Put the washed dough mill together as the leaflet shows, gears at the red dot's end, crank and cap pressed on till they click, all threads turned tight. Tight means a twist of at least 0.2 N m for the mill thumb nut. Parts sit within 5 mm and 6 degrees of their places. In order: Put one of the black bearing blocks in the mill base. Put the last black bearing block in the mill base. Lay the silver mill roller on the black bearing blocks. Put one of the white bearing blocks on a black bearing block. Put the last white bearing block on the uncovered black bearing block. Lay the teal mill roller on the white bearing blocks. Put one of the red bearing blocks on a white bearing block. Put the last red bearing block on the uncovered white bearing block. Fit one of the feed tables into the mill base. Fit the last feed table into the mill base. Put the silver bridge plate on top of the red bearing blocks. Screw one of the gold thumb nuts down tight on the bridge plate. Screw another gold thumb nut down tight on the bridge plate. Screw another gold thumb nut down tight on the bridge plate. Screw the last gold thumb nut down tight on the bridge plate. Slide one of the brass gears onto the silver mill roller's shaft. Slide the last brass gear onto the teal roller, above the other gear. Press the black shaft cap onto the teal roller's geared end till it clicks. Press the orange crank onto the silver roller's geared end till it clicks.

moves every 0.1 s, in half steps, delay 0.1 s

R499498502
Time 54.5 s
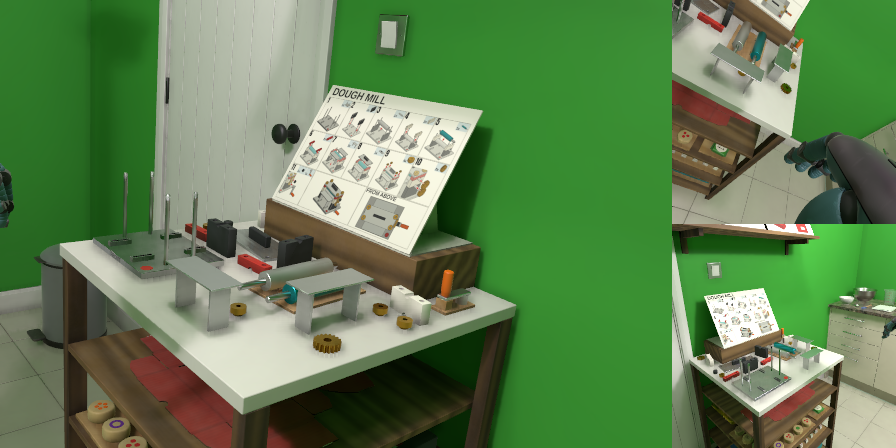C516 R404550400500600500587500549096t515488623i521606624m504606625r487607622l472604602e336424371

B503500501
B512500505
R499500502 B524500510
B537501515
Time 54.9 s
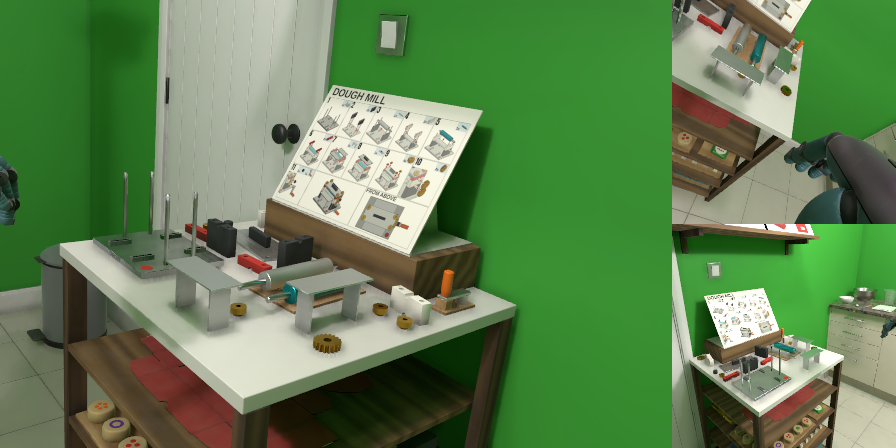C516 R406549402500600500587500550096t515488623i521606624m504606625r487607622l472604602e338424372

B547501520
B555502523
R500500503 B561502525
B565502527
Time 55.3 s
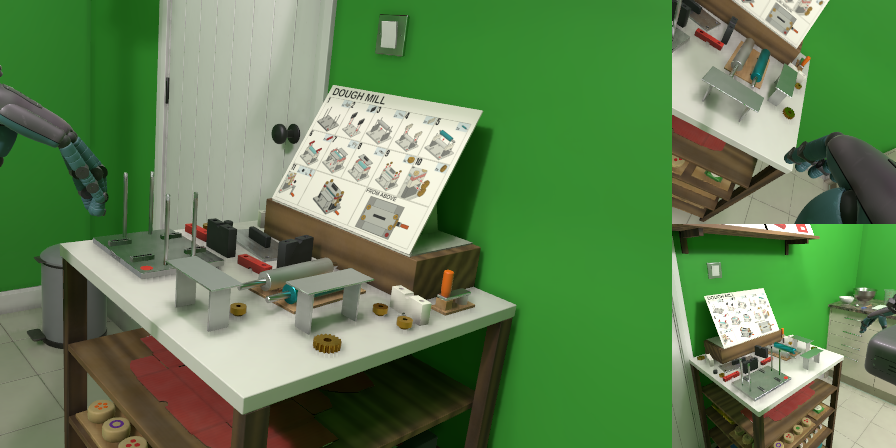C516 R425550420500600500584500555096t515488623i521606624m504606625r487607622l472604602e356424384

B566502528
B565502527
B562502526
B556502524
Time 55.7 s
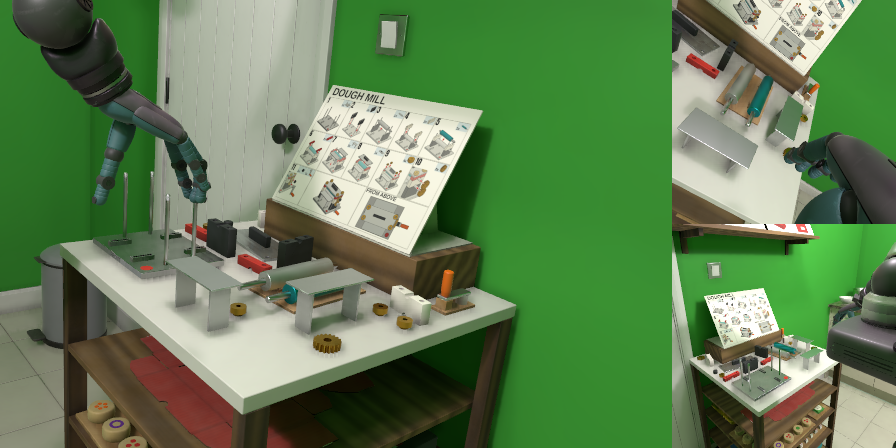C516 R448550445500600500579500561096t515488623i521606624m504606625r487607622l472604602e382424404

B548501520
B538501515
B526500511
B514500506
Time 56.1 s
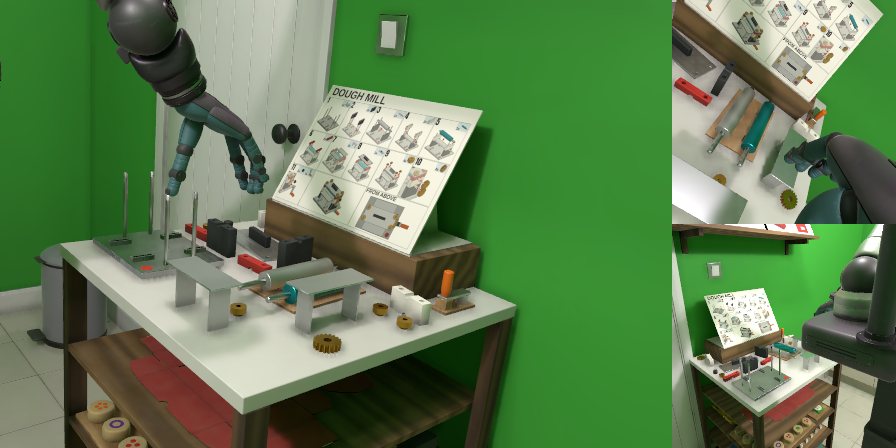C516 R463550464500600500576500566096t515488623i521606624m504606625r487607622l472604602e400424421

hold
hold
hold
hold
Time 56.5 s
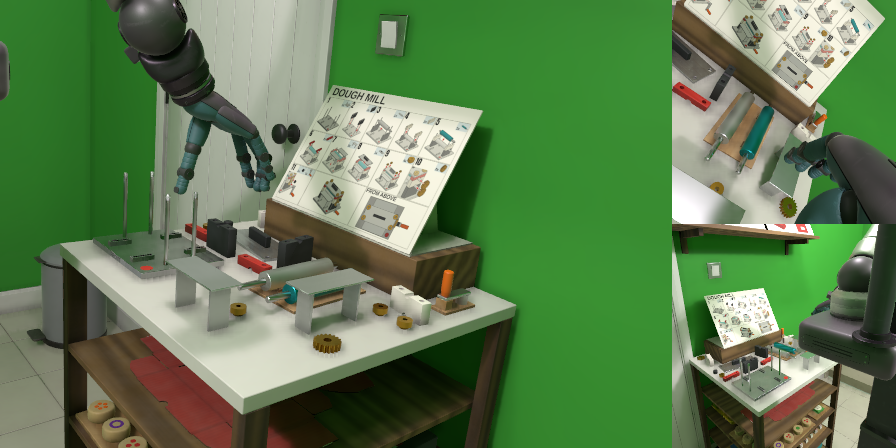C516 R463550465500600500575500566096t515488623i521606624m504606625r487607622l472604602e403424423

hold
hold
hold
hold
R504498516501500501500
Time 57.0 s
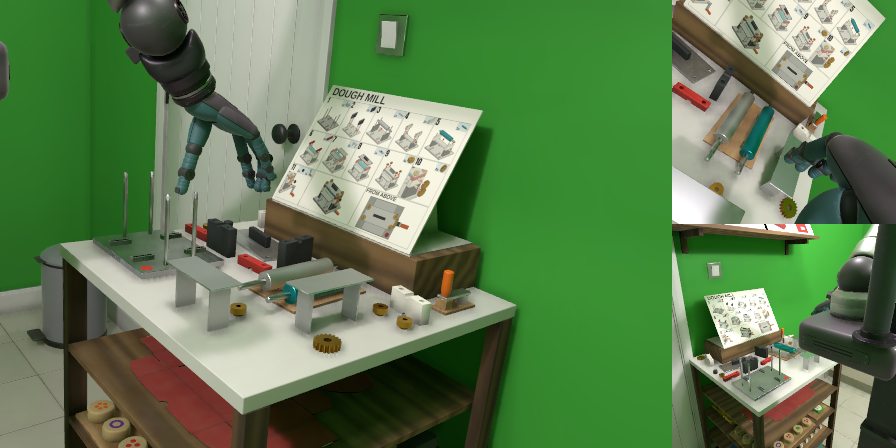C516 R464550466500600500575500566096t515488623i521606624m504606625r487607622l472604602e403424423

R511498537503498503500
R524498569506496506500
R534498599508494508500
R544500623511494511500
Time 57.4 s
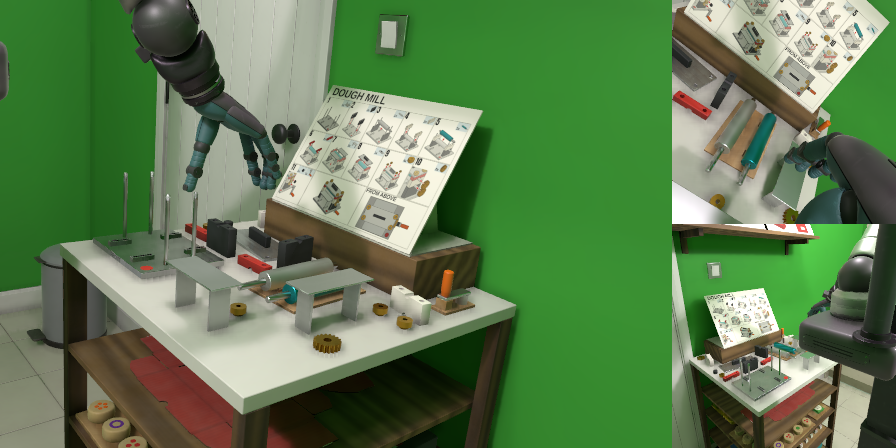C516 R466550472498600502574500567096t515488623i521606624m504606625r487607622l472604602e406424427

R549502640514492511500
R554506647516492513500
R554510650517490514500
R552516649516490516500e575536620
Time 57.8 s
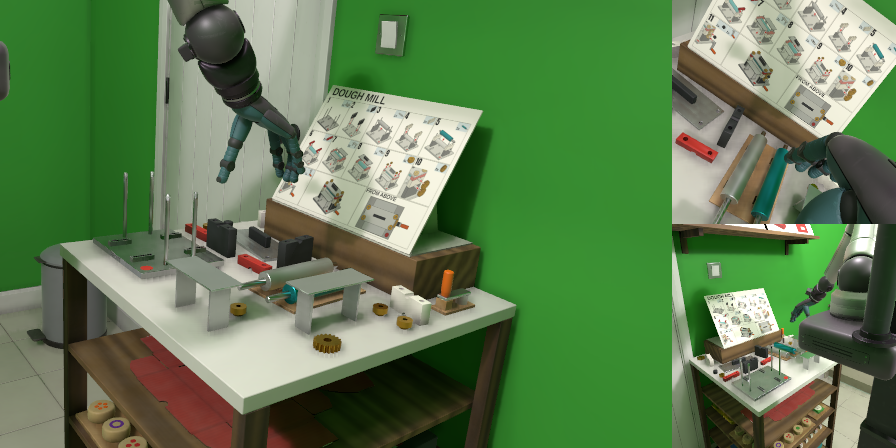C516 R474551494491599509571500570096t515488623i521606624m504606625r487607622l472604602e419425441

R552524649516490516500e571548619
R551532647516490516500
R549542643516490516500
R547554634516490516500
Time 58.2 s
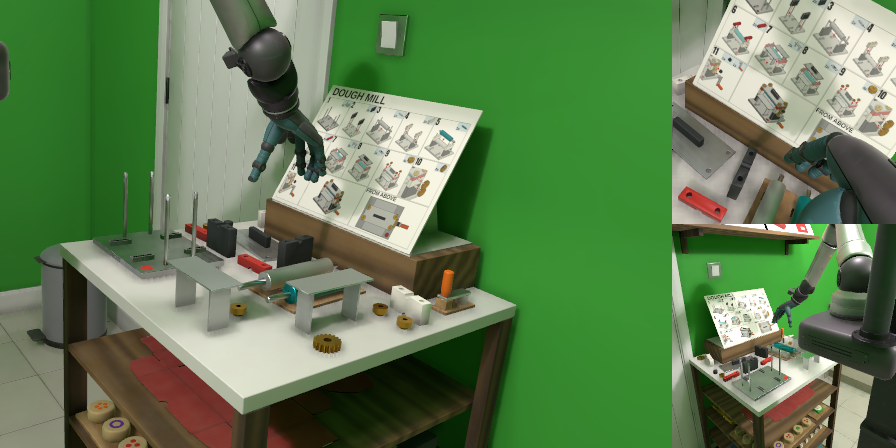C516 R483555518481597517567500574096t515488623i521606624m504606625r487607622l472604602e430432460

R542566625514492514500
R537576605513492513500
R528580585511494511500
R521578558508496508500
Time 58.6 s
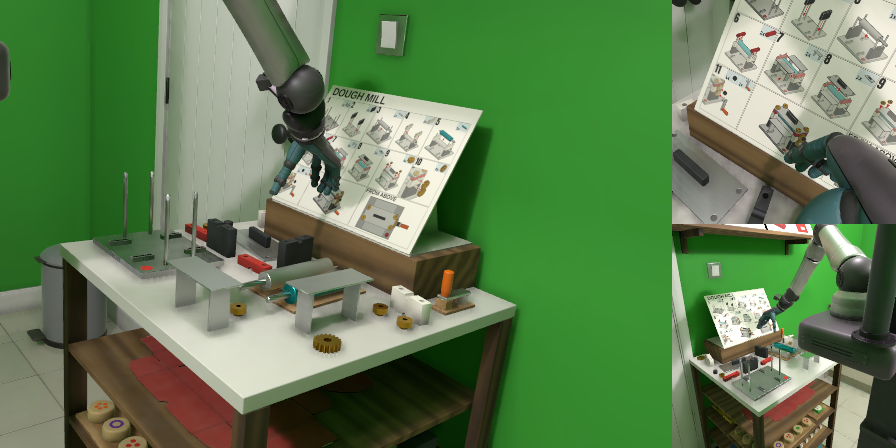C516 R489565538471593523563500577096t515488623i521606624m504606625r487607622l472604602e440447474

R513570538507496507500
R507554521
R503538511
hold
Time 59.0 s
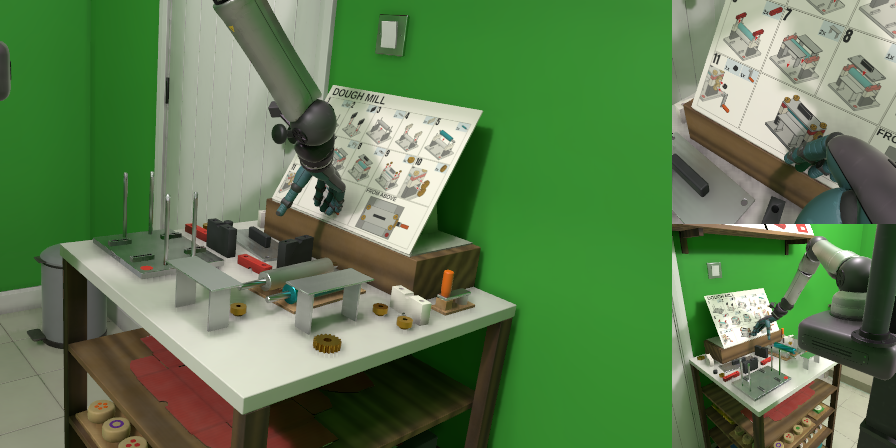C516 R491576544467591525561501579096t515488623i521606624m504606625r487607622l472604602e444462480

hold
hold
R499500499
hold
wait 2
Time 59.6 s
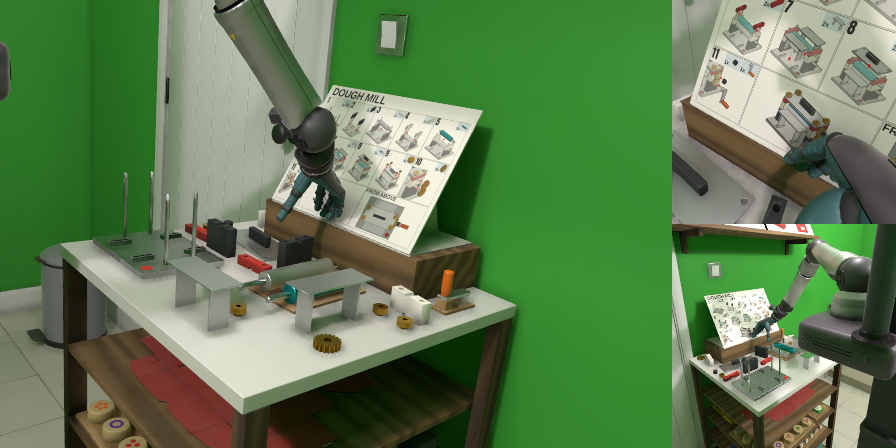C516 R492578545467591526561500579096t515488623i521606624m504606625r487607622l472604602e445465480

hold
R496496499
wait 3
R499498499501500501500
hold
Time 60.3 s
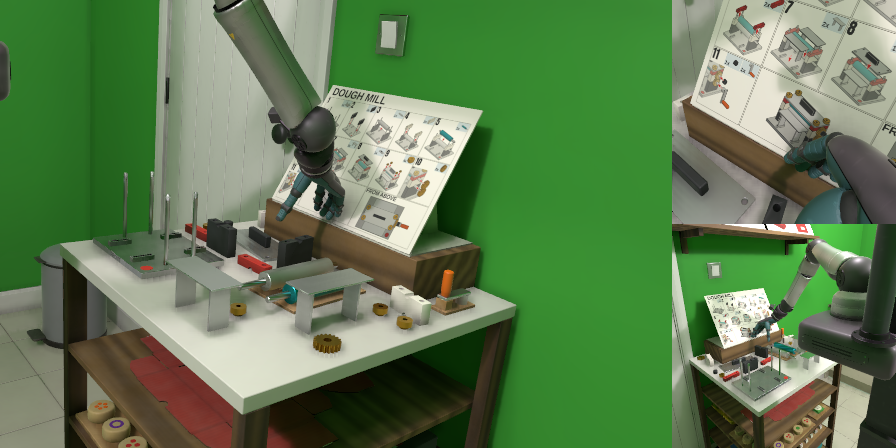C516 R491578545467591526561500579096t515488623i521606624m504606625r487607622l472604602e445464480

hold
Rm500499500
Ri498500500m500485500r500492501l500499501
Ri496500500m500453485r500462496l502480507
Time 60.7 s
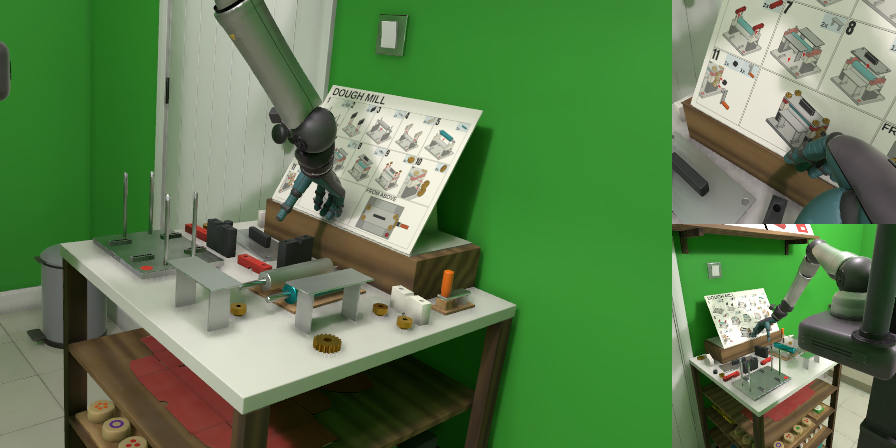C516 R492578545466590526561500579096t515488623i521606624m504606625r487607622l472604602e445465480

R497498500i495500500m501445465r502437471l505448498
Rm502457453r502446450l507437471
Ri498500500m502481463r502472451l505457452
Rr501495472l502486460
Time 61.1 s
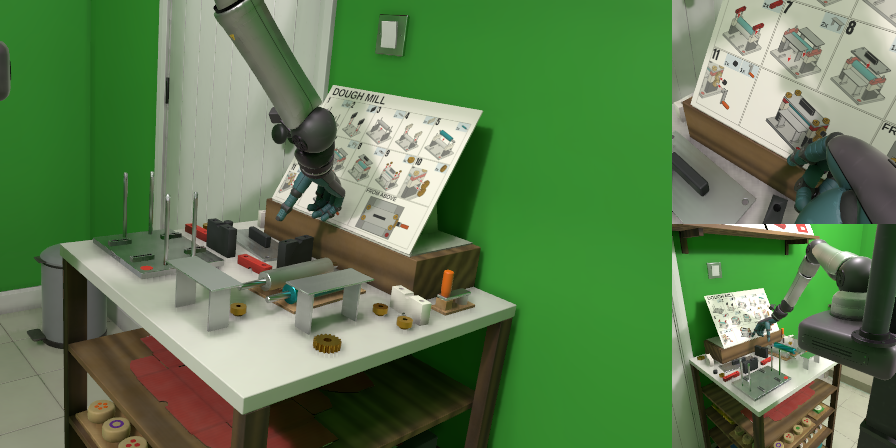C516 R491578545466590526561500579074t515488623i516605624m505549593r489545595l477553601e445464480

Rl500500482
Rr500501497
R499504499t500503501i500497501r500500498l501500498
R499512499t500509502i500491502m500500498r500500497l501500497
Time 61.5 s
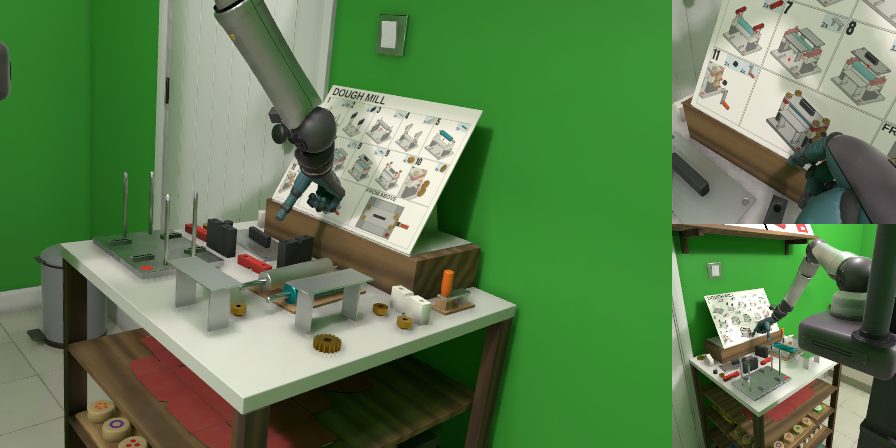C516 R491578545466590526561500579072t515488623i516605624m506543574r490540567l478539561e445464480

R499524499t500504501i500497501m500501500r500500499l500501499
R499540499t500499499i500502499
R497550497t500495499m500500501r500500501l500500501
R499556499499500499500
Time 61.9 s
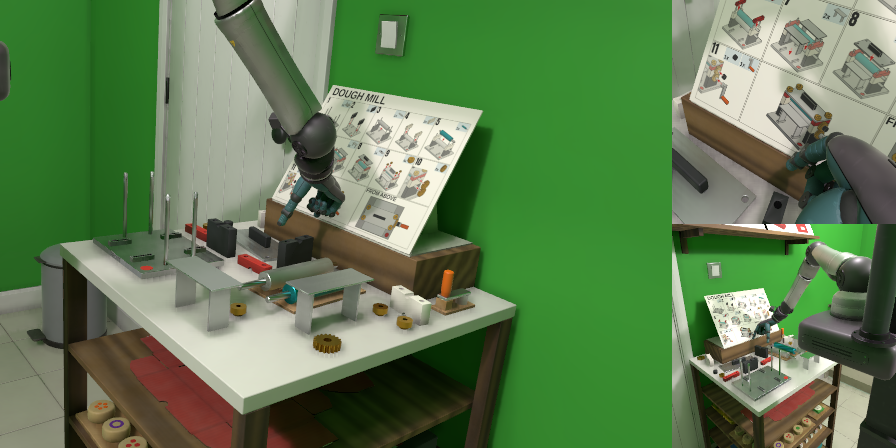C516 R492581545466590526561500579065t515493624i516601625m506544574r490540565l478539559e446467480

R499554499
R497548500
R497540500e501536510
R497530500
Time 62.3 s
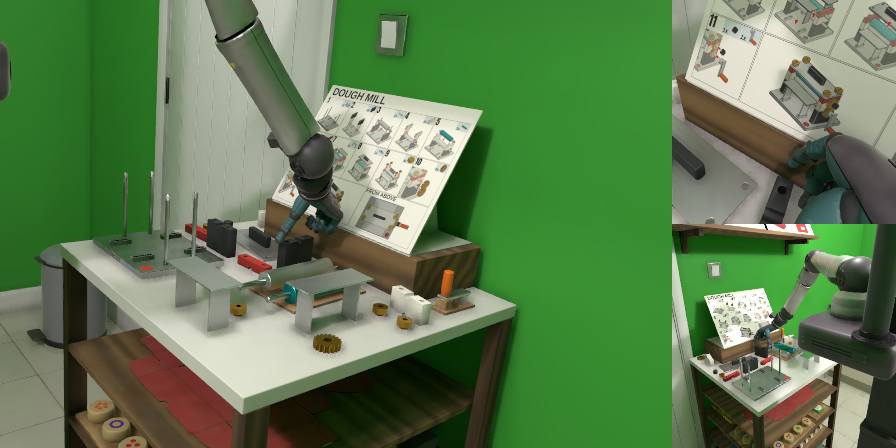C516 R492590545466591526561500579070t515489623i516604624m506543574r490540566l478539560e447475480

R496520499
R499510499
hold
hold
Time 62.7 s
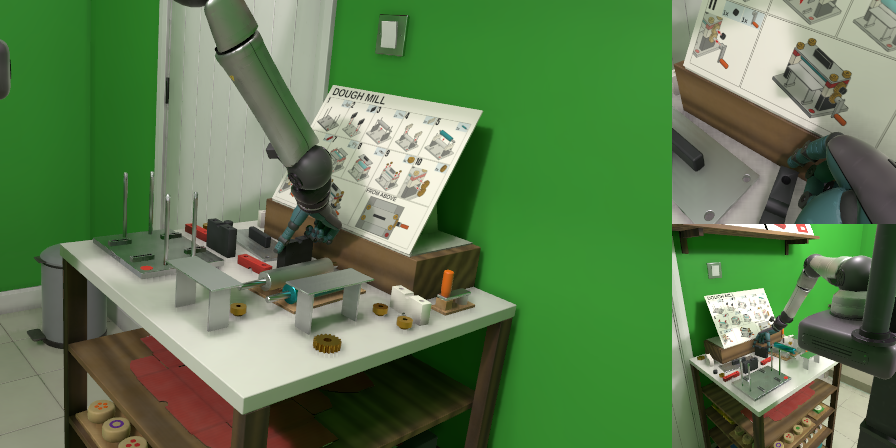C516 R492594545467591526561500579070t515489623i516604624m506543574r490540566l478539560e447479481

hold
R497498500t500505501i500495501
Rt500515501i500484501
hold
Rt500502500i500497500
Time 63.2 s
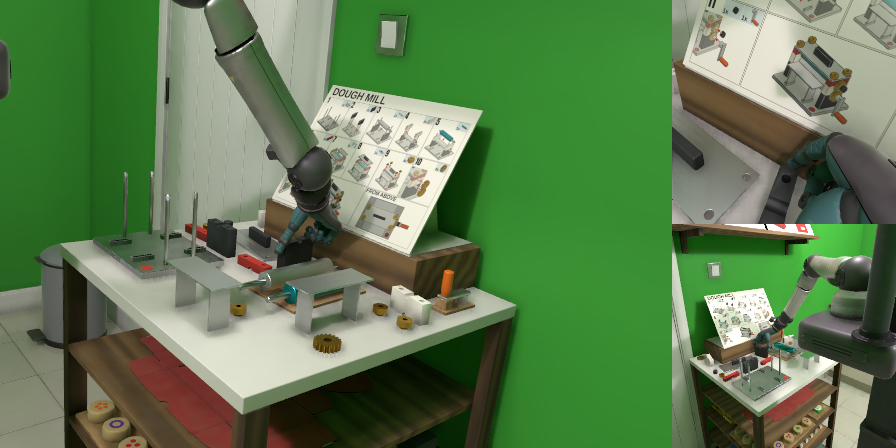C516 R492594544467591525561500579061t515495625i516598625m506543574r490540566l478539560e447479481

Rt500507502i500492502m500500499r500500499l500500499
Rt500517502i500483502m500500497r500500497l501500497
Rt501524501i501476500
R497492500m500500497r500500497l501501497
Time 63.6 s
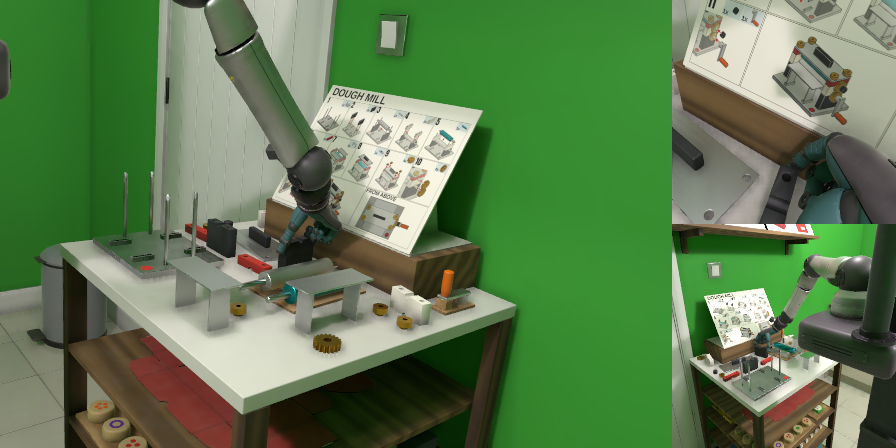C516 R492594545467591526561500579055t515498625i515593626m506544573r490540565l478539559e447479481

R497482500t501523501i501476500m500500497r500500497l501501497
R499472499m500500497
R499468499m500500497r500500497l500500498
R499472499m500500497r500501497l500500498
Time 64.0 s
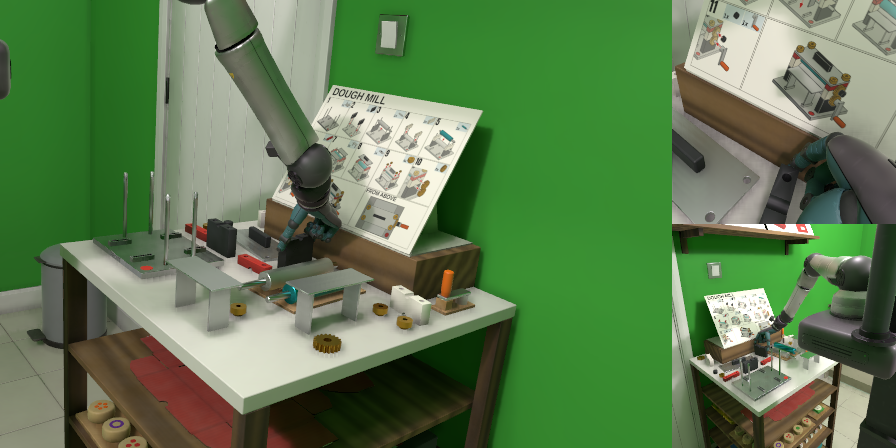C516 R491592545467591526561500579054t515499625i515593626m506544569r490540561l479540555e447477481

hold
Rm500500497r500501497l500501498
hold
hold
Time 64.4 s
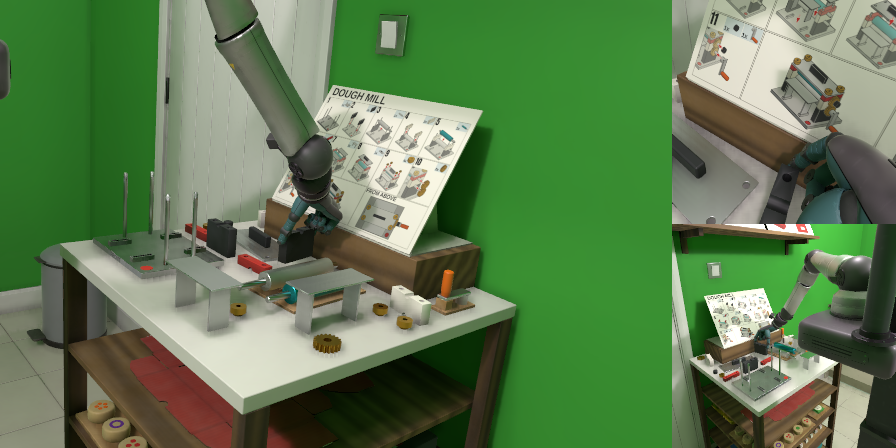C516 R491589545467591525561500579054t515499625i515593626m506544566r490541558l479540553e447474481

R490482501m500501498r500501499l500501499
R477466503500502500500
R456436507500504500500
R434414510500506500500r499501499
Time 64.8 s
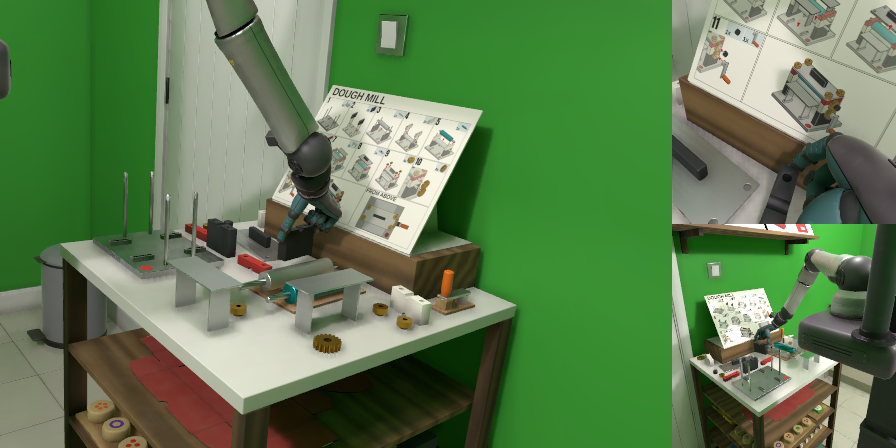C516 R491587545467591526562500579055t515499625i515593626m506544563r490542557l478541551e446472480

R409396514501506501500
R391390518501508501500e468386453
R376396520501508501500e463398441
R367404522500508500500e466424421
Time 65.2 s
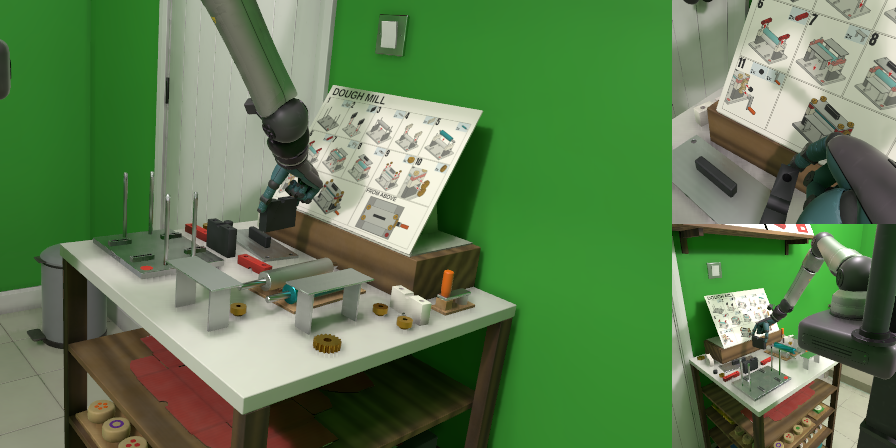C516 R479573547468591527565500576055t515499625i515593626m506545563r490543556l478542551e443456474

R359418522500508500500e479476380
R354428521500508503500e490536346
R350438522501508501500e500596342
R349442524501508501500e502618368
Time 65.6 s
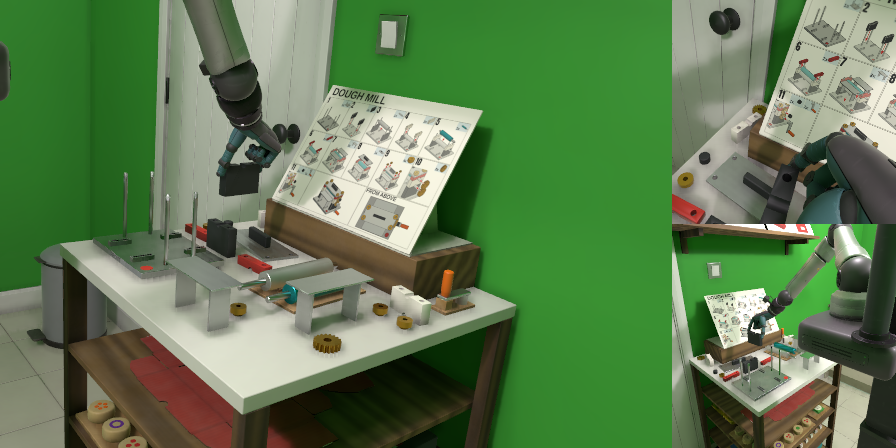C516 R457559551469591529569500573055t515499625i515593626m506545563r489543556l478542551e439449456

R349448527501510499500
R350458528503510497500
R357472527501510499500
R366486524503508500500e518596521
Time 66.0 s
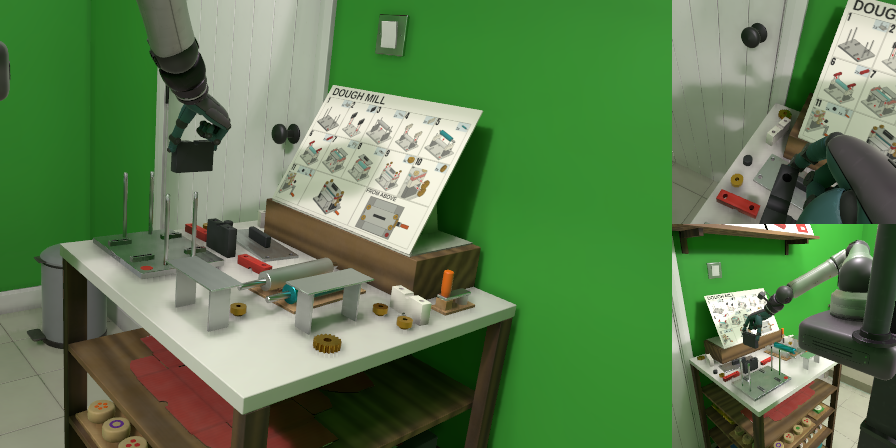C516 R433552555470590531572500569055t515499625i515593626m506545563r489543556l478542551e440468439

R384500520503506500500
R405512515503506500500
R432516511
R455516506500502500500
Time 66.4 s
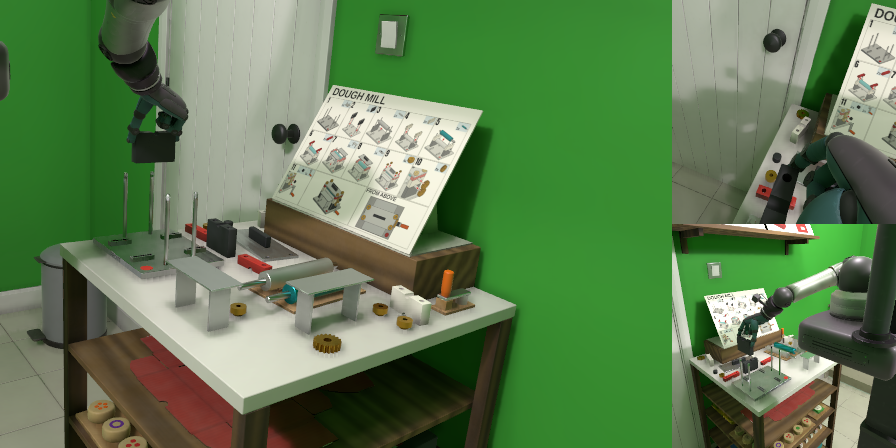C516 R414551559472590533575499566055t515499625i515593626m506545563r489543556l478542551e443482443

R475512503
hold
hold
hold
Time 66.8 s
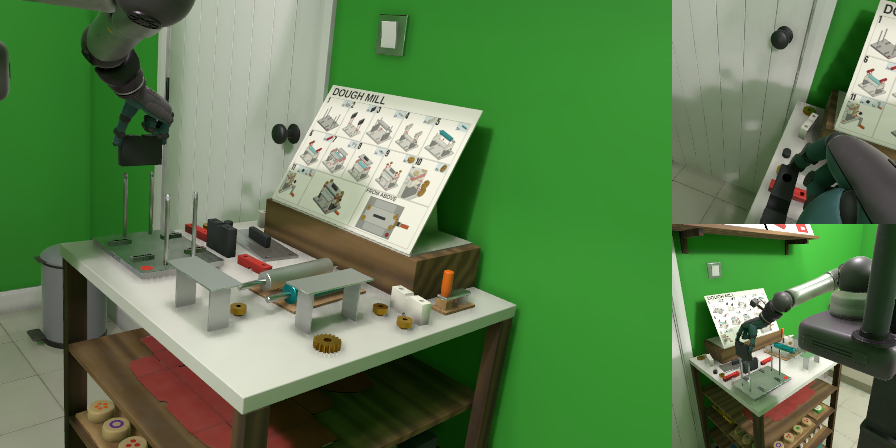C516 R408553560472590533576499566055t515499625i515593626m506545563r489543556l478542551e444487446

Rt500523500i502476500
hold
R497502497
R497512497
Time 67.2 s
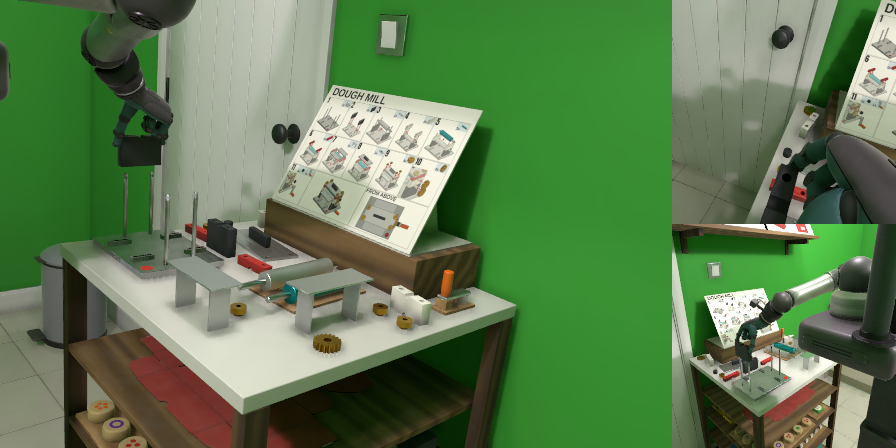C516 R408553560472590533575499566055t514499625i515593626m506545563r489543556l478542551e444487447

R497522494
R499528496e496528499
R497526497e496530499
R497520497
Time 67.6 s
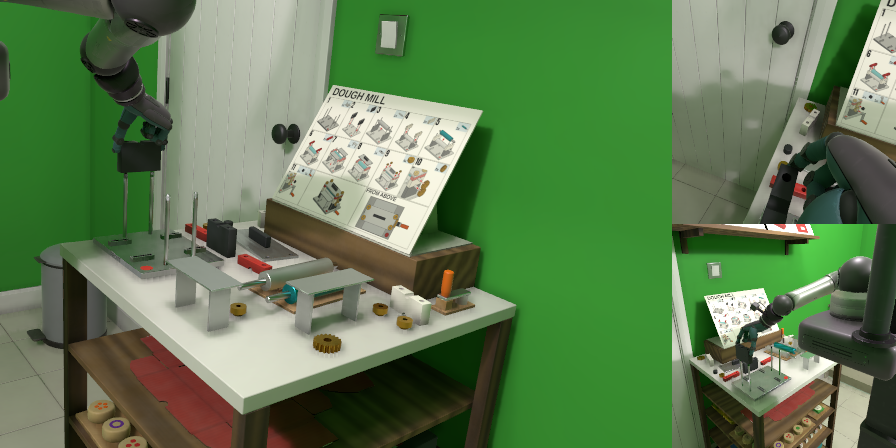C516 R408557559472590533575499566055t514499625i516593626m506545563r489543556l478542551e444490446

R499512499
R500508500
R500506500
R500506500
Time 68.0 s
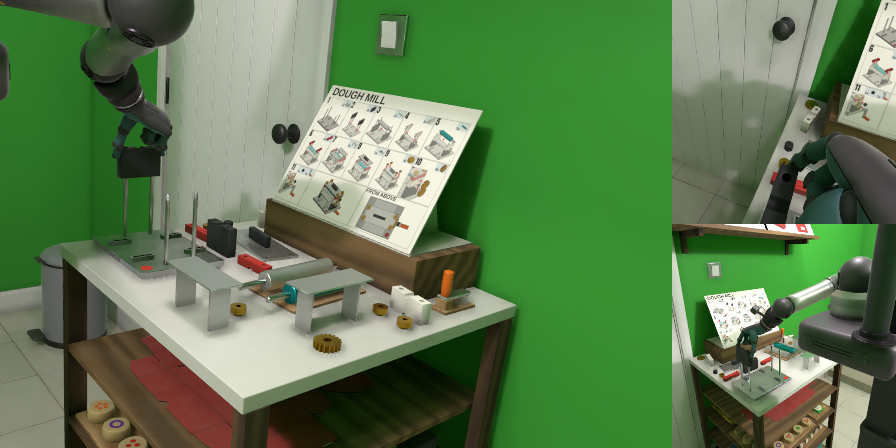C516 R408559559472590533575499566055t514499625i516593626m506545563r489543556l478542551e443493446

R500504500t502523501
R499506499
R499508499
R496508499500502500500
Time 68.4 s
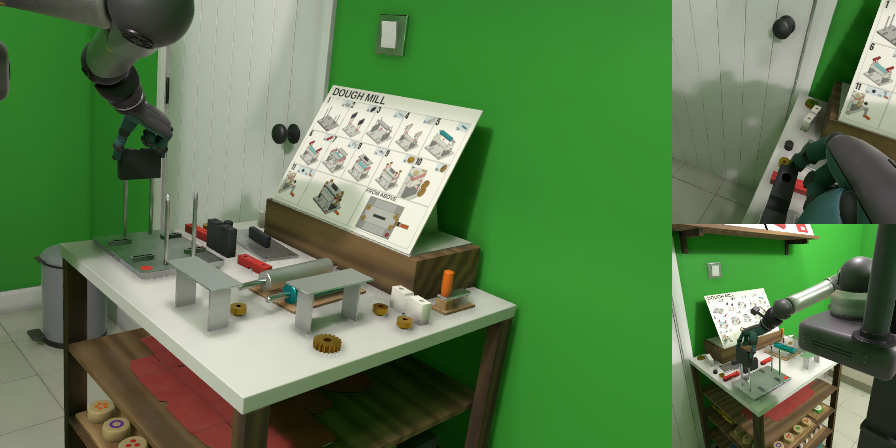C516 R408560559472590533575499566055t515499625i516592626m506545563r489543556l478542551e443493446

R497504497
R497502497
hold
hold
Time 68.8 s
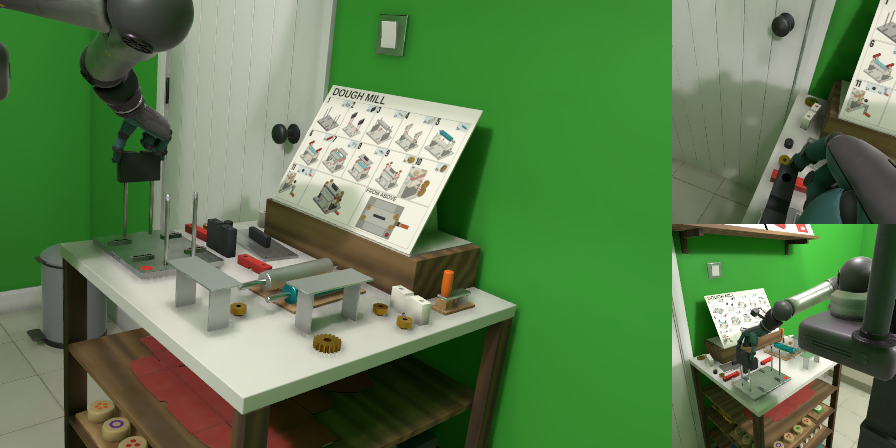C516 R408561559472590533576499565055t515499625i516593626m506545563r489543556l478542551e443494446

hold
R499510499
R499522499
R499544499e493538499
R497564500e490554499
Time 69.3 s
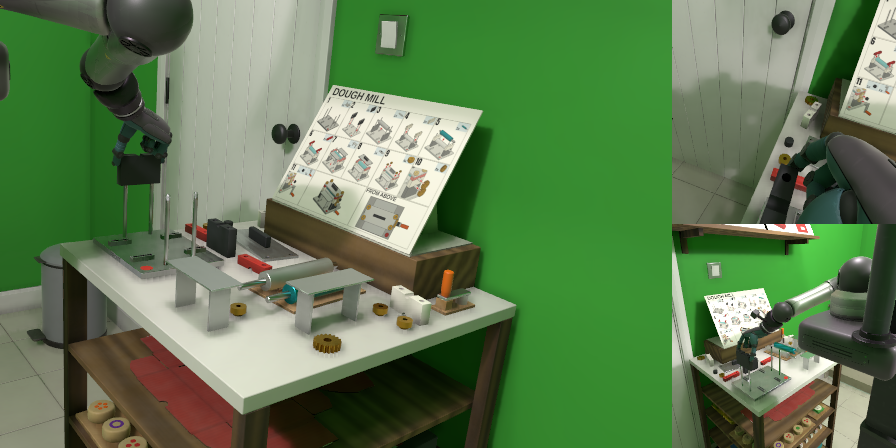C516 R408564559472590533576499565055t515499625i516593626m506545563r489543556l478542551e443495446

R499578499e486564497
R499586499e483566497
R499586499e480566497
R499584499e479564499
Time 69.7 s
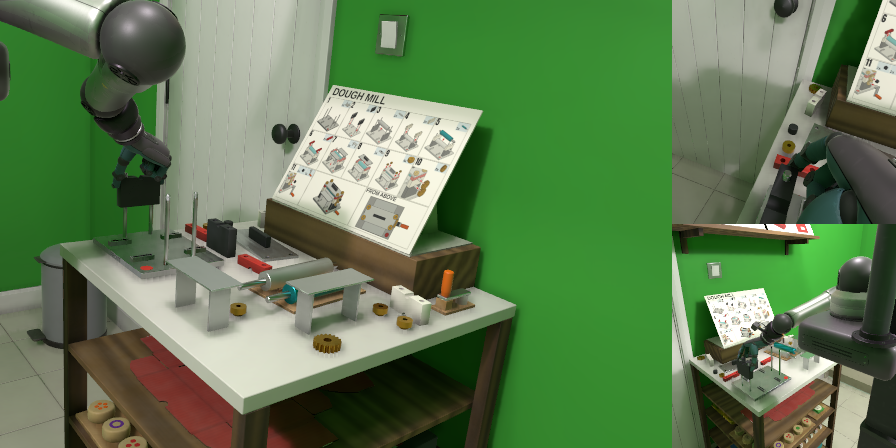C516 R408576559472590533576499565055t515499625i516593626m506545563r489543556l478542551e441504446

R497576497t503523501i501477500
R497564497e490534507
R497546497e500512514
R499528499e506496517
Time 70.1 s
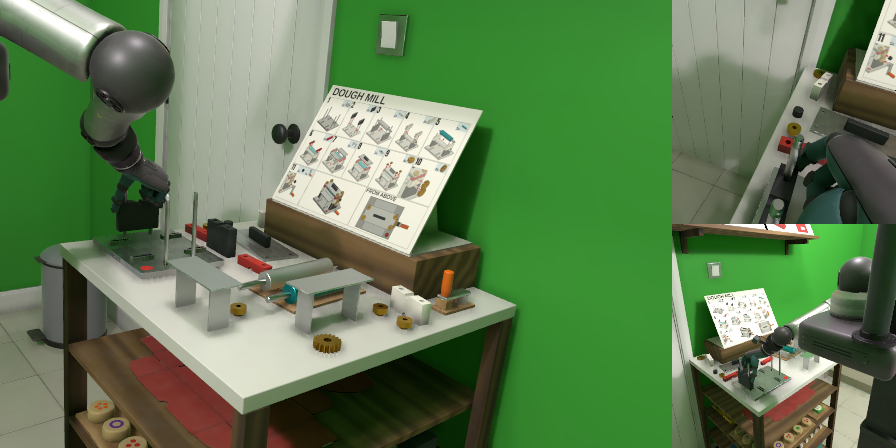C516 R408588559472590533576500565055t516499625i515593626m506545563r489543556l478542551e438513446

R499514499
hold
hold
hold
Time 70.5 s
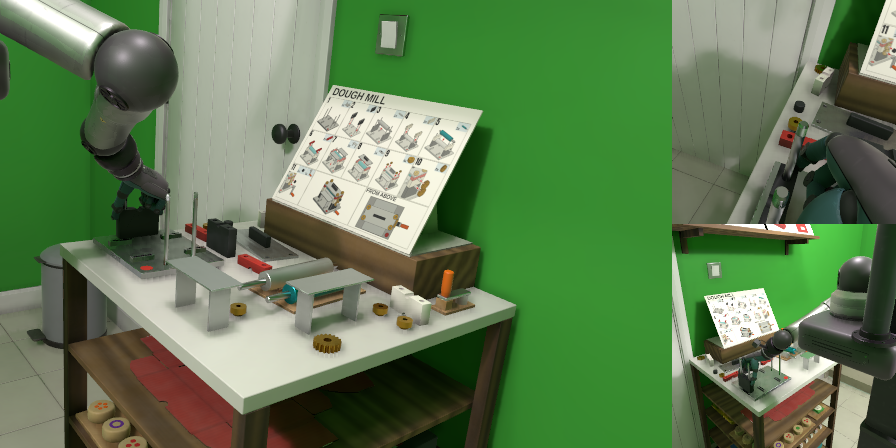C516 R408591559472590533576499565055t516499625i515593626m506545563r489543556l478542551e439513448

Rt500517501i500482501
R499498499t500506501i500494501
Rt500499500i500501500
R499496499t500497500i500503500
R499488499t500495500i500505500
R499476499t500491498i500510498m500499505r500500503l500499501
R499450499500506500500t499494499i500507499m500500506r500499504l501498505
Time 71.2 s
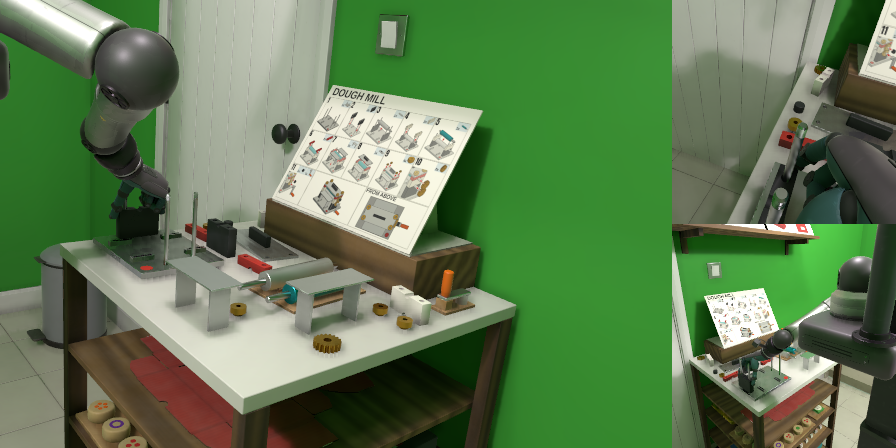C516 R408590559472590533576499565063t516494625i515598626m506545563r489543556l478542551e439513448

R501422499500514500500m500500507r500498507l500499504e511466500
R504388499500528500500m500500506r500499504l500499503e511466503
R511364497500542500500m500499505r500501503l500500502e511470511
R524350496500558500500r500500502e513478524
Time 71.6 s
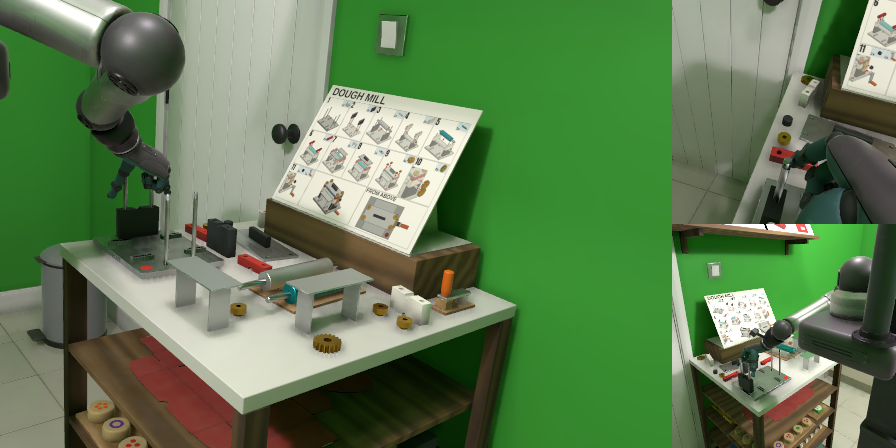C516 R409577559475590536582499558069t515490624i515604624m506544572r490541562l478540556e441508448

R540346494499568499500l501500502e516482544
R564356493497576500500r500500502e515484555
R586376493497582500500r500500502l501500502e517486559
R609416493500586500500e511496557
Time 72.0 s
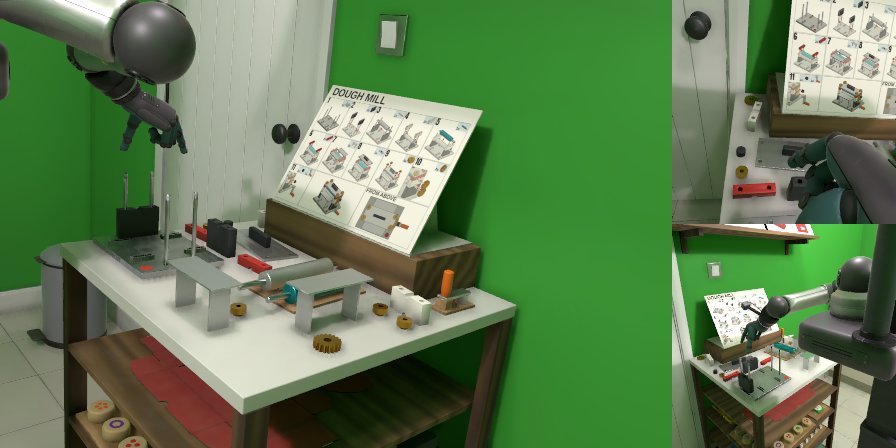C516 R417554559490590542597500524069t515489623i515604624m506543574r490541564l478540558e443504453

R624460495500588500500r500499501e506510554
R624518494500588500500l500499501e499530555
R617566496500586500500
R593606497499582499500e493542569
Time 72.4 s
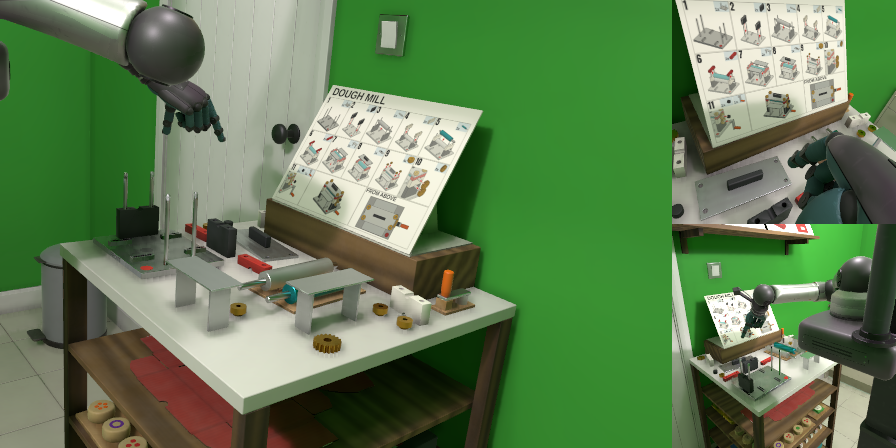C516 R437548558509590542597501478069t515489623i515604624m506543574r490540566l479539559e444505461

R572628499499578499500e493534578
R548630497499568499500e491526579
R531622497499556499500e490522572
R517602497499544499500e490516564
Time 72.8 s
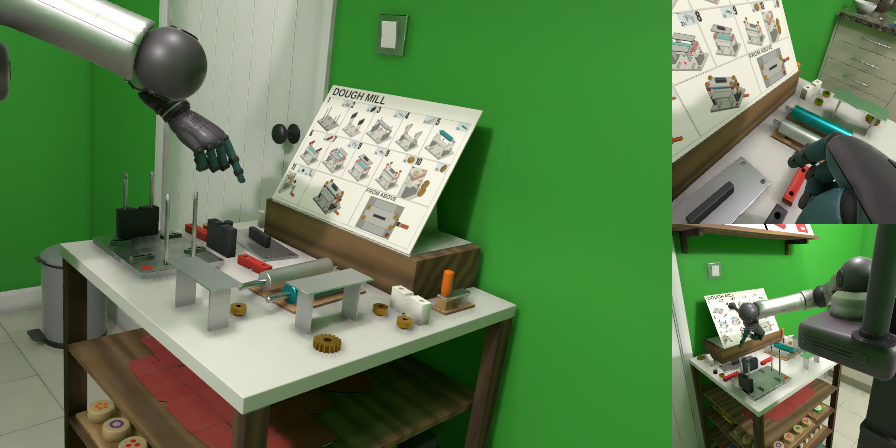C516 R449568558525591534580501440069t515489623i515604624m506543574r490540566l478539560e443511472

R508584497500534500500e489518551
R504560499500524500500e491512540
R501542499500516500500e494506528
hold
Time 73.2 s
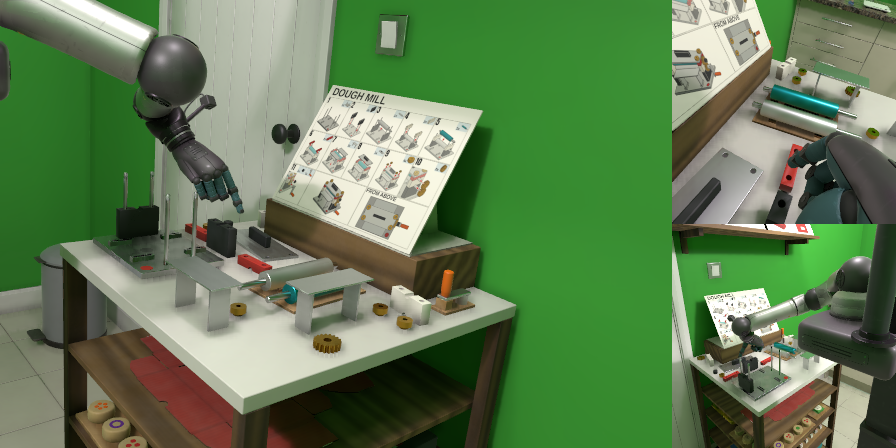C516 R451581558531591528568500426069t515489623i515604624m506543574r490540566l478539560e441514481

R499510499
hold
hold
hold
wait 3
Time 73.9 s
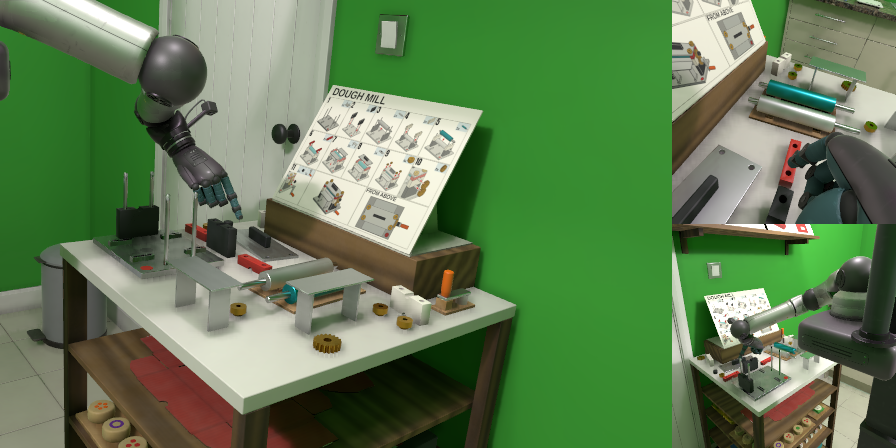C516 R451583558532591528566500425069t515489623i515604624m506543574r490540566l478539560e441514483

R499508499
R497518497
R496532499e499500510
R494540497e500492517
R497544497e499494518
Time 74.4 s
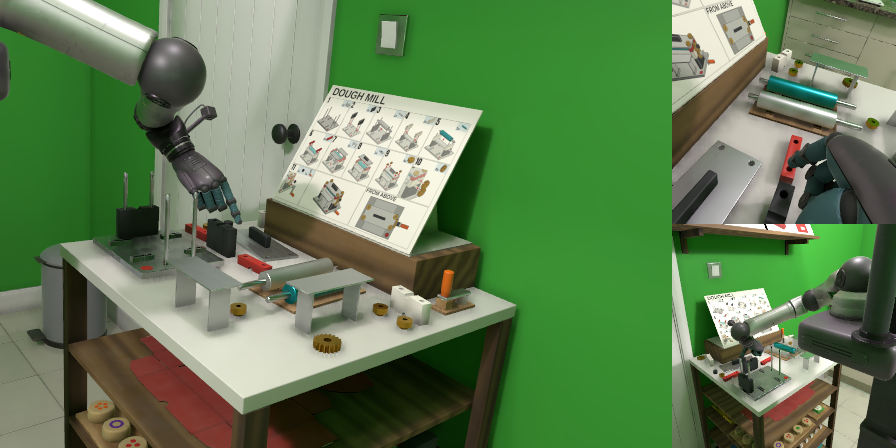C516 R451586558532591528566500425069t515489623i515604624m506543574r490540566l478539560e441515483

R497544497
R497536497
R499526499
R499514499
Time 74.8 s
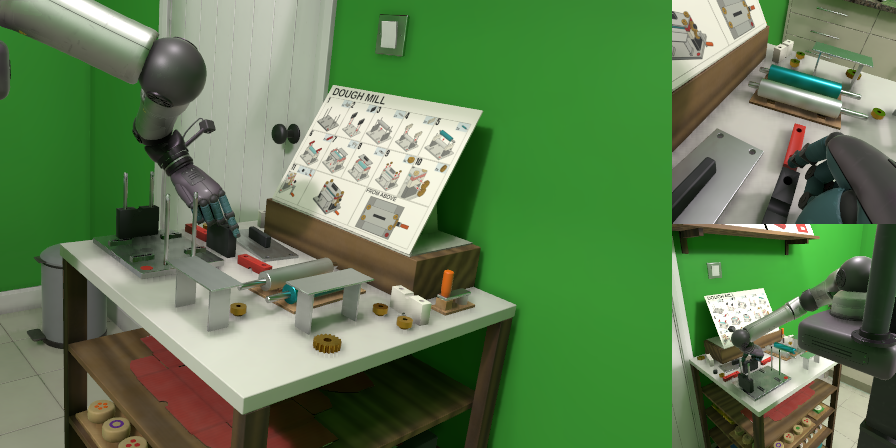C516 R451593558532591528566500425069t515489623i515604624m506543574r490540566l478539560e440514486

hold
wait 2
Rt500505501i500495501
Rt500515501i500485501
Ri500486501
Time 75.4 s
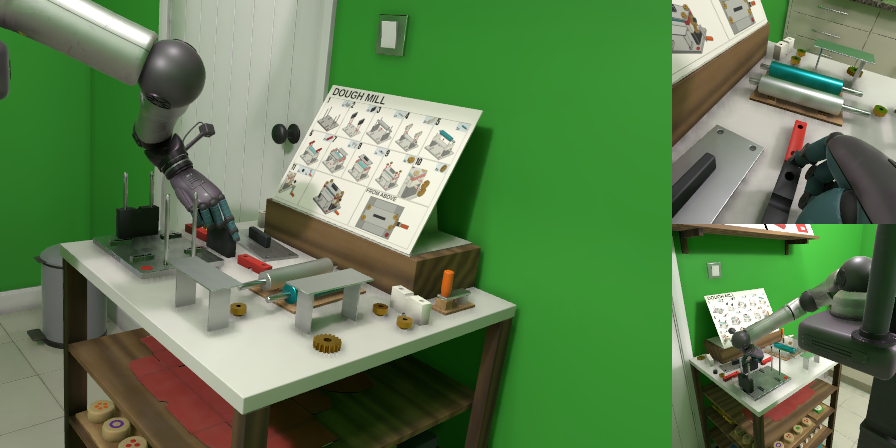C516 R451594558532591528566500425068t515490624i515602625m506543574r490540566l478539560e440515486

Rt500511500i500490500
Rt500504501i500496501
Rt501513502i501486502m500500497r500500497l501501498
Rt501523502i501477502
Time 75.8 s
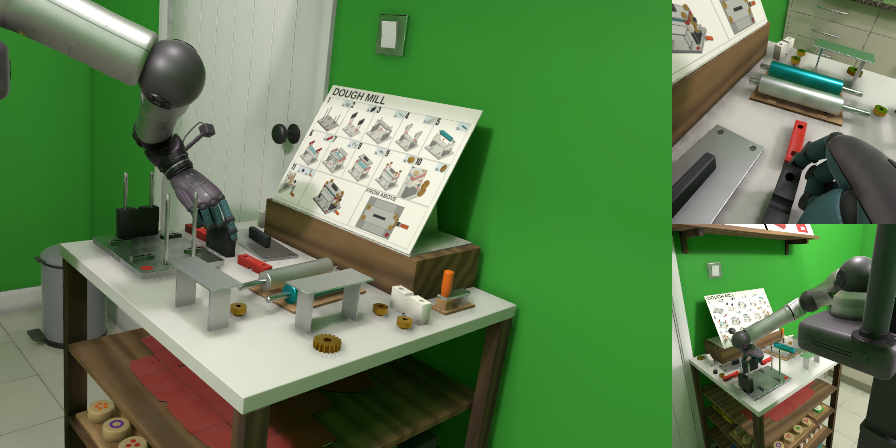C516 R451595558532591528566500425055t515498624i515594625m506543574r490540566l478539560e440515486

R500490497m500500497r500500497l501501497
R500482497t501525500i501476500m500500497r500500497l501500497
R500472497m500500497
R499470499m500500497r500500497l500500498
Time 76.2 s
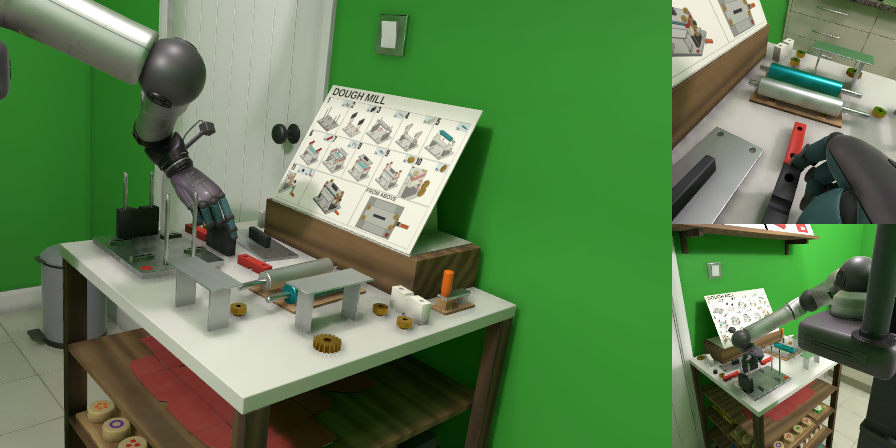C516 R451593558532591528566500425054t515499625i515593626m506543570r490540562l479540556e440515486

R499474499m500500497r500501497l500500498
R499484499
Rm500500497r500501497l500501498
hold
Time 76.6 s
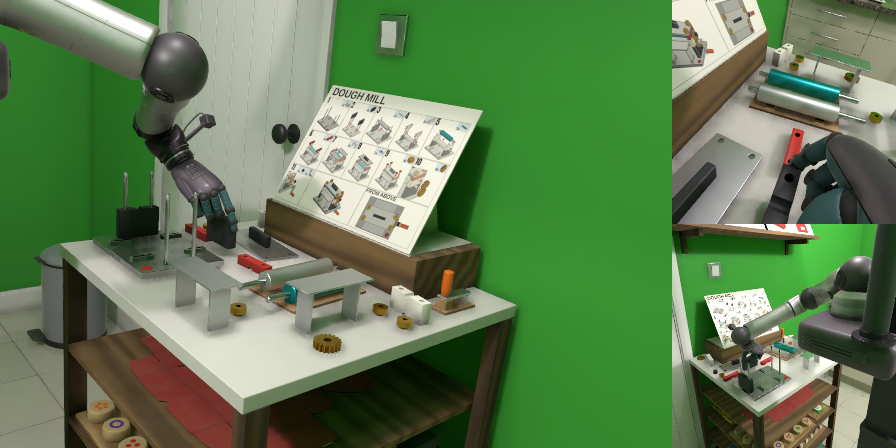C516 R451590558532591528566500425054t515499625i515592626m506543566r490541559l479540554e441513485

hold
R503482500500492500500m500501498r500501498l500501498
R507464501500480500500
R516432504501462499500e524442459
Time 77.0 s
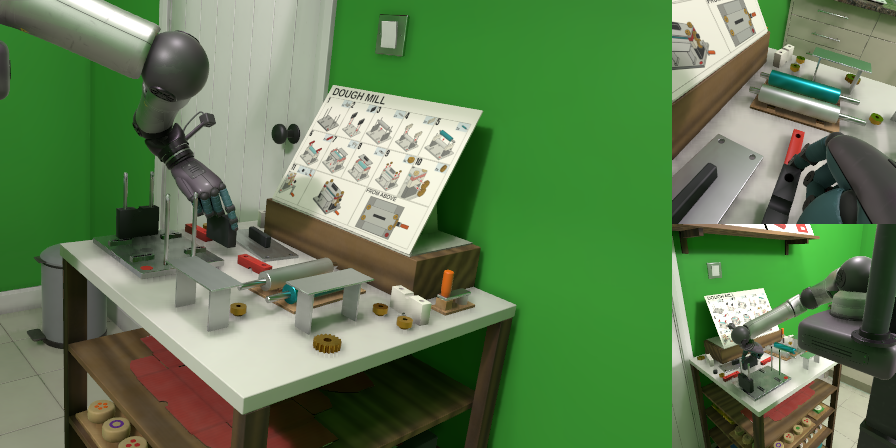C516 R451588558531591528567500426054t515499625i515592626m506544564r490542557l478541552e441512485

R520408503501446499500e530418436
R523388497500432500500e531392412
R520380489500422500500e524380388
R513380473500416500500e510374368
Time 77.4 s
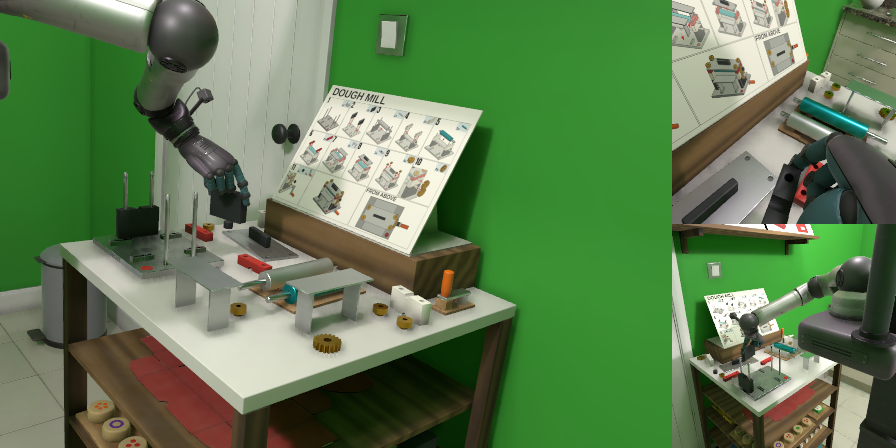C516 R454574559522591536586500449055t515499625i515592626m506544563r490542556l478541551e445501477

R503388458500414500500
R492402441500414500500
R480418426500414500500e454382329
R466440412500414500500
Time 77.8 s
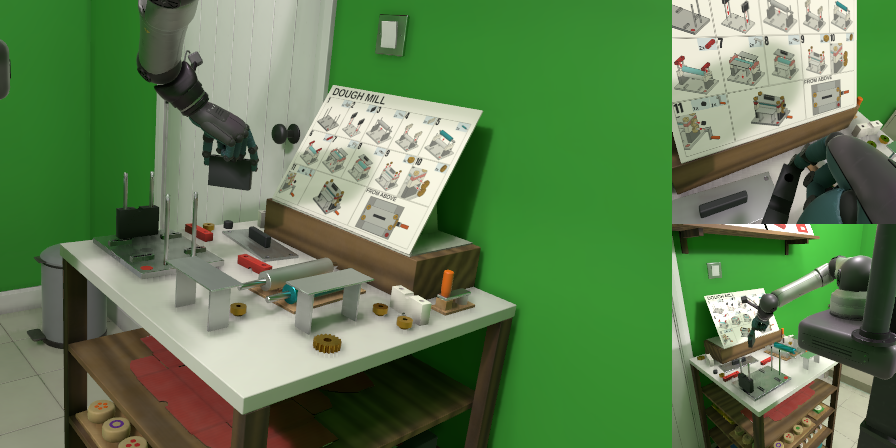C516 R454557553503591542600500493055t515499625i515592626m506544563r490542556l478541551e446480455

R455458404503414500500
R448478402503418500500
R445494405501424501500
R445508416501434501500
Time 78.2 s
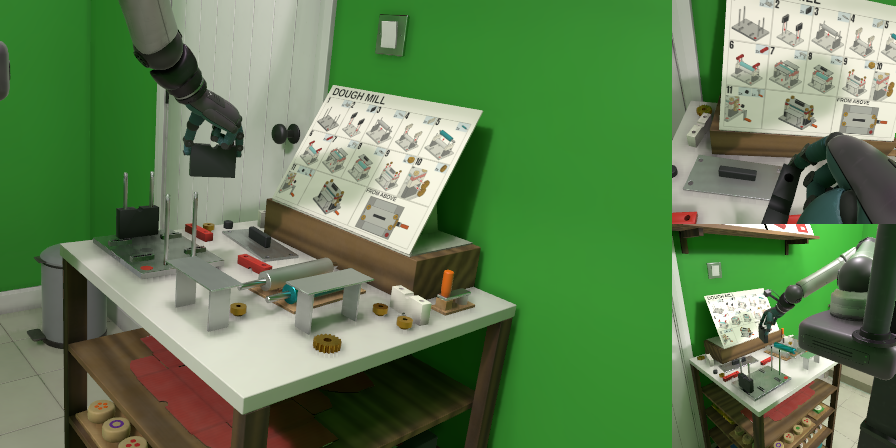C516 R447551538484591539592500538055t515499625i515592626m506544563r490542556l478541551e435463431

R451516431501448501500
R460516452501462501500
R472514469501476501500
hold
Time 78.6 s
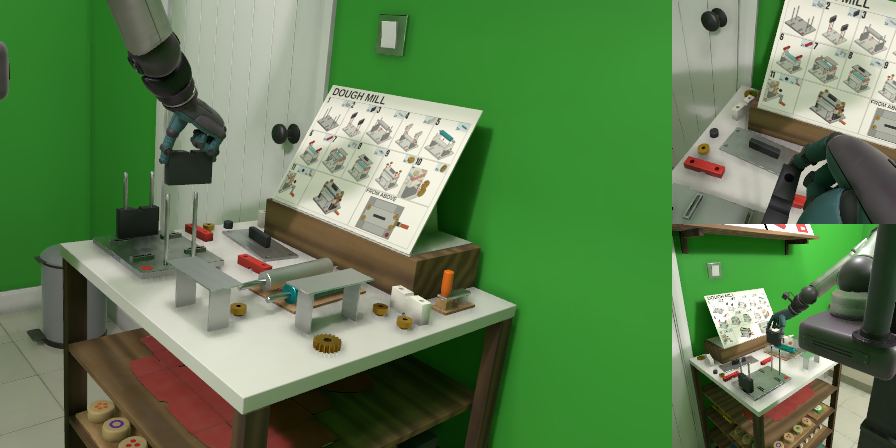C516 R439553527474591533578500563055t515499625i515592626m506544563r490542556l478541551e426453423

R492504492500494500500
hold
hold
hold
R497508500
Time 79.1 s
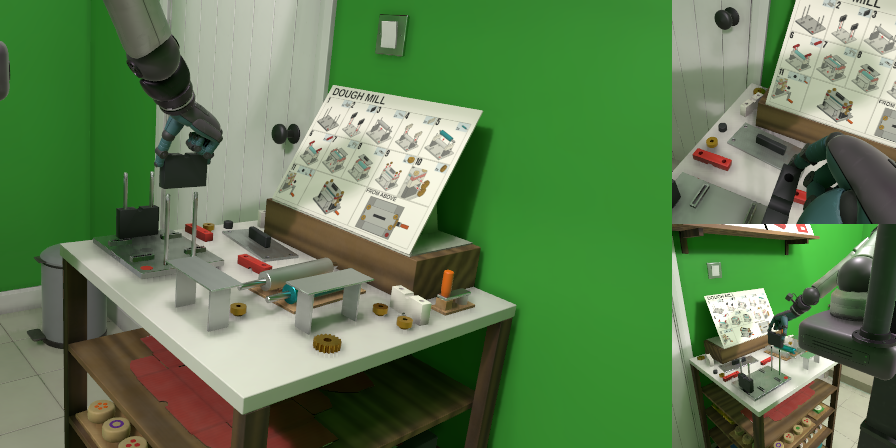C516 R438554526472591532575500566055t515499625i515592626m506544563r490542556l478541551e425452422

R497516500500498500500
R496524501
R497526500
R497522500500500500500
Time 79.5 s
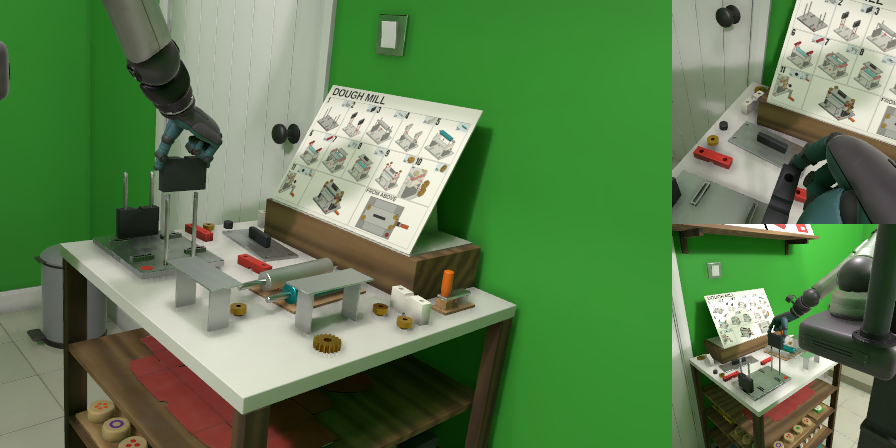C516 R438556526472591532575500566055t515499625i515592626m506544563r490542556l478541551e426454422

R499516499
R499510499
R500506500e500516492
R499504501e500514494
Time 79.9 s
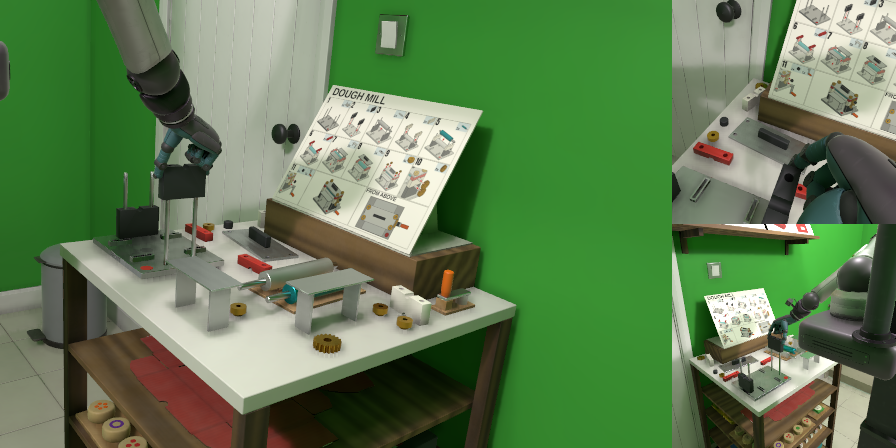C516 R438560526472590532575500566055t515499625i515592626m506544563r490542556l478541551e427458421

R499504501e501512496
R497504500
R497506500
R497506500
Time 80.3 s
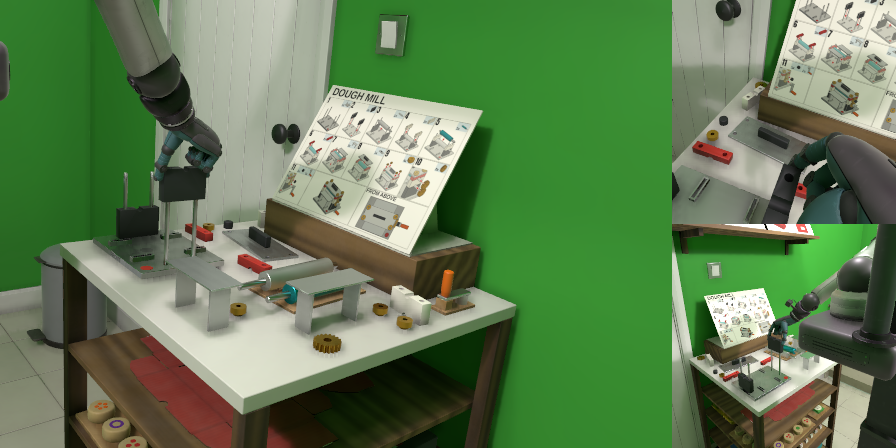C516 R438560526472591532575500566055t515499625i515592626m506544563r490542556l478541551e428460420

R499506499
Rt502525500m500501500r500501500
hold
hold
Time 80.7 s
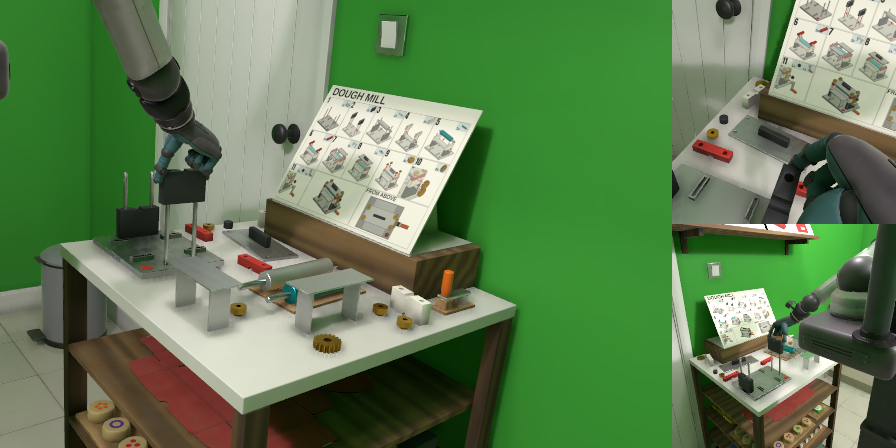C516 R438562526472591532575500566055t515499625i515592626m506545563r490542556l478541551e428462420

R497510500
R497524500
R497546500
R499564499
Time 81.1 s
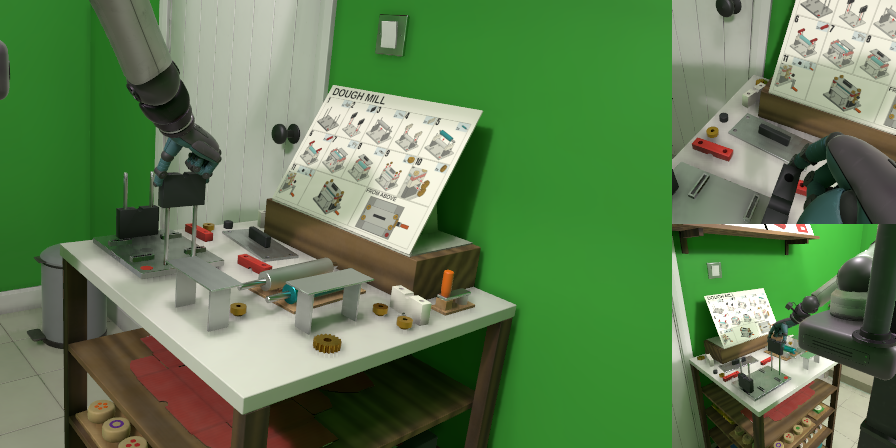C516 R438564526472590532575500566055t515499625i515592626m506545563r490543556l478541551e428463420

R499578499
R497584500
R497586500
R497586500
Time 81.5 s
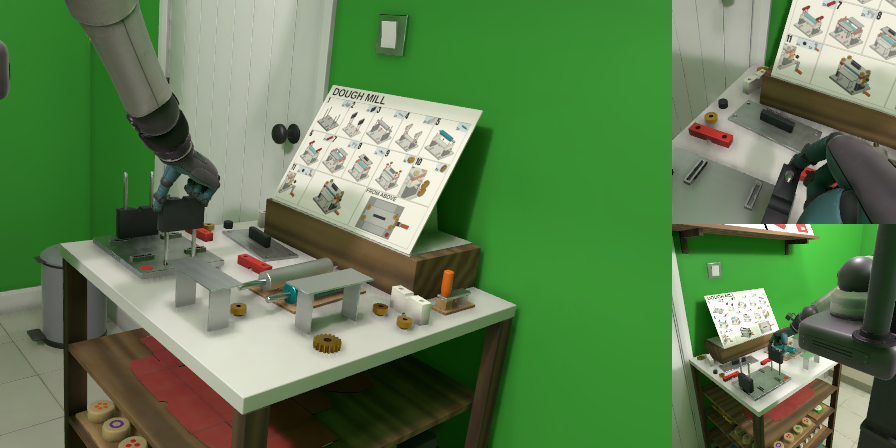C516 R438576526472590532575500566055t515499625i515592626m506545563r490543556l478541551e430476418

R497576500
R497564500
R497544500
R499528499e493536499
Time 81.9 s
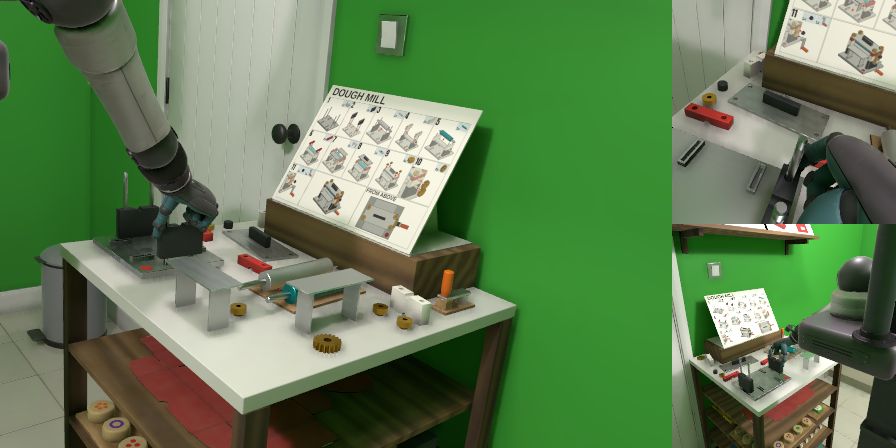C516 R438588526472590532575500566055t515499625i515592626m506545563r490543556l478541551e429489418

R499514499
hold
hold
hold
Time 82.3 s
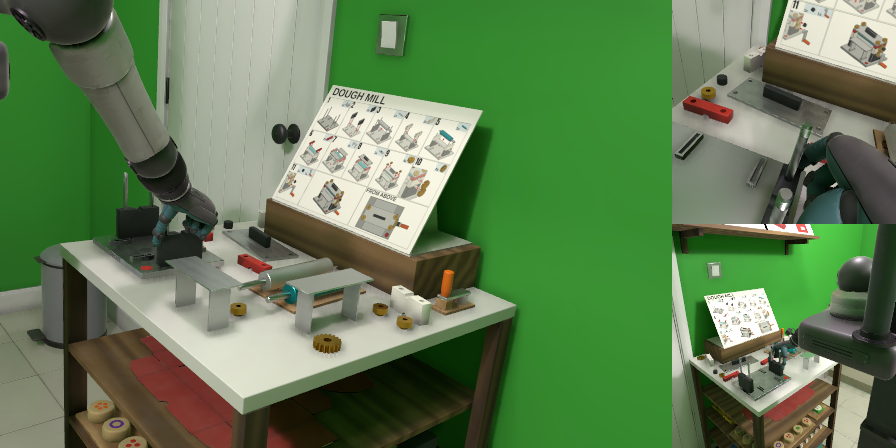C516 R438591526472590532575500566055t515499625i515592626m506545563r490543556l478541551e429494418

hold
Rt500512501i500489501
R497498500t499500500i500500501
Rt500498500i500502500
R497496500t500496500i500503500
R497484500t501493499i500507499m500499503r500499502l500499501
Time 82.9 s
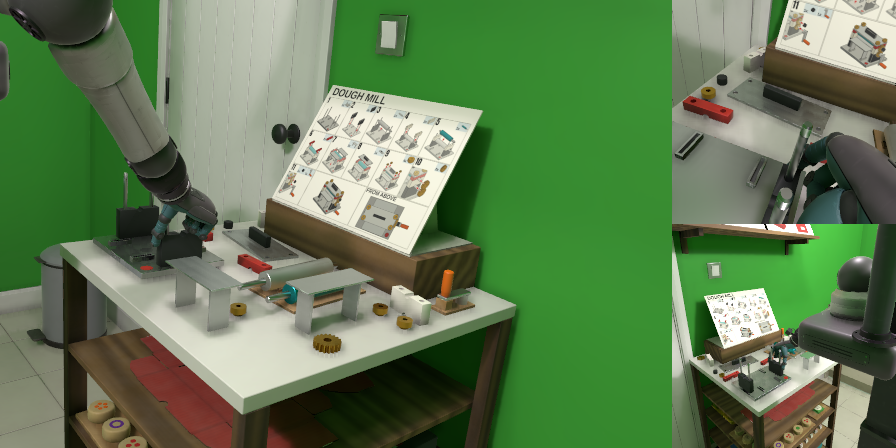C516 R438591526472591532575500566059t515496624i515595626m506545563r490543556l478541551e428494417

R497470500t500492499i500509498m500499506r500497503l501498505
R499460501t500495499r500498506l500499504
R499458501i500502499m500500506r500499504l500499503
R497468500t500501500m500500505l500499504
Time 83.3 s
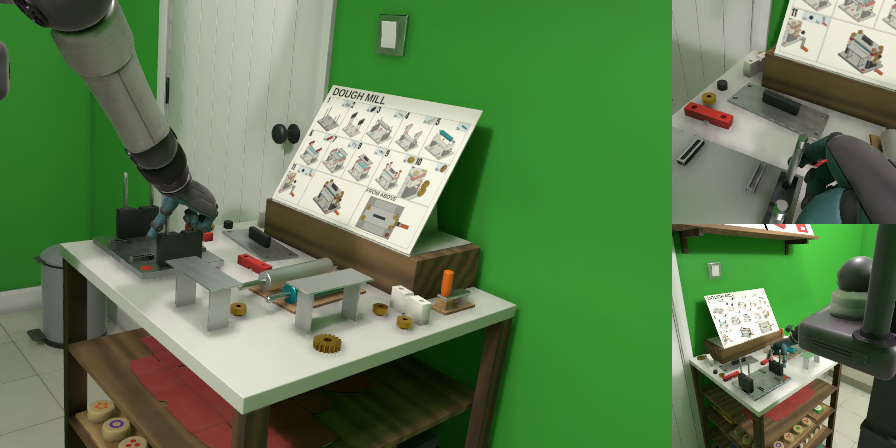C516 R438587526472591532575500566071t515489623i515604624m506544568r490540560l478540555e429490417

Rm500499505r500500502l501499504
Rl501500504
Rr500500502
Rr500500502
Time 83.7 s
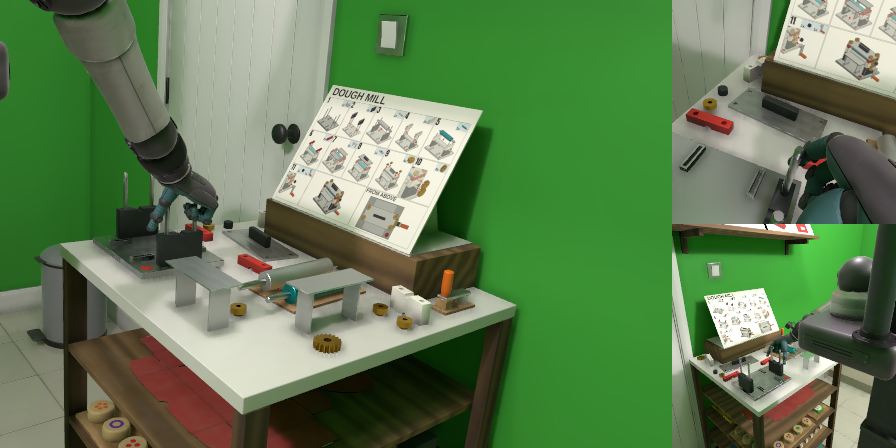C516 R438584526472591532575500566069t515490623i515603624m506543574r490540563l479539559e429486418

Rr500500502
Rm500500501
Rt500499500i503501500m499501512
Ri506502500m499511532
Rt500499500i507502500m499540547r500500501
Rt500499500i506502500m501560538
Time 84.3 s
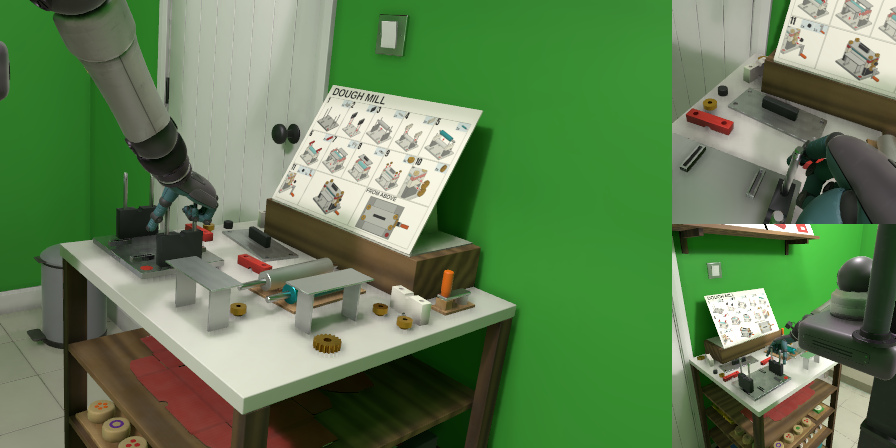C516 R438584526472591532575500566071t515489623i518604624m505544588r490540565l479539560e429486418

Ri503501500m501546519
Rm501528503
Rm501512499
Rm500507499
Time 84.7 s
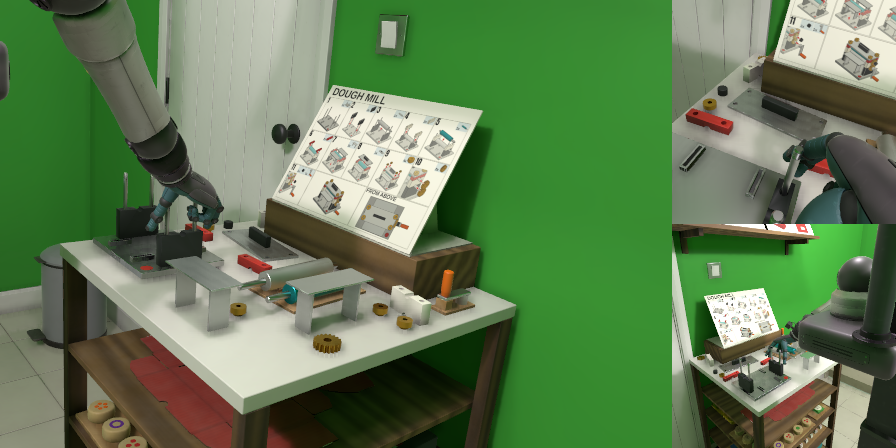C516 R438584526472590532575500566096t515488623i523606624m506600626r490540566l479539560e429486418

hold
hold
R514498497499510499500t500511501i500490501m500492500
R533498496496522496500t500516501i500485501m500487500
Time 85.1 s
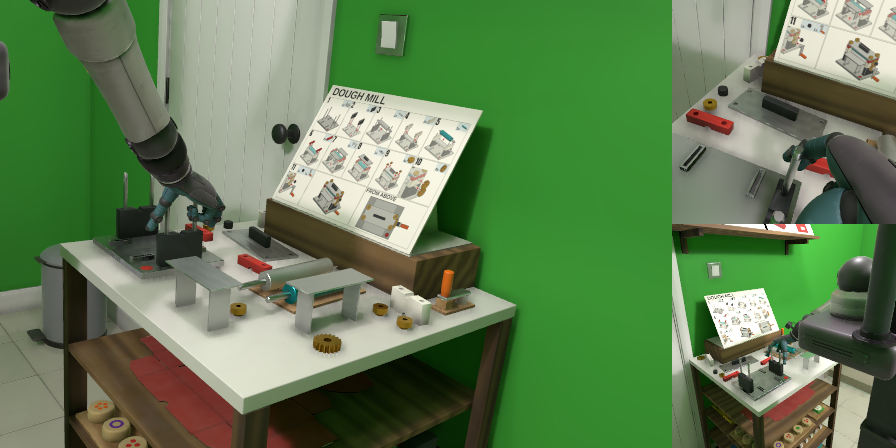C516 R438584526472591532575500566096t515488623i523606624m506606625r490540566l479539560e429486418

R561496493490542493500t500515501i500486501m500487501
R581494490483560491500t500512500i500488500m500487500e494550500
R595494490479576490500t501500500i500488500m500488500e506558517
R600494490477584491500t500497500i500489500m500488500e518560538
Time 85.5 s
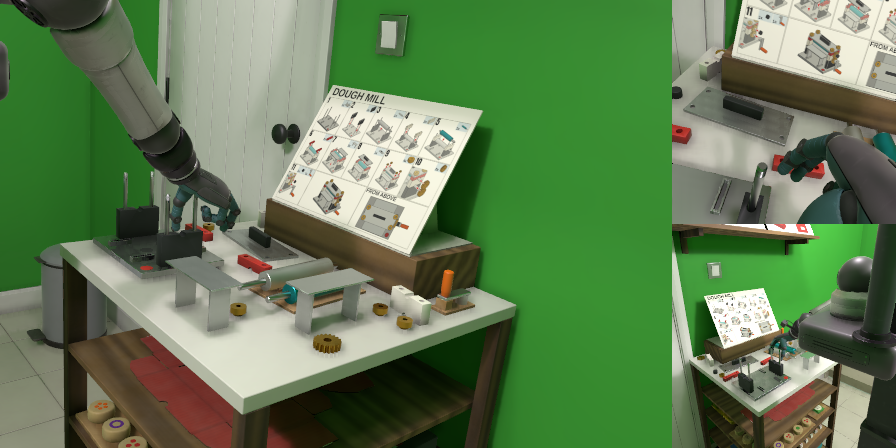C516 R448583525483593532588500547068t515506624i523587626m506590625r490540566l479539560e428490417

R603496490475588494500t500506500i501500500m500499500e535552564
R603496490473590496500t501522499i500497500m500497499r500500498l500500498e545546585
R602498492473592499500t500510500i500497500m500496500r499500500l500499500e551540602
R600500493473592501500t500506499i499492499m500492499l500500499e551536613
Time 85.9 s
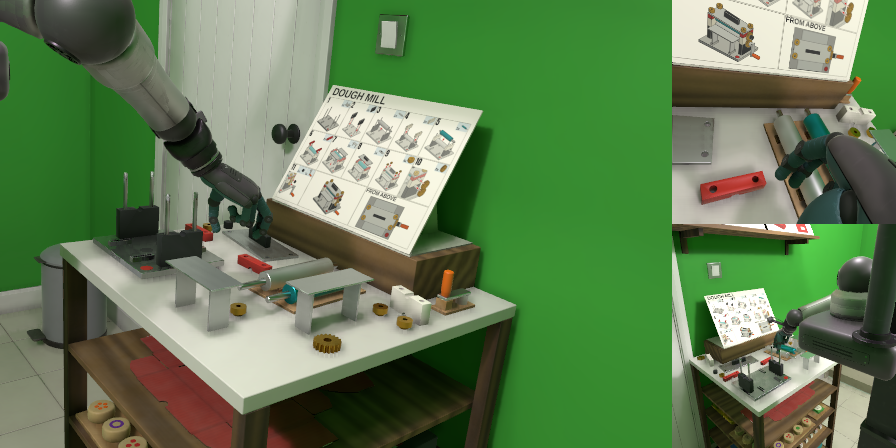C516 R465583523499597523600501501051t516516624i524581626m506583625r490540565l479539559e432499424

R600504493473590504500t501518497i499486498m500485498r500500498l500500498e547534620
R600510493475588508500t500505500i500498500m500499500r500500501l500501500
R595518493479580510500t499496501i501504501l500500501
R582524494482568510500
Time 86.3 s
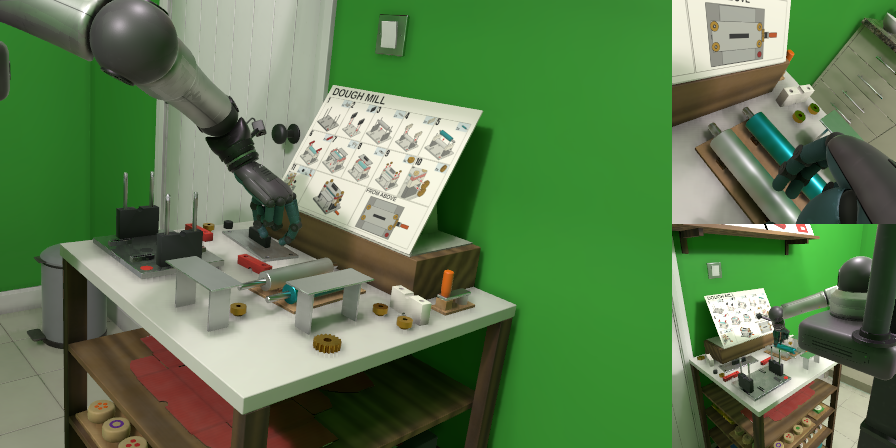C516 R482584521504600509589501454032t516526623i523572625m506573624r490540565l478539558e440504442

R559526494486550508500
R537522497492534506500
R517514497494520503500
R507506499
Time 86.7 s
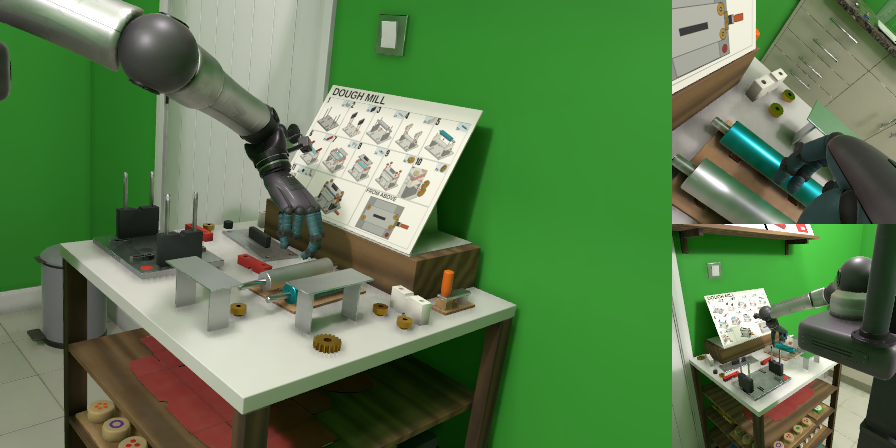C516 R492588520500600501572501431047t514516625i524577626m506578625r490540566l478539559e443507457

hold
hold
hold
R499506499
R497516497
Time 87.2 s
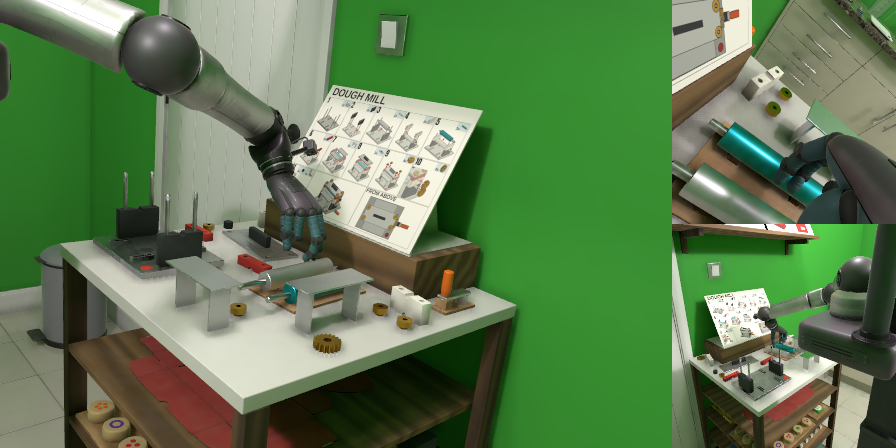C516 R492589520500600500571500429047t514516625i524577626m506578625r490540566l478539559e443508459

R496530499
R496540499
R496544499
R497540500e500504514
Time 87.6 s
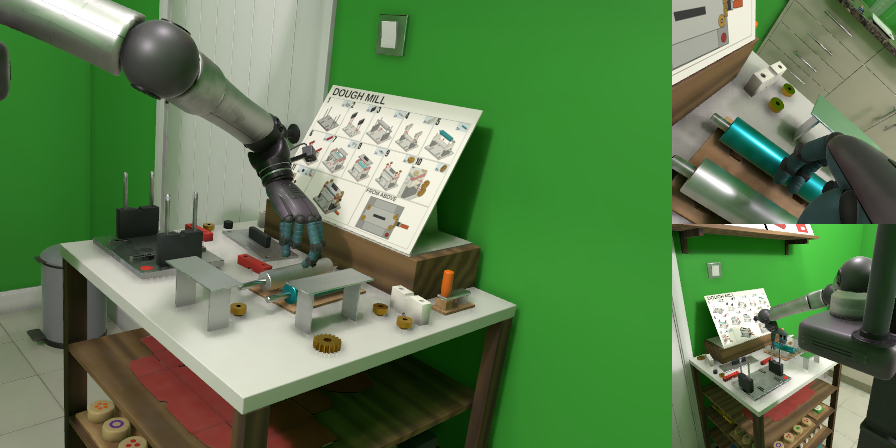C516 R492593520500600500571500429047t514516625i524577626m506578625r490540566l478539559e443510460

R499532499e501498513
R499524499
hold
hold
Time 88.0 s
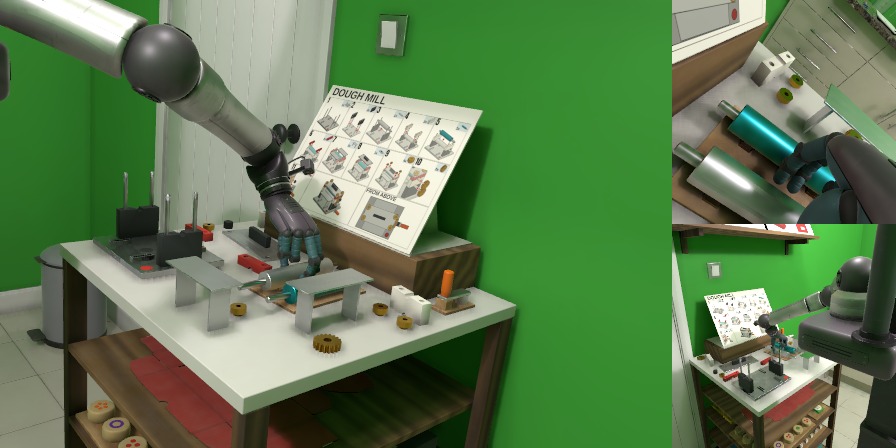C516 R492599520500600500571500429047t514516625i524577626m506578625r490540566l478539559e443510462

hold
hold
Rt501514500i500487500m500489501
hold
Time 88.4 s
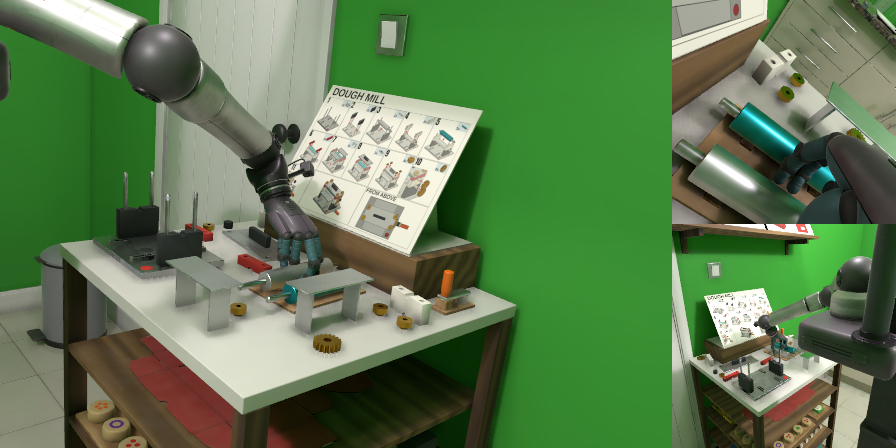C516 R492600520500600500571500429046t514516625i524577626m506577625r490540566l478539559e443511462

Ri500488499m500488500
Rt500508498i499495498m500497498
R497500500t502523493i498488497m500491496r500500497l501500498
Rt504536486i497483494m499486493
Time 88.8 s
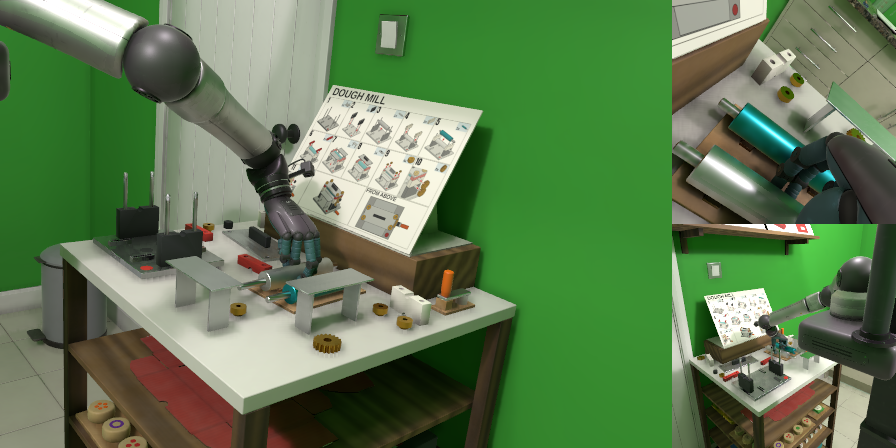C516 R492600520500600500571500429032t515523625i524569626m506569626r490540566l478539559e443511462

R497490500t504539484i497480494m499483493r500500497l501501497
R497476500t504539484i497479493m499482493r500500497l501501497
R499462499i497478493m500482492r500500497
R500450500t504538484r500500497l500500498
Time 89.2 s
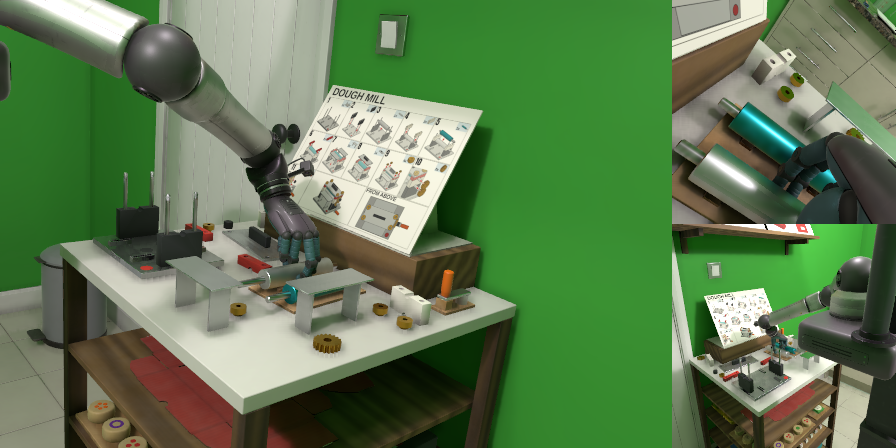C516 R492599520500600500571500429030t515525625i523569626m506569625r490540562l479540556e443510462

R499452499t504536485i498479493m500483493r500500497l500500498
Rt504534487i498480494m499484494l500500498
R499482499t503533487i498481494m499485494r500501497l500501498
Rt503532488i498482494l500501498
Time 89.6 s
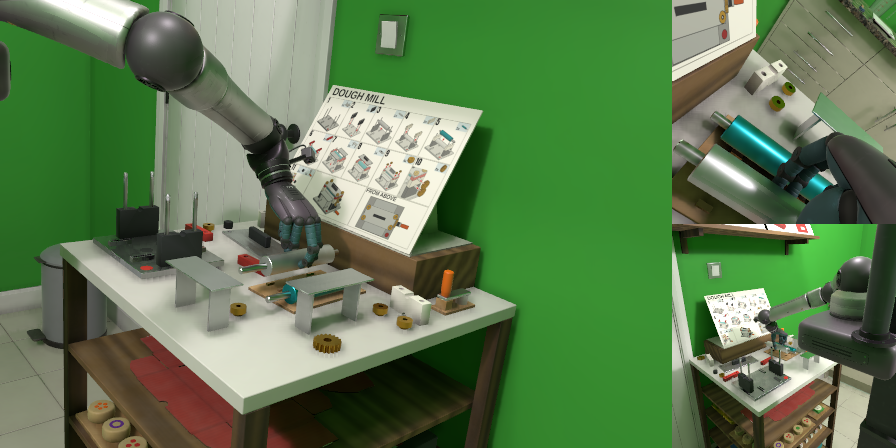C516 R492592520500600500571500429030t515525625i524569626m506569625r490540559l479540553e444507460

Rt503531488
Rt503531489i498483495m500486495r500501499l500501499
R497492500500498500500i498483495l500501499
R490480501500492500500r500501499
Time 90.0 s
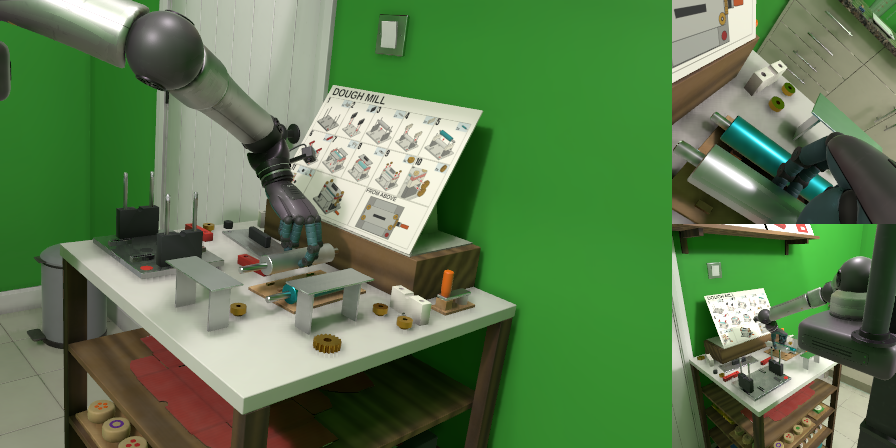C516 R492592520500600500571500429030t515524625i524569626m506569625r490541557l478541551e444506460

R479462504501484499500
R459432513501470499500e503462460
R439406518500454500500r499502499e503444449
R417392527500440500500
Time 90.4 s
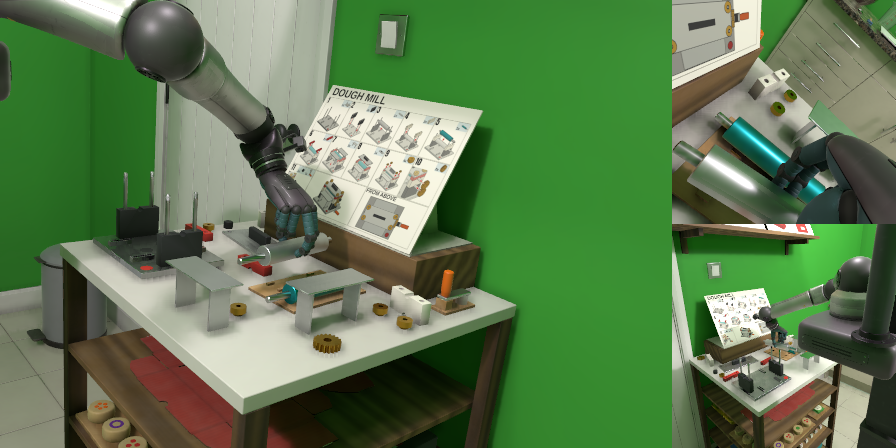C516 R489586521500600500578500437030t515525625i524569626m506569625r490542556l478542551e444503457

R398388531500428500500
R381396537500420500500e496422448
R370406539500416500500e493428453
R360424544500412500500e493438465
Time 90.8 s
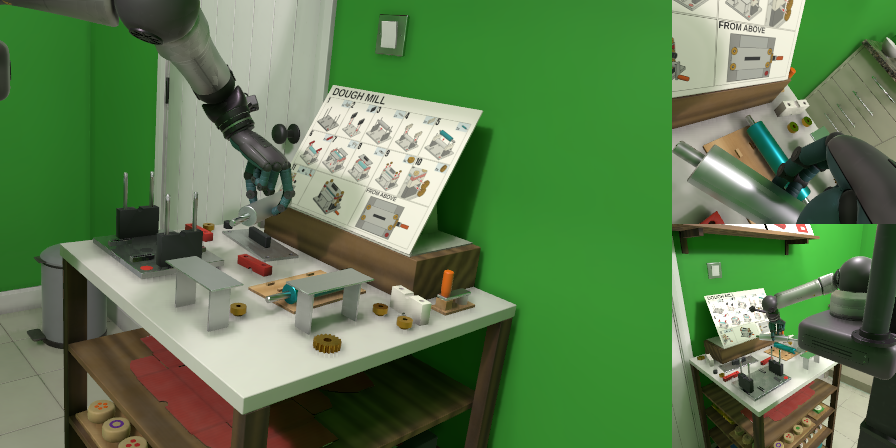C516 R473569526500600500596500471030t514525625i524569626m506569625r489543556l478542551e444491448

R353438545500412500500e493448473
R349458546499412501500
R347474548499414501500e500474500
R353494545501420501500
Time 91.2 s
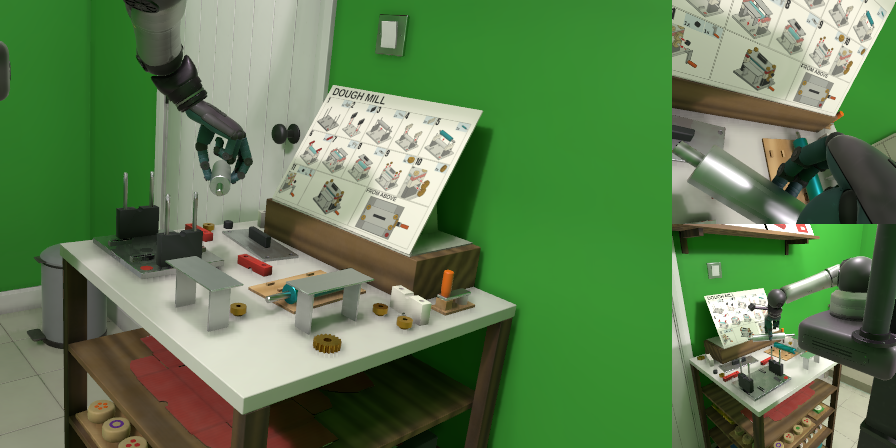C516 R450560534500600500598500519030t514525625i524569626m506569625r489543556l478542551e443483444

R363510544501428501500
R385526535501442501500e510516530
R409540528501454501500
R436554518501466501500
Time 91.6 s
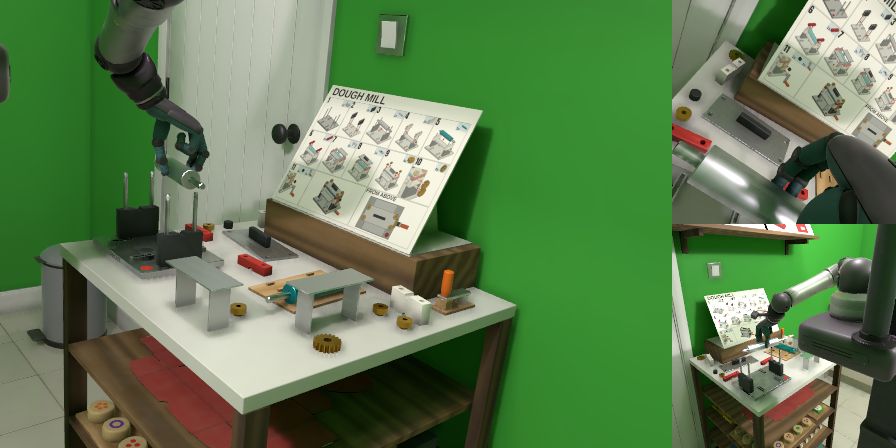C516 R430563540500600500584500555030t514525625i524569626m506569625r489543556l478542551e444481447

R459562510501476501500
R479564504e499548513
R490562501500494500500e499548507
R496550501e497544506
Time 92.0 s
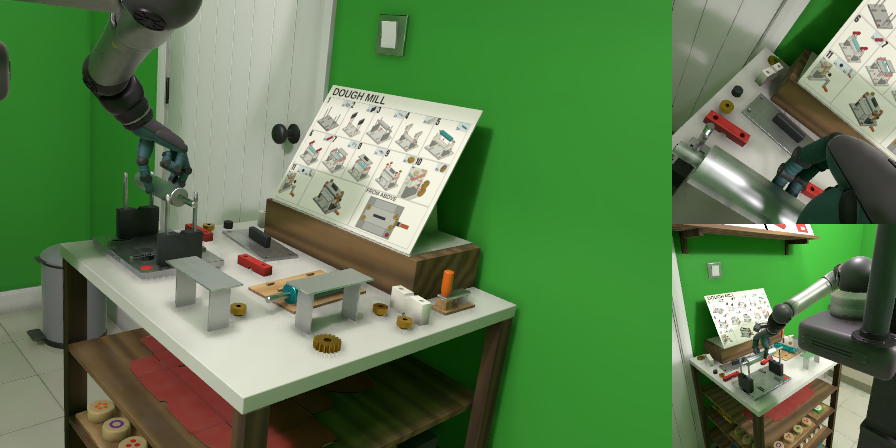C516 R423573542500600500576500565030t514525625i524569626m506569625r489543556l478542551e445488450

R497536500
R499520499t505531489m499486494
hold
hold
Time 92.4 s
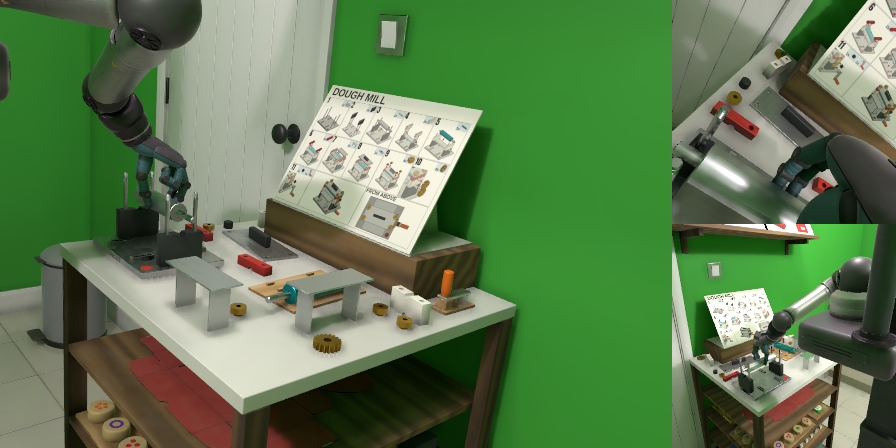C516 R423579543500600500576500565030t515524625i524569626m506569625r489543556l478542551e445494451

hold
Rt503532488
hold
R499498499
R499502499500498500500
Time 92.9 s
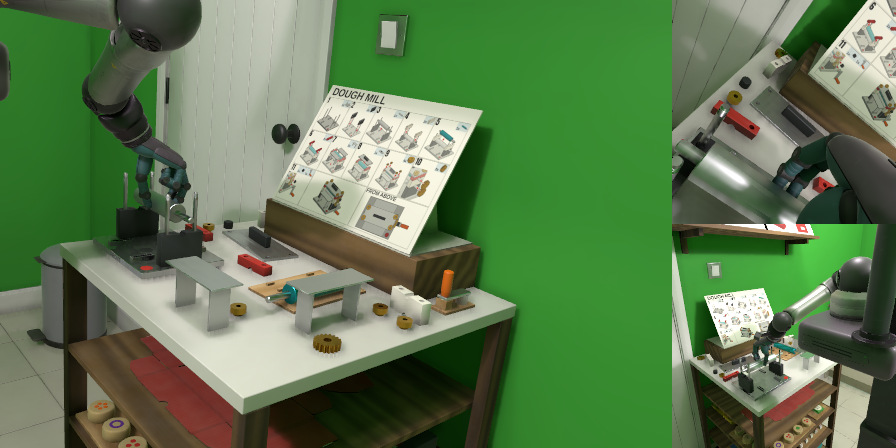C516 R423579542500600500576500565030t515524625i524569626m506569625r489543556l478542551e444494451

R500506497501496501500
R499512496
R499518496503496500500
R500520497503498500500
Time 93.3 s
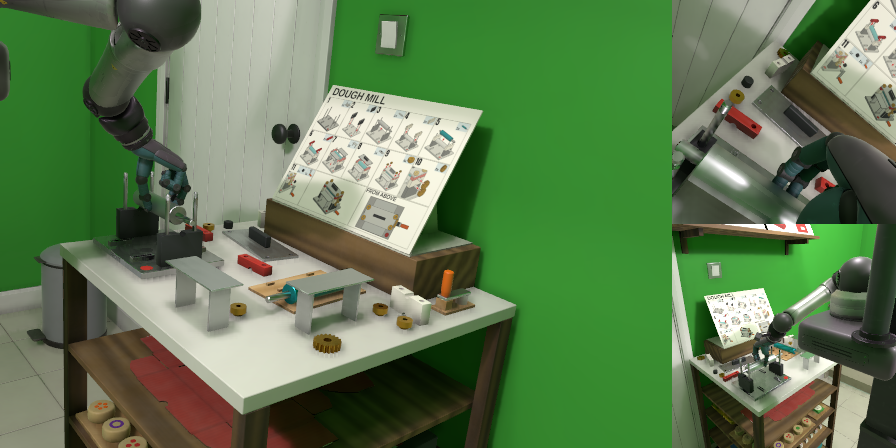C516 R423581542499600500575500567030t515524625i524569626m506569625r489543556l478542551e444494451

R499522499
R499522499
R497518500e496520501
R499514499
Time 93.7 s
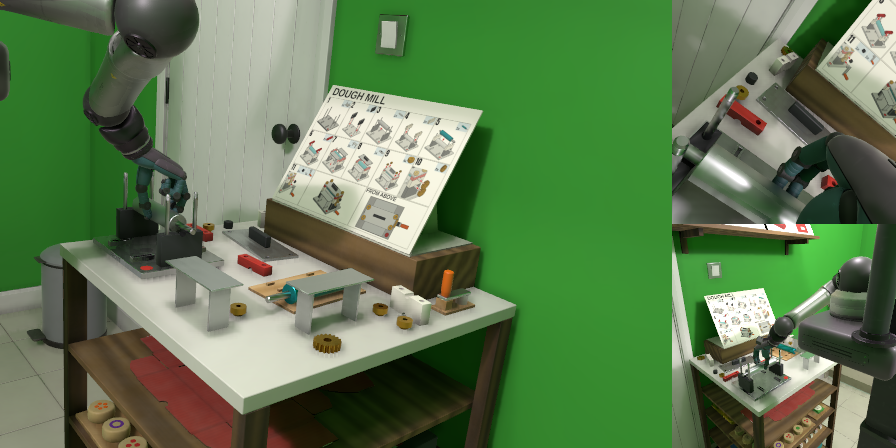C516 R423585542499600501574500567030t515524625i524569626m506569625r489543556l478542551e444497450

R499508499
hold
hold
hold
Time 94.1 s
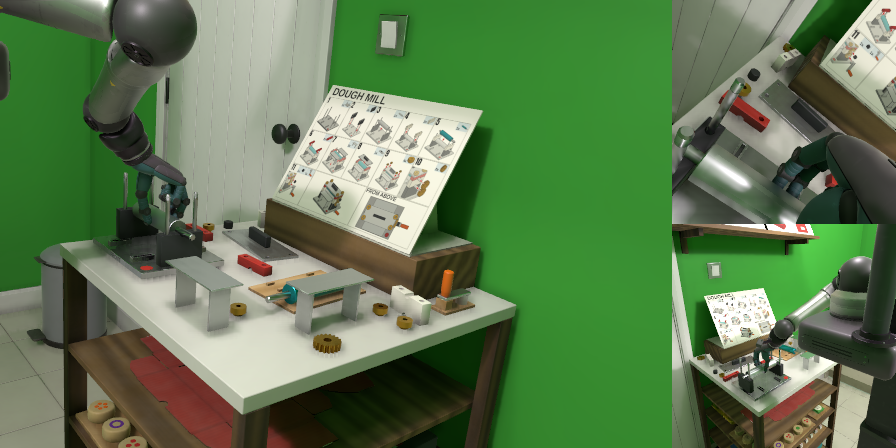C516 R423587542499600502574500567030t515524625i524569626m506569625r489543556l478542551e443499450

hold
R499498499t501517496i499491498m500493498
Rt501500500i500499500m500499500
Rt500498500i500502500m500502500
R499494499t500496500i500504500m500504500
R499488499t500490499i500510499m500510499r500499502l500499501
R499476499t500489499i500511499m500511499r501496504l501498505
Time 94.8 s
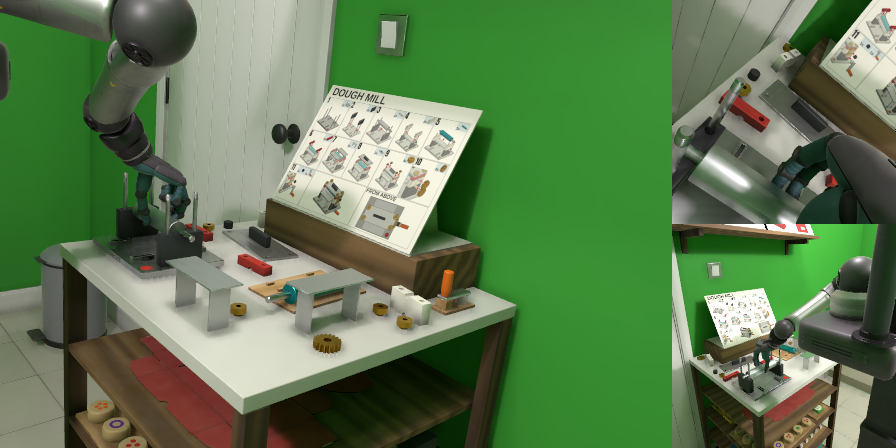C516 R423587542499600502574500567035t515521625i524572626m506571625r489543556l478542551e443499450

R504458501500502500500t500494500i500506500m500506500r500499505l500499503
R516438501501506501500t500499500i500501500r500499503l501498506e503456494
R545424503503514503500r500500506e500446480
R574422500504524504500e497442469
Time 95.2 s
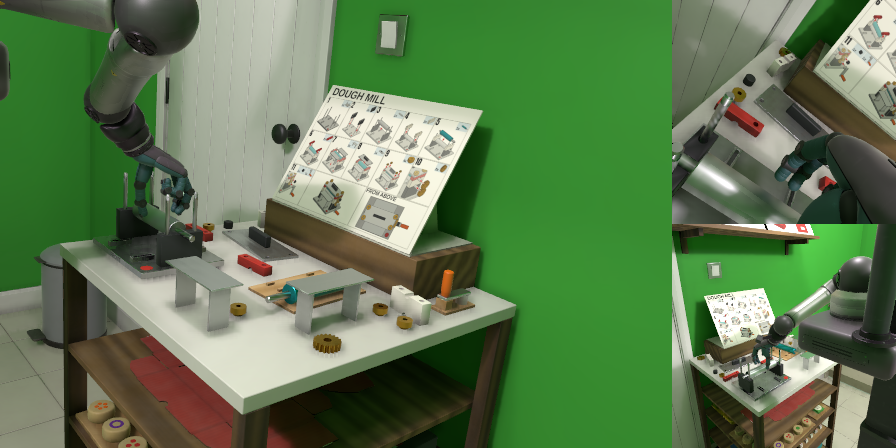C516 R424582542499600502575499566053t515513624i524580625m506581625r490541560l478540555e444494450

R612428493507536504500t500501500m501499500l500500502e492446460
R639440483508548506500r500500502
R656452472511556506500e485472450
R664462463514560506500l501500501e483486452
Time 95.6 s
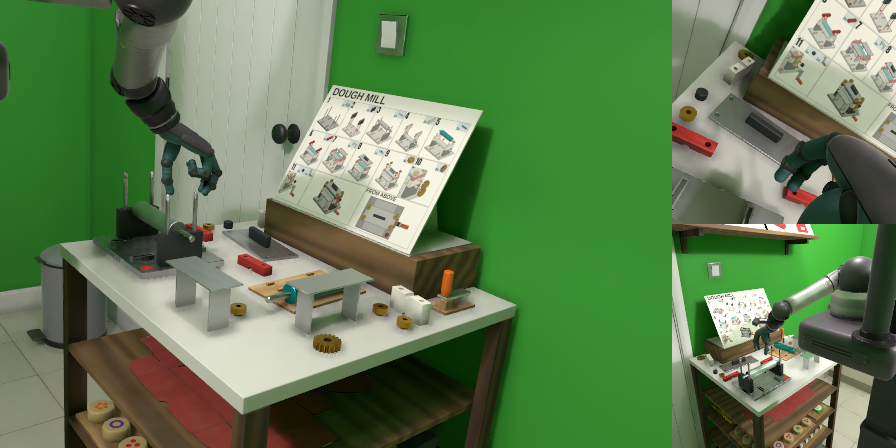C516 R439570542497600505585500553051t515514624i524580625m506580625r490540565l478539559e443486444

R664472455516562504500e483502458
R666480451516564504500e486510463
R663488445516566501500e490520479
R663494442517570500500e494524489
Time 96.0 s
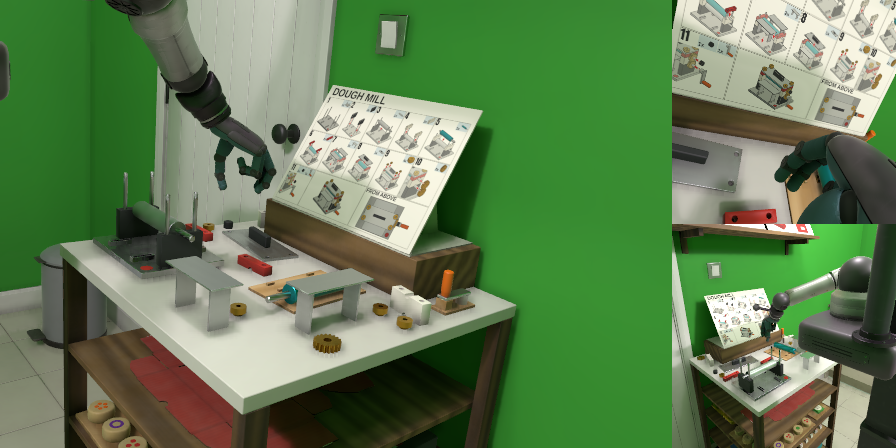C516 R465565536497599514598500522051t515514624i524580625m507579625r490540566l479539560e441484437

R663498439517570497500e497532497
R661502438517570497500e503532511
R658508435516570496500e506536520
R656514432516570493500e510540533
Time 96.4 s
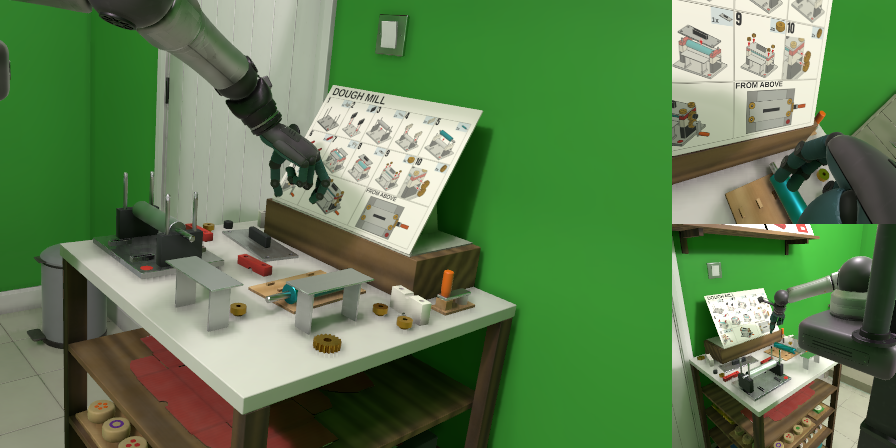C516 R492565527504597523599500484051t515514624i524580625m507579625r490540566l479539560e440489436

R651522431514568492500e510542538
R650530429514566492500e513548552
R643540428513564490500e513548561
R633550427511560489500e513550569
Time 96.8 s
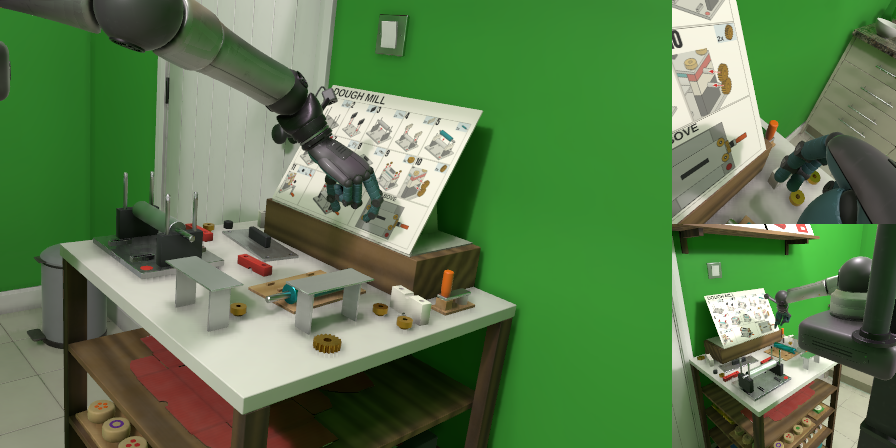C516 R518568517516595527586501448051t515514624i524580625m507579625r490540566l479539560e441495441

R612562428508554489500e510552572
R591570432507548490500e506554574
R559572444506538492500
R534570455503530492500
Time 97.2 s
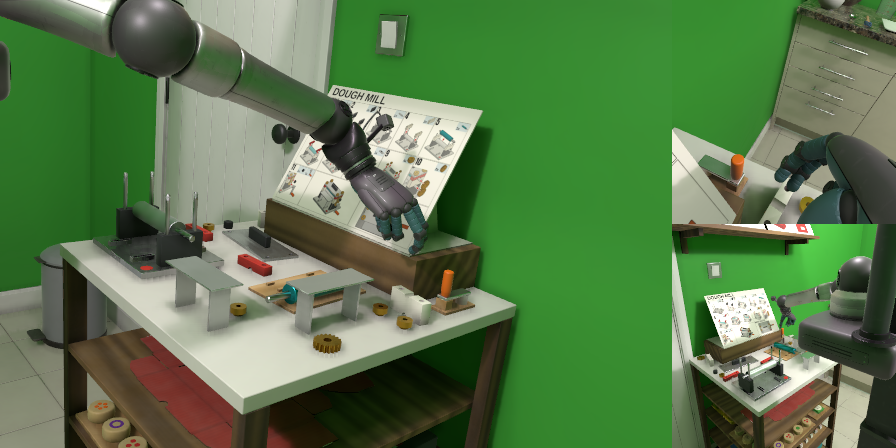C516 R538577505529592526566501424051t515514624i524580625m507579625r490540566l479539560e443503452

R513556467501520493500
R501540479501514496500
R497522489500508497500
hold
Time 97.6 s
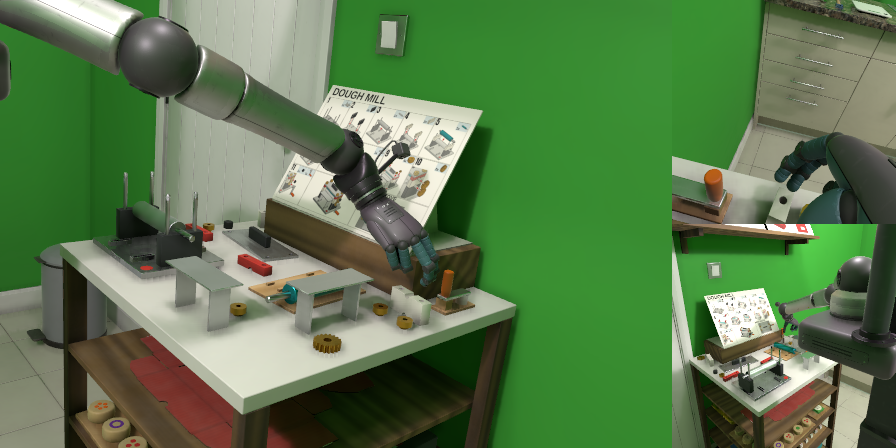C516 R543587499535591523554500416051t515514624i524580625m507579625r490540566l479539560e442509458

R497502500
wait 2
Rt500499500i500501500
Rt500494501i498508501m499490497
Rt500485501i495517501m498472479
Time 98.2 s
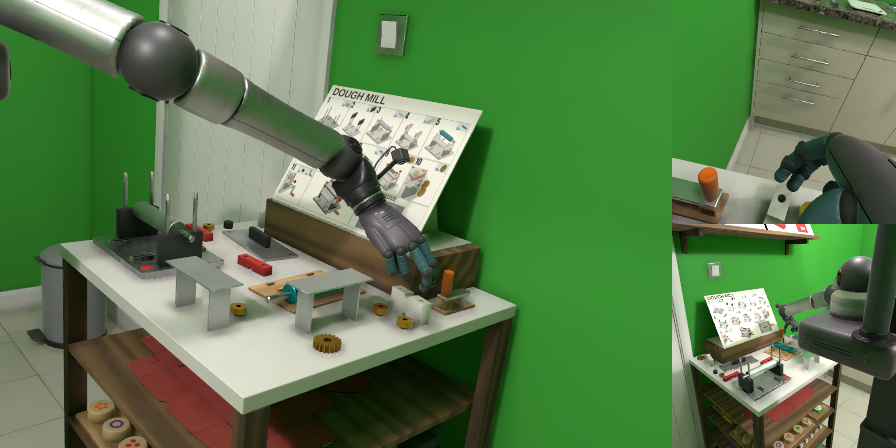C516 R543588498536591522553500415051t515514624i524580625m507579625r490540566l479539560e442510459

Rt500478499i495521499m499466459
Rt500480498i494518497m501478460
Rm501491474
Ri497504499m501499488
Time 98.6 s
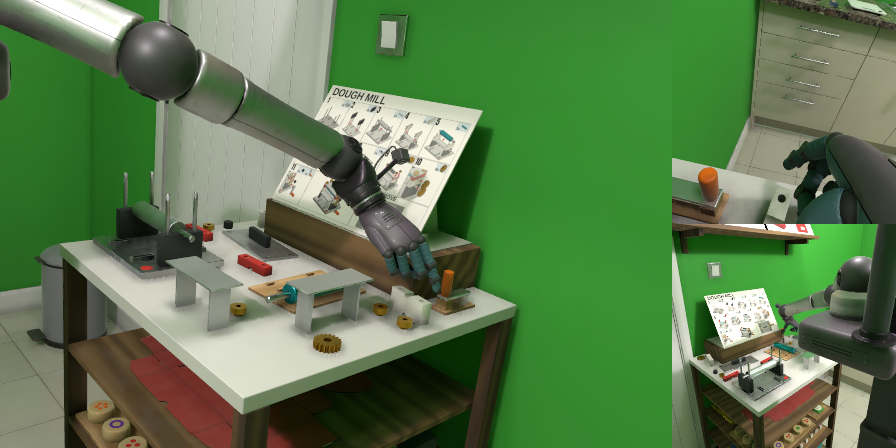C516 R543588498536591522553500415065t515493624i518602625m505545588r490540566l479539560e442510459

Rm500499494
Rm500500496
hold
R497502500t500502501i500498501
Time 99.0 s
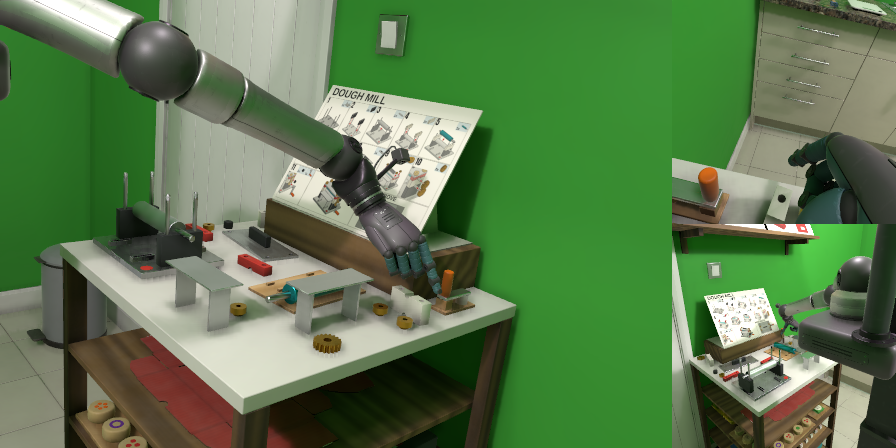C516 R543588498536591522553500415072t515488623i515606624m506544575r490540566l479539560e442510459

R497508500
R496520501t500501500
R496534501e500510523
R496542501e503508528
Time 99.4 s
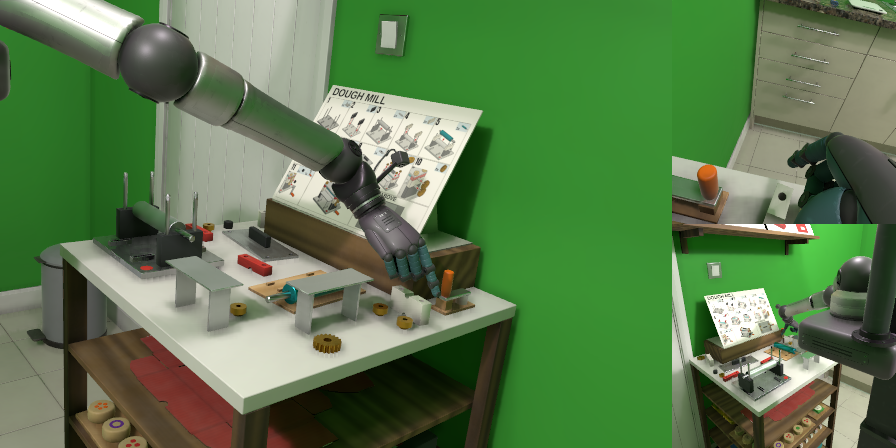C516 R543590498536591522553500415070t515489623i515604624m506544575r490540566l479539560e442510459

R496544501e503504534
R497538500e503502531
R497528500e503500528
R497520500e501500521
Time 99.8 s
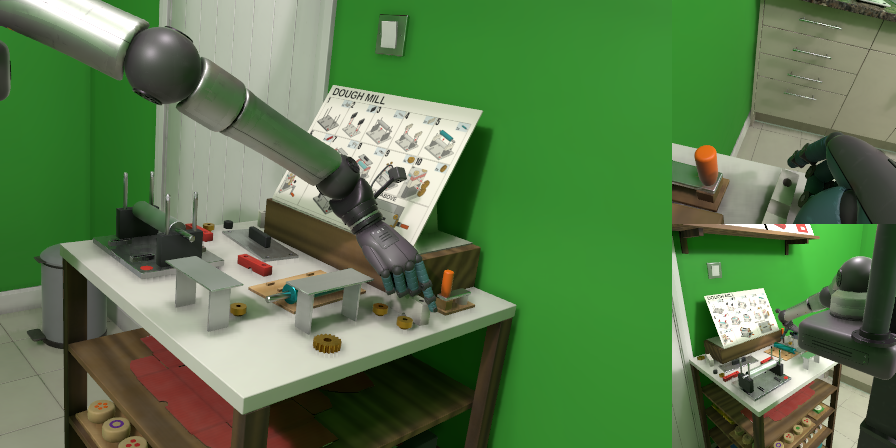C516 R543597499536591522553500415070t515489623i515604624m506544575r490540566l479539560e442511463

hold
hold
hold
hold
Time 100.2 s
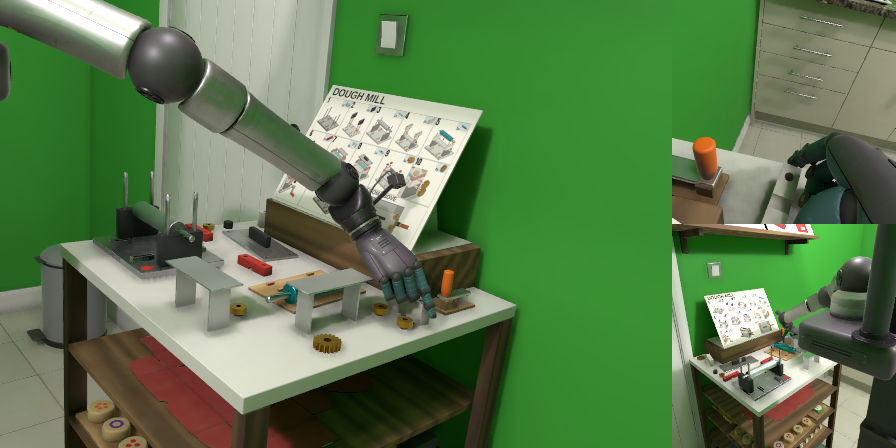C516 R543599499536590522553500415070t515489623i515604624m506544575r490540566l479539560e443511466

Rt500513501i500487501
Rt500514501i500486501
Ri500487500
Rt500499500i500499500
Rt500506502i500493502m500500497r500500498l500500498
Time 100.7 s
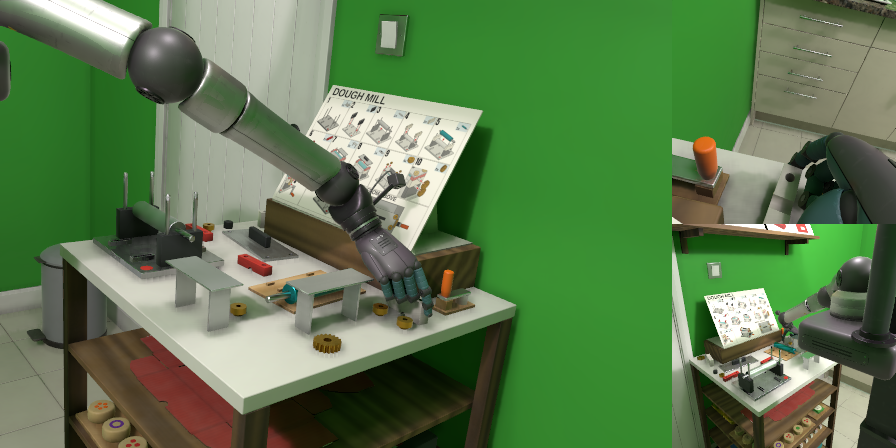C516 R543600499536591522553500415056t515498624i515594625m506544575r490540566l479539560e443511466

Rt501515503i500485502r500500497
R499492499t501518503i501483502m500500497l501500497
R499484499t501519501i501482500m500500497r500500497
R499474499m500500497r500500497l501501497
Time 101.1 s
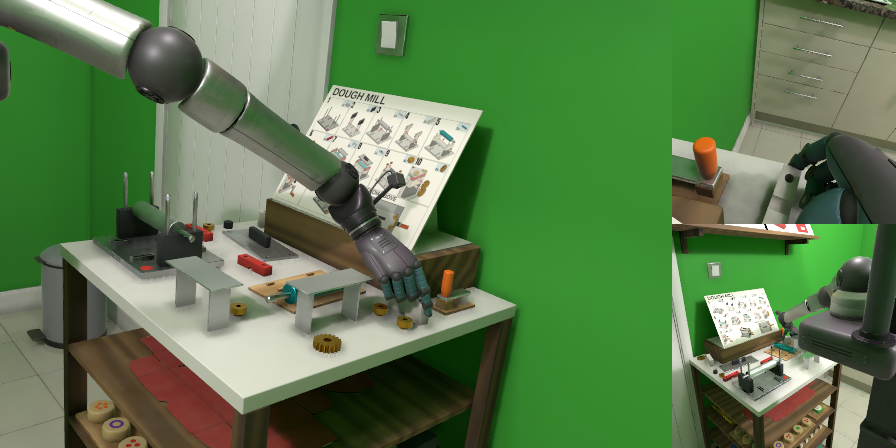C516 R543599499536591522553500415055t515499626i515593626m506544572r490540563l479539557e443511466

R497468500m500500497
R497470500i500481501m500500497r500500497l500500498
R497480500m500500497l500500498
Rm500500497r500501497l500500498
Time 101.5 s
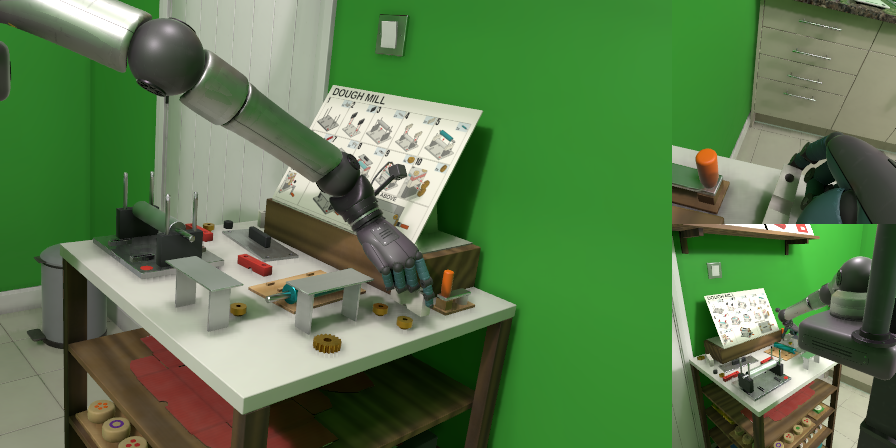C516 R543595499536591522553500415055t515499625i515593626m506544568r490540560l479540554e443508464

hold
Rm500500497r500501498l500501498
hold
R497494500t500518501m500501498r499501498
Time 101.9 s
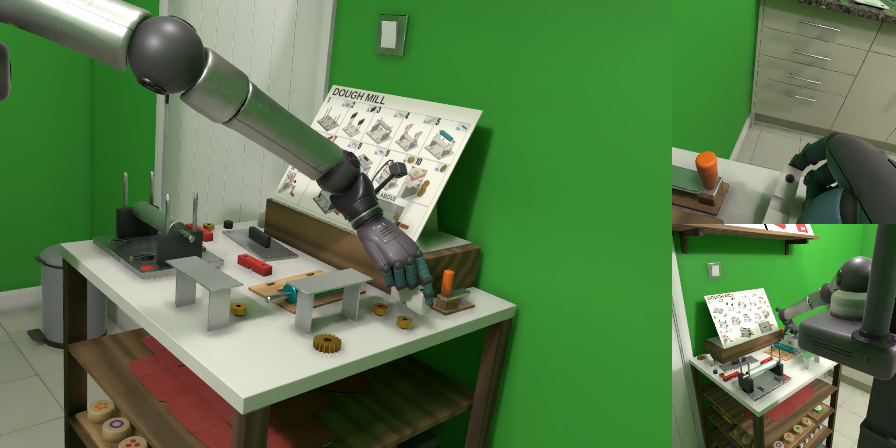C516 R543595499536591522553500415055t515499625i515593626m506544564r490541558l479540552e444508463

R493480501500496500500
R484460504500492500500
R467430513500482500500
R443406523500472500500e500428412
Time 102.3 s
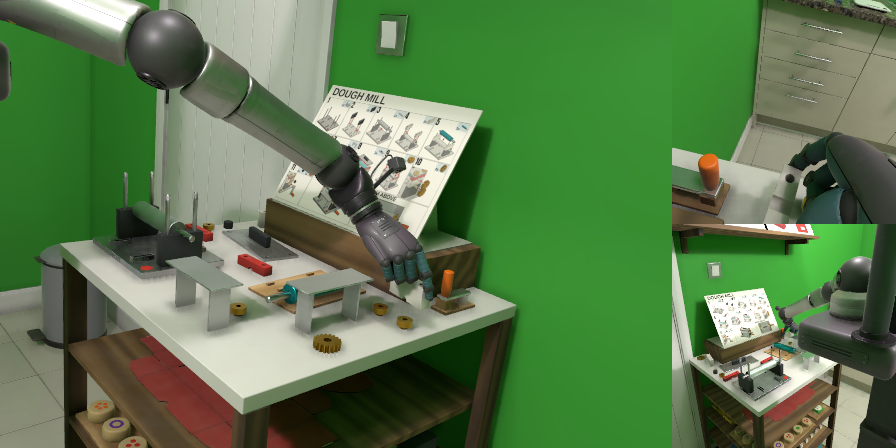C516 R542591499536591523555500416055t515499625i515593626m506545563r490542556l478541551e444506461

R417392535500462500500e490416394
R391394544499454501500e485414397
R373406554499450501500e477420404
R360420561499446501500
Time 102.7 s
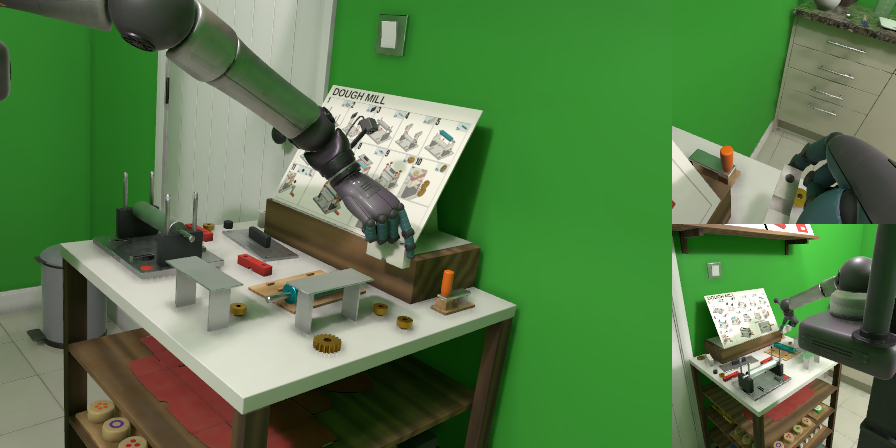C516 R529575505530591530571499429055t515499625i515593626m506545563r490542556l478541551e443494446

R353434565501444501500
R347442568501442501500e473444439
R344452568501440501500e475450449
R343458569500438500500e477460460
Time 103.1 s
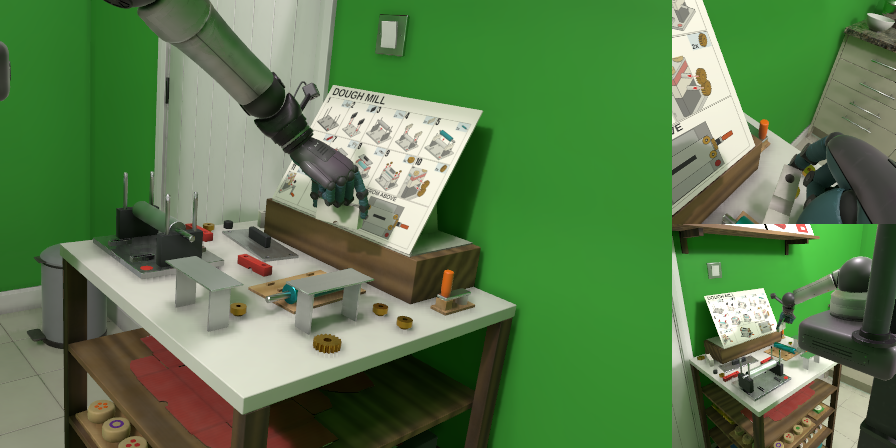C516 R506565515520591537588499453055t515499625i515593626m506545563r490542556l478541551e439482434

R342464571499438501500e482460467
R340470572499438501500e487466482
R340472572500438500500e492470492
R340478572501436501500t499518501i502482501r500501499l500501500e496474501
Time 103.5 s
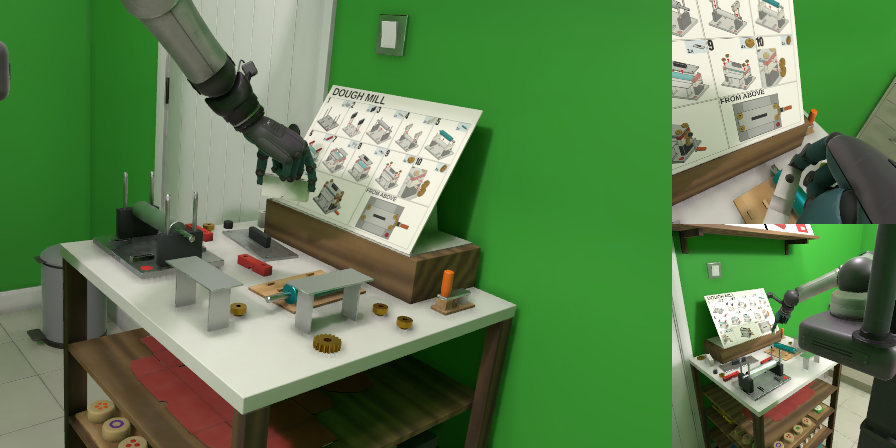C516 R481559526507591541599499485055t515499625i515593626m506545563r490542556l478541551e436476429

R342480571501438501500e500482506
R340484572501438501500e507484518
R342488573500440500500e516490533
R342490573500442500500e521496544
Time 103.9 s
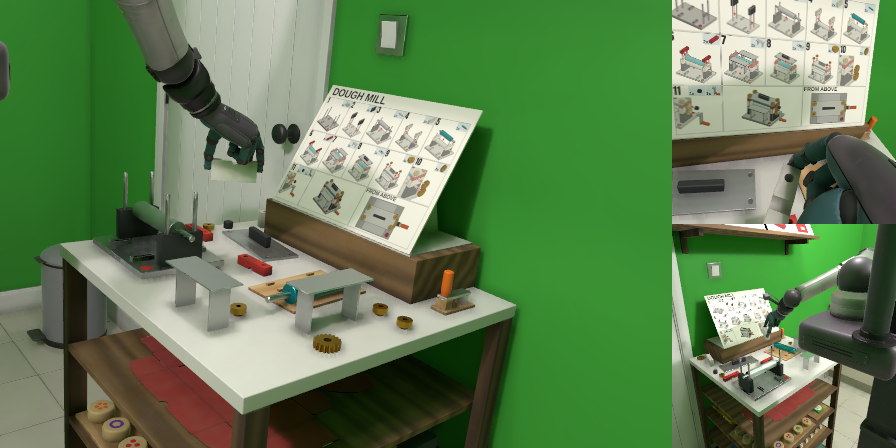C516 R455556538493591541598500519055t514499625i516593626m506545563r490543556l478542551e436473429

R343494572500446500500e527504555
R346498569500448500500t502518501e530512564
R353502565500454500500e531522574
R366508561500458500500e530530578
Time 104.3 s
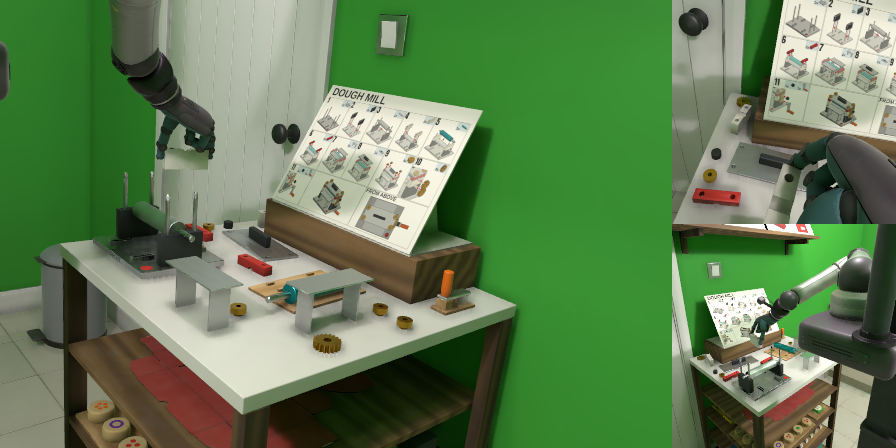C516 R430556550481591536588499547055t514499625i516593626m506545563r490543556l478542551e440473437

R384512551501466501500
R404516542501472501500
R431516530500480500500
R452516520500486500500
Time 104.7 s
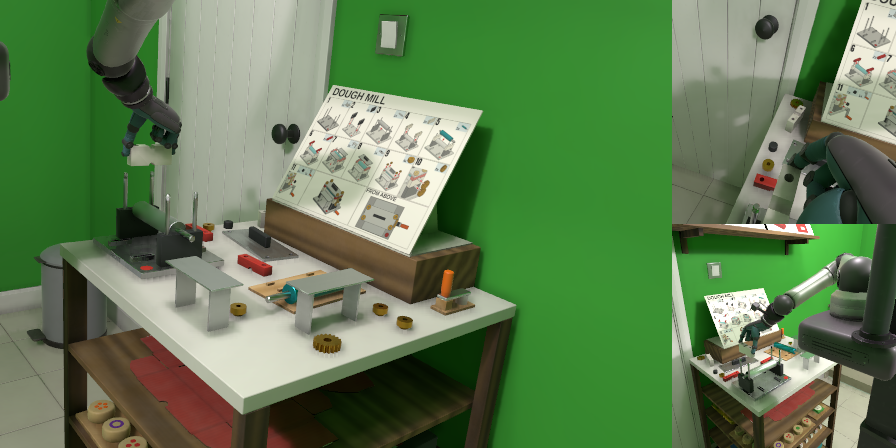C516 R412558558474591532578500563055t515499625i516593626m506545563r490543556l478542551e444478449

hold
R487504504
hold
hold
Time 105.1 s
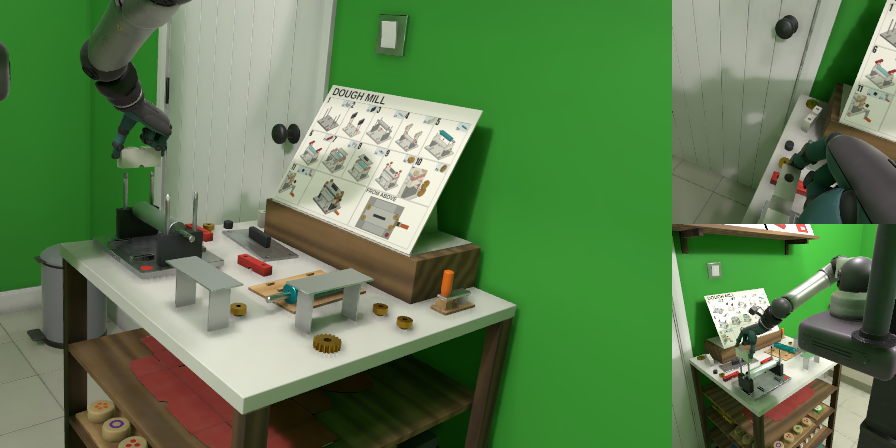C516 R408559560473591531575500566055t515499625i516593626m506545563r490543556l478542551e446480454

Rt503518501i500482500
hold
R499504499500502500500
R500510497500504500500
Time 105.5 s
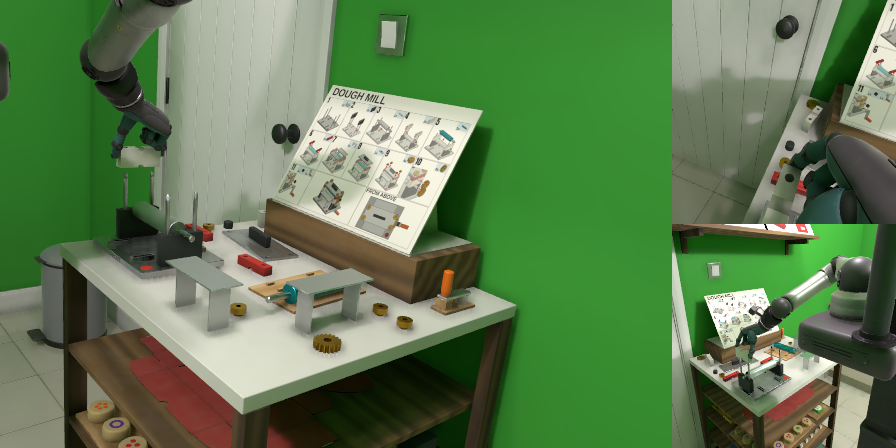C516 R408559560473591531575500566055t516499625i515593626m506545563r490543556l478542551e446480454

R499518496t499518501e501526501
R499524496500504500500e500530497
R499524496e499530499
R499518496e499522499
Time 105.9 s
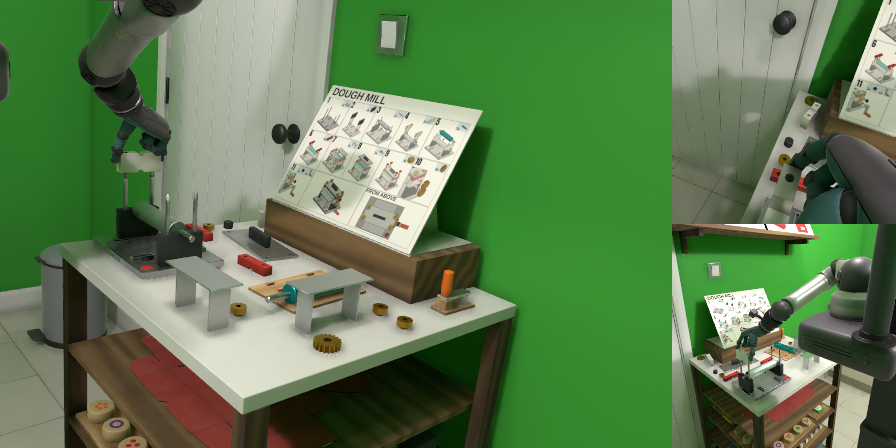C516 R408563560473591532576500565055t516499625i515593626m506545563r490543556l478542551e446483454

R499512499e501510499
R499508499e500506503
R500506500e499508504
R501506501e500506503
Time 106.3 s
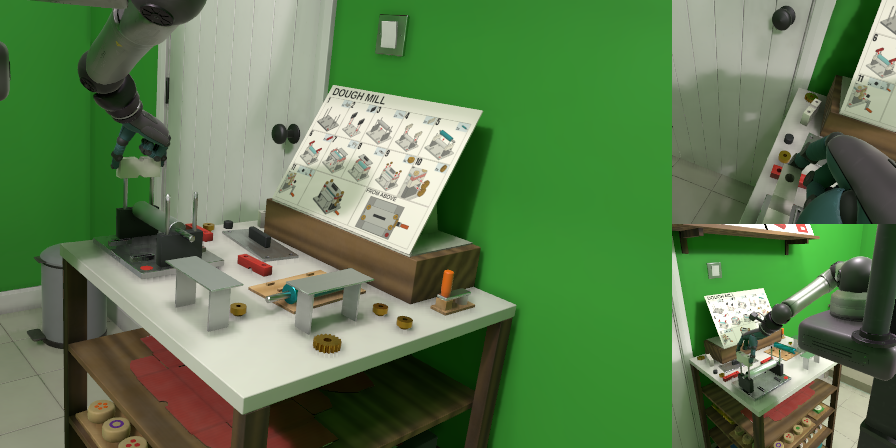C516 R408565559474591532576500564055t515499625i515593626m506545563r490543556l478542551e446486454

R500506500e501504499
R499506499e500506500
R499506499e500508497
R499506499
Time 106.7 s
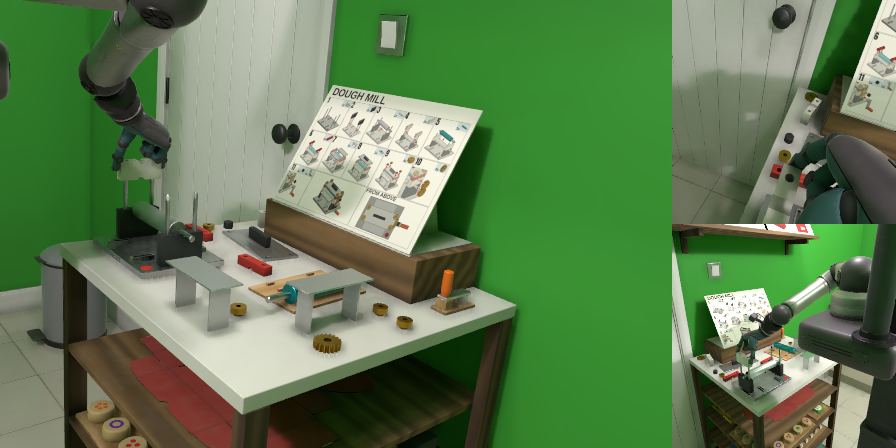C516 R408566560474591532576500565055t515499625i515593626m506545563r490543556l478542551e446487454

R499504499
hold
hold
hold
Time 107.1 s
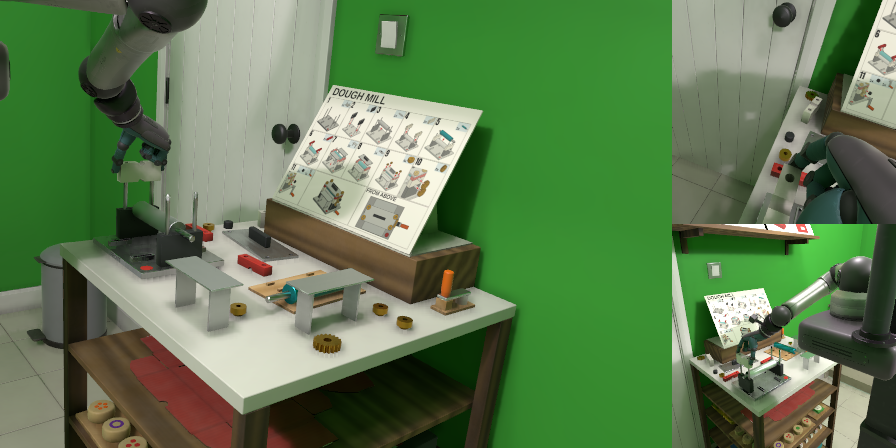C516 R408567560474591532576500564055t515499625i515593626m506545563r490543556l478542551e446488454

R499510499
R499522499
R499544499
R499558499e494552500
R499564499e493556499
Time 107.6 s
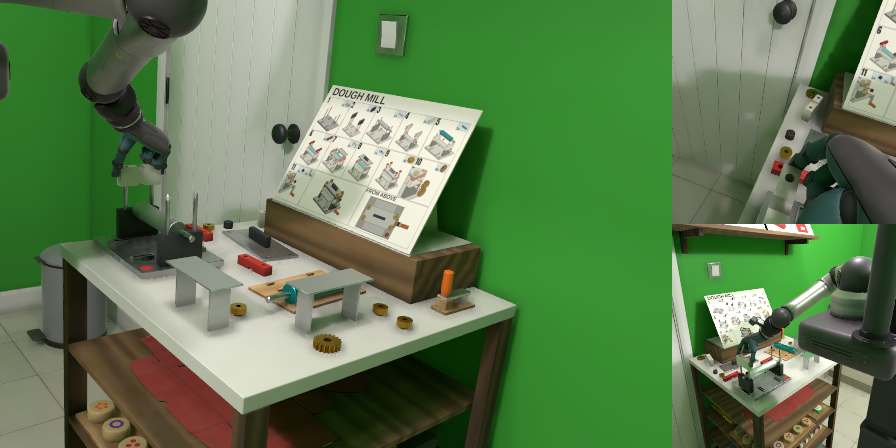C516 R408570560474591532576500564055t515499625i515593626m506545563r490543556l478542551e446491454

R497558497e492552500
R497542497e494536497
R499528496e496522499
Re497512497
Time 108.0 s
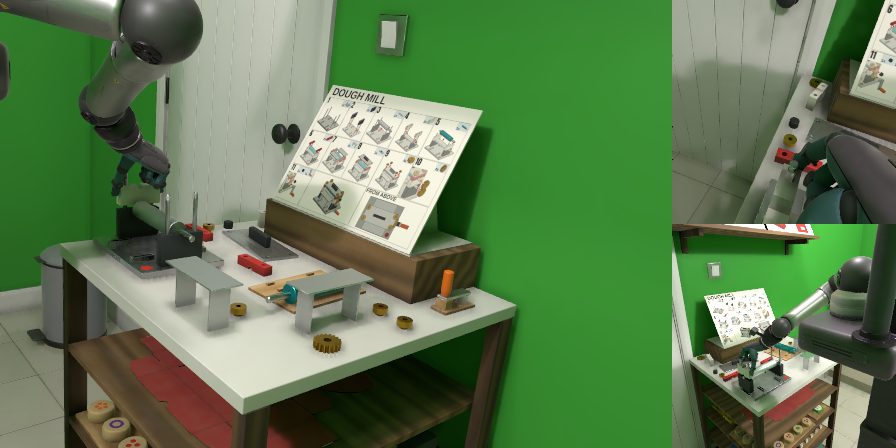C516 R408579560474591532576500565055t515499625i515593626m506545563r490543556l478542551e444499454

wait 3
R500498500t500509501i500491501
Rt499500500i499500500
Rt500498500i500502500
R499496499t500496500i500504500
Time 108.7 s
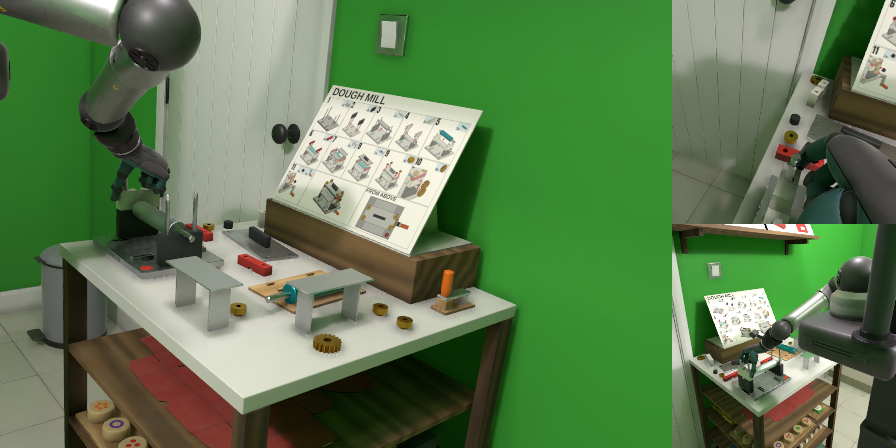C516 R408581560474591532576500565057t515498625i515594625m506545563r490543556l478542551e444500454

R499488499t500492499i500510499m500499503r500499502l500499501
R499478499t500491498m500500506r501497503l500500503
R499454496t500495499i500505499m500500506r500498506l500499503
R500428494t500499500m500500506r500499504l501498506e507440496
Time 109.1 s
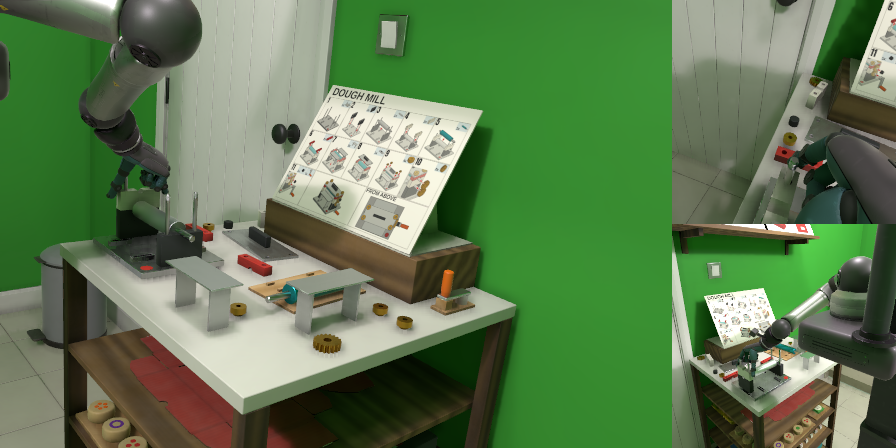C516 R408579560474591532576500564070t515489623i515604624m506544567r490541558l478541553e444499454

R503398489m500499505r500500503e506410489
R506376483m500499504r500500502l500500503
R509362475m500500503r500500502l500500502e490360470
R511362469r500500502e477348460
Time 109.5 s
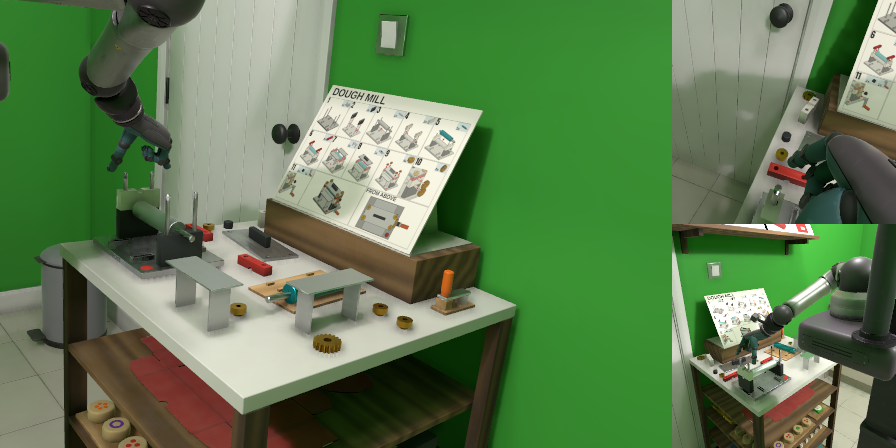C516 R409563558474591532577500564070t515489624i515604624m506543573r490540562l478540558e445487452

R513374462m500500501r500500502e465354445
R518392456r500500502e452364438
R518422453r500500502l501500501e449392435
R518450456e453424442
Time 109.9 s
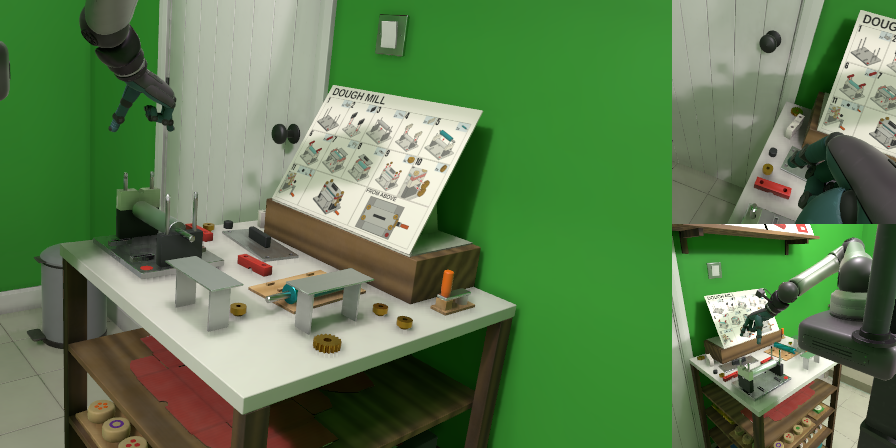C516 R412544552474591532577500564070t515489623i515604624m506544574r490540565l478539559e441463445

R514478463e466460455
R510494473e479484470
Re490498484
R501502493
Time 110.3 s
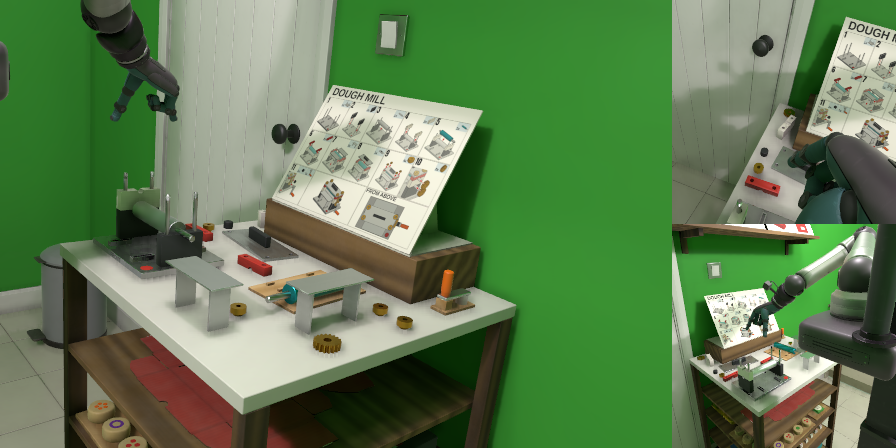C516 R414540547474591532576500564070t515489623i515604624m506544574r490540566l479539560e435454437

R500502497
hold
hold
hold
R499502499
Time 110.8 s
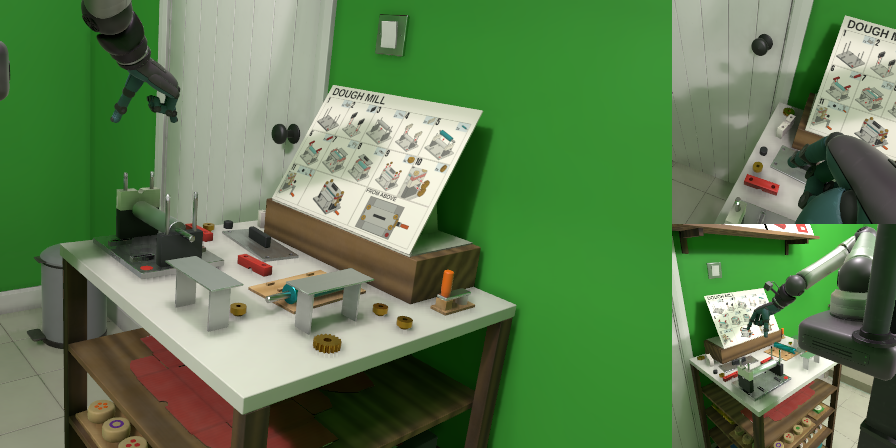C516 R414540546474591532576500564070t515489623i515604624m506544574r490540566l479539560e435454435

R499512499e500512500
R499526499e500526500
R497544500e501546501
R497560500e504562501
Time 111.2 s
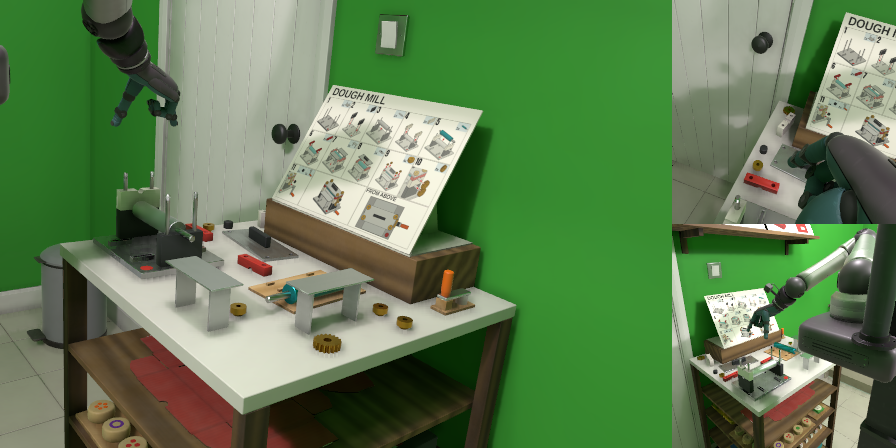C516 R415543546474591532576500564070t515489623i515604624m506544574r490540566l479539560e435456436

R499566499e504570501
R499564499e504566501
R499556499e501556501
R499552499e501552501
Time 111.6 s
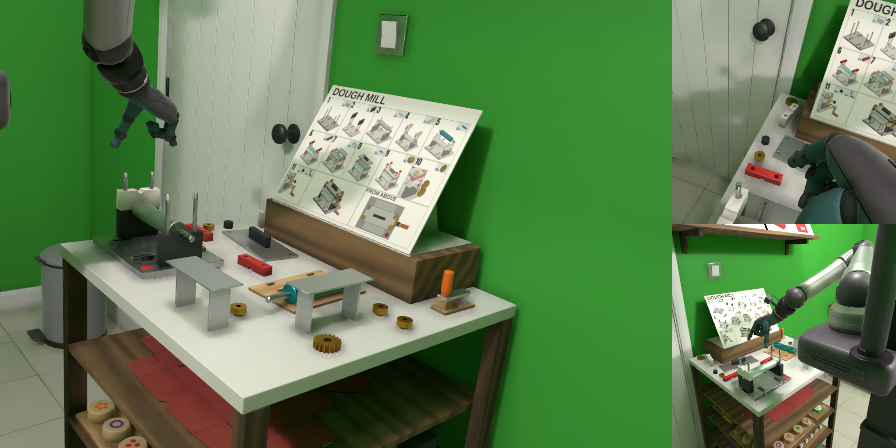C516 R415553546474591532576500564070t515489623i515604624m506544574r490540566l479539560e435466436

R499546499e499546501
R499546499e500548500
R497544500e500548500
R497546500e500548500
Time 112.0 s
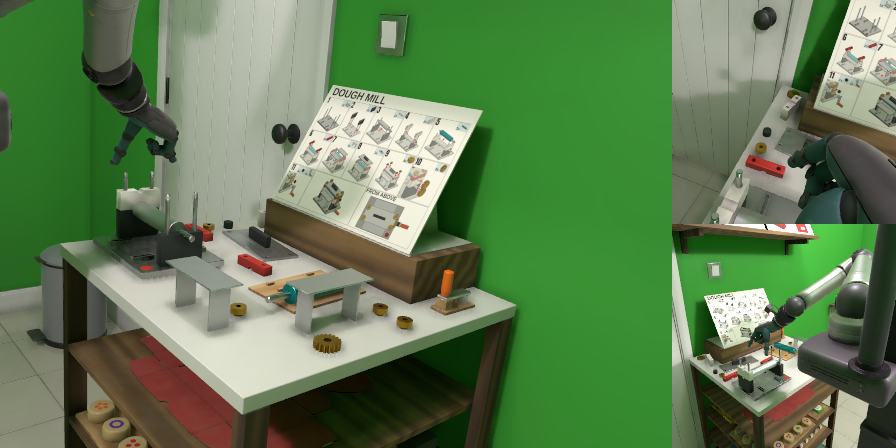C516 R415561546474591532576500564070t515489623i515604624m506544574r490540566l479539560e435474436

R497546500e497548500
R499552499e499552501
R499552499e500552500
R499546499e497546500
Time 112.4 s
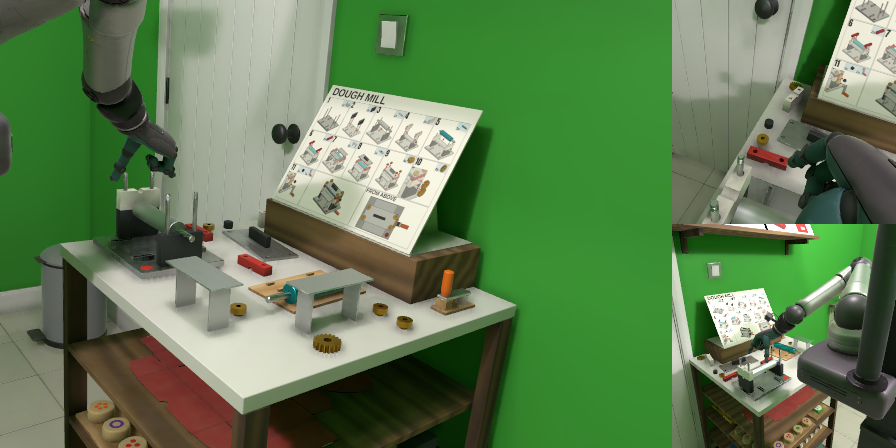C516 R414569546474591532576500564070t515489623i515604624m506544574r490540566l479539560e435482436

R499532499e493532499
Re493516499
hold
hold
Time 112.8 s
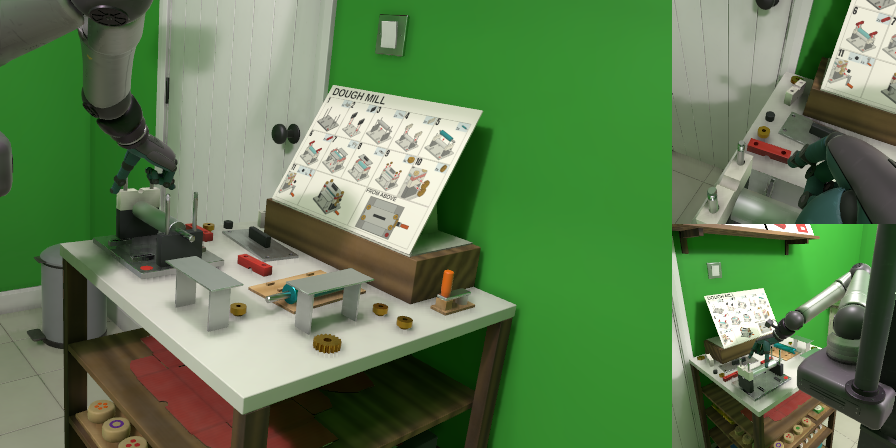C516 R415574546474591532576500564070t515489623i515604624m506544574r490540566l479539560e435488435

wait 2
Ri501500500m500500502
Ri503501500m499503518
Rt500499500i506502500m499519539
Ri507502500m500551547
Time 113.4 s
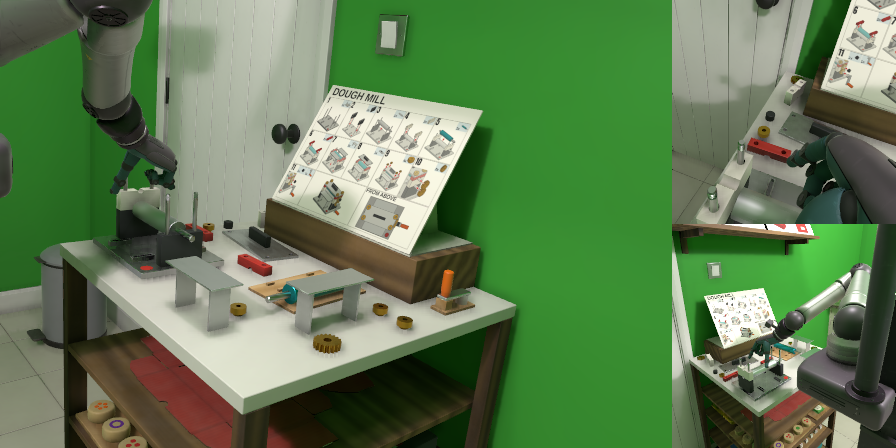C516 R414574546474591532576500564070t515489623i517605624m505544585r490540566l479539560e434488435

Rt500499500m501554533
Rm501540513
Rm501521500
hold
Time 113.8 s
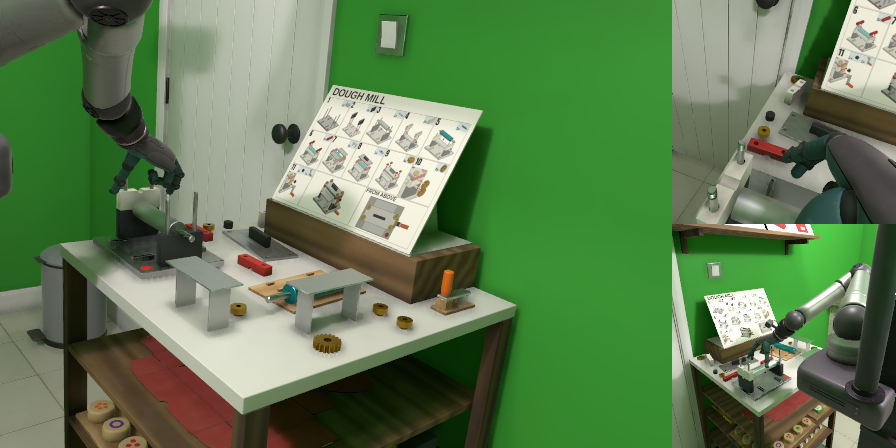C516 R415574546474591532576500564096t515488623i523606624m506599627r490540566l479539560e435488435

hold
Re496482510
Re491458523
R497500500e487440535
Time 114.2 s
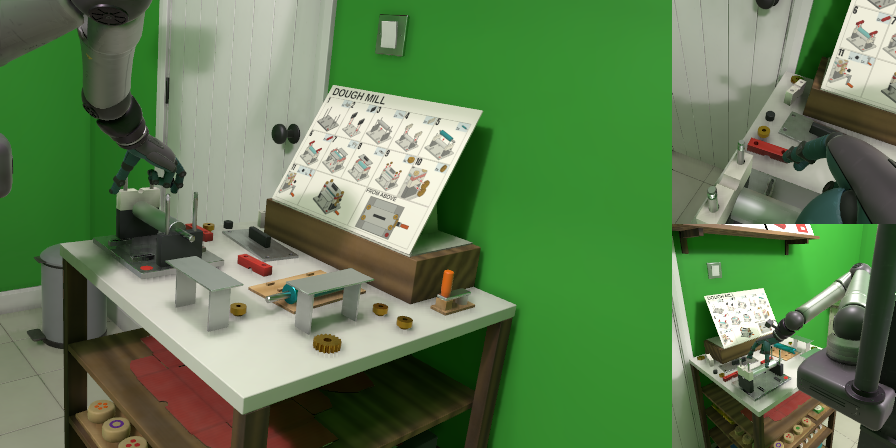C516 R415574546474591532576500564096t515488623i523606624m506606625r490540566l479539560e434487436

R497500500e484434541
R500500503t500512501i500492501m500492500e484436544
R507500510497496500500t500516501i500488501m500488500e486440548
R518498521494490497500t500515501i500487501m500488500e486440557
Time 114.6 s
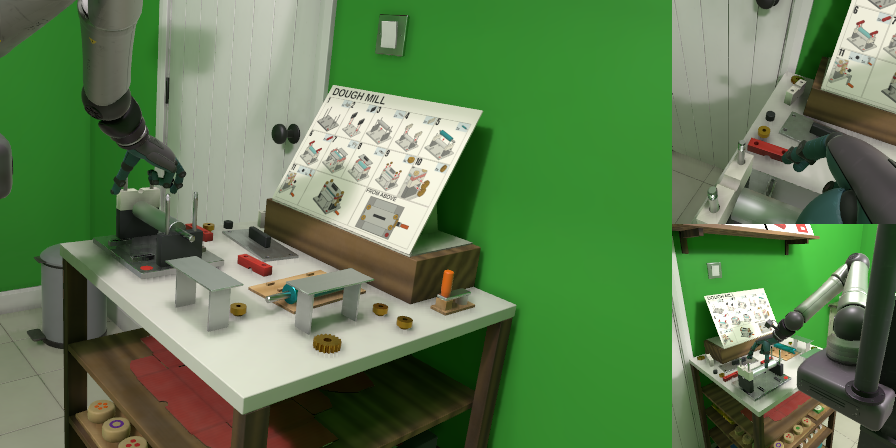C516 R415574546474591532576500565092t515494624i523601625m506602625r490540566l479539560e432478441

R532498538490482496500t500512500i500489500m500488500
R544498555487474493500t500513500i500489500m500488500
R554498571484466493500t500513500i500490500m500488500
R561498578483462491500t500512500i500490500m500488500
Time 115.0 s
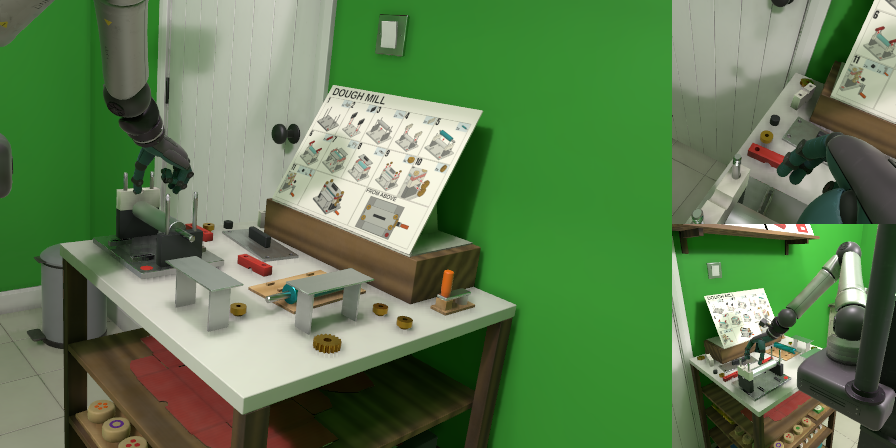C516 R420574552473593524569502572060t515511625i523585626m506586625r490540566l479539560e430468453

R562496582483458489500t500510500i500489500m500488500
R564492584484456484500t500507500i500488500m500488500
R565490585484454482500t500504499i500497499m500497499l500500499
R564492584483452480500t500499500i500498500m500498500l500499500
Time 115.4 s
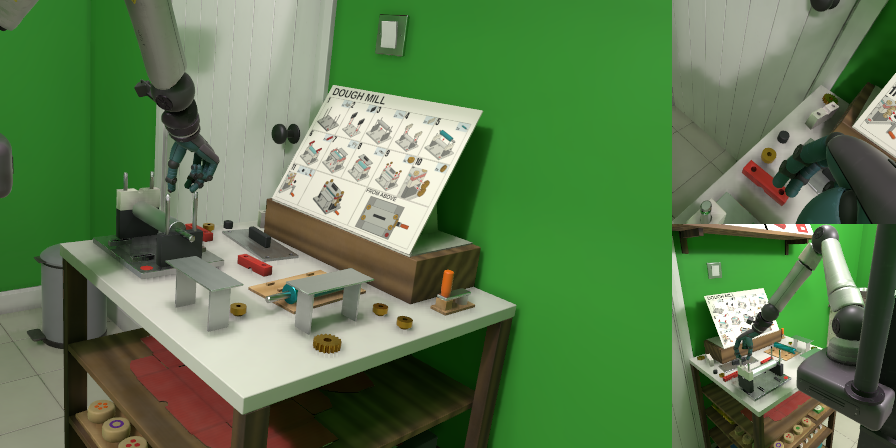C516 R430575565474596508551506586034t515523625i523572626m506572625r490540566l479539560e421455480

R562496582483452480500t500505499i500495499m500496499l500500499
R562500579482450479500t501517496i499488498m500490498r500500497l500500498
R561504578483450477500t500501500i500499500m500499500r499500500l501500500
R561506578486450477500i501502501m500502501r500500501l500500501
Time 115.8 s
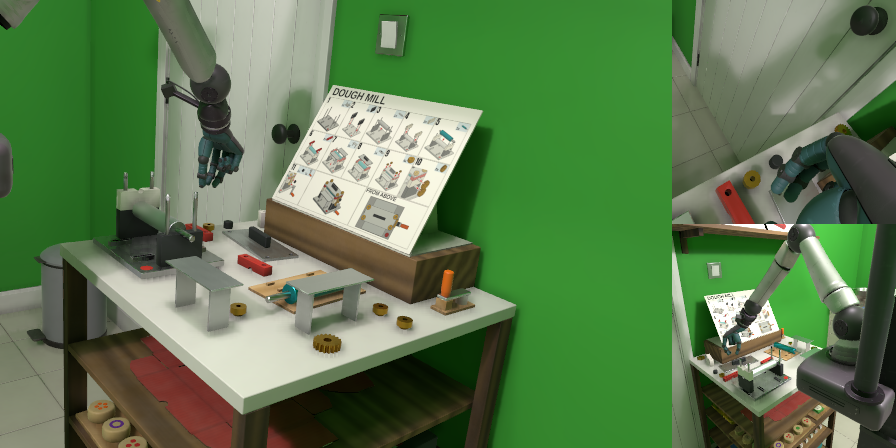C516 R441575578485599494527510596018t516532622i523565624m506566624r490540564l479539558e411454503

R561508578487450476500i501505501
R561508575490450476500
R561510575492452475500e510568566
R558514575494452475500
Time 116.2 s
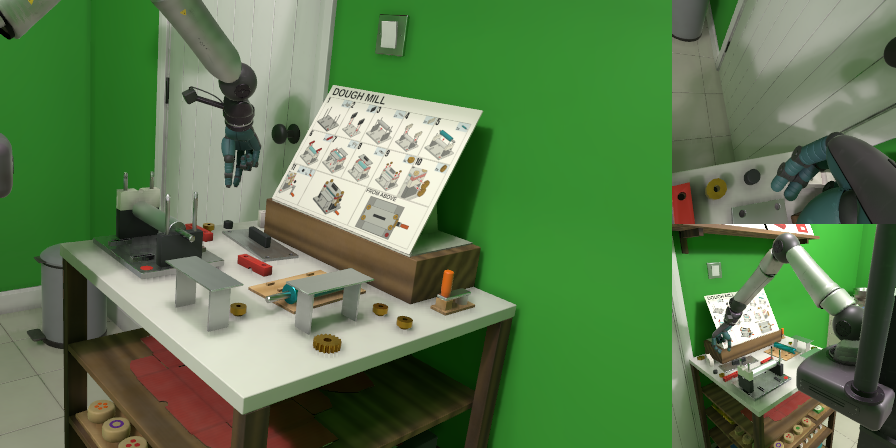C516 R451576590500599484501516599030t515525624i524569625m506569625r490540566l478539560e411463516

R558518572496454476500
R554520568497458477500
R551522562499462479500
R547524555499466482500
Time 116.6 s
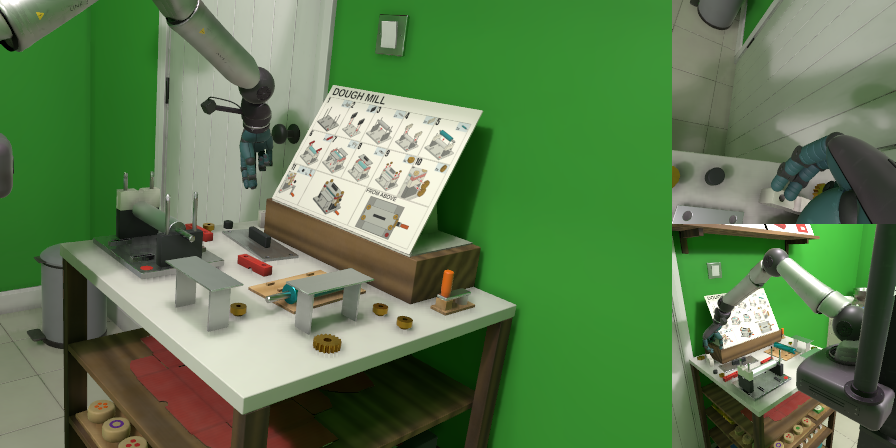C516 R461579602517597484479520596030t515524624i524569625m506569625r490540566l478539560e414474525

R540528548500470483500
R532530538501476487500
R525532528501480490500
R517530520501484490500
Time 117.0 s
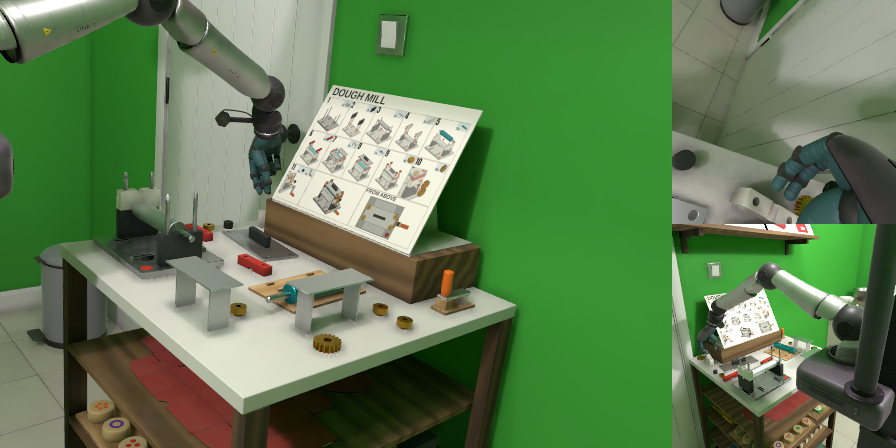C516 R468584610528595487466523591030t515524624i524569625m506569625r490540566l478539560e417487530

R511526511501488493500
R506518506501492496500
hold
hold
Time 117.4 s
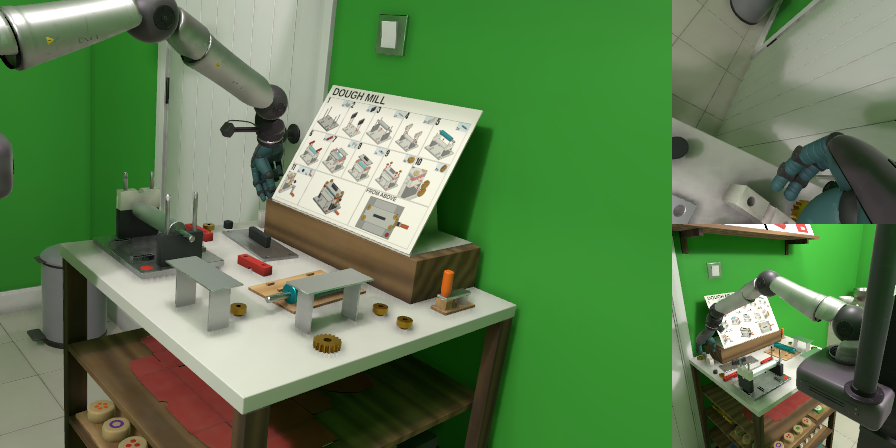C516 R470588612532594489461524589030t515524624i524569625m506569625r490540566l478539560e418493532

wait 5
R501498496
hold
hold
hold
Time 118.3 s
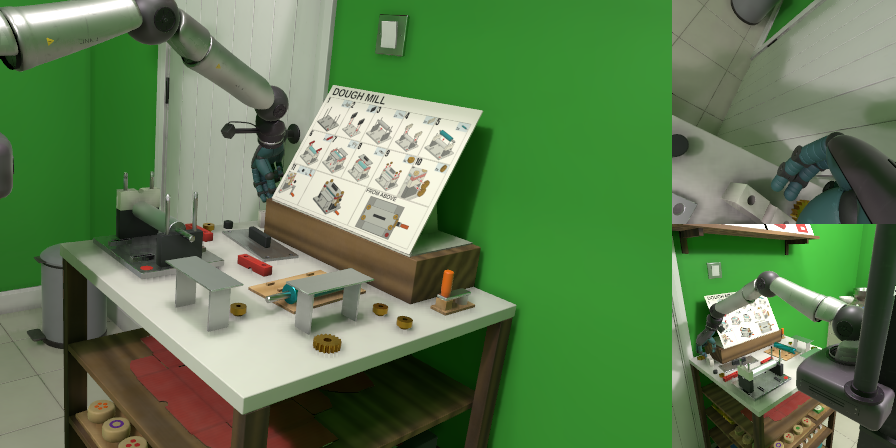C516 R470588612532594489460524589030t515524624i524569625m506569625r490540566l478539560e418494532

R499506496
R499516496
R499530496
R500540497
R500542497
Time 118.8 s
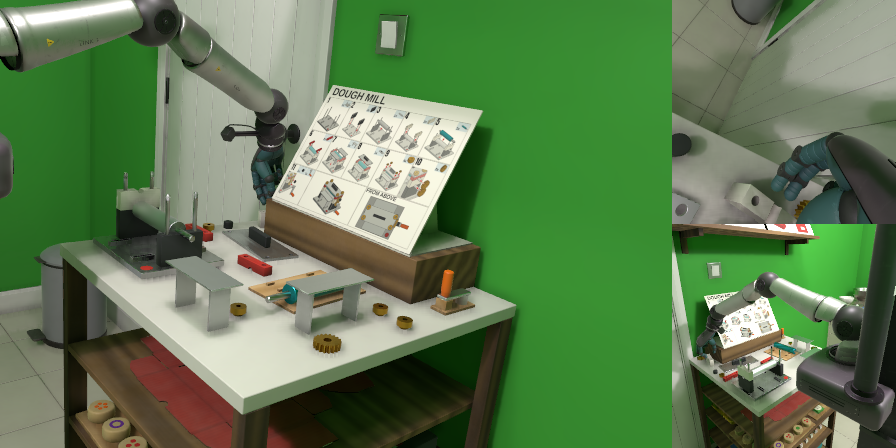C516 R470590612532594489460524589030t515524624i524569625m506569625r490540566l478539560e419495532

R500540497
R500532497
R499524499
hold
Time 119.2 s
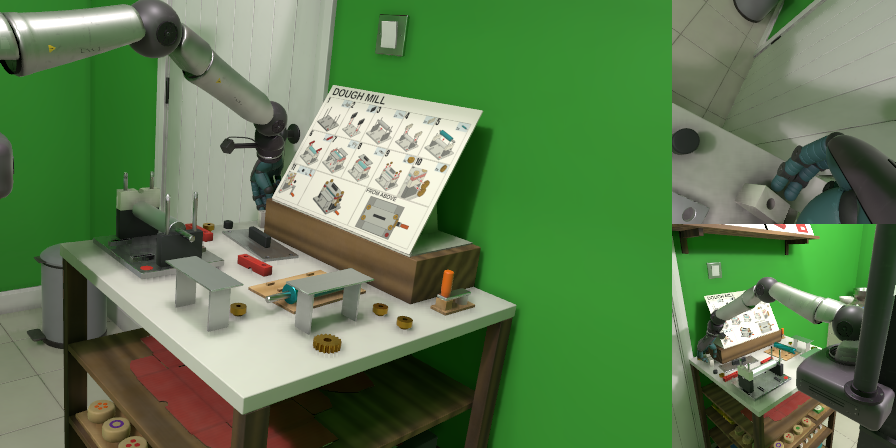C516 R470597612532594489460524589030t515524624i524569625m506569625r490540566l478539560e419500533

hold
hold
R499500496
hold
hold
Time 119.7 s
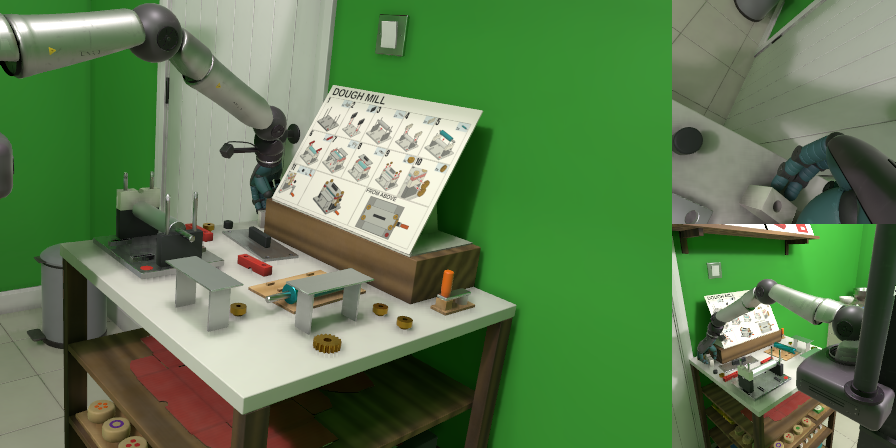C516 R470599612532594489460524589030t515524624i524569625m506569625r490540566l478539560e419501533

Rt500505500i500496500m500495500
hold
Rt500505500i500496500m500495500
Rt500504500i500496500m500495500
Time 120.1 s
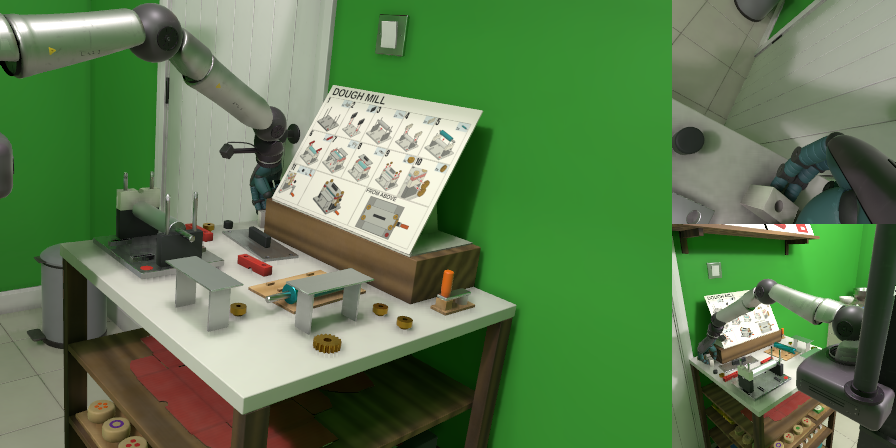C516 R470599612532594489460524589024t515528624i524567625m506566625r490540566l478539560e419501533

Rt500503500i500496500m500495500
Rt500499500i500495500m500500499
Rt500501500i500499500m500498499
Rt501510497i499497499m500495498r500500499l500500499
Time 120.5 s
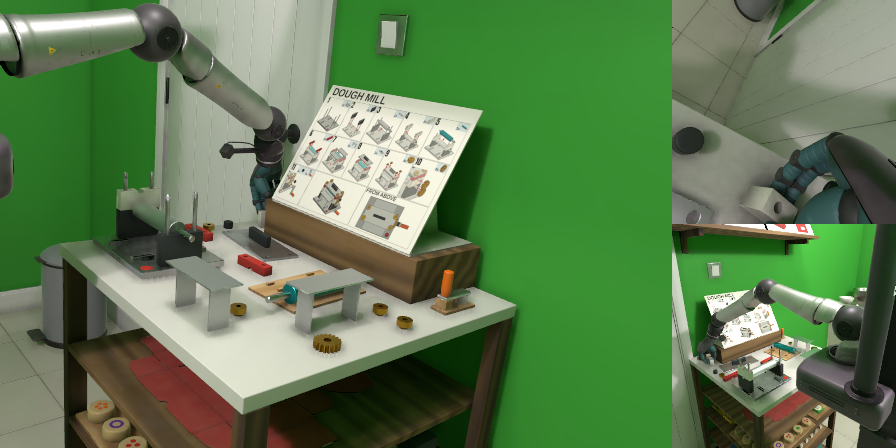C516 R470599612532594489460524589019t515529625i524563626m506563626r490540566l478539560e419501533

Rt502519494i499494497m499491497r500500497l501500497
Rt502523492i498491497m499489496
R500492497t502520493r500500497
R500484497r500500497l501500497
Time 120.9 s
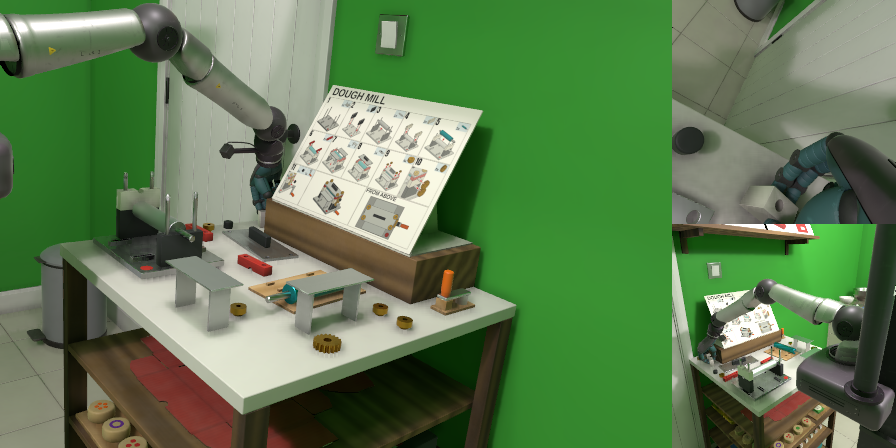C516 R470599612532594489460524589016t516532624i524563625m506562625r490540564l479539557e419501533

R500474497t501519494i499490497m500489495
R500468497t501518494r500500497
R500470497r500500497l500500498
hold
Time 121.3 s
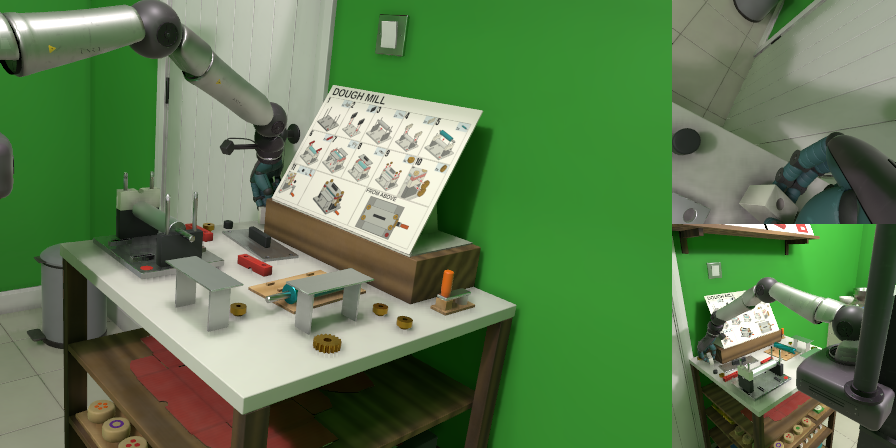C516 R470596612532594489460524589015t516532624i523563625m507562625r490540561l479539555e419499533

hold
Rr500501498l500501498
hold
hold
R499478496r499501499l500501499
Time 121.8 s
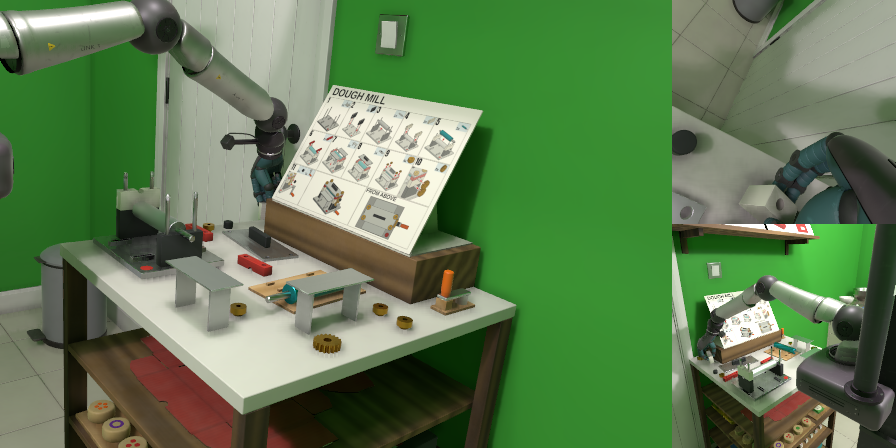C516 R470594612532594489460524589015t516532624i524563625m507562625r491540557l479540552e419498532

R499456496
R499416493
R496386490t500518494r500502499l500501500
R496356484500502500500
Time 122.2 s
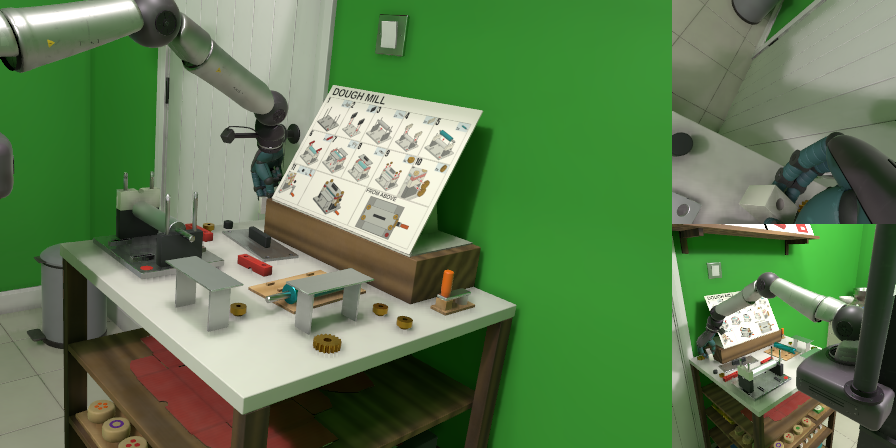C516 R470589612532594489460524589015t516532624i524563625m507562625r490541557l478541551e419494532

R493342479500506500500
R490334470500518500500e456392473
R489334463500532500500
R483336455501550501500
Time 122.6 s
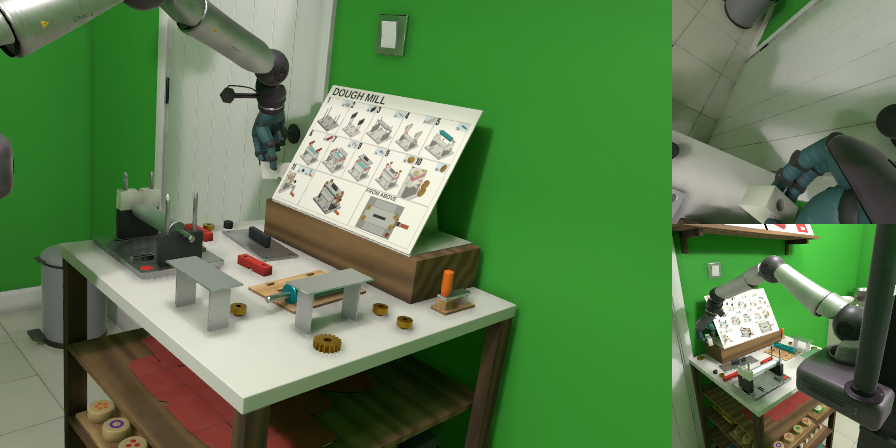C516 R469565610532594489463523590015t515532624i524562625m507562625r490543556l478542551e414478527

R480342446503566500500
R479350436503578500500
R476358428503586500500
R473370417503590497500
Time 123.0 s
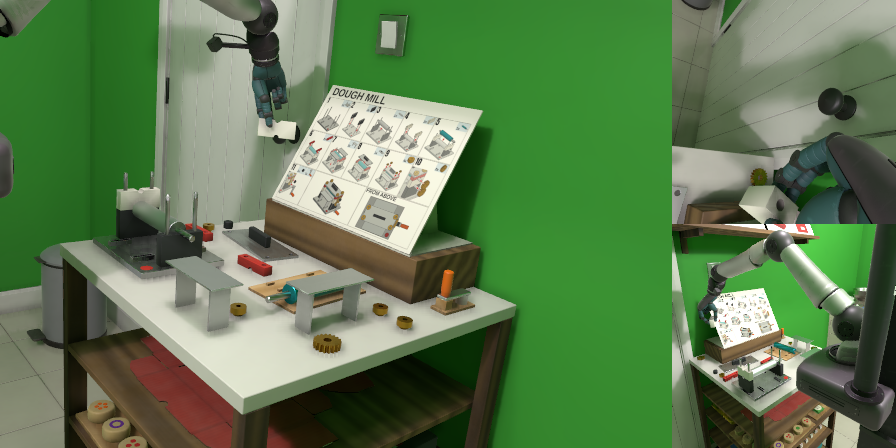C516 R466540602527594480493522597015t515532624i524562625m507562625r490543556l478542551e402459522

R470384408503592497500
R469400398503592497500t501518494m499488494
R468416391503592497500
R466434384500592497500
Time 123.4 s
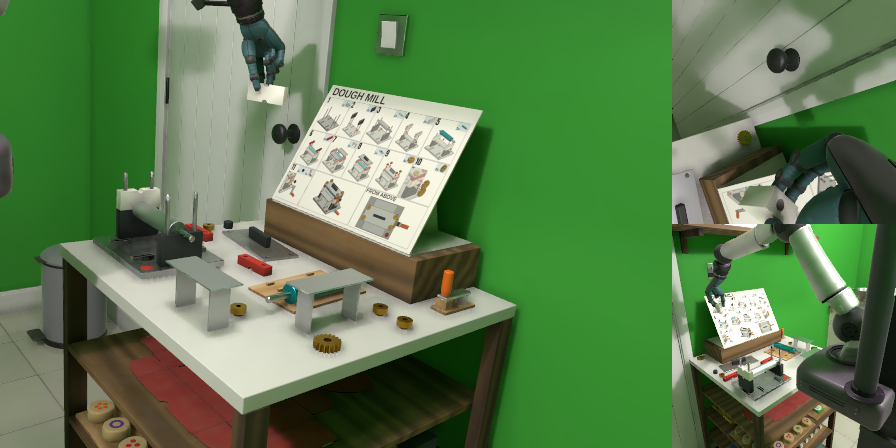C516 R461521588515595472540520589015t515532624i524562625m507562625r490543556l478542551e384446516

R462452380500592497500
R461474375500592497500e419472470
R461494373500592497500
R461516373499592496500
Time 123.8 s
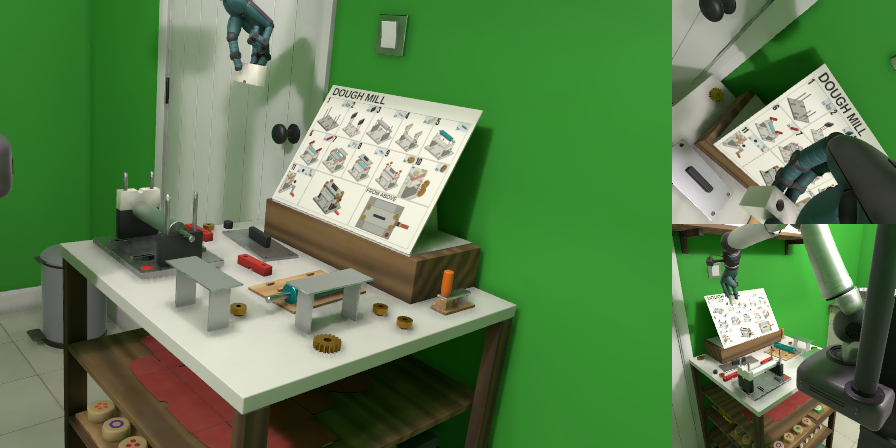C516 R455512570501595469579518559015t515532624i524562625m507562625r490543556l478542551e370439509

R462536374497592497500
R462558380496592496500
R465576388496590496500
R468596397496590496500
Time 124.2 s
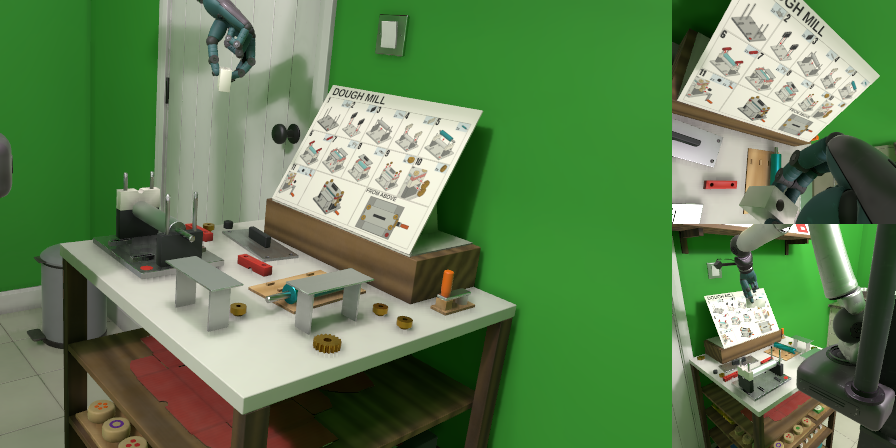C516 R448517550487595472598517513015t515532624i524562625m507562625r490543556l478542551e361437506

R473612408496590496500
R476622422496586499500
R482624436496580499500
R486616452496568499500
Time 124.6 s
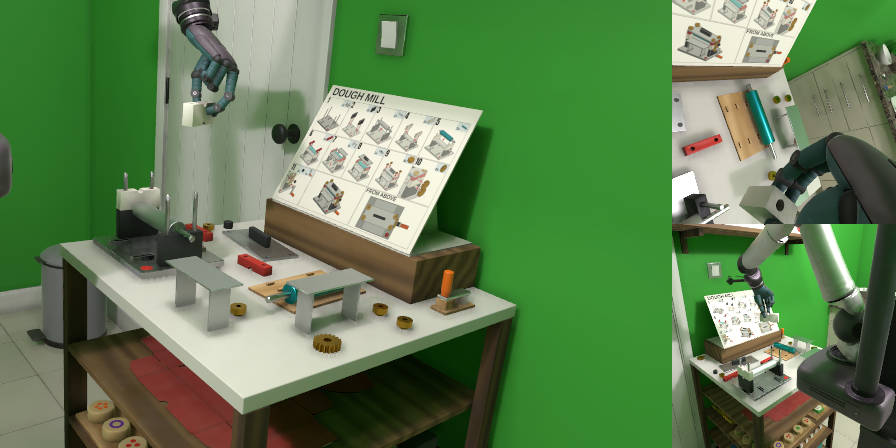C516 R443534536477595480592515464015t515532624i524562625m507562625r490543556l478542551e359441514

R492604466499558499500
R494588477499546499500
R497572483499536499500
R497554489499526499500
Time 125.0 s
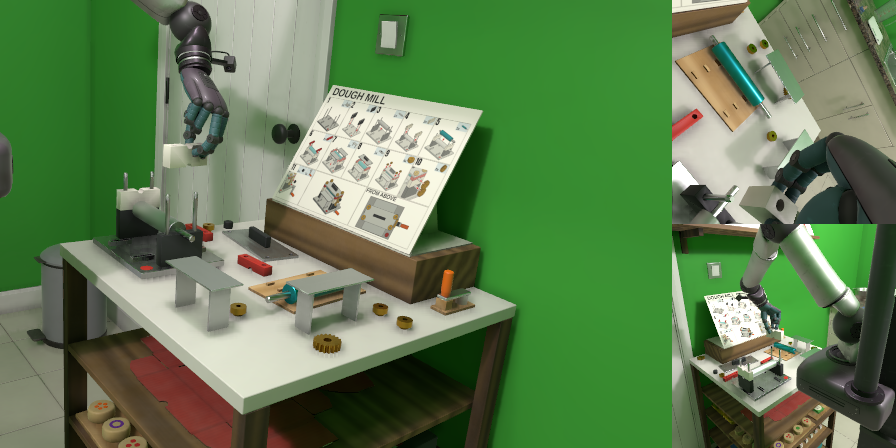C516 R441551530472595488574514435015t515532624i524562625m507562625r490543556l478542551e363450527

R499538493500518500500
R499522496
hold
hold
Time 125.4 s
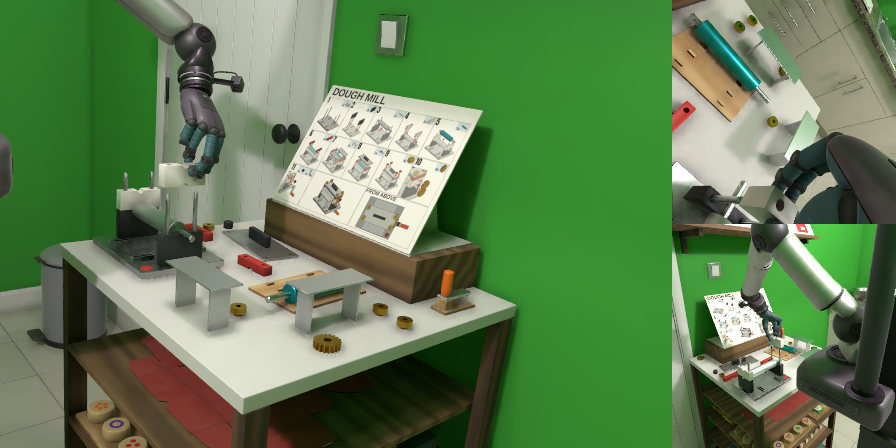C516 R441559529471595491566513426015t515532624i524562625m507562625r490543556l478542551e365455532

hold
hold
R501508499500502500500
R503516497501504499500
R503522497
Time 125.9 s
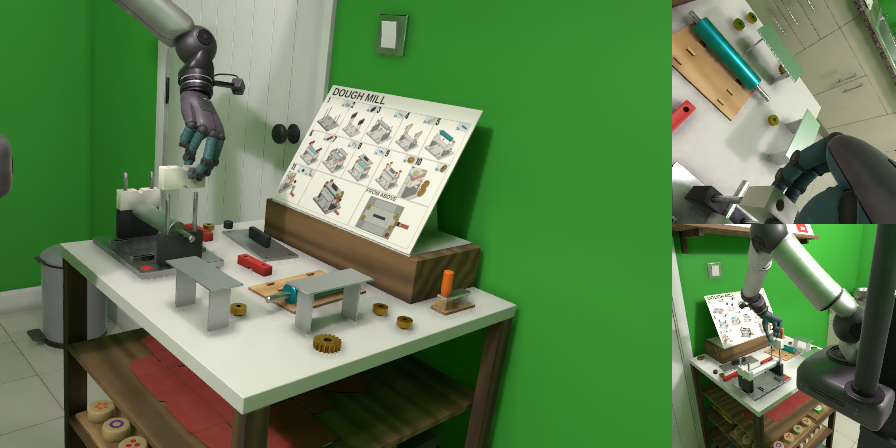C516 R441560529471595491565513425015t515532624i524562625m507562625r490543556l478542551e366455532

R501524499500504500500t502517495i499491497m499487494
R501520499500502500500
R501514499
R500508497
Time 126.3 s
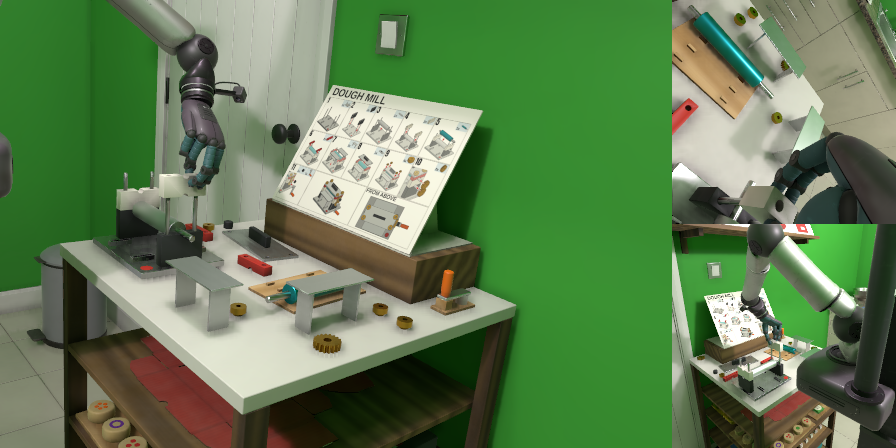C516 R441564529471595492564513424016t516531624i524562625m507561625r490543556l478542551e367457535

R499506496
R497506494t501519494i499492497
R499506493
R499506496
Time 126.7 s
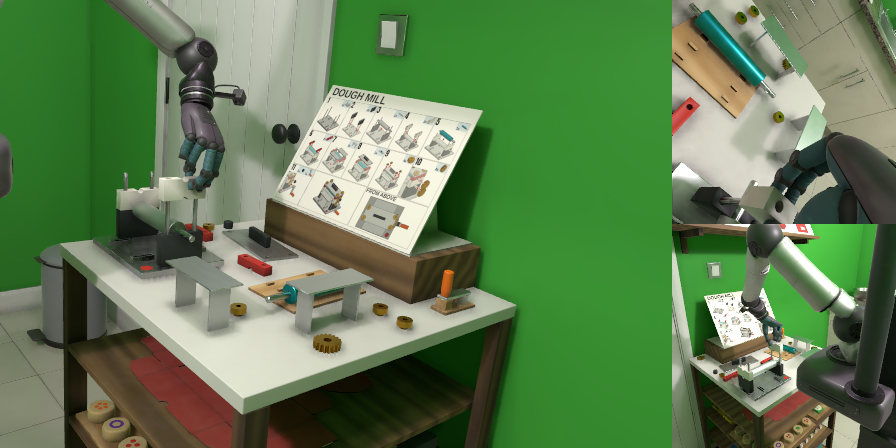C516 R441565529471595492564513424016t516531624i524561625m507561625r490543556l478542551e368458535

R500506497
R501506499
R501506499
hold
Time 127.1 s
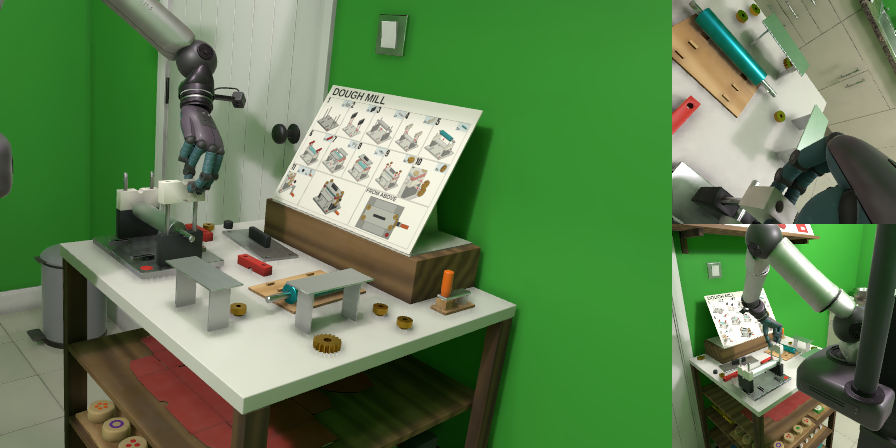C516 R441566529471595492564513424016t516531624i524561625m507561625r490543556l478542551e368459536

hold
hold
R500510497
R500522497
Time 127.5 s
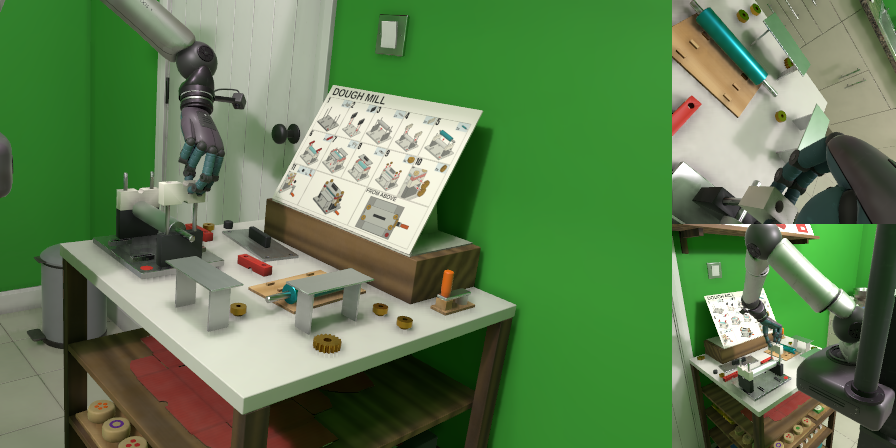C516 R441567529471595492564513424016t516531624i524561625m507561625r490543556l478542551e368459536

R500544497
R500558497
R500564497
R500558497
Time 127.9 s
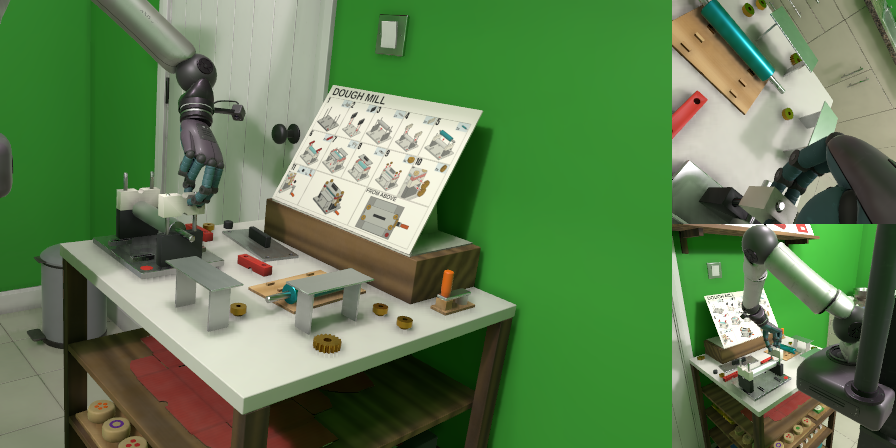C516 R441574529471595492564513424016t515531624i524562625m507561625r490543556l478542551e370462538

R500542497
R499526499
R499512499
hold
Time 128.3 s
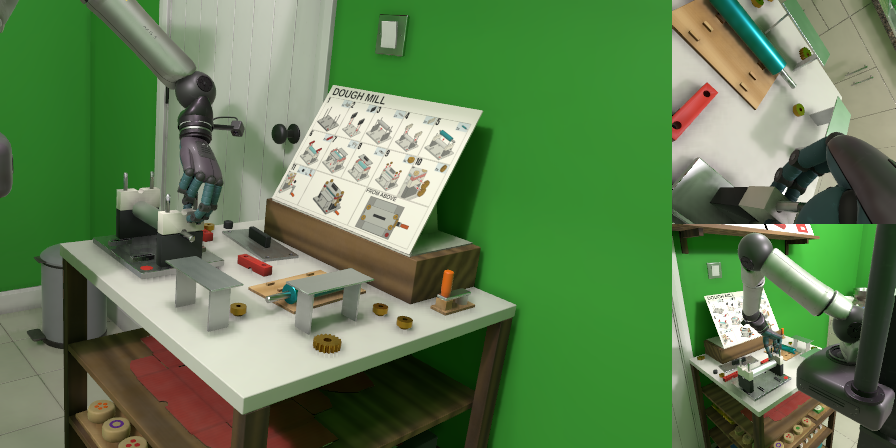C516 R441580529471595492564513424015t515531624i524562625m507561625r490543556l478542551e372467541

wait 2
R500500497t501510497i499496499m499494497
R500498497t501500500i500499500m500499500
Rt500498500i500502500m500502500
Rt500496500i500504500m500504500
R500490497t500490500i500511500m500512500r500499502l500499501
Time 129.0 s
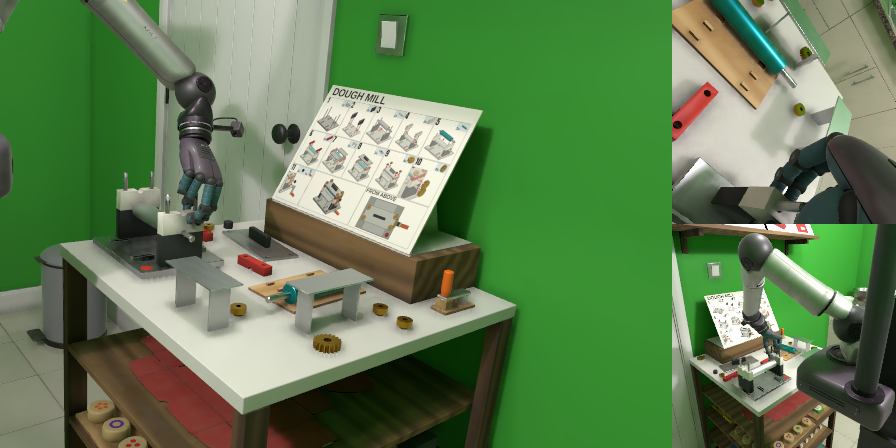C516 R441581529471595492564513424019t515529624i524563625m507563625r490543556l478542551e372467542

R504480499t500482500i500518500m500520500r500497503l500500503
R523464503500500497500t500486500i500514500m500515500r500498506l500499504
R547456507501498496500r500499504l501497504
R586458507503498492500r500500503l501498505
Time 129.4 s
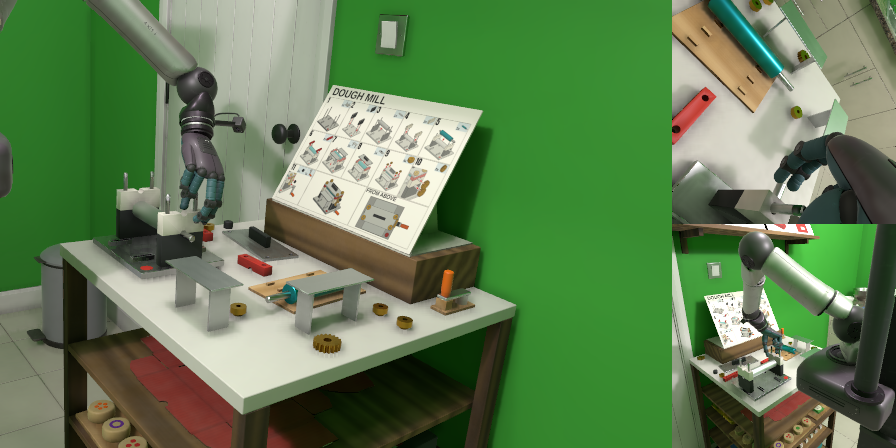C516 R443577530471595492564513424052t515513624i524580625m506581625r490540560l478541554e372466541

R619466503504498487500r500500502
R646476490504498484500r500500502
R658486478506496480500r500500502l500500502
R661496463506496480500r500500502
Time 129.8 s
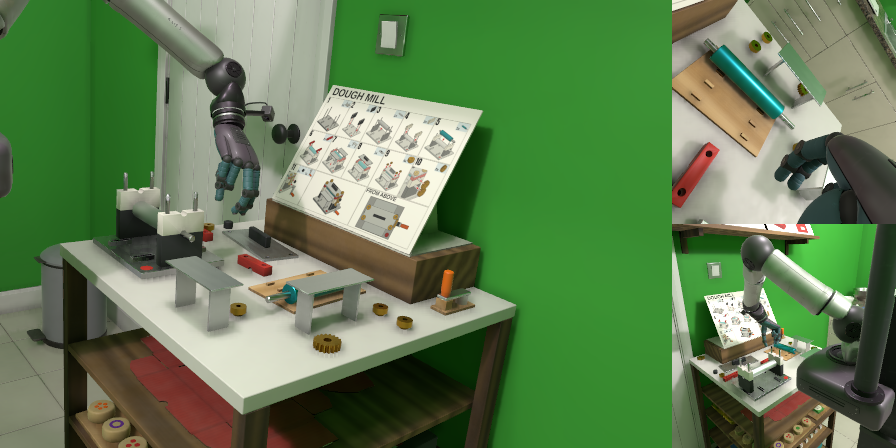C516 R462572530477597493566510425054t515512624i524581625m506581625r490540563l479539558e379467540

R658506452507494479500r500500502
R654518442507494479500r500500502
R646530434507494479500
R626544428507496482500
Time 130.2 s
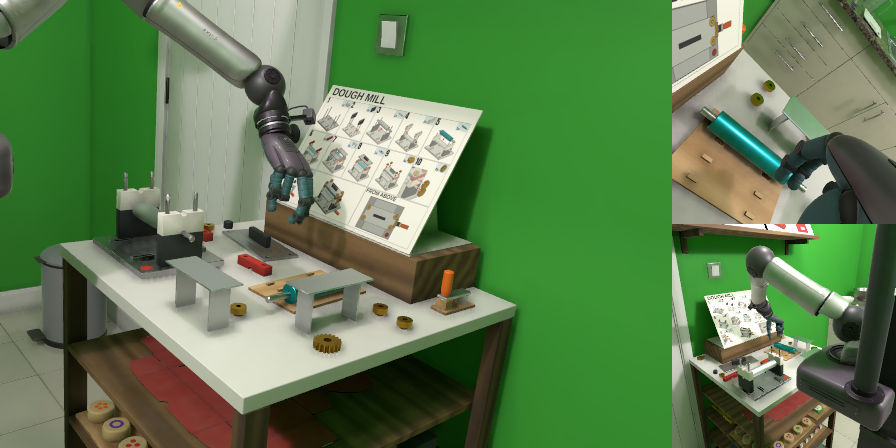C516 R487574523488599496569505427054t515512624i524581625m506581625r490540566l478539560e394474539

R601556425507496482500
R565564432506498486500
R535564442504498487500
R513554459
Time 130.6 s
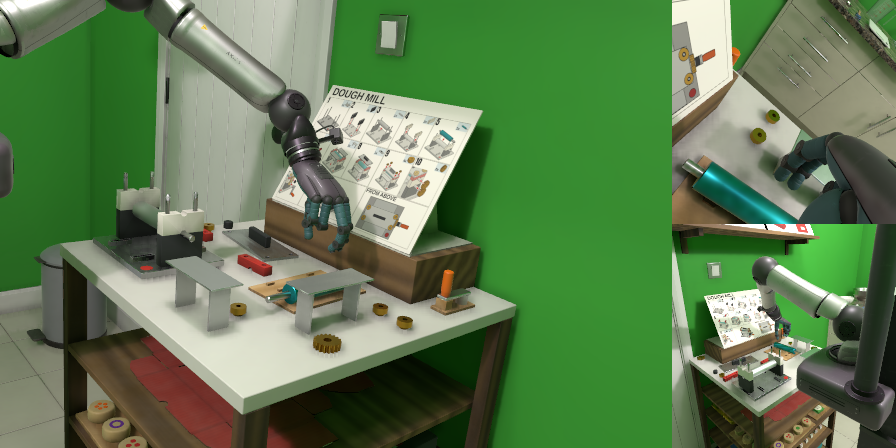C516 R503582513497600499570502429054t515512624i524581625m506581625r490540566l478539560e408481535

R500538472
R496522484501500496500
hold
hold
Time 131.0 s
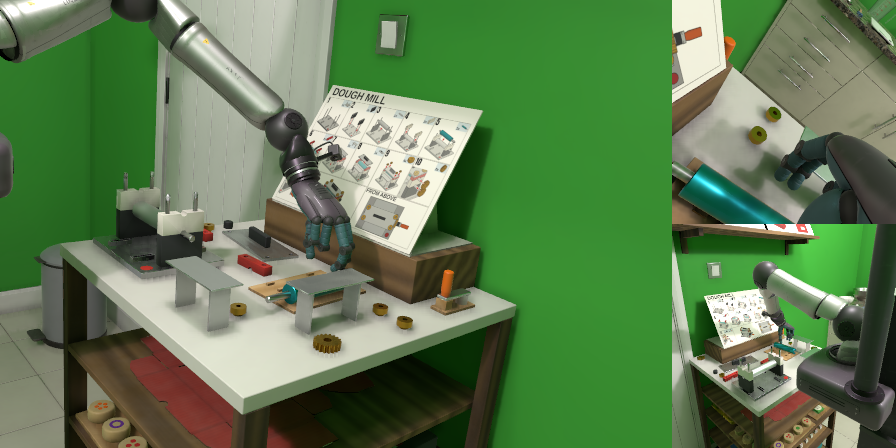C516 R504588508500600500570500429054t515512624i524581625m506581625r490540566l478539560e411485535

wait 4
R499500499
hold
hold
R500508500
R499516499
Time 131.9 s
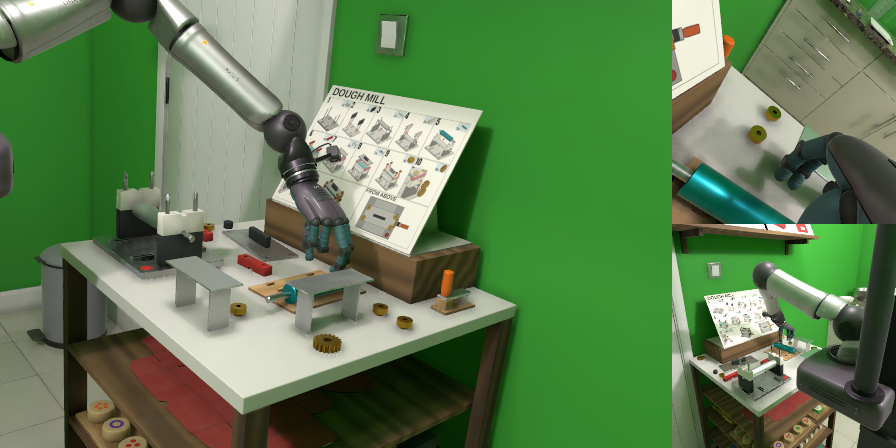C516 R504589508500600500570500429054t515512624i524581625m506581625r490540566l478539560e411486535

R499530499500498500500
R499540499
R499544499
R499544499
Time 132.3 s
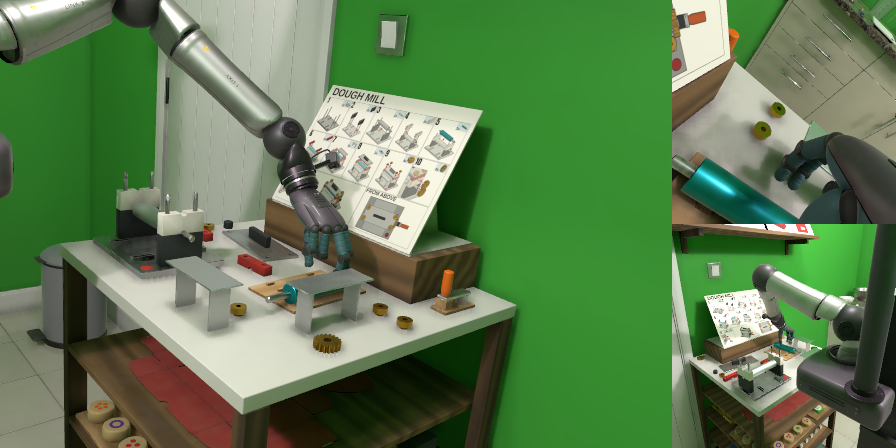C516 R504593508500600500571500429054t515512624i524581625m506581625r490540566l478539560e412488535

R499536499
R499526499
R499514499
R499506499
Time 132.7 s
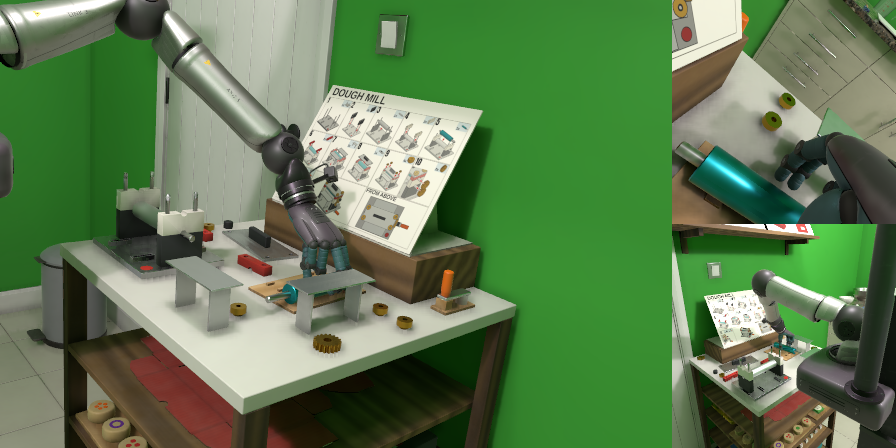C516 R504599508500600500571500430054t515512624i524581625m506581625r490540566l478539560e413493536

hold
hold
hold
Rt500506500i500494500m500494500
Rt500512500i500488500m500488500
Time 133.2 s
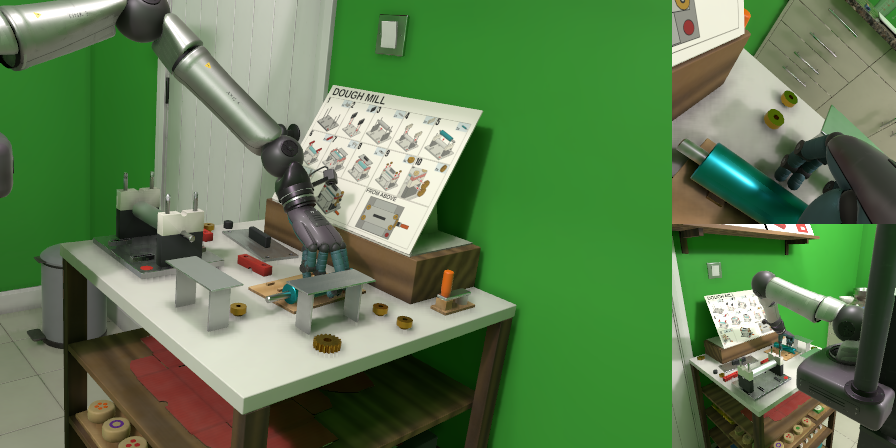C516 R504600509500600500571500430054t515512624i524581625m506581625r490540566l478539560e413494536

Rt500512500i500488500m500488500
Rt500511500i499488500m500488500
Rt500506500i499500500m500499500
Rt501511497i499494498m500494497r500500499l501500499
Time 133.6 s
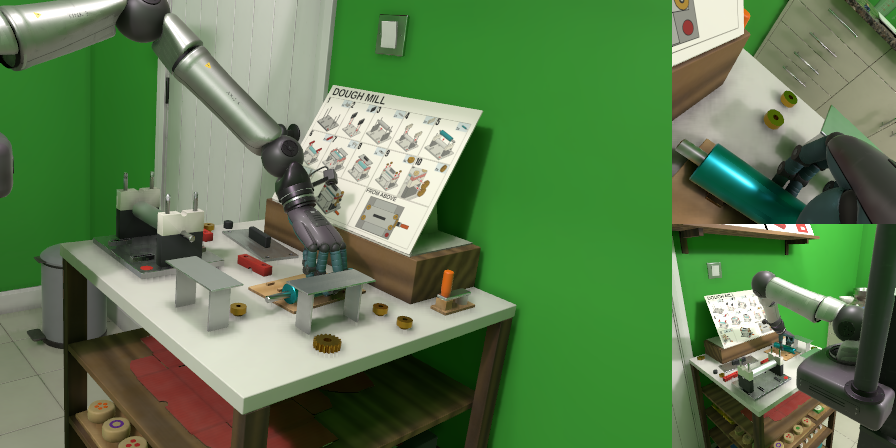C516 R504600508500600500571500430033t515523624i524570626m507570626r490540566l478539560e413494536

Rt502526491i498487496m499488494r500500497l501500497
Rt504535486i498480494m499481492
R499496499r500500497
R499484499t504536486i498479494m499480492r500500497l501500497
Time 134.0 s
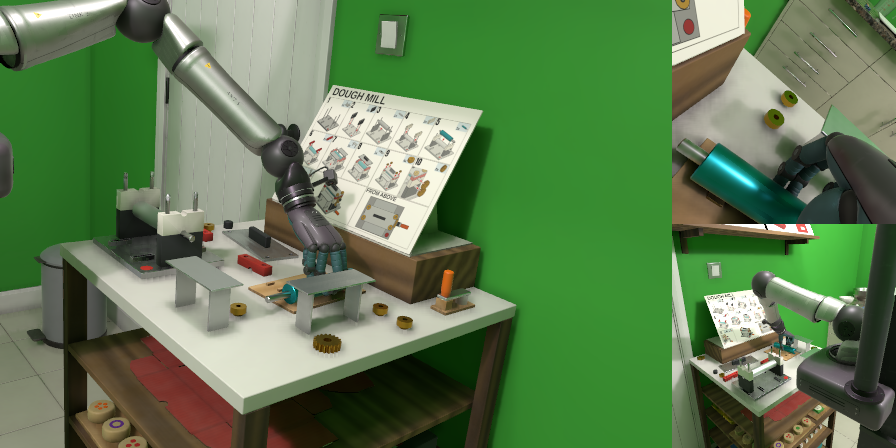C516 R504600509500600500571500430030t515525624i524570625m506570625r490540564l479539557e413494536

R499468499m499480492
R500456497t504536485r500500497
R500450497r500500497l500500498
R500460497
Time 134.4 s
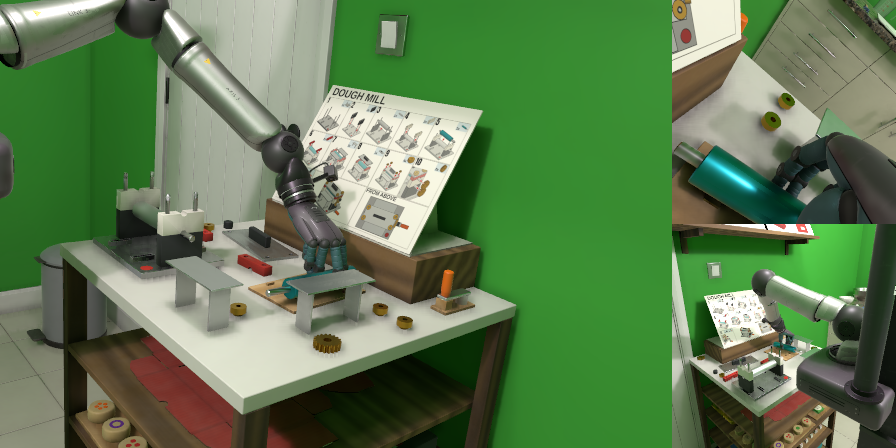C516 R504597508500600500571500430030t515524624i525569625m506569625r490540561l480539555e412491536

R500474500
Ri497481494m499481493r500501498l500501498
Rt504535486m499482493
hold
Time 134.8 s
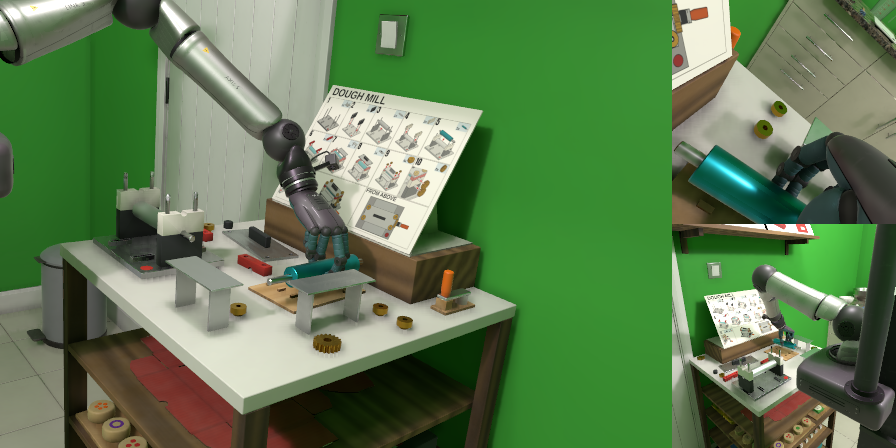C516 R504593508500600500571500430030t515525624i525569625m507569625r491540558l479540553e412488535

Rt504534487i497482494r499501499l500501499
R494488500500498500500t503533487m499483493
R486474503500492500500t503532488r499501499
R470450510500482500500r500502499l500501500
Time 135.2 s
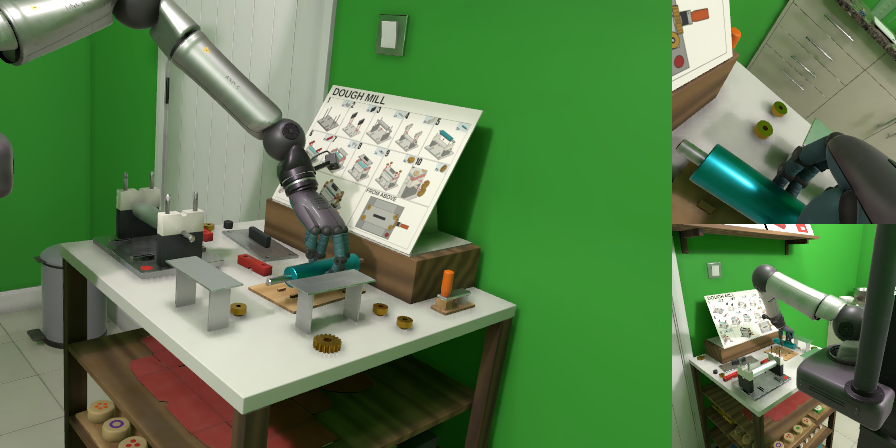C516 R504592509500600500571500430030t515524624i523569625m506569625r490541557l479541551e411488535

R449424520500468500500
R426404528501456501500
R408394535501446501500
R392396542500438500500
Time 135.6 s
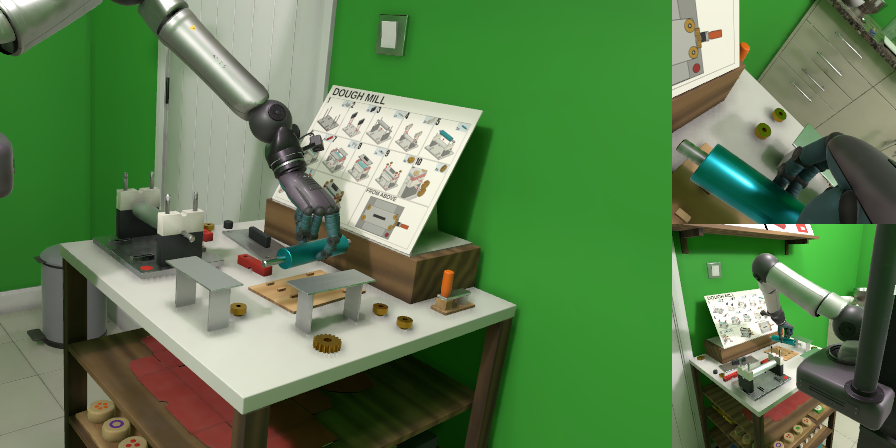C516 R498583511500600500580500441030t515524624i523569625m506569625r490543556l478542551e405476534

R383404547500432500500
R373416551500428500500
R367428554501426501500
R361440556501426501500
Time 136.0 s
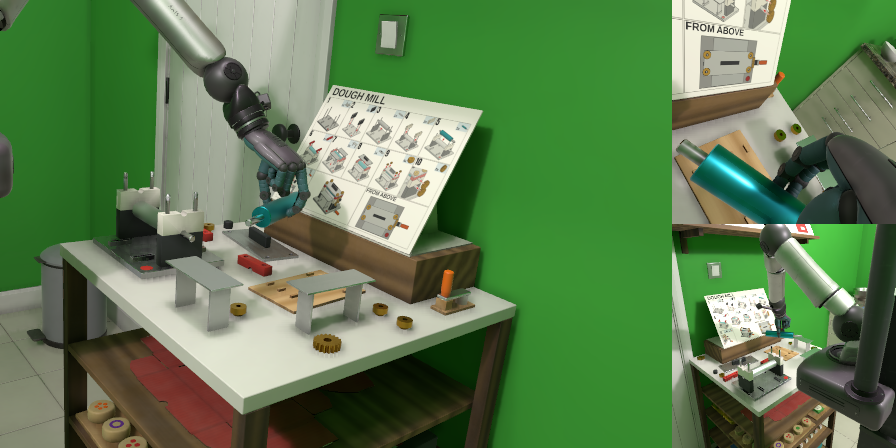C516 R480568519500600500596500472030t515524624i523569625m506569625r490543556l478542551e389455525

R357452558500424500500
R354464561500426500500
R353476559500426500500
R354490558500430503500
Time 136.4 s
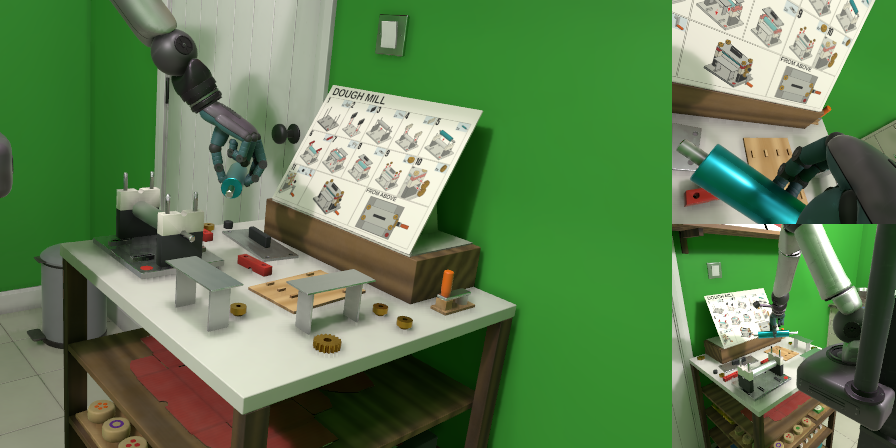C516 R458559528501600500599500513030t515524624i523569625m506569625r490543556l478542551e375440510

R360502555500434503500
R373514551501442501500
R391526544501452501500
R415538534500462500500
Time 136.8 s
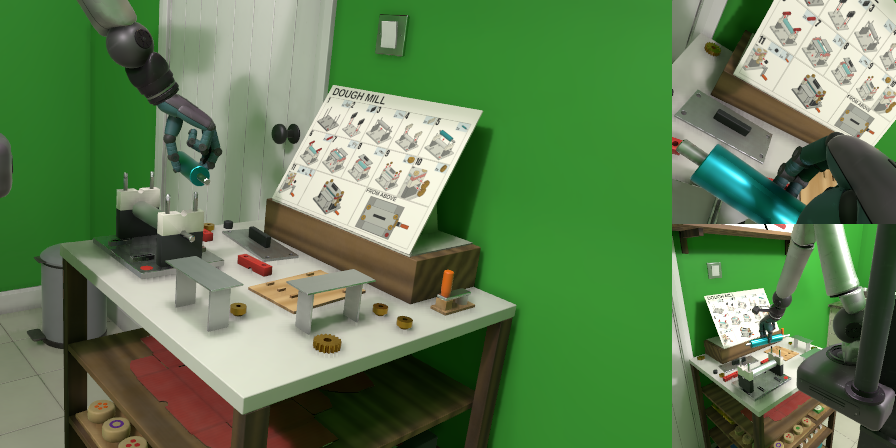C516 R435559537500600499587500549030t515524624i523569625m506569625r490543556l478542551e368435500

R439546524500472500500
R460544514501482501500
R477536506501490501500
R489524500
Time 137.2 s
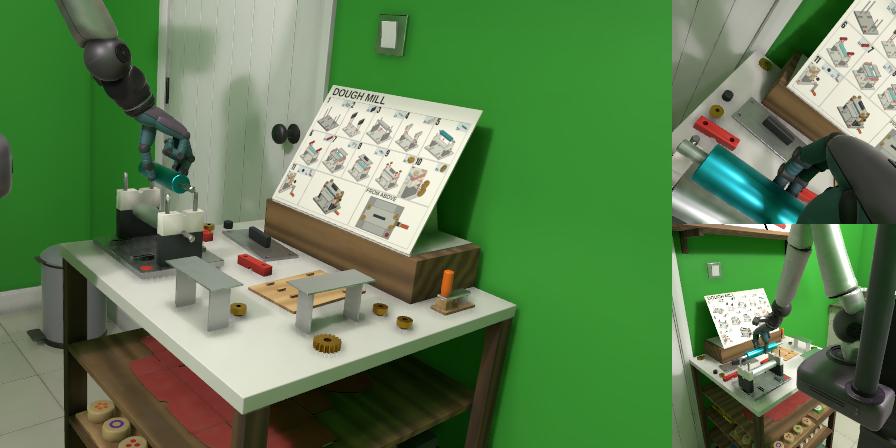C516 R424566542501600499577500564030t515524624i523569625m506569625r490543556l478542551e368437504

hold
hold
R500498497
hold
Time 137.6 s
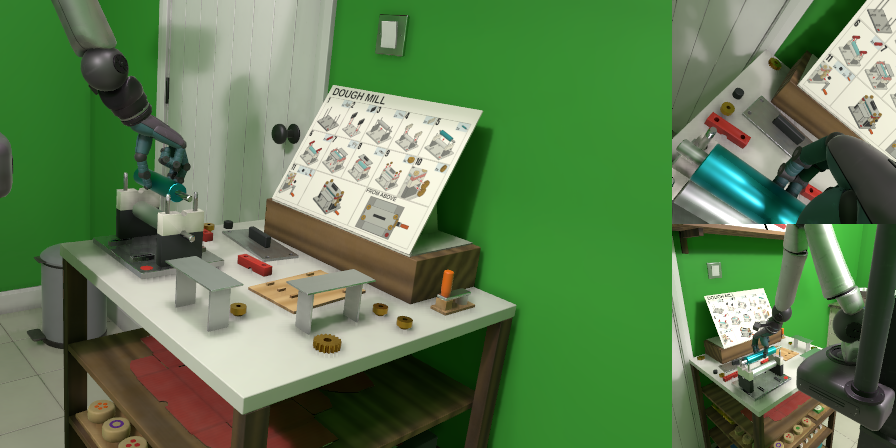C516 R422570543500600500576500565030t515524624i523569625m506569625r490543556l478542551e370438508

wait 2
R500502497500498500500
R500508497501496501500
R500516497
R501522496501496501500t502533487
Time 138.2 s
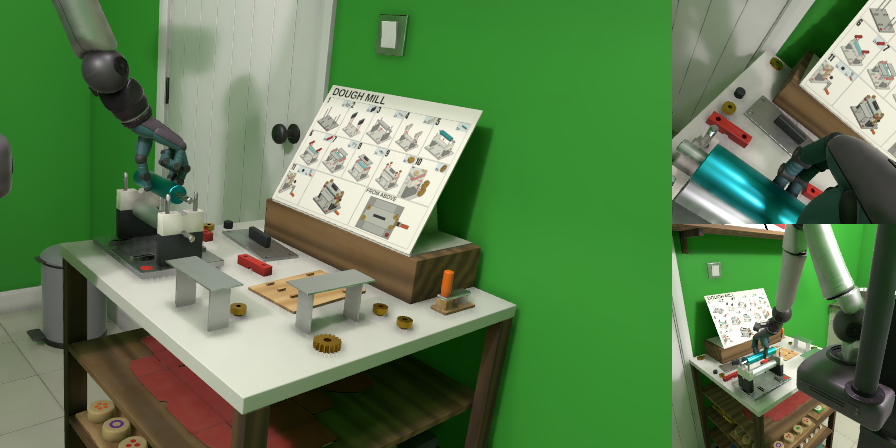C516 R422571543500600500575500566030t515524624i523569625m506569625r490543556l478542551e370439509

R501524496
R501526496
R500522497
R500518497
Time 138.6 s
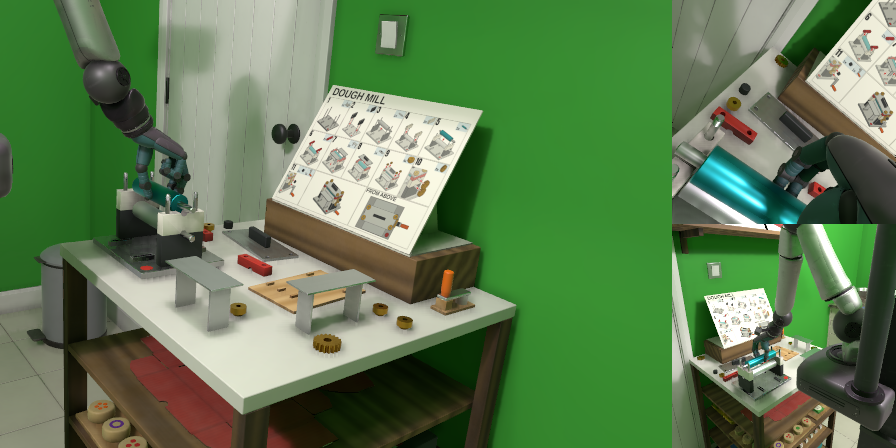C516 R423575543499600500574500567030t514524624i523569625m506569625r490543556l478542551e374441513

R500510497
hold
R500498497501500499500
hold
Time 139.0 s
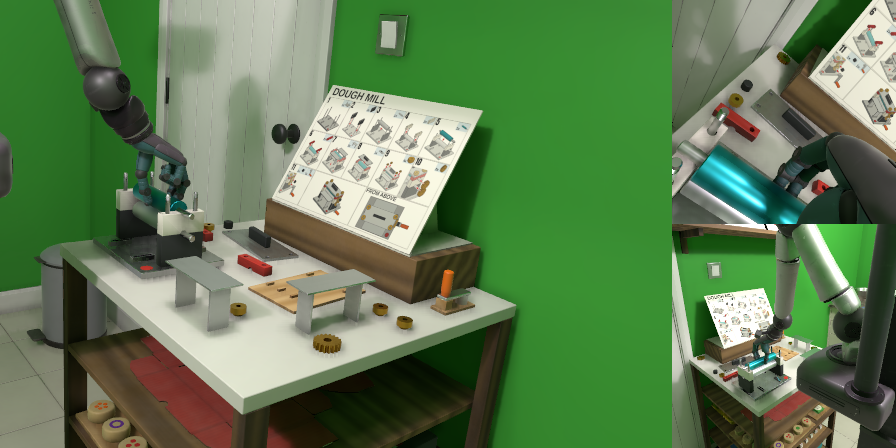C516 R423578543499600500574500567030t514524624i523569625m506569625r490543556l478542551e375444516

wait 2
R499498499t501518495i500491498m500491497
Rt499500500i500499500m500499500
Rt500498500i500502500m500502500
R500494497t500496500i499504500m500504500
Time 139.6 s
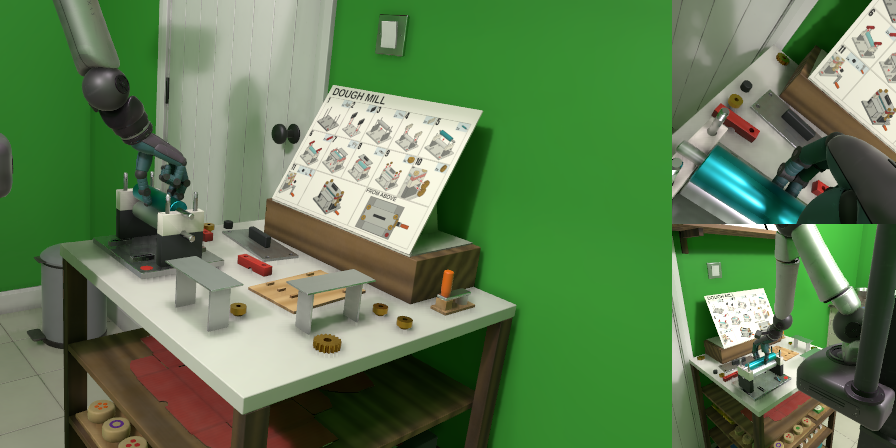C516 R423578543500600501574500567032t514522624i524570626m506570626r490543556l478542551e375444517

R499488496t500490500i500511500m500510500r500499502l500499501
R501480496t501489500i500511500m500510500r500497503l500500503
R507464496500504500500t501494500i501506500m500506500r500499505l500499504
R520450494501512501500t501499500r500499503l501497504
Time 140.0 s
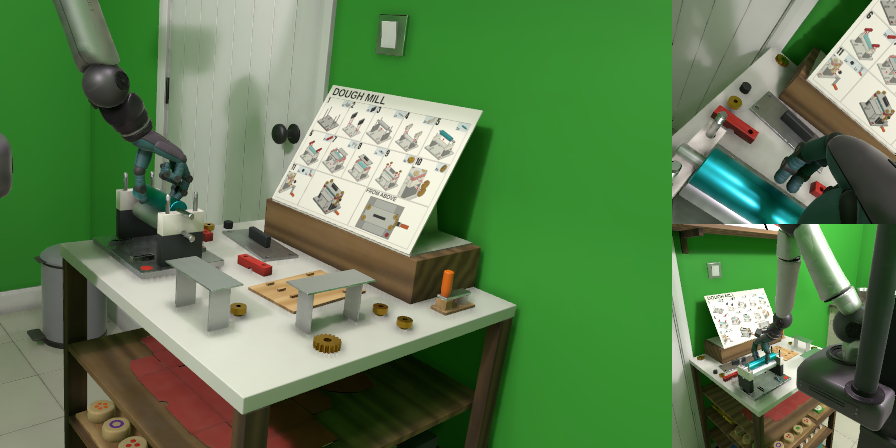C516 R423576543500600501574500567052t515513624i523580626m506580626r490541558l478541553e374443515

R542446492503528503500t500502500r500500502l501498505
R568450489504544504500i500499500r500501504
R593464486506560503500r500500504
R609480482507574504500r500500503l500500502
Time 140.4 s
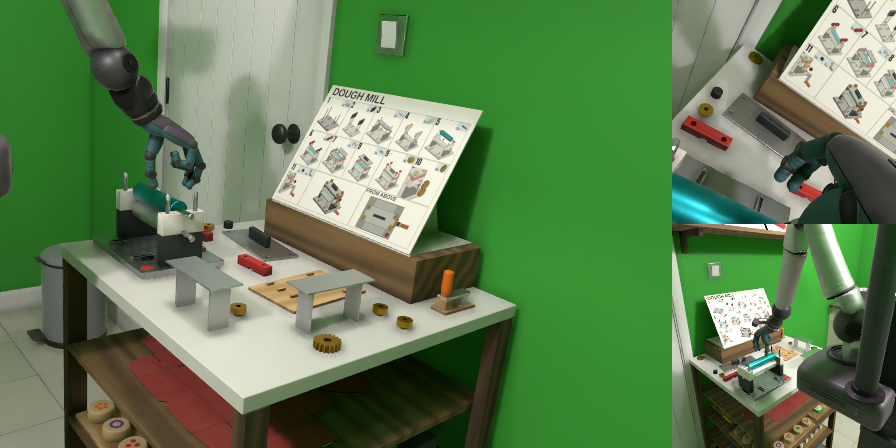C516 R430568542499600502584500554051t515514624i524580626m506580626r490541563l479539558e372438508

R615498482508582503500
R613510483510586501500r500499501
R608524483508586500500r500499501
R603534485508586497500
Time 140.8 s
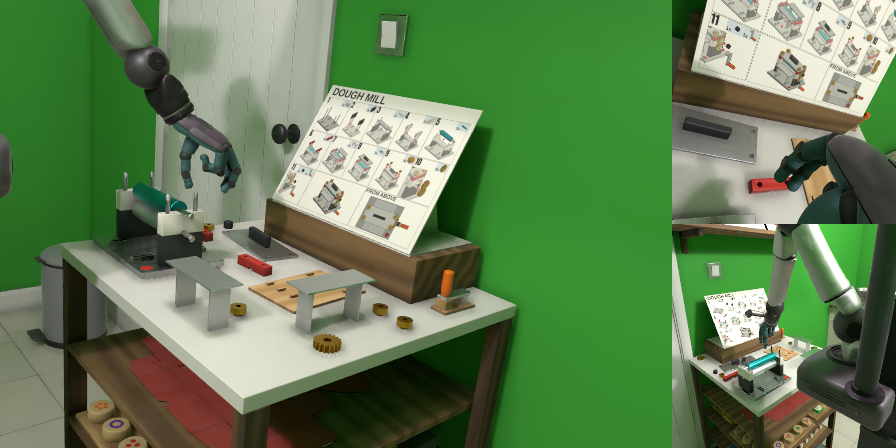C516 R448568539498600508599501513051t515514624i524580626m506580626r490541565l478539560e372443516

R595550485508586497500r500500501
R588562486510586496500e506628622
R574574489508582494500
R559582489507574496500
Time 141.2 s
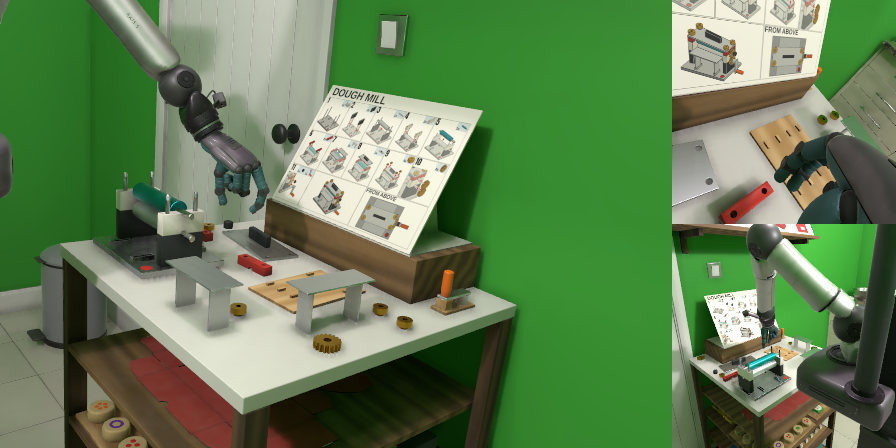C516 R463576538504599512594501466051t515514624i524580626m506580626r490540566l478539560e372459535

R542580492506564494500
R528574492504552496500
R514558494503536497500
R507540496503524497500
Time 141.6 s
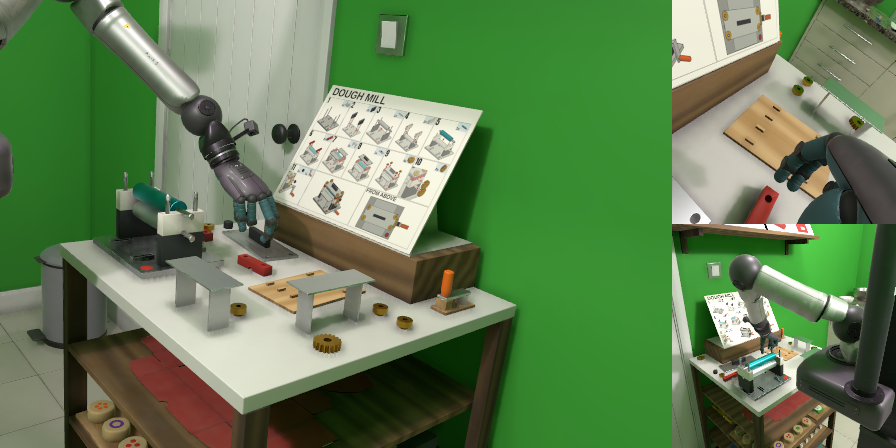C516 R471588537510599513577500436051t515514624i524580626m506580626r490540566l478539560e373480549

R503522497
hold
hold
hold
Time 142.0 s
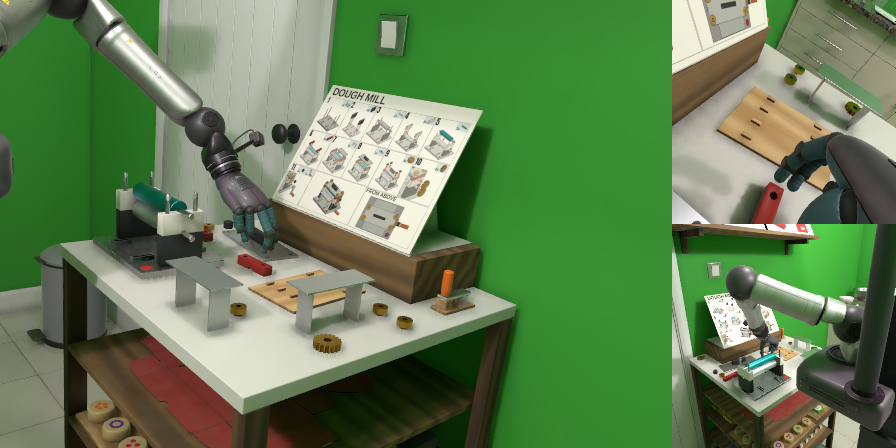C516 R471592536512598513571500430051t515514624i524580626m506580626r490540566l478539560e374487552

hold
Ri500501500m500499499
Rt500494501i498508501m499489495
Rt500485501i495517501m499474480
Rt500478499i494521499m499467462
Rt500480498i494518497m500477458
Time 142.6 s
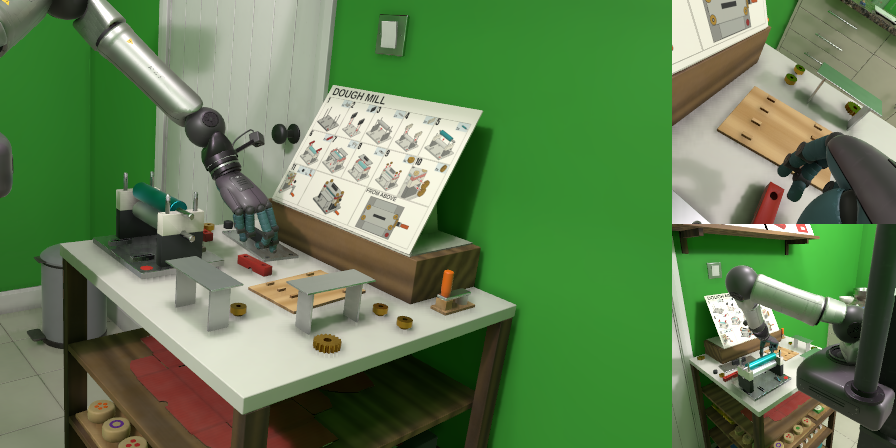C516 R471592537512598513571500430057t515504626i521592627m505560613r490540566l478539560e374488552

Ri497510497m500489471
Ri497504499m501499488
Rm501499495
hold
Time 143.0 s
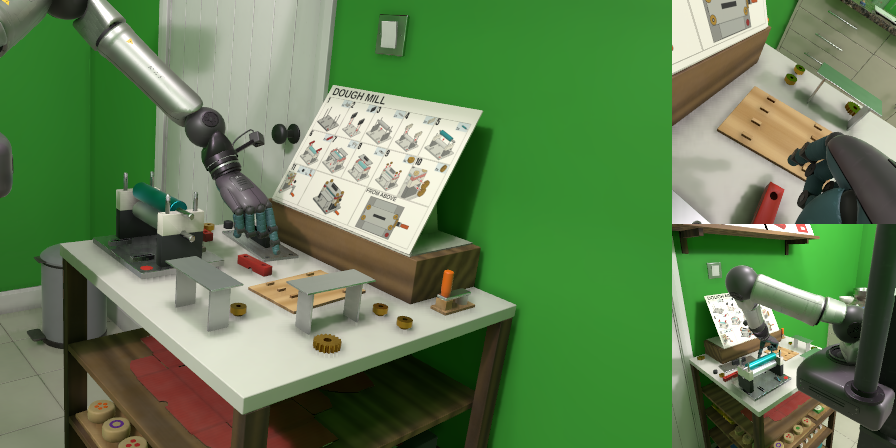C516 R471592537512598513571500430072t515488623i516606624m506544577r490540566l478539560e374487552

R500502497t500501500i499499500
R500510497m500500499
R500524497i500501500
R500536497500502500500
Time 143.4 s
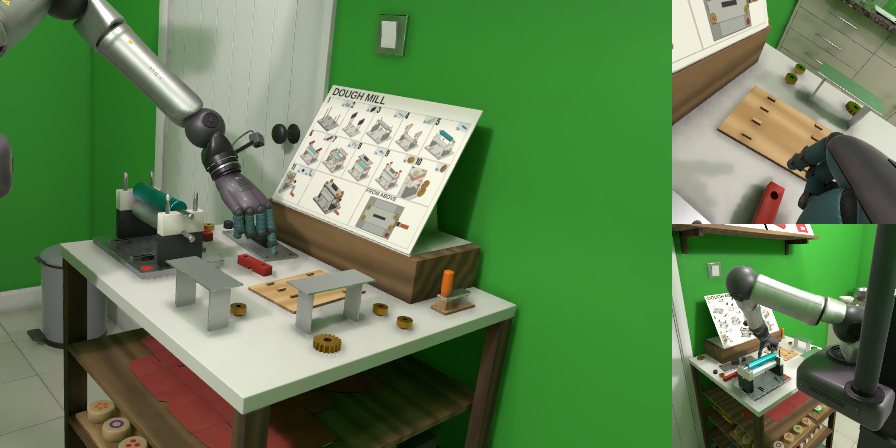C516 R471593537512598513571500430068t515489623i515601625m506544575r490540566l478539560e374488552

R500544497
R500546497
R500540497
R500530497
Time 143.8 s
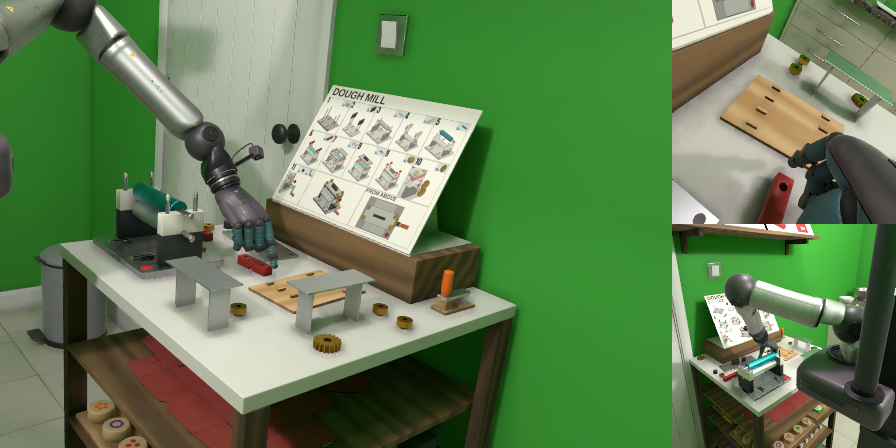C516 R471600537512598512571500429070t515489623i515604624m506544574r490540566l478539560e375493554

R500520497
hold
hold
hold
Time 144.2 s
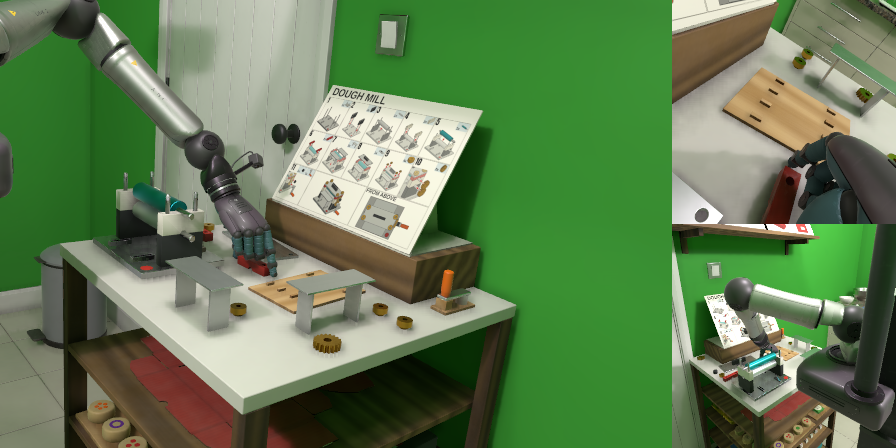C516 R471603537512598512571500429070t515489623i515604624m506544574r490540566l478539560e376496554

hold
Rt500514501i500488501
Rt500516501i500485501
Rt500514501i500486501
Rt500503501i500498501
Rt500509501i500490502m500500497r500500498l501500498
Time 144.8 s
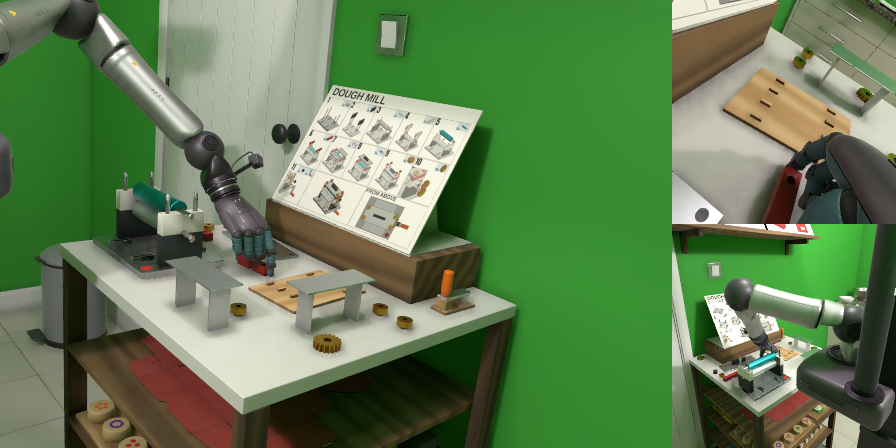C516 R471603537512598512571500429055t515500624i515595625m506544574r490540566l478539560e376496554

Rt501516501i501483502r500500497l501500497
R500496497t501518501i501482501m500500497
R500486497t501518501i501482501m500500497r500500497l501500497
R500476497m500500497r500500497
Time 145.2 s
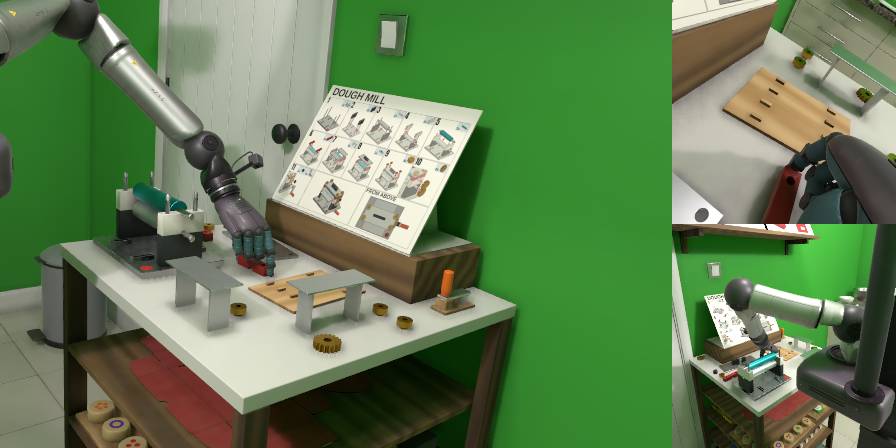C516 R471603537512598512571500429054t515500624i515594626m506544572r490540564l479539557e376496554

R499470499m500500497l500500498
R497472497m500500497r500500497l500500498
hold
R500490497m500500497r500500497l500501498
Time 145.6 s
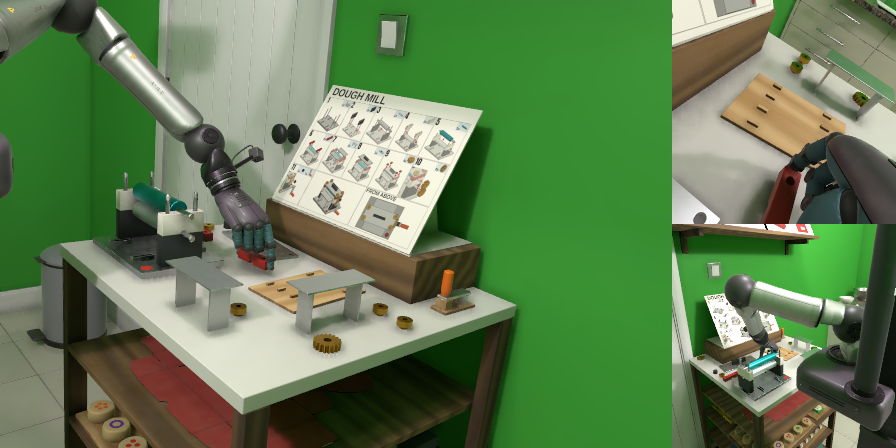C516 R471600537513598512571500429054t515500625i515593626m506544568r491540560l479539555e375493554

hold
Rm500500497r499501498l500501498
hold
R500496497
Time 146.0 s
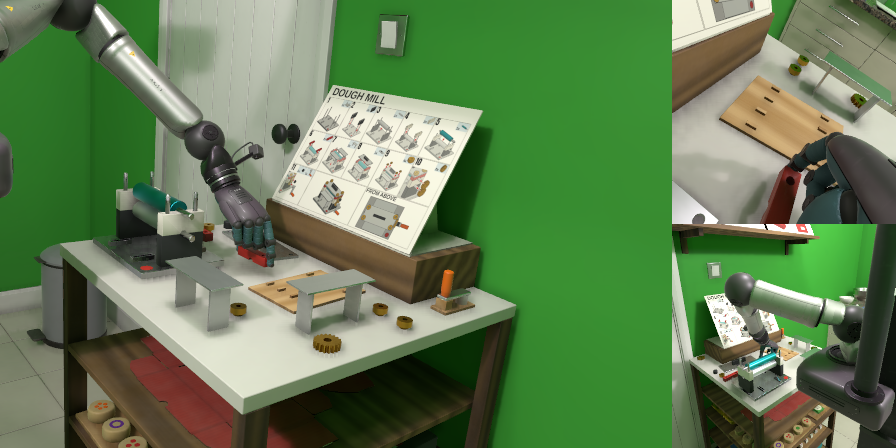C516 R471599536512598512571500429054t515500625i515593626m506544565r490540558l479540552e375492554

R494486500500494500500t500518501m500501499r500501499l500501499
R486470503500486500500
R467442510500470500500
R449414514500454500500t500518500r500502499
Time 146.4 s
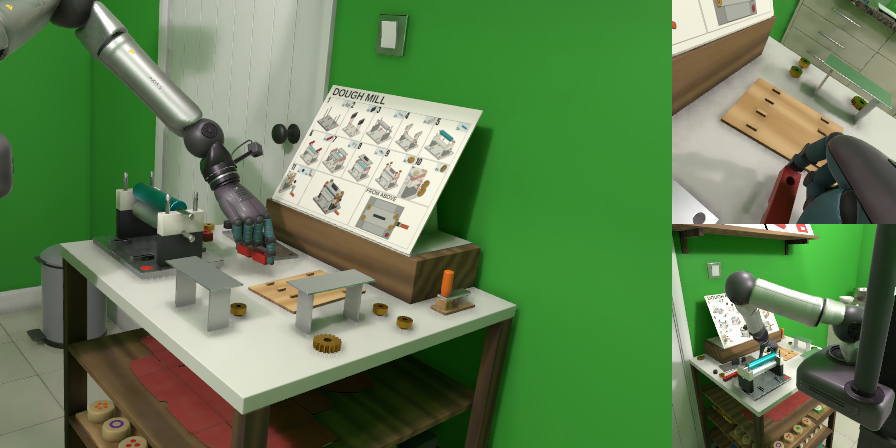C516 R471597537512598513573500431054t515500625i515593626m506545563r490541557l478541551e374490553

R426394523500438500500
R412388528500426500500
R398392534500418500500
R390402537500414500500
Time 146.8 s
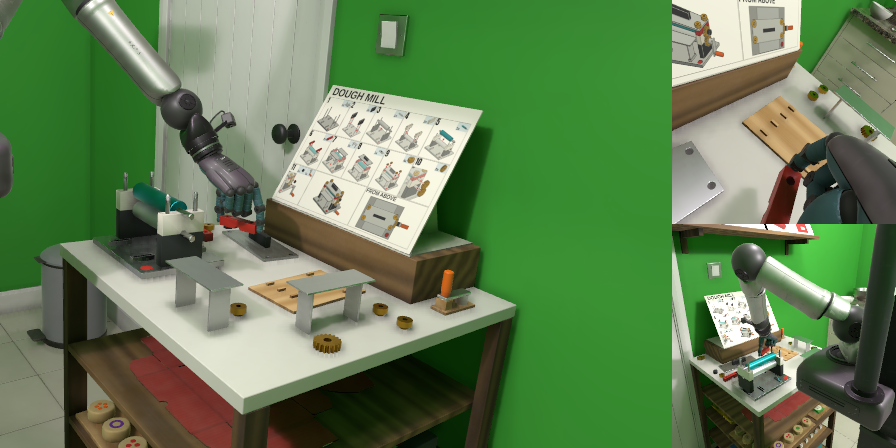C516 R461582540508598515590500456054t515500624i515593626m506545563r490543556l478541551e368470544

R383414541501412501500
R377426544501412501500
R371438547501412501500
R367448548500414500500
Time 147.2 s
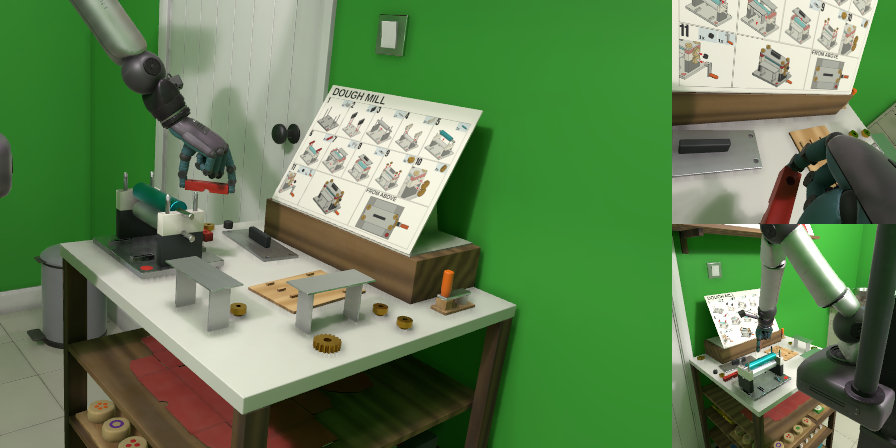C516 R442568547500599517600500502054t515500624i515593626m506545563r490543556l478541551e363447523

R368464547500420500500
R374478544500428500500
R391494538501440501500
R409508531501452501500
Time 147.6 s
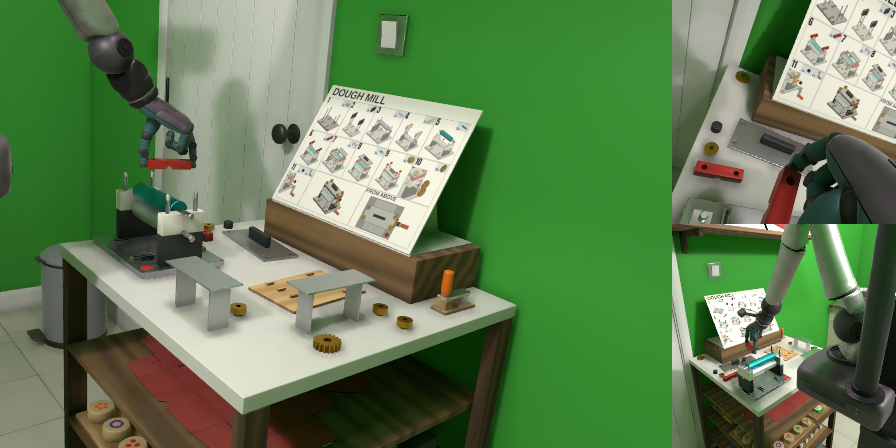C516 R421561555493599515589500545054t515500624i515593626m506545563r490543556l478541551e363437505

R435516523501466501500
R458518514501478501500
R477514506501488501500
hold
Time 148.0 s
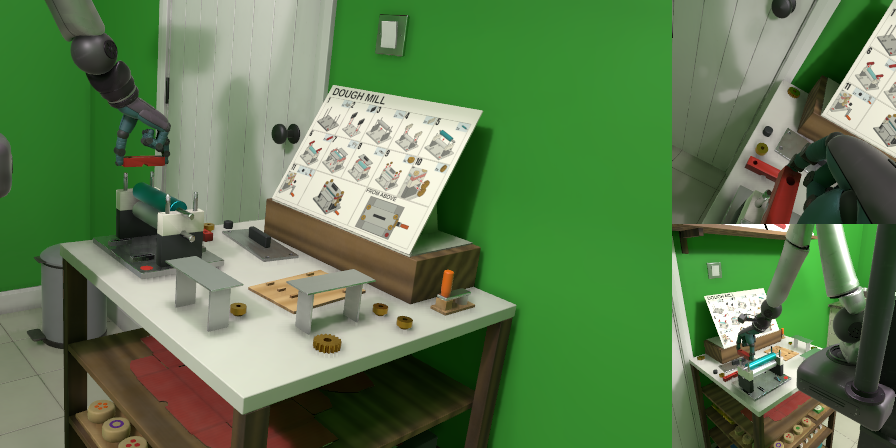C516 R409563559490599513577499564054t515500624i515593626m506545563r490543556l478541551e365436503

hold
hold
hold
hold
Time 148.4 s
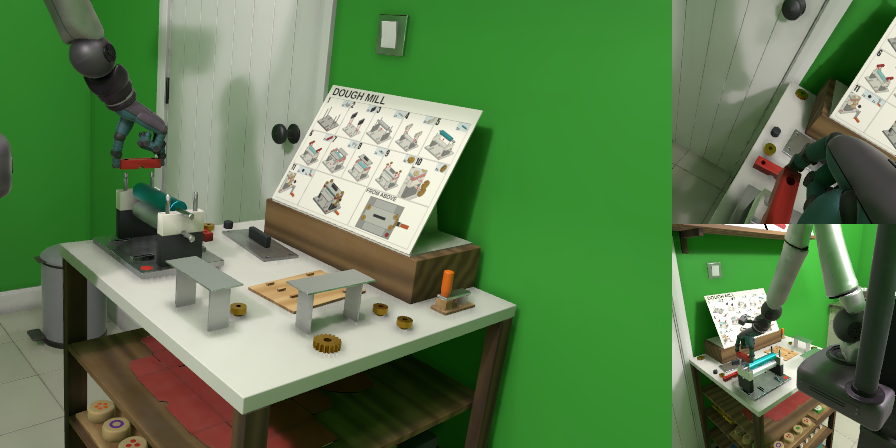C516 R408564560489598513575500566054t515500624i515593626m506545563r490543556l478541551e366436503

hold
R501498496
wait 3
R499506499
R497514497501500501500
R496520499
R497522497
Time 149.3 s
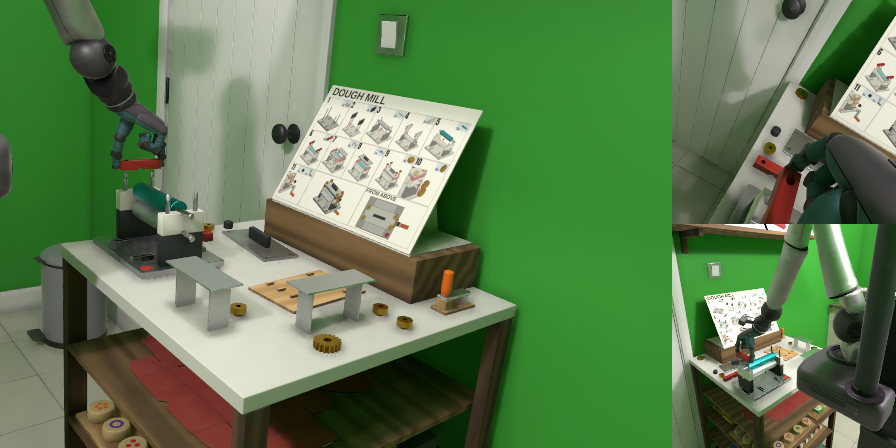C516 R408565560489598513575500566054t515500624i515593626m506545563r490543556l478541551e366436504

R499518499
R500514497t502518501e496510521
R500510497e496508516
R500506497
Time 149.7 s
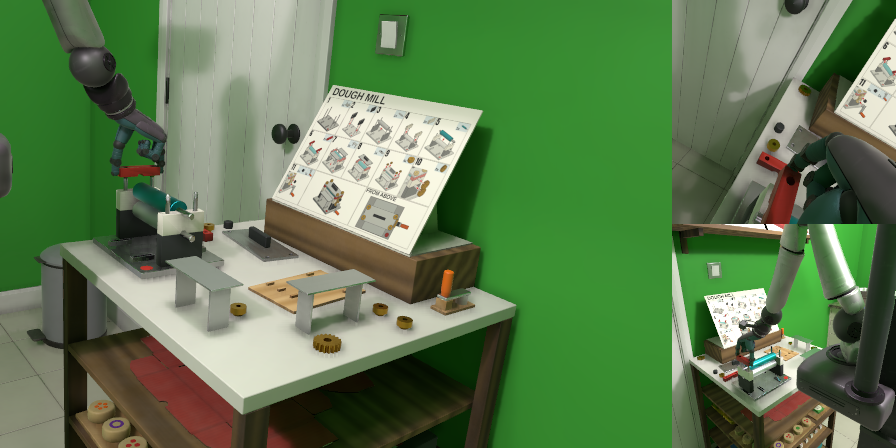C516 R407568560488598514575500566054t515500624i515593626m506545563r490543556l478541551e367438508

R503506497
R503504497
R503506497
R500506497
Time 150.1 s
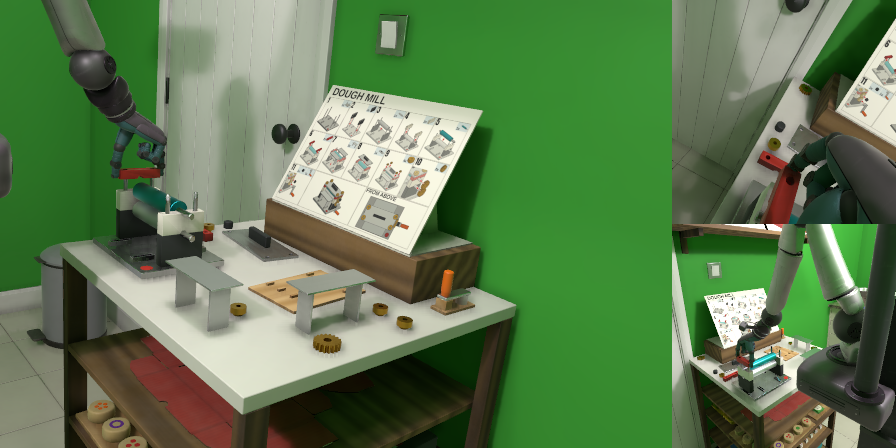C516 R407569560488598514575500566054t516500625i515593626m506545563r490543556l478541551e367439509

R500506497t500518500
R500506497
hold
hold
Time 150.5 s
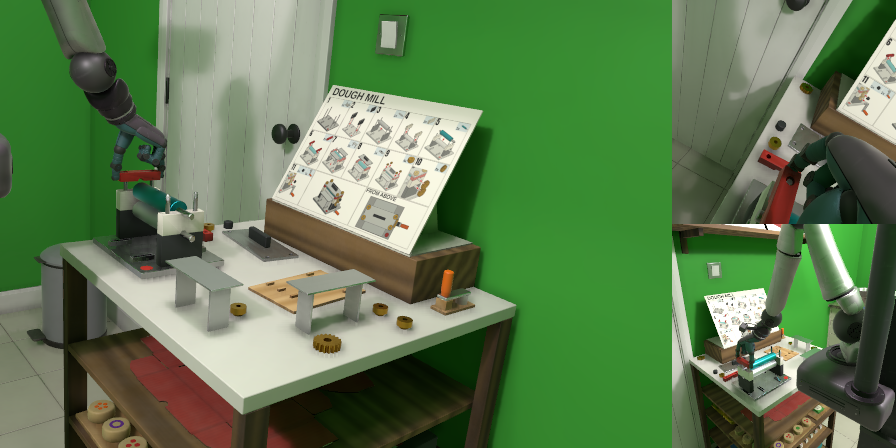C516 R408571560488598514575500566054t516500625i515593626m506545563r490543556l478541551e367440511

hold
hold
R499510496
R499520496
R499526496
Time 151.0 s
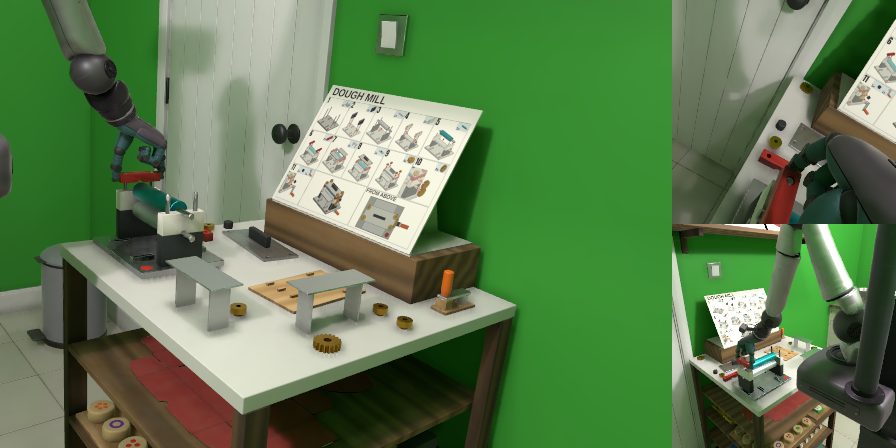C516 R408571560488598514575500566054t516500624i515593626m506545563r490543556l478541551e367440512

R500522497
R500514497t499518501
hold
hold
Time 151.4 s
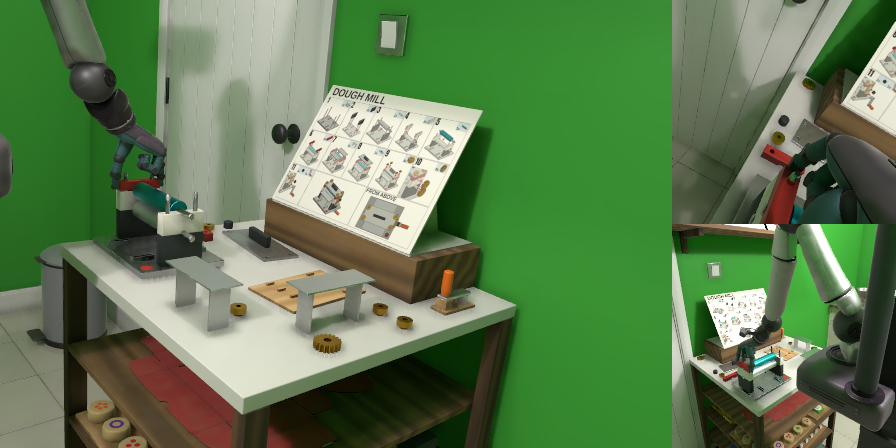C516 R407575560488598514575500566054t515500624i515593626m506545563r490543556l478541551e368443516

hold
Rt500514501i501487501
R500498497t500505501i500496501
Rt500499500i500501500
R500496497t500497500i500503500
R500490497t500495500i500504500
R501478499500498500500t500491499i500509499m500499505r500498504l500500503
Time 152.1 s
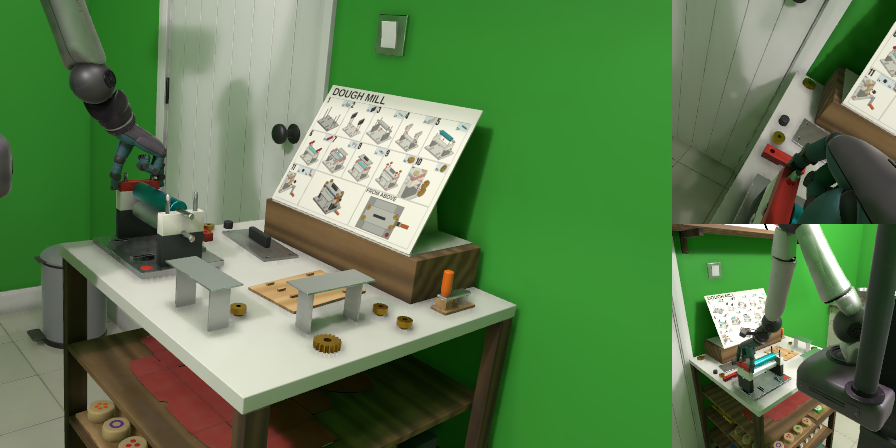C516 R407575560488598514575500566058t515498625i515596626m506545563r490543556l478541551e368443516

R506458503501490501500i500506499m500498507r500499504l500499503
R514442509503480503500t501496499m500498508r500498507l501498506
R523440514504470504500m500500506l500499504e559468415
R531448517504466504500i500501500m500501504r500500504l500500503e572480422
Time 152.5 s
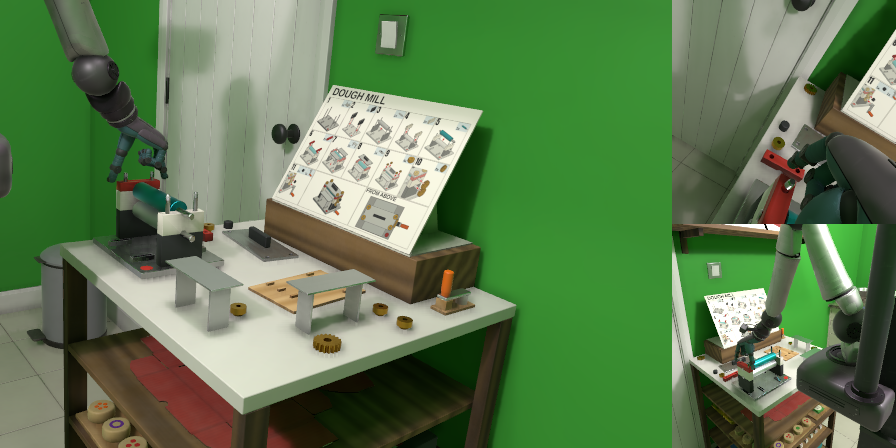C516 R408570560487598514572500569069t515489623i515603625m506543569r490541560l478540554e370439510

R533458518504464504500m500501503r500500502l500500502e579490429
R535464521504462504500r500500502e585500435
R540472523504460504500e579508455
R544482527504458504500r500500502l500500501e566518485
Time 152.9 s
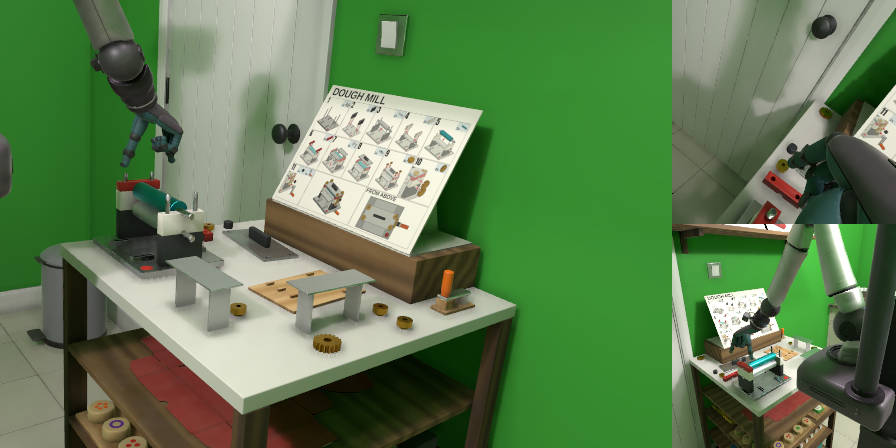C516 R412563564482598513558500582069t515489623i515603625m506544574r490541564l478540558e382437498

R547492527503454506500e555524513
R548500531501450507500e555534533
R555514535501438510500l501499501
R562532540501426513500
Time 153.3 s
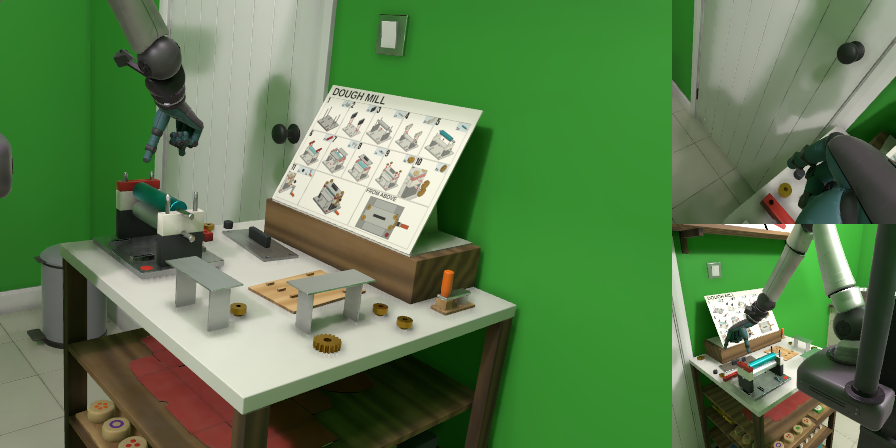C516 R420561569476597510536499593069t515489623i515603625m506544574r490541566l478540559e392440497

R562550540500418514500
R559566537499416513500
R548580531499416513500
R538588527499416513500
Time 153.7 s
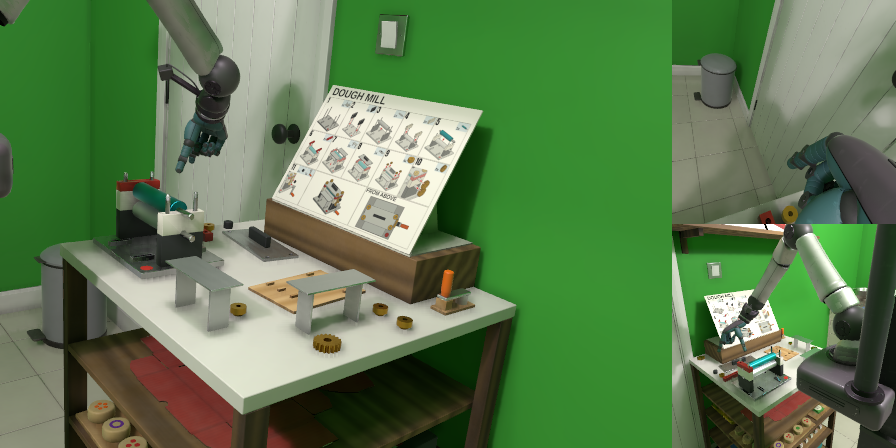C516 R429567576468595498495500600069t515489623i515603625m506544574r490541566l479539560e407454509

R528594520496420513500
R521592516496426510500e556652565
R513584510494438508500
R507570507496450507500
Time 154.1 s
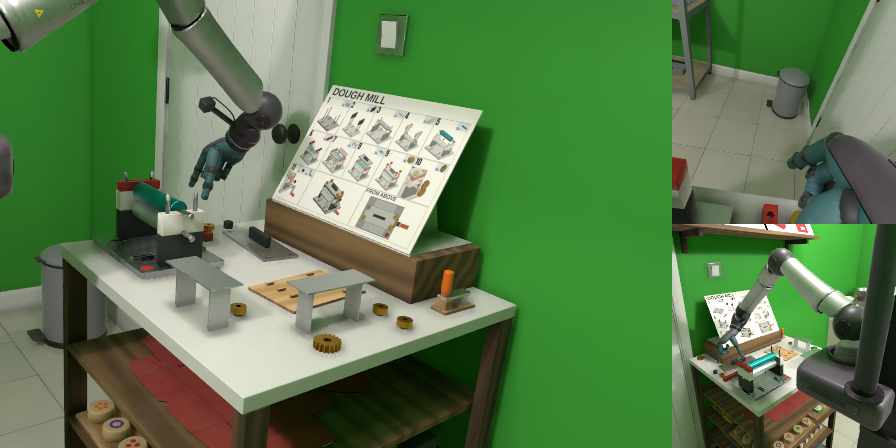C516 R435581579466592481452500588069t515489623i515603625m506544574r490541566l479539560e419477521

R503552503496466504500
R500536500499478501500
R500518497500488500500
R500508497
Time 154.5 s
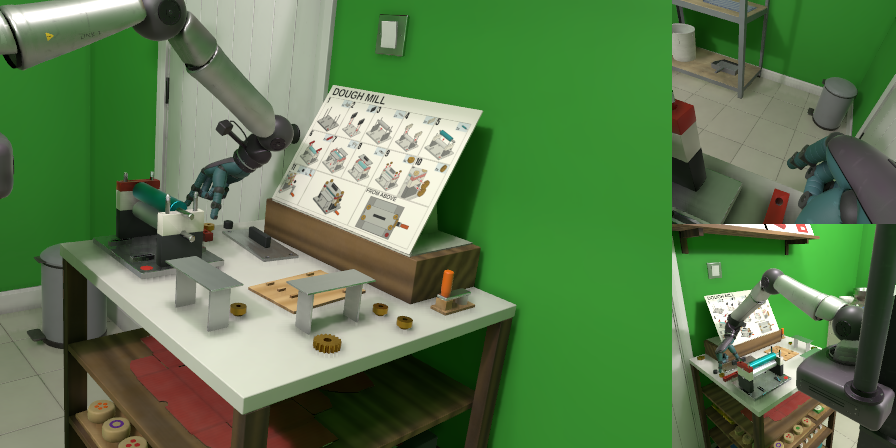C516 R436591580469591471433501574069t515489623i515603625m506544574r490541566l479539560e422493527

hold
hold
hold
hold
hold
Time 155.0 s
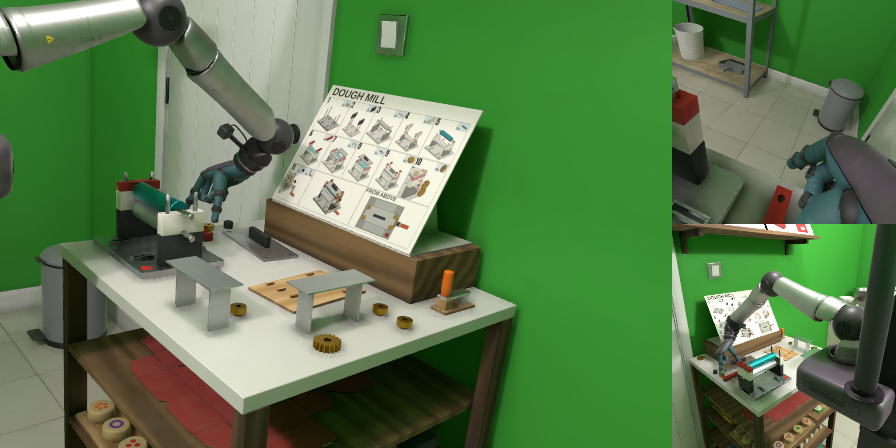C516 R436592580470591471431500572069t515489623i515603625m506544574r490541566l479539560e422494528

hold
R499496499
hold
hold
R499498499
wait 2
R499508499
R499518499
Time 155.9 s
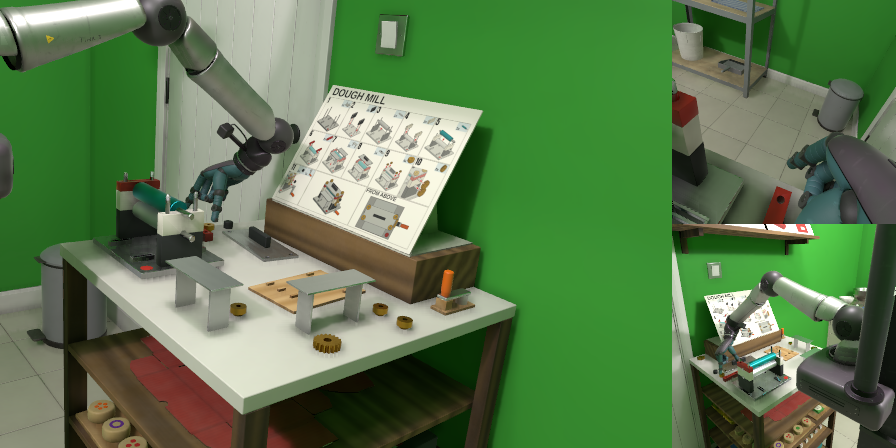C516 R436592580470591471431500572069t515489623i515603625m506544574r490541566l479539560e422494528

R500532497
R500540497501502501500
R500544497
R500544497
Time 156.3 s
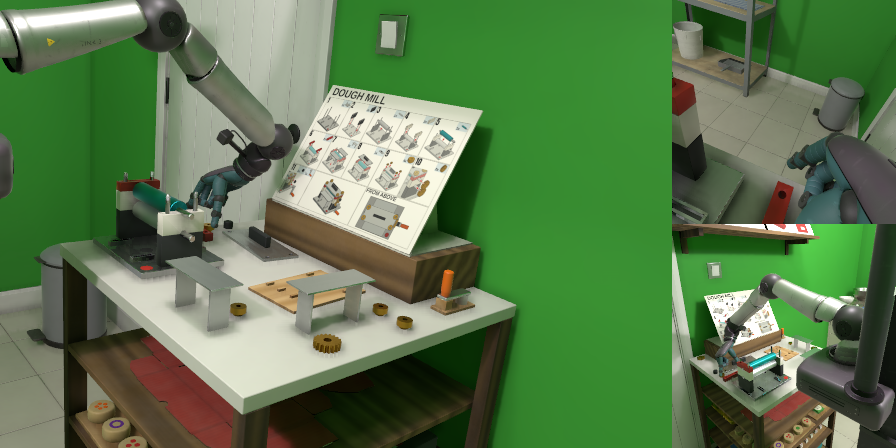C516 R436596580470591471431500572069t515489623i515603625m506544574r490541566l479539560e423498529

R500534497500500500500
R499526499
R499514499
hold
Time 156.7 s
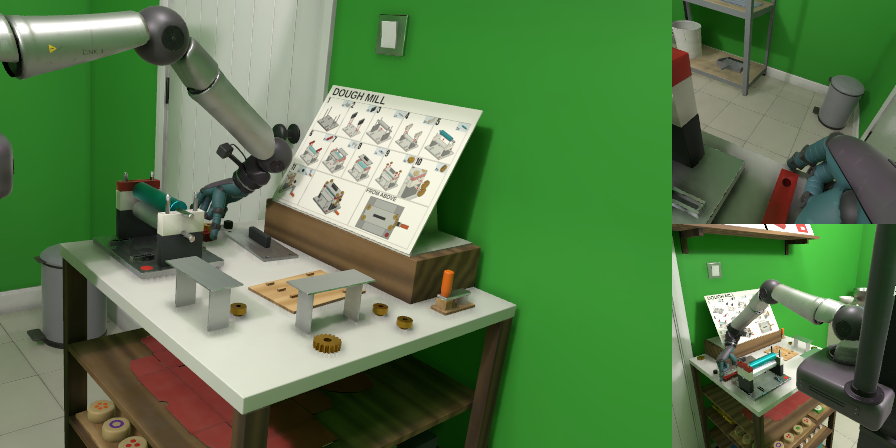C516 R436603580469590471431500573069t515489623i515603625m506544574r490541566l479539560e423503529

hold
hold
Rt500509501i500494501
Rt500515501i500488501
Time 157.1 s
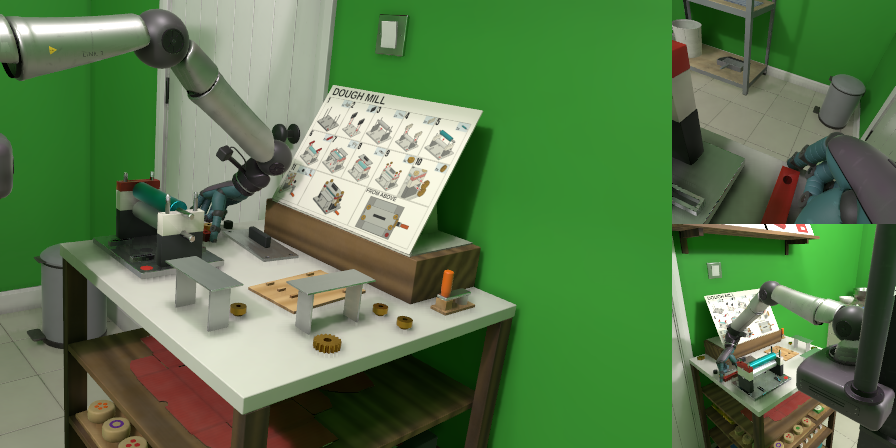C516 R435604580469590471431500573069t515489624i515602625m506544574r490541566l479539560e423504530

hold
Rt500501500i500499500
Rt500505502i500497502m500500498r500500498l500501498
Rt500512502i500489503m500500497r500500497l500500497
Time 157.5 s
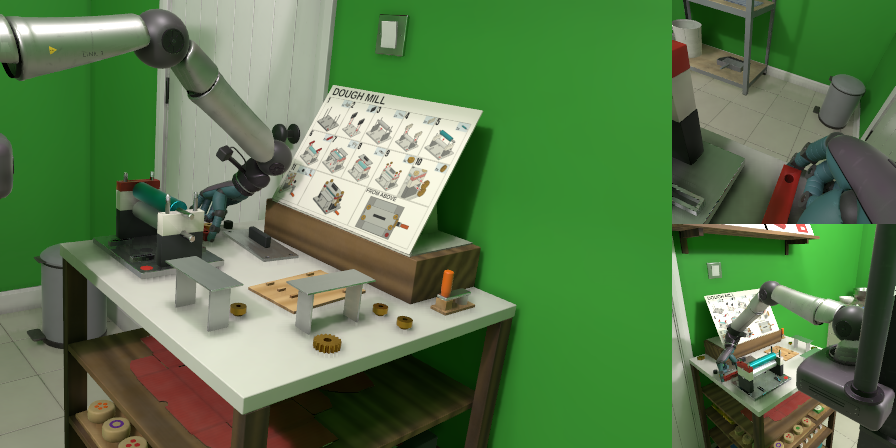C516 R435604580469590471431500573057t515498624i515596626m506544574r490541566l479539560e423504530

Rt500516502i500485502m500500497l501500497
R500490497t500516501m500500497r500500497l501500497
R500480497i501485502m500500497r500500497
R500470497i501487502m500500497l500500498
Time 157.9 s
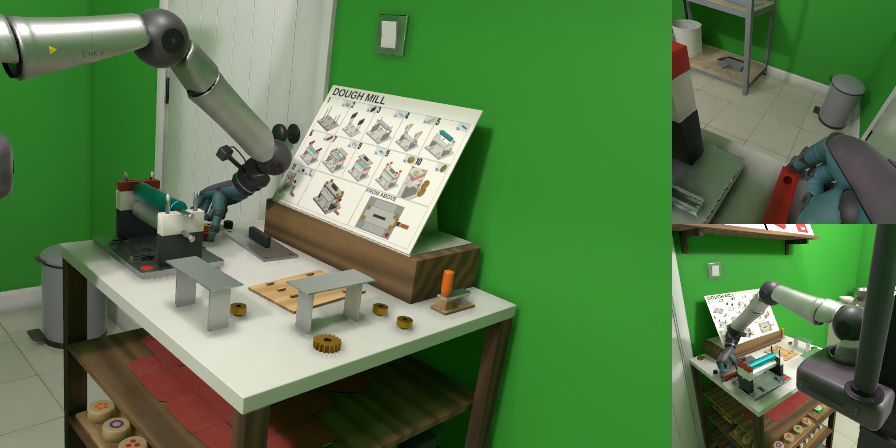C516 R436603580469590471431500573055t515499625i515594627m506544570r490541563l479539556e423503530

R499468499m500500497r500500497l500500498
hold
R499486499m500500497r500500497l500501498
hold
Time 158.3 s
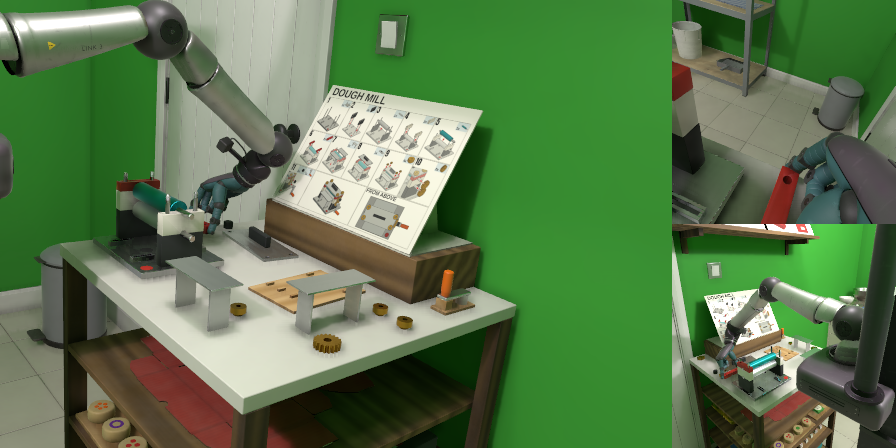C516 R435599581469591471431500573056t515499625i515595627m506544567r491540560l479539554e423500529

Rt501515501m500500497r499501498l500501498
hold
hold
R500484489500508500500m500501499r500501499l500501499
R500464480500520500500
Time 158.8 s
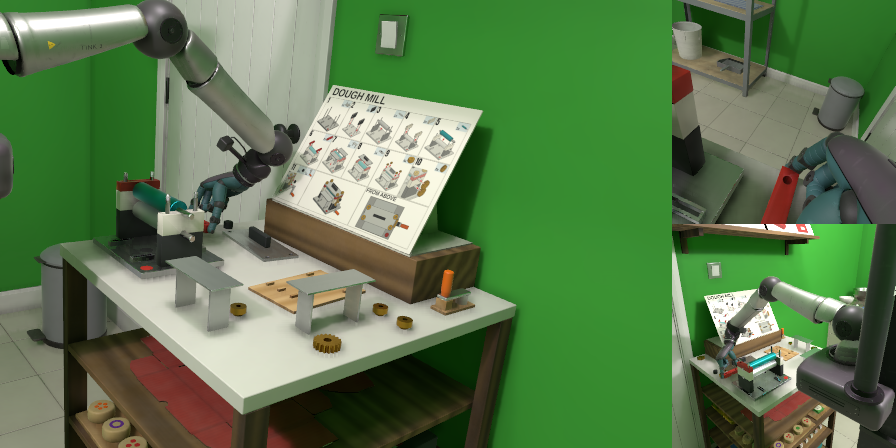C516 R435599581469591471431500573056t515499625i515595627m506544564r490541557l479541552e423499529

R503434463500538500500
R504410448500556500500r500501499
R506396432500570500500
R504392419501580501500e475346401
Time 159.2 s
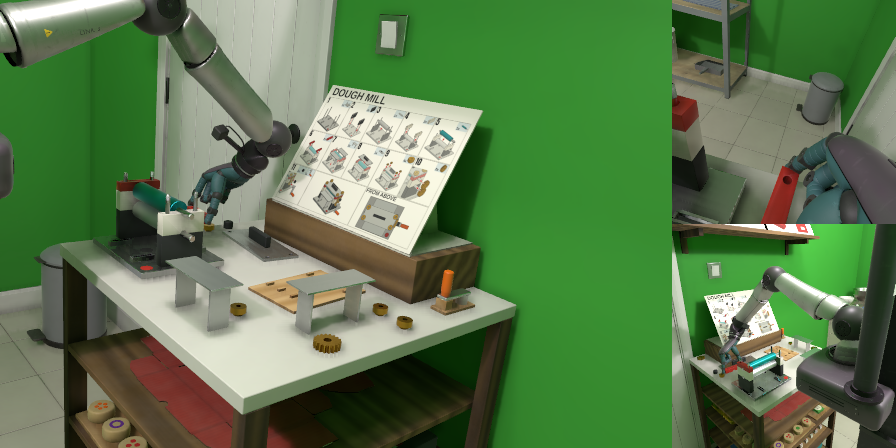C516 R436591577465590476444500583056t515499625i515595627m506545563r490542556l478541551e422487524

R506398409501584501500e465354394
R504406402500588503500e453364391
R503418395499588501500
R502428391499588501500
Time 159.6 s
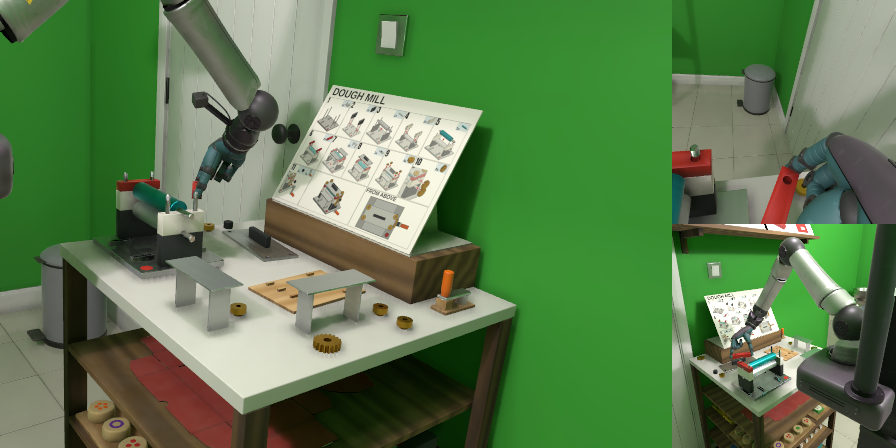C516 R437574564458590495486499599056t515499625i515595627m506545563r490543556l478541551e417463508

R500440384499586501500
R500450378500584503500
R500464376500582500500
R500478378500576500500
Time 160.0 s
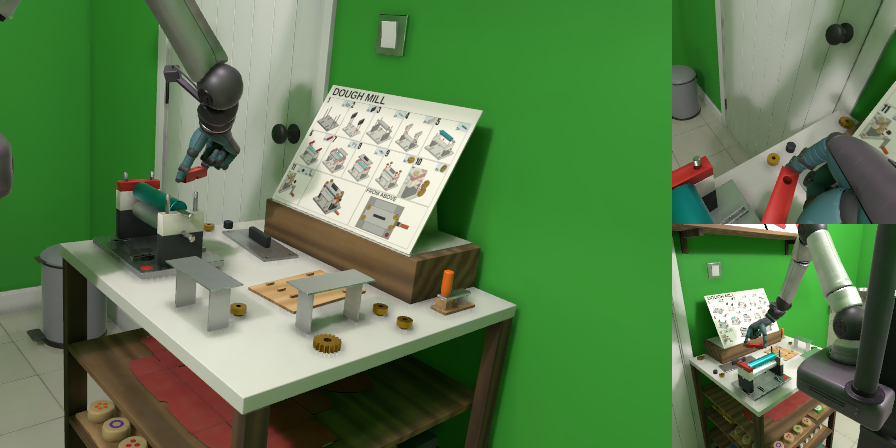C516 R437564548459590515534499594056t515499625i515595627m506545563r490543556l478541551e406446493

R499494391500566500500
R497508409499552501500
R499516436499538501500
R499518459500524500500
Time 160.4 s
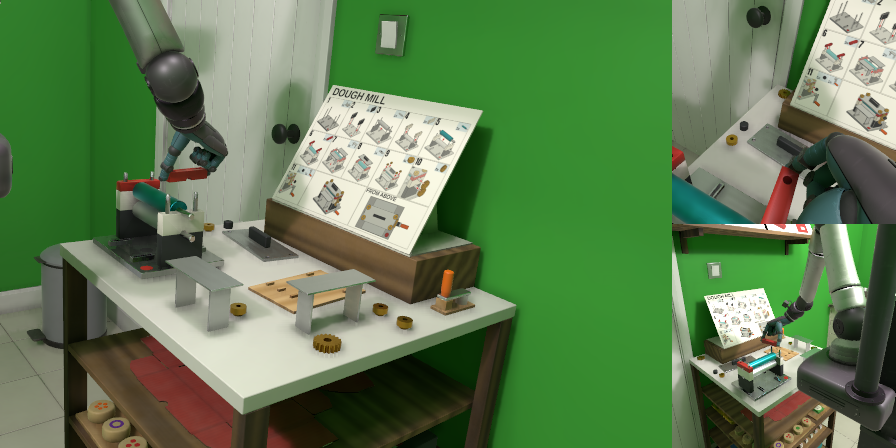C516 R438562530468590530567499574056t515499625i515595627m506545563r490543556l478541551e398439484

R499514479
R499508490500506500500
hold
hold
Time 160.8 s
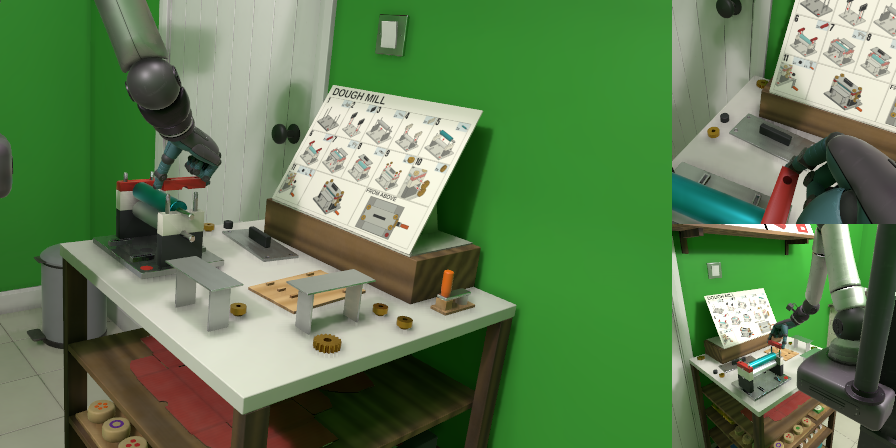C516 R438564526471590533575499566056t515499625i515595627m506545563r490543556l478541551e398439483

hold
R499506499499500499500
R499512499497500497500
R497518497
R497520497
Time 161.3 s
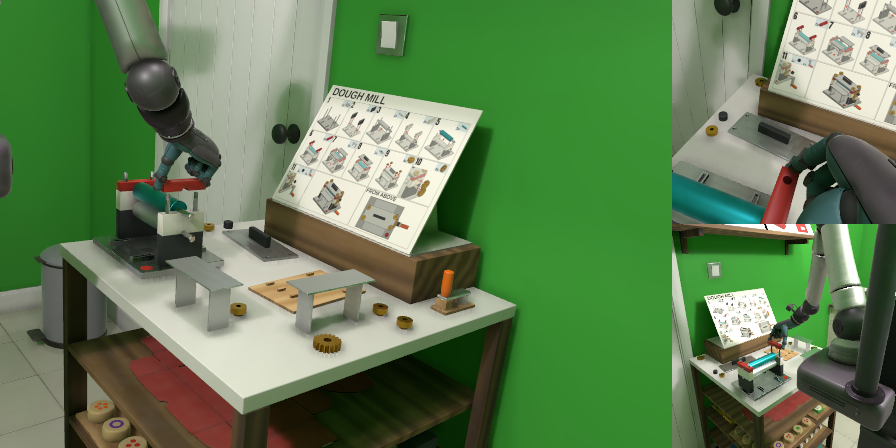C516 R438565525472590533575500566056t515499625i515595627m506545563r490543556l478541551e399440483

R497518497
R499514499501500499500
Rt502515501i500486502
R500506500
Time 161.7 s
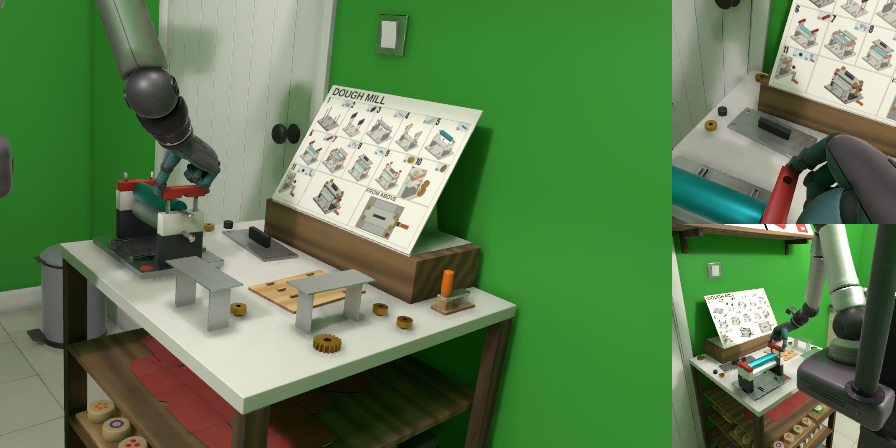C516 R438568525472591532575500566056t515499625i515595627m506545563r490543556l478541551e402441484

R500506500
R500506500
R500506500
R499506499
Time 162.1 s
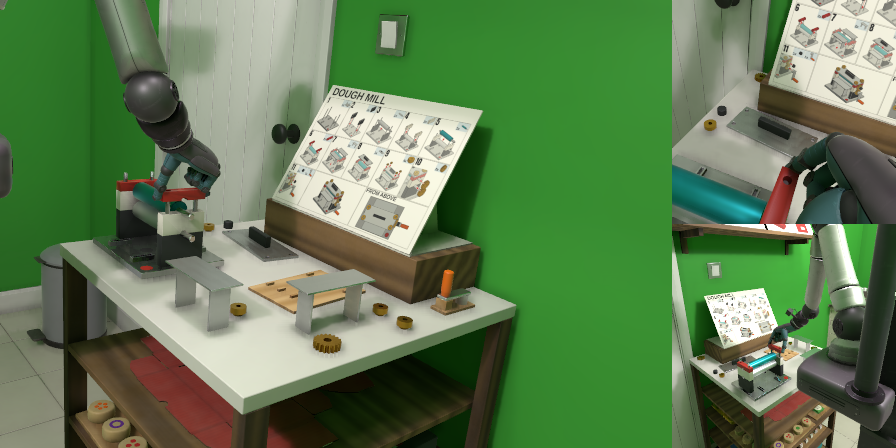C516 R438569526473591533575499566056t516499625i515595627m506545563r490543556l478541551e403442484

R497506497
R497506497
hold
Rt499516501
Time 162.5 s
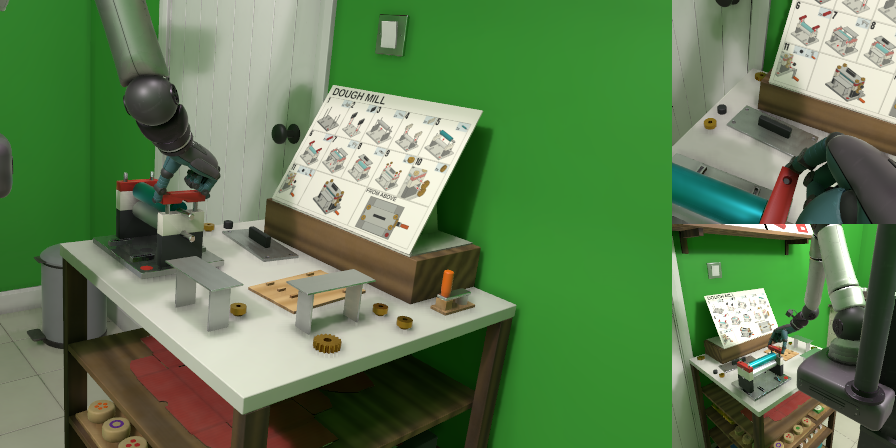C516 R438571526473591533575499566056t516499625i515595627m506545563r490543556l478541551e404443484

hold
hold
R499510499
R499522499
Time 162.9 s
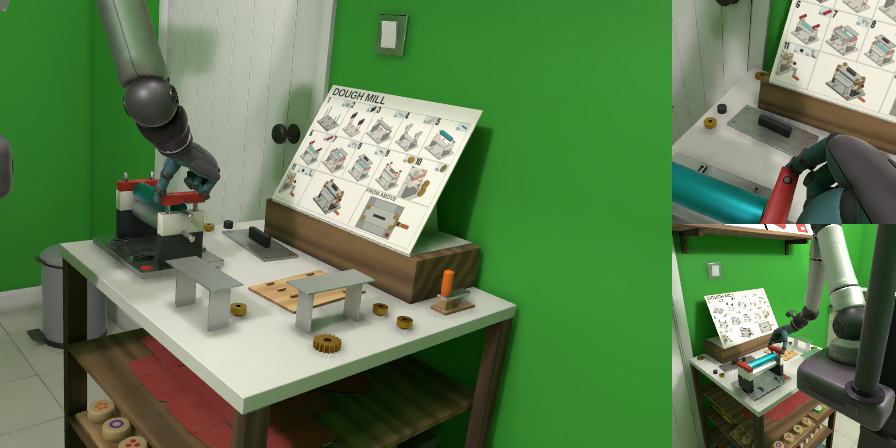C516 R438571526473591533575499566056t515499625i515595627m506545563r490543556l478541551e404443485

R499526499
R499524499
hold
hold
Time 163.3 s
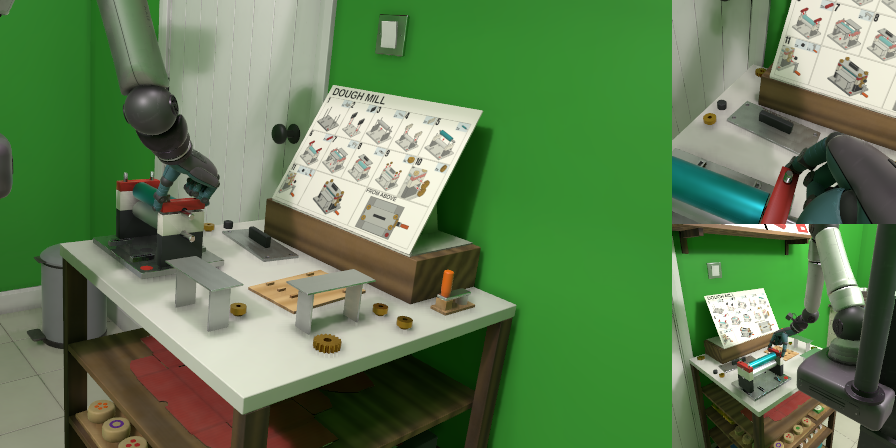C516 R438574526473590533575499566056t515499625i515595627m506545563r490543556l478541551e408445486

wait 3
Rt500511501i500489502
R499498499t500504501i500496501
Rt500499500i500501500
R499496499t500497500i500503499
R499486499
R499476499t500498500
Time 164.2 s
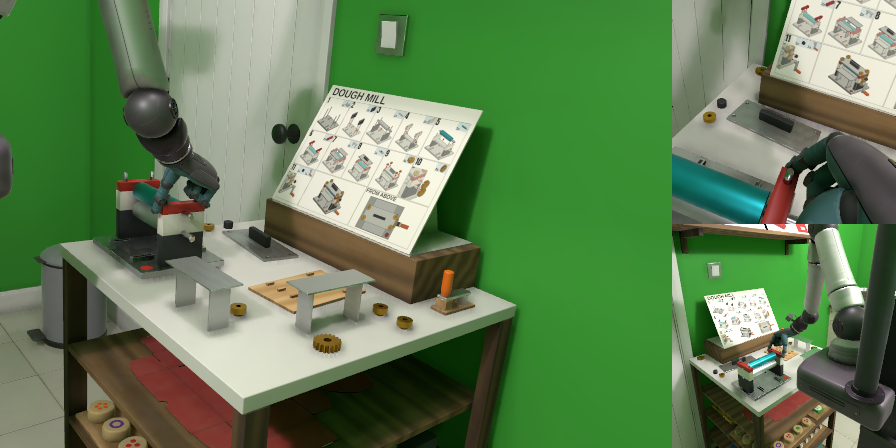C516 R438575526473591533575499566060t515496625i515597626m506545563r490543556l478541551e409446486

R499466499
R497466497i500503499
R500474497t500497499i500504499m500499502r500499502l500499501
Rt500496499i500506498m500499506r500499504l500499503
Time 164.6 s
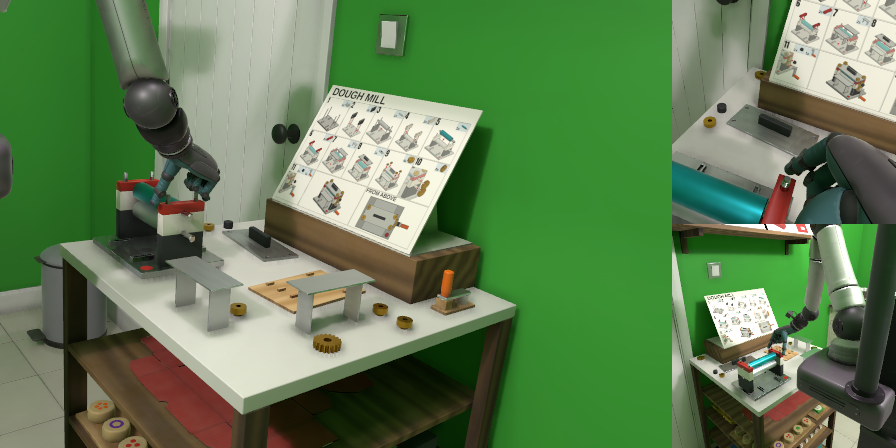C516 R438571526473591533575499566061t515494625i515595627m506545563r490543556l478541551e404443485

R499494499i500507498m500498507l500499503
Ri500506498m500499507r500499506l501499505
Rt500499500m500500505
R499498499i500505499m500501504r500499505l500500503
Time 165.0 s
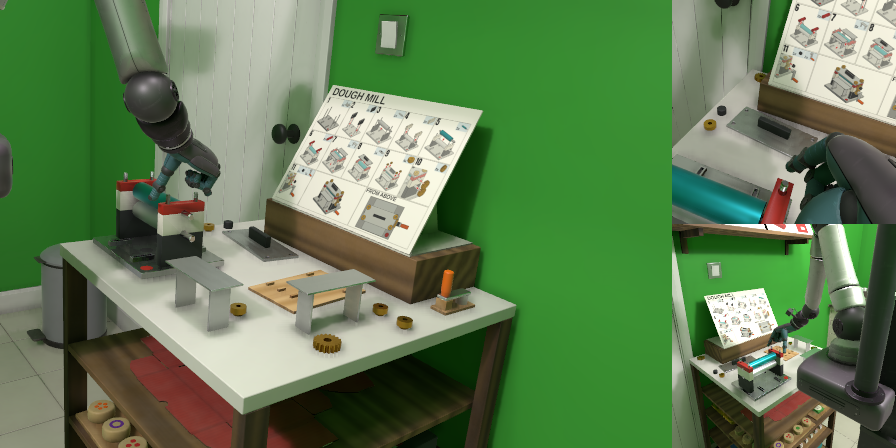C516 R438569525473591533575499566066t515490624i515599626m506543570r490541561l478540554e403442484

Rr500500502
Rt500499500i503504499m499501513
Ri506503499m499510532r500500501l500500501
Rt500498499i507502500m499538547
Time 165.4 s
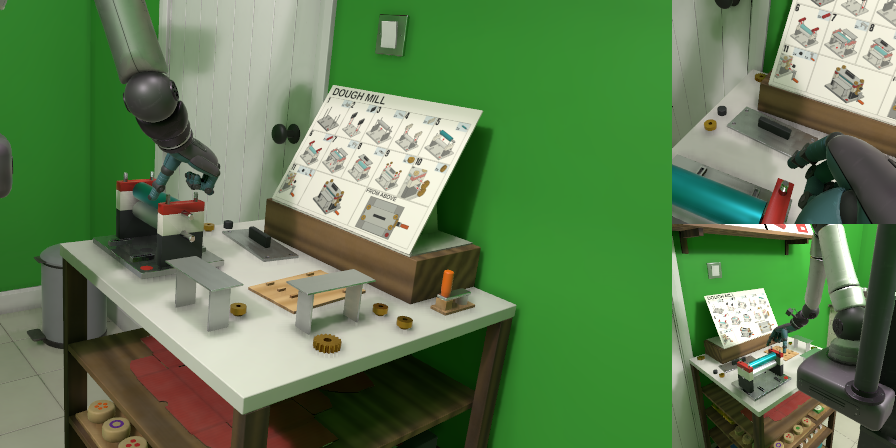C516 R438569526473591533575499566069t515490624i516603624m506543576r490540565l478540557e403442484

Ri506502500m501560538
Rm501546519l501500501
Rt500499500m501530503
hold
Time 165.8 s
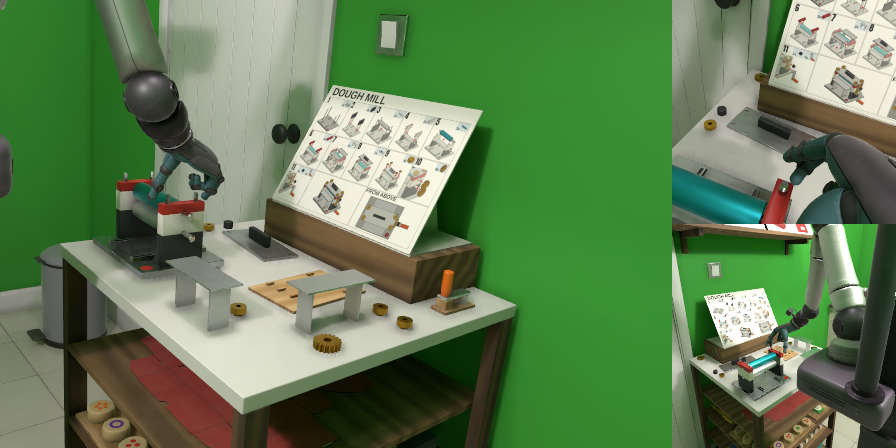C516 R438569526473591533575499566096t515488623i523606624m506595626r490540566l478540558e403442484

Rl500499501
hold
Rm500501500
Re493502527
Re489504551
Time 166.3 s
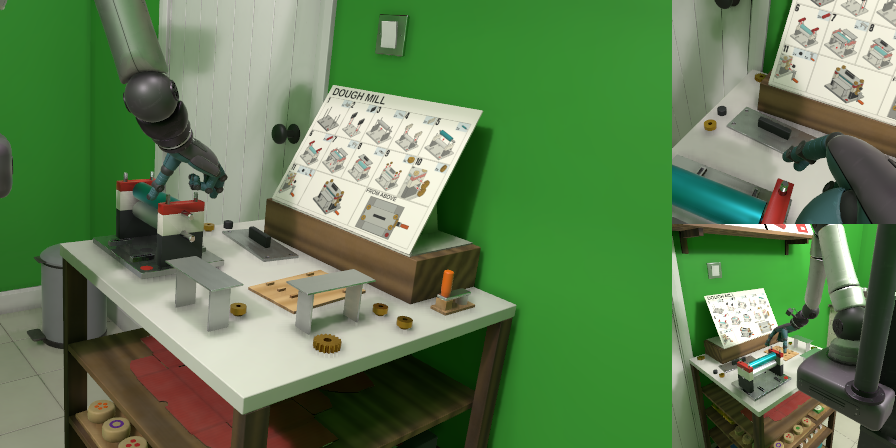C516 R438569526473591533575499566096t515488623i524606624m506606625r490540566l479539560e403442484

Re484508569
Re483510574
Re482514575
Re480518579
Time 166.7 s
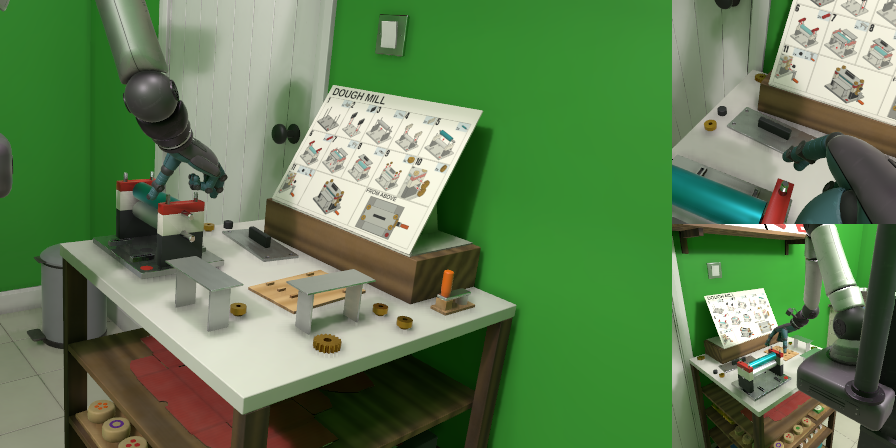C516 R438569526473591533575499566096t515488623i524606624m506606625r490540566l479539560e401443493

Re479522581
Re479528583
Re477532585
Re477538588
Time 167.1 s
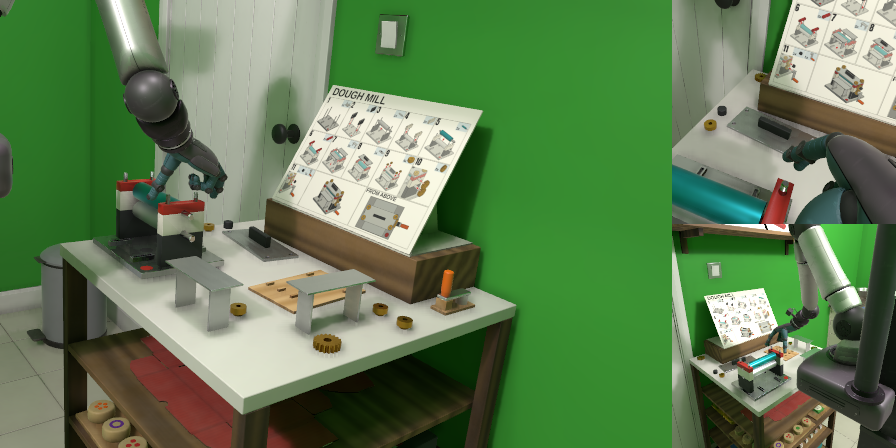C516 R438569526473591533575499566096t515488623i524606624m506606625r490540566l479539560e398446505

Re474546590
Re474554593
Re472562593
Re472570593
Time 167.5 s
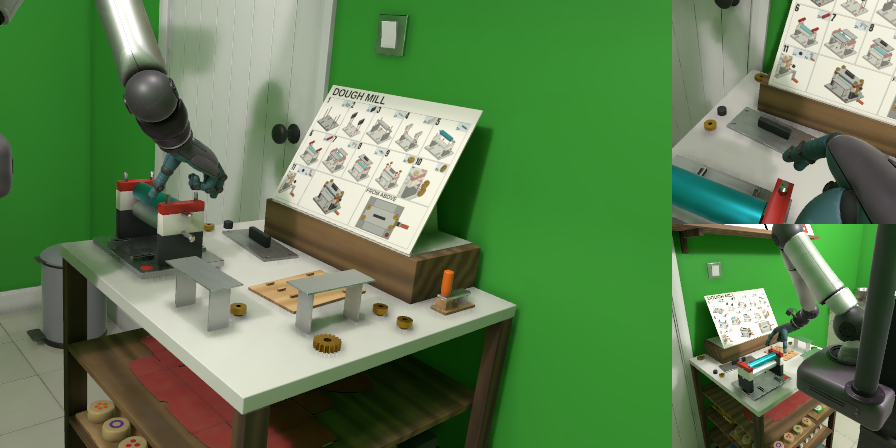C516 R438569526473591533575499566096t515488623i524606624m506606625r490540566l479539560e394453519

Re473578592
Re473586589
R500498497500498500500t500505501i500495501m500494500e474590582
R508496494496490501500t500512501i500488501m500488500e489572557
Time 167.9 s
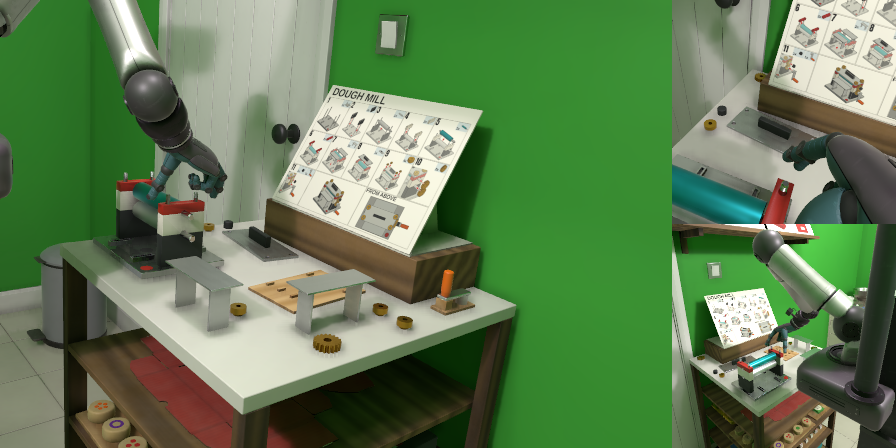C516 R438569526473591532575499566096t515488623i524606624m506606625r490540566l479539560e389464534

R518492490492480506500t500512501i500487501m500488500e506548531
R535486484483464508500t500513500i500489500m500488500e528532509
R550484476475448511500t500512500i500489500m500488500e545532500
R561486470467436513500t500513500i500489500m500488500e554538497
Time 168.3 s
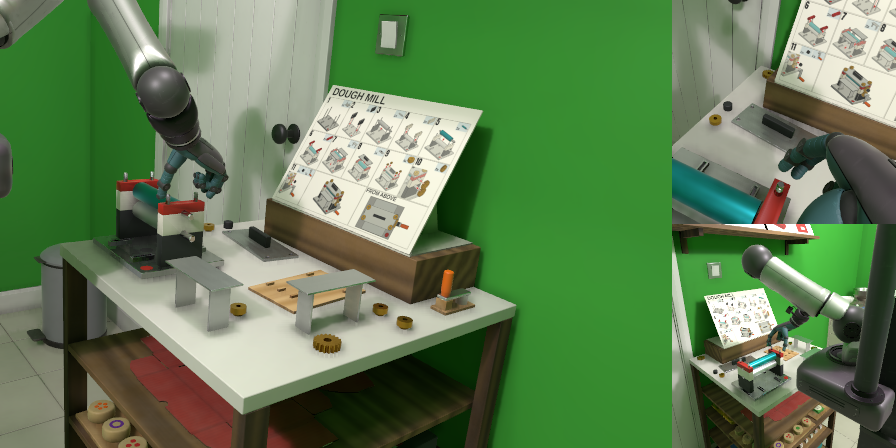C516 R440568525468591526569503572077t515501624i524592626m506593625r490540566l479539560e389474541

R567488468462428513500t500514500i500489500m500488500e555546499
R565492466458424508500t500512500i500489500m500488500e549552501
R562494469456422504500t500510500i500488500m500488500e540554506
R558498470456422501500t500509500i500487500m500488500e528556511
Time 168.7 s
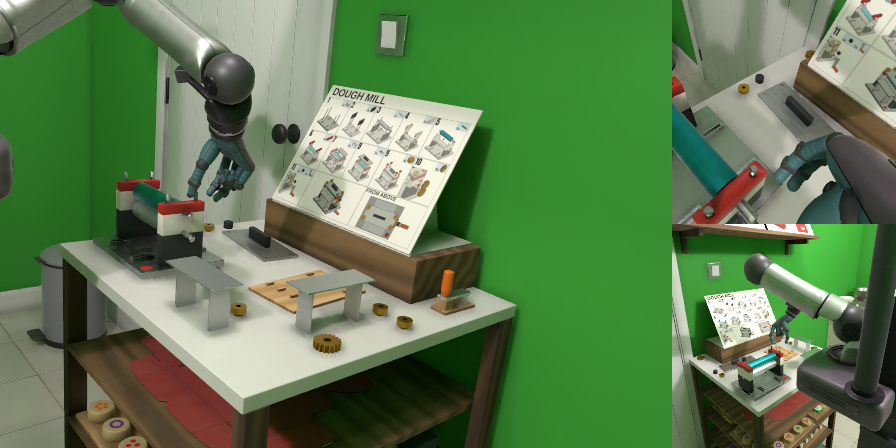C516 R450566519459591494537523590046t515517624i524578626m506578625r490540566l479539560e397480541

R554502472456422499500t500509500i500494500m500495500
R550504473458422494500t500503500i500495500m500495500
R548506475458420489500t500503500
R547506473459420484500t500502499i500496499m500497499
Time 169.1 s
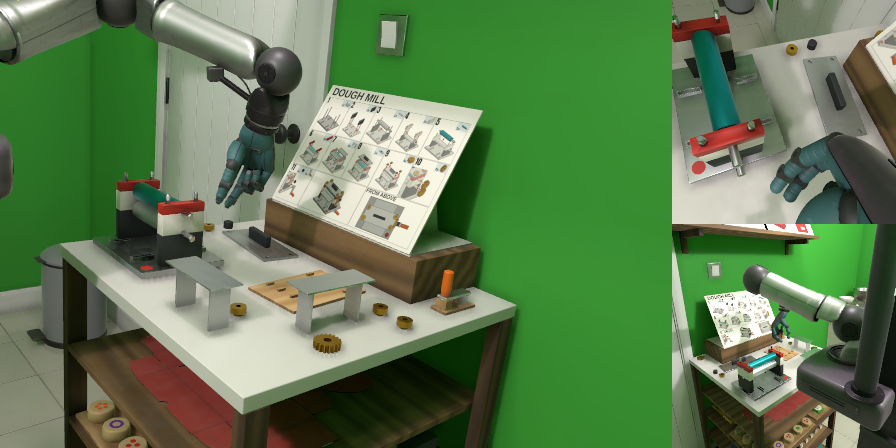C516 R459566513470585456498545589026t515527624i524567626m506568626r490540566l479539560e401489543

R544508473459420482500t501509498i499495498m500495498r500500498l500500498
R544510470462422479500t500501500i500501500m500499500r500500501l501500500
R542512469463422474500i500502501m500501501r500500501
R541512468468422470500l500500501
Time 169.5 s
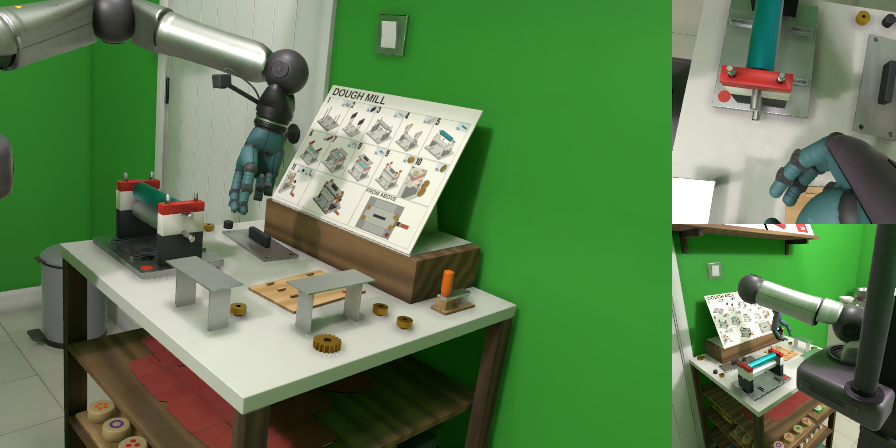C516 R468567508502573432468565569016t516532623i523563624m506563624r490540565l479539559e396496548

R540516466469420469500
R540518463472420466500
R541522462475420463500
R541526459480422460500
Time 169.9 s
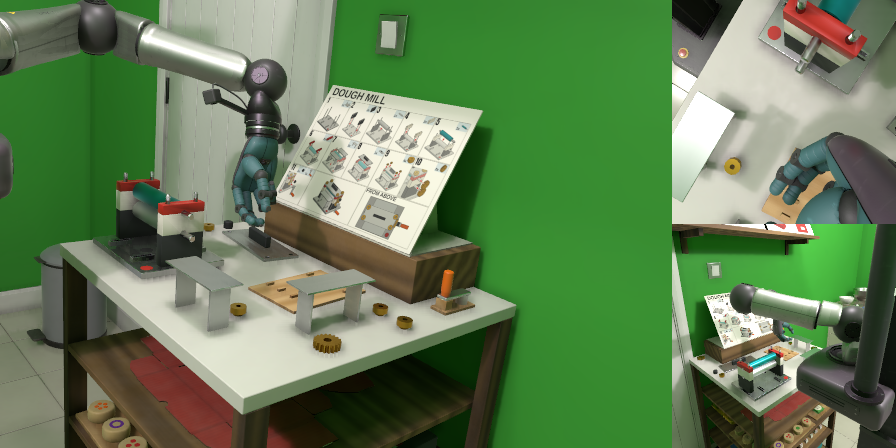C516 R476569503544557430456581539022t515528624i524565626m506565626r490540566l478539560e386502553

R541528459484422459500e458508511
R537528460487430462500e473502507
R531528463490438465500e500490497
R527530465494446469500e517488494
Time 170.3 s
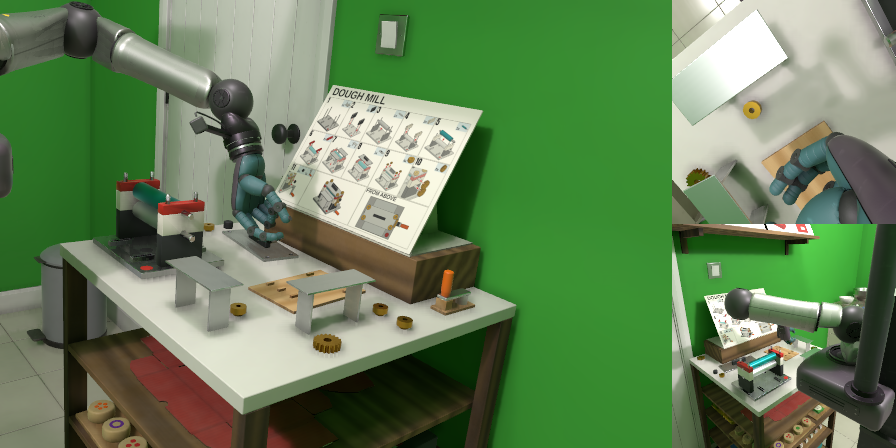C516 R485573498580538453463592513022t515528624i524565626m506565626r490540566l478539560e378504555

R521532465497452472500e523520497
R520534466499456473500
R521534467500456472500
R523540472501452470500e511666497
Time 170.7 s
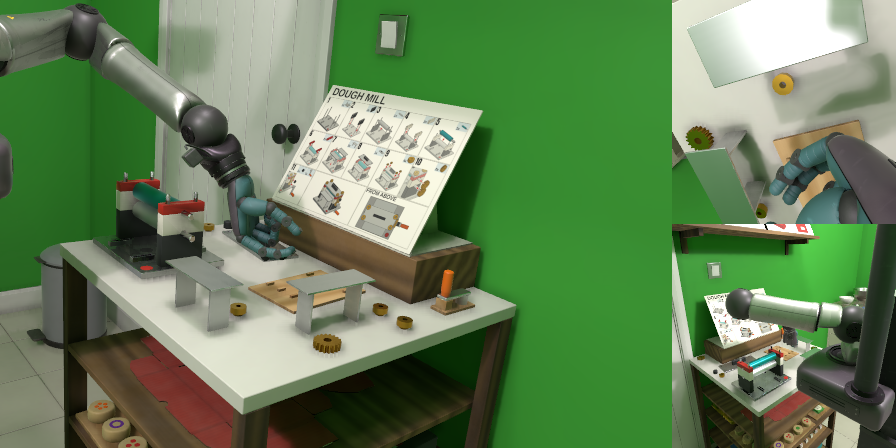C516 R489578495595523477477597502022t515528624i524565626m506565626r490540566l478539560e380507555

R524548473504446467500e516690482
R520548477504448470500e518678467
R513540482504458476500e517644463
R507526487503470483500e510598470
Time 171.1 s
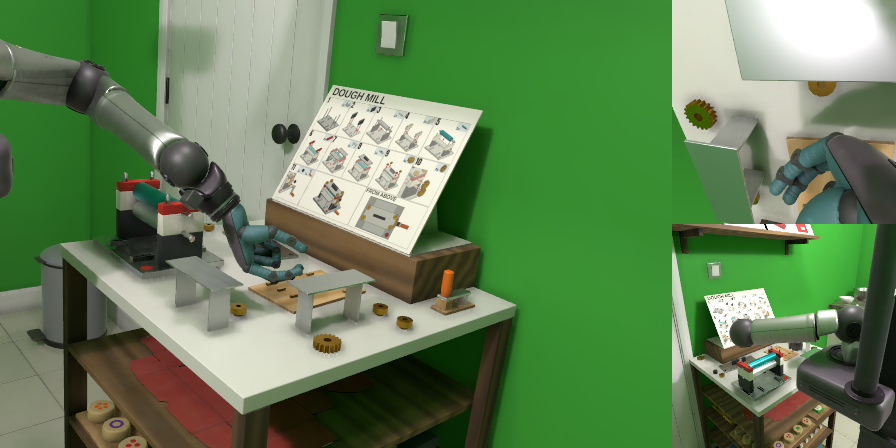C516 R493585492600508503492600499022t515528624i524565626m506565626r490540566l478539560e383533554

Re507552482
hold
hold
R500502497
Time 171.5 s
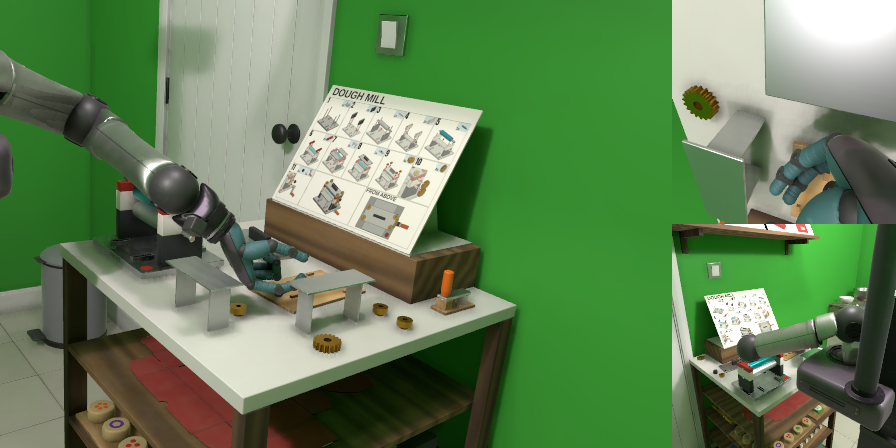C516 R494588491599501516499600499022t515528624i524565626m506565626r490540566l478539560e384545550

R500502497501500499500
hold
hold
hold
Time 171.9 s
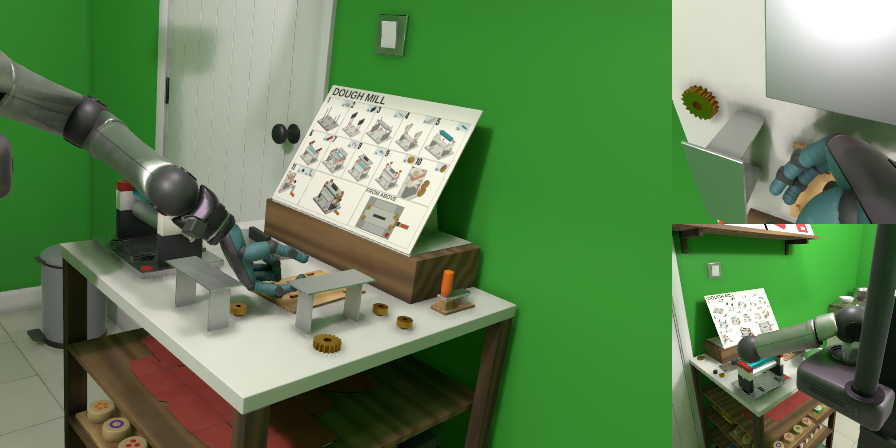C516 R494588491599500516500600500022t515528624i524565626m506565626r490540566l478539560e384546550

R506498494500502500500
R516498490
R530498482500504500500
R538500476500506500500
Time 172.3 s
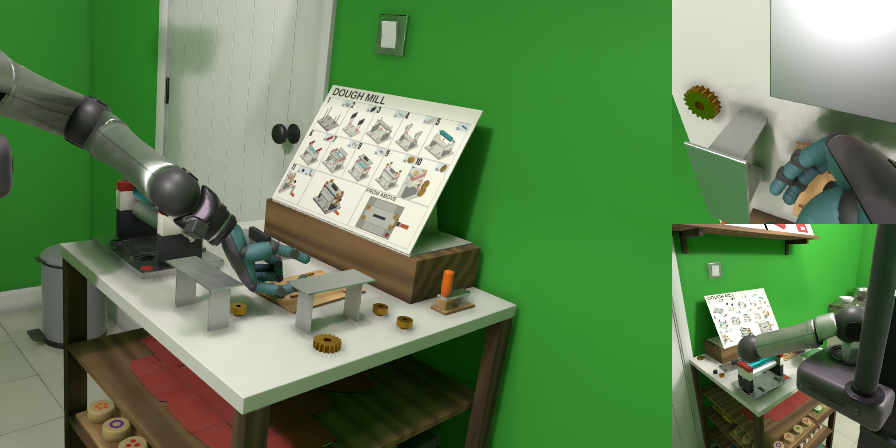C516 R495588491599500515500600500022t515528624i524565626m506565626r490540566l478539560e385546550

R541500473
R538500473
R530500476
R523500480
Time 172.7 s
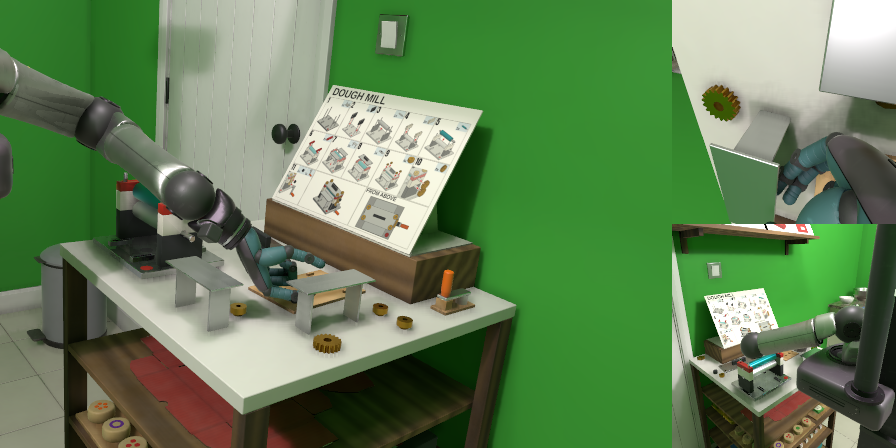C516 R502588487599500513500600500022t515528624i524565626m506565626r490540566l478539560e391546548

R513498487
hold
hold
hold
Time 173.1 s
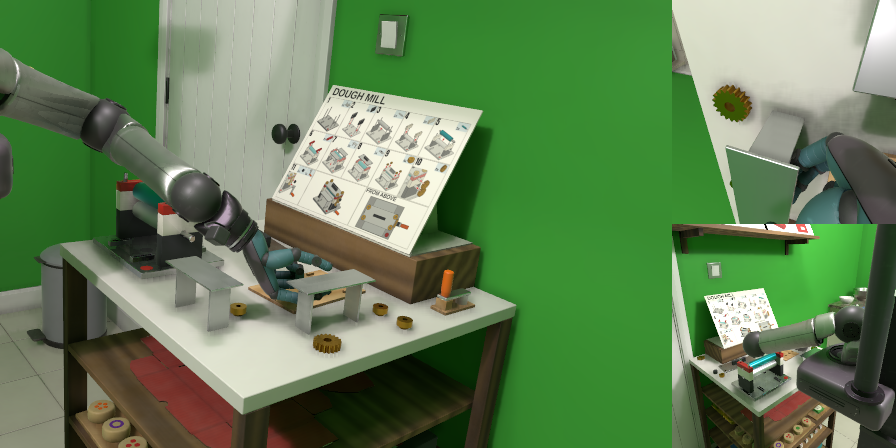C516 R504588485599500513500600500022t515528624i524565626m506565626r490540566l478539560e394546546

Rt500505500i500494500m500495500
hold
Rt500505500i500493500m500494500
Rt500504500i500493500m500494500
Rt500504500i500493500m500494500
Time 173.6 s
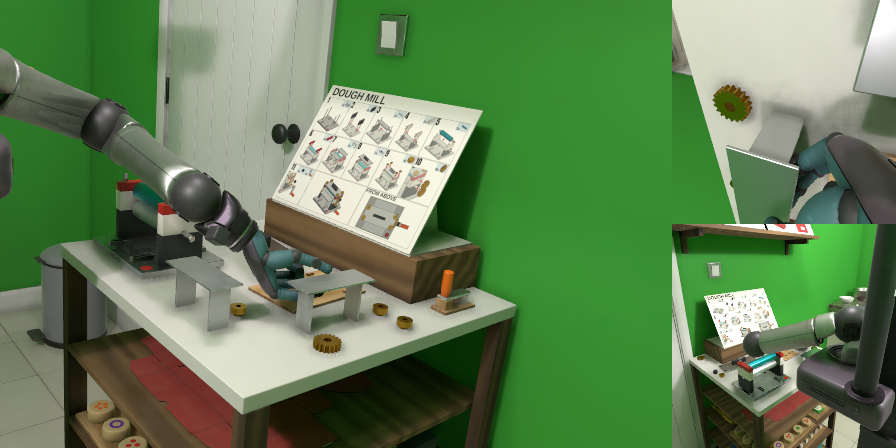C516 R504588485599500513500600500011t515533624i524559626m506560626r490540566l478539560e395546546

Rt500504500i500493499m500494499
Rt500504500i500496499m500494499
Rt500504500i500498499
Rt500501500i499498499m500501500
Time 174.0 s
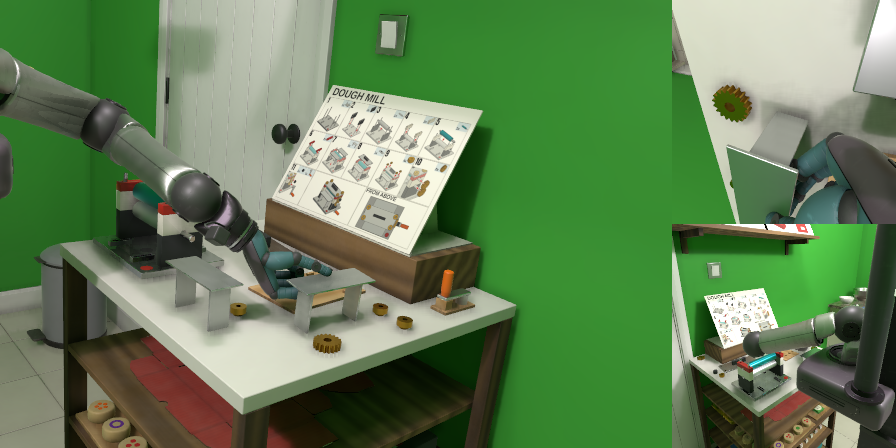C516 R504588485599500513500600500001t515537625i524553626m506553625r490540566l478539560e395546546

R500488497t501514495i498491497m499495497r500500498l501500499
R500480497t503528487i496484494m499488493r500500497l501500497
R500472497t505536480i495479490m499482489
R499470499r500500497l501500497
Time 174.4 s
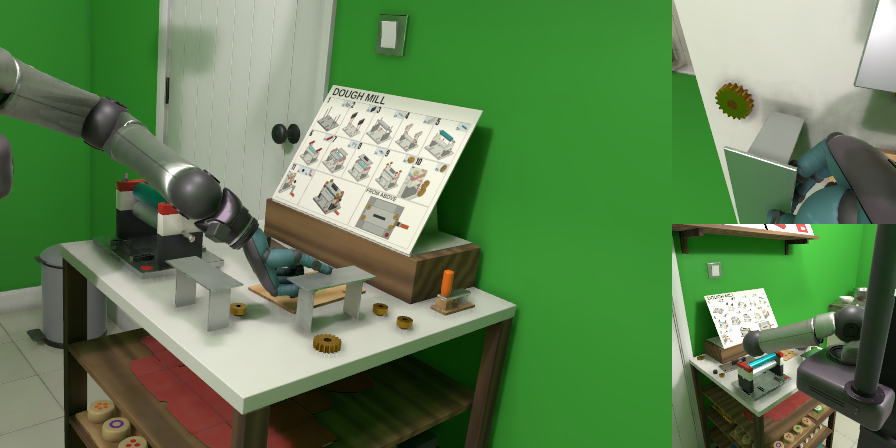C516 R504587485599500513500600500000t515540624i525552626m507552625r490540564l479539558e395545546

R499476499i494480490r500500497l501500497
Ri495479490
Ri495478489r500500497l500500498
Rm500482490r500500497l500500498
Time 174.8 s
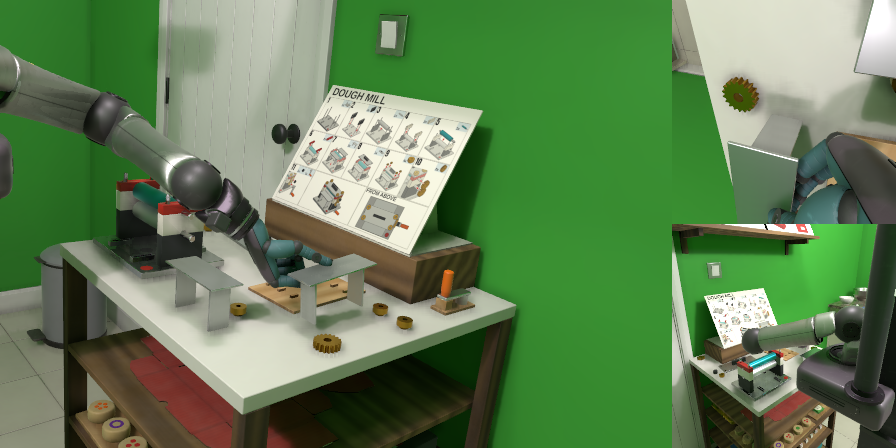C516 R504583485599500513500600500000t515541623i524552626m505552624r491540561l480539555e395543547

hold
Ri493480490r499501498l500501498
R500492506500504500500
R500480520500510500500
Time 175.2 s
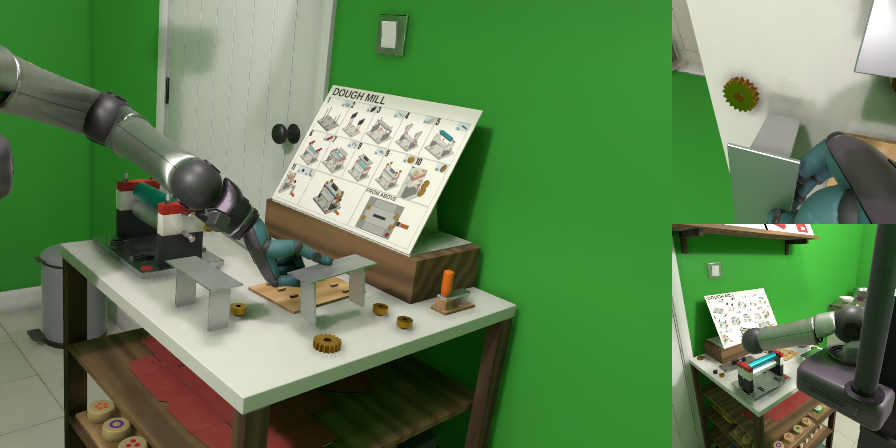C516 R504583485599500513500600500000t515540624i525552626m505552625r490540558l479540552e395543547

R494462548501522501500m499482489r500501498l500501499
R483444582500536503500
R469440599500544503500
R460446596500542503500i493479490r500502499l500501499
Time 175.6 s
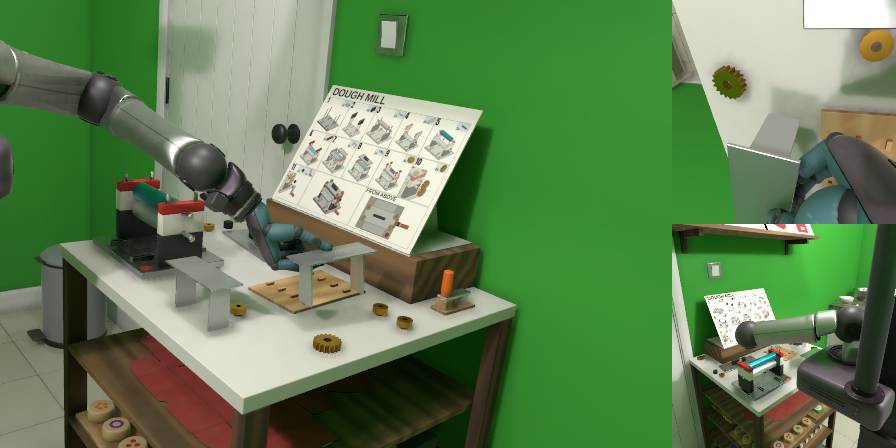C516 R503578492600501500499600500000t515540624i525552626m506552625r490541556l478541551e390534551

R457458582501538501500e429348520
R457468571501536501500e458334497
R459476566500534503500
R460478565500532500500e545266424
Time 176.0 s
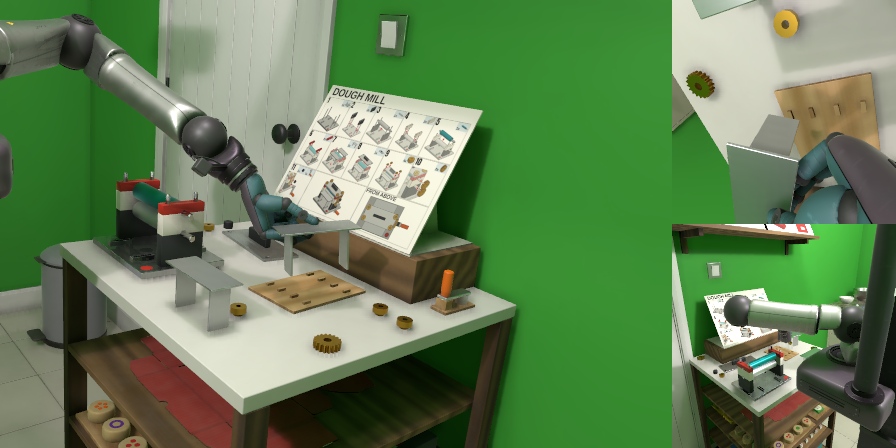C516 R496572505598503478497600501000t515540624i524552626m506552625r490543556l478542550e377510556

R463474565501528499500e568282401
R463472565501528499500e564336405
R462474561501530501500
R455480559500534503500
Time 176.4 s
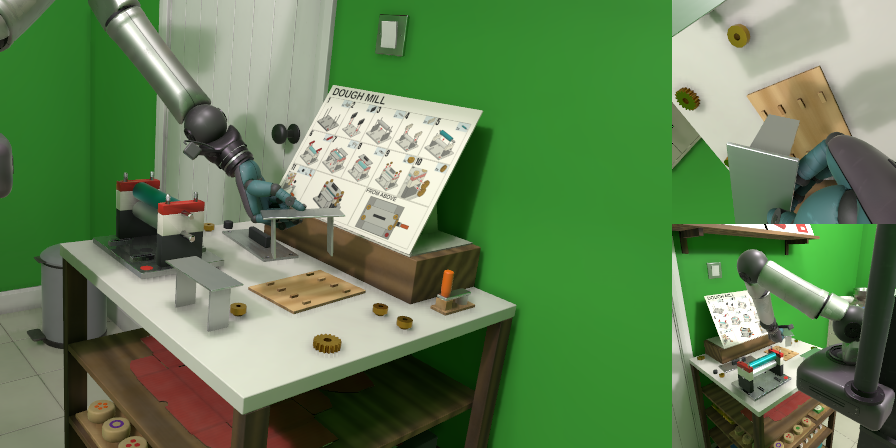C516 R490569514593503463498600502000t515540624i524552626m506552625r490543556l478542550e384477545

R438482576500546503500
R416480600503560503500
R395482619504572504500
R381484624504580504500
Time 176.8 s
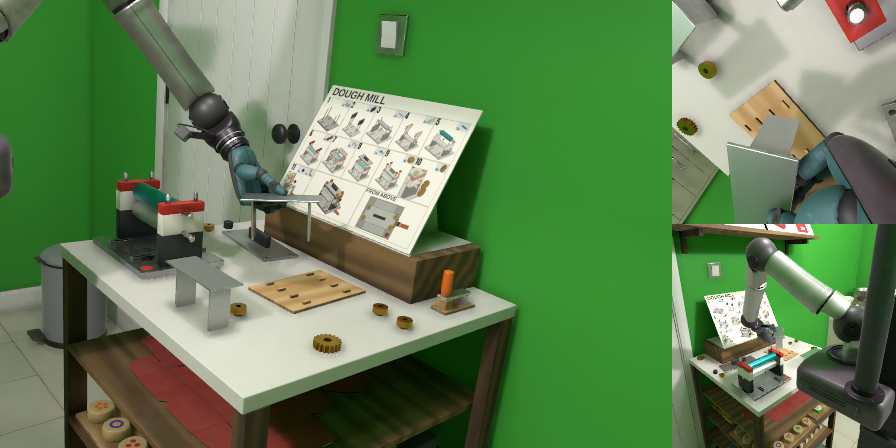C516 R480566527580504441497600503000t515540624i524552626m506552625r490543556l478542550e388468538

R373490621503580506500
R373494616503578506500
R374502603504570504500
R378508588503564503500
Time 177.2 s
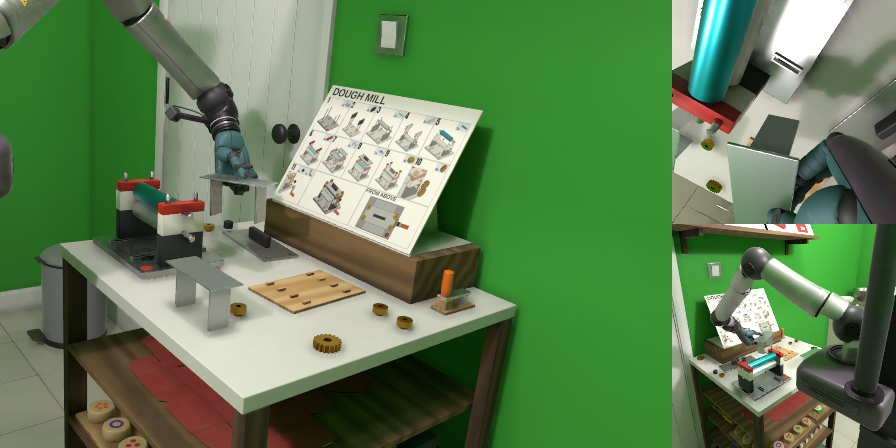C516 R459564545548508413496600507000t515540624i524552626m506552625r490543556l478542550e389475542

R391516563501554501500
R405522541500544500500
R426536520500532500500
R449548506501522499500
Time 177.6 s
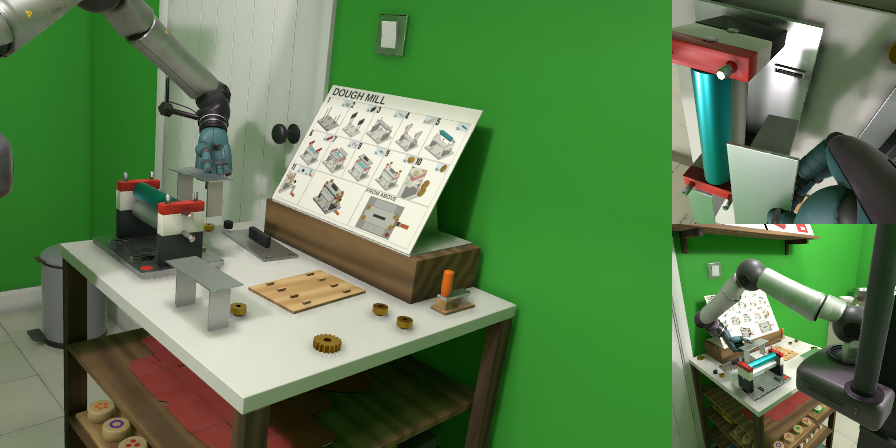C516 R441567556522510403497600509000t515540624i524552626m506552625r490543556l478542550e389483546

R470560499
R484564496
R494558494
R499546496
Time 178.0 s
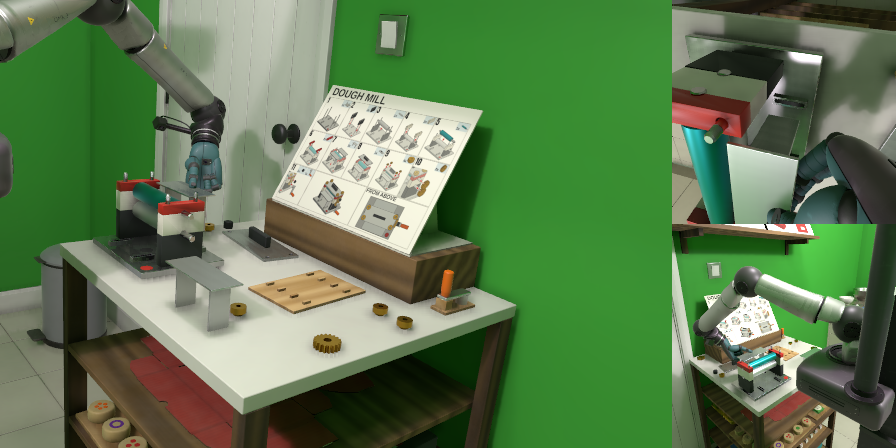C516 R436576556515510402499600510000t515540624i524552626m506552625r490543556l478542550e389489548

hold
R500514497
R500504497500500500500
hold
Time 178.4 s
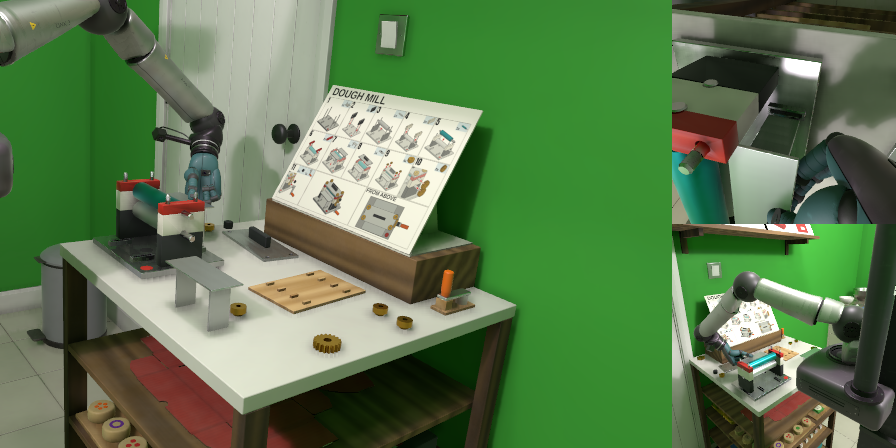C516 R436581556515510402499600510000t515540624i524552626m506552625r490543556l478542550e390493549

hold
R500502497501500501500
R500506497503500503500t504533482i494479489m498482488
R500514497504498504500
R501520496
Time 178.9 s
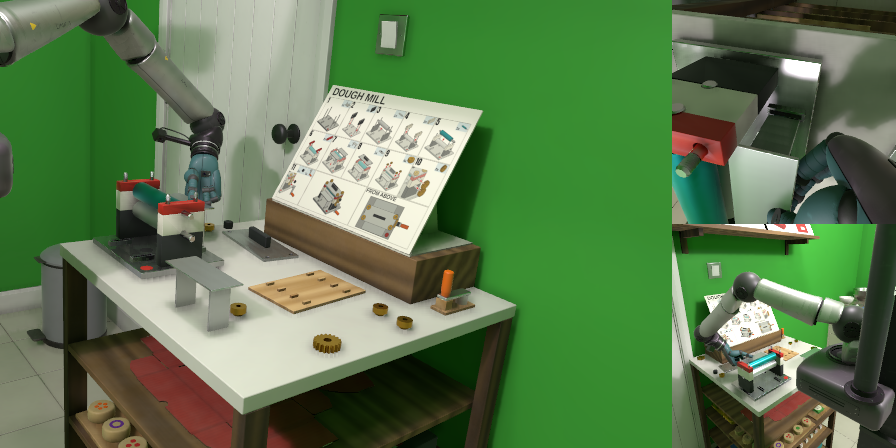C516 R436581556515510402498599510000t515540624i524552626m506552625r490543556l478542550e390493549

R500520497
R500518497501500501500
hold
hold
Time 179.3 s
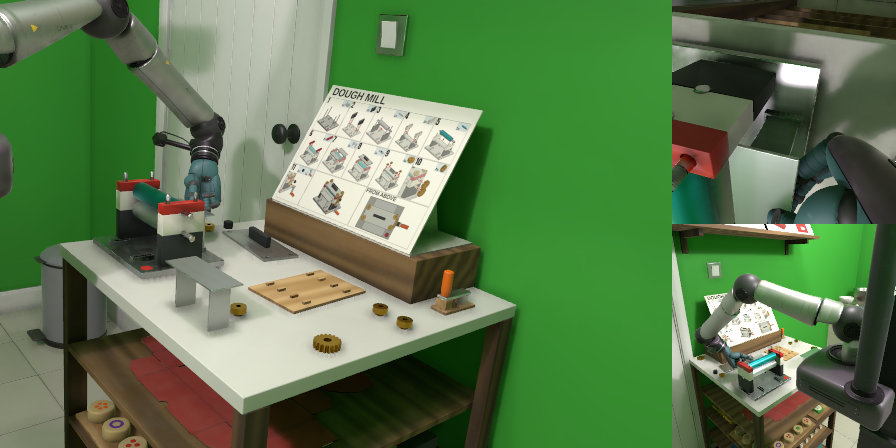C516 R436585556515512402497599511000t515540624i524552626m506552625r490543556l478542550e391495550

hold
Rt503526488i496484493m499486492
R500498497t501509497i499494498m500495498
Rt500499500i501501500m500501500
Rt501497500i503503500m501503500
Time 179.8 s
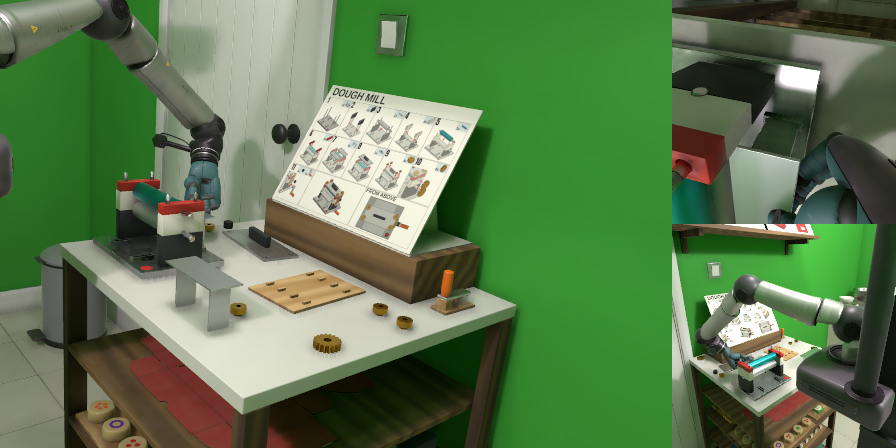C516 R436585556515512402496599512000t514539624i521552626m505552625r490543556l478542550e391495550

R504496504t500496500i501508501m500505500
R511494514t500488500i501514500m500513500r500498504l500499503
R520488525t500490500i500513499m500511500r500499504
R524478533500496500500t500494500i500506499r500498507l501498506
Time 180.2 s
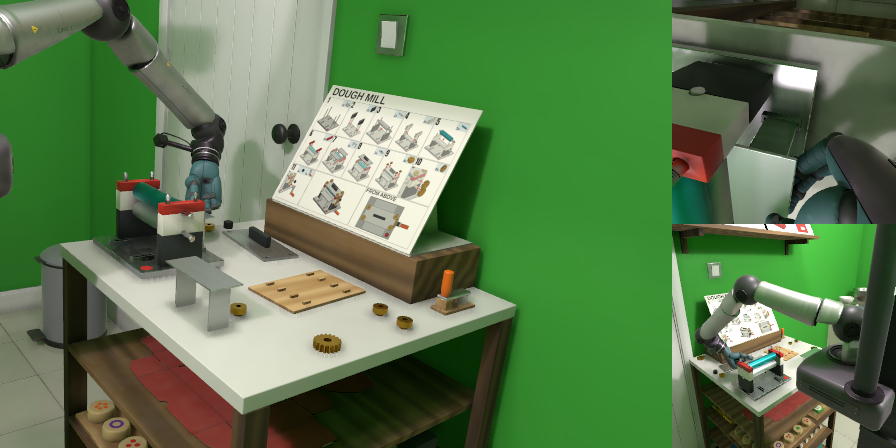C516 R436585557515512402496599512010t515534624i524560627m506558625r490543556l478541551e392496550

R516452518499492499500m500502500l500499503
R501420496499486499500r500500504
R483392460497478497500r500500502l500500502
R470376428496472499500r500500502
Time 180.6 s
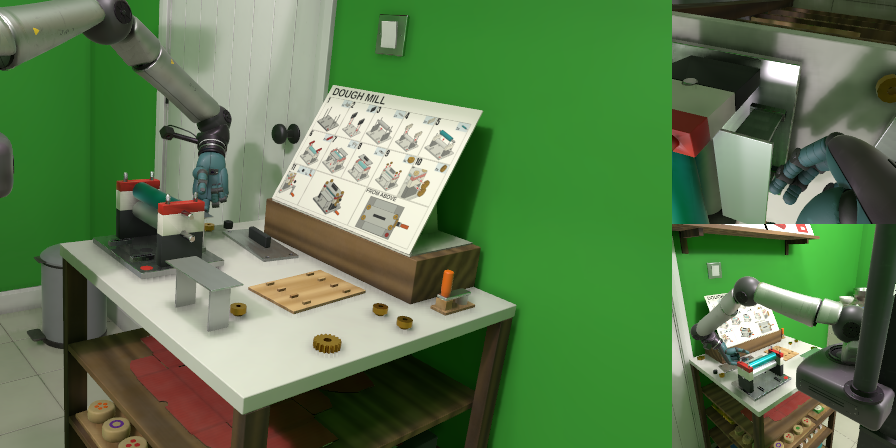C516 R439579561518512402496599511024t515528624i524567626m506565625r490541563l478540556e392495549

R463380395496466499500
R462392371496464499500r500500502l500500502
R463414353494462497500e419356416
R466438339494460497500l501500501e424376412
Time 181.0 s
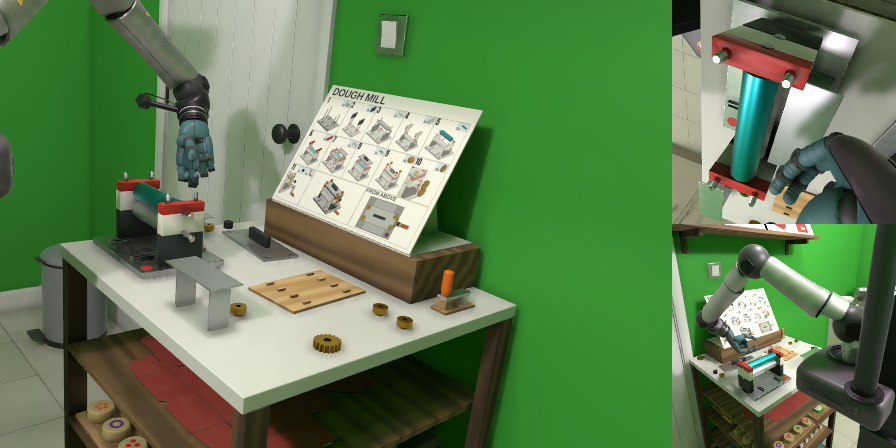C516 R435560547535509407496600508023t515528624i524566626m506565625r490541565l478540558e381470542

R471468329494460497500l501500501
R476494326494460497500
R483530330494460497500
R489560342496460496500
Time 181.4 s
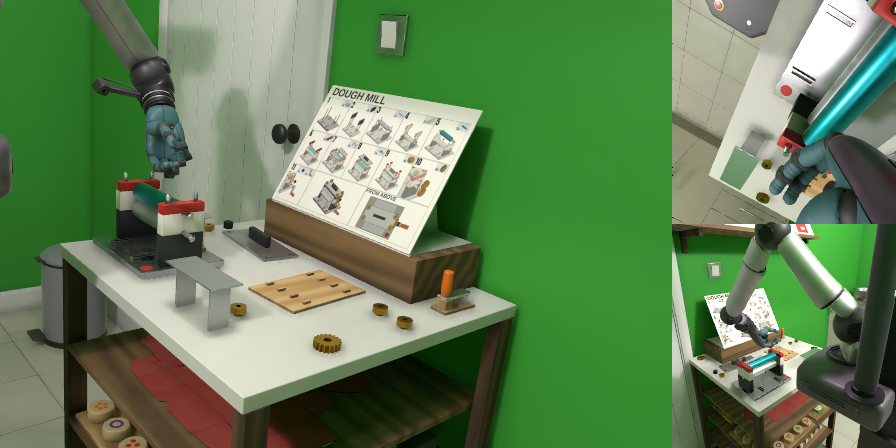C516 R431553522554505416497600504023t515528624i524566626m506565625r490541566l479539559e370452528

R496592363497462497500
R502612388497464497500
R506622418499468499500
R510620445499472499500
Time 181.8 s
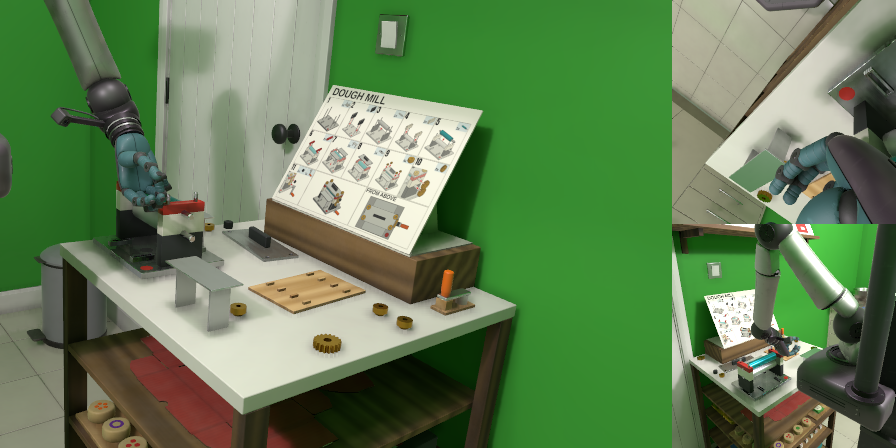C516 R431565500571501430499600501023t515528624i524566626m506565625r490541566l479540560e365454532

R511606469500478500500
R511588483500484500500
R510564493500488500500
R507544496
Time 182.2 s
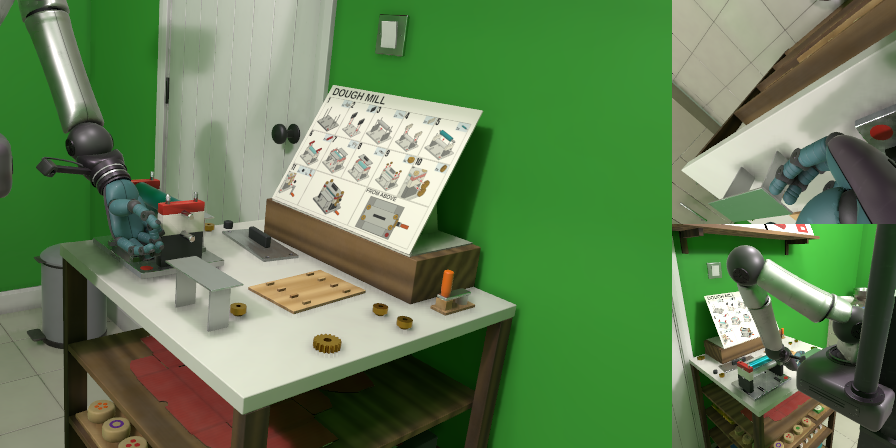C516 R433582494580500440500600500023t515528624i524566626m506565625r490541566l479540560e358477549

R503524497
hold
hold
hold
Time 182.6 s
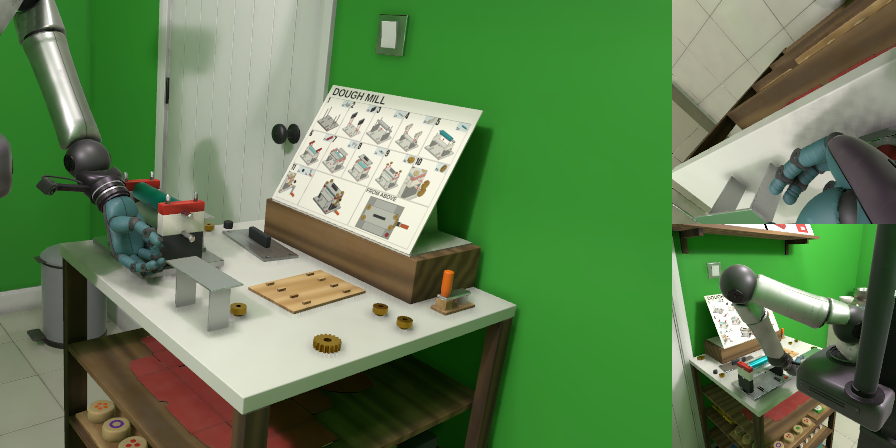C516 R434588494582500442500600500023t515528624i524566626m506565625r490541566l479540560e355486553

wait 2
R507500493
R516500487
R525500477
R534500472501498501500
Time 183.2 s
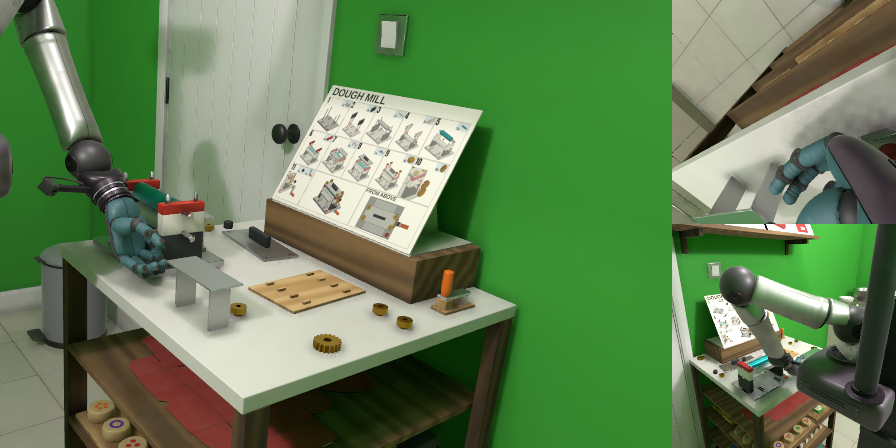C516 R436588493582500442500600500023t515528624i524566626m506565625r490541566l479540560e355487553

R537500469
R534500469
R528500472500500500500
R521500479
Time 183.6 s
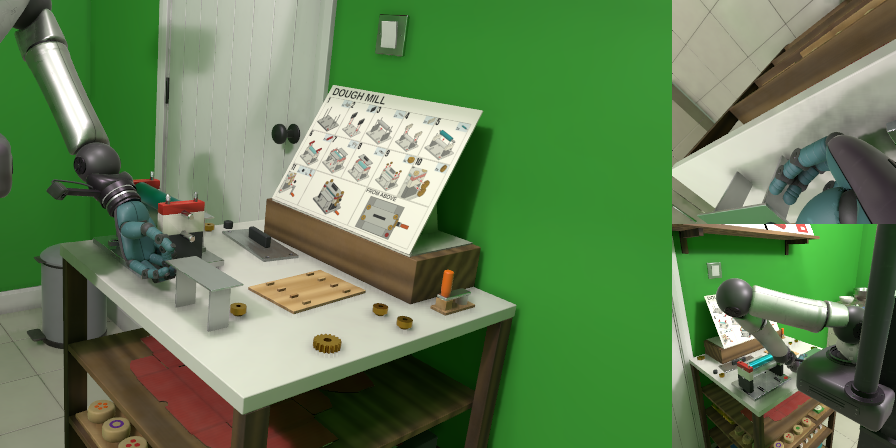C516 R441588489582501443500600500023t515528624i524566626m506565625r490541566l479540560e353494555

R513498487
hold
hold
hold
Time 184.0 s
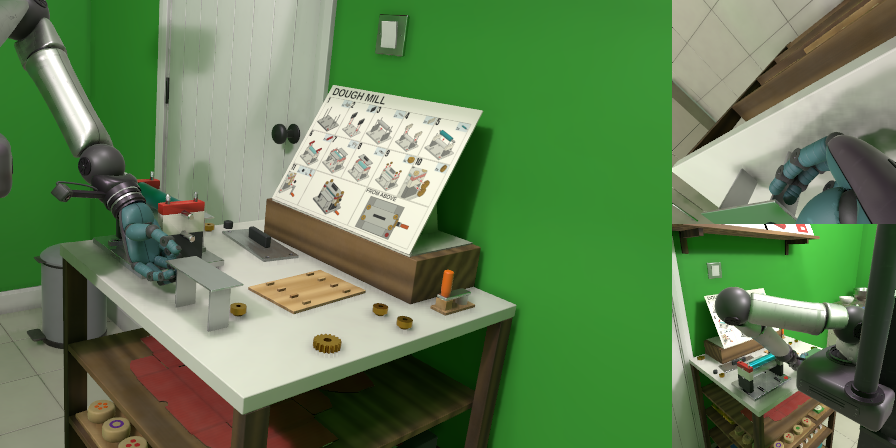C516 R443588487582500443500600500023t515528624i524566626m506565625r490541566l479540560e352500556

hold
hold
R501502496
hold
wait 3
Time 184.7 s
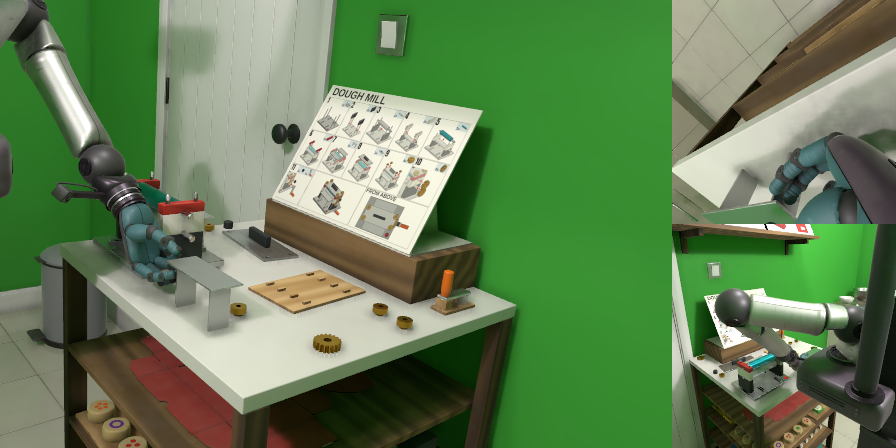C516 R444589487582500443500600500023t515528624i524566626m506565625r490541566l479540560e351501556

Rt500504500i500494500m500495500
hold
Rt500504500i500494499m500495500
Rt500504500i500493499m500495500
Rm500495500
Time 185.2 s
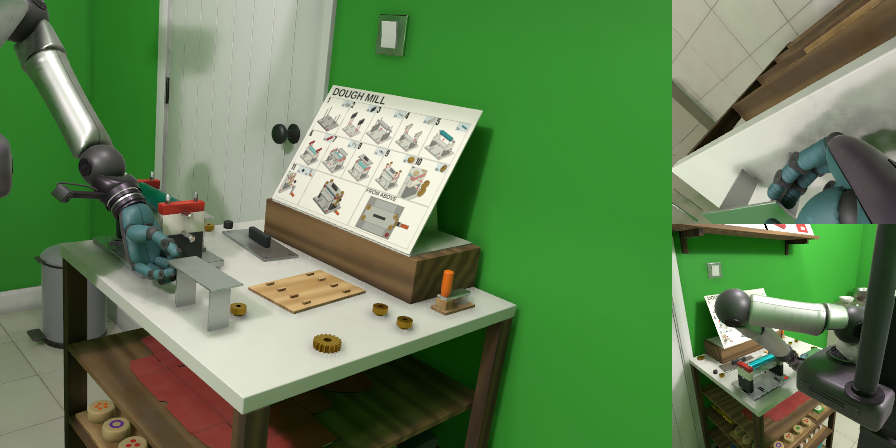C516 R444589487582500443500600500014t515531624i524560626m506561625r490541566l479540560e351501556

Rt500504500m500495500
Rt500504500i499496500m500495500
Rt500504500i499496500m500495500
Rt500504500i500496500m500495500
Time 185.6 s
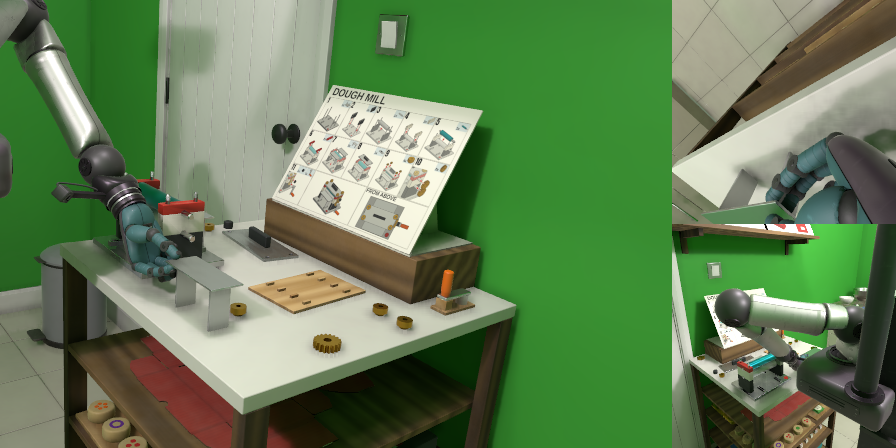C516 R444589487582500443500600500004t515536624i524555625m506555625r490541566l479540560e351501556

Rt500504500i500501500m500499500
Rt501513495i498494497m500494496r500500499l500500499
Rt503527487i496488494m499488492r500500497l500500497
Rt505535480i495481491m498481488
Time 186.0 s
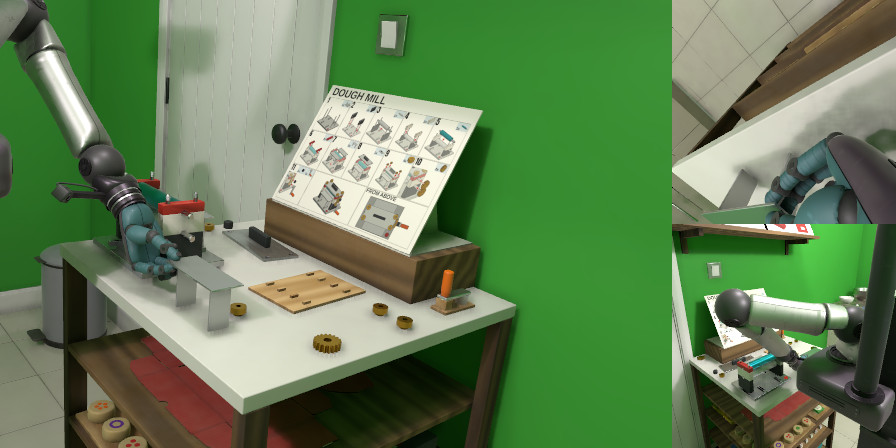C516 R444589487582500443500600500000t515539624i524553625m506553626r490541566l479540560e351501556

Rr500500497
R500494497i496481491r500500497l501501498
R499486496l501501498
R499476496r500500497l501501498
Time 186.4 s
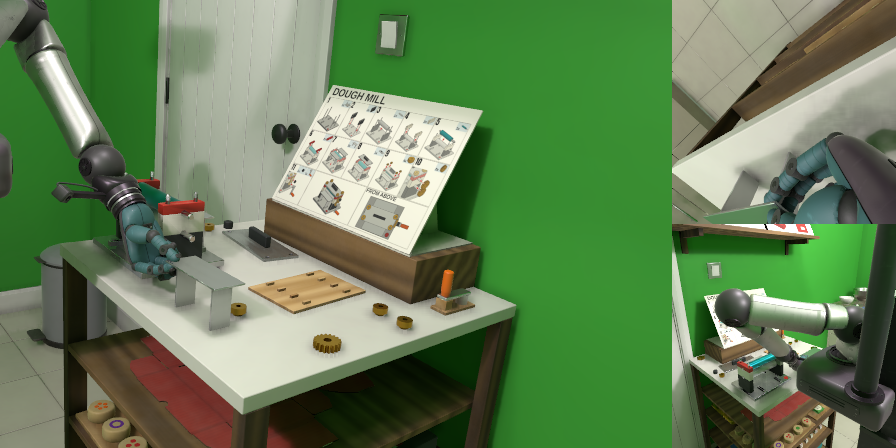C516 R444589487582500443500600500000t515540623i524552625m506552625r490541563l479540556e351500556

R499470496r500500497l500500498
R501474496
R500482497r500501497l500500498
hold
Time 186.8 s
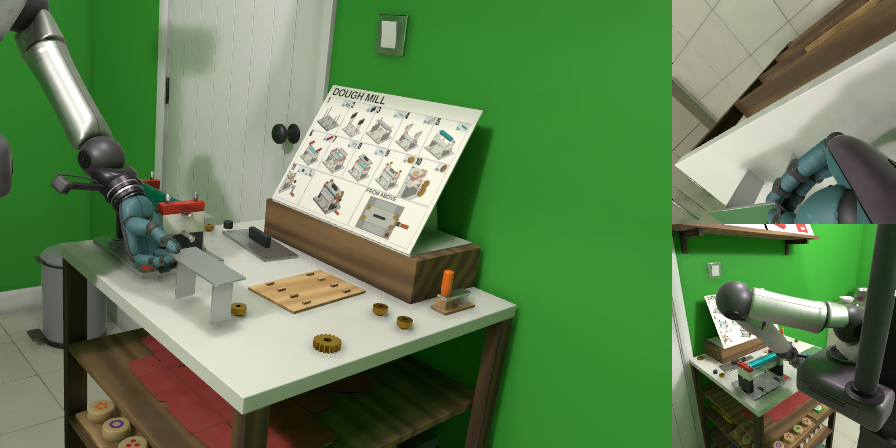C516 R443585487582501443499600500000t515540623i523552625m506552625r491541559l479540554e352495555

R500496497
Rr499501498l500501498
hold
R500496497
R499480499
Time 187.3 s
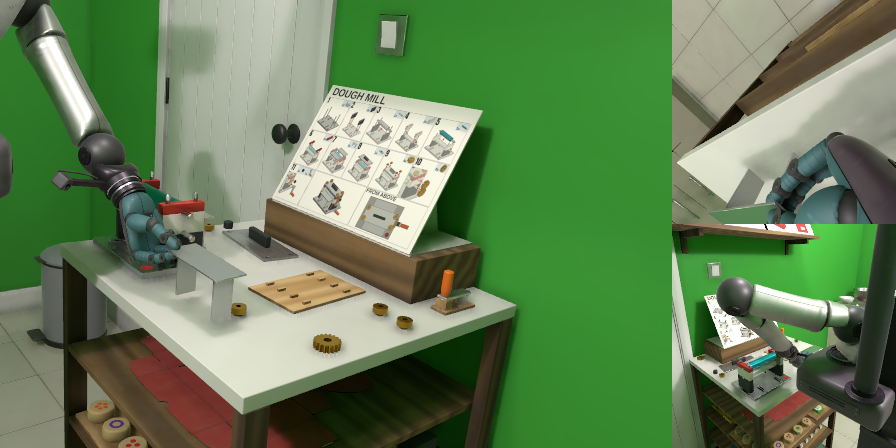C516 R444584487582500443500600500000t515540623i523552625m506552625r490542556l479541551e353493555

R497456500
R493420507e528366446
R489390511499502499500e533320411
R479366524497502497500e513298374
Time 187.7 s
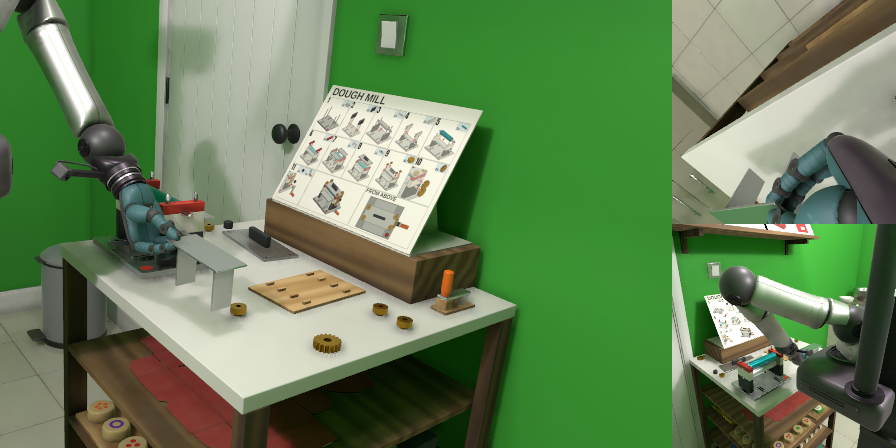C516 R443578487582501443499600500000t515540623i523552625m506552625r490542556l478542551e355484552

R467352535e493300340
R453352552
R438360568496504499500
R425380586
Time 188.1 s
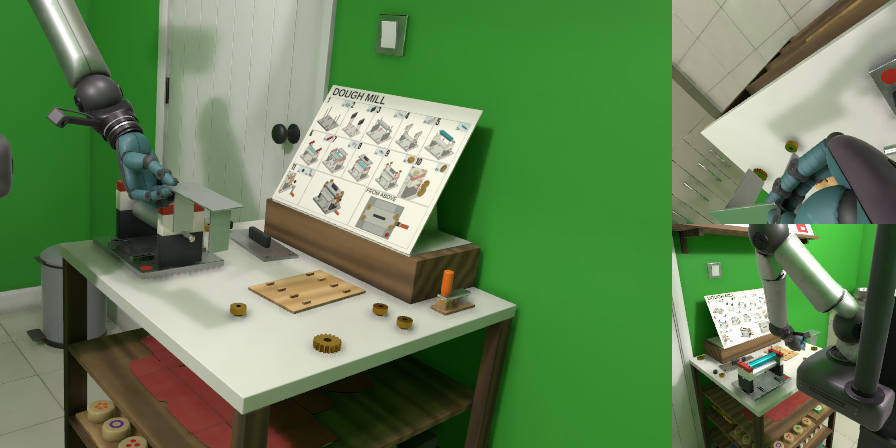C516 R439556493582500443500600500000t515540623i523552625m506552625r490542556l478542551e356452529

R414400603496504499500
R402428617496504499500
R397456626497504497500
R394492631497504497500
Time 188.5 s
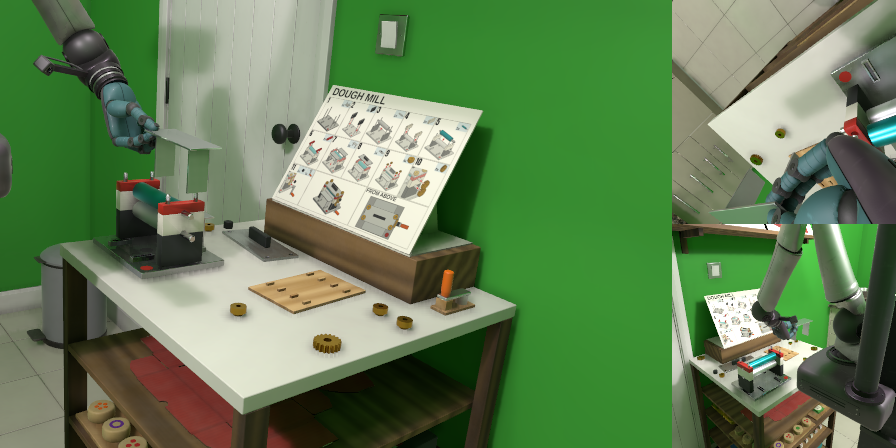C516 R426539508581499441500600499000t515540623i523552625m506552625r490542556l478542551e352438508

R395524630497504497500e450550575
R401558622497504497500e448570600
R411586609497504497500e448586612
R428606589e456596609
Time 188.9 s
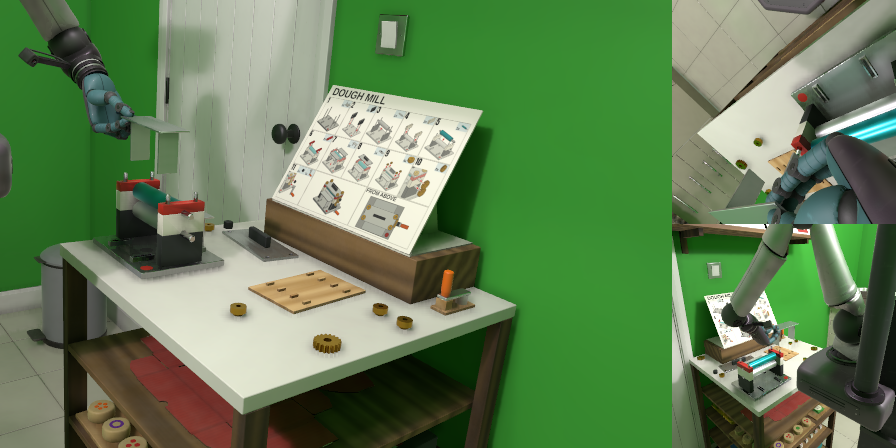C516 R410540528580498440501600497000t515540623i523552625m506552625r490542556l478542551e345444516

R445616566499502499500
R462614544
R477604525499500499500t504533482m498483490r500501500
R487592513
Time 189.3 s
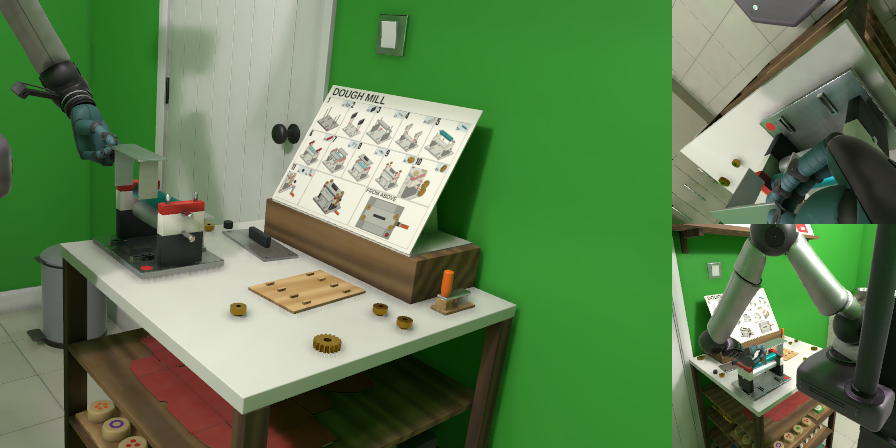C516 R400557541579496439502600496000t515540623i523552625m506552625r490542556l478542551e339458532

R494584506
R497580500
R499576499
R500564497
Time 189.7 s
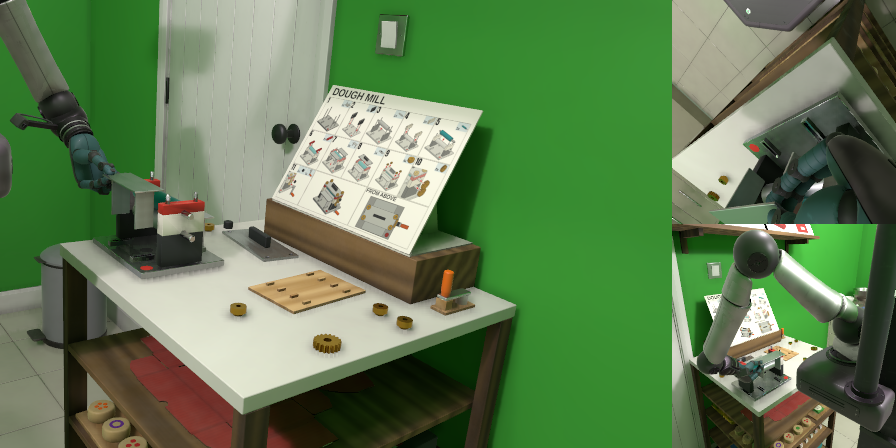C516 R398571543579495439502600495000t515540623i523552625m507552625r490543556l478542551e337470541

R500548497
R500528497
hold
R500504497
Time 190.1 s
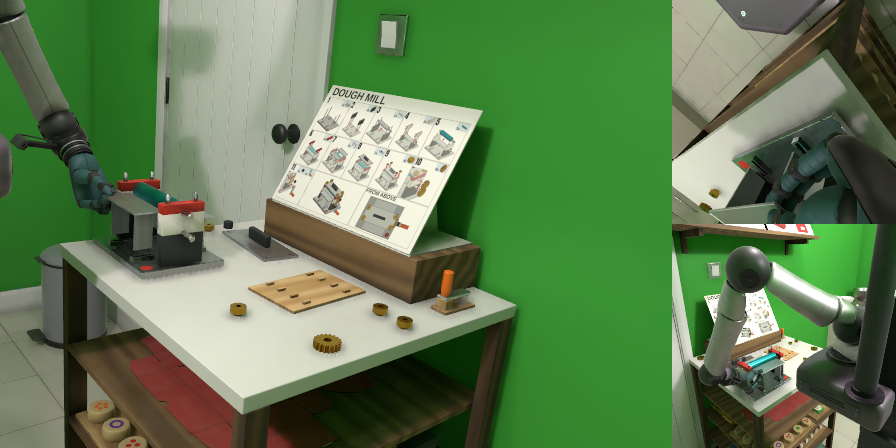C516 R398580543579495439502600495000t515540623i523552625m507552625r490543556l478542551e337476545

hold
hold
hold
R500502497500502500500
R500508497499502499500
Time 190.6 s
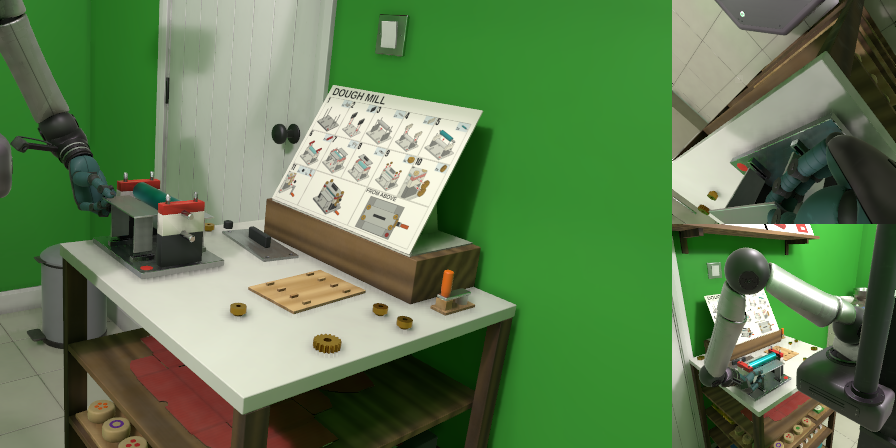C516 R398581543579495439502600495000t515540623i523552625m507552625r490543556l478542551e337477545

R500516497
R501522499
R501522499499502499500
R500518497
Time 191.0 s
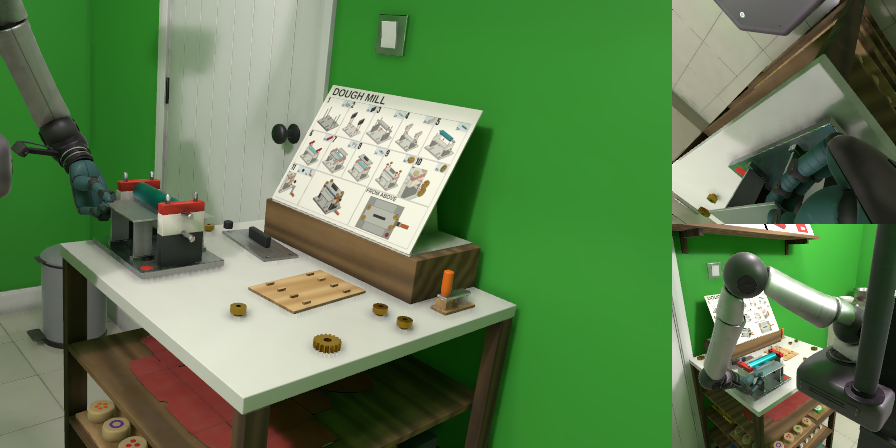C516 R398584543578495438503600495000t515540623i523552625m507552625r490543556l478542551e337479546

hold
R500504497
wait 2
Rt502518493i498491496m499491496
R500498497t500501500i500501500m500499500
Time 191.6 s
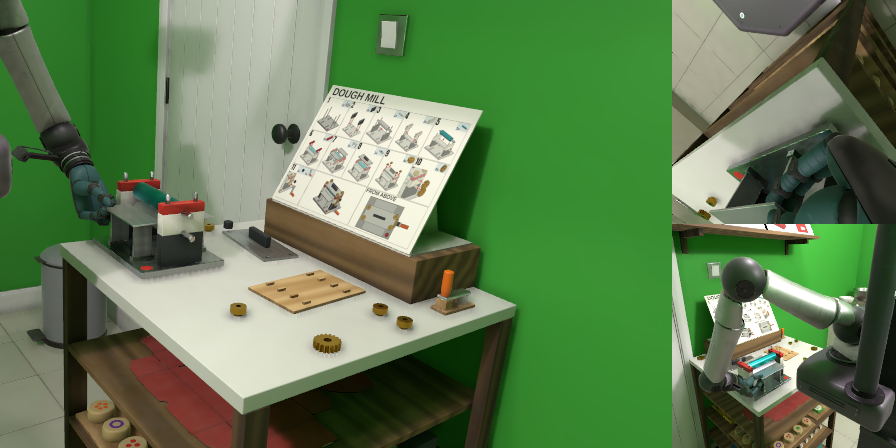C516 R398585543578494437503600494000t515540624i523552625m507552625r490543556l478542551e338482548

Rt500498500i500502500m500502500
R499498499t500497500i500504500m500504500
R493498504t500491499i501511500m500512499r500499502l500499501
R486500511t500490500i500512500m499513500r500496504l500498505
R475496523501500501500t500494500i501508500m499508500r500498508l500499504
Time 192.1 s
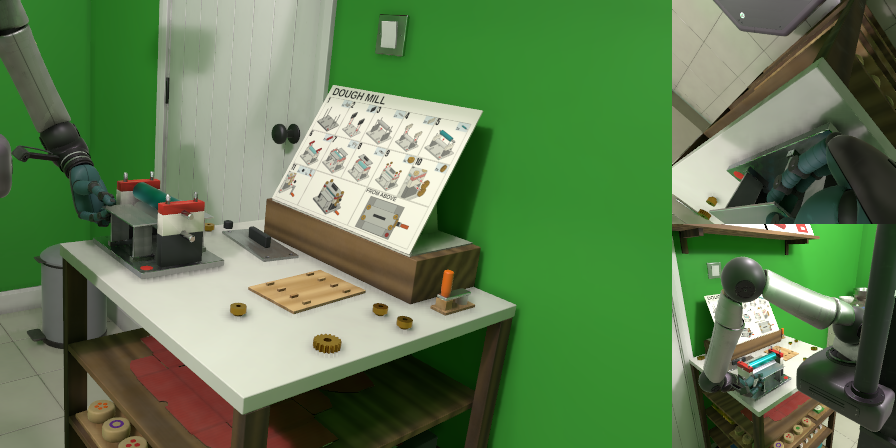C516 R398585544578494437503600494007t515535624i523557625m507557625r490543556l478541551e338482548

R466488528503500503500r500499504l501498504
R465460527508502508500i501499500r500500502l501499504e494458477
R472428520514504517500r500500502l501499504
R492388508523506525500r500501503
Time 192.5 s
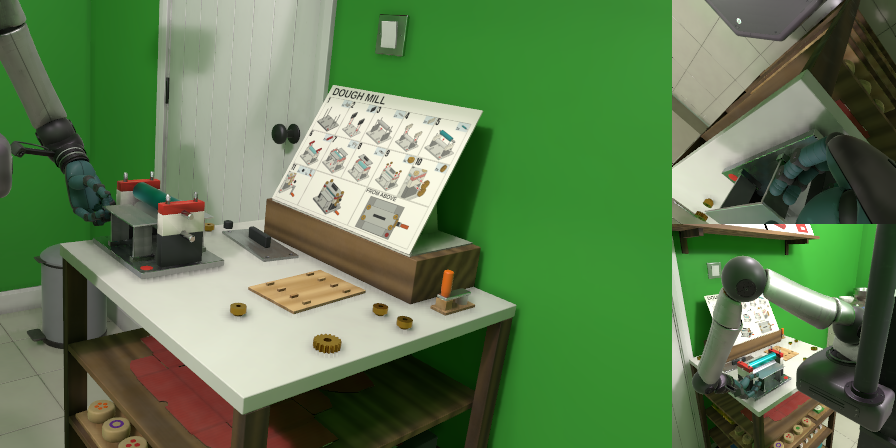C516 R393584548578496437501600496021t515529624i524565625m506565625r490540562l479539556e337480547

R516360501530510533500r500500502
R547350501534512540500r500500502
R574354506537512542500
R602374517541512544500
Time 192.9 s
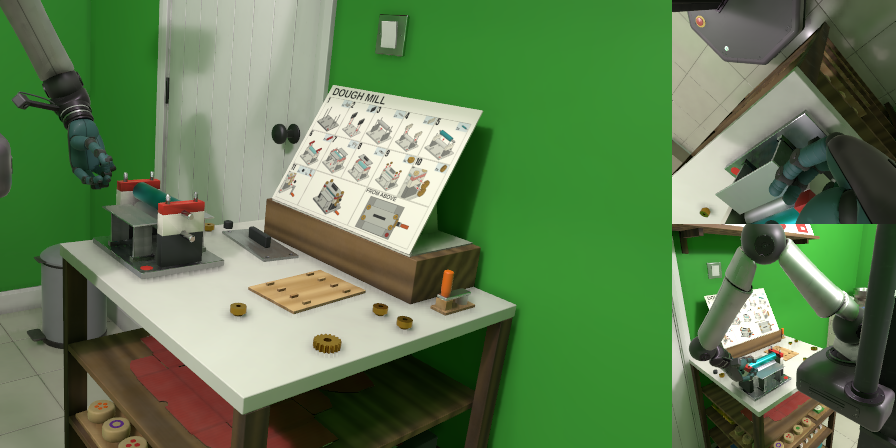C516 R394565549574518435485598510020t515529624i524564625m506565625r490540565l479539559e345458533

R623394524544512544500
R643422533547512547500
R654446536548514545500e606480459
R661474540551514545500e613504483
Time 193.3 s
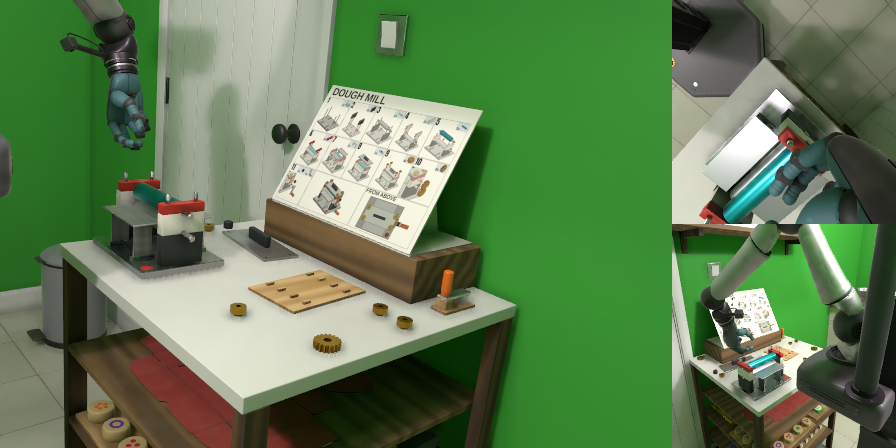C516 R411549553561550438463587533020t515529624i524564625m506565625r490540566l479539559e363443517

R663498541551514545500
R660524541552512544500
R654546541552512541500
R644568540552512541500
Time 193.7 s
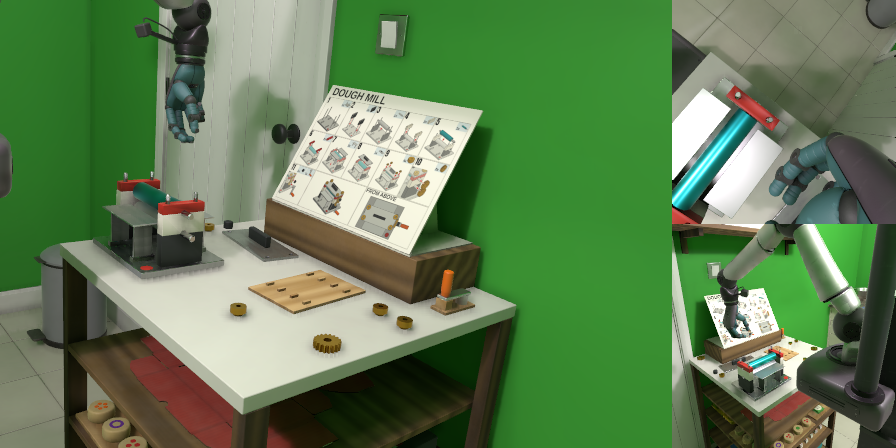C516 R435548561540578452447562558020t515529624i524564625m506565625r490540566l479539559e382445515

R633586537552512538500
R616602534549512535500
R598610530547510533500
R575610524540510528500
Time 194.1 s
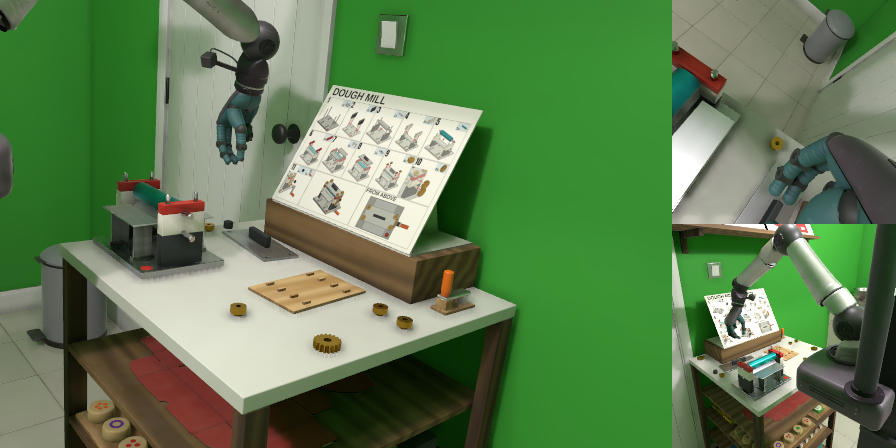C516 R457560569519595474441532574020t515529624i524564625m506565625r490540566l479539559e407458515

R555602518534508523500e596606486
R537590514525506517500e572592490
R523576511521504513500e554578494
R514556509516504510500
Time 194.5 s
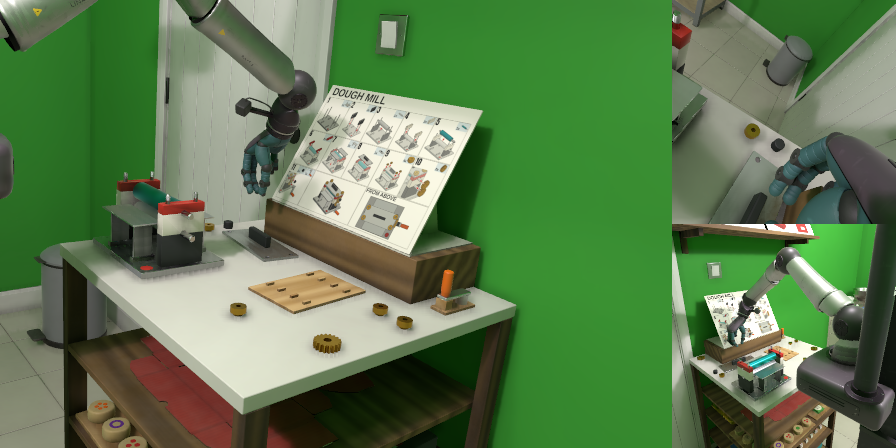C516 R467577573504600493442509581020t515529624i524564625m506565625r490540566l479539559e424475513

R508540506511502506500
R504522501
hold
hold
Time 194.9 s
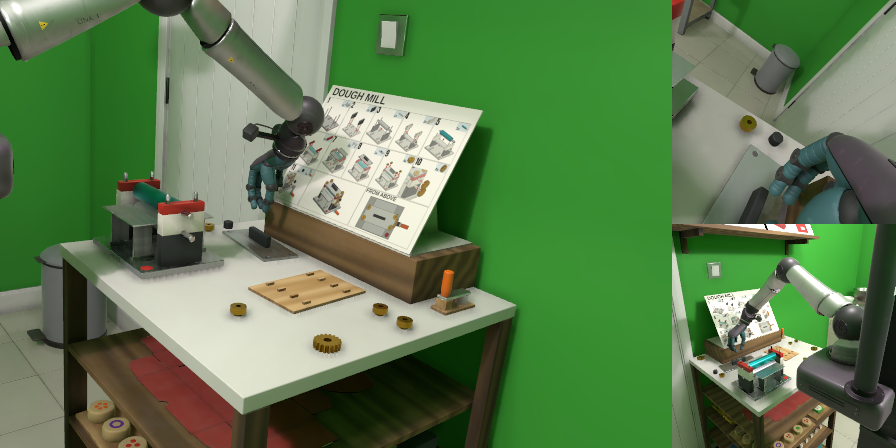C516 R469585574500600500443500582020t515529624i524564625m506565625r490540566l479539559e429483512

hold
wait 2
R497498500
hold
R497498500
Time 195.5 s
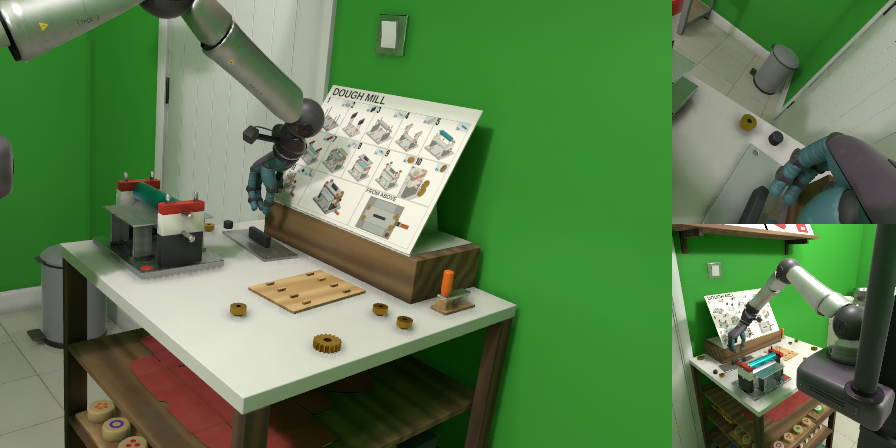C516 R469585575500600500443500582020t515529624i524564625m506565625r490540566l479539559e429483512

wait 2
Rt500499501i500502501m500499500
Rt500490503i499513503m499493496
Rt500476502i498527502m499480476
Rt500466499i495533499m499479459
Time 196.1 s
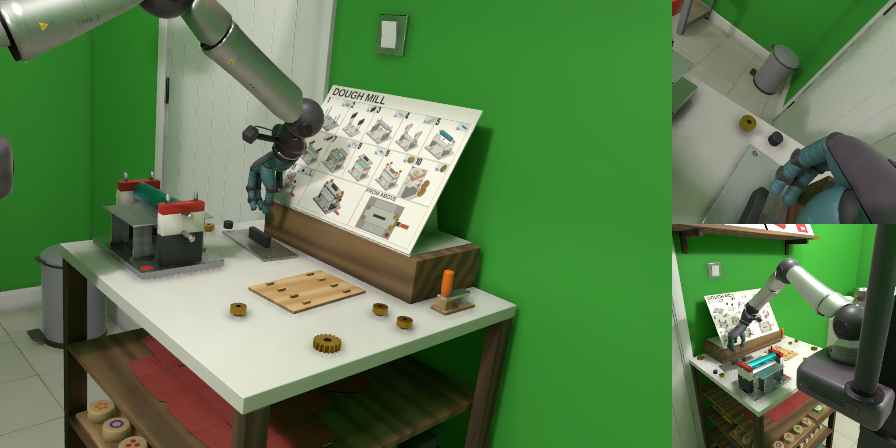C516 R469585575500600500443500582024t515527625i524568626m506563624r490540566l479539559e429483512

Rt500468497i492529496m501488461
Rm501499475
Rm501501489
Rm500500495
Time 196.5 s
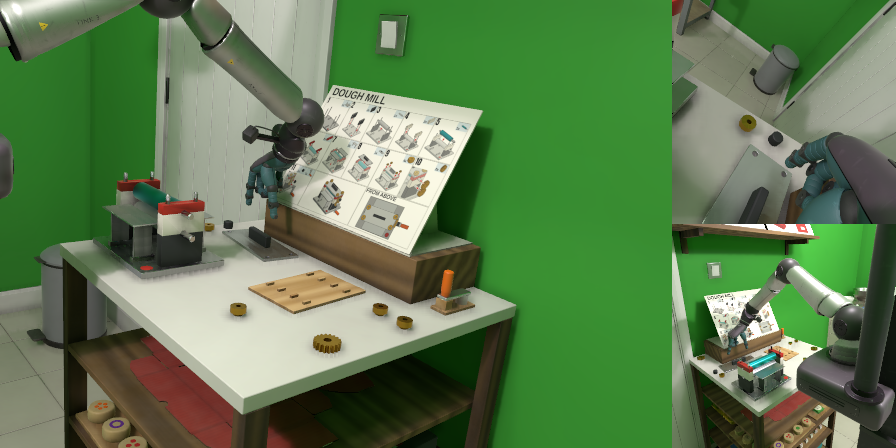C516 R469585575500600500443500582068t515491624i517604624m506543580r490540566l479539559e429483512

Rm500500497
hold
R497500497t500503501i499496501
R497506497
R499516499i500497501
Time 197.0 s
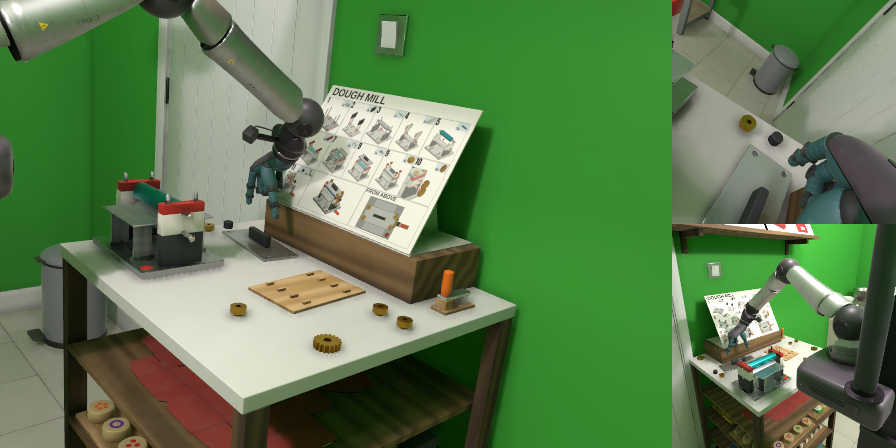C516 R469585575500600500443500582071t515488623i515605624m506544574r490540566l479539559e429483512

R499530499
R499544499
R499552499500502500500
R500554497
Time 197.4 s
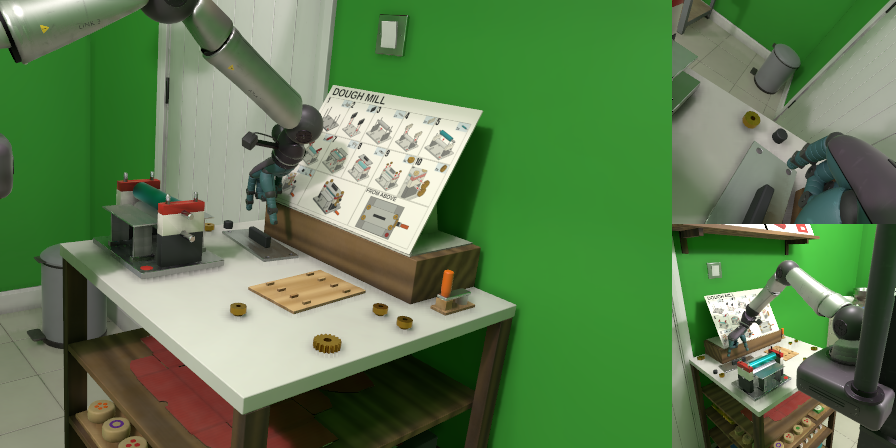C516 R469589575500600500443500582067t515491624i515602625m506544574r490540566l479539559e430485512

R500552497
R500546497
R499536499
R499526499
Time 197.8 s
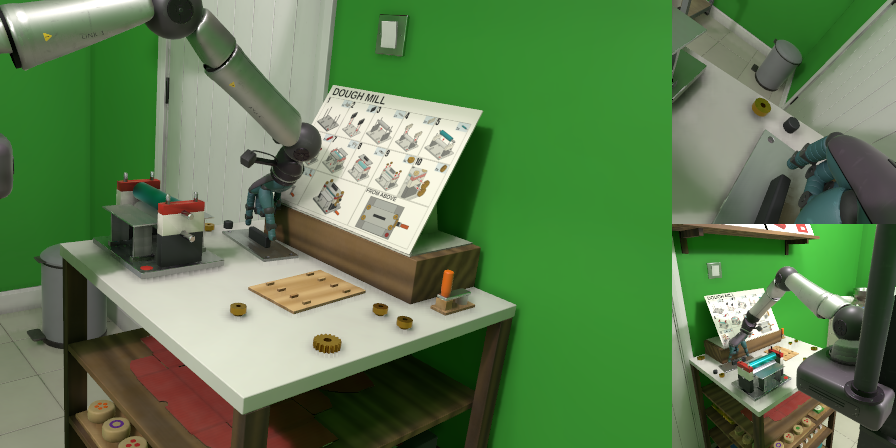C516 R469598575500600500444500583067t515491624i515602625m506544574r490540566l479539559e432491513

R499514499
R499506499
hold
hold
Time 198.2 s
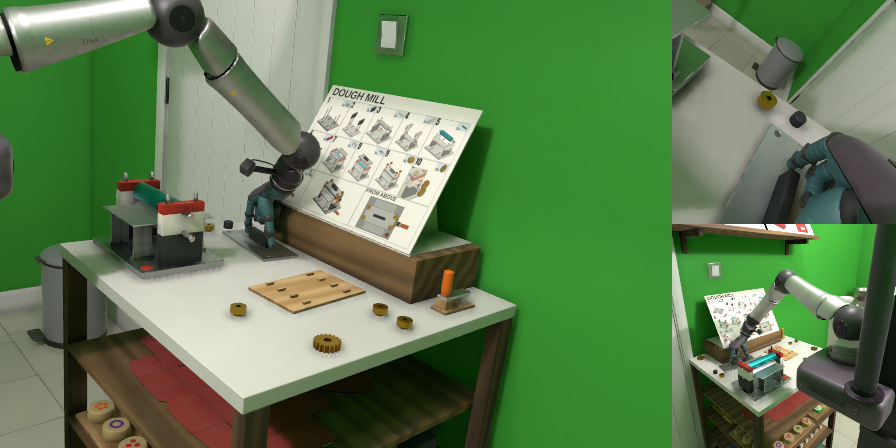C516 R469601575500600500444500583067t515491624i515602625m506544574r490540566l479539559e433494513

hold
Rt500511500i500487500
Rt500513500i500486500
Rt500511500i500488500
Rt500503500i500499500
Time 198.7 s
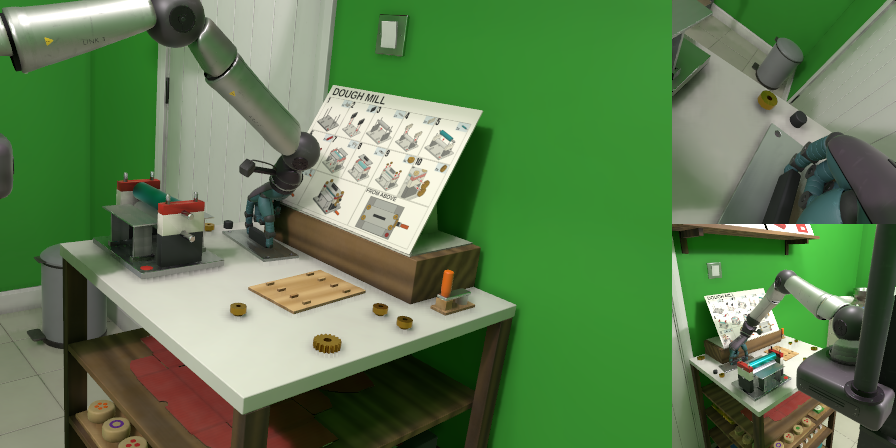C516 R469601575500600500444500583053t515500624i515592625m506544574r490540566l479539559e433494513

Rt500509501i500489501m500500499r500500499
Rt501520501i501478500m500500497r500500497l500501498
Rt501530499i502468497l501500497
Rm500500497r500500497l501500497
R500494497t501531498i502468497m500500497r500500497l501500498
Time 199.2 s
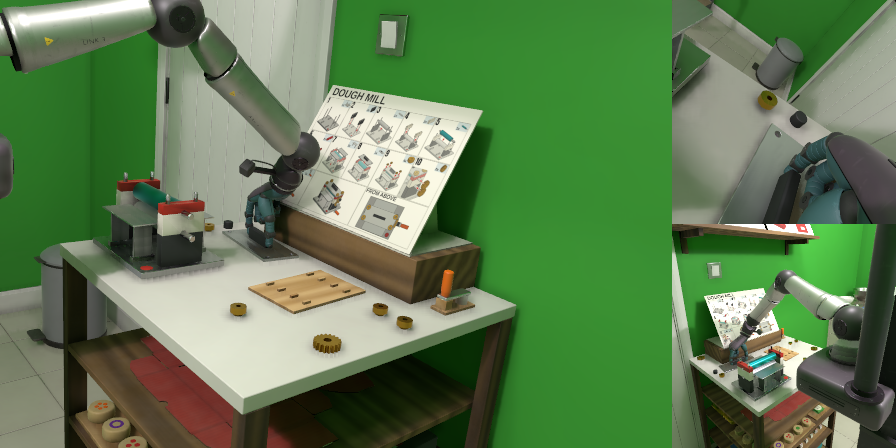C516 R469601575500600500444500583051t515501625i515590625m506544572r490540563l479539557e433494513

R500484497m500500497r500500497l500500498
R500476497m500500497r500500497l500500498
R499468499i503469497m500500497r500500497l500500498
R499470499
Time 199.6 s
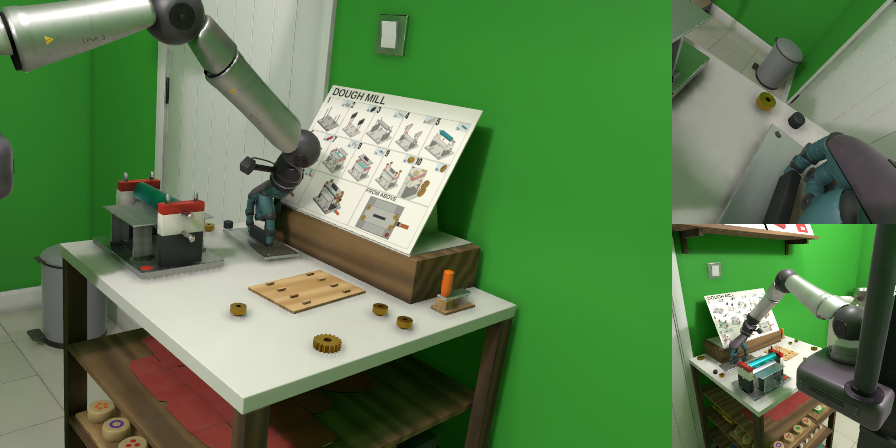C516 R469600575500600500444500583051t515501625i514589625m506544568r490540560l479539554e433493513

R499476499m500500497r500501498l500501498
hold
Rt502531498m500500497r500501498
hold
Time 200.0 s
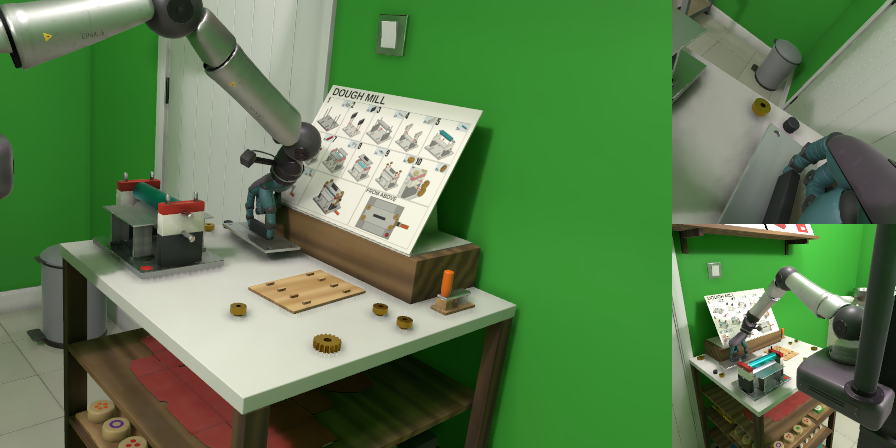C516 R469596575500600500444500583051t514501625i516590626m506544565r490541558l479540552e432490513

Rm500501498r499501499l500501499
hold
hold
R493480496r500502499l500501499
R484460490500498500500
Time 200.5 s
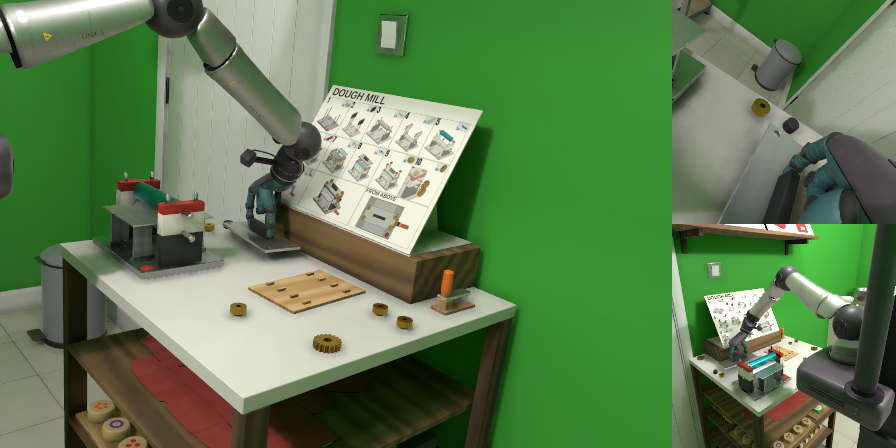C516 R469596575500600500444500583052t515501625i516590626m506545562r490541556l478541551e432490513

R472424480500496500500
R459398470e465406479
R443376460500494500500e451384470
R429368452500492500500e438376463
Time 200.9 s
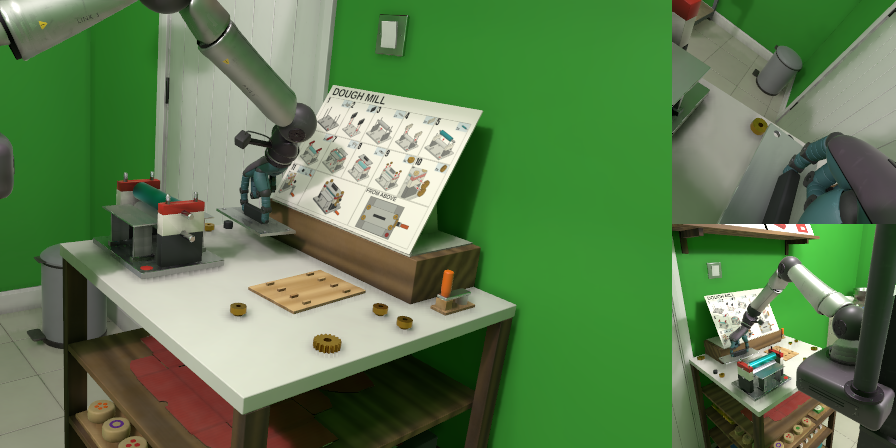C516 R465585572500600500443500582052t515501625i516590626m506545562r490543556l478542550e429481510

R417372442500492500500e428374453
R405380433500492500500e421380446
R394394425500492503500e415388443
R386410422500492503500
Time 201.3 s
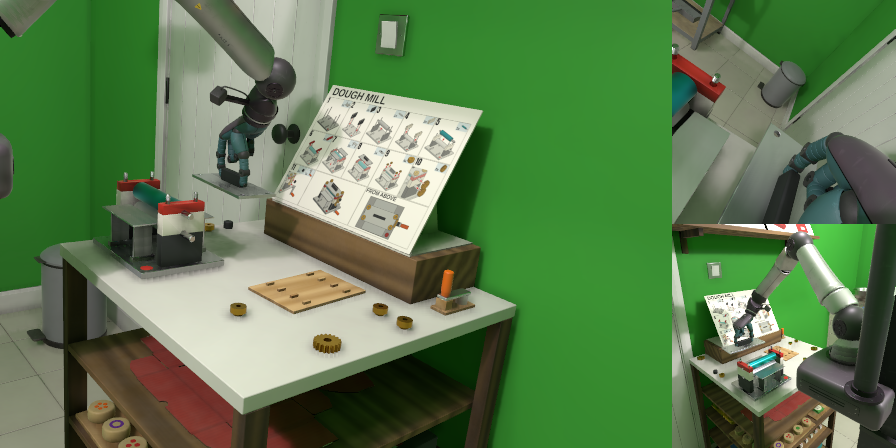C516 R452565563501600500439500579052t515501625i516590626m506545562r490543556l478542550e418461503

R383430419499492501500t503531498
R384452421499492501500
R394476428499492501500
R410498438
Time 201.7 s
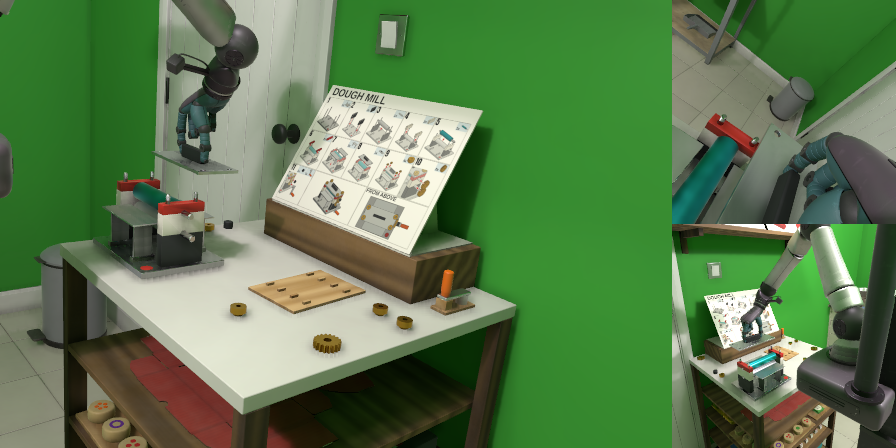C516 R434555551500600500436500577052t516501625i516590626m506545562r490543556l478542550e404445493

R434514453
R455522469
R475522480500498500500
R487520490
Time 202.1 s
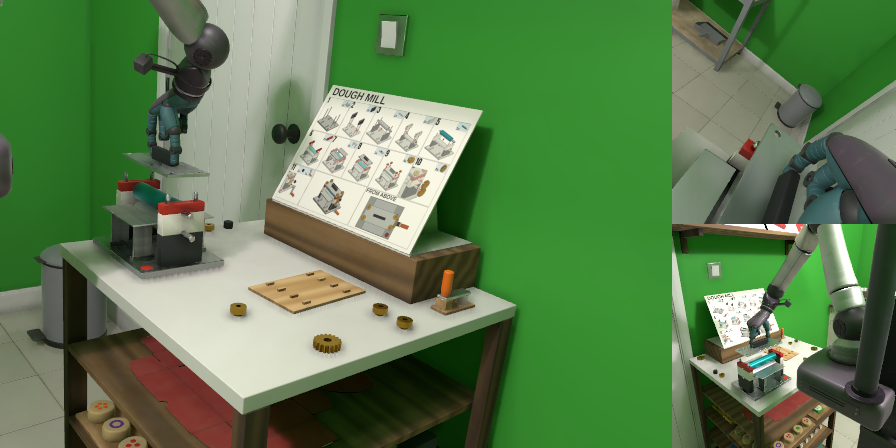C516 R423557544500600500434500576052t516501625i516590626m506545562r490543556l478542550e398440489

R494518494
R497516497
R500514497
R499512499
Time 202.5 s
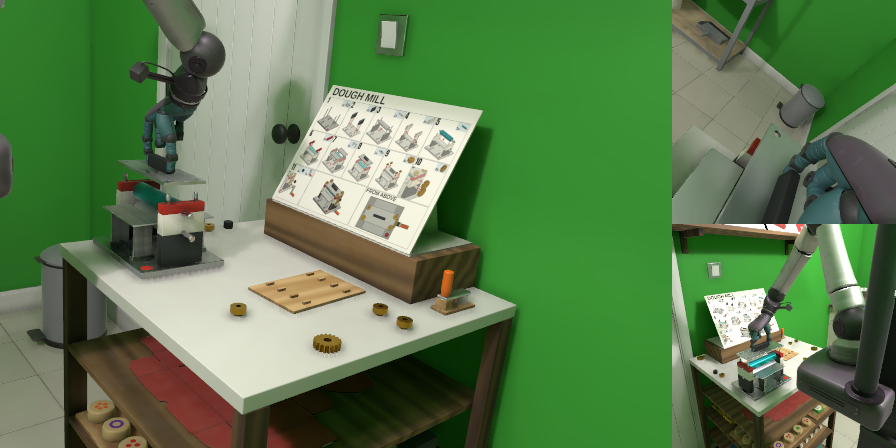C516 R422560543500600500434500575052t516501625i516590626m506545562r490543556l478542550e399441489

R499508499
R499506499
hold
hold
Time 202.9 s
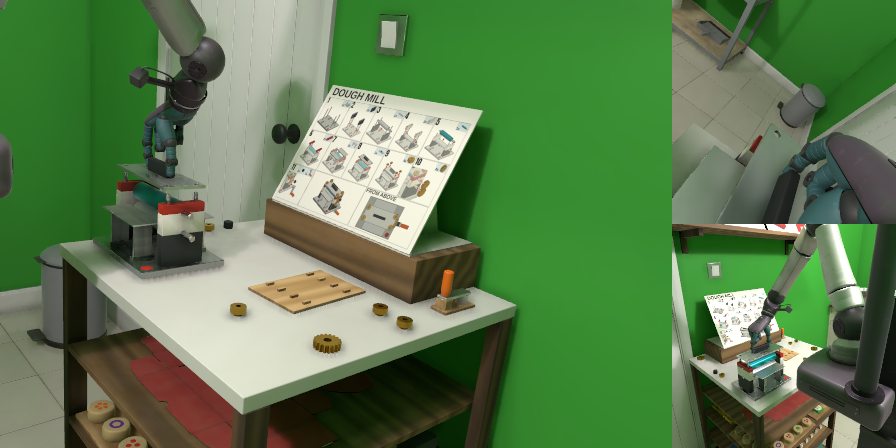C516 R422562543500600500434500575052t516501625i516590626m506545562r490543556l478542550e400442490

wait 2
R499504499
R499510499
R499516499
R500518497
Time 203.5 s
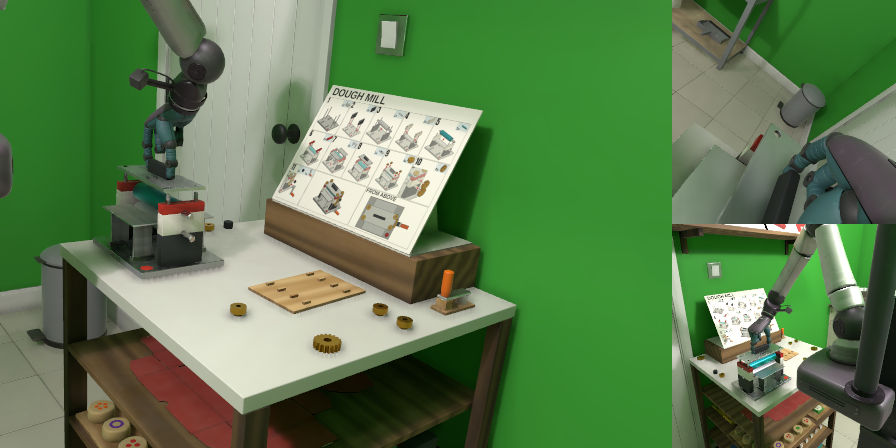C516 R422563543500600500434500575052t516501625i516590626m506545562r490543556l478542550e401442490

R500514497
R500510497
R499506499
R499506499
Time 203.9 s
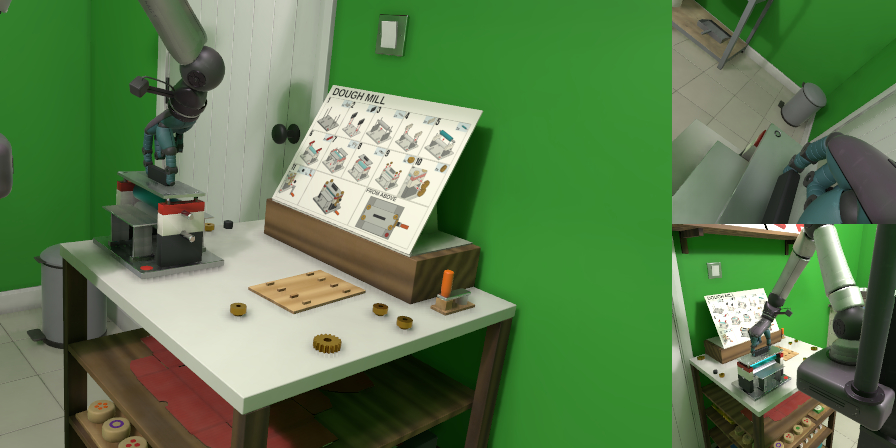C516 R422566543500600500434500575052t516501625i516590626m506545562r490543556l478542550e403444491

R499504501t501532498
R499504501
R500504500
R500504497
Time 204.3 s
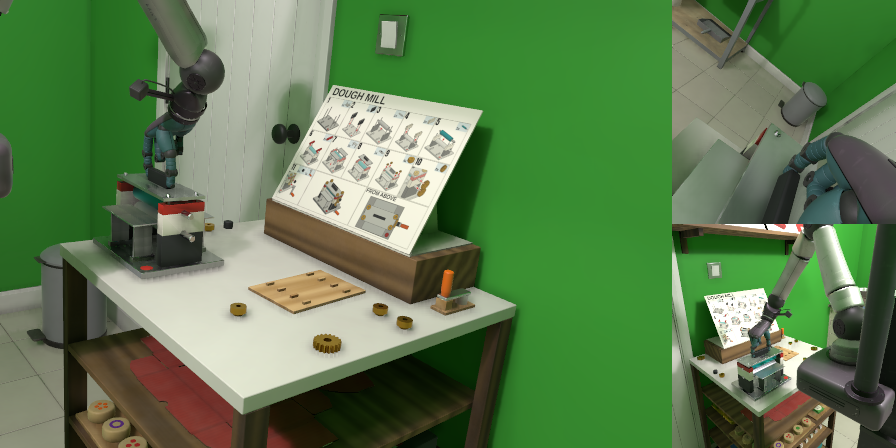C516 R422567543500600500434500575052t516501625i516590626m506545562r490543556l478542550e404444491

R499504496
R499504496
hold
hold
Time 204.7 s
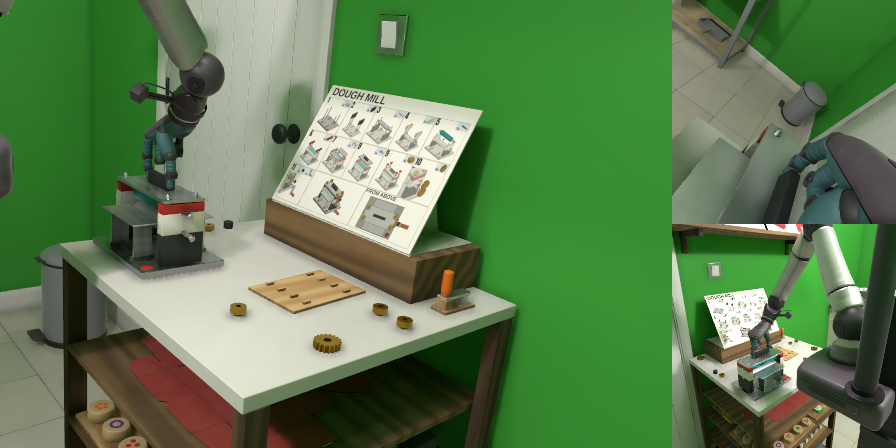C516 R422568543500600500434500575052t516501625i516590626m506545562r490543556l478542550e405445491

hold
R499498499
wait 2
Rt500516501i500484500
Rt500501500i500500501
Rt500498500i500502500
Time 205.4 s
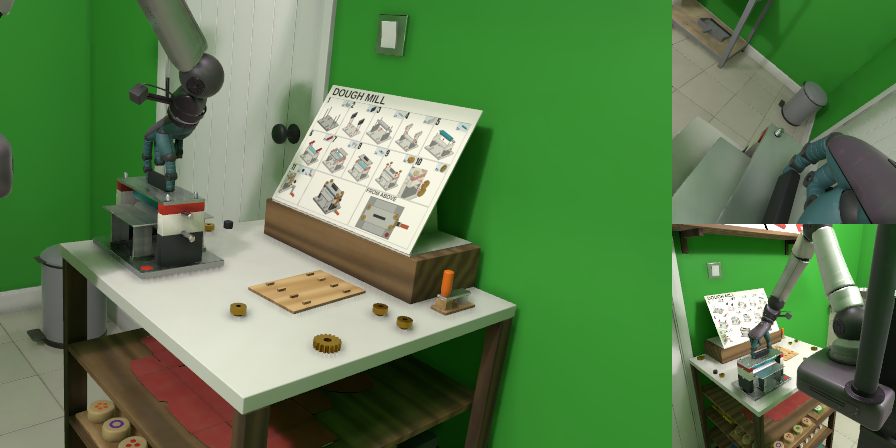C516 R422568543500600500434500575054t516500625i515591626m506545562r490543556l478542550e405445491

R500494497t500496500i500504500
R500486497t500491499i500511499m500499503r500499502l500499501
R500476497t500491499i500511499m500499506r500497503l501498505
R499468499t500496500i500506499r500499505l500499504
R499466499m500500506r500499503l501498504
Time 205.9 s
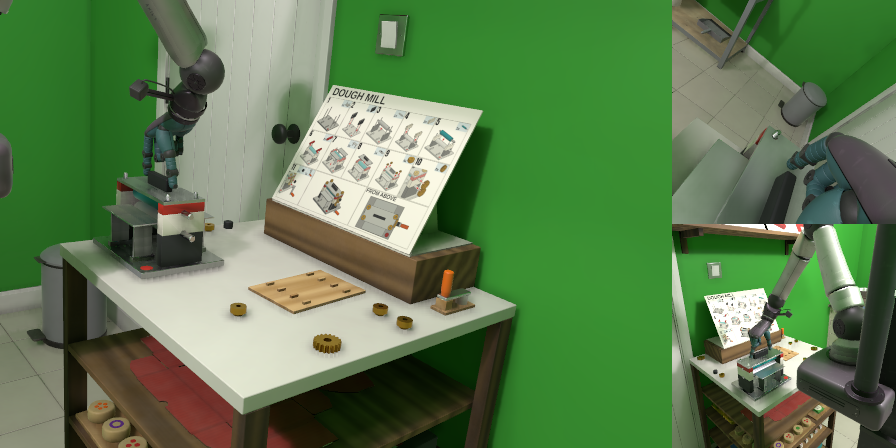C516 R422566543500600500434500575068t515490624i515603625m506544566r490541558l478540553e404444491

R499474499m500500506r500501505l501499504
Rr500499505l501499504
Rm500500503r500499505l500500503
hold
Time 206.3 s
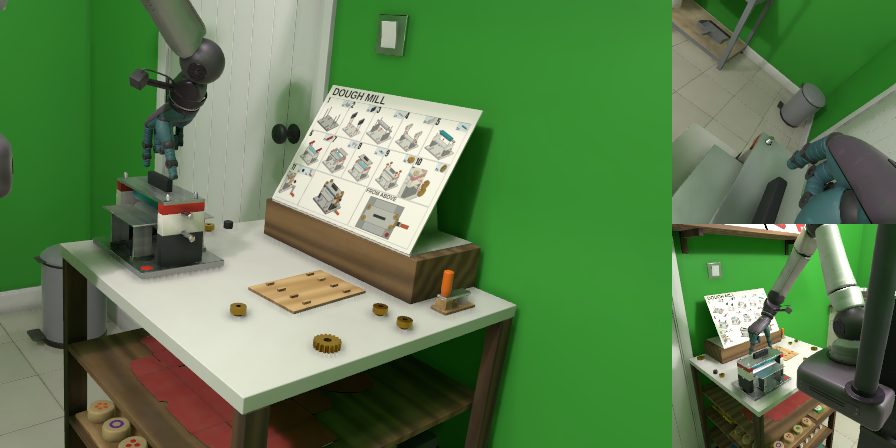C516 R422562543500600500434500575066t516492624i515602625m506544573r490541564l479539558e401442490

Rl500500501
Rm500500501
hold
Rt500499500i502501500m499501512
Rt500497499i505503500m499514535
Rt500497499i507503500m499537547
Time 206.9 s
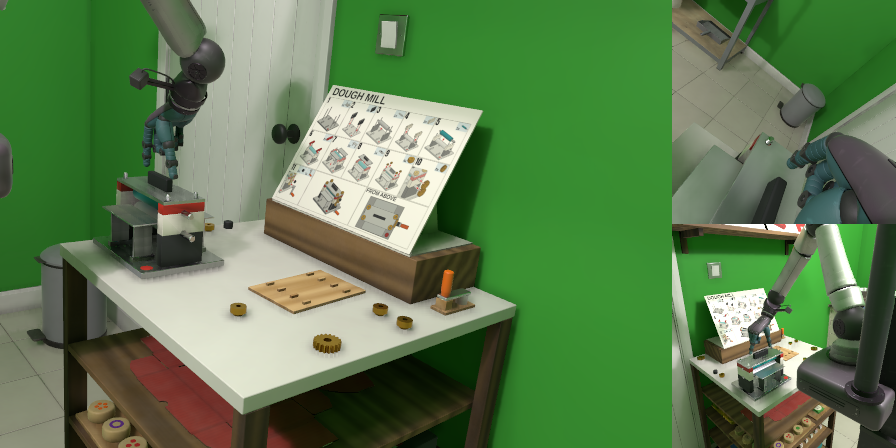C516 R422562543500600500434500575067t515491624i516603625m506544581r490540566l478539559e401442490

Rt500497499i506502500m501557538
Ri504501500m501544517
Rm501527502
Rm501512499
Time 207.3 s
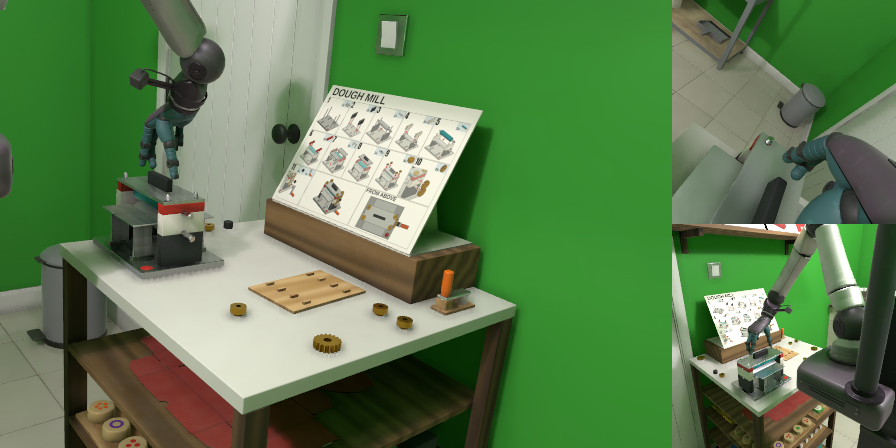C516 R422562543500600500434500575096t515488623i523605624m506597626r490540566l478539559e401442490

hold
hold
Rm500501500
R501498504500502500500t499514501i500491501m500490500
R506498517500504500500t499516501i500488501m500488500
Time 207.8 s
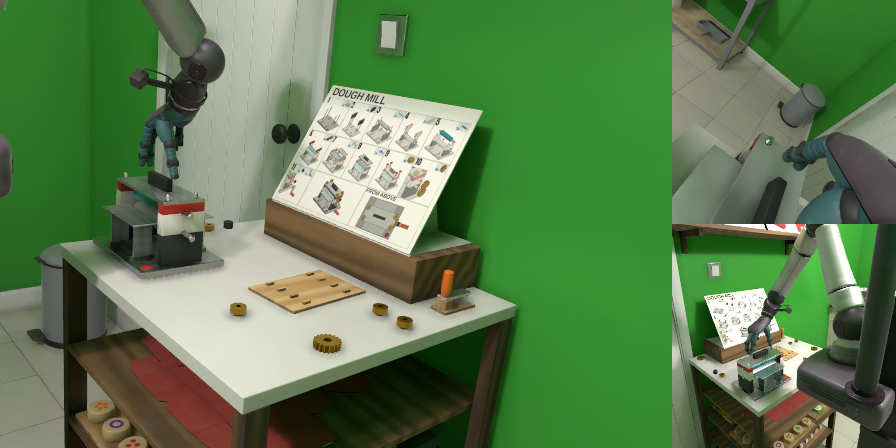C516 R422562543500600500434500575096t516488623i524605624m507606625r490540566l478539559e401442490

R513498541500510500500t500515501i500487501m500488500
R524500572500518500500t500512500i500489500m500488500e510516535
R532504600500526500500t500514500i500489500m500488500e515526550
R541512623500532500500t500513500i500490500m500488500e521534561
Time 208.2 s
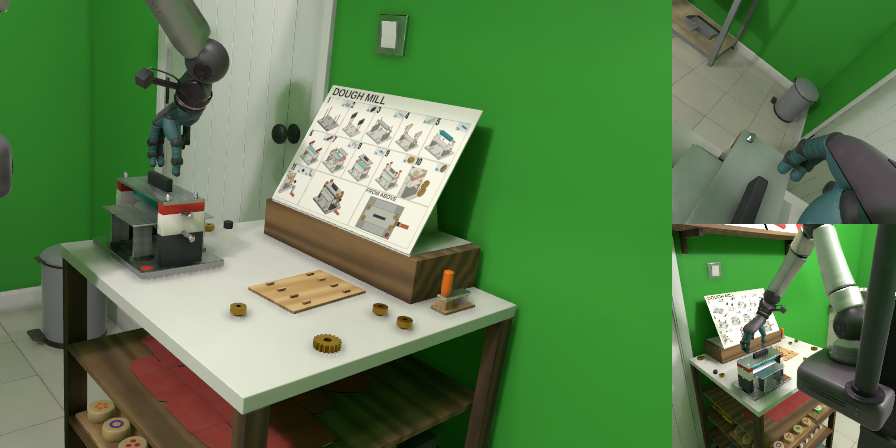C516 R425562551500600500439500579067t515507625i524589626m507590625r490540566l478539559e402443492

R544522634501538499500t500505500i500489500m500488500e527544569
R545538636501540499500t500502500i500495500m500495500
R542554630501542499500t500502500i500495500m500495500
R538572617501542499500t500505499i500497499m500497499
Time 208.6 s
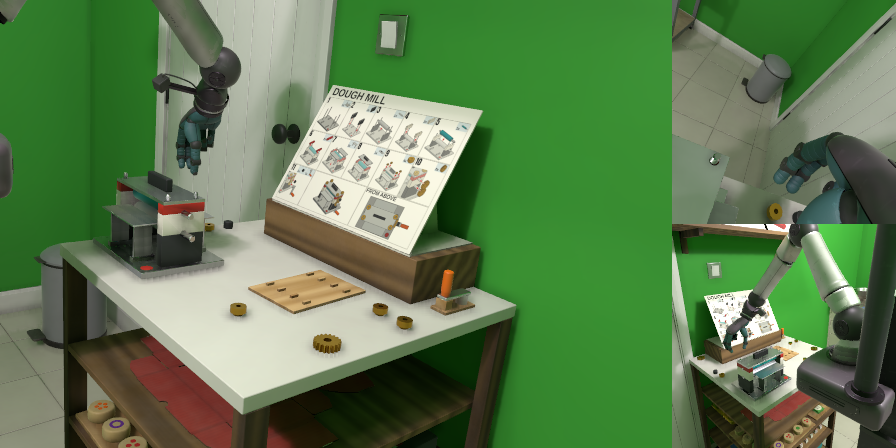C516 R432566572500600499456500590047t515516625i524578626m507578625r490540566l478539559e406450502

R532584600501540499500t500501500i500498500m500498500
R525592576501536499500t501506499i500495499m500496499r500500499
R517592554501530499500t500499500i500500501m500500501r499500500
R510584533501524499500i500501500m500501500r500500501
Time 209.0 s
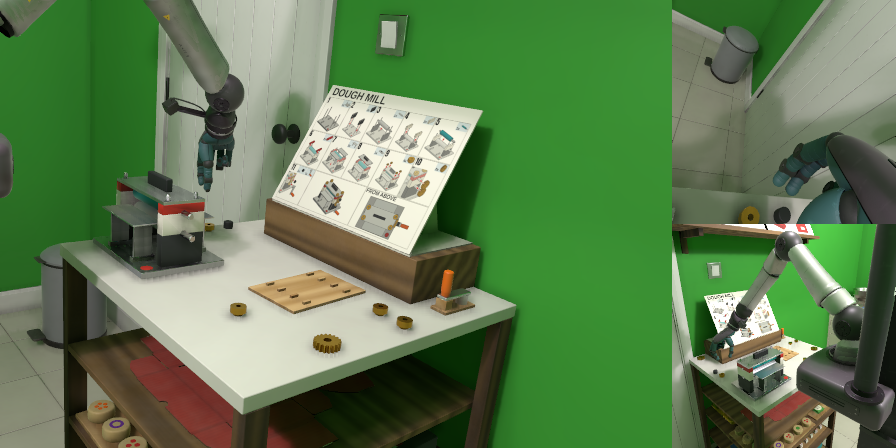C516 R437580588499600499475500597038t515521624i524574625m507574625r490540566l478539559e411461514

R507570518501518499500i500502500r500500501
R504550507501512499500m500501500e520536514
R503532503
R501516499
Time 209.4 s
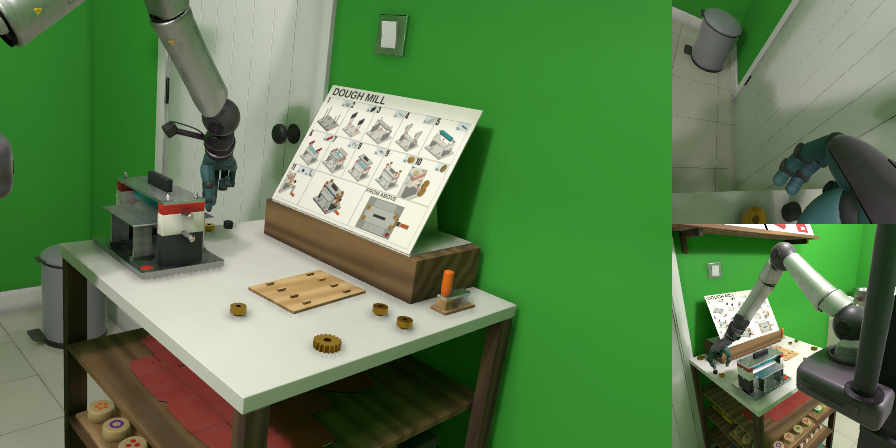C516 R438591592500600500485500599042t515519624i524575625m507576625r490540566l478539560e416469518

hold
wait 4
R500498497
hold
hold
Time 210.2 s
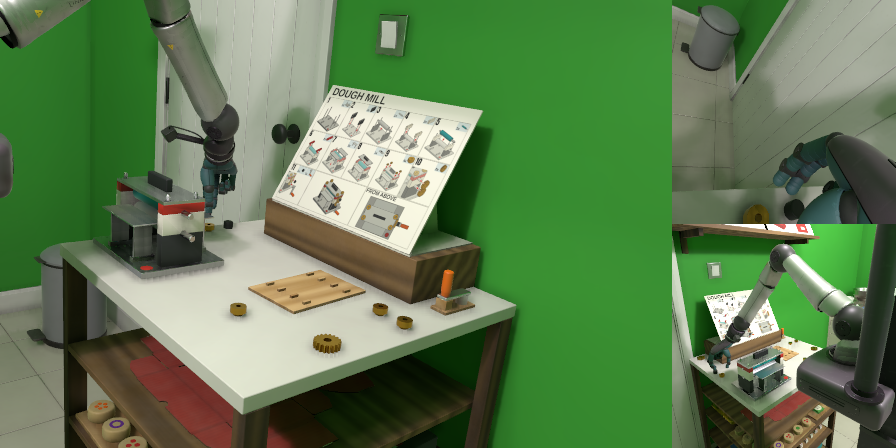C516 R438592592500600500486500599042t515519624i524575625m507576625r490540566l478539560e417471519

R500506497
R500516497
R500530497
R500542497
R500544497
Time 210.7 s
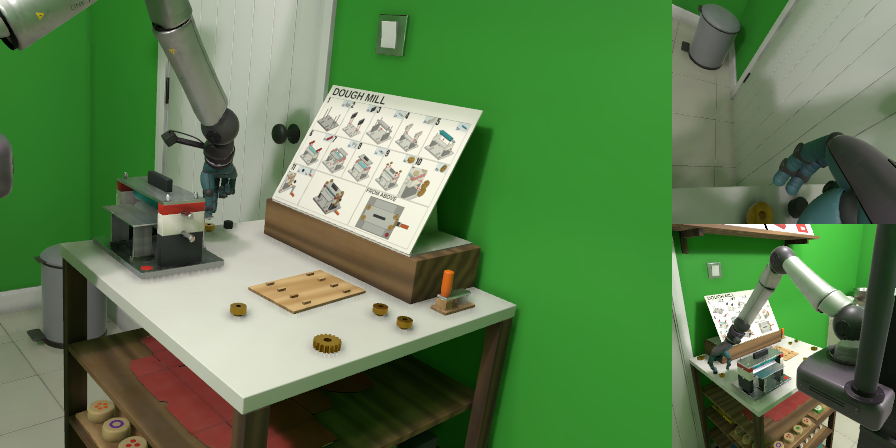C516 R438595591500600500486500599042t515519624i524575625m507576625r490540566l478539560e418473519

R499544499
R500534497
R500526497
hold
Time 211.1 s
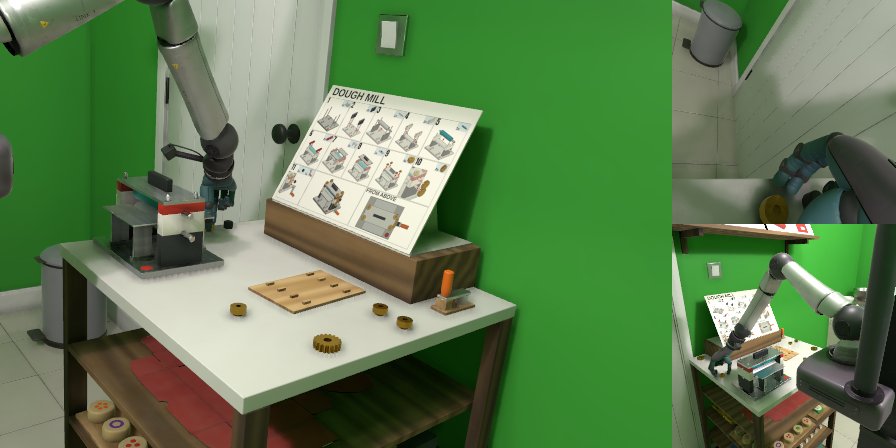C516 R438602591500600500486500599042t515519624i524575625m507576625r490540566l478539560e422478519

R499506499500498500500
hold
hold
hold
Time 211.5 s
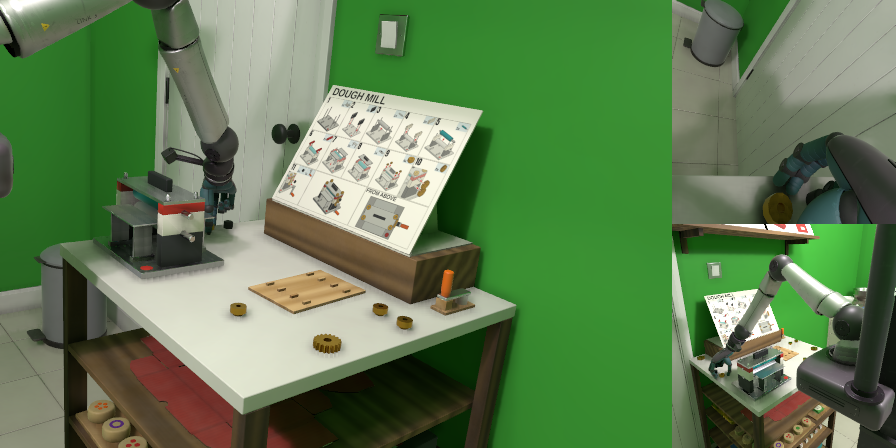C516 R438603592500600500485500599042t515519624i524575625m507576625r490540566l478539560e422480519

Rt500505500i500494500m500494500
Rt500512500i500488500m500488500
Ri500488500m500488500
Rt500510500i500488500m500488500
Ri500495500m500495500
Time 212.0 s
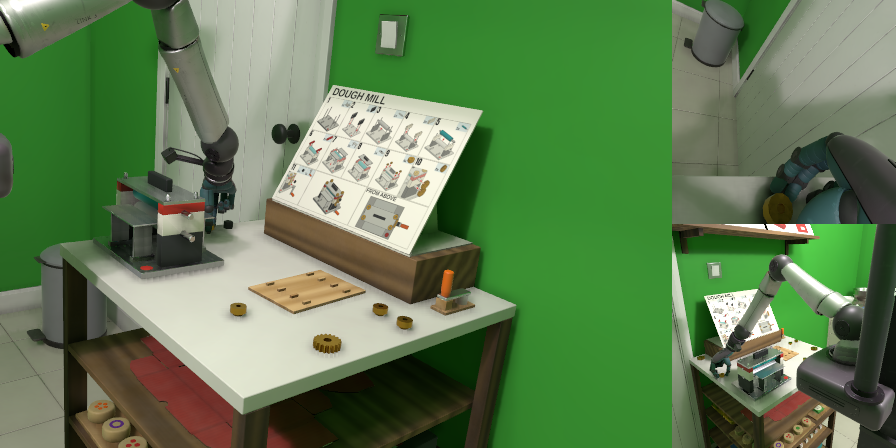C516 R438603592500600500485500599023t515528624i524565625m507566625r490540566l478539560e422480519

Rt501504499i499498499m500498499r500500499
Rt502516495i498494497m499494496r500500497l501500498
Rt503526490i498489495m499489494
R500498497t503527489i498487495m499488494r500500497l501500497
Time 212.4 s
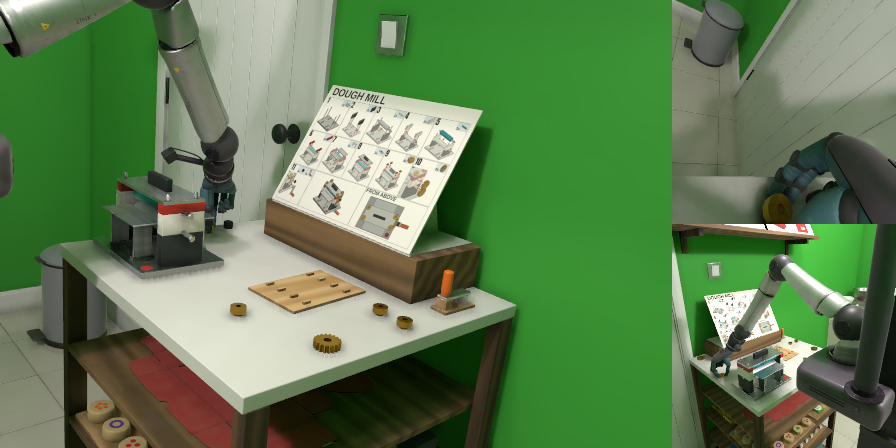C516 R438603592500600500485500599020t515528624i524563625m507563625r490540565l479539559e422480519

R500488497t503527489i498485495m499486494r500500497l501500497
R499478499t502526490r500500497
R499470499t502522493i498485496m500488496r500500497l500500498
R499470499t501517495i498488497m500491497r500500497l500500498
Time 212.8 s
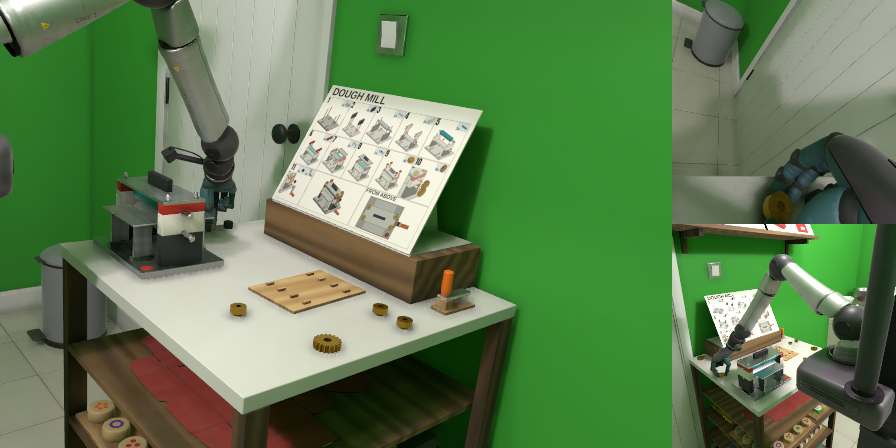C516 R439602591500600500485500599018t516531624i524564625m505562625r490540562l479539555e422479519

R500476497l500500498
Rt501519494r500501497l500501498
Rl500501498
hold
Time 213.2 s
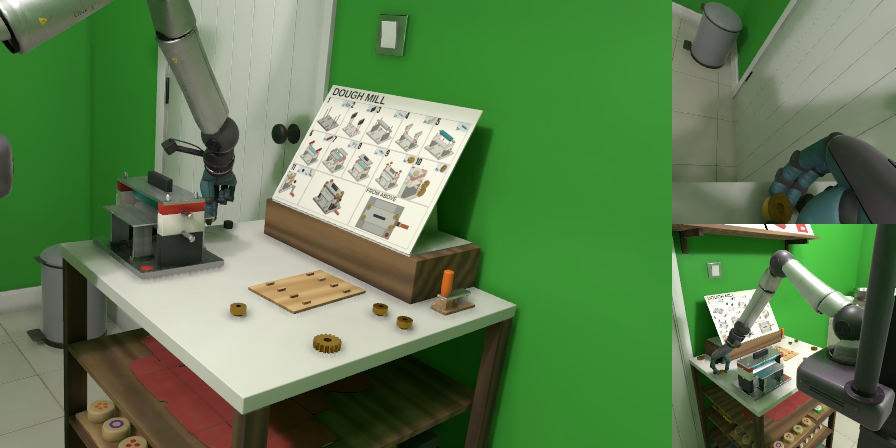C516 R438599592500600500485500599018t515529624i524563626m505562625r490540559l479539553e420476519

hold
R496482493500494500500r499501499l500501499
R490462487500488500500
R477430477500474500500e470448487
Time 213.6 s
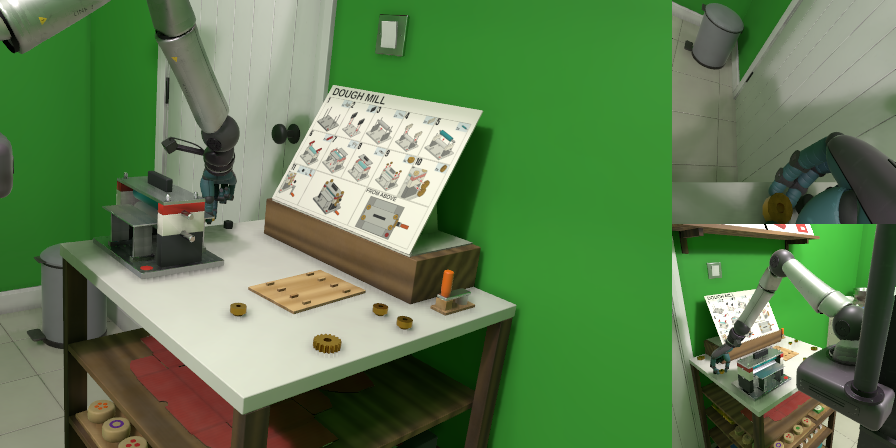C516 R438597591500600500484500599018t515529624i524563626m505562625r490541557l478541551e420475519

R468404465500462500500m500492497r500502499l500501500e460430477
R453382453501450501500e451418467
R444374441501440501500t501522492i498488496m500491496
R431376428500434500500t501525491i498486495m500489495
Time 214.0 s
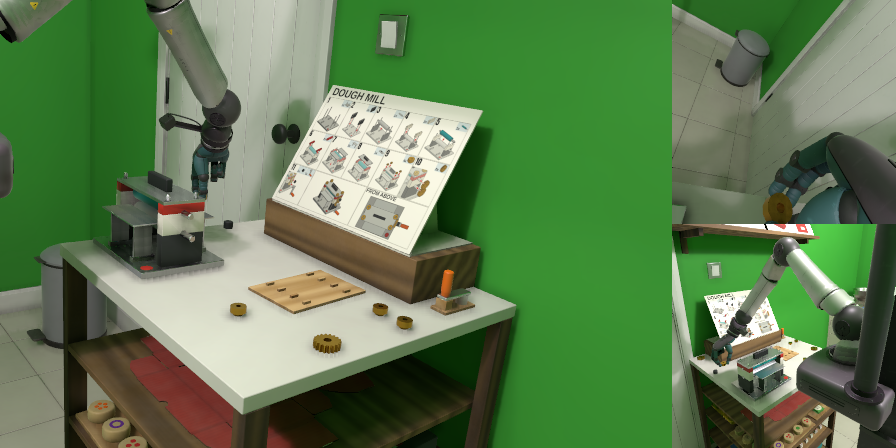C516 R433583586500600500464500593018t515529624i524563626m506562625r490543556l478542551e415466515

R421384418499430501500t502527489i498485494m500488494
R412400409499428501500t502527490
R407416404499430501500t503527490
R408440402499436501500
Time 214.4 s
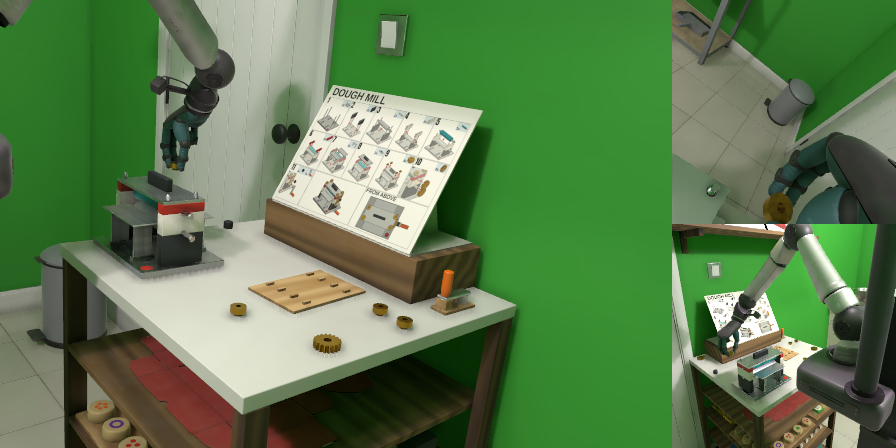C516 R421565574500600501432500573018t514530624i524562625m506562625r490543556l478542551e406452507

R410460407499442501500e455456463
R422484419499452501500
R436502433499462501500
R453514453499474501500
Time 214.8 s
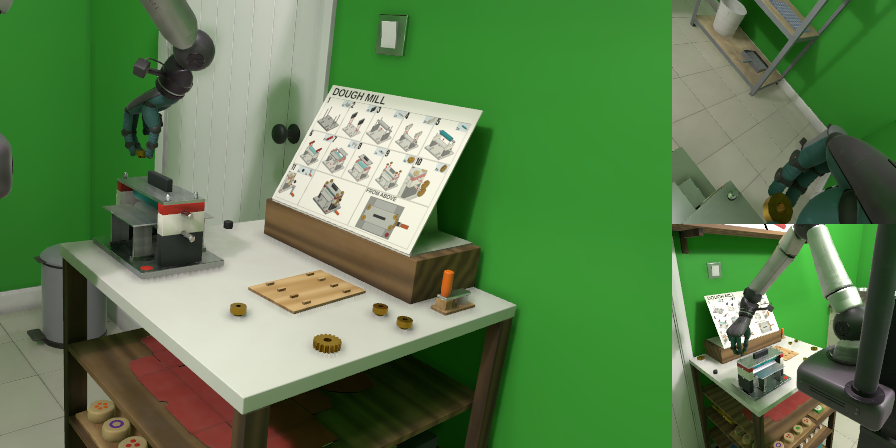C516 R407559560500600501413500549018t514530624i524562625m506562625r490543556l478542551e399444500

R472518469499484501500t503525491i498487496m500490496
R484512484t503519494i498490497m500492497
hold
hold
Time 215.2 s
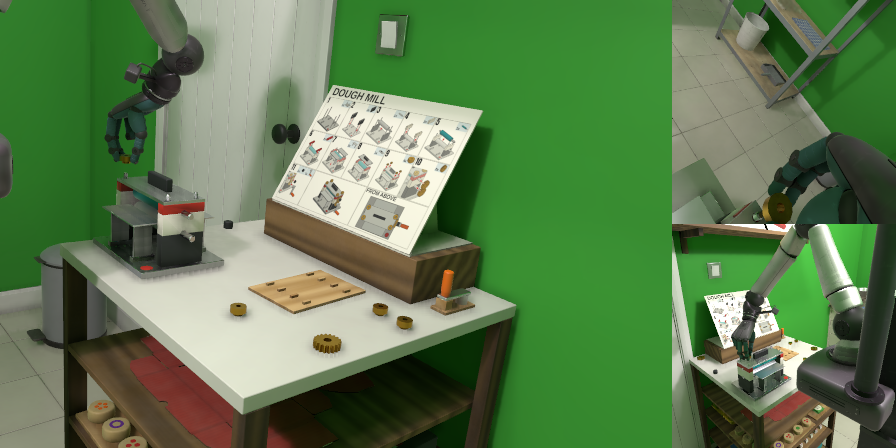C516 R402561555500600500409500541018t514529624i524563625m506562625r490543556l478542551e398444499

hold
hold
R500506497
R500512497499500501500
R500520497
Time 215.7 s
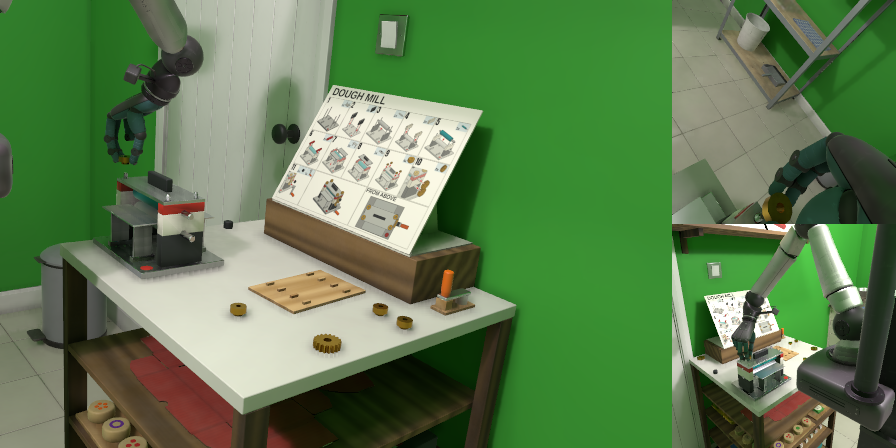C516 R402562555500600500409500541018t515529624i524563625m506562625r490543556l478542551e398444499

R501526499
R501526499
R501522499
R500516497
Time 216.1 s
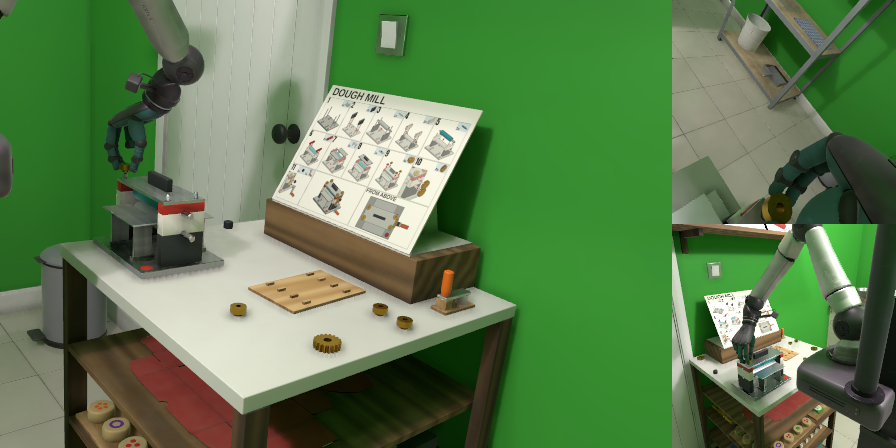C516 R402566555499600499409499541018t515529624i524563625m506562625r490543556l478542551e401446501

R500512497
hold
hold
hold
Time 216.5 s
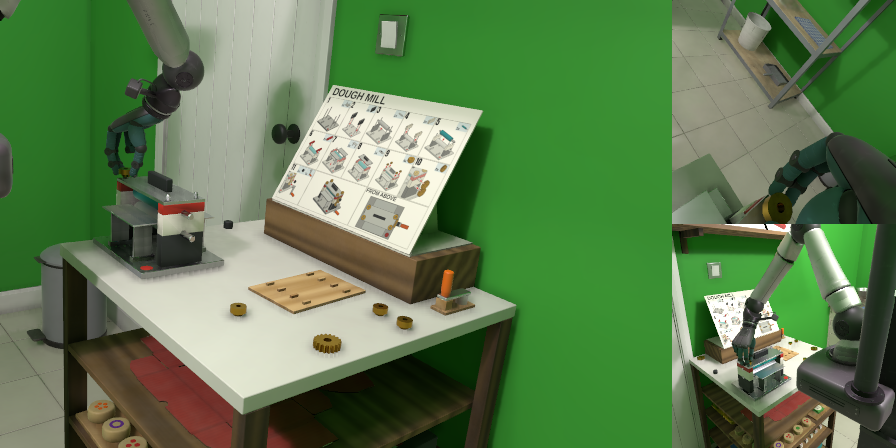C516 R402568555499600499409499541018t515530624i524563626m506562625r490543556l478542551e402447502

R500500497500516500500i498489496
R500500497500536500500
R500500497500564500500t502521493i498488496
R500500497500582500500t502523492i498487496m499490496e475474466
R501500496500584500500t502522493i498488496m499491496
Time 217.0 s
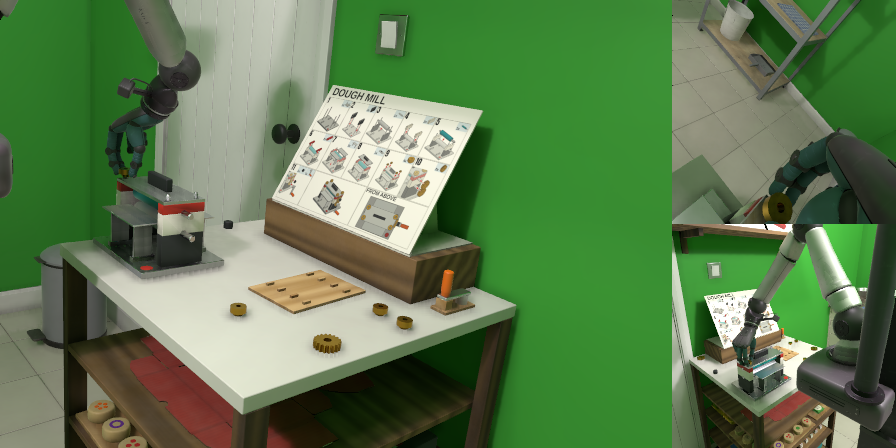C516 R402568555499600499416499554018t515529624i524563625m506562625r490543556l478542551e401446500

R501500496500572500500t502519494i498489497m500492497
R501500496500546500500
R500500497500524500500
Rt502520493i498488496
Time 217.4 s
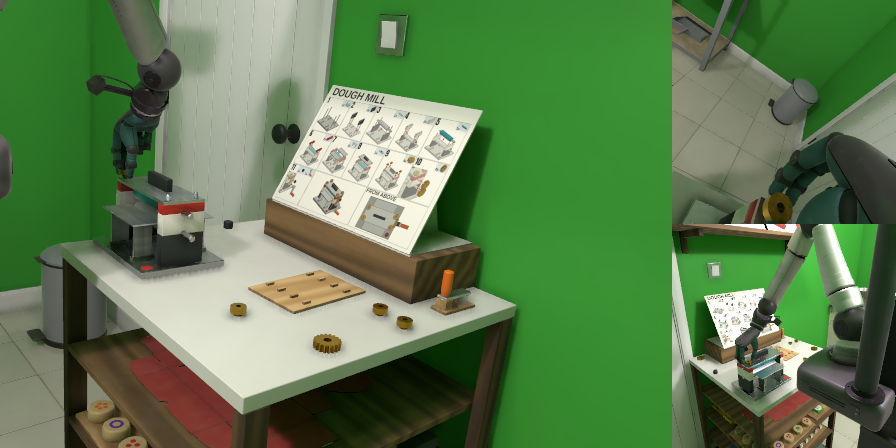C516 R403568555498600500444499583018t515530624i524563626m507562625r490543556l478542551e398442495

R500500497t502523492i498486495m499490496
Rt503526491i498485495m499488495
Rt503527490
Rt501514496i498492498m500494498
R500498497t500499500i499500500m501500500
Rt500497500i499502500m500502500
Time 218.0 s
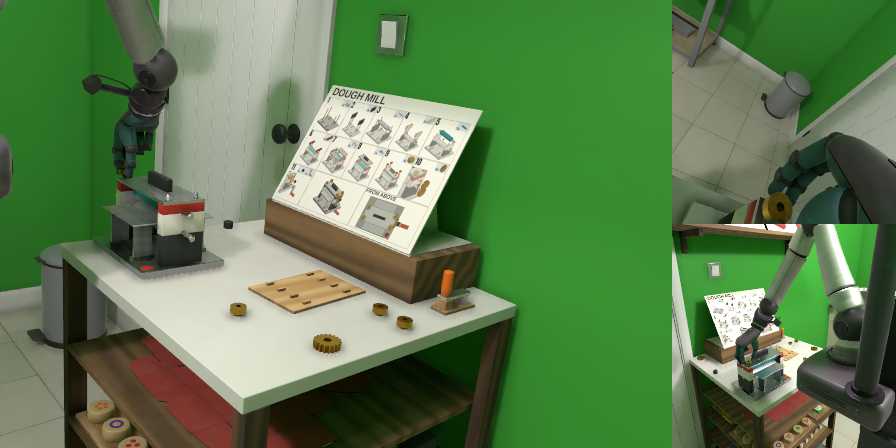C516 R403568555498600500448499585018t514530624i524563626m507563626r490543556l478542551e397442494

Rt500496500i500504500m500504500
R497502500492500494500t500492500i500509500m500510500r500499502l500499501
R492506506476500484500i500510499m500510499r500497503l501498505
R486510511460498474500t500496500i500506499m500506499r500498506l500499503
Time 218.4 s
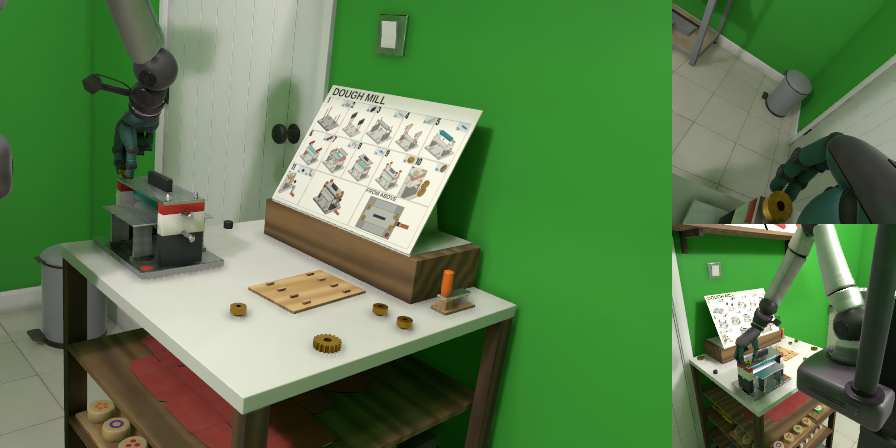C516 R403568555499600497448502585032t515524624i524570626m507570626r490542557l478541552e397442495

R484512516452498466500i500501500m499501500r500499504l501499506
R477510514458500469500l501499504
R465504513r500500502
R456500513t501500500i500499500r500500502
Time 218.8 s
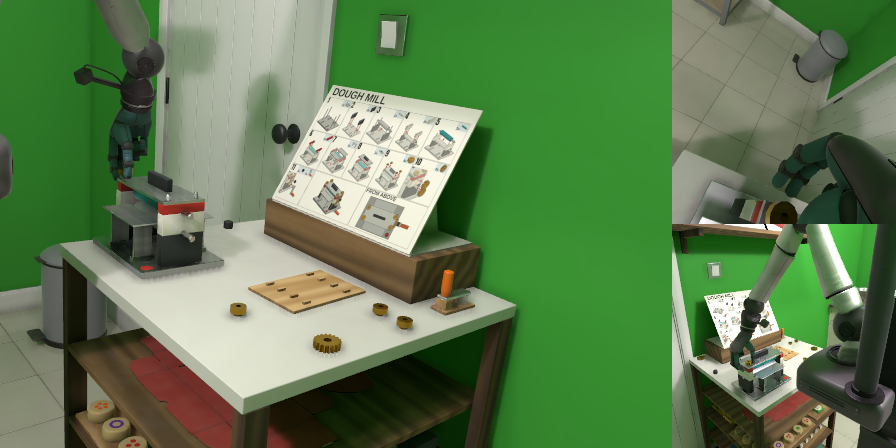C516 R400570557515595474450530581039t514520624i524573626m506573625r490540562l479539558e386441504

R458498523496500496500t501503500r500500502l500500501
R472498534r500500502l500500501
R494498545t500507500r500500502
R518498541t498508499r500500502
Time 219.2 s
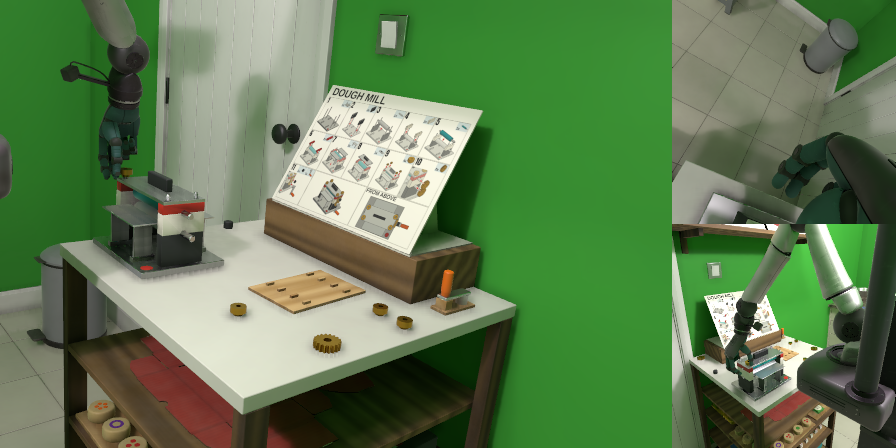C516 R395570560518594471451534580041t518517625i524573626m506573626r490540564l479539559e380441508

R541500530t495508499
R551500509t491507499
R550502485t489502500e520504500
R528500463t493497500
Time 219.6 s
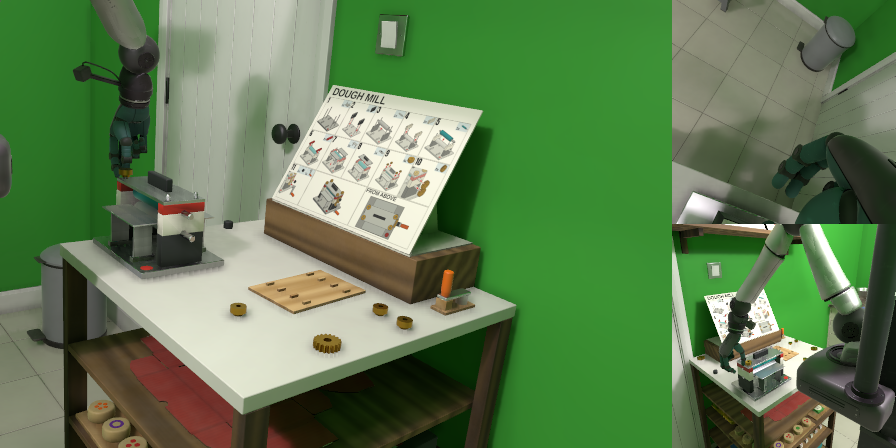C516 R400570565518594470451535580029t517529623i524573626m506573626r490540566l479539559e381443511

R504500451t495493501
R480500455t498493501
R460500466t502492501
R451500484t507493501
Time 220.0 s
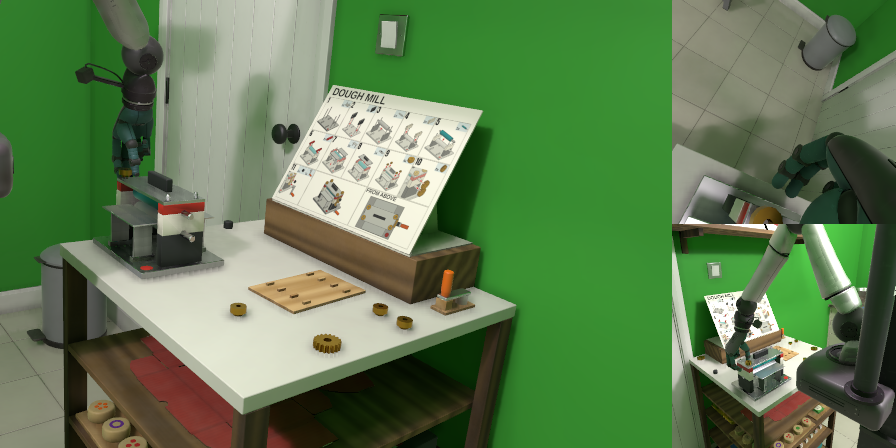C516 R401570559518594471451534580035t504523623i524573626m506573626r490540566l479539559e382442509

R450500507t511498501
R466498528t514506501
R490498544t510511500
R518498544t505513499
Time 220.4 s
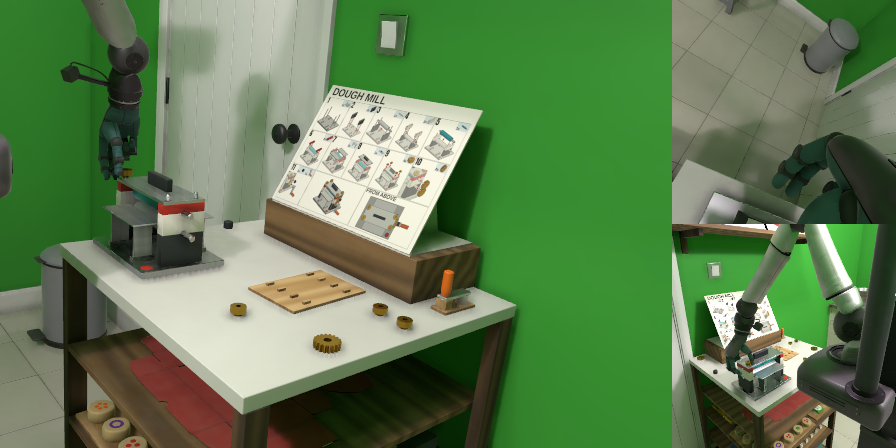C516 R395571560518594471451534580046t518512625i524573626m506573626r490540566l479539559e380441509

R538500530t499512499
R548500509
R548500483t493502500
R531500463t492497500
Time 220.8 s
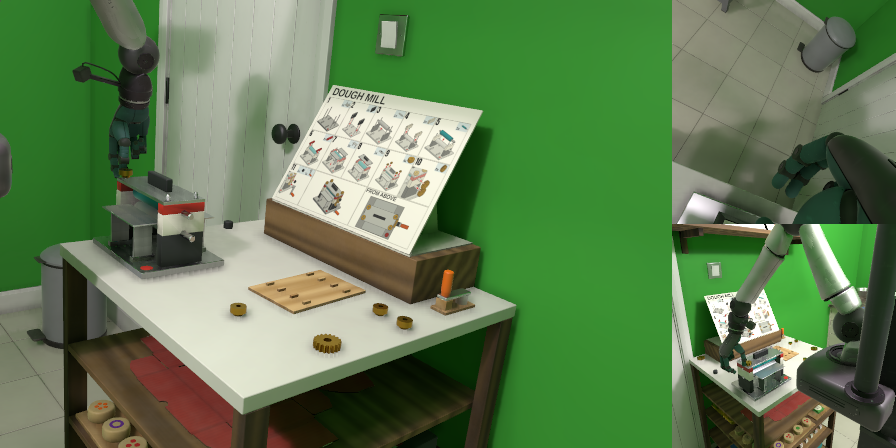C516 R399570565518594471451534580028t522530623i524573626m506573626r490540566l479539559e381443512

R507502451t492492501
R482502450t494486503
R460502460t499483503
R451502479t506482503
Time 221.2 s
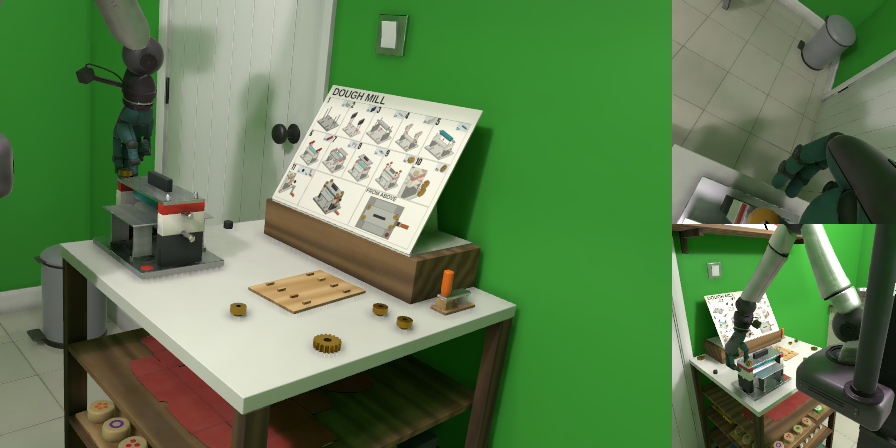C516 R402571560518594471451534580028t504530622i524573626m506573626r490540566l479539559e383442509

R449500503t511489502
R465500527t515499502e480506520
R490500544t512507501e489512528
R517500542t507511500
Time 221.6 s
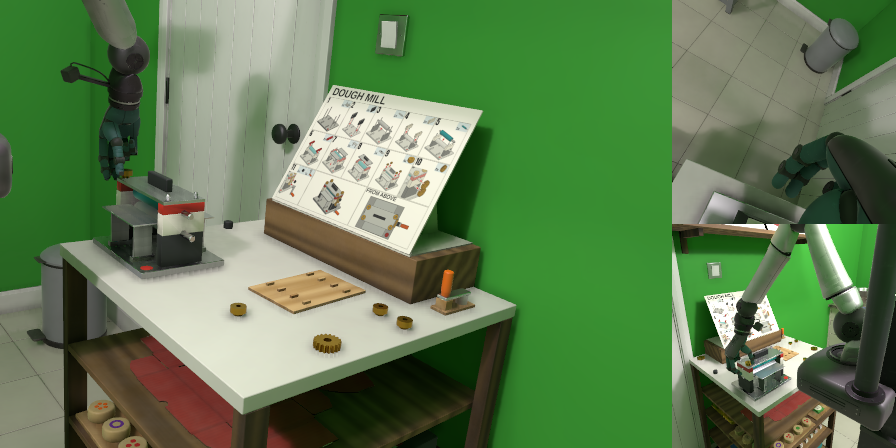C516 R395571560518594471451534580051t516507625i524573626m506573626r490540566l479539559e380441508

R538500530t501514499
R548498509t497513499
R548500489t488512499
R537500472t483510500
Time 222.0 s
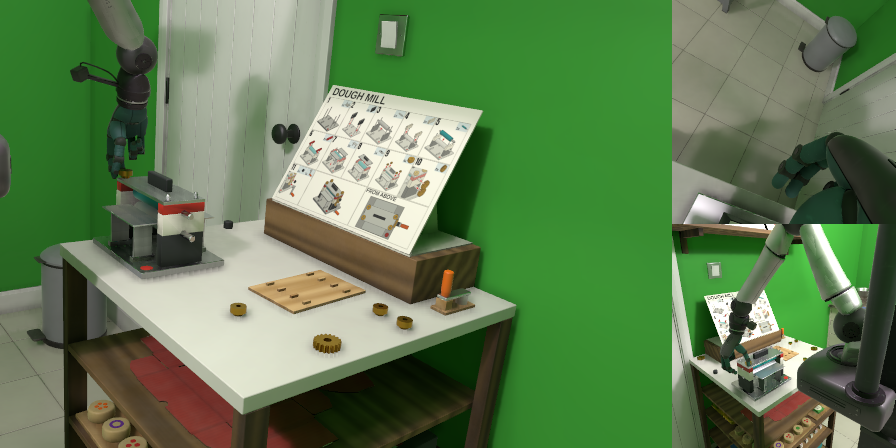C516 R398571564517594470451535580040t535518623i524573626m506573626r490540566l479539559e380443512

R518502462t478506501
R509506463t475501501
R506508472t474495502
R510508484t475490502
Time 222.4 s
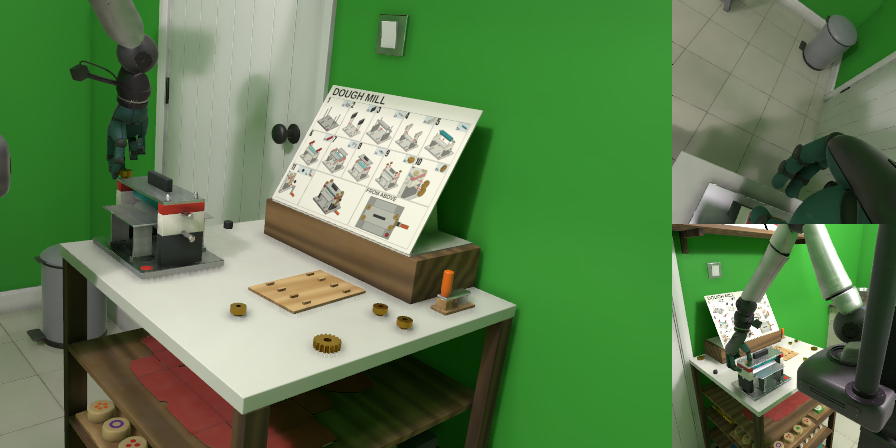C516 R399570559517594470451535580025t529533622i524573626m506573626r490540566l479539559e381441509

Rt476488501
Rt477492499
Rt484499498
Rt494500499
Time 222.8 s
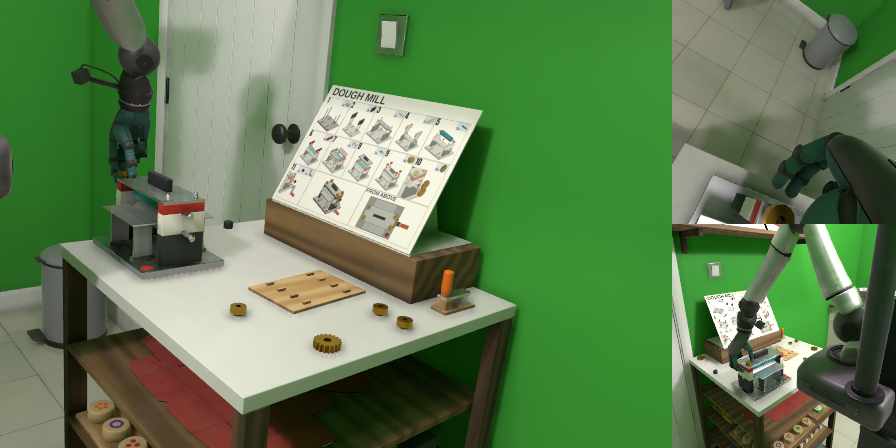C516 R401571558518594471451534580038t503519623i524573626m506573626r490540566l479539559e382441508

Rt509501501
R486498494t514502502
R470496496t513502501
R459496507t510503501
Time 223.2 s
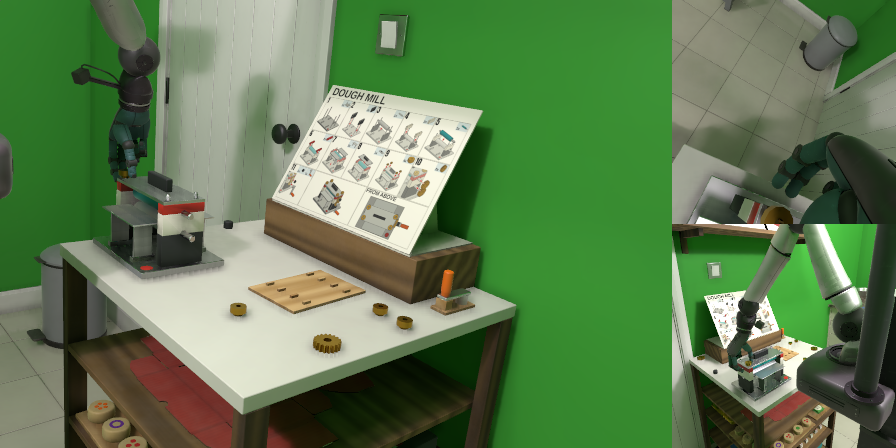C516 R400571558518594471451534580040t507518624i524573626m506573626r490540566l479539559e382441508

R459498521t509506500
R476498538t507510499
R500498545t503511499
R527498538t499510499
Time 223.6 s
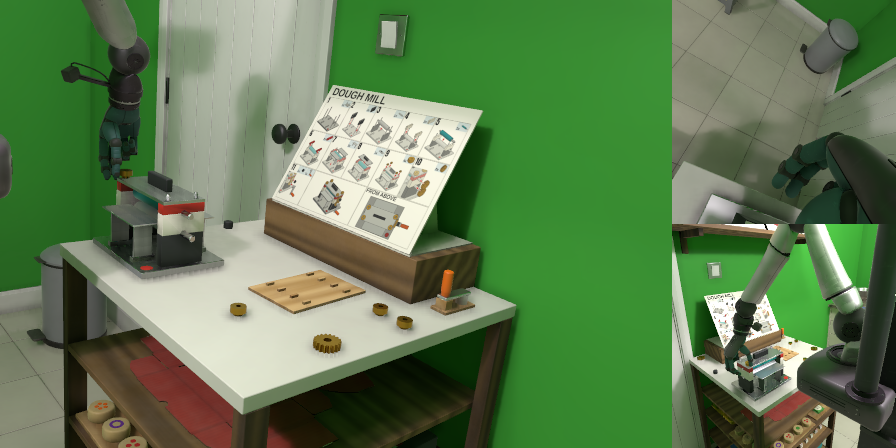C516 R395571561518594471451534580040t520518625i524573626m506573626r490540566l479539559e380441509

R544498524t496506499
R548498500t493503499
R541500476t495499500
R520500458t495495501
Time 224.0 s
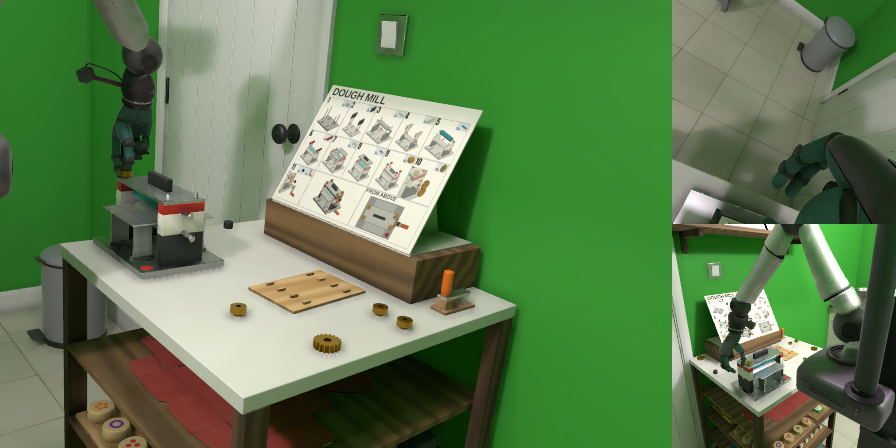C516 R400571565518594471451534580028t518530623i524573626m506573626r490540566l479539559e382443512

R497500449t496491502
R473500456t499489502
R455500469t503489502
R449500491t508493501e475492500
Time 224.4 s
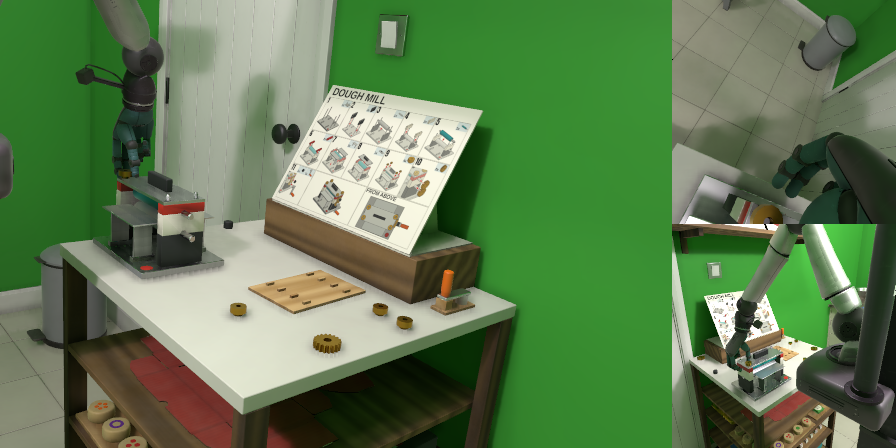C516 R401571559518594471451534580037t506521624i524573626m506573626r490540566l479539559e383442509

R453500516t511499501
R473498535t510506500
R497498545t506510499
R524498538t501512499
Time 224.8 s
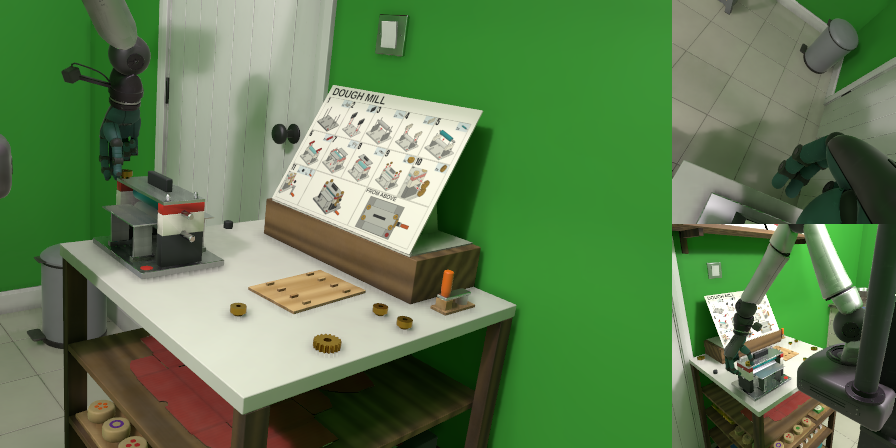C516 R395571561518594471451534580047t520511625i524573626m506573626r490540566l479539559e380441509

R542500526t496512499
R549500504t491511499
R550502482t486507500
R530502462t485498501
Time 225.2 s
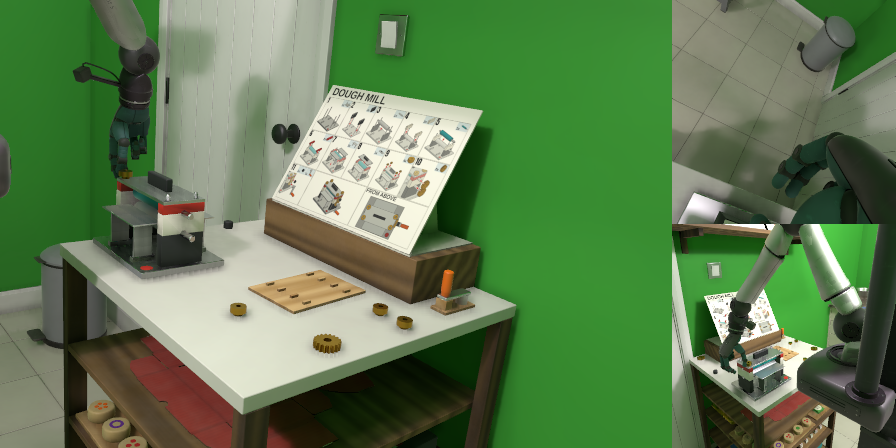C516 R400571565518594470451534580028t525530622i524573626m506573626r490540566l479539559e381443512

R502502448t488492502
R473500453t493488502
R453500467t498488502
R449500491t505489502
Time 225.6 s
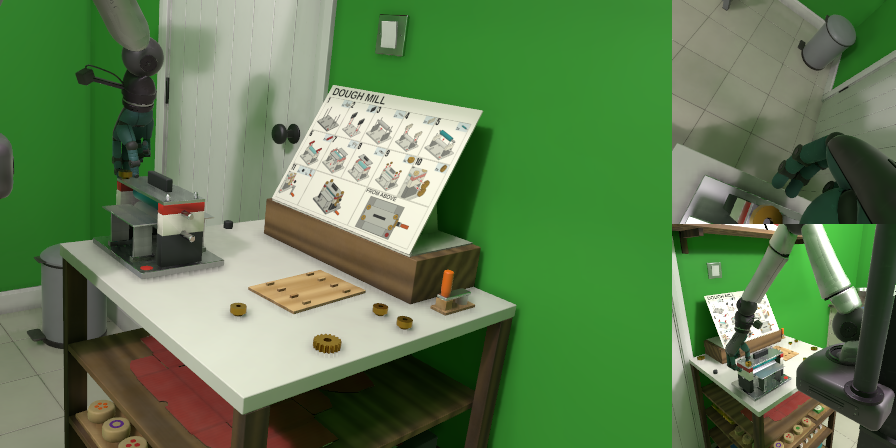C516 R401571559518594471451534580033t504525623i524573626m506573626r490540566l479539559e383442509

R452498514t510495501
R470498533t513504501
R493498544t514512500
R517498540t512520500
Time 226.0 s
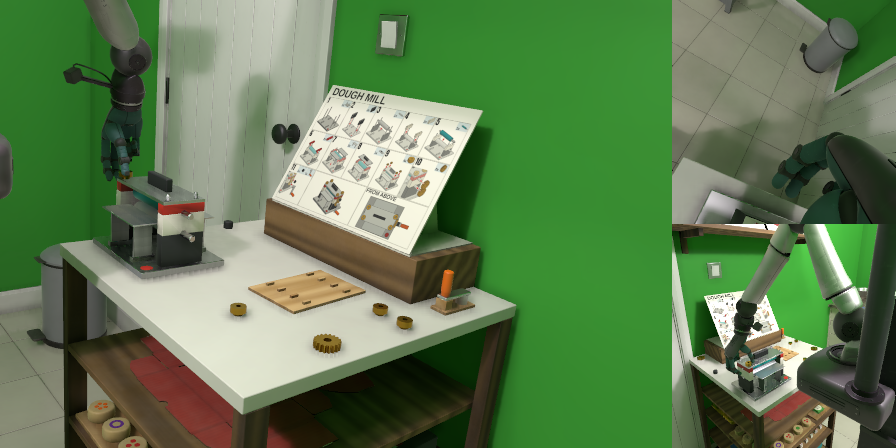C516 R396571560518594471451534580057t510501624i524573626m506573626r490540566l479539559e381441509

R534500531t508527499
R540502509t502532498
R535506484t499532497e517504497
R521506468t494533496e509496486
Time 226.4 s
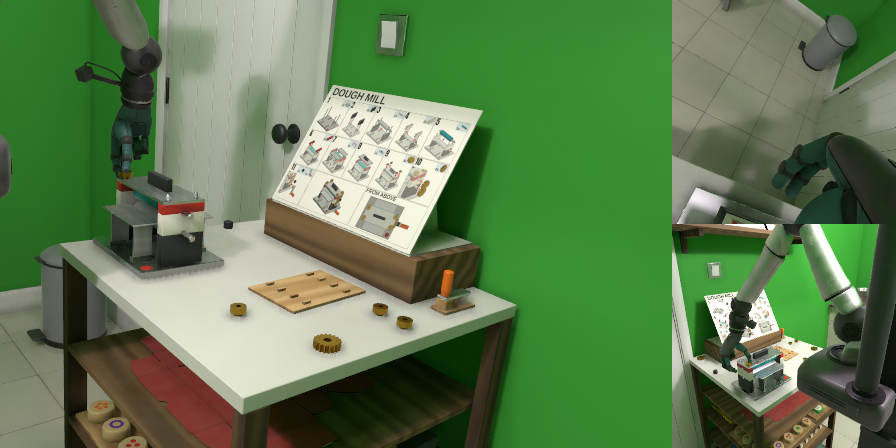C516 R400570564518594470451535580051t527507624i524573626m506573626r490540566l479539559e382443512

R499508459t491531496e503490480
R477512463t489527496
R460514474t489523496
R455516497t492519496
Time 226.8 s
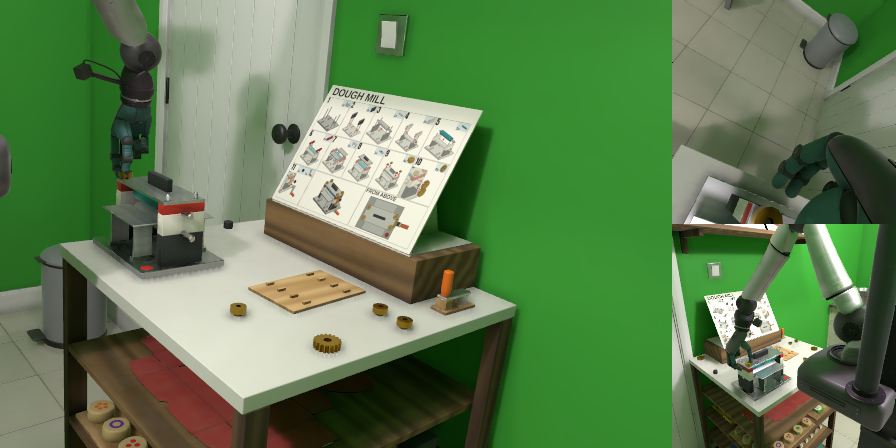C516 R401569558518594470451535580034t518524623i524573626m506573626r490540566l479539559e381441509

R458516517t496518496
R473516535t502519496
R493514544t506524496
R516510541t508529496
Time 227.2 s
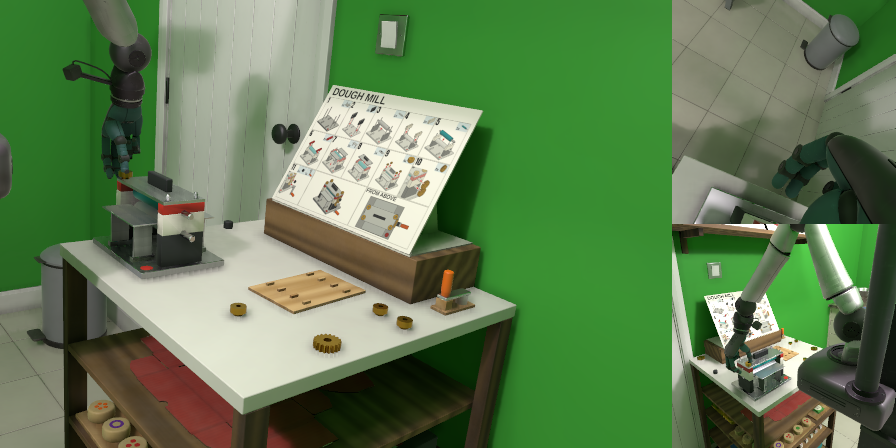C516 R396570560519593470452536580047t508511624i524573626m506573626r490540566l479539559e379441509

R531508531t506535494
R538508513t503540493
R535508493t498542492
R525510486t496540491
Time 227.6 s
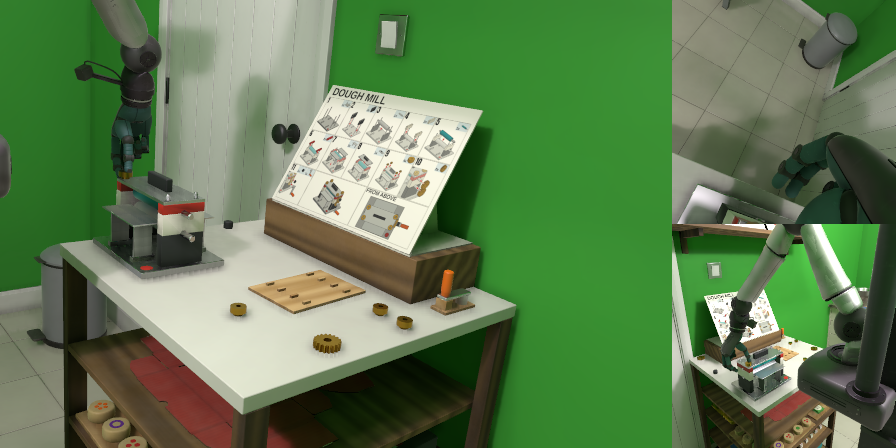C516 R401570563518593469452536580046t522511625i524573626m506573626r490540566l479539559e381443512

Rt493537490
R508516497t491533490
Rt490530490
Rt489529490
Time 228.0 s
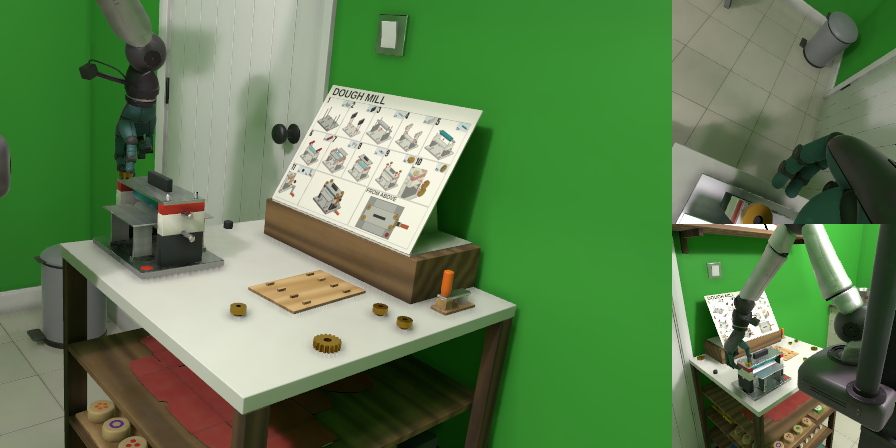C516 R403569561518593469451536580035t522523624i524573626m506573626r490540566l479539559e382442511

Rt490527491
Rt497514495
R499498493t501482507
R489494477t504473509
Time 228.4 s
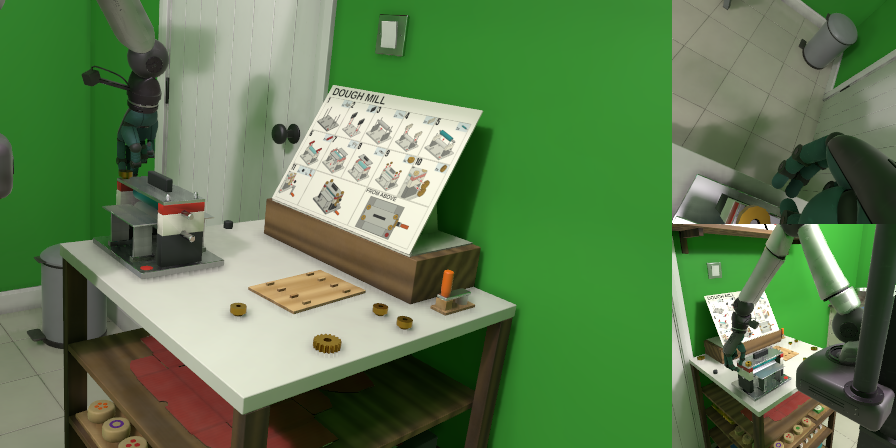C516 R403572562518594470451535580008t510550615i524573626m506573626r490540566l479539559e384443511

R476496467t504475508
R463500466t503478505
R451500473t507482503
R449500494t511486502
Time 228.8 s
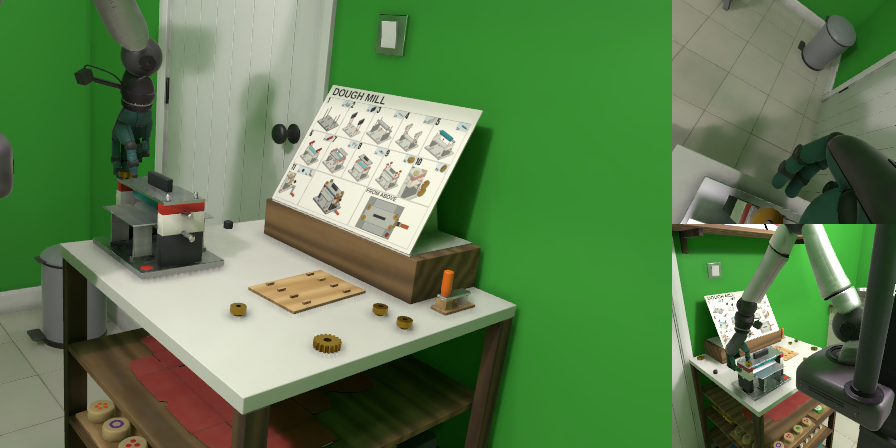C516 R401571559518594471451534580034t505524623i524573626m506573626r490540566l479539559e383442509

R455498517t516494501
R477498537t516505501
R507500544t507507500e496514530
R532500533t502508500
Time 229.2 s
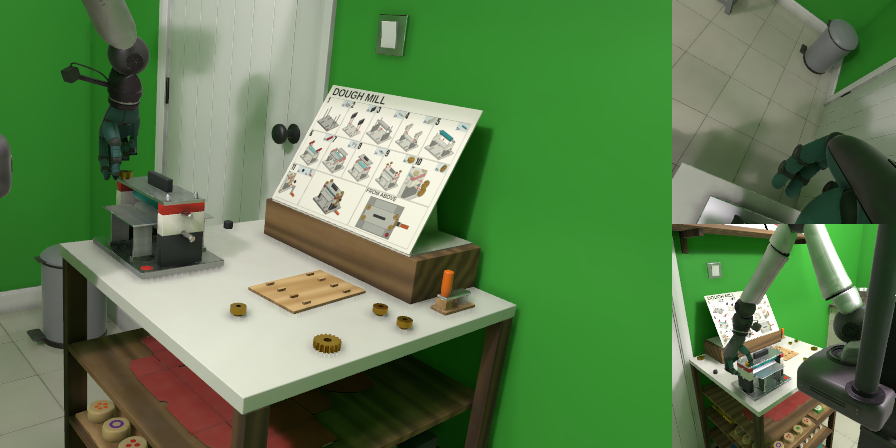C516 R395571561518594471451534580046t522512625i524573626m506573626r490540566l479539559e380441509

R545500517t499508499
R548498494t492509499
R544498476t487508500
R530500456t480506501
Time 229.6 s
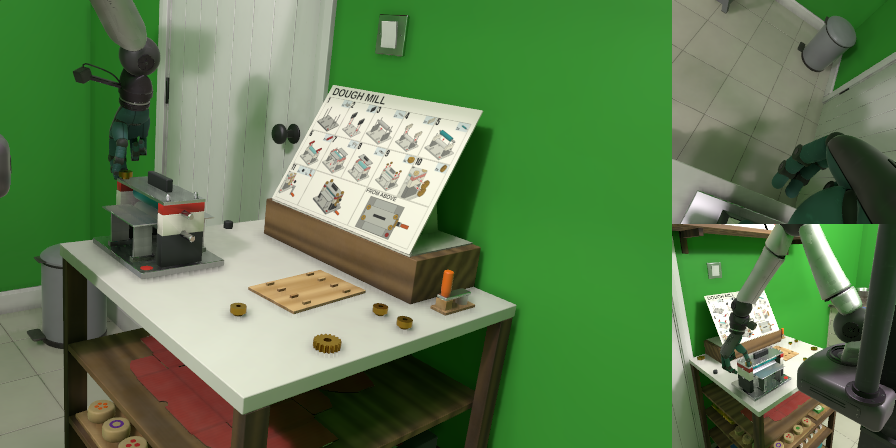C516 R399571563517594470451534580037t537521623i524573626m506573626r490540566l479539559e381443512

R519500445506498500500t476501502
R514496449520498511500t474495502
R516490462535498521500t474488502
R523488472547498527500t476481503
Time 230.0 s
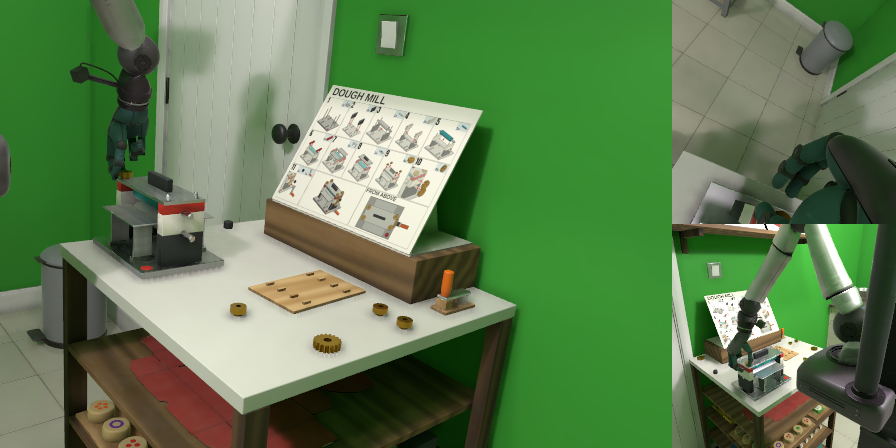C516 R399570557514596475450529582019t527539620i524573626m506573626r490540566l479539559e383441507

R524484482549500527500t476477503e586508422
R518486493540500520500t479484500e561508445
Rt502497501e534506472
Rt511503501
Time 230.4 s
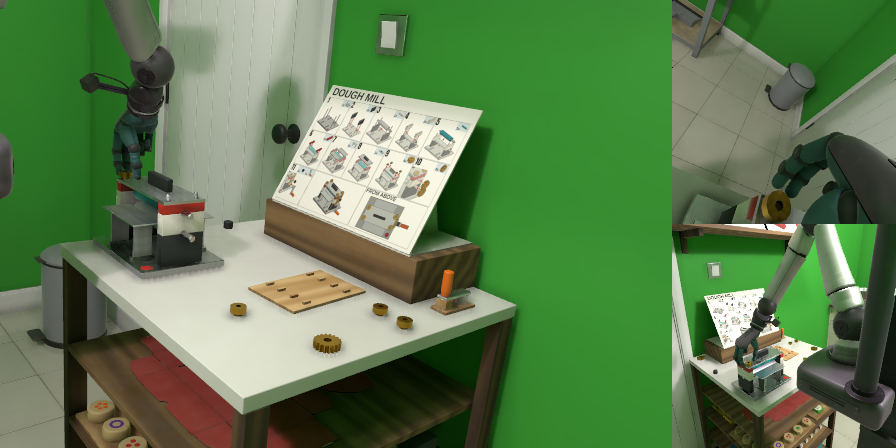C516 R403568555501600498448502585043t501515623i524573626m506573626r490540566l479539559e396441495

R497498497t513506501
hold
Rt503503500i500498500m500498500
R499500496t501513500i500487500m500488500
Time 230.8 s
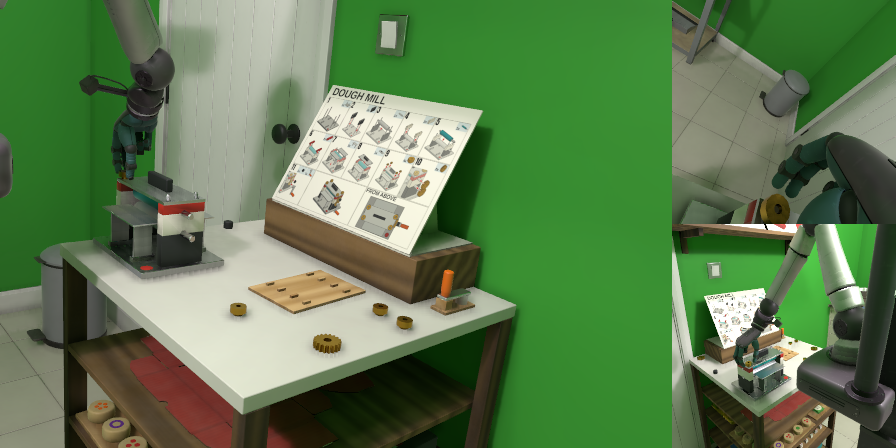C516 R402568555500600500448500585038t515520625i524573626m506573626r490540566l479539559e398441493

R497500494m500488500
R496502493t500504499i500498499m500498499
R496502493t501510497i499495498m500495497r500500499l500500499
R494504492t502522492i498490496m500489495r500500497l500500497
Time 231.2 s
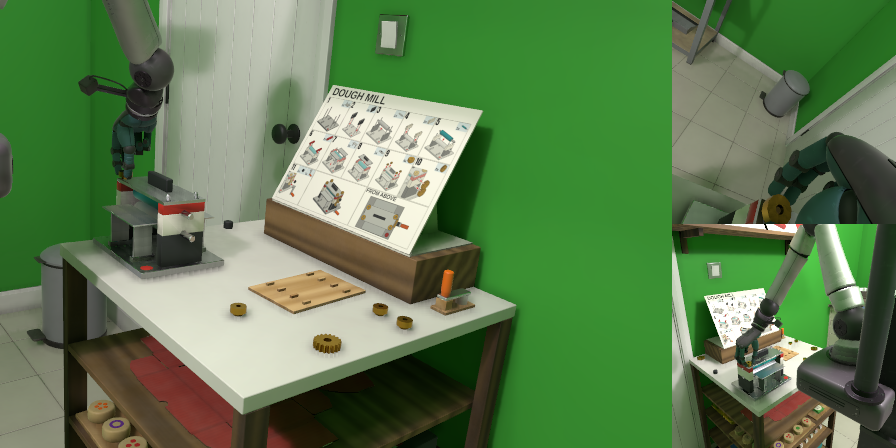C516 R402568555500600500448500585022t515528625i524564626m506566626r490540566l479539559e398441493

R496504493t504531487i497483494m499483493l501500497
R496502493499500501500t504532486i497484494m499482492r500500497
R496502493t504532486i498484494m499482492r500500497l501501498
R494502494499512501500i498484494l501501498
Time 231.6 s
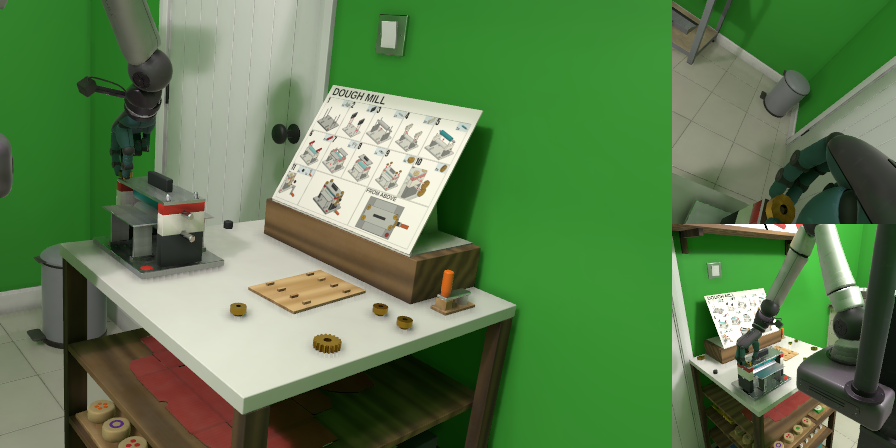C516 R402569554500600500448500585016t514532623i523562625m505565625r490540562l479539556e398441493

R496502496500534500500m501481492r500500497l500500498
R494502497500554500500r500500497l500500498
R494502497500564500500
R496502496500554500500t507531486i498487495m498482492r500501498l500501498
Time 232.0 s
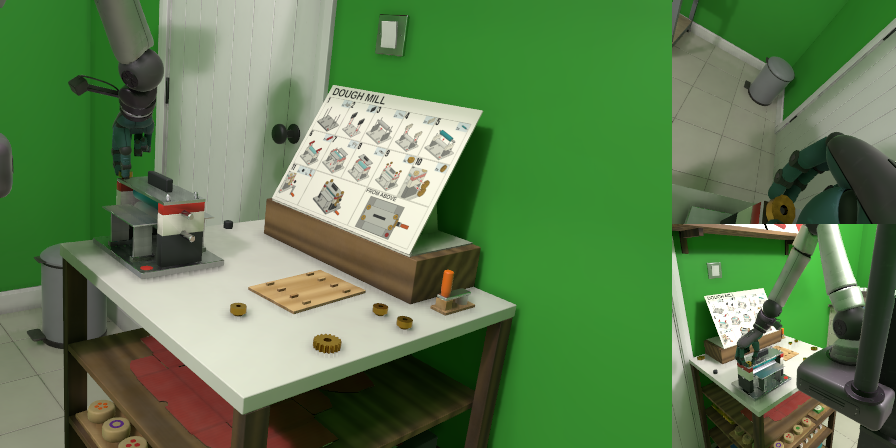C516 R401569554500600501464499593016t512532623i524560624m507565625r490540559l479540554e397441491

R496502496499536501500t508530488i498489496r500501498l500501498
Rt509528488m498483492
Rt508527489i497490496m500483493r499501499l500501499
Rt507526489
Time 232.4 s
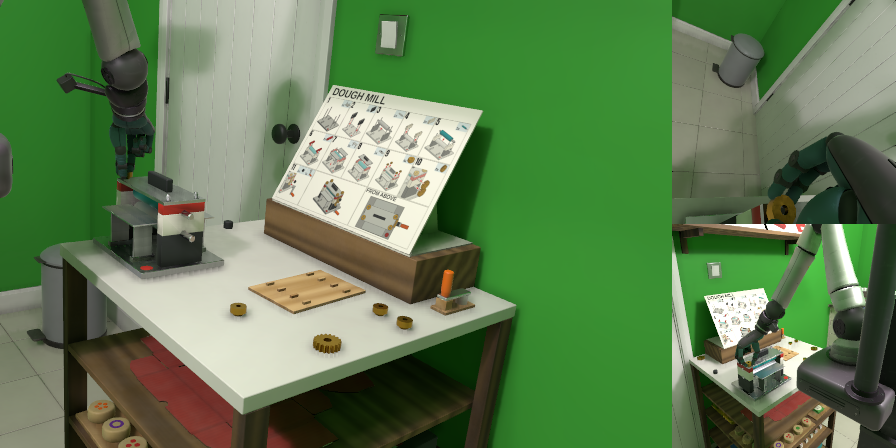C516 R401569555500600500483500599016t513532624i524560624m505565625r490541557l478541552e397440488

Rm500484494r500501499
R497502494500504500500
R496502496500518500500t507527489i498487495m500483493r500502499
R494502497500534500500
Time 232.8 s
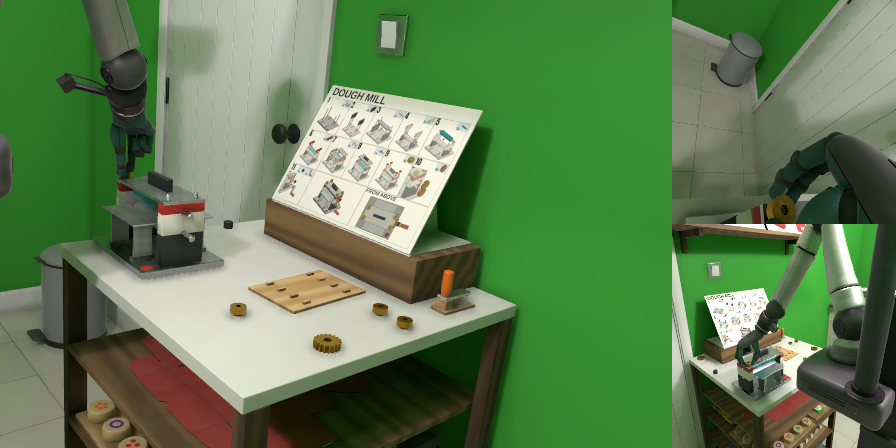C516 R401569555500600500484500599016t514532623i523561625m505565625r490542556l478542551e397440488

R494502497499546501500
R494502497499548501500
R496502496500536500500
hold
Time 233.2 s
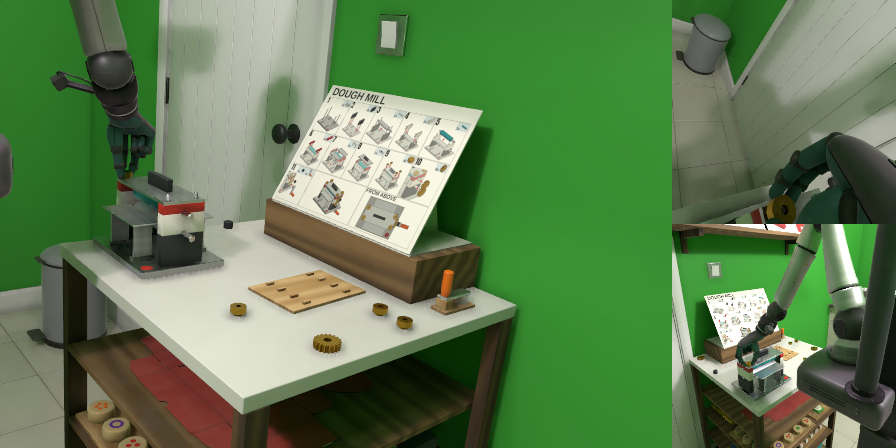C516 R401569555499600500507500600016t514532623i523561624m506565625r490543556l478542551e393438490

hold
hold
hold
R496502496497504500500e490500510
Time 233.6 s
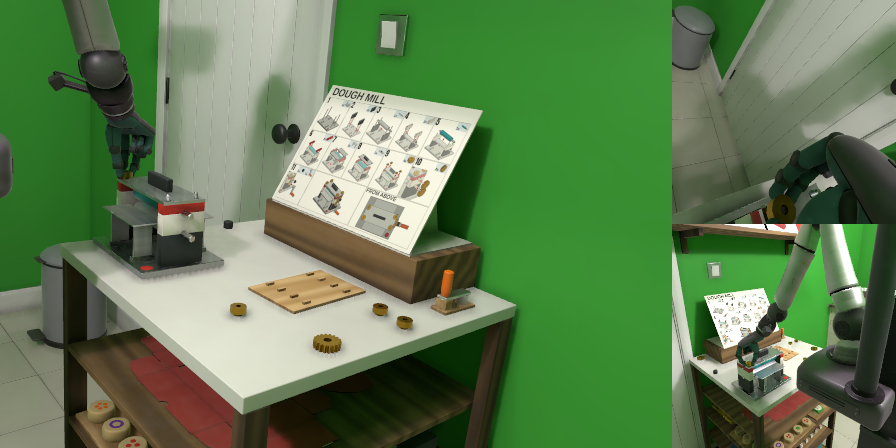C516 R401569555500600501513499599016t514532623i523561624m506565625r490543556l478542551e389437492

R496502496497516500500e463496525
R496502496499532501500e435494542
R496502496499544501500
R496502499500548500500e409498551
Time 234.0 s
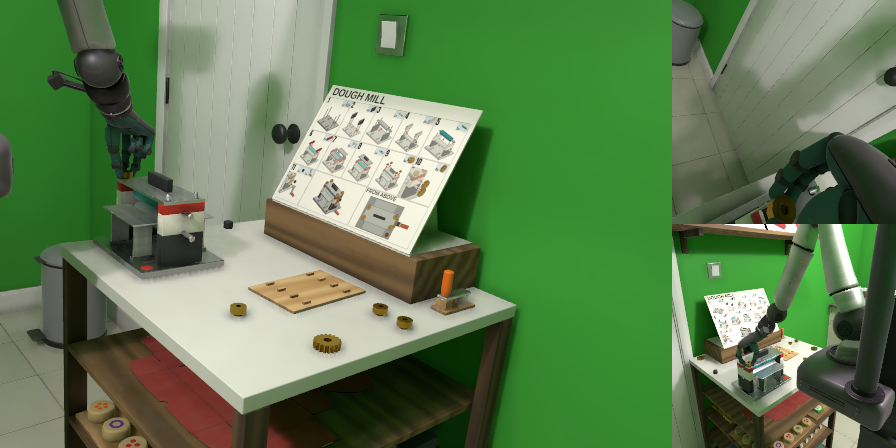C516 R401569555500600500522500598016t514532623i523561624m506565625r490543556l478542551e384437495

R497502497500536500500
hold
hold
hold
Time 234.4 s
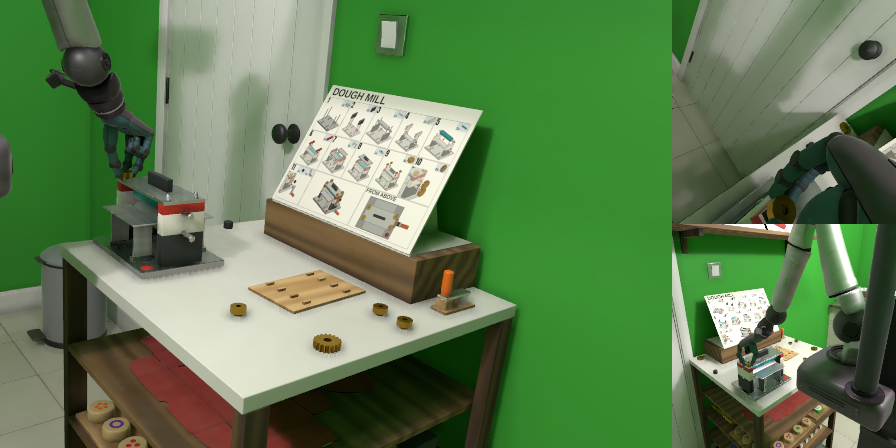C516 R401569555500600501539499592016t513532623i523560624m506565625r490543556l478542551e374436501

hold
hold
R496502496499514501500e467502518
R496504496499528501500e433506535
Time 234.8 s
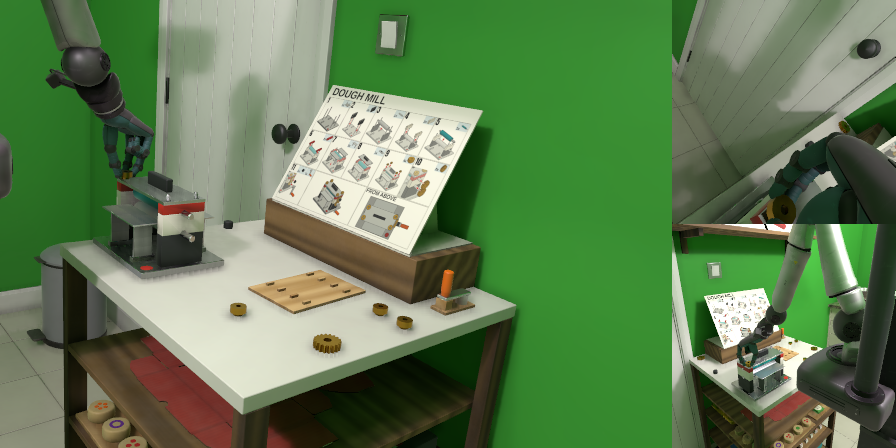C516 R401569555500600501540499592016t513532623i523560624m506565625r490543556l478542551e373436501

R494504497499538501500
R497504497499542499500t509527489i498487495m499482492
R497502497499534499500
hold
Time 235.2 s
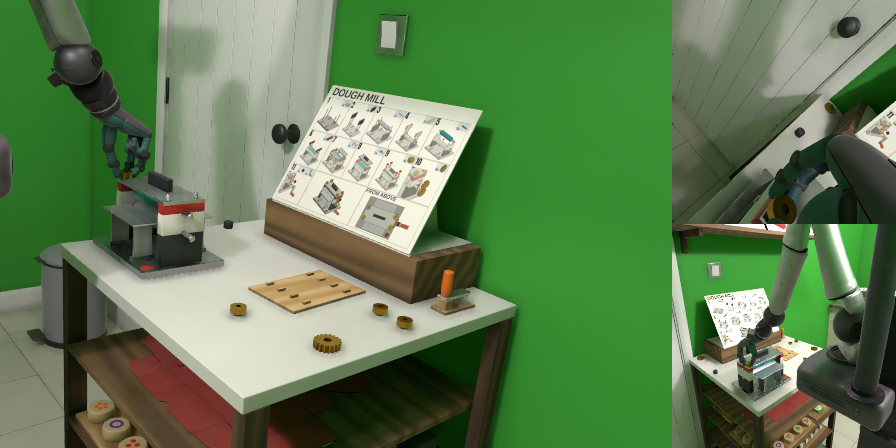C516 R401569555500600500556500583016t513532623i523560624m505566625r490543556l478542551e362437506

hold
hold
hold
hold
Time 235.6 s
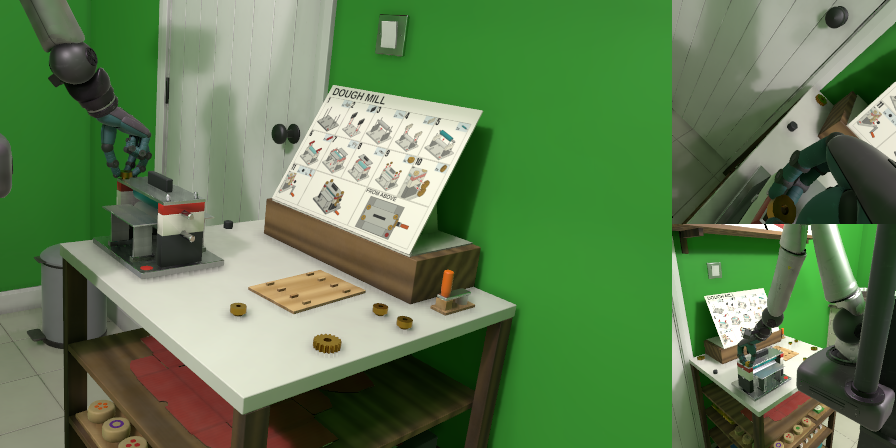C516 R401569556500600500561500579016t514532623i523560624m504565625r490543556l478542551e354439509

Rt505519493i499491497m501488495e490504504
R497500494t501505499i500498499m500497499
R496498496t500498500i500502500m500501500e487502504
R497496497t500496500i499504500m499503500e489500503
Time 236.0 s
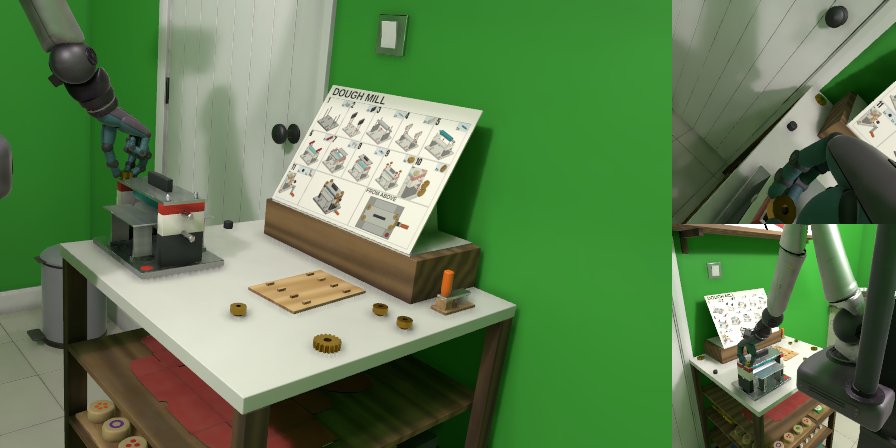C516 R401569555500600500561500579018t514532624i524561624m505567625r490543556l478542551e353439509

Rt501492500i500506500m500506500r500499501l500500501e492500503
Rt501489501i500512501m501510500r500498504l501498503
R500498497i500509501r500499503l501497504
Rm501502500r500498506l500499503
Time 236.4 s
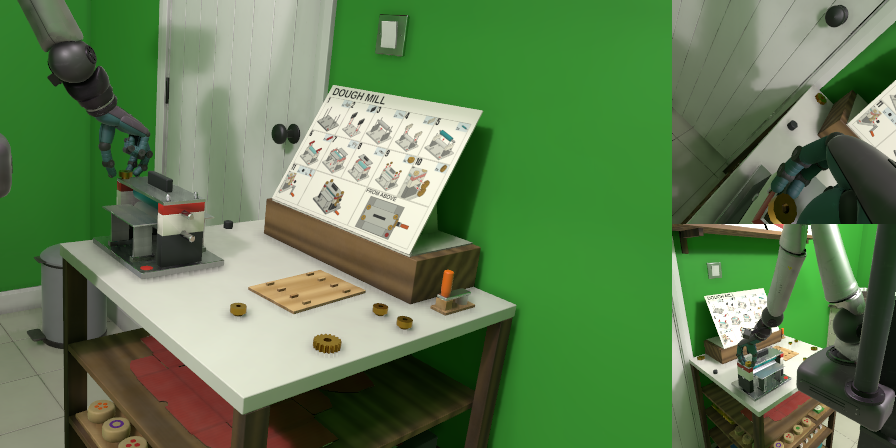C516 R401569555500600500562500579035t515523624i524571625m505575625r490542558l478540553e352439510

Rm501498500r500499504l501498503
Rm501497500r500500504l500500504
R500494497t500499500i500502500m501499500r500500503
R501484499l500501503
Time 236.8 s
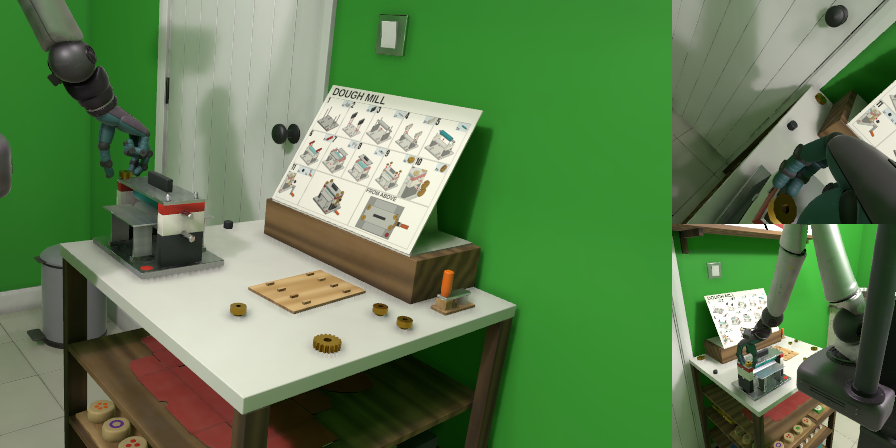C516 R400569555500600500562500579040t515519624i523573625m506575625r490541563l479539558e352439509

R513472496501498501500r500500502e511484466
R533460493501494501500r500500501e533476451
R555456485500490500500e559474441
R574462475500488500500e581476439
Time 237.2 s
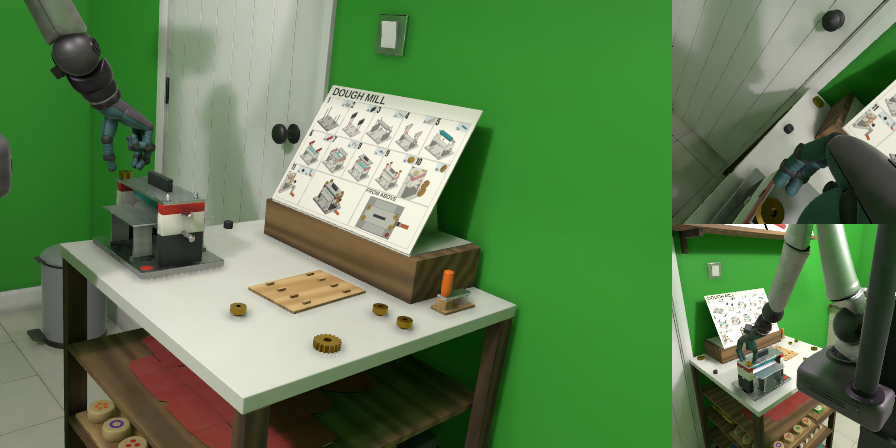C516 R403564555499600500560500580041t515519624i523575625m507575625r490541565l479539560e353437505

R582472466500486500500e588482444
R589480456501484499500e585490452
R602486441501478499500e579496463
R615490420501472499500
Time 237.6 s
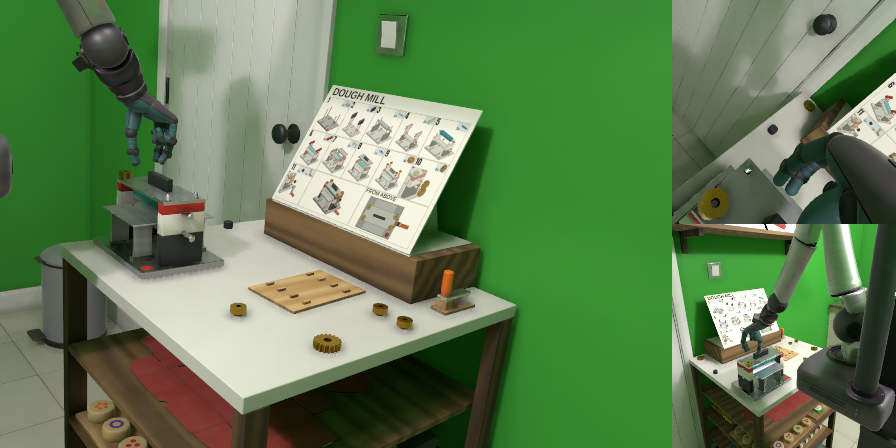C516 R416560550500600500554500584041t515519624i523575625m507575625r490541566l479539560e367434496

R623498400500468500500
R625504384499464501500
R625512376499462501500
R622516370499462501500
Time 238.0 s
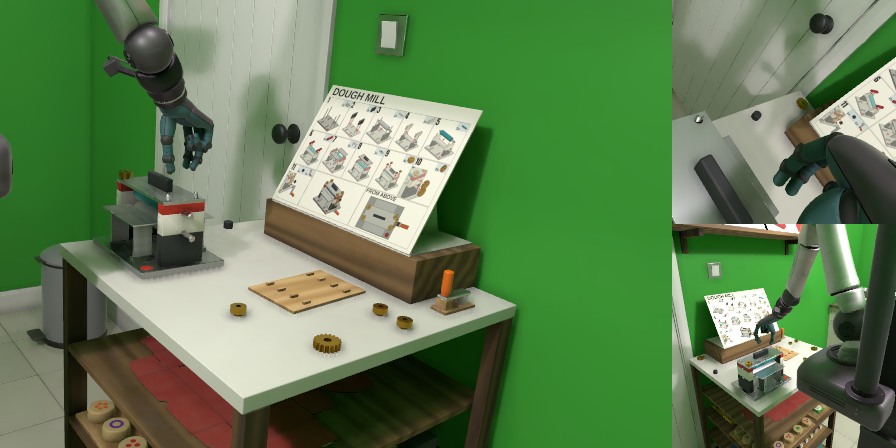C516 R436559536500600501538499592041t515519624i523575625m507575625r490541566l479539560e379435494

R618524369499462501500
R613532367500462500500e629562507
R606542366500460500500e634572499
R598554366500462500500e636582486
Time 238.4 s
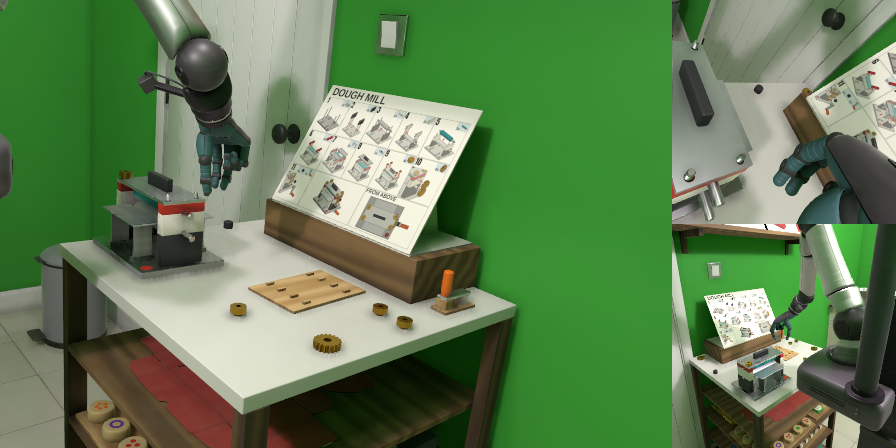C516 R455563515500600500518500598041t515519624i523575625m507575625r490541566l479539560e397442497

R586568369500464500500e633590472
R574580376500466500500e624596463
R554590393500470500500
R535592411500474500500
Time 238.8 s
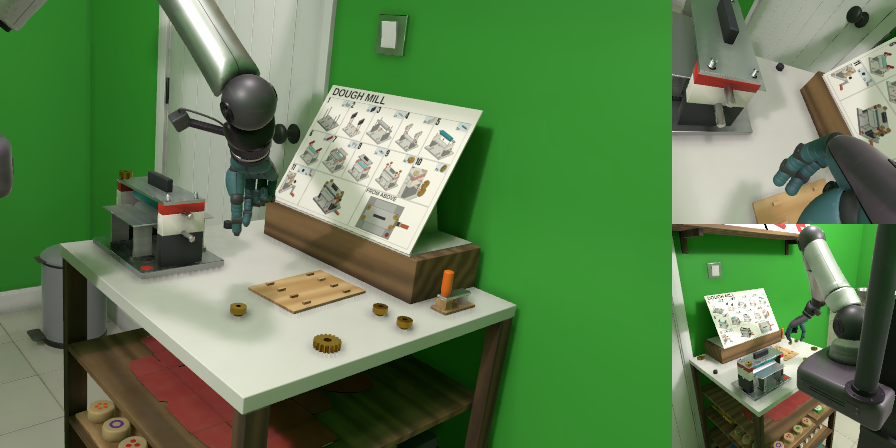C516 R469574495499600500497500600041t515519624i523575625m507575625r490541566l479539560e418456493

R517588432500480500500
R504576451501484499500
R496558467501488499500
R493540482
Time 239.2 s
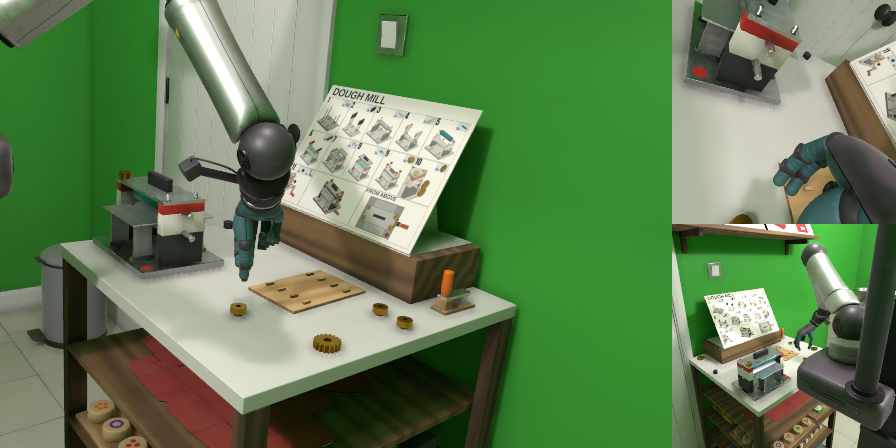C516 R472588484499600501486499599041t515519624i523575625m507575625r490541566l479539560e431469487

R494522492499496499500
hold
hold
hold
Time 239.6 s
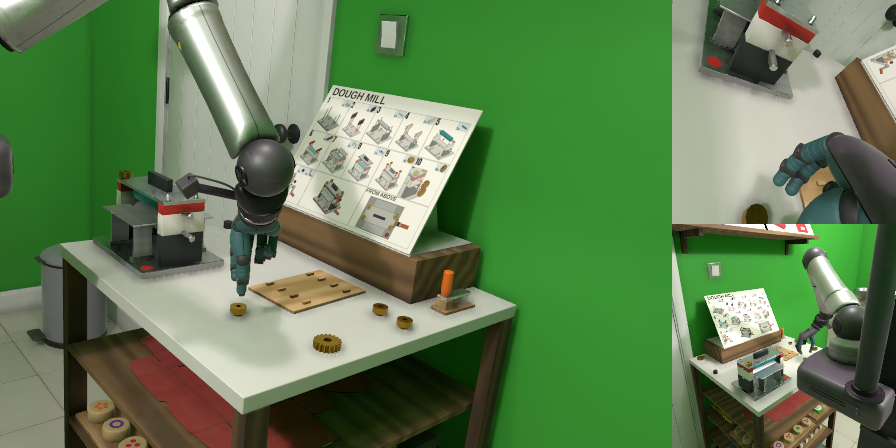C516 R472592483500600500483500599041t515519624i523575625m507575625r490541566l479539560e434473486

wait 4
R497498500
hold
hold
R497508500500502500500
R497518500500506500500e507514504
R497532500500508500500e511522503
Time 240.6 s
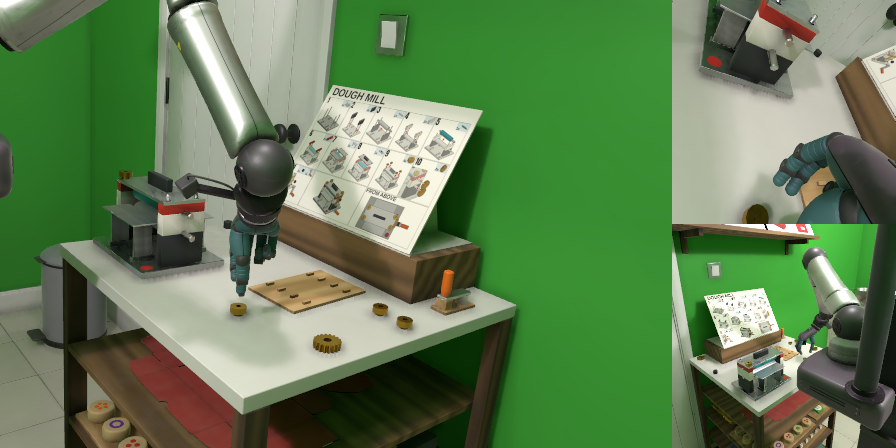C516 R471593483500600500484500599041t515519624i523575625m507575625r490541566l479539560e434472486

R497542500500510500500e516528501
R497546500500508500500
R497544500
R497536500
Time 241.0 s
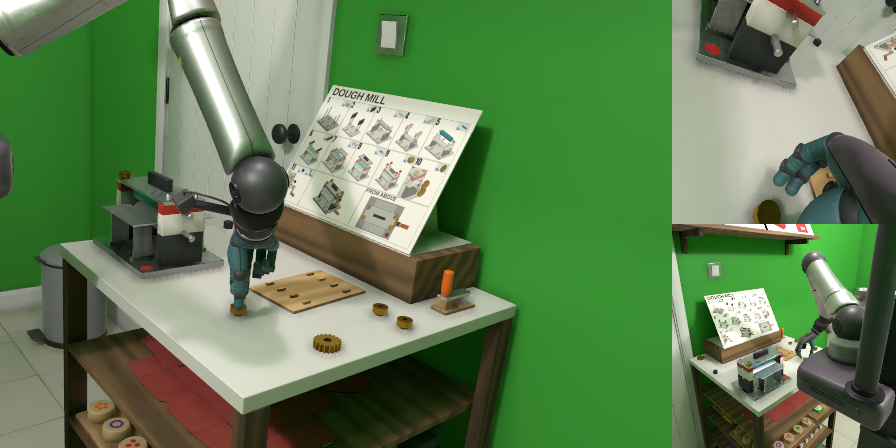C516 R471599483499600500489500599041t515519624i523575625m507575625r490541566l479539560e436476486

R497524500501502499500
R497514500
hold
hold
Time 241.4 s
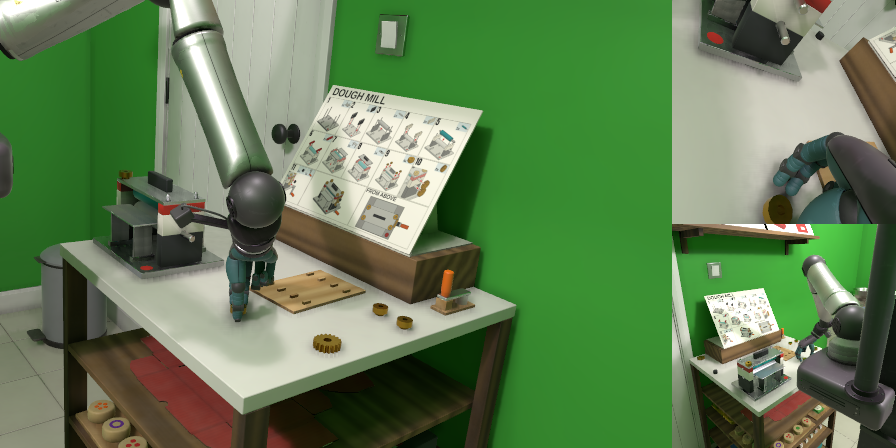C516 R471603483500600500490499599041t515519624i523575625m507575625r490541566l479539560e438480485

hold
Rt500506500i500494500m500494500
Rt500512500i500488500m500488500
Rt500512500i500488500m500488500
Rt500512500i500488500m500488500
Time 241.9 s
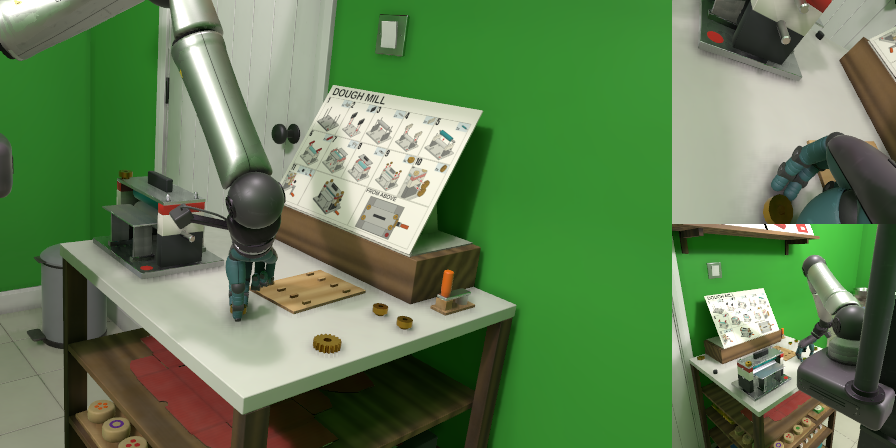C516 R471603483500600500490500599027t515525625i524567626m507567626r490541566l479539560e438480485

Rt501503499i500498499m500498499
Rt502514496i499495498m499495497r500500498l500500498
Rt503525491i498491496m499491494r500500497
R499500499500500500500t503528489i498488496m499488494l501500497
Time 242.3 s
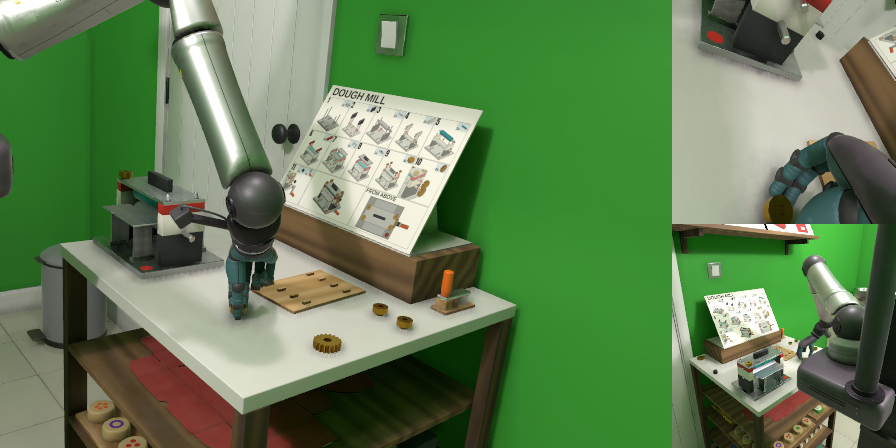C516 R471603483500600500490500599020t515529624i524563625m506563625r490541565l478539559e438480485

R499498499t503528489i498486495m499487494r500500497
R499490499r500500497l501501498
R497480500t502526490i498485495l501500498
R497470500m500487495r500500497l500500498
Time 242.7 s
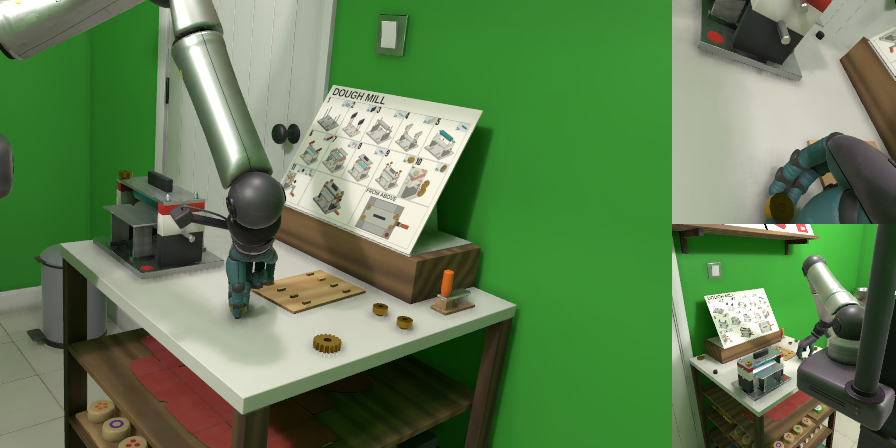C516 R471603483500600500490500599017t515531624i524563625m505563625r490541561l479540556e438480485

R497470500
R499476499i497486495r500501497l500500498
R500486500
Rl500501498
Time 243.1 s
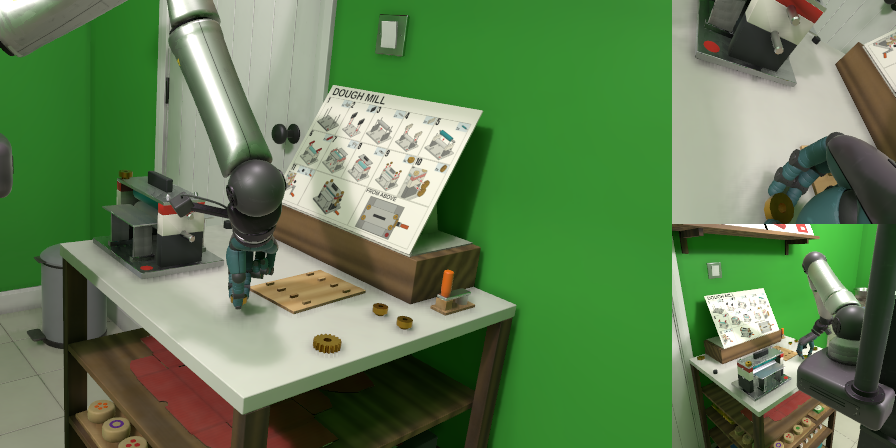C516 R471599483500600500490500599017t515531624i524563625m505563625r490541558l479540554e436477485

Rt502526490m501486494r499501498l500501498
hold
hold
R492484508500496500500r500501499l500501499
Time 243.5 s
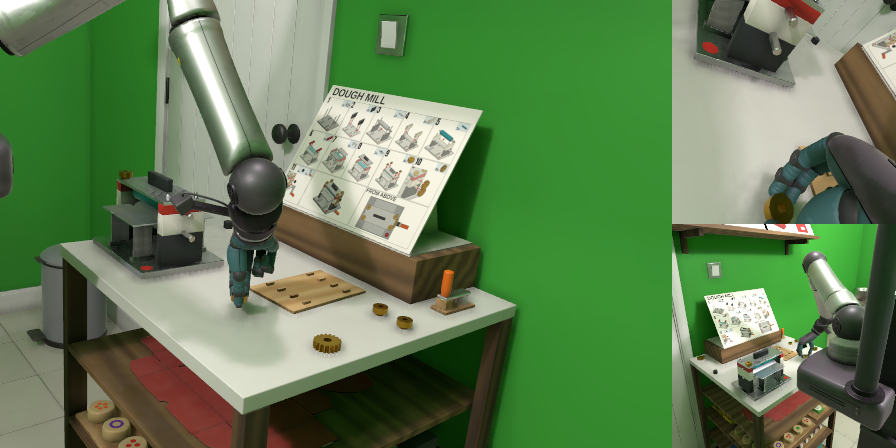C516 R471599483500600500490500599017t515531624i524563625m507563625r490542556l478541551e436476485

R484464518500490500500
R470434538500482500500e462450535
R458410557500474500500
R442396575500464500500
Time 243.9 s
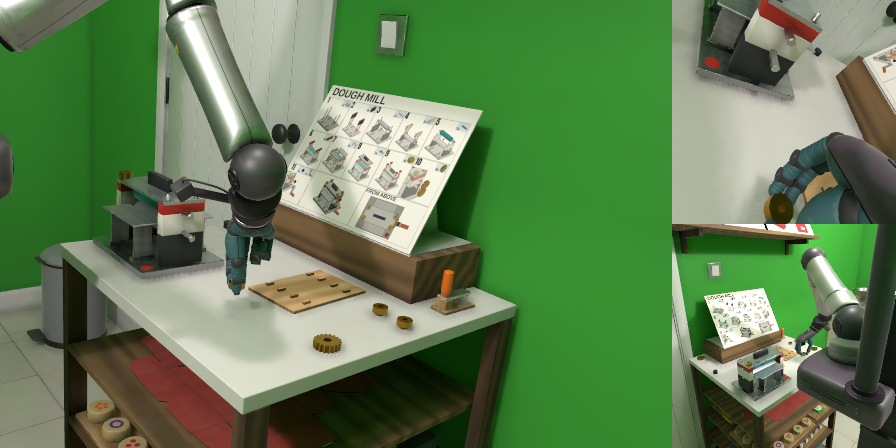C516 R469593486500600500484500599017t515531624i524563625m507563625r490543555l478542551e434473487

R433390589500458500500
R425394600500454500500e407418551
R421402607500452500500e405426549
R414412614500448500500e407436545
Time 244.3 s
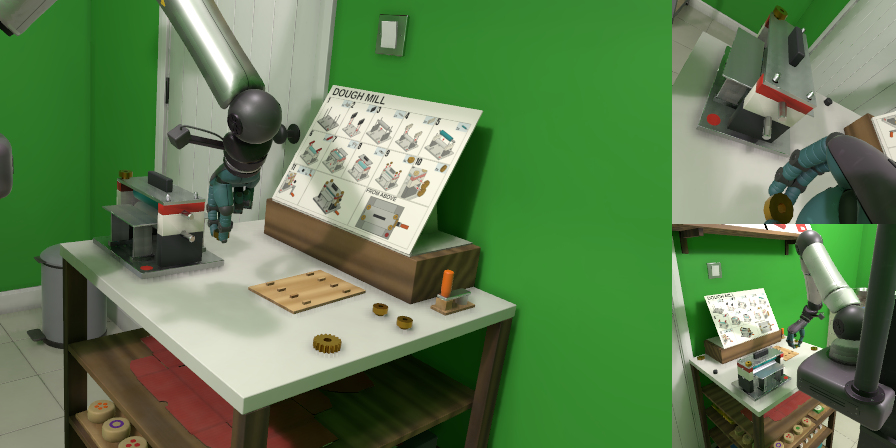C516 R459576501500600500462500592017t515531624i524563625m507563625r490543555l478542551e421459495

R411422620499448501500e409446539
R406434624499446501500e415456537
R406444627499446501500e424466534
R404454630501446501500e432474534
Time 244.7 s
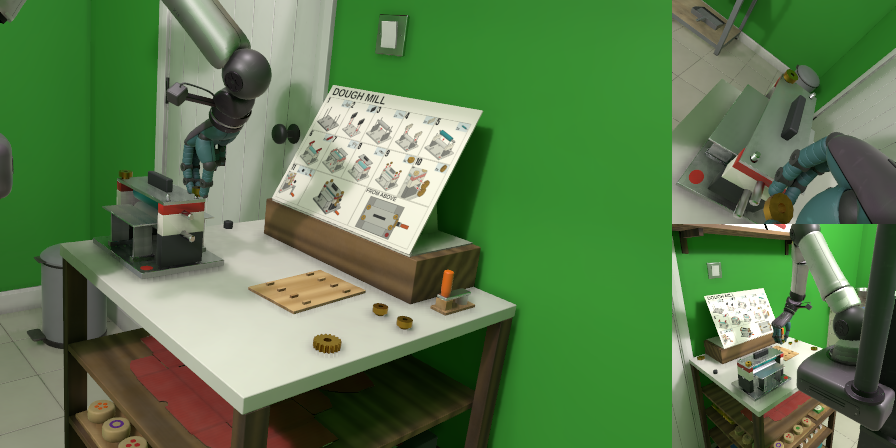C516 R445564520500600500437501578017t515531624i524563625m507563625r490543555l478542551e406449502

R404462630501448501500e439484535
R402472631501450501500e448492538
R404482630500452500500e456500541
R409492622500456500500e465508544
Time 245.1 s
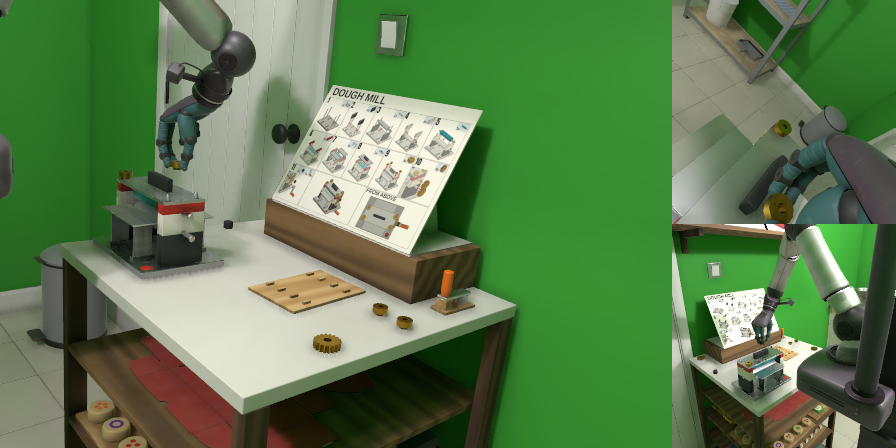C516 R430558541500600500417500556017t515531624i524563625m507563625r490543555l478542551e395446507

R416502612500462500500e474514545
R429512593501470501500e482520544
R442518575501476501500
R460522551501484501500
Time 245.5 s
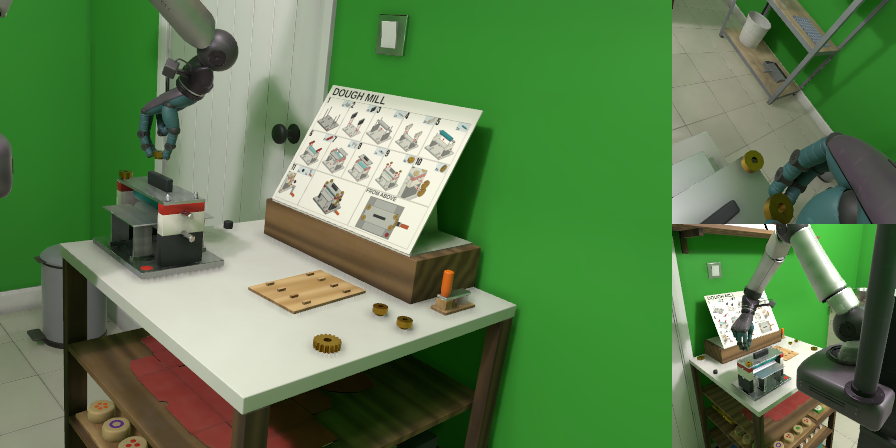C516 R417558559500600499408500538017t515531624i524563625m507563625r490543555l478542551e390448514

R475518531503488500500
R487512516
hold
Rt501526490
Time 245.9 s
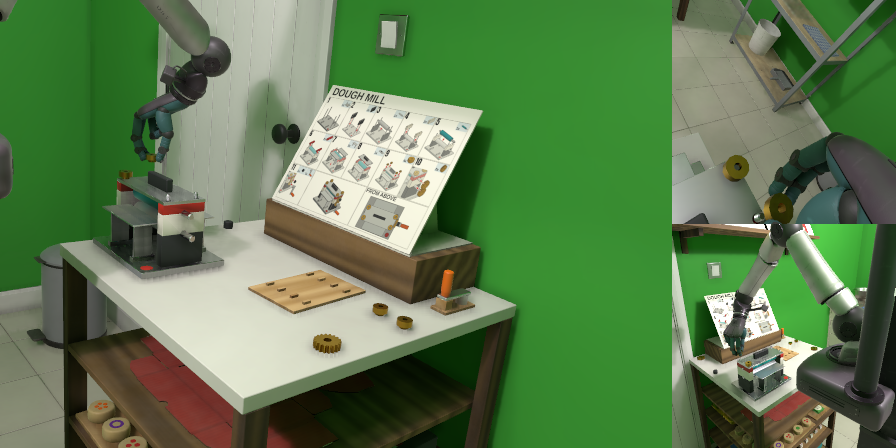C516 R413561565500600500405500532017t515531624i524563625m507563625r490543555l478542551e390450518

hold
hold
hold
hold
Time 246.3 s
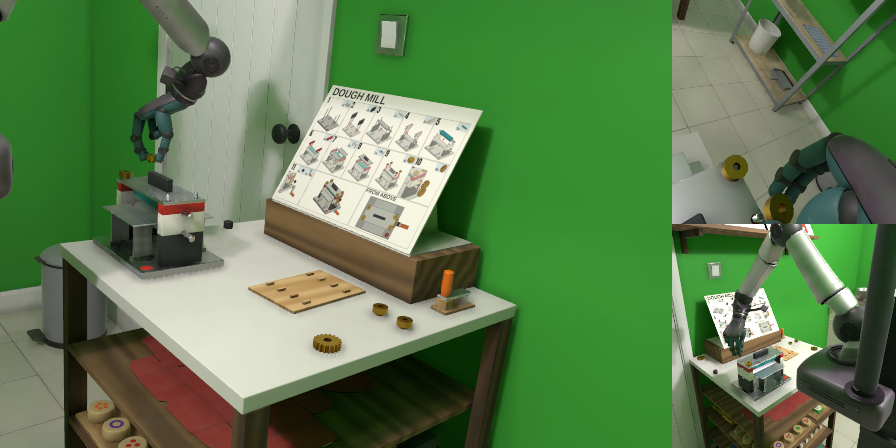C516 R412562565500600500405500532017t514531624i524563625m507563625r490543555l478542551e390450519

R500500494
R501500493
hold
hold
hold
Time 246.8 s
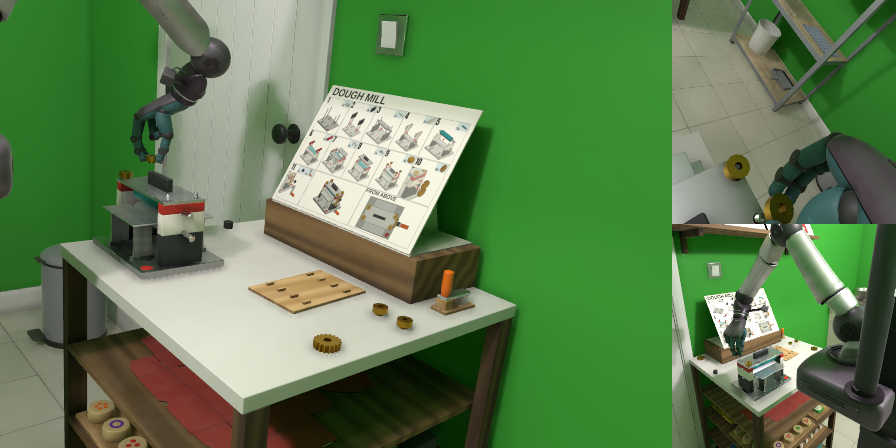C516 R413562564500600500405500532017t514531624i524563625m507563625r490543555l478542551e390450518

hold
R500504497
R500510497500500503500
R501520496
R501524496
R501524496500500503500
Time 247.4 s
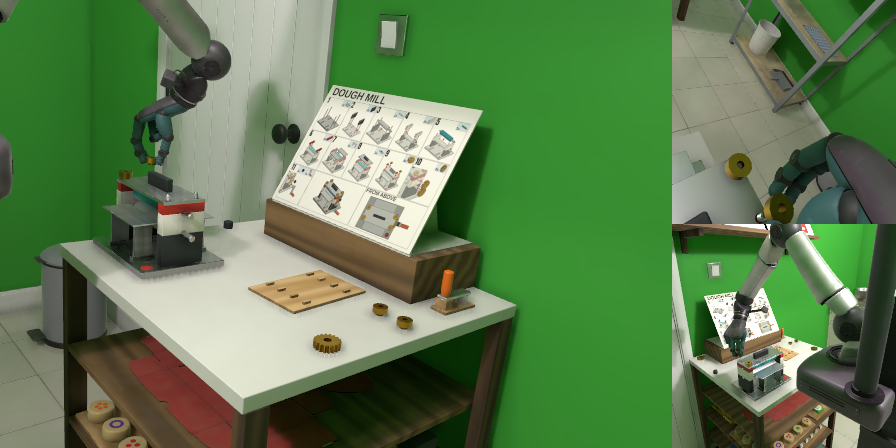C516 R413563564499600500405499532017t514531624i524563625m507563625r490543555l478542551e391451519

R500520497
R500516497
R500512497
hold
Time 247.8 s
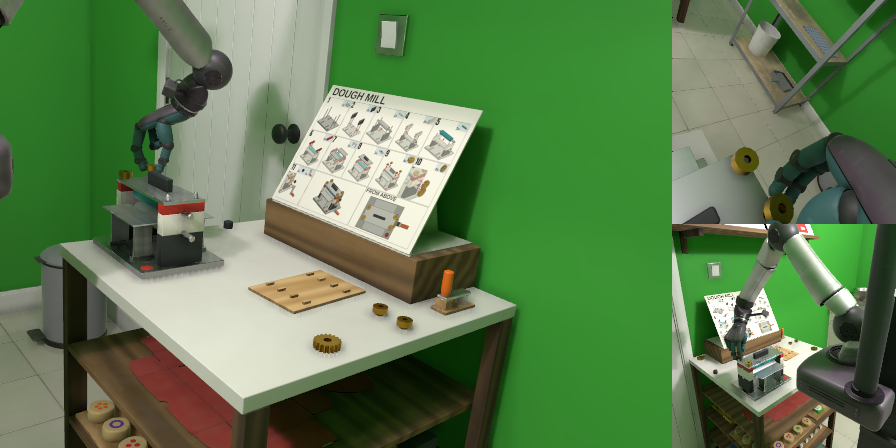C516 R413567564498600500405498532017t514531624i524563625m507563625r490543555l478542551e393453521

hold
R500500497
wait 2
R500500497500520500500
R500500497500542500500
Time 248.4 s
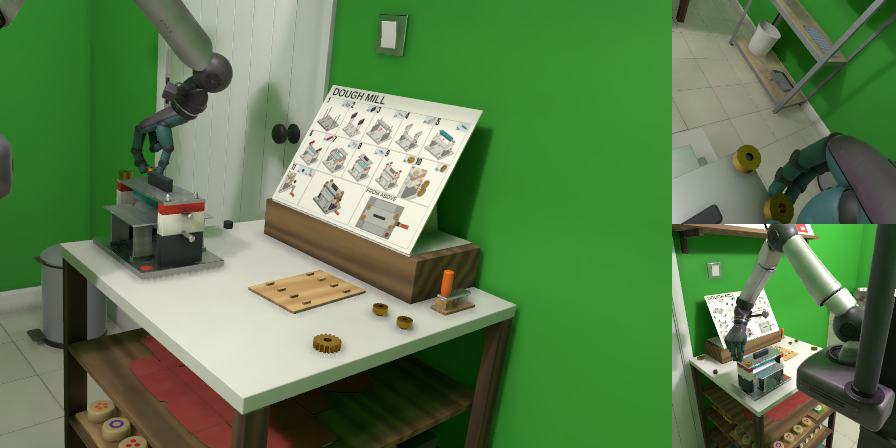C516 R413568564498600500405498532017t514531624i524563625m507563625r490543555l478542551e394454521

R500498497500574500500e482470473
R500498497501596499500t504526491
R500498497501596499500
R500500497500582500500
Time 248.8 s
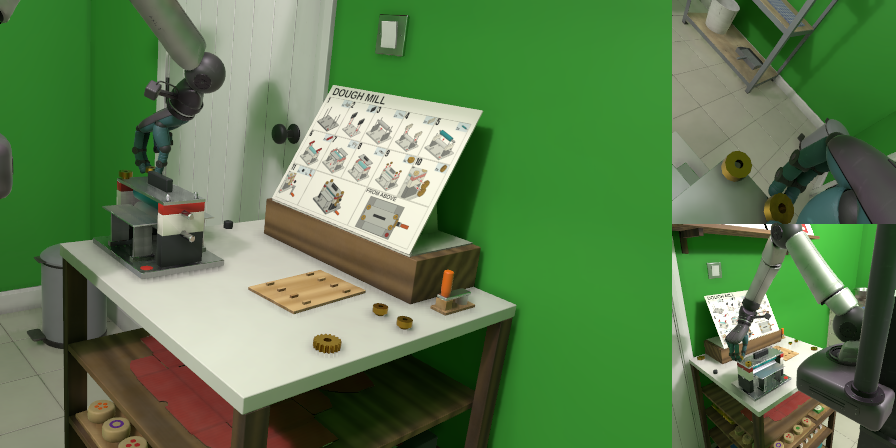C516 R413568564498600501420498560018t514530624i524563625m507563625r490543555l478542551e392450517

R501500496500554500500
hold
hold
hold
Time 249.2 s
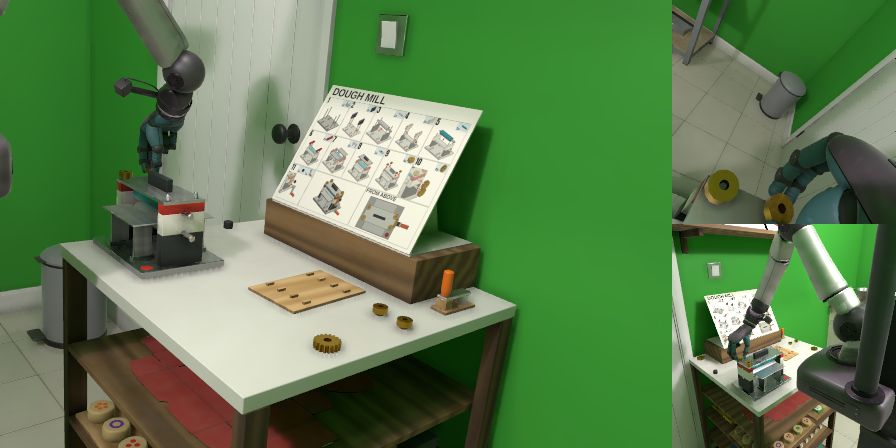C516 R413568564498600501447498585018t514530624i524563625m507563625r490543555l478542551e389446513

hold
R500498497t503520493i498489496m499489495
Rt501507498i499496499m500496499
Rt500499500i500501500m500501500
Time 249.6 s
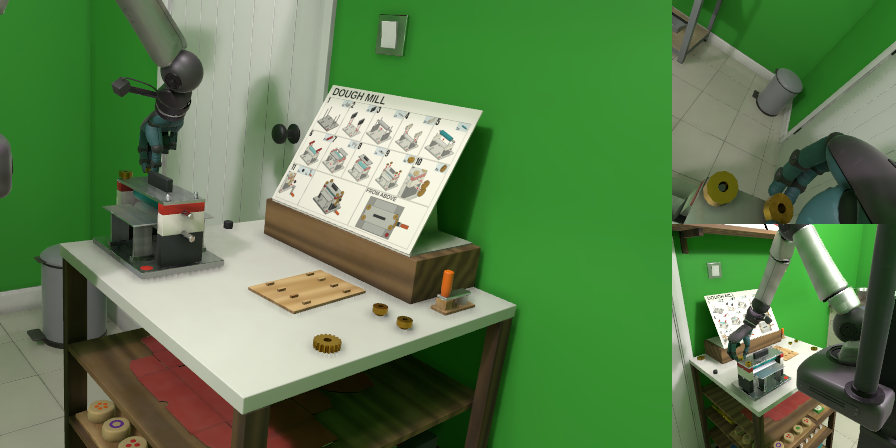C516 R413568564499600501448498586018t515530624i524563625m507563625r490543555l478542551e388446513

R500498497497500497500t500497500i500503500m500503500
R496502501482500490500t500495500i500505500m500505500
R492508508466500480500t500491500i500510500m500509500r500499504l500498504e442500535
R489512514452500472500t500493500i499509500m500509500l500499503
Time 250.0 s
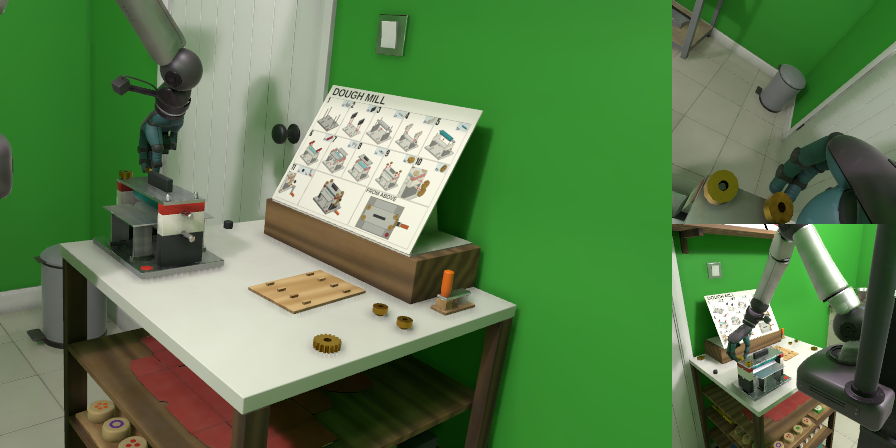C516 R413568564501600497448504585026t515526624i524567625m507567626r490543555l478542551e387446513

R484514518451500467500t500496500i499504500m499505500r500498507l501498506
R472508514462500473500m499500500r500499503l501500503
R459502513l500500503
R455498517t501501500i500499500r500500502l500500502
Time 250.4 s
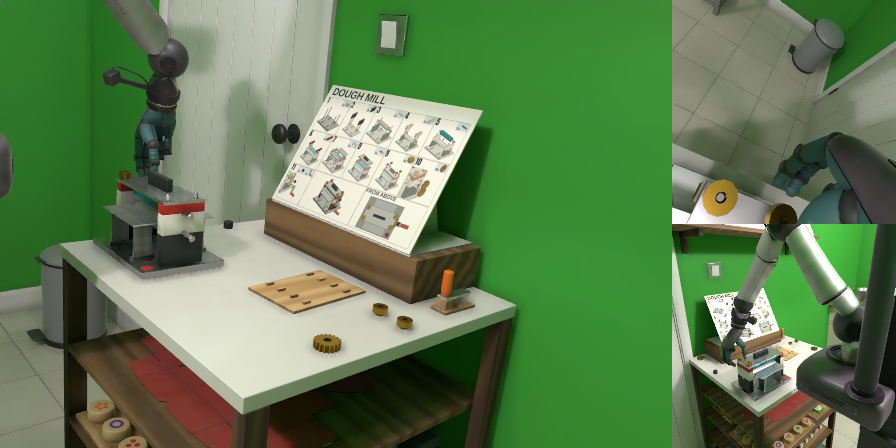C516 R410570566516595472451532581040t514518625i524573625m506573626r490541562l478540556e375447521

R460498528t502504500
R482498541t502507499
R506498545t500508499r500500502l501500501
R530498535t497509499r500500502
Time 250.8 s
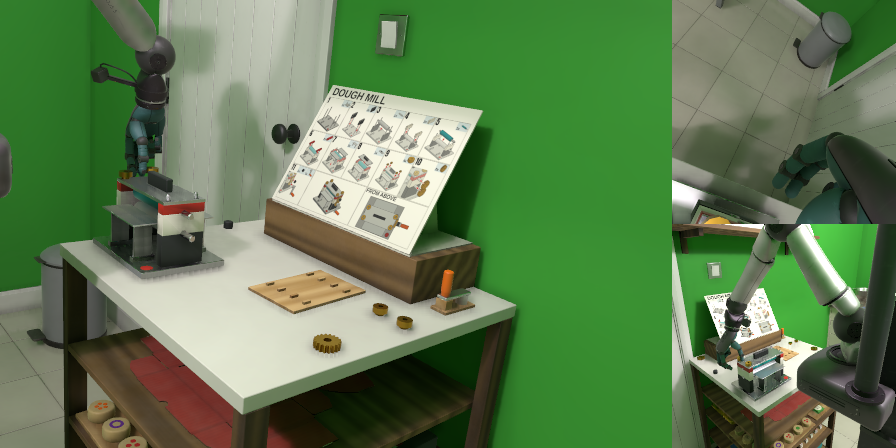C516 R405570570518594470452535580040t519517625i524573625m506573626r490541564l478540558e370447523

R548498520t494506499r500500502
R550500493t492502500l500499501e523514511
R540500472t494498500
R516500456t496495501
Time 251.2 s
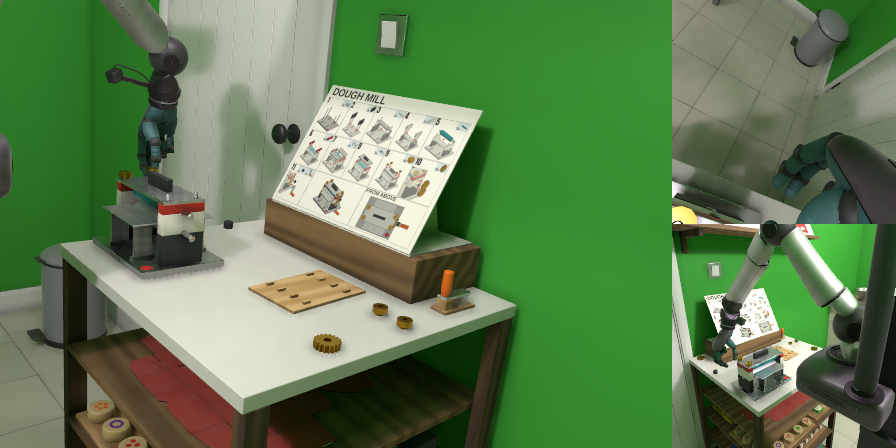C516 R411570574518594470452535580029t515529623i524573625m506573626r490540566l479539559e372450526

R492498452t499494501
R469498460t501493501
R453500473t506492501
R448500499t509496501
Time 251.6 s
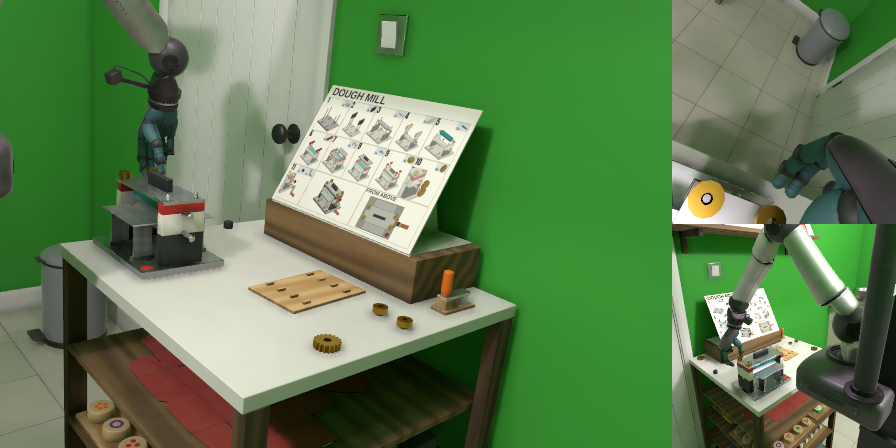C516 R411570568518594471452535580038t505520624i524573625m506573626r490540566l479539560e373448523

R456498521t511502501
R480498540t509507500
R506498545t505509500
R530500535t500510499e508524528
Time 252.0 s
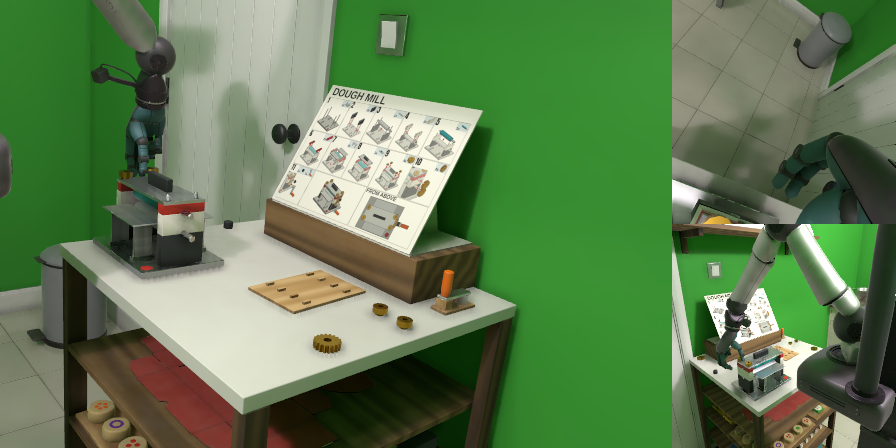C516 R405571570518594470452535580043t520514625i524573625m506573626r490540566l479539560e370447523

R544498521t496509499
R550500496t494505499
R542500475t491499500
R521500456t490494501
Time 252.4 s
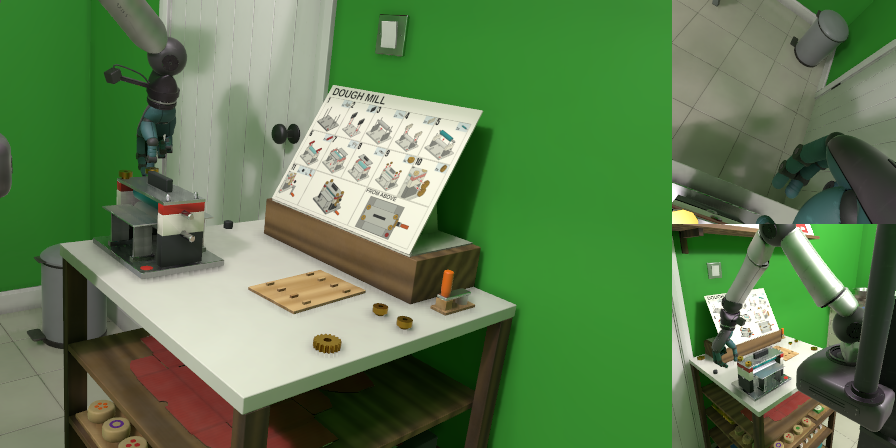C516 R411570574518594470452535580026t522531622i524573625m506573626r490540566l479539560e372450526

R496500448t490488502
R470502453t495484503
R453500470t502484503
R448500496t508489502
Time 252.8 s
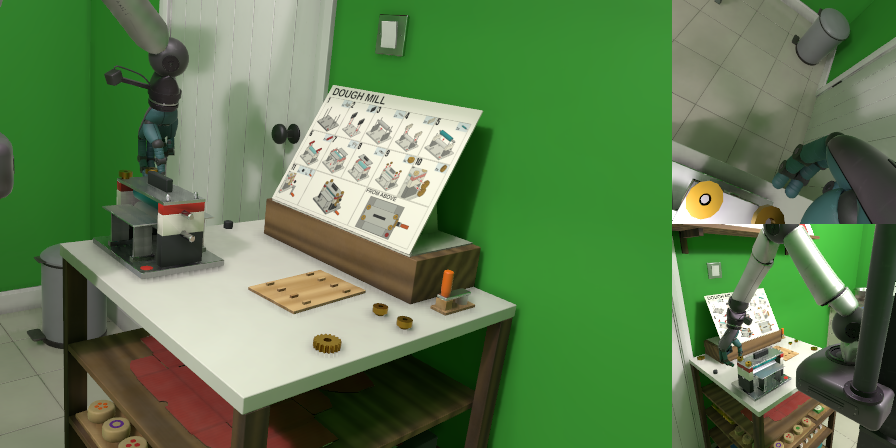C516 R411571568518594471452535580036t504521623i524573625m506573626r490540566l479539560e373448523

R456498521t511497501
R480500540t510504501
R506500545t507509500e497522528
R528500537t502512500
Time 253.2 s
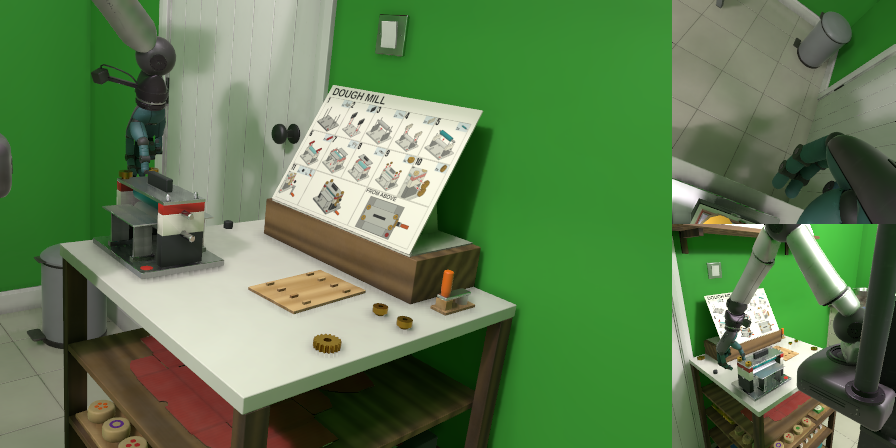C516 R405571570518594470452535580050t519508625i524573625m506573626r490540566l479539560e371448523

R545498523t496515499
R549498499t493513499
R545500480t487512499
R528502466t482509500
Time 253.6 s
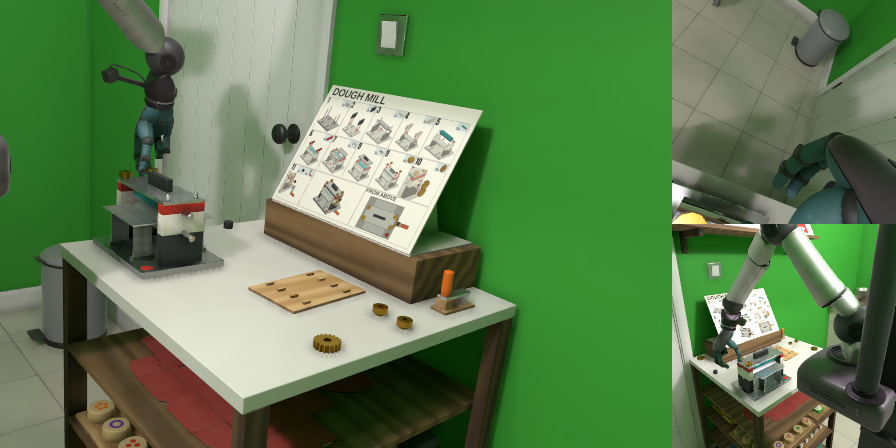C516 R409570573517594470452535581037t537521623i524573625m506573626r490540566l479539560e371450526

R511504458t477503501
R504506465t475497502
Rt475491502
Rt476488502
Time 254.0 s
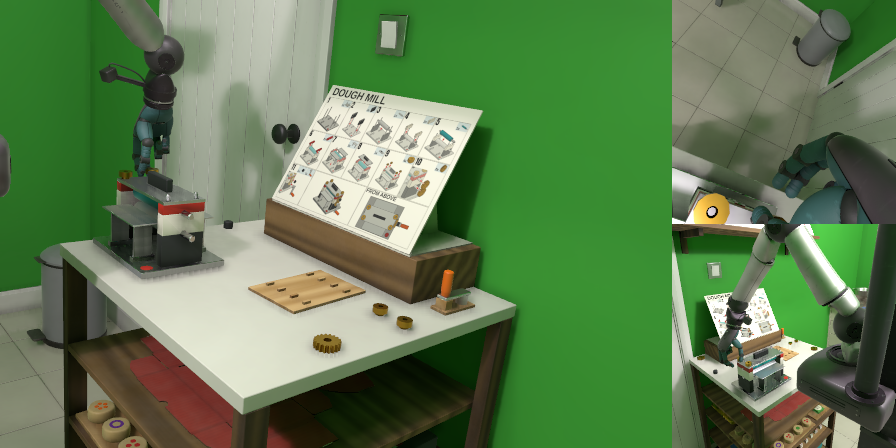C516 R409570567517594470452535580025t528533622i524573625m506573626r490540566l479539560e372448523

Rt474489500
Rt475495498
hold
Rt505501501
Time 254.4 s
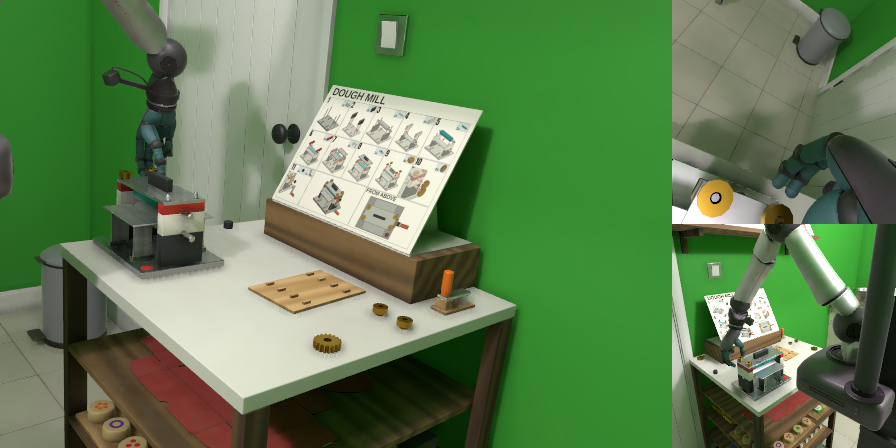C516 R412571567518594470452535580038t499520623i524573625m506573626r490540566l479539560e373448523

R493498496t515501502
R479496496t516502502
R466498500t511502501
R458498514t510504500
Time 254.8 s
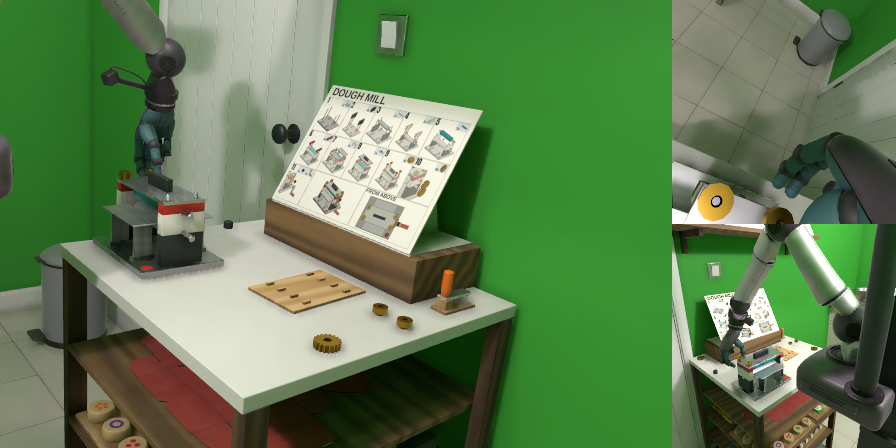C516 R410571567518594471452535580041t508516624i524573625m506573626r490540566l479539560e373448523

R466498531t509508500
R487498544t506510499e487516524
R513498544t501511499e499522530
R537498531t497508499e510522527
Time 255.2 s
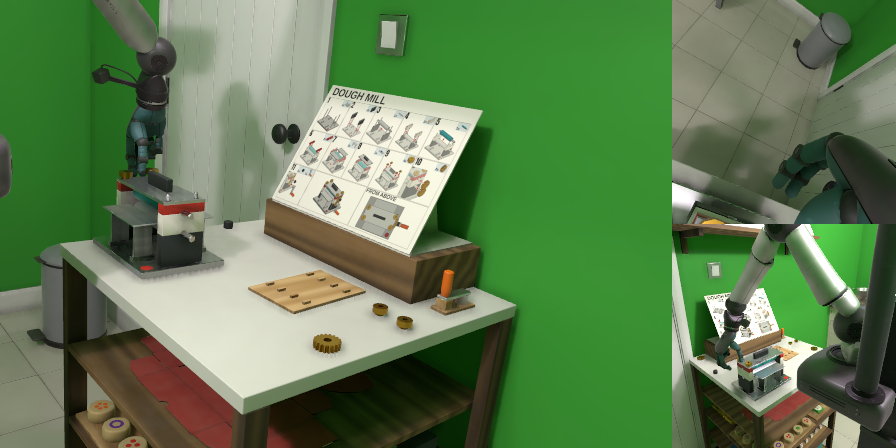C516 R405571571518594470451534580038t522520625i524573625m506573626r490540566l479539560e371448523

R548498511
R545500486t494500500
R531500466t494496500
R510500453t494492501
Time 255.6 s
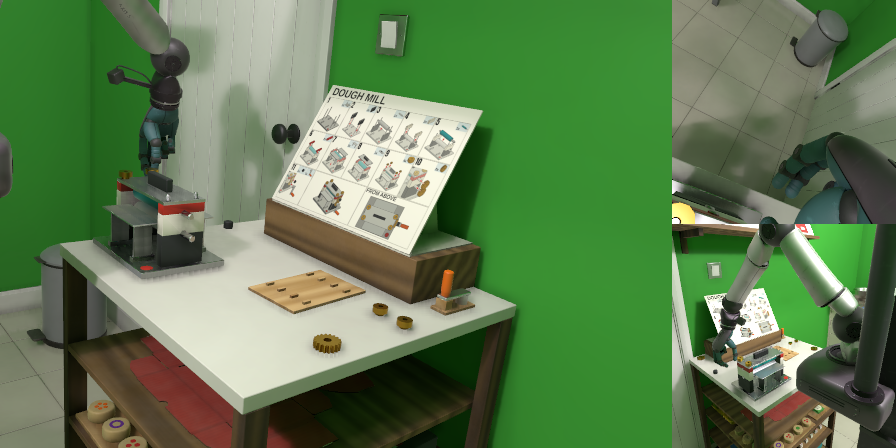C516 R412571574518594471452534580027t518531623i524573625m506573626r490540566l479539560e372451526

R486500452t497490501
R463500463t501489501
R452500480t505491501
R449500506t509496501
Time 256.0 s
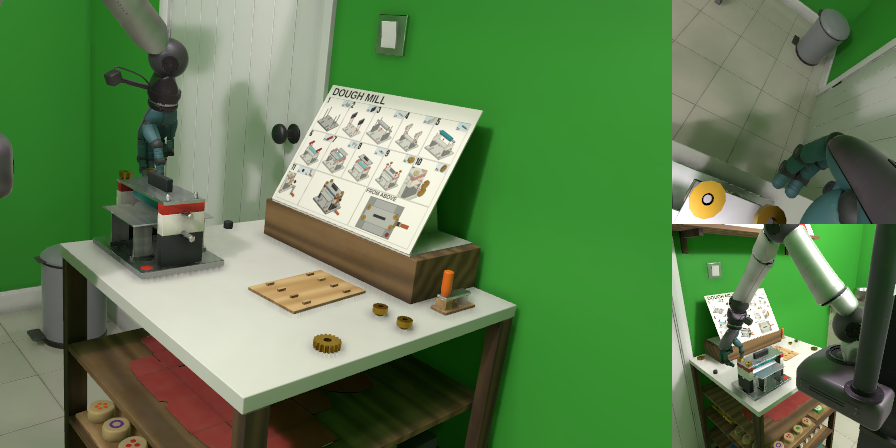C516 R411571568518594471451534580040t507518623i524573625m506573626r490540566l479539560e373448523

R463498525t510503501
R486498542t508508500
R511498542t503512500e499522527
R534498534t498513499
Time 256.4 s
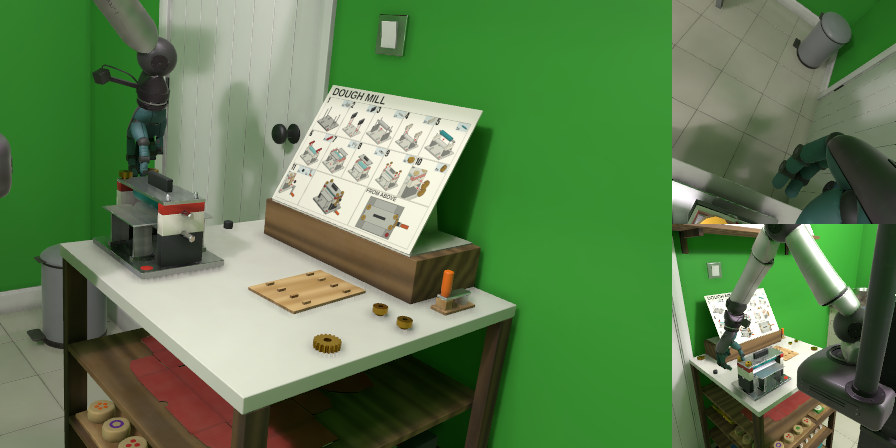C516 R406571571518594470451534580046t522511625i524573625m506573626r490540566l479539560e371448523

R548500514t495512499
R550500493t488511499
R542502472t484504500
R516502453t485496501
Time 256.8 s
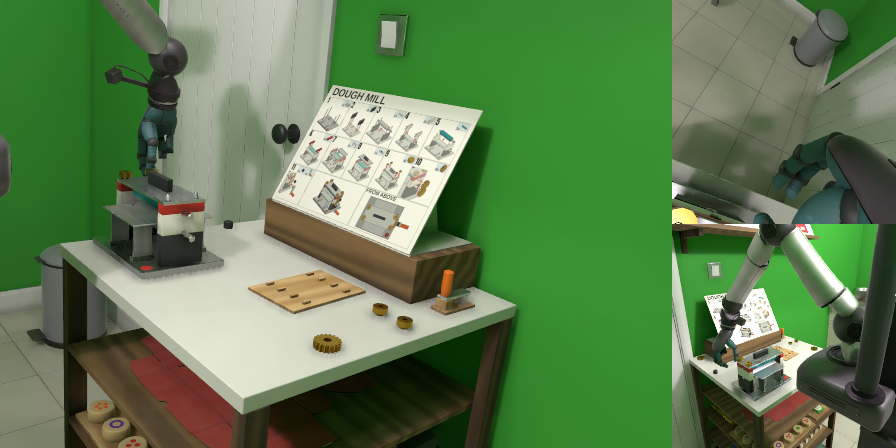C516 R411571574518594470452535581025t523532622i524573625m506573626r490540566l479539560e372451526

R489502449t489490502
R463500460t494487503
R452500480t500487503
R449500503t506490502
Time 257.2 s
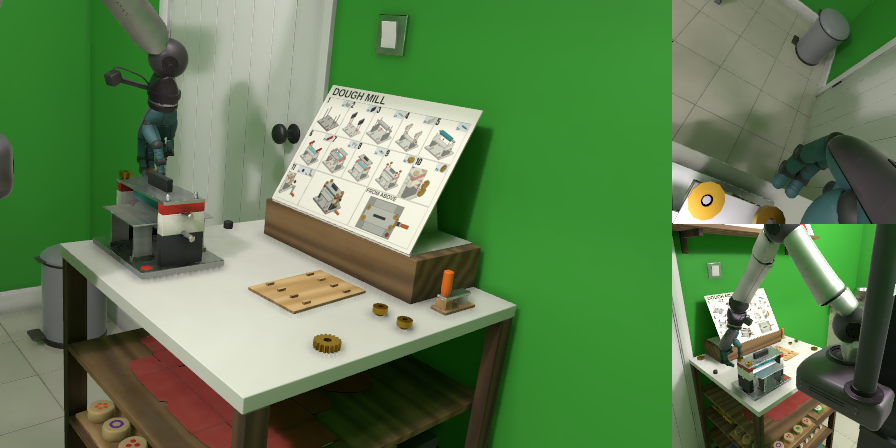C516 R411571568518594471452534580035t502523623i524573625m506573626r490540566l479539560e374448523

R460500523t511499501
R482500538t514507501e486516523
R504498544t514515500
R527498538t510523500
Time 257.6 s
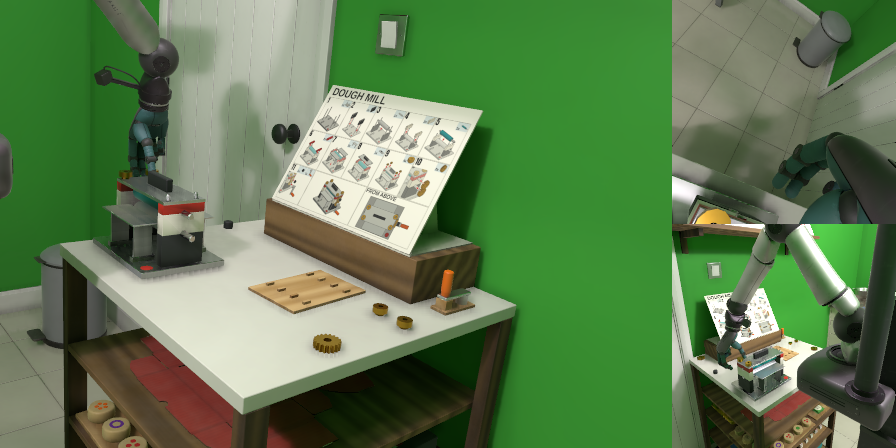C516 R407571570518594470452535580058t512500624i524573625m506573626r490540566l479539560e371448523

R537498523t504529499
R538502499t499533498
R528506475t497532496
R510508462t492532495
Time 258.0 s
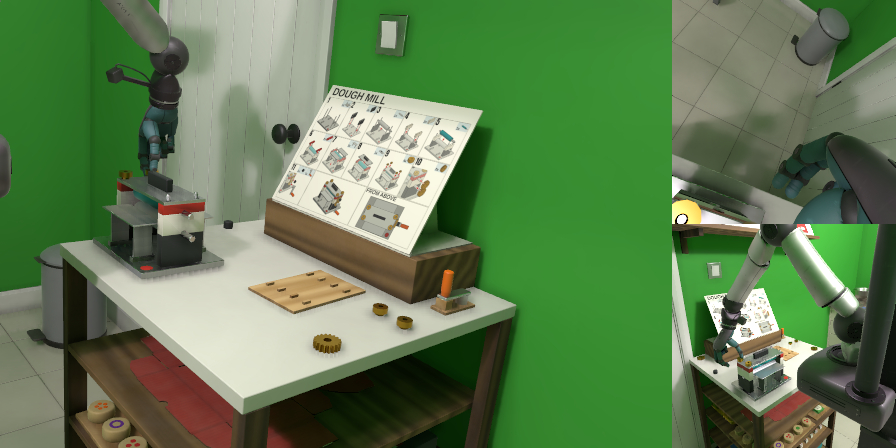C516 R412570573518594470452535580048t527509625i524573625m506573626r490540566l479539560e372450526

R487510459t491529495
R468512467t490524495
R456516484t492520496
R453516507t496518497
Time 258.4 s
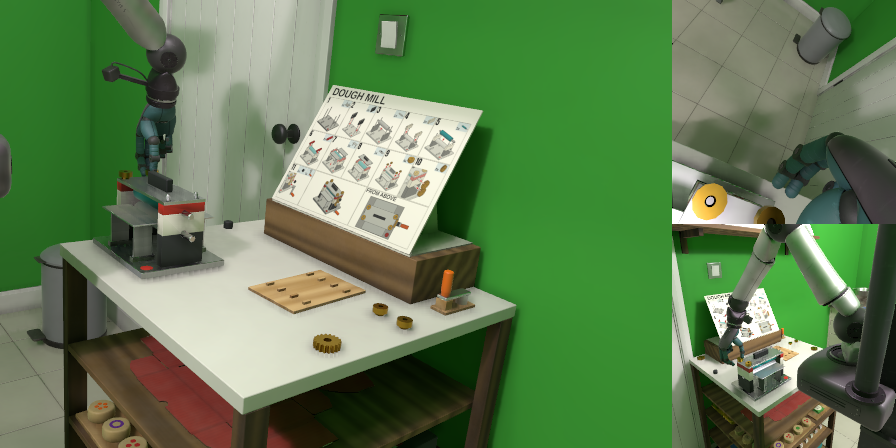C516 R411569567519593470452536580033t514525623i524573625m506573626r490541566l479539560e372448523

R462516527t501517497e487510516
R482514541t506519497
R504512544t509524496
R523510537t510530495
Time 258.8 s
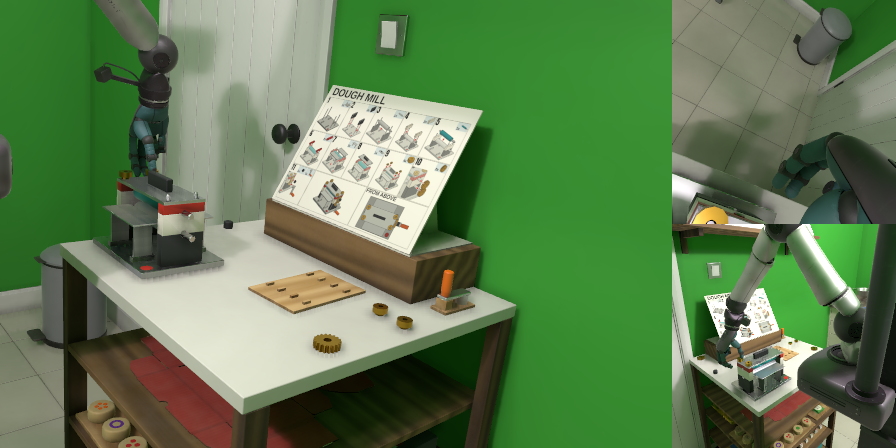C516 R407570570519593469452536580047t509511625i524573625m506573626r490541566l479539560e370448523

R534508523t507535494
R535508501t502539493
R525510483t498540492
R504512465t496538491
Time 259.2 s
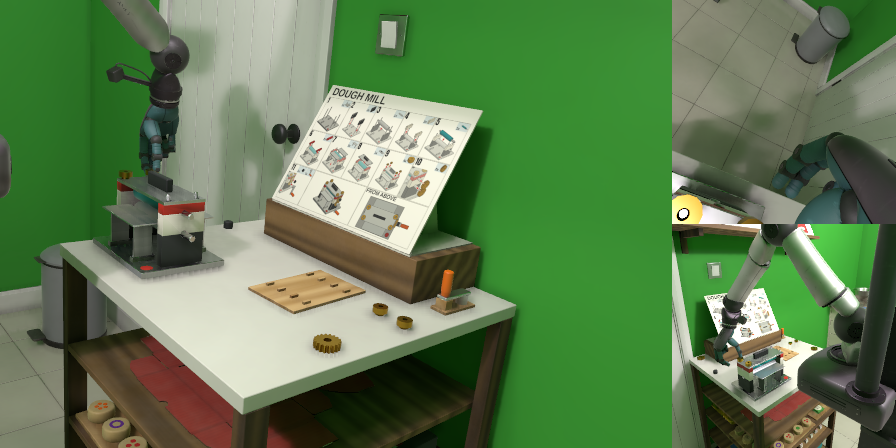C516 R412569572519593469452536580043t521514625i524573625m506573626r490540566l479539560e372450526

R490516462t494533490
R486518472t495529491
Rt498524492
Rt501520494
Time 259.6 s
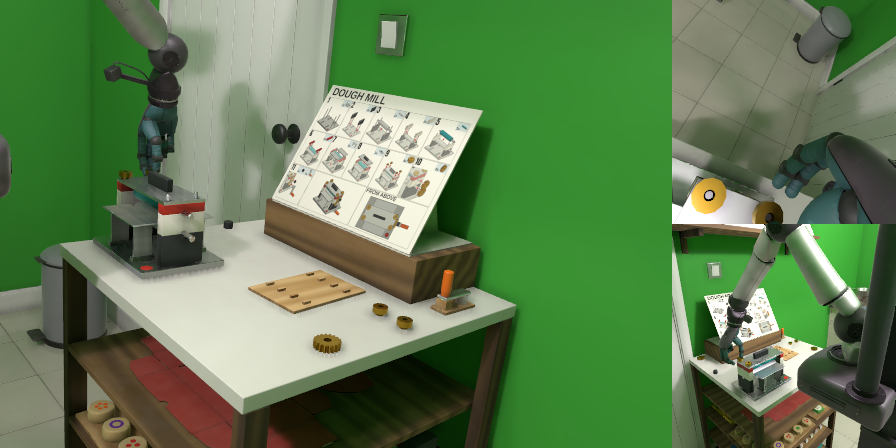C516 R412569567519593470452536580028t512530622i524573625m506573626r490540566l479539560e373448523

R494518497t503517496
Rt505515497
Rt506513498
R480518497t506511498
R462518496t507510499e489500503
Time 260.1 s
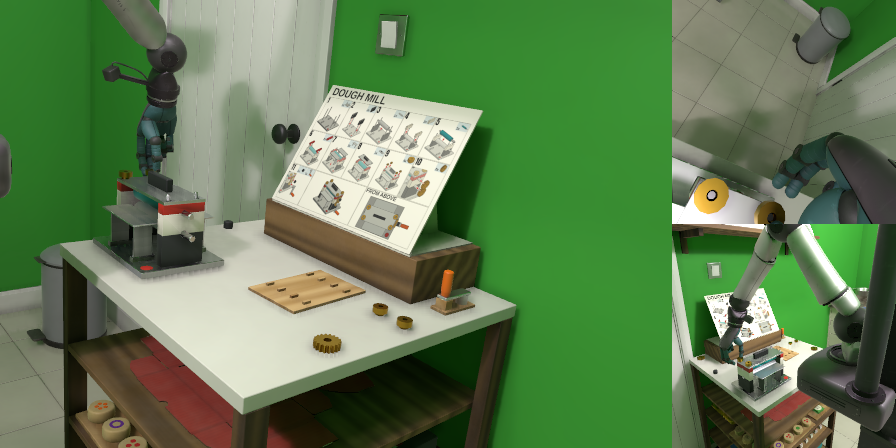C516 R412569567519594470452535580027t511530622i524573625m506573626r490540566l479539560e373447522

R450518504t507509499
R452518517t511509500
R467516530t515512499
R487514538t518517498
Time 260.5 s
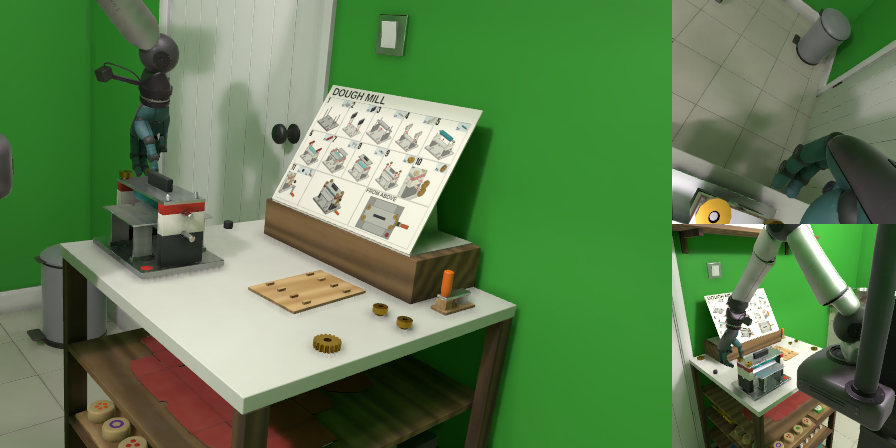C516 R408569569520593470452536580041t504517624i524573625m506573626r490541566l479539560e370447522

R508510534t520523497
R525508525t519529496
R528508506t514533495
R525508486t509536493
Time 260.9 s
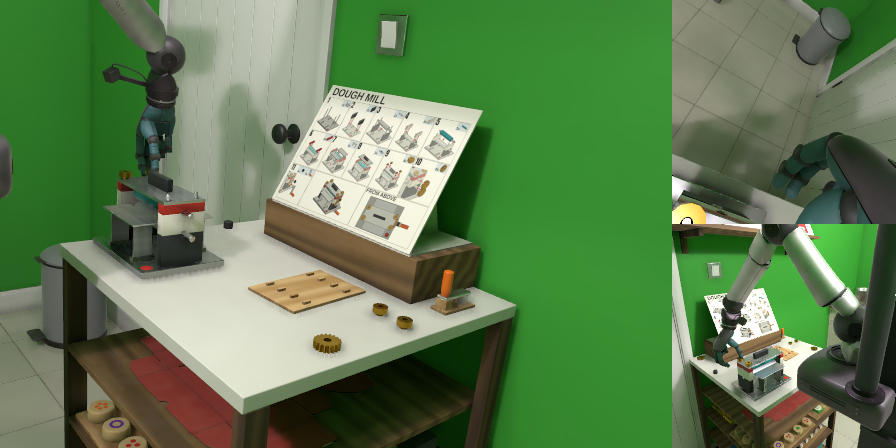C516 R411570573519593470452536580049t520508625i524573625m506573626r490540566l479539560e371450525

R510510467t504536493
R492512458t502533492
R486514458503500503500t500528493
R490516462504500504500t499524494e507492487
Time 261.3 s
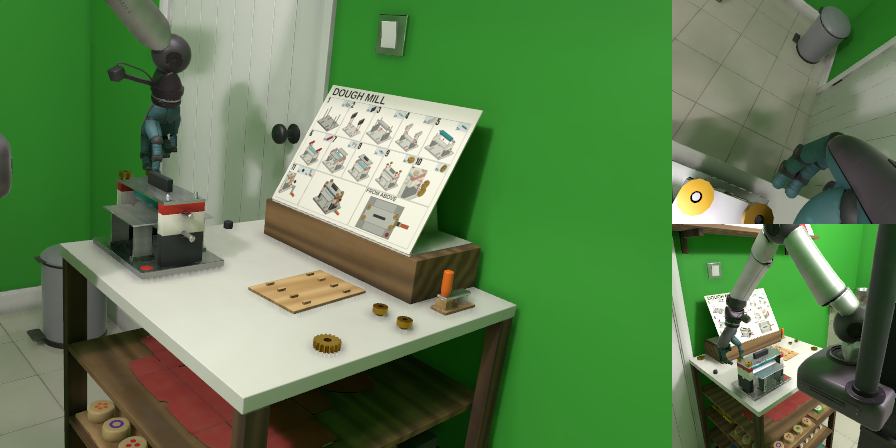C516 R413569569519593470452536580033t521525624i524573625m506573626r490540566l479539560e373449524

R494512469516500513500t501520495
R497508475531500523500t502515496
R500502477544500530500t503511498
R501500482552500533500t504507499
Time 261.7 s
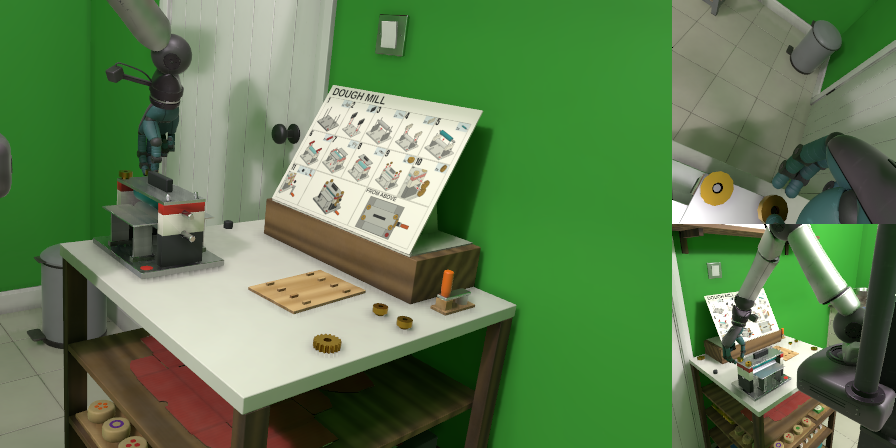C516 R413568565513597478450526583023t515535621i524573625m506573626r490541566l479539560e376446520

R500500486542500526500t505503501
Rt505498502
Rt505495502
Rt505492502
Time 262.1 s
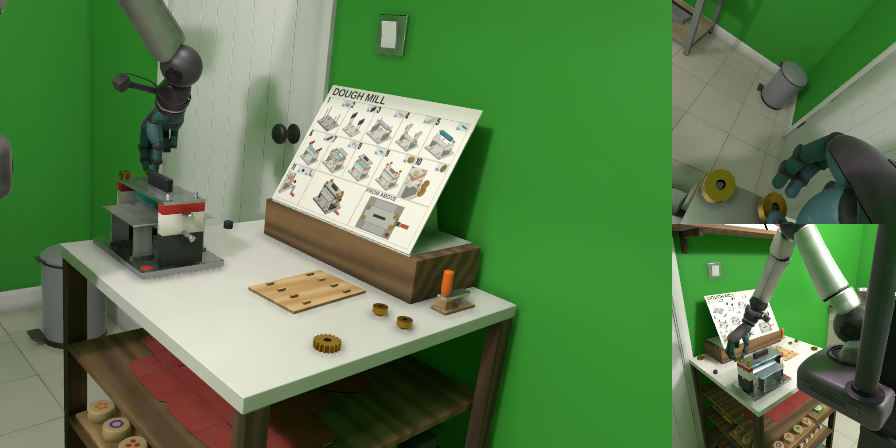C516 R413567564501600498448502585021t515537622i524573625m506573626r490541566l479539560e387445513

R494508497503500503500t505489503
Rt505487503
Rt504485503
Rt504484503
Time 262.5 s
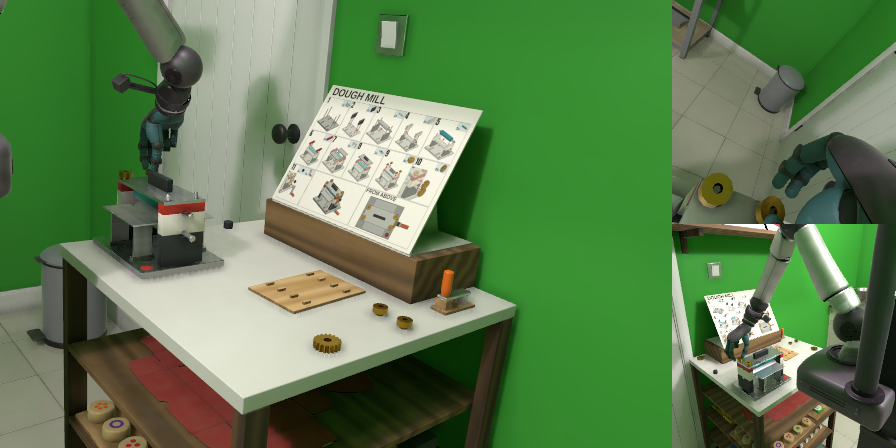C516 R413567565501600500448500585025t517533622i524573625m506573626r490541566l479539560e387445512

Rt503482503
R499510490t501491503i500497500m500496500
R499512487t498497502i500488500m500487500
R497516486t498498502
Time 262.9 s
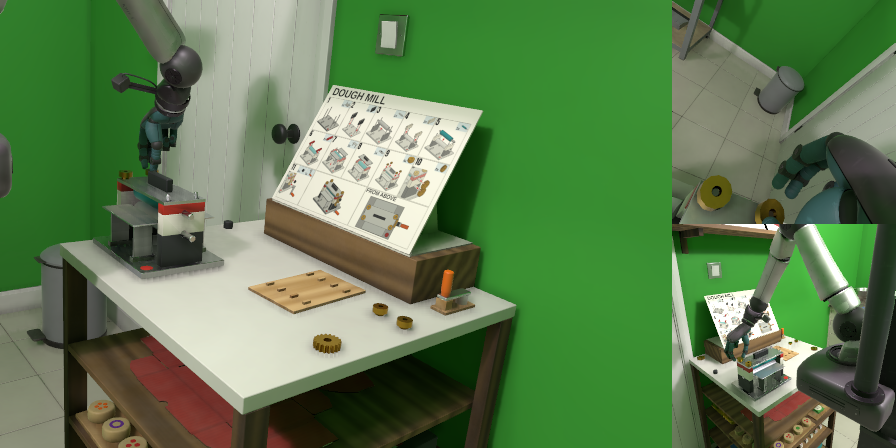C516 R413567565500600500448500585025t517531623i524571625m506571626r490541566l479539560e387445512

R496520484t498498502i500495500m500494500
R496522487500500503500t499498502i500496500
R494524486i500499500m500499499
R493528487t500498502
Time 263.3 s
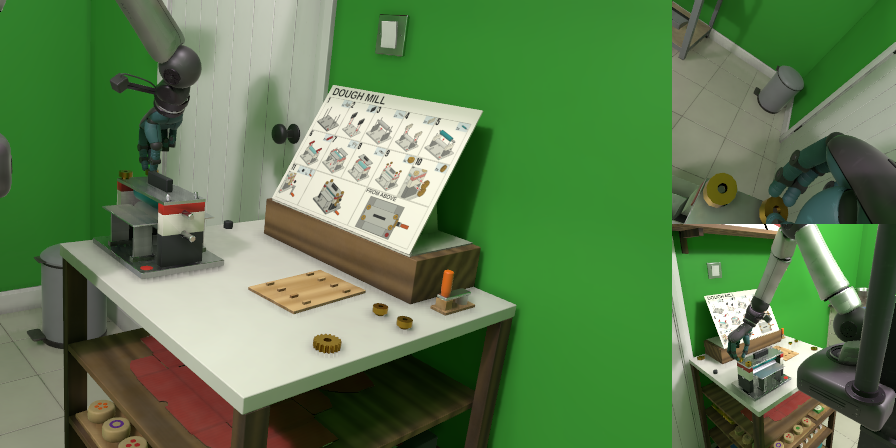C516 R413567564500600500448500586013t515536623i524563626m506564626r490541566l479539560e388445512

R493528487t501500500i499495498m500493498l500501499
R492530489r500500498l500501498
R492530489499516501500
R493528490499538501500r500500498l501500498e496500501
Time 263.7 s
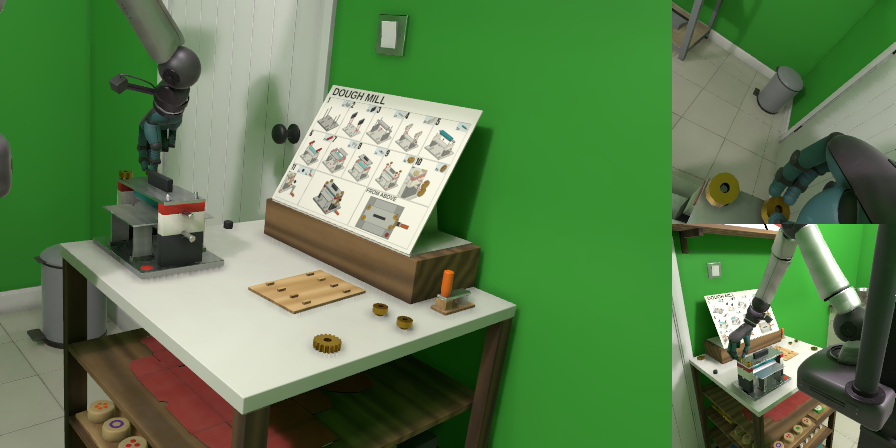C516 R412567564500600501449500586013t513537622i524563626m506565626r490541565l478540558e388445511

R492528492500556503500r500500498
R492528492500564503500t503501501
R492528492497550503500t504502500i499495499m500492497
R493528490497532503500l500500499
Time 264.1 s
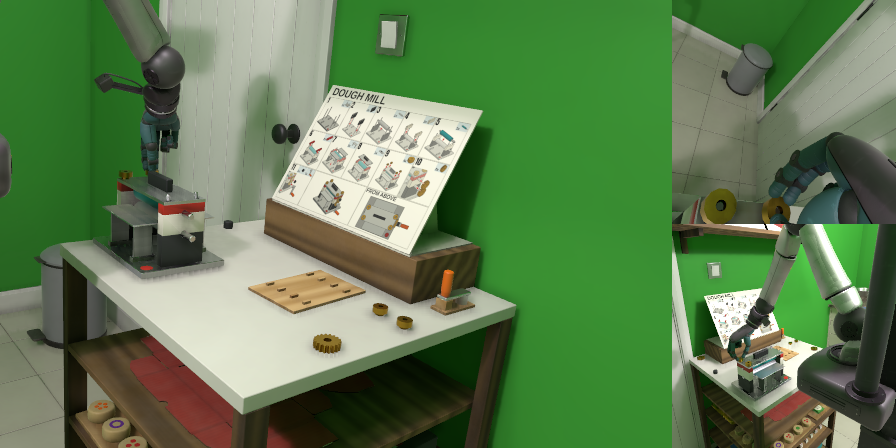C516 R412567564500600502475498597012t511536622i524562625m506565626r490540563l479539557e385443509

hold
Rt505503500i499494498m500491497r500501499
Rt505505500m500490497
hold
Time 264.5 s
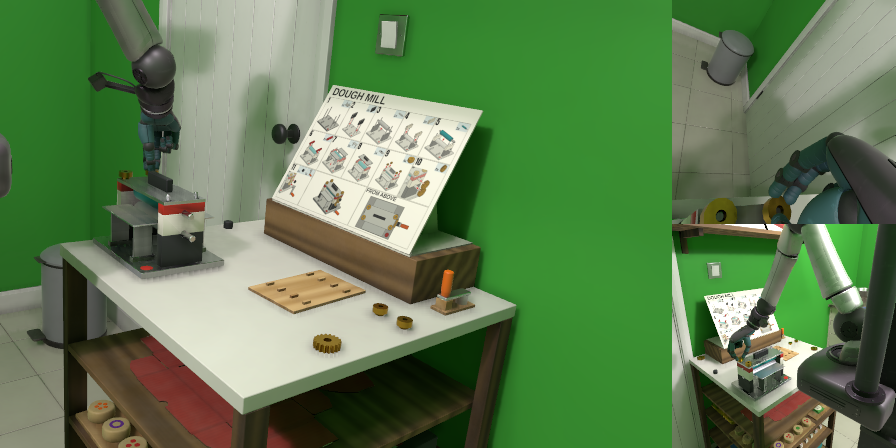C516 R412567564500600501484499599012t511537621i524562625m506565626r490541562l479539556e384441508

R494526492497506503500t505507499i499492498m500489496r500500499l500501499
R494526492497522503500
R493526493499538501500t505509499i499491498m500488496
R493526493499550501500t506510498m500487496r500500499
R493526493499548501500
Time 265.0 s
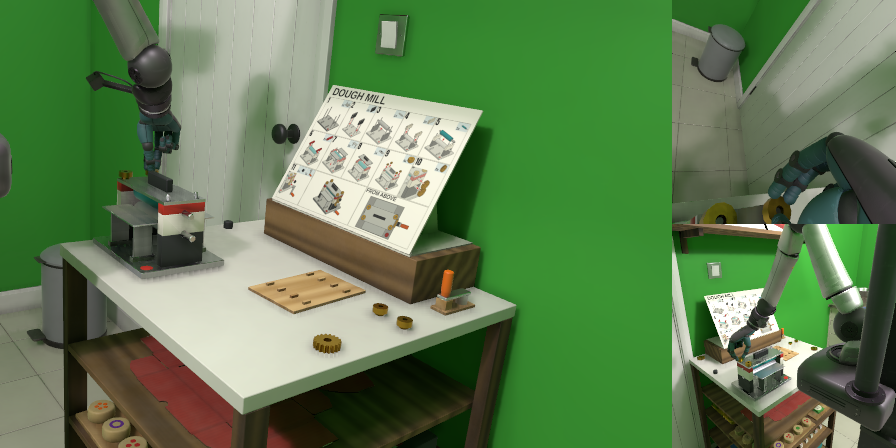C516 R412567564500600501493499600012t510537621i524561625m506565626r490541561l479540555e383441507

R494528492497534503500t507512497i498491497m499486495l500500499
Rt507513496r499501499
hold
Rt508515495i498490496m499485494r500501498l500500499
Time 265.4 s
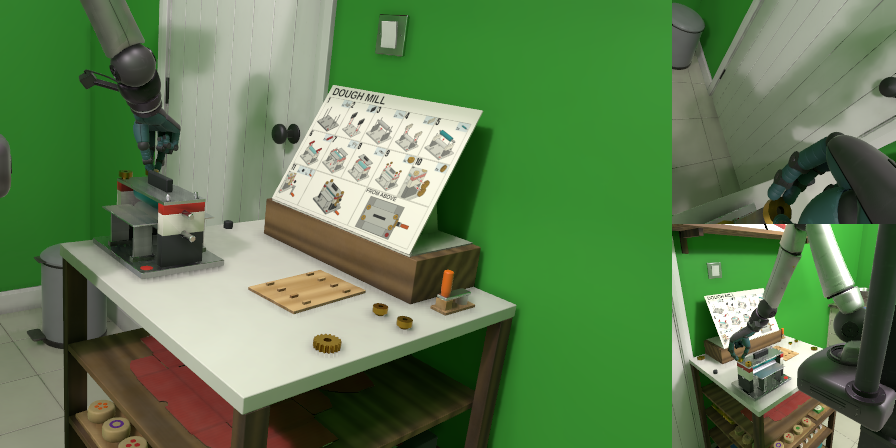C516 R412567564501600502514498599011t509537621i524560625m506566626r490541560l478540554e380439506

hold
R497526492t509517495i498489496m500483493l501501498
R497526492497512503500t509518494r500500499
R496526493497526503500
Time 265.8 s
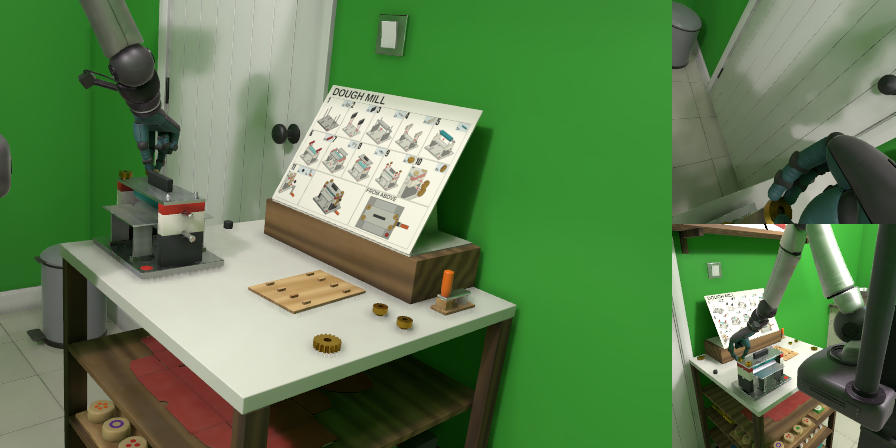C516 R411567564501600501515499599010t508537621i524560625m506565626r490542558l478541553e380439506

R496526493497528503500t509520493i498488496m499482493r500500499l500500499
Rt509521492i498488495r500501499
Rr499501498
Rt510519493i498491496m498483493
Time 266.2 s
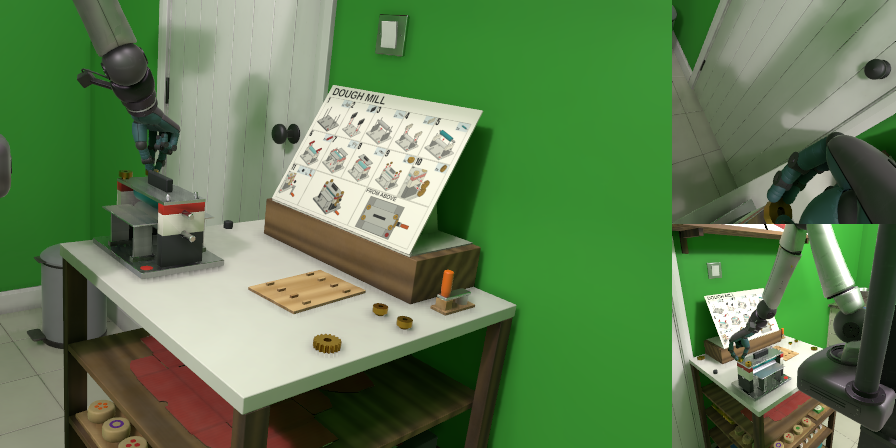C516 R411567564501600501527499596009t507538621i524557624m508565626r490543557l478541552e378439506

Rt510518494l500501499
Rt510517494i498492497
Rt506510497i498495498m499490496
Rt501502500i500499500m500498500l500499501
R497524489t500498500i500502500m500501500
R499522490t501495501i501503500m500503500
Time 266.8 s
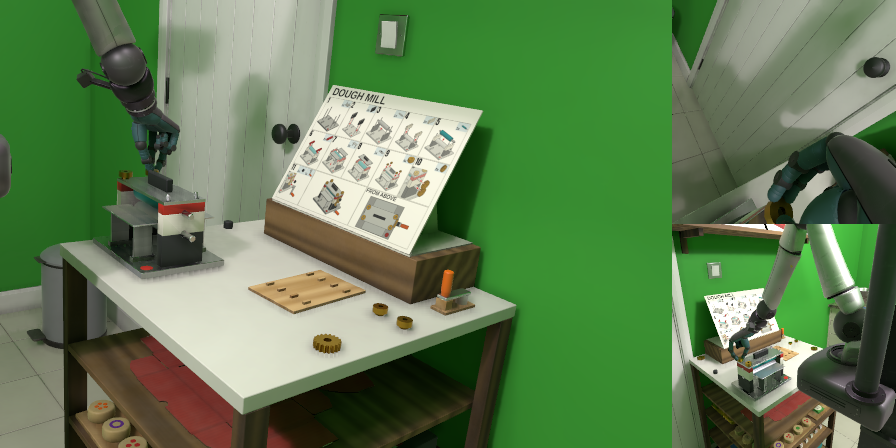C516 R411567564501600501528499596010t506538620i524559624m507566626r489543556l478542551e378439506

Rt502489502i500508500m500506499r500499502l501500501
Rt507481505i500512501m499506499l501500502
R500516494500496503500t509477506i499513501m499505499r501498506l501498506
R503508494500484503500t510473507i499506501m499501500r500499504
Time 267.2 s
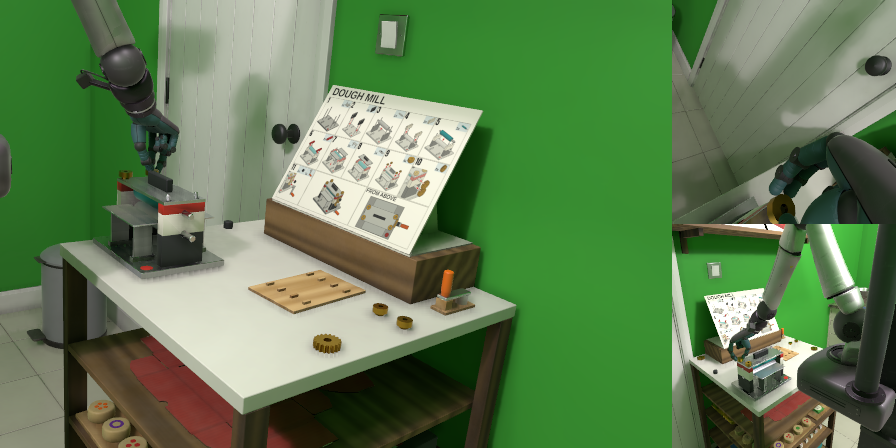C516 R411568564500600500528499596016t506539618i525567625m507573626r490542558l478541552e378439506

R503502494500464503500t513471507m500498500l500500503
R503500494500440503500t515468506m500498500r500500502l500500502e535512504
R501500493500420503500t514470504r500500502
R504496496501406501500t499502500
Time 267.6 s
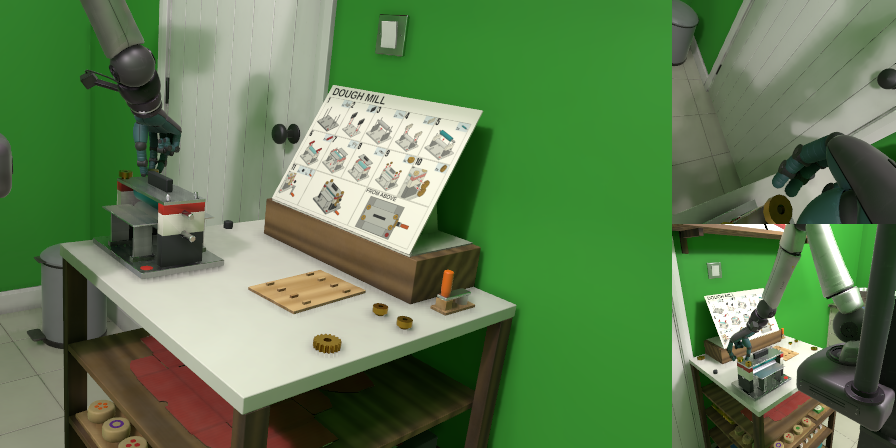C516 R412568564500600500513500599044t518514625i524573626m507573626r490541562l478540557e381440506

R501500493500402500500t493513499r500500502l501500501
R501508490499420501500t492515499r500500502l501500501
R500514492499446501500
R500512494r500499501
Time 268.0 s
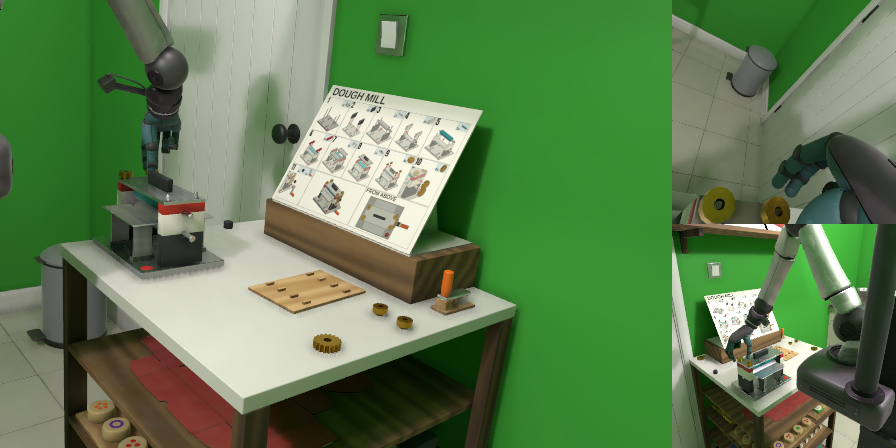C516 R412568564500600500463499593041t516517625i524573626m507573625r490541565l479539559e387443509

R499508496500488500500t500502500r500499501
Rt500501500
hold
Rt500501500
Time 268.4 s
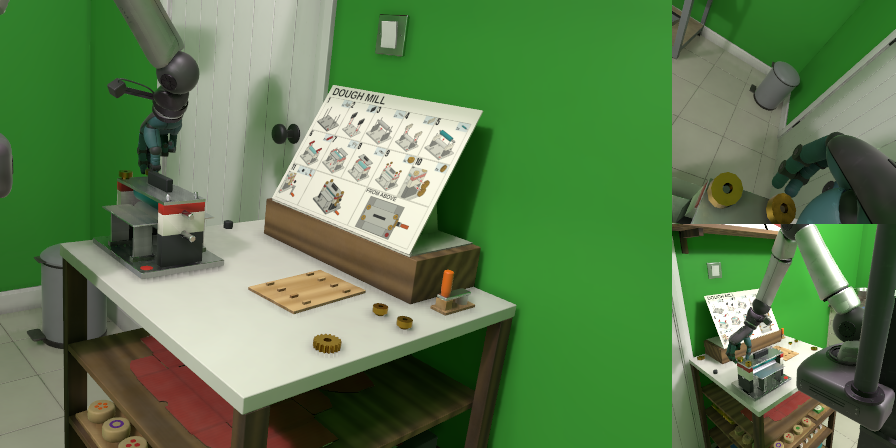C516 R412569564499600500452500588038t515520624i524573626m507573625r490540566l479539559e390445511

hold
Rt500510500i500489500m500490500
Rt500512500i500487500m500488500
Rt500513500i500491500m500488500
R497502497t500505499i500495499m500500499
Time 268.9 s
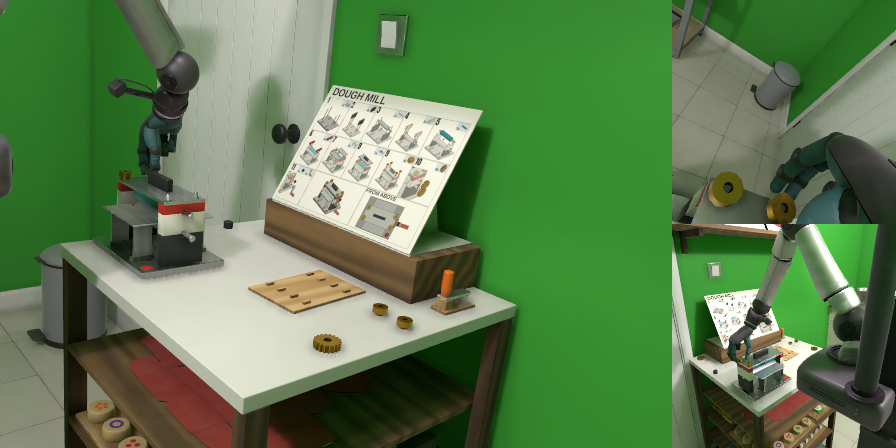C516 R412569564499600500452500588025t515526625i524565626m507567626r490540566l479539559e390445511

Rt500503499i500496499m499496498
Rt501514495i499491497m499490496r500501498l500500499
R497502494t503524491i498487495m499484494r500500497l500500497
Rt504531487i497484494m499481492l501500497
R499502496501510499500r500500497
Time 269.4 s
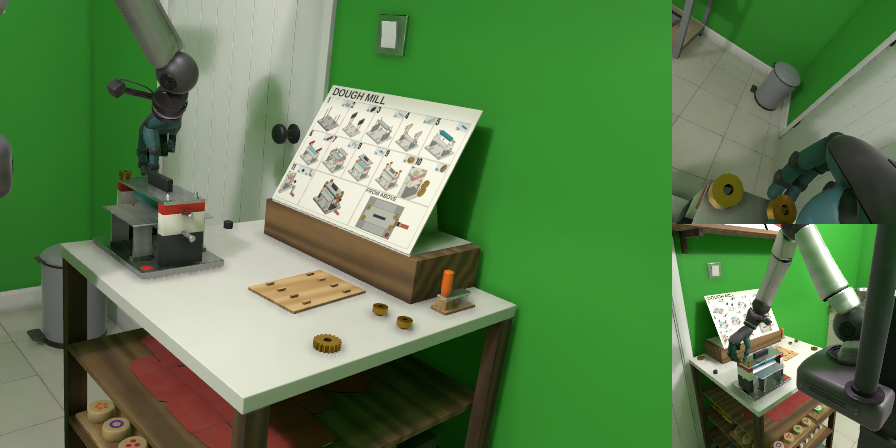C516 R412569564499600500452500588017t514531624i524560625m506565626r490540564l479539558e390445511

R497502497501530499500t505530487r500500497l501501498e486492494
R497500497501550499500t505529488i497487495l500500498
R499500499500564500500t506527489i497488496m500483493r500500497l500500498
R499502499500564500500t507525490i497490496m500484493l500500498
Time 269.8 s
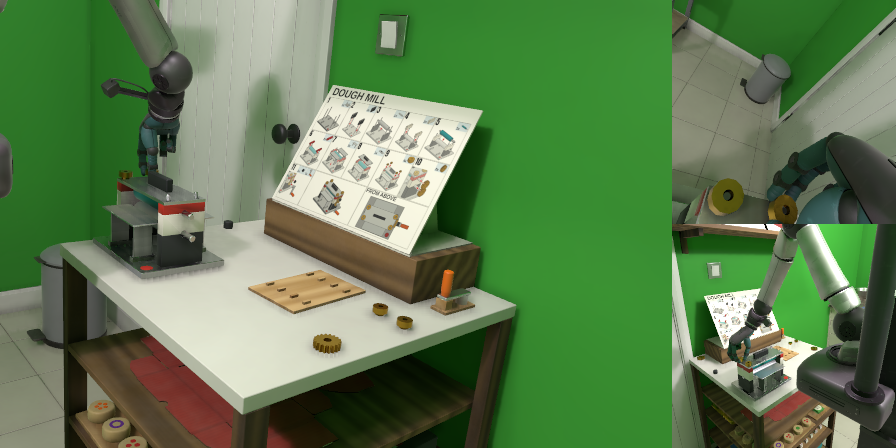C516 R412569564500600500462500593016t512531624i524558625m506566626r490540561l479540555e388444510

R500502497500546500500t508523491i498491497m499485494r500501497l500501498
Rt509522492i498493497m498486494l500501498
Rt510521493r500501498l500501498
Rt510520494i499494498r500501498
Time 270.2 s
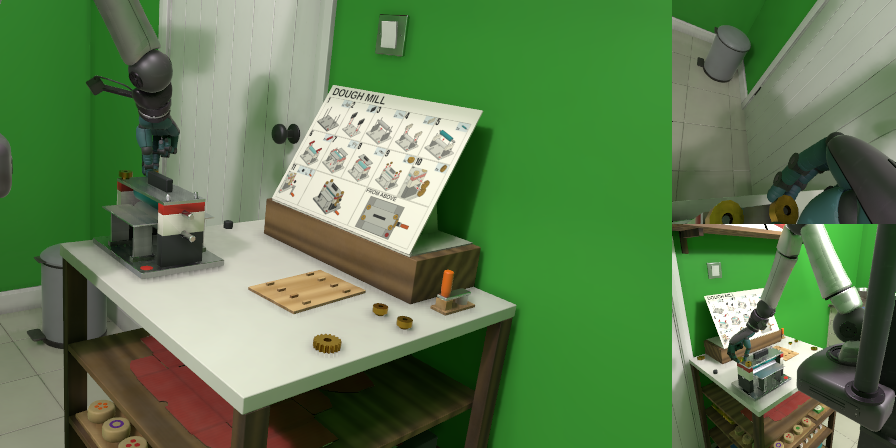C516 R411569564500600500489500599016t510531623i524558625m507566626r490541558l479540553e385442507

Rt511521493i499493497m499484494l500501499
Rt511523492i498492497m499483493r499501499
R500500497500518500500
R499500499500536500500t511524491i498491497r500502499
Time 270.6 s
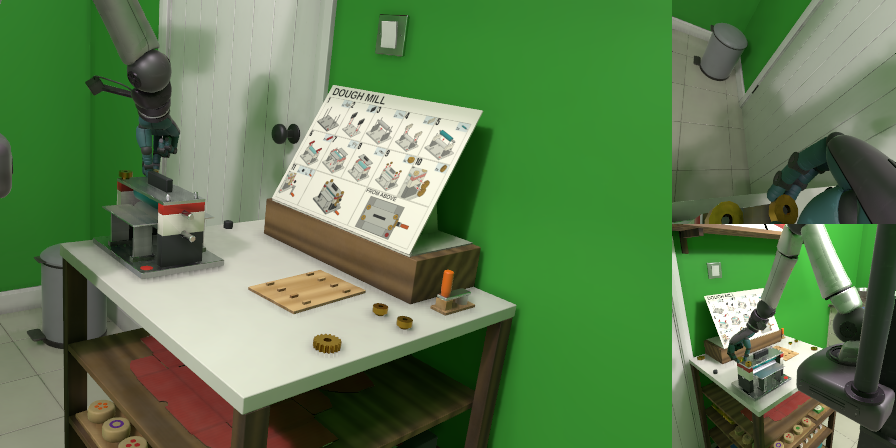C516 R411569564500600500490500599017t511531623i524558625m506567626r490542556l478542551e385442507

R500500497500538500500t511525491m499482493
Ri498490496
R501502496500514500500t512526490m499481492
Rt508523491i498492497
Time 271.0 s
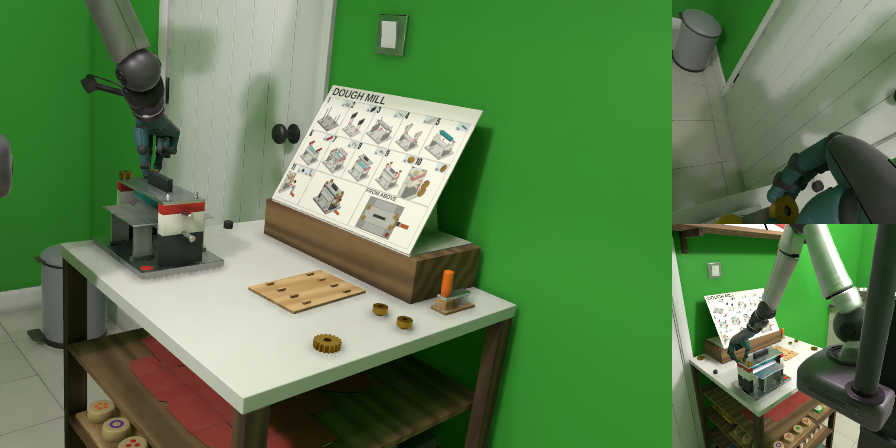C516 R411569564500600501506499600013t518534623i523556624m506567626r490543555l478542551e383441506

R503500494t500517494
hold
R503500494500506500500
R503500497500518500500t498517494m498481492
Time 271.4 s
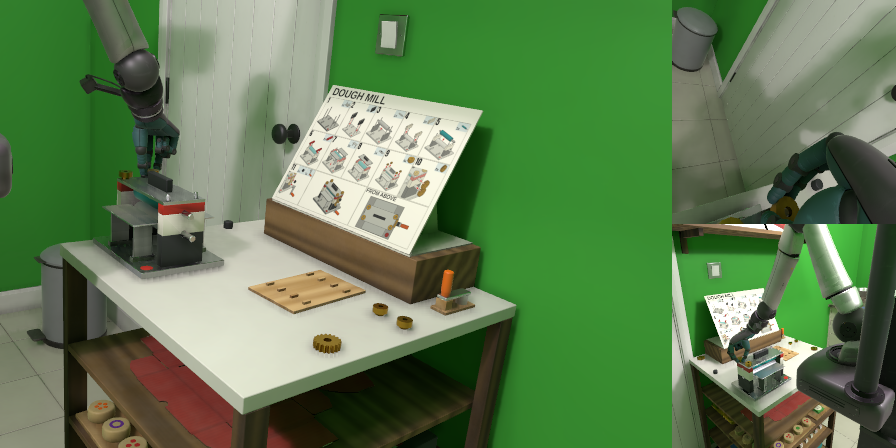C516 R411570564500600501507499600012t520535623i523556624m507566626r490543555l478542551e383441506

R503500497500526500500t498515495i499495499m498482493
R504500496497522500500
Ri500497499m499483493
Rt500515495i500498499m499485494
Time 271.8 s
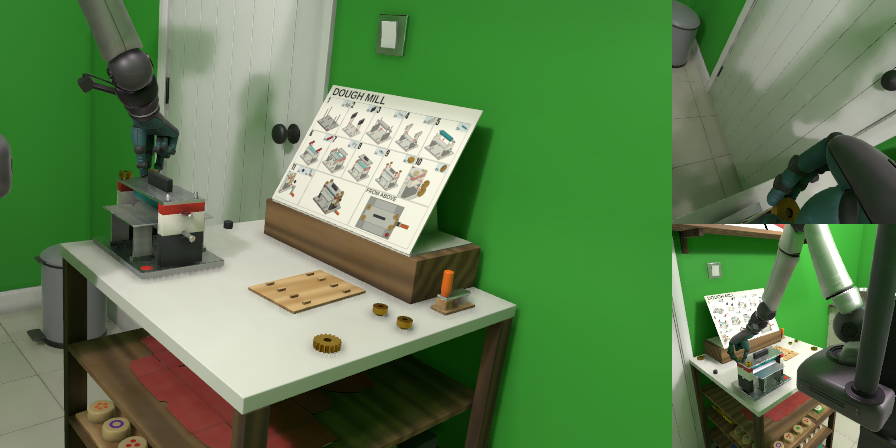C516 R411569565500600501517499598012t517534624i523555624m506567626r490543555l478542551e381440506

Rt499514495i500499499
Rt499512496i499500500m499486495
Rt499510497m499488496
R506500494t500504499i500499500m500495498
Rt500499500i501500500m500501500
R506498494t500497500i501502500m500503500
R504498496500502500500t500495500i500504500m500505500
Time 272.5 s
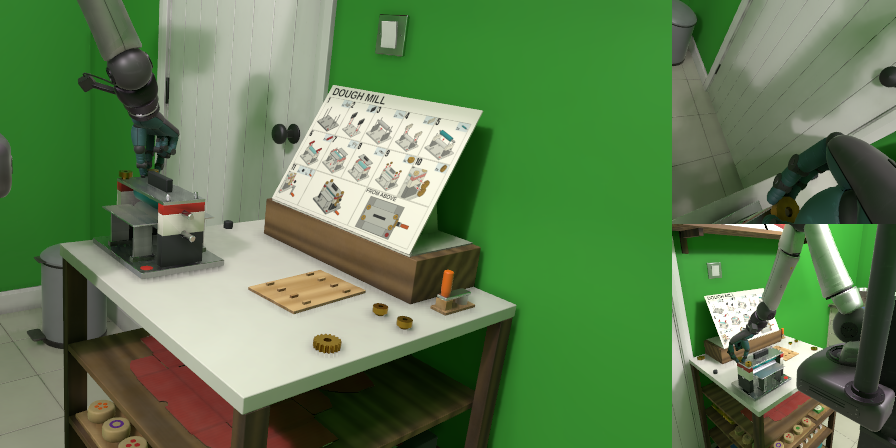C516 R411569564500600500519500598014t517533624i524556625m507568626r490543555l478542551e381440506

Rt499488500i500515500m500509499r500498504l501498502
R503498497t498491500i500518500m499506499l501497503
R504492499501490499500i500518500m499501499r500498507l500498505
R506486500501476499500i499506500m500497499l500499504
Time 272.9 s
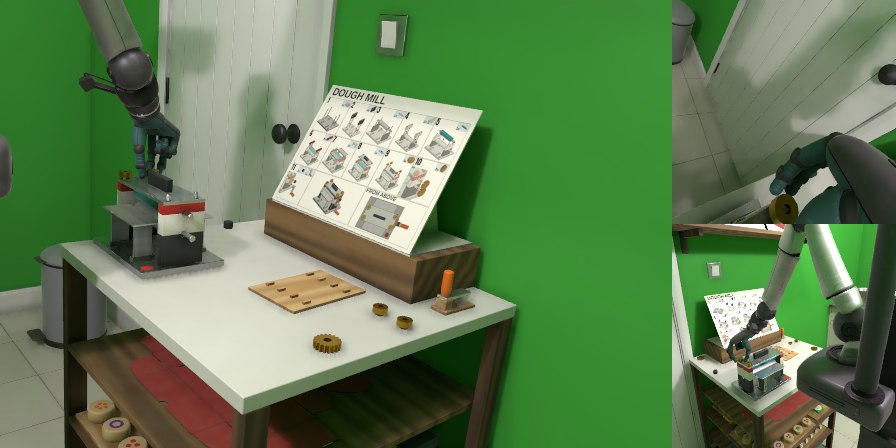C516 R411569564500600500519500598034t517523624i524569625m507576626r490542558l479540553e381440506

R507480501501446499500i500499501m500497500e516504499
R507480501500418500500i500496501r500500502l501500502e524512513
R504490499499398501500r500500502e534524528
R503500494499392501500l500500502e544532535
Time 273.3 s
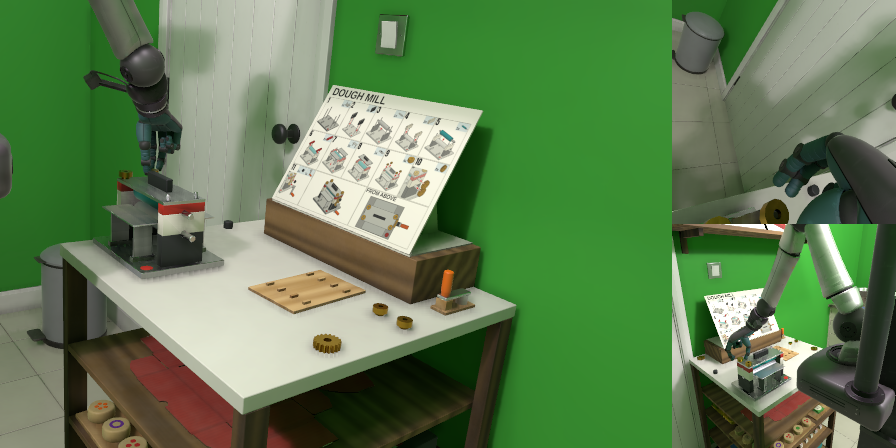C516 R412567565501600501496499600037t516522624i524574626m506573625r490541563l479539557e383440506

R501510490499414501500r500500502l500500502
R500512492499444501500
R500510494r500499501
hold
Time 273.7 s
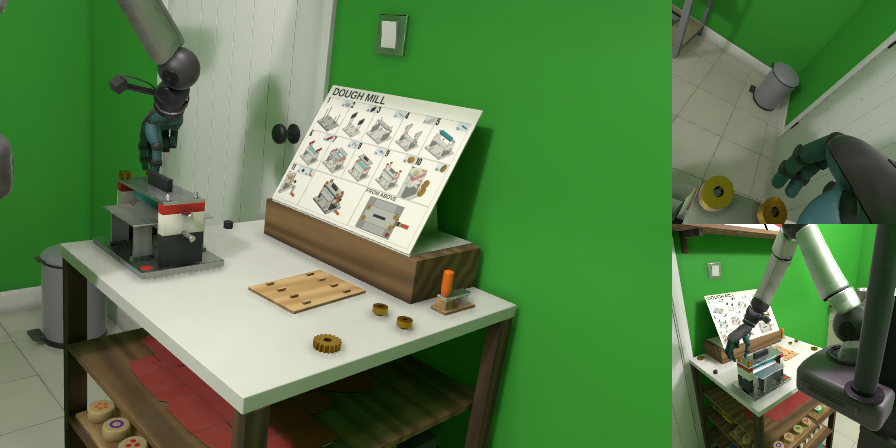C516 R413568565500600500449500586037t516522624i524573626m506573626r490541566l479539559e389445511

R500502497500496500500
hold
hold
R499500496t499502501i500495500m500496500
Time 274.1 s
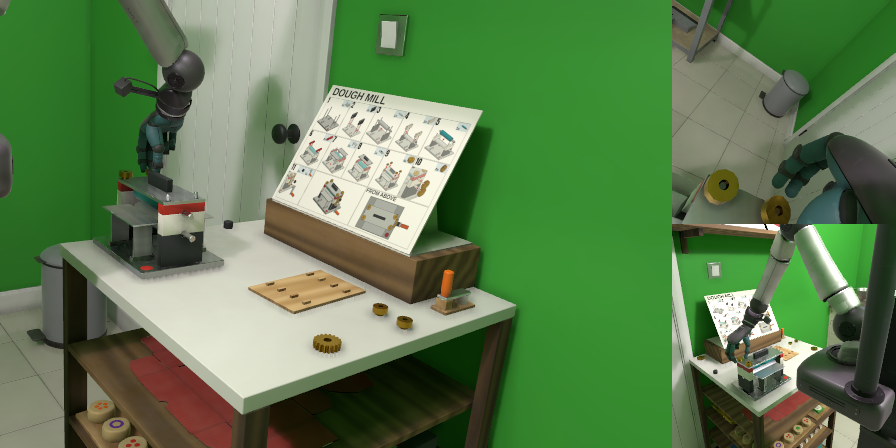C516 R413568565500600500445500583037t516521624i524573626m506573626r490540566l479539559e390446512

R497502494t499510501i500487500m500487500
R497502492t500511501
R497502492t500508500i500493500m500494500
R497502492t501507498i499496499m500497498
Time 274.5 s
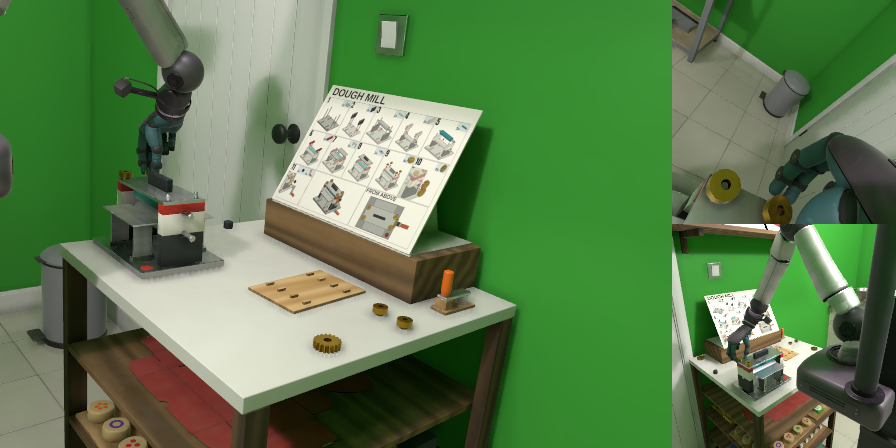C516 R412569564500600500445500583021t515527625i524563626m506564626r490540566l479539559e390446512

R497504492t502519493i498491496m500490495r500501498l500501498
R497504492t503527489i497486494m499485493r500500497l501500497
R497504492500504500500t503525491i498487495m499486494l501500497
R496502493500522500500t503528489i498485495m499484493r500500497l501501497
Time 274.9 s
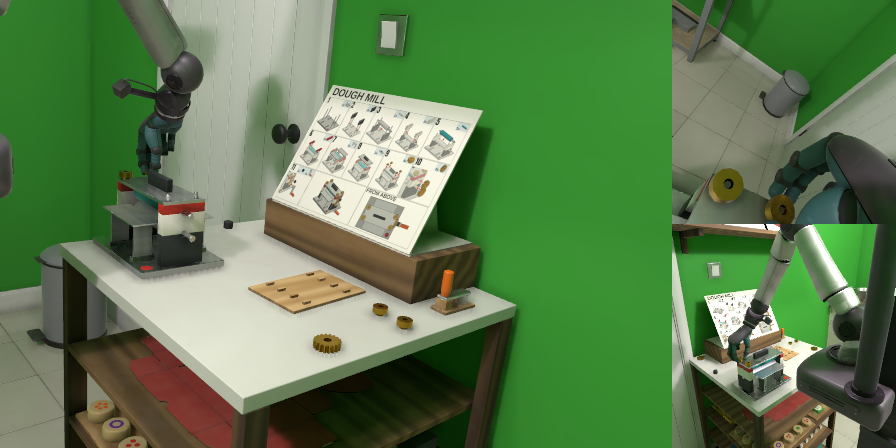C516 R412569564500600500445500583018t515530624i523562625m506564625r490540564l479539558e390446511

R497502494500544500500t504530487i498483494m500482492r500500497l501500498
R496502496500560500500i498484494l500500498
R496502496500566500500t505529488i497486495m500483492r499500497l500500498
R497502494500550500500t506528488i497488495l500500498
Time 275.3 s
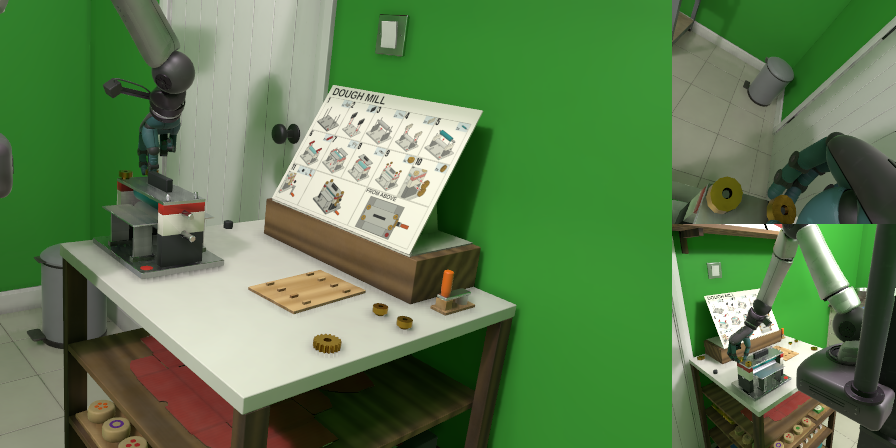C516 R412569564500600500460500592016t513531624i524560625m506564625r491540561l479539555e389444509

Rt508526490i498490496m499484493r500501497l500501498
Rt510524491i499491497m498485494l500501498
Rt511523492i498492497m498484493r500501498
Rt511522492i498493497r499501499l500501499
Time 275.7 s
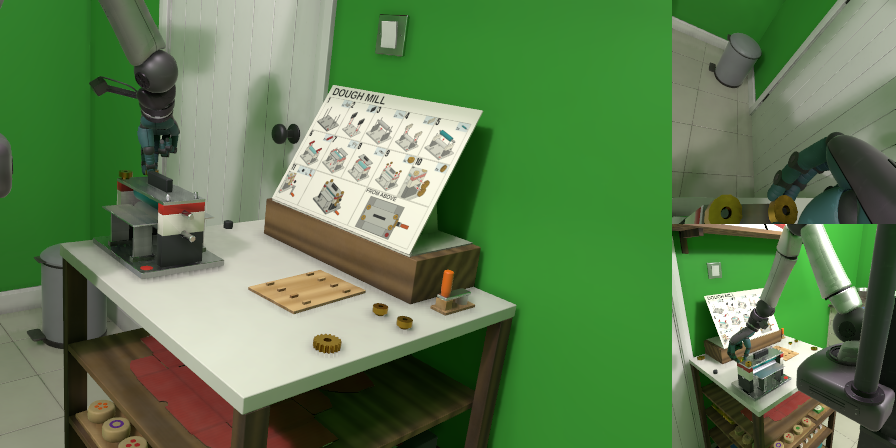C516 R412569564500600501480499598016t510531623i524558624m507565626r490541558l479540552e387442507

Rr499501499
R500500494t504511497i499496499m500492497
R500498494t499500500i500499500m500500501r501499500l500499500
Rt499498500i500502500m500502500r501499501
R500496494t499496500i500504500m500504500
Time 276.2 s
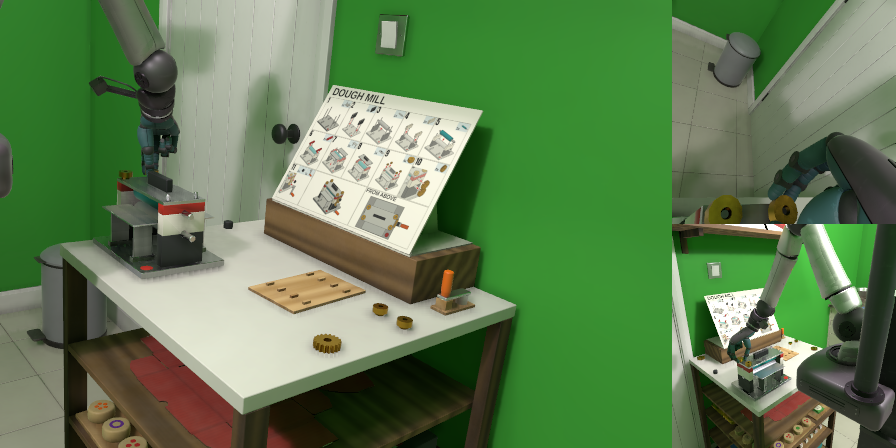C516 R411569564500600501481499598018t511531624i524560625m507566626r490541557l478541551e387442507

Rt501490500i500512500m500509499r500500502l500500502
R500496497500502500500t503490500i500515500m500510499r500500504l500500503
Ri500510500m500506499r500499504l500499503
Rt503497500m499500500r499500506l501499505
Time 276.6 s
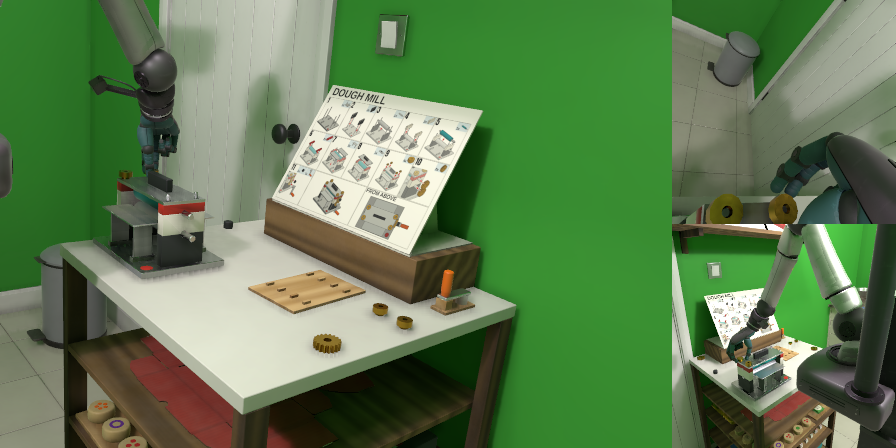C516 R412569563500600500481500598036t512522624i524570625m507574625r491540559l478540553e387442507

Rm500498500
Ri500499500m500498500l501500504
R500496497t501499500i500501500m501500500r500500502
R501488499
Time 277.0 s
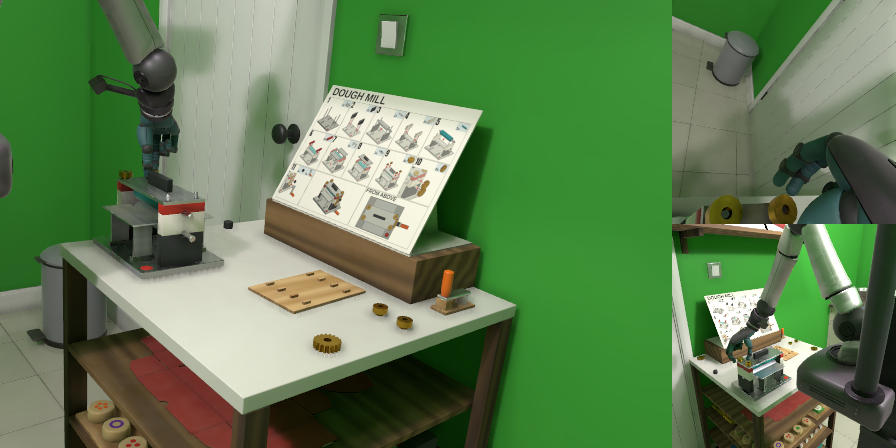C516 R411569564500600500482500598041t514519624i524575625m506575625r490540565l479539558e387442506

R506480497m500501500
R524468496500502500500
R550464493500506500500
R588468483500512500500e507502499
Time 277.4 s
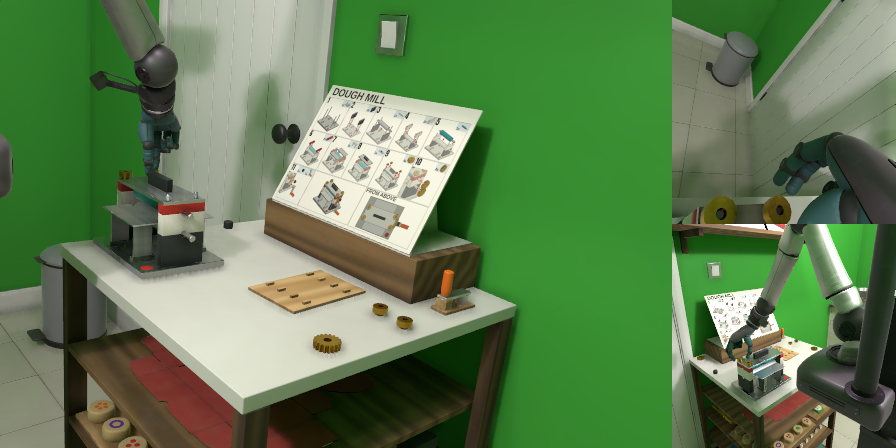C516 R412566564500600500482500598043t515518624i524576625m507576625r490540566l479539559e385441505

R620478470500518500500e525512506
R646488454500524500500e542520509
R654494439500526500500e555524504
R660498428500528500500e562528503
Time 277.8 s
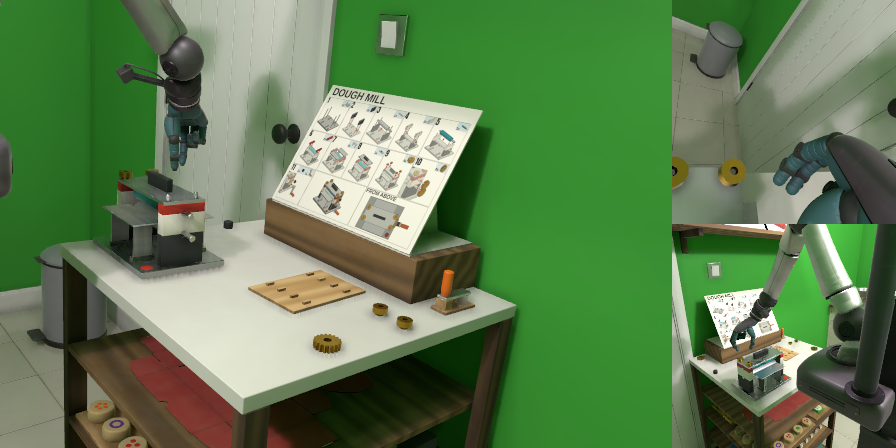C516 R429562560500600500490500600043t515518624i524576625m506576625r490540566l479539559e388442505

R658500421500530500500e565530500
R657502417500532500500e568534497
R654504414500532500500e571538494
R653506413501532499500e572542493
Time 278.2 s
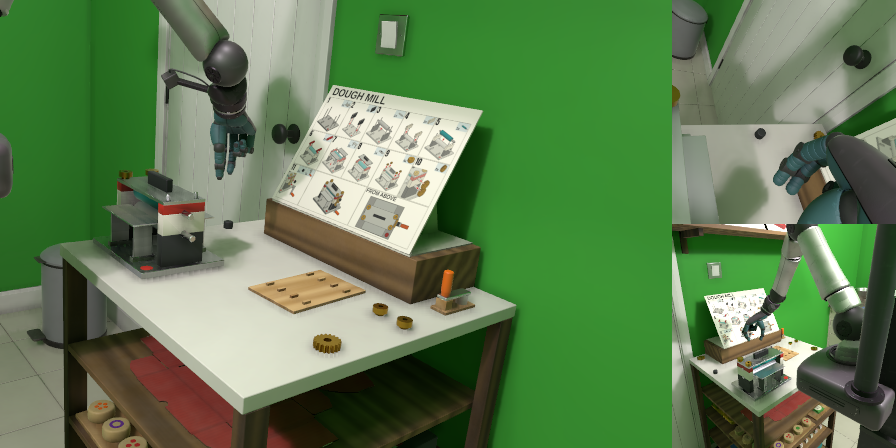C516 R454562549499600500506500600043t515518624i524576625m506576625r490540566l479539559e398447505

R653508410500534497500
R650510410500534497500
R650512407499534499500
R647516407500534500500
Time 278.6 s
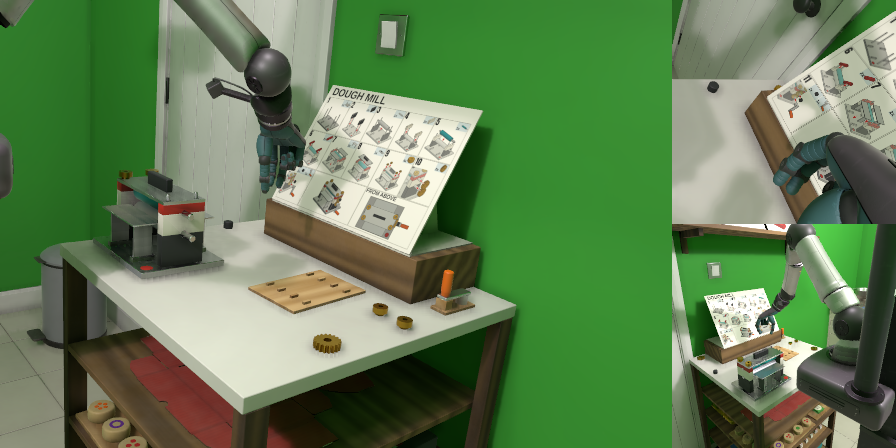C516 R479564535500600500524500597043t515518624i524576625m506576625r490540566l479539559e410454504

R646520403500534500500e581570479
R644524401501534499500e579576475
R642526401500534497500e578584470
R637532400500534497500e579592463
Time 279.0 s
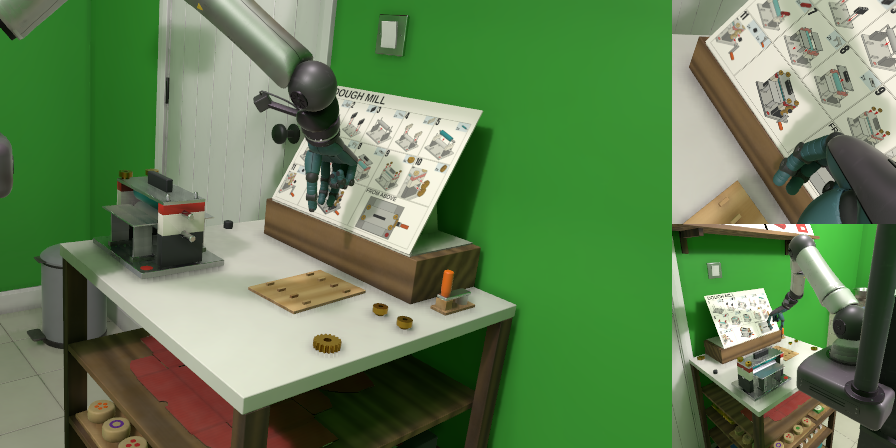C516 R503567520499600500542500591043t515518624i524576625m506576625r490540566l479539559e423464500

R633540398500532497500
R626550397501530499500
R616560398501528499500
R596568407501526499500
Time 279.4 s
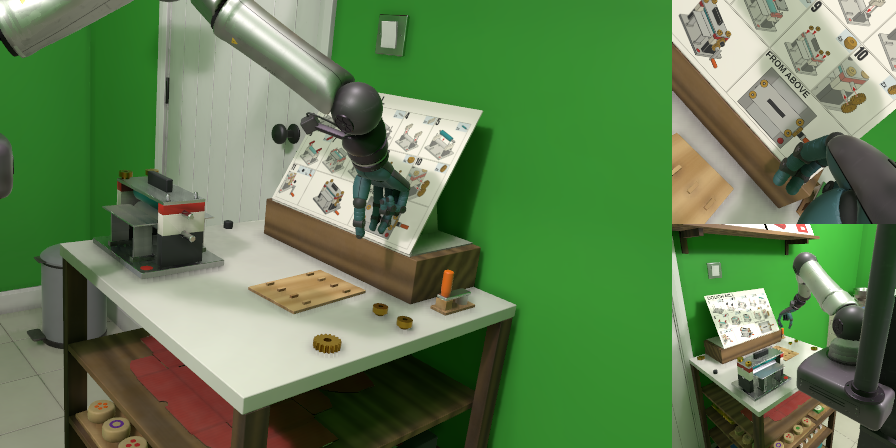C516 R525573504500600500557500582043t515518624i524576625m506576625r490540566l479539559e436479494

R575574417500522497500
R547574434500518497500
R526570449500514497500
R510556467499510499500
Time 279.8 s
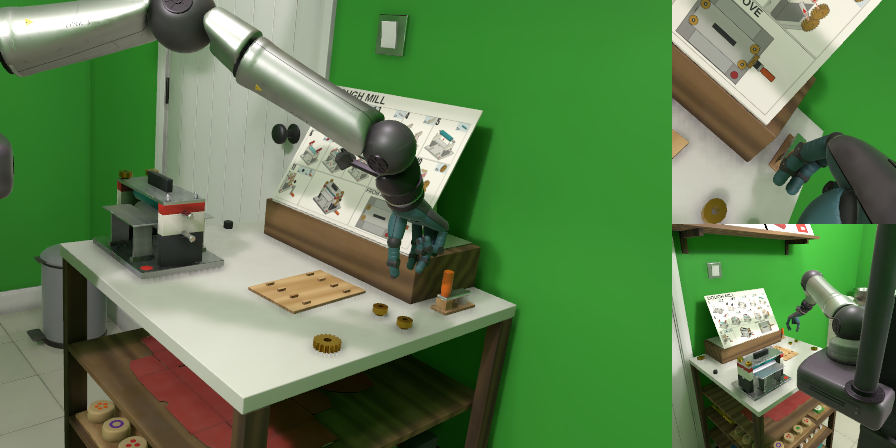C516 R539584490500600500567500574043t515518624i524576625m506576625r490540566l479539559e444496484

R503538480499508499500
R499522490
hold
hold
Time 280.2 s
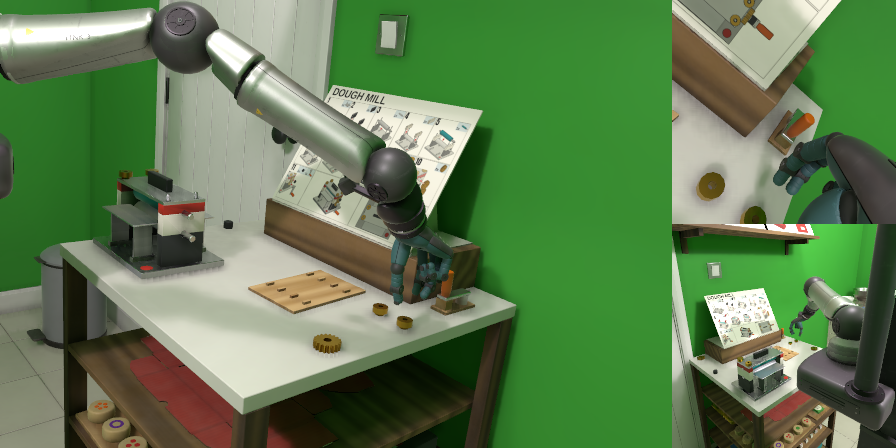C516 R540592486500600500571500571043t515518624i524576625m506576625r490540566l479539559e446502481

hold
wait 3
R496496501
R494496503e500502508
hold
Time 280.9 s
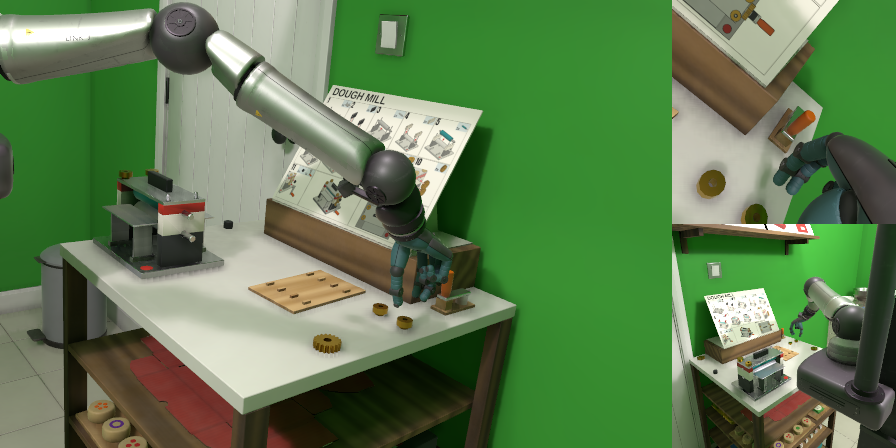C516 R540593486500600500571500570043t515518624i524576625m506576625r490540566l479539559e446502481

R494498503
hold
hold
hold
R497506500500498500500
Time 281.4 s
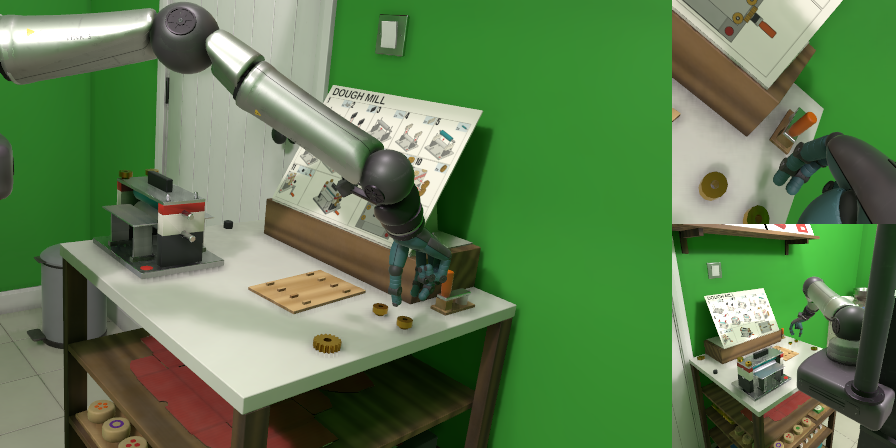C516 R540592486500600500571500570043t515518624i524576625m506576625r490540566l479539559e445502482

R497514500500496500500
R497530497500494500500
R497540497501494499500
R499544499501494499500
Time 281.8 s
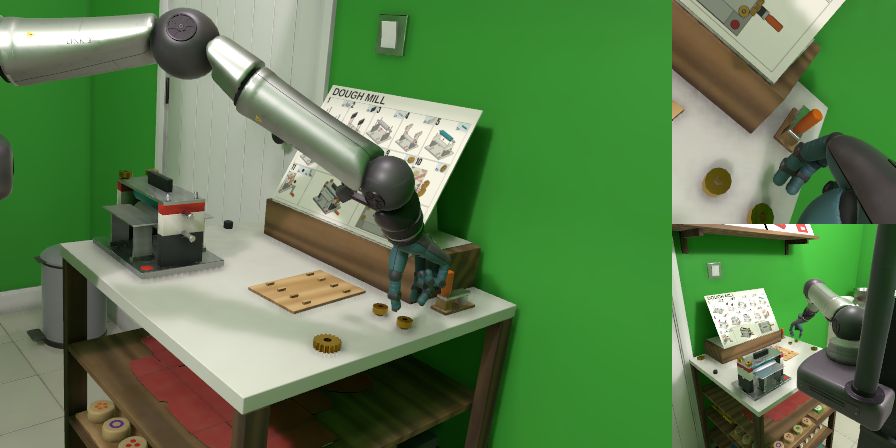C516 R540595486500600500570500572043t515518624i524576625m506576625r490540566l479539559e446504481

R497542500
R497532500
R497524500
R497512500
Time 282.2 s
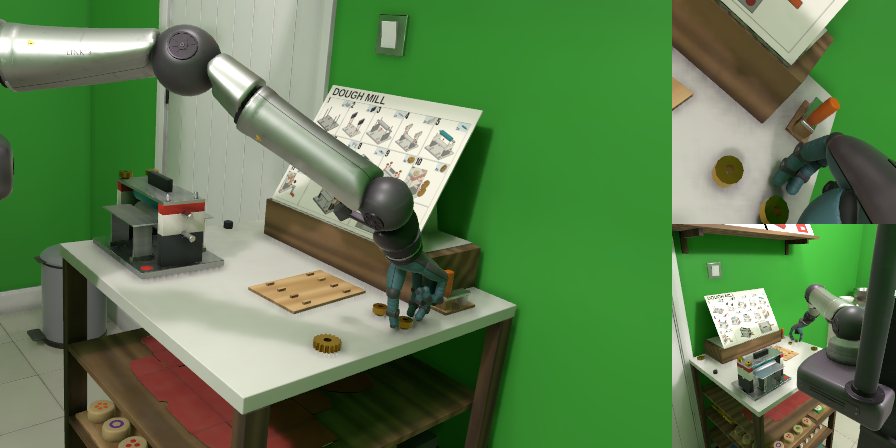C516 R540602486500600500568500573043t515518624i524576625m506576625r490540566l479539559e447509479

hold
hold
hold
hold
Rt500511500i500489500m500489500
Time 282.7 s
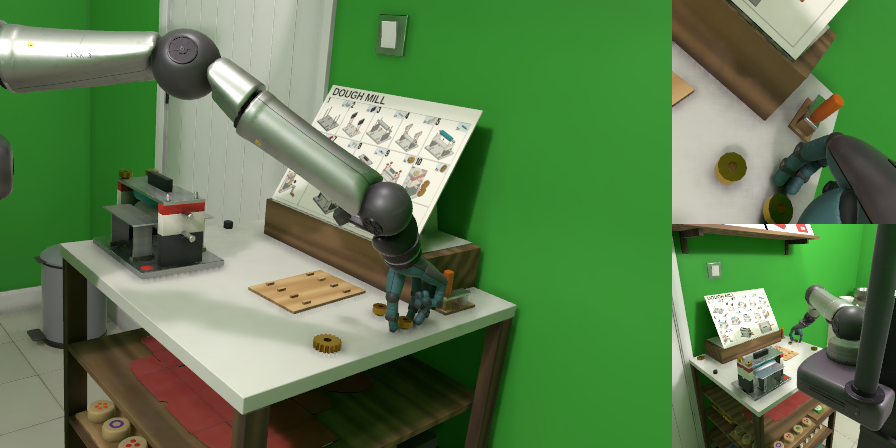C516 R540603486500600500568499573043t515518624i524576625m506576625r490540566l479539559e447511479

Rm500488500
Rt500511500i500489500m500488500
Rt500509500i500490500m500490500
Rt500498500i500496500m499500500
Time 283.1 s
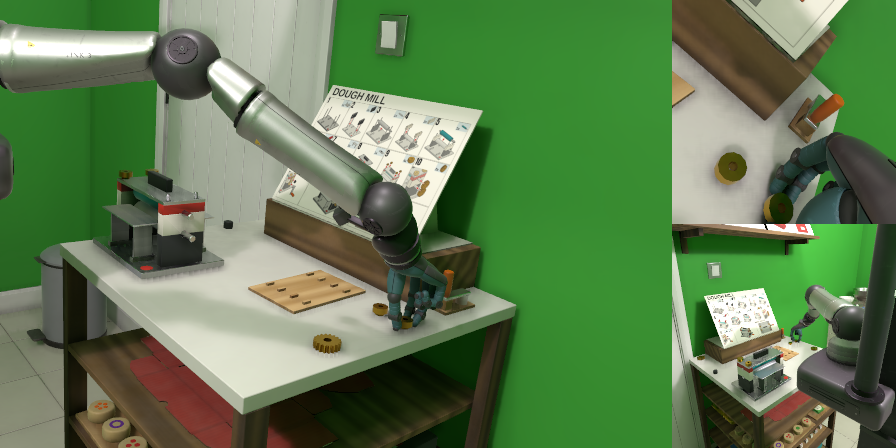C516 R540603486500600500568499573022t515528624i524565625m507564626r490540566l479539559e447511479

Rt500503499i499499499m500498498
Rt501515495i498496497m499493496r500500498l500500498
Rt503525492i498492497m500489495r500500497
R497492500t502519494i499493498m500491497l501500497
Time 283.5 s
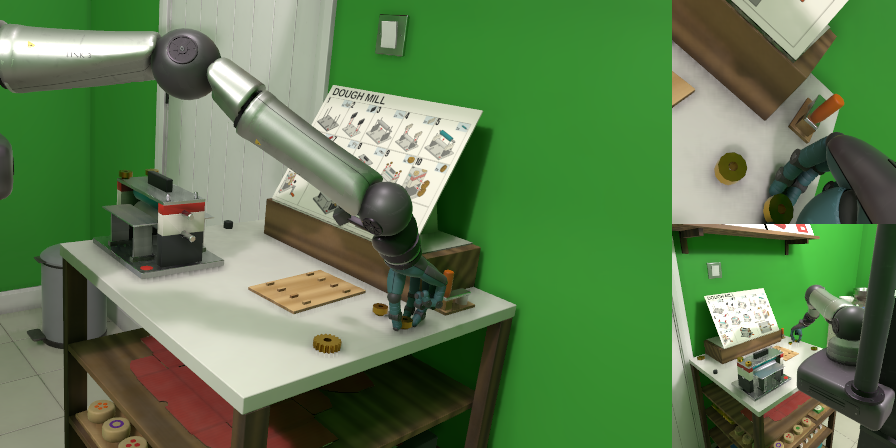C516 R540604486500600500568500573020t515529624i523563625m506563625r490540565l479539558e447511479

R497482500i499491498m500490497r500500497
R499474501i499490497r500500497l501501498
R499468501t501518495m499489496l500500498
R499470501i498490497r500500497l500500498
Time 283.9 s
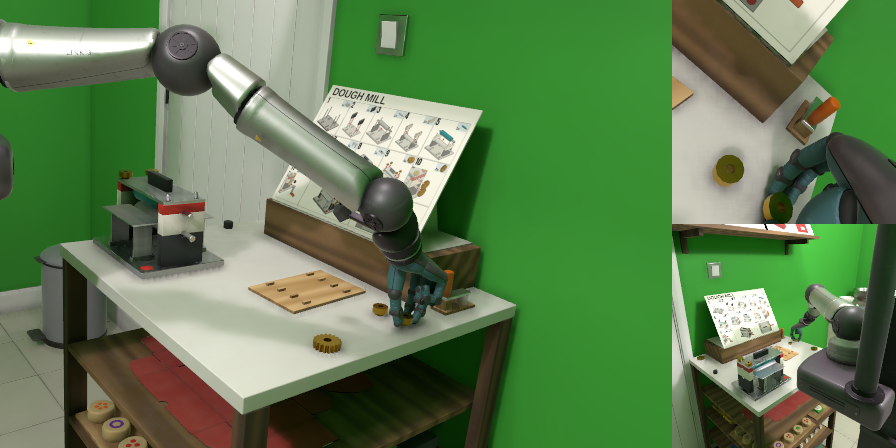C516 R540601486500600500568499573019t516530624i524564625m507563625r490540561l479540555e447509479

hold
Rt501519494m500491496r500501497l500501498
hold
hold
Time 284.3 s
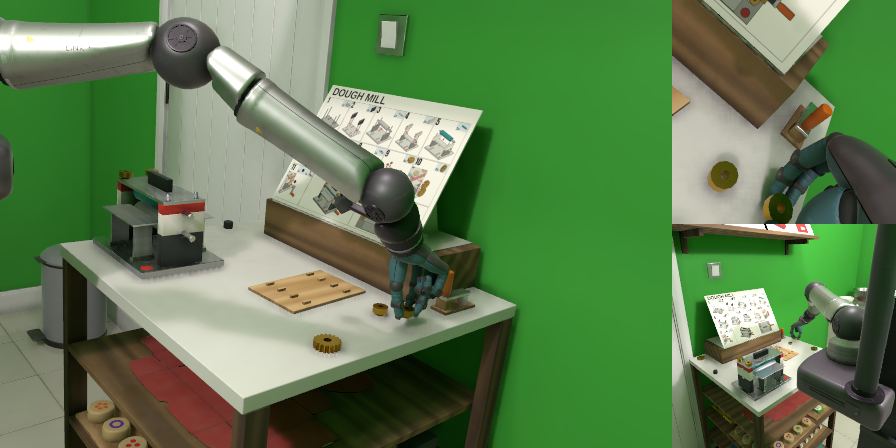C516 R540599486500600500568499573019t516529624i523563625m506562625r490540559l479540553e446507480

R487482504500496500500r500501498l500501498
R473464510500490500500
R449434523500480500500t501518494i499491497e482422530
R424412534500472500500r499501499
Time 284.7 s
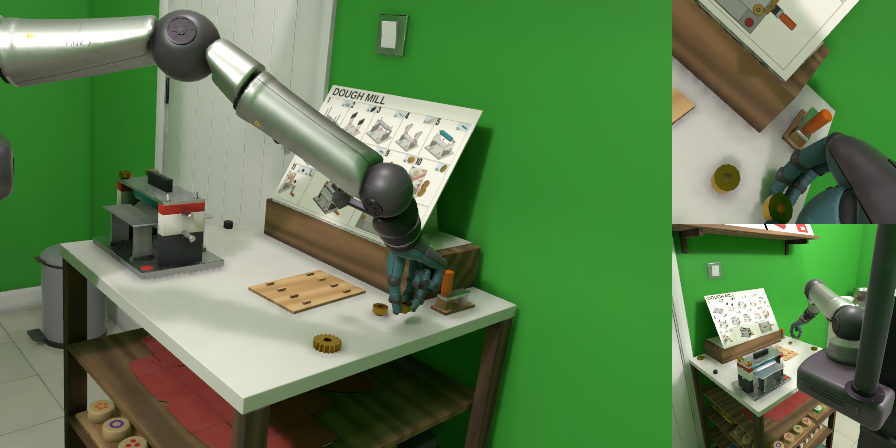C516 R538596487500600500566500575019t516529624i523563625m506562625r490541556l478541551e446504480

R401396545500462500500t501519494r499502499
R385392552500456500500t501522492i498489496m499490495
R371398558499450501500t501524491i498488496m499488495
R363406563500448503500t502526490m499488494e433386538
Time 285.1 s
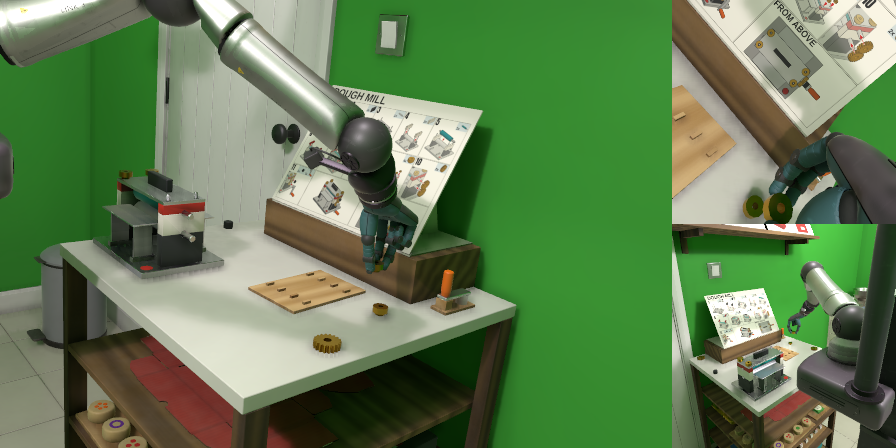C516 R523580493501600500550499587018t515530624i524563625m506562625r490543556l478542551e440486486

R356416565500446503500t502525490m500488495
R353426568500444503500i498487496
R350436568500442503500
R346444569500442503500e422420527
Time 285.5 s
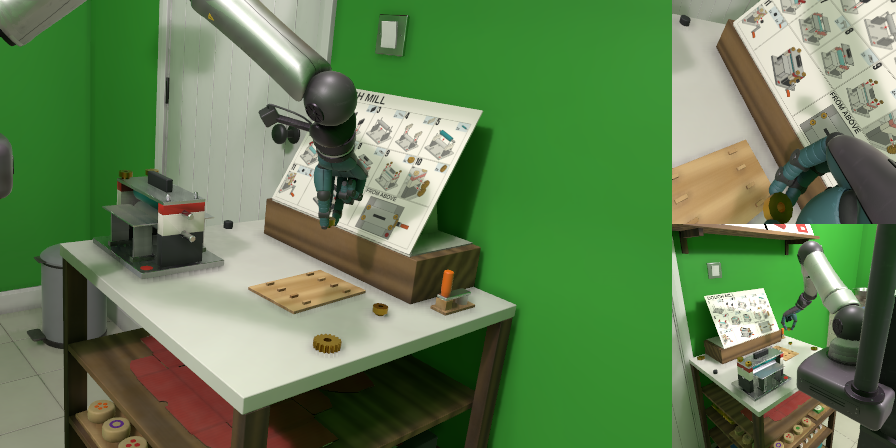C516 R501567504501600500522500597018t515530624i524563625m506562625r490543556l478542551e429467491

R344452571500442503500e419428527
R342460571500444503500e418434525
R342470571499444501500e419440521
R343478569499448501500e422446518
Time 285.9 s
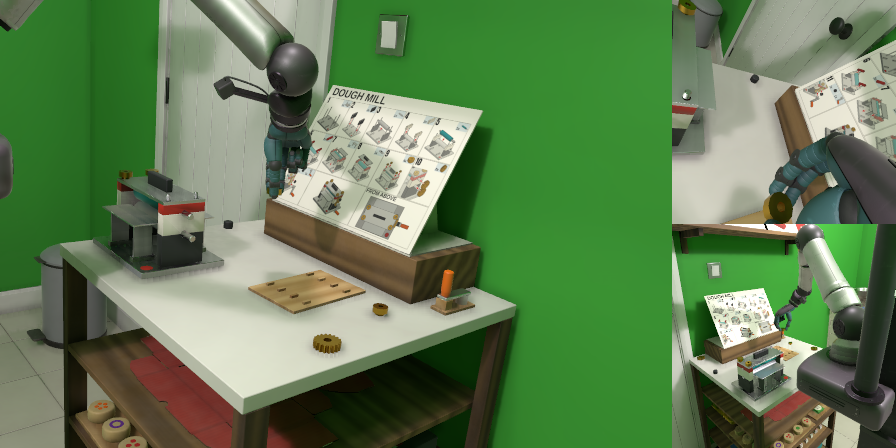C516 R477560515500600500492500600018t515530623i524563625m506562625r490543556l478542551e416455495

R351488566500452500500e429454514
R363496561501458501500e439464513
R384506551501466501500
R405514541500472503500
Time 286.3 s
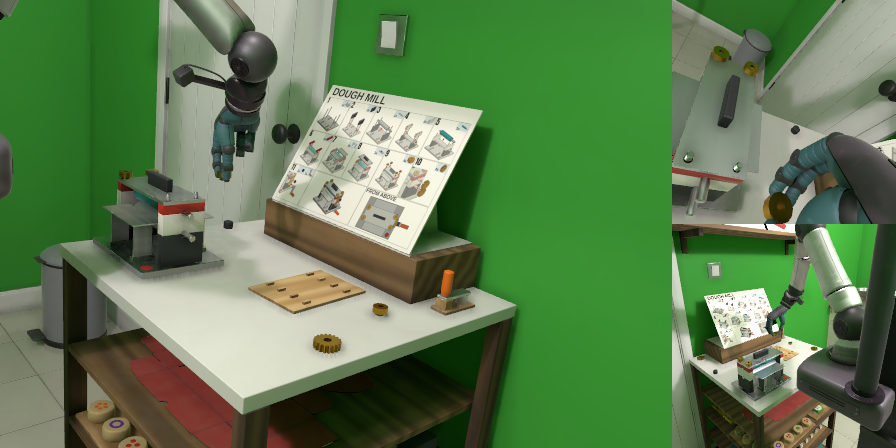C516 R454558526501600500466500594018t515530623i524563625m506562625r490543556l478542551e404446498

R432518528499480501500t501521493i498488496m499489495
R456516518t501516495i498491497m499491496
R477512508500494500500
hold
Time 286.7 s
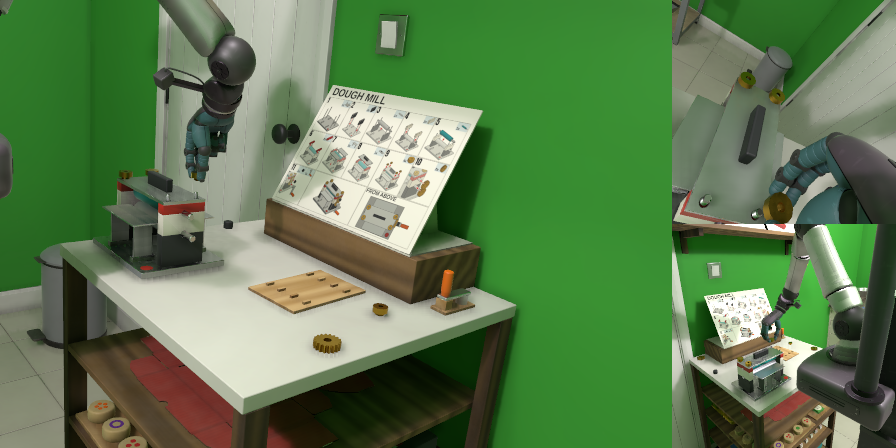C516 R443561531500600499456501590018t515530624i523564625m506562625r490543556l478542551e400444499

Rm500492497
hold
hold
hold
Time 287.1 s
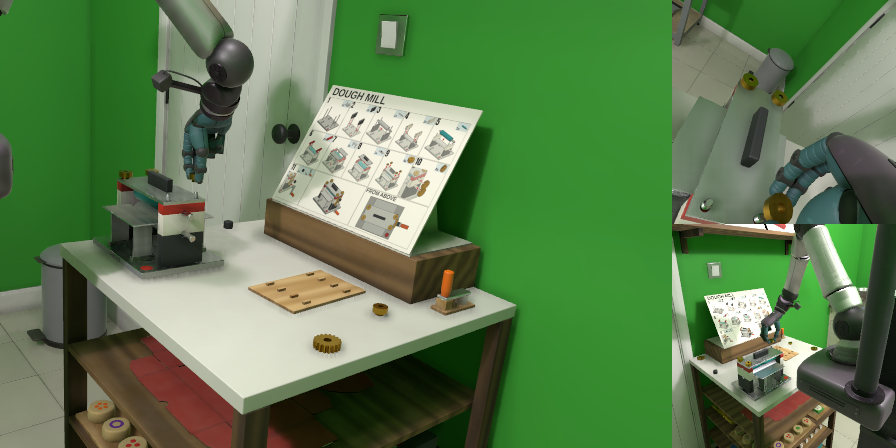C516 R442561531500600500456500590018t515530624i523563625m505562625r490543556l478542551e400445499

hold
R500500497
R501500496
hold
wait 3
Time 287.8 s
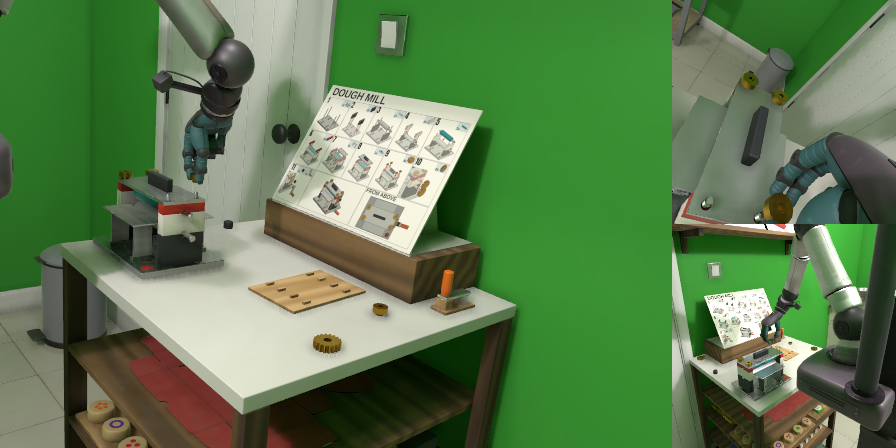C516 R443562531500600500456500590018t515530624i523563625m506562625r490543556l478542551e400445499

R497504497
R497512497503500500500
R497520497t500517495i499491497
R500526497503500500500
R500526497503500500500
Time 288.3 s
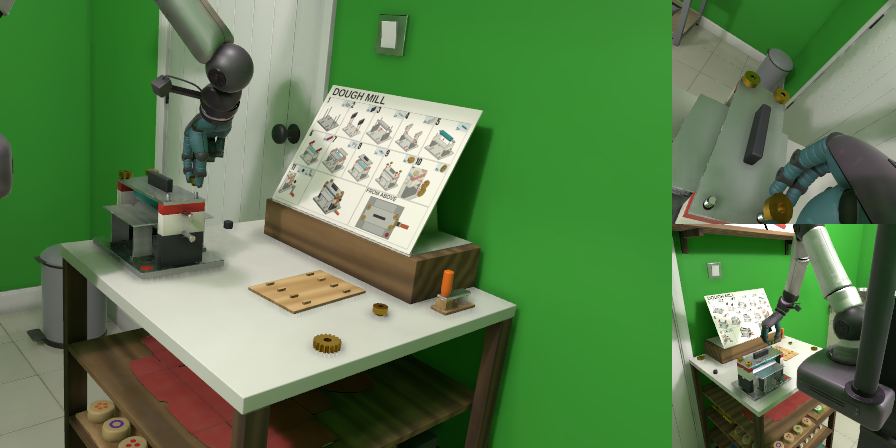C516 R442564531500600501456499590018t515530624i523563625m506562625r490543556l478542551e401445499

R500522497
R500516497
R499512499
hold
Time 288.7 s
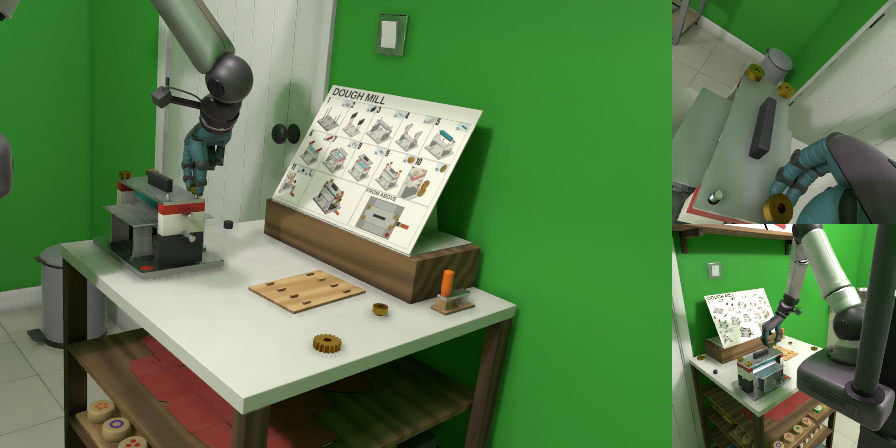C516 R443567530500600502456498590018t514529624i523563625m506562625r490543556l478542551e404447500

hold
hold
R499500499500520500500
R499500499500542500500
R499500499500574500500e467474487
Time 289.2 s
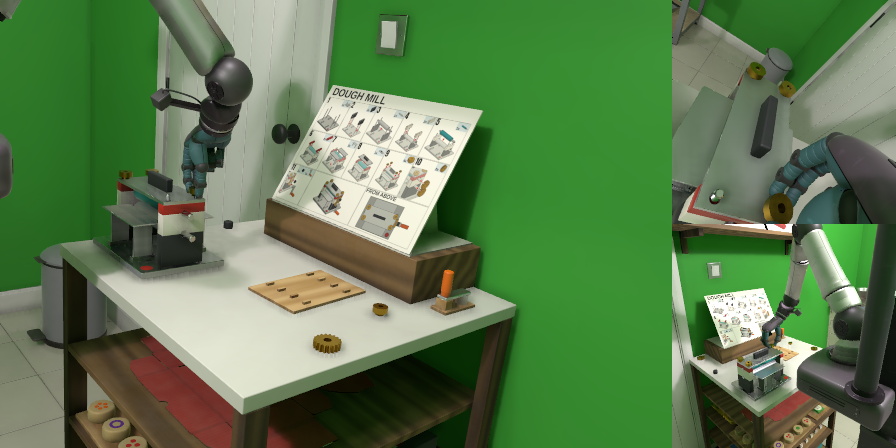C516 R443568531500600502457498590018t514529624i523563625m506562625r490543556l478542551e404448500

R499500499501598499500
R499500499501616499500
R499500499500620500500t502519494
R499500496500606500500t503522492i499490497m500491496
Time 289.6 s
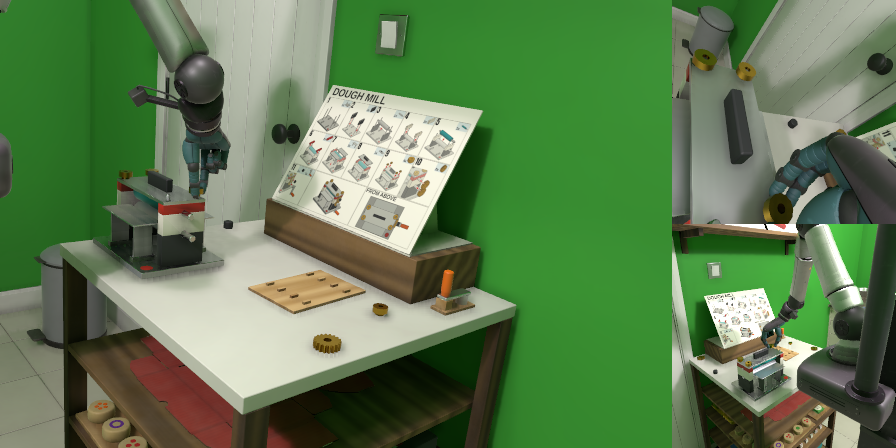C516 R443568531501600502503498600018t514529624i524562625m506562625r490543556l478542551e398443497

R499500496500586500500t503525491i499489497m500490496
R499500496500554500500t503526490i498488496m500489495
hold
hold
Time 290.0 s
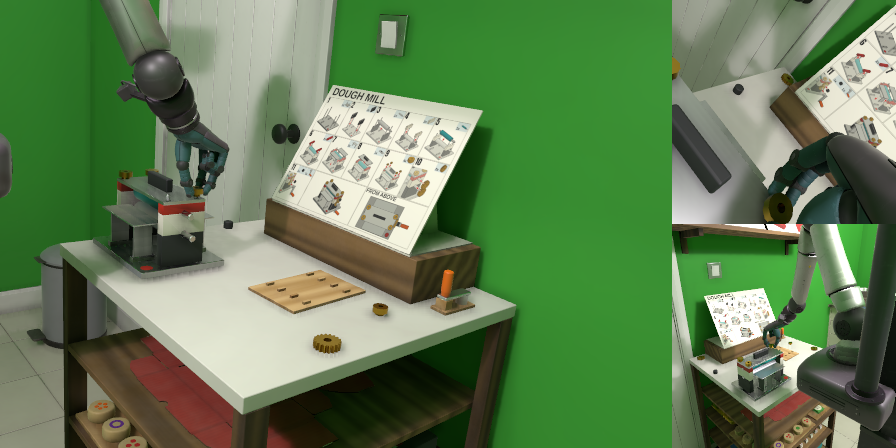C516 R442568531502600502551498586018t514530624i524562625m506562625r490543556l478542551e391439496

Rt503517494i498491497m500491496
Rt503516495i499492497m500492496
hold
Rt501509498i499496499m499496499
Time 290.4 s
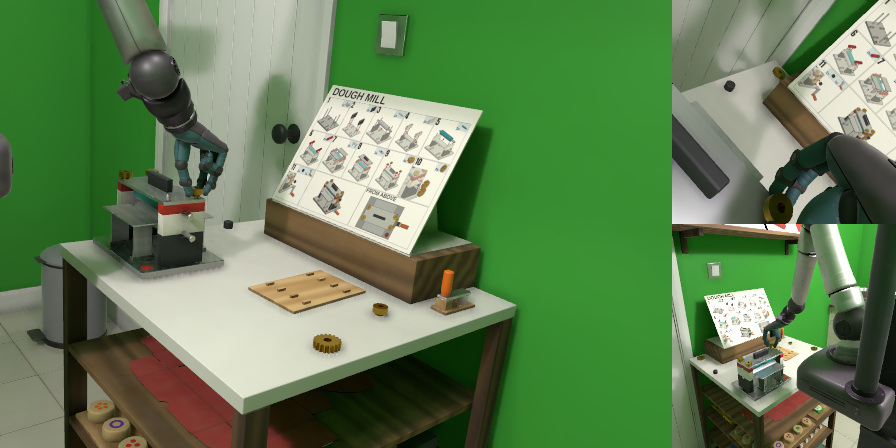C516 R442568531502600502555498583018t514530624i524563625m507562625r490543556l478542551e390439496

R499498499t499500500i499500500m500500501
Rt499498500i500502500m500502500
Rt500496500i500504500m500504500
R499500501493500504500t500492500i500508500m500510499r500499502l500499501
R501502504484500513500t501493500r501496503l501498505e494502508
R503504508475500520500t501496500m500506500r500499505l500499504
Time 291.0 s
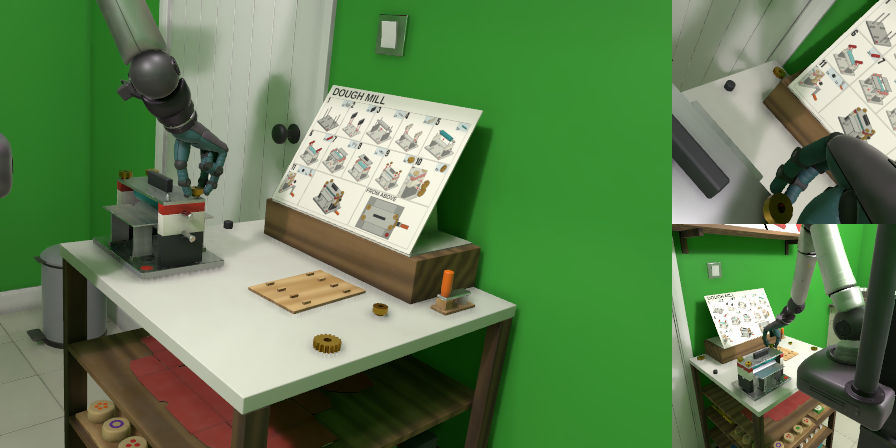C516 R442568531501600501555499583028t514525624i524568625m506567625r490543556l478541551e390439496

R508508511466500523500m500501500r500499504l501498504
R511510511460502525500r500501505l500499504
R510510513460502525500l501499504
R500508523467502518500r500501503l500501503
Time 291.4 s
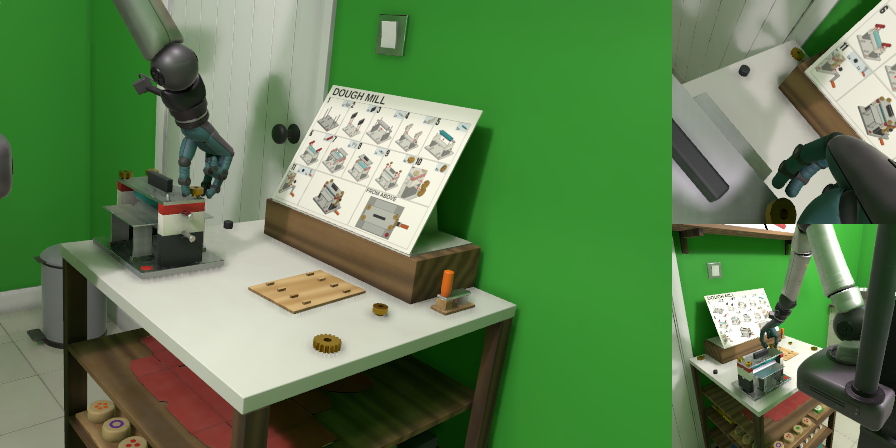C516 R443569532489598485554518583037t515521624i524572625m506573625r490541562l479539556e389441501

R493504535r500500502l500500502
R499500544t500503500l500500501
R511498542r500499501
R532498530t501507500r500499501
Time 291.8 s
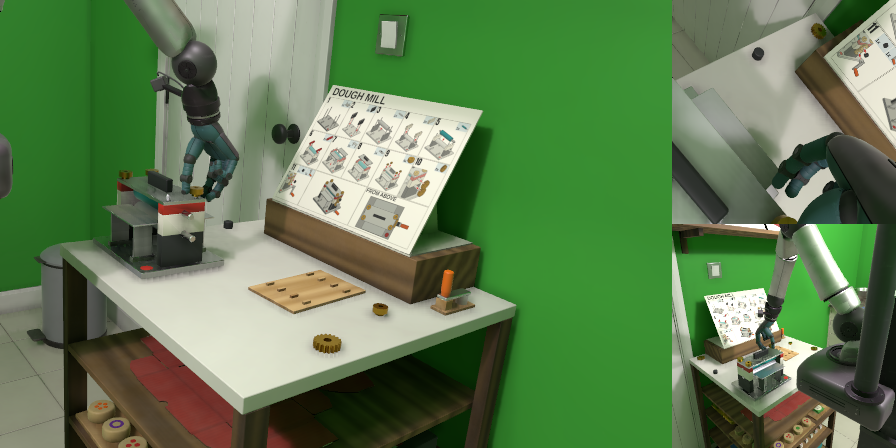C516 R442570536482594472552534578042t515516624i524572625m506573625r490541565l478539560e386445513

R545498511t499509500
R548500486e525516509
R541500465t493506499
R517500452501500501500t492501499
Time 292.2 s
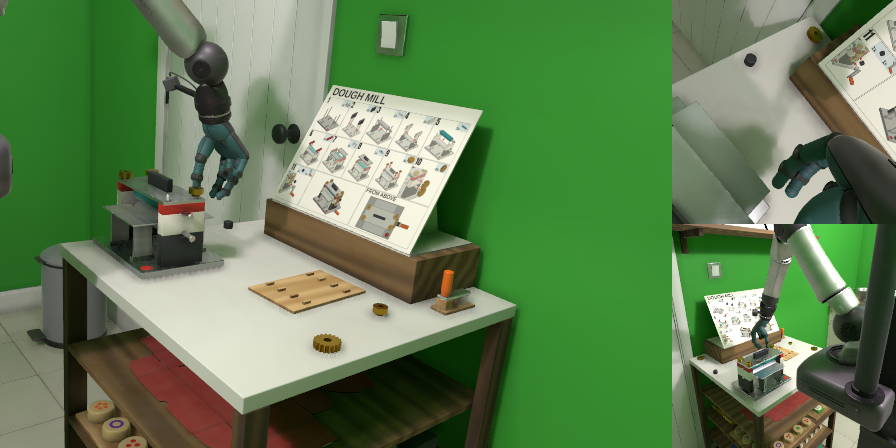C516 R447570540481594471552534578033t521524625i524572625m506573625r490540566l478539560e387448516

R493500450t493497500
R469498466t497496500
R455500486t500493501
R450500510t502492501
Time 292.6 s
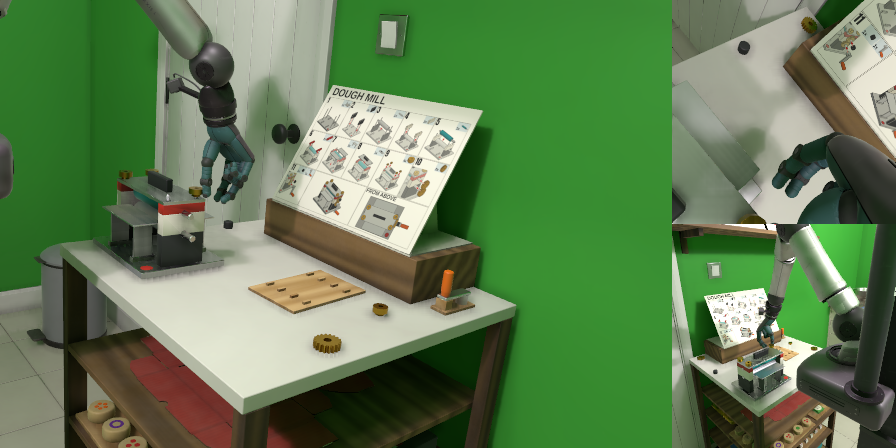C516 R449570534481594472552534578030t511528623i524572625m506573625r490540566l478539560e389447514

R458500531t505493501
R476500544t510496501
R500500548t512503501
R528500534t509508500
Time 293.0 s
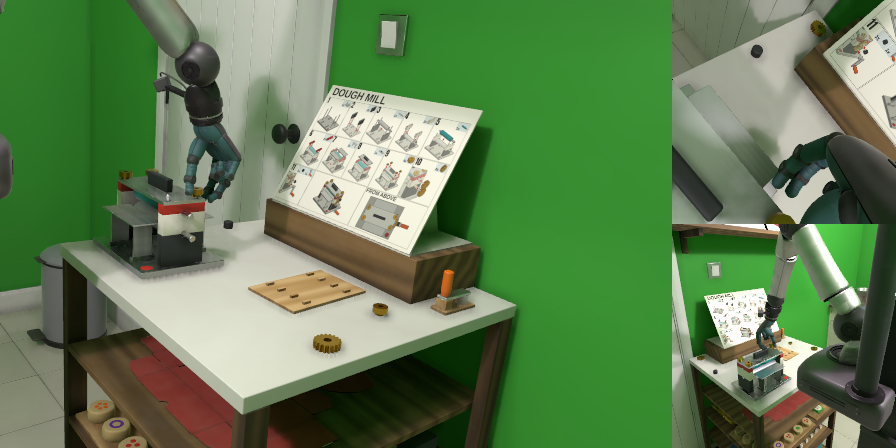C516 R443571536481594472552534578046t510512624i524572625m506573625r490540566l478539560e386445513

R544500513t504511499
R545498486t500510499
R538498465t496509499
R518498453
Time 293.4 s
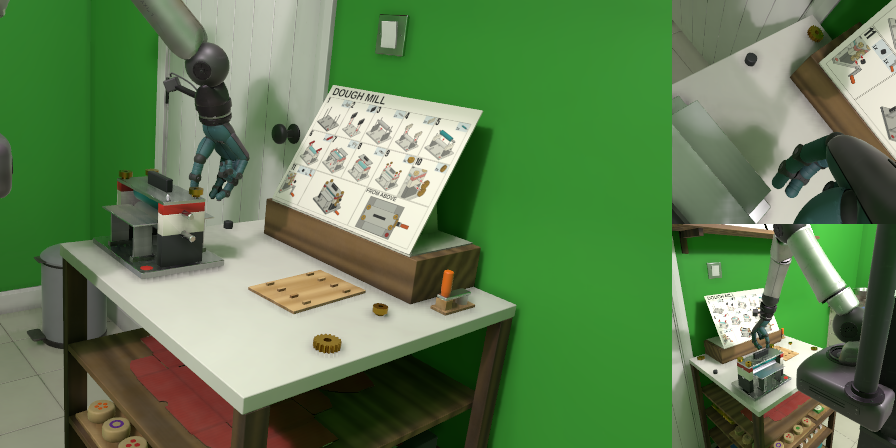C516 R447571540481594471552534578037t525521624i524572625m506573625r490540566l478539560e388448516

R496500450t492499501e504490482
R470502465t491494501
R453502482t493488502
R448502507t497485502
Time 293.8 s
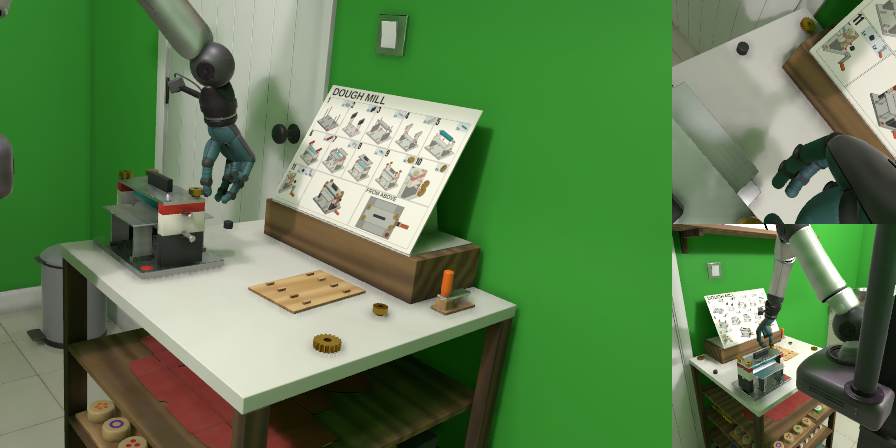C516 R449570534481594472552534578024t515534622i524572625m506573625r490540566l478539560e389447514

R455502528t503484503
R473500544t508489502
R499500547t512497502
R525500534t511505501
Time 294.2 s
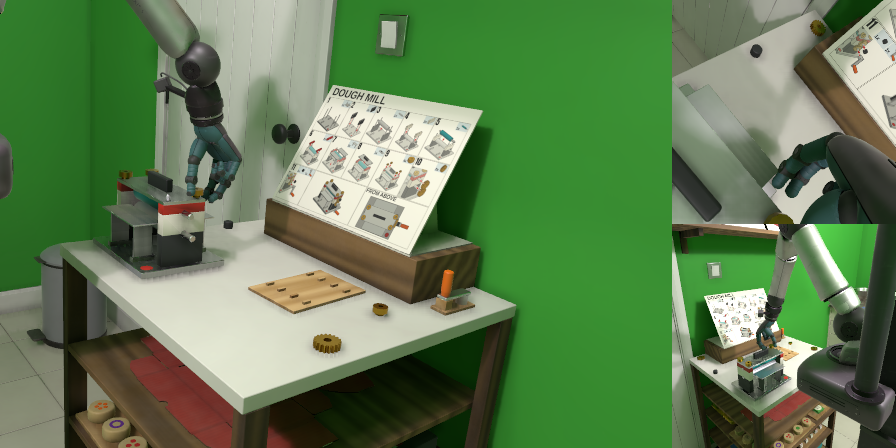C516 R443571536481594472552534578047t507511624i524572625m506573625r490540566l478539560e386445513

R542500514t507510500
R547500487t503514499
R540500466t497514499
R521500453t491513499
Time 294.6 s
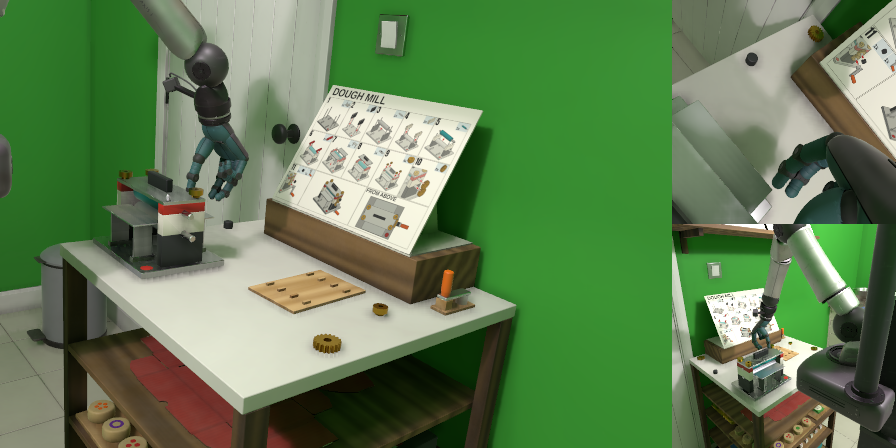C516 R447571540480594472552535578045t526513625i524572625m506573625r490540566l478539560e388448516

R503500449t486512499
R483502458t479509500
R470506470t475504500
R473508479t473497501
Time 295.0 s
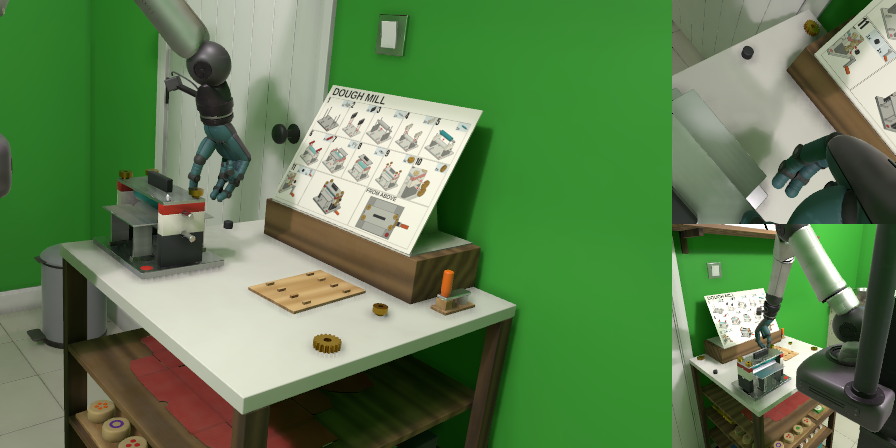C516 R447570536480594472553535578029t536529622i524572625m506573625r490540566l478539560e389447514

Rt472491502
Rt474487502
Rt475485502
Rt474490499
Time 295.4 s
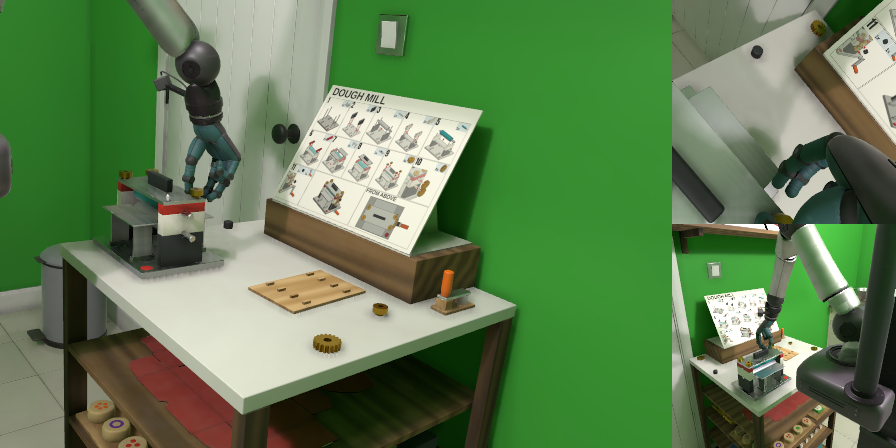C516 R443571535480594471552535578030t523527623i524572625m506573625r490540566l478539560e387445512

Rt483499497
Rt502501500
R494496506t513502501e492500508
R487496518t516503502
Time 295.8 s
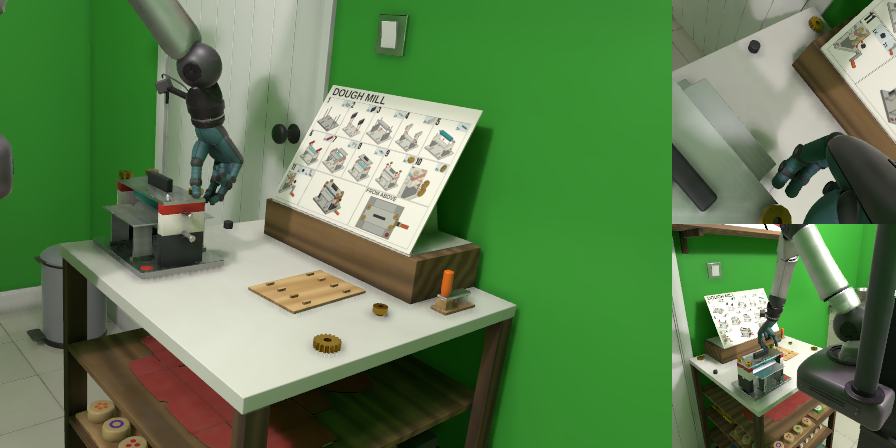C516 R444571533481594472552534578040t499518622i524572625m506573625r490540566l478539560e388445512

R489496531
R499496541t510504501
R517496540t508508500
R537498525t505512499
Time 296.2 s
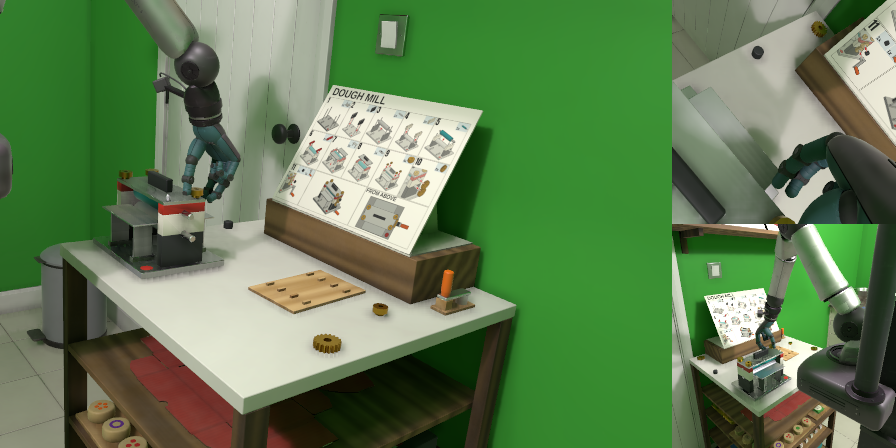C516 R443571536481594472552534578045t514513625i524572625m506573625r490540566l478539560e386446514

R547498501t501513498
R547500476t497510498
R531500458t494506499
R509500449t493500500
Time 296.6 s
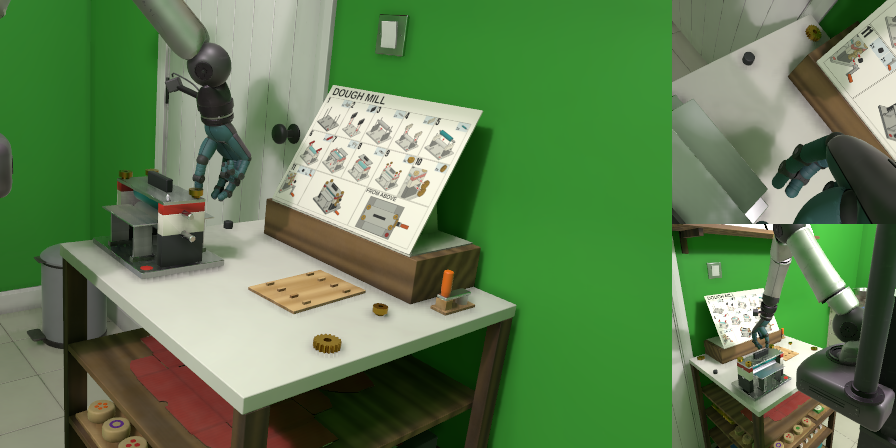C516 R448571539481594472552534578031t522527623i524572625m506573625r490540566l478539560e388448516

R483498458t494496501
R462500473t495493502
R453500496t498492502
R455500520t501491502
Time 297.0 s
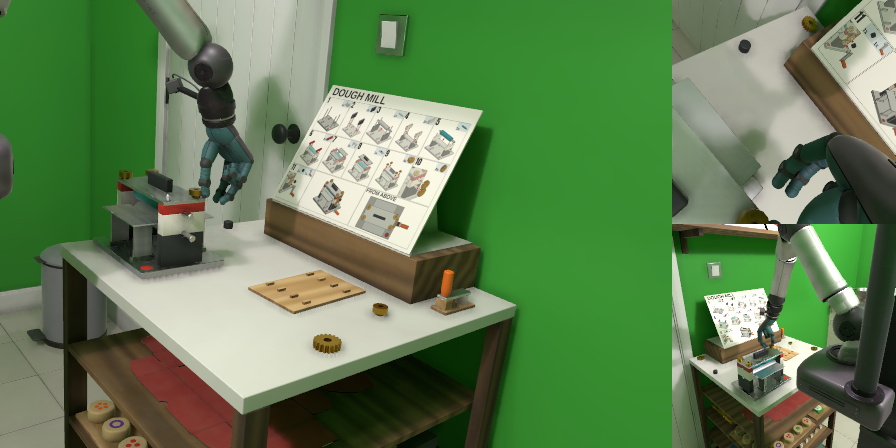C516 R448571533481594472552534578029t512529623i524572625m506573625r490540566l478539560e390446513

R466500537t505492501
R487500547t509497501e482510530
R511498542t511503500
R535498527t508509500
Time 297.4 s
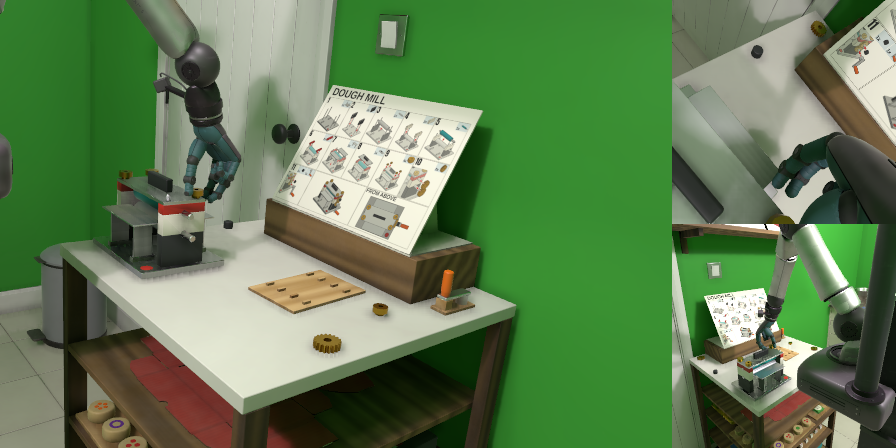C516 R443571536481594472552534578047t510511625i524572625m506573625r490540566l478539560e387445513

R548498506t503513499
R548498480t498514499
R535498459t495512499
R517500449t488511499
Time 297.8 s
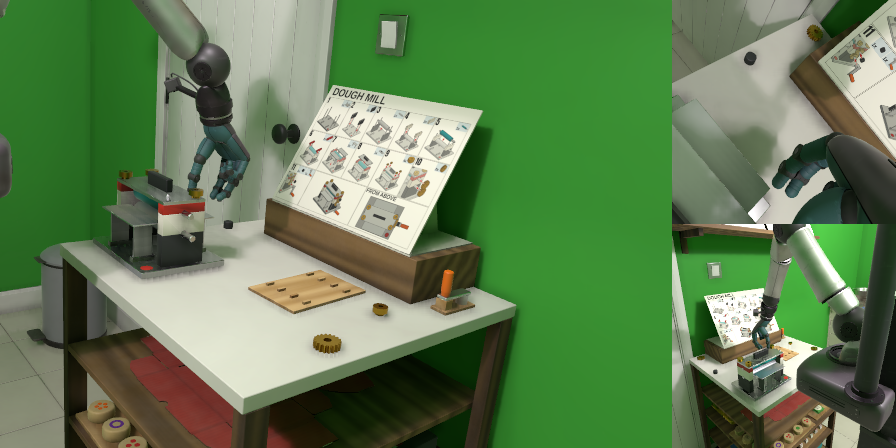C516 R447571540480594472552535578041t529516624i524572625m506573625r490540566l478539560e388448517

R493502450t484504500
R468504465t484494501
R451502490t487488502
R449502517t492485502
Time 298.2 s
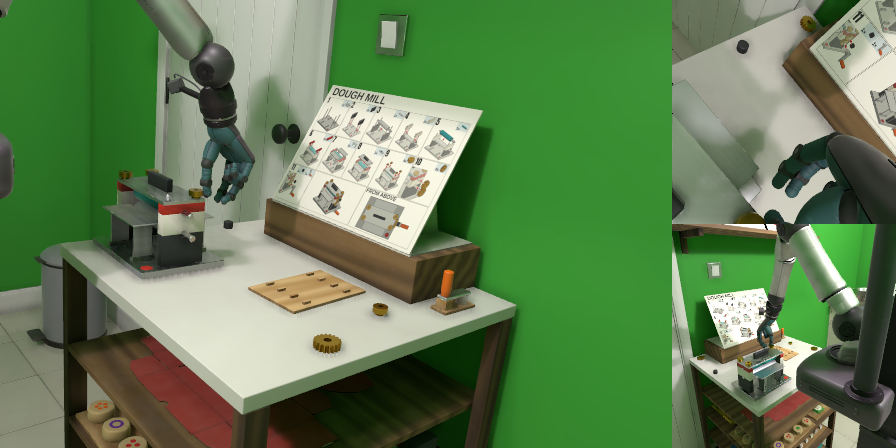C516 R449571533481594472553534578022t515536621i524572625m506573625r490540566l478539560e390446513

R462500535t499485503
R486500545t505488502
R508500542t513496502
R533500530t514505502
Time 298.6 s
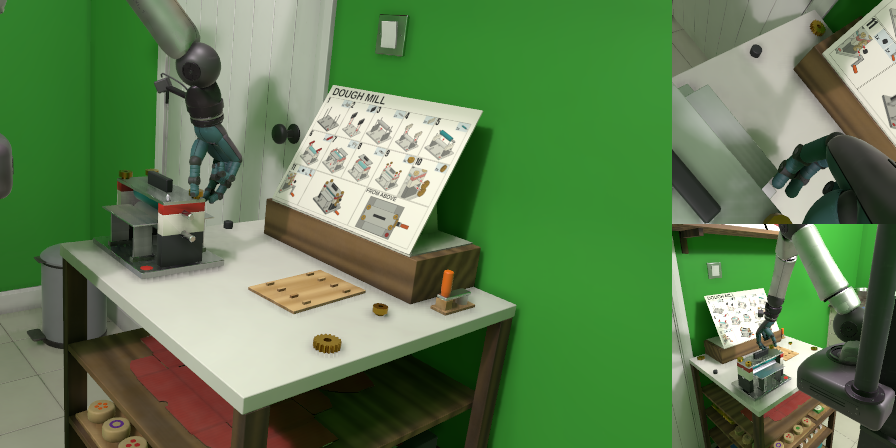C516 R444571536481594472552534578046t500512623i524572625m506573625r490540566l478539560e387446513

R542498511t517514502
R544498487t515523501e521512507
R531500472t511530500
R509504460t506531498
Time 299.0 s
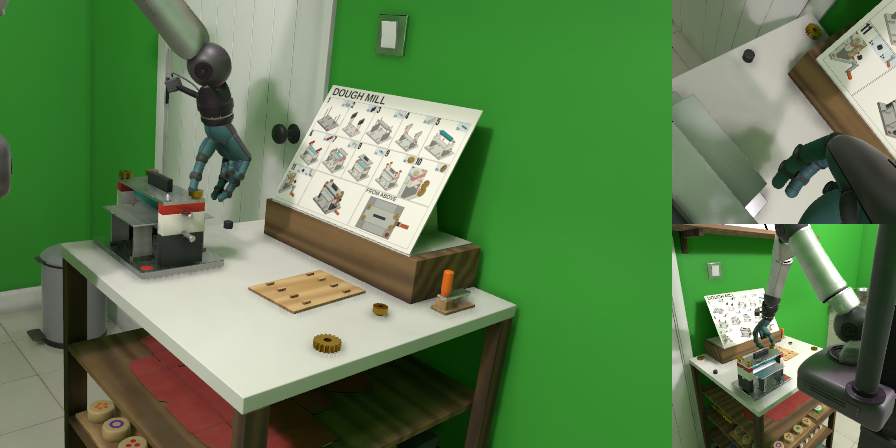C516 R448570538481594471552535578057t516501625i524572625m506573625r490540566l478539560e389448516

R489506463t500533497
R469508474t498532496
R458510494t497528495
R458514517t495524495
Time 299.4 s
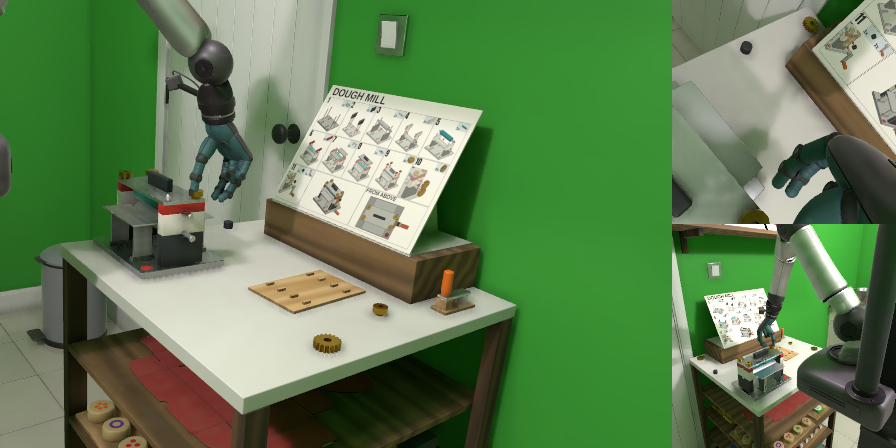C516 R448569533480594471552535578040t524517624i524572625m506573625r490540566l478539560e389446514

R469516534t496520496
R489516545t499517497
R511516542
R531514531t508520497
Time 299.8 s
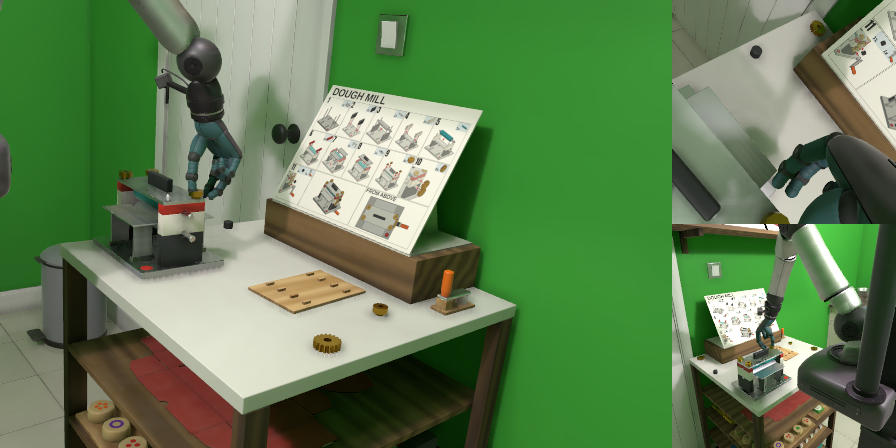C516 R443569536480594471552535578037t509521624i524572625m506573625r490540566l478539560e386445514

R542512511t510526496
R544510490t511531495
R534508475t507536493
R514508466t503539492
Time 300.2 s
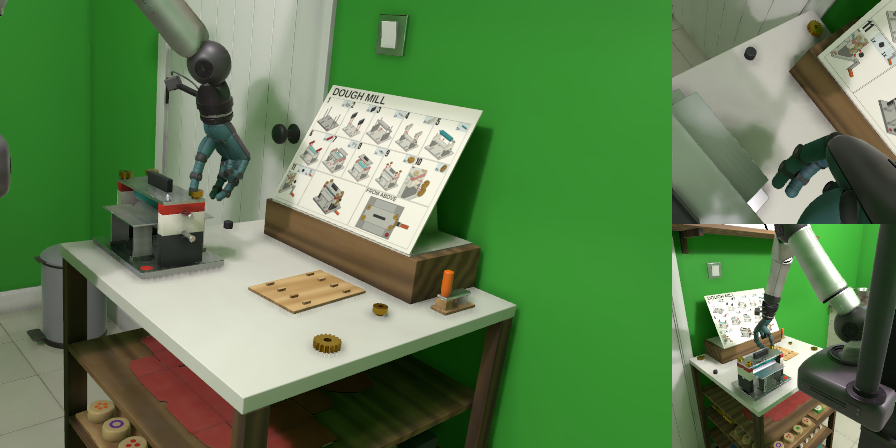C516 R448570537480593470552536578050t517508625i524572625m506573625r490540566l478539560e388448516

R493510467t499540491
R473512479e490486484
R467514490t494532491e486490489
Rt493527492
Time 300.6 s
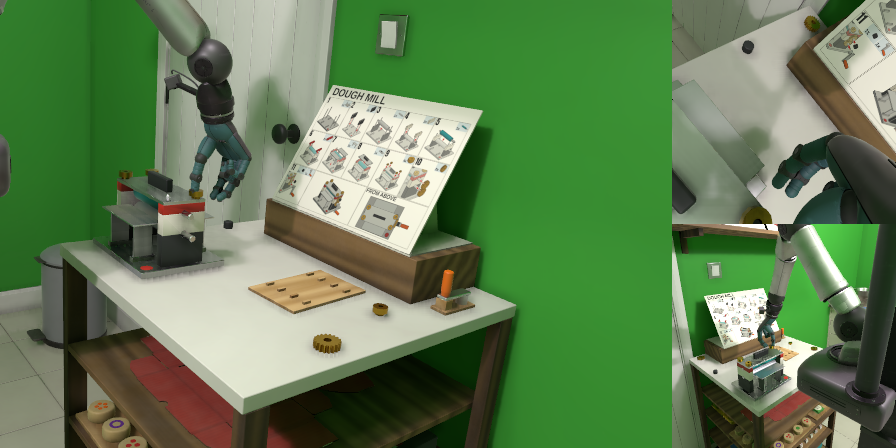C516 R447569533480593471552536578035t523523624i524572625m506573625r490540566l478539560e389446513

R487518501t495523493
Rt497519495
Rt498517496
Rt499515497
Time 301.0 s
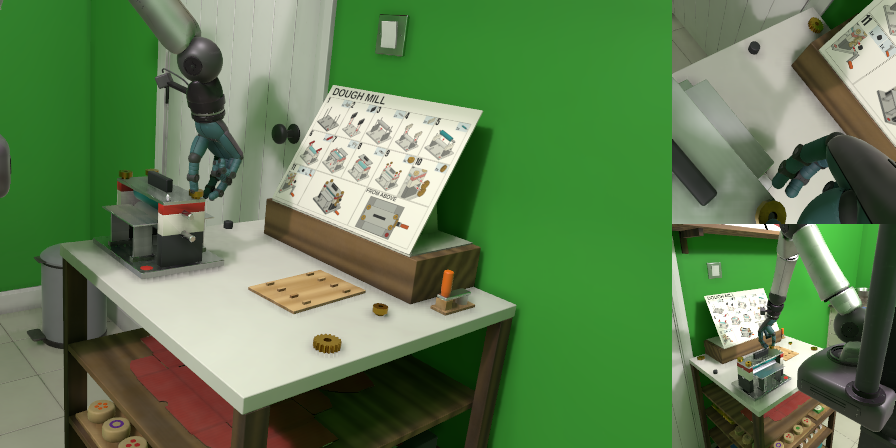C516 R444569532480594471552535578028t514530622i524572625m506573625r490540566l478539560e386445513

R500518503t500513498
R490518516t500512499
R482518533t500511499
R487518544t502510499
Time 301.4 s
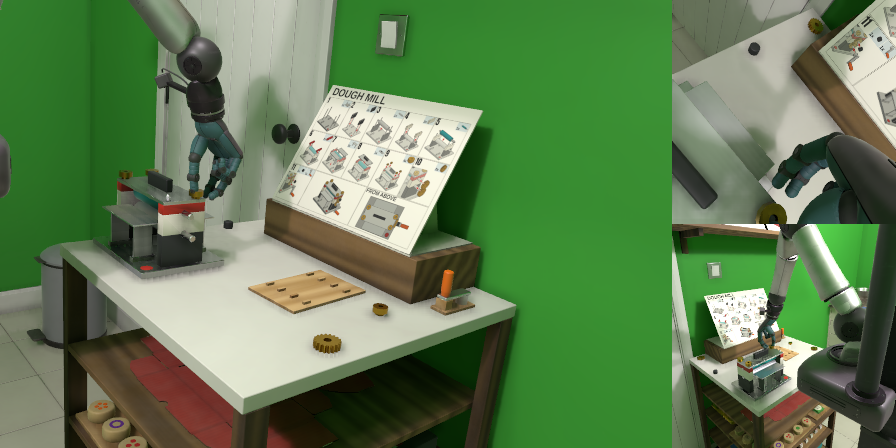C516 R444569533481594471552535578029t512528623i524572625m506573625r490540566l478539560e386445513

R501518547t506511499
R523516537t512514499
R537514523t515519499
R541512501t517525498
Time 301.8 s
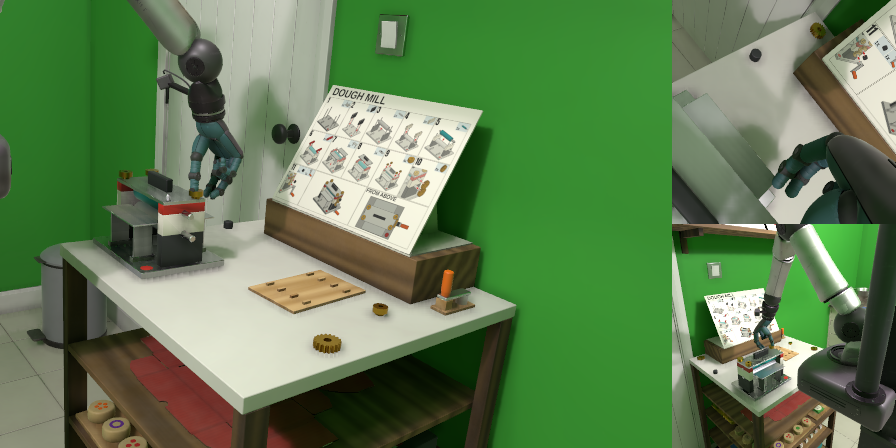C516 R444570538481593470552535578045t503513624i524572625m506573625r490540566l478539560e385447516

R538510482t515531496
R520508469t512535494
R500510463t506538493
R479510473t501538492
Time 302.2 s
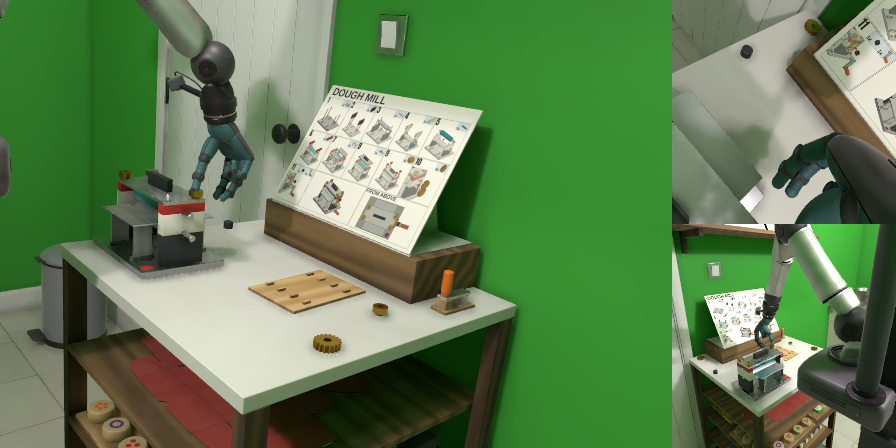C516 R449570536480593470552536578049t522509626i524572625m506573625r490540566l478539560e389448516

R462512487t499534492
R458516511t497529492
R462518527t497525493e480498508
R475518511t501521494e492500506
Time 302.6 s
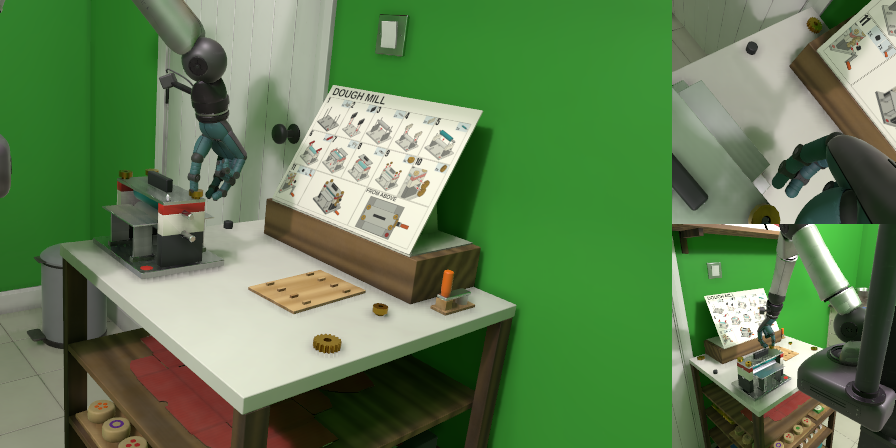C516 R445569533480594471552535578032t518526623i524572625m506573625r490540566l478539560e387445513

R487516487t505520495e507496490
R494512475511496494500t510519495e523484458
R494504477523490489500t510517496e531474426
R492498483535482482500t509512498e540468398
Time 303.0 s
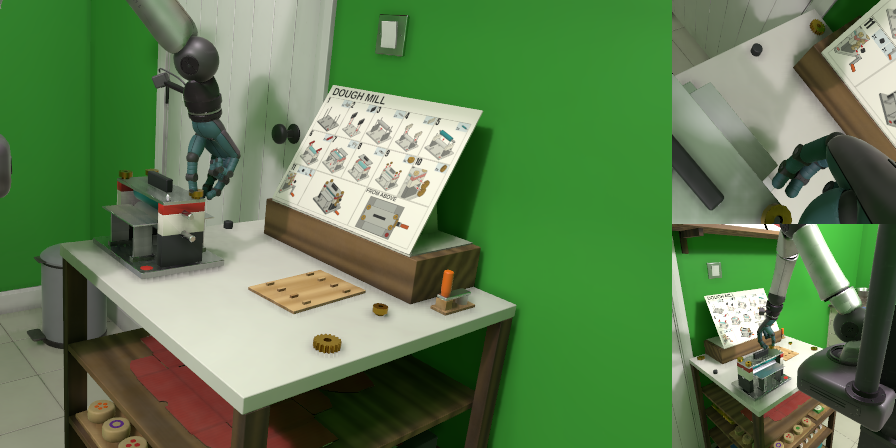C516 R443569533481594471552534578027t511531622i524572625m506573625r490540566l478539560e386444512

R490490487545474477500t508508500e543470384
R492486489544460479500t508504501e544480397
R493486493537436483500t507500501
R496488499527410490500t506496501
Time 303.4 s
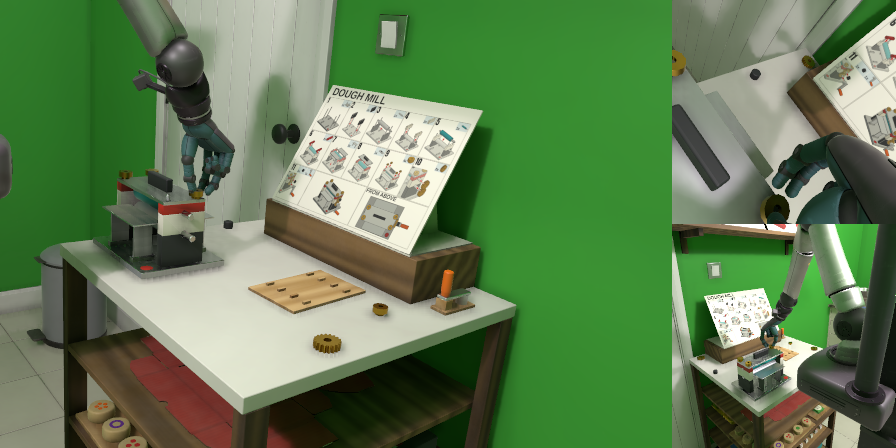C516 R442567531493599489543513589021t515537622i524572625m506573625r490540566l478539560e391439496

R499492499518388496500t503493502
R500498497510380499500t500492502
R500504494504382501500t496490502
R499508493501402501500t494491501
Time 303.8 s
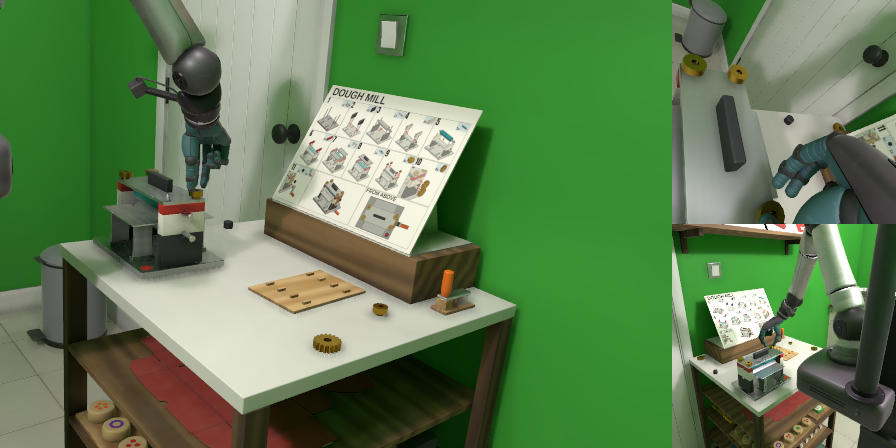C516 R442566531501600500491500600027t521530624i524572625m506573625r490540566l478539560e400442492

R499512493499436501500
R499512496499466501500e524520518
Re511512514
R499506499500494500500t499499500
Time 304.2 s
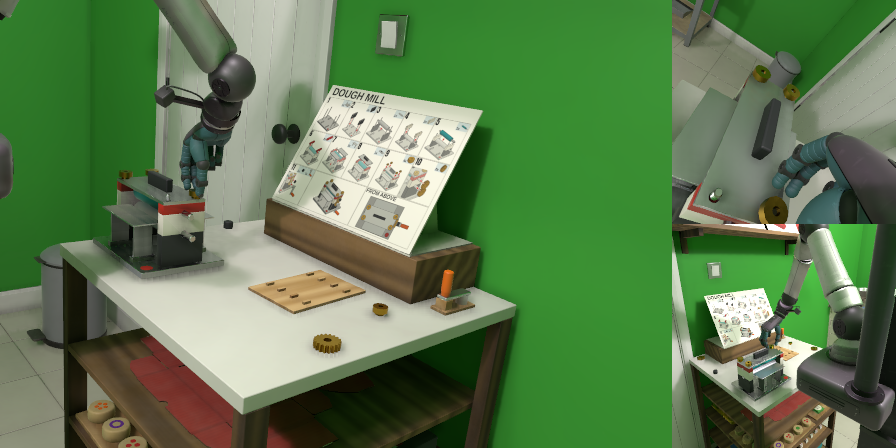C516 R442567531500600500450500587036t516522625i524572625m506573625r490540566l478539560e407447494

R499502499
hold
hold
R497502497t500512500i500490500m500490500
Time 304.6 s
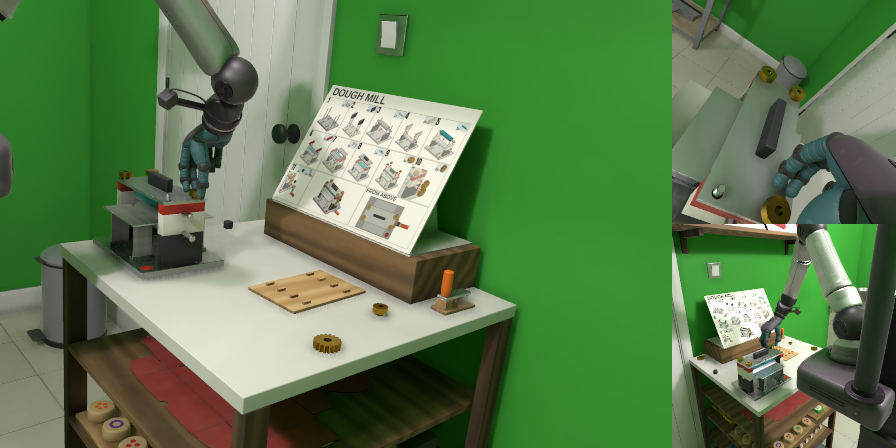C516 R442568531500600500448500585037t515521625i524572625m506573625r490540566l478539560e407448495

R497502494t500513500i500489500m500489500
R496504493i500489500m500489500
Rt501508497i499498499m500499499r500500499l500500499
R496504493t503520492i498494497m499493496r500500497l501501498
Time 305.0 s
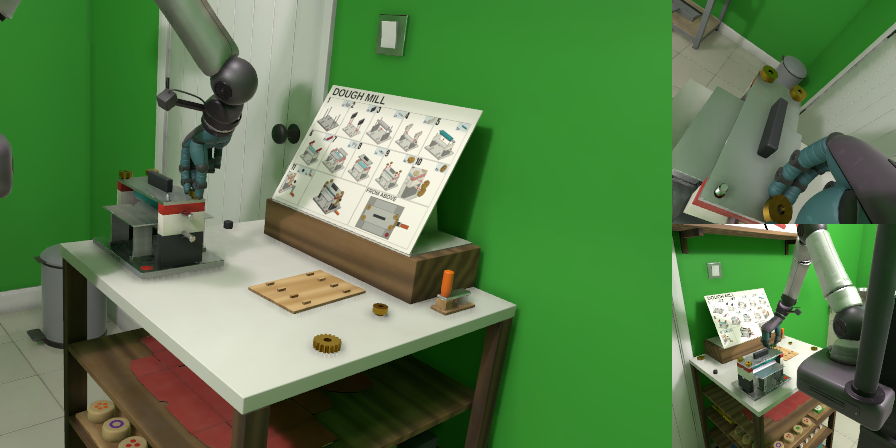C516 R442568530500600500448500585020t514529625i524563626m506565626r490540566l478539560e407448495

R496506493t504530487i498489495m499488493l501500497
Rt504530487i498487495m499486493r500500497l501501497
R496504496500506500500t504529487i498486495m500484493r500500497
R494502497500532500500t504529487r500500497l501500498
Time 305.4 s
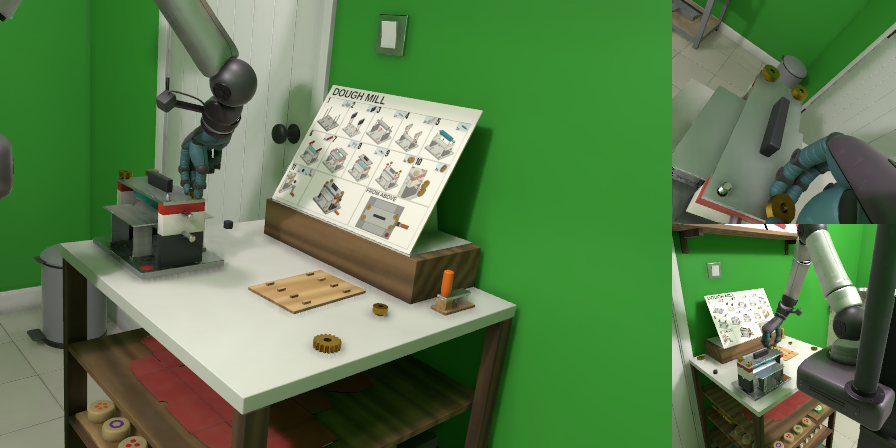C516 R442569530500600500448500585017t515533623i523563624m505565624r490540562l479540556e408448495

R493502499500564500500r500500497l500500498
R493502499500588500500r500500497l500500498
R493502501500600500500e456470482
R493502501500604500500r500501498l500501498
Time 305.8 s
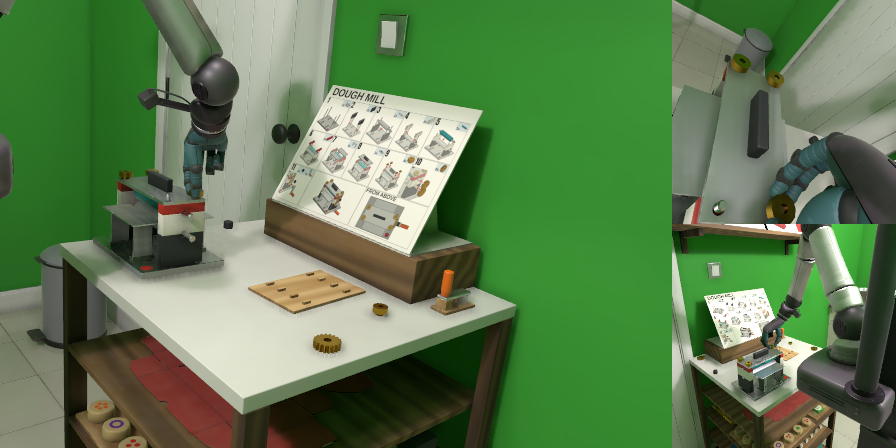C516 R442569530500600500478500598017t514532623i523562624m506565624r490540559l479540554e405445493

R494502503500604500500
R496502504500604500500
R496502504499602501500t505530486r499501499l500501498e449480514
R496502501499598501500e439486541
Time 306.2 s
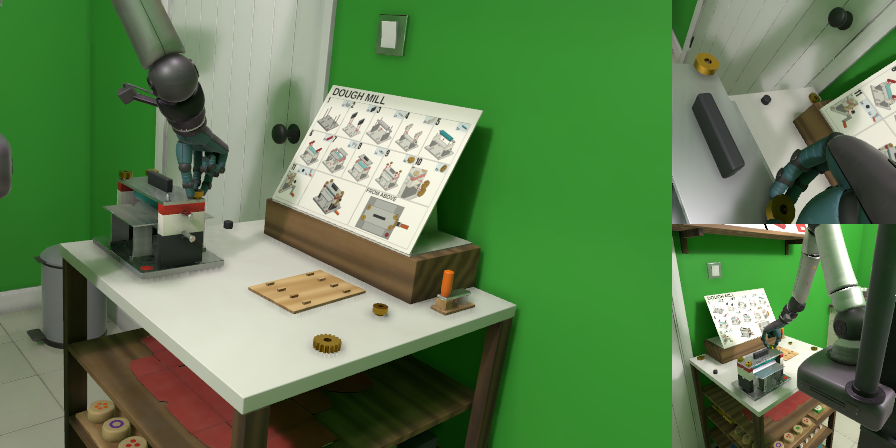C516 R442569531501600501534499594017t514532624i523561624m506565624r490541558l479541552e397440490

R496502501499596501500
R496502501500576500500r500501499
R494502500500548500500
R496502499
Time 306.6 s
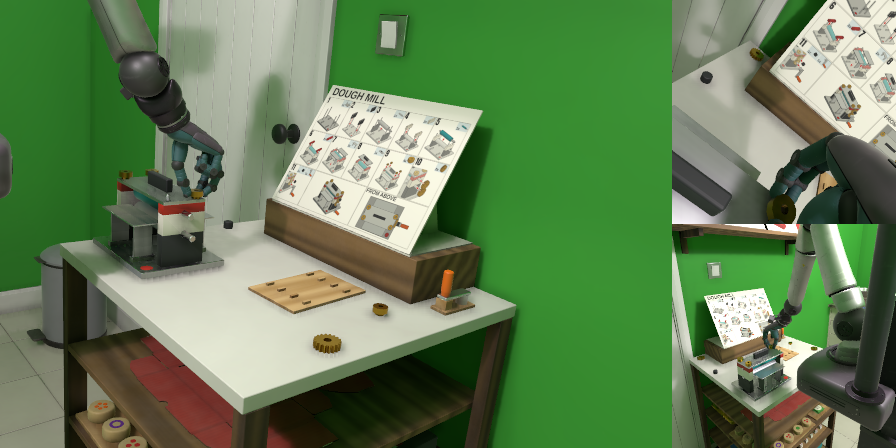C516 R441569531500600500574500567016t512532623i523561624m506565624r490542556l478542551e388438497

hold
Rt508530487m499483492r500501499
hold
R499502499500504500500
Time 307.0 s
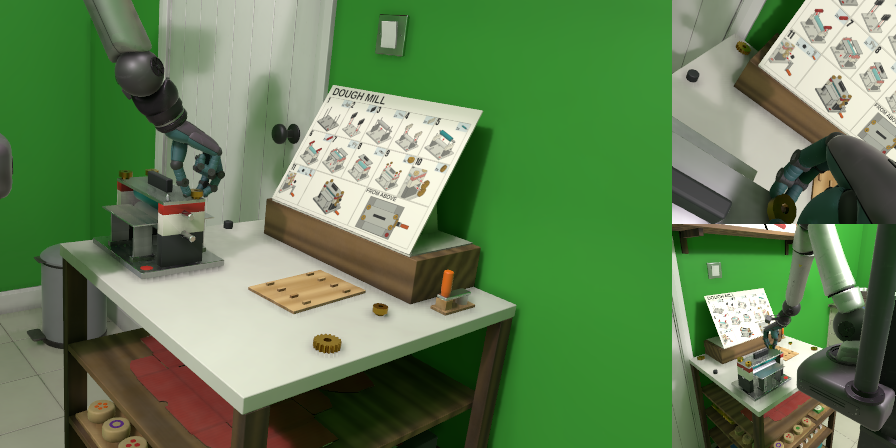C516 R441569531500600500578499563016t512533623i523562624m506566624r490543556l478542551e385439500

R497502500500514500500
R497502500500524500500e467506541
R497502500499532501500e455510557
R497502500499534501500
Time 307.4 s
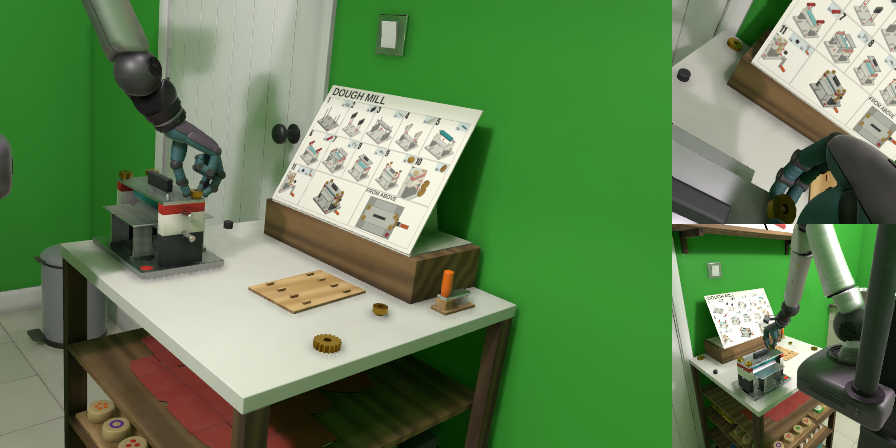C516 R441569531500600500582499557016t513532623i523562624m505565624r490543556l478542550e383439502

R497500500500526500500
hold
hold
Rt508529487
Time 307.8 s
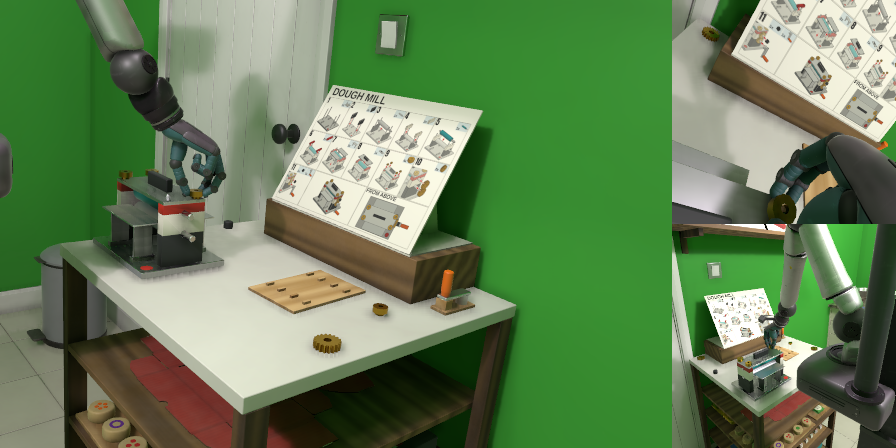C516 R441569531500600500589500546016t512533623i523562624m505566624r490543556l478542550e377440509

hold
hold
R497502500500508500500
R497502500500522500500e467514535
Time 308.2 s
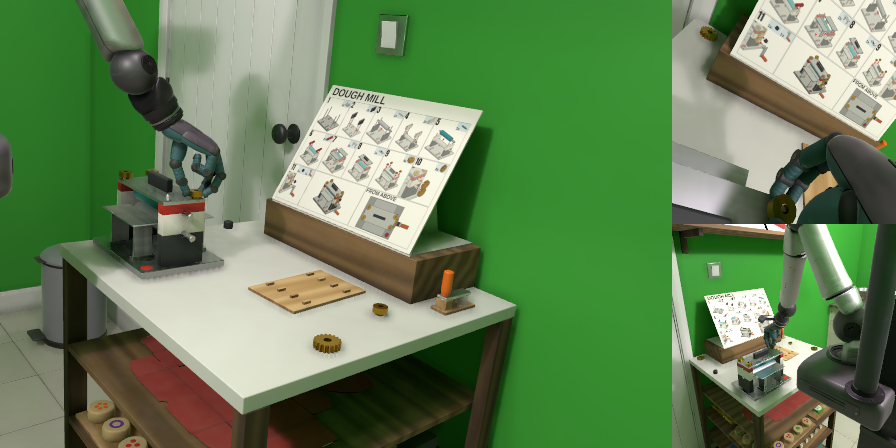C516 R441569531500600500589499545016t513532623i523562624m505565624r490543556l478542550e376440509

R499502501500534500500e448522552
R499502501500542500500
R499500501500536500500
hold
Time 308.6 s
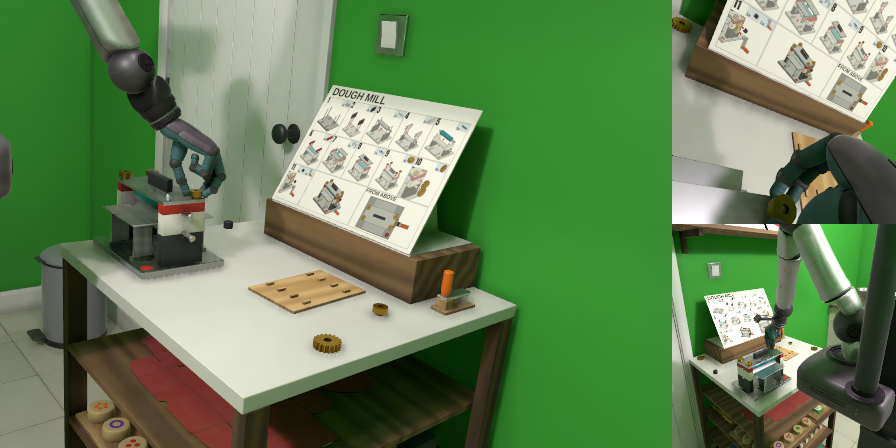C516 R442569532500600500596500529016t513533623i523562624m505565624r490543556l478542550e371443515

hold
hold
hold
R497502500500504500500
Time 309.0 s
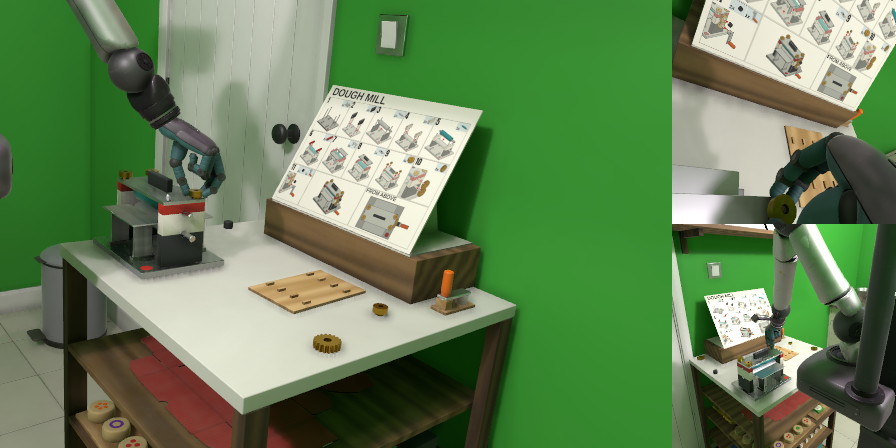C516 R442569532501600500597499523016t513533623i523561624m505566624r490543556l478542550e367444519

R499502499500514500500
R499502499500524500500
R500502500500534500500
R499502501500536500500
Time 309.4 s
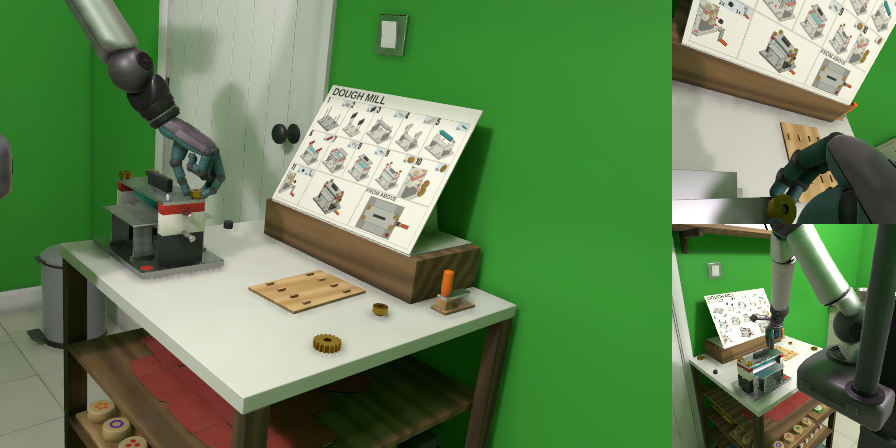C516 R442569532501600500599499515016t513533623i523562624m505566624r490543556l478542550e364445521

R499500501500528500500
hold
R499500499t509529487
hold
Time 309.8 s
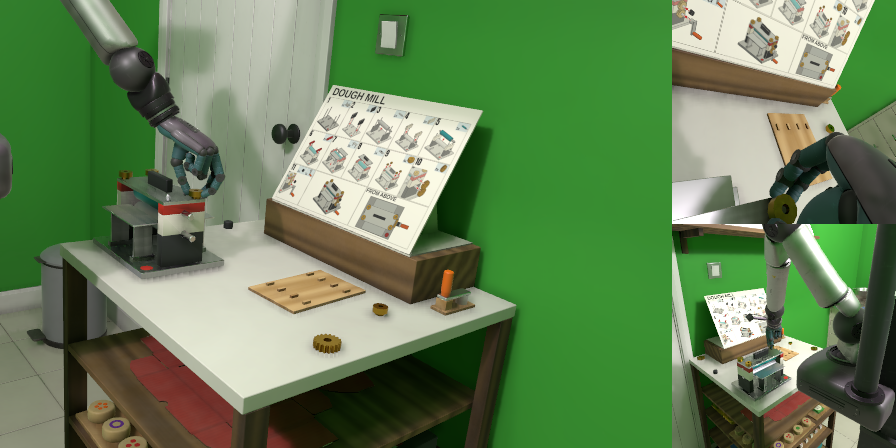C516 R442569532501600500600499501016t513533623i523561624m505566624r490543556l478542550e360448525

hold
R499502499501522501500
R500502500501540501500
R500502500500540500500
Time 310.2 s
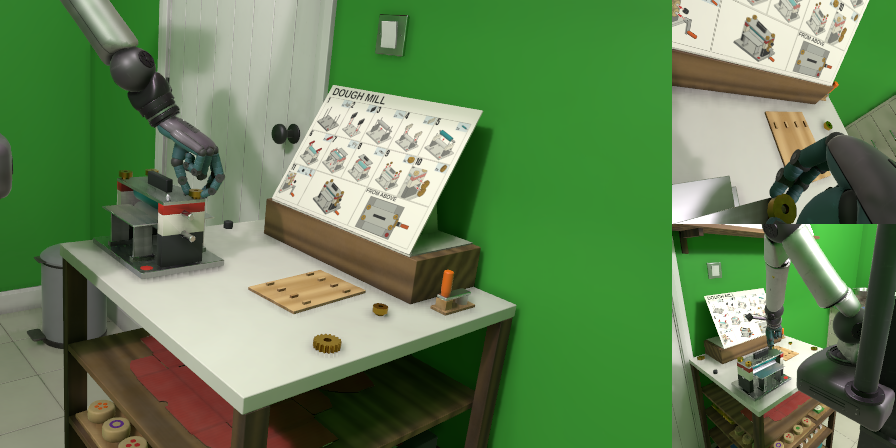C516 R442569532500600500600500496016t514533623i523561624m505566624r490543556l478542550e359449525

hold
hold
hold
hold
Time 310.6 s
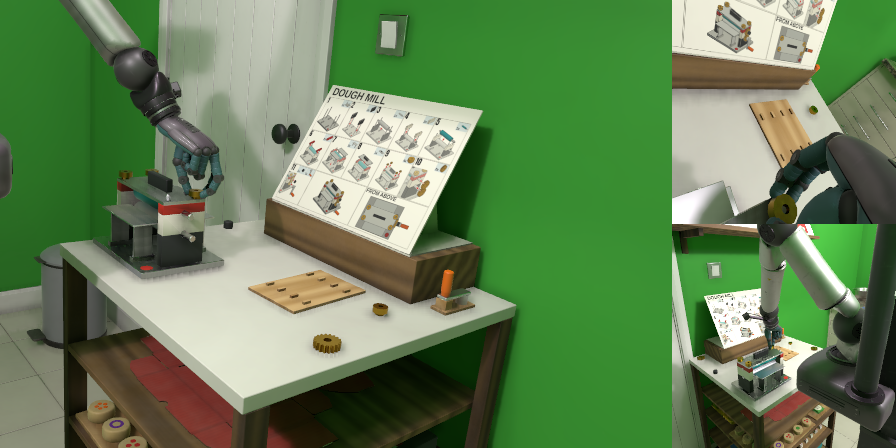C516 R442569532501600500598499482016t514533623i523561624m505566624r490543556l478542550e357451528

hold
R499502499500520503500e507500501
R500502500501536501500e511500503
R500500500500536500500
R499500499500524500500
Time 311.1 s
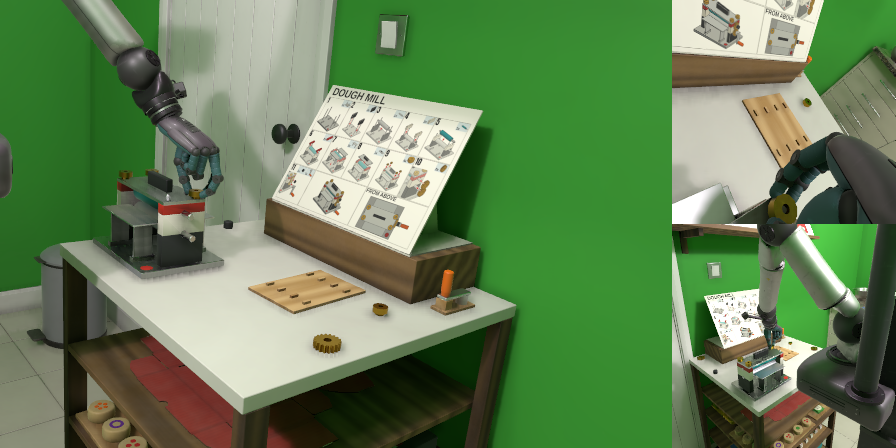C516 R442569532500600500596500472016t513533623i523561624m505566624r490543556l478542550e357451528

hold
hold
Rt509528488m500481491
hold
R499502499500508500500
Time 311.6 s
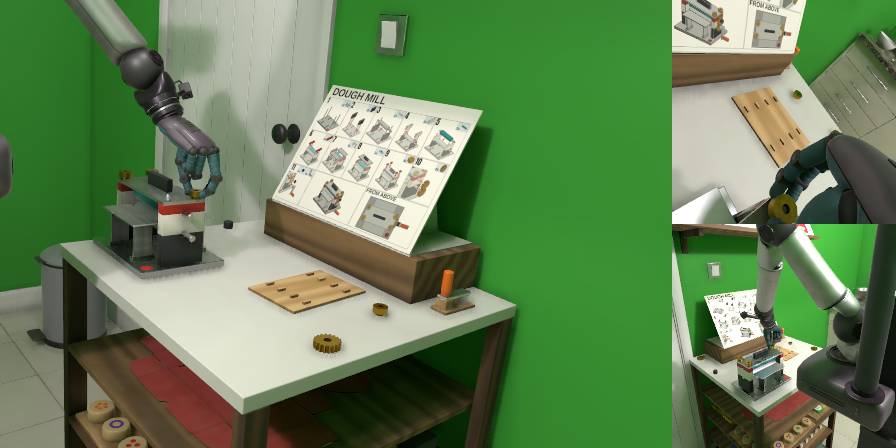C516 R442569532500600500594500466016t513533623i523561624m506566624r490543556l478542550e358451528

R499502499500520500500e510502501
R499502499500524500500
R500500497500520500500
hold
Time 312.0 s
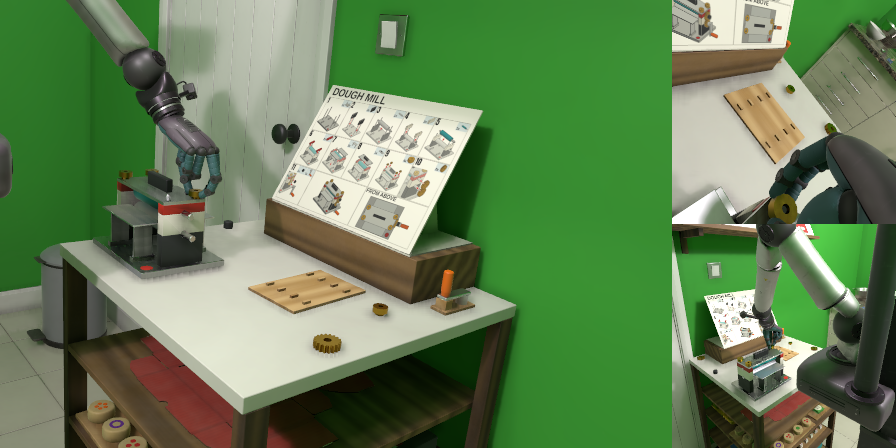C516 R442569532500600500591499458016t513533623i523561624m507567624r490543556l478542550e359451528

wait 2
Rt511529488
Rt509522492i499492497m499485494
Rt503508498i500497499m500495498
R499498499t500499500i500501500m500501500e510494493
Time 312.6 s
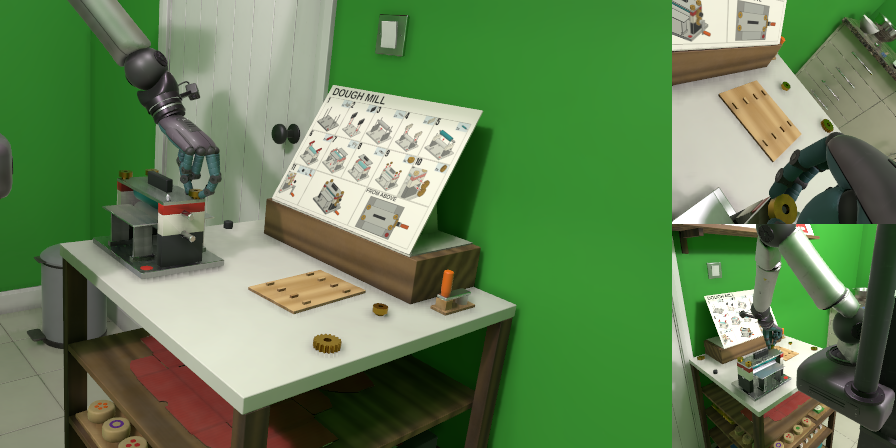C516 R442569532500600500590499456017t513532623i523560624m507567624r490543556l478542550e359451528

Rt500497500i500503500m500503500e513490490
R500496497t500495500i499505500m500504500
Rt502488501i500511501m500509501r500498504l500499503
R500496497t502490501i500513501m499508501
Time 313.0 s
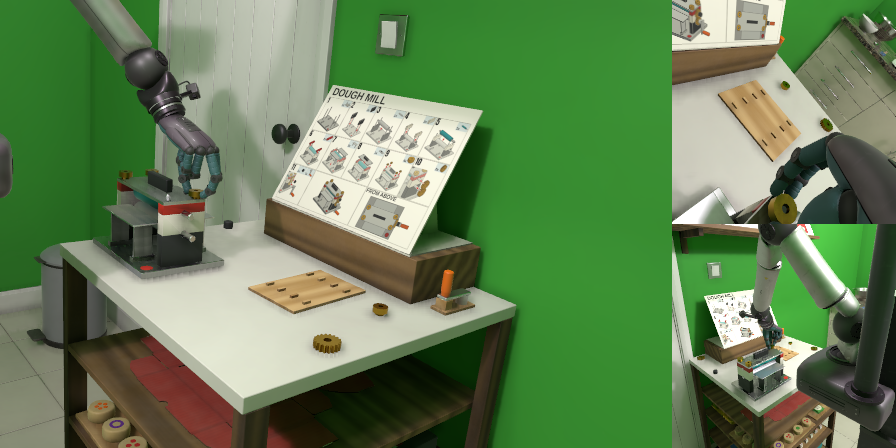C516 R442569532500600499589499455025t512528623i523565624m507571624r490543556l478542551e361450527

Rt502493501i500507501m499502501r500498507l501498506
Rr500499505l500499503
Rm500497500r500500504
Rt501500500r500500502l500500502
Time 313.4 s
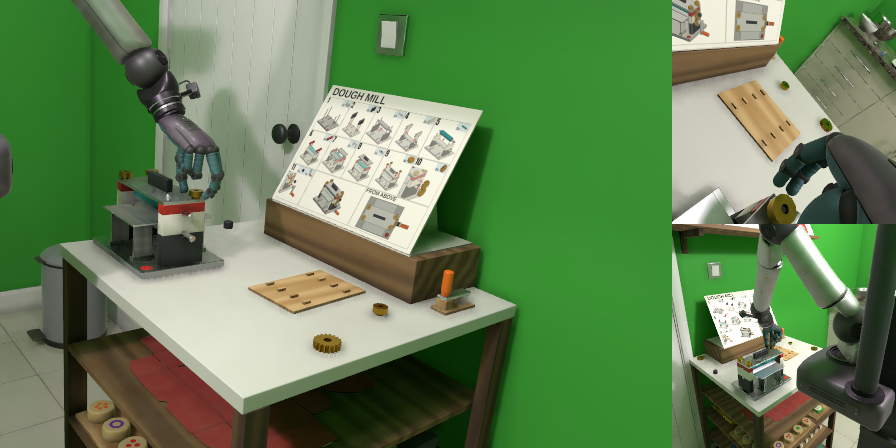C516 R442569532500600500589499455040t514519624i523574625m506575625r490540563l478540556e361450527

Rr500500502e510494493
Rr500500502e524486482
Rl500500502e537480472
Rr500500501e542478466
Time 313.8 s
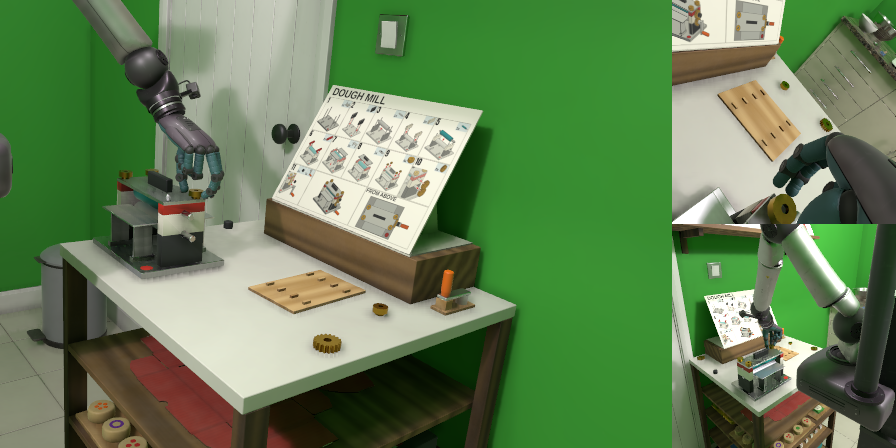C516 R442569532500600500589500455040t515520624i523574625m506574625r490541565l478539558e362449526

Re547478462
Rl501500501e548478460
Re551480460
Re552482459
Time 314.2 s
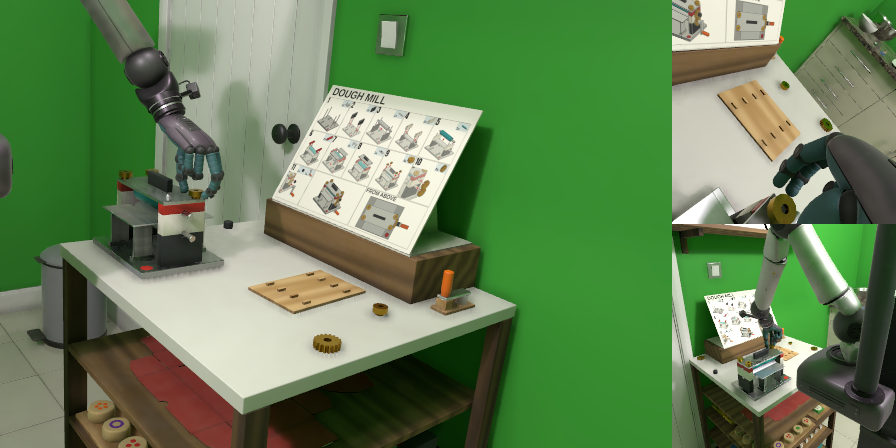C516 R442569532500600499589499455040t515520624i523574625m506574625r490540566l479539559e369445520

Re552484459
Re554488458
Re554490458
Re554492458
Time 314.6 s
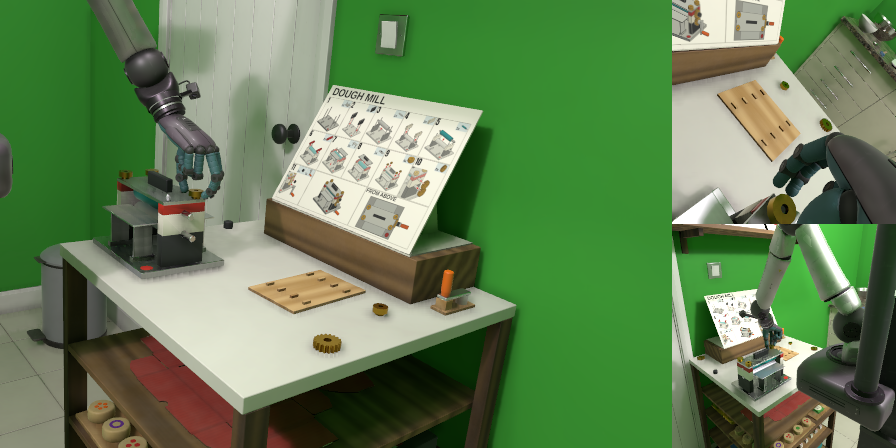C516 R442569532500600499589499455040t515520624i523574625m506574625r490540566l479539560e378443514

Re554494458
R500496497t500499500i500502500m500501500e551496458
R500490497e537494460
R501480493e518490462
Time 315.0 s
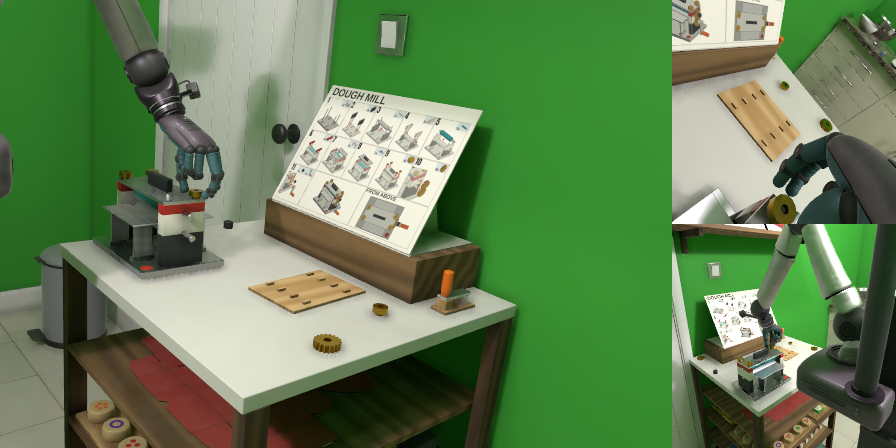C516 R442568532500600499589499455041t515519624i523575625m506574625r490540566l479539560e386442507

R507470482501494501500
R520466466501484501500
R547470445500472500500
R575478428500460500500
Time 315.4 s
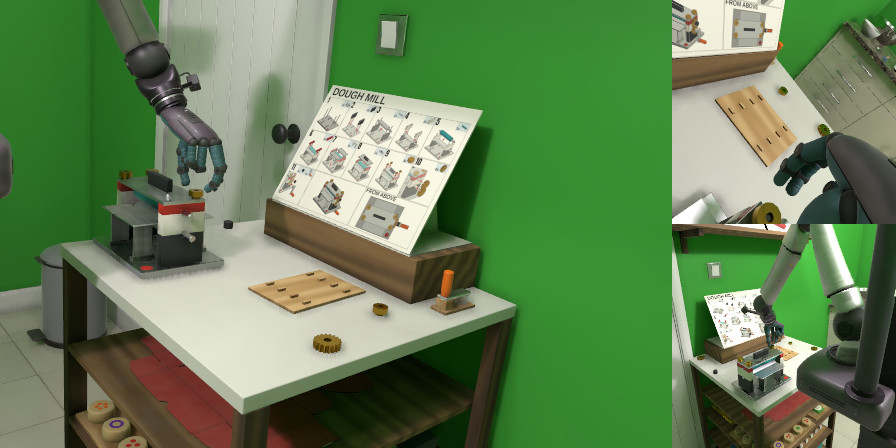C516 R444564529500600500591500459042t515519624i523576625m506575625r490540566l479539560e388440500

R605488418500448500500
R625496418500438500500
R637502422501432499500
R644508427501428499500
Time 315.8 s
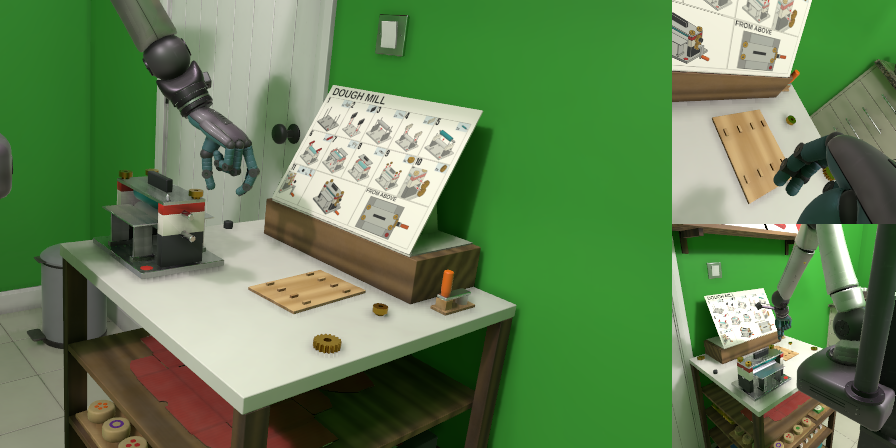C516 R461562518500600500599500486042t515519624i523576625m506575625r490540566l479539560e390438492

R643514431500426500500e596534444
R643518434500426500500e610546421
R644522438500424500500e617560411
R649526442501424499500e619576421
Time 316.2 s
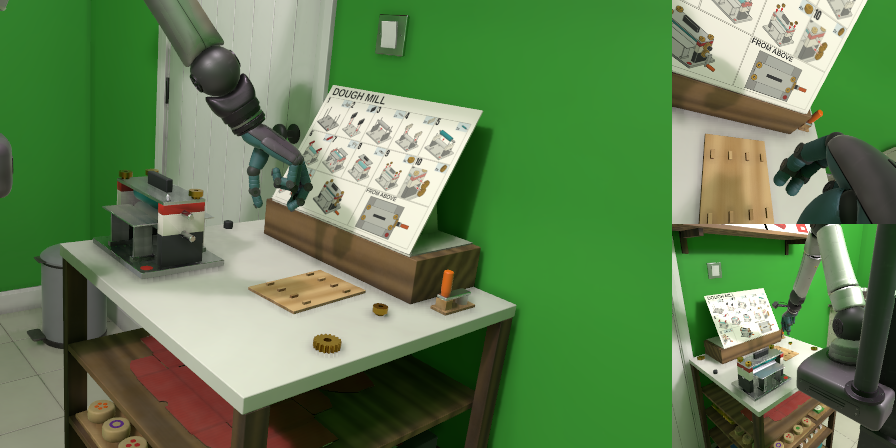C516 R484565507500600500596500527042t515519624i523576625m506575625r490540566l479539560e403443485

R649538448501424499500
R647548452501426499500
R639560461501428499500
R629570468501432499500
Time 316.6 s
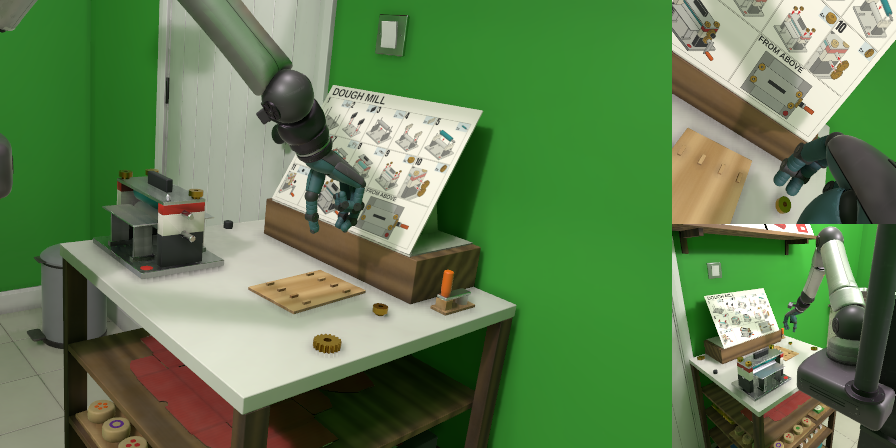C516 R507571499500600499577501563042t515519624i523576625m506575625r490540566l479539560e422456475

R610578480503440500500
R591580489501450499500
R565576497501462499500
R545566503501470499500
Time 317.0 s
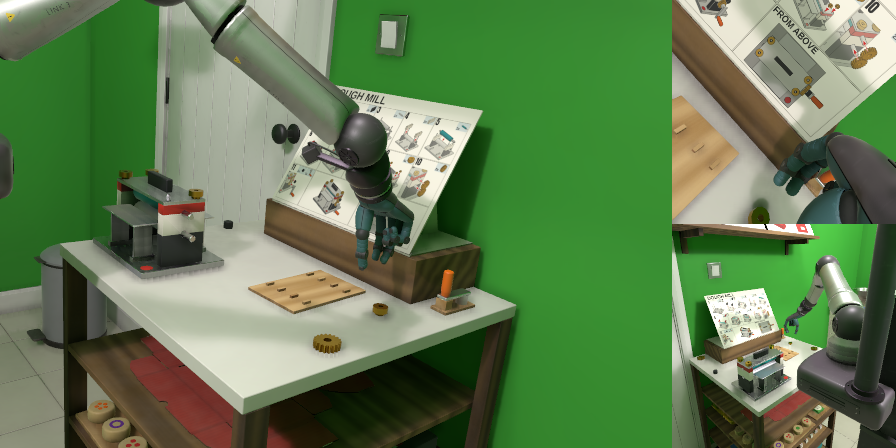C516 R525583496499600500553500585042t515519624i523576625m506575625r490540566l479539560e439480470

R527550504501480499500
R516534504501486499500
R507518504
hold
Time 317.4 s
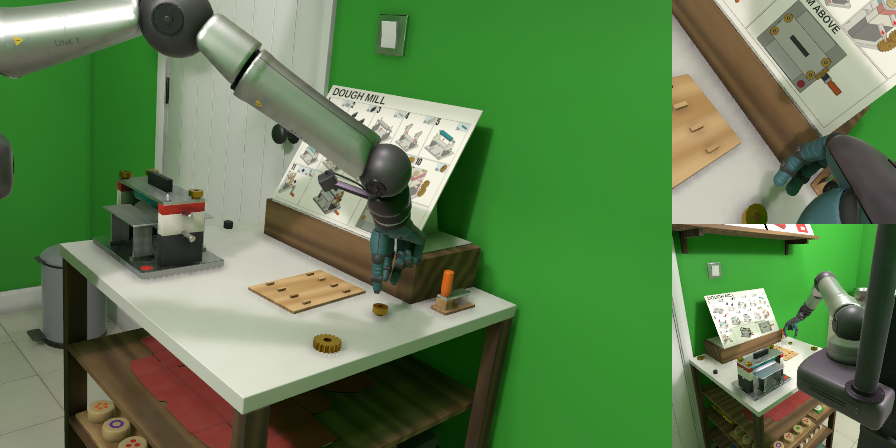C516 R530592497500600500542500591042t515519624i523576625m506575625r490540566l479539560e445496469

R499502501
hold
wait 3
R496496501
hold
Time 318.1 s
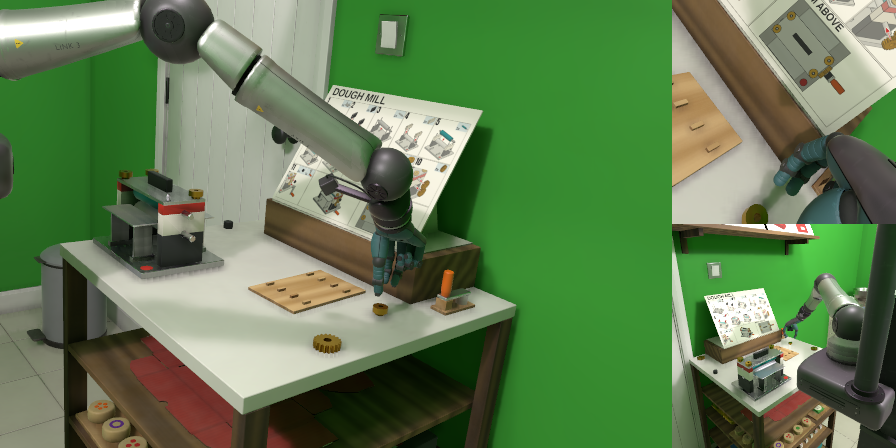C516 R531592497500600501542499591042t515519624i523576625m506575625r490540566l479539560e445498469

hold
hold
hold
R497506500499504499500
R497516500499508499500
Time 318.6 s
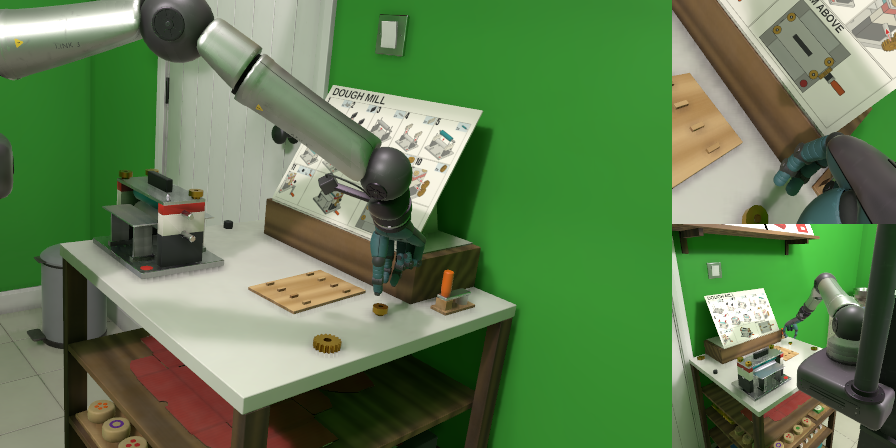C516 R530592497500600501542499591042t515519624i523576625m506575625r490540566l479539560e445498469

R497530500497512500500
R497540500499516501500
R497544500
R497542500500508500500
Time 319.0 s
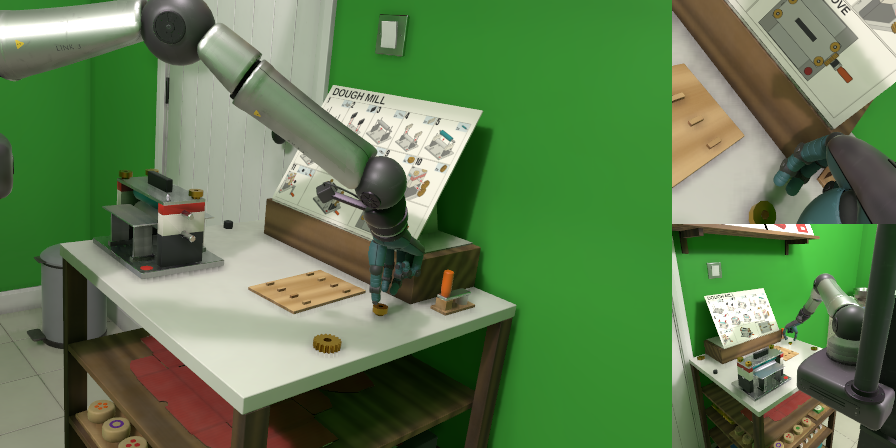C516 R530597497500600500548501588042t515519624i523576625m506575625r490540566l479539560e445498470

R496534501
R497526500
hold
hold
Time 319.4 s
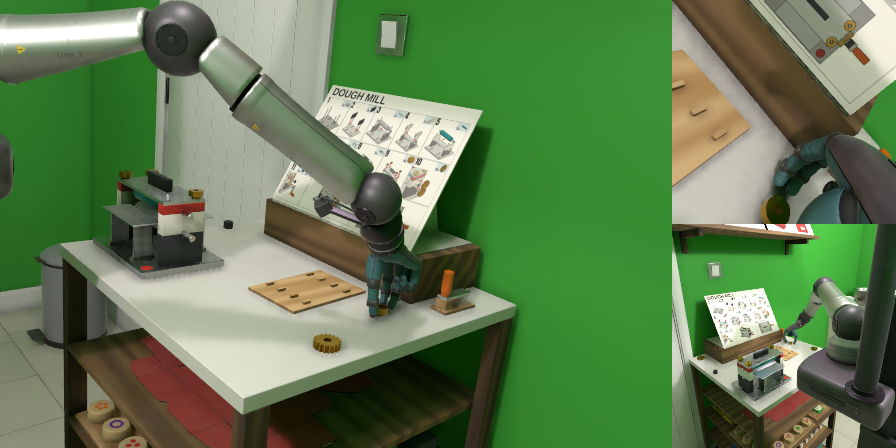C516 R530603497499600500550501587042t515519624i523576625m506575625r490540566l479539560e446502470

hold
hold
Rt500512500i500489500m500488500
hold
Rt500512500i500488500m500488500
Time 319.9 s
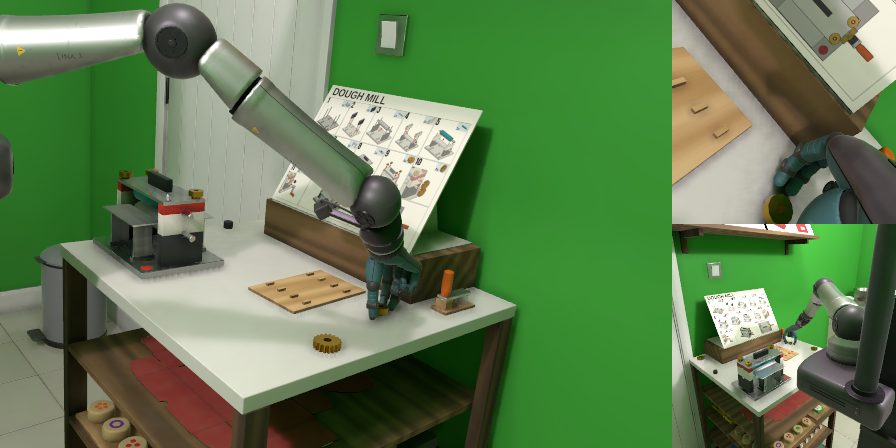C516 R530603497500600500550500587038t515521624i523574625m506573625r490540566l479539560e446503470

Rt500509500i500490500
Rt500500499i501500500m500499500
Rt501511496i499496498m500495497r500500499l500500499
R497500500t503521492i498492496m499490495r500500497l500500497
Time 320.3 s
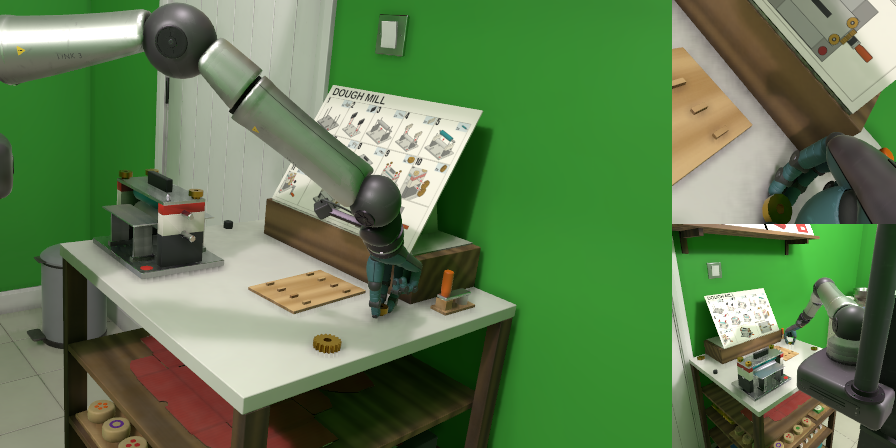C516 R530603497500600500550500587021t515529625i524564626m506564626r490540566l479539560e446503470

Rt503528489i498487495m499487494
R497492500t503526490r500500497
R497484500i498486496m500487495r500500497l501501498
R497474500l501501498
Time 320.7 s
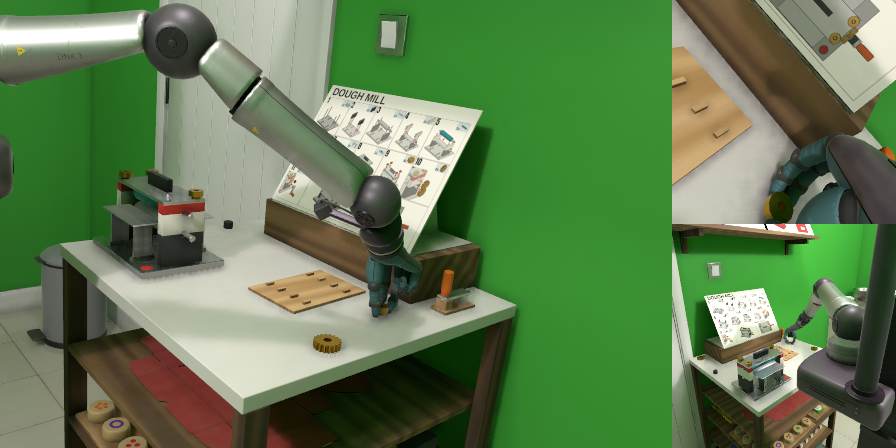C516 R530604497500600500550501587017t515531623i524565625m505562625r490540563l479539557e446503470

R497468500r500500497l501501498
R497472500i498486495r500500497l500500498
hold
Rr500501497l500500498
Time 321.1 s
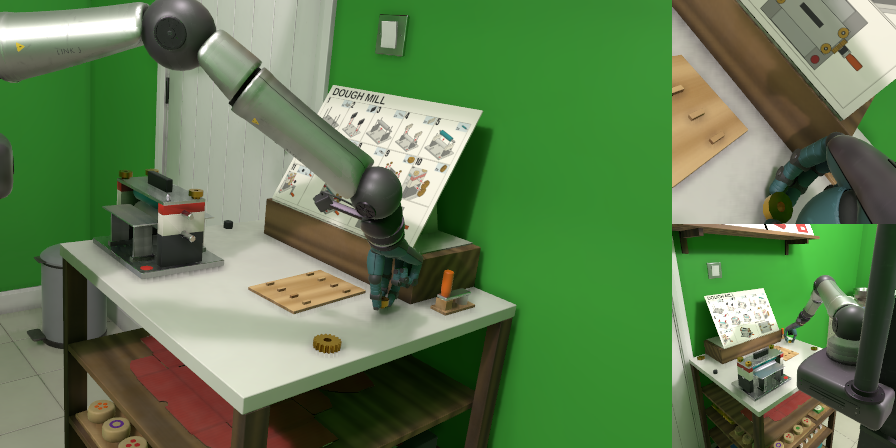C516 R530600497500600500550500587017t515531624i524564625m506562625r490540560l479540554e446500470

hold
R497496500
Rr499501499l500501499
R496494501
R486482503500490500500
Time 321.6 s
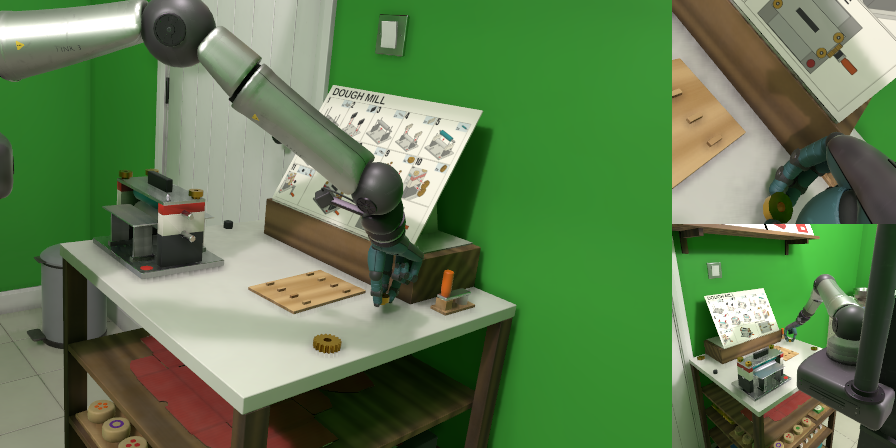C516 R530599497500600500550501587017t515531624i524564625m506562625r490541557l479541552e446499470

R473464507500478500500r500501499l500501499
R452438511500456500500e489456500
R431416515501436499500e483440500
R414406521500420500500
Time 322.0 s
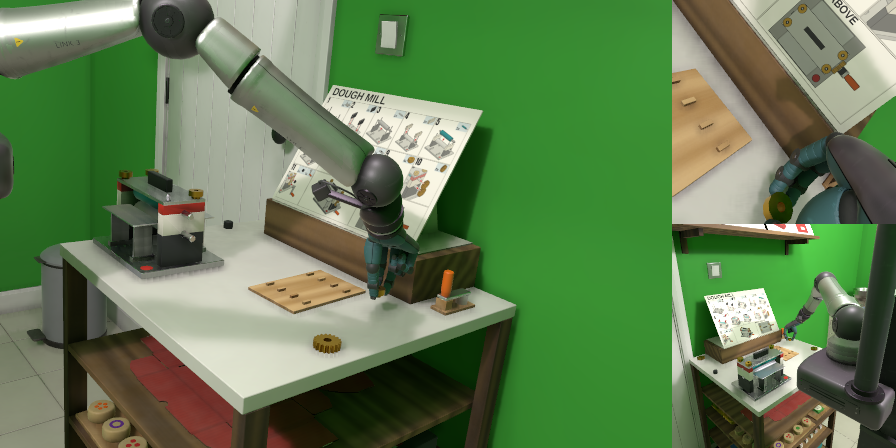C516 R527594498500600500541501591017t515531624i524564625m506562625r490542556l478542551e445495469

R402404524500410500500
R395412525500406500500
R392420525501404501500
R392430525500404503500
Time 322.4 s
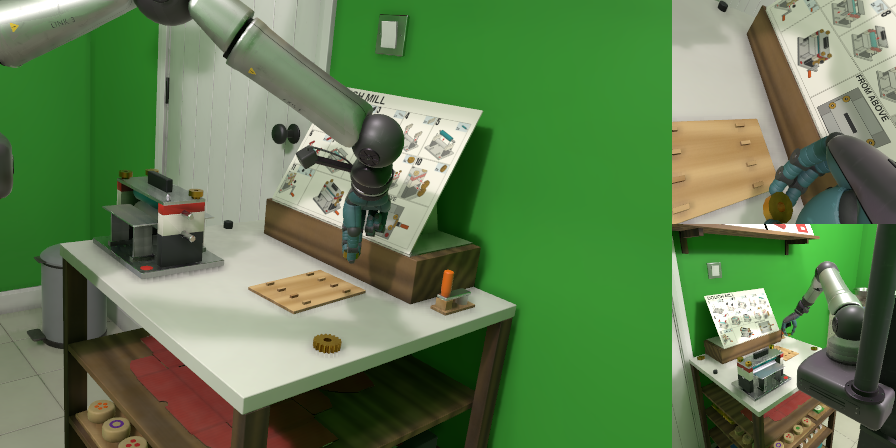C516 R513580501501600499496501600017t515531624i524564625m506562625r490543556l478542551e441485470

R392436525500404503500
R392442525500404503500
R391448527500404503500
R390454528499404501500
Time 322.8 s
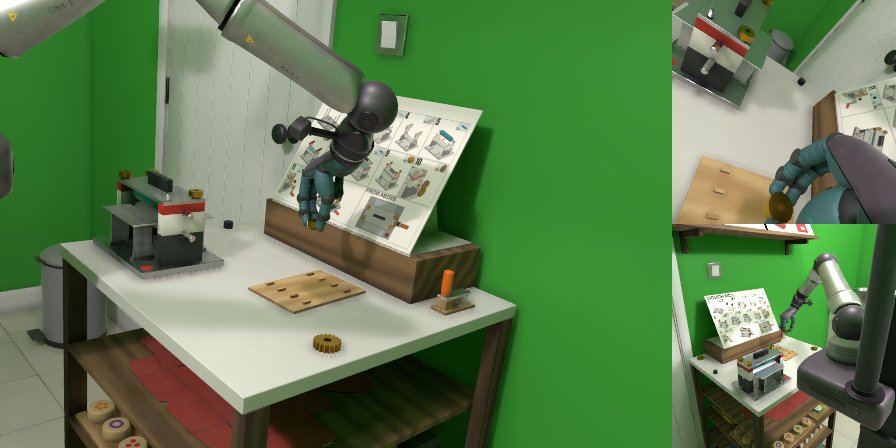C516 R497570505501600500447500585017t515531624i524564625m506562625r490543556l478542551e437476473

R390458528499404501500
R387462528499404501500
R385466527500404503500e456448549
R383470527500404503500
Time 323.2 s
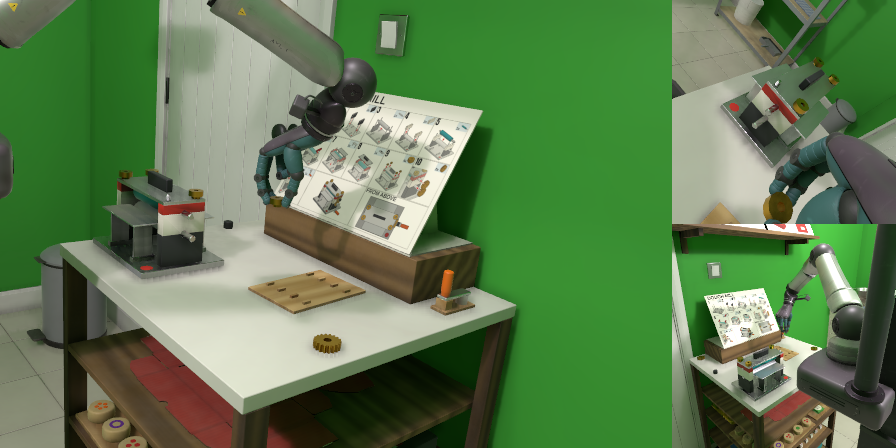C516 R480563510501600500412501547017t515531624i524564625m506562625r490543556l478542551e432468479

R380474530500404503500
R377480530499404501500
R373484531499404501500
R371492530499408501500e448452515
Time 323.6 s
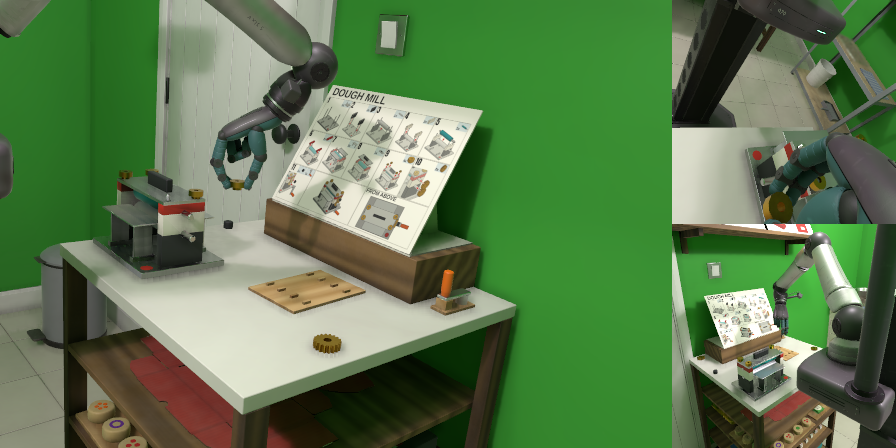C516 R461559514500600500400500496017t515531624i524564625m506562625r490543556l478542551e423459486

R374498530500412500500e463464497
R385506527500424500500e483480483
R404514523500436500500e499494482
R429518517500454500500e509506486
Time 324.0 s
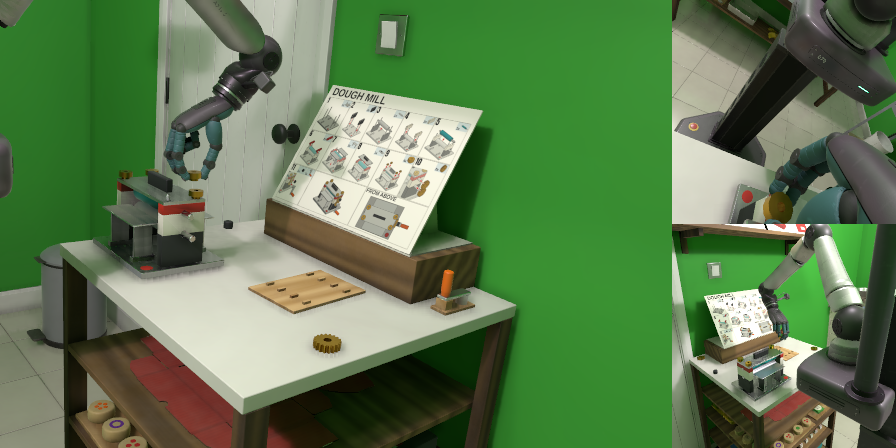C516 R442558519500600500414500450017t515531624i524564625m506562625r490543556l478542551e416452487

R453516510500470500500e513510490
R475510503501484501500
hold
R496502499
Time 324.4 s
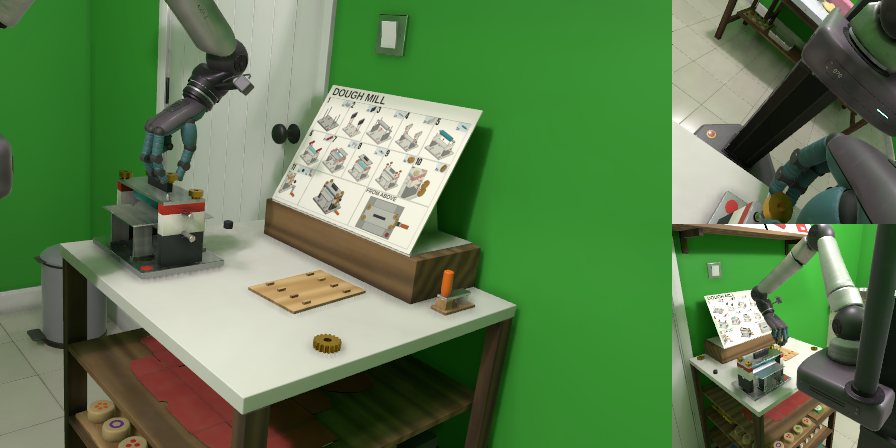C516 R432561522500600500426500432017t515531624i524564625m506562625r490543556l478542551e418453485

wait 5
R500500497
hold
hold
R500506497497500500500
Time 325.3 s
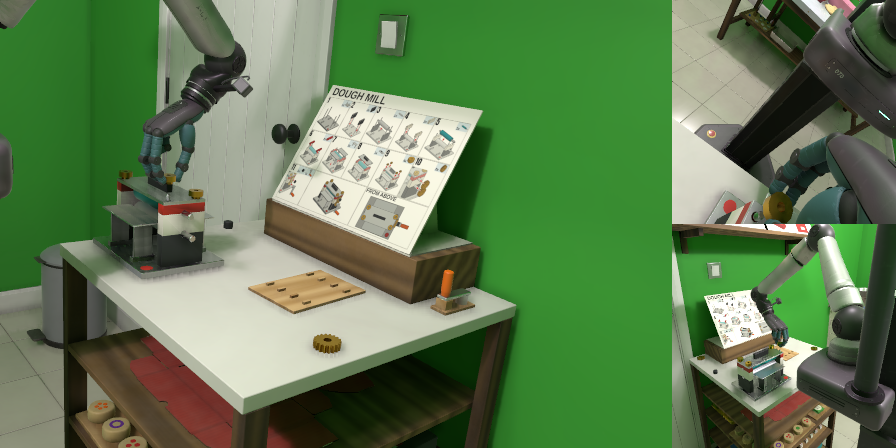C516 R432562522500600501427500432017t515531624i524564625m506562625r490543556l478542551e418453484

R499512499
R499522499
R500526500499500501500
R500526500
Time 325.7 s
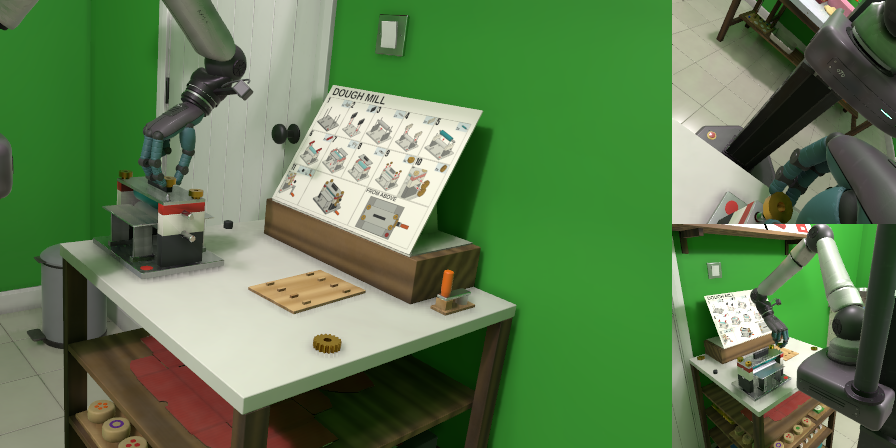C516 R432563522500600499427499432017t515531624i524564625m506562625r490543556l478542551e419454485

R500524500t502525491i497485495m500488494r500501500
R499518499
R499514499
hold
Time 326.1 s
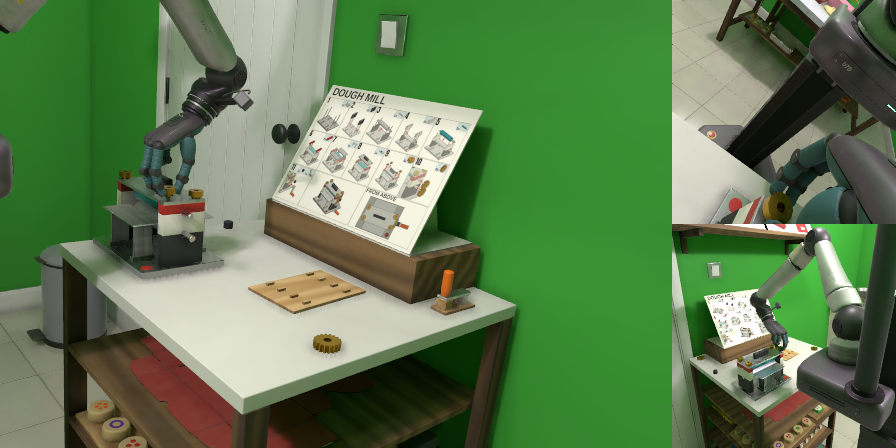C516 R432567522499600499427498432018t515531624i523564625m507562625r490543556l478542551e421457487

hold
hold
R500502497500520500500
R500502497500542500500
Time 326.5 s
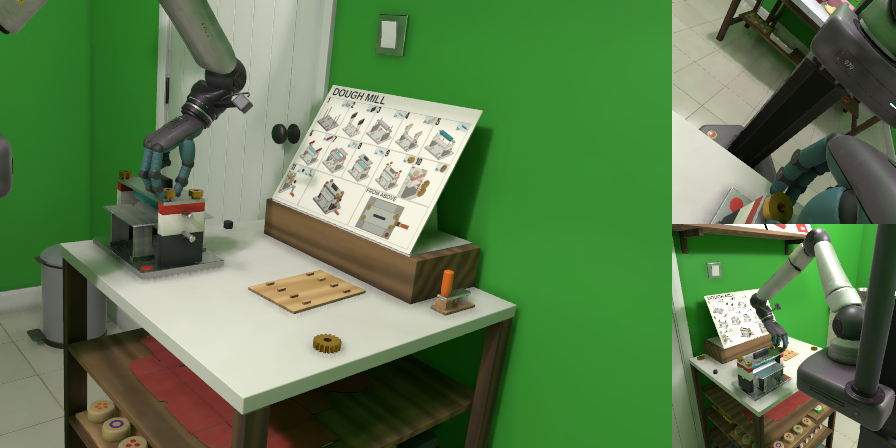C516 R432568522499600499427498432018t515531624i523564625m507562625r490543556l478542551e422457487

R500500497500560500500
R501500499500564500500
R501500499500548500500
Rt505526490i498486495
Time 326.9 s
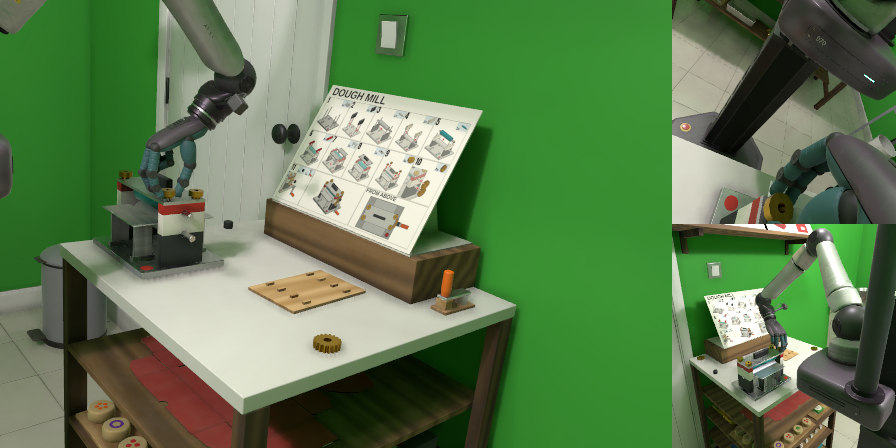C516 R432568522499600499410498456018t513531624i523563625m507562625r490543556l478542551e422457484

hold
hold
hold
Rt504519494i499489497m499490496
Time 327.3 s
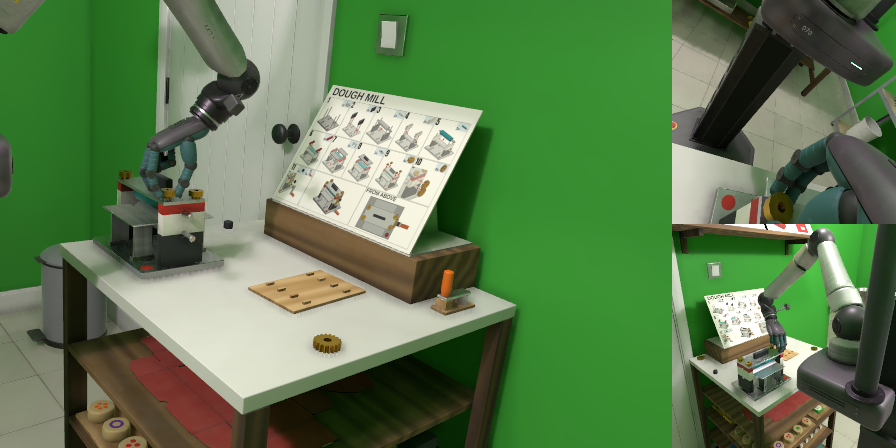C516 R432568522498600499407498463018t513531624i523564625m507563625r490543556l478542551e423457482

R499498499t501507498i500496499m500497499
Rt500499500i500501500m500501500
R497500497501500496500t500497500i499503500m500503500
R493504496509500480500t500495500i499505500m500504500
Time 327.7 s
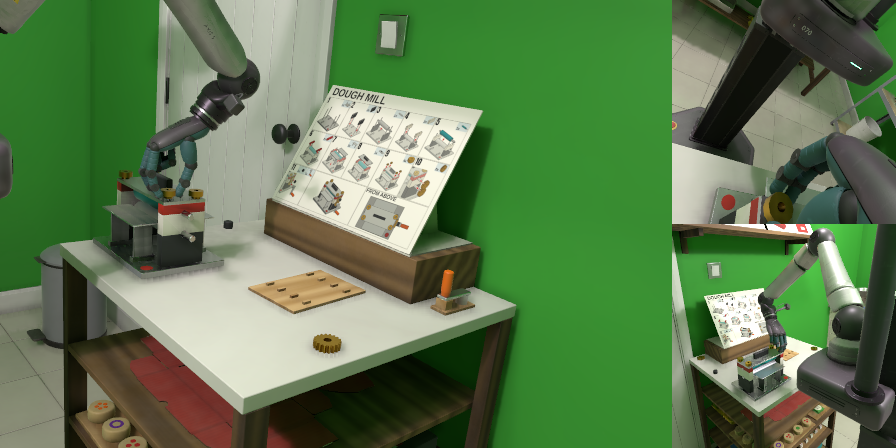C516 R432568522499600499407498463021t514529624i523565625m507564625r490543556l478542551e423457482

R486508491514500463500t501491500i500509500m500509500r500498503l501498502
R480512489520500449500i501506500r500499503l500499503
R477512486521500445500t501496500i501503500m500505500r500498507l500499504
R477510472517500458500m500506502r500499504l500499503
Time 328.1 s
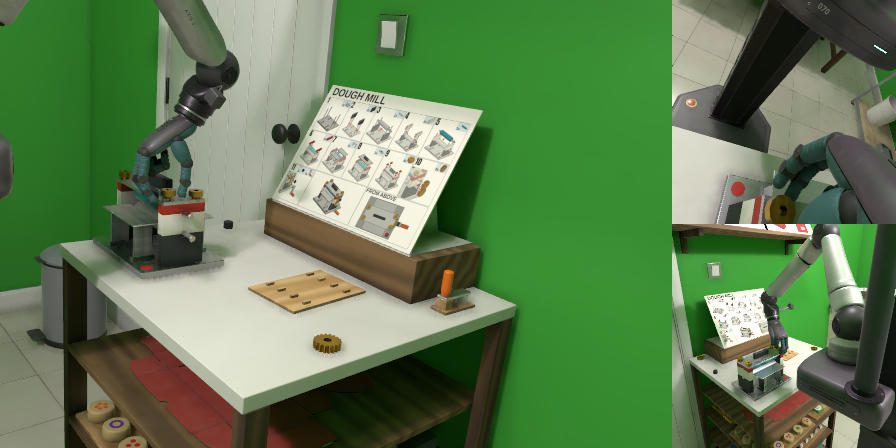C516 R431569521518598506409519464034t514521624i523573625m506567623r490542559l478541553e416451480

R479510459m500509504l501497504
R472508455m501512505r500500502l501498503
R462502465t502504500m500502501l501499504
R453500487t502507500m500498499r500500502l500500502
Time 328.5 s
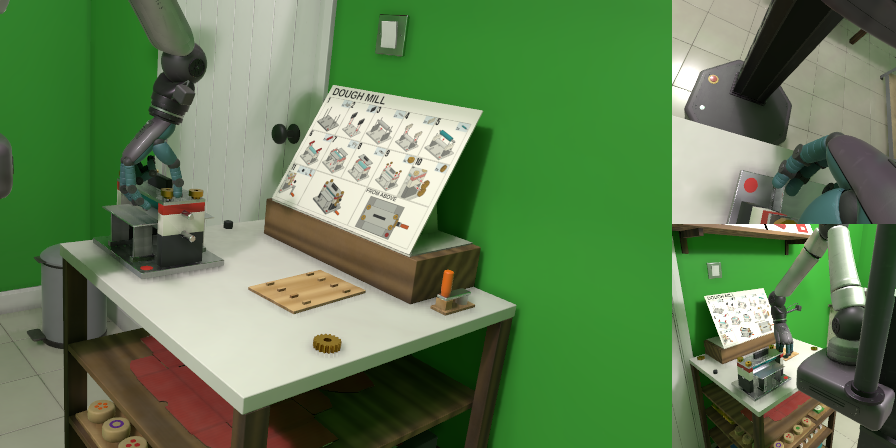C516 R429571516532594512413534466044t515515624i524573625m506575626r490541563l479538557e407444477

R453498513t500509500m500497499r500500502
R465500535t498508500l500501501
R484500549t495506499
R510500547t492501500r500499501
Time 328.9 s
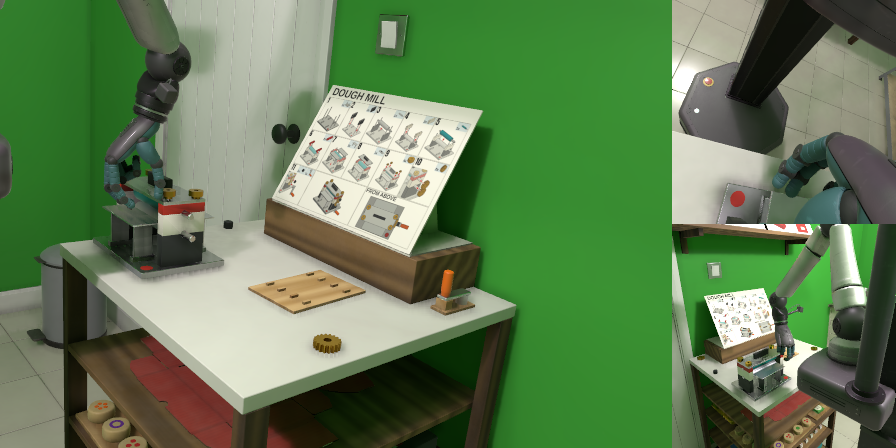C516 R422571517532594512412534466032t521526624i524573625m506573625r490541565l479539560e404442477

R530500535t493497500
R542500509t494493501
R544500485t497490501
R533500462t500489501
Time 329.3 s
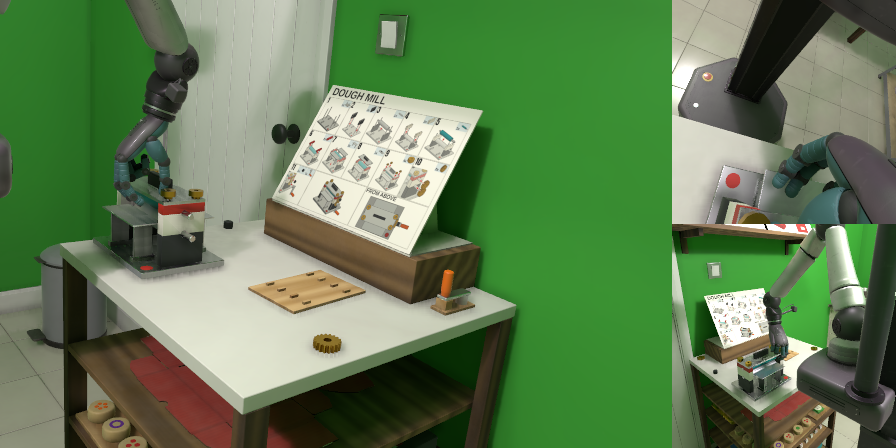C516 R426571523532594512413534465029t510529623i524573625m506573625r490540566l479539560e407444480

R516500448t505490501
R492500449t510494501
R469498460t513502501
R456498487t510508500
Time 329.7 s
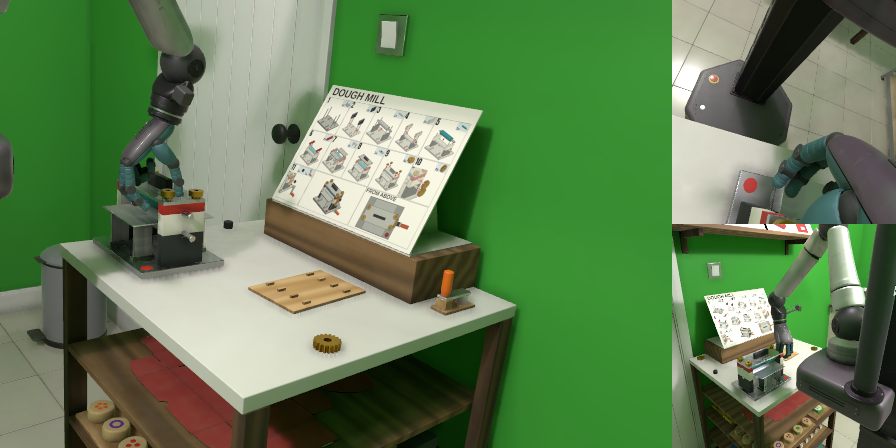C516 R428571516532594512413534465047t512511624i524573625m506573625r490540566l479539560e407444477

R453498513t505510500
R467500535t501510500
R484500547t497510500
R507502547t491507500
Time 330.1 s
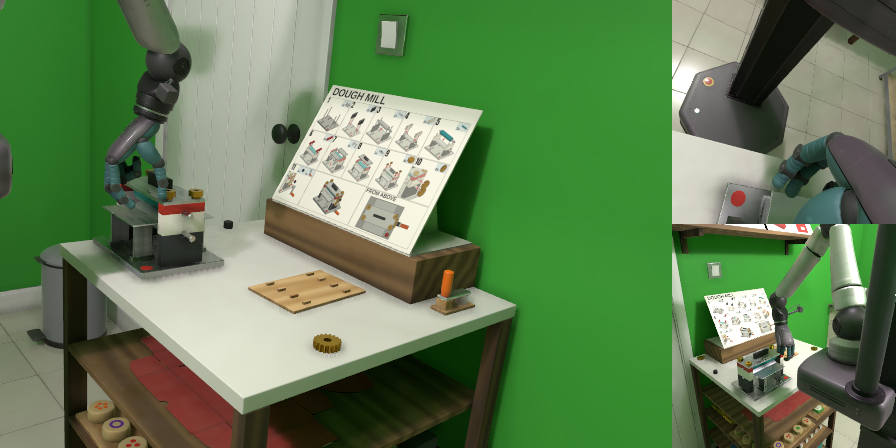C516 R422571517532594512412534466037t527521624i524573625m506573625r490540566l479539560e405442477

R528502537t488501500
R542502514t489494501
R548502489t492488501
R537502463t497484502
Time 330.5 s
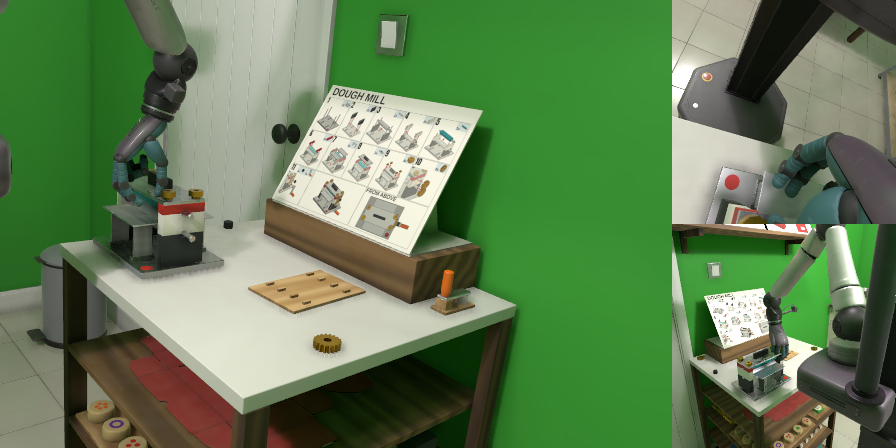C516 R425571522532594512413534466024t512534622i524573625m506573625r490540566l479539560e407444480

R520500449t502483502
R496498448t508487502
R472498458t513496502
R456500484t512505501
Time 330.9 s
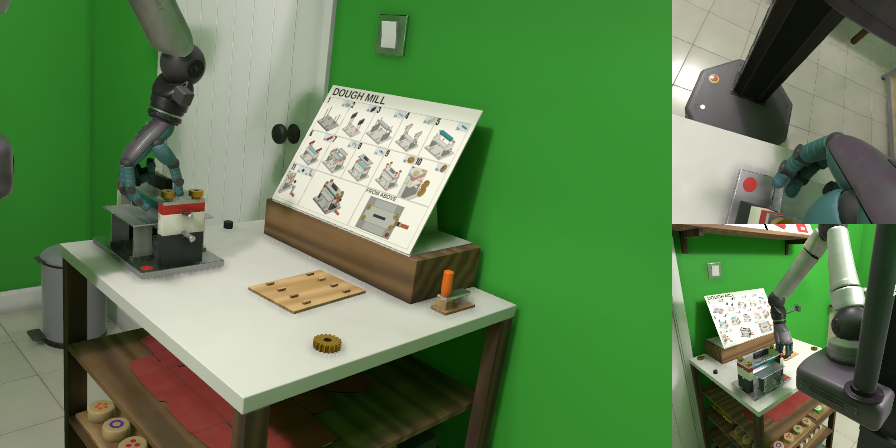C516 R429571517532594512413535465049t508509624i524573625m506573625r490540566l479539560e407444477

R453500510t509510500
R466500534t504513499
R483500548t498514499
R506500548t495512499
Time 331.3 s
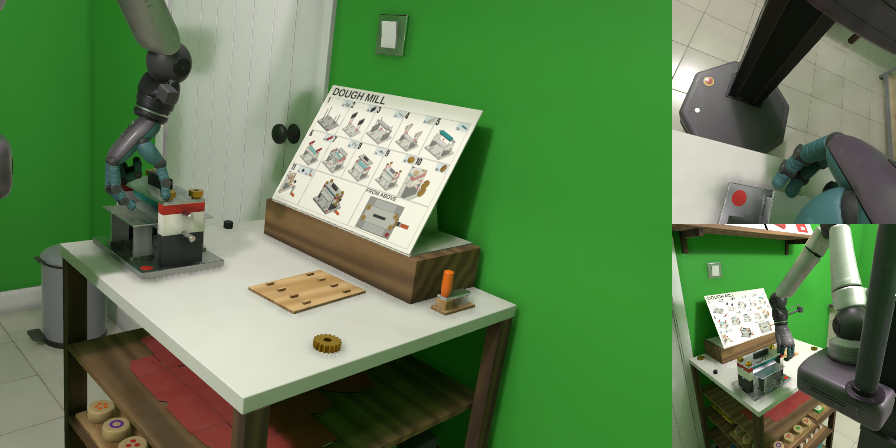C516 R423571517533594512412535466044t529514624i524573625m506573625r490540566l479539560e405442477

R523502540t489510500
R535504518t483507501
R541506501t479503502
R533508496t476497503
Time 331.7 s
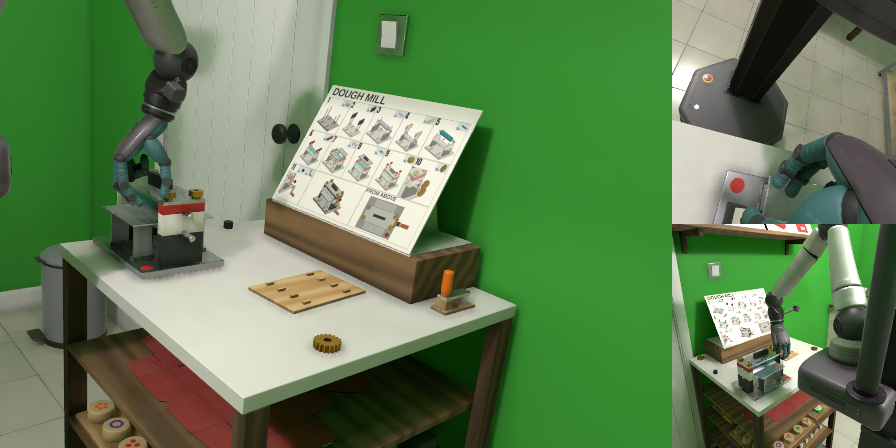C516 R426570520533594511412535467027t536531621i524573625m506573625r490540566l479539560e407444479

Rt476491503
Rt477488502
Rt476491500
Rt477498497
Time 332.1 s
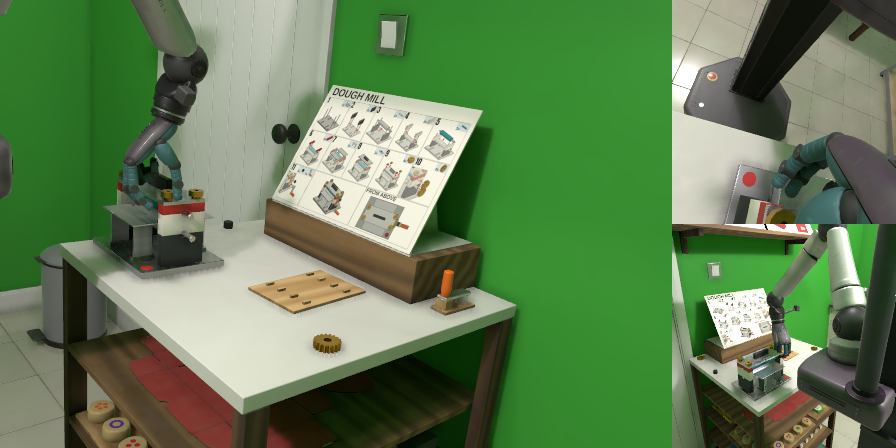C516 R430571520533594512412535466039t517519625i524573625m506573625r490540566l479539560e409445478

Rt485502497
Rt496503498
R499498493t511501501
R497498477t515501502
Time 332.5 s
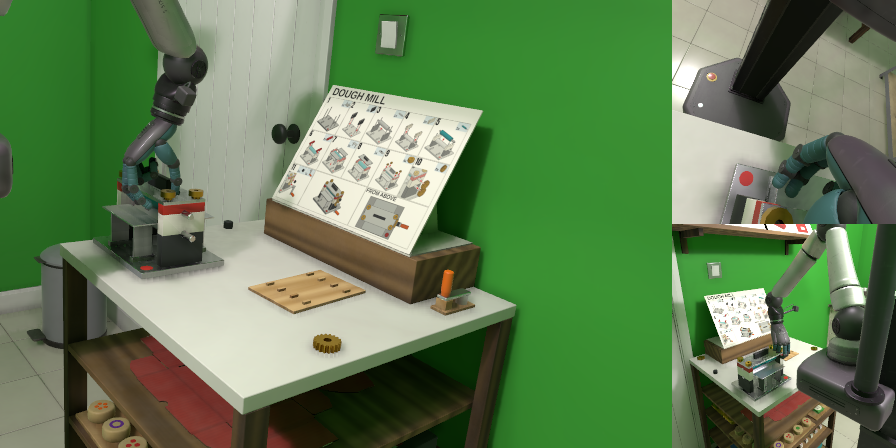C516 R429571520532594512413534466038t499520622i524573625m506573625r490540566l479539560e409445479

R490498465t515501502
R476498459t513503501
R462498467t512508500
R453498493t507511499
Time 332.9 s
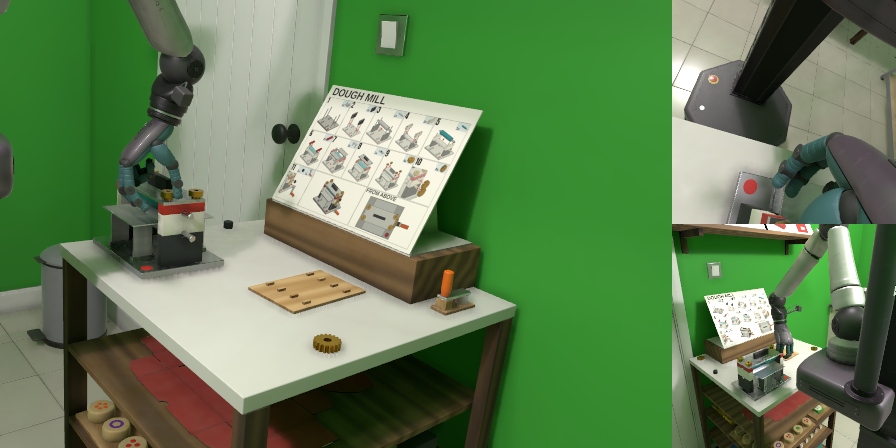C516 R428571516532594512413534466044t516514625i524573625m506573625r490540566l479539560e407444477

R458498520t502511499
R475500540t498504500
R494500548t494501500
R517500542t492497500e517514525
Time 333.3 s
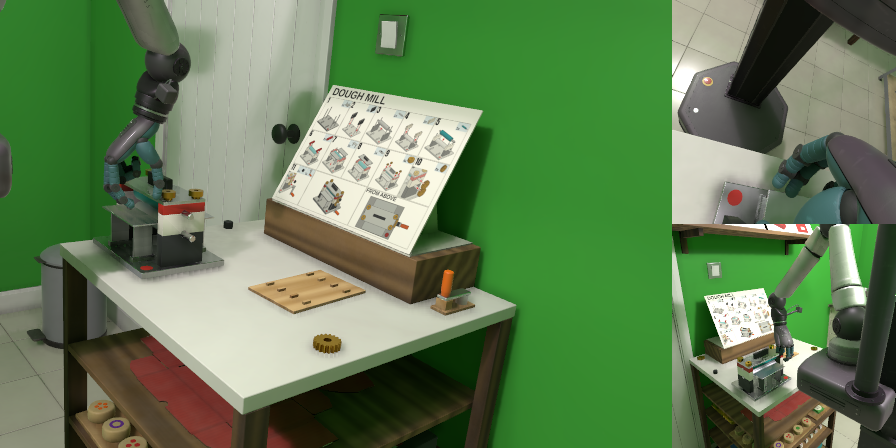C516 R422571518532594512412534466031t521527624i524573625m506573625r490540566l479539560e405443477

R534500525t493494501
R545500500t494490501
R542502475t497488502
R530500456t501489501
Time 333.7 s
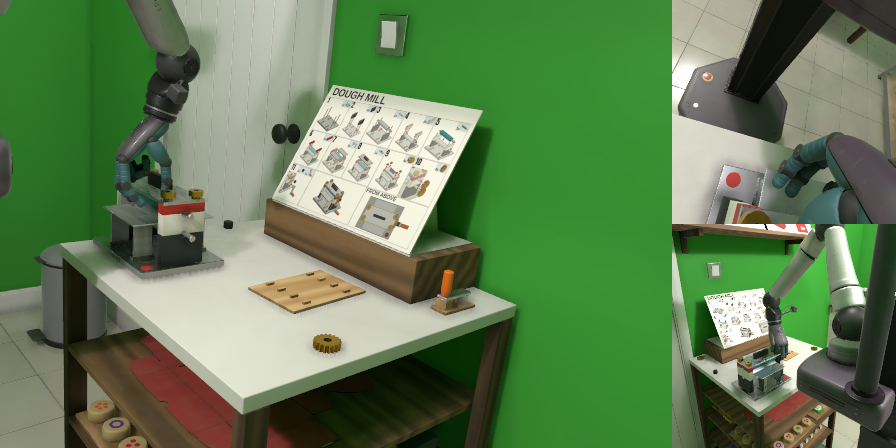C516 R426571523532594512413534465032t510526623i524573625m506573625r490540566l479539560e408444480

R510500448t506491502
R485498450t509498501
R465500467t509504501
R455500494t507508500
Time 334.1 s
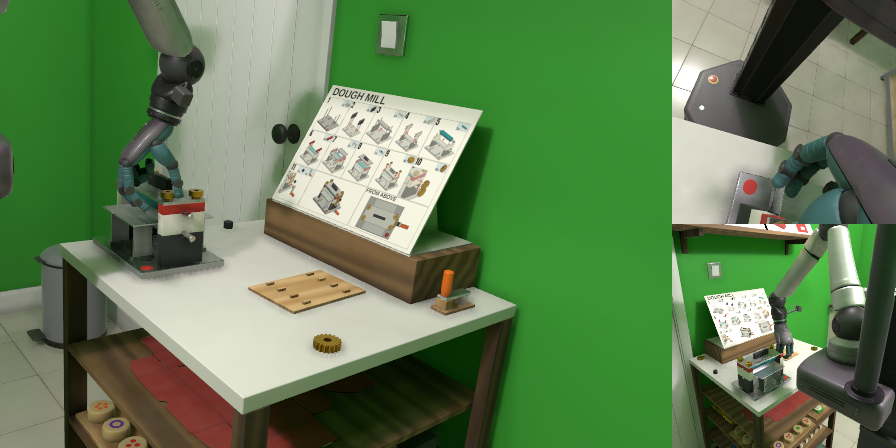C516 R428571516532594512413534465048t513510625i524573625m506573625r490540566l479539560e407444477

R456500518t503511499
R470500538t499512499
R490500547t495511499
R511500545t488510499
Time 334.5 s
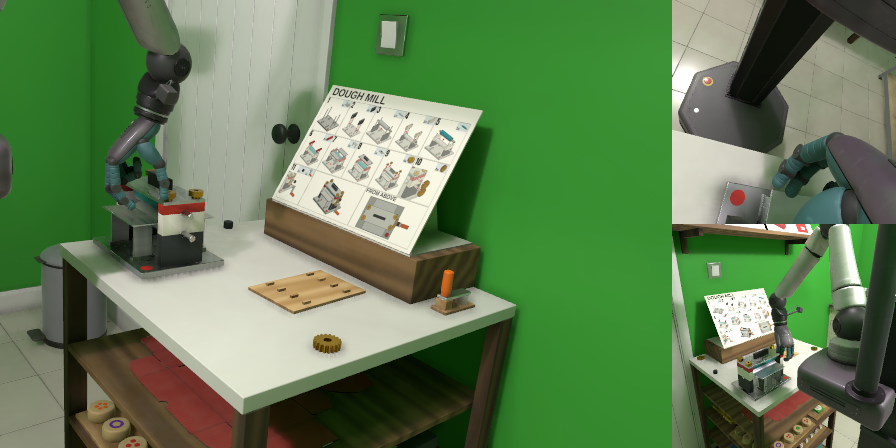C516 R423571517532594511412534467041t531517624i524573625m506573625r490540566l479539560e405442478

R528502534t484507500
R541504513t478500501
R545506489t482490502
R538506465t485482503
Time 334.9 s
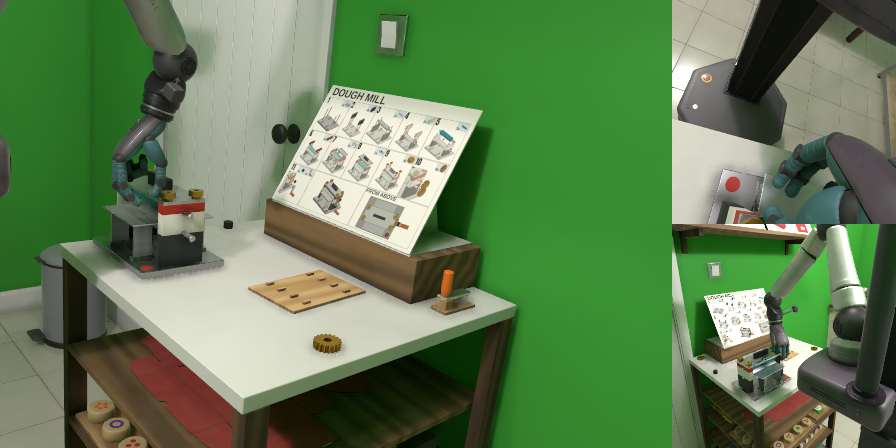C516 R425571522532594512412534466018t517540620i524573625m506573625r490540566l479539560e407444480

R520506455t492476504
R499504456t496471505
R483504472t505469506
R475502494t511469506
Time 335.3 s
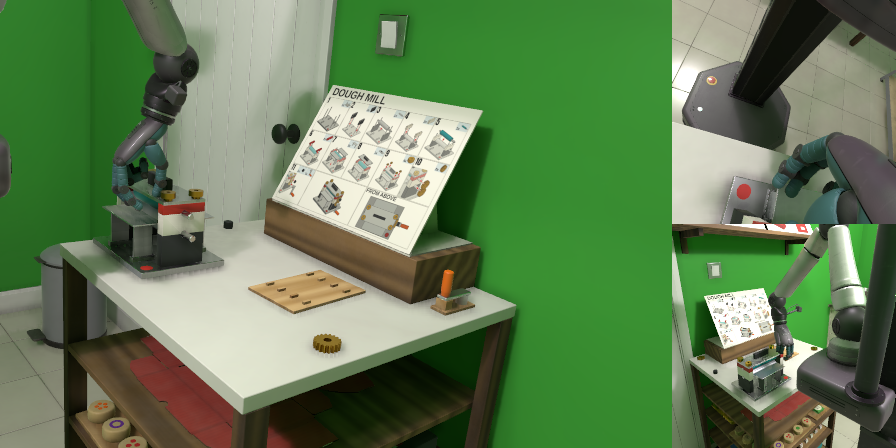C516 R425571516532594512413534465024t498534619i524573625m506573625r490540566l479539560e407444477

R475500517t515472505
R486498537t518475503
R503498542t516478502
R525498540t514480501
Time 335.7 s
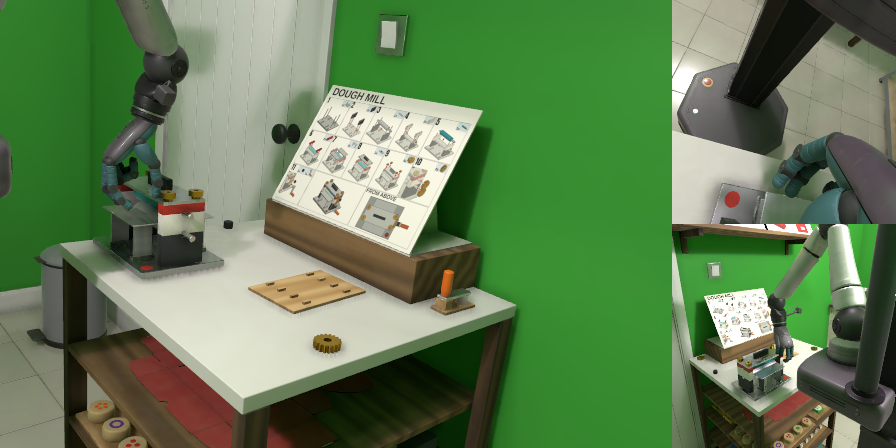C516 R421572519531594512413534465037t511521624i524573625m506573625r490540566l479539560e406443478

R542498523
R550500496t511488500
R541500479t507498499
R527498479t496513500
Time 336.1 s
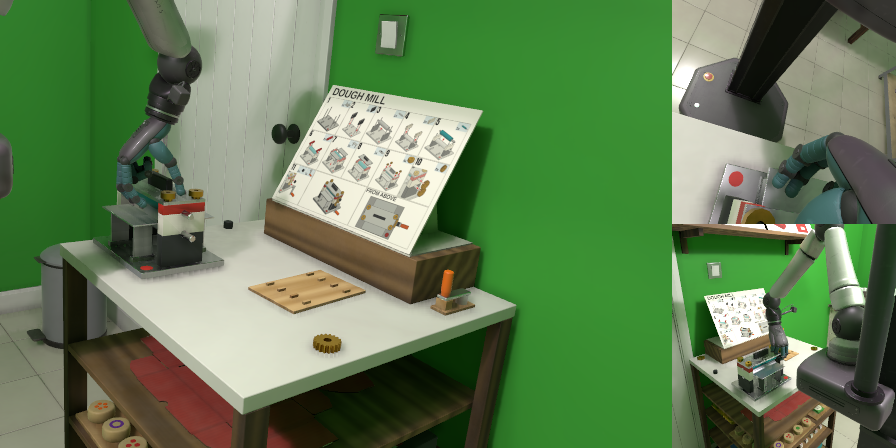C516 R427571522532594512413534465056t523502625i524573625m506573625r490540566l479539560e408445480

Rt492517499
Rt493515499
Rt496508499
R499500499t498505500
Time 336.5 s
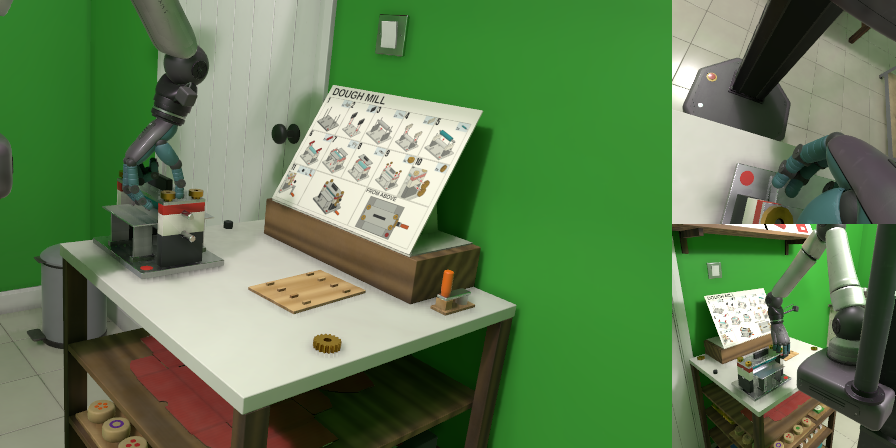C516 R429571520532594512413534466041t516517624i524573625m506573625r490540566l479539560e409445479

R497500497t498505500
R496500484
R494500466t498506500
R482500459
R468498462t501508499
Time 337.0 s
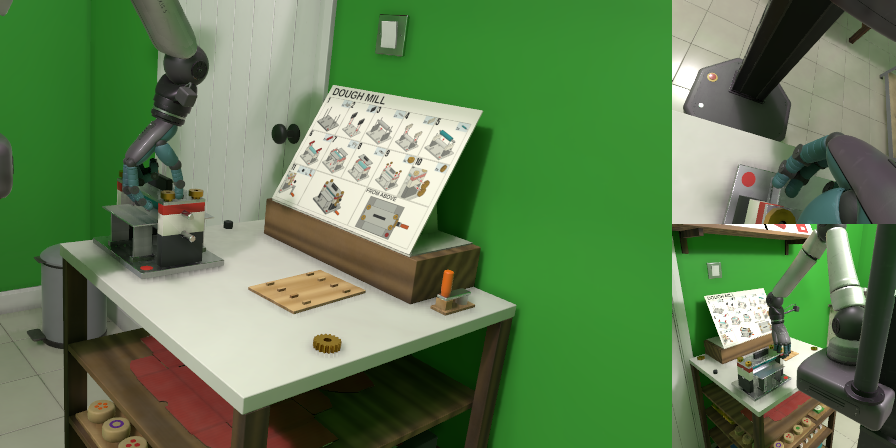C516 R430571519532594512413534466041t513517625i524573625m506573625r490540566l479539560e409445478

R456498484t502510499
R452498508t500510498
R465498532t498508498
R480500548
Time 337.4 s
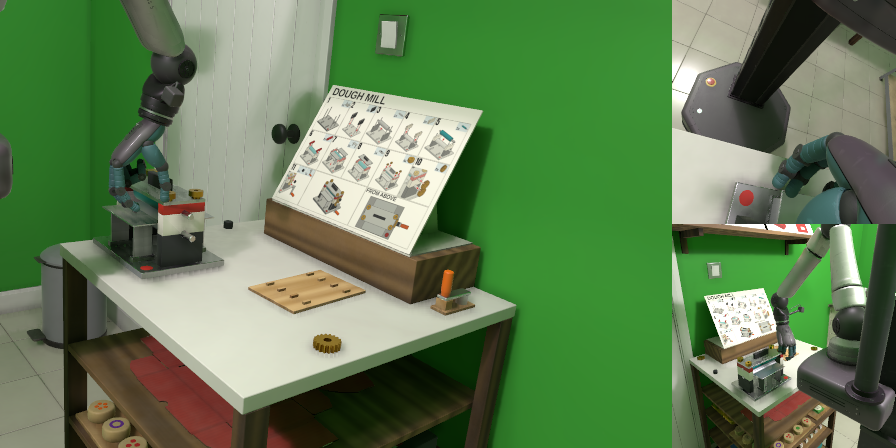C516 R424571515532594512412534466035t519523625i524573625m506573625r490540566l479539560e406443476

R504500547t496501500
R527500535t497497501
R538500510t498495501
R544500487t499491502
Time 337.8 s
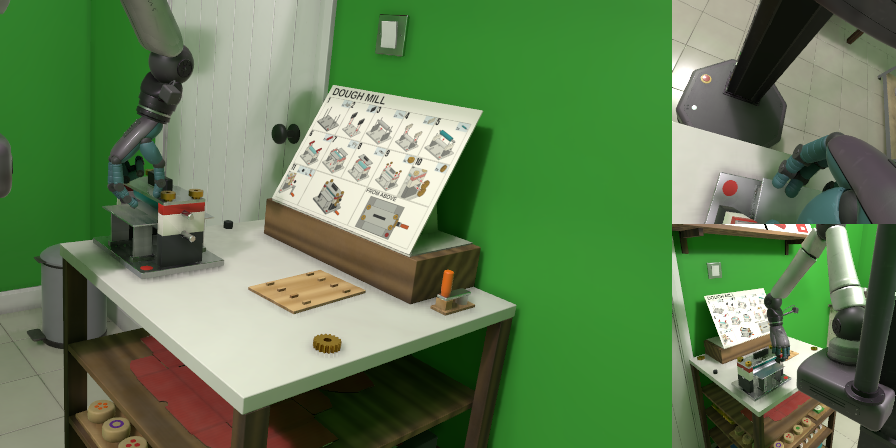C516 R423571522532594512412534466028t514530623i524573625m506573625r490540566l479539560e407444480

R534498463t501490502
R526500452t505486503
R524500470t509483503
R530500499t517483504
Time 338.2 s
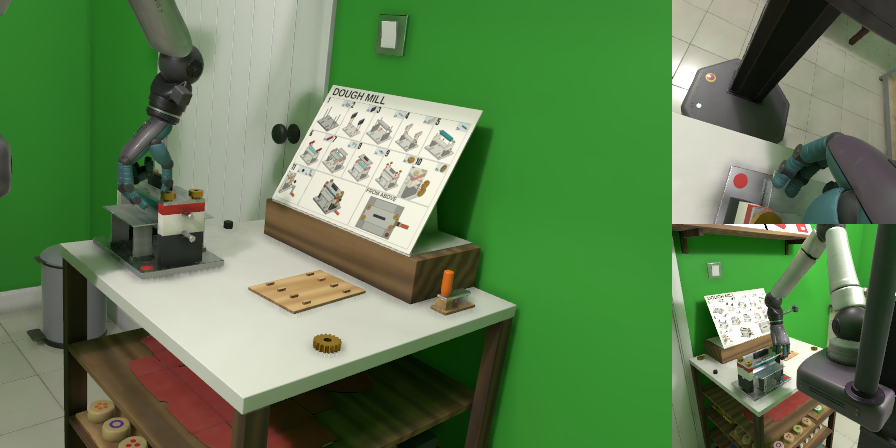C516 R427571520532594512413534464027t500531621i524573625m506573625r490540566l479539560e408445478

R535494513494504514500t523483504
R532488513487504532500t526484504
R520484509482504549500t518493500
R511480508479502555500t500504500
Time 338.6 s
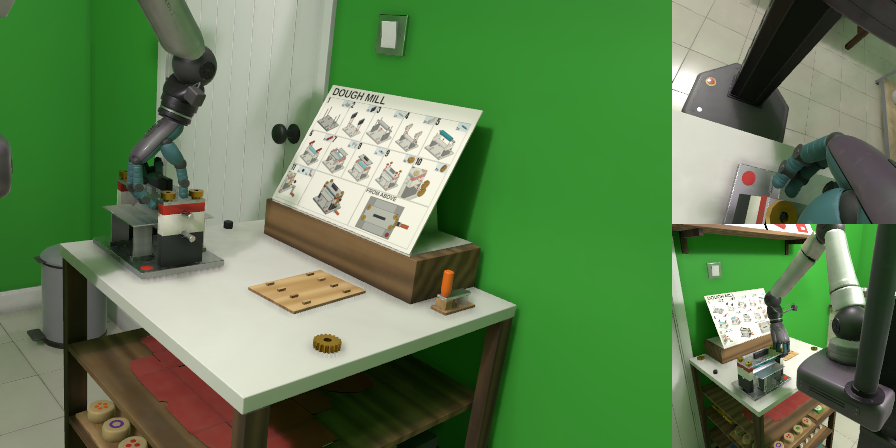C516 R432571520526596510411528464044t518514625i524573625m506573625r490540566l479539560e413448479

R507484504484500544500t494508500
R503490500490500527500t492508500
hold
hold
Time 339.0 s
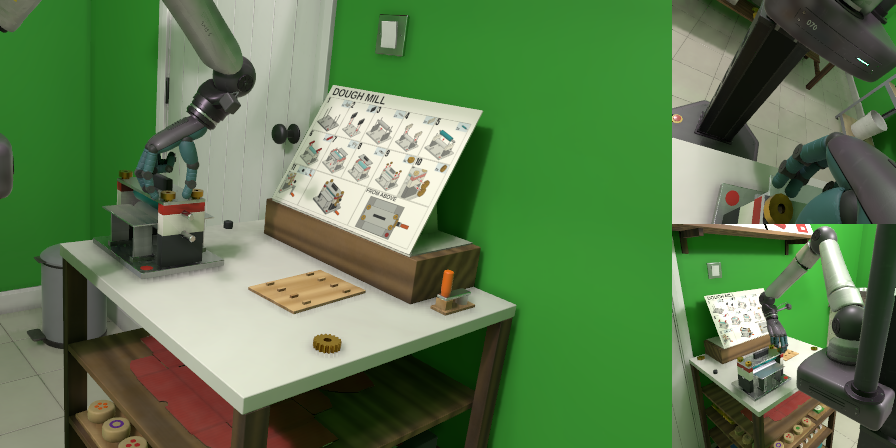C516 R433568521501600500407501464039t517519625i524573625m506573625r490540566l479539560e422456481

R499500499
hold
Rt500510500i500491500m500491500
R500500497t500512500i500488500m500488500
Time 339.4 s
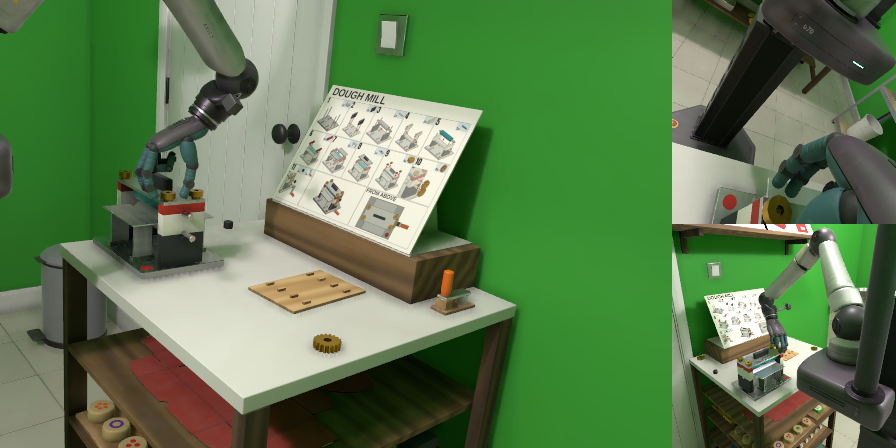C516 R432568521500600500407499464038t515520625i524573625m506573625r490540566l479539560e423457481

R501502496t500512500i500488500m500489500
R501504496t500507498i500497499m500498499r500500499l500500499
R504504496t502518493i499494497m499492496r500500498l500500497
R504506496t504530487i498489495m499486493r500500497
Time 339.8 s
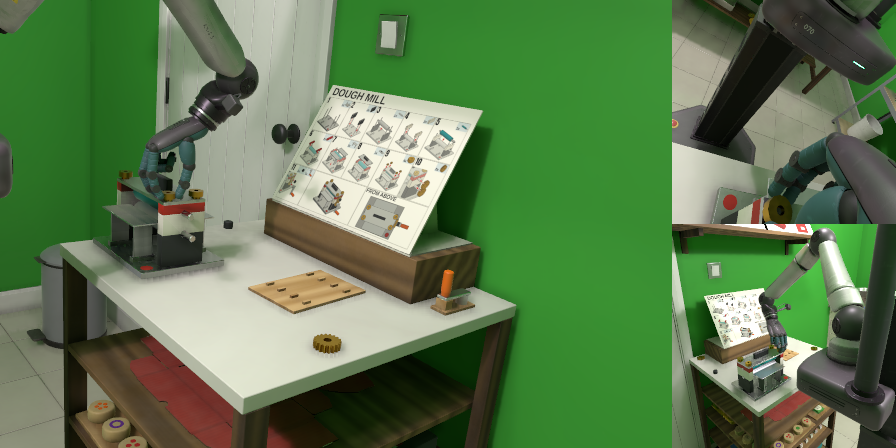C516 R432568521500600500407500464020t515529625i524563626m507565626r490540566l479539560e423457481

R503504494t504530487i498487495m499484493r500500497l501500497
R503504494t504530487i498487495m500483492r500500497l501501498
R501504493501508499500r500500497l501501498
R501504493501528499500r500500497l500500498e496494493
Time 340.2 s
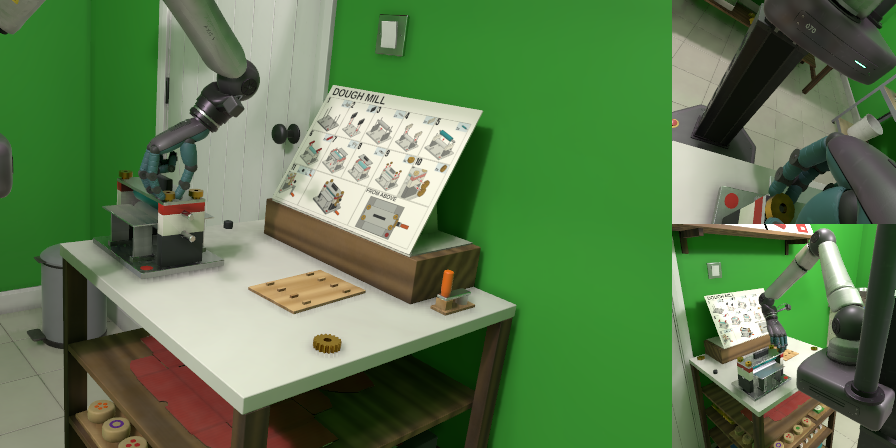C516 R433569521500600500407499464017t515532623i524562624m506566625r490540562l479540556e423457481

R501502493500548500500t505530486r500500497l500500498
R499502493499562499500
R499502493500560500500m498482492r500501497l500501498
R499502493500542500500
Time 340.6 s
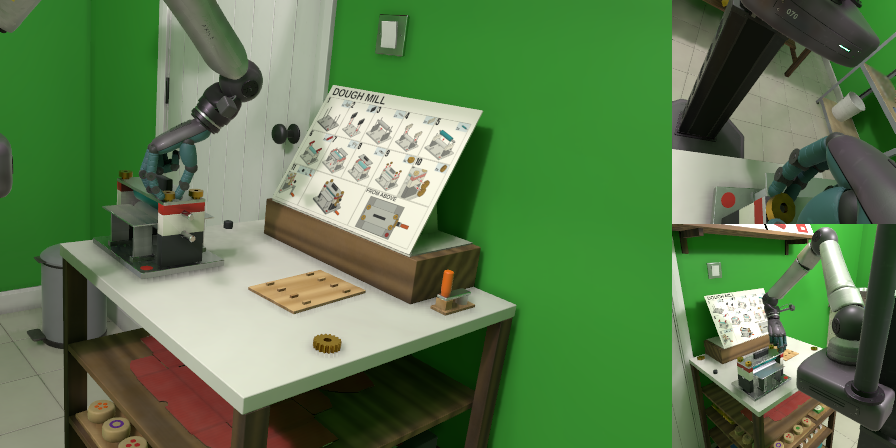C516 R433569521500600500402500483017t512533623i525561624m507567625r491540559l479540554e422456479

Rt511529487m499481492l500501498
hold
Rt514529487m500481491r499501499
hold
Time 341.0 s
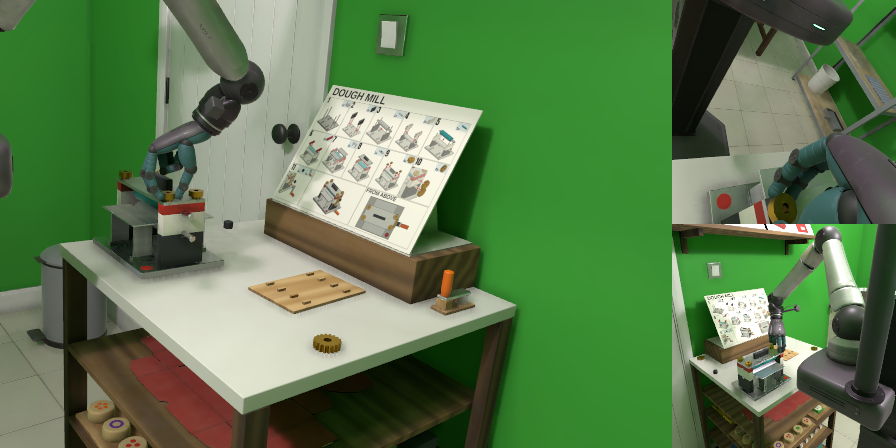C516 R433569520499600500400499500016t508533623i525560624m507567625r491541557l478541552e422455477

Rt513525490i497491497m498483493
Rt506511497i499496499m499493498
R499500496t500499500i500501500m500501500r501499500
Rt500497500i500503500m501503500
Rt501496500i500505500m501504500
R499500499t504490501i500510501m500507500r500499502l500499501
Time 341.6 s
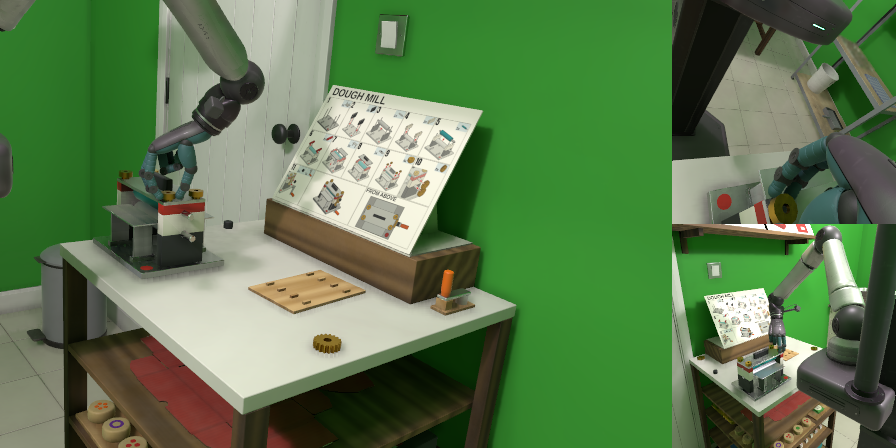C516 R433569520500600500400500500021t507530623i525562624m507570625r491540556l478541551e422455476

Rt506490501i499511501m500507500r499501505l500498505
R497492503500490500500t505493501i499506501m499503500r499500505
R496484504500476500500t503498501m499498501l500499503
R494480506501446499500m499497500r500501504l500500502
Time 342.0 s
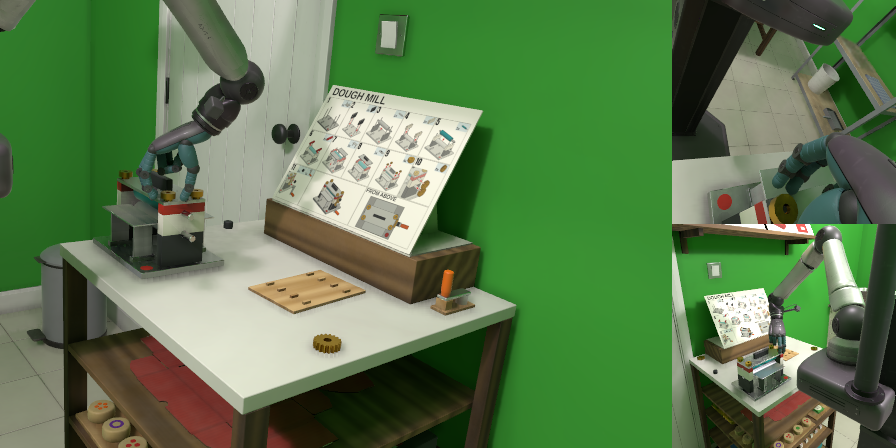C516 R433569520500600500400500498039t513521624i524573625m507576625r490540561l478539556e422455477

R494482506501418499500t501500500
R496488504500398500500t501500500r500501503l501500502
R497498503499392499500r500500502
R499506501499414499500l501500502
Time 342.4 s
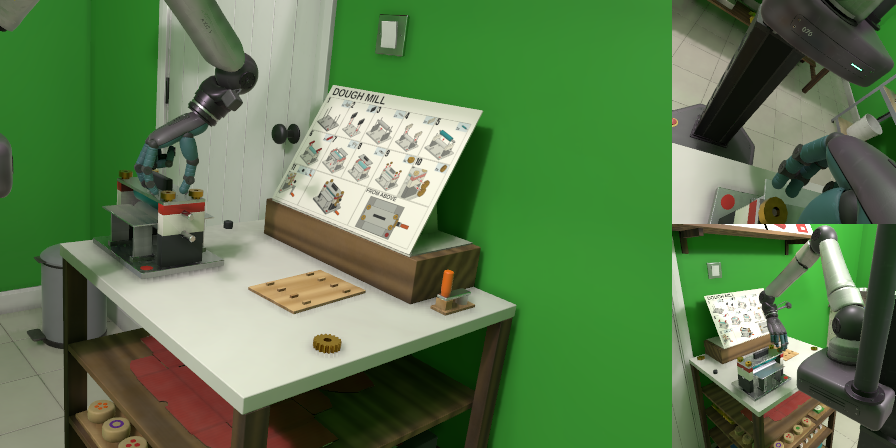C516 R432566521500600501410500456037t514521624i524572625m506573625r490541565l478539558e421455481

R499512499499444499500r500499501
R499510499
hold
R499502499500496500500
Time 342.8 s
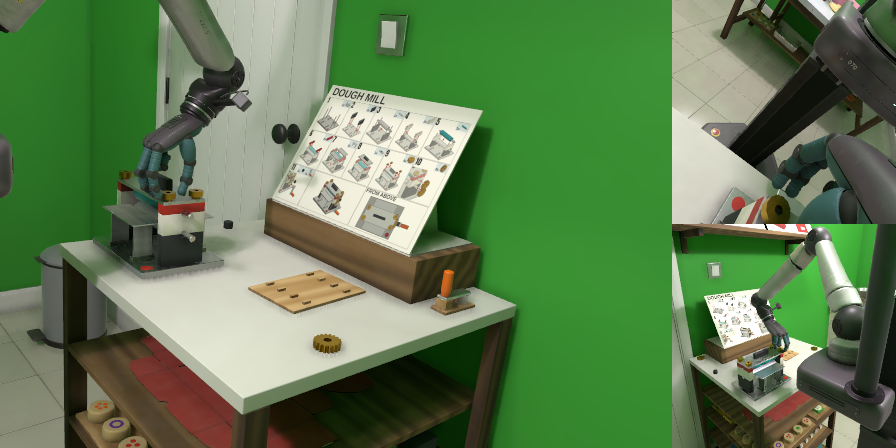C516 R432568521500600500428500431037t515521624i524572625m506573625r490540566l479539559e421456486

hold
hold
hold
R500502497t500509500i500491500m500491500
R503502497t500512500i500489500m500488500
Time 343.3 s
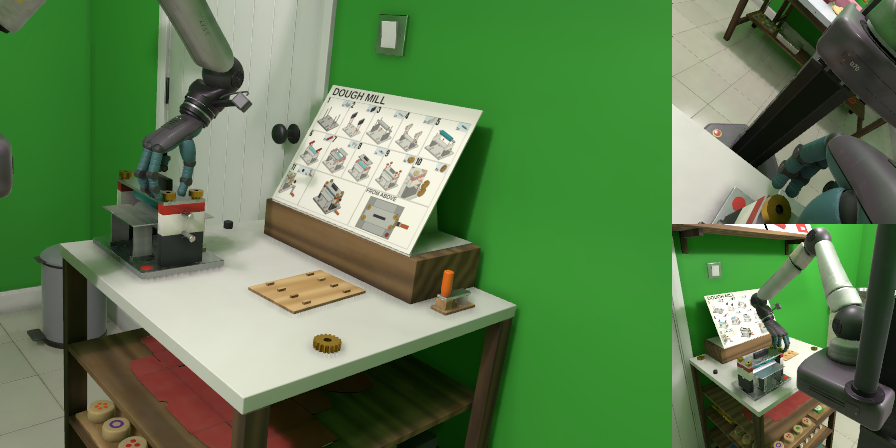C516 R432568521500600500429500430037t515521624i524572625m506573625r490540566l479539559e421457486

R504504496t500512500i500489500m500488500
Rt501504499i499499499m500499499
R504504496t502516494i498494497m500494496r500500498l500500498
Rt504529488i498488495m500488493r500500497
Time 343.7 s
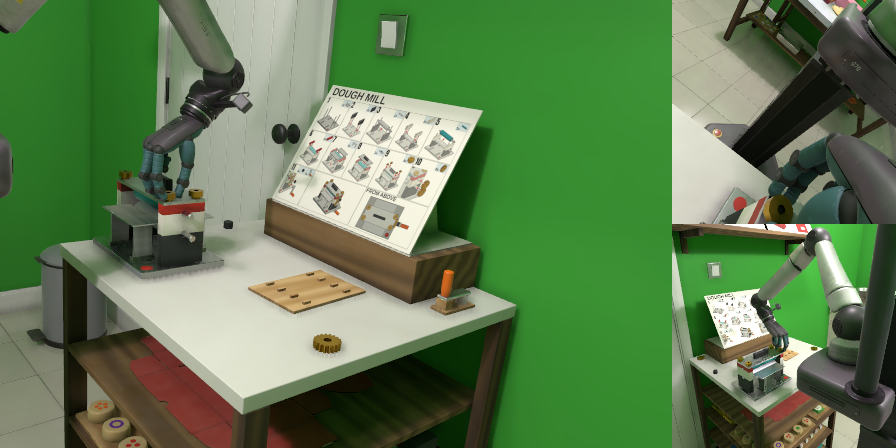C516 R433569521500600500429500430021t514529625i524564625m506565625r490540566l479539559e422457486

R504504496t504532486i498485495m500485493l501500497
R504502496500504500500t504531486i498484494m499483493r500500497
R503502494500522500500r500500497l501501498
R503502494500544500500l500500498
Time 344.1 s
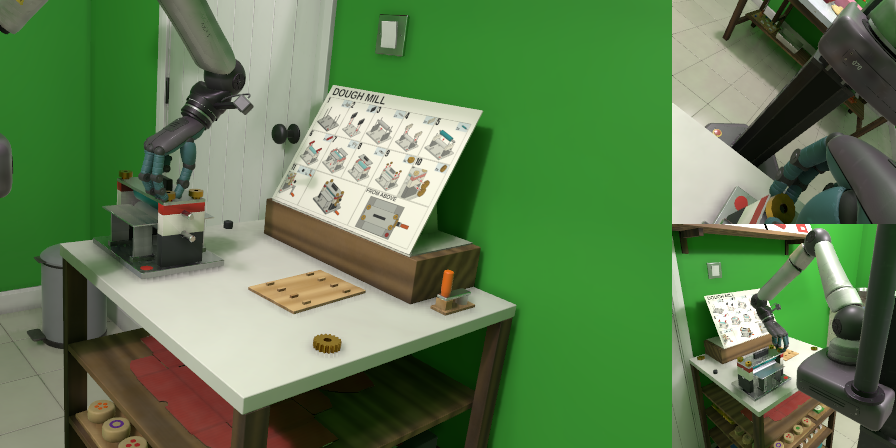C516 R433569521500600500428500431017t515532623i523563624m505565624r490540562l479539556e422457486

R501502493500562500500r500500497l500500498
R500502494500566500500
R499502496500550500500i498486495m500482492r500501497l500501498
R500502497500530500500
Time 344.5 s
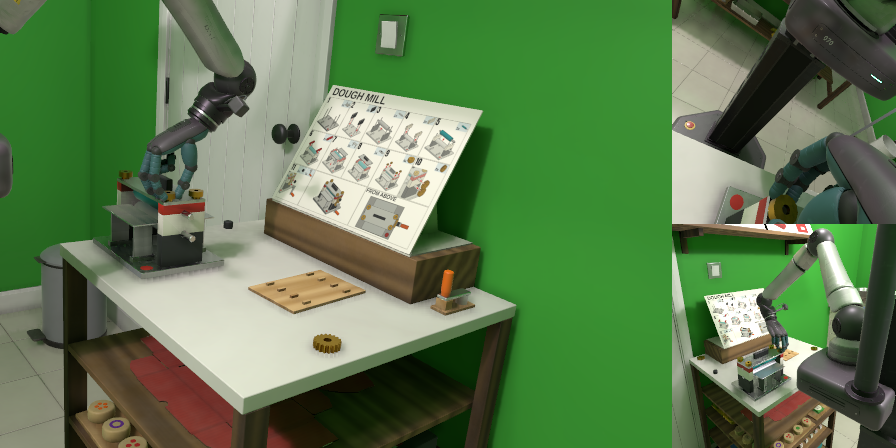C516 R433569520500600500411500455016t511532623i523560624m505566625r490540559l479540554e423457483

Rt510531487i498489497m500481492r500501498l500501498
hold
Rt511531486i498490496r499501498
hold
R500500500t506516495i499495498m500490496r500501500
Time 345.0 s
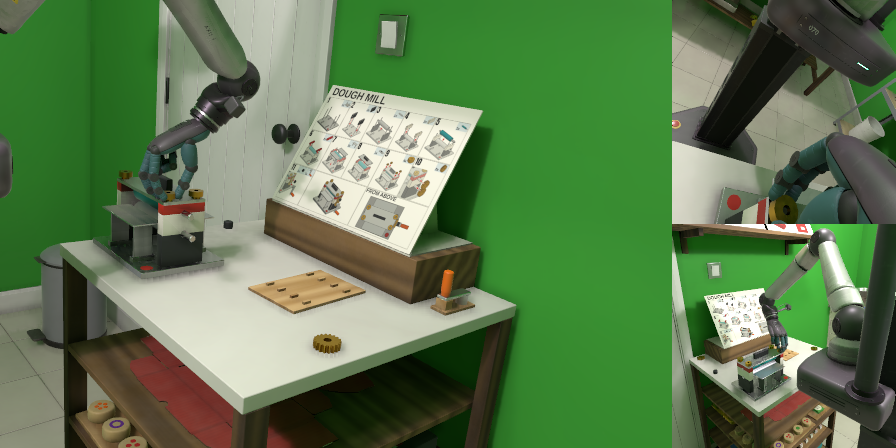C516 R433569520499600499407499463015t510532623i523559624m506566625r490542556l479541552e423457481

Rt500500501i500500501m500499500r501499501
Rt500498500i500502500m500502500
Rt500496500i500504500m499504500
Rt502490500i500510500m500508500r500500502l500499502
Rt504490501i500512501m500509500r499500504l501498503
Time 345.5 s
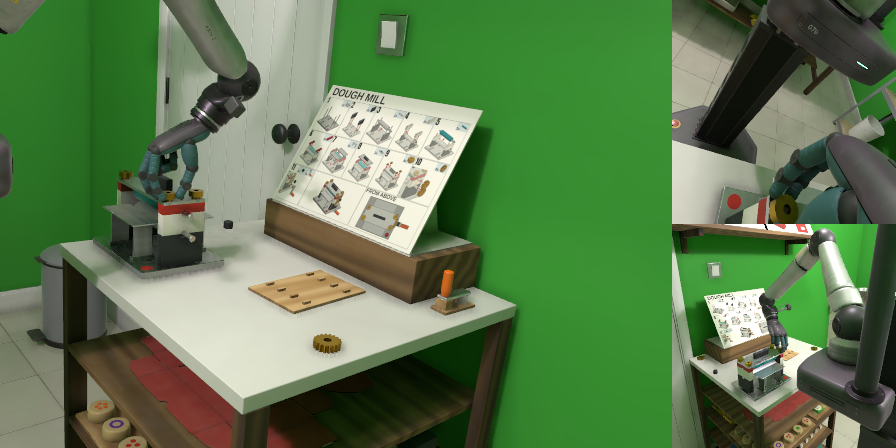C516 R433569520500600500407499463023t509529623i523563624m505570625r491541557l479541552e423457481

R496494499500494500500t504493501m501504500r499499503l500499505
R494486500500482500500t504498500i500503500m501498500r499501504
R492480503500456500500t502500500r500500504l500500502
R493480504500424500500i500499500r500500504l500500502
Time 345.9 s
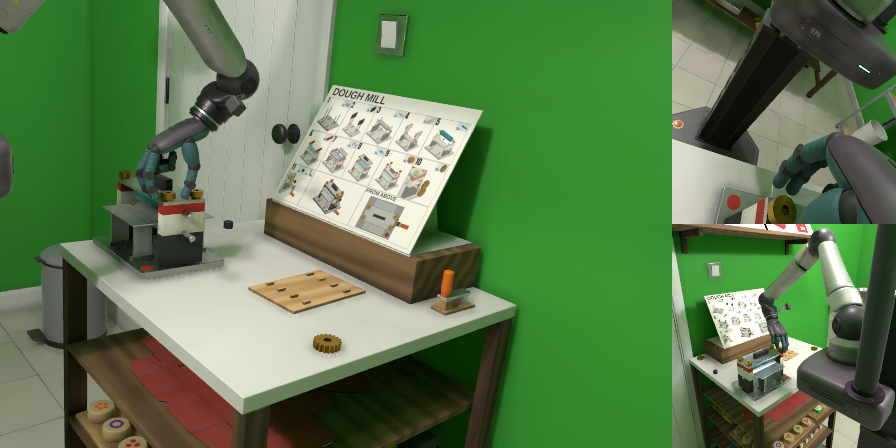C516 R433568521500600500409499458038t514521624i523573625m506574625r490541562l478539557e423457482

R493486504500402500500e501506516
R496496501500392500500t501500500r500500502l500500502e523524494
R497506500500406500500e537536480
R500510500500436500500e537536480
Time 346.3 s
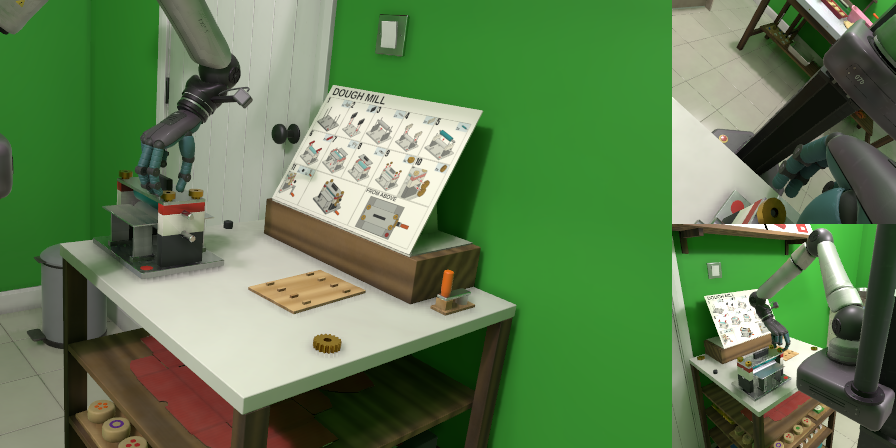C516 R432567521499600500441499419037t515521624i523572625m507573625r490540566l478539559e422457484

R500512500500466500500l501500501e527528487
hold
hold
hold
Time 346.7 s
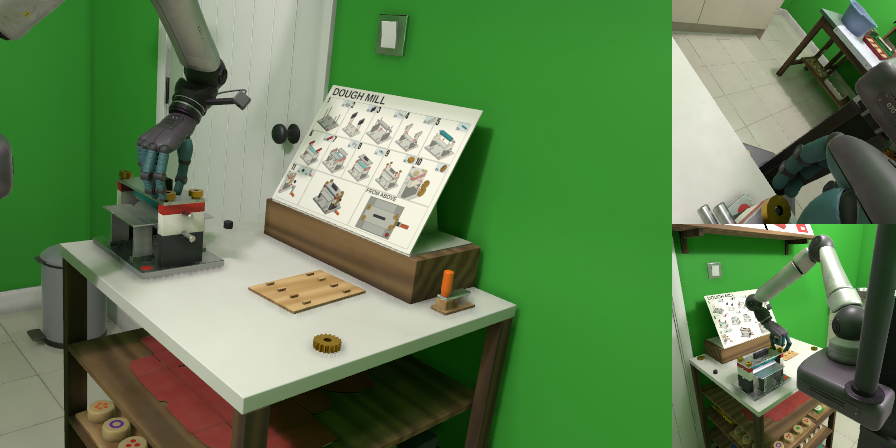C516 R432568521499600500460500408037t515521624i523572625m507573625r490540566l479539560e427462481

hold
R501500499t500505500i500495500m500494500
R503502500501500499500t500511500i500489500m500488500
R504504499t500511500i500489500m500488500
R504504499t500509500i500495500m500495500
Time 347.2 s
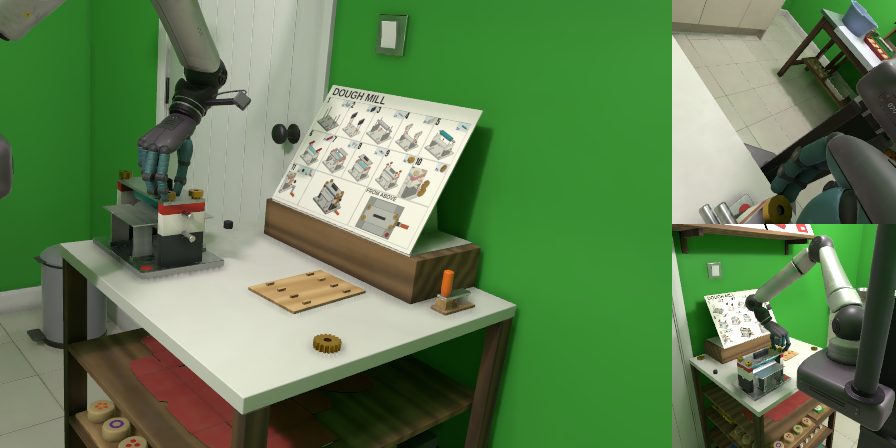C516 R432569521500600500460500408023t515528624i523565625m507566626r490540566l479539560e427462481

Rt500499500m499498499
R506504500t502512496i499495498m499492496r500500498l500500499
Rt503525490i498488495m499485493r500500497l500500497
R503504500500504500500t505534485i498484494m499480491
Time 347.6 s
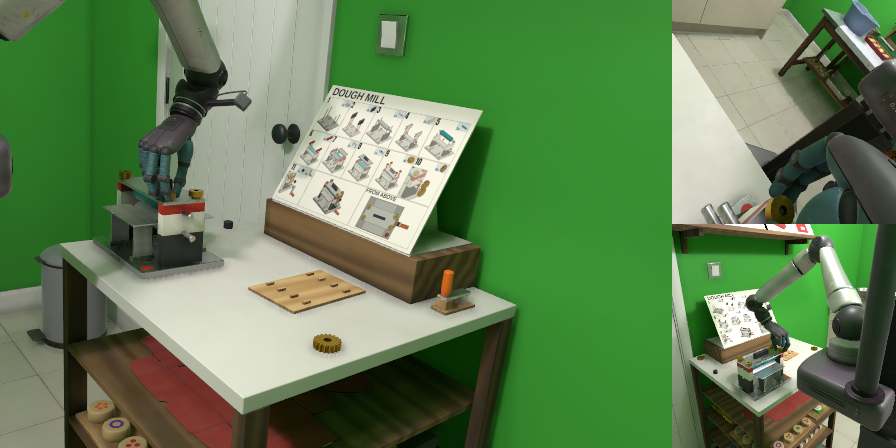C516 R433569521500600500460500408019t515530624i523562625m506565625r490540565l479539559e428463481

R504502499499522499500r500500497l501500497
R503502497500544497500m499479491r500500497l501501498
R501502496501562499500l501501498
R501502496501566499500r500500497l500500498
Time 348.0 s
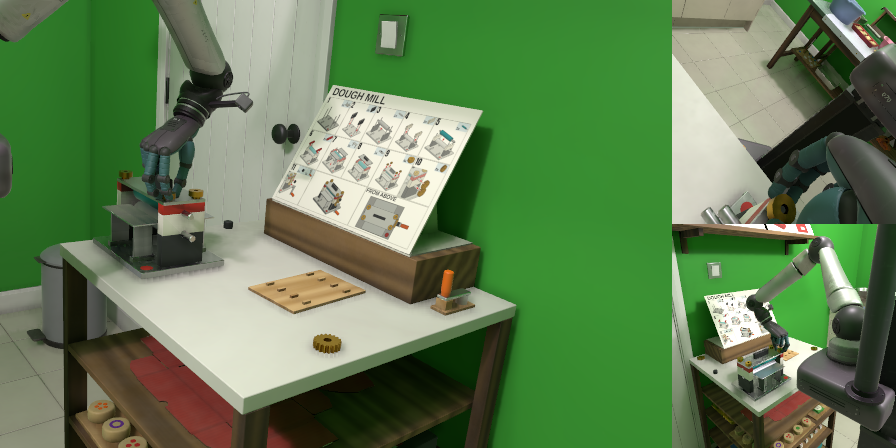C516 R433569521500600499449500414016t513532623i524560624m504565625r490540562l479540555e428463481

R501500496500552500500
Rt510529487i497488495m501480491r500501497l500500498
Rt512528488i497489496r500501497l500501498
Rt513527489i497490496m502481491
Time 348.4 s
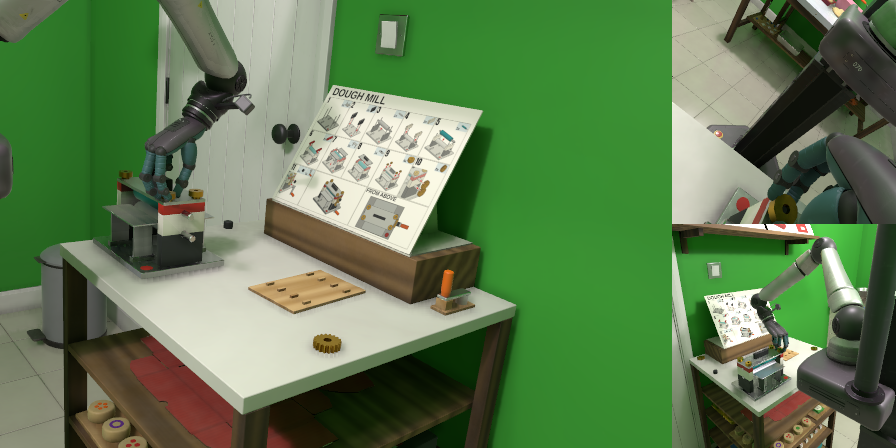C516 R433569521500600499429500430015t508532623i524559624m504566626r490541559l479540553e429464478

Rt513526490m502481492r500501498l500501498
Rt514526490
R500500497501506499500t513525490i498490496m499481492r499501499l500501499
R500502497501516499500t513525490r499501499
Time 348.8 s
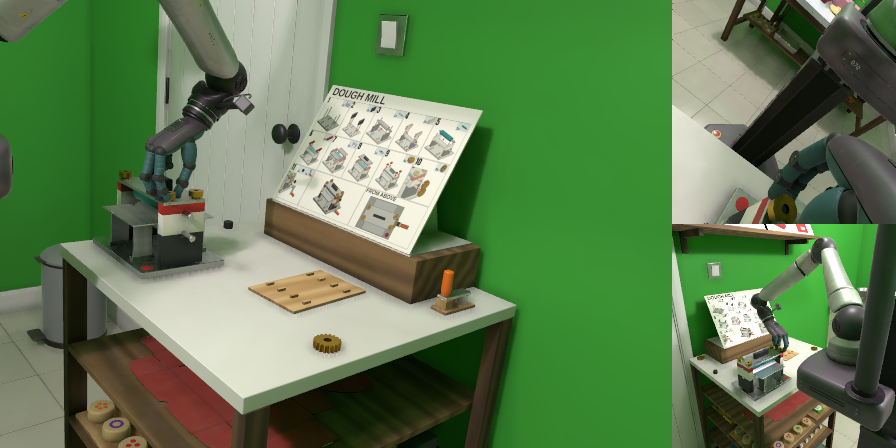C516 R433569521500600499428500431016t510532623i524559624m507566626r490542556l478541551e429464478

R500502497501520499500
Rt511525490i497491497
R500500500t503523490i497492497m499480491r500501500
Rt503525490i497491497m499479491
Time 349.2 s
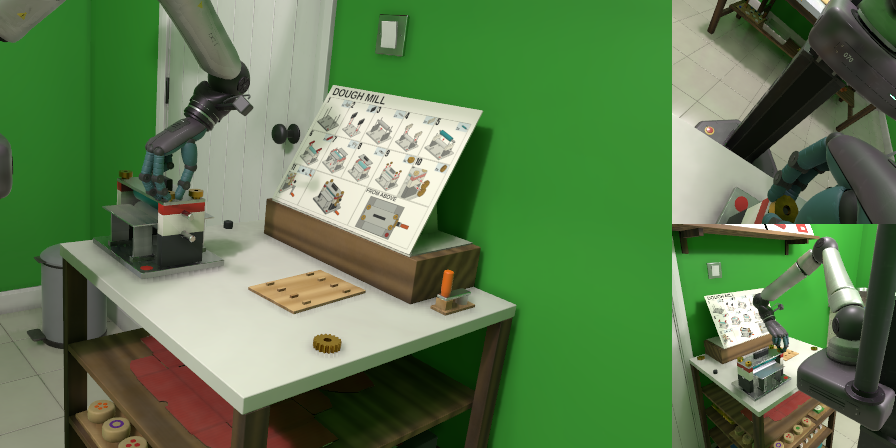C516 R433569521500600500422500437013t518534623i524557624m507566625r490542556l478542551e429464477

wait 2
R499498501t501513495i499496498m499489496
Rt500500499i500500499m499500500
R499496501t500498500i500502500m500502500
Rt501496500i500504500m501504500
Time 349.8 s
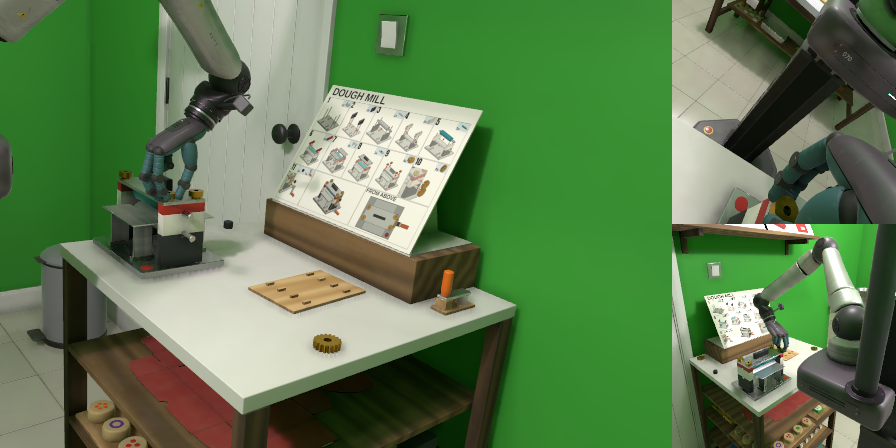C516 R433569520500600500422500438014t517533623i523558624m506567626r490543556l478542551e429464476

Rt500489501i500512501m501509500r500499502l500499501
R497496500t498488501i500515501m500509499r500500504l501497503
R497496500i500516501m499505499r500499504l500499504
Ri500506501m499499500r500497504l500499503
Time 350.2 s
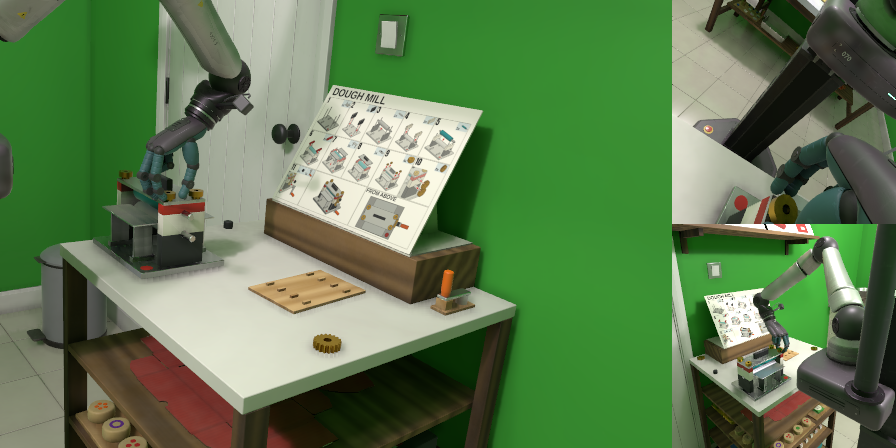C516 R433569521500600500422500438033t517524624i523569625m507575626r490542558l478541552e429463476

Ri500500501r500497504l500501504
Rt499499500i500497500m500498500r500499505l501499505
R499494499t499503500i500499499r500500504
R500486497t500509499i500498499m500497499r500501501l501499501
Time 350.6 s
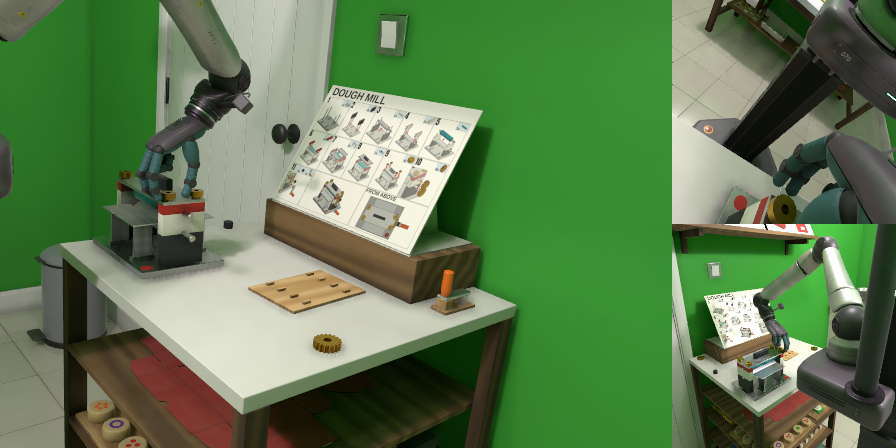C516 R433569521501600500422500438040t516520624i523574626m506575626r490540563l478540557e429463476

R508476492500506500500t500503500i500498500m500498500r500500501l500500501
R524466479500514500500t500508499i500494500m500495499r500500499l500500499
R548466458500530500500t499496501i500499501m500500501r500500501l500500501
R576472435500548500500m500501500
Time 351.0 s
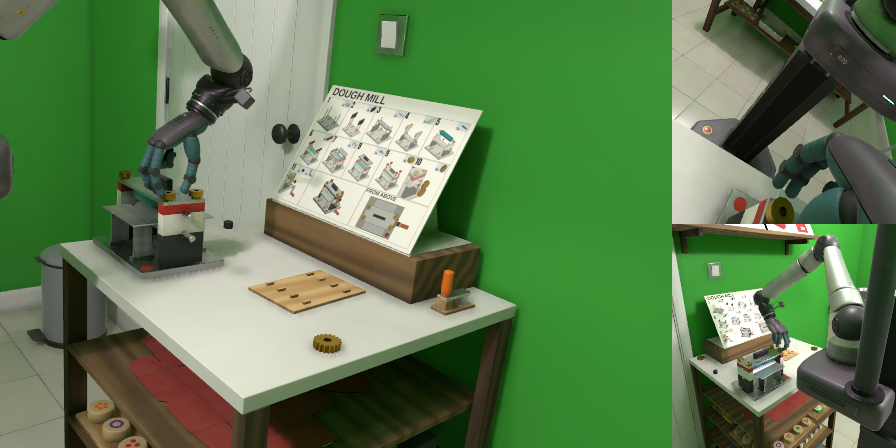C516 R435566520501600500420500440031t515525624i523572625m506572625r490540565l479539559e427462475

R601484417500564500500
R616494404500576500500i500501500
R620502400500584500500
R620506400500588500500
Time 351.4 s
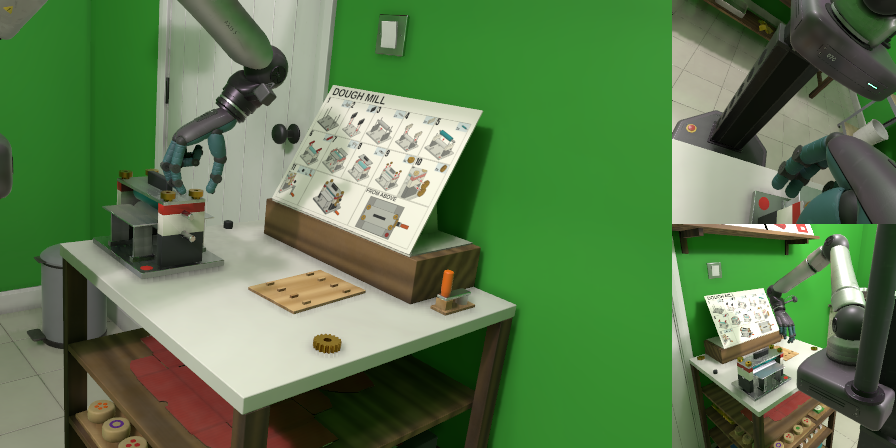C516 R449562509500600500406500467036t514522624i523572626m506573625r490540566l479539560e428462465

R616510404500590500500
R613514407500592500500
R612518408501592499500
R609522408500592497500
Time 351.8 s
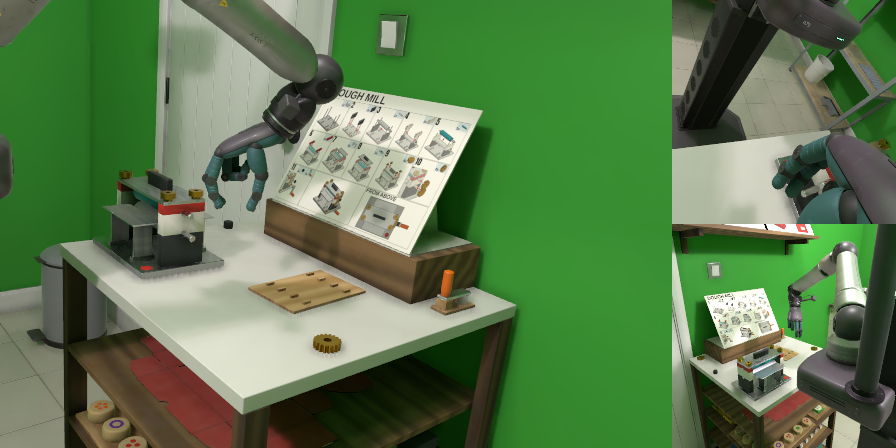C516 R468564494499600499401500516036t514522624i524572626m506573625r490540566l479539560e431468455

R609530408500590497500
R608536410499590499500
R606548411500590500500
R605560415500588500500
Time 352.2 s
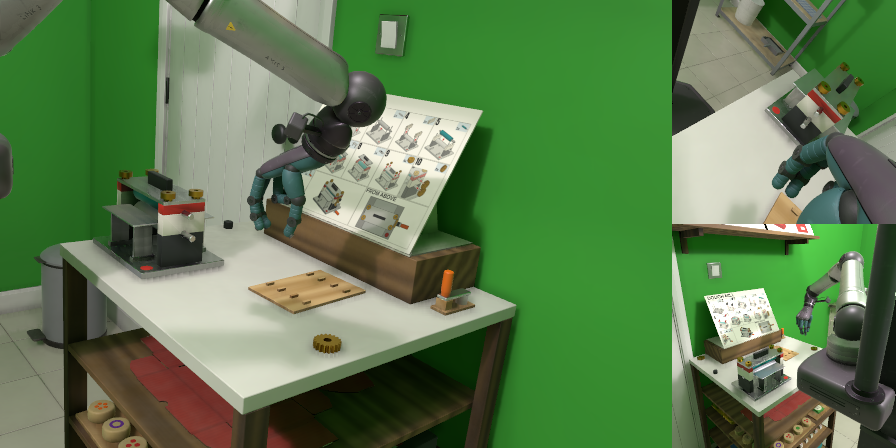C516 R486568479500600500421500562036t514522624i524572626m506573625r490540566l479539560e434478446

R595572422500582497500
R579582435500574497500
R559584449500564497500
R541580465499552499500
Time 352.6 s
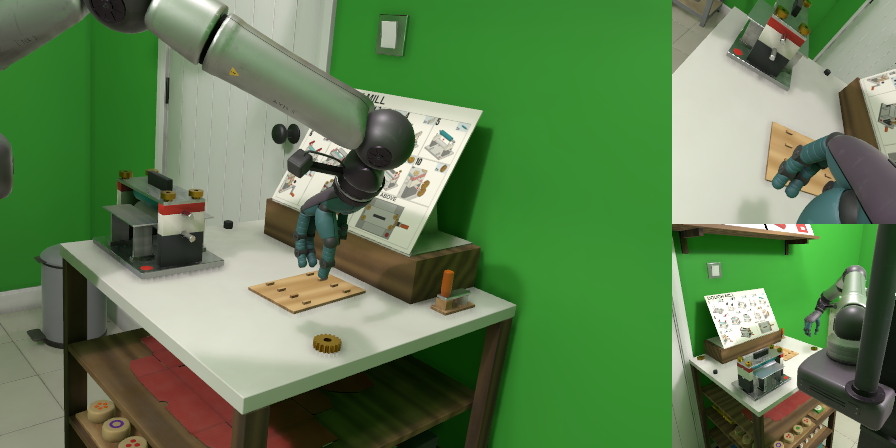C516 R502579466499600500457500590036t514522624i524572626m506573625r490540566l479539560e438491440

R525566480499538499500
R513550490499524499500
R504530496500514497500
hold
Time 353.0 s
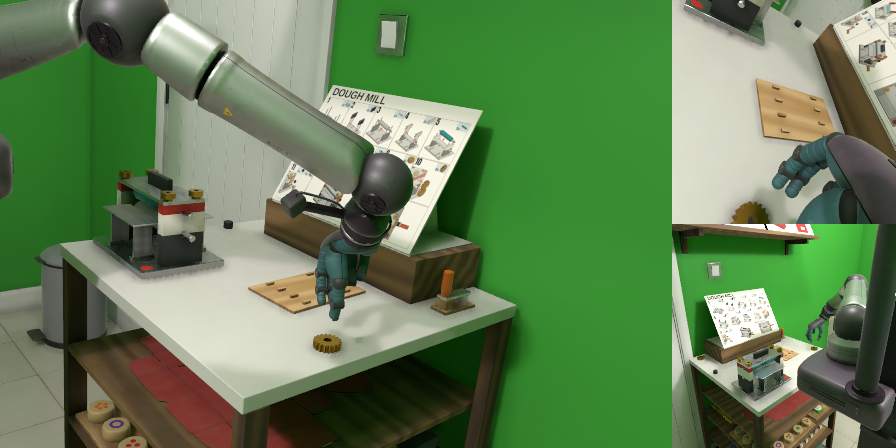C516 R508590461499600500481500598036t514522624i524572626m506573625r490540566l479539560e439499437

R497506500
hold
hold
R499498501500500500500
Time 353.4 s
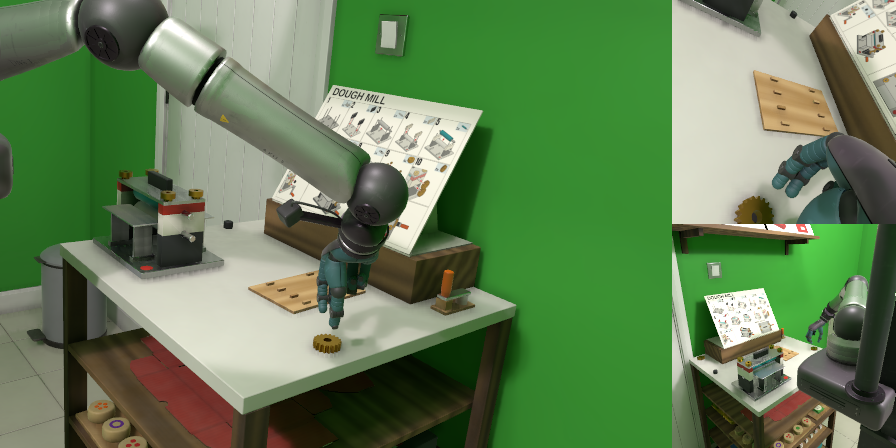C516 R508593461500600500484500599036t514522624i524572626m506573625r490540566l479539560e439500436

hold
hold
R497502500t501494500i500506500m500505500
R497508500t501490500i500510500m500510500
R496514501
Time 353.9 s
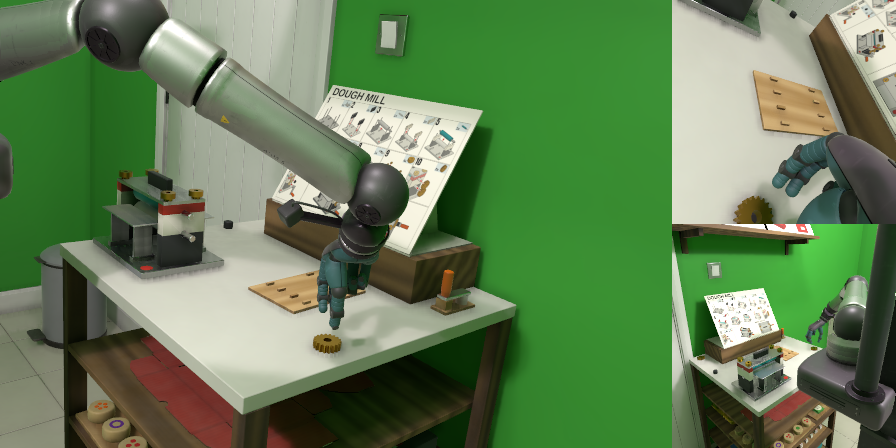C516 R508593461500600500484500599041t515519625i524575626m506575625r490540566l479539560e439500437

R496520501t500494500
R496524501
R496528501
R497532500
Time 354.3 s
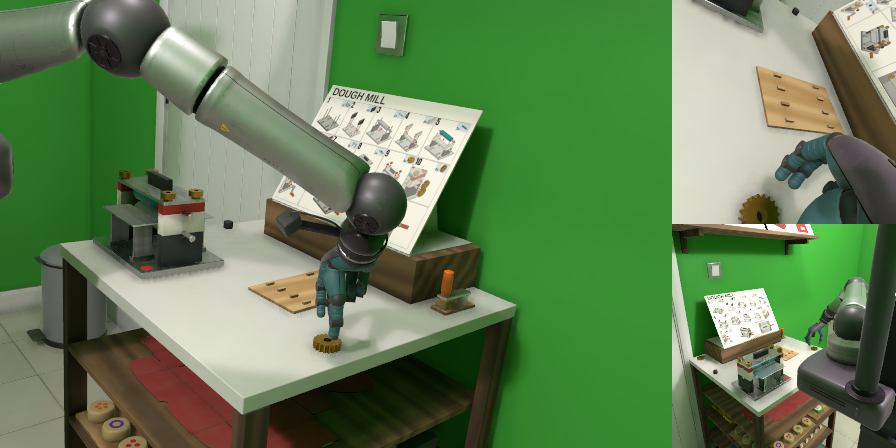C516 R508596461500600500484500599056t515511625i524582626m506583625r490540566l479539560e439502437

R497536500
R497534500
R497528500
R497516500
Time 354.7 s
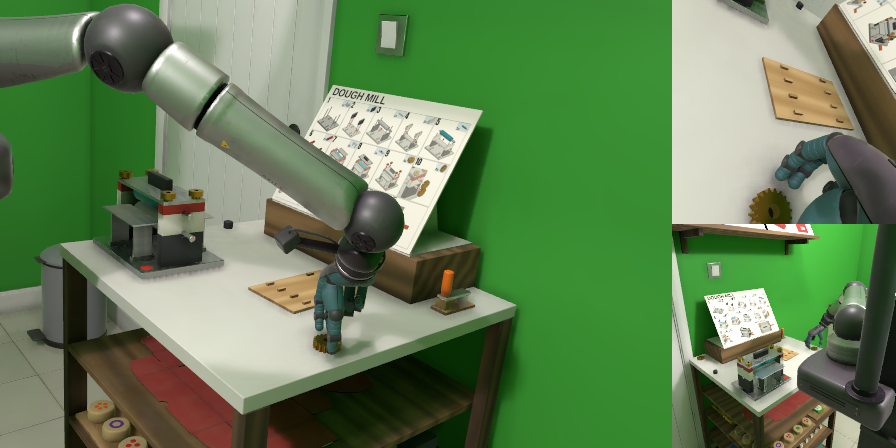C516 R508602461499600500484500599056t515511625i524582626m506583625r490540566l479539560e440506437

R497508500
hold
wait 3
Rt500513500i500488500m500488500
hold
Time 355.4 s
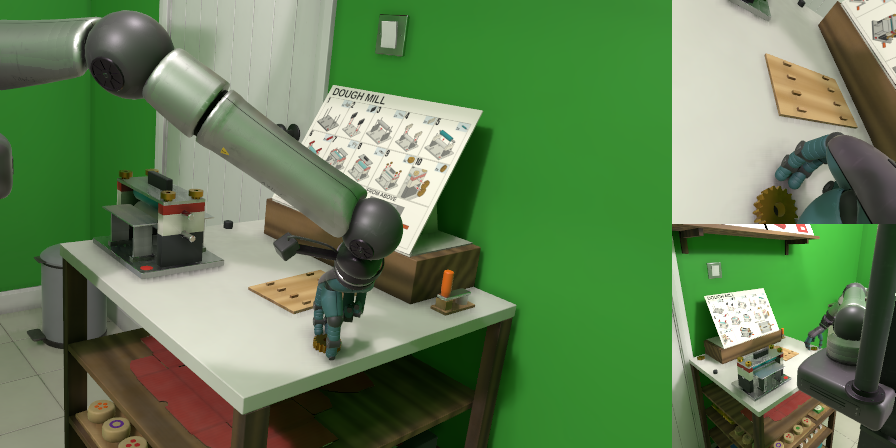C516 R508604461499600500484500599056t515511625i524582626m506583625r490540566l479539560e440508437

Rt500513500i500488500m500488500
Rt500501499i500498499m500499500
Rt501510498i500494499m500496499r500500499l500500499
Rt501519495i499490497m500492497r500500497l501500497
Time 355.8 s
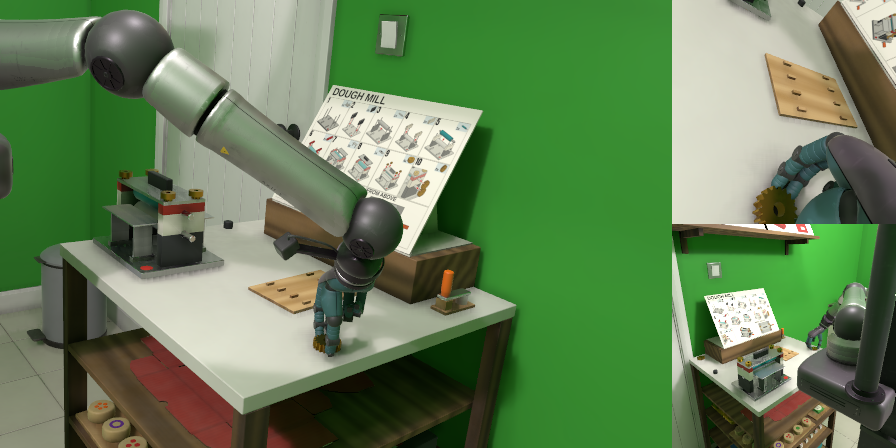C516 R508603461500600500484500599035t515521624i524571625m506571625r490540566l479539560e440508437

Rt502526493i499487497m500489496
Rm500489496r500500497
R497494500t502524493i498487497m499488496r500500497l501501497
R497484500i498487497
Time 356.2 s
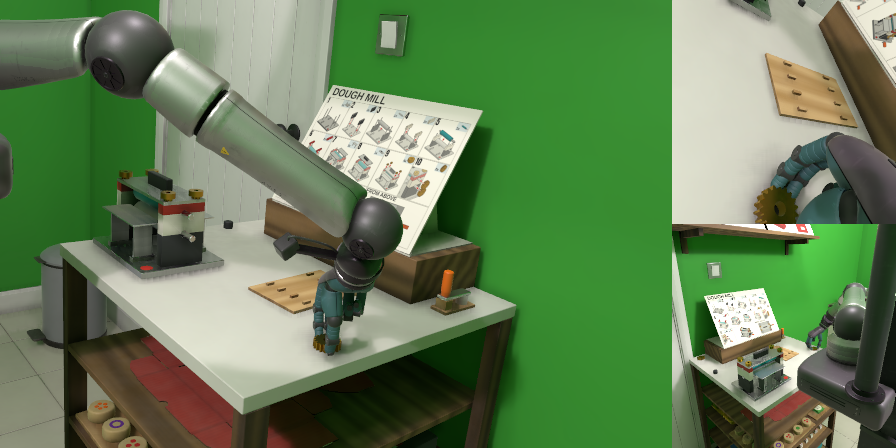C516 R508604461500600500484500599030t515524624i524569625m507570625r490540563l479539557e440508437

R497474500t502521494i498489497m499490497r500500497
R497466500t502517496i499491498m500492498r500500497l500500498
R497470500l500500498
Rt502518496i499490498r500501497l500500498
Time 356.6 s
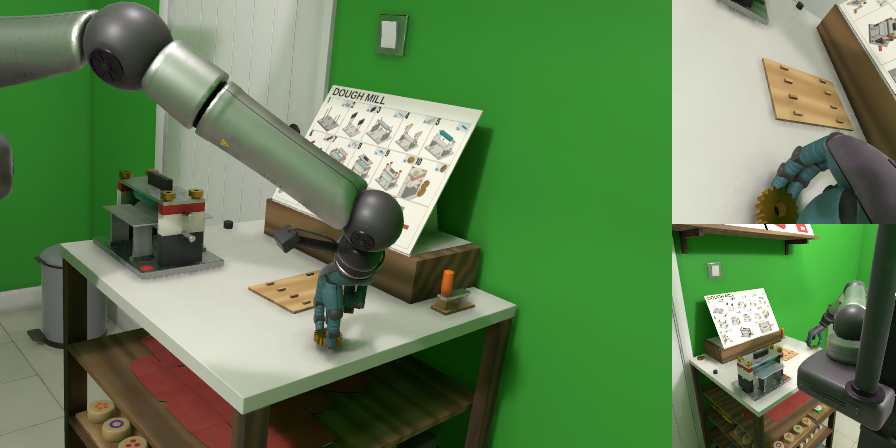C516 R508600461500600500484500599031t515524624i524569625m506570625r490540559l479540554e440506437

R499490501t502521494i498489497m500490497l500501498
Rt503524493i498488497m500489496
Rt503525492i498487496r499501499
Rl500501499
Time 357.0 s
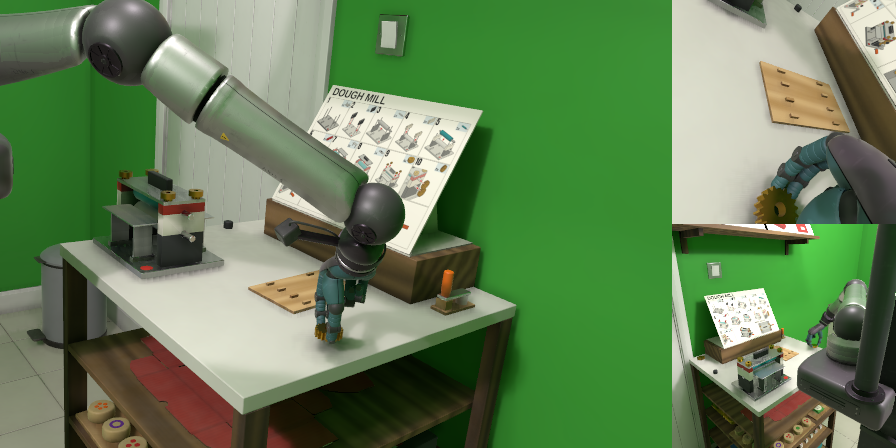C516 R508599461500600500484500599030t515524624i524569625m506569625r490541557l479541551e439504437

Rr500502499
hold
R496496501
hold
hold
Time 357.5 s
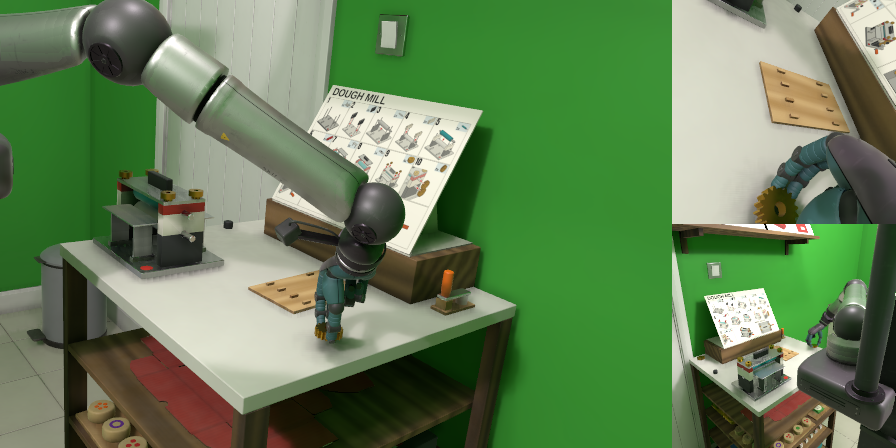C516 R508599462500600500484500599030t515524624i524569625m506570625r490543556l478542551e439504437

hold
R486490511497508506500
R473480524496516516500
R453468547490528533500
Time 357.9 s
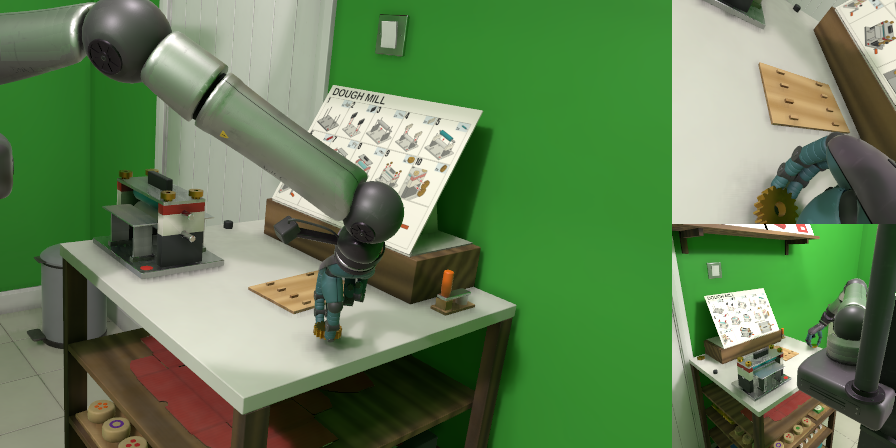C516 R507598462498600499486500599030t515524624i524569625m506570625r490543556l478542551e439503437

R435460565486538545500
R422458575484548558500
R416462581487554566500
R416468575491556571500
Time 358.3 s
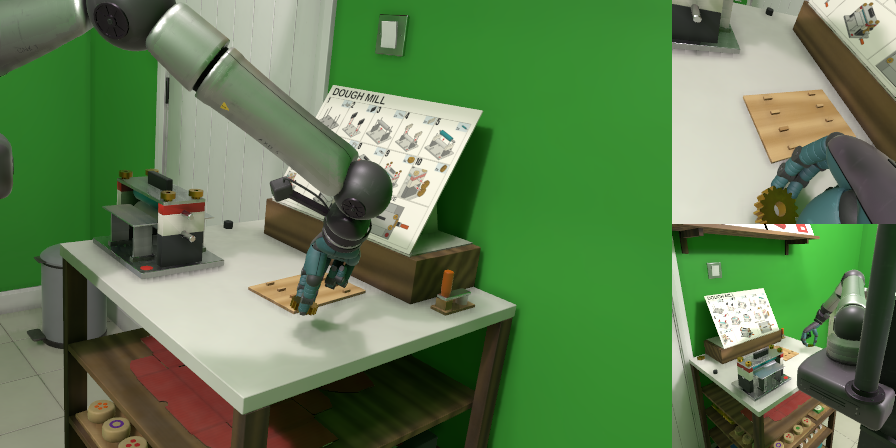C516 R496592472473596495506506600030t515524624i524569625m506570625r490543556l478542551e439494441

R418472576498556572500
R418478571504556572500
R418482571510558572500
R418486568514558571500
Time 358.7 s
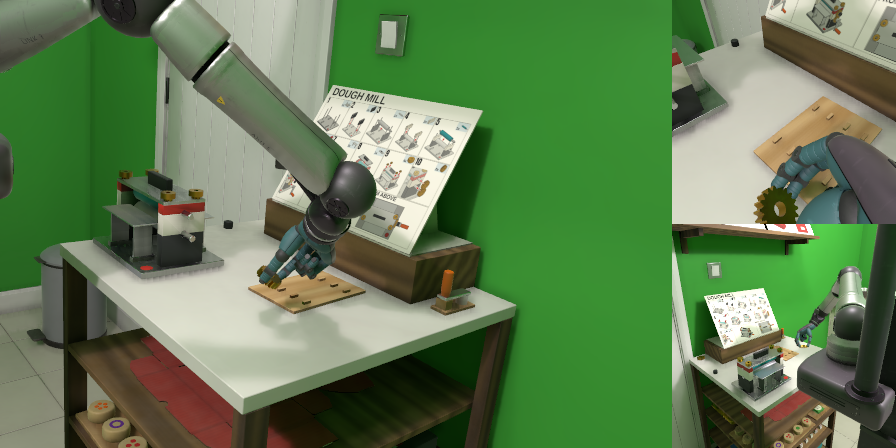C516 R482588485438578508532515594030t515524624i524569625m506570625r490543556l478542551e439490445

R415490568520558571500
R412492568525558568500
R408496569531556565500
R405502572535556561500
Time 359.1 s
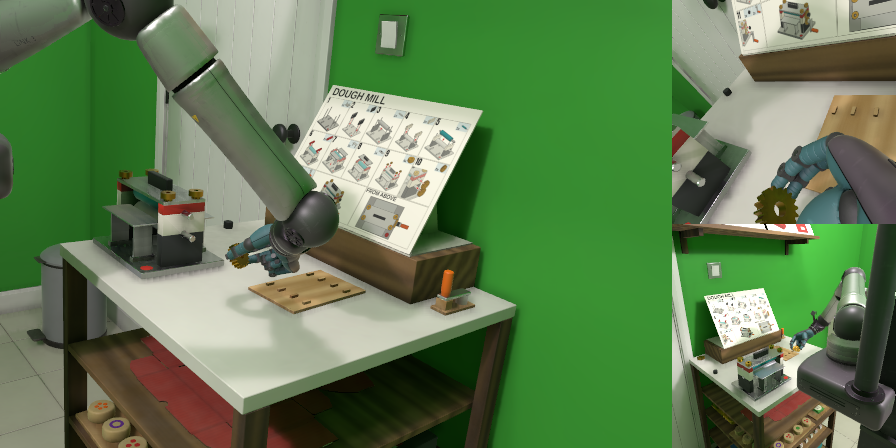C516 R468585497421548539553522582030t515524624i524569625m506570625r490543556l478542551e438491441

R404508571538552555500
R412516565535546547500
R425520555531540537500
R445522541523530525500
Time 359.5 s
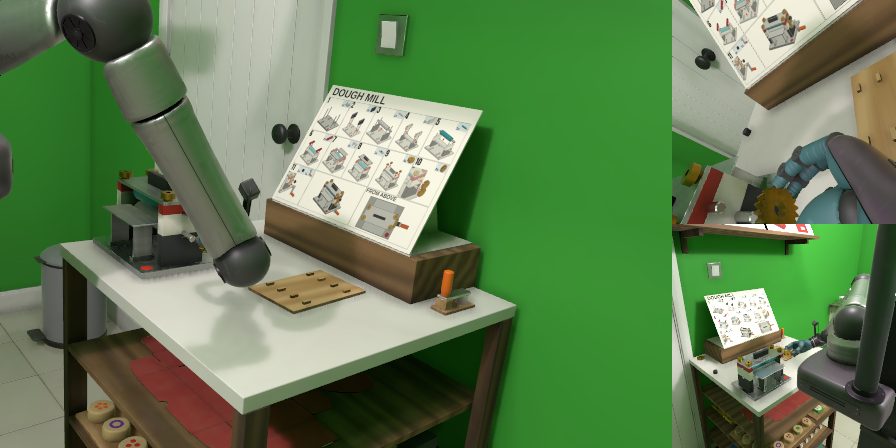C516 R454586509426514566567525569030t515524624i524569625m506570625r490543556l478542551e435498431

R462520527514520517500
R479514516508510508500
hold
hold
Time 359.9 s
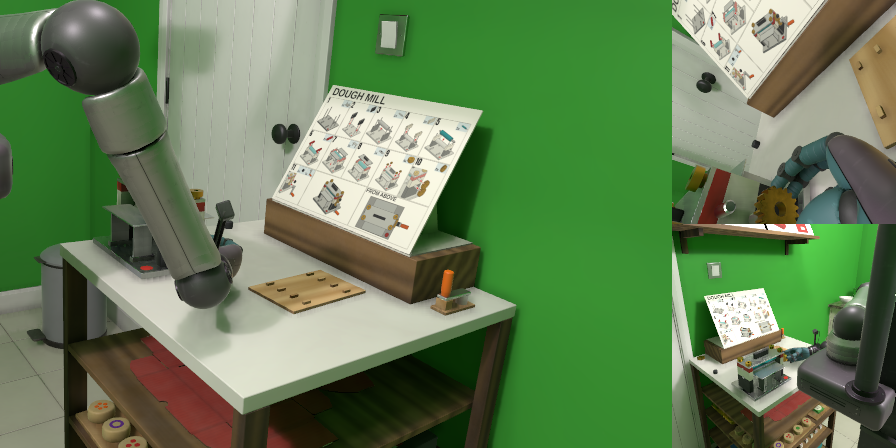C516 R448588514434501575572526564030t515524624i524569625m506570625r490543556l478542551e434507425

hold
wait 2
R493496501501500501500
R489494503501502501500
R486496506
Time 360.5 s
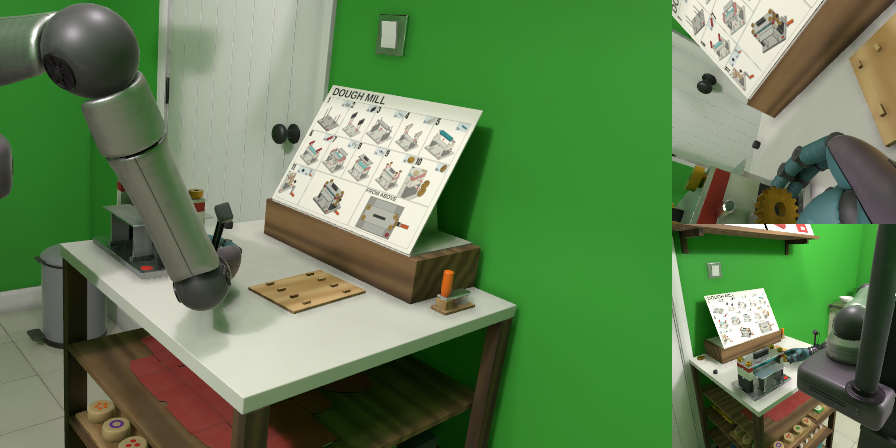C516 R448588514434500575572526564030t515524624i524569625m506570625r490543556l478542551e434508424

R490498507
R492502508
R494502508
R492500508
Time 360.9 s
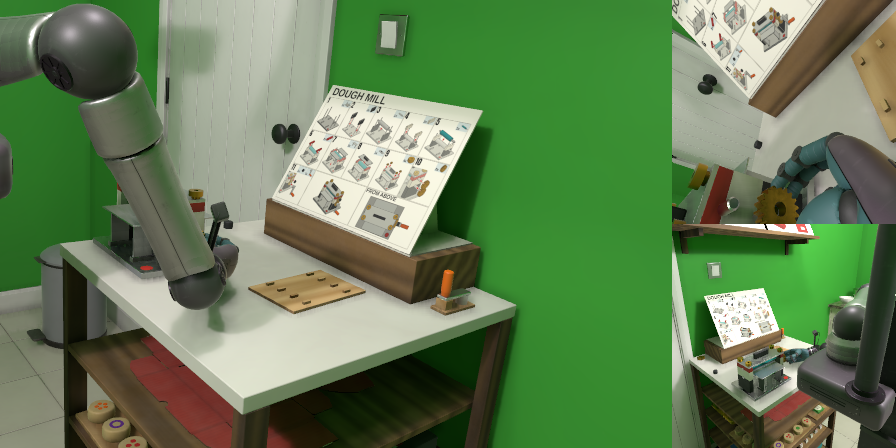C516 R447588515435499576573526563030t515524624i524569625m506570625r490543556l478542551e433508424

R489498508
hold
hold
hold
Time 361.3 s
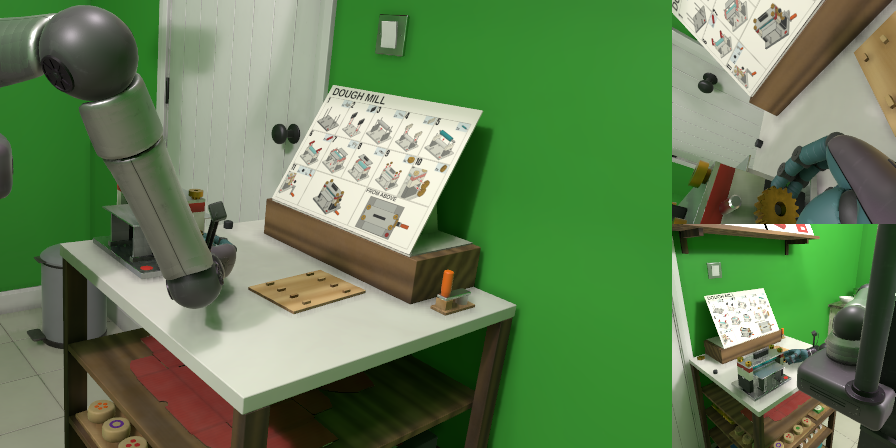C516 R446589516434499576573526563030t515525624i524569625m506570625r490543556l478542551e433508424

hold
R492498506
R486498514
R479498521
R476498524
R479498521
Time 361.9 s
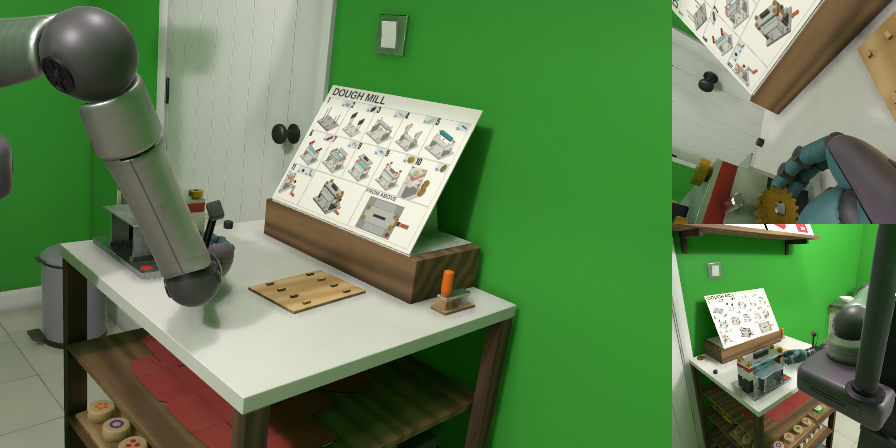C516 R444589518434499576573527563030t515525624i524569625m506570625r490543556l478542551e433509424

R483498517
hold
hold
R496498501
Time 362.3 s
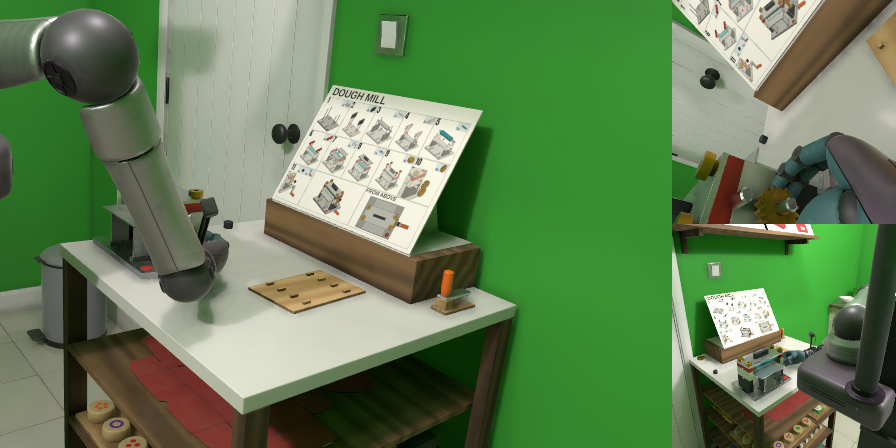C516 R442588521434499576573526563030t515525624i524569625m506570625r490543556l478542551e434509424

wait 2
R499498499t501512497i499493498m500494498
Rt501500500i500499500m500499500
Rt500498500i500502500m500502500
R500498497t500496500i500504500m500504500
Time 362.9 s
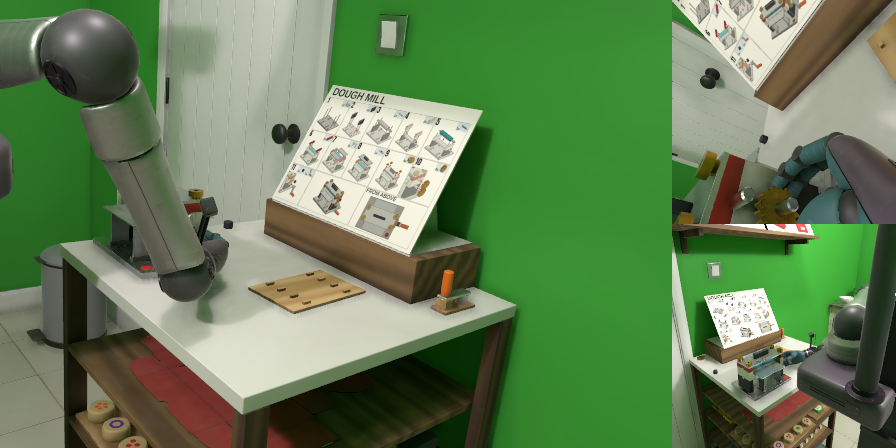C516 R442588521434499576573526563032t514524624i524569625m506570625r490543556l478542551e434509424

R506498489t500491500i500510500m500510500r500499502l500499501
R513500482m500510500r500497503l500498505
R518500476i500506500m500505500r500498506l500499504
R520500475t501498500i500501500r500499504l501498504
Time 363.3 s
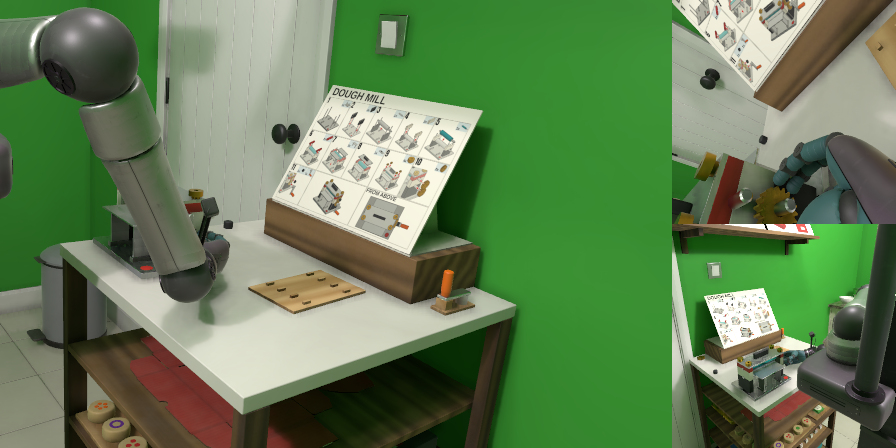C516 R442588520434499576573526563048t514516624i524578625m506579625r490541558l478541552e433509424

R514498480m500498500l501499504
Rr500500502l501499504
R501498496
Rr500500502
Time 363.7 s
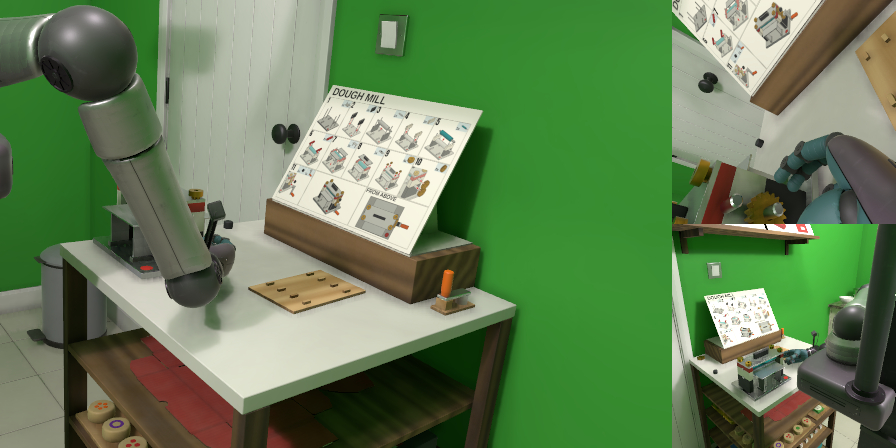C516 R445588516435499576573526563051t515514624i524579625m506580625r490540562l479539558e433508424

Rr500500502l500500501
hold
Ri500502500m500499500
Rt500494501i498508501m499491497
Rt500485501i495517501m499474481r500500501
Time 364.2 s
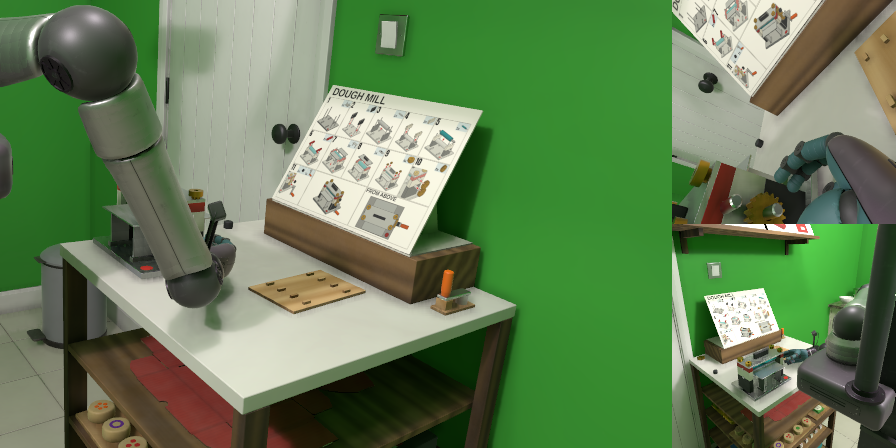C516 R446588516434499576573526563051t515514624i524580625m506579625r490540565l479539559e433508424

Rt500478500i495522499m500467462
Rt500480498i494517497m501475457
Ri496510497m501491472
Rm501498489
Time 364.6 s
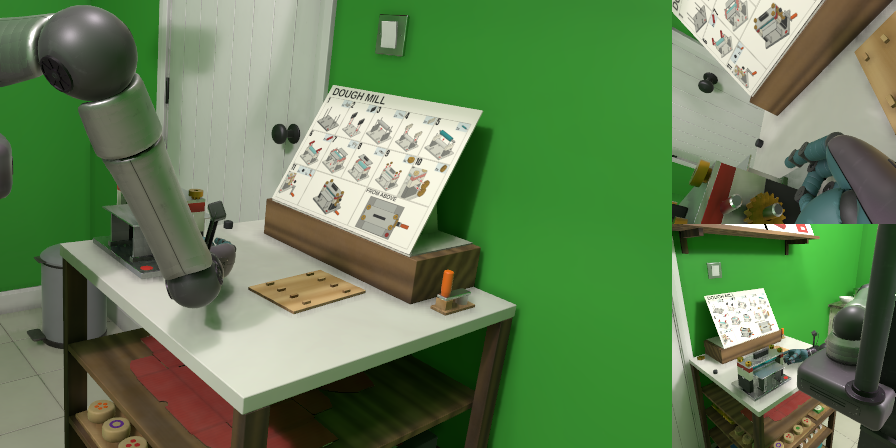C516 R446588516434499576573526563068t515491624i517603625m506544584r491540565l479539559e433508424

Rm500500494
hold
hold
hold
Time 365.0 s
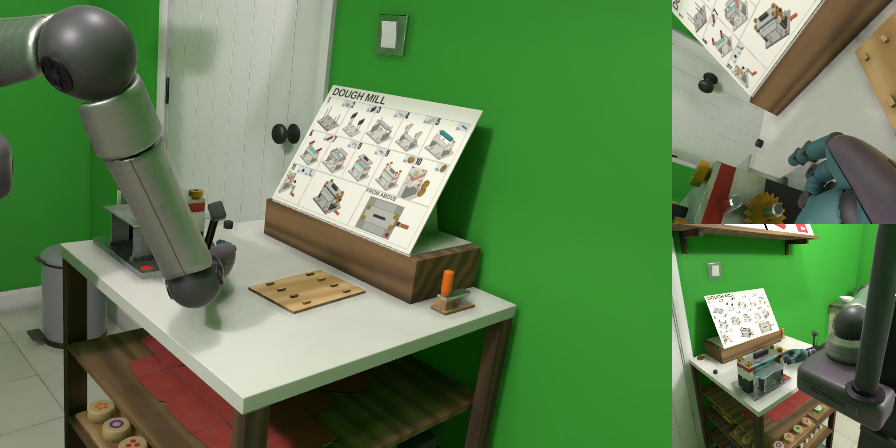C516 R446588516434499576573526563072t515488623i516606623m506544575r491540565l479539559e433508424

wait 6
R499480504t500503501i499494502
R501456507t500511501i499482502
R504418516
R507388527t500513500i500488500
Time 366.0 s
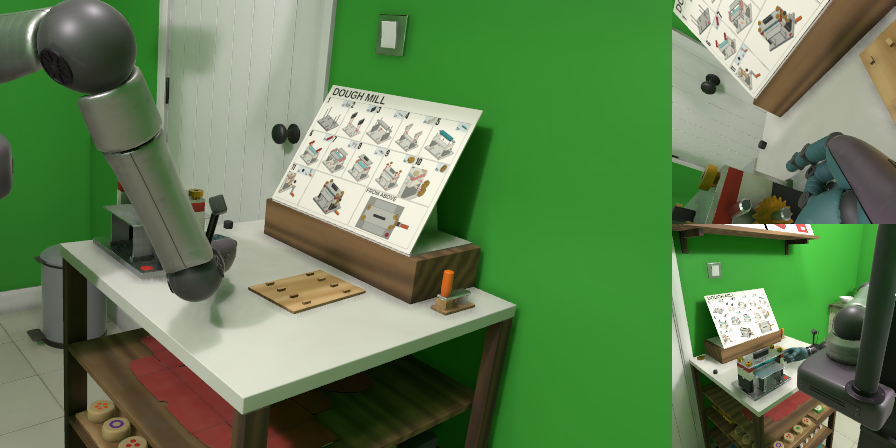C516 R446585517434499576573526563059t515495625i515594626m506544574r491540565l479539559e433506424

R514364545499498499500t500511500i500491500
R521356564494496494500t500512500i500496500
R530360586484490487500t500506500i500496500
R534370602475482477500t500505500i500498500
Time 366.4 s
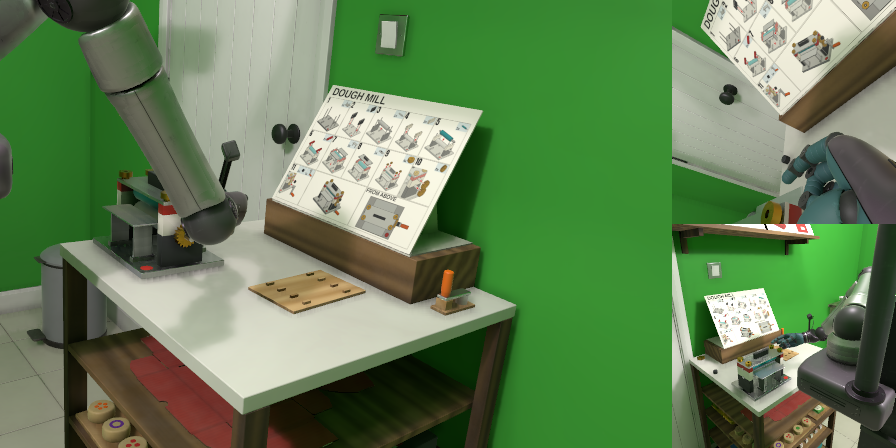C516 R449564524434502575572527564040t515509624i515583626m506544574r491540565l479539559e430490426

R539386616462474465500i500497500
R541400623453468453500t500512499i501488499m500500498r500500499l500501498
R541416626446464443500t500504500i500496500m500500499r499500500l500501500
R541428626446462438500t500499500i500502500m500500501r500500501l500500501
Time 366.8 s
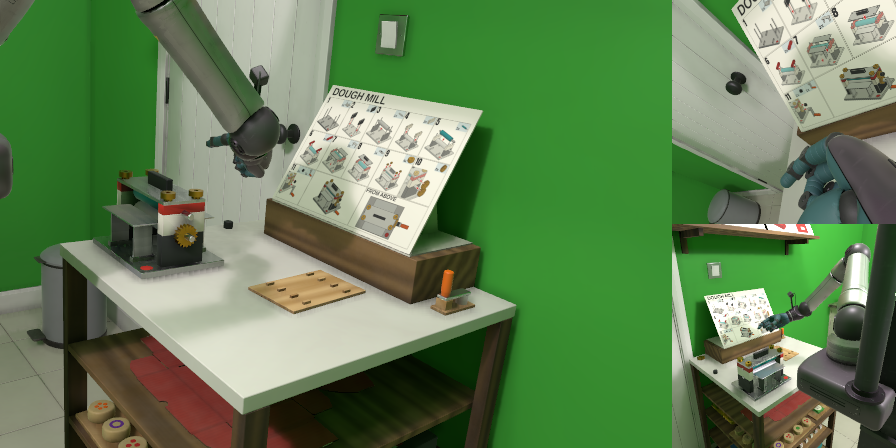C516 R455548541427530561568527568029t515516624i515576625m506544573r490540565l479539559e428469444

R538440626448462433500m500500501r500500501
R535452623451462431500
R534464622453462428500
R532474620456462428500
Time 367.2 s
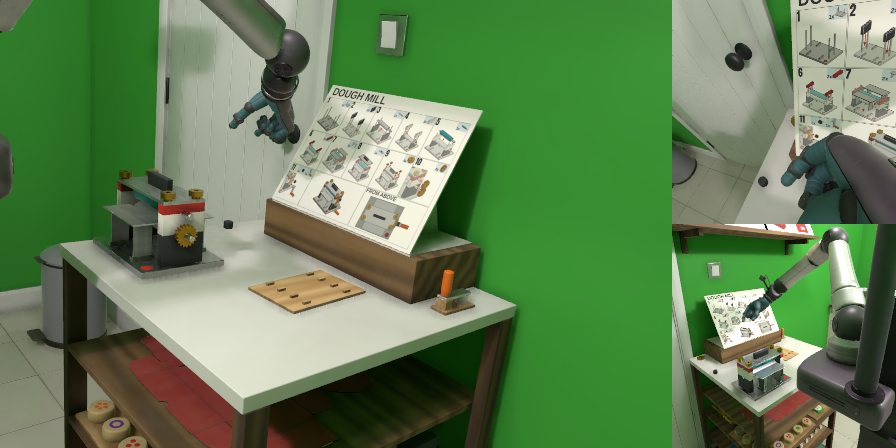C516 R462541560435569531561524575035t515513624i515581626m506544574r490540566l479539560e422456470

R531482619459460425500
R530492617463460424500
R528502616466460421500
R525512613470460419500
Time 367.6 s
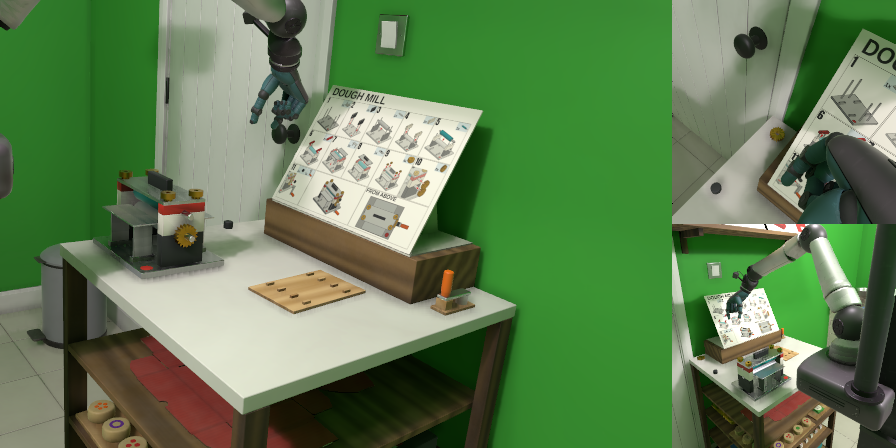C516 R468539578465594501553519583035t515513624i515581626m506544574r490540566l479539560e417454491

R527522612475460418500
R527532612477460418500
R528544610482460417500
R527558609485460417500
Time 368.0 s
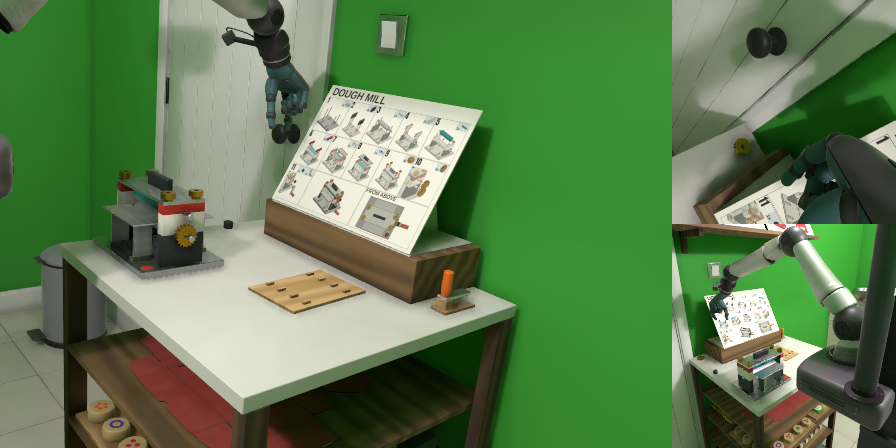C516 R475543596509598484540511591035t515512624i515581626m506544574r490540566l479539560e411457510

R528576608489460415500
R528592608492462421500
R528610602494466432500
R527624595497474449500
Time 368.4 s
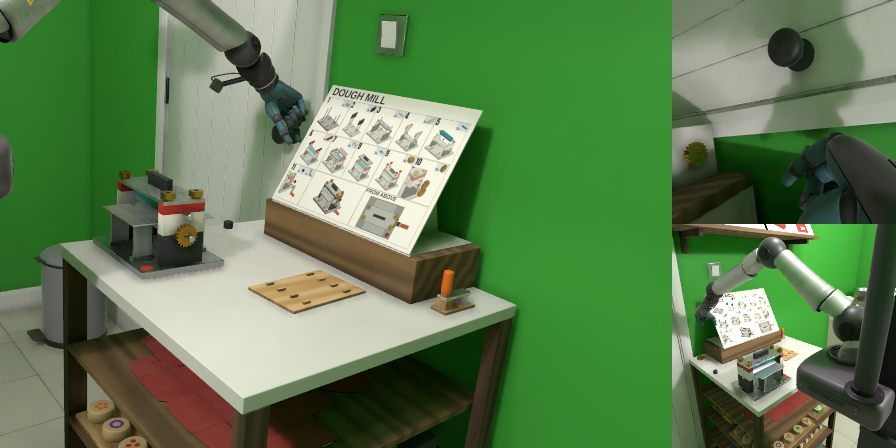C516 R481554614554583485523503597035t515512624i515581626m506544574r490540566l479539560e402467529

R525634579500482466500
R523636562
R518628541
R514616523
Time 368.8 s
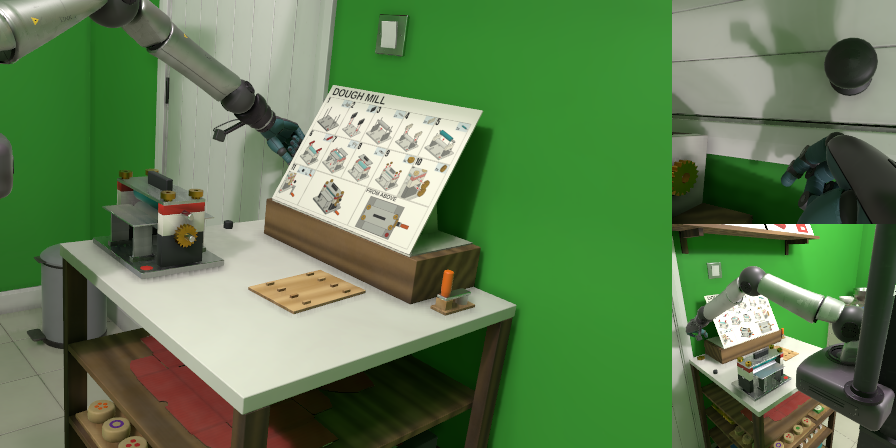C516 R486573628569571490514500599035t515512624i515581626m506544574r490540566l479539560e397489545

R510598510
R508582503
R504562501
R503544497
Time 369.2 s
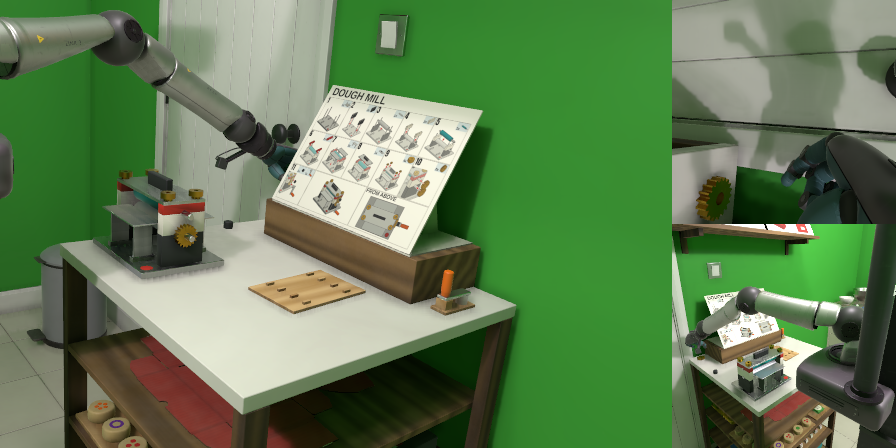C516 R487588631570571491514500599035t515512624i515581626m506544574r490540566l479539560e398506549

R501524496
R501510496
hold
R500500497
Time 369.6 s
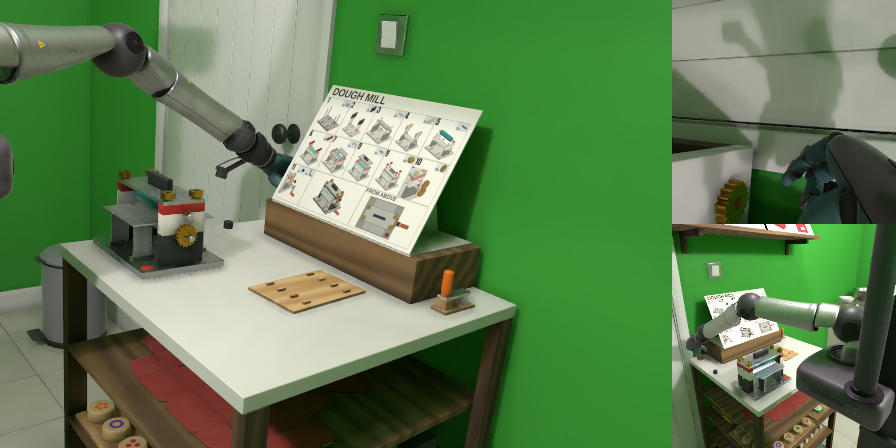C516 R487593631570571491514499599035t515512624i515581626m506544574r490540566l479539560e399511549

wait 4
R500498494
hold
hold
R501496496
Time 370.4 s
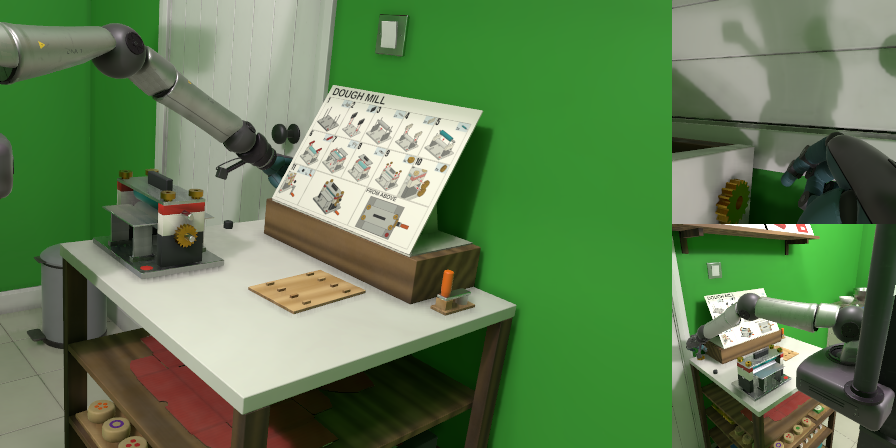C516 R488593631570571491514500599035t515512624i515581626m506544574r490540566l479539560e399511549

hold
hold
R499498496
R499502496499500499500
R500510497
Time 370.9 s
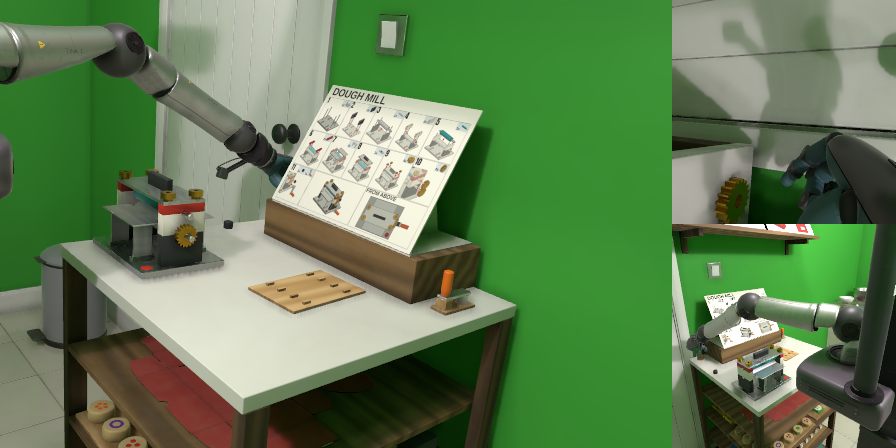C516 R488593631570571491514499599035t515512624i515581626m506544574r490540566l479539560e399511549

R500524497
R501536499500498500500
R501544496
R501544496
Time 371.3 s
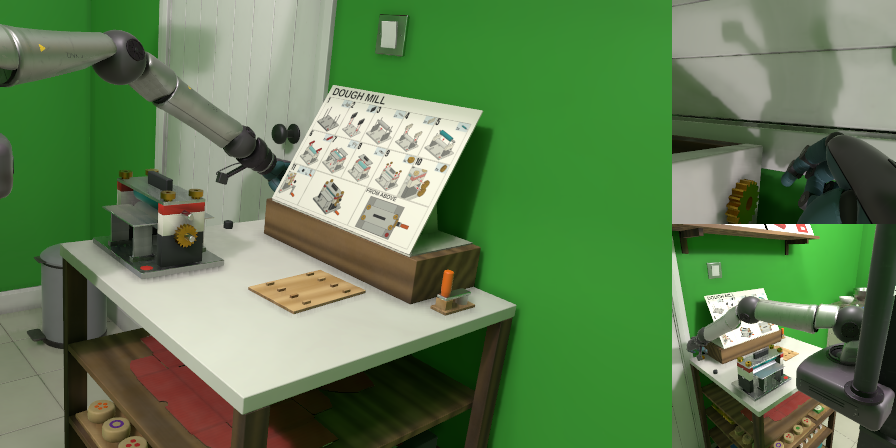C516 R488597631570571490513500599035t515512624i515581626m506544574r490540566l479539560e399514549

R500538497
R499528499
R500520497
hold
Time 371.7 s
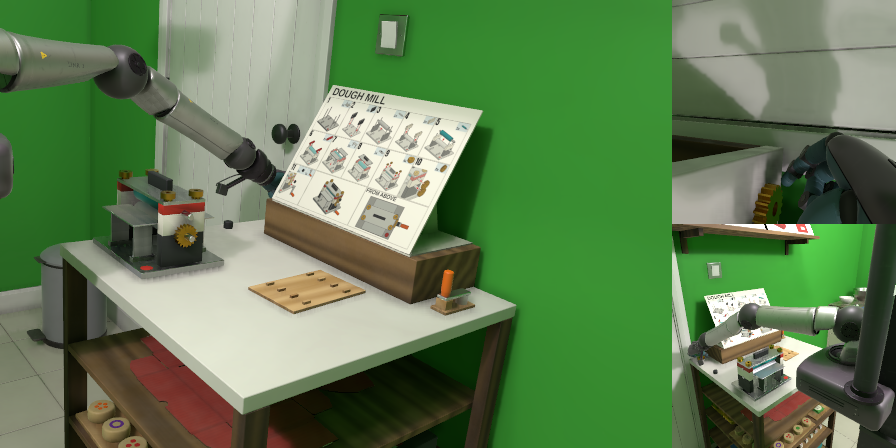C516 R488603631570571491513500599035t515512624i515581626m506544574r490540566l479539560e400521548

R499504496
hold
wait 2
Rt500513500i500488500
hold
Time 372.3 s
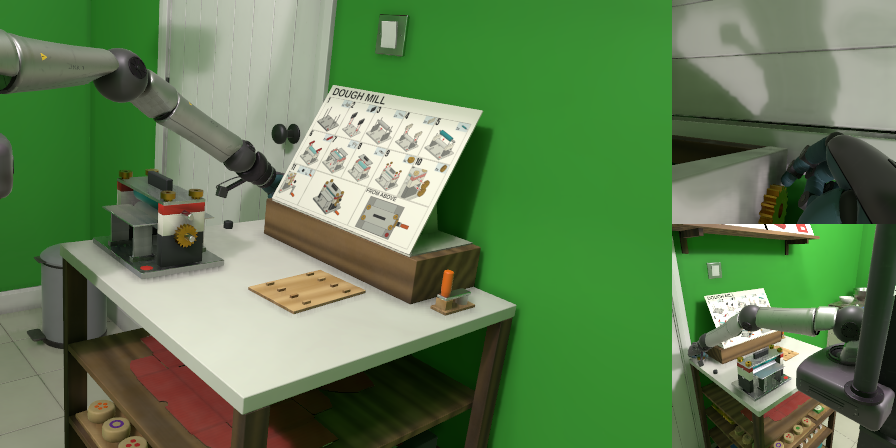C516 R488604631570571491513500599035t515512624i515581626m506544574r490540566l479539560e401522548

Rt500513500i500488500
Rt500502499i500496499
Rt501506499i501492498m500500498r500500498l500500498
Rt501507498i501491497m500500497r500500497l501500497
R500492497t501509498i501490498m500500497
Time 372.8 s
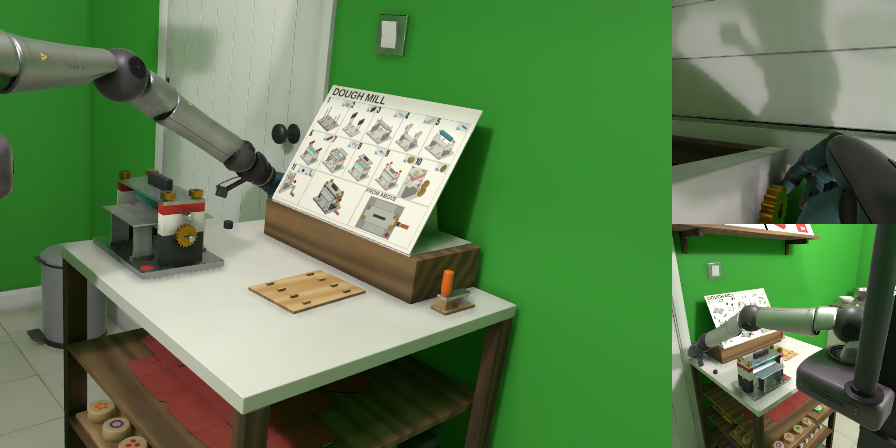C516 R488604631570571491513500599021t515522624i515571625m506544574r490540566l478539560e401522548

R499484496m500500497r500500497l501501497
R500474497m500500497r500500497
R499468496m500500497l501500498
R497470497m500500497r500500497l500500498
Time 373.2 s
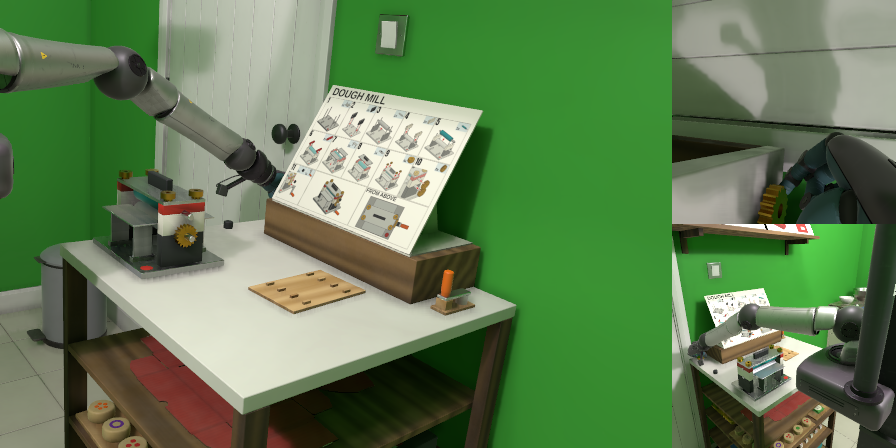C516 R488602631570571491513500599020t515522624i515570625m506544570r490540562l479540556e400521548

Rt500510498i501490498m500500497l500500498
Rt500512498i501488498m500500497r500500497l500500498
R500494497t501514497i502486497m500500497r500501498l500501498
Rt501516497i503484496
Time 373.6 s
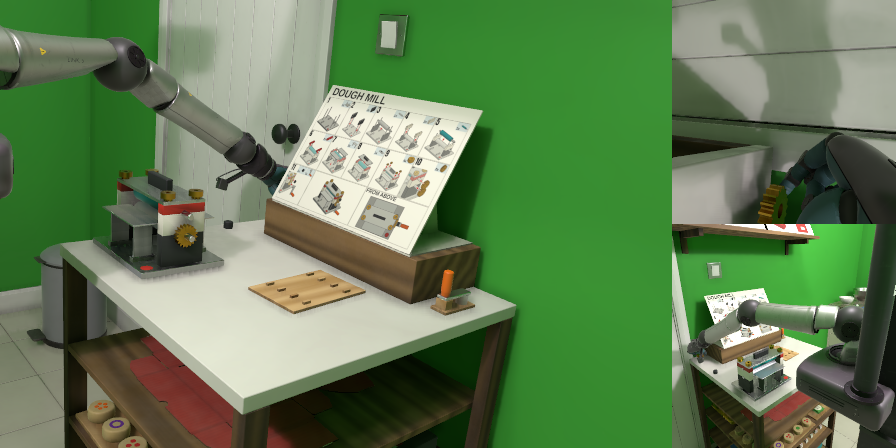C516 R488599631570571491513500599020t515523624i515570625m506544566r491540559l479540553e400517549

Rt501518496i503482495m500501498r499501499
R499494496t501520495i503480494r499501499l500501499
R492480489500504500500
R482462482500508500500r500501499l500501499
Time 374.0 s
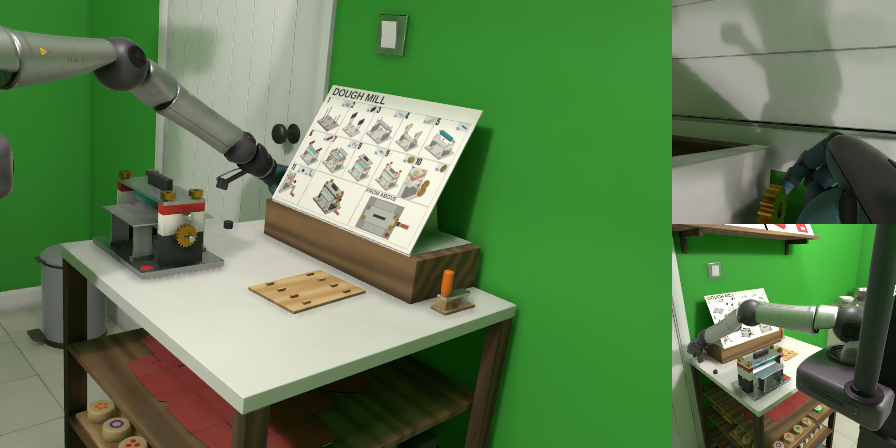C516 R488599631570571491513500599019t515523624i516569625m506545563r490541557l479541552e400517549

R465432462500518500500r500501499
R448410439500526500500
R432400412500536500500
R421406392499542501500
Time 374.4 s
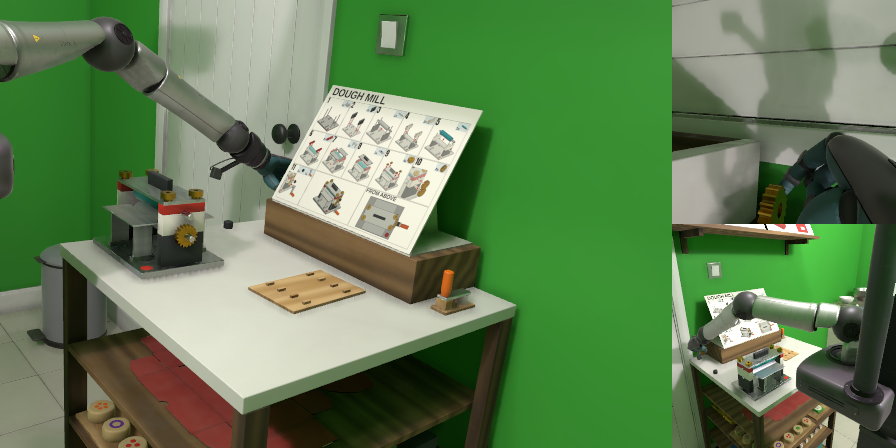C516 R484591626569571486520500598019t515523624i516569625m506545563r490542556l478542551e390507552

R414426374499548501500
R411452366499550501500
R413486361499550501500
R420518366500548500500
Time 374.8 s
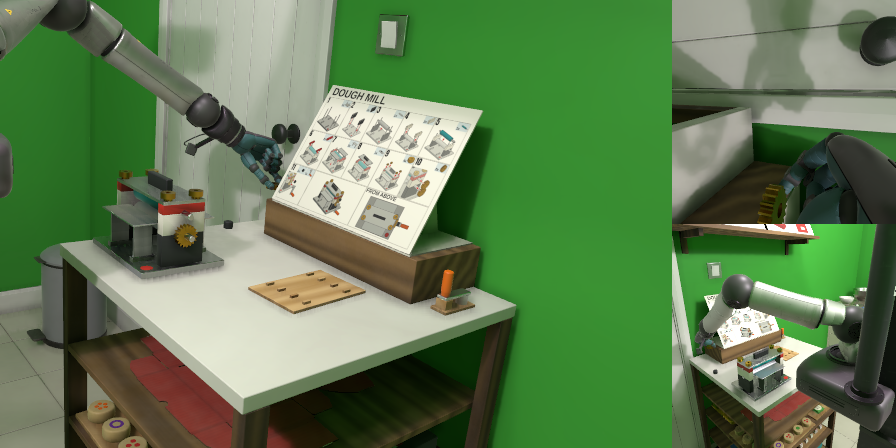C516 R470579608564571470542500591019t515523624i516569625m506545563r490542556l478542551e367492554

R437554383500546500500
R456580408500540500500
R479592442499532501500
R496588467499526501500
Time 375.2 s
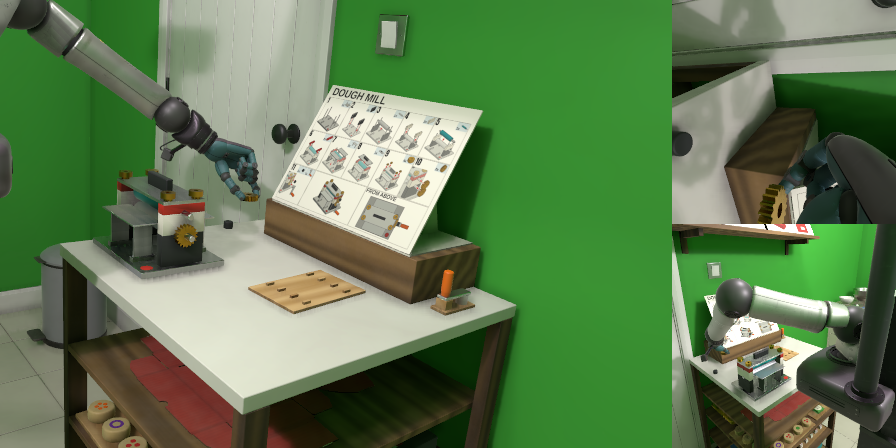C516 R459584589554572456563500578019t515523624i516569625m506545563r490542556l478542551e350496555

R504570487499518501500
R506548494500512500500
R503526500
hold
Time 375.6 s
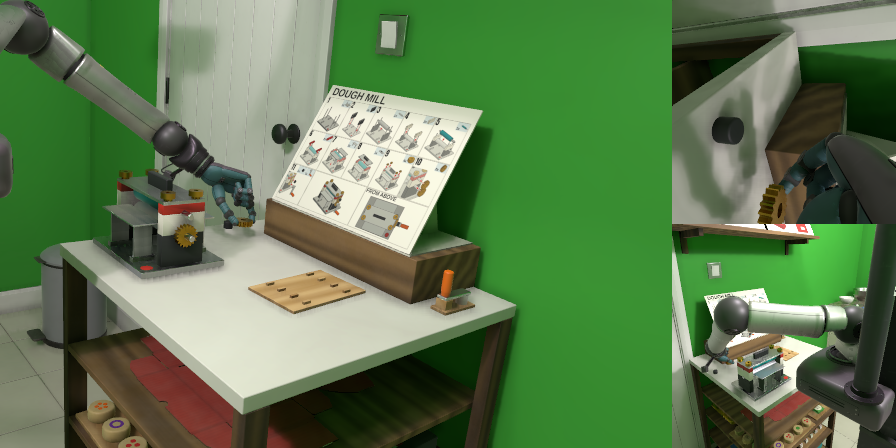C516 R459597585548572450571501570019t515523624i516569625m506545563r490542556l478542551e351506557

hold
R500500497
hold
hold
R500504497
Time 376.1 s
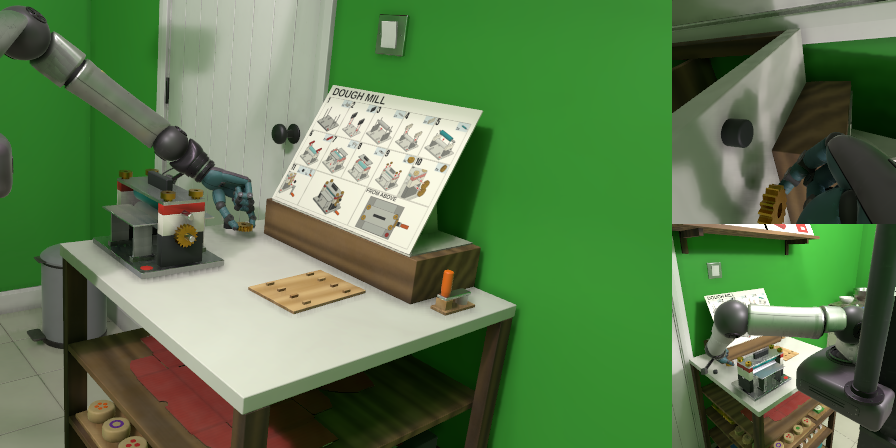C516 R459599585548572449572501569019t515523624i516569625m506545563r490542556l478542551e351508557

R500510497501502499500
R500520497
R500524497503504497500
R500522497
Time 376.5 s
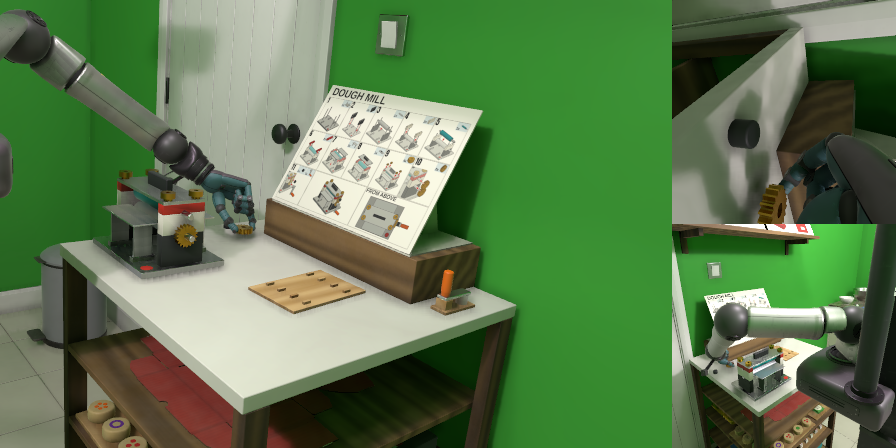C516 R459601585548572449573500569019t515523624i516569625m506545563r490542556l478542551e351510558

R500516497
hold
hold
R500500497
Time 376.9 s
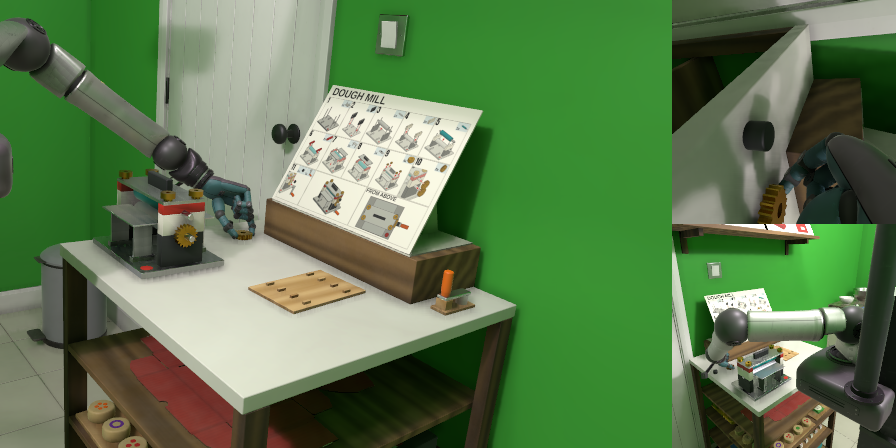C516 R459604585548572449574499568019t515523624i516569625m506545563r490542556l478542551e351514558

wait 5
R500500497t503520495r500501500
hold
hold
Rt501510498i500490498
R500498497t499500500i500499500r500499500
Rt500498500i500502500
R500496497t500496500i501504500
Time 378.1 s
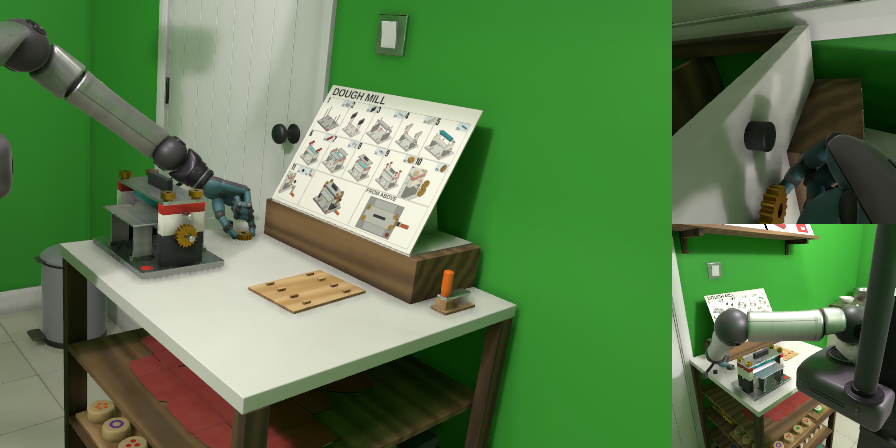C516 R459604585548572449573499568020t514523624i515570626m506545563r490543556l478542551e351514558

R500486497t501490500i501510500m500499503r500499502l500499501
R500472497t500490500i500512500m500499506l500500503
R501446499t500493500i499507500r500499506l500499503
R500420497t500498500m500500506r500499504l501498506
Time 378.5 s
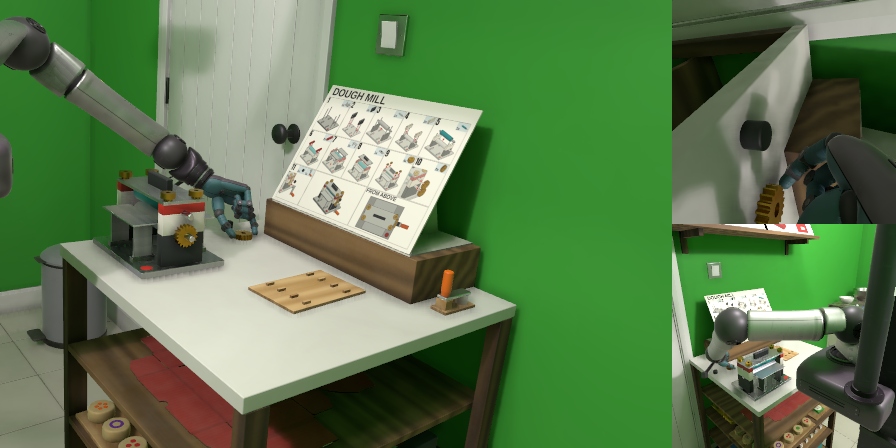C516 R459602585548572449574499568033t515514624i516579626m506544566r490541558l478541552e351513558

R500390497m500500506
R499374499r500500502l500500503
R499382499r500500502l500500502
R500404497
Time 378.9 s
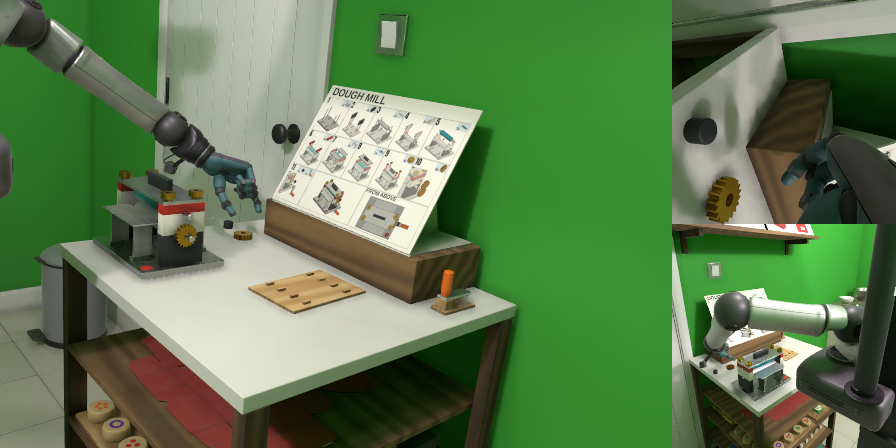C516 R459588585548572449573499568036t515512624i515582626m506544573r490540562l479539558e350500556

R500440497r500500502
Rr500500502
Rr500500502
hold
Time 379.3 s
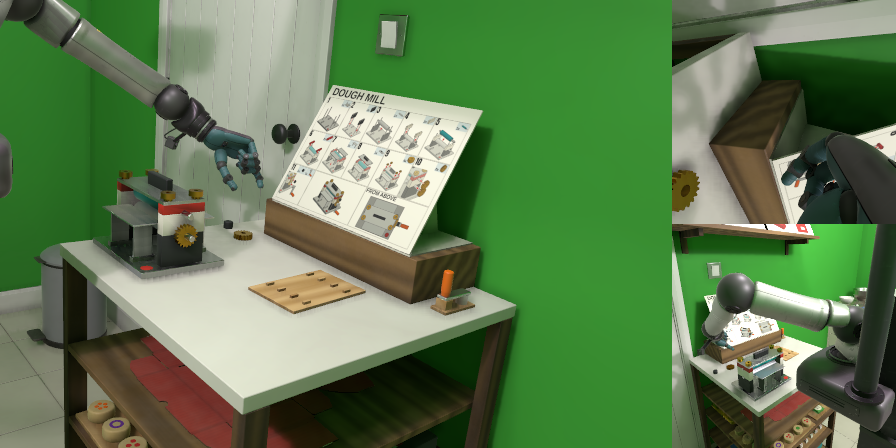C516 R459576585548572449574499568036t515512624i515582626m506544574r490540565l478539559e350491554

Rl500500501
hold
B500496500
B499484500
B499468500
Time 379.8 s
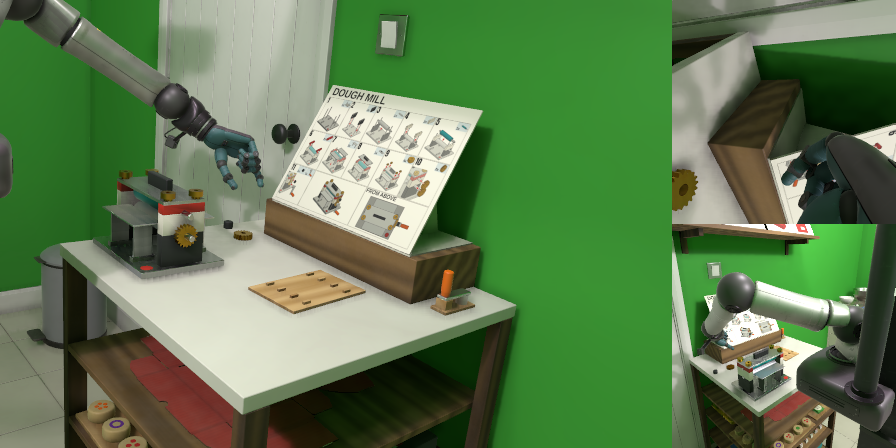C516 R459575585548572449574499568036t515512624i515582626m506544574r490540566l478539560e350490553

B499454500
B499446501
R500498497 B499447501
B499456500
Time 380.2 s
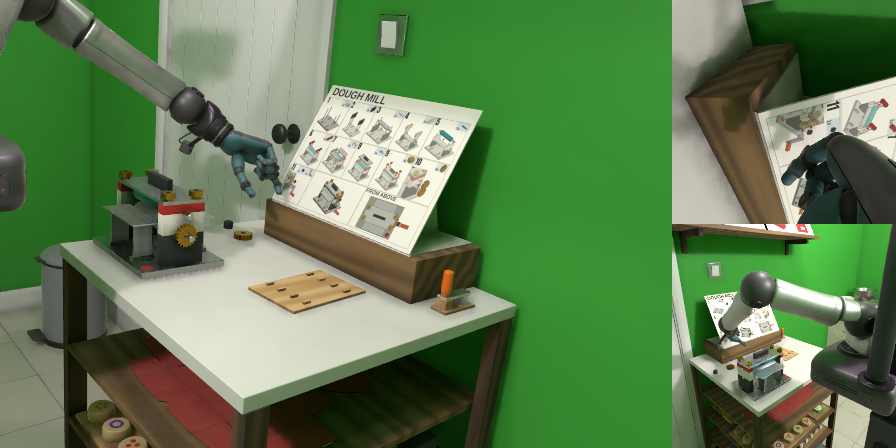C516 R472575569548572449574499568036t515512624i515582626m506544574r490540566l478539560e361490540

B499471500
B499487500
hold
hold
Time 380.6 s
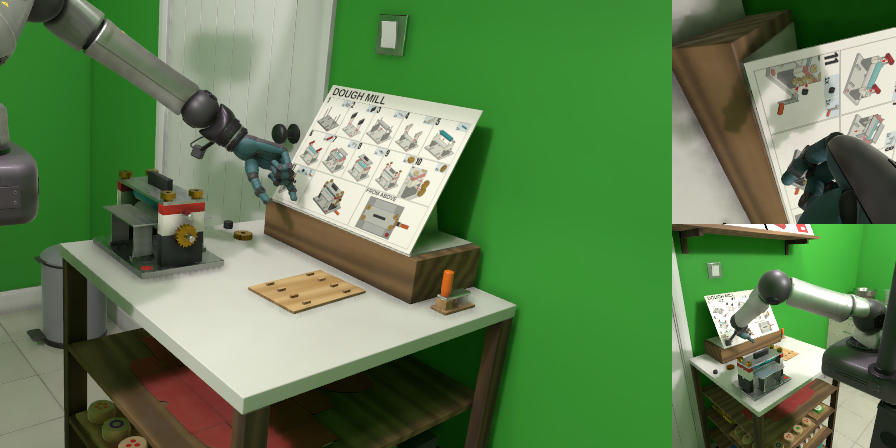C516 R479575561548572450573499568036t515512624i515582626m506544574r490540566l478539560e369490529

hold
hold
hold
R500498497i500501500m500500501
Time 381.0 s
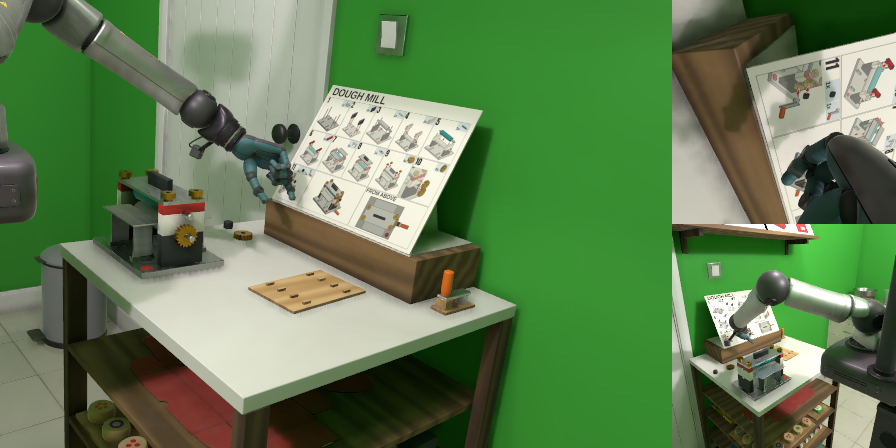C516 R478575562548572449573499568036t515512624i515582626m506544574r490540566l478539560e369490530

Rt500494501i502507501m499501512
Rt500486501i505515501m498514535
Rt500479500i506518500m499537547
Rt500482498i506516498m501557538
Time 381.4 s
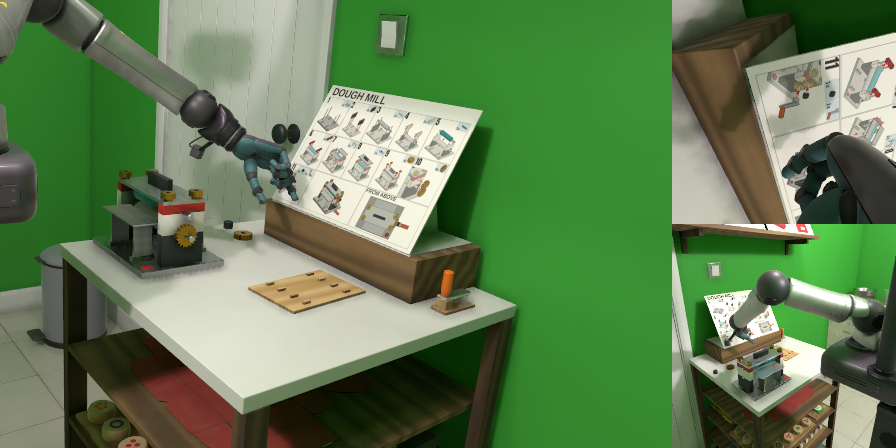C516 R478575562548572449573499568053t515503625i518593627m505548598r490540566l478539560e369490530

Ri505510498m502544517
Rm501527502
Rm500512499
Rt500499500
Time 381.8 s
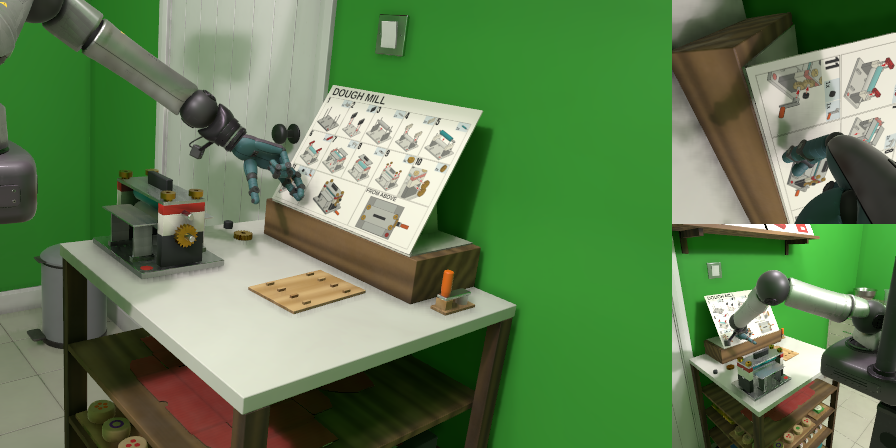C516 R478575562548572449573499568096t515488623i524606624m506601625r490540566l478539560e369490530

R494498503503502503500t500511501i500485501m500488500
R486496514510508507500m500488500
R473496532520518514500t500514501i500486500m500489500
R459498552532528524500i500489500m500488500
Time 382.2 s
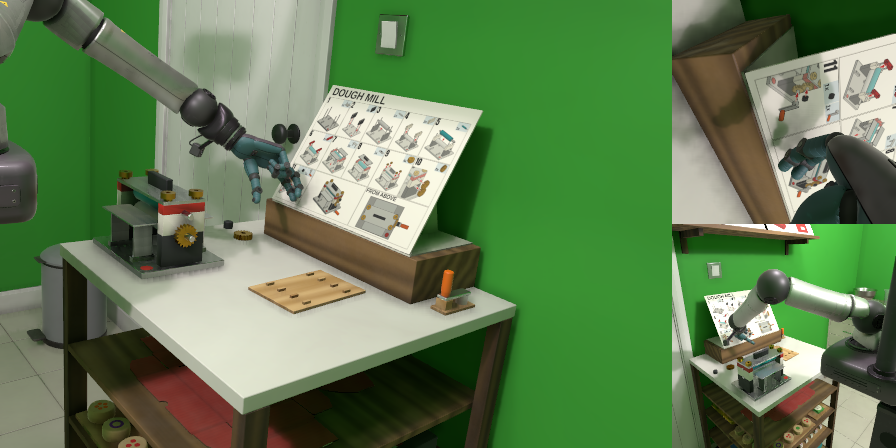C516 R477575563545574450575499566081t515497624i524592625m506594625r490540566l478539560e369490530

R448506566544536533500i500495500
R442516572552544535500i500494500m500495500
R443530568559548534500t500501498m500497500
R449544559562548531500t500504500i500499500m500499500
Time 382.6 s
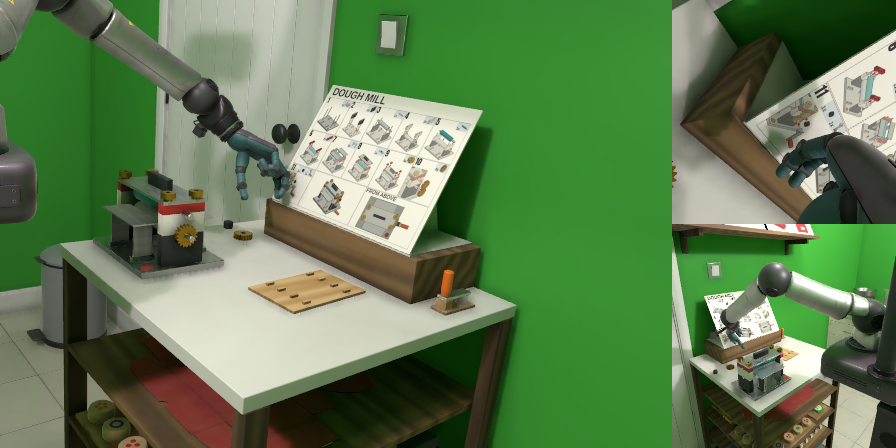C516 R468578574523590463587498550065t515504625i524584625m506584626r490540566l478539560e374485528

R456556547558544527500t500508500i499495500m500493499r500500499l501500499
R469564531552538521500t500504500i500499500m500499500r500500501l501500500
R480560520541530516500t500503500
R490548507530522510500t500501500i500502500r500500501
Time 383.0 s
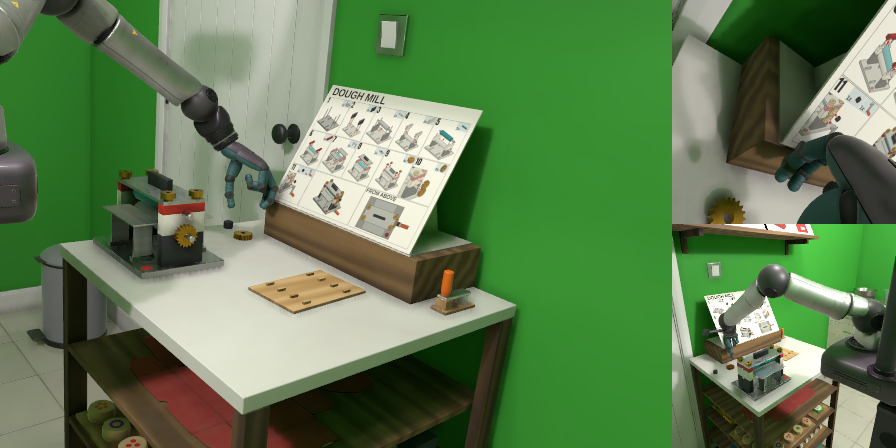C516 R461587583503599490596499527056t515510625i524580625m506581625r490540566l479539560e376487529

R494528503518512504500
hold
hold
R500500497
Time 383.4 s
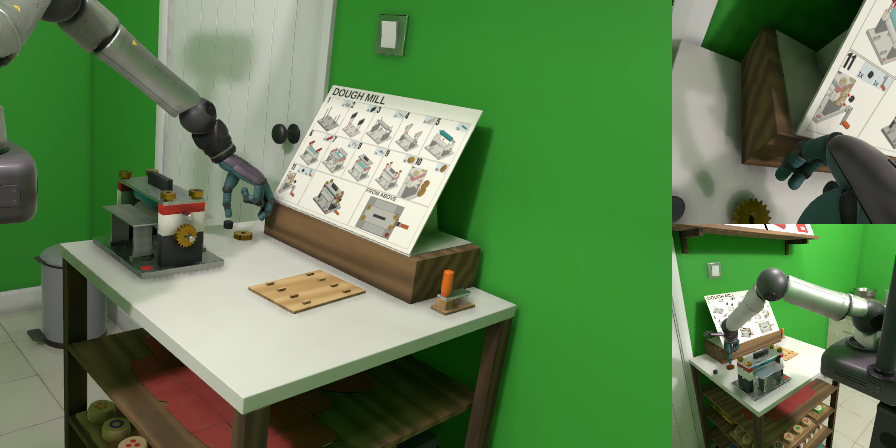C516 R459592585500600500598500520057t515511625i523582625m506582626r490540566l479539560e377489530

hold
hold
R500508497
R499518499
R499532499
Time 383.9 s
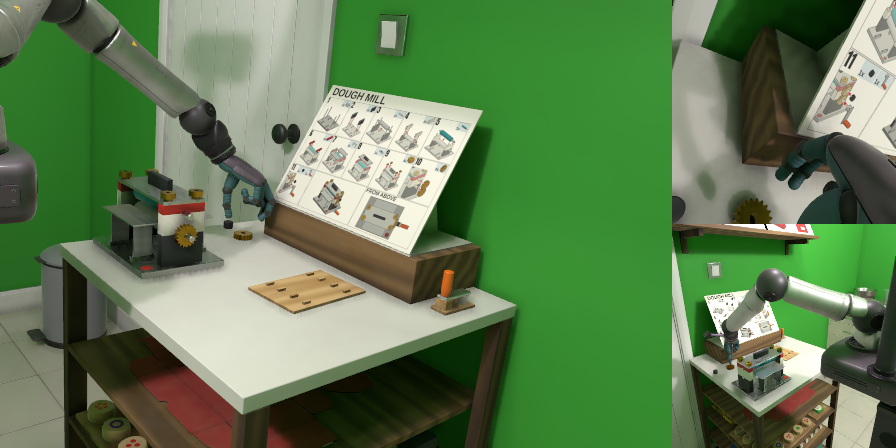C516 R460593584500600500598500520057t515511625i523582625m506582626r490540566l479539560e377490530

R499540499
R499544499
R499542499
R499534499
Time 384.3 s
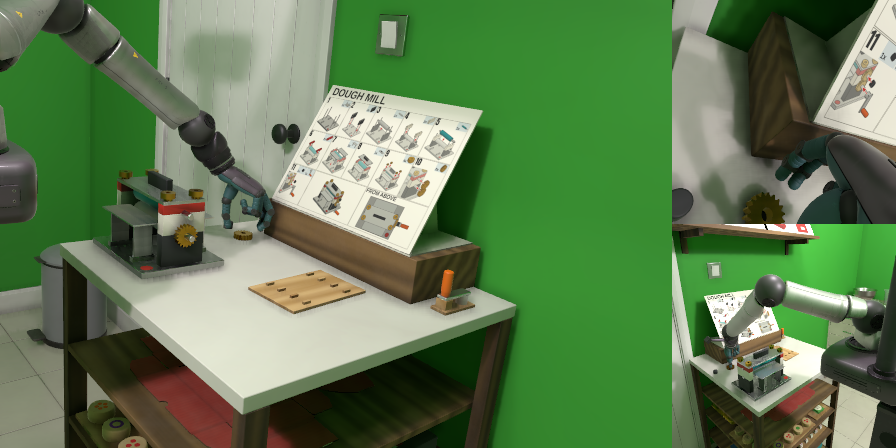C516 R459599585500600500598500520057t515511625i523582625m506582626r490540566l479539560e377494531

R500526497
R500514497
hold
hold
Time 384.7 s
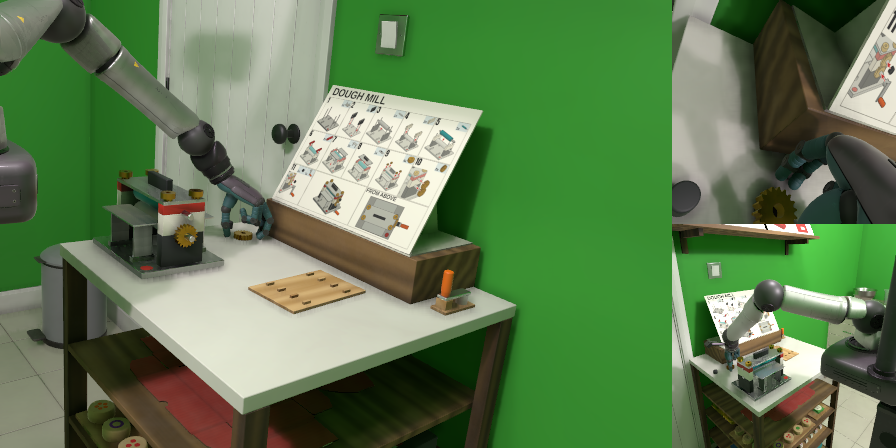C516 R459603585500600500598500520057t515511625i523582625m506582625r490540566l479539560e378498532

Rt500506500i500494500m500494500
Rt500512500i500488500m500488500
Ri500488500
Rt500511500i500488500m500488500
Rt500511500i500495500m500495500
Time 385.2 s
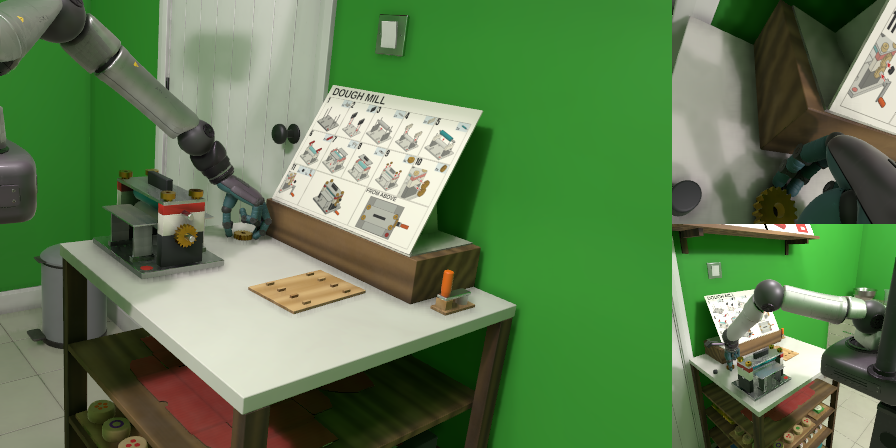C516 R459603585500600500598500520040t515517625i524572625m506572625r490540566l479539560e378498532

Rt500510499i500501500m500495500
Rt501509498i500497499m500497499r500500499l500500499
Rt502518495i499491498m500493497r500500497l500500497
R501500496t503525492i498486496m500489495
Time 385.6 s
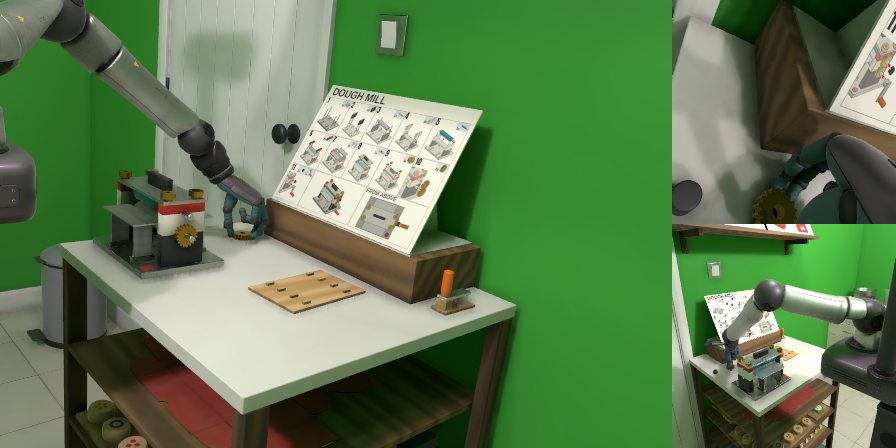C516 R459603585500600500598500520033t515521625i524569625m506568626r490540566l479539560e378497532

R500492497r500500497
R500482497t502526492i498485496m500487495r500500497l501500498
R500472497l501500498
R500466497r500500497l500500498
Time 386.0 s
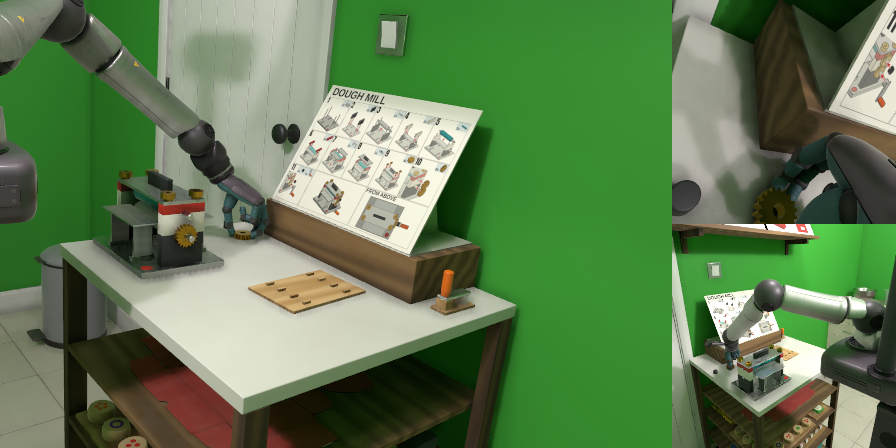C516 R459603585500600500598500520030t515522624i523568625m506567625r490540563l479539557e378497532

R500474497r500500497l500500498
R500484497
Rr499501497l500501498
hold
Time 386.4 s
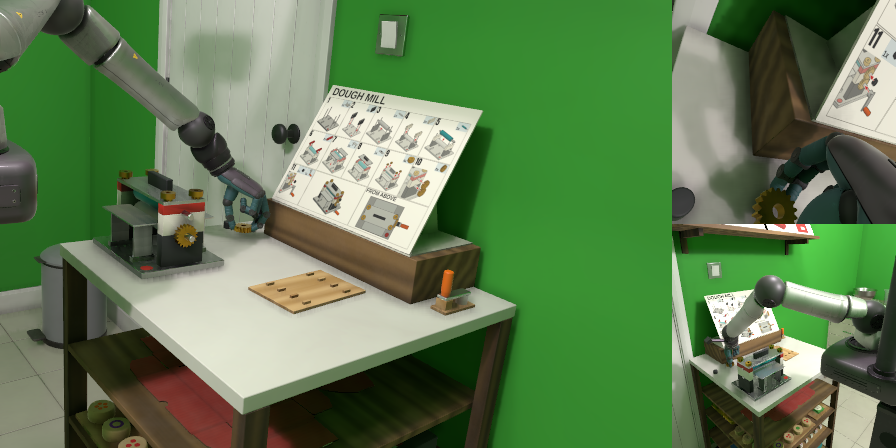C516 R459599585500600500598500520030t515522624i524567625m506567625r491540559l479540554e377494532

hold
Rr500501499l500501498
hold
R499496499
Rr500501499
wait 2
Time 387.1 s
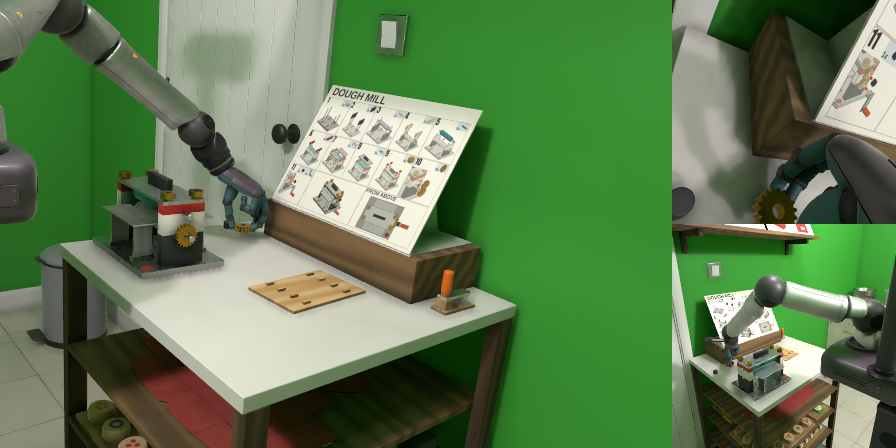C516 R459599585500600500598500520030t515522624i524567625m506567625r490542556l478541551e377494532

R499480490507500504500
R499460479514498509500
R499424459527496516500
R497400441537494520500
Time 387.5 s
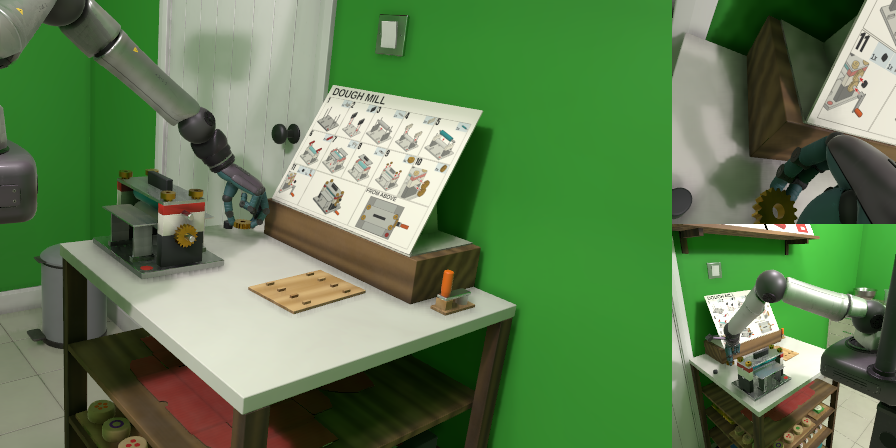C516 R459596584498600504598501521030t515522624i524567625m506567625r490542556l478541551e378491531

R496392431542492523500
R493400428544492524500
R492408429541492524500
R492420432540492523500
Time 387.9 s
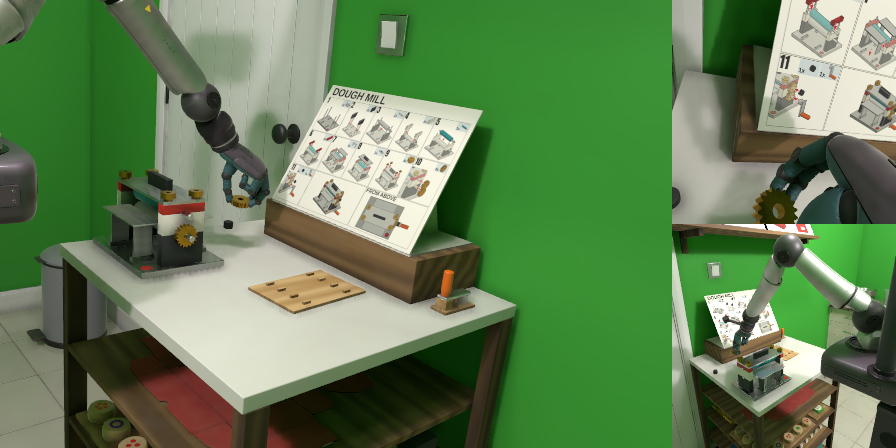C516 R458580574485595526596509525030t515522624i524567625m506567625r490542556l478541551e393465516

R492432435537492520500
R492442438534492520500
R493446439532492518500t504526493r500501499
R495450438532492521500
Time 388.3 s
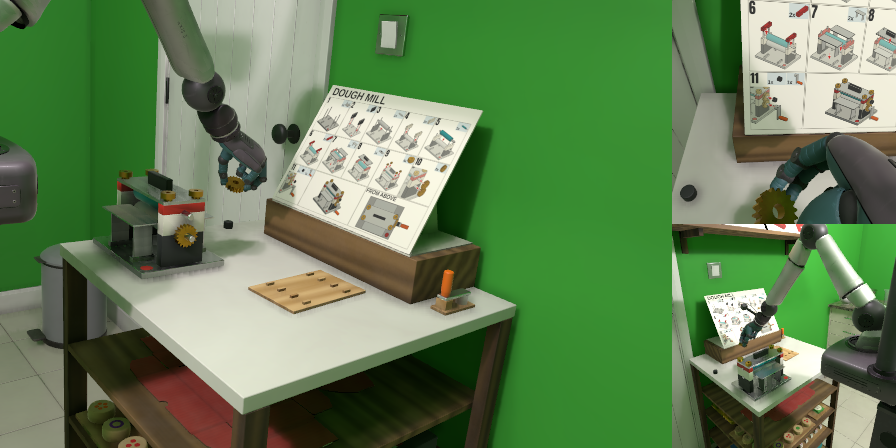C516 R456570564473587542594514531030t514522624i524567625m506567625r490542556l478541551e415451491

R493456434532492521500
R493462431532494521500
R495466429534494523500
R493470428534494523500
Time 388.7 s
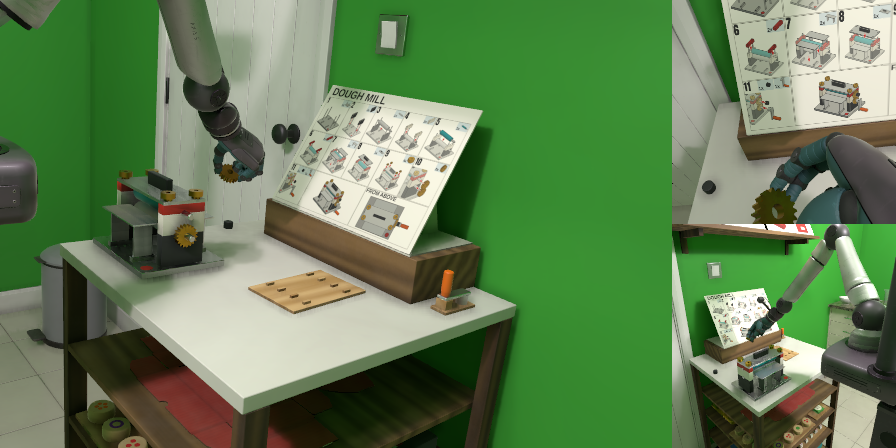C516 R454563555463575555591518537030t516522624i524567625m506566625r490543556l478541551e434451465

R493476419537494526500
R492484407540492528500
R490490397545492531500
R490502394545492531500
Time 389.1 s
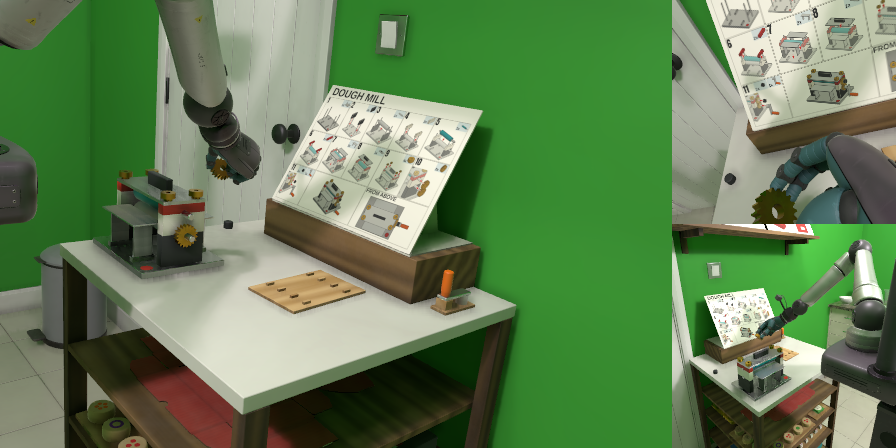C516 R452560542451558565587523544030t516522624i524567625m506566625r490543556l478541551e448464433

R490516394545492531500e471772261
R489530398544492530500e431766300
R488550405542492531500t501526492m499488496e400770346
R486570412544492533500e379758389
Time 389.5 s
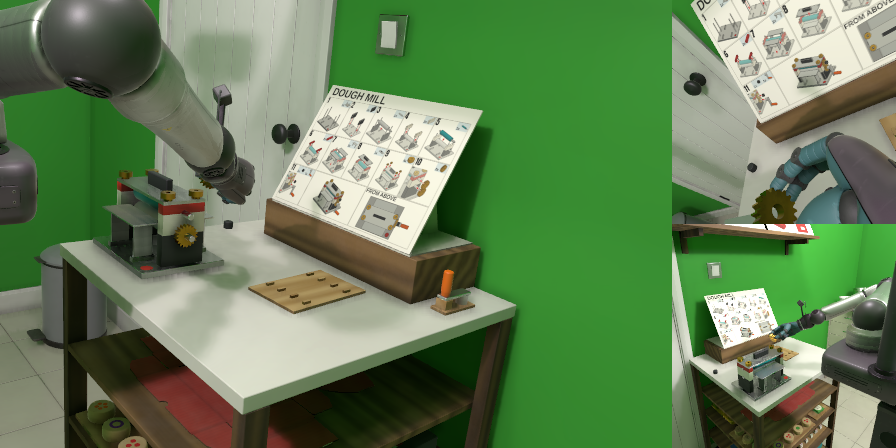C516 R451562525441532574581526553030t516522624i524567625m506566625r490543556l478541551e448503394

R487584431538492530500e383730436
R489584452534492526500e401684471
R490570473524494518500e431630496
R493552487516496513500
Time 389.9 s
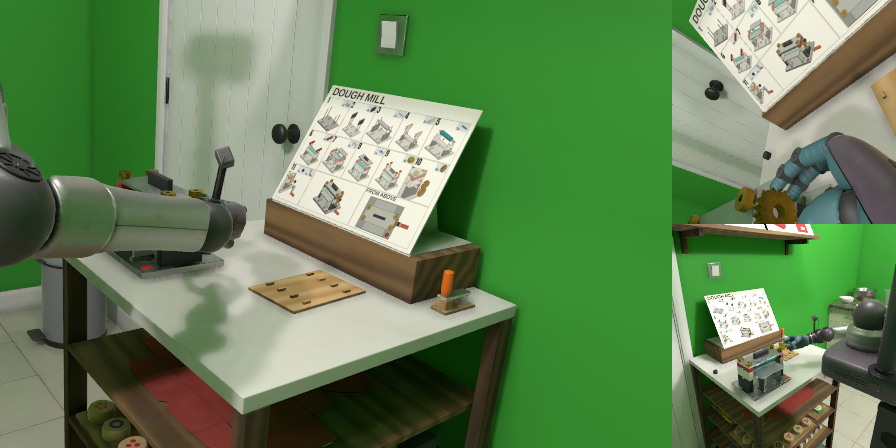C516 R449573514435506576574526562030t515522624i524567625m505566625r490543556l478541551e429541379

R494532494
hold
hold
hold
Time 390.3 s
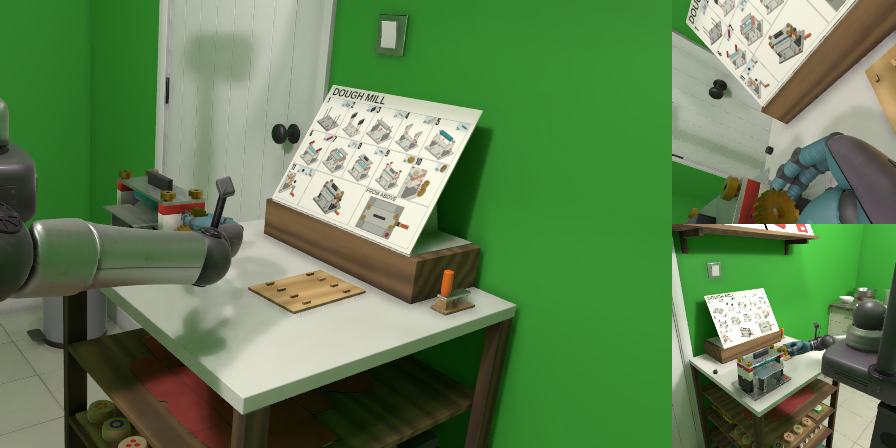C516 R448579513434500575572526564030t515522624i524567625m505566625r490543556l478541551e424552380

R500500500
hold
R499498501
R494498506501502501500
R489498511
R487498516501504501500
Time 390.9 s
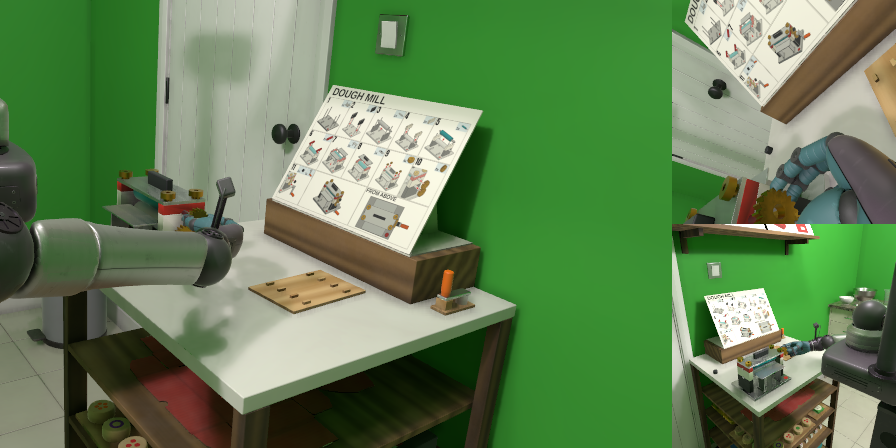C516 R448579513434500575572526564030t515522624i524567625m505566625r490543556l478541551e424552380

R487498516501504501500e504500504
R489500514e508496503
R491502511e510494504
R494504508e510496504
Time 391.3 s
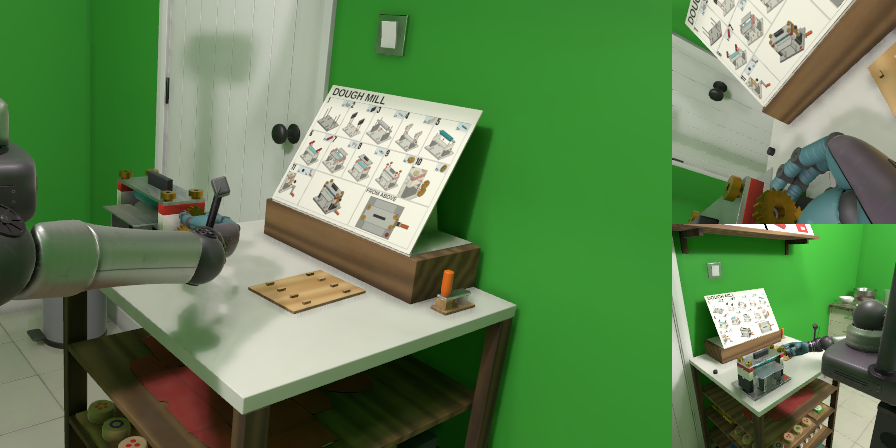C516 R447579516435498576573526563030t515522624i524567625m505566625r490543556l478541551e424552381

R494502508e507500504
R491500508
R490498507
R492496506
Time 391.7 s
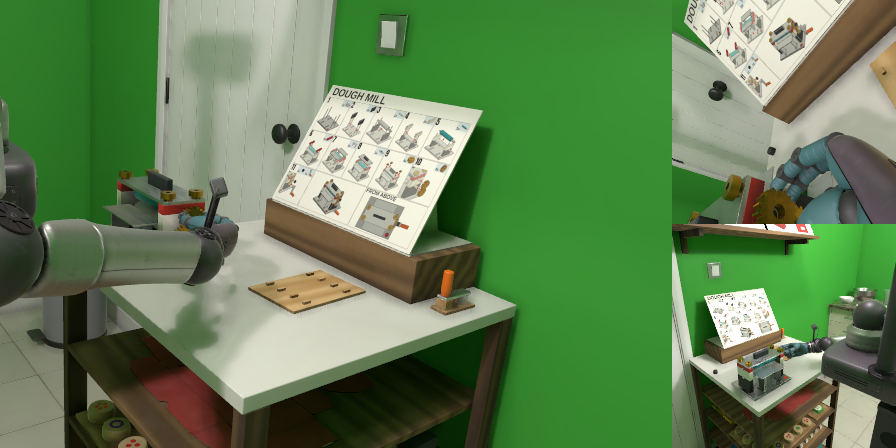C516 R446579517436498576573526563030t515522624i524567625m505566625r490543556l478541551e426552381

hold
R497498503
hold
hold
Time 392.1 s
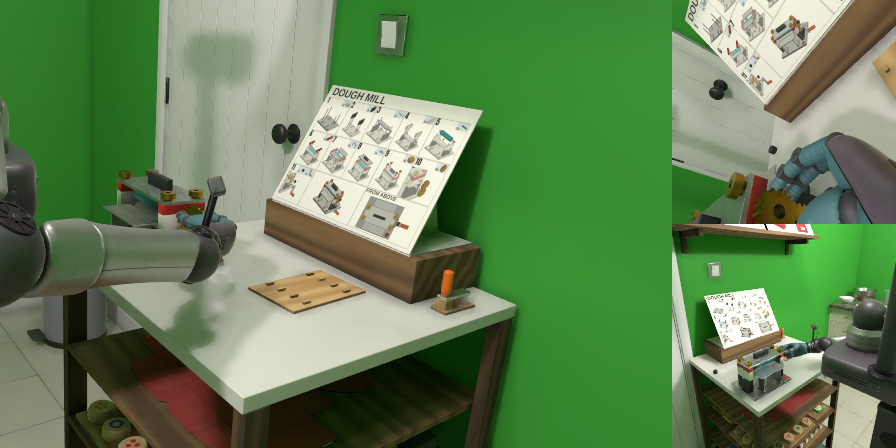C516 R445579518435498576573526563030t514522624i524567625m505566625r490543556l478541551e426552382

hold
hold
R499500501t504526493i498485495
R497500503
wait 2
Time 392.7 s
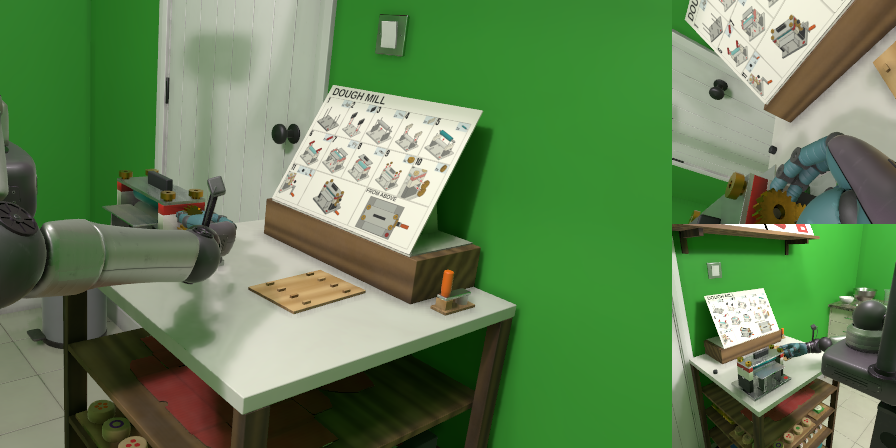C516 R445579518435498576573526563030t515522624i524566625m505566625r490543556l478541551e426552382

hold
R491498508
R486498514
R482498518
R483498517
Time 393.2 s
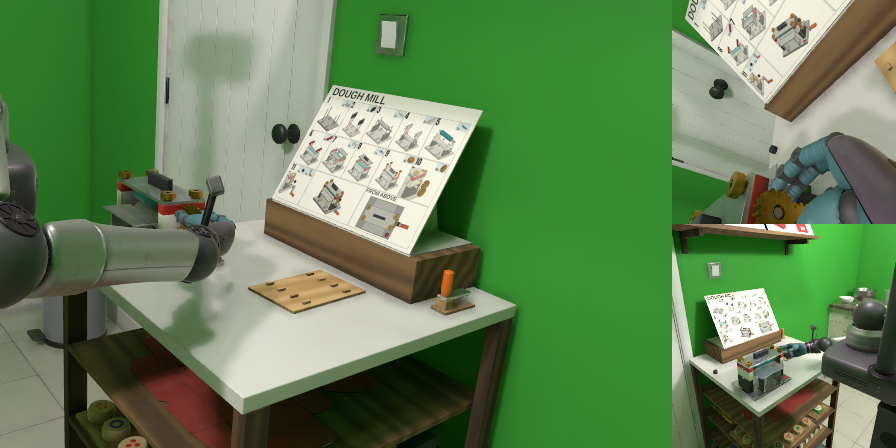C516 R444579519435498576573526563030t515522624i524566625m505566625r490543556l478541551e426553382

hold
R493498507e507496504
hold
hold
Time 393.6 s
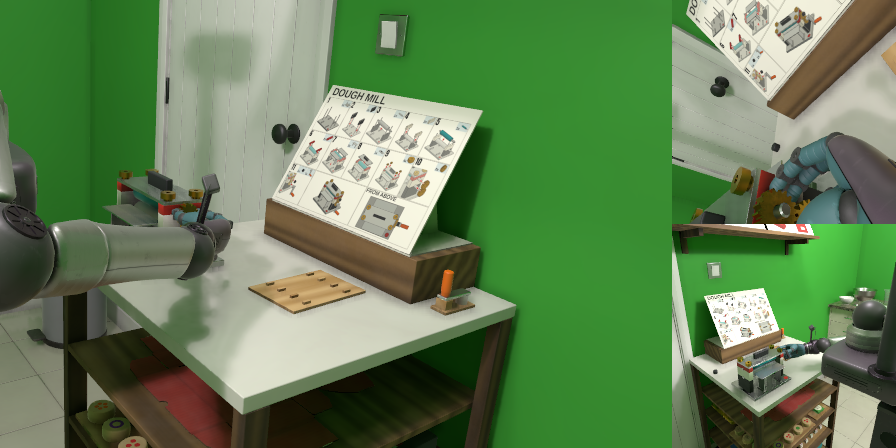C516 R442579521435498576573526563030t515522624i524566625m505566625r490543556l478541551e427553383

hold
hold
R499500499t501513497i499493498m500494498
R500500497t499500500i500499500m500499500
Rt500498500i500502500m500502500
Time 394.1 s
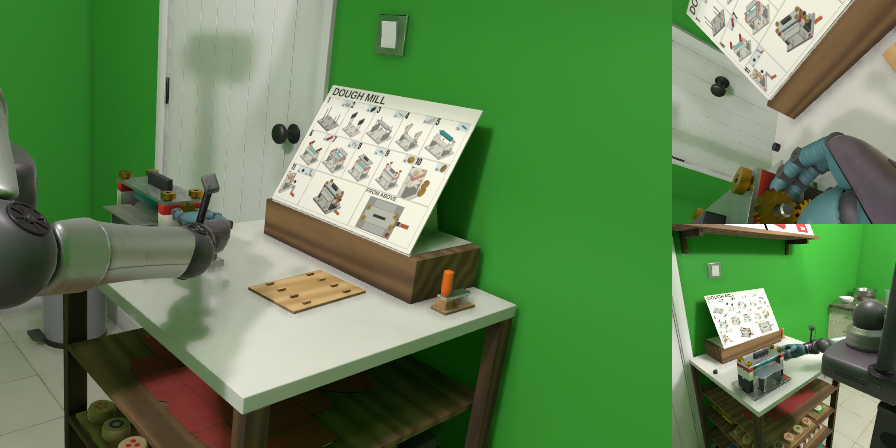C516 R442579522435498576573526563030t515521624i524566625m505566625r490543556l478541551e428553383

Rt500496500i500504500m500504500
R504498493t501492500i500512500m500512500r500499502l500499501
R511494489499500499500t501492500i500512500m501514500r500498506l500498505
R518476487493498493500t501497500i500508500m501509500r500499504l500499504
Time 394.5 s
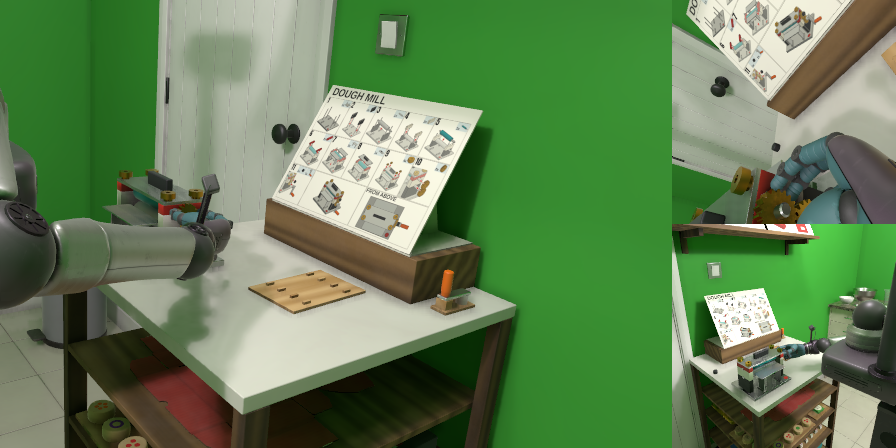C516 R442579521435498576573526563040t514517625i524571625m505571626r490543556l478541551e428553383

R523454494484496487500r500497504l500499503
R518428521473494476500t500502500m500499500r500499505l501500502
R511410551462492467500e614300550
R505410579458490460500
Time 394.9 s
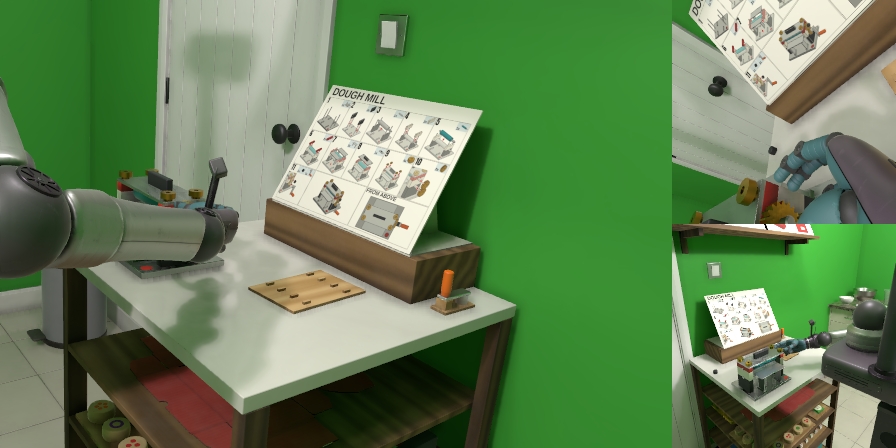C516 R446574520434507575574526562052t515513624i524580625m506580626r490540562l478539555e434541383

R501418598456490456500r500500502l500500502e611244640
R498430609456490456500e582232681
R495444615458490455500l500500502
R495456617458490455500
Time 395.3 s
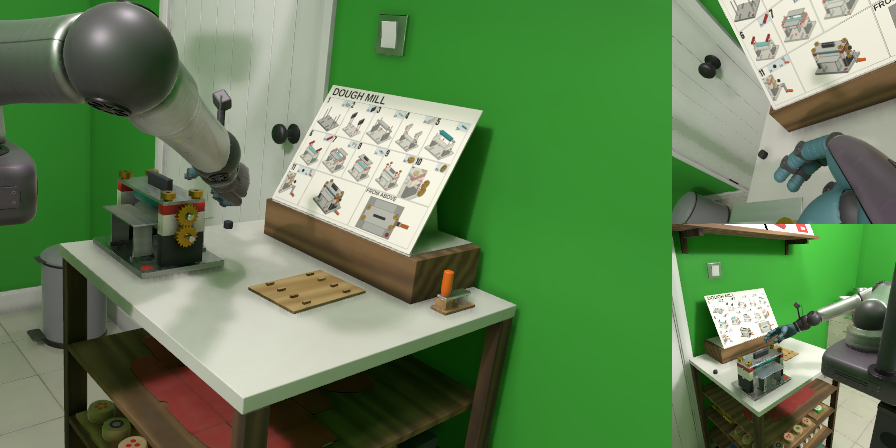C516 R447563533435539565576525560051t515514625i524580625m506579626r490540566l479539558e452502401

R495466617459490453500l500500501
R495474612461490455500
R495482606463492455500
R495486600466492457500
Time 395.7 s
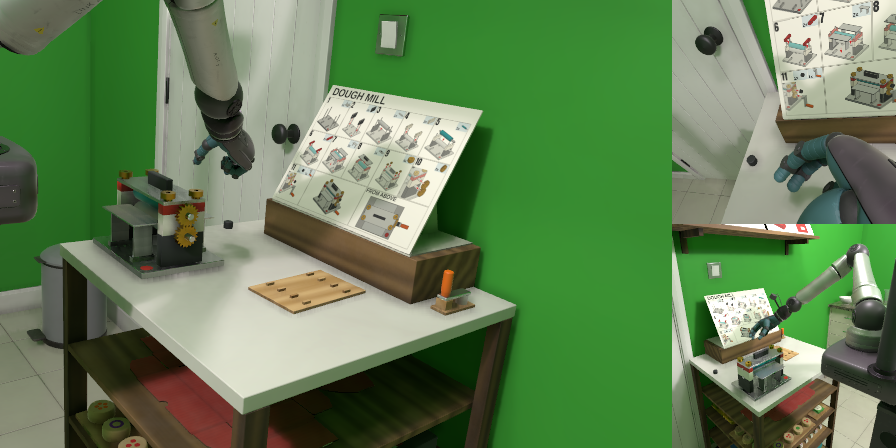C516 R447559551445568549578520560051t515514625i524580625m506579626r490540566l478540559e449465439

R497494599466492457500
R497500596468492459500e374452676
R497506596469492457500e382478662
R497516599468492456500e391504654
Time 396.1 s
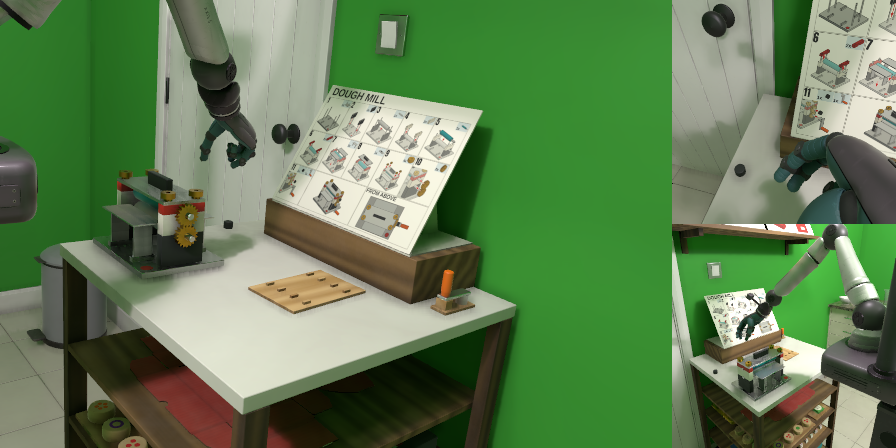C516 R447559566460586532579514560051t515514625i524580625m506579626r490540566l478540559e431450470

R497534610465492453500e394532662
R495556623463490449500e396562671
R495580623466492452500e409590667
R494598613473492459500
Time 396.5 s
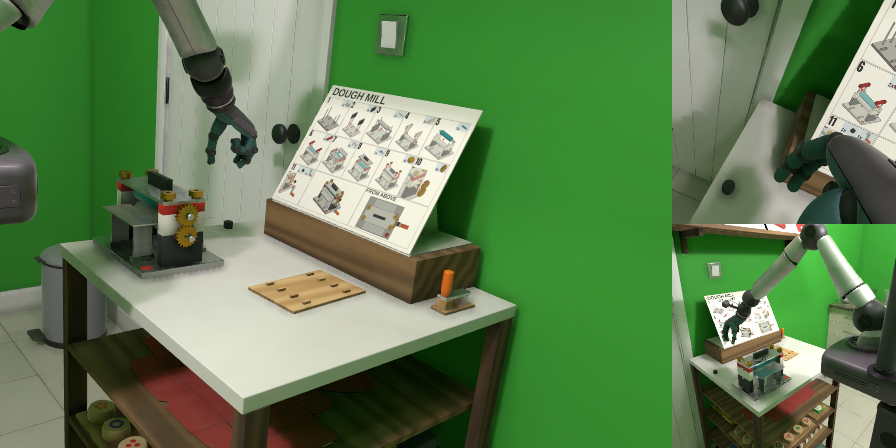C516 R448564583481597513578507562051t515514625i524580625m506579626r490540566l478540559e415453495

R497608588482496473500
R500608562490498484500
R501600535
R501586518
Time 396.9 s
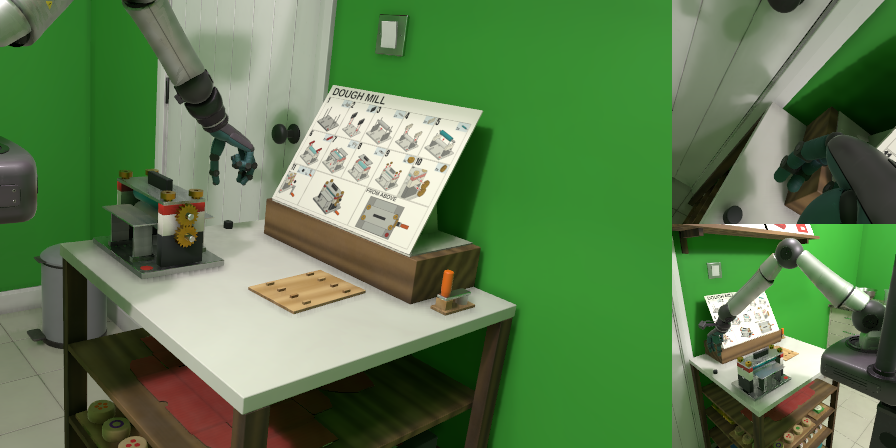C516 R448579599498600501577501564051t515514625i524580625m506579626r490540566l478540559e406469515

R500564508
R500544503
hold
hold
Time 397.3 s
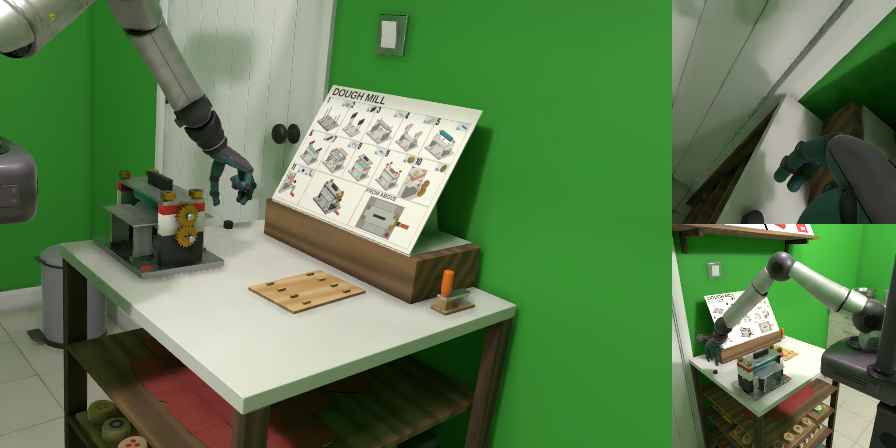C516 R448590602499600500577500564051t515514625i524580625m506579626r490540566l478540559e405478521

R500504497
hold
hold
hold
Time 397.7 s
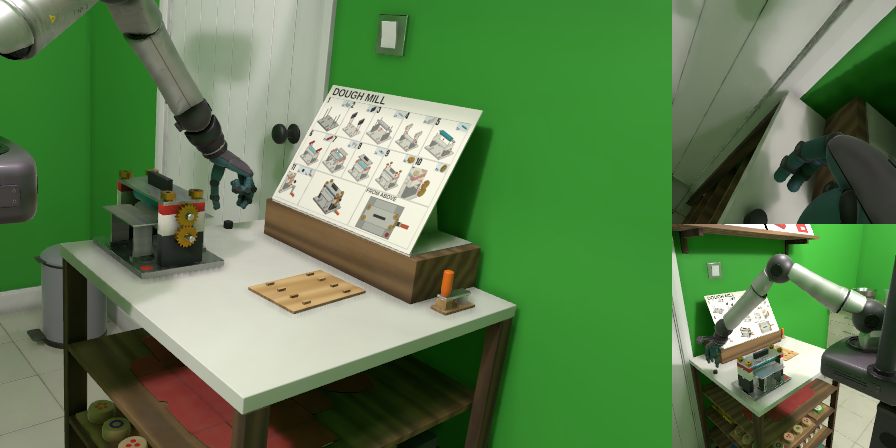C516 R448592602500600500577500564051t515514625i524580625m506579626r490540566l478540559e405479522

hold
hold
R500496494
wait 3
R501500496t500501500i499499500m500498500
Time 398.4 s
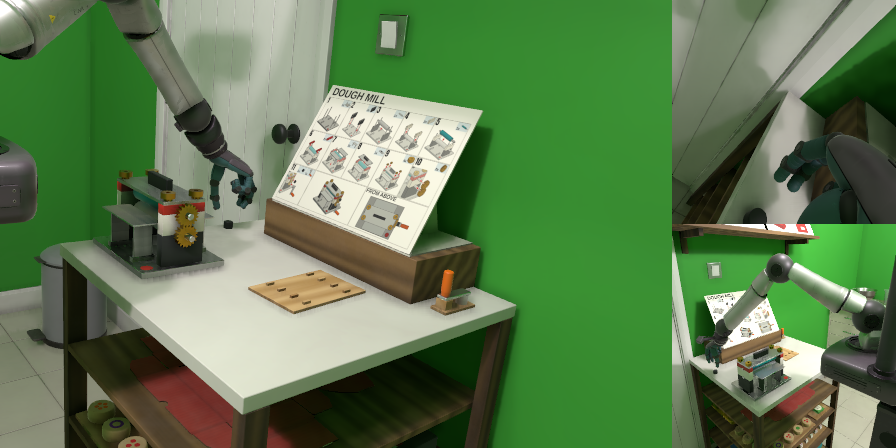C516 R448592602500600500577500564051t515514625i524580625m506579626r490540566l478540559e405479522

R501506496t500505500i499495500m500495500
R500516494m500495500
R499530496t500505500i500495500m500496500
R497540497t500504499i500498499m500498499
R500544497t501511498i500495499m500494498r500501498l501500499
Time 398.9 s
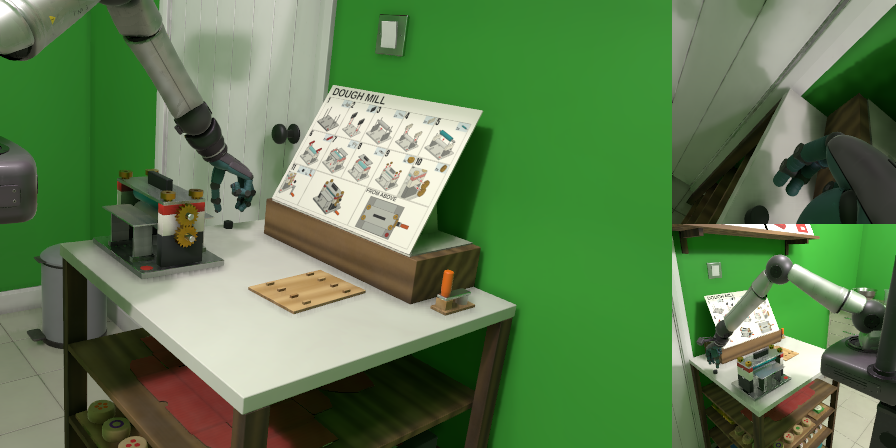C516 R448594602499600500577500564041t515519625i523575625m506574626r490540566l478540559e404480523

R500542497t500503500i500498500m500498500r499500500l501500500
R500532497t500507499i500496500m500496499r500500498l500500499
R500524497499500499500t499495501i500502501m500503501r500500501l500500501
R500514497
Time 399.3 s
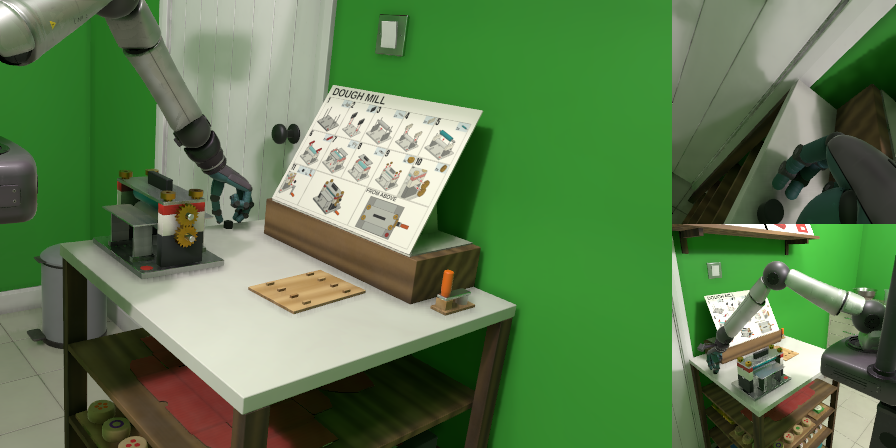C516 R448601602499600500577500564031t516525624i523571625m506571625r490540565l479540559e403485525

hold
hold
hold
hold
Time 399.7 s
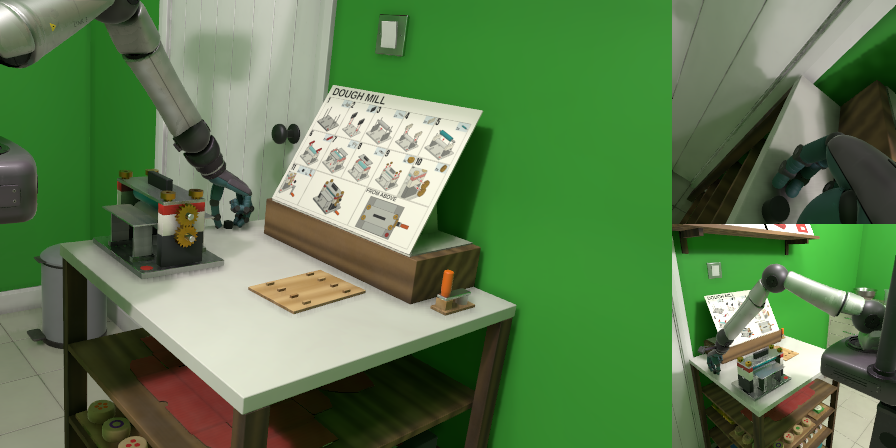C516 R448603601500600499577500564037t515521624i523573626m506573625r490540566l479540559e403487526

Rt500506500i500494500m500495500
hold
Ri500494500m500495500
Rt500504500i500494500m500495500
Rt500504500i500494500m500495500
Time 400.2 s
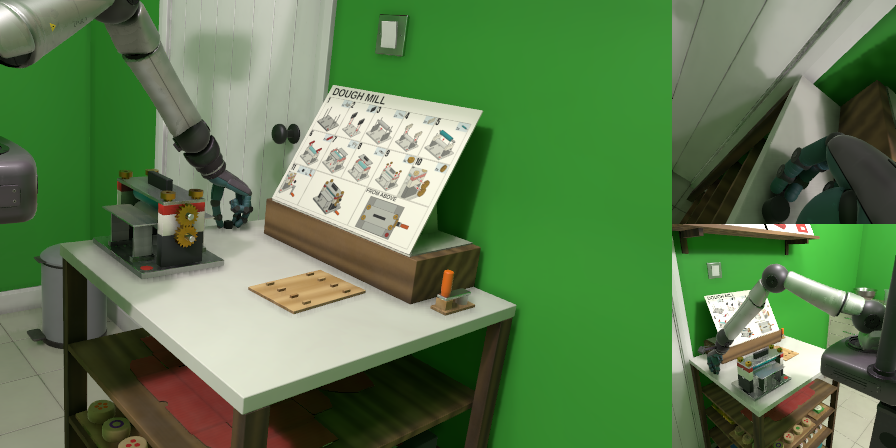C516 R448603601500600499577500564026t515527624i523567626m506568625r490540566l479540559e403487526

Rt500504500i500494500m500495500
Rt500504500i500494500m500495500
Rt500499500i500498500m500495500
Ri500499499m500495500
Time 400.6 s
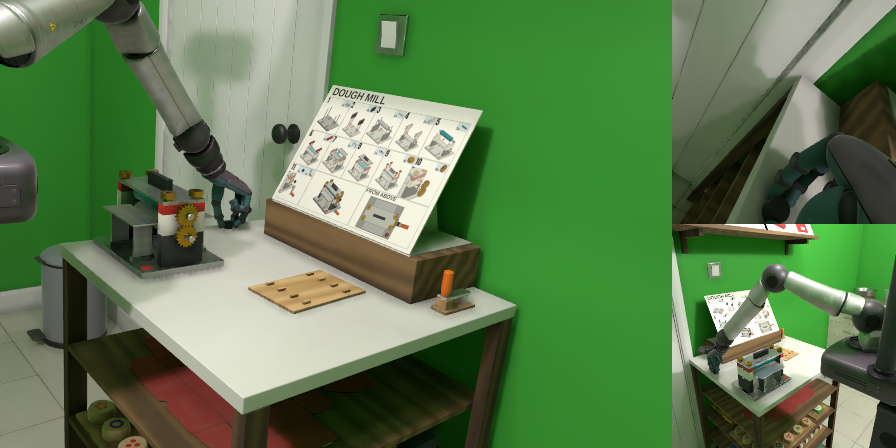C516 R448603601500600499577500564017t515529625i524561626m506562625r490540566l479540559e403487526

Rm500495500
Rt501508498i500495499m500499499
Rt501517496i499491498m500496498r500500497l500500498
Rt501518495i499491498m500496497
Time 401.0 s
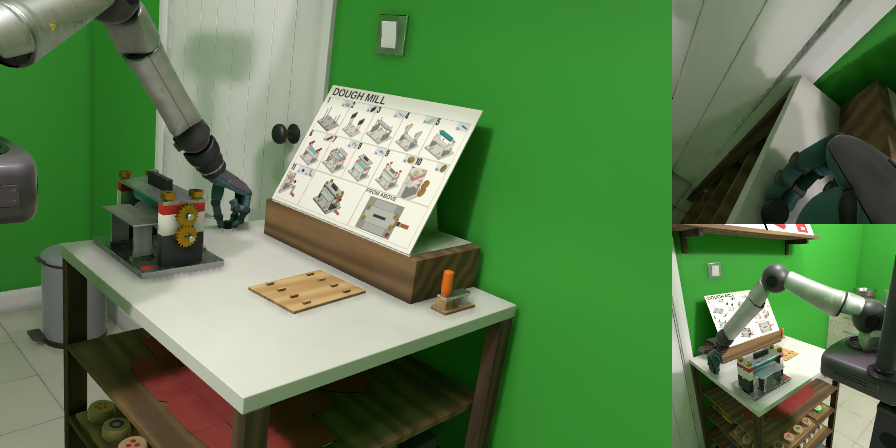C516 R448603601500600499577500564016t515529624i524560626m506559626r490540566l479540559e403487526

Rt502518495i498490497m500493497r500500497l501500497
R499492499t502518494i498489496m500492496r500500497
R499482499r500500497l501501498
R500474497r500500497l500500498
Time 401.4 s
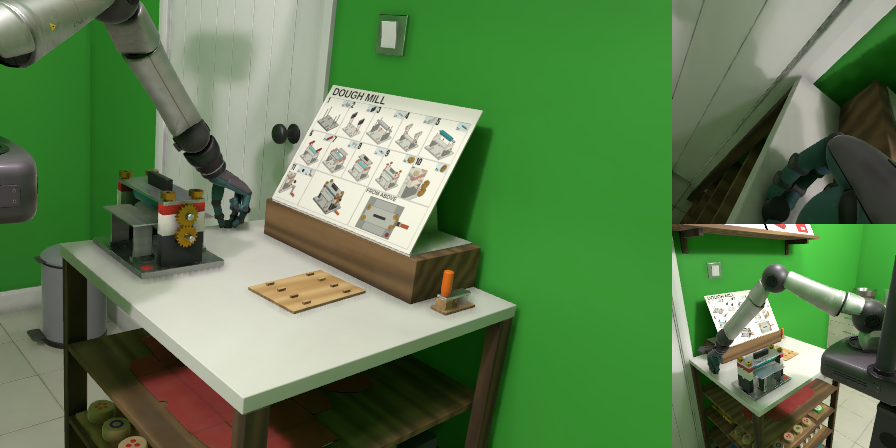C516 R448603602500600499577500564013t514531624i524559626m506559625r490540562l479540556e403487526

R500468497t503518494m499493497r500500497l500500498
R500472497
Ri497489496r500501497l500501498
hold
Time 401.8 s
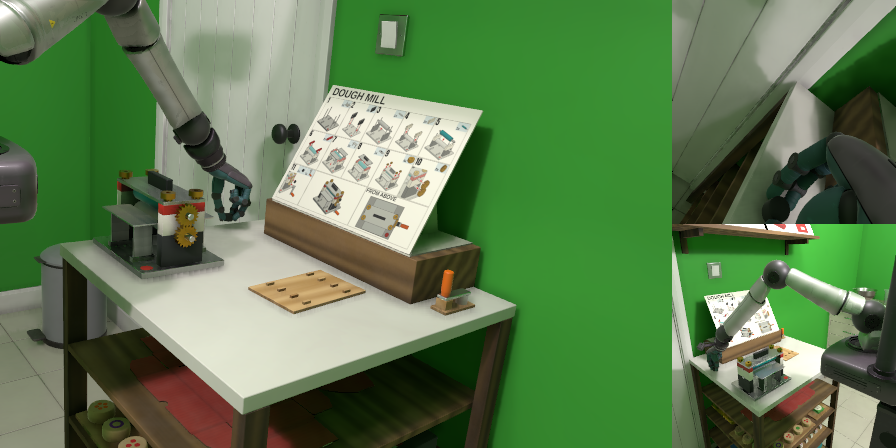C516 R448599602500600500577500564013t514531624i525559626m506559625r490540559l479540554e403484525

hold
Rr499501499l500501498
hold
R500496494501500501500
R500482489504500504500r500501499
R501462476510502510500
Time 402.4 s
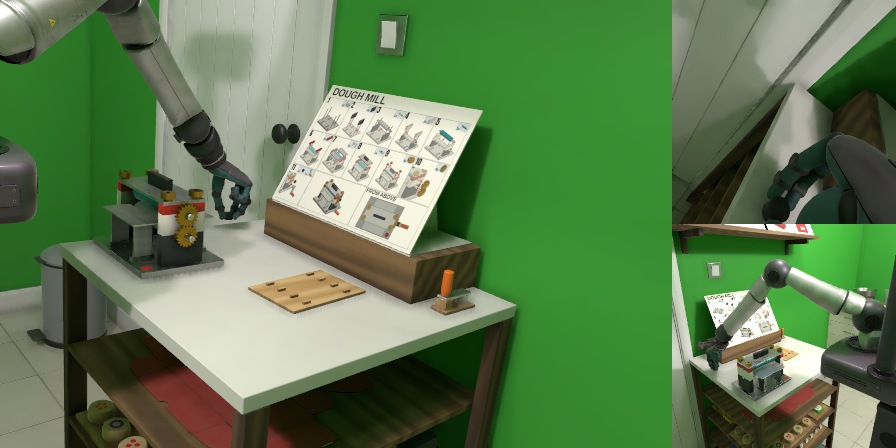C516 R448598602500600499577500564013t514531624i524559626m506559625r490542557l478542551e403483524

R503430458517504520500
R504402436523506531500
R506384412528508540500t503519494i498487495r500501500
R507380397534508545500t504521493i497486495m500492497
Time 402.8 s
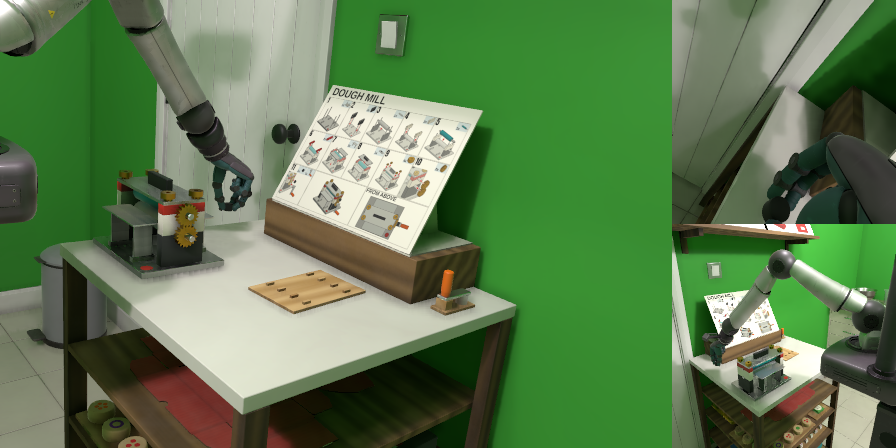C516 R448590597491599507578503563013t514531624i524559626m506559625r490542556l478542551e407474518

R503392393535508547500t504524492i497485494m500491496
R503408395535506544500t504525491
R502422400532506541500i497484494
R502434397534506540500
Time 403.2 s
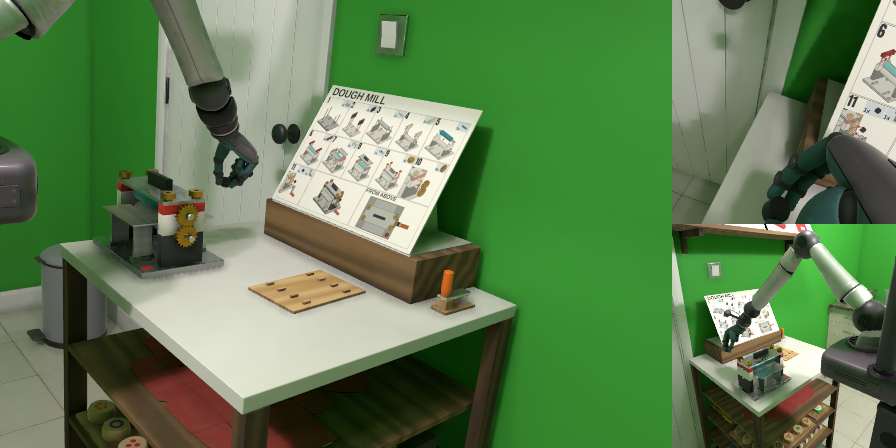C516 R448573581469592525579510560013t515531624i524559626m506558625r490543556l478542551e425458493

R502442394534506540500
R502450388535508541500
R503460381538508541500
R503466376539508543500
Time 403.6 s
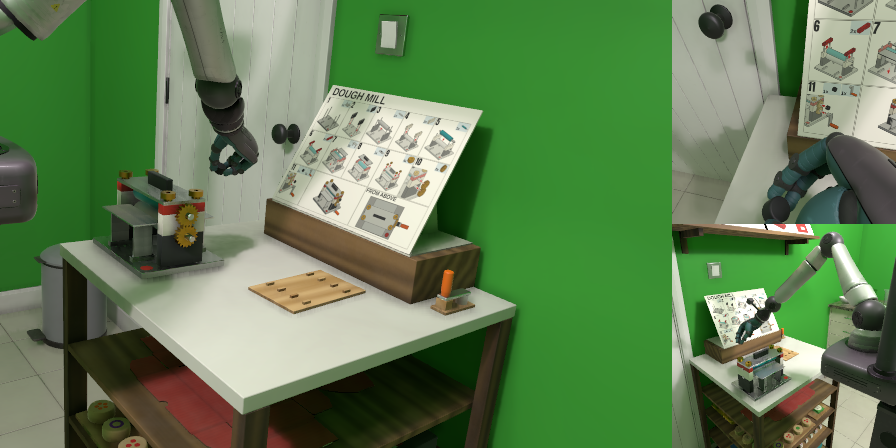C516 R448563566452577542579517559013t515531624i524559626m506558625r490543556l478542551e443459463

R503478364544508544500
R503490356545510545500e528736207
R503506350548510545500e475770223
R502526352548510545500
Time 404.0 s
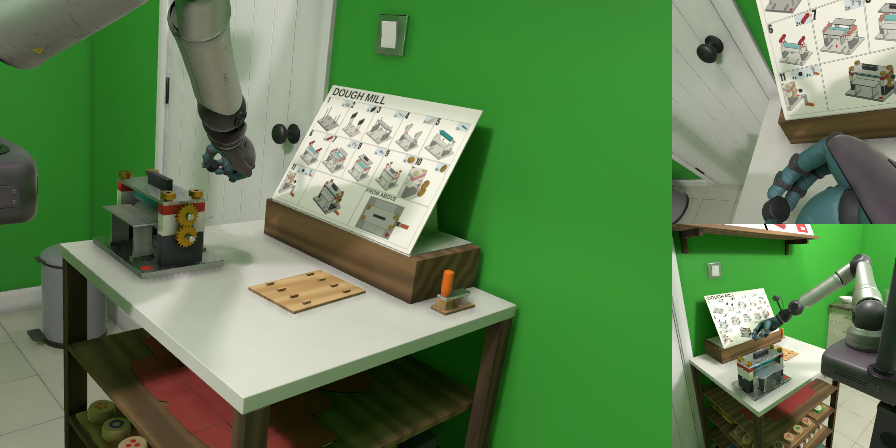C516 R447560546439554558577523560013t515531624i524559626m506558625r490543556l478542551e456483421

R499546363548508543500e380774300
R496568383544508538500e359750355
R496578408538506533500e363712413
R496582436531504526500e381676454
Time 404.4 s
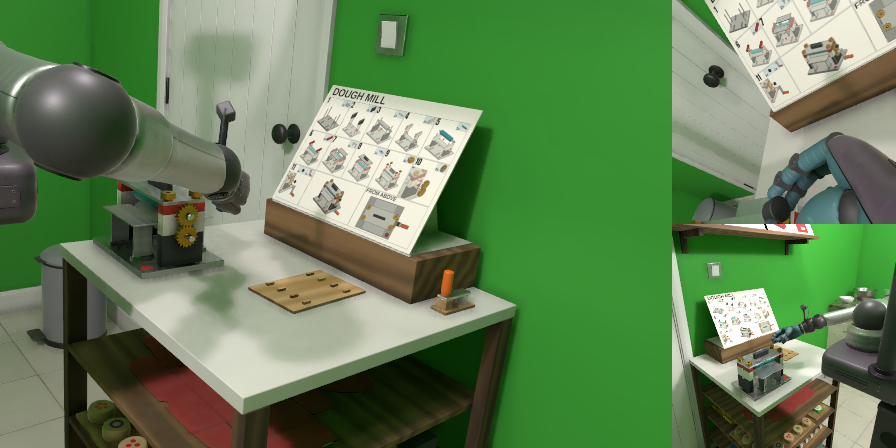C516 R448565523434522571575526561013t515531624i524559626m506558625r490543556l478542551e441526386

R494574460524504518500e410632483
R496558479516502513500t503523492m500492497e443584497
R496538490510502507500t502517495i498487495m500495498e472546503
R499520496504500504500e489520503
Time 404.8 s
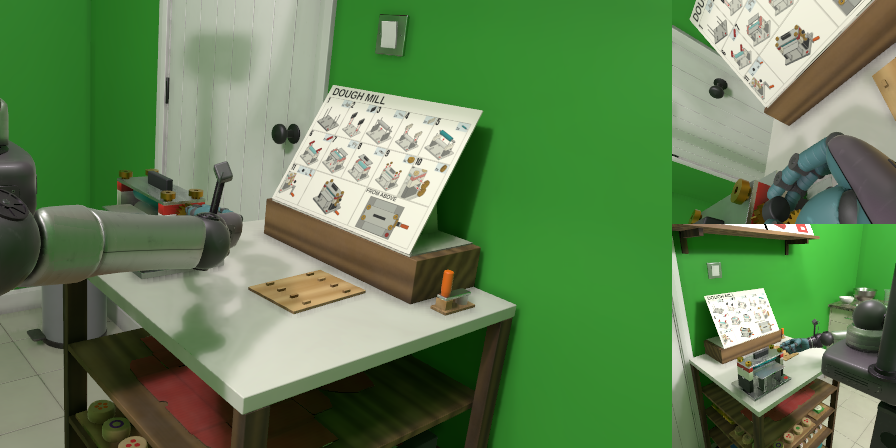C516 R447576515434502575573526563013t515531624i523559626m506558625r490543556l478542551e425551380

Re499506501
hold
hold
hold
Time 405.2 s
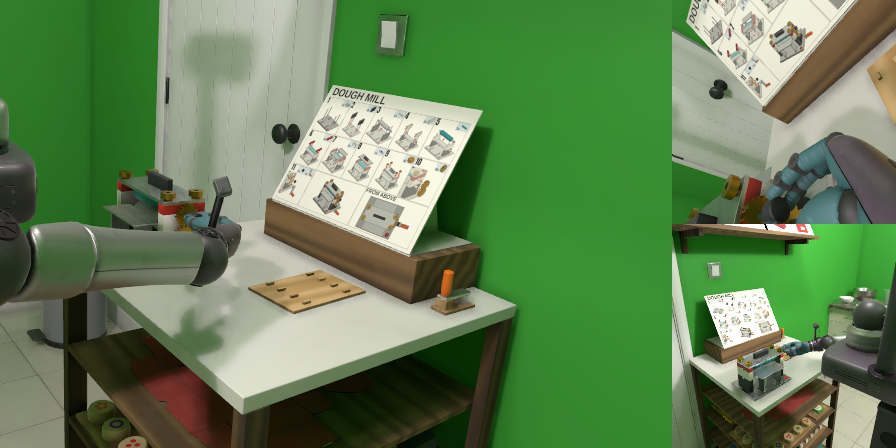C516 R447579514434499575573526564013t514530624i524559626m506559625r490543556l478542551e423553380

hold
hold
R499500501
R497502503
Rt504518494
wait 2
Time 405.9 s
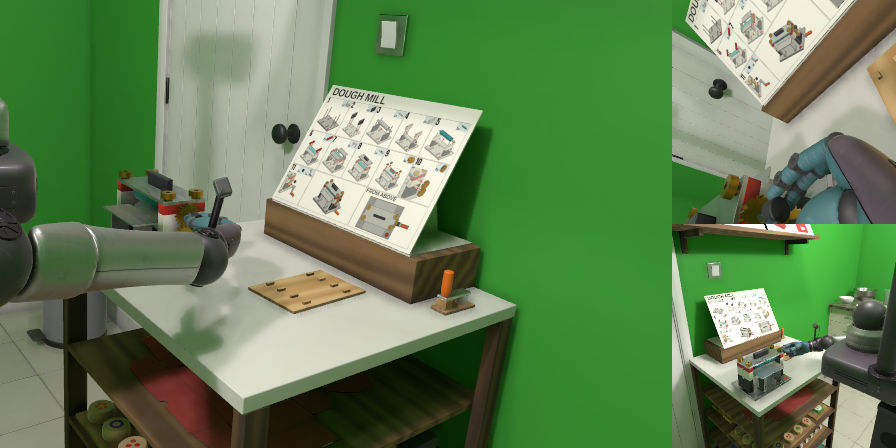C516 R447579515434500575573526564013t514531624i524559626m506559625r490543556l478542551e424553381

R494498506499502499500
R490498510497502497500
R489498511
R491500511
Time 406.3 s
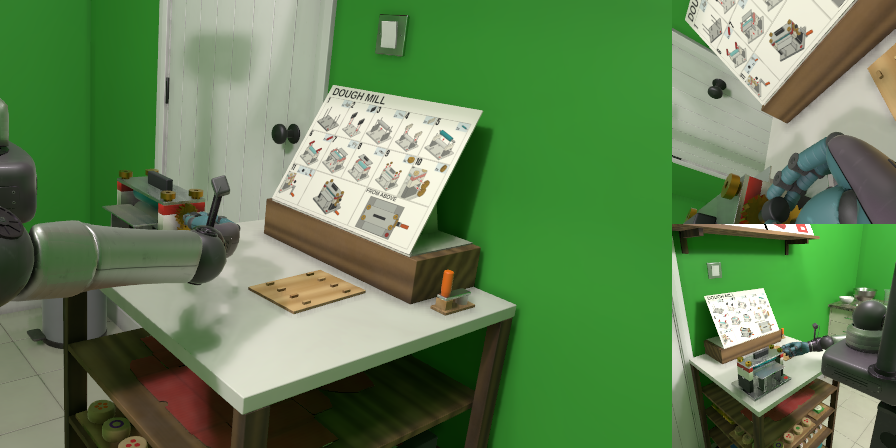C516 R447579515435501576573526563013t515531624i524559626m506558625r490543556l478542551e424553381

R493502510
R494504508
R491502508
R490500510
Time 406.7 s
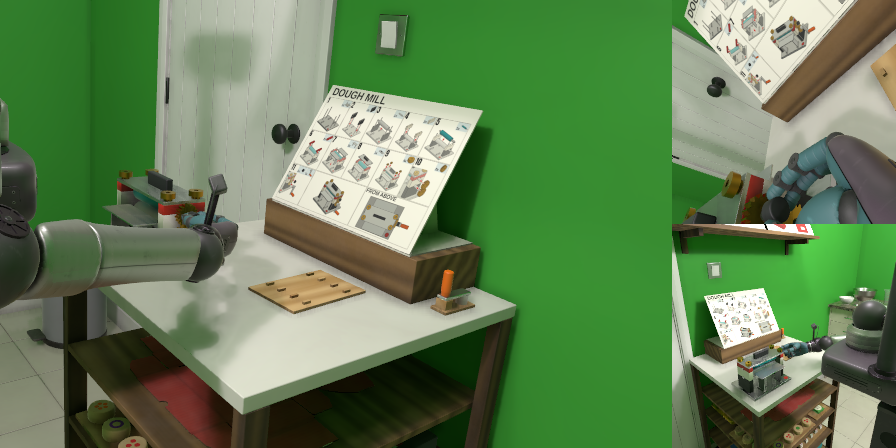C516 R446579517435501576573526563013t515531624i524559626m506558625r490543556l478542551e425553381

R487498513
R487498513
hold
hold
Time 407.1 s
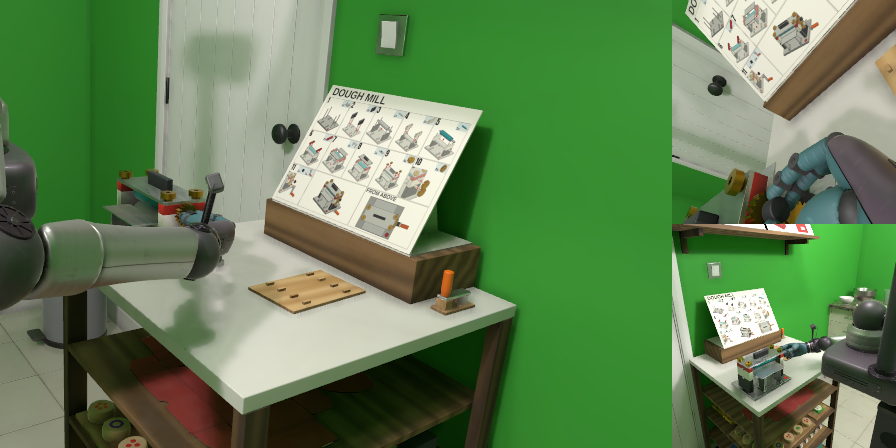C516 R444579519435501576573526563013t515531624i524559626m506558625r490543556l478542551e426553382

hold
R493498504t504521493i497485494m500494498
R491498508t504524492i497484493m500493497
R489498511t504525491i497483493m500492497e513490504
R486500514e516488504
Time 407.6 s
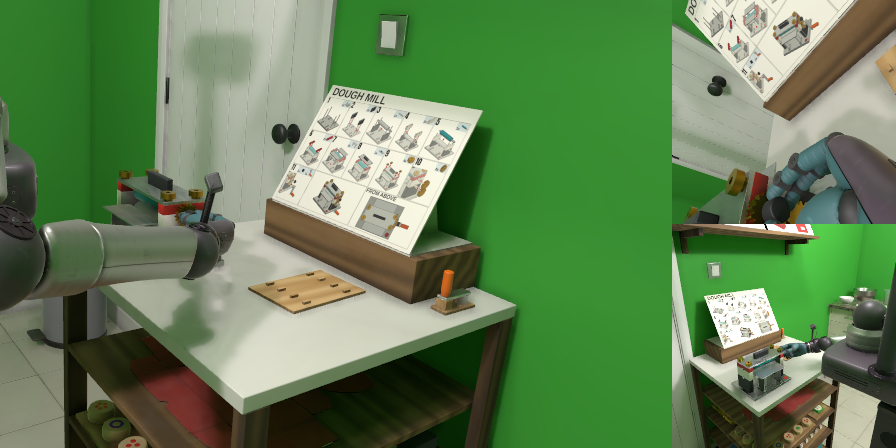C516 R444579519435501576574526562013t514531624i524558625m506558625r490543556l478542551e426553382

Rt505525491
R487498510
R493498504
R500498497
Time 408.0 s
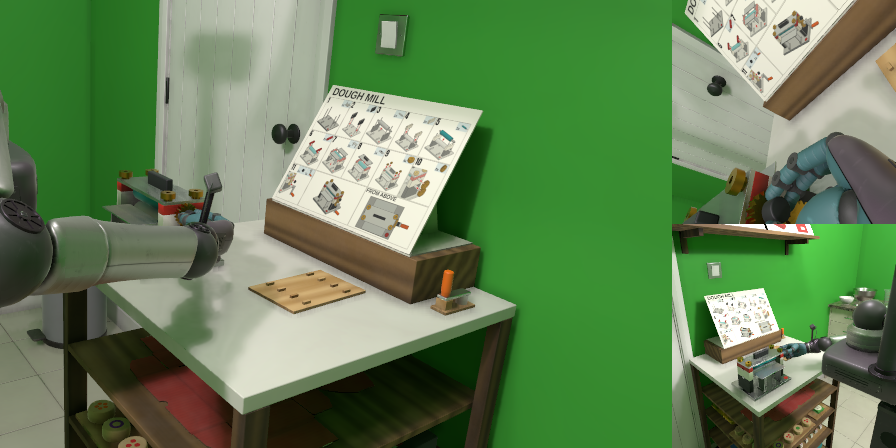C516 R444579519435501576574526562012t514531624i525558625m506558625r490543556l478542551e427552382

R506498492
R510498487
R510498487
R507498490t506523492m499494497
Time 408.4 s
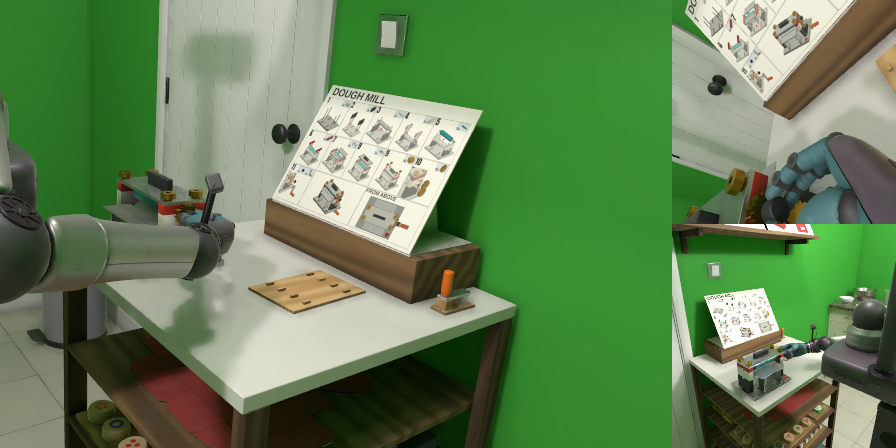C516 R444579518435501576573526563013t514531624i525558625m506558625r490543556l478542551e427551382

Rt506525491i495483493m499492496
hold
hold
R500498500t507525491i496482492
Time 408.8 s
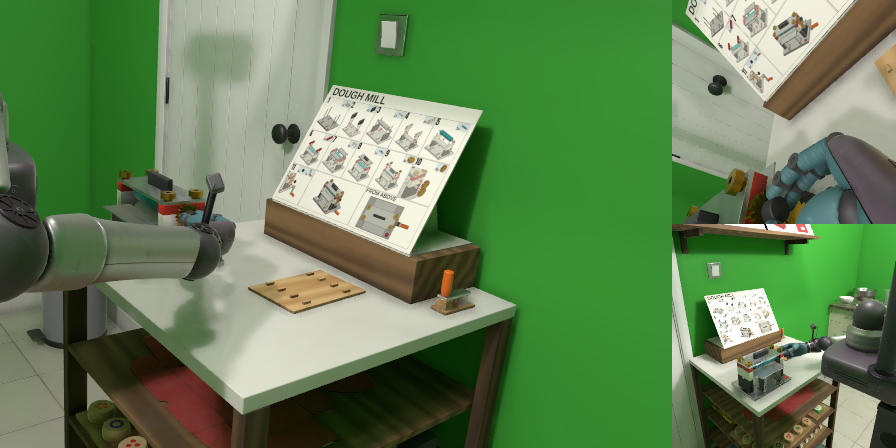C516 R444579518434501576573526563013t514531624i525559626m506559626r490543556l478542551e427551382

R494500506
hold
hold
hold
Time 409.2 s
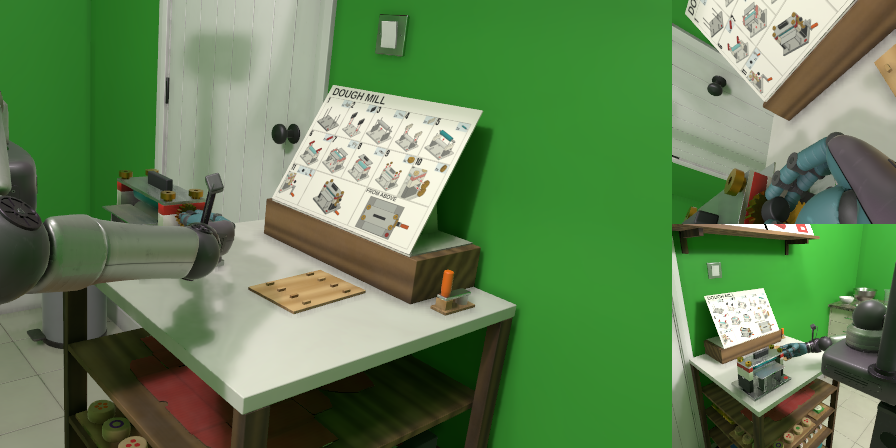C516 R444579518435501576574526563012t515531624i526558625m506558625r490543556l478542551e427551382

Rt505518494i495486494m500496498
Rt505519494
Rt506521493i496484494m500495498
Rt505518495i498486495m501497499
hold
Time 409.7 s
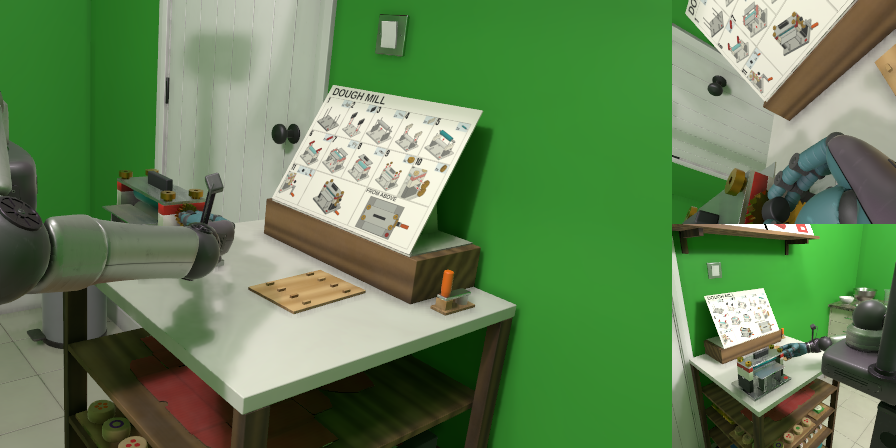C516 R444579519435501576573526563013t516531624i523559626m506558625r490543556l478542551e427551382

Rt504520494i497485494m500496498
Rt503514496i497489496
Rt501504499i499497499m500499500
R500498500t500499500i500501500m500501500
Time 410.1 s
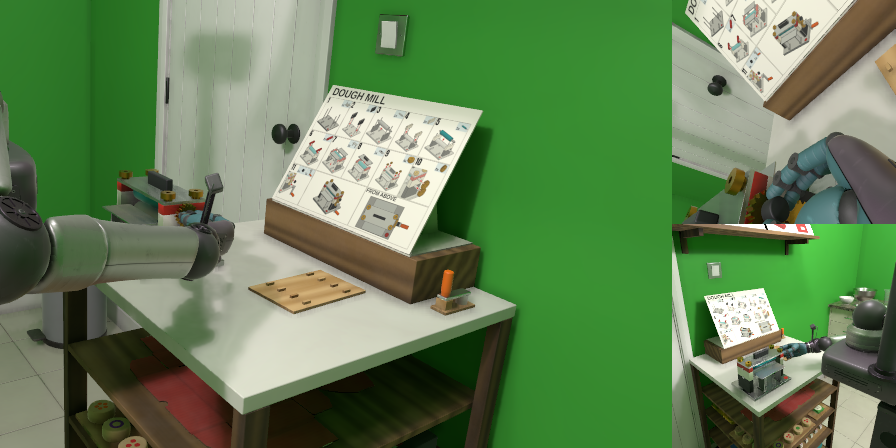C516 R444579519435501576573526563013t516531625i524559626m506558625r490543556l478542551e427551382

Rt500497500i501503500m500504500
R501498499t500495500i500506500m500507500
R504498493t500491499i500512499m500512499r500500503l500499501
R517498486497500497500t500494500i499509500m500509500r500499504l501498505
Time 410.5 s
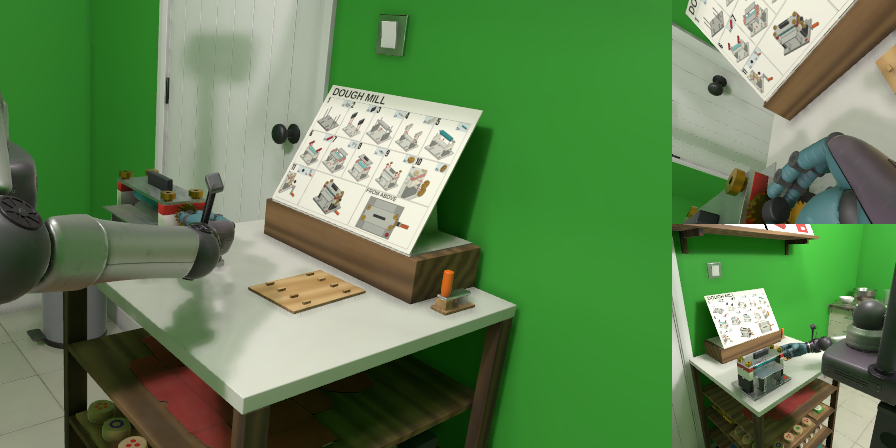C516 R444579519435501576573526563020t515527625i525562626m506562625r490543556l478542551e427551382

R540496477493502493500t500498500i499505500m500505500r500496505l500498504
R568494472484502487500r500498506
R600490473472504477500i500499500r500500504l501498503
R626486479459506467500t500501500r500501503l501499503
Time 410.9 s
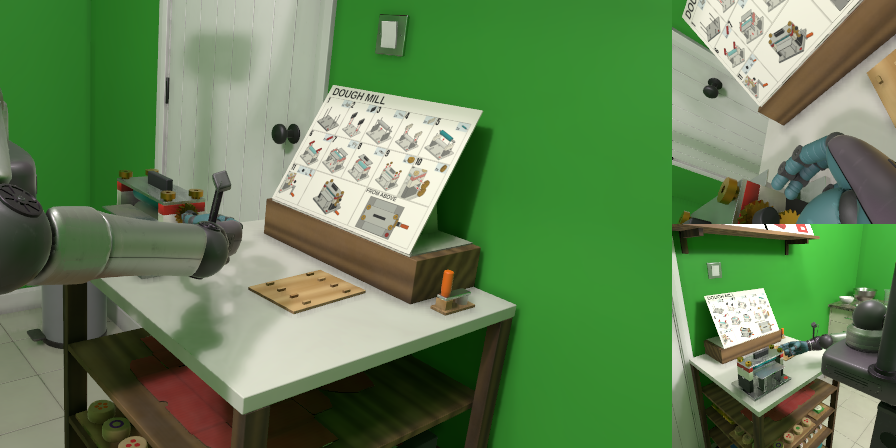C516 R449579516435506576575526562034t515522625i523571626m506571625r490540562l478539555e428547381

R644480486449508457500r500500502
R653478492441508452500
R654476496435508449500r500499501l500500501
R654476499432508446500l500500501
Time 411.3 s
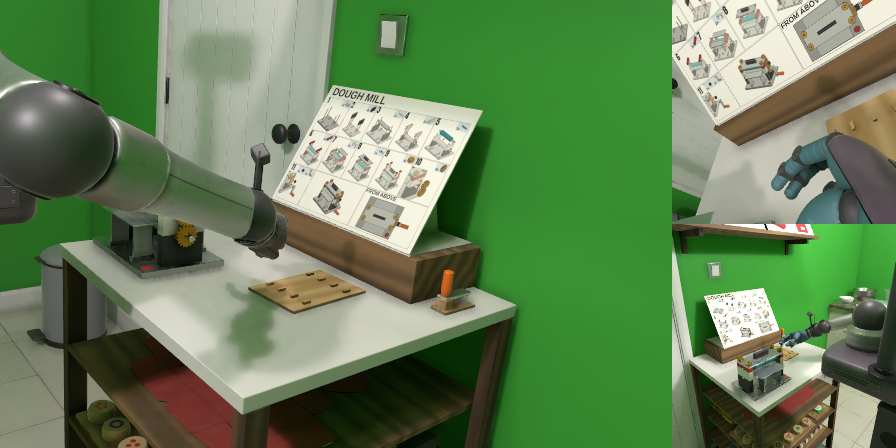C516 R471579512442537573581525553033t515523625i524570626m506571625r490541565l479538558e442521386

R653476500429510446500r500500501
R653476500429510446500l500501501
R653478500428510447500
R654480499429508449500e494362735
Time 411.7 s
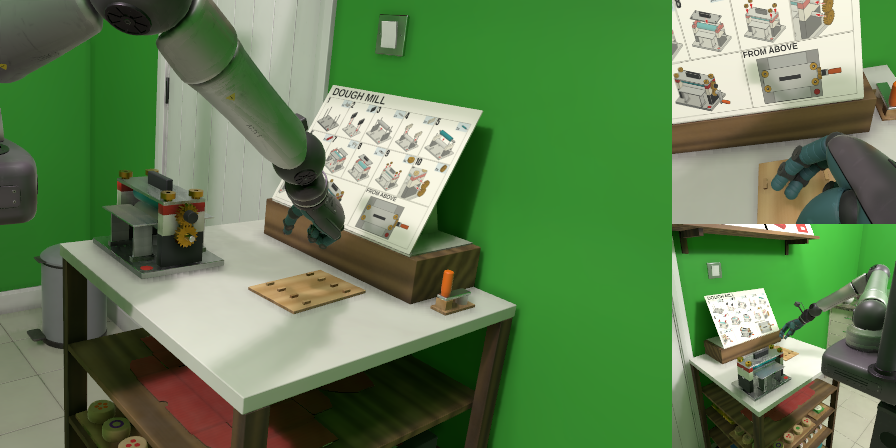C516 R496578511461575553590518541033t515523625i524570626m506571625r490540566l479538559e452485410

R657480499431508450500e488408732
R658482498436508453500
R658486498446508460500
R654494496455506469500
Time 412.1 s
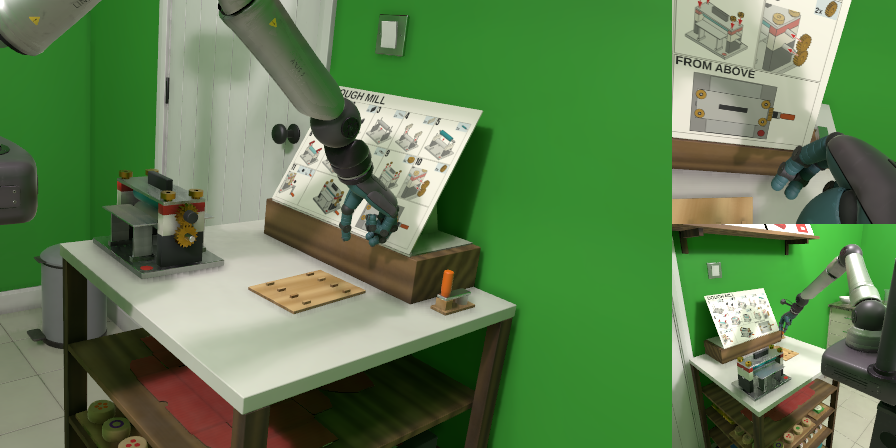C516 R522576510485597521594508532033t515523625i524570626m506571625r490540566l479539559e452468445

R643502493469504480500
R629512490480502489500
R609520488
R586526487
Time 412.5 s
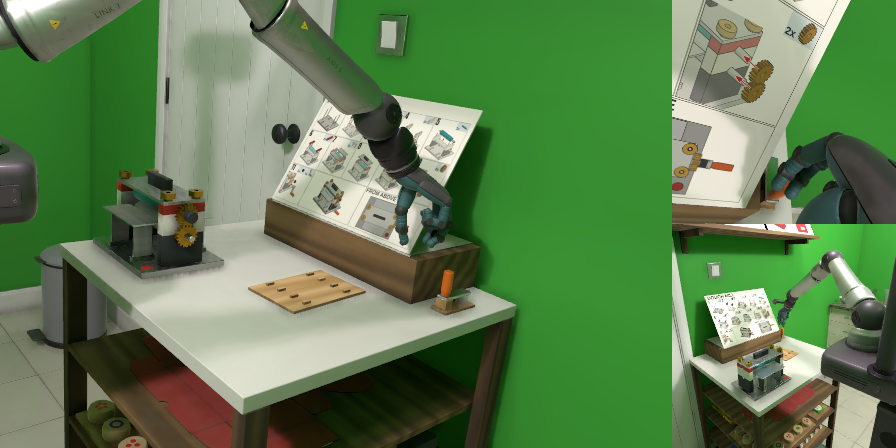C516 R546575510499600502596500529033t515523625i524570626m506571625r490540566l479539559e456476460

R561524487
R537520492499502499500
R518512493
hold
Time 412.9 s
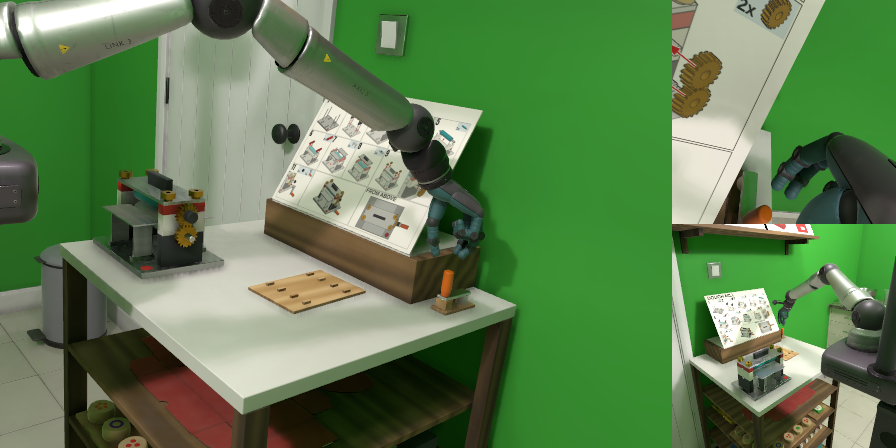C516 R559579508499600500596501529033t515523625i524570626m506571625r490540566l479539559e461489460

hold
R499500499
hold
Rt500499500i500501500
R497504500
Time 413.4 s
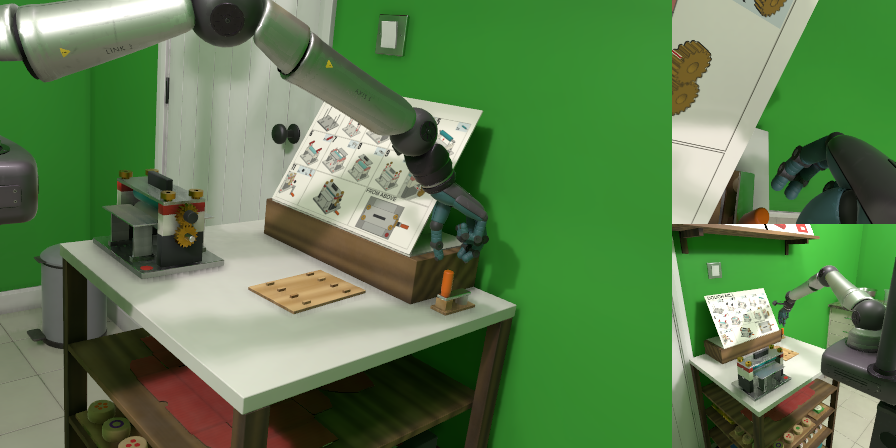C516 R560580508500600500596500528033t515523625i524570626m506571625r490540566l479539559e462491461

R497512500
R499524499500498500500
R499536499
R499544499
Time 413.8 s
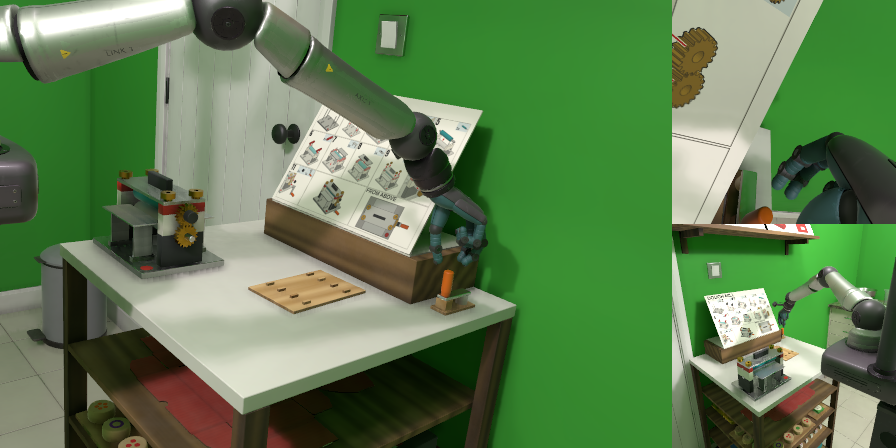C516 R560582508500600500596500529034t515522625i524571626m506571625r490540566l479539559e462492461

R499544499501498499500
R499538499
R499528499
R499518499
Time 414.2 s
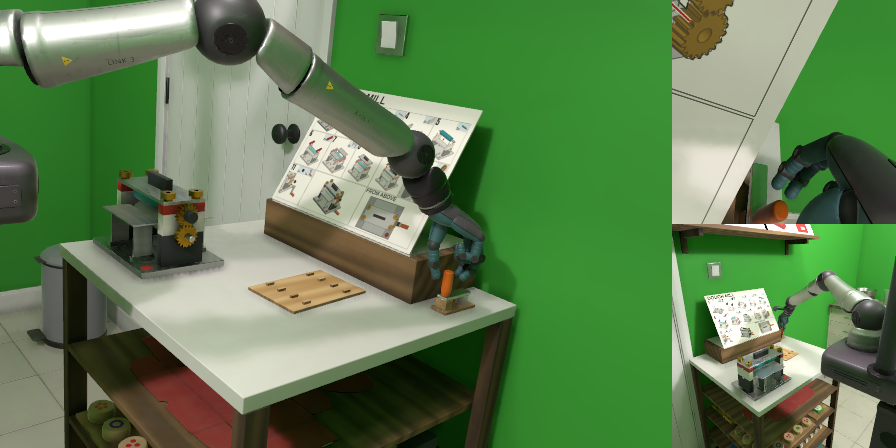C516 R560589508500600500596500530034t515522625i524571626m506571625r490540566l479539559e463496461

hold
hold
R497498500
hold
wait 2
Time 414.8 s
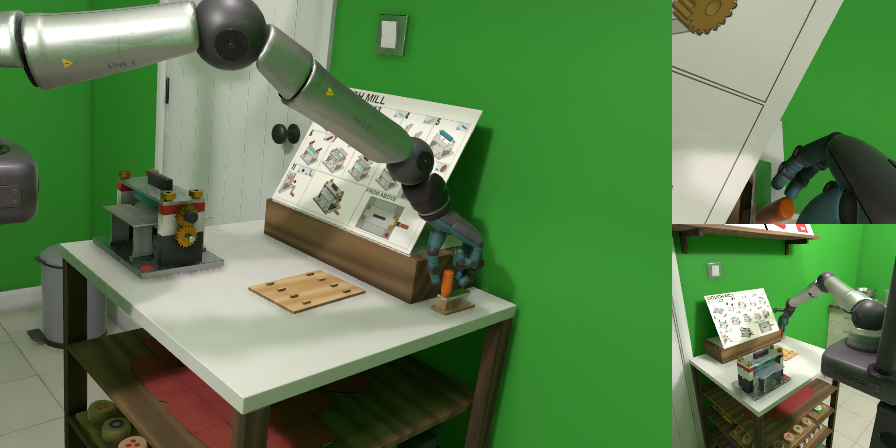C516 R560591508500600500596500530034t515522625i524571626m506571625r490540566l479539559e464498462

hold
hold
R496496499
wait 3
Rt500502500i500498500m500499500
Rt500506500i500494500m500495500
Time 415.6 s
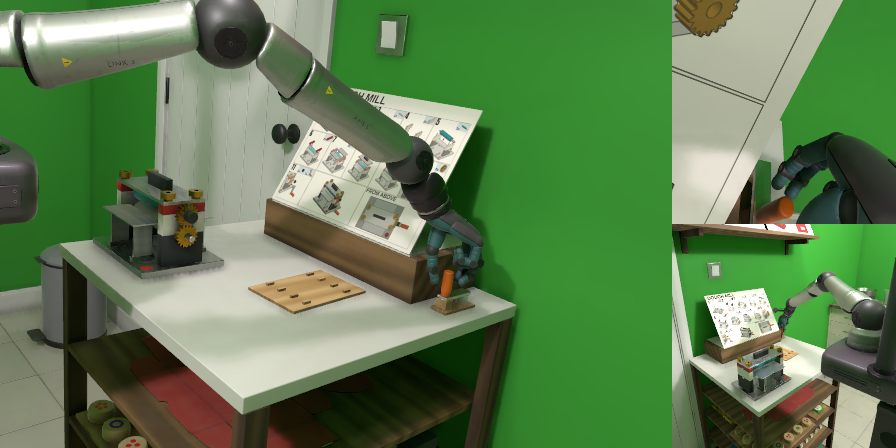C516 R560591508500600500596500530034t515522625i524571626m506571625r490540566l479539559e464497462

hold
Rt500506500i500494500m500495500
Rt500505500i500494500m500495500
Rt500505500i500494500m500495500
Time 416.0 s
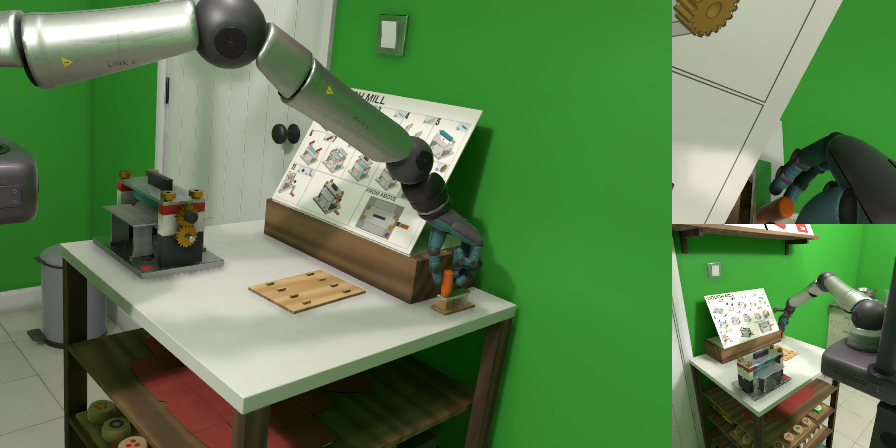C516 R560591508500600500596500530022t515529625i524565626m506565625r490540566l479539559e464497462

Rt500505500i500494500m500495500
Rt500505500i500494500m500495500
Rt500501500i500497500m500495500
Rt500502499m500499500
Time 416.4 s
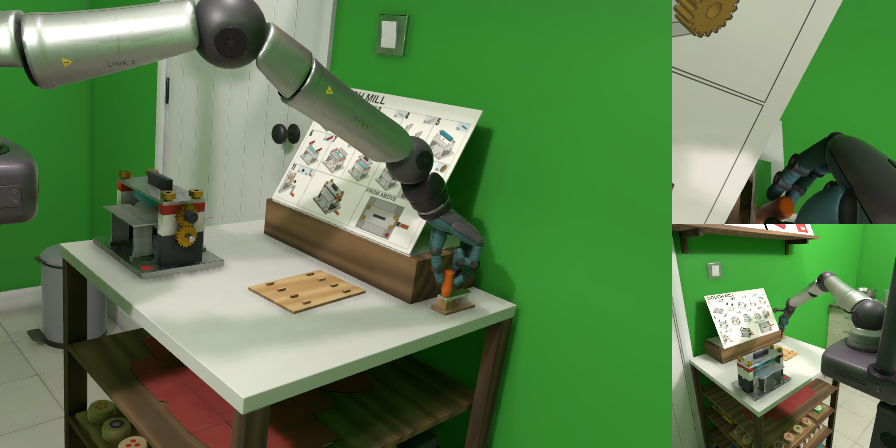C516 R560591508500600500596500530012t515532625i524559626m506560626r490540566l479539559e464497462

Rt501512496i498494497m500496497r500500499l500500499
Rt502522492i498490496m500493496r500500497l501500497
Rt502523492i498489496m499491496
R497488500i498489496m499491496r500500497
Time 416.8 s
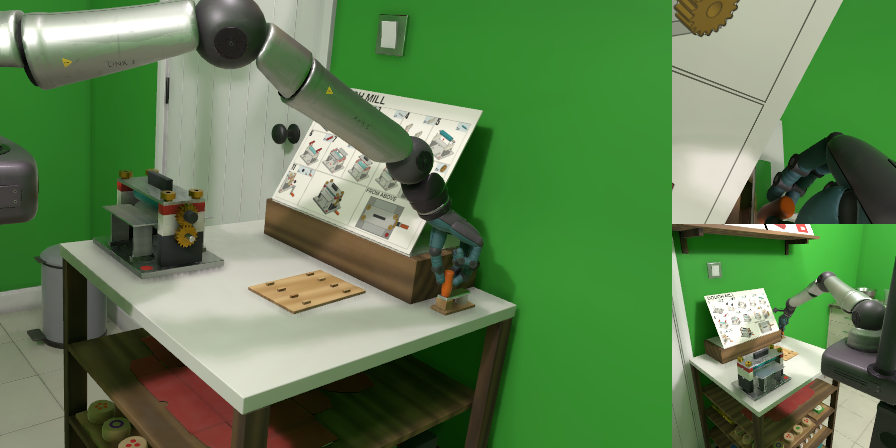C516 R560591508500600500596500530010t515534624i524558626m506559625r490540564l479539558e464497462

R497474500r500500497l501500498
R497462500i497489496l500500498
R499454499r500500497l500500498
R499460499r500500497l500500498
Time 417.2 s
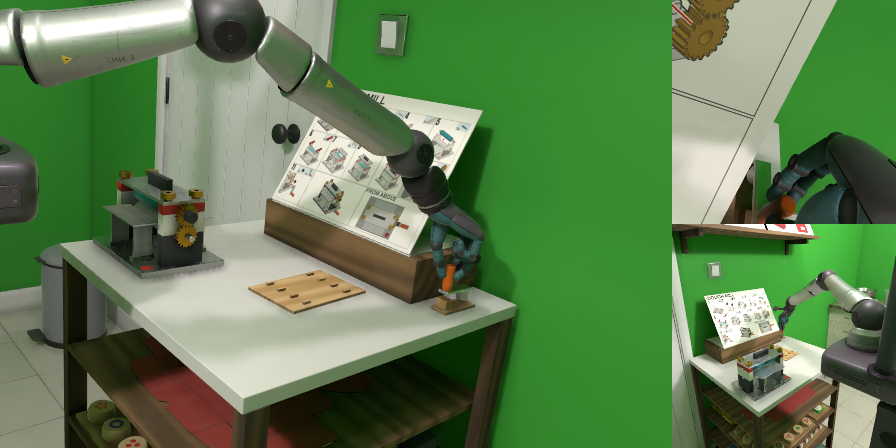C516 R560587508500600500596500530009t515535624i524558626m506559625r490540561l479539555e463496461

hold
R497488500i498488495r500501497l500501498
hold
hold
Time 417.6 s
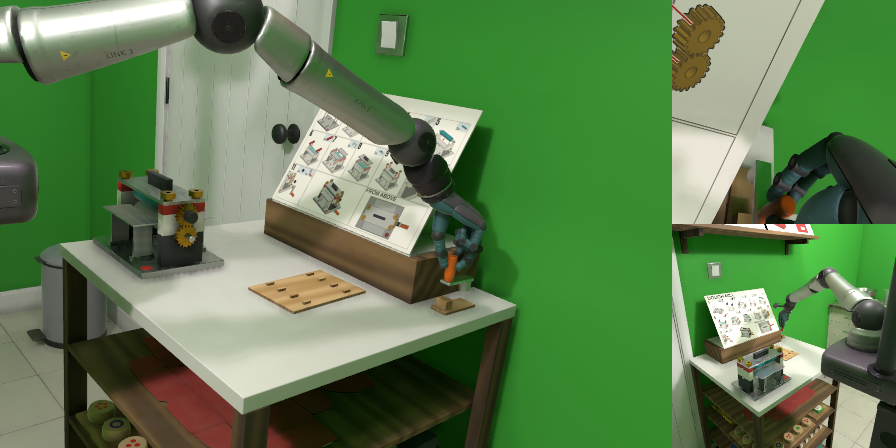C516 R560583508500600500596500530009t515535624i524558626m506559625r491541558l479540553e463493461

Rt503521492m500490495r499501499l500501499
R494496497
R483492489
R466486474501498499500t503522492r500501499l500501499
R438482455501490496500
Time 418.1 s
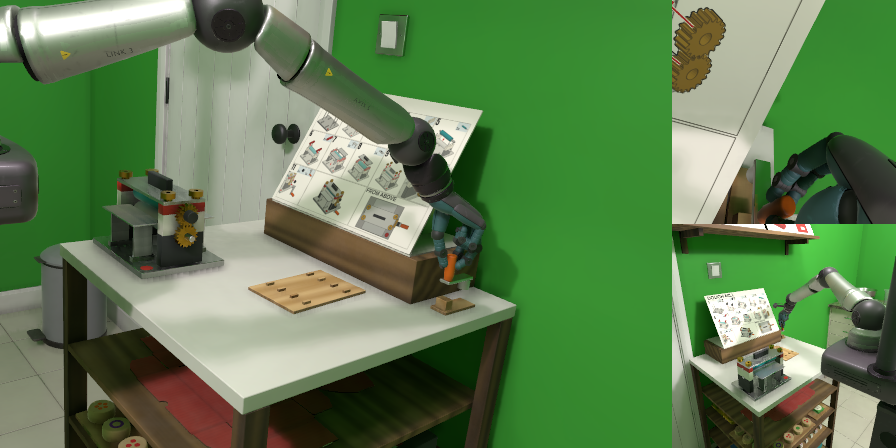C516 R559583508500600500595500530009t515535624i524557625m506559625r490542557l478541551e462492461

R411482436507478493500
R387490418513462487500
R377498411518448484500t504523491i497488495m500489495
R379506415523440483500
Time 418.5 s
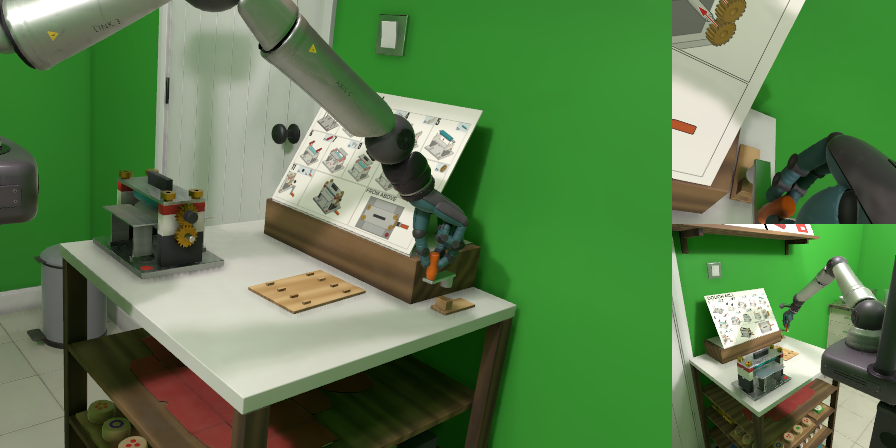C516 R548581499503600503592496538009t515535624i524557625m506559625r490542556l478542551e458479449

R390506423525436483500e455604214
R401510429528436483500e436674217
R410516429531436483500e413724248
R422524433531440486500
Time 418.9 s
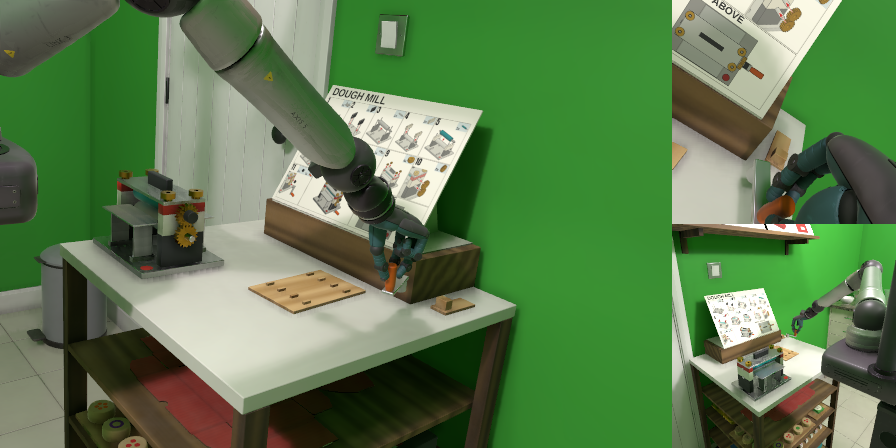C516 R529584486508598517574483565009t515535624i524557625m506559625r490542556l478542551e453488409

R438532443528450489500
R456534459523462492500
R472532474516474496500
R483524486508484497500
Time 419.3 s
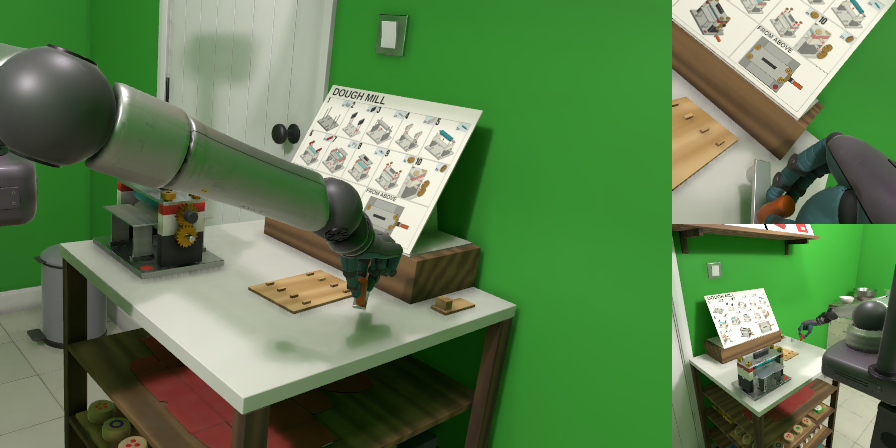C516 R518589478507594533551468580009t515535624i524557625m506559625r490542556l478542551e439521383

hold
R496506499503496500500
hold
hold
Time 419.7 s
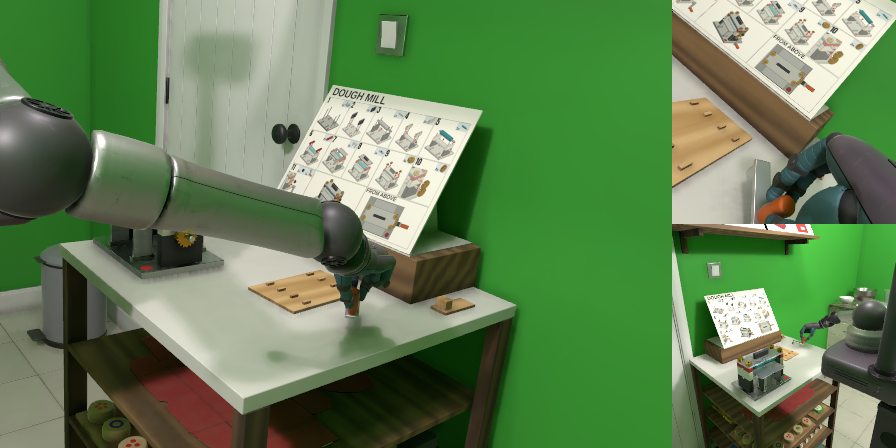C516 R516592476506593537545465582009t515535624i524557625m506559625r490542556l478542551e437530382

hold
hold
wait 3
R499504501
R499512501
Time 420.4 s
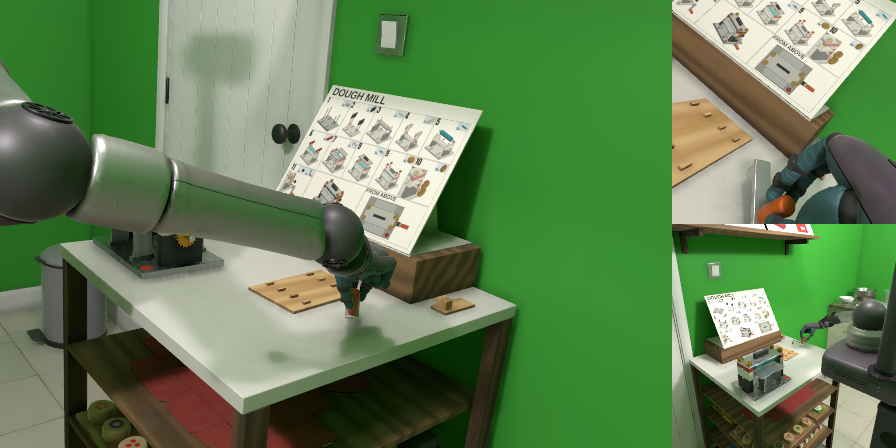C516 R517592476505593537545464582009t515535624i524557625m506559625r490542556l478542551e437530382

R499520501499502499500
R499526501
R497522500
R497516500
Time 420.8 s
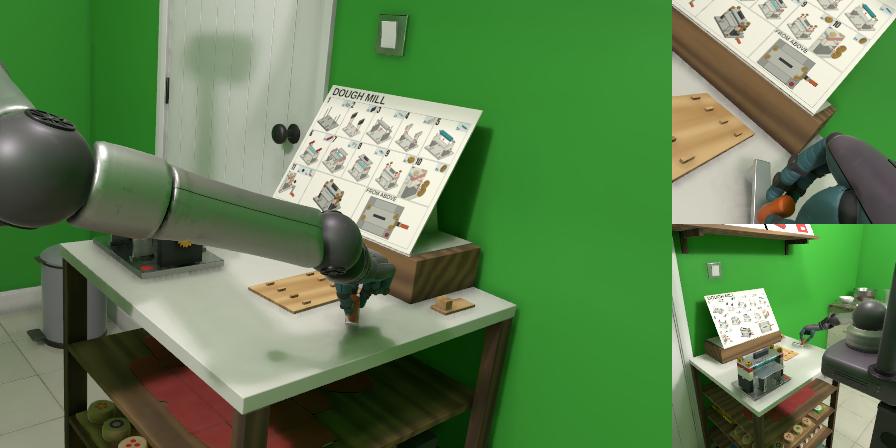C516 R517595476506593537545465582009t515535624i524557625m506559625r490542556l478542551e437532383

R497508500
R497504500
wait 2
Rt502512496i498493498m499494497
R497500500t500499500i500499500m500499500
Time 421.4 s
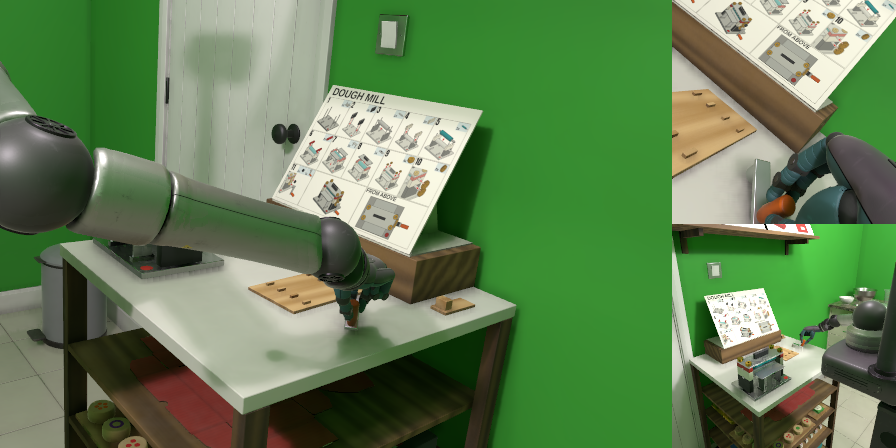C516 R517597476506593537545465582009t515535624i524557625m506559625r490542556l478542551e437533383

Rt500498500i500502500m500502500
R497496500t500496500i500504500m501504500
R496484496t500490500i501511500m500511500r500499502l500499501
R494468489t500488500i501515499m500515500r500497503l501497503
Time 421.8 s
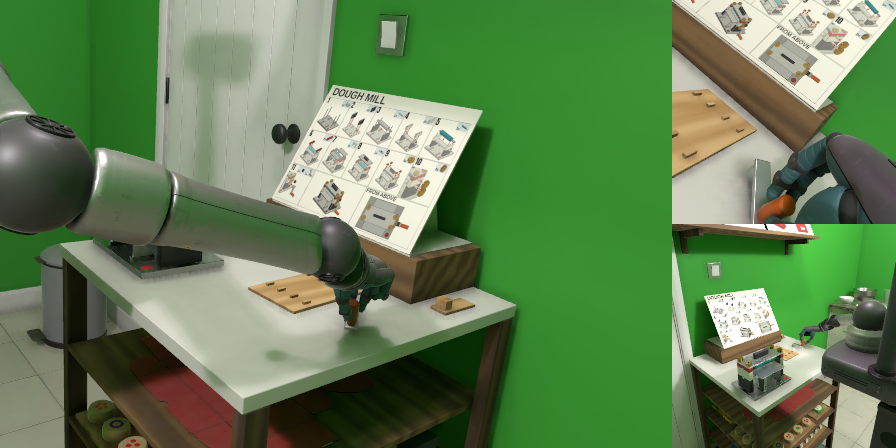C516 R517597476506593537545465582014t515532624i525560626m506562625r490542556l478542551e437533383

R494456483t500491500i499511499m500509500r500498506l500499504
R494454483i499504500m500503500r500499504l500499503
R496464487r500500503l500499506
Rm500499500r500500502
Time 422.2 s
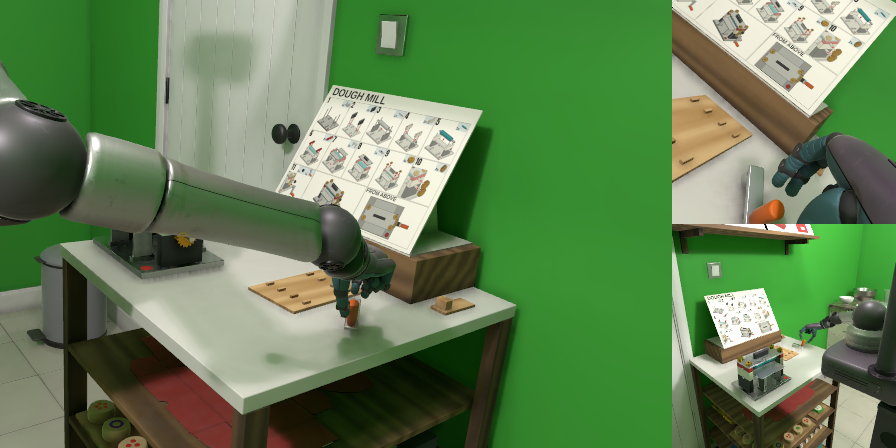C516 R516591474506593537545465582037t515522624i524573625m506574625r490540561l478540554e435529381

Rr500500502
Rr500500502
Rr500500502
Rr500500502
Rt500499500i499502500m500499500
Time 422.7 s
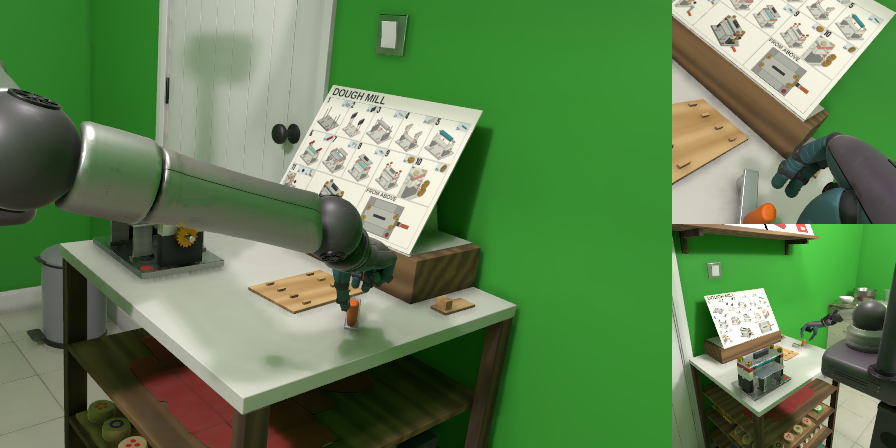C516 R516589473506593537545465582037t515521624i524572626m506573625r490540565l478539559e435528380

Rt500492502i498510502m499491496
Rt500481501i496522501m499478479
Rt500472499i495525499m499473460
Rt500475497i494523496m500481456
Ri495513497m500495474
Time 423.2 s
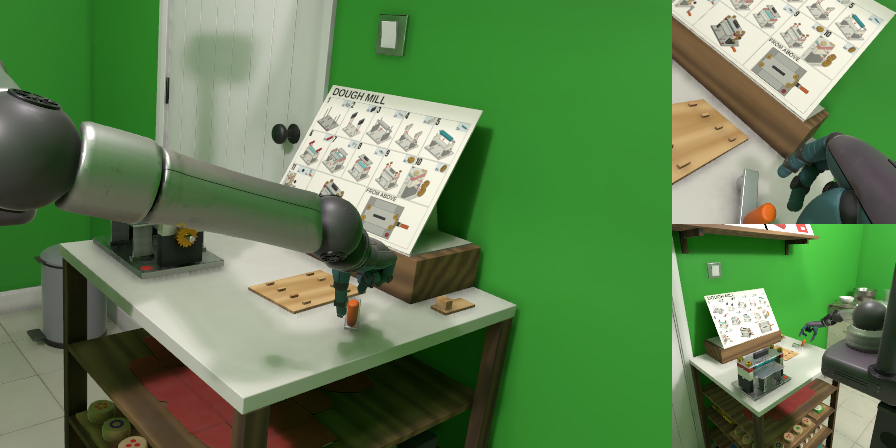C516 R516589473506593537545465582052t515504626i521592627m505551604r490540565l478539559e435528380

Rm501499489
Rm501500496
Ri499500500
hold
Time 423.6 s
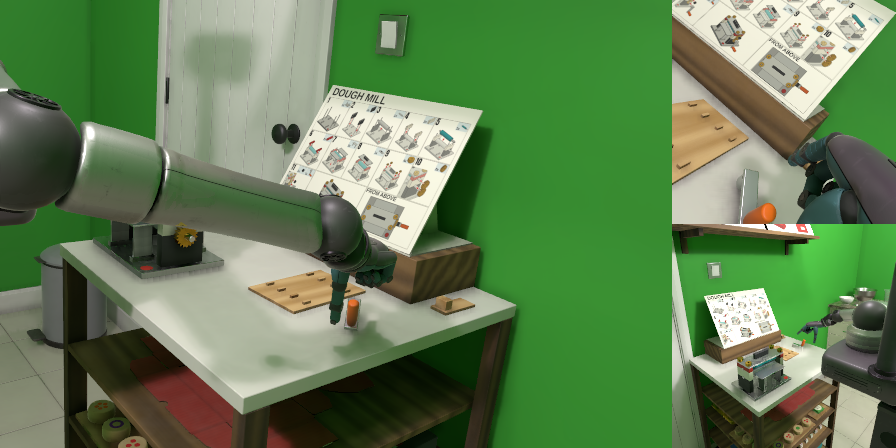C516 R516589473506593537545465582071t515489623i516605624m506544576r490540565l478539559e435528380

hold
R492492497497508500500t500512502i500494502
R484484496493518499500t500517502i500489502
R475476497487532501500t500516501i500488501
R469470503484542501500t500511500i500489500e507336513
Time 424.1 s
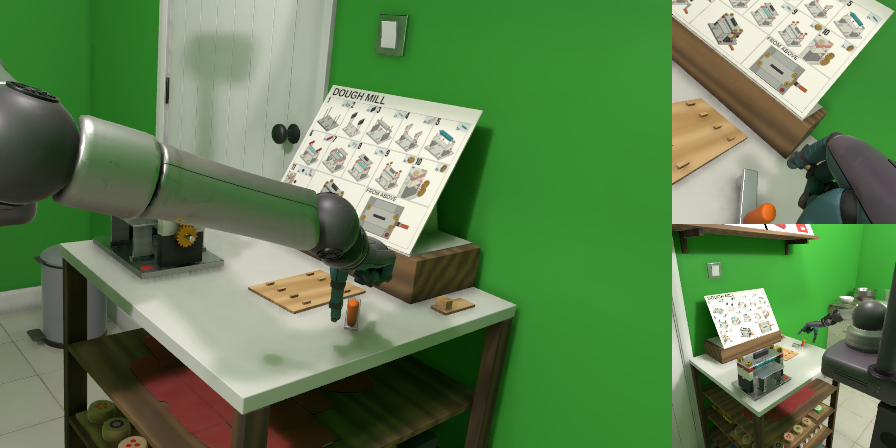C516 R516588473507593536548466581060t515498625i515600626m506544575r490540565l478539559e434525379

R469470511483548503500t500511499i500491499
R473476521482550504500t500514500i500489500
R480480528483550506500t500513500i500488500
R489482531483552506500t500504500i500488500
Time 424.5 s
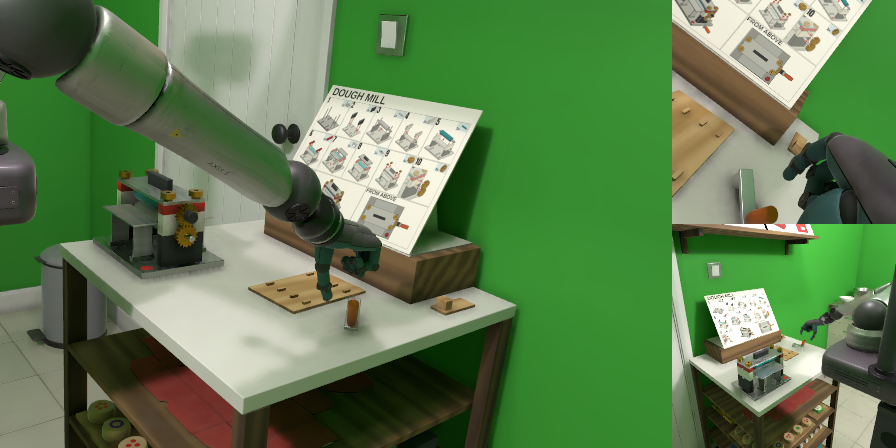C516 R511585474512596524567474570037t515513624i515586625m506544575r490540566l478539559e438495386

R501486533483554506500t500501500i500495500
R508490537482554504500t500501500i500495500
R514494540480554506500i500497500
R517500540482554507500t500503499i500495499
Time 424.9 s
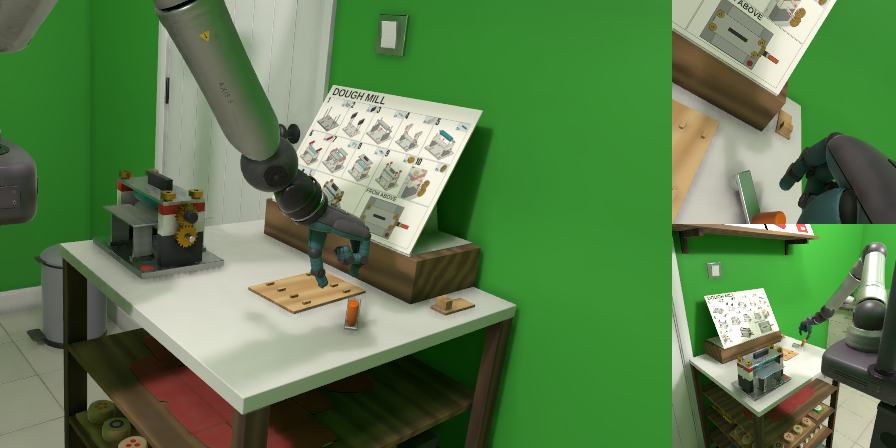C516 R510584479513598512585483550026t515519624i515576625m506544574r490540566l478539559e445465423

R520504540483552508500t501501500i500499500
R520510540483552511500t501506499i501494499m500500499
R521516541486552514500t501513498i501487498m500500497r500500498l501501498
R524522541486550514500t500500501i499500500m499500500r500500501l501500500
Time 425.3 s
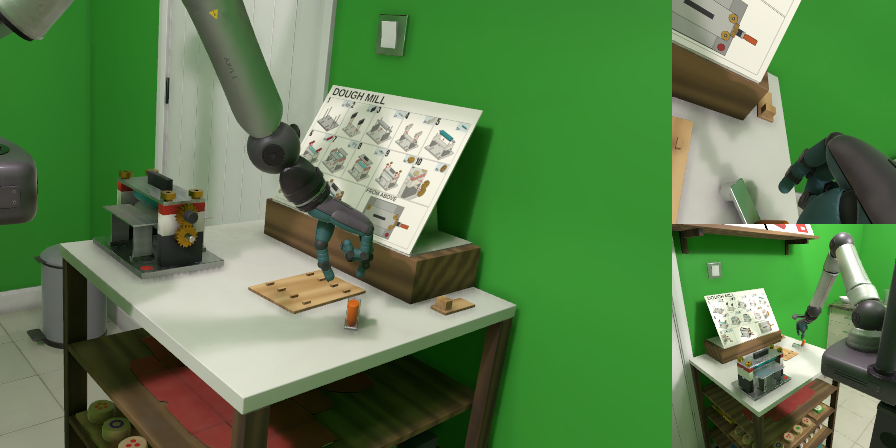C516 R513585484510600500597491524021t515522624i515572625m506544574r490540566l478539559e443458460

R524520541489544511500t499496501i499505501m500500501r500500501
R523514537491534508500t499492501
R515506530494524506500
R507504518
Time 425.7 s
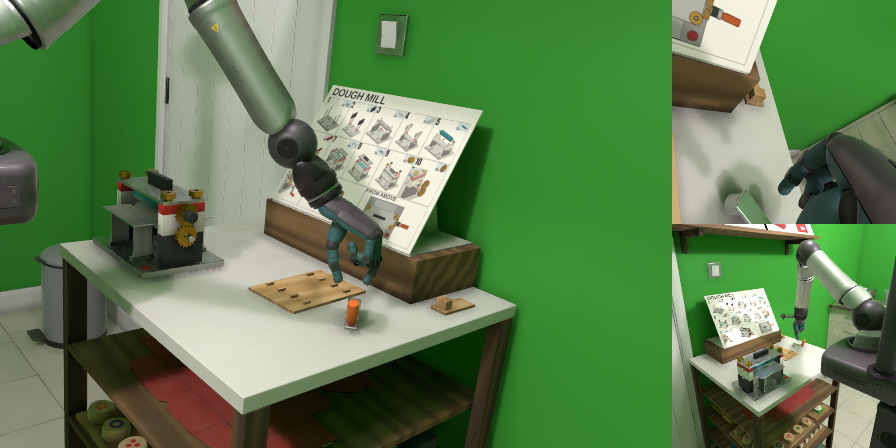C516 R517588489501600492600499499020t515523624i515571625m506544574r490540566l479539559e433468495

hold
hold
hold
hold
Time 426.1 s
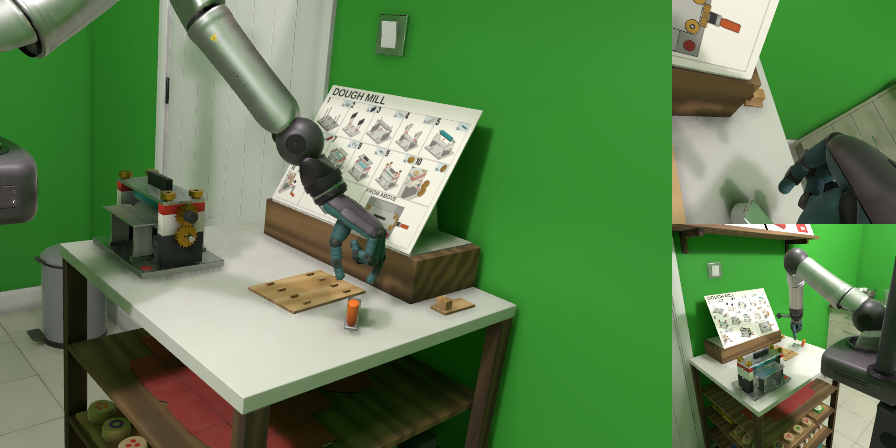C516 R518588492499600491600500493022t515521624i515572625m507544574r490540566l479539559e429474505

hold
hold
R500500497
R500502494
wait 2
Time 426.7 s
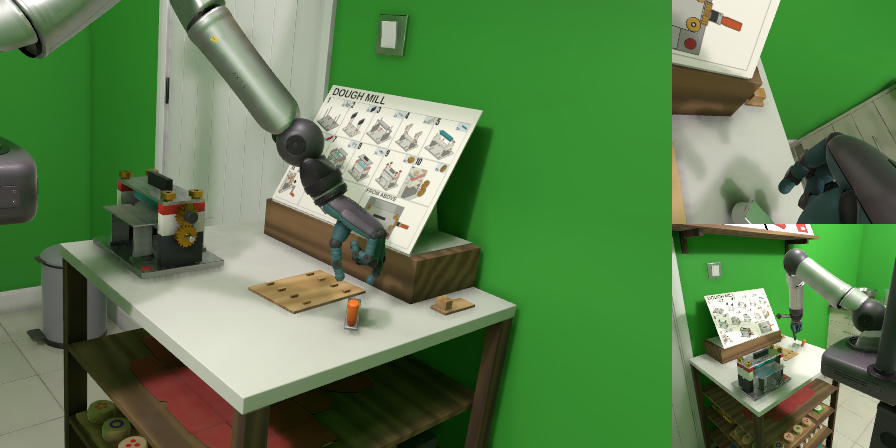C516 R518589492499600491600500493022t515521624i515572625m507544574r490540566l479539559e429474505

hold
hold
R499506499
R500514500503502500500
R500528500
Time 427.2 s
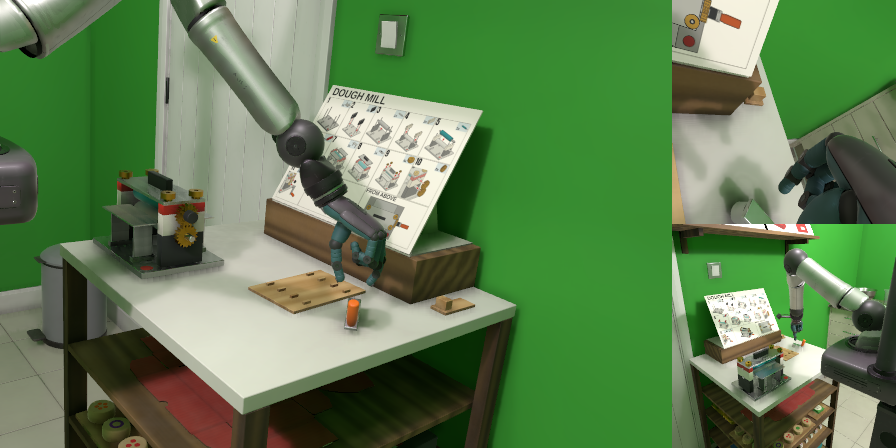C516 R518589491499600491600500494022t515521624i515572625m507544574r490540566l479539559e429474505

R501536499503504500500
R501540499
R500538500
R500532500
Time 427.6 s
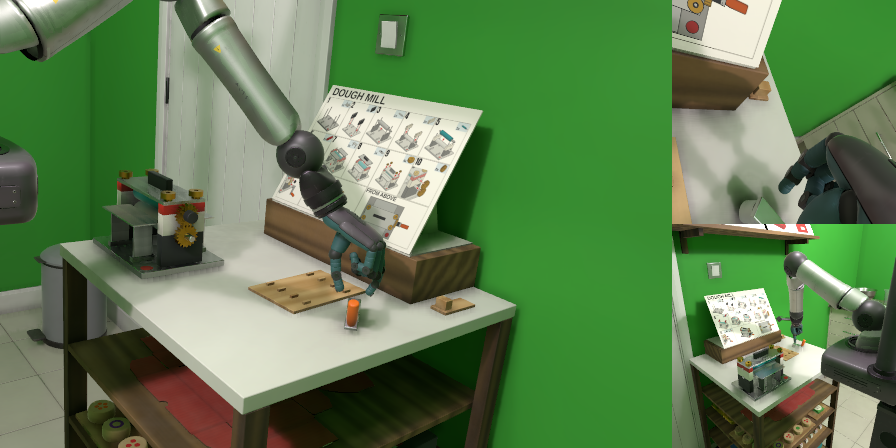C516 R518594492499600492600500492022t515521624i515572625m507544574r490540566l479539559e432477505

R499522499
R499514499
R499506499
hold
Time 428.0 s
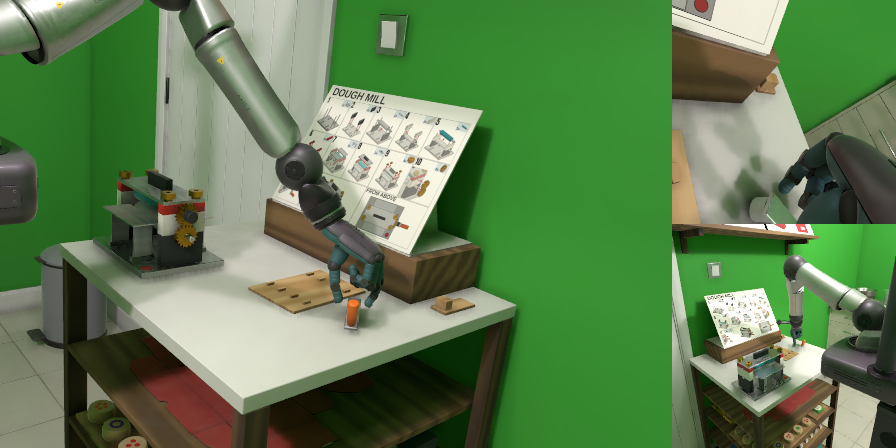C516 R518599492499600492600500492022t515521624i515572625m507544574r490540566l479539559e434480505

hold
hold
Rt500506500i500495500
hold
Ri500495500
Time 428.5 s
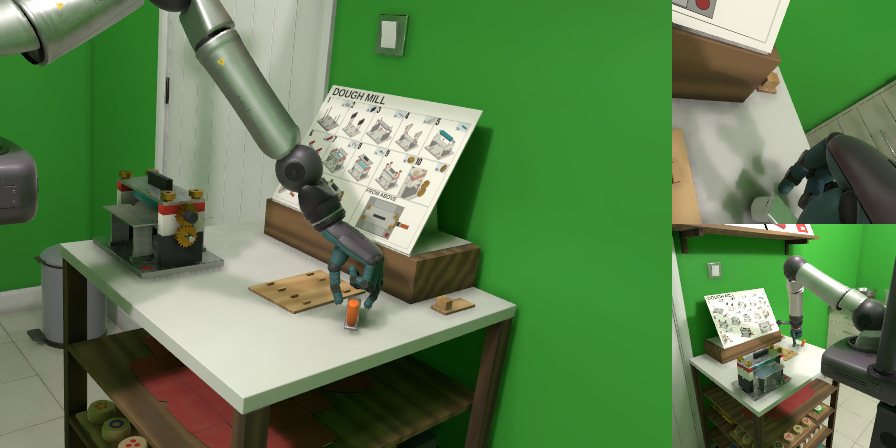C516 R518599492499600492600500492018t515524624i515570625m507544574r490540566l479539559e434480505

Rt500504500i500495500
Rt500504500i500495500
Ri500495500
Rt500504500i500494500
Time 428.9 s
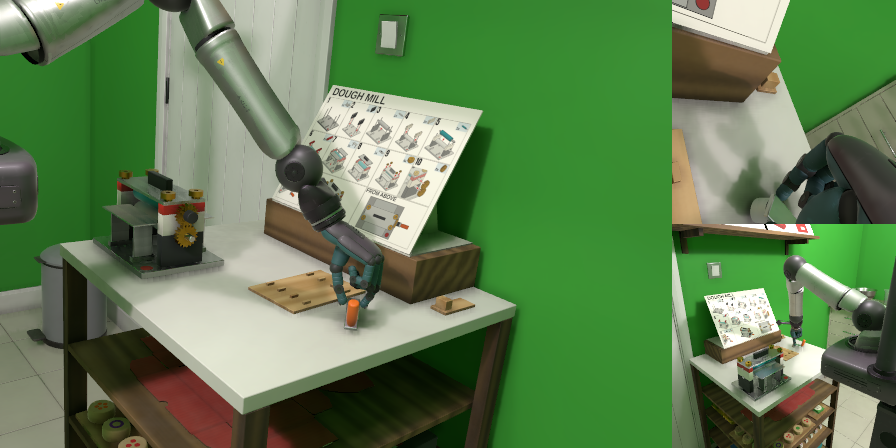C516 R518599492499600492600500492010t515529624i515564626m507544574r490540566l479539559e434480505

Rt501506499i501492498
Rt502520493i503480492m500500497r500501498l500501498
Rt504532486i506469485r500500497l500500497
R499492499t504535483i506468483m500500497l501500497
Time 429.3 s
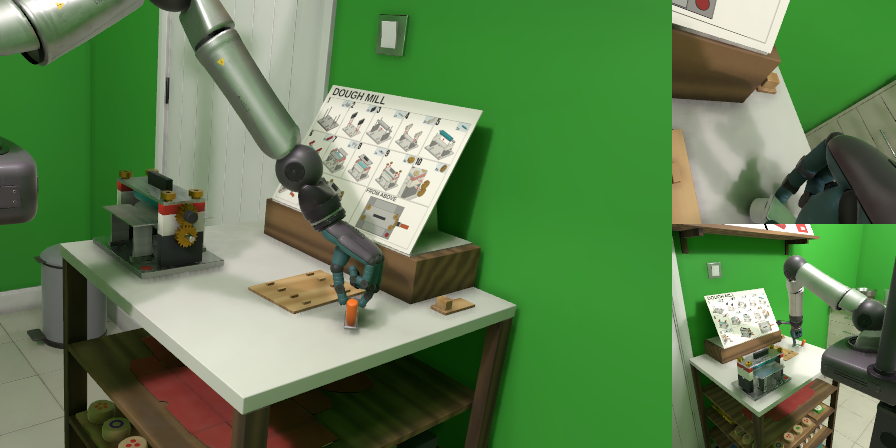C516 R518599492499600492600500492008t515530624i515561625m507544573r490540565l479539558e434480505

R499478499t504536483i506467483m500500497r500500497l501500497
R499466499t505532485m500500497r500500497
R500456497t505519492i503481490m500500497l500500498
R500460497i503482490m500500497r500500497l500500498
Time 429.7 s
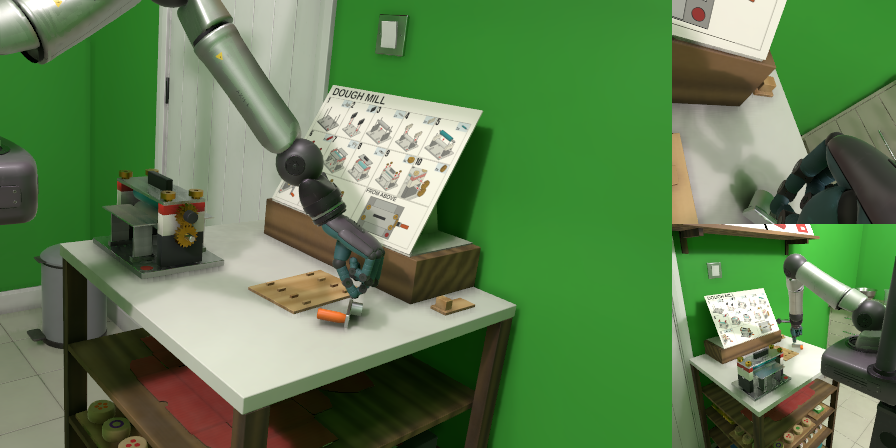C516 R518596492499600492600500492000t511546618i518548621m507544569r490540561l479539555e433479505

R500472497t508520491i504479488m500500497l500500498
Rt505494505i498507504m500500507r500500506l500500505
Ri498507504l500500506
Rt507495505i499507505
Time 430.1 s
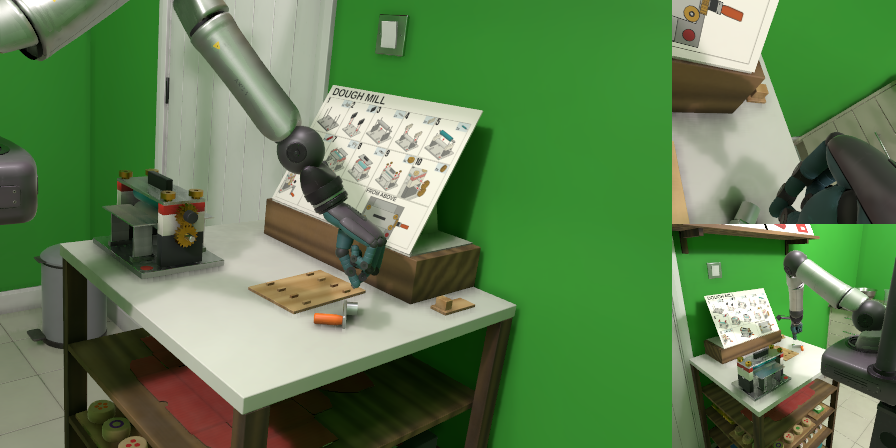C516 R518591492499600492600500492000t508545621i518548623m507543570r491539562l479539556e431476505

Rt507499503i500501502
R497498497497496500500t503485501i499513500
R492496494494488500500t501480500i498520500
R484494487489474500500i498519499
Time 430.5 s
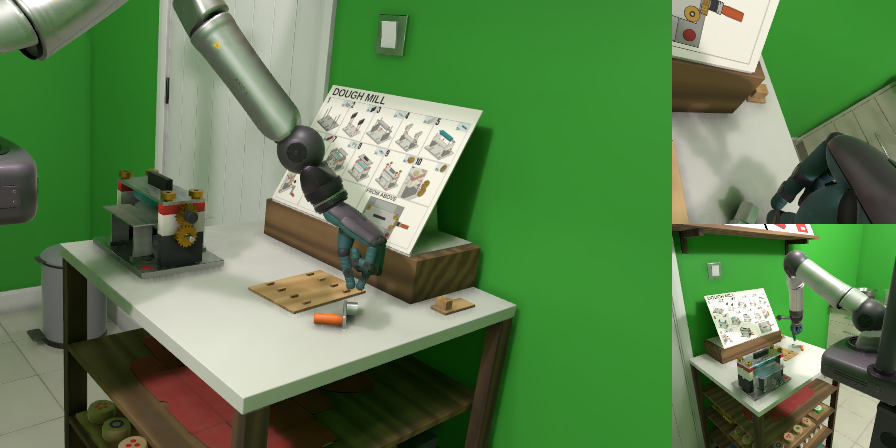C516 R518591492499600491600500493001t515535625i516558626m507544575r490540566l479539559e431476505

R476492482482458499500i499509499
R470490476473442496500
R466488474469432494500t500499500
R465488476467426490500
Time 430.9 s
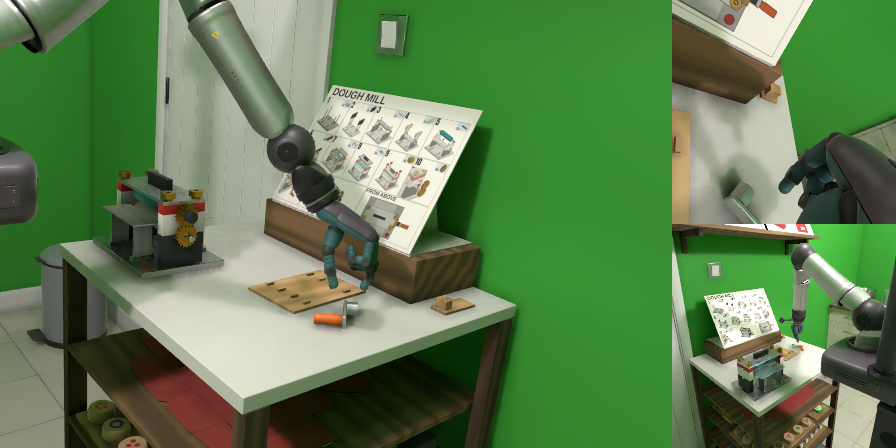C516 R515590488503598480599500516022t515521624i515572625m507544575r490540566l479539559e433469497

R465490476468422487500
R462492476469422483500
R463494474470422479500
R462496473473422476500
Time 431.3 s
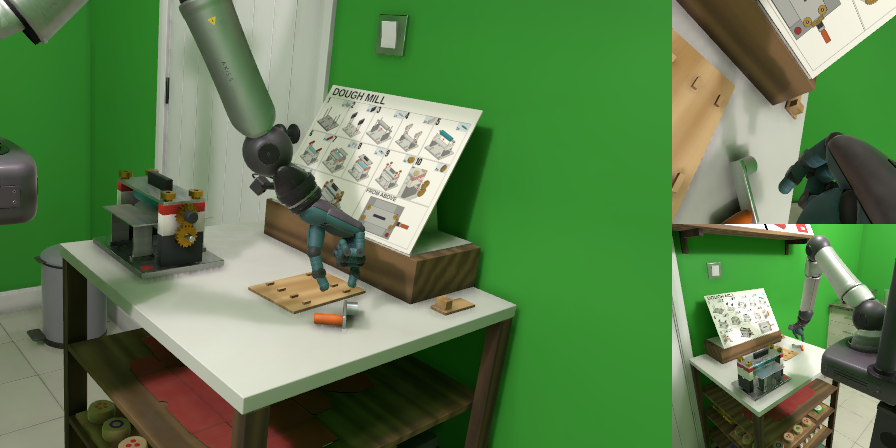C516 R510589484521592467584500555022t515521624i515572625m507544575r490540566l479539559e438462482

R462500473476422473500
R466508474479422470500
R472514480482422470500
R482522487486424469500
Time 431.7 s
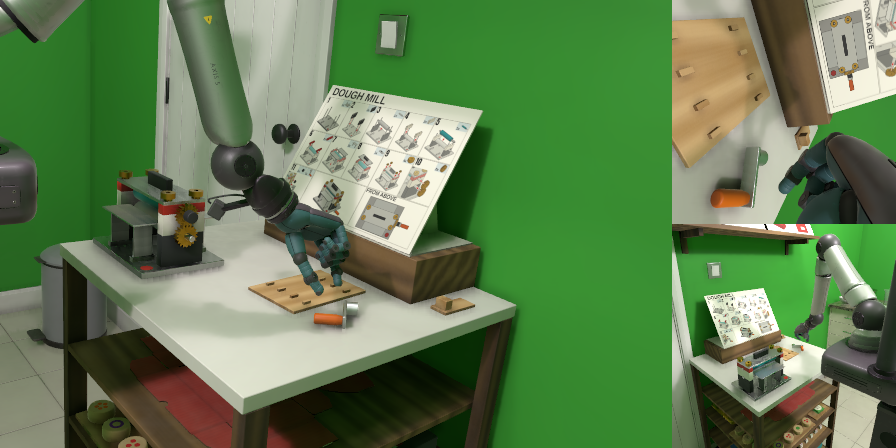C516 R506589480549582470553500585022t515521624i515572625m507544575r490540566l479539559e442460470

R496528496489426469500
R504528501493436473500
R508522506496450479500
R506514506499468484500
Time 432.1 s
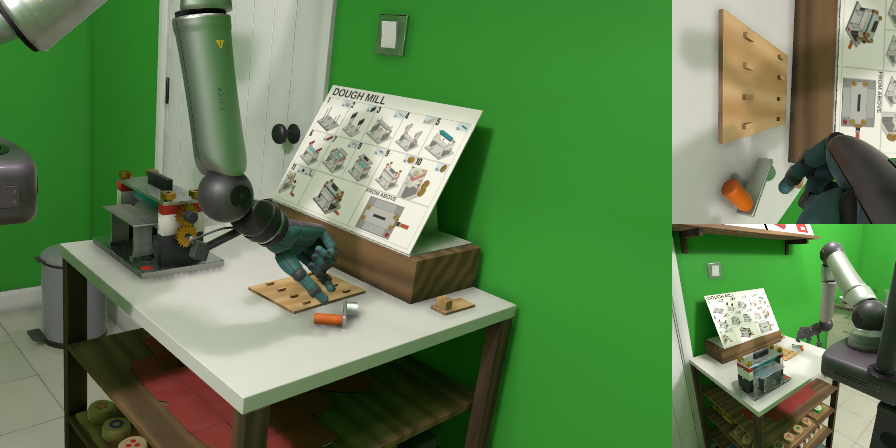C516 R506592480570571488516500599022t515521624i515572625m507544575r490540566l479539559e449466464

R503508503500482492500
hold
hold
R499498499
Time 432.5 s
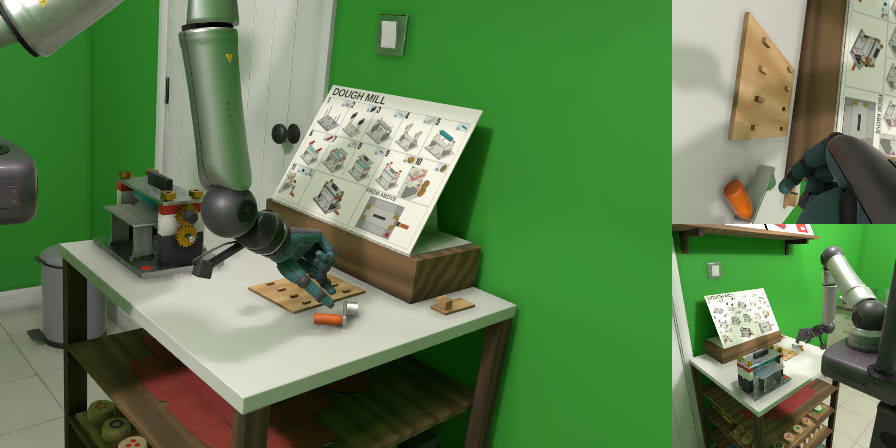C516 R507594481574567496506500600022t515521624i515572625m507544575r490540566l479539559e452470462

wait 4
R500496500
hold
hold
hold
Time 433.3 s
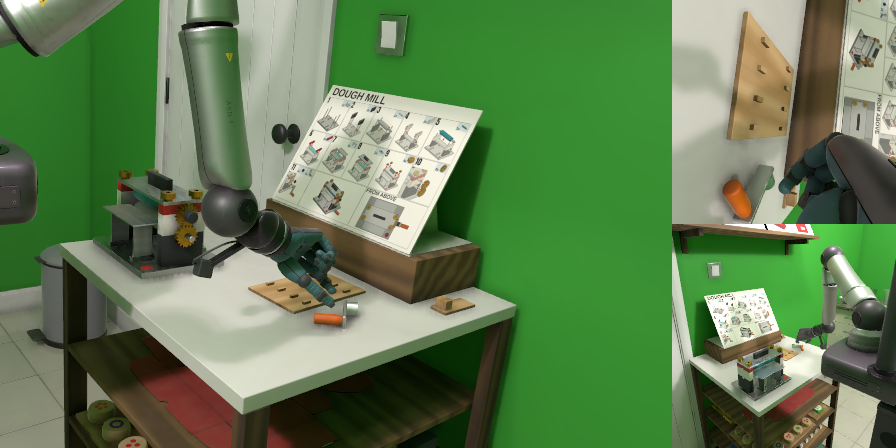C516 R507593481574567496506500600022t515521624i515572625m507544575r490540566l479539559e452470462

hold
R499506499500498500500
R499516499
R501528499500496500500
R501538499500494500500
R501542499
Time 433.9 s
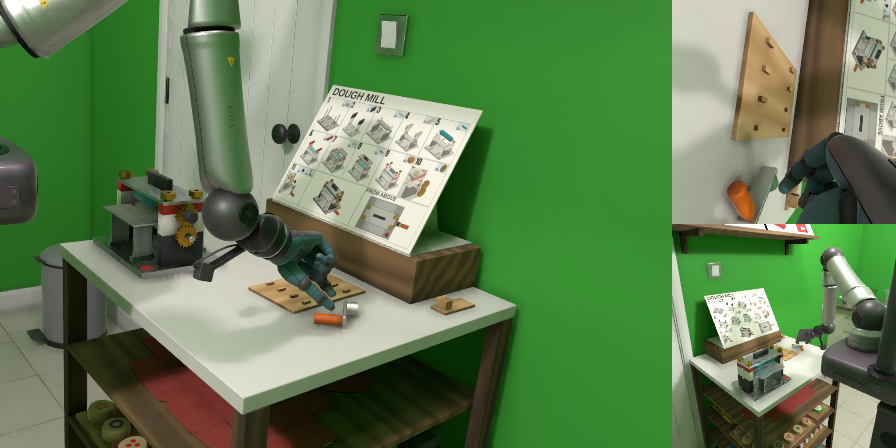C516 R507595481574567497504500600022t515521624i515572625m507544575r490540566l479539559e453472462

R500540497
R499532499
R499522499
R497512500
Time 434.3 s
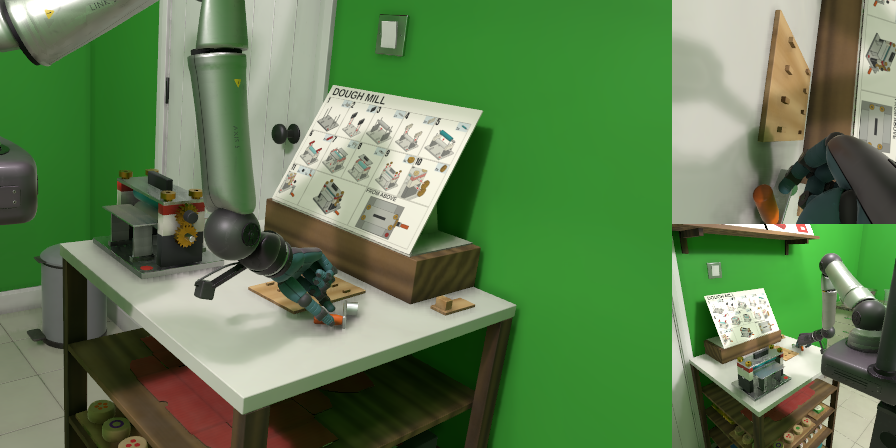C516 R507602481574567498502500600022t515521624i515572625m507544575r490540566l479539559e457478462

hold
hold
hold
Rt500506500i500496500
hold
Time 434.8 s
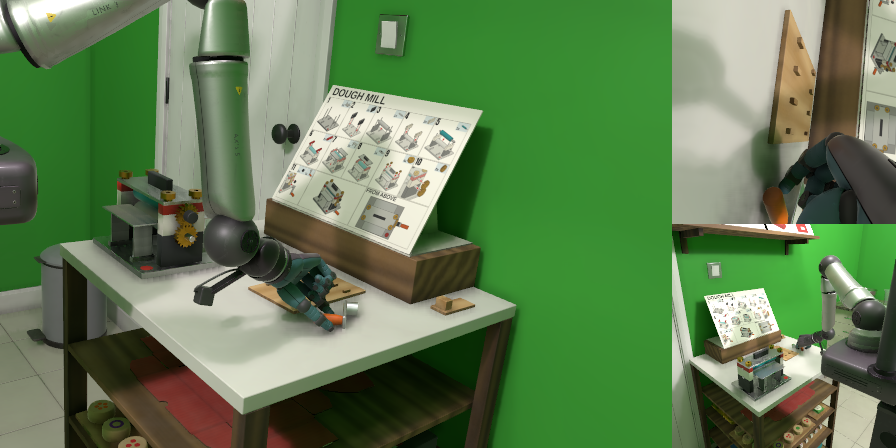C516 R507604481574567498502500600022t515521624i515572625m507544575r490540566l479539559e457480462

Ri500496500
Rt500505500i500495500
Rt500504500
Rt500504500i500495500
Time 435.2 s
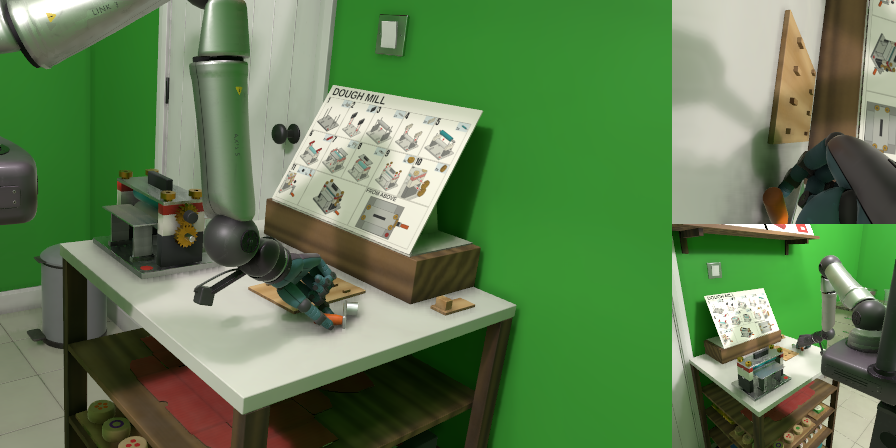C516 R507604481574567498502500600014t515527624i515567625m507544575r490540566l479539559e457480462

Rt499504500i500495500
Rt500504500i501495500
Rt500505500i501495500
Rt501506498i501494498m500499499
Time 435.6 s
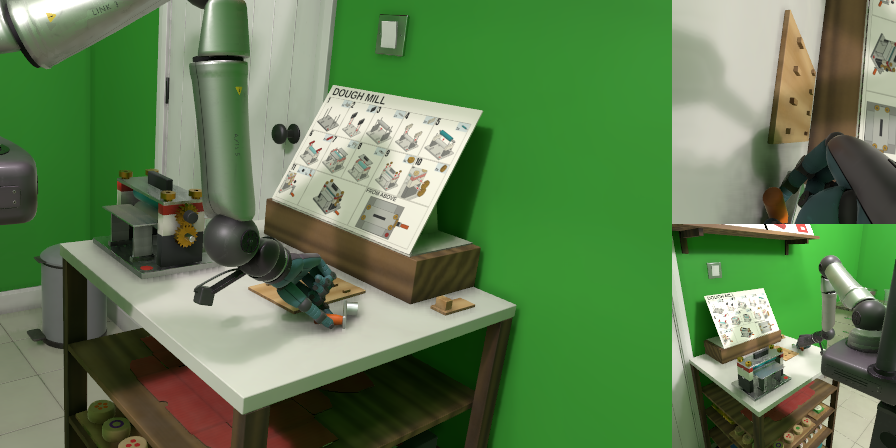C516 R507603481574567498502500600006t515532625i516562626m507544575r490540566l479539559e457480462

Rt501516494i502484494m500499497r500500498l500500498
Rt503525489i504475489r500500497
R500498500t503527488i505474488m500500497l501500497
R499490499t503527489i504473488m500500497r500500497
R499482499m500500497r500500497l501501498
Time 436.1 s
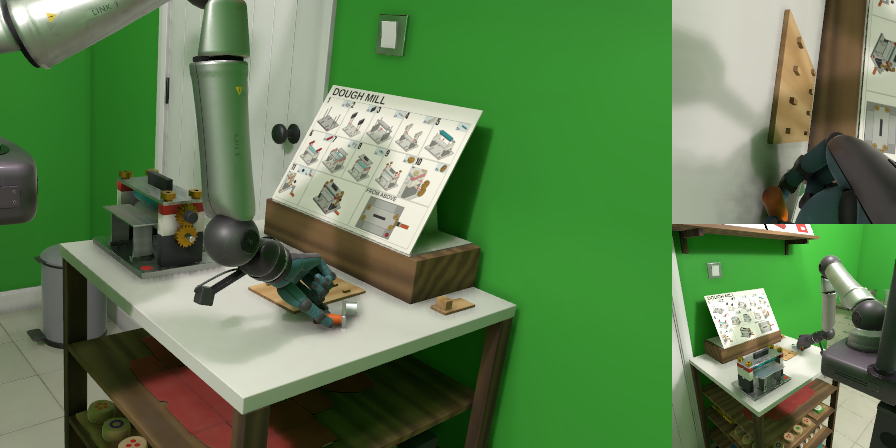C516 R507603481574567498502500600003t516534624i518560625m507543572r491540564l479539557e457480462

R499466499m500500497l500500498
R499456499m500500497r500500497l500500498
R497456500
R497462500t504527489m500500497r500500497l500501498
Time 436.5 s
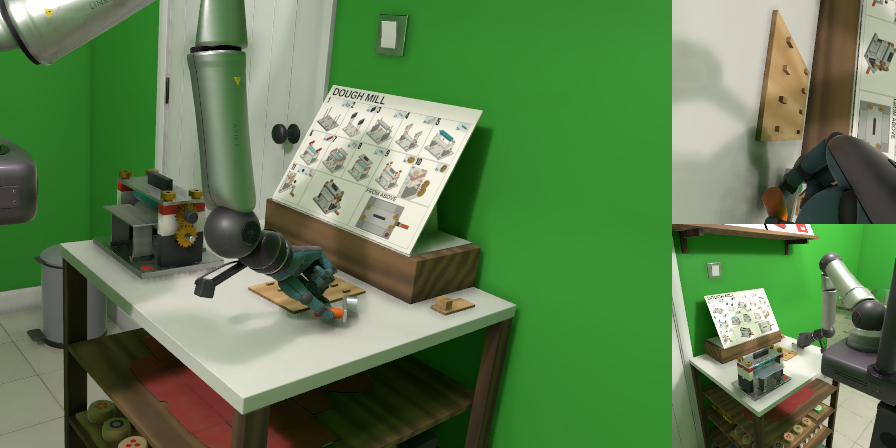C516 R507599481574567498502500600003t515534624i517560625m507543568r491540561l479540555e455476462

hold
R499488499m500500497r499501498l500501498
hold
hold
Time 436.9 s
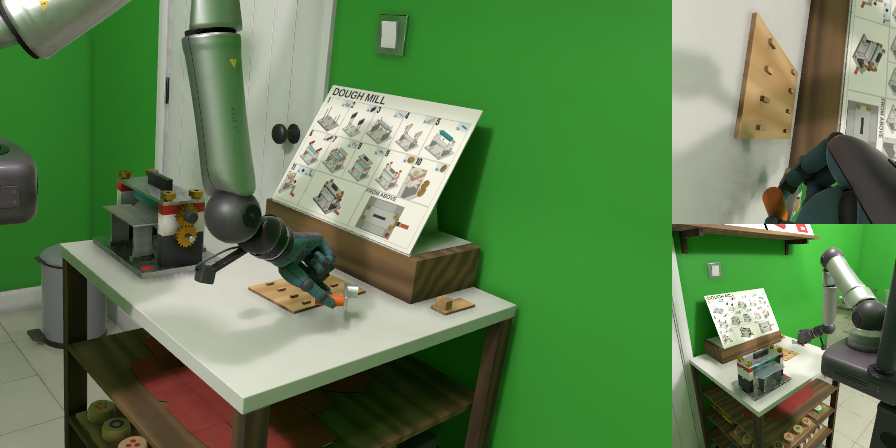C516 R507595481574567498502500600003t515534624i518560625m507543565r491540558l479541553e453472461

Rm500501499r500501499l500501499
hold
R500496500501500504500
R500490500504502513500t505527489m500501499r500502499
R503482500508504528500
R506474497514508548500
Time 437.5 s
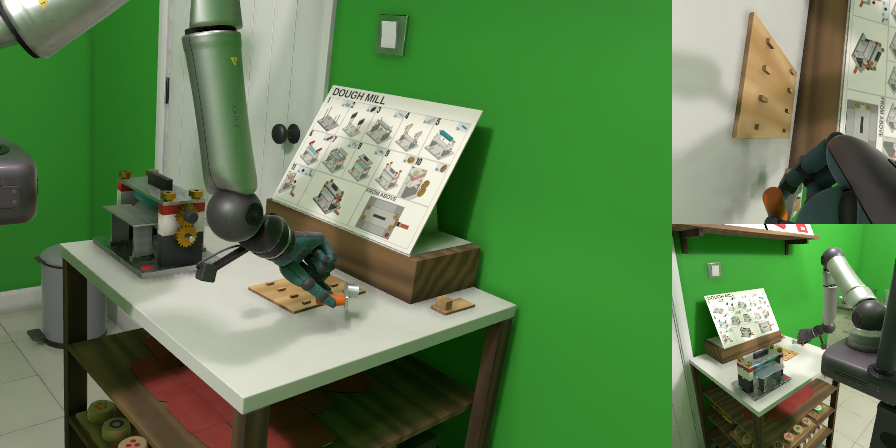C516 R507595481572569499502499600004t516534624i518560625m507545563r490542556l478542551e453471461

R511468494520510562500e483464435
R516468490524512572500
R520470486527514575500
R521474485531514579500
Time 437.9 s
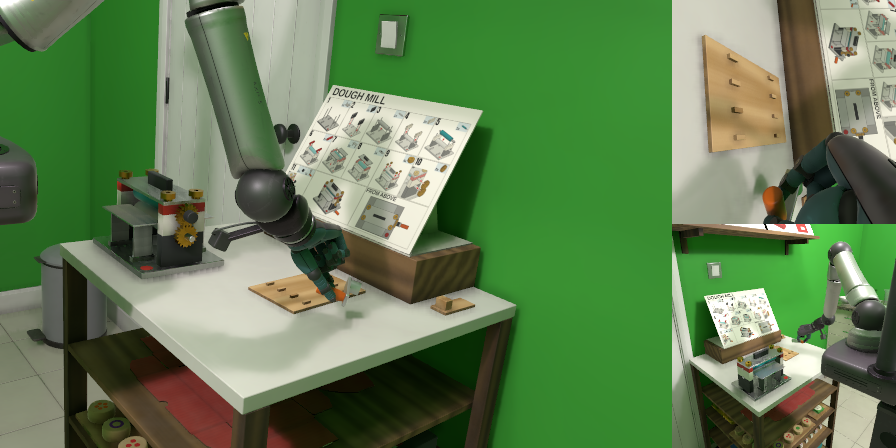C516 R508591481549587504508491599004t516534624i518560625m507545562r490543556l478542551e450466453

R521482485534514582500
R520494483538514584500
R516506482539514582500
R514518483544514581500
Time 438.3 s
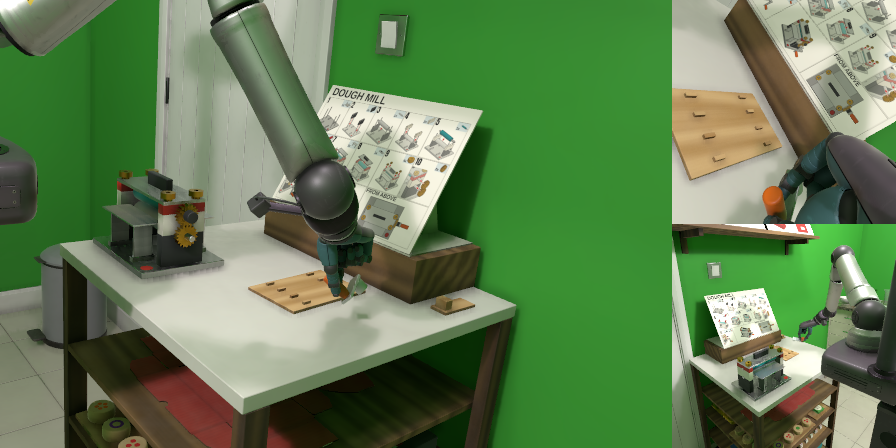C516 R511588480510598519522479595004t516534624i517560625m507545562r490543556l478542551e454471450

R511524486546512578500
R510530487548512574500
R507530490544512564500
R501526493535510550500
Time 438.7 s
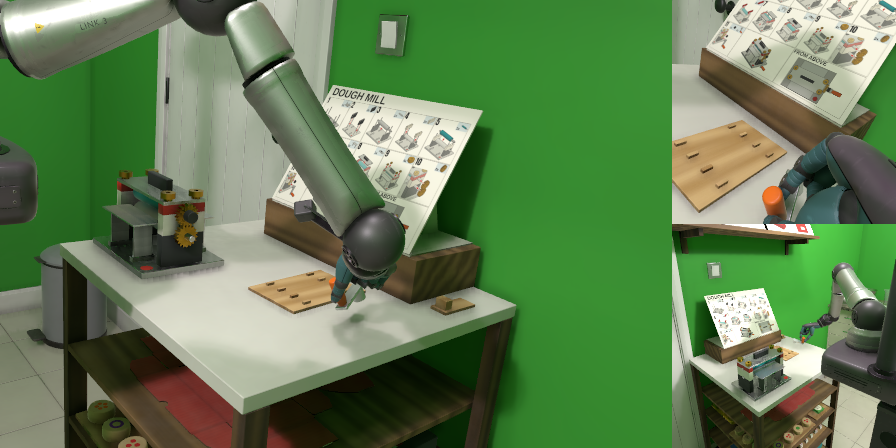C516 R512591478471586542539470587004t516534624i517560625m507545562r490543556l478542551e463490443

R500518494527508533500
R499508499516504518500
hold
R497500500
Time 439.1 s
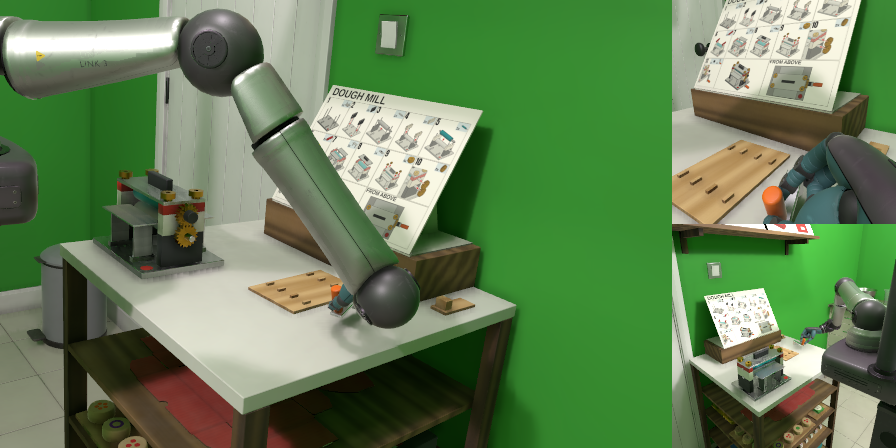C516 R512594478455569557550467580004t516534624i517560625m507545562r490543556l478542551e466505438

hold
hold
R497504500503502500500
R499508501
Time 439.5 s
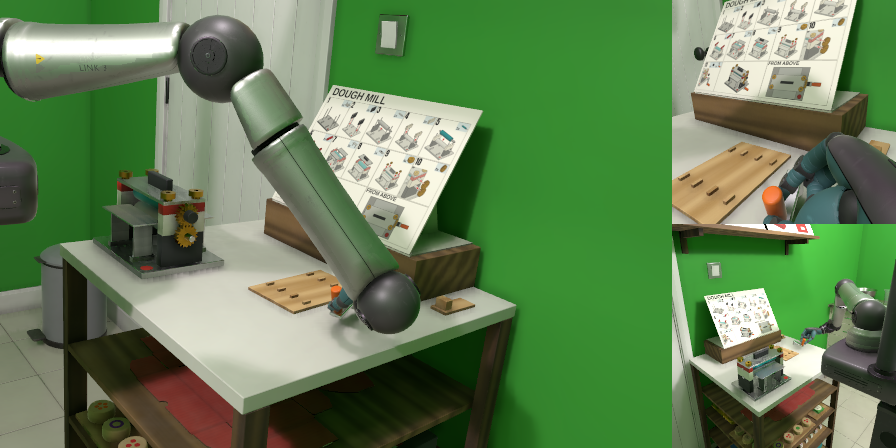C516 R512595478454568558551466579004t516534624i517560625m507545562r490543556l478542551e466506438

R499514501504502499500t505527489
R499516501504502499500
R497516500
R497512500
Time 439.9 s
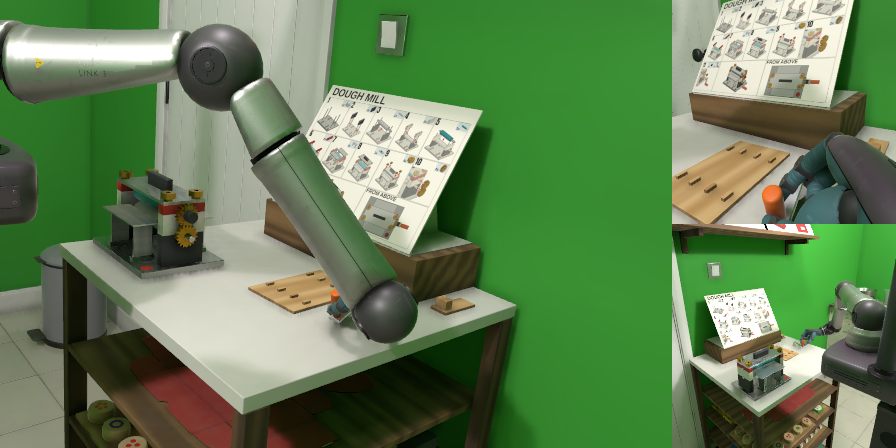C516 R512597478455566560552465578004t518534624i517560625m507545562r490543556l478542551e466509437

hold
hold
hold
hold
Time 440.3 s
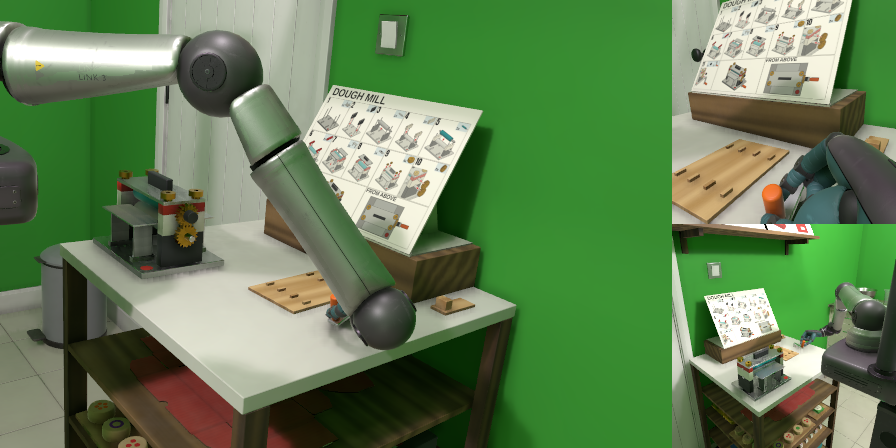C516 R512598478456566560552464578004t519534624i517560625m507545562r490543556l478542551e466510437

hold
Rt501526489
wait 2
R497500500
hold
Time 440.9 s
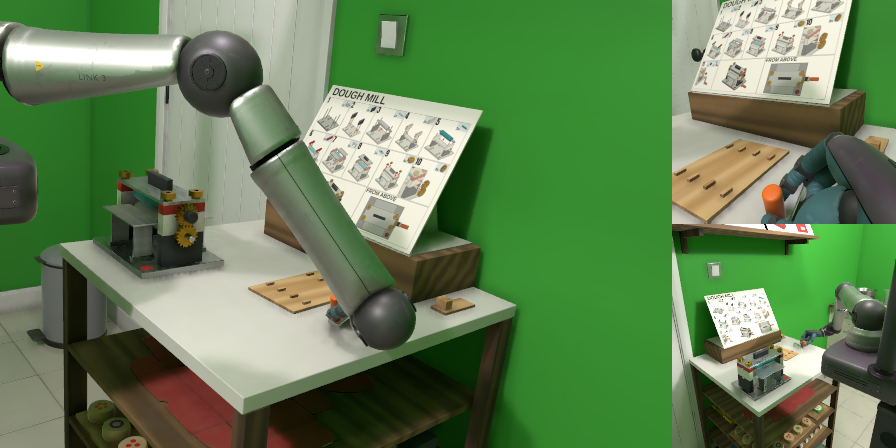C516 R512598478456566560552464578004t519534624i517560625m507545562r490543556l478542551e466511437

hold
Rt500514496i501486495
Rt501500500i500499500
Rt500498500i500502500
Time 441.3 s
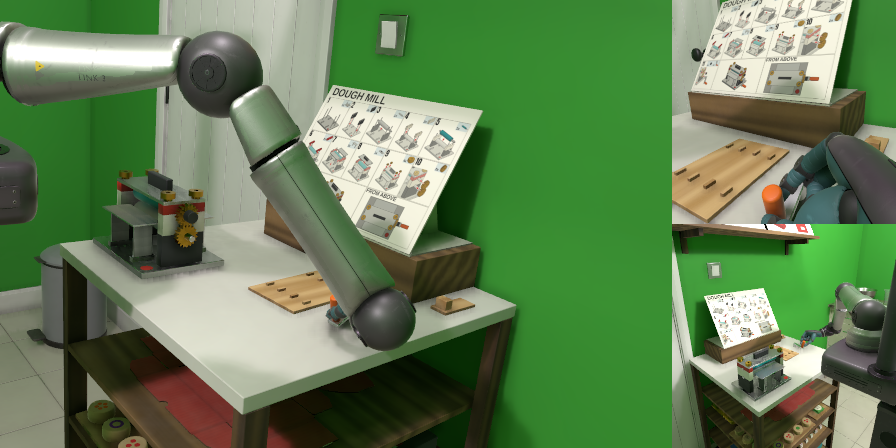C516 R512599478456566560552464578004t518533624i517560625m507545562r490543556l478542551e466511437

R497496500t500497500i500504500
R499488496t499490500i500511500m500499503r500499502l500499501
R499478490t498488500i499512500m500499506r500497503l500499503
R500464480497506497500t498492500i499508500r500498506l500499503e494460486
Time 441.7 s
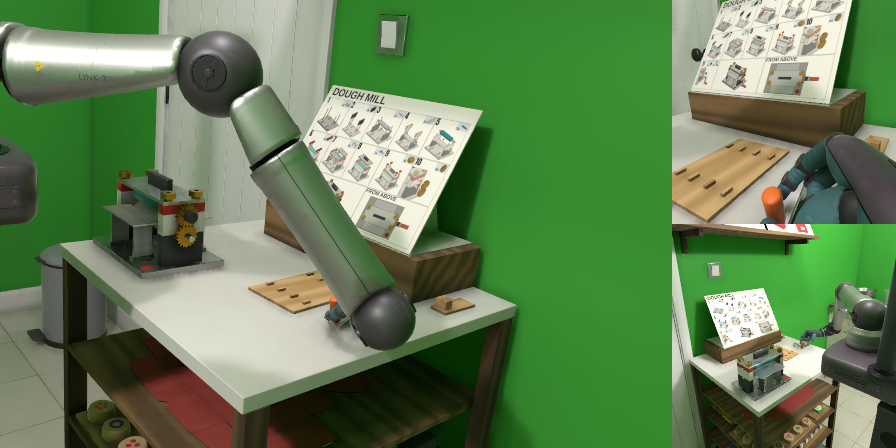C516 R512598478456566560552464578012t518529625i517565625m507545563r490543556l478542551e466510437

R496452473494516494500t498497500m500500506r500499504l501499506e487428482
R486446472486532491500i499499500m499500506r500500503l501499505e473382482
R475446477477550486500t499501500i499499500r500500502e460350491
R469452491468564484500m500500503r500500502l500499502
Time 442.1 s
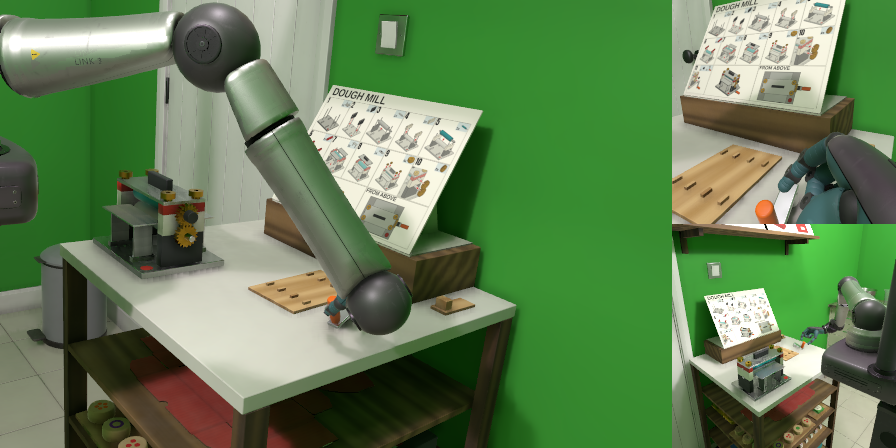C516 R512592475462569562557465574023t516520625i516573626m507544571r490540562l479540557e465501434

R467458507460574486500r500500502
R476470524456580490500m500500501r500500502
R483478534453582493500r500500502
R490488538455578500500r500500502
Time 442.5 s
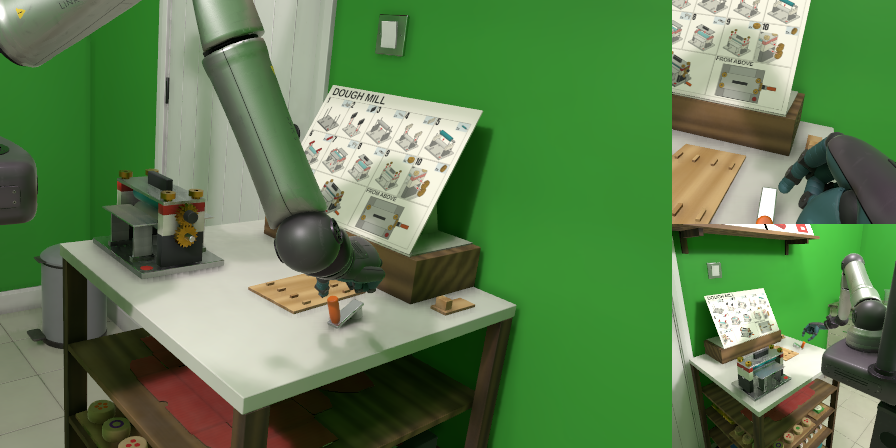C516 R510586475491582557579471554022t515521625i515572626m506544573r490540564l478539559e456475437

R493496538456572504500e446430633
R500502537460570508500e446454670
R506504537462568510500e439474696
R513502538462570513500e427496711
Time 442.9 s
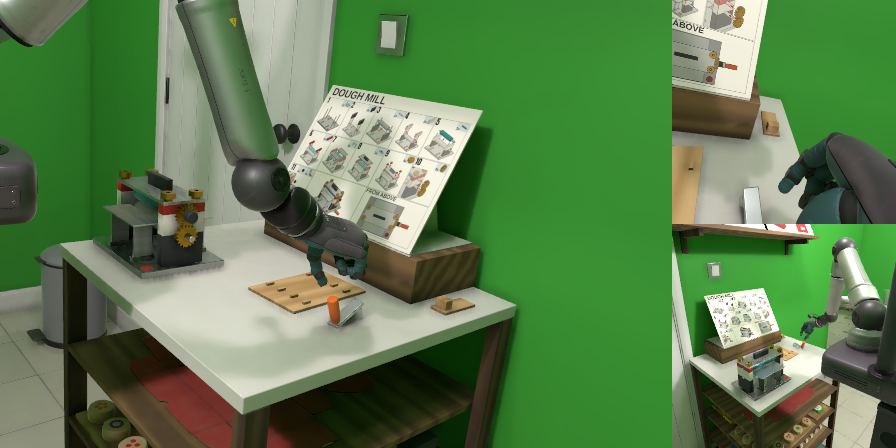C516 R510585480510593535596481523022t515521625i515572626m506544574r490540566l479539559e447462455

R518504538463570517500e413524725
R523504542465572518500e399560739
R528506545467574521500
R534504551469572523500
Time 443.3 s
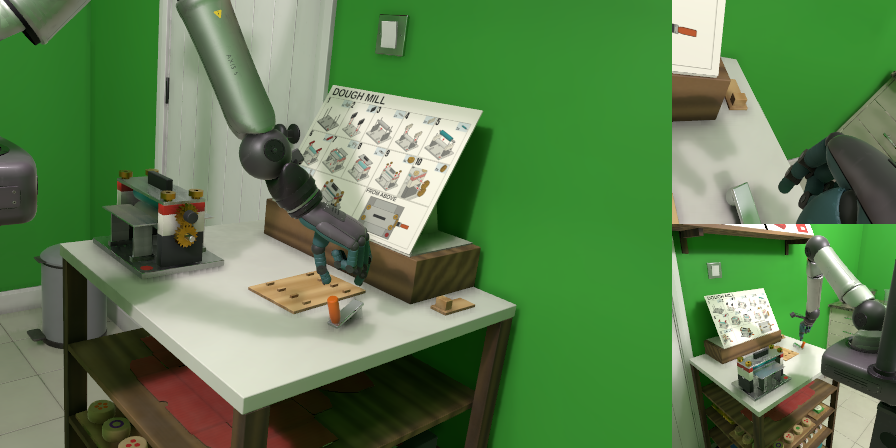C516 R512587483509599511599492487022t515521625i515572626m506544574r490540566l479539559e435463487

R532504550474562520500
R528504542479548516500
R518502527486530508500
R510500513493516504500
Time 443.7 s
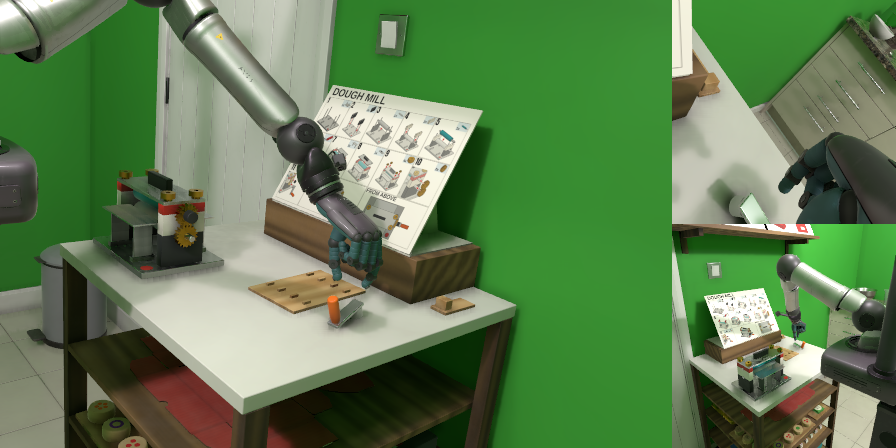C516 R517588490498600495589500454022t515521625i515572626m506544574r490540566l479539559e424481514

hold
hold
hold
hold
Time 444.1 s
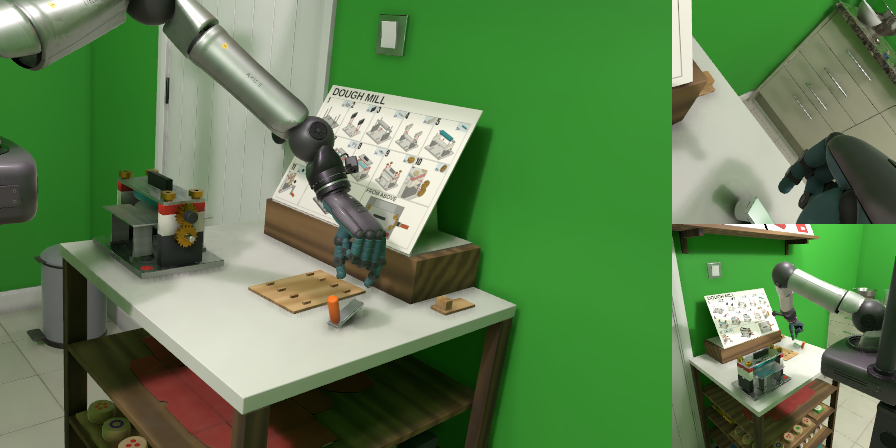C516 R518588491495600492585500448022t515521625i515572626m506544574r490540566l479539559e423486517

R500500497
hold
R501500496
R503500494
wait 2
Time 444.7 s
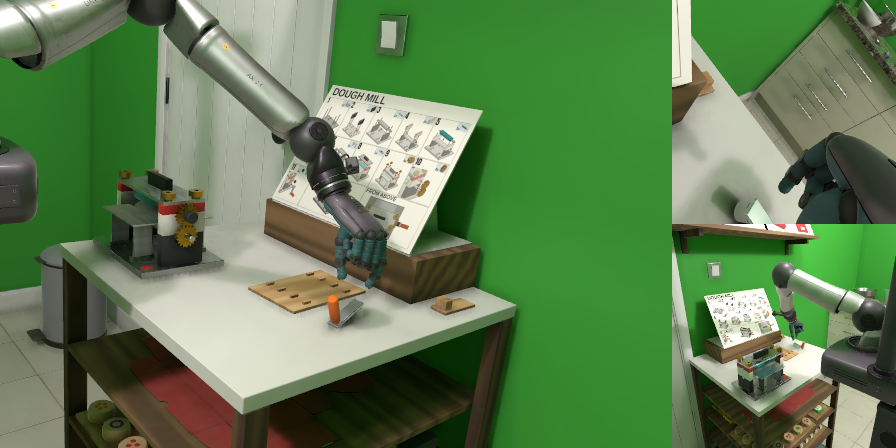C516 R518589491496600492585500448022t515521625i515572626m506544574r490540566l479539559e423486517

hold
R499500499
R500508497500504500500
R500518494500510500500
R501530493500514500500
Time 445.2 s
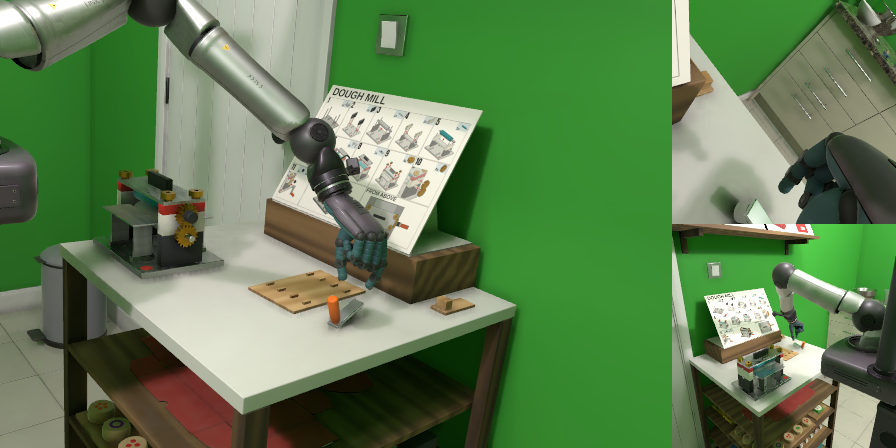C516 R518589491495600492585500447022t515521625i515572626m506544574r490540566l479539559e423487517

R501540493500518500500
R500544494500514500500
R500542497
R500534497
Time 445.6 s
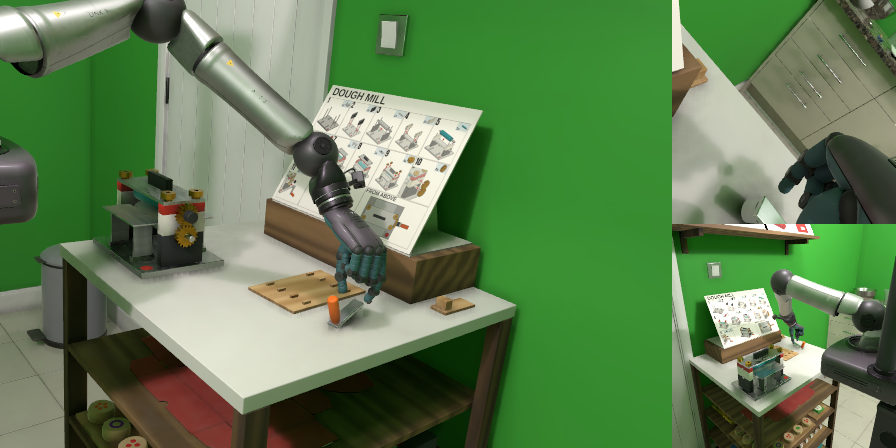C516 R518596490495600492580500440022t515521625i515572626m506544574r490540566l479539559e425493518

R500526497500502500500
hold
R499508499
R499502499
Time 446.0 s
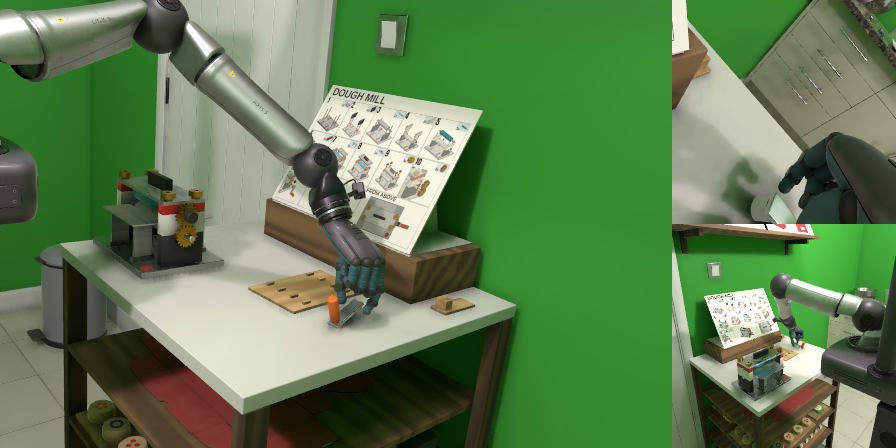C516 R519600490495600492579500439022t515521625i515572626m506544574r490540566l479539559e426497519

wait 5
R499498499
hold
hold
Rt500506500i500495500
R500500500
Ri500494500
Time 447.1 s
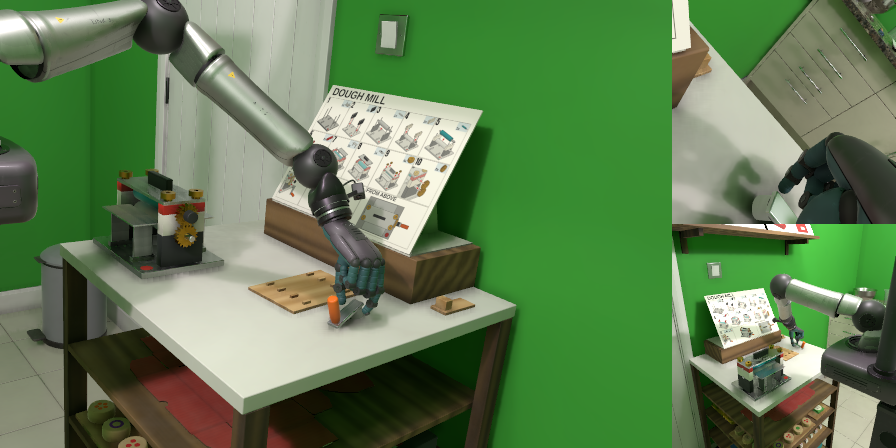C516 R518600490495600492579499439021t515522625i515572626m506544574r490540566l479539559e426497519

Rt500505500i500494500
Rt500505500i500494500
Rt499505500i500494500
Rt499500500i500498500
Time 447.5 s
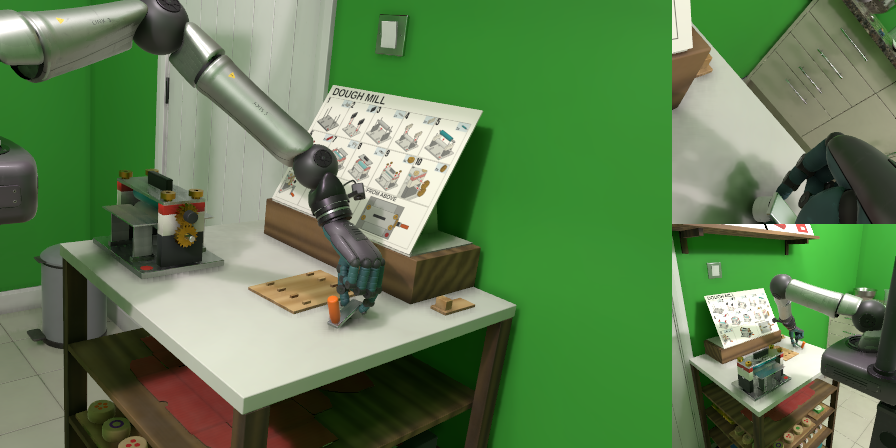C516 R519600490495600492579499439010t516529625i515565626m506544574r490540566l479539559e426497519

Rt501513496i502486495m500500499r500500499l500500499
Rt503526489i505473488m500500497r500500497l501501498
Rt505536483i507466482l501501497
Rm500500497r500500497
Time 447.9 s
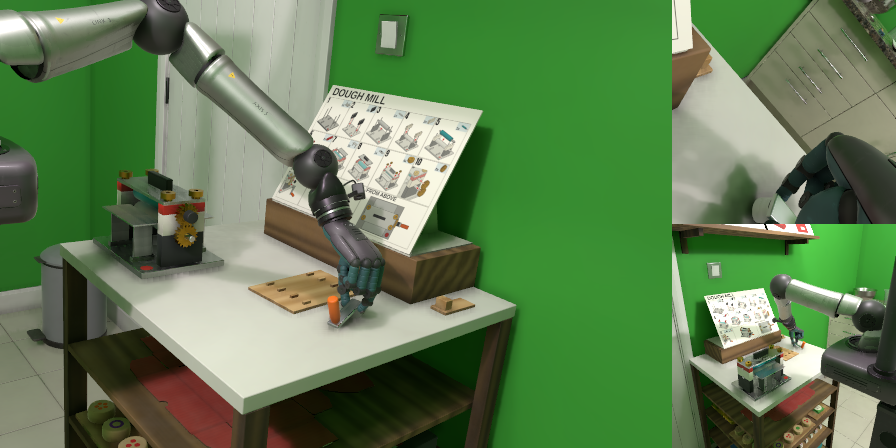C516 R519600490495600492579500439008t515530624i515562625m506544573r490540565l479539558e426497519

Rt504535484i507467483m500500497r500500497l500500498
Rm500500497r500500497l500500498
Rm500500497r500500497l500500498
hold
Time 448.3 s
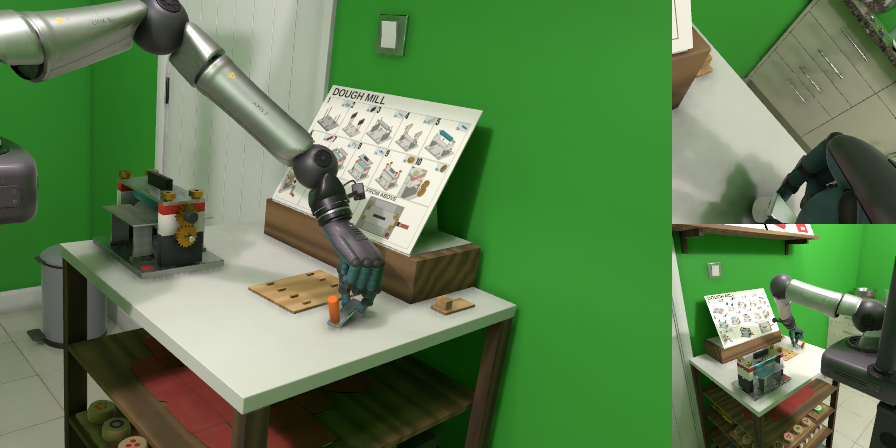C516 R519600490495600492579499439007t515531624i515561625m506544569r490540561l479540555e426497519

Rm500500497r500501497l500501498
hold
hold
Rm500500497r499501498l500501498
hold
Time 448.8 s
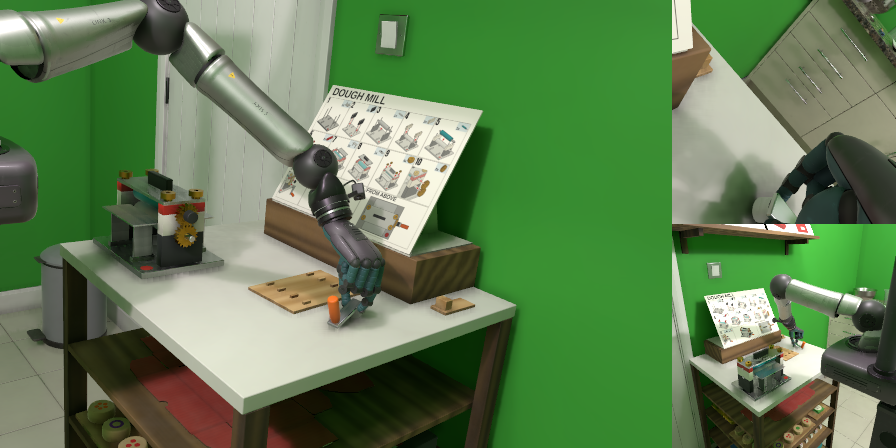C516 R519600490495600492579499439007t515531624i515561625m506544565r491541558l479541553e426497519

hold
Rm500501499r500502499
R500490497
R499476499
R499462499
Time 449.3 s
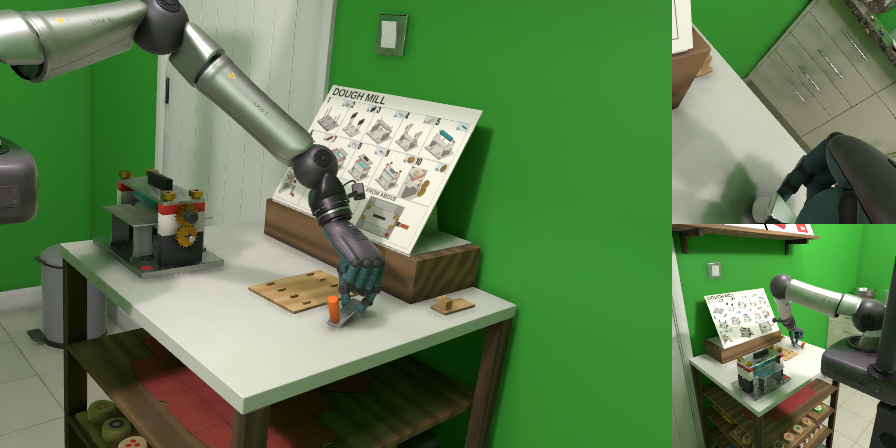C516 R519600490495600492579500439007t515531624i515561625m506545563r490543556l478542551e426497519

R497454497
R499460496
R500472497
hold
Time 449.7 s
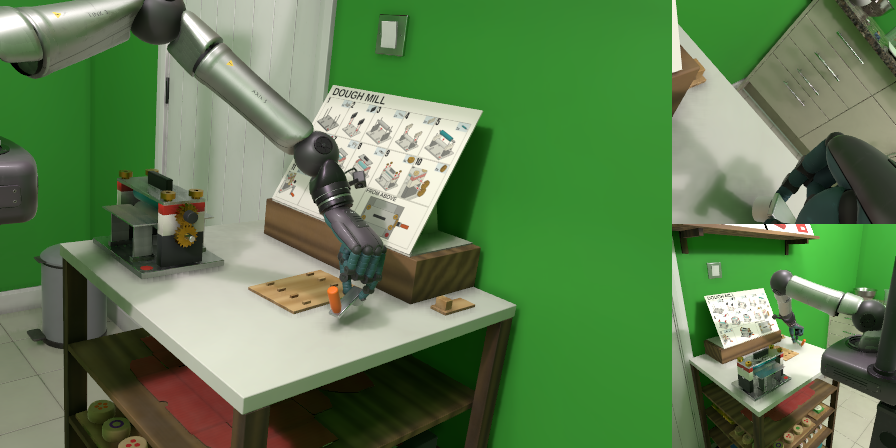C516 R518594490495600492579499439007t515531624i515561625m506545562r490543556l478542551e424493518

hold
hold
hold
R482494501506492497500
R462490507513482493500
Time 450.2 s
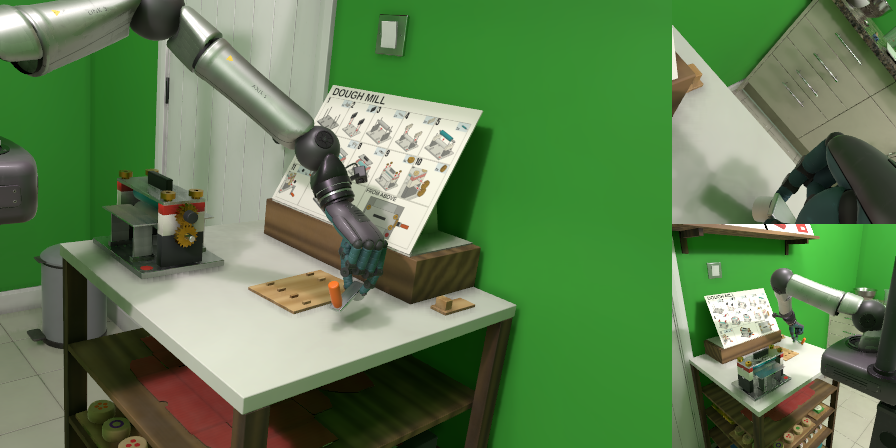C516 R519592490495600492579500439007t515531624i515561625m506545562r490543556l478542551e424492518

R428484515525468489500
R401480520535454485500
R383480524544442482500
R377478524550434482500e556342315
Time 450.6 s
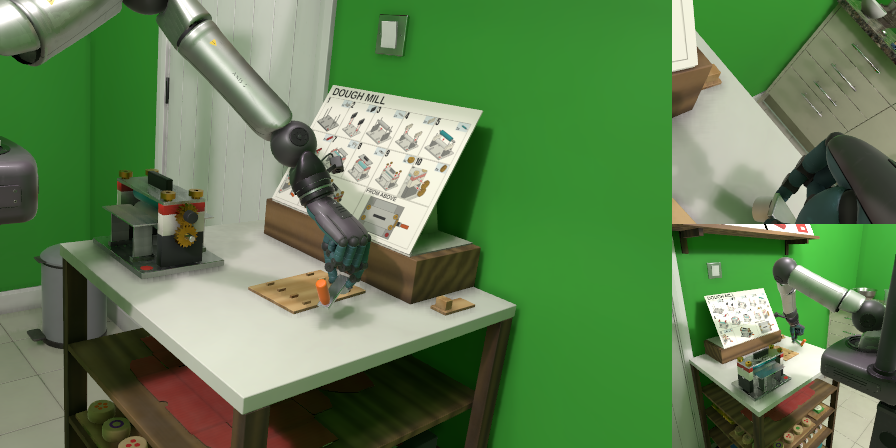C516 R510591493500600503587502451007t515531624i515561625m506545562r490543556l478542551e421479514

R381476528555432485500e580378288
R387474534558430490500e588422285
R390476539561428496500e590462292
R390480539564428502500e588496308
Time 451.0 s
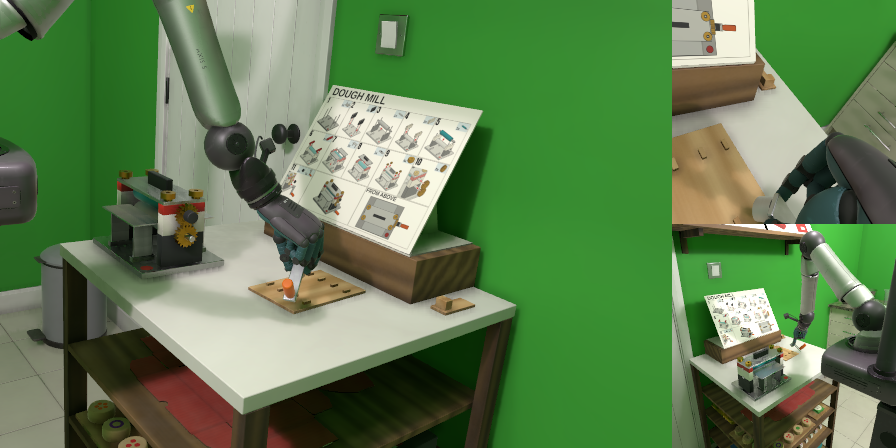C516 R492588497503596529599502485007t515531624i515561625m506545562r490543556l478542551e430457486

R388484535564428510500e582524328
R387488534564428516500e577546353
R385496532558430521500
R387504531554432523500
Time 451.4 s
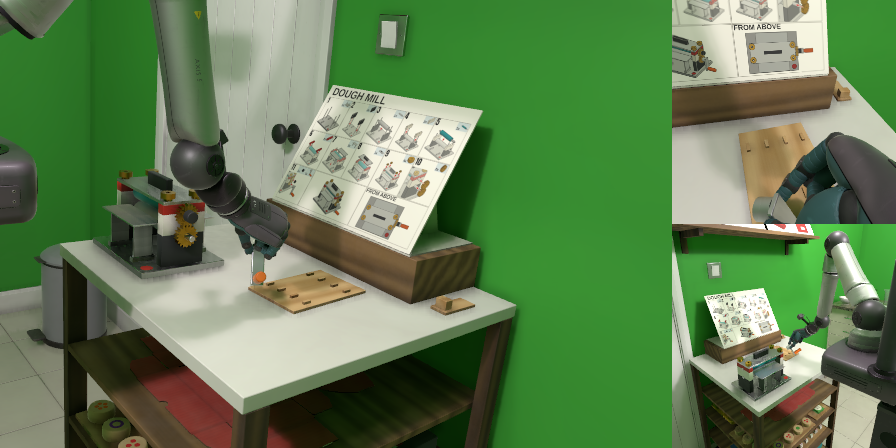C516 R474585505484581556597502525007t515531624i515561625m506545562r490543556l478542551e443458459

R398514528544440524500
R412522522537450523500
R436524515525462520500
R456524510517474514500
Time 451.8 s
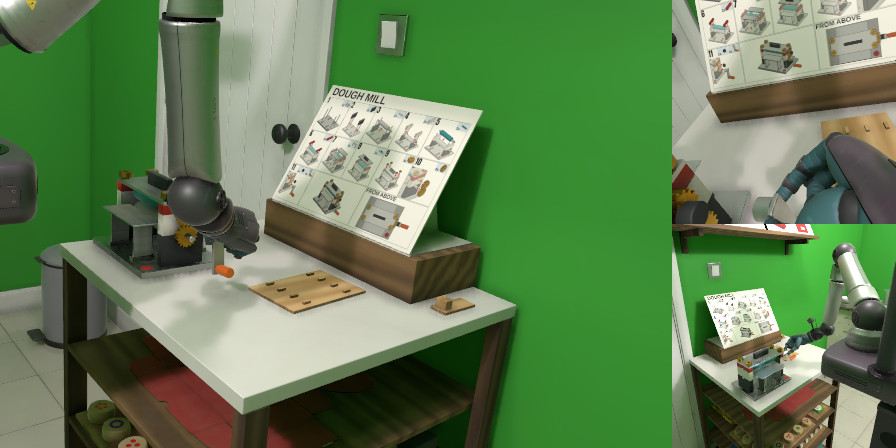C516 R456585510454561564583502556007t515531624i515561625m506545562r490543556l478542551e453469448

R476516504
R487510501504494504500
hold
hold
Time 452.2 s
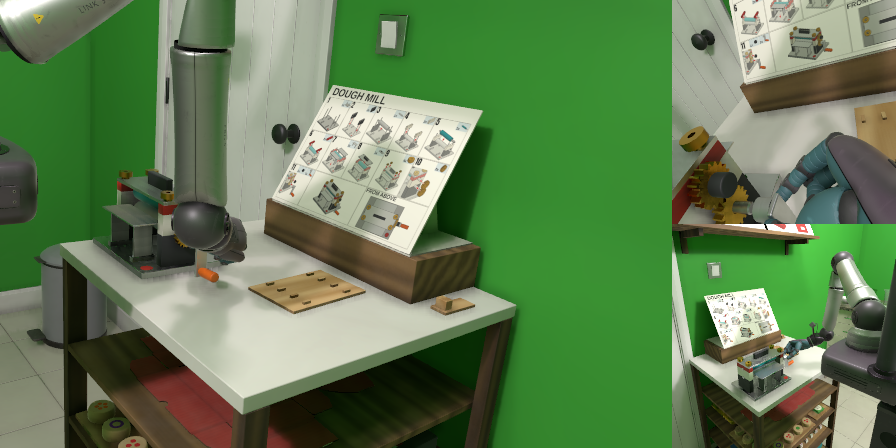C516 R450588512444553563576503565007t515531624i515561625m506545562r490543556l478542551e457476448

hold
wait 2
R497498500504500501500
R494496503508502503500
R493496504511502506500
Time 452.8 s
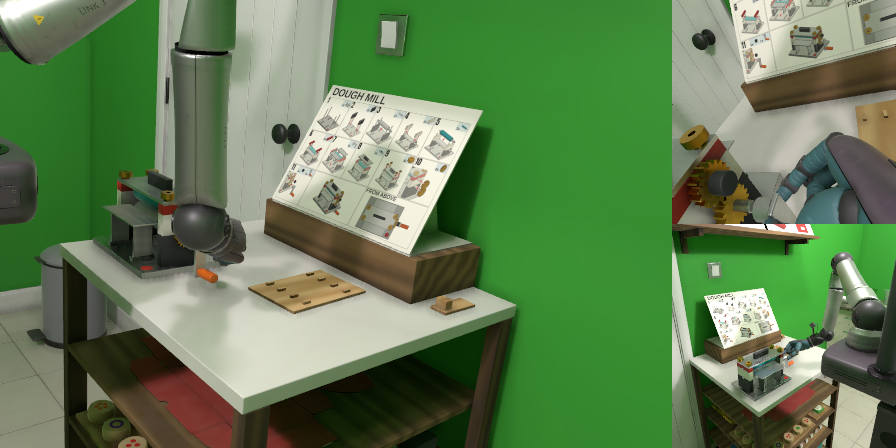C516 R450588512443553563575503566007t515531624i515561625m506545562r490543556l478542551e457476448

R493496504513502507500
R493500504
R496504504
R496506504
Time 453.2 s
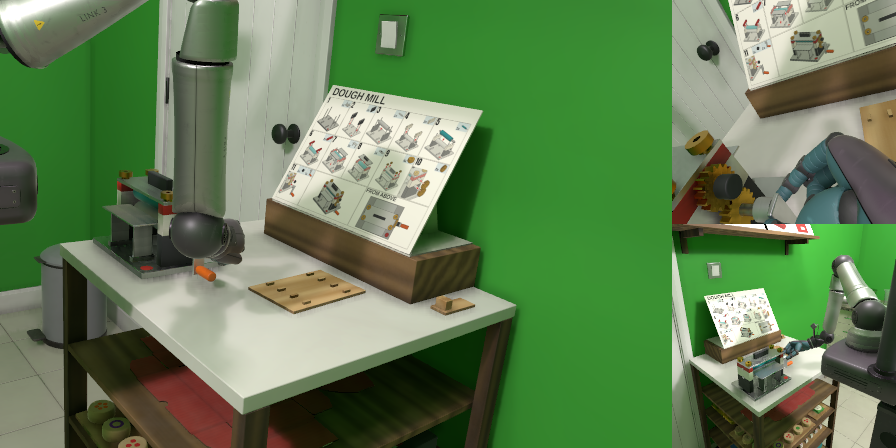C516 R449588513442547567576501565007t515531624i515561625m506545562r490543556l478542551e459480446

R497506506
R493502507
R490498507t506535483
R490496507
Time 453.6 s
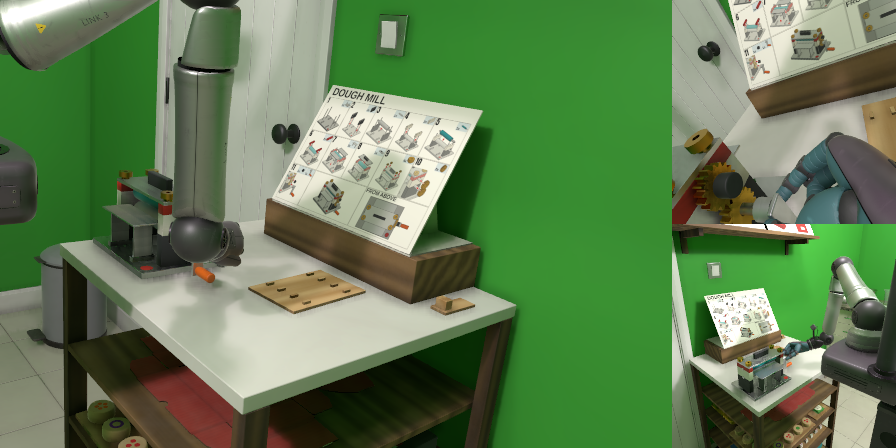C516 R449589513442546567576501565007t515531624i515561625m506545562r490543556l478542551e459481447

hold
R496498501
hold
Rt504534484
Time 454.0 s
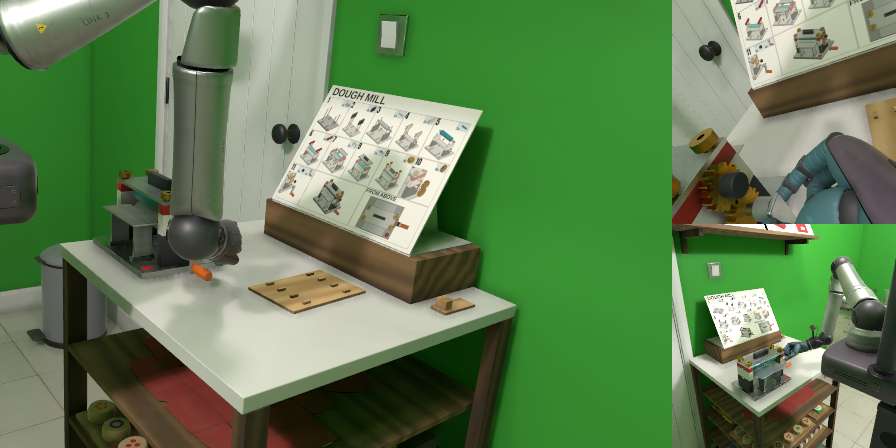C516 R448588514442546567576501565007t517532624i515562625m506545562r490543556l478542551e459481447

hold
R496498501
R490498507
R486498514
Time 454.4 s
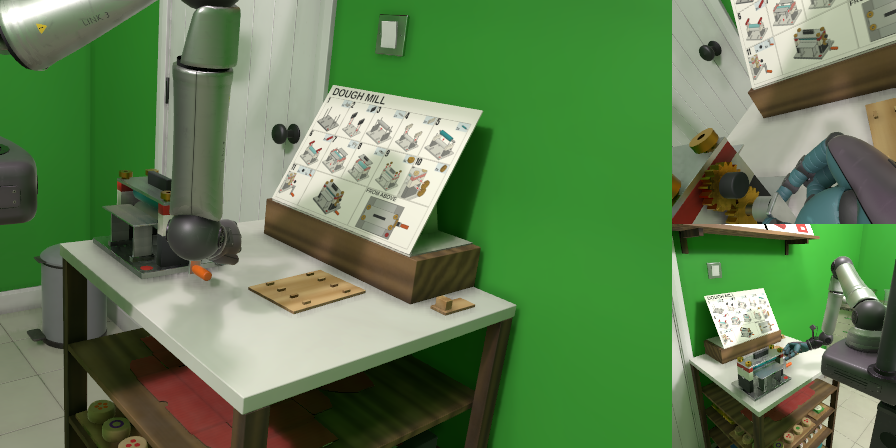C516 R448588514442546567576501565007t517532624i515562625m506545562r490543556l478542551e459481447

R483500517
R483500517
R486498514
R487498510
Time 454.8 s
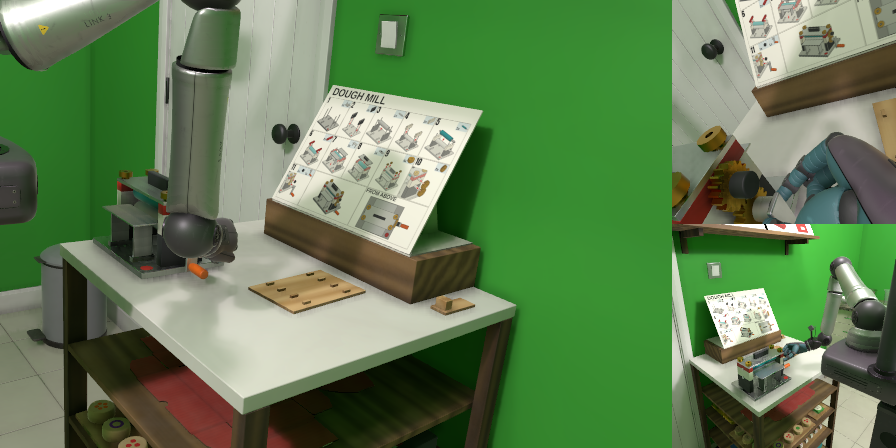C516 R446588517442546567576501565007t516531624i515562625m506545562r490543556l478542551e459481448

R490498510
R493498504
R497498500
R503498494
R509498489
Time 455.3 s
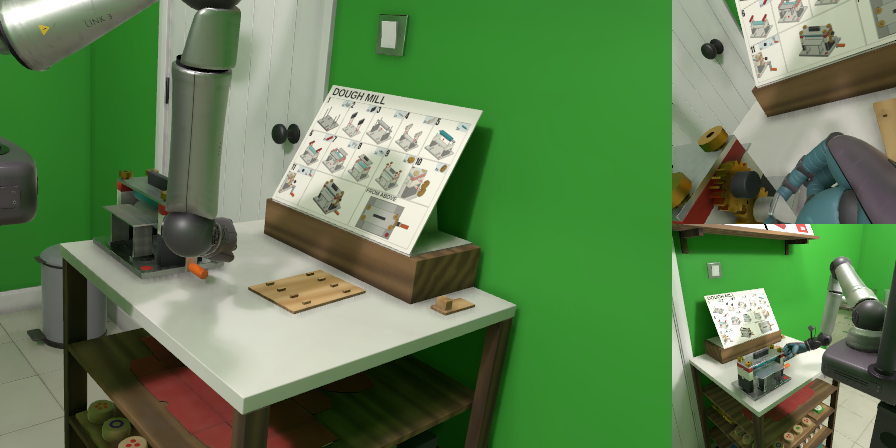C516 R445588517442546567576501565007t516531624i515562625m506545562r490543556l478542551e459481448

R510498487
hold
hold
hold
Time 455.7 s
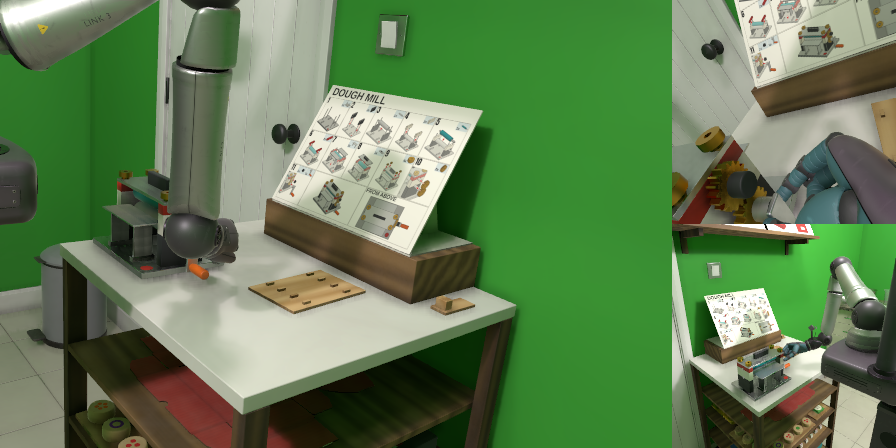C516 R446588516442546567576501565007t516531624i515562625m506545562r490543556l478542551e459481448

R499498499
R493498504t503535484
hold
hold
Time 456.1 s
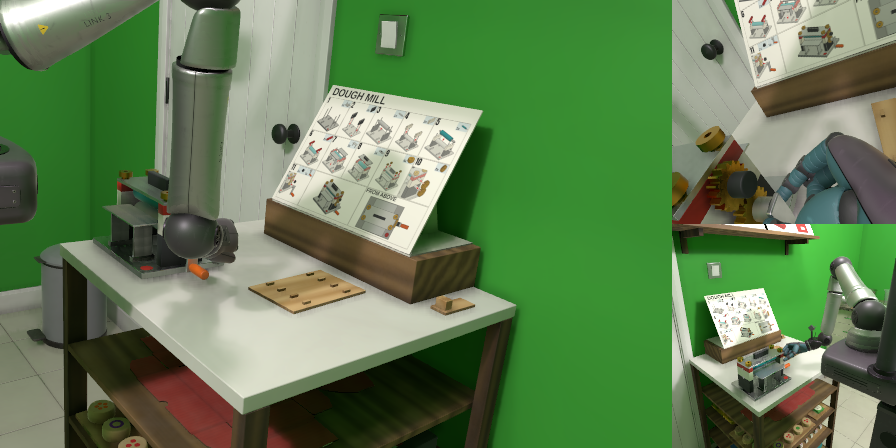C516 R446588516442546567576501565007t516531624i515562625m506545562r490543556l478542551e459481448

hold
hold
Rt502518494i503482494
Rt501500500i500499500
R499500499t500498500i500502500
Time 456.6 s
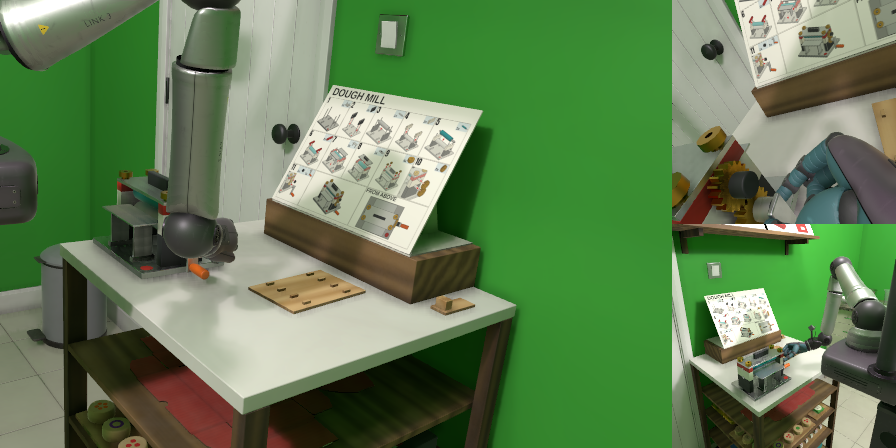C516 R446588516442546567576501565008t515531624i515562625m506545562r490543556l478542551e459481448

Rt500496500i500504500
R504500493t500491500i500508500m500500502r500499502l500499501
R510498487t500491500i500509500m500497504r500496503l501497503
R520490475t500495500i500505500m500499506r500499505l500498505
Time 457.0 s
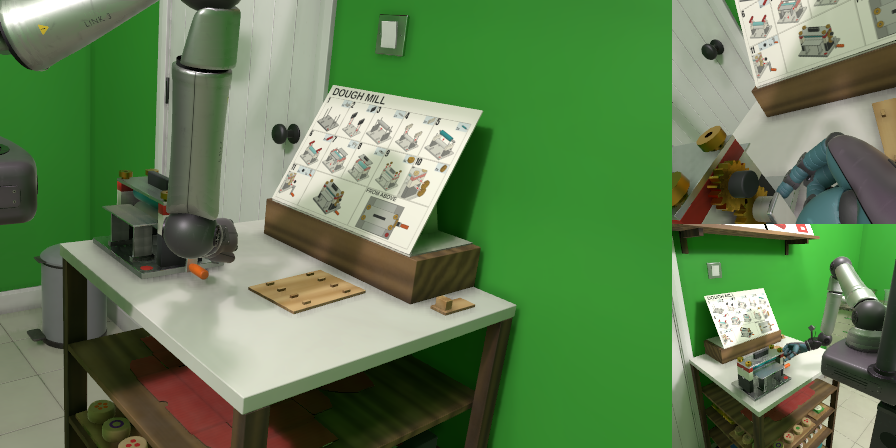C516 R446588516442546567576501565017t515525624i515569626m506545563r490543557l478541551e459481448

R530480465m500500506r500499503
R537464458t500501500i500499500m500500506r500501505l500500502
R540448452m500500506r500499505l501500502
R540438452m500500502r500499505
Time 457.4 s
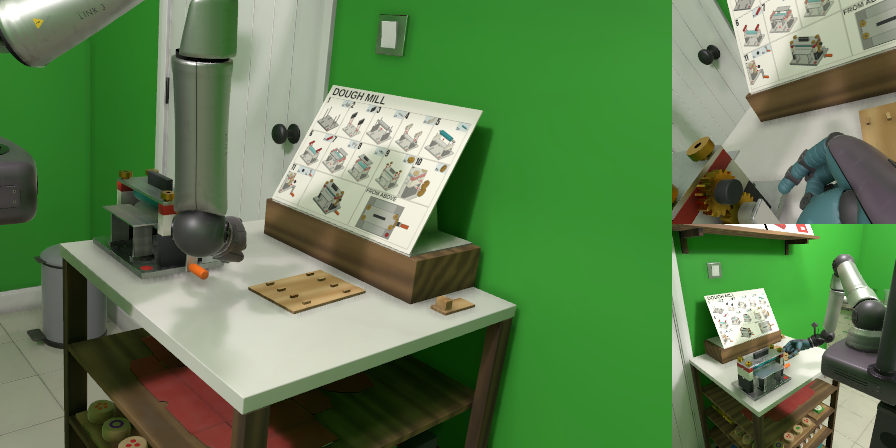C516 R451585511442546567576501565021t515522624i515572626m506543571r490541562l478539556e458478446

R537436455m500500502r500500502
R528444463r500500501l500500502
R521458473
R511474483l500500502
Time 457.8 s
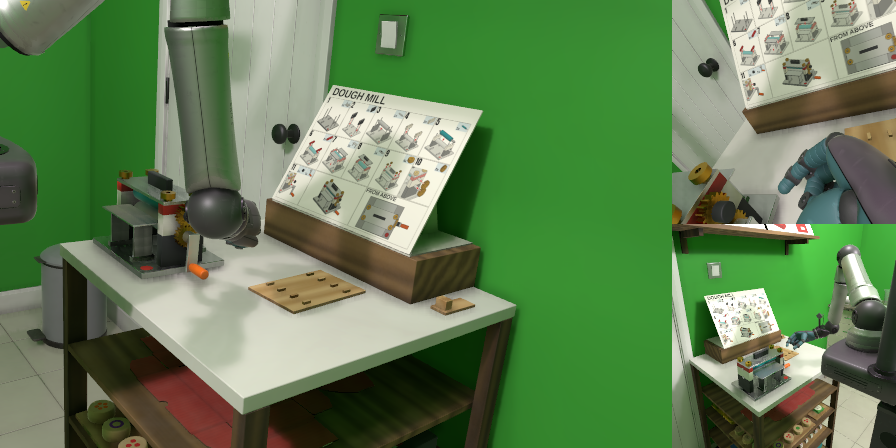C516 R457576504442546567576501565020t515522624i515572626m507543574r490540566l479539558e453469443

hold
hold
hold
hold
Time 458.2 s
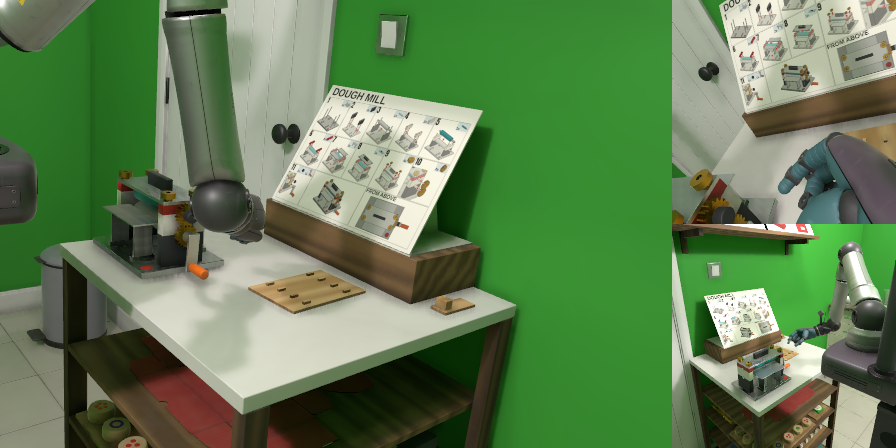C516 R458573503442546567576501565020t515522624i515572626m507543574r490540566l479539559e451467443

hold
hold
hold
hold
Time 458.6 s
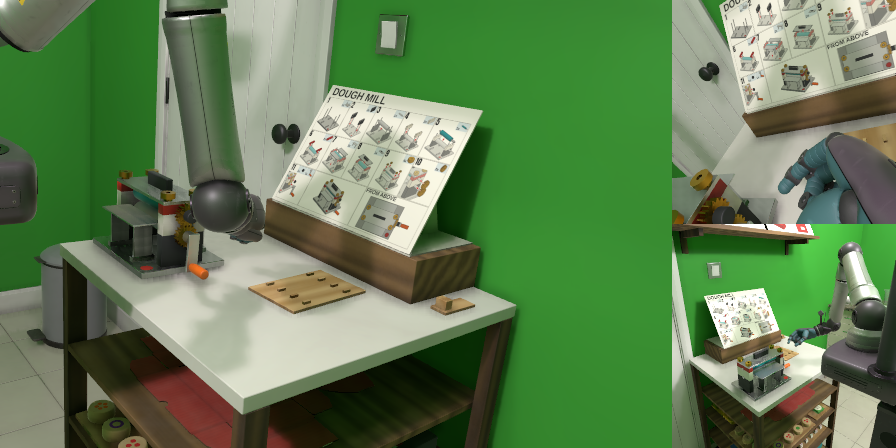C516 R458573503442546567576501565020t515522624i515572626m507543574r490540566l479539559e451467443

hold
hold
hold
hold
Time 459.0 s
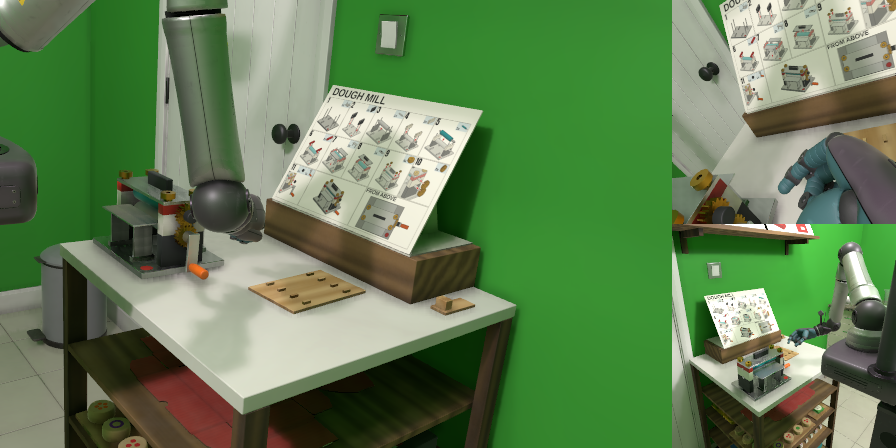C516 R458573503442546567576501565020t515522624i515572626m507543574r490540566l479539559e451467443

done
